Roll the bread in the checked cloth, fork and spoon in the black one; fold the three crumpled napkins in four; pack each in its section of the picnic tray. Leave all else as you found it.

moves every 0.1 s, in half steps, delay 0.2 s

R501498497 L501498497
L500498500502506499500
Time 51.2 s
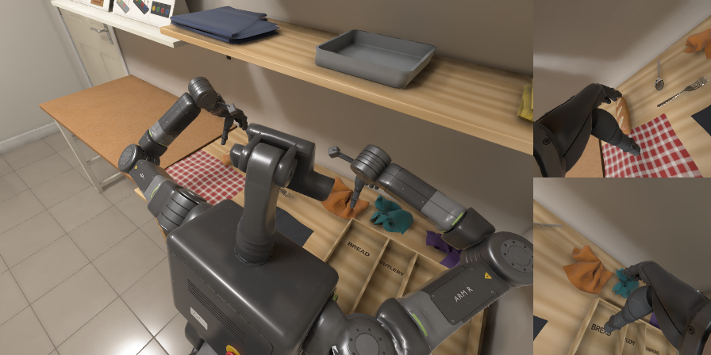C543 R574648389500600500563500577096t515488623i521606624m504606625r487607622l472604602e611614311 L471638451500600500437500423096t515512623i521394624m504394625r487393622l472396602e399637409

L497498504503514501500
L493498508505526502500
L489498514506536503500
L490500516508542503500
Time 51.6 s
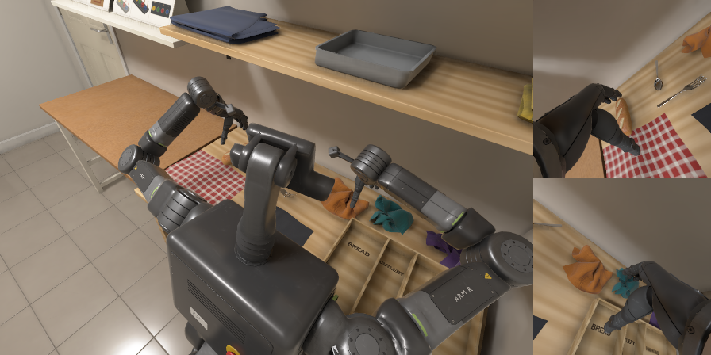C543 R574648389500600500563500577096t515488623i521606624m504606625r487607622l472604602e611614311 L471638452500600501430501428096t515512623i521394624m504394625r487393622l472396602e398638409

L491502518507540501500
L491504518507540501500
L491504518507540501500
L491506518508538503500
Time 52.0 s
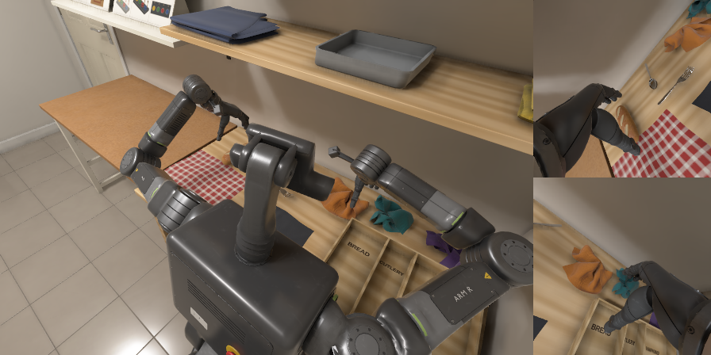C543 R574648389500600500563500577096t515488623i521606624m504606625r487607622l472604602e611614311 L469639456500600506413503450096t515512623i521394624m504394625r487393622l472396602e399641409

L493506517508536503500
L494508519508536503500
L494510519505536502500
L494512519505536502500
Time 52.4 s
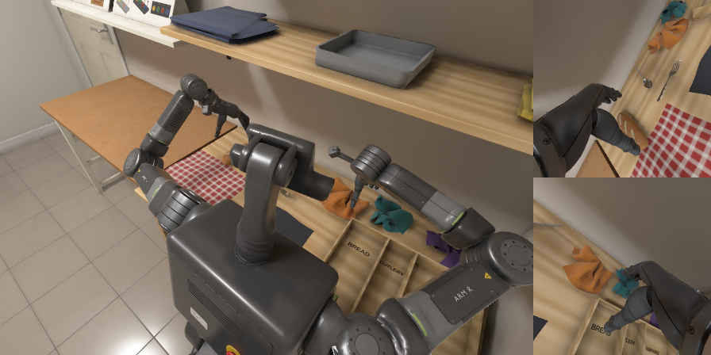C543 R574648389500600500563500577096t515488623i521606624m504606625r487607622l472604602e611614311 L467641460500599511404503474096t515512623i521394624m504394625r487393622l472396602e401642410

L494512519505534502500
L496514518507532501500
L496514518507532501500
L496516518505532502500
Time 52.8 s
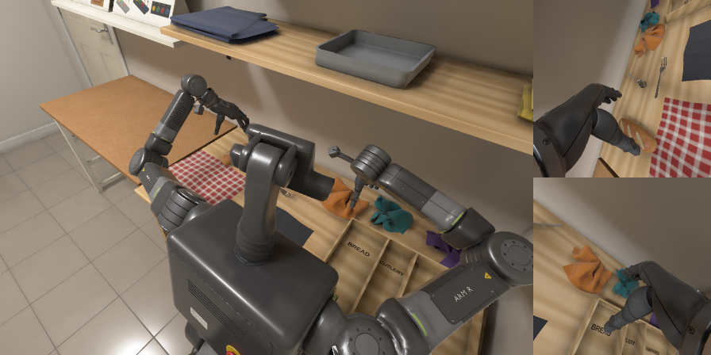C543 R574648389500600500563500577096t515488623i521606624m504606625r487607622l472604602e611614311 L466644465503599514400503497096t515512623i521394624m504394625r487393622l472396602e405643412

L497516520505530502500
L497518520504528500500
L498518519504528500500
L498518519504528500500e515490512
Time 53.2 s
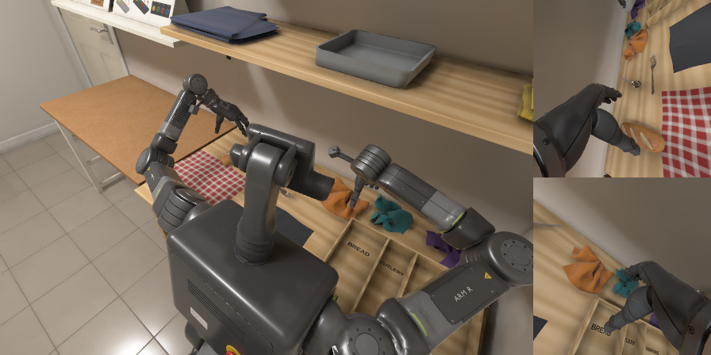C543 R574648389500600500563500577096t515488623i521606624m504606625r487607622l472604602e611614311 L466647469505598517401502515096t515512623i521394624m504394625r487393622l472396602e408644415

L498520519505526502500e514490511
L497520520505524502500e517494511
L500522518504526500500e523496513
L500524518504524500500e520494512
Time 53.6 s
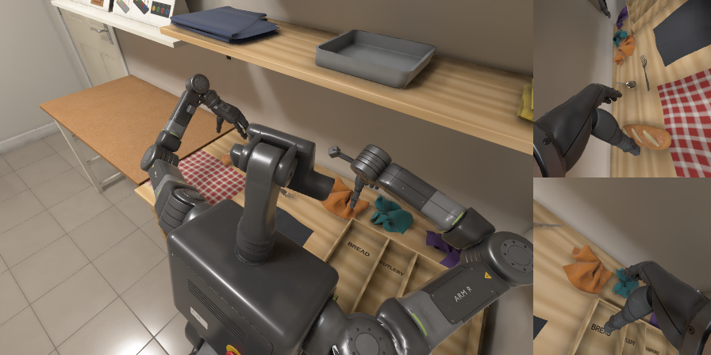C543 R574648389500600500563500577096t515488623i521606624m504606625r487607622l472604602e611614311 L465652473508598519406501535096t515512623i521394624m504394625r487393622l472396602e412643417

L501524520504524500500e520490512
L500526518504522500500
L500524518504522498500
L501526520504520498500
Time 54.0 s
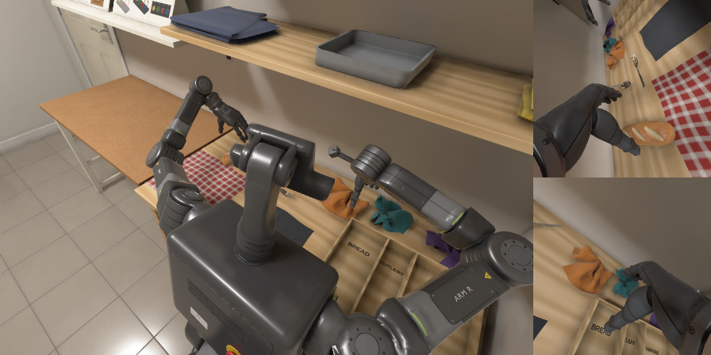C543 R574648389500600500563500577096t515488623i521606624m504606625r487607622l472604602e611614311 L465657478512597519414501550096t515512623i521394624m504394625r487393622l472396602e416642420

L501528520503520501500
L502534521503520501500
L503542523504520500500
L505554522504518498500
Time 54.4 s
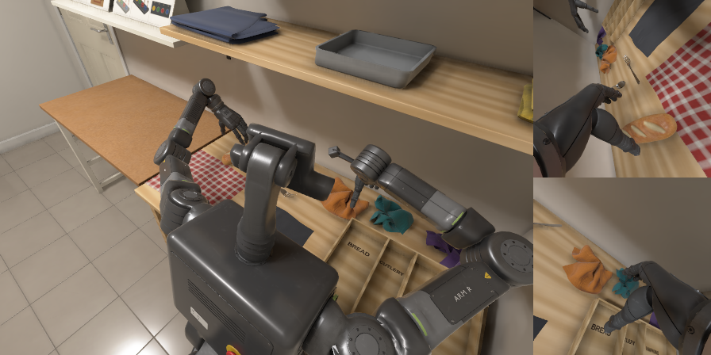C543 R574648389500600500563500577096t515488623i521606624m504606625r487607622l472604602e611614311 L466663482515597519421500562096t515512623i521394624m504394625r487393622l472396602e423642423

L507560521502516499500
L507560517502512499500
L508552512
L506546508
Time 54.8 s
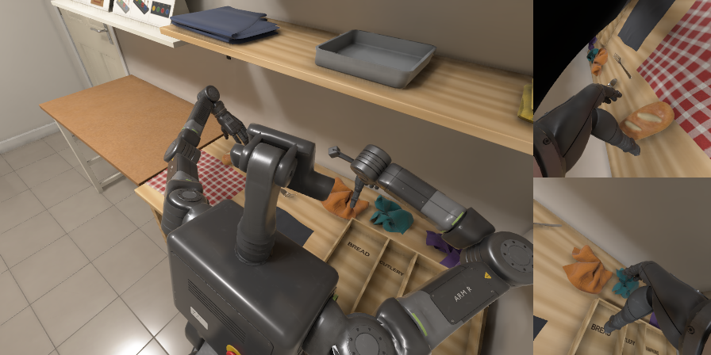C543 R574648389500600500563500577096t515488623i521606624m504606625r487607622l472604602e611614311 L467673486518597518428500570096t515512623i521394624m504394625r487393622l472396602e428642424

L506544503500502500500
L504540503
L505538502
L503530501
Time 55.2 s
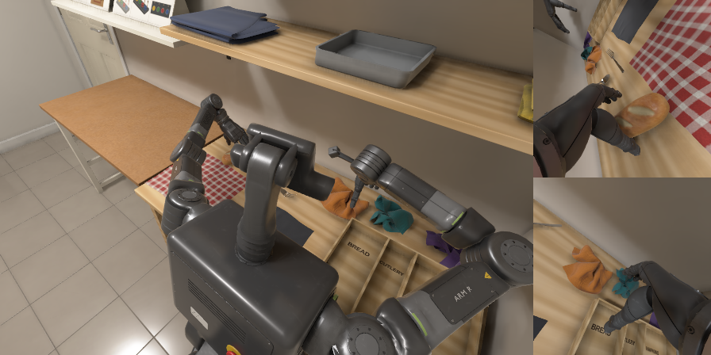C543 R574648389500600500563500577096t515488623i521606624m504606625r487607622l472604602e611614311 L468684488519597518430501571096t515512623i521394624m504394625r487393622l472396602e434643425

L502520499
L501510497
hold
L500498496
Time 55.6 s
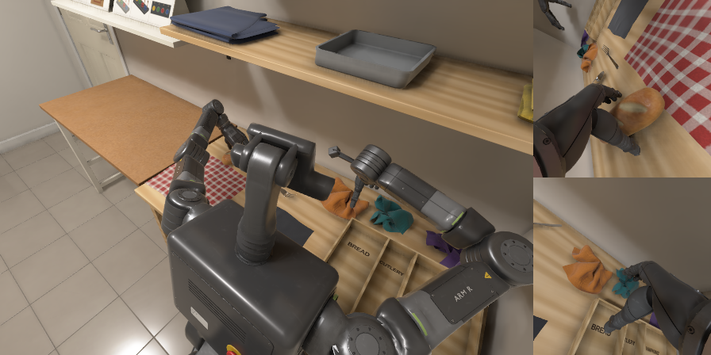C543 R574648389500600500563500577096t515488623i521606624m504606625r487607622l472604602e611614311 L469690489519597518430500571096t515512623i521394624m504394625r487393622l472396602e436644426

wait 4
L500494496
L501494493
L501494493
hold
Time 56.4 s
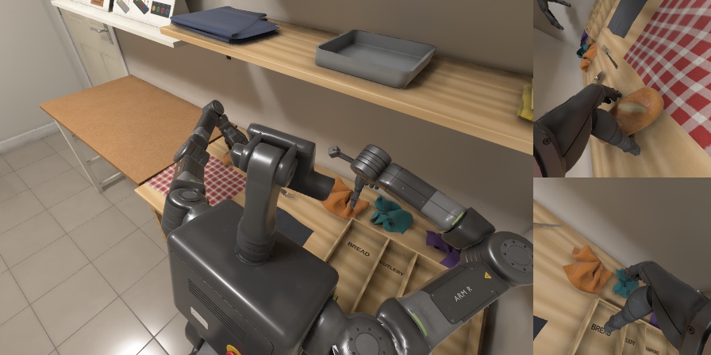C543 R574648389500600500563500577096t515488623i521606624m504606625r487607622l472604602e611614311 L468690489519597518430500571096t515512623i521394624m504394625r487393622l472396602e435645425

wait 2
Lt500496501i500504501m500504500r500505500l500503502
Lm500505500
Li500505501m500505500r500505500l500503502
Lt500493500i500506500m500505500r500505500l500504502
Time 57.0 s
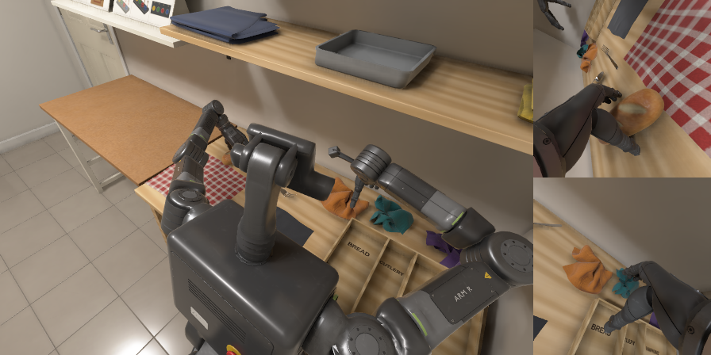C543 R574648389500600500563500577096t515488623i521606624m504606625r487607622l472604602e611614311 L468689489519597518430500571096t515510624i521397625m504396625r488396622l472397603e435645425

Lt500494500m500505500r500505500
Lt500495500i500504500m500505500r500505500l500503501
Lt500495500i500505500m500505500r500505500l500501501
Lt500494500i500505500m500505500r500505500
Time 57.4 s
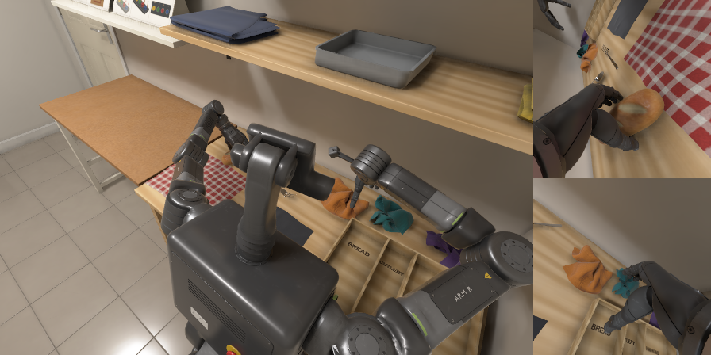C543 R574648389500600500563500577096t515488623i521606624m504606625r487607622l472604602e611614311 L469689489519597518430500571086t515503624i521403625m504401625r488402622l472401605e435645425

Lt500494500i500505500m500505500r500505500l500503502
Lt500494500i500505500m500505500r500505500l500501500
Lt500494500i500505500m500505500r500505500l501503501
Lt500494500i500505500m500505500r500505500l501505502
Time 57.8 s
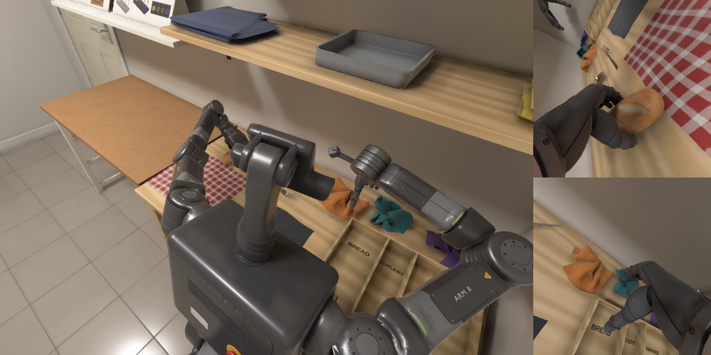C543 R574648389500600500563500577096t515488623i521606624m504606625r487607622l472604602e611614311 L469689489519597518430500571073t515497624i521409625m504408625r488408622l472404606e435645425

Lt500498500i500501500m500501500r500505500l500507502
Lt500493500i500502500
Lt500490500i500504500m500501500
Lm500502500
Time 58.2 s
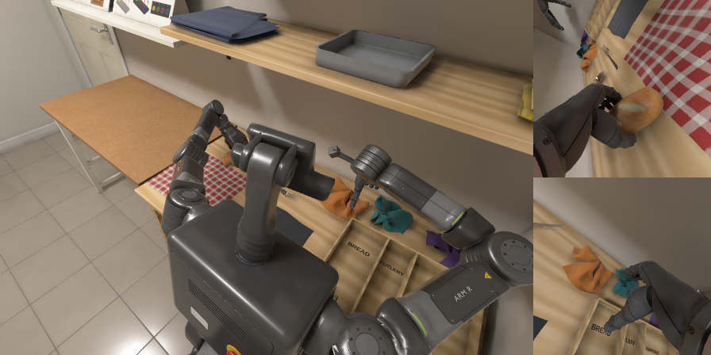C543 R574648389500600500563500577096t515488623i521606624m504606625r487607622l472604602e611614311 L469689489519597518430500571068t516494624i521412625m504411625r488414622l473413610e435645425

Lt500490500i500506500m500504500l500502500
hold
hold
Lt499492500r500502500
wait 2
L500482496t500491500i500506500m500504500r500502500l500501500
L500468496
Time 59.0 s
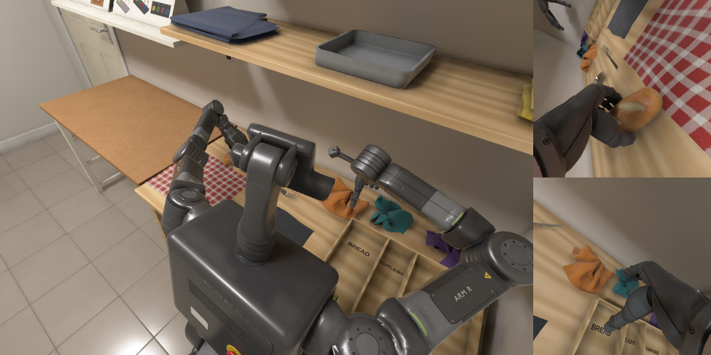C543 R574648389500600500563500577096t515488623i521606624m504606625r487607622l472604602e611614311 L469689489519597518430500571063t515491624i521414625m504412625r488415622l473416610e435645425

L501450493
L502444490501498502500
L504444487
L505452484
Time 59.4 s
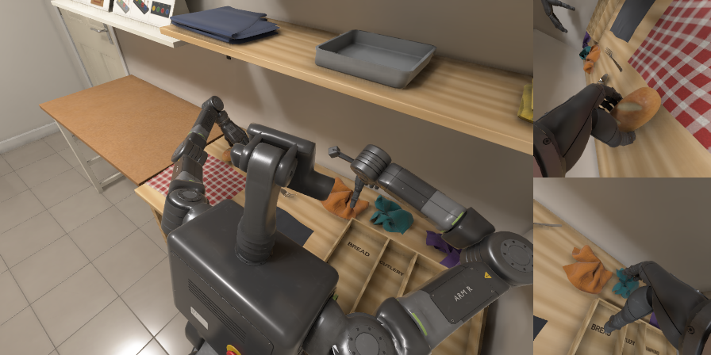C543 R574648389500600500563500577096t515488623i521606624m504606625r487607622l472604602e611614311 L469682488518597518430500571061t515490625i521415625m504414626r488417622l473417610e433644425

L510462479500494500500t500491499i500506500m500503499r500501500l500502500
L512468476500488500500
L517470468500480500500e455518478
L523472461500474500500
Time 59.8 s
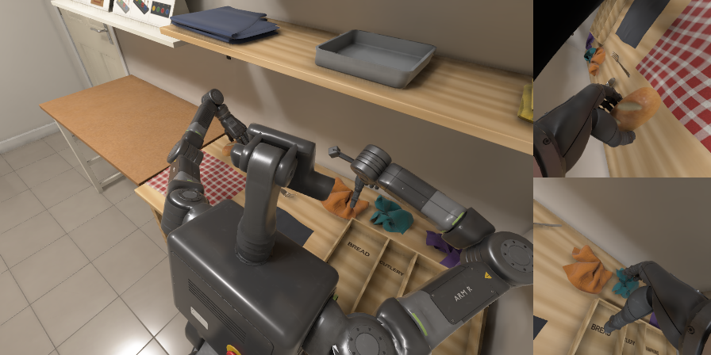C543 R574648389500600500563500577096t515488623i521606624m504606625r487607622l472604602e611614311 L470675485517597519428499569060t515489624i521415625m504414625r488417622l473418610e430644425

L527474457500468500500
L533476451501462497500
L537478449501460497500
L538480447499458498500
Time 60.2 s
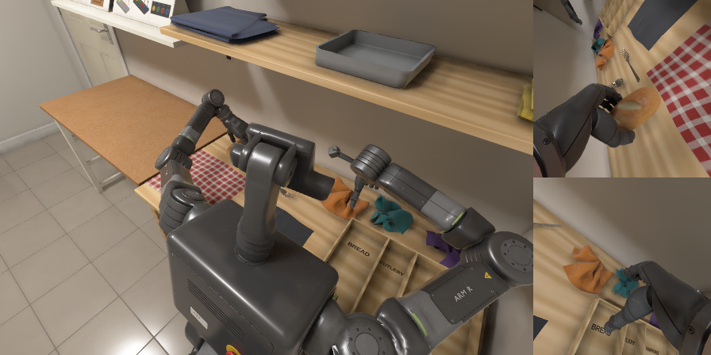C543 R574648389500600500563500577096t515488623i521606624m504606625r487607622l472604602e611614311 L475670478512597523414499552058t515488624i521416625m504415625r488417622l473419610e418648419

L539482446499458498500
L540482448499456498500t501492500i499507500m500504500r500501500l500501500
L541486449500458500500
L540488452500460500500
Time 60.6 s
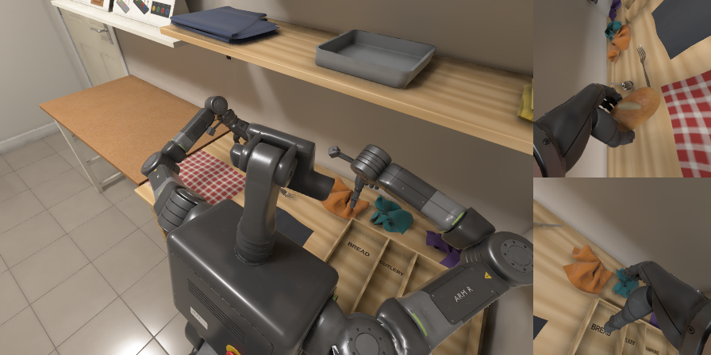C543 R574648389500600500563500577096t515488623i521606624m504606625r487607622l472604602e611614311 L482667468506597525403499526058t515488624i521416625m504415625r488417622l473419610e409649414

L540492455499464498500
L539492457499466498500
L540494459499466498500
L541494458502466499500
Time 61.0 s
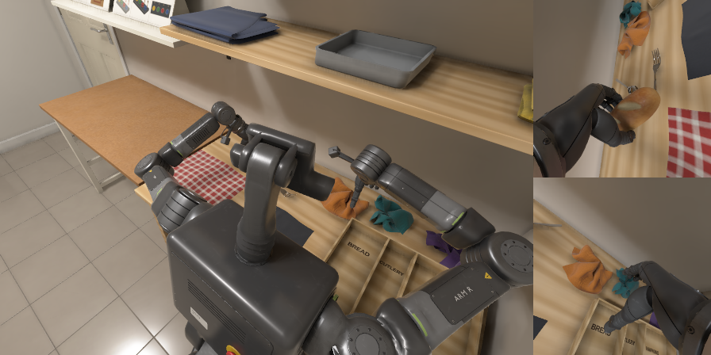C543 R574648389500600500563500577096t515488623i521606624m504606625r487607622l472604602e611614311 L490666459499597526400499500057t516488625i521417626m504416625r488418622l473420610e407649412

L541494458500468500500
L543494457500468500500
L541494458500466500500
L543496457500466500500
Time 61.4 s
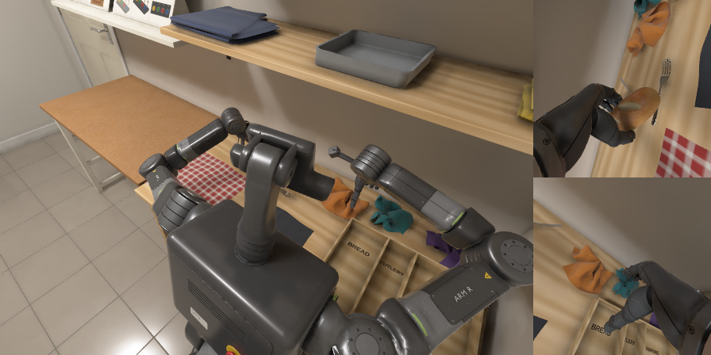C543 R574648389500600500563500577096t515488623i521606624m504606625r487607622l472604602e611614311 L497665453494597526402499481056t516488625i521417626m504416625r488418622l473420610e409650413

L543496457500466500500
L544496459500468500500
L537496467502474499500
L527496475502482499500t499491499i500505500r500501500
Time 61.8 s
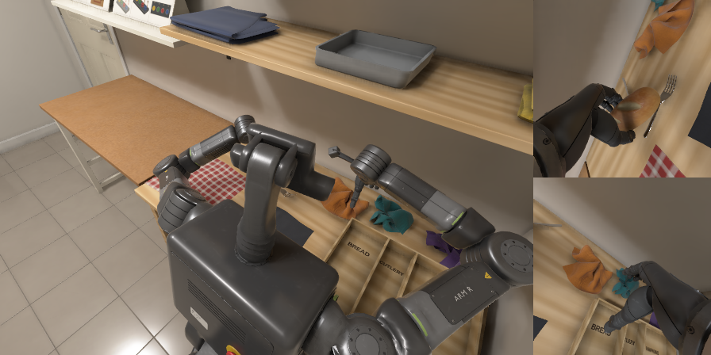C543 R574648389500600500563500577096t515488623i521606624m504606625r487607622l472604602e611614311 L505665445489597524409499459056t516488625i520417626m504417625r488418622l473420610e419654417

L514496484500490500500
hold
hold
hold
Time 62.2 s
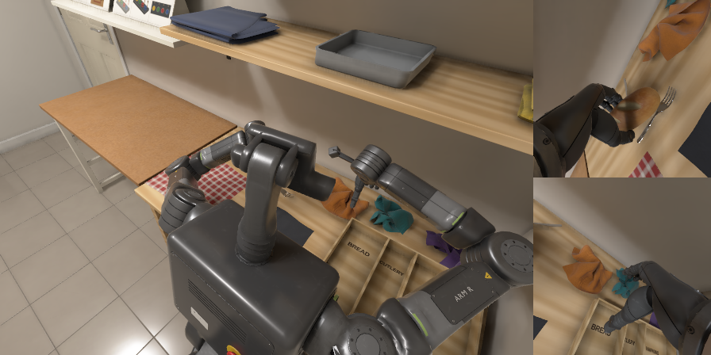C543 R574648389500600500563500577096t515488623i521606624m504606625r487607622l472604602e610614311 L510665441486596523414500449056t515487624i521417626m504416625r488419622l473420610e428657419

hold
hold
L500498500
hold
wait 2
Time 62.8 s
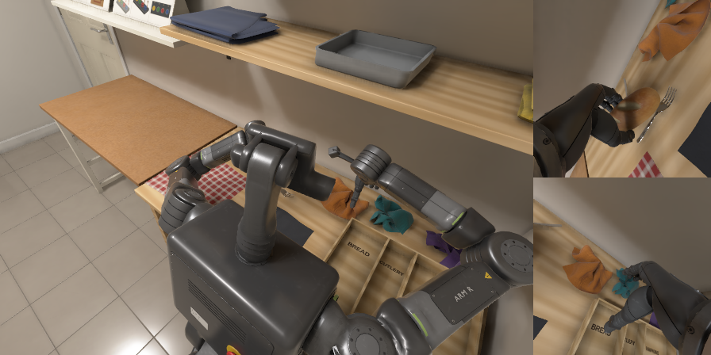C543 R574648389500600500563500577096t515488623i521606624m504606625r487607622l472604602e610614311 L510665441486597522414500449056t515487624i521417626m504416625r488419622l473420610e428657419

hold
B498504500
B494511500
B490520500
Lt501493500r500501500 B486528501
B482536501
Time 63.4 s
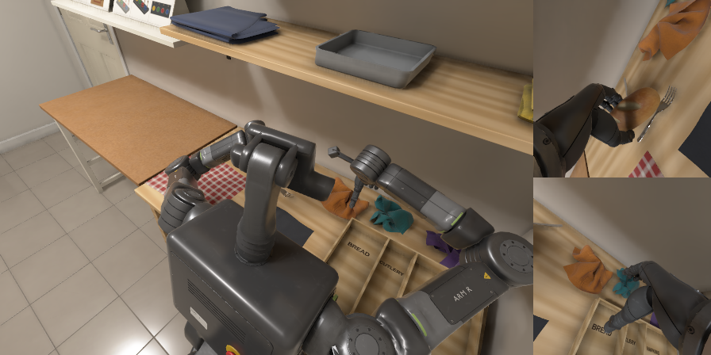C543 R572649389500600500563500577096t515488623i521606624m504606625r487607622l472604602e606614312 L508665442486596522414499449056t515487624i521417626m504416625r488419622l473420610e423657420

B478543501
B476549500
B473554500
B471558501
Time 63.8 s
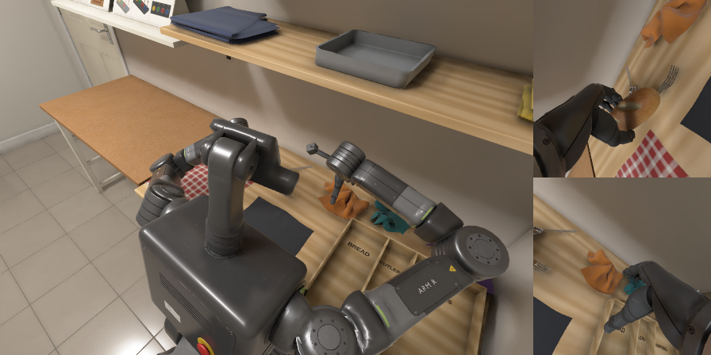C543 R554648393500600500563500578096t515488623i521606624m504606625r487607622l472604602e588614317 L490665445486596522414500449056t515487625i521417626m504417625r488419622l473420610e405657424

B468562501
B468564501
B467565501
B467566501
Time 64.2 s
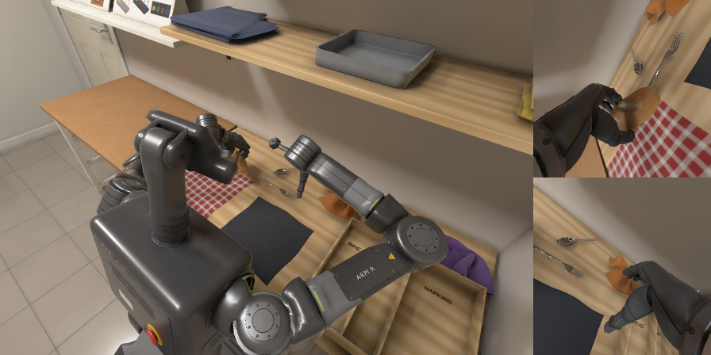C543 R527648399500600500563500578096t515488623i521606624m504606625r487607622l472604602e560614323 L463665452486596522414500449056t515488625i521417626m504416625r488419622l473420610e377657430

B467566501
B468564501
B469560501
B471556500
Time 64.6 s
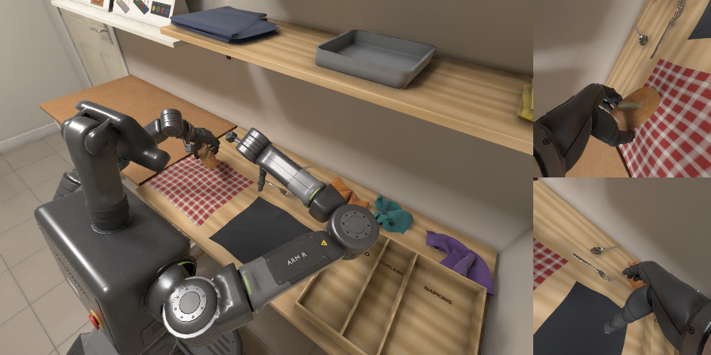C543 R497648406500600500563500578096t515488623i521606624m504606625r487607622l472604602e531614330 L432665458486597522414500448056t515488625i521417626m504416625r488419622l473420610e347657436

B474551500
B478545501
B481539501
B484532500
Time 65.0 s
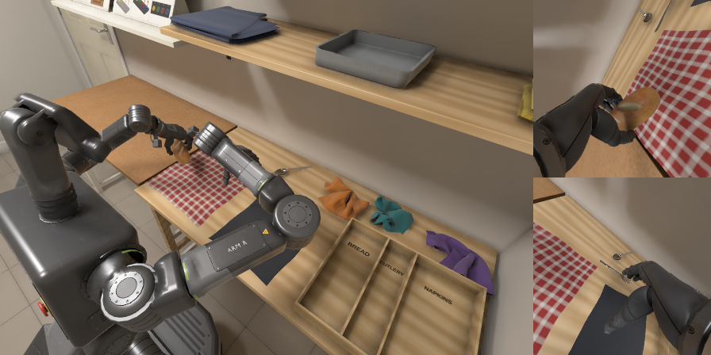C543 R472648412500600500563500578096t515488623i521606624m504606625r487607622l472604602e507614335 L407665463486597522414500448056t515488625i521417626m504416625r488419622l473420610e324657441

B488524500
B492516500
hold
hold
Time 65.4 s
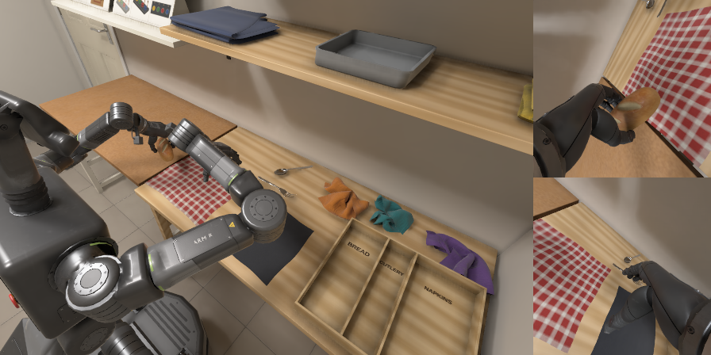C543 R458648415500600500563500578096t515488623i521606624m504606625r487607622l472604602e495614337 L393665467486597522415500448056t515488625i521417626m504416625r488419622l473420610e312657444

hold
hold
hold
Lt499492499m500502500r500501500
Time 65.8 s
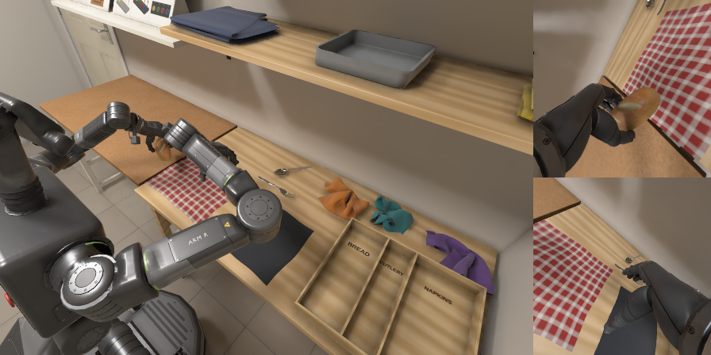C543 R458648415500600500563500578096t515488623i521606624m504606625r487607622l472604602e495614338 L394665467486596522414500448056t515488625i521417626m504416625r488419622l473420610e312657444

hold
hold
R506504486t500501501i500499501m500498500r500498500l500499501 L516496487500494500500
R511510472t500504501i500498501m500499500r500494500l500496502 L530498476500488500500
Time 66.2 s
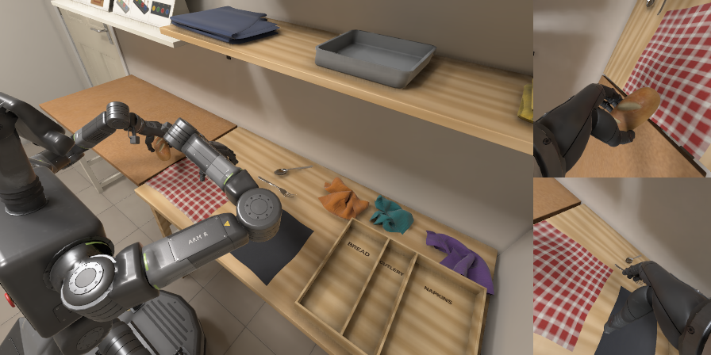C543 R457648415500600500563500578096t515488623i521606624m504606625r487607622l472604602e495614338 L393665467486597522414500448056t515487625i521417626m504416625r488419622l473420610e311657444

R514516457t500516504i500492503m500495501r500494500l500496502 L547500460500482500500
R518520451t500507501i500493501m500496500r500497500l500498501 L557502453500480500500
R516524447500502500500t500505500i500493500m500491500r500495500l500496502 L561504451502480499500e581498513
R514528448t500502499i500494499m500489500r500492500l500495502 L561508453502480499500e571480516
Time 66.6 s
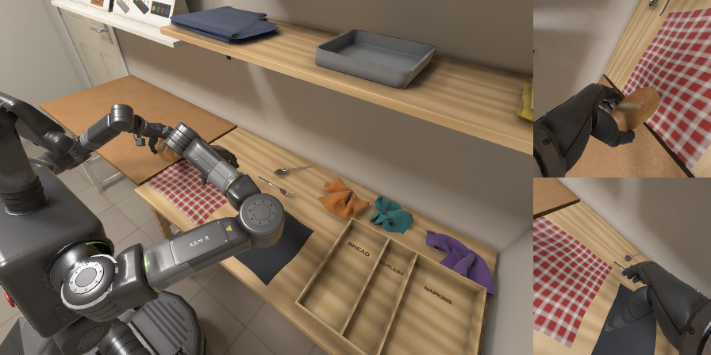C543 R459651410500600500563500578091t515496625i521601626m504603626r488601622l472600604e498616332 L399665462484597521419500441056t515487624i521417626m504416625r488419622l473420610e323659446

R510528450t500506499m500489500r500488500l500495502 L556512456500482500500e560468517
R508526453t500505499i500493499m500489500r500488500l501494503 L553514458500484500500e558468513
R502528456t500504499i500490500m500490500r500490500l501491503 L549516459500486500500e556474510
R502530459t500508500i500489500m500494500l501488502 L548518462500488500500e555478506
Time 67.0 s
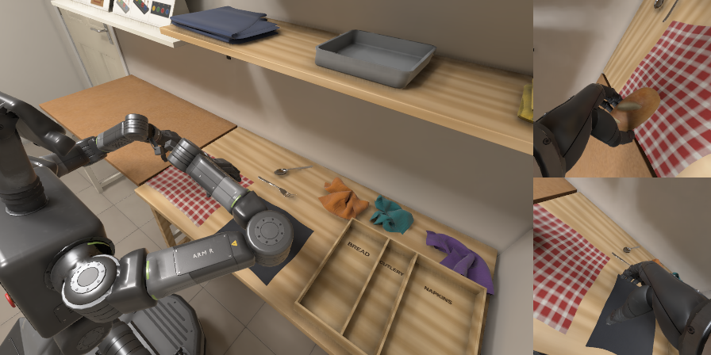C543 R462656400500600500563500577074t515502625i521592626m504591626r488591622l472595606e501619323 L411668453482597519428500431056t515487624i521417626m504416625r488419622l473420610e336655449

R498530461t500510500i500490500m500495500r500495500l500492501 L545528464500490500500t501492499e547480503
R496532462t500509500i500495500m500493500r500493500l500494500 L541538466500492500500e541482502
R493534463t500509500i500495500m500489500l500495500 L539550467499492498500e538500494
R492532466t500510500i500494500m500493500r500495500l500492500 L537556470499494498500e537518488
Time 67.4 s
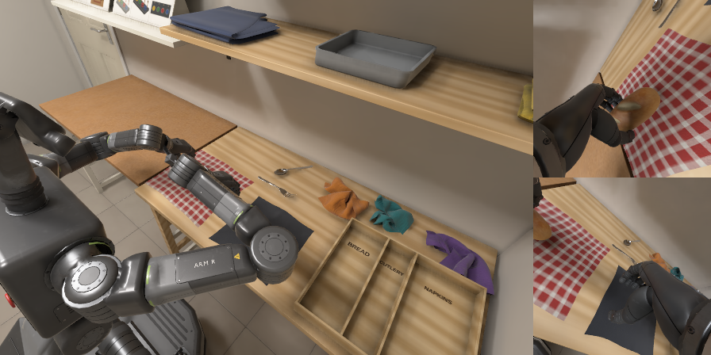C543 R463662393500600500563500577057t515509625i521580626m504583626r488583622l473584609e502622318 L419671447480596518433500426056t515487624i521417626m504416625r488419622l473420610e344652449

R493526472t500509500m500494500r500495500l500495500 L528550477
R492518479t500504500i500495500m500496500r500495500l500495500 L519536484500498500500
R493510490t500504499i500496499m500497499r500495500l500497500 L509516491
R496502496t501512497i500492499m500495499l500497500
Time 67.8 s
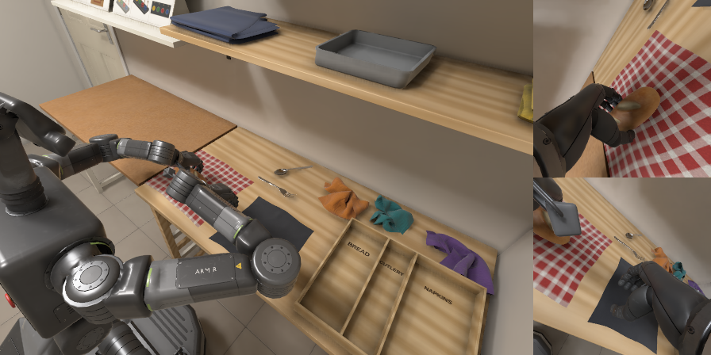C543 R462668387500600500563500577038t515521625i521574626m504573626r488576622l473576609e503625313 L426682441480596517436500423056t515487624i521417626m504416625r488419622l473420610e351653448

Rt500501500i500499500m500499500
Rm500501500
hold
Rm500501500
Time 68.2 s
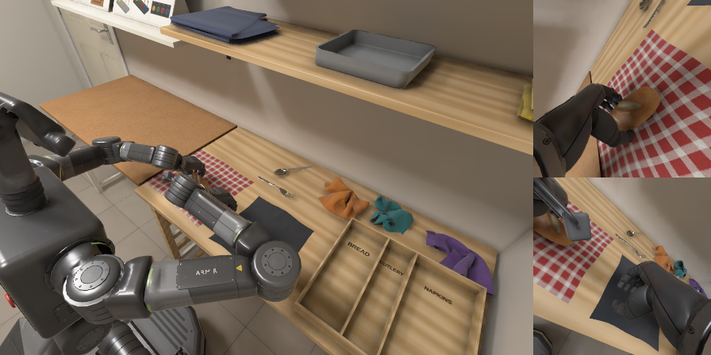C543 R461670385500600500563500577026t516527624i521568625m504569625r488571622l473573609e503626312 L428684440480597516437500423056t515487624i521417626m504416625r488419622l473420610e352655447

Rt500499500
R497496499 L496498502
hold
hold
hold
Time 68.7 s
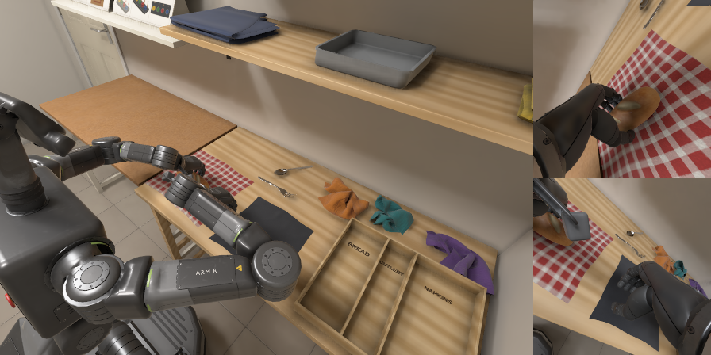C543 R461669385500600500563500577032t515523625i521570625m504570625r488571622l473573609e503626312 L427684440480597516436500423056t515487624i521417626m504416625r488419622l473420610e352655447

hold
L499500498
L497504499
L497506499
L497506499
L499506498
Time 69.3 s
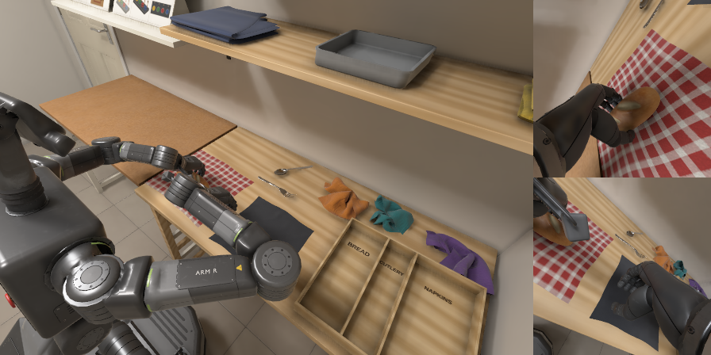C543 R461669385500600500563500577032t515523625i521570625m504570625r488571622l473573609e503626312 L427685441480597516436500423056t515487624i521417626m504416625r488419622l473420610e351655447

L499506498
L497506499
L497506499
L497508499
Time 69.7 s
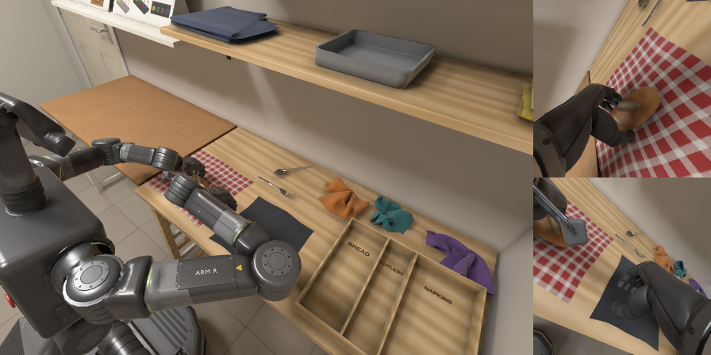C543 R461669385500600500563500577032t515523625i521570625m504570625r488571622l473573609e503626312 L427687440480597516436500423056t515487624i521417626m504416625r488419622l473420610e351656446

L500506500
L500506500
L497506499
L497504499
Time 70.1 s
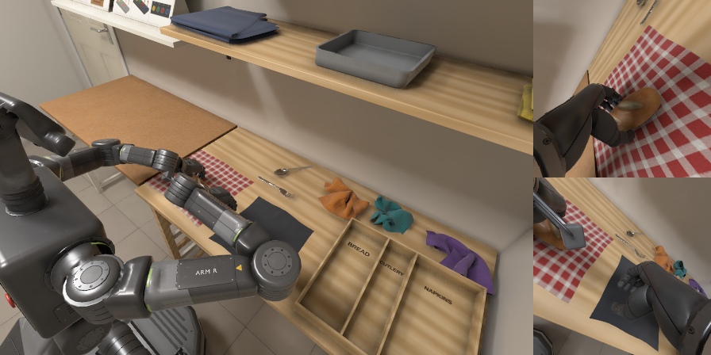C543 R461669385500600500563500577032t515523625i521570625m504570625r488571622l473573609e503626312 L427689440480597516437500423056t515487624i521417626m504416625r488419622l473420610e351657446

hold
L497498499
hold
hold
hold
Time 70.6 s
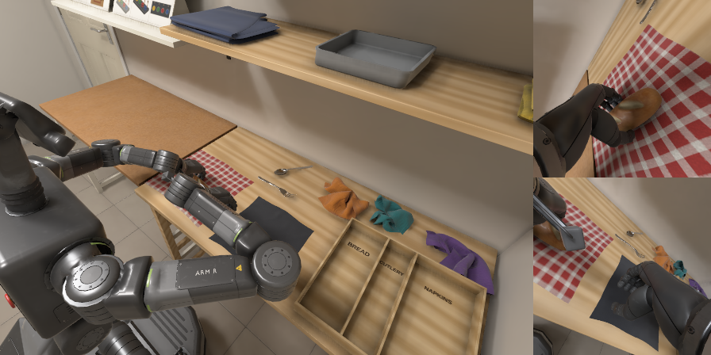C543 R461669385500600500563500577032t515523625i521570625m504570625r488571622l473573609e503626312 L427689440480597517436500423055t515487624i521417626m504417625r488419622l473420610e350657446

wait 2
Lt499496500i500503500m500501500
Lt500499500i500501500m500501500
Lt500501500i500499500m500499500r500499500l500499500
Lt500501500i500498500m500498500r500498500l500498500
Lt500502500i500498500m500497500r500497500l500497500
Lt500502500i500497500m500497500r500497500l500497500
Lt500509500i500493500m500493500r500491500l500494500
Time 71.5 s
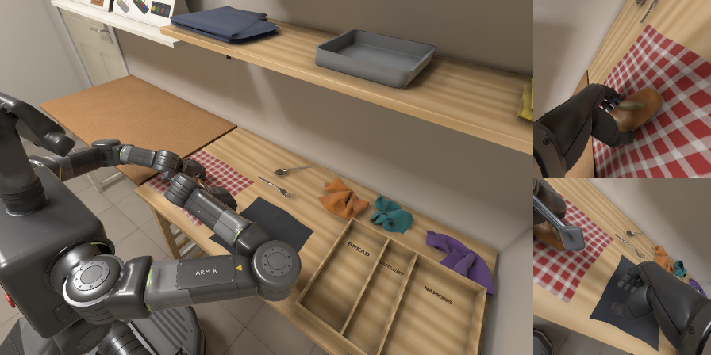C543 R461669385500600500563500577032t515523625i521570625m504570625r488571622l473573609e503626312 L427689440480597517436500423059t515489624i521415626m504415625r488418622l472418610e350657446

Lt500514500i500488500m500488500r500487500l500489498
Li500491500m500491500r500488500l500490497
Lt500506500l500492497
hold
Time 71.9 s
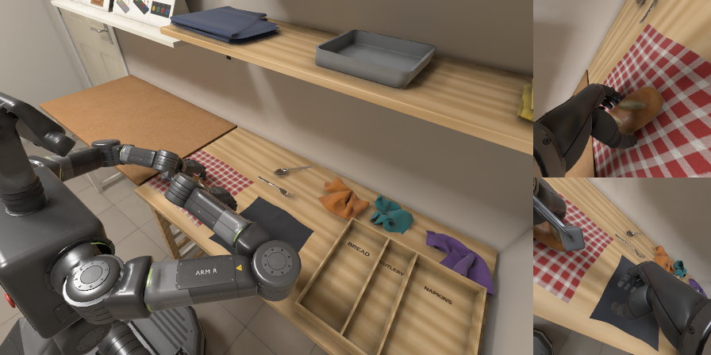C543 R461669385500600500563500577032t515523625i521570625m504570625r488571622l473573609e503626312 L427689440480597516436500423084t515502624i521404626m504404625r488405622l472408608e350657446

hold
hold
hold
L498484501499500498500
R497500499 L498470501
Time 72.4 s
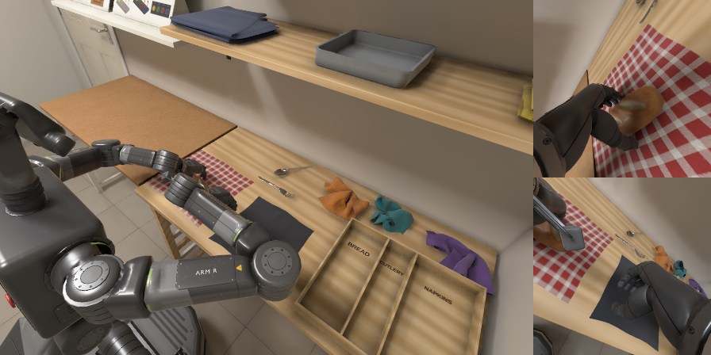C543 R461669385500600500563500577032t515523625i521570625m504570625r488571622l473573609e503626312 L427689441480597516436500423085t515503624i521403626m504403625r488403622l472403606e350657446

R496500500 L495454503498500496500
R494502501 L490450503497500495500
R492504502 L485452505497498495500
R490504503 L484460508496498496500t500497500i500501500m500503500r500502500l500502501
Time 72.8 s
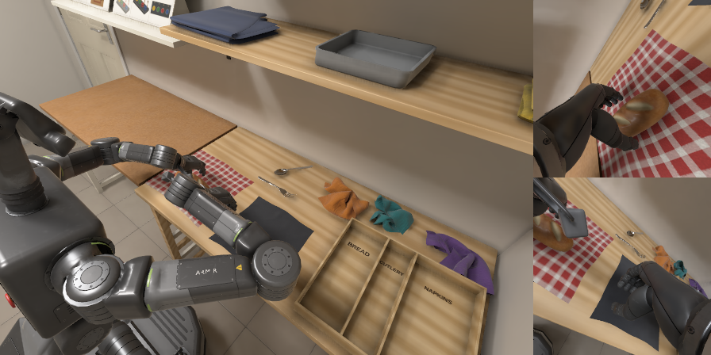C543 R460670386500600500563500577032t515523625i521570625m504570625r488571622l473573609e503626313 L427682441482597515436500423085t515503624i521403626m504403625r488403622l472403606e350655447

R488504506 L481470507496500496500i500503500r500503500
R485506510 L474480506495500494500t500495500m500505500r500504500l500504502
R479508513 L461488506495500494500t500495500i500503500m500505500r500504500l500504502
R474508515 L450490507495500494500t500495500i500505500m500505500r500504500l500504502
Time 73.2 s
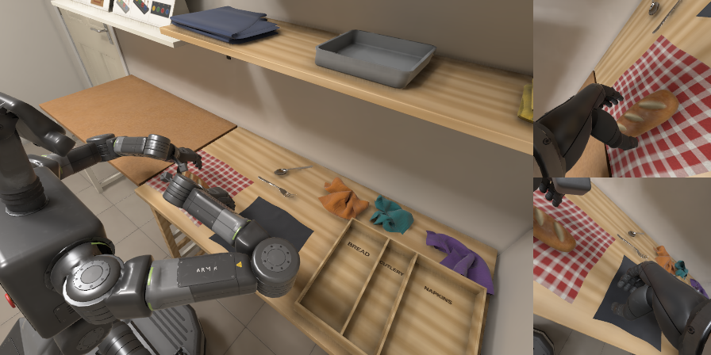C543 R458671387500600500563500577032t515523625i521570625m504570625r488571622l473573609e503627316 L423676442485598512437500422079t515500624i521406626m504406625r488405622l472405607e346653449

R468508521 L442492505494500492500t500496500i500508500m500505500r500504500l501504501
R465508524 L437492503494500492500t500496500i500504500m500505500r500507500l500505501e420494502
R463510525 L434494502494500492500t500496500i500507499m500505500r500504500l500506500
R463510525 L436494501495500494500t500493500m500505500r500506500l500506500
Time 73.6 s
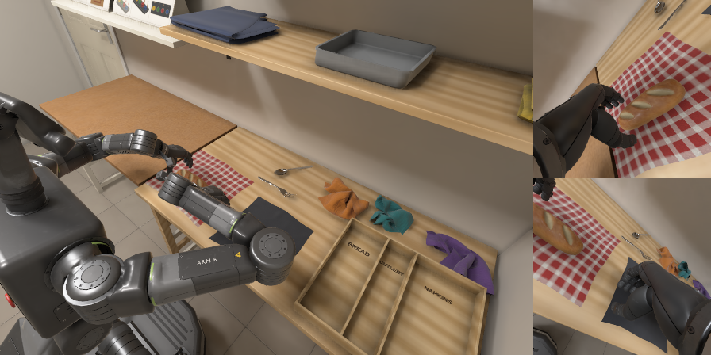C543 R453673391500600500563500577032t515523625i521570625m504570625r488571622l473573609e501628324 L413675443490599508437500422067t515495624i521413626m504413625r488411622l473411609e333653449

R463512525 L442496500495500494500t500496500m500505500r500505500l500505500
R465512524 L449498501495500494500t500496500i500505500m500505500r500505500l500505500
R465514524 L453504499495500494500t500496500i500505500m500505500r500505500l500504500
R465516524 L456510498495500494500i500505500m500505500r500505500l500505500
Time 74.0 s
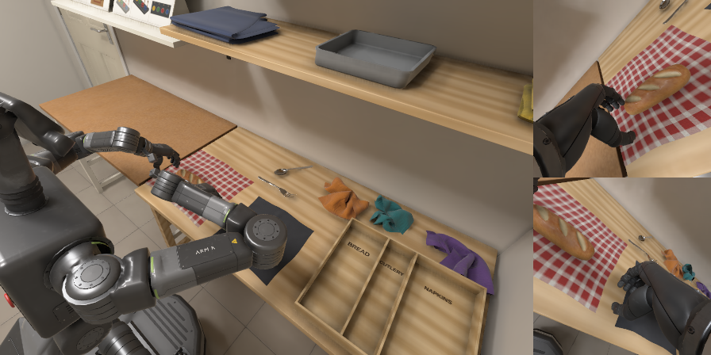C543 R446676396500600500563500577032t515523625i521570625m504570625r488571622l473573609e497630334 L402675444495600505437501422056t515489624i521418625m504419625r488418622l472418609e317651448

R465518524 L458516497496500496500t500496500i500505500m500505500r500505500
R467520523 L461520498496500496500t500496500i500505500m500505500r500505500l500504500
R471522522 L465524498t500496500i500504500m500504500r500505500
R475522517 L474524497498500496500t500496500i500504500m500504500r500505500l500503500
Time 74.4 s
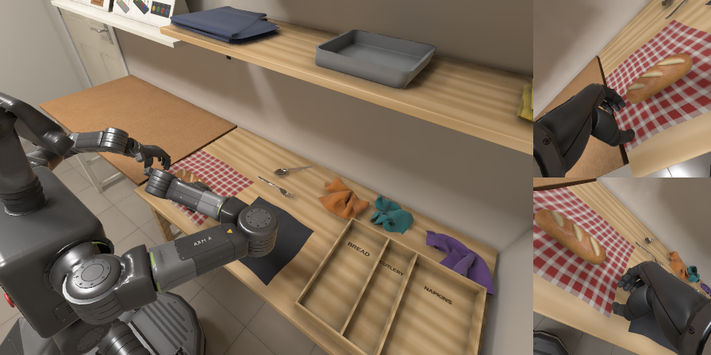C543 R439679401500600500563500577032t515523625i521570625m504570625r488571622l473573609e493632343 L393678444499600501437500422045t515485624i521425625m504425625r488423622l472424609e304649444

R483522511 L486526498t500495500
R491522505 L495526498t500495500i500502500m500502500r500502500
R496524502 L499530498
R498524501 L501530497t500488498i500506499m500504499
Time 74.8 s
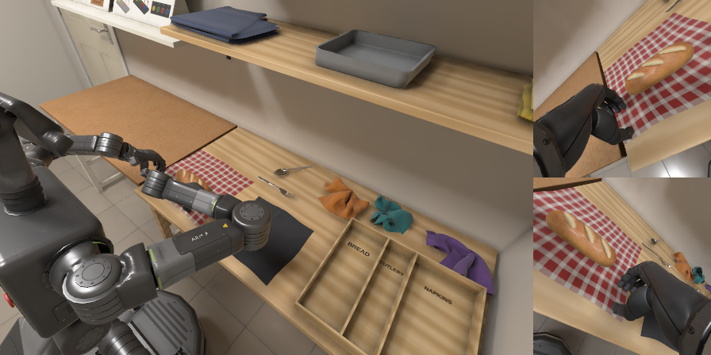C543 R435684404500600500563500577032t515523625i521570625m504570625r488571622l473573609e490635347 L390683444500600500437501423036t516479625i521429625m504429625r488428622l472426609e298649441

R497520499 L501526497t500497499i500501500m500501499
R499514498 L501516497t499501500m500499500
L501508497
L501502497500500500500
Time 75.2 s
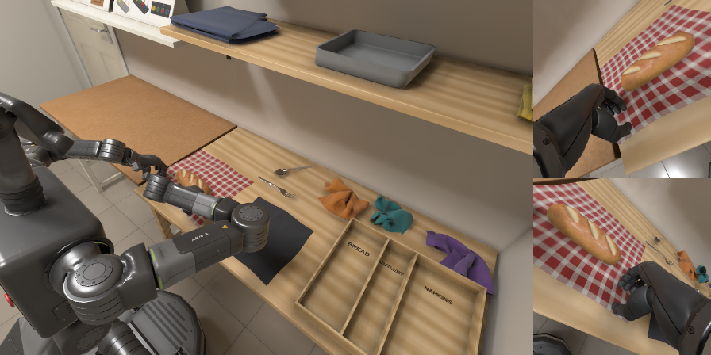C543 R435688405500600500563500577032t515523625i521570625m504570625r488571622l473573609e489638348 L390689444500600500437500422028t515474624i521431625m504431625r488429622l472426609e297651440

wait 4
R501498497 L501496497
hold
hold
R501498497
hold
hold
R501502497 L502500499
R504508500 L503506501
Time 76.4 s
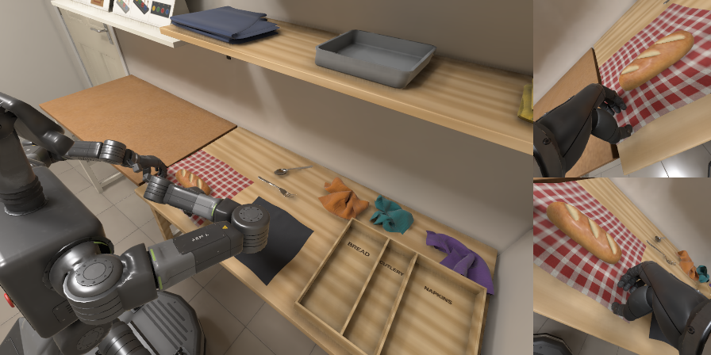C543 R435689404500600500563500577032t515523625i521570625m504570625r488571622l473573609e489638347 L390689443500600500437500422032t515477624i521430625m504429625r488429622l472426609e297651440

R505512502 L503510501
R505512502 L503512501
R502508499 L502508499
R501506497 L502506499
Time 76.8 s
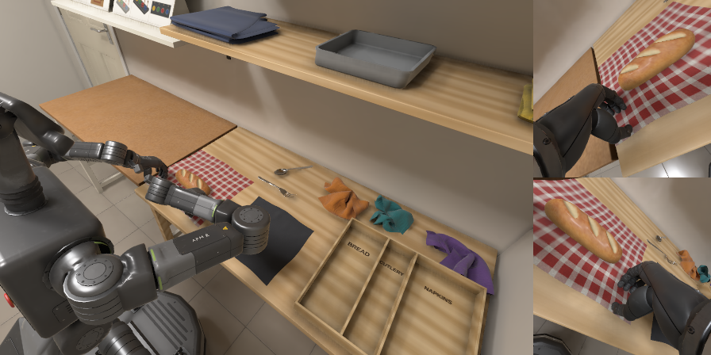C543 R436691405500600500563500577032t515523625i521570625m504570625r488571622l473573609e489639347 L390691444500600500437500422032t515477624i521430625m504429625r488429622l472426609e297652440

R499506498 L501504497
L501506497
L499504498498500501500t501500500
R501504497
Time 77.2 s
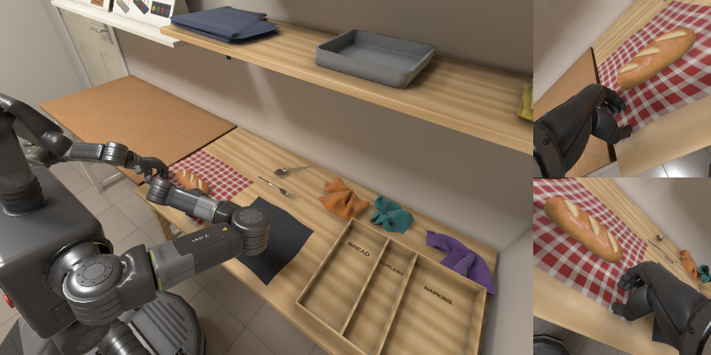C543 R436691405500600500563500577032t515523624i521570625m504570625r488571622l473573609e489639346 L391691444500600500437501423032t514477624i521430625m504429625r488429622l472426609e297652440

hold
Li500499500
Lm500500501
Li501499501
Ri501501500 Lt502500501
Rt501503500i500498500m500498500r500498500l500498500 Lt501498500i500501500m500502500r500503500l500503500
R502502499t501509498i500496499r500494500l500494500 L502504499t501493499i500503499r500507500l500507500
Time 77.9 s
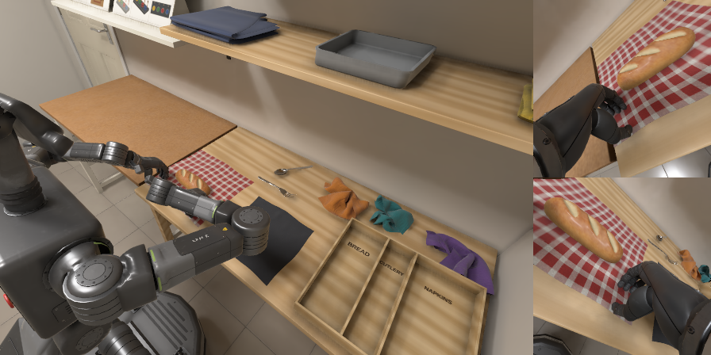C543 R436691405500600500563500577032t515523624i521570625m504570625r488571622l473573609e489639347 L391691444500600500437500423032t515477624i521430625m504430625r488429622l472426609e297652440

R503502501t502518496i499491498m500496499 Lt502480495i499510497m500506498r500507500l500507500
R504502503502500499500t503529490i499485496m500493498r500495500l500495500 L503502501t503469489i499516495m500509497
R503502501t503529488i500484495m500492497r500497500 L503502501t503471488i499516495m500509497r500503500l500503500
R503502501i500487496m500492498r500497500l500497500 L503500501i500512497m500507499r500503500l500503500
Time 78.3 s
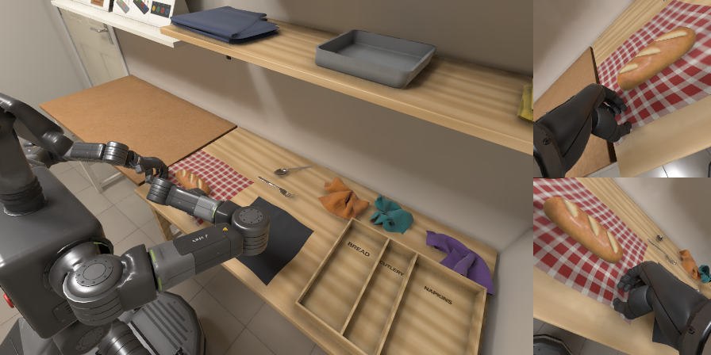C543 R436692405500600500564500577015t516535622i521564624m504567624r488566622l473567609e489639347 L391692445500600500437500423016t516465622i521436624m504434624r488435622l472433609e297652440

R503500501i500489497m500494499r500496500l500496500 L503500501t501490496m500505500r500504500l500504500
R504500503t501514493i499488496l500496500 L504500503t501490496i500511497m500504500r500504500l500504500
R505502502t501516493i499487496m500496500r500496500l500496500 L505502502t502488495i500512496m500505499r500504500l500504500
R505504502i499486495m500495499r500497500l500497500 L505502502t502486494i499513496m500505499r500504500l500504500
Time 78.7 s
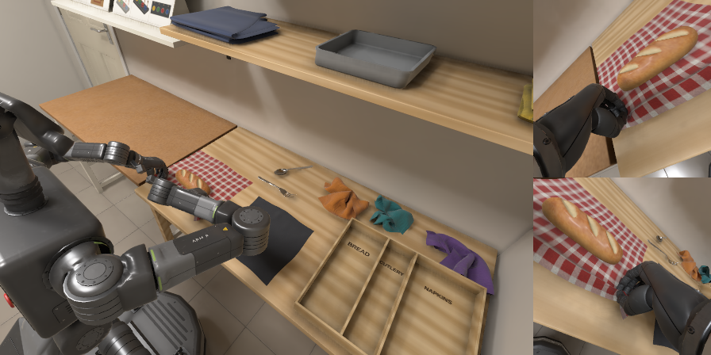C543 R437692406500600501563499577000t517547618i521559623m504559623r488561622l472563609e489639346 L391692445500600500437500422000t517450617i521443623m504443623r488440622l472438609e298652440

R505504502t502517492i500485495r500497500l500497500 L504504503m500505499r500504500l501504500
R505504502t502518491i500484494m501495498r500497500 L504504503t502485493i499514495m500505498r500503500
R506504504m501495498l500498500 L504504503t503484492i499515494m500506498r500503500l500503500
R504504504t501519490i499483494r500498500l500498500 L504504503
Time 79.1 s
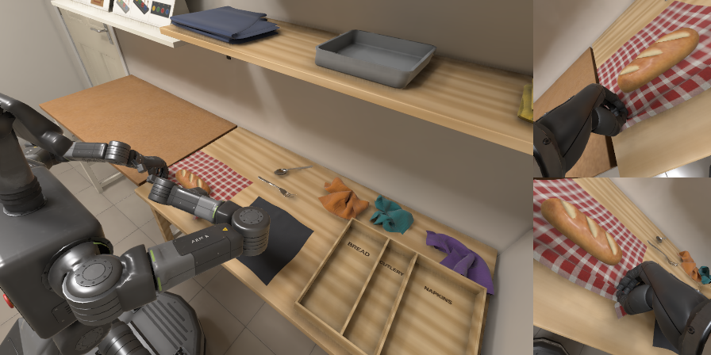C543 R438692407500600501563499577000t518547619i521559624m504556623r488557622l472559609e490639346 L392692446501600500437500423000t516450618i521444624m504445623r488444622l473442609e298653440

R504504504 L504504503i499516494r500502500l500502500
Rm500496499r500499500 L502504504t503483491m501505498r500502500l500502500
Rt501520490m500496499r500499500l500499500
R502504499i498483493r500499500 L500504500i500517493m501505498r500502500l500502500
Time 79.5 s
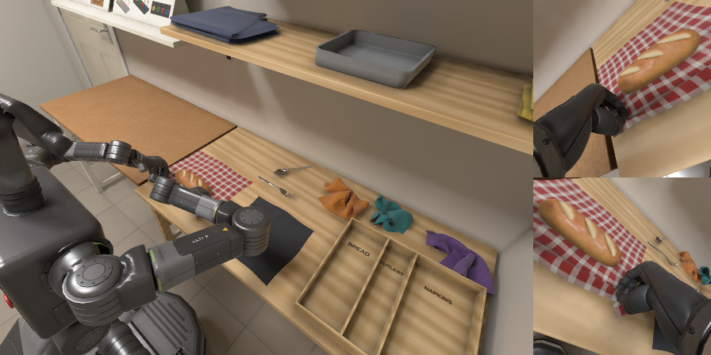C543 R438692408500600501563499577000t518547620i522558624m505555623r488555622l472557609e490639346 L393692446501600500437500423000t515450619i520444624m504447623r488446622l472444609e299653440

Rt501521489i498482493m500495498r500499500l500499500 Lt504482490
Rr500498500l500499500 Lm500506498
Ri499481493
Rt502521489l500499500 Lt503481490
Rt502522489 Li497517493r500501500l500501500
R501504497i499481492m500495498l501499500
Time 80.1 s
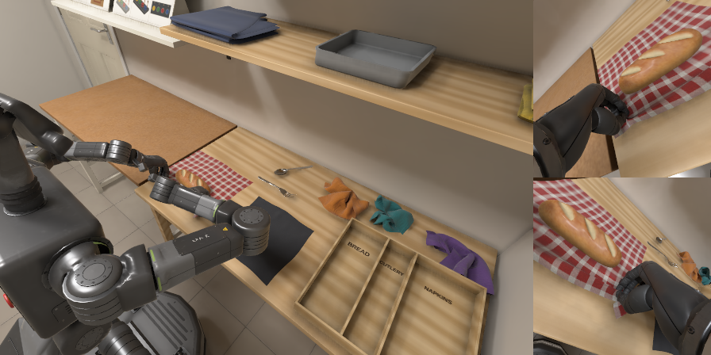C543 R438691408500600501563499577000t517547620i521558625m504554623r488553622l472556609e490639346 L393692447501600500437500422000t516450619i522445624m504448624r488449622l472447609e299653440

Rt502523488r500499500 Lm501506497
Ri498480492l500499500 Lt504480489i501519492r500501500l500501500
Rm501496499l500499500 L498504501
Rr500499500l500499500
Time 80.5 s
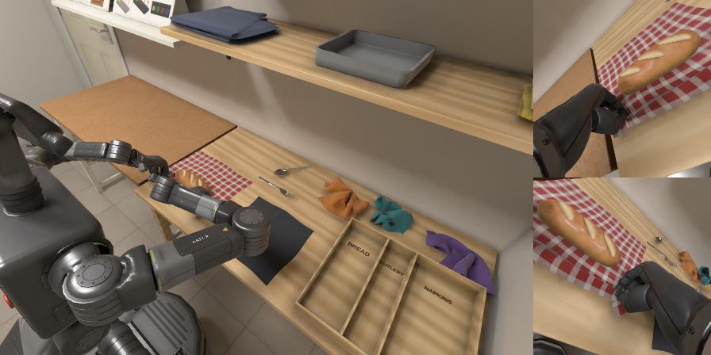C543 R438691408500600501563499577000t518547621i522559625m504551622r488552622l473555609e490639346 L393692447501600500437500423000t514450620i518444625m504449623r488450622l472448609e299653440

Rt502523487i499479491l500499500 Li500519492
hold
Rm500496498
Rt501523487i494481492r500499500l500499500 Lm500506497r500501500
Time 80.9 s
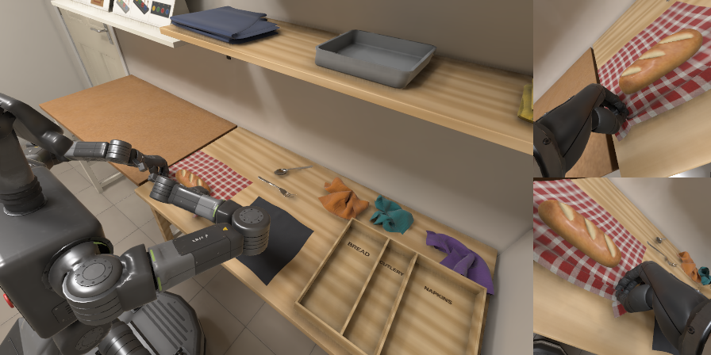C543 R438691408500600501564499577000t519548621i526557625m505552623r488551622l472553609e490639346 L393692447501600500437500422000t516449619i523446625m504449623r488450622l472448609e299653440

R499500498 L500500496l500501500
R499494498498500501500 L501494497
R502486499 L502484499501502502500t504481489
R503478501498500501500 L503474501
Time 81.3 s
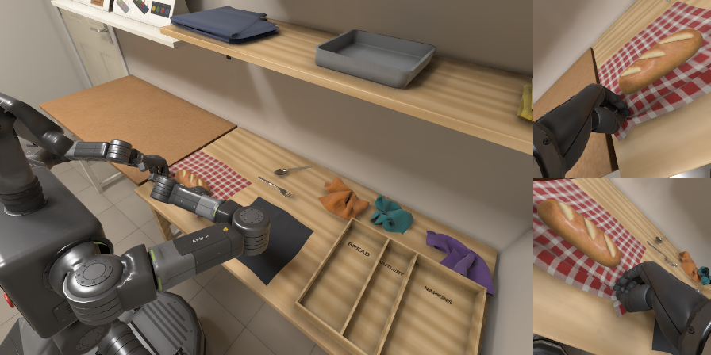C543 R438691408500600500564500577000t518548621i526556625m504552623r488550622l472552609e490638346 L393692447500600499437500422000t515448619i524447625m504450623r488451622l472449609e299653441

R504474503t502523487 L503472501
R504474504 L505474502
R505478506m501495498 L506478504
R504486504 L504484503r500498500l501498500
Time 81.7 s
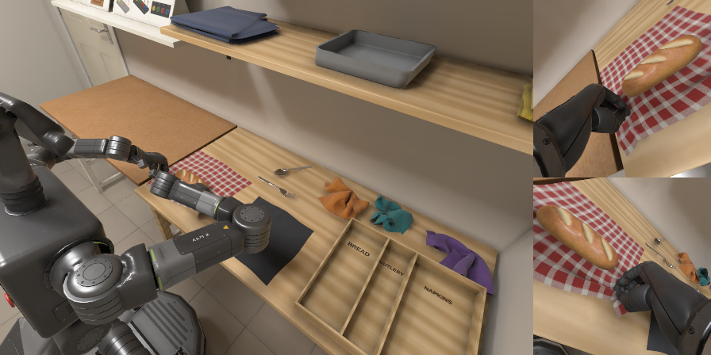C543 R439688409500600499563501577000t518548621i526556625m504552623r488550622l472552609e490637346 L393688447500600500436500423000t515447619i524447625m504450623r488451622l472449609e300652441

hold
Rt502524487
L501498497t503485492i496515494m501505498l500499500
Rr500499500l500499500 Lt502488493i496513495m501504499r500499500
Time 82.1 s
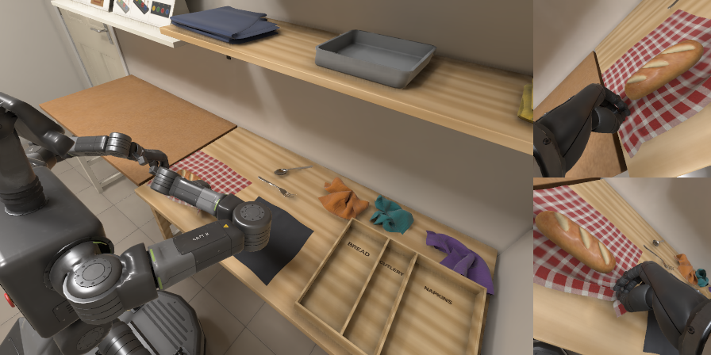C543 R440686410500600499563501577000t518548621i526556625m505552624r488550622l472552609e490635346 L394685448500600500436500423000t515447619i524447625m504450623r488449622l473448609e301651442

Ri493481492m500494497 L500498496t501500499i497505498m500499500r500497500l499496500
L498496492502500499500t499516504i498495501m500493501r500493500l499492500
Ri496479491 L497496490504500498500t499524505i500487502m500492501r500491499l500491500
L497498490t499519504i500493501m500491502r500493500
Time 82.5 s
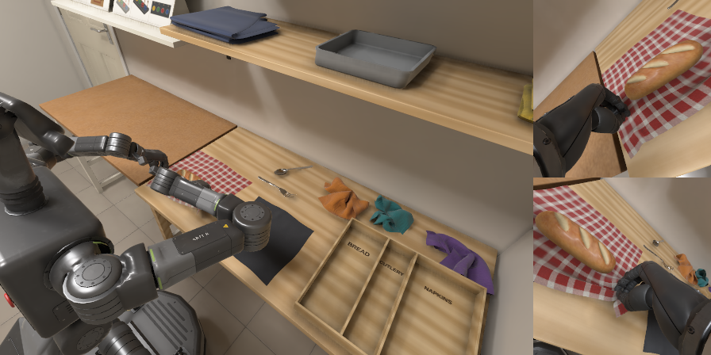C543 R440686410500600499563501577000t516549621i520558626m504552624r488550622l472552609e490635346 L394685448500600500436500423000t515448619i523448625m504449624r488448622l472445609e301651442

L497498490502498499500t499517503i500490501m500490502r500491500l500492500
L497500490t500506501i499496500m500494501r500495500l500496500
L496500488t500509501i498492500m500491500r500492500l500492500
L496504488t501504500i499496499m500496499r500496500l500496500
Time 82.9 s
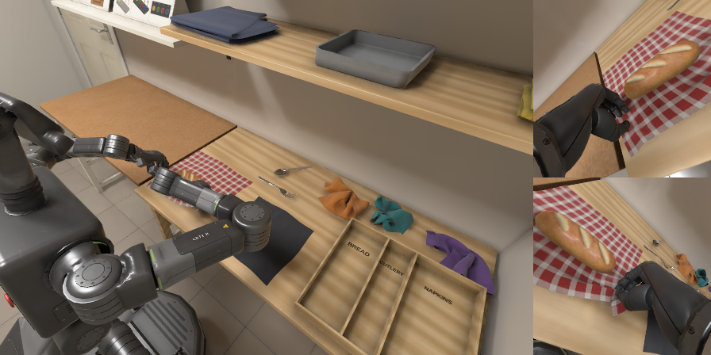C543 R440686410500600499564501577000t519549621i523559627m505550623r488549622l472551609e490635346 L393685446501600502437502422019t514470624i523436626m504437626r488436622l472434609e301652442

L495504489t501508500i499492499m500492499r500492500l500492500
L495506491t501502500i499498499m500498500r500497500l500497500
L498506492t501505501i499495500m500494501r500494500l500494500
L500508496
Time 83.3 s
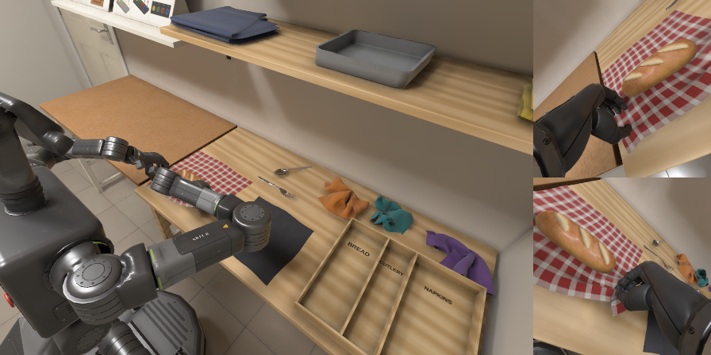C543 R440686410500600499563501577000t519549621i523559627m505550623r488549622l472551609e490635346 L392686445501600502437502422033t515477624i521429625m504429625r488429622l472427609e300652441

L501510497i500497500m500497500
L499510498
L499510498t500501500
L501508497
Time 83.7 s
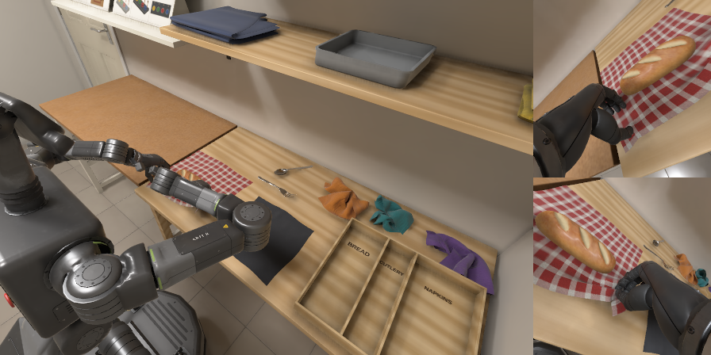C543 R440686410500600499563501577000t519549621i523559627m505550623r488549622l472551609e490635346 L392688445501600502437502422039t515480625i521426625m504426626r488425622l472424609e300652441

L501506497
L501504497
hold
hold
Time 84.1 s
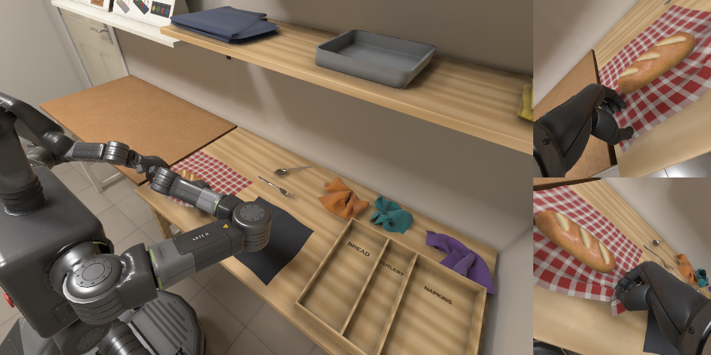C543 R440686410500600499563501577000t519549621i523559627m505550623r488549622l472551609e490635346 L392690444501600502437502422040t515481625i521426625m504426625r488425622l472424609e299653440

hold
L499500498
L499504498501502497500
L499508498
L501508497
hold
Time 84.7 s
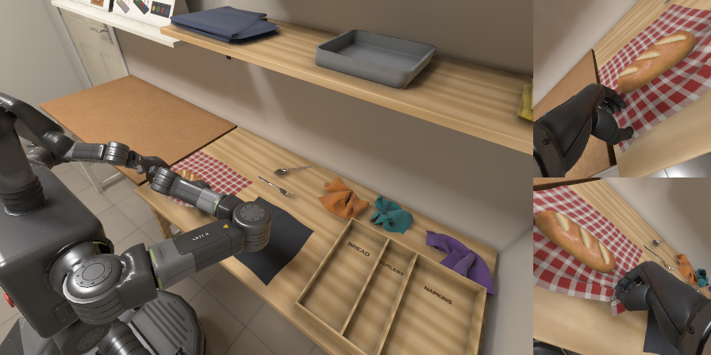C543 R440686410500600499563501577000t519549621i523559627m505550623r488549622l472551609e490635346 L392691445502600502436503423040t515481625i521426625m504426625r488425622l472424609e298653440

hold
hold
hold
L499504498t501500500
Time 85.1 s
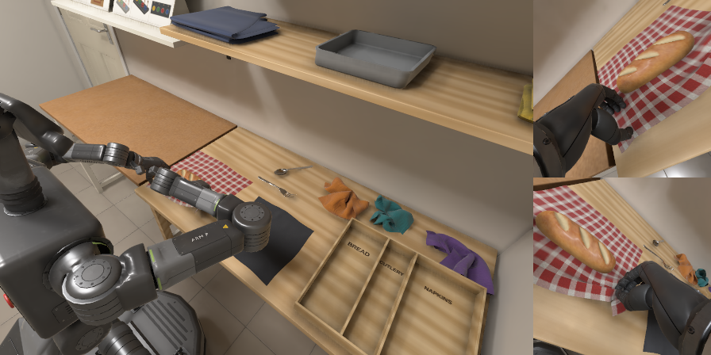C543 R440686409500600499563501577000t519549621i523559627m505550623r488549622l472551609e490635346 L392691444502600502436502423040t514481624i521426625m504426625r488425622l472424609e298653440

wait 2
L500504500t501498500i500501500m500501500r500505500l500504500
Lt501492499i500504499m500502499r500506500l500506500
L503502501t501487498i500506499m500503499
L504502503t501485497i500507499m500504499
L504502503t501488498m500504500r500502500l501502500
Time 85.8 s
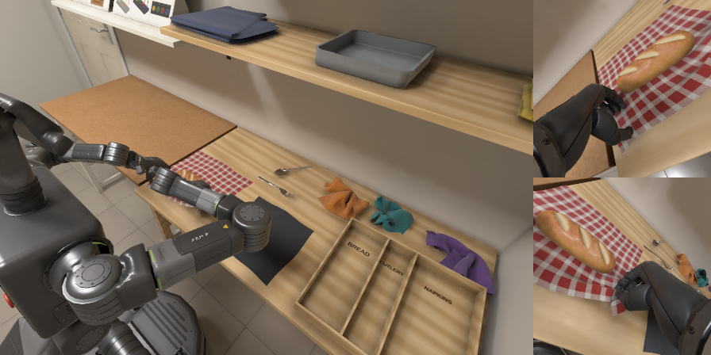C543 R440686409500600499563501577000t519549621i523559627m505550623r488549622l472551609e490635347 L392691445502600502436502423032t515476624i521429625m504428625r488431622l472429609e298653440

L503502501t501493499i500505500m500504500r500503500l500503500
L502500499t500495499m500503500r500504500l500504500
L502502499t500496500i500504500m500504500r500504500l500504500
L503502501t500496499i500504499m500504500r500504500l500504500
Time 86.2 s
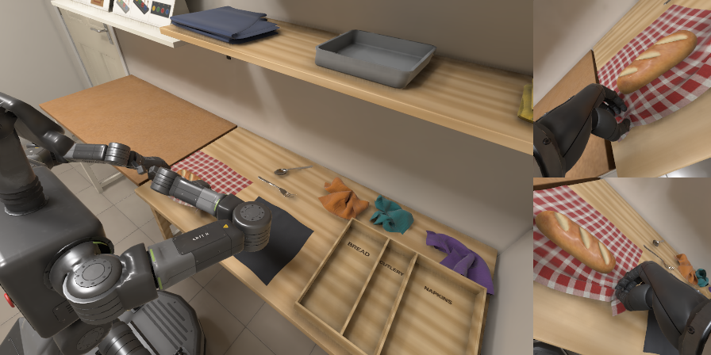C543 R440686410500600499563501577000t519549621i523559627m505550623r488549622l472551609e490635346 L393692446502600502436503423015t516464622i521435624m504432624r488434622l472432609e299654440

L503504501t500497500i500504499r500503500
Lt500497499i500504499m500503499r500503500l500503500
L502502499m500502500
L502502499t500498500i500503500m500502500r500502500l500502500
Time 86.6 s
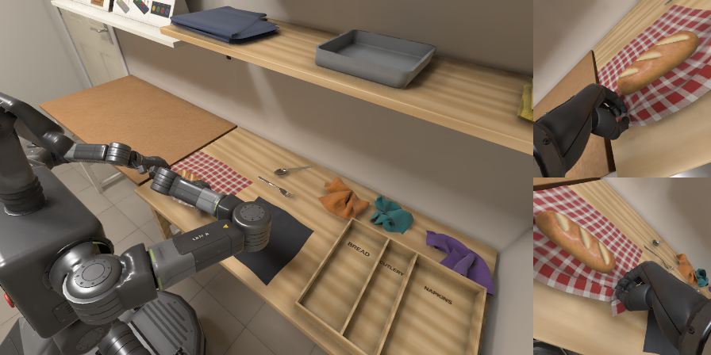C543 R440686409500600499563501577000t519549621i523559627m505550623r488549622l472551609e490635346 L394692446502600502436503423007t516460621i521439623m504437624r488438622l472436609e299654440

L503504501
Lt500498500r500502500l500502500
L502504499t500497499i500502500m500502500r500502500
L502504499r500502500l500502500
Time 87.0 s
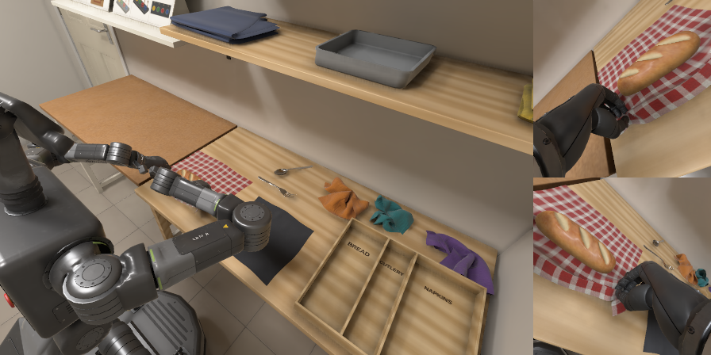C543 R440686409500600499563501577000t519549621i523559627m505550623r488549622l472551609e490635347 L394692447502600502436503423003t516458621i521442623m504439623r488440622l472438609e299654440

hold
Li500502500r500501500
Ll501501500
L501502497r500501500
Lm500501501
Lt500496500l500501500
Lt500496499m500501500r500501500
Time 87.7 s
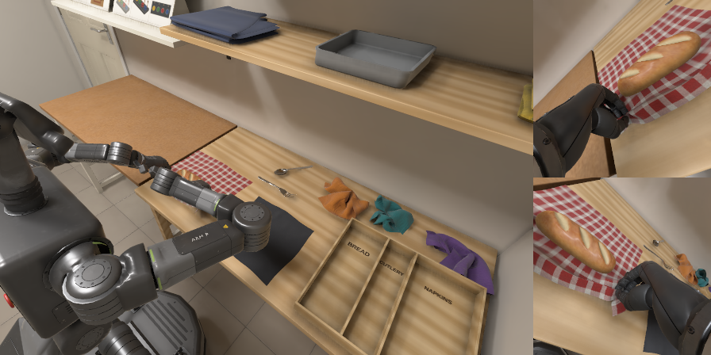C543 R440686410500600499563501577000t519549621i523559627m505550623r488549622l472551609e490635347 L394692447502600502436503423001t516458621i521443624m504441624r488443622l473441609e300654440

Lt500495499i500503500m500501500l500501500
Rt500521489i497478491m500496498 Lm500502500r500502500l500501500
Rt499516492i497481493m500497499 L499498498499500503500
Rt499513493i498483493m500498499 L499492498497500504500t500495499i499504499m500502500l500501500
R502496499t499511495i499483494m500499499 L502484499497500504500t500494498m500502499r500501500l500502500
R501492502t499510495i499484494r500499500l500499500 L502474499497500504500i499505498m500503499r500502500
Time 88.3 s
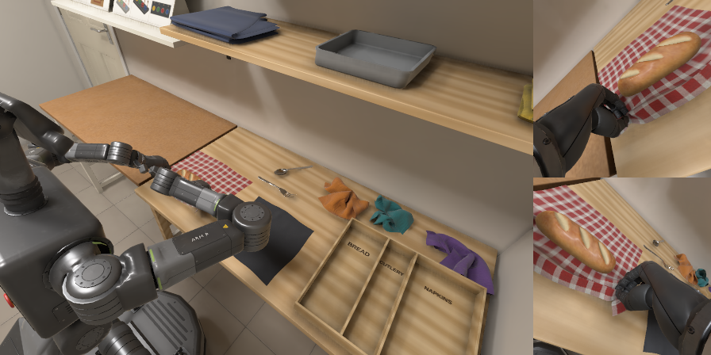C543 R440686409500600499563501577000t518549621i521559627m504550623r488549622l472551609e490635346 L394692447502600502436503423000t516458622i521443624m504442624r488444622l473442609e300654440

R501490502t498509496i498485495 L503470501t501494498
R504490503t498508497i498486495 L504470503498500501500l500501500
R504488504502500499500t498507497m500500501 L505472506498500501500
R506482508 L508472507
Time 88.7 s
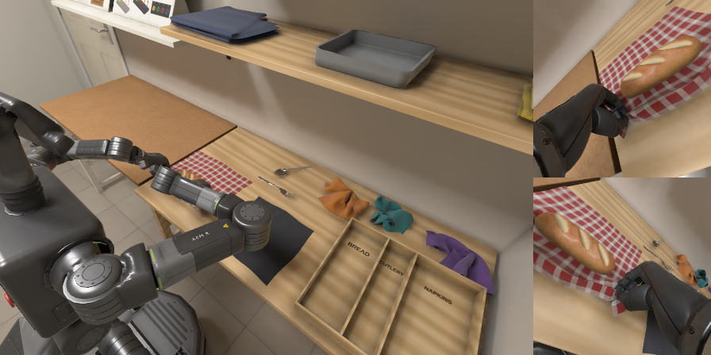C543 R440685410500600499563501577000t518548621i522559627m504550623r488549622l472551609e490634347 L394688447500600500436500423000t515458622i520443624m504444624r488446622l472444609e302653442

R508478512 L509474509
R511476512t498507497 L510476511
R512478514m500500499 L512480514
R513480516 L514482515
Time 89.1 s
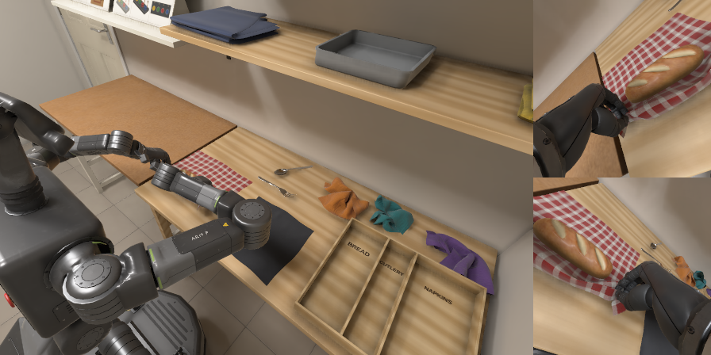C543 R441682412500600500563500577000t518548622i522559627m504550624r488549622l472550609e490632347 L396683449499600499436499423000t515458622i520443624m504444624r488447622l472445609e304652443

R513486516 L513486513
R514490515 L513488513
R514492515 L514490515
R515492517i498487495 L515492517
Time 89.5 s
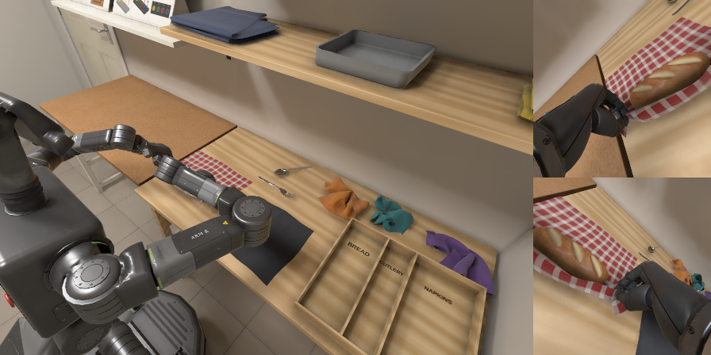C543 R443679415500600500563500577000t518548622i522559627m504551623r488549622l472550609e490630347 L398680452499600499436499423000t515458622i520443624m504444624r488447622l472445609e307652444

R516492519 L515494517
R516492519t498506498 L515494517
R516494519 L518494518
R516496519 L518494518
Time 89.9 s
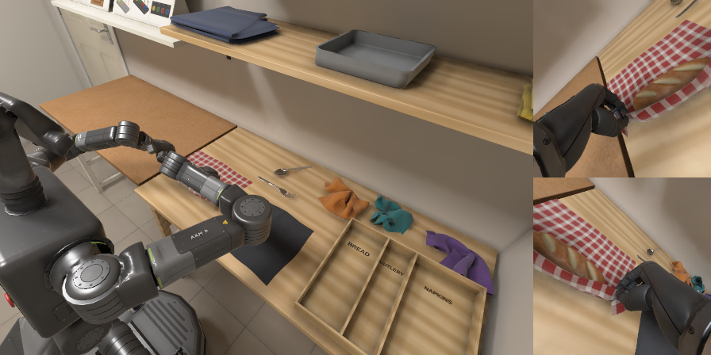C543 R447677420500600500564500577000t518548621i521559627m504551623r488549622l472550609e490629347 L401679456499600499436499423000t515458622i520443624m504444624r488447622l472445609e310652446

R514496515 L514496515
R511496512m500499500 L510496511
hold
hold
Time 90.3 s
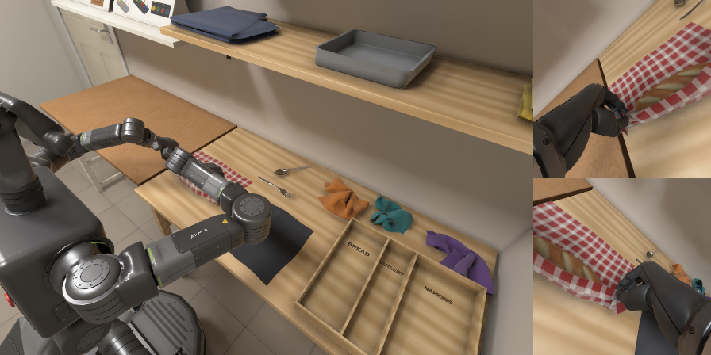C543 R450677424500600500564500577000t518549622i521560627m504551623r488549622l472550609e490629348 L404678460499600499436499423000t515458622i520443624m504444624r488447622l472445609e313652446

L501498497
hold
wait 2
R505498502 L504496503
R510498506 L508496507
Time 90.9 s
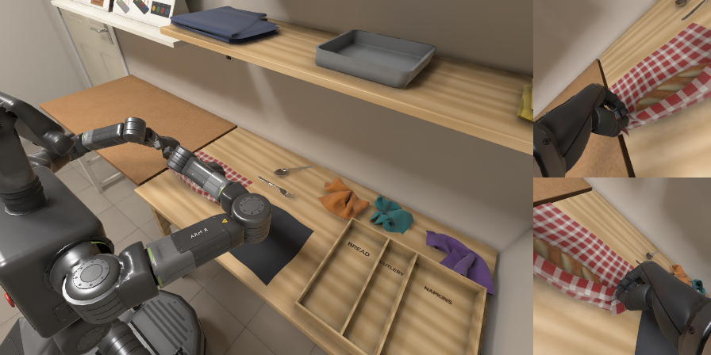C543 R450677424500600500563500577000t518548622i521560627m504551624r488549622l472550609e490629348 L405678460499600499436499423000t515458622i520443624m504444624r488447622l472445609e314652446

R515500512 L512496514
R517500516 L516496519502498499500
R516500519 L517496520
R516500519 L517496520
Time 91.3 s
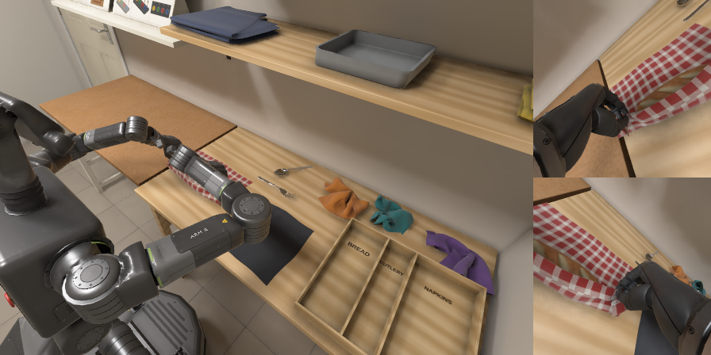C543 R452677427500600500564500577000t518548622i521560627m504551624r488549622l472550609e490629348 L407678463499600500437499423000t515458622i520443624m504444624r488447622l472445609e316653447

R518500518 L516496519
R517500516 L516496519
R515502517 L516498519
R516504519 L516500519
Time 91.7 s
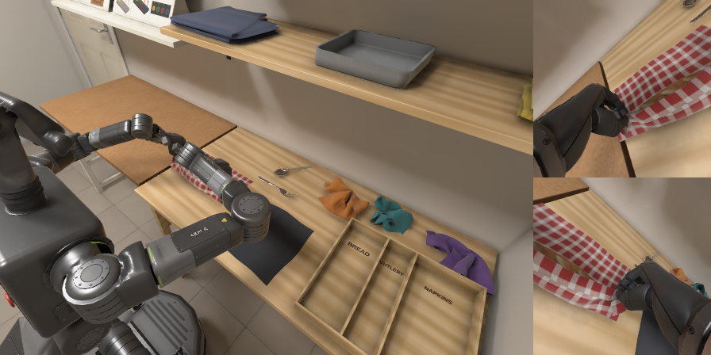C543 R456677431500600500563500577000t518548622i521560627m504551624r488549622l472550609e489629349 L410678468500600500437500422000t515458622i520443624m504444624r488447622l472445609e319653448

R516508519 L518504518
R516508519 L518508518e515498503
R516510519 L517510516
R515512517 L515510517
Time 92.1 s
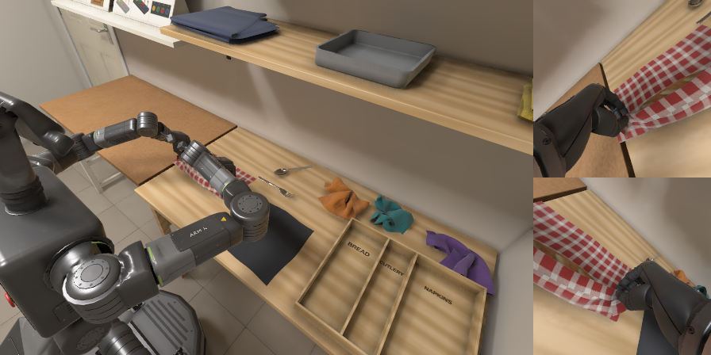C543 R458679434500600500564500577000t518548622i521560627m504551624r488549622l472550609e489629349 L413679471500600500437500422000t515458622i520443624m504444624r488447622l472445609e322653448

R513516513 L512514514
R513516512 L511516512
R510520511 L509520509
R509522509 L509520509
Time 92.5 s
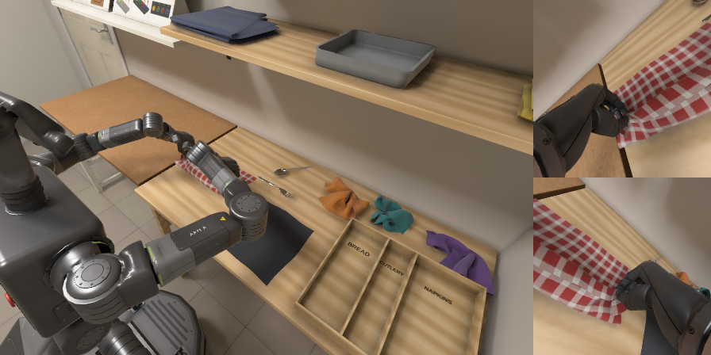C543 R461682438500600500563500577000t518548622i521560627m504551624r488549622l472550609e488631351 L416682475500600500437500422000t516458622i520443624m504444624r488447622l472445609e324654448

R504518504 L507518505
R505512502 L505512502
L503506501
R501502497
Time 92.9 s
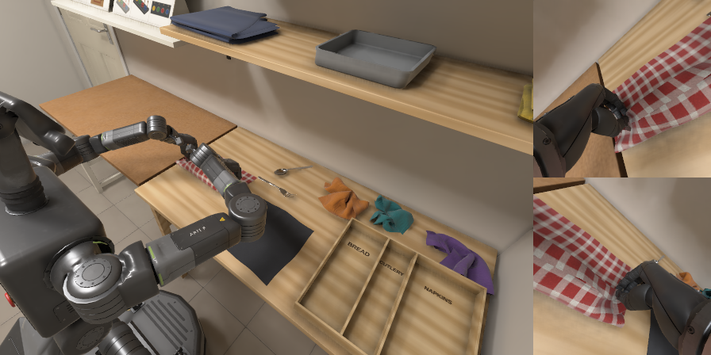C543 R463686440500600500563500577000t518548622i521560627m504551624r488549622l472550609e487633351 L418686477500600500437500422000t516458622i520443624m504444624r488447622l472445609e325655448

hold
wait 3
R502498499t498502499i500489496m500501500r500502500l500502500 Lt500498499i500503499m500500501r500498500l500498500
Rt498491501i500497498m500508501r499510500l500509500 L500496500500502500500t500506501i501498500m500496500r500493500l500493500
R503496501t497489502m500506501r500507500l500508500 L503496501t499510502i501496501m500495501r500492500l500494500
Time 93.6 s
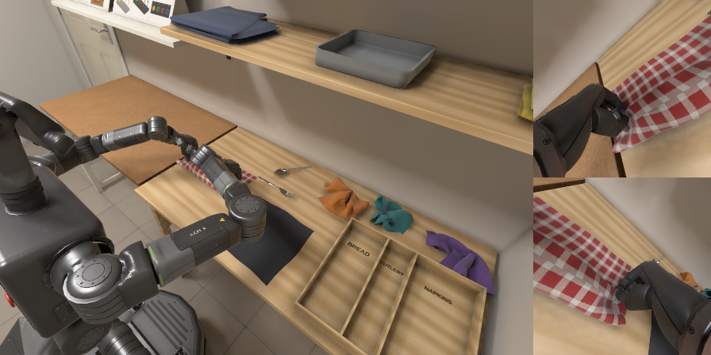C543 R463687440500600500563500577000t518548622i521560627m504551624r488549622l472550609e487633351 L418686477500600500437500422000t516458622i520443624m504444624r488447622l472445609e326656448

R503494501t497483503i499503499m500511502r500508500l500509500 L503494501t499515502i500490501m500491500r500492500l499489500
R504494503t499490502i500503500m500504501r500505500 L504494500t499508502i500495501m500496501l500495500
R504494503t500490500i500508500m500507500r500509500l500508500 L503494501t500509501i500493500m500493500r500492500l500492500
Rt500498500i500502500m500501500r500504500l501504500 L504494503t500502500i500498500m500498500r500496500l501497500
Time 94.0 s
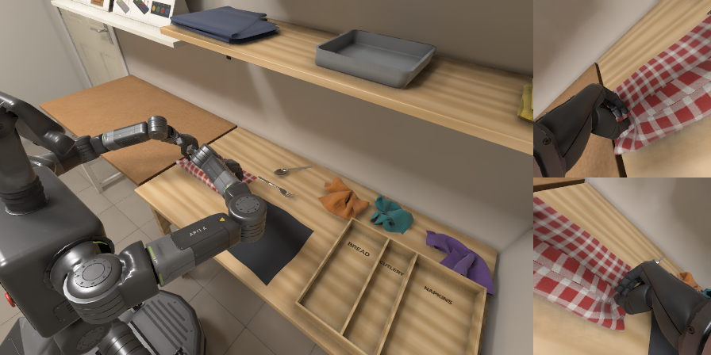C543 R463686440500600500564500577005t515538624i521557625m504558625r487556622l472559609e487633352 L418686477500600500436500423013t515466624i521439625m504438625r488439622l472437609e326655448

R503494501t500494500i500507500m500506500r500508500l501508500 L504494503t500506500i500493500m500493500r500493500l500493500
R503494501t500492500i500508500m500508500r500509500l500509500 Li500495500l500495500
Rt500493500r500508500l500508500 Lm500496500
L501496497
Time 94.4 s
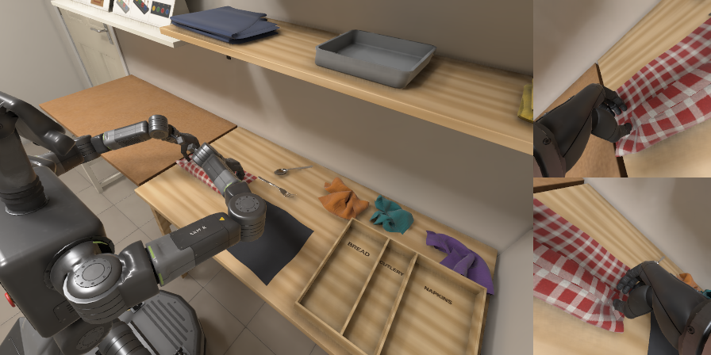C543 R464686441500600500563500577022t515528624i521565625m504565625r487566622l473568609e487633352 L419686478500600500436500423029t515475624i521431625m504431625r488431622l472429609e327655448

R501498497 Lr500499500
hold
hold
R501488497 L501486497
R501474497 L501474497
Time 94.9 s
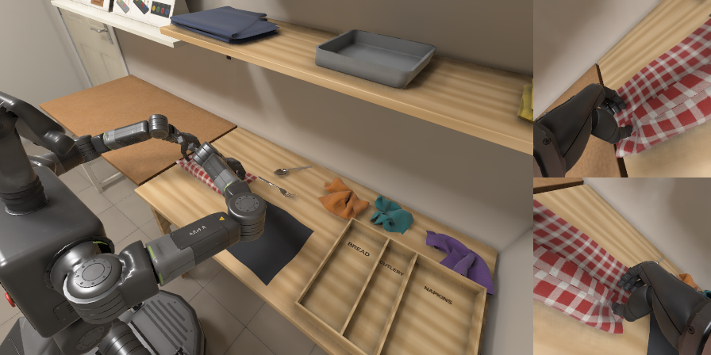C543 R464686442500600500563500577033t515523624i521571625m504571625r487572622l473574609e487633352 L419685478500600500436500423034t514477624i521429625m504429625r488428622l472426609e327655448

R503458496 L501460497
R504452494 L501456497502498499500t501501500m500499500l500499500
R507450492499500503500 L500456496
R512450487 L503460492501500497500t500503500i500498500m500498500r500498500l500497500
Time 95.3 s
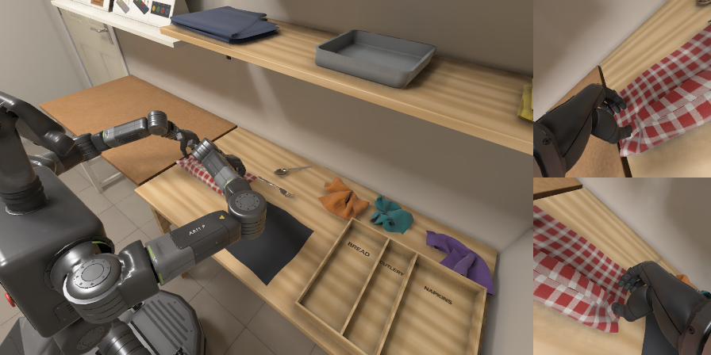C543 R465679441500600500564500577033t515523624i521571625m504571625r487572622l473574609e487629352 L419680478500600500437500423034t515477624i521429625m504428625r488428622l472426609e328653449

R523452475 L503464479504500496500t500503500i500497500m500498500r500497500
R536454460 L501466462510500493500m500498500
R552456442 L500468442515500490500t500504500i500496500m500497500r500496500l500497500
R561458431 L501472430518500486500t500502500i500498500r500498500
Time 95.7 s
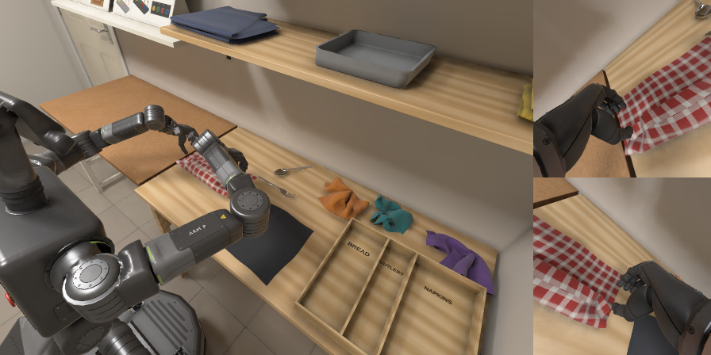C543 R468671437499600500563501577033t515523624i521571625m504571625r487572622l473574609e491625347 L419673475503600503437504422039t515480624i521426625m504426625r488425622l472423609e328651449

R565462425 L503480422519500484500t500505500i500496500m500496500r500496500l500496500
R563466425 L503486422519500484500t500502500i500498500m500498500r500498500l500498500e493512495
R560470427 L505492426518500486500t500504500i500496500m500496500r500496500l500496500
R556474429 L506498432516500487500t500502500i500498500m500498500r500498500l500498500
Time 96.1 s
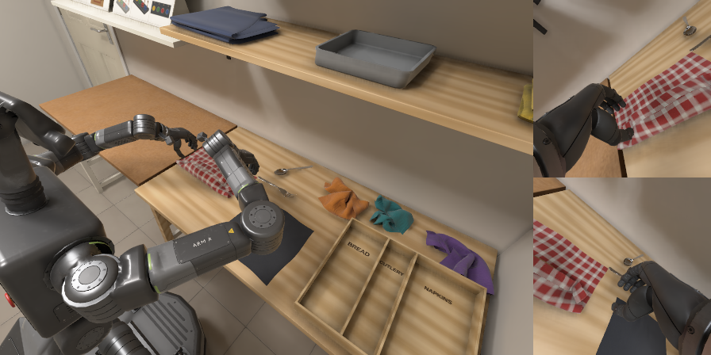C543 R480663424499600500564501577033t515523624i521571625m504571625r487572622l473574609e498622332 L420669462513598516438520424047t515484624i521422625m504422625r488422622l472420609e325654448

R552478431 L509504433514500488500t500504500i500496500m500496500r500496500l501496500
R551480429 L509508433514500488500t500502500i500498500m500498500r500498500l501499500
R551482427 L509510430514500488500t500504500i500497500m500496500r500496500l500497500
R547486429 L511514434514500488500t500502500m500498500r500498500
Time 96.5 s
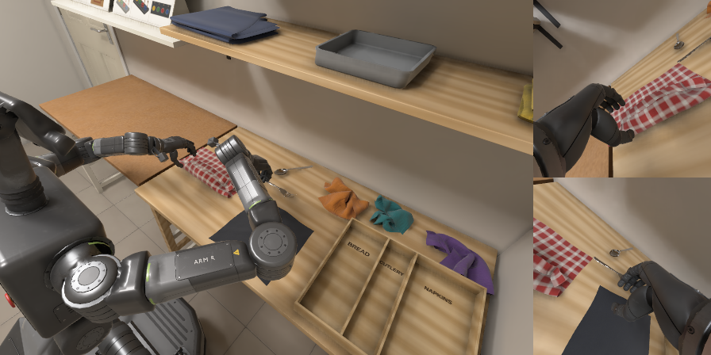C543 R490659412499600500563501577033t515523624i521571625m504571625r487572622l473574609e502621320 L422669451520595525440532426053t515487624i521419625m504419625r488419622l472416609e326657447

R537490441 L508514445512500489500t500503500i500497500m500498500r500498500l500498500
R525492456 L505512462510500493500i500498500m500499500r500499500l500499500
R513496478 L501506479
hold
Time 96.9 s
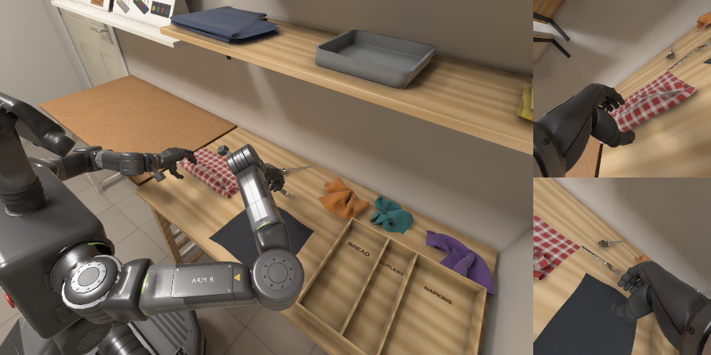C543 R499657399499600500564501577033t515523624i521571625m504571625r487572622l473574609e504621305 L424671439527590533443543430059t515490624i521416625m504417625r488416622l472414609e332663444

hold
R497498499
hold
hold
hold
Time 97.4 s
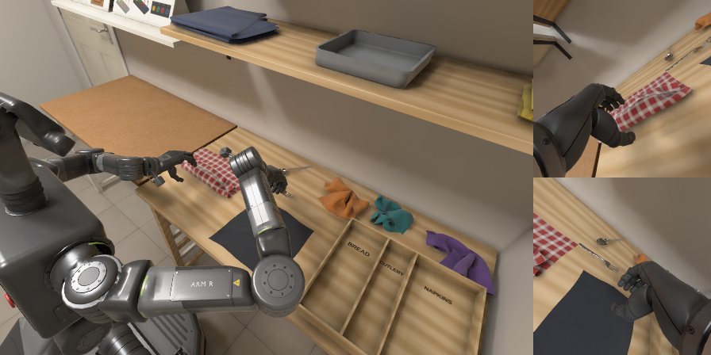C543 R500657397499600500563501577033t515523624i521571625m504571625r487572622l473574609e504621302 L424672438528590535444544430060t515491624i521416625m504416625r488416622l472413609e333665444

R496498500
L498500501
hold
hold
hold
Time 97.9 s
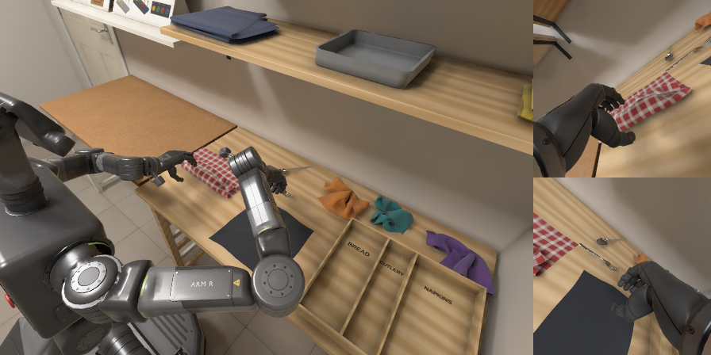C543 R500657398499600500564501577033t515523624i521571625m504571625r487572622l473574609e504621302 L424672438528590535444544430060t515491624i521416625m504416625r488416622l472413609e333665444

Lt501500500
Lt516494501i500490499m500495501r500499500
Lt543470494i502472494m500482502r499489500l499497499
Lt554446478i504455483m500456495r498468496l496489496
Lt538429460i505454475m501441479r496450484l491474486
Lt502431454i503472482m501453477r496458481l490469479
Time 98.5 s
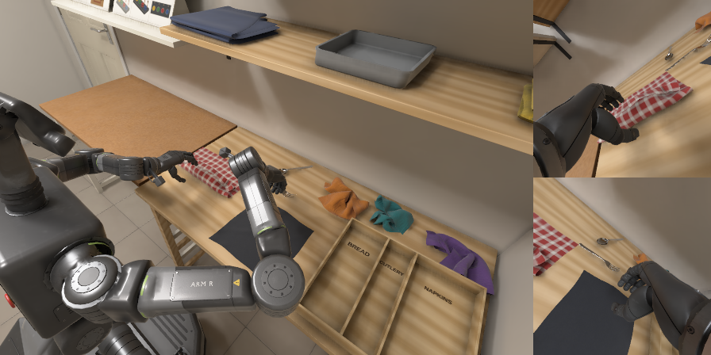C543 R500657398499600500564501577033t515523624i521571625m504571625r487572622l473574609e504621302 L424672438528590535444544430060t544476624i522397623m504404627r487409622l472412609e333665443

Lm501479486r497477486
Lt488480485i501494494m500492492r499490491l496490490
Lt492493496m500496495r499493492l498497496
Lt495497500m500496496l499498497
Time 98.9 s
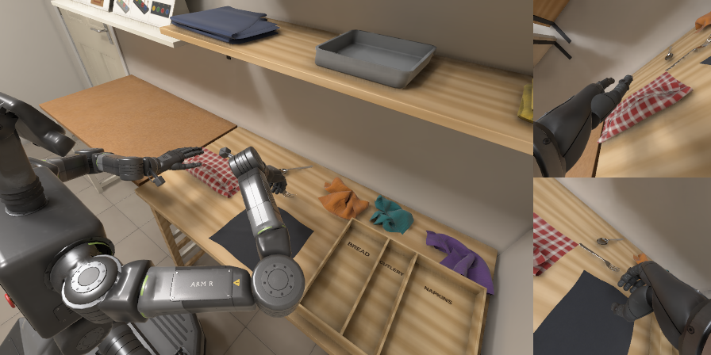C543 R500657398499600500564501577033t515523624i521571625m504571625r487572622l473574609e504621302 L424672438528590535444544430030t562400576i526360602m505351607r483361604l461380589e333665443

L497506499t495499501
L499518498t497499500r500499499
L500532500e487508496
L503540501500502500500
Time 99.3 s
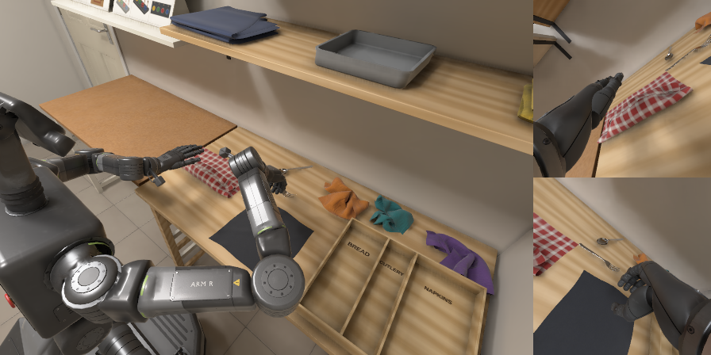C543 R500657398499600500564501577033t515523624i521571625m504571625r487572622l473574609e504621302 L424673438528590535444544430030t556397575i527356597m505347602r482355597l460377585e332666443

L502544499
L502546499
L502544499
L503542501
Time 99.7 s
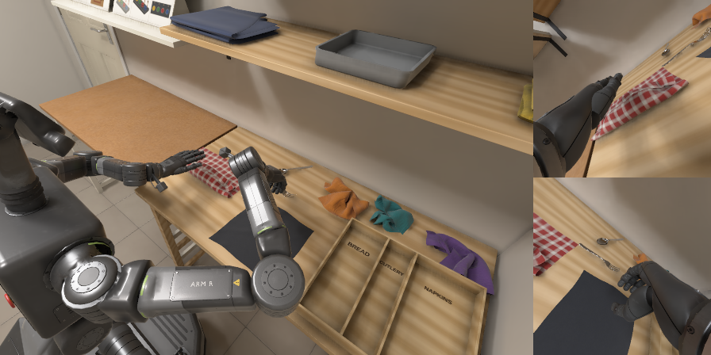C543 R500657398499600500564501577033t515523624i521571625m504571625r487572622l473574609e504621302 L425680438528590534443544431030t555396574i527356597m505347602r482355597l460377585e330668442

L502534499
L502524499
L499512498
hold
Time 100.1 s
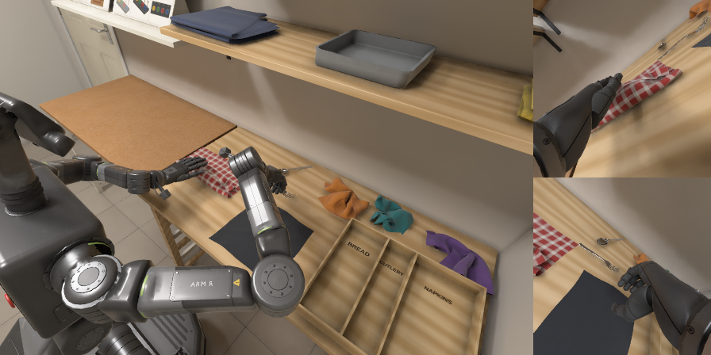C543 R500657398499600500564501577033t515523624i521571625m504571625r487572622l473574609e504621302 L426688438528590534443544431030t555396574i527356597m505347602r482355597l460377585e328671439

hold
hold
L500500500
L500502500
L500506500
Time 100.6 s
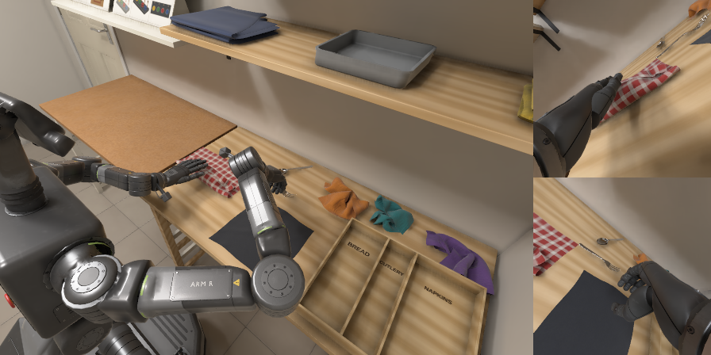C543 R500657398499600500564501577033t515523624i521571625m504571625r487572622l473574609e504621302 L426690438528590534443544431030t555396574i527356597m505347602r482355597l460377585e327672439

L497508499e497496504
L497508499e496496502
L497506499
L499508498497500499500
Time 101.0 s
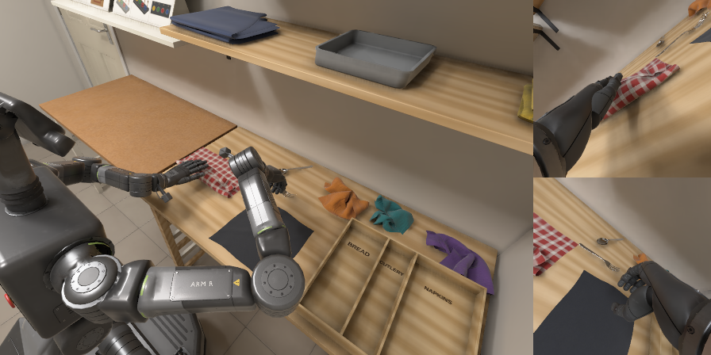C543 R500657398499600500564501577033t515523624i521571625m504571625r487572622l473574609e504621302 L426692438528590534443544431030t555396574i527356597m505347602r482355597l460377585e327671439

L499508498
L498508501
L498508501
L498508501
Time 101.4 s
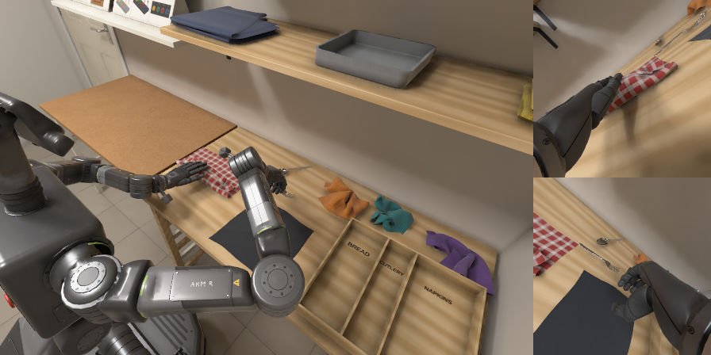C543 R500657398499600500564501577033t515523624i521571625m504571625r487572622l473574609e504621302 L426694438528590533443544430030t555396574i527356597m505347602r482355597l460377585e327672438

L499508498
L499508498
L499508498
L497506499
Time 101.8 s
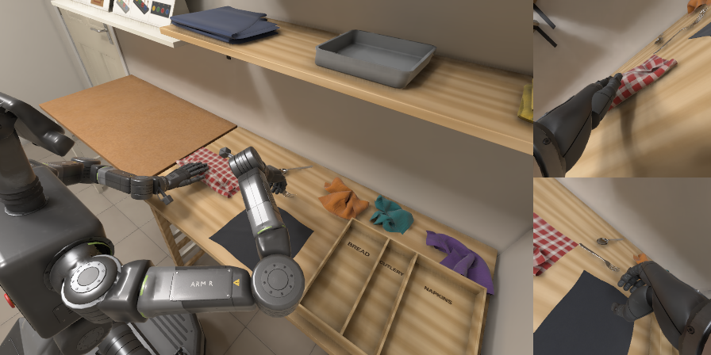C543 R500657398499600500564501577033t515523624i521571625m504571625r487572622l473574609e504621302 L426695438528590533443544430030t555396574i527356597m505347602r482355597l460377585e326673438

hold
hold
L500498500m500502503
Lm500503503
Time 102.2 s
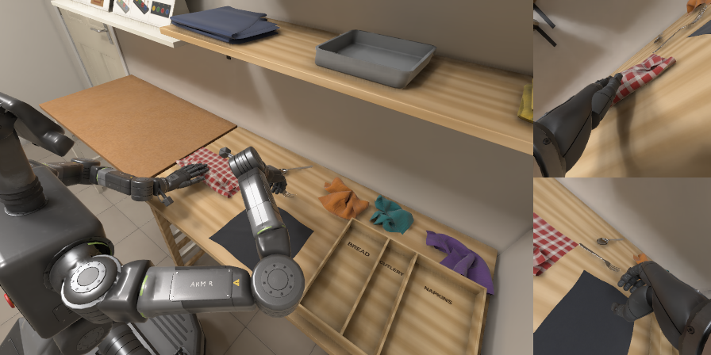C543 R500657398499600500564501577033t515523624i521571625m504571625r487572622l473574609e504621302 L426697438529590534443544431031t555396574i527356597m505345600r482355597l460377585e326673438

hold
L497498499m500503503
Lm500503504
hold
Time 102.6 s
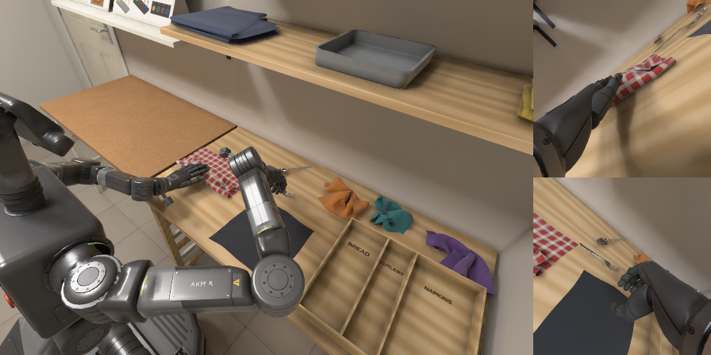C543 R500657398499600500564501577033t515523624i521571625m504571625r487572622l473574609e504621302 L426696438528590534443544431030t555396574i527356597m504346600r482355597l460377585e326673438

hold
Lm500504504
hold
L501500502m500504504
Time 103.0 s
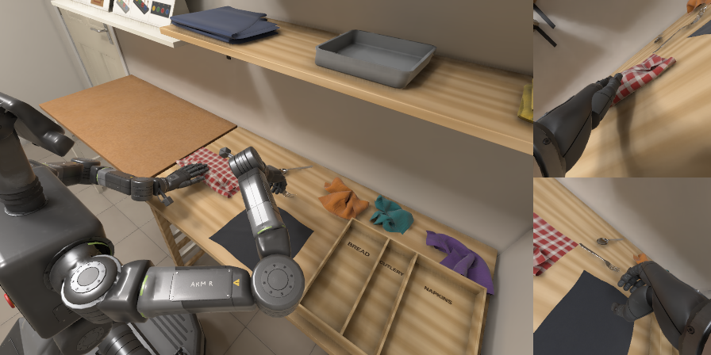C543 R500657398499600500564501577033t515523624i521571625m504571625r487572622l473574609e504621302 L426696438528590534443544431030t555396574i527356597m504346601r482355597l460377585e326673438

L503498505501498502500
L506498508
L507498510m500504504
L507500510498500501500
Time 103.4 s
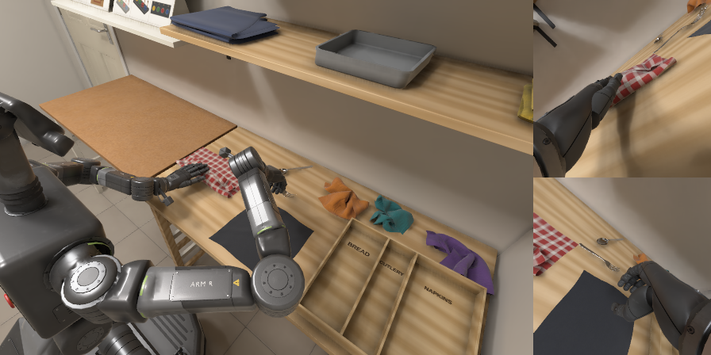C543 R500657398499600500564501577033t515523624i521571625m504571625r487572622l473574609e504621302 L426696439528590534443544431030t555396574i527356597m504347602r482355597l460377585e327673438

L506498508
L506498508i500500499m500502503
L507498510i500500499m500501502
L507498510i500500499
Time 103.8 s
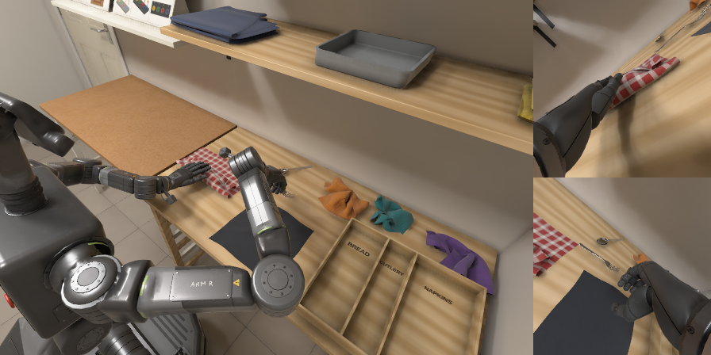C543 R500657398499600500564501577033t515523624i521571625m504571625r487572622l473574609e504621302 L428696441527590534443544430029t555396574i527356597m504349604r482355597l460377585e328673438

L507498510i500500499
L506498508i500500499m500499499
L507500510i500500499m500498497
L507500510i500500498
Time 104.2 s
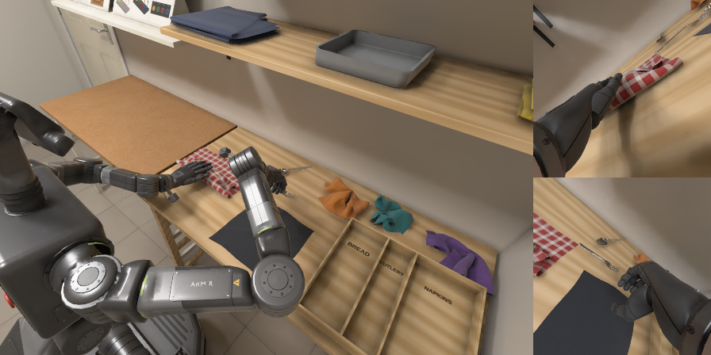C543 R500657398499600500564501577033t515523624i521571625m504571625r487572622l473574609e504621302 L430696443527590534443544430028t555396574i527358599m504349605r482355597l460377585e329672438

L505500511i500500497
L505498511i500499496m500499499
L507498510i500497494
L506496508i500498497
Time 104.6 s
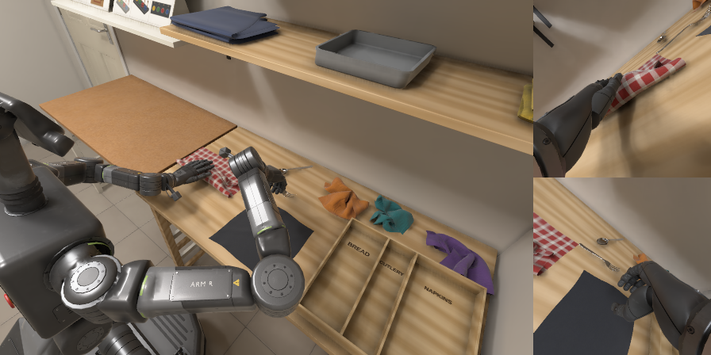C543 R500657398499600500564501577033t515523624i521571625m504571625r487572622l473574609e504621302 L431696444527590534443544430028t555396574i526359599m504347602r482355597l460377585e329672439

L506498508i500499500
L506498508
L507500510i500500502
L507498510
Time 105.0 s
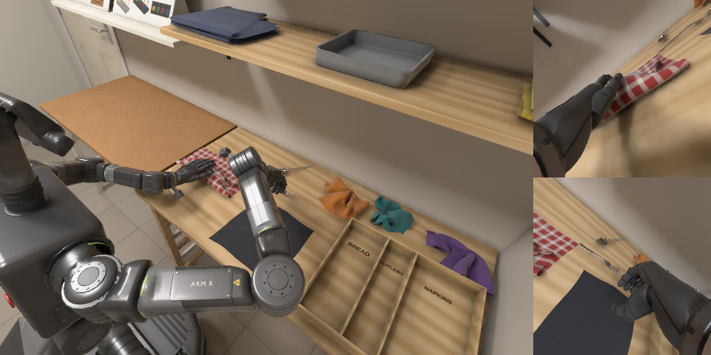C543 R500657398499600500564501577033t515523624i521571625m504571625r487572622l473574609e504621302 L433696446527590534443543430030t555396574i527356595m504347602r482355597l460377585e331672439

L506498508
L506500508
L506500508
L507500510
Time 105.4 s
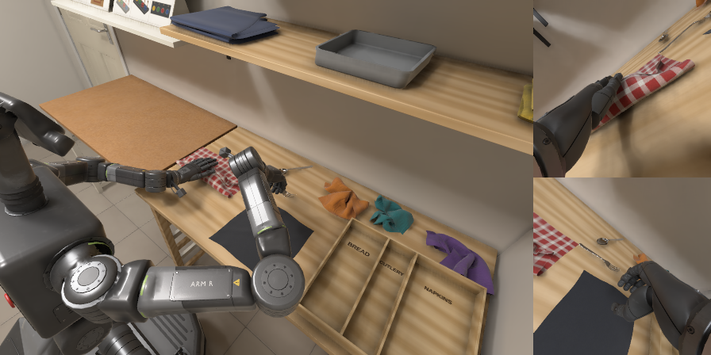C543 R500657398499600500564501577033t515523624i521571625m504571625r487572622l473574609e504621302 L434697448527590534443543430030t555396574i527356597m504347602r482355597l460377585e331672439

L507500510
L505500511
L505500509
L504500507
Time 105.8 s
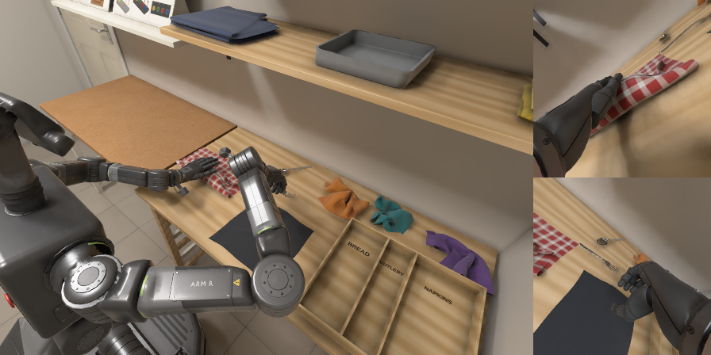C543 R500657398499600500564501577033t515523624i521571625m504571625r487572622l473574609e504621302 L436697450527590534443543430030t555396574i526356597m504347602r482355597l460377585e332672439

hold
hold
hold
L496486497
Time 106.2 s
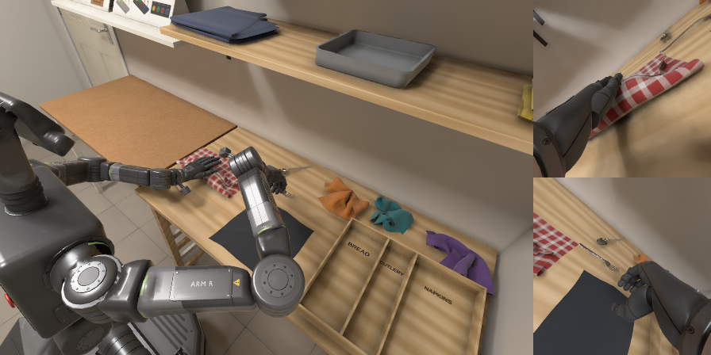C543 R500657398499600500564501577033t515523624i521571625m504571625r487572622l473574609e504621302 L437697452527590534443543430030t555396574i526356597m504347602r482355597l460377585e333672439

L495478494502502499500
L490476489
L484484481
L476490474
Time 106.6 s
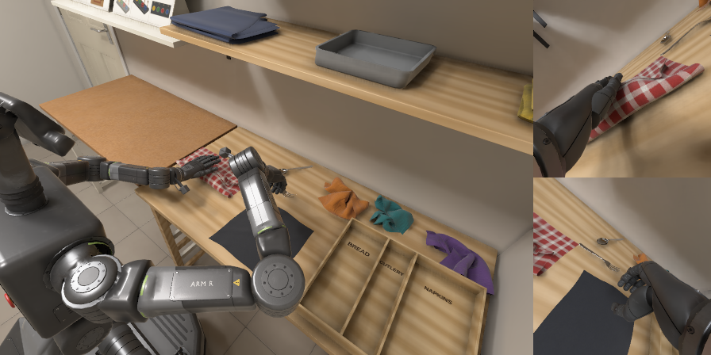C543 R500657398499600500564501577033t515523624i521571625m504571625r487572622l473574609e504621302 L437695451528590534443544431030t555396574i526356597m504347602r482355597l460377585e333671439

L472494467
L468496464e483504497
L468498463e485504497
L468502464e484504495
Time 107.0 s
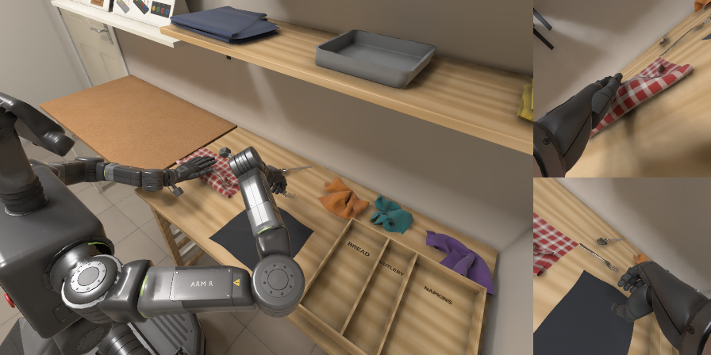C543 R500657398499600500564501577033t515523624i521571625m504571625r487572622l473574609e504621302 L431693445528590534443544431030t555396574i526356597m504347602r482355597l460377585e329672439

L472506467
L481510476
L486514482
hold
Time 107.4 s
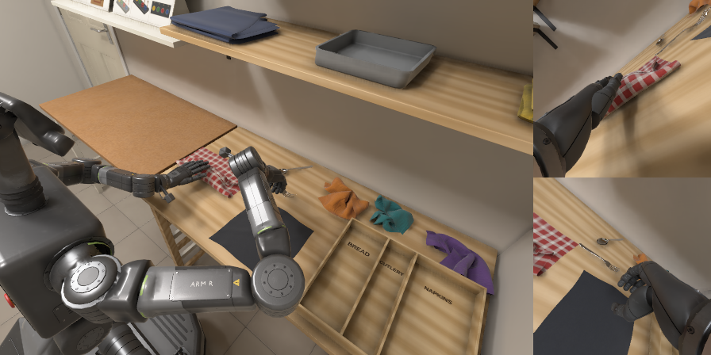C543 R500657398499600500564501577033t515523624i521571625m504571625r487572622l473574609e504621302 L426694439528590534443544431030t555396574i526356597m504347602r482355597l460377585e326673437

hold
L497498499
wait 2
L498500501
L498504501497498499500
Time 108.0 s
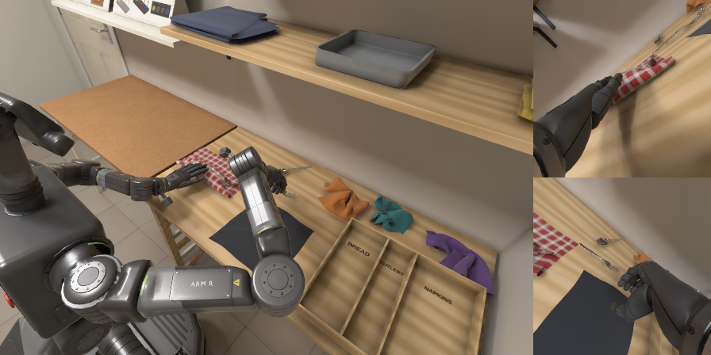C543 R500657398499600500564501577033t515523624i521571625m504571625r487572622l473574609e504621302 L426696438528590534443544431030t555396574i526356597m504347602r482355597l460377585e326674437

L497506499
L499506498
hold
Lm499502503
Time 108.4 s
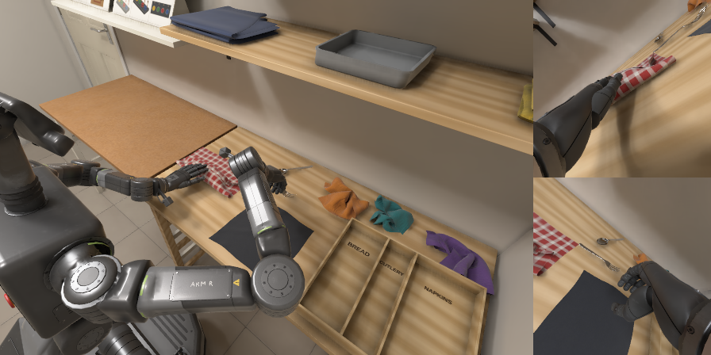C543 R500657398499600500564501577033t515523624i521571625m504571625r487572622l473574609e504621302 L425697438528590534444544430031t555396574i526356597m505345600r482355597l460377585e326675436

hold
L497502499m499503504
L498502501
L502502504m500504505r500501501
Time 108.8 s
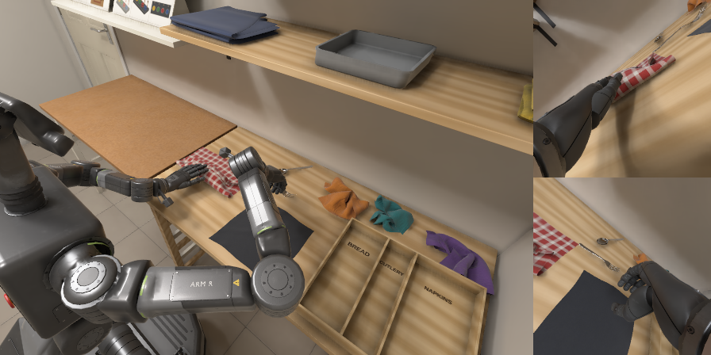C543 R500657398499600500564501577033t515523624i521571625m504571625r487572622l473574609e504621302 L426697438528590534444544430031t555396574i526356597m504344600r482355597l460377585e326675436

L504500507
L505500509m500505505r500501502
L505502509
L506502508
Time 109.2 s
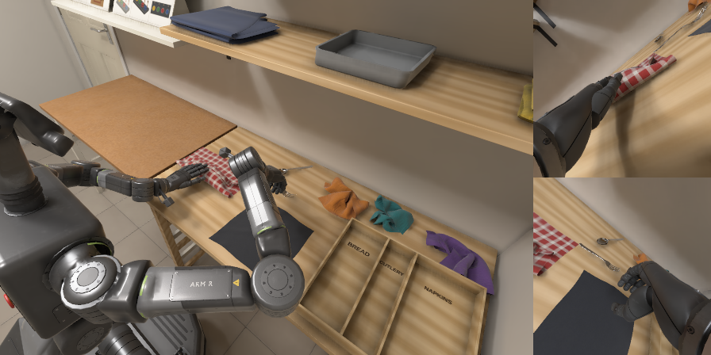C543 R500657398499600500564501577033t515523624i521571625m504571625r487572622l473574609e504621302 L426697439528590534444545430031t555396574i526356597m504345600r482355597l460377585e326675436

L506502508m499505505r500500501
L506502508
L506502508m499505506
L506502508r501501501
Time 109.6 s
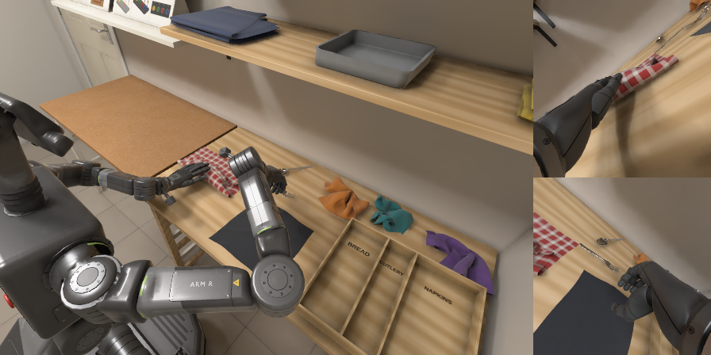C543 R500657398499600500564501577033t515523624i521571625m504571625r487572622l473574609e504621303 L428697440529589535444545430030t555396574i526356597m504346600r482355597l460377585e327674437

L505504509m500505506r501502502
L504504507r501501500
L504504507
L506504508
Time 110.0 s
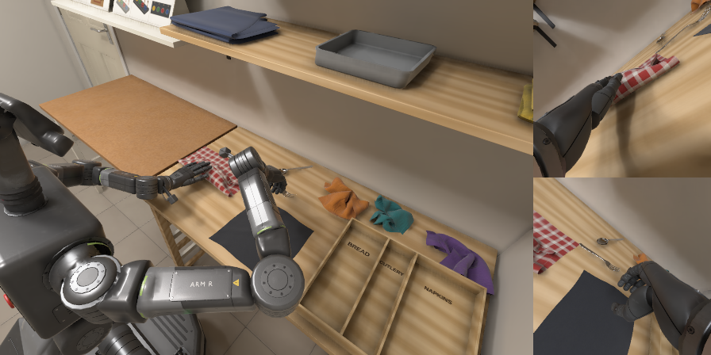C543 R500657397499600500564501577033t515523624i521571625m504571625r487572622l473574609e504621303 L429697442529589535444545431030t555396574i526356597m504346601r482356599l460377585e327674437

L507502510r501500499
L506502508r501500498
L506502508m500505505r501500498
L505504506r501499497
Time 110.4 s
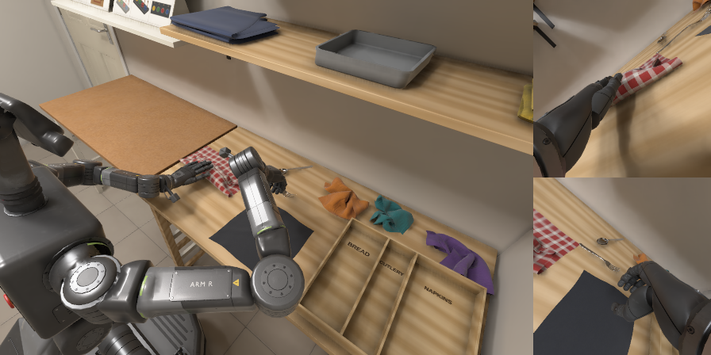C543 R500657398499600500564501577033t515523624i521571625m504571625r487572622l473574609e504621303 L430696443529589535444545431030t555396574i526356597m504347602r482356599l460377585e328674437

L505502509r500499496
L505502509m500504505r500498495
L505502509r499497494
L505502506r499499500
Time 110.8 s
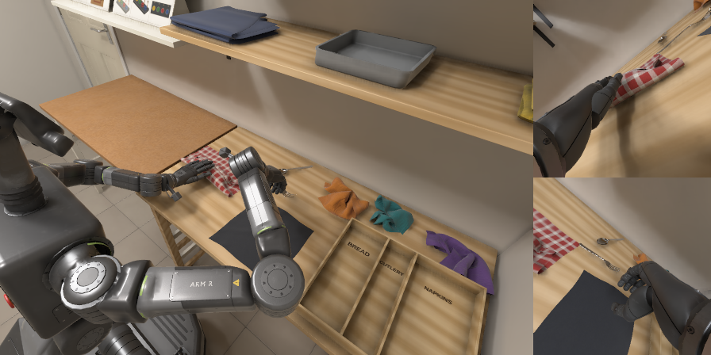C543 R500657398499600500564501577033t515523624i521571625m504571625r487572622l473574609e504621303 L431697445528589535444545430029t555396574i527356597m504348603r483356597l460377585e329674437

L505500506m500503503r500502504
L506500508r500502504
L505500509m500502502
L504502507m500501501
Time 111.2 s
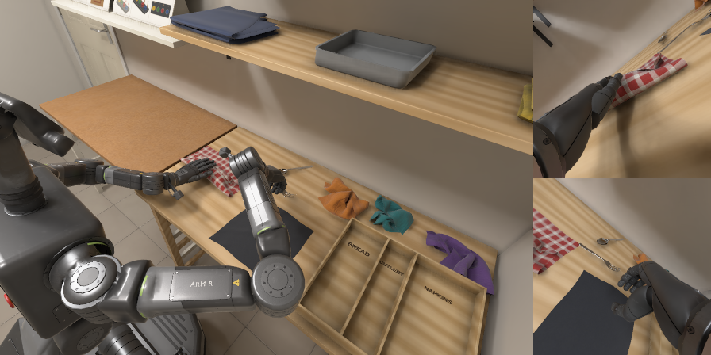C543 R500657398499600500564501577033t515523624i521571625m504571625r487572622l473574609e504621302 L433697447528590534444544430029t555396574i527356597m504349605r482355598l460377585e330673438

L505500506m501500500
L505500506
L506498508m500499500
L505500509m500499499
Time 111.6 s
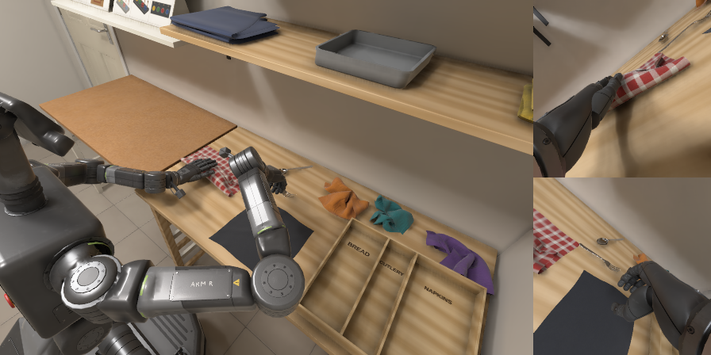C543 R500657398499600500564501577033t515523624i521571625m504571625r487572622l473574609e504621302 L434697448528590534443544430029t555396574i527356597m505349604r482355597l460377585e331673438

L504500507
Lm500500499
L500498500m500499499
Lm500499499
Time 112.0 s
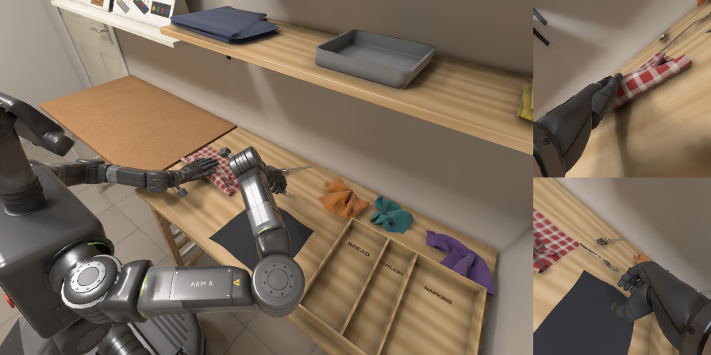C543 R500657398499600500564501577033t515523624i521571625m504571625r487572622l473574609e504621302 L435698449528590534443544430029t555396574i527356597m505348603r482355597l460377585e331673438

hold
hold
L497490499
L497480499
L496466502
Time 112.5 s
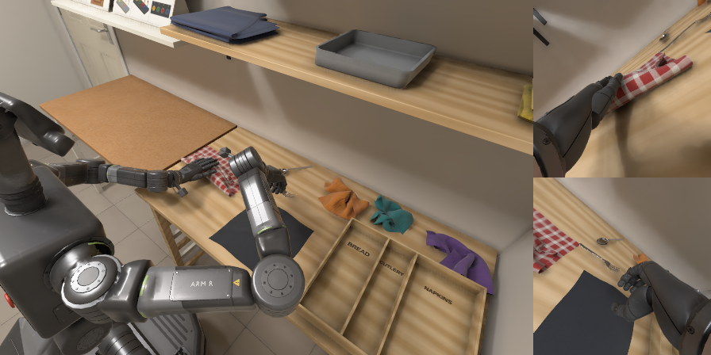C543 R500657398499600500564501577033t515523624i521571625m504571625r487572622l473574609e504621302 L435697449528590533443543430030t555396574i527356597m505347602r482355597l460377585e331673438

L495458503502502499500
L492452506
L488450511499504503500
L480446519496512506500e476454528
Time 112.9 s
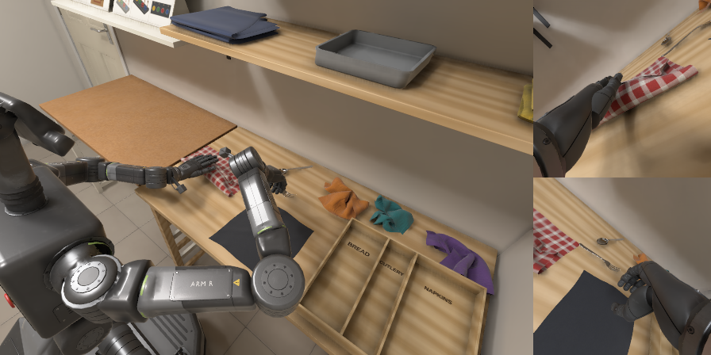C543 R500657398499600500564501577033t515523624i521571625m504571625r487572622l473574609e504621302 L434691450528590534443544431030t555396574i527356597m505347602r482355597l460377585e331671440

L472444528493522508500
L465442538489530510500
L459446543487534513500
L459450543486536516500
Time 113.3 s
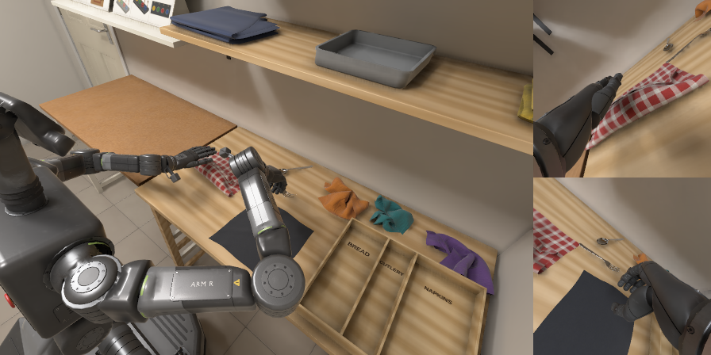C543 R500657398499600500564501577033t515523624i521571625m504571625r487572622l473574609e504621302 L431681454527592528435539435030t555396574i527356597m505347602r482355597l460377585e324660445

L462458540488534515500
L467466537489532514500
L472474534492530515500
L475480531492530515500
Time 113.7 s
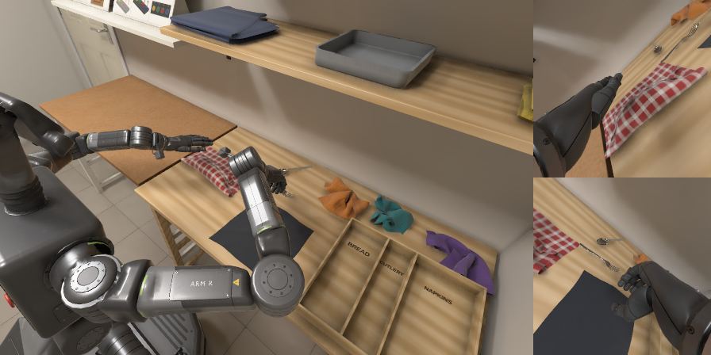C543 R499657398499600500564501577033t515523624i521571625m504571625r487572622l473574609e504621302 L423673462522596515418527450030t555396574i527356597m505347602r482355597l460377585e314648448

L477482530492530515500
L479484529492528515500
L480484528495528516500
L482488527496530518500
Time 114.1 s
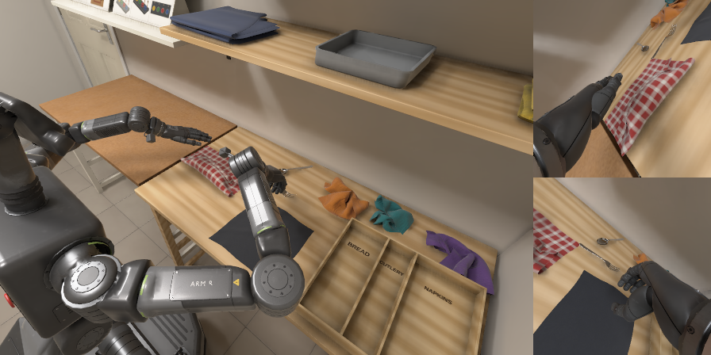C543 R499657398499600500564501577033t515523624i521571625m504571625r487572622l473574609e504621302 L418669468514599506407515467030t555396574i527356597m505347602r482355597l460377585e313642449

L484490526497528517500
L488494520498524514500
L493496513498516510500
L496498504
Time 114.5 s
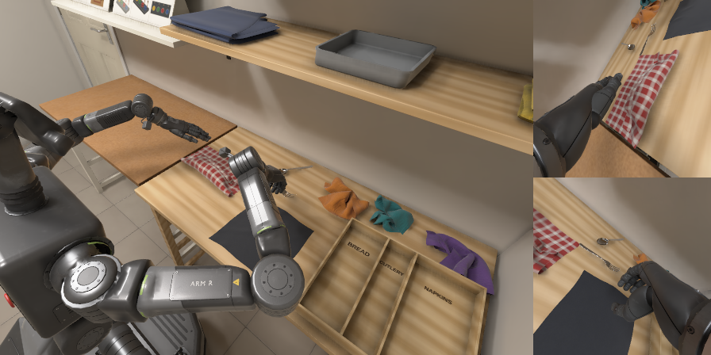C543 R499657398499600500564501577033t515523624i521571625m504571625r487572622l473574609e504621302 L415667473505600501402505483030t555396574i527356597m505347602r482355597l460377585e316640450

hold
L497498499500500500500
hold
hold
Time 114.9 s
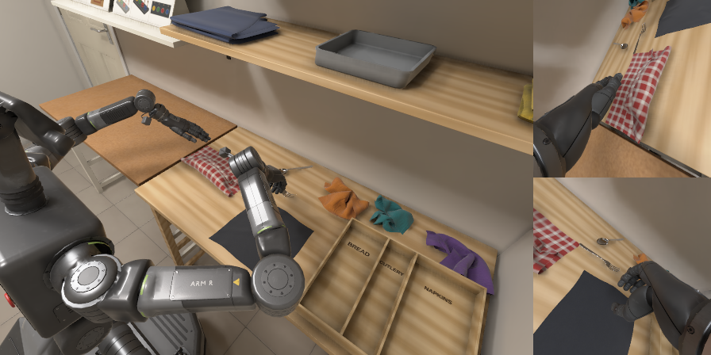C543 R499657398499600500564501577033t515523624i521571625m504571625r487572622l473574609e504621302 L414667474500600500401500490030t555396574i527356597m505347602r482355597l460377585e318639451

Lt503502501i500502502
Lt519519512i498510510m500506506r500502502
Lt522548530i497518517m500521516r502511510l502503504
Lt500576545i496526521m499533519r503518515l505508510
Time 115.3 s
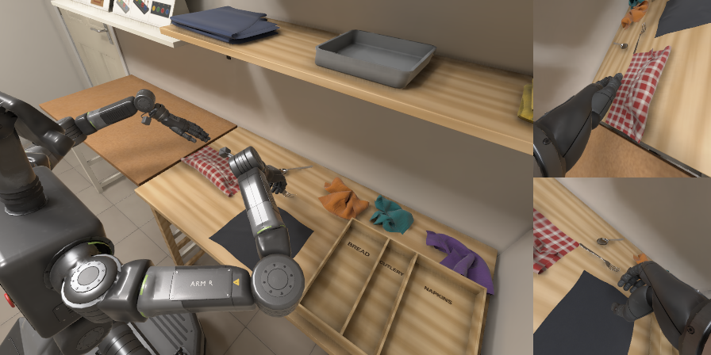C543 R499657398499600500564501577033t515523624i521571625m504571625r487572622l473574609e504621302 L413667475500600500401500490030t557397575i526358598m505347602r482355598l460377585e318639451

Lt457591540i496527517m499534515r504526517l510516515
Lt445572522m500524508r503521512l510516513
Lt457542505i499511505m500515503r502516508l506510508
Lt481520497r501512505
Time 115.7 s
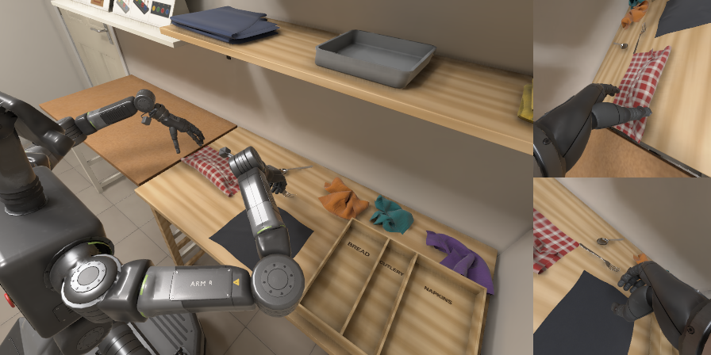C543 R499657398499600500564501577033t515523624i521571625m504571625r487572622l473574609e504621302 L414667475500600500401500490083t551482624i522387621m504383623r486378615l468388597e318639451

Lt492508498l501501501
Lt493503498
R497498499 Lt495501499
R494500501502500504500
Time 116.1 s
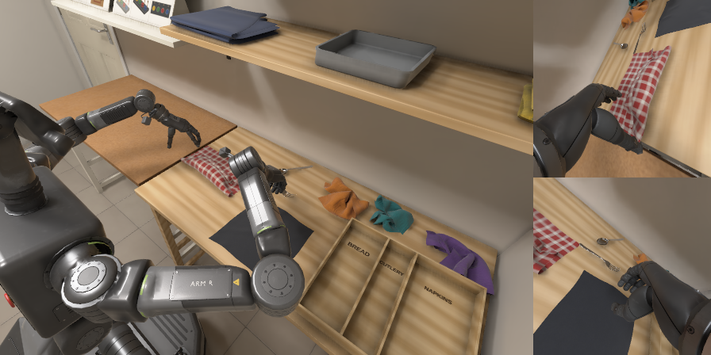C543 R499657398499600500564501577033t515523624i521571625m504571625r487572622l473574609e504621302 L413667475500600500401500490096t518512623i521394624m504393625r487393622l471396603e318639451

R484502504503500510500 Lt499501500
R472506507505502518500
R458508515508504525500
R446510518510506533500
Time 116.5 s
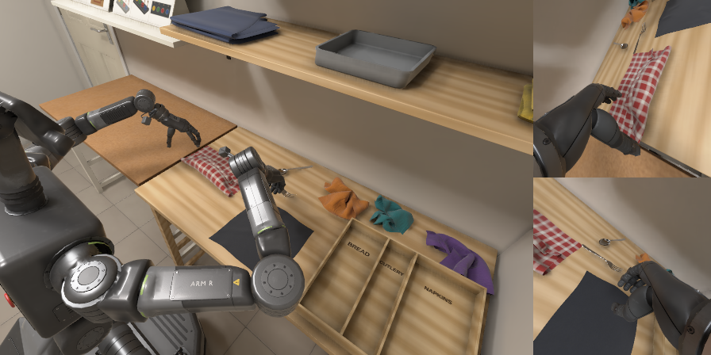C543 R497658399493600501564504577033t515523624i521571625m504571625r487572622l473574609e504622303 L413667475500600500401500490096t515513623i521394624m504393625r487393622l472395602e318639451

R432510521511506544500e500510509
R422508524511508553500e500510509
R413502524512512559500e500514509
R405494526511516566500e499522512
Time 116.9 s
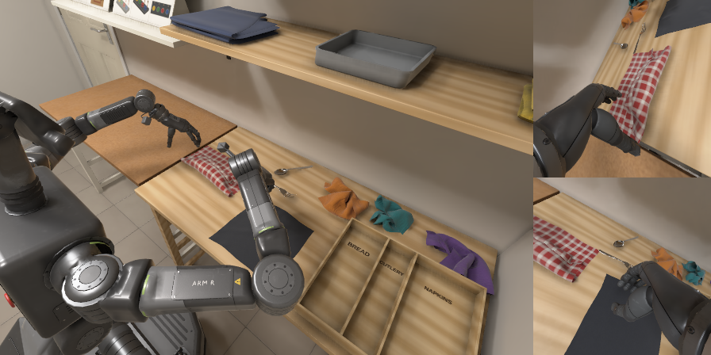C543 R485660402471595507564514575033t515523624i521571625m504571625r487572622l473574609e504624304 L414667475500600500401500490096t515513623i521394624m504393625r487393622l472395602e318639451

R398486525508518577500e499526512
R397474527505520585500e498526514
R399462527500524592500e497528513
R404450526494528599500e497532515
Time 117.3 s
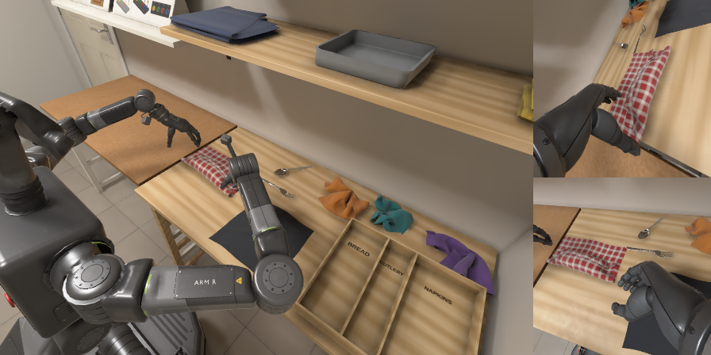C543 R465658408433572518560539570033t515523624i521571625m504571625r487572622l473574609e504627306 L413667475500600500401500490096t515513623i521394624m504393625r487393622l472395602e318639451

R412436526487532607500e496534513
R427428528482532615500e496538513
R446420530476534620500e493540513
R467420532467534625500e492542511
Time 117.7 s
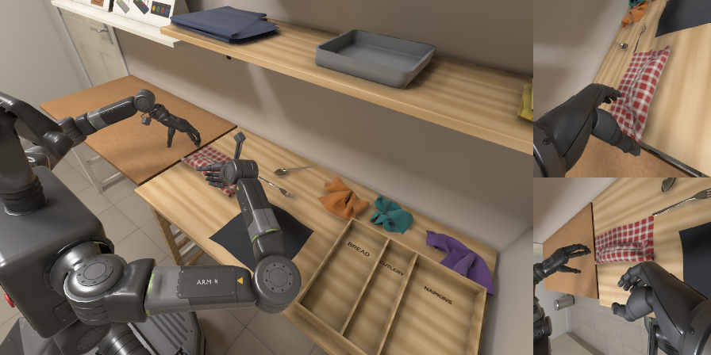C543 R445644415407508535527579555033t515523624i521571625m504571625r487572622l473574609e503634309 L413667475500600500401500490096t515513623i521394624m504393625r487393622l472395602e318639451

R490424534460532628500e491544509
R510434538453530634500e490546512
R524450539447526634500e488544513
R524472539442516628500e488536517
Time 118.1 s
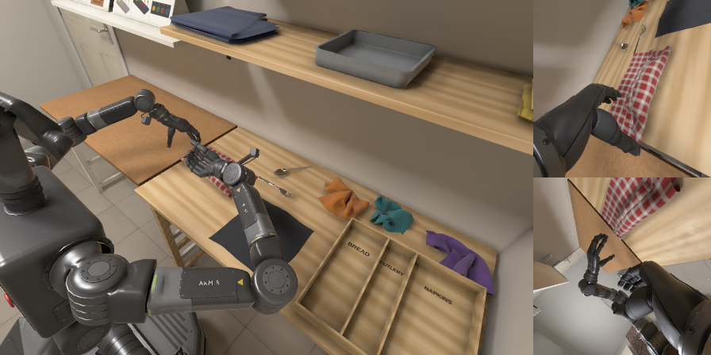C543 R442627423438449560462586533033t515523624i521571625m504571625r487572622l473574609e501642311 L413667475500600500401500490096t515513623i521394624m504393625r487393622l472395602e318639451

R515492537439506618500e488526522
R514500540442504606500e493514526
R534494550451516594500e494504528
R568484560459534579500e498492528
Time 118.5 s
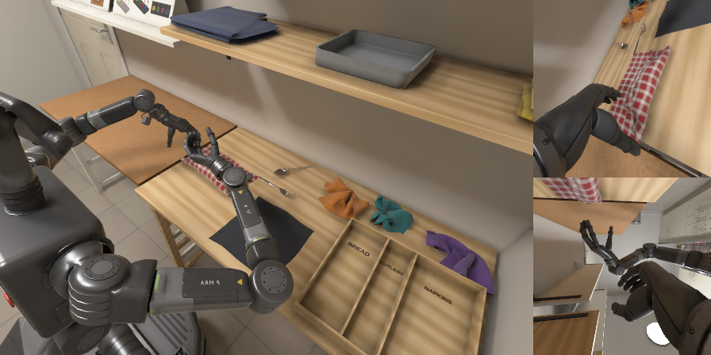C543 R448624432488450586409540511033t515523624i521571625m504571625r487572622l473574609e500647315 L413667475500600500401500490096t515513623i521394624m504393625r487393622l472395602e318639451

R591488559462544566500
R595502550458548559500e499482525
R586518537454546555500e498482523
R574530523450540552500e498482523
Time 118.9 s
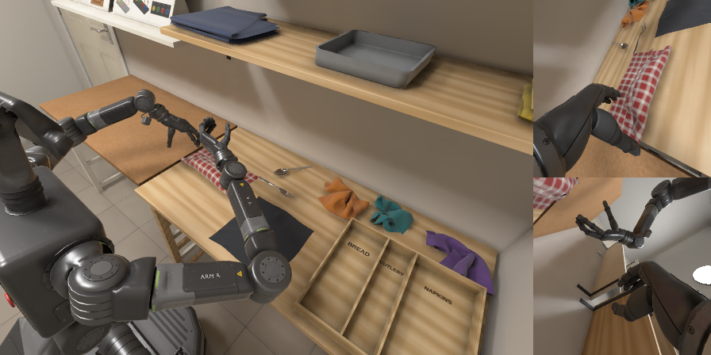C543 R465624445531480593405498531033t515523624i521571625m504571625r487572622l473574609e499644320 L413667475500600500401500490096t515513623i521394624m504393625r487393622l472395602e318639451

R566538511449536550500e499482521
R555538499448534549500e499480521
R540542486446528548500e498480519
R523550475444524549500e499484516
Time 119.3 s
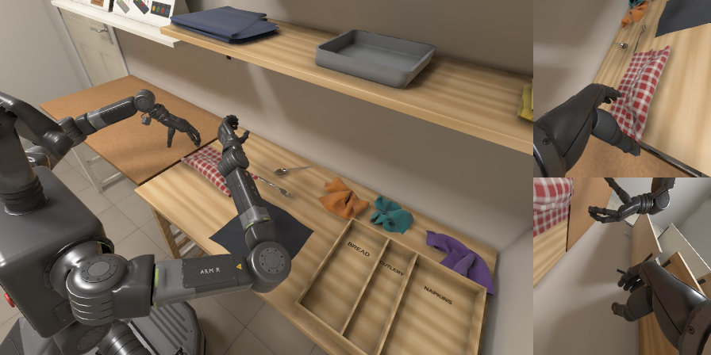C543 R479633448553525581420483557033t515523624i521571625m504571625r487572622l473574609e499641324 L413667475500600500401500490096t515513623i521394624m504393625r487393622l472395602e318639451

R504564464444520553500e498492514
R491576455444520558500
R481576449447518558500
R475568446450518557500
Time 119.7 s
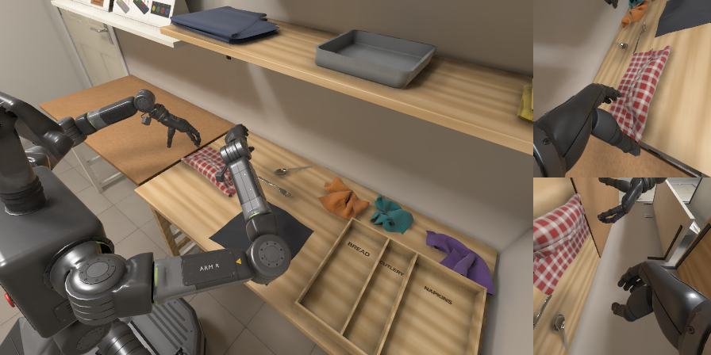C543 R482645442548565559434482573033t515523624i521571625m504571625r487572622l473574609e499639326 L413667475500600500401500490096t515513623i521394624m504393625r487393622l472395602e318639451

R471558443452516551500
R470546446456514545500
R470534450459510539500
R471526456464508532500
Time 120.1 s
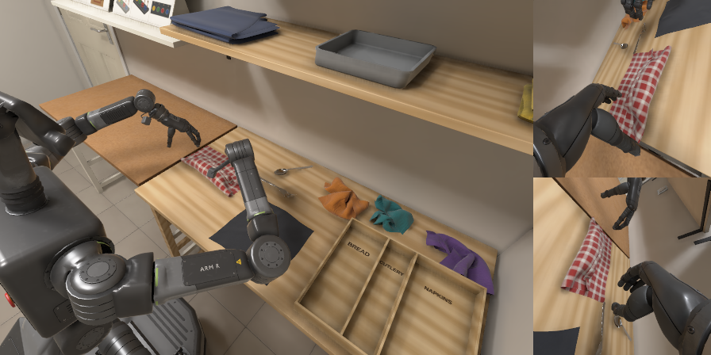C543 R475660429521595525450488586033t515523624i521571625m504571625r487572622l473574609e499640326 L413667475500600500401500490096t515513623i521394624m504393625r487393622l472395602e318639451

R475518463472506525500
R481512471478506518500
R486506478484504513500
R493502486492502506500
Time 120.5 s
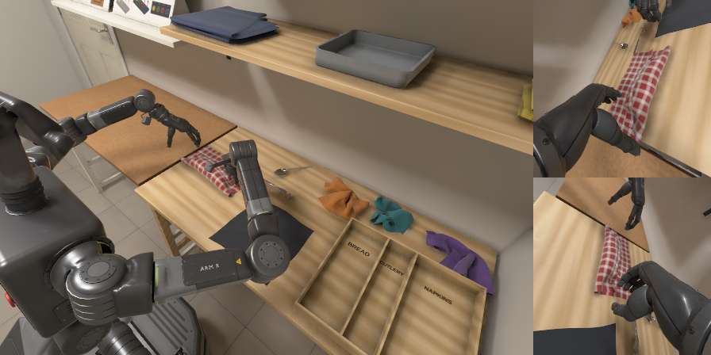C543 R470665421503600504456498590033t515523624i521571625m504571625r487572622l473574609e498640327 L413667475500600500401500490096t515513623i521394624m504393625r487393622l472395602e318639451

R496500493497500504500
hold
hold
B501500500
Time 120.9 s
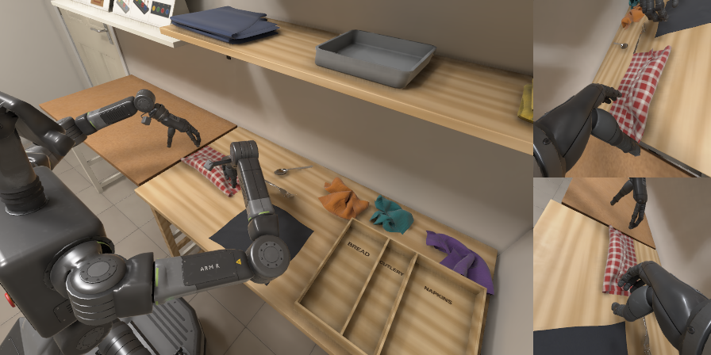C543 R469666419500600500457500590033t515523624i521571625m504571625r487572622l473574609e498640327 L413667475500600500401500490096t515513623i521394624m504393625r487393622l472395602e318639451

B508500500
B521500500
B535500501
B545500501
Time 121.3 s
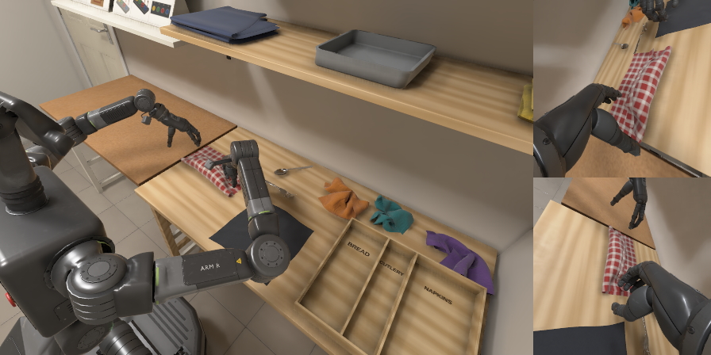C543 R470665421500600500456500590033t515523624i521571625m504571625r487572622l473574609e501640330 L415666477501600500401501490096t515513623i521394624m504393625r487393622l472395602e320639454

B548500501
L502498499 B545500500
B536500500
B522500500
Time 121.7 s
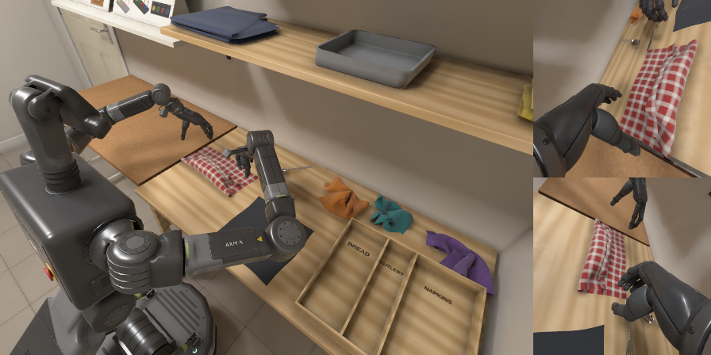C543 R481666436500600500456500590033t515523624i521571625m504571625r487572622l473574609e509641341 L426668491500600500401500490096t515513623i521394624m504393625r487393622l472395602e329639465

hold
hold
hold
hold
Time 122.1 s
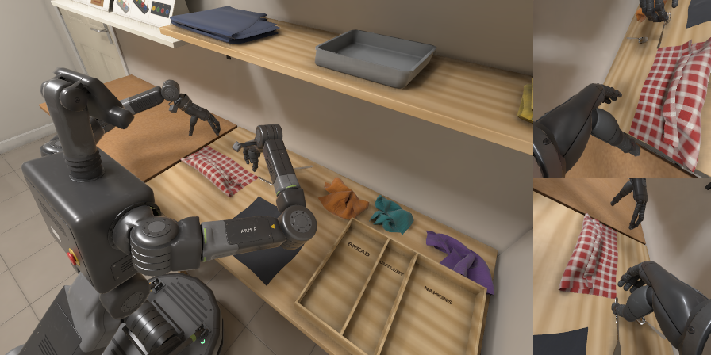C543 R486665441500600500456500590033t515523624i521571625m504571625r487572622l473574609e516640348 L430667496500600500401500490096t515513623i521394624m504393625r487393622l472395602e335639473

hold
hold
hold
hold
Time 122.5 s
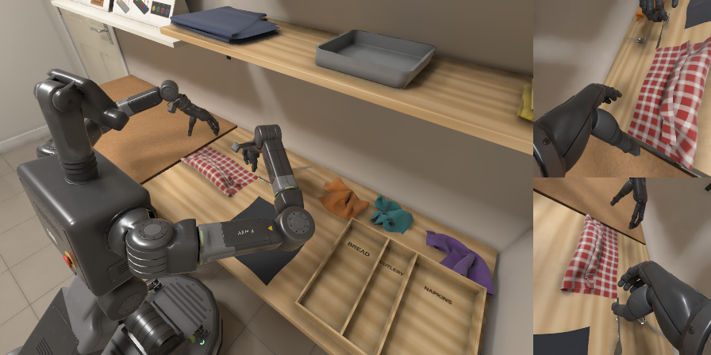C543 R486666442500600500456500590033t515523624i521571625m504571625r487572622l473574609e516641349 L431667497500600500401500490096t515513623i521394624m504393625r487393622l472395602e335639473

hold
hold
hold
R498498505500496500500 L502498499500506500500t500496501i500503501m500504500r500504500l500503502
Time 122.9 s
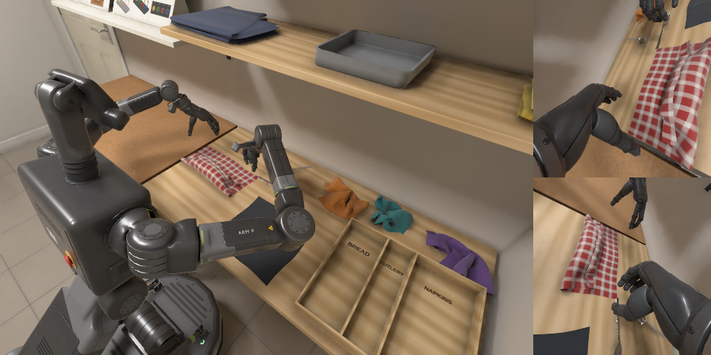C543 R486666441500600500456500590033t515523624i521571625m504571625r487572622l473574609e516640349 L430667496500600500401500490096t515513623i521394624m504393625r487393622l472395602e335639473

R495498512500492500500t500499500i500501500m500501500 L504498500500514500500t500495502i500506502m500502501r500507500l500505503
R492500520500488500500 L506498504500522500500t500498500i500506501m500503500r500501500l500501501
R493504526500484500500r500501500l500501500 L509502504500528500500t500495500i500506500m500506500r500504500l501503502
R492506529500482500500t500499500 L507504505500530500500t500494501m500505500r500504500l501504502
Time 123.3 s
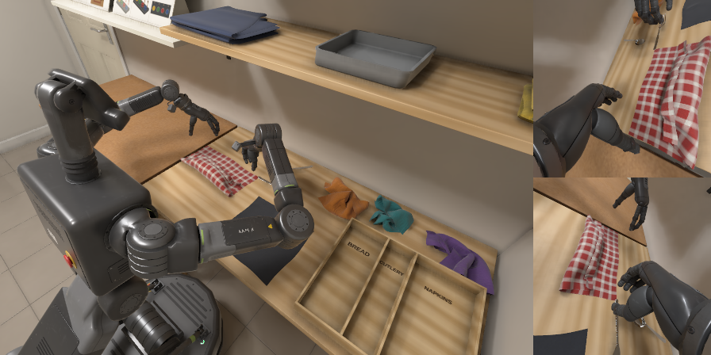C543 R485666444500600500452500588035t515522624i521572625m504572625r487572622l473574609e515640351 L431667497500600500400500498096t515509624i521400626m504396625r487398622l472399604e337640473

R491506527500484500500m500501500r500501500 L509506504500530500500t500492501i500504500m500506500r500507500
R492508524502484499500 L507506505502528499500t500492500i500505500m500505500
R491510522502486499500t500499500i500501500r500501500l500501500 L508508503502526499500t500493500i500506500m500507500r500504500l500504502
R493514521500486500500 L506510504500524500500i500505500r500504500l500504502
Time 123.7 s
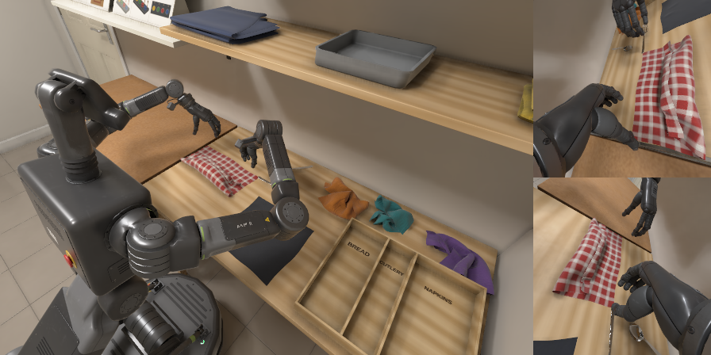C543 R483668449500600500443500582036t515521624i521572625m504573625r487573622l472575609e512641358 L433669498500600500402500518082t515501626i521405625m504403625r487404622l473403606e342641474

R492514520500486500500l500501500 L507512501501524502500t500496498i500505500m500505500r500507500l500506502
R494516519500486500500 L506512504501524502500t500498499i500505500m500505500r500505500
R495516516502488499500t500499500i500501500m500501500r500501500l500501500 L507514501500524500500t500496500i500505500m500507500r500506500l500506501
R494518514500490500500 L505514502500522500500t500495500i500505500m500505500r500505500l500507501
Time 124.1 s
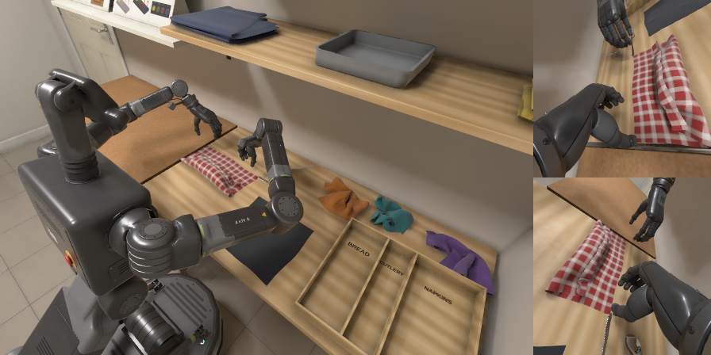C543 R482671454500600500435500576037t515521624i521573625m504573625r487574622l472576609e509642363 L434672499500600500406500534069t515495624i521412625m504410625r488410622l473410609e347641474

R496518513500490500500t500499500 L504516500500520500500t500494500i500505500m500507500r500507500l500507500
R495520512500490500500 L504516498500518500500i500505500l500505500
R496520511502490499500 L504518498500518500500t500495500i500505500m500505500r500505500l500505500
R496522509500490500500 L504518498502516499500t500495500i500505500m500505500r500505500
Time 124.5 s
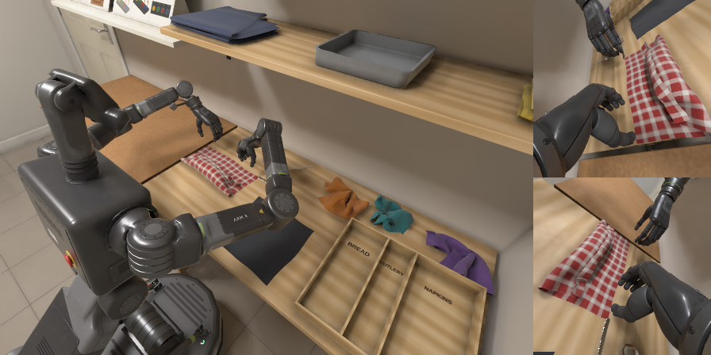C543 R481675457500600500430500571039t515520624i521574625m504574625r487575622l472576609e506643367 L435675500500600499412500547057t515489624i521418625m504418625r488417622l473418609e352642474

R496522506500492500500 L502522499502516499500i500505500m500505500r500505500l500503500
R496526506500492500500 L504526498500514500500t500496500m500504500r500504500
R496530506502494499500 L502530499501514502500t500498500i500501500m500501500r500503500l500502500
R497536504500494500500 L504534498501512502500t500493500i500503500m500501500r500502500
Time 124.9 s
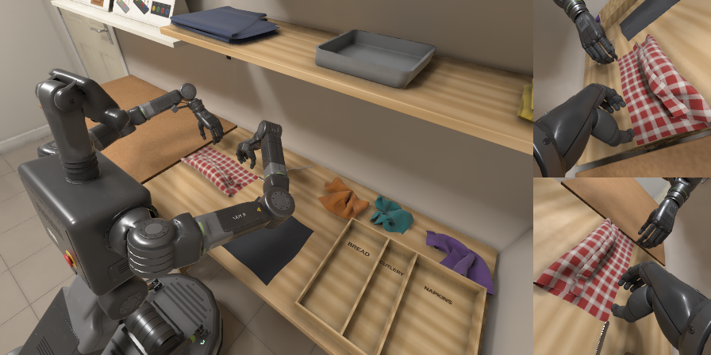C543 R480680459500600500426500567039t515520624i521574625m504574625r487575622l472576609e504645370 L436680500500600500417501556046t515484624i521424625m504423625r488423622l473422609e355644473

R496536502500494500500 L501536497500512500500t500497500i500501500m500502500r500502500
R496530502 L501530497500508500500t500497500i500503500
R498520501 L501520497500506500500t499501500i500499500
L501508497i500499500
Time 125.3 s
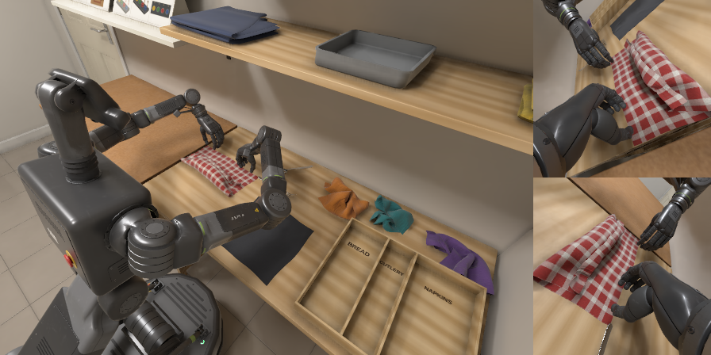C543 R480687460500600500423500564039t515520624i521574625m504574625r487575622l472576609e502648371 L436687500500600499422500562040t516480624i521426625m504425625r488425622l473423609e358646473

R501502497 Li500499500
hold
hold
hold
hold
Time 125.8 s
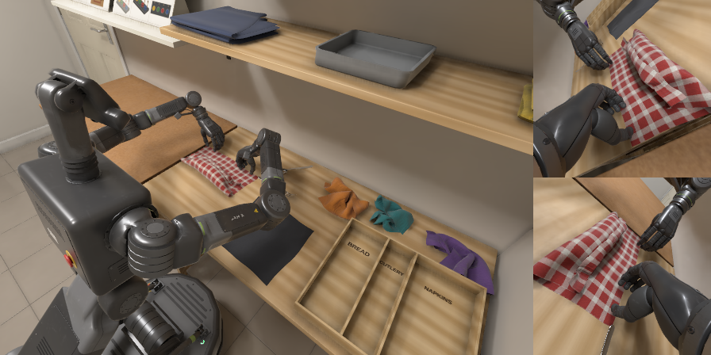C543 R480688460500600500423500564039t515520624i521574625m504574625r487575622l472576609e502649371 L436688500500600500423500563041t515481624i521425625m504426625r488425622l473423609e359647472

R503496496 L501496497
hold
R501496497501498502500
L500498496
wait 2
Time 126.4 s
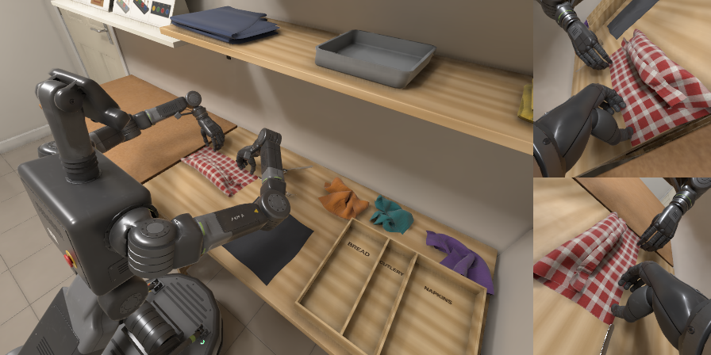C543 R480688460500600500423500563039t515520624i521574625m504574625r487575622l472576609e502649371 L436688500500600500423500563041t515481624i521425625m504426625r488425622l473423609e359647472

R499504498 L499502498502500499500
R499514498501500497500 L499512498
R501520497 L499518498
R500516496 L501516497
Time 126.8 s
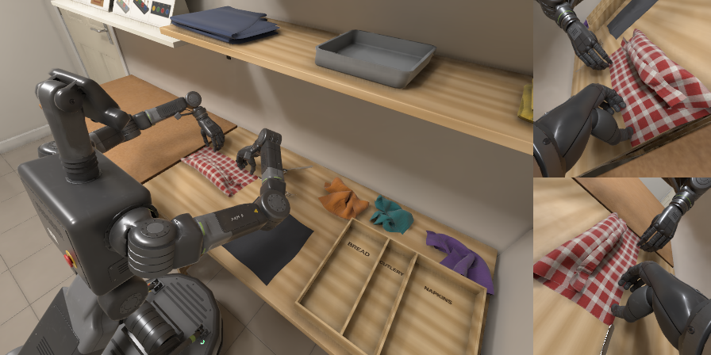C543 R480689460500600500423500563039t515520624i521574625m504574625r487575622l472576609e502650371 L436689500500600500423500563041t515481624i521425625m504426625r488425622l473423609e359647472

R501512497 L501512497
R500510496 L501508497
Rt501499500
R501508497m500501500 Lt501499500
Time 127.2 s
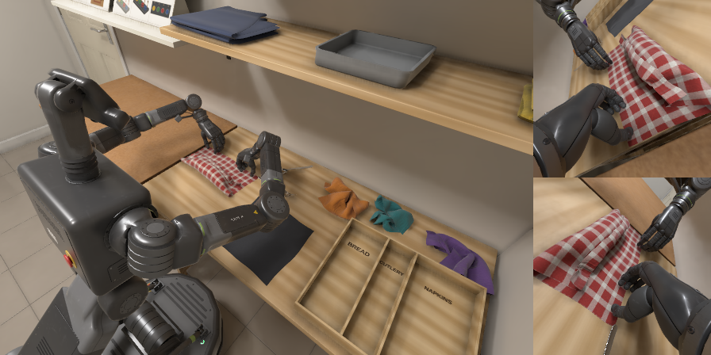C543 R480691460501600501423500563039t514520624i521574625m504574625r487575622l472576609e501651371 L436691500501600500423500563041t515481624i521426625m504426625r488425622l473423609e359648472

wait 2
Ri500501501 Lm500499500
Rt502499501
hold
Lm500499501
Ri500502500
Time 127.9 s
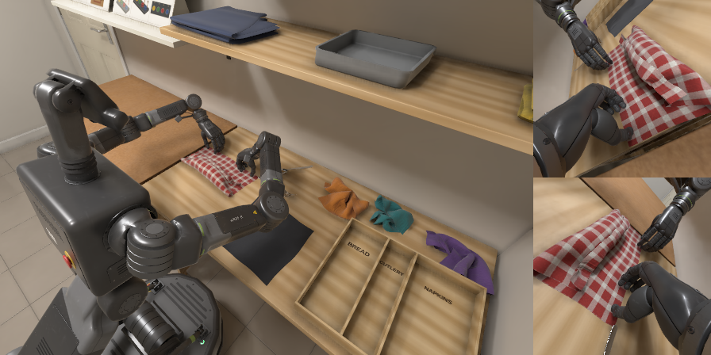C543 R480691460501600501422500563039t515520625i521573626m504575625r487575622l472576609e501651371 L437691500501600500423500563041t515481624i521426625m504426625r488425622l473423609e359648472

Rt501502500i500499500m500498500r500498500l500498500 Lt500497500i500502500m500502500r500502500l500503500
R499508498t501504499i500497499m500499500r500494500l500494500 L500506496t500496500m500501500r500506500l500506500
R497506499t501510498i500494499m500498500r500494500 L502504495t501490499i500504500m500502500
R497506499t501515497i500491498m500497499 L502504495t501485497i500507499m500503499l500504500
R496504500r500498500 L504506494t501486497i500508499m500504499r500503500l500503500
R497504499t501509498i500493499m500498500r500498500l500498500 L502504495t500490498i499508499m500504499r500503500l500503500
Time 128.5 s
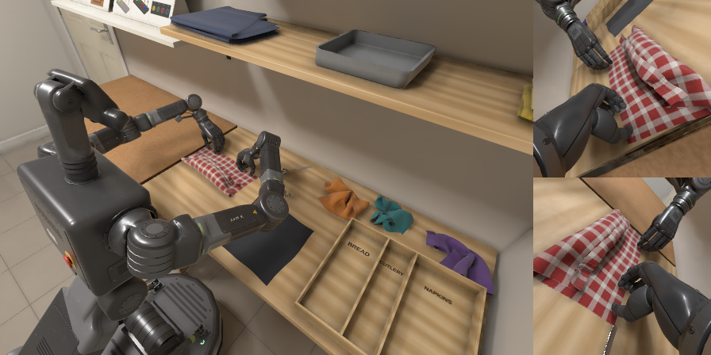C543 R479692461501600500422500563028t515528623i521570625m504572625r487569622l472571609e501651371 L437691500501600500423500563030t516473623i521428625m504428625r488431622l472429609e359649472

R497504499t500505499i500494499m500498500r500497500l500497500 L502504495t500499500i499505499m500503500r500503500l500503500
R497504499t500504499m500497500r500497500l500497500 L500504496t499508503i500497501m500500501
R496506500i499495500r500497500l500497500 L502504495t499505503m500503501r500504500l500504500
Rt500502500m500498500l500497500 L502502495
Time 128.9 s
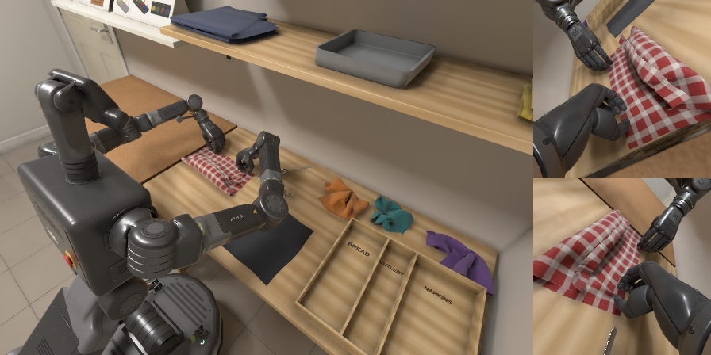C543 R479692461500600501423500563014t516537621i521564624m504569624r487566622l472568609e501651372 L438692499501600500423501563020t516467622i521433624m504432624r488434622l472432609e360649472

R497506499t500502500i500497500m500498500r500498500 L504504494t500498501m500504501r500505500l500505500
R498506501t500503500i500497500r500497500l500497500 L504506494t500496500m500505500
R498506501m500498501 L505506493t500496500m500505500r500505500l500505500
R497506499t500503500i500498500m500498501r500497500l500498500 L505506493t500495500m500505500r500506500l500505500
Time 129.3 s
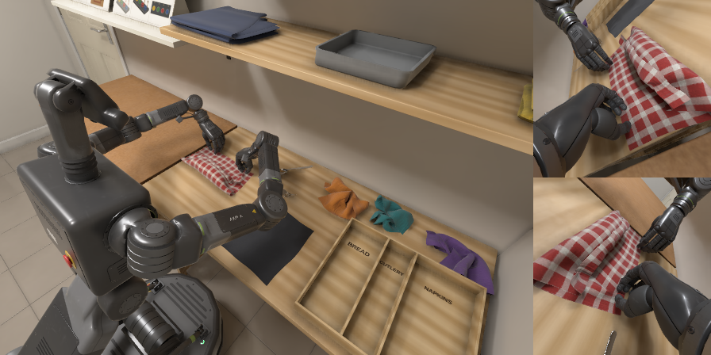C543 R478692462500600501422500563008t516539621i521559623m504565623r487563622l472565609e500651372 L438691499500600500423500563021t515469625i521430625m504436625r488439622l472437609e360649472

R497506499i500498500l500498500 L505506493t500495500m500505500l500505500
R498508501t500503499i500498500m500498500r500498500l501498500 L505506493t500495500m500505500r500506500l501506500
R498506501t500503499i500498500m500498500r500498500l501497500 Lt500494500m500505500r500506500l501506500
Rt500504499r500498500 L504506494t501494500m500505500r500506500l500506500
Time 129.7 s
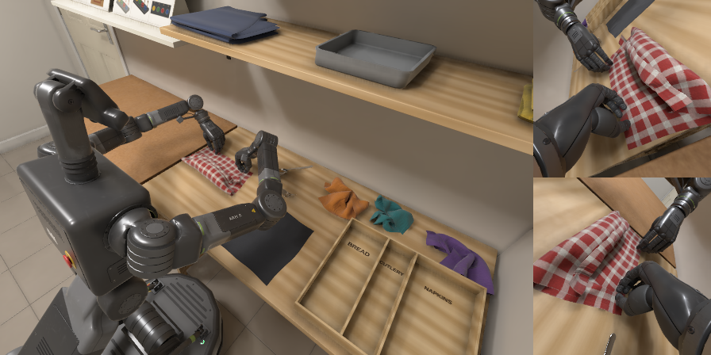C543 R477692463500600501423500563003t516541621i521556623m504562624r487560622l472562609e500651373 L439691498500600501423500563014t514465625i521430625m504442626r488445622l472443609e360649472

Ri500499500r500498500l500498500 Lt501493500m500506500r500506499l500505500
R501506497i500499500m500499501 Lt501491499m500506499l500504500
Rt500502500r500498500l500499500 L501506497t501491499m500507499
Ri500498500l500499500 Lt501493498i500502500m500502499r500494500l500498500
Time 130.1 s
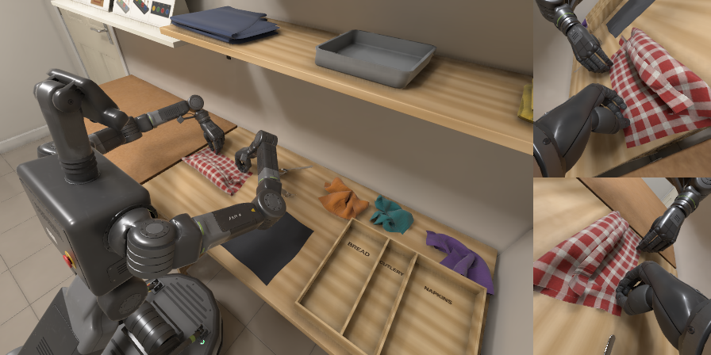C543 R477692463500600501423500563000t516543621i521555623m504561623r487558622l473560609e499651373 L439691498500600501423500563009t515462626i521429626m504446626r488453621l472450610e361649472

Rt500503499m500499500l500499500 Lt501489496i500505499m500504498r500492500l500493500
Rm500498500r500499500l500498500 Lt500482494i500510498m500507497r500495500l500495500
Rt500504499i500498500r500499500 Lt500482494i500510498m500508497
hold
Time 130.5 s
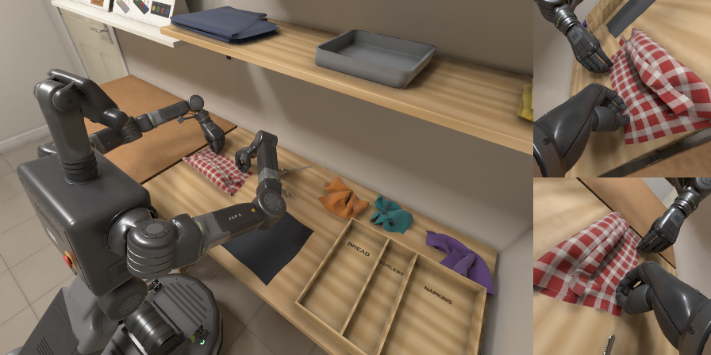C543 R477692463500600501422500563000t516544621i521554623m504560624r487556622l472558609e499651373 L440691498501600500423500563000t517453624i521434625m504447626r488447621l472446609e361649472

Ri500498499r500499500
Rt501505499i500497499m500498500r500499500l500499500
L497504499
R500502496r500499500 L496500497
R500498496499502498500i500496499m500497500r500499500l500499500 L496494497502500499500
R499490494501502497500t501505498 L496488496504500498500
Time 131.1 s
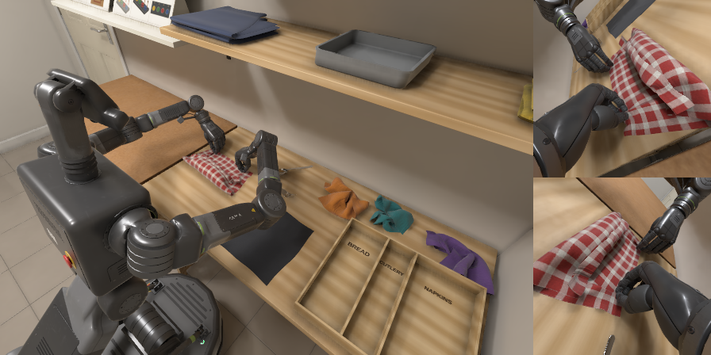C543 R477692463500600501422500563000t516544622i521554624m504559624r487555622l472556609e499651373 L440691497501600500423500563000t517450624i521436625m503448626r488447621l472445609e361649472

R497480490504500496500i499495499r500499500l500499500 L494478492505500497500
R495472489508500494500t501505498m500498500r500498500l500499500 L495474489506500495500
R495470489510500493500t501505498i499494498l500499500 L495472489508500494500
R493472490510500493500t501506498l500499500 L494476487512500492500
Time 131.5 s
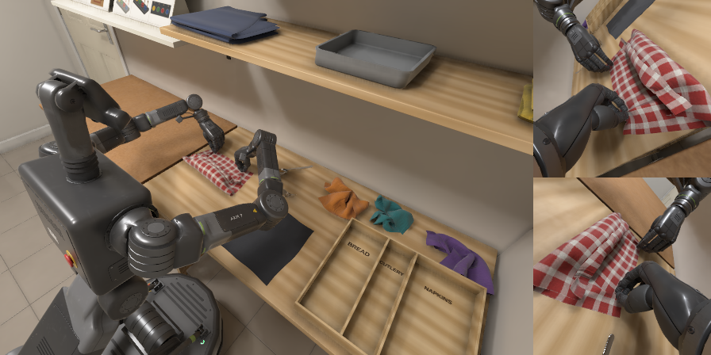C543 R477689462503600503423501564000t515545621i521554625m504556624r487553622l472555609e501650371 L439688497503600504423500563000t518450623i521436625m503450626r488447621l472445609e357649472

R493478490510500493500t500495503i500498501m500499501r500496500l500496500 L493478490512500492500
R494486492506500495500t500497503i500497501m500497501r500495500l500495500 L495486491
Ri500496500r500497500
Ri500498499m500501500r500501500l501501500
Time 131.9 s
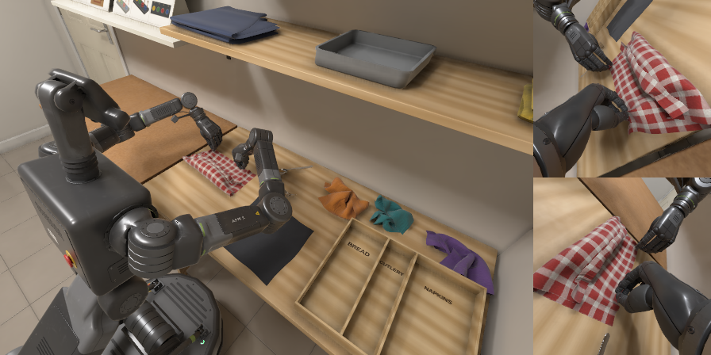C543 R475685461508599509423500564000t515542624i521554626m504554625r487549622l472552609e504650368 L438684496507599510423499563000t518450623i521436625m503450626r488447621l472445609e352649472

Rt501507498i500494498m500499499
Rt502512496i500492498m500497499 L499496498
Rl500501500
Rt501508497i499494498m500498500r500501500
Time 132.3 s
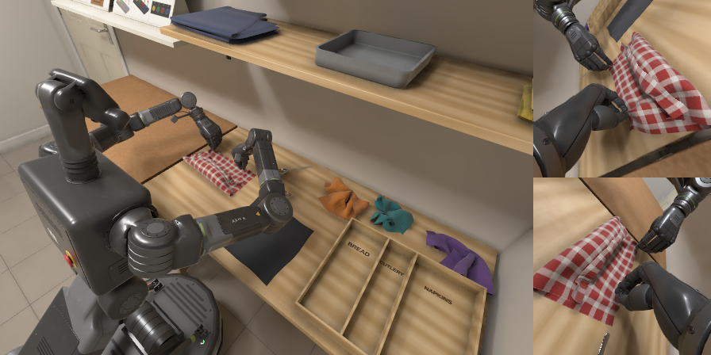C543 R475685461508599509423501564000t515543624i521552626m504553625r487550622l473552609e504650368 L438684496507599510423499563000t518450623i521436625m503450626r488447621l472445609e352649472

R501496497t501502499i499501500m500502500r500503500l499503500 L501498497
R504496498499500503500t501496500i500504500m500504500r500505500l500505500
R505496497497500504500t501489500i501511500m500508500r501507499l500510500
R505498497496500504500t501495500i500502499m500503501r500504500l500504500
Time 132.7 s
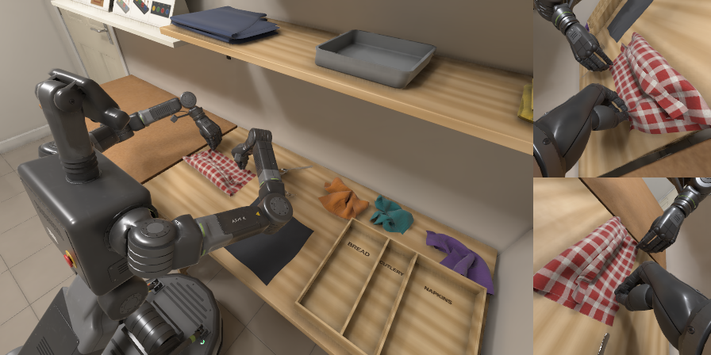C543 R476684461508599509423500564000t514541624i521551626m504553625r487553622l472555609e504650368 L438684496507599510423500563000t518450623i521436625m503450626r488447621l472445609e352648472

R505498497496500504500t500492500i500510500m500507501r500507500l500507500
R505498497t500498500i500504499m500502500r500504500l500502500
R505498497497500504500t500493500i500509500m500508500r500508500l500507500
R506498499496500504500t500497500i500503499m500503500r500503500l500503500
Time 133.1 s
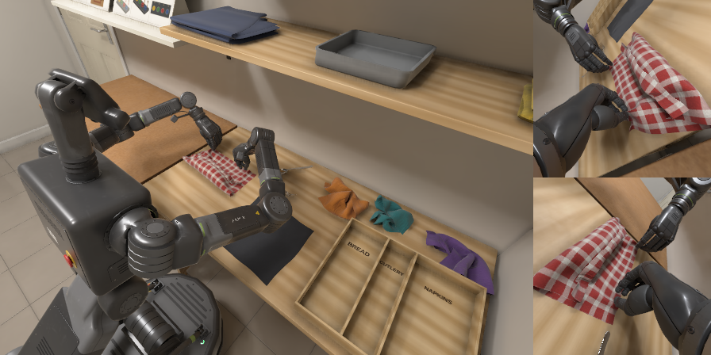C543 R477684461505600506423500564012t515533624i521560626m504560625r488560622l472563609e503649369 L438684496507599510423500563000t518450623i521436625m503450626r488447621l472445609e352648472

R508498498496500504500t500493500i500508500m500508500r500508500l500507500
R508500498496500504500t500497500i500503500m500503500r500503500l500503500
R508502498495500503500t500492500i500508500m500508500r500508500l500508500
R508504498495500503500t500496500i500503500m500503500r500503500l500504500
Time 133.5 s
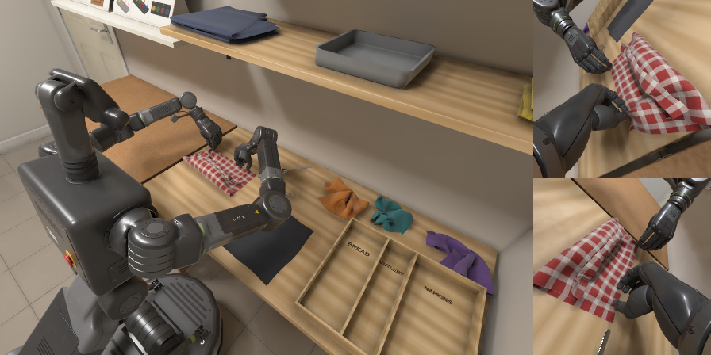C543 R478685461502600503423500564025t515527624i521567625m504567625r488567622l472569609e503649370 L438684496507599510423500563000t518450623i521436625m503450626r488447621l472445609e352648472

R506506499497500504500t500492500i500508500m500508500r500508500l500508500
R505508497497500504500t500491500i500509500m500509500r500509500l500509500
R503510496
R501510497
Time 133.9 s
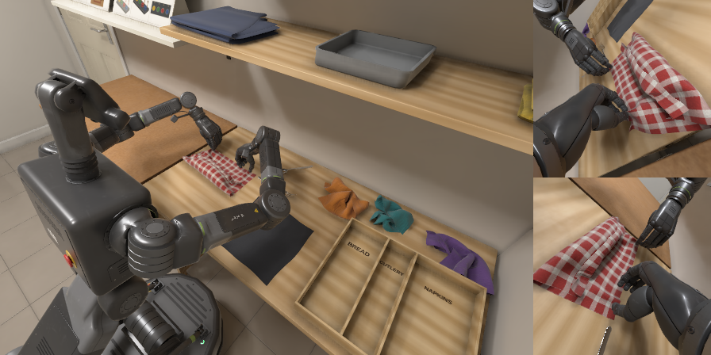C543 R479686461500600500423500564040t515520624i521575625m504575625r488575622l472578610e502649371 L438684496507599510423500563000t518450623i521436625m503450626r488447621l472445609e352649472

R501512497
R501512497
R501510497
R499506498
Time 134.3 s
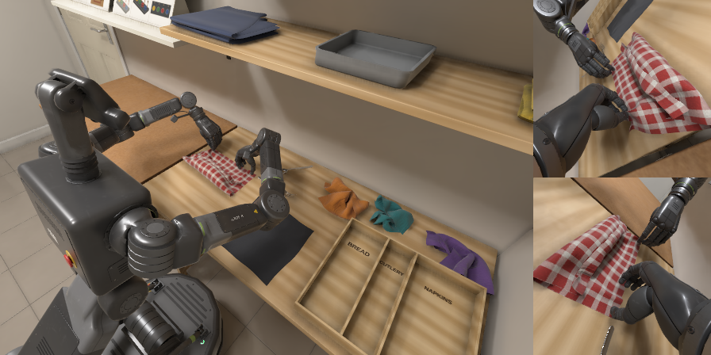C543 R479688461500600500423500564049t514515624i521579625m504579625r488580622l472582610e501650371 L438684496507599510423500563000t518450623i521436625m503450626r488447621l472445609e352649472

hold
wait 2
R501500497
R499506498
R499510498
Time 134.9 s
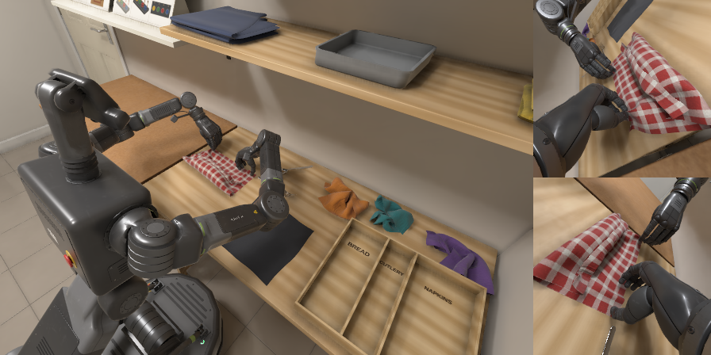C543 R479690461500600500423500564049t514515624i521579625m504579625r488580622l472582610e501651371 L438684496507599510423500563000t518450623i521436625m503450626r488447621l472445609e352649472

R498514496
R500512496
R500512496
Rt501500500
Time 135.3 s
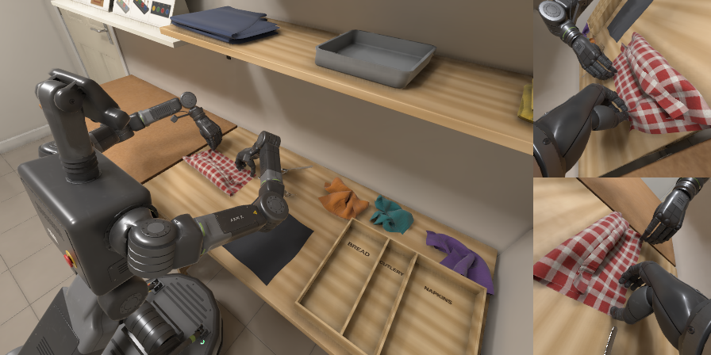C543 R479691461500600500423499564049t514515624i521579625m504579625r488580622l472582610e501652371 L438684496507599510423500563000t518450623i521436625m503450626r488447621l472445609e352648472

R501510497
Rt501500501
Rt501500501m501501501
Rt501500501
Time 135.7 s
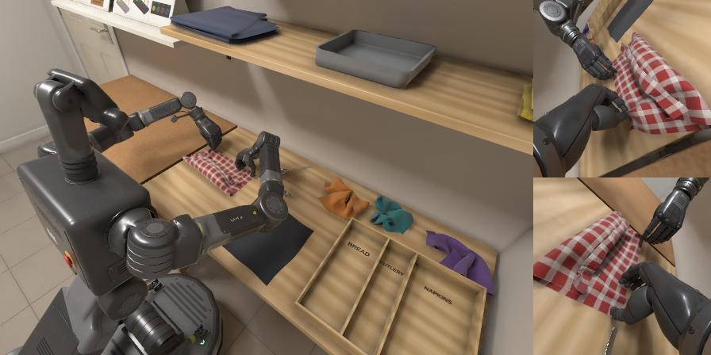C543 R479691461500600500423500564049t514514624i521579625m504579625r488580622l472582610e501652371 L438684496507599510423500563000t518450623i521436625m503450626r488447621l472445609e352649472

R502510495
R502510495500498500500
hold
hold
Rt500501500i500499500m500500501r500499500l500499500
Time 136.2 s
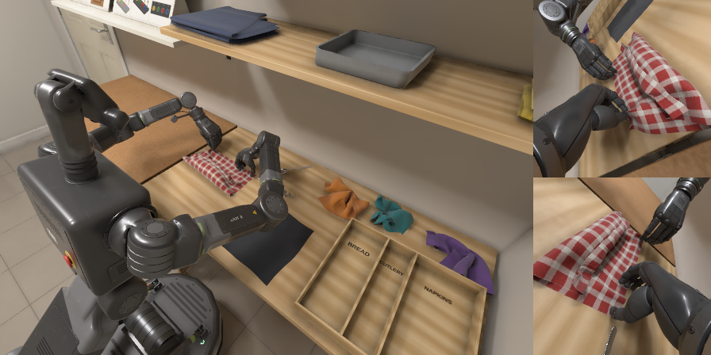C543 R479691461501600500422500563049t515515625i521579625m504579625r488580622l472582610e501651371 L438684496507599510423500564000t518450623i521436625m503450626r488447621l472445609e352649472

R500508496t500505499i500497500m500499500r500494500l500494500
Rt500511499i500495500m500497500
Rt501515497i499493499m500496499r500495500l500495500
R500506496t501513498i499493499m500495499r500497500l500497500
Rt500507499m500496500r500496500l500496500
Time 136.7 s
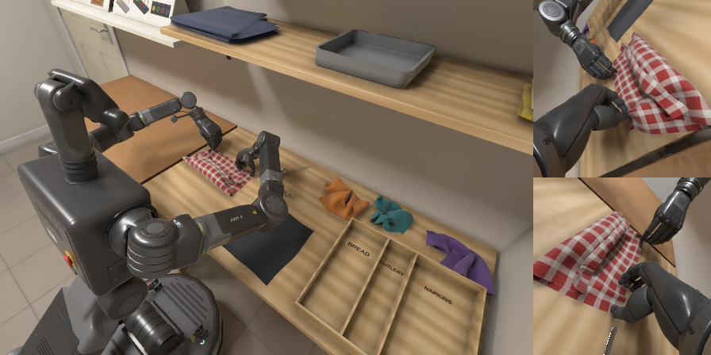C543 R479691461500600501422500563038t515523624i521575625m504576625r488574622l472576610e500652371 L438684496507599510423500563000t518450623i521436625m503450626r488447621l472445609e352649472

Rt500501500m500497500r500496500l500496500
R501506497t499498501r500496500l501496500
Rt500497501i501499501m500498501r500497500
R501506497t500496501m500499501r500499500l500499500
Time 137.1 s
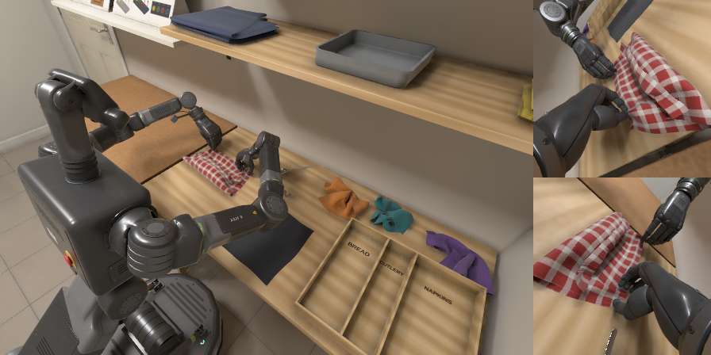C543 R479692461500600501422499563028t516529623i520571624m504572624r488569622l472571610e500652371 L438684496507599510423500563000t518450623i521436625m503450626r488447621l472445609e352649472

R501506497t499494502i501501501r500503500l500503500
Rt499499501i500501500r500499500l500499500
R500508496t500505500i500498500m500499500
R500508496t500511497i500495499m500498499r500497500l500497500
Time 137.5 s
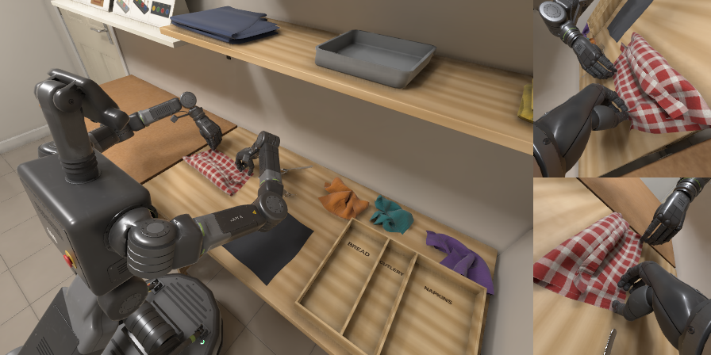C543 R478691461500600501422499563029t516526624i521570625m504571625r488570622l472572610e500652372 L438684496507599510423500563000t518450623i521436625m503450626r488447621l472445609e352649472

R499508498t501513497i500494499m500497499r500498500
R499506498i500494499m500497499r500498500l500498500
hold
R502506495t500503500i500496500m500498501r500498500l500497500
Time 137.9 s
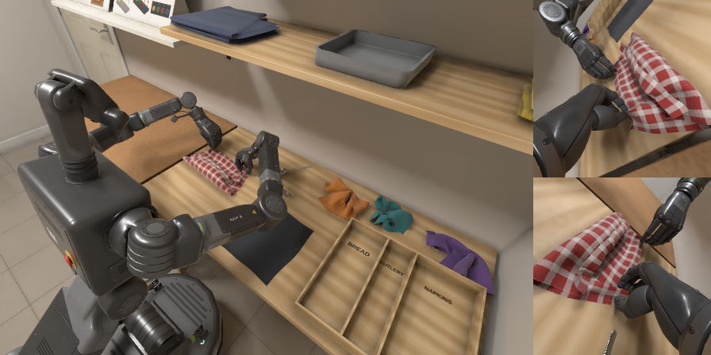C543 R478692462500600501422499563014t516538621i521566624m504568624r488566622l472569610e500652372 L438684496507599510423500563000t518450623i521436625m503450626r488447621l472445609e352649472

R503506496r500498500
R503506496t500502500i500496500m500497500r500498500l500498500
R503508496t500503499i500496499r500497500l500497500
R503508496i500495499m500497500
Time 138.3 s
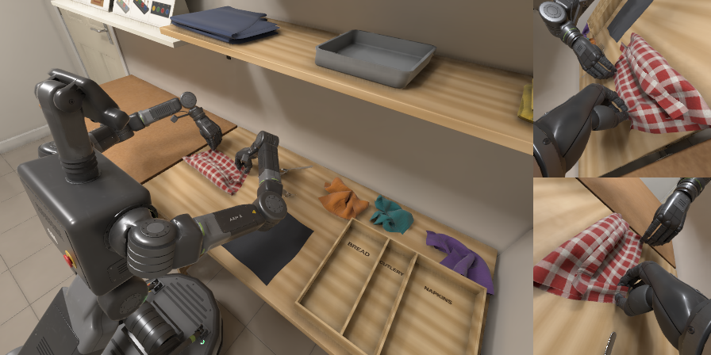C543 R478692462500600501422499563008t516541621i521564624m504566624r488564622l472566610e500652372 L438684496507599510423500563000t518450623i521436625m503450626r488447621l472445609e352649472

Rr500498500
R502506495l500499500
R502506495t500501500m500499500r500499500l500499500
Rt500502500r500499500
R501508497i500498500m500499500l500499500
Ri500497500r500499500
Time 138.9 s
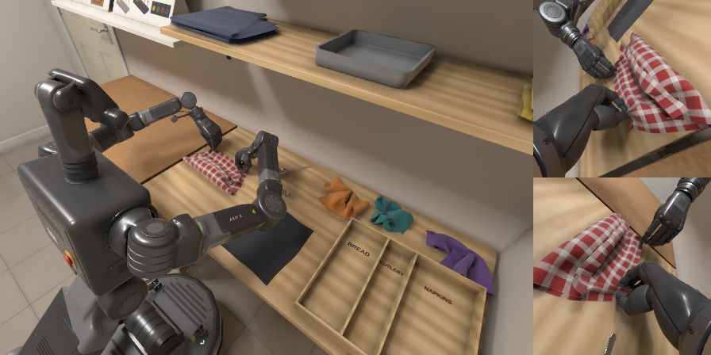C543 R477692462500600501422499563002t517544620i521560623m504562624r488561622l472563610e499652372 L438684496507599510423500563000t518450623i521435625m503450626r488447621l472445609e352649472

Rr500498500l500499500
Rt500503499m500499500l500498500
R501506497
Ri499497499
R501508497m500499500
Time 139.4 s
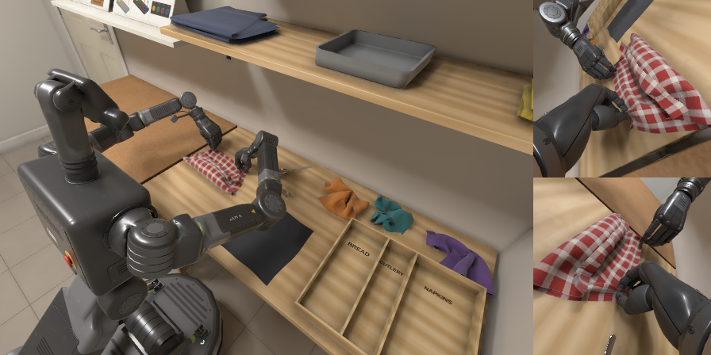C543 R477692463499600501422499563001t516543621i521559624m504561624r488559622l472561610e499652373 L438684496507599510423500563000t518450623i521435625m503450626r488447621l472445609e352649472

Rr500499500
R501506497i500498500
Rt500504499
hold
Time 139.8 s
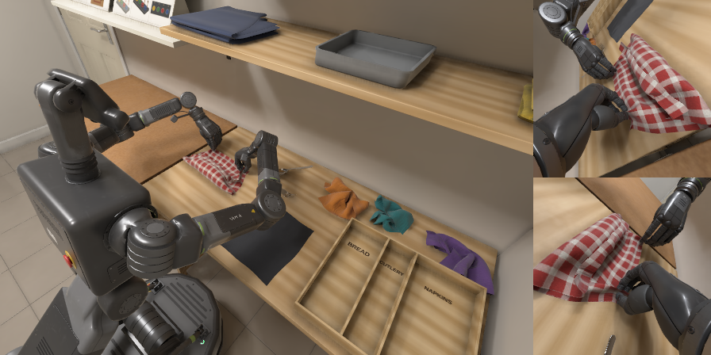C543 R477692463500600501422499563001t516543621i521558623m504560624r488558622l472560610e499652373 L438684495507599510423500563000t518450623i521435625m503450626r488447621l472445609e352649472

Ri500498500
Ri500497500l500499500
Rm500499500
Rt500505498i500497499r500499500
Rm500498500l501499500
R502506495
R499500494501500497500
R498492492504502494500 L498496496502500499500
R498482492505502493500 L498494496504500498500
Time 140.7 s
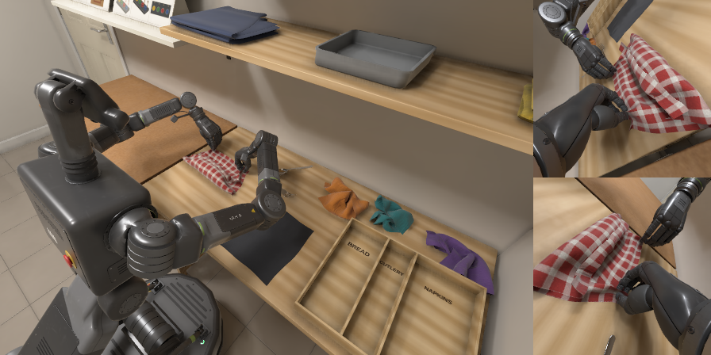C543 R477692463500600501422499563000t516543621i521558624m504558624r488557622l473559610e499652373 L438684496507599510423500563000t518450623i521435625m503450626r488447621l472445609e352649472

R497472490509502491500 L497492495503500496500m501505498
R493468490511500490500 L496492493503500496500
R492472488511500490500 L495490491504500496500
R492474488512500489500 L495488491508500494500
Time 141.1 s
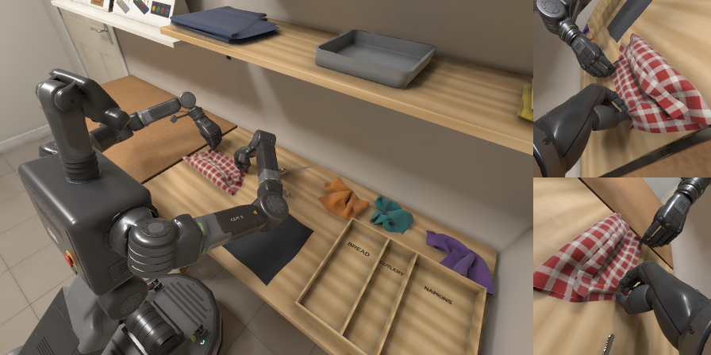C543 R476688462505600505423501564000t516544621i521558624m504558624r488557622l473559610e502651370 L438683495509599511423500564000t518450623i521436625m503450626r488447621l472445609e350649472

R491474487514500488500 L495484489512500492500
R487474484518498487500 L491482487512500489500
R487476482518498487500 L490478485514500488500
R486476480520500486500 L488478481515500486500
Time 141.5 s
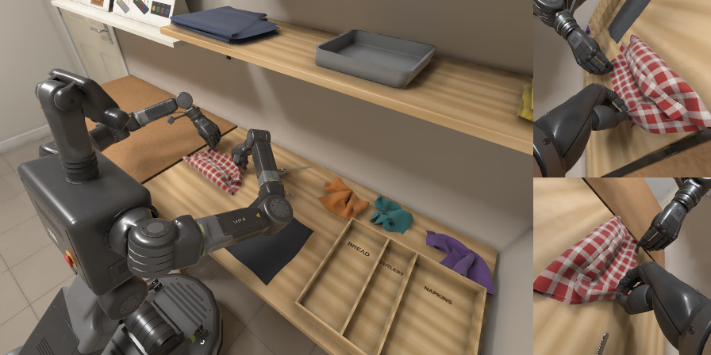C543 R475684461512599512423501564000t516544621i521558624m504558624r488557622l473559610e504651367 L437682494512598516423500564000t518450623i521436625m503450626r488447621l472445609e347649472

R486478480519500484500 L488478481518500487500
R484480481519500484500 L486482480518500487500
R484482481518500487500 L486482480518500487500
R483486479516500487500 L486486480515500486500
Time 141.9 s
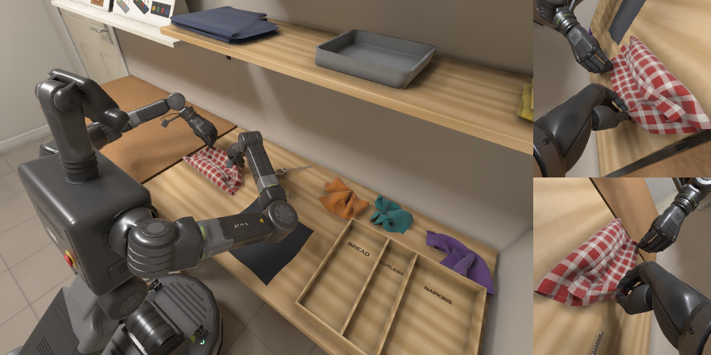C543 R473680458521595525423501564000t516544621i521558624m504558624r488557622l473559610e507651362 L435678492521594526423500563000t518450623i521436625m503450626r488447621l472445609e339649471

R485488479516500487500 L485488479515500486500
R484488477516500487500 L484490477514500488500
R483488475516500487500 L483488475516500487500
R482490473515500486500e508502480 L481490476516500487500
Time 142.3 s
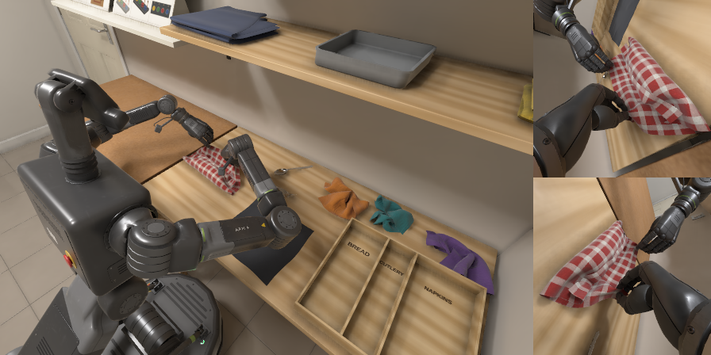C543 R470676454531588537423501564000t516544621i521558624m504558624r488557622l473559610e509652356 L432675488531588537423500563000t518450623i521436625m503450626r488447621l472445609e328649468

R480492474515500486500e507502483 L480492474516500487500
R481494476514500488500 L480494474514500488500
R481498476514500488500 L482496473514500488500
R483498475512500489500 L483498475514500488500
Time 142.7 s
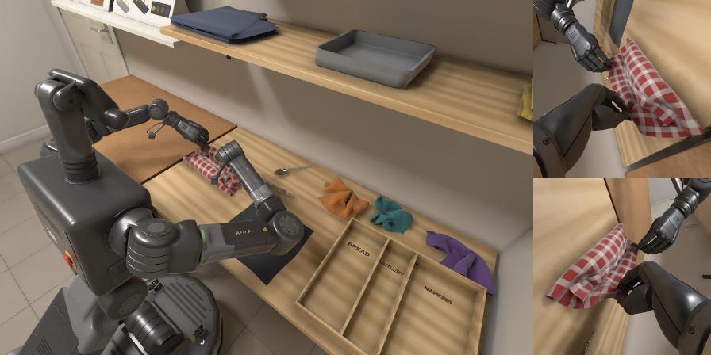C543 R466674450539580545423501564000t516544621i521558624m504558624r488557622l473559610e511653353 L429673484537580546422500563000t518450623i521436625m503450626r488447621l472445609e319648465

R483500475512500489500 L483500475512500489500
R483502475512500489500 L481502476512500489500
R481506476512500489500 L481502476512500489500
R481504476512498489500 L481504476513500491500
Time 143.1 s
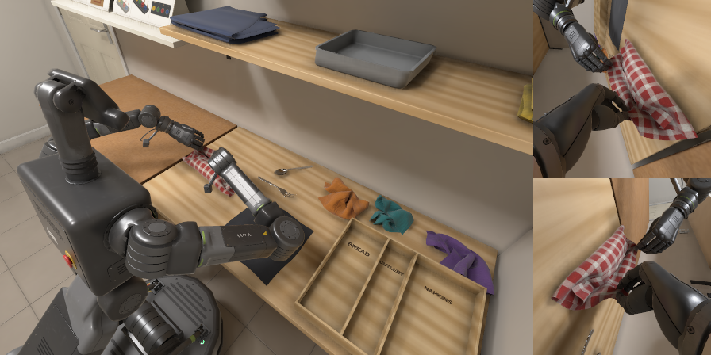C543 R463674446544573552423501564000t516544621i521558624m504558624r488557622l473559610e510656350 L426673480543573553422500563000t518450623i521436625m503450626r488447621l472445609e311646461

R482504478512498492500 L484504477510502493500
R487502482508500494500 L487504479508502494500
R492502488 L493502486
R496500493502500499500
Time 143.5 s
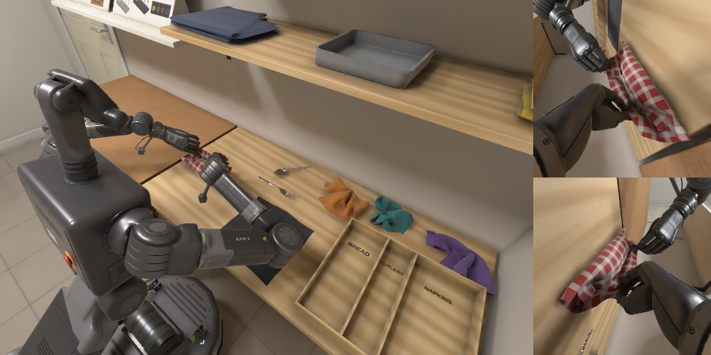C543 R460675442548566558423501563000t516544621i521558624m504558624r488557622l473559610e510660347 L422674476548566558423500563000t518450623i521436625m503450626r488447621l472445609e305644458

hold
hold
hold
L499498498502500499500
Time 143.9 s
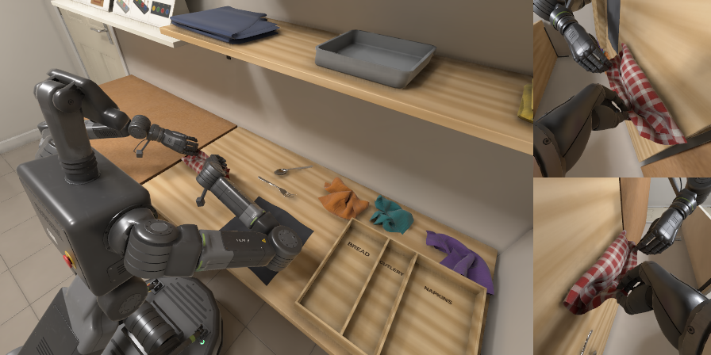C543 R459675441549565559423501563000t516544621i521558624m504558624r488557622l473559610e509660347 L422674475549564559423500564000t518450623i521436625m503450626r488447621l472445609e304644458

R500498496502500499500 L498498496
R496500493504500498500 L495500494504500498500
R492502488504500496500 L493500490504500496500
R490502485506500495500 L488504486506498495500
R488502481508500494500 L487506482506498495500
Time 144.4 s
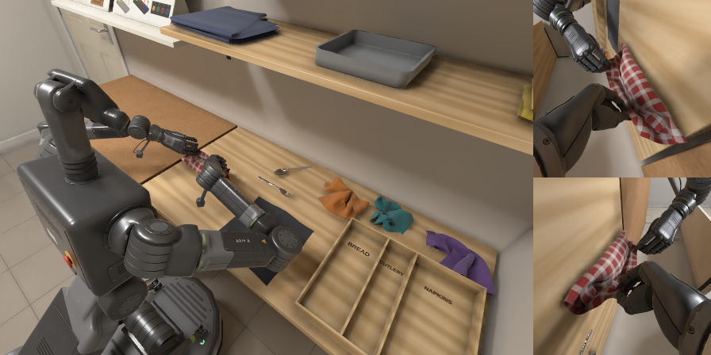C543 R459675441549564559423500563000t516544621i521558624m504558624r488557622l473559610e509661346 L421674475549563560423500564000t518450623i521436625m503450626r488447621l472445609e303643457

R488504481509500495500 L487506482506500495500
R487506479507500496500 L488506481506500495500
R488506481506500495500 L487508484506500495500
R488506481506500495500 L487508484506500495500
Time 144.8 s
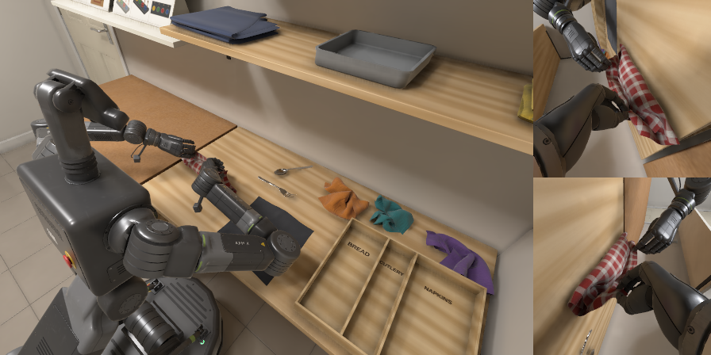C543 R457676438551559562423500563000t516544621i521558624m504558624r488557622l473559610e508664344 L419675472551559563422500563000t518450623i521436625m503450626r488447621l472445609e300641455

R489506483506500495500 L486508485507500496500
R489508483505500497500 L487510484507500496500
R489508483504500496500 L489510483505500497500
R489510483504500496500 L488512486504500496500
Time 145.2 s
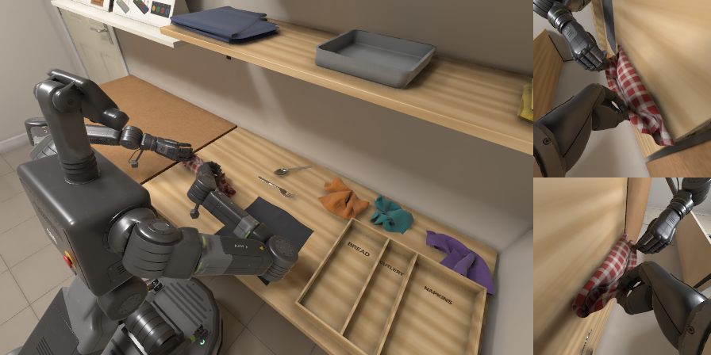C543 R454678435553554565423500563000t516544621i521558624m504558624r488557622l473559610e507668342 L416677469553554565422500563000t518450623i521436625m503450626r488447621l472445609e296639452

R490510485504500496500 L488512486504500496500
R493510486504500498500 L489512488
R494508487504500498500 L492508488504500498500
R497506490
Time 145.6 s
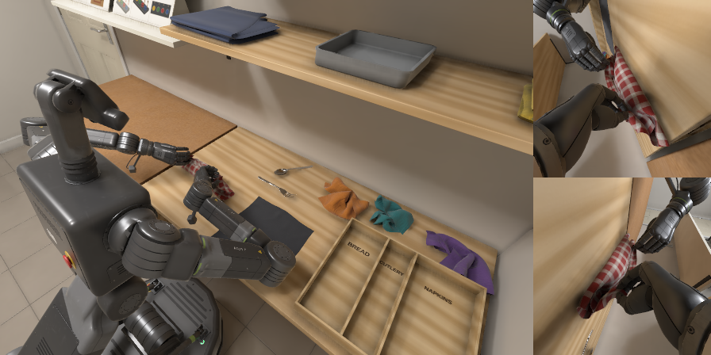C543 R452680432555551566423500564000t516544621i521558624m504558624r488557622l473559610e505671340 L414680467554551567422500563000t518450623i521436625m503450626r488447621l472445609e294638450

hold
L499498498
hold
hold
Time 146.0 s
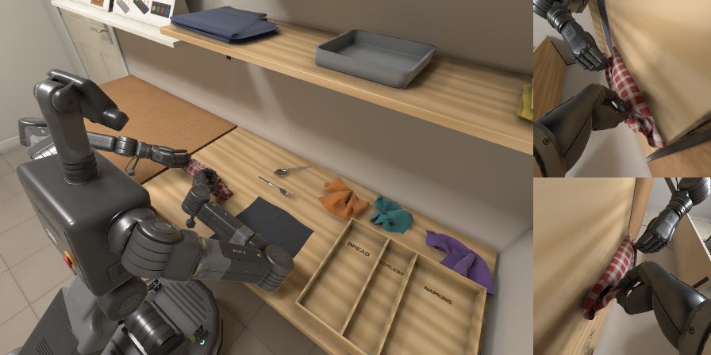C543 R451681431555550567423500563000t516544621i521558624m504558624r488557622l473559610e505672338 L413681466555549568422500563000t518450623i521436625m503451626r488447621l472445609e293638450

hold
R499498498498500501500 L499500498499500503500
R498500496497500504500 L498502496497500504500
R496502493496500504500 L495502494494500505500
R496502488492500506500 L494502492492502506500
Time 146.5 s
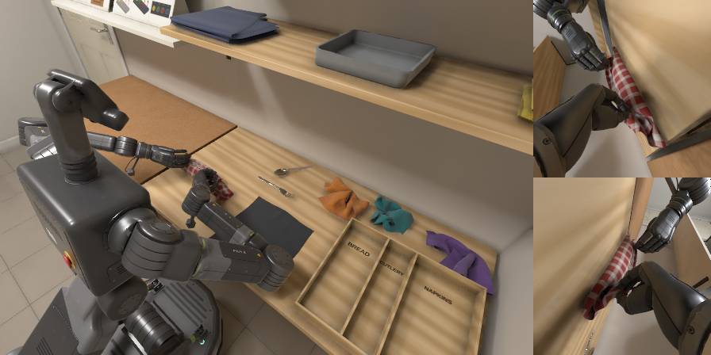C543 R451681431555550567423500563000t516544621i521558624m504558624r488557622l473559610e505672339 L413681466554550567422500563000t518450623i521436625m503451626r488447621l472445609e293637450

R496502488492500506500 L491502491492502506500
R496502488492500506500 L492504493492500506500
R496504488492500506500 L491504491492500506500
R495502491492500506500 L494502492492500506500
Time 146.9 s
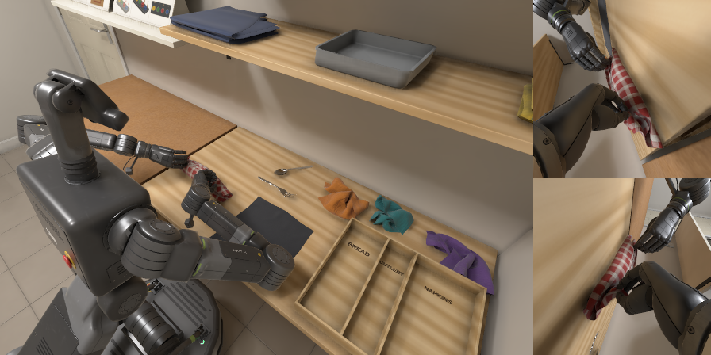C543 R451682429553555565423500563000t516544621i521558624m504559624r488557622l473559610e505671339 L412682465553555565423500564000t518450623i521436625m503451626r488447621l472445609e293635450

R496502493494500505500 L495502494494500505500
R496502493496500504500 L496502496494500505500
Rt501504499
hold
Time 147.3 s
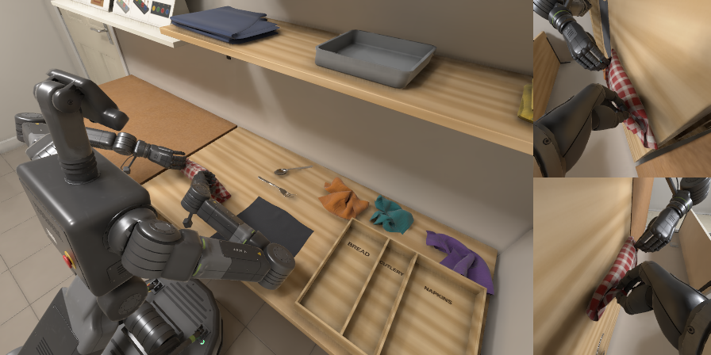C543 R449683428551561561423500563000t516544621i521558624m504559624r488557622l473559610e505671339 L410683464551561561423500563000t518450623i521435625m504452625r488447621l472445609e293633450

Ri500496499
Rt501504499r500499500l500499500
hold
Ri499495499
Rt501505499m500498500
R502500499t501505498
Rt501506498i500494498r500499500l500499500
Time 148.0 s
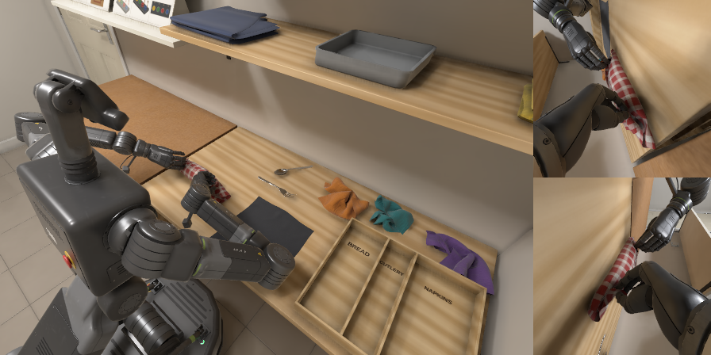C543 R449683427550561561423500563000t516545622i521558625m504559624r488556622l473558610e505671339 L410683464550562561423500564000t518449623i521435625m504452625r488447621l472445609e293633450

Rm500497499r500498500
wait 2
Rl500499500
Rt500505498m500498499r500501500l500500499 Lt498493497m501501499r500499501l500499500
R501498497501500502500t500498500i500498499m500501500r500504500l500503500 L501498497503500501500t497503500i500504500m500495500r500496501l500495500
Rt499488502i500504500m500505501r500509500l499509500 Lt497512501i500506500m500491500r500494500l500494500
R501496497t499484503i500507501m500507501l500510500 Lt496522501i500500501m500485501r500489500l500491500
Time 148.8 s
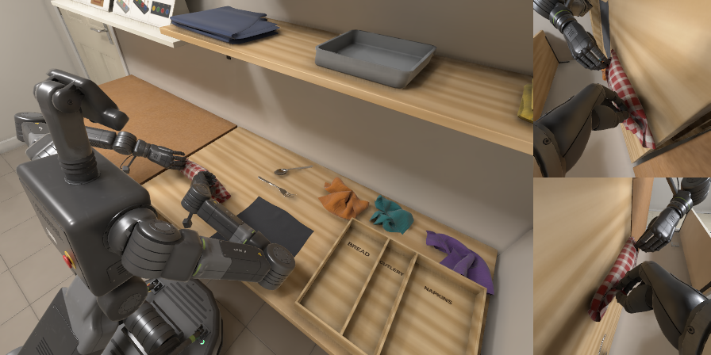C543 R449684428550561561423500563000t516544622i521558625m504558624r488555621l473557609e505671339 L410683464550562561423500564000t519450623i521435625m504451625r488446622l472444609e293633450

Rt500487502i500506501m500505501r500507500 L502496499t498515501i500503500m500492501r500496500l500496500
Rt500490501i500507501m500506500r500508500l500507500 L501494497t499513500i500496500m500491500r500493500l500493500
R502496499t500496500i500503500m500503500r500505500l500504500 Lt500503500i500499500m500497500r500499500l500498500
R502494499t500494500i500506500m500506500r500506500l500506500 L501494497t500507500i500493500m500492500r500493500l500493500
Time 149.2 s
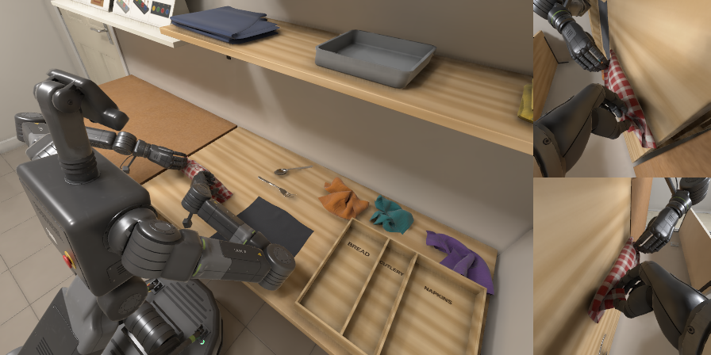C543 R449683427550561561423500563021t515529624i521565625m504565625r488565621l472567609e505671339 L410683464550561561423499564014t515468624i521439625m504439625r488438622l472436609e293633450

Rt500496500 Lt500507500i500493500m500493500r500493500l500493500
Ri500503500 Lm500494500
R499498498
hold
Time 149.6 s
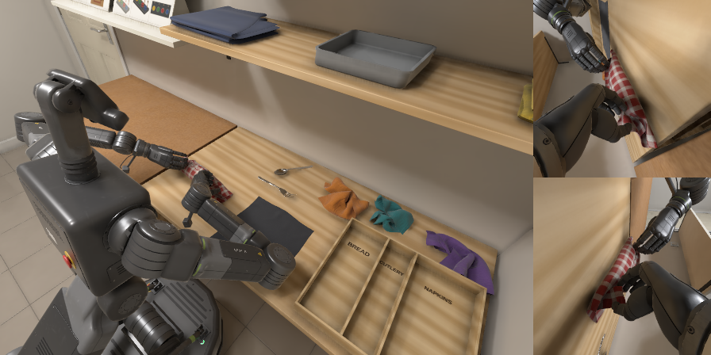C543 R450683427550561561423500563031t515524624i521570626m504570625r488571621l472573609e505671339 L410683463550561561423499564028t515475624i521432625m504431625r487431622l472429610e293633450

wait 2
R499496494498500501500 L498494496498500501500
R495492491495500503500 L494490492496500502500t500501500i500499500m500499500
R493486486494500505500 L490486489495500503500
R492484484494500505500t500499500i500501500r500501500e507484510 L487484487494500505500r500499500l500499500
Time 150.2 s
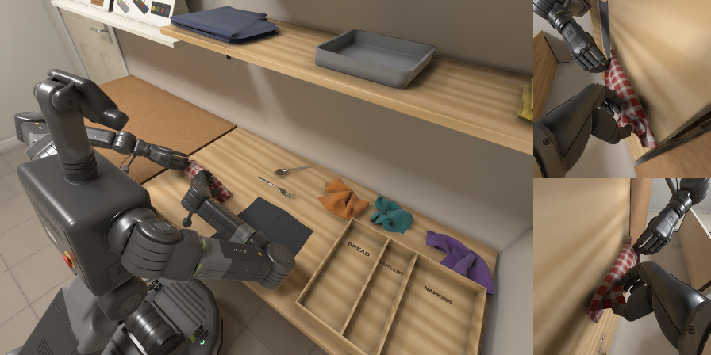C543 R449683427550562561423500563032t515523624i521570626m504571625r488571621l472573609e506670340 L409683463550562561423500564032t515476624i521430625m504430625r487429622l472427609e293632450

R495482482492500506500e509482509 L486482489492500506500
R498482483492500506500 L487480491490500507500t500502500i500499500m500499500r500498500l500498500
R501482488490500507500 L492482497490498507500r500499500
R505482493490502507500 L496480500490498507500t500503500i500497500m500497500r500498500l501497500
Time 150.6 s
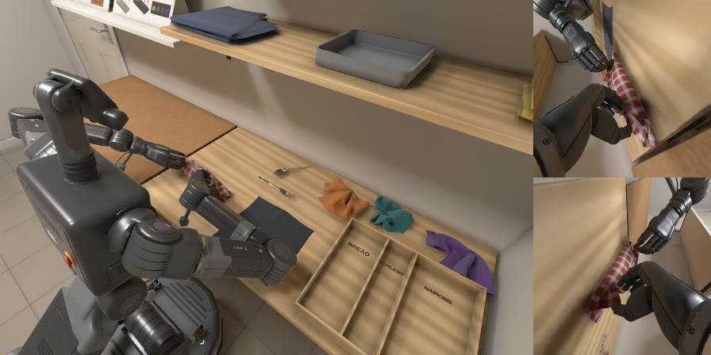C543 R448680424547567557423500563033t515523624i521571626m504571625r488572622l472573609e507667341 L407680461548566558423500564034t515477624i521429625m504429625r487428622l472427609e291626449

R510480493491502509500 L496482502489496505500m500498500
R513482491492504511500 L497482504487496506500t500503500i500497500m500497500r500497500l500497500
R515480490492506511500 L497482504487492505500
R517480489493508513500 L497482504486490503500t500503500i500497500m500497500r500497500l500497500
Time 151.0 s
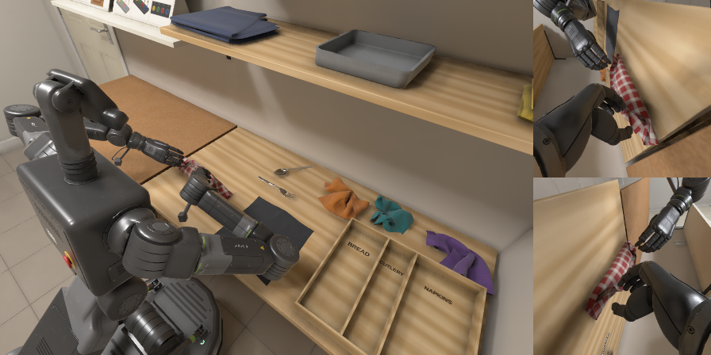C543 R449677423544573553423500564033t515523624i521571626m504571625r488572622l472573609e509664342 L405677461544572553422502562039t515480624i521426625m504426625r487426622l473424610e291625449

R521480487491510513500 L496482504484486504500
R524480486492512515500 L494482505483484502500t501502500i500498500m500498500r500498500l500498500
R527478486493512517500 L496482504480482501500t501503500i500498500m500498500r500498500l500498500
R531480486493514517500 L494482505480480501500i500498500m500498500r500497500l500498500
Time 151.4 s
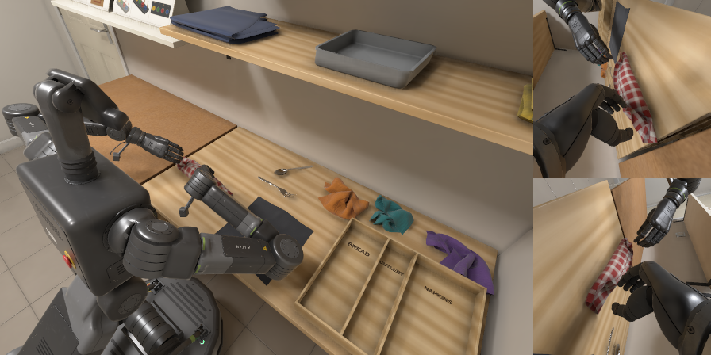C543 R451674421540578547426497568033t515523624i521571626m504571625r488572622l472573609e510662341 L404674462539578549418505557044t514483624i521423625m504424625r487423622l472421610e291624448

R534478487493516517500 L495482507479478502500t500503500i500497500m500497500r500497500l500497500
R536480486494518519500 L495482507478476500500
R540478486494518519500 L495482507478474500500t500503500i500497500m500497500r500497500l500497500
R545480486493520521500 L495482507477472498500
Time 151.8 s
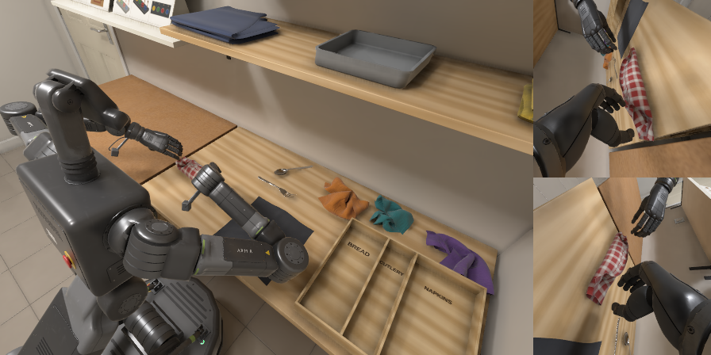C543 R457671418535585539434493574033t515523624i521571626m504571625r488572622l472573609e513658336 L403671463532585543411511544049t515485624i521421625m504421625r487420622l472419610e290623448

R547478487493522521500 L493482508477472498500t500503500i500497500m500497500r500497500l500497500
R549480486493522521500 L491484509475472499500
R542482490496518518500 L492486506479476499500t500503500i499498500m500498500r500498500l500498500
R530486494497514513500 L496490504485482501500
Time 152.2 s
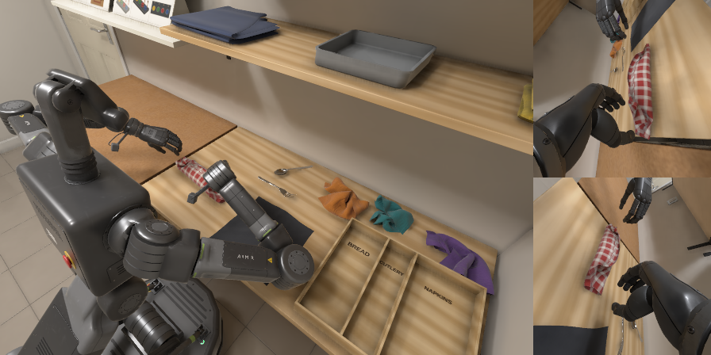C543 R466666415526592530447488584033t515523624i521571626m504571625r488572622l472573609e516654327 L401668465525591532404518523056t515489624i522418625m504418625r487417622l472414610e290620447

R516492496 L498492501493490499500i500499500m500499500
L500496500
R502498499500500500500
hold
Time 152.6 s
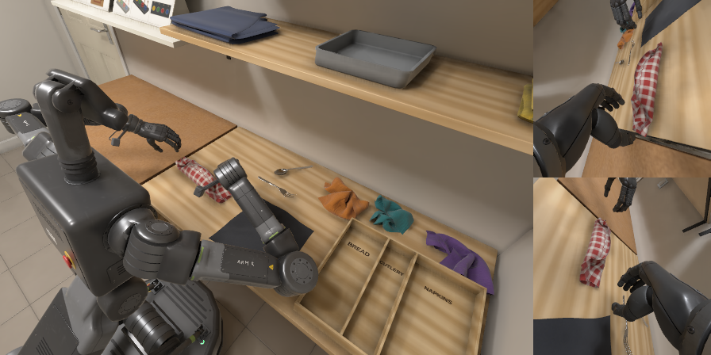C543 R471664414522594526455486588033t515523624i521571626m504571625r488572622l472573609e516653324 L400667466522594526403520510060t515491624i521416625m504416625r487416622l472413610e290620447

hold
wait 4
R496498502497506504500m500501500l500501500 L497496504499498503500t500499500
R491496509495512507500t500499500r500501500 L494494510499496503500i500501500m500501500r500501500
R485494514490518512500l500501500 L491490518497494504500
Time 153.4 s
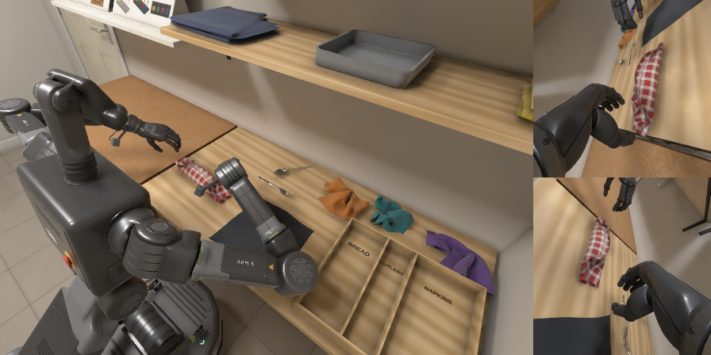C543 R471664414522594526455486588033t515523624i521571626m504571625r488572622l472573609e516653325 L400667466522594526403520510060t515491624i521416625m504416625r487416622l472413610e290620447

R480494519488522513500i500501500m500501500l500501500 L489488523496494502500t500499500m501500500l500502500
R477494521489526514500 L489484523496492502500i500501500m500501500l500500499
R476496523489528514500t500499500m500501500l500501500 L488484524496492504500m501500500r500501500l500501500
R474496524489528514500 L489484523496490504500t500494500i500503500m500501500l500501500
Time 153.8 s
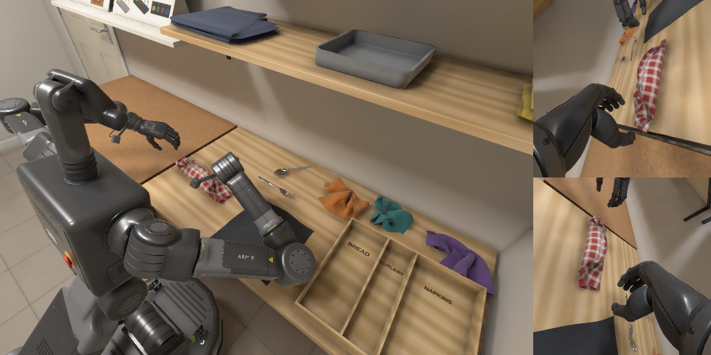C543 R468664417517597517468489594035t515522624i521572626m504572626r488573622l472574609e515654335 L398666470520595525402519506059t515490624i521417625m504416625r487416622l472414610e289619446

R474496524488526513500i500501500m500501500r500501500l500501500 L490488525495490503500t500498500i500502500m500502500r500502500
R474496524490526512500 L492488524495490503500t500495500i500502500l500502500
R472496525490528512500t500499500r500501500l500501500 L492488524493488504500t500501500m500502500
R471496526492528511500 L494486523494488505500r500501500
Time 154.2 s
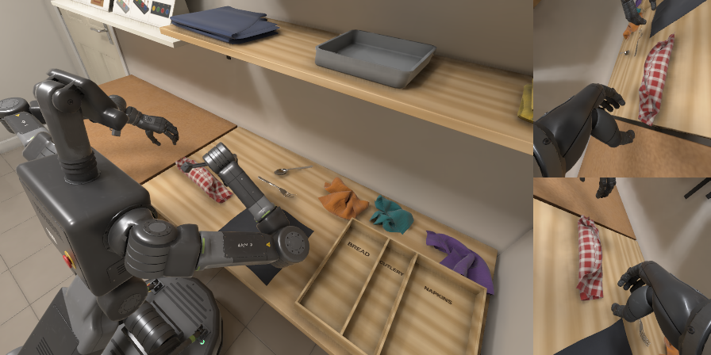C543 R463663422510599507486494599036t515521624i521573626m504573626r488573622l472575609e512654348 L396663475516596523401516499053t515487624i521419625m504418625r487418622l472416609e289619446

R471496528491528509500t500499500i500501500m500501500r500501500l500501500 L492488524494488505500t500501500r500501500l500501500
R471498528493528508500e474488560 L493486526493488504500m500501500
R471498528493528508500t501499500l500501500e479476556 L494488523493488504500m499500500r500501500l500502500
R469498527493528508500e483466551 L496488522493486504500t500495500i500503500m500501500r500501500
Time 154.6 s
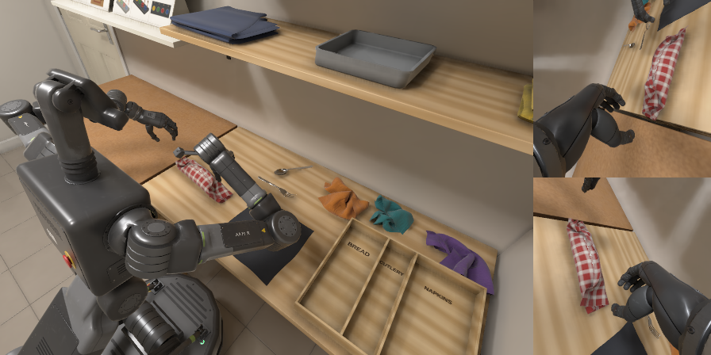C543 R457663427504600499506500600038t514520624i521574626m504574626r488574622l472576609e507653361 L394661480511598519401513491053t515487624i521420625m504419625r487419622l472417609e291623448

R468498530494530505500e482458554 L496490522493486504500t500498500i500502500m500502500r500502500
R465498533494532505500e475454557 L496490527491484505500t500496500i500502500l500501500
R461500538494534505500e468454561 L497490529489484505500t500499500i500502500m500502500r500502500e522528521
R456504542493536504500e461448565 L499488530487482506500t500498500r500502500l500502500
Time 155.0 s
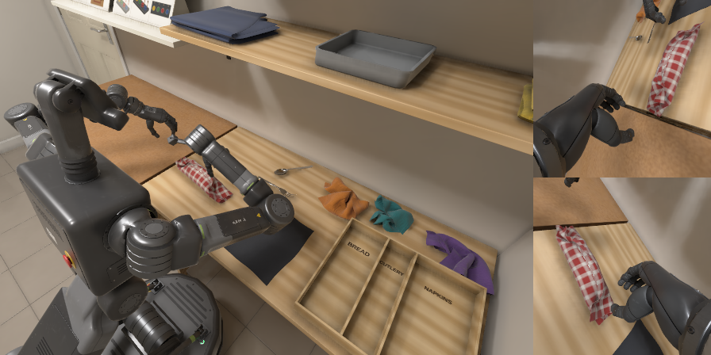C543 R450663433499600495525506597039t515520624i521574626m504574626r488575622l472577609e503646371 L393660485507599515402510481048t515484624i521422625m504421625r487420622l472419609e293628451

R454506546493538504500e455442565 L499488530487480506500t500493500i500504500m500502500r500503500l500503500
R454508546495538503500e451444563 L498490528487480505500t500499500i500501500m500501500
R458510541495534503500e451454554 L499490525487480505500t500495500i500503500m500502500r500503500l501502500
R467512532496528502500e458462541 L500492522490482503500t500501500i500501500m500502500
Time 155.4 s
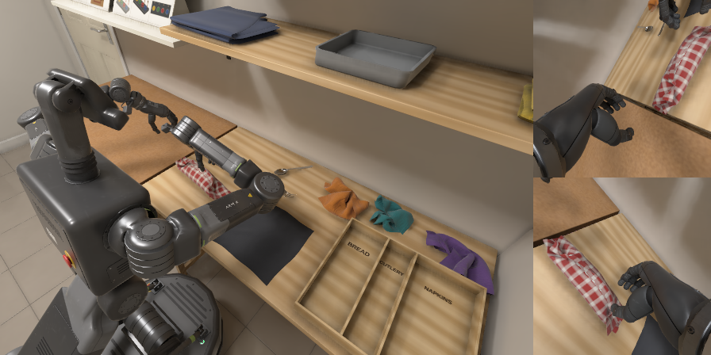C543 R442665442494599490548512587039t515520624i521574626m504574626r488575622l472577609e495635384 L392658491502600507405504468042t515480624i521424625m504423625r487423622l472421609e299633456

R476510523498520501500e470466529 L501492520493484504500t500497500i500502500m500501500r500501500
R486514512e483476515 L500496513496488502500t500502500i500499500m500502500l500501500
R493516504e494486505 L500496509500490500500i500499500m500501500
R497520499e498490501 L499498507502492499500i500499500
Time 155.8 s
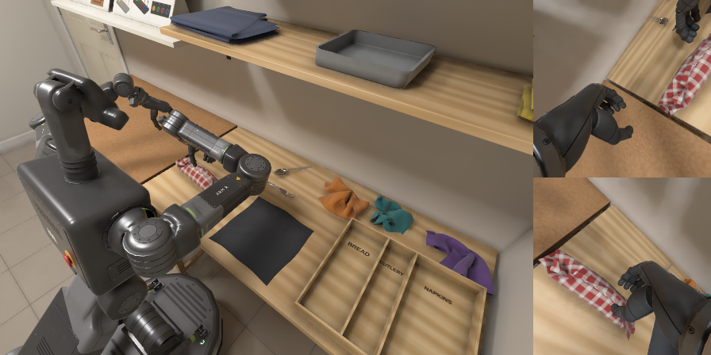C543 R435667448491599489562514577039t515520624i521574626m504574626r488575622l472577609e489629390 L392657495500600500410500457039t515479624i521426625m504424625r487425622l473422609e303636459

R499522498e500494500 L500498504501494502500
R499520498 L499498503501496502500
R501514497 L500496500500498500500
R501506497
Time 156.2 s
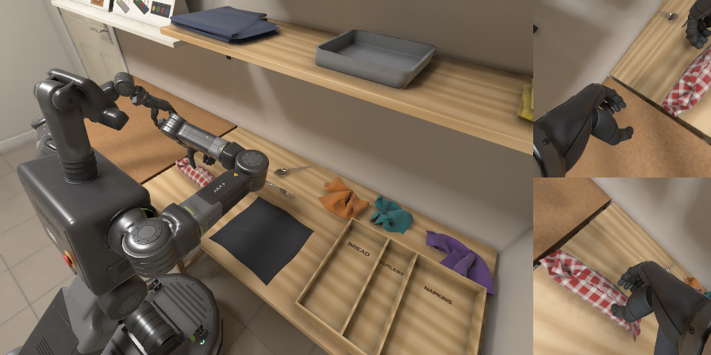C543 R435672449491599489562514577039t515520624i521574626m504574626r488575622l472577609e489627389 L392657497499600500412499453041t515481624i521425625m504425625r487425622l473423609e304637459

R501500497500502500500
R499498498
L501498497
hold
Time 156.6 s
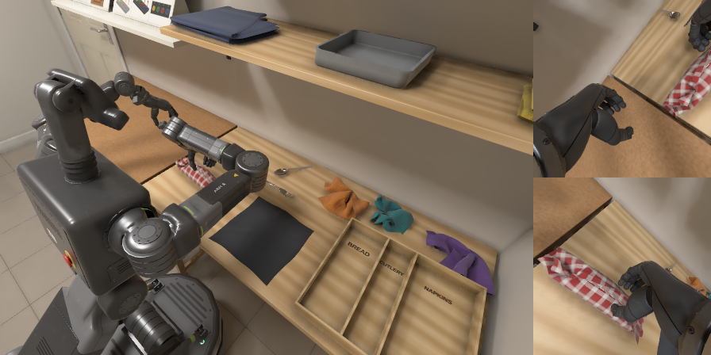C543 R435673449491599489563514577039t515520624i521574626m504574626r488575622l472577609e489628389 L392657497500600500412499452041t515481624i521425625m504425625r487425622l473423609e303636459

hold
R501502497
R501506497
R502512499
R502514499
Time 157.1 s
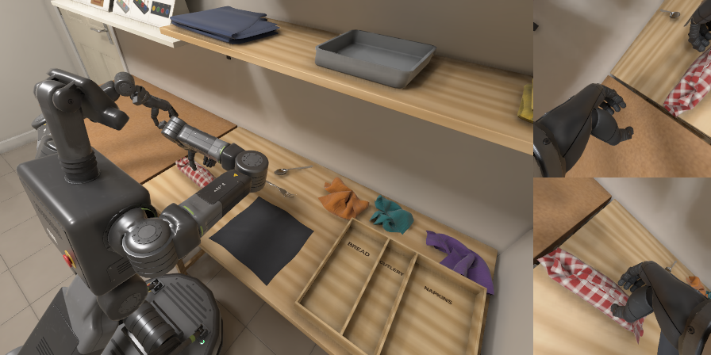C543 R435673449491599489563514576039t515520624i521574626m504574626r488575622l472577609e488628390 L392657497500600500412499452041t515481624i521425625m504425625r487425622l473423609e303636459

R504516500
R504516500
R504512498
R502508499500498500500
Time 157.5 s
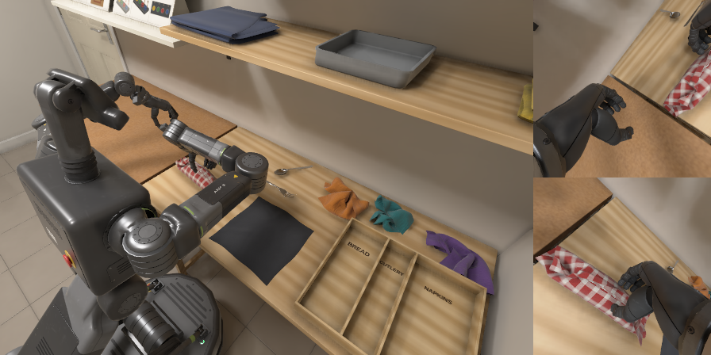C543 R435677449491599489563514576039t515520624i521574626m504574626r488575622l472577609e489630389 L392657497500600500412499452041t515481624i521425625m504425625r487425622l473423609e303636459

hold
hold
hold
Rt500502500i500498500m500499500r500498500l500498500
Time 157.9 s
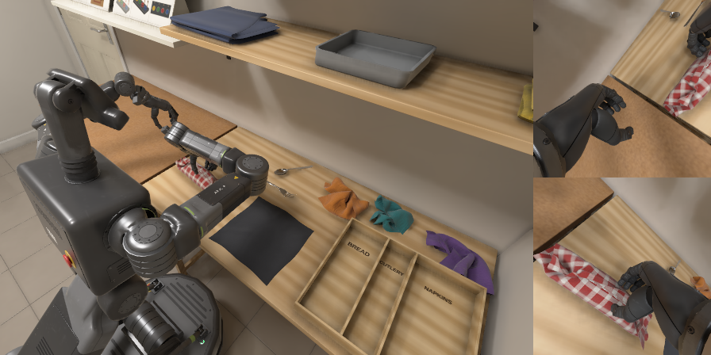C543 R435679450491599489562514577039t515520624i521574626m504574626r488575622l472577609e489631389 L392657497500600500412499452041t515481624i521425625m504425625r487425622l473423609e303636459

Rt500507499i500496499m500498499
Rt500504500i500496500m500495500r500496500l500495500
Rt500504500i500498500m500498500
Rt500499500m500499500l500498500
Rt500502500i500498500m500499500r500499500
Rt500506499i500496499m500497499r500497500l500497500
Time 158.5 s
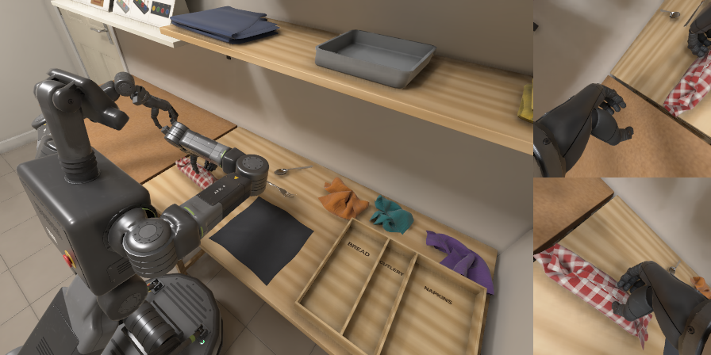C543 R435679450491599489562514577031t515524624i521570625m504570625r488571622l472572609e489631389 L392657497500600500412499452041t515481624i521425625m504425625r487425622l473423609e303636459

Rt499500500i500499500m500499500
Rt500503500i500497500m500499500
Rt500499501i500500501m500499501
Rt500502500i500499500m500499500
Rt501508498i500496499m500497499r500495500l501495500
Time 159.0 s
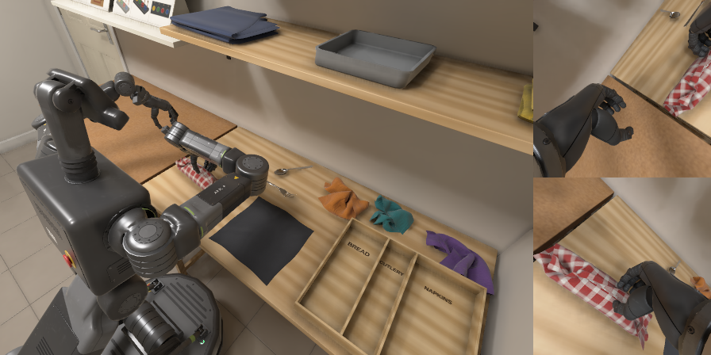C543 R435679450491599489562514577025t515527624i521567626m504568626r488568622l472569609e489631389 L392657497500600500412499452041t515481624i521425625m504425625r487425622l473423609e303636459

Rt500499500i500499500m500499500r500497500l501497500
Rt500503500i500497500m500499500r500495500l500495500
Rt499498501i500500501m500499500r500501500l500501500
Rt500501500i500499500m500499500r500498500l500498500
Rt500505499i500496499m500497500r500497500l500497500
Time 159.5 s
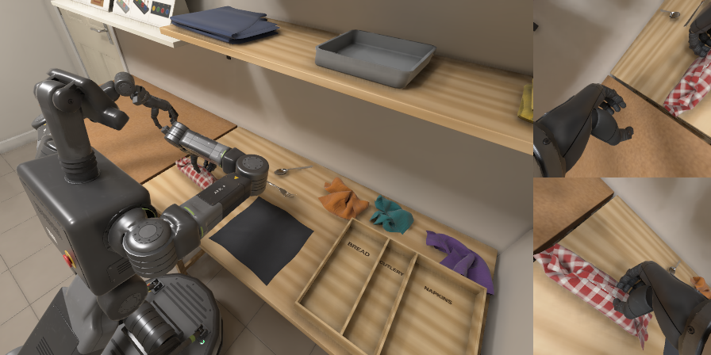C543 R435679450491599489562514577020t515530624i521565625m504567625r488563622l472565609e489631389 L392657497500600500412499452041t515481624i521425625m504425625r487425622l473423609e303636459

Rt500501500i500497499m500496500r500498500l500499500
Rt500502500m500499500r500497500l500498500
Rt500498501i500500501m500499500r500501500l500502500
Rt500501500i499500500r500497500l500497500
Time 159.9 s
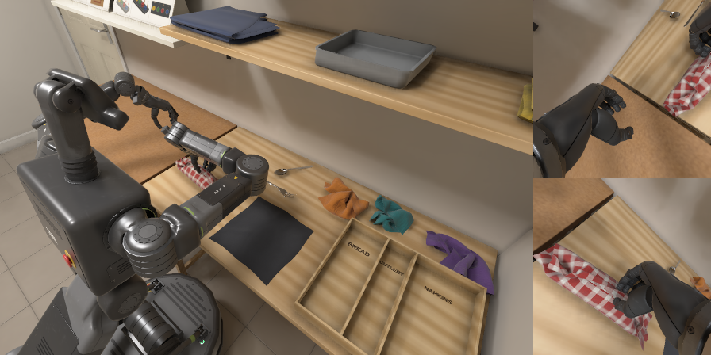C543 R435679450491599489562514577015t515533623i521562625m504564625r488561622l472563609e489631389 L392657497500600500412499452041t515481624i521425625m504425625r487425622l473423609e303636459

Rt500507498i500497499m500497499
Rt500502500i500497500m500496500r500499500l500499500
Rt500502500i500499500m499500500r500498500l500498500
Rt500504499i500497500m500499500
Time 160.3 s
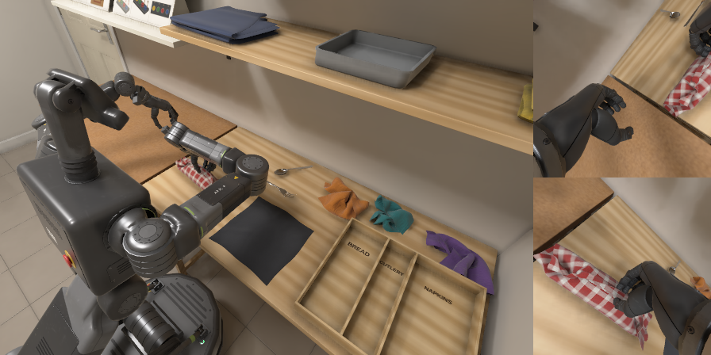C543 R435679450491599489562514577010t515536623i521560625m504562625r488559622l472561609e489631389 L392657497500600500412499452041t515481624i521425625m504425625r487425622l473423609e303636459

Rt501512496i500493498m500498499r500497500l500497500
hold
Rm500497499r500498500
Rl500499500
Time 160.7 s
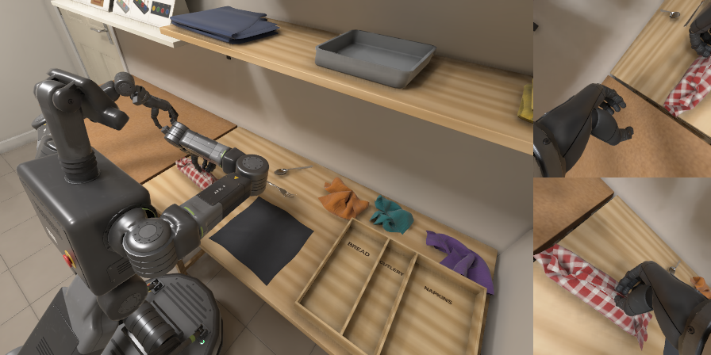C543 R435679450491599489562514577001t516542622i521556624m504560624r488557622l472559609e489631389 L392657497500600500412499452041t515481624i521425625m504425625r487425622l473423609e303636459

hold
Rt501505499i499496499
Rr500499500l501499500
Rm500499500
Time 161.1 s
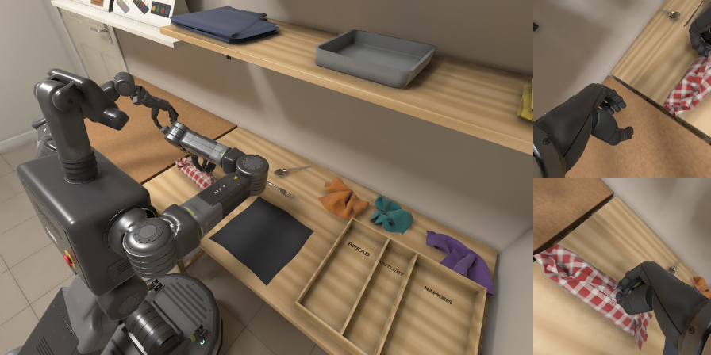C543 R435679450491599489562514577000t516543621i521556624m504558624r488555622l472558609e489631389 L392657497500600500412499452041t515481624i521425625m504425625r487425622l473423609e303636459

Rt501506498i500494498m500498500r500499500l500498500
Rr500499500
Rr500499500
hold
Rr500499500
R498496496502500499500
R498492496504500498500
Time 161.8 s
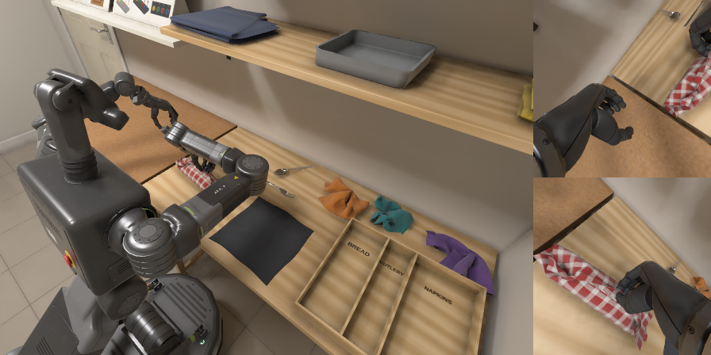C543 R435679450491599489562514577000t516543622i521556625m504557624r488554622l472555609e489631389 L392657497500600500412499452041t515481624i521425625m504425625r487425622l473423609e303636459

R498486496505500497500
R498482496505500497500
R498480496505502497500
R496480497505502497500
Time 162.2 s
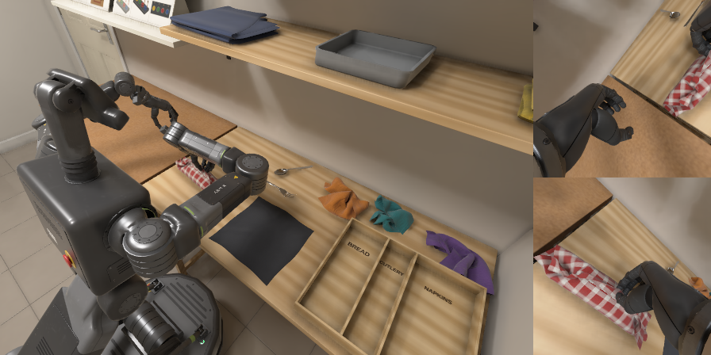C543 R435677450493599491562512577000t516543622i521556625m504557624r488553622l472555609e489631389 L392657497500600500412499452041t515481624i521425625m504425625r487425622l473423609e303636459

R496478497504500496500
R496478496504500496500
R497478495504500496500
R498480496505500497500
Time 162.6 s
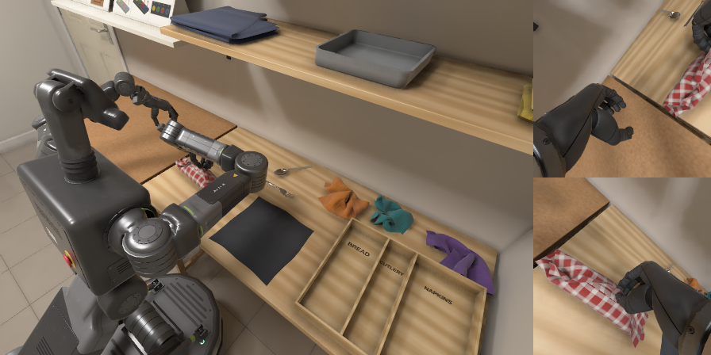C543 R435673449495600495563507577000t516543622i521556625m504557624r488553622l472555609e488628390 L392657497500600500412499452041t515481624i521425625m504425625r487425622l473423609e303636459

R499484498505500497500e496484502
R499488498
hold
hold
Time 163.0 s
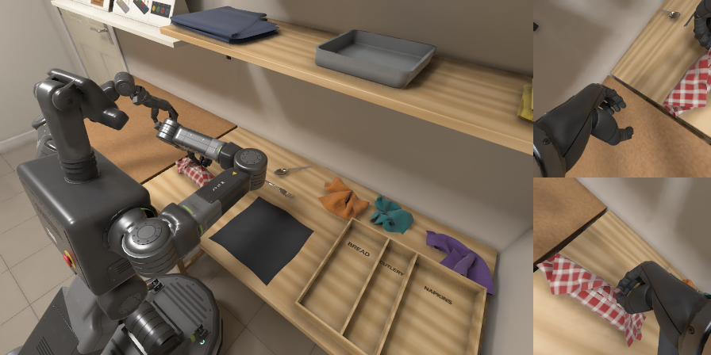C543 R434670449497600498563503577000t516543622i521556625m504557624r488553622l472555609e488625390 L392657497500600500412499452041t515481624i521425625m504425625r487425622l473423609e303636459

hold
hold
hold
hold
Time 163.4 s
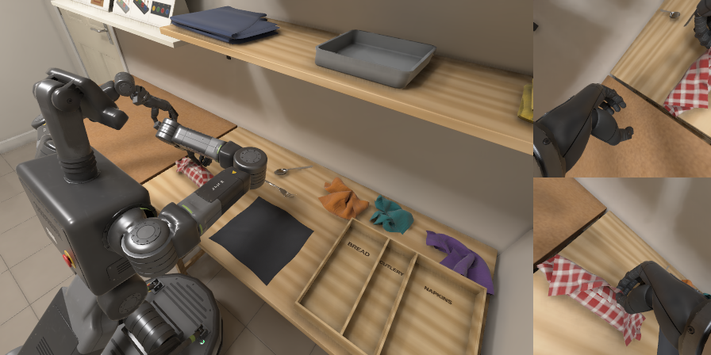C543 R434670449497600498563504577000t516543622i521556625m504557624r488553622l472555609e488625390 L392657497500600500412499452041t515481624i521425625m504425625r487425622l473423609e303636459

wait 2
R496498493503502496500
R493498490506504495500e492482506
R487500484507506492500e488474511
R487500482509506491500e484474513
R484502481511506490500e479486513
R487500482511506490500e479492513
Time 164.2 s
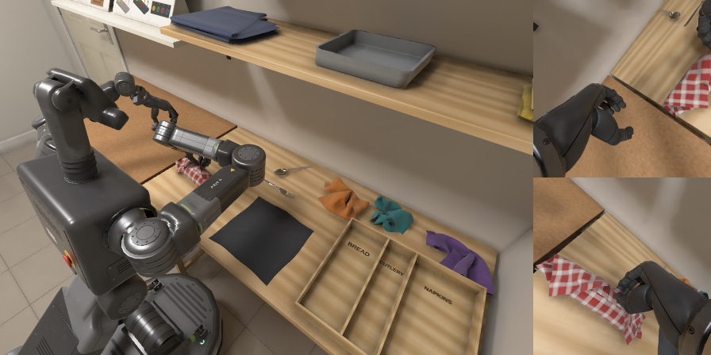C543 R433671448501600501566498575000t516543622i521556625m504557624r488553622l472555609e486622392 L392657497500600500412499452041t515481624i521425625m504425625r487425622l473423609e303637459

R487504482511506490500e481498512
R487506484509504491500t501507498
R487506487509502491500
R487508484509500491500m500498500
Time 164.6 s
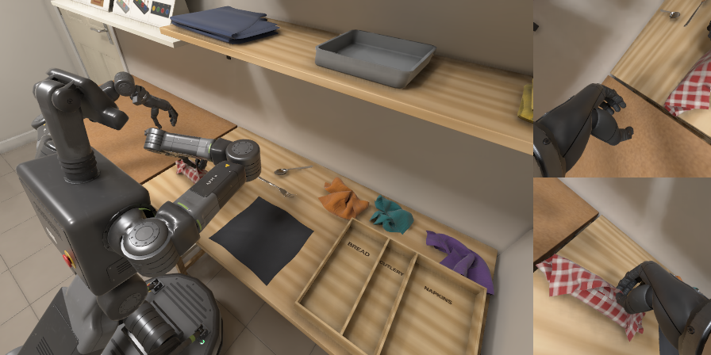C543 R430672445508599508568488572000t516543622i521556625m504557624r488553622l472555609e482621394 L392657497500600500412499452041t515481624i521425625m504425625r487425622l473423609e303636459

R487510484509500491500i499493498l500499500
R487510484510500493500r500499500e485518510
R487512484508500494500t501507497m500498499e483520511
R488514486508500494500t501508497i500492498m500498499l501499500e485518510
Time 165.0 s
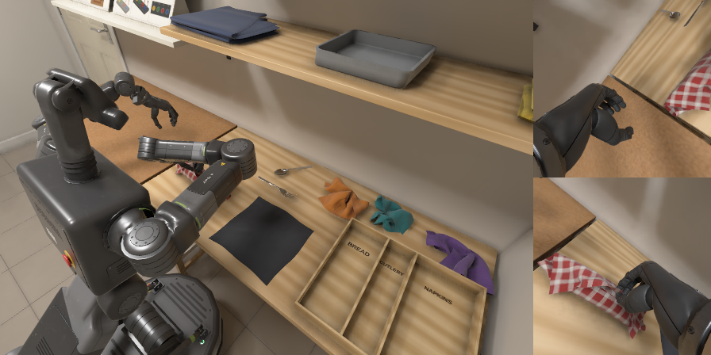C543 R428673443514598514567480571000t516544622i521556625m504557625r488553622l472555609e479622396 L392657497500600500412499452041t515481624i521425625m504425625r487425622l473423609e303636459

R491512487507500492500r500499500e482518509
R489514488507500492500e482522509
R492514488507500492500m500497499l500499500e484516508
R493516490508500494500t501509497e484506508
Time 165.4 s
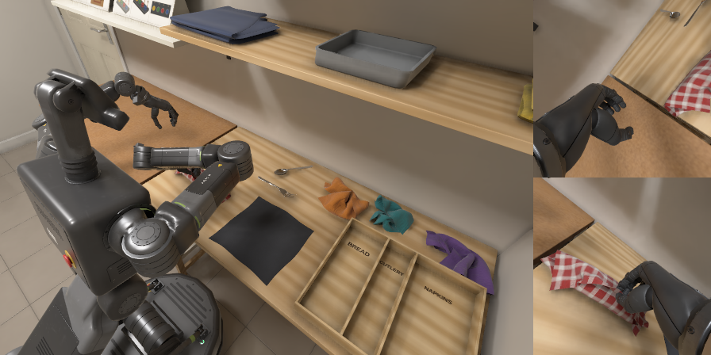C543 R426676441518596519566473570000t515543622i521555625m504556624r488552622l473554609e476626397 L392657497500600500412499452041t515481624i521425625m504425625r487425622l473423609e303636459

R495516489506500495500e482496509
R493516490506500495500r500499500e480492510
R495516489506500495500i499492497l500499500e480492510
R495516491506500495500e481494507
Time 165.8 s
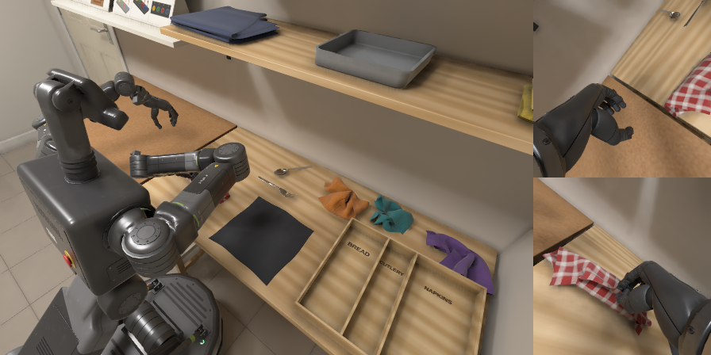C543 R425680439523594524565467569000t515544623i521555626m504556624r488551622l472553609e473626399 L392657497500600500412499452041t515481624i521425625m504425625r487425622l473423609e303637459

R496514493e485498505
R497510495501500497500e491498505
hold
Rt501510496
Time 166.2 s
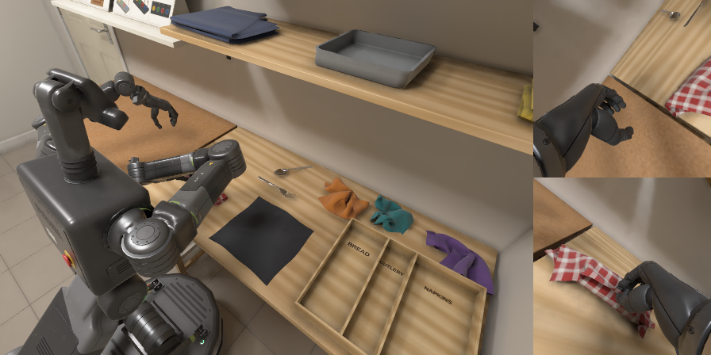C543 R424682438526593527564463567000t515543623i521555626m504555624r488551622l472552609e470625400 L392657497500600500412500452041t515481624i521425625m504425625r487425622l473423609e303636459

hold
hold
R500502496
R497498495t501506498i500495498m501499500r500502500l500502500e496494502
R497494495t500495500i500503499m500505500r500508500l500505500e495488503
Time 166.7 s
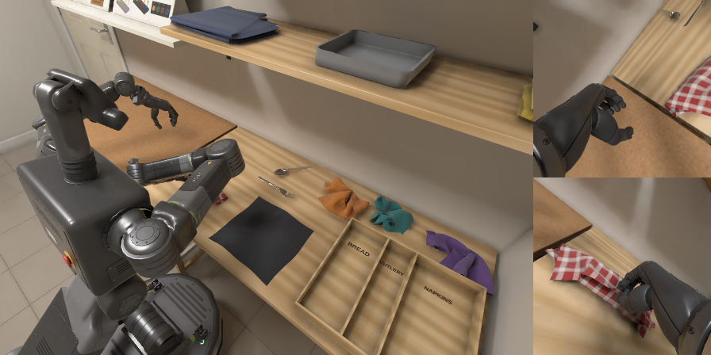C543 R424682438526592528564462567000t515543623i521555626m504555624r488551622l472552609e470625400 L392657497500600500412499452041t515481624i521425625m504425625r487425622l473423609e304637459

R497492495t500493501i500503500m500503501e495486503
R496490493t500486502i500508500m500508501r500510500l500511500e496488502
R496488493t500492502i500504501m500502501r500505500l500507500e494488501
R497488495t500491501i500508500m500507500r500508500l499510500e494488501
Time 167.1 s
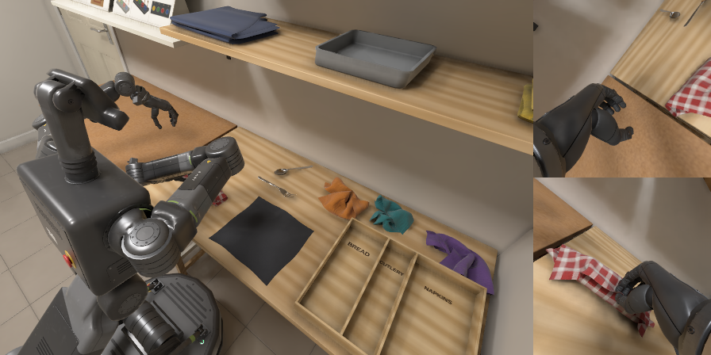C543 R423682438526593527564463567005t515538623i521558625m504559625r488558622l472557609e469623401 L392657497500600500412499452041t515481624i521425625m504425625r487425622l473423609e304637459

R498486496t500498500i500502500m500501500r500502500l500503500e498488501
R501486497499500503500t500494500i500506500m500506500r500507500l500507500
R501484497497500504500t500499500i500501500m500501500r500501500l501501500
R502482499496500504500t500494500i500506500m500506500r500506500l500507500e513502495
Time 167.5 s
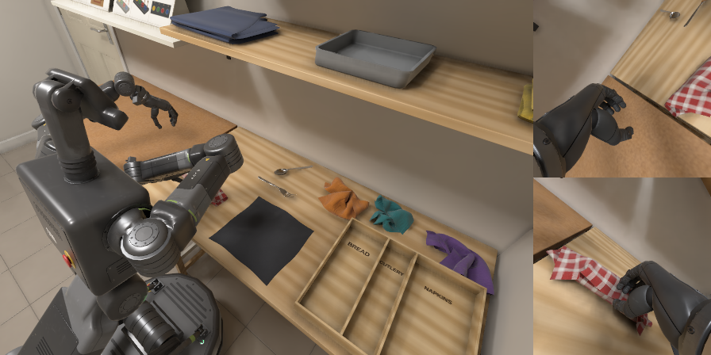C543 R423680437526593527564463568020t515529625i521565625m504564625r488564622l472566609e469621401 L392657497500600500412499452041t515481624i521425625m504425625r487425622l473423609e303637459

R503478501494500505500t500499500i500501500m500501500r500501500l500501500e517506494
R505478502493500508500t500493500i500506500m500506500r500506500l500507500
R506478504493500508500t500499500i500501500m500501500r500501500l500501500
R506482504491500509500t500493500i500506500m500506500r500506500l500506500
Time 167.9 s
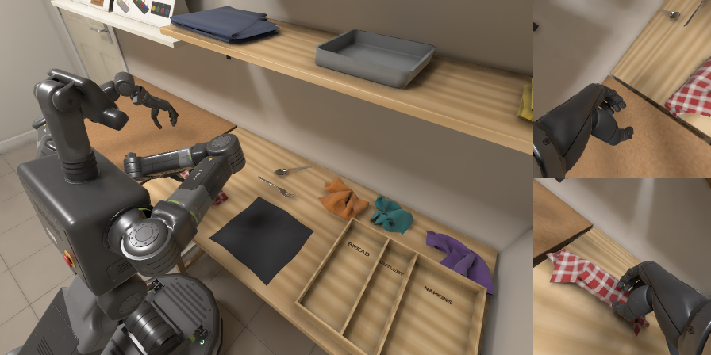C543 R423676437523595523565467569028t515525625i521569626m504569625r488569622l472571609e472621399 L392657497500600500412499452041t515481624i521425625m504425625r487425622l473423609e303637459

R504482504491500509500t500499500i500501500m500501500r500501500l500501500
R504484504491500509500t500494500i500506500m500506500r500506500l500506500
R506486504493500508500t500499500i500501500m500501500r500501500l500501500
R506488504491500509500t500494500i500506500m500506500r500506500l500506500
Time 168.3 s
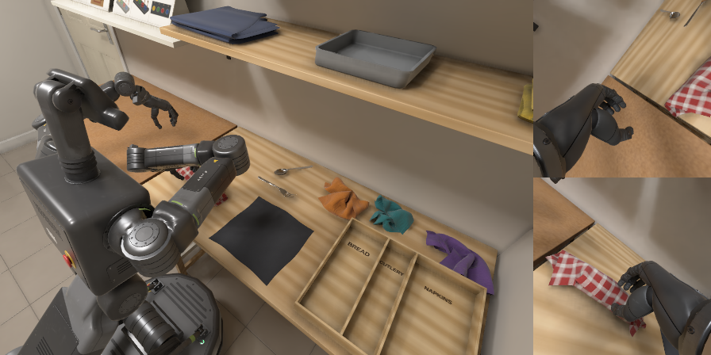C543 R424673438517597518567476571037t515521625i521573626m504573625r487573622l472576609e476620397 L392657497500600500412499452041t515481624i521425625m504425625r487425622l473423609e303637459

R507488505491500509500t500499500i500501500m500501500r500501500l501501500
R508488507491500509500t500494500i500506500m500506500r500506500l501506500
R509488509491500509500t500499500i500501500m500501500r500501500l500501500
R507490510491500509500t500493500i500506500m500506500r500506500l500505500e510490493
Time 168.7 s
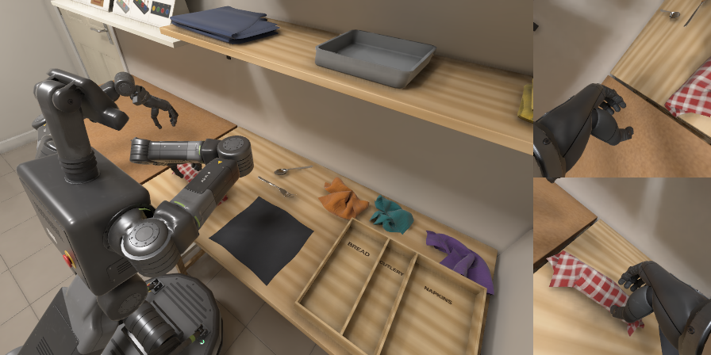C543 R425671439511599512568484572046t515517625i521577626m504577626r487578622l472580610e479620396 L392657497500600500412499452041t515481624i521425625m504425625r487425622l473423609e303637459

R508492512489500510500t500498500i500501500m500501500r500501500l500501500e510484493
R508492512489500510500t500493500i500506500m500506500r500507500l500506499e510486493
R510494511489500510500t500498500i500502500m500502500r500502500l500501500
R510494511493500508500t500493500i500507500m500507500r500507500l501504500
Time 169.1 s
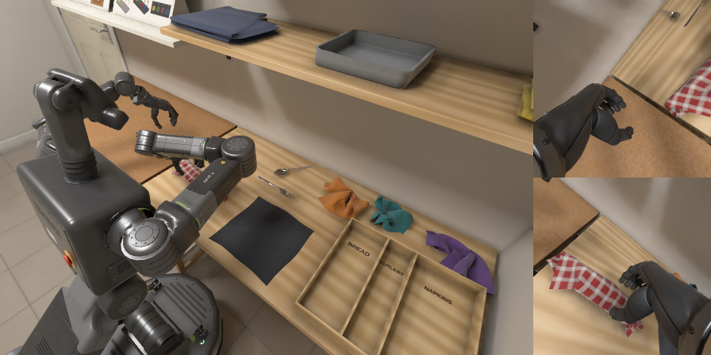C543 R426670442505600505568493573055t515512625i521582626m504582626r487582622l472584610e481618394 L392657497500600500412499452041t515481624i521425625m504425625r487425622l473423609e303636459

R508496507496500504500t500490500i500510500m500511500r500510500l501507498
R503498501497500504500t500486500i500513500m500515500r500514500l500510496
Ri500510500l499510496
Rl499506498
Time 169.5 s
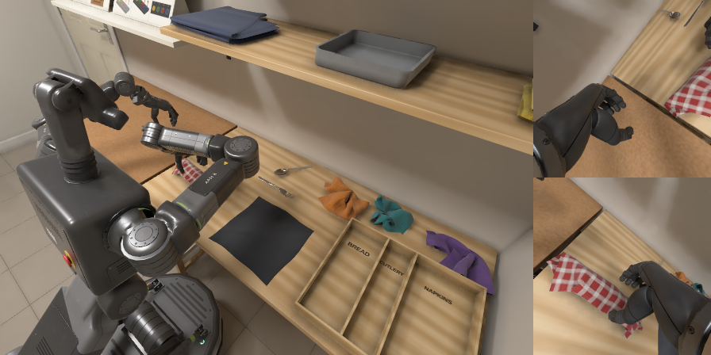C543 R427669444500600500569500573068t514505625i521589626m504589626r487589622l473589609e483618393 L392657497500600500412499452041t515481624i521425625m504425625r487425622l473423609e303636459

hold
Rl500501500
R502502499t501498500i499502500m500501500r500502500l500502499
R501508502502504499500
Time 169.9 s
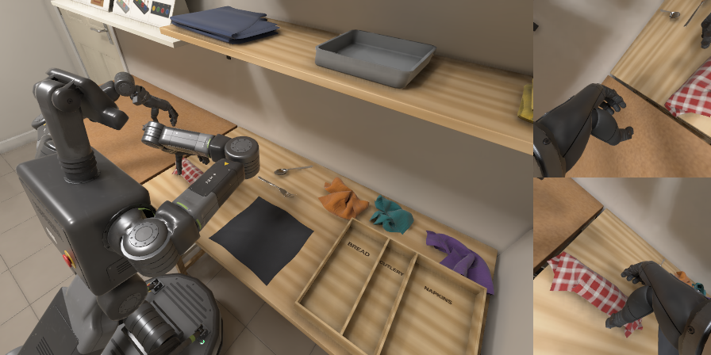C543 R427669444499600499569501573089t514495625i522599626m504600626r487599622l472599605e483619393 L392657497500600500412499452041t515481624i521425625m504425625r487425622l473423609e303636459

R501518502502508499500t500496499i500504499m500504500r500505500l500503498
R499524503501510497500t500497499
R500530504502508499500t500495499i500504499m500505500r500505500l500504498
R499530503500506500500i500503499
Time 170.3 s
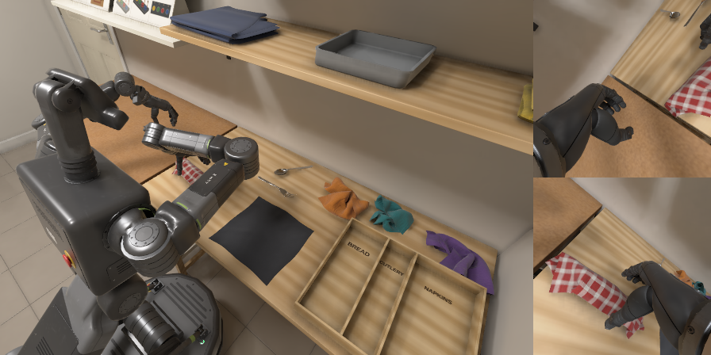C543 R427672444500600500571500570095t515492624i521602625m504602626r487603622l472600604e482620394 L392657497500600500412499452041t515481624i521425625m504425625r487425622l473423609e303636459

R501532502
R500532500
R500532500502500499500
R501532497
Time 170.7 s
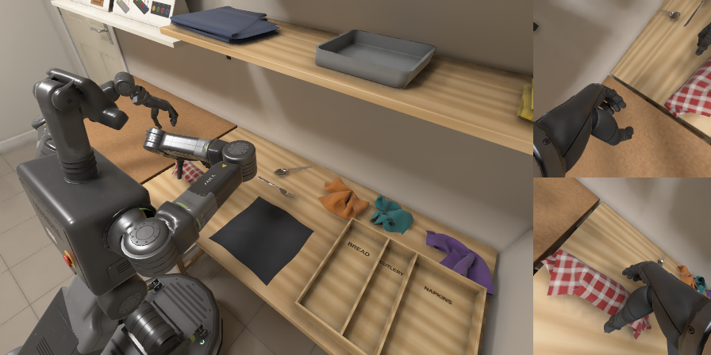C543 R427677445500600500574500568096t515488623i521605624m504606626r487607622l472604603e481623395 L392657497500600500412499452041t515481624i521425625m504425625r487425622l473423609e303636459

R501532497
R501534497e497536499
R500528500e497540499
R499522498
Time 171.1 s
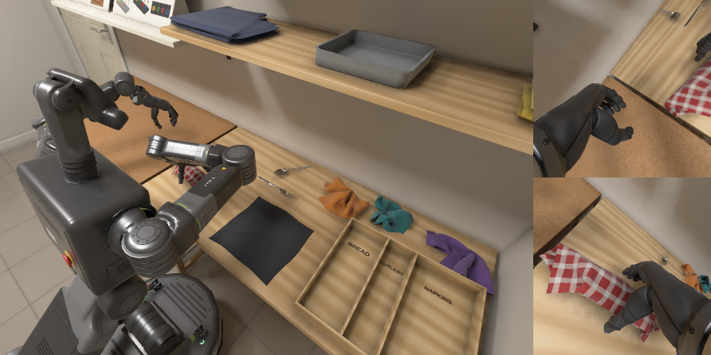C543 R427685445501600500574499568096t515488623i521606624m504606626r487607622l472604602e480629395 L392657497500600500412499452041t515481624i521425625m504425625r487425622l473423609e303636459

R501512497
hold
hold
hold
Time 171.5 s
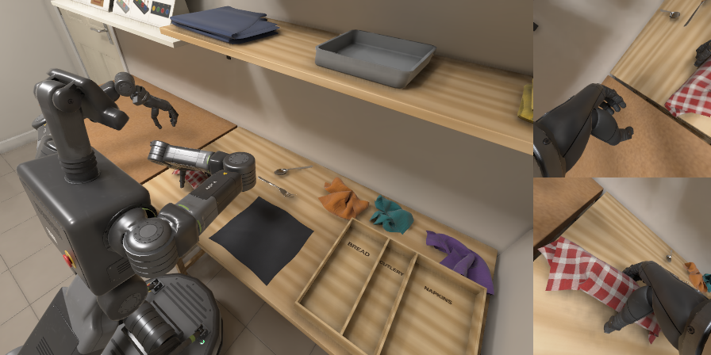C543 R427689446500600500574499568096t515488623i521606624m504606626r487607622l472604602e480633395 L392657497500600500412499452041t515481624i521425625m504425625r487425622l473423609e303636459

hold
Rt500509501i500491501m500496499r500495500l500496502
hold
Rt500508501i500493501m500496500l500496502
Rt500506500i500494500m500494500r500496500l500495502
Rt500506500i500494500l500494502
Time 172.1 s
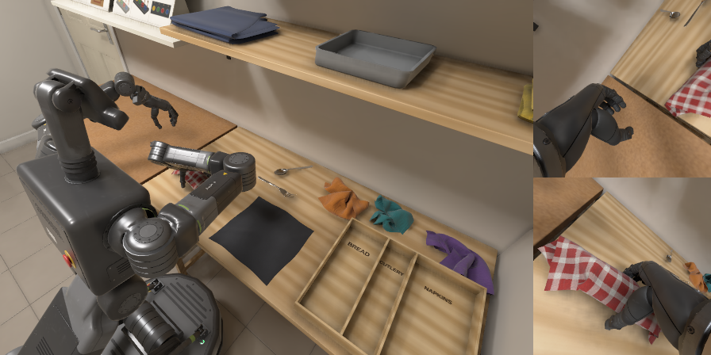C543 R427689446500600500574499568089t515496624i521598625m504602625r487602622l473598606e480633395 L392657497500600500412499452041t515481624i521425625m504425625r487425622l473423609e303636459

Rt500506500m500495500r500496500l500495502
Rt500506500i500495500m500495500r500496500l499494501
Rt500506500i500494500m500495500l499497500
Rt500506500i500494500m500495500r500496500l499498500
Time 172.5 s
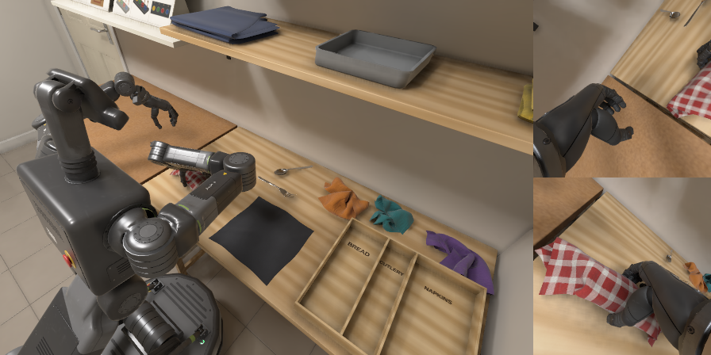C543 R427689446500600500574499568076t515502624i521592625m504596625r487598622l473589609e480633395 L392657497500600500412499452041t515481624i521425625m504425625r487425622l473423609e303636459

Rt500506500i500494500m500495500r500496500l499502499
Rt500501500i500494500m500495500r500496500
Rm500495500r500496500
Ri500499500m500495500r500496500l500507498
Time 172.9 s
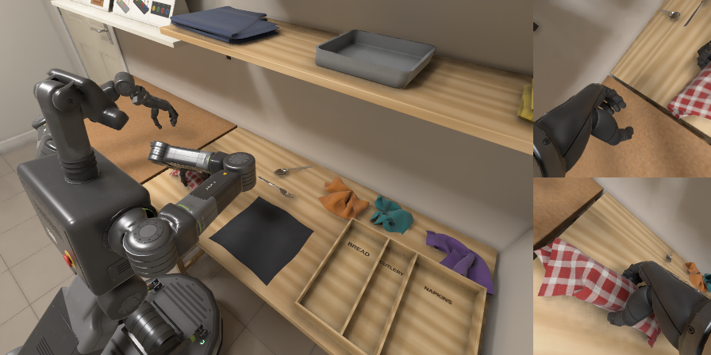C543 R427689446500600500574499568071t515504624i521589625m504591625r487594622l473583611e480633395 L392657497500600500412499452041t515481624i521425625m504425625r487425622l473423609e303636459

Rm500495500r500496500
Rm500495500r500496500
Rr500496500l499503499
Rr500495500
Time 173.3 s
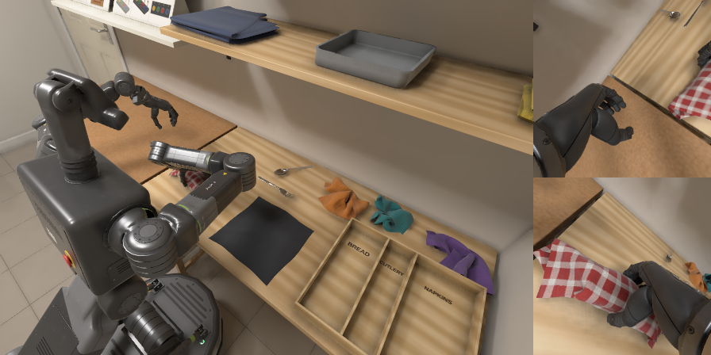C543 R427689446500600500574499568071t515502624i521588625m504588625r487588622l473588610e480633395 L392657497500600500412499452041t515481624i521425625m504425625r487425622l473423609e303636459

Rt500506501i500497501m500499500r500494500
Rt499511501i500495501m500498500r500499500
Rt499513500i500494500
hold
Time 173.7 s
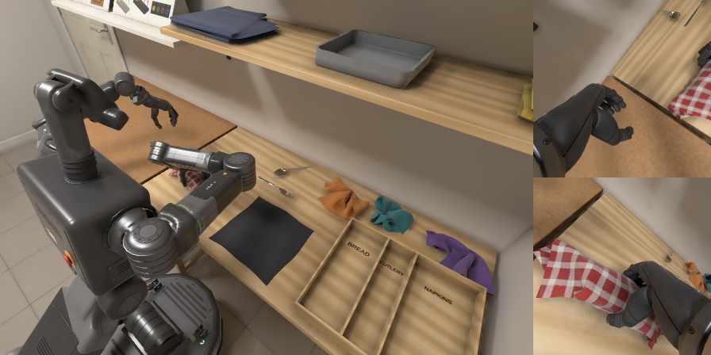C543 R427689446500600500574499568071t516501624i521587625m504587625r487586622l473588610e480633395 L392657497500600500412499452041t515481624i521425625m504425625r487425622l473423609e303636459

Rt500512500
hold
Rr500499500
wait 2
R500488500
R502478499
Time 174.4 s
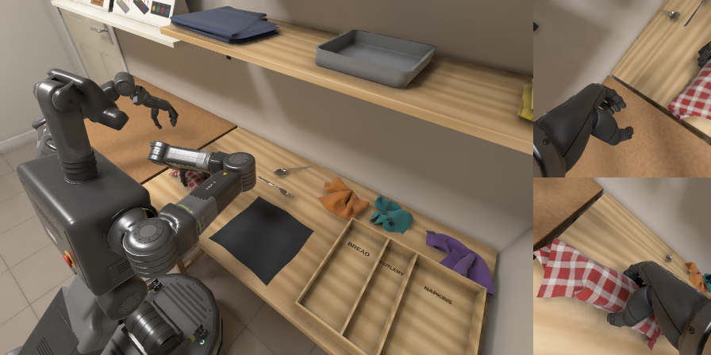C543 R427689446500600500574499568070t516503624i521587625m503588626r487587622l473588609e480633395 L392657497500600500412499452041t515481624i521425625m504425625r487425622l473423609e303636459

R502466499500498500500
R503460496
R503456496498496501500
R504458496
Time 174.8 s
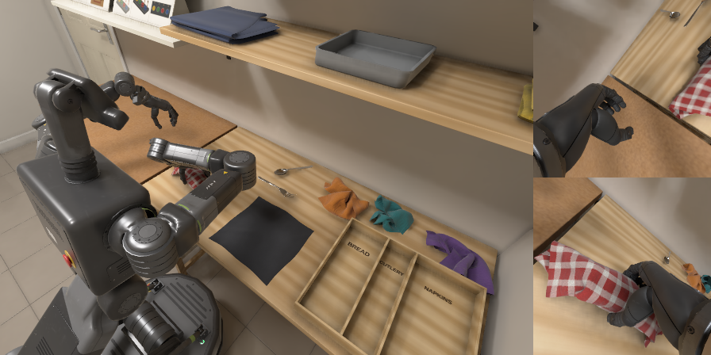C543 R428684446501600500573499568070t516503624i521587625m503588626r487587622l473588609e481631395 L392657497500600500412499452041t515481624i521425625m504425625r487425622l473423609e303636459

R506460495500496500500
R508464494500494500500
R512464492500488500500e519472488
R519466488500484500500e529458481
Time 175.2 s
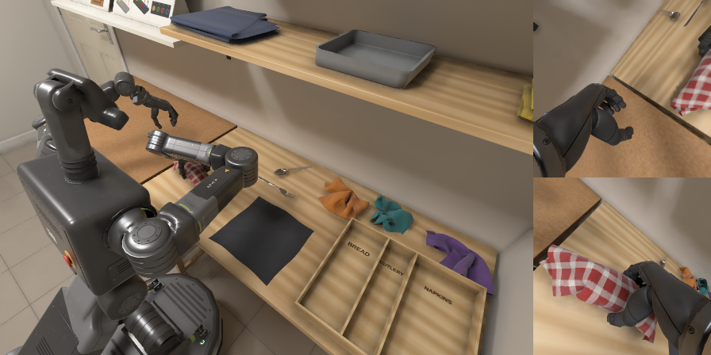C543 R429677445500600500571500570070t516503624i521587625m503588626r487587622l473589609e482627394 L392657497500600500412499452041t515481624i521425625m504425625r487425622l473423609e303636459

R527466482500476500500e541448470
R531468478500472500500e550456461
R536468473501466502500e558470451
R540468469501464502500
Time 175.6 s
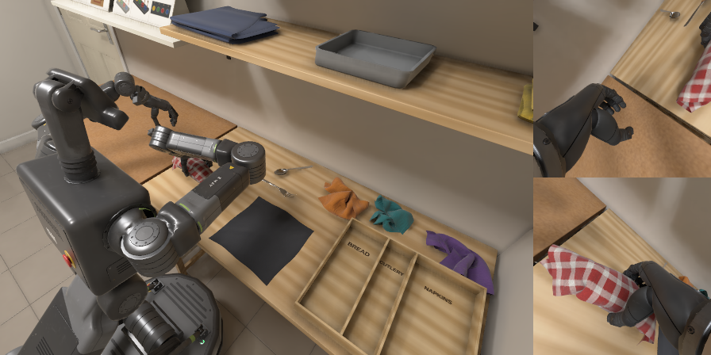C543 R433671443500600500560500580070t516503624i521587625m503588626r487587622l473589609e490619388 L392657497500600500412499452041t515481624i521425625m504425625r487425622l473423609e303636459

R544472467500462500500
R547472465500460500500e562506428
R546478463500460500500
R546482463500462500500
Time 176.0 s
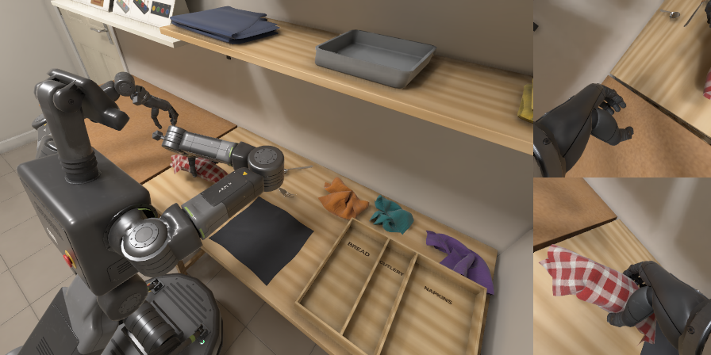C543 R441666437500600500538500593070t516503624i521587625m503588626r487587622l473589609e502617376 L392657497500600500412499452041t515481624i521425625m504425625r487425622l473423609e303636459

R542486463500464500500
R541490466500466500500
R540492464500468500500
R542492463500468500500
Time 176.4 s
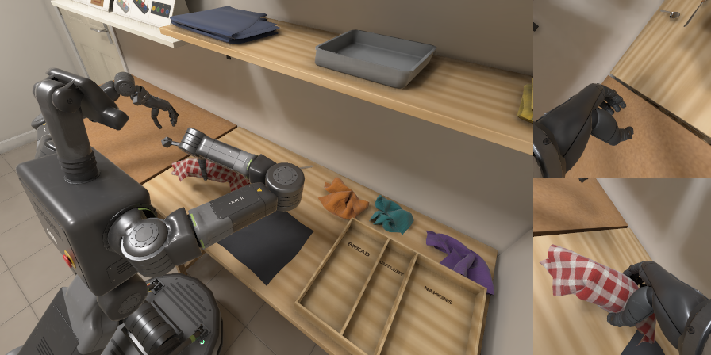C543 R449663431500600500516500599070t516503624i521587625m503588626r487587622l473589609e510618364 L392657497500600500412499452041t515481624i521425625m504425625r487425622l473423609e303636459

R542492463500468500500
R544492462501468502500
R544492462501468502500
R545494460500468500500
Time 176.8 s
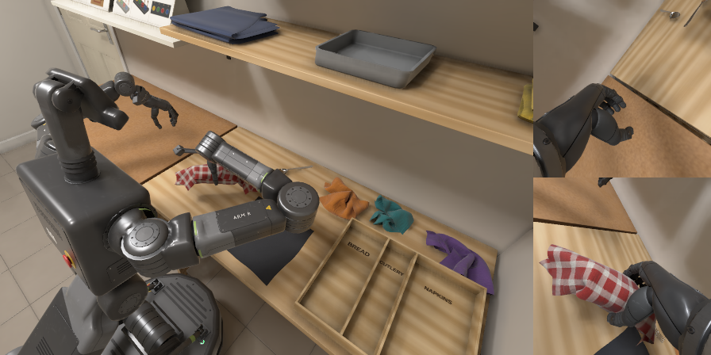C543 R458662423500600500492500600070t516503624i521587625m503588626r487587622l473589609e518621345 L392657497500600500412499452041t515481624i521425625m504425625r487425622l473423609e303636458

R546494459497468499500
R546494459498468501500
R548494458500468500500e504500428
R547496456502468499500
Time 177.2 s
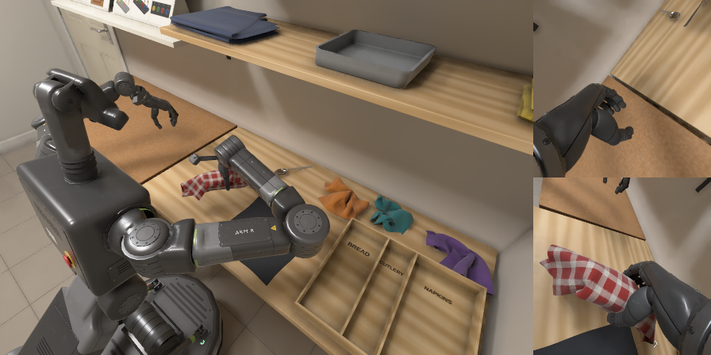C543 R467661416500600499471500596070t516503624i521587625m503588626r487587622l473589609e521622330 L392657497500600500412499452041t515481624i521425625m504425625r487425622l473423609e303636458

R549496455500468500500
R549496455500466500500
R551496454500466500500
R548496453500468500500
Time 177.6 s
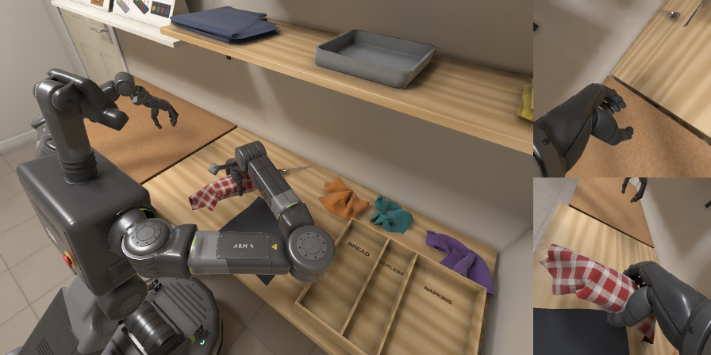C543 R476661408500600500451500587070t516503624i521587625m503588626r487587622l473589609e521623317 L392657497500600500412499452041t515481624i521425625m504425625r487425622l473423609e303636458

R540498460500474500500
R530498471500482500500
R514498484500490500500
hold
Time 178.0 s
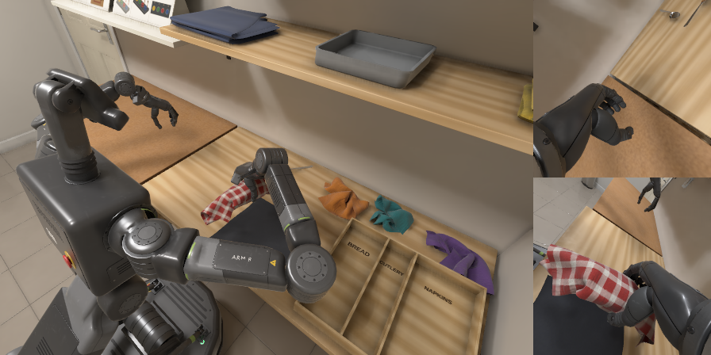C543 R484661400499600500436499577070t515503624i521587625m503588626r487587622l473589609e520625309 L392657497500600500412499452041t515481624i521425625m504425625r487425622l473423609e303636459

hold
R499498498499500498500
hold
hold
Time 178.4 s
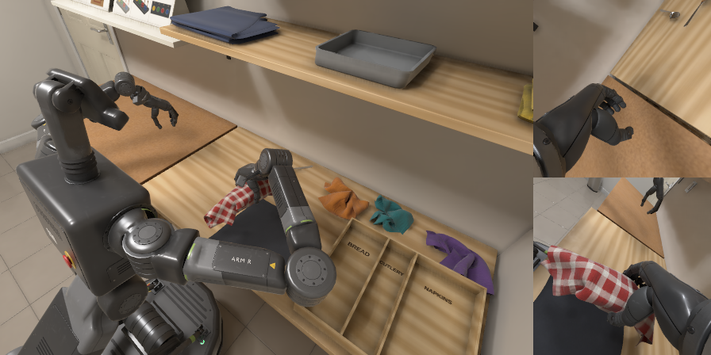C543 R485661400499600500435500576069t515503624i521587625m503588626r487587622l473589609e520625309 L392657497500600500412499452041t515481624i521425625m504425625r487425622l473423609e303636459

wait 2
B500499500
B500497500
B501496500
B501495500
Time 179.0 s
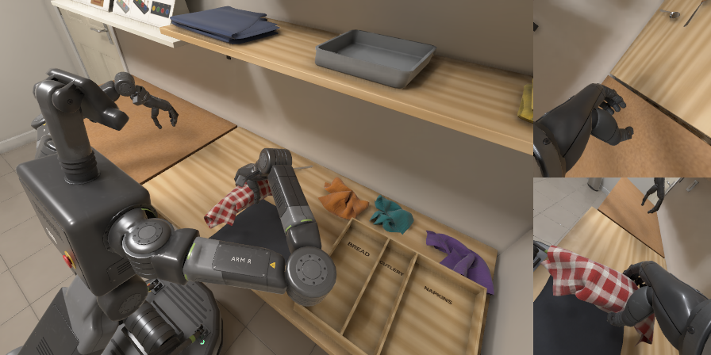C543 R485661400500600500435500576069t515503624i521587625m503588626r487587622l473589609e520625309 L392657497500600500412499452041t515481624i521425625m504425625r487425622l473423609e304636458

B501493500
B501492500
B502491500
B502491500
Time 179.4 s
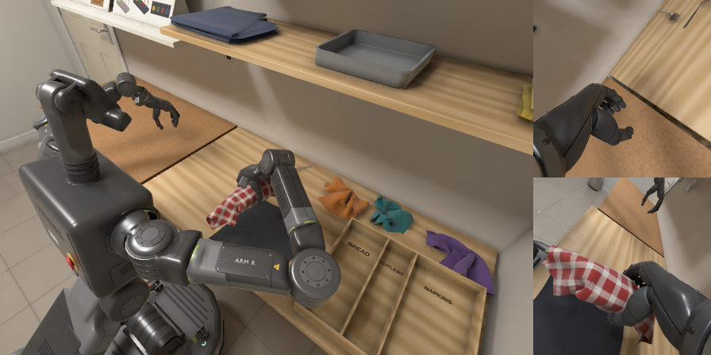C543 R487661398500600500435500576069t515503624i521587625m503588626r487587622l473589609e523625308 L394657496500600500412499452041t515481624i521425625m504425625r487425622l473423609e306636457

B502490500
B501490500
B502489500
B502489500
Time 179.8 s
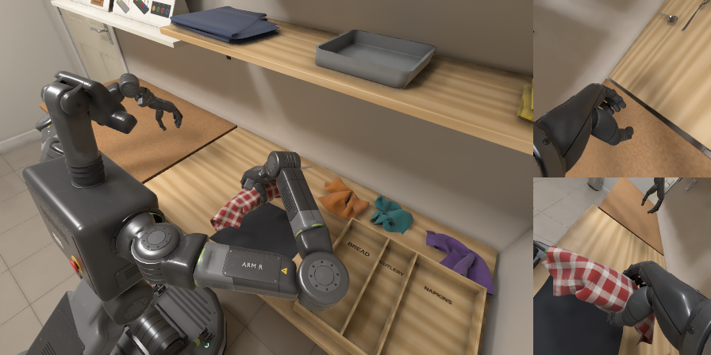C543 R491661396500600500435500576069t515503624i521587625m503588626r487587622l473589609e526625306 L398657494499600500412499452041t515481624i521425625m504425625r487425622l473423609e309636455

B502489500
B501490500
B501490500
B502491500
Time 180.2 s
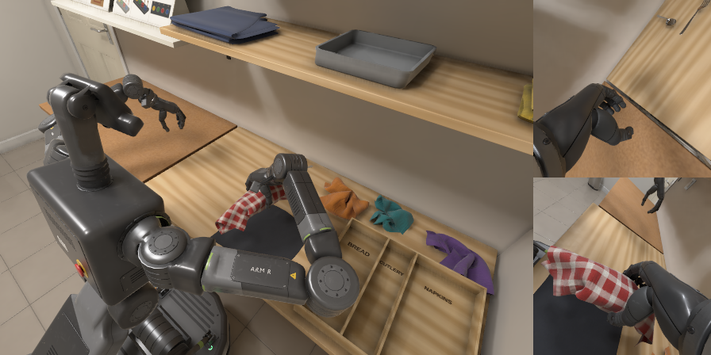C543 R495661394500600500435500576069t515503624i521587625m503588626r487587622l473589609e530625303 L402657491499600500412499452041t515481624i521425625m504425625r487425622l473423609e313636453

B502491500
B501492500
B501493500
B501495500
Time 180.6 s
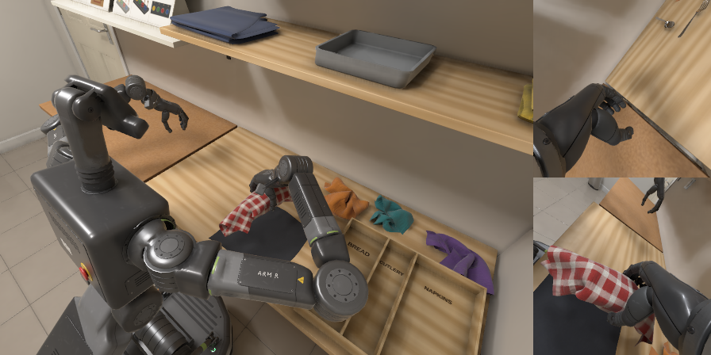C543 R499661392500600500435500576069t515503624i521587625m503588626r487587622l473589609e533625302 L405657490499600500412499452041t515481624i521425625m504425625r487425622l473423609e317636451

B501496500
hold
hold
B500499500
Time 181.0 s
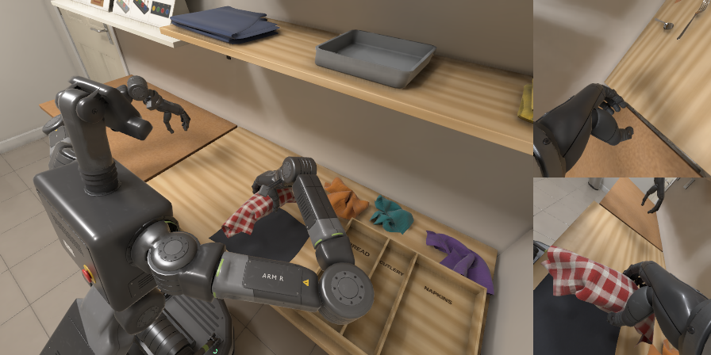C543 R500661391500600500435500576069t515503624i521587625m503588626r487587622l473589609e535625301 L407657489499600500412499452041t515481624i521425625m504425625r487425622l473423609e318636450

hold
B500497500
B501496500
B501494501
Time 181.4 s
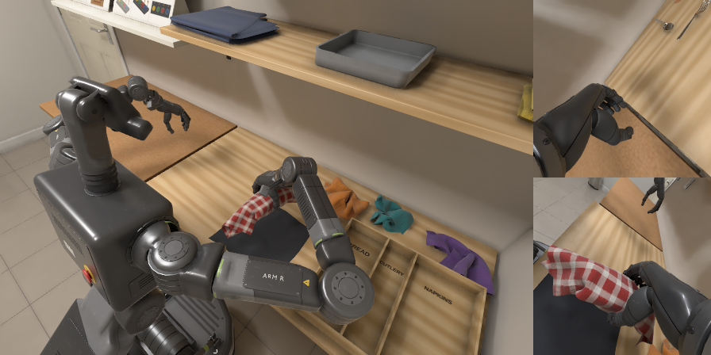C543 R500661391500600500435500576069t515503624i521587625m503588626r487587622l473589609e535625300 L407657488500600500412499452041t515481624i521425625m504425625r487425622l473423609e319636450

B501493500
B501492500
B502491500
B502490500
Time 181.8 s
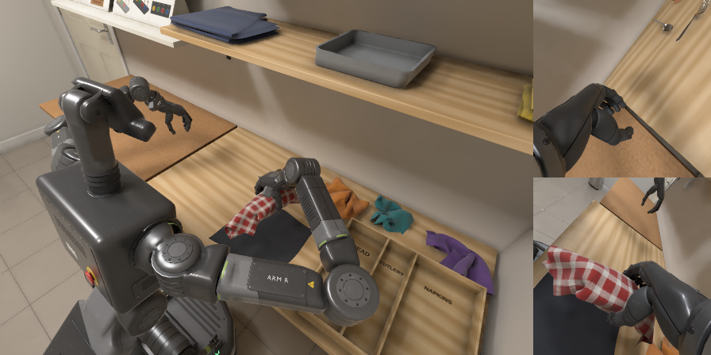C543 R502661390500600500435500576069t515503624i521587625m503588626r487587622l473589609e537625300 L409657487500600500412499452041t515481624i521425625m504425625r487425622l473423609e320636449

B502490500
B501490500
B502489500
B502489500
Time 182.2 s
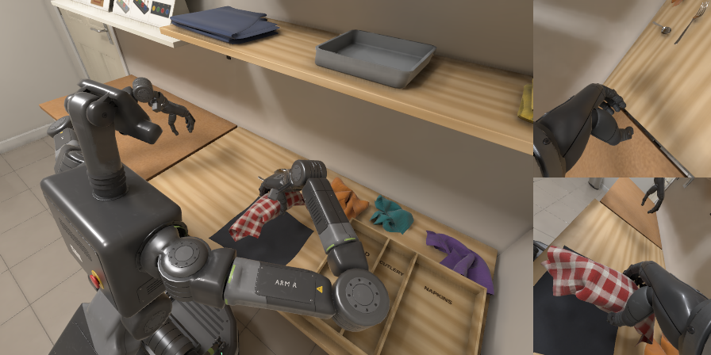C543 R506661388500600500435500576069t515503624i521587625m503588626r487587622l473589609e541625297 L413657485499600500412499452041t515481624i521425625m504425625r487425622l473423609e325636446

B502489500
B501489500
B501490500
B502491500
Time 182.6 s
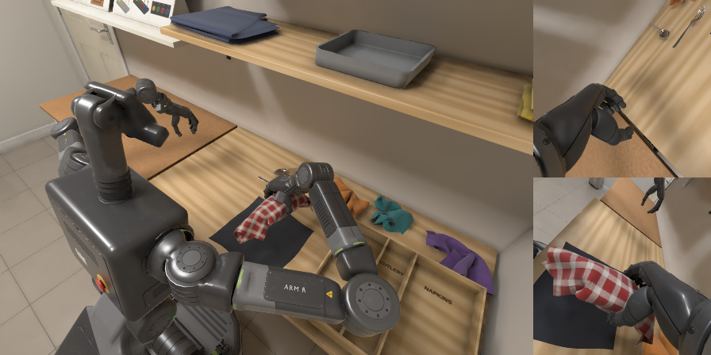C543 R511661386500600500435500576069t515503624i521587625m503588626r487587622l473589609e545625295 L417657483499600500412499452041t515481624i521425625m504425625r487425622l473423609e329636444

B502492500
B501492500
B501493500
B501494500
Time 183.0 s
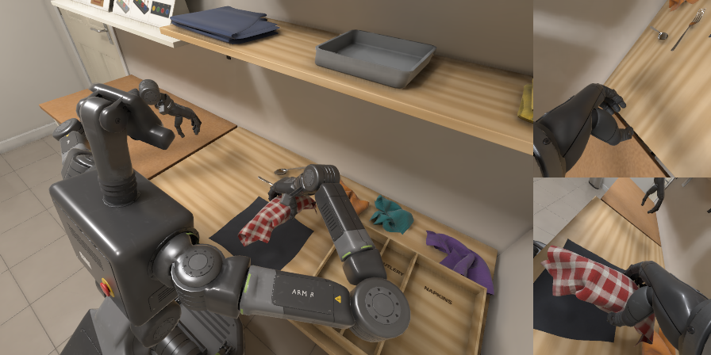C543 R513661384500600500435500576069t515503624i521587625m503588626r487587622l473589609e548625294 L420657481499600500412499452041t515481624i521425625m504425625r487425622l473423609e331636443

R499496498 B501496500
hold
B500499500
hold
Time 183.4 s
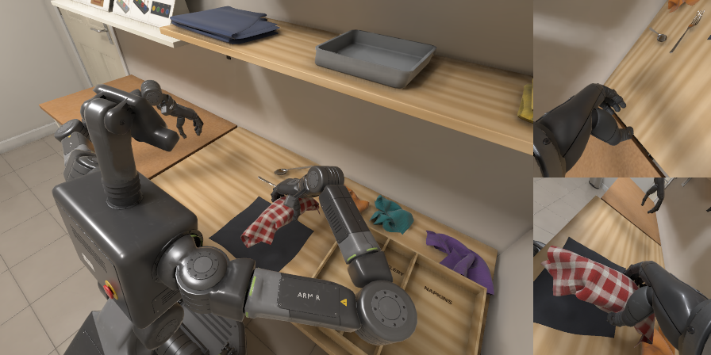C543 R515661383500600500435500576069t515503624i521587625m503588626r487587622l473589609e550625292 L422657480499600500412499452041t515481624i521425625m504425625r487425622l473423609e333636442

B500498500
B500497500
B501495501
B501494500
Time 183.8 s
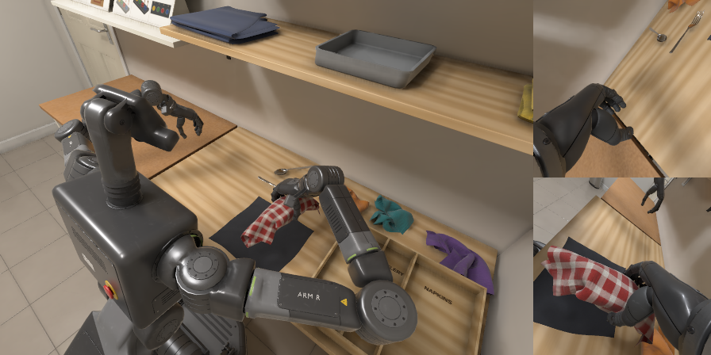C543 R515660383500600500435500576069t515503624i521587625m503588626r487587622l473589609e550625292 L422657480500600500412499452041t515481624i521425625m504425625r487425622l473423609e334636441

B501493500
B501493500
B502492500
B502491500
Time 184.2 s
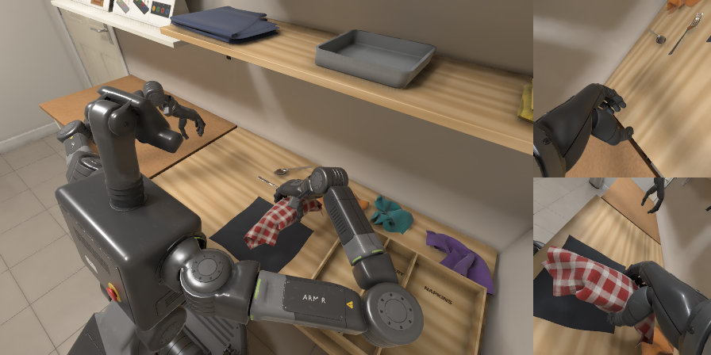C543 R518661381500600500435500576069t515503624i521587625m503588626r487587622l473589609e553625291 L425657478500600500412499452041t515481624i521425625m504425625r487425622l473423609e336636440

B502490500
B502489500
B502489500
B501489500
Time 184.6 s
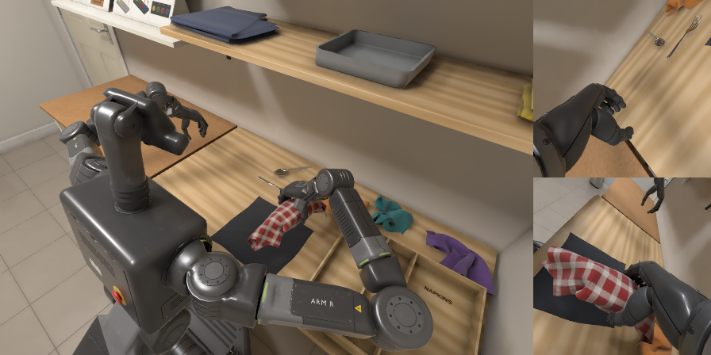C543 R522661380500600500435500576069t515503624i521587625m503588626r487587622l473589609e557625289 L428657477500600500412499452041t515481624i521425625m504425625r487425622l473423609e340636438

B501489500
B502489500
B502490500
B502491500
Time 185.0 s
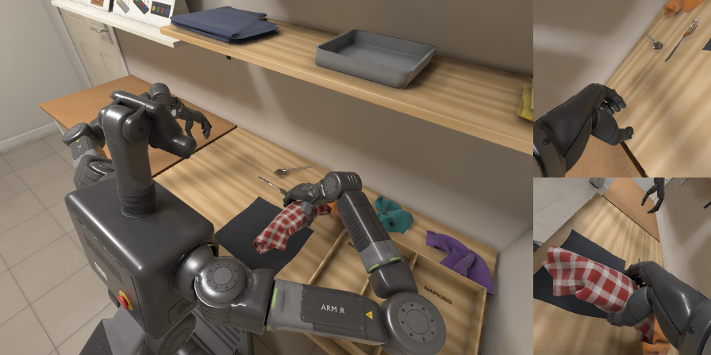C543 R525660377500600500435500576069t515503624i521587625m503588626r487587622l473589609e560625287 L432657474500600500412499452041t515481624i521425625m504425625r487425622l473423609e343636436

B501492500
B501492500
B501493500
B501495500
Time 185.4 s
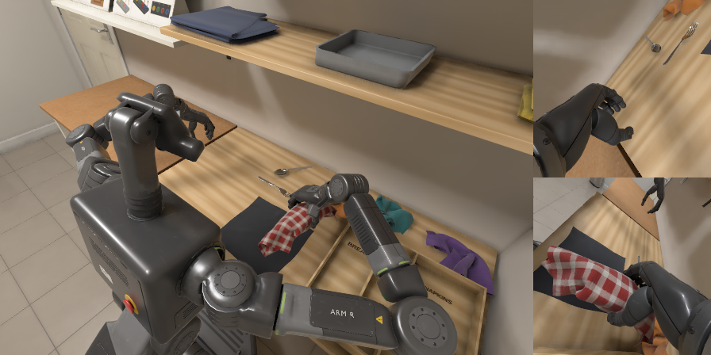C543 R529661375500600500435500576069t515503624i521587625m503588626r487587622l473589609e564625285 L436657472499600500412499452041t515481624i521425625m504425625r487425622l473423609e347636434

B501497500
B500498500
hold
B501495500
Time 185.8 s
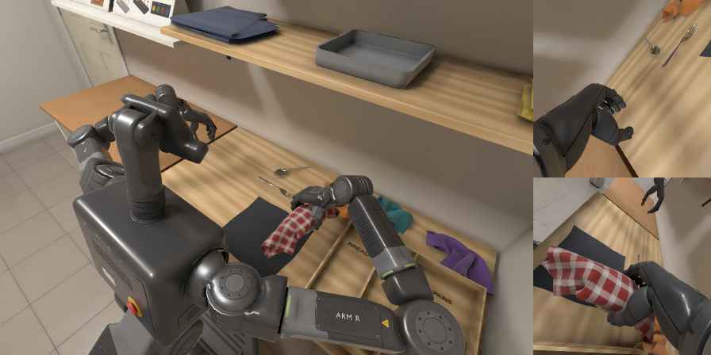C543 R530661375500600500435500576069t515503624i521587625m503588626r487587622l473589609e565625284 L437657472499600500412499452041t515481624i521425625m504425625r487425622l473423609e348636433

B502489500
B502487501
hold
hold
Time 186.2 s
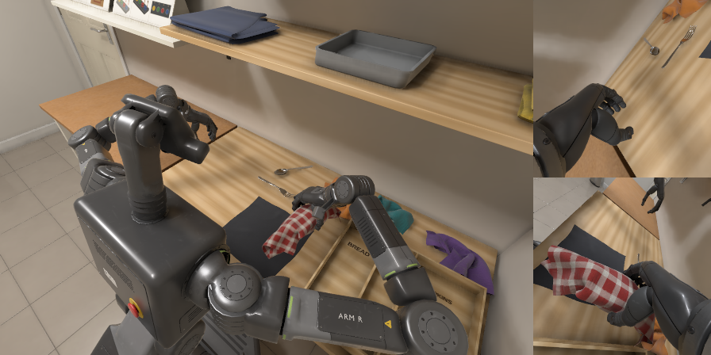C543 R533661373500600500435500576069t515503624i521587625m503588626r487587622l473589609e568625282 L440657470500600499412499452041t515481624i521425625m504425625r487425622l473423609e351636431

hold
hold
hold
hold
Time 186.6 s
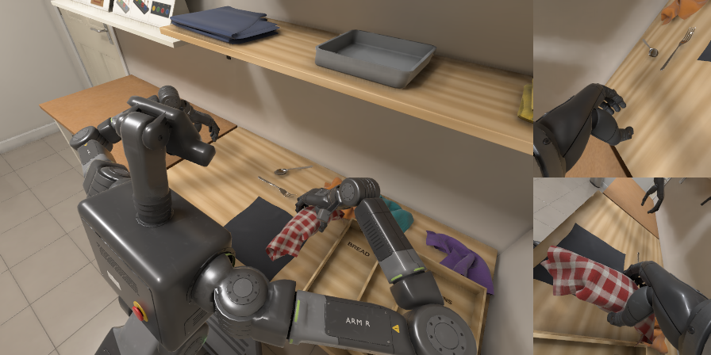C543 R533660373500600500435500576069t515503624i521587625m503588626r487587622l473589609e569625282 L440657470500600500412499452041t515481624i521425625m504425625r487425622l473423609e352636431

R514498484500496500500
R528498470500494500500
R544498453500490500500
R553500445500488500500
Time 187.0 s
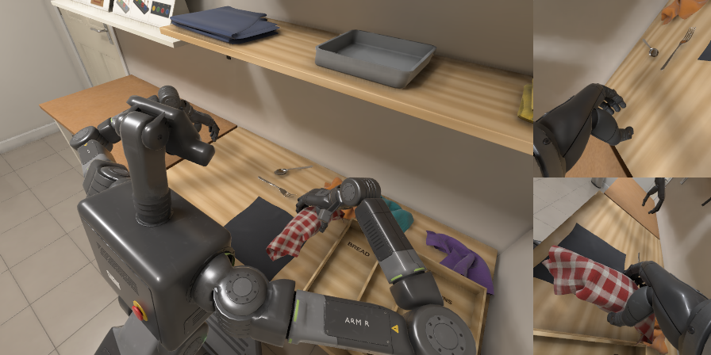C543 R536661371500600500433500574069t515503624i521587625m503588626r487587622l473589609e568625280 L440657470500600500412499452041t515481624i521425625m504425625r487425622l473423609e352636431

R556500443500486500500
R555500445500488500500
R550502453500488500500
R543502456500490500500
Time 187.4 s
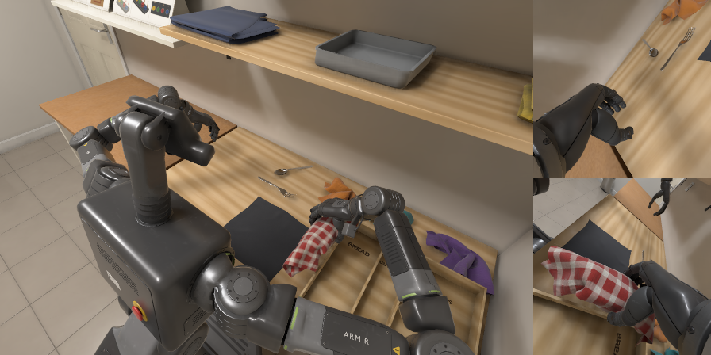C543 R545661361500600500428500569069t515503624i521587625m503588626r487587622l473589609e566626272 L440657470500600500412499452041t515481624i521425625m504425625r487425622l473423609e352636431

R537504462500490500500
R532504466500492500500
R528510470
R525516474499496498500
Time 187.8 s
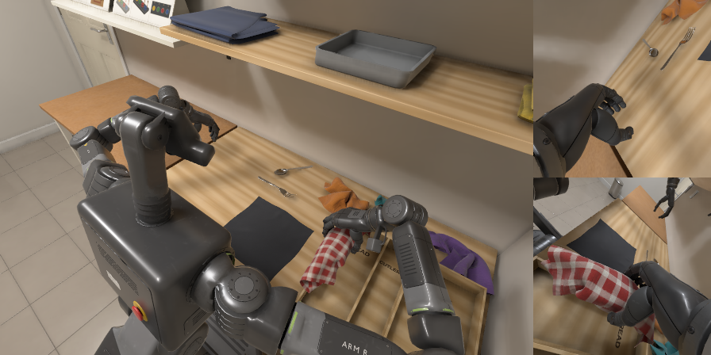C543 R553662353500600500423500564069t515503624i521587625m503588626r487587622l473589609e564626266 L440657470499600500412499452041t515481624i521425625m504425625r487425622l473423609e352636431

R521524476499496498500
R519530479500494500500
R515534481
R513532487500498500500
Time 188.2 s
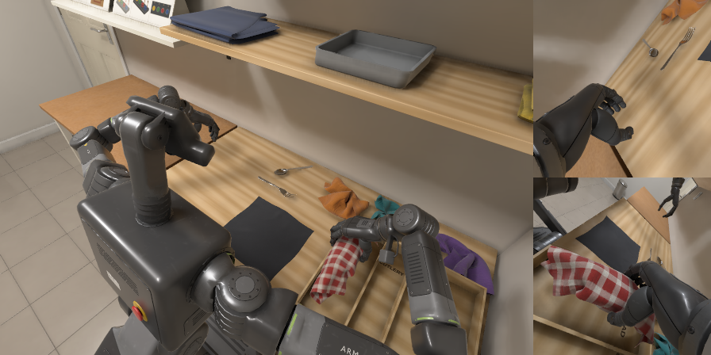C543 R559667348500600500421500561069t515503624i521587625m503588626r487587622l473589609e562626262 L440657470500600500412499452041t515481624i521425625m504425625r487425622l473423609e352636431

R508530489
R504528494
R502528495
R501526497
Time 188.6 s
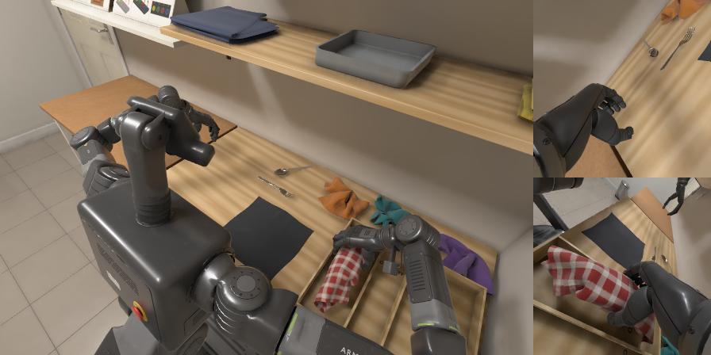C543 R561673346500600500420500560069t515503624i521587625m503588626r487587622l473589609e562627261 L440657470499600500412499452041t515481624i521425625m504425625r487425622l473423609e352636431

R501528497
R501528497
R501526497
R499524498
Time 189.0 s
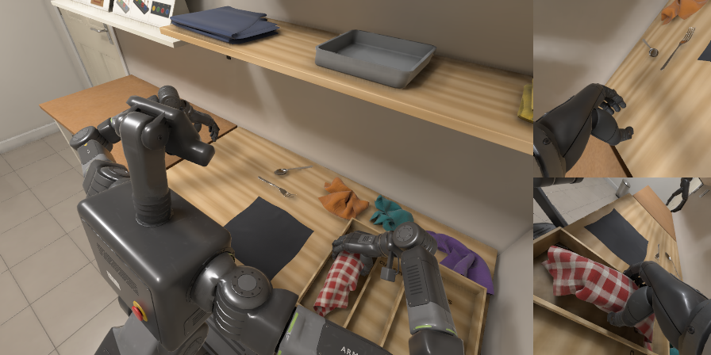C543 R561679346500600500420500561069t515503624i521587625m503588626r487587622l473589609e561628261 L440657470499600500412499452041t515481624i521425625m504425625r487425622l473423609e352636431

R499520498
R500514500
hold
hold
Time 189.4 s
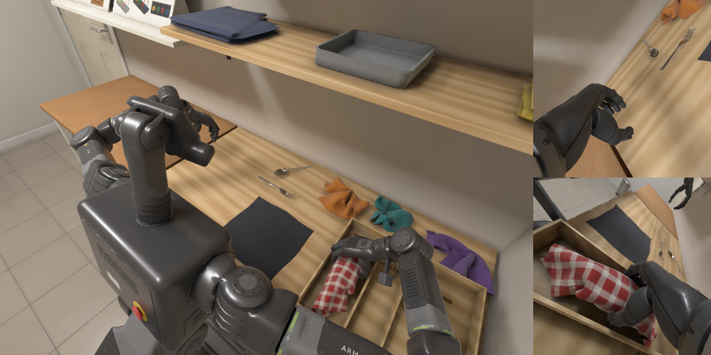C543 R562684346500600500420500561069t515503624i521587625m503588626r487587622l473589609e561629261 L440657470499600500412499452041t515481624i521425625m504425625r487425622l473423609e352636431

hold
hold
R499498498
R497498499
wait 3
R497500499
R497502499
R497506499
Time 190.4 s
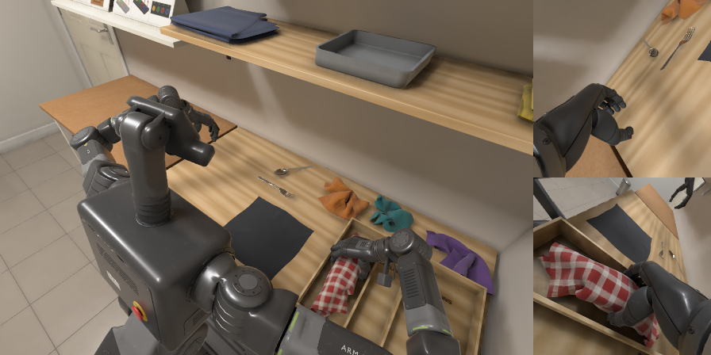C543 R561684346500600500420500560069t515503624i521587625m503588626r487587622l473589609e562629261 L440657470499600500412499452041t515481624i521425625m504425625r487425622l473423609e352636431

R499506498
R499508498
R499508498
R498508501
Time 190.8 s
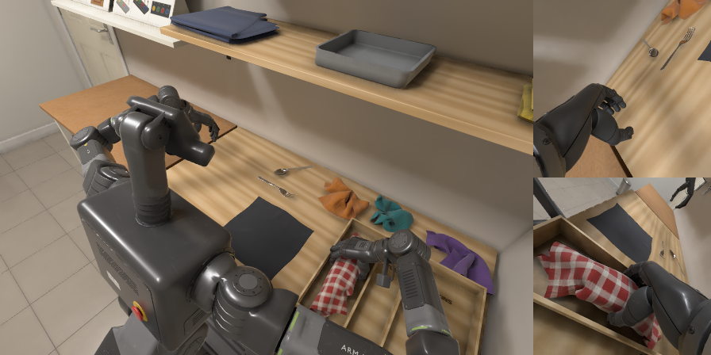C543 R561685346500600500420500560069t515503624i521587625m503588626r487587622l473589609e562629261 L440657470499600500412499452041t515481624i521425625m504425625r487425622l473423609e352636431

R498506501
R497508499
R497496499
hold
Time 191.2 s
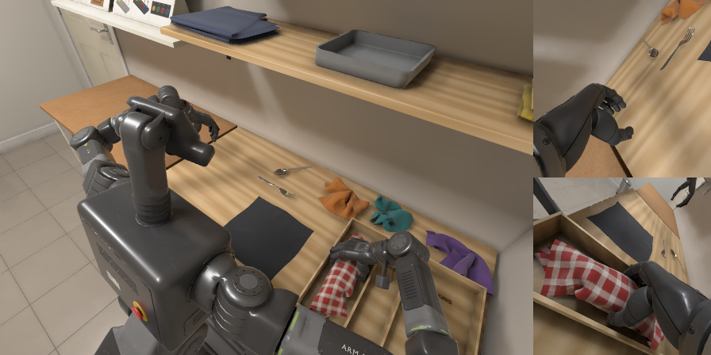C543 R561687346500600500420500561069t515503624i521587625m503588626r487587622l473589609e562630261 L440657470499600500412499452041t515481624i521425625m504425625r487425622l473423609e352636431

Rm501497499
hold
hold
hold
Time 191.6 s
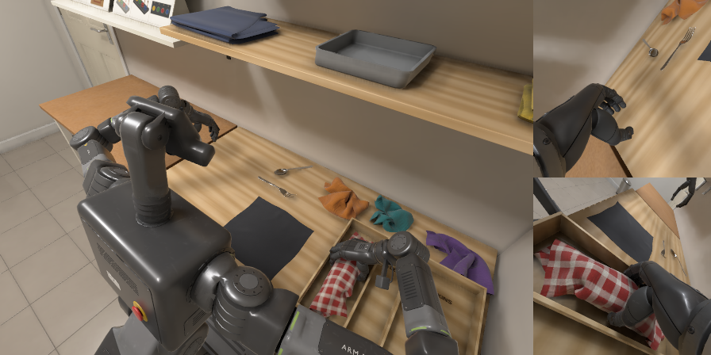C543 R561687346500600500420500561069t515503624i521587625m504587625r487587622l473589609e562630261 L440657470499600500412499452041t515481624i521425625m504425625r487425622l473423609e352636431

hold
R499496498
R501498497499498498500
R504498494
Rm500497500
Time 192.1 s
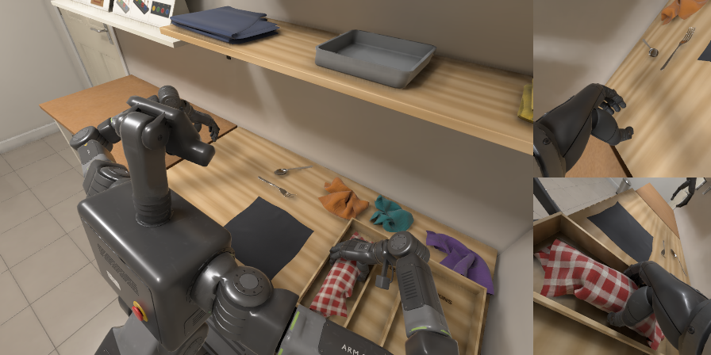C543 R561687346500600500420500560069t515503624i521587625m504588625r487587622l473589609e562630261 L440657470499600500412499452041t515481624i521425625m504425625r487425622l473423609e352636431

R504500496
R503502496
R501504497
R501504497
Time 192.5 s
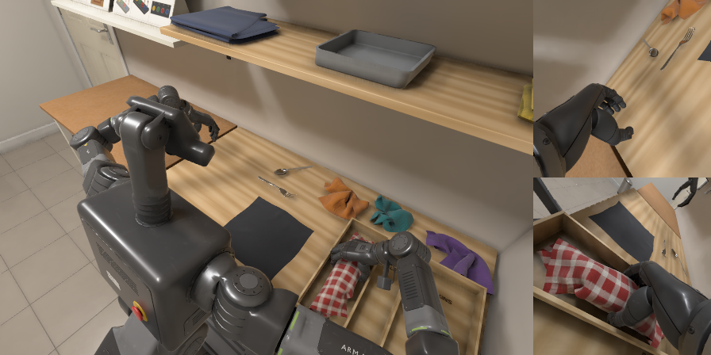C543 R562687345500600500420501560069t515503624i521587625m504588625r487587622l473589609e561630261 L440657470500600500412499452041t515481624i521425625m504425625r487425622l473423609e352636431

R501504497
hold
R499498498
hold
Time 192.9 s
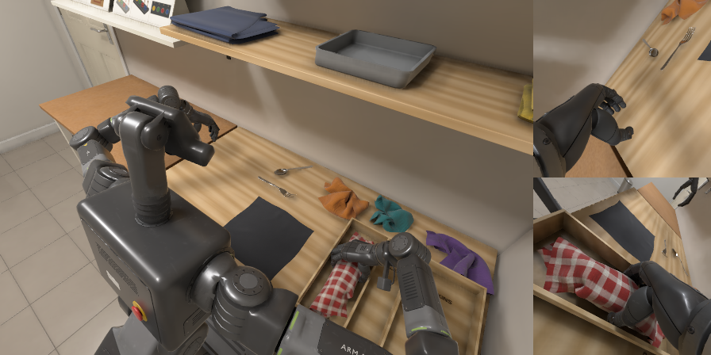C543 R562688345501600500420501560069t515503624i521587625m504588625r487587622l473589609e561630261 L440657470500600500412499452041t515481624i521425625m504425625r487425622l473423609e352636431

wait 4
R501498497
R501498497503500501500t500508501i500497501m500499500r500501500l500502499
R503496496t500501500i500502500m500503500r500505500l500505498
Rt500498500i500505500m500504500r500506500l500506498
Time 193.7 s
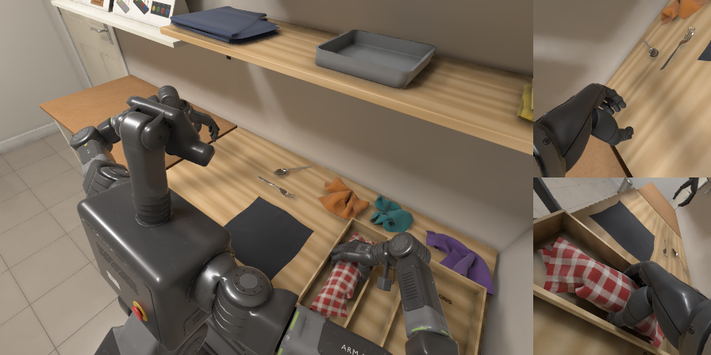C543 R562688345500600500420501560069t515503624i521587625m504588625r487587622l473589609e561630261 L440657470500600500412499452041t515481624i521425625m504425625r487425622l473423609e352636431

R501496497t500496500m500504500l499506498
Ri499503500
R501496497t499495500
Rt499495499i499500500
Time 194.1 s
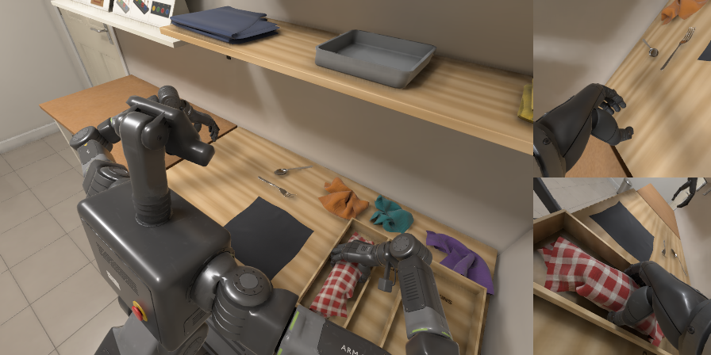C543 R563688345500600501420500560073t515504625i521593625m504592625r487593622l473594608e561630260 L440657470500600500412499452041t515481624i521425625m504425625r487425622l473423609e352636431

Rt500495499i500499500
Rt500494499
Rt500494499
Rt500494499
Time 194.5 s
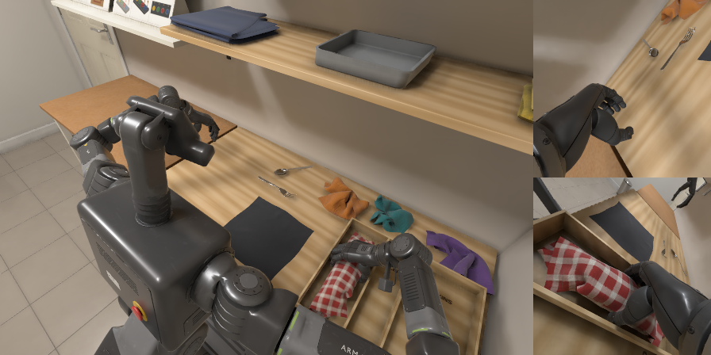C543 R562688345500600501420500560075t515503625i521593625m504593625r487593622l472594607e561630260 L440657470500600500412499452041t515481624i521425625m504425625r487425622l473423609e352636431

hold
hold
hold
hold
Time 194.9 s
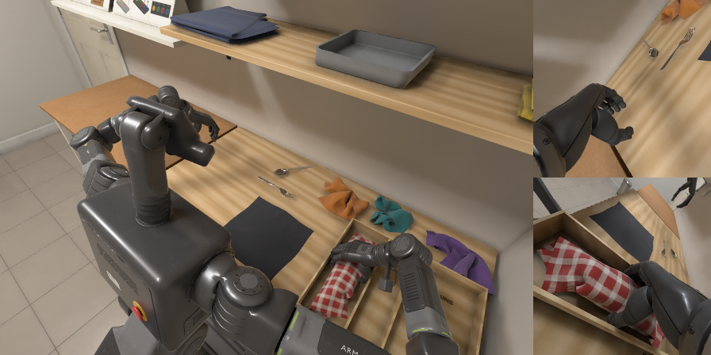C543 R563688345500600501420500560078t515500624i521593625m504593625r487593622l472594607e561630260 L440657470500600500412499452041t515481624i521425625m504425625r487425622l473423609e352636431

hold
R498490501
R498480501t500497500
R496470502
R496464500498502501500t501500500
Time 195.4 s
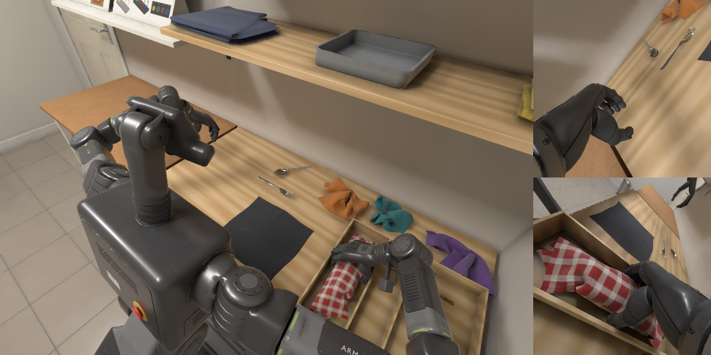C543 R563687345500600501420500560079t515499624i521593625m504592625r487593622l472594607e561630260 L440657470499600500412499452041t515481624i521425625m504425625r487425622l473423609e352636431

R494462501t500503500
R496462502t500504500
R498462501
R500460500
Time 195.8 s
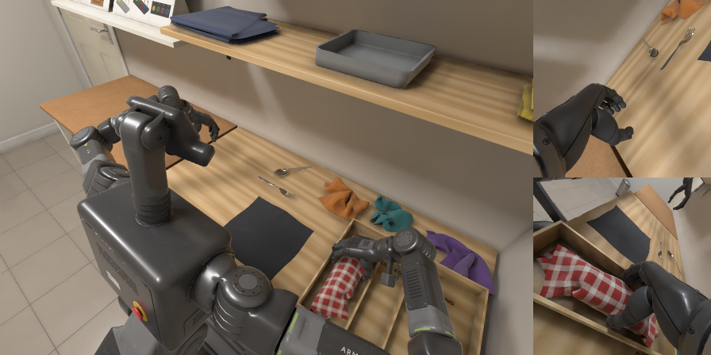C543 R562680345500600500420500561079t515499624i521593625m504593625r487593622l472594607e561629260 L440657470499600500412499452041t515481624i521425625m504425625r487425622l473423609e352636431

R498460501
R498462501
R498470501
R500476500
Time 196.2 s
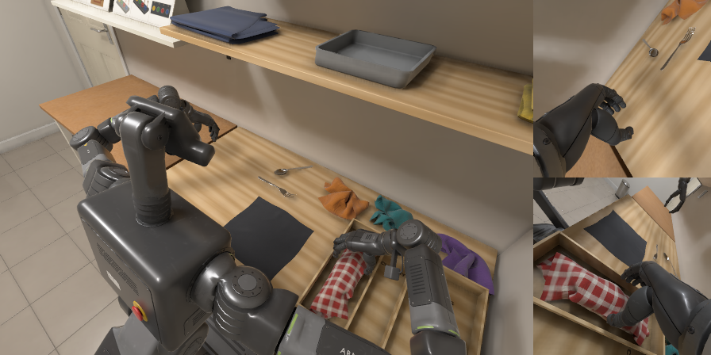C543 R562673345500600500421500561077t515501624i521593625m504593625r487593622l472594607e561628261 L440657470499600500412499452041t515481624i521425625m504425625r487425622l473423609e352636431

hold
hold
hold
R494496519500502500500t500502500r501499500l500499500
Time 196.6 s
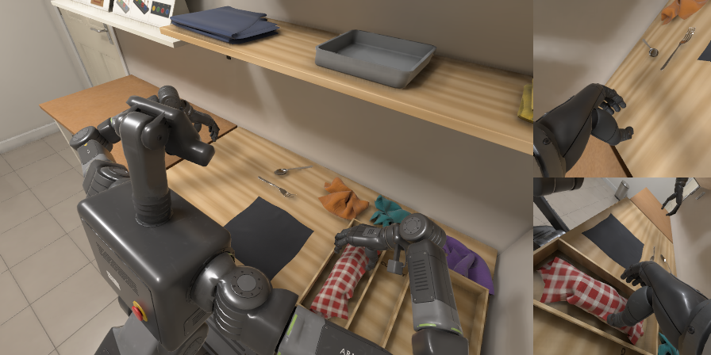C543 R562669346500600500420500561077t515501624i521593625m504593625r487593622l472594607e562627261 L440657470499600500412499452041t515481624i521425625m504425625r487425622l473423609e352636431

R487492542500504500500t500504500i500497500m500497500r501498500l500498501
R479488571500508500500i500498500m500499500r500496500l500497501
R474486587500510500500t500508501i500496501m500498500r500494500l500495502
R471486595501512497500t500504500i500496500m500496500r500497500e524504575
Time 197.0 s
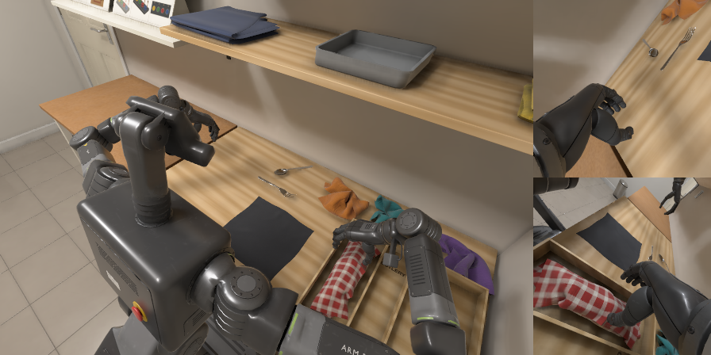C543 R560668353499600500422500563072t515504624i521591625m504591625r488591622l472592608e564629267 L440657470499600500412499452041t515481624i521425625m504425625r487425622l473423609e352636431

R471488595501512497500t500505500i500496500m500495500r500496500l500495501e521502579
R471490595502514499500m500495500r500496500e518502580
R471494595500514500500t500504500i500496500m500495500r500496500l500497500e514504582
R472494597502514499500t500504500i500495500m500495500r500495500l500497499
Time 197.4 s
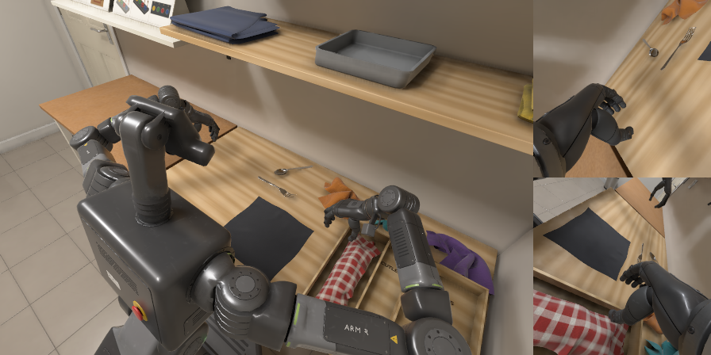C543 R555667372500600499428501569062t515509624i521586625m504587625r488586622l472586610e568630282 L440657470499600500412499452041t515481624i521425625m504425625r487425622l473423609e352636431

R472496597502512499500t500504500m500495500r500495500
R474496596502512499500t500504500i500495500m500495500r500495500l500497500
R473496594502512499500t500504500i500495500m500495500r500495500l500496500
R472498597502514499500t500504500i500495500m500495500l500496500
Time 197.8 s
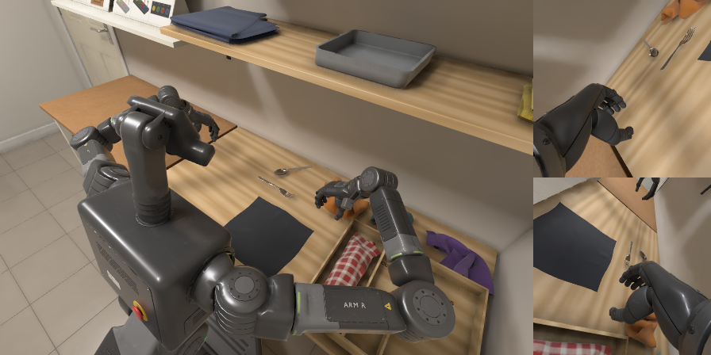C543 R550666388500600499433501574053t515513624i521582625m504582625r488581622l473583609e570630295 L440657470499600500412499452041t515481624i521425625m504425625r487425622l473423609e352636431

R471500599502514499500t500502500i500499500m500499500r500497500l500496500e487492591
R472502606502516499500t500507499i500497499m500498499
R470504611502516499500t500503500i500496500m500497500r500498500l500498500
R468508614502518499500i500498500m500498500
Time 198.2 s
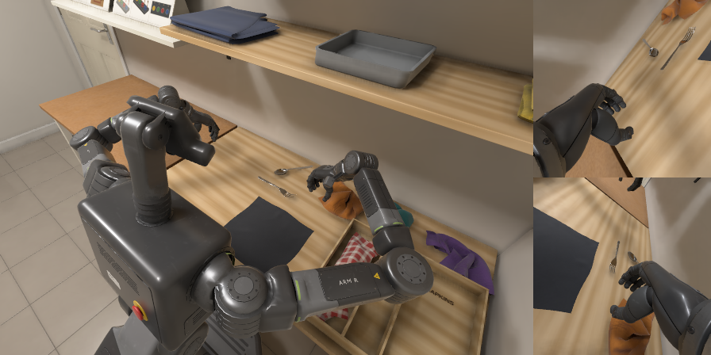C543 R544666411500600499441501581044t515518624i521577625m504577625r488576622l473578609e567629317 L440657470499600500412499452041t515481624i521425625m504425625r487425622l473423609e351636431

R469510616502518499500r500498500l500498500
R470512615502518499500t500501500i500499500e447494605
R471514613502516499500t500506500i500497500m500498500r500497500l500498500e439494602
R474516605502516499500t500499500i501500500m500499500l500498500e434496596
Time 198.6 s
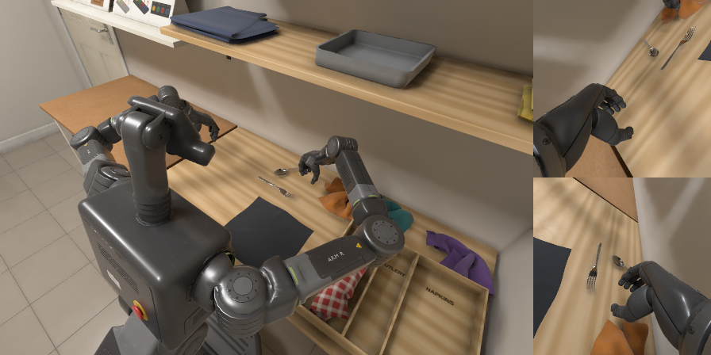C543 R538669434500600499451501587040t515520624i521575625m504575625r488574622l473576609e559629338 L440657470500600500412499452041t515481624i521425625m504425625r487425622l473423609e351636431

R475518597502516499500t500504500i500498500m500498500r500497500l500497500e427502590
R479518587502514499500t499500500i500498500m500498500l500498500e424502581
R481518574503510501500t500502500i500499500m500499500l500498500e424502572
R487522555503506501500t500506499i500497500m500498500
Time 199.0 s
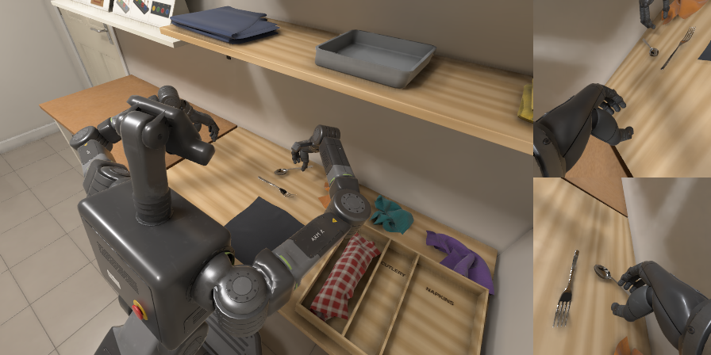C543 R533672454500600499460501592034t515523624i521572625m504573625r488571622l473573609e545628355 L440657470500600500412499452041t515481624i521425625m504425625r487425622l473423609e351636431

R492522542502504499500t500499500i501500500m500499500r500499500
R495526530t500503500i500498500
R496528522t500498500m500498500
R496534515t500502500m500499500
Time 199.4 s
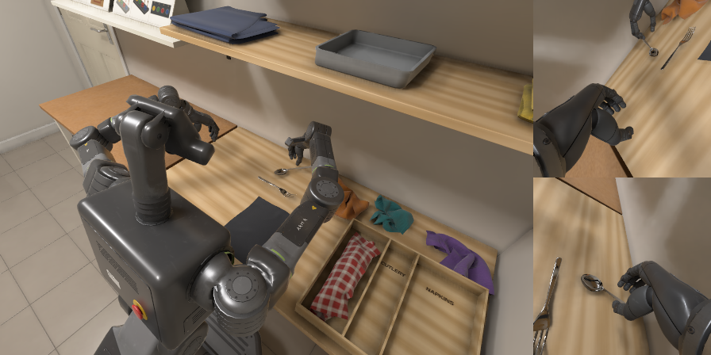C543 R531677464500600500463500593031t515525624i521571625m504572625r488570622l473572609e533629365 L440657470500600500412499452041t515481624i521425625m504425625r487425622l473423609e351636431

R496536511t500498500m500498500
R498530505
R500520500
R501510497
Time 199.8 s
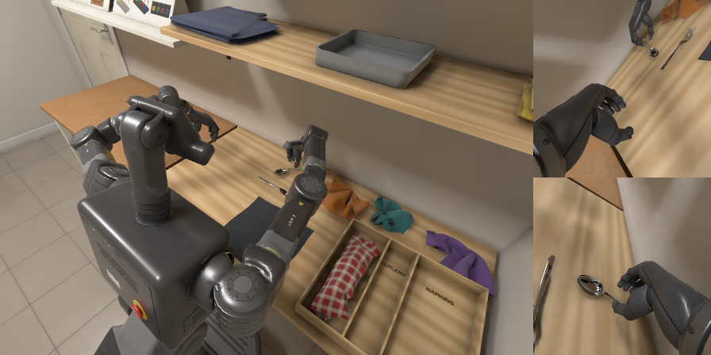C543 R530684467500600500463500593030t515525624i521569625m504570625r488570622l473572609e524632370 L440657470500600500412499452041t515481624i521425625m504425625r487425622l473423609e351636431

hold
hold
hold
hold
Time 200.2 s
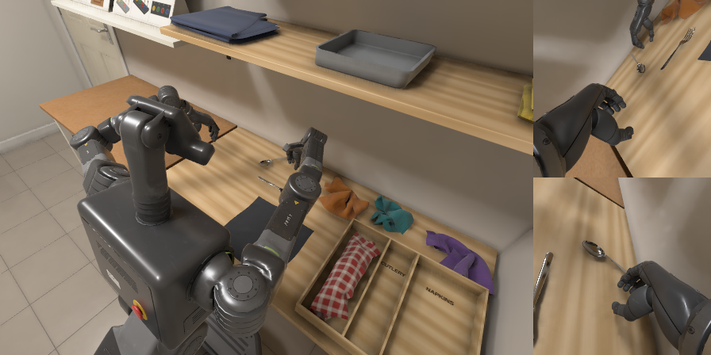C543 R530686467500600500463500593030t515524624i521569625m504569625r488570622l473572609e522632371 L440657470500600500412499452041t515481624i521425625m504425625r487425622l473423609e351636431

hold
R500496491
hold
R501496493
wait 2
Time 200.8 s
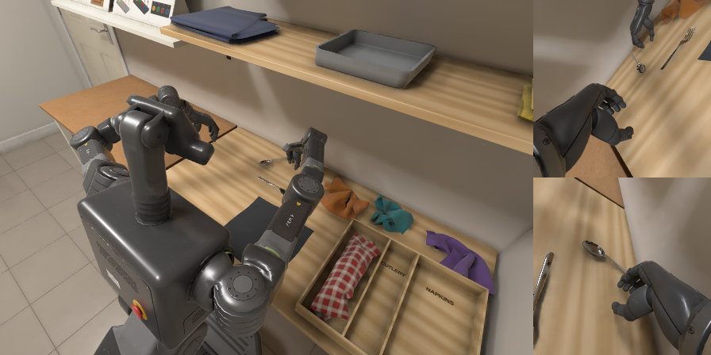C543 R531685467501600500463500593030t515524624i521569625m504569625r488570622l473572609e525633370 L440657470500600500412499452041t515481624i521425625m504425625r487425622l473423609e351636431

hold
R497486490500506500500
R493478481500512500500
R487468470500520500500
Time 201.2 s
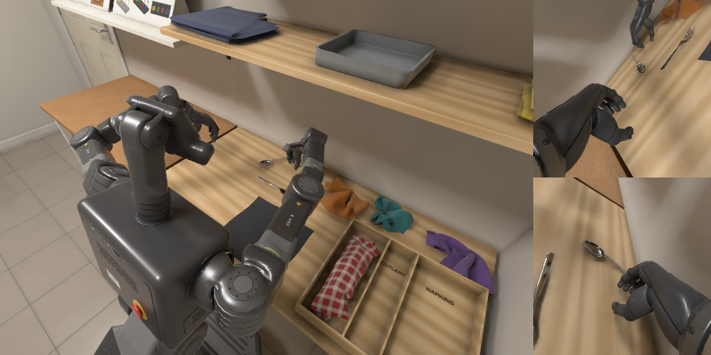C543 R530685467500600500464500593030t515524624i521569625m504569625r488570622l473572609e526632369 L440657470500600500412499452041t515481624i521425625m504425625r487425622l473423609e351636431

R482466464501526502500
R478470464501530502500e556474461
R474480466501532502500
R470490468500534500500
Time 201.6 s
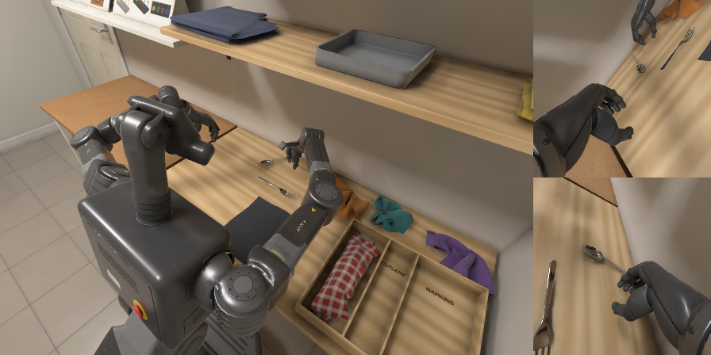C543 R529680463501600500475500597030t515524624i521569625m504569625r488570622l473572609e537631362 L440657470500600500412499452041t515481624i521425625m504425625r487425622l473423609e351636431

R469496469500536500500
R468498467499540503500
R466498468499542503500
R464500469501542502500
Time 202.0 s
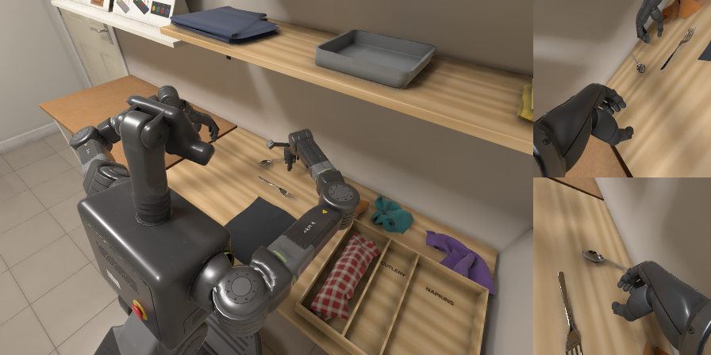C543 R523678457501600500497500600030t515524624i521569625m504569625r488570622l473572609e545626356 L440657470500600500412499452041t515481624i521425625m504425625r487425622l473423609e351636431

R464500469500542500500e493480508
R465500470500542500500e487482513
R466500472498542501500e481486516
R467502474500538500500e479492517
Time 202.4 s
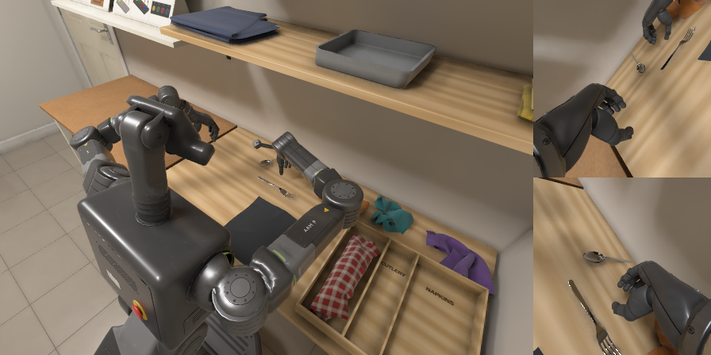C543 R516679451500600500525500597030t515524624i521569625m504569625r488570622l473572609e545623355 L440657470500600500412499452041t515481624i521425625m504425625r487425622l473423609e351636431

R470504477500534500500
R474506479500528500500
R480508483500522500500
R484518486500518500500
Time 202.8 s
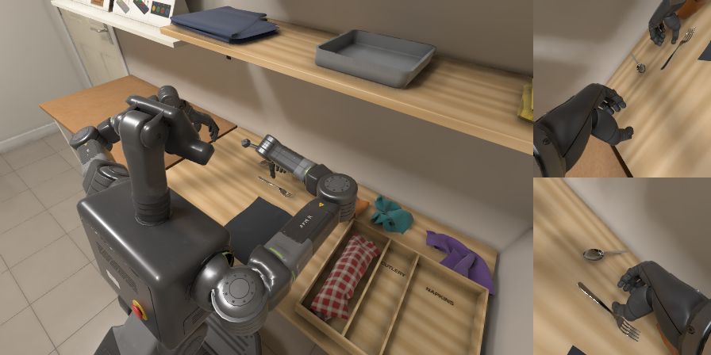C543 R509679446500600500551500586030t515524624i521569625m504569625r488570622l473572609e541620359 L440657470500600500412499452041t515481624i521425625m504425625r487425622l473423609e352636431

R487526487500516500500
R490528489498512501500
R494522492
R498510496500502500500
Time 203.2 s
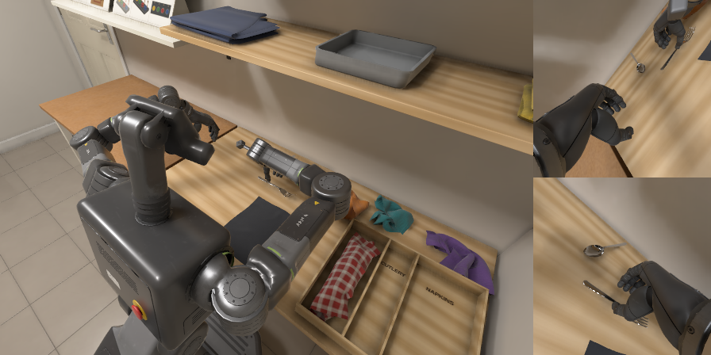C543 R506684443500600500561500579030t515524624i521569625m504569625r488570622l473572609e539623361 L440657470500600500412499452041t515481624i521425625m504425625r487425622l473423609e352636431

R498502496
hold
hold
hold
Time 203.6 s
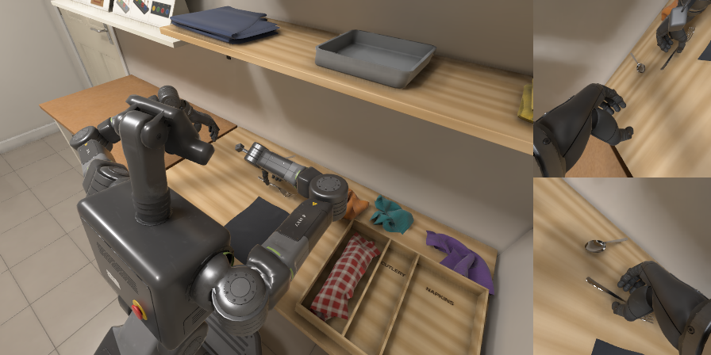C543 R506686443500600500563500578030t515524624i521569625m504569625r488570622l473572609e539624361 L440657470500600500412499452041t515481624i521425625m504425625r487425622l473423609e352636431

hold
R500498500
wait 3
R504500498
R504504498
R503508496
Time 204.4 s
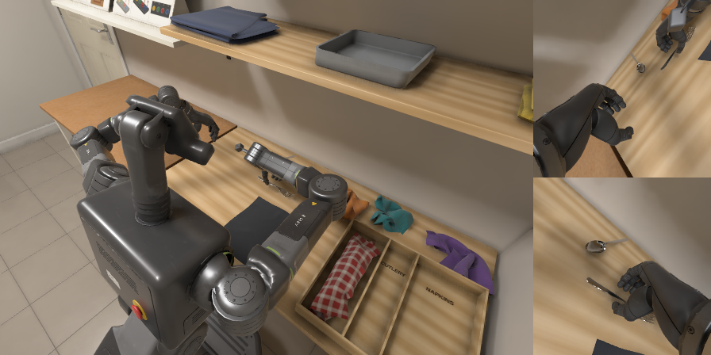C543 R506686443500600500563500578030t515524624i521569625m504569625r488570622l473572609e539624361 L440657470500600500412499452041t515481624i521425625m504425625r487425622l473423609e352636431

R503510496
R504510496
R504512496
R503512496
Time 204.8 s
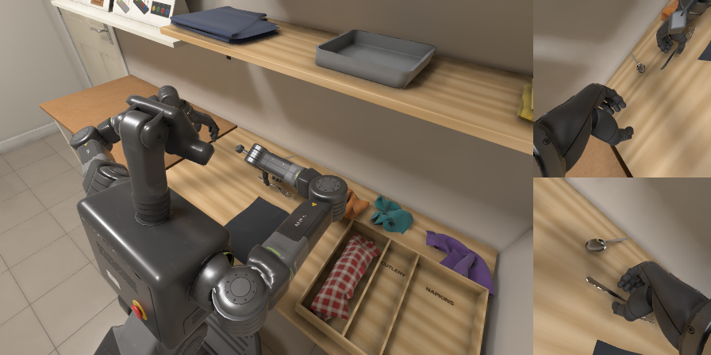C543 R506688443500600500563500578030t515524624i521569625m504569625r488570622l473572609e539626361 L440657470500600500412499452041t515481624i521425625m504425625r487425622l473423609e352636431

R503512496
R503508496
R503506496
Re500496500
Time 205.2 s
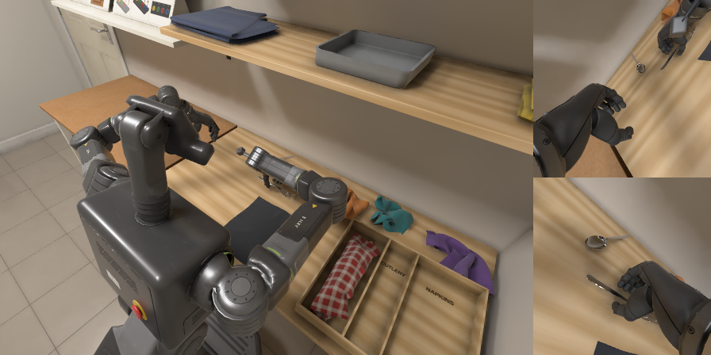C543 R507691443500600500563500578030t515524624i521569625m504569625r488570622l473572609e539627361 L440657470500600500412499452041t515481624i521425625m504425625r487425622l473423609e352636431

hold
hold
Rt500502500i500498500m500498500r500498500l500497500
Rt500503500m500499500
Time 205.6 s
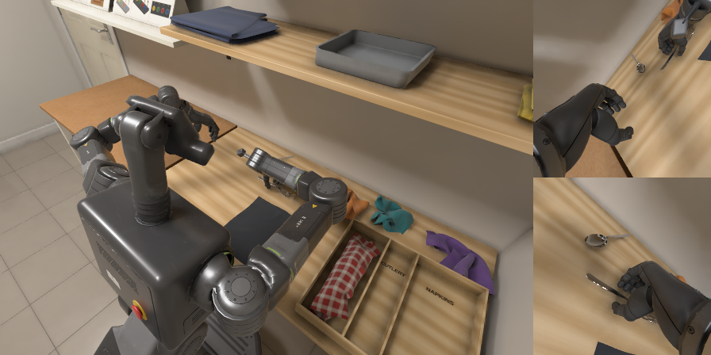C543 R507691443500600500563500578030t515524624i521569625m504569625r488570622l473572609e539627361 L440657470500600500412499452041t515481624i521425625m504425625r487425622l473423609e352636431

Rt501509498i500496499m500498499
Rt501514497i500493498m500496499
Ri500493498r500497500l500497500
Ri500495499
Rt499493503i500504502m500500501l500498500
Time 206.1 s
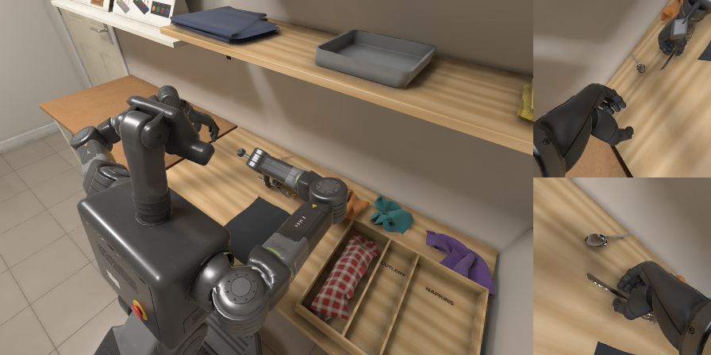C543 R507691443500600500563500578015t516535622i521563624m504566624r488568622l472569609e539627361 L440657470500600500412499452041t515481624i521425625m504425625r487425622l473423609e352636431

Rt499493503i500505502m500501501
Rt500500501i500501500m500499500
Rt500496500i500500501m500499500
Rt500499500i500498500m500498500r500497500l500498500
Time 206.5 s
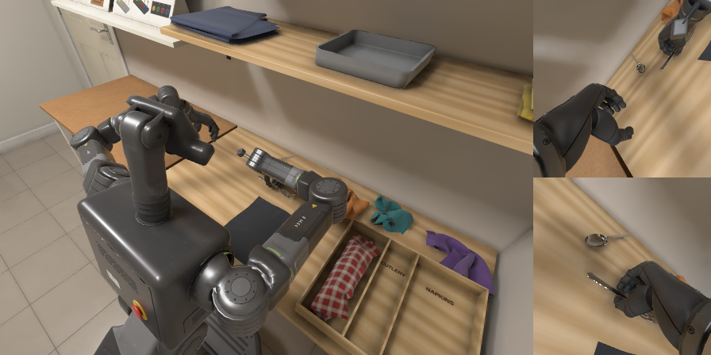C543 R507691443500600500563500578017t515533624i521565625m504565625r488565622l472567609e539627361 L440657470500600500412499452041t515481624i521425625m504425625r487425622l473423609e352636431

Rt499500500i500501500m500501500
Rt500507499i500499499m500499500l500498500
Rt501512497i500497499m500498499
Rt501512496i500495499
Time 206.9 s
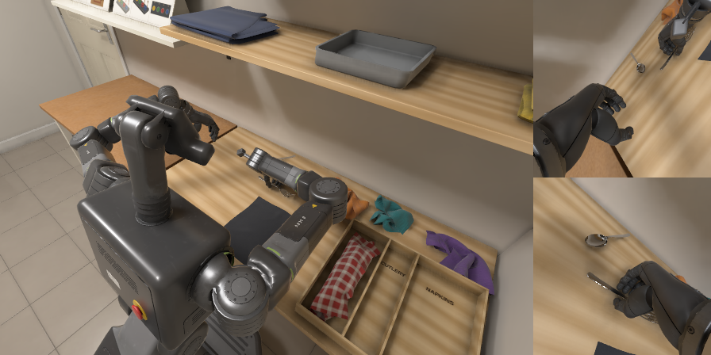C543 R507691443500600500563500578015t515534624i521564625m504564625r488562622l472565609e539627361 L440657470500600500412499452041t515481624i521425625m504425625r487425622l473423609e352636431

Rt500494502i500499501m500499501
Rt500496501i500501500m500501500r500497500l500497500
Rt500501500i500498499m500499500
Rt501512496i500495498m500497499r500497500l500496500
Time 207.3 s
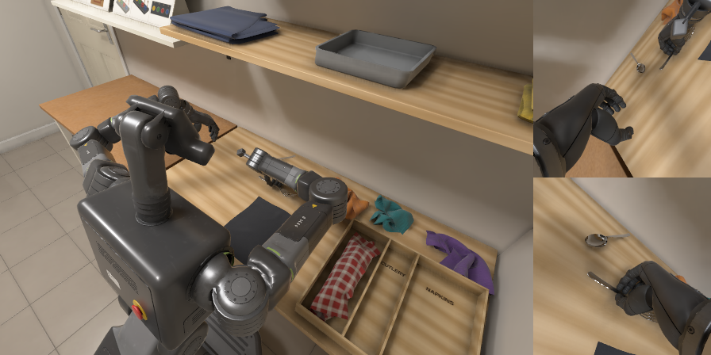C543 R507691443500600500563500578010t515537623i521562625m504562625r488561622l472564609e539627361 L440657470500600500412499452041t515481624i521425625m504425625r487425622l473423609e352636431

Rt501511497
Rt499493502i500504501m500498501r500495500l500495500
Rt499494502i500503501m500501501r500499500l500499500
Rt499500500i500499500l500501500
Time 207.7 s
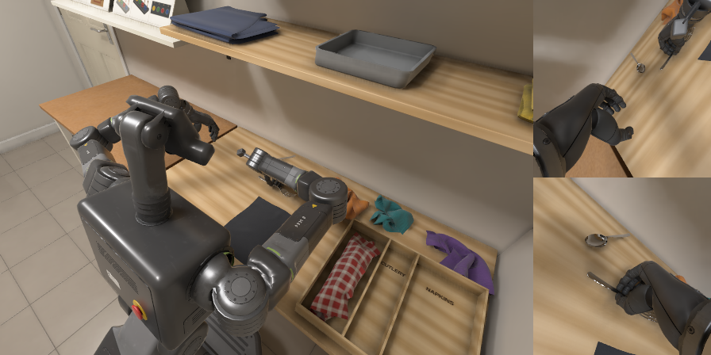C543 R507691443500600500563500578005t516541622i521561624m504560625r488559622l472560609e539627361 L440657470500600500412499452041t515481624i521425625m504425625r487425622l473423609e352636431

Rt501510497i500495499m500498499r500501499l500501500
Rt501512496i500494498r500499499
Rt500495502i500503501m500497500r500496500l500496500
Rt500496501i500501500m500501500r500499500l500499500
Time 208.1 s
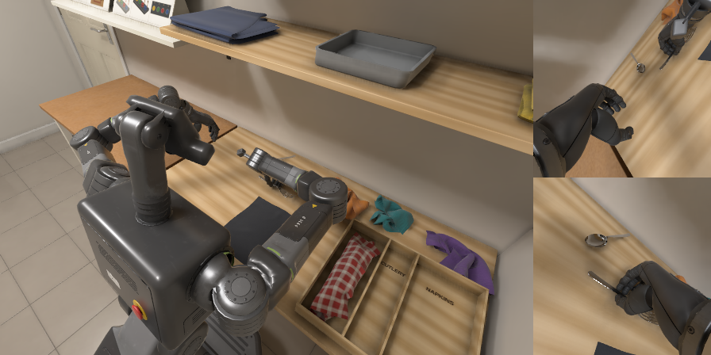C543 R507691443500600500563500578004t515541622i521561624m504560625r488558622l472559609e539627361 L440657470500600500412499452041t515481624i521425625m504425625r487425622l473423609e352636431

R501496497t500502500i500498500m500499500
R501492497t501511497i500494499m500498499r500499499
R499486498t501512496i500494499m500497499
R498480496i499494498m500496499l500499500
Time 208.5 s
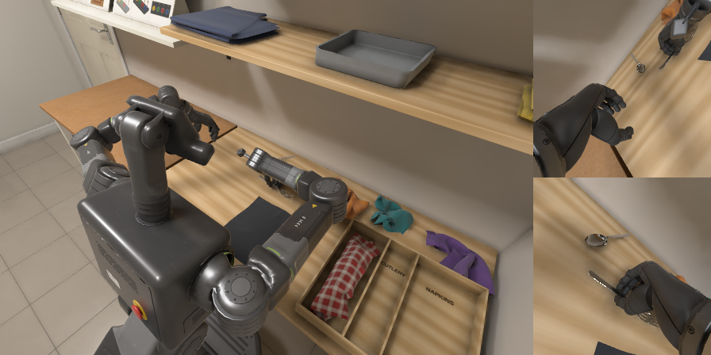C543 R507691443500600500563500578005t515540623i521561625m504559625r488556621l472558609e539626361 L440657470500600500412499452041t515481624i521425625m504425625r487425622l473423609e352636431

R499478494t500503499m500498500
R501476493i500499500m500499500
R499474489t499490503i500504501m500502501r500501501l500499500
R499480489t499496503i500500502m500497501r500496501l500495500
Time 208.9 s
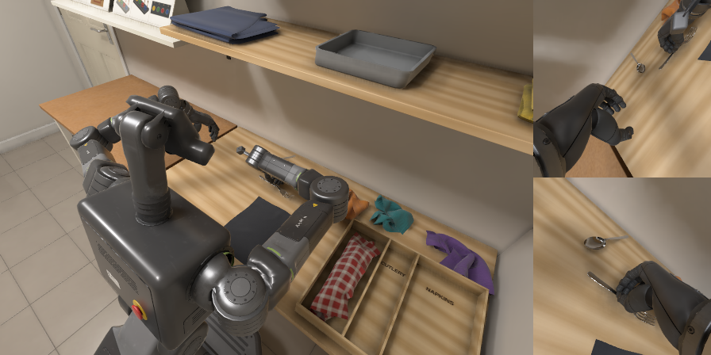C543 R507688442500600500563500578000t516546621i521558624m504556624r488555621l472557609e540625360 L440657470500600500412499452041t515481624i521425625m504425625r487425622l473423609e352636431

Ri500498501l500496500
Rt500502501m500495500
Ri500494500m500496500
Ri500497500m500497500
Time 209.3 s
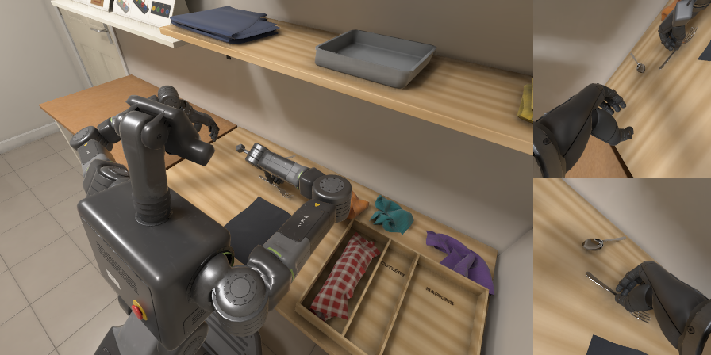C543 R507685441500600500563500578000t515542624i521557625m504553625r488552622l472553609e541623360 L440657470500600500412499452041t515481624i521425625m504425625r487425622l473423609e352636431

Rt500490502i500510503m501493494r500497497l501499500
Rt500479503i499526503m502487477r502487484l505492494
Rt500460501i497539500m502489459r503483463l510483477
Rt501456498i496536497m501499458r502491455l507484460
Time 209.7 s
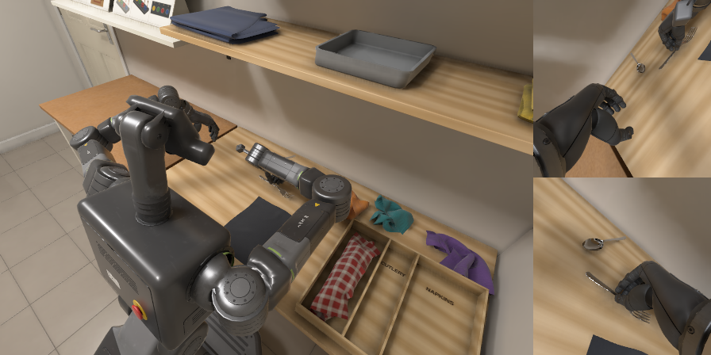C543 R507685441500600500563500578006t515534626i521566628m505544617r488546617l474551608e540624360 L440657470500600500412499452041t515481624i521425625m504425625r487425622l473423609e352636431

Ri495527495r500502466l501495459
Rt500481496r500505484l499502475
Rm500502497r500502495
Rr500500498l500500498
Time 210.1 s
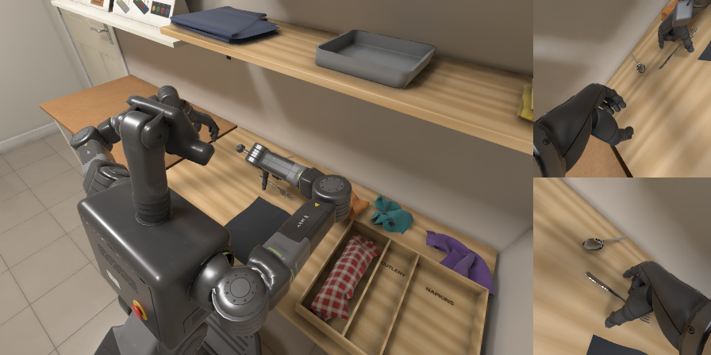C543 R507685441500600500563500578065t516493625i516603625m506543576r490538572l479536566e540624360 L440657470500600500412499452041t515481624i521425625m504425625r487425622l473423609e352636431

Rt500502501i500498501r500501496l500501498
R501498497t500508502i500493502m500500499l500501497
R503498496500502500500t500504501i500496501m500499500l500501499
R504498496t500502501
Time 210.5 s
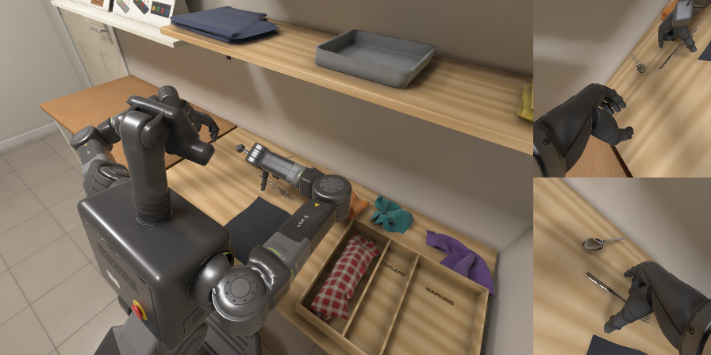C543 R507685441500600500563500578067t515490624i515601625m506544574r490539567l479539560e540624360 L440657470500600500412499452041t515481624i521425625m504425625r487425622l473423609e352636431

R504500496t500505501i500496501m500500499r500501499l500500499
R504500496500502500500t500503500i500497500m500501500r500501500l500500499
R504500496t500503500i500496500l501500500
R504500496500504500500t500502499m500500501l500500501
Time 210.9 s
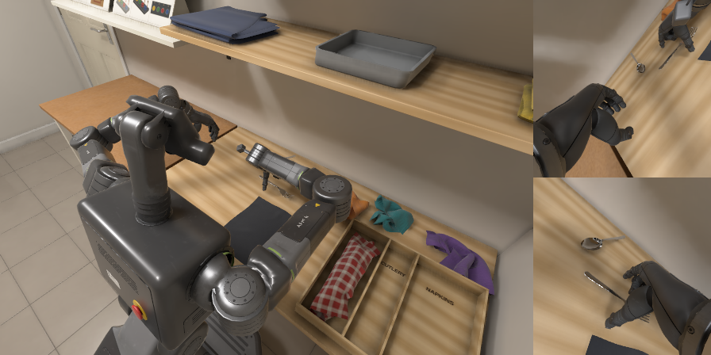C543 R507686441500600500563500577060t515496625i515597626m506543574r490540565l479539559e541624360 L440657470500600500412499452041t515481624i521425625m504425625r487425622l473423609e352636431

Rt500503499i500498499
R503500496t500503500i500497500
R504498496502502499500t500505500i500496500
R504500496t500505498i500495497
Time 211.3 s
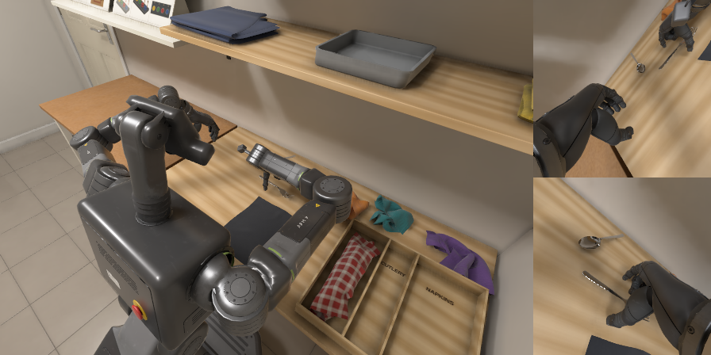C543 R508686440500600500565500576054t515499624i515593626m506544574r490541566l479539560e541624359 L440657470500600500412499452041t515481624i521425625m504425625r487425622l473423609e352636431

R504500496500502500500
R504500496500502500500t500505494i500496492
R504498496500504500500t500504493i500496492
R503498496i500496492
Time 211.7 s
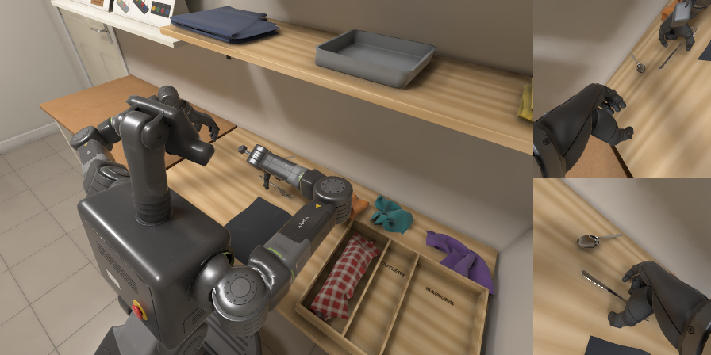C543 R509687440500600500566500575044t515506622i515587622m506544574r490541566l479539560e541624359 L440657470500600500412499452041t515481624i521425625m504425625r487425622l473423609e352636431

R503500496t500505491i500496493
R504500496500502500500t500506491i500496492
R504500496t500506492i500496494
R504498496500504500500t501505495i501496496
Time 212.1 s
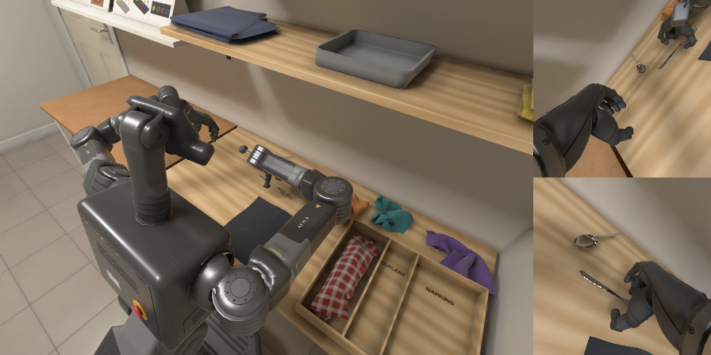C543 R510687440500600500567500574036t516511613i515581612m506544574r490541566l479539560e541624359 L440657470500600500412499452041t515481624i521425625m504425625r487425622l473423609e352636431

R504500496t501505498i501495499
R504500496t501504499i501495500
R504500496501502502500t500505499i500495500
Ri500495500
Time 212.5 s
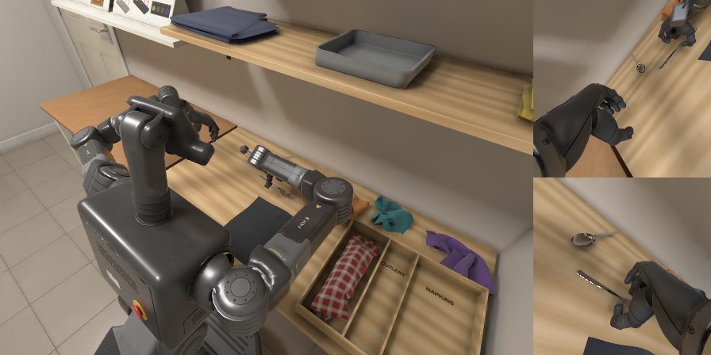C543 R510687439500600500569500573026t516518607i517575607m506544574r490541566l479539560e542625359 L440657470500600500412499452041t515481624i521425625m504425625r487425622l473423609e352636431

R503500496502502499500t500503500i500495500
R504500496502502499500i501495500
R504500496500502500500t501502500i501496500
R504498496500502500500t501503500
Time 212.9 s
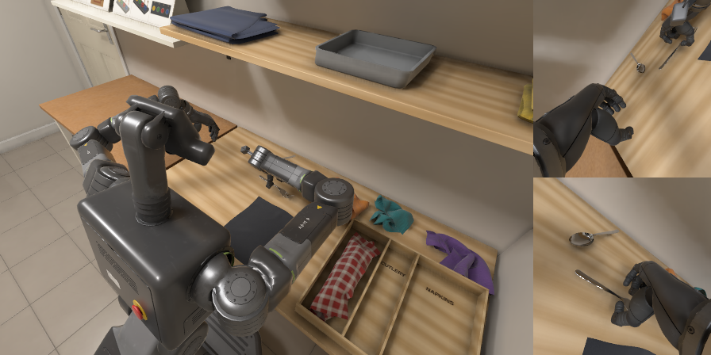C543 R511688439500600500570500572019t516522606i517569608m506544574r490541566l479539560e542625358 L440657470500600500412499452041t515481624i521425625m504425625r487425622l473423609e352636431

R503498496500502500500t501504500i500498500
R501498497t500504500
Rt500500499
Rt500502499i500496499m500500498r500500499l500500499
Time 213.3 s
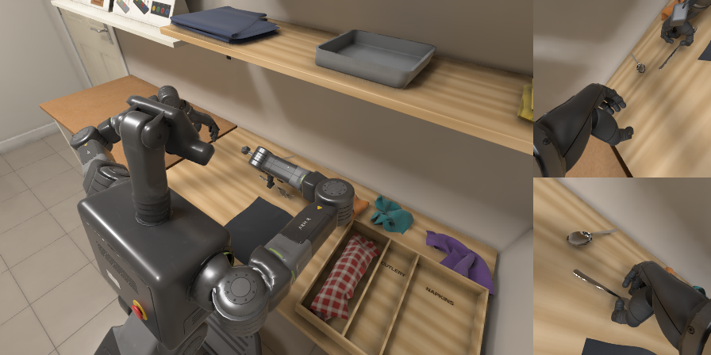C543 R512688439500600500570500571013t517526606i518566608m506544574r490541566l479539560e542625358 L440657470500600500412499452041t515481624i521425625m504425625r487425622l473423609e352636431

Rt500501500i499500500m501500500r499500500
Rt500502500i500498499m500500499
R499502498t500499500i500501500m500500501r500500501
R499508498t500500501l501500501
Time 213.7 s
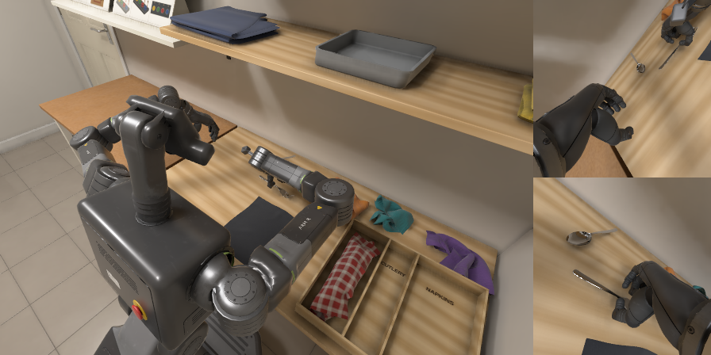C543 R512688439500600500571500571011t517528606i518565607m506543573r490540565l478539559e542625358 L440657470500600500412499452041t515481624i521425625m504425625r487425622l473423609e352636431

R501514497t500500501i500501501
R502518499
R502522499
R502522499
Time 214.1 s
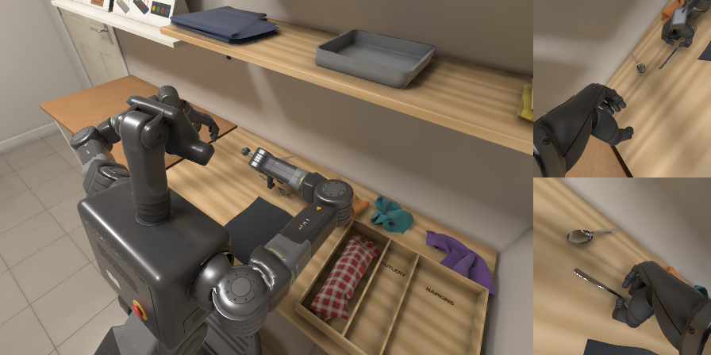C543 R512691439500600500571500571011t517528607i518565608m506543574r490541566l479539560e542627358 L440657470500600500412499452041t515481624i521425625m504425625r487425622l473423609e352636431

R501518497
R501512497
hold
R501500497500500500500
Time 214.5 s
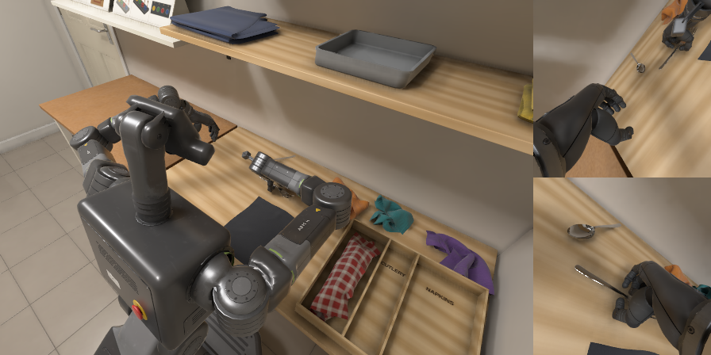C543 R512694439500600500570500571011t517528607i518565608m506543574r490541566l479539560e542629359 L440657470500600500412499452041t515481624i521425625m504425625r487425622l473423609e352636431

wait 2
R501498497
R501502497
R501506497
hold
R502502499
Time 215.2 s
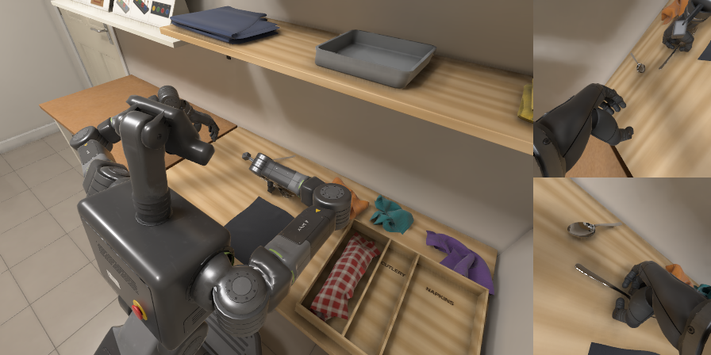C543 R512695439500600500570500571011t517528607i518565608m506543574r490541566l479539560e542630359 L440657470500600500412499452041t515481624i521425625m504425625r487425622l473423609e352636431

hold
R499500498
R499500498i499501500
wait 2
Rt500505500i500496501
hold
Ri501495501
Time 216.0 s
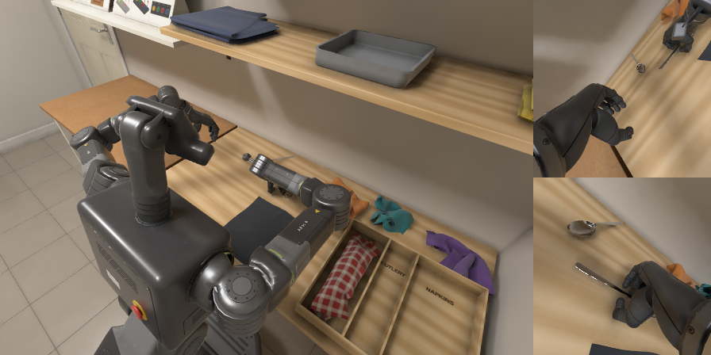C543 R512696439500600500570500571011t517528607i518565607m506543574r490541566l479539560e541631359 L440657470500600500412499452041t515481624i521425625m504425625r487425622l473423609e352636431

Ri501495500
Rt501501500i501495500
Rt500502500i500495500
Rt500503500i500495500
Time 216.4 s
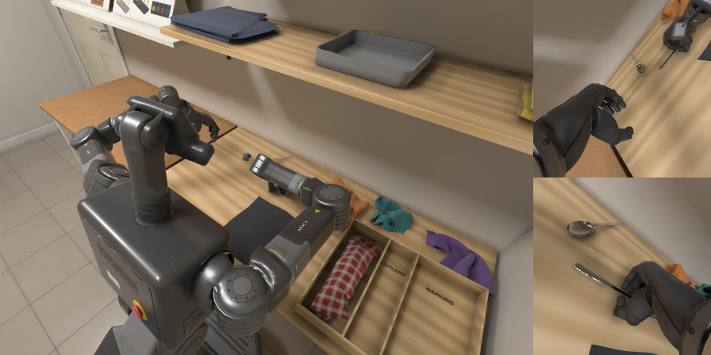C543 R512696439500600500571500571003t517533607i519559608m506543574r490541566l479539560e541630359 L440657470500600500412499452041t515481624i521425625m504425625r487425622l473423609e352636431

Rt500503500i500495501
Rt500503500i500496500
Rt500499499i500499499
Rt501502498i501498498m500500499r500500498l500500498
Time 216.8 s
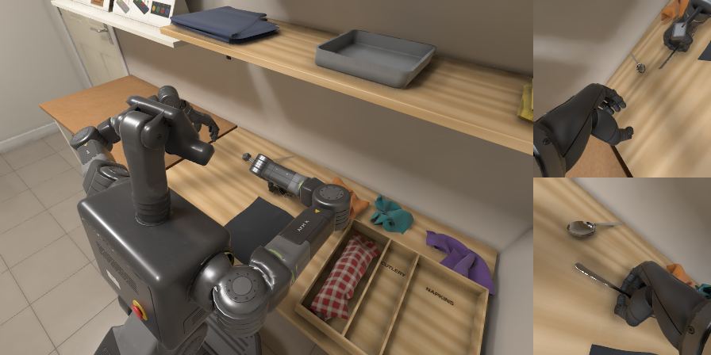C543 R512696439500600500571500571000t517535607i519555608m506543574r490541566l479539560e541630359 L440657470500600500412499452041t515481624i521425625m504425625r487425622l473423609e352636431

Rt501503497i501497497m500500497r500500497l500500497
hold
Rt500504498i500496499m500500497r500500497l501500497
Rt500503499m500500497r500500497
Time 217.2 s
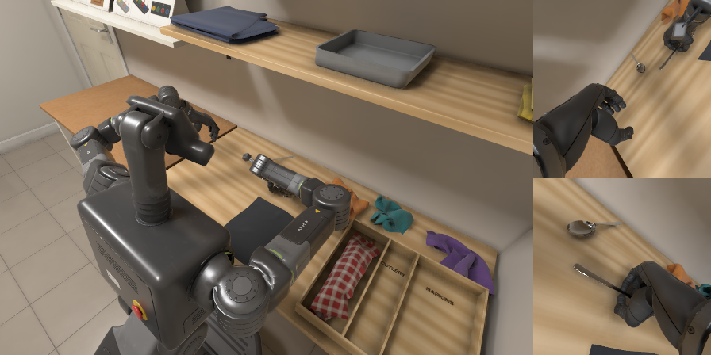C543 R512696439500600500571500571000t518536605i519554606m506543572r490541564l479539558e541631359 L440657470500600500412499452041t515481624i521425625m504425625r487425622l473423609e352636431

Rm500500497l501501498
Rt500502500i500498500m500500497r500500497l500500498
Ri500498500m500500497l500500498
Rt500503499i500497499m500500497r500500497l500500498
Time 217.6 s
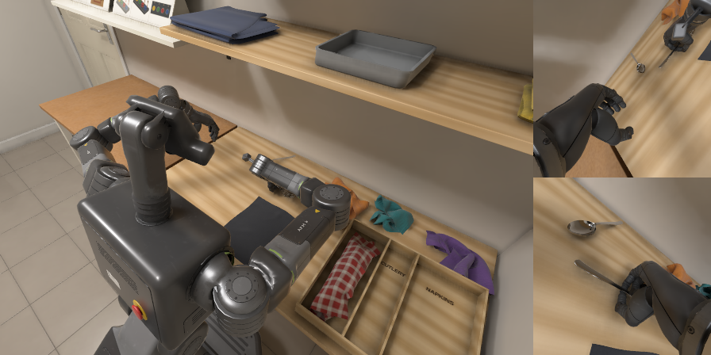C543 R512696439500600500570500571000t518538605i519551606m506543569r490540561l479539555e541631359 L440657470500600500412499452041t515481624i521425625m504425625r487425622l473423609e352636431

Rm500500497r500501497l500501498
R501492497t500503499
R501484497m500501498r499501498l500501499
R501476497i501497499r499501499l500501499
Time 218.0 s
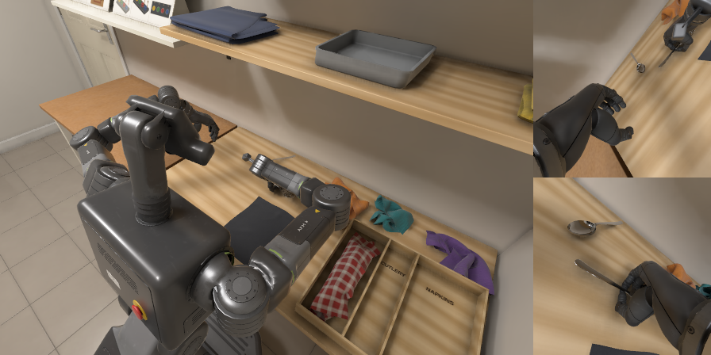C543 R512696439500600500570500571000t518539605i519550606m507543565r491541558l479540552e541631359 L440657470500600500412499452041t515481624i521425625m504425625r487425622l473423609e352636431

R501476497m500501499
R501476497t501503499m500501499r500501499l500501499
R501478497t501504499r500501499
R501478497i500496498
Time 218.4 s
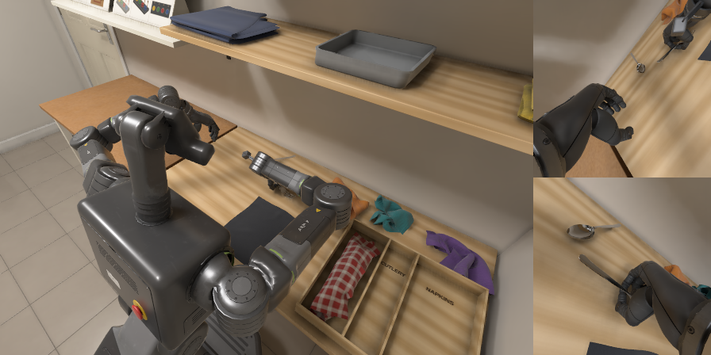C543 R512693439500600500570500571000t517539605i520550607m507545563r490542557l478541551e542629358 L440657470500600500412499452041t515481624i521425625m504425625r487425622l473423609e352636431

R501478497
R499476498i500497499r500501500
R499476498t500502499i500498499m500499501r500500501l500499501
R499484498m500499503r500500502l501499502
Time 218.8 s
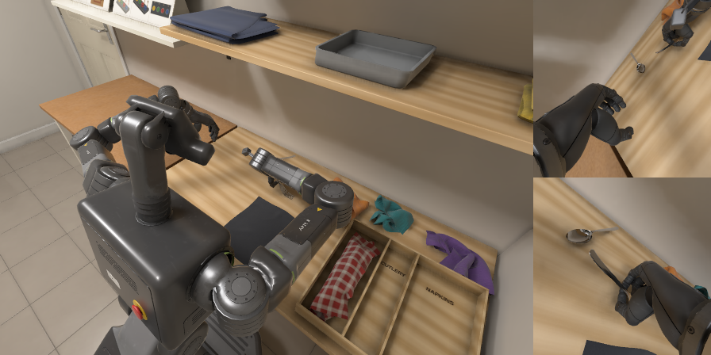C543 R512689439500600500570500571000t518539606i520550607m507545563r490542556l478542551e542627358 L440657470500600500412499452041t515481624i521425625m504425625r487425622l473423609e352636431

R501492497m500499504r500499503l501499503
Rr500499503
Rm500500503
hold
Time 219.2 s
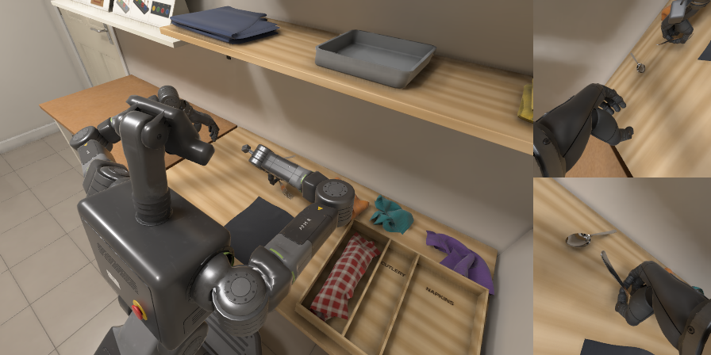C543 R512686439500600500570500571000t518539606i519550607m507544566r490542558l479541553e542626358 L440657470500600500412499452041t515481624i521425625m504425625r487425622l473423609e352636431

R499500498l500499501
R501504497
R501508497
R501512497
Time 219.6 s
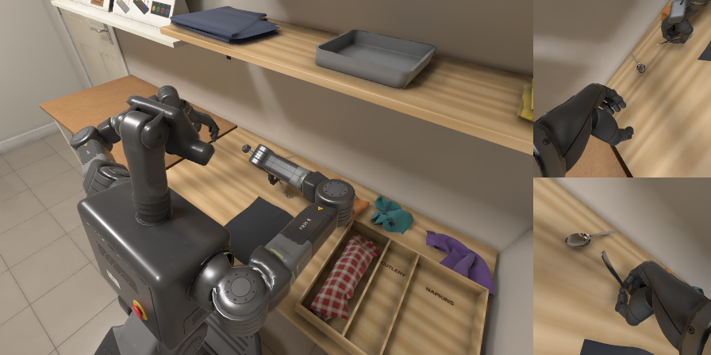C543 R512687439500600500570500571000t518539606i519550607m507544568r490541560l478540554e542626358 L440657470500600500412499452041t515481624i521425625m504425625r487425622l473423609e352636431

R499516498
R499518498
R501516497e496504504
R501516497
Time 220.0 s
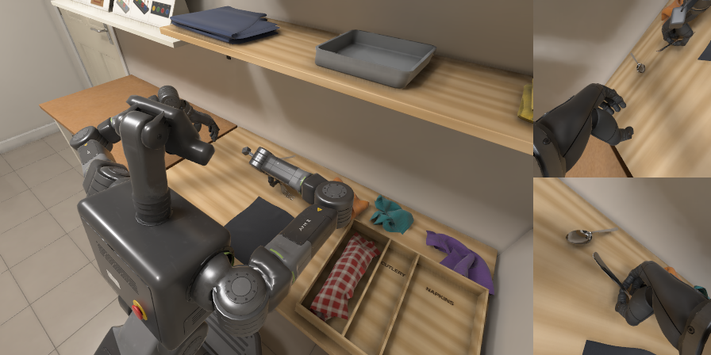C543 R512690439500600500570500571000t518539606i519550607m507544568r490541560l478540555e542628358 L440657470500600500412499452041t515481624i521425625m504425625r487425622l473423609e352636431

R501516497
R501516497
R501516497
R501512497
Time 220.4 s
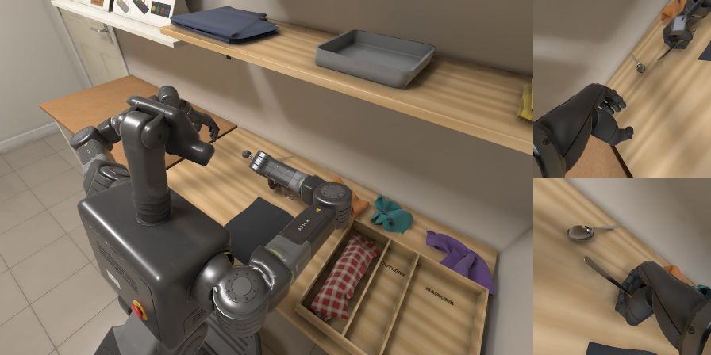C543 R512694439500600500570500571000t518539606i519550607m507544568r490541560l478540555e542629359 L440657470500600500412499452041t515481624i521425625m504425625r487425622l473423609e352636431

R499506498i500499499m500500501r500500501
R499500498t500499500i500502500m500500502r500500502l501500502
Rt500497500i499506500r500501503l500500503
Rt500496500i499507500m500500502r500501503l500500503
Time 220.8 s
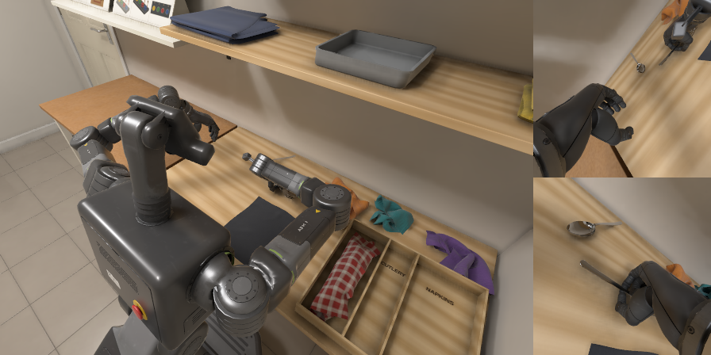C543 R512696439500600500570500571000t517539606i519551608m507544569r490541561l479540555e541631359 L440657470500600500412499452041t515481624i521425625m504425625r487425622l473423609e352636431

Ri499506500m500500502r500500502
Rm500500502r500500502l500500502
Rt500497500i499504500m499500502r500499501
Rm499500502r500499501
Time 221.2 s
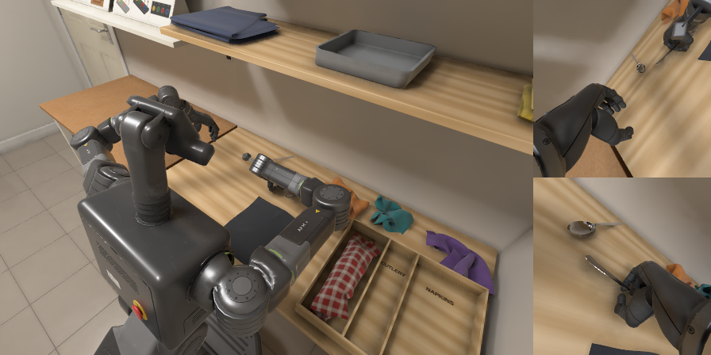C543 R512696439500600500570500571000t517535606i518558608m507544571r490542564l478540558e541631359 L440657470500600500412499452041t515481624i521425625m504425625r487425622l473423609e352636431

Rt500497501m500500502l501499501
R501498497i500501500m500500502r500499501
Rt500496500i500503500
Rt500497500
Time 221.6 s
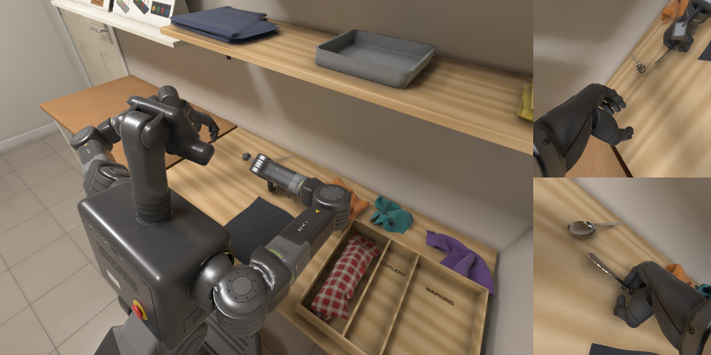C543 R512696439500600500570500571005t517532606i518562608m506544573r490541565l479539560e542631359 L440657470500600500412499452041t515481624i521425625m504425625r487425622l473423609e352636431

hold
hold
Rt500498500i499503500
hold
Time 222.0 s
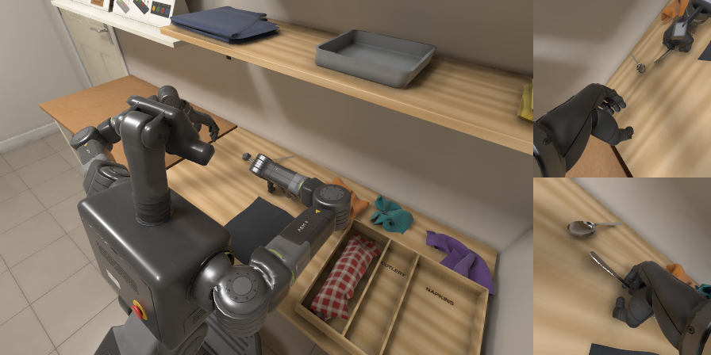C543 R512696439500600500570500571009t517530606i518564608m506544574r490540566l479539560e542631359 L440657470500600500412499452041t515481624i521425625m504425625r487425622l473423609e352636431

Rt500498500i499503500
hold
R501494497t499497500i499503499
R501488497
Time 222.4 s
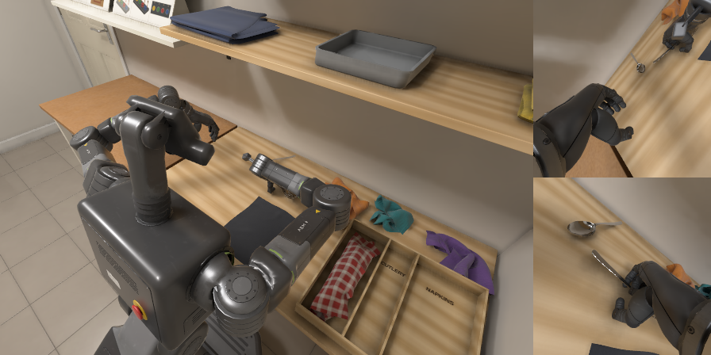C543 R512696439500600500570500571013t517528606i517567608m506544574r490540566l479539560e542631359 L440657470500600500412499452041t515481624i521425625m504425625r487425622l473423609e352636431

R501478497t500498500
R499470498i500499500
R501466497
R501464497
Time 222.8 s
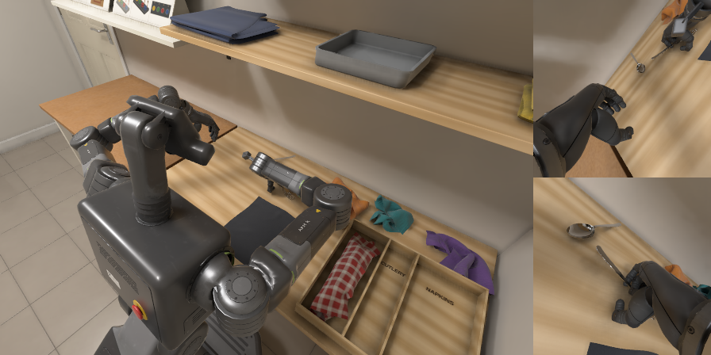C543 R512693439500600500570500571016t517525606i517570607m506544574r490540566l479539560e542629358 L440657470500600500412499452041t515481624i521425625m504425625r487425622l473423609e352636431

R501466497
R499468498e498478501
R499478498
R499486498
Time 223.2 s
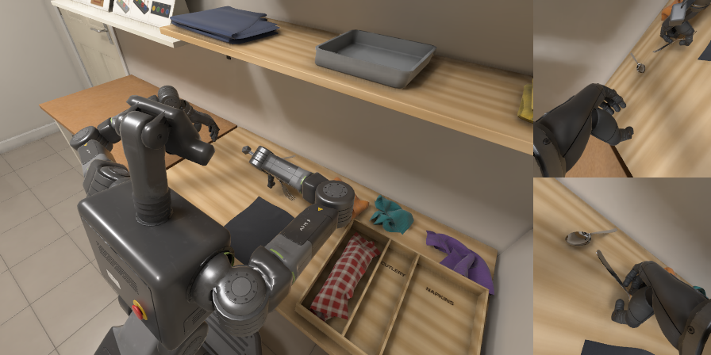C543 R512687439500600500571500571016t517525606i517569607m506544574r490540566l479539560e542626358 L440657470500600500412499452041t515481624i521425625m504425625r487425622l473423609e352636431

hold
hold
R501498497
hold
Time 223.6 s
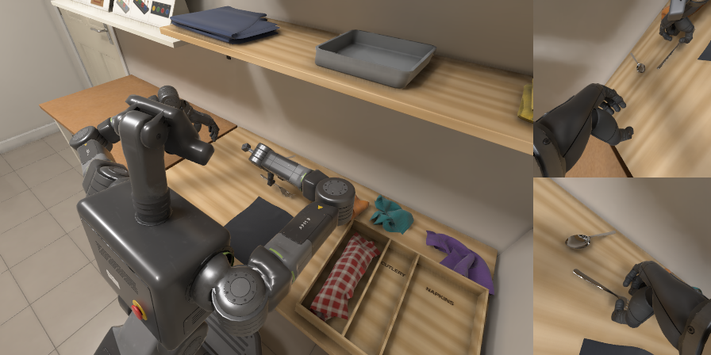C543 R512685439500600500570500571016t517525606i517569607m506544574r490540566l479539560e542624358 L440657470500600500412499452041t515481624i521425625m504425625r487425622l473423609e352636431

Rt500498503i500503505m500500503
Rt501490513i499513514m499503520
Rt500477518i502527517m499524542
Rt499469513i504530511m500547545
Rt499474505i506519504m500558530
Rt498485500i505507500m501537510
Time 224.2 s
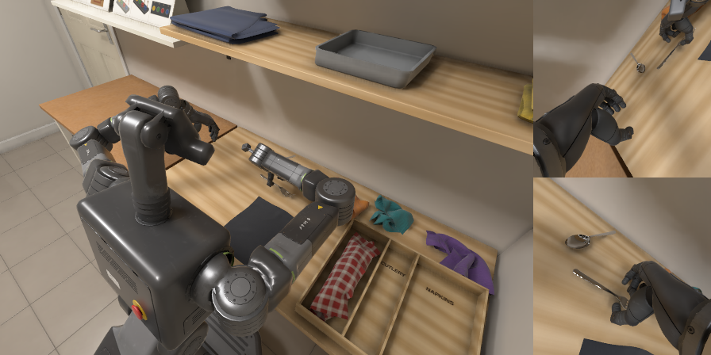C543 R512685439500600500570500571047t518510622i517590624m505554606r490540566l479539560e542624358 L440657470500600500412499452041t515481624i521425625m504425625r487425622l473423609e352636431

Rt498493499i503504499m501521501
Ri502503499
hold
Rt500503501i500497501m500498500
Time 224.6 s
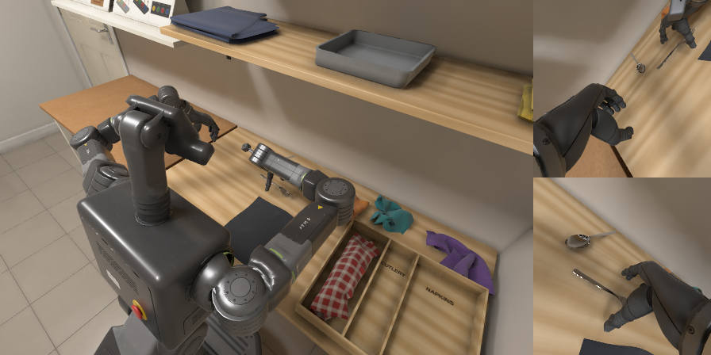C543 R512685439500600500570500571096t515489623i523604625m506604626r490540566l479539560e542624358 L440657470500600500412499452041t515481624i521425625m504425625r487425622l473423609e352636431

Rt500505501m500498500l500500499
R499498498t500507502i500496501m500497500r500500498l500500498
R500500500502500499500t500502500i500495500m500497499r500500501l500501500
Rt500505500m500494500r500500501
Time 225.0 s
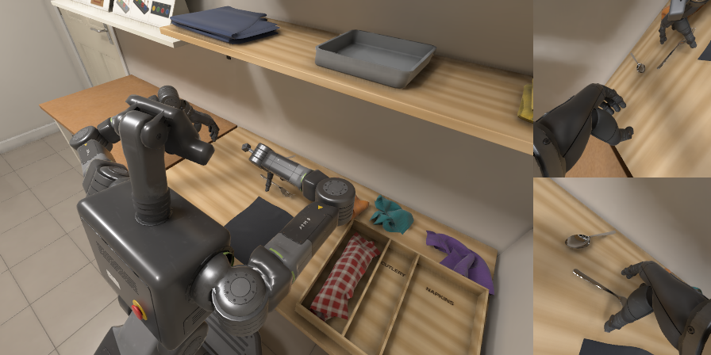C543 R512685439500600500570500571096t515492624i523603625m506604626r490540566l479539559e542624358 L440657470500600500412499452041t515481624i521425625m504425625r487425622l473423609e352636431

R500502500503502496500i500496500m500496500l500500501
Rt500505500i500495500m500495500
R498502501t500505500i500495500m500496500
R498500501502500499500t500505500i500496500m500493500
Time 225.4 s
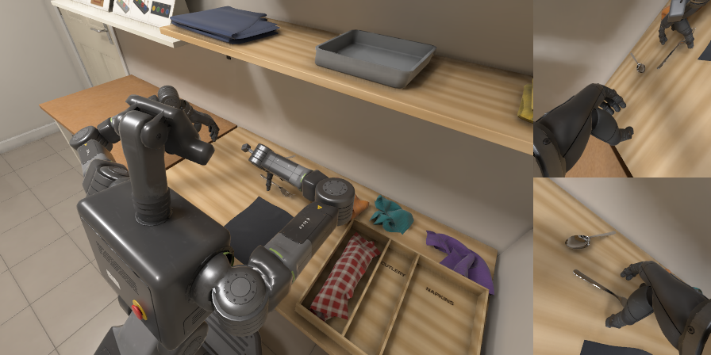C543 R512686440501600501571498570086t515497624i523597626m506599626r490540566l479539560e542625359 L440657470500600500412499452041t515481624i521425625m504425625r487425622l473423609e352636431

R498500501504500498500t500505500i500496500m500495500
R499500498t500505500i500496500m500493500
R499502498t500505500i500496500
R499502498502502499500t500507500i500494500m500493500
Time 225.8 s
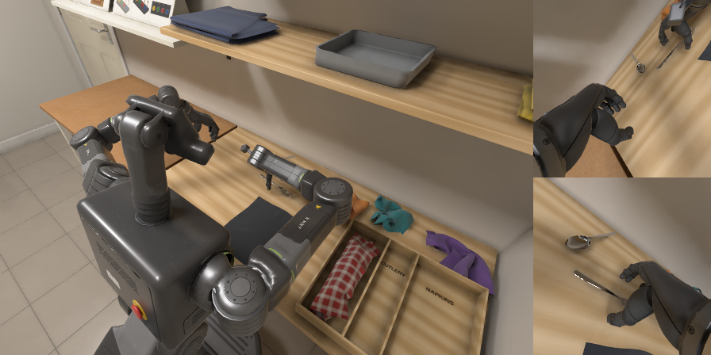C543 R512686440503600503571496570073t515503624i523591626m506592625r490540566l479539560e541625359 L440657470500600500412499452041t515481624i521425625m504425625r487425622l473423609e352636431

R500502500t500504500i500490500
Rt500506500i500494500m500493500
R500502500i500496500
R499502498t500506500i500495500m500493500
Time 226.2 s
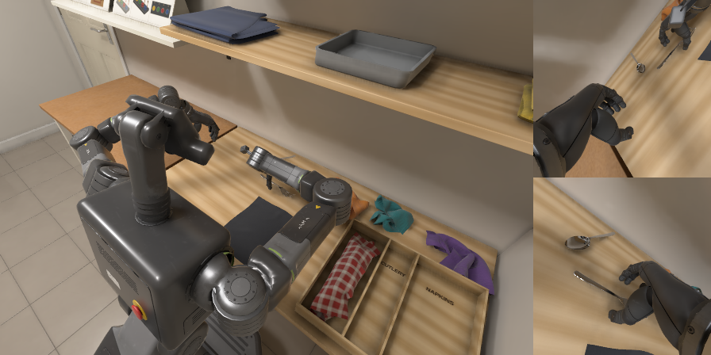C543 R512687440503600503572495569059t515509624i523582626m506585625r490540566l479539560e541626359 L440657470500600500412499452041t515481624i521425625m504425625r487425622l473423609e352636431

hold
R501502497t500504500i500495500m500495500
R501502497t500504500i500495500m500495500
R501504497t500504500i500495500m500495500
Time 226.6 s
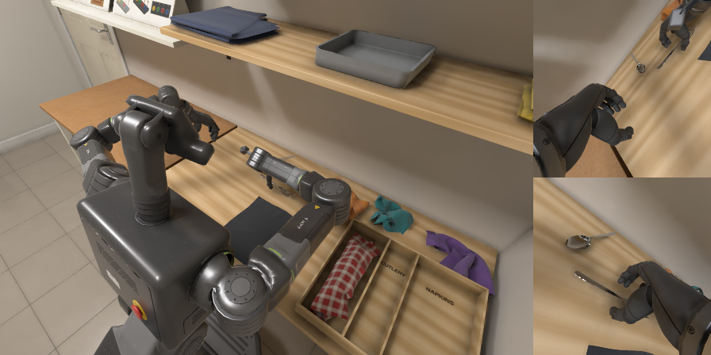C543 R512688441503600503572495570047t515515624i523577626m506578626r490540566l479539560e541626359 L440657470500600500412499452041t515481624i521425625m504425625r487425622l473423609e352636431

R501502497t500504500i500495500m500495500
R501502497t500504500i500496500m500495500
R501502497t500504500
R501504497t500505500i500497500m500497500
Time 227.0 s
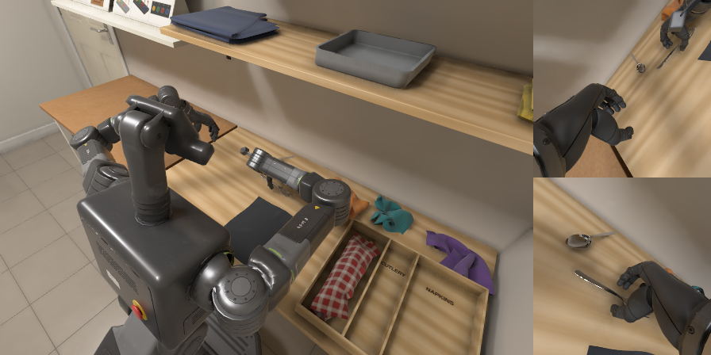C543 R512689441503600503572495570037t515520624i523571626m506572626r490540566l479539560e541627359 L440657470500600500412499452041t515481624i521425625m504425625r487425622l473423609e352636431

R501504497t500505500
R499502498t500503499i500497499m500497499r500500499l500500499
R499502498t500502500i500498500m500498500r499500500l501500500
R499504498t500502500m500499500
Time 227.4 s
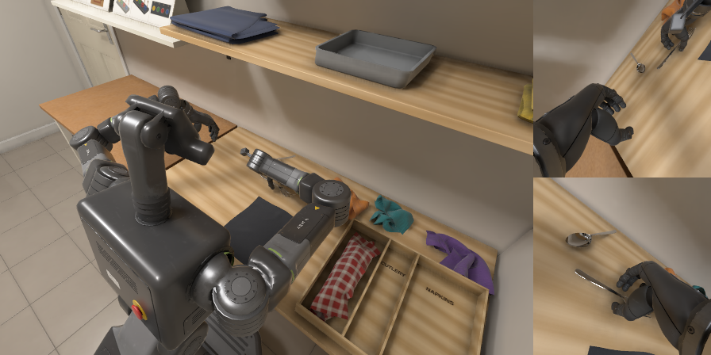C543 R512690441503600503572495570028t515525625i523568626m506568625r490540566l479539560e541628359 L440657470500600500412499452041t515481624i521425625m504425625r487425622l473423609e352636431

R501504497t500506499i500497499m500498499r500500498l500501498
Rt499500500i501500500m501500500r501500500l500501500
Rt500503499i500498499m500498499
R501498497t500499501i500501501m500500501r500500501l500499501
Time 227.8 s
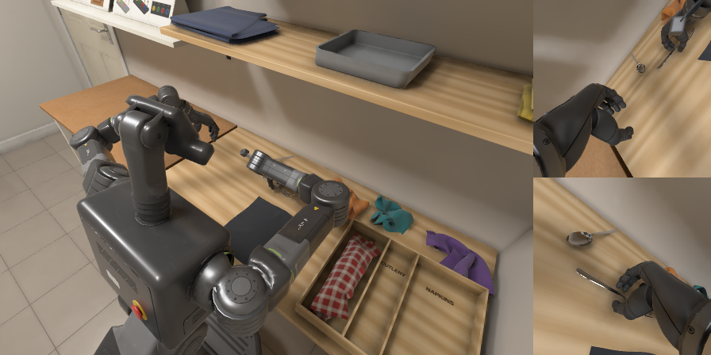C543 R512691441503600503572495570021t515529624i523565625m506566625r490540565l479539559e540628360 L440657470500600500412499452041t515481624i521425625m504425625r487425622l473423609e352636431

Rt500503500i500499500m500499500
Rt500506499i500498500m500498500r499500497l500500497
Rt500499500i500501500m500501500r500500501l501500500
R501498497501500497500t500499500i500501500m500500501r500500501
Rt500502500i500499500m500498500r500500501l500500501
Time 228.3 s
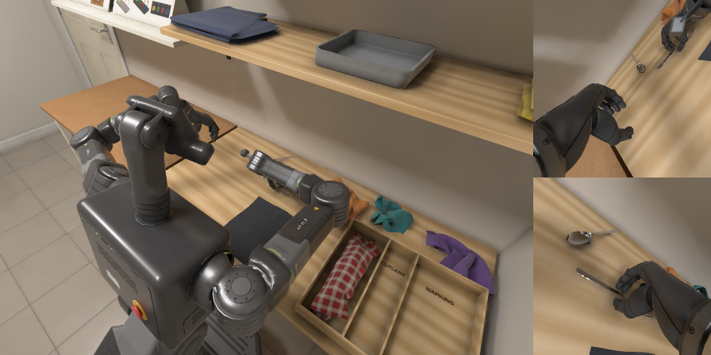C543 R512691441503600503572495570017t515532623i524564625m506564625r490540564l479539558e541628360 L440657470500600500412499452041t515481624i521425625m504425625r487425622l473423609e352636431

Rt500500501i500498500m500498500r500500501l500500501
Rt500503501i500496501m500494500
Rt500503500i500496500
R501500497t500504500i500495500m500495500
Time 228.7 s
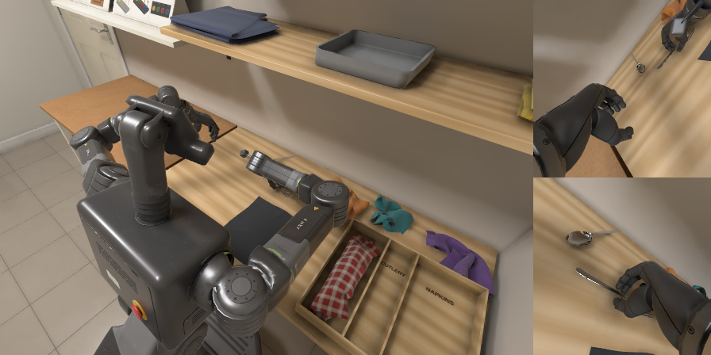C543 R512691441504600504572494570015t515532624i524563625m506562625r490540566l479539560e540628360 L440657470500600500412499452041t515481624i521425625m504425625r487425622l473423609e352636431

Rt500505500i500494500m500494500
Rt500504500i500495500m500494500
Rt500505500i500494500m500494500
Rt500501499i500495499m500499499
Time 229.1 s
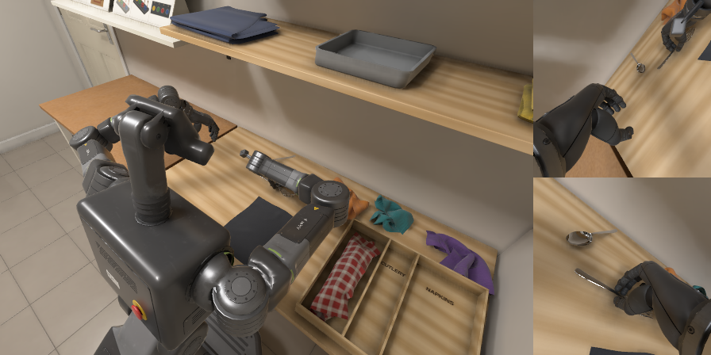C543 R512691441504600504572494570005t515536625i524557626m506556626r490540567l479539560e540628360 L440657470500600500412499452041t515481624i521425625m504425625r487425622l473423609e352636431

Rt500506498i499497499m500497498r500500499l500500499
Rt501509497i499497498m500497497r500500497l500500497
Rm500497498l501500497
Rr500500497
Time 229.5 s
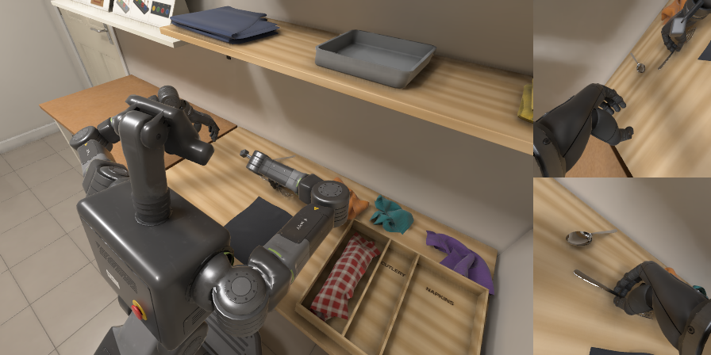C543 R512691441504600504572494570003t515536625i524555626m507554625r490540565l479539559e540628360 L440657470500600500412499452041t515481624i521425625m504425625r487425622l473423609e352636431

Rm499496499r500500497l501501497
hold
Rr500500497
Rr500500497l500500498
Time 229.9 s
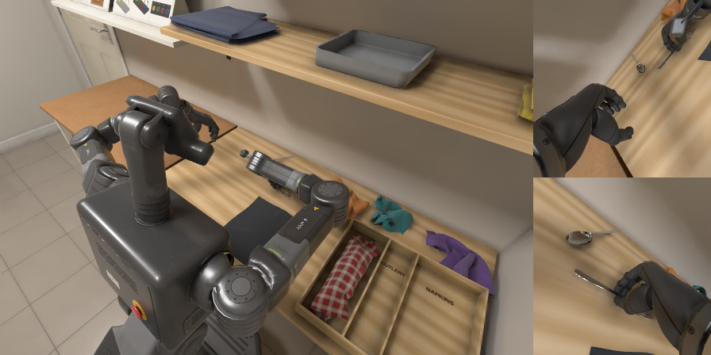C543 R512691441504600504572495570003t515537624i524555625m506554626r490540562l479540555e540628360 L440657470500600500412499452041t515481624i521425625m504425625r487425622l473423609e352636431

hold
hold
R501496497r499501499l500501499
R501492497
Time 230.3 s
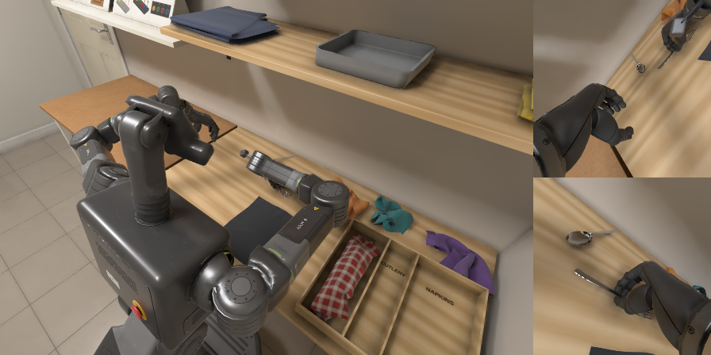C543 R512691441504600504572495570003t515536625i524555625m506554626r491540559l479540553e540628360 L440657470500600500412499452041t515481624i521425625m504425625r487425622l473423609e352636431

R501488497
R499484498i499496499r500502499
R499482498
R499480498
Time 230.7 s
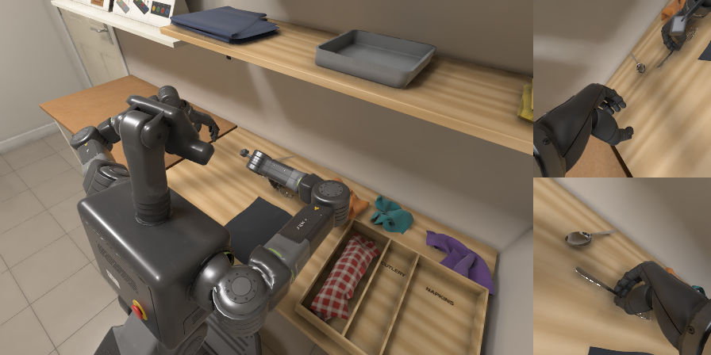C543 R512690440504600503572494569003t515537624i524555625m506554626r490541558l478541552e541628360 L440657470500600500412499452041t515481624i521425625m504425625r487425622l473423609e352636431

R499478498
R499476498
R501476497e500484500
R501478497e500484500
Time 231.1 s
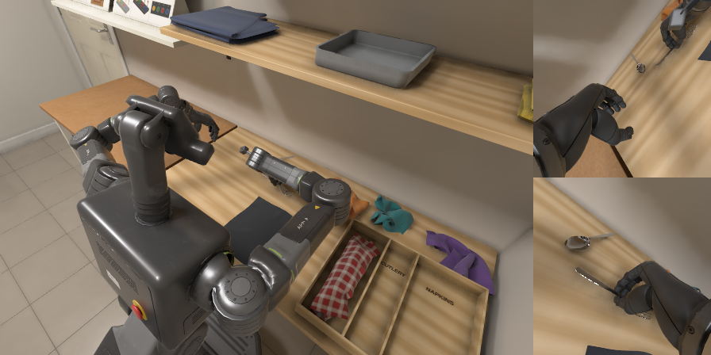C543 R512686441504600504572494570003t515537624i524555626m506554626r490542558l479541552e541626359 L440657470500600500412499452041t515481624i521425625m504425625r487425622l473423609e352636431

R501480497e500486500
R499482498
hold
hold
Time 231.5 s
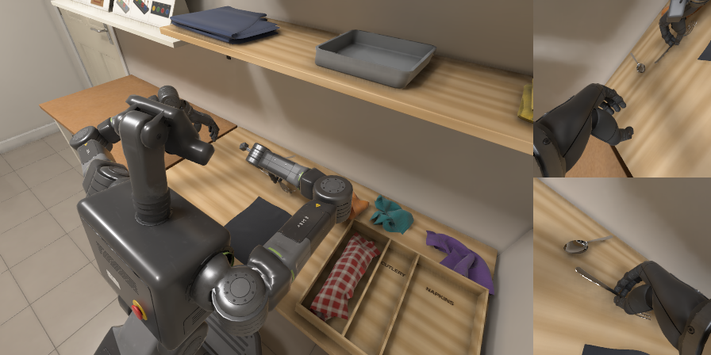C543 R512683441504600504572494570003t515537624i524555626m506554626r490542558l479541552e541624359 L440657470500600500412499452041t515481624i521425625m504425625r487425622l473423609e352636431

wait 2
Lt500503501i500496501m500498500r500501499
Rt500508498 Lt500513502i501489502m500490502r500514494l501506499
Lt500520501i502477501m501481502r502530476l504523491
Lt500525499i502477499m502478501r502532457l507537470
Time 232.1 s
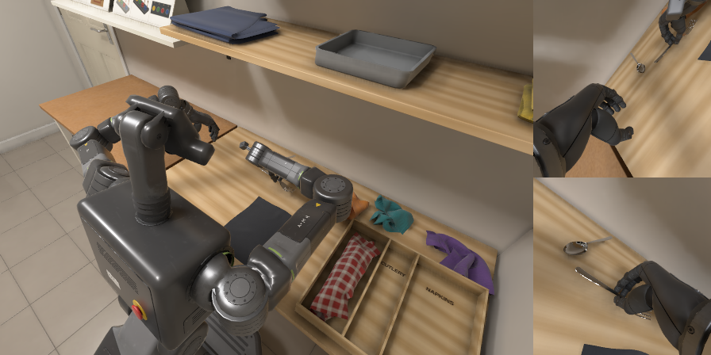C543 R512682441504600504572494570003t515537624i524555626m506554626r490542558l479541552e541623359 L440657470500600500412499452042t515481624i521424626m504425625r487425622l473423609e352636431

Lt500519497m502481499r504519454l505530456
Lt500512497i501491497m501486498r502506472l505513464
Lr499499488l501501479
Lr500500495
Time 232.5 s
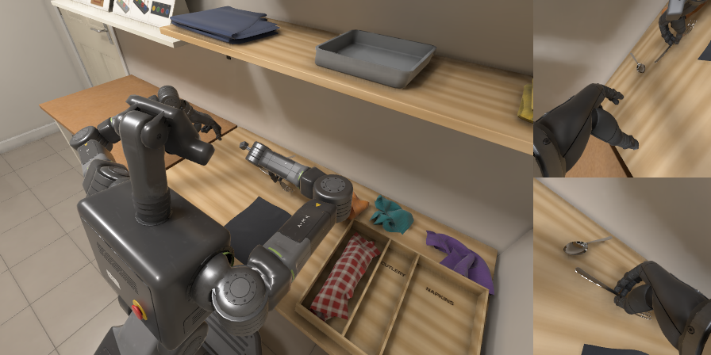C543 R512682441504600504572494570003t515537625i524555626m506554626r490542558l479541552e541623359 L440657470500600500412499452095t515508624i523398626m506400627r490460574l479462573e352636431

Lt500501500r500500498l501500498
Lr500500498l500499499
R500496496 Lt500497501i500499500m500503500r500500499
R502496486 L511498504500494500500
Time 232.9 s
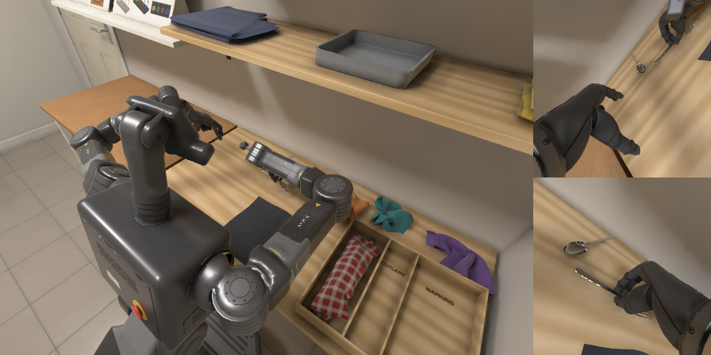C543 R512682441504600504572494570003t515537625i524555626m506554626r490542558l479541552e541623359 L440657470500600500412499452096t515512623i523398626m506394625r490460567l479462561e352636431

R504494471501498502500 L521498512500486500500t500495502m500501500
R505494457 L538500521500476500500i500501500
R505492444501496502500 L549500527502468499500t500493501i500501500m500502500r500500499l500500499
R503492438 L557502530502464499500t500499500i500499500m500501500r499500500l500501500
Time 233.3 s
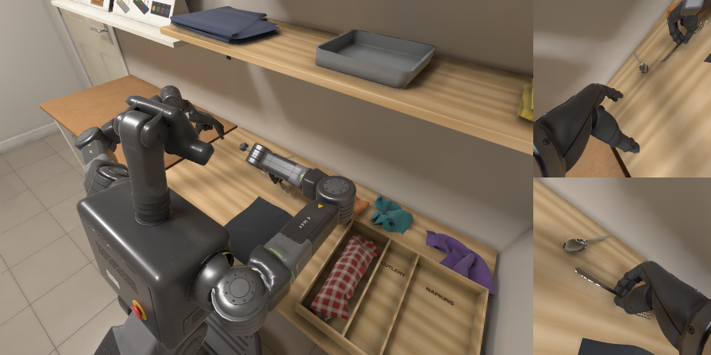C543 R512682436504600504571495570003t515537625i524555626m506554626r490542558l479541552e544623356 L444658472500600499417499445096t515508624i523398626m506396625r490460566l479461560e356639434

R503492438500496500500e530488467 L559502529502462499500t500496500i500504500m500505500r499500500
R500494442 L557504525501464502500t500497500m500505500r500500501
R498494443500496500500 L558506522501464502500t500496500m500506500r501500500l501500500
R497498445 L556506519502464499500t500497500i500503500m500505500
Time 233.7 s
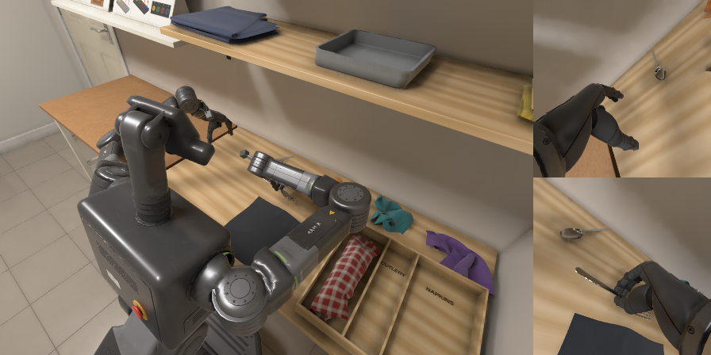C543 R513681425503600505569494572003t515537625i524555626m506554626r490542558l479541552e550621350 L455659478500600499433500426087t515503625i523402626m506400625r490460566l478461560e370644440

R496498448498496501500 L559506515502462499500t500497500i500503500m500505500
R493498450 L562506512502460499500t500497500i500503500m500505500
R491498451500496500500 L564510508503460501500t500497500i500505500m500505500
R491500451500496500500e512496483 L567512504503460501500t500497500i501503500m500505500
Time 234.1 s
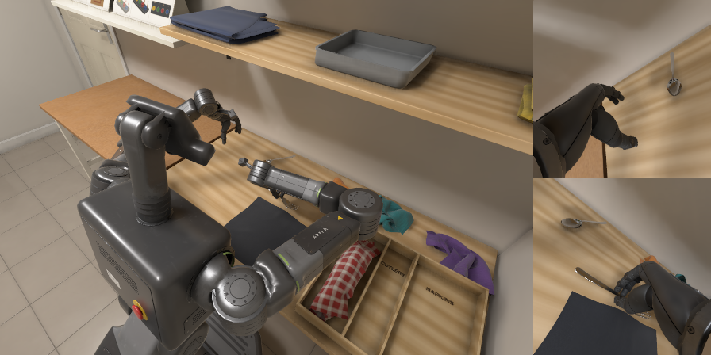C543 R512681416503600504568495573003t515537625i524555626m506554626r490542558l479541552e554621346 L465660482500600500451500413079t515499625i523406626m506406625r491460566l479461560e381646443

R491500451500496500500 L568512502503462501500t500495500i501504500m500505500
R490500453500496500500 L569514499502462499500t500497500i500503500m500505500
R489500456500496500500 L568514497504462498500t500496500i500505500m500505500
R487502457 L567518496504462500500i500509500m500505500
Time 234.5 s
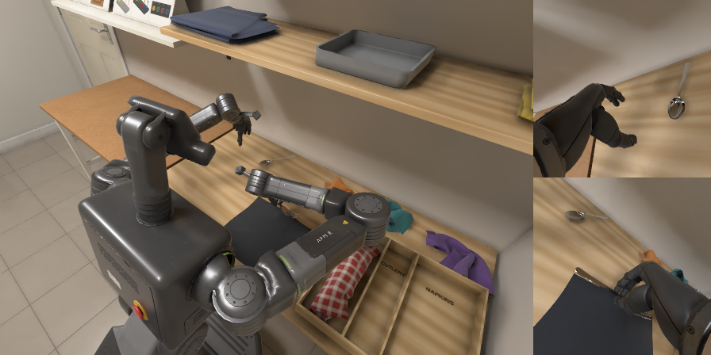C543 R510681406503600505566494575003t515537625i524555626m506554626r490542558l479541552e557621341 L479663483500600501479501402068t515494625i524411626m506413625r491460566l479461560e403648445

R488500459497498499500 L564516495504464500500t500496500i500510500m500505500
R487500462 L562518494503464501500t500491500i500503500m500505500
R489502465500498500500 L558518496502468499500t500490500i500505500m500505500
R488502468e504498494 L553520494502470499500t500491500i500505500m500505500
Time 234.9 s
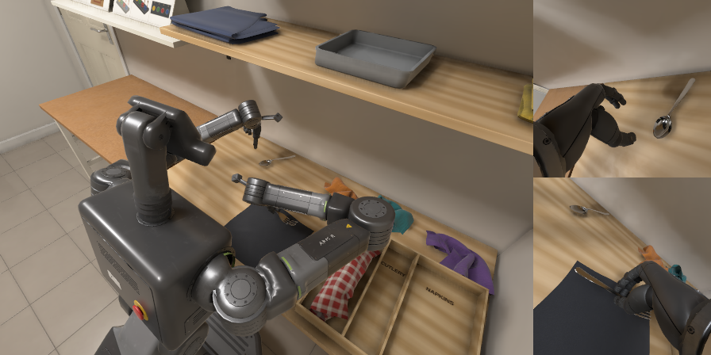C543 R508681399503600504565495576003t515537625i524555626m506554626r490542558l479541552e558621339 L491667483500600503501503400058t515491625i524420626m506418625r491460566l479461560e416648443

R487504469 L550522493503470501500t500497500m500505500
R485504470 L548524494503470501500t500497500i500506500m501505500
R486508471 L546526493503472501500t500500499i500502500m500501500
R486508476 L541528493503474501500t500494499i500504499m500503499r499500499l500500499
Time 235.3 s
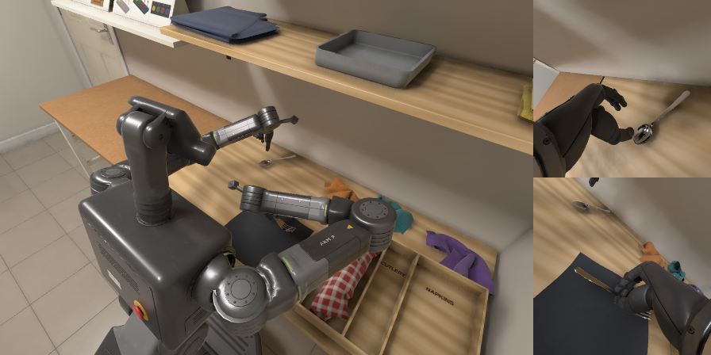C543 R506682393503600505564494577003t515537625i524555626m506554626r490542558l479541552e559621338 L501671482499600503522504403043t515482625i524425626m506424625r491460566l479461560e432647439

R487510478 L536528491503478501500t500497500i500505500m500504500r499500500l500499500
R491510482 L526528494502486499500t500496500i500505500m500505500
R494512487 L516528496502494499500t500497500i500504500m500504500
R495512494 L509528500t500496500m500504500
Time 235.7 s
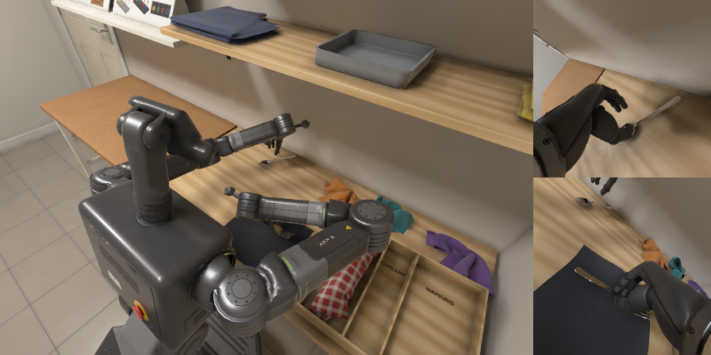C543 R503685388503600505564495577003t515537625i524555626m506554626r490542558l479541552e558624339 L510678481497600504538505408033t515478624i524431626m506429625r490460566l479461560e446645431

R496512496 L506528499t500496500i500502500m500503500
R498510496 L502520499t500499500i500502500m500501500
R498508496 L499514498t500494499i499504499m500503499r500500498l500500499
L497506499t499500500i500501500m500501500r501500500l500501500
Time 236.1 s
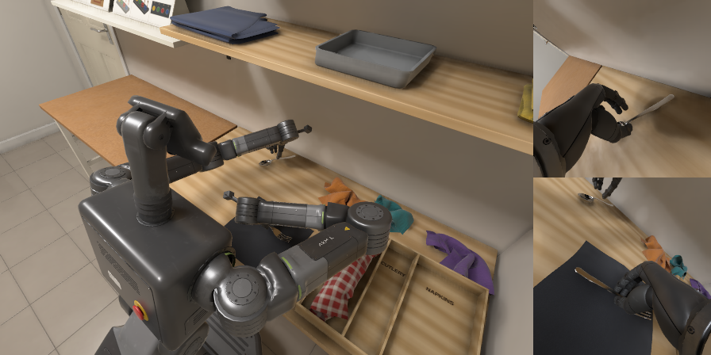C543 R503687387503600505564495577003t515537625i524555626m506554626r490542558l479541552e558626340 L512683481498600505539505408026t516474624i524433626m506433625r490460566l479460560e448647429

Lt500495499i500502499m500502499r500500499l500500499
Lt500501501i500498501m500499501r500500501l500500501
Li500498500
L499498498
Le503492501
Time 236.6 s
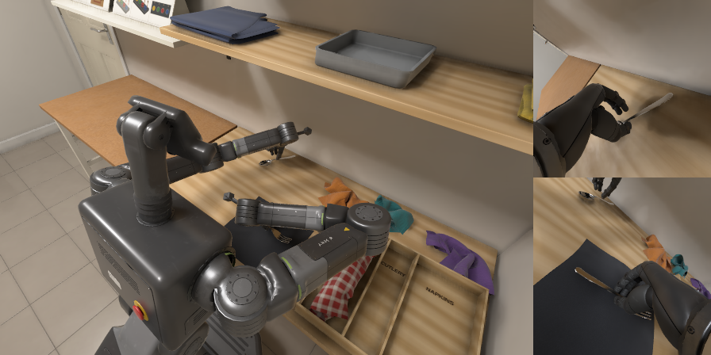C543 R503688387503600505564495577003t515537625i524555626m506554626r490542558l479541552e558627340 L512684481498600505539505408023t515472624i523434625m506434625r490460566l478461560e448648429

hold
R497498499
hold
hold
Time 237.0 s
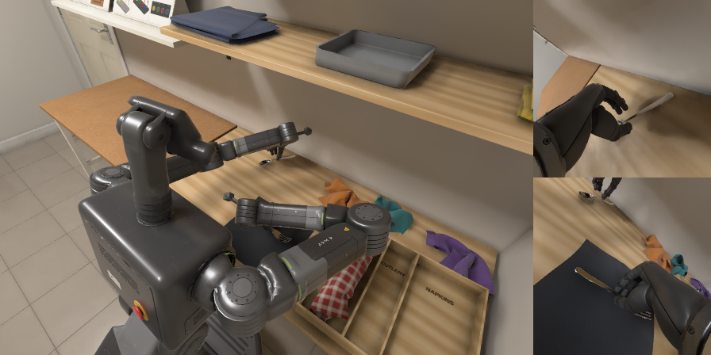C543 R503688387503600505564495577003t515537625i524555626m506554626r490542558l479541552e558627340 L512684481498600505539505408024t515473625i524434625m506433626r490460566l478461560e448647429

hold
R497500499 L497500499
R497502499 L497506499m500501500
R499504498 L497512499500498500500
R500504500 L499514498t500499500i500501501
R500506500499500498500 L499514498
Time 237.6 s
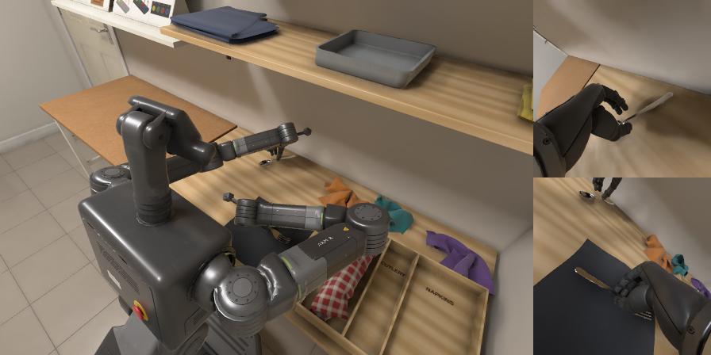C543 R502689387503600505564495577003t515537625i524555626m506554626r490542558l479541552e558627340 L512686481498600505539505408024t515473625i524434625m506434626r490460566l478461560e448648429

R498506501 L499516498i500501500
R497504499 L497514499
R499502498 L497508499
R499500498 L497502499501500497500
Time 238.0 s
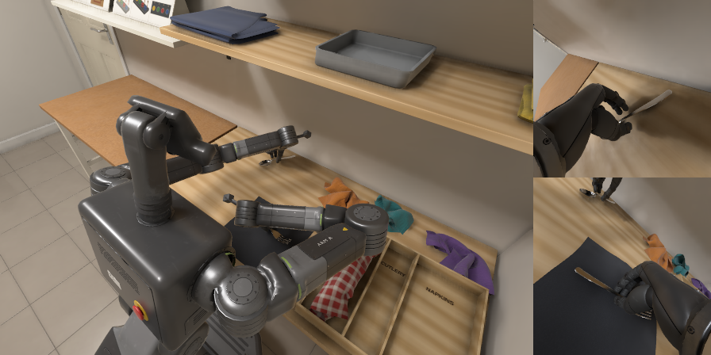C543 R502690387504600504564495577003t515537625i524555626m506554626r490542558l479541552e557628340 L512689481497600505540505408022t515472625i523435625m506434626r490460566l478461560e448649428

L499498498
hold
Rt500506498i499497499m500497499 Lt500497500i500503500m500503500
Rt500502500i500499500m500499500 Lt500495499i500502500m500502499r500500499l501500499
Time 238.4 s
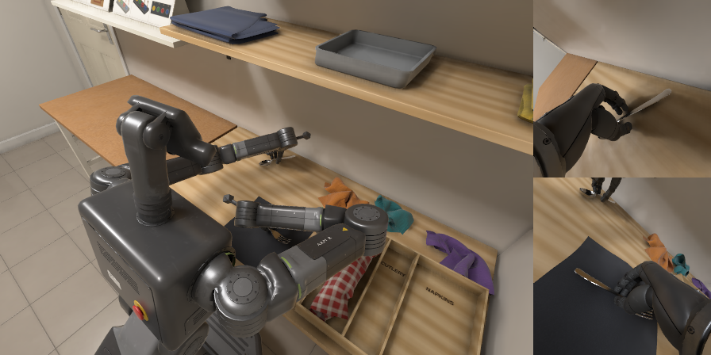C543 R502691387504600504564495577003t515537625i524555626m506554626r490542558l479541552e557628340 L512690481499600505540505408022t515472625i524435625m506434626r490460566l478461560e448649429

Rt500499500i500501500m500501500 Lt500492498i500503499m500504498r500500497l501500497
Rt500499500i500501500m500501500 Lt500499500i500501500m500501500r500499500l501500500
Rt500498500i500502500m500502500 Lr500500501l500500501
Rt500498500i500503500m500503500 Lm500500501
Rt500496500i500504500m500504500
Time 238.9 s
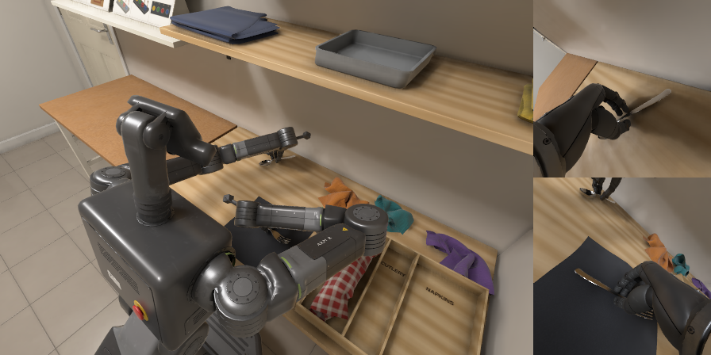C543 R502691387504600504564495577006t515535625i524556626m506556626r490542558l479541552e557628340 L512690481499600505540505408014t515466624i524437625m506438625r490460565l479461559e448649429

Rt500498500m500504500r500500502l500499502
Rt500500499m500503499r500500504l500499503
Rm500501499r500499503l500499503
Rt500500499i500501500m500501500r500500502 Lt500497500i500503500m500503500
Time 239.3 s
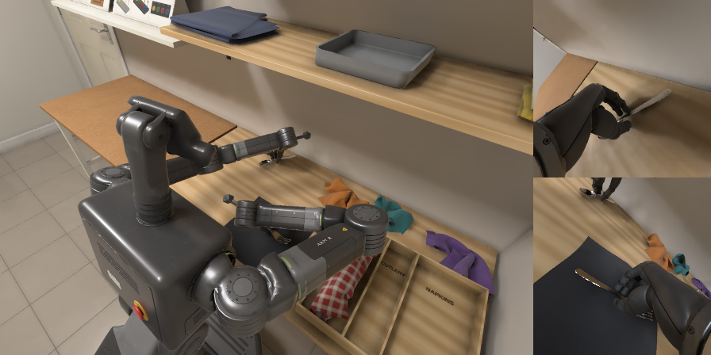C543 R502691387504600504564495577013t515532625i524560626m506560626r490542559l478540553e557628340 L512690481499600505540505408016t515468625i524437625m506438625r490460566l479461560e448649429

Rt500497500i500503500m500503500r500500502l500500502 Lt500494500i500505500m500505500
Rr500500502 Li500505500m500505500
Rr500500502 Lt500495500i500505500m500505500
Rr500500502l500500502 Lt500495500i500505500m500505500
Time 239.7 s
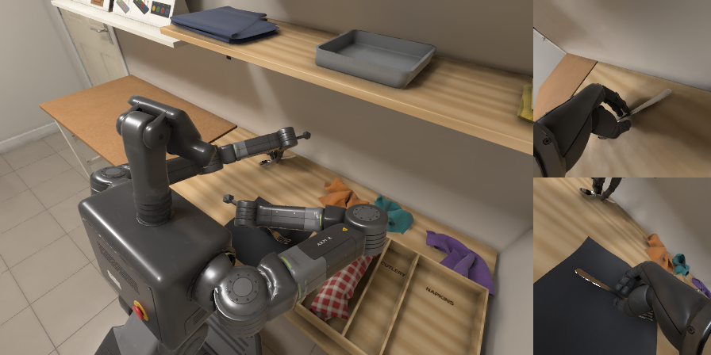C543 R502691387504600504564495577016t515531624i524562626m506562625r490542562l478540556e557628340 L512690481499600505540505408009t515465625i524441626m506441625r490460566l479461560e448649429

Lt500498500m500505500
Rr500500502 Lt500497499i500502499m500501499
Rr500499501l501500501 Lt500492497i499503498m500502498r500500499l500500499
Rt500498500i500502500m500502500r500499501 Lt501490496i499503498m500502498r500500497l501500497
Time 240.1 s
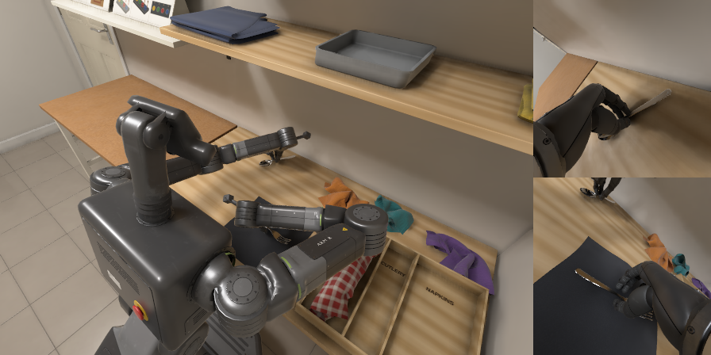C543 R502691387504600504564495577018t515530624i524563626m506563625r490542564l478540558e557628340 L512690481499600505540505408004t515463625i524444626m506445626r490460566l479461560e448649429

R499494498r500499501 Li499504499m500504499
R499490498t500498500m500502500l500499501e502486499 Lm500504498r500500497
R499482498t500497500i500502500m500503500 Lt500492498i499505499r500500497l500500498
R497476499m500502500 Lm499505498l500500498
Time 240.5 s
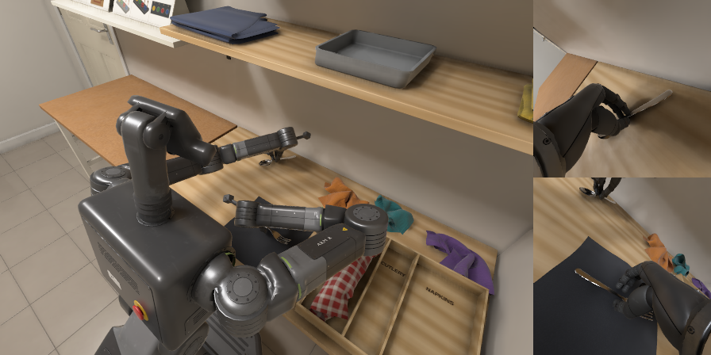C543 R503690387504600504564495577021t515529624i524565626m506565625r490541566l479540559e557627340 L512690481498600505540505408002t515461624i524444626m507444626r490460563l479461557e448649429

R497468499t500497500i500504500m500503500 Lm499504498r500500497l500500498
R498466501 Lt501492497r500500497l501499498
R499476498
Rm500501500 Lr500499498l500499498
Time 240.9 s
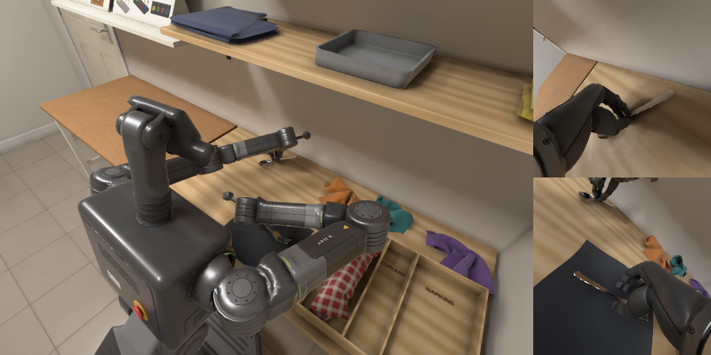C543 R502686387504600504564494577027t514526624i524568626m506568625r490540566l478539560e558624340 L512690481499600505540505408002t515462625i524444626m506445625r490460560l479460555e448649428

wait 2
Lr500498499
L497496499
L496496500
hold
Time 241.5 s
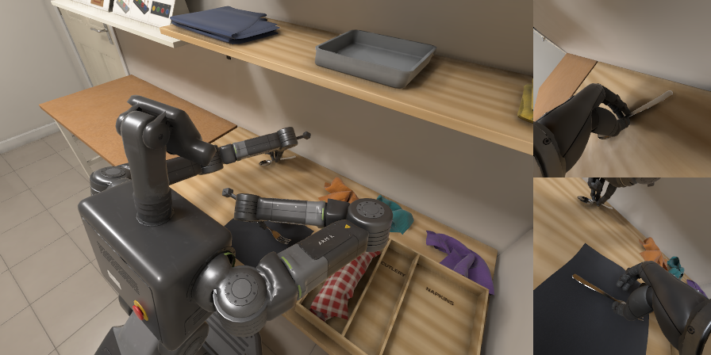C543 R503684387504600504564495577029t514525624i524570626m506569625r490540566l478539560e558623340 L512690481499600505540505408002t515462624i524444626m506445625r490458558l478459553e448649428

hold
hold
R500492500498498501500t501499500 L499490498
R502484499496496502500t501498500i500501500m500501500 L499484498
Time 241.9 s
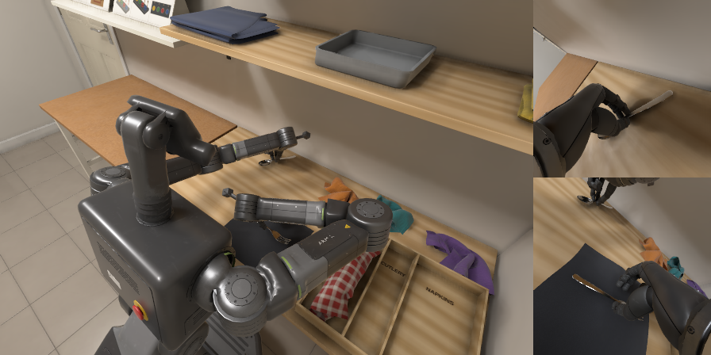C543 R503684387504600504564495577029t514525624i524570626m506569625r490540566l478539560e558623340 L511690482499600505540505408002t515462624i524444626m506445625r490458557l478459553e447649429

R505476497496494504500 L498476496
R509474496496490504500t500498500i500502500m500502500 L497474495499500503500
R513474494496488504500 L496472496
R516474492496486502500t500498500i500502500m500502500 L496474493
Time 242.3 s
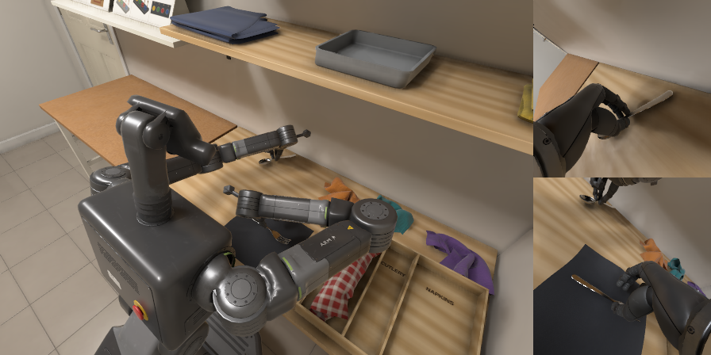C543 R503680387501600501561498579032t515523624i524571626m506570625r490540566l478539560e560621336 L511686481498600505540505408002t515462624i524444626m506445625r490458557l478459553e447648429

R518476491498482501500 L495478489500504500500
R522478491500478500500t500498500i500502500m500502500 L493480486500506500500
R530478489500474500500e526482427 L492482475500512500500
R539478489500470500500t500498500m500502500 L492482462500516500500
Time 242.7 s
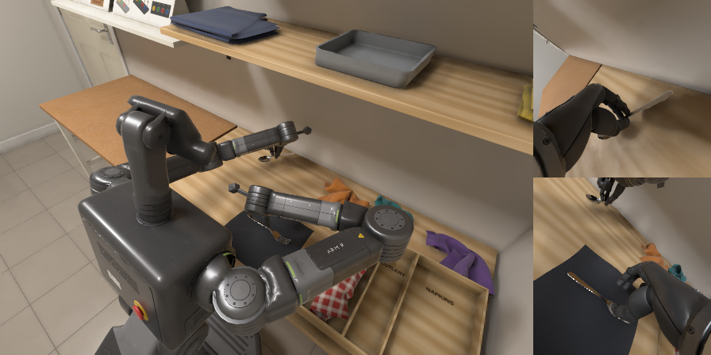C543 R507676386500600500551500586036t515521624i524573626m506573625r490540566l478539560e564618327 L511682480497600505538505408002t515462624i524444626m506445625r490458557l478459553e446648430

R547480490500466500500 L491482451500522500500
R551482490500464500500t500498500i500502500m500502500 L489482443500526500500
R553482489500462500500m500501500 L488484436500530500500e462518514
R553482489500460500500t500498500m500502500 L488486432498532501500e464516513
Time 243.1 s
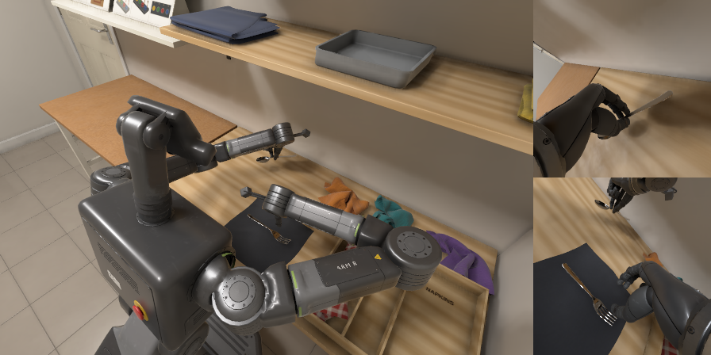C543 R516673384500600500531500595040t515519624i524574626m506575625r490540566l478539560e569616309 L509679471498600505525506403002t515462624i524444626m506445625r490458557l478459553e440652433

R551484490500458500500m500501500 L489488429498532501500e470516511
R549488491500458500500t500498500i500501499m500502500 L490490427498532501500e474518506
R546492493500460500500m500501500 L489492429499530498500e477516503
R540494496500464500500i500502500 L490494431497528499500
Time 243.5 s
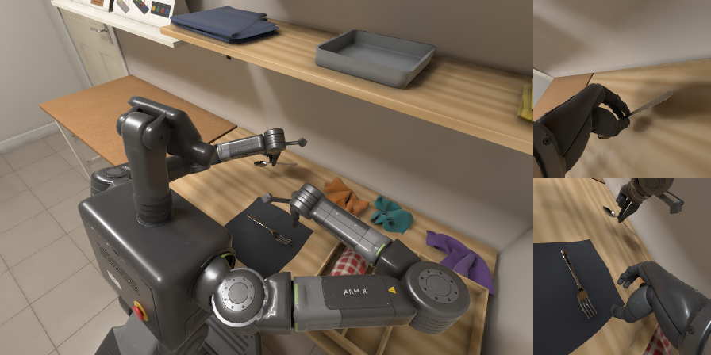C543 R526670382500600499504501600043t515518624i524576626m506576626r490540566l478539560e569616292 L508677457499600506503506400002t515462624i524444626m506445625r490458557l478459553e434655435

R534498496500466500500 L491496433498526501500
R530500498500466500500t500499500m500501500 L492498430498526501500t502492498i499505498
R528500497502466499500 L495500427500526500500e494508501
R528500497502464499500 L495500422500528500500e495498503
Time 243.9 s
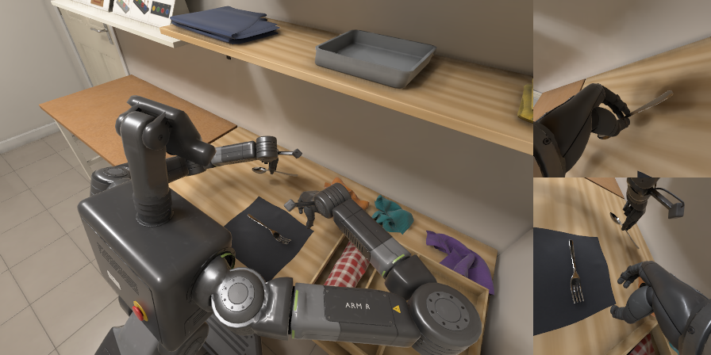C543 R534670381499600499481500598046t515517624i524578626m506577626r490540566l478539560e569617285 L506677444500600505485505401002t515462624i524445626m506445625r490458557l478459553e431658435

R526500498502464499500 L496500420500528500500e500494504
R526500498500466500500i500501500 L495498418498528501500e504494500
R526502498499468498500 L496500417498526501500e509496500
R524502499499468498500t500499500m500501500 L497500419500526500500e512494496
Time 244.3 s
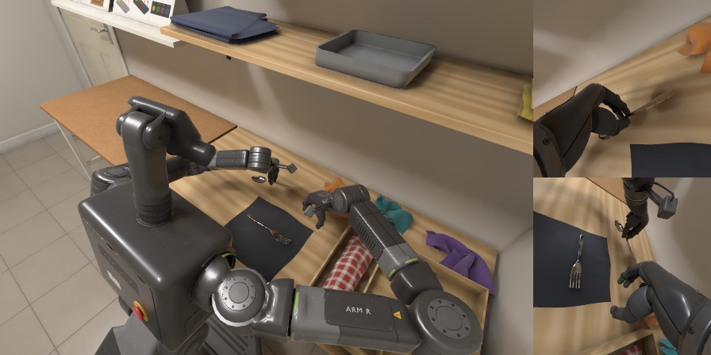C543 R540670381499600500459500591047t515516624i524578626m506578626r490540566l478539560e569619284 L506677428501600505467505406002t516462625i524445625m506445625r490458557l478459553e430658435

R521502498500468500500 L496502420499524498500e515496495
R518502500500470500500 L496502424499524498500e517496494
R516502501500474500500 L496502428498522501500e519496493
R513502503499476498500t501499500i500501500 L495502436498518501500e519494493
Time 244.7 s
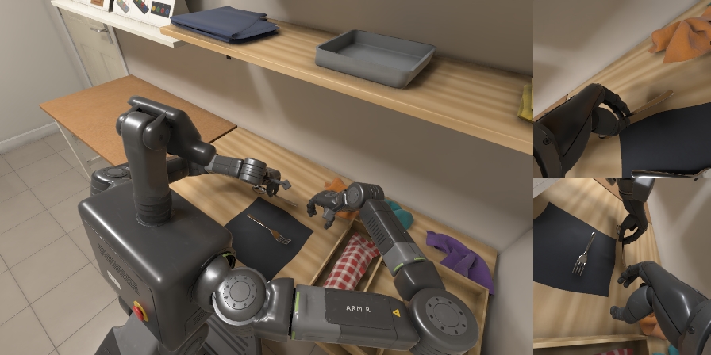C543 R544671381499600500440500580048t514515624i524578626m506579626r490540566l478539560e569620286 L506678413503600505451506413002t516462625i524445625m506445625r490458557l478459553e433657434

R510502502502480499500 L494502443498516501500e517494494
R505504502500482500500 L492504453500512500500e516494496
R505502502500486500500 L491506460500510500500e513486500
R503500505499488498500 L491506464500508500500e511478504
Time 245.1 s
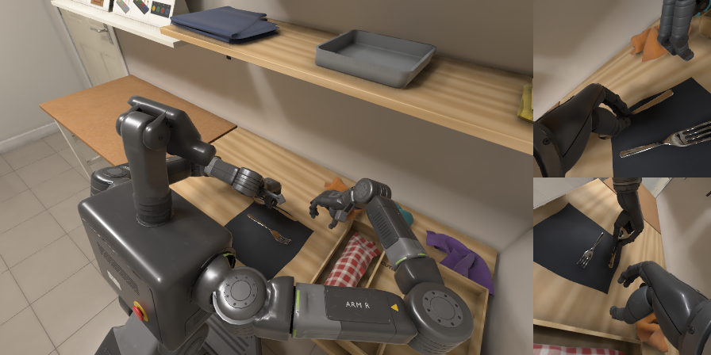C543 R547672381500600500431499572049t515515624i524579626m506579626r490540566l478539560e569621289 L505679402502600504443505418002t516462625i524445625m506445625r490458557l478459553e436656433

R502500504499490498500 L492508470500508500500e509478504
R499502503500490500500 L491510473e508486503
R499502503500492500500 L491514478498504501500e505492502
R499500503 L492514479e504492500
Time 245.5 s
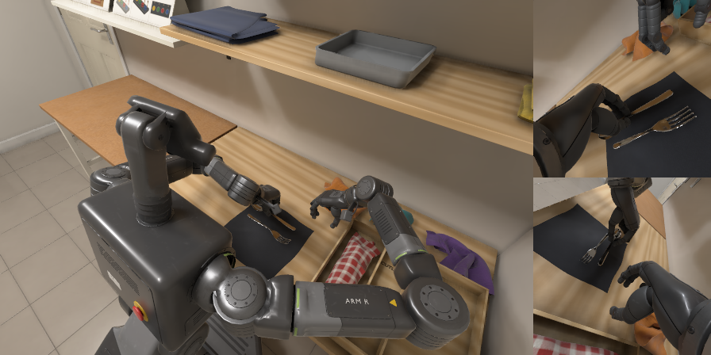C543 R548673382500600500424500565049t515515624i524579626m506579626r490540566l478539560e570622292 L504681395503600504438505422002t516462625i524445625m506445625r490458557l478459553e438652433

R498500501500498500500 L493514486500502500500e502490504
R498500501500498500500 L494508492e502488504
Le500492504
hold
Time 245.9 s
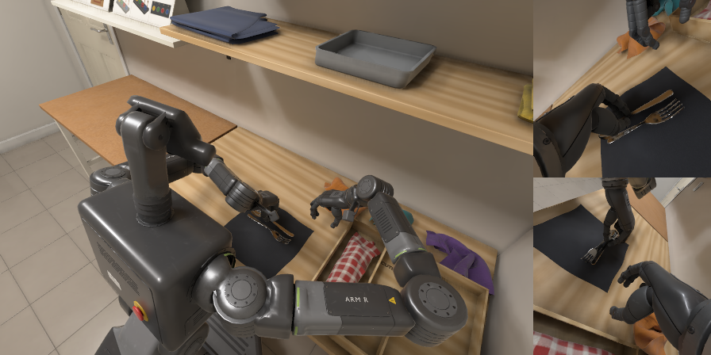C543 R548673382500600500423500563049t515515624i524579626m506579626r490540566l478539560e570622293 L503684392503600504437505423002t516462625i524445625m506445625r490458557l478459553e439650434

R497498499
hold
L497498499
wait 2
L497500499
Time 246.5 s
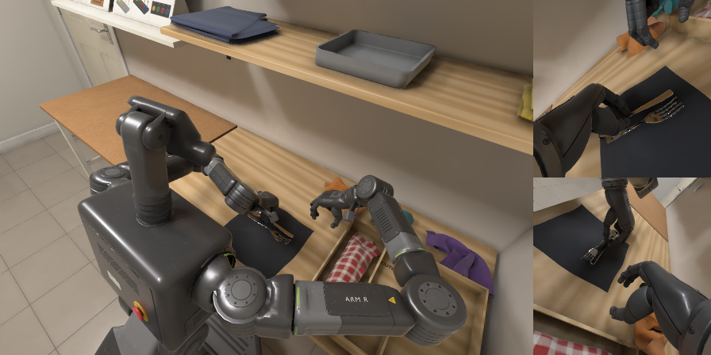C543 R548673382500600500422500563049t515515624i524579626m506579626r490540566l478539560e570622293 L502684392503600504437505422002t516462625i524445625m506445625r490458557l478459553e439650434

hold
hold
hold
L498500501e498492505
L497502499e499486507
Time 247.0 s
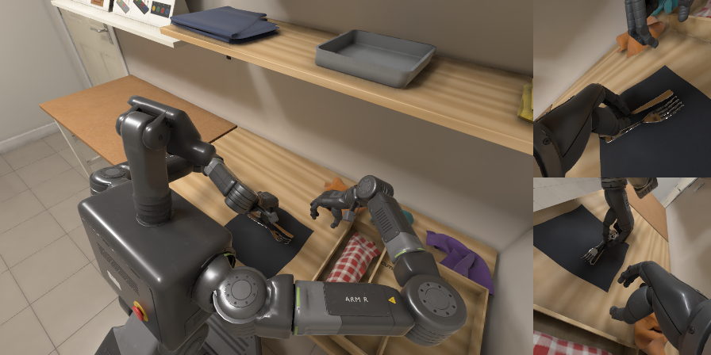C543 R548673382500600500422500563049t515515624i524579626m506579626r490540566l478539560e570622293 L502684392503600504437505423002t516462625i524445625m506445625r490458557l478459553e439650434

L496504500e500482509
L496506500499502498500t500492498i499504499e499484507
L497508499e499486507
L496508497e502486504
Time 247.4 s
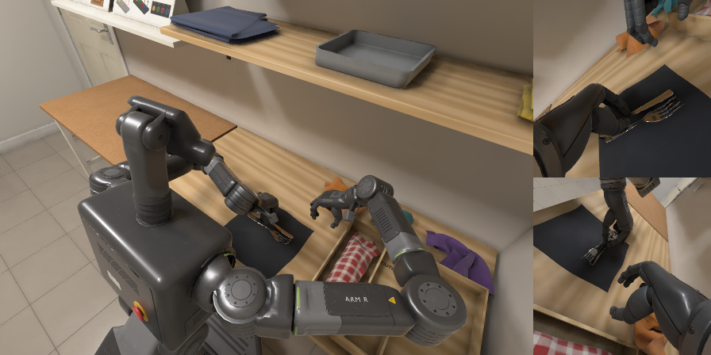C543 R548673382500600500422500563049t515515624i524579626m506579626r490540566l478539560e570622293 L502686392503600504437505423003t516462625i524445625m506445625r490458557l478459553e439647435

L496506497e504484503
L497504499t501494498i500503499m500503499e504482503
Lt500498500i500501500m500501500e503488501
Lt500501500i500499500m500499500
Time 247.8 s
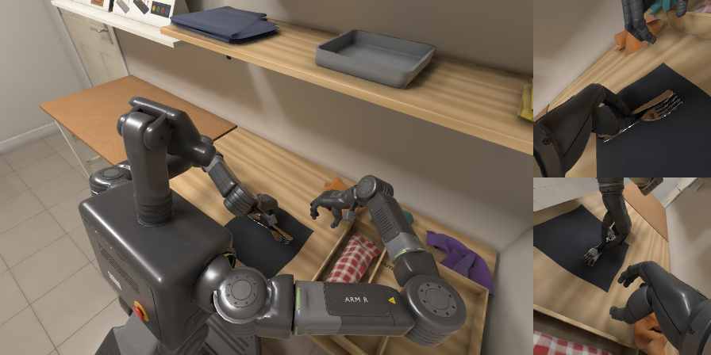C543 R548673382500600500422500563049t515515624i524579626m506579626r490540566l478539560e570623293 L502687392503600504436505423003t515462625i524445626m506445625r490458557l478459553e440644436

L497498499t500501500m500499500
Lt500502500i500498500m500498500
Lt500502500i500497500m500497500
Lt500504500i500496500m500496500
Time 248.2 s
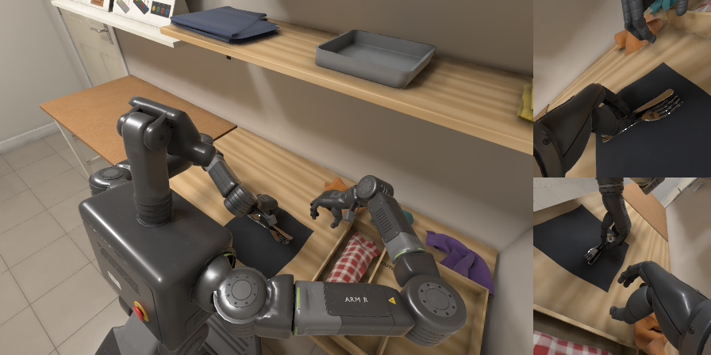C543 R548673382500600500422500563049t515515624i524579626m506579626r490540566l478539560e570623293 L502687392503600504436505423006t515464625i524443626m506443626r490458557l478459553e440644436

hold
hold
Lr500501504l500500502
Lt500501499i500499499
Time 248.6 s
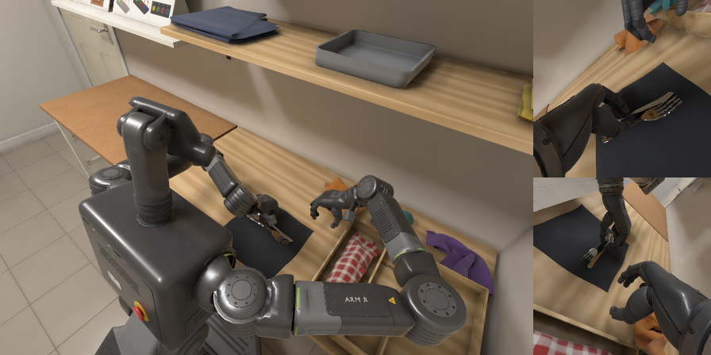C543 R548673382500600500422500563049t515515624i524579626m506579626r490540566l478539560e570623293 L502687392503600504436505423013t515467625i524440626m506439626r490458557l478459553e440644436

Lt500502499i500497499m500497499l500501505
L497496499i500497500r500500502
Lm500498500r500500502l500501504
Lt500503500i500497500m500497500
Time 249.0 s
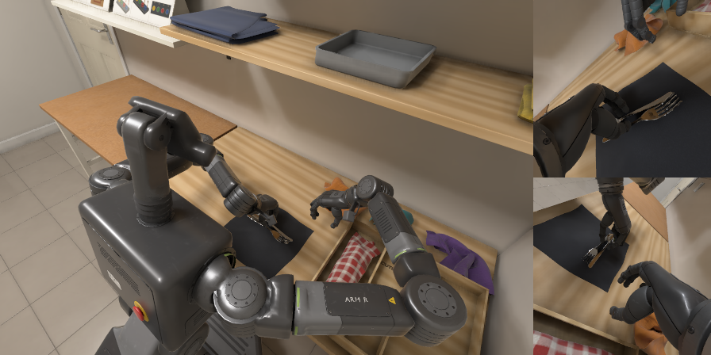C543 R548673382500600500422500563049t515515624i524579626m506579626r490540566l478539560e570623293 L502687392503600503436505423017t515469624i524437625m506437625r490459562l478460557e440644436

L498494501i500498500r499500502e503488501
L498490501r499500502l501500501e504480503
L497490499e503482501
Lr500500502
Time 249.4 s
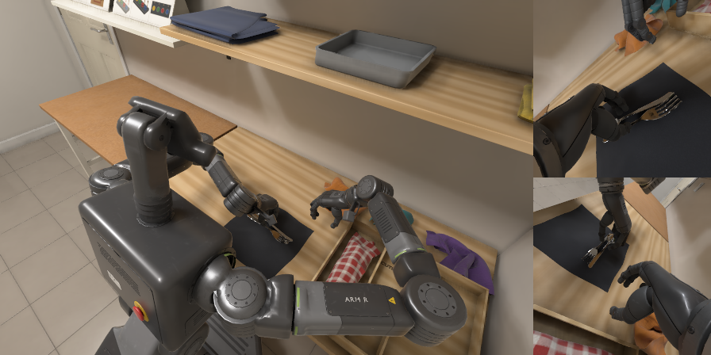C543 R548673382500600500422500563049t515515624i524579626m506579626r490540566l478539560e570623293 L502687392503600503436505423022t515472624i524435625m506435625r490459564l478461559e440642436

Lr500501501
L498498501
Lr500501501
L498492501t500501500i500499500m500499500
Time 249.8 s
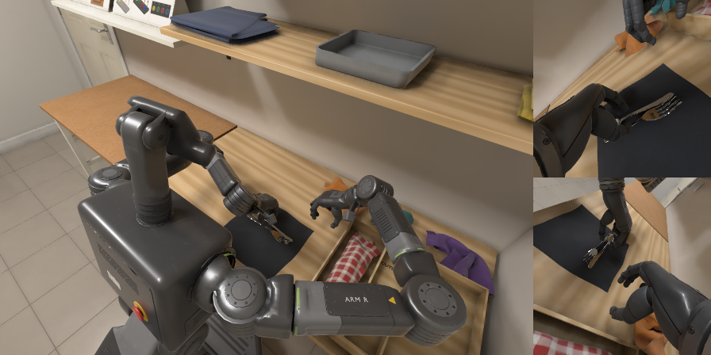C543 R548673382500600500422500563049t515515624i524579626m506579626r490540566l478539560e570622293 L502686392503600504436505423023t515472624i524434626m506434625r490460565l479461560e440641436

R496496502 L498482501498502501500e502478504
L499468503497504504500t500503500i500497500m500497500e500458509
R496496506 L499458507496506504500i500498500e496440511
R496498509 L500458509496510504500t501503500i500497500m500497500e489442514
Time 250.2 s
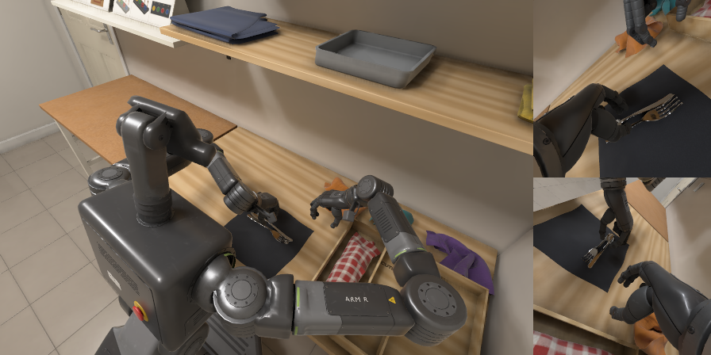C543 R548673382500600500422500563049t515515624i524579626m506579626r490540566l478539560e570622293 L502683392502600503435504424025t514473624i524433626m506433625r490460566l479461560e440637437

R495498512 L499466512497512504500e482458513
R496498513 L500476518498516501500t500502500i500498500m500498500
R497496517 L501480524500520500500
R499500521 L499484534500526500500t500502500i500498500m500498500
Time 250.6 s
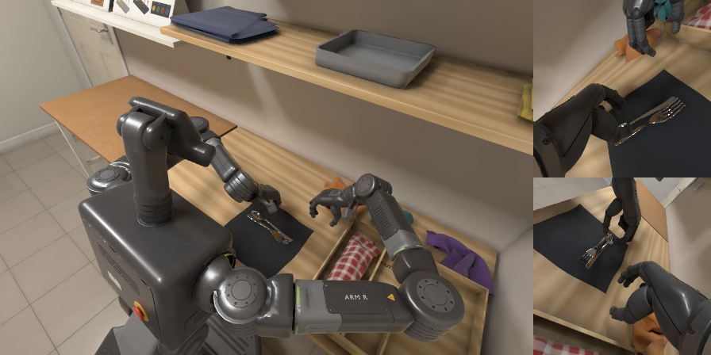C543 R548673384500600500422500563049t515515624i524579626m506579626r490540566l478539560e570622295 L502677394500600501431500428031t515476624i524431626m506430625r490460566l479461560e438629439

R499498525 L501484542500532500500
R498496528 L501486551500536500500t500502500i500498500m500498500
R499496530 L500488554499538498500
R500496531 L502488557499540498500t500502500i500498500m500498500
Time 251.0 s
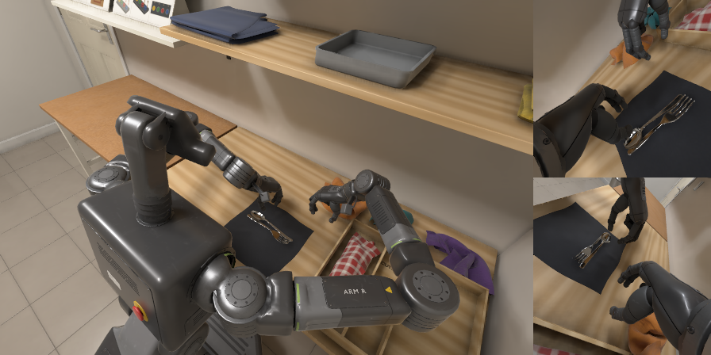C543 R548673389500600500422500563049t515515624i524579626m506579626r490540566l478539560e570622300 L503674402500600500417500445035t515478624i524428626m506428625r490460566l479461560e426626444

R501498533 L501490560499542498500m500499500
R500498536i500499500e497494535 L504490563502542499500t500502500i500498500m500499500e438492511
R499498534 L504492561502542499500m500499500e448492508
R499496534501500497500 L504492558500542500500t500502500m500498500e458494505
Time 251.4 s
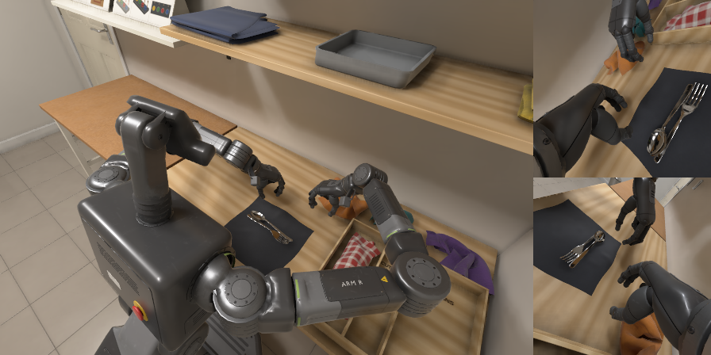C543 R548673395500600500422500563049t515515624i524579626m506579626r490540566l478539560e570623305 L504673412500600500406500466038t515479624i524427626m506426625r490460566l479461560e415626447

R500498531 L504496554500542500500i500499500e470500504
R499498530t500501500m500499500 L507496550500540500500t500502500i500499500
R498498528 L507498546502538499500
R498498528 L509498545502536499500i500499500m500499500
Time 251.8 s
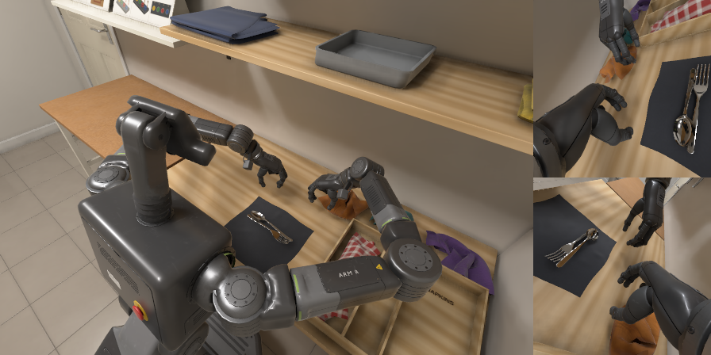C543 R548673402500600500422501563049t515515624i524578626m506579626r490540566l478539560e568622313 L505672425500600500400500497042t515481624i524425626m506425625r490460566l479461560e406625448

R498500528 L508500543502536499500
R497500526 L510500542500536500500
R497498526 L512500541500538500500
R498500528 L512502541500538500500t500501500i500499500
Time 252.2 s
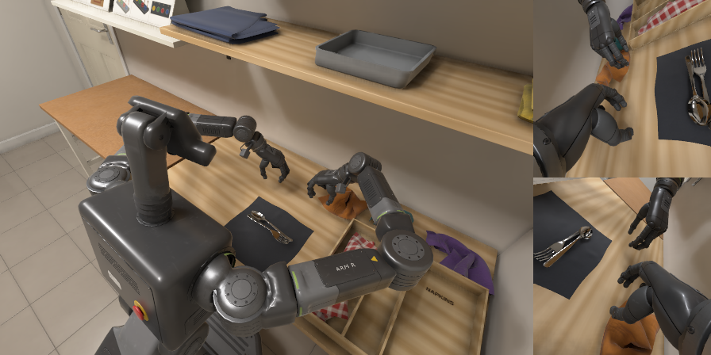C543 R548674408500600500422501563048t515515624i524578626m506578626r490540566l478539560e567622318 L507672433500600500402500521043t515482624i524424626m506424625r490460566l479461560e407627448

R498500528 L511504539502538499500
R496500527i500499500 L511504539502536499500m500499500
R496500527 L513504538502536499500
R496502524 L513504534500532500500
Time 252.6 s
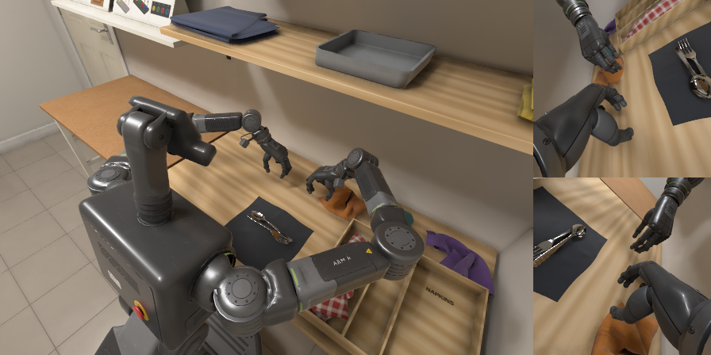C543 R548674413500600500422501563048t515515624i524578626m506578626r490540566l478539560e565623324 L510673441500600500410500545045t514483624i524423626m506423625r490460566l479461560e413630447

R497502517 L510504524500526500500
R498500510 L505502515500516500500e528498493
L501500506502508499500
hold
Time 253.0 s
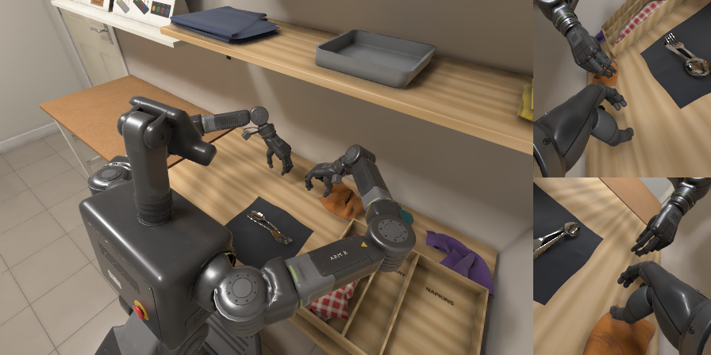C543 R548675418500600500422501563047t515515624i524578626m506578626r490540566l478539560e564624328 L512674447500600500420500560045t514483624i524423626m506423625r490460566l479461560e420632446

hold
hold
B499500500
B491498500
B477494499
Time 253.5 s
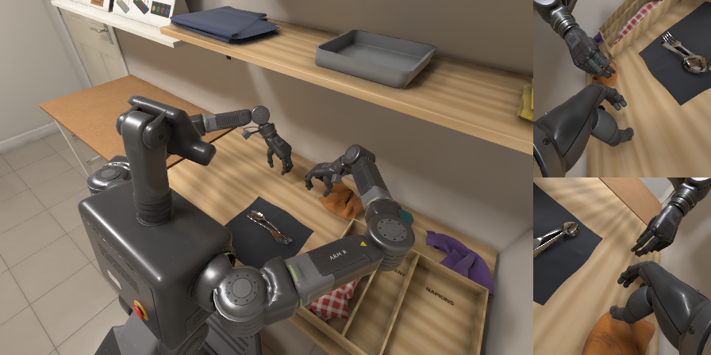C543 R548675418501600500422501563047t515515624i524578626m506578626r490540566l478539560e564623328 L512674447500600500421500561045t514483624i524423626m506423625r490460566l479461560e420631446

B461490498
B450488497
B445487497
B450488497
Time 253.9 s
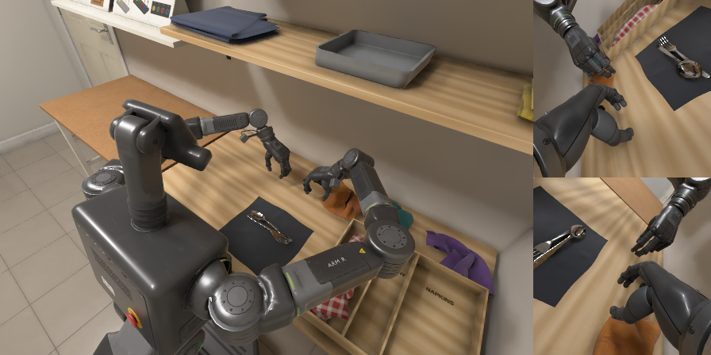C543 R545675411500600499423501563047t515515624i524578626m506578626r490540566l478539560e561623320 L509675440500600500421500561045t514483624i524423626m506423625r490460566l479461560e416631438

B459490498
B475494498
hold
hold
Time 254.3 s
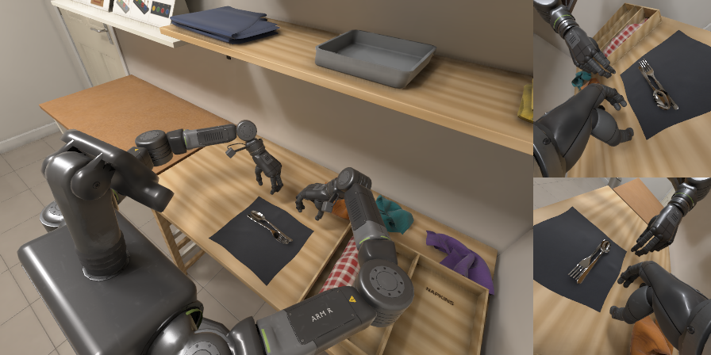C543 R536674389501600500423500564047t515515624i524578626m506578626r490540566l478539560e551624300 L500674419501600501421500562045t515483624i524423626m506423625r490460566l479461560e409631419

hold
hold
hold
hold
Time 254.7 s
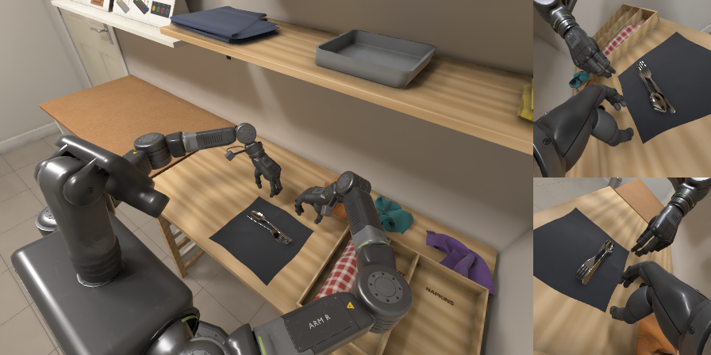C543 R536675388500600499423501564047t515515624i524578626m506578626r490540566l478539560e550624298 L501675418500600500421500562045t514483624i524423626m506423625r490460566l479461560e408631417

hold
hold
hold
hold
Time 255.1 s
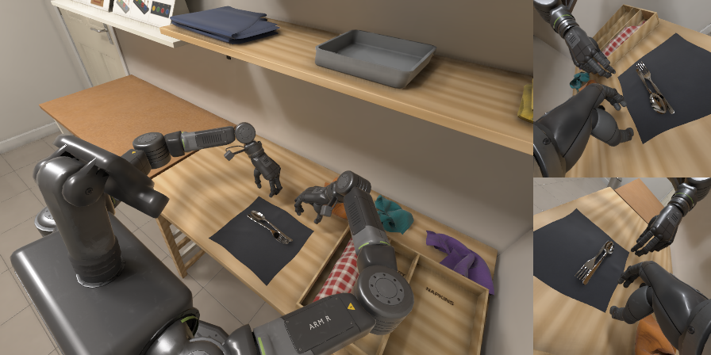C543 R536674387501600500423501564047t515515624i524578626m506578626r490540566l478539560e550623297 L500674417501600501421500562045t514483624i524423626m506423625r490460566l479461560e408631417

hold
R496504500 L497504499
R493514504 L496514500500502500500
R488524508 L495526503
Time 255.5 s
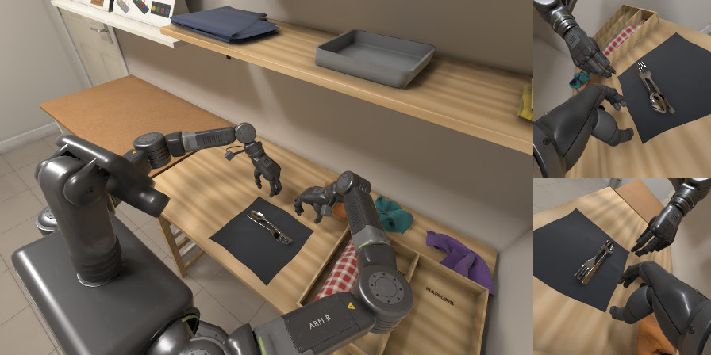C543 R536675387501600500423501564047t515515624i524578626m506578626r490540566l478539560e550624297 L500674417500600500421500562045t514483624i524423626m506423625r490460566l479461560e408631417

R488528508500498500500 L495528503500502500500
R488530506 L494530501500502500500
R491528505 L495528498
R495526503 L496528500500502500500
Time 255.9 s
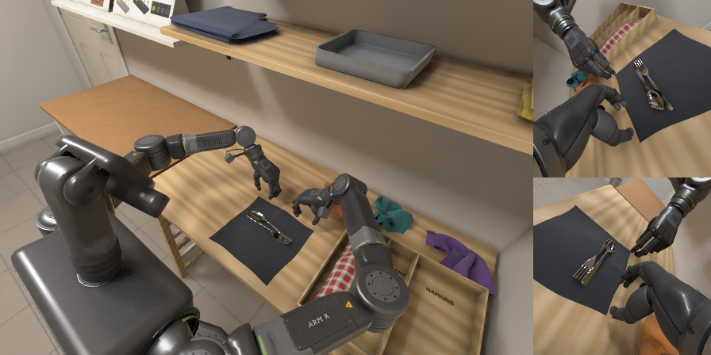C543 R534680389500600500423501564047t515515624i524578626m506578626r490540566l478539560e549627299 L499679418500600500422500563045t514483624i524423626m506423625r490460566l479461560e408635417

R496526500 L497526499
R497526499 L499526498
R497522499 L499522498
R499518498 L499518498
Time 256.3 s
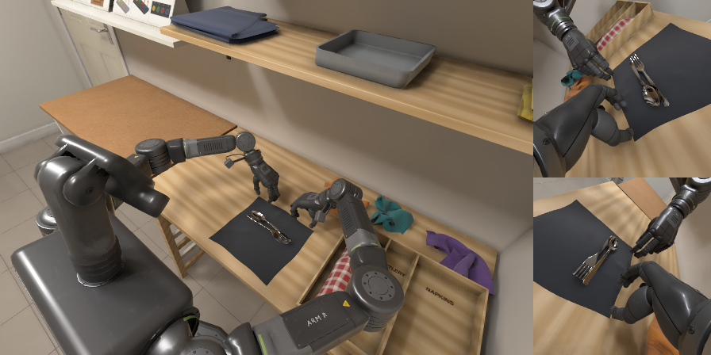C543 R533685390500600500423501564047t515515624i524578626m506578626r490540566l478539560e549630300 L499685418500600500423500563045t514483624i524423626m506423625r490460566l479461560e408638416

R499512498 L499512498
R499504498 L499504498
hold
hold
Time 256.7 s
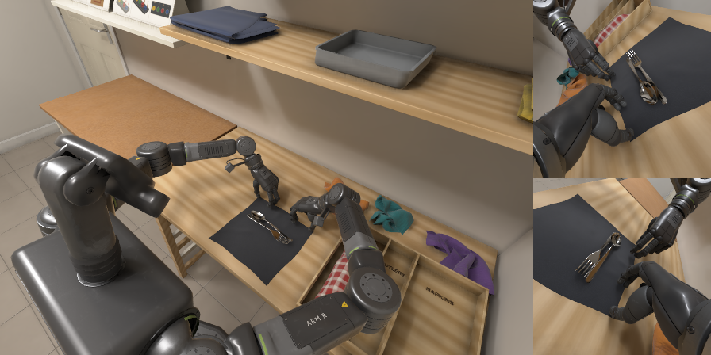C543 R533689390500600500423500564047t515515624i524578626m506578626r490540566l478539560e549631300 L499689418500600500423500563045t514483624i524423626m506423625r490460566l479461560e408639416

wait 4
L499496498
hold
hold
hold
R497502499501500502500 L499502498
R498506501 L500508500
R500512500 L500514500
R500512500 L499514498
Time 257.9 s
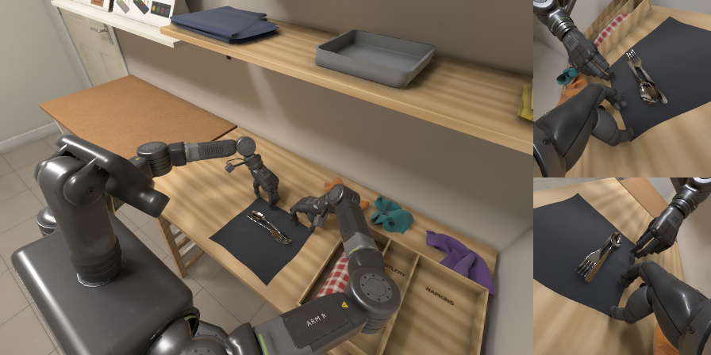C543 R533690390500600500423500564047t515515624i524578626m506578626r490540566l478539560e549632300 L499689418500600500423500563045t514483624i524423626m506423625r490460566l479461560e408640416

R499512498 L499512498
R499508498 L499508498
R499508498t500501500 L497508499i500499500
R499508498
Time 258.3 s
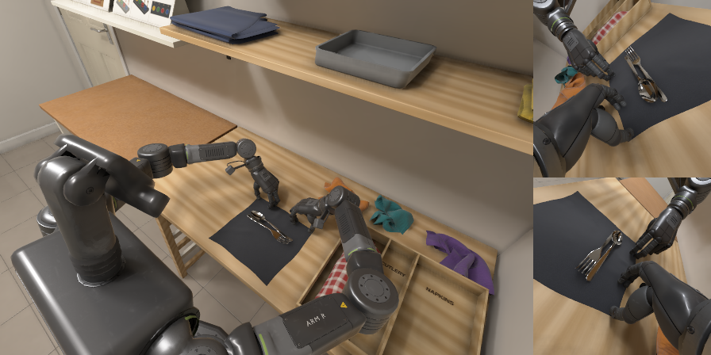C543 R533691390500600500423499564047t515515624i524577626m506577625r490540566l478539560e548633301 L499691418501600500423500563045t514483624i524424625m506423625r490460566l479461560e408641415

Rt500502500 Lt501501501
hold
hold
Ri500499500m500499500 L499506498t501497500i500501500m500501500
R497506499t500507499i500496499m500497499r500500499l501501499 Lt501492499i500504500m500504500r500499498l500500499
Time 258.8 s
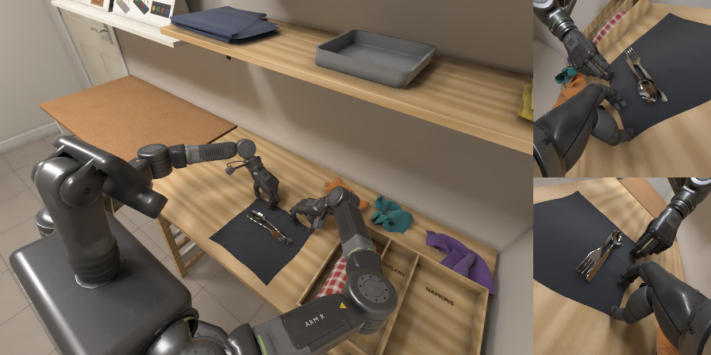C543 R533691390500600501423499564047t515515624i524577626m506577625r490540566l478539560e548633301 L499691418500600500423500563045t514483625i524423625m506423625r490460566l479461560e409641415

Rt500513499i499494499m500494499r500500497l501500497 L500506496t501486498i499507499m500506499r500500497l500500497
R496504500t501515498i499492499m500493499 L500506496t501485497i499508499m500507499l501500497
R496504500t501513498i499493499m500494499r500500497l501500497 L500504496t501488498i499509499m500506499r500500497
Rt501510498i500493499m500494499r500500497l501500497 L499504498t501492498i500508499m500505499r500500497l501499498
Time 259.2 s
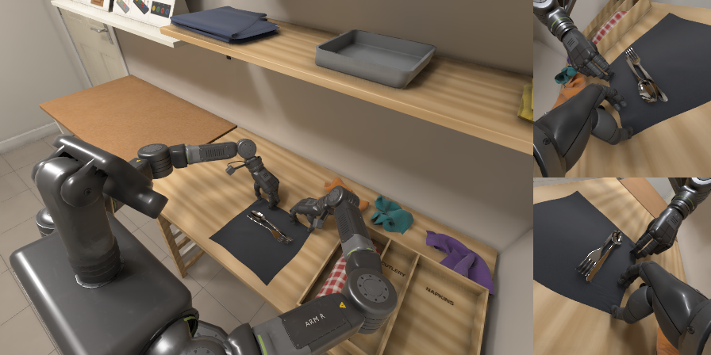C543 R533692390500600500423500564037t515522624i523574625m506573624r490540564l479539558e548633301 L500692418500600500423500563033t515474624i523426625m506427625r490460564l479461558e409641415

R497502499t500506499i500493499m500495499 L499504498t500495499i500508499m500505499l500500498
R497502499t500505500i500493500m500496500r500500497l500500498 Lt500496499i500507499r500500497l500500498
R496504500t500504500i499493500m500497500r500500497l500500498 L497504499t500497500i499507499m500503500l500500498
Rt500504499i499493499m500496500l500500498 L499506498t500497500i499507499m500503500r500499497l500499498
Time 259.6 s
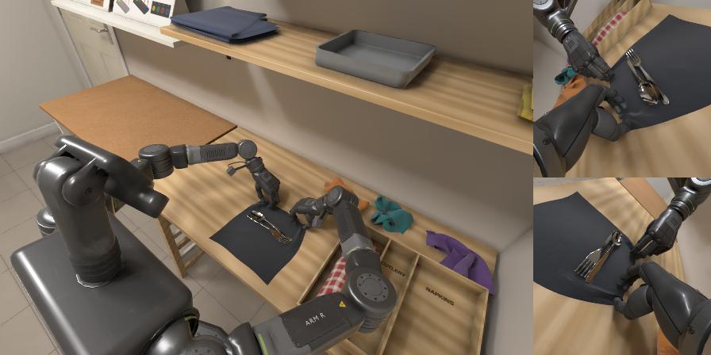C543 R532692391499600500423499564019t516534622i523569624m506566623r490540561l480539555e548634302 L501692417501600500423501563017t516464621i524431625m506434623r490460561l479460555e409641415

R497506499t500504499i499492499m500496500r500501497l500501498 Lt500497500i499507499m500503500l500499498
R497506499t500504500i500493499m500496500 L499506498t500497499m500503499r500499498l500499498
Rt500503500l500501499 Lt500497499i500506499m500503499r500499498l500499498
R499506498t500503500i500493499m500497500r499501499l500501499 L500506500i500506499m500503500
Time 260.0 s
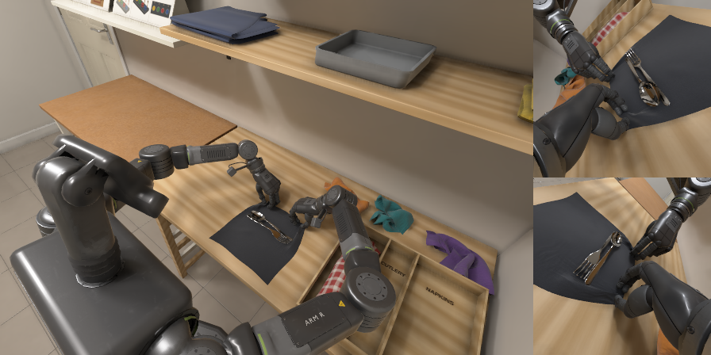C543 R531692391499600501423499563010t516538621i523564625m506562623r491541558l479540552e548634302 L501692416501600500423501563009t516461621i523435624m506438623r490459558l478459553e410641415

R499506498t500503499i499493499m500497499 Lt500498500r500499499
R497508499t500503499m500497499r499501499l500501499 L499506498i499505499r500498499
Rt500503499i499493498m500497499r500502499 Lt500498500i499505499m500502500
R499506498 L499506498t500498500i499506499
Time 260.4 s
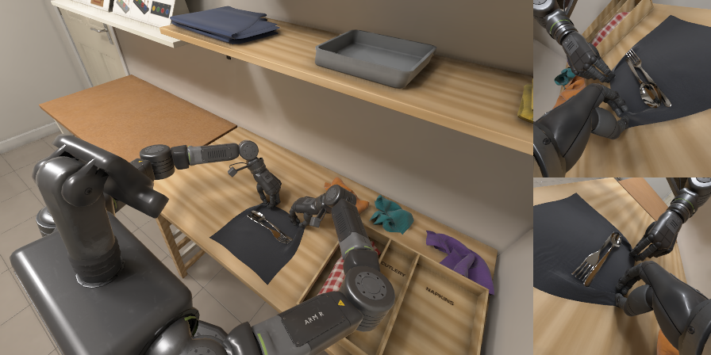C543 R531692392499600501423499564003t516542621i523561625m506558623r490542556l478541551e547634303 L502692416501600499423501563004t516458621i523438624m506441623r490458556l478458551e410641415

R499506498t500502500i500495499 Lt500498500
R499506498i500495499m500499500 L499506498t500497499i500505499m500502499
R499506498t500502500i500495499m500499500 L499506498i500505499
Rm500498500 Lt500497499m500503499
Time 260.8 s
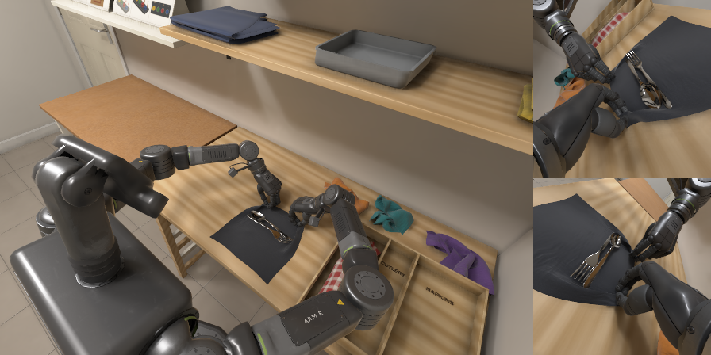C543 R530692392499600501423499564000t516544621i523558624m506556622r490543556l478541551e547634303 L502692416501600499423501563001t516457621i523441624m506442623r490457556l478458551e411641415

R499506498t500502499i499496499 L499506498
R499506498t500503499i499496499 L499506498
R499506498m500498500 L499506498t500496499i499504499
R501506497 L499506498
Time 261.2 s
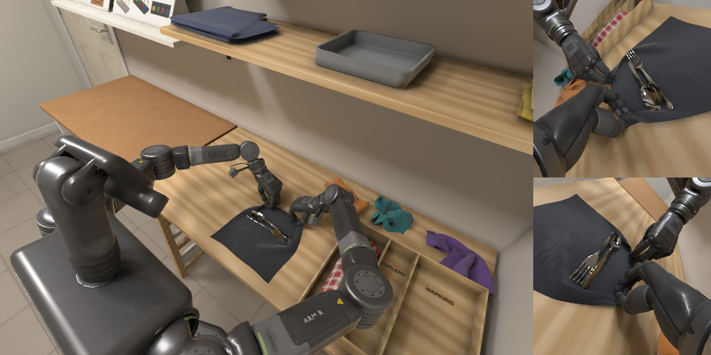C543 R529692393499600501423499564000t516545620i523555624m506554622r490543556l478541551e547634303 L503692415501600500423501563000t516457621i523442624m507443623r490457556l478458551e411641414

Ri500497500
hold
Rt500503499i500496499
Rm499498500
hold
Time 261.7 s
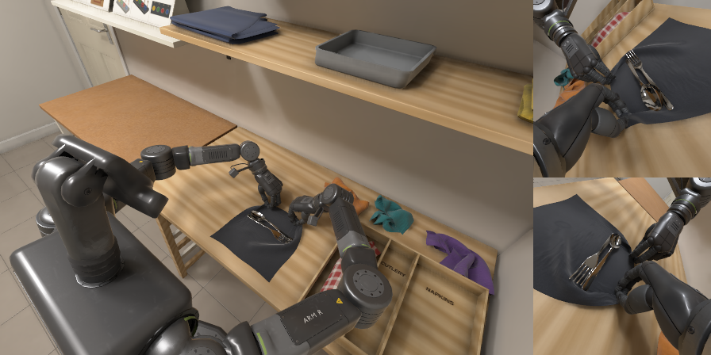C543 R529692393499600501423499564000t516545621i523554624m506553623r490543556l478541551e547634304 L503692415501600500423501563000t516457621i523443624m507443623r490457556l478458551e411641414

hold
Rt500504499m500498499
Ri499496499 L497504499
R499504494501498497500 L497502499503500501500
R499500494503498496500 L496498497504500500500
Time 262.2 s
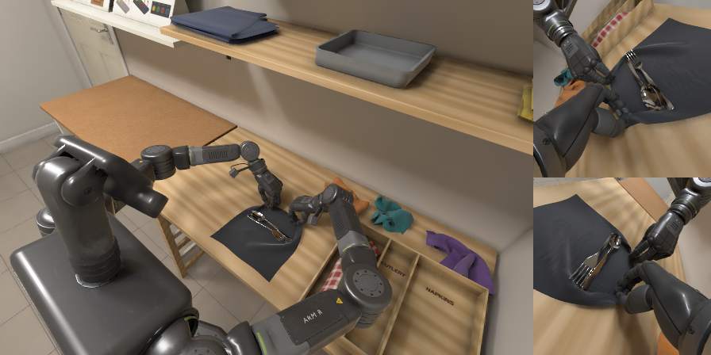C543 R529692393499600501423499564000t516545621i523554624m506552623r490543556l478541551e547634304 L503692415501600500423501563000t516457621i523443624m507443623r490457556l478458551e411641414

R498496492503500494500t501505499 L496494497505500497500
R498492492503500494500m500498499 L495490496505500497500i500504499
R496488493504500495500i499495498 L495486496504500495500
R497484495504500495500t501505498m500497499 L495484496505500497500t500495499m499503500
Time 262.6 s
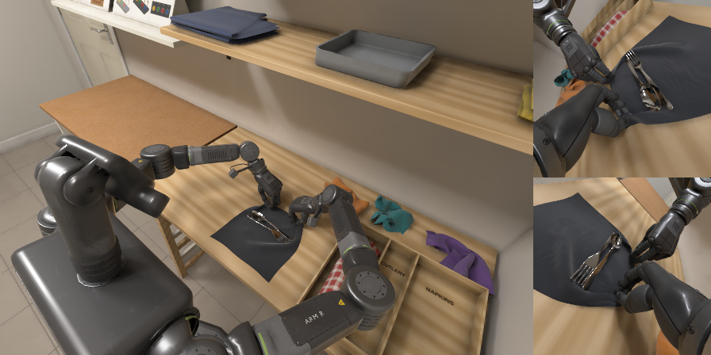C543 R529691392502600502423500563000t516545621i523554624m506552623r490543556l478541551e548634302 L503691415501600502423500563000t516457621i523443624m507443623r490457556l478458551e410641415

R497484495504500495500 L495484496507500496500
R495488496503500496500t499497503i501498501m501499502r500497510l501498509 L497488495i499504499
Lt500494498i499505499m500504499
Rt499498502i500497500m500498501 Li499506499
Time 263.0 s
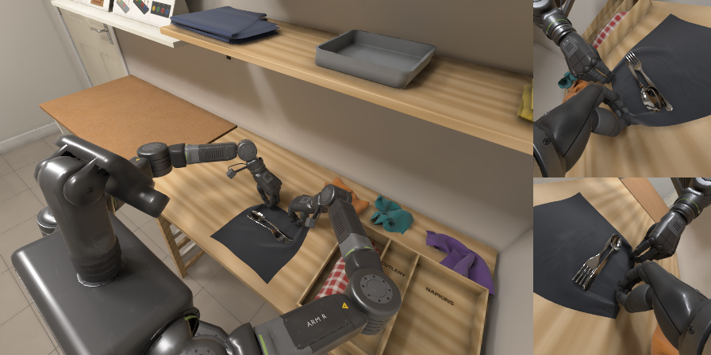C543 R529689392505600505422500563000t516545622i523554625m506552624r490542557l479541552e549632300 L502689414504600506423499563000t516457622i523443624m506443624r490457556l478458551e408639416

Rt500502499m500498499l500500502 Lt500493497m500504498
Rt500503499i499497499m500497499r500500499l500500498 L499498498i499506498
Rm500498499r500500497 Li499506498m500504498
Rl500500497
Rr500500497
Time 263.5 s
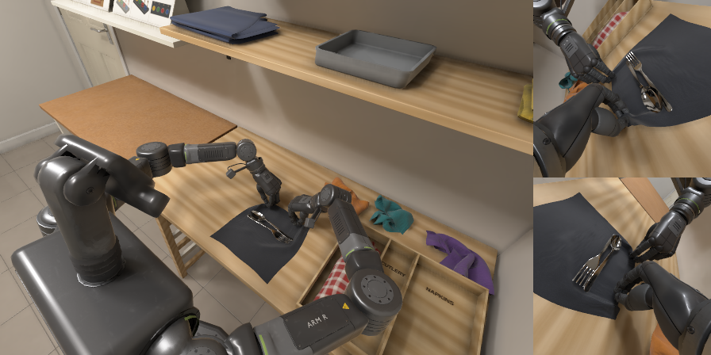C543 R529689392505600505423500563000t516543624i524552625m507551625r490540565l479539558e549631300 L502689414504600506423499563000t516458622i523444625m506445624r490457556l478458551e408639416

Rr500501498l500501498
hold
R499496498498500501500t499500499i499500499m500500499r500500501l500500501
R499494498497500504500t499497500i500502500m500503500r500500502
R502490499497500506500t499491500i501508500m500509500
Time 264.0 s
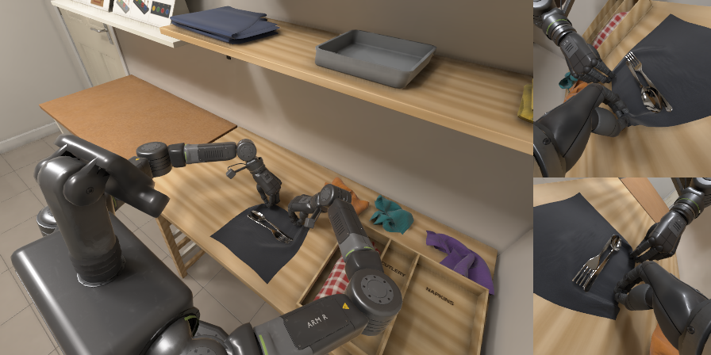C543 R529689392505600505422501563000t516543624i524553625m507551625r490541561l478540556e549631300 L502689414504600506423499563000t516458622i523444625m506445624r490457556l478458551e408639416

R501492497497500506500t499495500i500503500m500505500r500500502l500500502
R503492496496500505500t500491500i500507500m500508500r500500502
R503494496496500505500t500496500i499502500m500503500r500500502
R504494498t500492500i500508500m500508500r500500502l501500501
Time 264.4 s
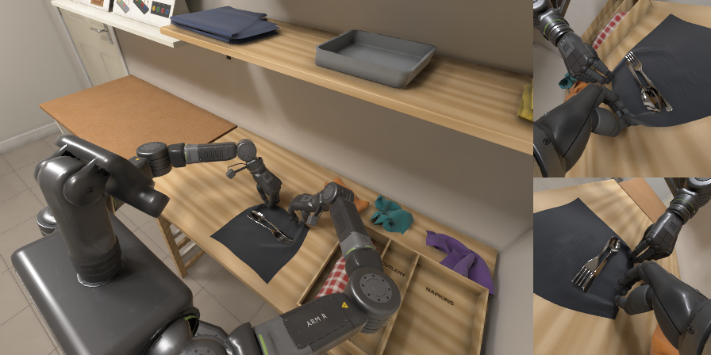C543 R529688391501600502422499563007t515536624i524558625m507558625r490540564l478540558e549632301 L502689414504600506423499563000t516458622i523444625m506445624r490457556l478458551e408639416

R504496498t500497500i500503500m500503500
R504498495498500501500t500492500i500508500m500507500
R506498495t500497500i500503500m500503500
R507500496t500492500i500508500m500508500
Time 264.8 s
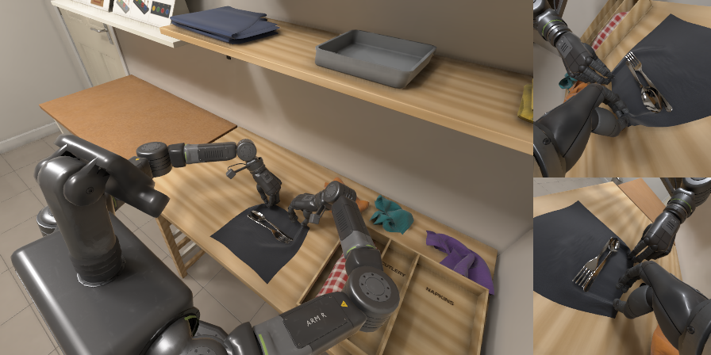C543 R530687391499600501422499563020t515529624i524564625m507565625r490540566l479540559e548632301 L502689414504600506423499563000t516458622i523444625m506445624r490457556l478458551e408639416

R505500497t500497500i500503500m500503500
Rt500492500i500507500m500507500
R499502498i500505500
R499508498
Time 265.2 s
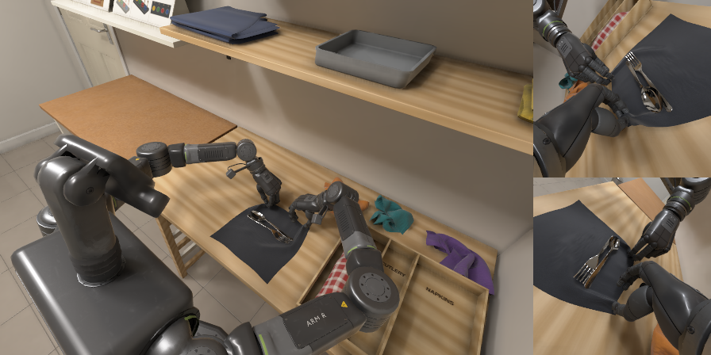C543 R531687391499600501423499563033t515523624i524571625m507571625r490540566l479540559e548632301 L502689414504600506423499563000t516458622i523444625m506445624r490457556l478458551e408639416

R499512498
R499510498
R499506498
hold
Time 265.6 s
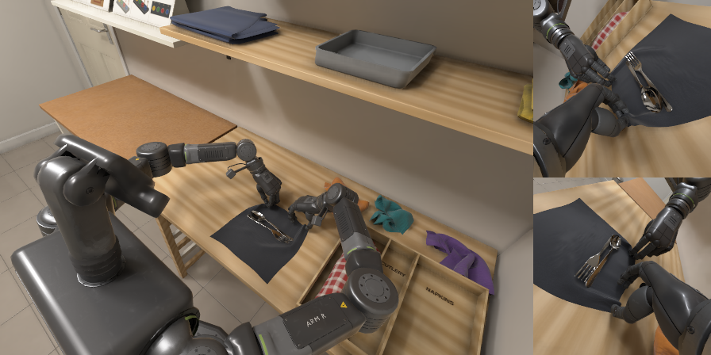C543 R531689391499600500423499563042t515518624i524575625m507575625r490540566l479540559e548633301 L502689414504600506423499563000t516458622i523444625m506445624r490457556l478458551e408639416

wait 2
R499498498
R499502498
R497508499502500499500
R497512499
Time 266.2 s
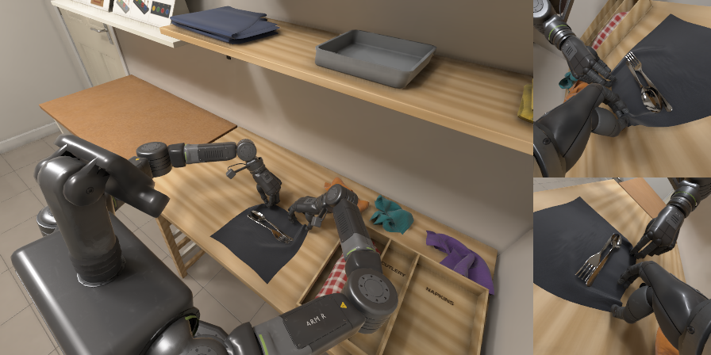C543 R531690391499600501423499563042t515518624i524575625m507575625r490540566l479540559e548634301 L502689414504600506423499563000t516458622i523444625m506445624r490457556l478458551e408639416

R497512499
R499512498
hold
R499508498t500500501
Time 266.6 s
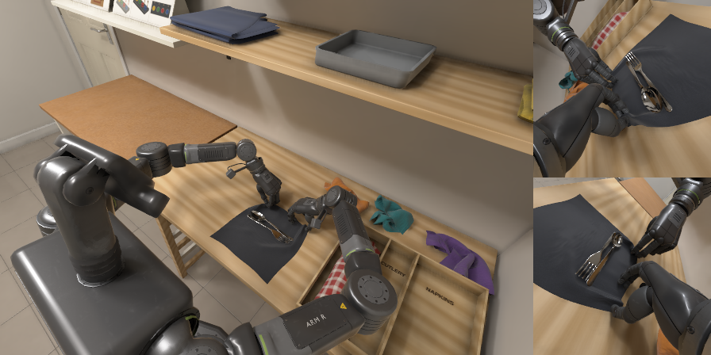C543 R531691391500600501423499563042t515518624i524575625m507575625r490540566l479540559e548634301 L502688414504600506423499563000t516458622i523444625m506445624r490457556l478458551e408639416

hold
hold
hold
Rt500501500
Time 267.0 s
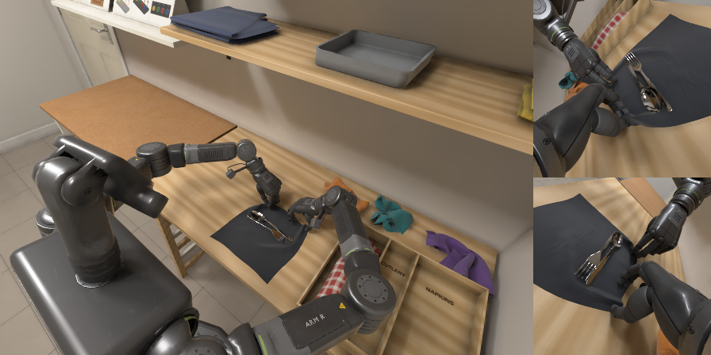C543 R531691391500600501423499563042t515518624i524575625m507575625r490540566l479540559e548634301 L502689414504600506423499563000t516458622i523444625m506445624r490457556l478458551e408640416

R498508496498500501500
hold
R498506496496500500500
R498506496496500497500t499500500
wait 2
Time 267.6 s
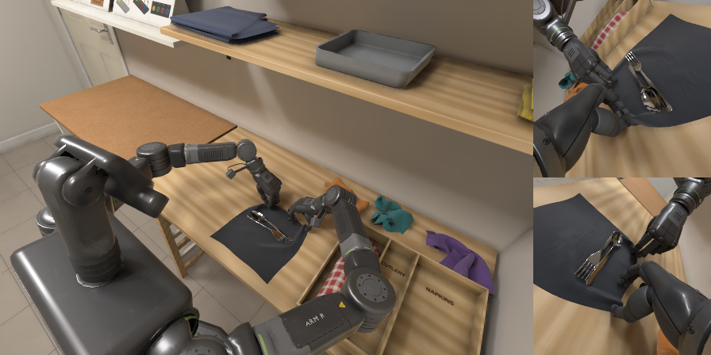C543 R531691391500600499423501563042t515518624i524575625m507575625r490540566l479540559e548634302 L502689414504600506423499563000t516458622i523444625m506445624r490457556l478458551e408639416

hold
Rm499501501
Rt501500500
hold
Ri500501501
R499508498m500502501
hold
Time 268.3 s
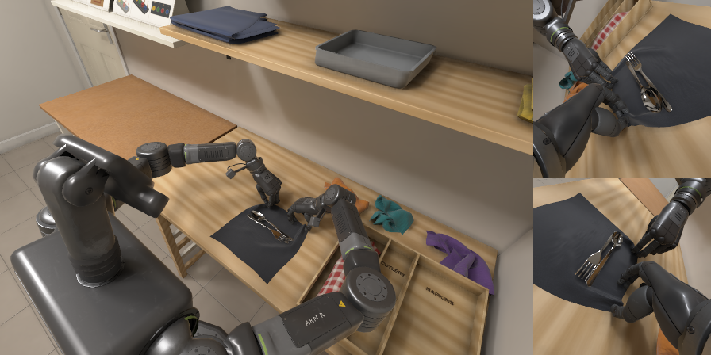C543 R531691391501600500423501563041t515519624i523575626m506575625r490540566l479540559e548634302 L502688414504600506423499563000t516458622i523444625m506445624r490457556l478458551e408639416

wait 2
Ri501501500m501502501
hold
R498508496497500499500
Ri500502500
R496508497t500501500i500499500m500500501
Rt500507499i499496499m500497499r500500499
R495508498t500513498i499493499m500494499r500500497l500500497
Rt501515497i499493499m500493498
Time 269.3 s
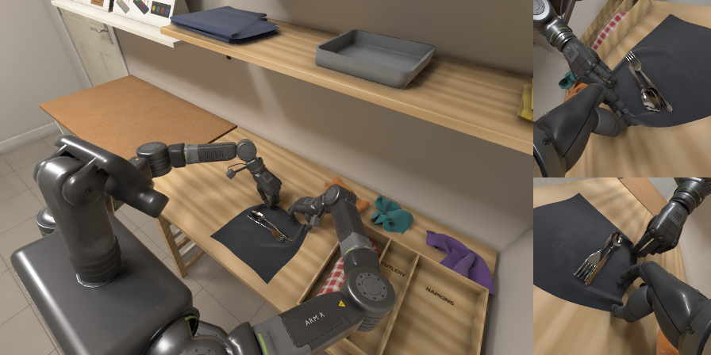C543 R531691391500600499423501564039t515520624i524574625m506574625r490540566l479540559e548634302 L502689414504600506423499563000t516458622i523444625m506445624r490457556l478458551e408639416

R496508497i499493499r500500497
R499508498t500508498i500494499m500495499r500500497l501500498
R499508498i500495500l501501498
R499508498t500503500i500496500m500497500r500500497l500501498
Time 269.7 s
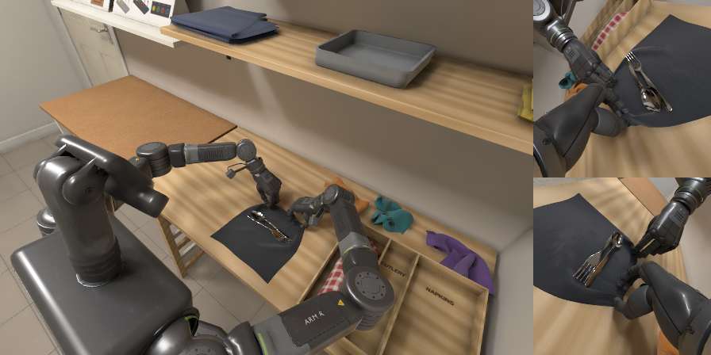C543 R530692392500600499423501563017t516535621i523567624m506567623r490540562l479540556e547634303 L502689414504600506423499563000t516458622i523444625m506445624r490457556l478458551e408639416

Rt500503500i500496500m500497500r500500497l500500498
Ri500496500l500500498
Rt500500501r500501497l500501498
Rt500497502i500499501m500500501l500501498
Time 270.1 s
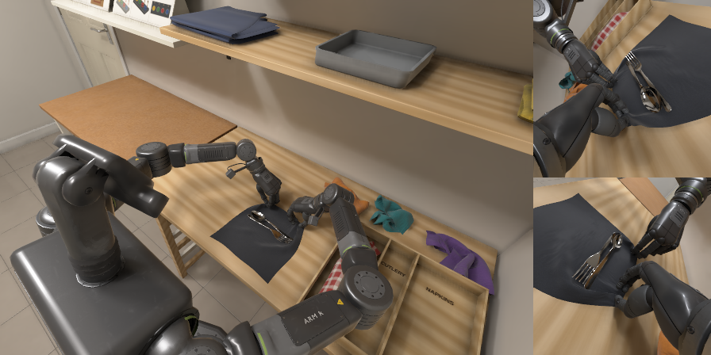C543 R530692392500600499423501563010t516538621i523563624m506563623r491540559l479540553e547634303 L502689414504600506423499563000t516458622i523444625m506445624r490457556l478458551e408639416

Rt499496502r499501499
Rt499495501r499501500l500500501
R502506495t499495501i500501500m500501501r499501501
R502502495t499494501r500500503
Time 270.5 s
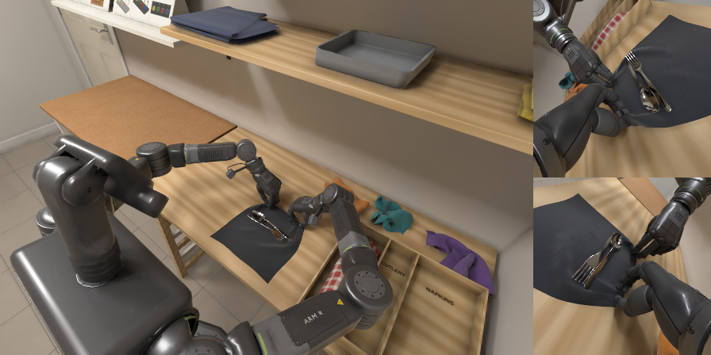C543 R530692392500600499423501564012t516536623i523563625m507563624r490541557l478541552e547634303 L502689414504600506423499563000t516458622i523444625m506445624r490457556l478458551e408639416

R502494495500500500500t500491502i500505501m500505501r500499508l500499504
R502488495t500493502i500503501m500503501
R502484495t500490501i500506501m500506501r500499505
R502484495t500498500i500501500m500501500r500500502l500500502
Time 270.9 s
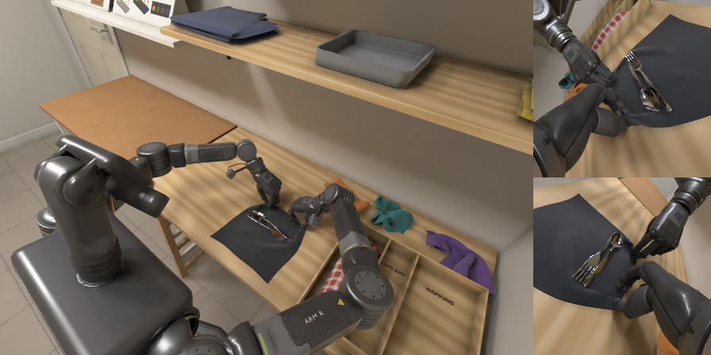C543 R530691391500600499423501564023t515528624i523566625m507566625r490541564l478540556e548634302 L502689414504600506423499563000t516458622i523444625m506445624r490457556l478458551e408639416

R503488494t500496500i500504500m500504500
R507492492t500501500i501500500m499500500r500500501l500500502
R509496491t500498500i500503500m500503500
R509498491
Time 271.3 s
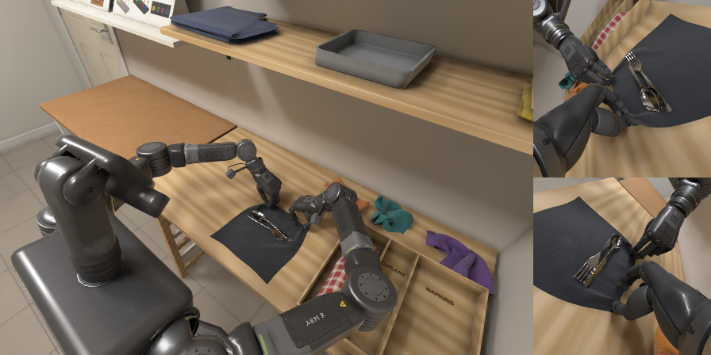C543 R531689391500600499423501564031t515524625i524570626m506570625r490540566l478540558e548633301 L502688414504600506423499563000t516458622i523444625m506445624r490457556l478458551e408639416

R505498493t500498500
Rl501499501
hold
hold
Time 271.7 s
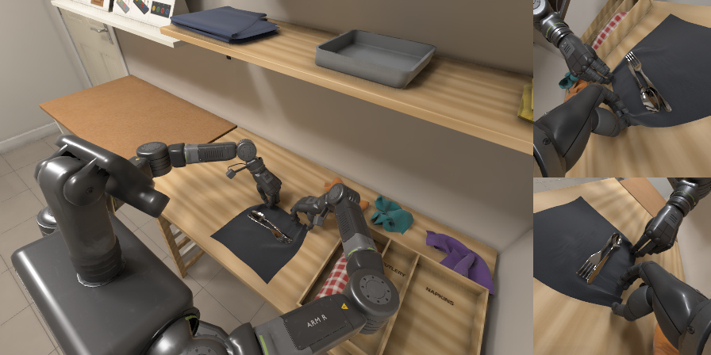C543 R533689389500600499423501564034t515523624i523572626m506572625r490540566l479539559e549633300 L502689414504600506423499563000t516458622i523444625m506445624r490457556l478458551e408639416

R497500499
R497508499502498499500
R497514499
R497516499
R497514499
R497510499
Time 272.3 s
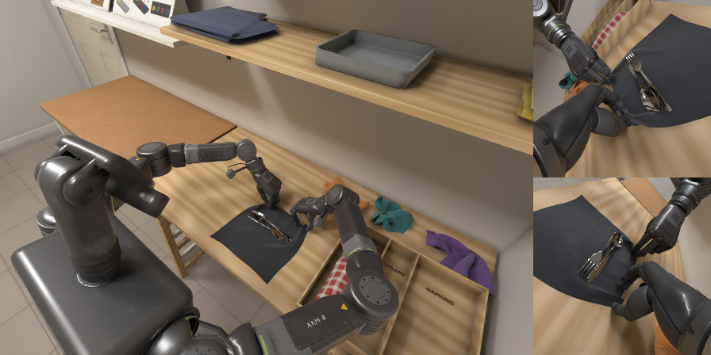C543 R533690390501600500422501563034t515522624i523572626m506572625r490540566l479539559e548634300 L502689414504600506423499563000t516458622i523444625m506445624r490457556l478458551e408639416

R499508498
hold
Ri501501500
R500506496
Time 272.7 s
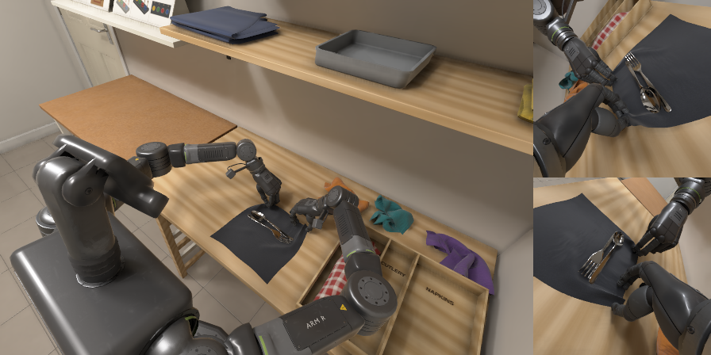C543 R532691390500600500422500563034t515522624i523571625m506571625r490540566l479539559e548635301 L502689414504600506423499563000t516458622i523444625m506445624r490457556l478458551e408639416

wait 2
Rt500501500m500500501
R498504496t500504499i500499500m500499500
Rt501509498i499497499m500497499r500500498l500500499
Rt501514497i499494499m500494498r500500497l501500497
Rt501512497i499494499
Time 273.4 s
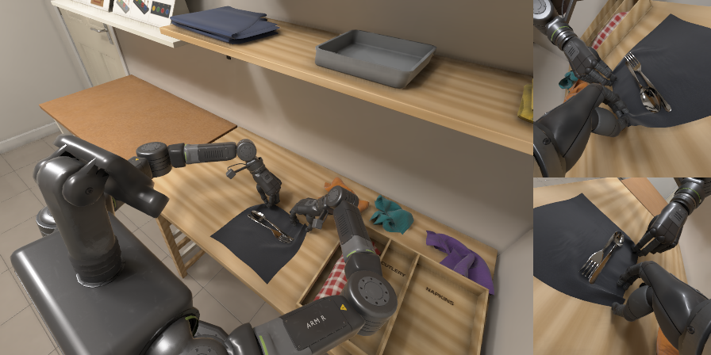C543 R532691390500600500422500563029t515526624i524570625m506570625r490540566l479539559e548635301 L502689414504600506423499563000t516458622i523444625m506445624r490457556l478458551e408639416

Rm500496499r500500497l501501497
R501504497t500505499i500496500m500497500r500500497l501500498
Ri500496500m500497500l500500498
Rr500500497l500500498
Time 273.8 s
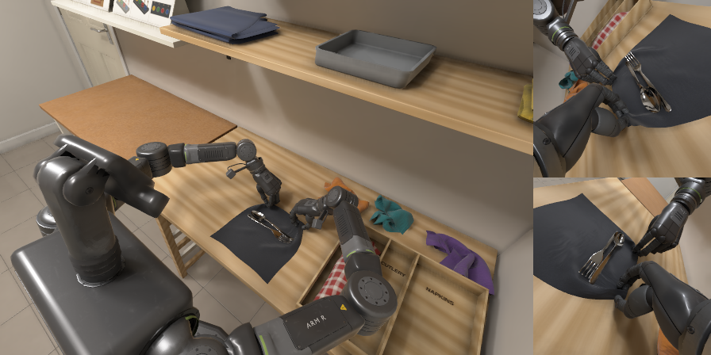C543 R532692390500600500422500563012t516538621i523565624m506564623r490540562l479540556e548635301 L502689414504600506423499563000t516458622i523444625m506445624r490457556l478458551e408639416

Rt500499501l500500498
Rt500497502i500499500m500500501
Rt500496502
Rt499492503i501503501m500503502r500500506l500499506
Rt499496501m500502501
Rt500503499i500500501m500499500r500501504l500500504
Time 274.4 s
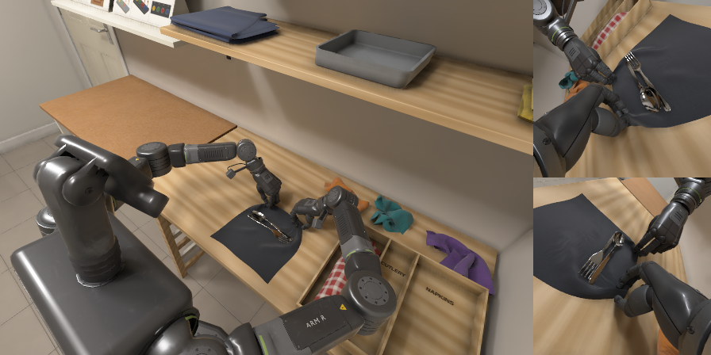C543 R532692390500600500422500563012t516536623i523564624m506563624r490540559l479540553e548635301 L502689414504600506423499563000t516458622i523444625m506445624r490457556l478458551e408639416

Rt500508498i499497500m500496499r500501498l500501498
Rr500500497l501501497
Rt501509498i500495499m500496499r500500497
Rt501507498i500495499m499496499r500500497l501501498
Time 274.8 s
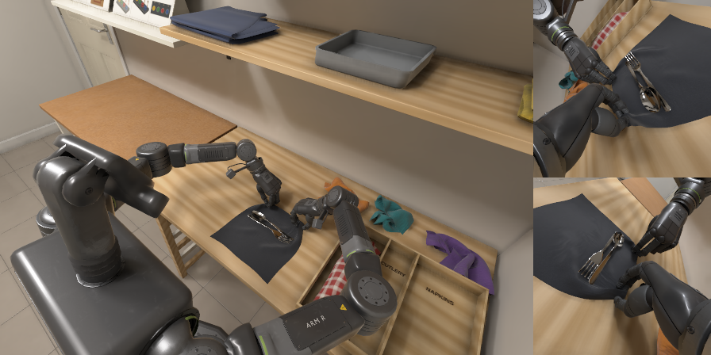C543 R532691390500600500422500563011t516537623i523564625m506562624r490540564l478539558e548635301 L502689414504600506423499563000t516458622i523444625m506445624r490457556l478458551e408639416

Ri500495498l500500498
Rt500503499i499495499m500497499r500500497l500500498
Rr500501497l500500498
Rl500501498
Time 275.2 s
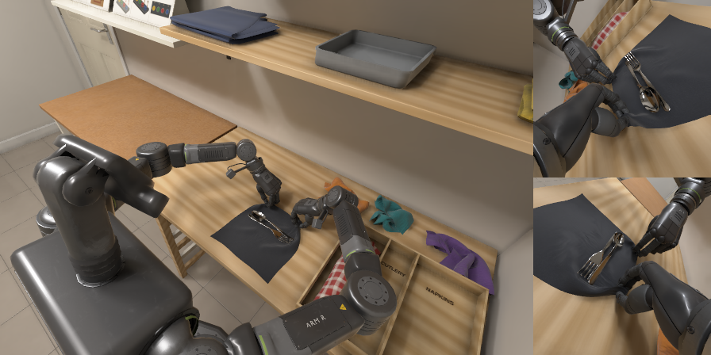C543 R532692390500600500422500563000t516545621i523560624m506557623r490540560l479540554e548635301 L502689414504600506423499563000t516458622i523444625m506444624r490457556l478458551e408639416

Rt500503499r500501498l500501498
Ri500496499m500498500r499501498
Rl500501499
Rm500497499r499501499
Rt500504499r500502499
hold
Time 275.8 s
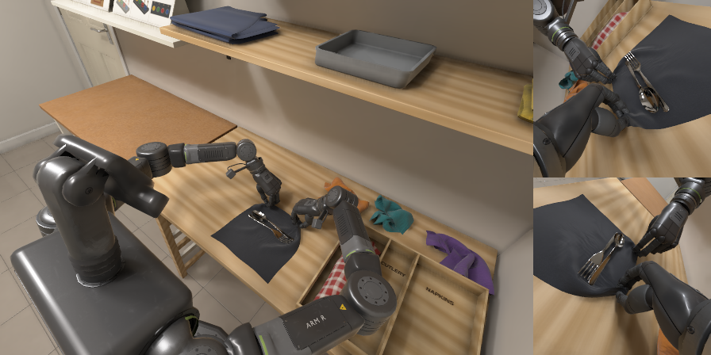C543 R532692390500600500422500563000t516545621i523560624m506556623r490542556l478542551e548635301 L502689414504600506423499563000t516458622i523444625m506444624r490457556l478458551e408639416

hold
Ri499496499
R503506496m499497499
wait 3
R500500496501502497500m500497499 L499496498
R499496494503502494500 L498496496501500497500
R496488493507502492500i500495499 L495494496503500496500
R492482493511500490500t500505499 L493492495504500495500
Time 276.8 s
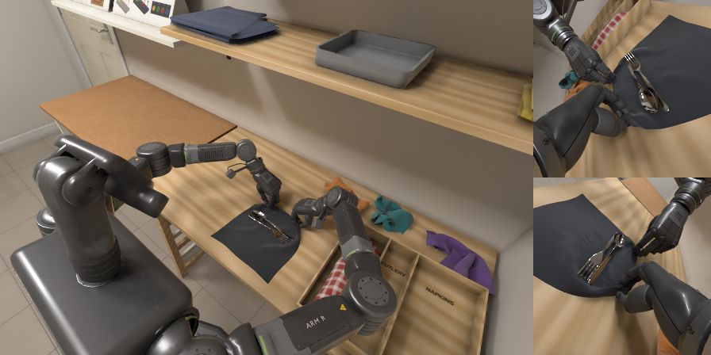C543 R532692390501600501423500563000t516545621i523559624m506556624r490543556l478542551e548635301 L502688414504600506423499563000t516458622i523444625m506444624r490457556l478458551e408639416

R489478492512500489500m500496499 L492488493506500495500
R487478489514500488500t500506498 L493488490505500493500
R486478487514500488500i499495498m500495498 L491486487509500491500
R486480487516500487500 L488484486514500488500
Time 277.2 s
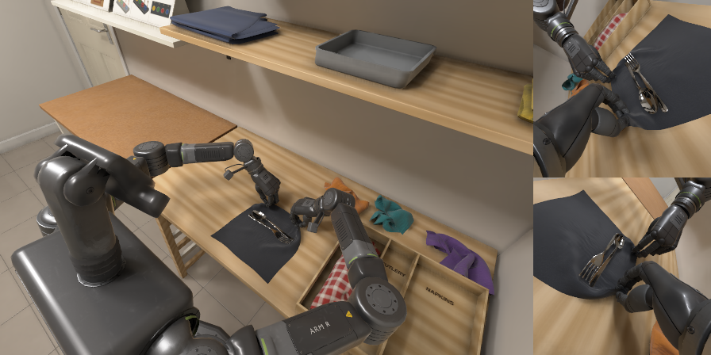C543 R531688389509599509423501564000t516545622i524558625m506556624r490543556l478542551e551633294 L501687413508599510423500563000t516458622i523444625m506445624r490457556l478458551e404639417

R487482484518500486500 L487482484518500486500
R486482482518500486500i499495499 L485482485519500484500
R486484482518500486500 L486484482519500484500
R485488483519500484500e509486469 L484486481519500484500
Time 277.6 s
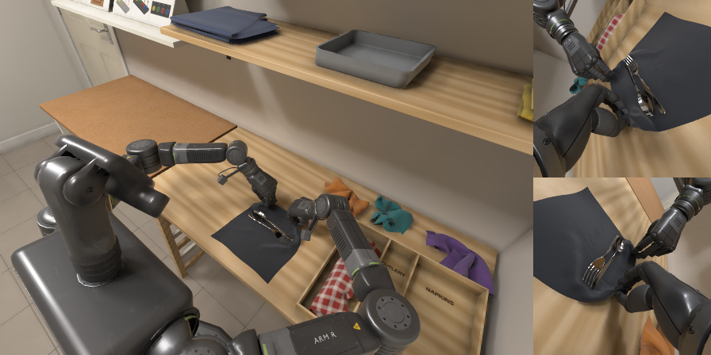C543 R529685386517596520423501564000t516545622i524558624m506556624r490543556l478542551e553631287 L499684411516597520423500563000t516458622i523444625m506445624r490457556l478458551e397638418

R485490483519500484500t500507497e508486467 L485488481519500484500
R484490481519500484500 L484490481520500483500
R483490480519500485500 L483492480521500485500
R483494480520498483500 L483494480519500485500
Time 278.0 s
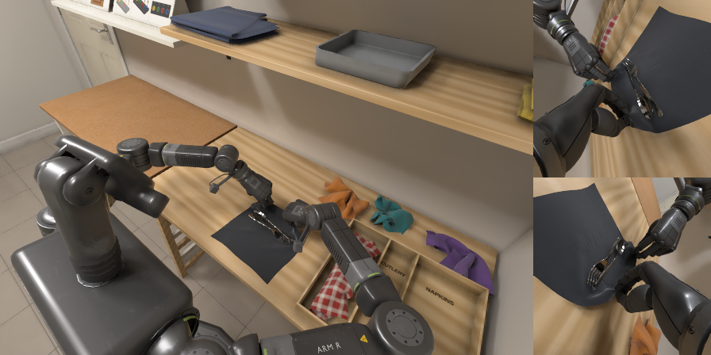C543 R526683384528591532423501564000t516545622i523558625m506556624r490543556l478542551e555628281 L497681408527591532423500563000t516458622i523444625m506445624r490457556l478458551e390638419

R483496480519498484500 L483496480519500484500
R483500480519500484500 L483498480519500484500
R483502480519500485500 L483502480519500484500
R483502480519500485500 L483502480519500485500
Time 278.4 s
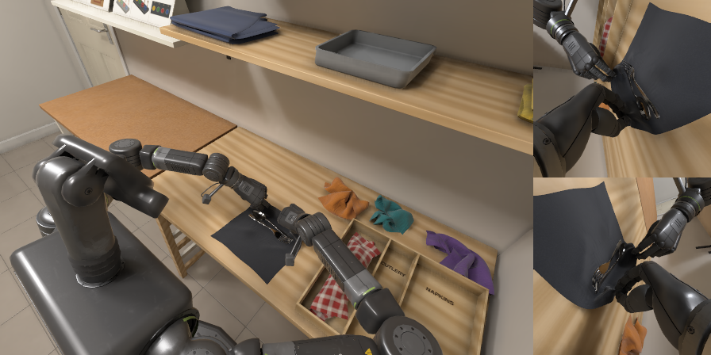C543 R524682380537582543423501564000t516545622i523558625m506556624r490543556l478542551e556629275 L494681405536582544423500563000t516458622i523444625m506445624r490457556l478458551e384639418

R485504479519500485500 L483504480519500485500e477518494
R483506480519500484500 L483506480518500486500t501491497
R483508480517500485500 L483508480516500487500
R484506481516500487500 L485508479516500487500
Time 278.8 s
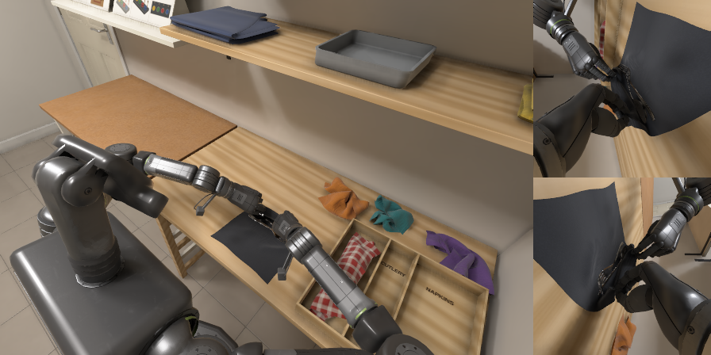C543 R521682377544572553423501564000t516545622i523558625m506556624r490543556l478542551e555635269 L491681402544572554423500563000t516458622i523444625m506445624r490457556l478458551e379643417

R486508482514500488500 L486508482514500488500
R486510482512500489500 L486508482514500488500
R486512482512500489500 L485512483512500489500
R485512485511500490500 L485514483511500490500
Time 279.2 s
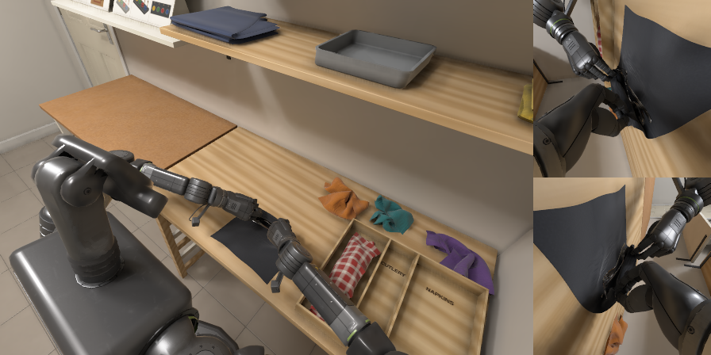C543 R518684374550563560423501564000t516545622i523558625m506556624r490543556l478542551e554642265 L489683398549563560423500563000t516458622i523444625m506445624r490457556l478458551e376649415

R489510488510500493500 L489510488508500494500
R493506490506500495500 L493506490506500495500
hold
hold
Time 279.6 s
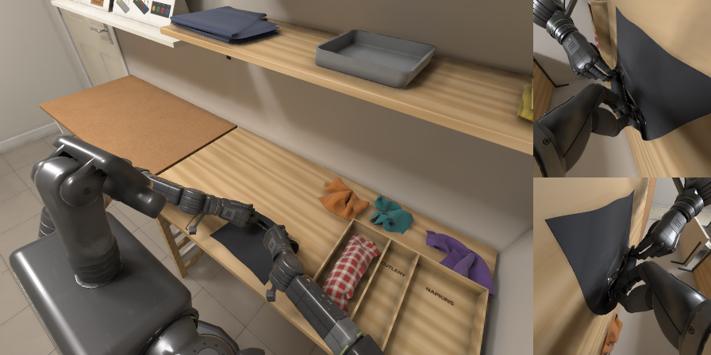C543 R516686371553556564423501564000t516545622i523558625m506556624r490543556l478542551e553647262 L487685396552556564423500563000t516458622i523444625m506445624r490457556l478458551e373654413

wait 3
R496498497502500499500 L496500497502500499500
R493498495504500498500 L493500495504500498500
R490498489505500497500 L488500490505500497500
R489498488505498497500 L487500489505500497500
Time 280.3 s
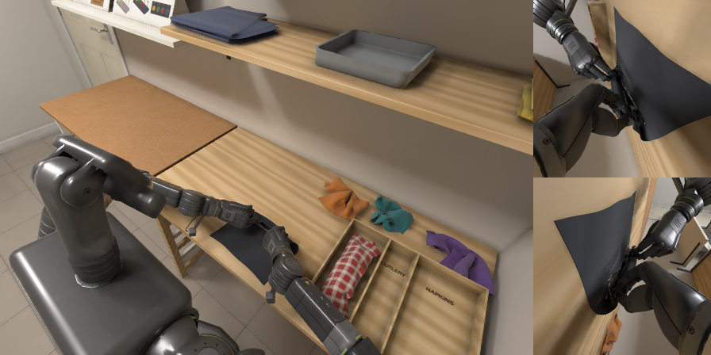C543 R516686371553555564423501564000t516545622i523558625m506556624r490543556l478542551e552648261 L487685396553555564423500563000t516458622i523444625m506445624r490457556l478458551e372655412

R489498488505498497500 L487502489504500495500
R489498488505500497500 L487502489504500495500
R489498488504500495500 L489502488504500495500
R491500487504500495500 L489502488505500497500
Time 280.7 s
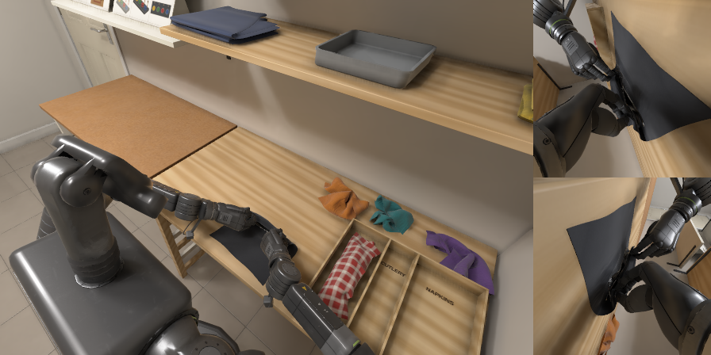C543 R514686369554552566422500563000t516545622i523558625m506556624r490543556l478542551e551650259 L485686394554552566423500563000t516458622i523444625m506445624r490457556l478458551e370657411

R491504487504500495500 L490504489505500497500
R491506487505500497500 L488506490505500497500
R493506490 L491506491503500496500
R496504493502500499500 L494504492
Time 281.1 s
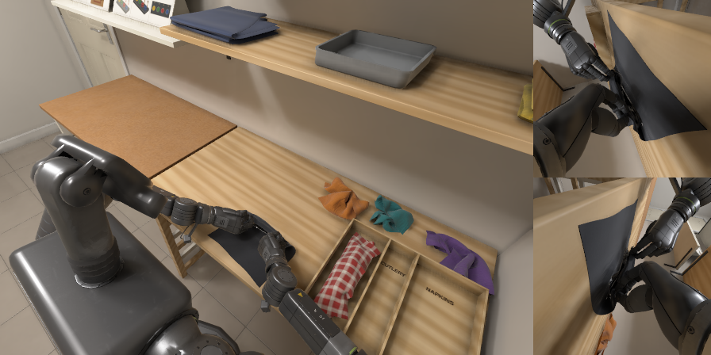C543 R513687367555548568422500563000t516545622i523558625m506556624r490543556l478542551e550652257 L483686392555548568423499563000t516458622i523444625m506445624r490457556l478458551e368659409

R498502496
R498500496
Re504496503
hold
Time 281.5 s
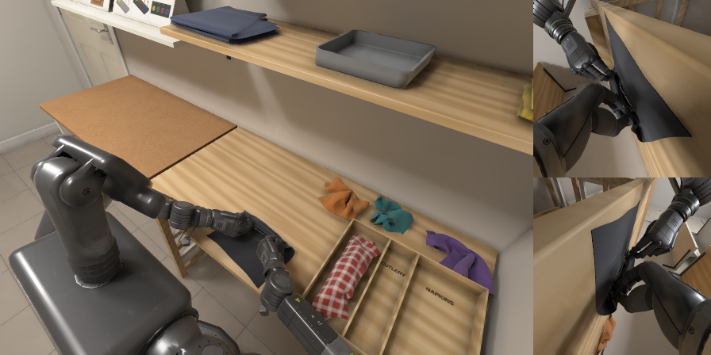C543 R512688366555547568422500563000t516545622i523558625m506556624r490543556l478542551e550653256 L482687391556547568423500563000t516458622i523444625m506444624r490457556l478458551e367660408

hold
hold
Rt500505498m500496498r500499501 L497498499502500499500t500493498i499505498m500503499r499500501
Rt500499500i500498499m500499499r500498503l500500502 Lt500499500i500502499m499500500r500502503l501502502
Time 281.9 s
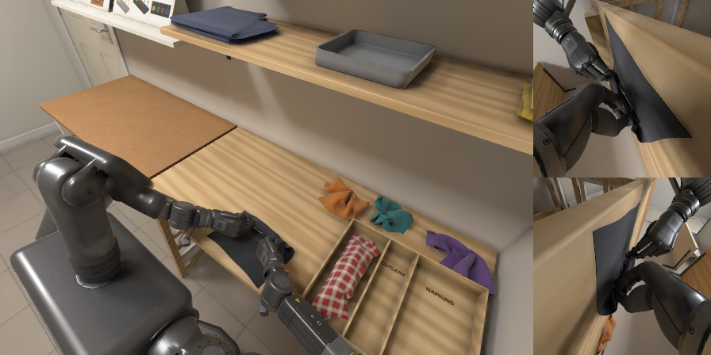C543 R512688366555547568422500563000t516545622i523558625m506556624r490543556l478542551e550653256 L482687391556547568423500563000t516458622i523444625m506444624r490457556l478458551e367661409

R499496498502502499500t499488502i500505500m500507501r500497508l501498504 Lt499510502i501494500m500493501r500501505l500501504
Rt499489502i500503500m500505501r500499505l501497507 L498496496t499508502i501496501m500496501r500502506l500502505
R496496497t499484502i500509501m500510501r500499503 Lt499514502i500490501m501491501l500501504
R495496496t500492501i500503500m500503500r500500502l500499504 L498494496t500505500i500498500m500498500r500500502l500500502
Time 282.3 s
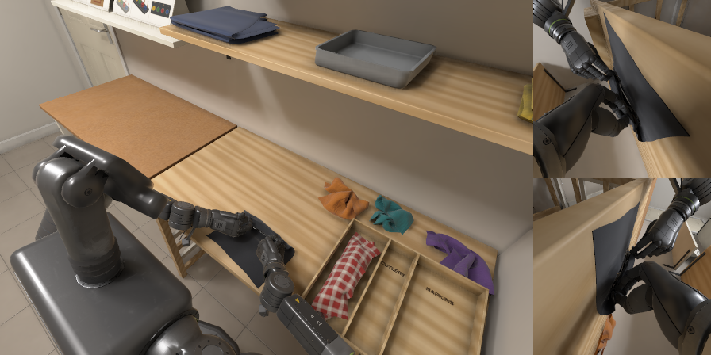C543 R512687366556547568423500564008t515537623i524560625m506560625r490540562l479540555e550653256 L482687391556547568423500563009t515464624i524440625m506440625r490459561l478460555e367661408

R495496496t500488500i500507500m500507500 L496496497t500508500i500494500m500493500r500500502l501500502
R496496497t501493500i500502500m500502500r500500502 L496494497t500501500i500500499m500499500r500500502
R495494496498498501500t501491500i500505500m500505500r500500502 L494496497t500506500i500494500m500494500r500500502l501500502
R494492492496498502500t500498500r500500502 L492494493496500502500t500502500i500498500m500499500r500500502l500500502
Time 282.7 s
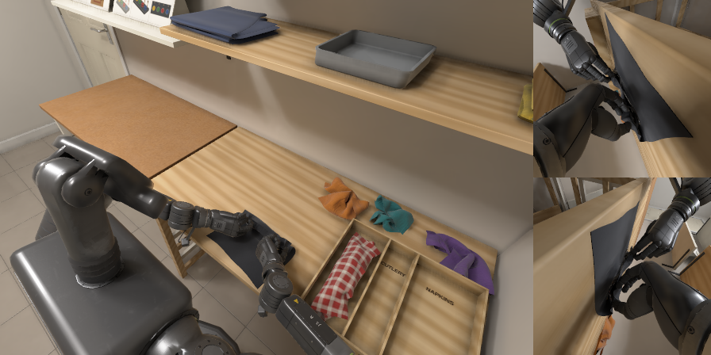C543 R512687365556547568423500564027t515525624i524567625m506567625r490540564l478539559e550653256 L481687390556547568423500564023t515472624i524434625m506434625r490459564l479461558e367661408

R494492488493500504500i500503500m500503500 L488492490496500505500t500504500i500495500m500496500
R492490484492500506500i500502500m500503500 L486490489492500506500i500498500m500498500r500501501
R493488486492500506500 L486490491492500506500t500503500i500497500m500497500
R495486487490500507500t500499500i500502500m500502500 L487488493490500507500
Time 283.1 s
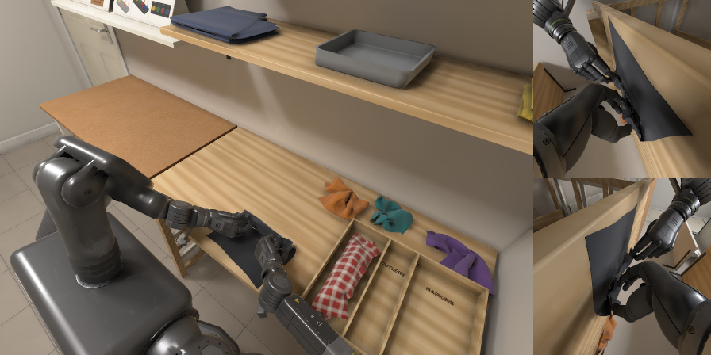C543 R510686363555551567423500563033t515522624i524570625m506570625r490540566l479539559e551651256 L480686389555550567423500564030t515476625i524430625m506431625r490459566l478461559e366659409

R499488489489502510500 L489486497488498508500t500502500i500498500m500498500
R503486492490504512500t500498500i500502500m500502500 L489484501486496507500t500502500i500498500m500498500
R503484494490506516500 L490484503483494506500i500498500m500498500e500474509
R503480494490510521500t500498500i500502500m500502500 L490482503479490507500t500502500i500498500m500498500e498474510
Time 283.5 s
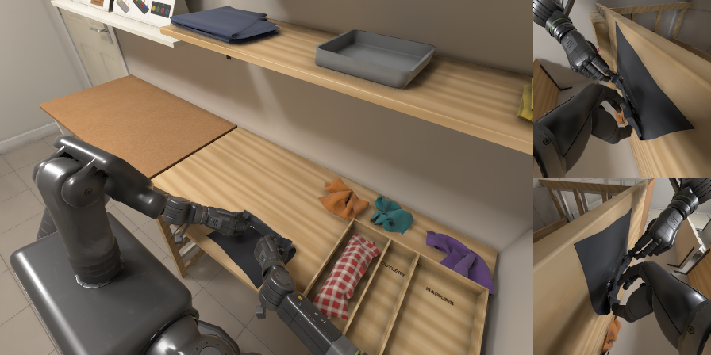C543 R510684361552558563423499564036t515522624i524572625m506572625r490540566l479539559e552647255 L477684388551558563422501563035t515478624i524428625m506428625r490460566l478461560e366655411

R503478494491514522500 L489480506475486504500m500498500
R505480493492516524500t500498500i500502500m500502500 L489478506472484503500t501502500i500498500m500498500
R506478495493518526500 L490478507471482501500t501502500
R508478494493522530500t500498500i500502500m500502500 L490478507471480501500t500503500i500498500m500498500
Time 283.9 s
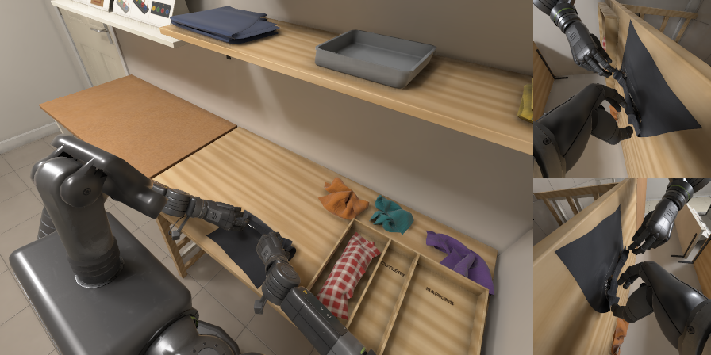C543 R511681360547569555429493570039t515520624i524574625m506574625r490540566l479539559e553643255 L475681389544569557417508555039t515480624i524426625m506426625r490460566l478461560e365651412

R506478495493524530500 L488480508469476500500t500502500
R508478494494526532500t500498500i500502500m500502500 L488478508469474500500t500502500i500498500m500498500
R506480495493526530500m500501500 L488480508469474500500
R508482494495526530500t501498500i500502500m500502500 L488482508470474499500t500502500i500498500m500498500
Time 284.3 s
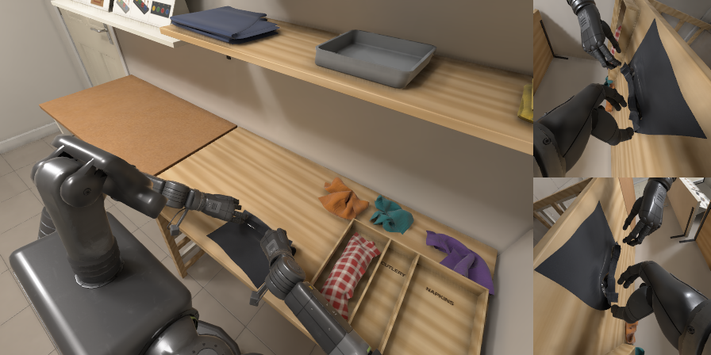C543 R512678358539580545444483581043t514518624i524576625m506577625r490540566l479539559e553641254 L473678391536580548410517539044t515482624i524424625m506424625r490460566l478461560e364650412

R506484495495528530500m500501500 L488484508470472499500
R506486495496528527500t500497500i500502500m500502500 L488486508472472499500t500502500i500498500m500498500
R506488495495528525500 L490488507475472499500t500502500
R504490495496526522500e503494505 L490492507476472501500
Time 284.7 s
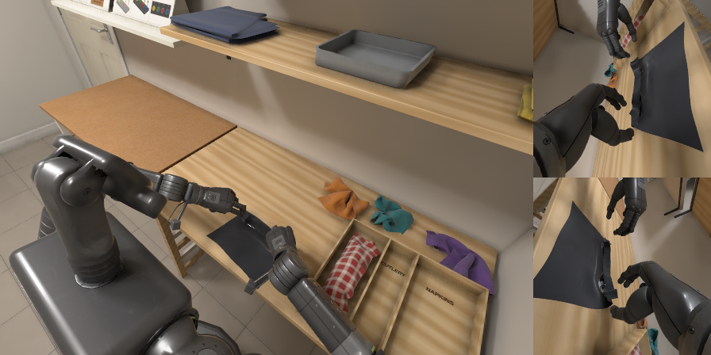C543 R513675357530589535464477590047t515516624i524578625m506578625r490540566l479539559e553641254 L471675392529588537405524518047t515484624i524422625m507422625r490460566l478461560e363649412

R503494494494526519500 L491494505479474502500
R502496495495526516500 L491496505481476503500
R502496495495526516500 L493496504483474502500
R502498495493526517500 L493496504483474502500
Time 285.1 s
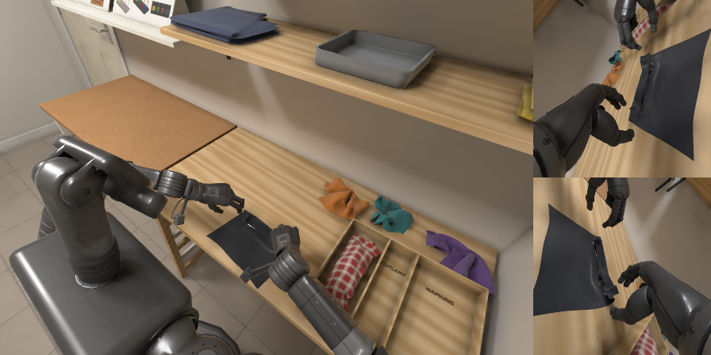C543 R514674356523594527484476596050t515514624i524579625m506579625r490540566l479539559e554641256 L469675393522594527403524497050t515485624i524421625m507421625r490460566l478461560e364650412

R502498495492526515500 L492496502484474504500e516500505
R501498497492526515500 L492496502484474504500e516498505
R501496497492528515500 L492498502484472504500
R502496495492530515500 L493498504485470506500
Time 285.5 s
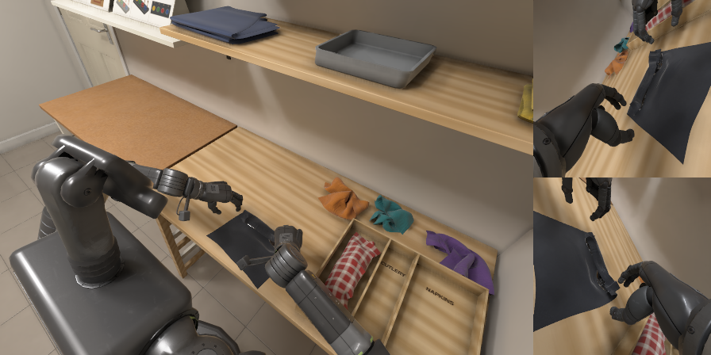C543 R514675355517597520501479598050t515514624i524579625m506579625r490540566l479539559e554641258 L468674393517596521404521480050t515485624i524421625m507421625r490460566l478461560e366650412

R502496495491530514500 L493498504485470506500
R502498495491530514500 L495496503485470506500
R501498497490530512500 L492496502486470507500
R498498496490530512500 L494496501486470507500
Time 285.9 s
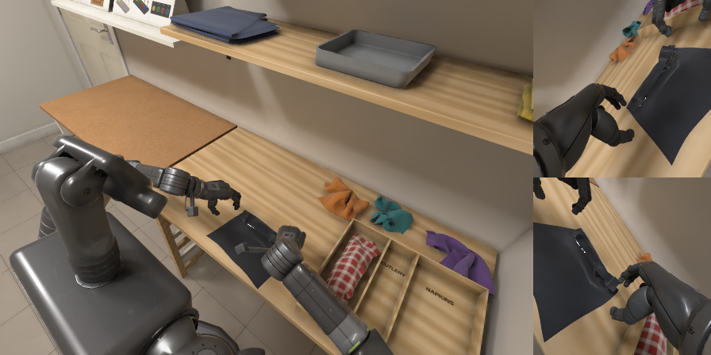C543 R515674354509599511525487596050t515514624i524579625m506579625r490540566l479539559e554642264 L466674394510599512411514457050t515485624i524421625m507421625r490460566l478461560e372651413

R498496496490530512500 L494498501487470509500
R500498496489530510500 L494500501488470508500
R501498497490524507500 L494498501490476507500
R499498498494518505500 L496498500494482505500
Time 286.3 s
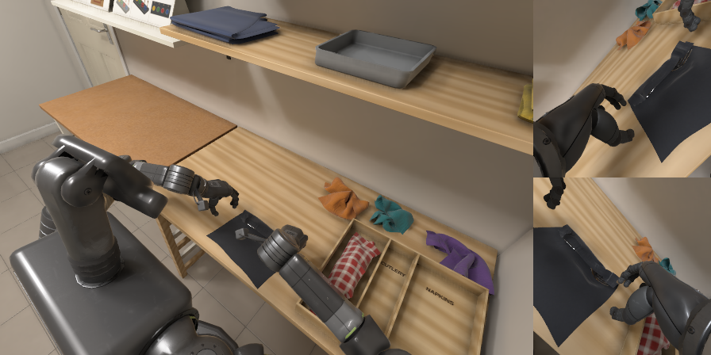C543 R515674353502600503545496589050t515514624i524579625m506579625r490540566l479539559e554643271 L465674394503600503421504439050t515485624i524421625m507421625r490460566l478461560e378652414

hold
L499498498500496500500
hold
L499498498500500500500
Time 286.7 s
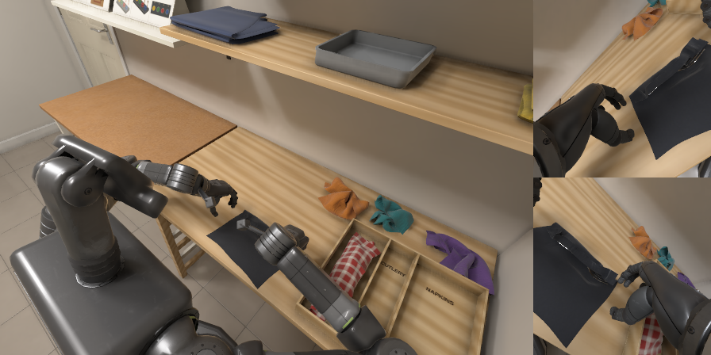C543 R515674353500600500552500585050t515514624i524579625m506579625r490540566l479539559e553644274 L464674394500600501426501432050t515485624i524421625m507421625r490460566l478461560e381652414

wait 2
B496500500
B486501500
B470502500
B455503500
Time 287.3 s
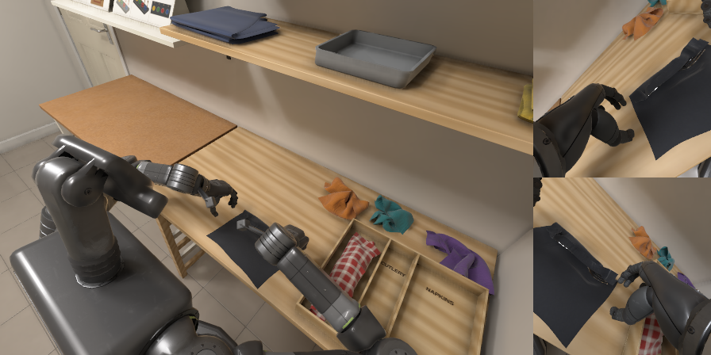C543 R514675353500600500552500586050t515514624i524579625m506579625r490540566l479539559e552643272 L464675394500600500426500432050t515485624i524421625m507421625r490460566l478461560e379653413

B445503500
B440503500
B441503500
B447503499
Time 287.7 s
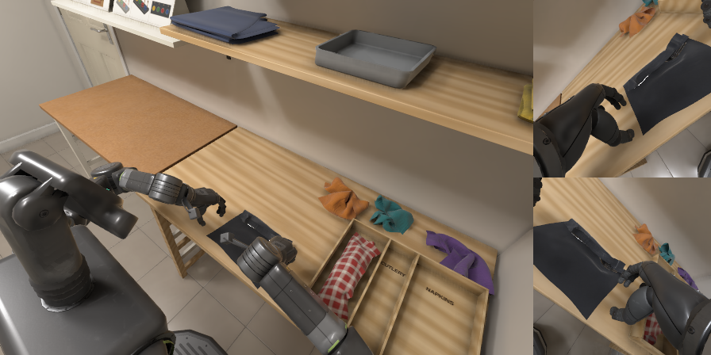C543 R503674341500600501552500586050t515514624i524579625m506579625r490540566l479539559e542643262 L453674382500600501426501432050t515485624i524421625m507421625r490460566l478461560e370652402

B458503499
B472502500
B488501501
R505502504
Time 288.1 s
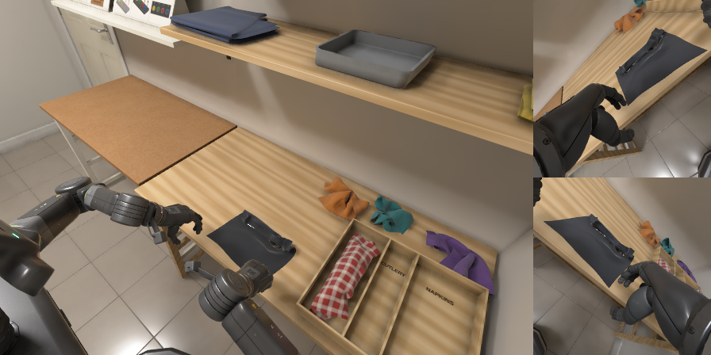C543 R487674323500600501552499586050t515514624i524579625m506579625r490540566l479539559e526644243 L437674364500600501426501432050t515485624i524421625m507421625r490460566l478461560e353653384

hold
hold
hold
hold
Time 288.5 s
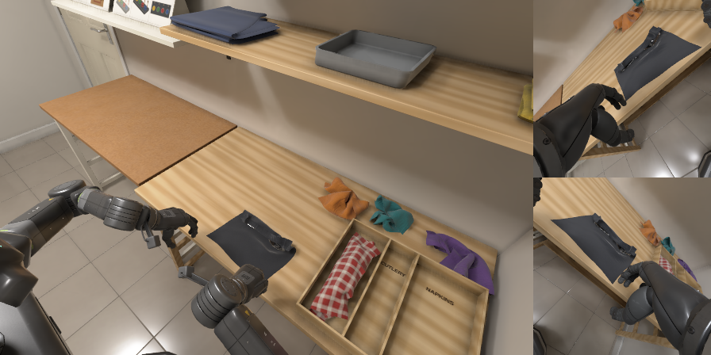C543 R487675323500600500552500586050t515514624i524579625m506579625r490540566l479539559e525644243 L436675364500600500427500432050t515485624i524421625m507421625r490460566l478461560e353653384

hold
hold
hold
R497502504507498496500t500499500i500501500m500501500 L505500502505502493500t500501500i500499500m500499500
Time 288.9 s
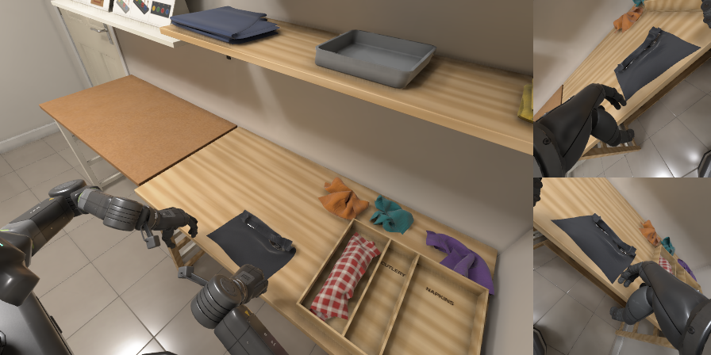C543 R486674322500600501552500586050t515514624i524579625m506579625r490540566l479539559e525643243 L436674363500600501426501432050t515485624i524421625m507421625r490460566l478461560e353653384

R496504509514498493500t500498500i500503500m500503500 L512504505511502487500t500502500i500497500m500498500
R493508513522496486500t500497500 L520508508517504480500t500503500m500497500
R491512518528496484500 L523512510519504476500
R492516520528496484500t500497500i500503500m500503500 L525514510521506476500t500503500i500497500m500497500
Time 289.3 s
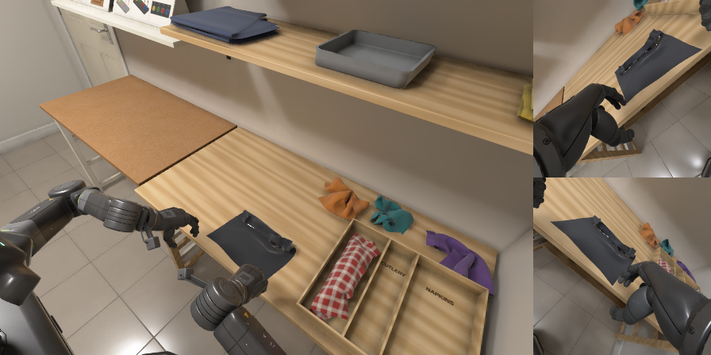C543 R486675323502600505551495586051t515514624i524580625m506580625r490540566l479539559e525644243 L437675364504600504426506433051t515486624i524420625m507420625r490460566l478461560e352653383

R492516520527496486500m500502500 L525516510519506476500
R493516517525496487500t500496500i500504500m500503500 L523516510519504479500t500504500i500496500m500496500
R495518516523496488500t500498500i500502500 L519518510517504480500t500502500i500498500m500498500
R497520515519496488500t500496500i500504500m500504500 L517520511514502484500t500504500i500496500m500496500
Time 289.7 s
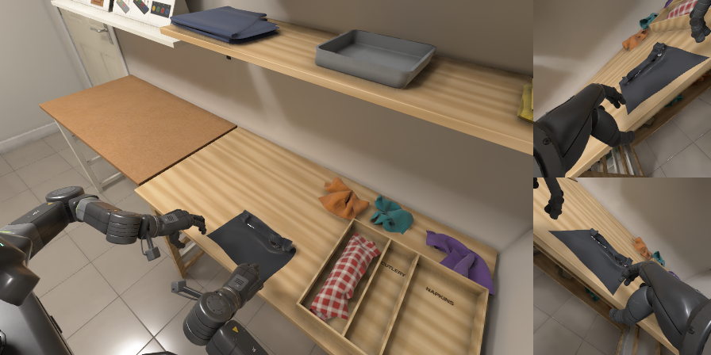C543 R485678329513596524547473584059t515510624i524584625m506584625r490540566l479539559e523651240 L444678367521596517426527438058t515490624i524416625m507416625r490460566l478461560e347659380

R500520513515496490500t500498500i500502500m500502500 L514520511511502486500i500498500m500498500
R501520511511498494500t500496500i500504500m500504500 L514520509506502490500t500504500i500496500m500496500
R505520509t500498500i500501500m500501500 L511520508504502495500i500498500m500498500
R505520509502500499500t500497500i500502500m500503500 L508522507t501503500i500498500m500497500
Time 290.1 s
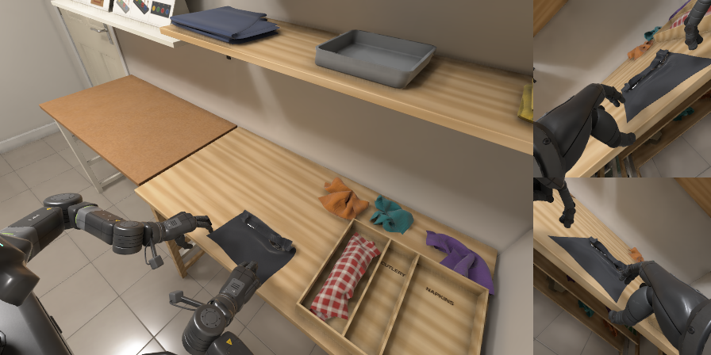C543 R485681332518592535542461582065t515507624i524587625m506587625r490540566l479539559e522655239 L447681370530592525429539442065t515493625i524413625m507413625r490460566l478461560e345662378

R505522506e499504498 L508520507i500498500
R505524504i500502500m500502500e498504496 L506522508t500502500e498504496
R505524504t500499500e498506496 L505524506t500502500i500498500m500498500e496504497
R503526505t500498500i500502500m500501500e495510496 L503526505e495506496
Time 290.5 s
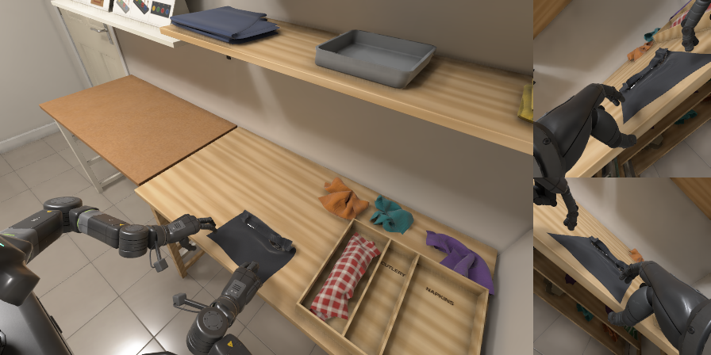C543 R486686334519591537542458581070t515504624i524589625m506590625r490540566l479539559e521657238 L449686372532591526429542444071t515496625i524410625m507410625r490460566l478461560e344664377

R503526505m500501500e496510497 L502526504e497510495
R504520503m500501500 L502520504e497508495
R503514501 L501516502e498506496
R500506500 Le499502498
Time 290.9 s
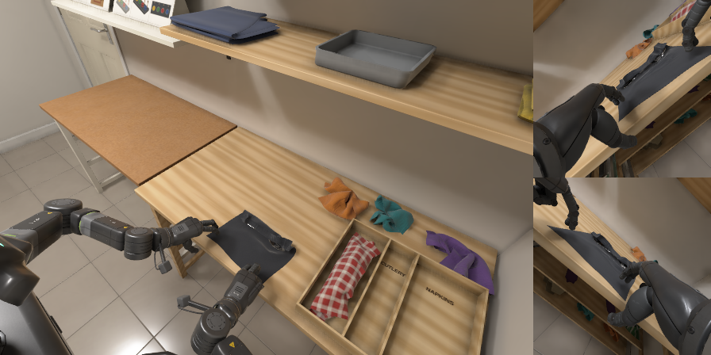C543 R487692335519591537542458581074t515502624i524591625m507591625r490540566l479539559e520659237 L450692373532591526429542443075t515498625i524409625m507408625r490460566l478461560e343666376

R500502500
L499498498
hold
hold
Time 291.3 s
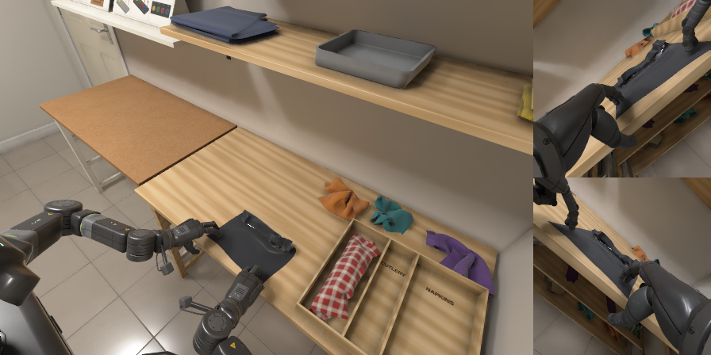C543 R488693335519591537542458581074t514502624i524591625m507591625r490540566l479539559e520660237 L450693373532591526429542443075t515498625i524409625m507408625r490460566l478461560e343666376

R499500498502500499500 L499502498
R497506499 L499508498501500497500
R497512499 L500512496
R497512499 L499510498
R499510498 L499506498
hold
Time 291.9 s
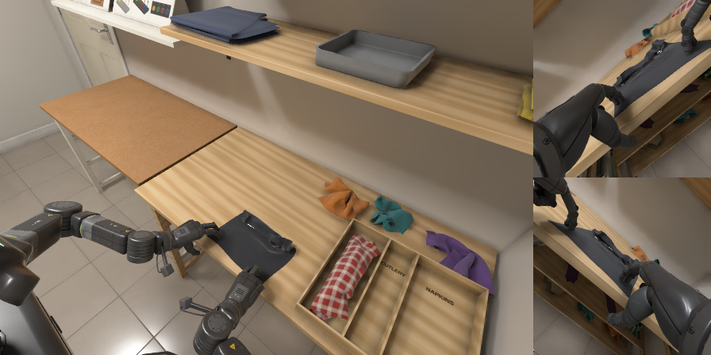C543 R487695335520591538542458580074t514502624i524591625m507591625r490540566l479539559e519661236 L451695373533590527429543444075t515498625i524409625m507408625r490460566l478461560e343667375

R499502498 L499502498
R499500498
R499502498 L499502498
R499502498
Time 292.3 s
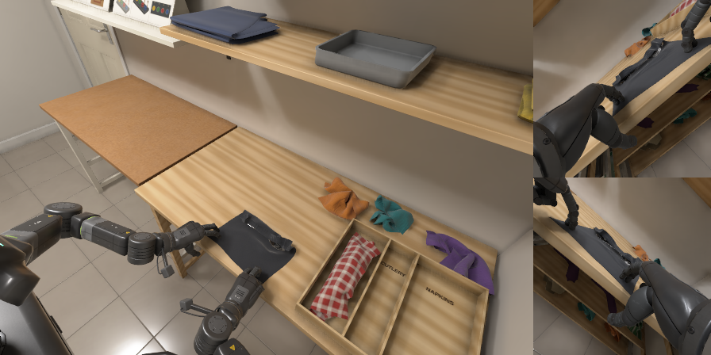C543 R487696335520590538541457580074t515502624i524591625m507591625r490540566l479539559e519661236 L451696373533590527429543444075t515498625i524409625m507408625r490460566l478461560e343668375

hold
R498502496 L495500496
R495502496 L494500492
R494500492i500500501 L490500489i499500500m499501500
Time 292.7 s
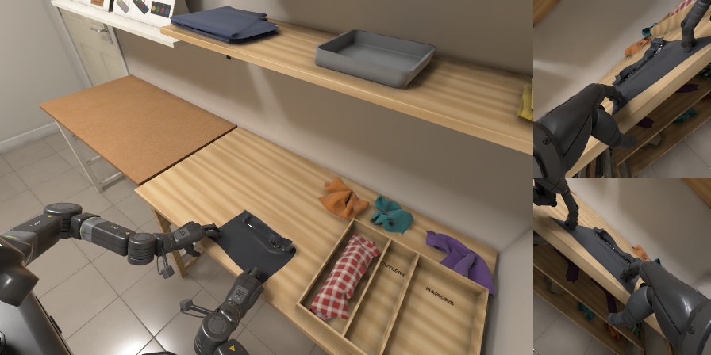C543 R487697335520590538541457580075t514502624i524592625m507592625r490540566l479539559e519661236 L451697373534590527429543444075t515498625i524408625m507408625r490460566l478461560e342668375

R493500490 L489500488
R492500488m499498501 L488500486
R493502490i500498500 L487500484i500501500m500502500
R493502490 L486500482i500502500m500503500
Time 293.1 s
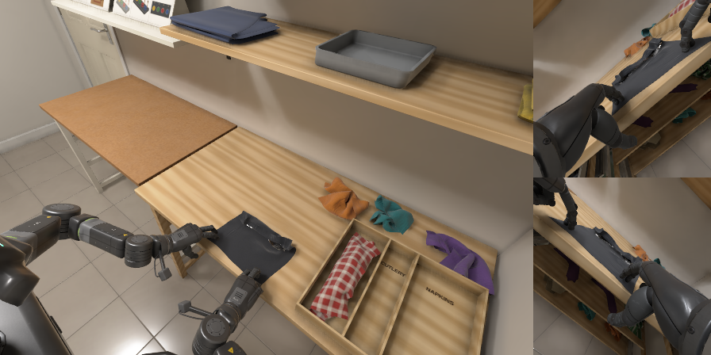C543 R486697334520590538541457580076t514502624i524594626m506593625r490540566l479539559e519662235 L449697371534590527429543444076t515498625i523407625m506407625r490460566l478461560e341668374

R492500488i500497500m500497500 L485500485
R490500489m500496500 L487500484
R490502489 L487500484
R493502490m500496500 L487500484m500503500
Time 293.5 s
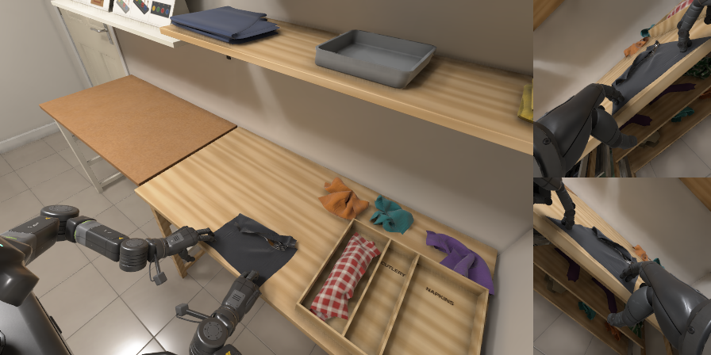C543 R485697332520590538541457580076t514502624i524592625m506593626r490540566l479539559e518662235 L446697368534590527430543444076t515498625i523408625m506407625r490460566l478461560e340669373

R493502490i499497500 L485500485i501502501
R493500490 L485500485m501504500
R490500489m500496500 L486500487
R492502488i500498500m500496500 L488500486i500502500
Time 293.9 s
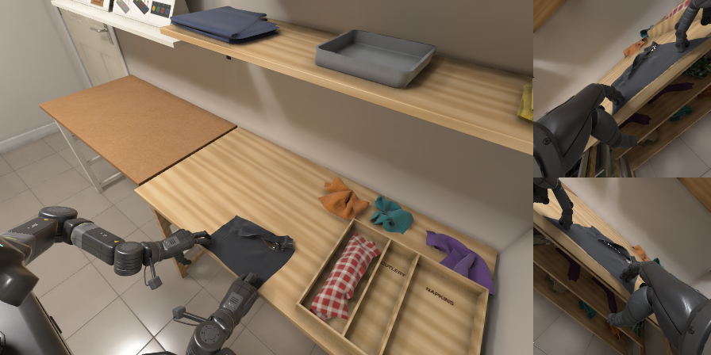C543 R484697331520590538541457580075t514502624i523592625m506593625r490540566l479539559e518663234 L444697365534590527430543444075t515498625i524408626m506408625r490460566l478461560e338670372

R493502490 L489502488
R495502494 L492502488
R495502496 L494500492m499503500
Ri501499500
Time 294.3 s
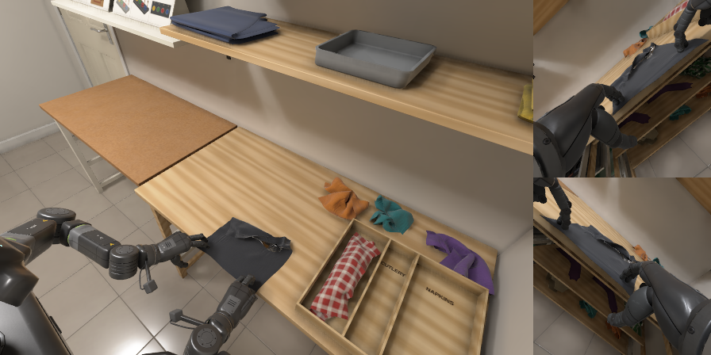C543 R483697329520590538541457580075t514502624i523591625m506592625r490540566l479539559e518663233 L442697363534590527430543444075t515498625i524408626m507408625r490460566l478461560e337670371

hold
hold
R499492498m500495499
R499484498t501501500m500494499
R501470502
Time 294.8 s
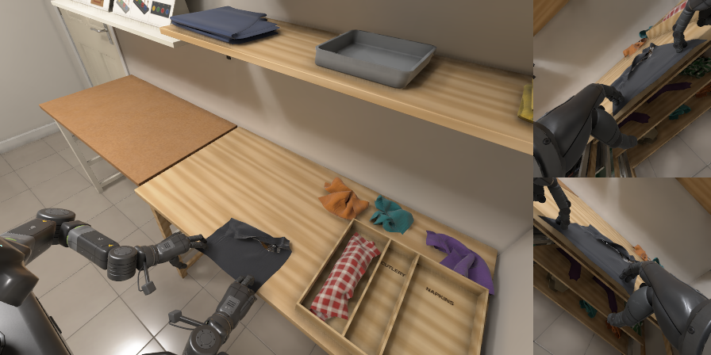C543 R482696329520590538541457580074t514502624i524591625m506591625r490540566l479539559e518663233 L442697362534590527430543444075t515498625i524408626m506408625r490460566l478461560e337670371

R502464504499500503500t500502500i500498500m500498500 Li499501500
R504460507i500499500m500502501
R506460512495500503500t500504500i500497500m500501501 Lm500502501
R514460527489500506500t500505500m500498500
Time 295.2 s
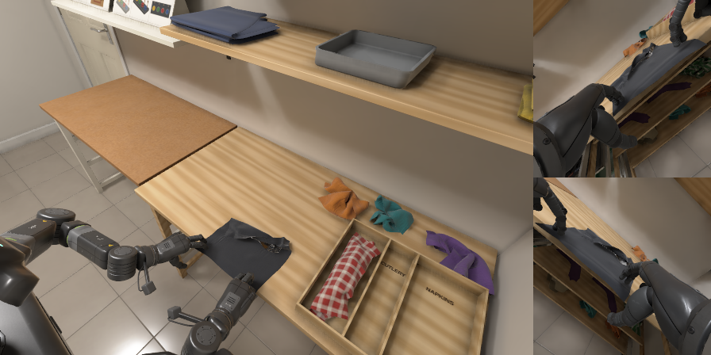C543 R483691329519591537542458581069t515503624i524589625m506587625r490540566l479539559e519661234 L442697362534590527430543444075t515498625i523409625m506409625r490460566l478461560e337670371

R521458541484498508500t500503500i500497500m500498500e518458547 Li500501500
R531460556477498512500t500504500i499497500m500498500 Lm500502500
R535460568472496512500t500509500i499495500m500496500r500500498l500501499 Li501499500
R539464575469496514500t500502500i500499500m500499500r500500501l500500501
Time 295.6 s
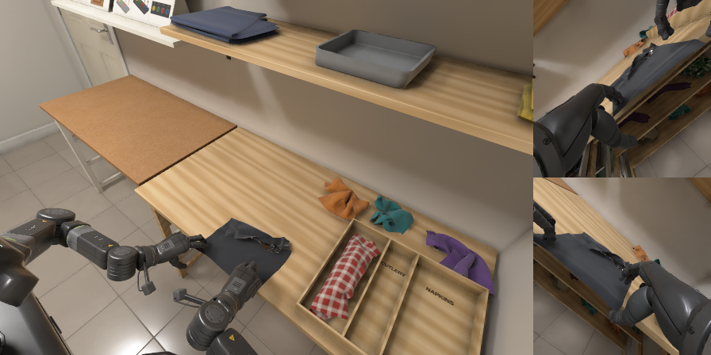C543 R486683336514595528543469585063t515507624i524586625m506586625r490540566l479539559e522654243 L441697362534590527430543444075t515498625i523409625m506408626r490460566l478461560e337670371

R539470576470496516500t500505500i500497500m500497500r500500499l501500500
R538480573470498516500t500500501m500498500r500500501l501500501
R537490571472498515500t500503500
R540496574469498514500t500508499i500496500m500496499r500500499l500500498e481466582
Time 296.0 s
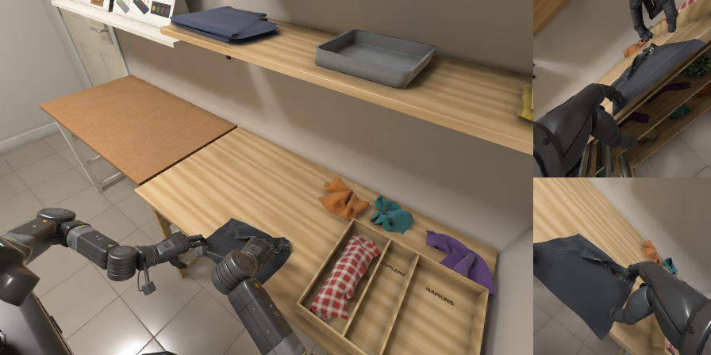C543 R494678350504600508543492590054t515513624i523582625m506583625r490540565l479539559e522647257 L442697362534590527430543444075t515498625i524408625m506409625r490460566l478461560e337670371

R545500578467498515500t500499500i501500500m500499500r500500501l499500500 Lm500501500
R547504582465498516500t500503500i500497500m500497500r500500499l500500499
R545508578466500517500t500499500r500500501l500500501
R539508567472500515500t500503500i500498500m500499500
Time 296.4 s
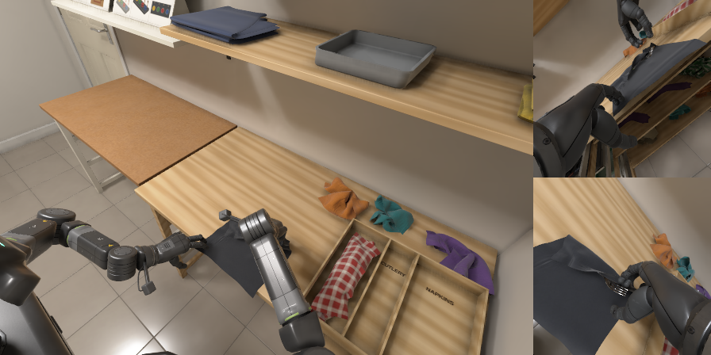C543 R502678365493599485541517590050t515515624i524580625m506580625r490540566l478539559e517640275 L442697362534590527430543444075t515498625i524408625m506408625r490460566l478461560e337670371

R533508555478500509500t500507499i500497500m500497500r500500499l500500499
R521512532487500505500t500501500i500499500m500499500r500500501l500500501
R512516514t500505500i500496500m500496500r500500499l500500499
R508522503t500496500i500499500m500500501r500500501l500500501
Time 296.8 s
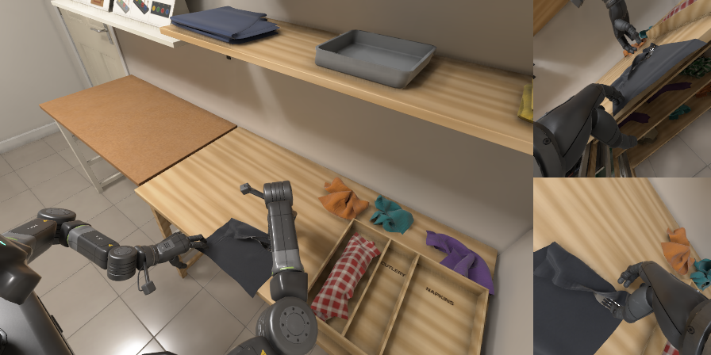C543 R507680375486594470538534586042t515520624i524578625m506578625r490540565l478539559e508636289 L441697362534590527430543444075t515498625i524408625m507408625r490460566l478461560e337670371

R504526500 Lm499501500
R502524499t500496500i500501500m500501500
R499518498
R501508497 L500500500
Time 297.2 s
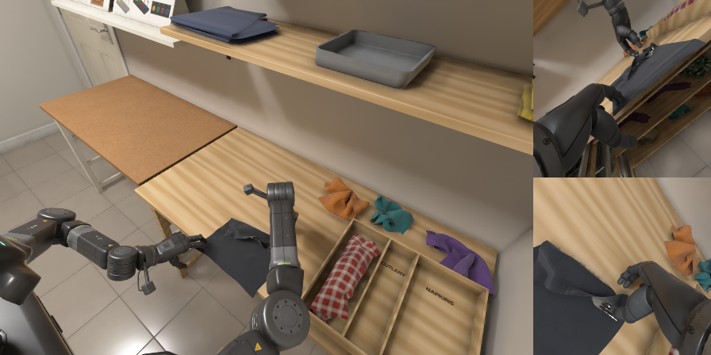C543 R508685376485594468539535585044t515517624i524576625m506577626r490540566l478539560e505638292 L441697362534590527429543444075t515498625i524408625m506408625r490460566l478461560e337670371

hold
Lm500502500
Li499501500
hold
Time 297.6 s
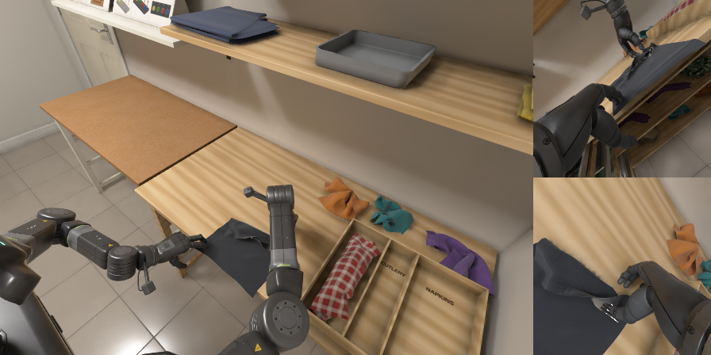C543 R508686376485594469539535585044t515517624i524576625m506577625r490540566l478539560e505638292 L441697362534590527430543444075t515498625i523408625m506408625r490460566l478461560e337670371

hold
hold
Li500501500
Lm500502501
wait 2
R502506499
R499514498t500502500i500498500m500498500
R498514496t500504500l501500500 Li501500500
R496506493t500502500
R498500492t500501500
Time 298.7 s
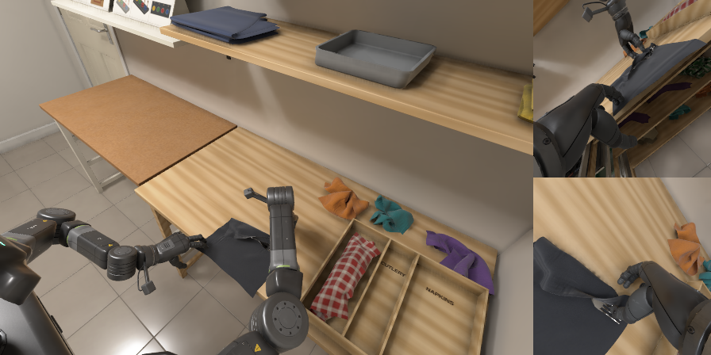C543 R508688376485594469539535585042t515519624i524575625m506575625r490540566l478539560e505639292 L441697362534590527430543444075t515498625i523409625m506408626r490460566l478461560e337670371

R495500491t500505500i500497500m500497500r500500499l500500499
R496500493t500504500i500495500m500495500r499500500l500499500 Lm499501500
R496500493t500504500l500500501
R496498493t500503500i500495500m500495500l500500501
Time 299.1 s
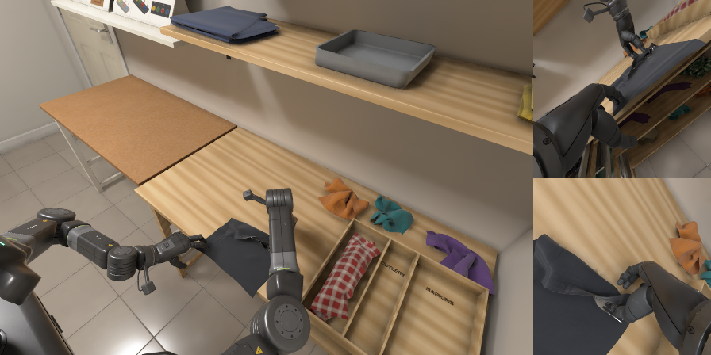C543 R508689375485594469539535585034t515523624i524572625m506572625r490540566l479539559e506640291 L441697362534590527430543444075t515498625i524409625m506408626r490460566l478461560e337670371

R495496491t500503500i500495500m500495500
R495496491t500503500m500495500r501500500 Li499500500m500502500
R495496491t500503500i500495500m500495500
R495496494t500504500i500496500m500496500
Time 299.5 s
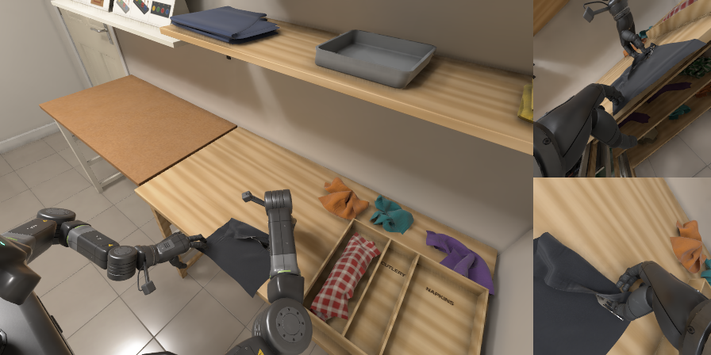C543 R507689374486594469539534585025t515526624i524566625m506566625r490540566l479539560e507641289 L441697362534590527429543444075t515498625i524408625m506408625r490460566l478461560e337670371

R496496493i500495500m500495500
R496496493t500504500i500496500m500496500
R495494491t500504500i500495500m500495500
R495494491t500504500i500496500
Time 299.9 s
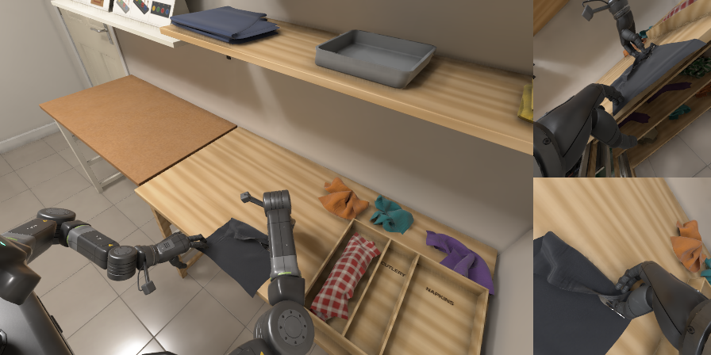C543 R506688373485594469539534585016t515530624i524561625m506561625r490540566l479539560e507641288 L441697362534590527430543444075t515498625i523408625m506408625r490460566l478461560e337670371

R495494491t499504500i500495500m500495500e504492495
R496494493t499504500i500495500m500495500
R496492493t500504500i500495500m500495500
Rt500504500i500494500m500495500 Lm500502499
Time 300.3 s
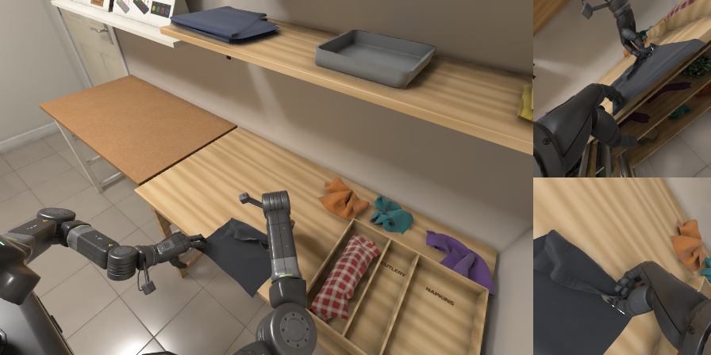C543 R505687372485594469539534585006t515535624i524555626m506555625r490540566l479539560e508640287 L441697362534590527429543444075t515498625i523408625m506408625r490460566l478461560e337670371

Rt500504500i500494499m500495500
Rt500504500i500494499m500495500 Li501500500m500502500
Rt500505500m500495500
Rt500507500m500496499
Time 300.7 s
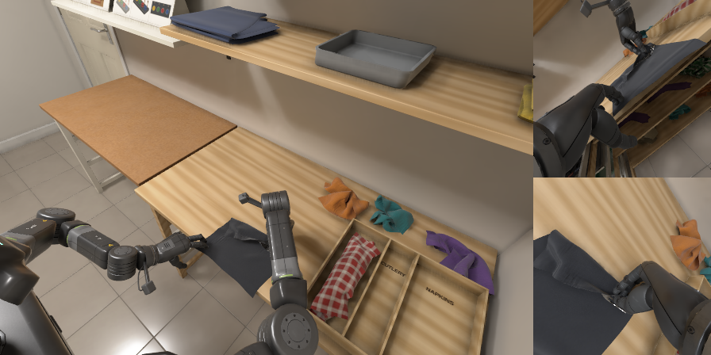C543 R505687371485594469539535585000t515537625i524550626m506551626r490540566l479539560e509640287 L441697362534590527429543444075t515498625i523408625m506408624r490460566l478461560e337670371

Rt500508499
Rt501509497i498497499m500495497r500500499l500500499
Rt502514495i497494498m499492496r500500497l500500497
Rt502519493i497492497m498489494l501500497
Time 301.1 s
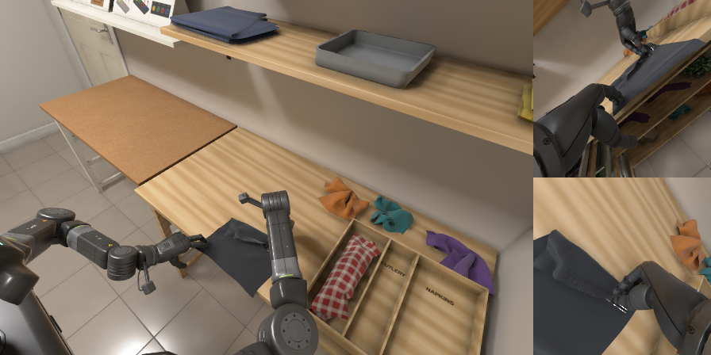C543 R505687371485594469539535585000t514538626i525549625m507550627r490540566l479539560e509640287 L441697362534590527430543444075t515498625i524408625m506408625r490460566l478461560e337670371

Rr500500497
Rr500500497l501501497 Lm500502501
Li499501501
Rr500500497
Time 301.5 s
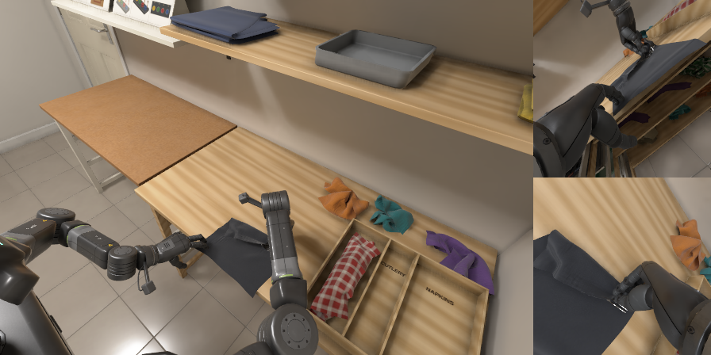C543 R505687371485594469539535585000t514539625i524548625m503548626r491540562l479539556e509640287 L441697362534590527430543444075t515498625i524408625m506408625r490460566l478461560e337670371

Rr500500497l500500498
Rl500500498 Li500500499
R499496498502500499500r499501497l500500498
R498488496507500496500l500501498
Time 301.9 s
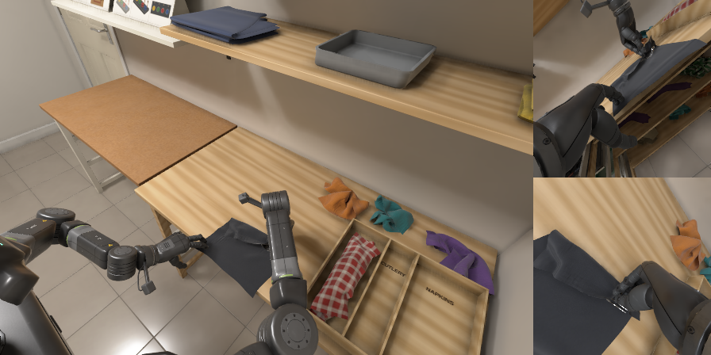C543 R505687371485594469539535585000t514539625i524548625m503548626r491540559l479540553e509640287 L441697362534590527430543444075t515498625i523408626m506408626r490460566l478461560e337670371

R496482493514498493500
R495478487520500490500r500501499
R492478484525500487500l500501499
R490482480526500489500r500501499
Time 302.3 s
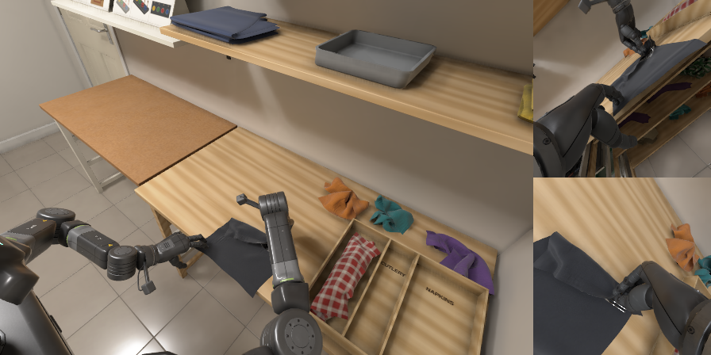C543 R505685371489596474539528588000t514539625i524548625m503548626r490541557l479541552e510640285 L441697362534590527430543444075t515498625i523408625m506408626r490460566l478461560e337670371

R489488479526498489500r500501499 Lm500501500
R489492479526500489500r500501499
R489496479528500488500
R489500479528500488500
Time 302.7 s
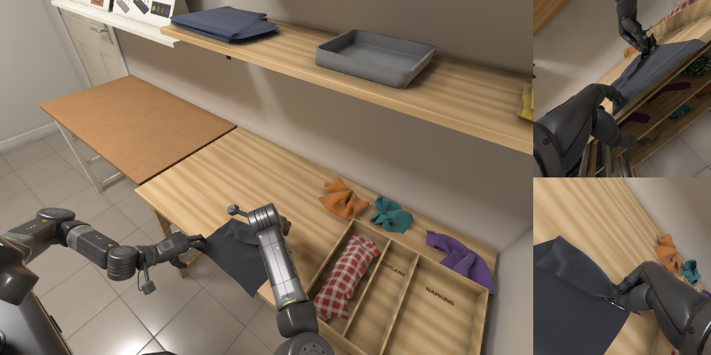C543 R503682368497600491541509591000t514539625i524548625m503548626r490542556l478542551e516642275 L441697362534590527430543444075t515498625i523408625m506408625r490460566l478461560e337670371

R488504477528500488500
R489506479526502489500
R487508480526502489500
R489510483526502489500e506524463
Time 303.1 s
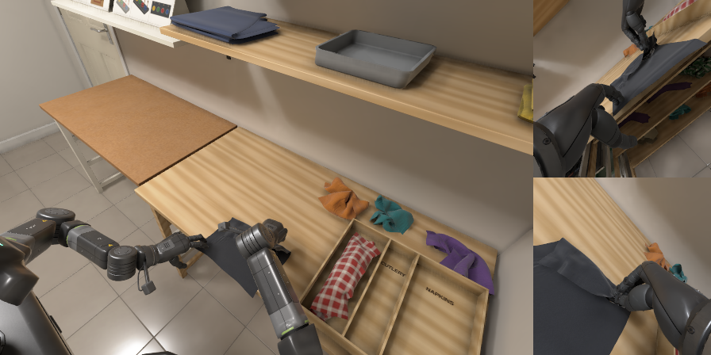C543 R501683365506599512541487590000t514539625i524547625m503547626r490543556l478542551e519648264 L441697362534590527430543444075t515498625i523408625m506408625r490460566l478461560e337670371

R491512482526502489500
R491516482525502487500
R492516484523504488500 Lm500502500
R494514488520502490500m502492496
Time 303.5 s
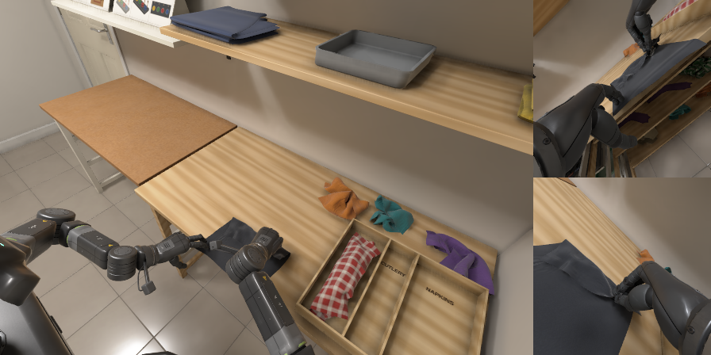C543 R500685362514595529541468586000t514539625i524547625m503547626r490543556l478542551e520654256 L441697362534590527430543444075t515498625i523408625m506408625r490460566l478461560e337670371

R497508490514502493500
hold
hold
Ri497493497
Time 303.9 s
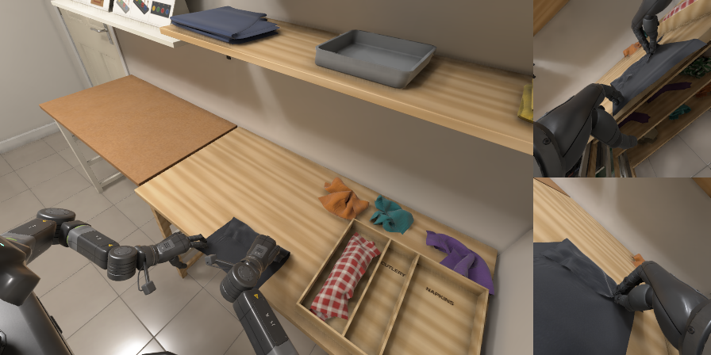C543 R499687361519590538540457581000t515539625i524547625m507548626r490543556l478542551e519658253 L441697362534590527430543444075t515498625i523408625m506408625r490460566l478461560e337670371

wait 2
Rt502515494i498495498m499495496r500500501l500500501
R496498497t501510497i499499499m499498498r500499506l500499503
R495498496501500502500t500500499i500507500m499507499r500498505l501497506
R495498491t500501499i499504500m500503499r500498508l500498504
R497498490t500496500i499507500m500508500
R494498489t500498500i499504500m500505500r500500504l500500502
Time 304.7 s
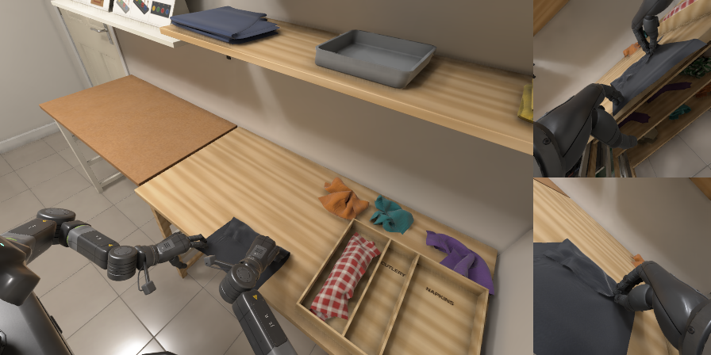C543 R499688360519591538540458581000t515540625i525552625m506552625r490541561l479540555e519659252 L441697362534590527430543444075t515498625i523408625m506408625r490460566l478461560e337670371

R494498489t500493500i499509500m500509500
R494498489t500499500i500502500m500502500
R495498487t500494500i500505500m500505500l501500502 Lm500502501
R494496488t500498500i500501500m500501500
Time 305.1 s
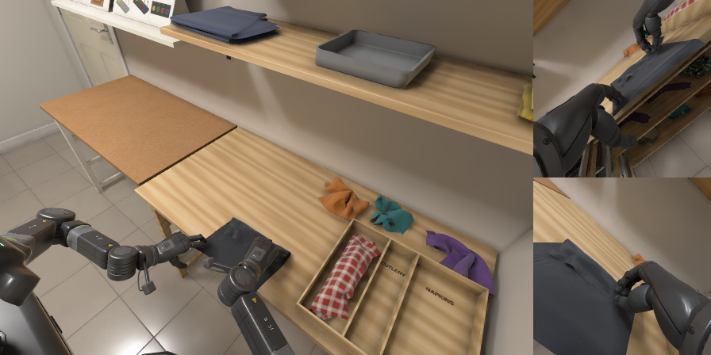C543 R498688358519591538540458581008t515536624i523559625m506559625r490540566l478539557e519659251 L441697362534590527430543444075t515498625i523408625m506408625r490460566l478461560e337670371

R494494485t500492500i500507500m500507500 L500496500
R493492486t500498500i500501500m500501500l500500501 L500494500
R492490484t500494500i500506500m500506500 L500492500m500502500
R491488482t500499500i500501500m500501500 L500490500t500499500i500501501m500502500
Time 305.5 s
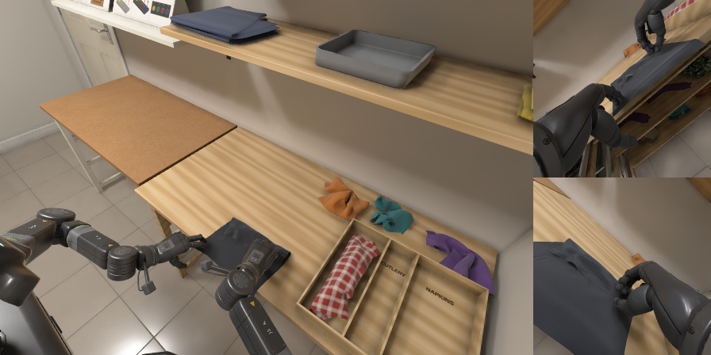C543 R497687356519591538540458581018t515531625i523564625m506564625r490540566l479539559e519659249 L441696362534590527429543444075t515498625i523408625m506408626r490460566l478461560e337670371

R490486476t500493500i500507500m500506500e506490486 L500490500502500499500m500501500
R489486470502500499500t500498500i500501500m500501500e506492481 L501492502503500496500i500503500m500501499
R482484457507500496500t500493500i500506500m500506500e504498469 L501496502507498492500t500499500i500501500
R476484445514502493500t500499500i500501500m500501500e499510455 L502500504510498488500t500494500i500502500m500503499r500500499l501500499
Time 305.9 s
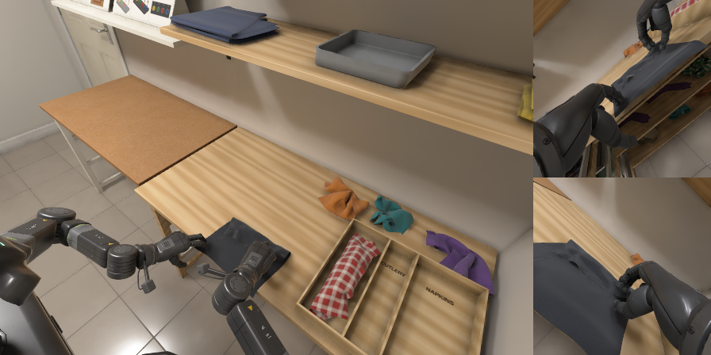C543 R495685352519591538540458581027t515526625i523568625m506568625r490540566l479539560e520658247 L442695363534590527430543444073t515497625i523409626m506410626r490460566l478461560e337670371

R471482434521502489500t500494500i500506500m500506500e496516444 L504502503513500482500t500497500i500503500m500503500r500499500l501500500
R471484431525502487500t500499500i500501500m500501500e492522441 L504502503515502481500i500501500m500501500r500499500
R473494440525502487500t500494500i500506500m500506500e488526441 L501504502517500480500t500494500i500504500m500504500r500500499l500500499
R479504450526502489500t500493500i500506500m500507500e484526447 L502502504518500477500t500497500r500500501l500500501
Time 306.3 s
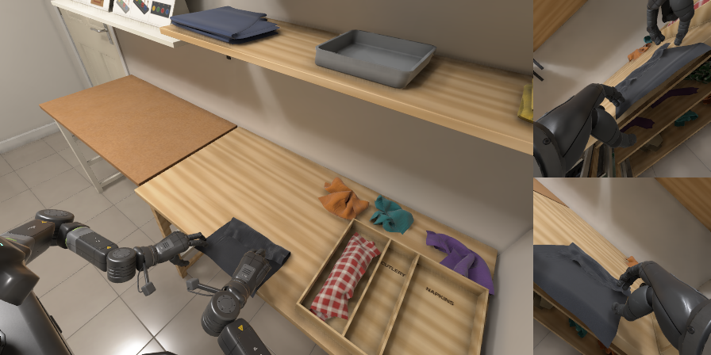C543 R492682344523586546539449577033t515523625i523571625m506571625r490540566l479539560e520659240 L442695364540586532433551446067t515494625i523411626m506413625r490460565l479461559e335671370

R482520460528502488500i500506500m500506500 L502504504518500477500t500496500i500504500m500504501
R483540464527500486500 L502506504519500476500t500497500i500504500m500504501r500500501l500500501
R485548472522500486500 L504504503517500480500t500497500i500504500m500503500
R490548480518500491500 L504504503512500485500i500501500
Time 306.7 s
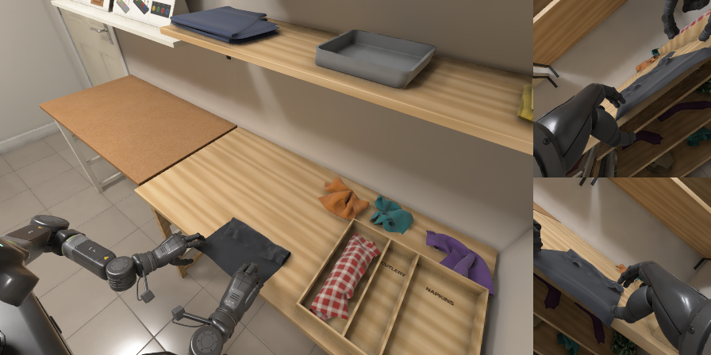C543 R487683333531573561534431564049t515515625i524578625m506579625r490540566l479539560e515667226 L443696365553573542443568454059t515490625i523416626m506417625r490460566l479461560e331675365

R495544491511500494500 L505502504506500490500t500493499i500503499m500504499r500500498l500500498
R500538500 L505500504t500498500i500502500m500501500r500500499l500500499
R501528506 L507500505t500497500i500503500m500502500
R503520510 L507500505t500502500i500501500m500499500r500500501l500500501
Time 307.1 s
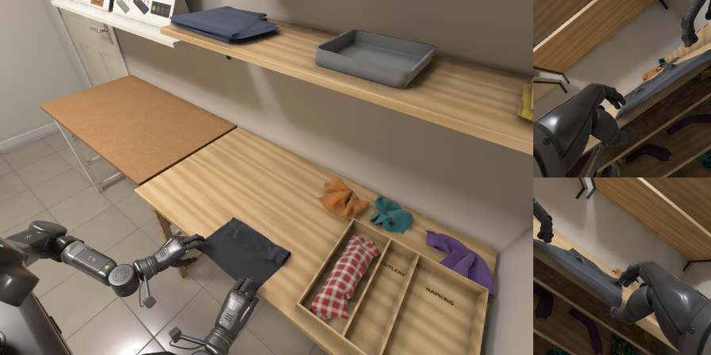C543 R486692330535564568530423557050t515514625i524579625m506579625r490540566l479539560e512671222 L444696366560565548450576459050t515485624i523419625m506421625r490460565l479461559e330677363

R505512513 L508500507
R508506516e504498516 L509500509
R510500520 L512500510
R512500523 L514500511
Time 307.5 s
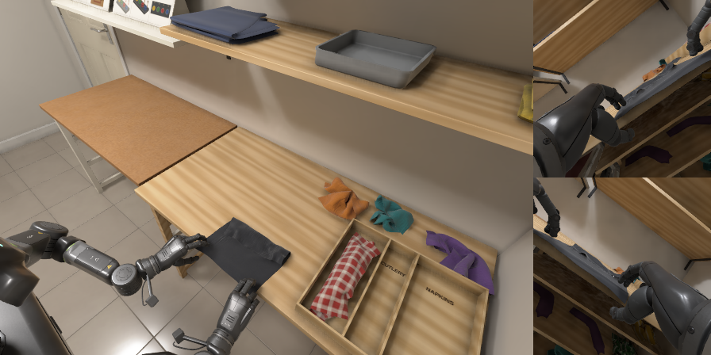C543 R486696332535564568530423557050t515514625i524579625m506579625r490540566l479539560e511672224 L446697367560565547450576459050t515486624i523421625m506421625r490460566l478461560e331677363

R511498521 L514500511
R506498517 L511498508e511496508
R505498509 L505498504
L501498502
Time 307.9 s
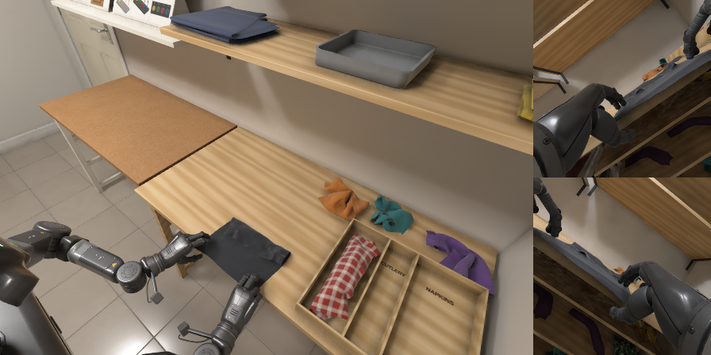C543 R488697336535564568530423557050t515514625i524579625m506579625r490540566l479539560e512672226 L449697369560565547450576459050t515486624i523421625m506420625r490460566l478461560e333677364

hold
hold
R498496496t500503500i500499500m500498500 L496494497t500498500i500501500m500501500
R497494495499500498500t501505500m500499500 L495490496503500501500
R497494495t501509499i500496500m500496499r500500498l500500498 L495490496t500493500i500503500m500503500r500500499l501500499
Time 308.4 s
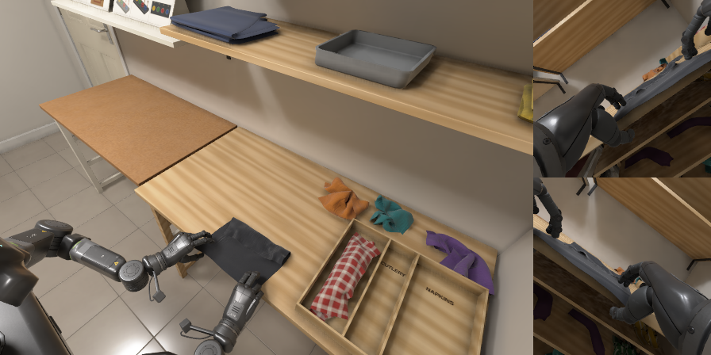C543 R489697337535564568530423557050t515514625i524579625m506579625r490540566l479539560e512672227 L449697370560565547450576459050t515486624i523421625m506420625r490460566l478461560e334677365

R497494495t500504500i500496500m500496500r500500501l501500500 L495494496t500496500i500504500m500504500r499500500l501500500
R497496495t500504500i500495500m500495500r500500501l500500501 L495496496t500496500i500505500m500504500
R497496495t500503500i500495500m500496500l500500501 L495494496t500497500i500504500m500506500
R497494495i500495500m500495500 L495494496t500497500i500504500
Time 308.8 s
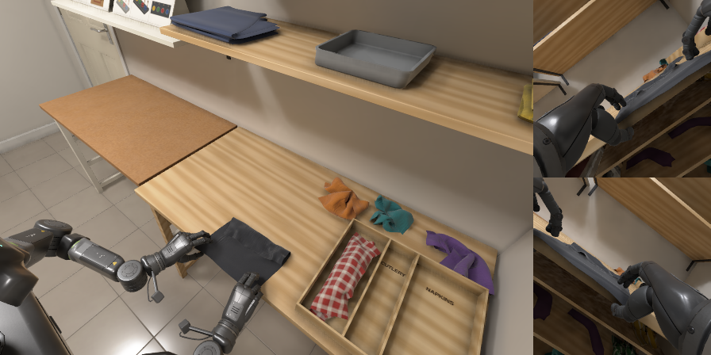C543 R489696336535564568529423557039t515521624i524576625m506576625r490540565l479539559e512672227 L449696369559564548449577460043t515481624i523424625m506423625r490460566l479461559e333676365

R497494495t500504500i500496500m500496500 L495494496t500494500i500506500m500506500r501500500
R497494495i500496500m500496500 L495496496t499497500i500504500
R495494496t500503500i500495500m500496500 L496494497t499495500i500504500m500504500
R495494496t500504500m500496500 L495494498i500504500m500504500
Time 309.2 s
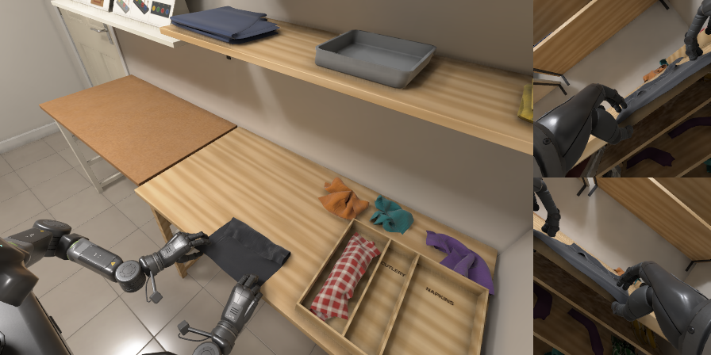C543 R488695335535564568529424557030t515525624i523570625m506570625r490540566l479539560e512672226 L448695368559564548449577460031t516477624i523430625m506430625r490460566l479461560e333676364

R497496495i500495500m500496500 L495494498t500494500i500504500m500504500
R497496495t499504500i500495500m500496500 L495496496t500496500i500504500m500504500
R498494496t499504500i500495500m500496500 L496496497t500494500i500504500m500504500
R498494496t500504500i500495500m500496500 L496494497i500504500m500504500
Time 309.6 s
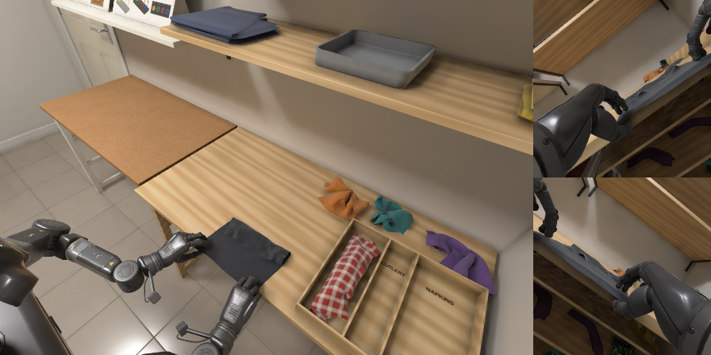C543 R488695335535564568529424557020t516529624i524564625m506565625r490540566l479539560e512672225 L447694368559564548449576460022t515472624i523435625m506435625r491460566l479461560e332676364

R498492496t500504500i500495500m500496500 L496492497t500496500i500504500m500504500
R497492495t500504500i500495500m500496500 L495492496t500496500i500504500m500504500
R497494495t500504500i500495500m500496500 Lt500496500i500504500m500504500
R498496496t500504500i500495500m500495500 L498496496t500496500i500505500m500504500
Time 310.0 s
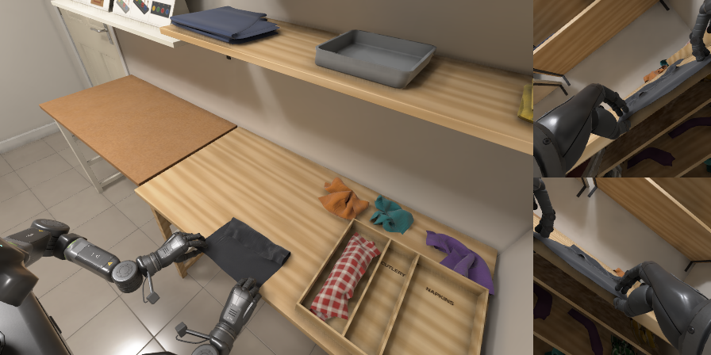C543 R487694334535564568529424557010t515534624i524558625m506560625r490540566l479539560e512671225 L446693367559564548449576460012t515466624i523440625m506440625r491460566l479461560e332676364

Rt500504500i500495500m500495500 Lt500496500i500505500m500504500
Rt500504500i500494500m500495500 Lt500496500i500505500m500504500
Rt500505500i500494499m500495500 Lt500496500i500505500m500505500
Rt500505500m500495500 Lt500495500i500505500m500505500
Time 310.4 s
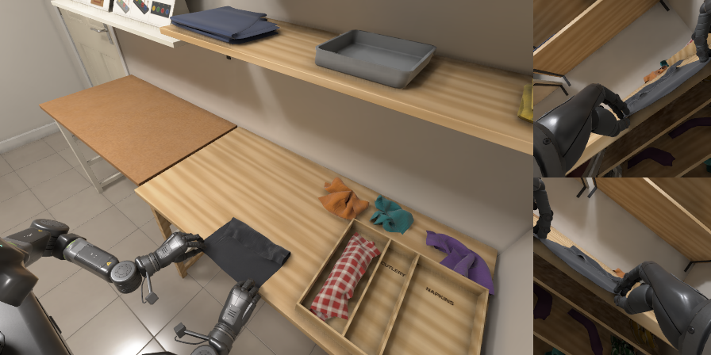C543 R487693333535564568529424557000t515538624i524552626m506554625r490540566l479539560e512671225 L446693367559564548449577460002t515462624i523445625m506445625r491460566l479461560e332676364

Rt500507500m500494500 Lt500494500i500506499m500505500
Rt500508499m500494499 Lt500493499i500506498m500505499
Rt500509497i498495498m499495497r500500499 Li499504499m500503499
Rt501515494i497492497m499492495r500500497l500500497 Lt501490496i498506498m500505497r500500499l500500499
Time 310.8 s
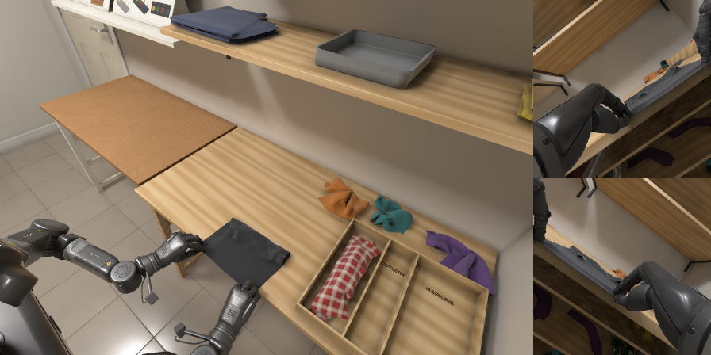C543 R487693333535564568529423557000t515539626i525549626m507552627r490540566l479539560e512671225 L446693367559564548450577460000t515461626i524449626m506449626r491460566l479461560e332676364

Rt501520492i497490496m498489494l501500497 Lt501485494i497508497m499507496r500500497l500500497
Rm499490495r500500497 Lt501482493i497510496m499509495
Rr500500497l501501497 L499500503r500500497
Ri496493497 Lr499500497l501500498
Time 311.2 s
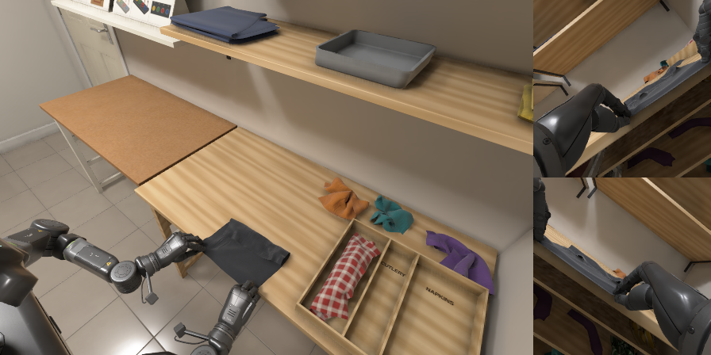C543 R487693333535564568529423557000t514540625i525547625m506552626r490540564l479539557e512671225 L446693367560564548450577460000t515460625i524450626m507449626r491460564l479461558e332676364

Rr500500497 Ll501499498
Rr500500497l500500498 Lr500500497l501499498
Rl500500498 Lr500499497l500500498
Rr500501497l500500498 Ll500500498
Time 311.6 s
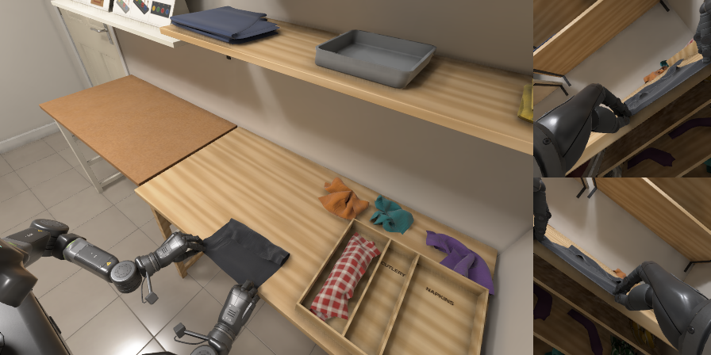C543 R487693333535564568529423557000t514540625i524547625m507551626r490540560l479540555e512671225 L446693367560564548450577460000t515459625i525450626m507449626r490460561l479460555e331676364

R503494501l500501498 L501496502498500501500r500499497l500500498
R504486503496500502500 L503486501496500502500l500499498
R505472506494500505500r499501499 L505474504496500505500
R507460510490500507500r499501499l500501499 L505462506491500509500r499499499l500499499
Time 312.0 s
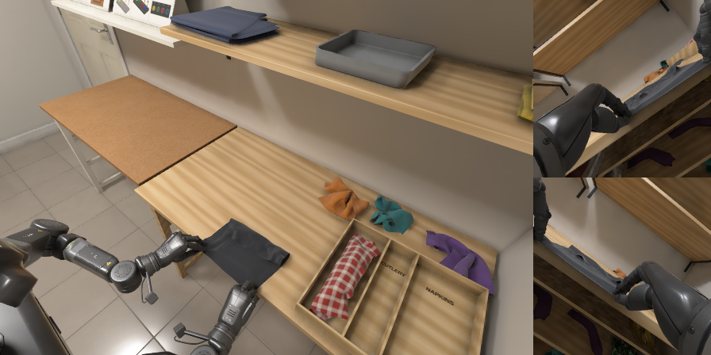C543 R487693333535564568529424557000t514540625i524548625m507551626r491541558l479540552e512671225 L446693367559565548449576460000t515459625i525450626m507449626r490459558l479460553e332676364

R512456514485500510500e524468521 L511456512486500512500l500499499
R517456520481500515500r500501499e530462527 L516456519481500515500r500499499
R522460525480500517500e528458533 L520458526480500517500r500499499
R523462527478498518500 L521460527478502518500
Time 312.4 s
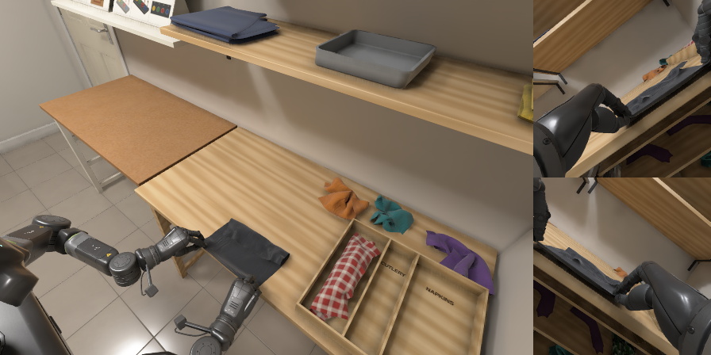C543 R489686336531572562534430563000t514540625i524548625m507551626r490542556l478542551e516666229 L448686369555572543445570454000t515459625i525450626m507450626r490458556l478458551e335672369

R523464527478498518500 L521464527481502519500
R524464528478498518500 L522466529479502520500e537456537
R524466528477498516500 L524468528478502518500e539454536
R527468531477498516500 L525468532478502518500
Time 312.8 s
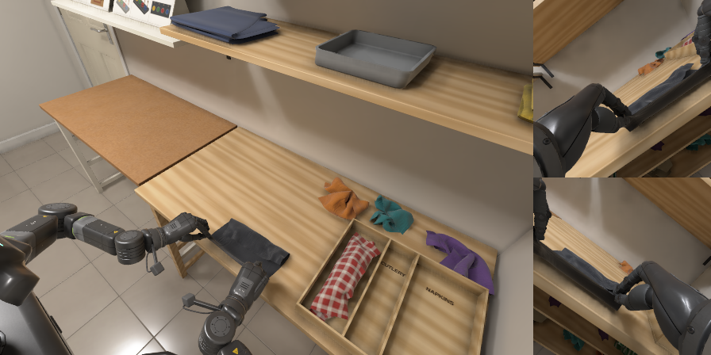C543 R492680340523582553540443572000t514541625i524548625m507551626r490543556l478542551e520659234 L451680373547582533438557447000t515459625i525450626m507449626r490457556l478458551e340666375

R527474531478498518500 L525476532478502518500
R526480534478498518500 L526480534479502520500
R529484535477498516500 L526484534479502520500
R530488536475498517500 L529486535479504520500
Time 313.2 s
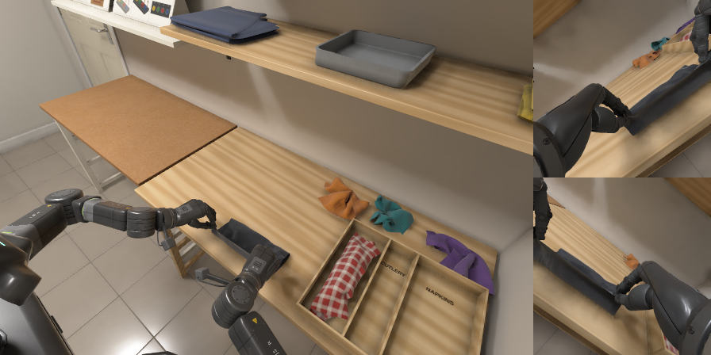C543 R498675347511592538545461580000t514541625i524548625m508551626r490543556l478542551e524650242 L457675380535592518430539440000t515459625i525450626m507449626r490457556l478458551e350656382

R531490538476496519500e504464543 L531488538479504520500
R531492538476496519500 L531492538479502520500
R533492537477496516500 L531494538479502520500
R530496536477496516500 L530496536478504518500
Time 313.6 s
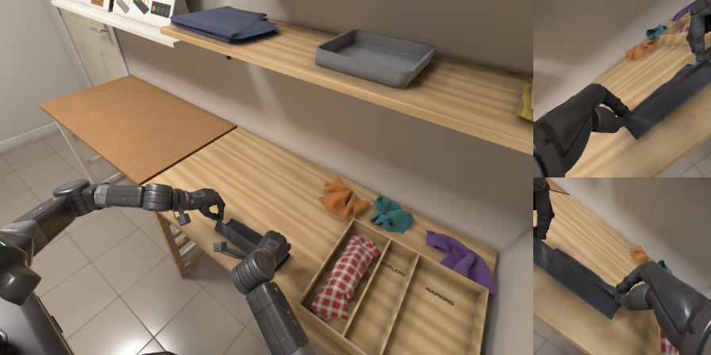C543 R503673354498597523547481586000t514541625i524548625m508552626r490543556l478542551e524643251 L462673387522597503425519437000t515459625i525450626m507449626r490457556l478458551e359651385

R530500536479496515500 L528498537480504517500
R530506536479496515500 L528504537481504519500
R530510536479496515500 L530512536481504519500
R529516535478496514500 L529516535481504519500
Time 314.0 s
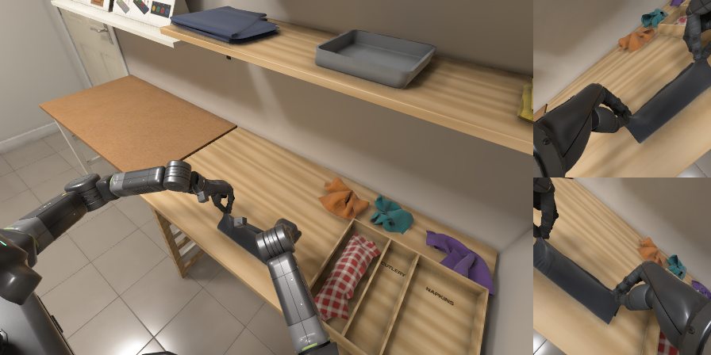C543 R509673361487599507546500589000t514541625i524548625m508552626r490543556l478542551e523640261 L468673393510599488422500437000t515458625i525450626m507449626r490457556l478458551e369647386

R528520533478496514500 L526520534482504518500
R525524532478496514500 L525522532484504517500
R525524530480496513500 L525526530486504516500
R523526527480498510500 L523528527486504516500
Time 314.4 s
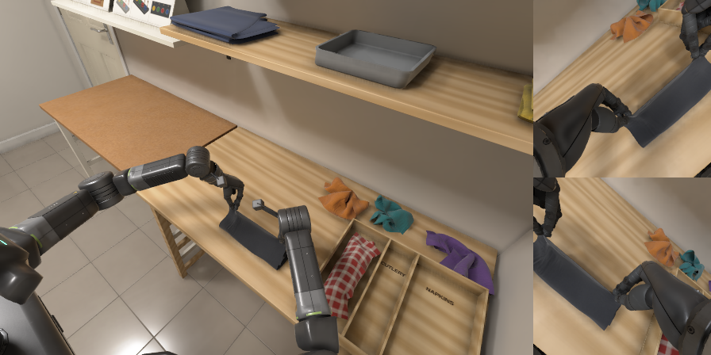C543 R514676366478597493542516589000t514541625i524548625m508552626r490543556l478542551e520639270 L473676399498597477421484441000t515458625i525450626m507449626r490457556l478458551e378644385

R521532523481498507500 L519530524489504517500
R518534522483498506500 L517534520489502517500
R516532519486496507500t502517494 L514534518491502514500
R511526512489498506500 L509528513493502508500
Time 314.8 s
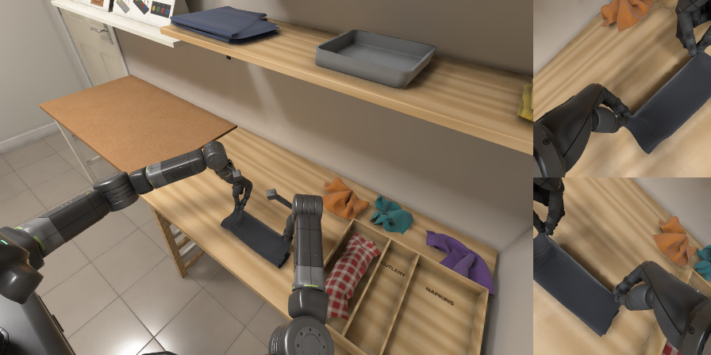C543 R518681372470593480539531587000t514541625i525548625m508552626r490543556l478542551e513637282 L477681404486593467422469445000t515458625i525450626m507449626r490457556l478458551e391641381

R507518505493498504500 L504516507497502506500
R502506499497500499500 L499504503499500503500
hold
hold
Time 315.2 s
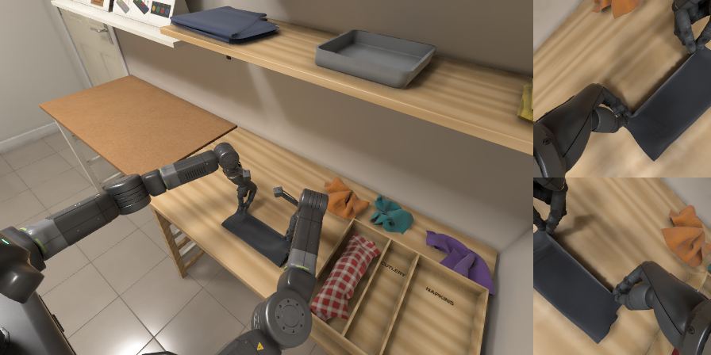C543 R520687375467590471535540585000t515541625i525549625m508552626r490543556l478542551e505636293 L479687407479590462424460449000t515458625i525450626m507449626r490457556l478458551e402639376

hold
R503502501504500498500 L502502504503500496500
R507504505509502495500 L504504507507498492500
R508506507511502494500 L506506511509498491500
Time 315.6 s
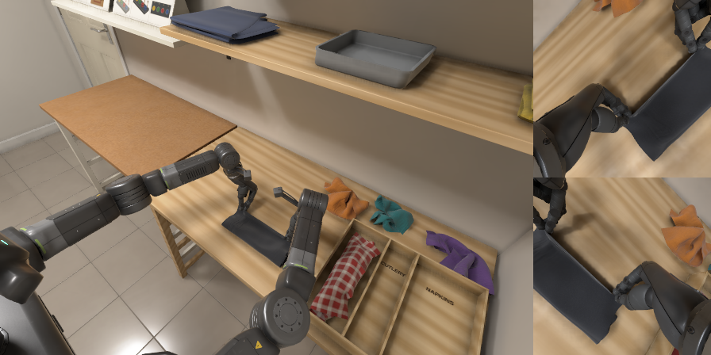C543 R521687375467590471536540585000t515542625i525549625m508552626r490543556l478542551e505636293 L479687407478590462424460448000t515458625i525450626m507449626r490457556l478458551e402639376

R508504507511502494500 L505504509509498491500
R507504505509502495500 L506502508505498493500
R507502505507502496500 L504502507503498494500t501484494
R505500504t502512496i498495498m498494497r500499502l500499501 L504500507t501489496i497506498m499505497r500501502l500501501
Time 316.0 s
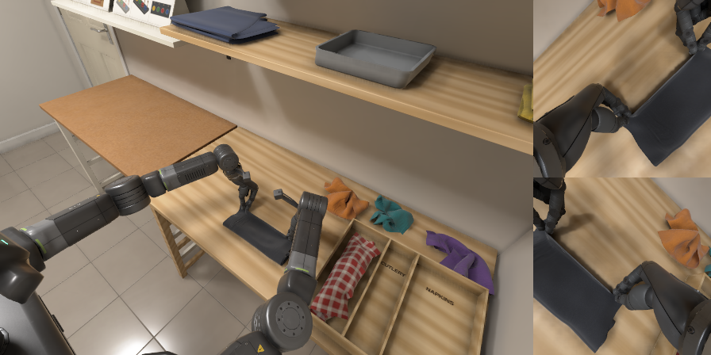C543 R522689377470593478538533586000t515541625i525549625m508552626r490543556l478542551e506638291 L481689409484593467423467446000t515458625i525450626m507449626r490457556l478458551e400641377

R505498504t501506498i499499499m499497498r500498506l501498505 L503500505502500499500t500495498i498501499m499501498r500502507l501501503
R504496503t501495499i500510501m499506499l500499505 L502496504502500499500t500506499i500492500m499493499r500502506l501503506
R504496503t501500499i499503500m500501499l501498507 L501496502t500501500i499498500m500498500l501502507
R501494502t500494500i499508500m499506499r500500502 L501496502t500506500i499492498m500493500r500500502
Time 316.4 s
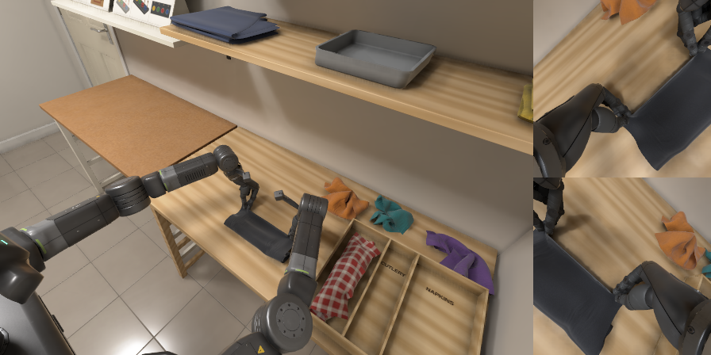C543 R524689378471593480539531587000t515541625i525550626m507552626r490541560l479540554e505637292 L483689411486594467423469445000t515459625i524449626m507448625r490459560l478459553e401640376

R499494503t500497500i499502499m500502500r500500502 L503494501t500503500i500497499m500497500r500500502
R501494502t500492500i500507500m500507500r500500502 L503494501t500508500i500492500m500492500r500500502
R501494502t500498500i500502500m500502500r500500502 L503494501t500502500i500498500m500498500r500500502l500500501
R501492502t500493500i500507500m500507500r500500502 L501492502t500507500i500494500m500494500r500500502
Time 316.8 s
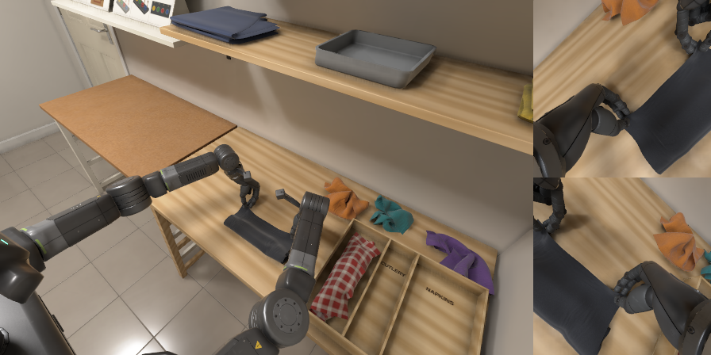C543 R525689379471593480539531587006t515537624i524557625m506557625r490541563l479539559e504636294 L483689412486594468422470445007t515464624i524442625m506442625r490460564l479461559e402640375

R501492502t500498500i500502500m500502500r500500502 L502490504t500502500i500498500m500498500
R502490504t500493500i500507500m500507500 L502488504t500508500i500493500m500493500
R502486504t500498500i500502500m500502500 L504488503t500502500i500498500m500498500
R501484502t500493500i500507500m500507500 L500486504t500507500i500493500m500493500
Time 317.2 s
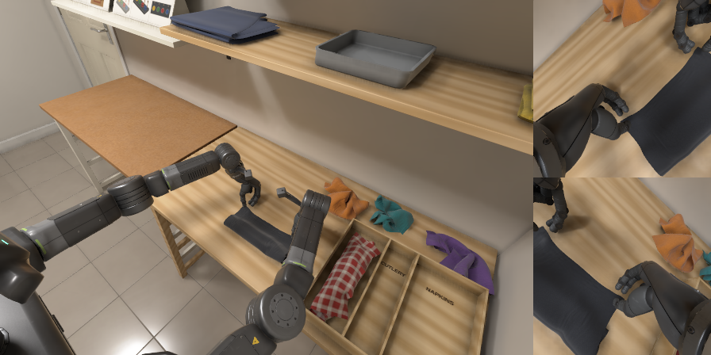C543 R525688380471593480539531587016t515531624i524563625m506563625r490540566l479539559e502635296 L484688413486594468422470445018t515469624i524437625m506437625r490460566l479461560e405638374

R500482500t500498500i500502500m500502500 L497482504t500502500i500498500m500498500
R496480497501500497500t500493500i500507500m500507500 L493476499504500498500t500507500i500493500m500493500
R491474496502502495500t500498500i500501500m500501500 L487468497505500497500t500502500i500498500m500499500
R485468492503504492500t500493500i500506500m500506500 L477458499509498495500t500506500i500495500m500495500e454498528
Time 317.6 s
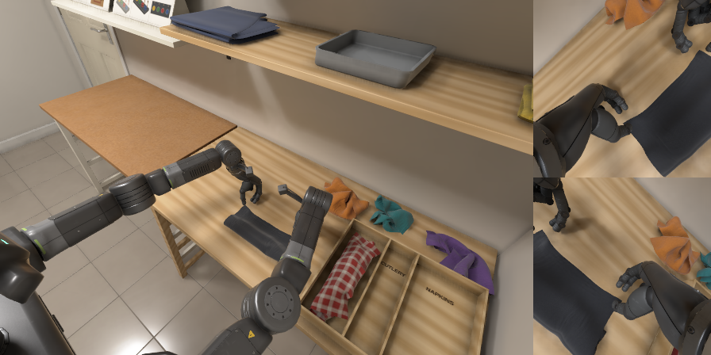C543 R526686381471593480539531587027t515526624i524568625m506568625r490540566l479539559e500633298 L484686414486594468423470445029t515475624i524432625m506431625r490460566l479461560e406636374

R478462491504506491500t500498500i500501500m500501500 L472448499512498494500t500502500i500498500m500498500e440496533
R473460491506506490500t500493500i500507500m500507500e534494465 L465442498516498492500t500505500i500496500m500495500
R470468491508508489500t500498500i500502500m500502500e531494468 L460444496518498491500t500502500i500498500m500498500
R471476492508508489500t500493500i500507500m500507500 L458448497517498489500t500504500i500496500m500497500
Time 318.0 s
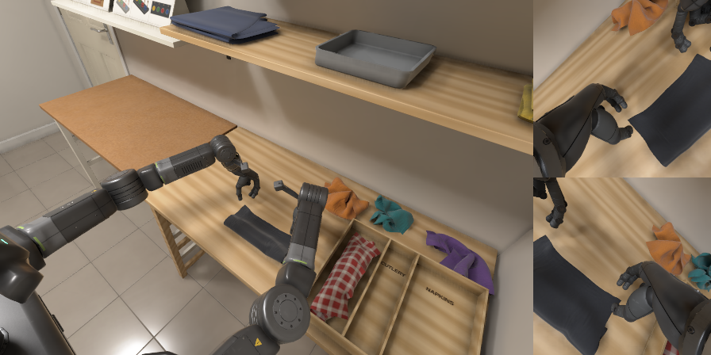C543 R523680381475595483543527586037t515521624i524573625m506573625r490540566l479539559e507633291 L481677415490596475422477442038t515479624i524427625m507427625r490460566l479461560e394636381

R469484493506506490500t500498500i500501500m500501500 L458454497515498490500i500498500
R471494492504506491500t500493500i500506500m500506500 L455464496513498491500t500503500i500497500m500497500
R470496495504506491500t500498500i500501500m500501500 L452466493512498492500
R470500495504506491500t500493500i500507500m500507500 L446466492512498492500t500502500i500498500m500498500
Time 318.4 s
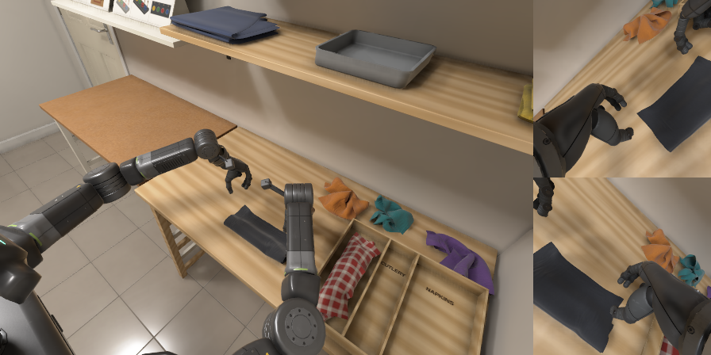C543 R518676380482598488548519585047t515516624i524578625m506578625r490540566l479539559e511632285 L473668415497599486422489439045t515483624i524423625m507423625r490460566l479461560e380636386

R468498494504506491500t500499500i500502500m500502500 L444466488513498491500t501502500i500498500m500498500
R468498494505506493500t500494500i500507500m500507500 L441468486513498491500t501502500i500498500
R467500492505506493500t500498500i500502500m500502500 L435470484513498491500t500502500i500498500m500498500
R468502494503506494500t500493500i500507500m500507500 L430472482512498492500t500502500i500498500
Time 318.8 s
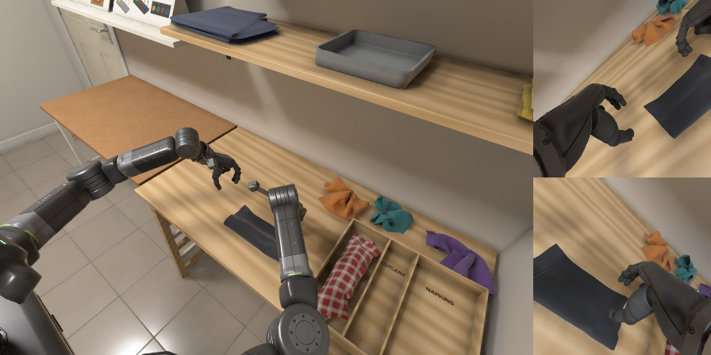C543 R512676379488599492553514584057t515511624i524583626m506583625r490540566l479539559e513633283 L463662414503600495422499437050t515485624i524421625m507421625r490460566l479461560e366637388

R466502495503506492500t500498500i500502500m500502500 L429472480512498492500t500503500i500498500m500498500
R462502497504506491500t500493500i500507500m500507500 L424474479513498491500t500502500
R461504495504506491500t500497500i500502500m500502500 L421476478513498491500t500502500i500498500m500498500
R461504495505508493500t500492500i500507500m500507500 L416478476513498491500e400490482
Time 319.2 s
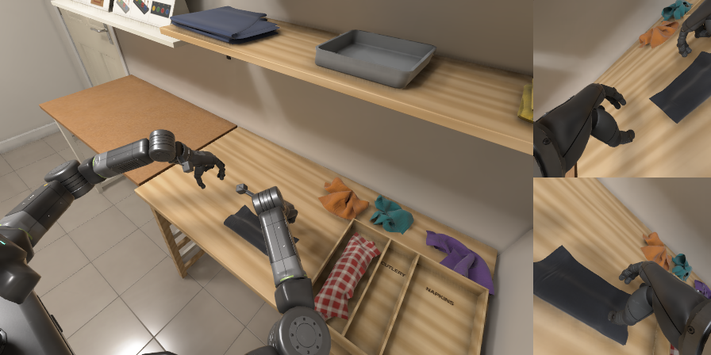C543 R506677379492600495557508582068t515506624i524589626m507589625r490540566l479539559e512634283 L450657411510599503424510436054t515488624i524419625m507419625r490460566l479461560e349637387

R461504495503508494500t500497500i500503500m500503500 L415482474512498492500t500502500i500498500m500498500e395484475
R459508494503508494500t501494500i500506500m500506500 L409484473512498489500
R461508495503506494500 L414486472511498490500
R473504496 L442490480
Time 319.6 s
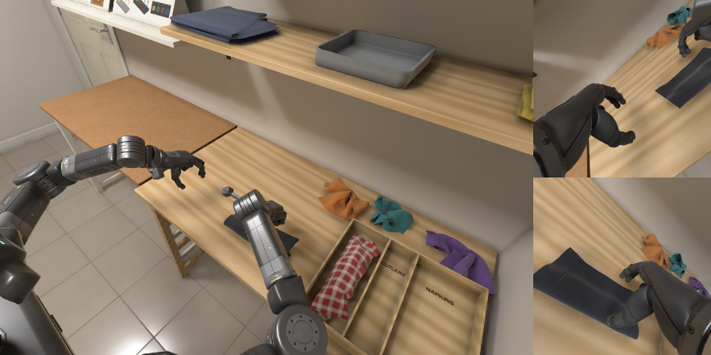C543 R500678379497600498561503579080t514499625i524595626m507594626r490540566l479539559e512635284 L435654407515598512425519436057t515489624i524417625m507417625r490460566l479461560e334636384

Rt500499500 L477494490
R501500497500500500500
hold
hold
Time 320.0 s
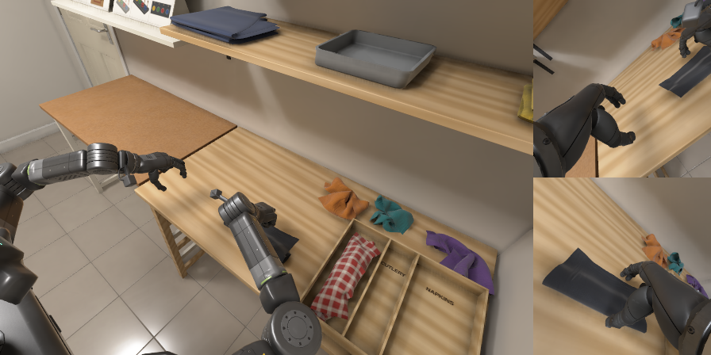C543 R494679378500600500563500577087t515495625i524598626m507598626r490540566l479539559e510636286 L423652404520597517427526437059t515490624i524416625m507416625r490460566l479461560e320633378

hold
hold
hold
hold
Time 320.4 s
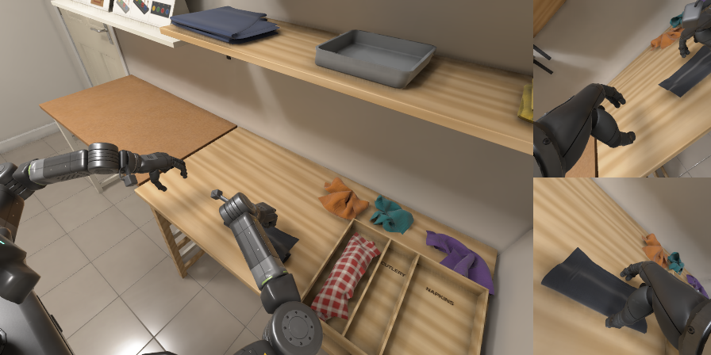C543 R494679378500600500563500577088t515495625i524598626m507598626r490540566l479539559e510636286 L424652404520597517427526437059t515490624i524416625m507416625r490460566l479461560e320633379

hold
R501498497
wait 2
R501504497t500502500m500499500e501496502
R500510496t500507501i499498500m500497500r500500499l500501499
R498516496t500501500i500501500m499500500r500500501l500501500 L501496497
R498518496t500504501i500498500m500498500r500500499 L501496497502500499500
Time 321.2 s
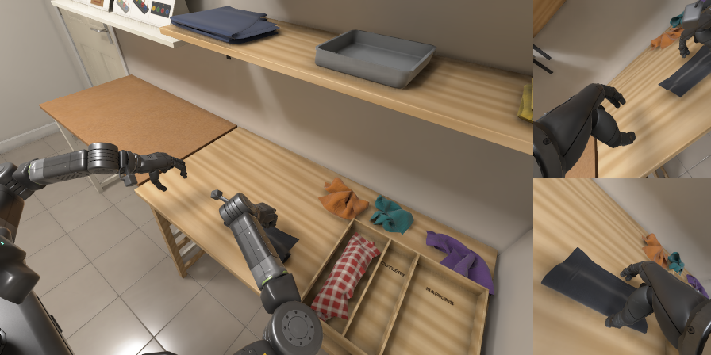C543 R494680378500600500563500577085t515498625i524598626m507597626r490540566l479539559e511636286 L424652404519597516427525437059t515490624i524416625m507416625r490460566l479461560e320633379

R498522496t500499500i500499500m500498500r500500501l500500501
R499522494i499500500m500499500
R499522494t500504500i500499500m500498500r500500499l500500499
R499522494t500501499i500497500m500496500r499500500l500499500
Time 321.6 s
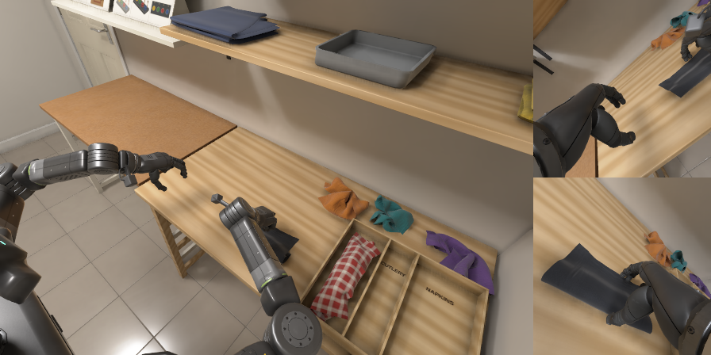C543 R494685378500600500563500577081t515499625i524597626m506595626r490540566l479539560e511638285 L424652404520597517427526437059t515490624i524416625m507416625r490460566l479461560e320633379

R498522496t500501499r499500500
R498522496t500501500i500497500m500497500r500500501l500500501
R498518496t500502500i500497500
R500512496t500501500i500501500
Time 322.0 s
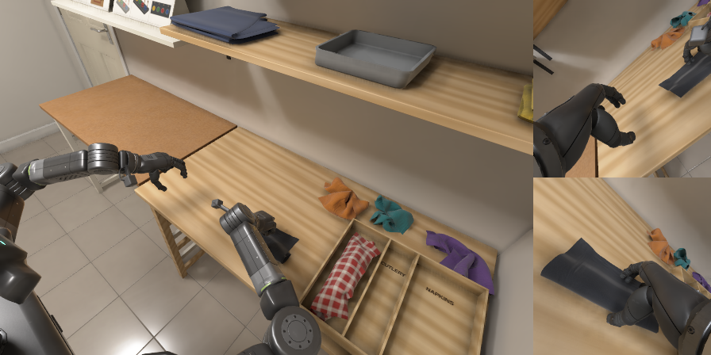C543 R494689377500600500563500577076t515501625i523593626m506591626r490540566l478539560e510641285 L424652404520597517427526437059t515490624i524416625m507416625r490460566l479461560e320633379

Rt500505500i500499500m500497500r500500499l501500499
R501500497t499500500m500499500r500500499l501500500
Rt500502500i500499500m500498500
R499498498t500507500i500497500m500496499r500500498l500500498
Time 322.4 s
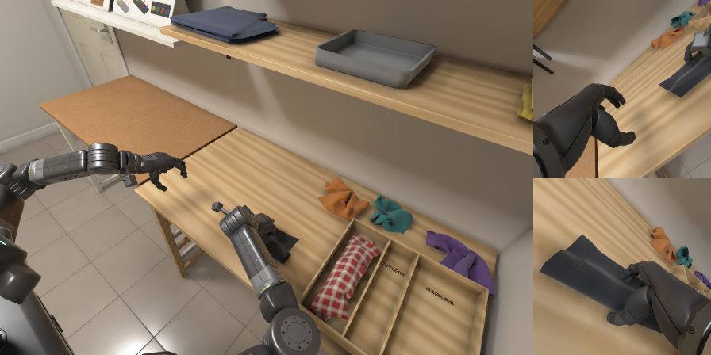C543 R494691377500600500563500577071t515504625i523592626m506589626r490540566l479539559e510642285 L424652404520597517427526437059t515490624i524416625m507416625r490460566l479461560e320633379

Rt500501500m500499500r500500501l499500500
Ri500497500r500500501l500500501
Rl500500501
Rt500501500i500497500m500498500
hold
Rt500499500i500501500m500499500
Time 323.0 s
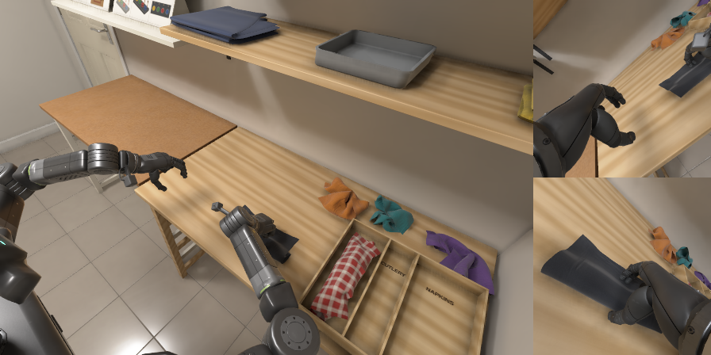C543 R494691377500600500563500577066t515506625i523587626m506587625r490540566l478539560e510642285 L424652404520597517427526437059t515490624i524416625m507416625r490460566l479461560e320633379

Rt500504500i500499500m500497500r500500499l500500499
Rt500500499m500499500r499500500l501500500
Rt500502500i500499500m500498500r500500499
Rt500508500i500496500m500495500r500500498l500500499
Rt499500500i500499500m500501500r501500500l500500501
Rt500501500i500497500m500499500r500500501
Rt500503500m500497500r500500501l501500500
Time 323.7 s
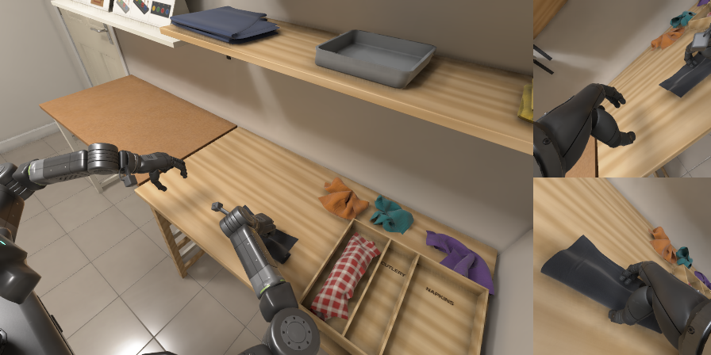C543 R494691377500600500563500577060t515510625i523586626m506583625r490540565l479539559e510642285 L424652404520597517427526437059t515490624i524416625m507416625r490460566l479461560e320633379

Rt501511499i500496500m500493499r500500498l500500497
Rt501515498i500494499m500491498r500500497l501500497
Rt501514498i500493499m500492498r500500497l501500497
Rt500510498i500493499m500493499r500500497l501501497
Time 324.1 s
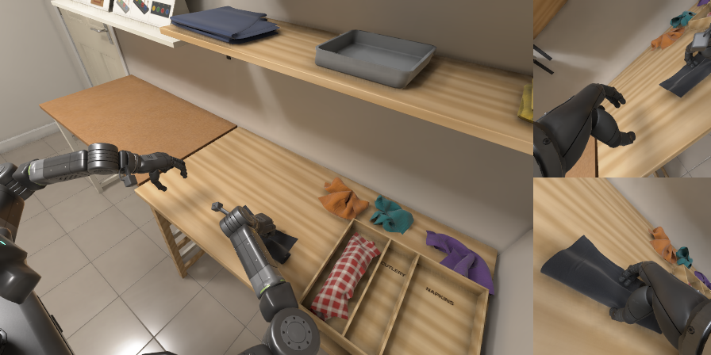C543 R494691377500600500563500577051t515515625i523583626m506580625r490540565l479539559e510642285 L424652404520597517427526437059t515490624i524416625m507416625r490460566l479461560e320633379

Rt500508499i500493500m500493500r500500497
Rt500503500i500496500m500496500r500500497l500500498
Rt500504500i500496500m500495500r500500497l500500498
Rt500502500l500500498
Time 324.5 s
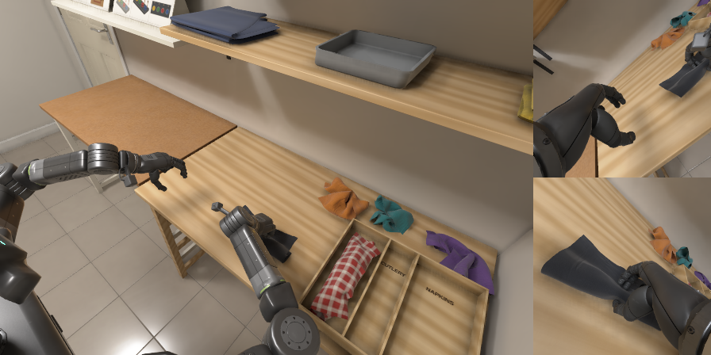C543 R494691377500600500563500577028t516529622i523573625m506570624r490540561l479540555e510642285 L424652404520597517427526437059t515490624i524416625m507416625r490460566l479461560e320633379

Rt500504500i500497500m500495500r500501498l500501498
Rt500502500
Rt500507498i500496499m500495499l500501499
Rt500507498i500496499m500495499r499501499l500501499
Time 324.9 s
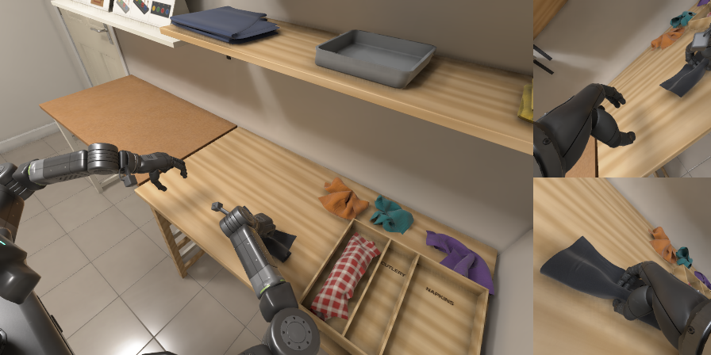C543 R494691377500600500563500577023t516530623i523570625m506567624r491540558l479540552e510642285 L424652404520597517427526437059t515490624i524416625m507416625r490460566l479461560e320633379

Rt500508498i500495499m500495499
Rt501507499
Ri500497500m500496499r500501499
Rt501506499m500495499
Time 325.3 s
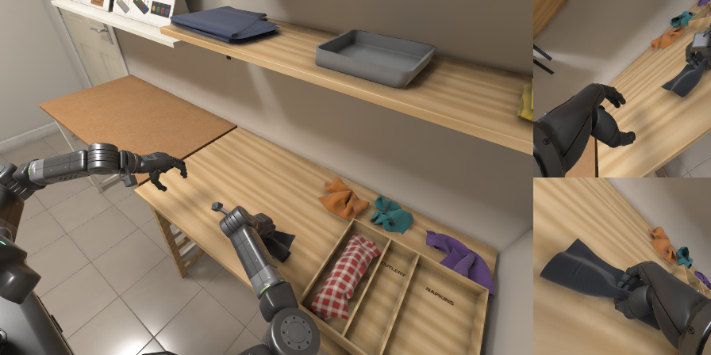C543 R494691377500600500563500577014t515535622i523565624m506563624r490541557l478542551e510642285 L424652404520597517427526437059t515490624i524416625m507416625r490460566l479461560e320633379

Rt500507498i500497500r500501499
Rm499494499r500501499
Rt500508498i499497500
hold
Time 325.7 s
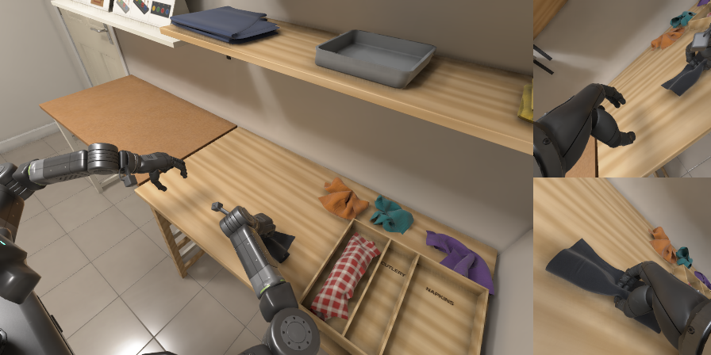C543 R494691377500600500563500578011t516536622i523562624m507562624r490542556l478542551e510642285 L424652404520597517427526437059t515490624i524416625m507416625r490460566l479461560e320633379

Ri500497499m500494498
Rt500508497i500496499
Rm500494498
hold
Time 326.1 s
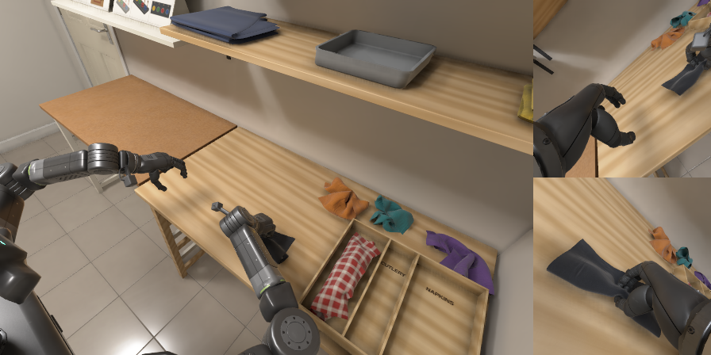C543 R494691377500600500563500577009t516537623i523562624m506560624r490543556l478542551e510642285 L424652404520597517427526437059t515490624i524416625m507416625r490460566l479461560e320633379

hold
hold
hold
hold
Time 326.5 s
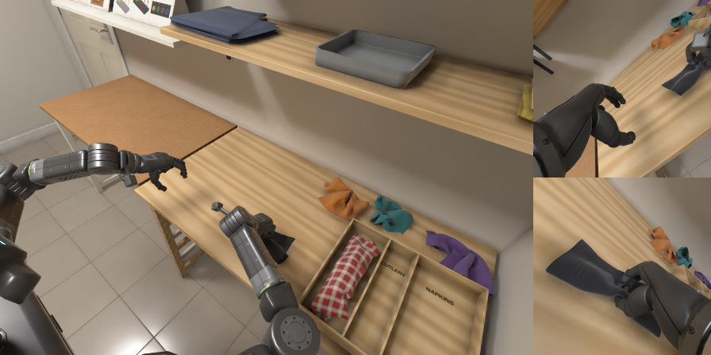C543 R494691377500600500563500577009t516537622i523561624m506560624r490543556l478542551e510642285 L424652404520597517427526437059t515490624i524416625m507416625r490460566l479461560e320633379

hold
hold
hold
Rt501508498
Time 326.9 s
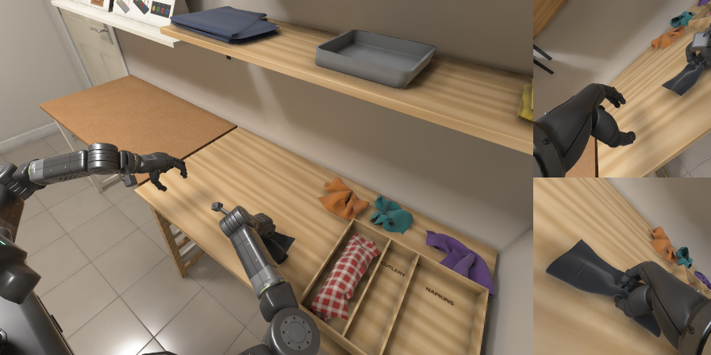C543 R494691377500600500563500577008t516537622i523561624m506559624r490543556l478542551e510642285 L424652404520597517427526437059t515490624i524416625m507416625r490460566l479461560e320633379

hold
hold
Rt501509497m500495498
R501496497i500496499
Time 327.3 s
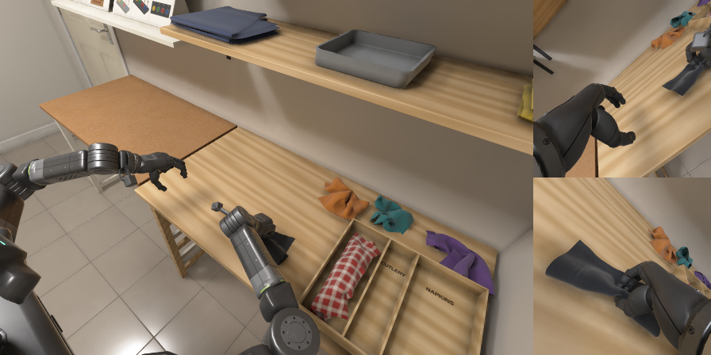C543 R494691377500600500563500577007t516537623i523561624m506559624r490543556l478542551e510642285 L424652404520597517427526437059t515490624i524416625m507416625r490460566l479461560e320633379

R501492497
R501488497502502499500
R499486498i499496499
R499484498
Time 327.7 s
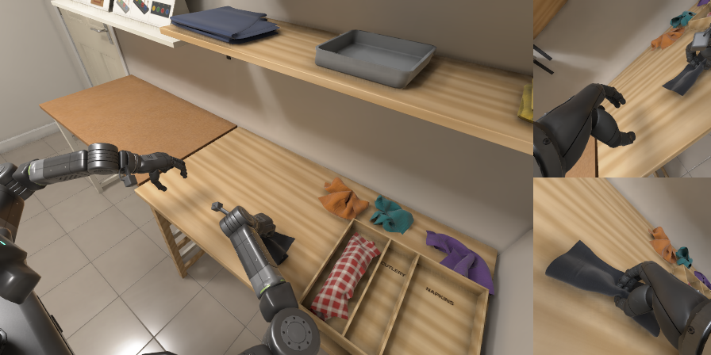C543 R494691377500600500563500577007t516537623i524561624m506558624r490543556l478542551e510642285 L424652404520597517427526437059t515490624i524416625m507416625r490460566l479461560e320633379

R499480498
R501480497m500497499
R501478497t500505499
R500476496e503484501
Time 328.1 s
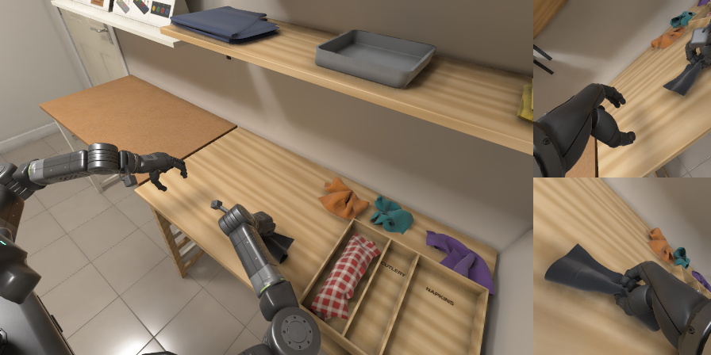C543 R494688377500600500564499577000t517543621i523559624m506555623r490543556l478542551e510640285 L424652404520597517427526437059t515490624i524416625m507416625r490460566l479461560e320633379

R500472496i500497499m500497499e503480501
R503470496t500505498
R503468496m500496499
R503464496
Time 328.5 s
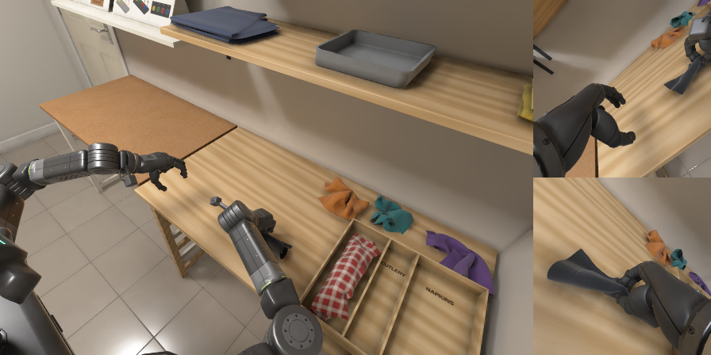C543 R494684377500600500564499577000t517543622i523559624m506555623r490543556l478542551e511637285 L424652404520596517427526437059t515490624i524416625m507416625r490460566l479461560e320633378

R502462495
R502458495
R502456495
R503454496i499496499
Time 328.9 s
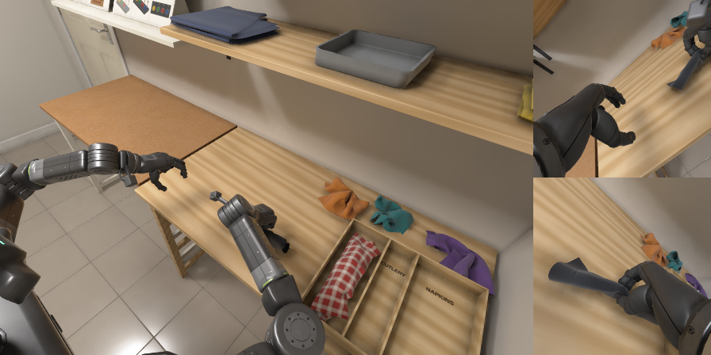C543 R494677376500600500564499577000t517543621i523559624m507555624r490543556l478542551e512634285 L424652404520597517427526437059t515490624i524416625m507416625r490460566l479461560e320633378

R503460496
R503470496
R500484496
R501490497
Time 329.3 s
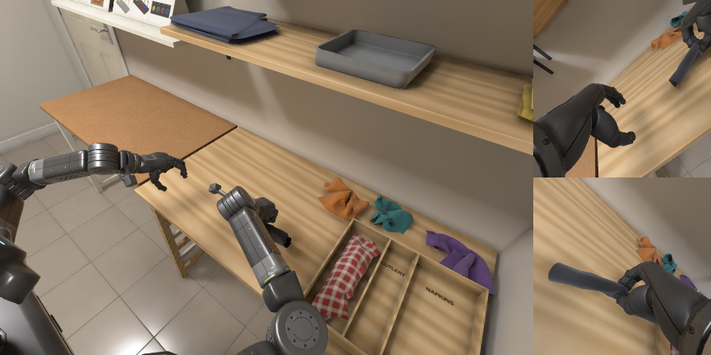C543 R495670376500600500564499577000t517543621i523558624m507555624r490543556l478542551e512631285 L424652404520597517427526437059t515490624i524416625m507416625r490460566l479461560e320633378

hold
R501496497
hold
hold
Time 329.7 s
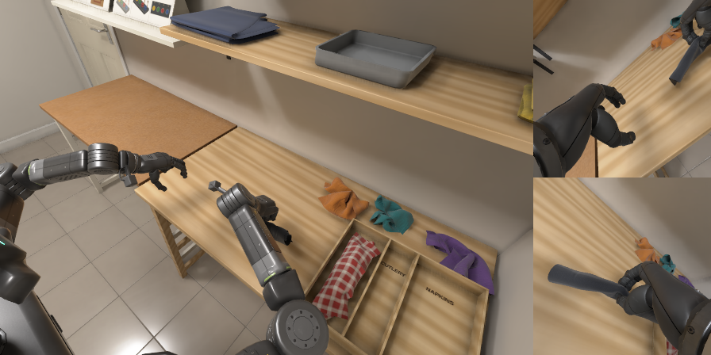C543 R495668376500600500564500577000t517543621i523558624m507555624r490543556l478542551e512631285 L424652404520597517427526437059t515490624i524416625m507416625r490460566l479461560e320633378

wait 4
R502492490501496502500
R504488482503492505500
R506480472504490507500
R507478465505488509500 L500496496
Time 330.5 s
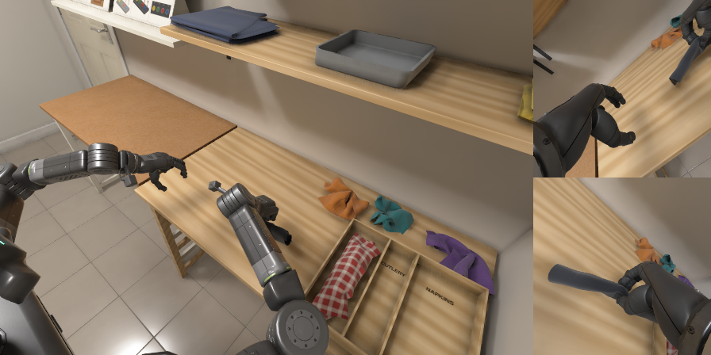C543 R495668376500600500563500577000t517543621i523558624m507555624r490543556l478542551e512631284 L424652404520597517427526437059t515490624i524416625m507416625r490460566l479461560e320633378

R507476465505486509500e527494457
R508476462506484511500
R508476462506484511500
R508474462506484511500
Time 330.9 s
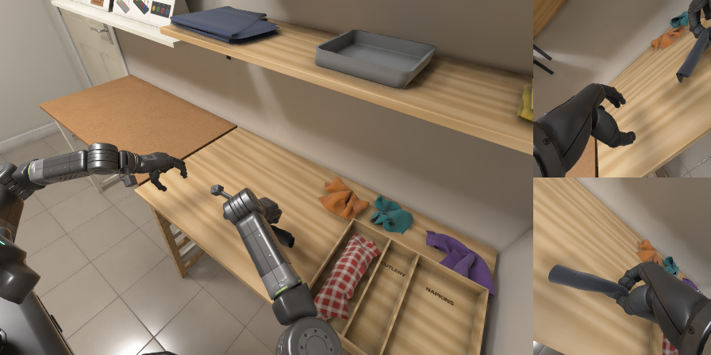C543 R496664369494600503556501583000t517543621i523558624m507554624r490543556l478542551e518630275 L424652404520596517427526437059t515490624i524416625m507416625r490460566l479461560e320633379

R507474465505486509500
R508476464505486509500
R508476464505486509500
R508476462506484511500
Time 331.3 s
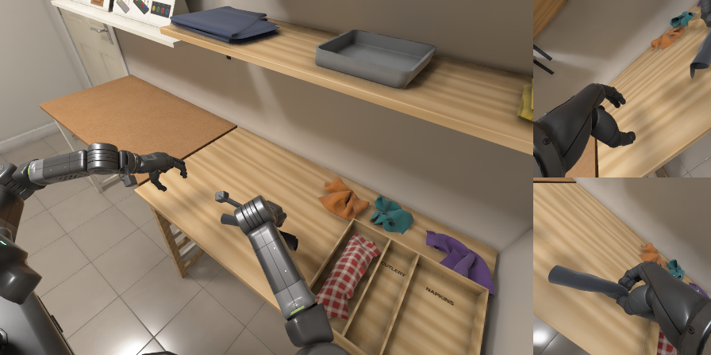C543 R497660364488599506548501588000t517543621i523558624m507554624r490543556l478542551e522631268 L424652404520596517427526437059t515490624i524416625m507416625r490460566l479461560e320633379

R506476463506484511500
R507478465505486509500
R506480472504488507500
R505484479503492505500
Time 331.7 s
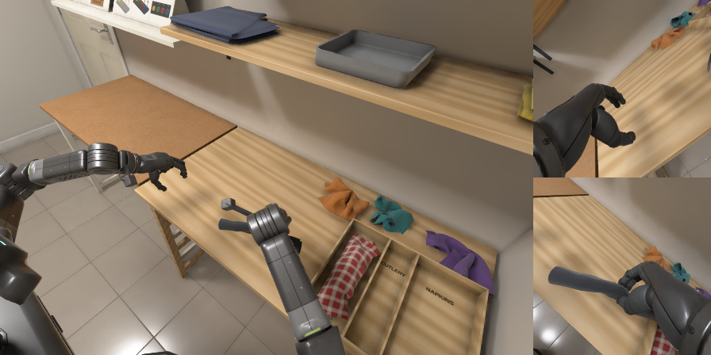C543 R498656357481598507539501592000t517543621i523558624m507554624r490543556l478542551e525631259 L424652404520597517427526437059t515490624i524416625m507416625r490460566l479461560e320633378

R503490487
R501496493501498502500i500497499
hold
R499498498
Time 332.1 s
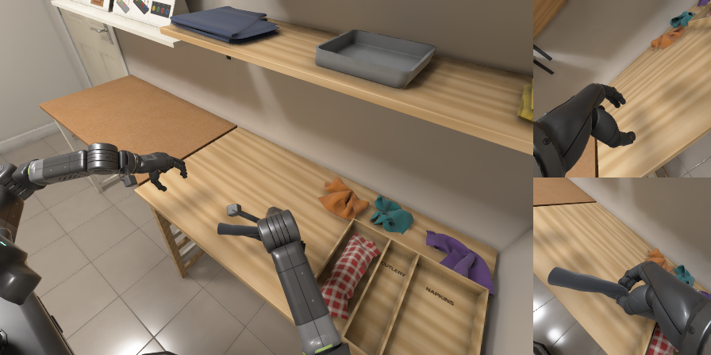C543 R499653353477597508533500594000t517543621i523558624m507554624r490543556l478542551e526631254 L424652404520597517427526437059t515490624i524416625m507416625r490460566l479461560e320633378

hold
hold
hold
B501500500
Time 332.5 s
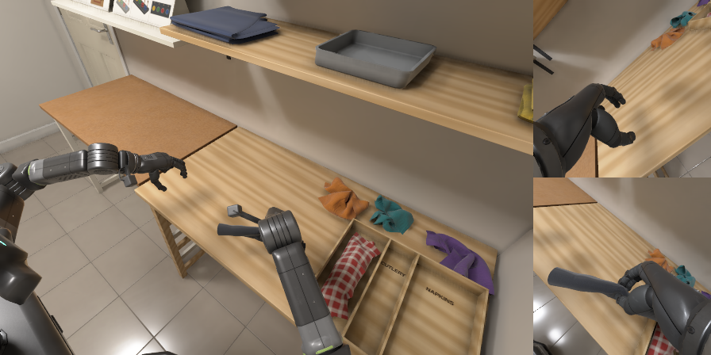C543 R499653353477597508533500595000t517543621i523558624m507554624r490543556l478542551e526632254 L424652404520597517427526437059t515490624i524416625m507416625r490460566l479461560e320633379

B503500500
B505500500
B506500500
B507500500
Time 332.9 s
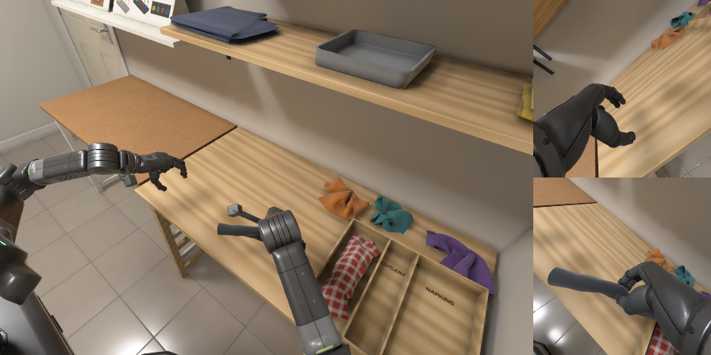C543 R499653353477597508533500594000t517543621i523558624m507554624r490543556l478542551e526632255 L424652404520596517427526437059t515490624i524416625m507416625r490460566l479461560e321633379

B508500500
B509500500
B510500500
B511500500
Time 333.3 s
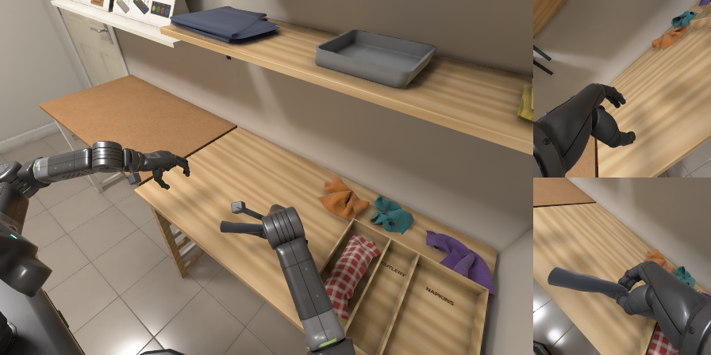C543 R501653356477597508533500595000t517543621i523558624m507554624r490543556l478542551e528632257 L426652407520597517427526437059t515490624i524416625m507416625r490460566l479461560e323633382

B511500501
B511500501
B510500500
B510500500
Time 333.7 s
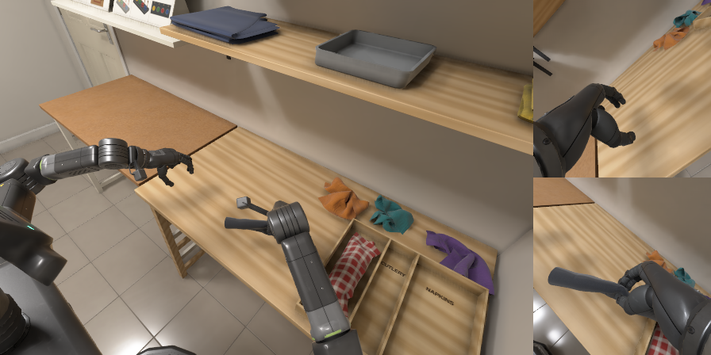C543 R504653360476597508533500595000t517543621i523558624m507554624r490543556l478542551e531632261 L429652411520597517427526437059t515490624i524416625m507416625r490460566l479461560e325633385

B510500500
B510500500
B509500500
B508500500
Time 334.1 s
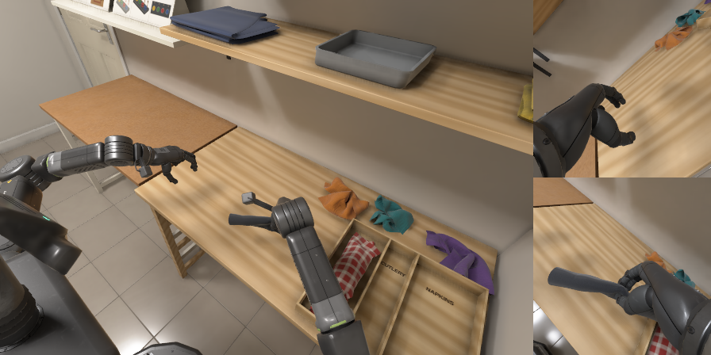C543 R506653363477597508533500595000t517543621i523558624m507554624r490543556l478542551e534632264 L431652414520596517427526437059t515490624i524416625m507416625r490460566l479461560e328633388

B506500500
B505500500
hold
B502500500
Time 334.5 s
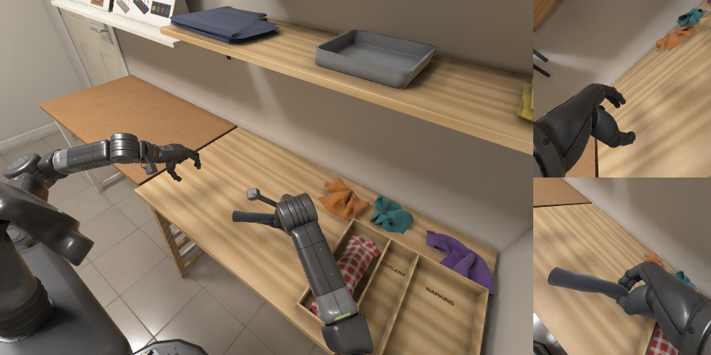C543 R508653365476597508533500595000t517543621i523558624m507554624r490543556l478542551e536632266 L433652416520597517427526437059t515490624i524416625m507416625r490460566l479461560e329633390

hold
B502500500
B503500500
B504500500
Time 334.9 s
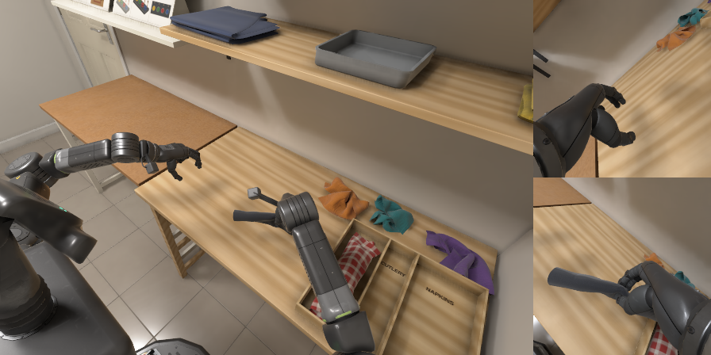C543 R509653365477597508533500595000t517543621i523558624m507554624r490543556l478542551e536632267 L434652417520596517427526437059t515490624i524416625m507416625r490460566l479461560e330633391

B505500500
B507500501
B509500501
B509500500
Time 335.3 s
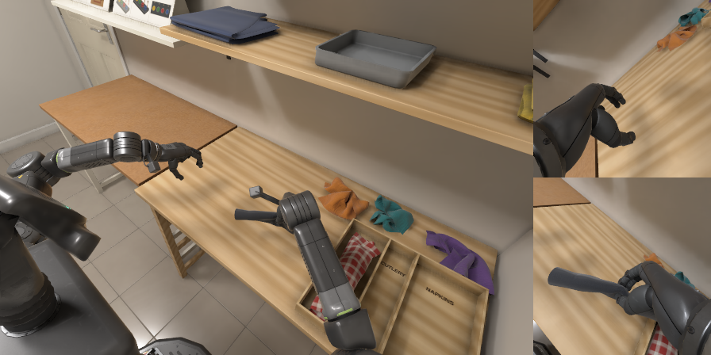C543 R510653367476597508533500595000t517543621i523558624m507554624r490543556l478542551e537632268 L435652418520597517427526437059t515490624i524416625m507416625r490460566l479461560e331633392

B510500500
B510500500
B511500500
B511500500
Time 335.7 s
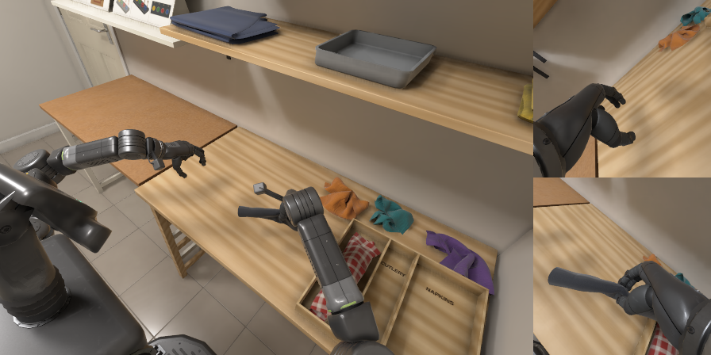C543 R512653370476597508532500595000t517543621i523558624m507554624r490543556l478542551e539632271 L437652421520597517427526437059t515490624i524416625m507416625r490460566l479461560e333633395

B511500500
B511500500
B510500500
B509500501
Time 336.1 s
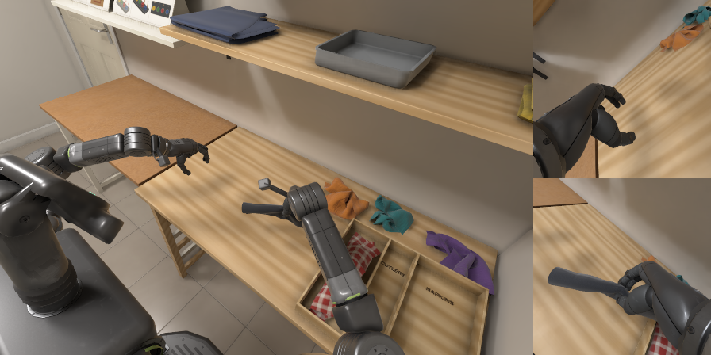C543 R515653374476597508532500595000t517543621i523558624m507554624r490543556l478542551e543632275 L440652425520597517427526437059t515490624i524416625m507416625r490460566l479461560e337633399

B508500500
B507500500
B506500500
B504500500
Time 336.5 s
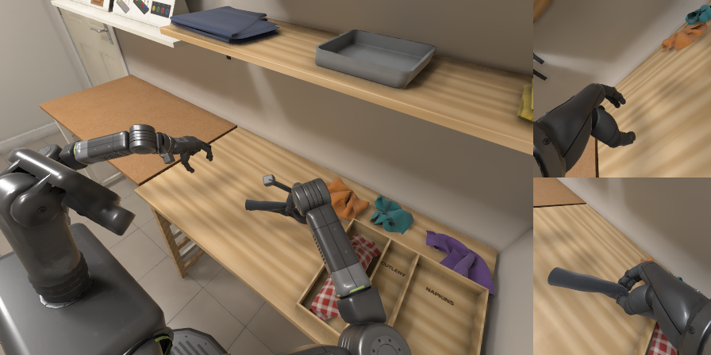C543 R517653376476597508532500595000t517543621i523558624m507554624r490543556l478542551e545632278 L442652427520597517427526437059t515490624i524416625m507416625r490460566l479461560e338633401

B503500500
hold
hold
B502500500
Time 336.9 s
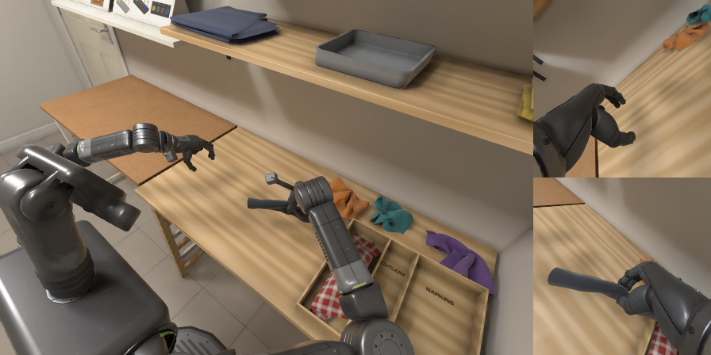C543 R518653378476597508532500595000t517543621i523558624m507554624r490543556l478542551e546632279 L443652429520597517427526437059t515490624i524416625m507416625r490460566l479461560e339633403

B504500500
B505500500
B506500500
B507500500
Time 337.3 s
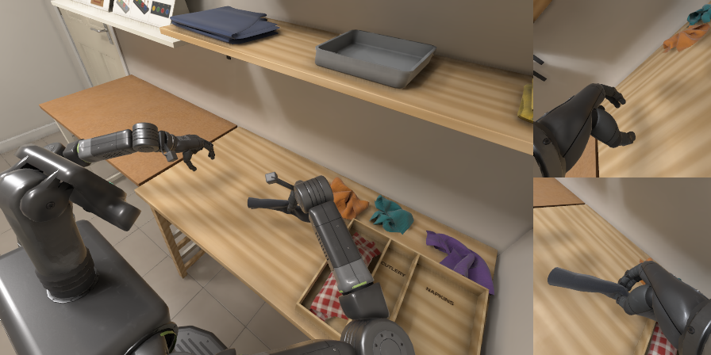C543 R519653378477597508532500595000t517543621i523558624m507554624r490543556l478542551e546632280 L443652429520596517427526437059t515490624i524416625m507416625r490460566l479461560e340633403

B509500500
B510500500
B510500500
B510500501
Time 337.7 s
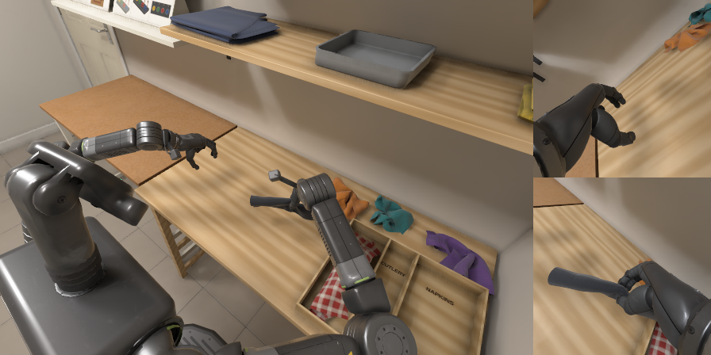C543 R521653381477597508532500595000t517543621i523558624m507554624r490543556l478542551e549632283 L446652432520596517427526437059t515490624i524416625m507416625r490460566l479461560e342633406

B511500501
B511500500
B511500500
B510500500
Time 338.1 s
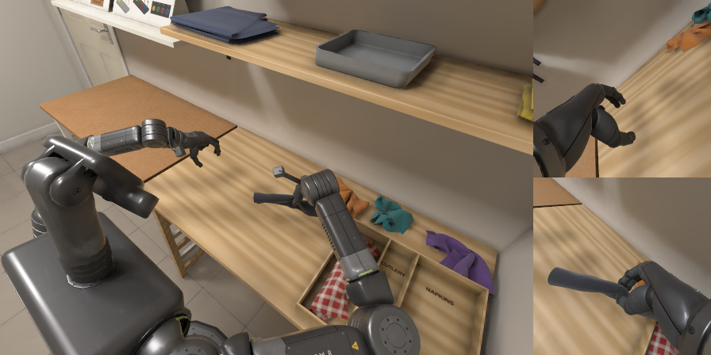C543 R524653385476597508532500595000t517543621i523558624m507554624r490543556l478542551e552632286 L448652435520596517427526436059t515490624i524416625m507416625r490460566l479461560e345633410

B510500500
B509500500
B508500500
B506500500
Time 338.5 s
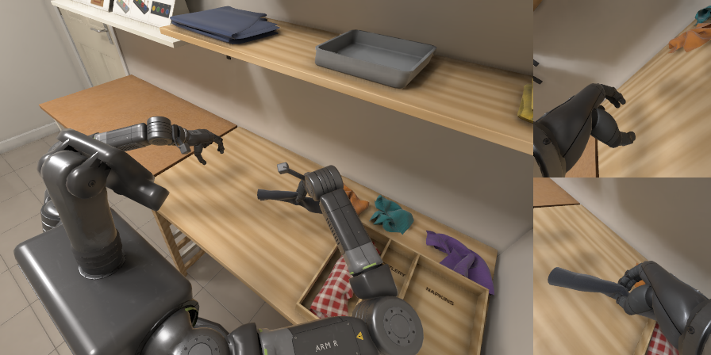C543 R526653388476597508532500595000t517543621i523558624m507554624r490543556l478542551e554632290 L451652439520597517427526436059t515490624i524416625m507416625r490460566l479461560e347633413

B505500500
B503500500
B502500500
hold
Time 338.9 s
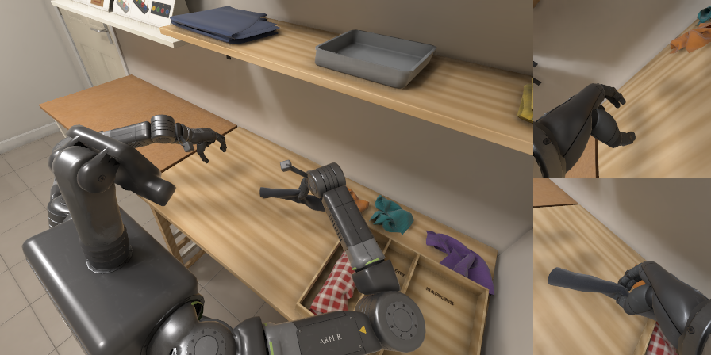C543 R528653390476597508532500595000t517543621i523558624m507554624r490543556l478542551e555632291 L452652441520597517427526436059t515490624i524416625m507416625r490460566l479461560e349633414

B503500500
B506500500
B508500500
B508500501
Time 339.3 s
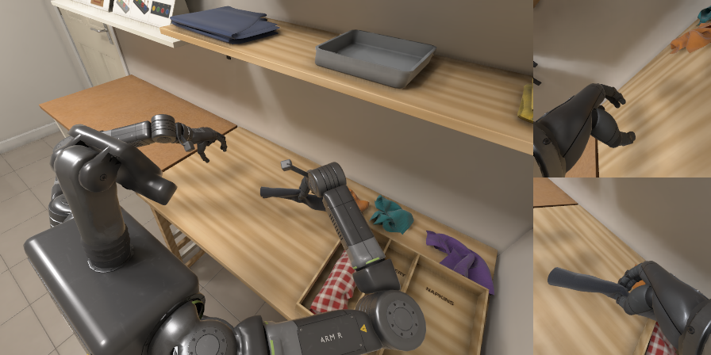C543 R528653390477597508532500595000t517543621i523558624m507554624r490543556l478542551e556632292 L453652441520596517427526436059t515490624i524416625m507416625r490460566l479461560e349633415

B507500501
B505500500
hold
hold
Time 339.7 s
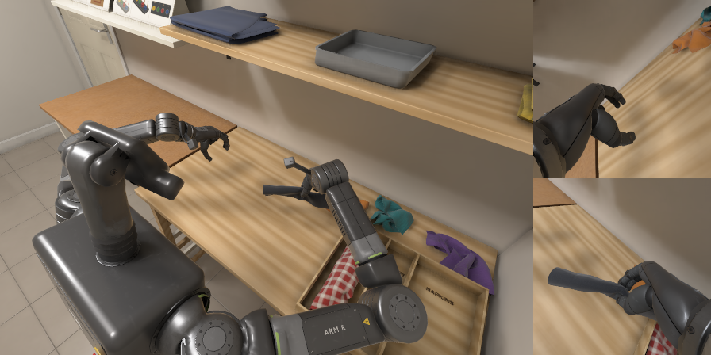C543 R530654393476597508532500595000t517543621i523558624m507554624r490543556l478542551e558632294 L455652444520597517427526436059t515490624i524416625m507416625r490460566l479461560e351633417

hold
hold
hold
hold
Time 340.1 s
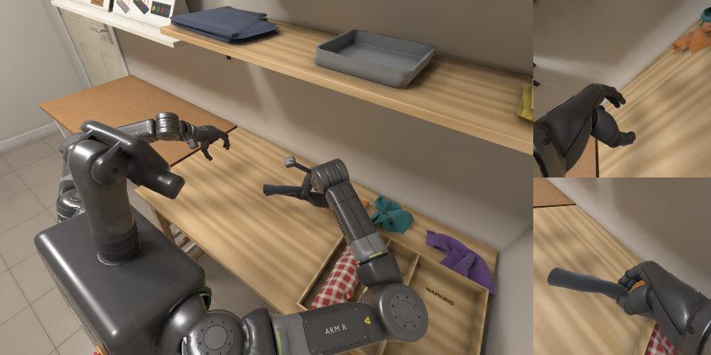C543 R530653393477597508532500595000t517543621i523558624m507554624r490543556l478542551e558632295 L455652444520596517427526436059t515490624i524416625m507416625r490460566l479461560e351633418

hold
hold
R510496488500496500500
R520494478500490500500
R534494465500484500500
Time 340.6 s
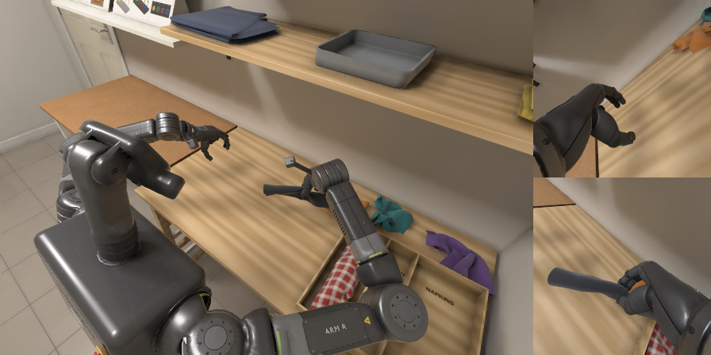C543 R530653393476597508532500595000t517543621i523558624m507554624r490543556l478542551e558632294 L455652444520597517427526436059t515490624i524416625m507416625r490460566l479461560e351633418

R538494456500480500500
R541494452500478500500
R543494453502476499500
R543496453500476500500
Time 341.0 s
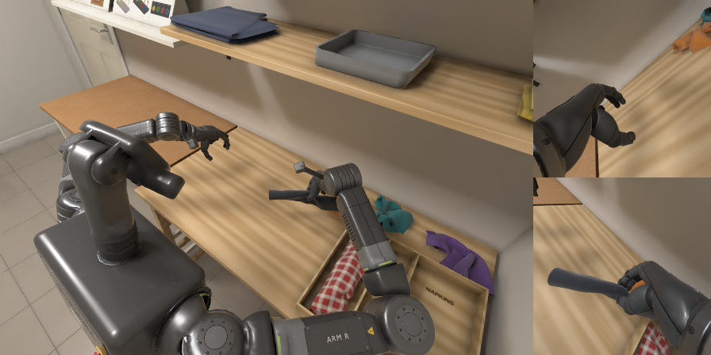C543 R537653387476597505521500598000t517543621i523558624m507554624r490543556l478542551e559632286 L455652444520597517427526436059t515490624i524416625m507416625r490460566l479461560e351633418

R543494451500476500500
R543494451500476500500
R541496452500476500500
R541498452500478500500
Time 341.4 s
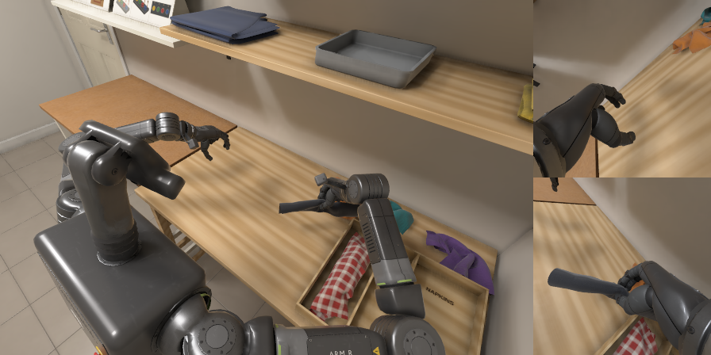C543 R544652379476597502508500600000t517543621i523558624m507554624r490543556l478542551e560633280 L455652444520597517427526436059t515490624i524416625m507416625r490460566l479461560e351633418

R541496452500478500500
R539496453500476500500e500494478
R539496453500476500500
R541498452500476500500
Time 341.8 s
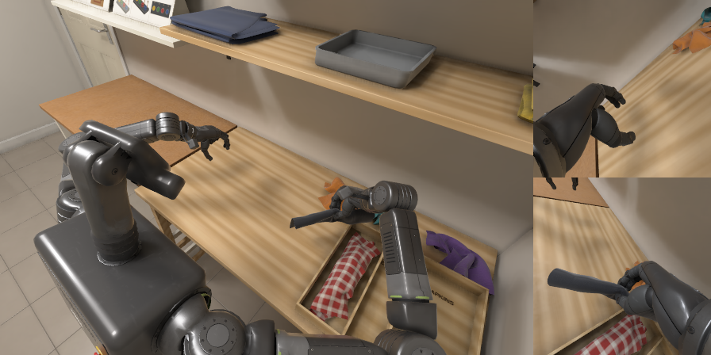C543 R553652368476597498490499600000t517543621i523558624m507554624r490543556l478542551e560633273 L455652444520597517427526436059t515490624i524416625m507416625r490460566l479461560e351633418

R540498451499476498500
R540498451497474499500
R540498451498474501500
R541500448500472500500
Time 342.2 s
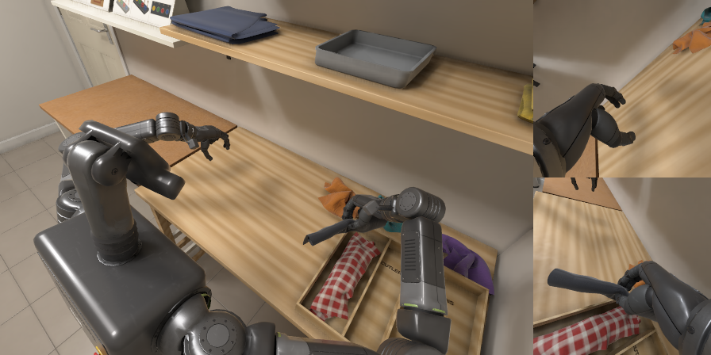C543 R560652360476597495476499597000t517543621i523558624m507554624r490543556l478542551e560633271 L455652444520597517427526436059t515490624i524416625m507416625r490460566l479461560e351633418

R542502445500472500500
R541504443500470500500
R541504443500470500500
R539506444499470498500
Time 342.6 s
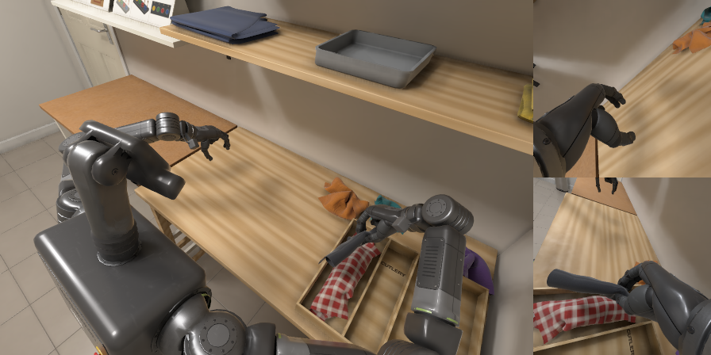C543 R570653349478597490457500590000t517543621i523558624m507554624r490543556l478542551e560633270 L455652444520597517427526436059t515490624i524416625m507416625r490460566l479461560e351633418

R538506447499472498500
R535508451500474500500e502490508
R534510451498474501500
R531512455498478501500
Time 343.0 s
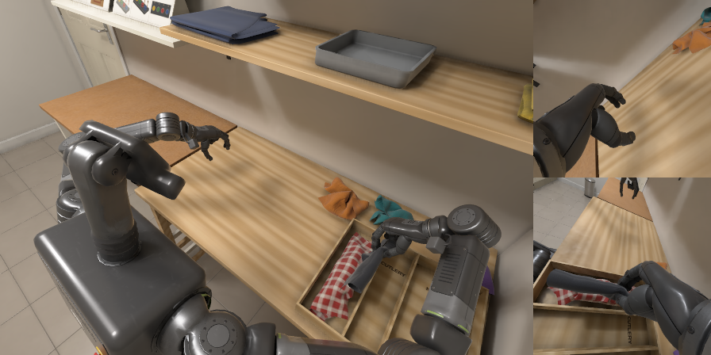C543 R577654339480597486442500581000t517543621i523558624m507554624r490543556l478542551e560632271 L455652444520597517427526436059t515490624i524416625m507416625r490460566l479461560e351633418

R528514463499480498500
R525520469499484498500
R522526473499488498500
R518540478500492500500
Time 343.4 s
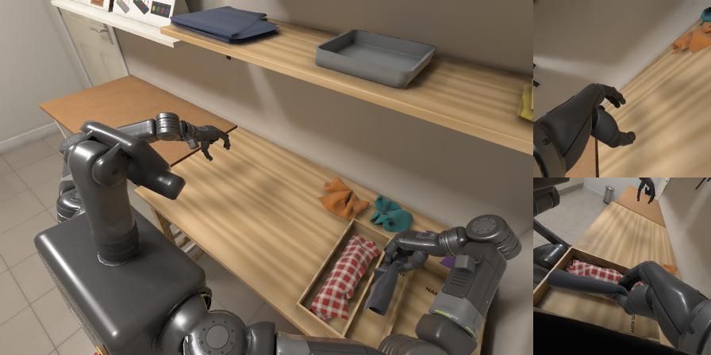C543 R584657330483597483429500570000t517543621i523558624m507554624r490543556l478542551e560631273 L455652444520597517427526436059t515490624i524416625m507416625r490460566l479461560e351633418

R515552481500492500500
R510550488
R505536493499496498500
R501516497
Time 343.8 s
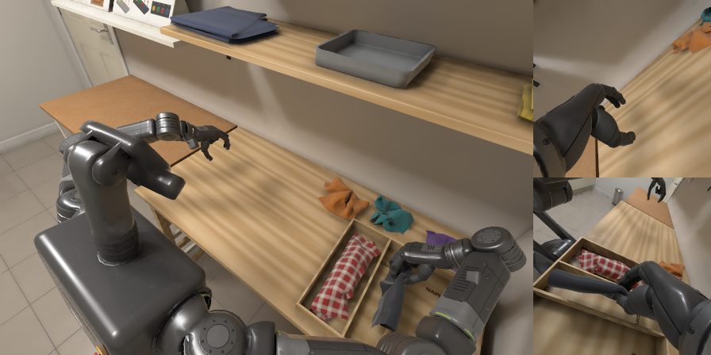C543 R588666326484597482424500566000t517543621i523558624m507554624r490543556l478542551e560634273 L455652444520597517427526436059t515490624i524416625m507416625r490460566l479461560e351633418

R499504498
R497498499
hold
hold
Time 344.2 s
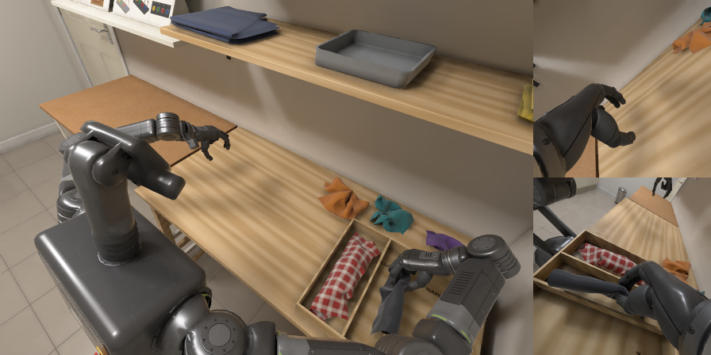C543 R589670325485597481424500565000t517543621i523558624m507554624r490543556l478542551e560635273 L455652444520597517427526436059t515490624i524416625m507416625r490460566l479461560e351633418

hold
hold
R496496500
hold
hold
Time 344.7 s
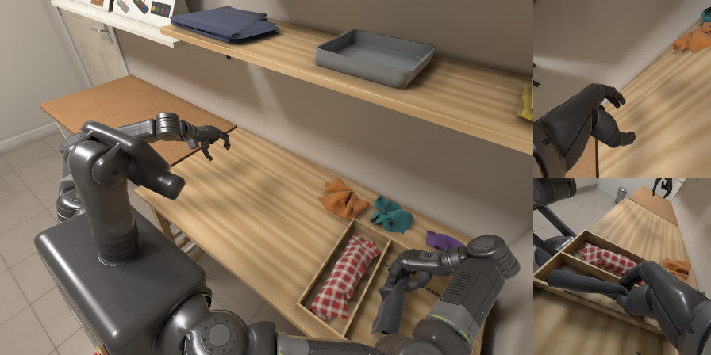C543 R589670325485597481424500565000t517543621i523558624m507554624r490543556l478542551e560635273 L455652444520597517427526436059t515490624i524416625m507416625r490460566l479461560e351633418

hold
hold
E498499
E481495
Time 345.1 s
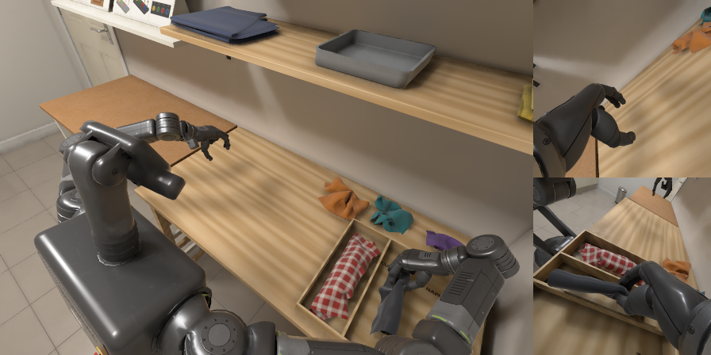C543 R589670325485597481424500565000t517543621i523558624m507554624r490543556l478542551e560635273 L455652444520597517427526436059t515490624i524416625m507416625r490460566l479461560e351633418

E452487
E419479
E399473
E400474
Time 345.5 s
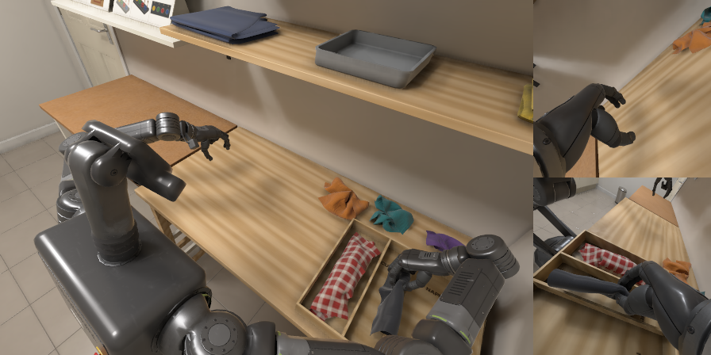C543 R589670325485597481424500565000t517543621i523558624m507554624r490543556l478542551e560635273 L455652444520597517427526436059t515490624i524416625m507416625r490460566l479461560e351633418

E423480
hold
hold
hold
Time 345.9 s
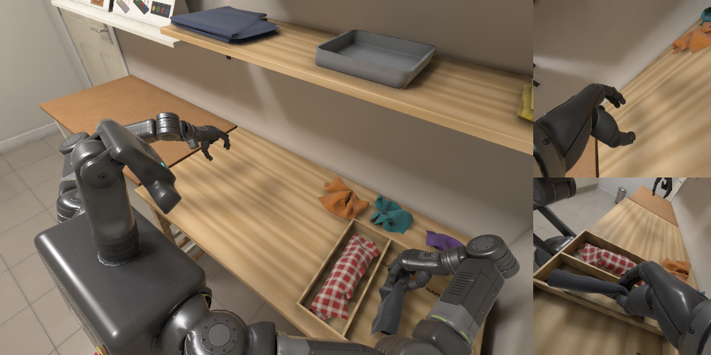C543 R589670325485597481424500565000t517543621i523558624m507554624r490543556l478542551e560635273 L455652444520597517427526436059t515490624i524416625m507416625r490460566l479461560e351633418

hold
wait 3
R498498499
R498504499502498501500
R498508499503498499500
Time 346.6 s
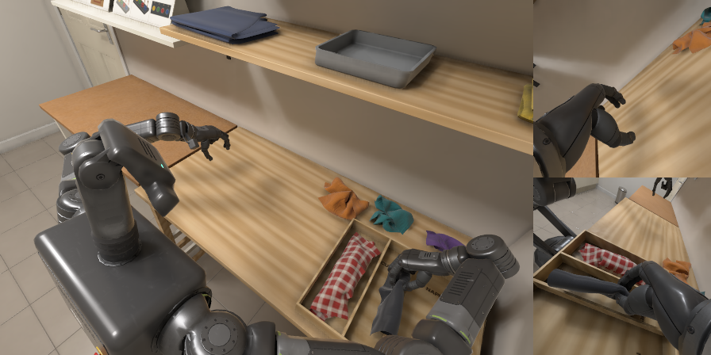C543 R589670325485597481424500565000t517543621i523558624m507554624r490543556l478542551e560635273 L455652444520597517427526436059t515490624i524416625m507416625r490460566l479461560e351633418

R498510499
R498508499501498498500
R498508499
R497510501
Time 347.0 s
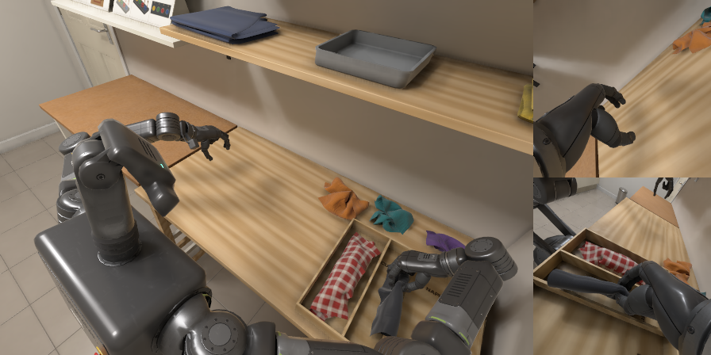C543 R589672325485597482423500564000t517543621i523558624m507554624r490543556l478542551e559636273 L455652444520597517427526436059t515490624i524416625m507416625r490460566l479461560e351633418

R496510500
R494510501
R493506503
R492506505
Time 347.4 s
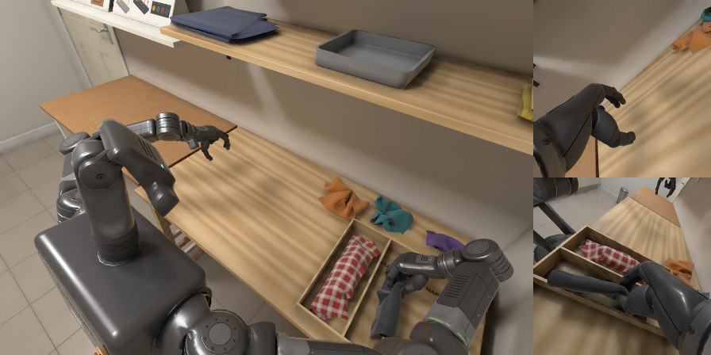C543 R588675326485597482423500563000t517543621i523558624m507554624r490543556l478542551e559637273 L455652444520597517427526436059t515490624i524416625m507416625r490460566l479461560e351633418

R492506505
R492506505
R492506505
R490506505
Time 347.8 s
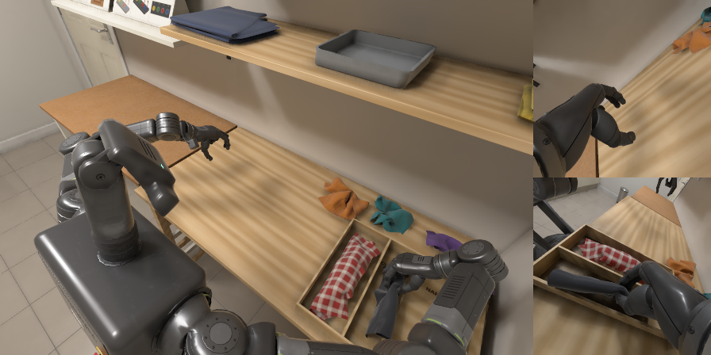C543 R587677327485597482423500563000t517543621i523558624m507554624r490543556l478542551e559638272 L455652444520597517427526436059t515490624i524416625m507416625r490460566l479461560e351633418

R491506503
R491506503
R491506503
R490506505
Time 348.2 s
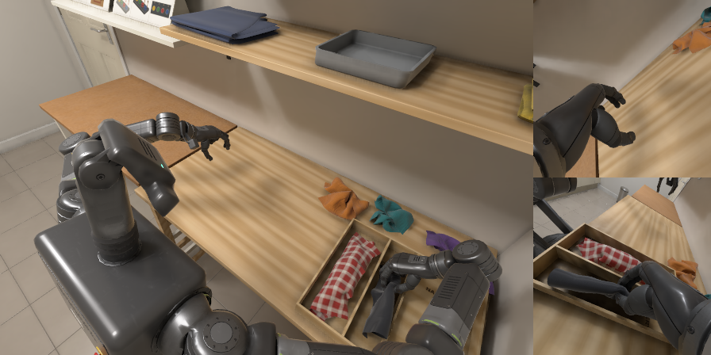C543 R586678328485597482423500563000t517543621i523558624m507554624r490543556l478542551e559639272 L455652444520597517427526436059t515490624i524416625m507416625r490460566l479461560e351633418

R490504505e499498497
R490504505
R492504505503500499500
R492506505
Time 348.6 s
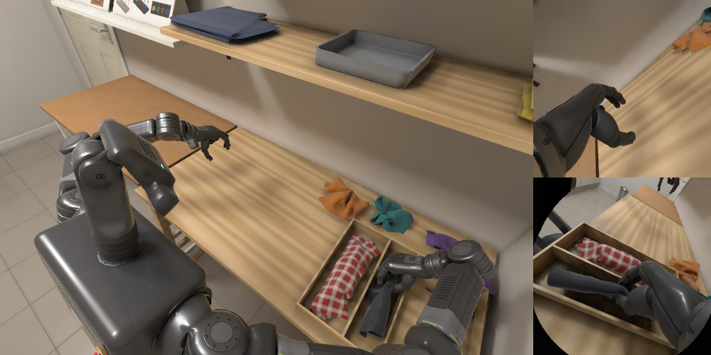C543 R584680329485597482423500563000t517543621i523558624m507554624r490543556l478542551e559639271 L455652444520597517427526436059t515490624i524416625m507416625r490460566l479461560e351633418

R491504506
R488502507
R488502507
R490504505
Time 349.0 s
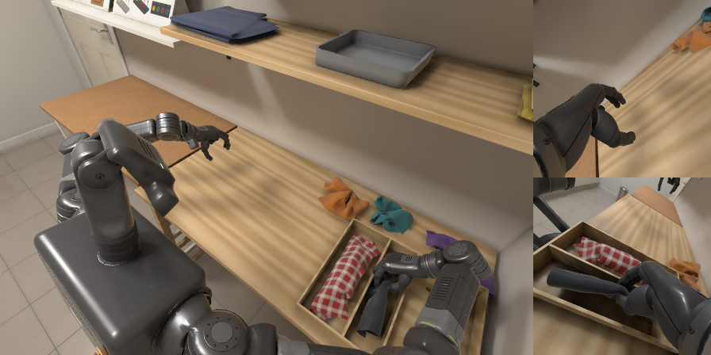C543 R583682330485597483423499563000t517543621i523558624m507554624r490543556l478542551e559640271 L455652444520597517427526436059t515490624i524416625m507416625r490460566l479461560e351633418

R492506505
R494506501
R498496499
hold
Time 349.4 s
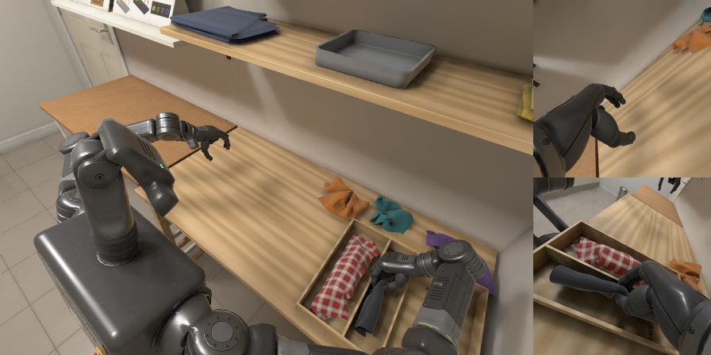C543 R582682331485598484423499564000t517542622i523558624m506552623r490543556l478542551e558641270 L455652444520596517427526436059t515490624i524416625m507416625r490460566l479461560e351633418

hold
hold
hold
hold
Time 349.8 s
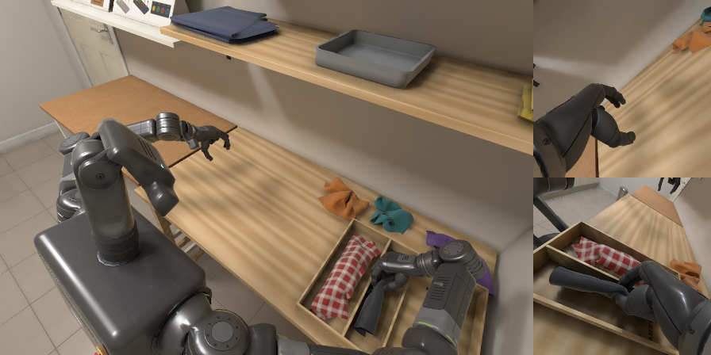C543 R582682331485597483423499563000t517542622i523558624m506553623r490543556l478542551e558641270 L455652444520597517427526436059t515490624i524416625m507416625r490460566l479461560e351633418

hold
hold
R498498499
R502498497
R504500493498500499500
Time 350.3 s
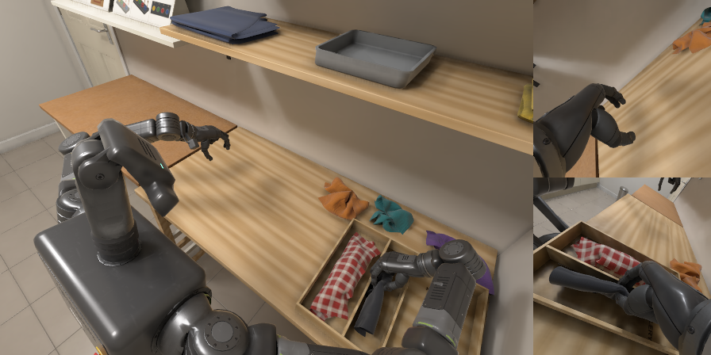C543 R582682331485598483423499563000t517542622i523558624m506553623r490543556l478542551e558641270 L455652444520597517427526436059t515490624i524416625m507416625r490460566l479461560e351633418

R507502493
R505502492
R504504493
R503504495
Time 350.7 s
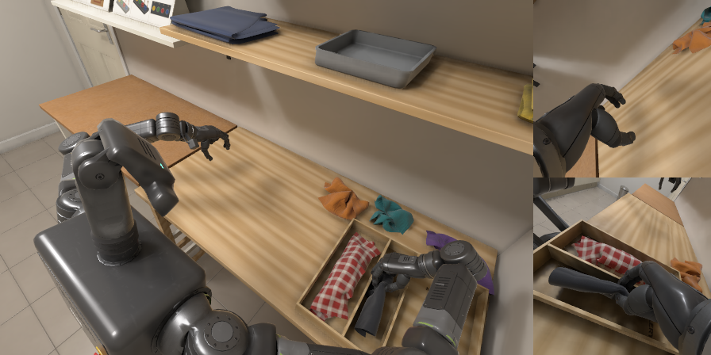C543 R583683330486597483423500563000t517542622i523558624m506554623r490543556l478542551e558641271 L455652444520597517427526436059t515490624i524416625m507416625r490460566l479461560e351633418

R502506497
R502506497
R499508497
R499508497
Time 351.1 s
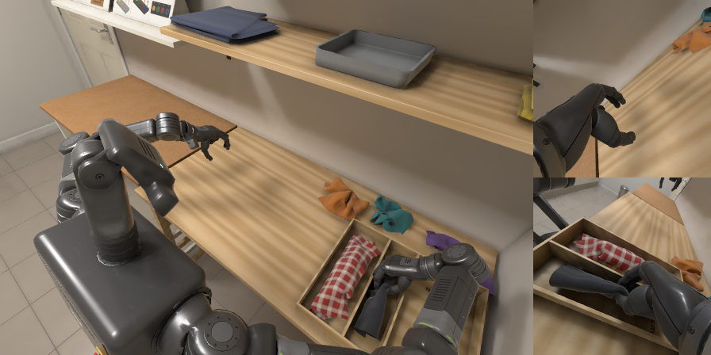C543 R584684329486597483423500563000t517542621i523558624m506554623r490543556l478542551e558641271 L455652444520597517427526436059t515490624i524416625m507416625r490460566l479461560e351633418

R498504499
hold
hold
hold
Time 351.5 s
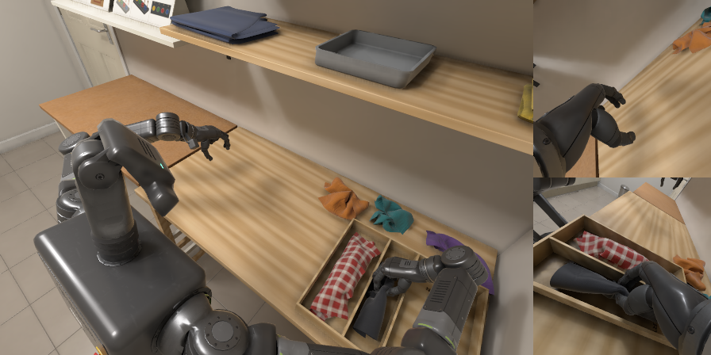C543 R584686329486597483423500563000t517542621i523558624m506554623r490543556l478542551e558642271 L455652444520597517427526436059t515490624i524416625m507416625r490460566l479461560e351633418

hold
R498498499
Rt499501500i500499500m500501500r500499502l500500501
Rt498494502i500502501m500506501r500498506l500499503
Rt498489503i501504501m500508502r500497507l500498505
Rt498489502i501504501m500508502r500499507
Rt499493501m500508502
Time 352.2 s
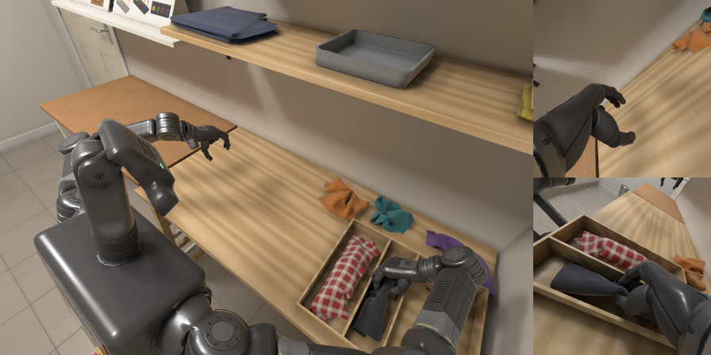C543 R584686329486597483423500563006t516537623i523560625m506557624r490541561l478540554e558642271 L455652444520597517427526436059t515490624i524416625m507416625r490460566l479461560e351633418

Rt500498500m500508502r500500502l500500502
Rr500500502
Rt500498500i500503500m500509501
Rt500498500m500508501l501500502
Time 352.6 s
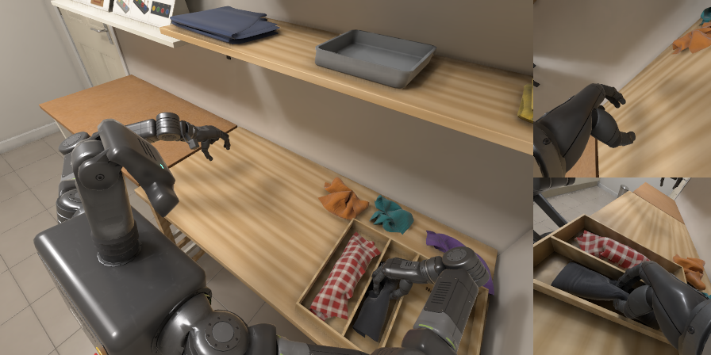C543 R584686328486597483423500564016t515531624i524562625m506561625r490540565l478540557e558641271 L455652444520597517427526436059t515490624i524416625m507416625r490460566l479461560e351633418

Rm500508501
hold
Rt500496501i500502500m500508501
R496496502t500494501
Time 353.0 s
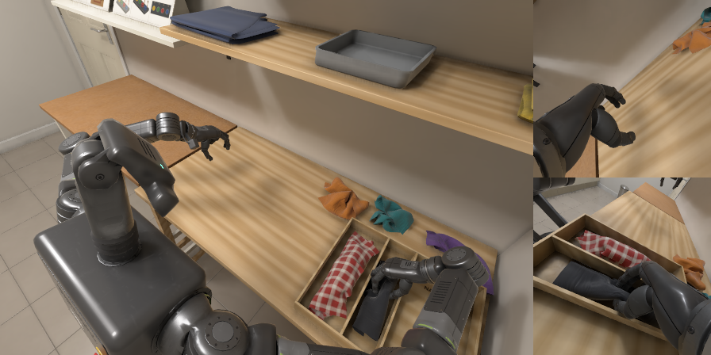C543 R584686328486597483423500564020t515531624i524565625m506566625r490540566l479540559e558642271 L455652444520597517427526436059t515490624i524416625m507416625r490460566l479461560e351633418

R496494502t501492501i500503500m499509501
R496490502t501490500i500503500m499510501
R497488501i500502500
R498486499t500487500i500503500m500512501
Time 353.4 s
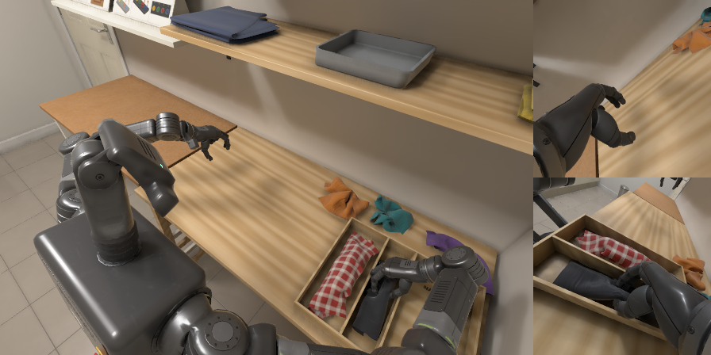C543 R584685329486597483423500563023t515530624i524568625m506567625r490540566l479540559e558641271 L455652444520597517427526436059t515490624i524416625m507416625r490460566l479461560e351633418

R498484499m501511501
R498482499t499488501i500503500m501511501
R498476499t499487501i500503500m501512500
R497468498t499488501i500503500
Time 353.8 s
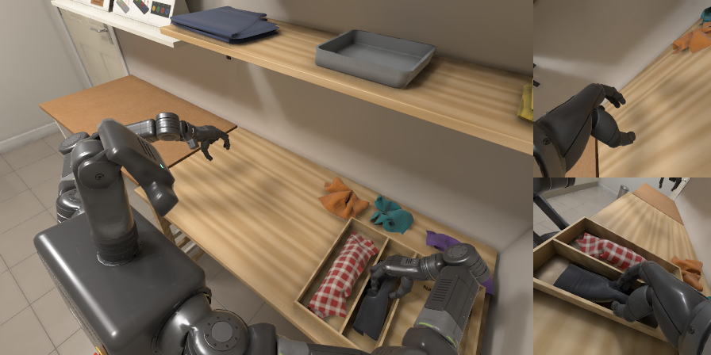C543 R584683329486597483423500563035t516522624i524571625m506574625r490540566l479540559e559640271 L455652444520597517427526436059t515490624i524416625m507416625r490460566l479461560e351633418

R498464499t499489500i500503500m500508500
R499460497501504498500m500496500
R499460502502510497500t500503500m500499500
R498452503505516496500t501512499i499498499m500497499r500500498l500500499
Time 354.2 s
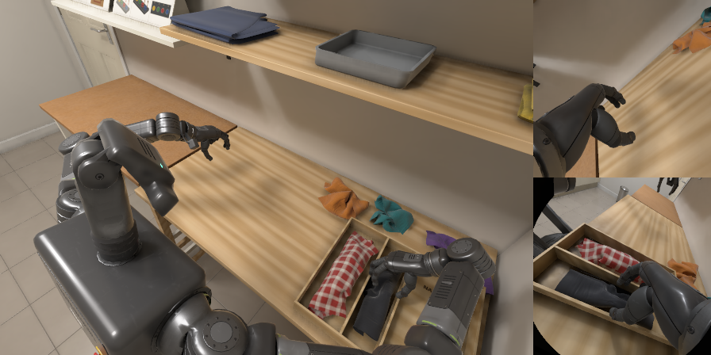C543 R584677329486598483423500564054t514510624i524575625m506583625r490540566l479540559e559639271 L455652444520597517427526436059t515490624i524416625m507416625r490460566l479461560e351633418

R497448505506520494500t501504500i500502500m500498500r500500499l500499500
R497448505506524494500t500502500i500501500
R495456508506524494500t500501500i500501500m500497500
R495462511504526493500t500501500e497486472
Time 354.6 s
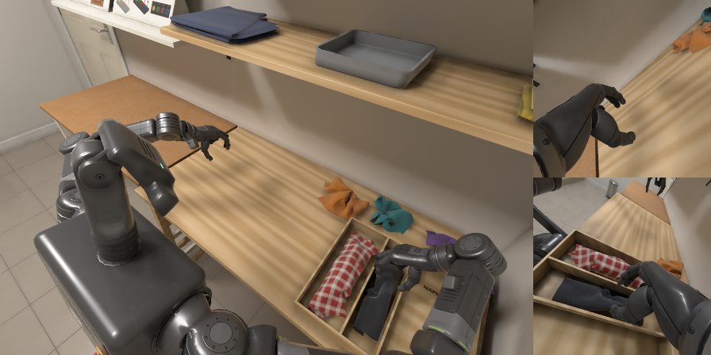C543 R584668330488598488432500573046t515517624i524576625m506579625r490540565l479539559e559636266 L455652444520597517427526436059t515490624i524416625m507416625r490460566l479461560e351633418

R494464513504526493500t500500501i500502500m500499500r500500501e495484468
R492464512504528493500t500498500
R491468513504528493500t500498500i500503500m500501500
R492470516505530492500
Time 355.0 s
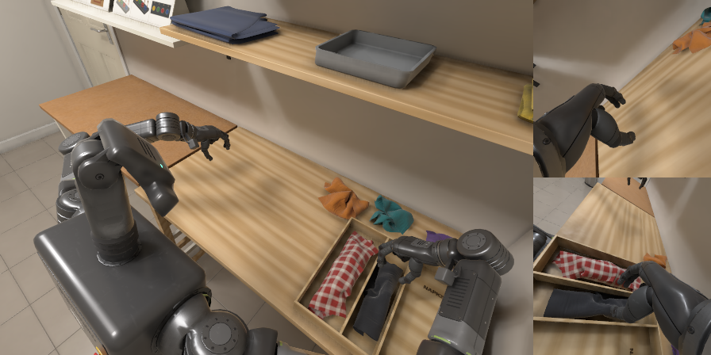C543 R583661332490599492444501583045t515517625i524576625m506578625r490540566l479539559e558634262 L455652444520597517427526436059t515490624i524416625m507416625r490460566l479461560e351633418

R491472518505532492500t500499500m500501500
R488476518504532493500t500499500
R488480518503532492500i500501500
R489484521503534492500
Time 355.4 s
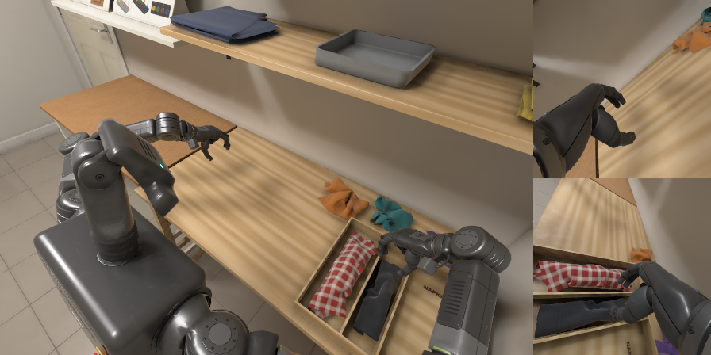C543 R582656336494600497465500594048t515515624i524578625m506579625r490540566l479539559e557632255 L455652444520597517427526436059t515490624i524416625m507416625r490460566l479461560e351633418

R489486521504534491500
R490490520503528492500
R491494513500518496500
R496498507501510498500
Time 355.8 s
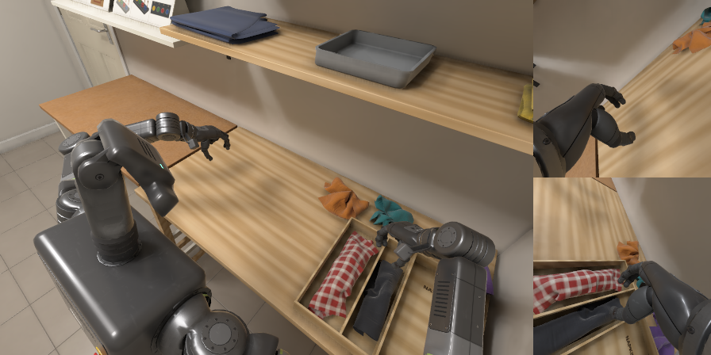C543 R580653341499600500486500599049t515515624i524579625m506579625r490540566l479539559e556631251 L455652444520597517427526436059t515490624i524416625m507416625r490460566l479461560e351633418

R496498502
hold
hold
hold
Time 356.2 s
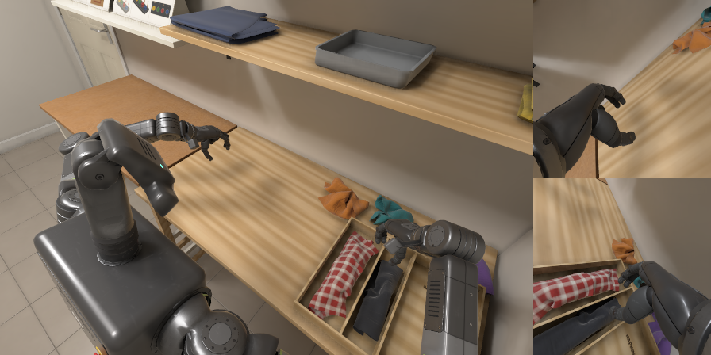C543 R579653342500600500490500600049t515515624i524579625m506579625r490540566l479539559e556631251 L455652444520597517427526436059t515490624i524416625m507416625r490460566l479461560e351633418

hold
hold
R499500497
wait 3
B501499500
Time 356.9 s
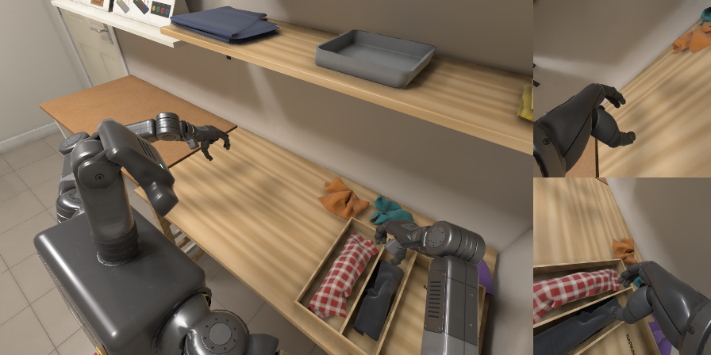C543 R579654341500600500490500600049t515515624i524579625m506579625r490540566l479539559e556631251 L455652444520597517427526436059t515490624i524416625m507416625r490460566l479461560e351633418

B507491500
B517480500
B526470500
B529466500
B525471500
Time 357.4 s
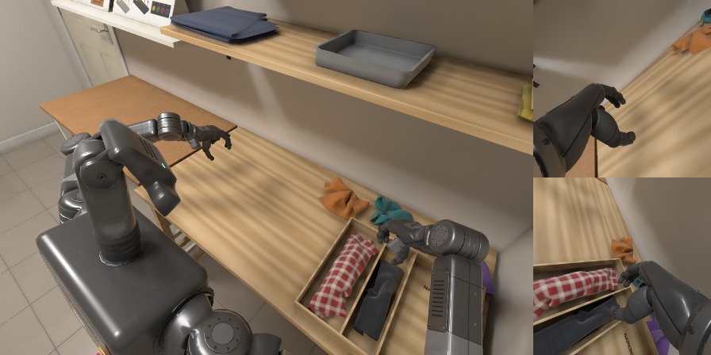C543 R582652342501600500490500600049t515515624i524579625m506579625r490540566l479539559e560631251 L458652444520596517428527436059t515490624i524416625m507416625r490460566l479461560e356633418

B514484500
hold
hold
hold
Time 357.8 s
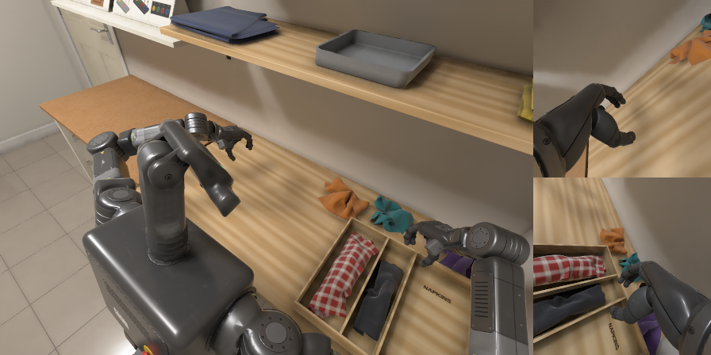C543 R601655342499600500490500600049t515515624i524579625m506579625r490540566l479539559e576631251 L477652444519597517427526437059t515490624i524416625m507416625r490460566l479461560e371633418

hold
hold
hold
hold
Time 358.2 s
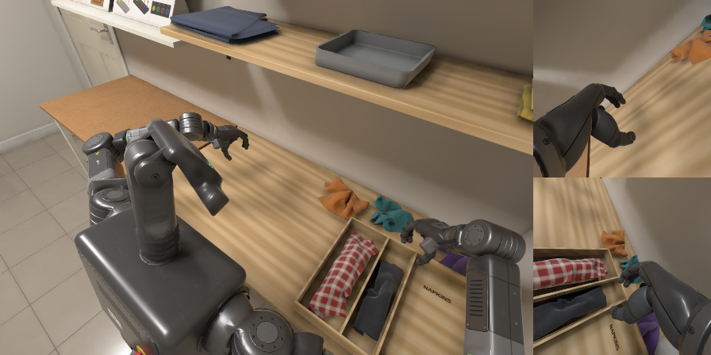C543 R598653342501600500490500600049t515515624i524579625m506579625r490540566l479539559e575631251 L473652444520596517428526436059t515490624i524416625m507416625r490460566l479461560e370633418

hold
hold
hold
L518502488502502497500
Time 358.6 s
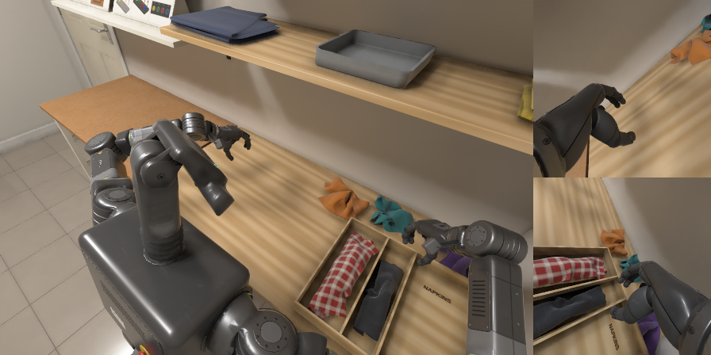C543 R599653342500600500490500600049t515515624i524579625m506579625r490540566l479539559e575631251 L474652444520596517427526436059t515490624i524416625m507416625r490460566l479461560e371633418

L538504474503506495500t500499500
L561510461505510492500t500494500i500503500m500502500l500500499
L574512455506512490500t500497500l501500500
L582514450508512488500t500497500i500502500
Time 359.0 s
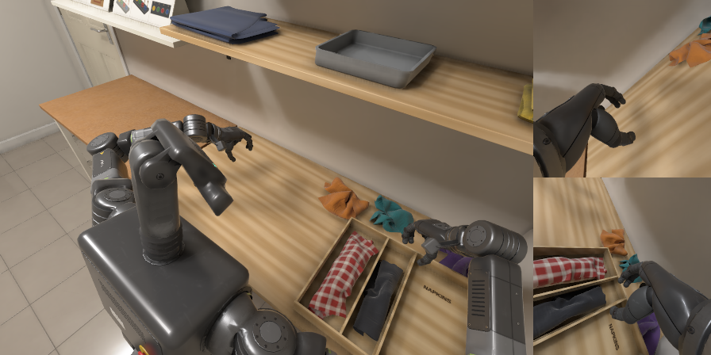C543 R599654342500600500490500600049t515515624i524579625m506579625r490540566l479539559e575631252 L479653441522596518426529439059t515490624i524416625m507416625r490460566l479461560e375636420

L582512450508512488500t500493499i500504500m500505499r500500498l500499498
L578514453508512488500t500499500i500501500m500501500r500500501l500499500
L577516454508512488500t500494500i500504500m500503500r500500499l500500499e570532509
L578514457508510488500t500502500i500501500r500500501l500500501e569530507
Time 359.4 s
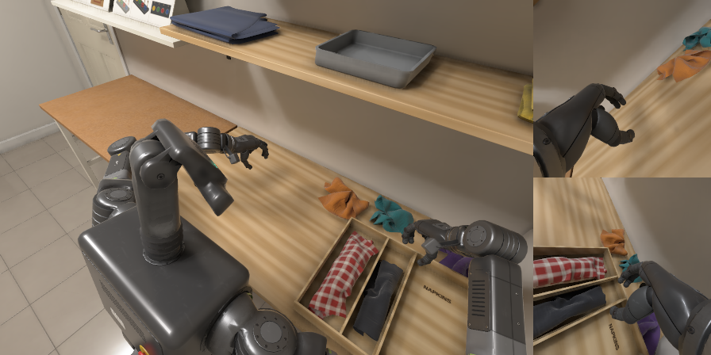C543 R599654342500600500490500600049t515515624i524579625m506579625r490540566l479539559e575631251 L495655433530593521424537446049t515484624i524420625m507420625r490460565l479461559e389643424

L576514459508510488500t500501500i500502500m500502500e569530504
L575514461508512488500t500502500l500500501
L573518461506512490500t500499500i500502500m500502500
L570516465505510489500t500496500
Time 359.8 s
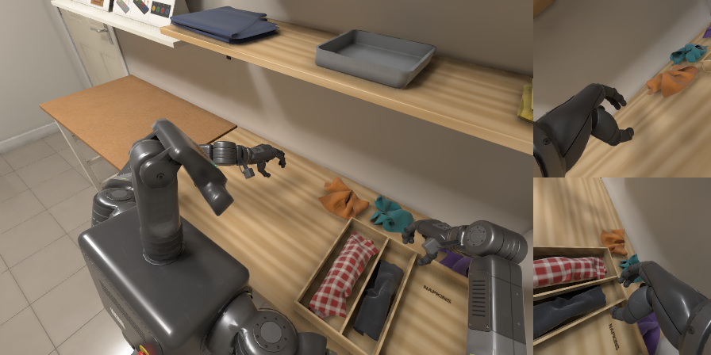C543 R599654342500600500490500600049t515515624i524579625m506579625r490540566l479539559e575631251 L511659425539589523424545454047t515484624i524422625m507422625r490460566l478460559e402649425

L570516465505510489500t500498500i500502500
L568516468505510489500t500498500m500501500
L567516470506510490500t500493499i500504499m500504499r500500498l500500498e555526485
L563516472505510489500t500501500i500501500m499500500r500500501l501500500e550522485
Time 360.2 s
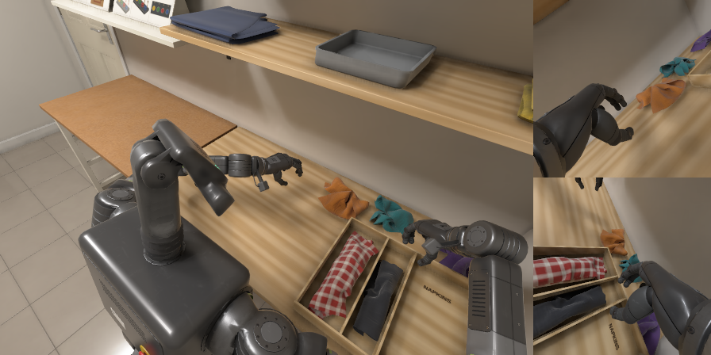C543 R599654342500600500490500600049t515515624i524579625m506579625r490540566l479539559e575631251 L526662418546586523424552461043t515481624i524424625m507424625r490460566l479461560e414656423

L563516472505510489500t500496500i500502500m500502500r500500499l500500499e550522482
L562518473505510489500t500501501r500500501l500500501e549526479
L561516475505508489500t500498500i500501500m500501500e547524478
L560518477504508491500t500493499i500503500m500503500r500500499l500500499
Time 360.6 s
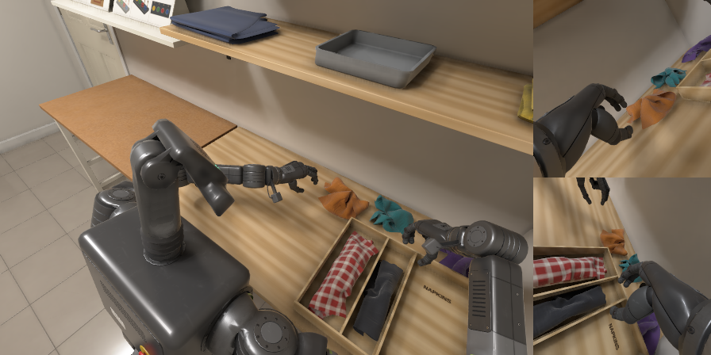C543 R599654342500600500490500600049t515515624i524579625m506579625r490540566l479539559e575631251 L540666412553582522425558468038t515479624i524426625m506425625r490460565l479461559e424660420

L559516479504508491500t500499500i500499500m500500501r500500501l501500500
L558516480504508491500t500496499i500502500m500502500r500500499
L557516482504508491500t500503500r500500501
L555518485502508489500t500498500
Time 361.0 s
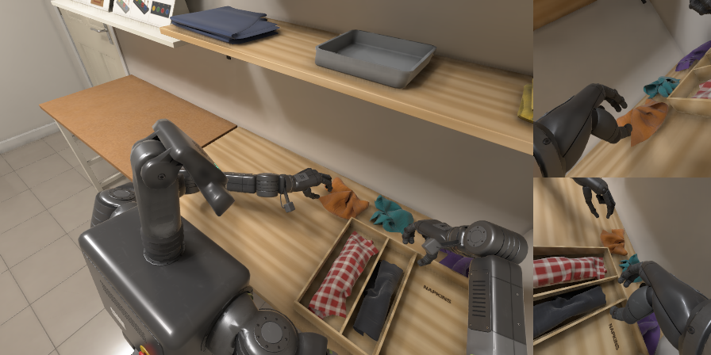C543 R599654342500600500490500600049t515515624i524579625m506579625r490540566l479539559e575631251 L553669408559578521427563474033t515475624i524428625m506427625r490460566l479461559e433664415

L554518487502508489500t500502501m500502500
L553518489502508489500t500499500m500501500
L553516489504508491500t500494499i500503500m500504500r500500498l500500498
L551518490503508492500t500499500i500500501m500501500r499500500l500500501
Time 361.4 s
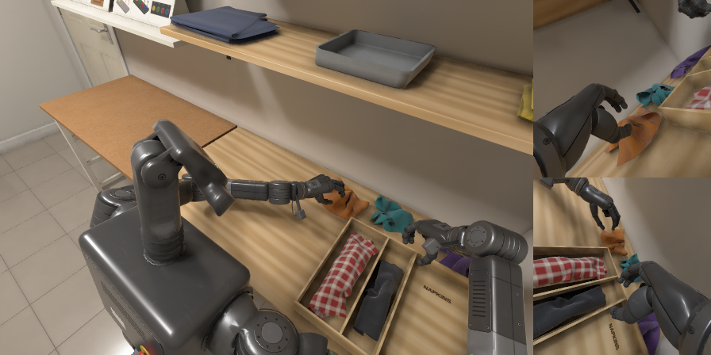C543 R599654342500600500490500600049t515515624i524579625m506579625r490540566l479539559e575631251 L564673405565573519430568479031t515475624i524429625m506429625r490460566l479461559e441668410

L548518493501506491500t500495500i500502500m500502500r500500499l500500499
L538516496500504493500t500504501i500500501m500499500r500500501l500500501
L525512497500504496500i500500499
L513502499
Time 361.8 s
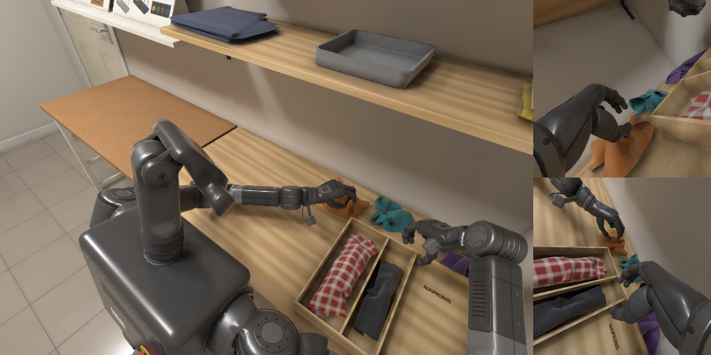C543 R599654342500600500490500600049t515515624i524579625m506579625r490540566l479539559e575631251 L575677403570569517433572484026t515472624i524431626m506431625r490460565l479461559e448671404

hold
hold
Li500500501
hold
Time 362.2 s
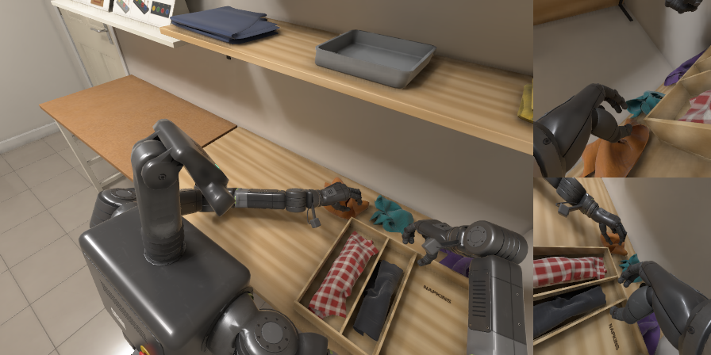C543 R599654342500600500490500600049t515515624i524579625m506579625r490540566l479539559e575631251 L578678403571569516433573485030t515475625i524430625m506430625r490460566l479461559e449671403

hold
hold
L493496503
hold
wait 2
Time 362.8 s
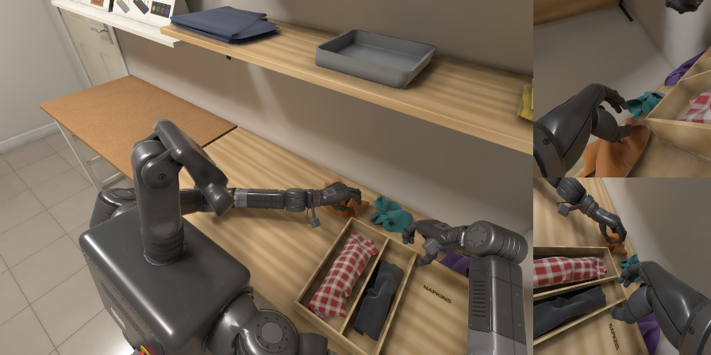C543 R599654342500600500490500600049t515515624i524579625m506579625r490540566l479539559e575631251 L577678403571569516433573485030t515476625i524430626m506430625r490460566l479461559e449671403

L501504498e504500498
L505510496e507504493
L508518495501500498500e510510485
L508520495
L507520497
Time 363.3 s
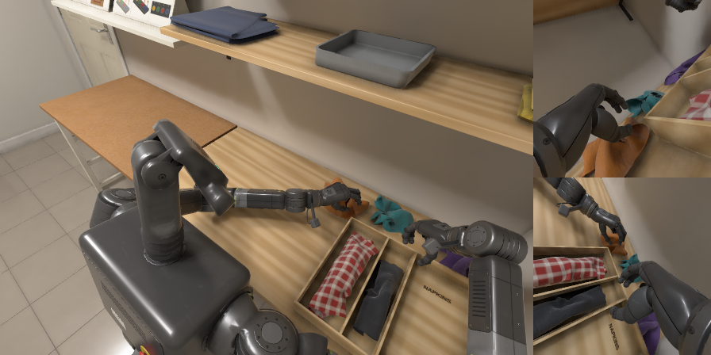C543 R599654342500600500490500600049t515515624i524579625m506579625r490540566l479539559e575631251 L578679403571569516433573485030t515476625i524430626m506430625r490460566l479461559e449671403

L508516498
L509512501
L508508505
L509504508
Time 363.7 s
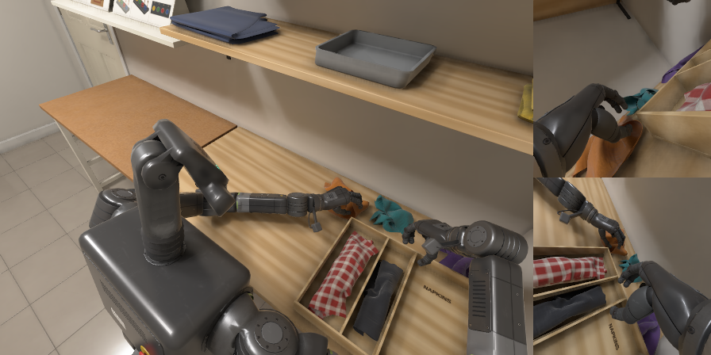C543 R599654342500600500490500600049t515515624i524579625m506579625r490540566l479539559e575631251 L580684403571568516434573485030t515476625i524430626m506430625r490460566l479461559e451673399

L511502512
L512502515
L512502518
L512500518
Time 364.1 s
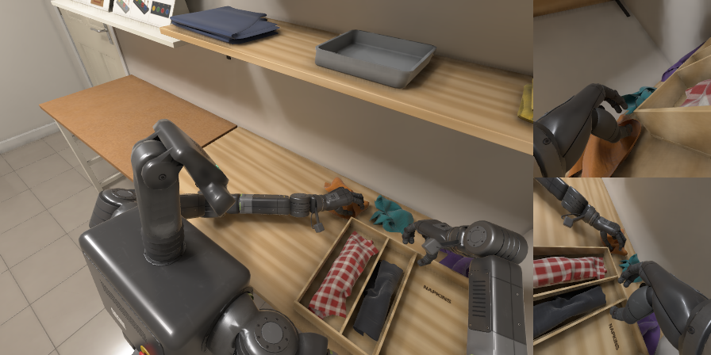C543 R599654342500600500490500600049t515515624i524579625m506579625r490540566l479539559e575631251 L582685404571568516434573485030t515476625i524430626m506430625r490460566l479461559e453673398

L512498515
L510496514
L507496514
L507496514
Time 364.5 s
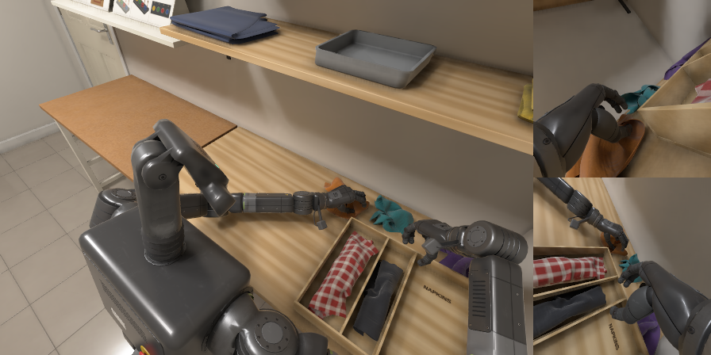C543 R599654342500600500490500600049t515515624i524579625m506579625r490540566l479539559e575631251 L585686407571568516434573485030t515476625i524430626m506430625r490460566l479461559e456671397

L507496514
L506494513
L505494515
L501494513
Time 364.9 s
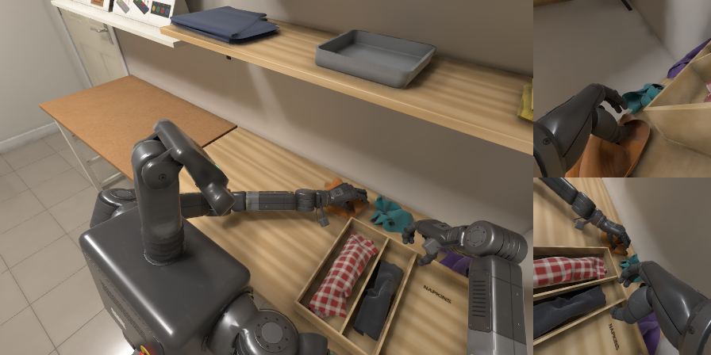C543 R599654342500600500490500600049t515515624i524579625m506579625r490540566l479539559e575631251 L587685410571568516434573485030t515476625i524430626m506430625r490460566l479461559e458669397

L502494508
L500496504
hold
hold
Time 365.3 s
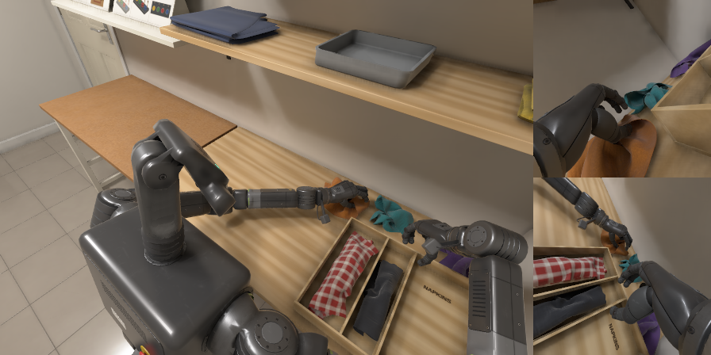C543 R599654342500600500490500600049t515515624i524579625m506579625r490540566l479539559e575631251 L588685413571568516434573485030t515476625i524430626m506430625r490460566l479461559e459667397

hold
hold
hold
L497498498
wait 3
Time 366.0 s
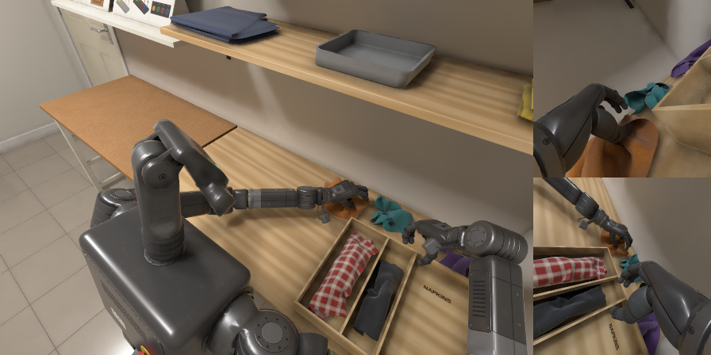C543 R599654342500600500490500600049t515515624i524579625m506579625r490540566l479539559e575631251 L588685413571568516434573485030t515476625i524430626m506430625r490460566l479461559e459668397

L499498502498500499500t500498499i500502499
L500500504t500493499i500504499m500502500r500500499l500500499
Lt500496500i500504500m500504500r500500501l500500501e506490502
L499498502t500497500i500504500m500504500
L499496502t500498500i500504500m500504500r500500501l500500501
L498496503t500497500i500505500m500504500
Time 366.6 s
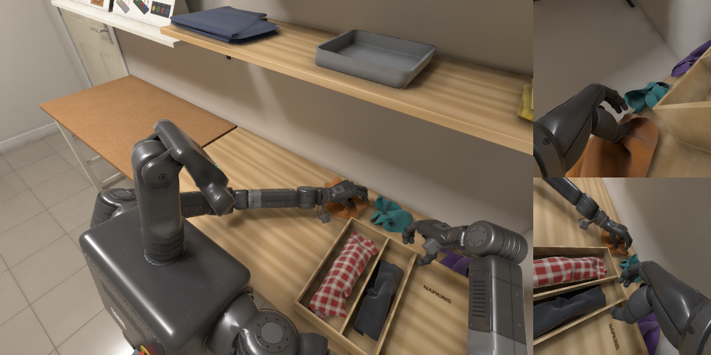C543 R599654342500600500490500600049t515515624i524579625m506579625r490540566l479539559e575630251 L589685413572568516434573485023t515471624i524434625m506433625r490460566l479461559e460666398

L496494502m500504500
Lt500497500i500504500m500504500
L493496500t500497500i500504500m500504500
Lt500497500i500505500m500504500
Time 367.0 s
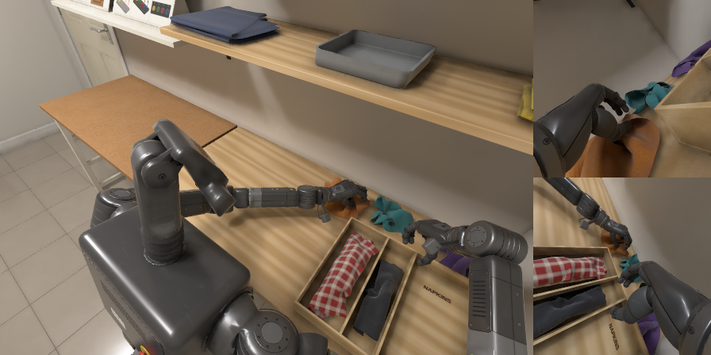C543 R599654342500600500490500600049t515515624i524579625m506579625r490540566l479539559e575631251 L589685414572568516434573485015t515468624i524439625m506438625r490460567l478461560e460666398

L491498499t500497500i500505500m500505500
Lt500496500i500505500m500505500
L494498498i500505500m500505500
Lt500496500i500505500m500505500
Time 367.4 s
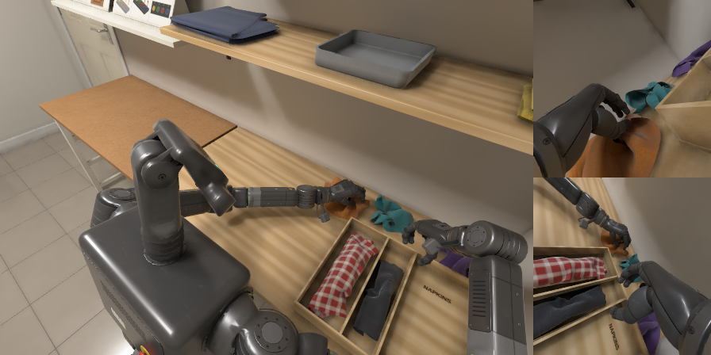C543 R599654342500600500490500600049t515515624i524579625m506579625r490540566l479539559e575631251 L588685414572568516434573485006t515465624i524445625m506443625r490460567l478461560e459667399

Lt499496500i500505499m500505500
Li500505499m500505500
Lt500495500m500505500
Lt500494500m500505499
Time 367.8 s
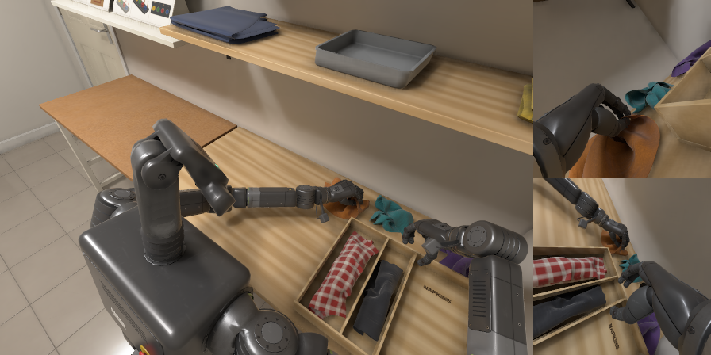C543 R599654342500600500490500600049t515515624i524579625m506579625r490540566l479539559e575631251 L587685414572568516434573485000t515462625i524450626m506448626r490460567l478461560e458667399

Lt500492499
Lt501491497i498505498m499505497r500500499l501500499
Lt501486495i497507497m499508496r500500497l501500497
L497494501t502481492i496509496m498511494
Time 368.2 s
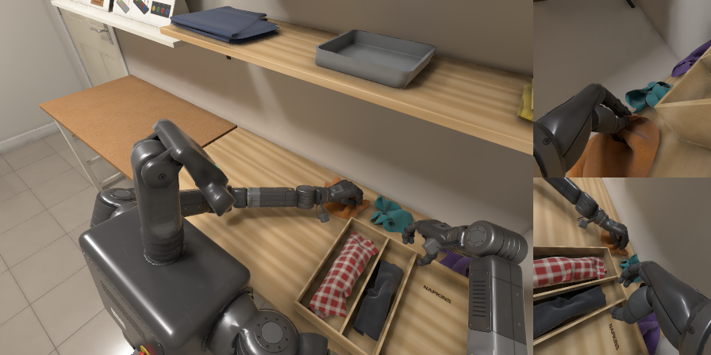C543 R599654342500600500490500600049t515515624i524579625m506579625r490540566l479539559e575630251 L587685414572568516434573485000t515461626i525451625m507449627r490460566l479461560e458667399

L497488501t502481493r500500497l501500497
L494480501m499510495r500500497l501500497
L493472500r500500497
L490466501r500500497l500500498
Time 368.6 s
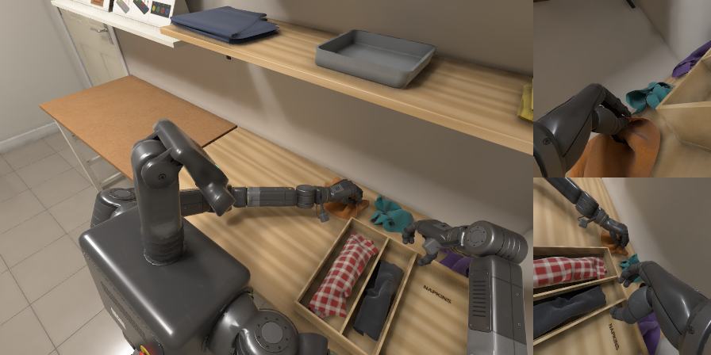C543 R599654342500600500490500600049t515515624i524579625m506579625r490540566l479539559e575631251 L587684414572568516434573485000t513461625i524452625m505451626r490460563l479461556e458666400

L487464501r500500497l500500498
L485460505l500500498
L484458502r500499497l500499498
L482456505
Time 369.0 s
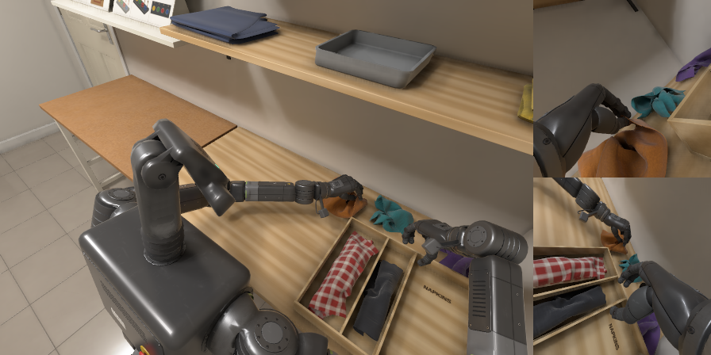C543 R599654342500600500490500600049t515515624i524579625m506579625r490540566l479539559e575630251 L586678414572568516434573485000t514461625i524452625m507450626r490460560l479461554e457663403

L482454503l500499499
L480450506502500501500r499499499l500499499
L475446505
L470442507500498500500r500499499l500499499e480456535
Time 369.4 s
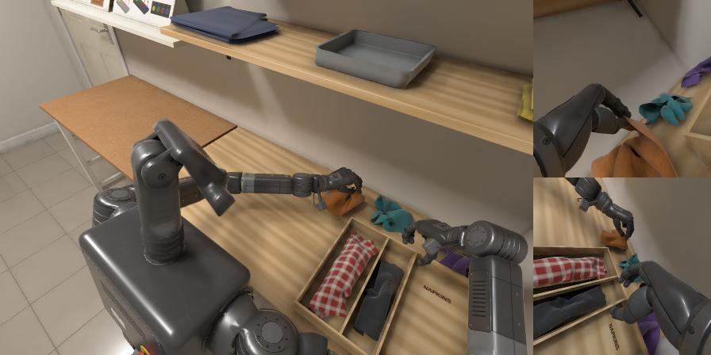C543 R599654342500600500490500600049t515515624i524579625m506579625r490540566l479539559e575631251 L582669415572568516434573485000t514461625i524452625m507450626r490459557l479459552e453656410

L464436508500496500500r500498499e476456534
L460432507500496500500e471456534
L455430507500496500500e468458532
L451430509500494500500
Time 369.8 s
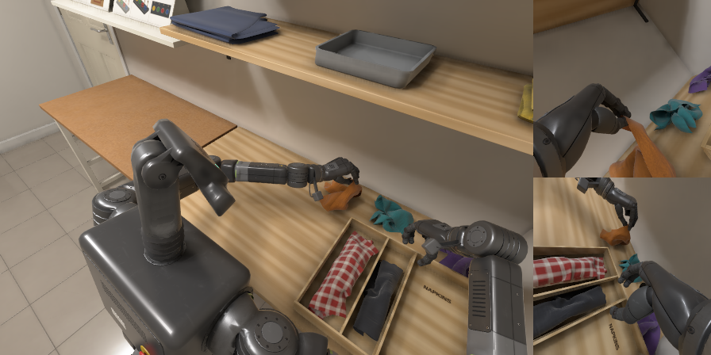C543 R599654342500600500490500600049t515515624i524579625m506579625r490540566l479539559e575631251 L576657417571568518434573484000t514461625i524452625m507450626r490457556l478458551e448648416

L450428508500492500500
L447428509500492500500
L445432508500494500500
L445436508500494500500
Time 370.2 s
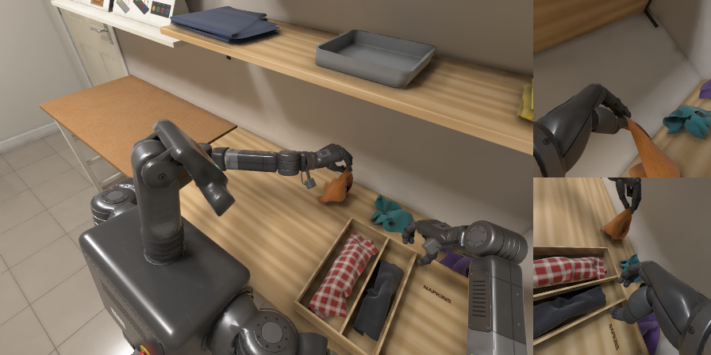C543 R599654342500600500490500600049t515515624i524579625m506579625r490540566l479539559e575631251 L568646418570568521435573481000t514461625i524452625m507450626r490457556l478458551e442643421

L448440507500494500500e464458519
L447444504499494502500
L446446506500494500500
L444446502500494500500
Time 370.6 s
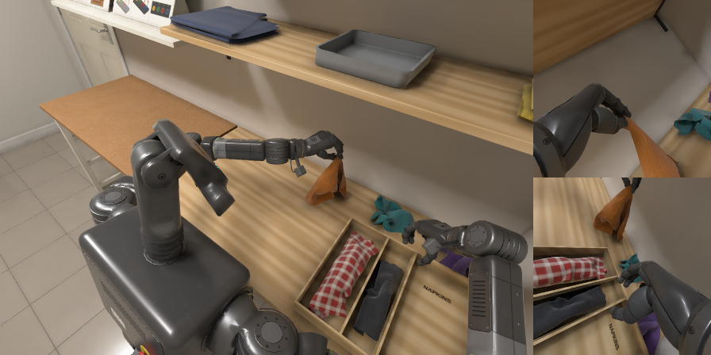C543 R599654342500600500490500600049t515515624i524579625m506579625r490540566l479539559e575631251 L557633420569568524436573478000t514461625i524452625m507450626r490457556l478458551e433633426

L443448504500494500500
L441448503500494500500
L441450503500494500500
L440452502500494500500
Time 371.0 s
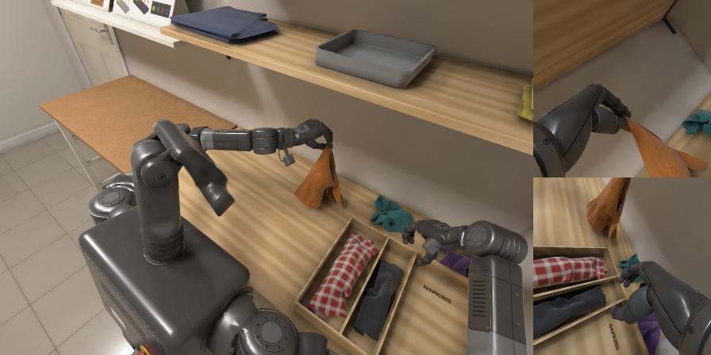C543 R599654342500600500490500600049t515515624i524579625m506579625r490540566l479539559e575631251 L546623420568568527437573475000t514461625i524452625m507450626r490457556l478458551e425628428

L438452500500494500500e459464505
L436454499500492500500
L435452498500492500500
L432456499500492500500
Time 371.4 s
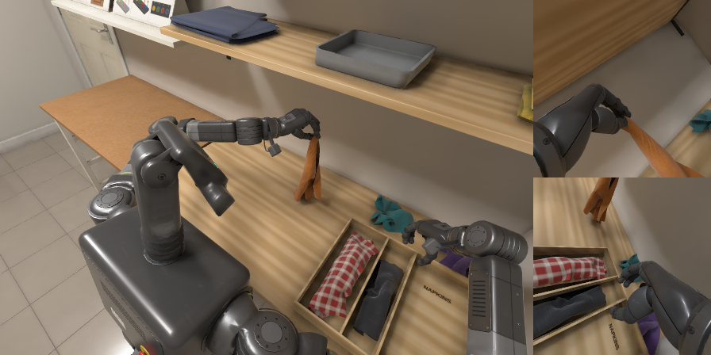C543 R599654342500600500490500600049t515515624i524579625m506579625r490540566l479539559e575631251 L536615421567568530438573473000t514461625i524452625m507451626r490457556l478458551e419624429

L430456498500494500500
L430458498499494502500
L428460497499492502500
L428462497500492500500
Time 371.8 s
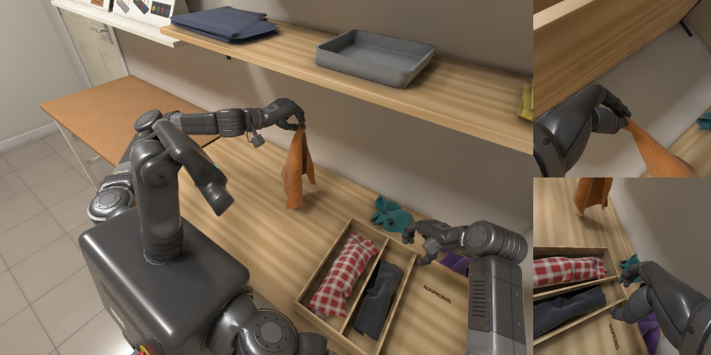C543 R599654342500600500490500600049t515515624i524579625m506579625r490540566l479539559e575631251 L521606420565568533439573469000t514461625i524452625m507451626r490457556l478458551e407618429

L427462496500492500500
L433466497500494500500e447478490
L447474497500496500500
L466486497500498500500
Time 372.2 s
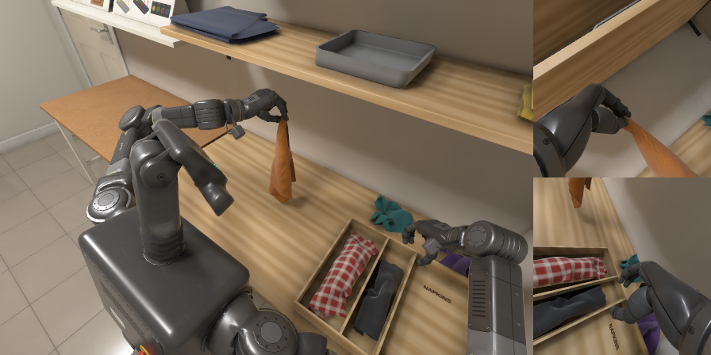C543 R599654342500600500490500600049t515515624i524579625m506579625r490540566l479539559e575631251 L508599419564568536441573466000t514461625i524452625m507451626r490457556l478458551e397614428

L484494499
hold
hold
hold
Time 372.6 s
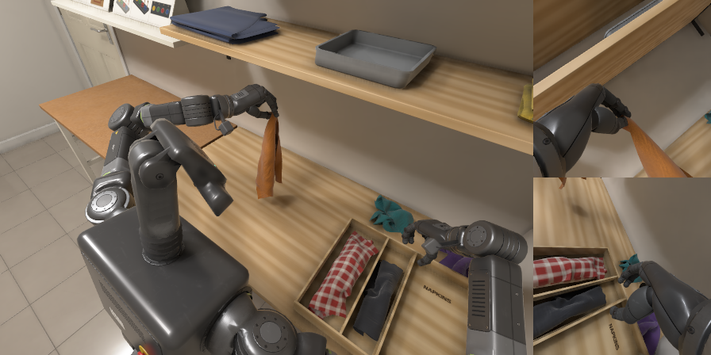C543 R599654342500600500490500600049t515515624i524579625m506579625r490540566l479539559e575631251 L504597419563568537441573466000t514461625i524452625m507451626r490457556l478458551e393613427

L497498498500498500500
E502498
E518484
E544461
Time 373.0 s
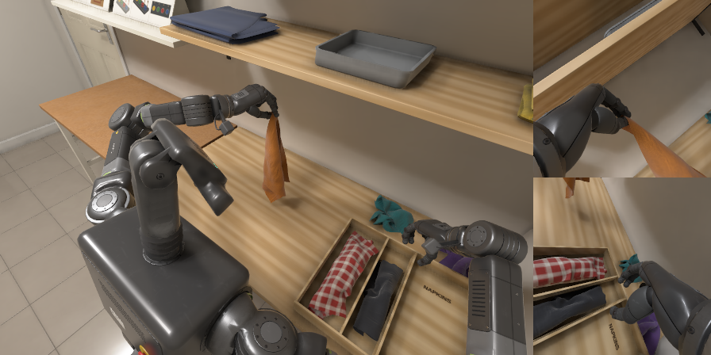C543 R599654342500600500490500600049t515515624i524579625m506579625r490540566l479539559e575631251 L504597419563568537441573465000t514461625i524452625m507451626r490457556l478458551e393613427

E566441
E571437
E552454
hold
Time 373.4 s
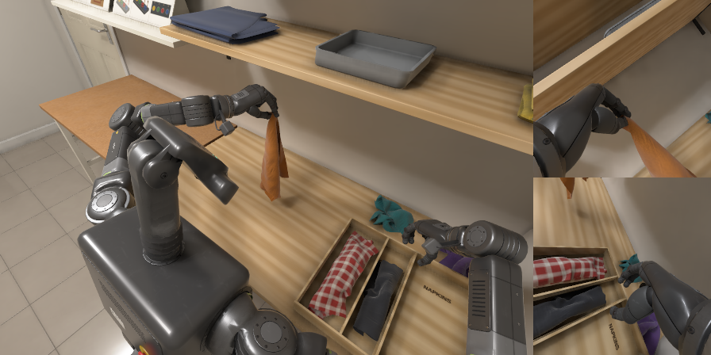C543 R599654342500600500490500600049t515515624i524579625m506579625r490540566l479539559e575631251 L504597419563568537441573465000t514461625i524452625m507451626r490457556l478458551e394613427

hold
hold
hold
hold
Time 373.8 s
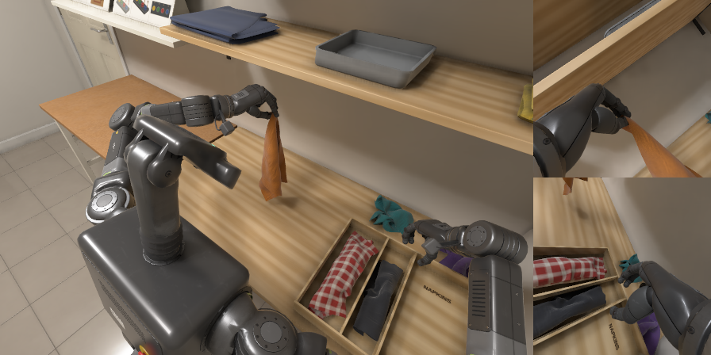C543 R599654342500600500490500600049t515515624i524579625m506579625r490540566l479539559e575631251 L504597419563568537441573465000t514461625i524452625m507451626r490457556l478458551e394613427

hold
hold
hold
hold
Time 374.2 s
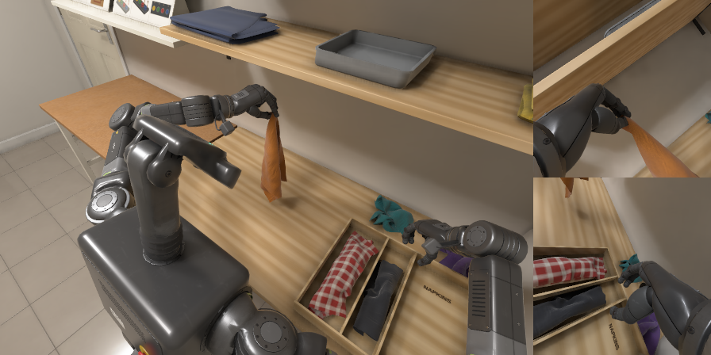C543 R599654342500600500490500600049t515515624i524579625m506579625r490540566l479539559e575631251 L504597419563568537441573465000t514461625i524452625m507451626r490457556l478458551e394613427

hold
hold
hold
hold
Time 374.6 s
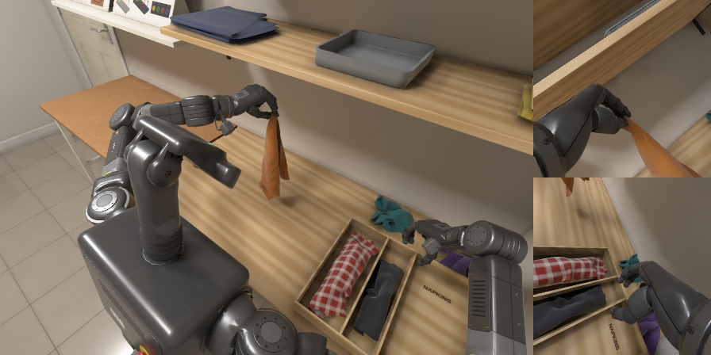C543 R599654342500600500490500600049t515515624i524579625m506579625r490540566l479539559e575631251 L504597419563568537441573465000t514461625i524452625m507451626r490457556l478458551e394613427

hold
hold
hold
hold
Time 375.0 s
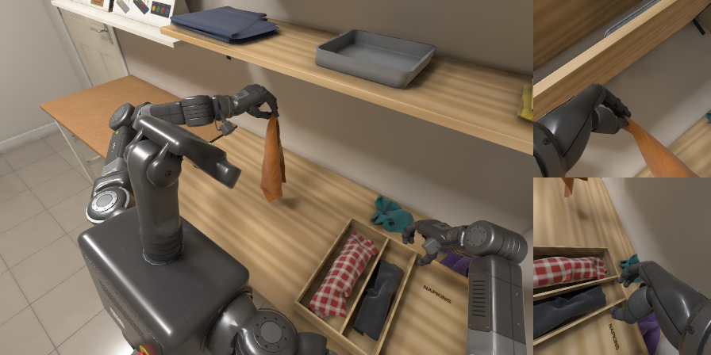C543 R599654342500600500490500600049t515515624i524579625m506579625r490540566l479539559e575631251 L504597419563568537441573465000t514461625i524452625m507451626r490457556l478458551e394613427

hold
hold
hold
hold
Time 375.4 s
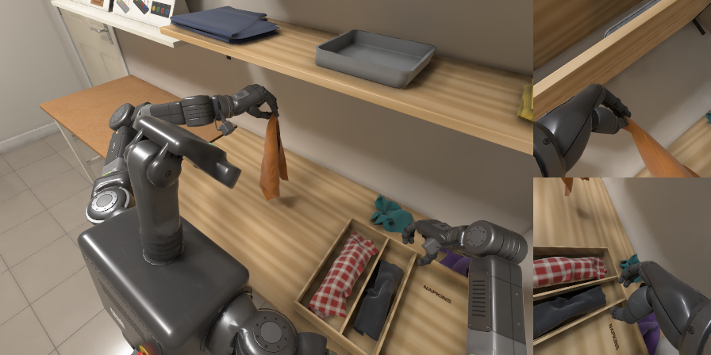C543 R599654342500600500490500600049t515515624i524579625m506579625r490540566l479539559e575631251 L504597419563568537441573465000t514461625i524452625m507451626r490457556l478458551e394613427

hold
hold
hold
hold
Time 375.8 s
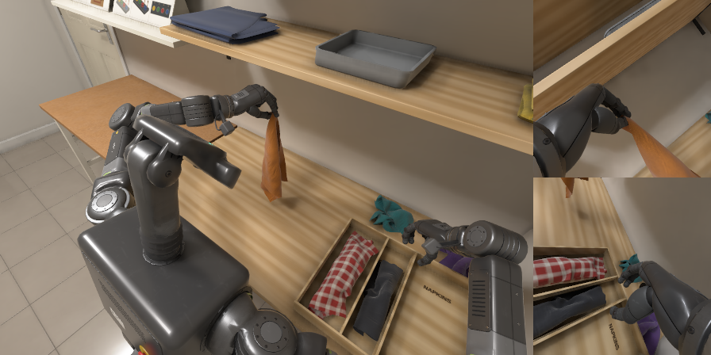C543 R599654342500600500490500600049t515515624i524579625m506579625r490540566l479539559e575631251 L504597419563568537441573465000t514461625i524452625m507451626r490457556l478458551e394613427

hold
hold
hold
hold
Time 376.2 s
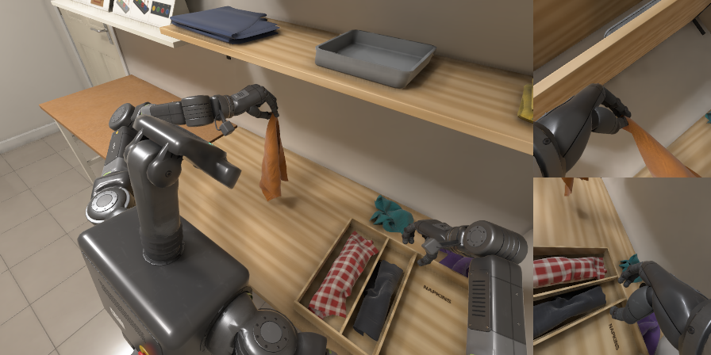C543 R599654342500600500490500600049t515515624i524579625m506579625r490540566l479539559e575631251 L504597419563568537441573465000t514461625i524452625m507451626r490457556l478458551e394613427

hold
hold
hold
hold
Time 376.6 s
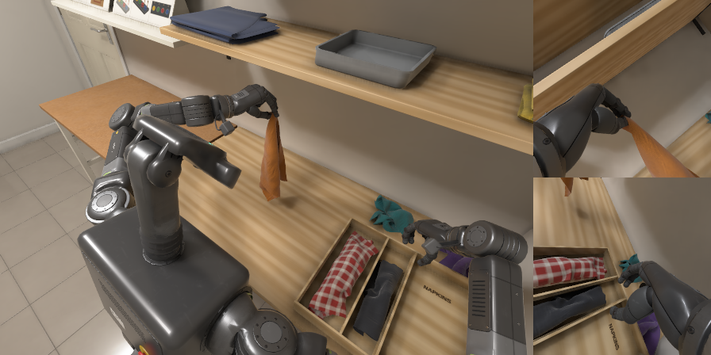C543 R599654342500600500490500600049t515515624i524579625m506579625r490540566l479539559e575631251 L504597419563568537441573465000t514461625i524452625m507451626r490457556l478458551e394613427

hold
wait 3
R488494510499504506500i500499500
R476494522500508513500t500502500i500498500m500498500
R464492538501512523500t500504500
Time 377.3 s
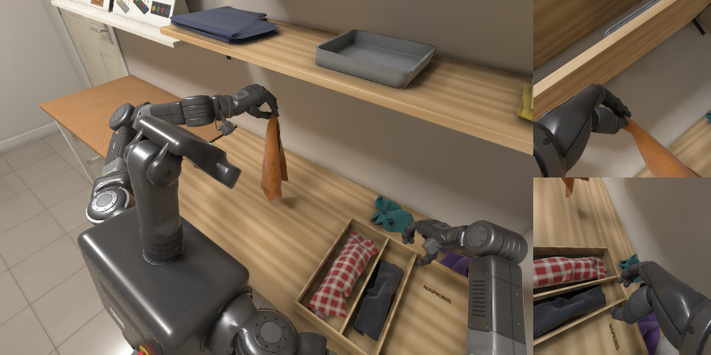C543 R599654342500600500490500600049t515515624i524579625m506579625r490540566l479539559e575631252 L504597419563568537441573465000t514461625i524452625m507451626r490457556l478458551e394613427

R455490547502516527500t500502500
R451490550501518530500t500503500i500499500m500499500
R448490550501518530500t500507499i500496500m500497499r500500498l500501499
R450492549501516530500t500499500i500500501m500500501r499500500l500500501
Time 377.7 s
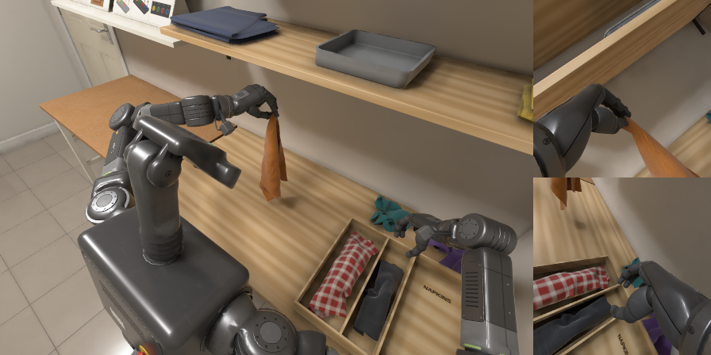C543 R591652350485599501499499600044t515518624i524577625m506577625r490540566l479539559e577632258 L504597419563568537441573465000t514461625i524452625m507451626r490457556l478458551e394613427

R450494549503516529500t500504500i500498500m500498500r500500499l501500500
R450496549503516526500t500500501i500498500r500500501l500500501
R450496549503514526500t500502500i500498500
R448496550503514526500t500506499i500496500m500496500r500500499l500500499
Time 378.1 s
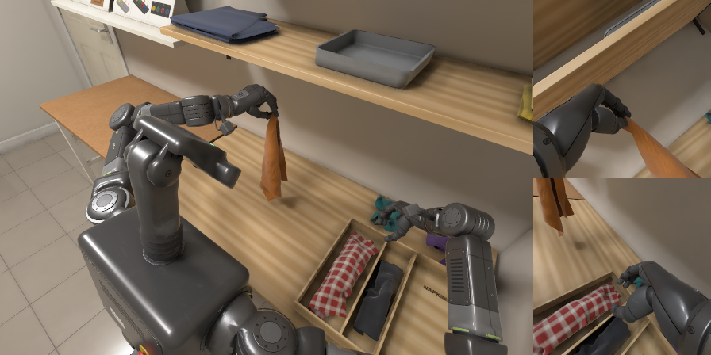C543 R582651358467594504509499600041t515520624i524576626m506576625r490540566l479539559e577634262 L504597419563568537441573465000t514461625i524452625m507451626r490457556l478458551e394613427

R448498547505514525500t500503500i500496500m500496500r500500501l501500500e503508526
R448498547503514523500t500499500i500499500m500499500r500500501e502508522
R448498547505512522500t500503500i500498500m500499500r500501500e502510524
R447498549505512522500t500501500i500498500m500498500r500500499
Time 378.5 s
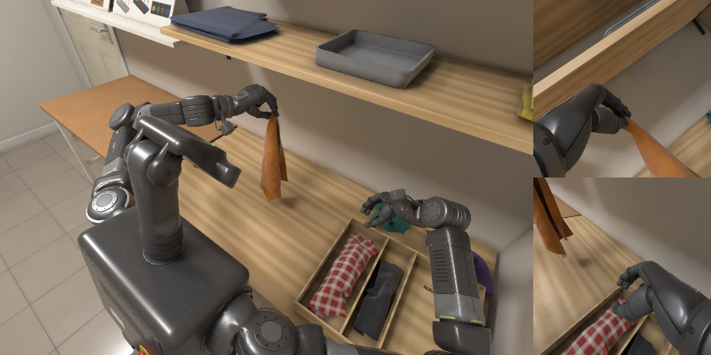C543 R572651368452587510519500598032t515525624i524571625m506572625r490540565l479539559e578636268 L504597419563568537441573465000t514461625i524452625m507451626r490457556l478458551e394613427

R447502549505512522500t500503500m500498500
R445502547506512521500t500507498i500496499m500496499r500500498l500500498
R447502546505512519500t500499500i500499500m500500501r500500501l499500500
R447504546507512518500t500503500i500498500m500498500r499500500
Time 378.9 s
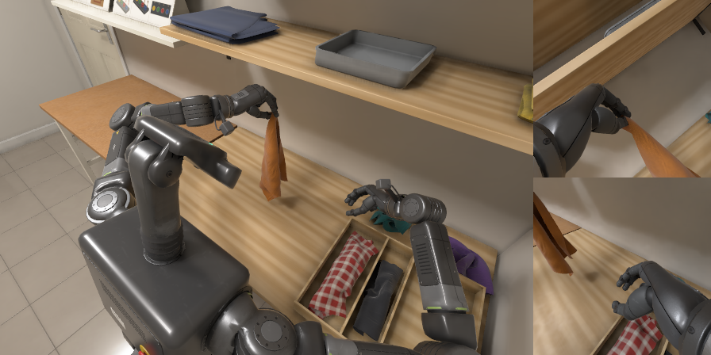C543 R561651378441579516527501596029t515526624i524569625m506570625r490540566l479539559e578639273 L504597419563568537441573465000t514461625i524452625m507451626r490457556l478458551e394613427

R445504547507510518500t500497501i500500501r500500501l500500501
R445504547507510518500t500502500i500499500
R445504547507510518500t500499500m500501500e495514532
R447506546508512516500t500499500m500499500
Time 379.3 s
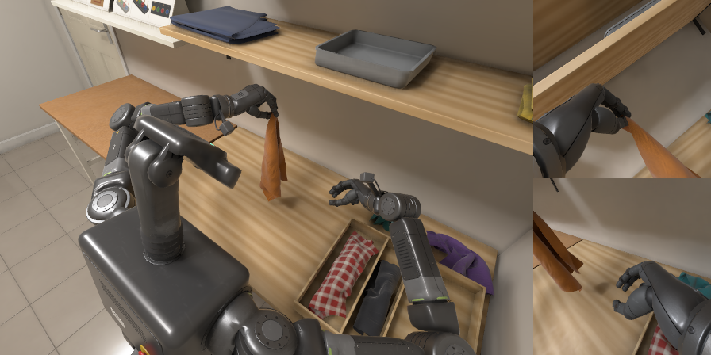C543 R551652388433570524534501594024t515528624i524567625m506568625r490540566l478539559e578642278 L504597419563568537441573465000t514461625i524452625m507451626r490457556l478458551e394613427

R447506546507512515500m500501500
R444508546507510515500m500499500
R447508543509508514500m500499500
R457508535508508509500
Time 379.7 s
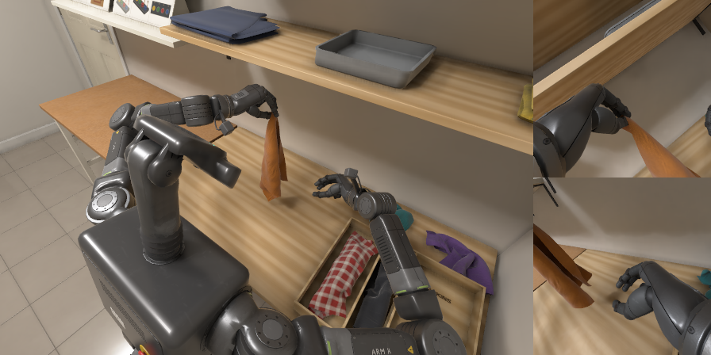C543 R539653399427560533542501591025t515527624i524567625m506568625r490540566l479539559e576647286 L504597419563568537441573465000t514461625i524452625m507451626r490457556l478458551e394613427

R469504525505506506500
R482500512
hold
hold
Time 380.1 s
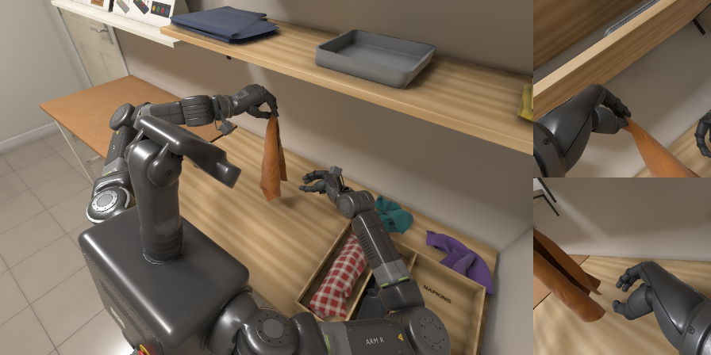C543 R531654406425554538546500589024t515527624i524567625m506567625r490540566l479539559e574650291 L504597419563568537441573465000t514461625i524452625m507451626r490457556l478458551e394613427

hold
R493498501501502502500t500499500
R485498504501504502500t500504500i500498500m500498500
R476498509500506500500t500501500i500499500m500499500
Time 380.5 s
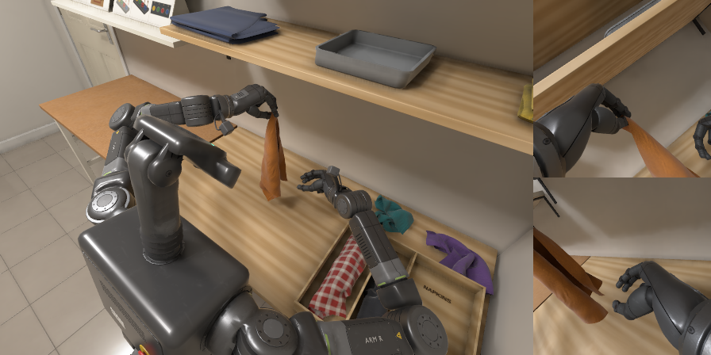C543 R531654406425553539546500589025t515527624i524567625m506567625r490540566l479539559e574650291 L504597419563568537441573465000t514461625i524452625m507451626r490457556l478458551e394613427

R473498512500508500500t500503500i500499500m500499500
R473500512500508500500t500499500e497502518
R473500512500506500500e495502519
R476500512500504500500e495504519
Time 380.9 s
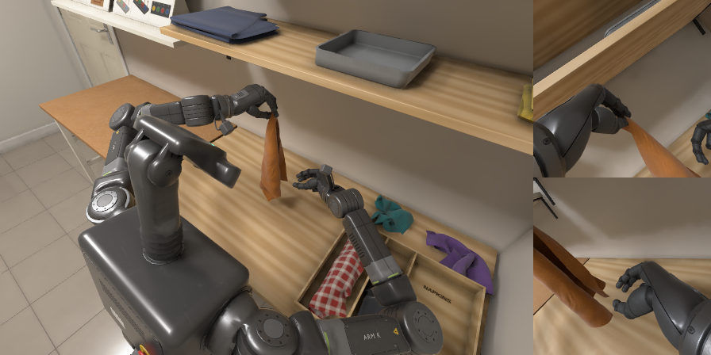C543 R526654408427553543550500587021t515529624i524565625m506565625r490540566l479539559e573651294 L504597419563568537441573465000t514461625i524452625m507451626r490457556l478458551e394613427

R478498511m500501500e492506519
R478500511t500504500i500498500m500498500e492508519
R479498509t500501500i500499500m500499500e491506518
R482500510t500503500i500499500m500498500e493506516
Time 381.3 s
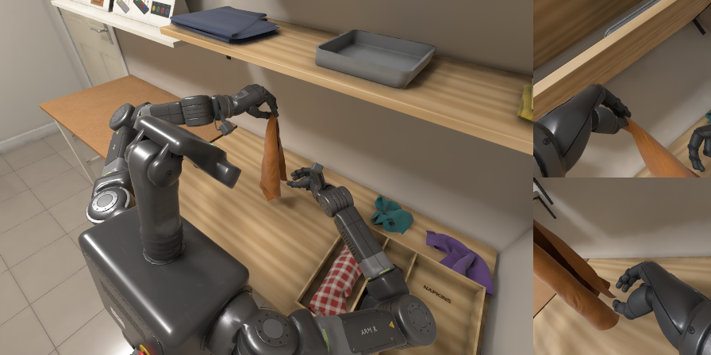C543 R521655411427553544552500586021t515529624i524565625m506566625r490540566l479539559e572652298 L504597419563568537441573465000t514461625i524452625m507451626r490457556l478458551e394613427

R482500510t500500501e493504516
R485502510500502500500t500503500i500498500m500499500e494506515
R486502509t500499500i500499500
R489502506t500499500
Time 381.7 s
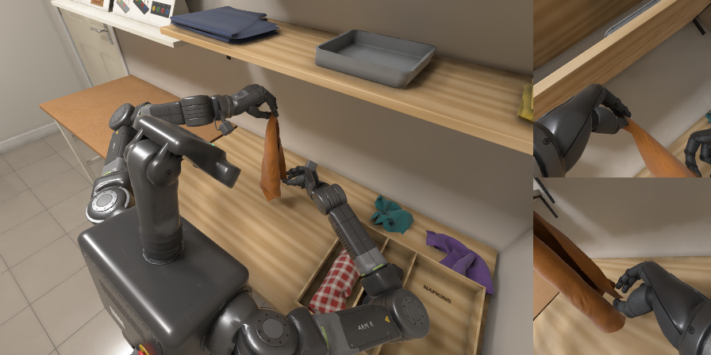C543 R518655413427553544552500586018t515531625i524564625m506564625r490540566l479539559e571653300 L504597419563568537441573465000t514461625i524452625m507451626r490457556l478458551e394613427

R493500504
hold
hold
R499498498
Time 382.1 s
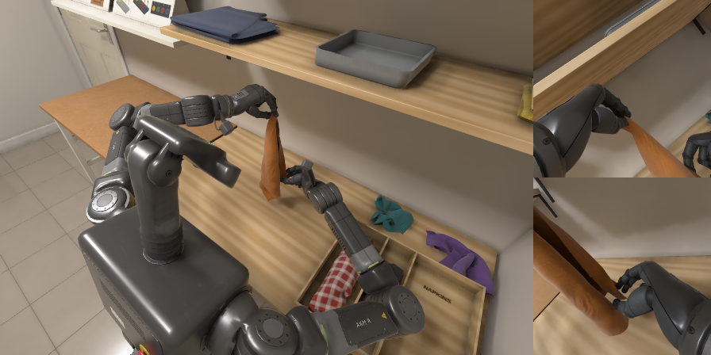C543 R517656414428553544552500585018t515530625i524563625m506563625r490540566l479539559e570654303 L504597420563568537441573465000t514461625i524452625m507451626r490457556l478458551e394613427

Rt500502499
Rt500506498i500498499m500498499r500500499l500500499
Rt500502500i500498500m500499500r500500501l501500500
Rt500502500i500499500r499500500
Rt501505499i499498500m500498500r500500498l500500499
Rt500500501i500499500m500499500r499500500l500500501
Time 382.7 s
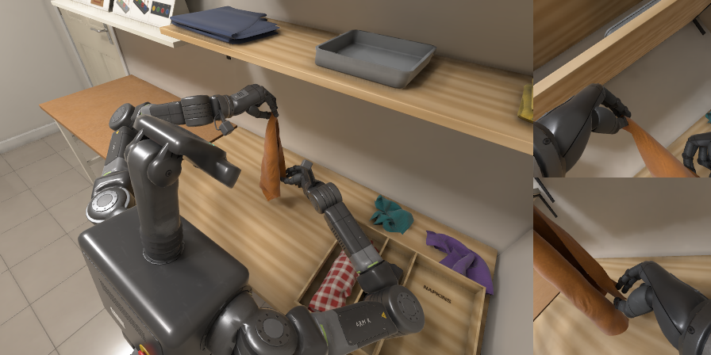C543 R516656414428553544552500585013t515533624i524562625m506562625r490540566l479539559e570654303 L504597419563568537441573465000t514461625i524452625m507451626r490457556l478458551e394613427

Rt500501501i500496501m500496501r500500501l500500501
Rt499500500i500499500m500499500r500500501l500500501
Rt501508498i500496499m500496499r500500498l500500498
Rt500501500i500498500m500499500r501500500l501500500
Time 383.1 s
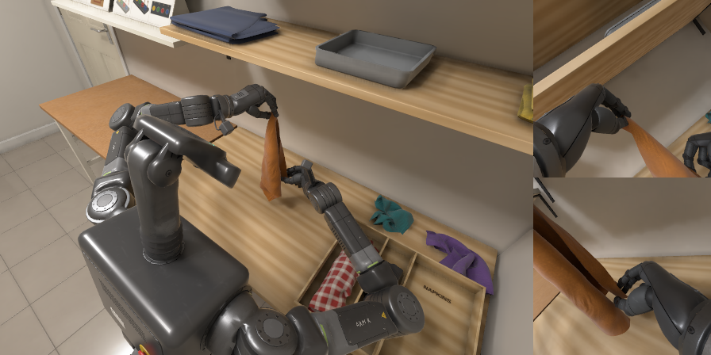C543 R516656414428553544552500585010t515535624i524559626m506560625r490540566l479539560e570654303 L504597419563568537441573465000t514461625i524452625m507451626r490457556l478458551e394613427

Rt500504499i500497499m500498499r500500499l501500499
Rt499498501i500500501m500500501r500500501l500500501
Rt500502500i500496500m500496500
Rt500501501
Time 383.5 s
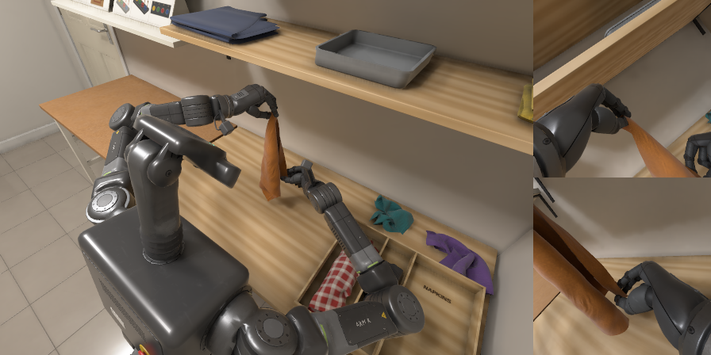C543 R516656414428553544552500585003t515539623i523556625m506558624r490540565l479539559e570654303 L504597419563568537441573465000t514461625i524452625m507451626r490457556l478458551e394613427

Rt500503501i500494500m500495500
Rt500503501i500495500m500496501
Rt500505500i500495499m500496500
Rt500506500i500494499m500495500
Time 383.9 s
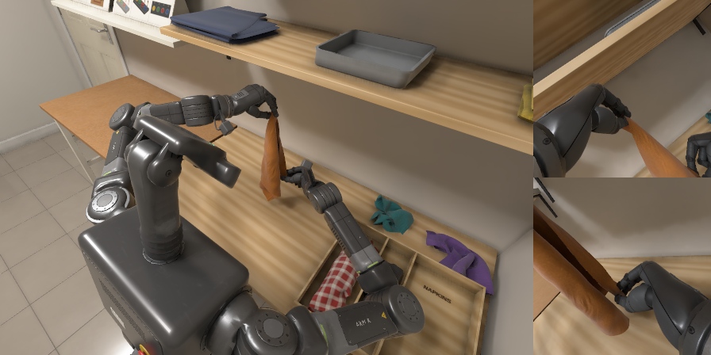C543 R516656414428553544552500585000t515540625i524552626m506553625r490540566l478539559e570654303 L504597419563568537441573465000t514461625i524452625m507451626r490457556l478458551e394613427

Rt500507499i499496499
Rt501509497i498495498m500496498l501500499
Rt501517495i497491497m499491496r500500497l501500497
Rt502521493i497489496m499490495
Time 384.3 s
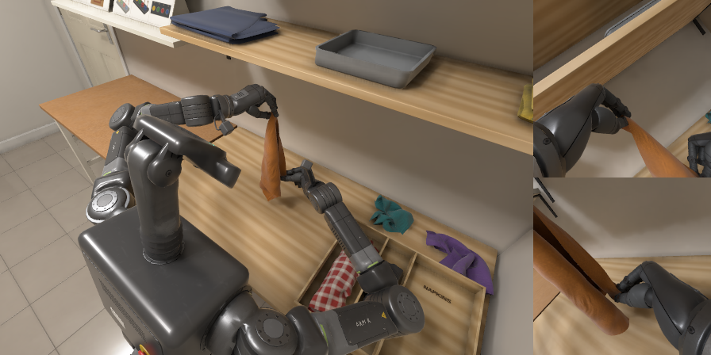C543 R516656414428553544552500585000t515540626i525551626m506551626r490540566l478539559e570654303 L504597419563568537441573465000t514461625i524452625m507451626r490457556l478458551e394613427

Rr500500497
Rr500500497l501501497
Rm499490495
Rr500500497
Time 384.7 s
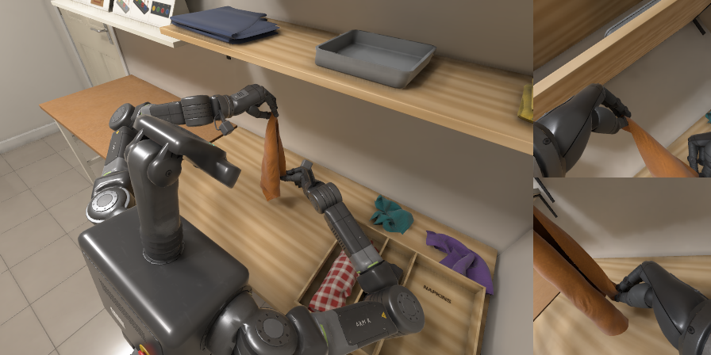C543 R516656414428553544552500585000t515541626i526549625m507550626r490540562l479539556e570654303 L504597419563568537441573465000t514461625i524452625m507451626r490457556l478458551e394613427

Rm498490495r500500497l500500498
Rt501521493l500500498
Rr500501497l500500498
Rl500501498
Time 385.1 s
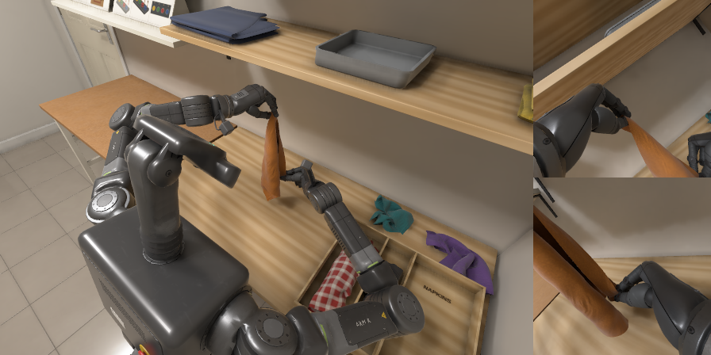C543 R516656414428553544552500585000t515541626i526549625m507550627r490540559l479540553e570654303 L504597419563568537441573465000t514461625i524452625m507451626r490457556l478458551e394613427

hold
Rr499501499
Rl500501499
Rr500502499
hold
R502496496 L497496500500502500500
R508494494502500496500 L494498505500506500500
R514488491501502492500r499501500 L492500512500510500500
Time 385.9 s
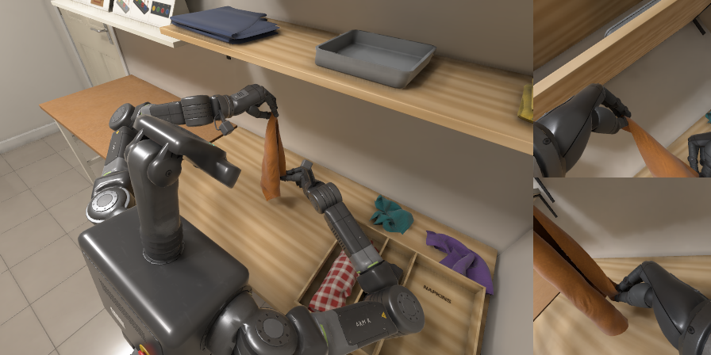C543 R517656414428553544552500585000t515541626i526549625m506550627r490543556l478542550e570654303 L504597420563568537441573465000t514461625i524452625m507451626r490457556l478458551e393613427

R517486489500504490500 L490500516500512500500
R520482489500504490500 L488500517500514500500
R523482487501504489500 L488502520500516500500
R523478487501504486500 L486506521501516502500
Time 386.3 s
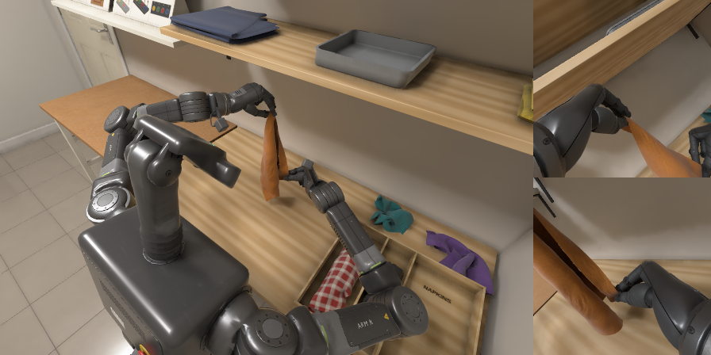C543 R520654413432557546554497584000t515541626i526549625m506550627r490543556l478542550e571652301 L502597423565569532439573470000t514461625i524452625m507451626r490457556l478458551e388615426

R524478485500504484500 L486508524501518502500
R525474487500504484500 L486508524500518500500
R525472487500506484500 L487508526498520501500
R525468487500506484500 L487510526500520500500
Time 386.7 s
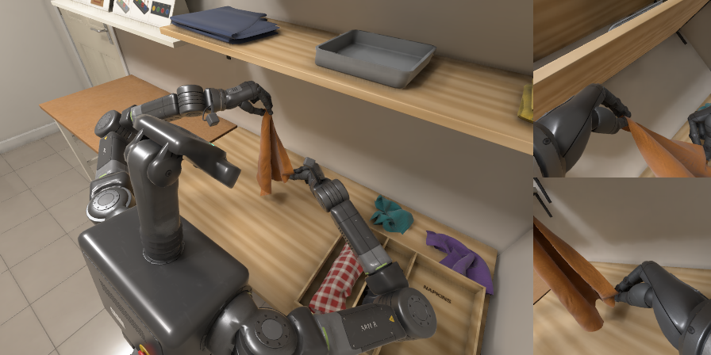C543 R525650411439563548556491583000t515541626i526549625m506550627r490543556l478542550e573648299 L499599427568569525435572477000t514461625i524452625m507450626r490457556l478458551e381618423

R525466487500506484500 L487510526500520500500
R525466487500506484500 L487514526500522500500
R524464488500506484500 L490514526500522500500
R524464488500506482500e509466495 L490516526500522500500
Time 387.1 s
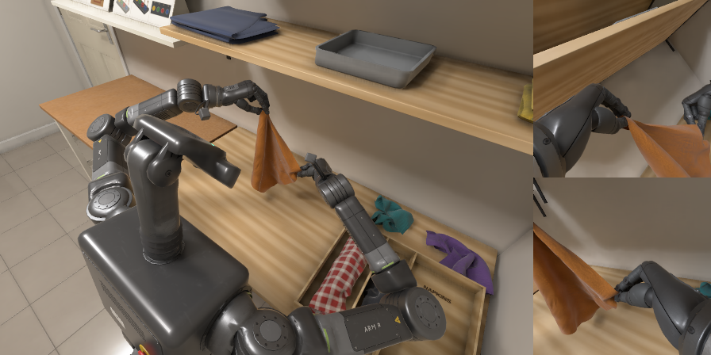C543 R530644409448569550558485580000t515541626i526549625m506550627r490543556l478542550e575643298 L497602432571569515432572486000t514461625i524452625m507450626r490457556l478458551e376620422

R524462488500506482500 L492518525501522502500
R522462489500506482500 L492518522501522502500
R521460491500506484500 L494520521501522502500
R519458492500504484500 L496520521501522502500
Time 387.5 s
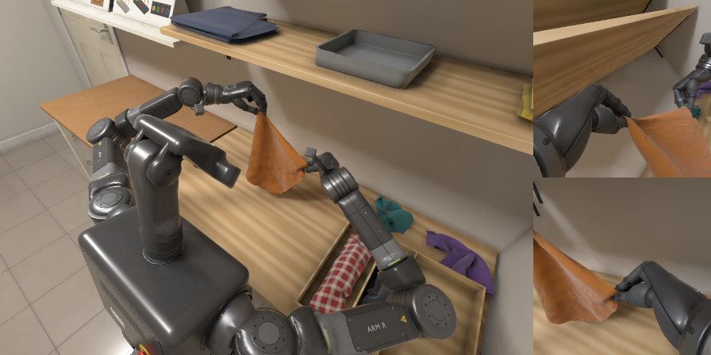C543 R535638407458574552559478578000t515541626i526549625m506550627r490543556l478542550e576637297 L495606437572570504430572496000t514461625i524452625m507450627r490457556l478458551e376623422

R516458495500504484500 L498520520501520502500e519518508
R516458495500506484500 L500520518500520500500e522516508
R513462494500506484500 L500520516500520500500
R512464496500506484500 L500520513500520500500
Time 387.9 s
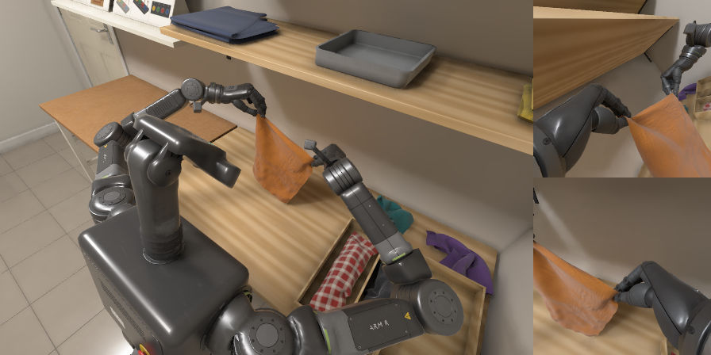C543 R539631407467578553559472576000t515542626i526549625m506550627r490543556l478542550e576633298 L495610441571570495430571505000t514461625i524452625m507450627r490457556l478458551e378627423

R510464497501504486500 L500520513501518502500
R510464497500504487500 L502518512501516502500
R510466497501504489500 L503516510501514502500
R507468496501504489500 L504516507500514500500
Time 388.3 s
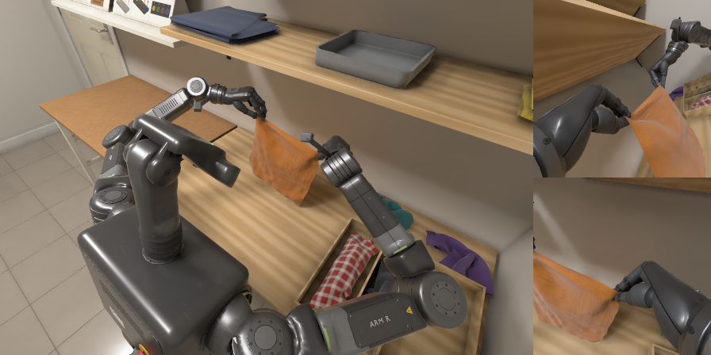C543 R541625406477580555558467574000t515542626i526549625m506550627r490543556l478542550e576628299 L495614444570570486431571514000t514461625i524452625m507450627r490457556l478458551e383630424

R504472499501504489500 L502514506500512500500
R503478497 L501510504500510500500
hold
L500500500
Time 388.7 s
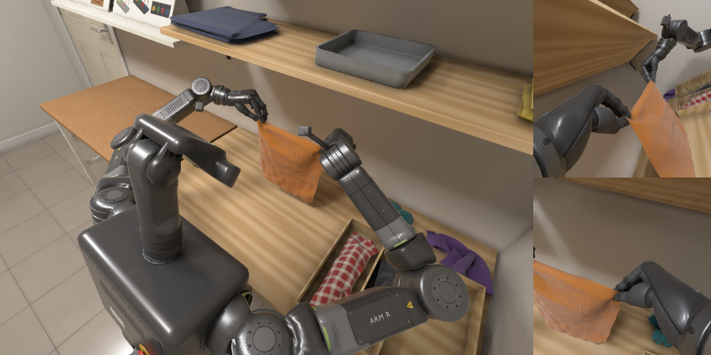C543 R543619407485582555557462572000t515542626i526549625m506550627r490543556l478542550e576623302 L496618445568570479433571521000t514461625i524452625m507450627r490457556l478458551e389633426

R502498496500500500500
hold
hold
R502498496
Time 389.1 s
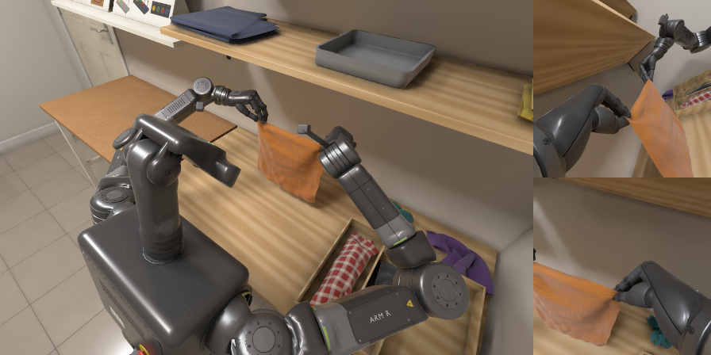C543 R543618407485582555557462572000t515542626i526549625m506550627r490543556l478542550e576623302 L496618446568570478433571521000t514461625i524452625m507450627r490457556l478458551e389634426

hold
hold
hold
hold
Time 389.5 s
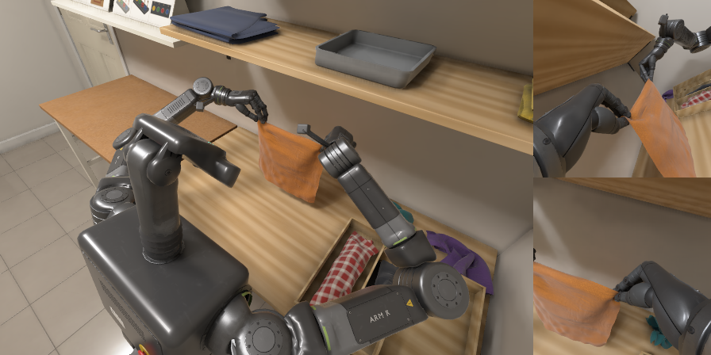C543 R543618407485582555557462572000t515542626i526549625m506550627r490543556l478542550e576623302 L496618446568570478433571521000t514461625i524452625m507450627r490457556l478458551e389633426

hold
hold
hold
hold
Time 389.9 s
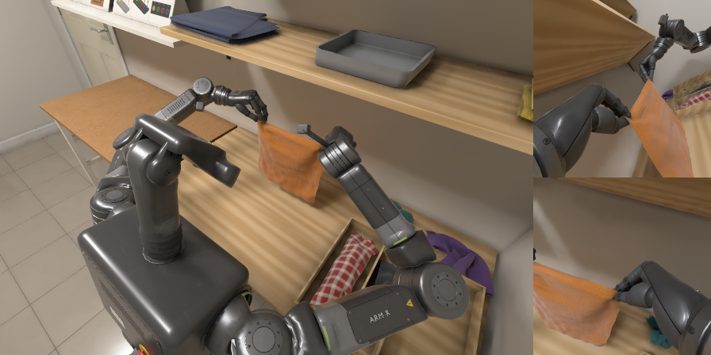C543 R543618407485582555557462572000t515542626i526549625m506550627r490543556l478542550e576623302 L496618446568570478433571521000t514461625i524452625m507450627r490457556l478458551e389633426

hold
hold
hold
hold
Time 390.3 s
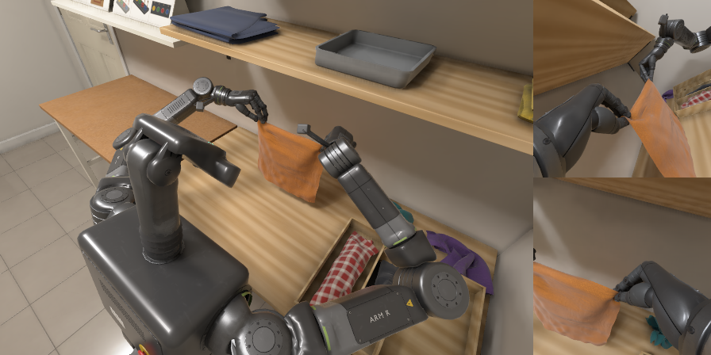C543 R543618407485582555557462572000t515542626i526549625m506550627r490543556l478542550e576623302 L496618446568570478433571521000t514461625i524452625m507450627r490457556l478458551e389633426

hold
hold
hold
hold
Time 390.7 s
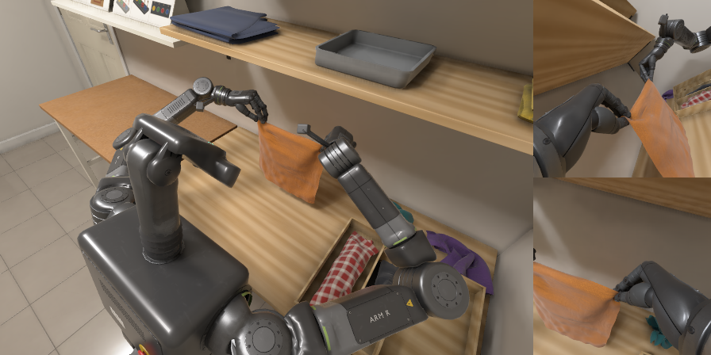C543 R543618407485582555557462572000t515542626i526549625m506550627r490543556l478542550e576623302 L496618446568570478433571521000t514461625i524452625m507450627r490457556l478458551e389633426

hold
hold
hold
hold
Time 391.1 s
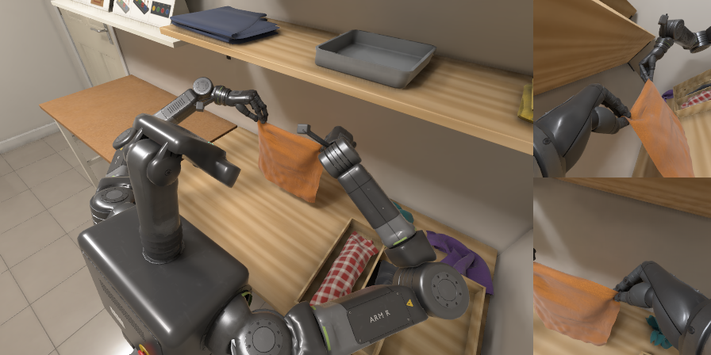C543 R543618407485582555557462572000t515542626i526549625m506550627r490543556l478542550e576623302 L496618446568570478433571521000t514461625i524452625m507450627r490457556l478458551e389633426

R501506494 L499506496
R498516494 L498516494501498502500
R495528491 L494528489
R491532489500500500500e504514489 L491532486500498503500
R490532485 L489534483500498503500
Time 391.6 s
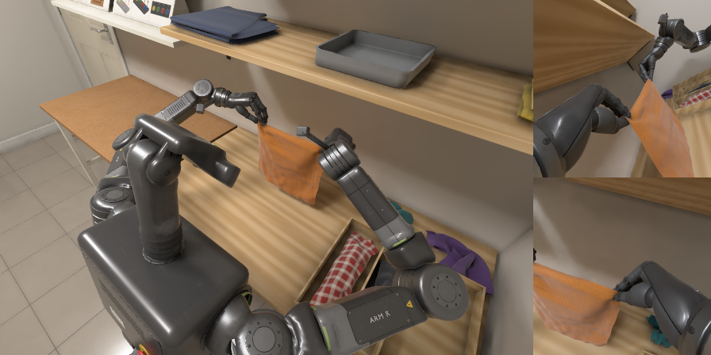C543 R542621406485582555557462572000t515542626i526549625m506550627r490543556l478542550e576624301 L496621445568571479433571521000t514461625i524452625m507450627r490457556l478458551e388635425

R486530483497500500500 L486530480
R485528479496498501500 L482528478e467504488
R481528474493496501500 L480526475
R480528472493496501500 L479526474
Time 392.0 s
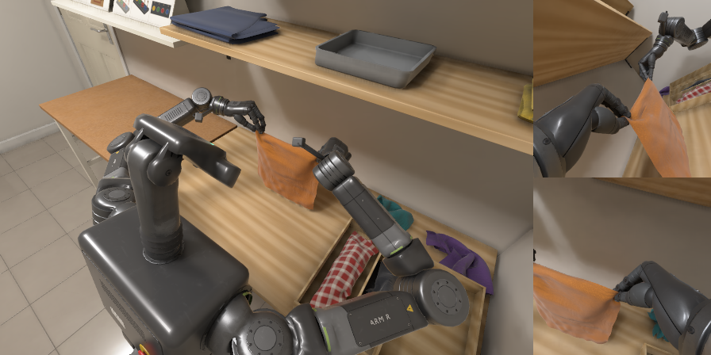C543 R540627404486583554557462573000t515542626i526549625m506550627r490543556l478542550e576626300 L494627442567571479432570521000t514461625i524452625m507450627r490457556l478458551e384637424

R479526471490496500500 L479526471
R480526472490496500500 L477526472
R480524472490496500500 L477526472
R480526472491496502500 L479526474
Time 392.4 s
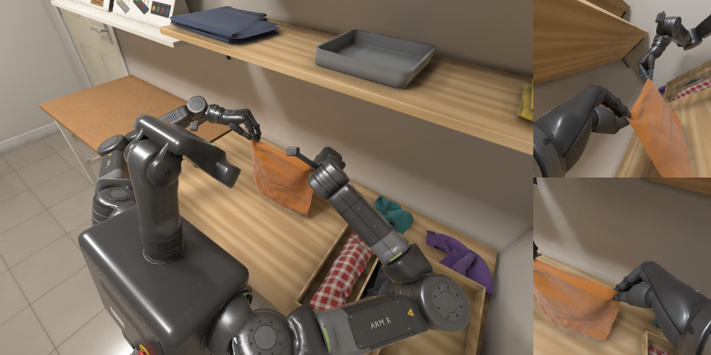C543 R536633399484586549555467577000t515542626i526549625m506550627r490543556l478542550e577628298 L489634437567571479432570521000t514461625i524452625m507450627r490457556l478458551e376638420

R481524474493496501500 L480526472
R481526474493498501500 L480526472
R481526474490498500500e500500497 L480526472
R480526475490496500500e500498497 L480526475
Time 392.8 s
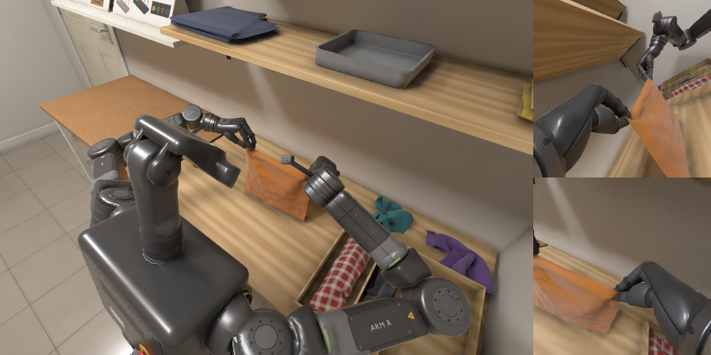C543 R532639394482588544554472579000t515542626i526549625m506550627r490543556l478542550e577630296 L485639432567571479432570521000t514461625i524452625m507450627r490457556l478458551e370639417

R480526475490496500500 L479526474
R481526474491496502500 L479526474
R483526475491496502500 L479526474
R481526474491496502500 L481526474
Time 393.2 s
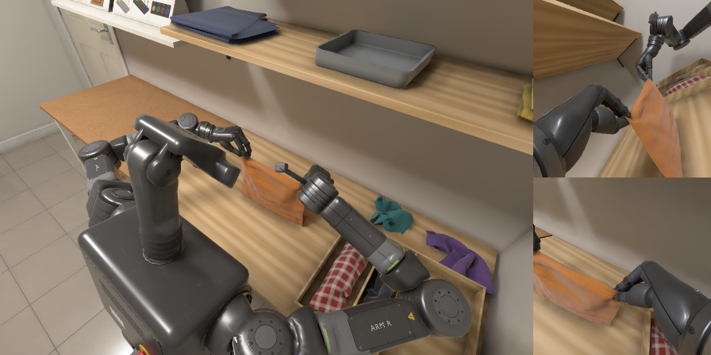C543 R528645389481591537552477582000t515542626i526549625m506550627r490543556l478542550e577630296 L481645427567571479432570521000t514461625i524452625m507450627r490457556l478458551e364638413

R481526477490496500500 L483526475
R483526475490498500500 L481528474
R483528475490498500500 L480528475
R483528475490498500500 L480528475
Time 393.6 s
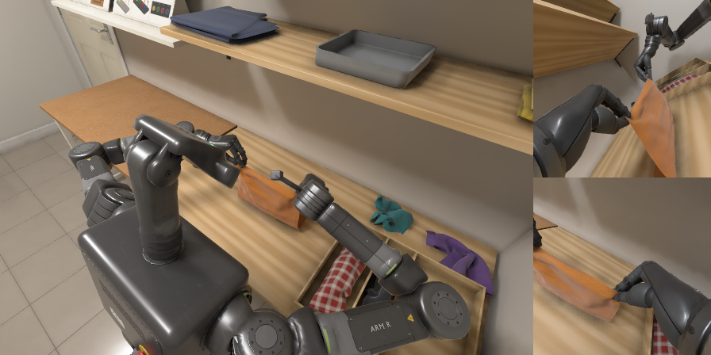C543 R525649385480593532550482584000t515542626i526549625m506550627r490543556l478542550e577631295 L478650423567571479432570521000t514461625i524452625m507450627r490457556l478458551e360637411

R481528477490496500500 L481528477e482500484
R482528478490496500500 L481528477e483506483
R482530478490496500500 L483530475
R484528477490496500500 L483528475
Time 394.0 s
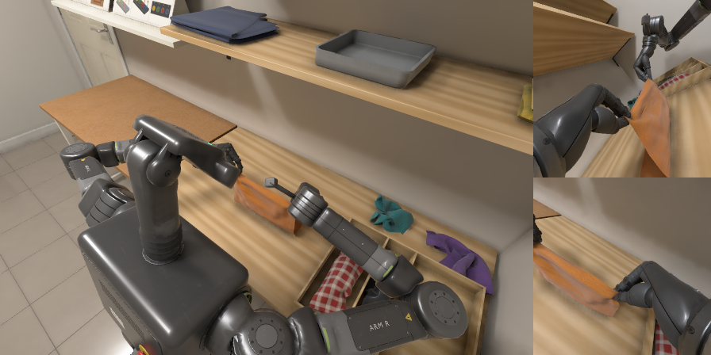C543 R521656380479595524549489587000t515542626i526549625m506550627r490543556l478542550e577633296 L474656418567571479432570521000t514461625i524452625m507450627r490457556l478458551e355636407

R484530477488498502500 L483530475e483492485
R484530477488498502500 L482530478e485502484
R484530480490498503500 L482530478e486510483
R488524482491496502500 L485524481e489508486
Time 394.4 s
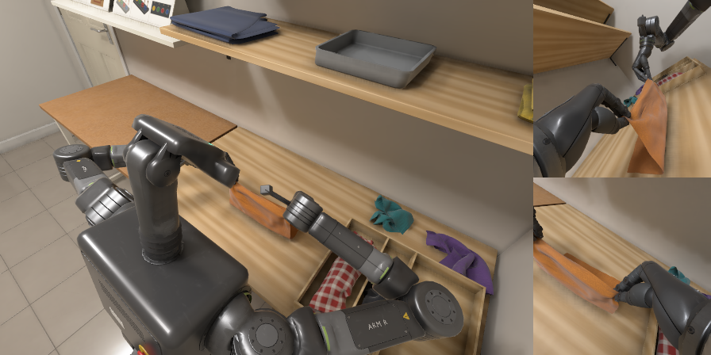C543 R517662376478596517547495588000t515542626i526549625m506550627r490543556l478542550e576635297 L470663414567571479432570521000t514461625i524452625m507450627r490457556l478458551e352635404

R491516486 L490516485e491508489
R495508491497498500500
L499500496
L499498498
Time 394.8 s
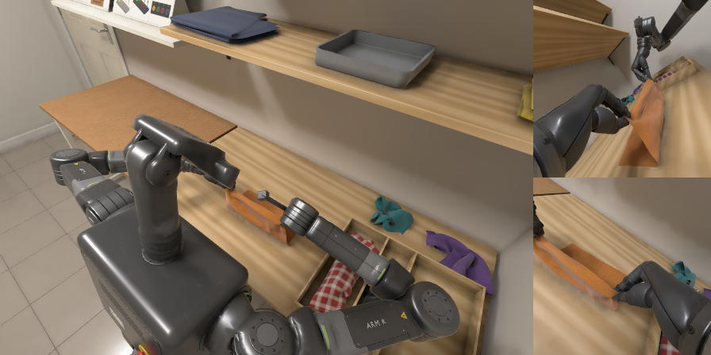C543 R515667374477597512546499589000t515542626i526549625m506550627r490543556l478542550e576637297 L468667411567571479432570521000t514461625i524452625m507450627r490457556l478458551e350637401

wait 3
L500498497
R502496496 L502498496
hold
L503498497
R503498497
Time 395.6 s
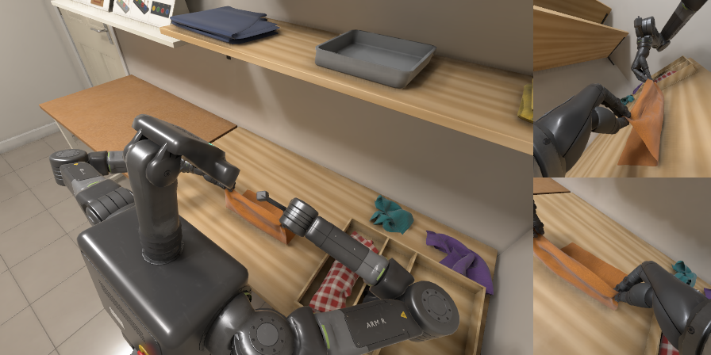C543 R515667374477597512546500589000t515542626i526549625m506550627r490543556l478542550e576637297 L468667411567571479432570521000t514461625i524452625m507450627r490457556l478458551e350637401

hold
hold
hold
R504500502498500501500 L501498502
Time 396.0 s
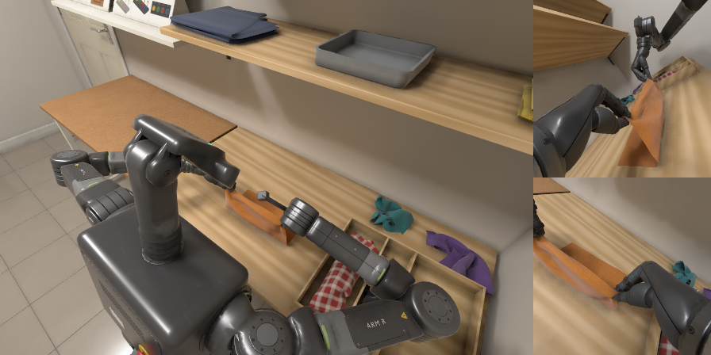C543 R516666373477597512546500589000t515542626i526549625m506550627r490543556l478542550e576636297 L469667411567571479432570521000t514461625i524452625m507450627r490457556l478458551e350637401

R509500511496498501500 L506498508
R515502519494498502500 L511500514502498499500e508534501
R517502525493496501500e499490508 L514502517e511540501
R519506526491496502500 L514506517500496500500e514538501
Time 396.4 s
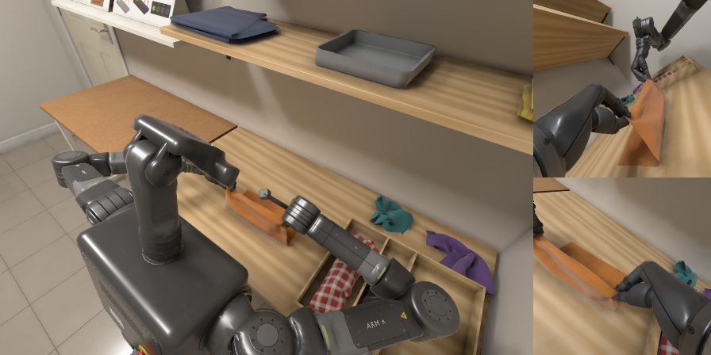C543 R517667376476597509545502589000t515542626i526549625m506550627r490543556l478542550e576636297 L470667413567571480432570521000t514461625i524452625m507450627r490457556l478458551e351640402

R517504525491496502500 L517506517e515534503
R519508523493496504500 L515508516500496500500e515534503
R519508523493496504500 L515506516e515532503
R519512520491496505500 L513510515e514530501
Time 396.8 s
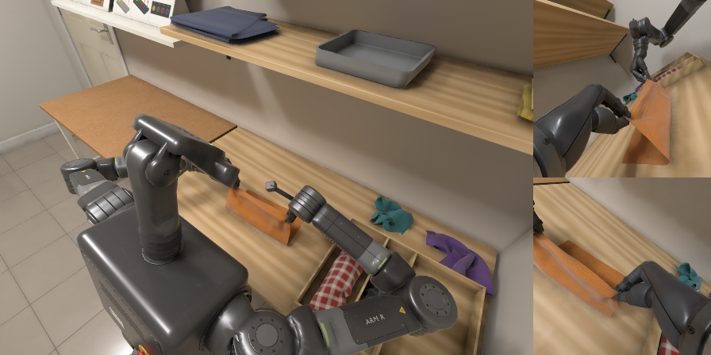C543 R520668381475597503542508590000t515542626i526549625m506550627r490543556l478542550e576635299 L473669417568571481432571519000t514461625i524452625m507450627r490457556l478458551e354648402

R518512522491496502500 L514510514502498499500e517530502
R518516522491496502500 L513514513500496500500e514530499
R516518520491496502500 L513516513e517532499
R518518519491496505500 L513518515501496502500
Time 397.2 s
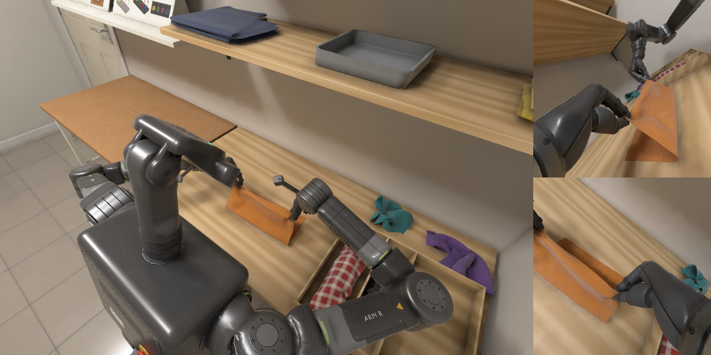C543 R524671385473596496540515591000t515542626i526549625m506550627r490543556l478542550e575636302 L475671420568571482432571518000t514461625i524452625m507450627r490457556l478458551e358654403

R518520519491496505500 L513520513
R515522519491496502500 L513522513
R515522519491496502500 L512520511500498500500
R514522517491496502500 L510520512500496500500
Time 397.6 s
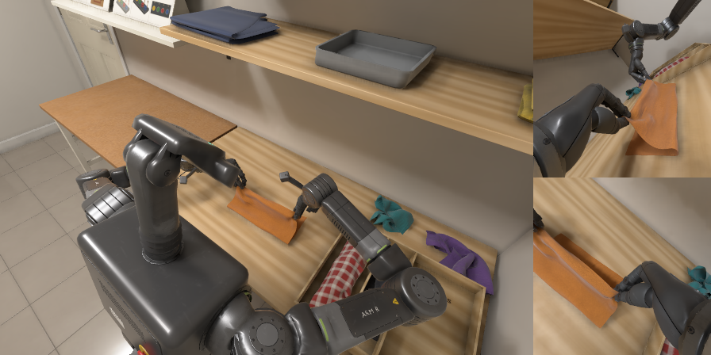C543 R527675389471595490537521590000t515542626i526549625m506550627r490543556l478542550e574637304 L478675423568571483431570517000t514461625i524452625m507450627r490457556l478458551e360657403

R515522516493496504500 L509520511
R513522515493496504500 L509522511
R514522517491496502500 L510524510502498499500
R514524517491498502500 L509524511
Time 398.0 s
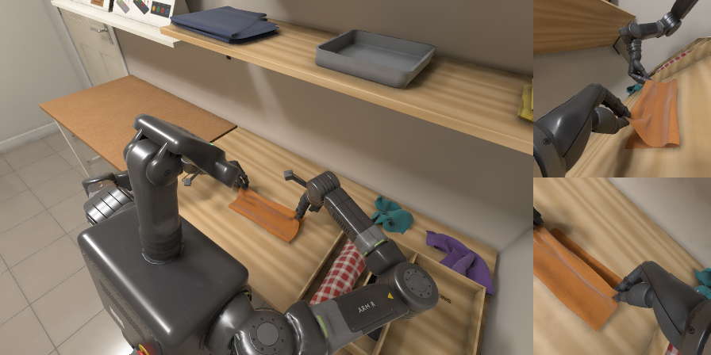C543 R530680393469593483534528590000t515542626i526549625m506550627r490543556l478542550e572639308 L480680426569571484431570516000t514461625i524452625m507450627r490457556l478458551e364662403

R513524515491498502500 L510524510500498500500
R513526513493498504500 L509524511500498500500
R512524511494496502500 L509524508500498500500
R509522508494498502500 L506520508
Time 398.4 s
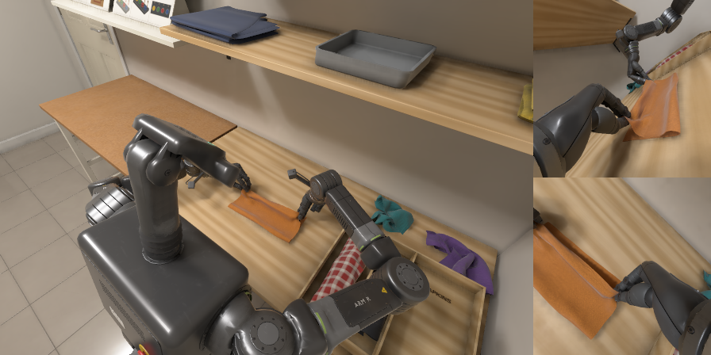C543 R532685396468592476531534589000t515542626i526549625m506550627r490543556l478542550e570640312 L482685428569571485431571515000t514461625i524452625m507450627r490457556l478458551e367667402

R507514505 L505512503501498502500
R504506502
L500500497
hold
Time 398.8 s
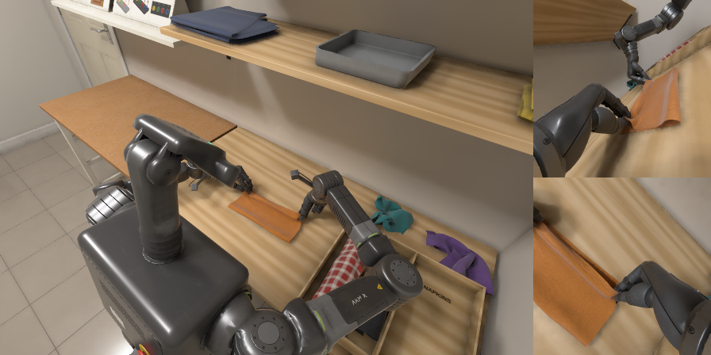C543 R533689398467591473530537588000t515542626i526549625m506550627r490543556l478542550e569642314 L483689430569571486430570514000t514461625i524452625m507450627r490457556l478458551e369669402

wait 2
R502496499500498500500t502518494i496492497m499491495r500499501l500500501 L502494499499500498500t503484494i498507497m499509495l500500501
R503496500t501512496i497495498m499494497r500500503 L504492499t502489497i499502499m499504497r500502503l501502502
R503494500500498500500t500500498i499503500m500503498r501496506l501498504 L504490499t502501499i500492501m499494498r500501505l500501504
R504494499t500501499i498500500m500500499r500498505l501498505 L503492497t501498499i500495500m499498498r500502506l500502505
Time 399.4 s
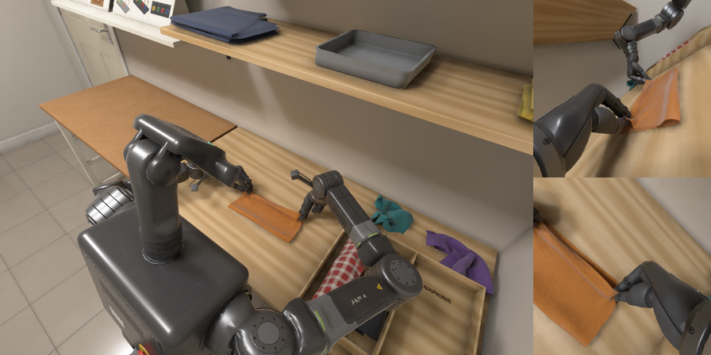C543 R534689398467591473530537588000t514542626i525549625m506550627r490543557l478542551e569641314 L483688430569571486431571514000t514461625i524452625m507450627r490458557l478459552e369669402

R506492501t501497498i499507500m501506499r500499503 L500490500t501505499i500490500m500493498l500501504e498492507
R507492502t502500499i500508501m500502500r500500502 L497490503t500503500i500496500m500497500r500500502l500500502
R508492504t502494498i499511498m500508499r500500502l500500502 L494488505t500508500i500492500m500492500r500500502l501500502
R509490505t501497500i500504499m500503500r500500502 L489488506t500504500i500497500m500497500r500500502
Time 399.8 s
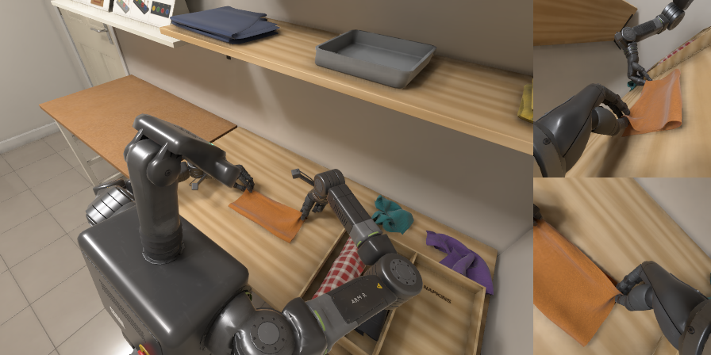C543 R535688399468591473529537588000t515540624i524554626m506554625r490541562l479540556e569641315 L483687430569571486431571514005t515463624i524443625m506443625r490459562l478461557e369668403

R511490507t500493500i500505499m500507500r500500502l500500502 L485488507t500508500i500493500m500492500r500500502
R509488508502498499500i500502501r500500502l500500502 L481488508t500503500i500498500m500497500r500500502l500500502
R504482507503492497500t500491500i500508500m500509500 L476488509501496502500t500507500i500493500m500493500
R496472508506486495500t500497500i500503500m500503500r500500501e499480508 L470486511500494503500t500503500i500497500m500498500
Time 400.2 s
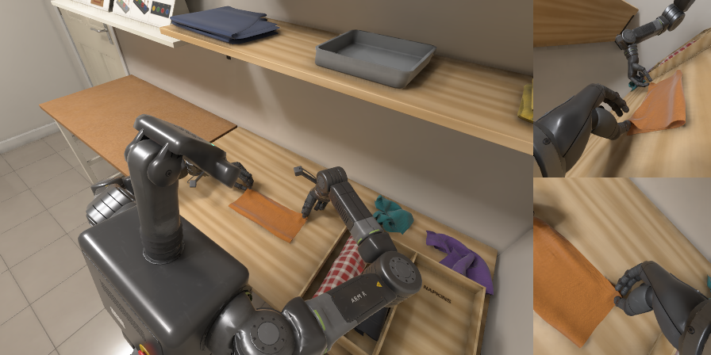C543 R537686400468591473529537588012t515534624i524561625m506561625r490540565l478540558e568640316 L481685432569571486431571514018t515470624i524437625m506436625r490459565l479461558e367666403

R488460510511476491500t500493500i500507500m500506500 L460482514501490504500t500508500i500492500m500493500
R482452512513470487500t500497500i500503500m500502500 L453478518501488504500t500503500i500498500m500498500
R479456512514466489500t500492500i500508500m500508500 L453476518502486506500t500507500i500493500m500493500
R479468512512466490500t500497500i500502500m500502500 L459476516499486506500e466468487
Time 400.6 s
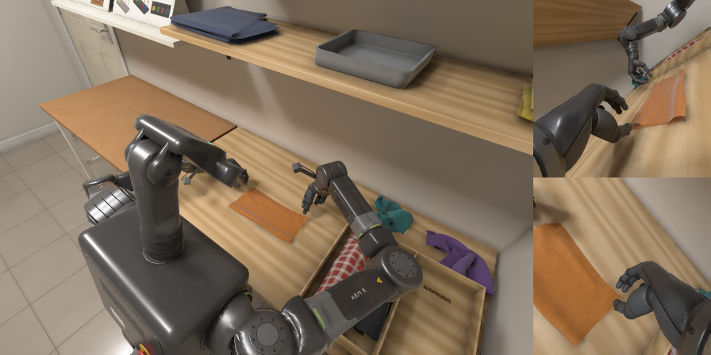C543 R535680403477594474518530594025t515527624i524567625m506567625r490540566l478540559e568636318 L473683436568572491428569510030t515476624i524431625m506431625r490459566l478461560e361661401

R479480512512466493500t500493500i500506500m500507500 L465476513499488506500e469470487
R478490511512466496500t500497500i500502500m500502500 L469474512499490506500e477480488
R476496509512464496500t500492500i500508500m500508500 L470474511501490504500e479482486
R472498507512464496500t500497500i500502500m500502500 L472474510501490504500e480486485
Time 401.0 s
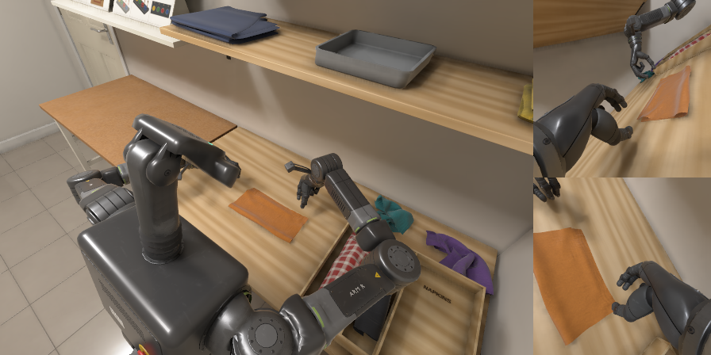C543 R532676405487597477500523597035t515522624i524572625m506572625r490540566l478540559e567635319 L466679439567574495426567504039t514480624i524426625m506426625r490459566l478461560e356656399

R471498506512464496500t500493500i500507500m500507500 L472474510501488504500e480480488
R468500502510464497500t500498500i500502500m500502500 L473474512501488507500
R466500502512464498500t500493500i500507500m500507500 L476472509499490506500
R463498499512464498500t500498500i500502500m500502500 L476472509501490504500
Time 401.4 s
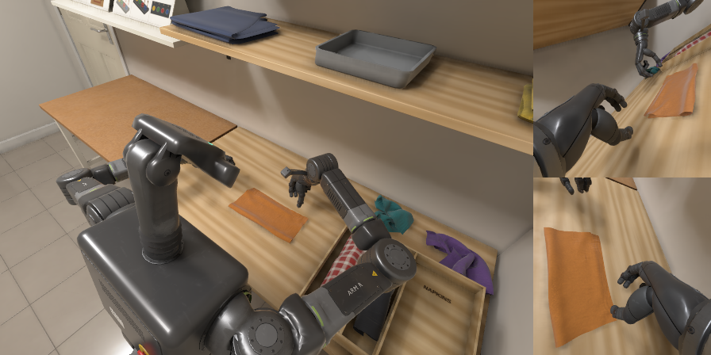C543 R526676407495598483474515595049t515515624i524579625m506579625r490540566l478540559e566636321 L460674442564577501423564498039t514480624i524426625m506426625r490459566l478461560e350650396

R462500498512464498500t500493500i500507500m500507500 L478472508501490504500
R461500496512464498500t500498500i500501500m500501500 L479472509501492504500
R458500496510464500500t500493500i500506500m500506500 L482472507499492506500
R457502494508464501500t500498500i500501500m500501500 L484474505498492504500
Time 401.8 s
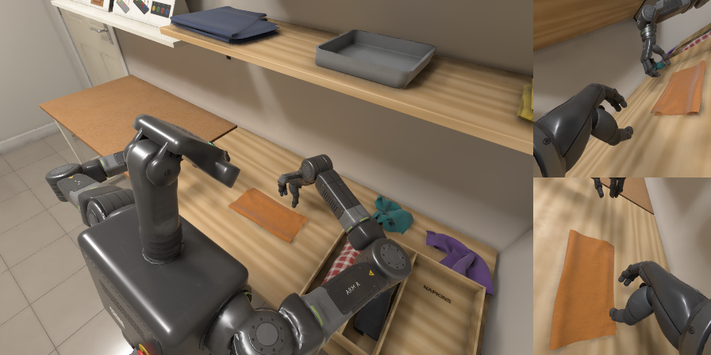C543 R519676408500600490451509587060t515510624i524584625m507584625r490540566l478540559e564639323 L455669444561579505421561493039t514480624i524426625m506426625r490459566l478461560e347645394

R455502493508462501500t500493500i500507500m500507500 L485472504501492504500
R454504491508462501500t500499500i500501500m500501500 L488472504500492503500e493486495
R451504491507462502500t500494500i500506500m500506500 L491470502500492503500e491480495
R450504489507462502500t501498500i500501500m500502500 L494472499500492503500e495486497
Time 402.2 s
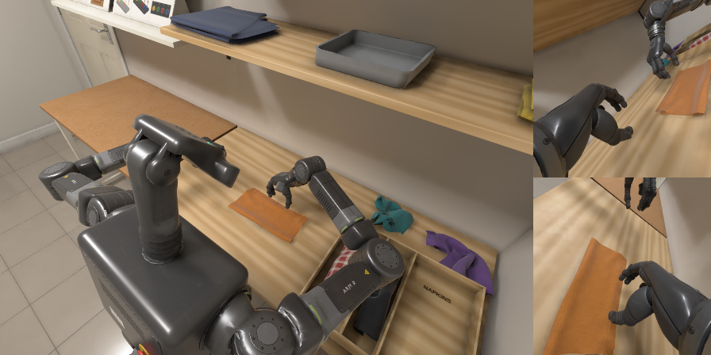C543 R510677407502600496431504572069t514505624i524589625m507589625r490540566l478540559e562641325 L452664446559580508420559489039t514480624i524426625m506426625r490459566l478461560e345643393

R461504490505470503500t501493500i500507500m500507500 L496476498500494503500e495490497
R471500493504478502500t500494500i500506500m500506500 L499482498500496503500e496492498
R485500494501488502500t500495500i500505500 L500490497e498494501
Le501500502
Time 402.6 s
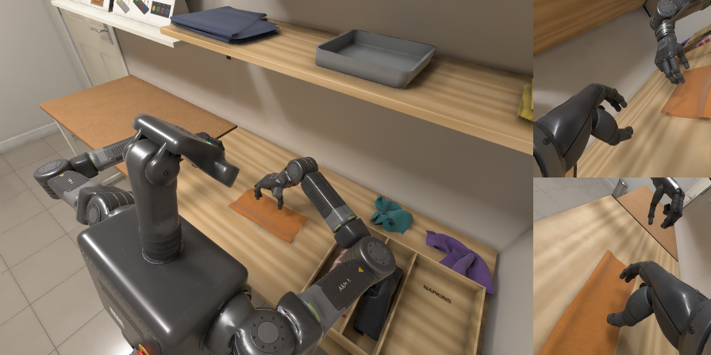C543 R502678406501600500418501557078t515500624i524594625m507594625r490540566l478540559e560643327 L451660446557581510420558485039t514480624i524426625m506426625r490459566l478461560e344640392

hold
hold
hold
R496504524488510504500
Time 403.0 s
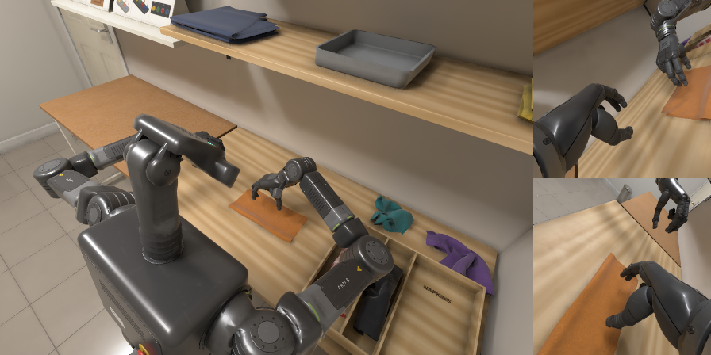C543 R501678406500600500416500554085t515497624i524597625m507597625r490540566l478540559e559644328 L451660446557582510420558485039t514480624i524426625m506426625r490459566l478461560e344640393

R493510552479520509500
R488512567475526510500
R489512563476526509500
R490510554478522508500l501499501
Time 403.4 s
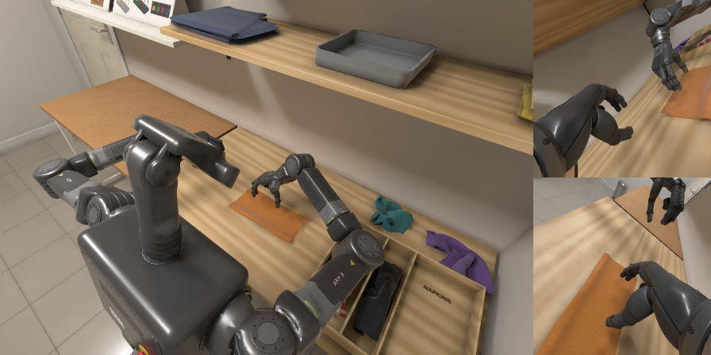C543 R500680412496600491421502561085t515497624i524597625m507597625r490540566l478540559e555644332 L451660446557582511420557485039t514480624i524426625m506426625r490459566l478461560e344640393

R492512548481520508500e447484546
R492512538487516506500e455484537
R496514529490512503500e462484529
R498514517494506502500e474490519
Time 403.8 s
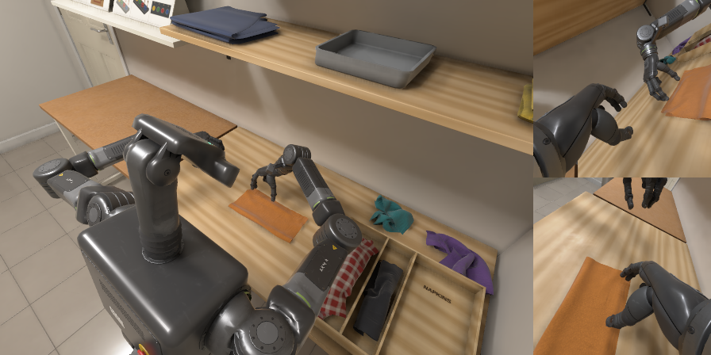C543 R498683423487596476431509572085t515497624i524597625m507597625r490540566l479539560e542641344 L451660446557582510420557485039t514480624i524426625m506426625r490459566l478461560e344640393

R500514510e483494511
R500516503e491498505
R500516503e493498504
R500520500e493500504
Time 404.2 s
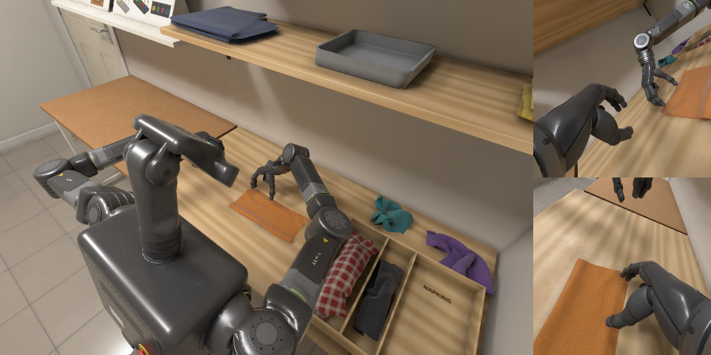C543 R497686426486595474433510573085t515497624i524597625m507597625r490540566l479539560e539639347 L451660446557582510420558485039t514480624i524426625m506426625r490459566l478461560e344640393

R501518502e494500502
R500512500
R499506498
R497502497
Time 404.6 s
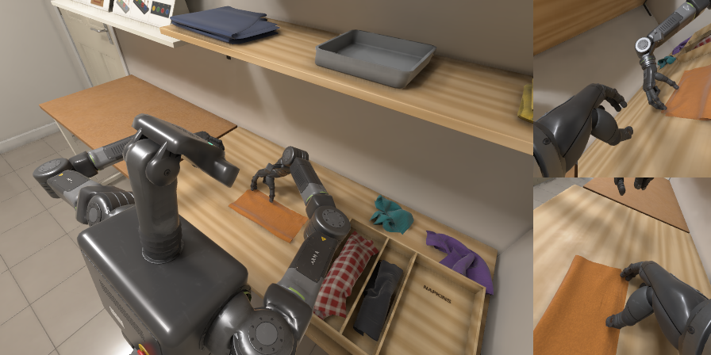C543 R497690427486596474433510573085t515497624i524597625m507597625r490540566l479539560e538639347 L451660446557582510420558485039t514480624i524426625m506426625r490459566l478461560e344640393

R496502495
R493502495m499501500
R492502494
R490502490m499502501
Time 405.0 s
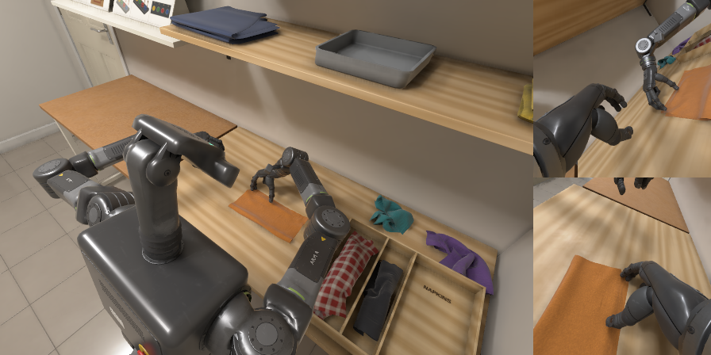C543 R497690427486596475433509574084t515497624i524597625m506595625r490540566l479539560e538639347 L451660446557582510420558485039t514480624i524426625m506426625r490459566l478461560e344640393

R487502487m500503501
R486502486
R487502485
R487502485
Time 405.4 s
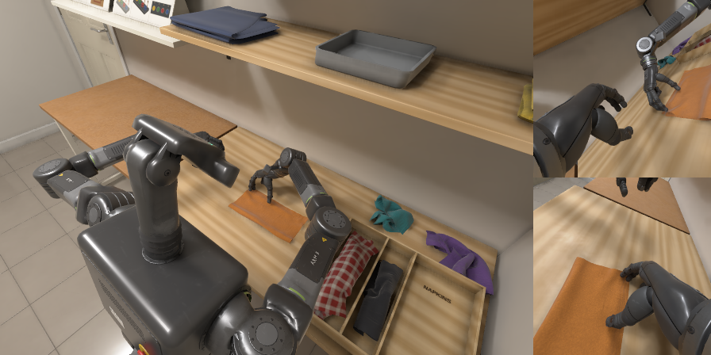C543 R494690426486596475433509574085t515497624i524597625m506596625r490540566l479539560e539640346 L451660446557582510420558485039t514480624i524426625m506426625r490459566l478461560e344640393

R485502484m501502501
hold
hold
Rm501501500
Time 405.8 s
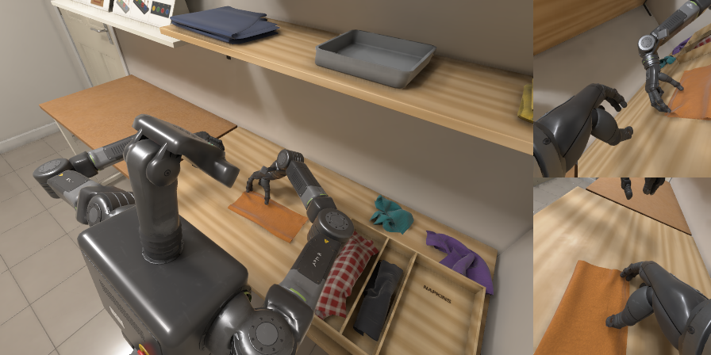C543 R492689424486596475433509574086t515497624i524597625m506598626r490540566l479539560e540640346 L451660446557582510420558485039t514480624i524426625m506426625r490459566l478461560e344640393

Rm501500500
hold
R495504491
R491504486
R489504483
R489504483496500498500m499499500
R490504485
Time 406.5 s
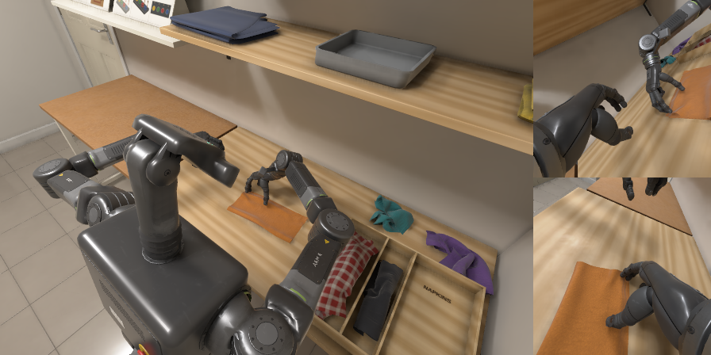C543 R491690423485596475433509574086t515497624i524597625m507598625r490540566l479539560e541640345 L451660446557582510420558485039t514480624i524426625m506426625r490459566l478461560e344640393

R493504485
R496504488m500499501
hold
R499498493
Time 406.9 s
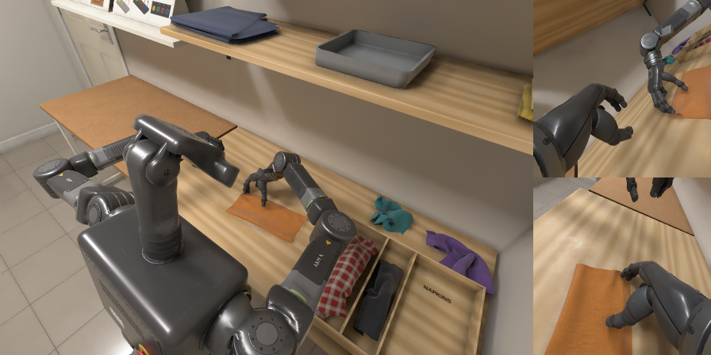C543 R490690421486596474433510574086t515497624i524597625m506598625r490540566l479539560e542641344 L451660446557582510420558485039t514480624i524426625m506426625r490459566l478461560e344640393

R499492493
R502486493m501498501
R503478495
R508474491502498499500m500500499
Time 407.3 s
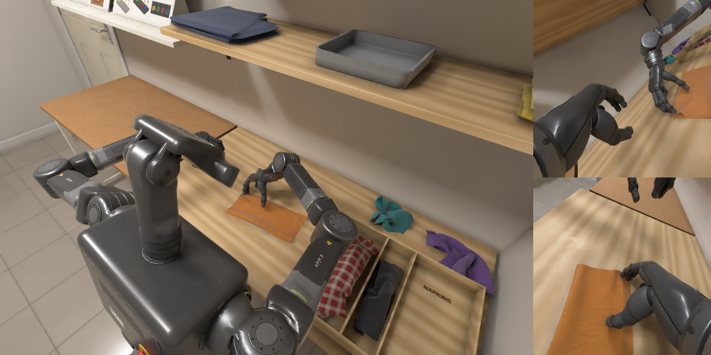C543 R489689420486595474433510574085t515497624i524597625m506597625r490540566l479539560e542640344 L451660446557582510420558485039t514480624i524426625m506426625r490459566l478461560e344640393

R513474487506494498500m500501499
R522474479510490497500
R528472472513486494500e537484472
R536468462518484493500e546482465
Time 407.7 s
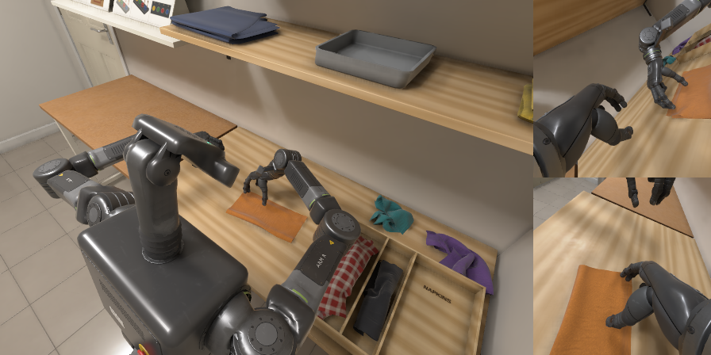C543 R491685419487596475432510573085t515497624i524597625m506596625r490540566l479539560e544638343 L451660446557582510420558485039t514480624i524426625m506426625r490459566l478461560e344640393

R541466456522480492500e553484454
R549466450524476491500
R555466444528472490500
R546472452524478491500
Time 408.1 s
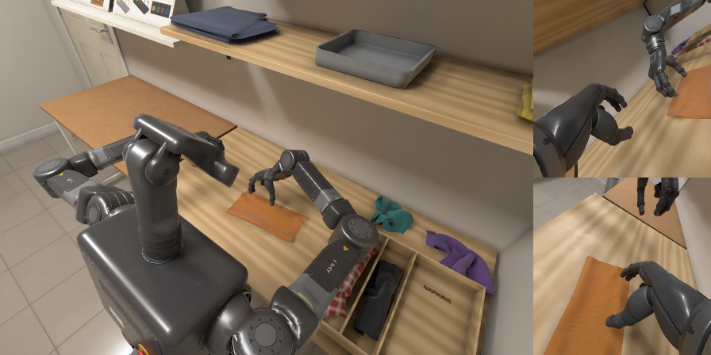C543 R499679412495599487424504565085t515497624i524597625m507597625r490540566l479539560e556635334 L451660446557582510420558485039t514480624i524426625m506426625r490459566l478461560e344640393

R526484471
R505494491502496499500
hold
hold
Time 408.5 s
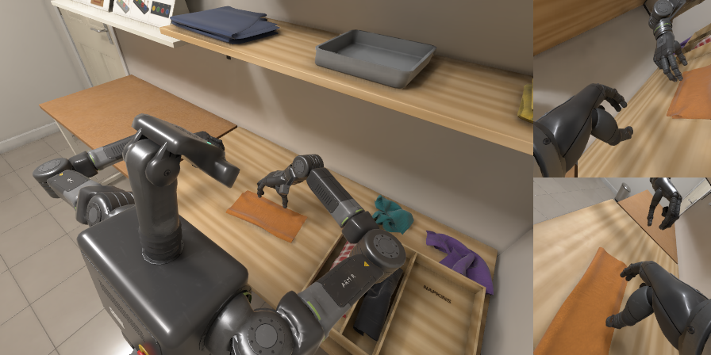C543 R506675406500600500417500555085t515497624i524597625m507597625r490540566l479539560e562635326 L452659446557582511420558485039t514480624i524426625m506426625r490459566l478461560e344640393

R497504497
R496510495
R492520494500498500500
R491526495
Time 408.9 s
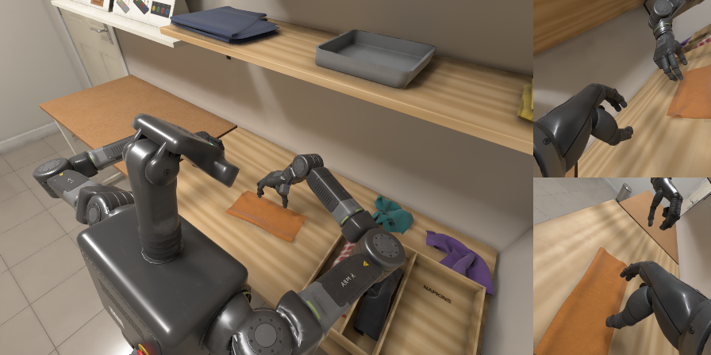C543 R506675406500600499416501555085t515497624i524597625m507597625r490540566l479539560e562635327 L451660447557582510420558485039t514480624i524426625m506426625r490459566l478461560e344640393

R489530493500496500500
R489530493
R488528492503498500500
R488528492503498500500e499510498
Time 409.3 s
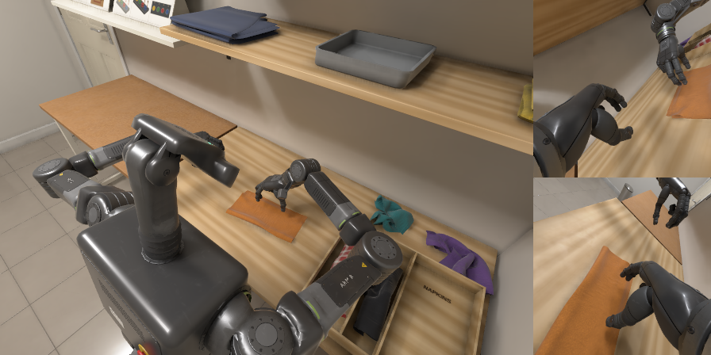C543 R504681405500600499415501553085t515497624i524597625m507597625r490540566l479539560e561639327 L451660446557582510420558485039t514480624i524426625m506426625r490459566l478461560e344640393

R491528492
R492526494500498500500
R492522494500498500500
R493516495
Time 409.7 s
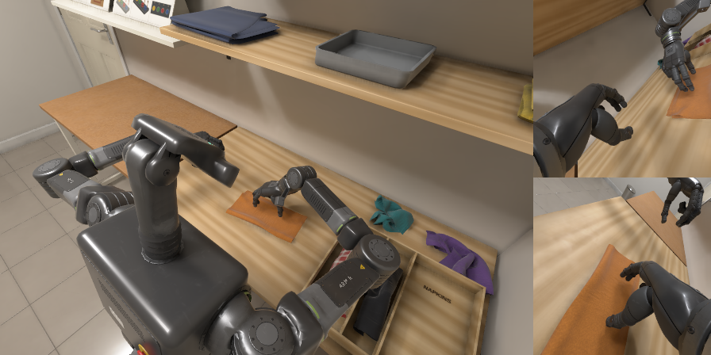C543 R502687404500600500415500552085t515497624i524597625m507597625r490540566l479539560e561641326 L451660446557582510420558485039t514480624i524426625m506426625r490459566l478461560e344640393

hold
R497502497
hold
hold
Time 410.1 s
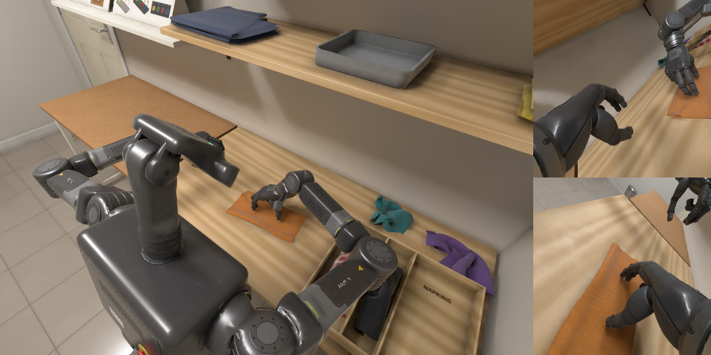C543 R501690404500600500414501552085t515497624i524597625m507597625r490540566l479539560e561643326 L451660446557582510420558485039t514480624i524426625m506426625r490459566l478461560e344640393

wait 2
R502500499500498500500
R502504499
R500510497
R500512497
R500510497
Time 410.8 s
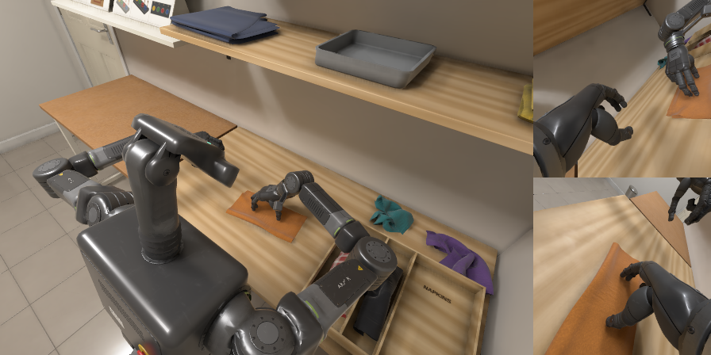C543 R501691404500600499414501551085t515497624i524597625m507597625r490540566l479539560e560643326 L451660446557582510420558485039t514480624i524426625m506426625r490459566l478461560e344640393

R502508496500500500500
Rm500501501
hold
hold
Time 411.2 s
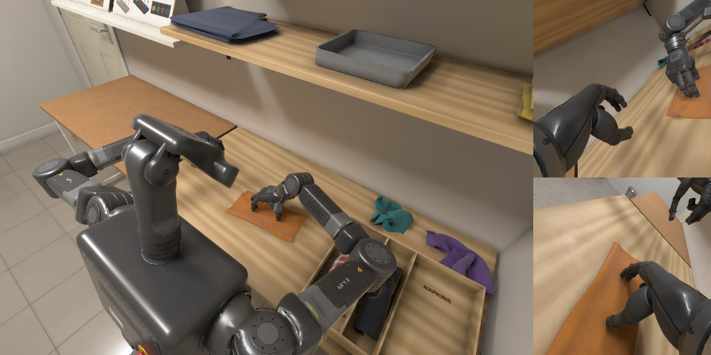C543 R501692404500600501414499551085t515497624i524597625m507596624r490540566l479539560e560644326 L451660446557582510420558485039t514480624i524426625m506426625r490459566l478461560e344639393

Rt500504501i500498500m500498501
R502506496t500510501i500495501m500495501r500500499l500501498
Rt500515501i499493501m500492500r500500497l500500497
Rt501516501i499493501m500491500l501500497
R502506496t501514500i500494500m500492500r500500497l501500497
Rt501512500i500494500m500494500r500500497
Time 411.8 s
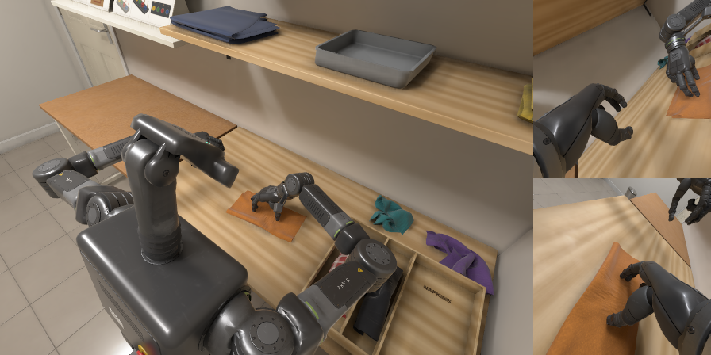C543 R501691404500600500414500551074t515503625i523592626m507592625r490540564l479539558e560644326 L451660446557582510420558485039t514480624i524426625m506426625r490459566l478461560e344639393

R500506497t501511499i500493500m500494500l500500498
Ri500493500m500495500r500500497l500500498
R500504497i500493499m500495500l500500498
Rm500496500r500501497l500501498
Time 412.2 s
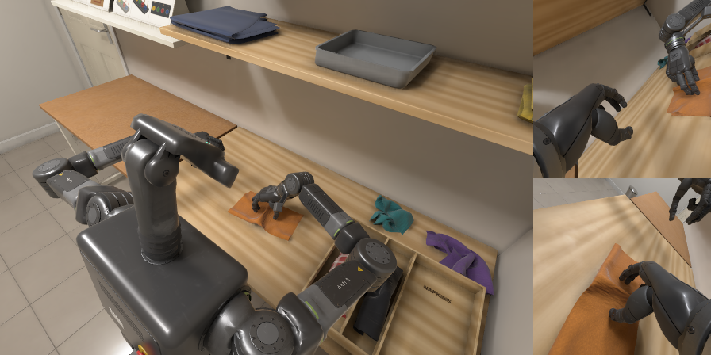C543 R501691404500600500414500551056t515514625i523587626m507584625r490540561l479539555e560644326 L451660446557582510420558485039t514480624i524426625m506426625r490459566l478461560e344639393

Rt500501500r500500499l500500499
R502504496t500498500i500500501m500501500r500500502l500500502
Rt500494500i500503500m500504500r500500507l500499506
Rt500493500r500500506
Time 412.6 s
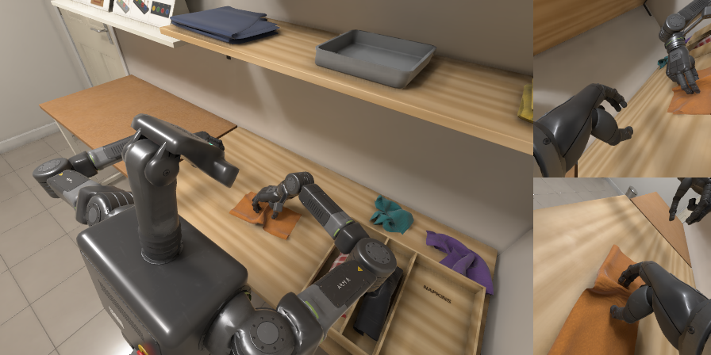C543 R501691404500600500414500551049t515517624i523581625m507580625r490540558l479540553e560644326 L451660446557582510420558485039t514480624i524426625m506426625r490459566l478461560e344639393

Rt500493500i501504500
Rt500494500m500502501r500500502l500500502
Rt500495500m500502501
R500506497t500496500i500502500m500502501
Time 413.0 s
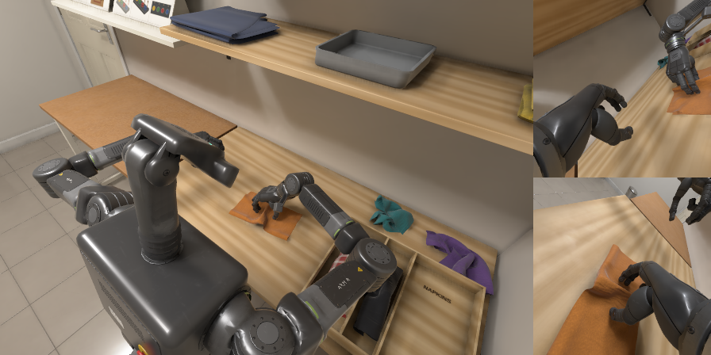C543 R501691403500600500414500551056t515512624i523583625m507583625r490540565l479539559e560644326 L451660446557582510420558485039t514480624i524426625m506426625r490459566l478461560e344639393

Rt500504500i500499500m500499500
Rt500511500i500496500m500497500r500500499l501501499
Rt501517499i499493500m500494500r500500497l501500497
Rt501517499i499492500m500494500
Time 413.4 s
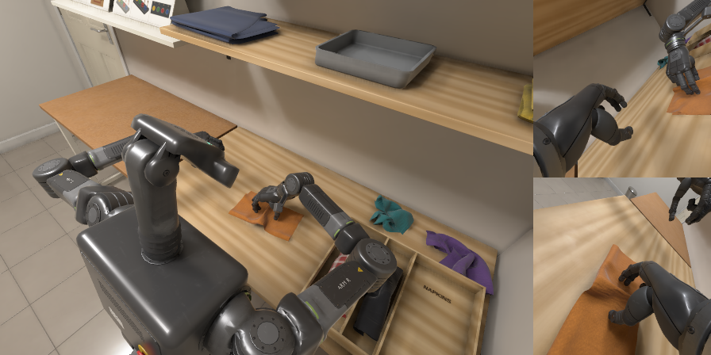C543 R501691404500600500414500551058t515510624i524584625m507582625r490540566l479539560e560644326 L451660446557582510420558485039t514480624i524426625m506426625r490459566l478461560e344639393

R503504497t501514498i499492499m500493499r500500497l501500497
Rt500508499i500492499m500494499r500500497l501500497
R505506496t500503500m500495500
Rt500499500i500496500r499500497l500500498
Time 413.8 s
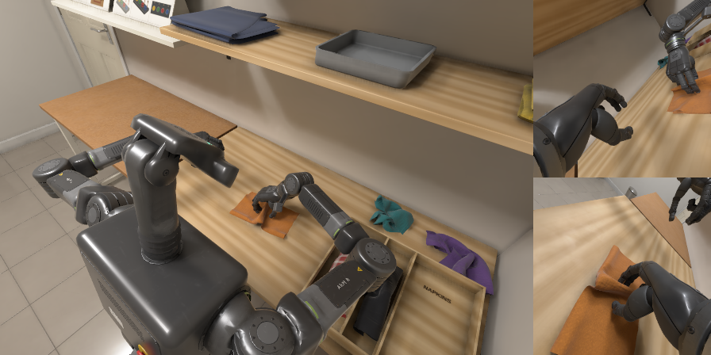C543 R501692404500600500414500551033t516527623i523576625m507574624r491540562l480539556e560644326 L451660446557582510420558485039t514480624i524426625m506426625r490459566l478461560e344639393

R502504496t499498501l500501498
Rt499497501r499501498l500501499
R502506496r500501500
Rt500495501i501500501m500501501r500500503l500500502
Rt499497501i501502501r500500507l500499506
Rt499494501i501499501m500500501r500500504l500499503
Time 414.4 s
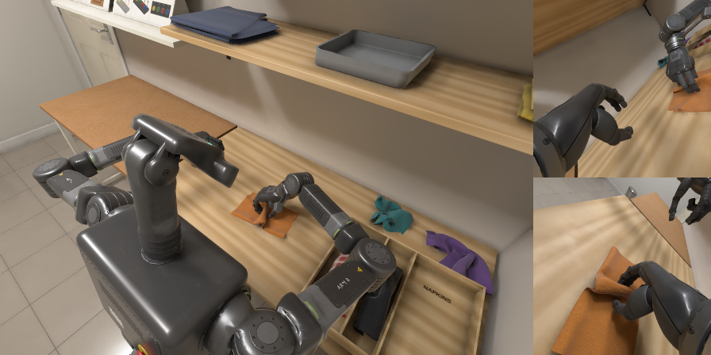C543 R501691404500600500414500551030t516527623i523573625m507572624r490541559l479540554e560644326 L451660446557582510420558485039t514480624i524426625m506426625r490459566l478461560e344639393

Rt500499501i500497501m500498501r500500504l500499504
R502506496t500503500i500498500m500498500r500500501l500500501
Rt501510498i500495499m500495499r500500499l500501499
Rt501514497i499493498m500493498r500500497l501501497
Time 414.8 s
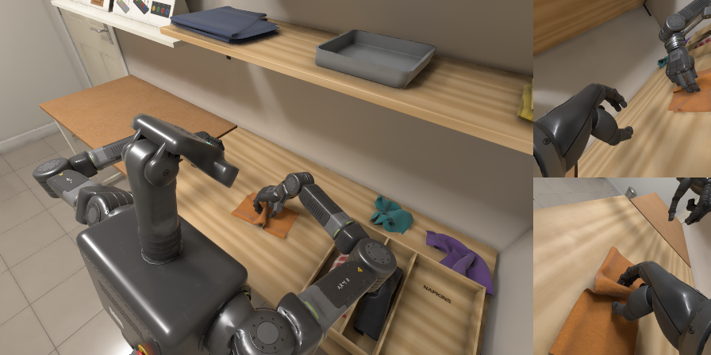C543 R501691404500600500414499551031t515525624i524572626m507571625r490540565l478539559e560644326 L451660446557582510420558485039t514480624i524426625m506426625r490459566l478461560e344639393

Rt501513497i499493499
Rm499496499r500500497l501501498
Rt500505499i500496500m499497499r500500497l500500498
Rt500503499i500496499m500497499l500500498
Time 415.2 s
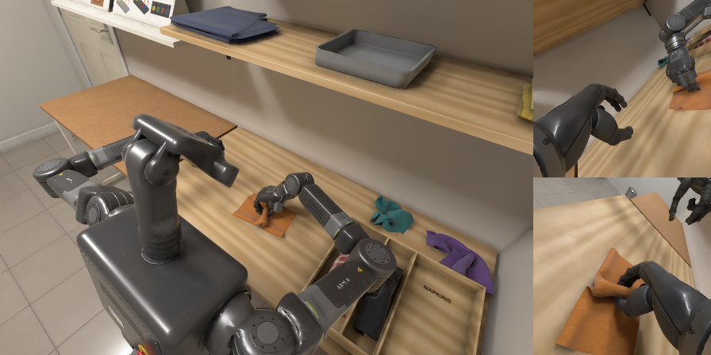C543 R501692404500600500414500551011t516539621i523565624m506564624r490540562l479540556e560644326 L451660446557582510420558485039t514480624i524426625m506426625r490459566l478461560e344639393

Rt500503499m500497499r500500497l500500498
R502506496i500497500m500497500l500501498
Rt500503500r500501497l500501498
Ri500497500l500501498
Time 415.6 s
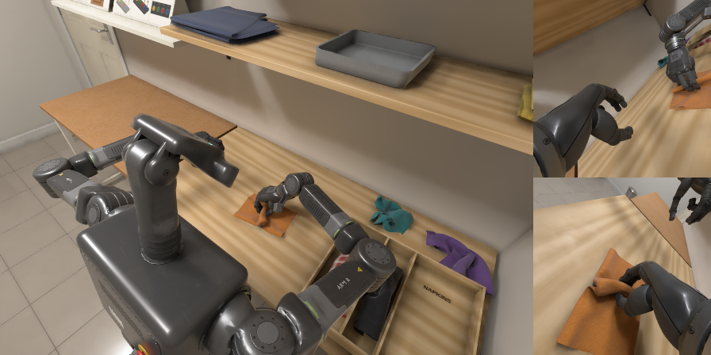C543 R501692404500600500414500551006t516541621i523563624m506561623r490540559l479540554e560644326 L451660446557582510420558485039t514480624i524426625m506426625r490459566l478461560e344639393

Rt500504500i500497500m500498500
Rt500504499i500496499m500497499r500501499l500501499
Rt500505498
Ri500496499m500496499r499502499
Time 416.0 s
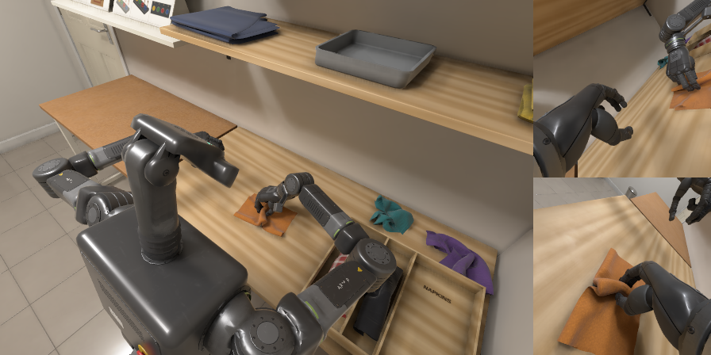C543 R501692404500600500414500551003t516542622i523560624m506560624r490541557l478541551e560644326 L451660446557582510420558485039t514480624i524426625m506426625r490459566l478461560e344639393

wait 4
Rt500505499
hold
hold
Rt501506498m500497499
Ri499497500
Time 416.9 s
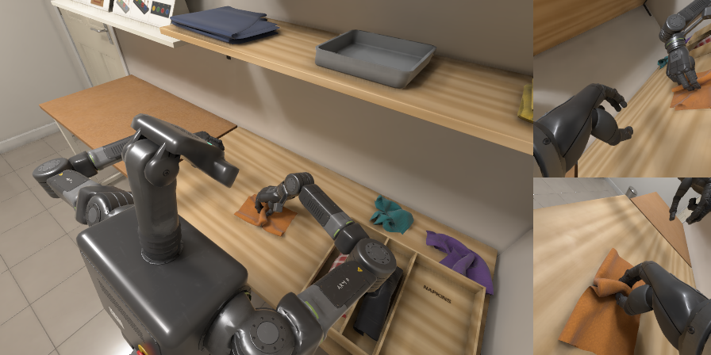C543 R501692404500600500414500551001t516542622i523558624m506558624r490543556l478542551e560644326 L451660446557582510420558485039t514480624i524426625m506426625r490459566l478461560e344639393

hold
Rm500496499
hold
Ri500497499
R503504497t501507498
R503500497
R503494497
R502488496i499496499m500496499
R500482497
R500476497t501507498
R500474497m499496498
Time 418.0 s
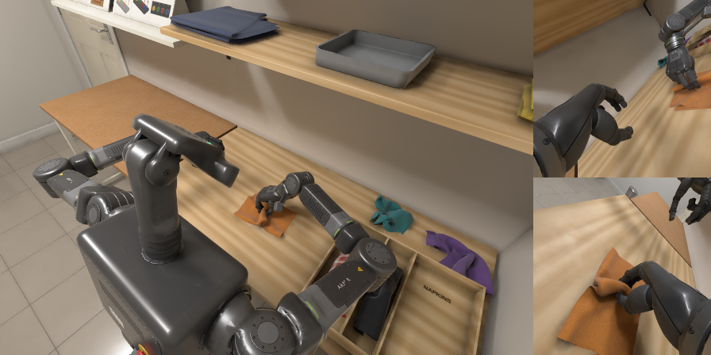C543 R501691403500600500414500551000t516543622i523558624m506557624r490543556l478542551e561643326 L452660447557582510420558485039t514480624i524426625m506426625r490459566l478461560e344640393

R500474497i500496499
R500474497t501508497i500495499m499495498
R500472497
R502470499
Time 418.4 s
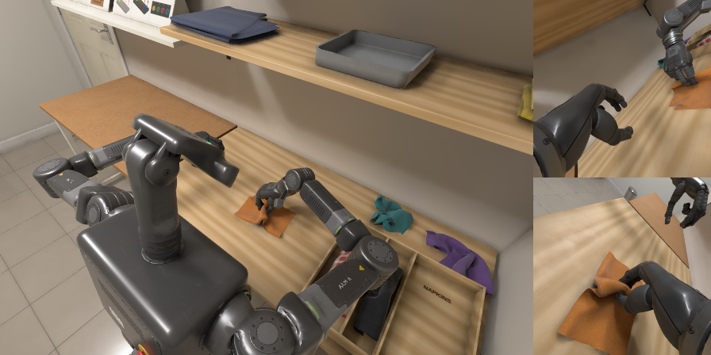C543 R501686403500600500414500551000t516543622i523558625m506557624r490543556l478542551e561641326 L451660446557582510420558485039t514480624i524426625m506426625r490459566l478461560e344640393

R502468499
R502466499t501509497i499495498
R500464497m500495498
R500460497
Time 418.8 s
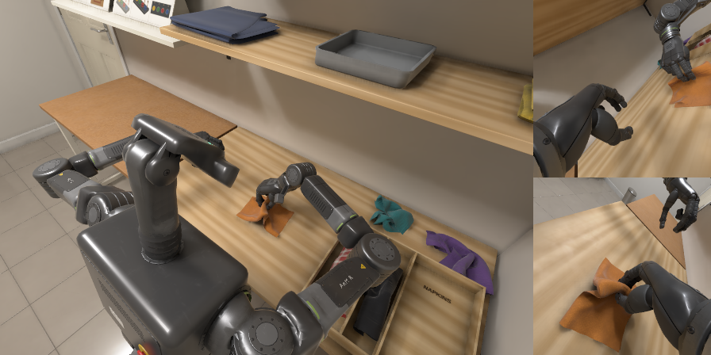C543 R501681403500600500414500551000t516542623i524558625m506557624r490543556l478542551e561639326 L451660446557582510420558485039t514480624i524426625m506426625r490459566l478461560e344640393

R500460497
R500462497
R503460497e501472504
R503462497499502498500e503472503
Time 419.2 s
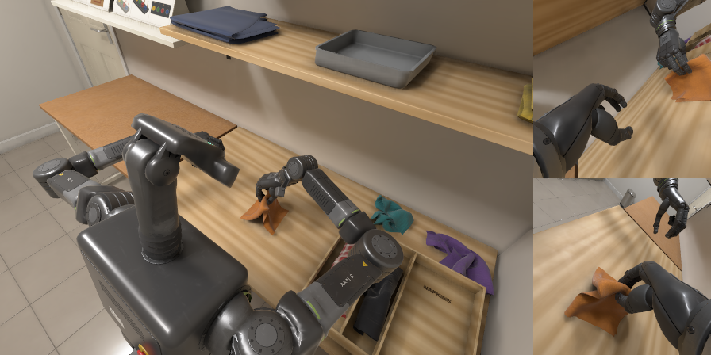C543 R501673403500600500414500551000t516542623i523558625m506557625r490543556l478542551e562635327 L451660446557582510420558485039t514480624i524426625m506426625r490459566l478461560e344640393

R505462496
R505462493500506500500
R508460494501508502500
R512460493501512502500
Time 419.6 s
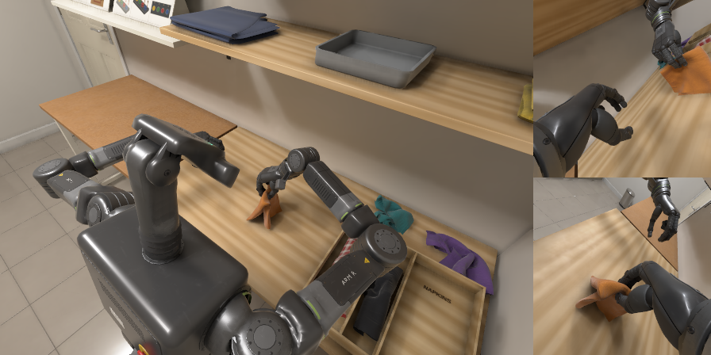C543 R502666403501600499414501552000t516542623i523558625m506557625r490543556l478542551e562630327 L451660446557582510420557485039t514480624i524426625m506426625r490459566l478461560e344640393

R511460491500512500500
R509466492500512500500
R508476494500508500500
hold
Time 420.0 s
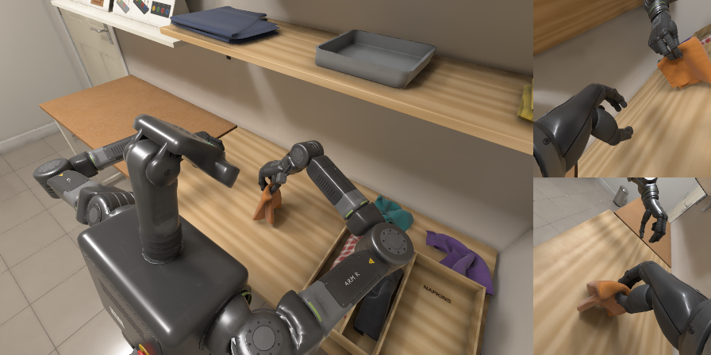C543 R504660402500600500418500557000t516542623i523558625m506557625r490543556l478542551e564627326 L451660446557582510420558485039t514480624i524426625m506426625r490459566l478461560e344640393

R502494496500502500500
hold
hold
hold
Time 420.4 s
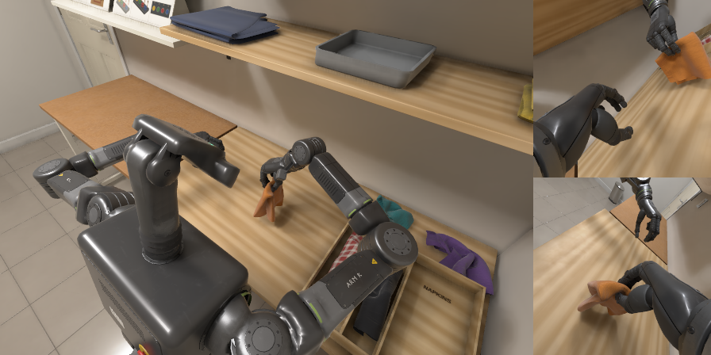C543 R505657402500600499421500561000t516542623i523558625m506557625r490543556l478542551e564626325 L451660446557582510420558485039t514480624i524426625m506426625r490459566l478461560e344640393

hold
hold
hold
hold
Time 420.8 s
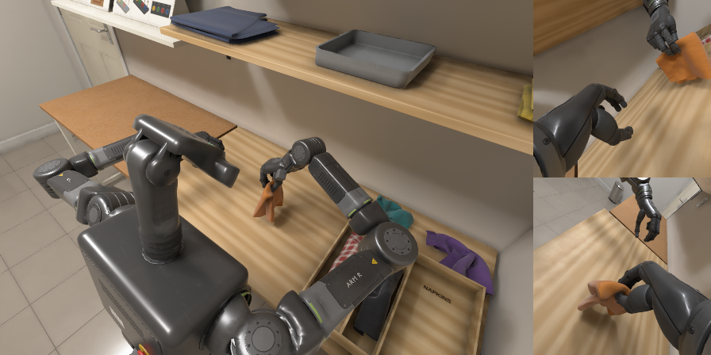C543 R504657402500600499421501561000t516542623i523558625m506557625r490543556l478542551e564626325 L451660446557582510420558485039t514480624i524426625m506426625r490459566l478461560e344640393

hold
hold
hold
hold
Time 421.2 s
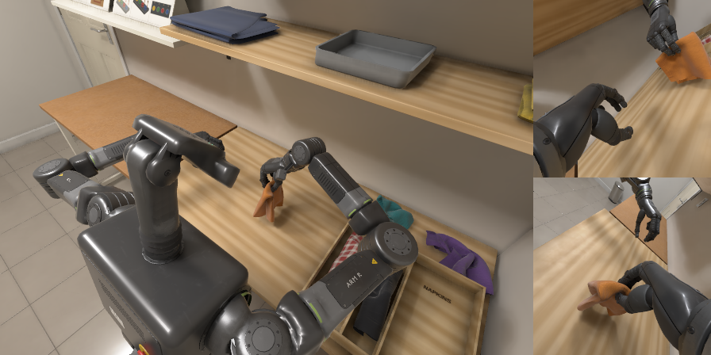C543 R505657402500600499421501561000t516542623i523558625m506557625r490543556l478542551e564626325 L451660446557582510420558485039t514480624i524426625m506426625r490459566l478461560e344640393

hold
hold
hold
B500502500
B500511500
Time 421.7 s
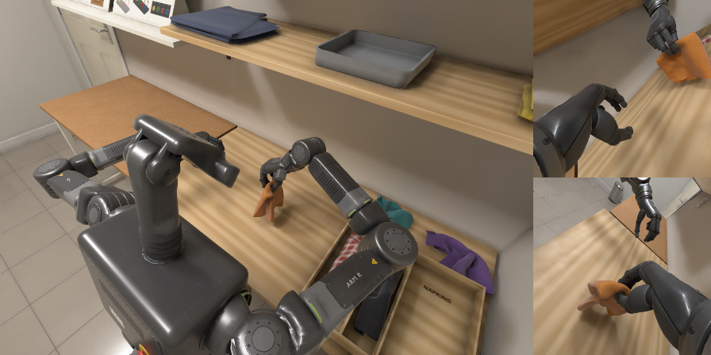C543 R504657402500600499421501561000t516542623i523558625m506557625r490543556l478542551e564626325 L451660446557582510420558485039t514480624i524426625m506426625r490459566l478461560e344640393

B500522500
B500526500
B500519500
hold
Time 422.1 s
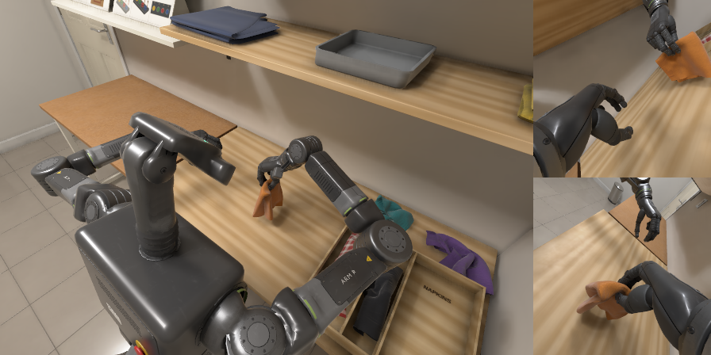C543 R499657406500600500421500561000t516542623i523558625m506557625r490543556l478542551e559626329 L446660451556582511420557485039t514480624i524426625m506426625r490459566l478461560e339640397

hold
R512496490
hold
hold
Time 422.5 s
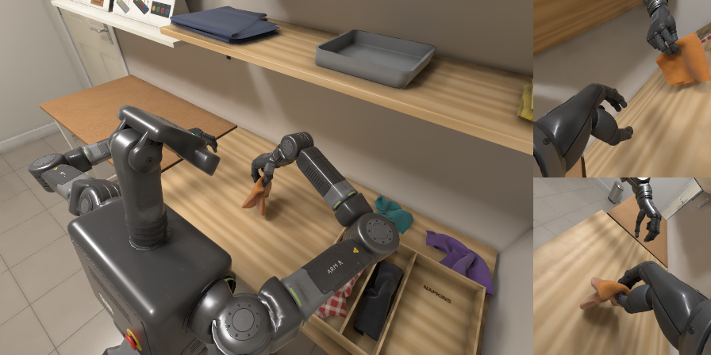C543 R499657407500600500421500561000t516542623i523558625m506557625r490543556l478542551e558626330 L445659451556582511419557485039t514480624i524426625m506426625r490459566l478461560e337639398

hold
hold
hold
hold
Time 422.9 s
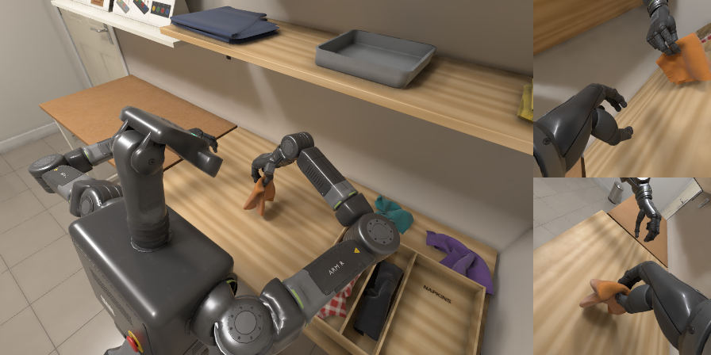C543 R497657408500600499420501561000t516542623i523558625m506557625r490543556l478542551e557626330 L444660452557582510420558485039t514480624i524426625m506426625r490459566l478461560e337640398

hold
hold
hold
hold
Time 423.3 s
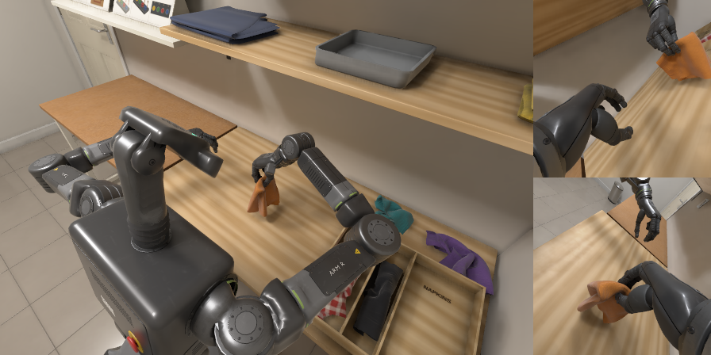C543 R498657407500600499421501561000t516542623i523558625m506557625r490543556l478542551e557626330 L445660452557582510420558485039t514480624i524426625m506426625r490459566l478461560e337640398

R514494486500506500500
R531490475500512500500
R551486458499520498500
R562484449499524498500
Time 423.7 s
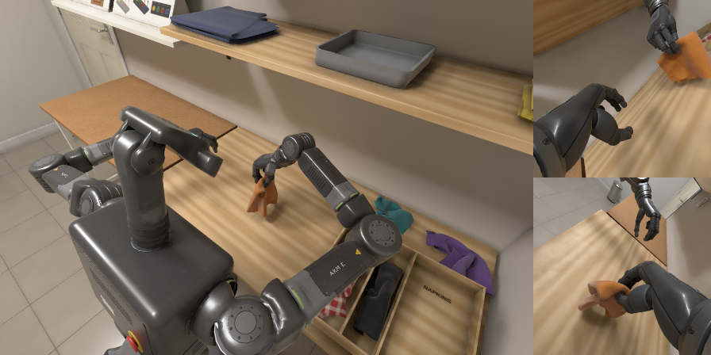C543 R500656406500600499423501564000t516542623i523558625m506557625r490543556l478542551e559625328 L445660452557582510420558485039t514480624i524426625m506426625r490459566l478461560e337640398

R568482444499526498500
R568482444499528498500e533484427
R567484446497528497500
R567484446497528497500
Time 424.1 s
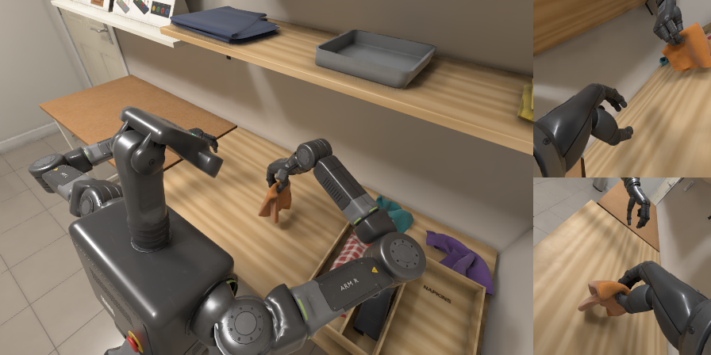C543 R511654397501600499433502574000t516542623i523558625m506557625r490543556l478542551e565624318 L445660452557582510420558485039t514480624i524426625m506426625r490459566l478461560e337640398

R567486446496528498500
R568486444496528498500
R567488443497528500500
R567490443499528498500e511490421
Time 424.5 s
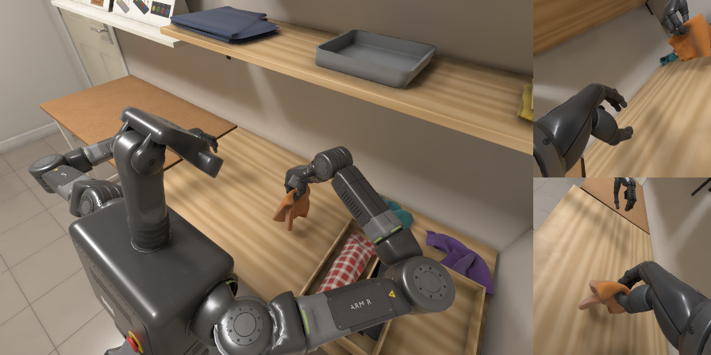C543 R524651387502600496449504586000t516542623i523558625m506557625r490543556l478542551e570622303 L445660452557582510420558485039t514480624i524426625m506426625r490459566l478461560e337640398

R567492443496528498500
R565494444496528498500
R564496443496528498500
R564498443497528500500
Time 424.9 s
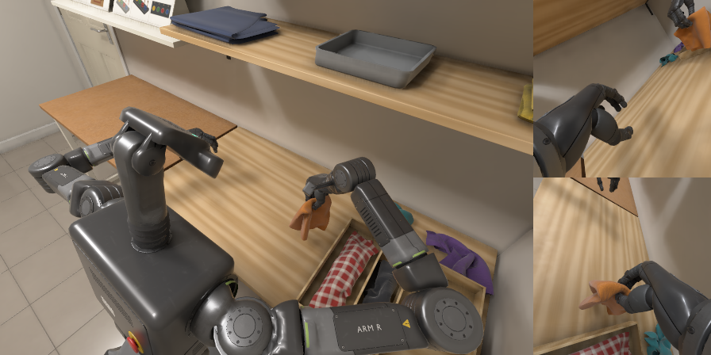C543 R539649375502600494468506595000t516542623i523558625m506557625r490543556l478542551e573621285 L445660452557582510420558485039t514480624i524426625m506426625r490459566l478461560e337640398

R564498440497530500500
R562498437497530500500
R559498434496532498500
R558498432496532498500
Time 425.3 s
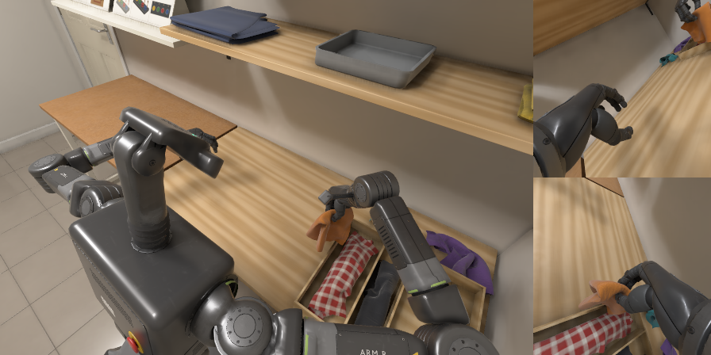C543 R551649363501600492488508599000t516542623i523558625m506557625r490543556l478542551e572621271 L445660452557582510420558485039t514480624i524426625m506426625r490459566l478461560e337640398

R555498432494534499500
R554498430496534501500
R553498429496532501500
R553498429496532501500
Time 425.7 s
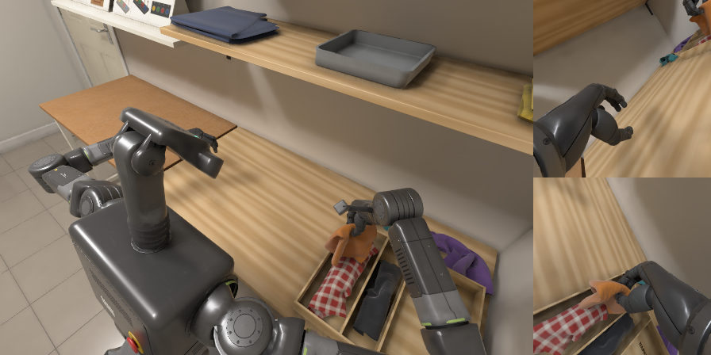C543 R561649352499599489507511599000t516542623i523558625m506557625r490543556l478542551e569622260 L445660452557582510420558485039t514480624i524426625m506426625r490459566l478461560e337640398

R553498429496530501500
R553500429496528501500
R553500429496528501500
R553500429494526499500
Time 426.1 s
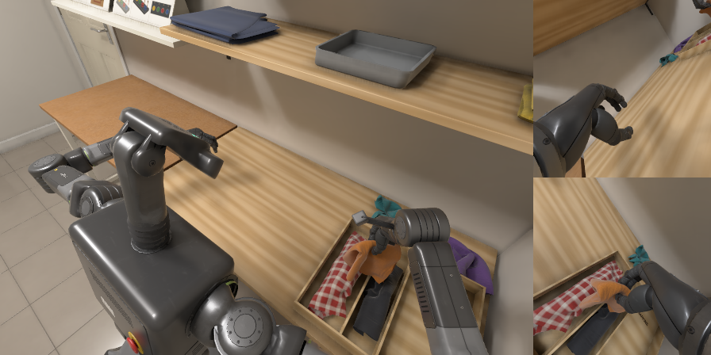C543 R573649336495599487530513595000t516542623i523558625m506557625r490543556l478542551e564622245 L445660452557582510420558485039t514480624i524426625m506426625r490459566l478461560e337640398

R551498430494524502500
R551500433494520502500
R552506434494518502500
R553514436494516502500
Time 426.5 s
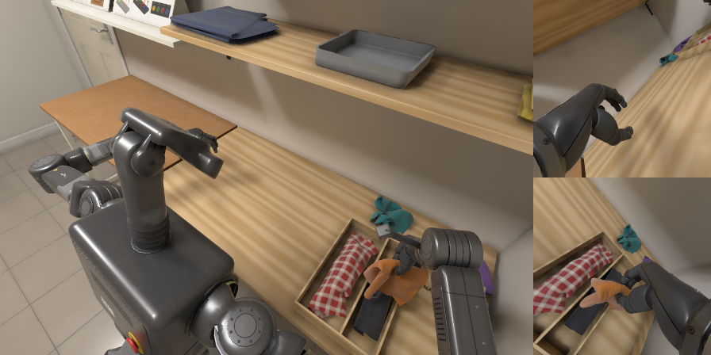C543 R581649324492599485543517589000t515542623i523558625m506557625r490543556l478542551e560623239 L445659452557582511420558485039t514480624i524426625m506426625r490459566l478461560e337640398

R552522437493516504500
R549530437493516504500
R550536438491514505500
R549538440492512506500
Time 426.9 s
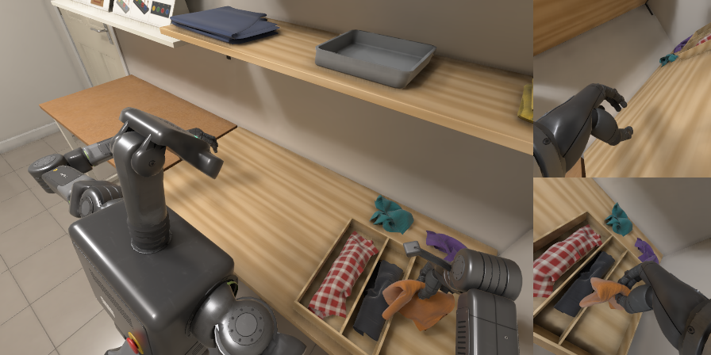C543 R593654310488598482554522581000t515542623i523558625m506557625r490543556l478542551e555623231 L445659452557582511420558485039t514480624i524426625m506426625r490459566l478461560e337640398

R539532453494508505500
R526522466496506501500
R515510483497502500500
R505502493
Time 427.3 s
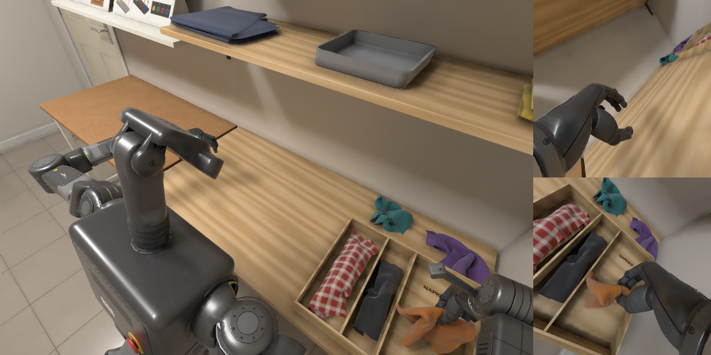C543 R601660300483596479558527577000t515542623i523558625m506557625r490543556l478542551e552623229 L445659452557582511420558485039t514480624i524426625m506426625r490459566l478461560e337640398

hold
hold
hold
hold
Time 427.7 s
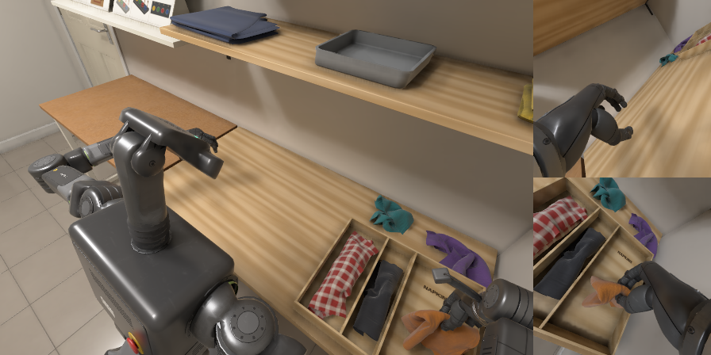C543 R601661299483596478558528577000t515542623i523558625m506557625r490543556l478542551e552623229 L445659452557582511420558485039t514480624i524426625m506426625r490459566l478461560e337640398

R498498504
hold
hold
hold
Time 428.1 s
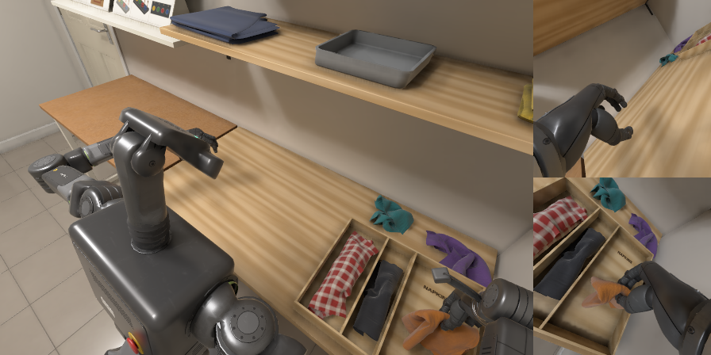C543 R601661300483596478558528577000t515542623i523558625m506557625r490543556l478542551e552623229 L445659452557582511420558485039t514480624i524426625m506426625r490459566l478461560e337640398

hold
E498500
E481506
E452516
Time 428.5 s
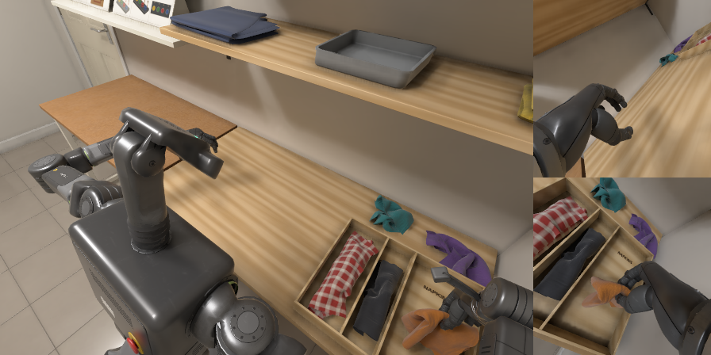C543 R601661300483596478558528577000t515542623i523558625m506557625r490543556l478542551e552623229 L445659452557582511420558485039t514480624i524426625m506426625r490459566l478461560e337640398

E420527
E400533
E401533
E424525
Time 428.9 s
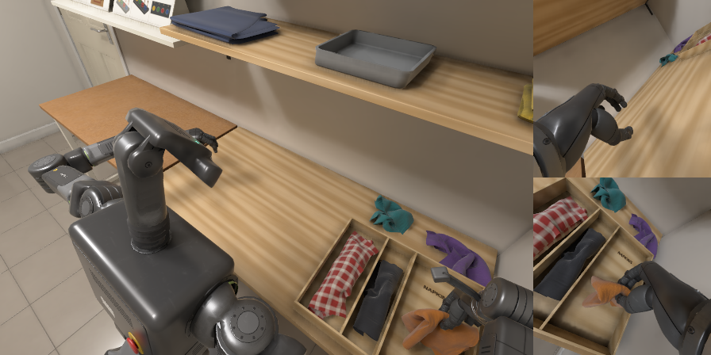C543 R601661300483596478558528577000t515542623i523558625m506557625r490543556l478542551e552623229 L445659452557582511420558485039t514480624i524426625m506426625r490459566l478461560e337640398

hold
hold
hold
hold
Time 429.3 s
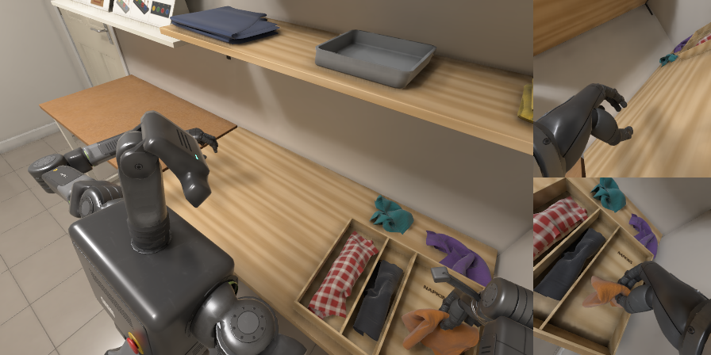C543 R601661300483596478558528577000t515542623i523558625m506557625r490543556l478542551e552623229 L445659452557582511420558485039t514480624i524426625m506426625r490459566l478461560e337640398

hold
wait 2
R500508500497500503500
R502516501493500506500
R503526503488500508500
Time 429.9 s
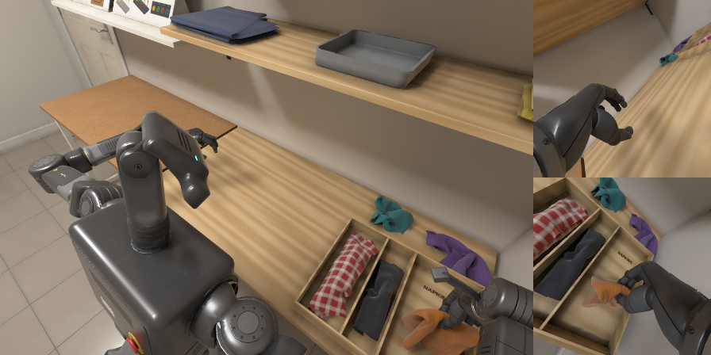C543 R601661300483596478558528576000t515542623i523558625m506557625r490543556l478542551e553623229 L445659452557582511420558485039t514480624i524426625m506426625r490459566l478461560e337640398

R505530504488502510500
R502530505486500510500
R504526506488500508500
R509522510488500508500
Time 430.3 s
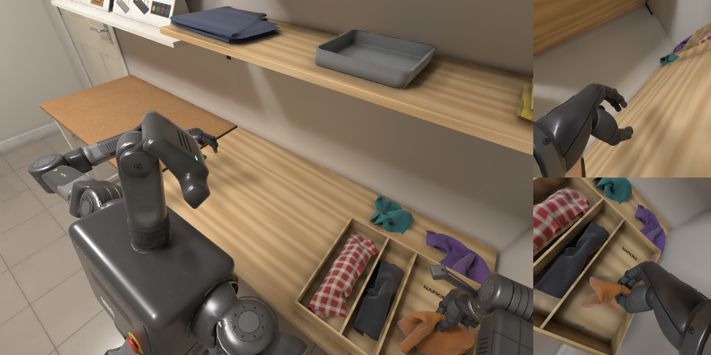C543 R602666300477593471557537574000t515542623i523558625m506557625r490543556l478542551e555623232 L445659452557582511420558485039t514480624i524426625m506426625r490459566l478461560e337640398

R514520514491500507500
R517516522491500507500
R520514527492500505500
R522514527492500503500
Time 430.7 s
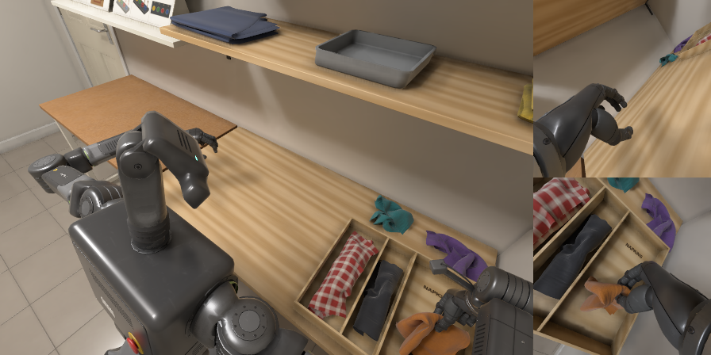C543 R604671302472589464554546571000t515542623i523558625m506557625r490543556l478542551e560625240 L445659452557582511420557485039t514480624i524426625m506426625r490459566l478461560e337640398

R520514527494500504500
R519514524494500504500
R519512522494500504500
R519512522495500502500
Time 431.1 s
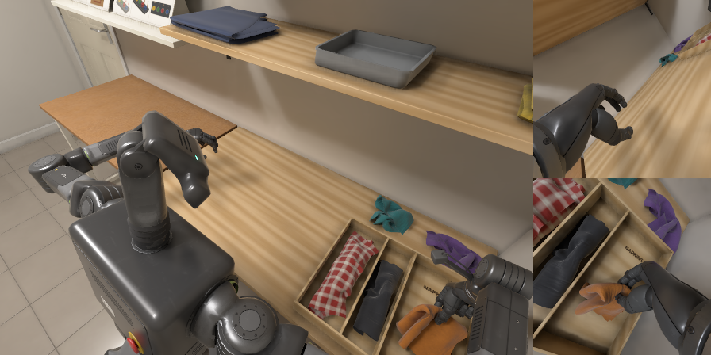C543 R607673307469586460553550569000t515542623i523558625m506557625r490543556l478542551e564626246 L445660452556582511420557485039t514480624i524426625m506426625r490459566l478461560e337640398

R519512524497500503500
R517512523497500503500
R517512523497500503500
R517512522496500500500
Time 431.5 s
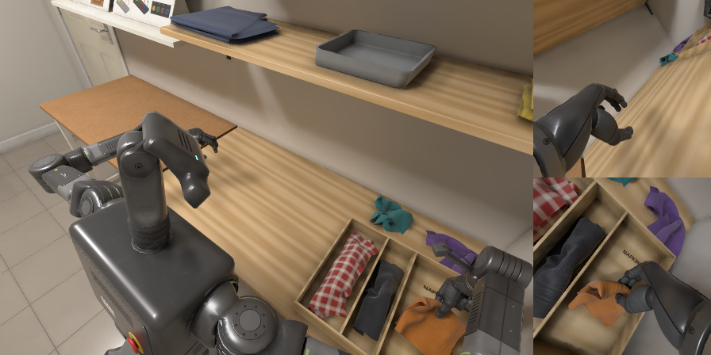C543 R611677312467584457551554567000t515542623i523558625m506557625r490543556l478542551e568628256 L445660452556582511420557485039t514480624i524426625m506426625r490459566l478461560e337640398

R517514522497500501500
R517514522497500501500
R516516521497500501500
R516516521497500501500
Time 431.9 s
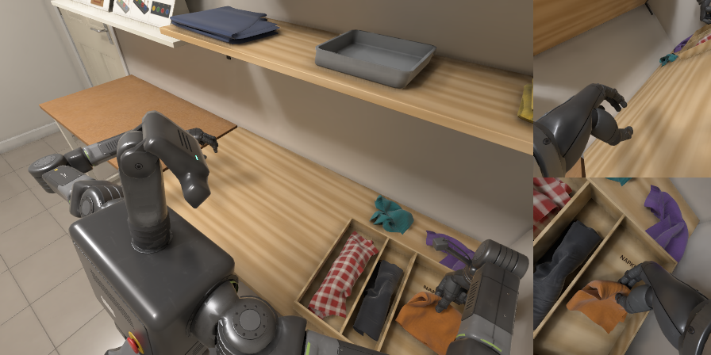C543 R615680317465582455550557565000t515542623i523558625m506557624r490543556l478542551e570630263 L445660452556582511420557485039t514480624i524426625m506426625r490459566l478461560e337640398

R516516521497500501500
R516516521
R516516521
R514518518500500500500
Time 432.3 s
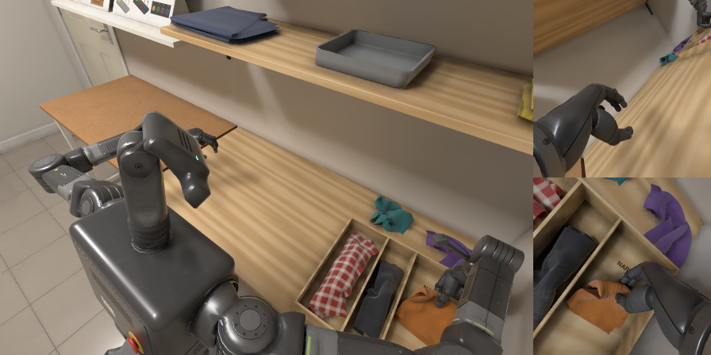C543 R618683321465581454550558564000t515542623i523558625m506557624r490543556l478542551e571631271 L445660452556582511420557485039t514480624i524426625m506426625r490459566l478461560e337640398

R513518518e505498532
R510514514e505498527
R508506512
R503504503
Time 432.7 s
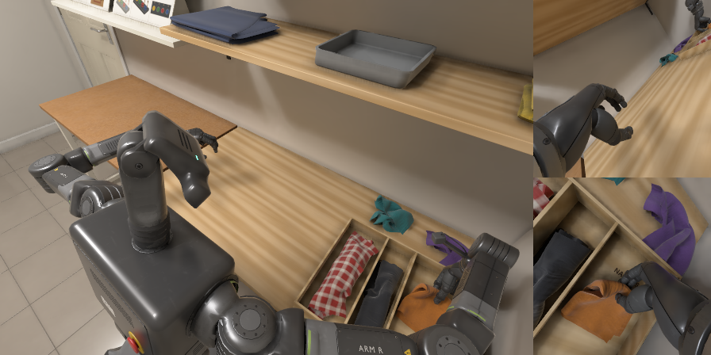C543 R621687324464581453549559564000t515542623i523558625m506557624r490543556l478542551e572632276 L445660452556582511420557485039t514480624i524426625m506426625r490459566l478461560e337640398

hold
hold
hold
hold
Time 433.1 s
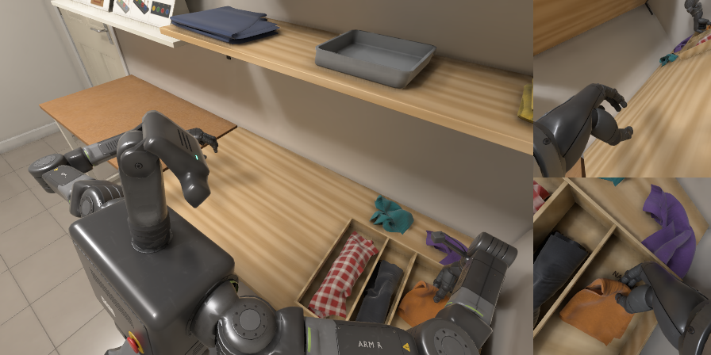C543 R621688325464581454550558564000t515542623i523558625m506557624r490543556l478542551e572632278 L445660452556582510420557485039t514480624i524426625m506426625r490459566l478461560e337640398

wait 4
R500496500t501508497r500500501
R499492502503498497500t500501499i500498499m500498499r500498503l501498503
R500492504508498495500t500491501i500504500m500505500r500498505l501498506
R501492503511500494500t500488502i500506501m500506501r500498508l501498507
R504494501512500492500t500488502m500507501
R505494504512500490500t500491501i500506501m500506501r500500504l500499503
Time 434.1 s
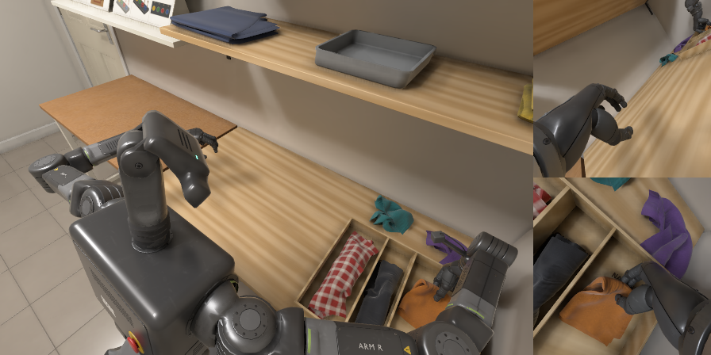C543 R622687326467584457550554567010t515536624i523561625m506561625r490540561l479540556e572632276 L445660452557582510420557485039t514480624i524426625m506426625r490459566l478461560e337640398

R505496504512500490500r500500502
R503496503512502490500t500495500i500505500m500505500
R503496503512500490500t500497500m500503500
R503496503512500490500t500494500i500505500m500506500
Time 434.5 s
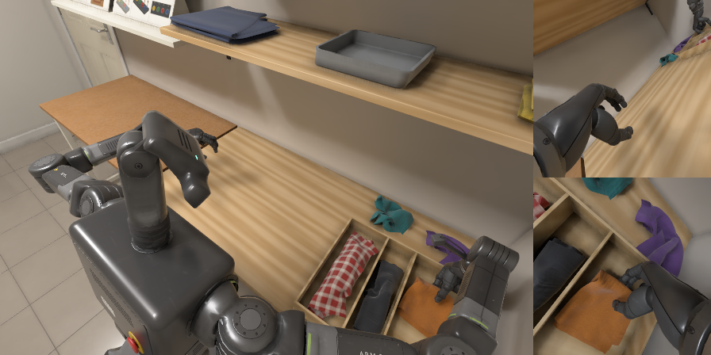C543 R623687327473589464554545571025t515527625i523567626m506567625r490540566l478539559e571632271 L445660452556582510420557485039t514480624i524426625m506426625r490459566l478461560e337640398

R503496503512500492500t500497500i500503500m500503500
R503498503512500492500t500494500i500506500m500506500
R505498504512500492500t500497500i500503500m500503500
R505498504512500490500t500494500i500506500m500506500
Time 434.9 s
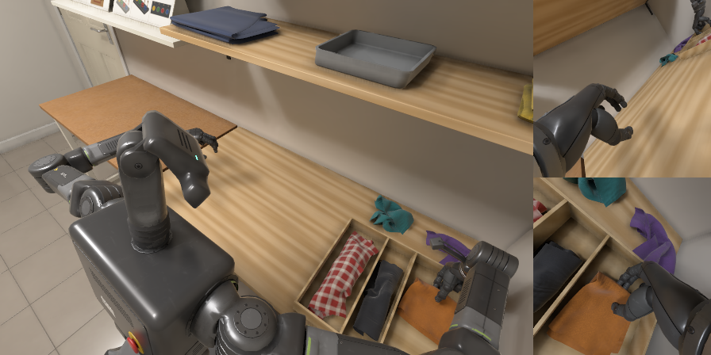C543 R624686329478593471556536574035t515522624i524572626m506572625r490540566l478539559e571632266 L445660452557582510420557485039t514480624i524426625m506426625r490459566l478461560e337640398

R504496506514500490500t500497500i500503500m500503500
R502496505514500490500t500495500i500505500m500504500
R503496503509500493500
R502496501506500496500m500502500
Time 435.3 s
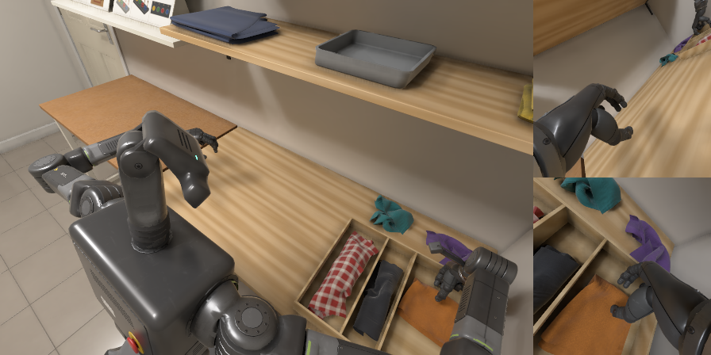C543 R625687330484597480558526577045t515517624i524577626m506577626r490540566l478539559e569633262 L445660452557582510420557485039t514480624i524426625m506426625r490459566l478461560e337640398

hold
hold
hold
R498490499i500499500
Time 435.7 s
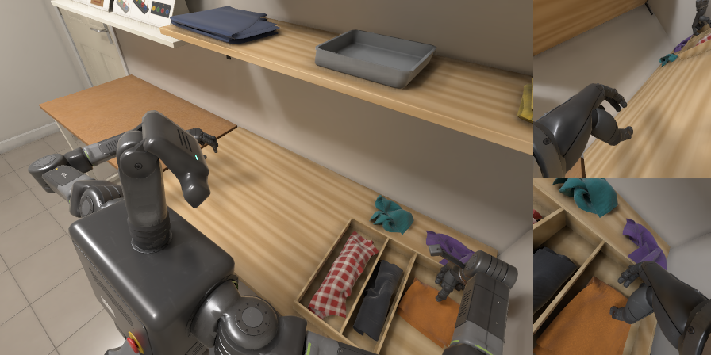C543 R626686330486597482559523578049t515515624i524579626m506579626r490540566l478539559e569633261 L445660452556582511420557485039t514480624i524426625m506426625r490459566l478461560e337640398

R498480499501500498500t500502500m500499500
R498470499504500495500t500501500
R496464499507500494500
R496462500509502493500t500505499i500497499m500497499
R497462501509502493500t500502500i500497500m500497500
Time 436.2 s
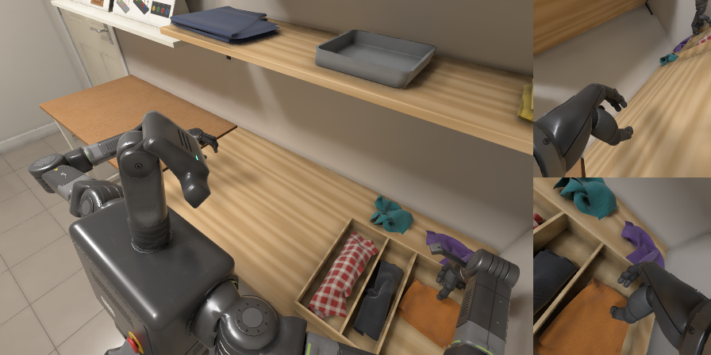C543 R626683331488598484559521578048t515516624i524579626m506579626r490540566l478539559e569632259 L445660452556582510420557485039t514480624i524426625m506426625r490459566l478461560e337640398

R499464508510502491500t500504500i500498500m500498500
R503464520511502489500t500501500i500499500m500499500
R510466542513506488500t500502500i500499500m500499500
R518466560516508487500t500507499i500496499m500496499r500500498l501501499
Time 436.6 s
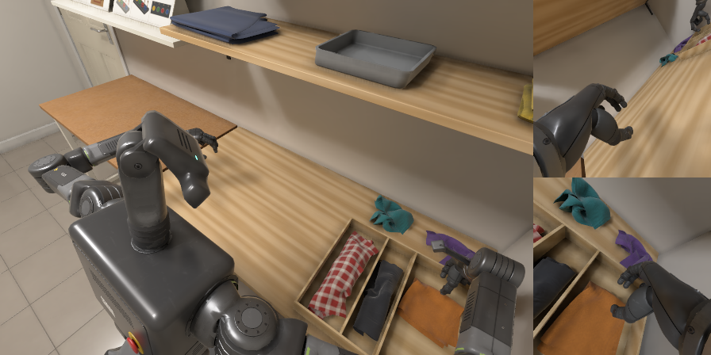C543 R626676332493599490561512578042t515519624i524576625m506576625r490540566l478539559e568630256 L445660452557582511420557485039t514480624i524426625m506426625r490459566l478461560e337640398

R521470574516510487500t500501500i500499500m500499500r500500501l501500500
R525472580516512487500t500504500i500497500m500497500r500500499l500500499e514500548
R524482578516510487500t500498501i500499501r500500501l500500501e512500547
R521488568513510488500t500502500i500499500m500499500
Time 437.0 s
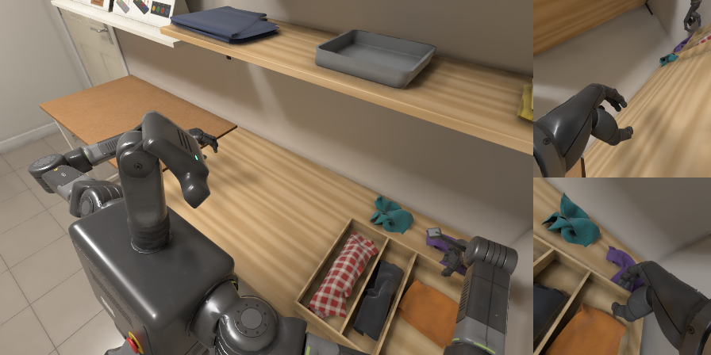C543 R629670344501600500566499575036t515523624i524574625m506574625r490540565l479539559e570631263 L445660452556582511420557485039t514480624i524426625m506426625r490459566l478461560e337640398

R519498563512508490500t500507498i500496499m500496499r500501499l501500499
R517504558511508489500t500501500i500499500m501500500r500500501l501500500
R517508556510506491500t500498500i500499500m500499500
R515510555508506490500t500496501r500500501l500500501
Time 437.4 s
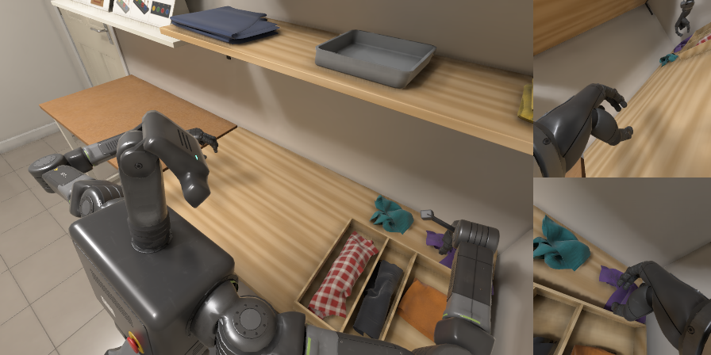C543 R634669358508599509570488571029t515527623i523571625m506571625r490540565l479539559e572632272 L445660452557582510420557485039t514480624i524426625m506426625r490459566l478461560e337640398

R515516555508506490500i500499500
R516522553508506490500t500500501m500499500
R517528551507506492500t500504500i500499500
R516530549505506493500t500501500i500499500
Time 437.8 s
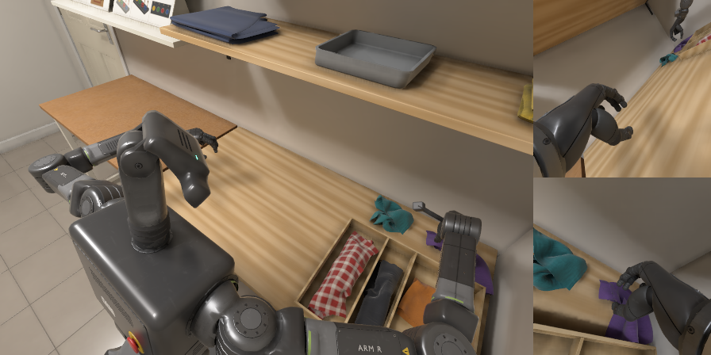C543 R637671368514598513571481567032t515523624i523571625m506571625r490540566l479539560e572634279 L445660452556582511420557485039t514480624i524426625m506426625r490459566l478461560e337640398

R511528538504506495500
R507520526
R504512512501502498500
hold
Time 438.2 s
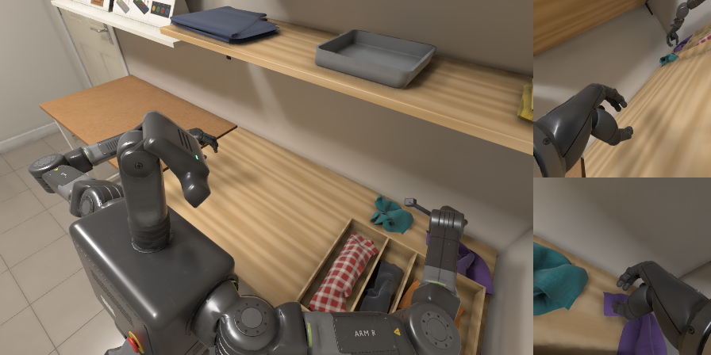C543 R640677379519597516573475563030t515525624i523569625m506570625r490540566l479539560e571638289 L445660452556582510420557485039t514480624i524426625m506426625r490459566l478461560e337640398

R498498499501500498500
hold
hold
hold
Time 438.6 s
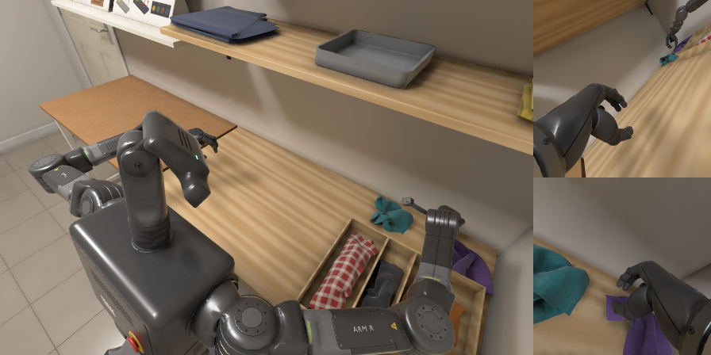C543 R641678380520597516573475563030t515524624i523569625m506570625r490540566l479539560e571638290 L445660452557582510420557485039t514480624i524426625m506426625r490459566l478461560e337640398

R502502501t500502500
R505508504t500507499i500498500m500498500r500500498l500500499
R507516509t500501500i501500500m500500501r500499500l501500500
R509518510t500505499i500497500m500498500r500500499l500500499
R506518511t500499500i500498500r500500501l500500501
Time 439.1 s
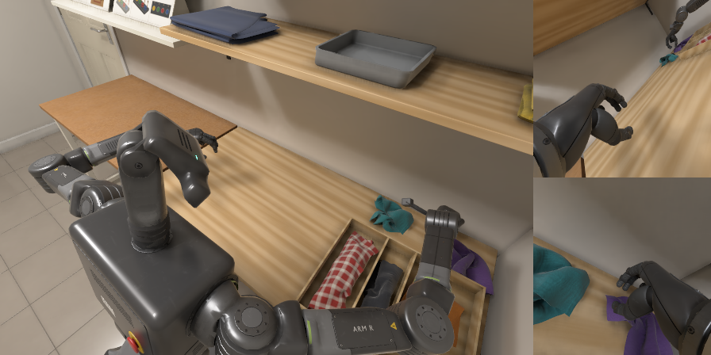C543 R641679381520597517573474563028t515526624i523569625m506570625r490540566l479539559e571639291 L445660452557582510420557485039t514480624i524426625m506426625r490459566l478461560e337640398

R505516508t500502500i500499500l500500501
R505516504t500506499i499497499m500497499r500500499l500500499
R503516503t500499500i499500500m500500501r500500501l501500500
R502514501t500502500i500498500m500498500r500500499l500500499
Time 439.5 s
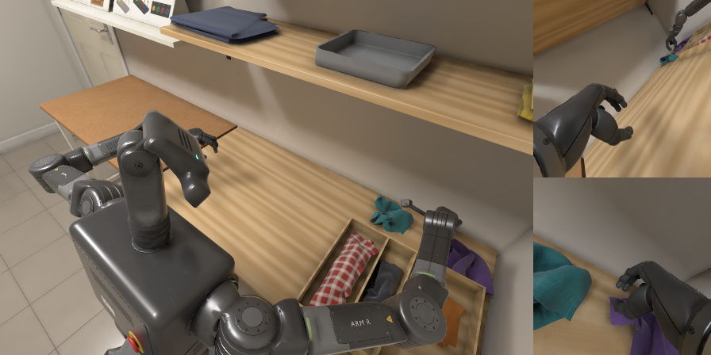C543 R643684383520597516573474563023t515529624i524567625m506568625r490540566l479539560e570641296 L445660452557582511420557485039t514480624i524426625m506426625r490459566l478461560e337640398

R501514498t500497501i501500501r500500501l500500501e500500504
R501512498t500501500i501500500
R501512498t501506499i500498499m500497499r500500498l500500499
R498508499t500501500i500499500m500500501r500501500l501500500
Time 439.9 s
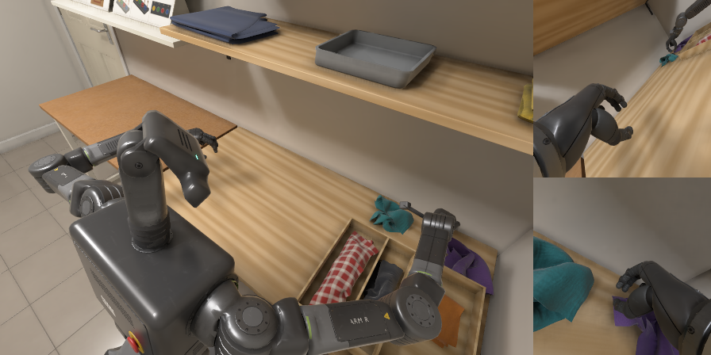C543 R643687383520597516573474563020t515530624i524565625m506566625r490540566l478539559e570641297 L445660452557582510420557485039t514480624i524426625m506426625r490459566l478461560e337640398

R499506497t500504499i499497500m500498500r500500499l501500499
Rt499496501i500500501m500500501r500500501l500500501
hold
R498498499
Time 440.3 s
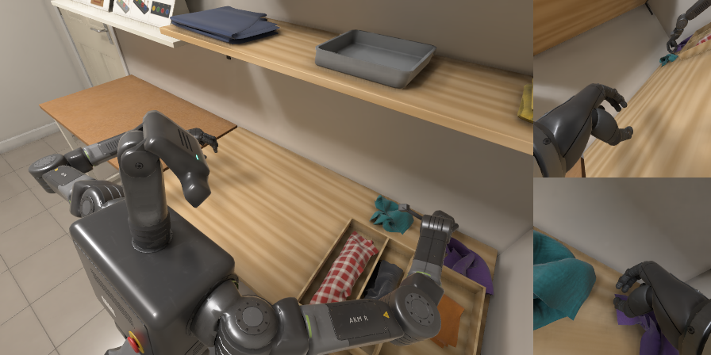C543 R643689383520597516573474563015t515534623i523563625m506564625r490540565l479539559e570642297 L445660452557582510420557485039t514480624i524426625m506426625r490459566l478461560e337640398

Rt500501500i500498500m500499500
R498500499t501507499i500496499m500496499r500500499l501500499
Rt500502499i500498499m500498499r500500501l501500500
Rt501506499i500497499m500497499r500500499l501500499
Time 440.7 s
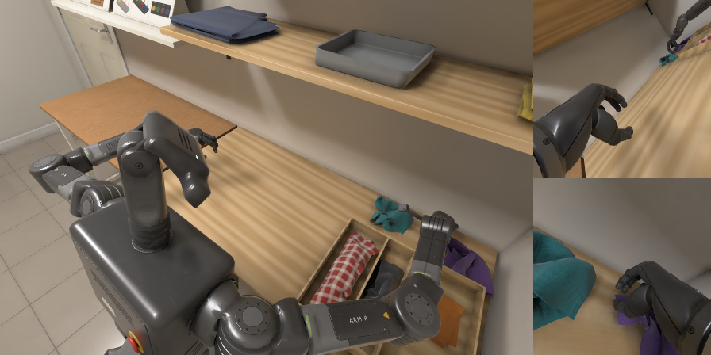C543 R643689383520597517573474563015t515532624i524562625m506563625r490540566l478539560e570642297 L445660452557582510420557485039t514480624i524426625m506426625r490459566l478461560e337640398

Rt500501501i500497501m500497501r500500501l500500501
Rt500502500i500499500m500499500r500500499l500500499
Rt500507498i499496499m500496499r500500498l500500498
Rt500499500i500499500m500499500r500500501l500500501
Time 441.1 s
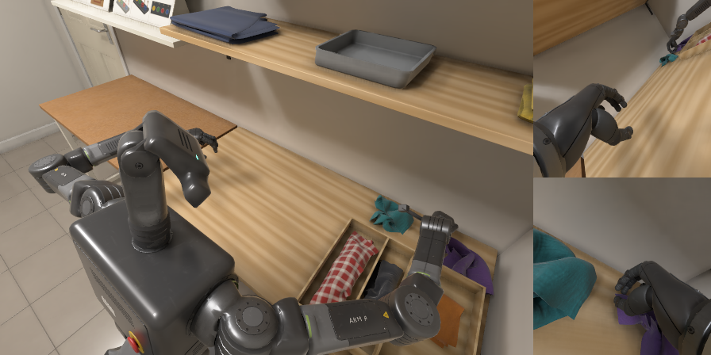C543 R643689383520597516573474563009t515536624i524559625m506560625r490540566l479539559e570642297 L445660452557582510420557485039t514480624i524426625m506426625r490459566l478461560e337640398

Rt500499501i500499501m500498501r500500501l500500501
Rt499499502i501498501m500497501
Rt500502501i500495500m500495500
Rt500505500i500494500m500494500
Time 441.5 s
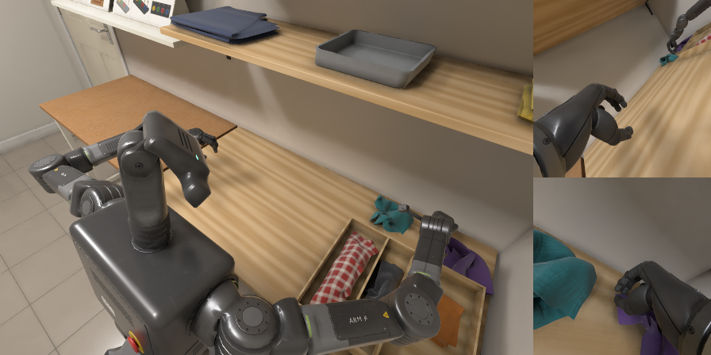C543 R643689383520597516573474563006t515536624i523558626m506558626r490540566l479539560e570642297 L445660452557582510420557485039t514480624i524426625m506426625r490459566l478461560e337640398

Rt500506500i500494500m500495500
Rt500506500i500494499m500495500
Rt500508499i500493498m500494499
Rt500506499i499496499m500497499
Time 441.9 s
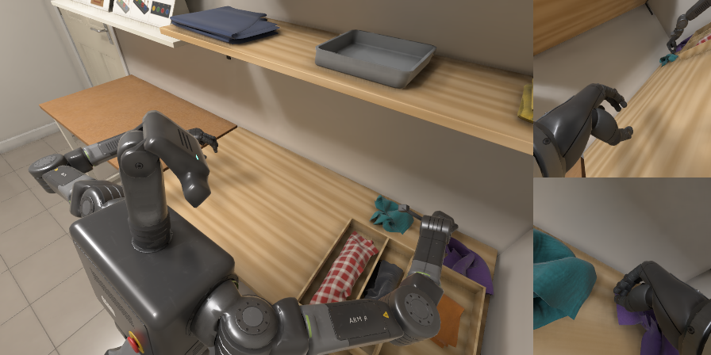C543 R643689383520597517573474563000t515539626i525552626m506552626r490540566l479539560e570642297 L445660452557582510420557485039t514480624i524426625m506426625r490459566l478461560e337640398

Rt501510496i498495498m499495497r500500499l500500499
Rt501515494i497493497m499493495r500500497l501500497
Rt501518493i497492497m499491495
Rr500500497
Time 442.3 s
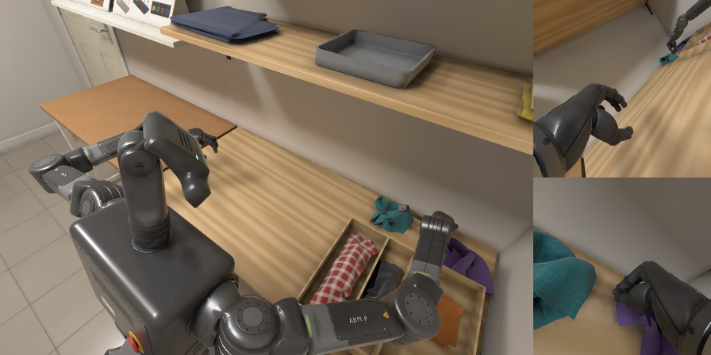C543 R643689383520597517573474563000t515542625i524548625m506550626r490540565l479539559e570642297 L445660452557582510420557485039t514480624i524426625m506426625r490459566l478461560e337640398

Rr500500497l501500497
Rt502516494
R499494497r500500497
R500486496503500499500r500500497l500500498
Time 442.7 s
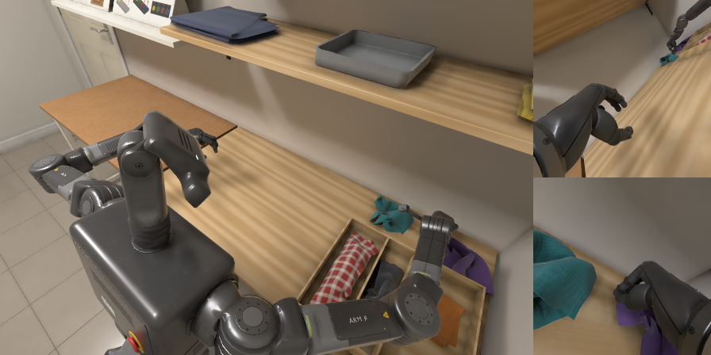C543 R643689383520597517573474563000t515542625i523548625m506550625r490540561l479539555e570642297 L445660452557582510420557485039t514480624i524426625m506426625r490459566l478461560e337640398

R498476493506498496500l500500498
R499468491507498492500r500501498l500501498
R498462489508498490500
R498458489508498490500r499501499l500501499
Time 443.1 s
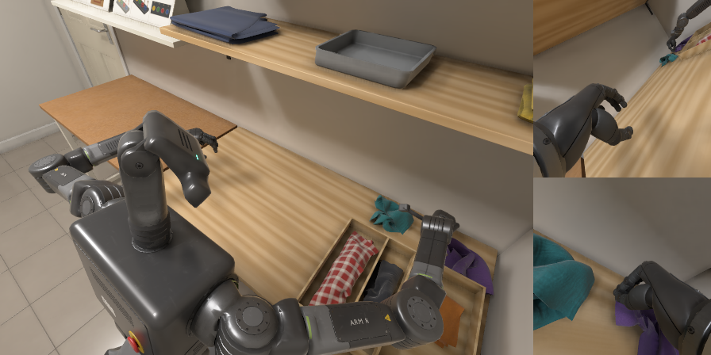C543 R643686383522596519572471563000t515542625i523548625m506550625r491540558l479539553e570641294 L445660452557582510420557485039t514480624i524426625m506426625r490459566l478461560e337640398

R496454488508498490500r499501499l500501499
R496452488510496491500
R496450488510496491500r500501499l500501499
R498448484510496491500r500501499
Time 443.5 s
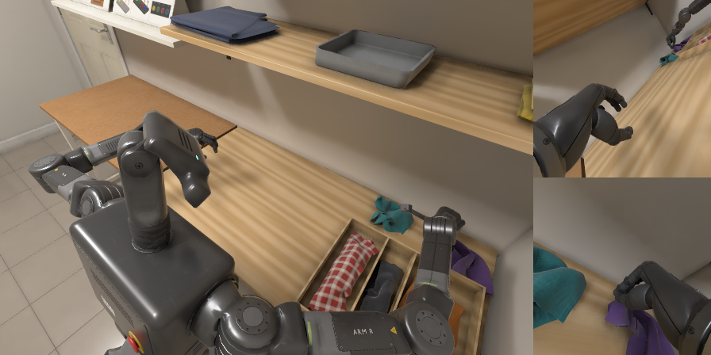C543 R643677381528593525569462562000t515542625i523548625m506550625r490541557l479541552e571640287 L445660452557582510420557485039t514480624i524426625m506426625r490459566l478461560e337640398

R498442484511498489500
R498438484511496489500r500502499
R496436481511496489500e502482467
R497430480511496489500e501478464
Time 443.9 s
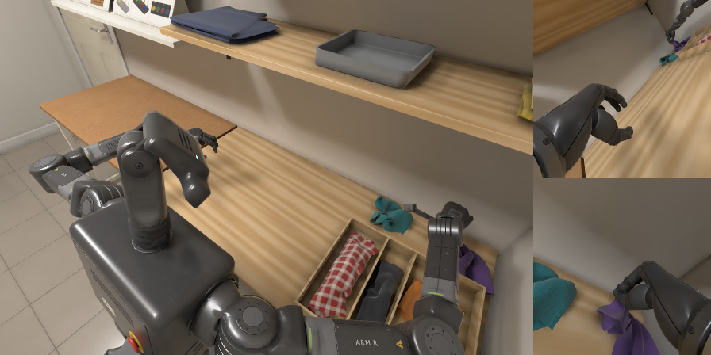C543 R643667378534589532565454560000t515542625i523548625m506550625r490542556l478541551e571638280 L445660452557582510420558485039t514480624i524426625m506426625r490459566l478461560e337640398

R495426479511496487500
R495426479513496488500
R496424477513496488500
R496424477512496490500
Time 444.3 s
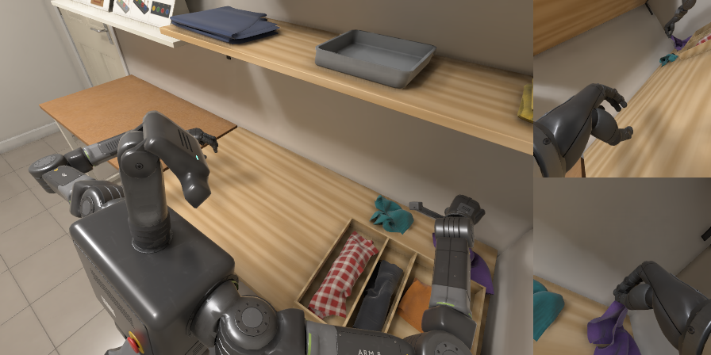C543 R643653375540583540559444558000t515542625i523548625m506549625r490543556l478541551e571635273 L445660452557582510420557485039t514480624i524426625m506426625r490459566l478461560e337640398

R493422478511496489500
R493422478511496489500
R491424479511496487500
R489426479511496489500
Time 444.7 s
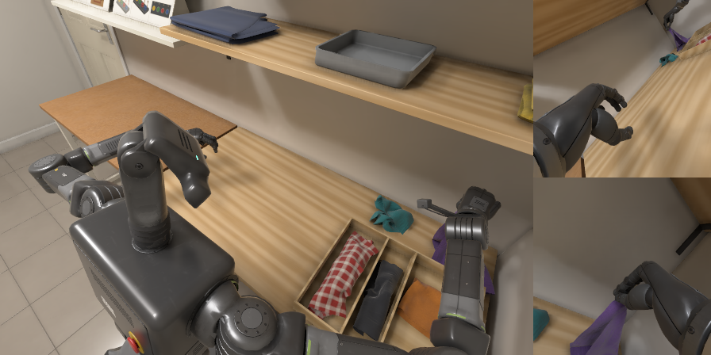C543 R642638371544576547553435555000t515542625i523548625m506549625r490543556l478541551e571632267 L445660452556582510420557485039t514480624i524426625m506426625r490459566l478461560e337640398

R486430482511494489500
R482432485510494491500
R477434487510494491500e495482479
R469434490509494493500
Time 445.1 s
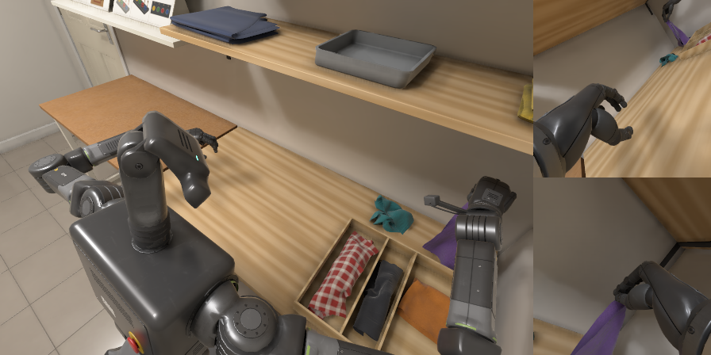C543 R640626368548570553547429552000t515542625i523548625m506549625r490543556l478541551e570630264 L445660452557582510420557485039t514480624i524426625m506426625r490459566l478461560e337640398

R464434493509494493500
R458438497509494493500
R455438500509492493500
R452438501509492493500
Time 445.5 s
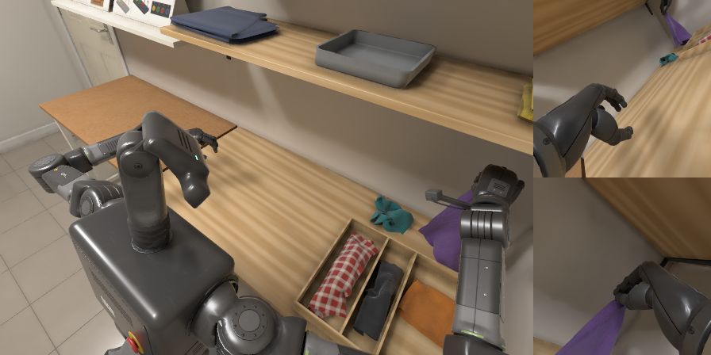C543 R635613367549564559541423549000t515542625i523548625m506549625r490543556l478541551e569627260 L445660452557582510420557485039t514480624i524426625m506426625r490459566l478461560e337640398

R457444501508492495500
R463458501506494496500
R477472500503496497500
R489486500
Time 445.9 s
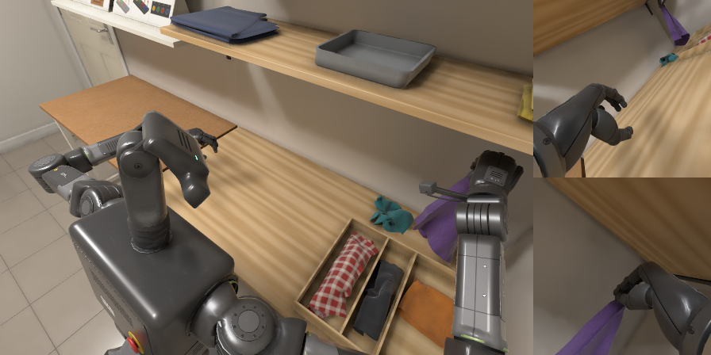C543 R625601367548558565535419546000t515542625i523548625m506549625r490543556l478541551e569626258 L445660452557582511420557485039t514480624i524426625m506426625r490459566l478461560e337640398

hold
hold
hold
hold
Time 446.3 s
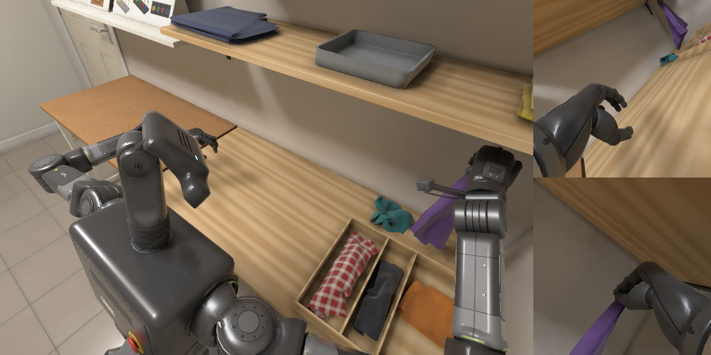C543 R624600368548558566534418546000t515542625i523548625m506549625r490543556l478541551e569625258 L445660452557582511420557485039t514480624i524426625m506426625r490459566l478461560e337640398

hold
hold
hold
hold
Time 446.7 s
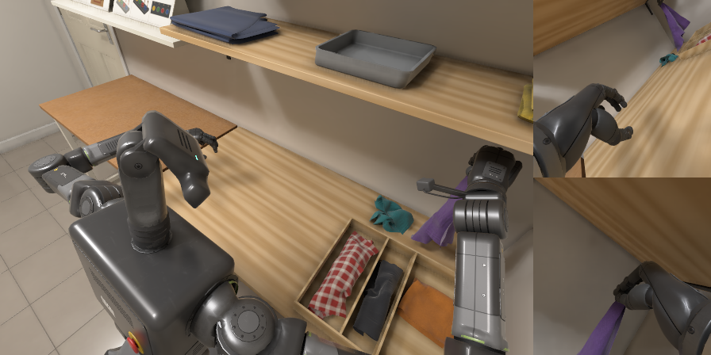C543 R624600368548558566534418546000t515542625i523548625m506549625r490543556l478541551e569625258 L445660452557582510420557485039t514480624i524426625m506426625r490459566l478461560e337640398

hold
hold
hold
hold
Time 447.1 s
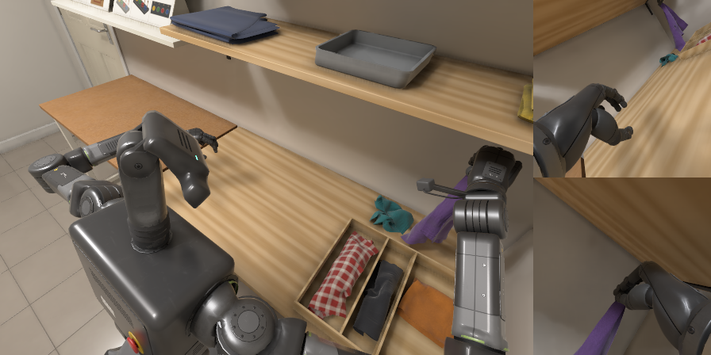C543 R624600368548558566534418546000t515542625i523548625m506549625r490543556l478541551e569625258 L445660452557582510420557485039t514480624i524426625m506426625r490459566l478461560e337640398

hold
hold
hold
hold
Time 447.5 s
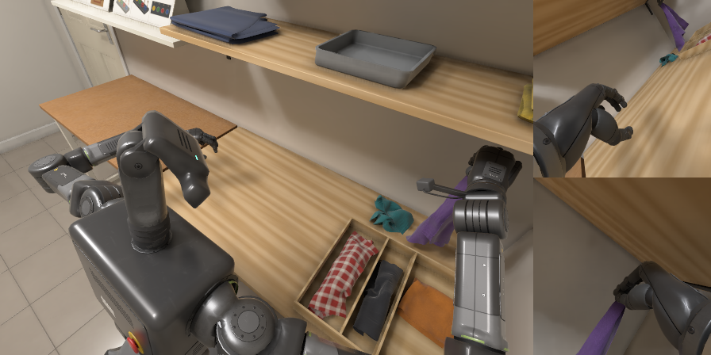C543 R624600368548558566534418546000t515542625i523548625m506549625r490543556l478541551e569625258 L445660452557582511420557485039t514480624i524426625m506426625r490459566l478461560e337640398

hold
hold
hold
hold
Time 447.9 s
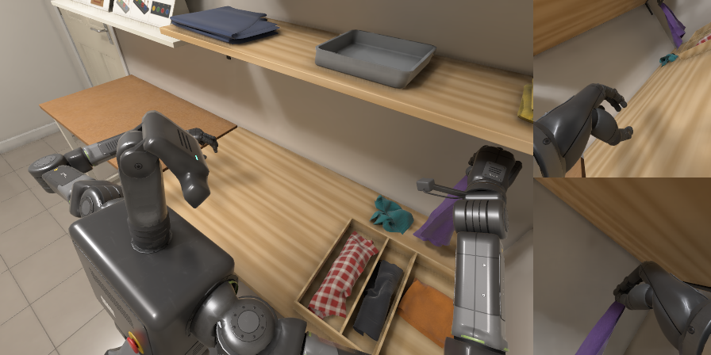C543 R624600368548558566534418546000t515542625i523548625m506549625r490543556l478541551e569625258 L445660452557582511420557485039t514480624i524426625m506426625r490459566l478461560e337640398

hold
hold
hold
hold
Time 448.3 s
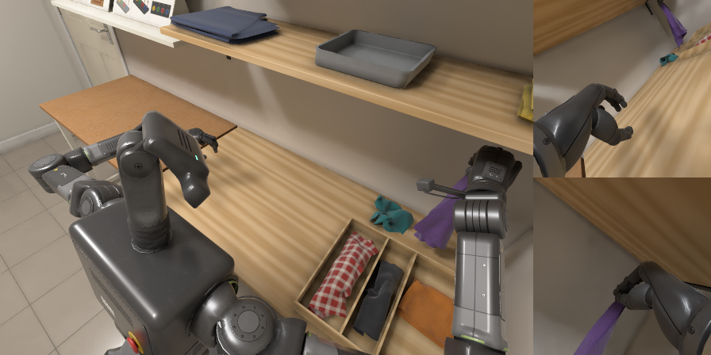C543 R624600368548558566534418546000t515542625i523548625m506549625r490543556l478541551e569625258 L445660452557582511420557485039t514480624i524426625m506426625r490459566l478461560e337640398

hold
hold
hold
hold
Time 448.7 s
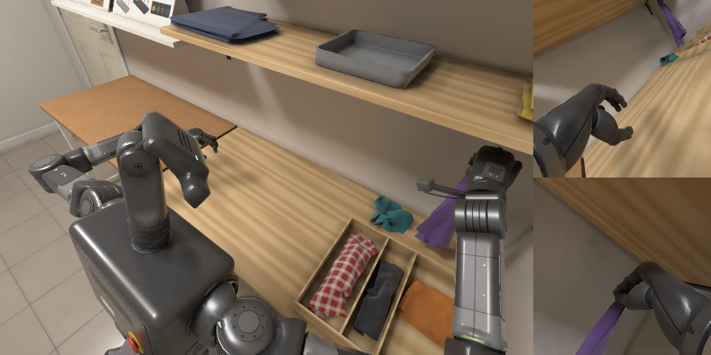C543 R624600368548558566534418546000t515542625i523548625m506549625r490543556l478541551e569625258 L445660452557582511420557485039t514480624i524426625m506426625r490459566l478461560e337640398

hold
hold
hold
hold
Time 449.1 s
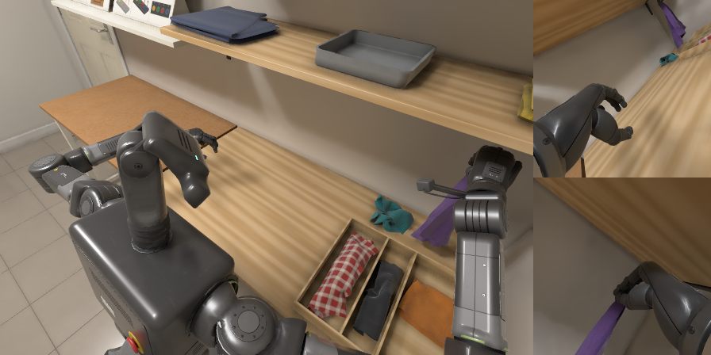C543 R624600368548558566534418546000t515542625i523548625m506549625r490543556l478541551e569625258 L445660452557582511420557485039t514480624i524426625m506426625r490459566l478461560e337640398

hold
hold
hold
hold
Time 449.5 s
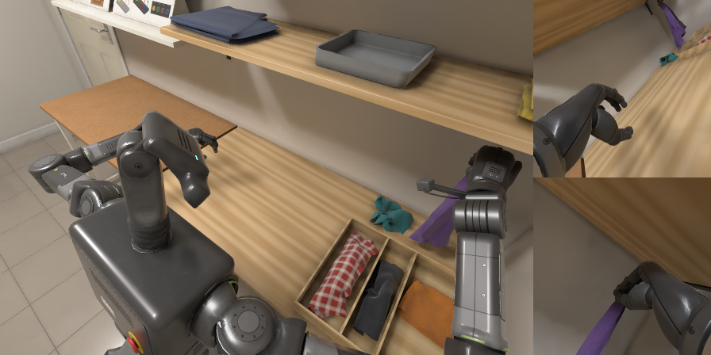C543 R624600368548558566534418546000t515542625i523548625m506549625r490543556l478541551e569625258 L445660452557582511420557485039t514480624i524426625m506426625r490459566l478461560e337640398

hold
hold
hold
hold
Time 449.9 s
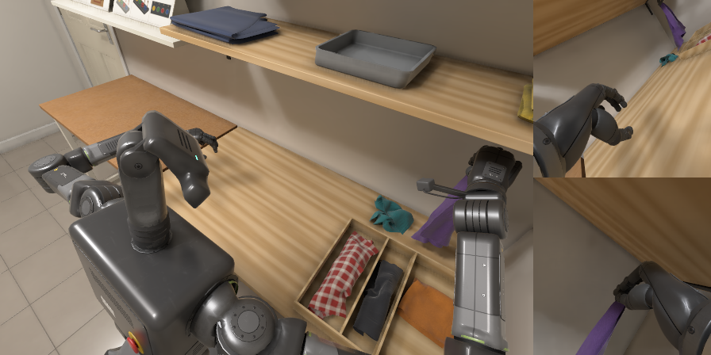C543 R624600368548558566534418546000t515542625i523548625m506549625r490543556l478541551e569625258 L445660452557582510420557485039t514480624i524426625m506426625r490459566l478461560e337640398

hold
hold
hold
hold
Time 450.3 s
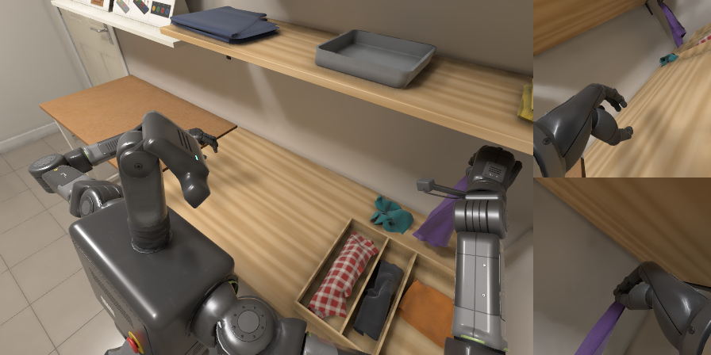C543 R624600368548558566534418546000t515542625i523548625m506549625r490543556l478541551e569625258 L445660452557582511420557485039t514480624i524426625m506426625r490459566l478461560e337640398

hold
R486496508 L505496498497498501500
R472494517500498500500 L512496496492496503500
R453492529500496500500 L519494496487494506500i500501500
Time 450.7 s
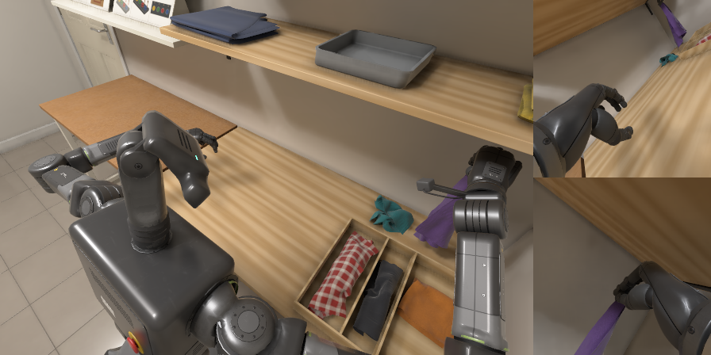C543 R624600368548558566534418546000t515542625i523548625m506549625r490543556l478541551e569625258 L445660452556582510420557484039t514480624i524426625m506426625r490459566l478461560e337640398

R444488534500494500500 L523494496485494507500i500499500
R438488539500494500500 L527492495482492508500t501495500i500502500m500502500l501500499
R440490539500494500500e507496526 L530492494480492507500t501499500m500501500l501500500
R440490539501494498500e506496524 L531492492480492507500t501497500m500501500
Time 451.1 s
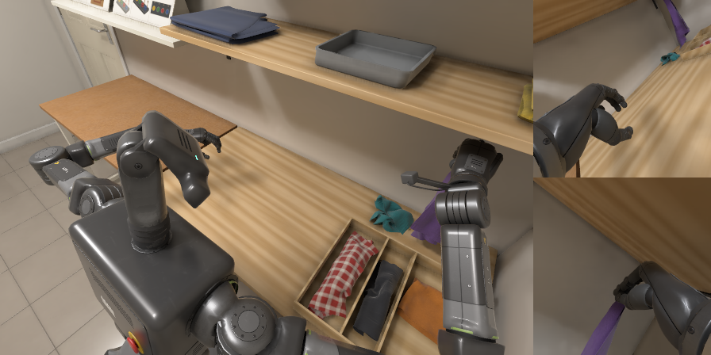C543 R613598375546558567533418547000t515542625i523548625m506549625r490543556l478541551e570626262 L449659451552585504418552475039t515480624i524426625m506426625r490459566l478461560e339633403

R440490539501492498500 L531494492481494506500t500501500
R442492536500492500500 L529494492481494506500t500497500m500501500
R442494536 L531494491481494506500t500500501i500501500
R442494536500494500500 L533492491479494505500t500497500
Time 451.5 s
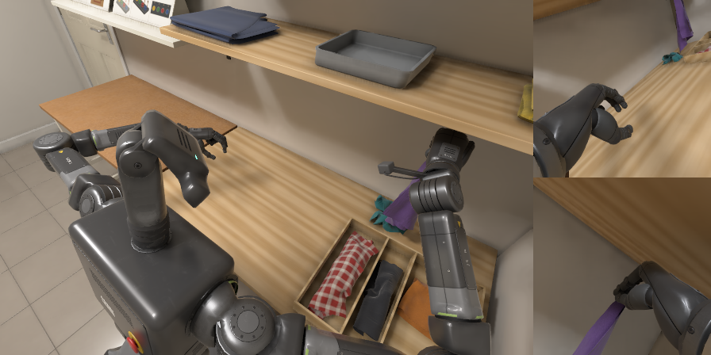C543 R602597382543557570530418549000t515542625i523548625m506549625r490543556l478541551e571626267 L455658449549587495417544465035t515478624i524428625m506427625r490459566l479461560e343624408

R442494536500494500500 L533492491479494505500t500501500m500501500
R444496534500494500500 L534494489479494505500
R442496534500494500500 L535494488478494502500t500501500i500501500
R444498534500494500500e504496536 L537494488476494502500t500495499
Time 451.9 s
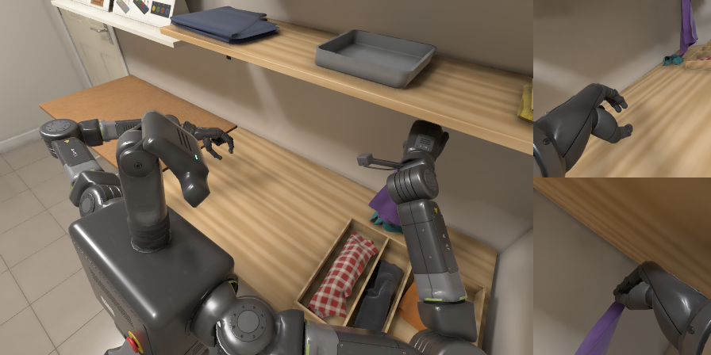C543 R591596390540558571528418550000t515542625i523548625m506549625r490543556l478541551e572626274 L462657448546587484417535456033t515477624i524429625m506429625r490459566l479461560e349616414

R443496536499494502500e504490536 L538492489474494501500t500499500m500501500
R443496538499494502500e503492544 L542492486471496502500t500497500i500501500
R443496536497494501500 L542494486472496500500t500501500
R442498534497492501500 L544494487472496500500t500498500
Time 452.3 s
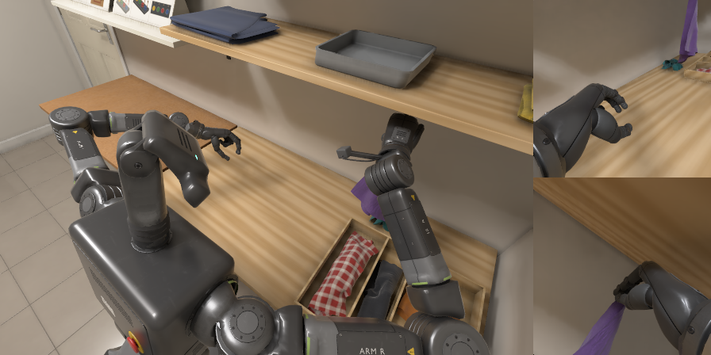C543 R580596397537558572527419551000t515542625i523548625m506549625r490543556l478541551e573625281 L470656445546584470419526447031t515475624i524430625m506430625r490459566l479461560e357609418

R446496531497494501500 L542494484473494498500t500493499i499503500m500503500r500500498l500500498
R448498529497494501500 L541494483473496498500t499500500i500499500m500499500r500501500l500501500
R453498527497494501500 L539494481475496497500t500496500i500502500m500502500r500500499l500500499
R458498520497494501500 L537496482477498498500t500504501i500500501m500500501r500500501l500500501
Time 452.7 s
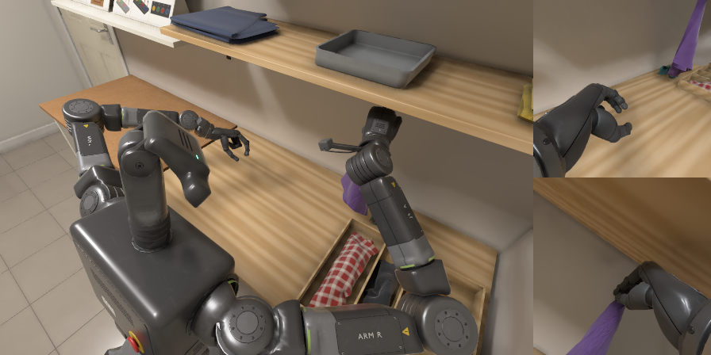C543 R569596404534560573525420554000t515542625i523548625m506549625r490543556l478541551e572625290 L478655442548576456421516441025t515471624i523432625m506431625r490459565l479461559e364606423

R460496515497496501500 L536494479482496497500i500501500r500500501
R463496507496496500500 L533496481484498496500
R464496504497496501500 L531496480486498497500m500501500
R461498500497496501500 L531498480486498497500
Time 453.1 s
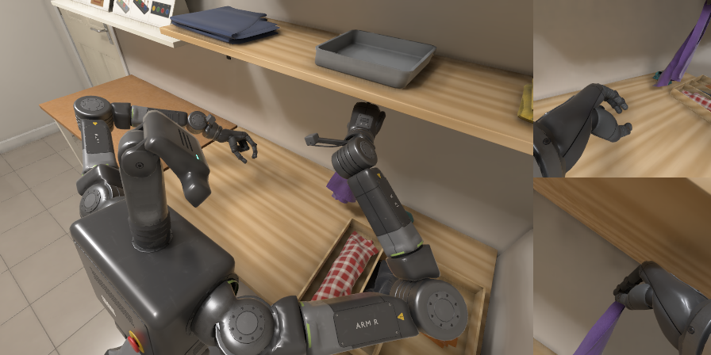C543 R561596407531562572524421557000t515542625i523548625m506549625r490543556l478541551e572624296 L485654438550569448422509438028t515474625i524432625m506431626r490460566l479461559e370606425

R460498500497496503500e497488514 L531496480486498497500
R462498494495496502500e498486510 L529496479486498497500
R459496491e498488510 L529496481488498498500
R458498486497496501500e497488507 L527498480489498496500
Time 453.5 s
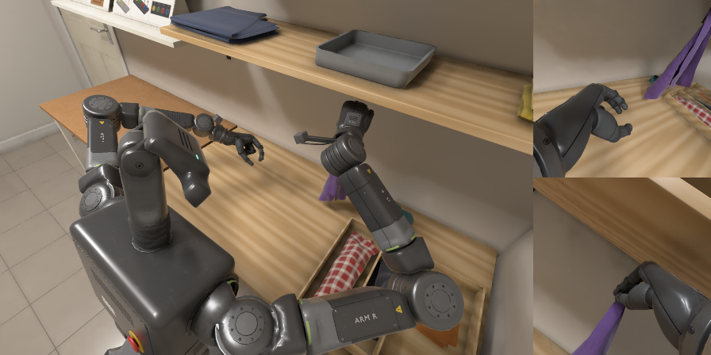C543 R553596408528564572524423559000t515542625i523548625m506549625r490543556l478541551e571621299 L492654435552563442423504437028t515474625i524432625m506432626r490460566l479461559e375606428

R459496484497496501500e497490507 L529496479491498496500e520514510
R458496480496496500500e498490506 L527498478491498496500
R460498476495498502500e498490506 L527496478493498497500t500499500i500501501
R461496472 L525496480493498497500
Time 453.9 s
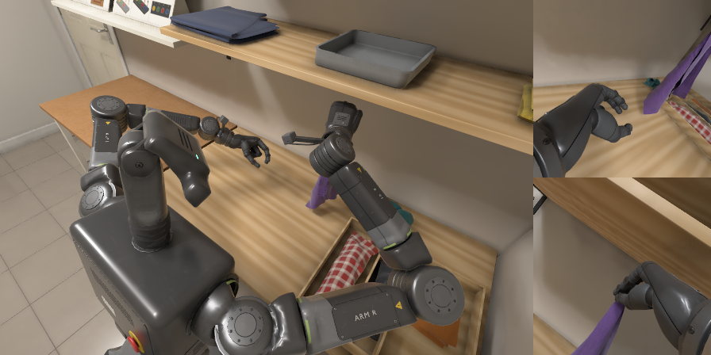C543 R545596405526566571523425562000t515542625i523548625m506549625r490543556l478541551e571620300 L498654431554557438424502435028t515474625i524432625m506432626r490460566l479461559e379608429

R465498469497498503500 L523496479494500498500i500501500
R471498474497498501500 L519498484494500498500
R482496480497498501500 L513498488
R490498488 L507498494
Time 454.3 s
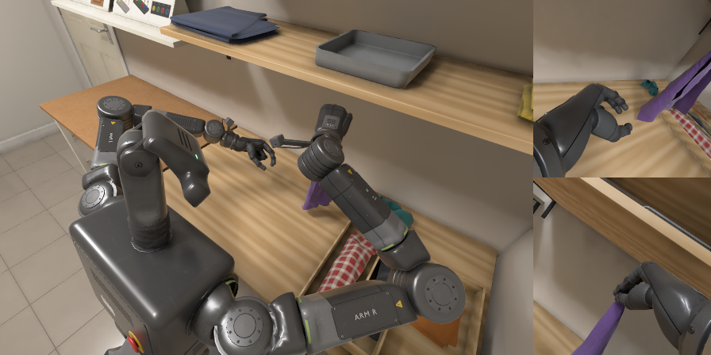C543 R539596400525567570523426563000t515542625i523548625m506549625r490543556l478541551e571618300 L502653427555554436424500435026t515474625i524433625m506432626r490460566l479461559e383609431

hold
hold
hold
hold
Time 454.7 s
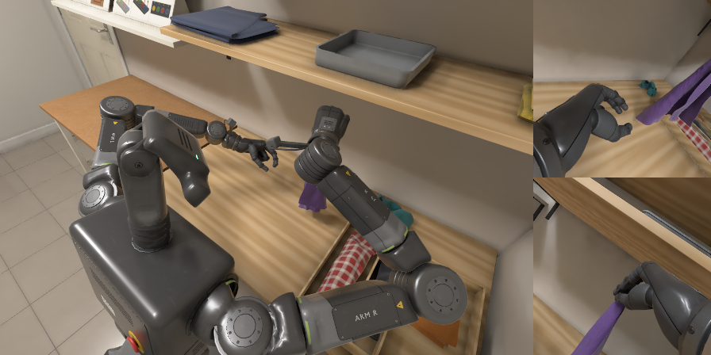C543 R537596398524568569523427564000t515542625i523548625m506549625r490543556l478541551e571617300 L503654427555553436424500435026t515474625i524433625m506432626r490460566l479461559e384609431

E510496
E536487
E567475
E591466
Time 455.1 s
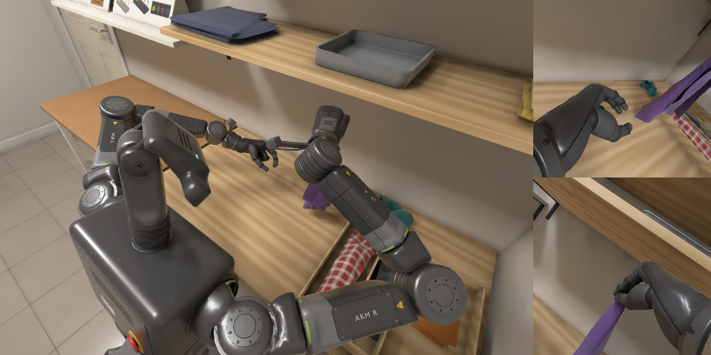C543 R537596398524568569523427564000t515542625i523548625m506549625r490543556l478541551e571617300 L503654427555553436424500435026t515474625i524433625m506432626r490460566l479461559e384609431

E594465
E575472
hold
hold
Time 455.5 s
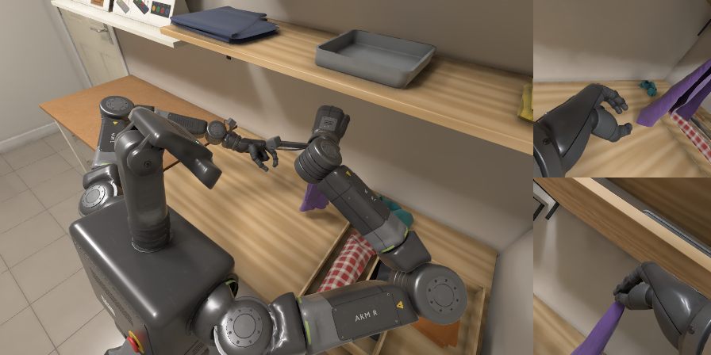C543 R537596399524568569523427564000t515542625i523548625m506549625r490543556l478541551e571617300 L503654427555553436424500435026t515474625i524433625m506432626r490460566l479461559e384609431

hold
hold
hold
hold
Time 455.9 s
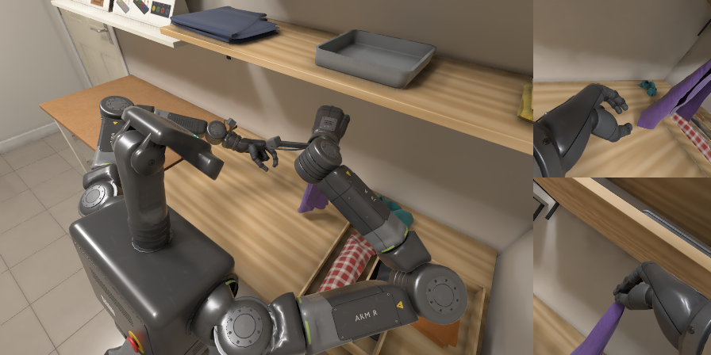C543 R537596398524568569523427564000t515542625i523548625m506549625r490543556l478541551e571617300 L503654427555553436424500435026t515474625i524433625m506432626r490460566l479461559e383609431

hold
hold
hold
hold
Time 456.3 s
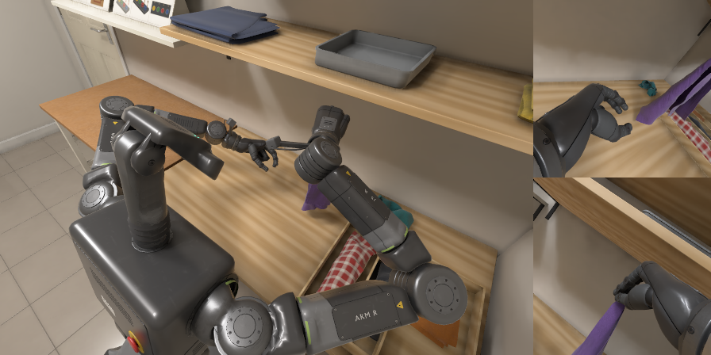C543 R537596398524568569523427564000t515542625i523548625m506549625r490543556l478541551e571617300 L503654427555553436424500435026t515474625i524433625m506432626r490460566l479461559e383609431

hold
hold
hold
hold
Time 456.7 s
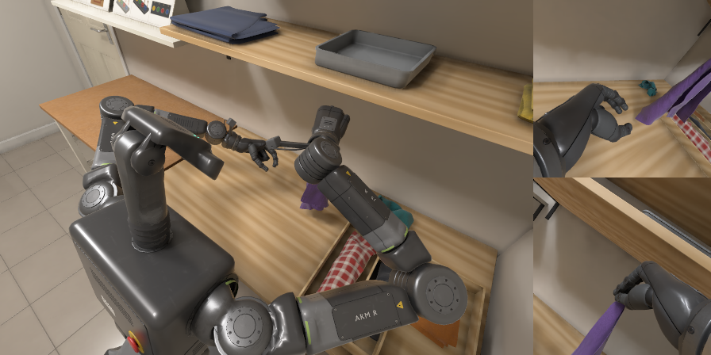C543 R537596398524568569523427564000t515542625i523548625m506549625r490543556l478541551e571617300 L503654427555553436424500435026t515474625i524433625m506432626r490460566l479461559e383609431

hold
hold
hold
hold
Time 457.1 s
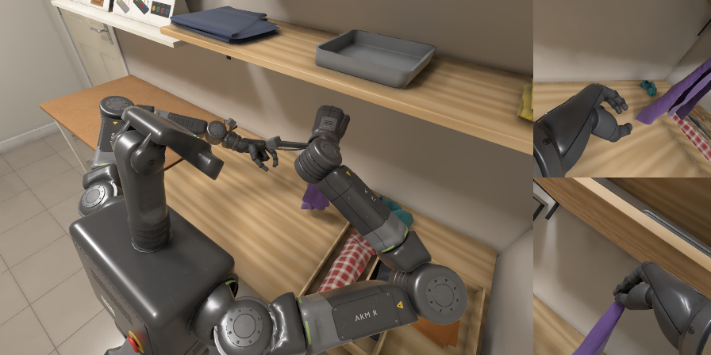C543 R537596398524568569523427564000t515542625i523548625m506549625r490543556l478541551e571617300 L503654427555553436424500435026t515474625i524433625m506432626r490460566l479461559e383609431

hold
hold
hold
hold
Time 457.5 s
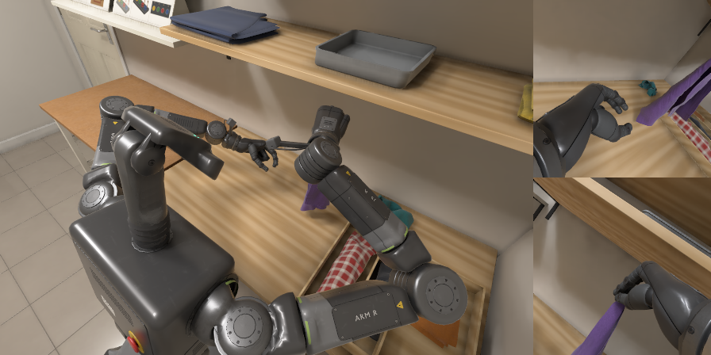C543 R537596398524568569523427564000t515542625i523548625m506549625r490543556l478541551e571617300 L503654427555553436424500435026t515474625i524433625m506432626r490460566l479461559e384609431

hold
hold
hold
hold
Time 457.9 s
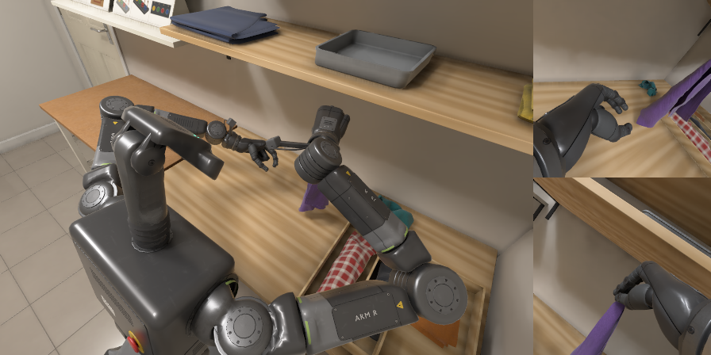C543 R537596398524568569523427564000t515542625i523548625m506549625r490543556l478541551e571617300 L503654427555553436424500435026t515474625i524433625m506432626r490460566l479461559e384609431

hold
hold
hold
hold
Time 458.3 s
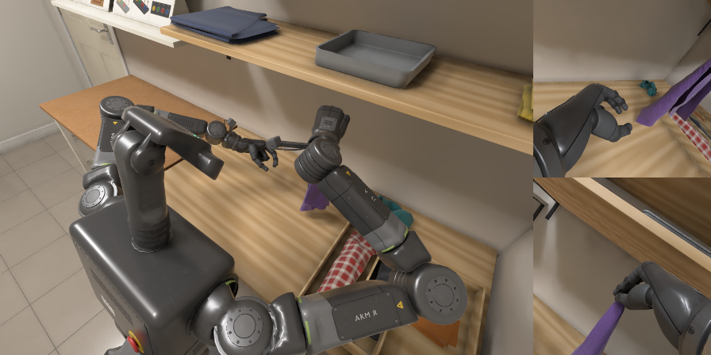C543 R537596398524568569523427564000t515542625i523548625m506549625r490543556l478541551e571617300 L503654427555553436424500435026t515474625i524433625m506432626r490460566l479461559e384609431

hold
hold
hold
hold
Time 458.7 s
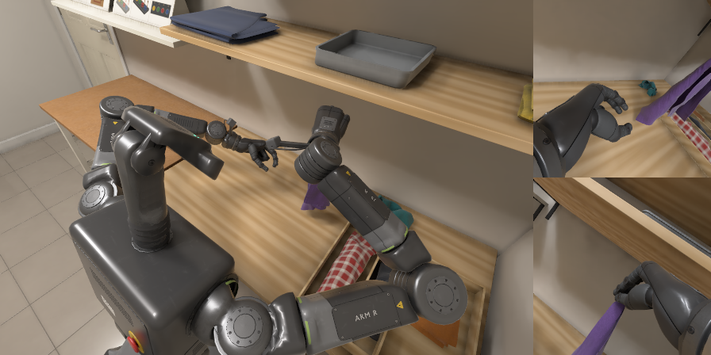C543 R537596398524568569523427564000t515542625i523548625m506549625r490543556l478541551e571617300 L503654427555553436424500435026t515474625i524433625m506432626r490460566l479461559e384609431

hold
hold
hold
hold
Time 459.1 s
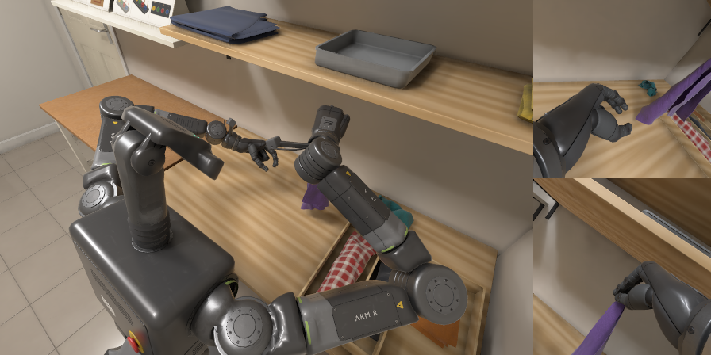C543 R537596398524568569523427564000t515542625i523548625m506549625r490543556l478541551e571617300 L503654427555553436424500435026t515474625i524433625m506432626r490460566l479461559e383609431

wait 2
L497496500
L491496505500498500500
L484494512501496501500
L475492520500492503500
L468490527501490504500
L460490531501488504500
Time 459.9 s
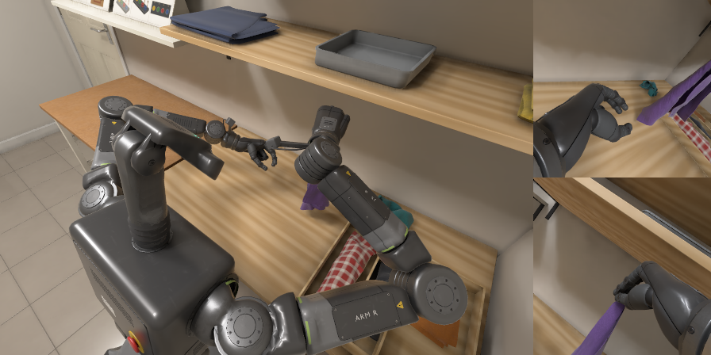C543 R537596399524568569523427564000t515542625i523548625m506549625r490543556l478541551e571617300 L501653429556554437425499434026t515474625i524433625m506432626r490460566l479461559e381608430

L453488535501486504500e458494484
L446488538498484504500
L440488541496482504500
L434486543496480504500
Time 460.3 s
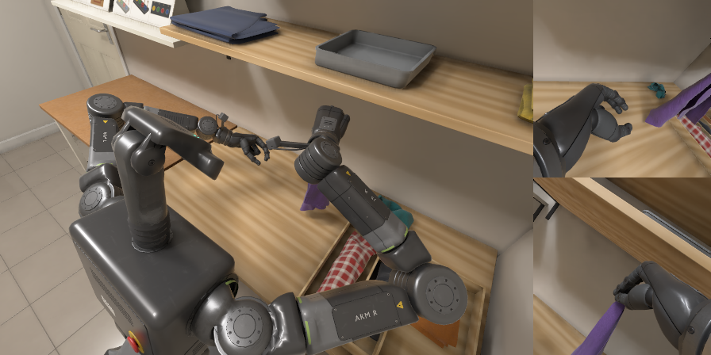C543 R537596398524568569523427564000t515542625i523548625m506549625r490543556l478541551e571618300 L493651436560555442431498427026t515474625i524433625m506432626r490460566l479461559e373606427

L430488542494478503500
L427490539491476502500e439512469
L426492535489476499500e437522466
L425496530487476498500e437528463
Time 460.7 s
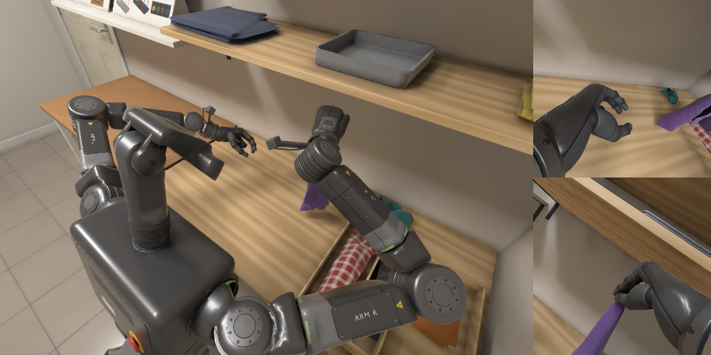C543 R537596398524568569523427564000t515542625i523548625m506549625r490543556l478541551e571618300 L481650445567554449443493418026t515474625i524433625m506432626r490460566l479461559e362606421

L428502525483476496500e438536462
L437504517481476493500
L447510510479476492500
L457514501476478489500
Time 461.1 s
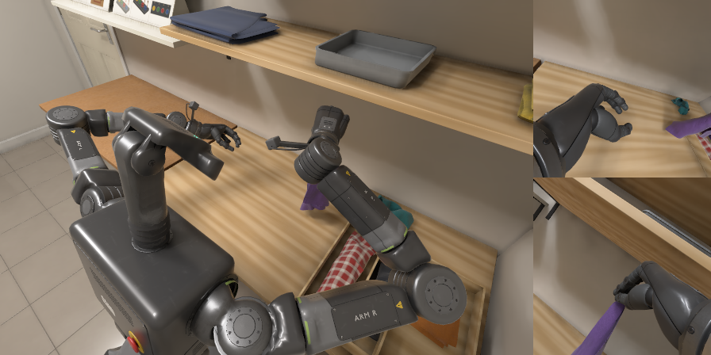C543 R537596399524568569523427564000t515542625i523548625m506549625r490543556l478541551e571618300 L467649451576548456457486411026t515474625i524433625m506432626r490460566l479461559e350613413

L472518493475482487500
L486522488476486489500e481572476
L501528486482492492500e494570487
L514532482e504572496
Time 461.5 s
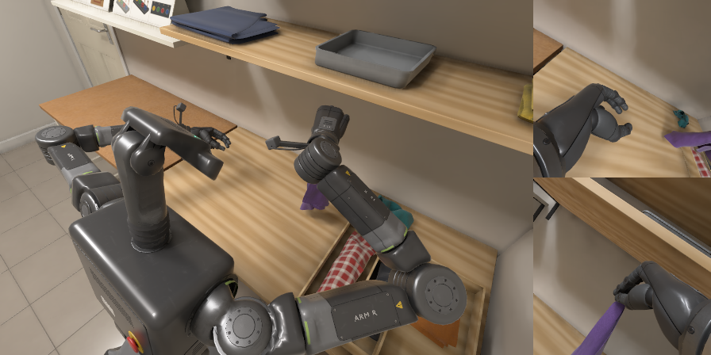C543 R537596399524568569523427564000t515542625i523548625m506549625r490543556l478541551e571618300 L459652452585535460468474409026t515474625i524433625m506432626r490460566l479461559e343627408

L527530479496502496500e515572502
L540530472499504499500e524568508
L553528469499506499500e536566516
L564520463500510500500e544560522
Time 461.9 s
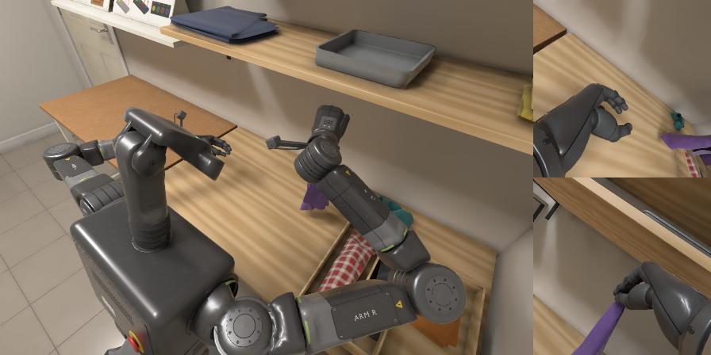C543 R537596399524568569523427564000t515542625i523548625m506549625r490543556l478541551e571618300 L462658449587530460469469410026t515474625i524433625m506432626r490460566l479461559e344637407

L571512460501512499500e550554525
L577508451504514499500e557546530
L582500447507514499500e562538533
L582494445510514502500e566528534
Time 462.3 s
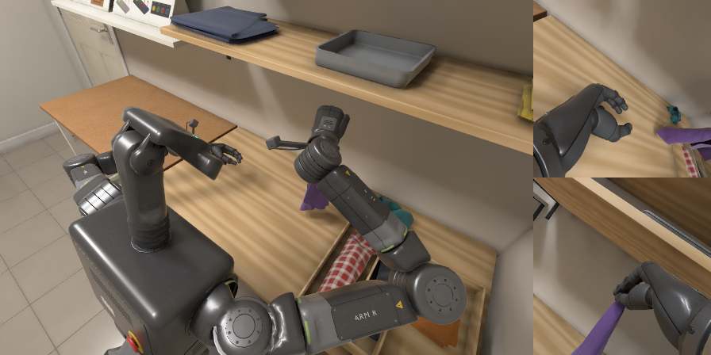C543 R537596399524568569523427564000t515542625i523548625m506549625r490543556l478541551e571618300 L475663441584529454462469413026t515474625i524433625m506432626r490460566l479461559e355652413

L583488443513516502500e570520536
L579486442514516501500e570510536
L576484441515516502500e570502536
L571482441515514502500e569496535
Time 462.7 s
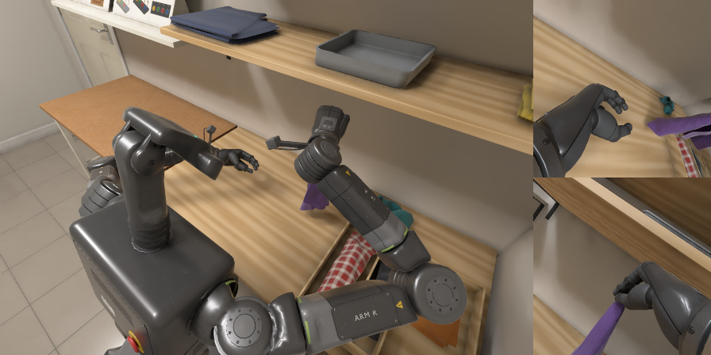C543 R537596399524568569523427564000t515542625i523548625m506549625r490543556l478541551e571618300 L489663432579532448455474415026t515474625i524433625m506432626r490460566l479461559e364656418

L565478444518514502500e568490530
L558480445518512502500e564486529
L552478450520512501500e558480526
L546482453518510502500e556480523
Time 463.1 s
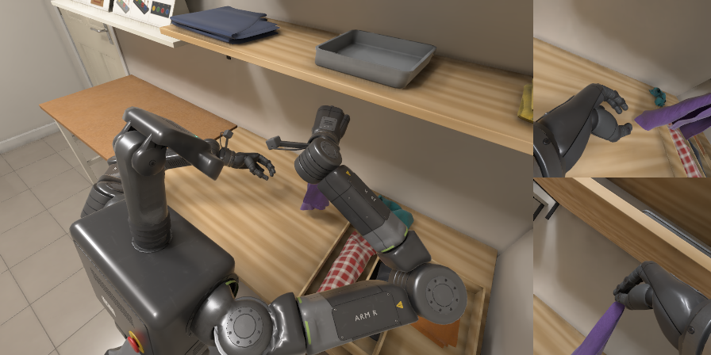C543 R537596399524568569523427564000t515542625i523548625m506549625r490543556l478541551e571617300 L505659420572540444445484418026t515474625i524433625m506432626r490460566l479461559e381654426

L540482458517510501500e549476518
L532484463514508501500e542478516
L526486469514506501500e536478513
L521490473514506501500e531482510
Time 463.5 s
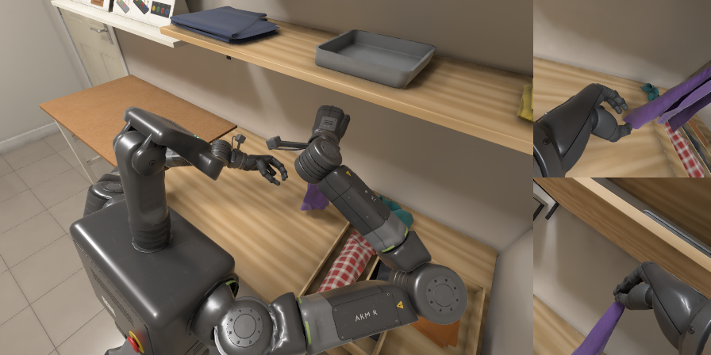C543 R537596398524568569523427564000t515542625i523548625m506549625r490543556l478541551e571618300 L514657411568547444440493421026t515474625i524433625m506432626r490460566l479461559e391650430

L517490477511504501500e525484507
L511492482507502499500e518488505
L506494489504502499500
L502496496
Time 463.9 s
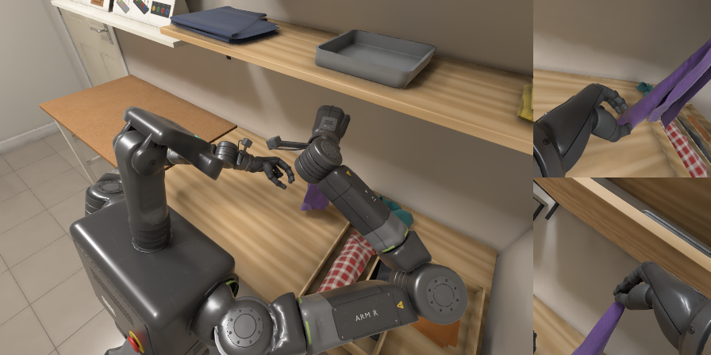C543 R537596398524568569523427564000t515542625i523548625m506549625r490543556l478541551e571618300 L518655407566552446437499422026t515474625i524433625m506432626r490460566l479461559e396647431

hold
hold
hold
hold
hold
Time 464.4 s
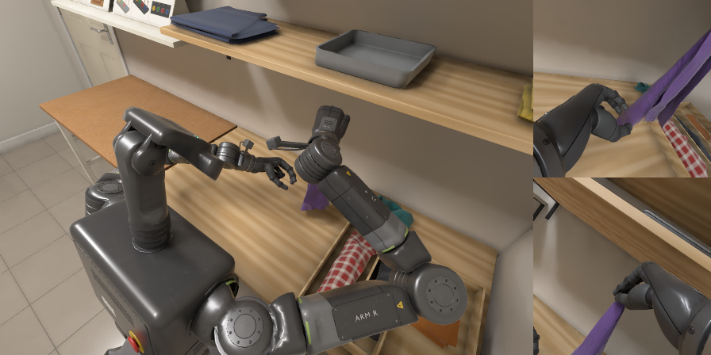C543 R537596398524568569523427564000t515542625i523548625m506549625r490543556l478541551e571618300 L519655406566553446436500423026t515474625i524433625m506432626r490460566l479461559e396646432

L497498500
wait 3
L498498486501492501500
L496496471501484501500m500501500
L495492456501476501500
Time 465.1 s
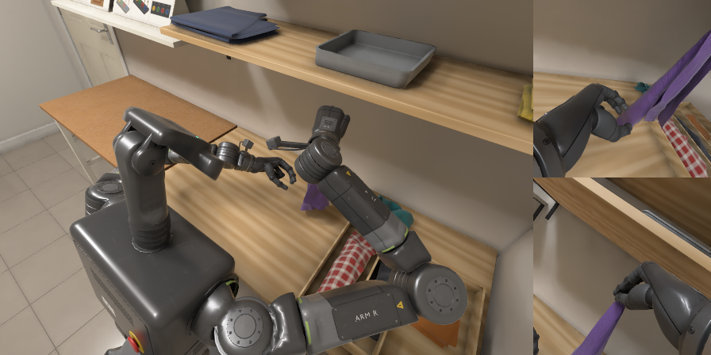C543 R537596398524568569523427564000t515542625i523548625m506549625r490543556l478541551e571618300 L518655406566553446437500423026t515474625i524433625m506432626r490460566l479461559e396647432

L495490450500470500500i500501500m500501500
L498490448500468500500
L500490452500468500500t500498500m500501500
L502490455500470500500t500499500
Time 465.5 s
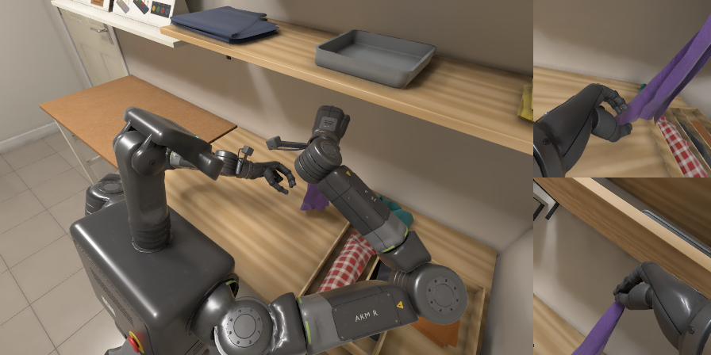C543 R537596398524568569523427564000t515542625i523548625m506549625r490543556l478541551e571618300 L518654398573553458451500413026t515474625i524433625m506433626r490460566l479461559e404653430

L503492459500472500500t500498500e576514485
L505494463500476500500t499500500
L504494466500480500500i500501500m500501500
L506496471500484500500
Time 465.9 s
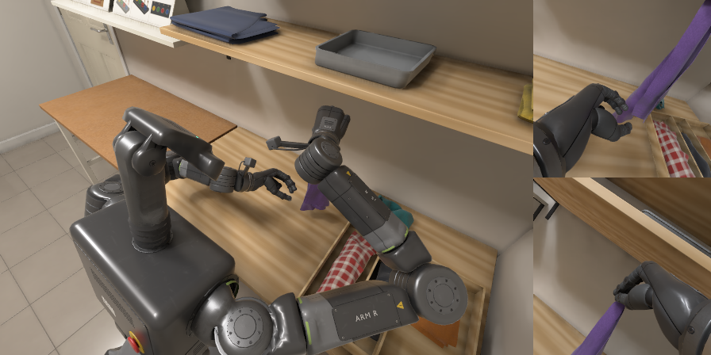C543 R538596398524568569523427564000t515542625i523548625m506549625r490543556l478541551e571617300 L519652391580553473469500405023t515472625i524434625m506434626r490460566l479461559e419656427

L507496475500486500500t500499500
L509496481
L512498484501496501500
L513498488
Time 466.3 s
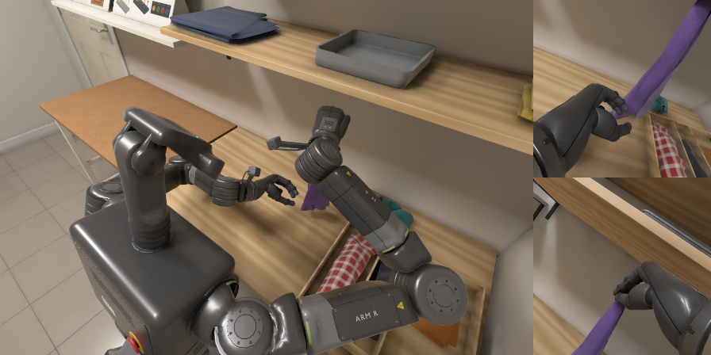C543 R538596398524568569523427564000t515542625i523548625m506549625r490543556l478541551e571618300 L520652386583553482479500402022t515472625i523435625m506435625r490460566l479461559e429658423

L515498489i500501500m500501500
L516500494
L516500497t500499500e513496496
L518502502e510494499
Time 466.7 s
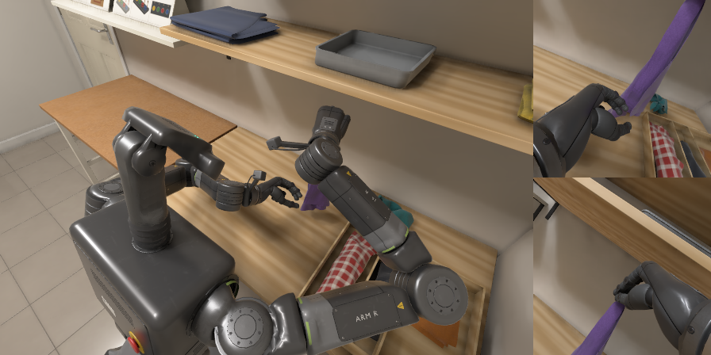C543 R538596398524568569523427564000t515542625i523548625m506549625r490543556l478541551e571618300 L524652384583554483480500402021t515471625i523435625m506435625r490460566l479461559e434658421

L521502505
L522502507
L522502510
L518500511
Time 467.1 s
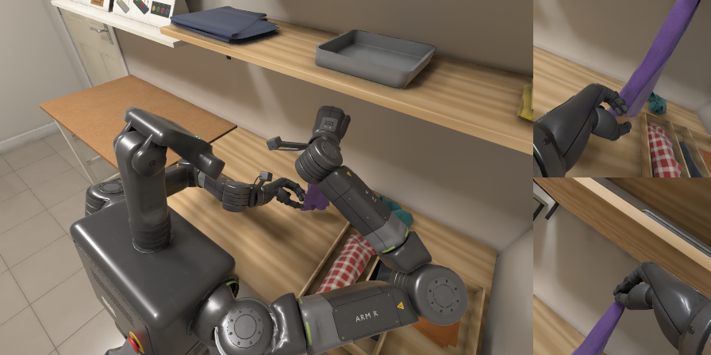C543 R538596398524568569523427564000t515542625i523548625m506549625r490543556l478541551e571618300 L528653384583554483480500402020t515470625i523436625m506436625r490460566l479461559e436657421

L511502509
L504500504
hold
hold
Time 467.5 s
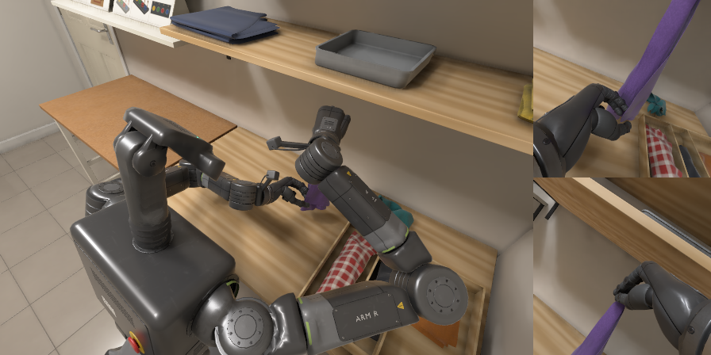C543 R538596398524568569523427564000t515542625i523548625m506549625r490543556l478541551e571618300 L531653386583554483480500402020t515470625i523436625m506436625r490460566l479461559e436657421

Lt500497500i500503500m500503500
Lt500497499i500501500m500502499
Lt501492498i500503499m500504498r500500498l500500499
Lt500499500i500501500m500501500r499500500l501500500
Lt500495499i500503500m500502500r500500499l500500499
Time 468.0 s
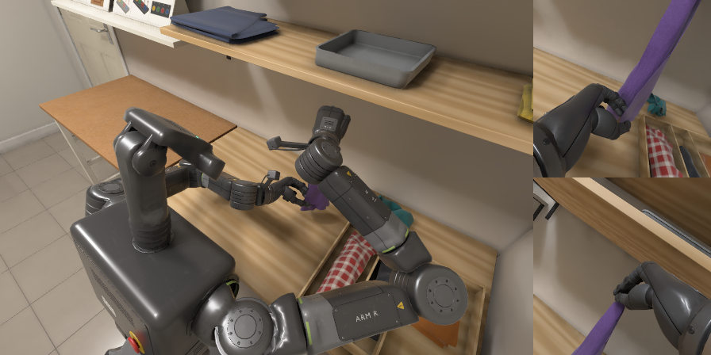C543 R538596398524568569523427564000t515542625i523548625m506549625r490543556l478541551e571618300 L532653386583554483480500402014t515467624i523438625m506438624r490460566l479461559e436658421

Lt500492498i499505499m500504499r500500497l500500497
Lt500501500i500501500m500501500r500500501l500500501
Lt500503501
Lt500500501i500501500m500501500r500500501l500500501
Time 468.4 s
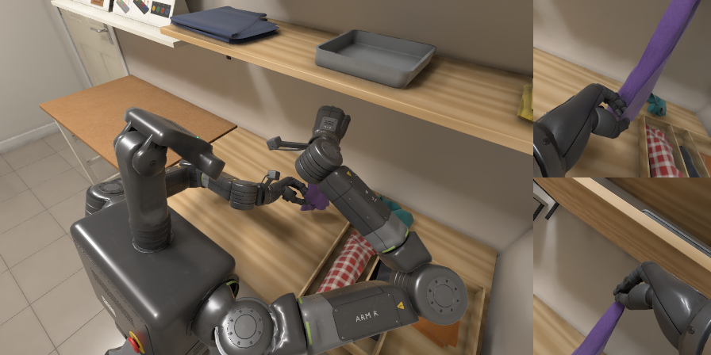C543 R538596398524568569523427564000t515542625i523548625m506549625r490543556l478541551e571618300 L532653386583554483480500402004t515461623i523442625m506441624r490460564l478461557e436658421

Lt501491498i500505499m500504499r500500497l501500497
Lt501488496i499506498m500506498r500500497l501500497
Lt500503501i500498501m500498501r500500501l500500501
Lt500501501i500499501m500499501l500500502
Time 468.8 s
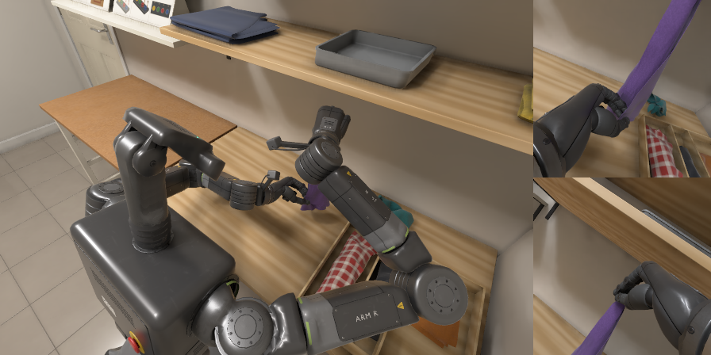C543 R538596398524568569523427564000t515542625i523548625m506549625r490543556l478541551e571618300 L532653386583554483480500402000t516457622i523444624m506444624r490460563l479461557e436658421

Lt500496499i500502500m500501500r500499499l500499499
Lt501490496i499505498m500505498r500500497
Lt501490497i499505498m500505498r500500497
Lr500500497l501499498
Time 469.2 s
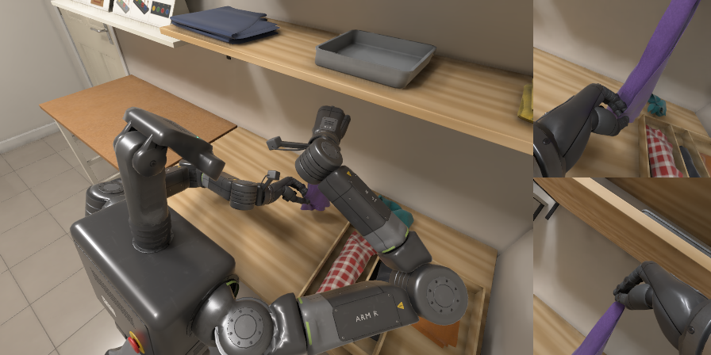C543 R538596398524568569523427564000t515542625i523548625m506549625r490543556l478541551e571618300 L532653386583554483480500402000t516456622i523444625m506444624r490460563l479460557e436658421

Lr500500497l501499498
Lt501493497i500505498l500499498
Lm500504498r500499497l500500498
Ll500500498
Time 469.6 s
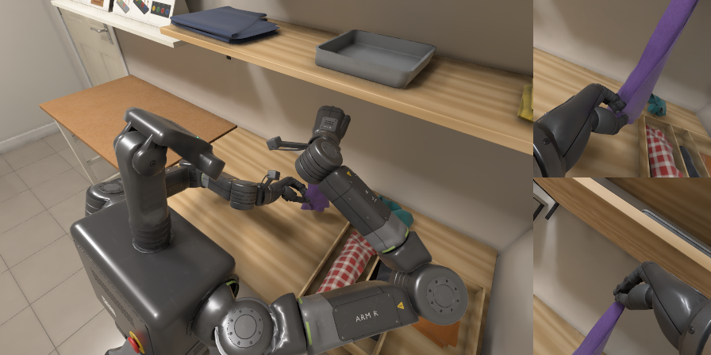C543 R538596398524568569523427564000t515542625i523548625m506549625r490543556l478541551e571618300 L532653386583554483480500402000t516455622i524444624m506445624r490460559l479459554e436658421

Lr500499498
Lr500499498l500499498
hold
Lr499499499
Lr499499499
R499496499 L493496504
R503496497498500504500 L484496515504500502500
R510496496498500507500 L475494526507502502500r500499500e466486520
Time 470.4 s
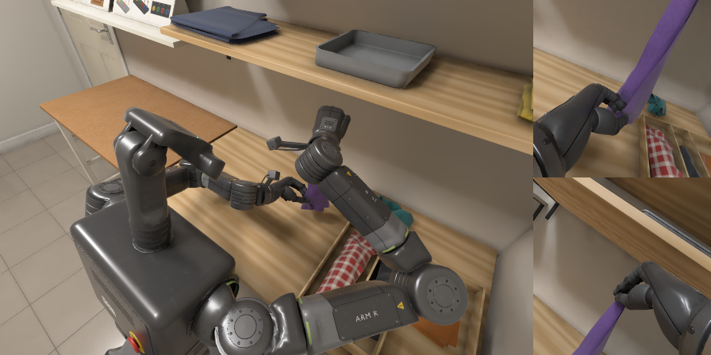C543 R538596398524568569523427564000t515542625i523548625m506549625r490543556l478541551e571618300 L531653386583554483480500402000t516455622i524445624m507445624r490458556l478458551e436658421

R513496496497500508500 L469492534508504503500
R513498496497500508500 L466490537510506505500
R512500495497500511500 L463490539511506506500
R514502495497500511500 L461486541511506506500
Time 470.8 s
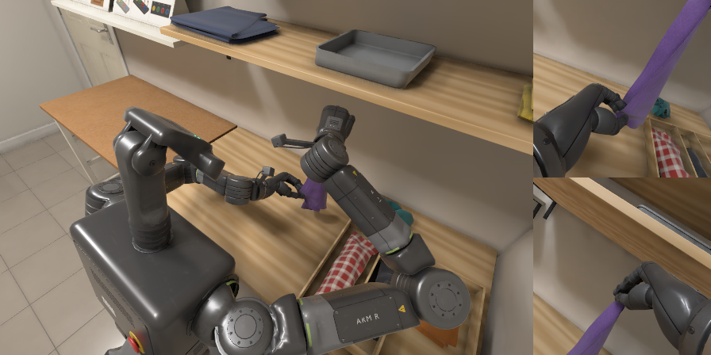C543 R540596398520570568527429565000t515542625i523548625m506548625r490543556l478541551e571618298 L526653392581557484478505403000t516455622i524445624m507445624r490457556l478458551e428655425

R516504494497500511500 L461484543511506506500e442472525
R515506492497502511500 L460480545513506505500e438466524
R515510492496502514500 L459476548514506506500
R513512494496500514500 L459474548514506506500
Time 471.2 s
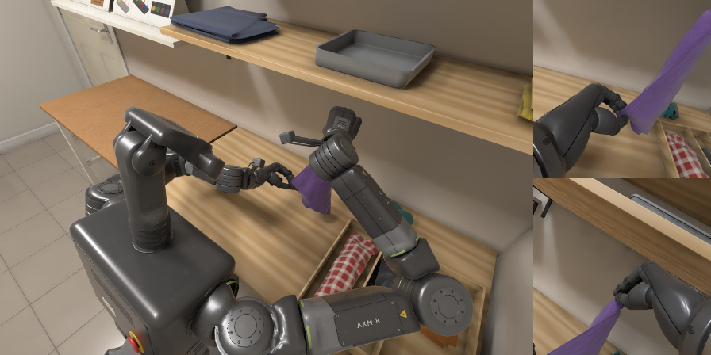C543 R543597397515573567532433567000t515542625i523548625m506548624r490543556l478541551e571619296 L520651400578561485474510404000t516455622i524445624m507445624r490457556l478458551e420652429

R513518494496500514500 L461470549512506508500
R512520495496500514500 L462468551512506508500
R510522496496500514500 L465464551515508508500
R507524496496500514500e502508487 L466462549515508508500e442460507
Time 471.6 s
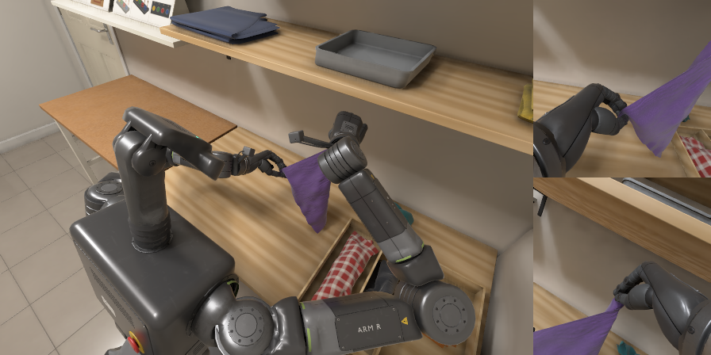C543 R546600396509576565538437568000t515542625i523548625m506548624r490543556l478541551e572621293 L512646409575565488470517406000t516455622i524445624m507445624r490457556l478458551e407646432

R504526496495500513500 L468460545514506506500e447458505
R501528499495500513500 L471458542514506506500
R500530500496500514500 L475456541514506506500
R499530501496502514500 L477458540512506508500
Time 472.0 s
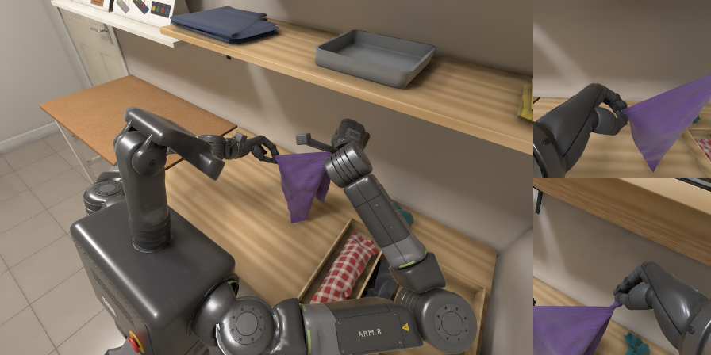C543 R547606395501578562544444570000t516542625i523548625m506548624r490543556l478541551e572623290 L505638420570570491463525410000t516455622i524445624m507445624r490457556l478458551e394636434

R497530503496500514500 L480458537512506508500
R494530505497500511500 L481458533511506506500
R493530507497500511500 L486458532513506505500
R490528507497500511500 L487462528513506505500
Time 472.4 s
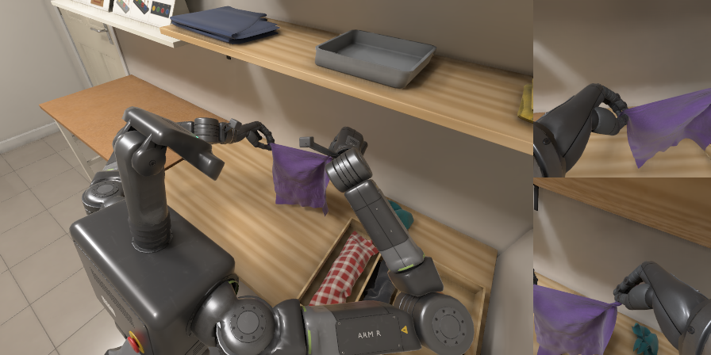C543 R546613396494579560549450571000t516542625i523548625m506548624r490543556l478541551e572627290 L501630427566575494458531414000t516455622i524445624m507445624r490457556l478458551e389631433

R490524507497500511500 L492464524510506505500
R491524505497500508500 L492466521510504505500
R491522505497500508500 L494468517508504503500
R493516504 L495476513506502503500
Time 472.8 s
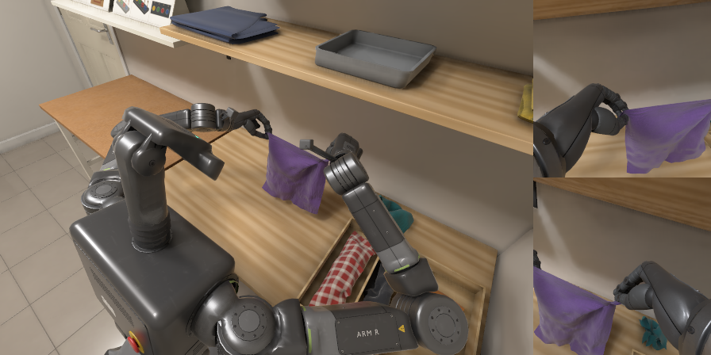C543 R544618398488580559553455572000t516542625i523548625m506548624r490543556l478541551e572629291 L499624433564577497454535419000t516455622i524445624m507445624r490457556l478458551e387627433

hold
hold
hold
hold
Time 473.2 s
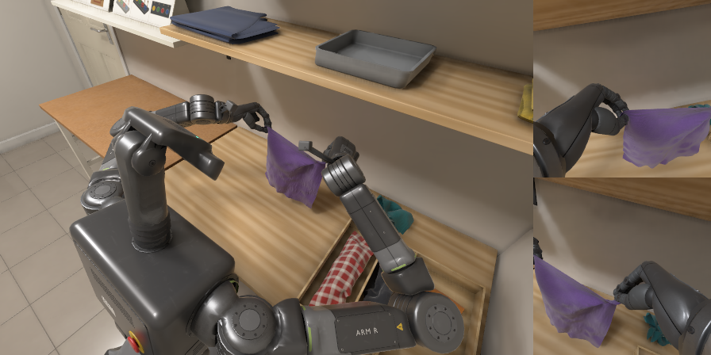C543 R543621399486580558554457572000t516542625i523548625m506548624r490543556l478541551e572630292 L499621435562578498452536420000t516455622i524445624m507445624r490457556l478458551e387626433

hold
hold
hold
hold
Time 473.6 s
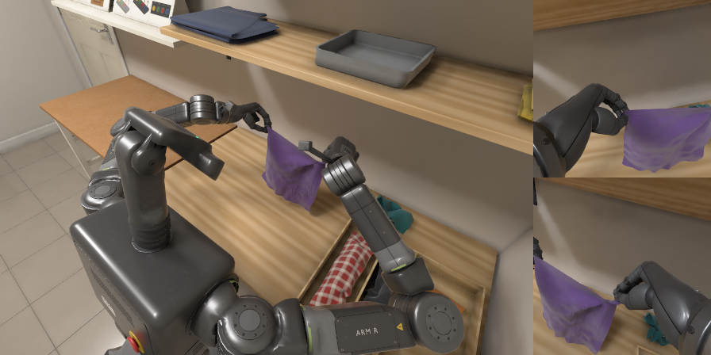C543 R543621399486580558554457572000t516542625i523548625m506548624r490543556l478541551e572630292 L499621434562578498453536420000t516455622i524445624m507445624r490457556l478458551e387626433

hold
hold
hold
hold
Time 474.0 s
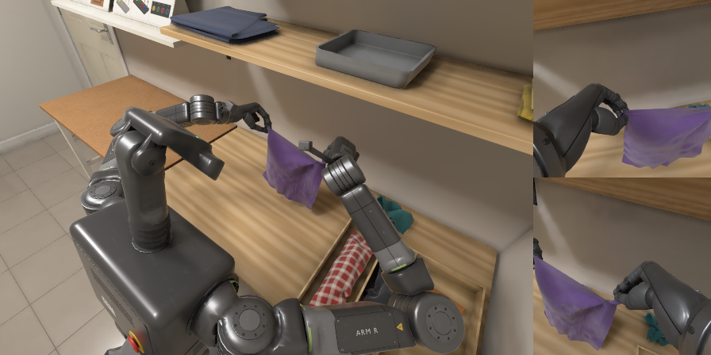C543 R543621399486580558554457572000t516542625i523548625m506548624r490543556l478541551e572630292 L499621434562578498453536420000t516455622i524445624m507445624r490457556l478458551e387626433

hold
hold
hold
hold
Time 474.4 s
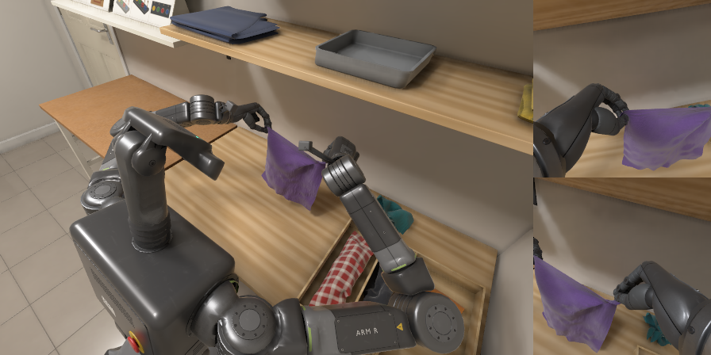C543 R543621399486580558554457572000t516542625i523548625m506548624r490543556l478541551e572630292 L499621434562578498453536420000t516455622i524445624m507445624r490457556l478458551e387626433

hold
hold
hold
hold
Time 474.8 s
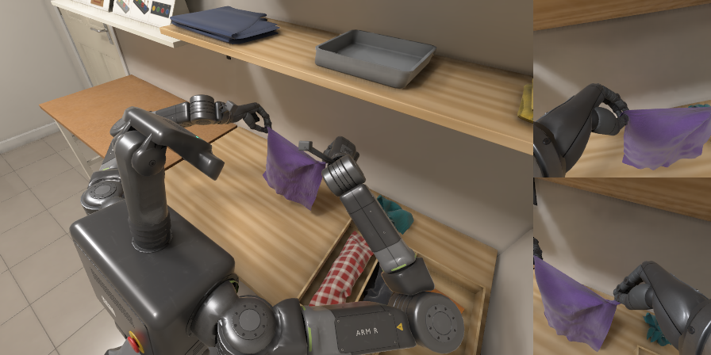C543 R543621399486580558554457572000t516542625i523548625m506548624r490543556l478541551e572630292 L499621434562578498453536420000t516455622i524445624m507445624r490457556l478458551e387626433

R497504500500500506500 L496492498506502500500
R496512501500498508500 L494486500508502500500
R494518503499496511500 L494480500511502501500
R494520503499496511500 L494476500511502501500
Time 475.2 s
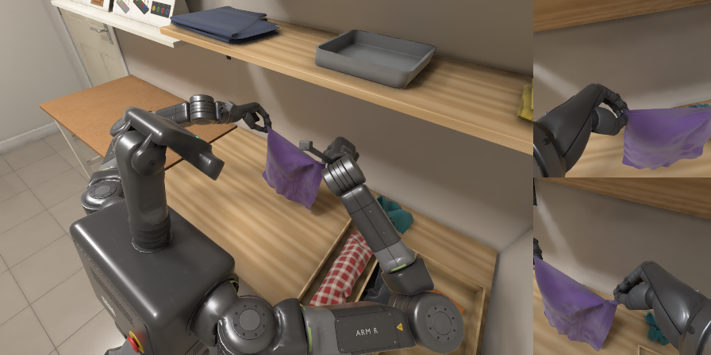C543 R543622399483580558555459573000t516542625i523548625m506547624r490543556l478541551e572631292 L498620435562578500452538421000t516455622i524445624m507445624r490457556l478458551e387626433

R493524504498496513500 L496474498513504499500
R491524505499496514500 L494474497514504501500
R490526507498494515500 L494474497516504499500e496486498
R488528508499494517500 L494472497516504499500
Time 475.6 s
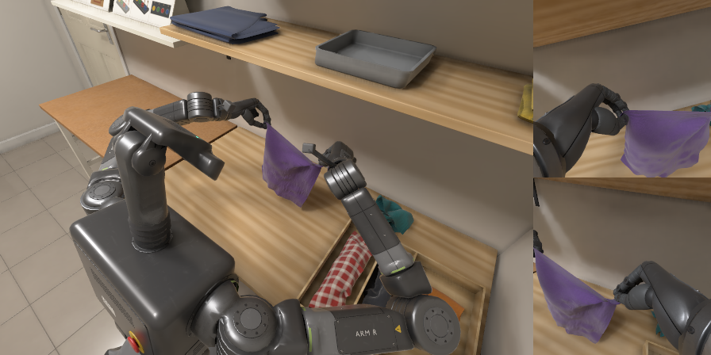C543 R541627400475579556556464575000t516542625i523548625m506547624r490543556l478541551e572635292 L498616435562578505450545426000t516455622i524445624m507445623r490457556l478458551e386624433

R487530509499494517500 L497472497516504499500
R487530512499496517500e497516503 L499472496517504501500
R484528515498494518500 L500470494517504501500
R481528515498494518500 L500470492517504501500
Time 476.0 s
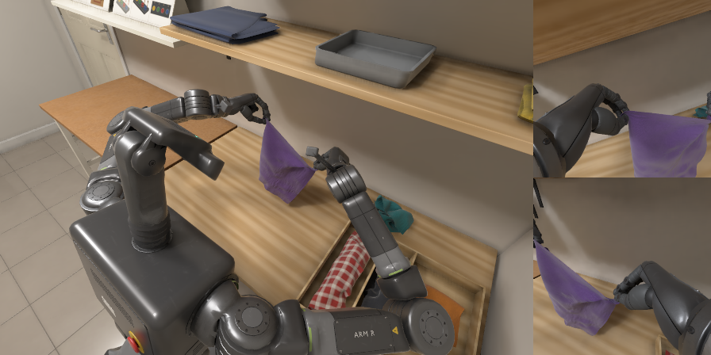C543 R539632402464576555557471577000t516542625i523549625m506547624r490543556l478541551e571638292 L498611435562578512448552432000t516456622i524445624m507445623r490457556l478458551e386622433

R479530516498494518500 L502472490517504501500
R479530516498494518500 L503474489518504499500
R478528517499494520500 L503474489518504499500
R478526517501494518500 L505476487518504499500
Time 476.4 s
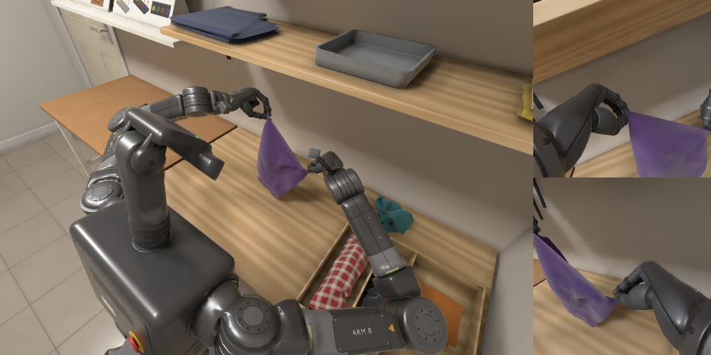C543 R535638406453571552557480579000t516542625i523549625m506547624r490543556l478541551e570642294 L498606434562576520446559440000t516456622i524445624m507445623r490457556l478458551e388619433

R476524519499494517500 L505476487517504501500
R476522519499494517500 L508480488517504501500
R476520519499494517500 L508480488517504501500
R476520519499496517500 L508484488516504499500
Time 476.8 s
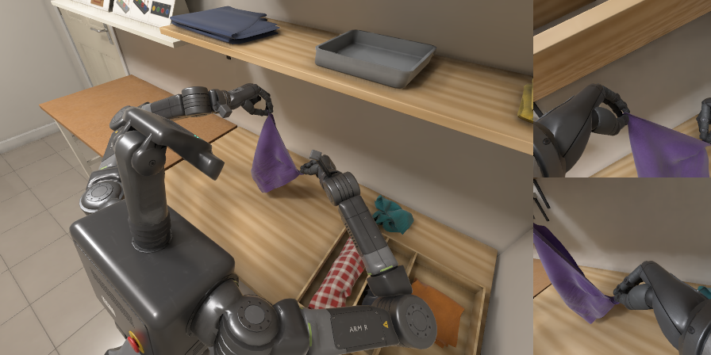C543 R530643409443565549556488582000t516542625i523549625m506547624r490543556l478541551e568646297 L500602432562574527444565449000t516456622i524445624m507445623r490457556l478458551e390618433

R475518517498496515500 L508484488514504501500
R475516517499496514500 L508486488514504501500
R478512517499496514500 L509488486514504501500
R481510515499496514500 L508490488513504499500
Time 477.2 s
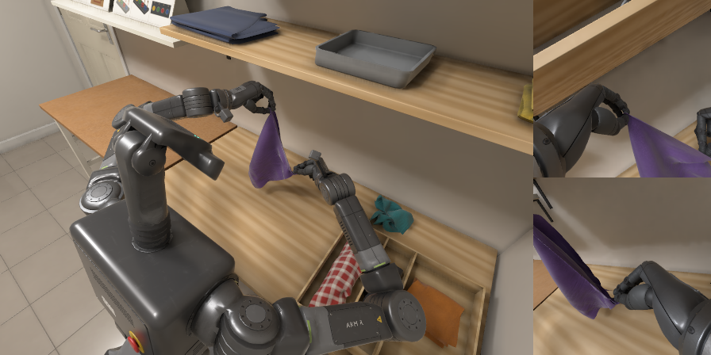C543 R525647413434559547555494584000t516542625i523549625m506547624r490543556l478541551e567650300 L501600430562571533442570458000t516456622i524445624m507445623r490457556l478458551e392617434

R482508513499496511500 L506490489511504501500
R484508512500496508500m500495498 L505492490508502500500
R490504507500498506500t500511496i499496499m500499499r500499502l500499501 L503494492506502500500
Rt499502498i500503500m500505500r500499503l501498505
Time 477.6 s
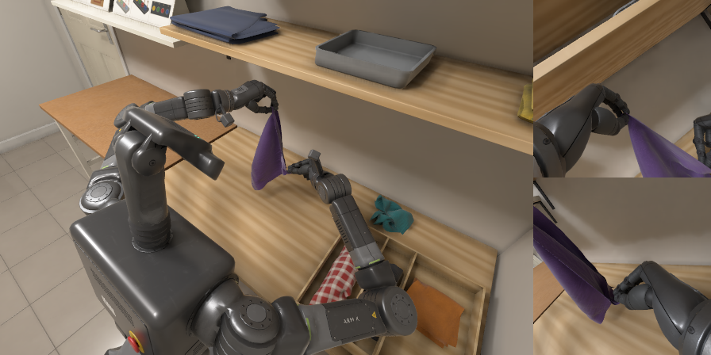C543 R522648416429554545553499585000t516542625i523549625m506547624r490543556l478541551e565652303 L503598429563569537441573464000t516456622i524445624m507445623r490457556l478458551e393616434

R499498499t498495499i500506500m500509500r500497508 L499496496
Rt498494499i500508500m500510501r500499505l500499504
Rt499493500m500508501
Rm500504501r500500502l500500502
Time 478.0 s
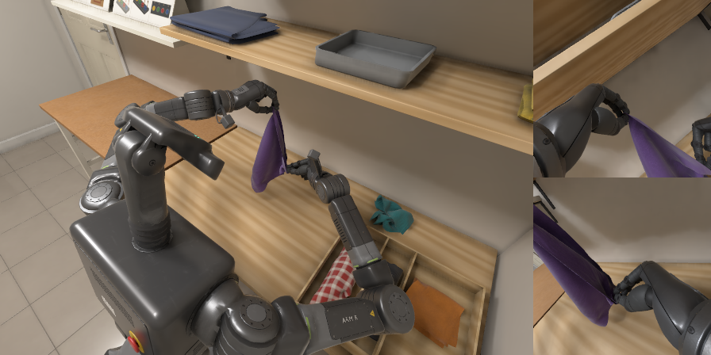C543 R521649417428553544552500585000t516539624i523553625m506555624r490541562l479539556e564653304 L503598428563568537441573466000t516456622i524445624m506445623r490457556l478458551e394616434

Rt500499500m500500501
Rt500498500i500503500m500502500r500500502
Ri500503500r500500502l500500502
Rt500497501i500503500 L499498499
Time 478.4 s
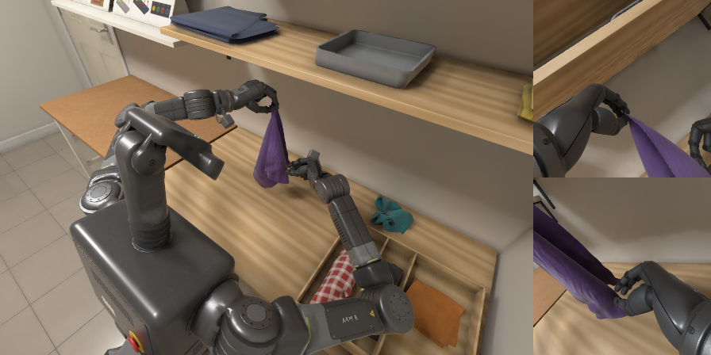C543 R521649417428553544552500585008t515535624i524557625m506559626r490541564l478539557e564653304 L503598428563568537441573466000t516456622i524445624m506445623r490457556l478458551e394616434

R502498496t500496500i500504500m500503500
R505498493t500497500
R509500489t500495500i500505500m500505500
R515502484t500498500i500502500m500503500e507494481
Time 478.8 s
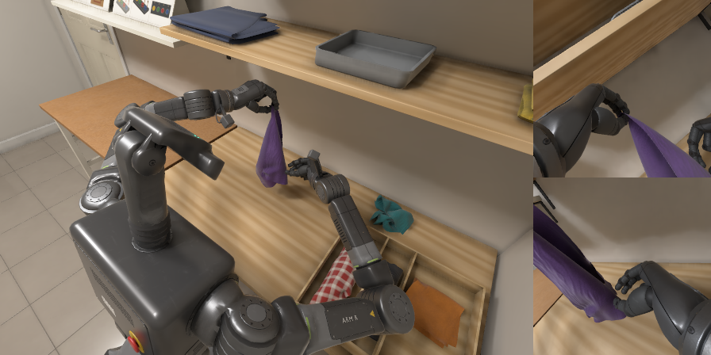C543 R521649416428553544552500585016t515531624i524562625m506562625r490541566l478539559e565653303 L503598428563568537441573466000t516456622i524445624m506445623r490457556l478458551e394616434

R522504477t500496500i500504500m500504500
R531506472
R536508468
R537508466
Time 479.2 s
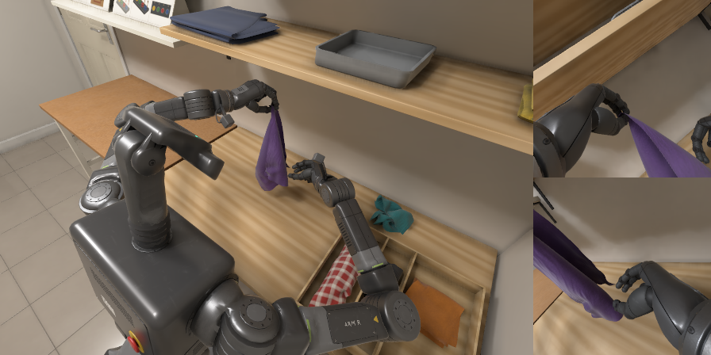C543 R525650413428553544552500585024t515527624i524566625m506567625r490541566l478539559e566652298 L503598428563568537441573466000t516456622i524445624m506445623r490457556l478458551e394616434

R534506469
R530506473
R518504484
hold
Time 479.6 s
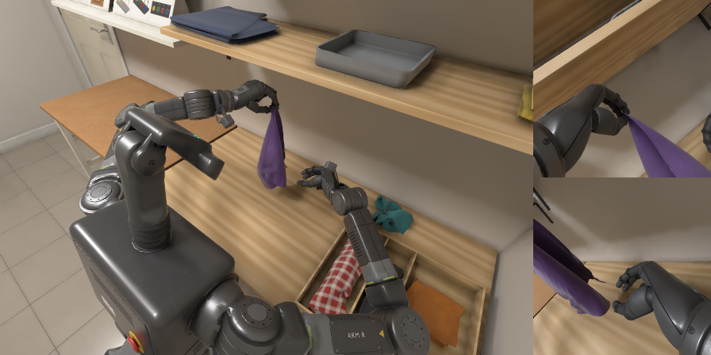C543 R532652407428553544552500585026t515526624i524567625m506567625r490541566l478539559e567652291 L503598428563568537441573466000t516456622i524445624m506445623r490457556l478458551e394616434

hold
hold
hold
hold
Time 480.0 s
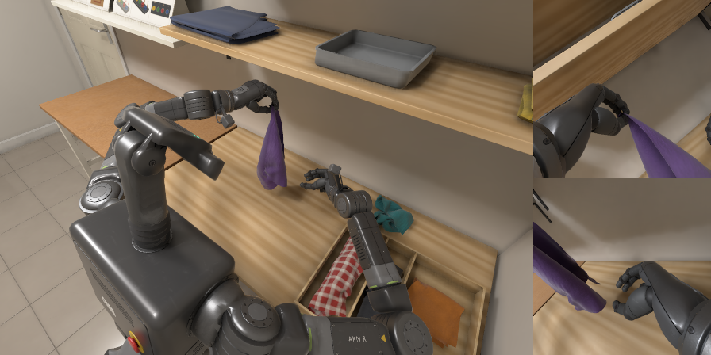C543 R533652406428553544552500585026t515526624i524567625m506567625r490541566l478539559e567652290 L503598428563568537441573466000t516456622i524445624m506445623r490457556l478458551e394616434

hold
hold
hold
hold
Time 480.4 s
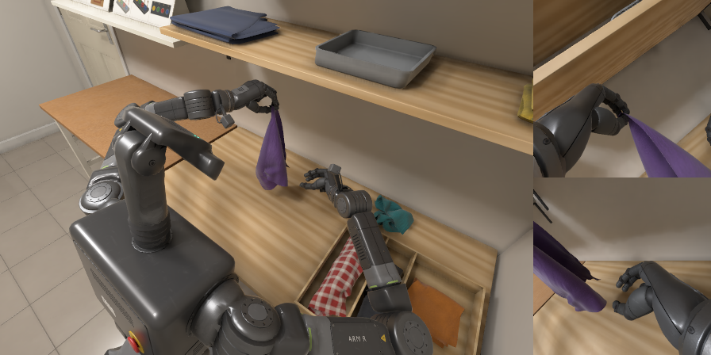C543 R533652406428553544552500585026t515526624i524567625m506567625r490541566l478539559e567652290 L503598428563568537441573466000t516456622i524445624m506445623r490457556l478458551e394616434

hold
hold
hold
hold
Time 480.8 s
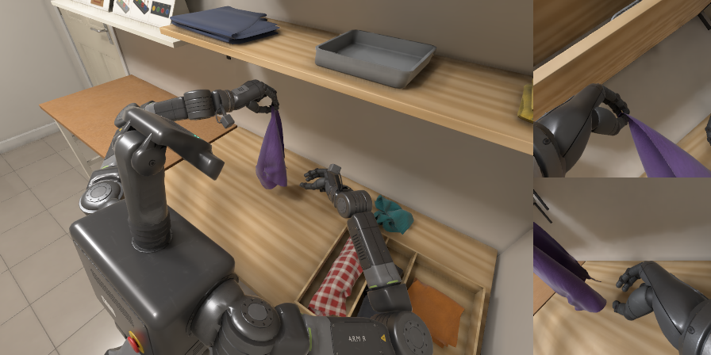C543 R533652406428553544552500585026t515526624i524567625m506567625r490541566l478539559e567652290 L503598428563568537441573466000t516456622i524445624m506445623r490457556l478458551e394616434

hold
hold
hold
hold
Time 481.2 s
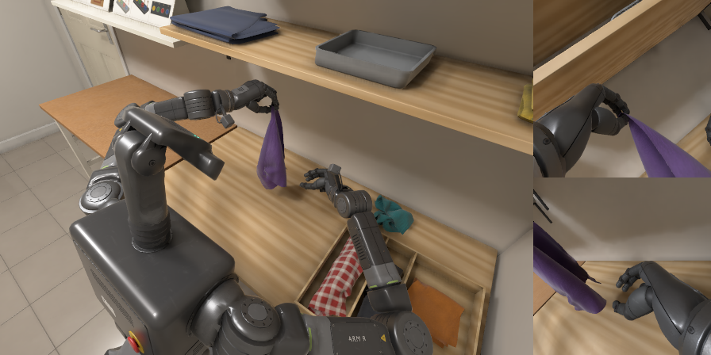C543 R533652406428553544552500585026t515526624i524567625m506567625r490541566l478539559e567652290 L503598428563568537441573466000t516456622i524445624m506445623r490457556l478458551e394616434

hold
hold
hold
R501498504500504500500
R504498510500508500500t501501500
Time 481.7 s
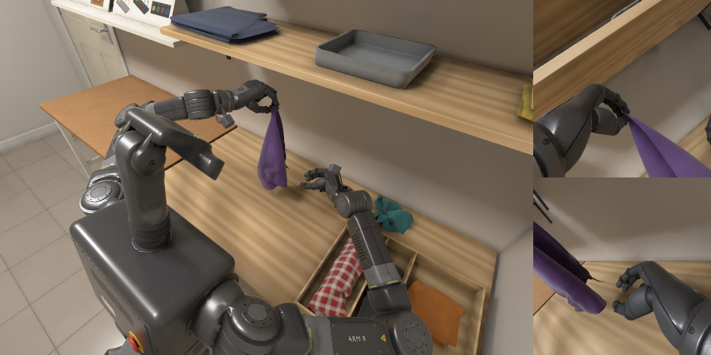C543 R533652406428553544552500585026t515526624i524567625m506567625r490541566l478539559e567652290 L503598428563568537441573466000t516456622i524445624m506445623r490457556l478458551e394616434

R503498519500512500500i500499500
R503498524500514500500i500499500
R502500526500516500500t500505499i500498499m500498499
R497500524500514500500t500501500i500499500m500499500
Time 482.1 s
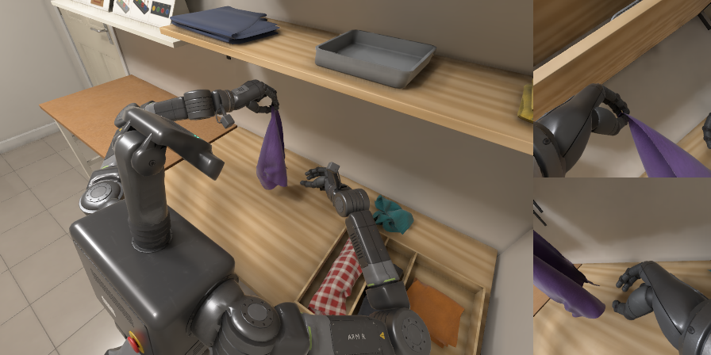C543 R534652409430553548557500582025t515527624i524567625m506567625r490541566l478539559e567653291 L503598428563568537441573466000t516456622i524445624m506445623r490457556l478458551e394616434

R493500522501512499500t500503500i500499500m500498500
R490498522501510499500t500498501i500500501m500500501
R486500521500508500500e495502524
R485500522500508500500
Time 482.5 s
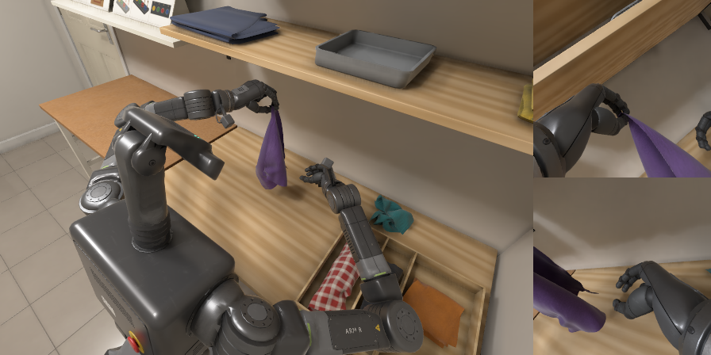C543 R534653415435553555564500577021t515530624i524565625m506566625r490541566l478539559e566654296 L503598428563568537441573466000t516456622i524445624m506445623r490457556l478458551e394616434

R482500522500506500500
R481500520500506500500m500499500
R481500517
R487500512
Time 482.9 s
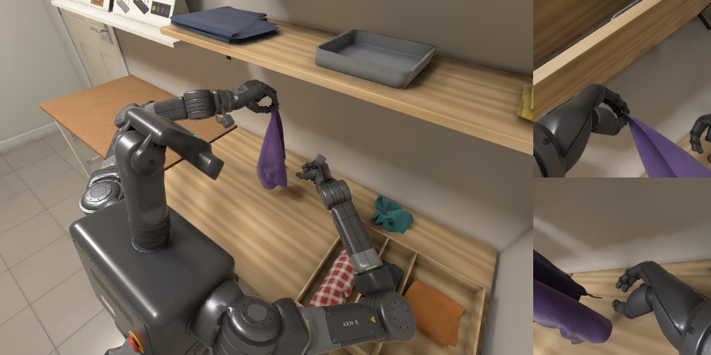C543 R530653420438553558568500573023t515528625i524566626m506566626r490541566l478539559e564655302 L503598428563568537441573466000t516456622i524445624m506445623r490457556l478458551e394616434

R491498505
hold
hold
hold
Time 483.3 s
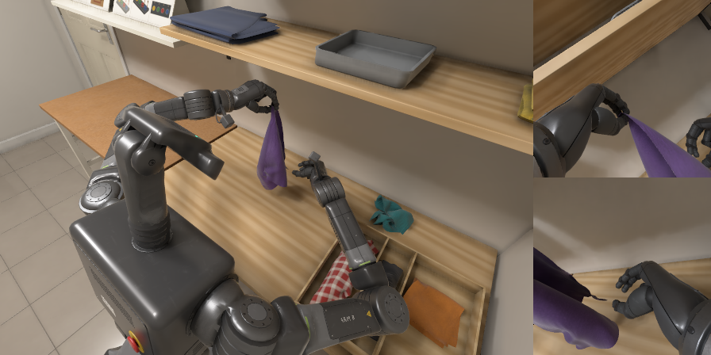C543 R529653421438553558569500573022t515528625i524566626m506565626r490541566l478539559e563656304 L503598428563568537441573466000t516456622i524445624m506445623r490457556l478458551e394616434

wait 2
R494502503500494500500
R491504508500488500500
R485506513501482499500
R481506517501480499500
R479508519500480500500
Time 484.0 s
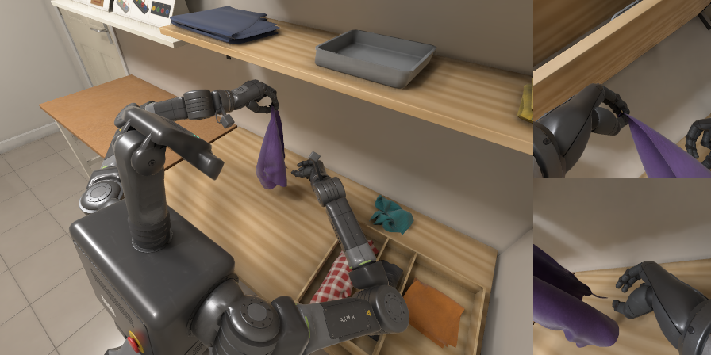C543 R527654423435553555565500576022t515528625i524566626m506565626r490541566l478539559e563656306 L503598428563568537441573466000t516456622i524445624m506445623r490457556l478458551e394616434

R481506517500484500500
R481506515500490500500
R482502513500494500500t500501500i500499500
R481500512
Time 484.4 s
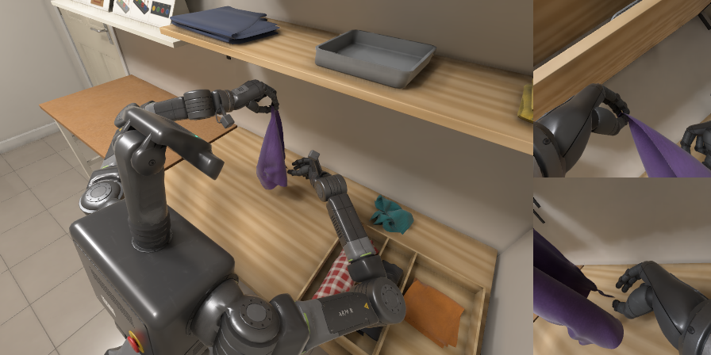C543 R523656426429553547555500584022t515528625i524566626m506565626r490541566l478539559e562655310 L503598428563568537441573465000t516456622i524445624m506445623r490457556l478458551e394616434

R481500512
R482502510
R485502511m500499500e496498514
R484500509
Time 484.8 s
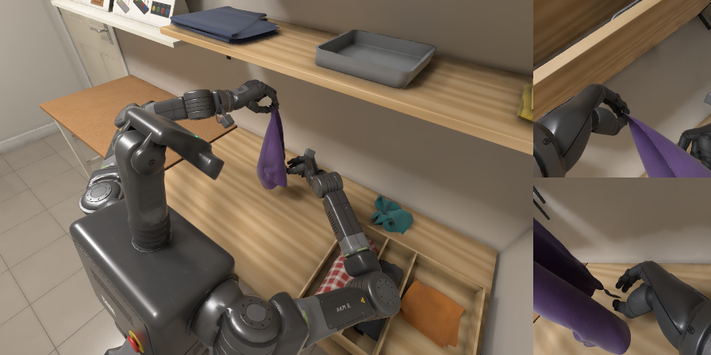C543 R520657429428553545553500585021t515529625i524565626m506565626r490541566l478539559e560655313 L503598428563568537441573466000t516456622i524445624m506445623r490457556l478458551e394616434

R485498508
R488498505
R493498504
hold
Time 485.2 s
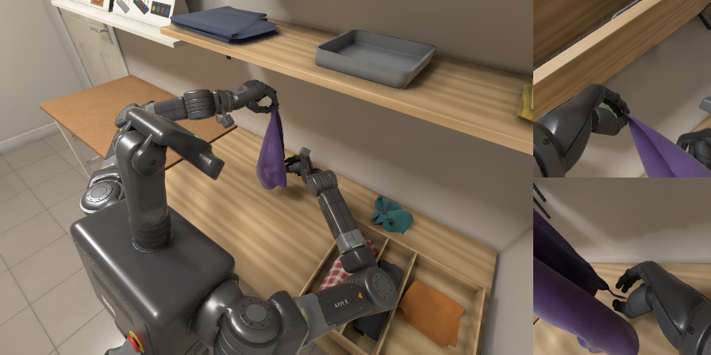C543 R517657431428553545553500585021t515529625i524565626m506564626r490541566l478539559e560655315 L503598428563568537441573466000t516456622i524445624m506445623r490457556l478458551e394616434

hold
hold
Rt500503499i500498499m500499499
Rt500507498i499496499m500497499r500500499l501500499
Rt500502500i500499500m500499500r500499500l501500500
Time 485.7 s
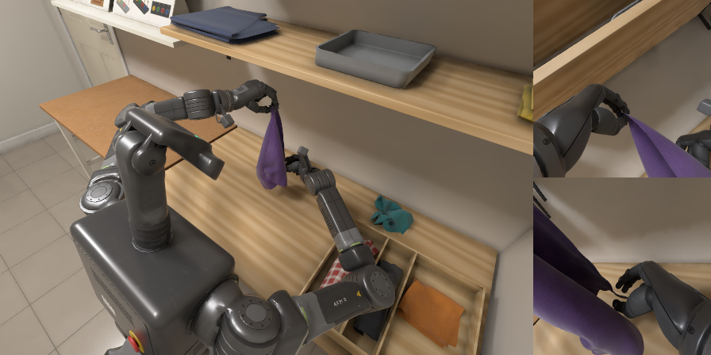C543 R516657432428553545553500585020t515529625i524565626m506564626r490541566l478539559e559655316 L503598428563568537441573466000t516456622i524445624m506445623r490457556l478458551e394616434

Rt500505499i500497499m500497499r500500499
Rt501508498i500496499m500496499r500500497l500500498
Rt500499500i500499500m500499500r500500501l500500501
Rt499500501i500498501m500497501
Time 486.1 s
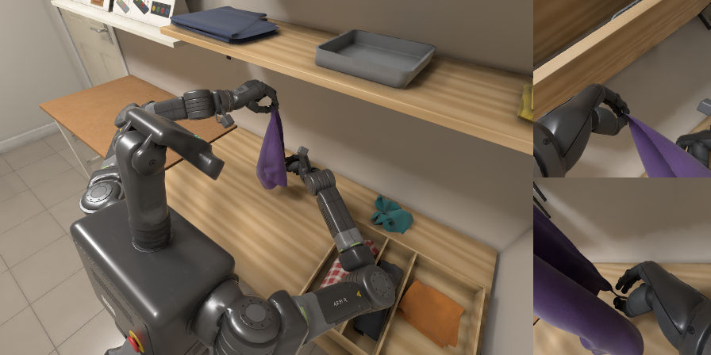C543 R516657431428553545553500584010t516536623i524560624m506561624r490541564l479539559e559655316 L503598428563568537441573466000t516456622i524445624m506445623r490457556l478458551e394616434

Rt499495502i500503501m500502501
Rt500503499i500499499m500498499r500500499l500500499
Rt500499500i500499500m501500500r499500500l500499500
Rt501505499i500497500m500497500r500500499l500500499
Rt501508498i499495499m500495499r500500498l500501498
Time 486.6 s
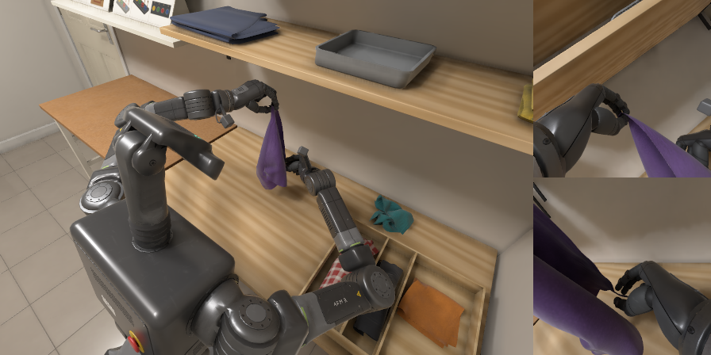C543 R516657431428553545553500584009t515536624i523560625m506559624r490540565l479539559e559655316 L503598428563568537441573466000t516456622i524445624m506445623r490457556l478458551e394616434

Rt500499501i500499500m500499500r500500501l500500501
Rt500499500i500499500m500499500r500500501l500500501
Rt500503499i500498499m500498499r500500499l501500500
Rt501511496i499494498m499495498r500500497l501500497
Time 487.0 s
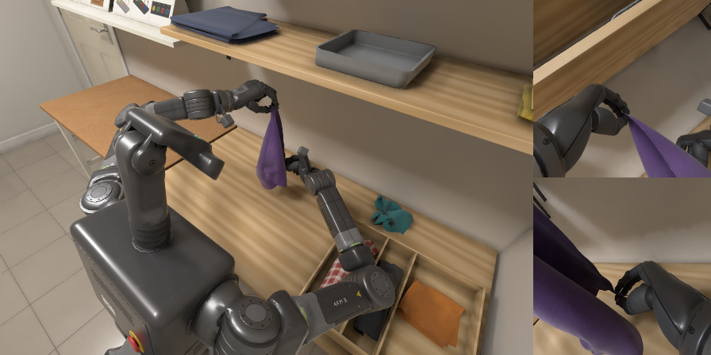C543 R516657431428553545553500584003t516539623i523557625m506556624r490540565l479539559e559655316 L503598428563568537441573466000t516456622i524445624m506445623r490457556l478458551e394616434

Rl501500497
Rt499494502i501499501m500498501r500500502l500500502
Ri501504501
Rm501497501
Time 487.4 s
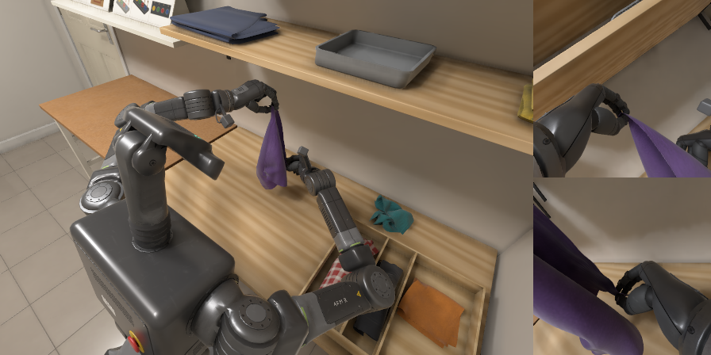C543 R516657431428553545553500584000t516540623i523555624m506555624r490540563l479539557e559655316 L503598428563568537441573466000t516456622i524445624m506445623r490457556l478458551e394616434

Rm500496501
Rm500496500
Rm500495500
Rt501506499i499498500m500498499l500500499
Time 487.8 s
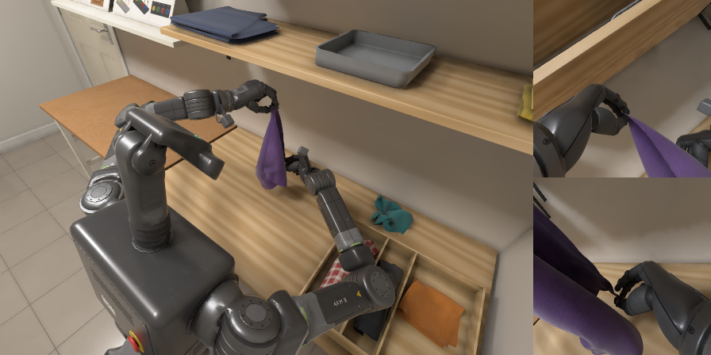C543 R516657431428553545553500584005t515535624i524559625m506551626r490540566l479539560e559655316 L503598428563568537441573466000t516456622i524445624m506445623r490457556l478458551e394616434

Rt501512497i499495499m499497498r500500497l500500497
Rt502516495i499493498m499495496
Ri499494498r500500497l501500497
Rr500500497l501501497
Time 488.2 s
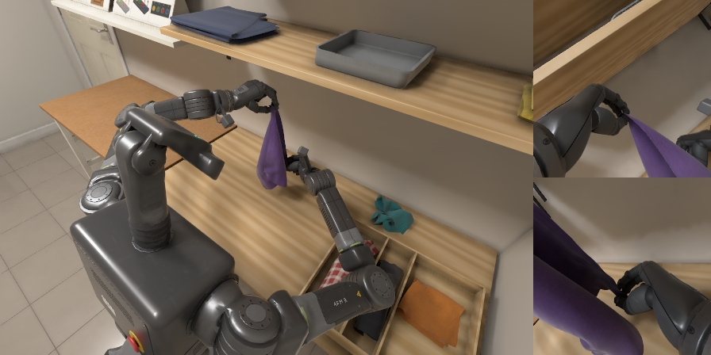C543 R516657431428553545553500584000t515539624i523556625m506550625r490540564l479539558e559655316 L503598428563568537441573466000t516456622i524445624m506445623r490457556l478458551e394616434

Rr500500497
Rr500500497l500500498
Rr500500497l500500498
Rl500500498
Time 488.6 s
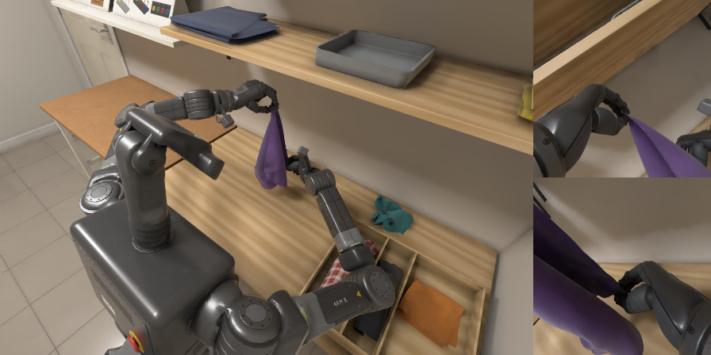C543 R516657431428553545553500584000t516540624i523555624m506549625r490540561l479540555e559655316 L503598428563568537441573466000t516456622i524445624m506445623r490457556l478458551e394616434

Rr500501498l500501498
Rl500501498
Rr499501498
Rr499501499l500501499
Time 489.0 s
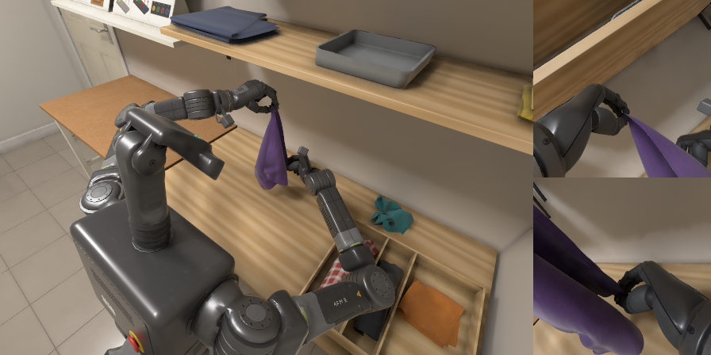C543 R516657431428553545553500584000t516540624i523555624m506549625r491541558l479541552e559655316 L503598428563568537441573466000t516456622i524445624m506445623r490457556l478458551e394616434

hold
Rr500502499
hold
hold
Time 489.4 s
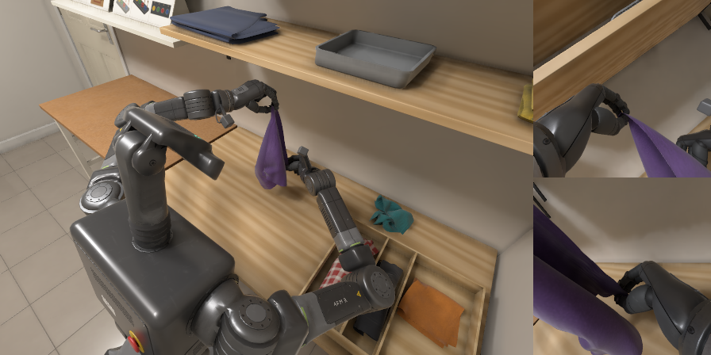C543 R516657431428553545553500584000t516540624i523555624m506549625r490541557l478542551e559655316 L503598428563568537441573466000t516456622i524445624m506445623r490457556l478458551e394616434

hold
hold
hold
hold
hold
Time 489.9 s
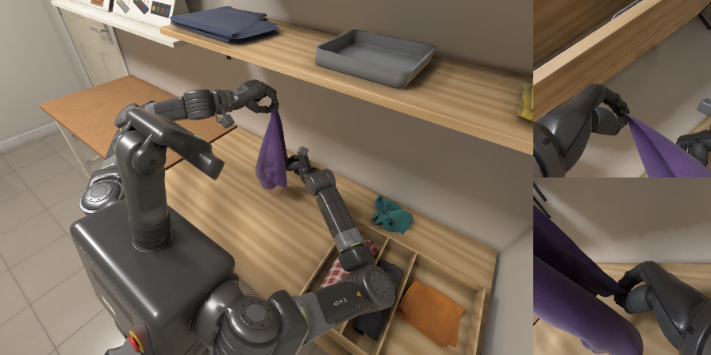C543 R516657431428553545553500584000t516540624i523555624m506549625r490543556l478542551e559655316 L503598428563568537441573466000t516456622i524445624m506445623r490457556l478458551e394616434

hold
hold
hold
hold
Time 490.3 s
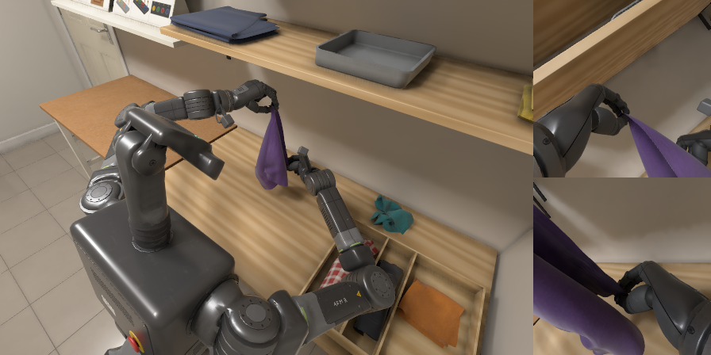C543 R516657431428553545553500584000t516540624i523555624m506549625r490543556l478542551e559655316 L503598428563568537441573466000t516456622i524445624m506445623r490457556l478458551e394616434

R500496497
R507494493500502497500 L497498503500502500500
R515490489502502493500 L495498507500506500500e477502499
R520488487500502492500 L494498514500510500500
R521484484501502489500 L492498515500512500500
R525482483501504489500 L494502517500514500500
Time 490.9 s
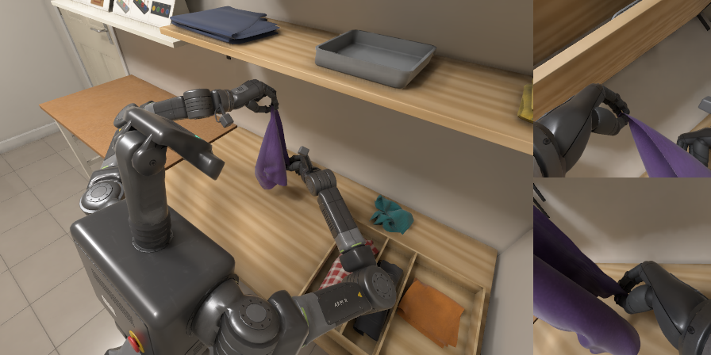C543 R519657431430555546554498584000t516540624i523555624m506549625r490543556l478542551e560654315 L503598430564568536440573467000t516456622i524445624m506445623r490457556l478458551e391616434

R528482483499504487500 L494504517500514500500
R529480482499504487500 L493504519500516500500
R531478480501504486500 L493504519501516501500
R531476480501504486500 L492506521501516501500
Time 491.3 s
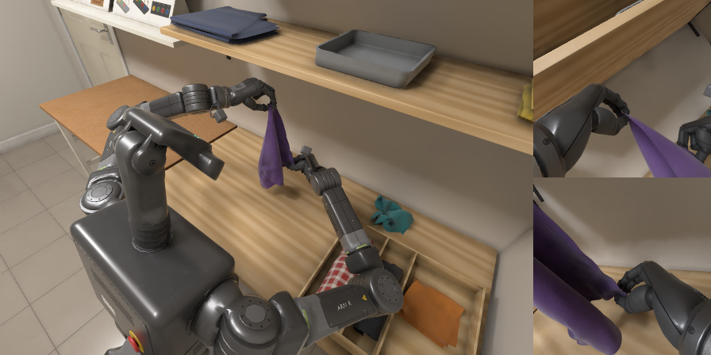C543 R524654428436560548556494583000t516540624i523555624m506549625r490543556l478542551e563651312 L502599433567569530437573473000t516456622i524445624m506445623r490457556l478458551e385618433

R531474480499504484500 L493508519500518500500
R531470480499504484500 L495510521500518500500
R531468480499504484500 L496512522500518500500
R531468480499504484500 L496514522499518501500
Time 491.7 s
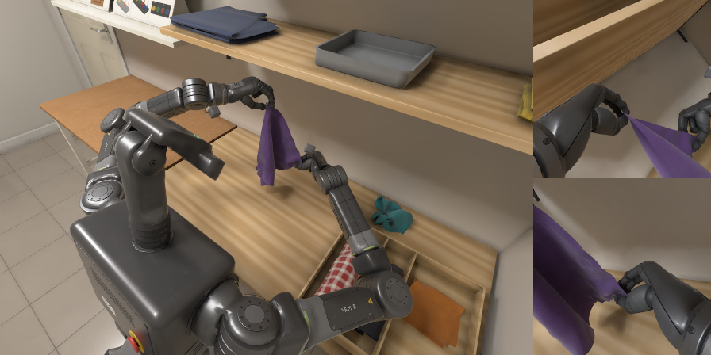C543 R530650424444566549557488581000t516540624i523555624m506549625r490543556l478542551e565647309 L500601437569569522434573480000t516456622i524445624m506445623r490457556l478458551e381620431

R531466480499504482500e512468486 L497514524499520501500
R531464480499506482500e512466486 L499514523500520500500
R528462480499506482500 L500514521500520500500
R526464481499504484500 L502518520501518501500e508512503
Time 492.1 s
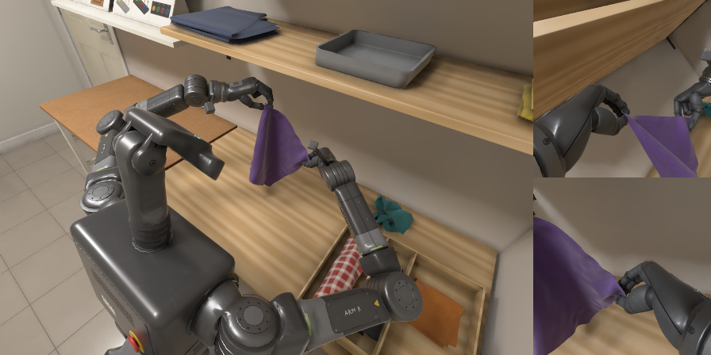C543 R537644421453572551558482579000t516540624i523555624m506549625r490543556l478542551e567642306 L500604442571570512431572488000t516456622i524445624m506445623r490457556l478458551e379622431

R525460483499504484500 L503518519501520501500e511514503
R523460484501504483500 L505520517501520501500
R522458486499504482500 L506518516500520500500
R520464487499506484500 L508520515500518500500
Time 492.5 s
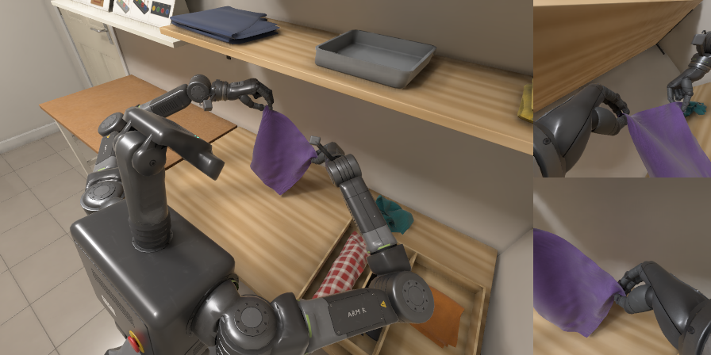C543 R542637418463577552559476577000t516540624i523555624m506549625r490543556l478542551e569636304 L500608446571570503430571498000t516456622i524445624m506445623r490457556l478458551e381625432

R519462488499506484500 L508520515500518500500
R516462488499504484500 L508520512500516500500
R515462489499504484500 L508520512501516501500
R513464491501504486500 L509518510501516501500
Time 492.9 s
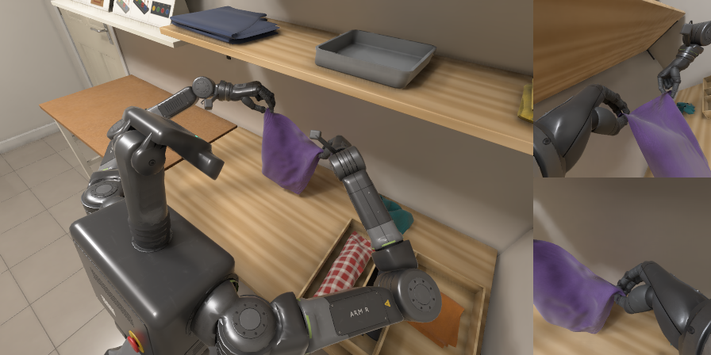C543 R546631416473580553558470576000t516540624i523555624m506549624r490543556l478542551e569633304 L502611449571570495430571505000t516456622i524445624m506445623r490457556l478458551e385629433

R512466492501504486500 L511518509500516500500
R510468493501504489500 L511516506500514500500
R507470493499504490500 L510516505500512500500
R506474495500502492500 L508512503500510500500
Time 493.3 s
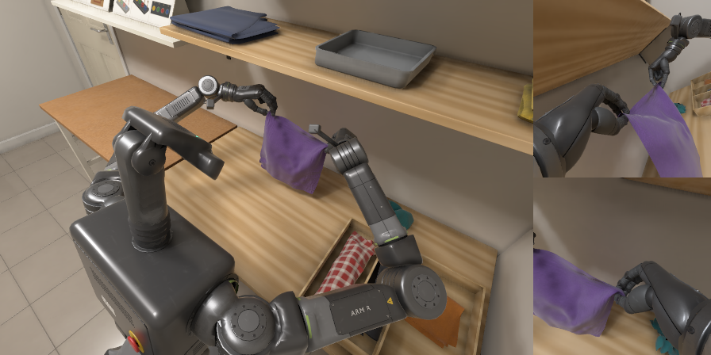C543 R550624415483583553557464574000t516540624i523555624m506549624r490543556l478542551e570628304 L504616451570570487431571514000t516456622i524445624m506445623r490457556l478458551e392634434

R504478496500502492500 L507512502500510500500
R504486496 L504506502
R500492497
hold
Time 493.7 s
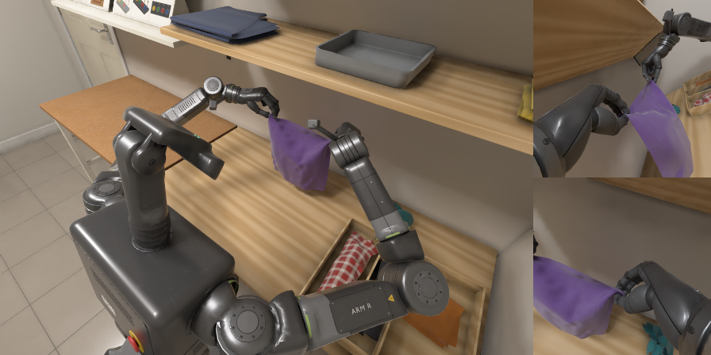C543 R551619414489584553556461573000t517540624i523555624m506549624r490543556l478542551e570625305 L505619452569570482432571519000t516456622i524445624m506445623r490457556l478458551e396635434

hold
hold
hold
hold
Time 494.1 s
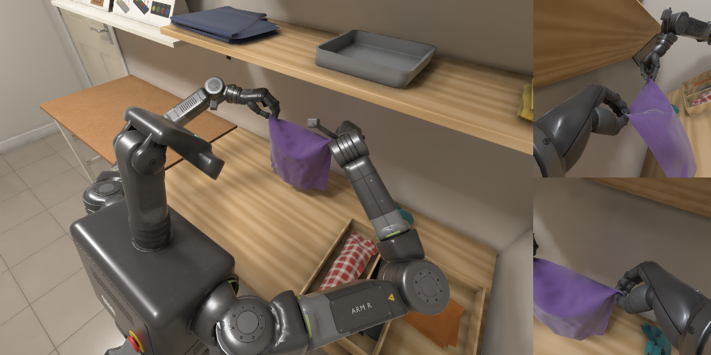C543 R551619414489584553556461573000t517540624i523555624m506549624r490543556l478542551e570625305 L506619452569570481432571519000t516456622i524445624m506445623r490457556l478458551e396635434

hold
hold
hold
hold
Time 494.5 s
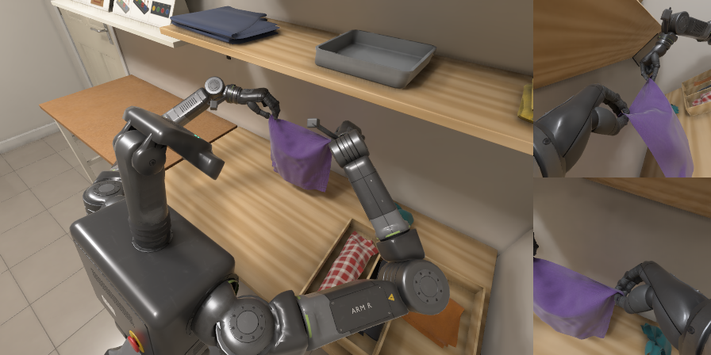C543 R551619414489584553556461573000t517540624i523555624m506549624r490543556l478542551e570625305 L506619452569570481432571519000t516456622i524445624m506445623r490457556l478458551e396635434

hold
hold
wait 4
R500506494 L497506497
R499516493 L494516497500500503500
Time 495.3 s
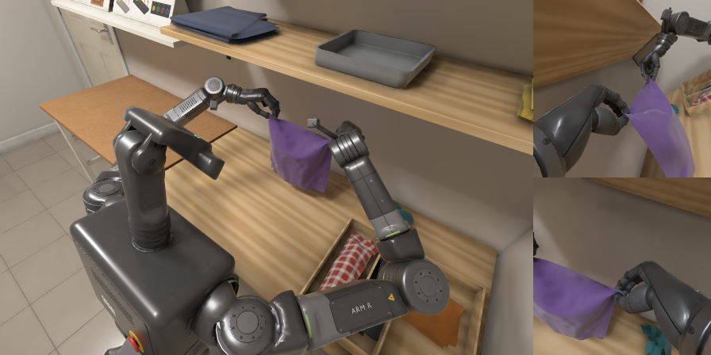C543 R551619414489584553556461573000t517540624i523555624m506549624r490543556l478542551e570625305 L506619452569570481432571519000t516456622i524445624m506445623r490457556l478458551e396635434

R498526489 L489526494e485506498
R495530486499498499500 L488530489
R491532484 L485532487
R487532482497498500500e504510483 L484532482
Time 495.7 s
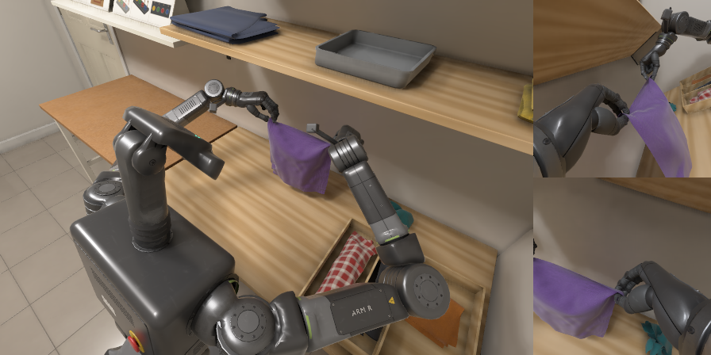C543 R551624413489584553556461573000t517540624i523555624m506549624r490543556l478542551e570628303 L504624451568571481431570519000t516456622i524445624m507445623r490457556l478458551e393637433

R484528479496498501500 L481528479
R483526475494498503500 L480526475
R480524472491498502500 L477524472
R479526471491498502500 L477524472
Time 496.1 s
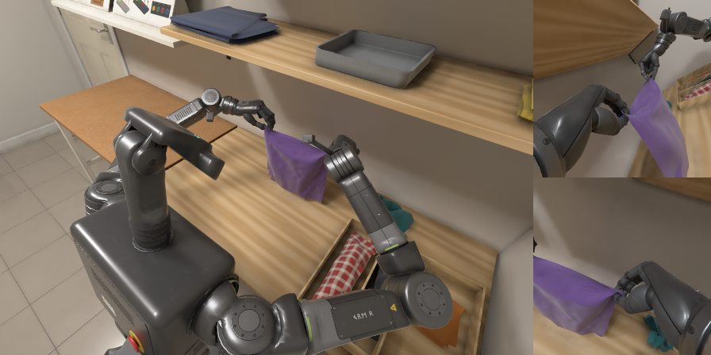C543 R548630409488585551555463575000t517540624i523555624m506549624r490543556l478542551e571630299 L501630448568571481431570519000t516456622i524445624m507445624r490457556l478458551e388640432

R479524473491496502500 L477526472
R479526473491496502500 L479526473
R480524475491496502500 L479526473
R480526475491496502500 L480524475
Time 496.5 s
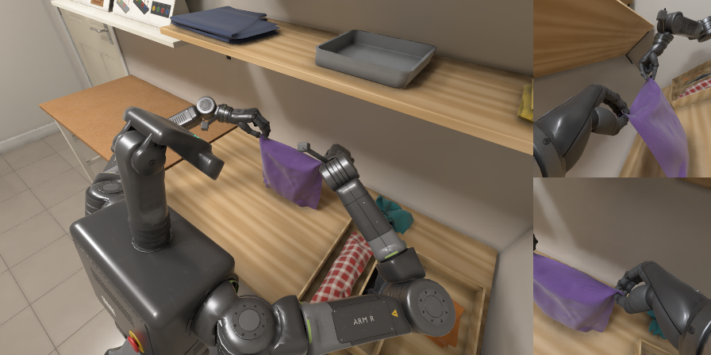C543 R545635405486588546554467578000t517540624i523555624m506549624r490543556l478542551e571631297 L497635443568571482431570519000t516456622i524445624m507445624r490457556l478458551e383642430

R480524475493496501500 L480526475e469502490
R480524475493498501500 L480524475
R480524475491498502500 L479526473
R480524475491498502500 L479524473
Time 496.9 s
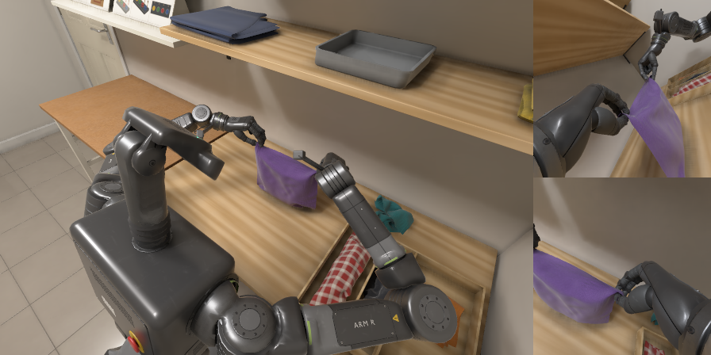C543 R540641399484590541552473581000t517540624i523555624m506549624r490543556l478542551e572633295 L493641438568571482431570519000t516456622i524445624m507445624r490457556l478458551e375644427

R480526475490496501500 L480526472
R480526475490496501500 L479526473
R481526476490496501500e500498492 L480526475
R481526476491496502500 L480526475
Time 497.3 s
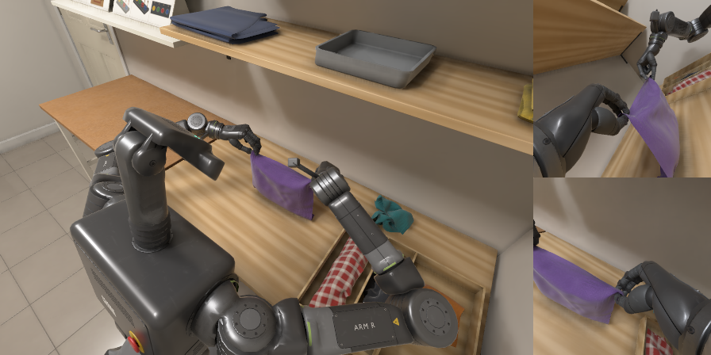C543 R536646394483592534551479583000t517540624i523555624m506549624r490543556l478542551e572634293 L489646433568571481432570519000t516456622i524445624m507445624r490457556l478458551e369645424

R481526476491498502500 L481526474
R481528476490498501500 L480528475
R483528478490498501500 L481526476
R483528478490496501500 L481528476
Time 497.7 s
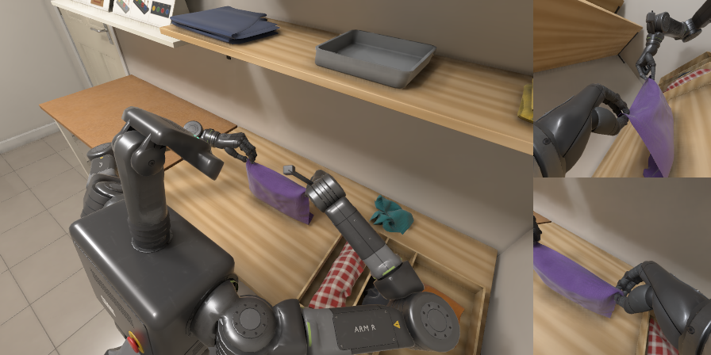C543 R533652390481594528550484585000t517540623i523555624m506549624r490543556l478542551e572634291 L485652429568571482432570519000t516456622i524445624m507445623r490457556l478458551e364646421

R483528478491496502500 L481528476
R483528478491496502500 L481530476
R483528478489498502500 L483528478
R483530478489498502500 L483530478
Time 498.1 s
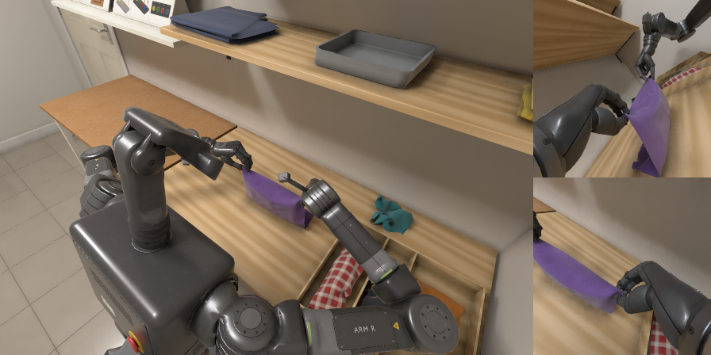C543 R529658386479595522548490587000t517540623i523555624m506549624r490543556l478542551e572636290 L481658424568571481432571519000t516456622i524445624m507445623r490457556l478458551e359646418

R483530478489496502500 L483530478
R484530479490496501500 L483530478
R488522484493498501500 L485524481
R489516488496500501500 L489516485
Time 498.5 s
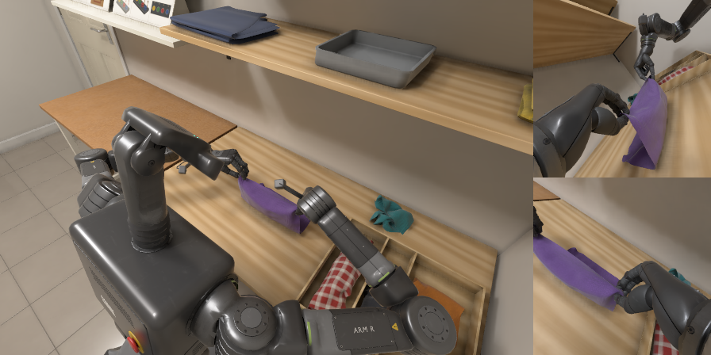C543 R526664382478596514546498589000t517540623i523555624m506549624r490543556l478542551e571637290 L478664420568571481432571519000t516456622i524445624m507445623r490457556l478458551e356647415

R496508493497500500500 L495508491
hold
hold
R499498499
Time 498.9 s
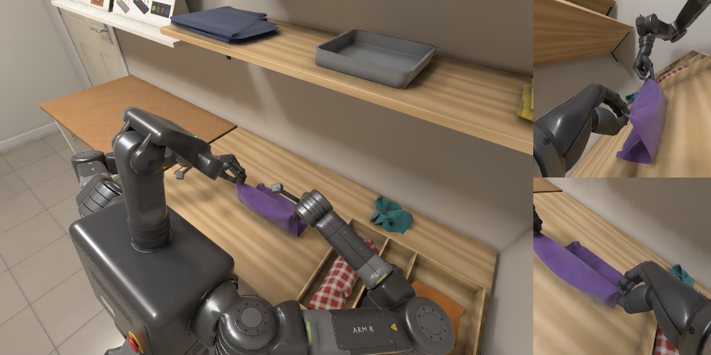C543 R525667380478597512546500589000t517540623i523555624m506549624r490543556l478542551e571638290 L477667419568571481432570519000t516456622i524445624m507445623r490457556l478458551e354647414

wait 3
R504498504499498501500 L506498503
R509500510497498503500 L511498509
R515502516494498503500 L518502516
R516504521493498504500 L519504521
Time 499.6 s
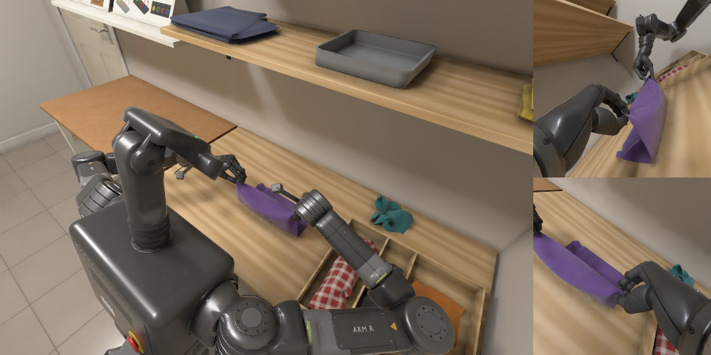C543 R525667381477597511545501589000t517540623i523555624m506549624r490543556l478542551e571638291 L477667419568571481432570519000t516456622i524445624m506445623r490457556l478458551e355648415

R519506524490498504500 L519508521
R517506522490498504500e497492524 L519508521
R519508521490498504500e498492521 L520510519
R517510522491498502500 L519510518
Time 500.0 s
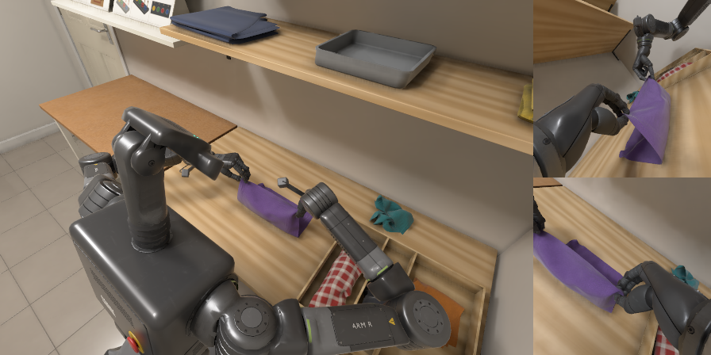C543 R528668385475597506544506590000t517540623i523555624m506549624r490543556l478542551e571638294 L481668423568571481432570519000t516456622i524445624m506445623r490457556l478458551e359651416

R517514519491498502500 L516512518
R517518519491498502500 L516516518
R516520518490498504500 L516518518
R515522519490498504500 L515520516
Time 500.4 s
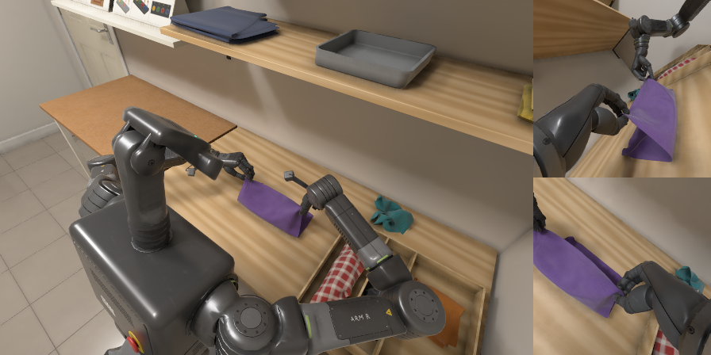C543 R532671389473596498542514590000t517540623i523555624m506549624r490543556l478542551e570638299 L485671428568571481432570519000t516456622i524445624m506445623r490457556l478458551e364655418

R516522518490496504500 L515522516
R515522516490496504500 L513522515
R515524516490498504500 L513524515
R512524516491498502500 L512524513
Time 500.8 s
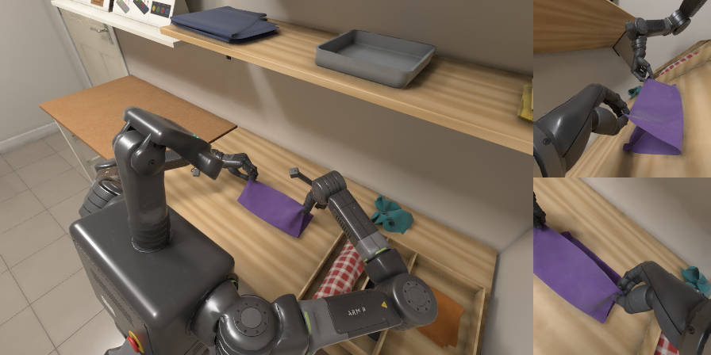C543 R535675393470595491540521589000t517540623i523555624m506549624r490543556l478542551e569639303 L488675431568571481432570519000t516456622i524445624m506445623r490457556l478458551e369659418

R513524515491498502500 L512524513
R512524513493498504500 L512522513
R512526513493498504500 L511524512
R512526513493498504500 L512526511
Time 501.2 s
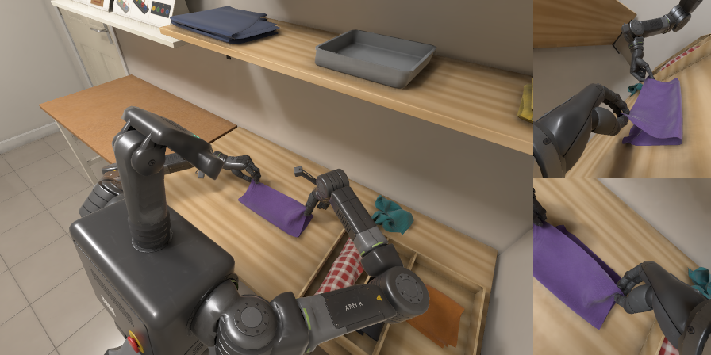C543 R537680396468593484538528588000t517540623i523555624m506549624r490543556l478542551e567640308 L490680434568571481432570519000t516456622i524445624m506445623r490457556l478458551e373663418

R512526513491498502500 L511526512
R511524512491498502500 L511524512
R508520509 L508520509
R505514506496500501500 L507514505
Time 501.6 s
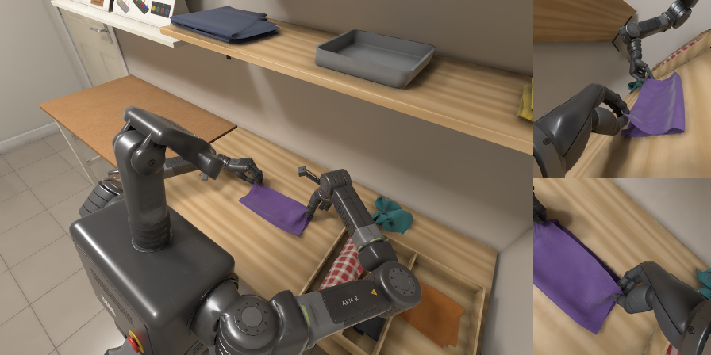C543 R539685399466592479536533587000t517540623i523555624m506549624r490543556l478542551e566642311 L492685437568571481432571519000t516456622i524445624m506445623r490457556l478458551e375666418

hold
R501502499500500500500
R500498497
hold
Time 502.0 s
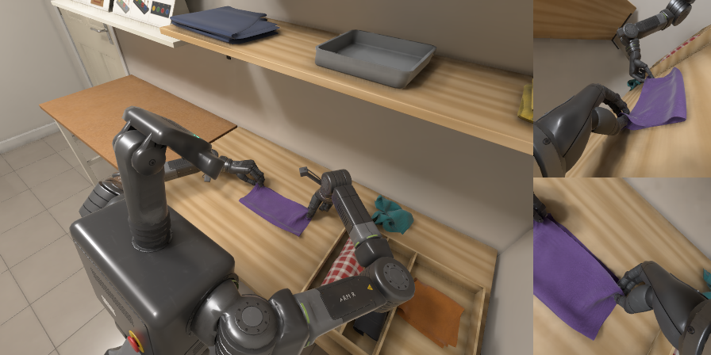C543 R540688400465591475535537586000t517540623i523555624m506549624r490543556l478542551e564643313 L494689438568571481432570519000t516456622i524445624m506445623r490457556l478458551e378668418

hold
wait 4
R502496493t500510497i499497499m499495498 L503496497t501494498i499504499m499503499
R502496490t499504499i500499500m500501500r500498503l501499503 L504494496t500501500i499500500m500499500r500502504l500501501
R503494492499500501500t499495501i501505501m500510501r500499505l501497505 L504492496t500509502i500495501m500495502r500504506l501501504
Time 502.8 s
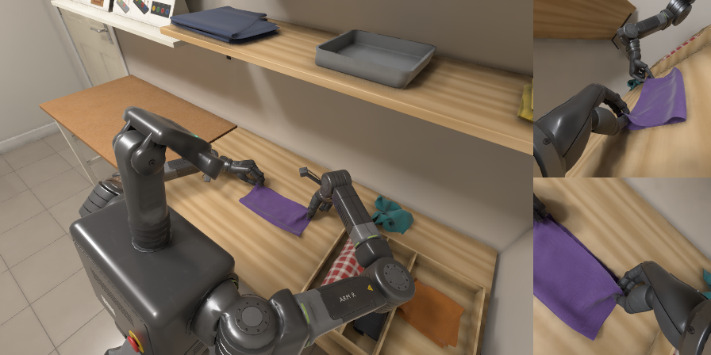C543 R541688400466591476535536586000t517541623i523555624m506549624r490543556l478542551e565643313 L494689438568571481431570519000t516456622i524445624m506445623r490457556l478458551e378668418

R502494496t498495501i501502501m501508501r500498506l500498505 L503490497t500510502i500495501r500502505l501502505
R504492502t498488501i500508501m500513500 L499490501t500514502i500491501m500491501r500500503l500501504
R506492503t499496500i500501500m500504500r500500502l500500502 L496490504t499506501i500497501m500497501r500500502
R507492505t500493500i500506500m500507500r500500502 L491490505t500508500i500494500m500493500r500501503l500500502
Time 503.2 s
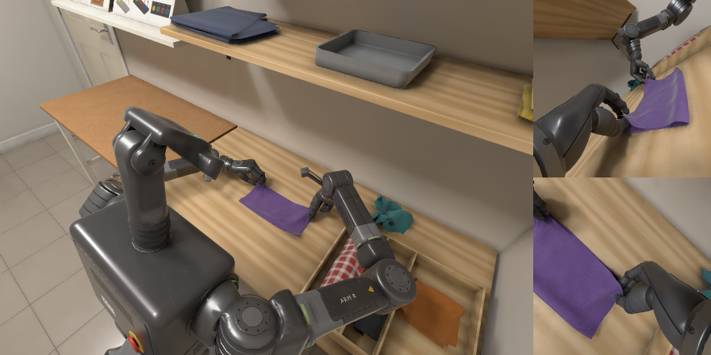C543 R541688399465590475535537586006t515537624i524558625m506557626r490541562l478539556e565643312 L494687438568571481432570519008t515464624i524441625m506441625r490460562l479460555e378667418

R507492505t500499500i500501500m500501500r500500502l501500502 L488490505t500502500i500499500m500498500r500500502
R510490508t500493500i500507500m500506500r500500502 L484490506t500506500i500494500m500494500r500500502l500500502
R511488509501500499500t500498500i500502500m500501500r500500502l500500502 L481490509t500502500i500498500m500499500l500500501e489490502
R505482509503494497500t500493500i500507500m500506500l500500501e499486511 L477488510500496500500t500504500i500495500m500496500r500500502e482486501
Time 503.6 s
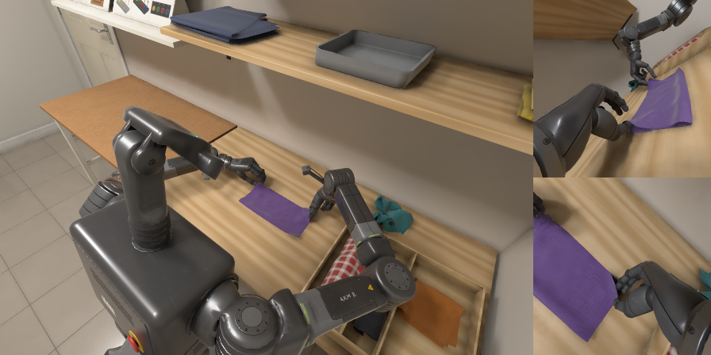C543 R543687400465590475535537586018t515530624i524563626m506564625r490541564l479539558e565642314 L493686440568571481432570519022t515472624i523435625m506435625r490460564l478460558e377666418

R498476507505486493500t500498500i500501500m500502500 L474488510501492501500t500502500i500499500m500499500l501501501e475484499
R491466508508476490500t500493500i500506500m500507500 L467486511503488503500t500503500i500497500m500497500e463480495
R485462511509468489500t500499500i500501500m500502500 L460484515501486504500m500498500e458474495
R484460512510464491500t500494500i500507500m500506500 L457480518501484504500t500503500i500497500m500497500
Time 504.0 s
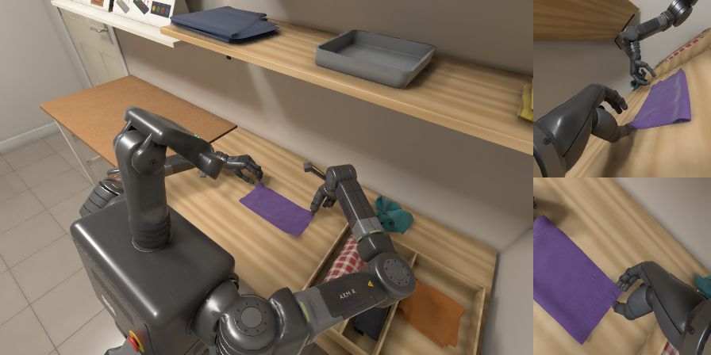C543 R543683403469592475531535589028t515525624i524568626m506568625r490541566l478539559e565639315 L488684442568571484431570517029t515475624i523431625m506431625r490460566l478461559e372663418

R482466510510466491500t500499500i500502500m500501500 L461478516501484504500
R482476510512466492500t500493500i500507500m500506500 L468478515501484504500m500498500
R481484512512466495500t500498500i500501500m500501500 L472480514500486506500
R478492512512464495500t500493500i500506500m500506500 L475478514501486504500
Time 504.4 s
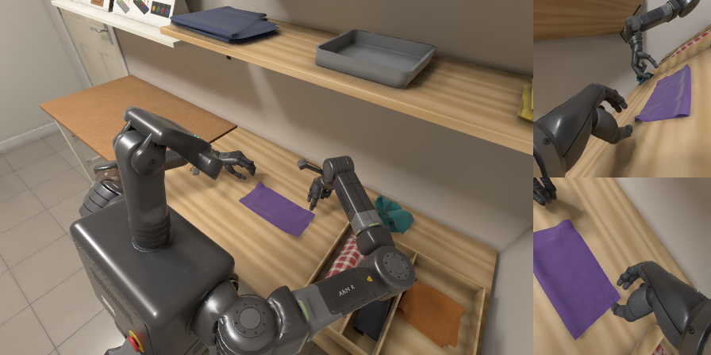C543 R541677405481595475512527596037t515521624i524573626m506573625r490541566l478539559e564637318 L480681446567574492427568510035t515478624i524428625m506428625r490460567l479461559e363657416

R476498509510466496500t500499500i500501500m500501500 L478476515501486504500
R474498507510466496500t500493500i500506500m500507500 L480476513501484504500
R471498507510466496500t501499500i500501500m500501500 L481476515500484506500
R470498506513464496500t501493500i500506500m500507500 L482476513500486506500
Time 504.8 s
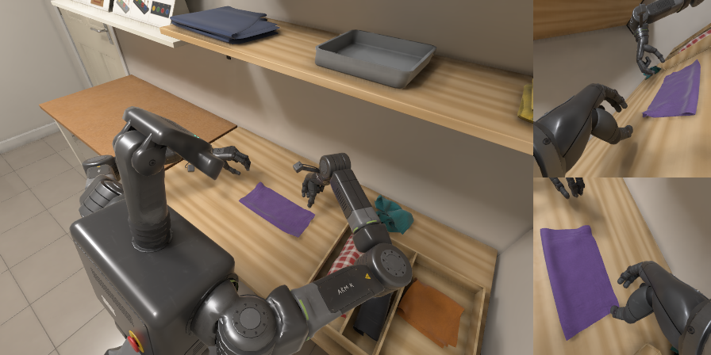C543 R537676407489597479492521598047t514516624i524578626m506578626r490541566l478539559e563638319 L476678449566575497425566503036t515478624i524428625m506428625r490460567l479461559e359653416

R466500504511464498500t500499500i500501500m500501500 L482474513500486503500
R466500504511464498500t500493500i500507500m500507500e494504508 L484476512500486503500
R463500504511464498500t500498500i500502500m500502500 L485474511501486504500
R459500502510464499500t500493500i500507500m500507500 L487474512500486506500
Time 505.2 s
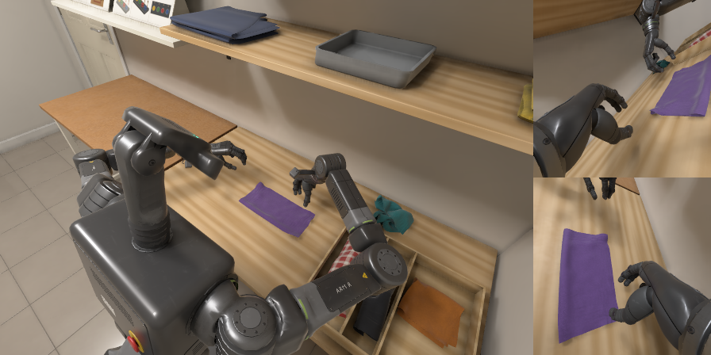C543 R531676410496599485467513593056t515511625i524582626m506583626r490541566l478539559e562640321 L472673453563577505423563494036t515478624i524428625m506428625r490460567l479461559e354645415

R457502501510464499500t500498500i500502500m500502500 L488474511500486506500
R455502501511464501500t500494500i500506500m500506500 L491474511498488504500
R456502499511464501500t500497500i500503500m500503500 L492472510500488506500
R452504500510464502500t500495500i500505500m500505500 L497470508500488506500
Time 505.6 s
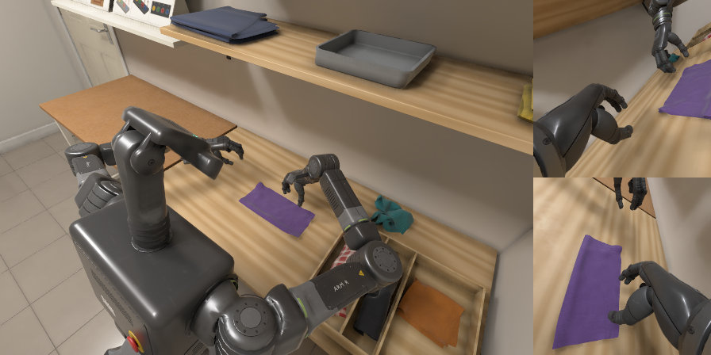C543 R523676411501600491445508583067t515506625i524588626m506588626r490541566l478539559e560641323 L469669456560580510421560487036t515478624i524428625m506428625r490460567l479461559e352638415

R453504499508466503500 L498470507500488503500
R459504499508472503500t500496500i500503500m500503500 L500476506500490503500
R472502499506478503500t500498500 L500482503500492503500
R485500498
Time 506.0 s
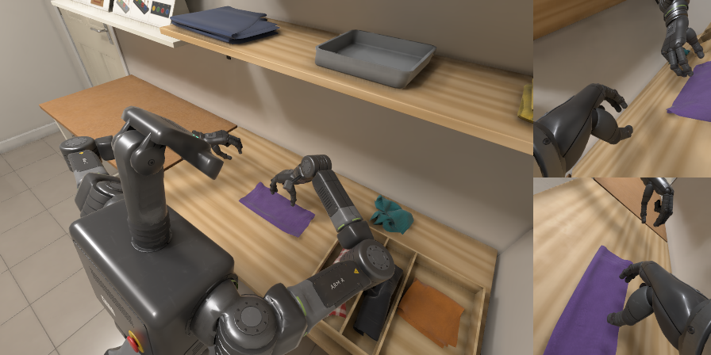C543 R515677411501600497429502570076t515501625i524593626m507593626r490541566l478539559e558644326 L468664458557581514421558481036t515478624i524428625m506428625r490460567l479461559e351634415

L501494499500498500500
hold
hold
hold
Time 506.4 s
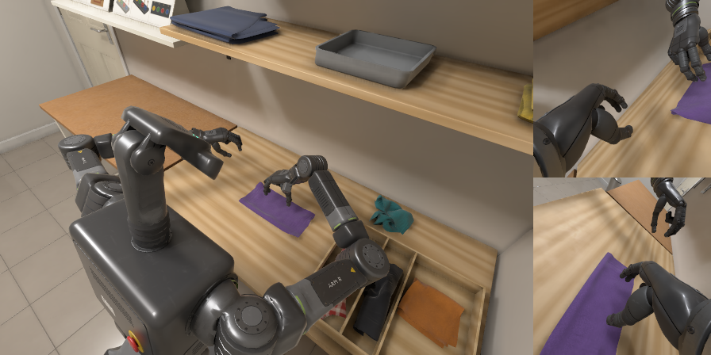C543 R511678411500600500422500563080t515499625i524594626m507594626r490541566l478539559e557645327 L468662459555582516421558478036t515478624i524428625m506428625r490460567l479461559e351633415

hold
L502496496
L503496494
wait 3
R500504497
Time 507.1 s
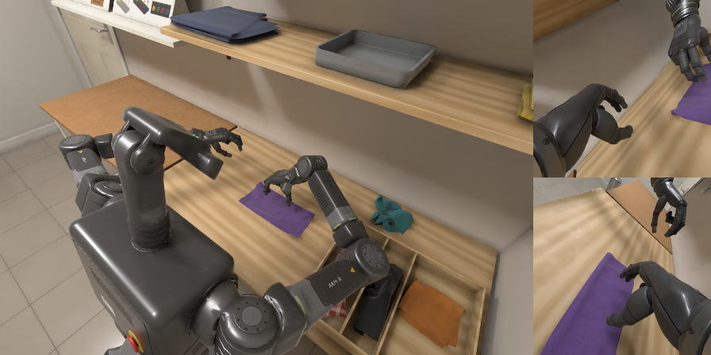C543 R511678411500600500422500563080t515499625i524594626m507594626r490541566l478539559e557645327 L468662458555582516421558478036t515478624i524428625m506428625r490460567l479461559e351633415

R499510499
R499520499
R499526499501500499500
R497530497
R497528497
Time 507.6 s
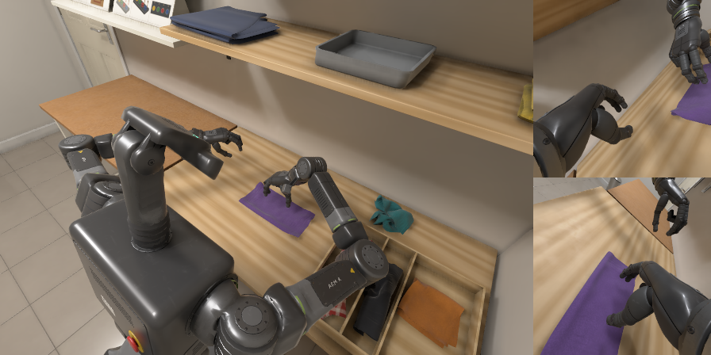C543 R511680412500600500422500563080t515499625i524594626m507594626r490541566l478539559e556646327 L468662458555582516421558478036t515478624i524428625m506428625r490460567l479461559e351633415

R497528497
R497528497e499508499
R500520497
R500514497
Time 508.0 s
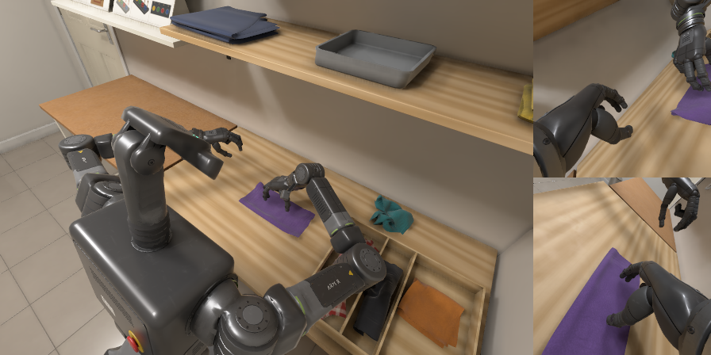C543 R510686411500600500422500563080t515499625i524594626m507594626r490541566l478539559e556650326 L468662458555582516421558478036t515478624i524428625m506428625r490460567l479461559e351633415

hold
hold
hold
R500498497
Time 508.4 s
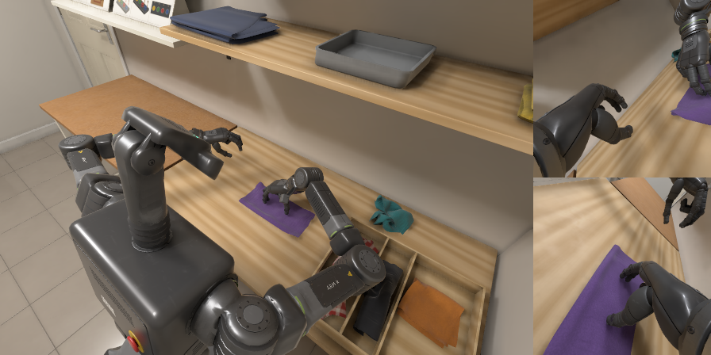C543 R510690411500600500422500563080t515499625i524594626m507594626r490541566l478539559e556650326 L468662458555582516421558478036t515478624i524428625m506428625r490460567l479461559e351633415

R500502497500498500500
R500506497
R500510497
R500510497
R502510496i500502500
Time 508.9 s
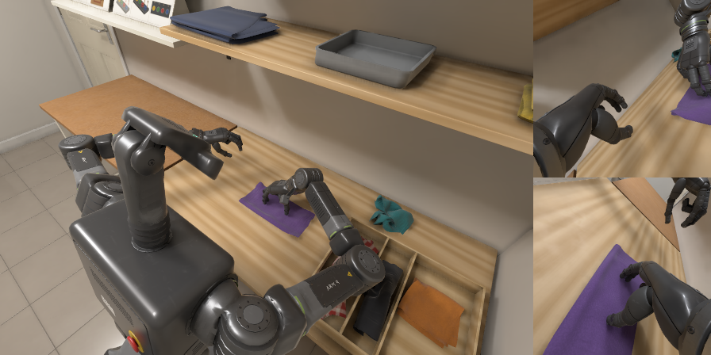C543 R510691411500600500422500562080t515499625i524594626m507594625r490541566l478539559e555651326 L468662458555582516421558478036t515478624i524428625m506428625r490460567l479461559e351633415

R502510496t500506501i500499500m500498500r500500499
R502508496t501511501i499496500m500495500r500500497l501500497
Rt501513501i499495500m500494500
Rr500500497
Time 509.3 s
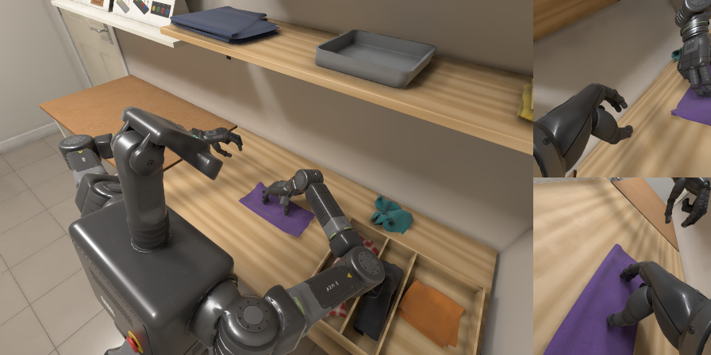C543 R510691411500600501422499562078t515501625i524593626m507593625r490541565l479539559e555651325 L468662458555582516421558478036t515478624i524428625m506428625r490460567l479461559e352633415

Rt500507500i500498500r500500497l501500498
Rt500504500l500500498
Rt500501500r500500497l500500498
Rr500501498l500501499
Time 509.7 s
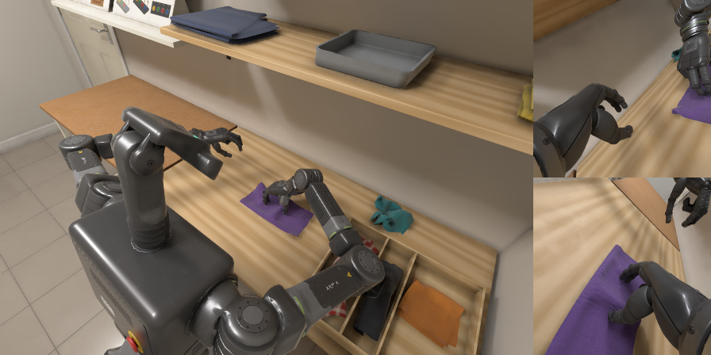C543 R510691411500600500422500562069t515506625i523590626m507589625r490540561l479539555e555651326 L468662458555582516421558478036t515478624i524428625m506428625r490460567l479461559e352633416

Rt500500499i501500500m500500501r500501500
R502506496l500501501
Rt500499500i500501500m500501501r500500502l500500502
Rt500501500m500498500r500499506l500499505
Rt500507500i500498500m500496500r500499504l500499503
Rt501512500i500495500m500494500r499500500l501500500
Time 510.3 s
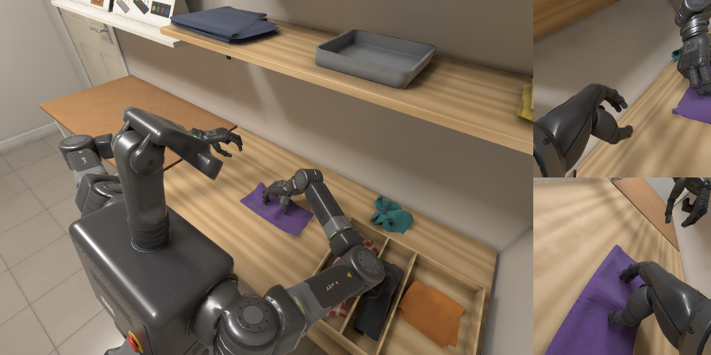C543 R510691411500600501422499562070t515505624i524591626m507589625r490541561l479540556e555651326 L468662458555582516421558478036t515478624i524428625m506428625r490460567l479461559e351633415

Rt501515500i500493500m500492500l501500497
Rt501514499i499492500m500492499r500500497
Rt501513498i500492499m500492499r500500497l500500498
Rt501512498i500492499m500492499l500500498 L500498497
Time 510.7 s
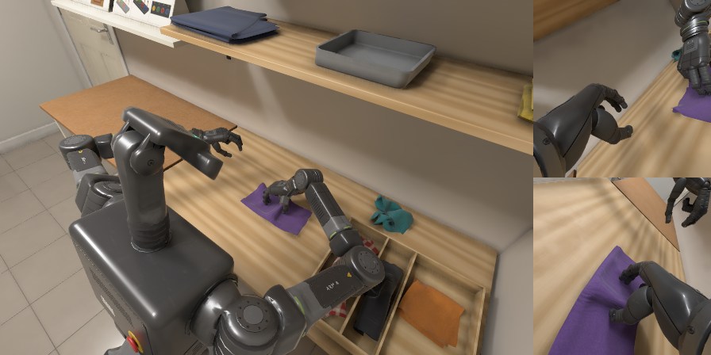C543 R510691411500600500422500562055t515514625i524586626m507583625r490541562l479540556e555651326 L468662458555582516421558478036t515478624i524428625m506428625r490460567l479461559e351633415

R500504497t500505499r500500497l500501498
R502504496t500501500i500495500m500497500r500500499l500500499
Rt499495501i500498500m500502501r500500502l501500502
Rt499491501i500500501m500505501r500500504l500500502
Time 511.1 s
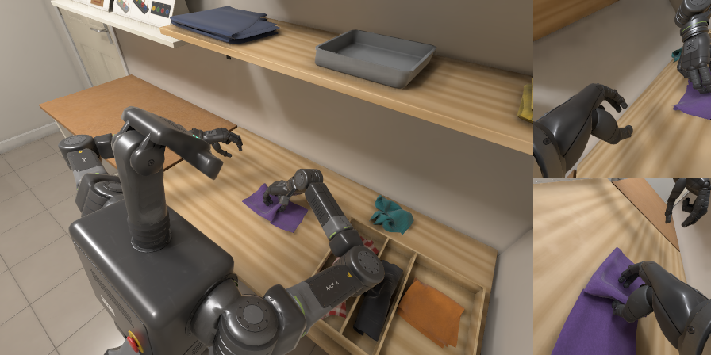C543 R510692412500600500422500562036t516525623i524579625m507574624r490540559l478540554e555651326 L468662458555582516421558478036t515478624i524428625m506428625r490460567l479461559e351633415

R502506496t499490501m500505501l500499505
Rt499490501m500504501
R502506496t500492501m500503501r500500502l501499503
Rt500498501i500498500m500499501r500500502
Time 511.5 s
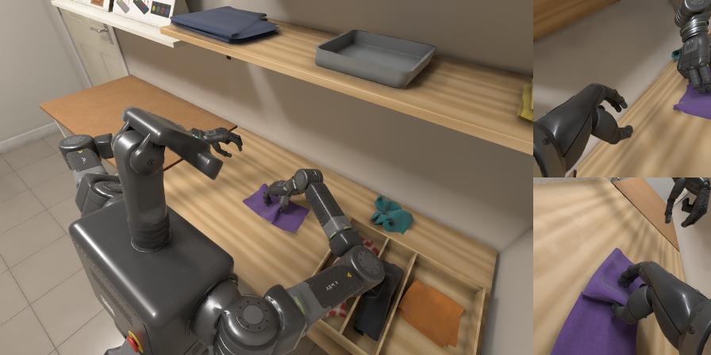C543 R510691411500600501422499562047t515517624i523579625m507578625r490540563l478539558e555651326 L468662458555582516421558478036t515478624i524428625m506428625r490460567l479461559e351633415

Rt501505500m500499500r500500502
R502506496t501512499i500495499m500496499r500500499l500501498
Rt501517497i500493499m500494498r500500497l501500497
Rt501515498i500493499m500494499l501500497
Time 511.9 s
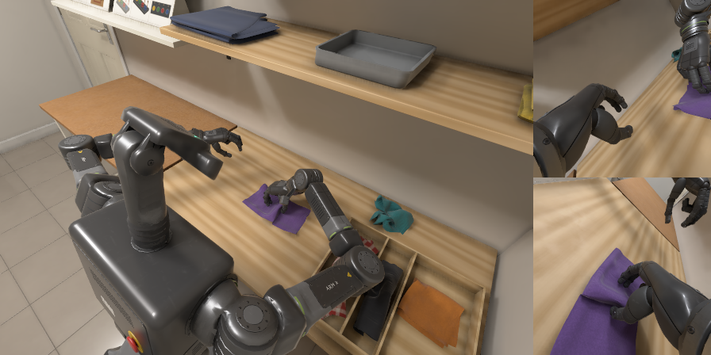C543 R510691411500600500422500562045t515518624i523578625m507577625r490540565l479539559e555651326 L468662458555582516421558478036t515478624i524428625m506428625r490460567l479461559e351633415

Rt501511498i500493499m500494499r500500497l501500497
Rt500507499i499494500m500495500r500500497
Rt500505499i499494500m500495500l500500498
Rt500504499i500495500m500496500r500501497l500500498
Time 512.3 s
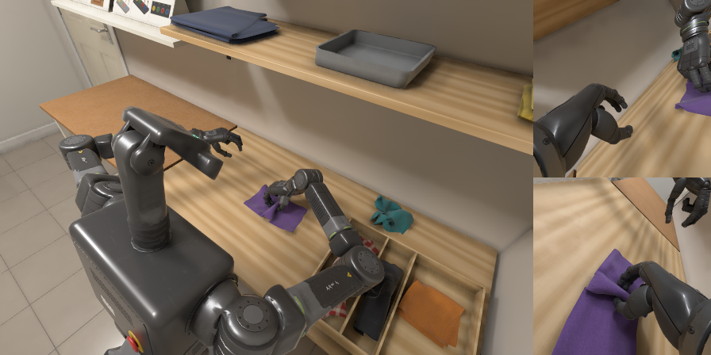C543 R510692411500600500422500562021t516533622i523570624m507569623r490540561l479539555e555651326 L468662458555582516421558478036t515478624i524428625m506428625r490460567l479461559e351633415

Rt500504500i500495500m500496500l500500498
R502506496t500504500i500495500m500497500r500501498l500501498
Rt500504500i500496500m500497500r499501498
Rt500504499i500495499m500496499l500501499
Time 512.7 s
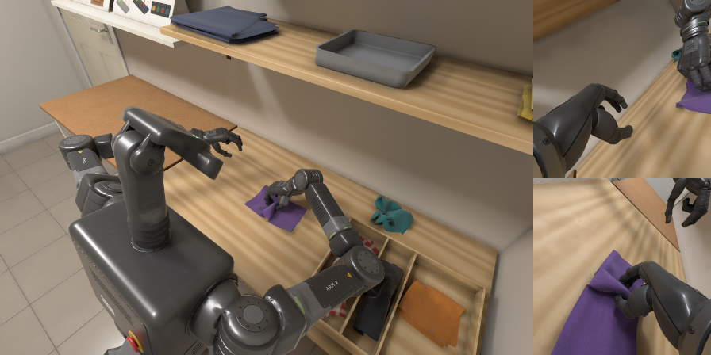C543 R510692411500600500422499562013t516538621i523566624m506565624r491541558l479539553e555652326 L468662458555582516421558478036t515478624i524428625m506428625r490460567l479461559e351633415

Rt500504499i500496499m500496499r499501499l500501499
Ri500496499r500501499
Rt500503500m499498500r500502499l500501499
Ri500498500m499498500
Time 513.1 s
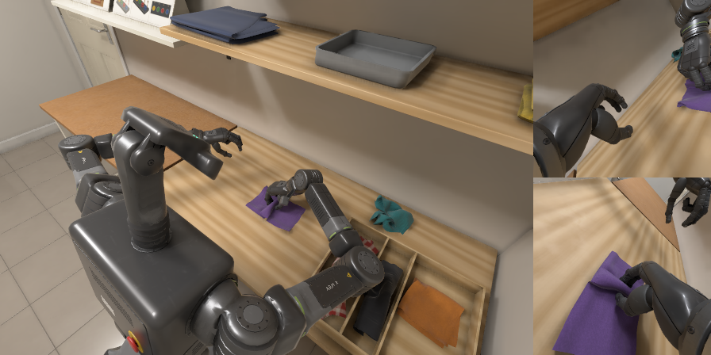C543 R510692411500600500422499562004t516542621i523561623m506561623r490542556l478541552e555652326 L468662458555582516421558478036t515478624i524428625m506428625r490460567l479461559e351633415

R502506496
Rt500503499i500497500m500497500
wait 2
Rt500505499i499497500m500497499
hold
R503506494
R504506496t501506498i500496499m500496499
hold
R503506497i500495499
hold
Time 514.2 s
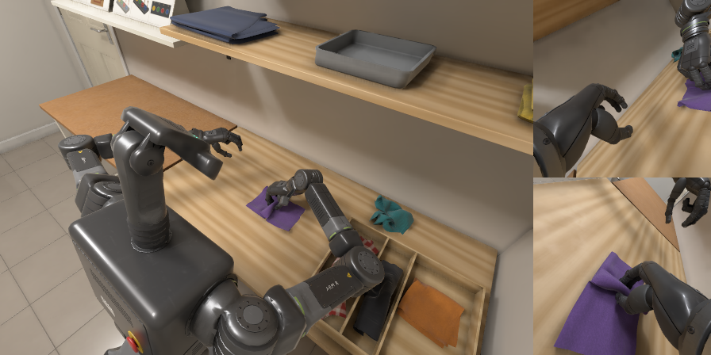C543 R510692411500600500422499562001t516543622i523559624m506558624r490543556l478541551e555652326 L468662458555582516421558478036t515478624i524428625m506428625r490460567l479461559e351633415

Rt500507498
Rm500496499
hold
Ri499495499m500495498
R502504496
R502500496t500508497i499494498
R502494496
R502488496
R500480497
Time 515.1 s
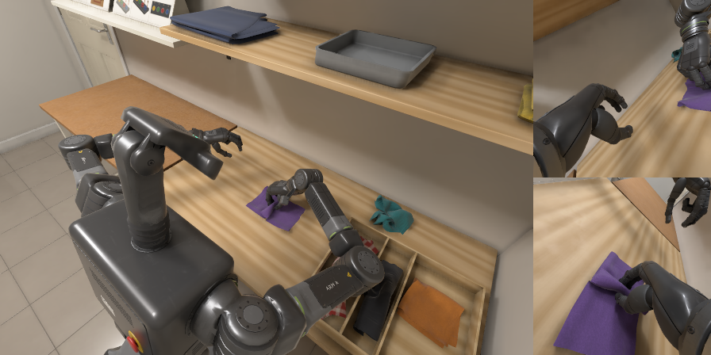C543 R510691411500600500422500562001t516542623i523558625m506558624r490543556l478541551e555651326 L468662458555582516421558478036t515478624i524428625m506428625r490460567l479461559e351633415

R500476497
R499474499
R501474499499502499500
R501472499
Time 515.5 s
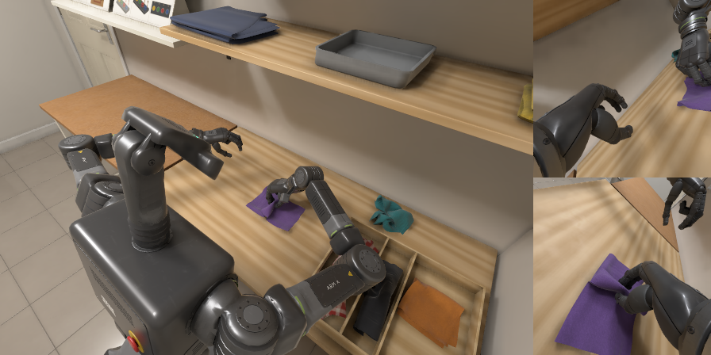C543 R510688411500600500422500562001t516542623i523558625m506558624r490543556l478541551e556650326 L468662458555582516421558478036t515478624i524428625m506428625r490460567l479461559e351633415

R500470497
R499468499
R499468499
R500466497
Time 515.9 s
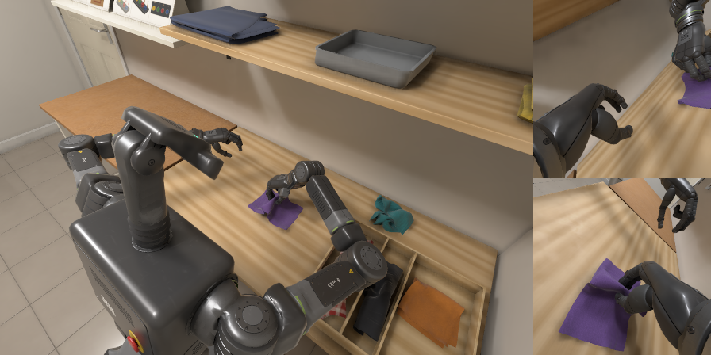C543 R510682411501600499422501563001t516542623i523558625m506558624r490543556l478541551e556647327 L468662458555582516421558478036t515478624i524428625m506428625r490460567l479461559e351633415

R500464497
R500460497
R500460497
R500460497
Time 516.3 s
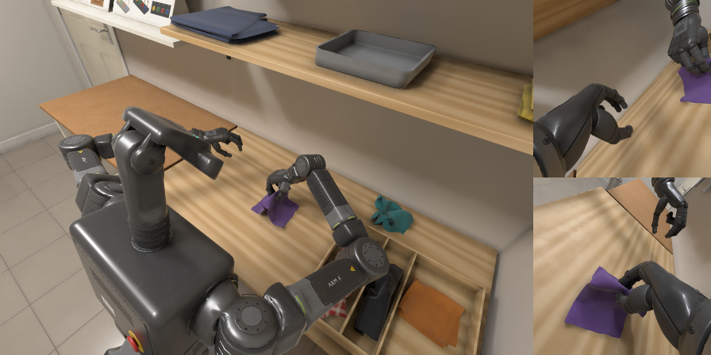C543 R510676411501600499422501563001t516542623i523558625m506558624r490543556l478541551e556644328 L468662458555582516421558478036t515478624i524428625m506428625r490460567l479461559e351633415

R500458497
R500454497
R500454497e503472506
R502450496e503468506
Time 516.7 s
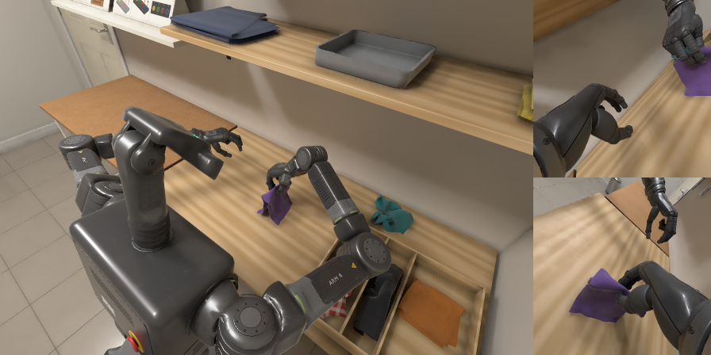C543 R510668411501600499422501563001t516542623i523558625m506558624r490543556l478541551e557640329 L468662458555582516421558478036t515478624i524428625m506428625r490460567l479461559e351633415

R502450493
R502456493
R500468494
hold
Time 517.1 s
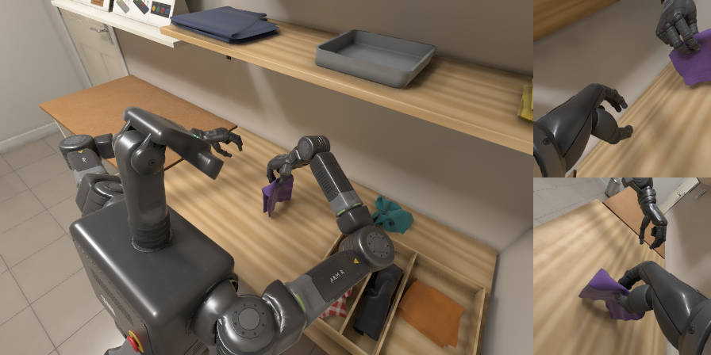C543 R510659411501600499422501563001t516542623i523558625m506558624r490543556l478541551e557634330 L468662458555582516421558478036t515478624i524428625m506428625r490460567l479461559e351633415

R500492497
hold
hold
hold
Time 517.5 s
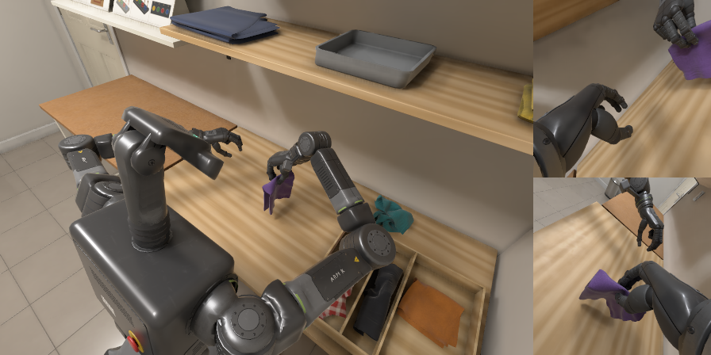C543 R510657411501600499422501563001t516542623i523558625m506558624r490543556l478541551e557633330 L468662458555582516421558478036t515478624i524428625m506428625r490460567l479461559e351633415

hold
hold
hold
hold
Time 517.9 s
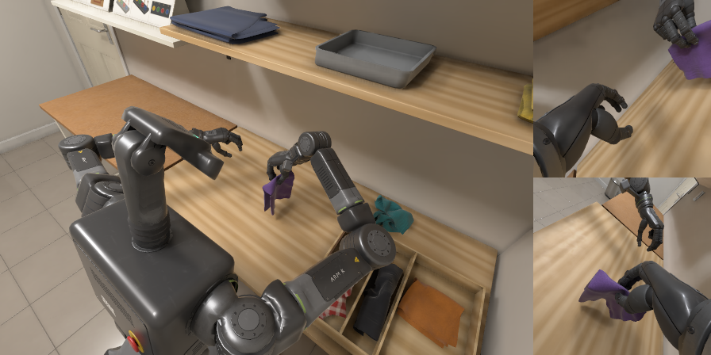C543 R510657410501600499422501563001t516542623i523558625m506558624r490543556l478541551e557633330 L468662458555582516421558478036t515478624i524428625m506428625r490460567l479461559e351633415

hold
hold
hold
hold
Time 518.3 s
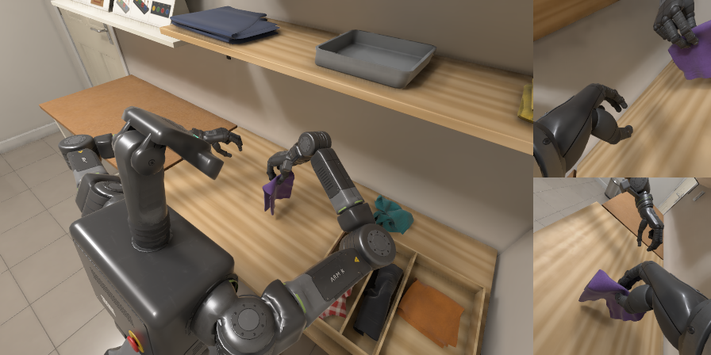C543 R510657410501600499422501563001t516542623i523558625m506558624r490543556l478541551e557633330 L468662458555582516421558478036t515478624i524428625m506428625r490460567l479461559e351633415

hold
hold
R512492484501506499500
R526486469501512499500
R541478450500522500500
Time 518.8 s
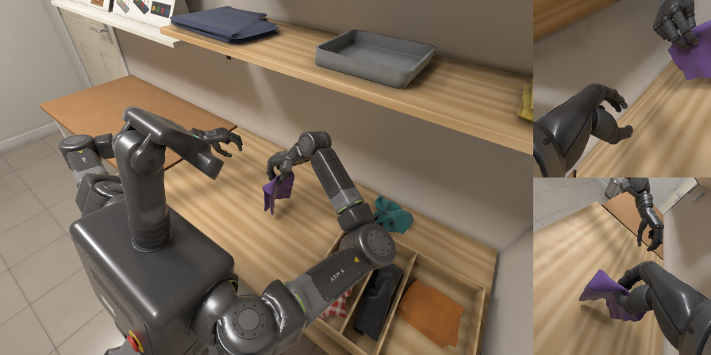C543 R511657410501600499423501564001t516542623i523558625m506558624r490543556l478541551e558633329 L468662458555582516421558478036t515478624i524428625m506428625r490460567l479461559e351633415

R548474440497526500500
R554472432497530500500
R554472432497530497500e535482425
R553474430497530497500e532480422
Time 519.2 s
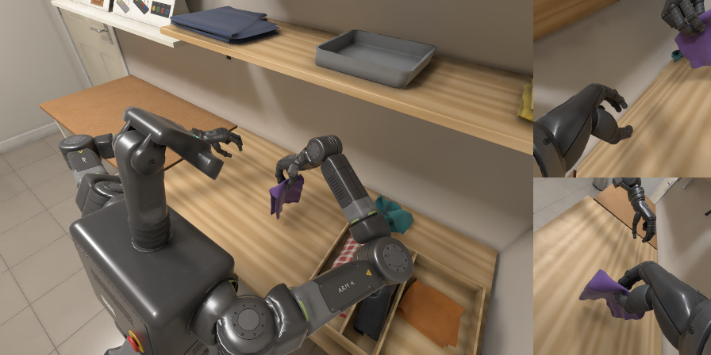C543 R519652400501600498434502575001t516542623i523558625m506558624r490543556l478541551e565632318 L468662458555582516421558478036t515478624i524428625m506428625r490460567l479461559e351633415

R550476430497528497500
R550480430497528500500
R550482427497530500500
R550486427497530500500
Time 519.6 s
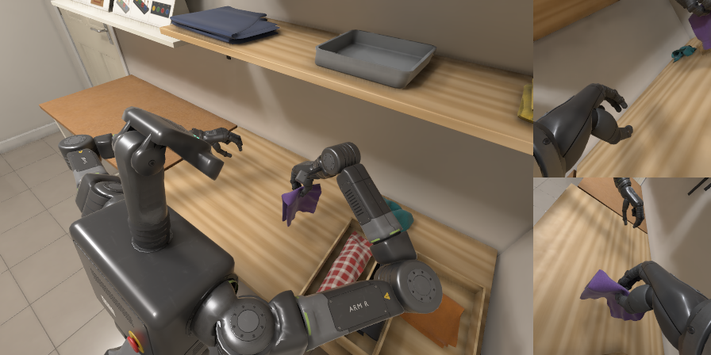C543 R530648386502600497451504587001t516542623i523558625m506558624r490543556l478541551e570629302 L468662458555582516421558478036t515478624i524428625m506428625r490460567l479461559e351633415

R550488427496528498500
R549492429496528498500
R546494429496528498500
R546498426497530500500
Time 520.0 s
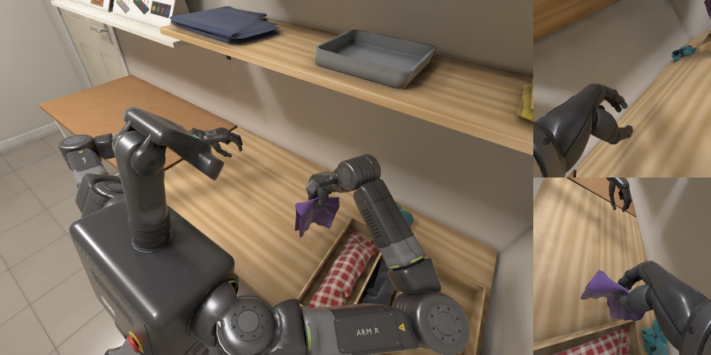C543 R540646373502600494469506595001t516542623i523558625m506558624r490543556l478541551e573628287 L468662458555582516421558478036t515478624i524428625m506428625r490460567l479461559e351633415

R546498426497530500500
R545500424497530500500e489488413
R543498423496530498500
R544498420494530500500
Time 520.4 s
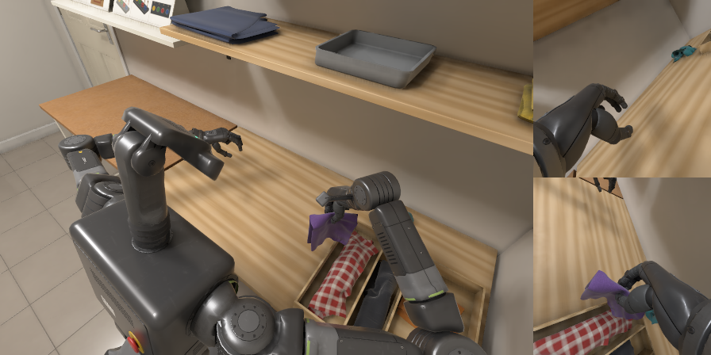C543 R549646359501600492488508599001t516542623i523558625m506558624r490543556l478541551e572627270 L468662458555582516421558478036t515478624i524428625m506428625r490460567l479461559e351633415

R542498421496530501500
R542500421496530501500
R539498421496530501500
R539498421496530501500
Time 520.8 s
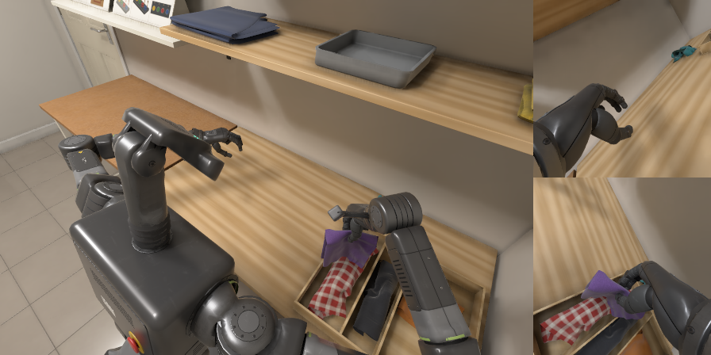C543 R556646345499599490507510599001t515542623i523558625m506558624r490543556l478541551e568625257 L468662458555582516421558478036t515478624i524428625m506428625r490460567l479461559e351634415

R538498420496530501500
R538498420496528501500
R538498420494526500500
R539498421494524500500m499495498
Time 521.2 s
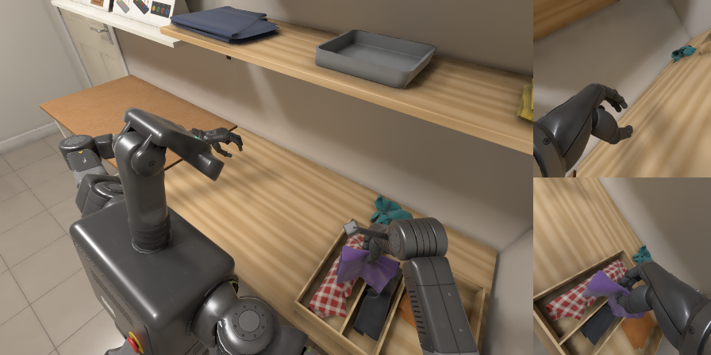C543 R565646328495599488528513595001t515542623i523558625m506558624r490543556l478541551e559623238 L468662458555582516421558478036t515478624i524428625m506428625r490460567l479461559e351634415

R539500421496522501500
R538500423496520501500
R539500421494520503500m500495498
R538504423494518503500
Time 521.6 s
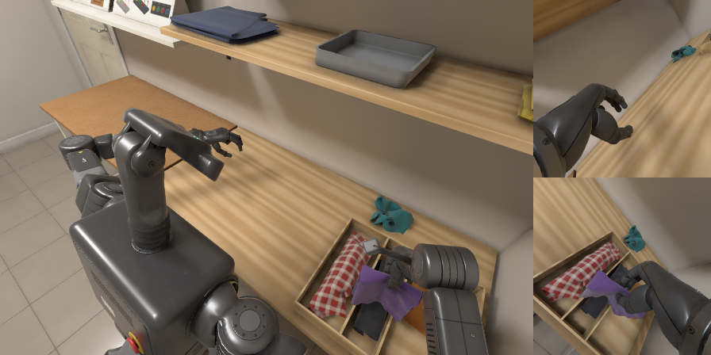C543 R571646314493599486541516590001t515542623i523558625m506557624r490543556l478541551e552621229 L468662458555582516421558478036t515478624i524428625m506428625r490460567l479461559e351634415

R536508424493516504500e459494464
R536514421493516504500e460496468
R536516424493516504500e463498471
R535520422493514504500e463494474
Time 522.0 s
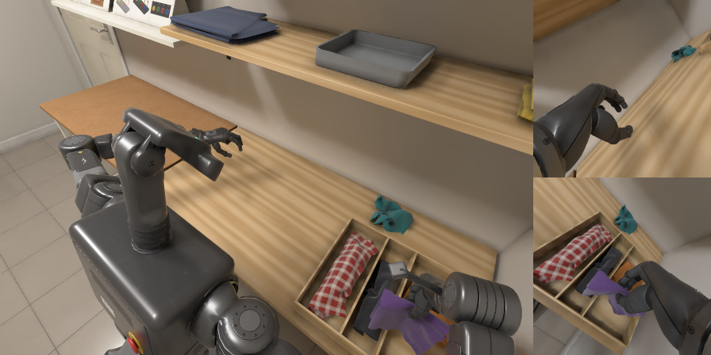C543 R579648297488598483552521583001t515542623i523558624m506557624r490543556l478541551e541619219 L468662458555582516421558478036t515478624i524428625m506428625r490460567l479461559e351633415

R533518427493512504500e470498479
R527516440493510504500e478496485
R521510457
R510506478
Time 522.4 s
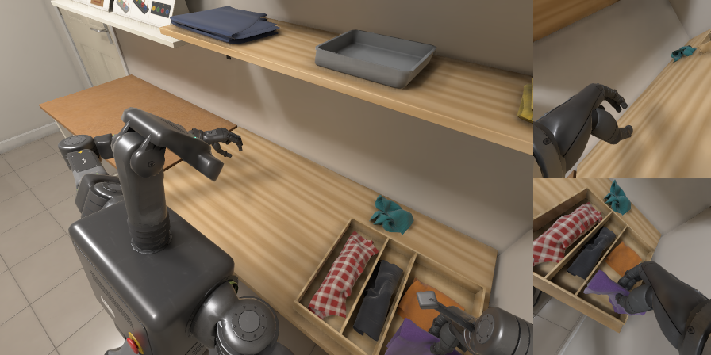C543 R585651284484597480558525577001t515542623i523558624m506557624r490543556l478541551e536618215 L468662458555582516421558478036t515478624i524428625m506428625r490460567l479461559e351633415

hold
hold
hold
hold
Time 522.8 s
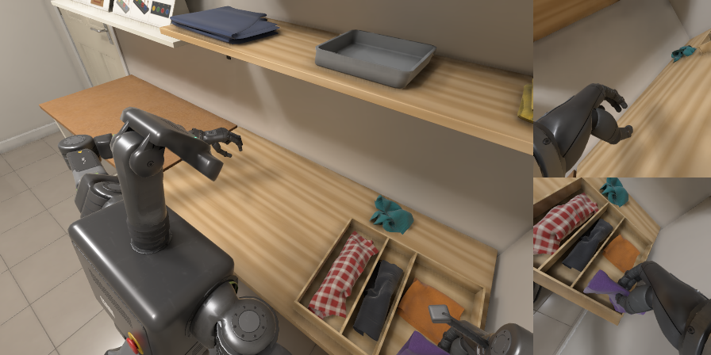C543 R587653280483596479559527576001t515542623i523558624m506557624r490543556l478541551e534618213 L468662458555582516421558478036t515478624i524428625m506428625r490460567l479461559e351633415

hold
R500500503
R498500504
hold
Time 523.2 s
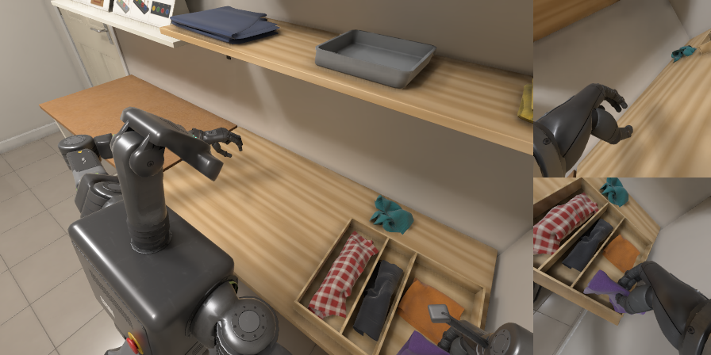C543 R587653280484596479559527576001t515542623i523558624m506557624r490543556l478541551e534618213 L468662458555582516421558478036t515478624i524428625m506428625r490460567l479461559e351633415

hold
R500498500
hold
hold
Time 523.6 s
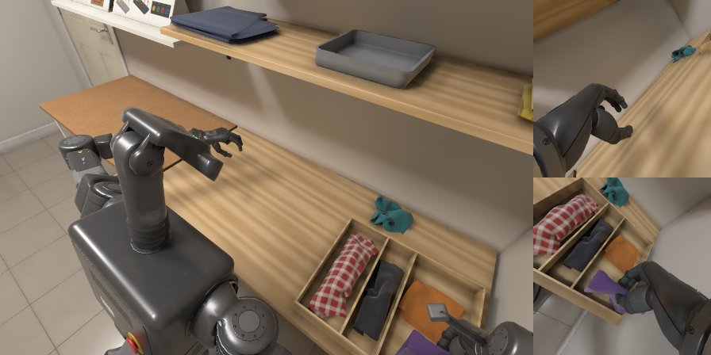C543 R587653280484596479559527576001t515542623i523558624m506557624r490543556l478541551e534618214 L468662458555582516421558478036t515478624i524428625m506428625r490460567l479461559e351633415

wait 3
R499506501497502503500
R498514504496502504500
R498524507494502505500
R500530508493500507500
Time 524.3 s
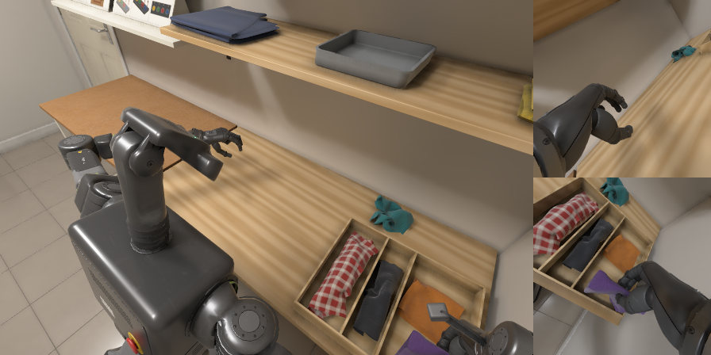C543 R587654280482596478559528575001t515542623i523558624m506557624r490543556l478541551e534618214 L468662458555582516421558478036t515478624i524428625m506428625r490460567l479461559e351633415

R501532510491500508500
R504532510490500507500
R508530512490502507500
R509528513488500508500
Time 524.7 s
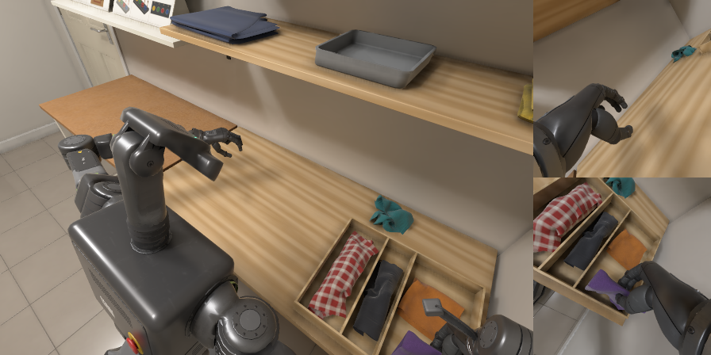C543 R587660282478593472558536573001t515542623i523558624m506557624r490543556l478541551e538617216 L468662458555582516421558478036t515478624i524428625m506428625r490460567l479461559e351633415

R513526518490500509500
R516526521490500509500
R517524522491500508500
R517522522491500505500
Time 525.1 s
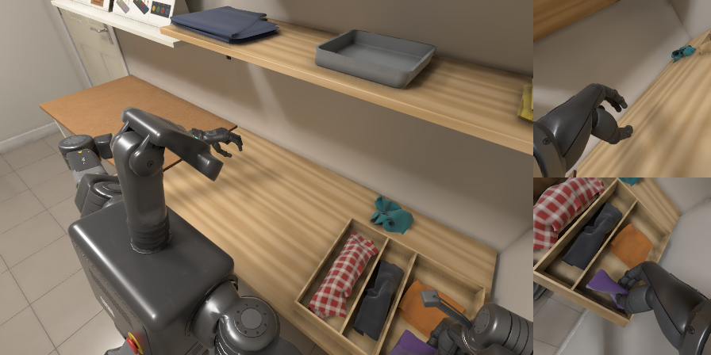C543 R589665284473590467556543571001t515542623i523558624m506557624r490543556l478541551e543618220 L468662458555582516421558478036t515478624i524428625m506428625r490460567l479461559e351633415

R516520521491500505500
R514522522493500504500
R515522522494500505500
R514522522494500505500
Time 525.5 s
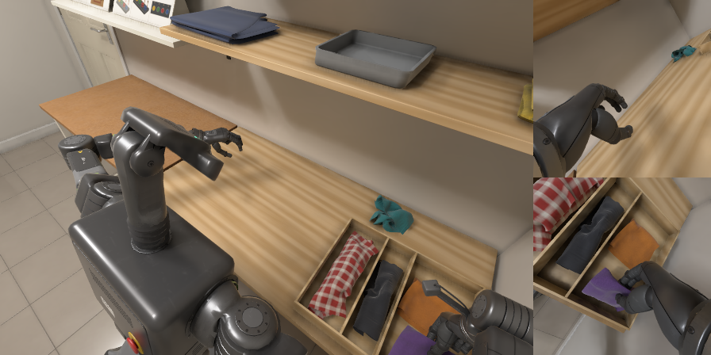C543 R593670289468586461554551568001t515542623i523558624m506557624r490543556l478541551e551621228 L468662458555582516421558478036t515478624i524428625m506428625r490460567l479461559e351633415

R516522521494500505500
R516522521494500503500
R515522519494500503500
R515522519
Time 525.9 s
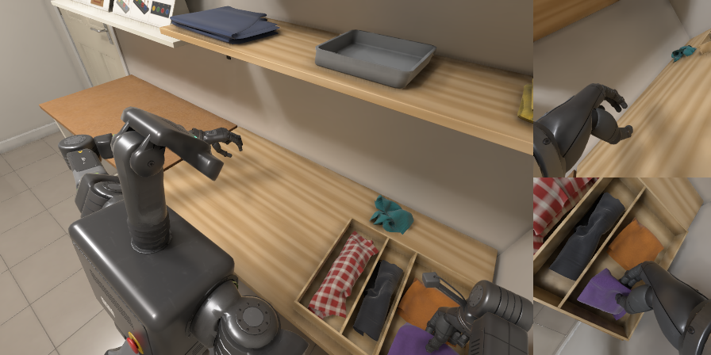C543 R595674293465584458552555566001t515542623i523558624m506557624r490543556l478541551e555623232 L468662458555582516421558478036t515478624i524428625m506428625r490460567l479461559e351633415

R513524518496500504500
R513524518
R512524516497500503500
R512524516
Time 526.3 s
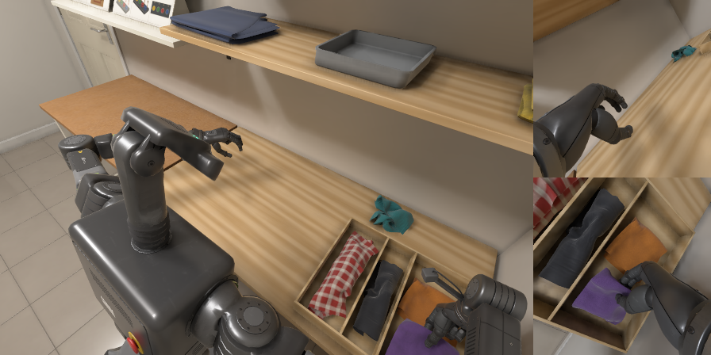C543 R599680297463581455551558564001t515542623i523558624m506557624r490543556l478541551e560626239 L468662458555582516421558478036t515478624i524428625m506428625r490460567l479461559e351633415

R511526515499500501500
R511526515
R509520510
R507514507
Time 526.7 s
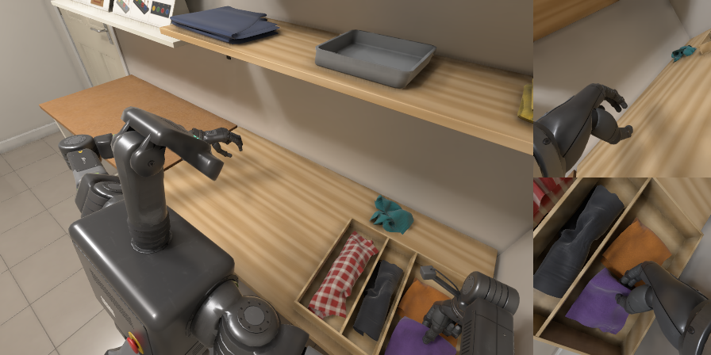C543 R601685299462580454550559563001t515542623i523558624m506557624r490543556l478541551e562628242 L468662458555582516421558478036t515478624i524428625m506428625r490460567l479461559e351633415

hold
hold
hold
R497498500
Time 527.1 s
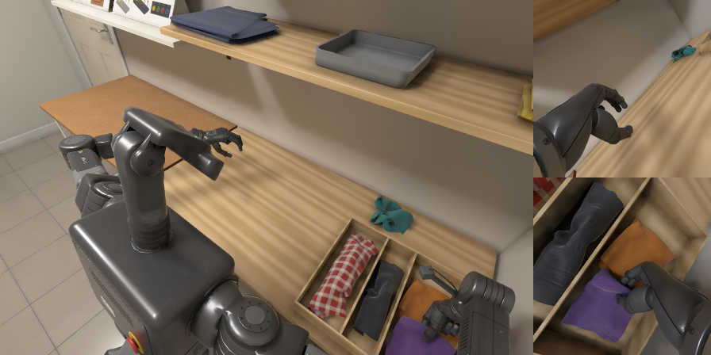C543 R602687301462580454550559563001t515542623i523558624m506557624r490543556l478541551e563629245 L469662458555582516421558478036t515478624i524428625m506428625r490460567l479461559e351633415

hold
R500492503500500497500t501507497i499496499m500496498r500500501l500500501
R504482504499498496500t501501500i500499500m500499500r500498503l501499503
R504476507502498493500t500491502i500505501m500505501r500497508l501498507
R503476506506500492500t500488502i501507501m500507501r500498505l500499505
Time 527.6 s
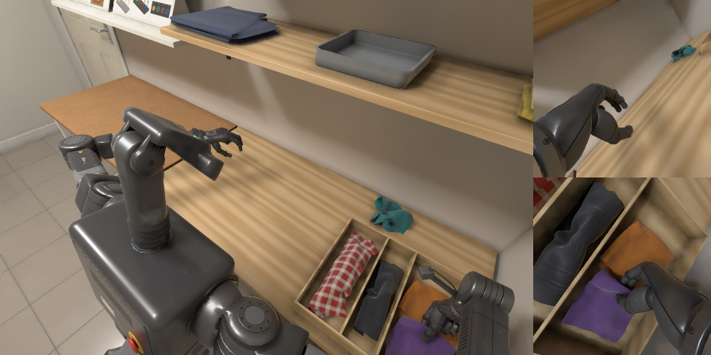C543 R602687301463581454550559563001t515542623i523558624m506557624r490543556l478541551e563629245 L468662458555582516421558478036t515478624i524428625m506428625r490460567l479461559e351633415

R503478503510500491500t500488502l500499503
R503478503515500489500t500491500i500506500m500507500r500500502l500500502
R501478504518500487500t500496500i500502500m500503500
R501478501519500485500t500494500i500505500m500506500r500500502
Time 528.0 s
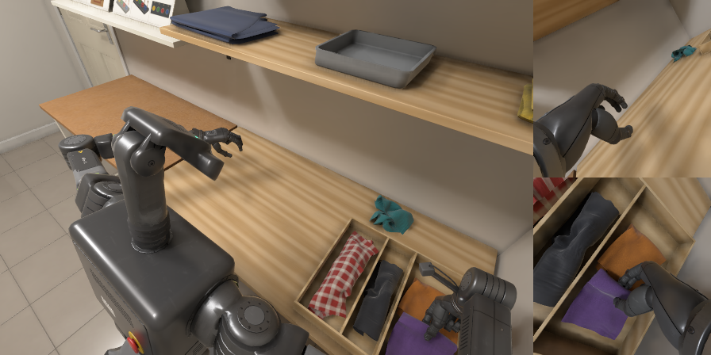C543 R603683302468585457553553566019t515530625i524564626m506564625r490541562l478540557e562628242 L468662458555582516421558478036t515478624i524428625m506428625r490460567l479461559e351633415

R499478499521500484500t500497500i500503500m500503500r500500502l501500501
R497480497521500484500t500493500i500507500m500506500r500500502
R495478494519500485500t500497500i500503500m500503500
R493474493518500487500t500494500i500505500m500505500l500500501
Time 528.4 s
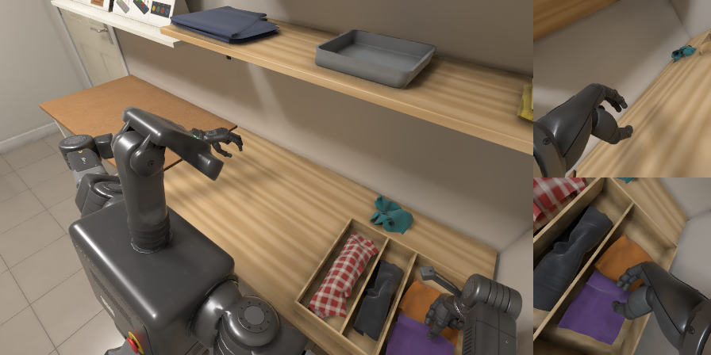C543 R604679303477592469558539572029t515525625i524569625m506569625r490541565l479539559e557624235 L468662458555582516421558478036t515478624i524428625m506428625r490460567l479461559e351633415

R486470488515498487500
R481466485512494486500i500503500
R475462485509490483500t500499500i500501500e462486461
R472458487505486482500
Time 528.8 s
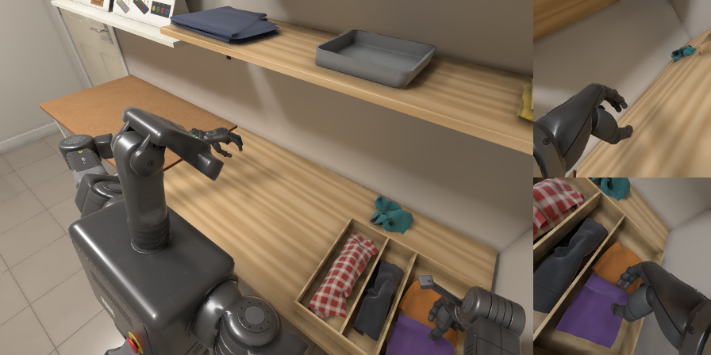C543 R603675302486597479560525576040t515519625i524574626m506575625r490541566l479539560e551620228 L468662458555582516421558478036t515478624i524428625m506428625r490460567l479461559e351633415

R470456497501482480500t500501500i500499500
R474454513498478480500
R479464519498482486500
R488480514499490493500
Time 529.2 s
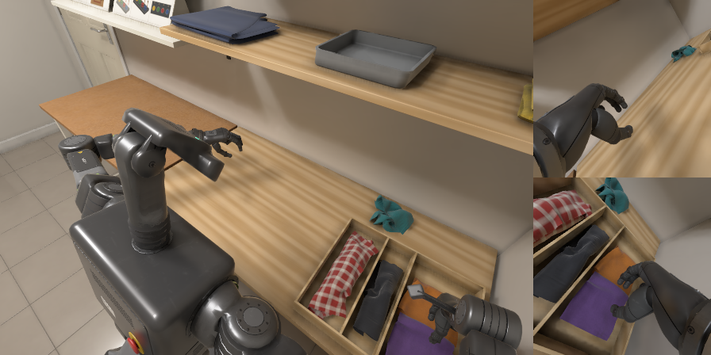C543 R598667300500598482555515582041t515519625i524575626m506575625r490541566l479539560e545618222 L468662458555582516421558478036t515478624i524428625m506428625r490460567l479461559e351634415

hold
hold
hold
hold
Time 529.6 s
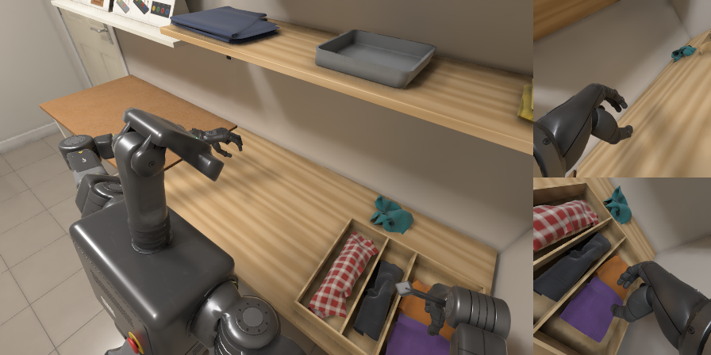C543 R596664303507598481550513586040t515519625i524574626m506575625r490541566l479539560e546618222 L468662458555582516421558478036t515478624i524428625m506428625r490460567l479461559e351634415

R499496517500494503500m500499500
R501492537504488504500t500501500i500499500m500500501
R503490562505480506500m500499500
R503490575507476507500
R502490585507474507500t500501500m500498500
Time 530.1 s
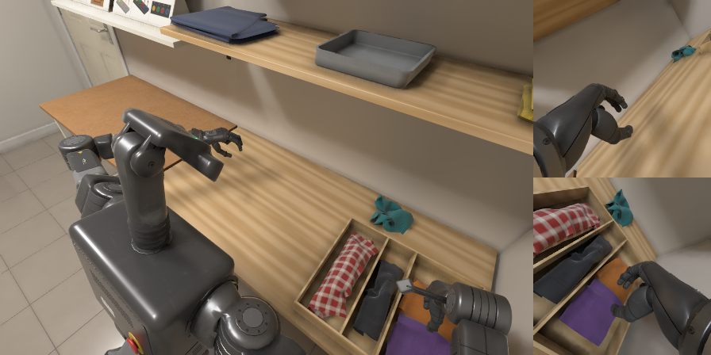C543 R597663307505598483545513588039t515520625i524574626m506575626r490541566l479539560e550620226 L468662458555582516421558478036t515478624i524428625m506428625r490460567l479461559e351634415

R501490585508472509500m500499500
R500492584507472507500t500505499i500497499m500498499l500500499
R500494584507472507500t500501500i500499500m500499500l501500500
R497496583507472505500t500504499i500498499m500497499l500500499e539516570
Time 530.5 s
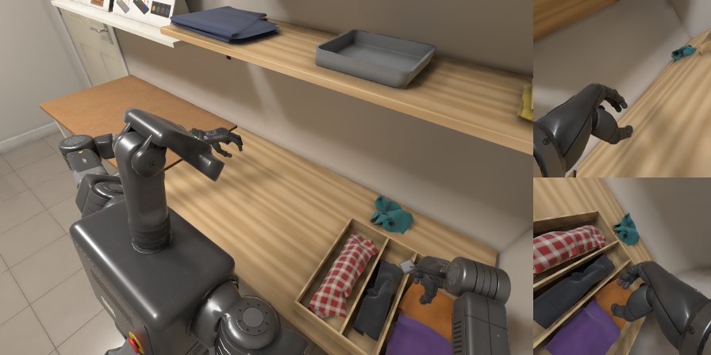C543 R597661323503599488527511596038t515521625i524573625m506573625r490541566l479539560e560625239 L468662458555582516421558478036t515478624i524428625m506428625r490460567l479461559e351634415

R497496583507470505500t500500501i500499500m500499500l500499500e536514573
R496498582506470503500t500503500m500499500e532512574
R497500581506472503500t500500501
R496500582506470503500l501500500
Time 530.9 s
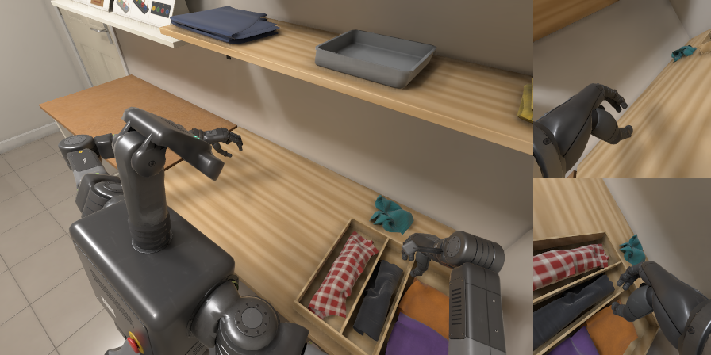C543 R597661340501600492508508599032t515523624i524571625m506571625r490541566l478539559e567628253 L468662458555582516421558478036t515478624i524428625m506428625r490460567l479461559e351634415

R496500582504470502500i500499500m500499500
R495504583504470502500
R495508580504470502500t500501499m500498500
R493514579504468502500i500499500
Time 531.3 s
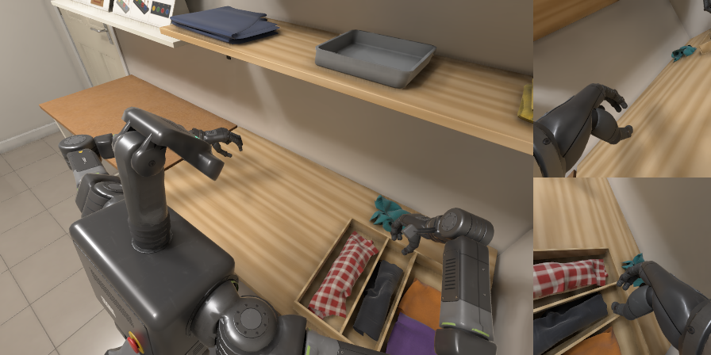C543 R596661357500600495488505599032t515524625i524570625m506571625r490541566l479539559e571631270 L468662458555582516421558478036t515478624i524428625m506428625r490460567l479461559e351633415

R493518579503468500500
R492522580504468499500t500504499
R492526580503468500500t500508499i500498500m500498499r500500498l500501498
R493528579503468500500t500499500i500501500m500500501r500499500l500500501
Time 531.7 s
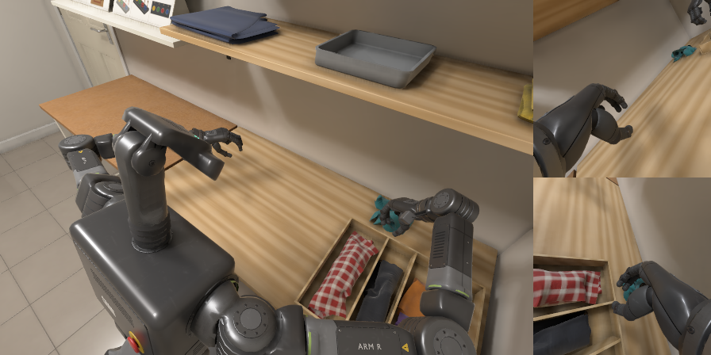C543 R595665373499600497467503594029t515525624i524569625m506569625r490541566l479539559e572633288 L468662458555582516421558478036t515478624i524428625m506428625r490460567l479461559e351633415

R492528575503468500500t500502500i500498500m500498500r500500499l500501500
R491522562504474499500t500497501i500499501m500499501r500500501l500500501
R494516544503480497500t500502500i500499500m500499499
R496508520501490499500t500498500m500500501
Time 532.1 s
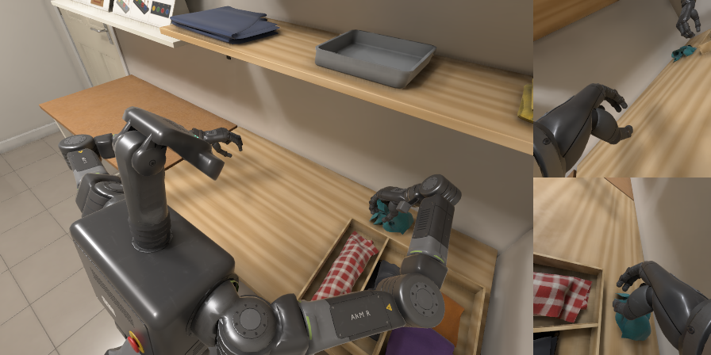C543 R594671388499600499447501585025t515528624i524568625m506568625r490540565l479539559e568634308 L468662458555582516421558478036t515478624i524428625m506428625r490460567l479461559e351633415

Rt500499500m500501500
R500498497
hold
hold
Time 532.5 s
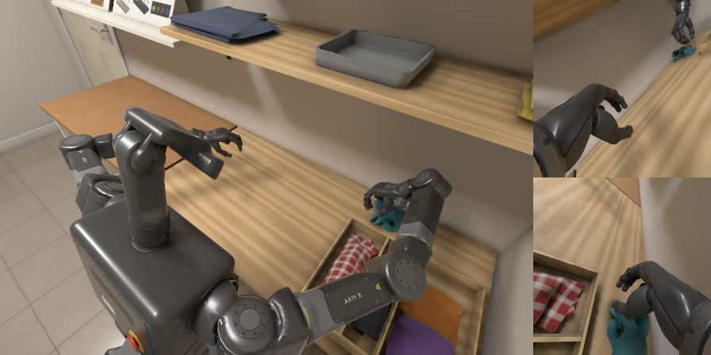C543 R593672393500600500441500581025t515527624i524568625m506568626r490540566l479539559e566634313 L468662458555582516421558478036t515478624i524428625m506428625r490460567l479461559e351633415

Rm500499500
hold
R500496497
R502496496
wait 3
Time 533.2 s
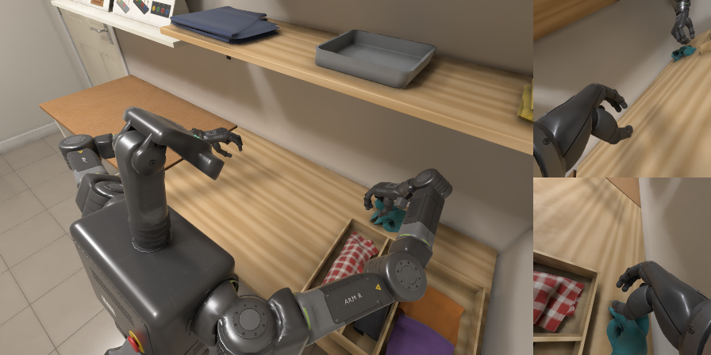C543 R593672392500600500442500581026t515527624i524568625m506567625r490540566l479539559e566633313 L468662458555582516421558478036t515478624i524428625m506428625r490460567l479461559e351633415

R497510497505498493500m500499500
R494522497511494488500t500505499i500498500m500497499r500500499l500500499
R493538495515492481500t500503500i500497500m500497500r500500501l501500500e512528454
R494542497518492478500i500499500m500499500r499500500
R493544495518492478500t500499501m500499501r500500501l500500501
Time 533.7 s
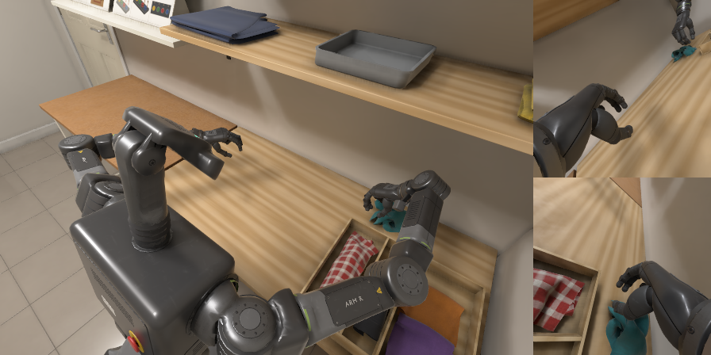C543 R593675393505600504440500580022t515529624i524567625m506565625r490540565l479539559e568637308 L468662458555582516421558478036t515478624i524428625m506428625r490460567l479461559e351633415

R494540497515492481500t500502500i500496500m500497500
R497536497515492484500i500496500
R499534499512492486500t500503500
R500530500511494488500t500503499i500501500m500498499r500500499l501500499
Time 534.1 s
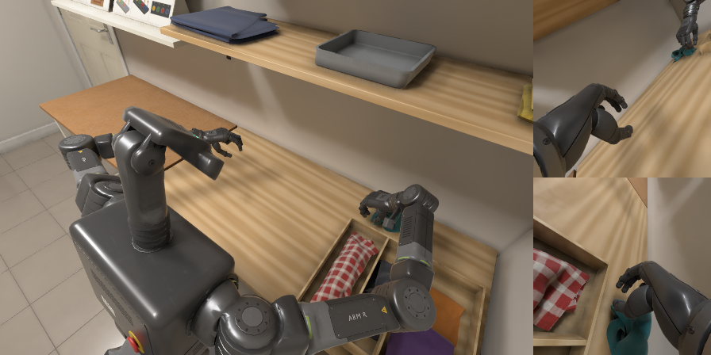C543 R592683393518597515436500576018t515530624i524564625m506563625r490540566l478539560e569643299 L468662458555582516421558478036t515478624i524428625m506428625r490460567l479461559e351633415

R503524503508494490500t500500501i500499500m500499500r500500499l501500500
R505514506506496495500t500501500m500499500
R508506509t500506498i499496499m500497499r500500498l500500498
R508500512t500501500i500501500m500500501r500500501l500499500
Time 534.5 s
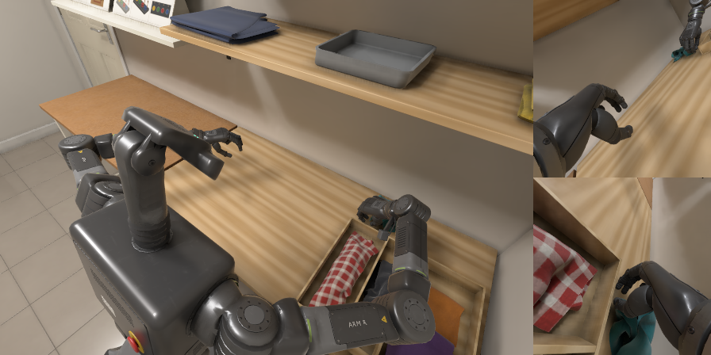C543 R593689394525594522432500574014t515532624i524562625m506561625r490540566l479539559e568646297 L468662458555582516421558478036t515478624i524428625m506428625r490460567l479461559e351633415

R512500513t500499501i500500501m500501501r500500501l500500501
R515498516m500502501l500500501
R516498518
R512498516
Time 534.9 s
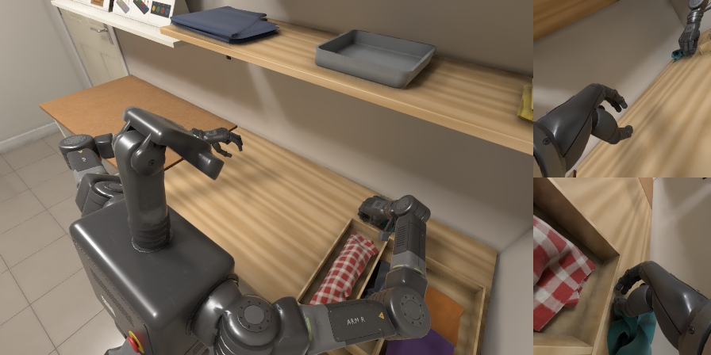C543 R595690396525594523432500573013t515533624i523562625m506560626r490540566l479539560e567646302 L468662458555582516421558478036t515478624i524428625m506428625r490460567l479461559e351633415

R509498510
hold
hold
hold
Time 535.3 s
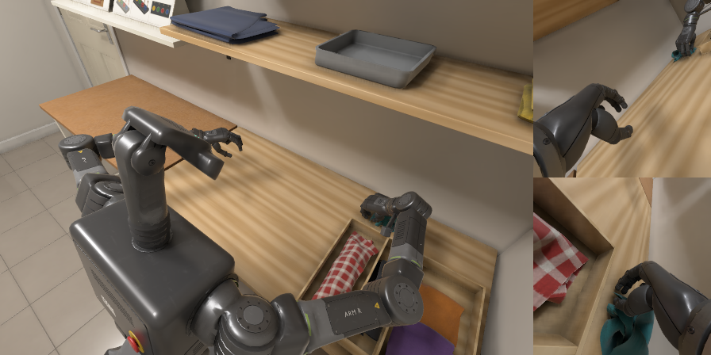C543 R597690399525594523432500573013t515533625i523561626m506561626r490540566l479539560e567645306 L468662458555582516421558478036t515478624i524428625m506428625r490460567l479461559e351633415

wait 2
R501498499501502499500t500503500i500497500m500497500
R503498497t500506498i500497499m500498499r500500499
Rt500504500i500497500m500498500r499500500
Rt500505500i500494500m500495500r499500500
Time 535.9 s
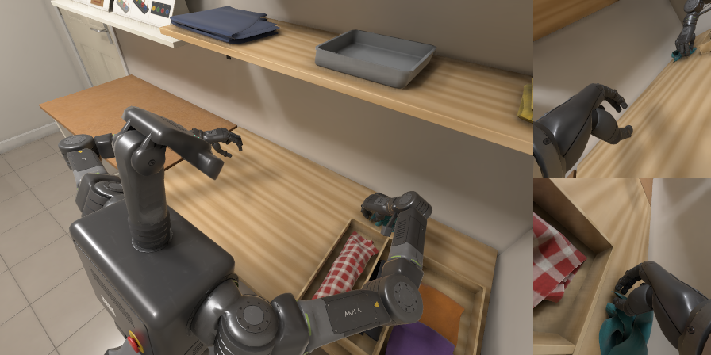C543 R598690399525594523433500574009t515535625i523559626m506559625r490540566l479539560e567645306 L468662458555582516421558478036t515478624i524428625m506428625r490460567l479461559e351633415

R500496497i500495500r500500501
Rt500505500i500493500m500495500
Rt500505500i500494499m500495500
Rt500506500i500493499m500494500
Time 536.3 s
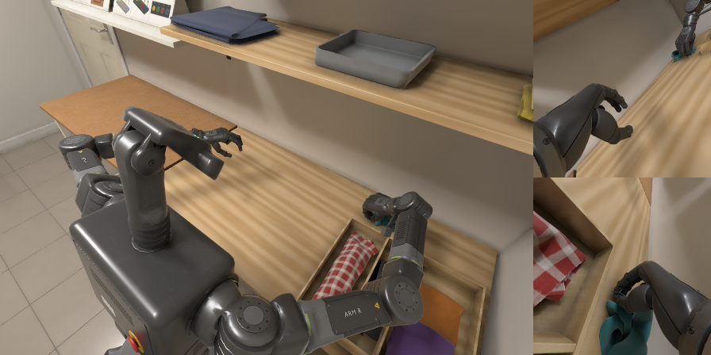C543 R598690399526594523433500574000t515539625i524554626m506555626r490540566l479539560e567645305 L468662458555582516421558478036t515478624i524428625m506428625r490460567l479461559e351633415

Rt500507499m500494499
Rt500505498i499497499m500497498r500500499
Rt501511496i498495498m499494497r500500498l500500499
Rt502517494i497493497m499492495r500500497l501500497
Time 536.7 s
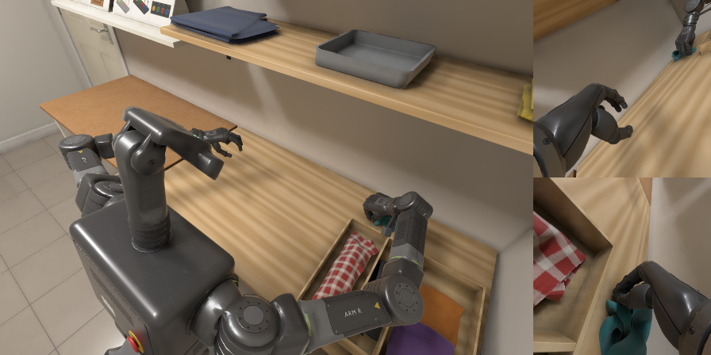C543 R598690399526594524433500574000t515539626i525550626m507552627r490540566l479539559e567645305 L468662458555582516421558478036t515478624i524428625m506428625r490460567l479461559e351633415

Rt502519493i497492497m499491495r500500497
Rr500500497l501501497
Rr500500497l501500498
Rr500500497l500500498
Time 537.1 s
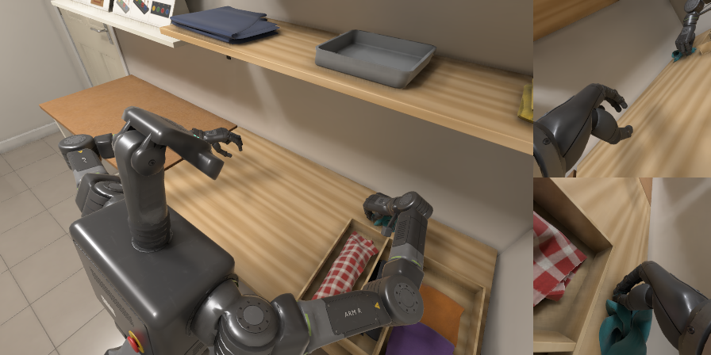C543 R598690399526594524433500574000t514541625i523549625m507552626r490540563l479539557e567645305 L468662458555582516421558478036t515478624i524428625m506428625r490460567l479461559e351633415

Rr500500497l500500498
Rl500500498
Rr500501497l500501498
Rl500501498
hold
Rr500501498l500501499
Rl500501499
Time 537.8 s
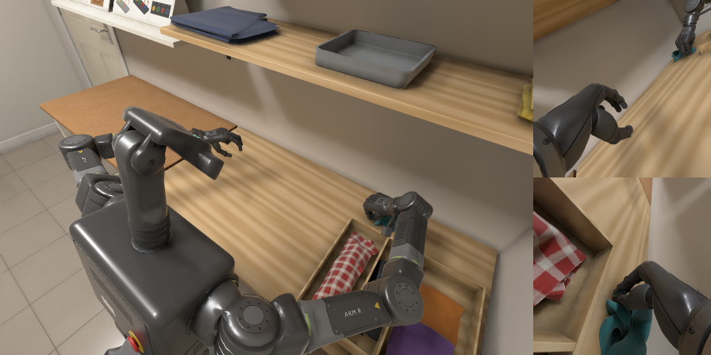C543 R598690399526594524433500574000t514541625i523549625m507552626r490541558l479541552e567645305 L468662458555582516421558478036t515478624i524428625m506428625r490460567l479461559e351633415

R499494499r499501499
R499490499499500501500r499502499
R500480497498498504500
R500472497500498508500
R499466499501498510500
R496464498502500511500
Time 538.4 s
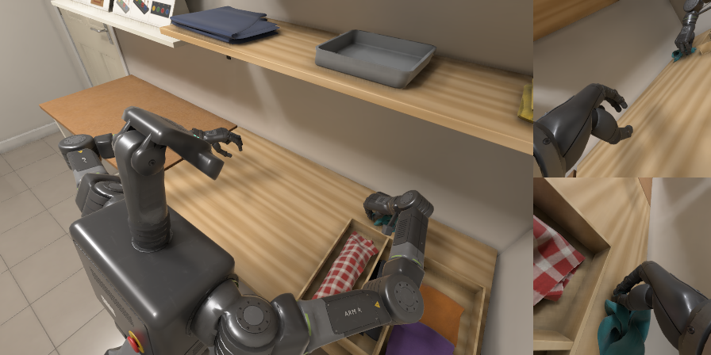C543 R598688399524594523432499573000t514541625i523549625m507552626r490543556l478542551e567644307 L468662458555582516421558478036t515478624i524428625m506428625r490460567l479461559e351633415

R497460497504500510500
R497458497504500510500
R497456497505500512500
R494458497504500513500e504480504
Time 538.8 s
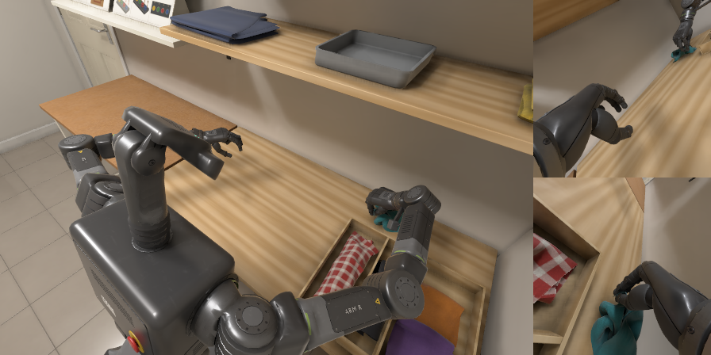C543 R597681399517595525432493573000t514541625i523549625m507552626r490543556l478542551e567641308 L468662458555582516421558478036t515478624i524428625m506428625r490460567l479461559e351633415

R494454497506500513500e504480502
R494450497508500515500
R493446498510502518500
R489446497512502519500
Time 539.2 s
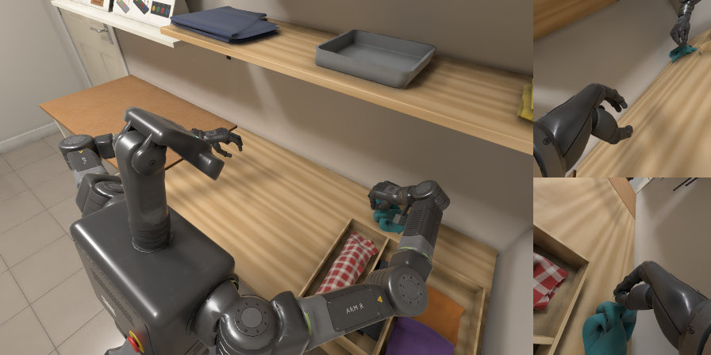C543 R596674399510596527433487573000t514541625i523549625m507552626r490543556l478542551e568639308 L468662458555582516421558478036t515478624i524428625m506428625r490460567l479461559e351633415

R487444498515504519500
R486440499515504519500
R483438499516504521500
R482438498516504523500
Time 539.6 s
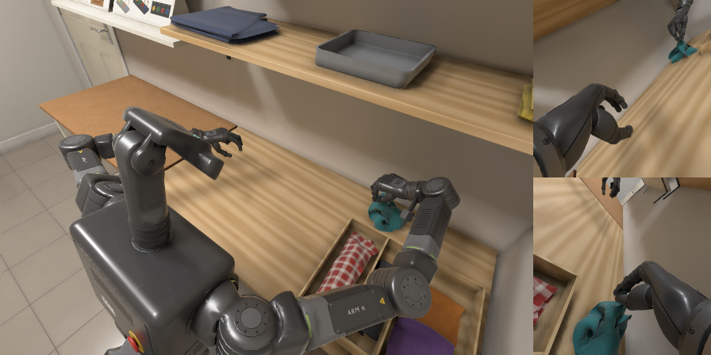C543 R594664399499594535436473572000t514541625i523549625m507552626r490543556l478542551e568637307 L468662458555582516421558478036t515478624i524428625m506428625r490460567l479461559e351633415

R482438498516506523500
R480438499514506522500
R479438500515506519500e505498482
R479438500513506520500
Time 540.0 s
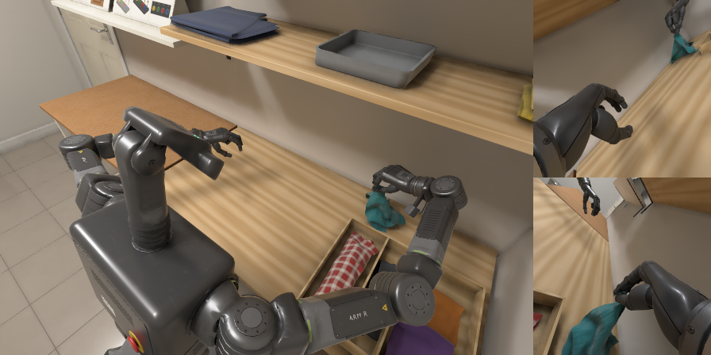C543 R590650400485588545445455570000t514541625i523549625m507552626r490543556l478542551e569638304 L468662458555582516421558478036t515478624i524428625m506428625r490460567l479461559e351633415

R476436500513506520500
R474434502510506520500
R472434501510508520500
R470430500509508522500
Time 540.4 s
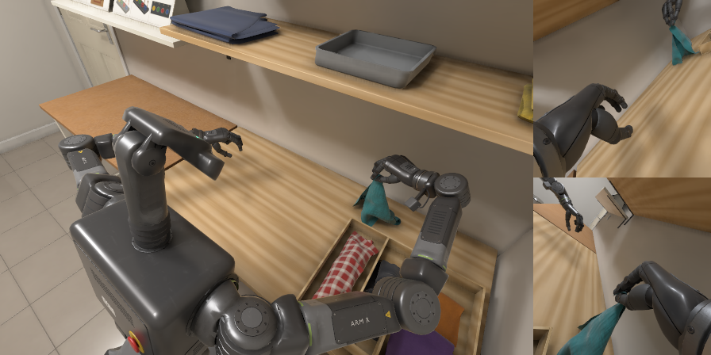C543 R586639401477582552454443568000t514541625i523548625m507552626r490543556l478542551e570637301 L468662458555582516421558478036t515478624i524428625m506428625r490460567l479461559e351633415

R466432501508508520500
R463430501508508520500e504492486
R460432501508510520500e505490482
R459436499506510519500
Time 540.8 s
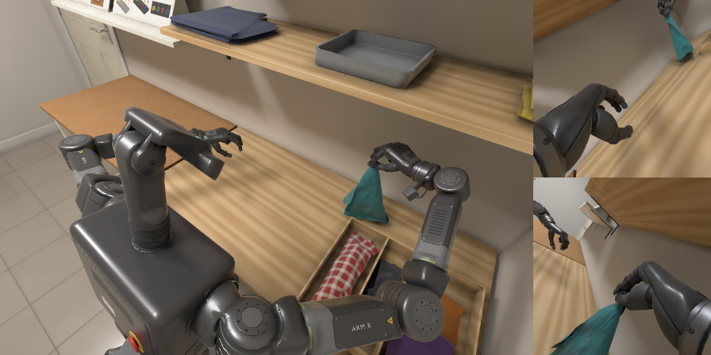C543 R579625402468574559467433567000t514541625i523548625m507552626r490543556l478542551e570637298 L468662458555582516421558478036t515478624i524428625m506428625r490460567l479461559e351633415

R457442501505510517500
R455448501502510514500
R452454498502508511500
R448458496502508511500
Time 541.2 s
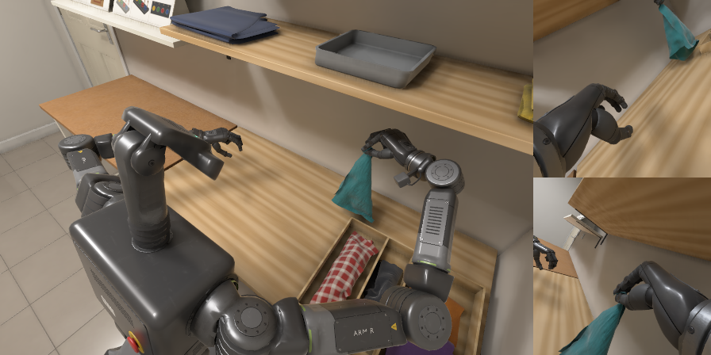C543 R572614402464569563479428566000t514541625i523548625m507552626r490543556l478542551e571636295 L468662458555582516421558478036t515478624i524428625m506428625r490460567l479461559e351633415

R444462494502508511500
R439464493501510510500
R434468490501508507500
R431470487501508507500e504470472
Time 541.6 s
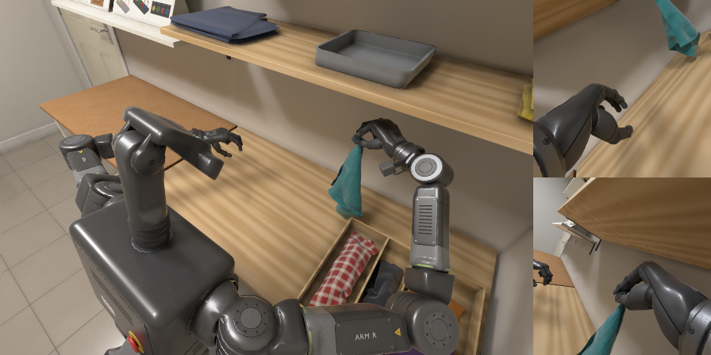C543 R561605402462565566490426566000t514541625i523549625m506552626r490543556l478542551e572633290 L468662458555582516421558478036t515478624i524428625m506428625r490460567l479461559e351633415

R428474487500508508500
R424474485500508508500
R431480487498506507500
R444486489498504504500
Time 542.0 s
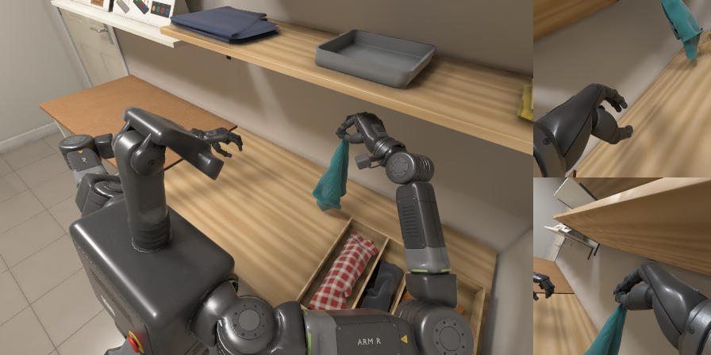C543 R547600400463563569498426567000t514541625i523549625m506552626r490543556l478542551e573627285 L468662458555582516421558478036t515478624i524428625m506428625r490460567l479461559e351633415

R466492493
R485496495
hold
hold
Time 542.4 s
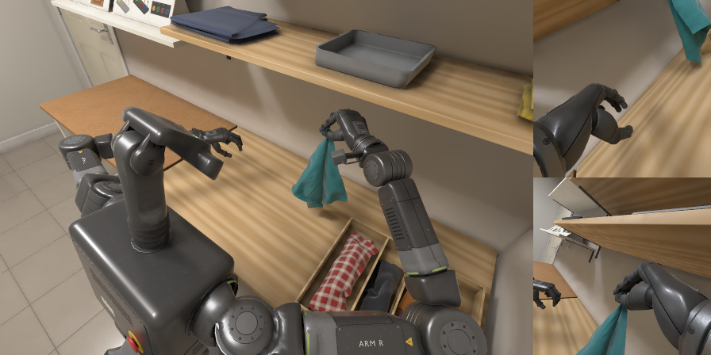C543 R538597399464563569501426568000t514541625i523549625m506552626r490543556l478542551e573624283 L468662458555582516421558478036t515478624i524428625m506428625r490460567l479461559e351633415

hold
hold
hold
hold
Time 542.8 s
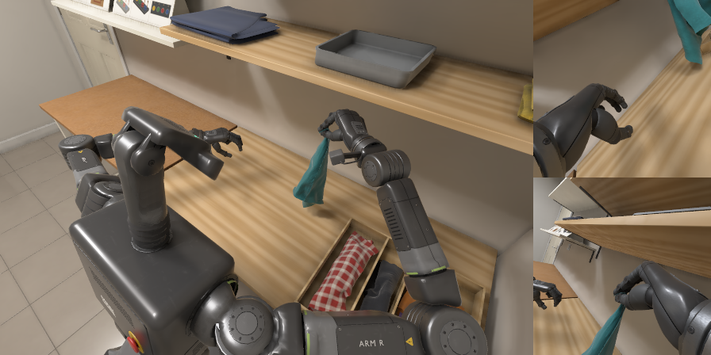C543 R538597399463563569501426568000t514541625i523549625m506552626r490543556l478542551e573624283 L468662458555582516421558478036t515478624i524428625m506428625r490460567l479461559e351633415

hold
hold
hold
hold
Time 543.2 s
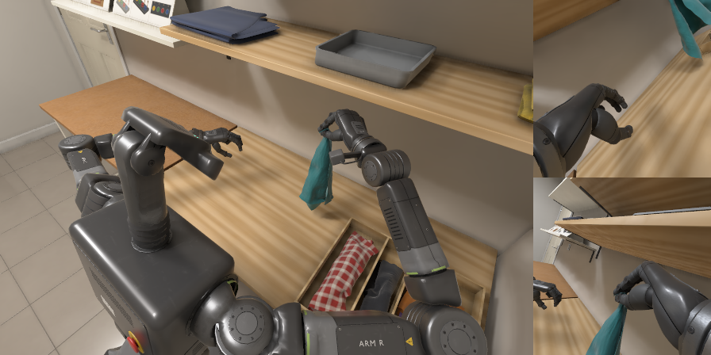C543 R538597399463563569501426568000t514541625i523549625m506552626r490543556l478542551e573624283 L468662458555582516421558478036t515478624i524428625m506428625r490460567l479461559e351633415

hold
hold
hold
hold
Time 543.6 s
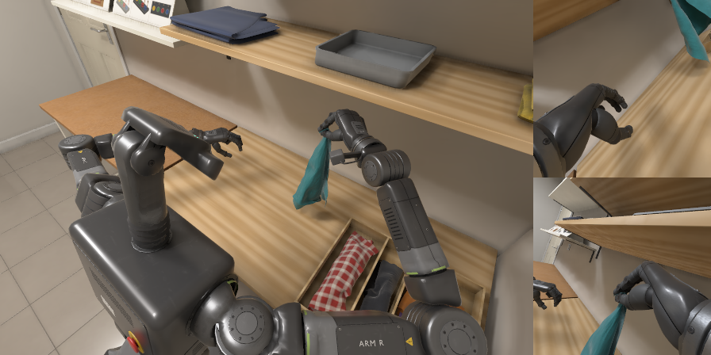C543 R538597399463563569501426568000t514541625i523549625m506552626r490543556l478542551e573624283 L468662458555582516421558478036t515478624i524428625m506428625r490460567l479461559e351633415

hold
hold
hold
hold
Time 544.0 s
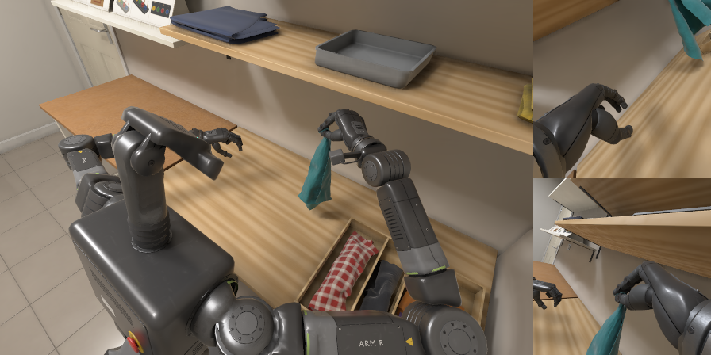C543 R538597399463563569501426568000t514541625i523549625m506552626r490543556l478542551e573624283 L468662458555582516421558478036t515478624i524428625m506428625r490460567l479461559e351633415

hold
hold
hold
hold
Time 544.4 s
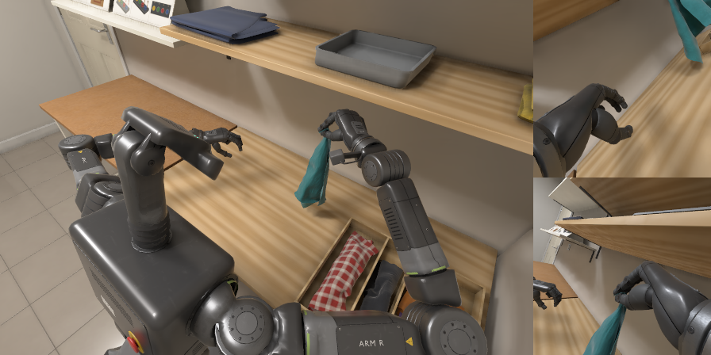C543 R538597399463563569501426568000t514541625i523549625m506552626r490543556l478542551e573624283 L468662458555582516421558478036t515478624i524428625m506428625r490460567l479461559e351633415

hold
hold
hold
hold
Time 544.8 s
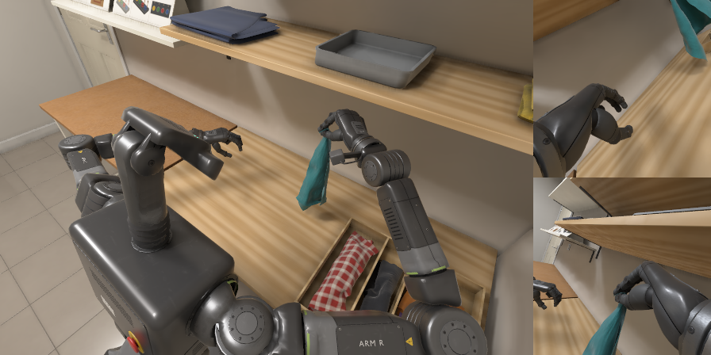C543 R538597399463563569501426568000t514541625i523549625m506552626r490543556l478542551e573624283 L468662458555582516421558478036t515478624i524428625m506428625r490460567l479461559e351633415

hold
hold
hold
hold
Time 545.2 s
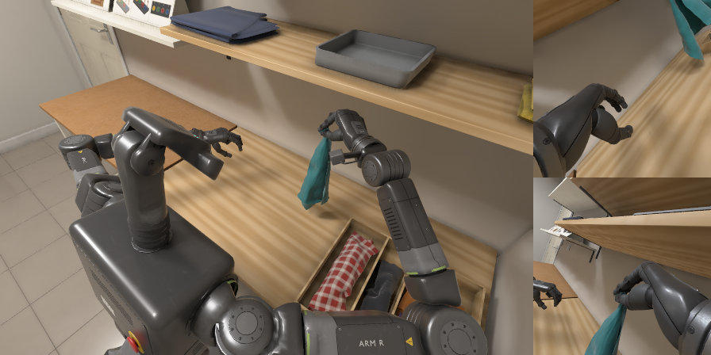C543 R538597399463563569501426568000t514541625i523549625m506552626r490543556l478542551e573624283 L468662458555582516421558478036t515478624i524428625m506428625r490460567l479461559e351633415

hold
hold
hold
hold
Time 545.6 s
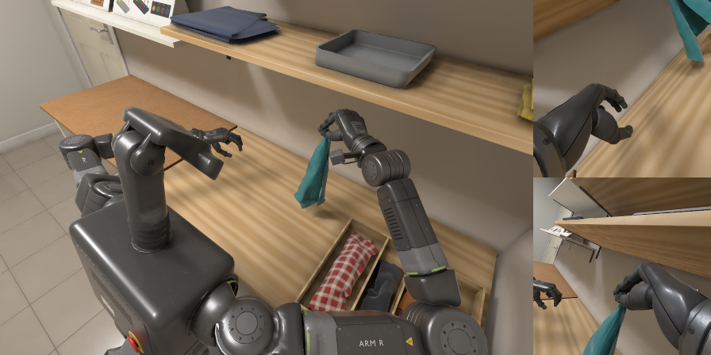C543 R538597399463563569501426568000t514541625i523549625m506552626r490543556l478542551e573624283 L468662458555582516421558478036t515478624i524428625m506428625r490460567l479461559e351633415

hold
hold
hold
hold
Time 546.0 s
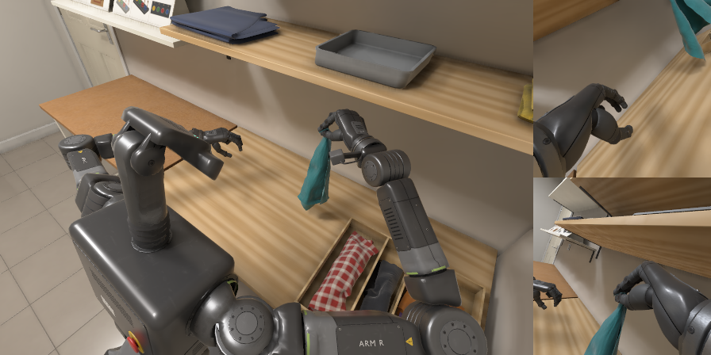C543 R538597399463563569501426568000t514541625i523549625m506552626r490543556l478542551e573624283 L468662458555582516421558478036t515478624i524428625m506428625r490460567l479461559e351633415

hold
hold
hold
hold
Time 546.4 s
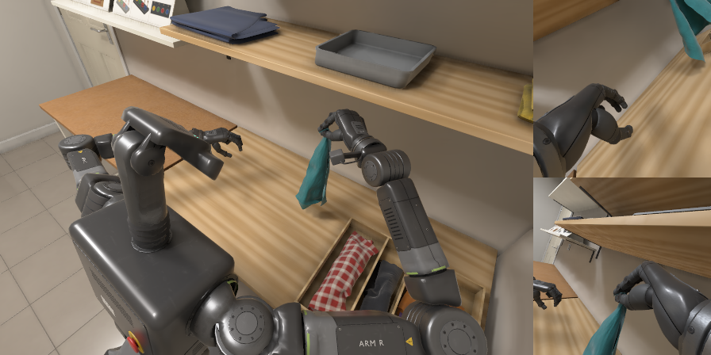C543 R538597399463563569501426568000t514541625i523549625m506552626r490543556l478542551e573624283 L468662458555582516421558478036t515478624i524428625m506428625r490460567l479461559e351633415

hold
hold
hold
hold
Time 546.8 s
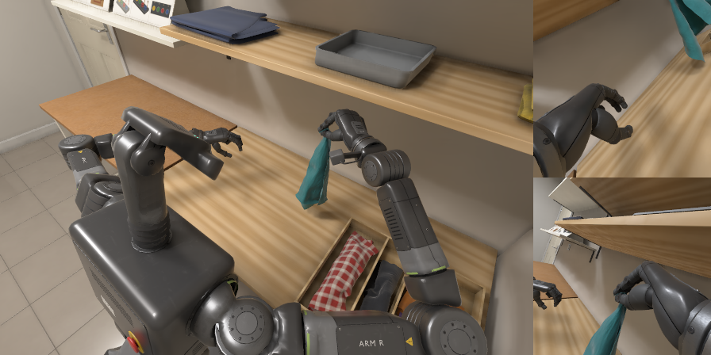C543 R538597399463563569501426568000t514541625i523549625m506552626r490543556l478542551e573624283 L468662458555582516421558478036t515478624i524428625m506428625r490460567l479461559e351633415

hold
hold
hold
hold
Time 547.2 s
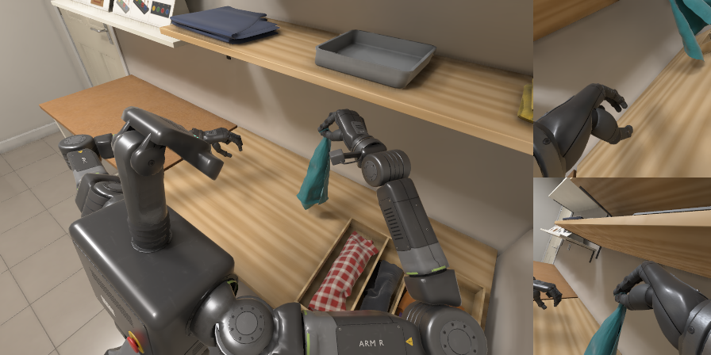C543 R538597399463563569501426568000t514541625i523549625m506552626r490543556l478542551e573624283 L468662458555582516421558478036t515478624i524428625m506428625r490460567l479461559e351633415

hold
hold
L509492492491500502500
L521486484480500505500m500501500
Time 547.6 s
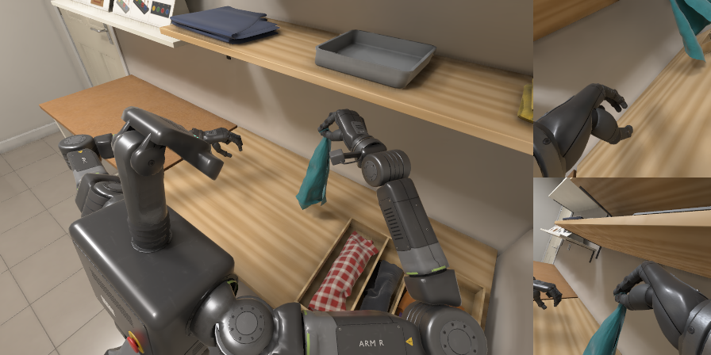C543 R538597399463563569501426568000t514541625i523549625m506552626r490543556l478542551e573624283 L468662458555582516421558478036t515478624i524428625m506428625r490460567l479461559e351633415

L535480473470502508500e534502526
L543478467463504510500t500499500i500501500e540506529
L547476463461504511500m500501500
L547478460458502511500
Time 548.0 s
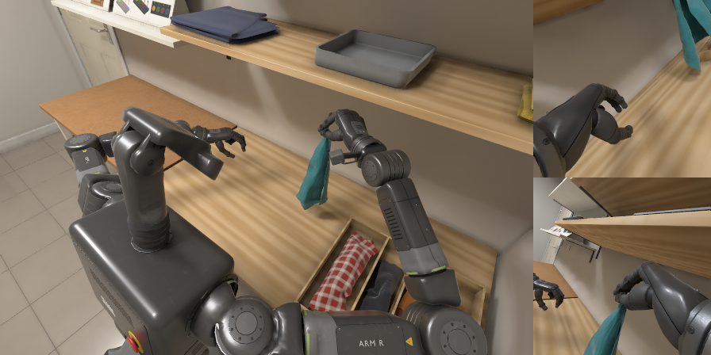C543 R538597399463563569501426568000t514541625i523549625m506552626r490543556l478542551e573624283 L474659454552586500419549470035t515478624i524428625m506428625r490460567l479461559e357634419

R497498497 L546478461461502511500t500499500i500501500m500501500
L546480461463502510500
L547482460464502508500t500495499i500503499m500502499r500500499
L547484457466502510500t500499500i500501500m500501500
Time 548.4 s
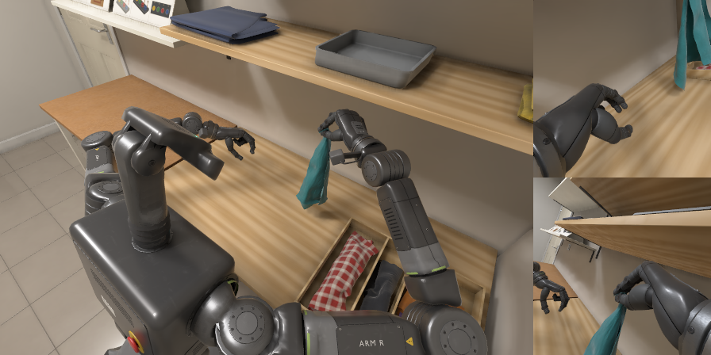C543 R537597399463563569501426568000t514541625i523549625m506552626r490543556l478542551e573624283 L483656446545586476415534460033t515477624i523429625m506429625r490460567l479461559e367636425

L546486456466502510500t500496500i500502500m500502500
L546488456467504508500t500501500i500500501m500501500
L545492457467502508500t500497500i500502500m500502500
L545492457469502507500t500501500i500501500m500501500e552500515
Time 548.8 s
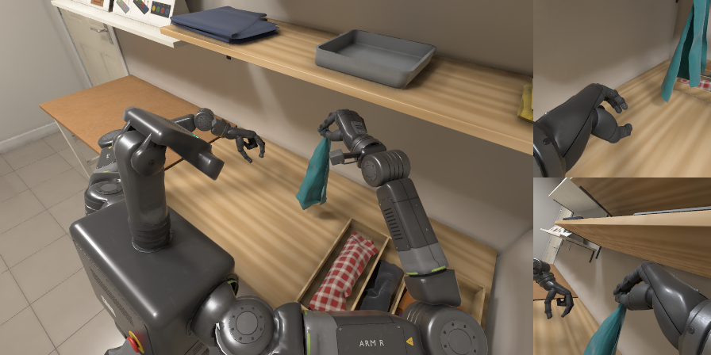C543 R537597399463563569501426568000t514541625i523549625m506552626r490543556l478542551e573624283 L491653438540581458413520455028t515474624i523431625m506431625r490460566l479461559e375637429

L546492456470502508500
L545494454471502507500t500501500
L546494453471502507500
L545498454471502507500
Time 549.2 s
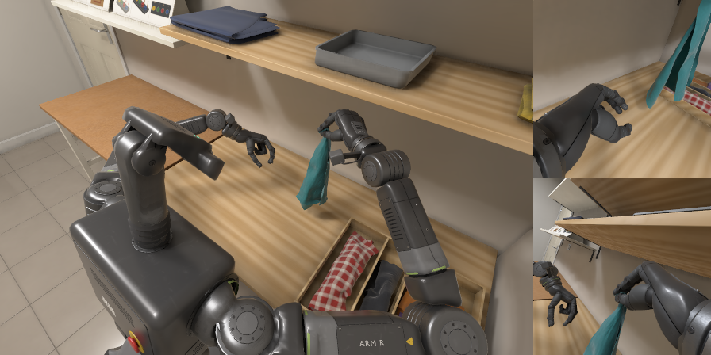C543 R537597399463563569501426568000t514541625i523549625m506552626r490543556l478542551e573624283 L501652428535571439411504454027t515474624i523432625m506432625r490460566l479461559e387638432

L545498451471502507500t500496499i500503499m500502499
L545500451474502507500t500499500i500501500m500501500
L544500450476500506500t500497500i500502500m500502500
L545502448477500505500t500501501i500500501m500500501e547506501
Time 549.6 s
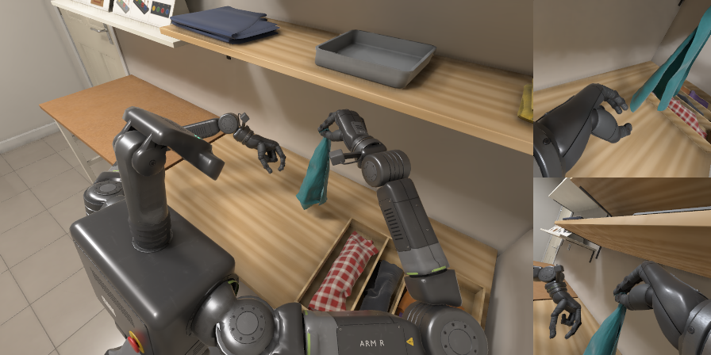C543 R538597399463563569501426568000t514541625i523549625m506552626r490543556l478542551e573624283 L509652419531561427411492455025t515473624i523434625m506433625r490460566l479461559e395639433

L542504445477502505500t500497500i500501500m500501500e545506499
L541506447480502505500t500501500i500499500m500499500
L533506456484500503500
L524504467489500502500i500499500
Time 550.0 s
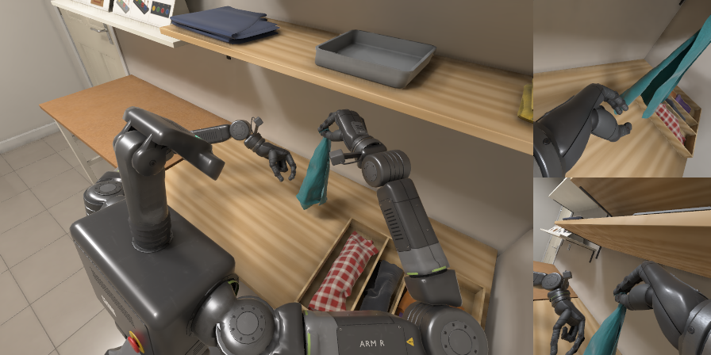C543 R538597398463563569501426568000t514541625i523549625m506552626r490543556l478542551e573624283 L519652408528549417411481459022t515471624i523434625m506434625r490460566l479461559e406641433

L511500482
Lm500501500
hold
hold
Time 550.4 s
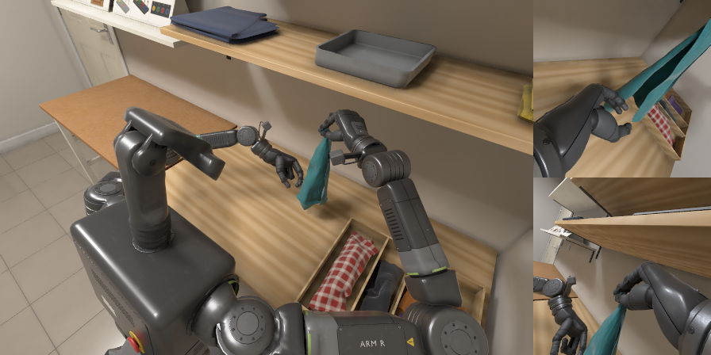C543 R538597398463563569501426567000t514541625i523549625m506552626r490543556l478542551e573624283 L522653403527545415411478460025t515473624i523433625m506433625r490460566l479461559e409643433

hold
hold
hold
L496498501
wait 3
L502498493
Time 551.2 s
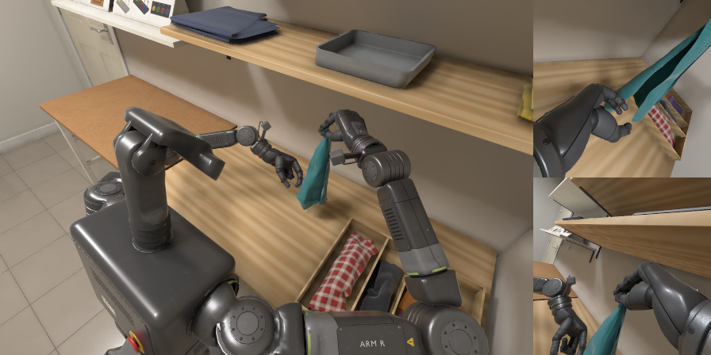C543 R538597398463563569501426568000t514541625i523549625m506552626r490543556l478542551e573624283 L522653404527545415411478460024t515473624i523433625m506434625r490460566l479461559e409643433

L504500486
L507502478t500496499i500502499m500502499
L508504474t500499500i500502500m500501500
L511504471t500497500i500502500m500501500
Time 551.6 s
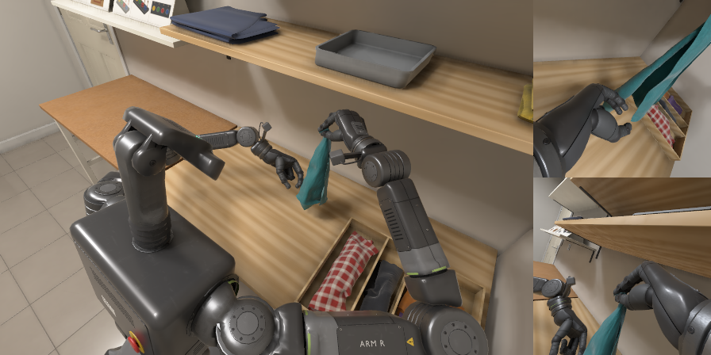C543 R538597398463563569501426568000t514541625i523549625m506552626r490543556l478542551e573624283 L523653402527545415411478460024t515472624i523434625m506434625r490460566l479461559e410643433

L511504471t500501501i500500501
L511504471t500498500i500501500m500501500
L511504474t501493498i500503499m500504499r500499498l500500498
L510504478t500500501i500501500m500501500r500499500l500500501
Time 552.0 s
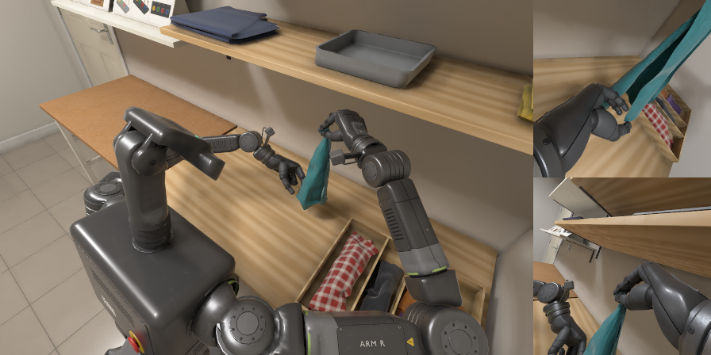C543 R538597398463563569501426568000t514541625i523549625m506552626r490543556l478542551e573624283 L525654396527545415411478460021t515471624i523435626m506435625r490460566l479461559e412643432

L506502483t500502500r500500501l500500501
Lt499504501m500498501
hold
hold
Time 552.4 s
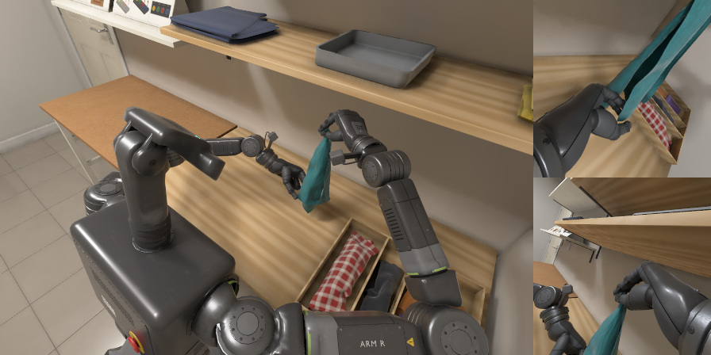C543 R538597398463563569501426567000t514541625i523549625m506552626r490543556l478542551e573624283 L527655393527545415411478460019t515470624i524436626m506436625r490460566l479461560e414643432

Lt500499500i500501500m500501500
Lt501494499i500503499m500503499r500500499l500500499
Lt500498500i500503500m500502500r500500499
Lt500498500i500502500m500501500
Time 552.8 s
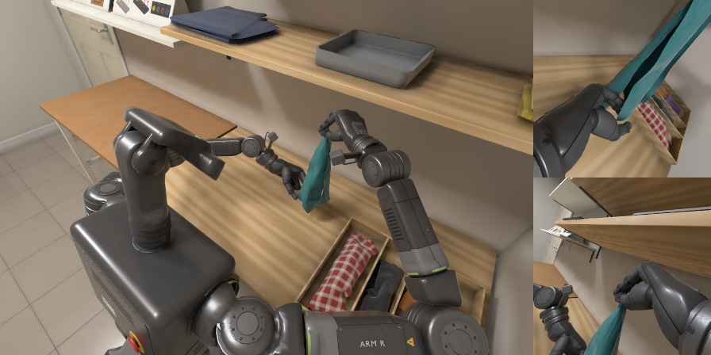C543 R538597398463563569501426567000t514541625i523549625m506552626r490543556l478542551e573624283 L527655393527545415411478460018t515469624i524437625m506437625r490460566l479461560e414643432

Lt500494498i500504499m500503499r500500498l501500499
Lt500499500i500501500m500501500r500500501l501500501
Lt500496499i500502499m500502499r500499500l501500500
Lt500502502i500500501m500501501r500500501l500500501
Lt500498501i500504501m500504501
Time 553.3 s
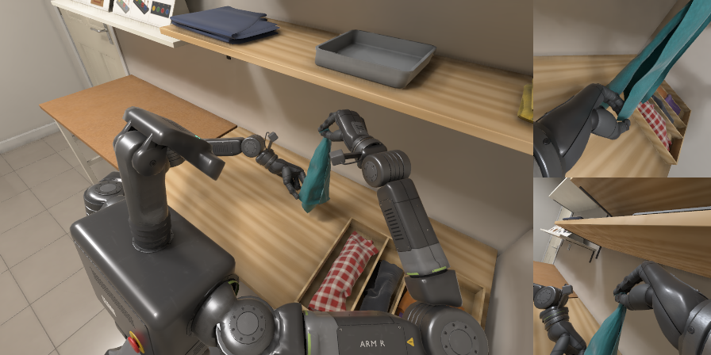C543 R538597398463563569501426567000t514541625i523549625m506552626r490543556l478542551e573624283 L527655393527545415411478460010t515465623i524441625m506439625r490460566l479461559e414643432

Lt500498501i500503501
Lt500495500i500506500m500505500
Lt500495500i500507500m500506500
Lt500495500i500507500m500506500
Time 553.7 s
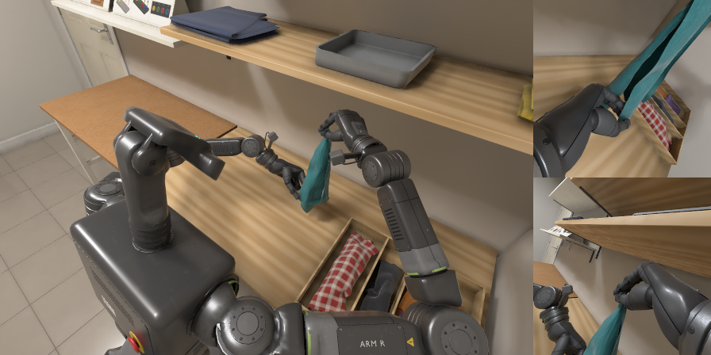C543 R538597398463563569501426567000t514541625i523549625m506552626r490543556l478542551e573624283 L527655393527545415411478460004t515463625i524444626m506443626r490460566l479461560e414643432

Lt500495500i500507499m500506500
Lt500494499m500506499
Lt500493499
Lt500494498m500504498
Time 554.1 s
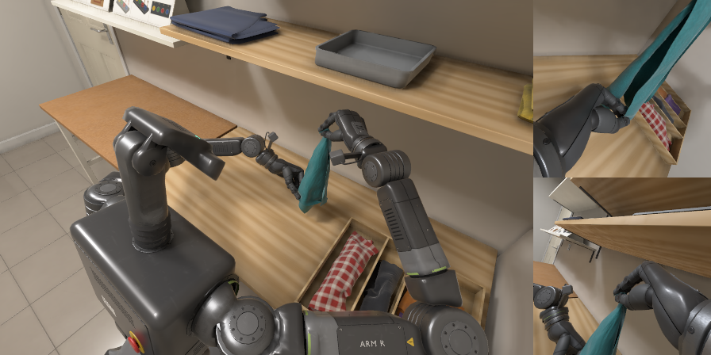C543 R538597398463563569501426567000t514541625i523549625m506552626r490543556l478542551e573624283 L527655393527545415411478460000t515460626i525450626m507449627r490460566l479461560e414643432

Lt501488496i498506498m499506496r500500498l500500498
Lt502483493i497508497m499509495r500500497
Lt502482493i496509497l501500497
Lr500500497l501499497
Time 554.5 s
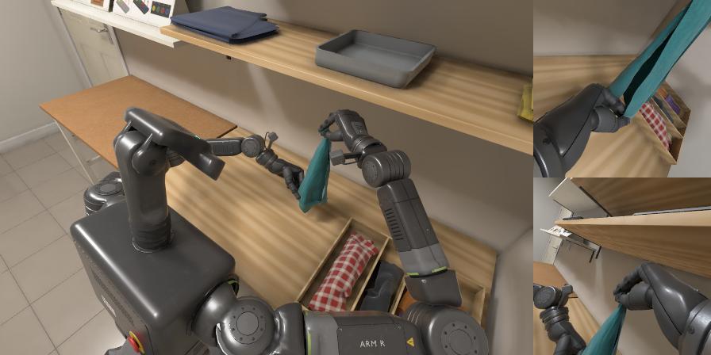C543 R538597398463563569501426567000t514541625i523549625m506552626r490543556l478542551e573624283 L527655393527545415411478460000t515459625i525451625m507449626r490460564l479461558e414643432

Lr500500497
Ll501500498
Lr500500497l500500498
Ll500500498
Lr500499497l500500498
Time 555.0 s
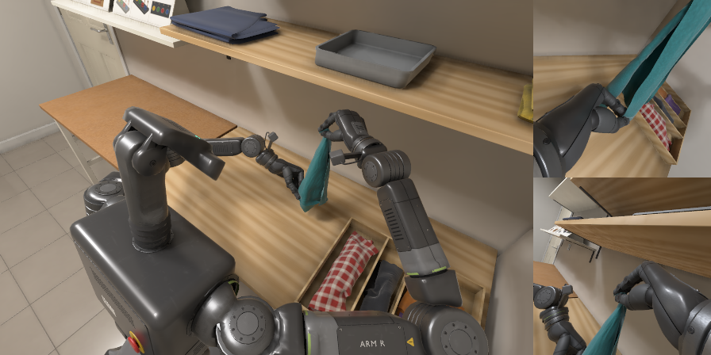C543 R538597398463563569501426567000t514541625i523549625m506552626r490543556l478542551e573624283 L527655393527545415411478460000t515460625i523452625m508450626r490460560l479460555e414643432

Ll500499498
hold
Lr499499499
Ll500499499
Lr500499499
R499498499 L494496500r500499499
R502496493 L485492511506498500500
R506496489 L473486521511496498500r500499499
R508496485497498500500 L463480531517492495500e458472511
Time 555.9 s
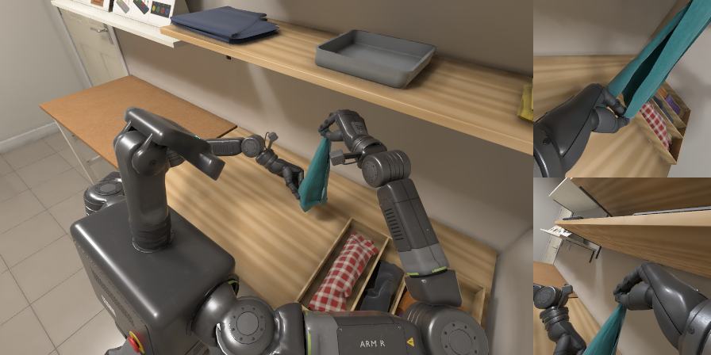C543 R538598398463563569501426567000t514541625i523549625m506552626r490543556l478542551e573624283 L526655393527545415411478460000t515460625i523452625m508450626r490458556l478458551e413643432

R509498483497496500500 L460476533519492494500
R511500482497496500500 L459472538520492495500
R509504481499496499500 L458470540522492494500
R509508481499496499500 L457466542522490494500m498508496
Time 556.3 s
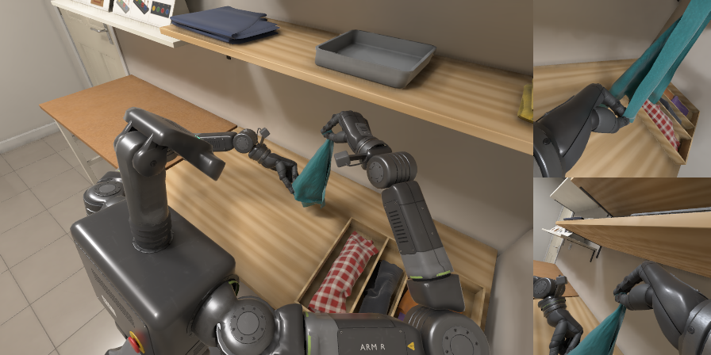C543 R539597396462563568500427568000t514541625i523549625m506552626r490543556l478542551e573624282 L521653398532552421413484454000t514460625i523452625m508450626r490457556l478458551e407639434

R507510481497494500500 L454460542524490494500
R505514482 L455454543526490493500
R504516483497496500500 L457450542526490493500
R501522483499496499500 L460446542526488493500
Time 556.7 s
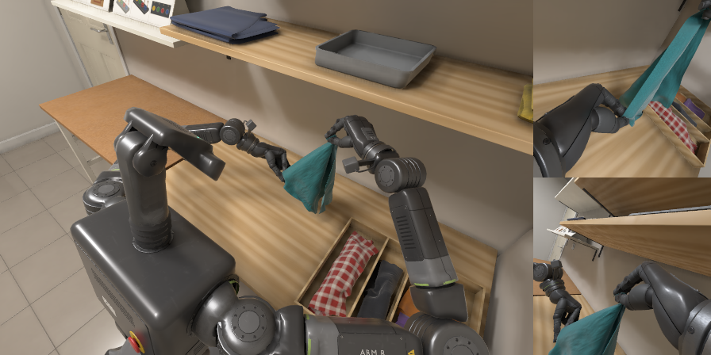C543 R542599392460565565498428570000t514541625i523549625m506552626r490543556l478542551e573627278 L512646408540564434416496446000t514460625i523452625m507451626r490457556l478458551e394633434

R498526486496494498500e498510486 L461442541529488493500e458464495
R495530488496494498500e498510486 L464438538529488493500
R492532491496494498500e498510489 L466434537530488492500
R486536494497494500500 L470432533530488492500
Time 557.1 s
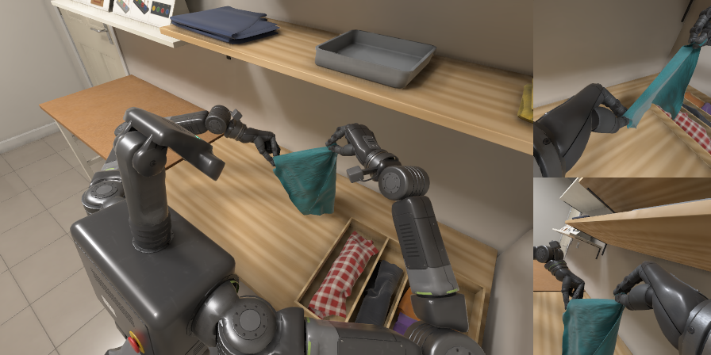C543 R542604389459566563495429571000t514541625i523549625m506552626r490543556l478542551e572629275 L505636417548572450420511440000t514460625i523452625m507451626r490457556l478458551e386626433

R482538498497494500500 L473430530530488492500
R480538502497494500500 L480428526529488493500
R476536506496496498500 L483430523530490492500
R474538507493500501500 L489440518527500491500
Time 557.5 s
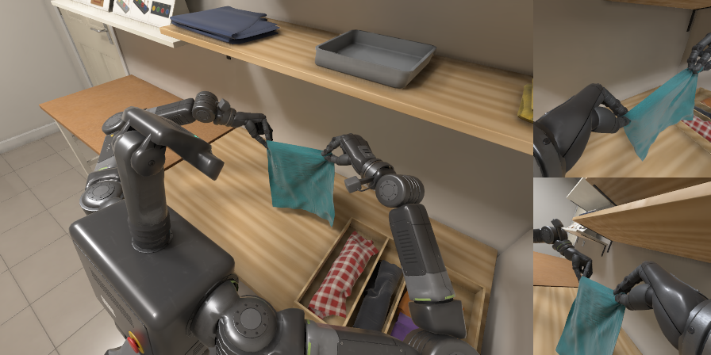C543 R540611388457567560492431572000t514541625i523549625m506552626r490543556l478542551e572631274 L500625424554577467426525438000t514460625i523452625m507451626r490457556l478458551e382622432

R473536506490504504500 L492454512523510490500
R476536506488506505500 L497464508519518491500
R474534507488506505500 L500466508519520491500
R471534510487508506500 L501468507519522491500
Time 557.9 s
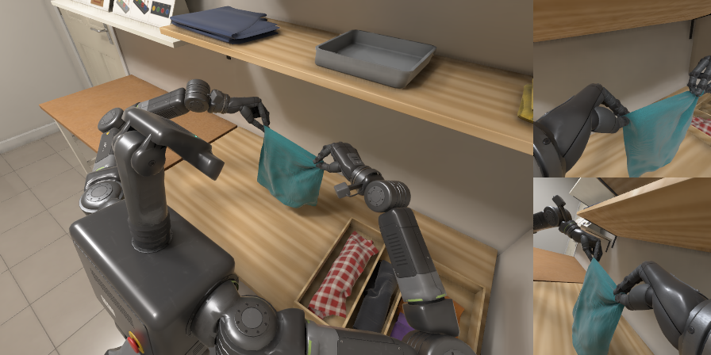C543 R535620390456570557493435575000t514541625i523549625m507552626r490543556l478542551e572633274 L498612428559578482428542445000t514460625i523452625m507451626r490457556l478458551e380619431

R470532511487508506500 L501468504520520490500
R470532514488508505500e502486517 L501470501519520491500
R470530514488506505500 L504470502519520491500
R471526516488506505500 L506474500517520492500
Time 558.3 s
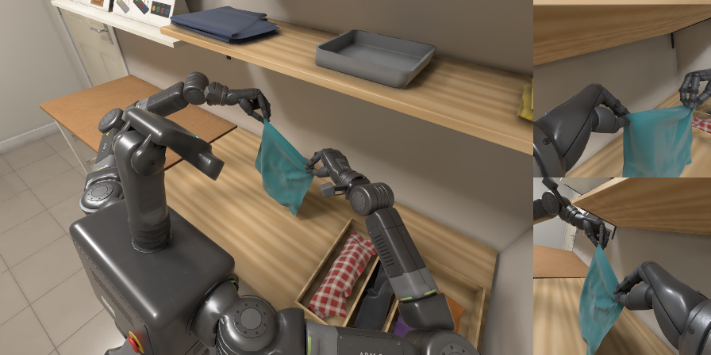C543 R530627392456572553500441581000t514541625i523549625m507552626r490543556l478542551e572631276 L499607430561577484424552462000t513460625i523452625m507451626r490457556l478458551e381620432

R471526516488506505500 L506476497517518492500
R471524516488506505500 L506476495517516492500
R471520516490506504500 L506478495517516492500
R471518516490506504500 L507480493515516492500e514500504
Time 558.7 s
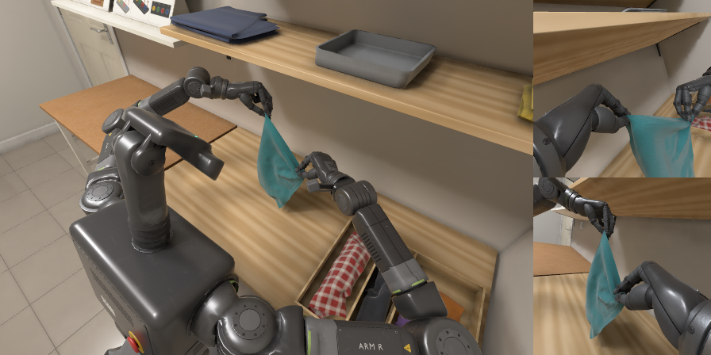C543 R524632395455575549505448585000t515542625i523549625m507552626r490543556l478542551e572630281 L500602430563576485423560478000t513460625i523453625m507451626r490457556l478458551e384621432

R472518517490506504500 L506484495515516492500
R475516517490506504500 L506486495513514494500
R477512516493506504500 L506486492513514494500
R478510515493504504500 L506488492512512495500
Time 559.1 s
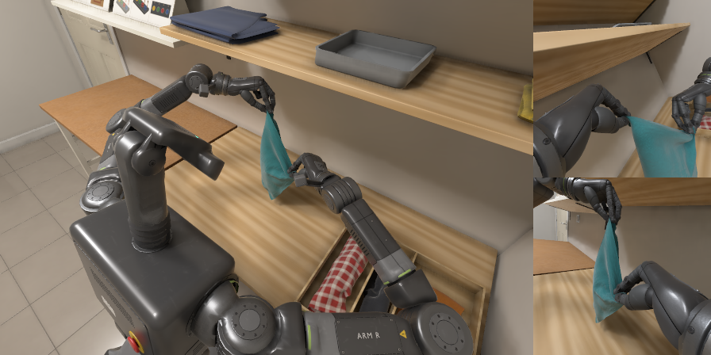C543 R519636399455577545510454588000t515542625i523549625m507552626r490543556l478542551e572631288 L502599429565574486424565493000t513460625i523453625m507451626r490457556l478458551e387621433

R478510512494504503500 L505488493510512496500
Rt501511496i499497498m499495497r500499502l500500501 L503490494507508496500
Rt501505498i500500499m500498498r500499504l501498505 L500494497503506497500
Rt500494499i501511501m500506499r501497507 L499496499503504497500
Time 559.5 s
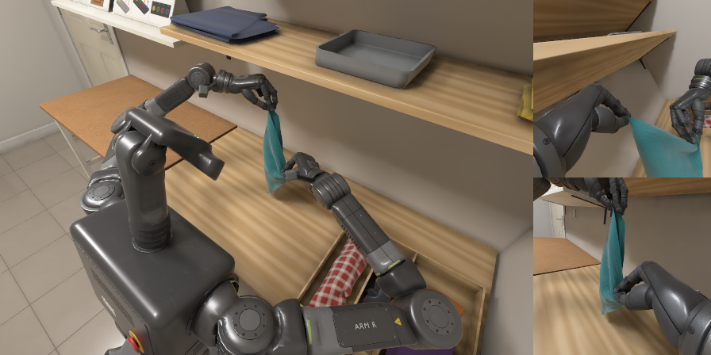C543 R514639402454578543514458590000t515542625i523549625m507552626r490543556l478542551e572632293 L503597429566574486426567504000t513460625i523453625m507451626r490457556l478458551e390622434

R502498496t500497500i500503500m500501500r500498508l501498506 L499498499501506499500
R505498490t500492500i500508500m500506500r500499505 L499498499503506497500
R508496488499500501500t500489500i500510499m500510500r500500503l500500503 L499498499503506497500
R513496485497504506500t500489500i500511500m500511500 L499498496501506499500
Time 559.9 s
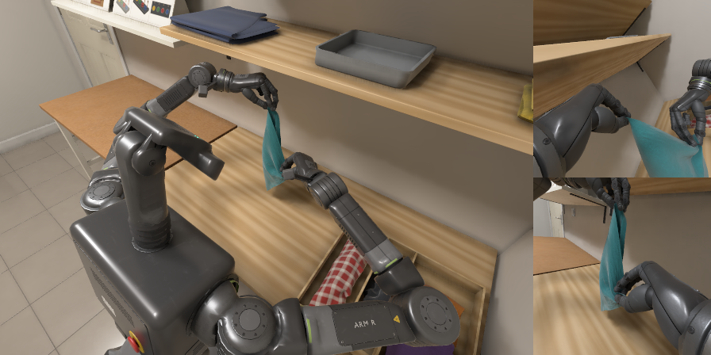C543 R514639401454578543514458590002t515539624i524556626m506556626r490540564l479539557e572632292 L503597429567573485428569508000t513460625i523453625m507451626r490457556l478458551e391623434

R518498484495508513500i500507500r500500501l500500501 L499498496501504499500
R526504481492512521500 L500498497503504500500
R532508479489514526500e502500463 L500498497503504500500
R538510476487516531500 L500498497501506499500
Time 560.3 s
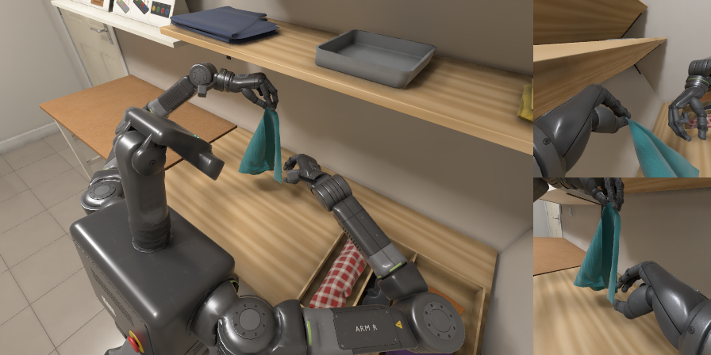C543 R517639399452576543519462590023t515528624i524566625m506566626r490540566l479539559e572633288 L503597428568572484429569511000t513460625i523453625m507450626r490457556l478458551e391624434

R538510476487516531500
R537510475487516531500 L499498499503504497500
R537508475486516529500 L499498499503504497500
R537510475486516529500 L499498499503506497500
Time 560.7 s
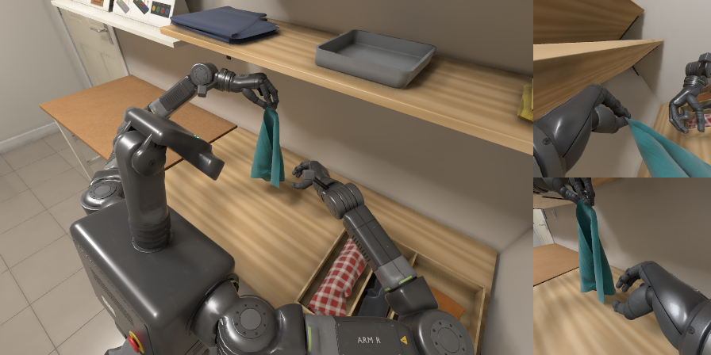C543 R524641395442569542535475590024t515527624i524566625m506567626r490540566l478539559e572633280 L503597428567572483430570514000t513460625i523453624m507450626r490457556l478458551e392625434

R536510478487516528500 L499498499501506499500
R529508482489514524500 L499498499501504499500
R519504485492510515500 L497498497501502499500
R509500492497504508500
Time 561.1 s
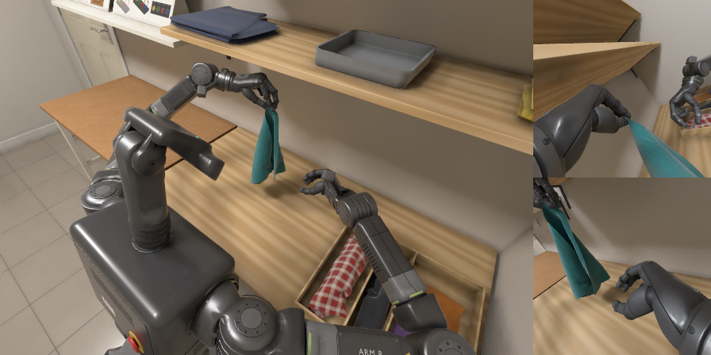C543 R531643390433561543548491587024t515527624i524566625m506567626r490540566l478539559e572634273 L503597428568571481431570518000t513460625i523453624m507450626r490457556l478458551e393626434

hold
R499498499500500500500
hold
hold
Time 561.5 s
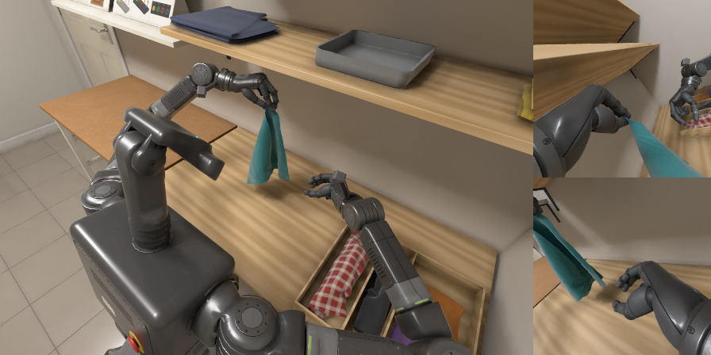C543 R533643389431558544551496586024t515527624i524566625m506567626r490540566l478539559e571634272 L503597428568571481432571518000t513460625i523453624m507450626r490457556l478458551e393626434

hold
hold
hold
hold
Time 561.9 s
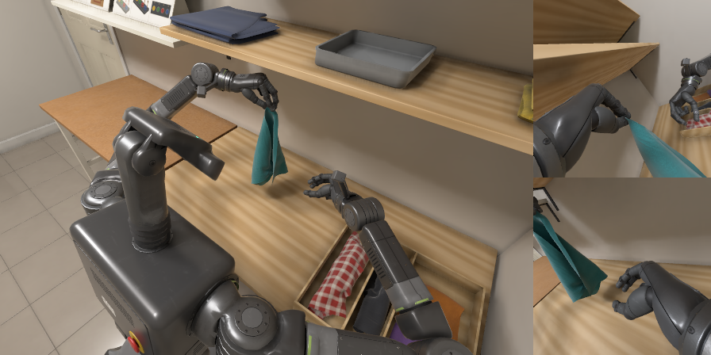C543 R533643389432558544551496586024t515527624i524566625m506567626r490540566l478539559e571634272 L503597428568571481431571518000t513460625i523453624m507450626r490457556l478458551e393626434

hold
hold
hold
hold
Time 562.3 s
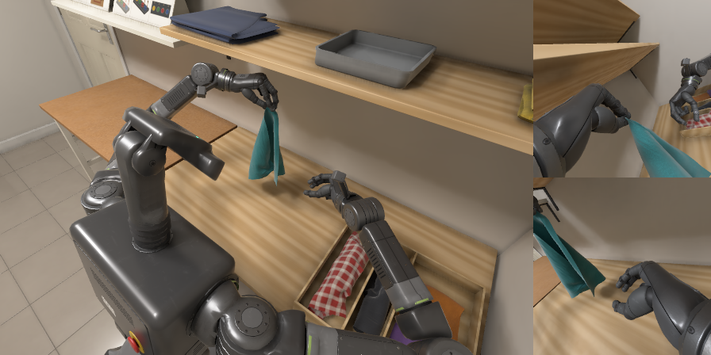C543 R533643389432559544551496586024t515527624i524566625m506567626r490540566l478539559e571634272 L503597428568571481431571518000t513460625i523453624m507450626r490457556l478458551e393626434

hold
hold
hold
hold
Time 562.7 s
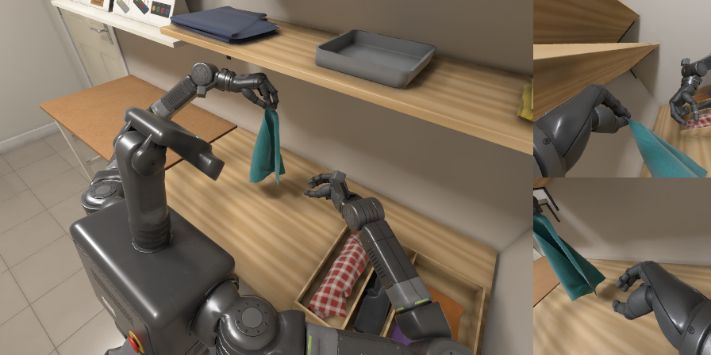C543 R533643389432559544551496586024t515527624i524566625m506567626r490540566l478539559e571634272 L503597428568571481431571518000t513460625i523453624m507450626r490457556l478458551e393626434

hold
hold
hold
hold
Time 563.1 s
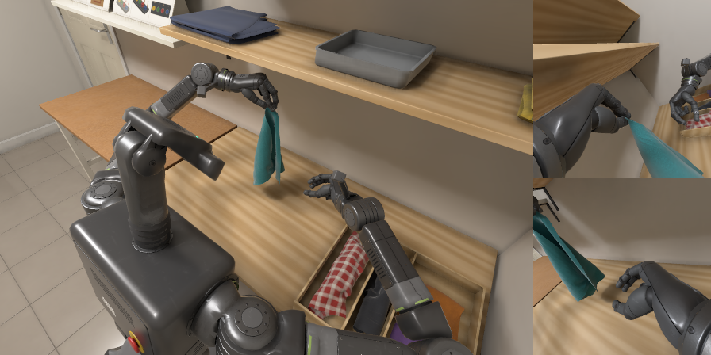C543 R533643389432559544551496586024t515527624i524566625m506567626r490540566l478539559e571634272 L503597428568571481431571518000t513460625i523453624m507450626r490457556l478458551e393626434

hold
hold
hold
hold
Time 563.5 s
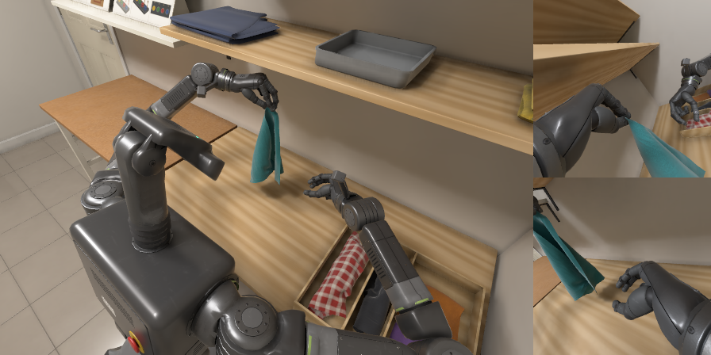C543 R533643389432559544551496586024t515527624i524566625m506567626r490540566l478539559e571634272 L503597428568571481431571518000t513460625i523453624m507450626r490457556l478458551e393626434

hold
hold
hold
hold
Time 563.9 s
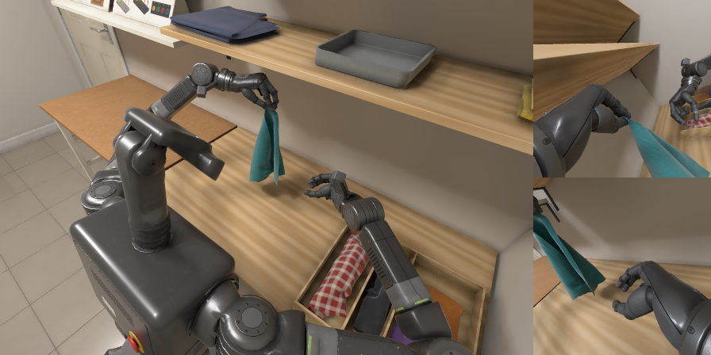C543 R533643389432559544551496586024t515527624i524566625m506567626r490540566l478539559e571634272 L503597428568571481431571518000t513460625i523453624m507450626r490457556l478458551e393626434

hold
hold
hold
hold
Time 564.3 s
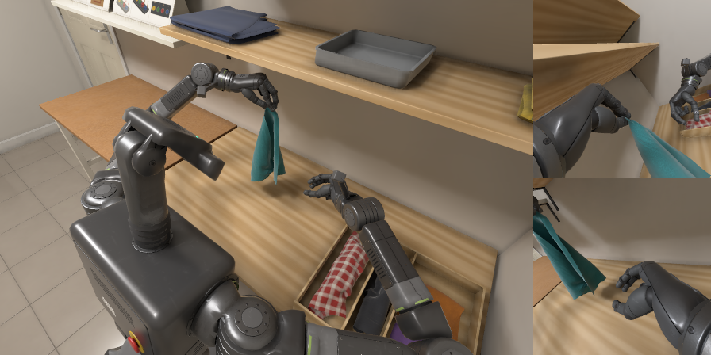C543 R533643389432559544551496586024t515527624i524566625m506567626r490540566l478539559e571634272 L503597428568571481431571518000t513460625i523453624m507450626r490457556l478458551e393626434

hold
hold
hold
hold
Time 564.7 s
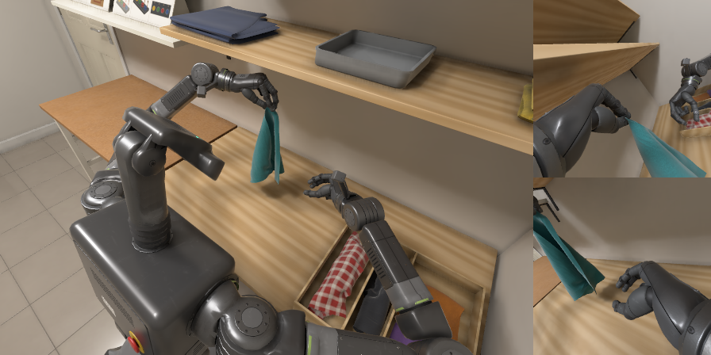C543 R533643389432559544551496586024t515527624i524566625m506567626r490540566l478539559e571634272 L503597428568571481431571518000t513460625i523453624m507450626r490457556l478458551e393626434

hold
hold
hold
hold
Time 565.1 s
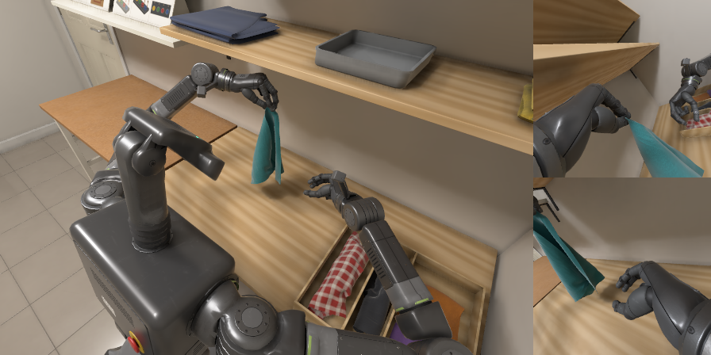C543 R533643389432559544551496586024t515527624i524566625m506567626r490540566l478539559e571634272 L503597428568571481431571518000t513460625i523453624m507450626r490457556l478458551e393626434

hold
hold
hold
hold
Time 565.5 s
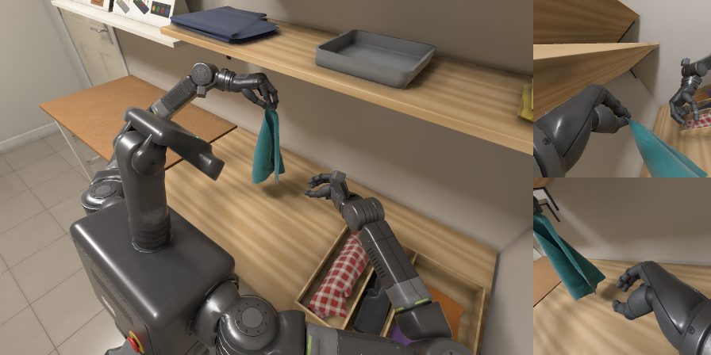C543 R533643389432559544551496586024t515527624i524566625m506567626r490540566l478539559e571634272 L503597428568571481431571518000t513460625i523453624m507450626r490457556l478458551e393626434

hold
hold
hold
hold
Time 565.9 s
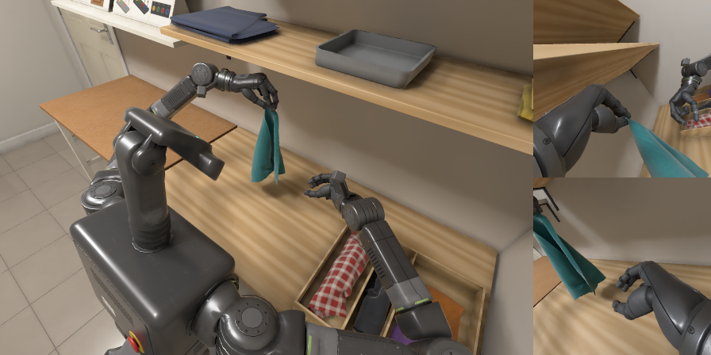C543 R533643389432559544551496586024t515527624i524566625m506567626r490540566l478539559e571634272 L503597428568571481431571518000t513460625i523453624m507450626r490457556l478458551e393626434

hold
hold
hold
R489502499499508501500
R476508500497516503500
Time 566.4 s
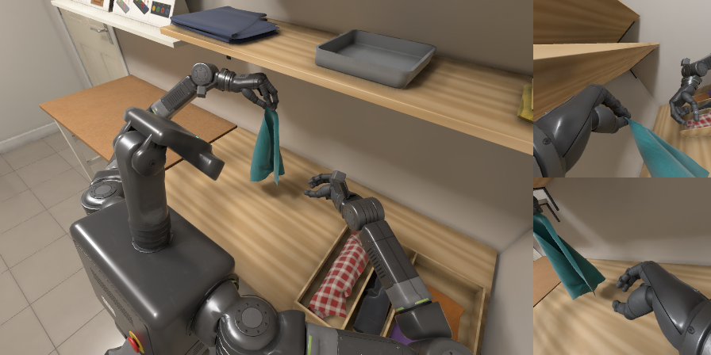C543 R533643389432559544551496586024t515527624i524566625m506567626r490540566l478539559e571634272 L503597428568571481431571518000t513460625i523453624m507450626r490457556l478458551e393626434

R462514502497526503500
R453516505497532503500
R450518510498536504500
R452518516498534504500e500528562
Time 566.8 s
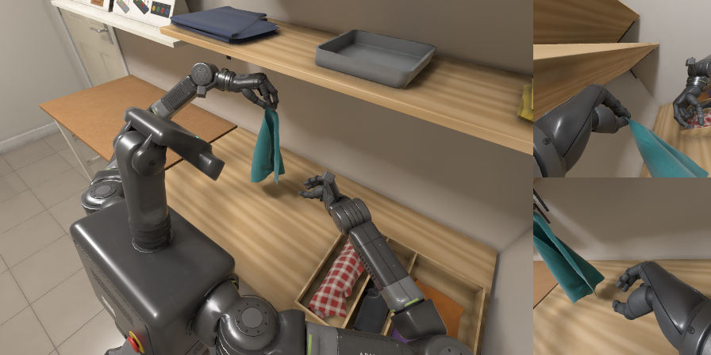C543 R529646390437558551561498579024t515527624i524566625m506567626r490540566l478539559e571634273 L503597428568571481431571518000t513460625i523453624m507450626r490457556l478458551e393626434

R456518523500534503500e498530575
R459518526501532501500
R459520529501530501500
R460520531501526501500 L499498499
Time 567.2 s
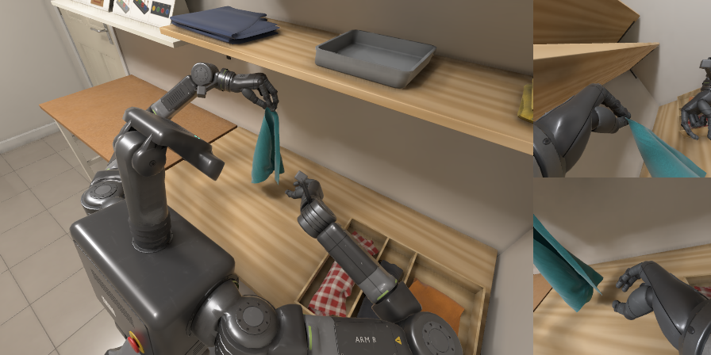C543 R519650395450557565579500561024t515527624i524566625m506567626r490540566l478539559e571641288 L503597428568571481431571518000t513460625i523453624m507450626r490457556l478458551e393626434

R467516530501520501500
R478512523503514500500
R488506511
hold
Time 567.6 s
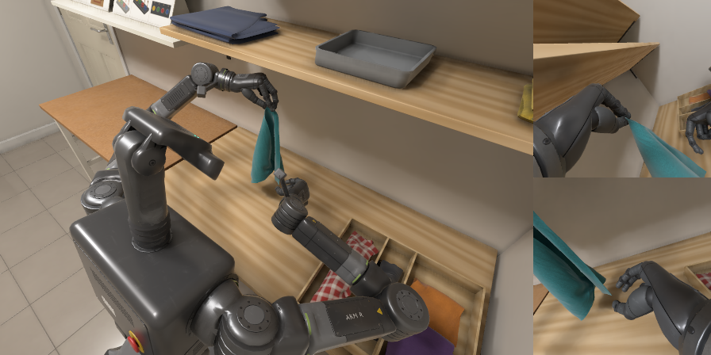C543 R513653401459556572587500549024t515527624i524566625m506567626r490540566l478539559e567647302 L503597429568571481431571518000t513460625i523453624m507450626r490457556l478458551e393626434

R500498497500502500500
hold
hold
hold
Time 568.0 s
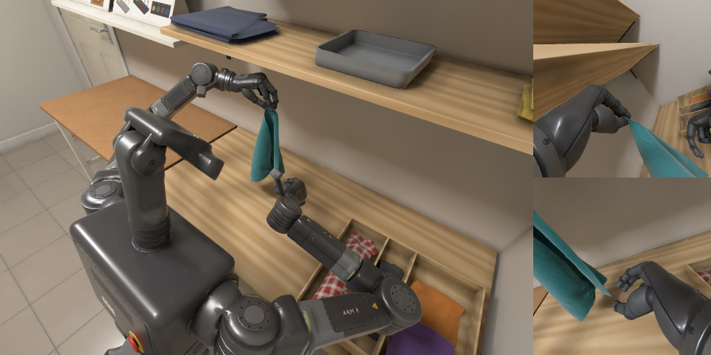C543 R513654401460556573588500548024t515527624i524566625m506567626r490540566l478539559e566648304 L503597428568571481432571518000t513460625i523453624m507450626r490457556l478458551e393626434

hold
hold
R497498503m500499500
R495500510t500502500
R494504517t500501500i500499500
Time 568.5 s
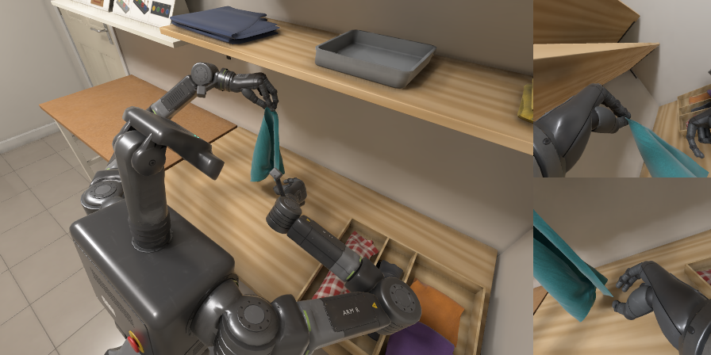C543 R513654401460556573588500548024t515527624i524566625m506567626r490540566l478539559e566648304 L503597428568571481432571518000t513460625i523453624m507450626r490457556l478458551e393626434

R492506521i500501500e493500519
R489506524500498500500i500499500m500499500
R489504524t500501500i500499500
R489504524t500504499i500498500m500497499
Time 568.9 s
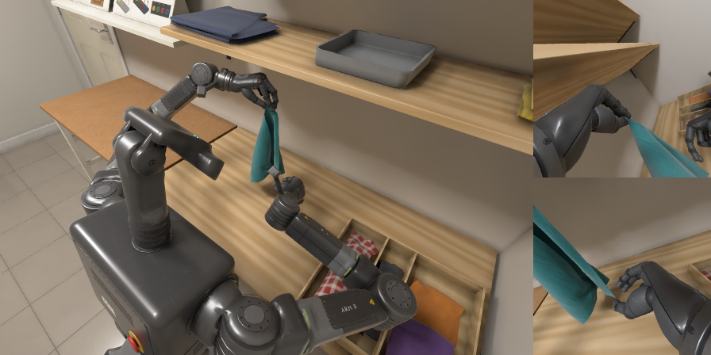C543 R512655405460556573588500548023t515528624i524566625m506566626r490540566l478539559e565649308 L503597429568571481432571518000t513460625i523453624m507450626r490457556l478458551e393626434

R490504522t500501500m500499500
R492504518
R495502513501500499500
R497500506
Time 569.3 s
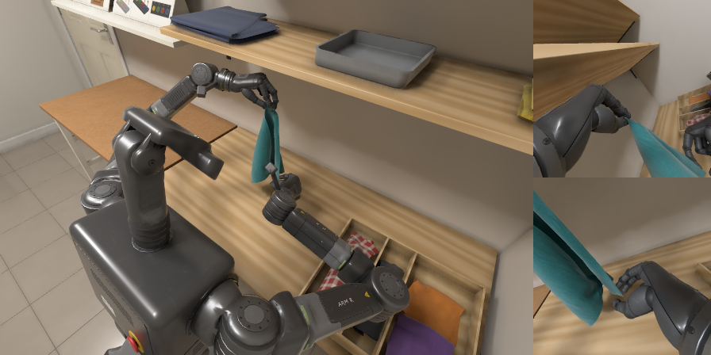C543 R510656409460556572587500548019t515530624i524565625m506564625r490540566l478539559e563650311 L503597429568571481432571518000t513460625i523453624m507450626r490457556l478458551e393626434

hold
hold
Rt500502500i500498500m500497500
Ri500499500m500498500
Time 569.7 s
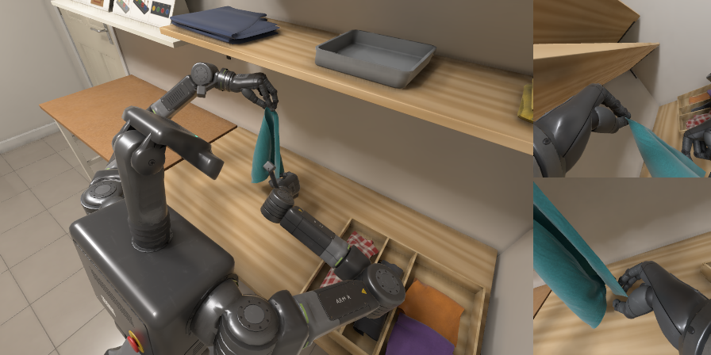C543 R509657411460556573587500548020t515529624i524564625m506564626r490540566l478539559e562650313 L503597429568571481432571518000t513460625i523453624m507450626r490457556l478458551e393626434

Rt501506498i499497499m500496498r500500499l500500499
Rt500501500i500499500m500499500r500500501l501500500
Rt500504499i500498500m500497499r500500499
Rt500508498i500496499m500496499r500500497l500500498
Rt500499500i500499500m500499500r500501500l500500501
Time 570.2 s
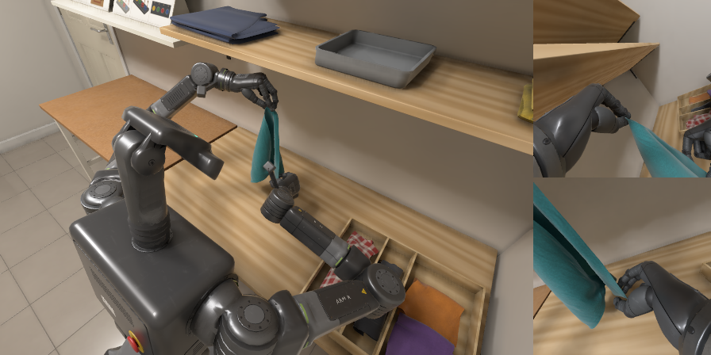C543 R509657411460556573587500548013t515533624i524562625m506561625r490540566l479539559e562650313 L503597429568571481432571518000t513460625i523453624m507450626r490457556l478458551e393626434

Rt500499500r500500501l500500501
Rt500502500i500498500m500498500r500500499l500500499
Rt500501502i500497501m500496501r500500501l501500500
Rt500501501l500500501
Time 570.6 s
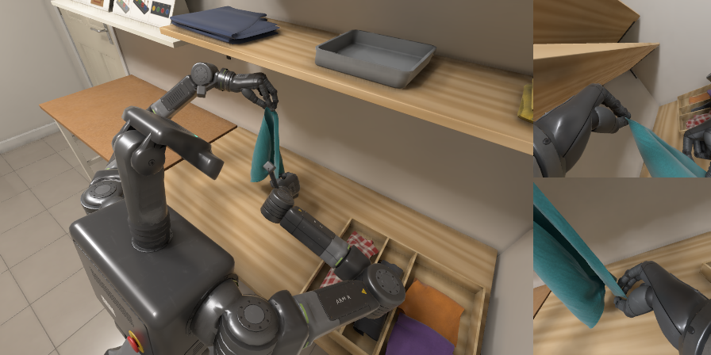C543 R509657411460556573587500548010t515535623i524561625m506559625r490540566l479539560e562650313 L503597429568571481432571518000t513460625i523453624m507450626r490457556l478458551e393626434

Rt499501501i500496500m500496500l500500501
Rt500504500i500494500m500495500
Rt500504500i500494500
Rt500504500i500495500m500495500
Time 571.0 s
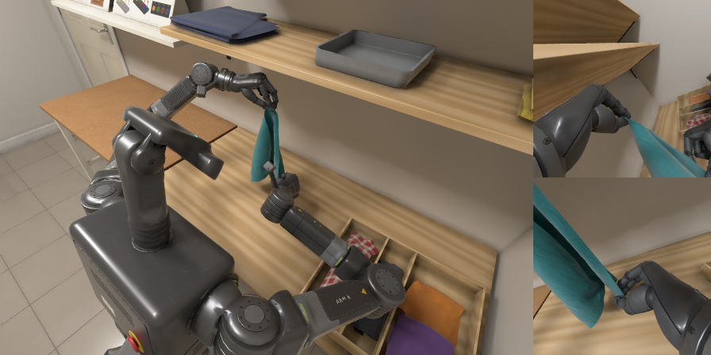C543 R509657411460556573587500548001t515538624i524555626m506553625r490540566l479539560e562650313 L503597429568571481432571518000t513460625i523453624m507450626r490457556l478458551e393626434

Rt500505500i500494499m500494500
Rt500506500i500494499
Ri500496499m500497499
Rt500510497i498495499m499494497r500500499
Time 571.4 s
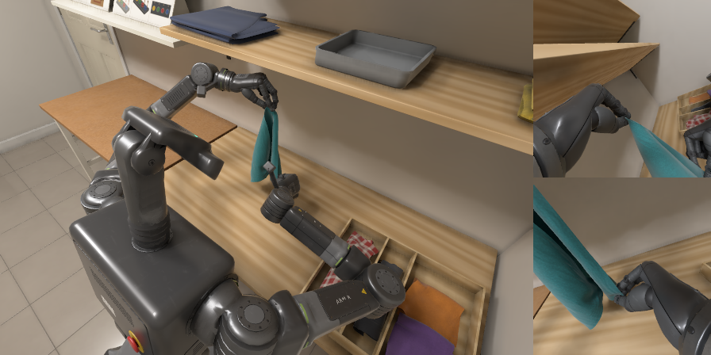C543 R509657411460556573588500548000t515538626i525550626m507550627r490540566l478539559e562650313 L503597429568571481432571518000t513460625i523453624m507450626r490457556l478458551e393626434

Rt501516494i497493497m498491495r500500497l501500497
Rt501520493i496491497m498489494
Rr500500497
Rr500500497l501500497
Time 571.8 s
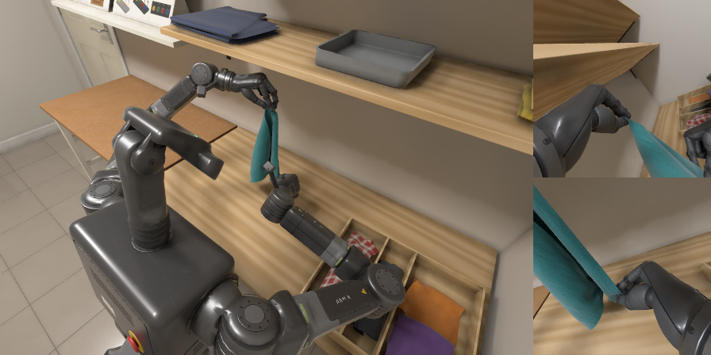C543 R509657411460556573587500548000t515540625i524550626m506550627r490540564l479539557e562650313 L503597429568571481432571518000t513460625i523453624m507450626r490457556l478458551e393626434

Rr500500497
Rr500500497
Rr500500497l500500498
Rl500500498
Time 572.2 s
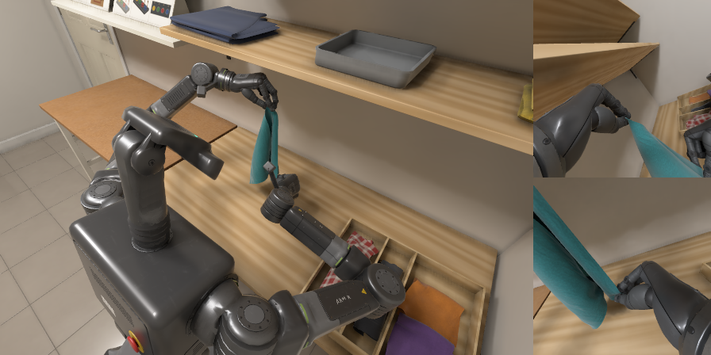C543 R509657411460556573587500548000t515540626i523550626m506550627r490540560l479539555e562650313 L503597429568571481432571518000t513460625i523453624m507450626r490457556l478458551e393626434

Rr500501497
Rl500501499
Rl500501499
Rr499501499
Rl500501499
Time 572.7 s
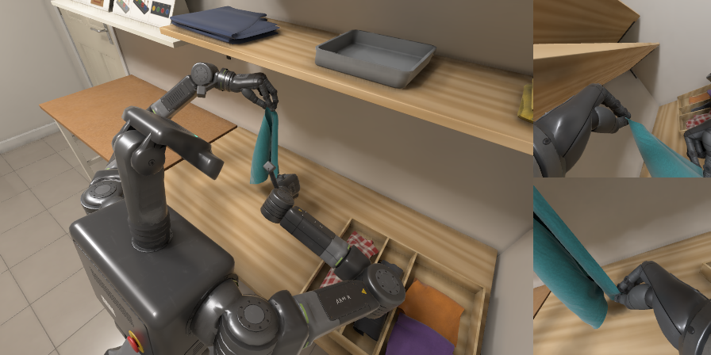C543 R509657411460556573587500548000t515540626i523550626m506550627r491541557l479540552e562650313 L503597429568571481432571518000t513460625i523453624m507450626r490457556l478458551e393626434

Rr499501499
Rr500501499l500501499
Rr500502499
hold
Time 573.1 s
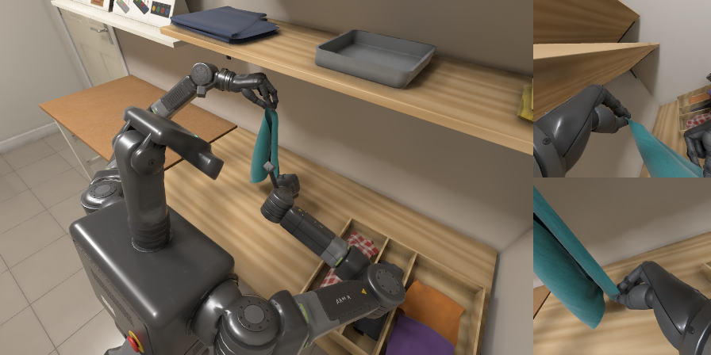C543 R509657411460556573587500548000t515540626i523550626m506550627r490543556l478541551e562650313 L503597429568571481432571518000t513460625i523453624m507450626r490457556l478458551e393626434

hold
R507496496 L499498501
R514492495499498496500 L497498506
R522488494499496493500 L497500511
R523484495498496491500 L496502514
R527484494499496490500 L496504514
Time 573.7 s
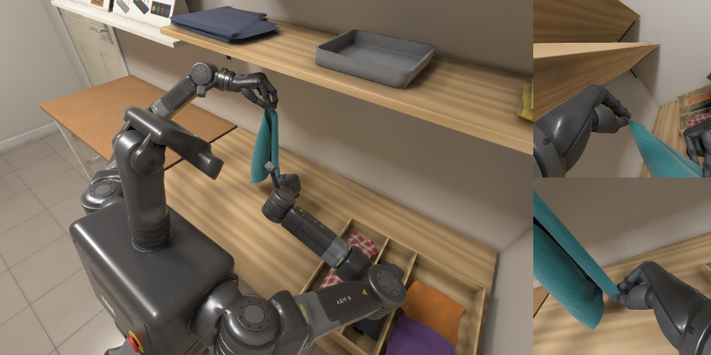C543 R510656411460557572587499549000t515540626i523550626m506550627r490543556l478541551e563650312 L503597429568571481432571518000t513460625i523453624m507450626r490457556l478458551e393626434

R529482493498496489500t502518493e516472482 L496504514
R531480493498496489500 L496504517
R531478493498494489500i498491496 L495506518
R533478495498494489500 L495506518
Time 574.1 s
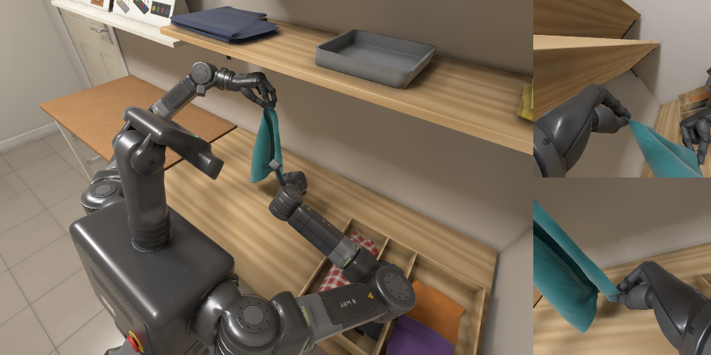C543 R516653410463561570585493552000t515540626i523550626m506550627r490543556l478541551e566644308 L502598433568571481432571518000t513460625i523453624m507450626r490457556l478458551e393628434

R534474496496494487500 L496508520
R534472496496494487500 L498508518
R534472496496494487500 L498512518
R536472495497494484500 L498512518e500502500
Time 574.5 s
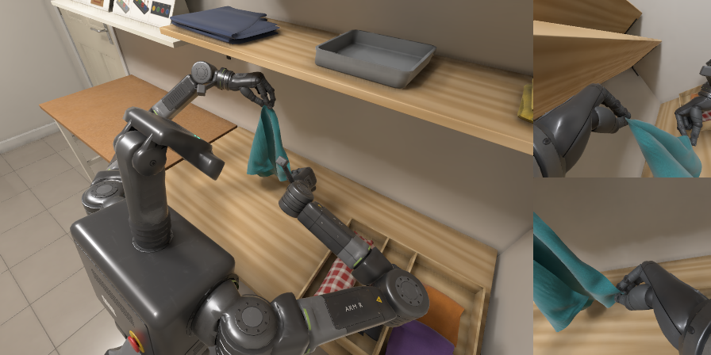C543 R523649410465565567582488555000t515540625i524550625m506549627r490543556l478541551e569639304 L501600437568571481432571518000t513460625i523453624m507450626r490457556l478458551e394629434

R536470497497494484500 L498514518
R534468499497494484500 L499512520
R534466499498494486500 L501516518
R534466499498494486500e506466483 L502516517
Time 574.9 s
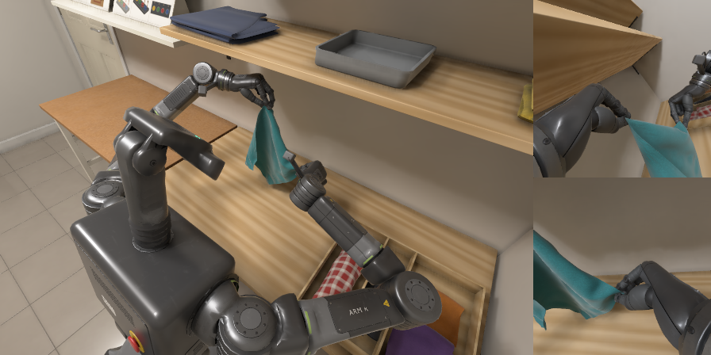C543 R530645409469570564578481559000t515540625i524550625m506549627r490543556l478541551e570634301 L501603441568571481432571518000t513460625i523453624m507450626r490457556l478458551e393630434

R533466500495494486500e505466487 L501516516
R533464500497494484500e503468492 L501516516
R530464503497494484500 L502518514
R530466503498494486500 L504520513
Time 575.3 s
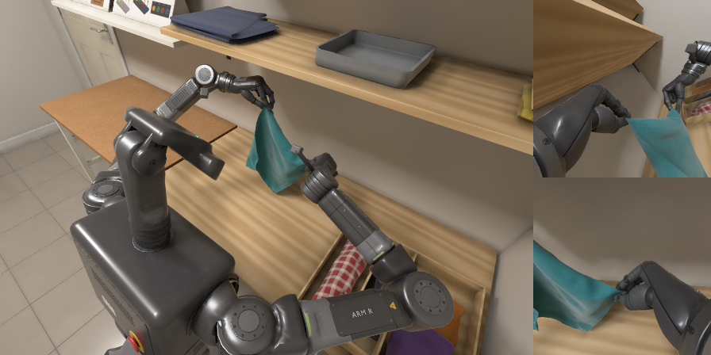C543 R537638410474575561574475563000t515541625i524550625m506549626r490543556l478541551e571627298 L501606445568571481432571518000t513460625i523453624m507450626r490457556l478458551e394632434

R528464504496494487500 L505518512
R527466503496494487500 L505516512
R525466504496494487500 L504516510
R524466505498494486500 L505516509
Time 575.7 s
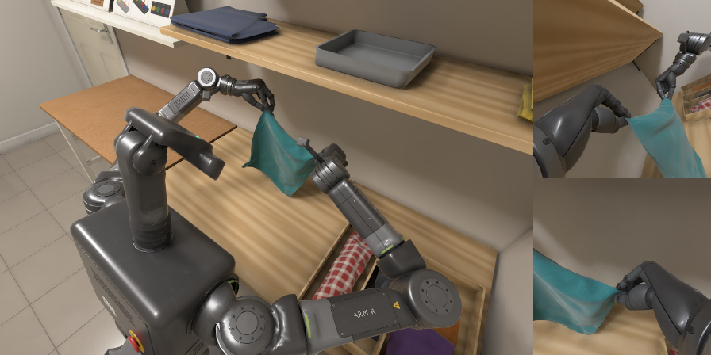C543 R543632411478578558568470566000t515541625i524550625m506549626r490543556l478541551e571623298 L502611448568571481432571518000t513460625i523453624m507450626r490457556l478458551e395634434

R521466505498494486500 L507518507
R519468507496494487500 L507518507
R518470505498496489500 L505516506
R515472505499496490500 L507514505
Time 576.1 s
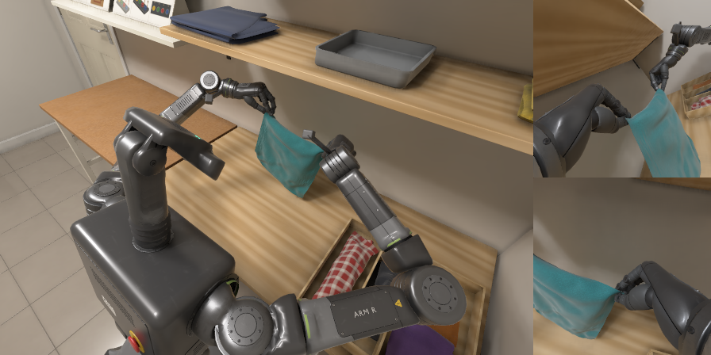C543 R547626412483581556562465570000t515541625i524550625m506549626r490543556l478541551e571619298 L503614450568571481432571518000t513460625i523453624m507450626r490457556l478458551e397636434

R514474504499496490500 L507512505
R513476505498496491500 L507512502
R510478505499496493500 L504510502
R506484503499498496500 L503506500
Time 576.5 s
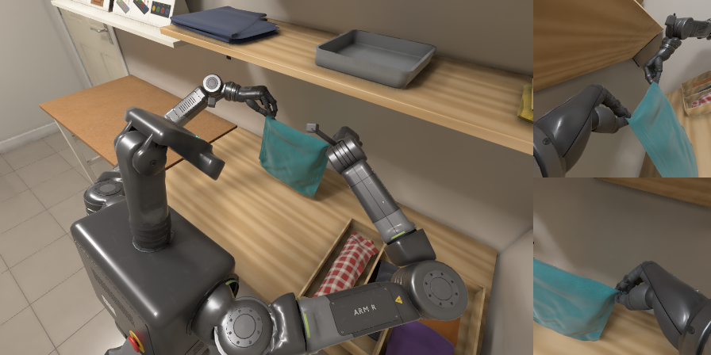C543 R551621413487583554558462572000t515541625i524550625m506549626r490543556l478541551e571617299 L505617452568571481432571518000t513460625i523453624m507450626r490457556l478458551e398637434

L501500499501502499500
R500496497 L500498497
hold
hold
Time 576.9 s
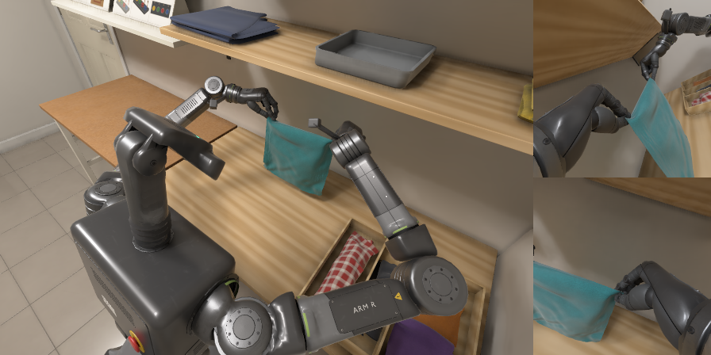C543 R552619414489584553556461573000t515541625i524550625m506549626r490543556l478541551e570616300 L505619452568571481432571519000t513460625i523453624m507450626r490457556l478458551e398638434

hold
hold
hold
hold
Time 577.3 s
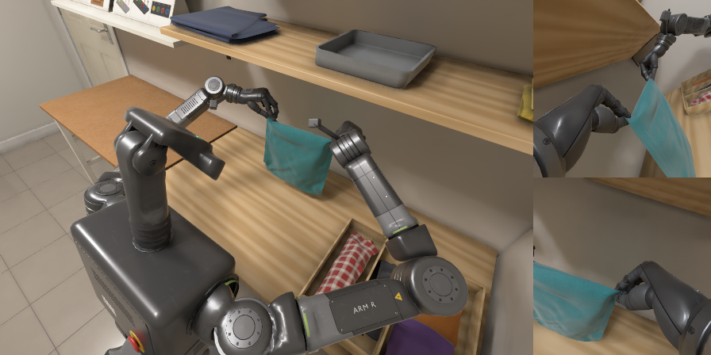C543 R552619414489584553556461573000t515541625i524550625m506549626r490543556l478541551e570616300 L505619452568571481432571519000t513460625i523453624m507450626r490457556l478458551e398638434

hold
hold
hold
hold
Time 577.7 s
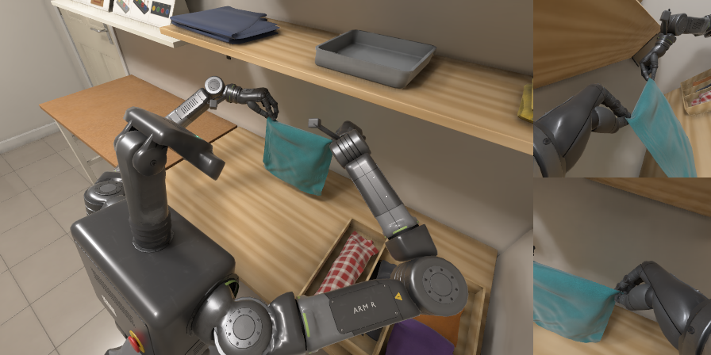C543 R552619414489584553556461573000t515541625i524550625m506549626r490543556l478541551e570616300 L505619452568571481432571519000t513460625i523453624m507450626r490457556l478458551e398638434

hold
hold
hold
hold
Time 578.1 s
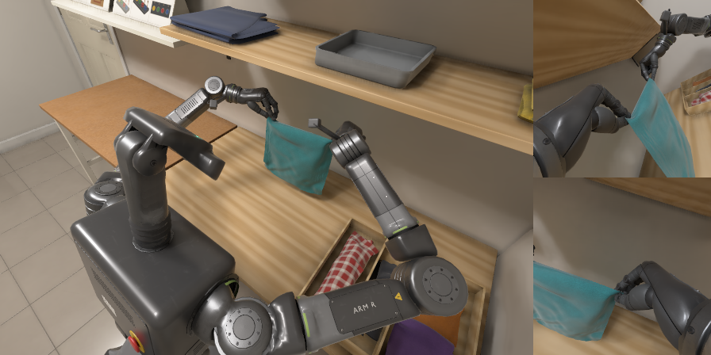C543 R552619414489584553556461573000t515541625i524550625m506549626r490543556l478541551e570616300 L505619452568571481432571519000t513460625i523453624m507450626r490457556l478458551e398638434

hold
hold
hold
hold
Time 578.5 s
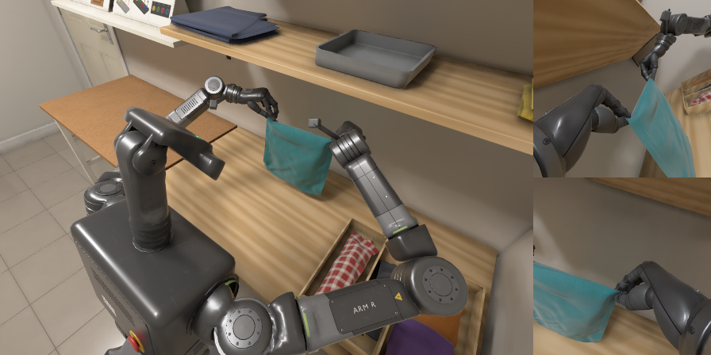C543 R552619414489584553556461573000t515541625i524550625m506549626r490543556l478541551e570616300 L505619452568571481432571519000t513460625i523453624m507450626r490457556l478458551e398638434

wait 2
R499506496 L497506497
R496516493e502504493 L495516494501498501500
R493528490e504508486 L490526492
R494530487500500497500 L488530489
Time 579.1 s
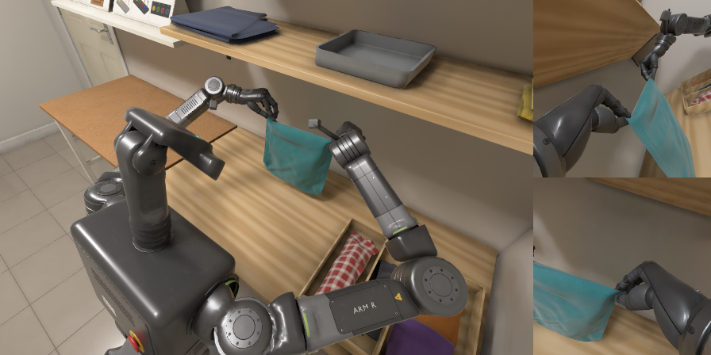C543 R552621414489584553556461573000t515541625i524550625m506549626r490543556l478541551e571616300 L505621452568571481432571519000t513460625i523453624m507450626r490457556l478458551e398639434

R490534482499498499500 L487534485
R487532482497498500500 L485532481500498500500e469516493
R483528478496496501500 L483528478e466512493
R481526476493496501500 L480526475500498500500
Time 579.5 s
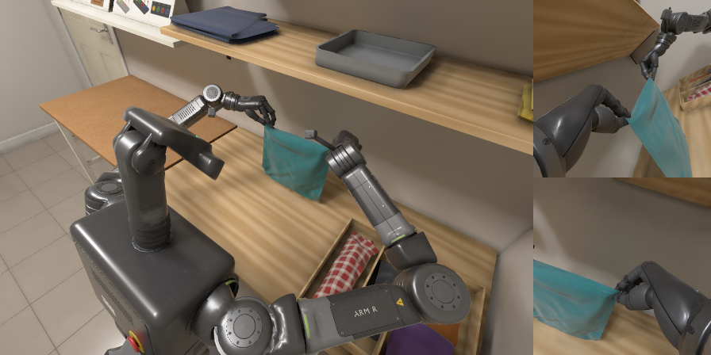C543 R550626412489584553555461574000t515541625i524550625m506549626r490543556l478541551e571618297 L503626450568571482431570519000t513460625i523453624m507450626r490457556l478458551e394642433

R479526473491496502500 L477526472
R479526473491496502500 L477524472
R479524473491494502500 L479524473
R480524475491494502500 L480526472500498500500
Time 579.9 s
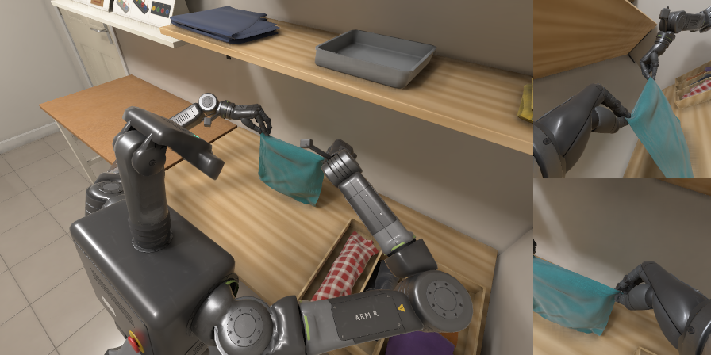C543 R546633406487587548554466577000t515541625i524550625m506549626r490543556l478541551e572620294 L499633445568571483431570518000t513460625i523453624m507450626r490457556l478458551e385645430

R480526475491496502500 L479526473
R480526475491496502500 L479526473
R480524475493496501500 L479524473
R481524474493496501500 L479524473
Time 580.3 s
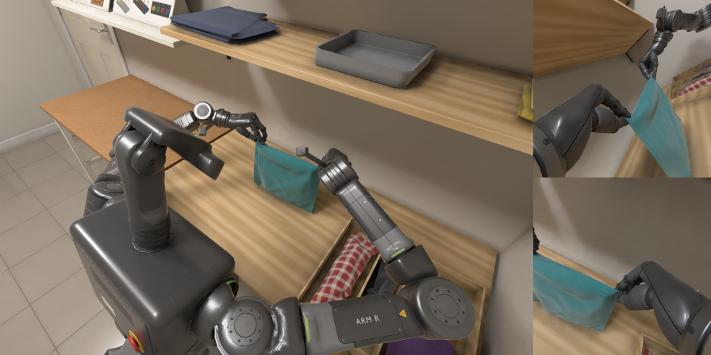C543 R542638402484589543552471580000t515541625i524550625m506549626r490543556l478541551e572621292 L495638440568571484431570517000t513460625i523453624m507450626r490457556l478458551e379647428

R480526475490496501500 L479526473500500500500
R480524475490496501500 L479526473
R480524475490496501500 L480526475e469498487
R480524475491496502500 L480526475
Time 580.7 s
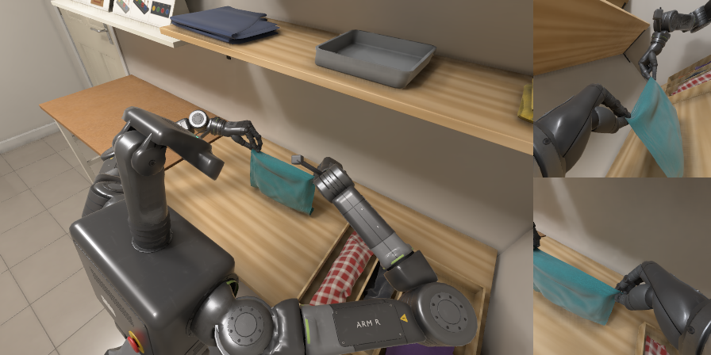C543 R539643397482591538550475583000t515541625i524550625m506549626r490543556l478541551e572622290 L491643436569571484431570517000t513460625i523453624m507450626r490457556l478458551e374648425

R480526475491496502500 L481526474500498500500
R481526476490496501500e502500493 L481526474
R481526476490496501500e500498494 L480526475
R483526478490496501500e502498493 L479526476
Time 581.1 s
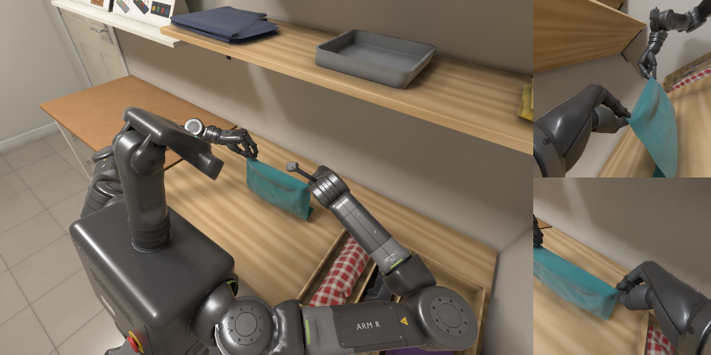C543 R534649392480593531548482586000t515541625i524550626m506549626r490543556l478541551e572623289 L487649431569571484431571516000t513460625i523453624m507450626r490457556l478458551e366648422

R483528478490496501500 L481528476
R483530478490496501500 L481530476
R481528476490496501500 L481528476500498500500
R483528478491496502500 L481528476
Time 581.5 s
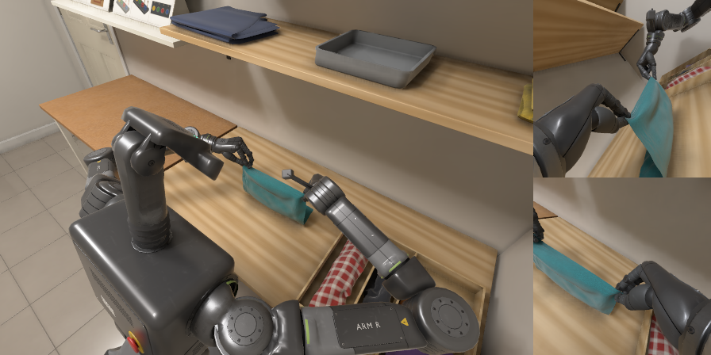C543 R531655388479595524546488588000t515541625i524550626m506549626r490543556l478541551e572623288 L483655426569571484431571516000t513460625i523453624m507450626r490457556l478458551e361649419

R483528478490496501500 L481530476
R483530478490496501500 L481530476
R483530481490496501500 L483530478
R483530481490496501500 L484528479
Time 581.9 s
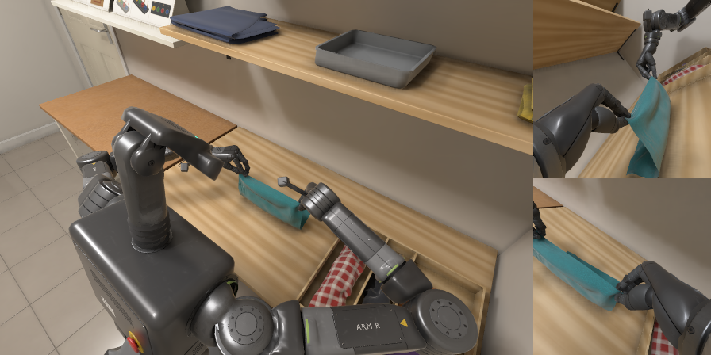C543 R527661384478596517543494590000t515541625i524550626m506549627r490543556l478541551e572625288 L480661422569571485431571515000t513460625i523453624m507450626r490457556l478458551e357649415

R487524482491496502500 L487524482
R491516487 L489516485500498500500
R496508493497498500500 L495508491
hold
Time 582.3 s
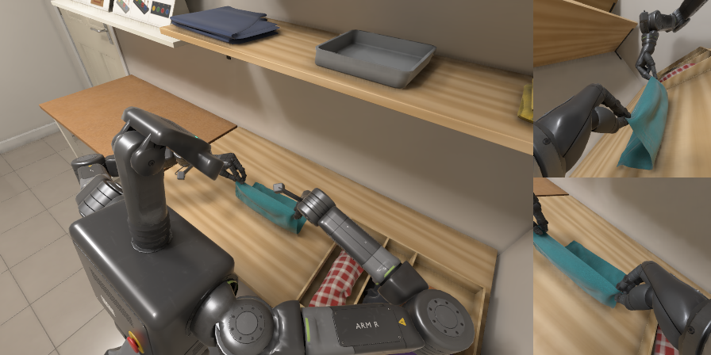C543 R525666381476597511541499591000t515541625i524550626m506549627r490543556l478541551e572627288 L477666419569571485431571515000t513460625i523453624m507450626r490457556l478458551e354650413

hold
hold
hold
R504498504499500501500 L503498503
R508498512497498503500 L507500510
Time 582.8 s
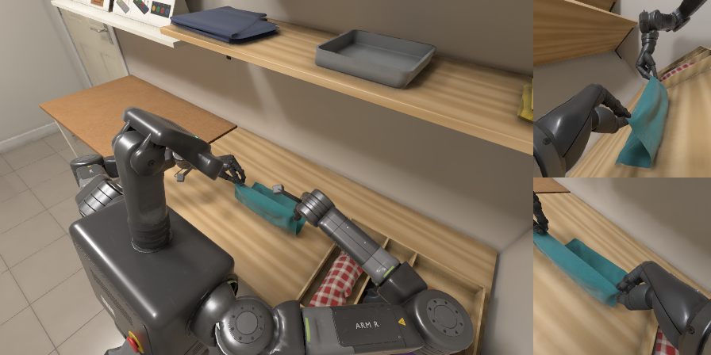C543 R525667380477597510541500591000t515541625i524550626m506549627r490543556l478541551e572627288 L477667419569571485431571514000t513460625i523453624m507450626r490457556l478458551e353650412

R513500523494496503500 L510502518
R514502528491496502500 L513504523501498499500
R517504531491496502500 L513506523
R517506531491496502500 L513508523500498500500e517508509
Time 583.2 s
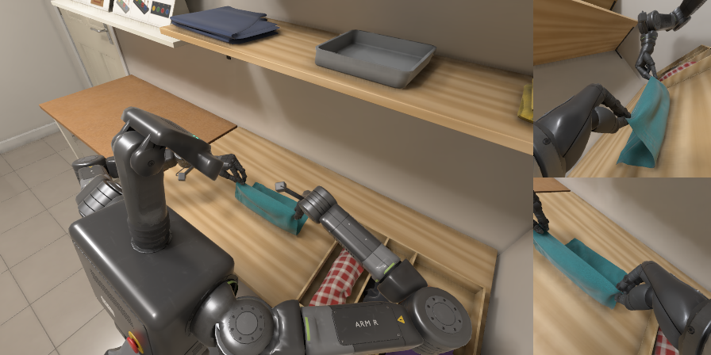C543 R526667383476597508540502592000t515541625i524551626m506549627r490543556l478541551e572627290 L478667421569571485431571515000t513460625i523453624m507451626r490457556l478458551e355651413

R517508528491494502500 L512508522501498501500
R514510528491494502500 L513510523501496501500
R516514526491496502500e494496529 L513512520
R513516526489496502500 L513516520
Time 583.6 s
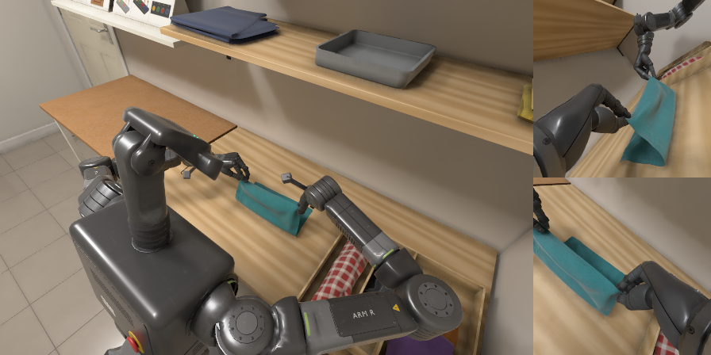C543 R530669389473596500536510593000t515541625i524551626m506550627r490543556l478541551e571627297 L481669426569571487430570514000t513460625i523453624m507451626r490457556l478458551e359654415

R514518525489496502500 L510518520501498499500
R514520525490494501500 L510520520500496500500
R513522523491494502500 L509520519500496500500
R513522523491496502500 L512522516
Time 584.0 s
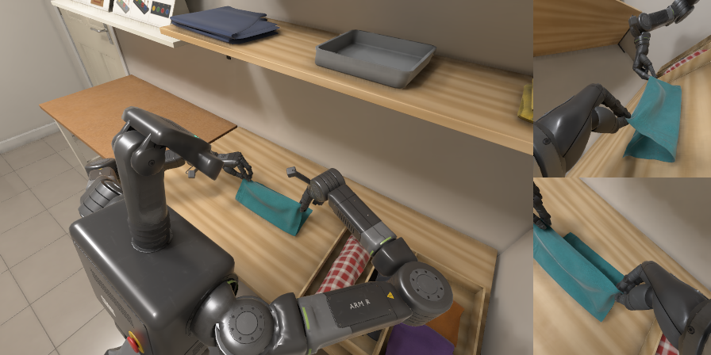C543 R532672395472596492533518593000t515541625i524551626m506550627r490543556l478541551e570627304 L484673431570571488430571513000t513460625i523453625m507451626r490457556l478458551e362658415

R513524520490496504500 L510524518500498500500
R513524520491496502500 L512524516500498500500
R513524520491496502500 L511522515
R512524519490496501500 L511524512501498499500
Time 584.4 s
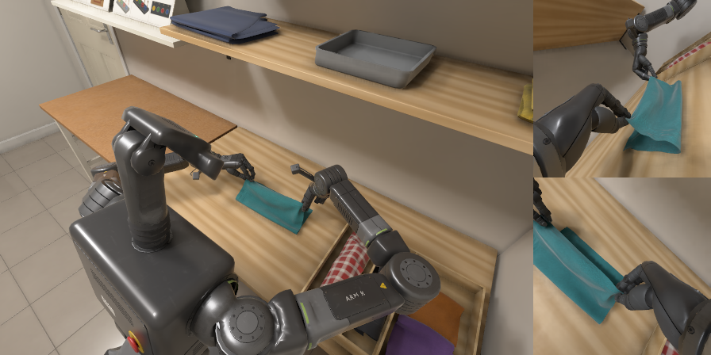C543 R534677399471595486530523592000t515541625i524551626m506550627r490543556l478541551e569628308 L486677434570571489430571511000t513460625i523453625m507451626r490457556l478458551e365661415

R513526518490496501500 L509526513
R512528516491496502500 L511526512500496500500
R513528515491496502500 L509526513
R513526515493496501500 L509524510
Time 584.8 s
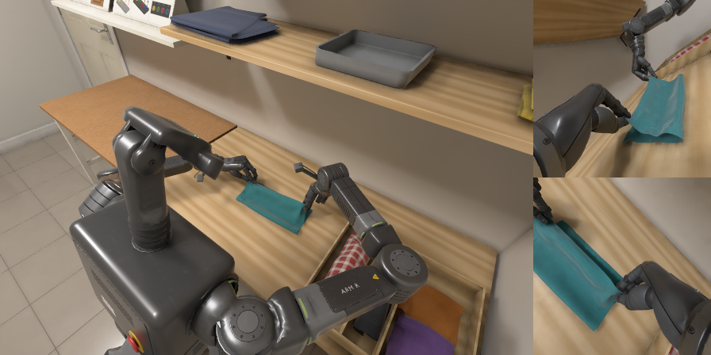C543 R537683403470593477527531591000t515541625i524551626m506550627r490543556l478541551e566631315 L488683438570571490430571511000t513460625i523453625m507451626r490457556l478458551e369666414

R509520510493498501500 L508520509
R507516507496498501500 L507514505
L504506502
hold
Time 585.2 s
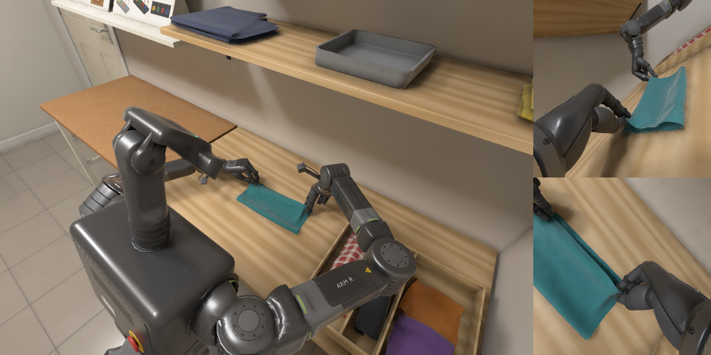C543 R539687406469591472524536590000t515542625i524551626m506550627r490543556l478541551e564633319 L490688440570571490430571509000t513460625i523453625m507451626r490457556l478458551e371668414

hold
hold
hold
R503498500 L503498503501498501500e503494506
R504498502 L505500506e505496506
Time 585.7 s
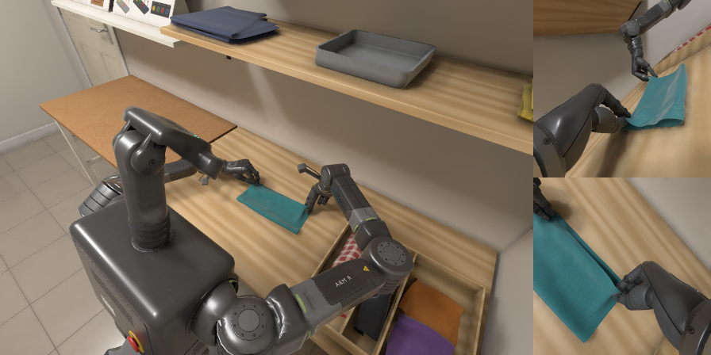C543 R540688406469591471524536590000t515542625i524551626m506550627r490543556l478541551e563633320 L490689441570571490430571510000t513460625i523453625m507451626r490457556l478458551e372669414

R506496500t501511496i498494498m500495496r500499502l500499501 L507496505t503488495i500502499m499504497r500501502l500501501e507498505
Rt500505498i499498499m500499498r500497506l501499503 L507494499t502493498i501497501m499501499r500502506l500501503e506500503
R506494497t500494500i499507500m500508499r500498507l501498507 L506490497t502504500i501489501m500492500l501503506e504498504
R506494497t500499500i499502500m500502499r500499505l500499505 L503490497t502499500i501493501m500497500l501502507e503498503
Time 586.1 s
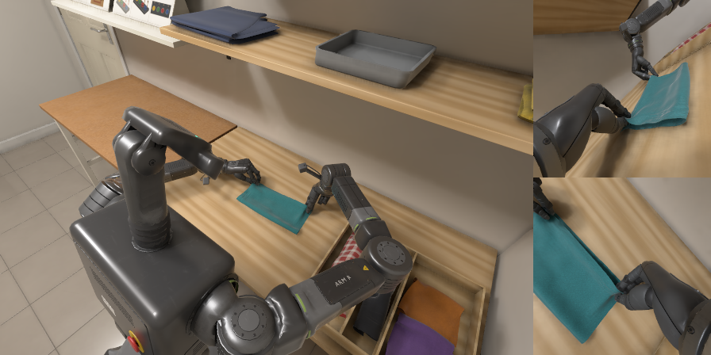C543 R541688407469591471524536590000t515542625i524551626m506551626r490542558l478541552e563633320 L491689442570571491429570509000t513460625i523453624m506450625r490459558l478459552e373668415

R506492500t500493500i499507499m500507499l500499503 L500490500t502505499i500488500m500492499r500500502e500496503
R507492502t500498500i500502500m500502500r500500502l500500502 L497490503t501501500i500497500m500498500r500500502e499496501
R507492505t500493500i500507500m500507500r500500502 L491490505t500507500i500494500m500493500r500500502e496496501
R510492505t500498500i500502500m500502500r500500502 L488490508t499503500i500499500m500498501r500500502e494496500
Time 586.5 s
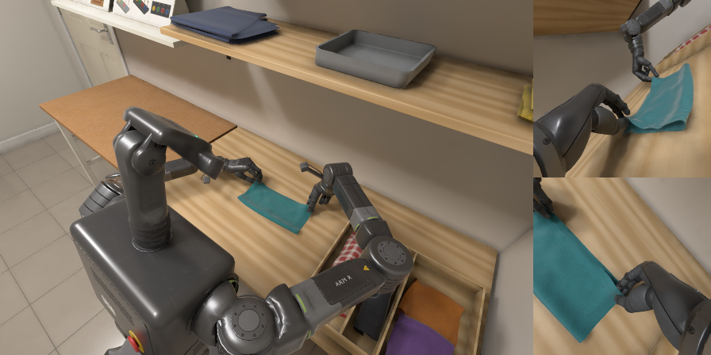C543 R542687407469591471524536590005t515537625i523557625m506557625r490541563l478539557e563633320 L491687442570571491429570509006t516463624i524441626m506443625r490459563l479461559e373668416

R510490508t500493500i500506500m500507500r500500502l500500502 L484490509t500508500i500493500m500493500r500500502e492494500
R511488509500498500500t500498500i500501500m500501500 L480488510500498500500t500502500i500499500m500499500r500500502e489492499
R504480510502494496500t500493500i500506500m500506500r500499501 L475486512500494500500t500506500i500494500m500494500e479486498
R494472508505488493500t500499500i500501500m500501500l501500500 L470484511501490501500t500502500i500499500m500498500
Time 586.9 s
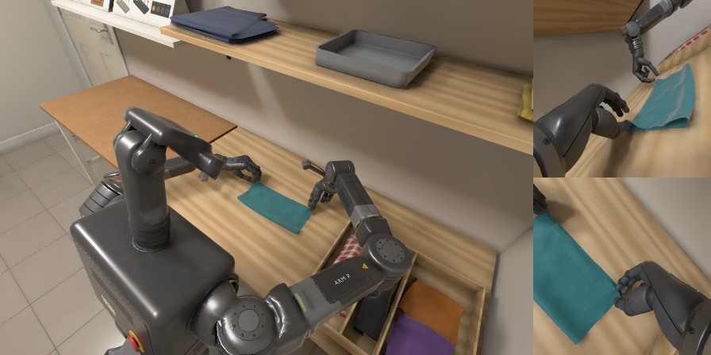C543 R544686409469591471523536590016t515531625i523562626m506562625r490541566l478539559e562632322 L488686444570571492429570509017t515469625i524437626m506438625r490460565l479461559e371666415

R485460511510482491500t500493500i500507500m500507500 L458480514501484504500t500507500i500493500m500493500
R481454512515476489500t500499500i500502500m500502500 L450476516500480506500t500501500i500499500m500499500
R478458515515472489500t500494500i500507500m500507500e498478507 L451474517500480506500t500506500i500494500m500494500
R477468513513470491500t500499500i500501500m500501500 L458474519500482506500t500505500i500495500m500495500
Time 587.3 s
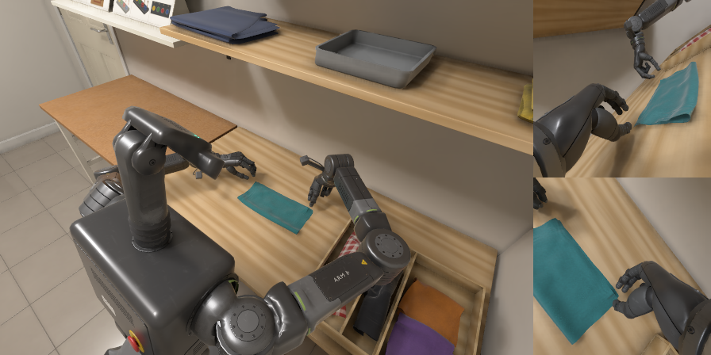C543 R542681411476593473517532593024t515527625i523566626m506566625r490540566l479539560e562630323 L482683447569572497428569504025t515473625i524433626m506433625r490460566l479461559e366663415

R475482514512470492500t500493500i500506500m500506500 L467476517500486506500
R475492512513470494500t500498500i500501500m500501500 L474474516500486506500
R474498510512470495500t500493500i500506500m500506500 L477474513500488506500
R473498509513468496500t500499500i500501500m500501500 L478474512501488504500
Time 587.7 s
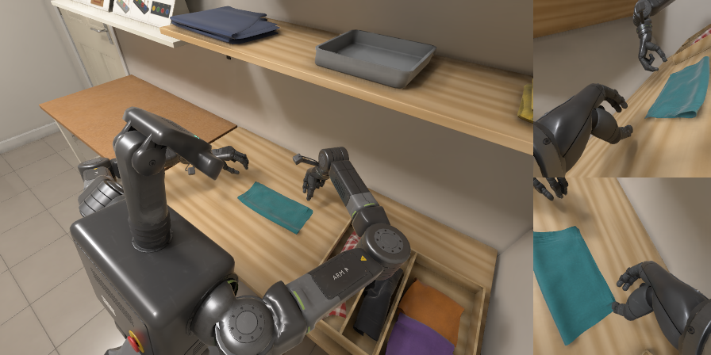C543 R538676415488597478497522598035t515522625i523572626m506572625r490540566l479539560e561628325 L474678452566575505425566494035t515478625i524428626m506428625r490460566l479461559e356652413

R469498507513468496500t500494500i500506500m500506500 L478476512501490504500
R467498505513468496500t500499500i500501500m500501500 L478476512500490506500
R464498503510466496500t500493500i500506500m500506500 L481474512498490504500
R466498501510466496500t500499500i500501500m500501500 L482474510498490504500
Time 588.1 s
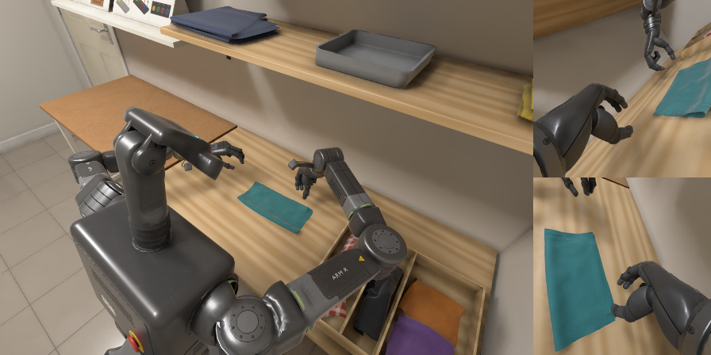C543 R532676417495599484476514596043t515518625i523576626m506576625r490540566l479539560e560630326 L469674455562577510423563488036t515478625i524428626m506428625r490460566l479461559e352645413

R463498498510466499500t500494500i500506500m500506500 L484476509498490504500
R462500497510466499500t500499500i500501500m500501500 L485476508500492506500
R459500497510464499500t500493500i500506500m500506500e492508510 L487476506501492504500
R458500495510462499500t500498500i500501500m500501500 L487476506500494503500
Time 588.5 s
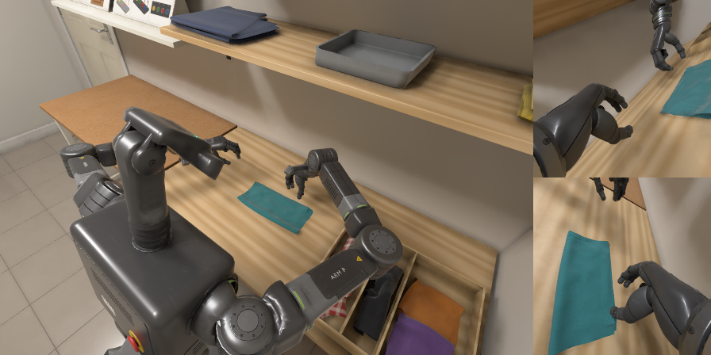C543 R525676417499600490455508589052t515513625i524580626m506581625r490540566l479539560e559632327 L466670457559579513423561482036t515478625i524428626m506428625r490460566l479461559e350638413

R456500494508462500500t500493500i500507500m500507500 L488476505500494503500
R455500492507462502500t500498500i500502500m500502500 L493476504498496504500
R454500491507460502500t501493500i500507500m500507500 L494476503501496504500
R455500489506462503500t501497500i500503500m500503500 L496478501500496503500
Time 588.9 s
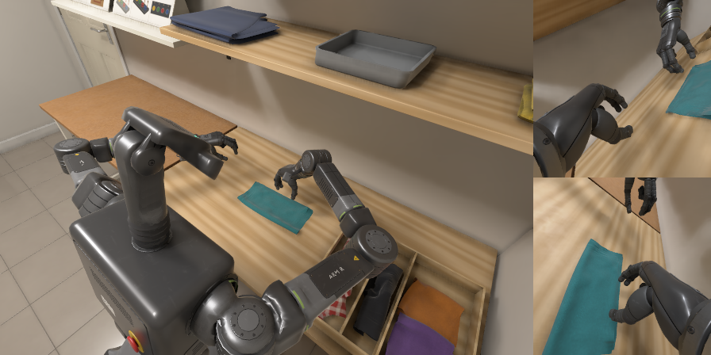C543 R516676417501600496433504575062t514508625i524586626m506586625r490540566l479539560e558634329 L463665459557581516422559479036t515478625i524428626m506428625r490460566l479461559e348634413

R462502491506468503500t500492500i500508500m500508500 L497482500500498503500
R472500493503478503500 L500484497
R485500495501488501500
hold
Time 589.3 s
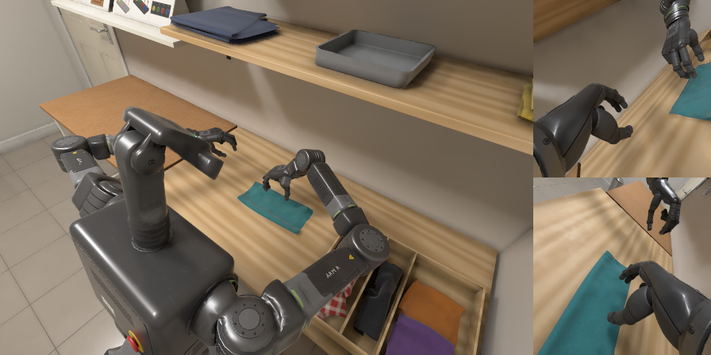C543 R509677416500600500419500558077t515501625i524593626m506593626r490540566l479539560e555637332 L462662459555582516421557478036t515478625i524428626m506428625r490460566l479461559e348632412

hold
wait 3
L503496497
hold
hold
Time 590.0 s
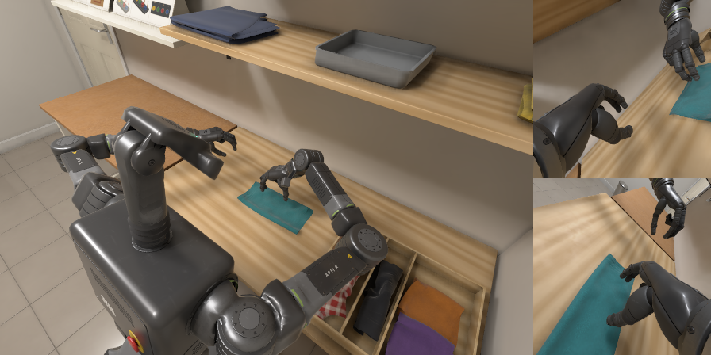C543 R508677416500600500418500557079t515499625i524594626m506594625r490540566l479539560e555638332 L463662459555582516421557478036t515478625i524428626m506428625r490460566l479461559e348632412

hold
R500504497
R500512497
R500522497
R501528499500502500500 L502498496
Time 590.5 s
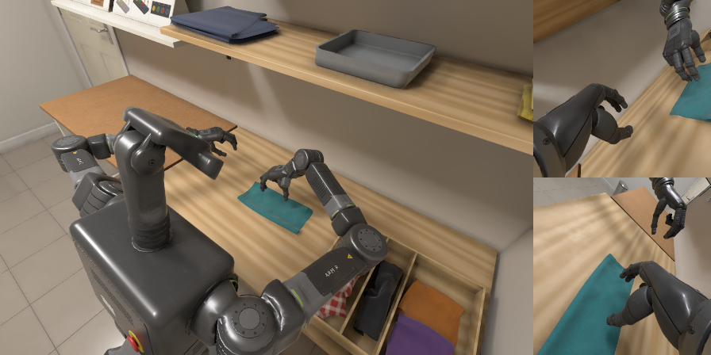C543 R508678416500600500418500557079t515499625i524594626m506594625r490540566l479539560e555638332 L463662459555582516421557478036t515478625i524428626m506428625r490460566l479461559e348632413

R500532497e497510500
R499532499
R500530497500502500500
R500530497
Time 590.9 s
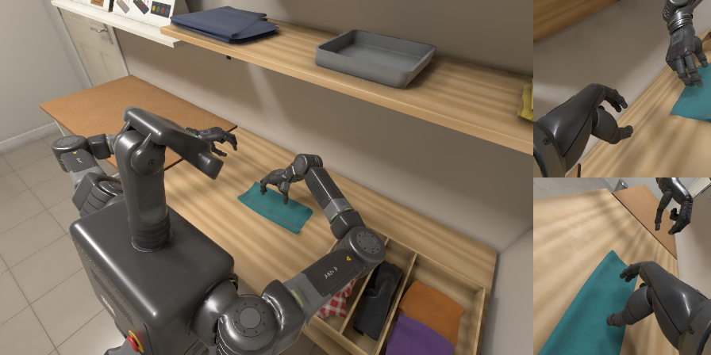C543 R508684416500600500418500557079t515499625i524594626m506594625r490540566l479539560e555640331 L463662459555582516421557478036t515478625i524428626m506428625r490460566l479461559e348632413

R500524497
R500518497 L500496497
R499508499
hold
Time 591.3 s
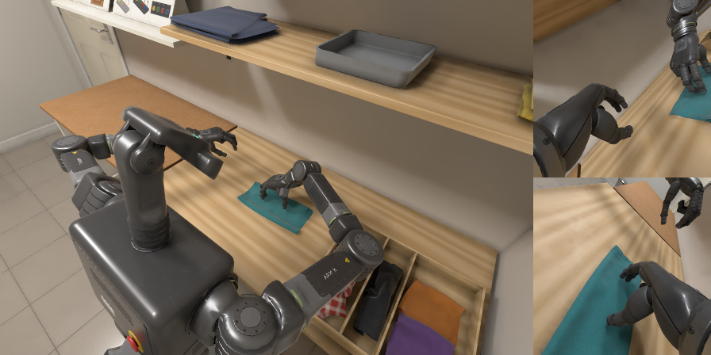C543 R508689416500600500419500558079t515499625i524594626m506594625r490540566l479539560e554643331 L463662459555582516421557478036t515478625i524428626m506428625r490460566l479461559e348632413

hold
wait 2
R500500497501502499500
R500504497
R502508496
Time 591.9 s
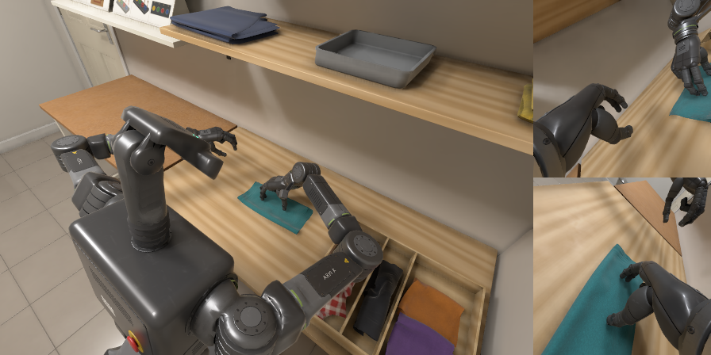C543 R508690416500600500419500558079t515499625i524594626m506594625r490540566l479539560e554644331 L463662459555582516421557478036t515478625i524428626m506428625r490460566l479461559e348632412

R501510499
R501510499
R500510497i500501500m500499500
R502508496t501506500i500498500m500497500r500500499l500500499
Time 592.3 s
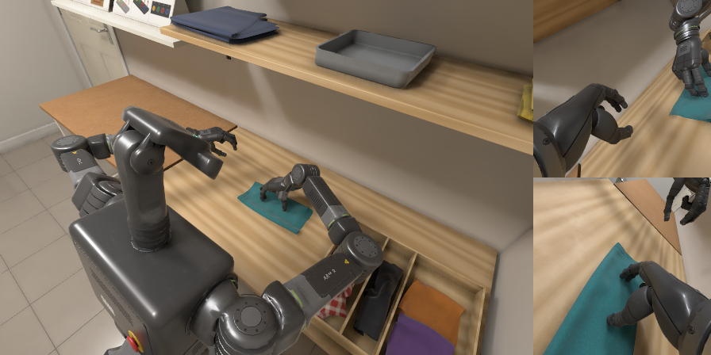C543 R508691416500600500419500559079t515499625i524594626m507594625r490540566l479539560e554644331 L463662459555582516421557478036t515478625i524428626m506428625r490460566l479461559e348632412

Rt501512501i500495500m500494500r500500497l500500497
R503506497t501514501i500494500m500493500
Rt501510500r500500497
R500506497t500506500r500500497l501501498
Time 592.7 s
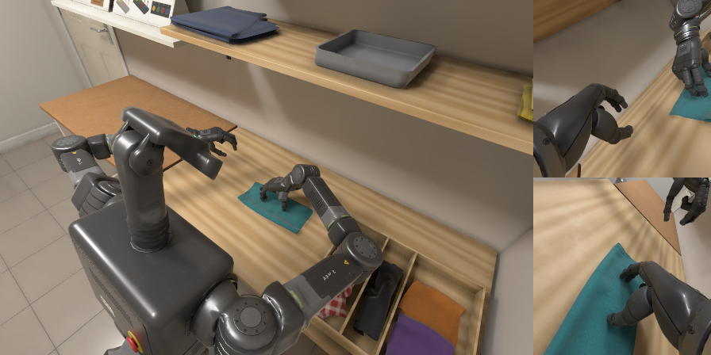C543 R508691416500600501419500559071t515504625i524591626m507589625r490540564l479539557e554644331 L463662459555582516421557478036t515478625i524428626m506428625r490460566l479461559e348632413

Rt500503500l501501498
Ri500498500m500498501r500500497l500500498
Rt500501500r500501499l500500499
Rt500500499i500499500m500499501
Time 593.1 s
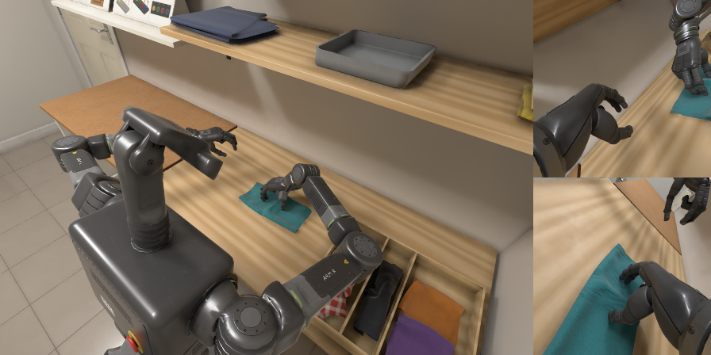C543 R508691416501600500419500559066t515507625i524589626m507587625r490540560l479540555e554644331 L463662459555582516421557478036t515478625i524428626m506428625r490460566l479461559e348632413

Rr500501501l500500501
Rr500500502l500500502
Ri500498500m500499500r500500503
Rl500500502
hold
Ri500499500r500500502l500500502
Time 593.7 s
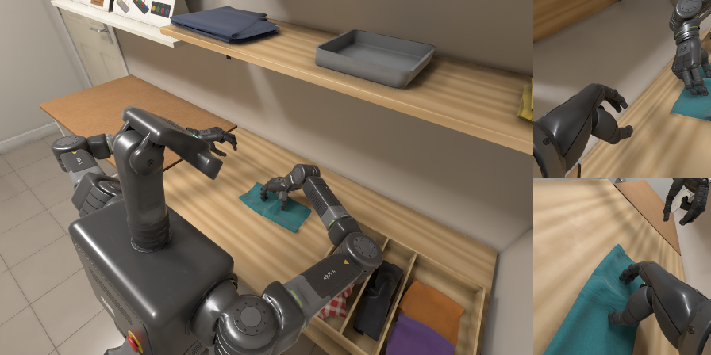C543 R508691416500600501419499559066t515506624i524588626m507586625r490540563l479540556e554645331 L463662459555582516421557478036t515478625i524428626m506428625r490460566l479461559e348632413

Rt500502501i500501500r500500503l501499503
Rt500507500i500498500m500497500r500500502l501499502
Rt501513500i500495500m500495500r500500498l500500498
Rt501517499i500493500m500493499l501500497
Rt501515499i500492500m500493499
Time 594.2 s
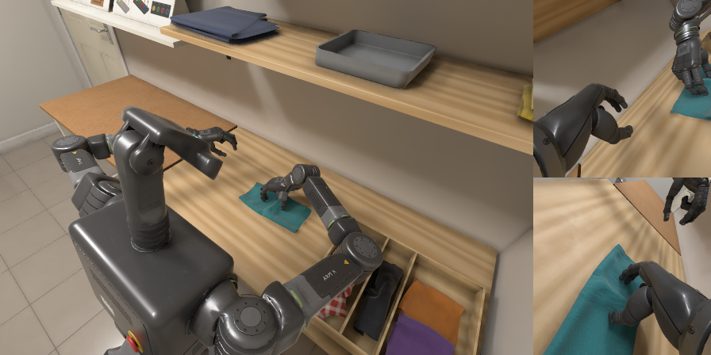C543 R508691416500600501419500559063t515508624i524588626m506585625r490540566l479539559e554644331 L463662459555582516421557478036t515478625i524428626m506428625r490460566l479461559e348632413

Rt501512499i500492500m500493500r500500497l501501498
Rt500508499i499491500m500493500l500500498
Rt500503499r500500497l500500498
Rt499500500i500495499m500498500r499500499
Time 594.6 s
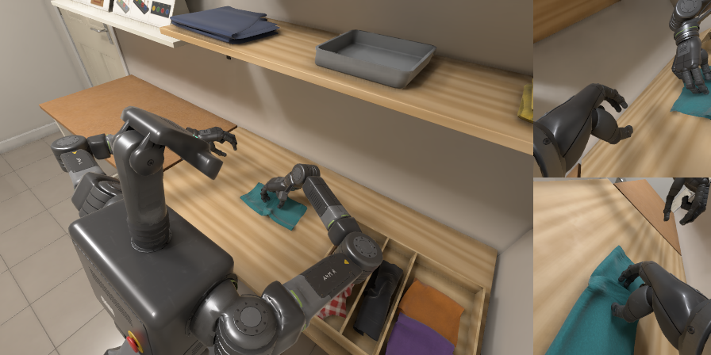C543 R508691416500600501419500559039t516525623i524582626m506577624r491540562l479540556e554645331 L463662459555582516421557478036t515478625i524428626m506428625r490460566l479461559e348632413

Rt499495501i500497500m500502501r499500502l500500502
Rt499491502i501499500m500504501r500500502l500499503
Rt500490501i501500500m500504501r500500502l500500505
Rt500490501m500504501r500500502l500500503
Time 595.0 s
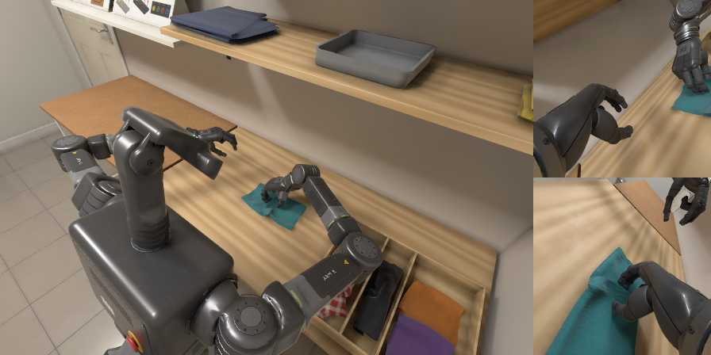C543 R508691416500600501419499559036t515525623i523577625m506574625r490540561l479539556e554645331 L463662459555582516421557478036t515478625i524428626m506428625r490460566l479461559e348632413

Rt500491500r500500502
Rt500493500r500500502
Rt500494500m500503500r500500502
Rt500502500i499499500m499500500
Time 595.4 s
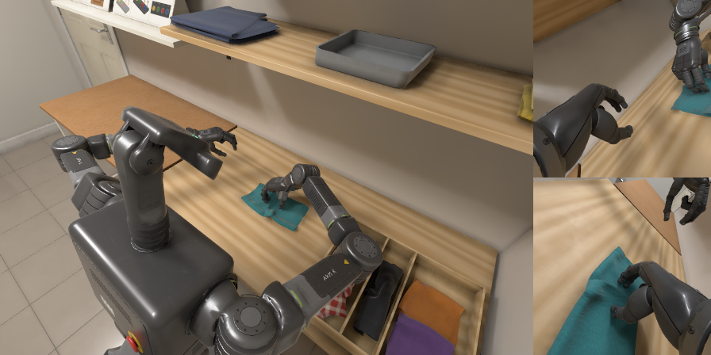C543 R508691416500600501419500559047t515515624i524578625m506576625r490540564l479539559e554644331 L463662459555582516421557478036t515478625i524428626m506428625r490460566l479461559e348632413

Rt501510500i499497500m500497500r500501500l500500499
Rt501516499i499494500m500494499r500500497l501500497
Rt501516498i499493500m500493499
Rt501514498i500493500m500494499r500500497
Rt500509498i500493499m500494499r500500497l501501498
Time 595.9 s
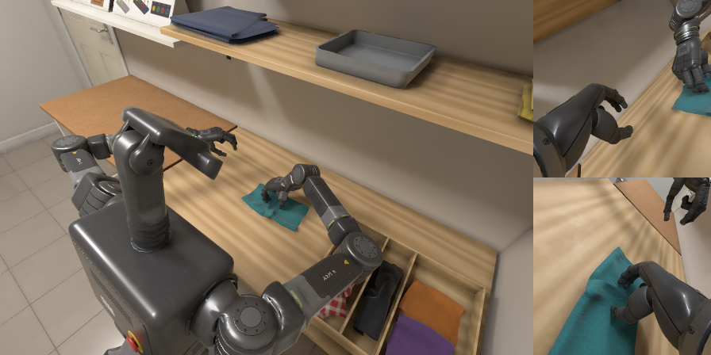C543 R508691416500600500419500559035t515523624i523575625m506572624r490540564l479539557e554644331 L463662459555582516421557478036t515478625i524428626m506428625r490460566l479461559e348632413

Rt500506499i500493499m500495499l501500498
Rm500496500r500500497l500500498
Rt500504500i500495500m500496500r500500497l500500498
R502506496t500504499i500495500l500500498
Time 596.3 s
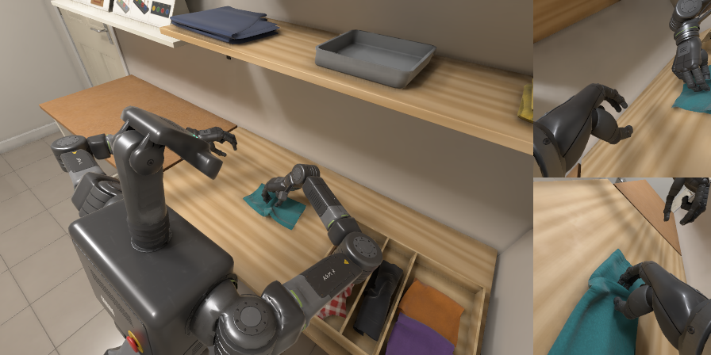C543 R508692416500600501419500559017t516535622i523568624m506565623r490540561l479540555e554645331 L463662459555582516421557478036t515478625i524428626m506428625r490460566l479461559e348632413

Rt500505499i500495500m500496500r500501498l500501498
Ri500495499m500497500
Rt500504499i500495499m500497499r499501499l500501499
Rt500504499i499495499m500497499r499501499l500501499
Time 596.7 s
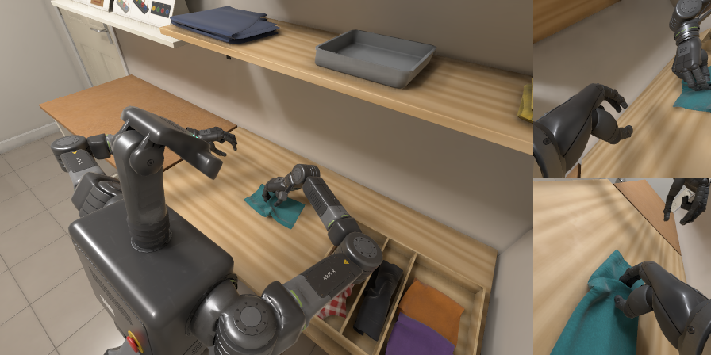C543 R508692416500600501419500559011t516538621i523565624m506562623r491540558l479540553e554645331 L463662459555582516421557478036t515478625i524428626m506428625r490460566l479461559e348632413

Rm500497500
Rt500503500r500501499l500501499
R502506496i500498500m500498500r500501499
Rt500503499i500497500m500497499
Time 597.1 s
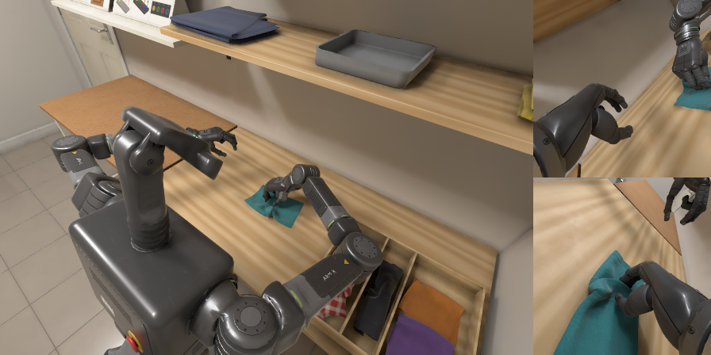C543 R508692416500600501419500559003t516541621i522560624m506558623r490542557l478541551e554645331 L463662459555582516421557478036t515478625i524428626m506428625r490460566l479461559e348632413

Rt500504499r500501499
Ri500496500m500497499
hold
Rt500505499m499497499
Ri500496499m499496499
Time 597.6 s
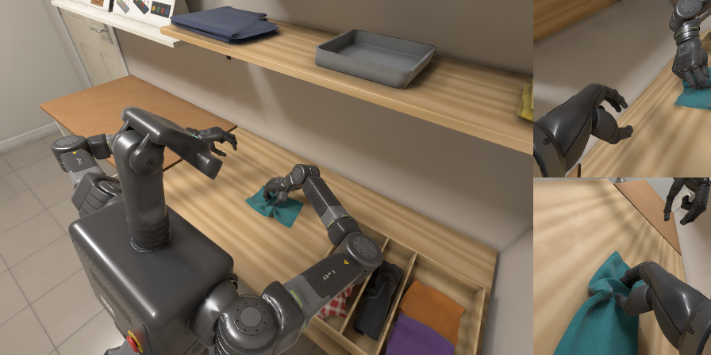C543 R508692416500600501419500559001t516542621i523559624m506557623r490543556l478542551e554645331 L463662459555582516421557478036t515478625i524428626m506428625r490460566l479461559e348632413

hold
R502506496t500506498m500496499
Rm500496499
Ri499496499
hold
Rm500496498
Ri500495499
hold
Rt500507498
Rm500496499
R502506496m500495498
R502504496
R502500496t500508497i499495498
R502494496
R500488497
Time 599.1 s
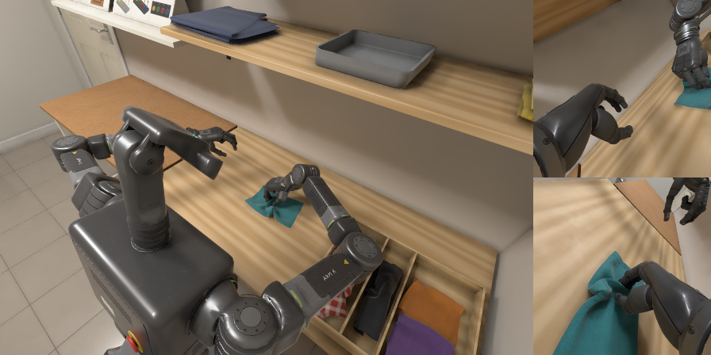C543 R508691416500600500419500559000t517542622i523557625m506556624r490543556l478542551e554644331 L463662459555582516421557478036t515478625i524428626m506428625r490460566l479461559e348632413

R500480497
R500476497
R500474497
R500474497499500501500
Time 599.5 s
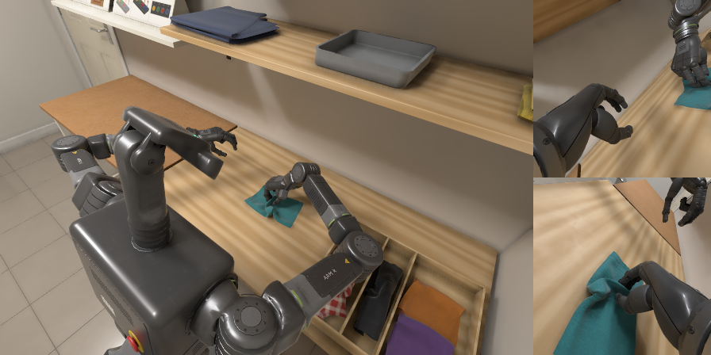C543 R508689416501600500419500559000t517542622i523557624m506556624r490543556l478542551e554643331 L463662459555582516421557478036t515478625i524428626m506428625r490460566l479461559e348632412

R499474499
R499472499
R500470497
R500466497
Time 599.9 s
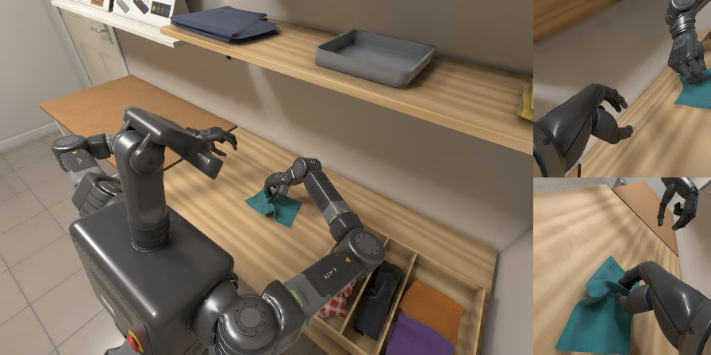C543 R508684416500600499419500559000t517542622i523557624m506556624r490543556l478542551e555641331 L463662459555582516421557478036t515478625i524428626m506428625r490460566l479461559e348632412

R501464499
R500464497
R501462499
R500460497
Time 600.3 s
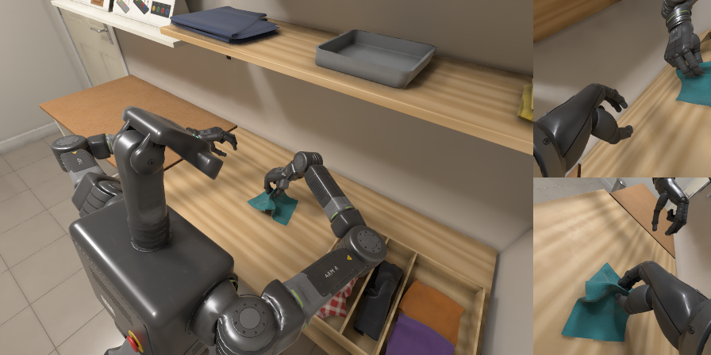C543 R508678416500600499419500559000t517542622i523557624m506556624r490543556l478542551e555638332 L463662459555582516421557478036t515478625i524428626m506428625r490460566l479461559e348632412

R500458497
R500458497e500472506
R500456497
R500454497
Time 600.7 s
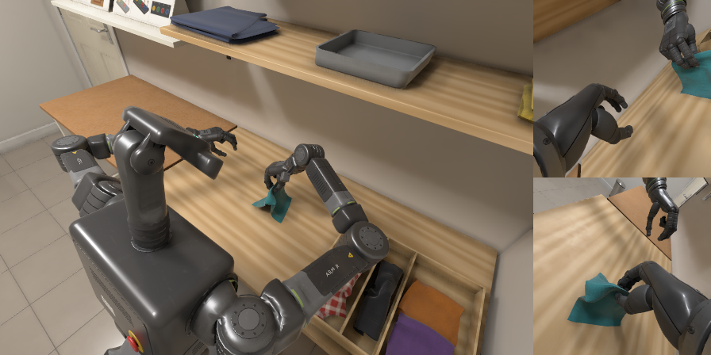C543 R508670416500600499419500559000t517542622i523557624m506556624r490543556l478542551e555634332 L463662459555582516421557478036t515478625i524428626m506428625r490460566l479461559e348632412

R500452494
R502448496
R503454494
R502466496
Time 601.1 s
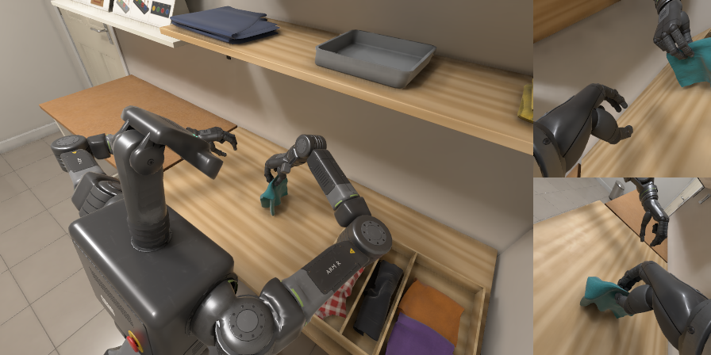C543 R508661416500600499419500559000t517542622i523557624m506556624r490543556l478542551e555629333 L463662459555582516421557478036t515478625i524428626m506428625r490460566l479461559e348632412

R500480494
hold
hold
hold
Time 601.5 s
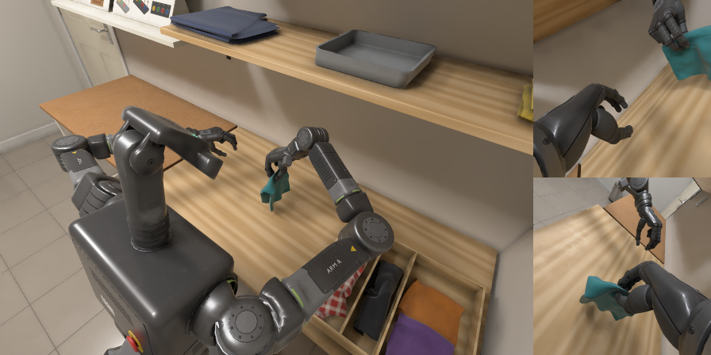C543 R508657415500600499419500559000t517542622i523557624m506556624r490543556l478542551e555627333 L463662459555582516421557478036t515478625i524428626m506428625r490460566l479461559e348632412

hold
hold
hold
hold
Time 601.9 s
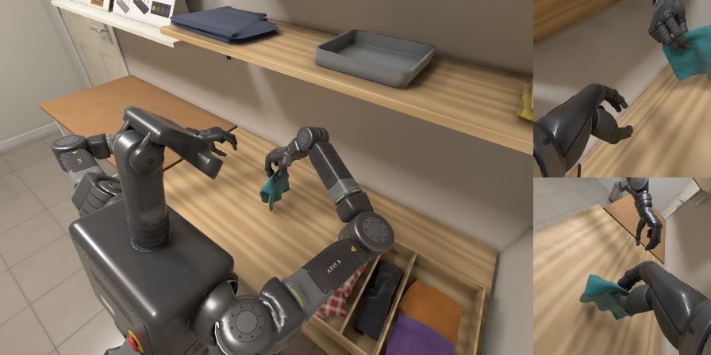C543 R508657415500600499419500559000t517542622i523557624m506556624r490543556l478542551e555627333 L463662459555582516421557478036t515478625i524428626m506428625r490460566l479461559e348632412

hold
hold
hold
hold
hold
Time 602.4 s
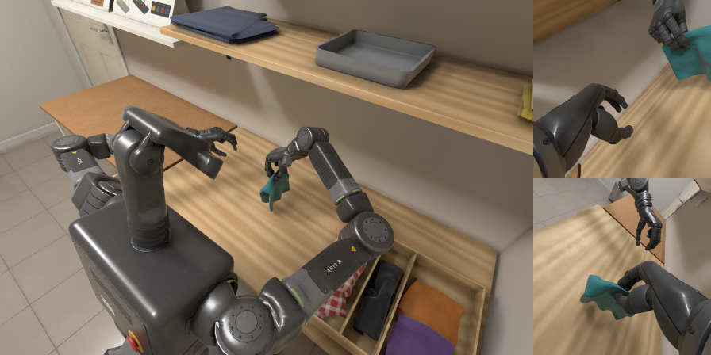C543 R508657415500600499419500559000t517542622i523557624m506556624r490543556l478542551e555627333 L463662459555582516421557478036t515478625i524428626m506428625r490460566l479461559e348632412

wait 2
R512492484501506499500
R526486469500512497500
R542476451499520499500e537484448
R551472440499526499500e541480435
R556470433499530499500e542480424
R554470432499532499500e536482424
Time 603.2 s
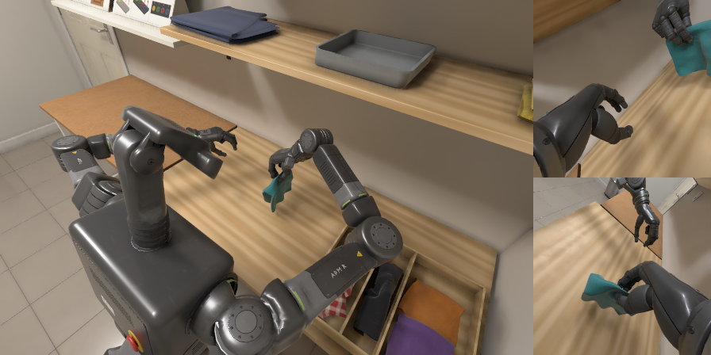C543 R514654409501600499425502566000t517542622i523557624m506556624r490543556l478542551e562625324 L463662459555582516421557478036t515478625i524428626m506428625r490460566l479461559e348632413

R551472432496530498500e530482426
R553474430496530498500
R553476430496530498500
R554478429499530499500
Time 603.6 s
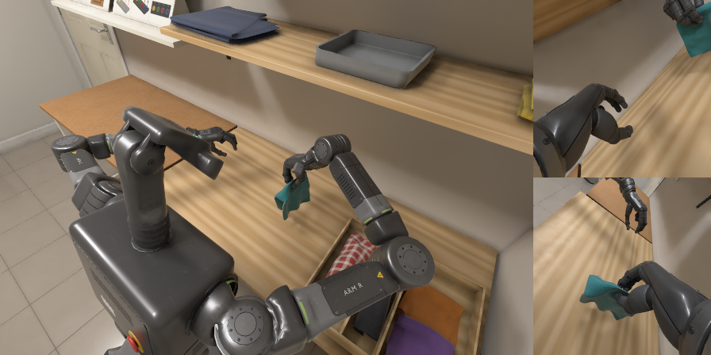C543 R525649396502600497440503580000t517542622i523557624m506556624r490543556l478542551e568621309 L463662459555582516421557478036t515478625i524428626m506428625r490460566l479461559e348632412

R554482429497530497500
R552486429496528498500
R550488430496528498500
R550492430497528500500e504492418
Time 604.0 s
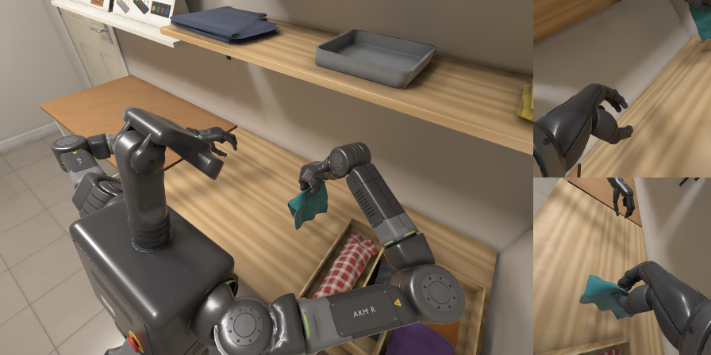C543 R535645383503600495458505591000t517542622i523557624m506556624r490543556l478542551e572620293 L463662459555582516421557478036t515478625i524428626m506428625r490460566l479461559e348632413

R550494427499530499500
R549496426496530498500
R549498426496530498500
R549498426497530500500
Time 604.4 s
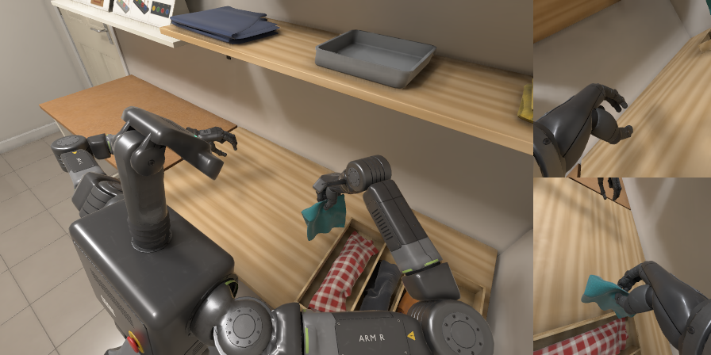C543 R544644371502600494474507596000t517542622i523557624m506556624r490543556l478542551e572619281 L463662459555582516421557478036t515478625i524428626m506428625r490460566l479461559e348632413

R548500424497532500500
R546498423496532498500
R546498423494532500500
R546498423496532501500
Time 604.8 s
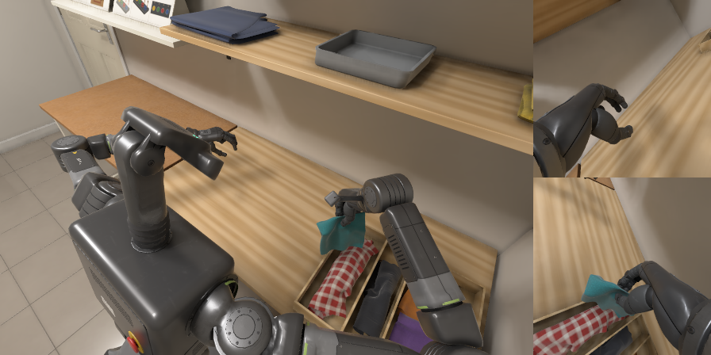C543 R554644357501600492495508600000t517542622i523557624m506556624r490543556l478542551e570620265 L463662459555582516421557478036t515478625i524428626m506428625r490460566l479461559e348632413

R543498423496530501500
R543498423496530501500
R545498421496528501500
R544498420496528501500
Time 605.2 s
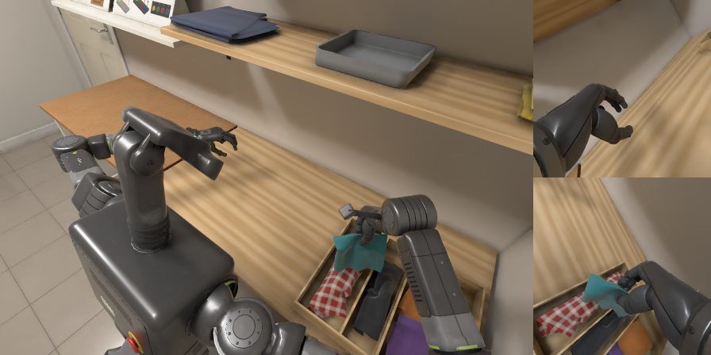C543 R563644340498599489519512598000t517542622i523557624m506556624r490543556l478542551e564621247 L463662459555582516421557478036t515478625i524428626m506428625r490460566l479461559e348632413

R544498420494526500500
R542498421494524500500
R542498424494522503500
R542500424494522503500
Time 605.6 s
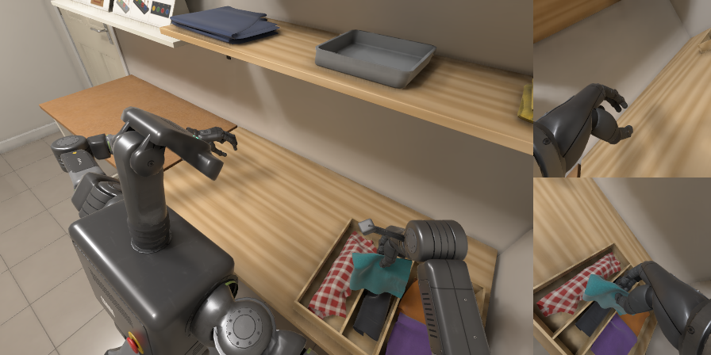C543 R572644324495599486536515592000t517542622i523557624m506556624r490543556l478542551e558622236 L463662459555582516421557478036t515478625i524428626m506428625r490460566l479461559e348632413

R542502424493520504500
R542506421493518504500e471508465
R541512423491516505500e473510470
R541516423491516505500e474512472
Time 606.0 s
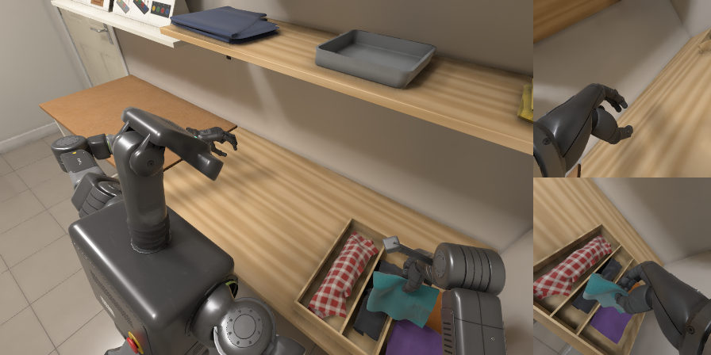C543 R580644310490598483549519585000t517542622i523557624m506556624r490543556l478542551e551623228 L463662459555582516421557478036t515478625i524428626m506428625r490460566l479461559e348632413

R539518424490514507500e476504476
R536518427490512507500e478502479
R528518439490510507500
R521512457493508504500
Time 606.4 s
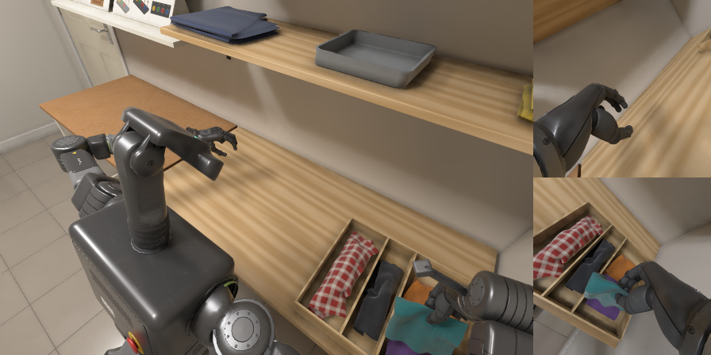C543 R587647296485597480555525579000t517542622i523557624m506556624r490543556l478542551e547624224 L463661459555582516421557478036t515478625i524428626m506428625r490460566l479461559e348632413

R511506479
hold
hold
hold
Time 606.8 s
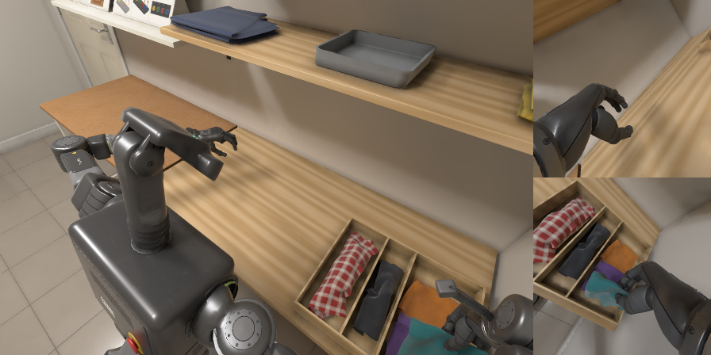C543 R592650287481595476559531575000t517542622i523557624m506556624r490543556l478542551e545624221 L463662459555582516421557478036t515478625i524428626m506428625r490460566l479461559e348632413

hold
hold
R499498501
hold
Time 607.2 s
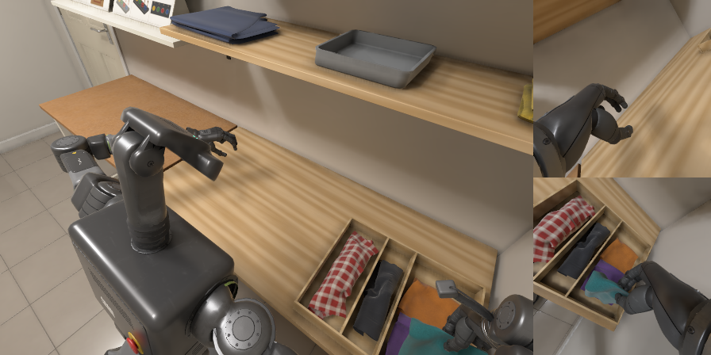C543 R592650287481595476559531575000t517542622i523557624m506556624r490543556l478542551e545624221 L463662459555582516421557478036t515478625i524428626m506428625r490460566l479461559e348632413

hold
R499498501
hold
hold
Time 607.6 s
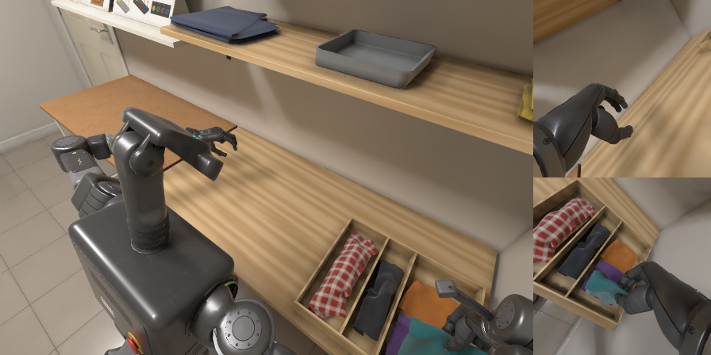C543 R592650287481595476559531575000t517542622i523557624m506556624r490543556l478542551e545624221 L463662459555582516421557478036t515478625i524428626m506428625r490460566l479461559e348632413

hold
hold
hold
hold
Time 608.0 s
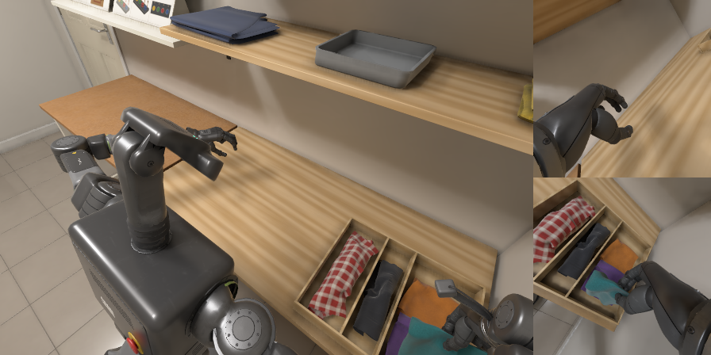C543 R592650287481595476559531575000t517542622i523557624m506556624r490543556l478542551e545624221 L463662459555582516421557478036t515478625i524428626m506428625r490460566l479461559e348632413

hold
hold
hold
hold
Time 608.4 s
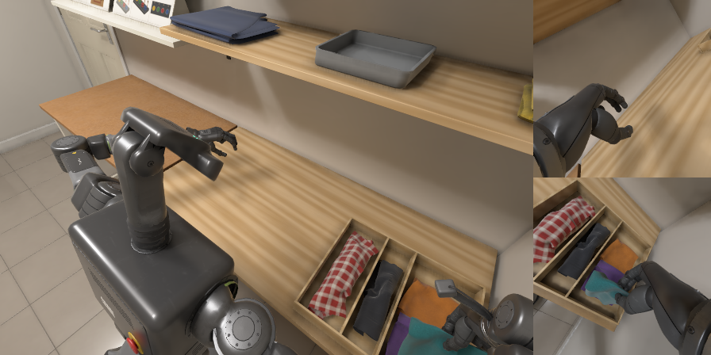C543 R592650287481595476559531575000t517542622i523557624m506556624r490543556l478542551e545624221 L463662459555582516421557478036t515478625i524428626m506428625r490460566l479461559e348632413

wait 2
R497506500499500501500
R496516498496500501500
R496526498493500504500
R496530498493500507500
R496530501491500508500
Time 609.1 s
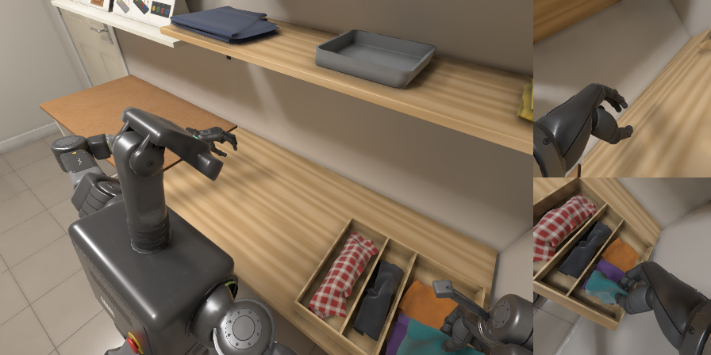C543 R591653287480594474558533574000t517542622i523557624m506556624r490543556l478542551e545624221 L463662459555582516421557478036t515478625i524428626m506428625r490460566l479461559e348632413

R497528503493500507500
R502524509491500505500
R509520516491500505500
R516518523490500507500
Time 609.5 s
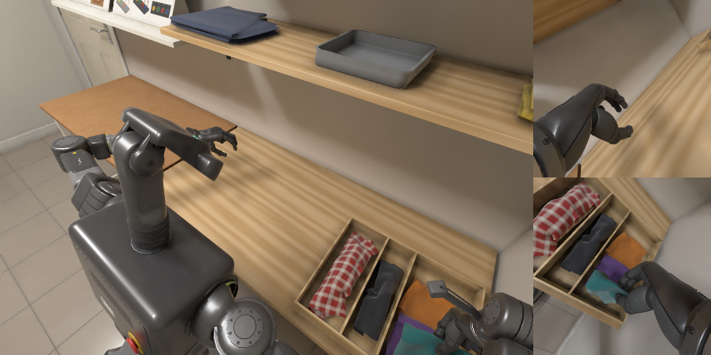C543 R590658287476592469557539572000t517542622i523557624m506556624r490543556l478542551e546624222 L463662459555582516421557478036t515478625i524428626m506428625r490460566l479461559e348632413

R521516527493500507500
R523514528494500505500
R521514527494500505500
R519514526493500504500
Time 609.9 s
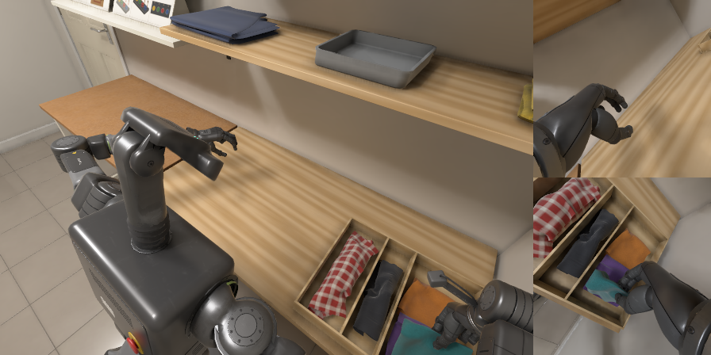C543 R594662292472589464555546570000t517542622i523557624m506556624r490543556l478542551e553623229 L463662459555582516421557478036t515478625i524428626m506428625r490460566l479461559e348632413

R517514525494500503500
R517512525496500501500
R519512524497500503500
R519512524497500503500
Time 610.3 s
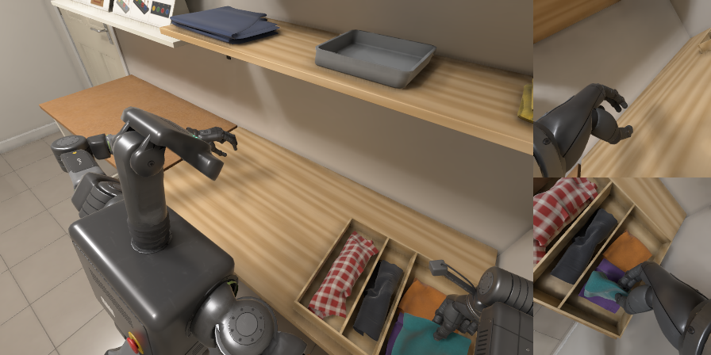C543 R598665296469586460554550568000t517542622i523557624m506556624r490543556l478542551e558623236 L463662459555582516421557478036t515478625i524428626m506428625r490460566l479461559e348632413

R517512522497500503500
R515508519
R509504513
R505502506
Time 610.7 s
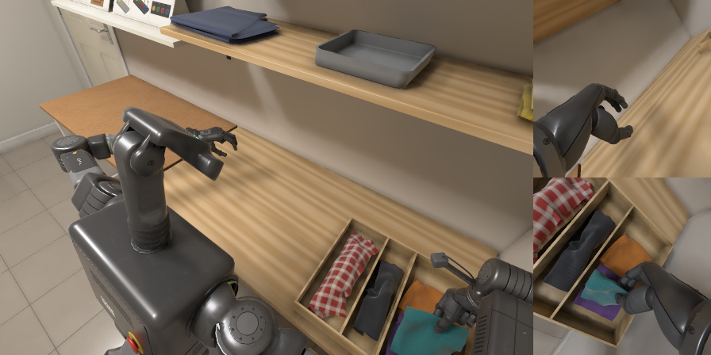C543 R601668301467585458552553567000t517542622i523557624m506556624r490543556l478542551e561624241 L463662459555582516421557478036t515478625i524428626m506428625r490460566l479461559e348632413

hold
hold
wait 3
R497496497
hold
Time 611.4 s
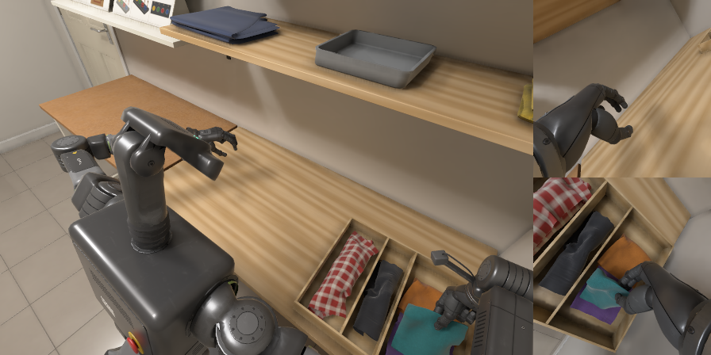C543 R602668302468585459553553567000t517542622i523557624m506556624r490543556l478542551e562624242 L463662459555582516421557478036t515478625i524428626m506428625r490460566l479461559e348632413

R497496497499500501500
hold
R499498501
hold
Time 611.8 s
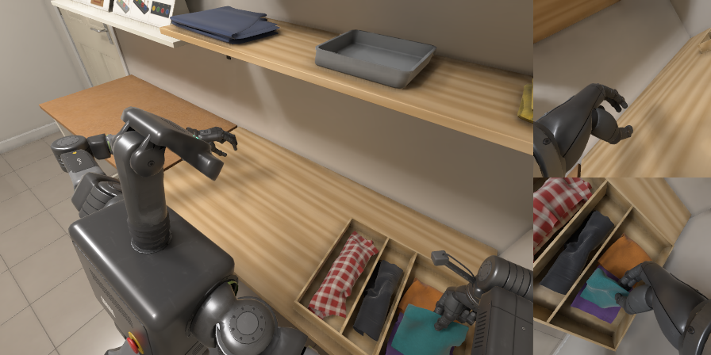C543 R602668301467585458552553567000t517542622i523557624m506556624r490543556l478542551e562624242 L463662459555582516421557478036t515478625i524428626m506428625r490460566l479461559e348632413

R501500501
R505502506
R509508513499500501500
R512512519497502503500
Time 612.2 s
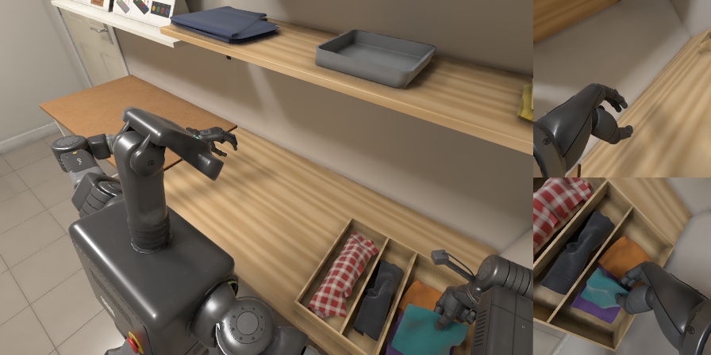C543 R603668302467585458552553567000t517542622i523557624m506556624r490543556l478542551e562624243 L463662459555582516421557478036t515478625i524428626m506428625r490460566l479461559e348632413

R514516522
R516518521497500503500
R516518521
R515518519497500500500
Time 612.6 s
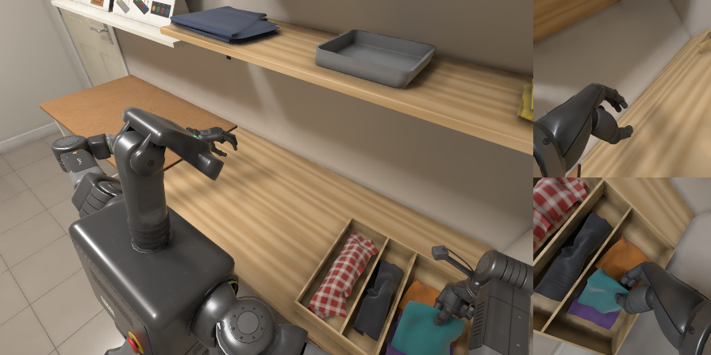C543 R605671306465583457552555565000t517542622i523557624m506556624r490543556l478542551e565625248 L463662459555582516421557478036t515478625i524428626m506428625r490460566l479461559e348632413

R513518518497500500500
R512522516
R512522516499500501500
R512522516
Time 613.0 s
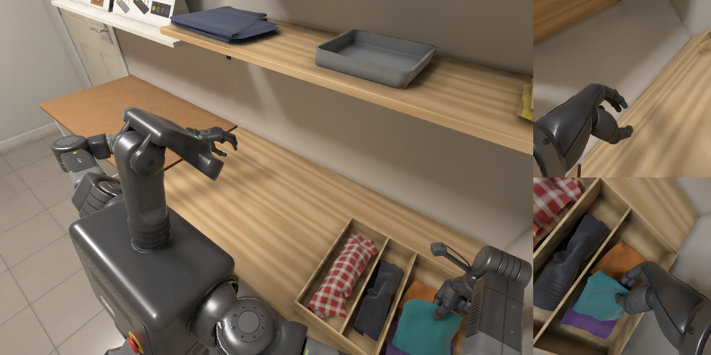C543 R608676310465582455551557564000t517542622i523557624m506556624r490543556l478542551e567626254 L463662459555582516421557478036t515478625i524428626m506428625r490460566l479461559e348632413

R512522516499500501500
R511526515
R507524510e505500514
R505518506
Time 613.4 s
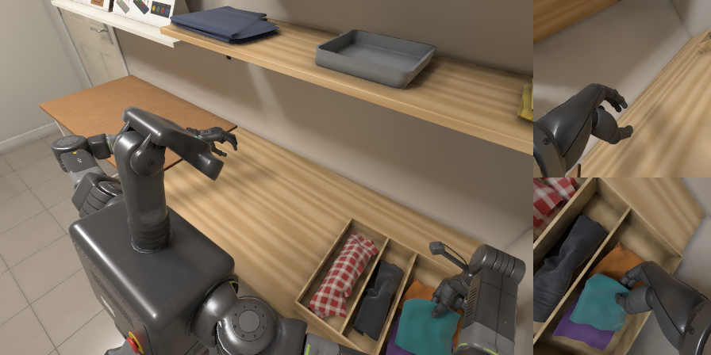C543 R611681313464581454550558564000t517542622i523557624m506556624r490543556l478542551e569628259 L463662459555582516421557478036t515478625i524428626m506428625r490460566l479461559e348632413

R503508503
R501502501
hold
hold
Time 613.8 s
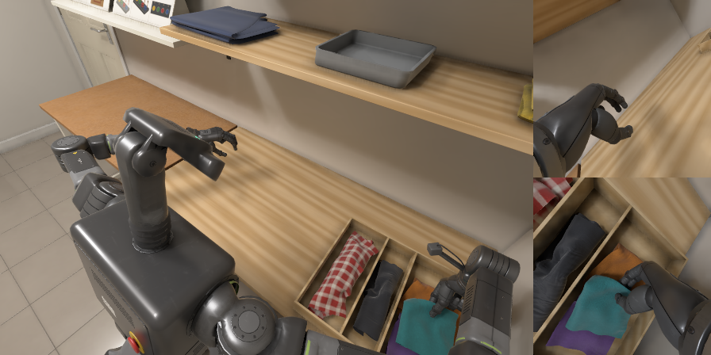C543 R612684314464581454550558564000t517542622i523557624m506556624r490543556l478542551e569628260 L463662459555582516421557478036t515478625i524428626m506428625r490460566l479461559e348632413

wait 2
R500498500499500501500t500506498i500496499m499496499r500500501l500500501
R501496501t499500500i500499500m499500500r500498503l500500503
R503494506503500497500t499491502i501505501m500506501r500498506l501498506
R504492507509500492500i500504501m501505501r500498509l501498507
R505492506515500489500t499486502i500510501m501510501
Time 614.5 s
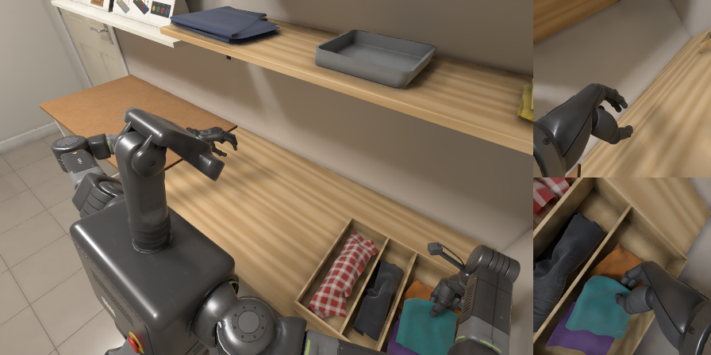C543 R612683314463581454550559563001t516541623i523557625m506556625r490542558l478542553e570628261 L463662459555582516421557478036t515478625i524428626m506428625r490460566l479461559e348632413

R505494506516500488500t499495500i500502500m500502500l500499503
R505494506518500487500t499493500i500506500m500506500
R505492506519500485500t500499500i500501500m500501500
R505490506521500484500t500493500i500506500m500507500
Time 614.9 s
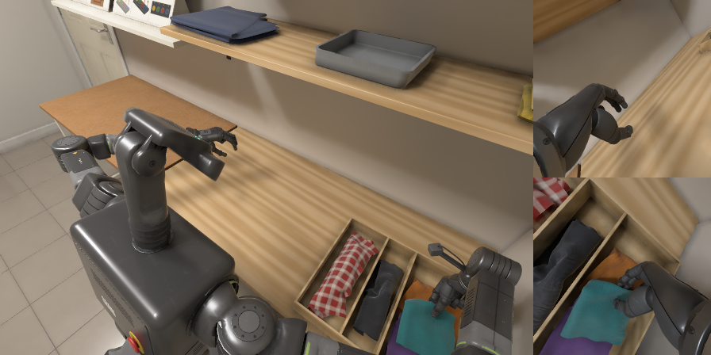C543 R614683316469587461554549568019t515530624i524564625m506564625r490540566l479539559e568628256 L463662459555582516421557478036t515478625i524428626m506428625r490460566l479461559e348632413

R505490506521500484500t500498500i500502500m500502500
R504486504518500484500t500493500i500507500m500507500
R504478504516500485500t500498500i500502500m500501500
R504470507515500489500t500493500i500506500m500506500
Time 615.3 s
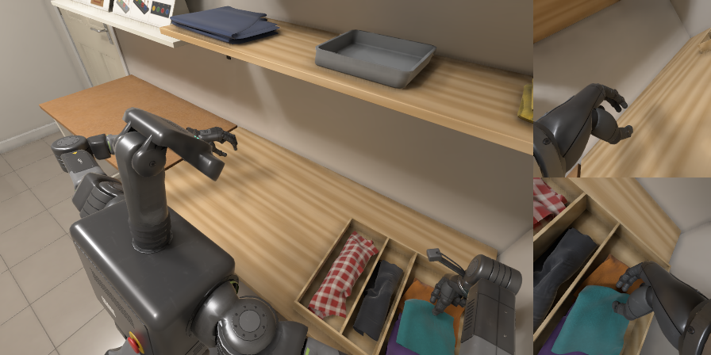C543 R615682318479594473558534574029t515525624i524569625m506569625r490540566l478539559e566627249 L463662459555582516421557478036t515478625i524428626m506428625r490460566l479461559e348632413

R504466507510498493500t500498500i500501500m500501500
R504458507509498495500t500495500i500504500m500505500
R502450509507496493500t500498500i500502500m500502500
R500444508507496493500t500497500i500503500m500503500
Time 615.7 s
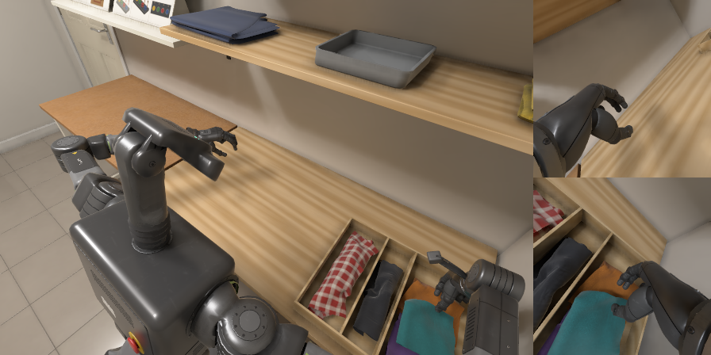C543 R617677320485597481560524577039t515520624i524574626m507574625r490540566l478539559e564626247 L463662459555582516421557478036t515478625i524428626m506428625r490460566l479461559e348632413

R497444506507494493500
R493444501509494495500t500498500i500502500m500502500
R486448496507494496500i500502500m500502500
R481448493504494496500t501498500
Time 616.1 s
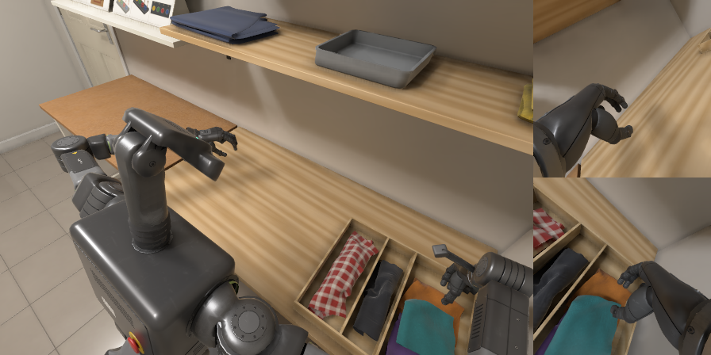C543 R617666322490599486558517580044t514517624i524576626m507577626r490540566l478539559e564625245 L463662459555582516421557478036t515478625i524428626m506428625r490460566l479461559e348632413

R476446489504494496500i500502500m500502500
R472448487503492497500i500501500m500501500
R470450484504492499500t500499500i500501500
R471460486
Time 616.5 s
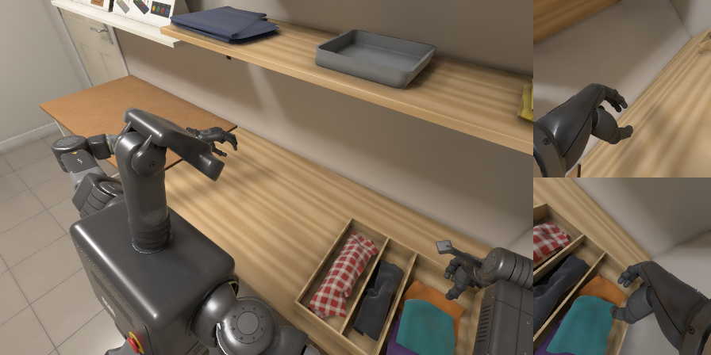C543 R614658321493599489556513582048t515515624i524578626m507579626r490540566l478539559e562624243 L463662459555582516421557478036t515478625i524428626m506428625r490460566l479461559e348632413

R476472489500496500500
R486484494500498500500
hold
hold
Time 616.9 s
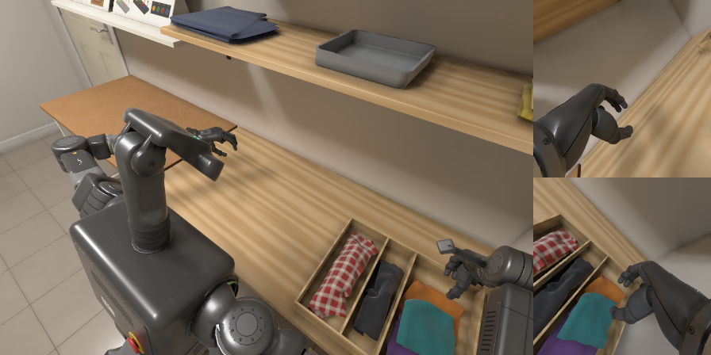C543 R609650318495599491552511585049t515515624i524579626m507579626r490540566l478539559e560623239 L463662459555582516421557478036t515478625i524428626m506428625r490460566l479461559e348632413

hold
hold
hold
hold
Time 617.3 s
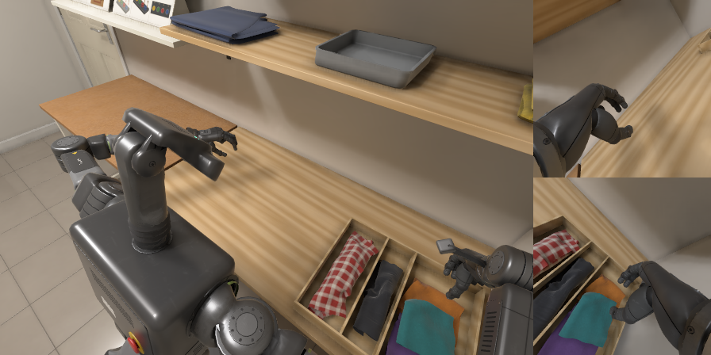C543 R609649318494599491552511585049t515515624i524579626m507579626r490540566l478539559e560623239 L463662459555582516421557478036t515478625i524428626m506428625r490460566l479461559e348632413

hold
hold
hold
hold
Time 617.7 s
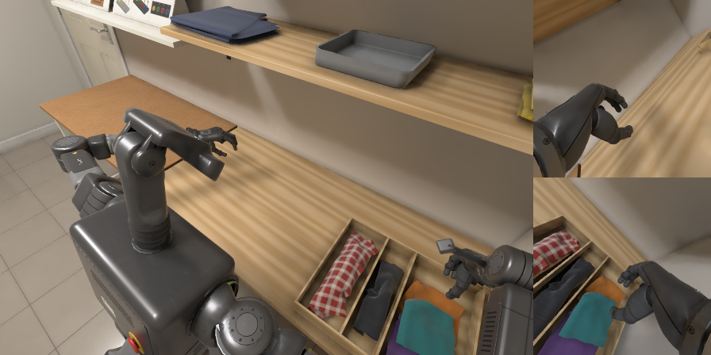C543 R609649318494599491552511585049t515515624i524579626m507579626r490540566l478539559e560623239 L463662459555582516421557478036t515478625i524428626m506428625r490460566l479461559e348632413

hold
hold
hold
hold
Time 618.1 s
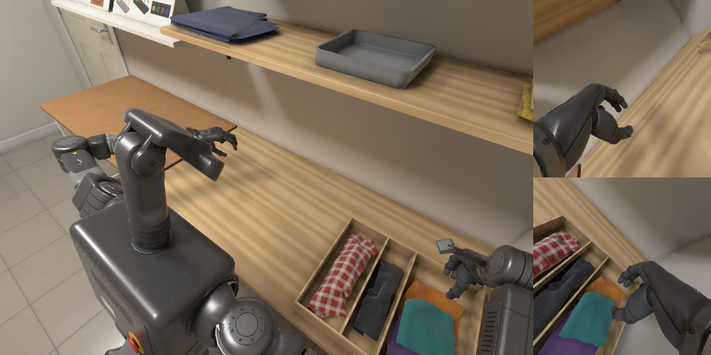C543 R609649318494599491552511585049t515515624i524579626m507579626r490540566l478539559e560623239 L463662459555582516421557478036t515478625i524428626m506428625r490460566l479461559e348632413

done
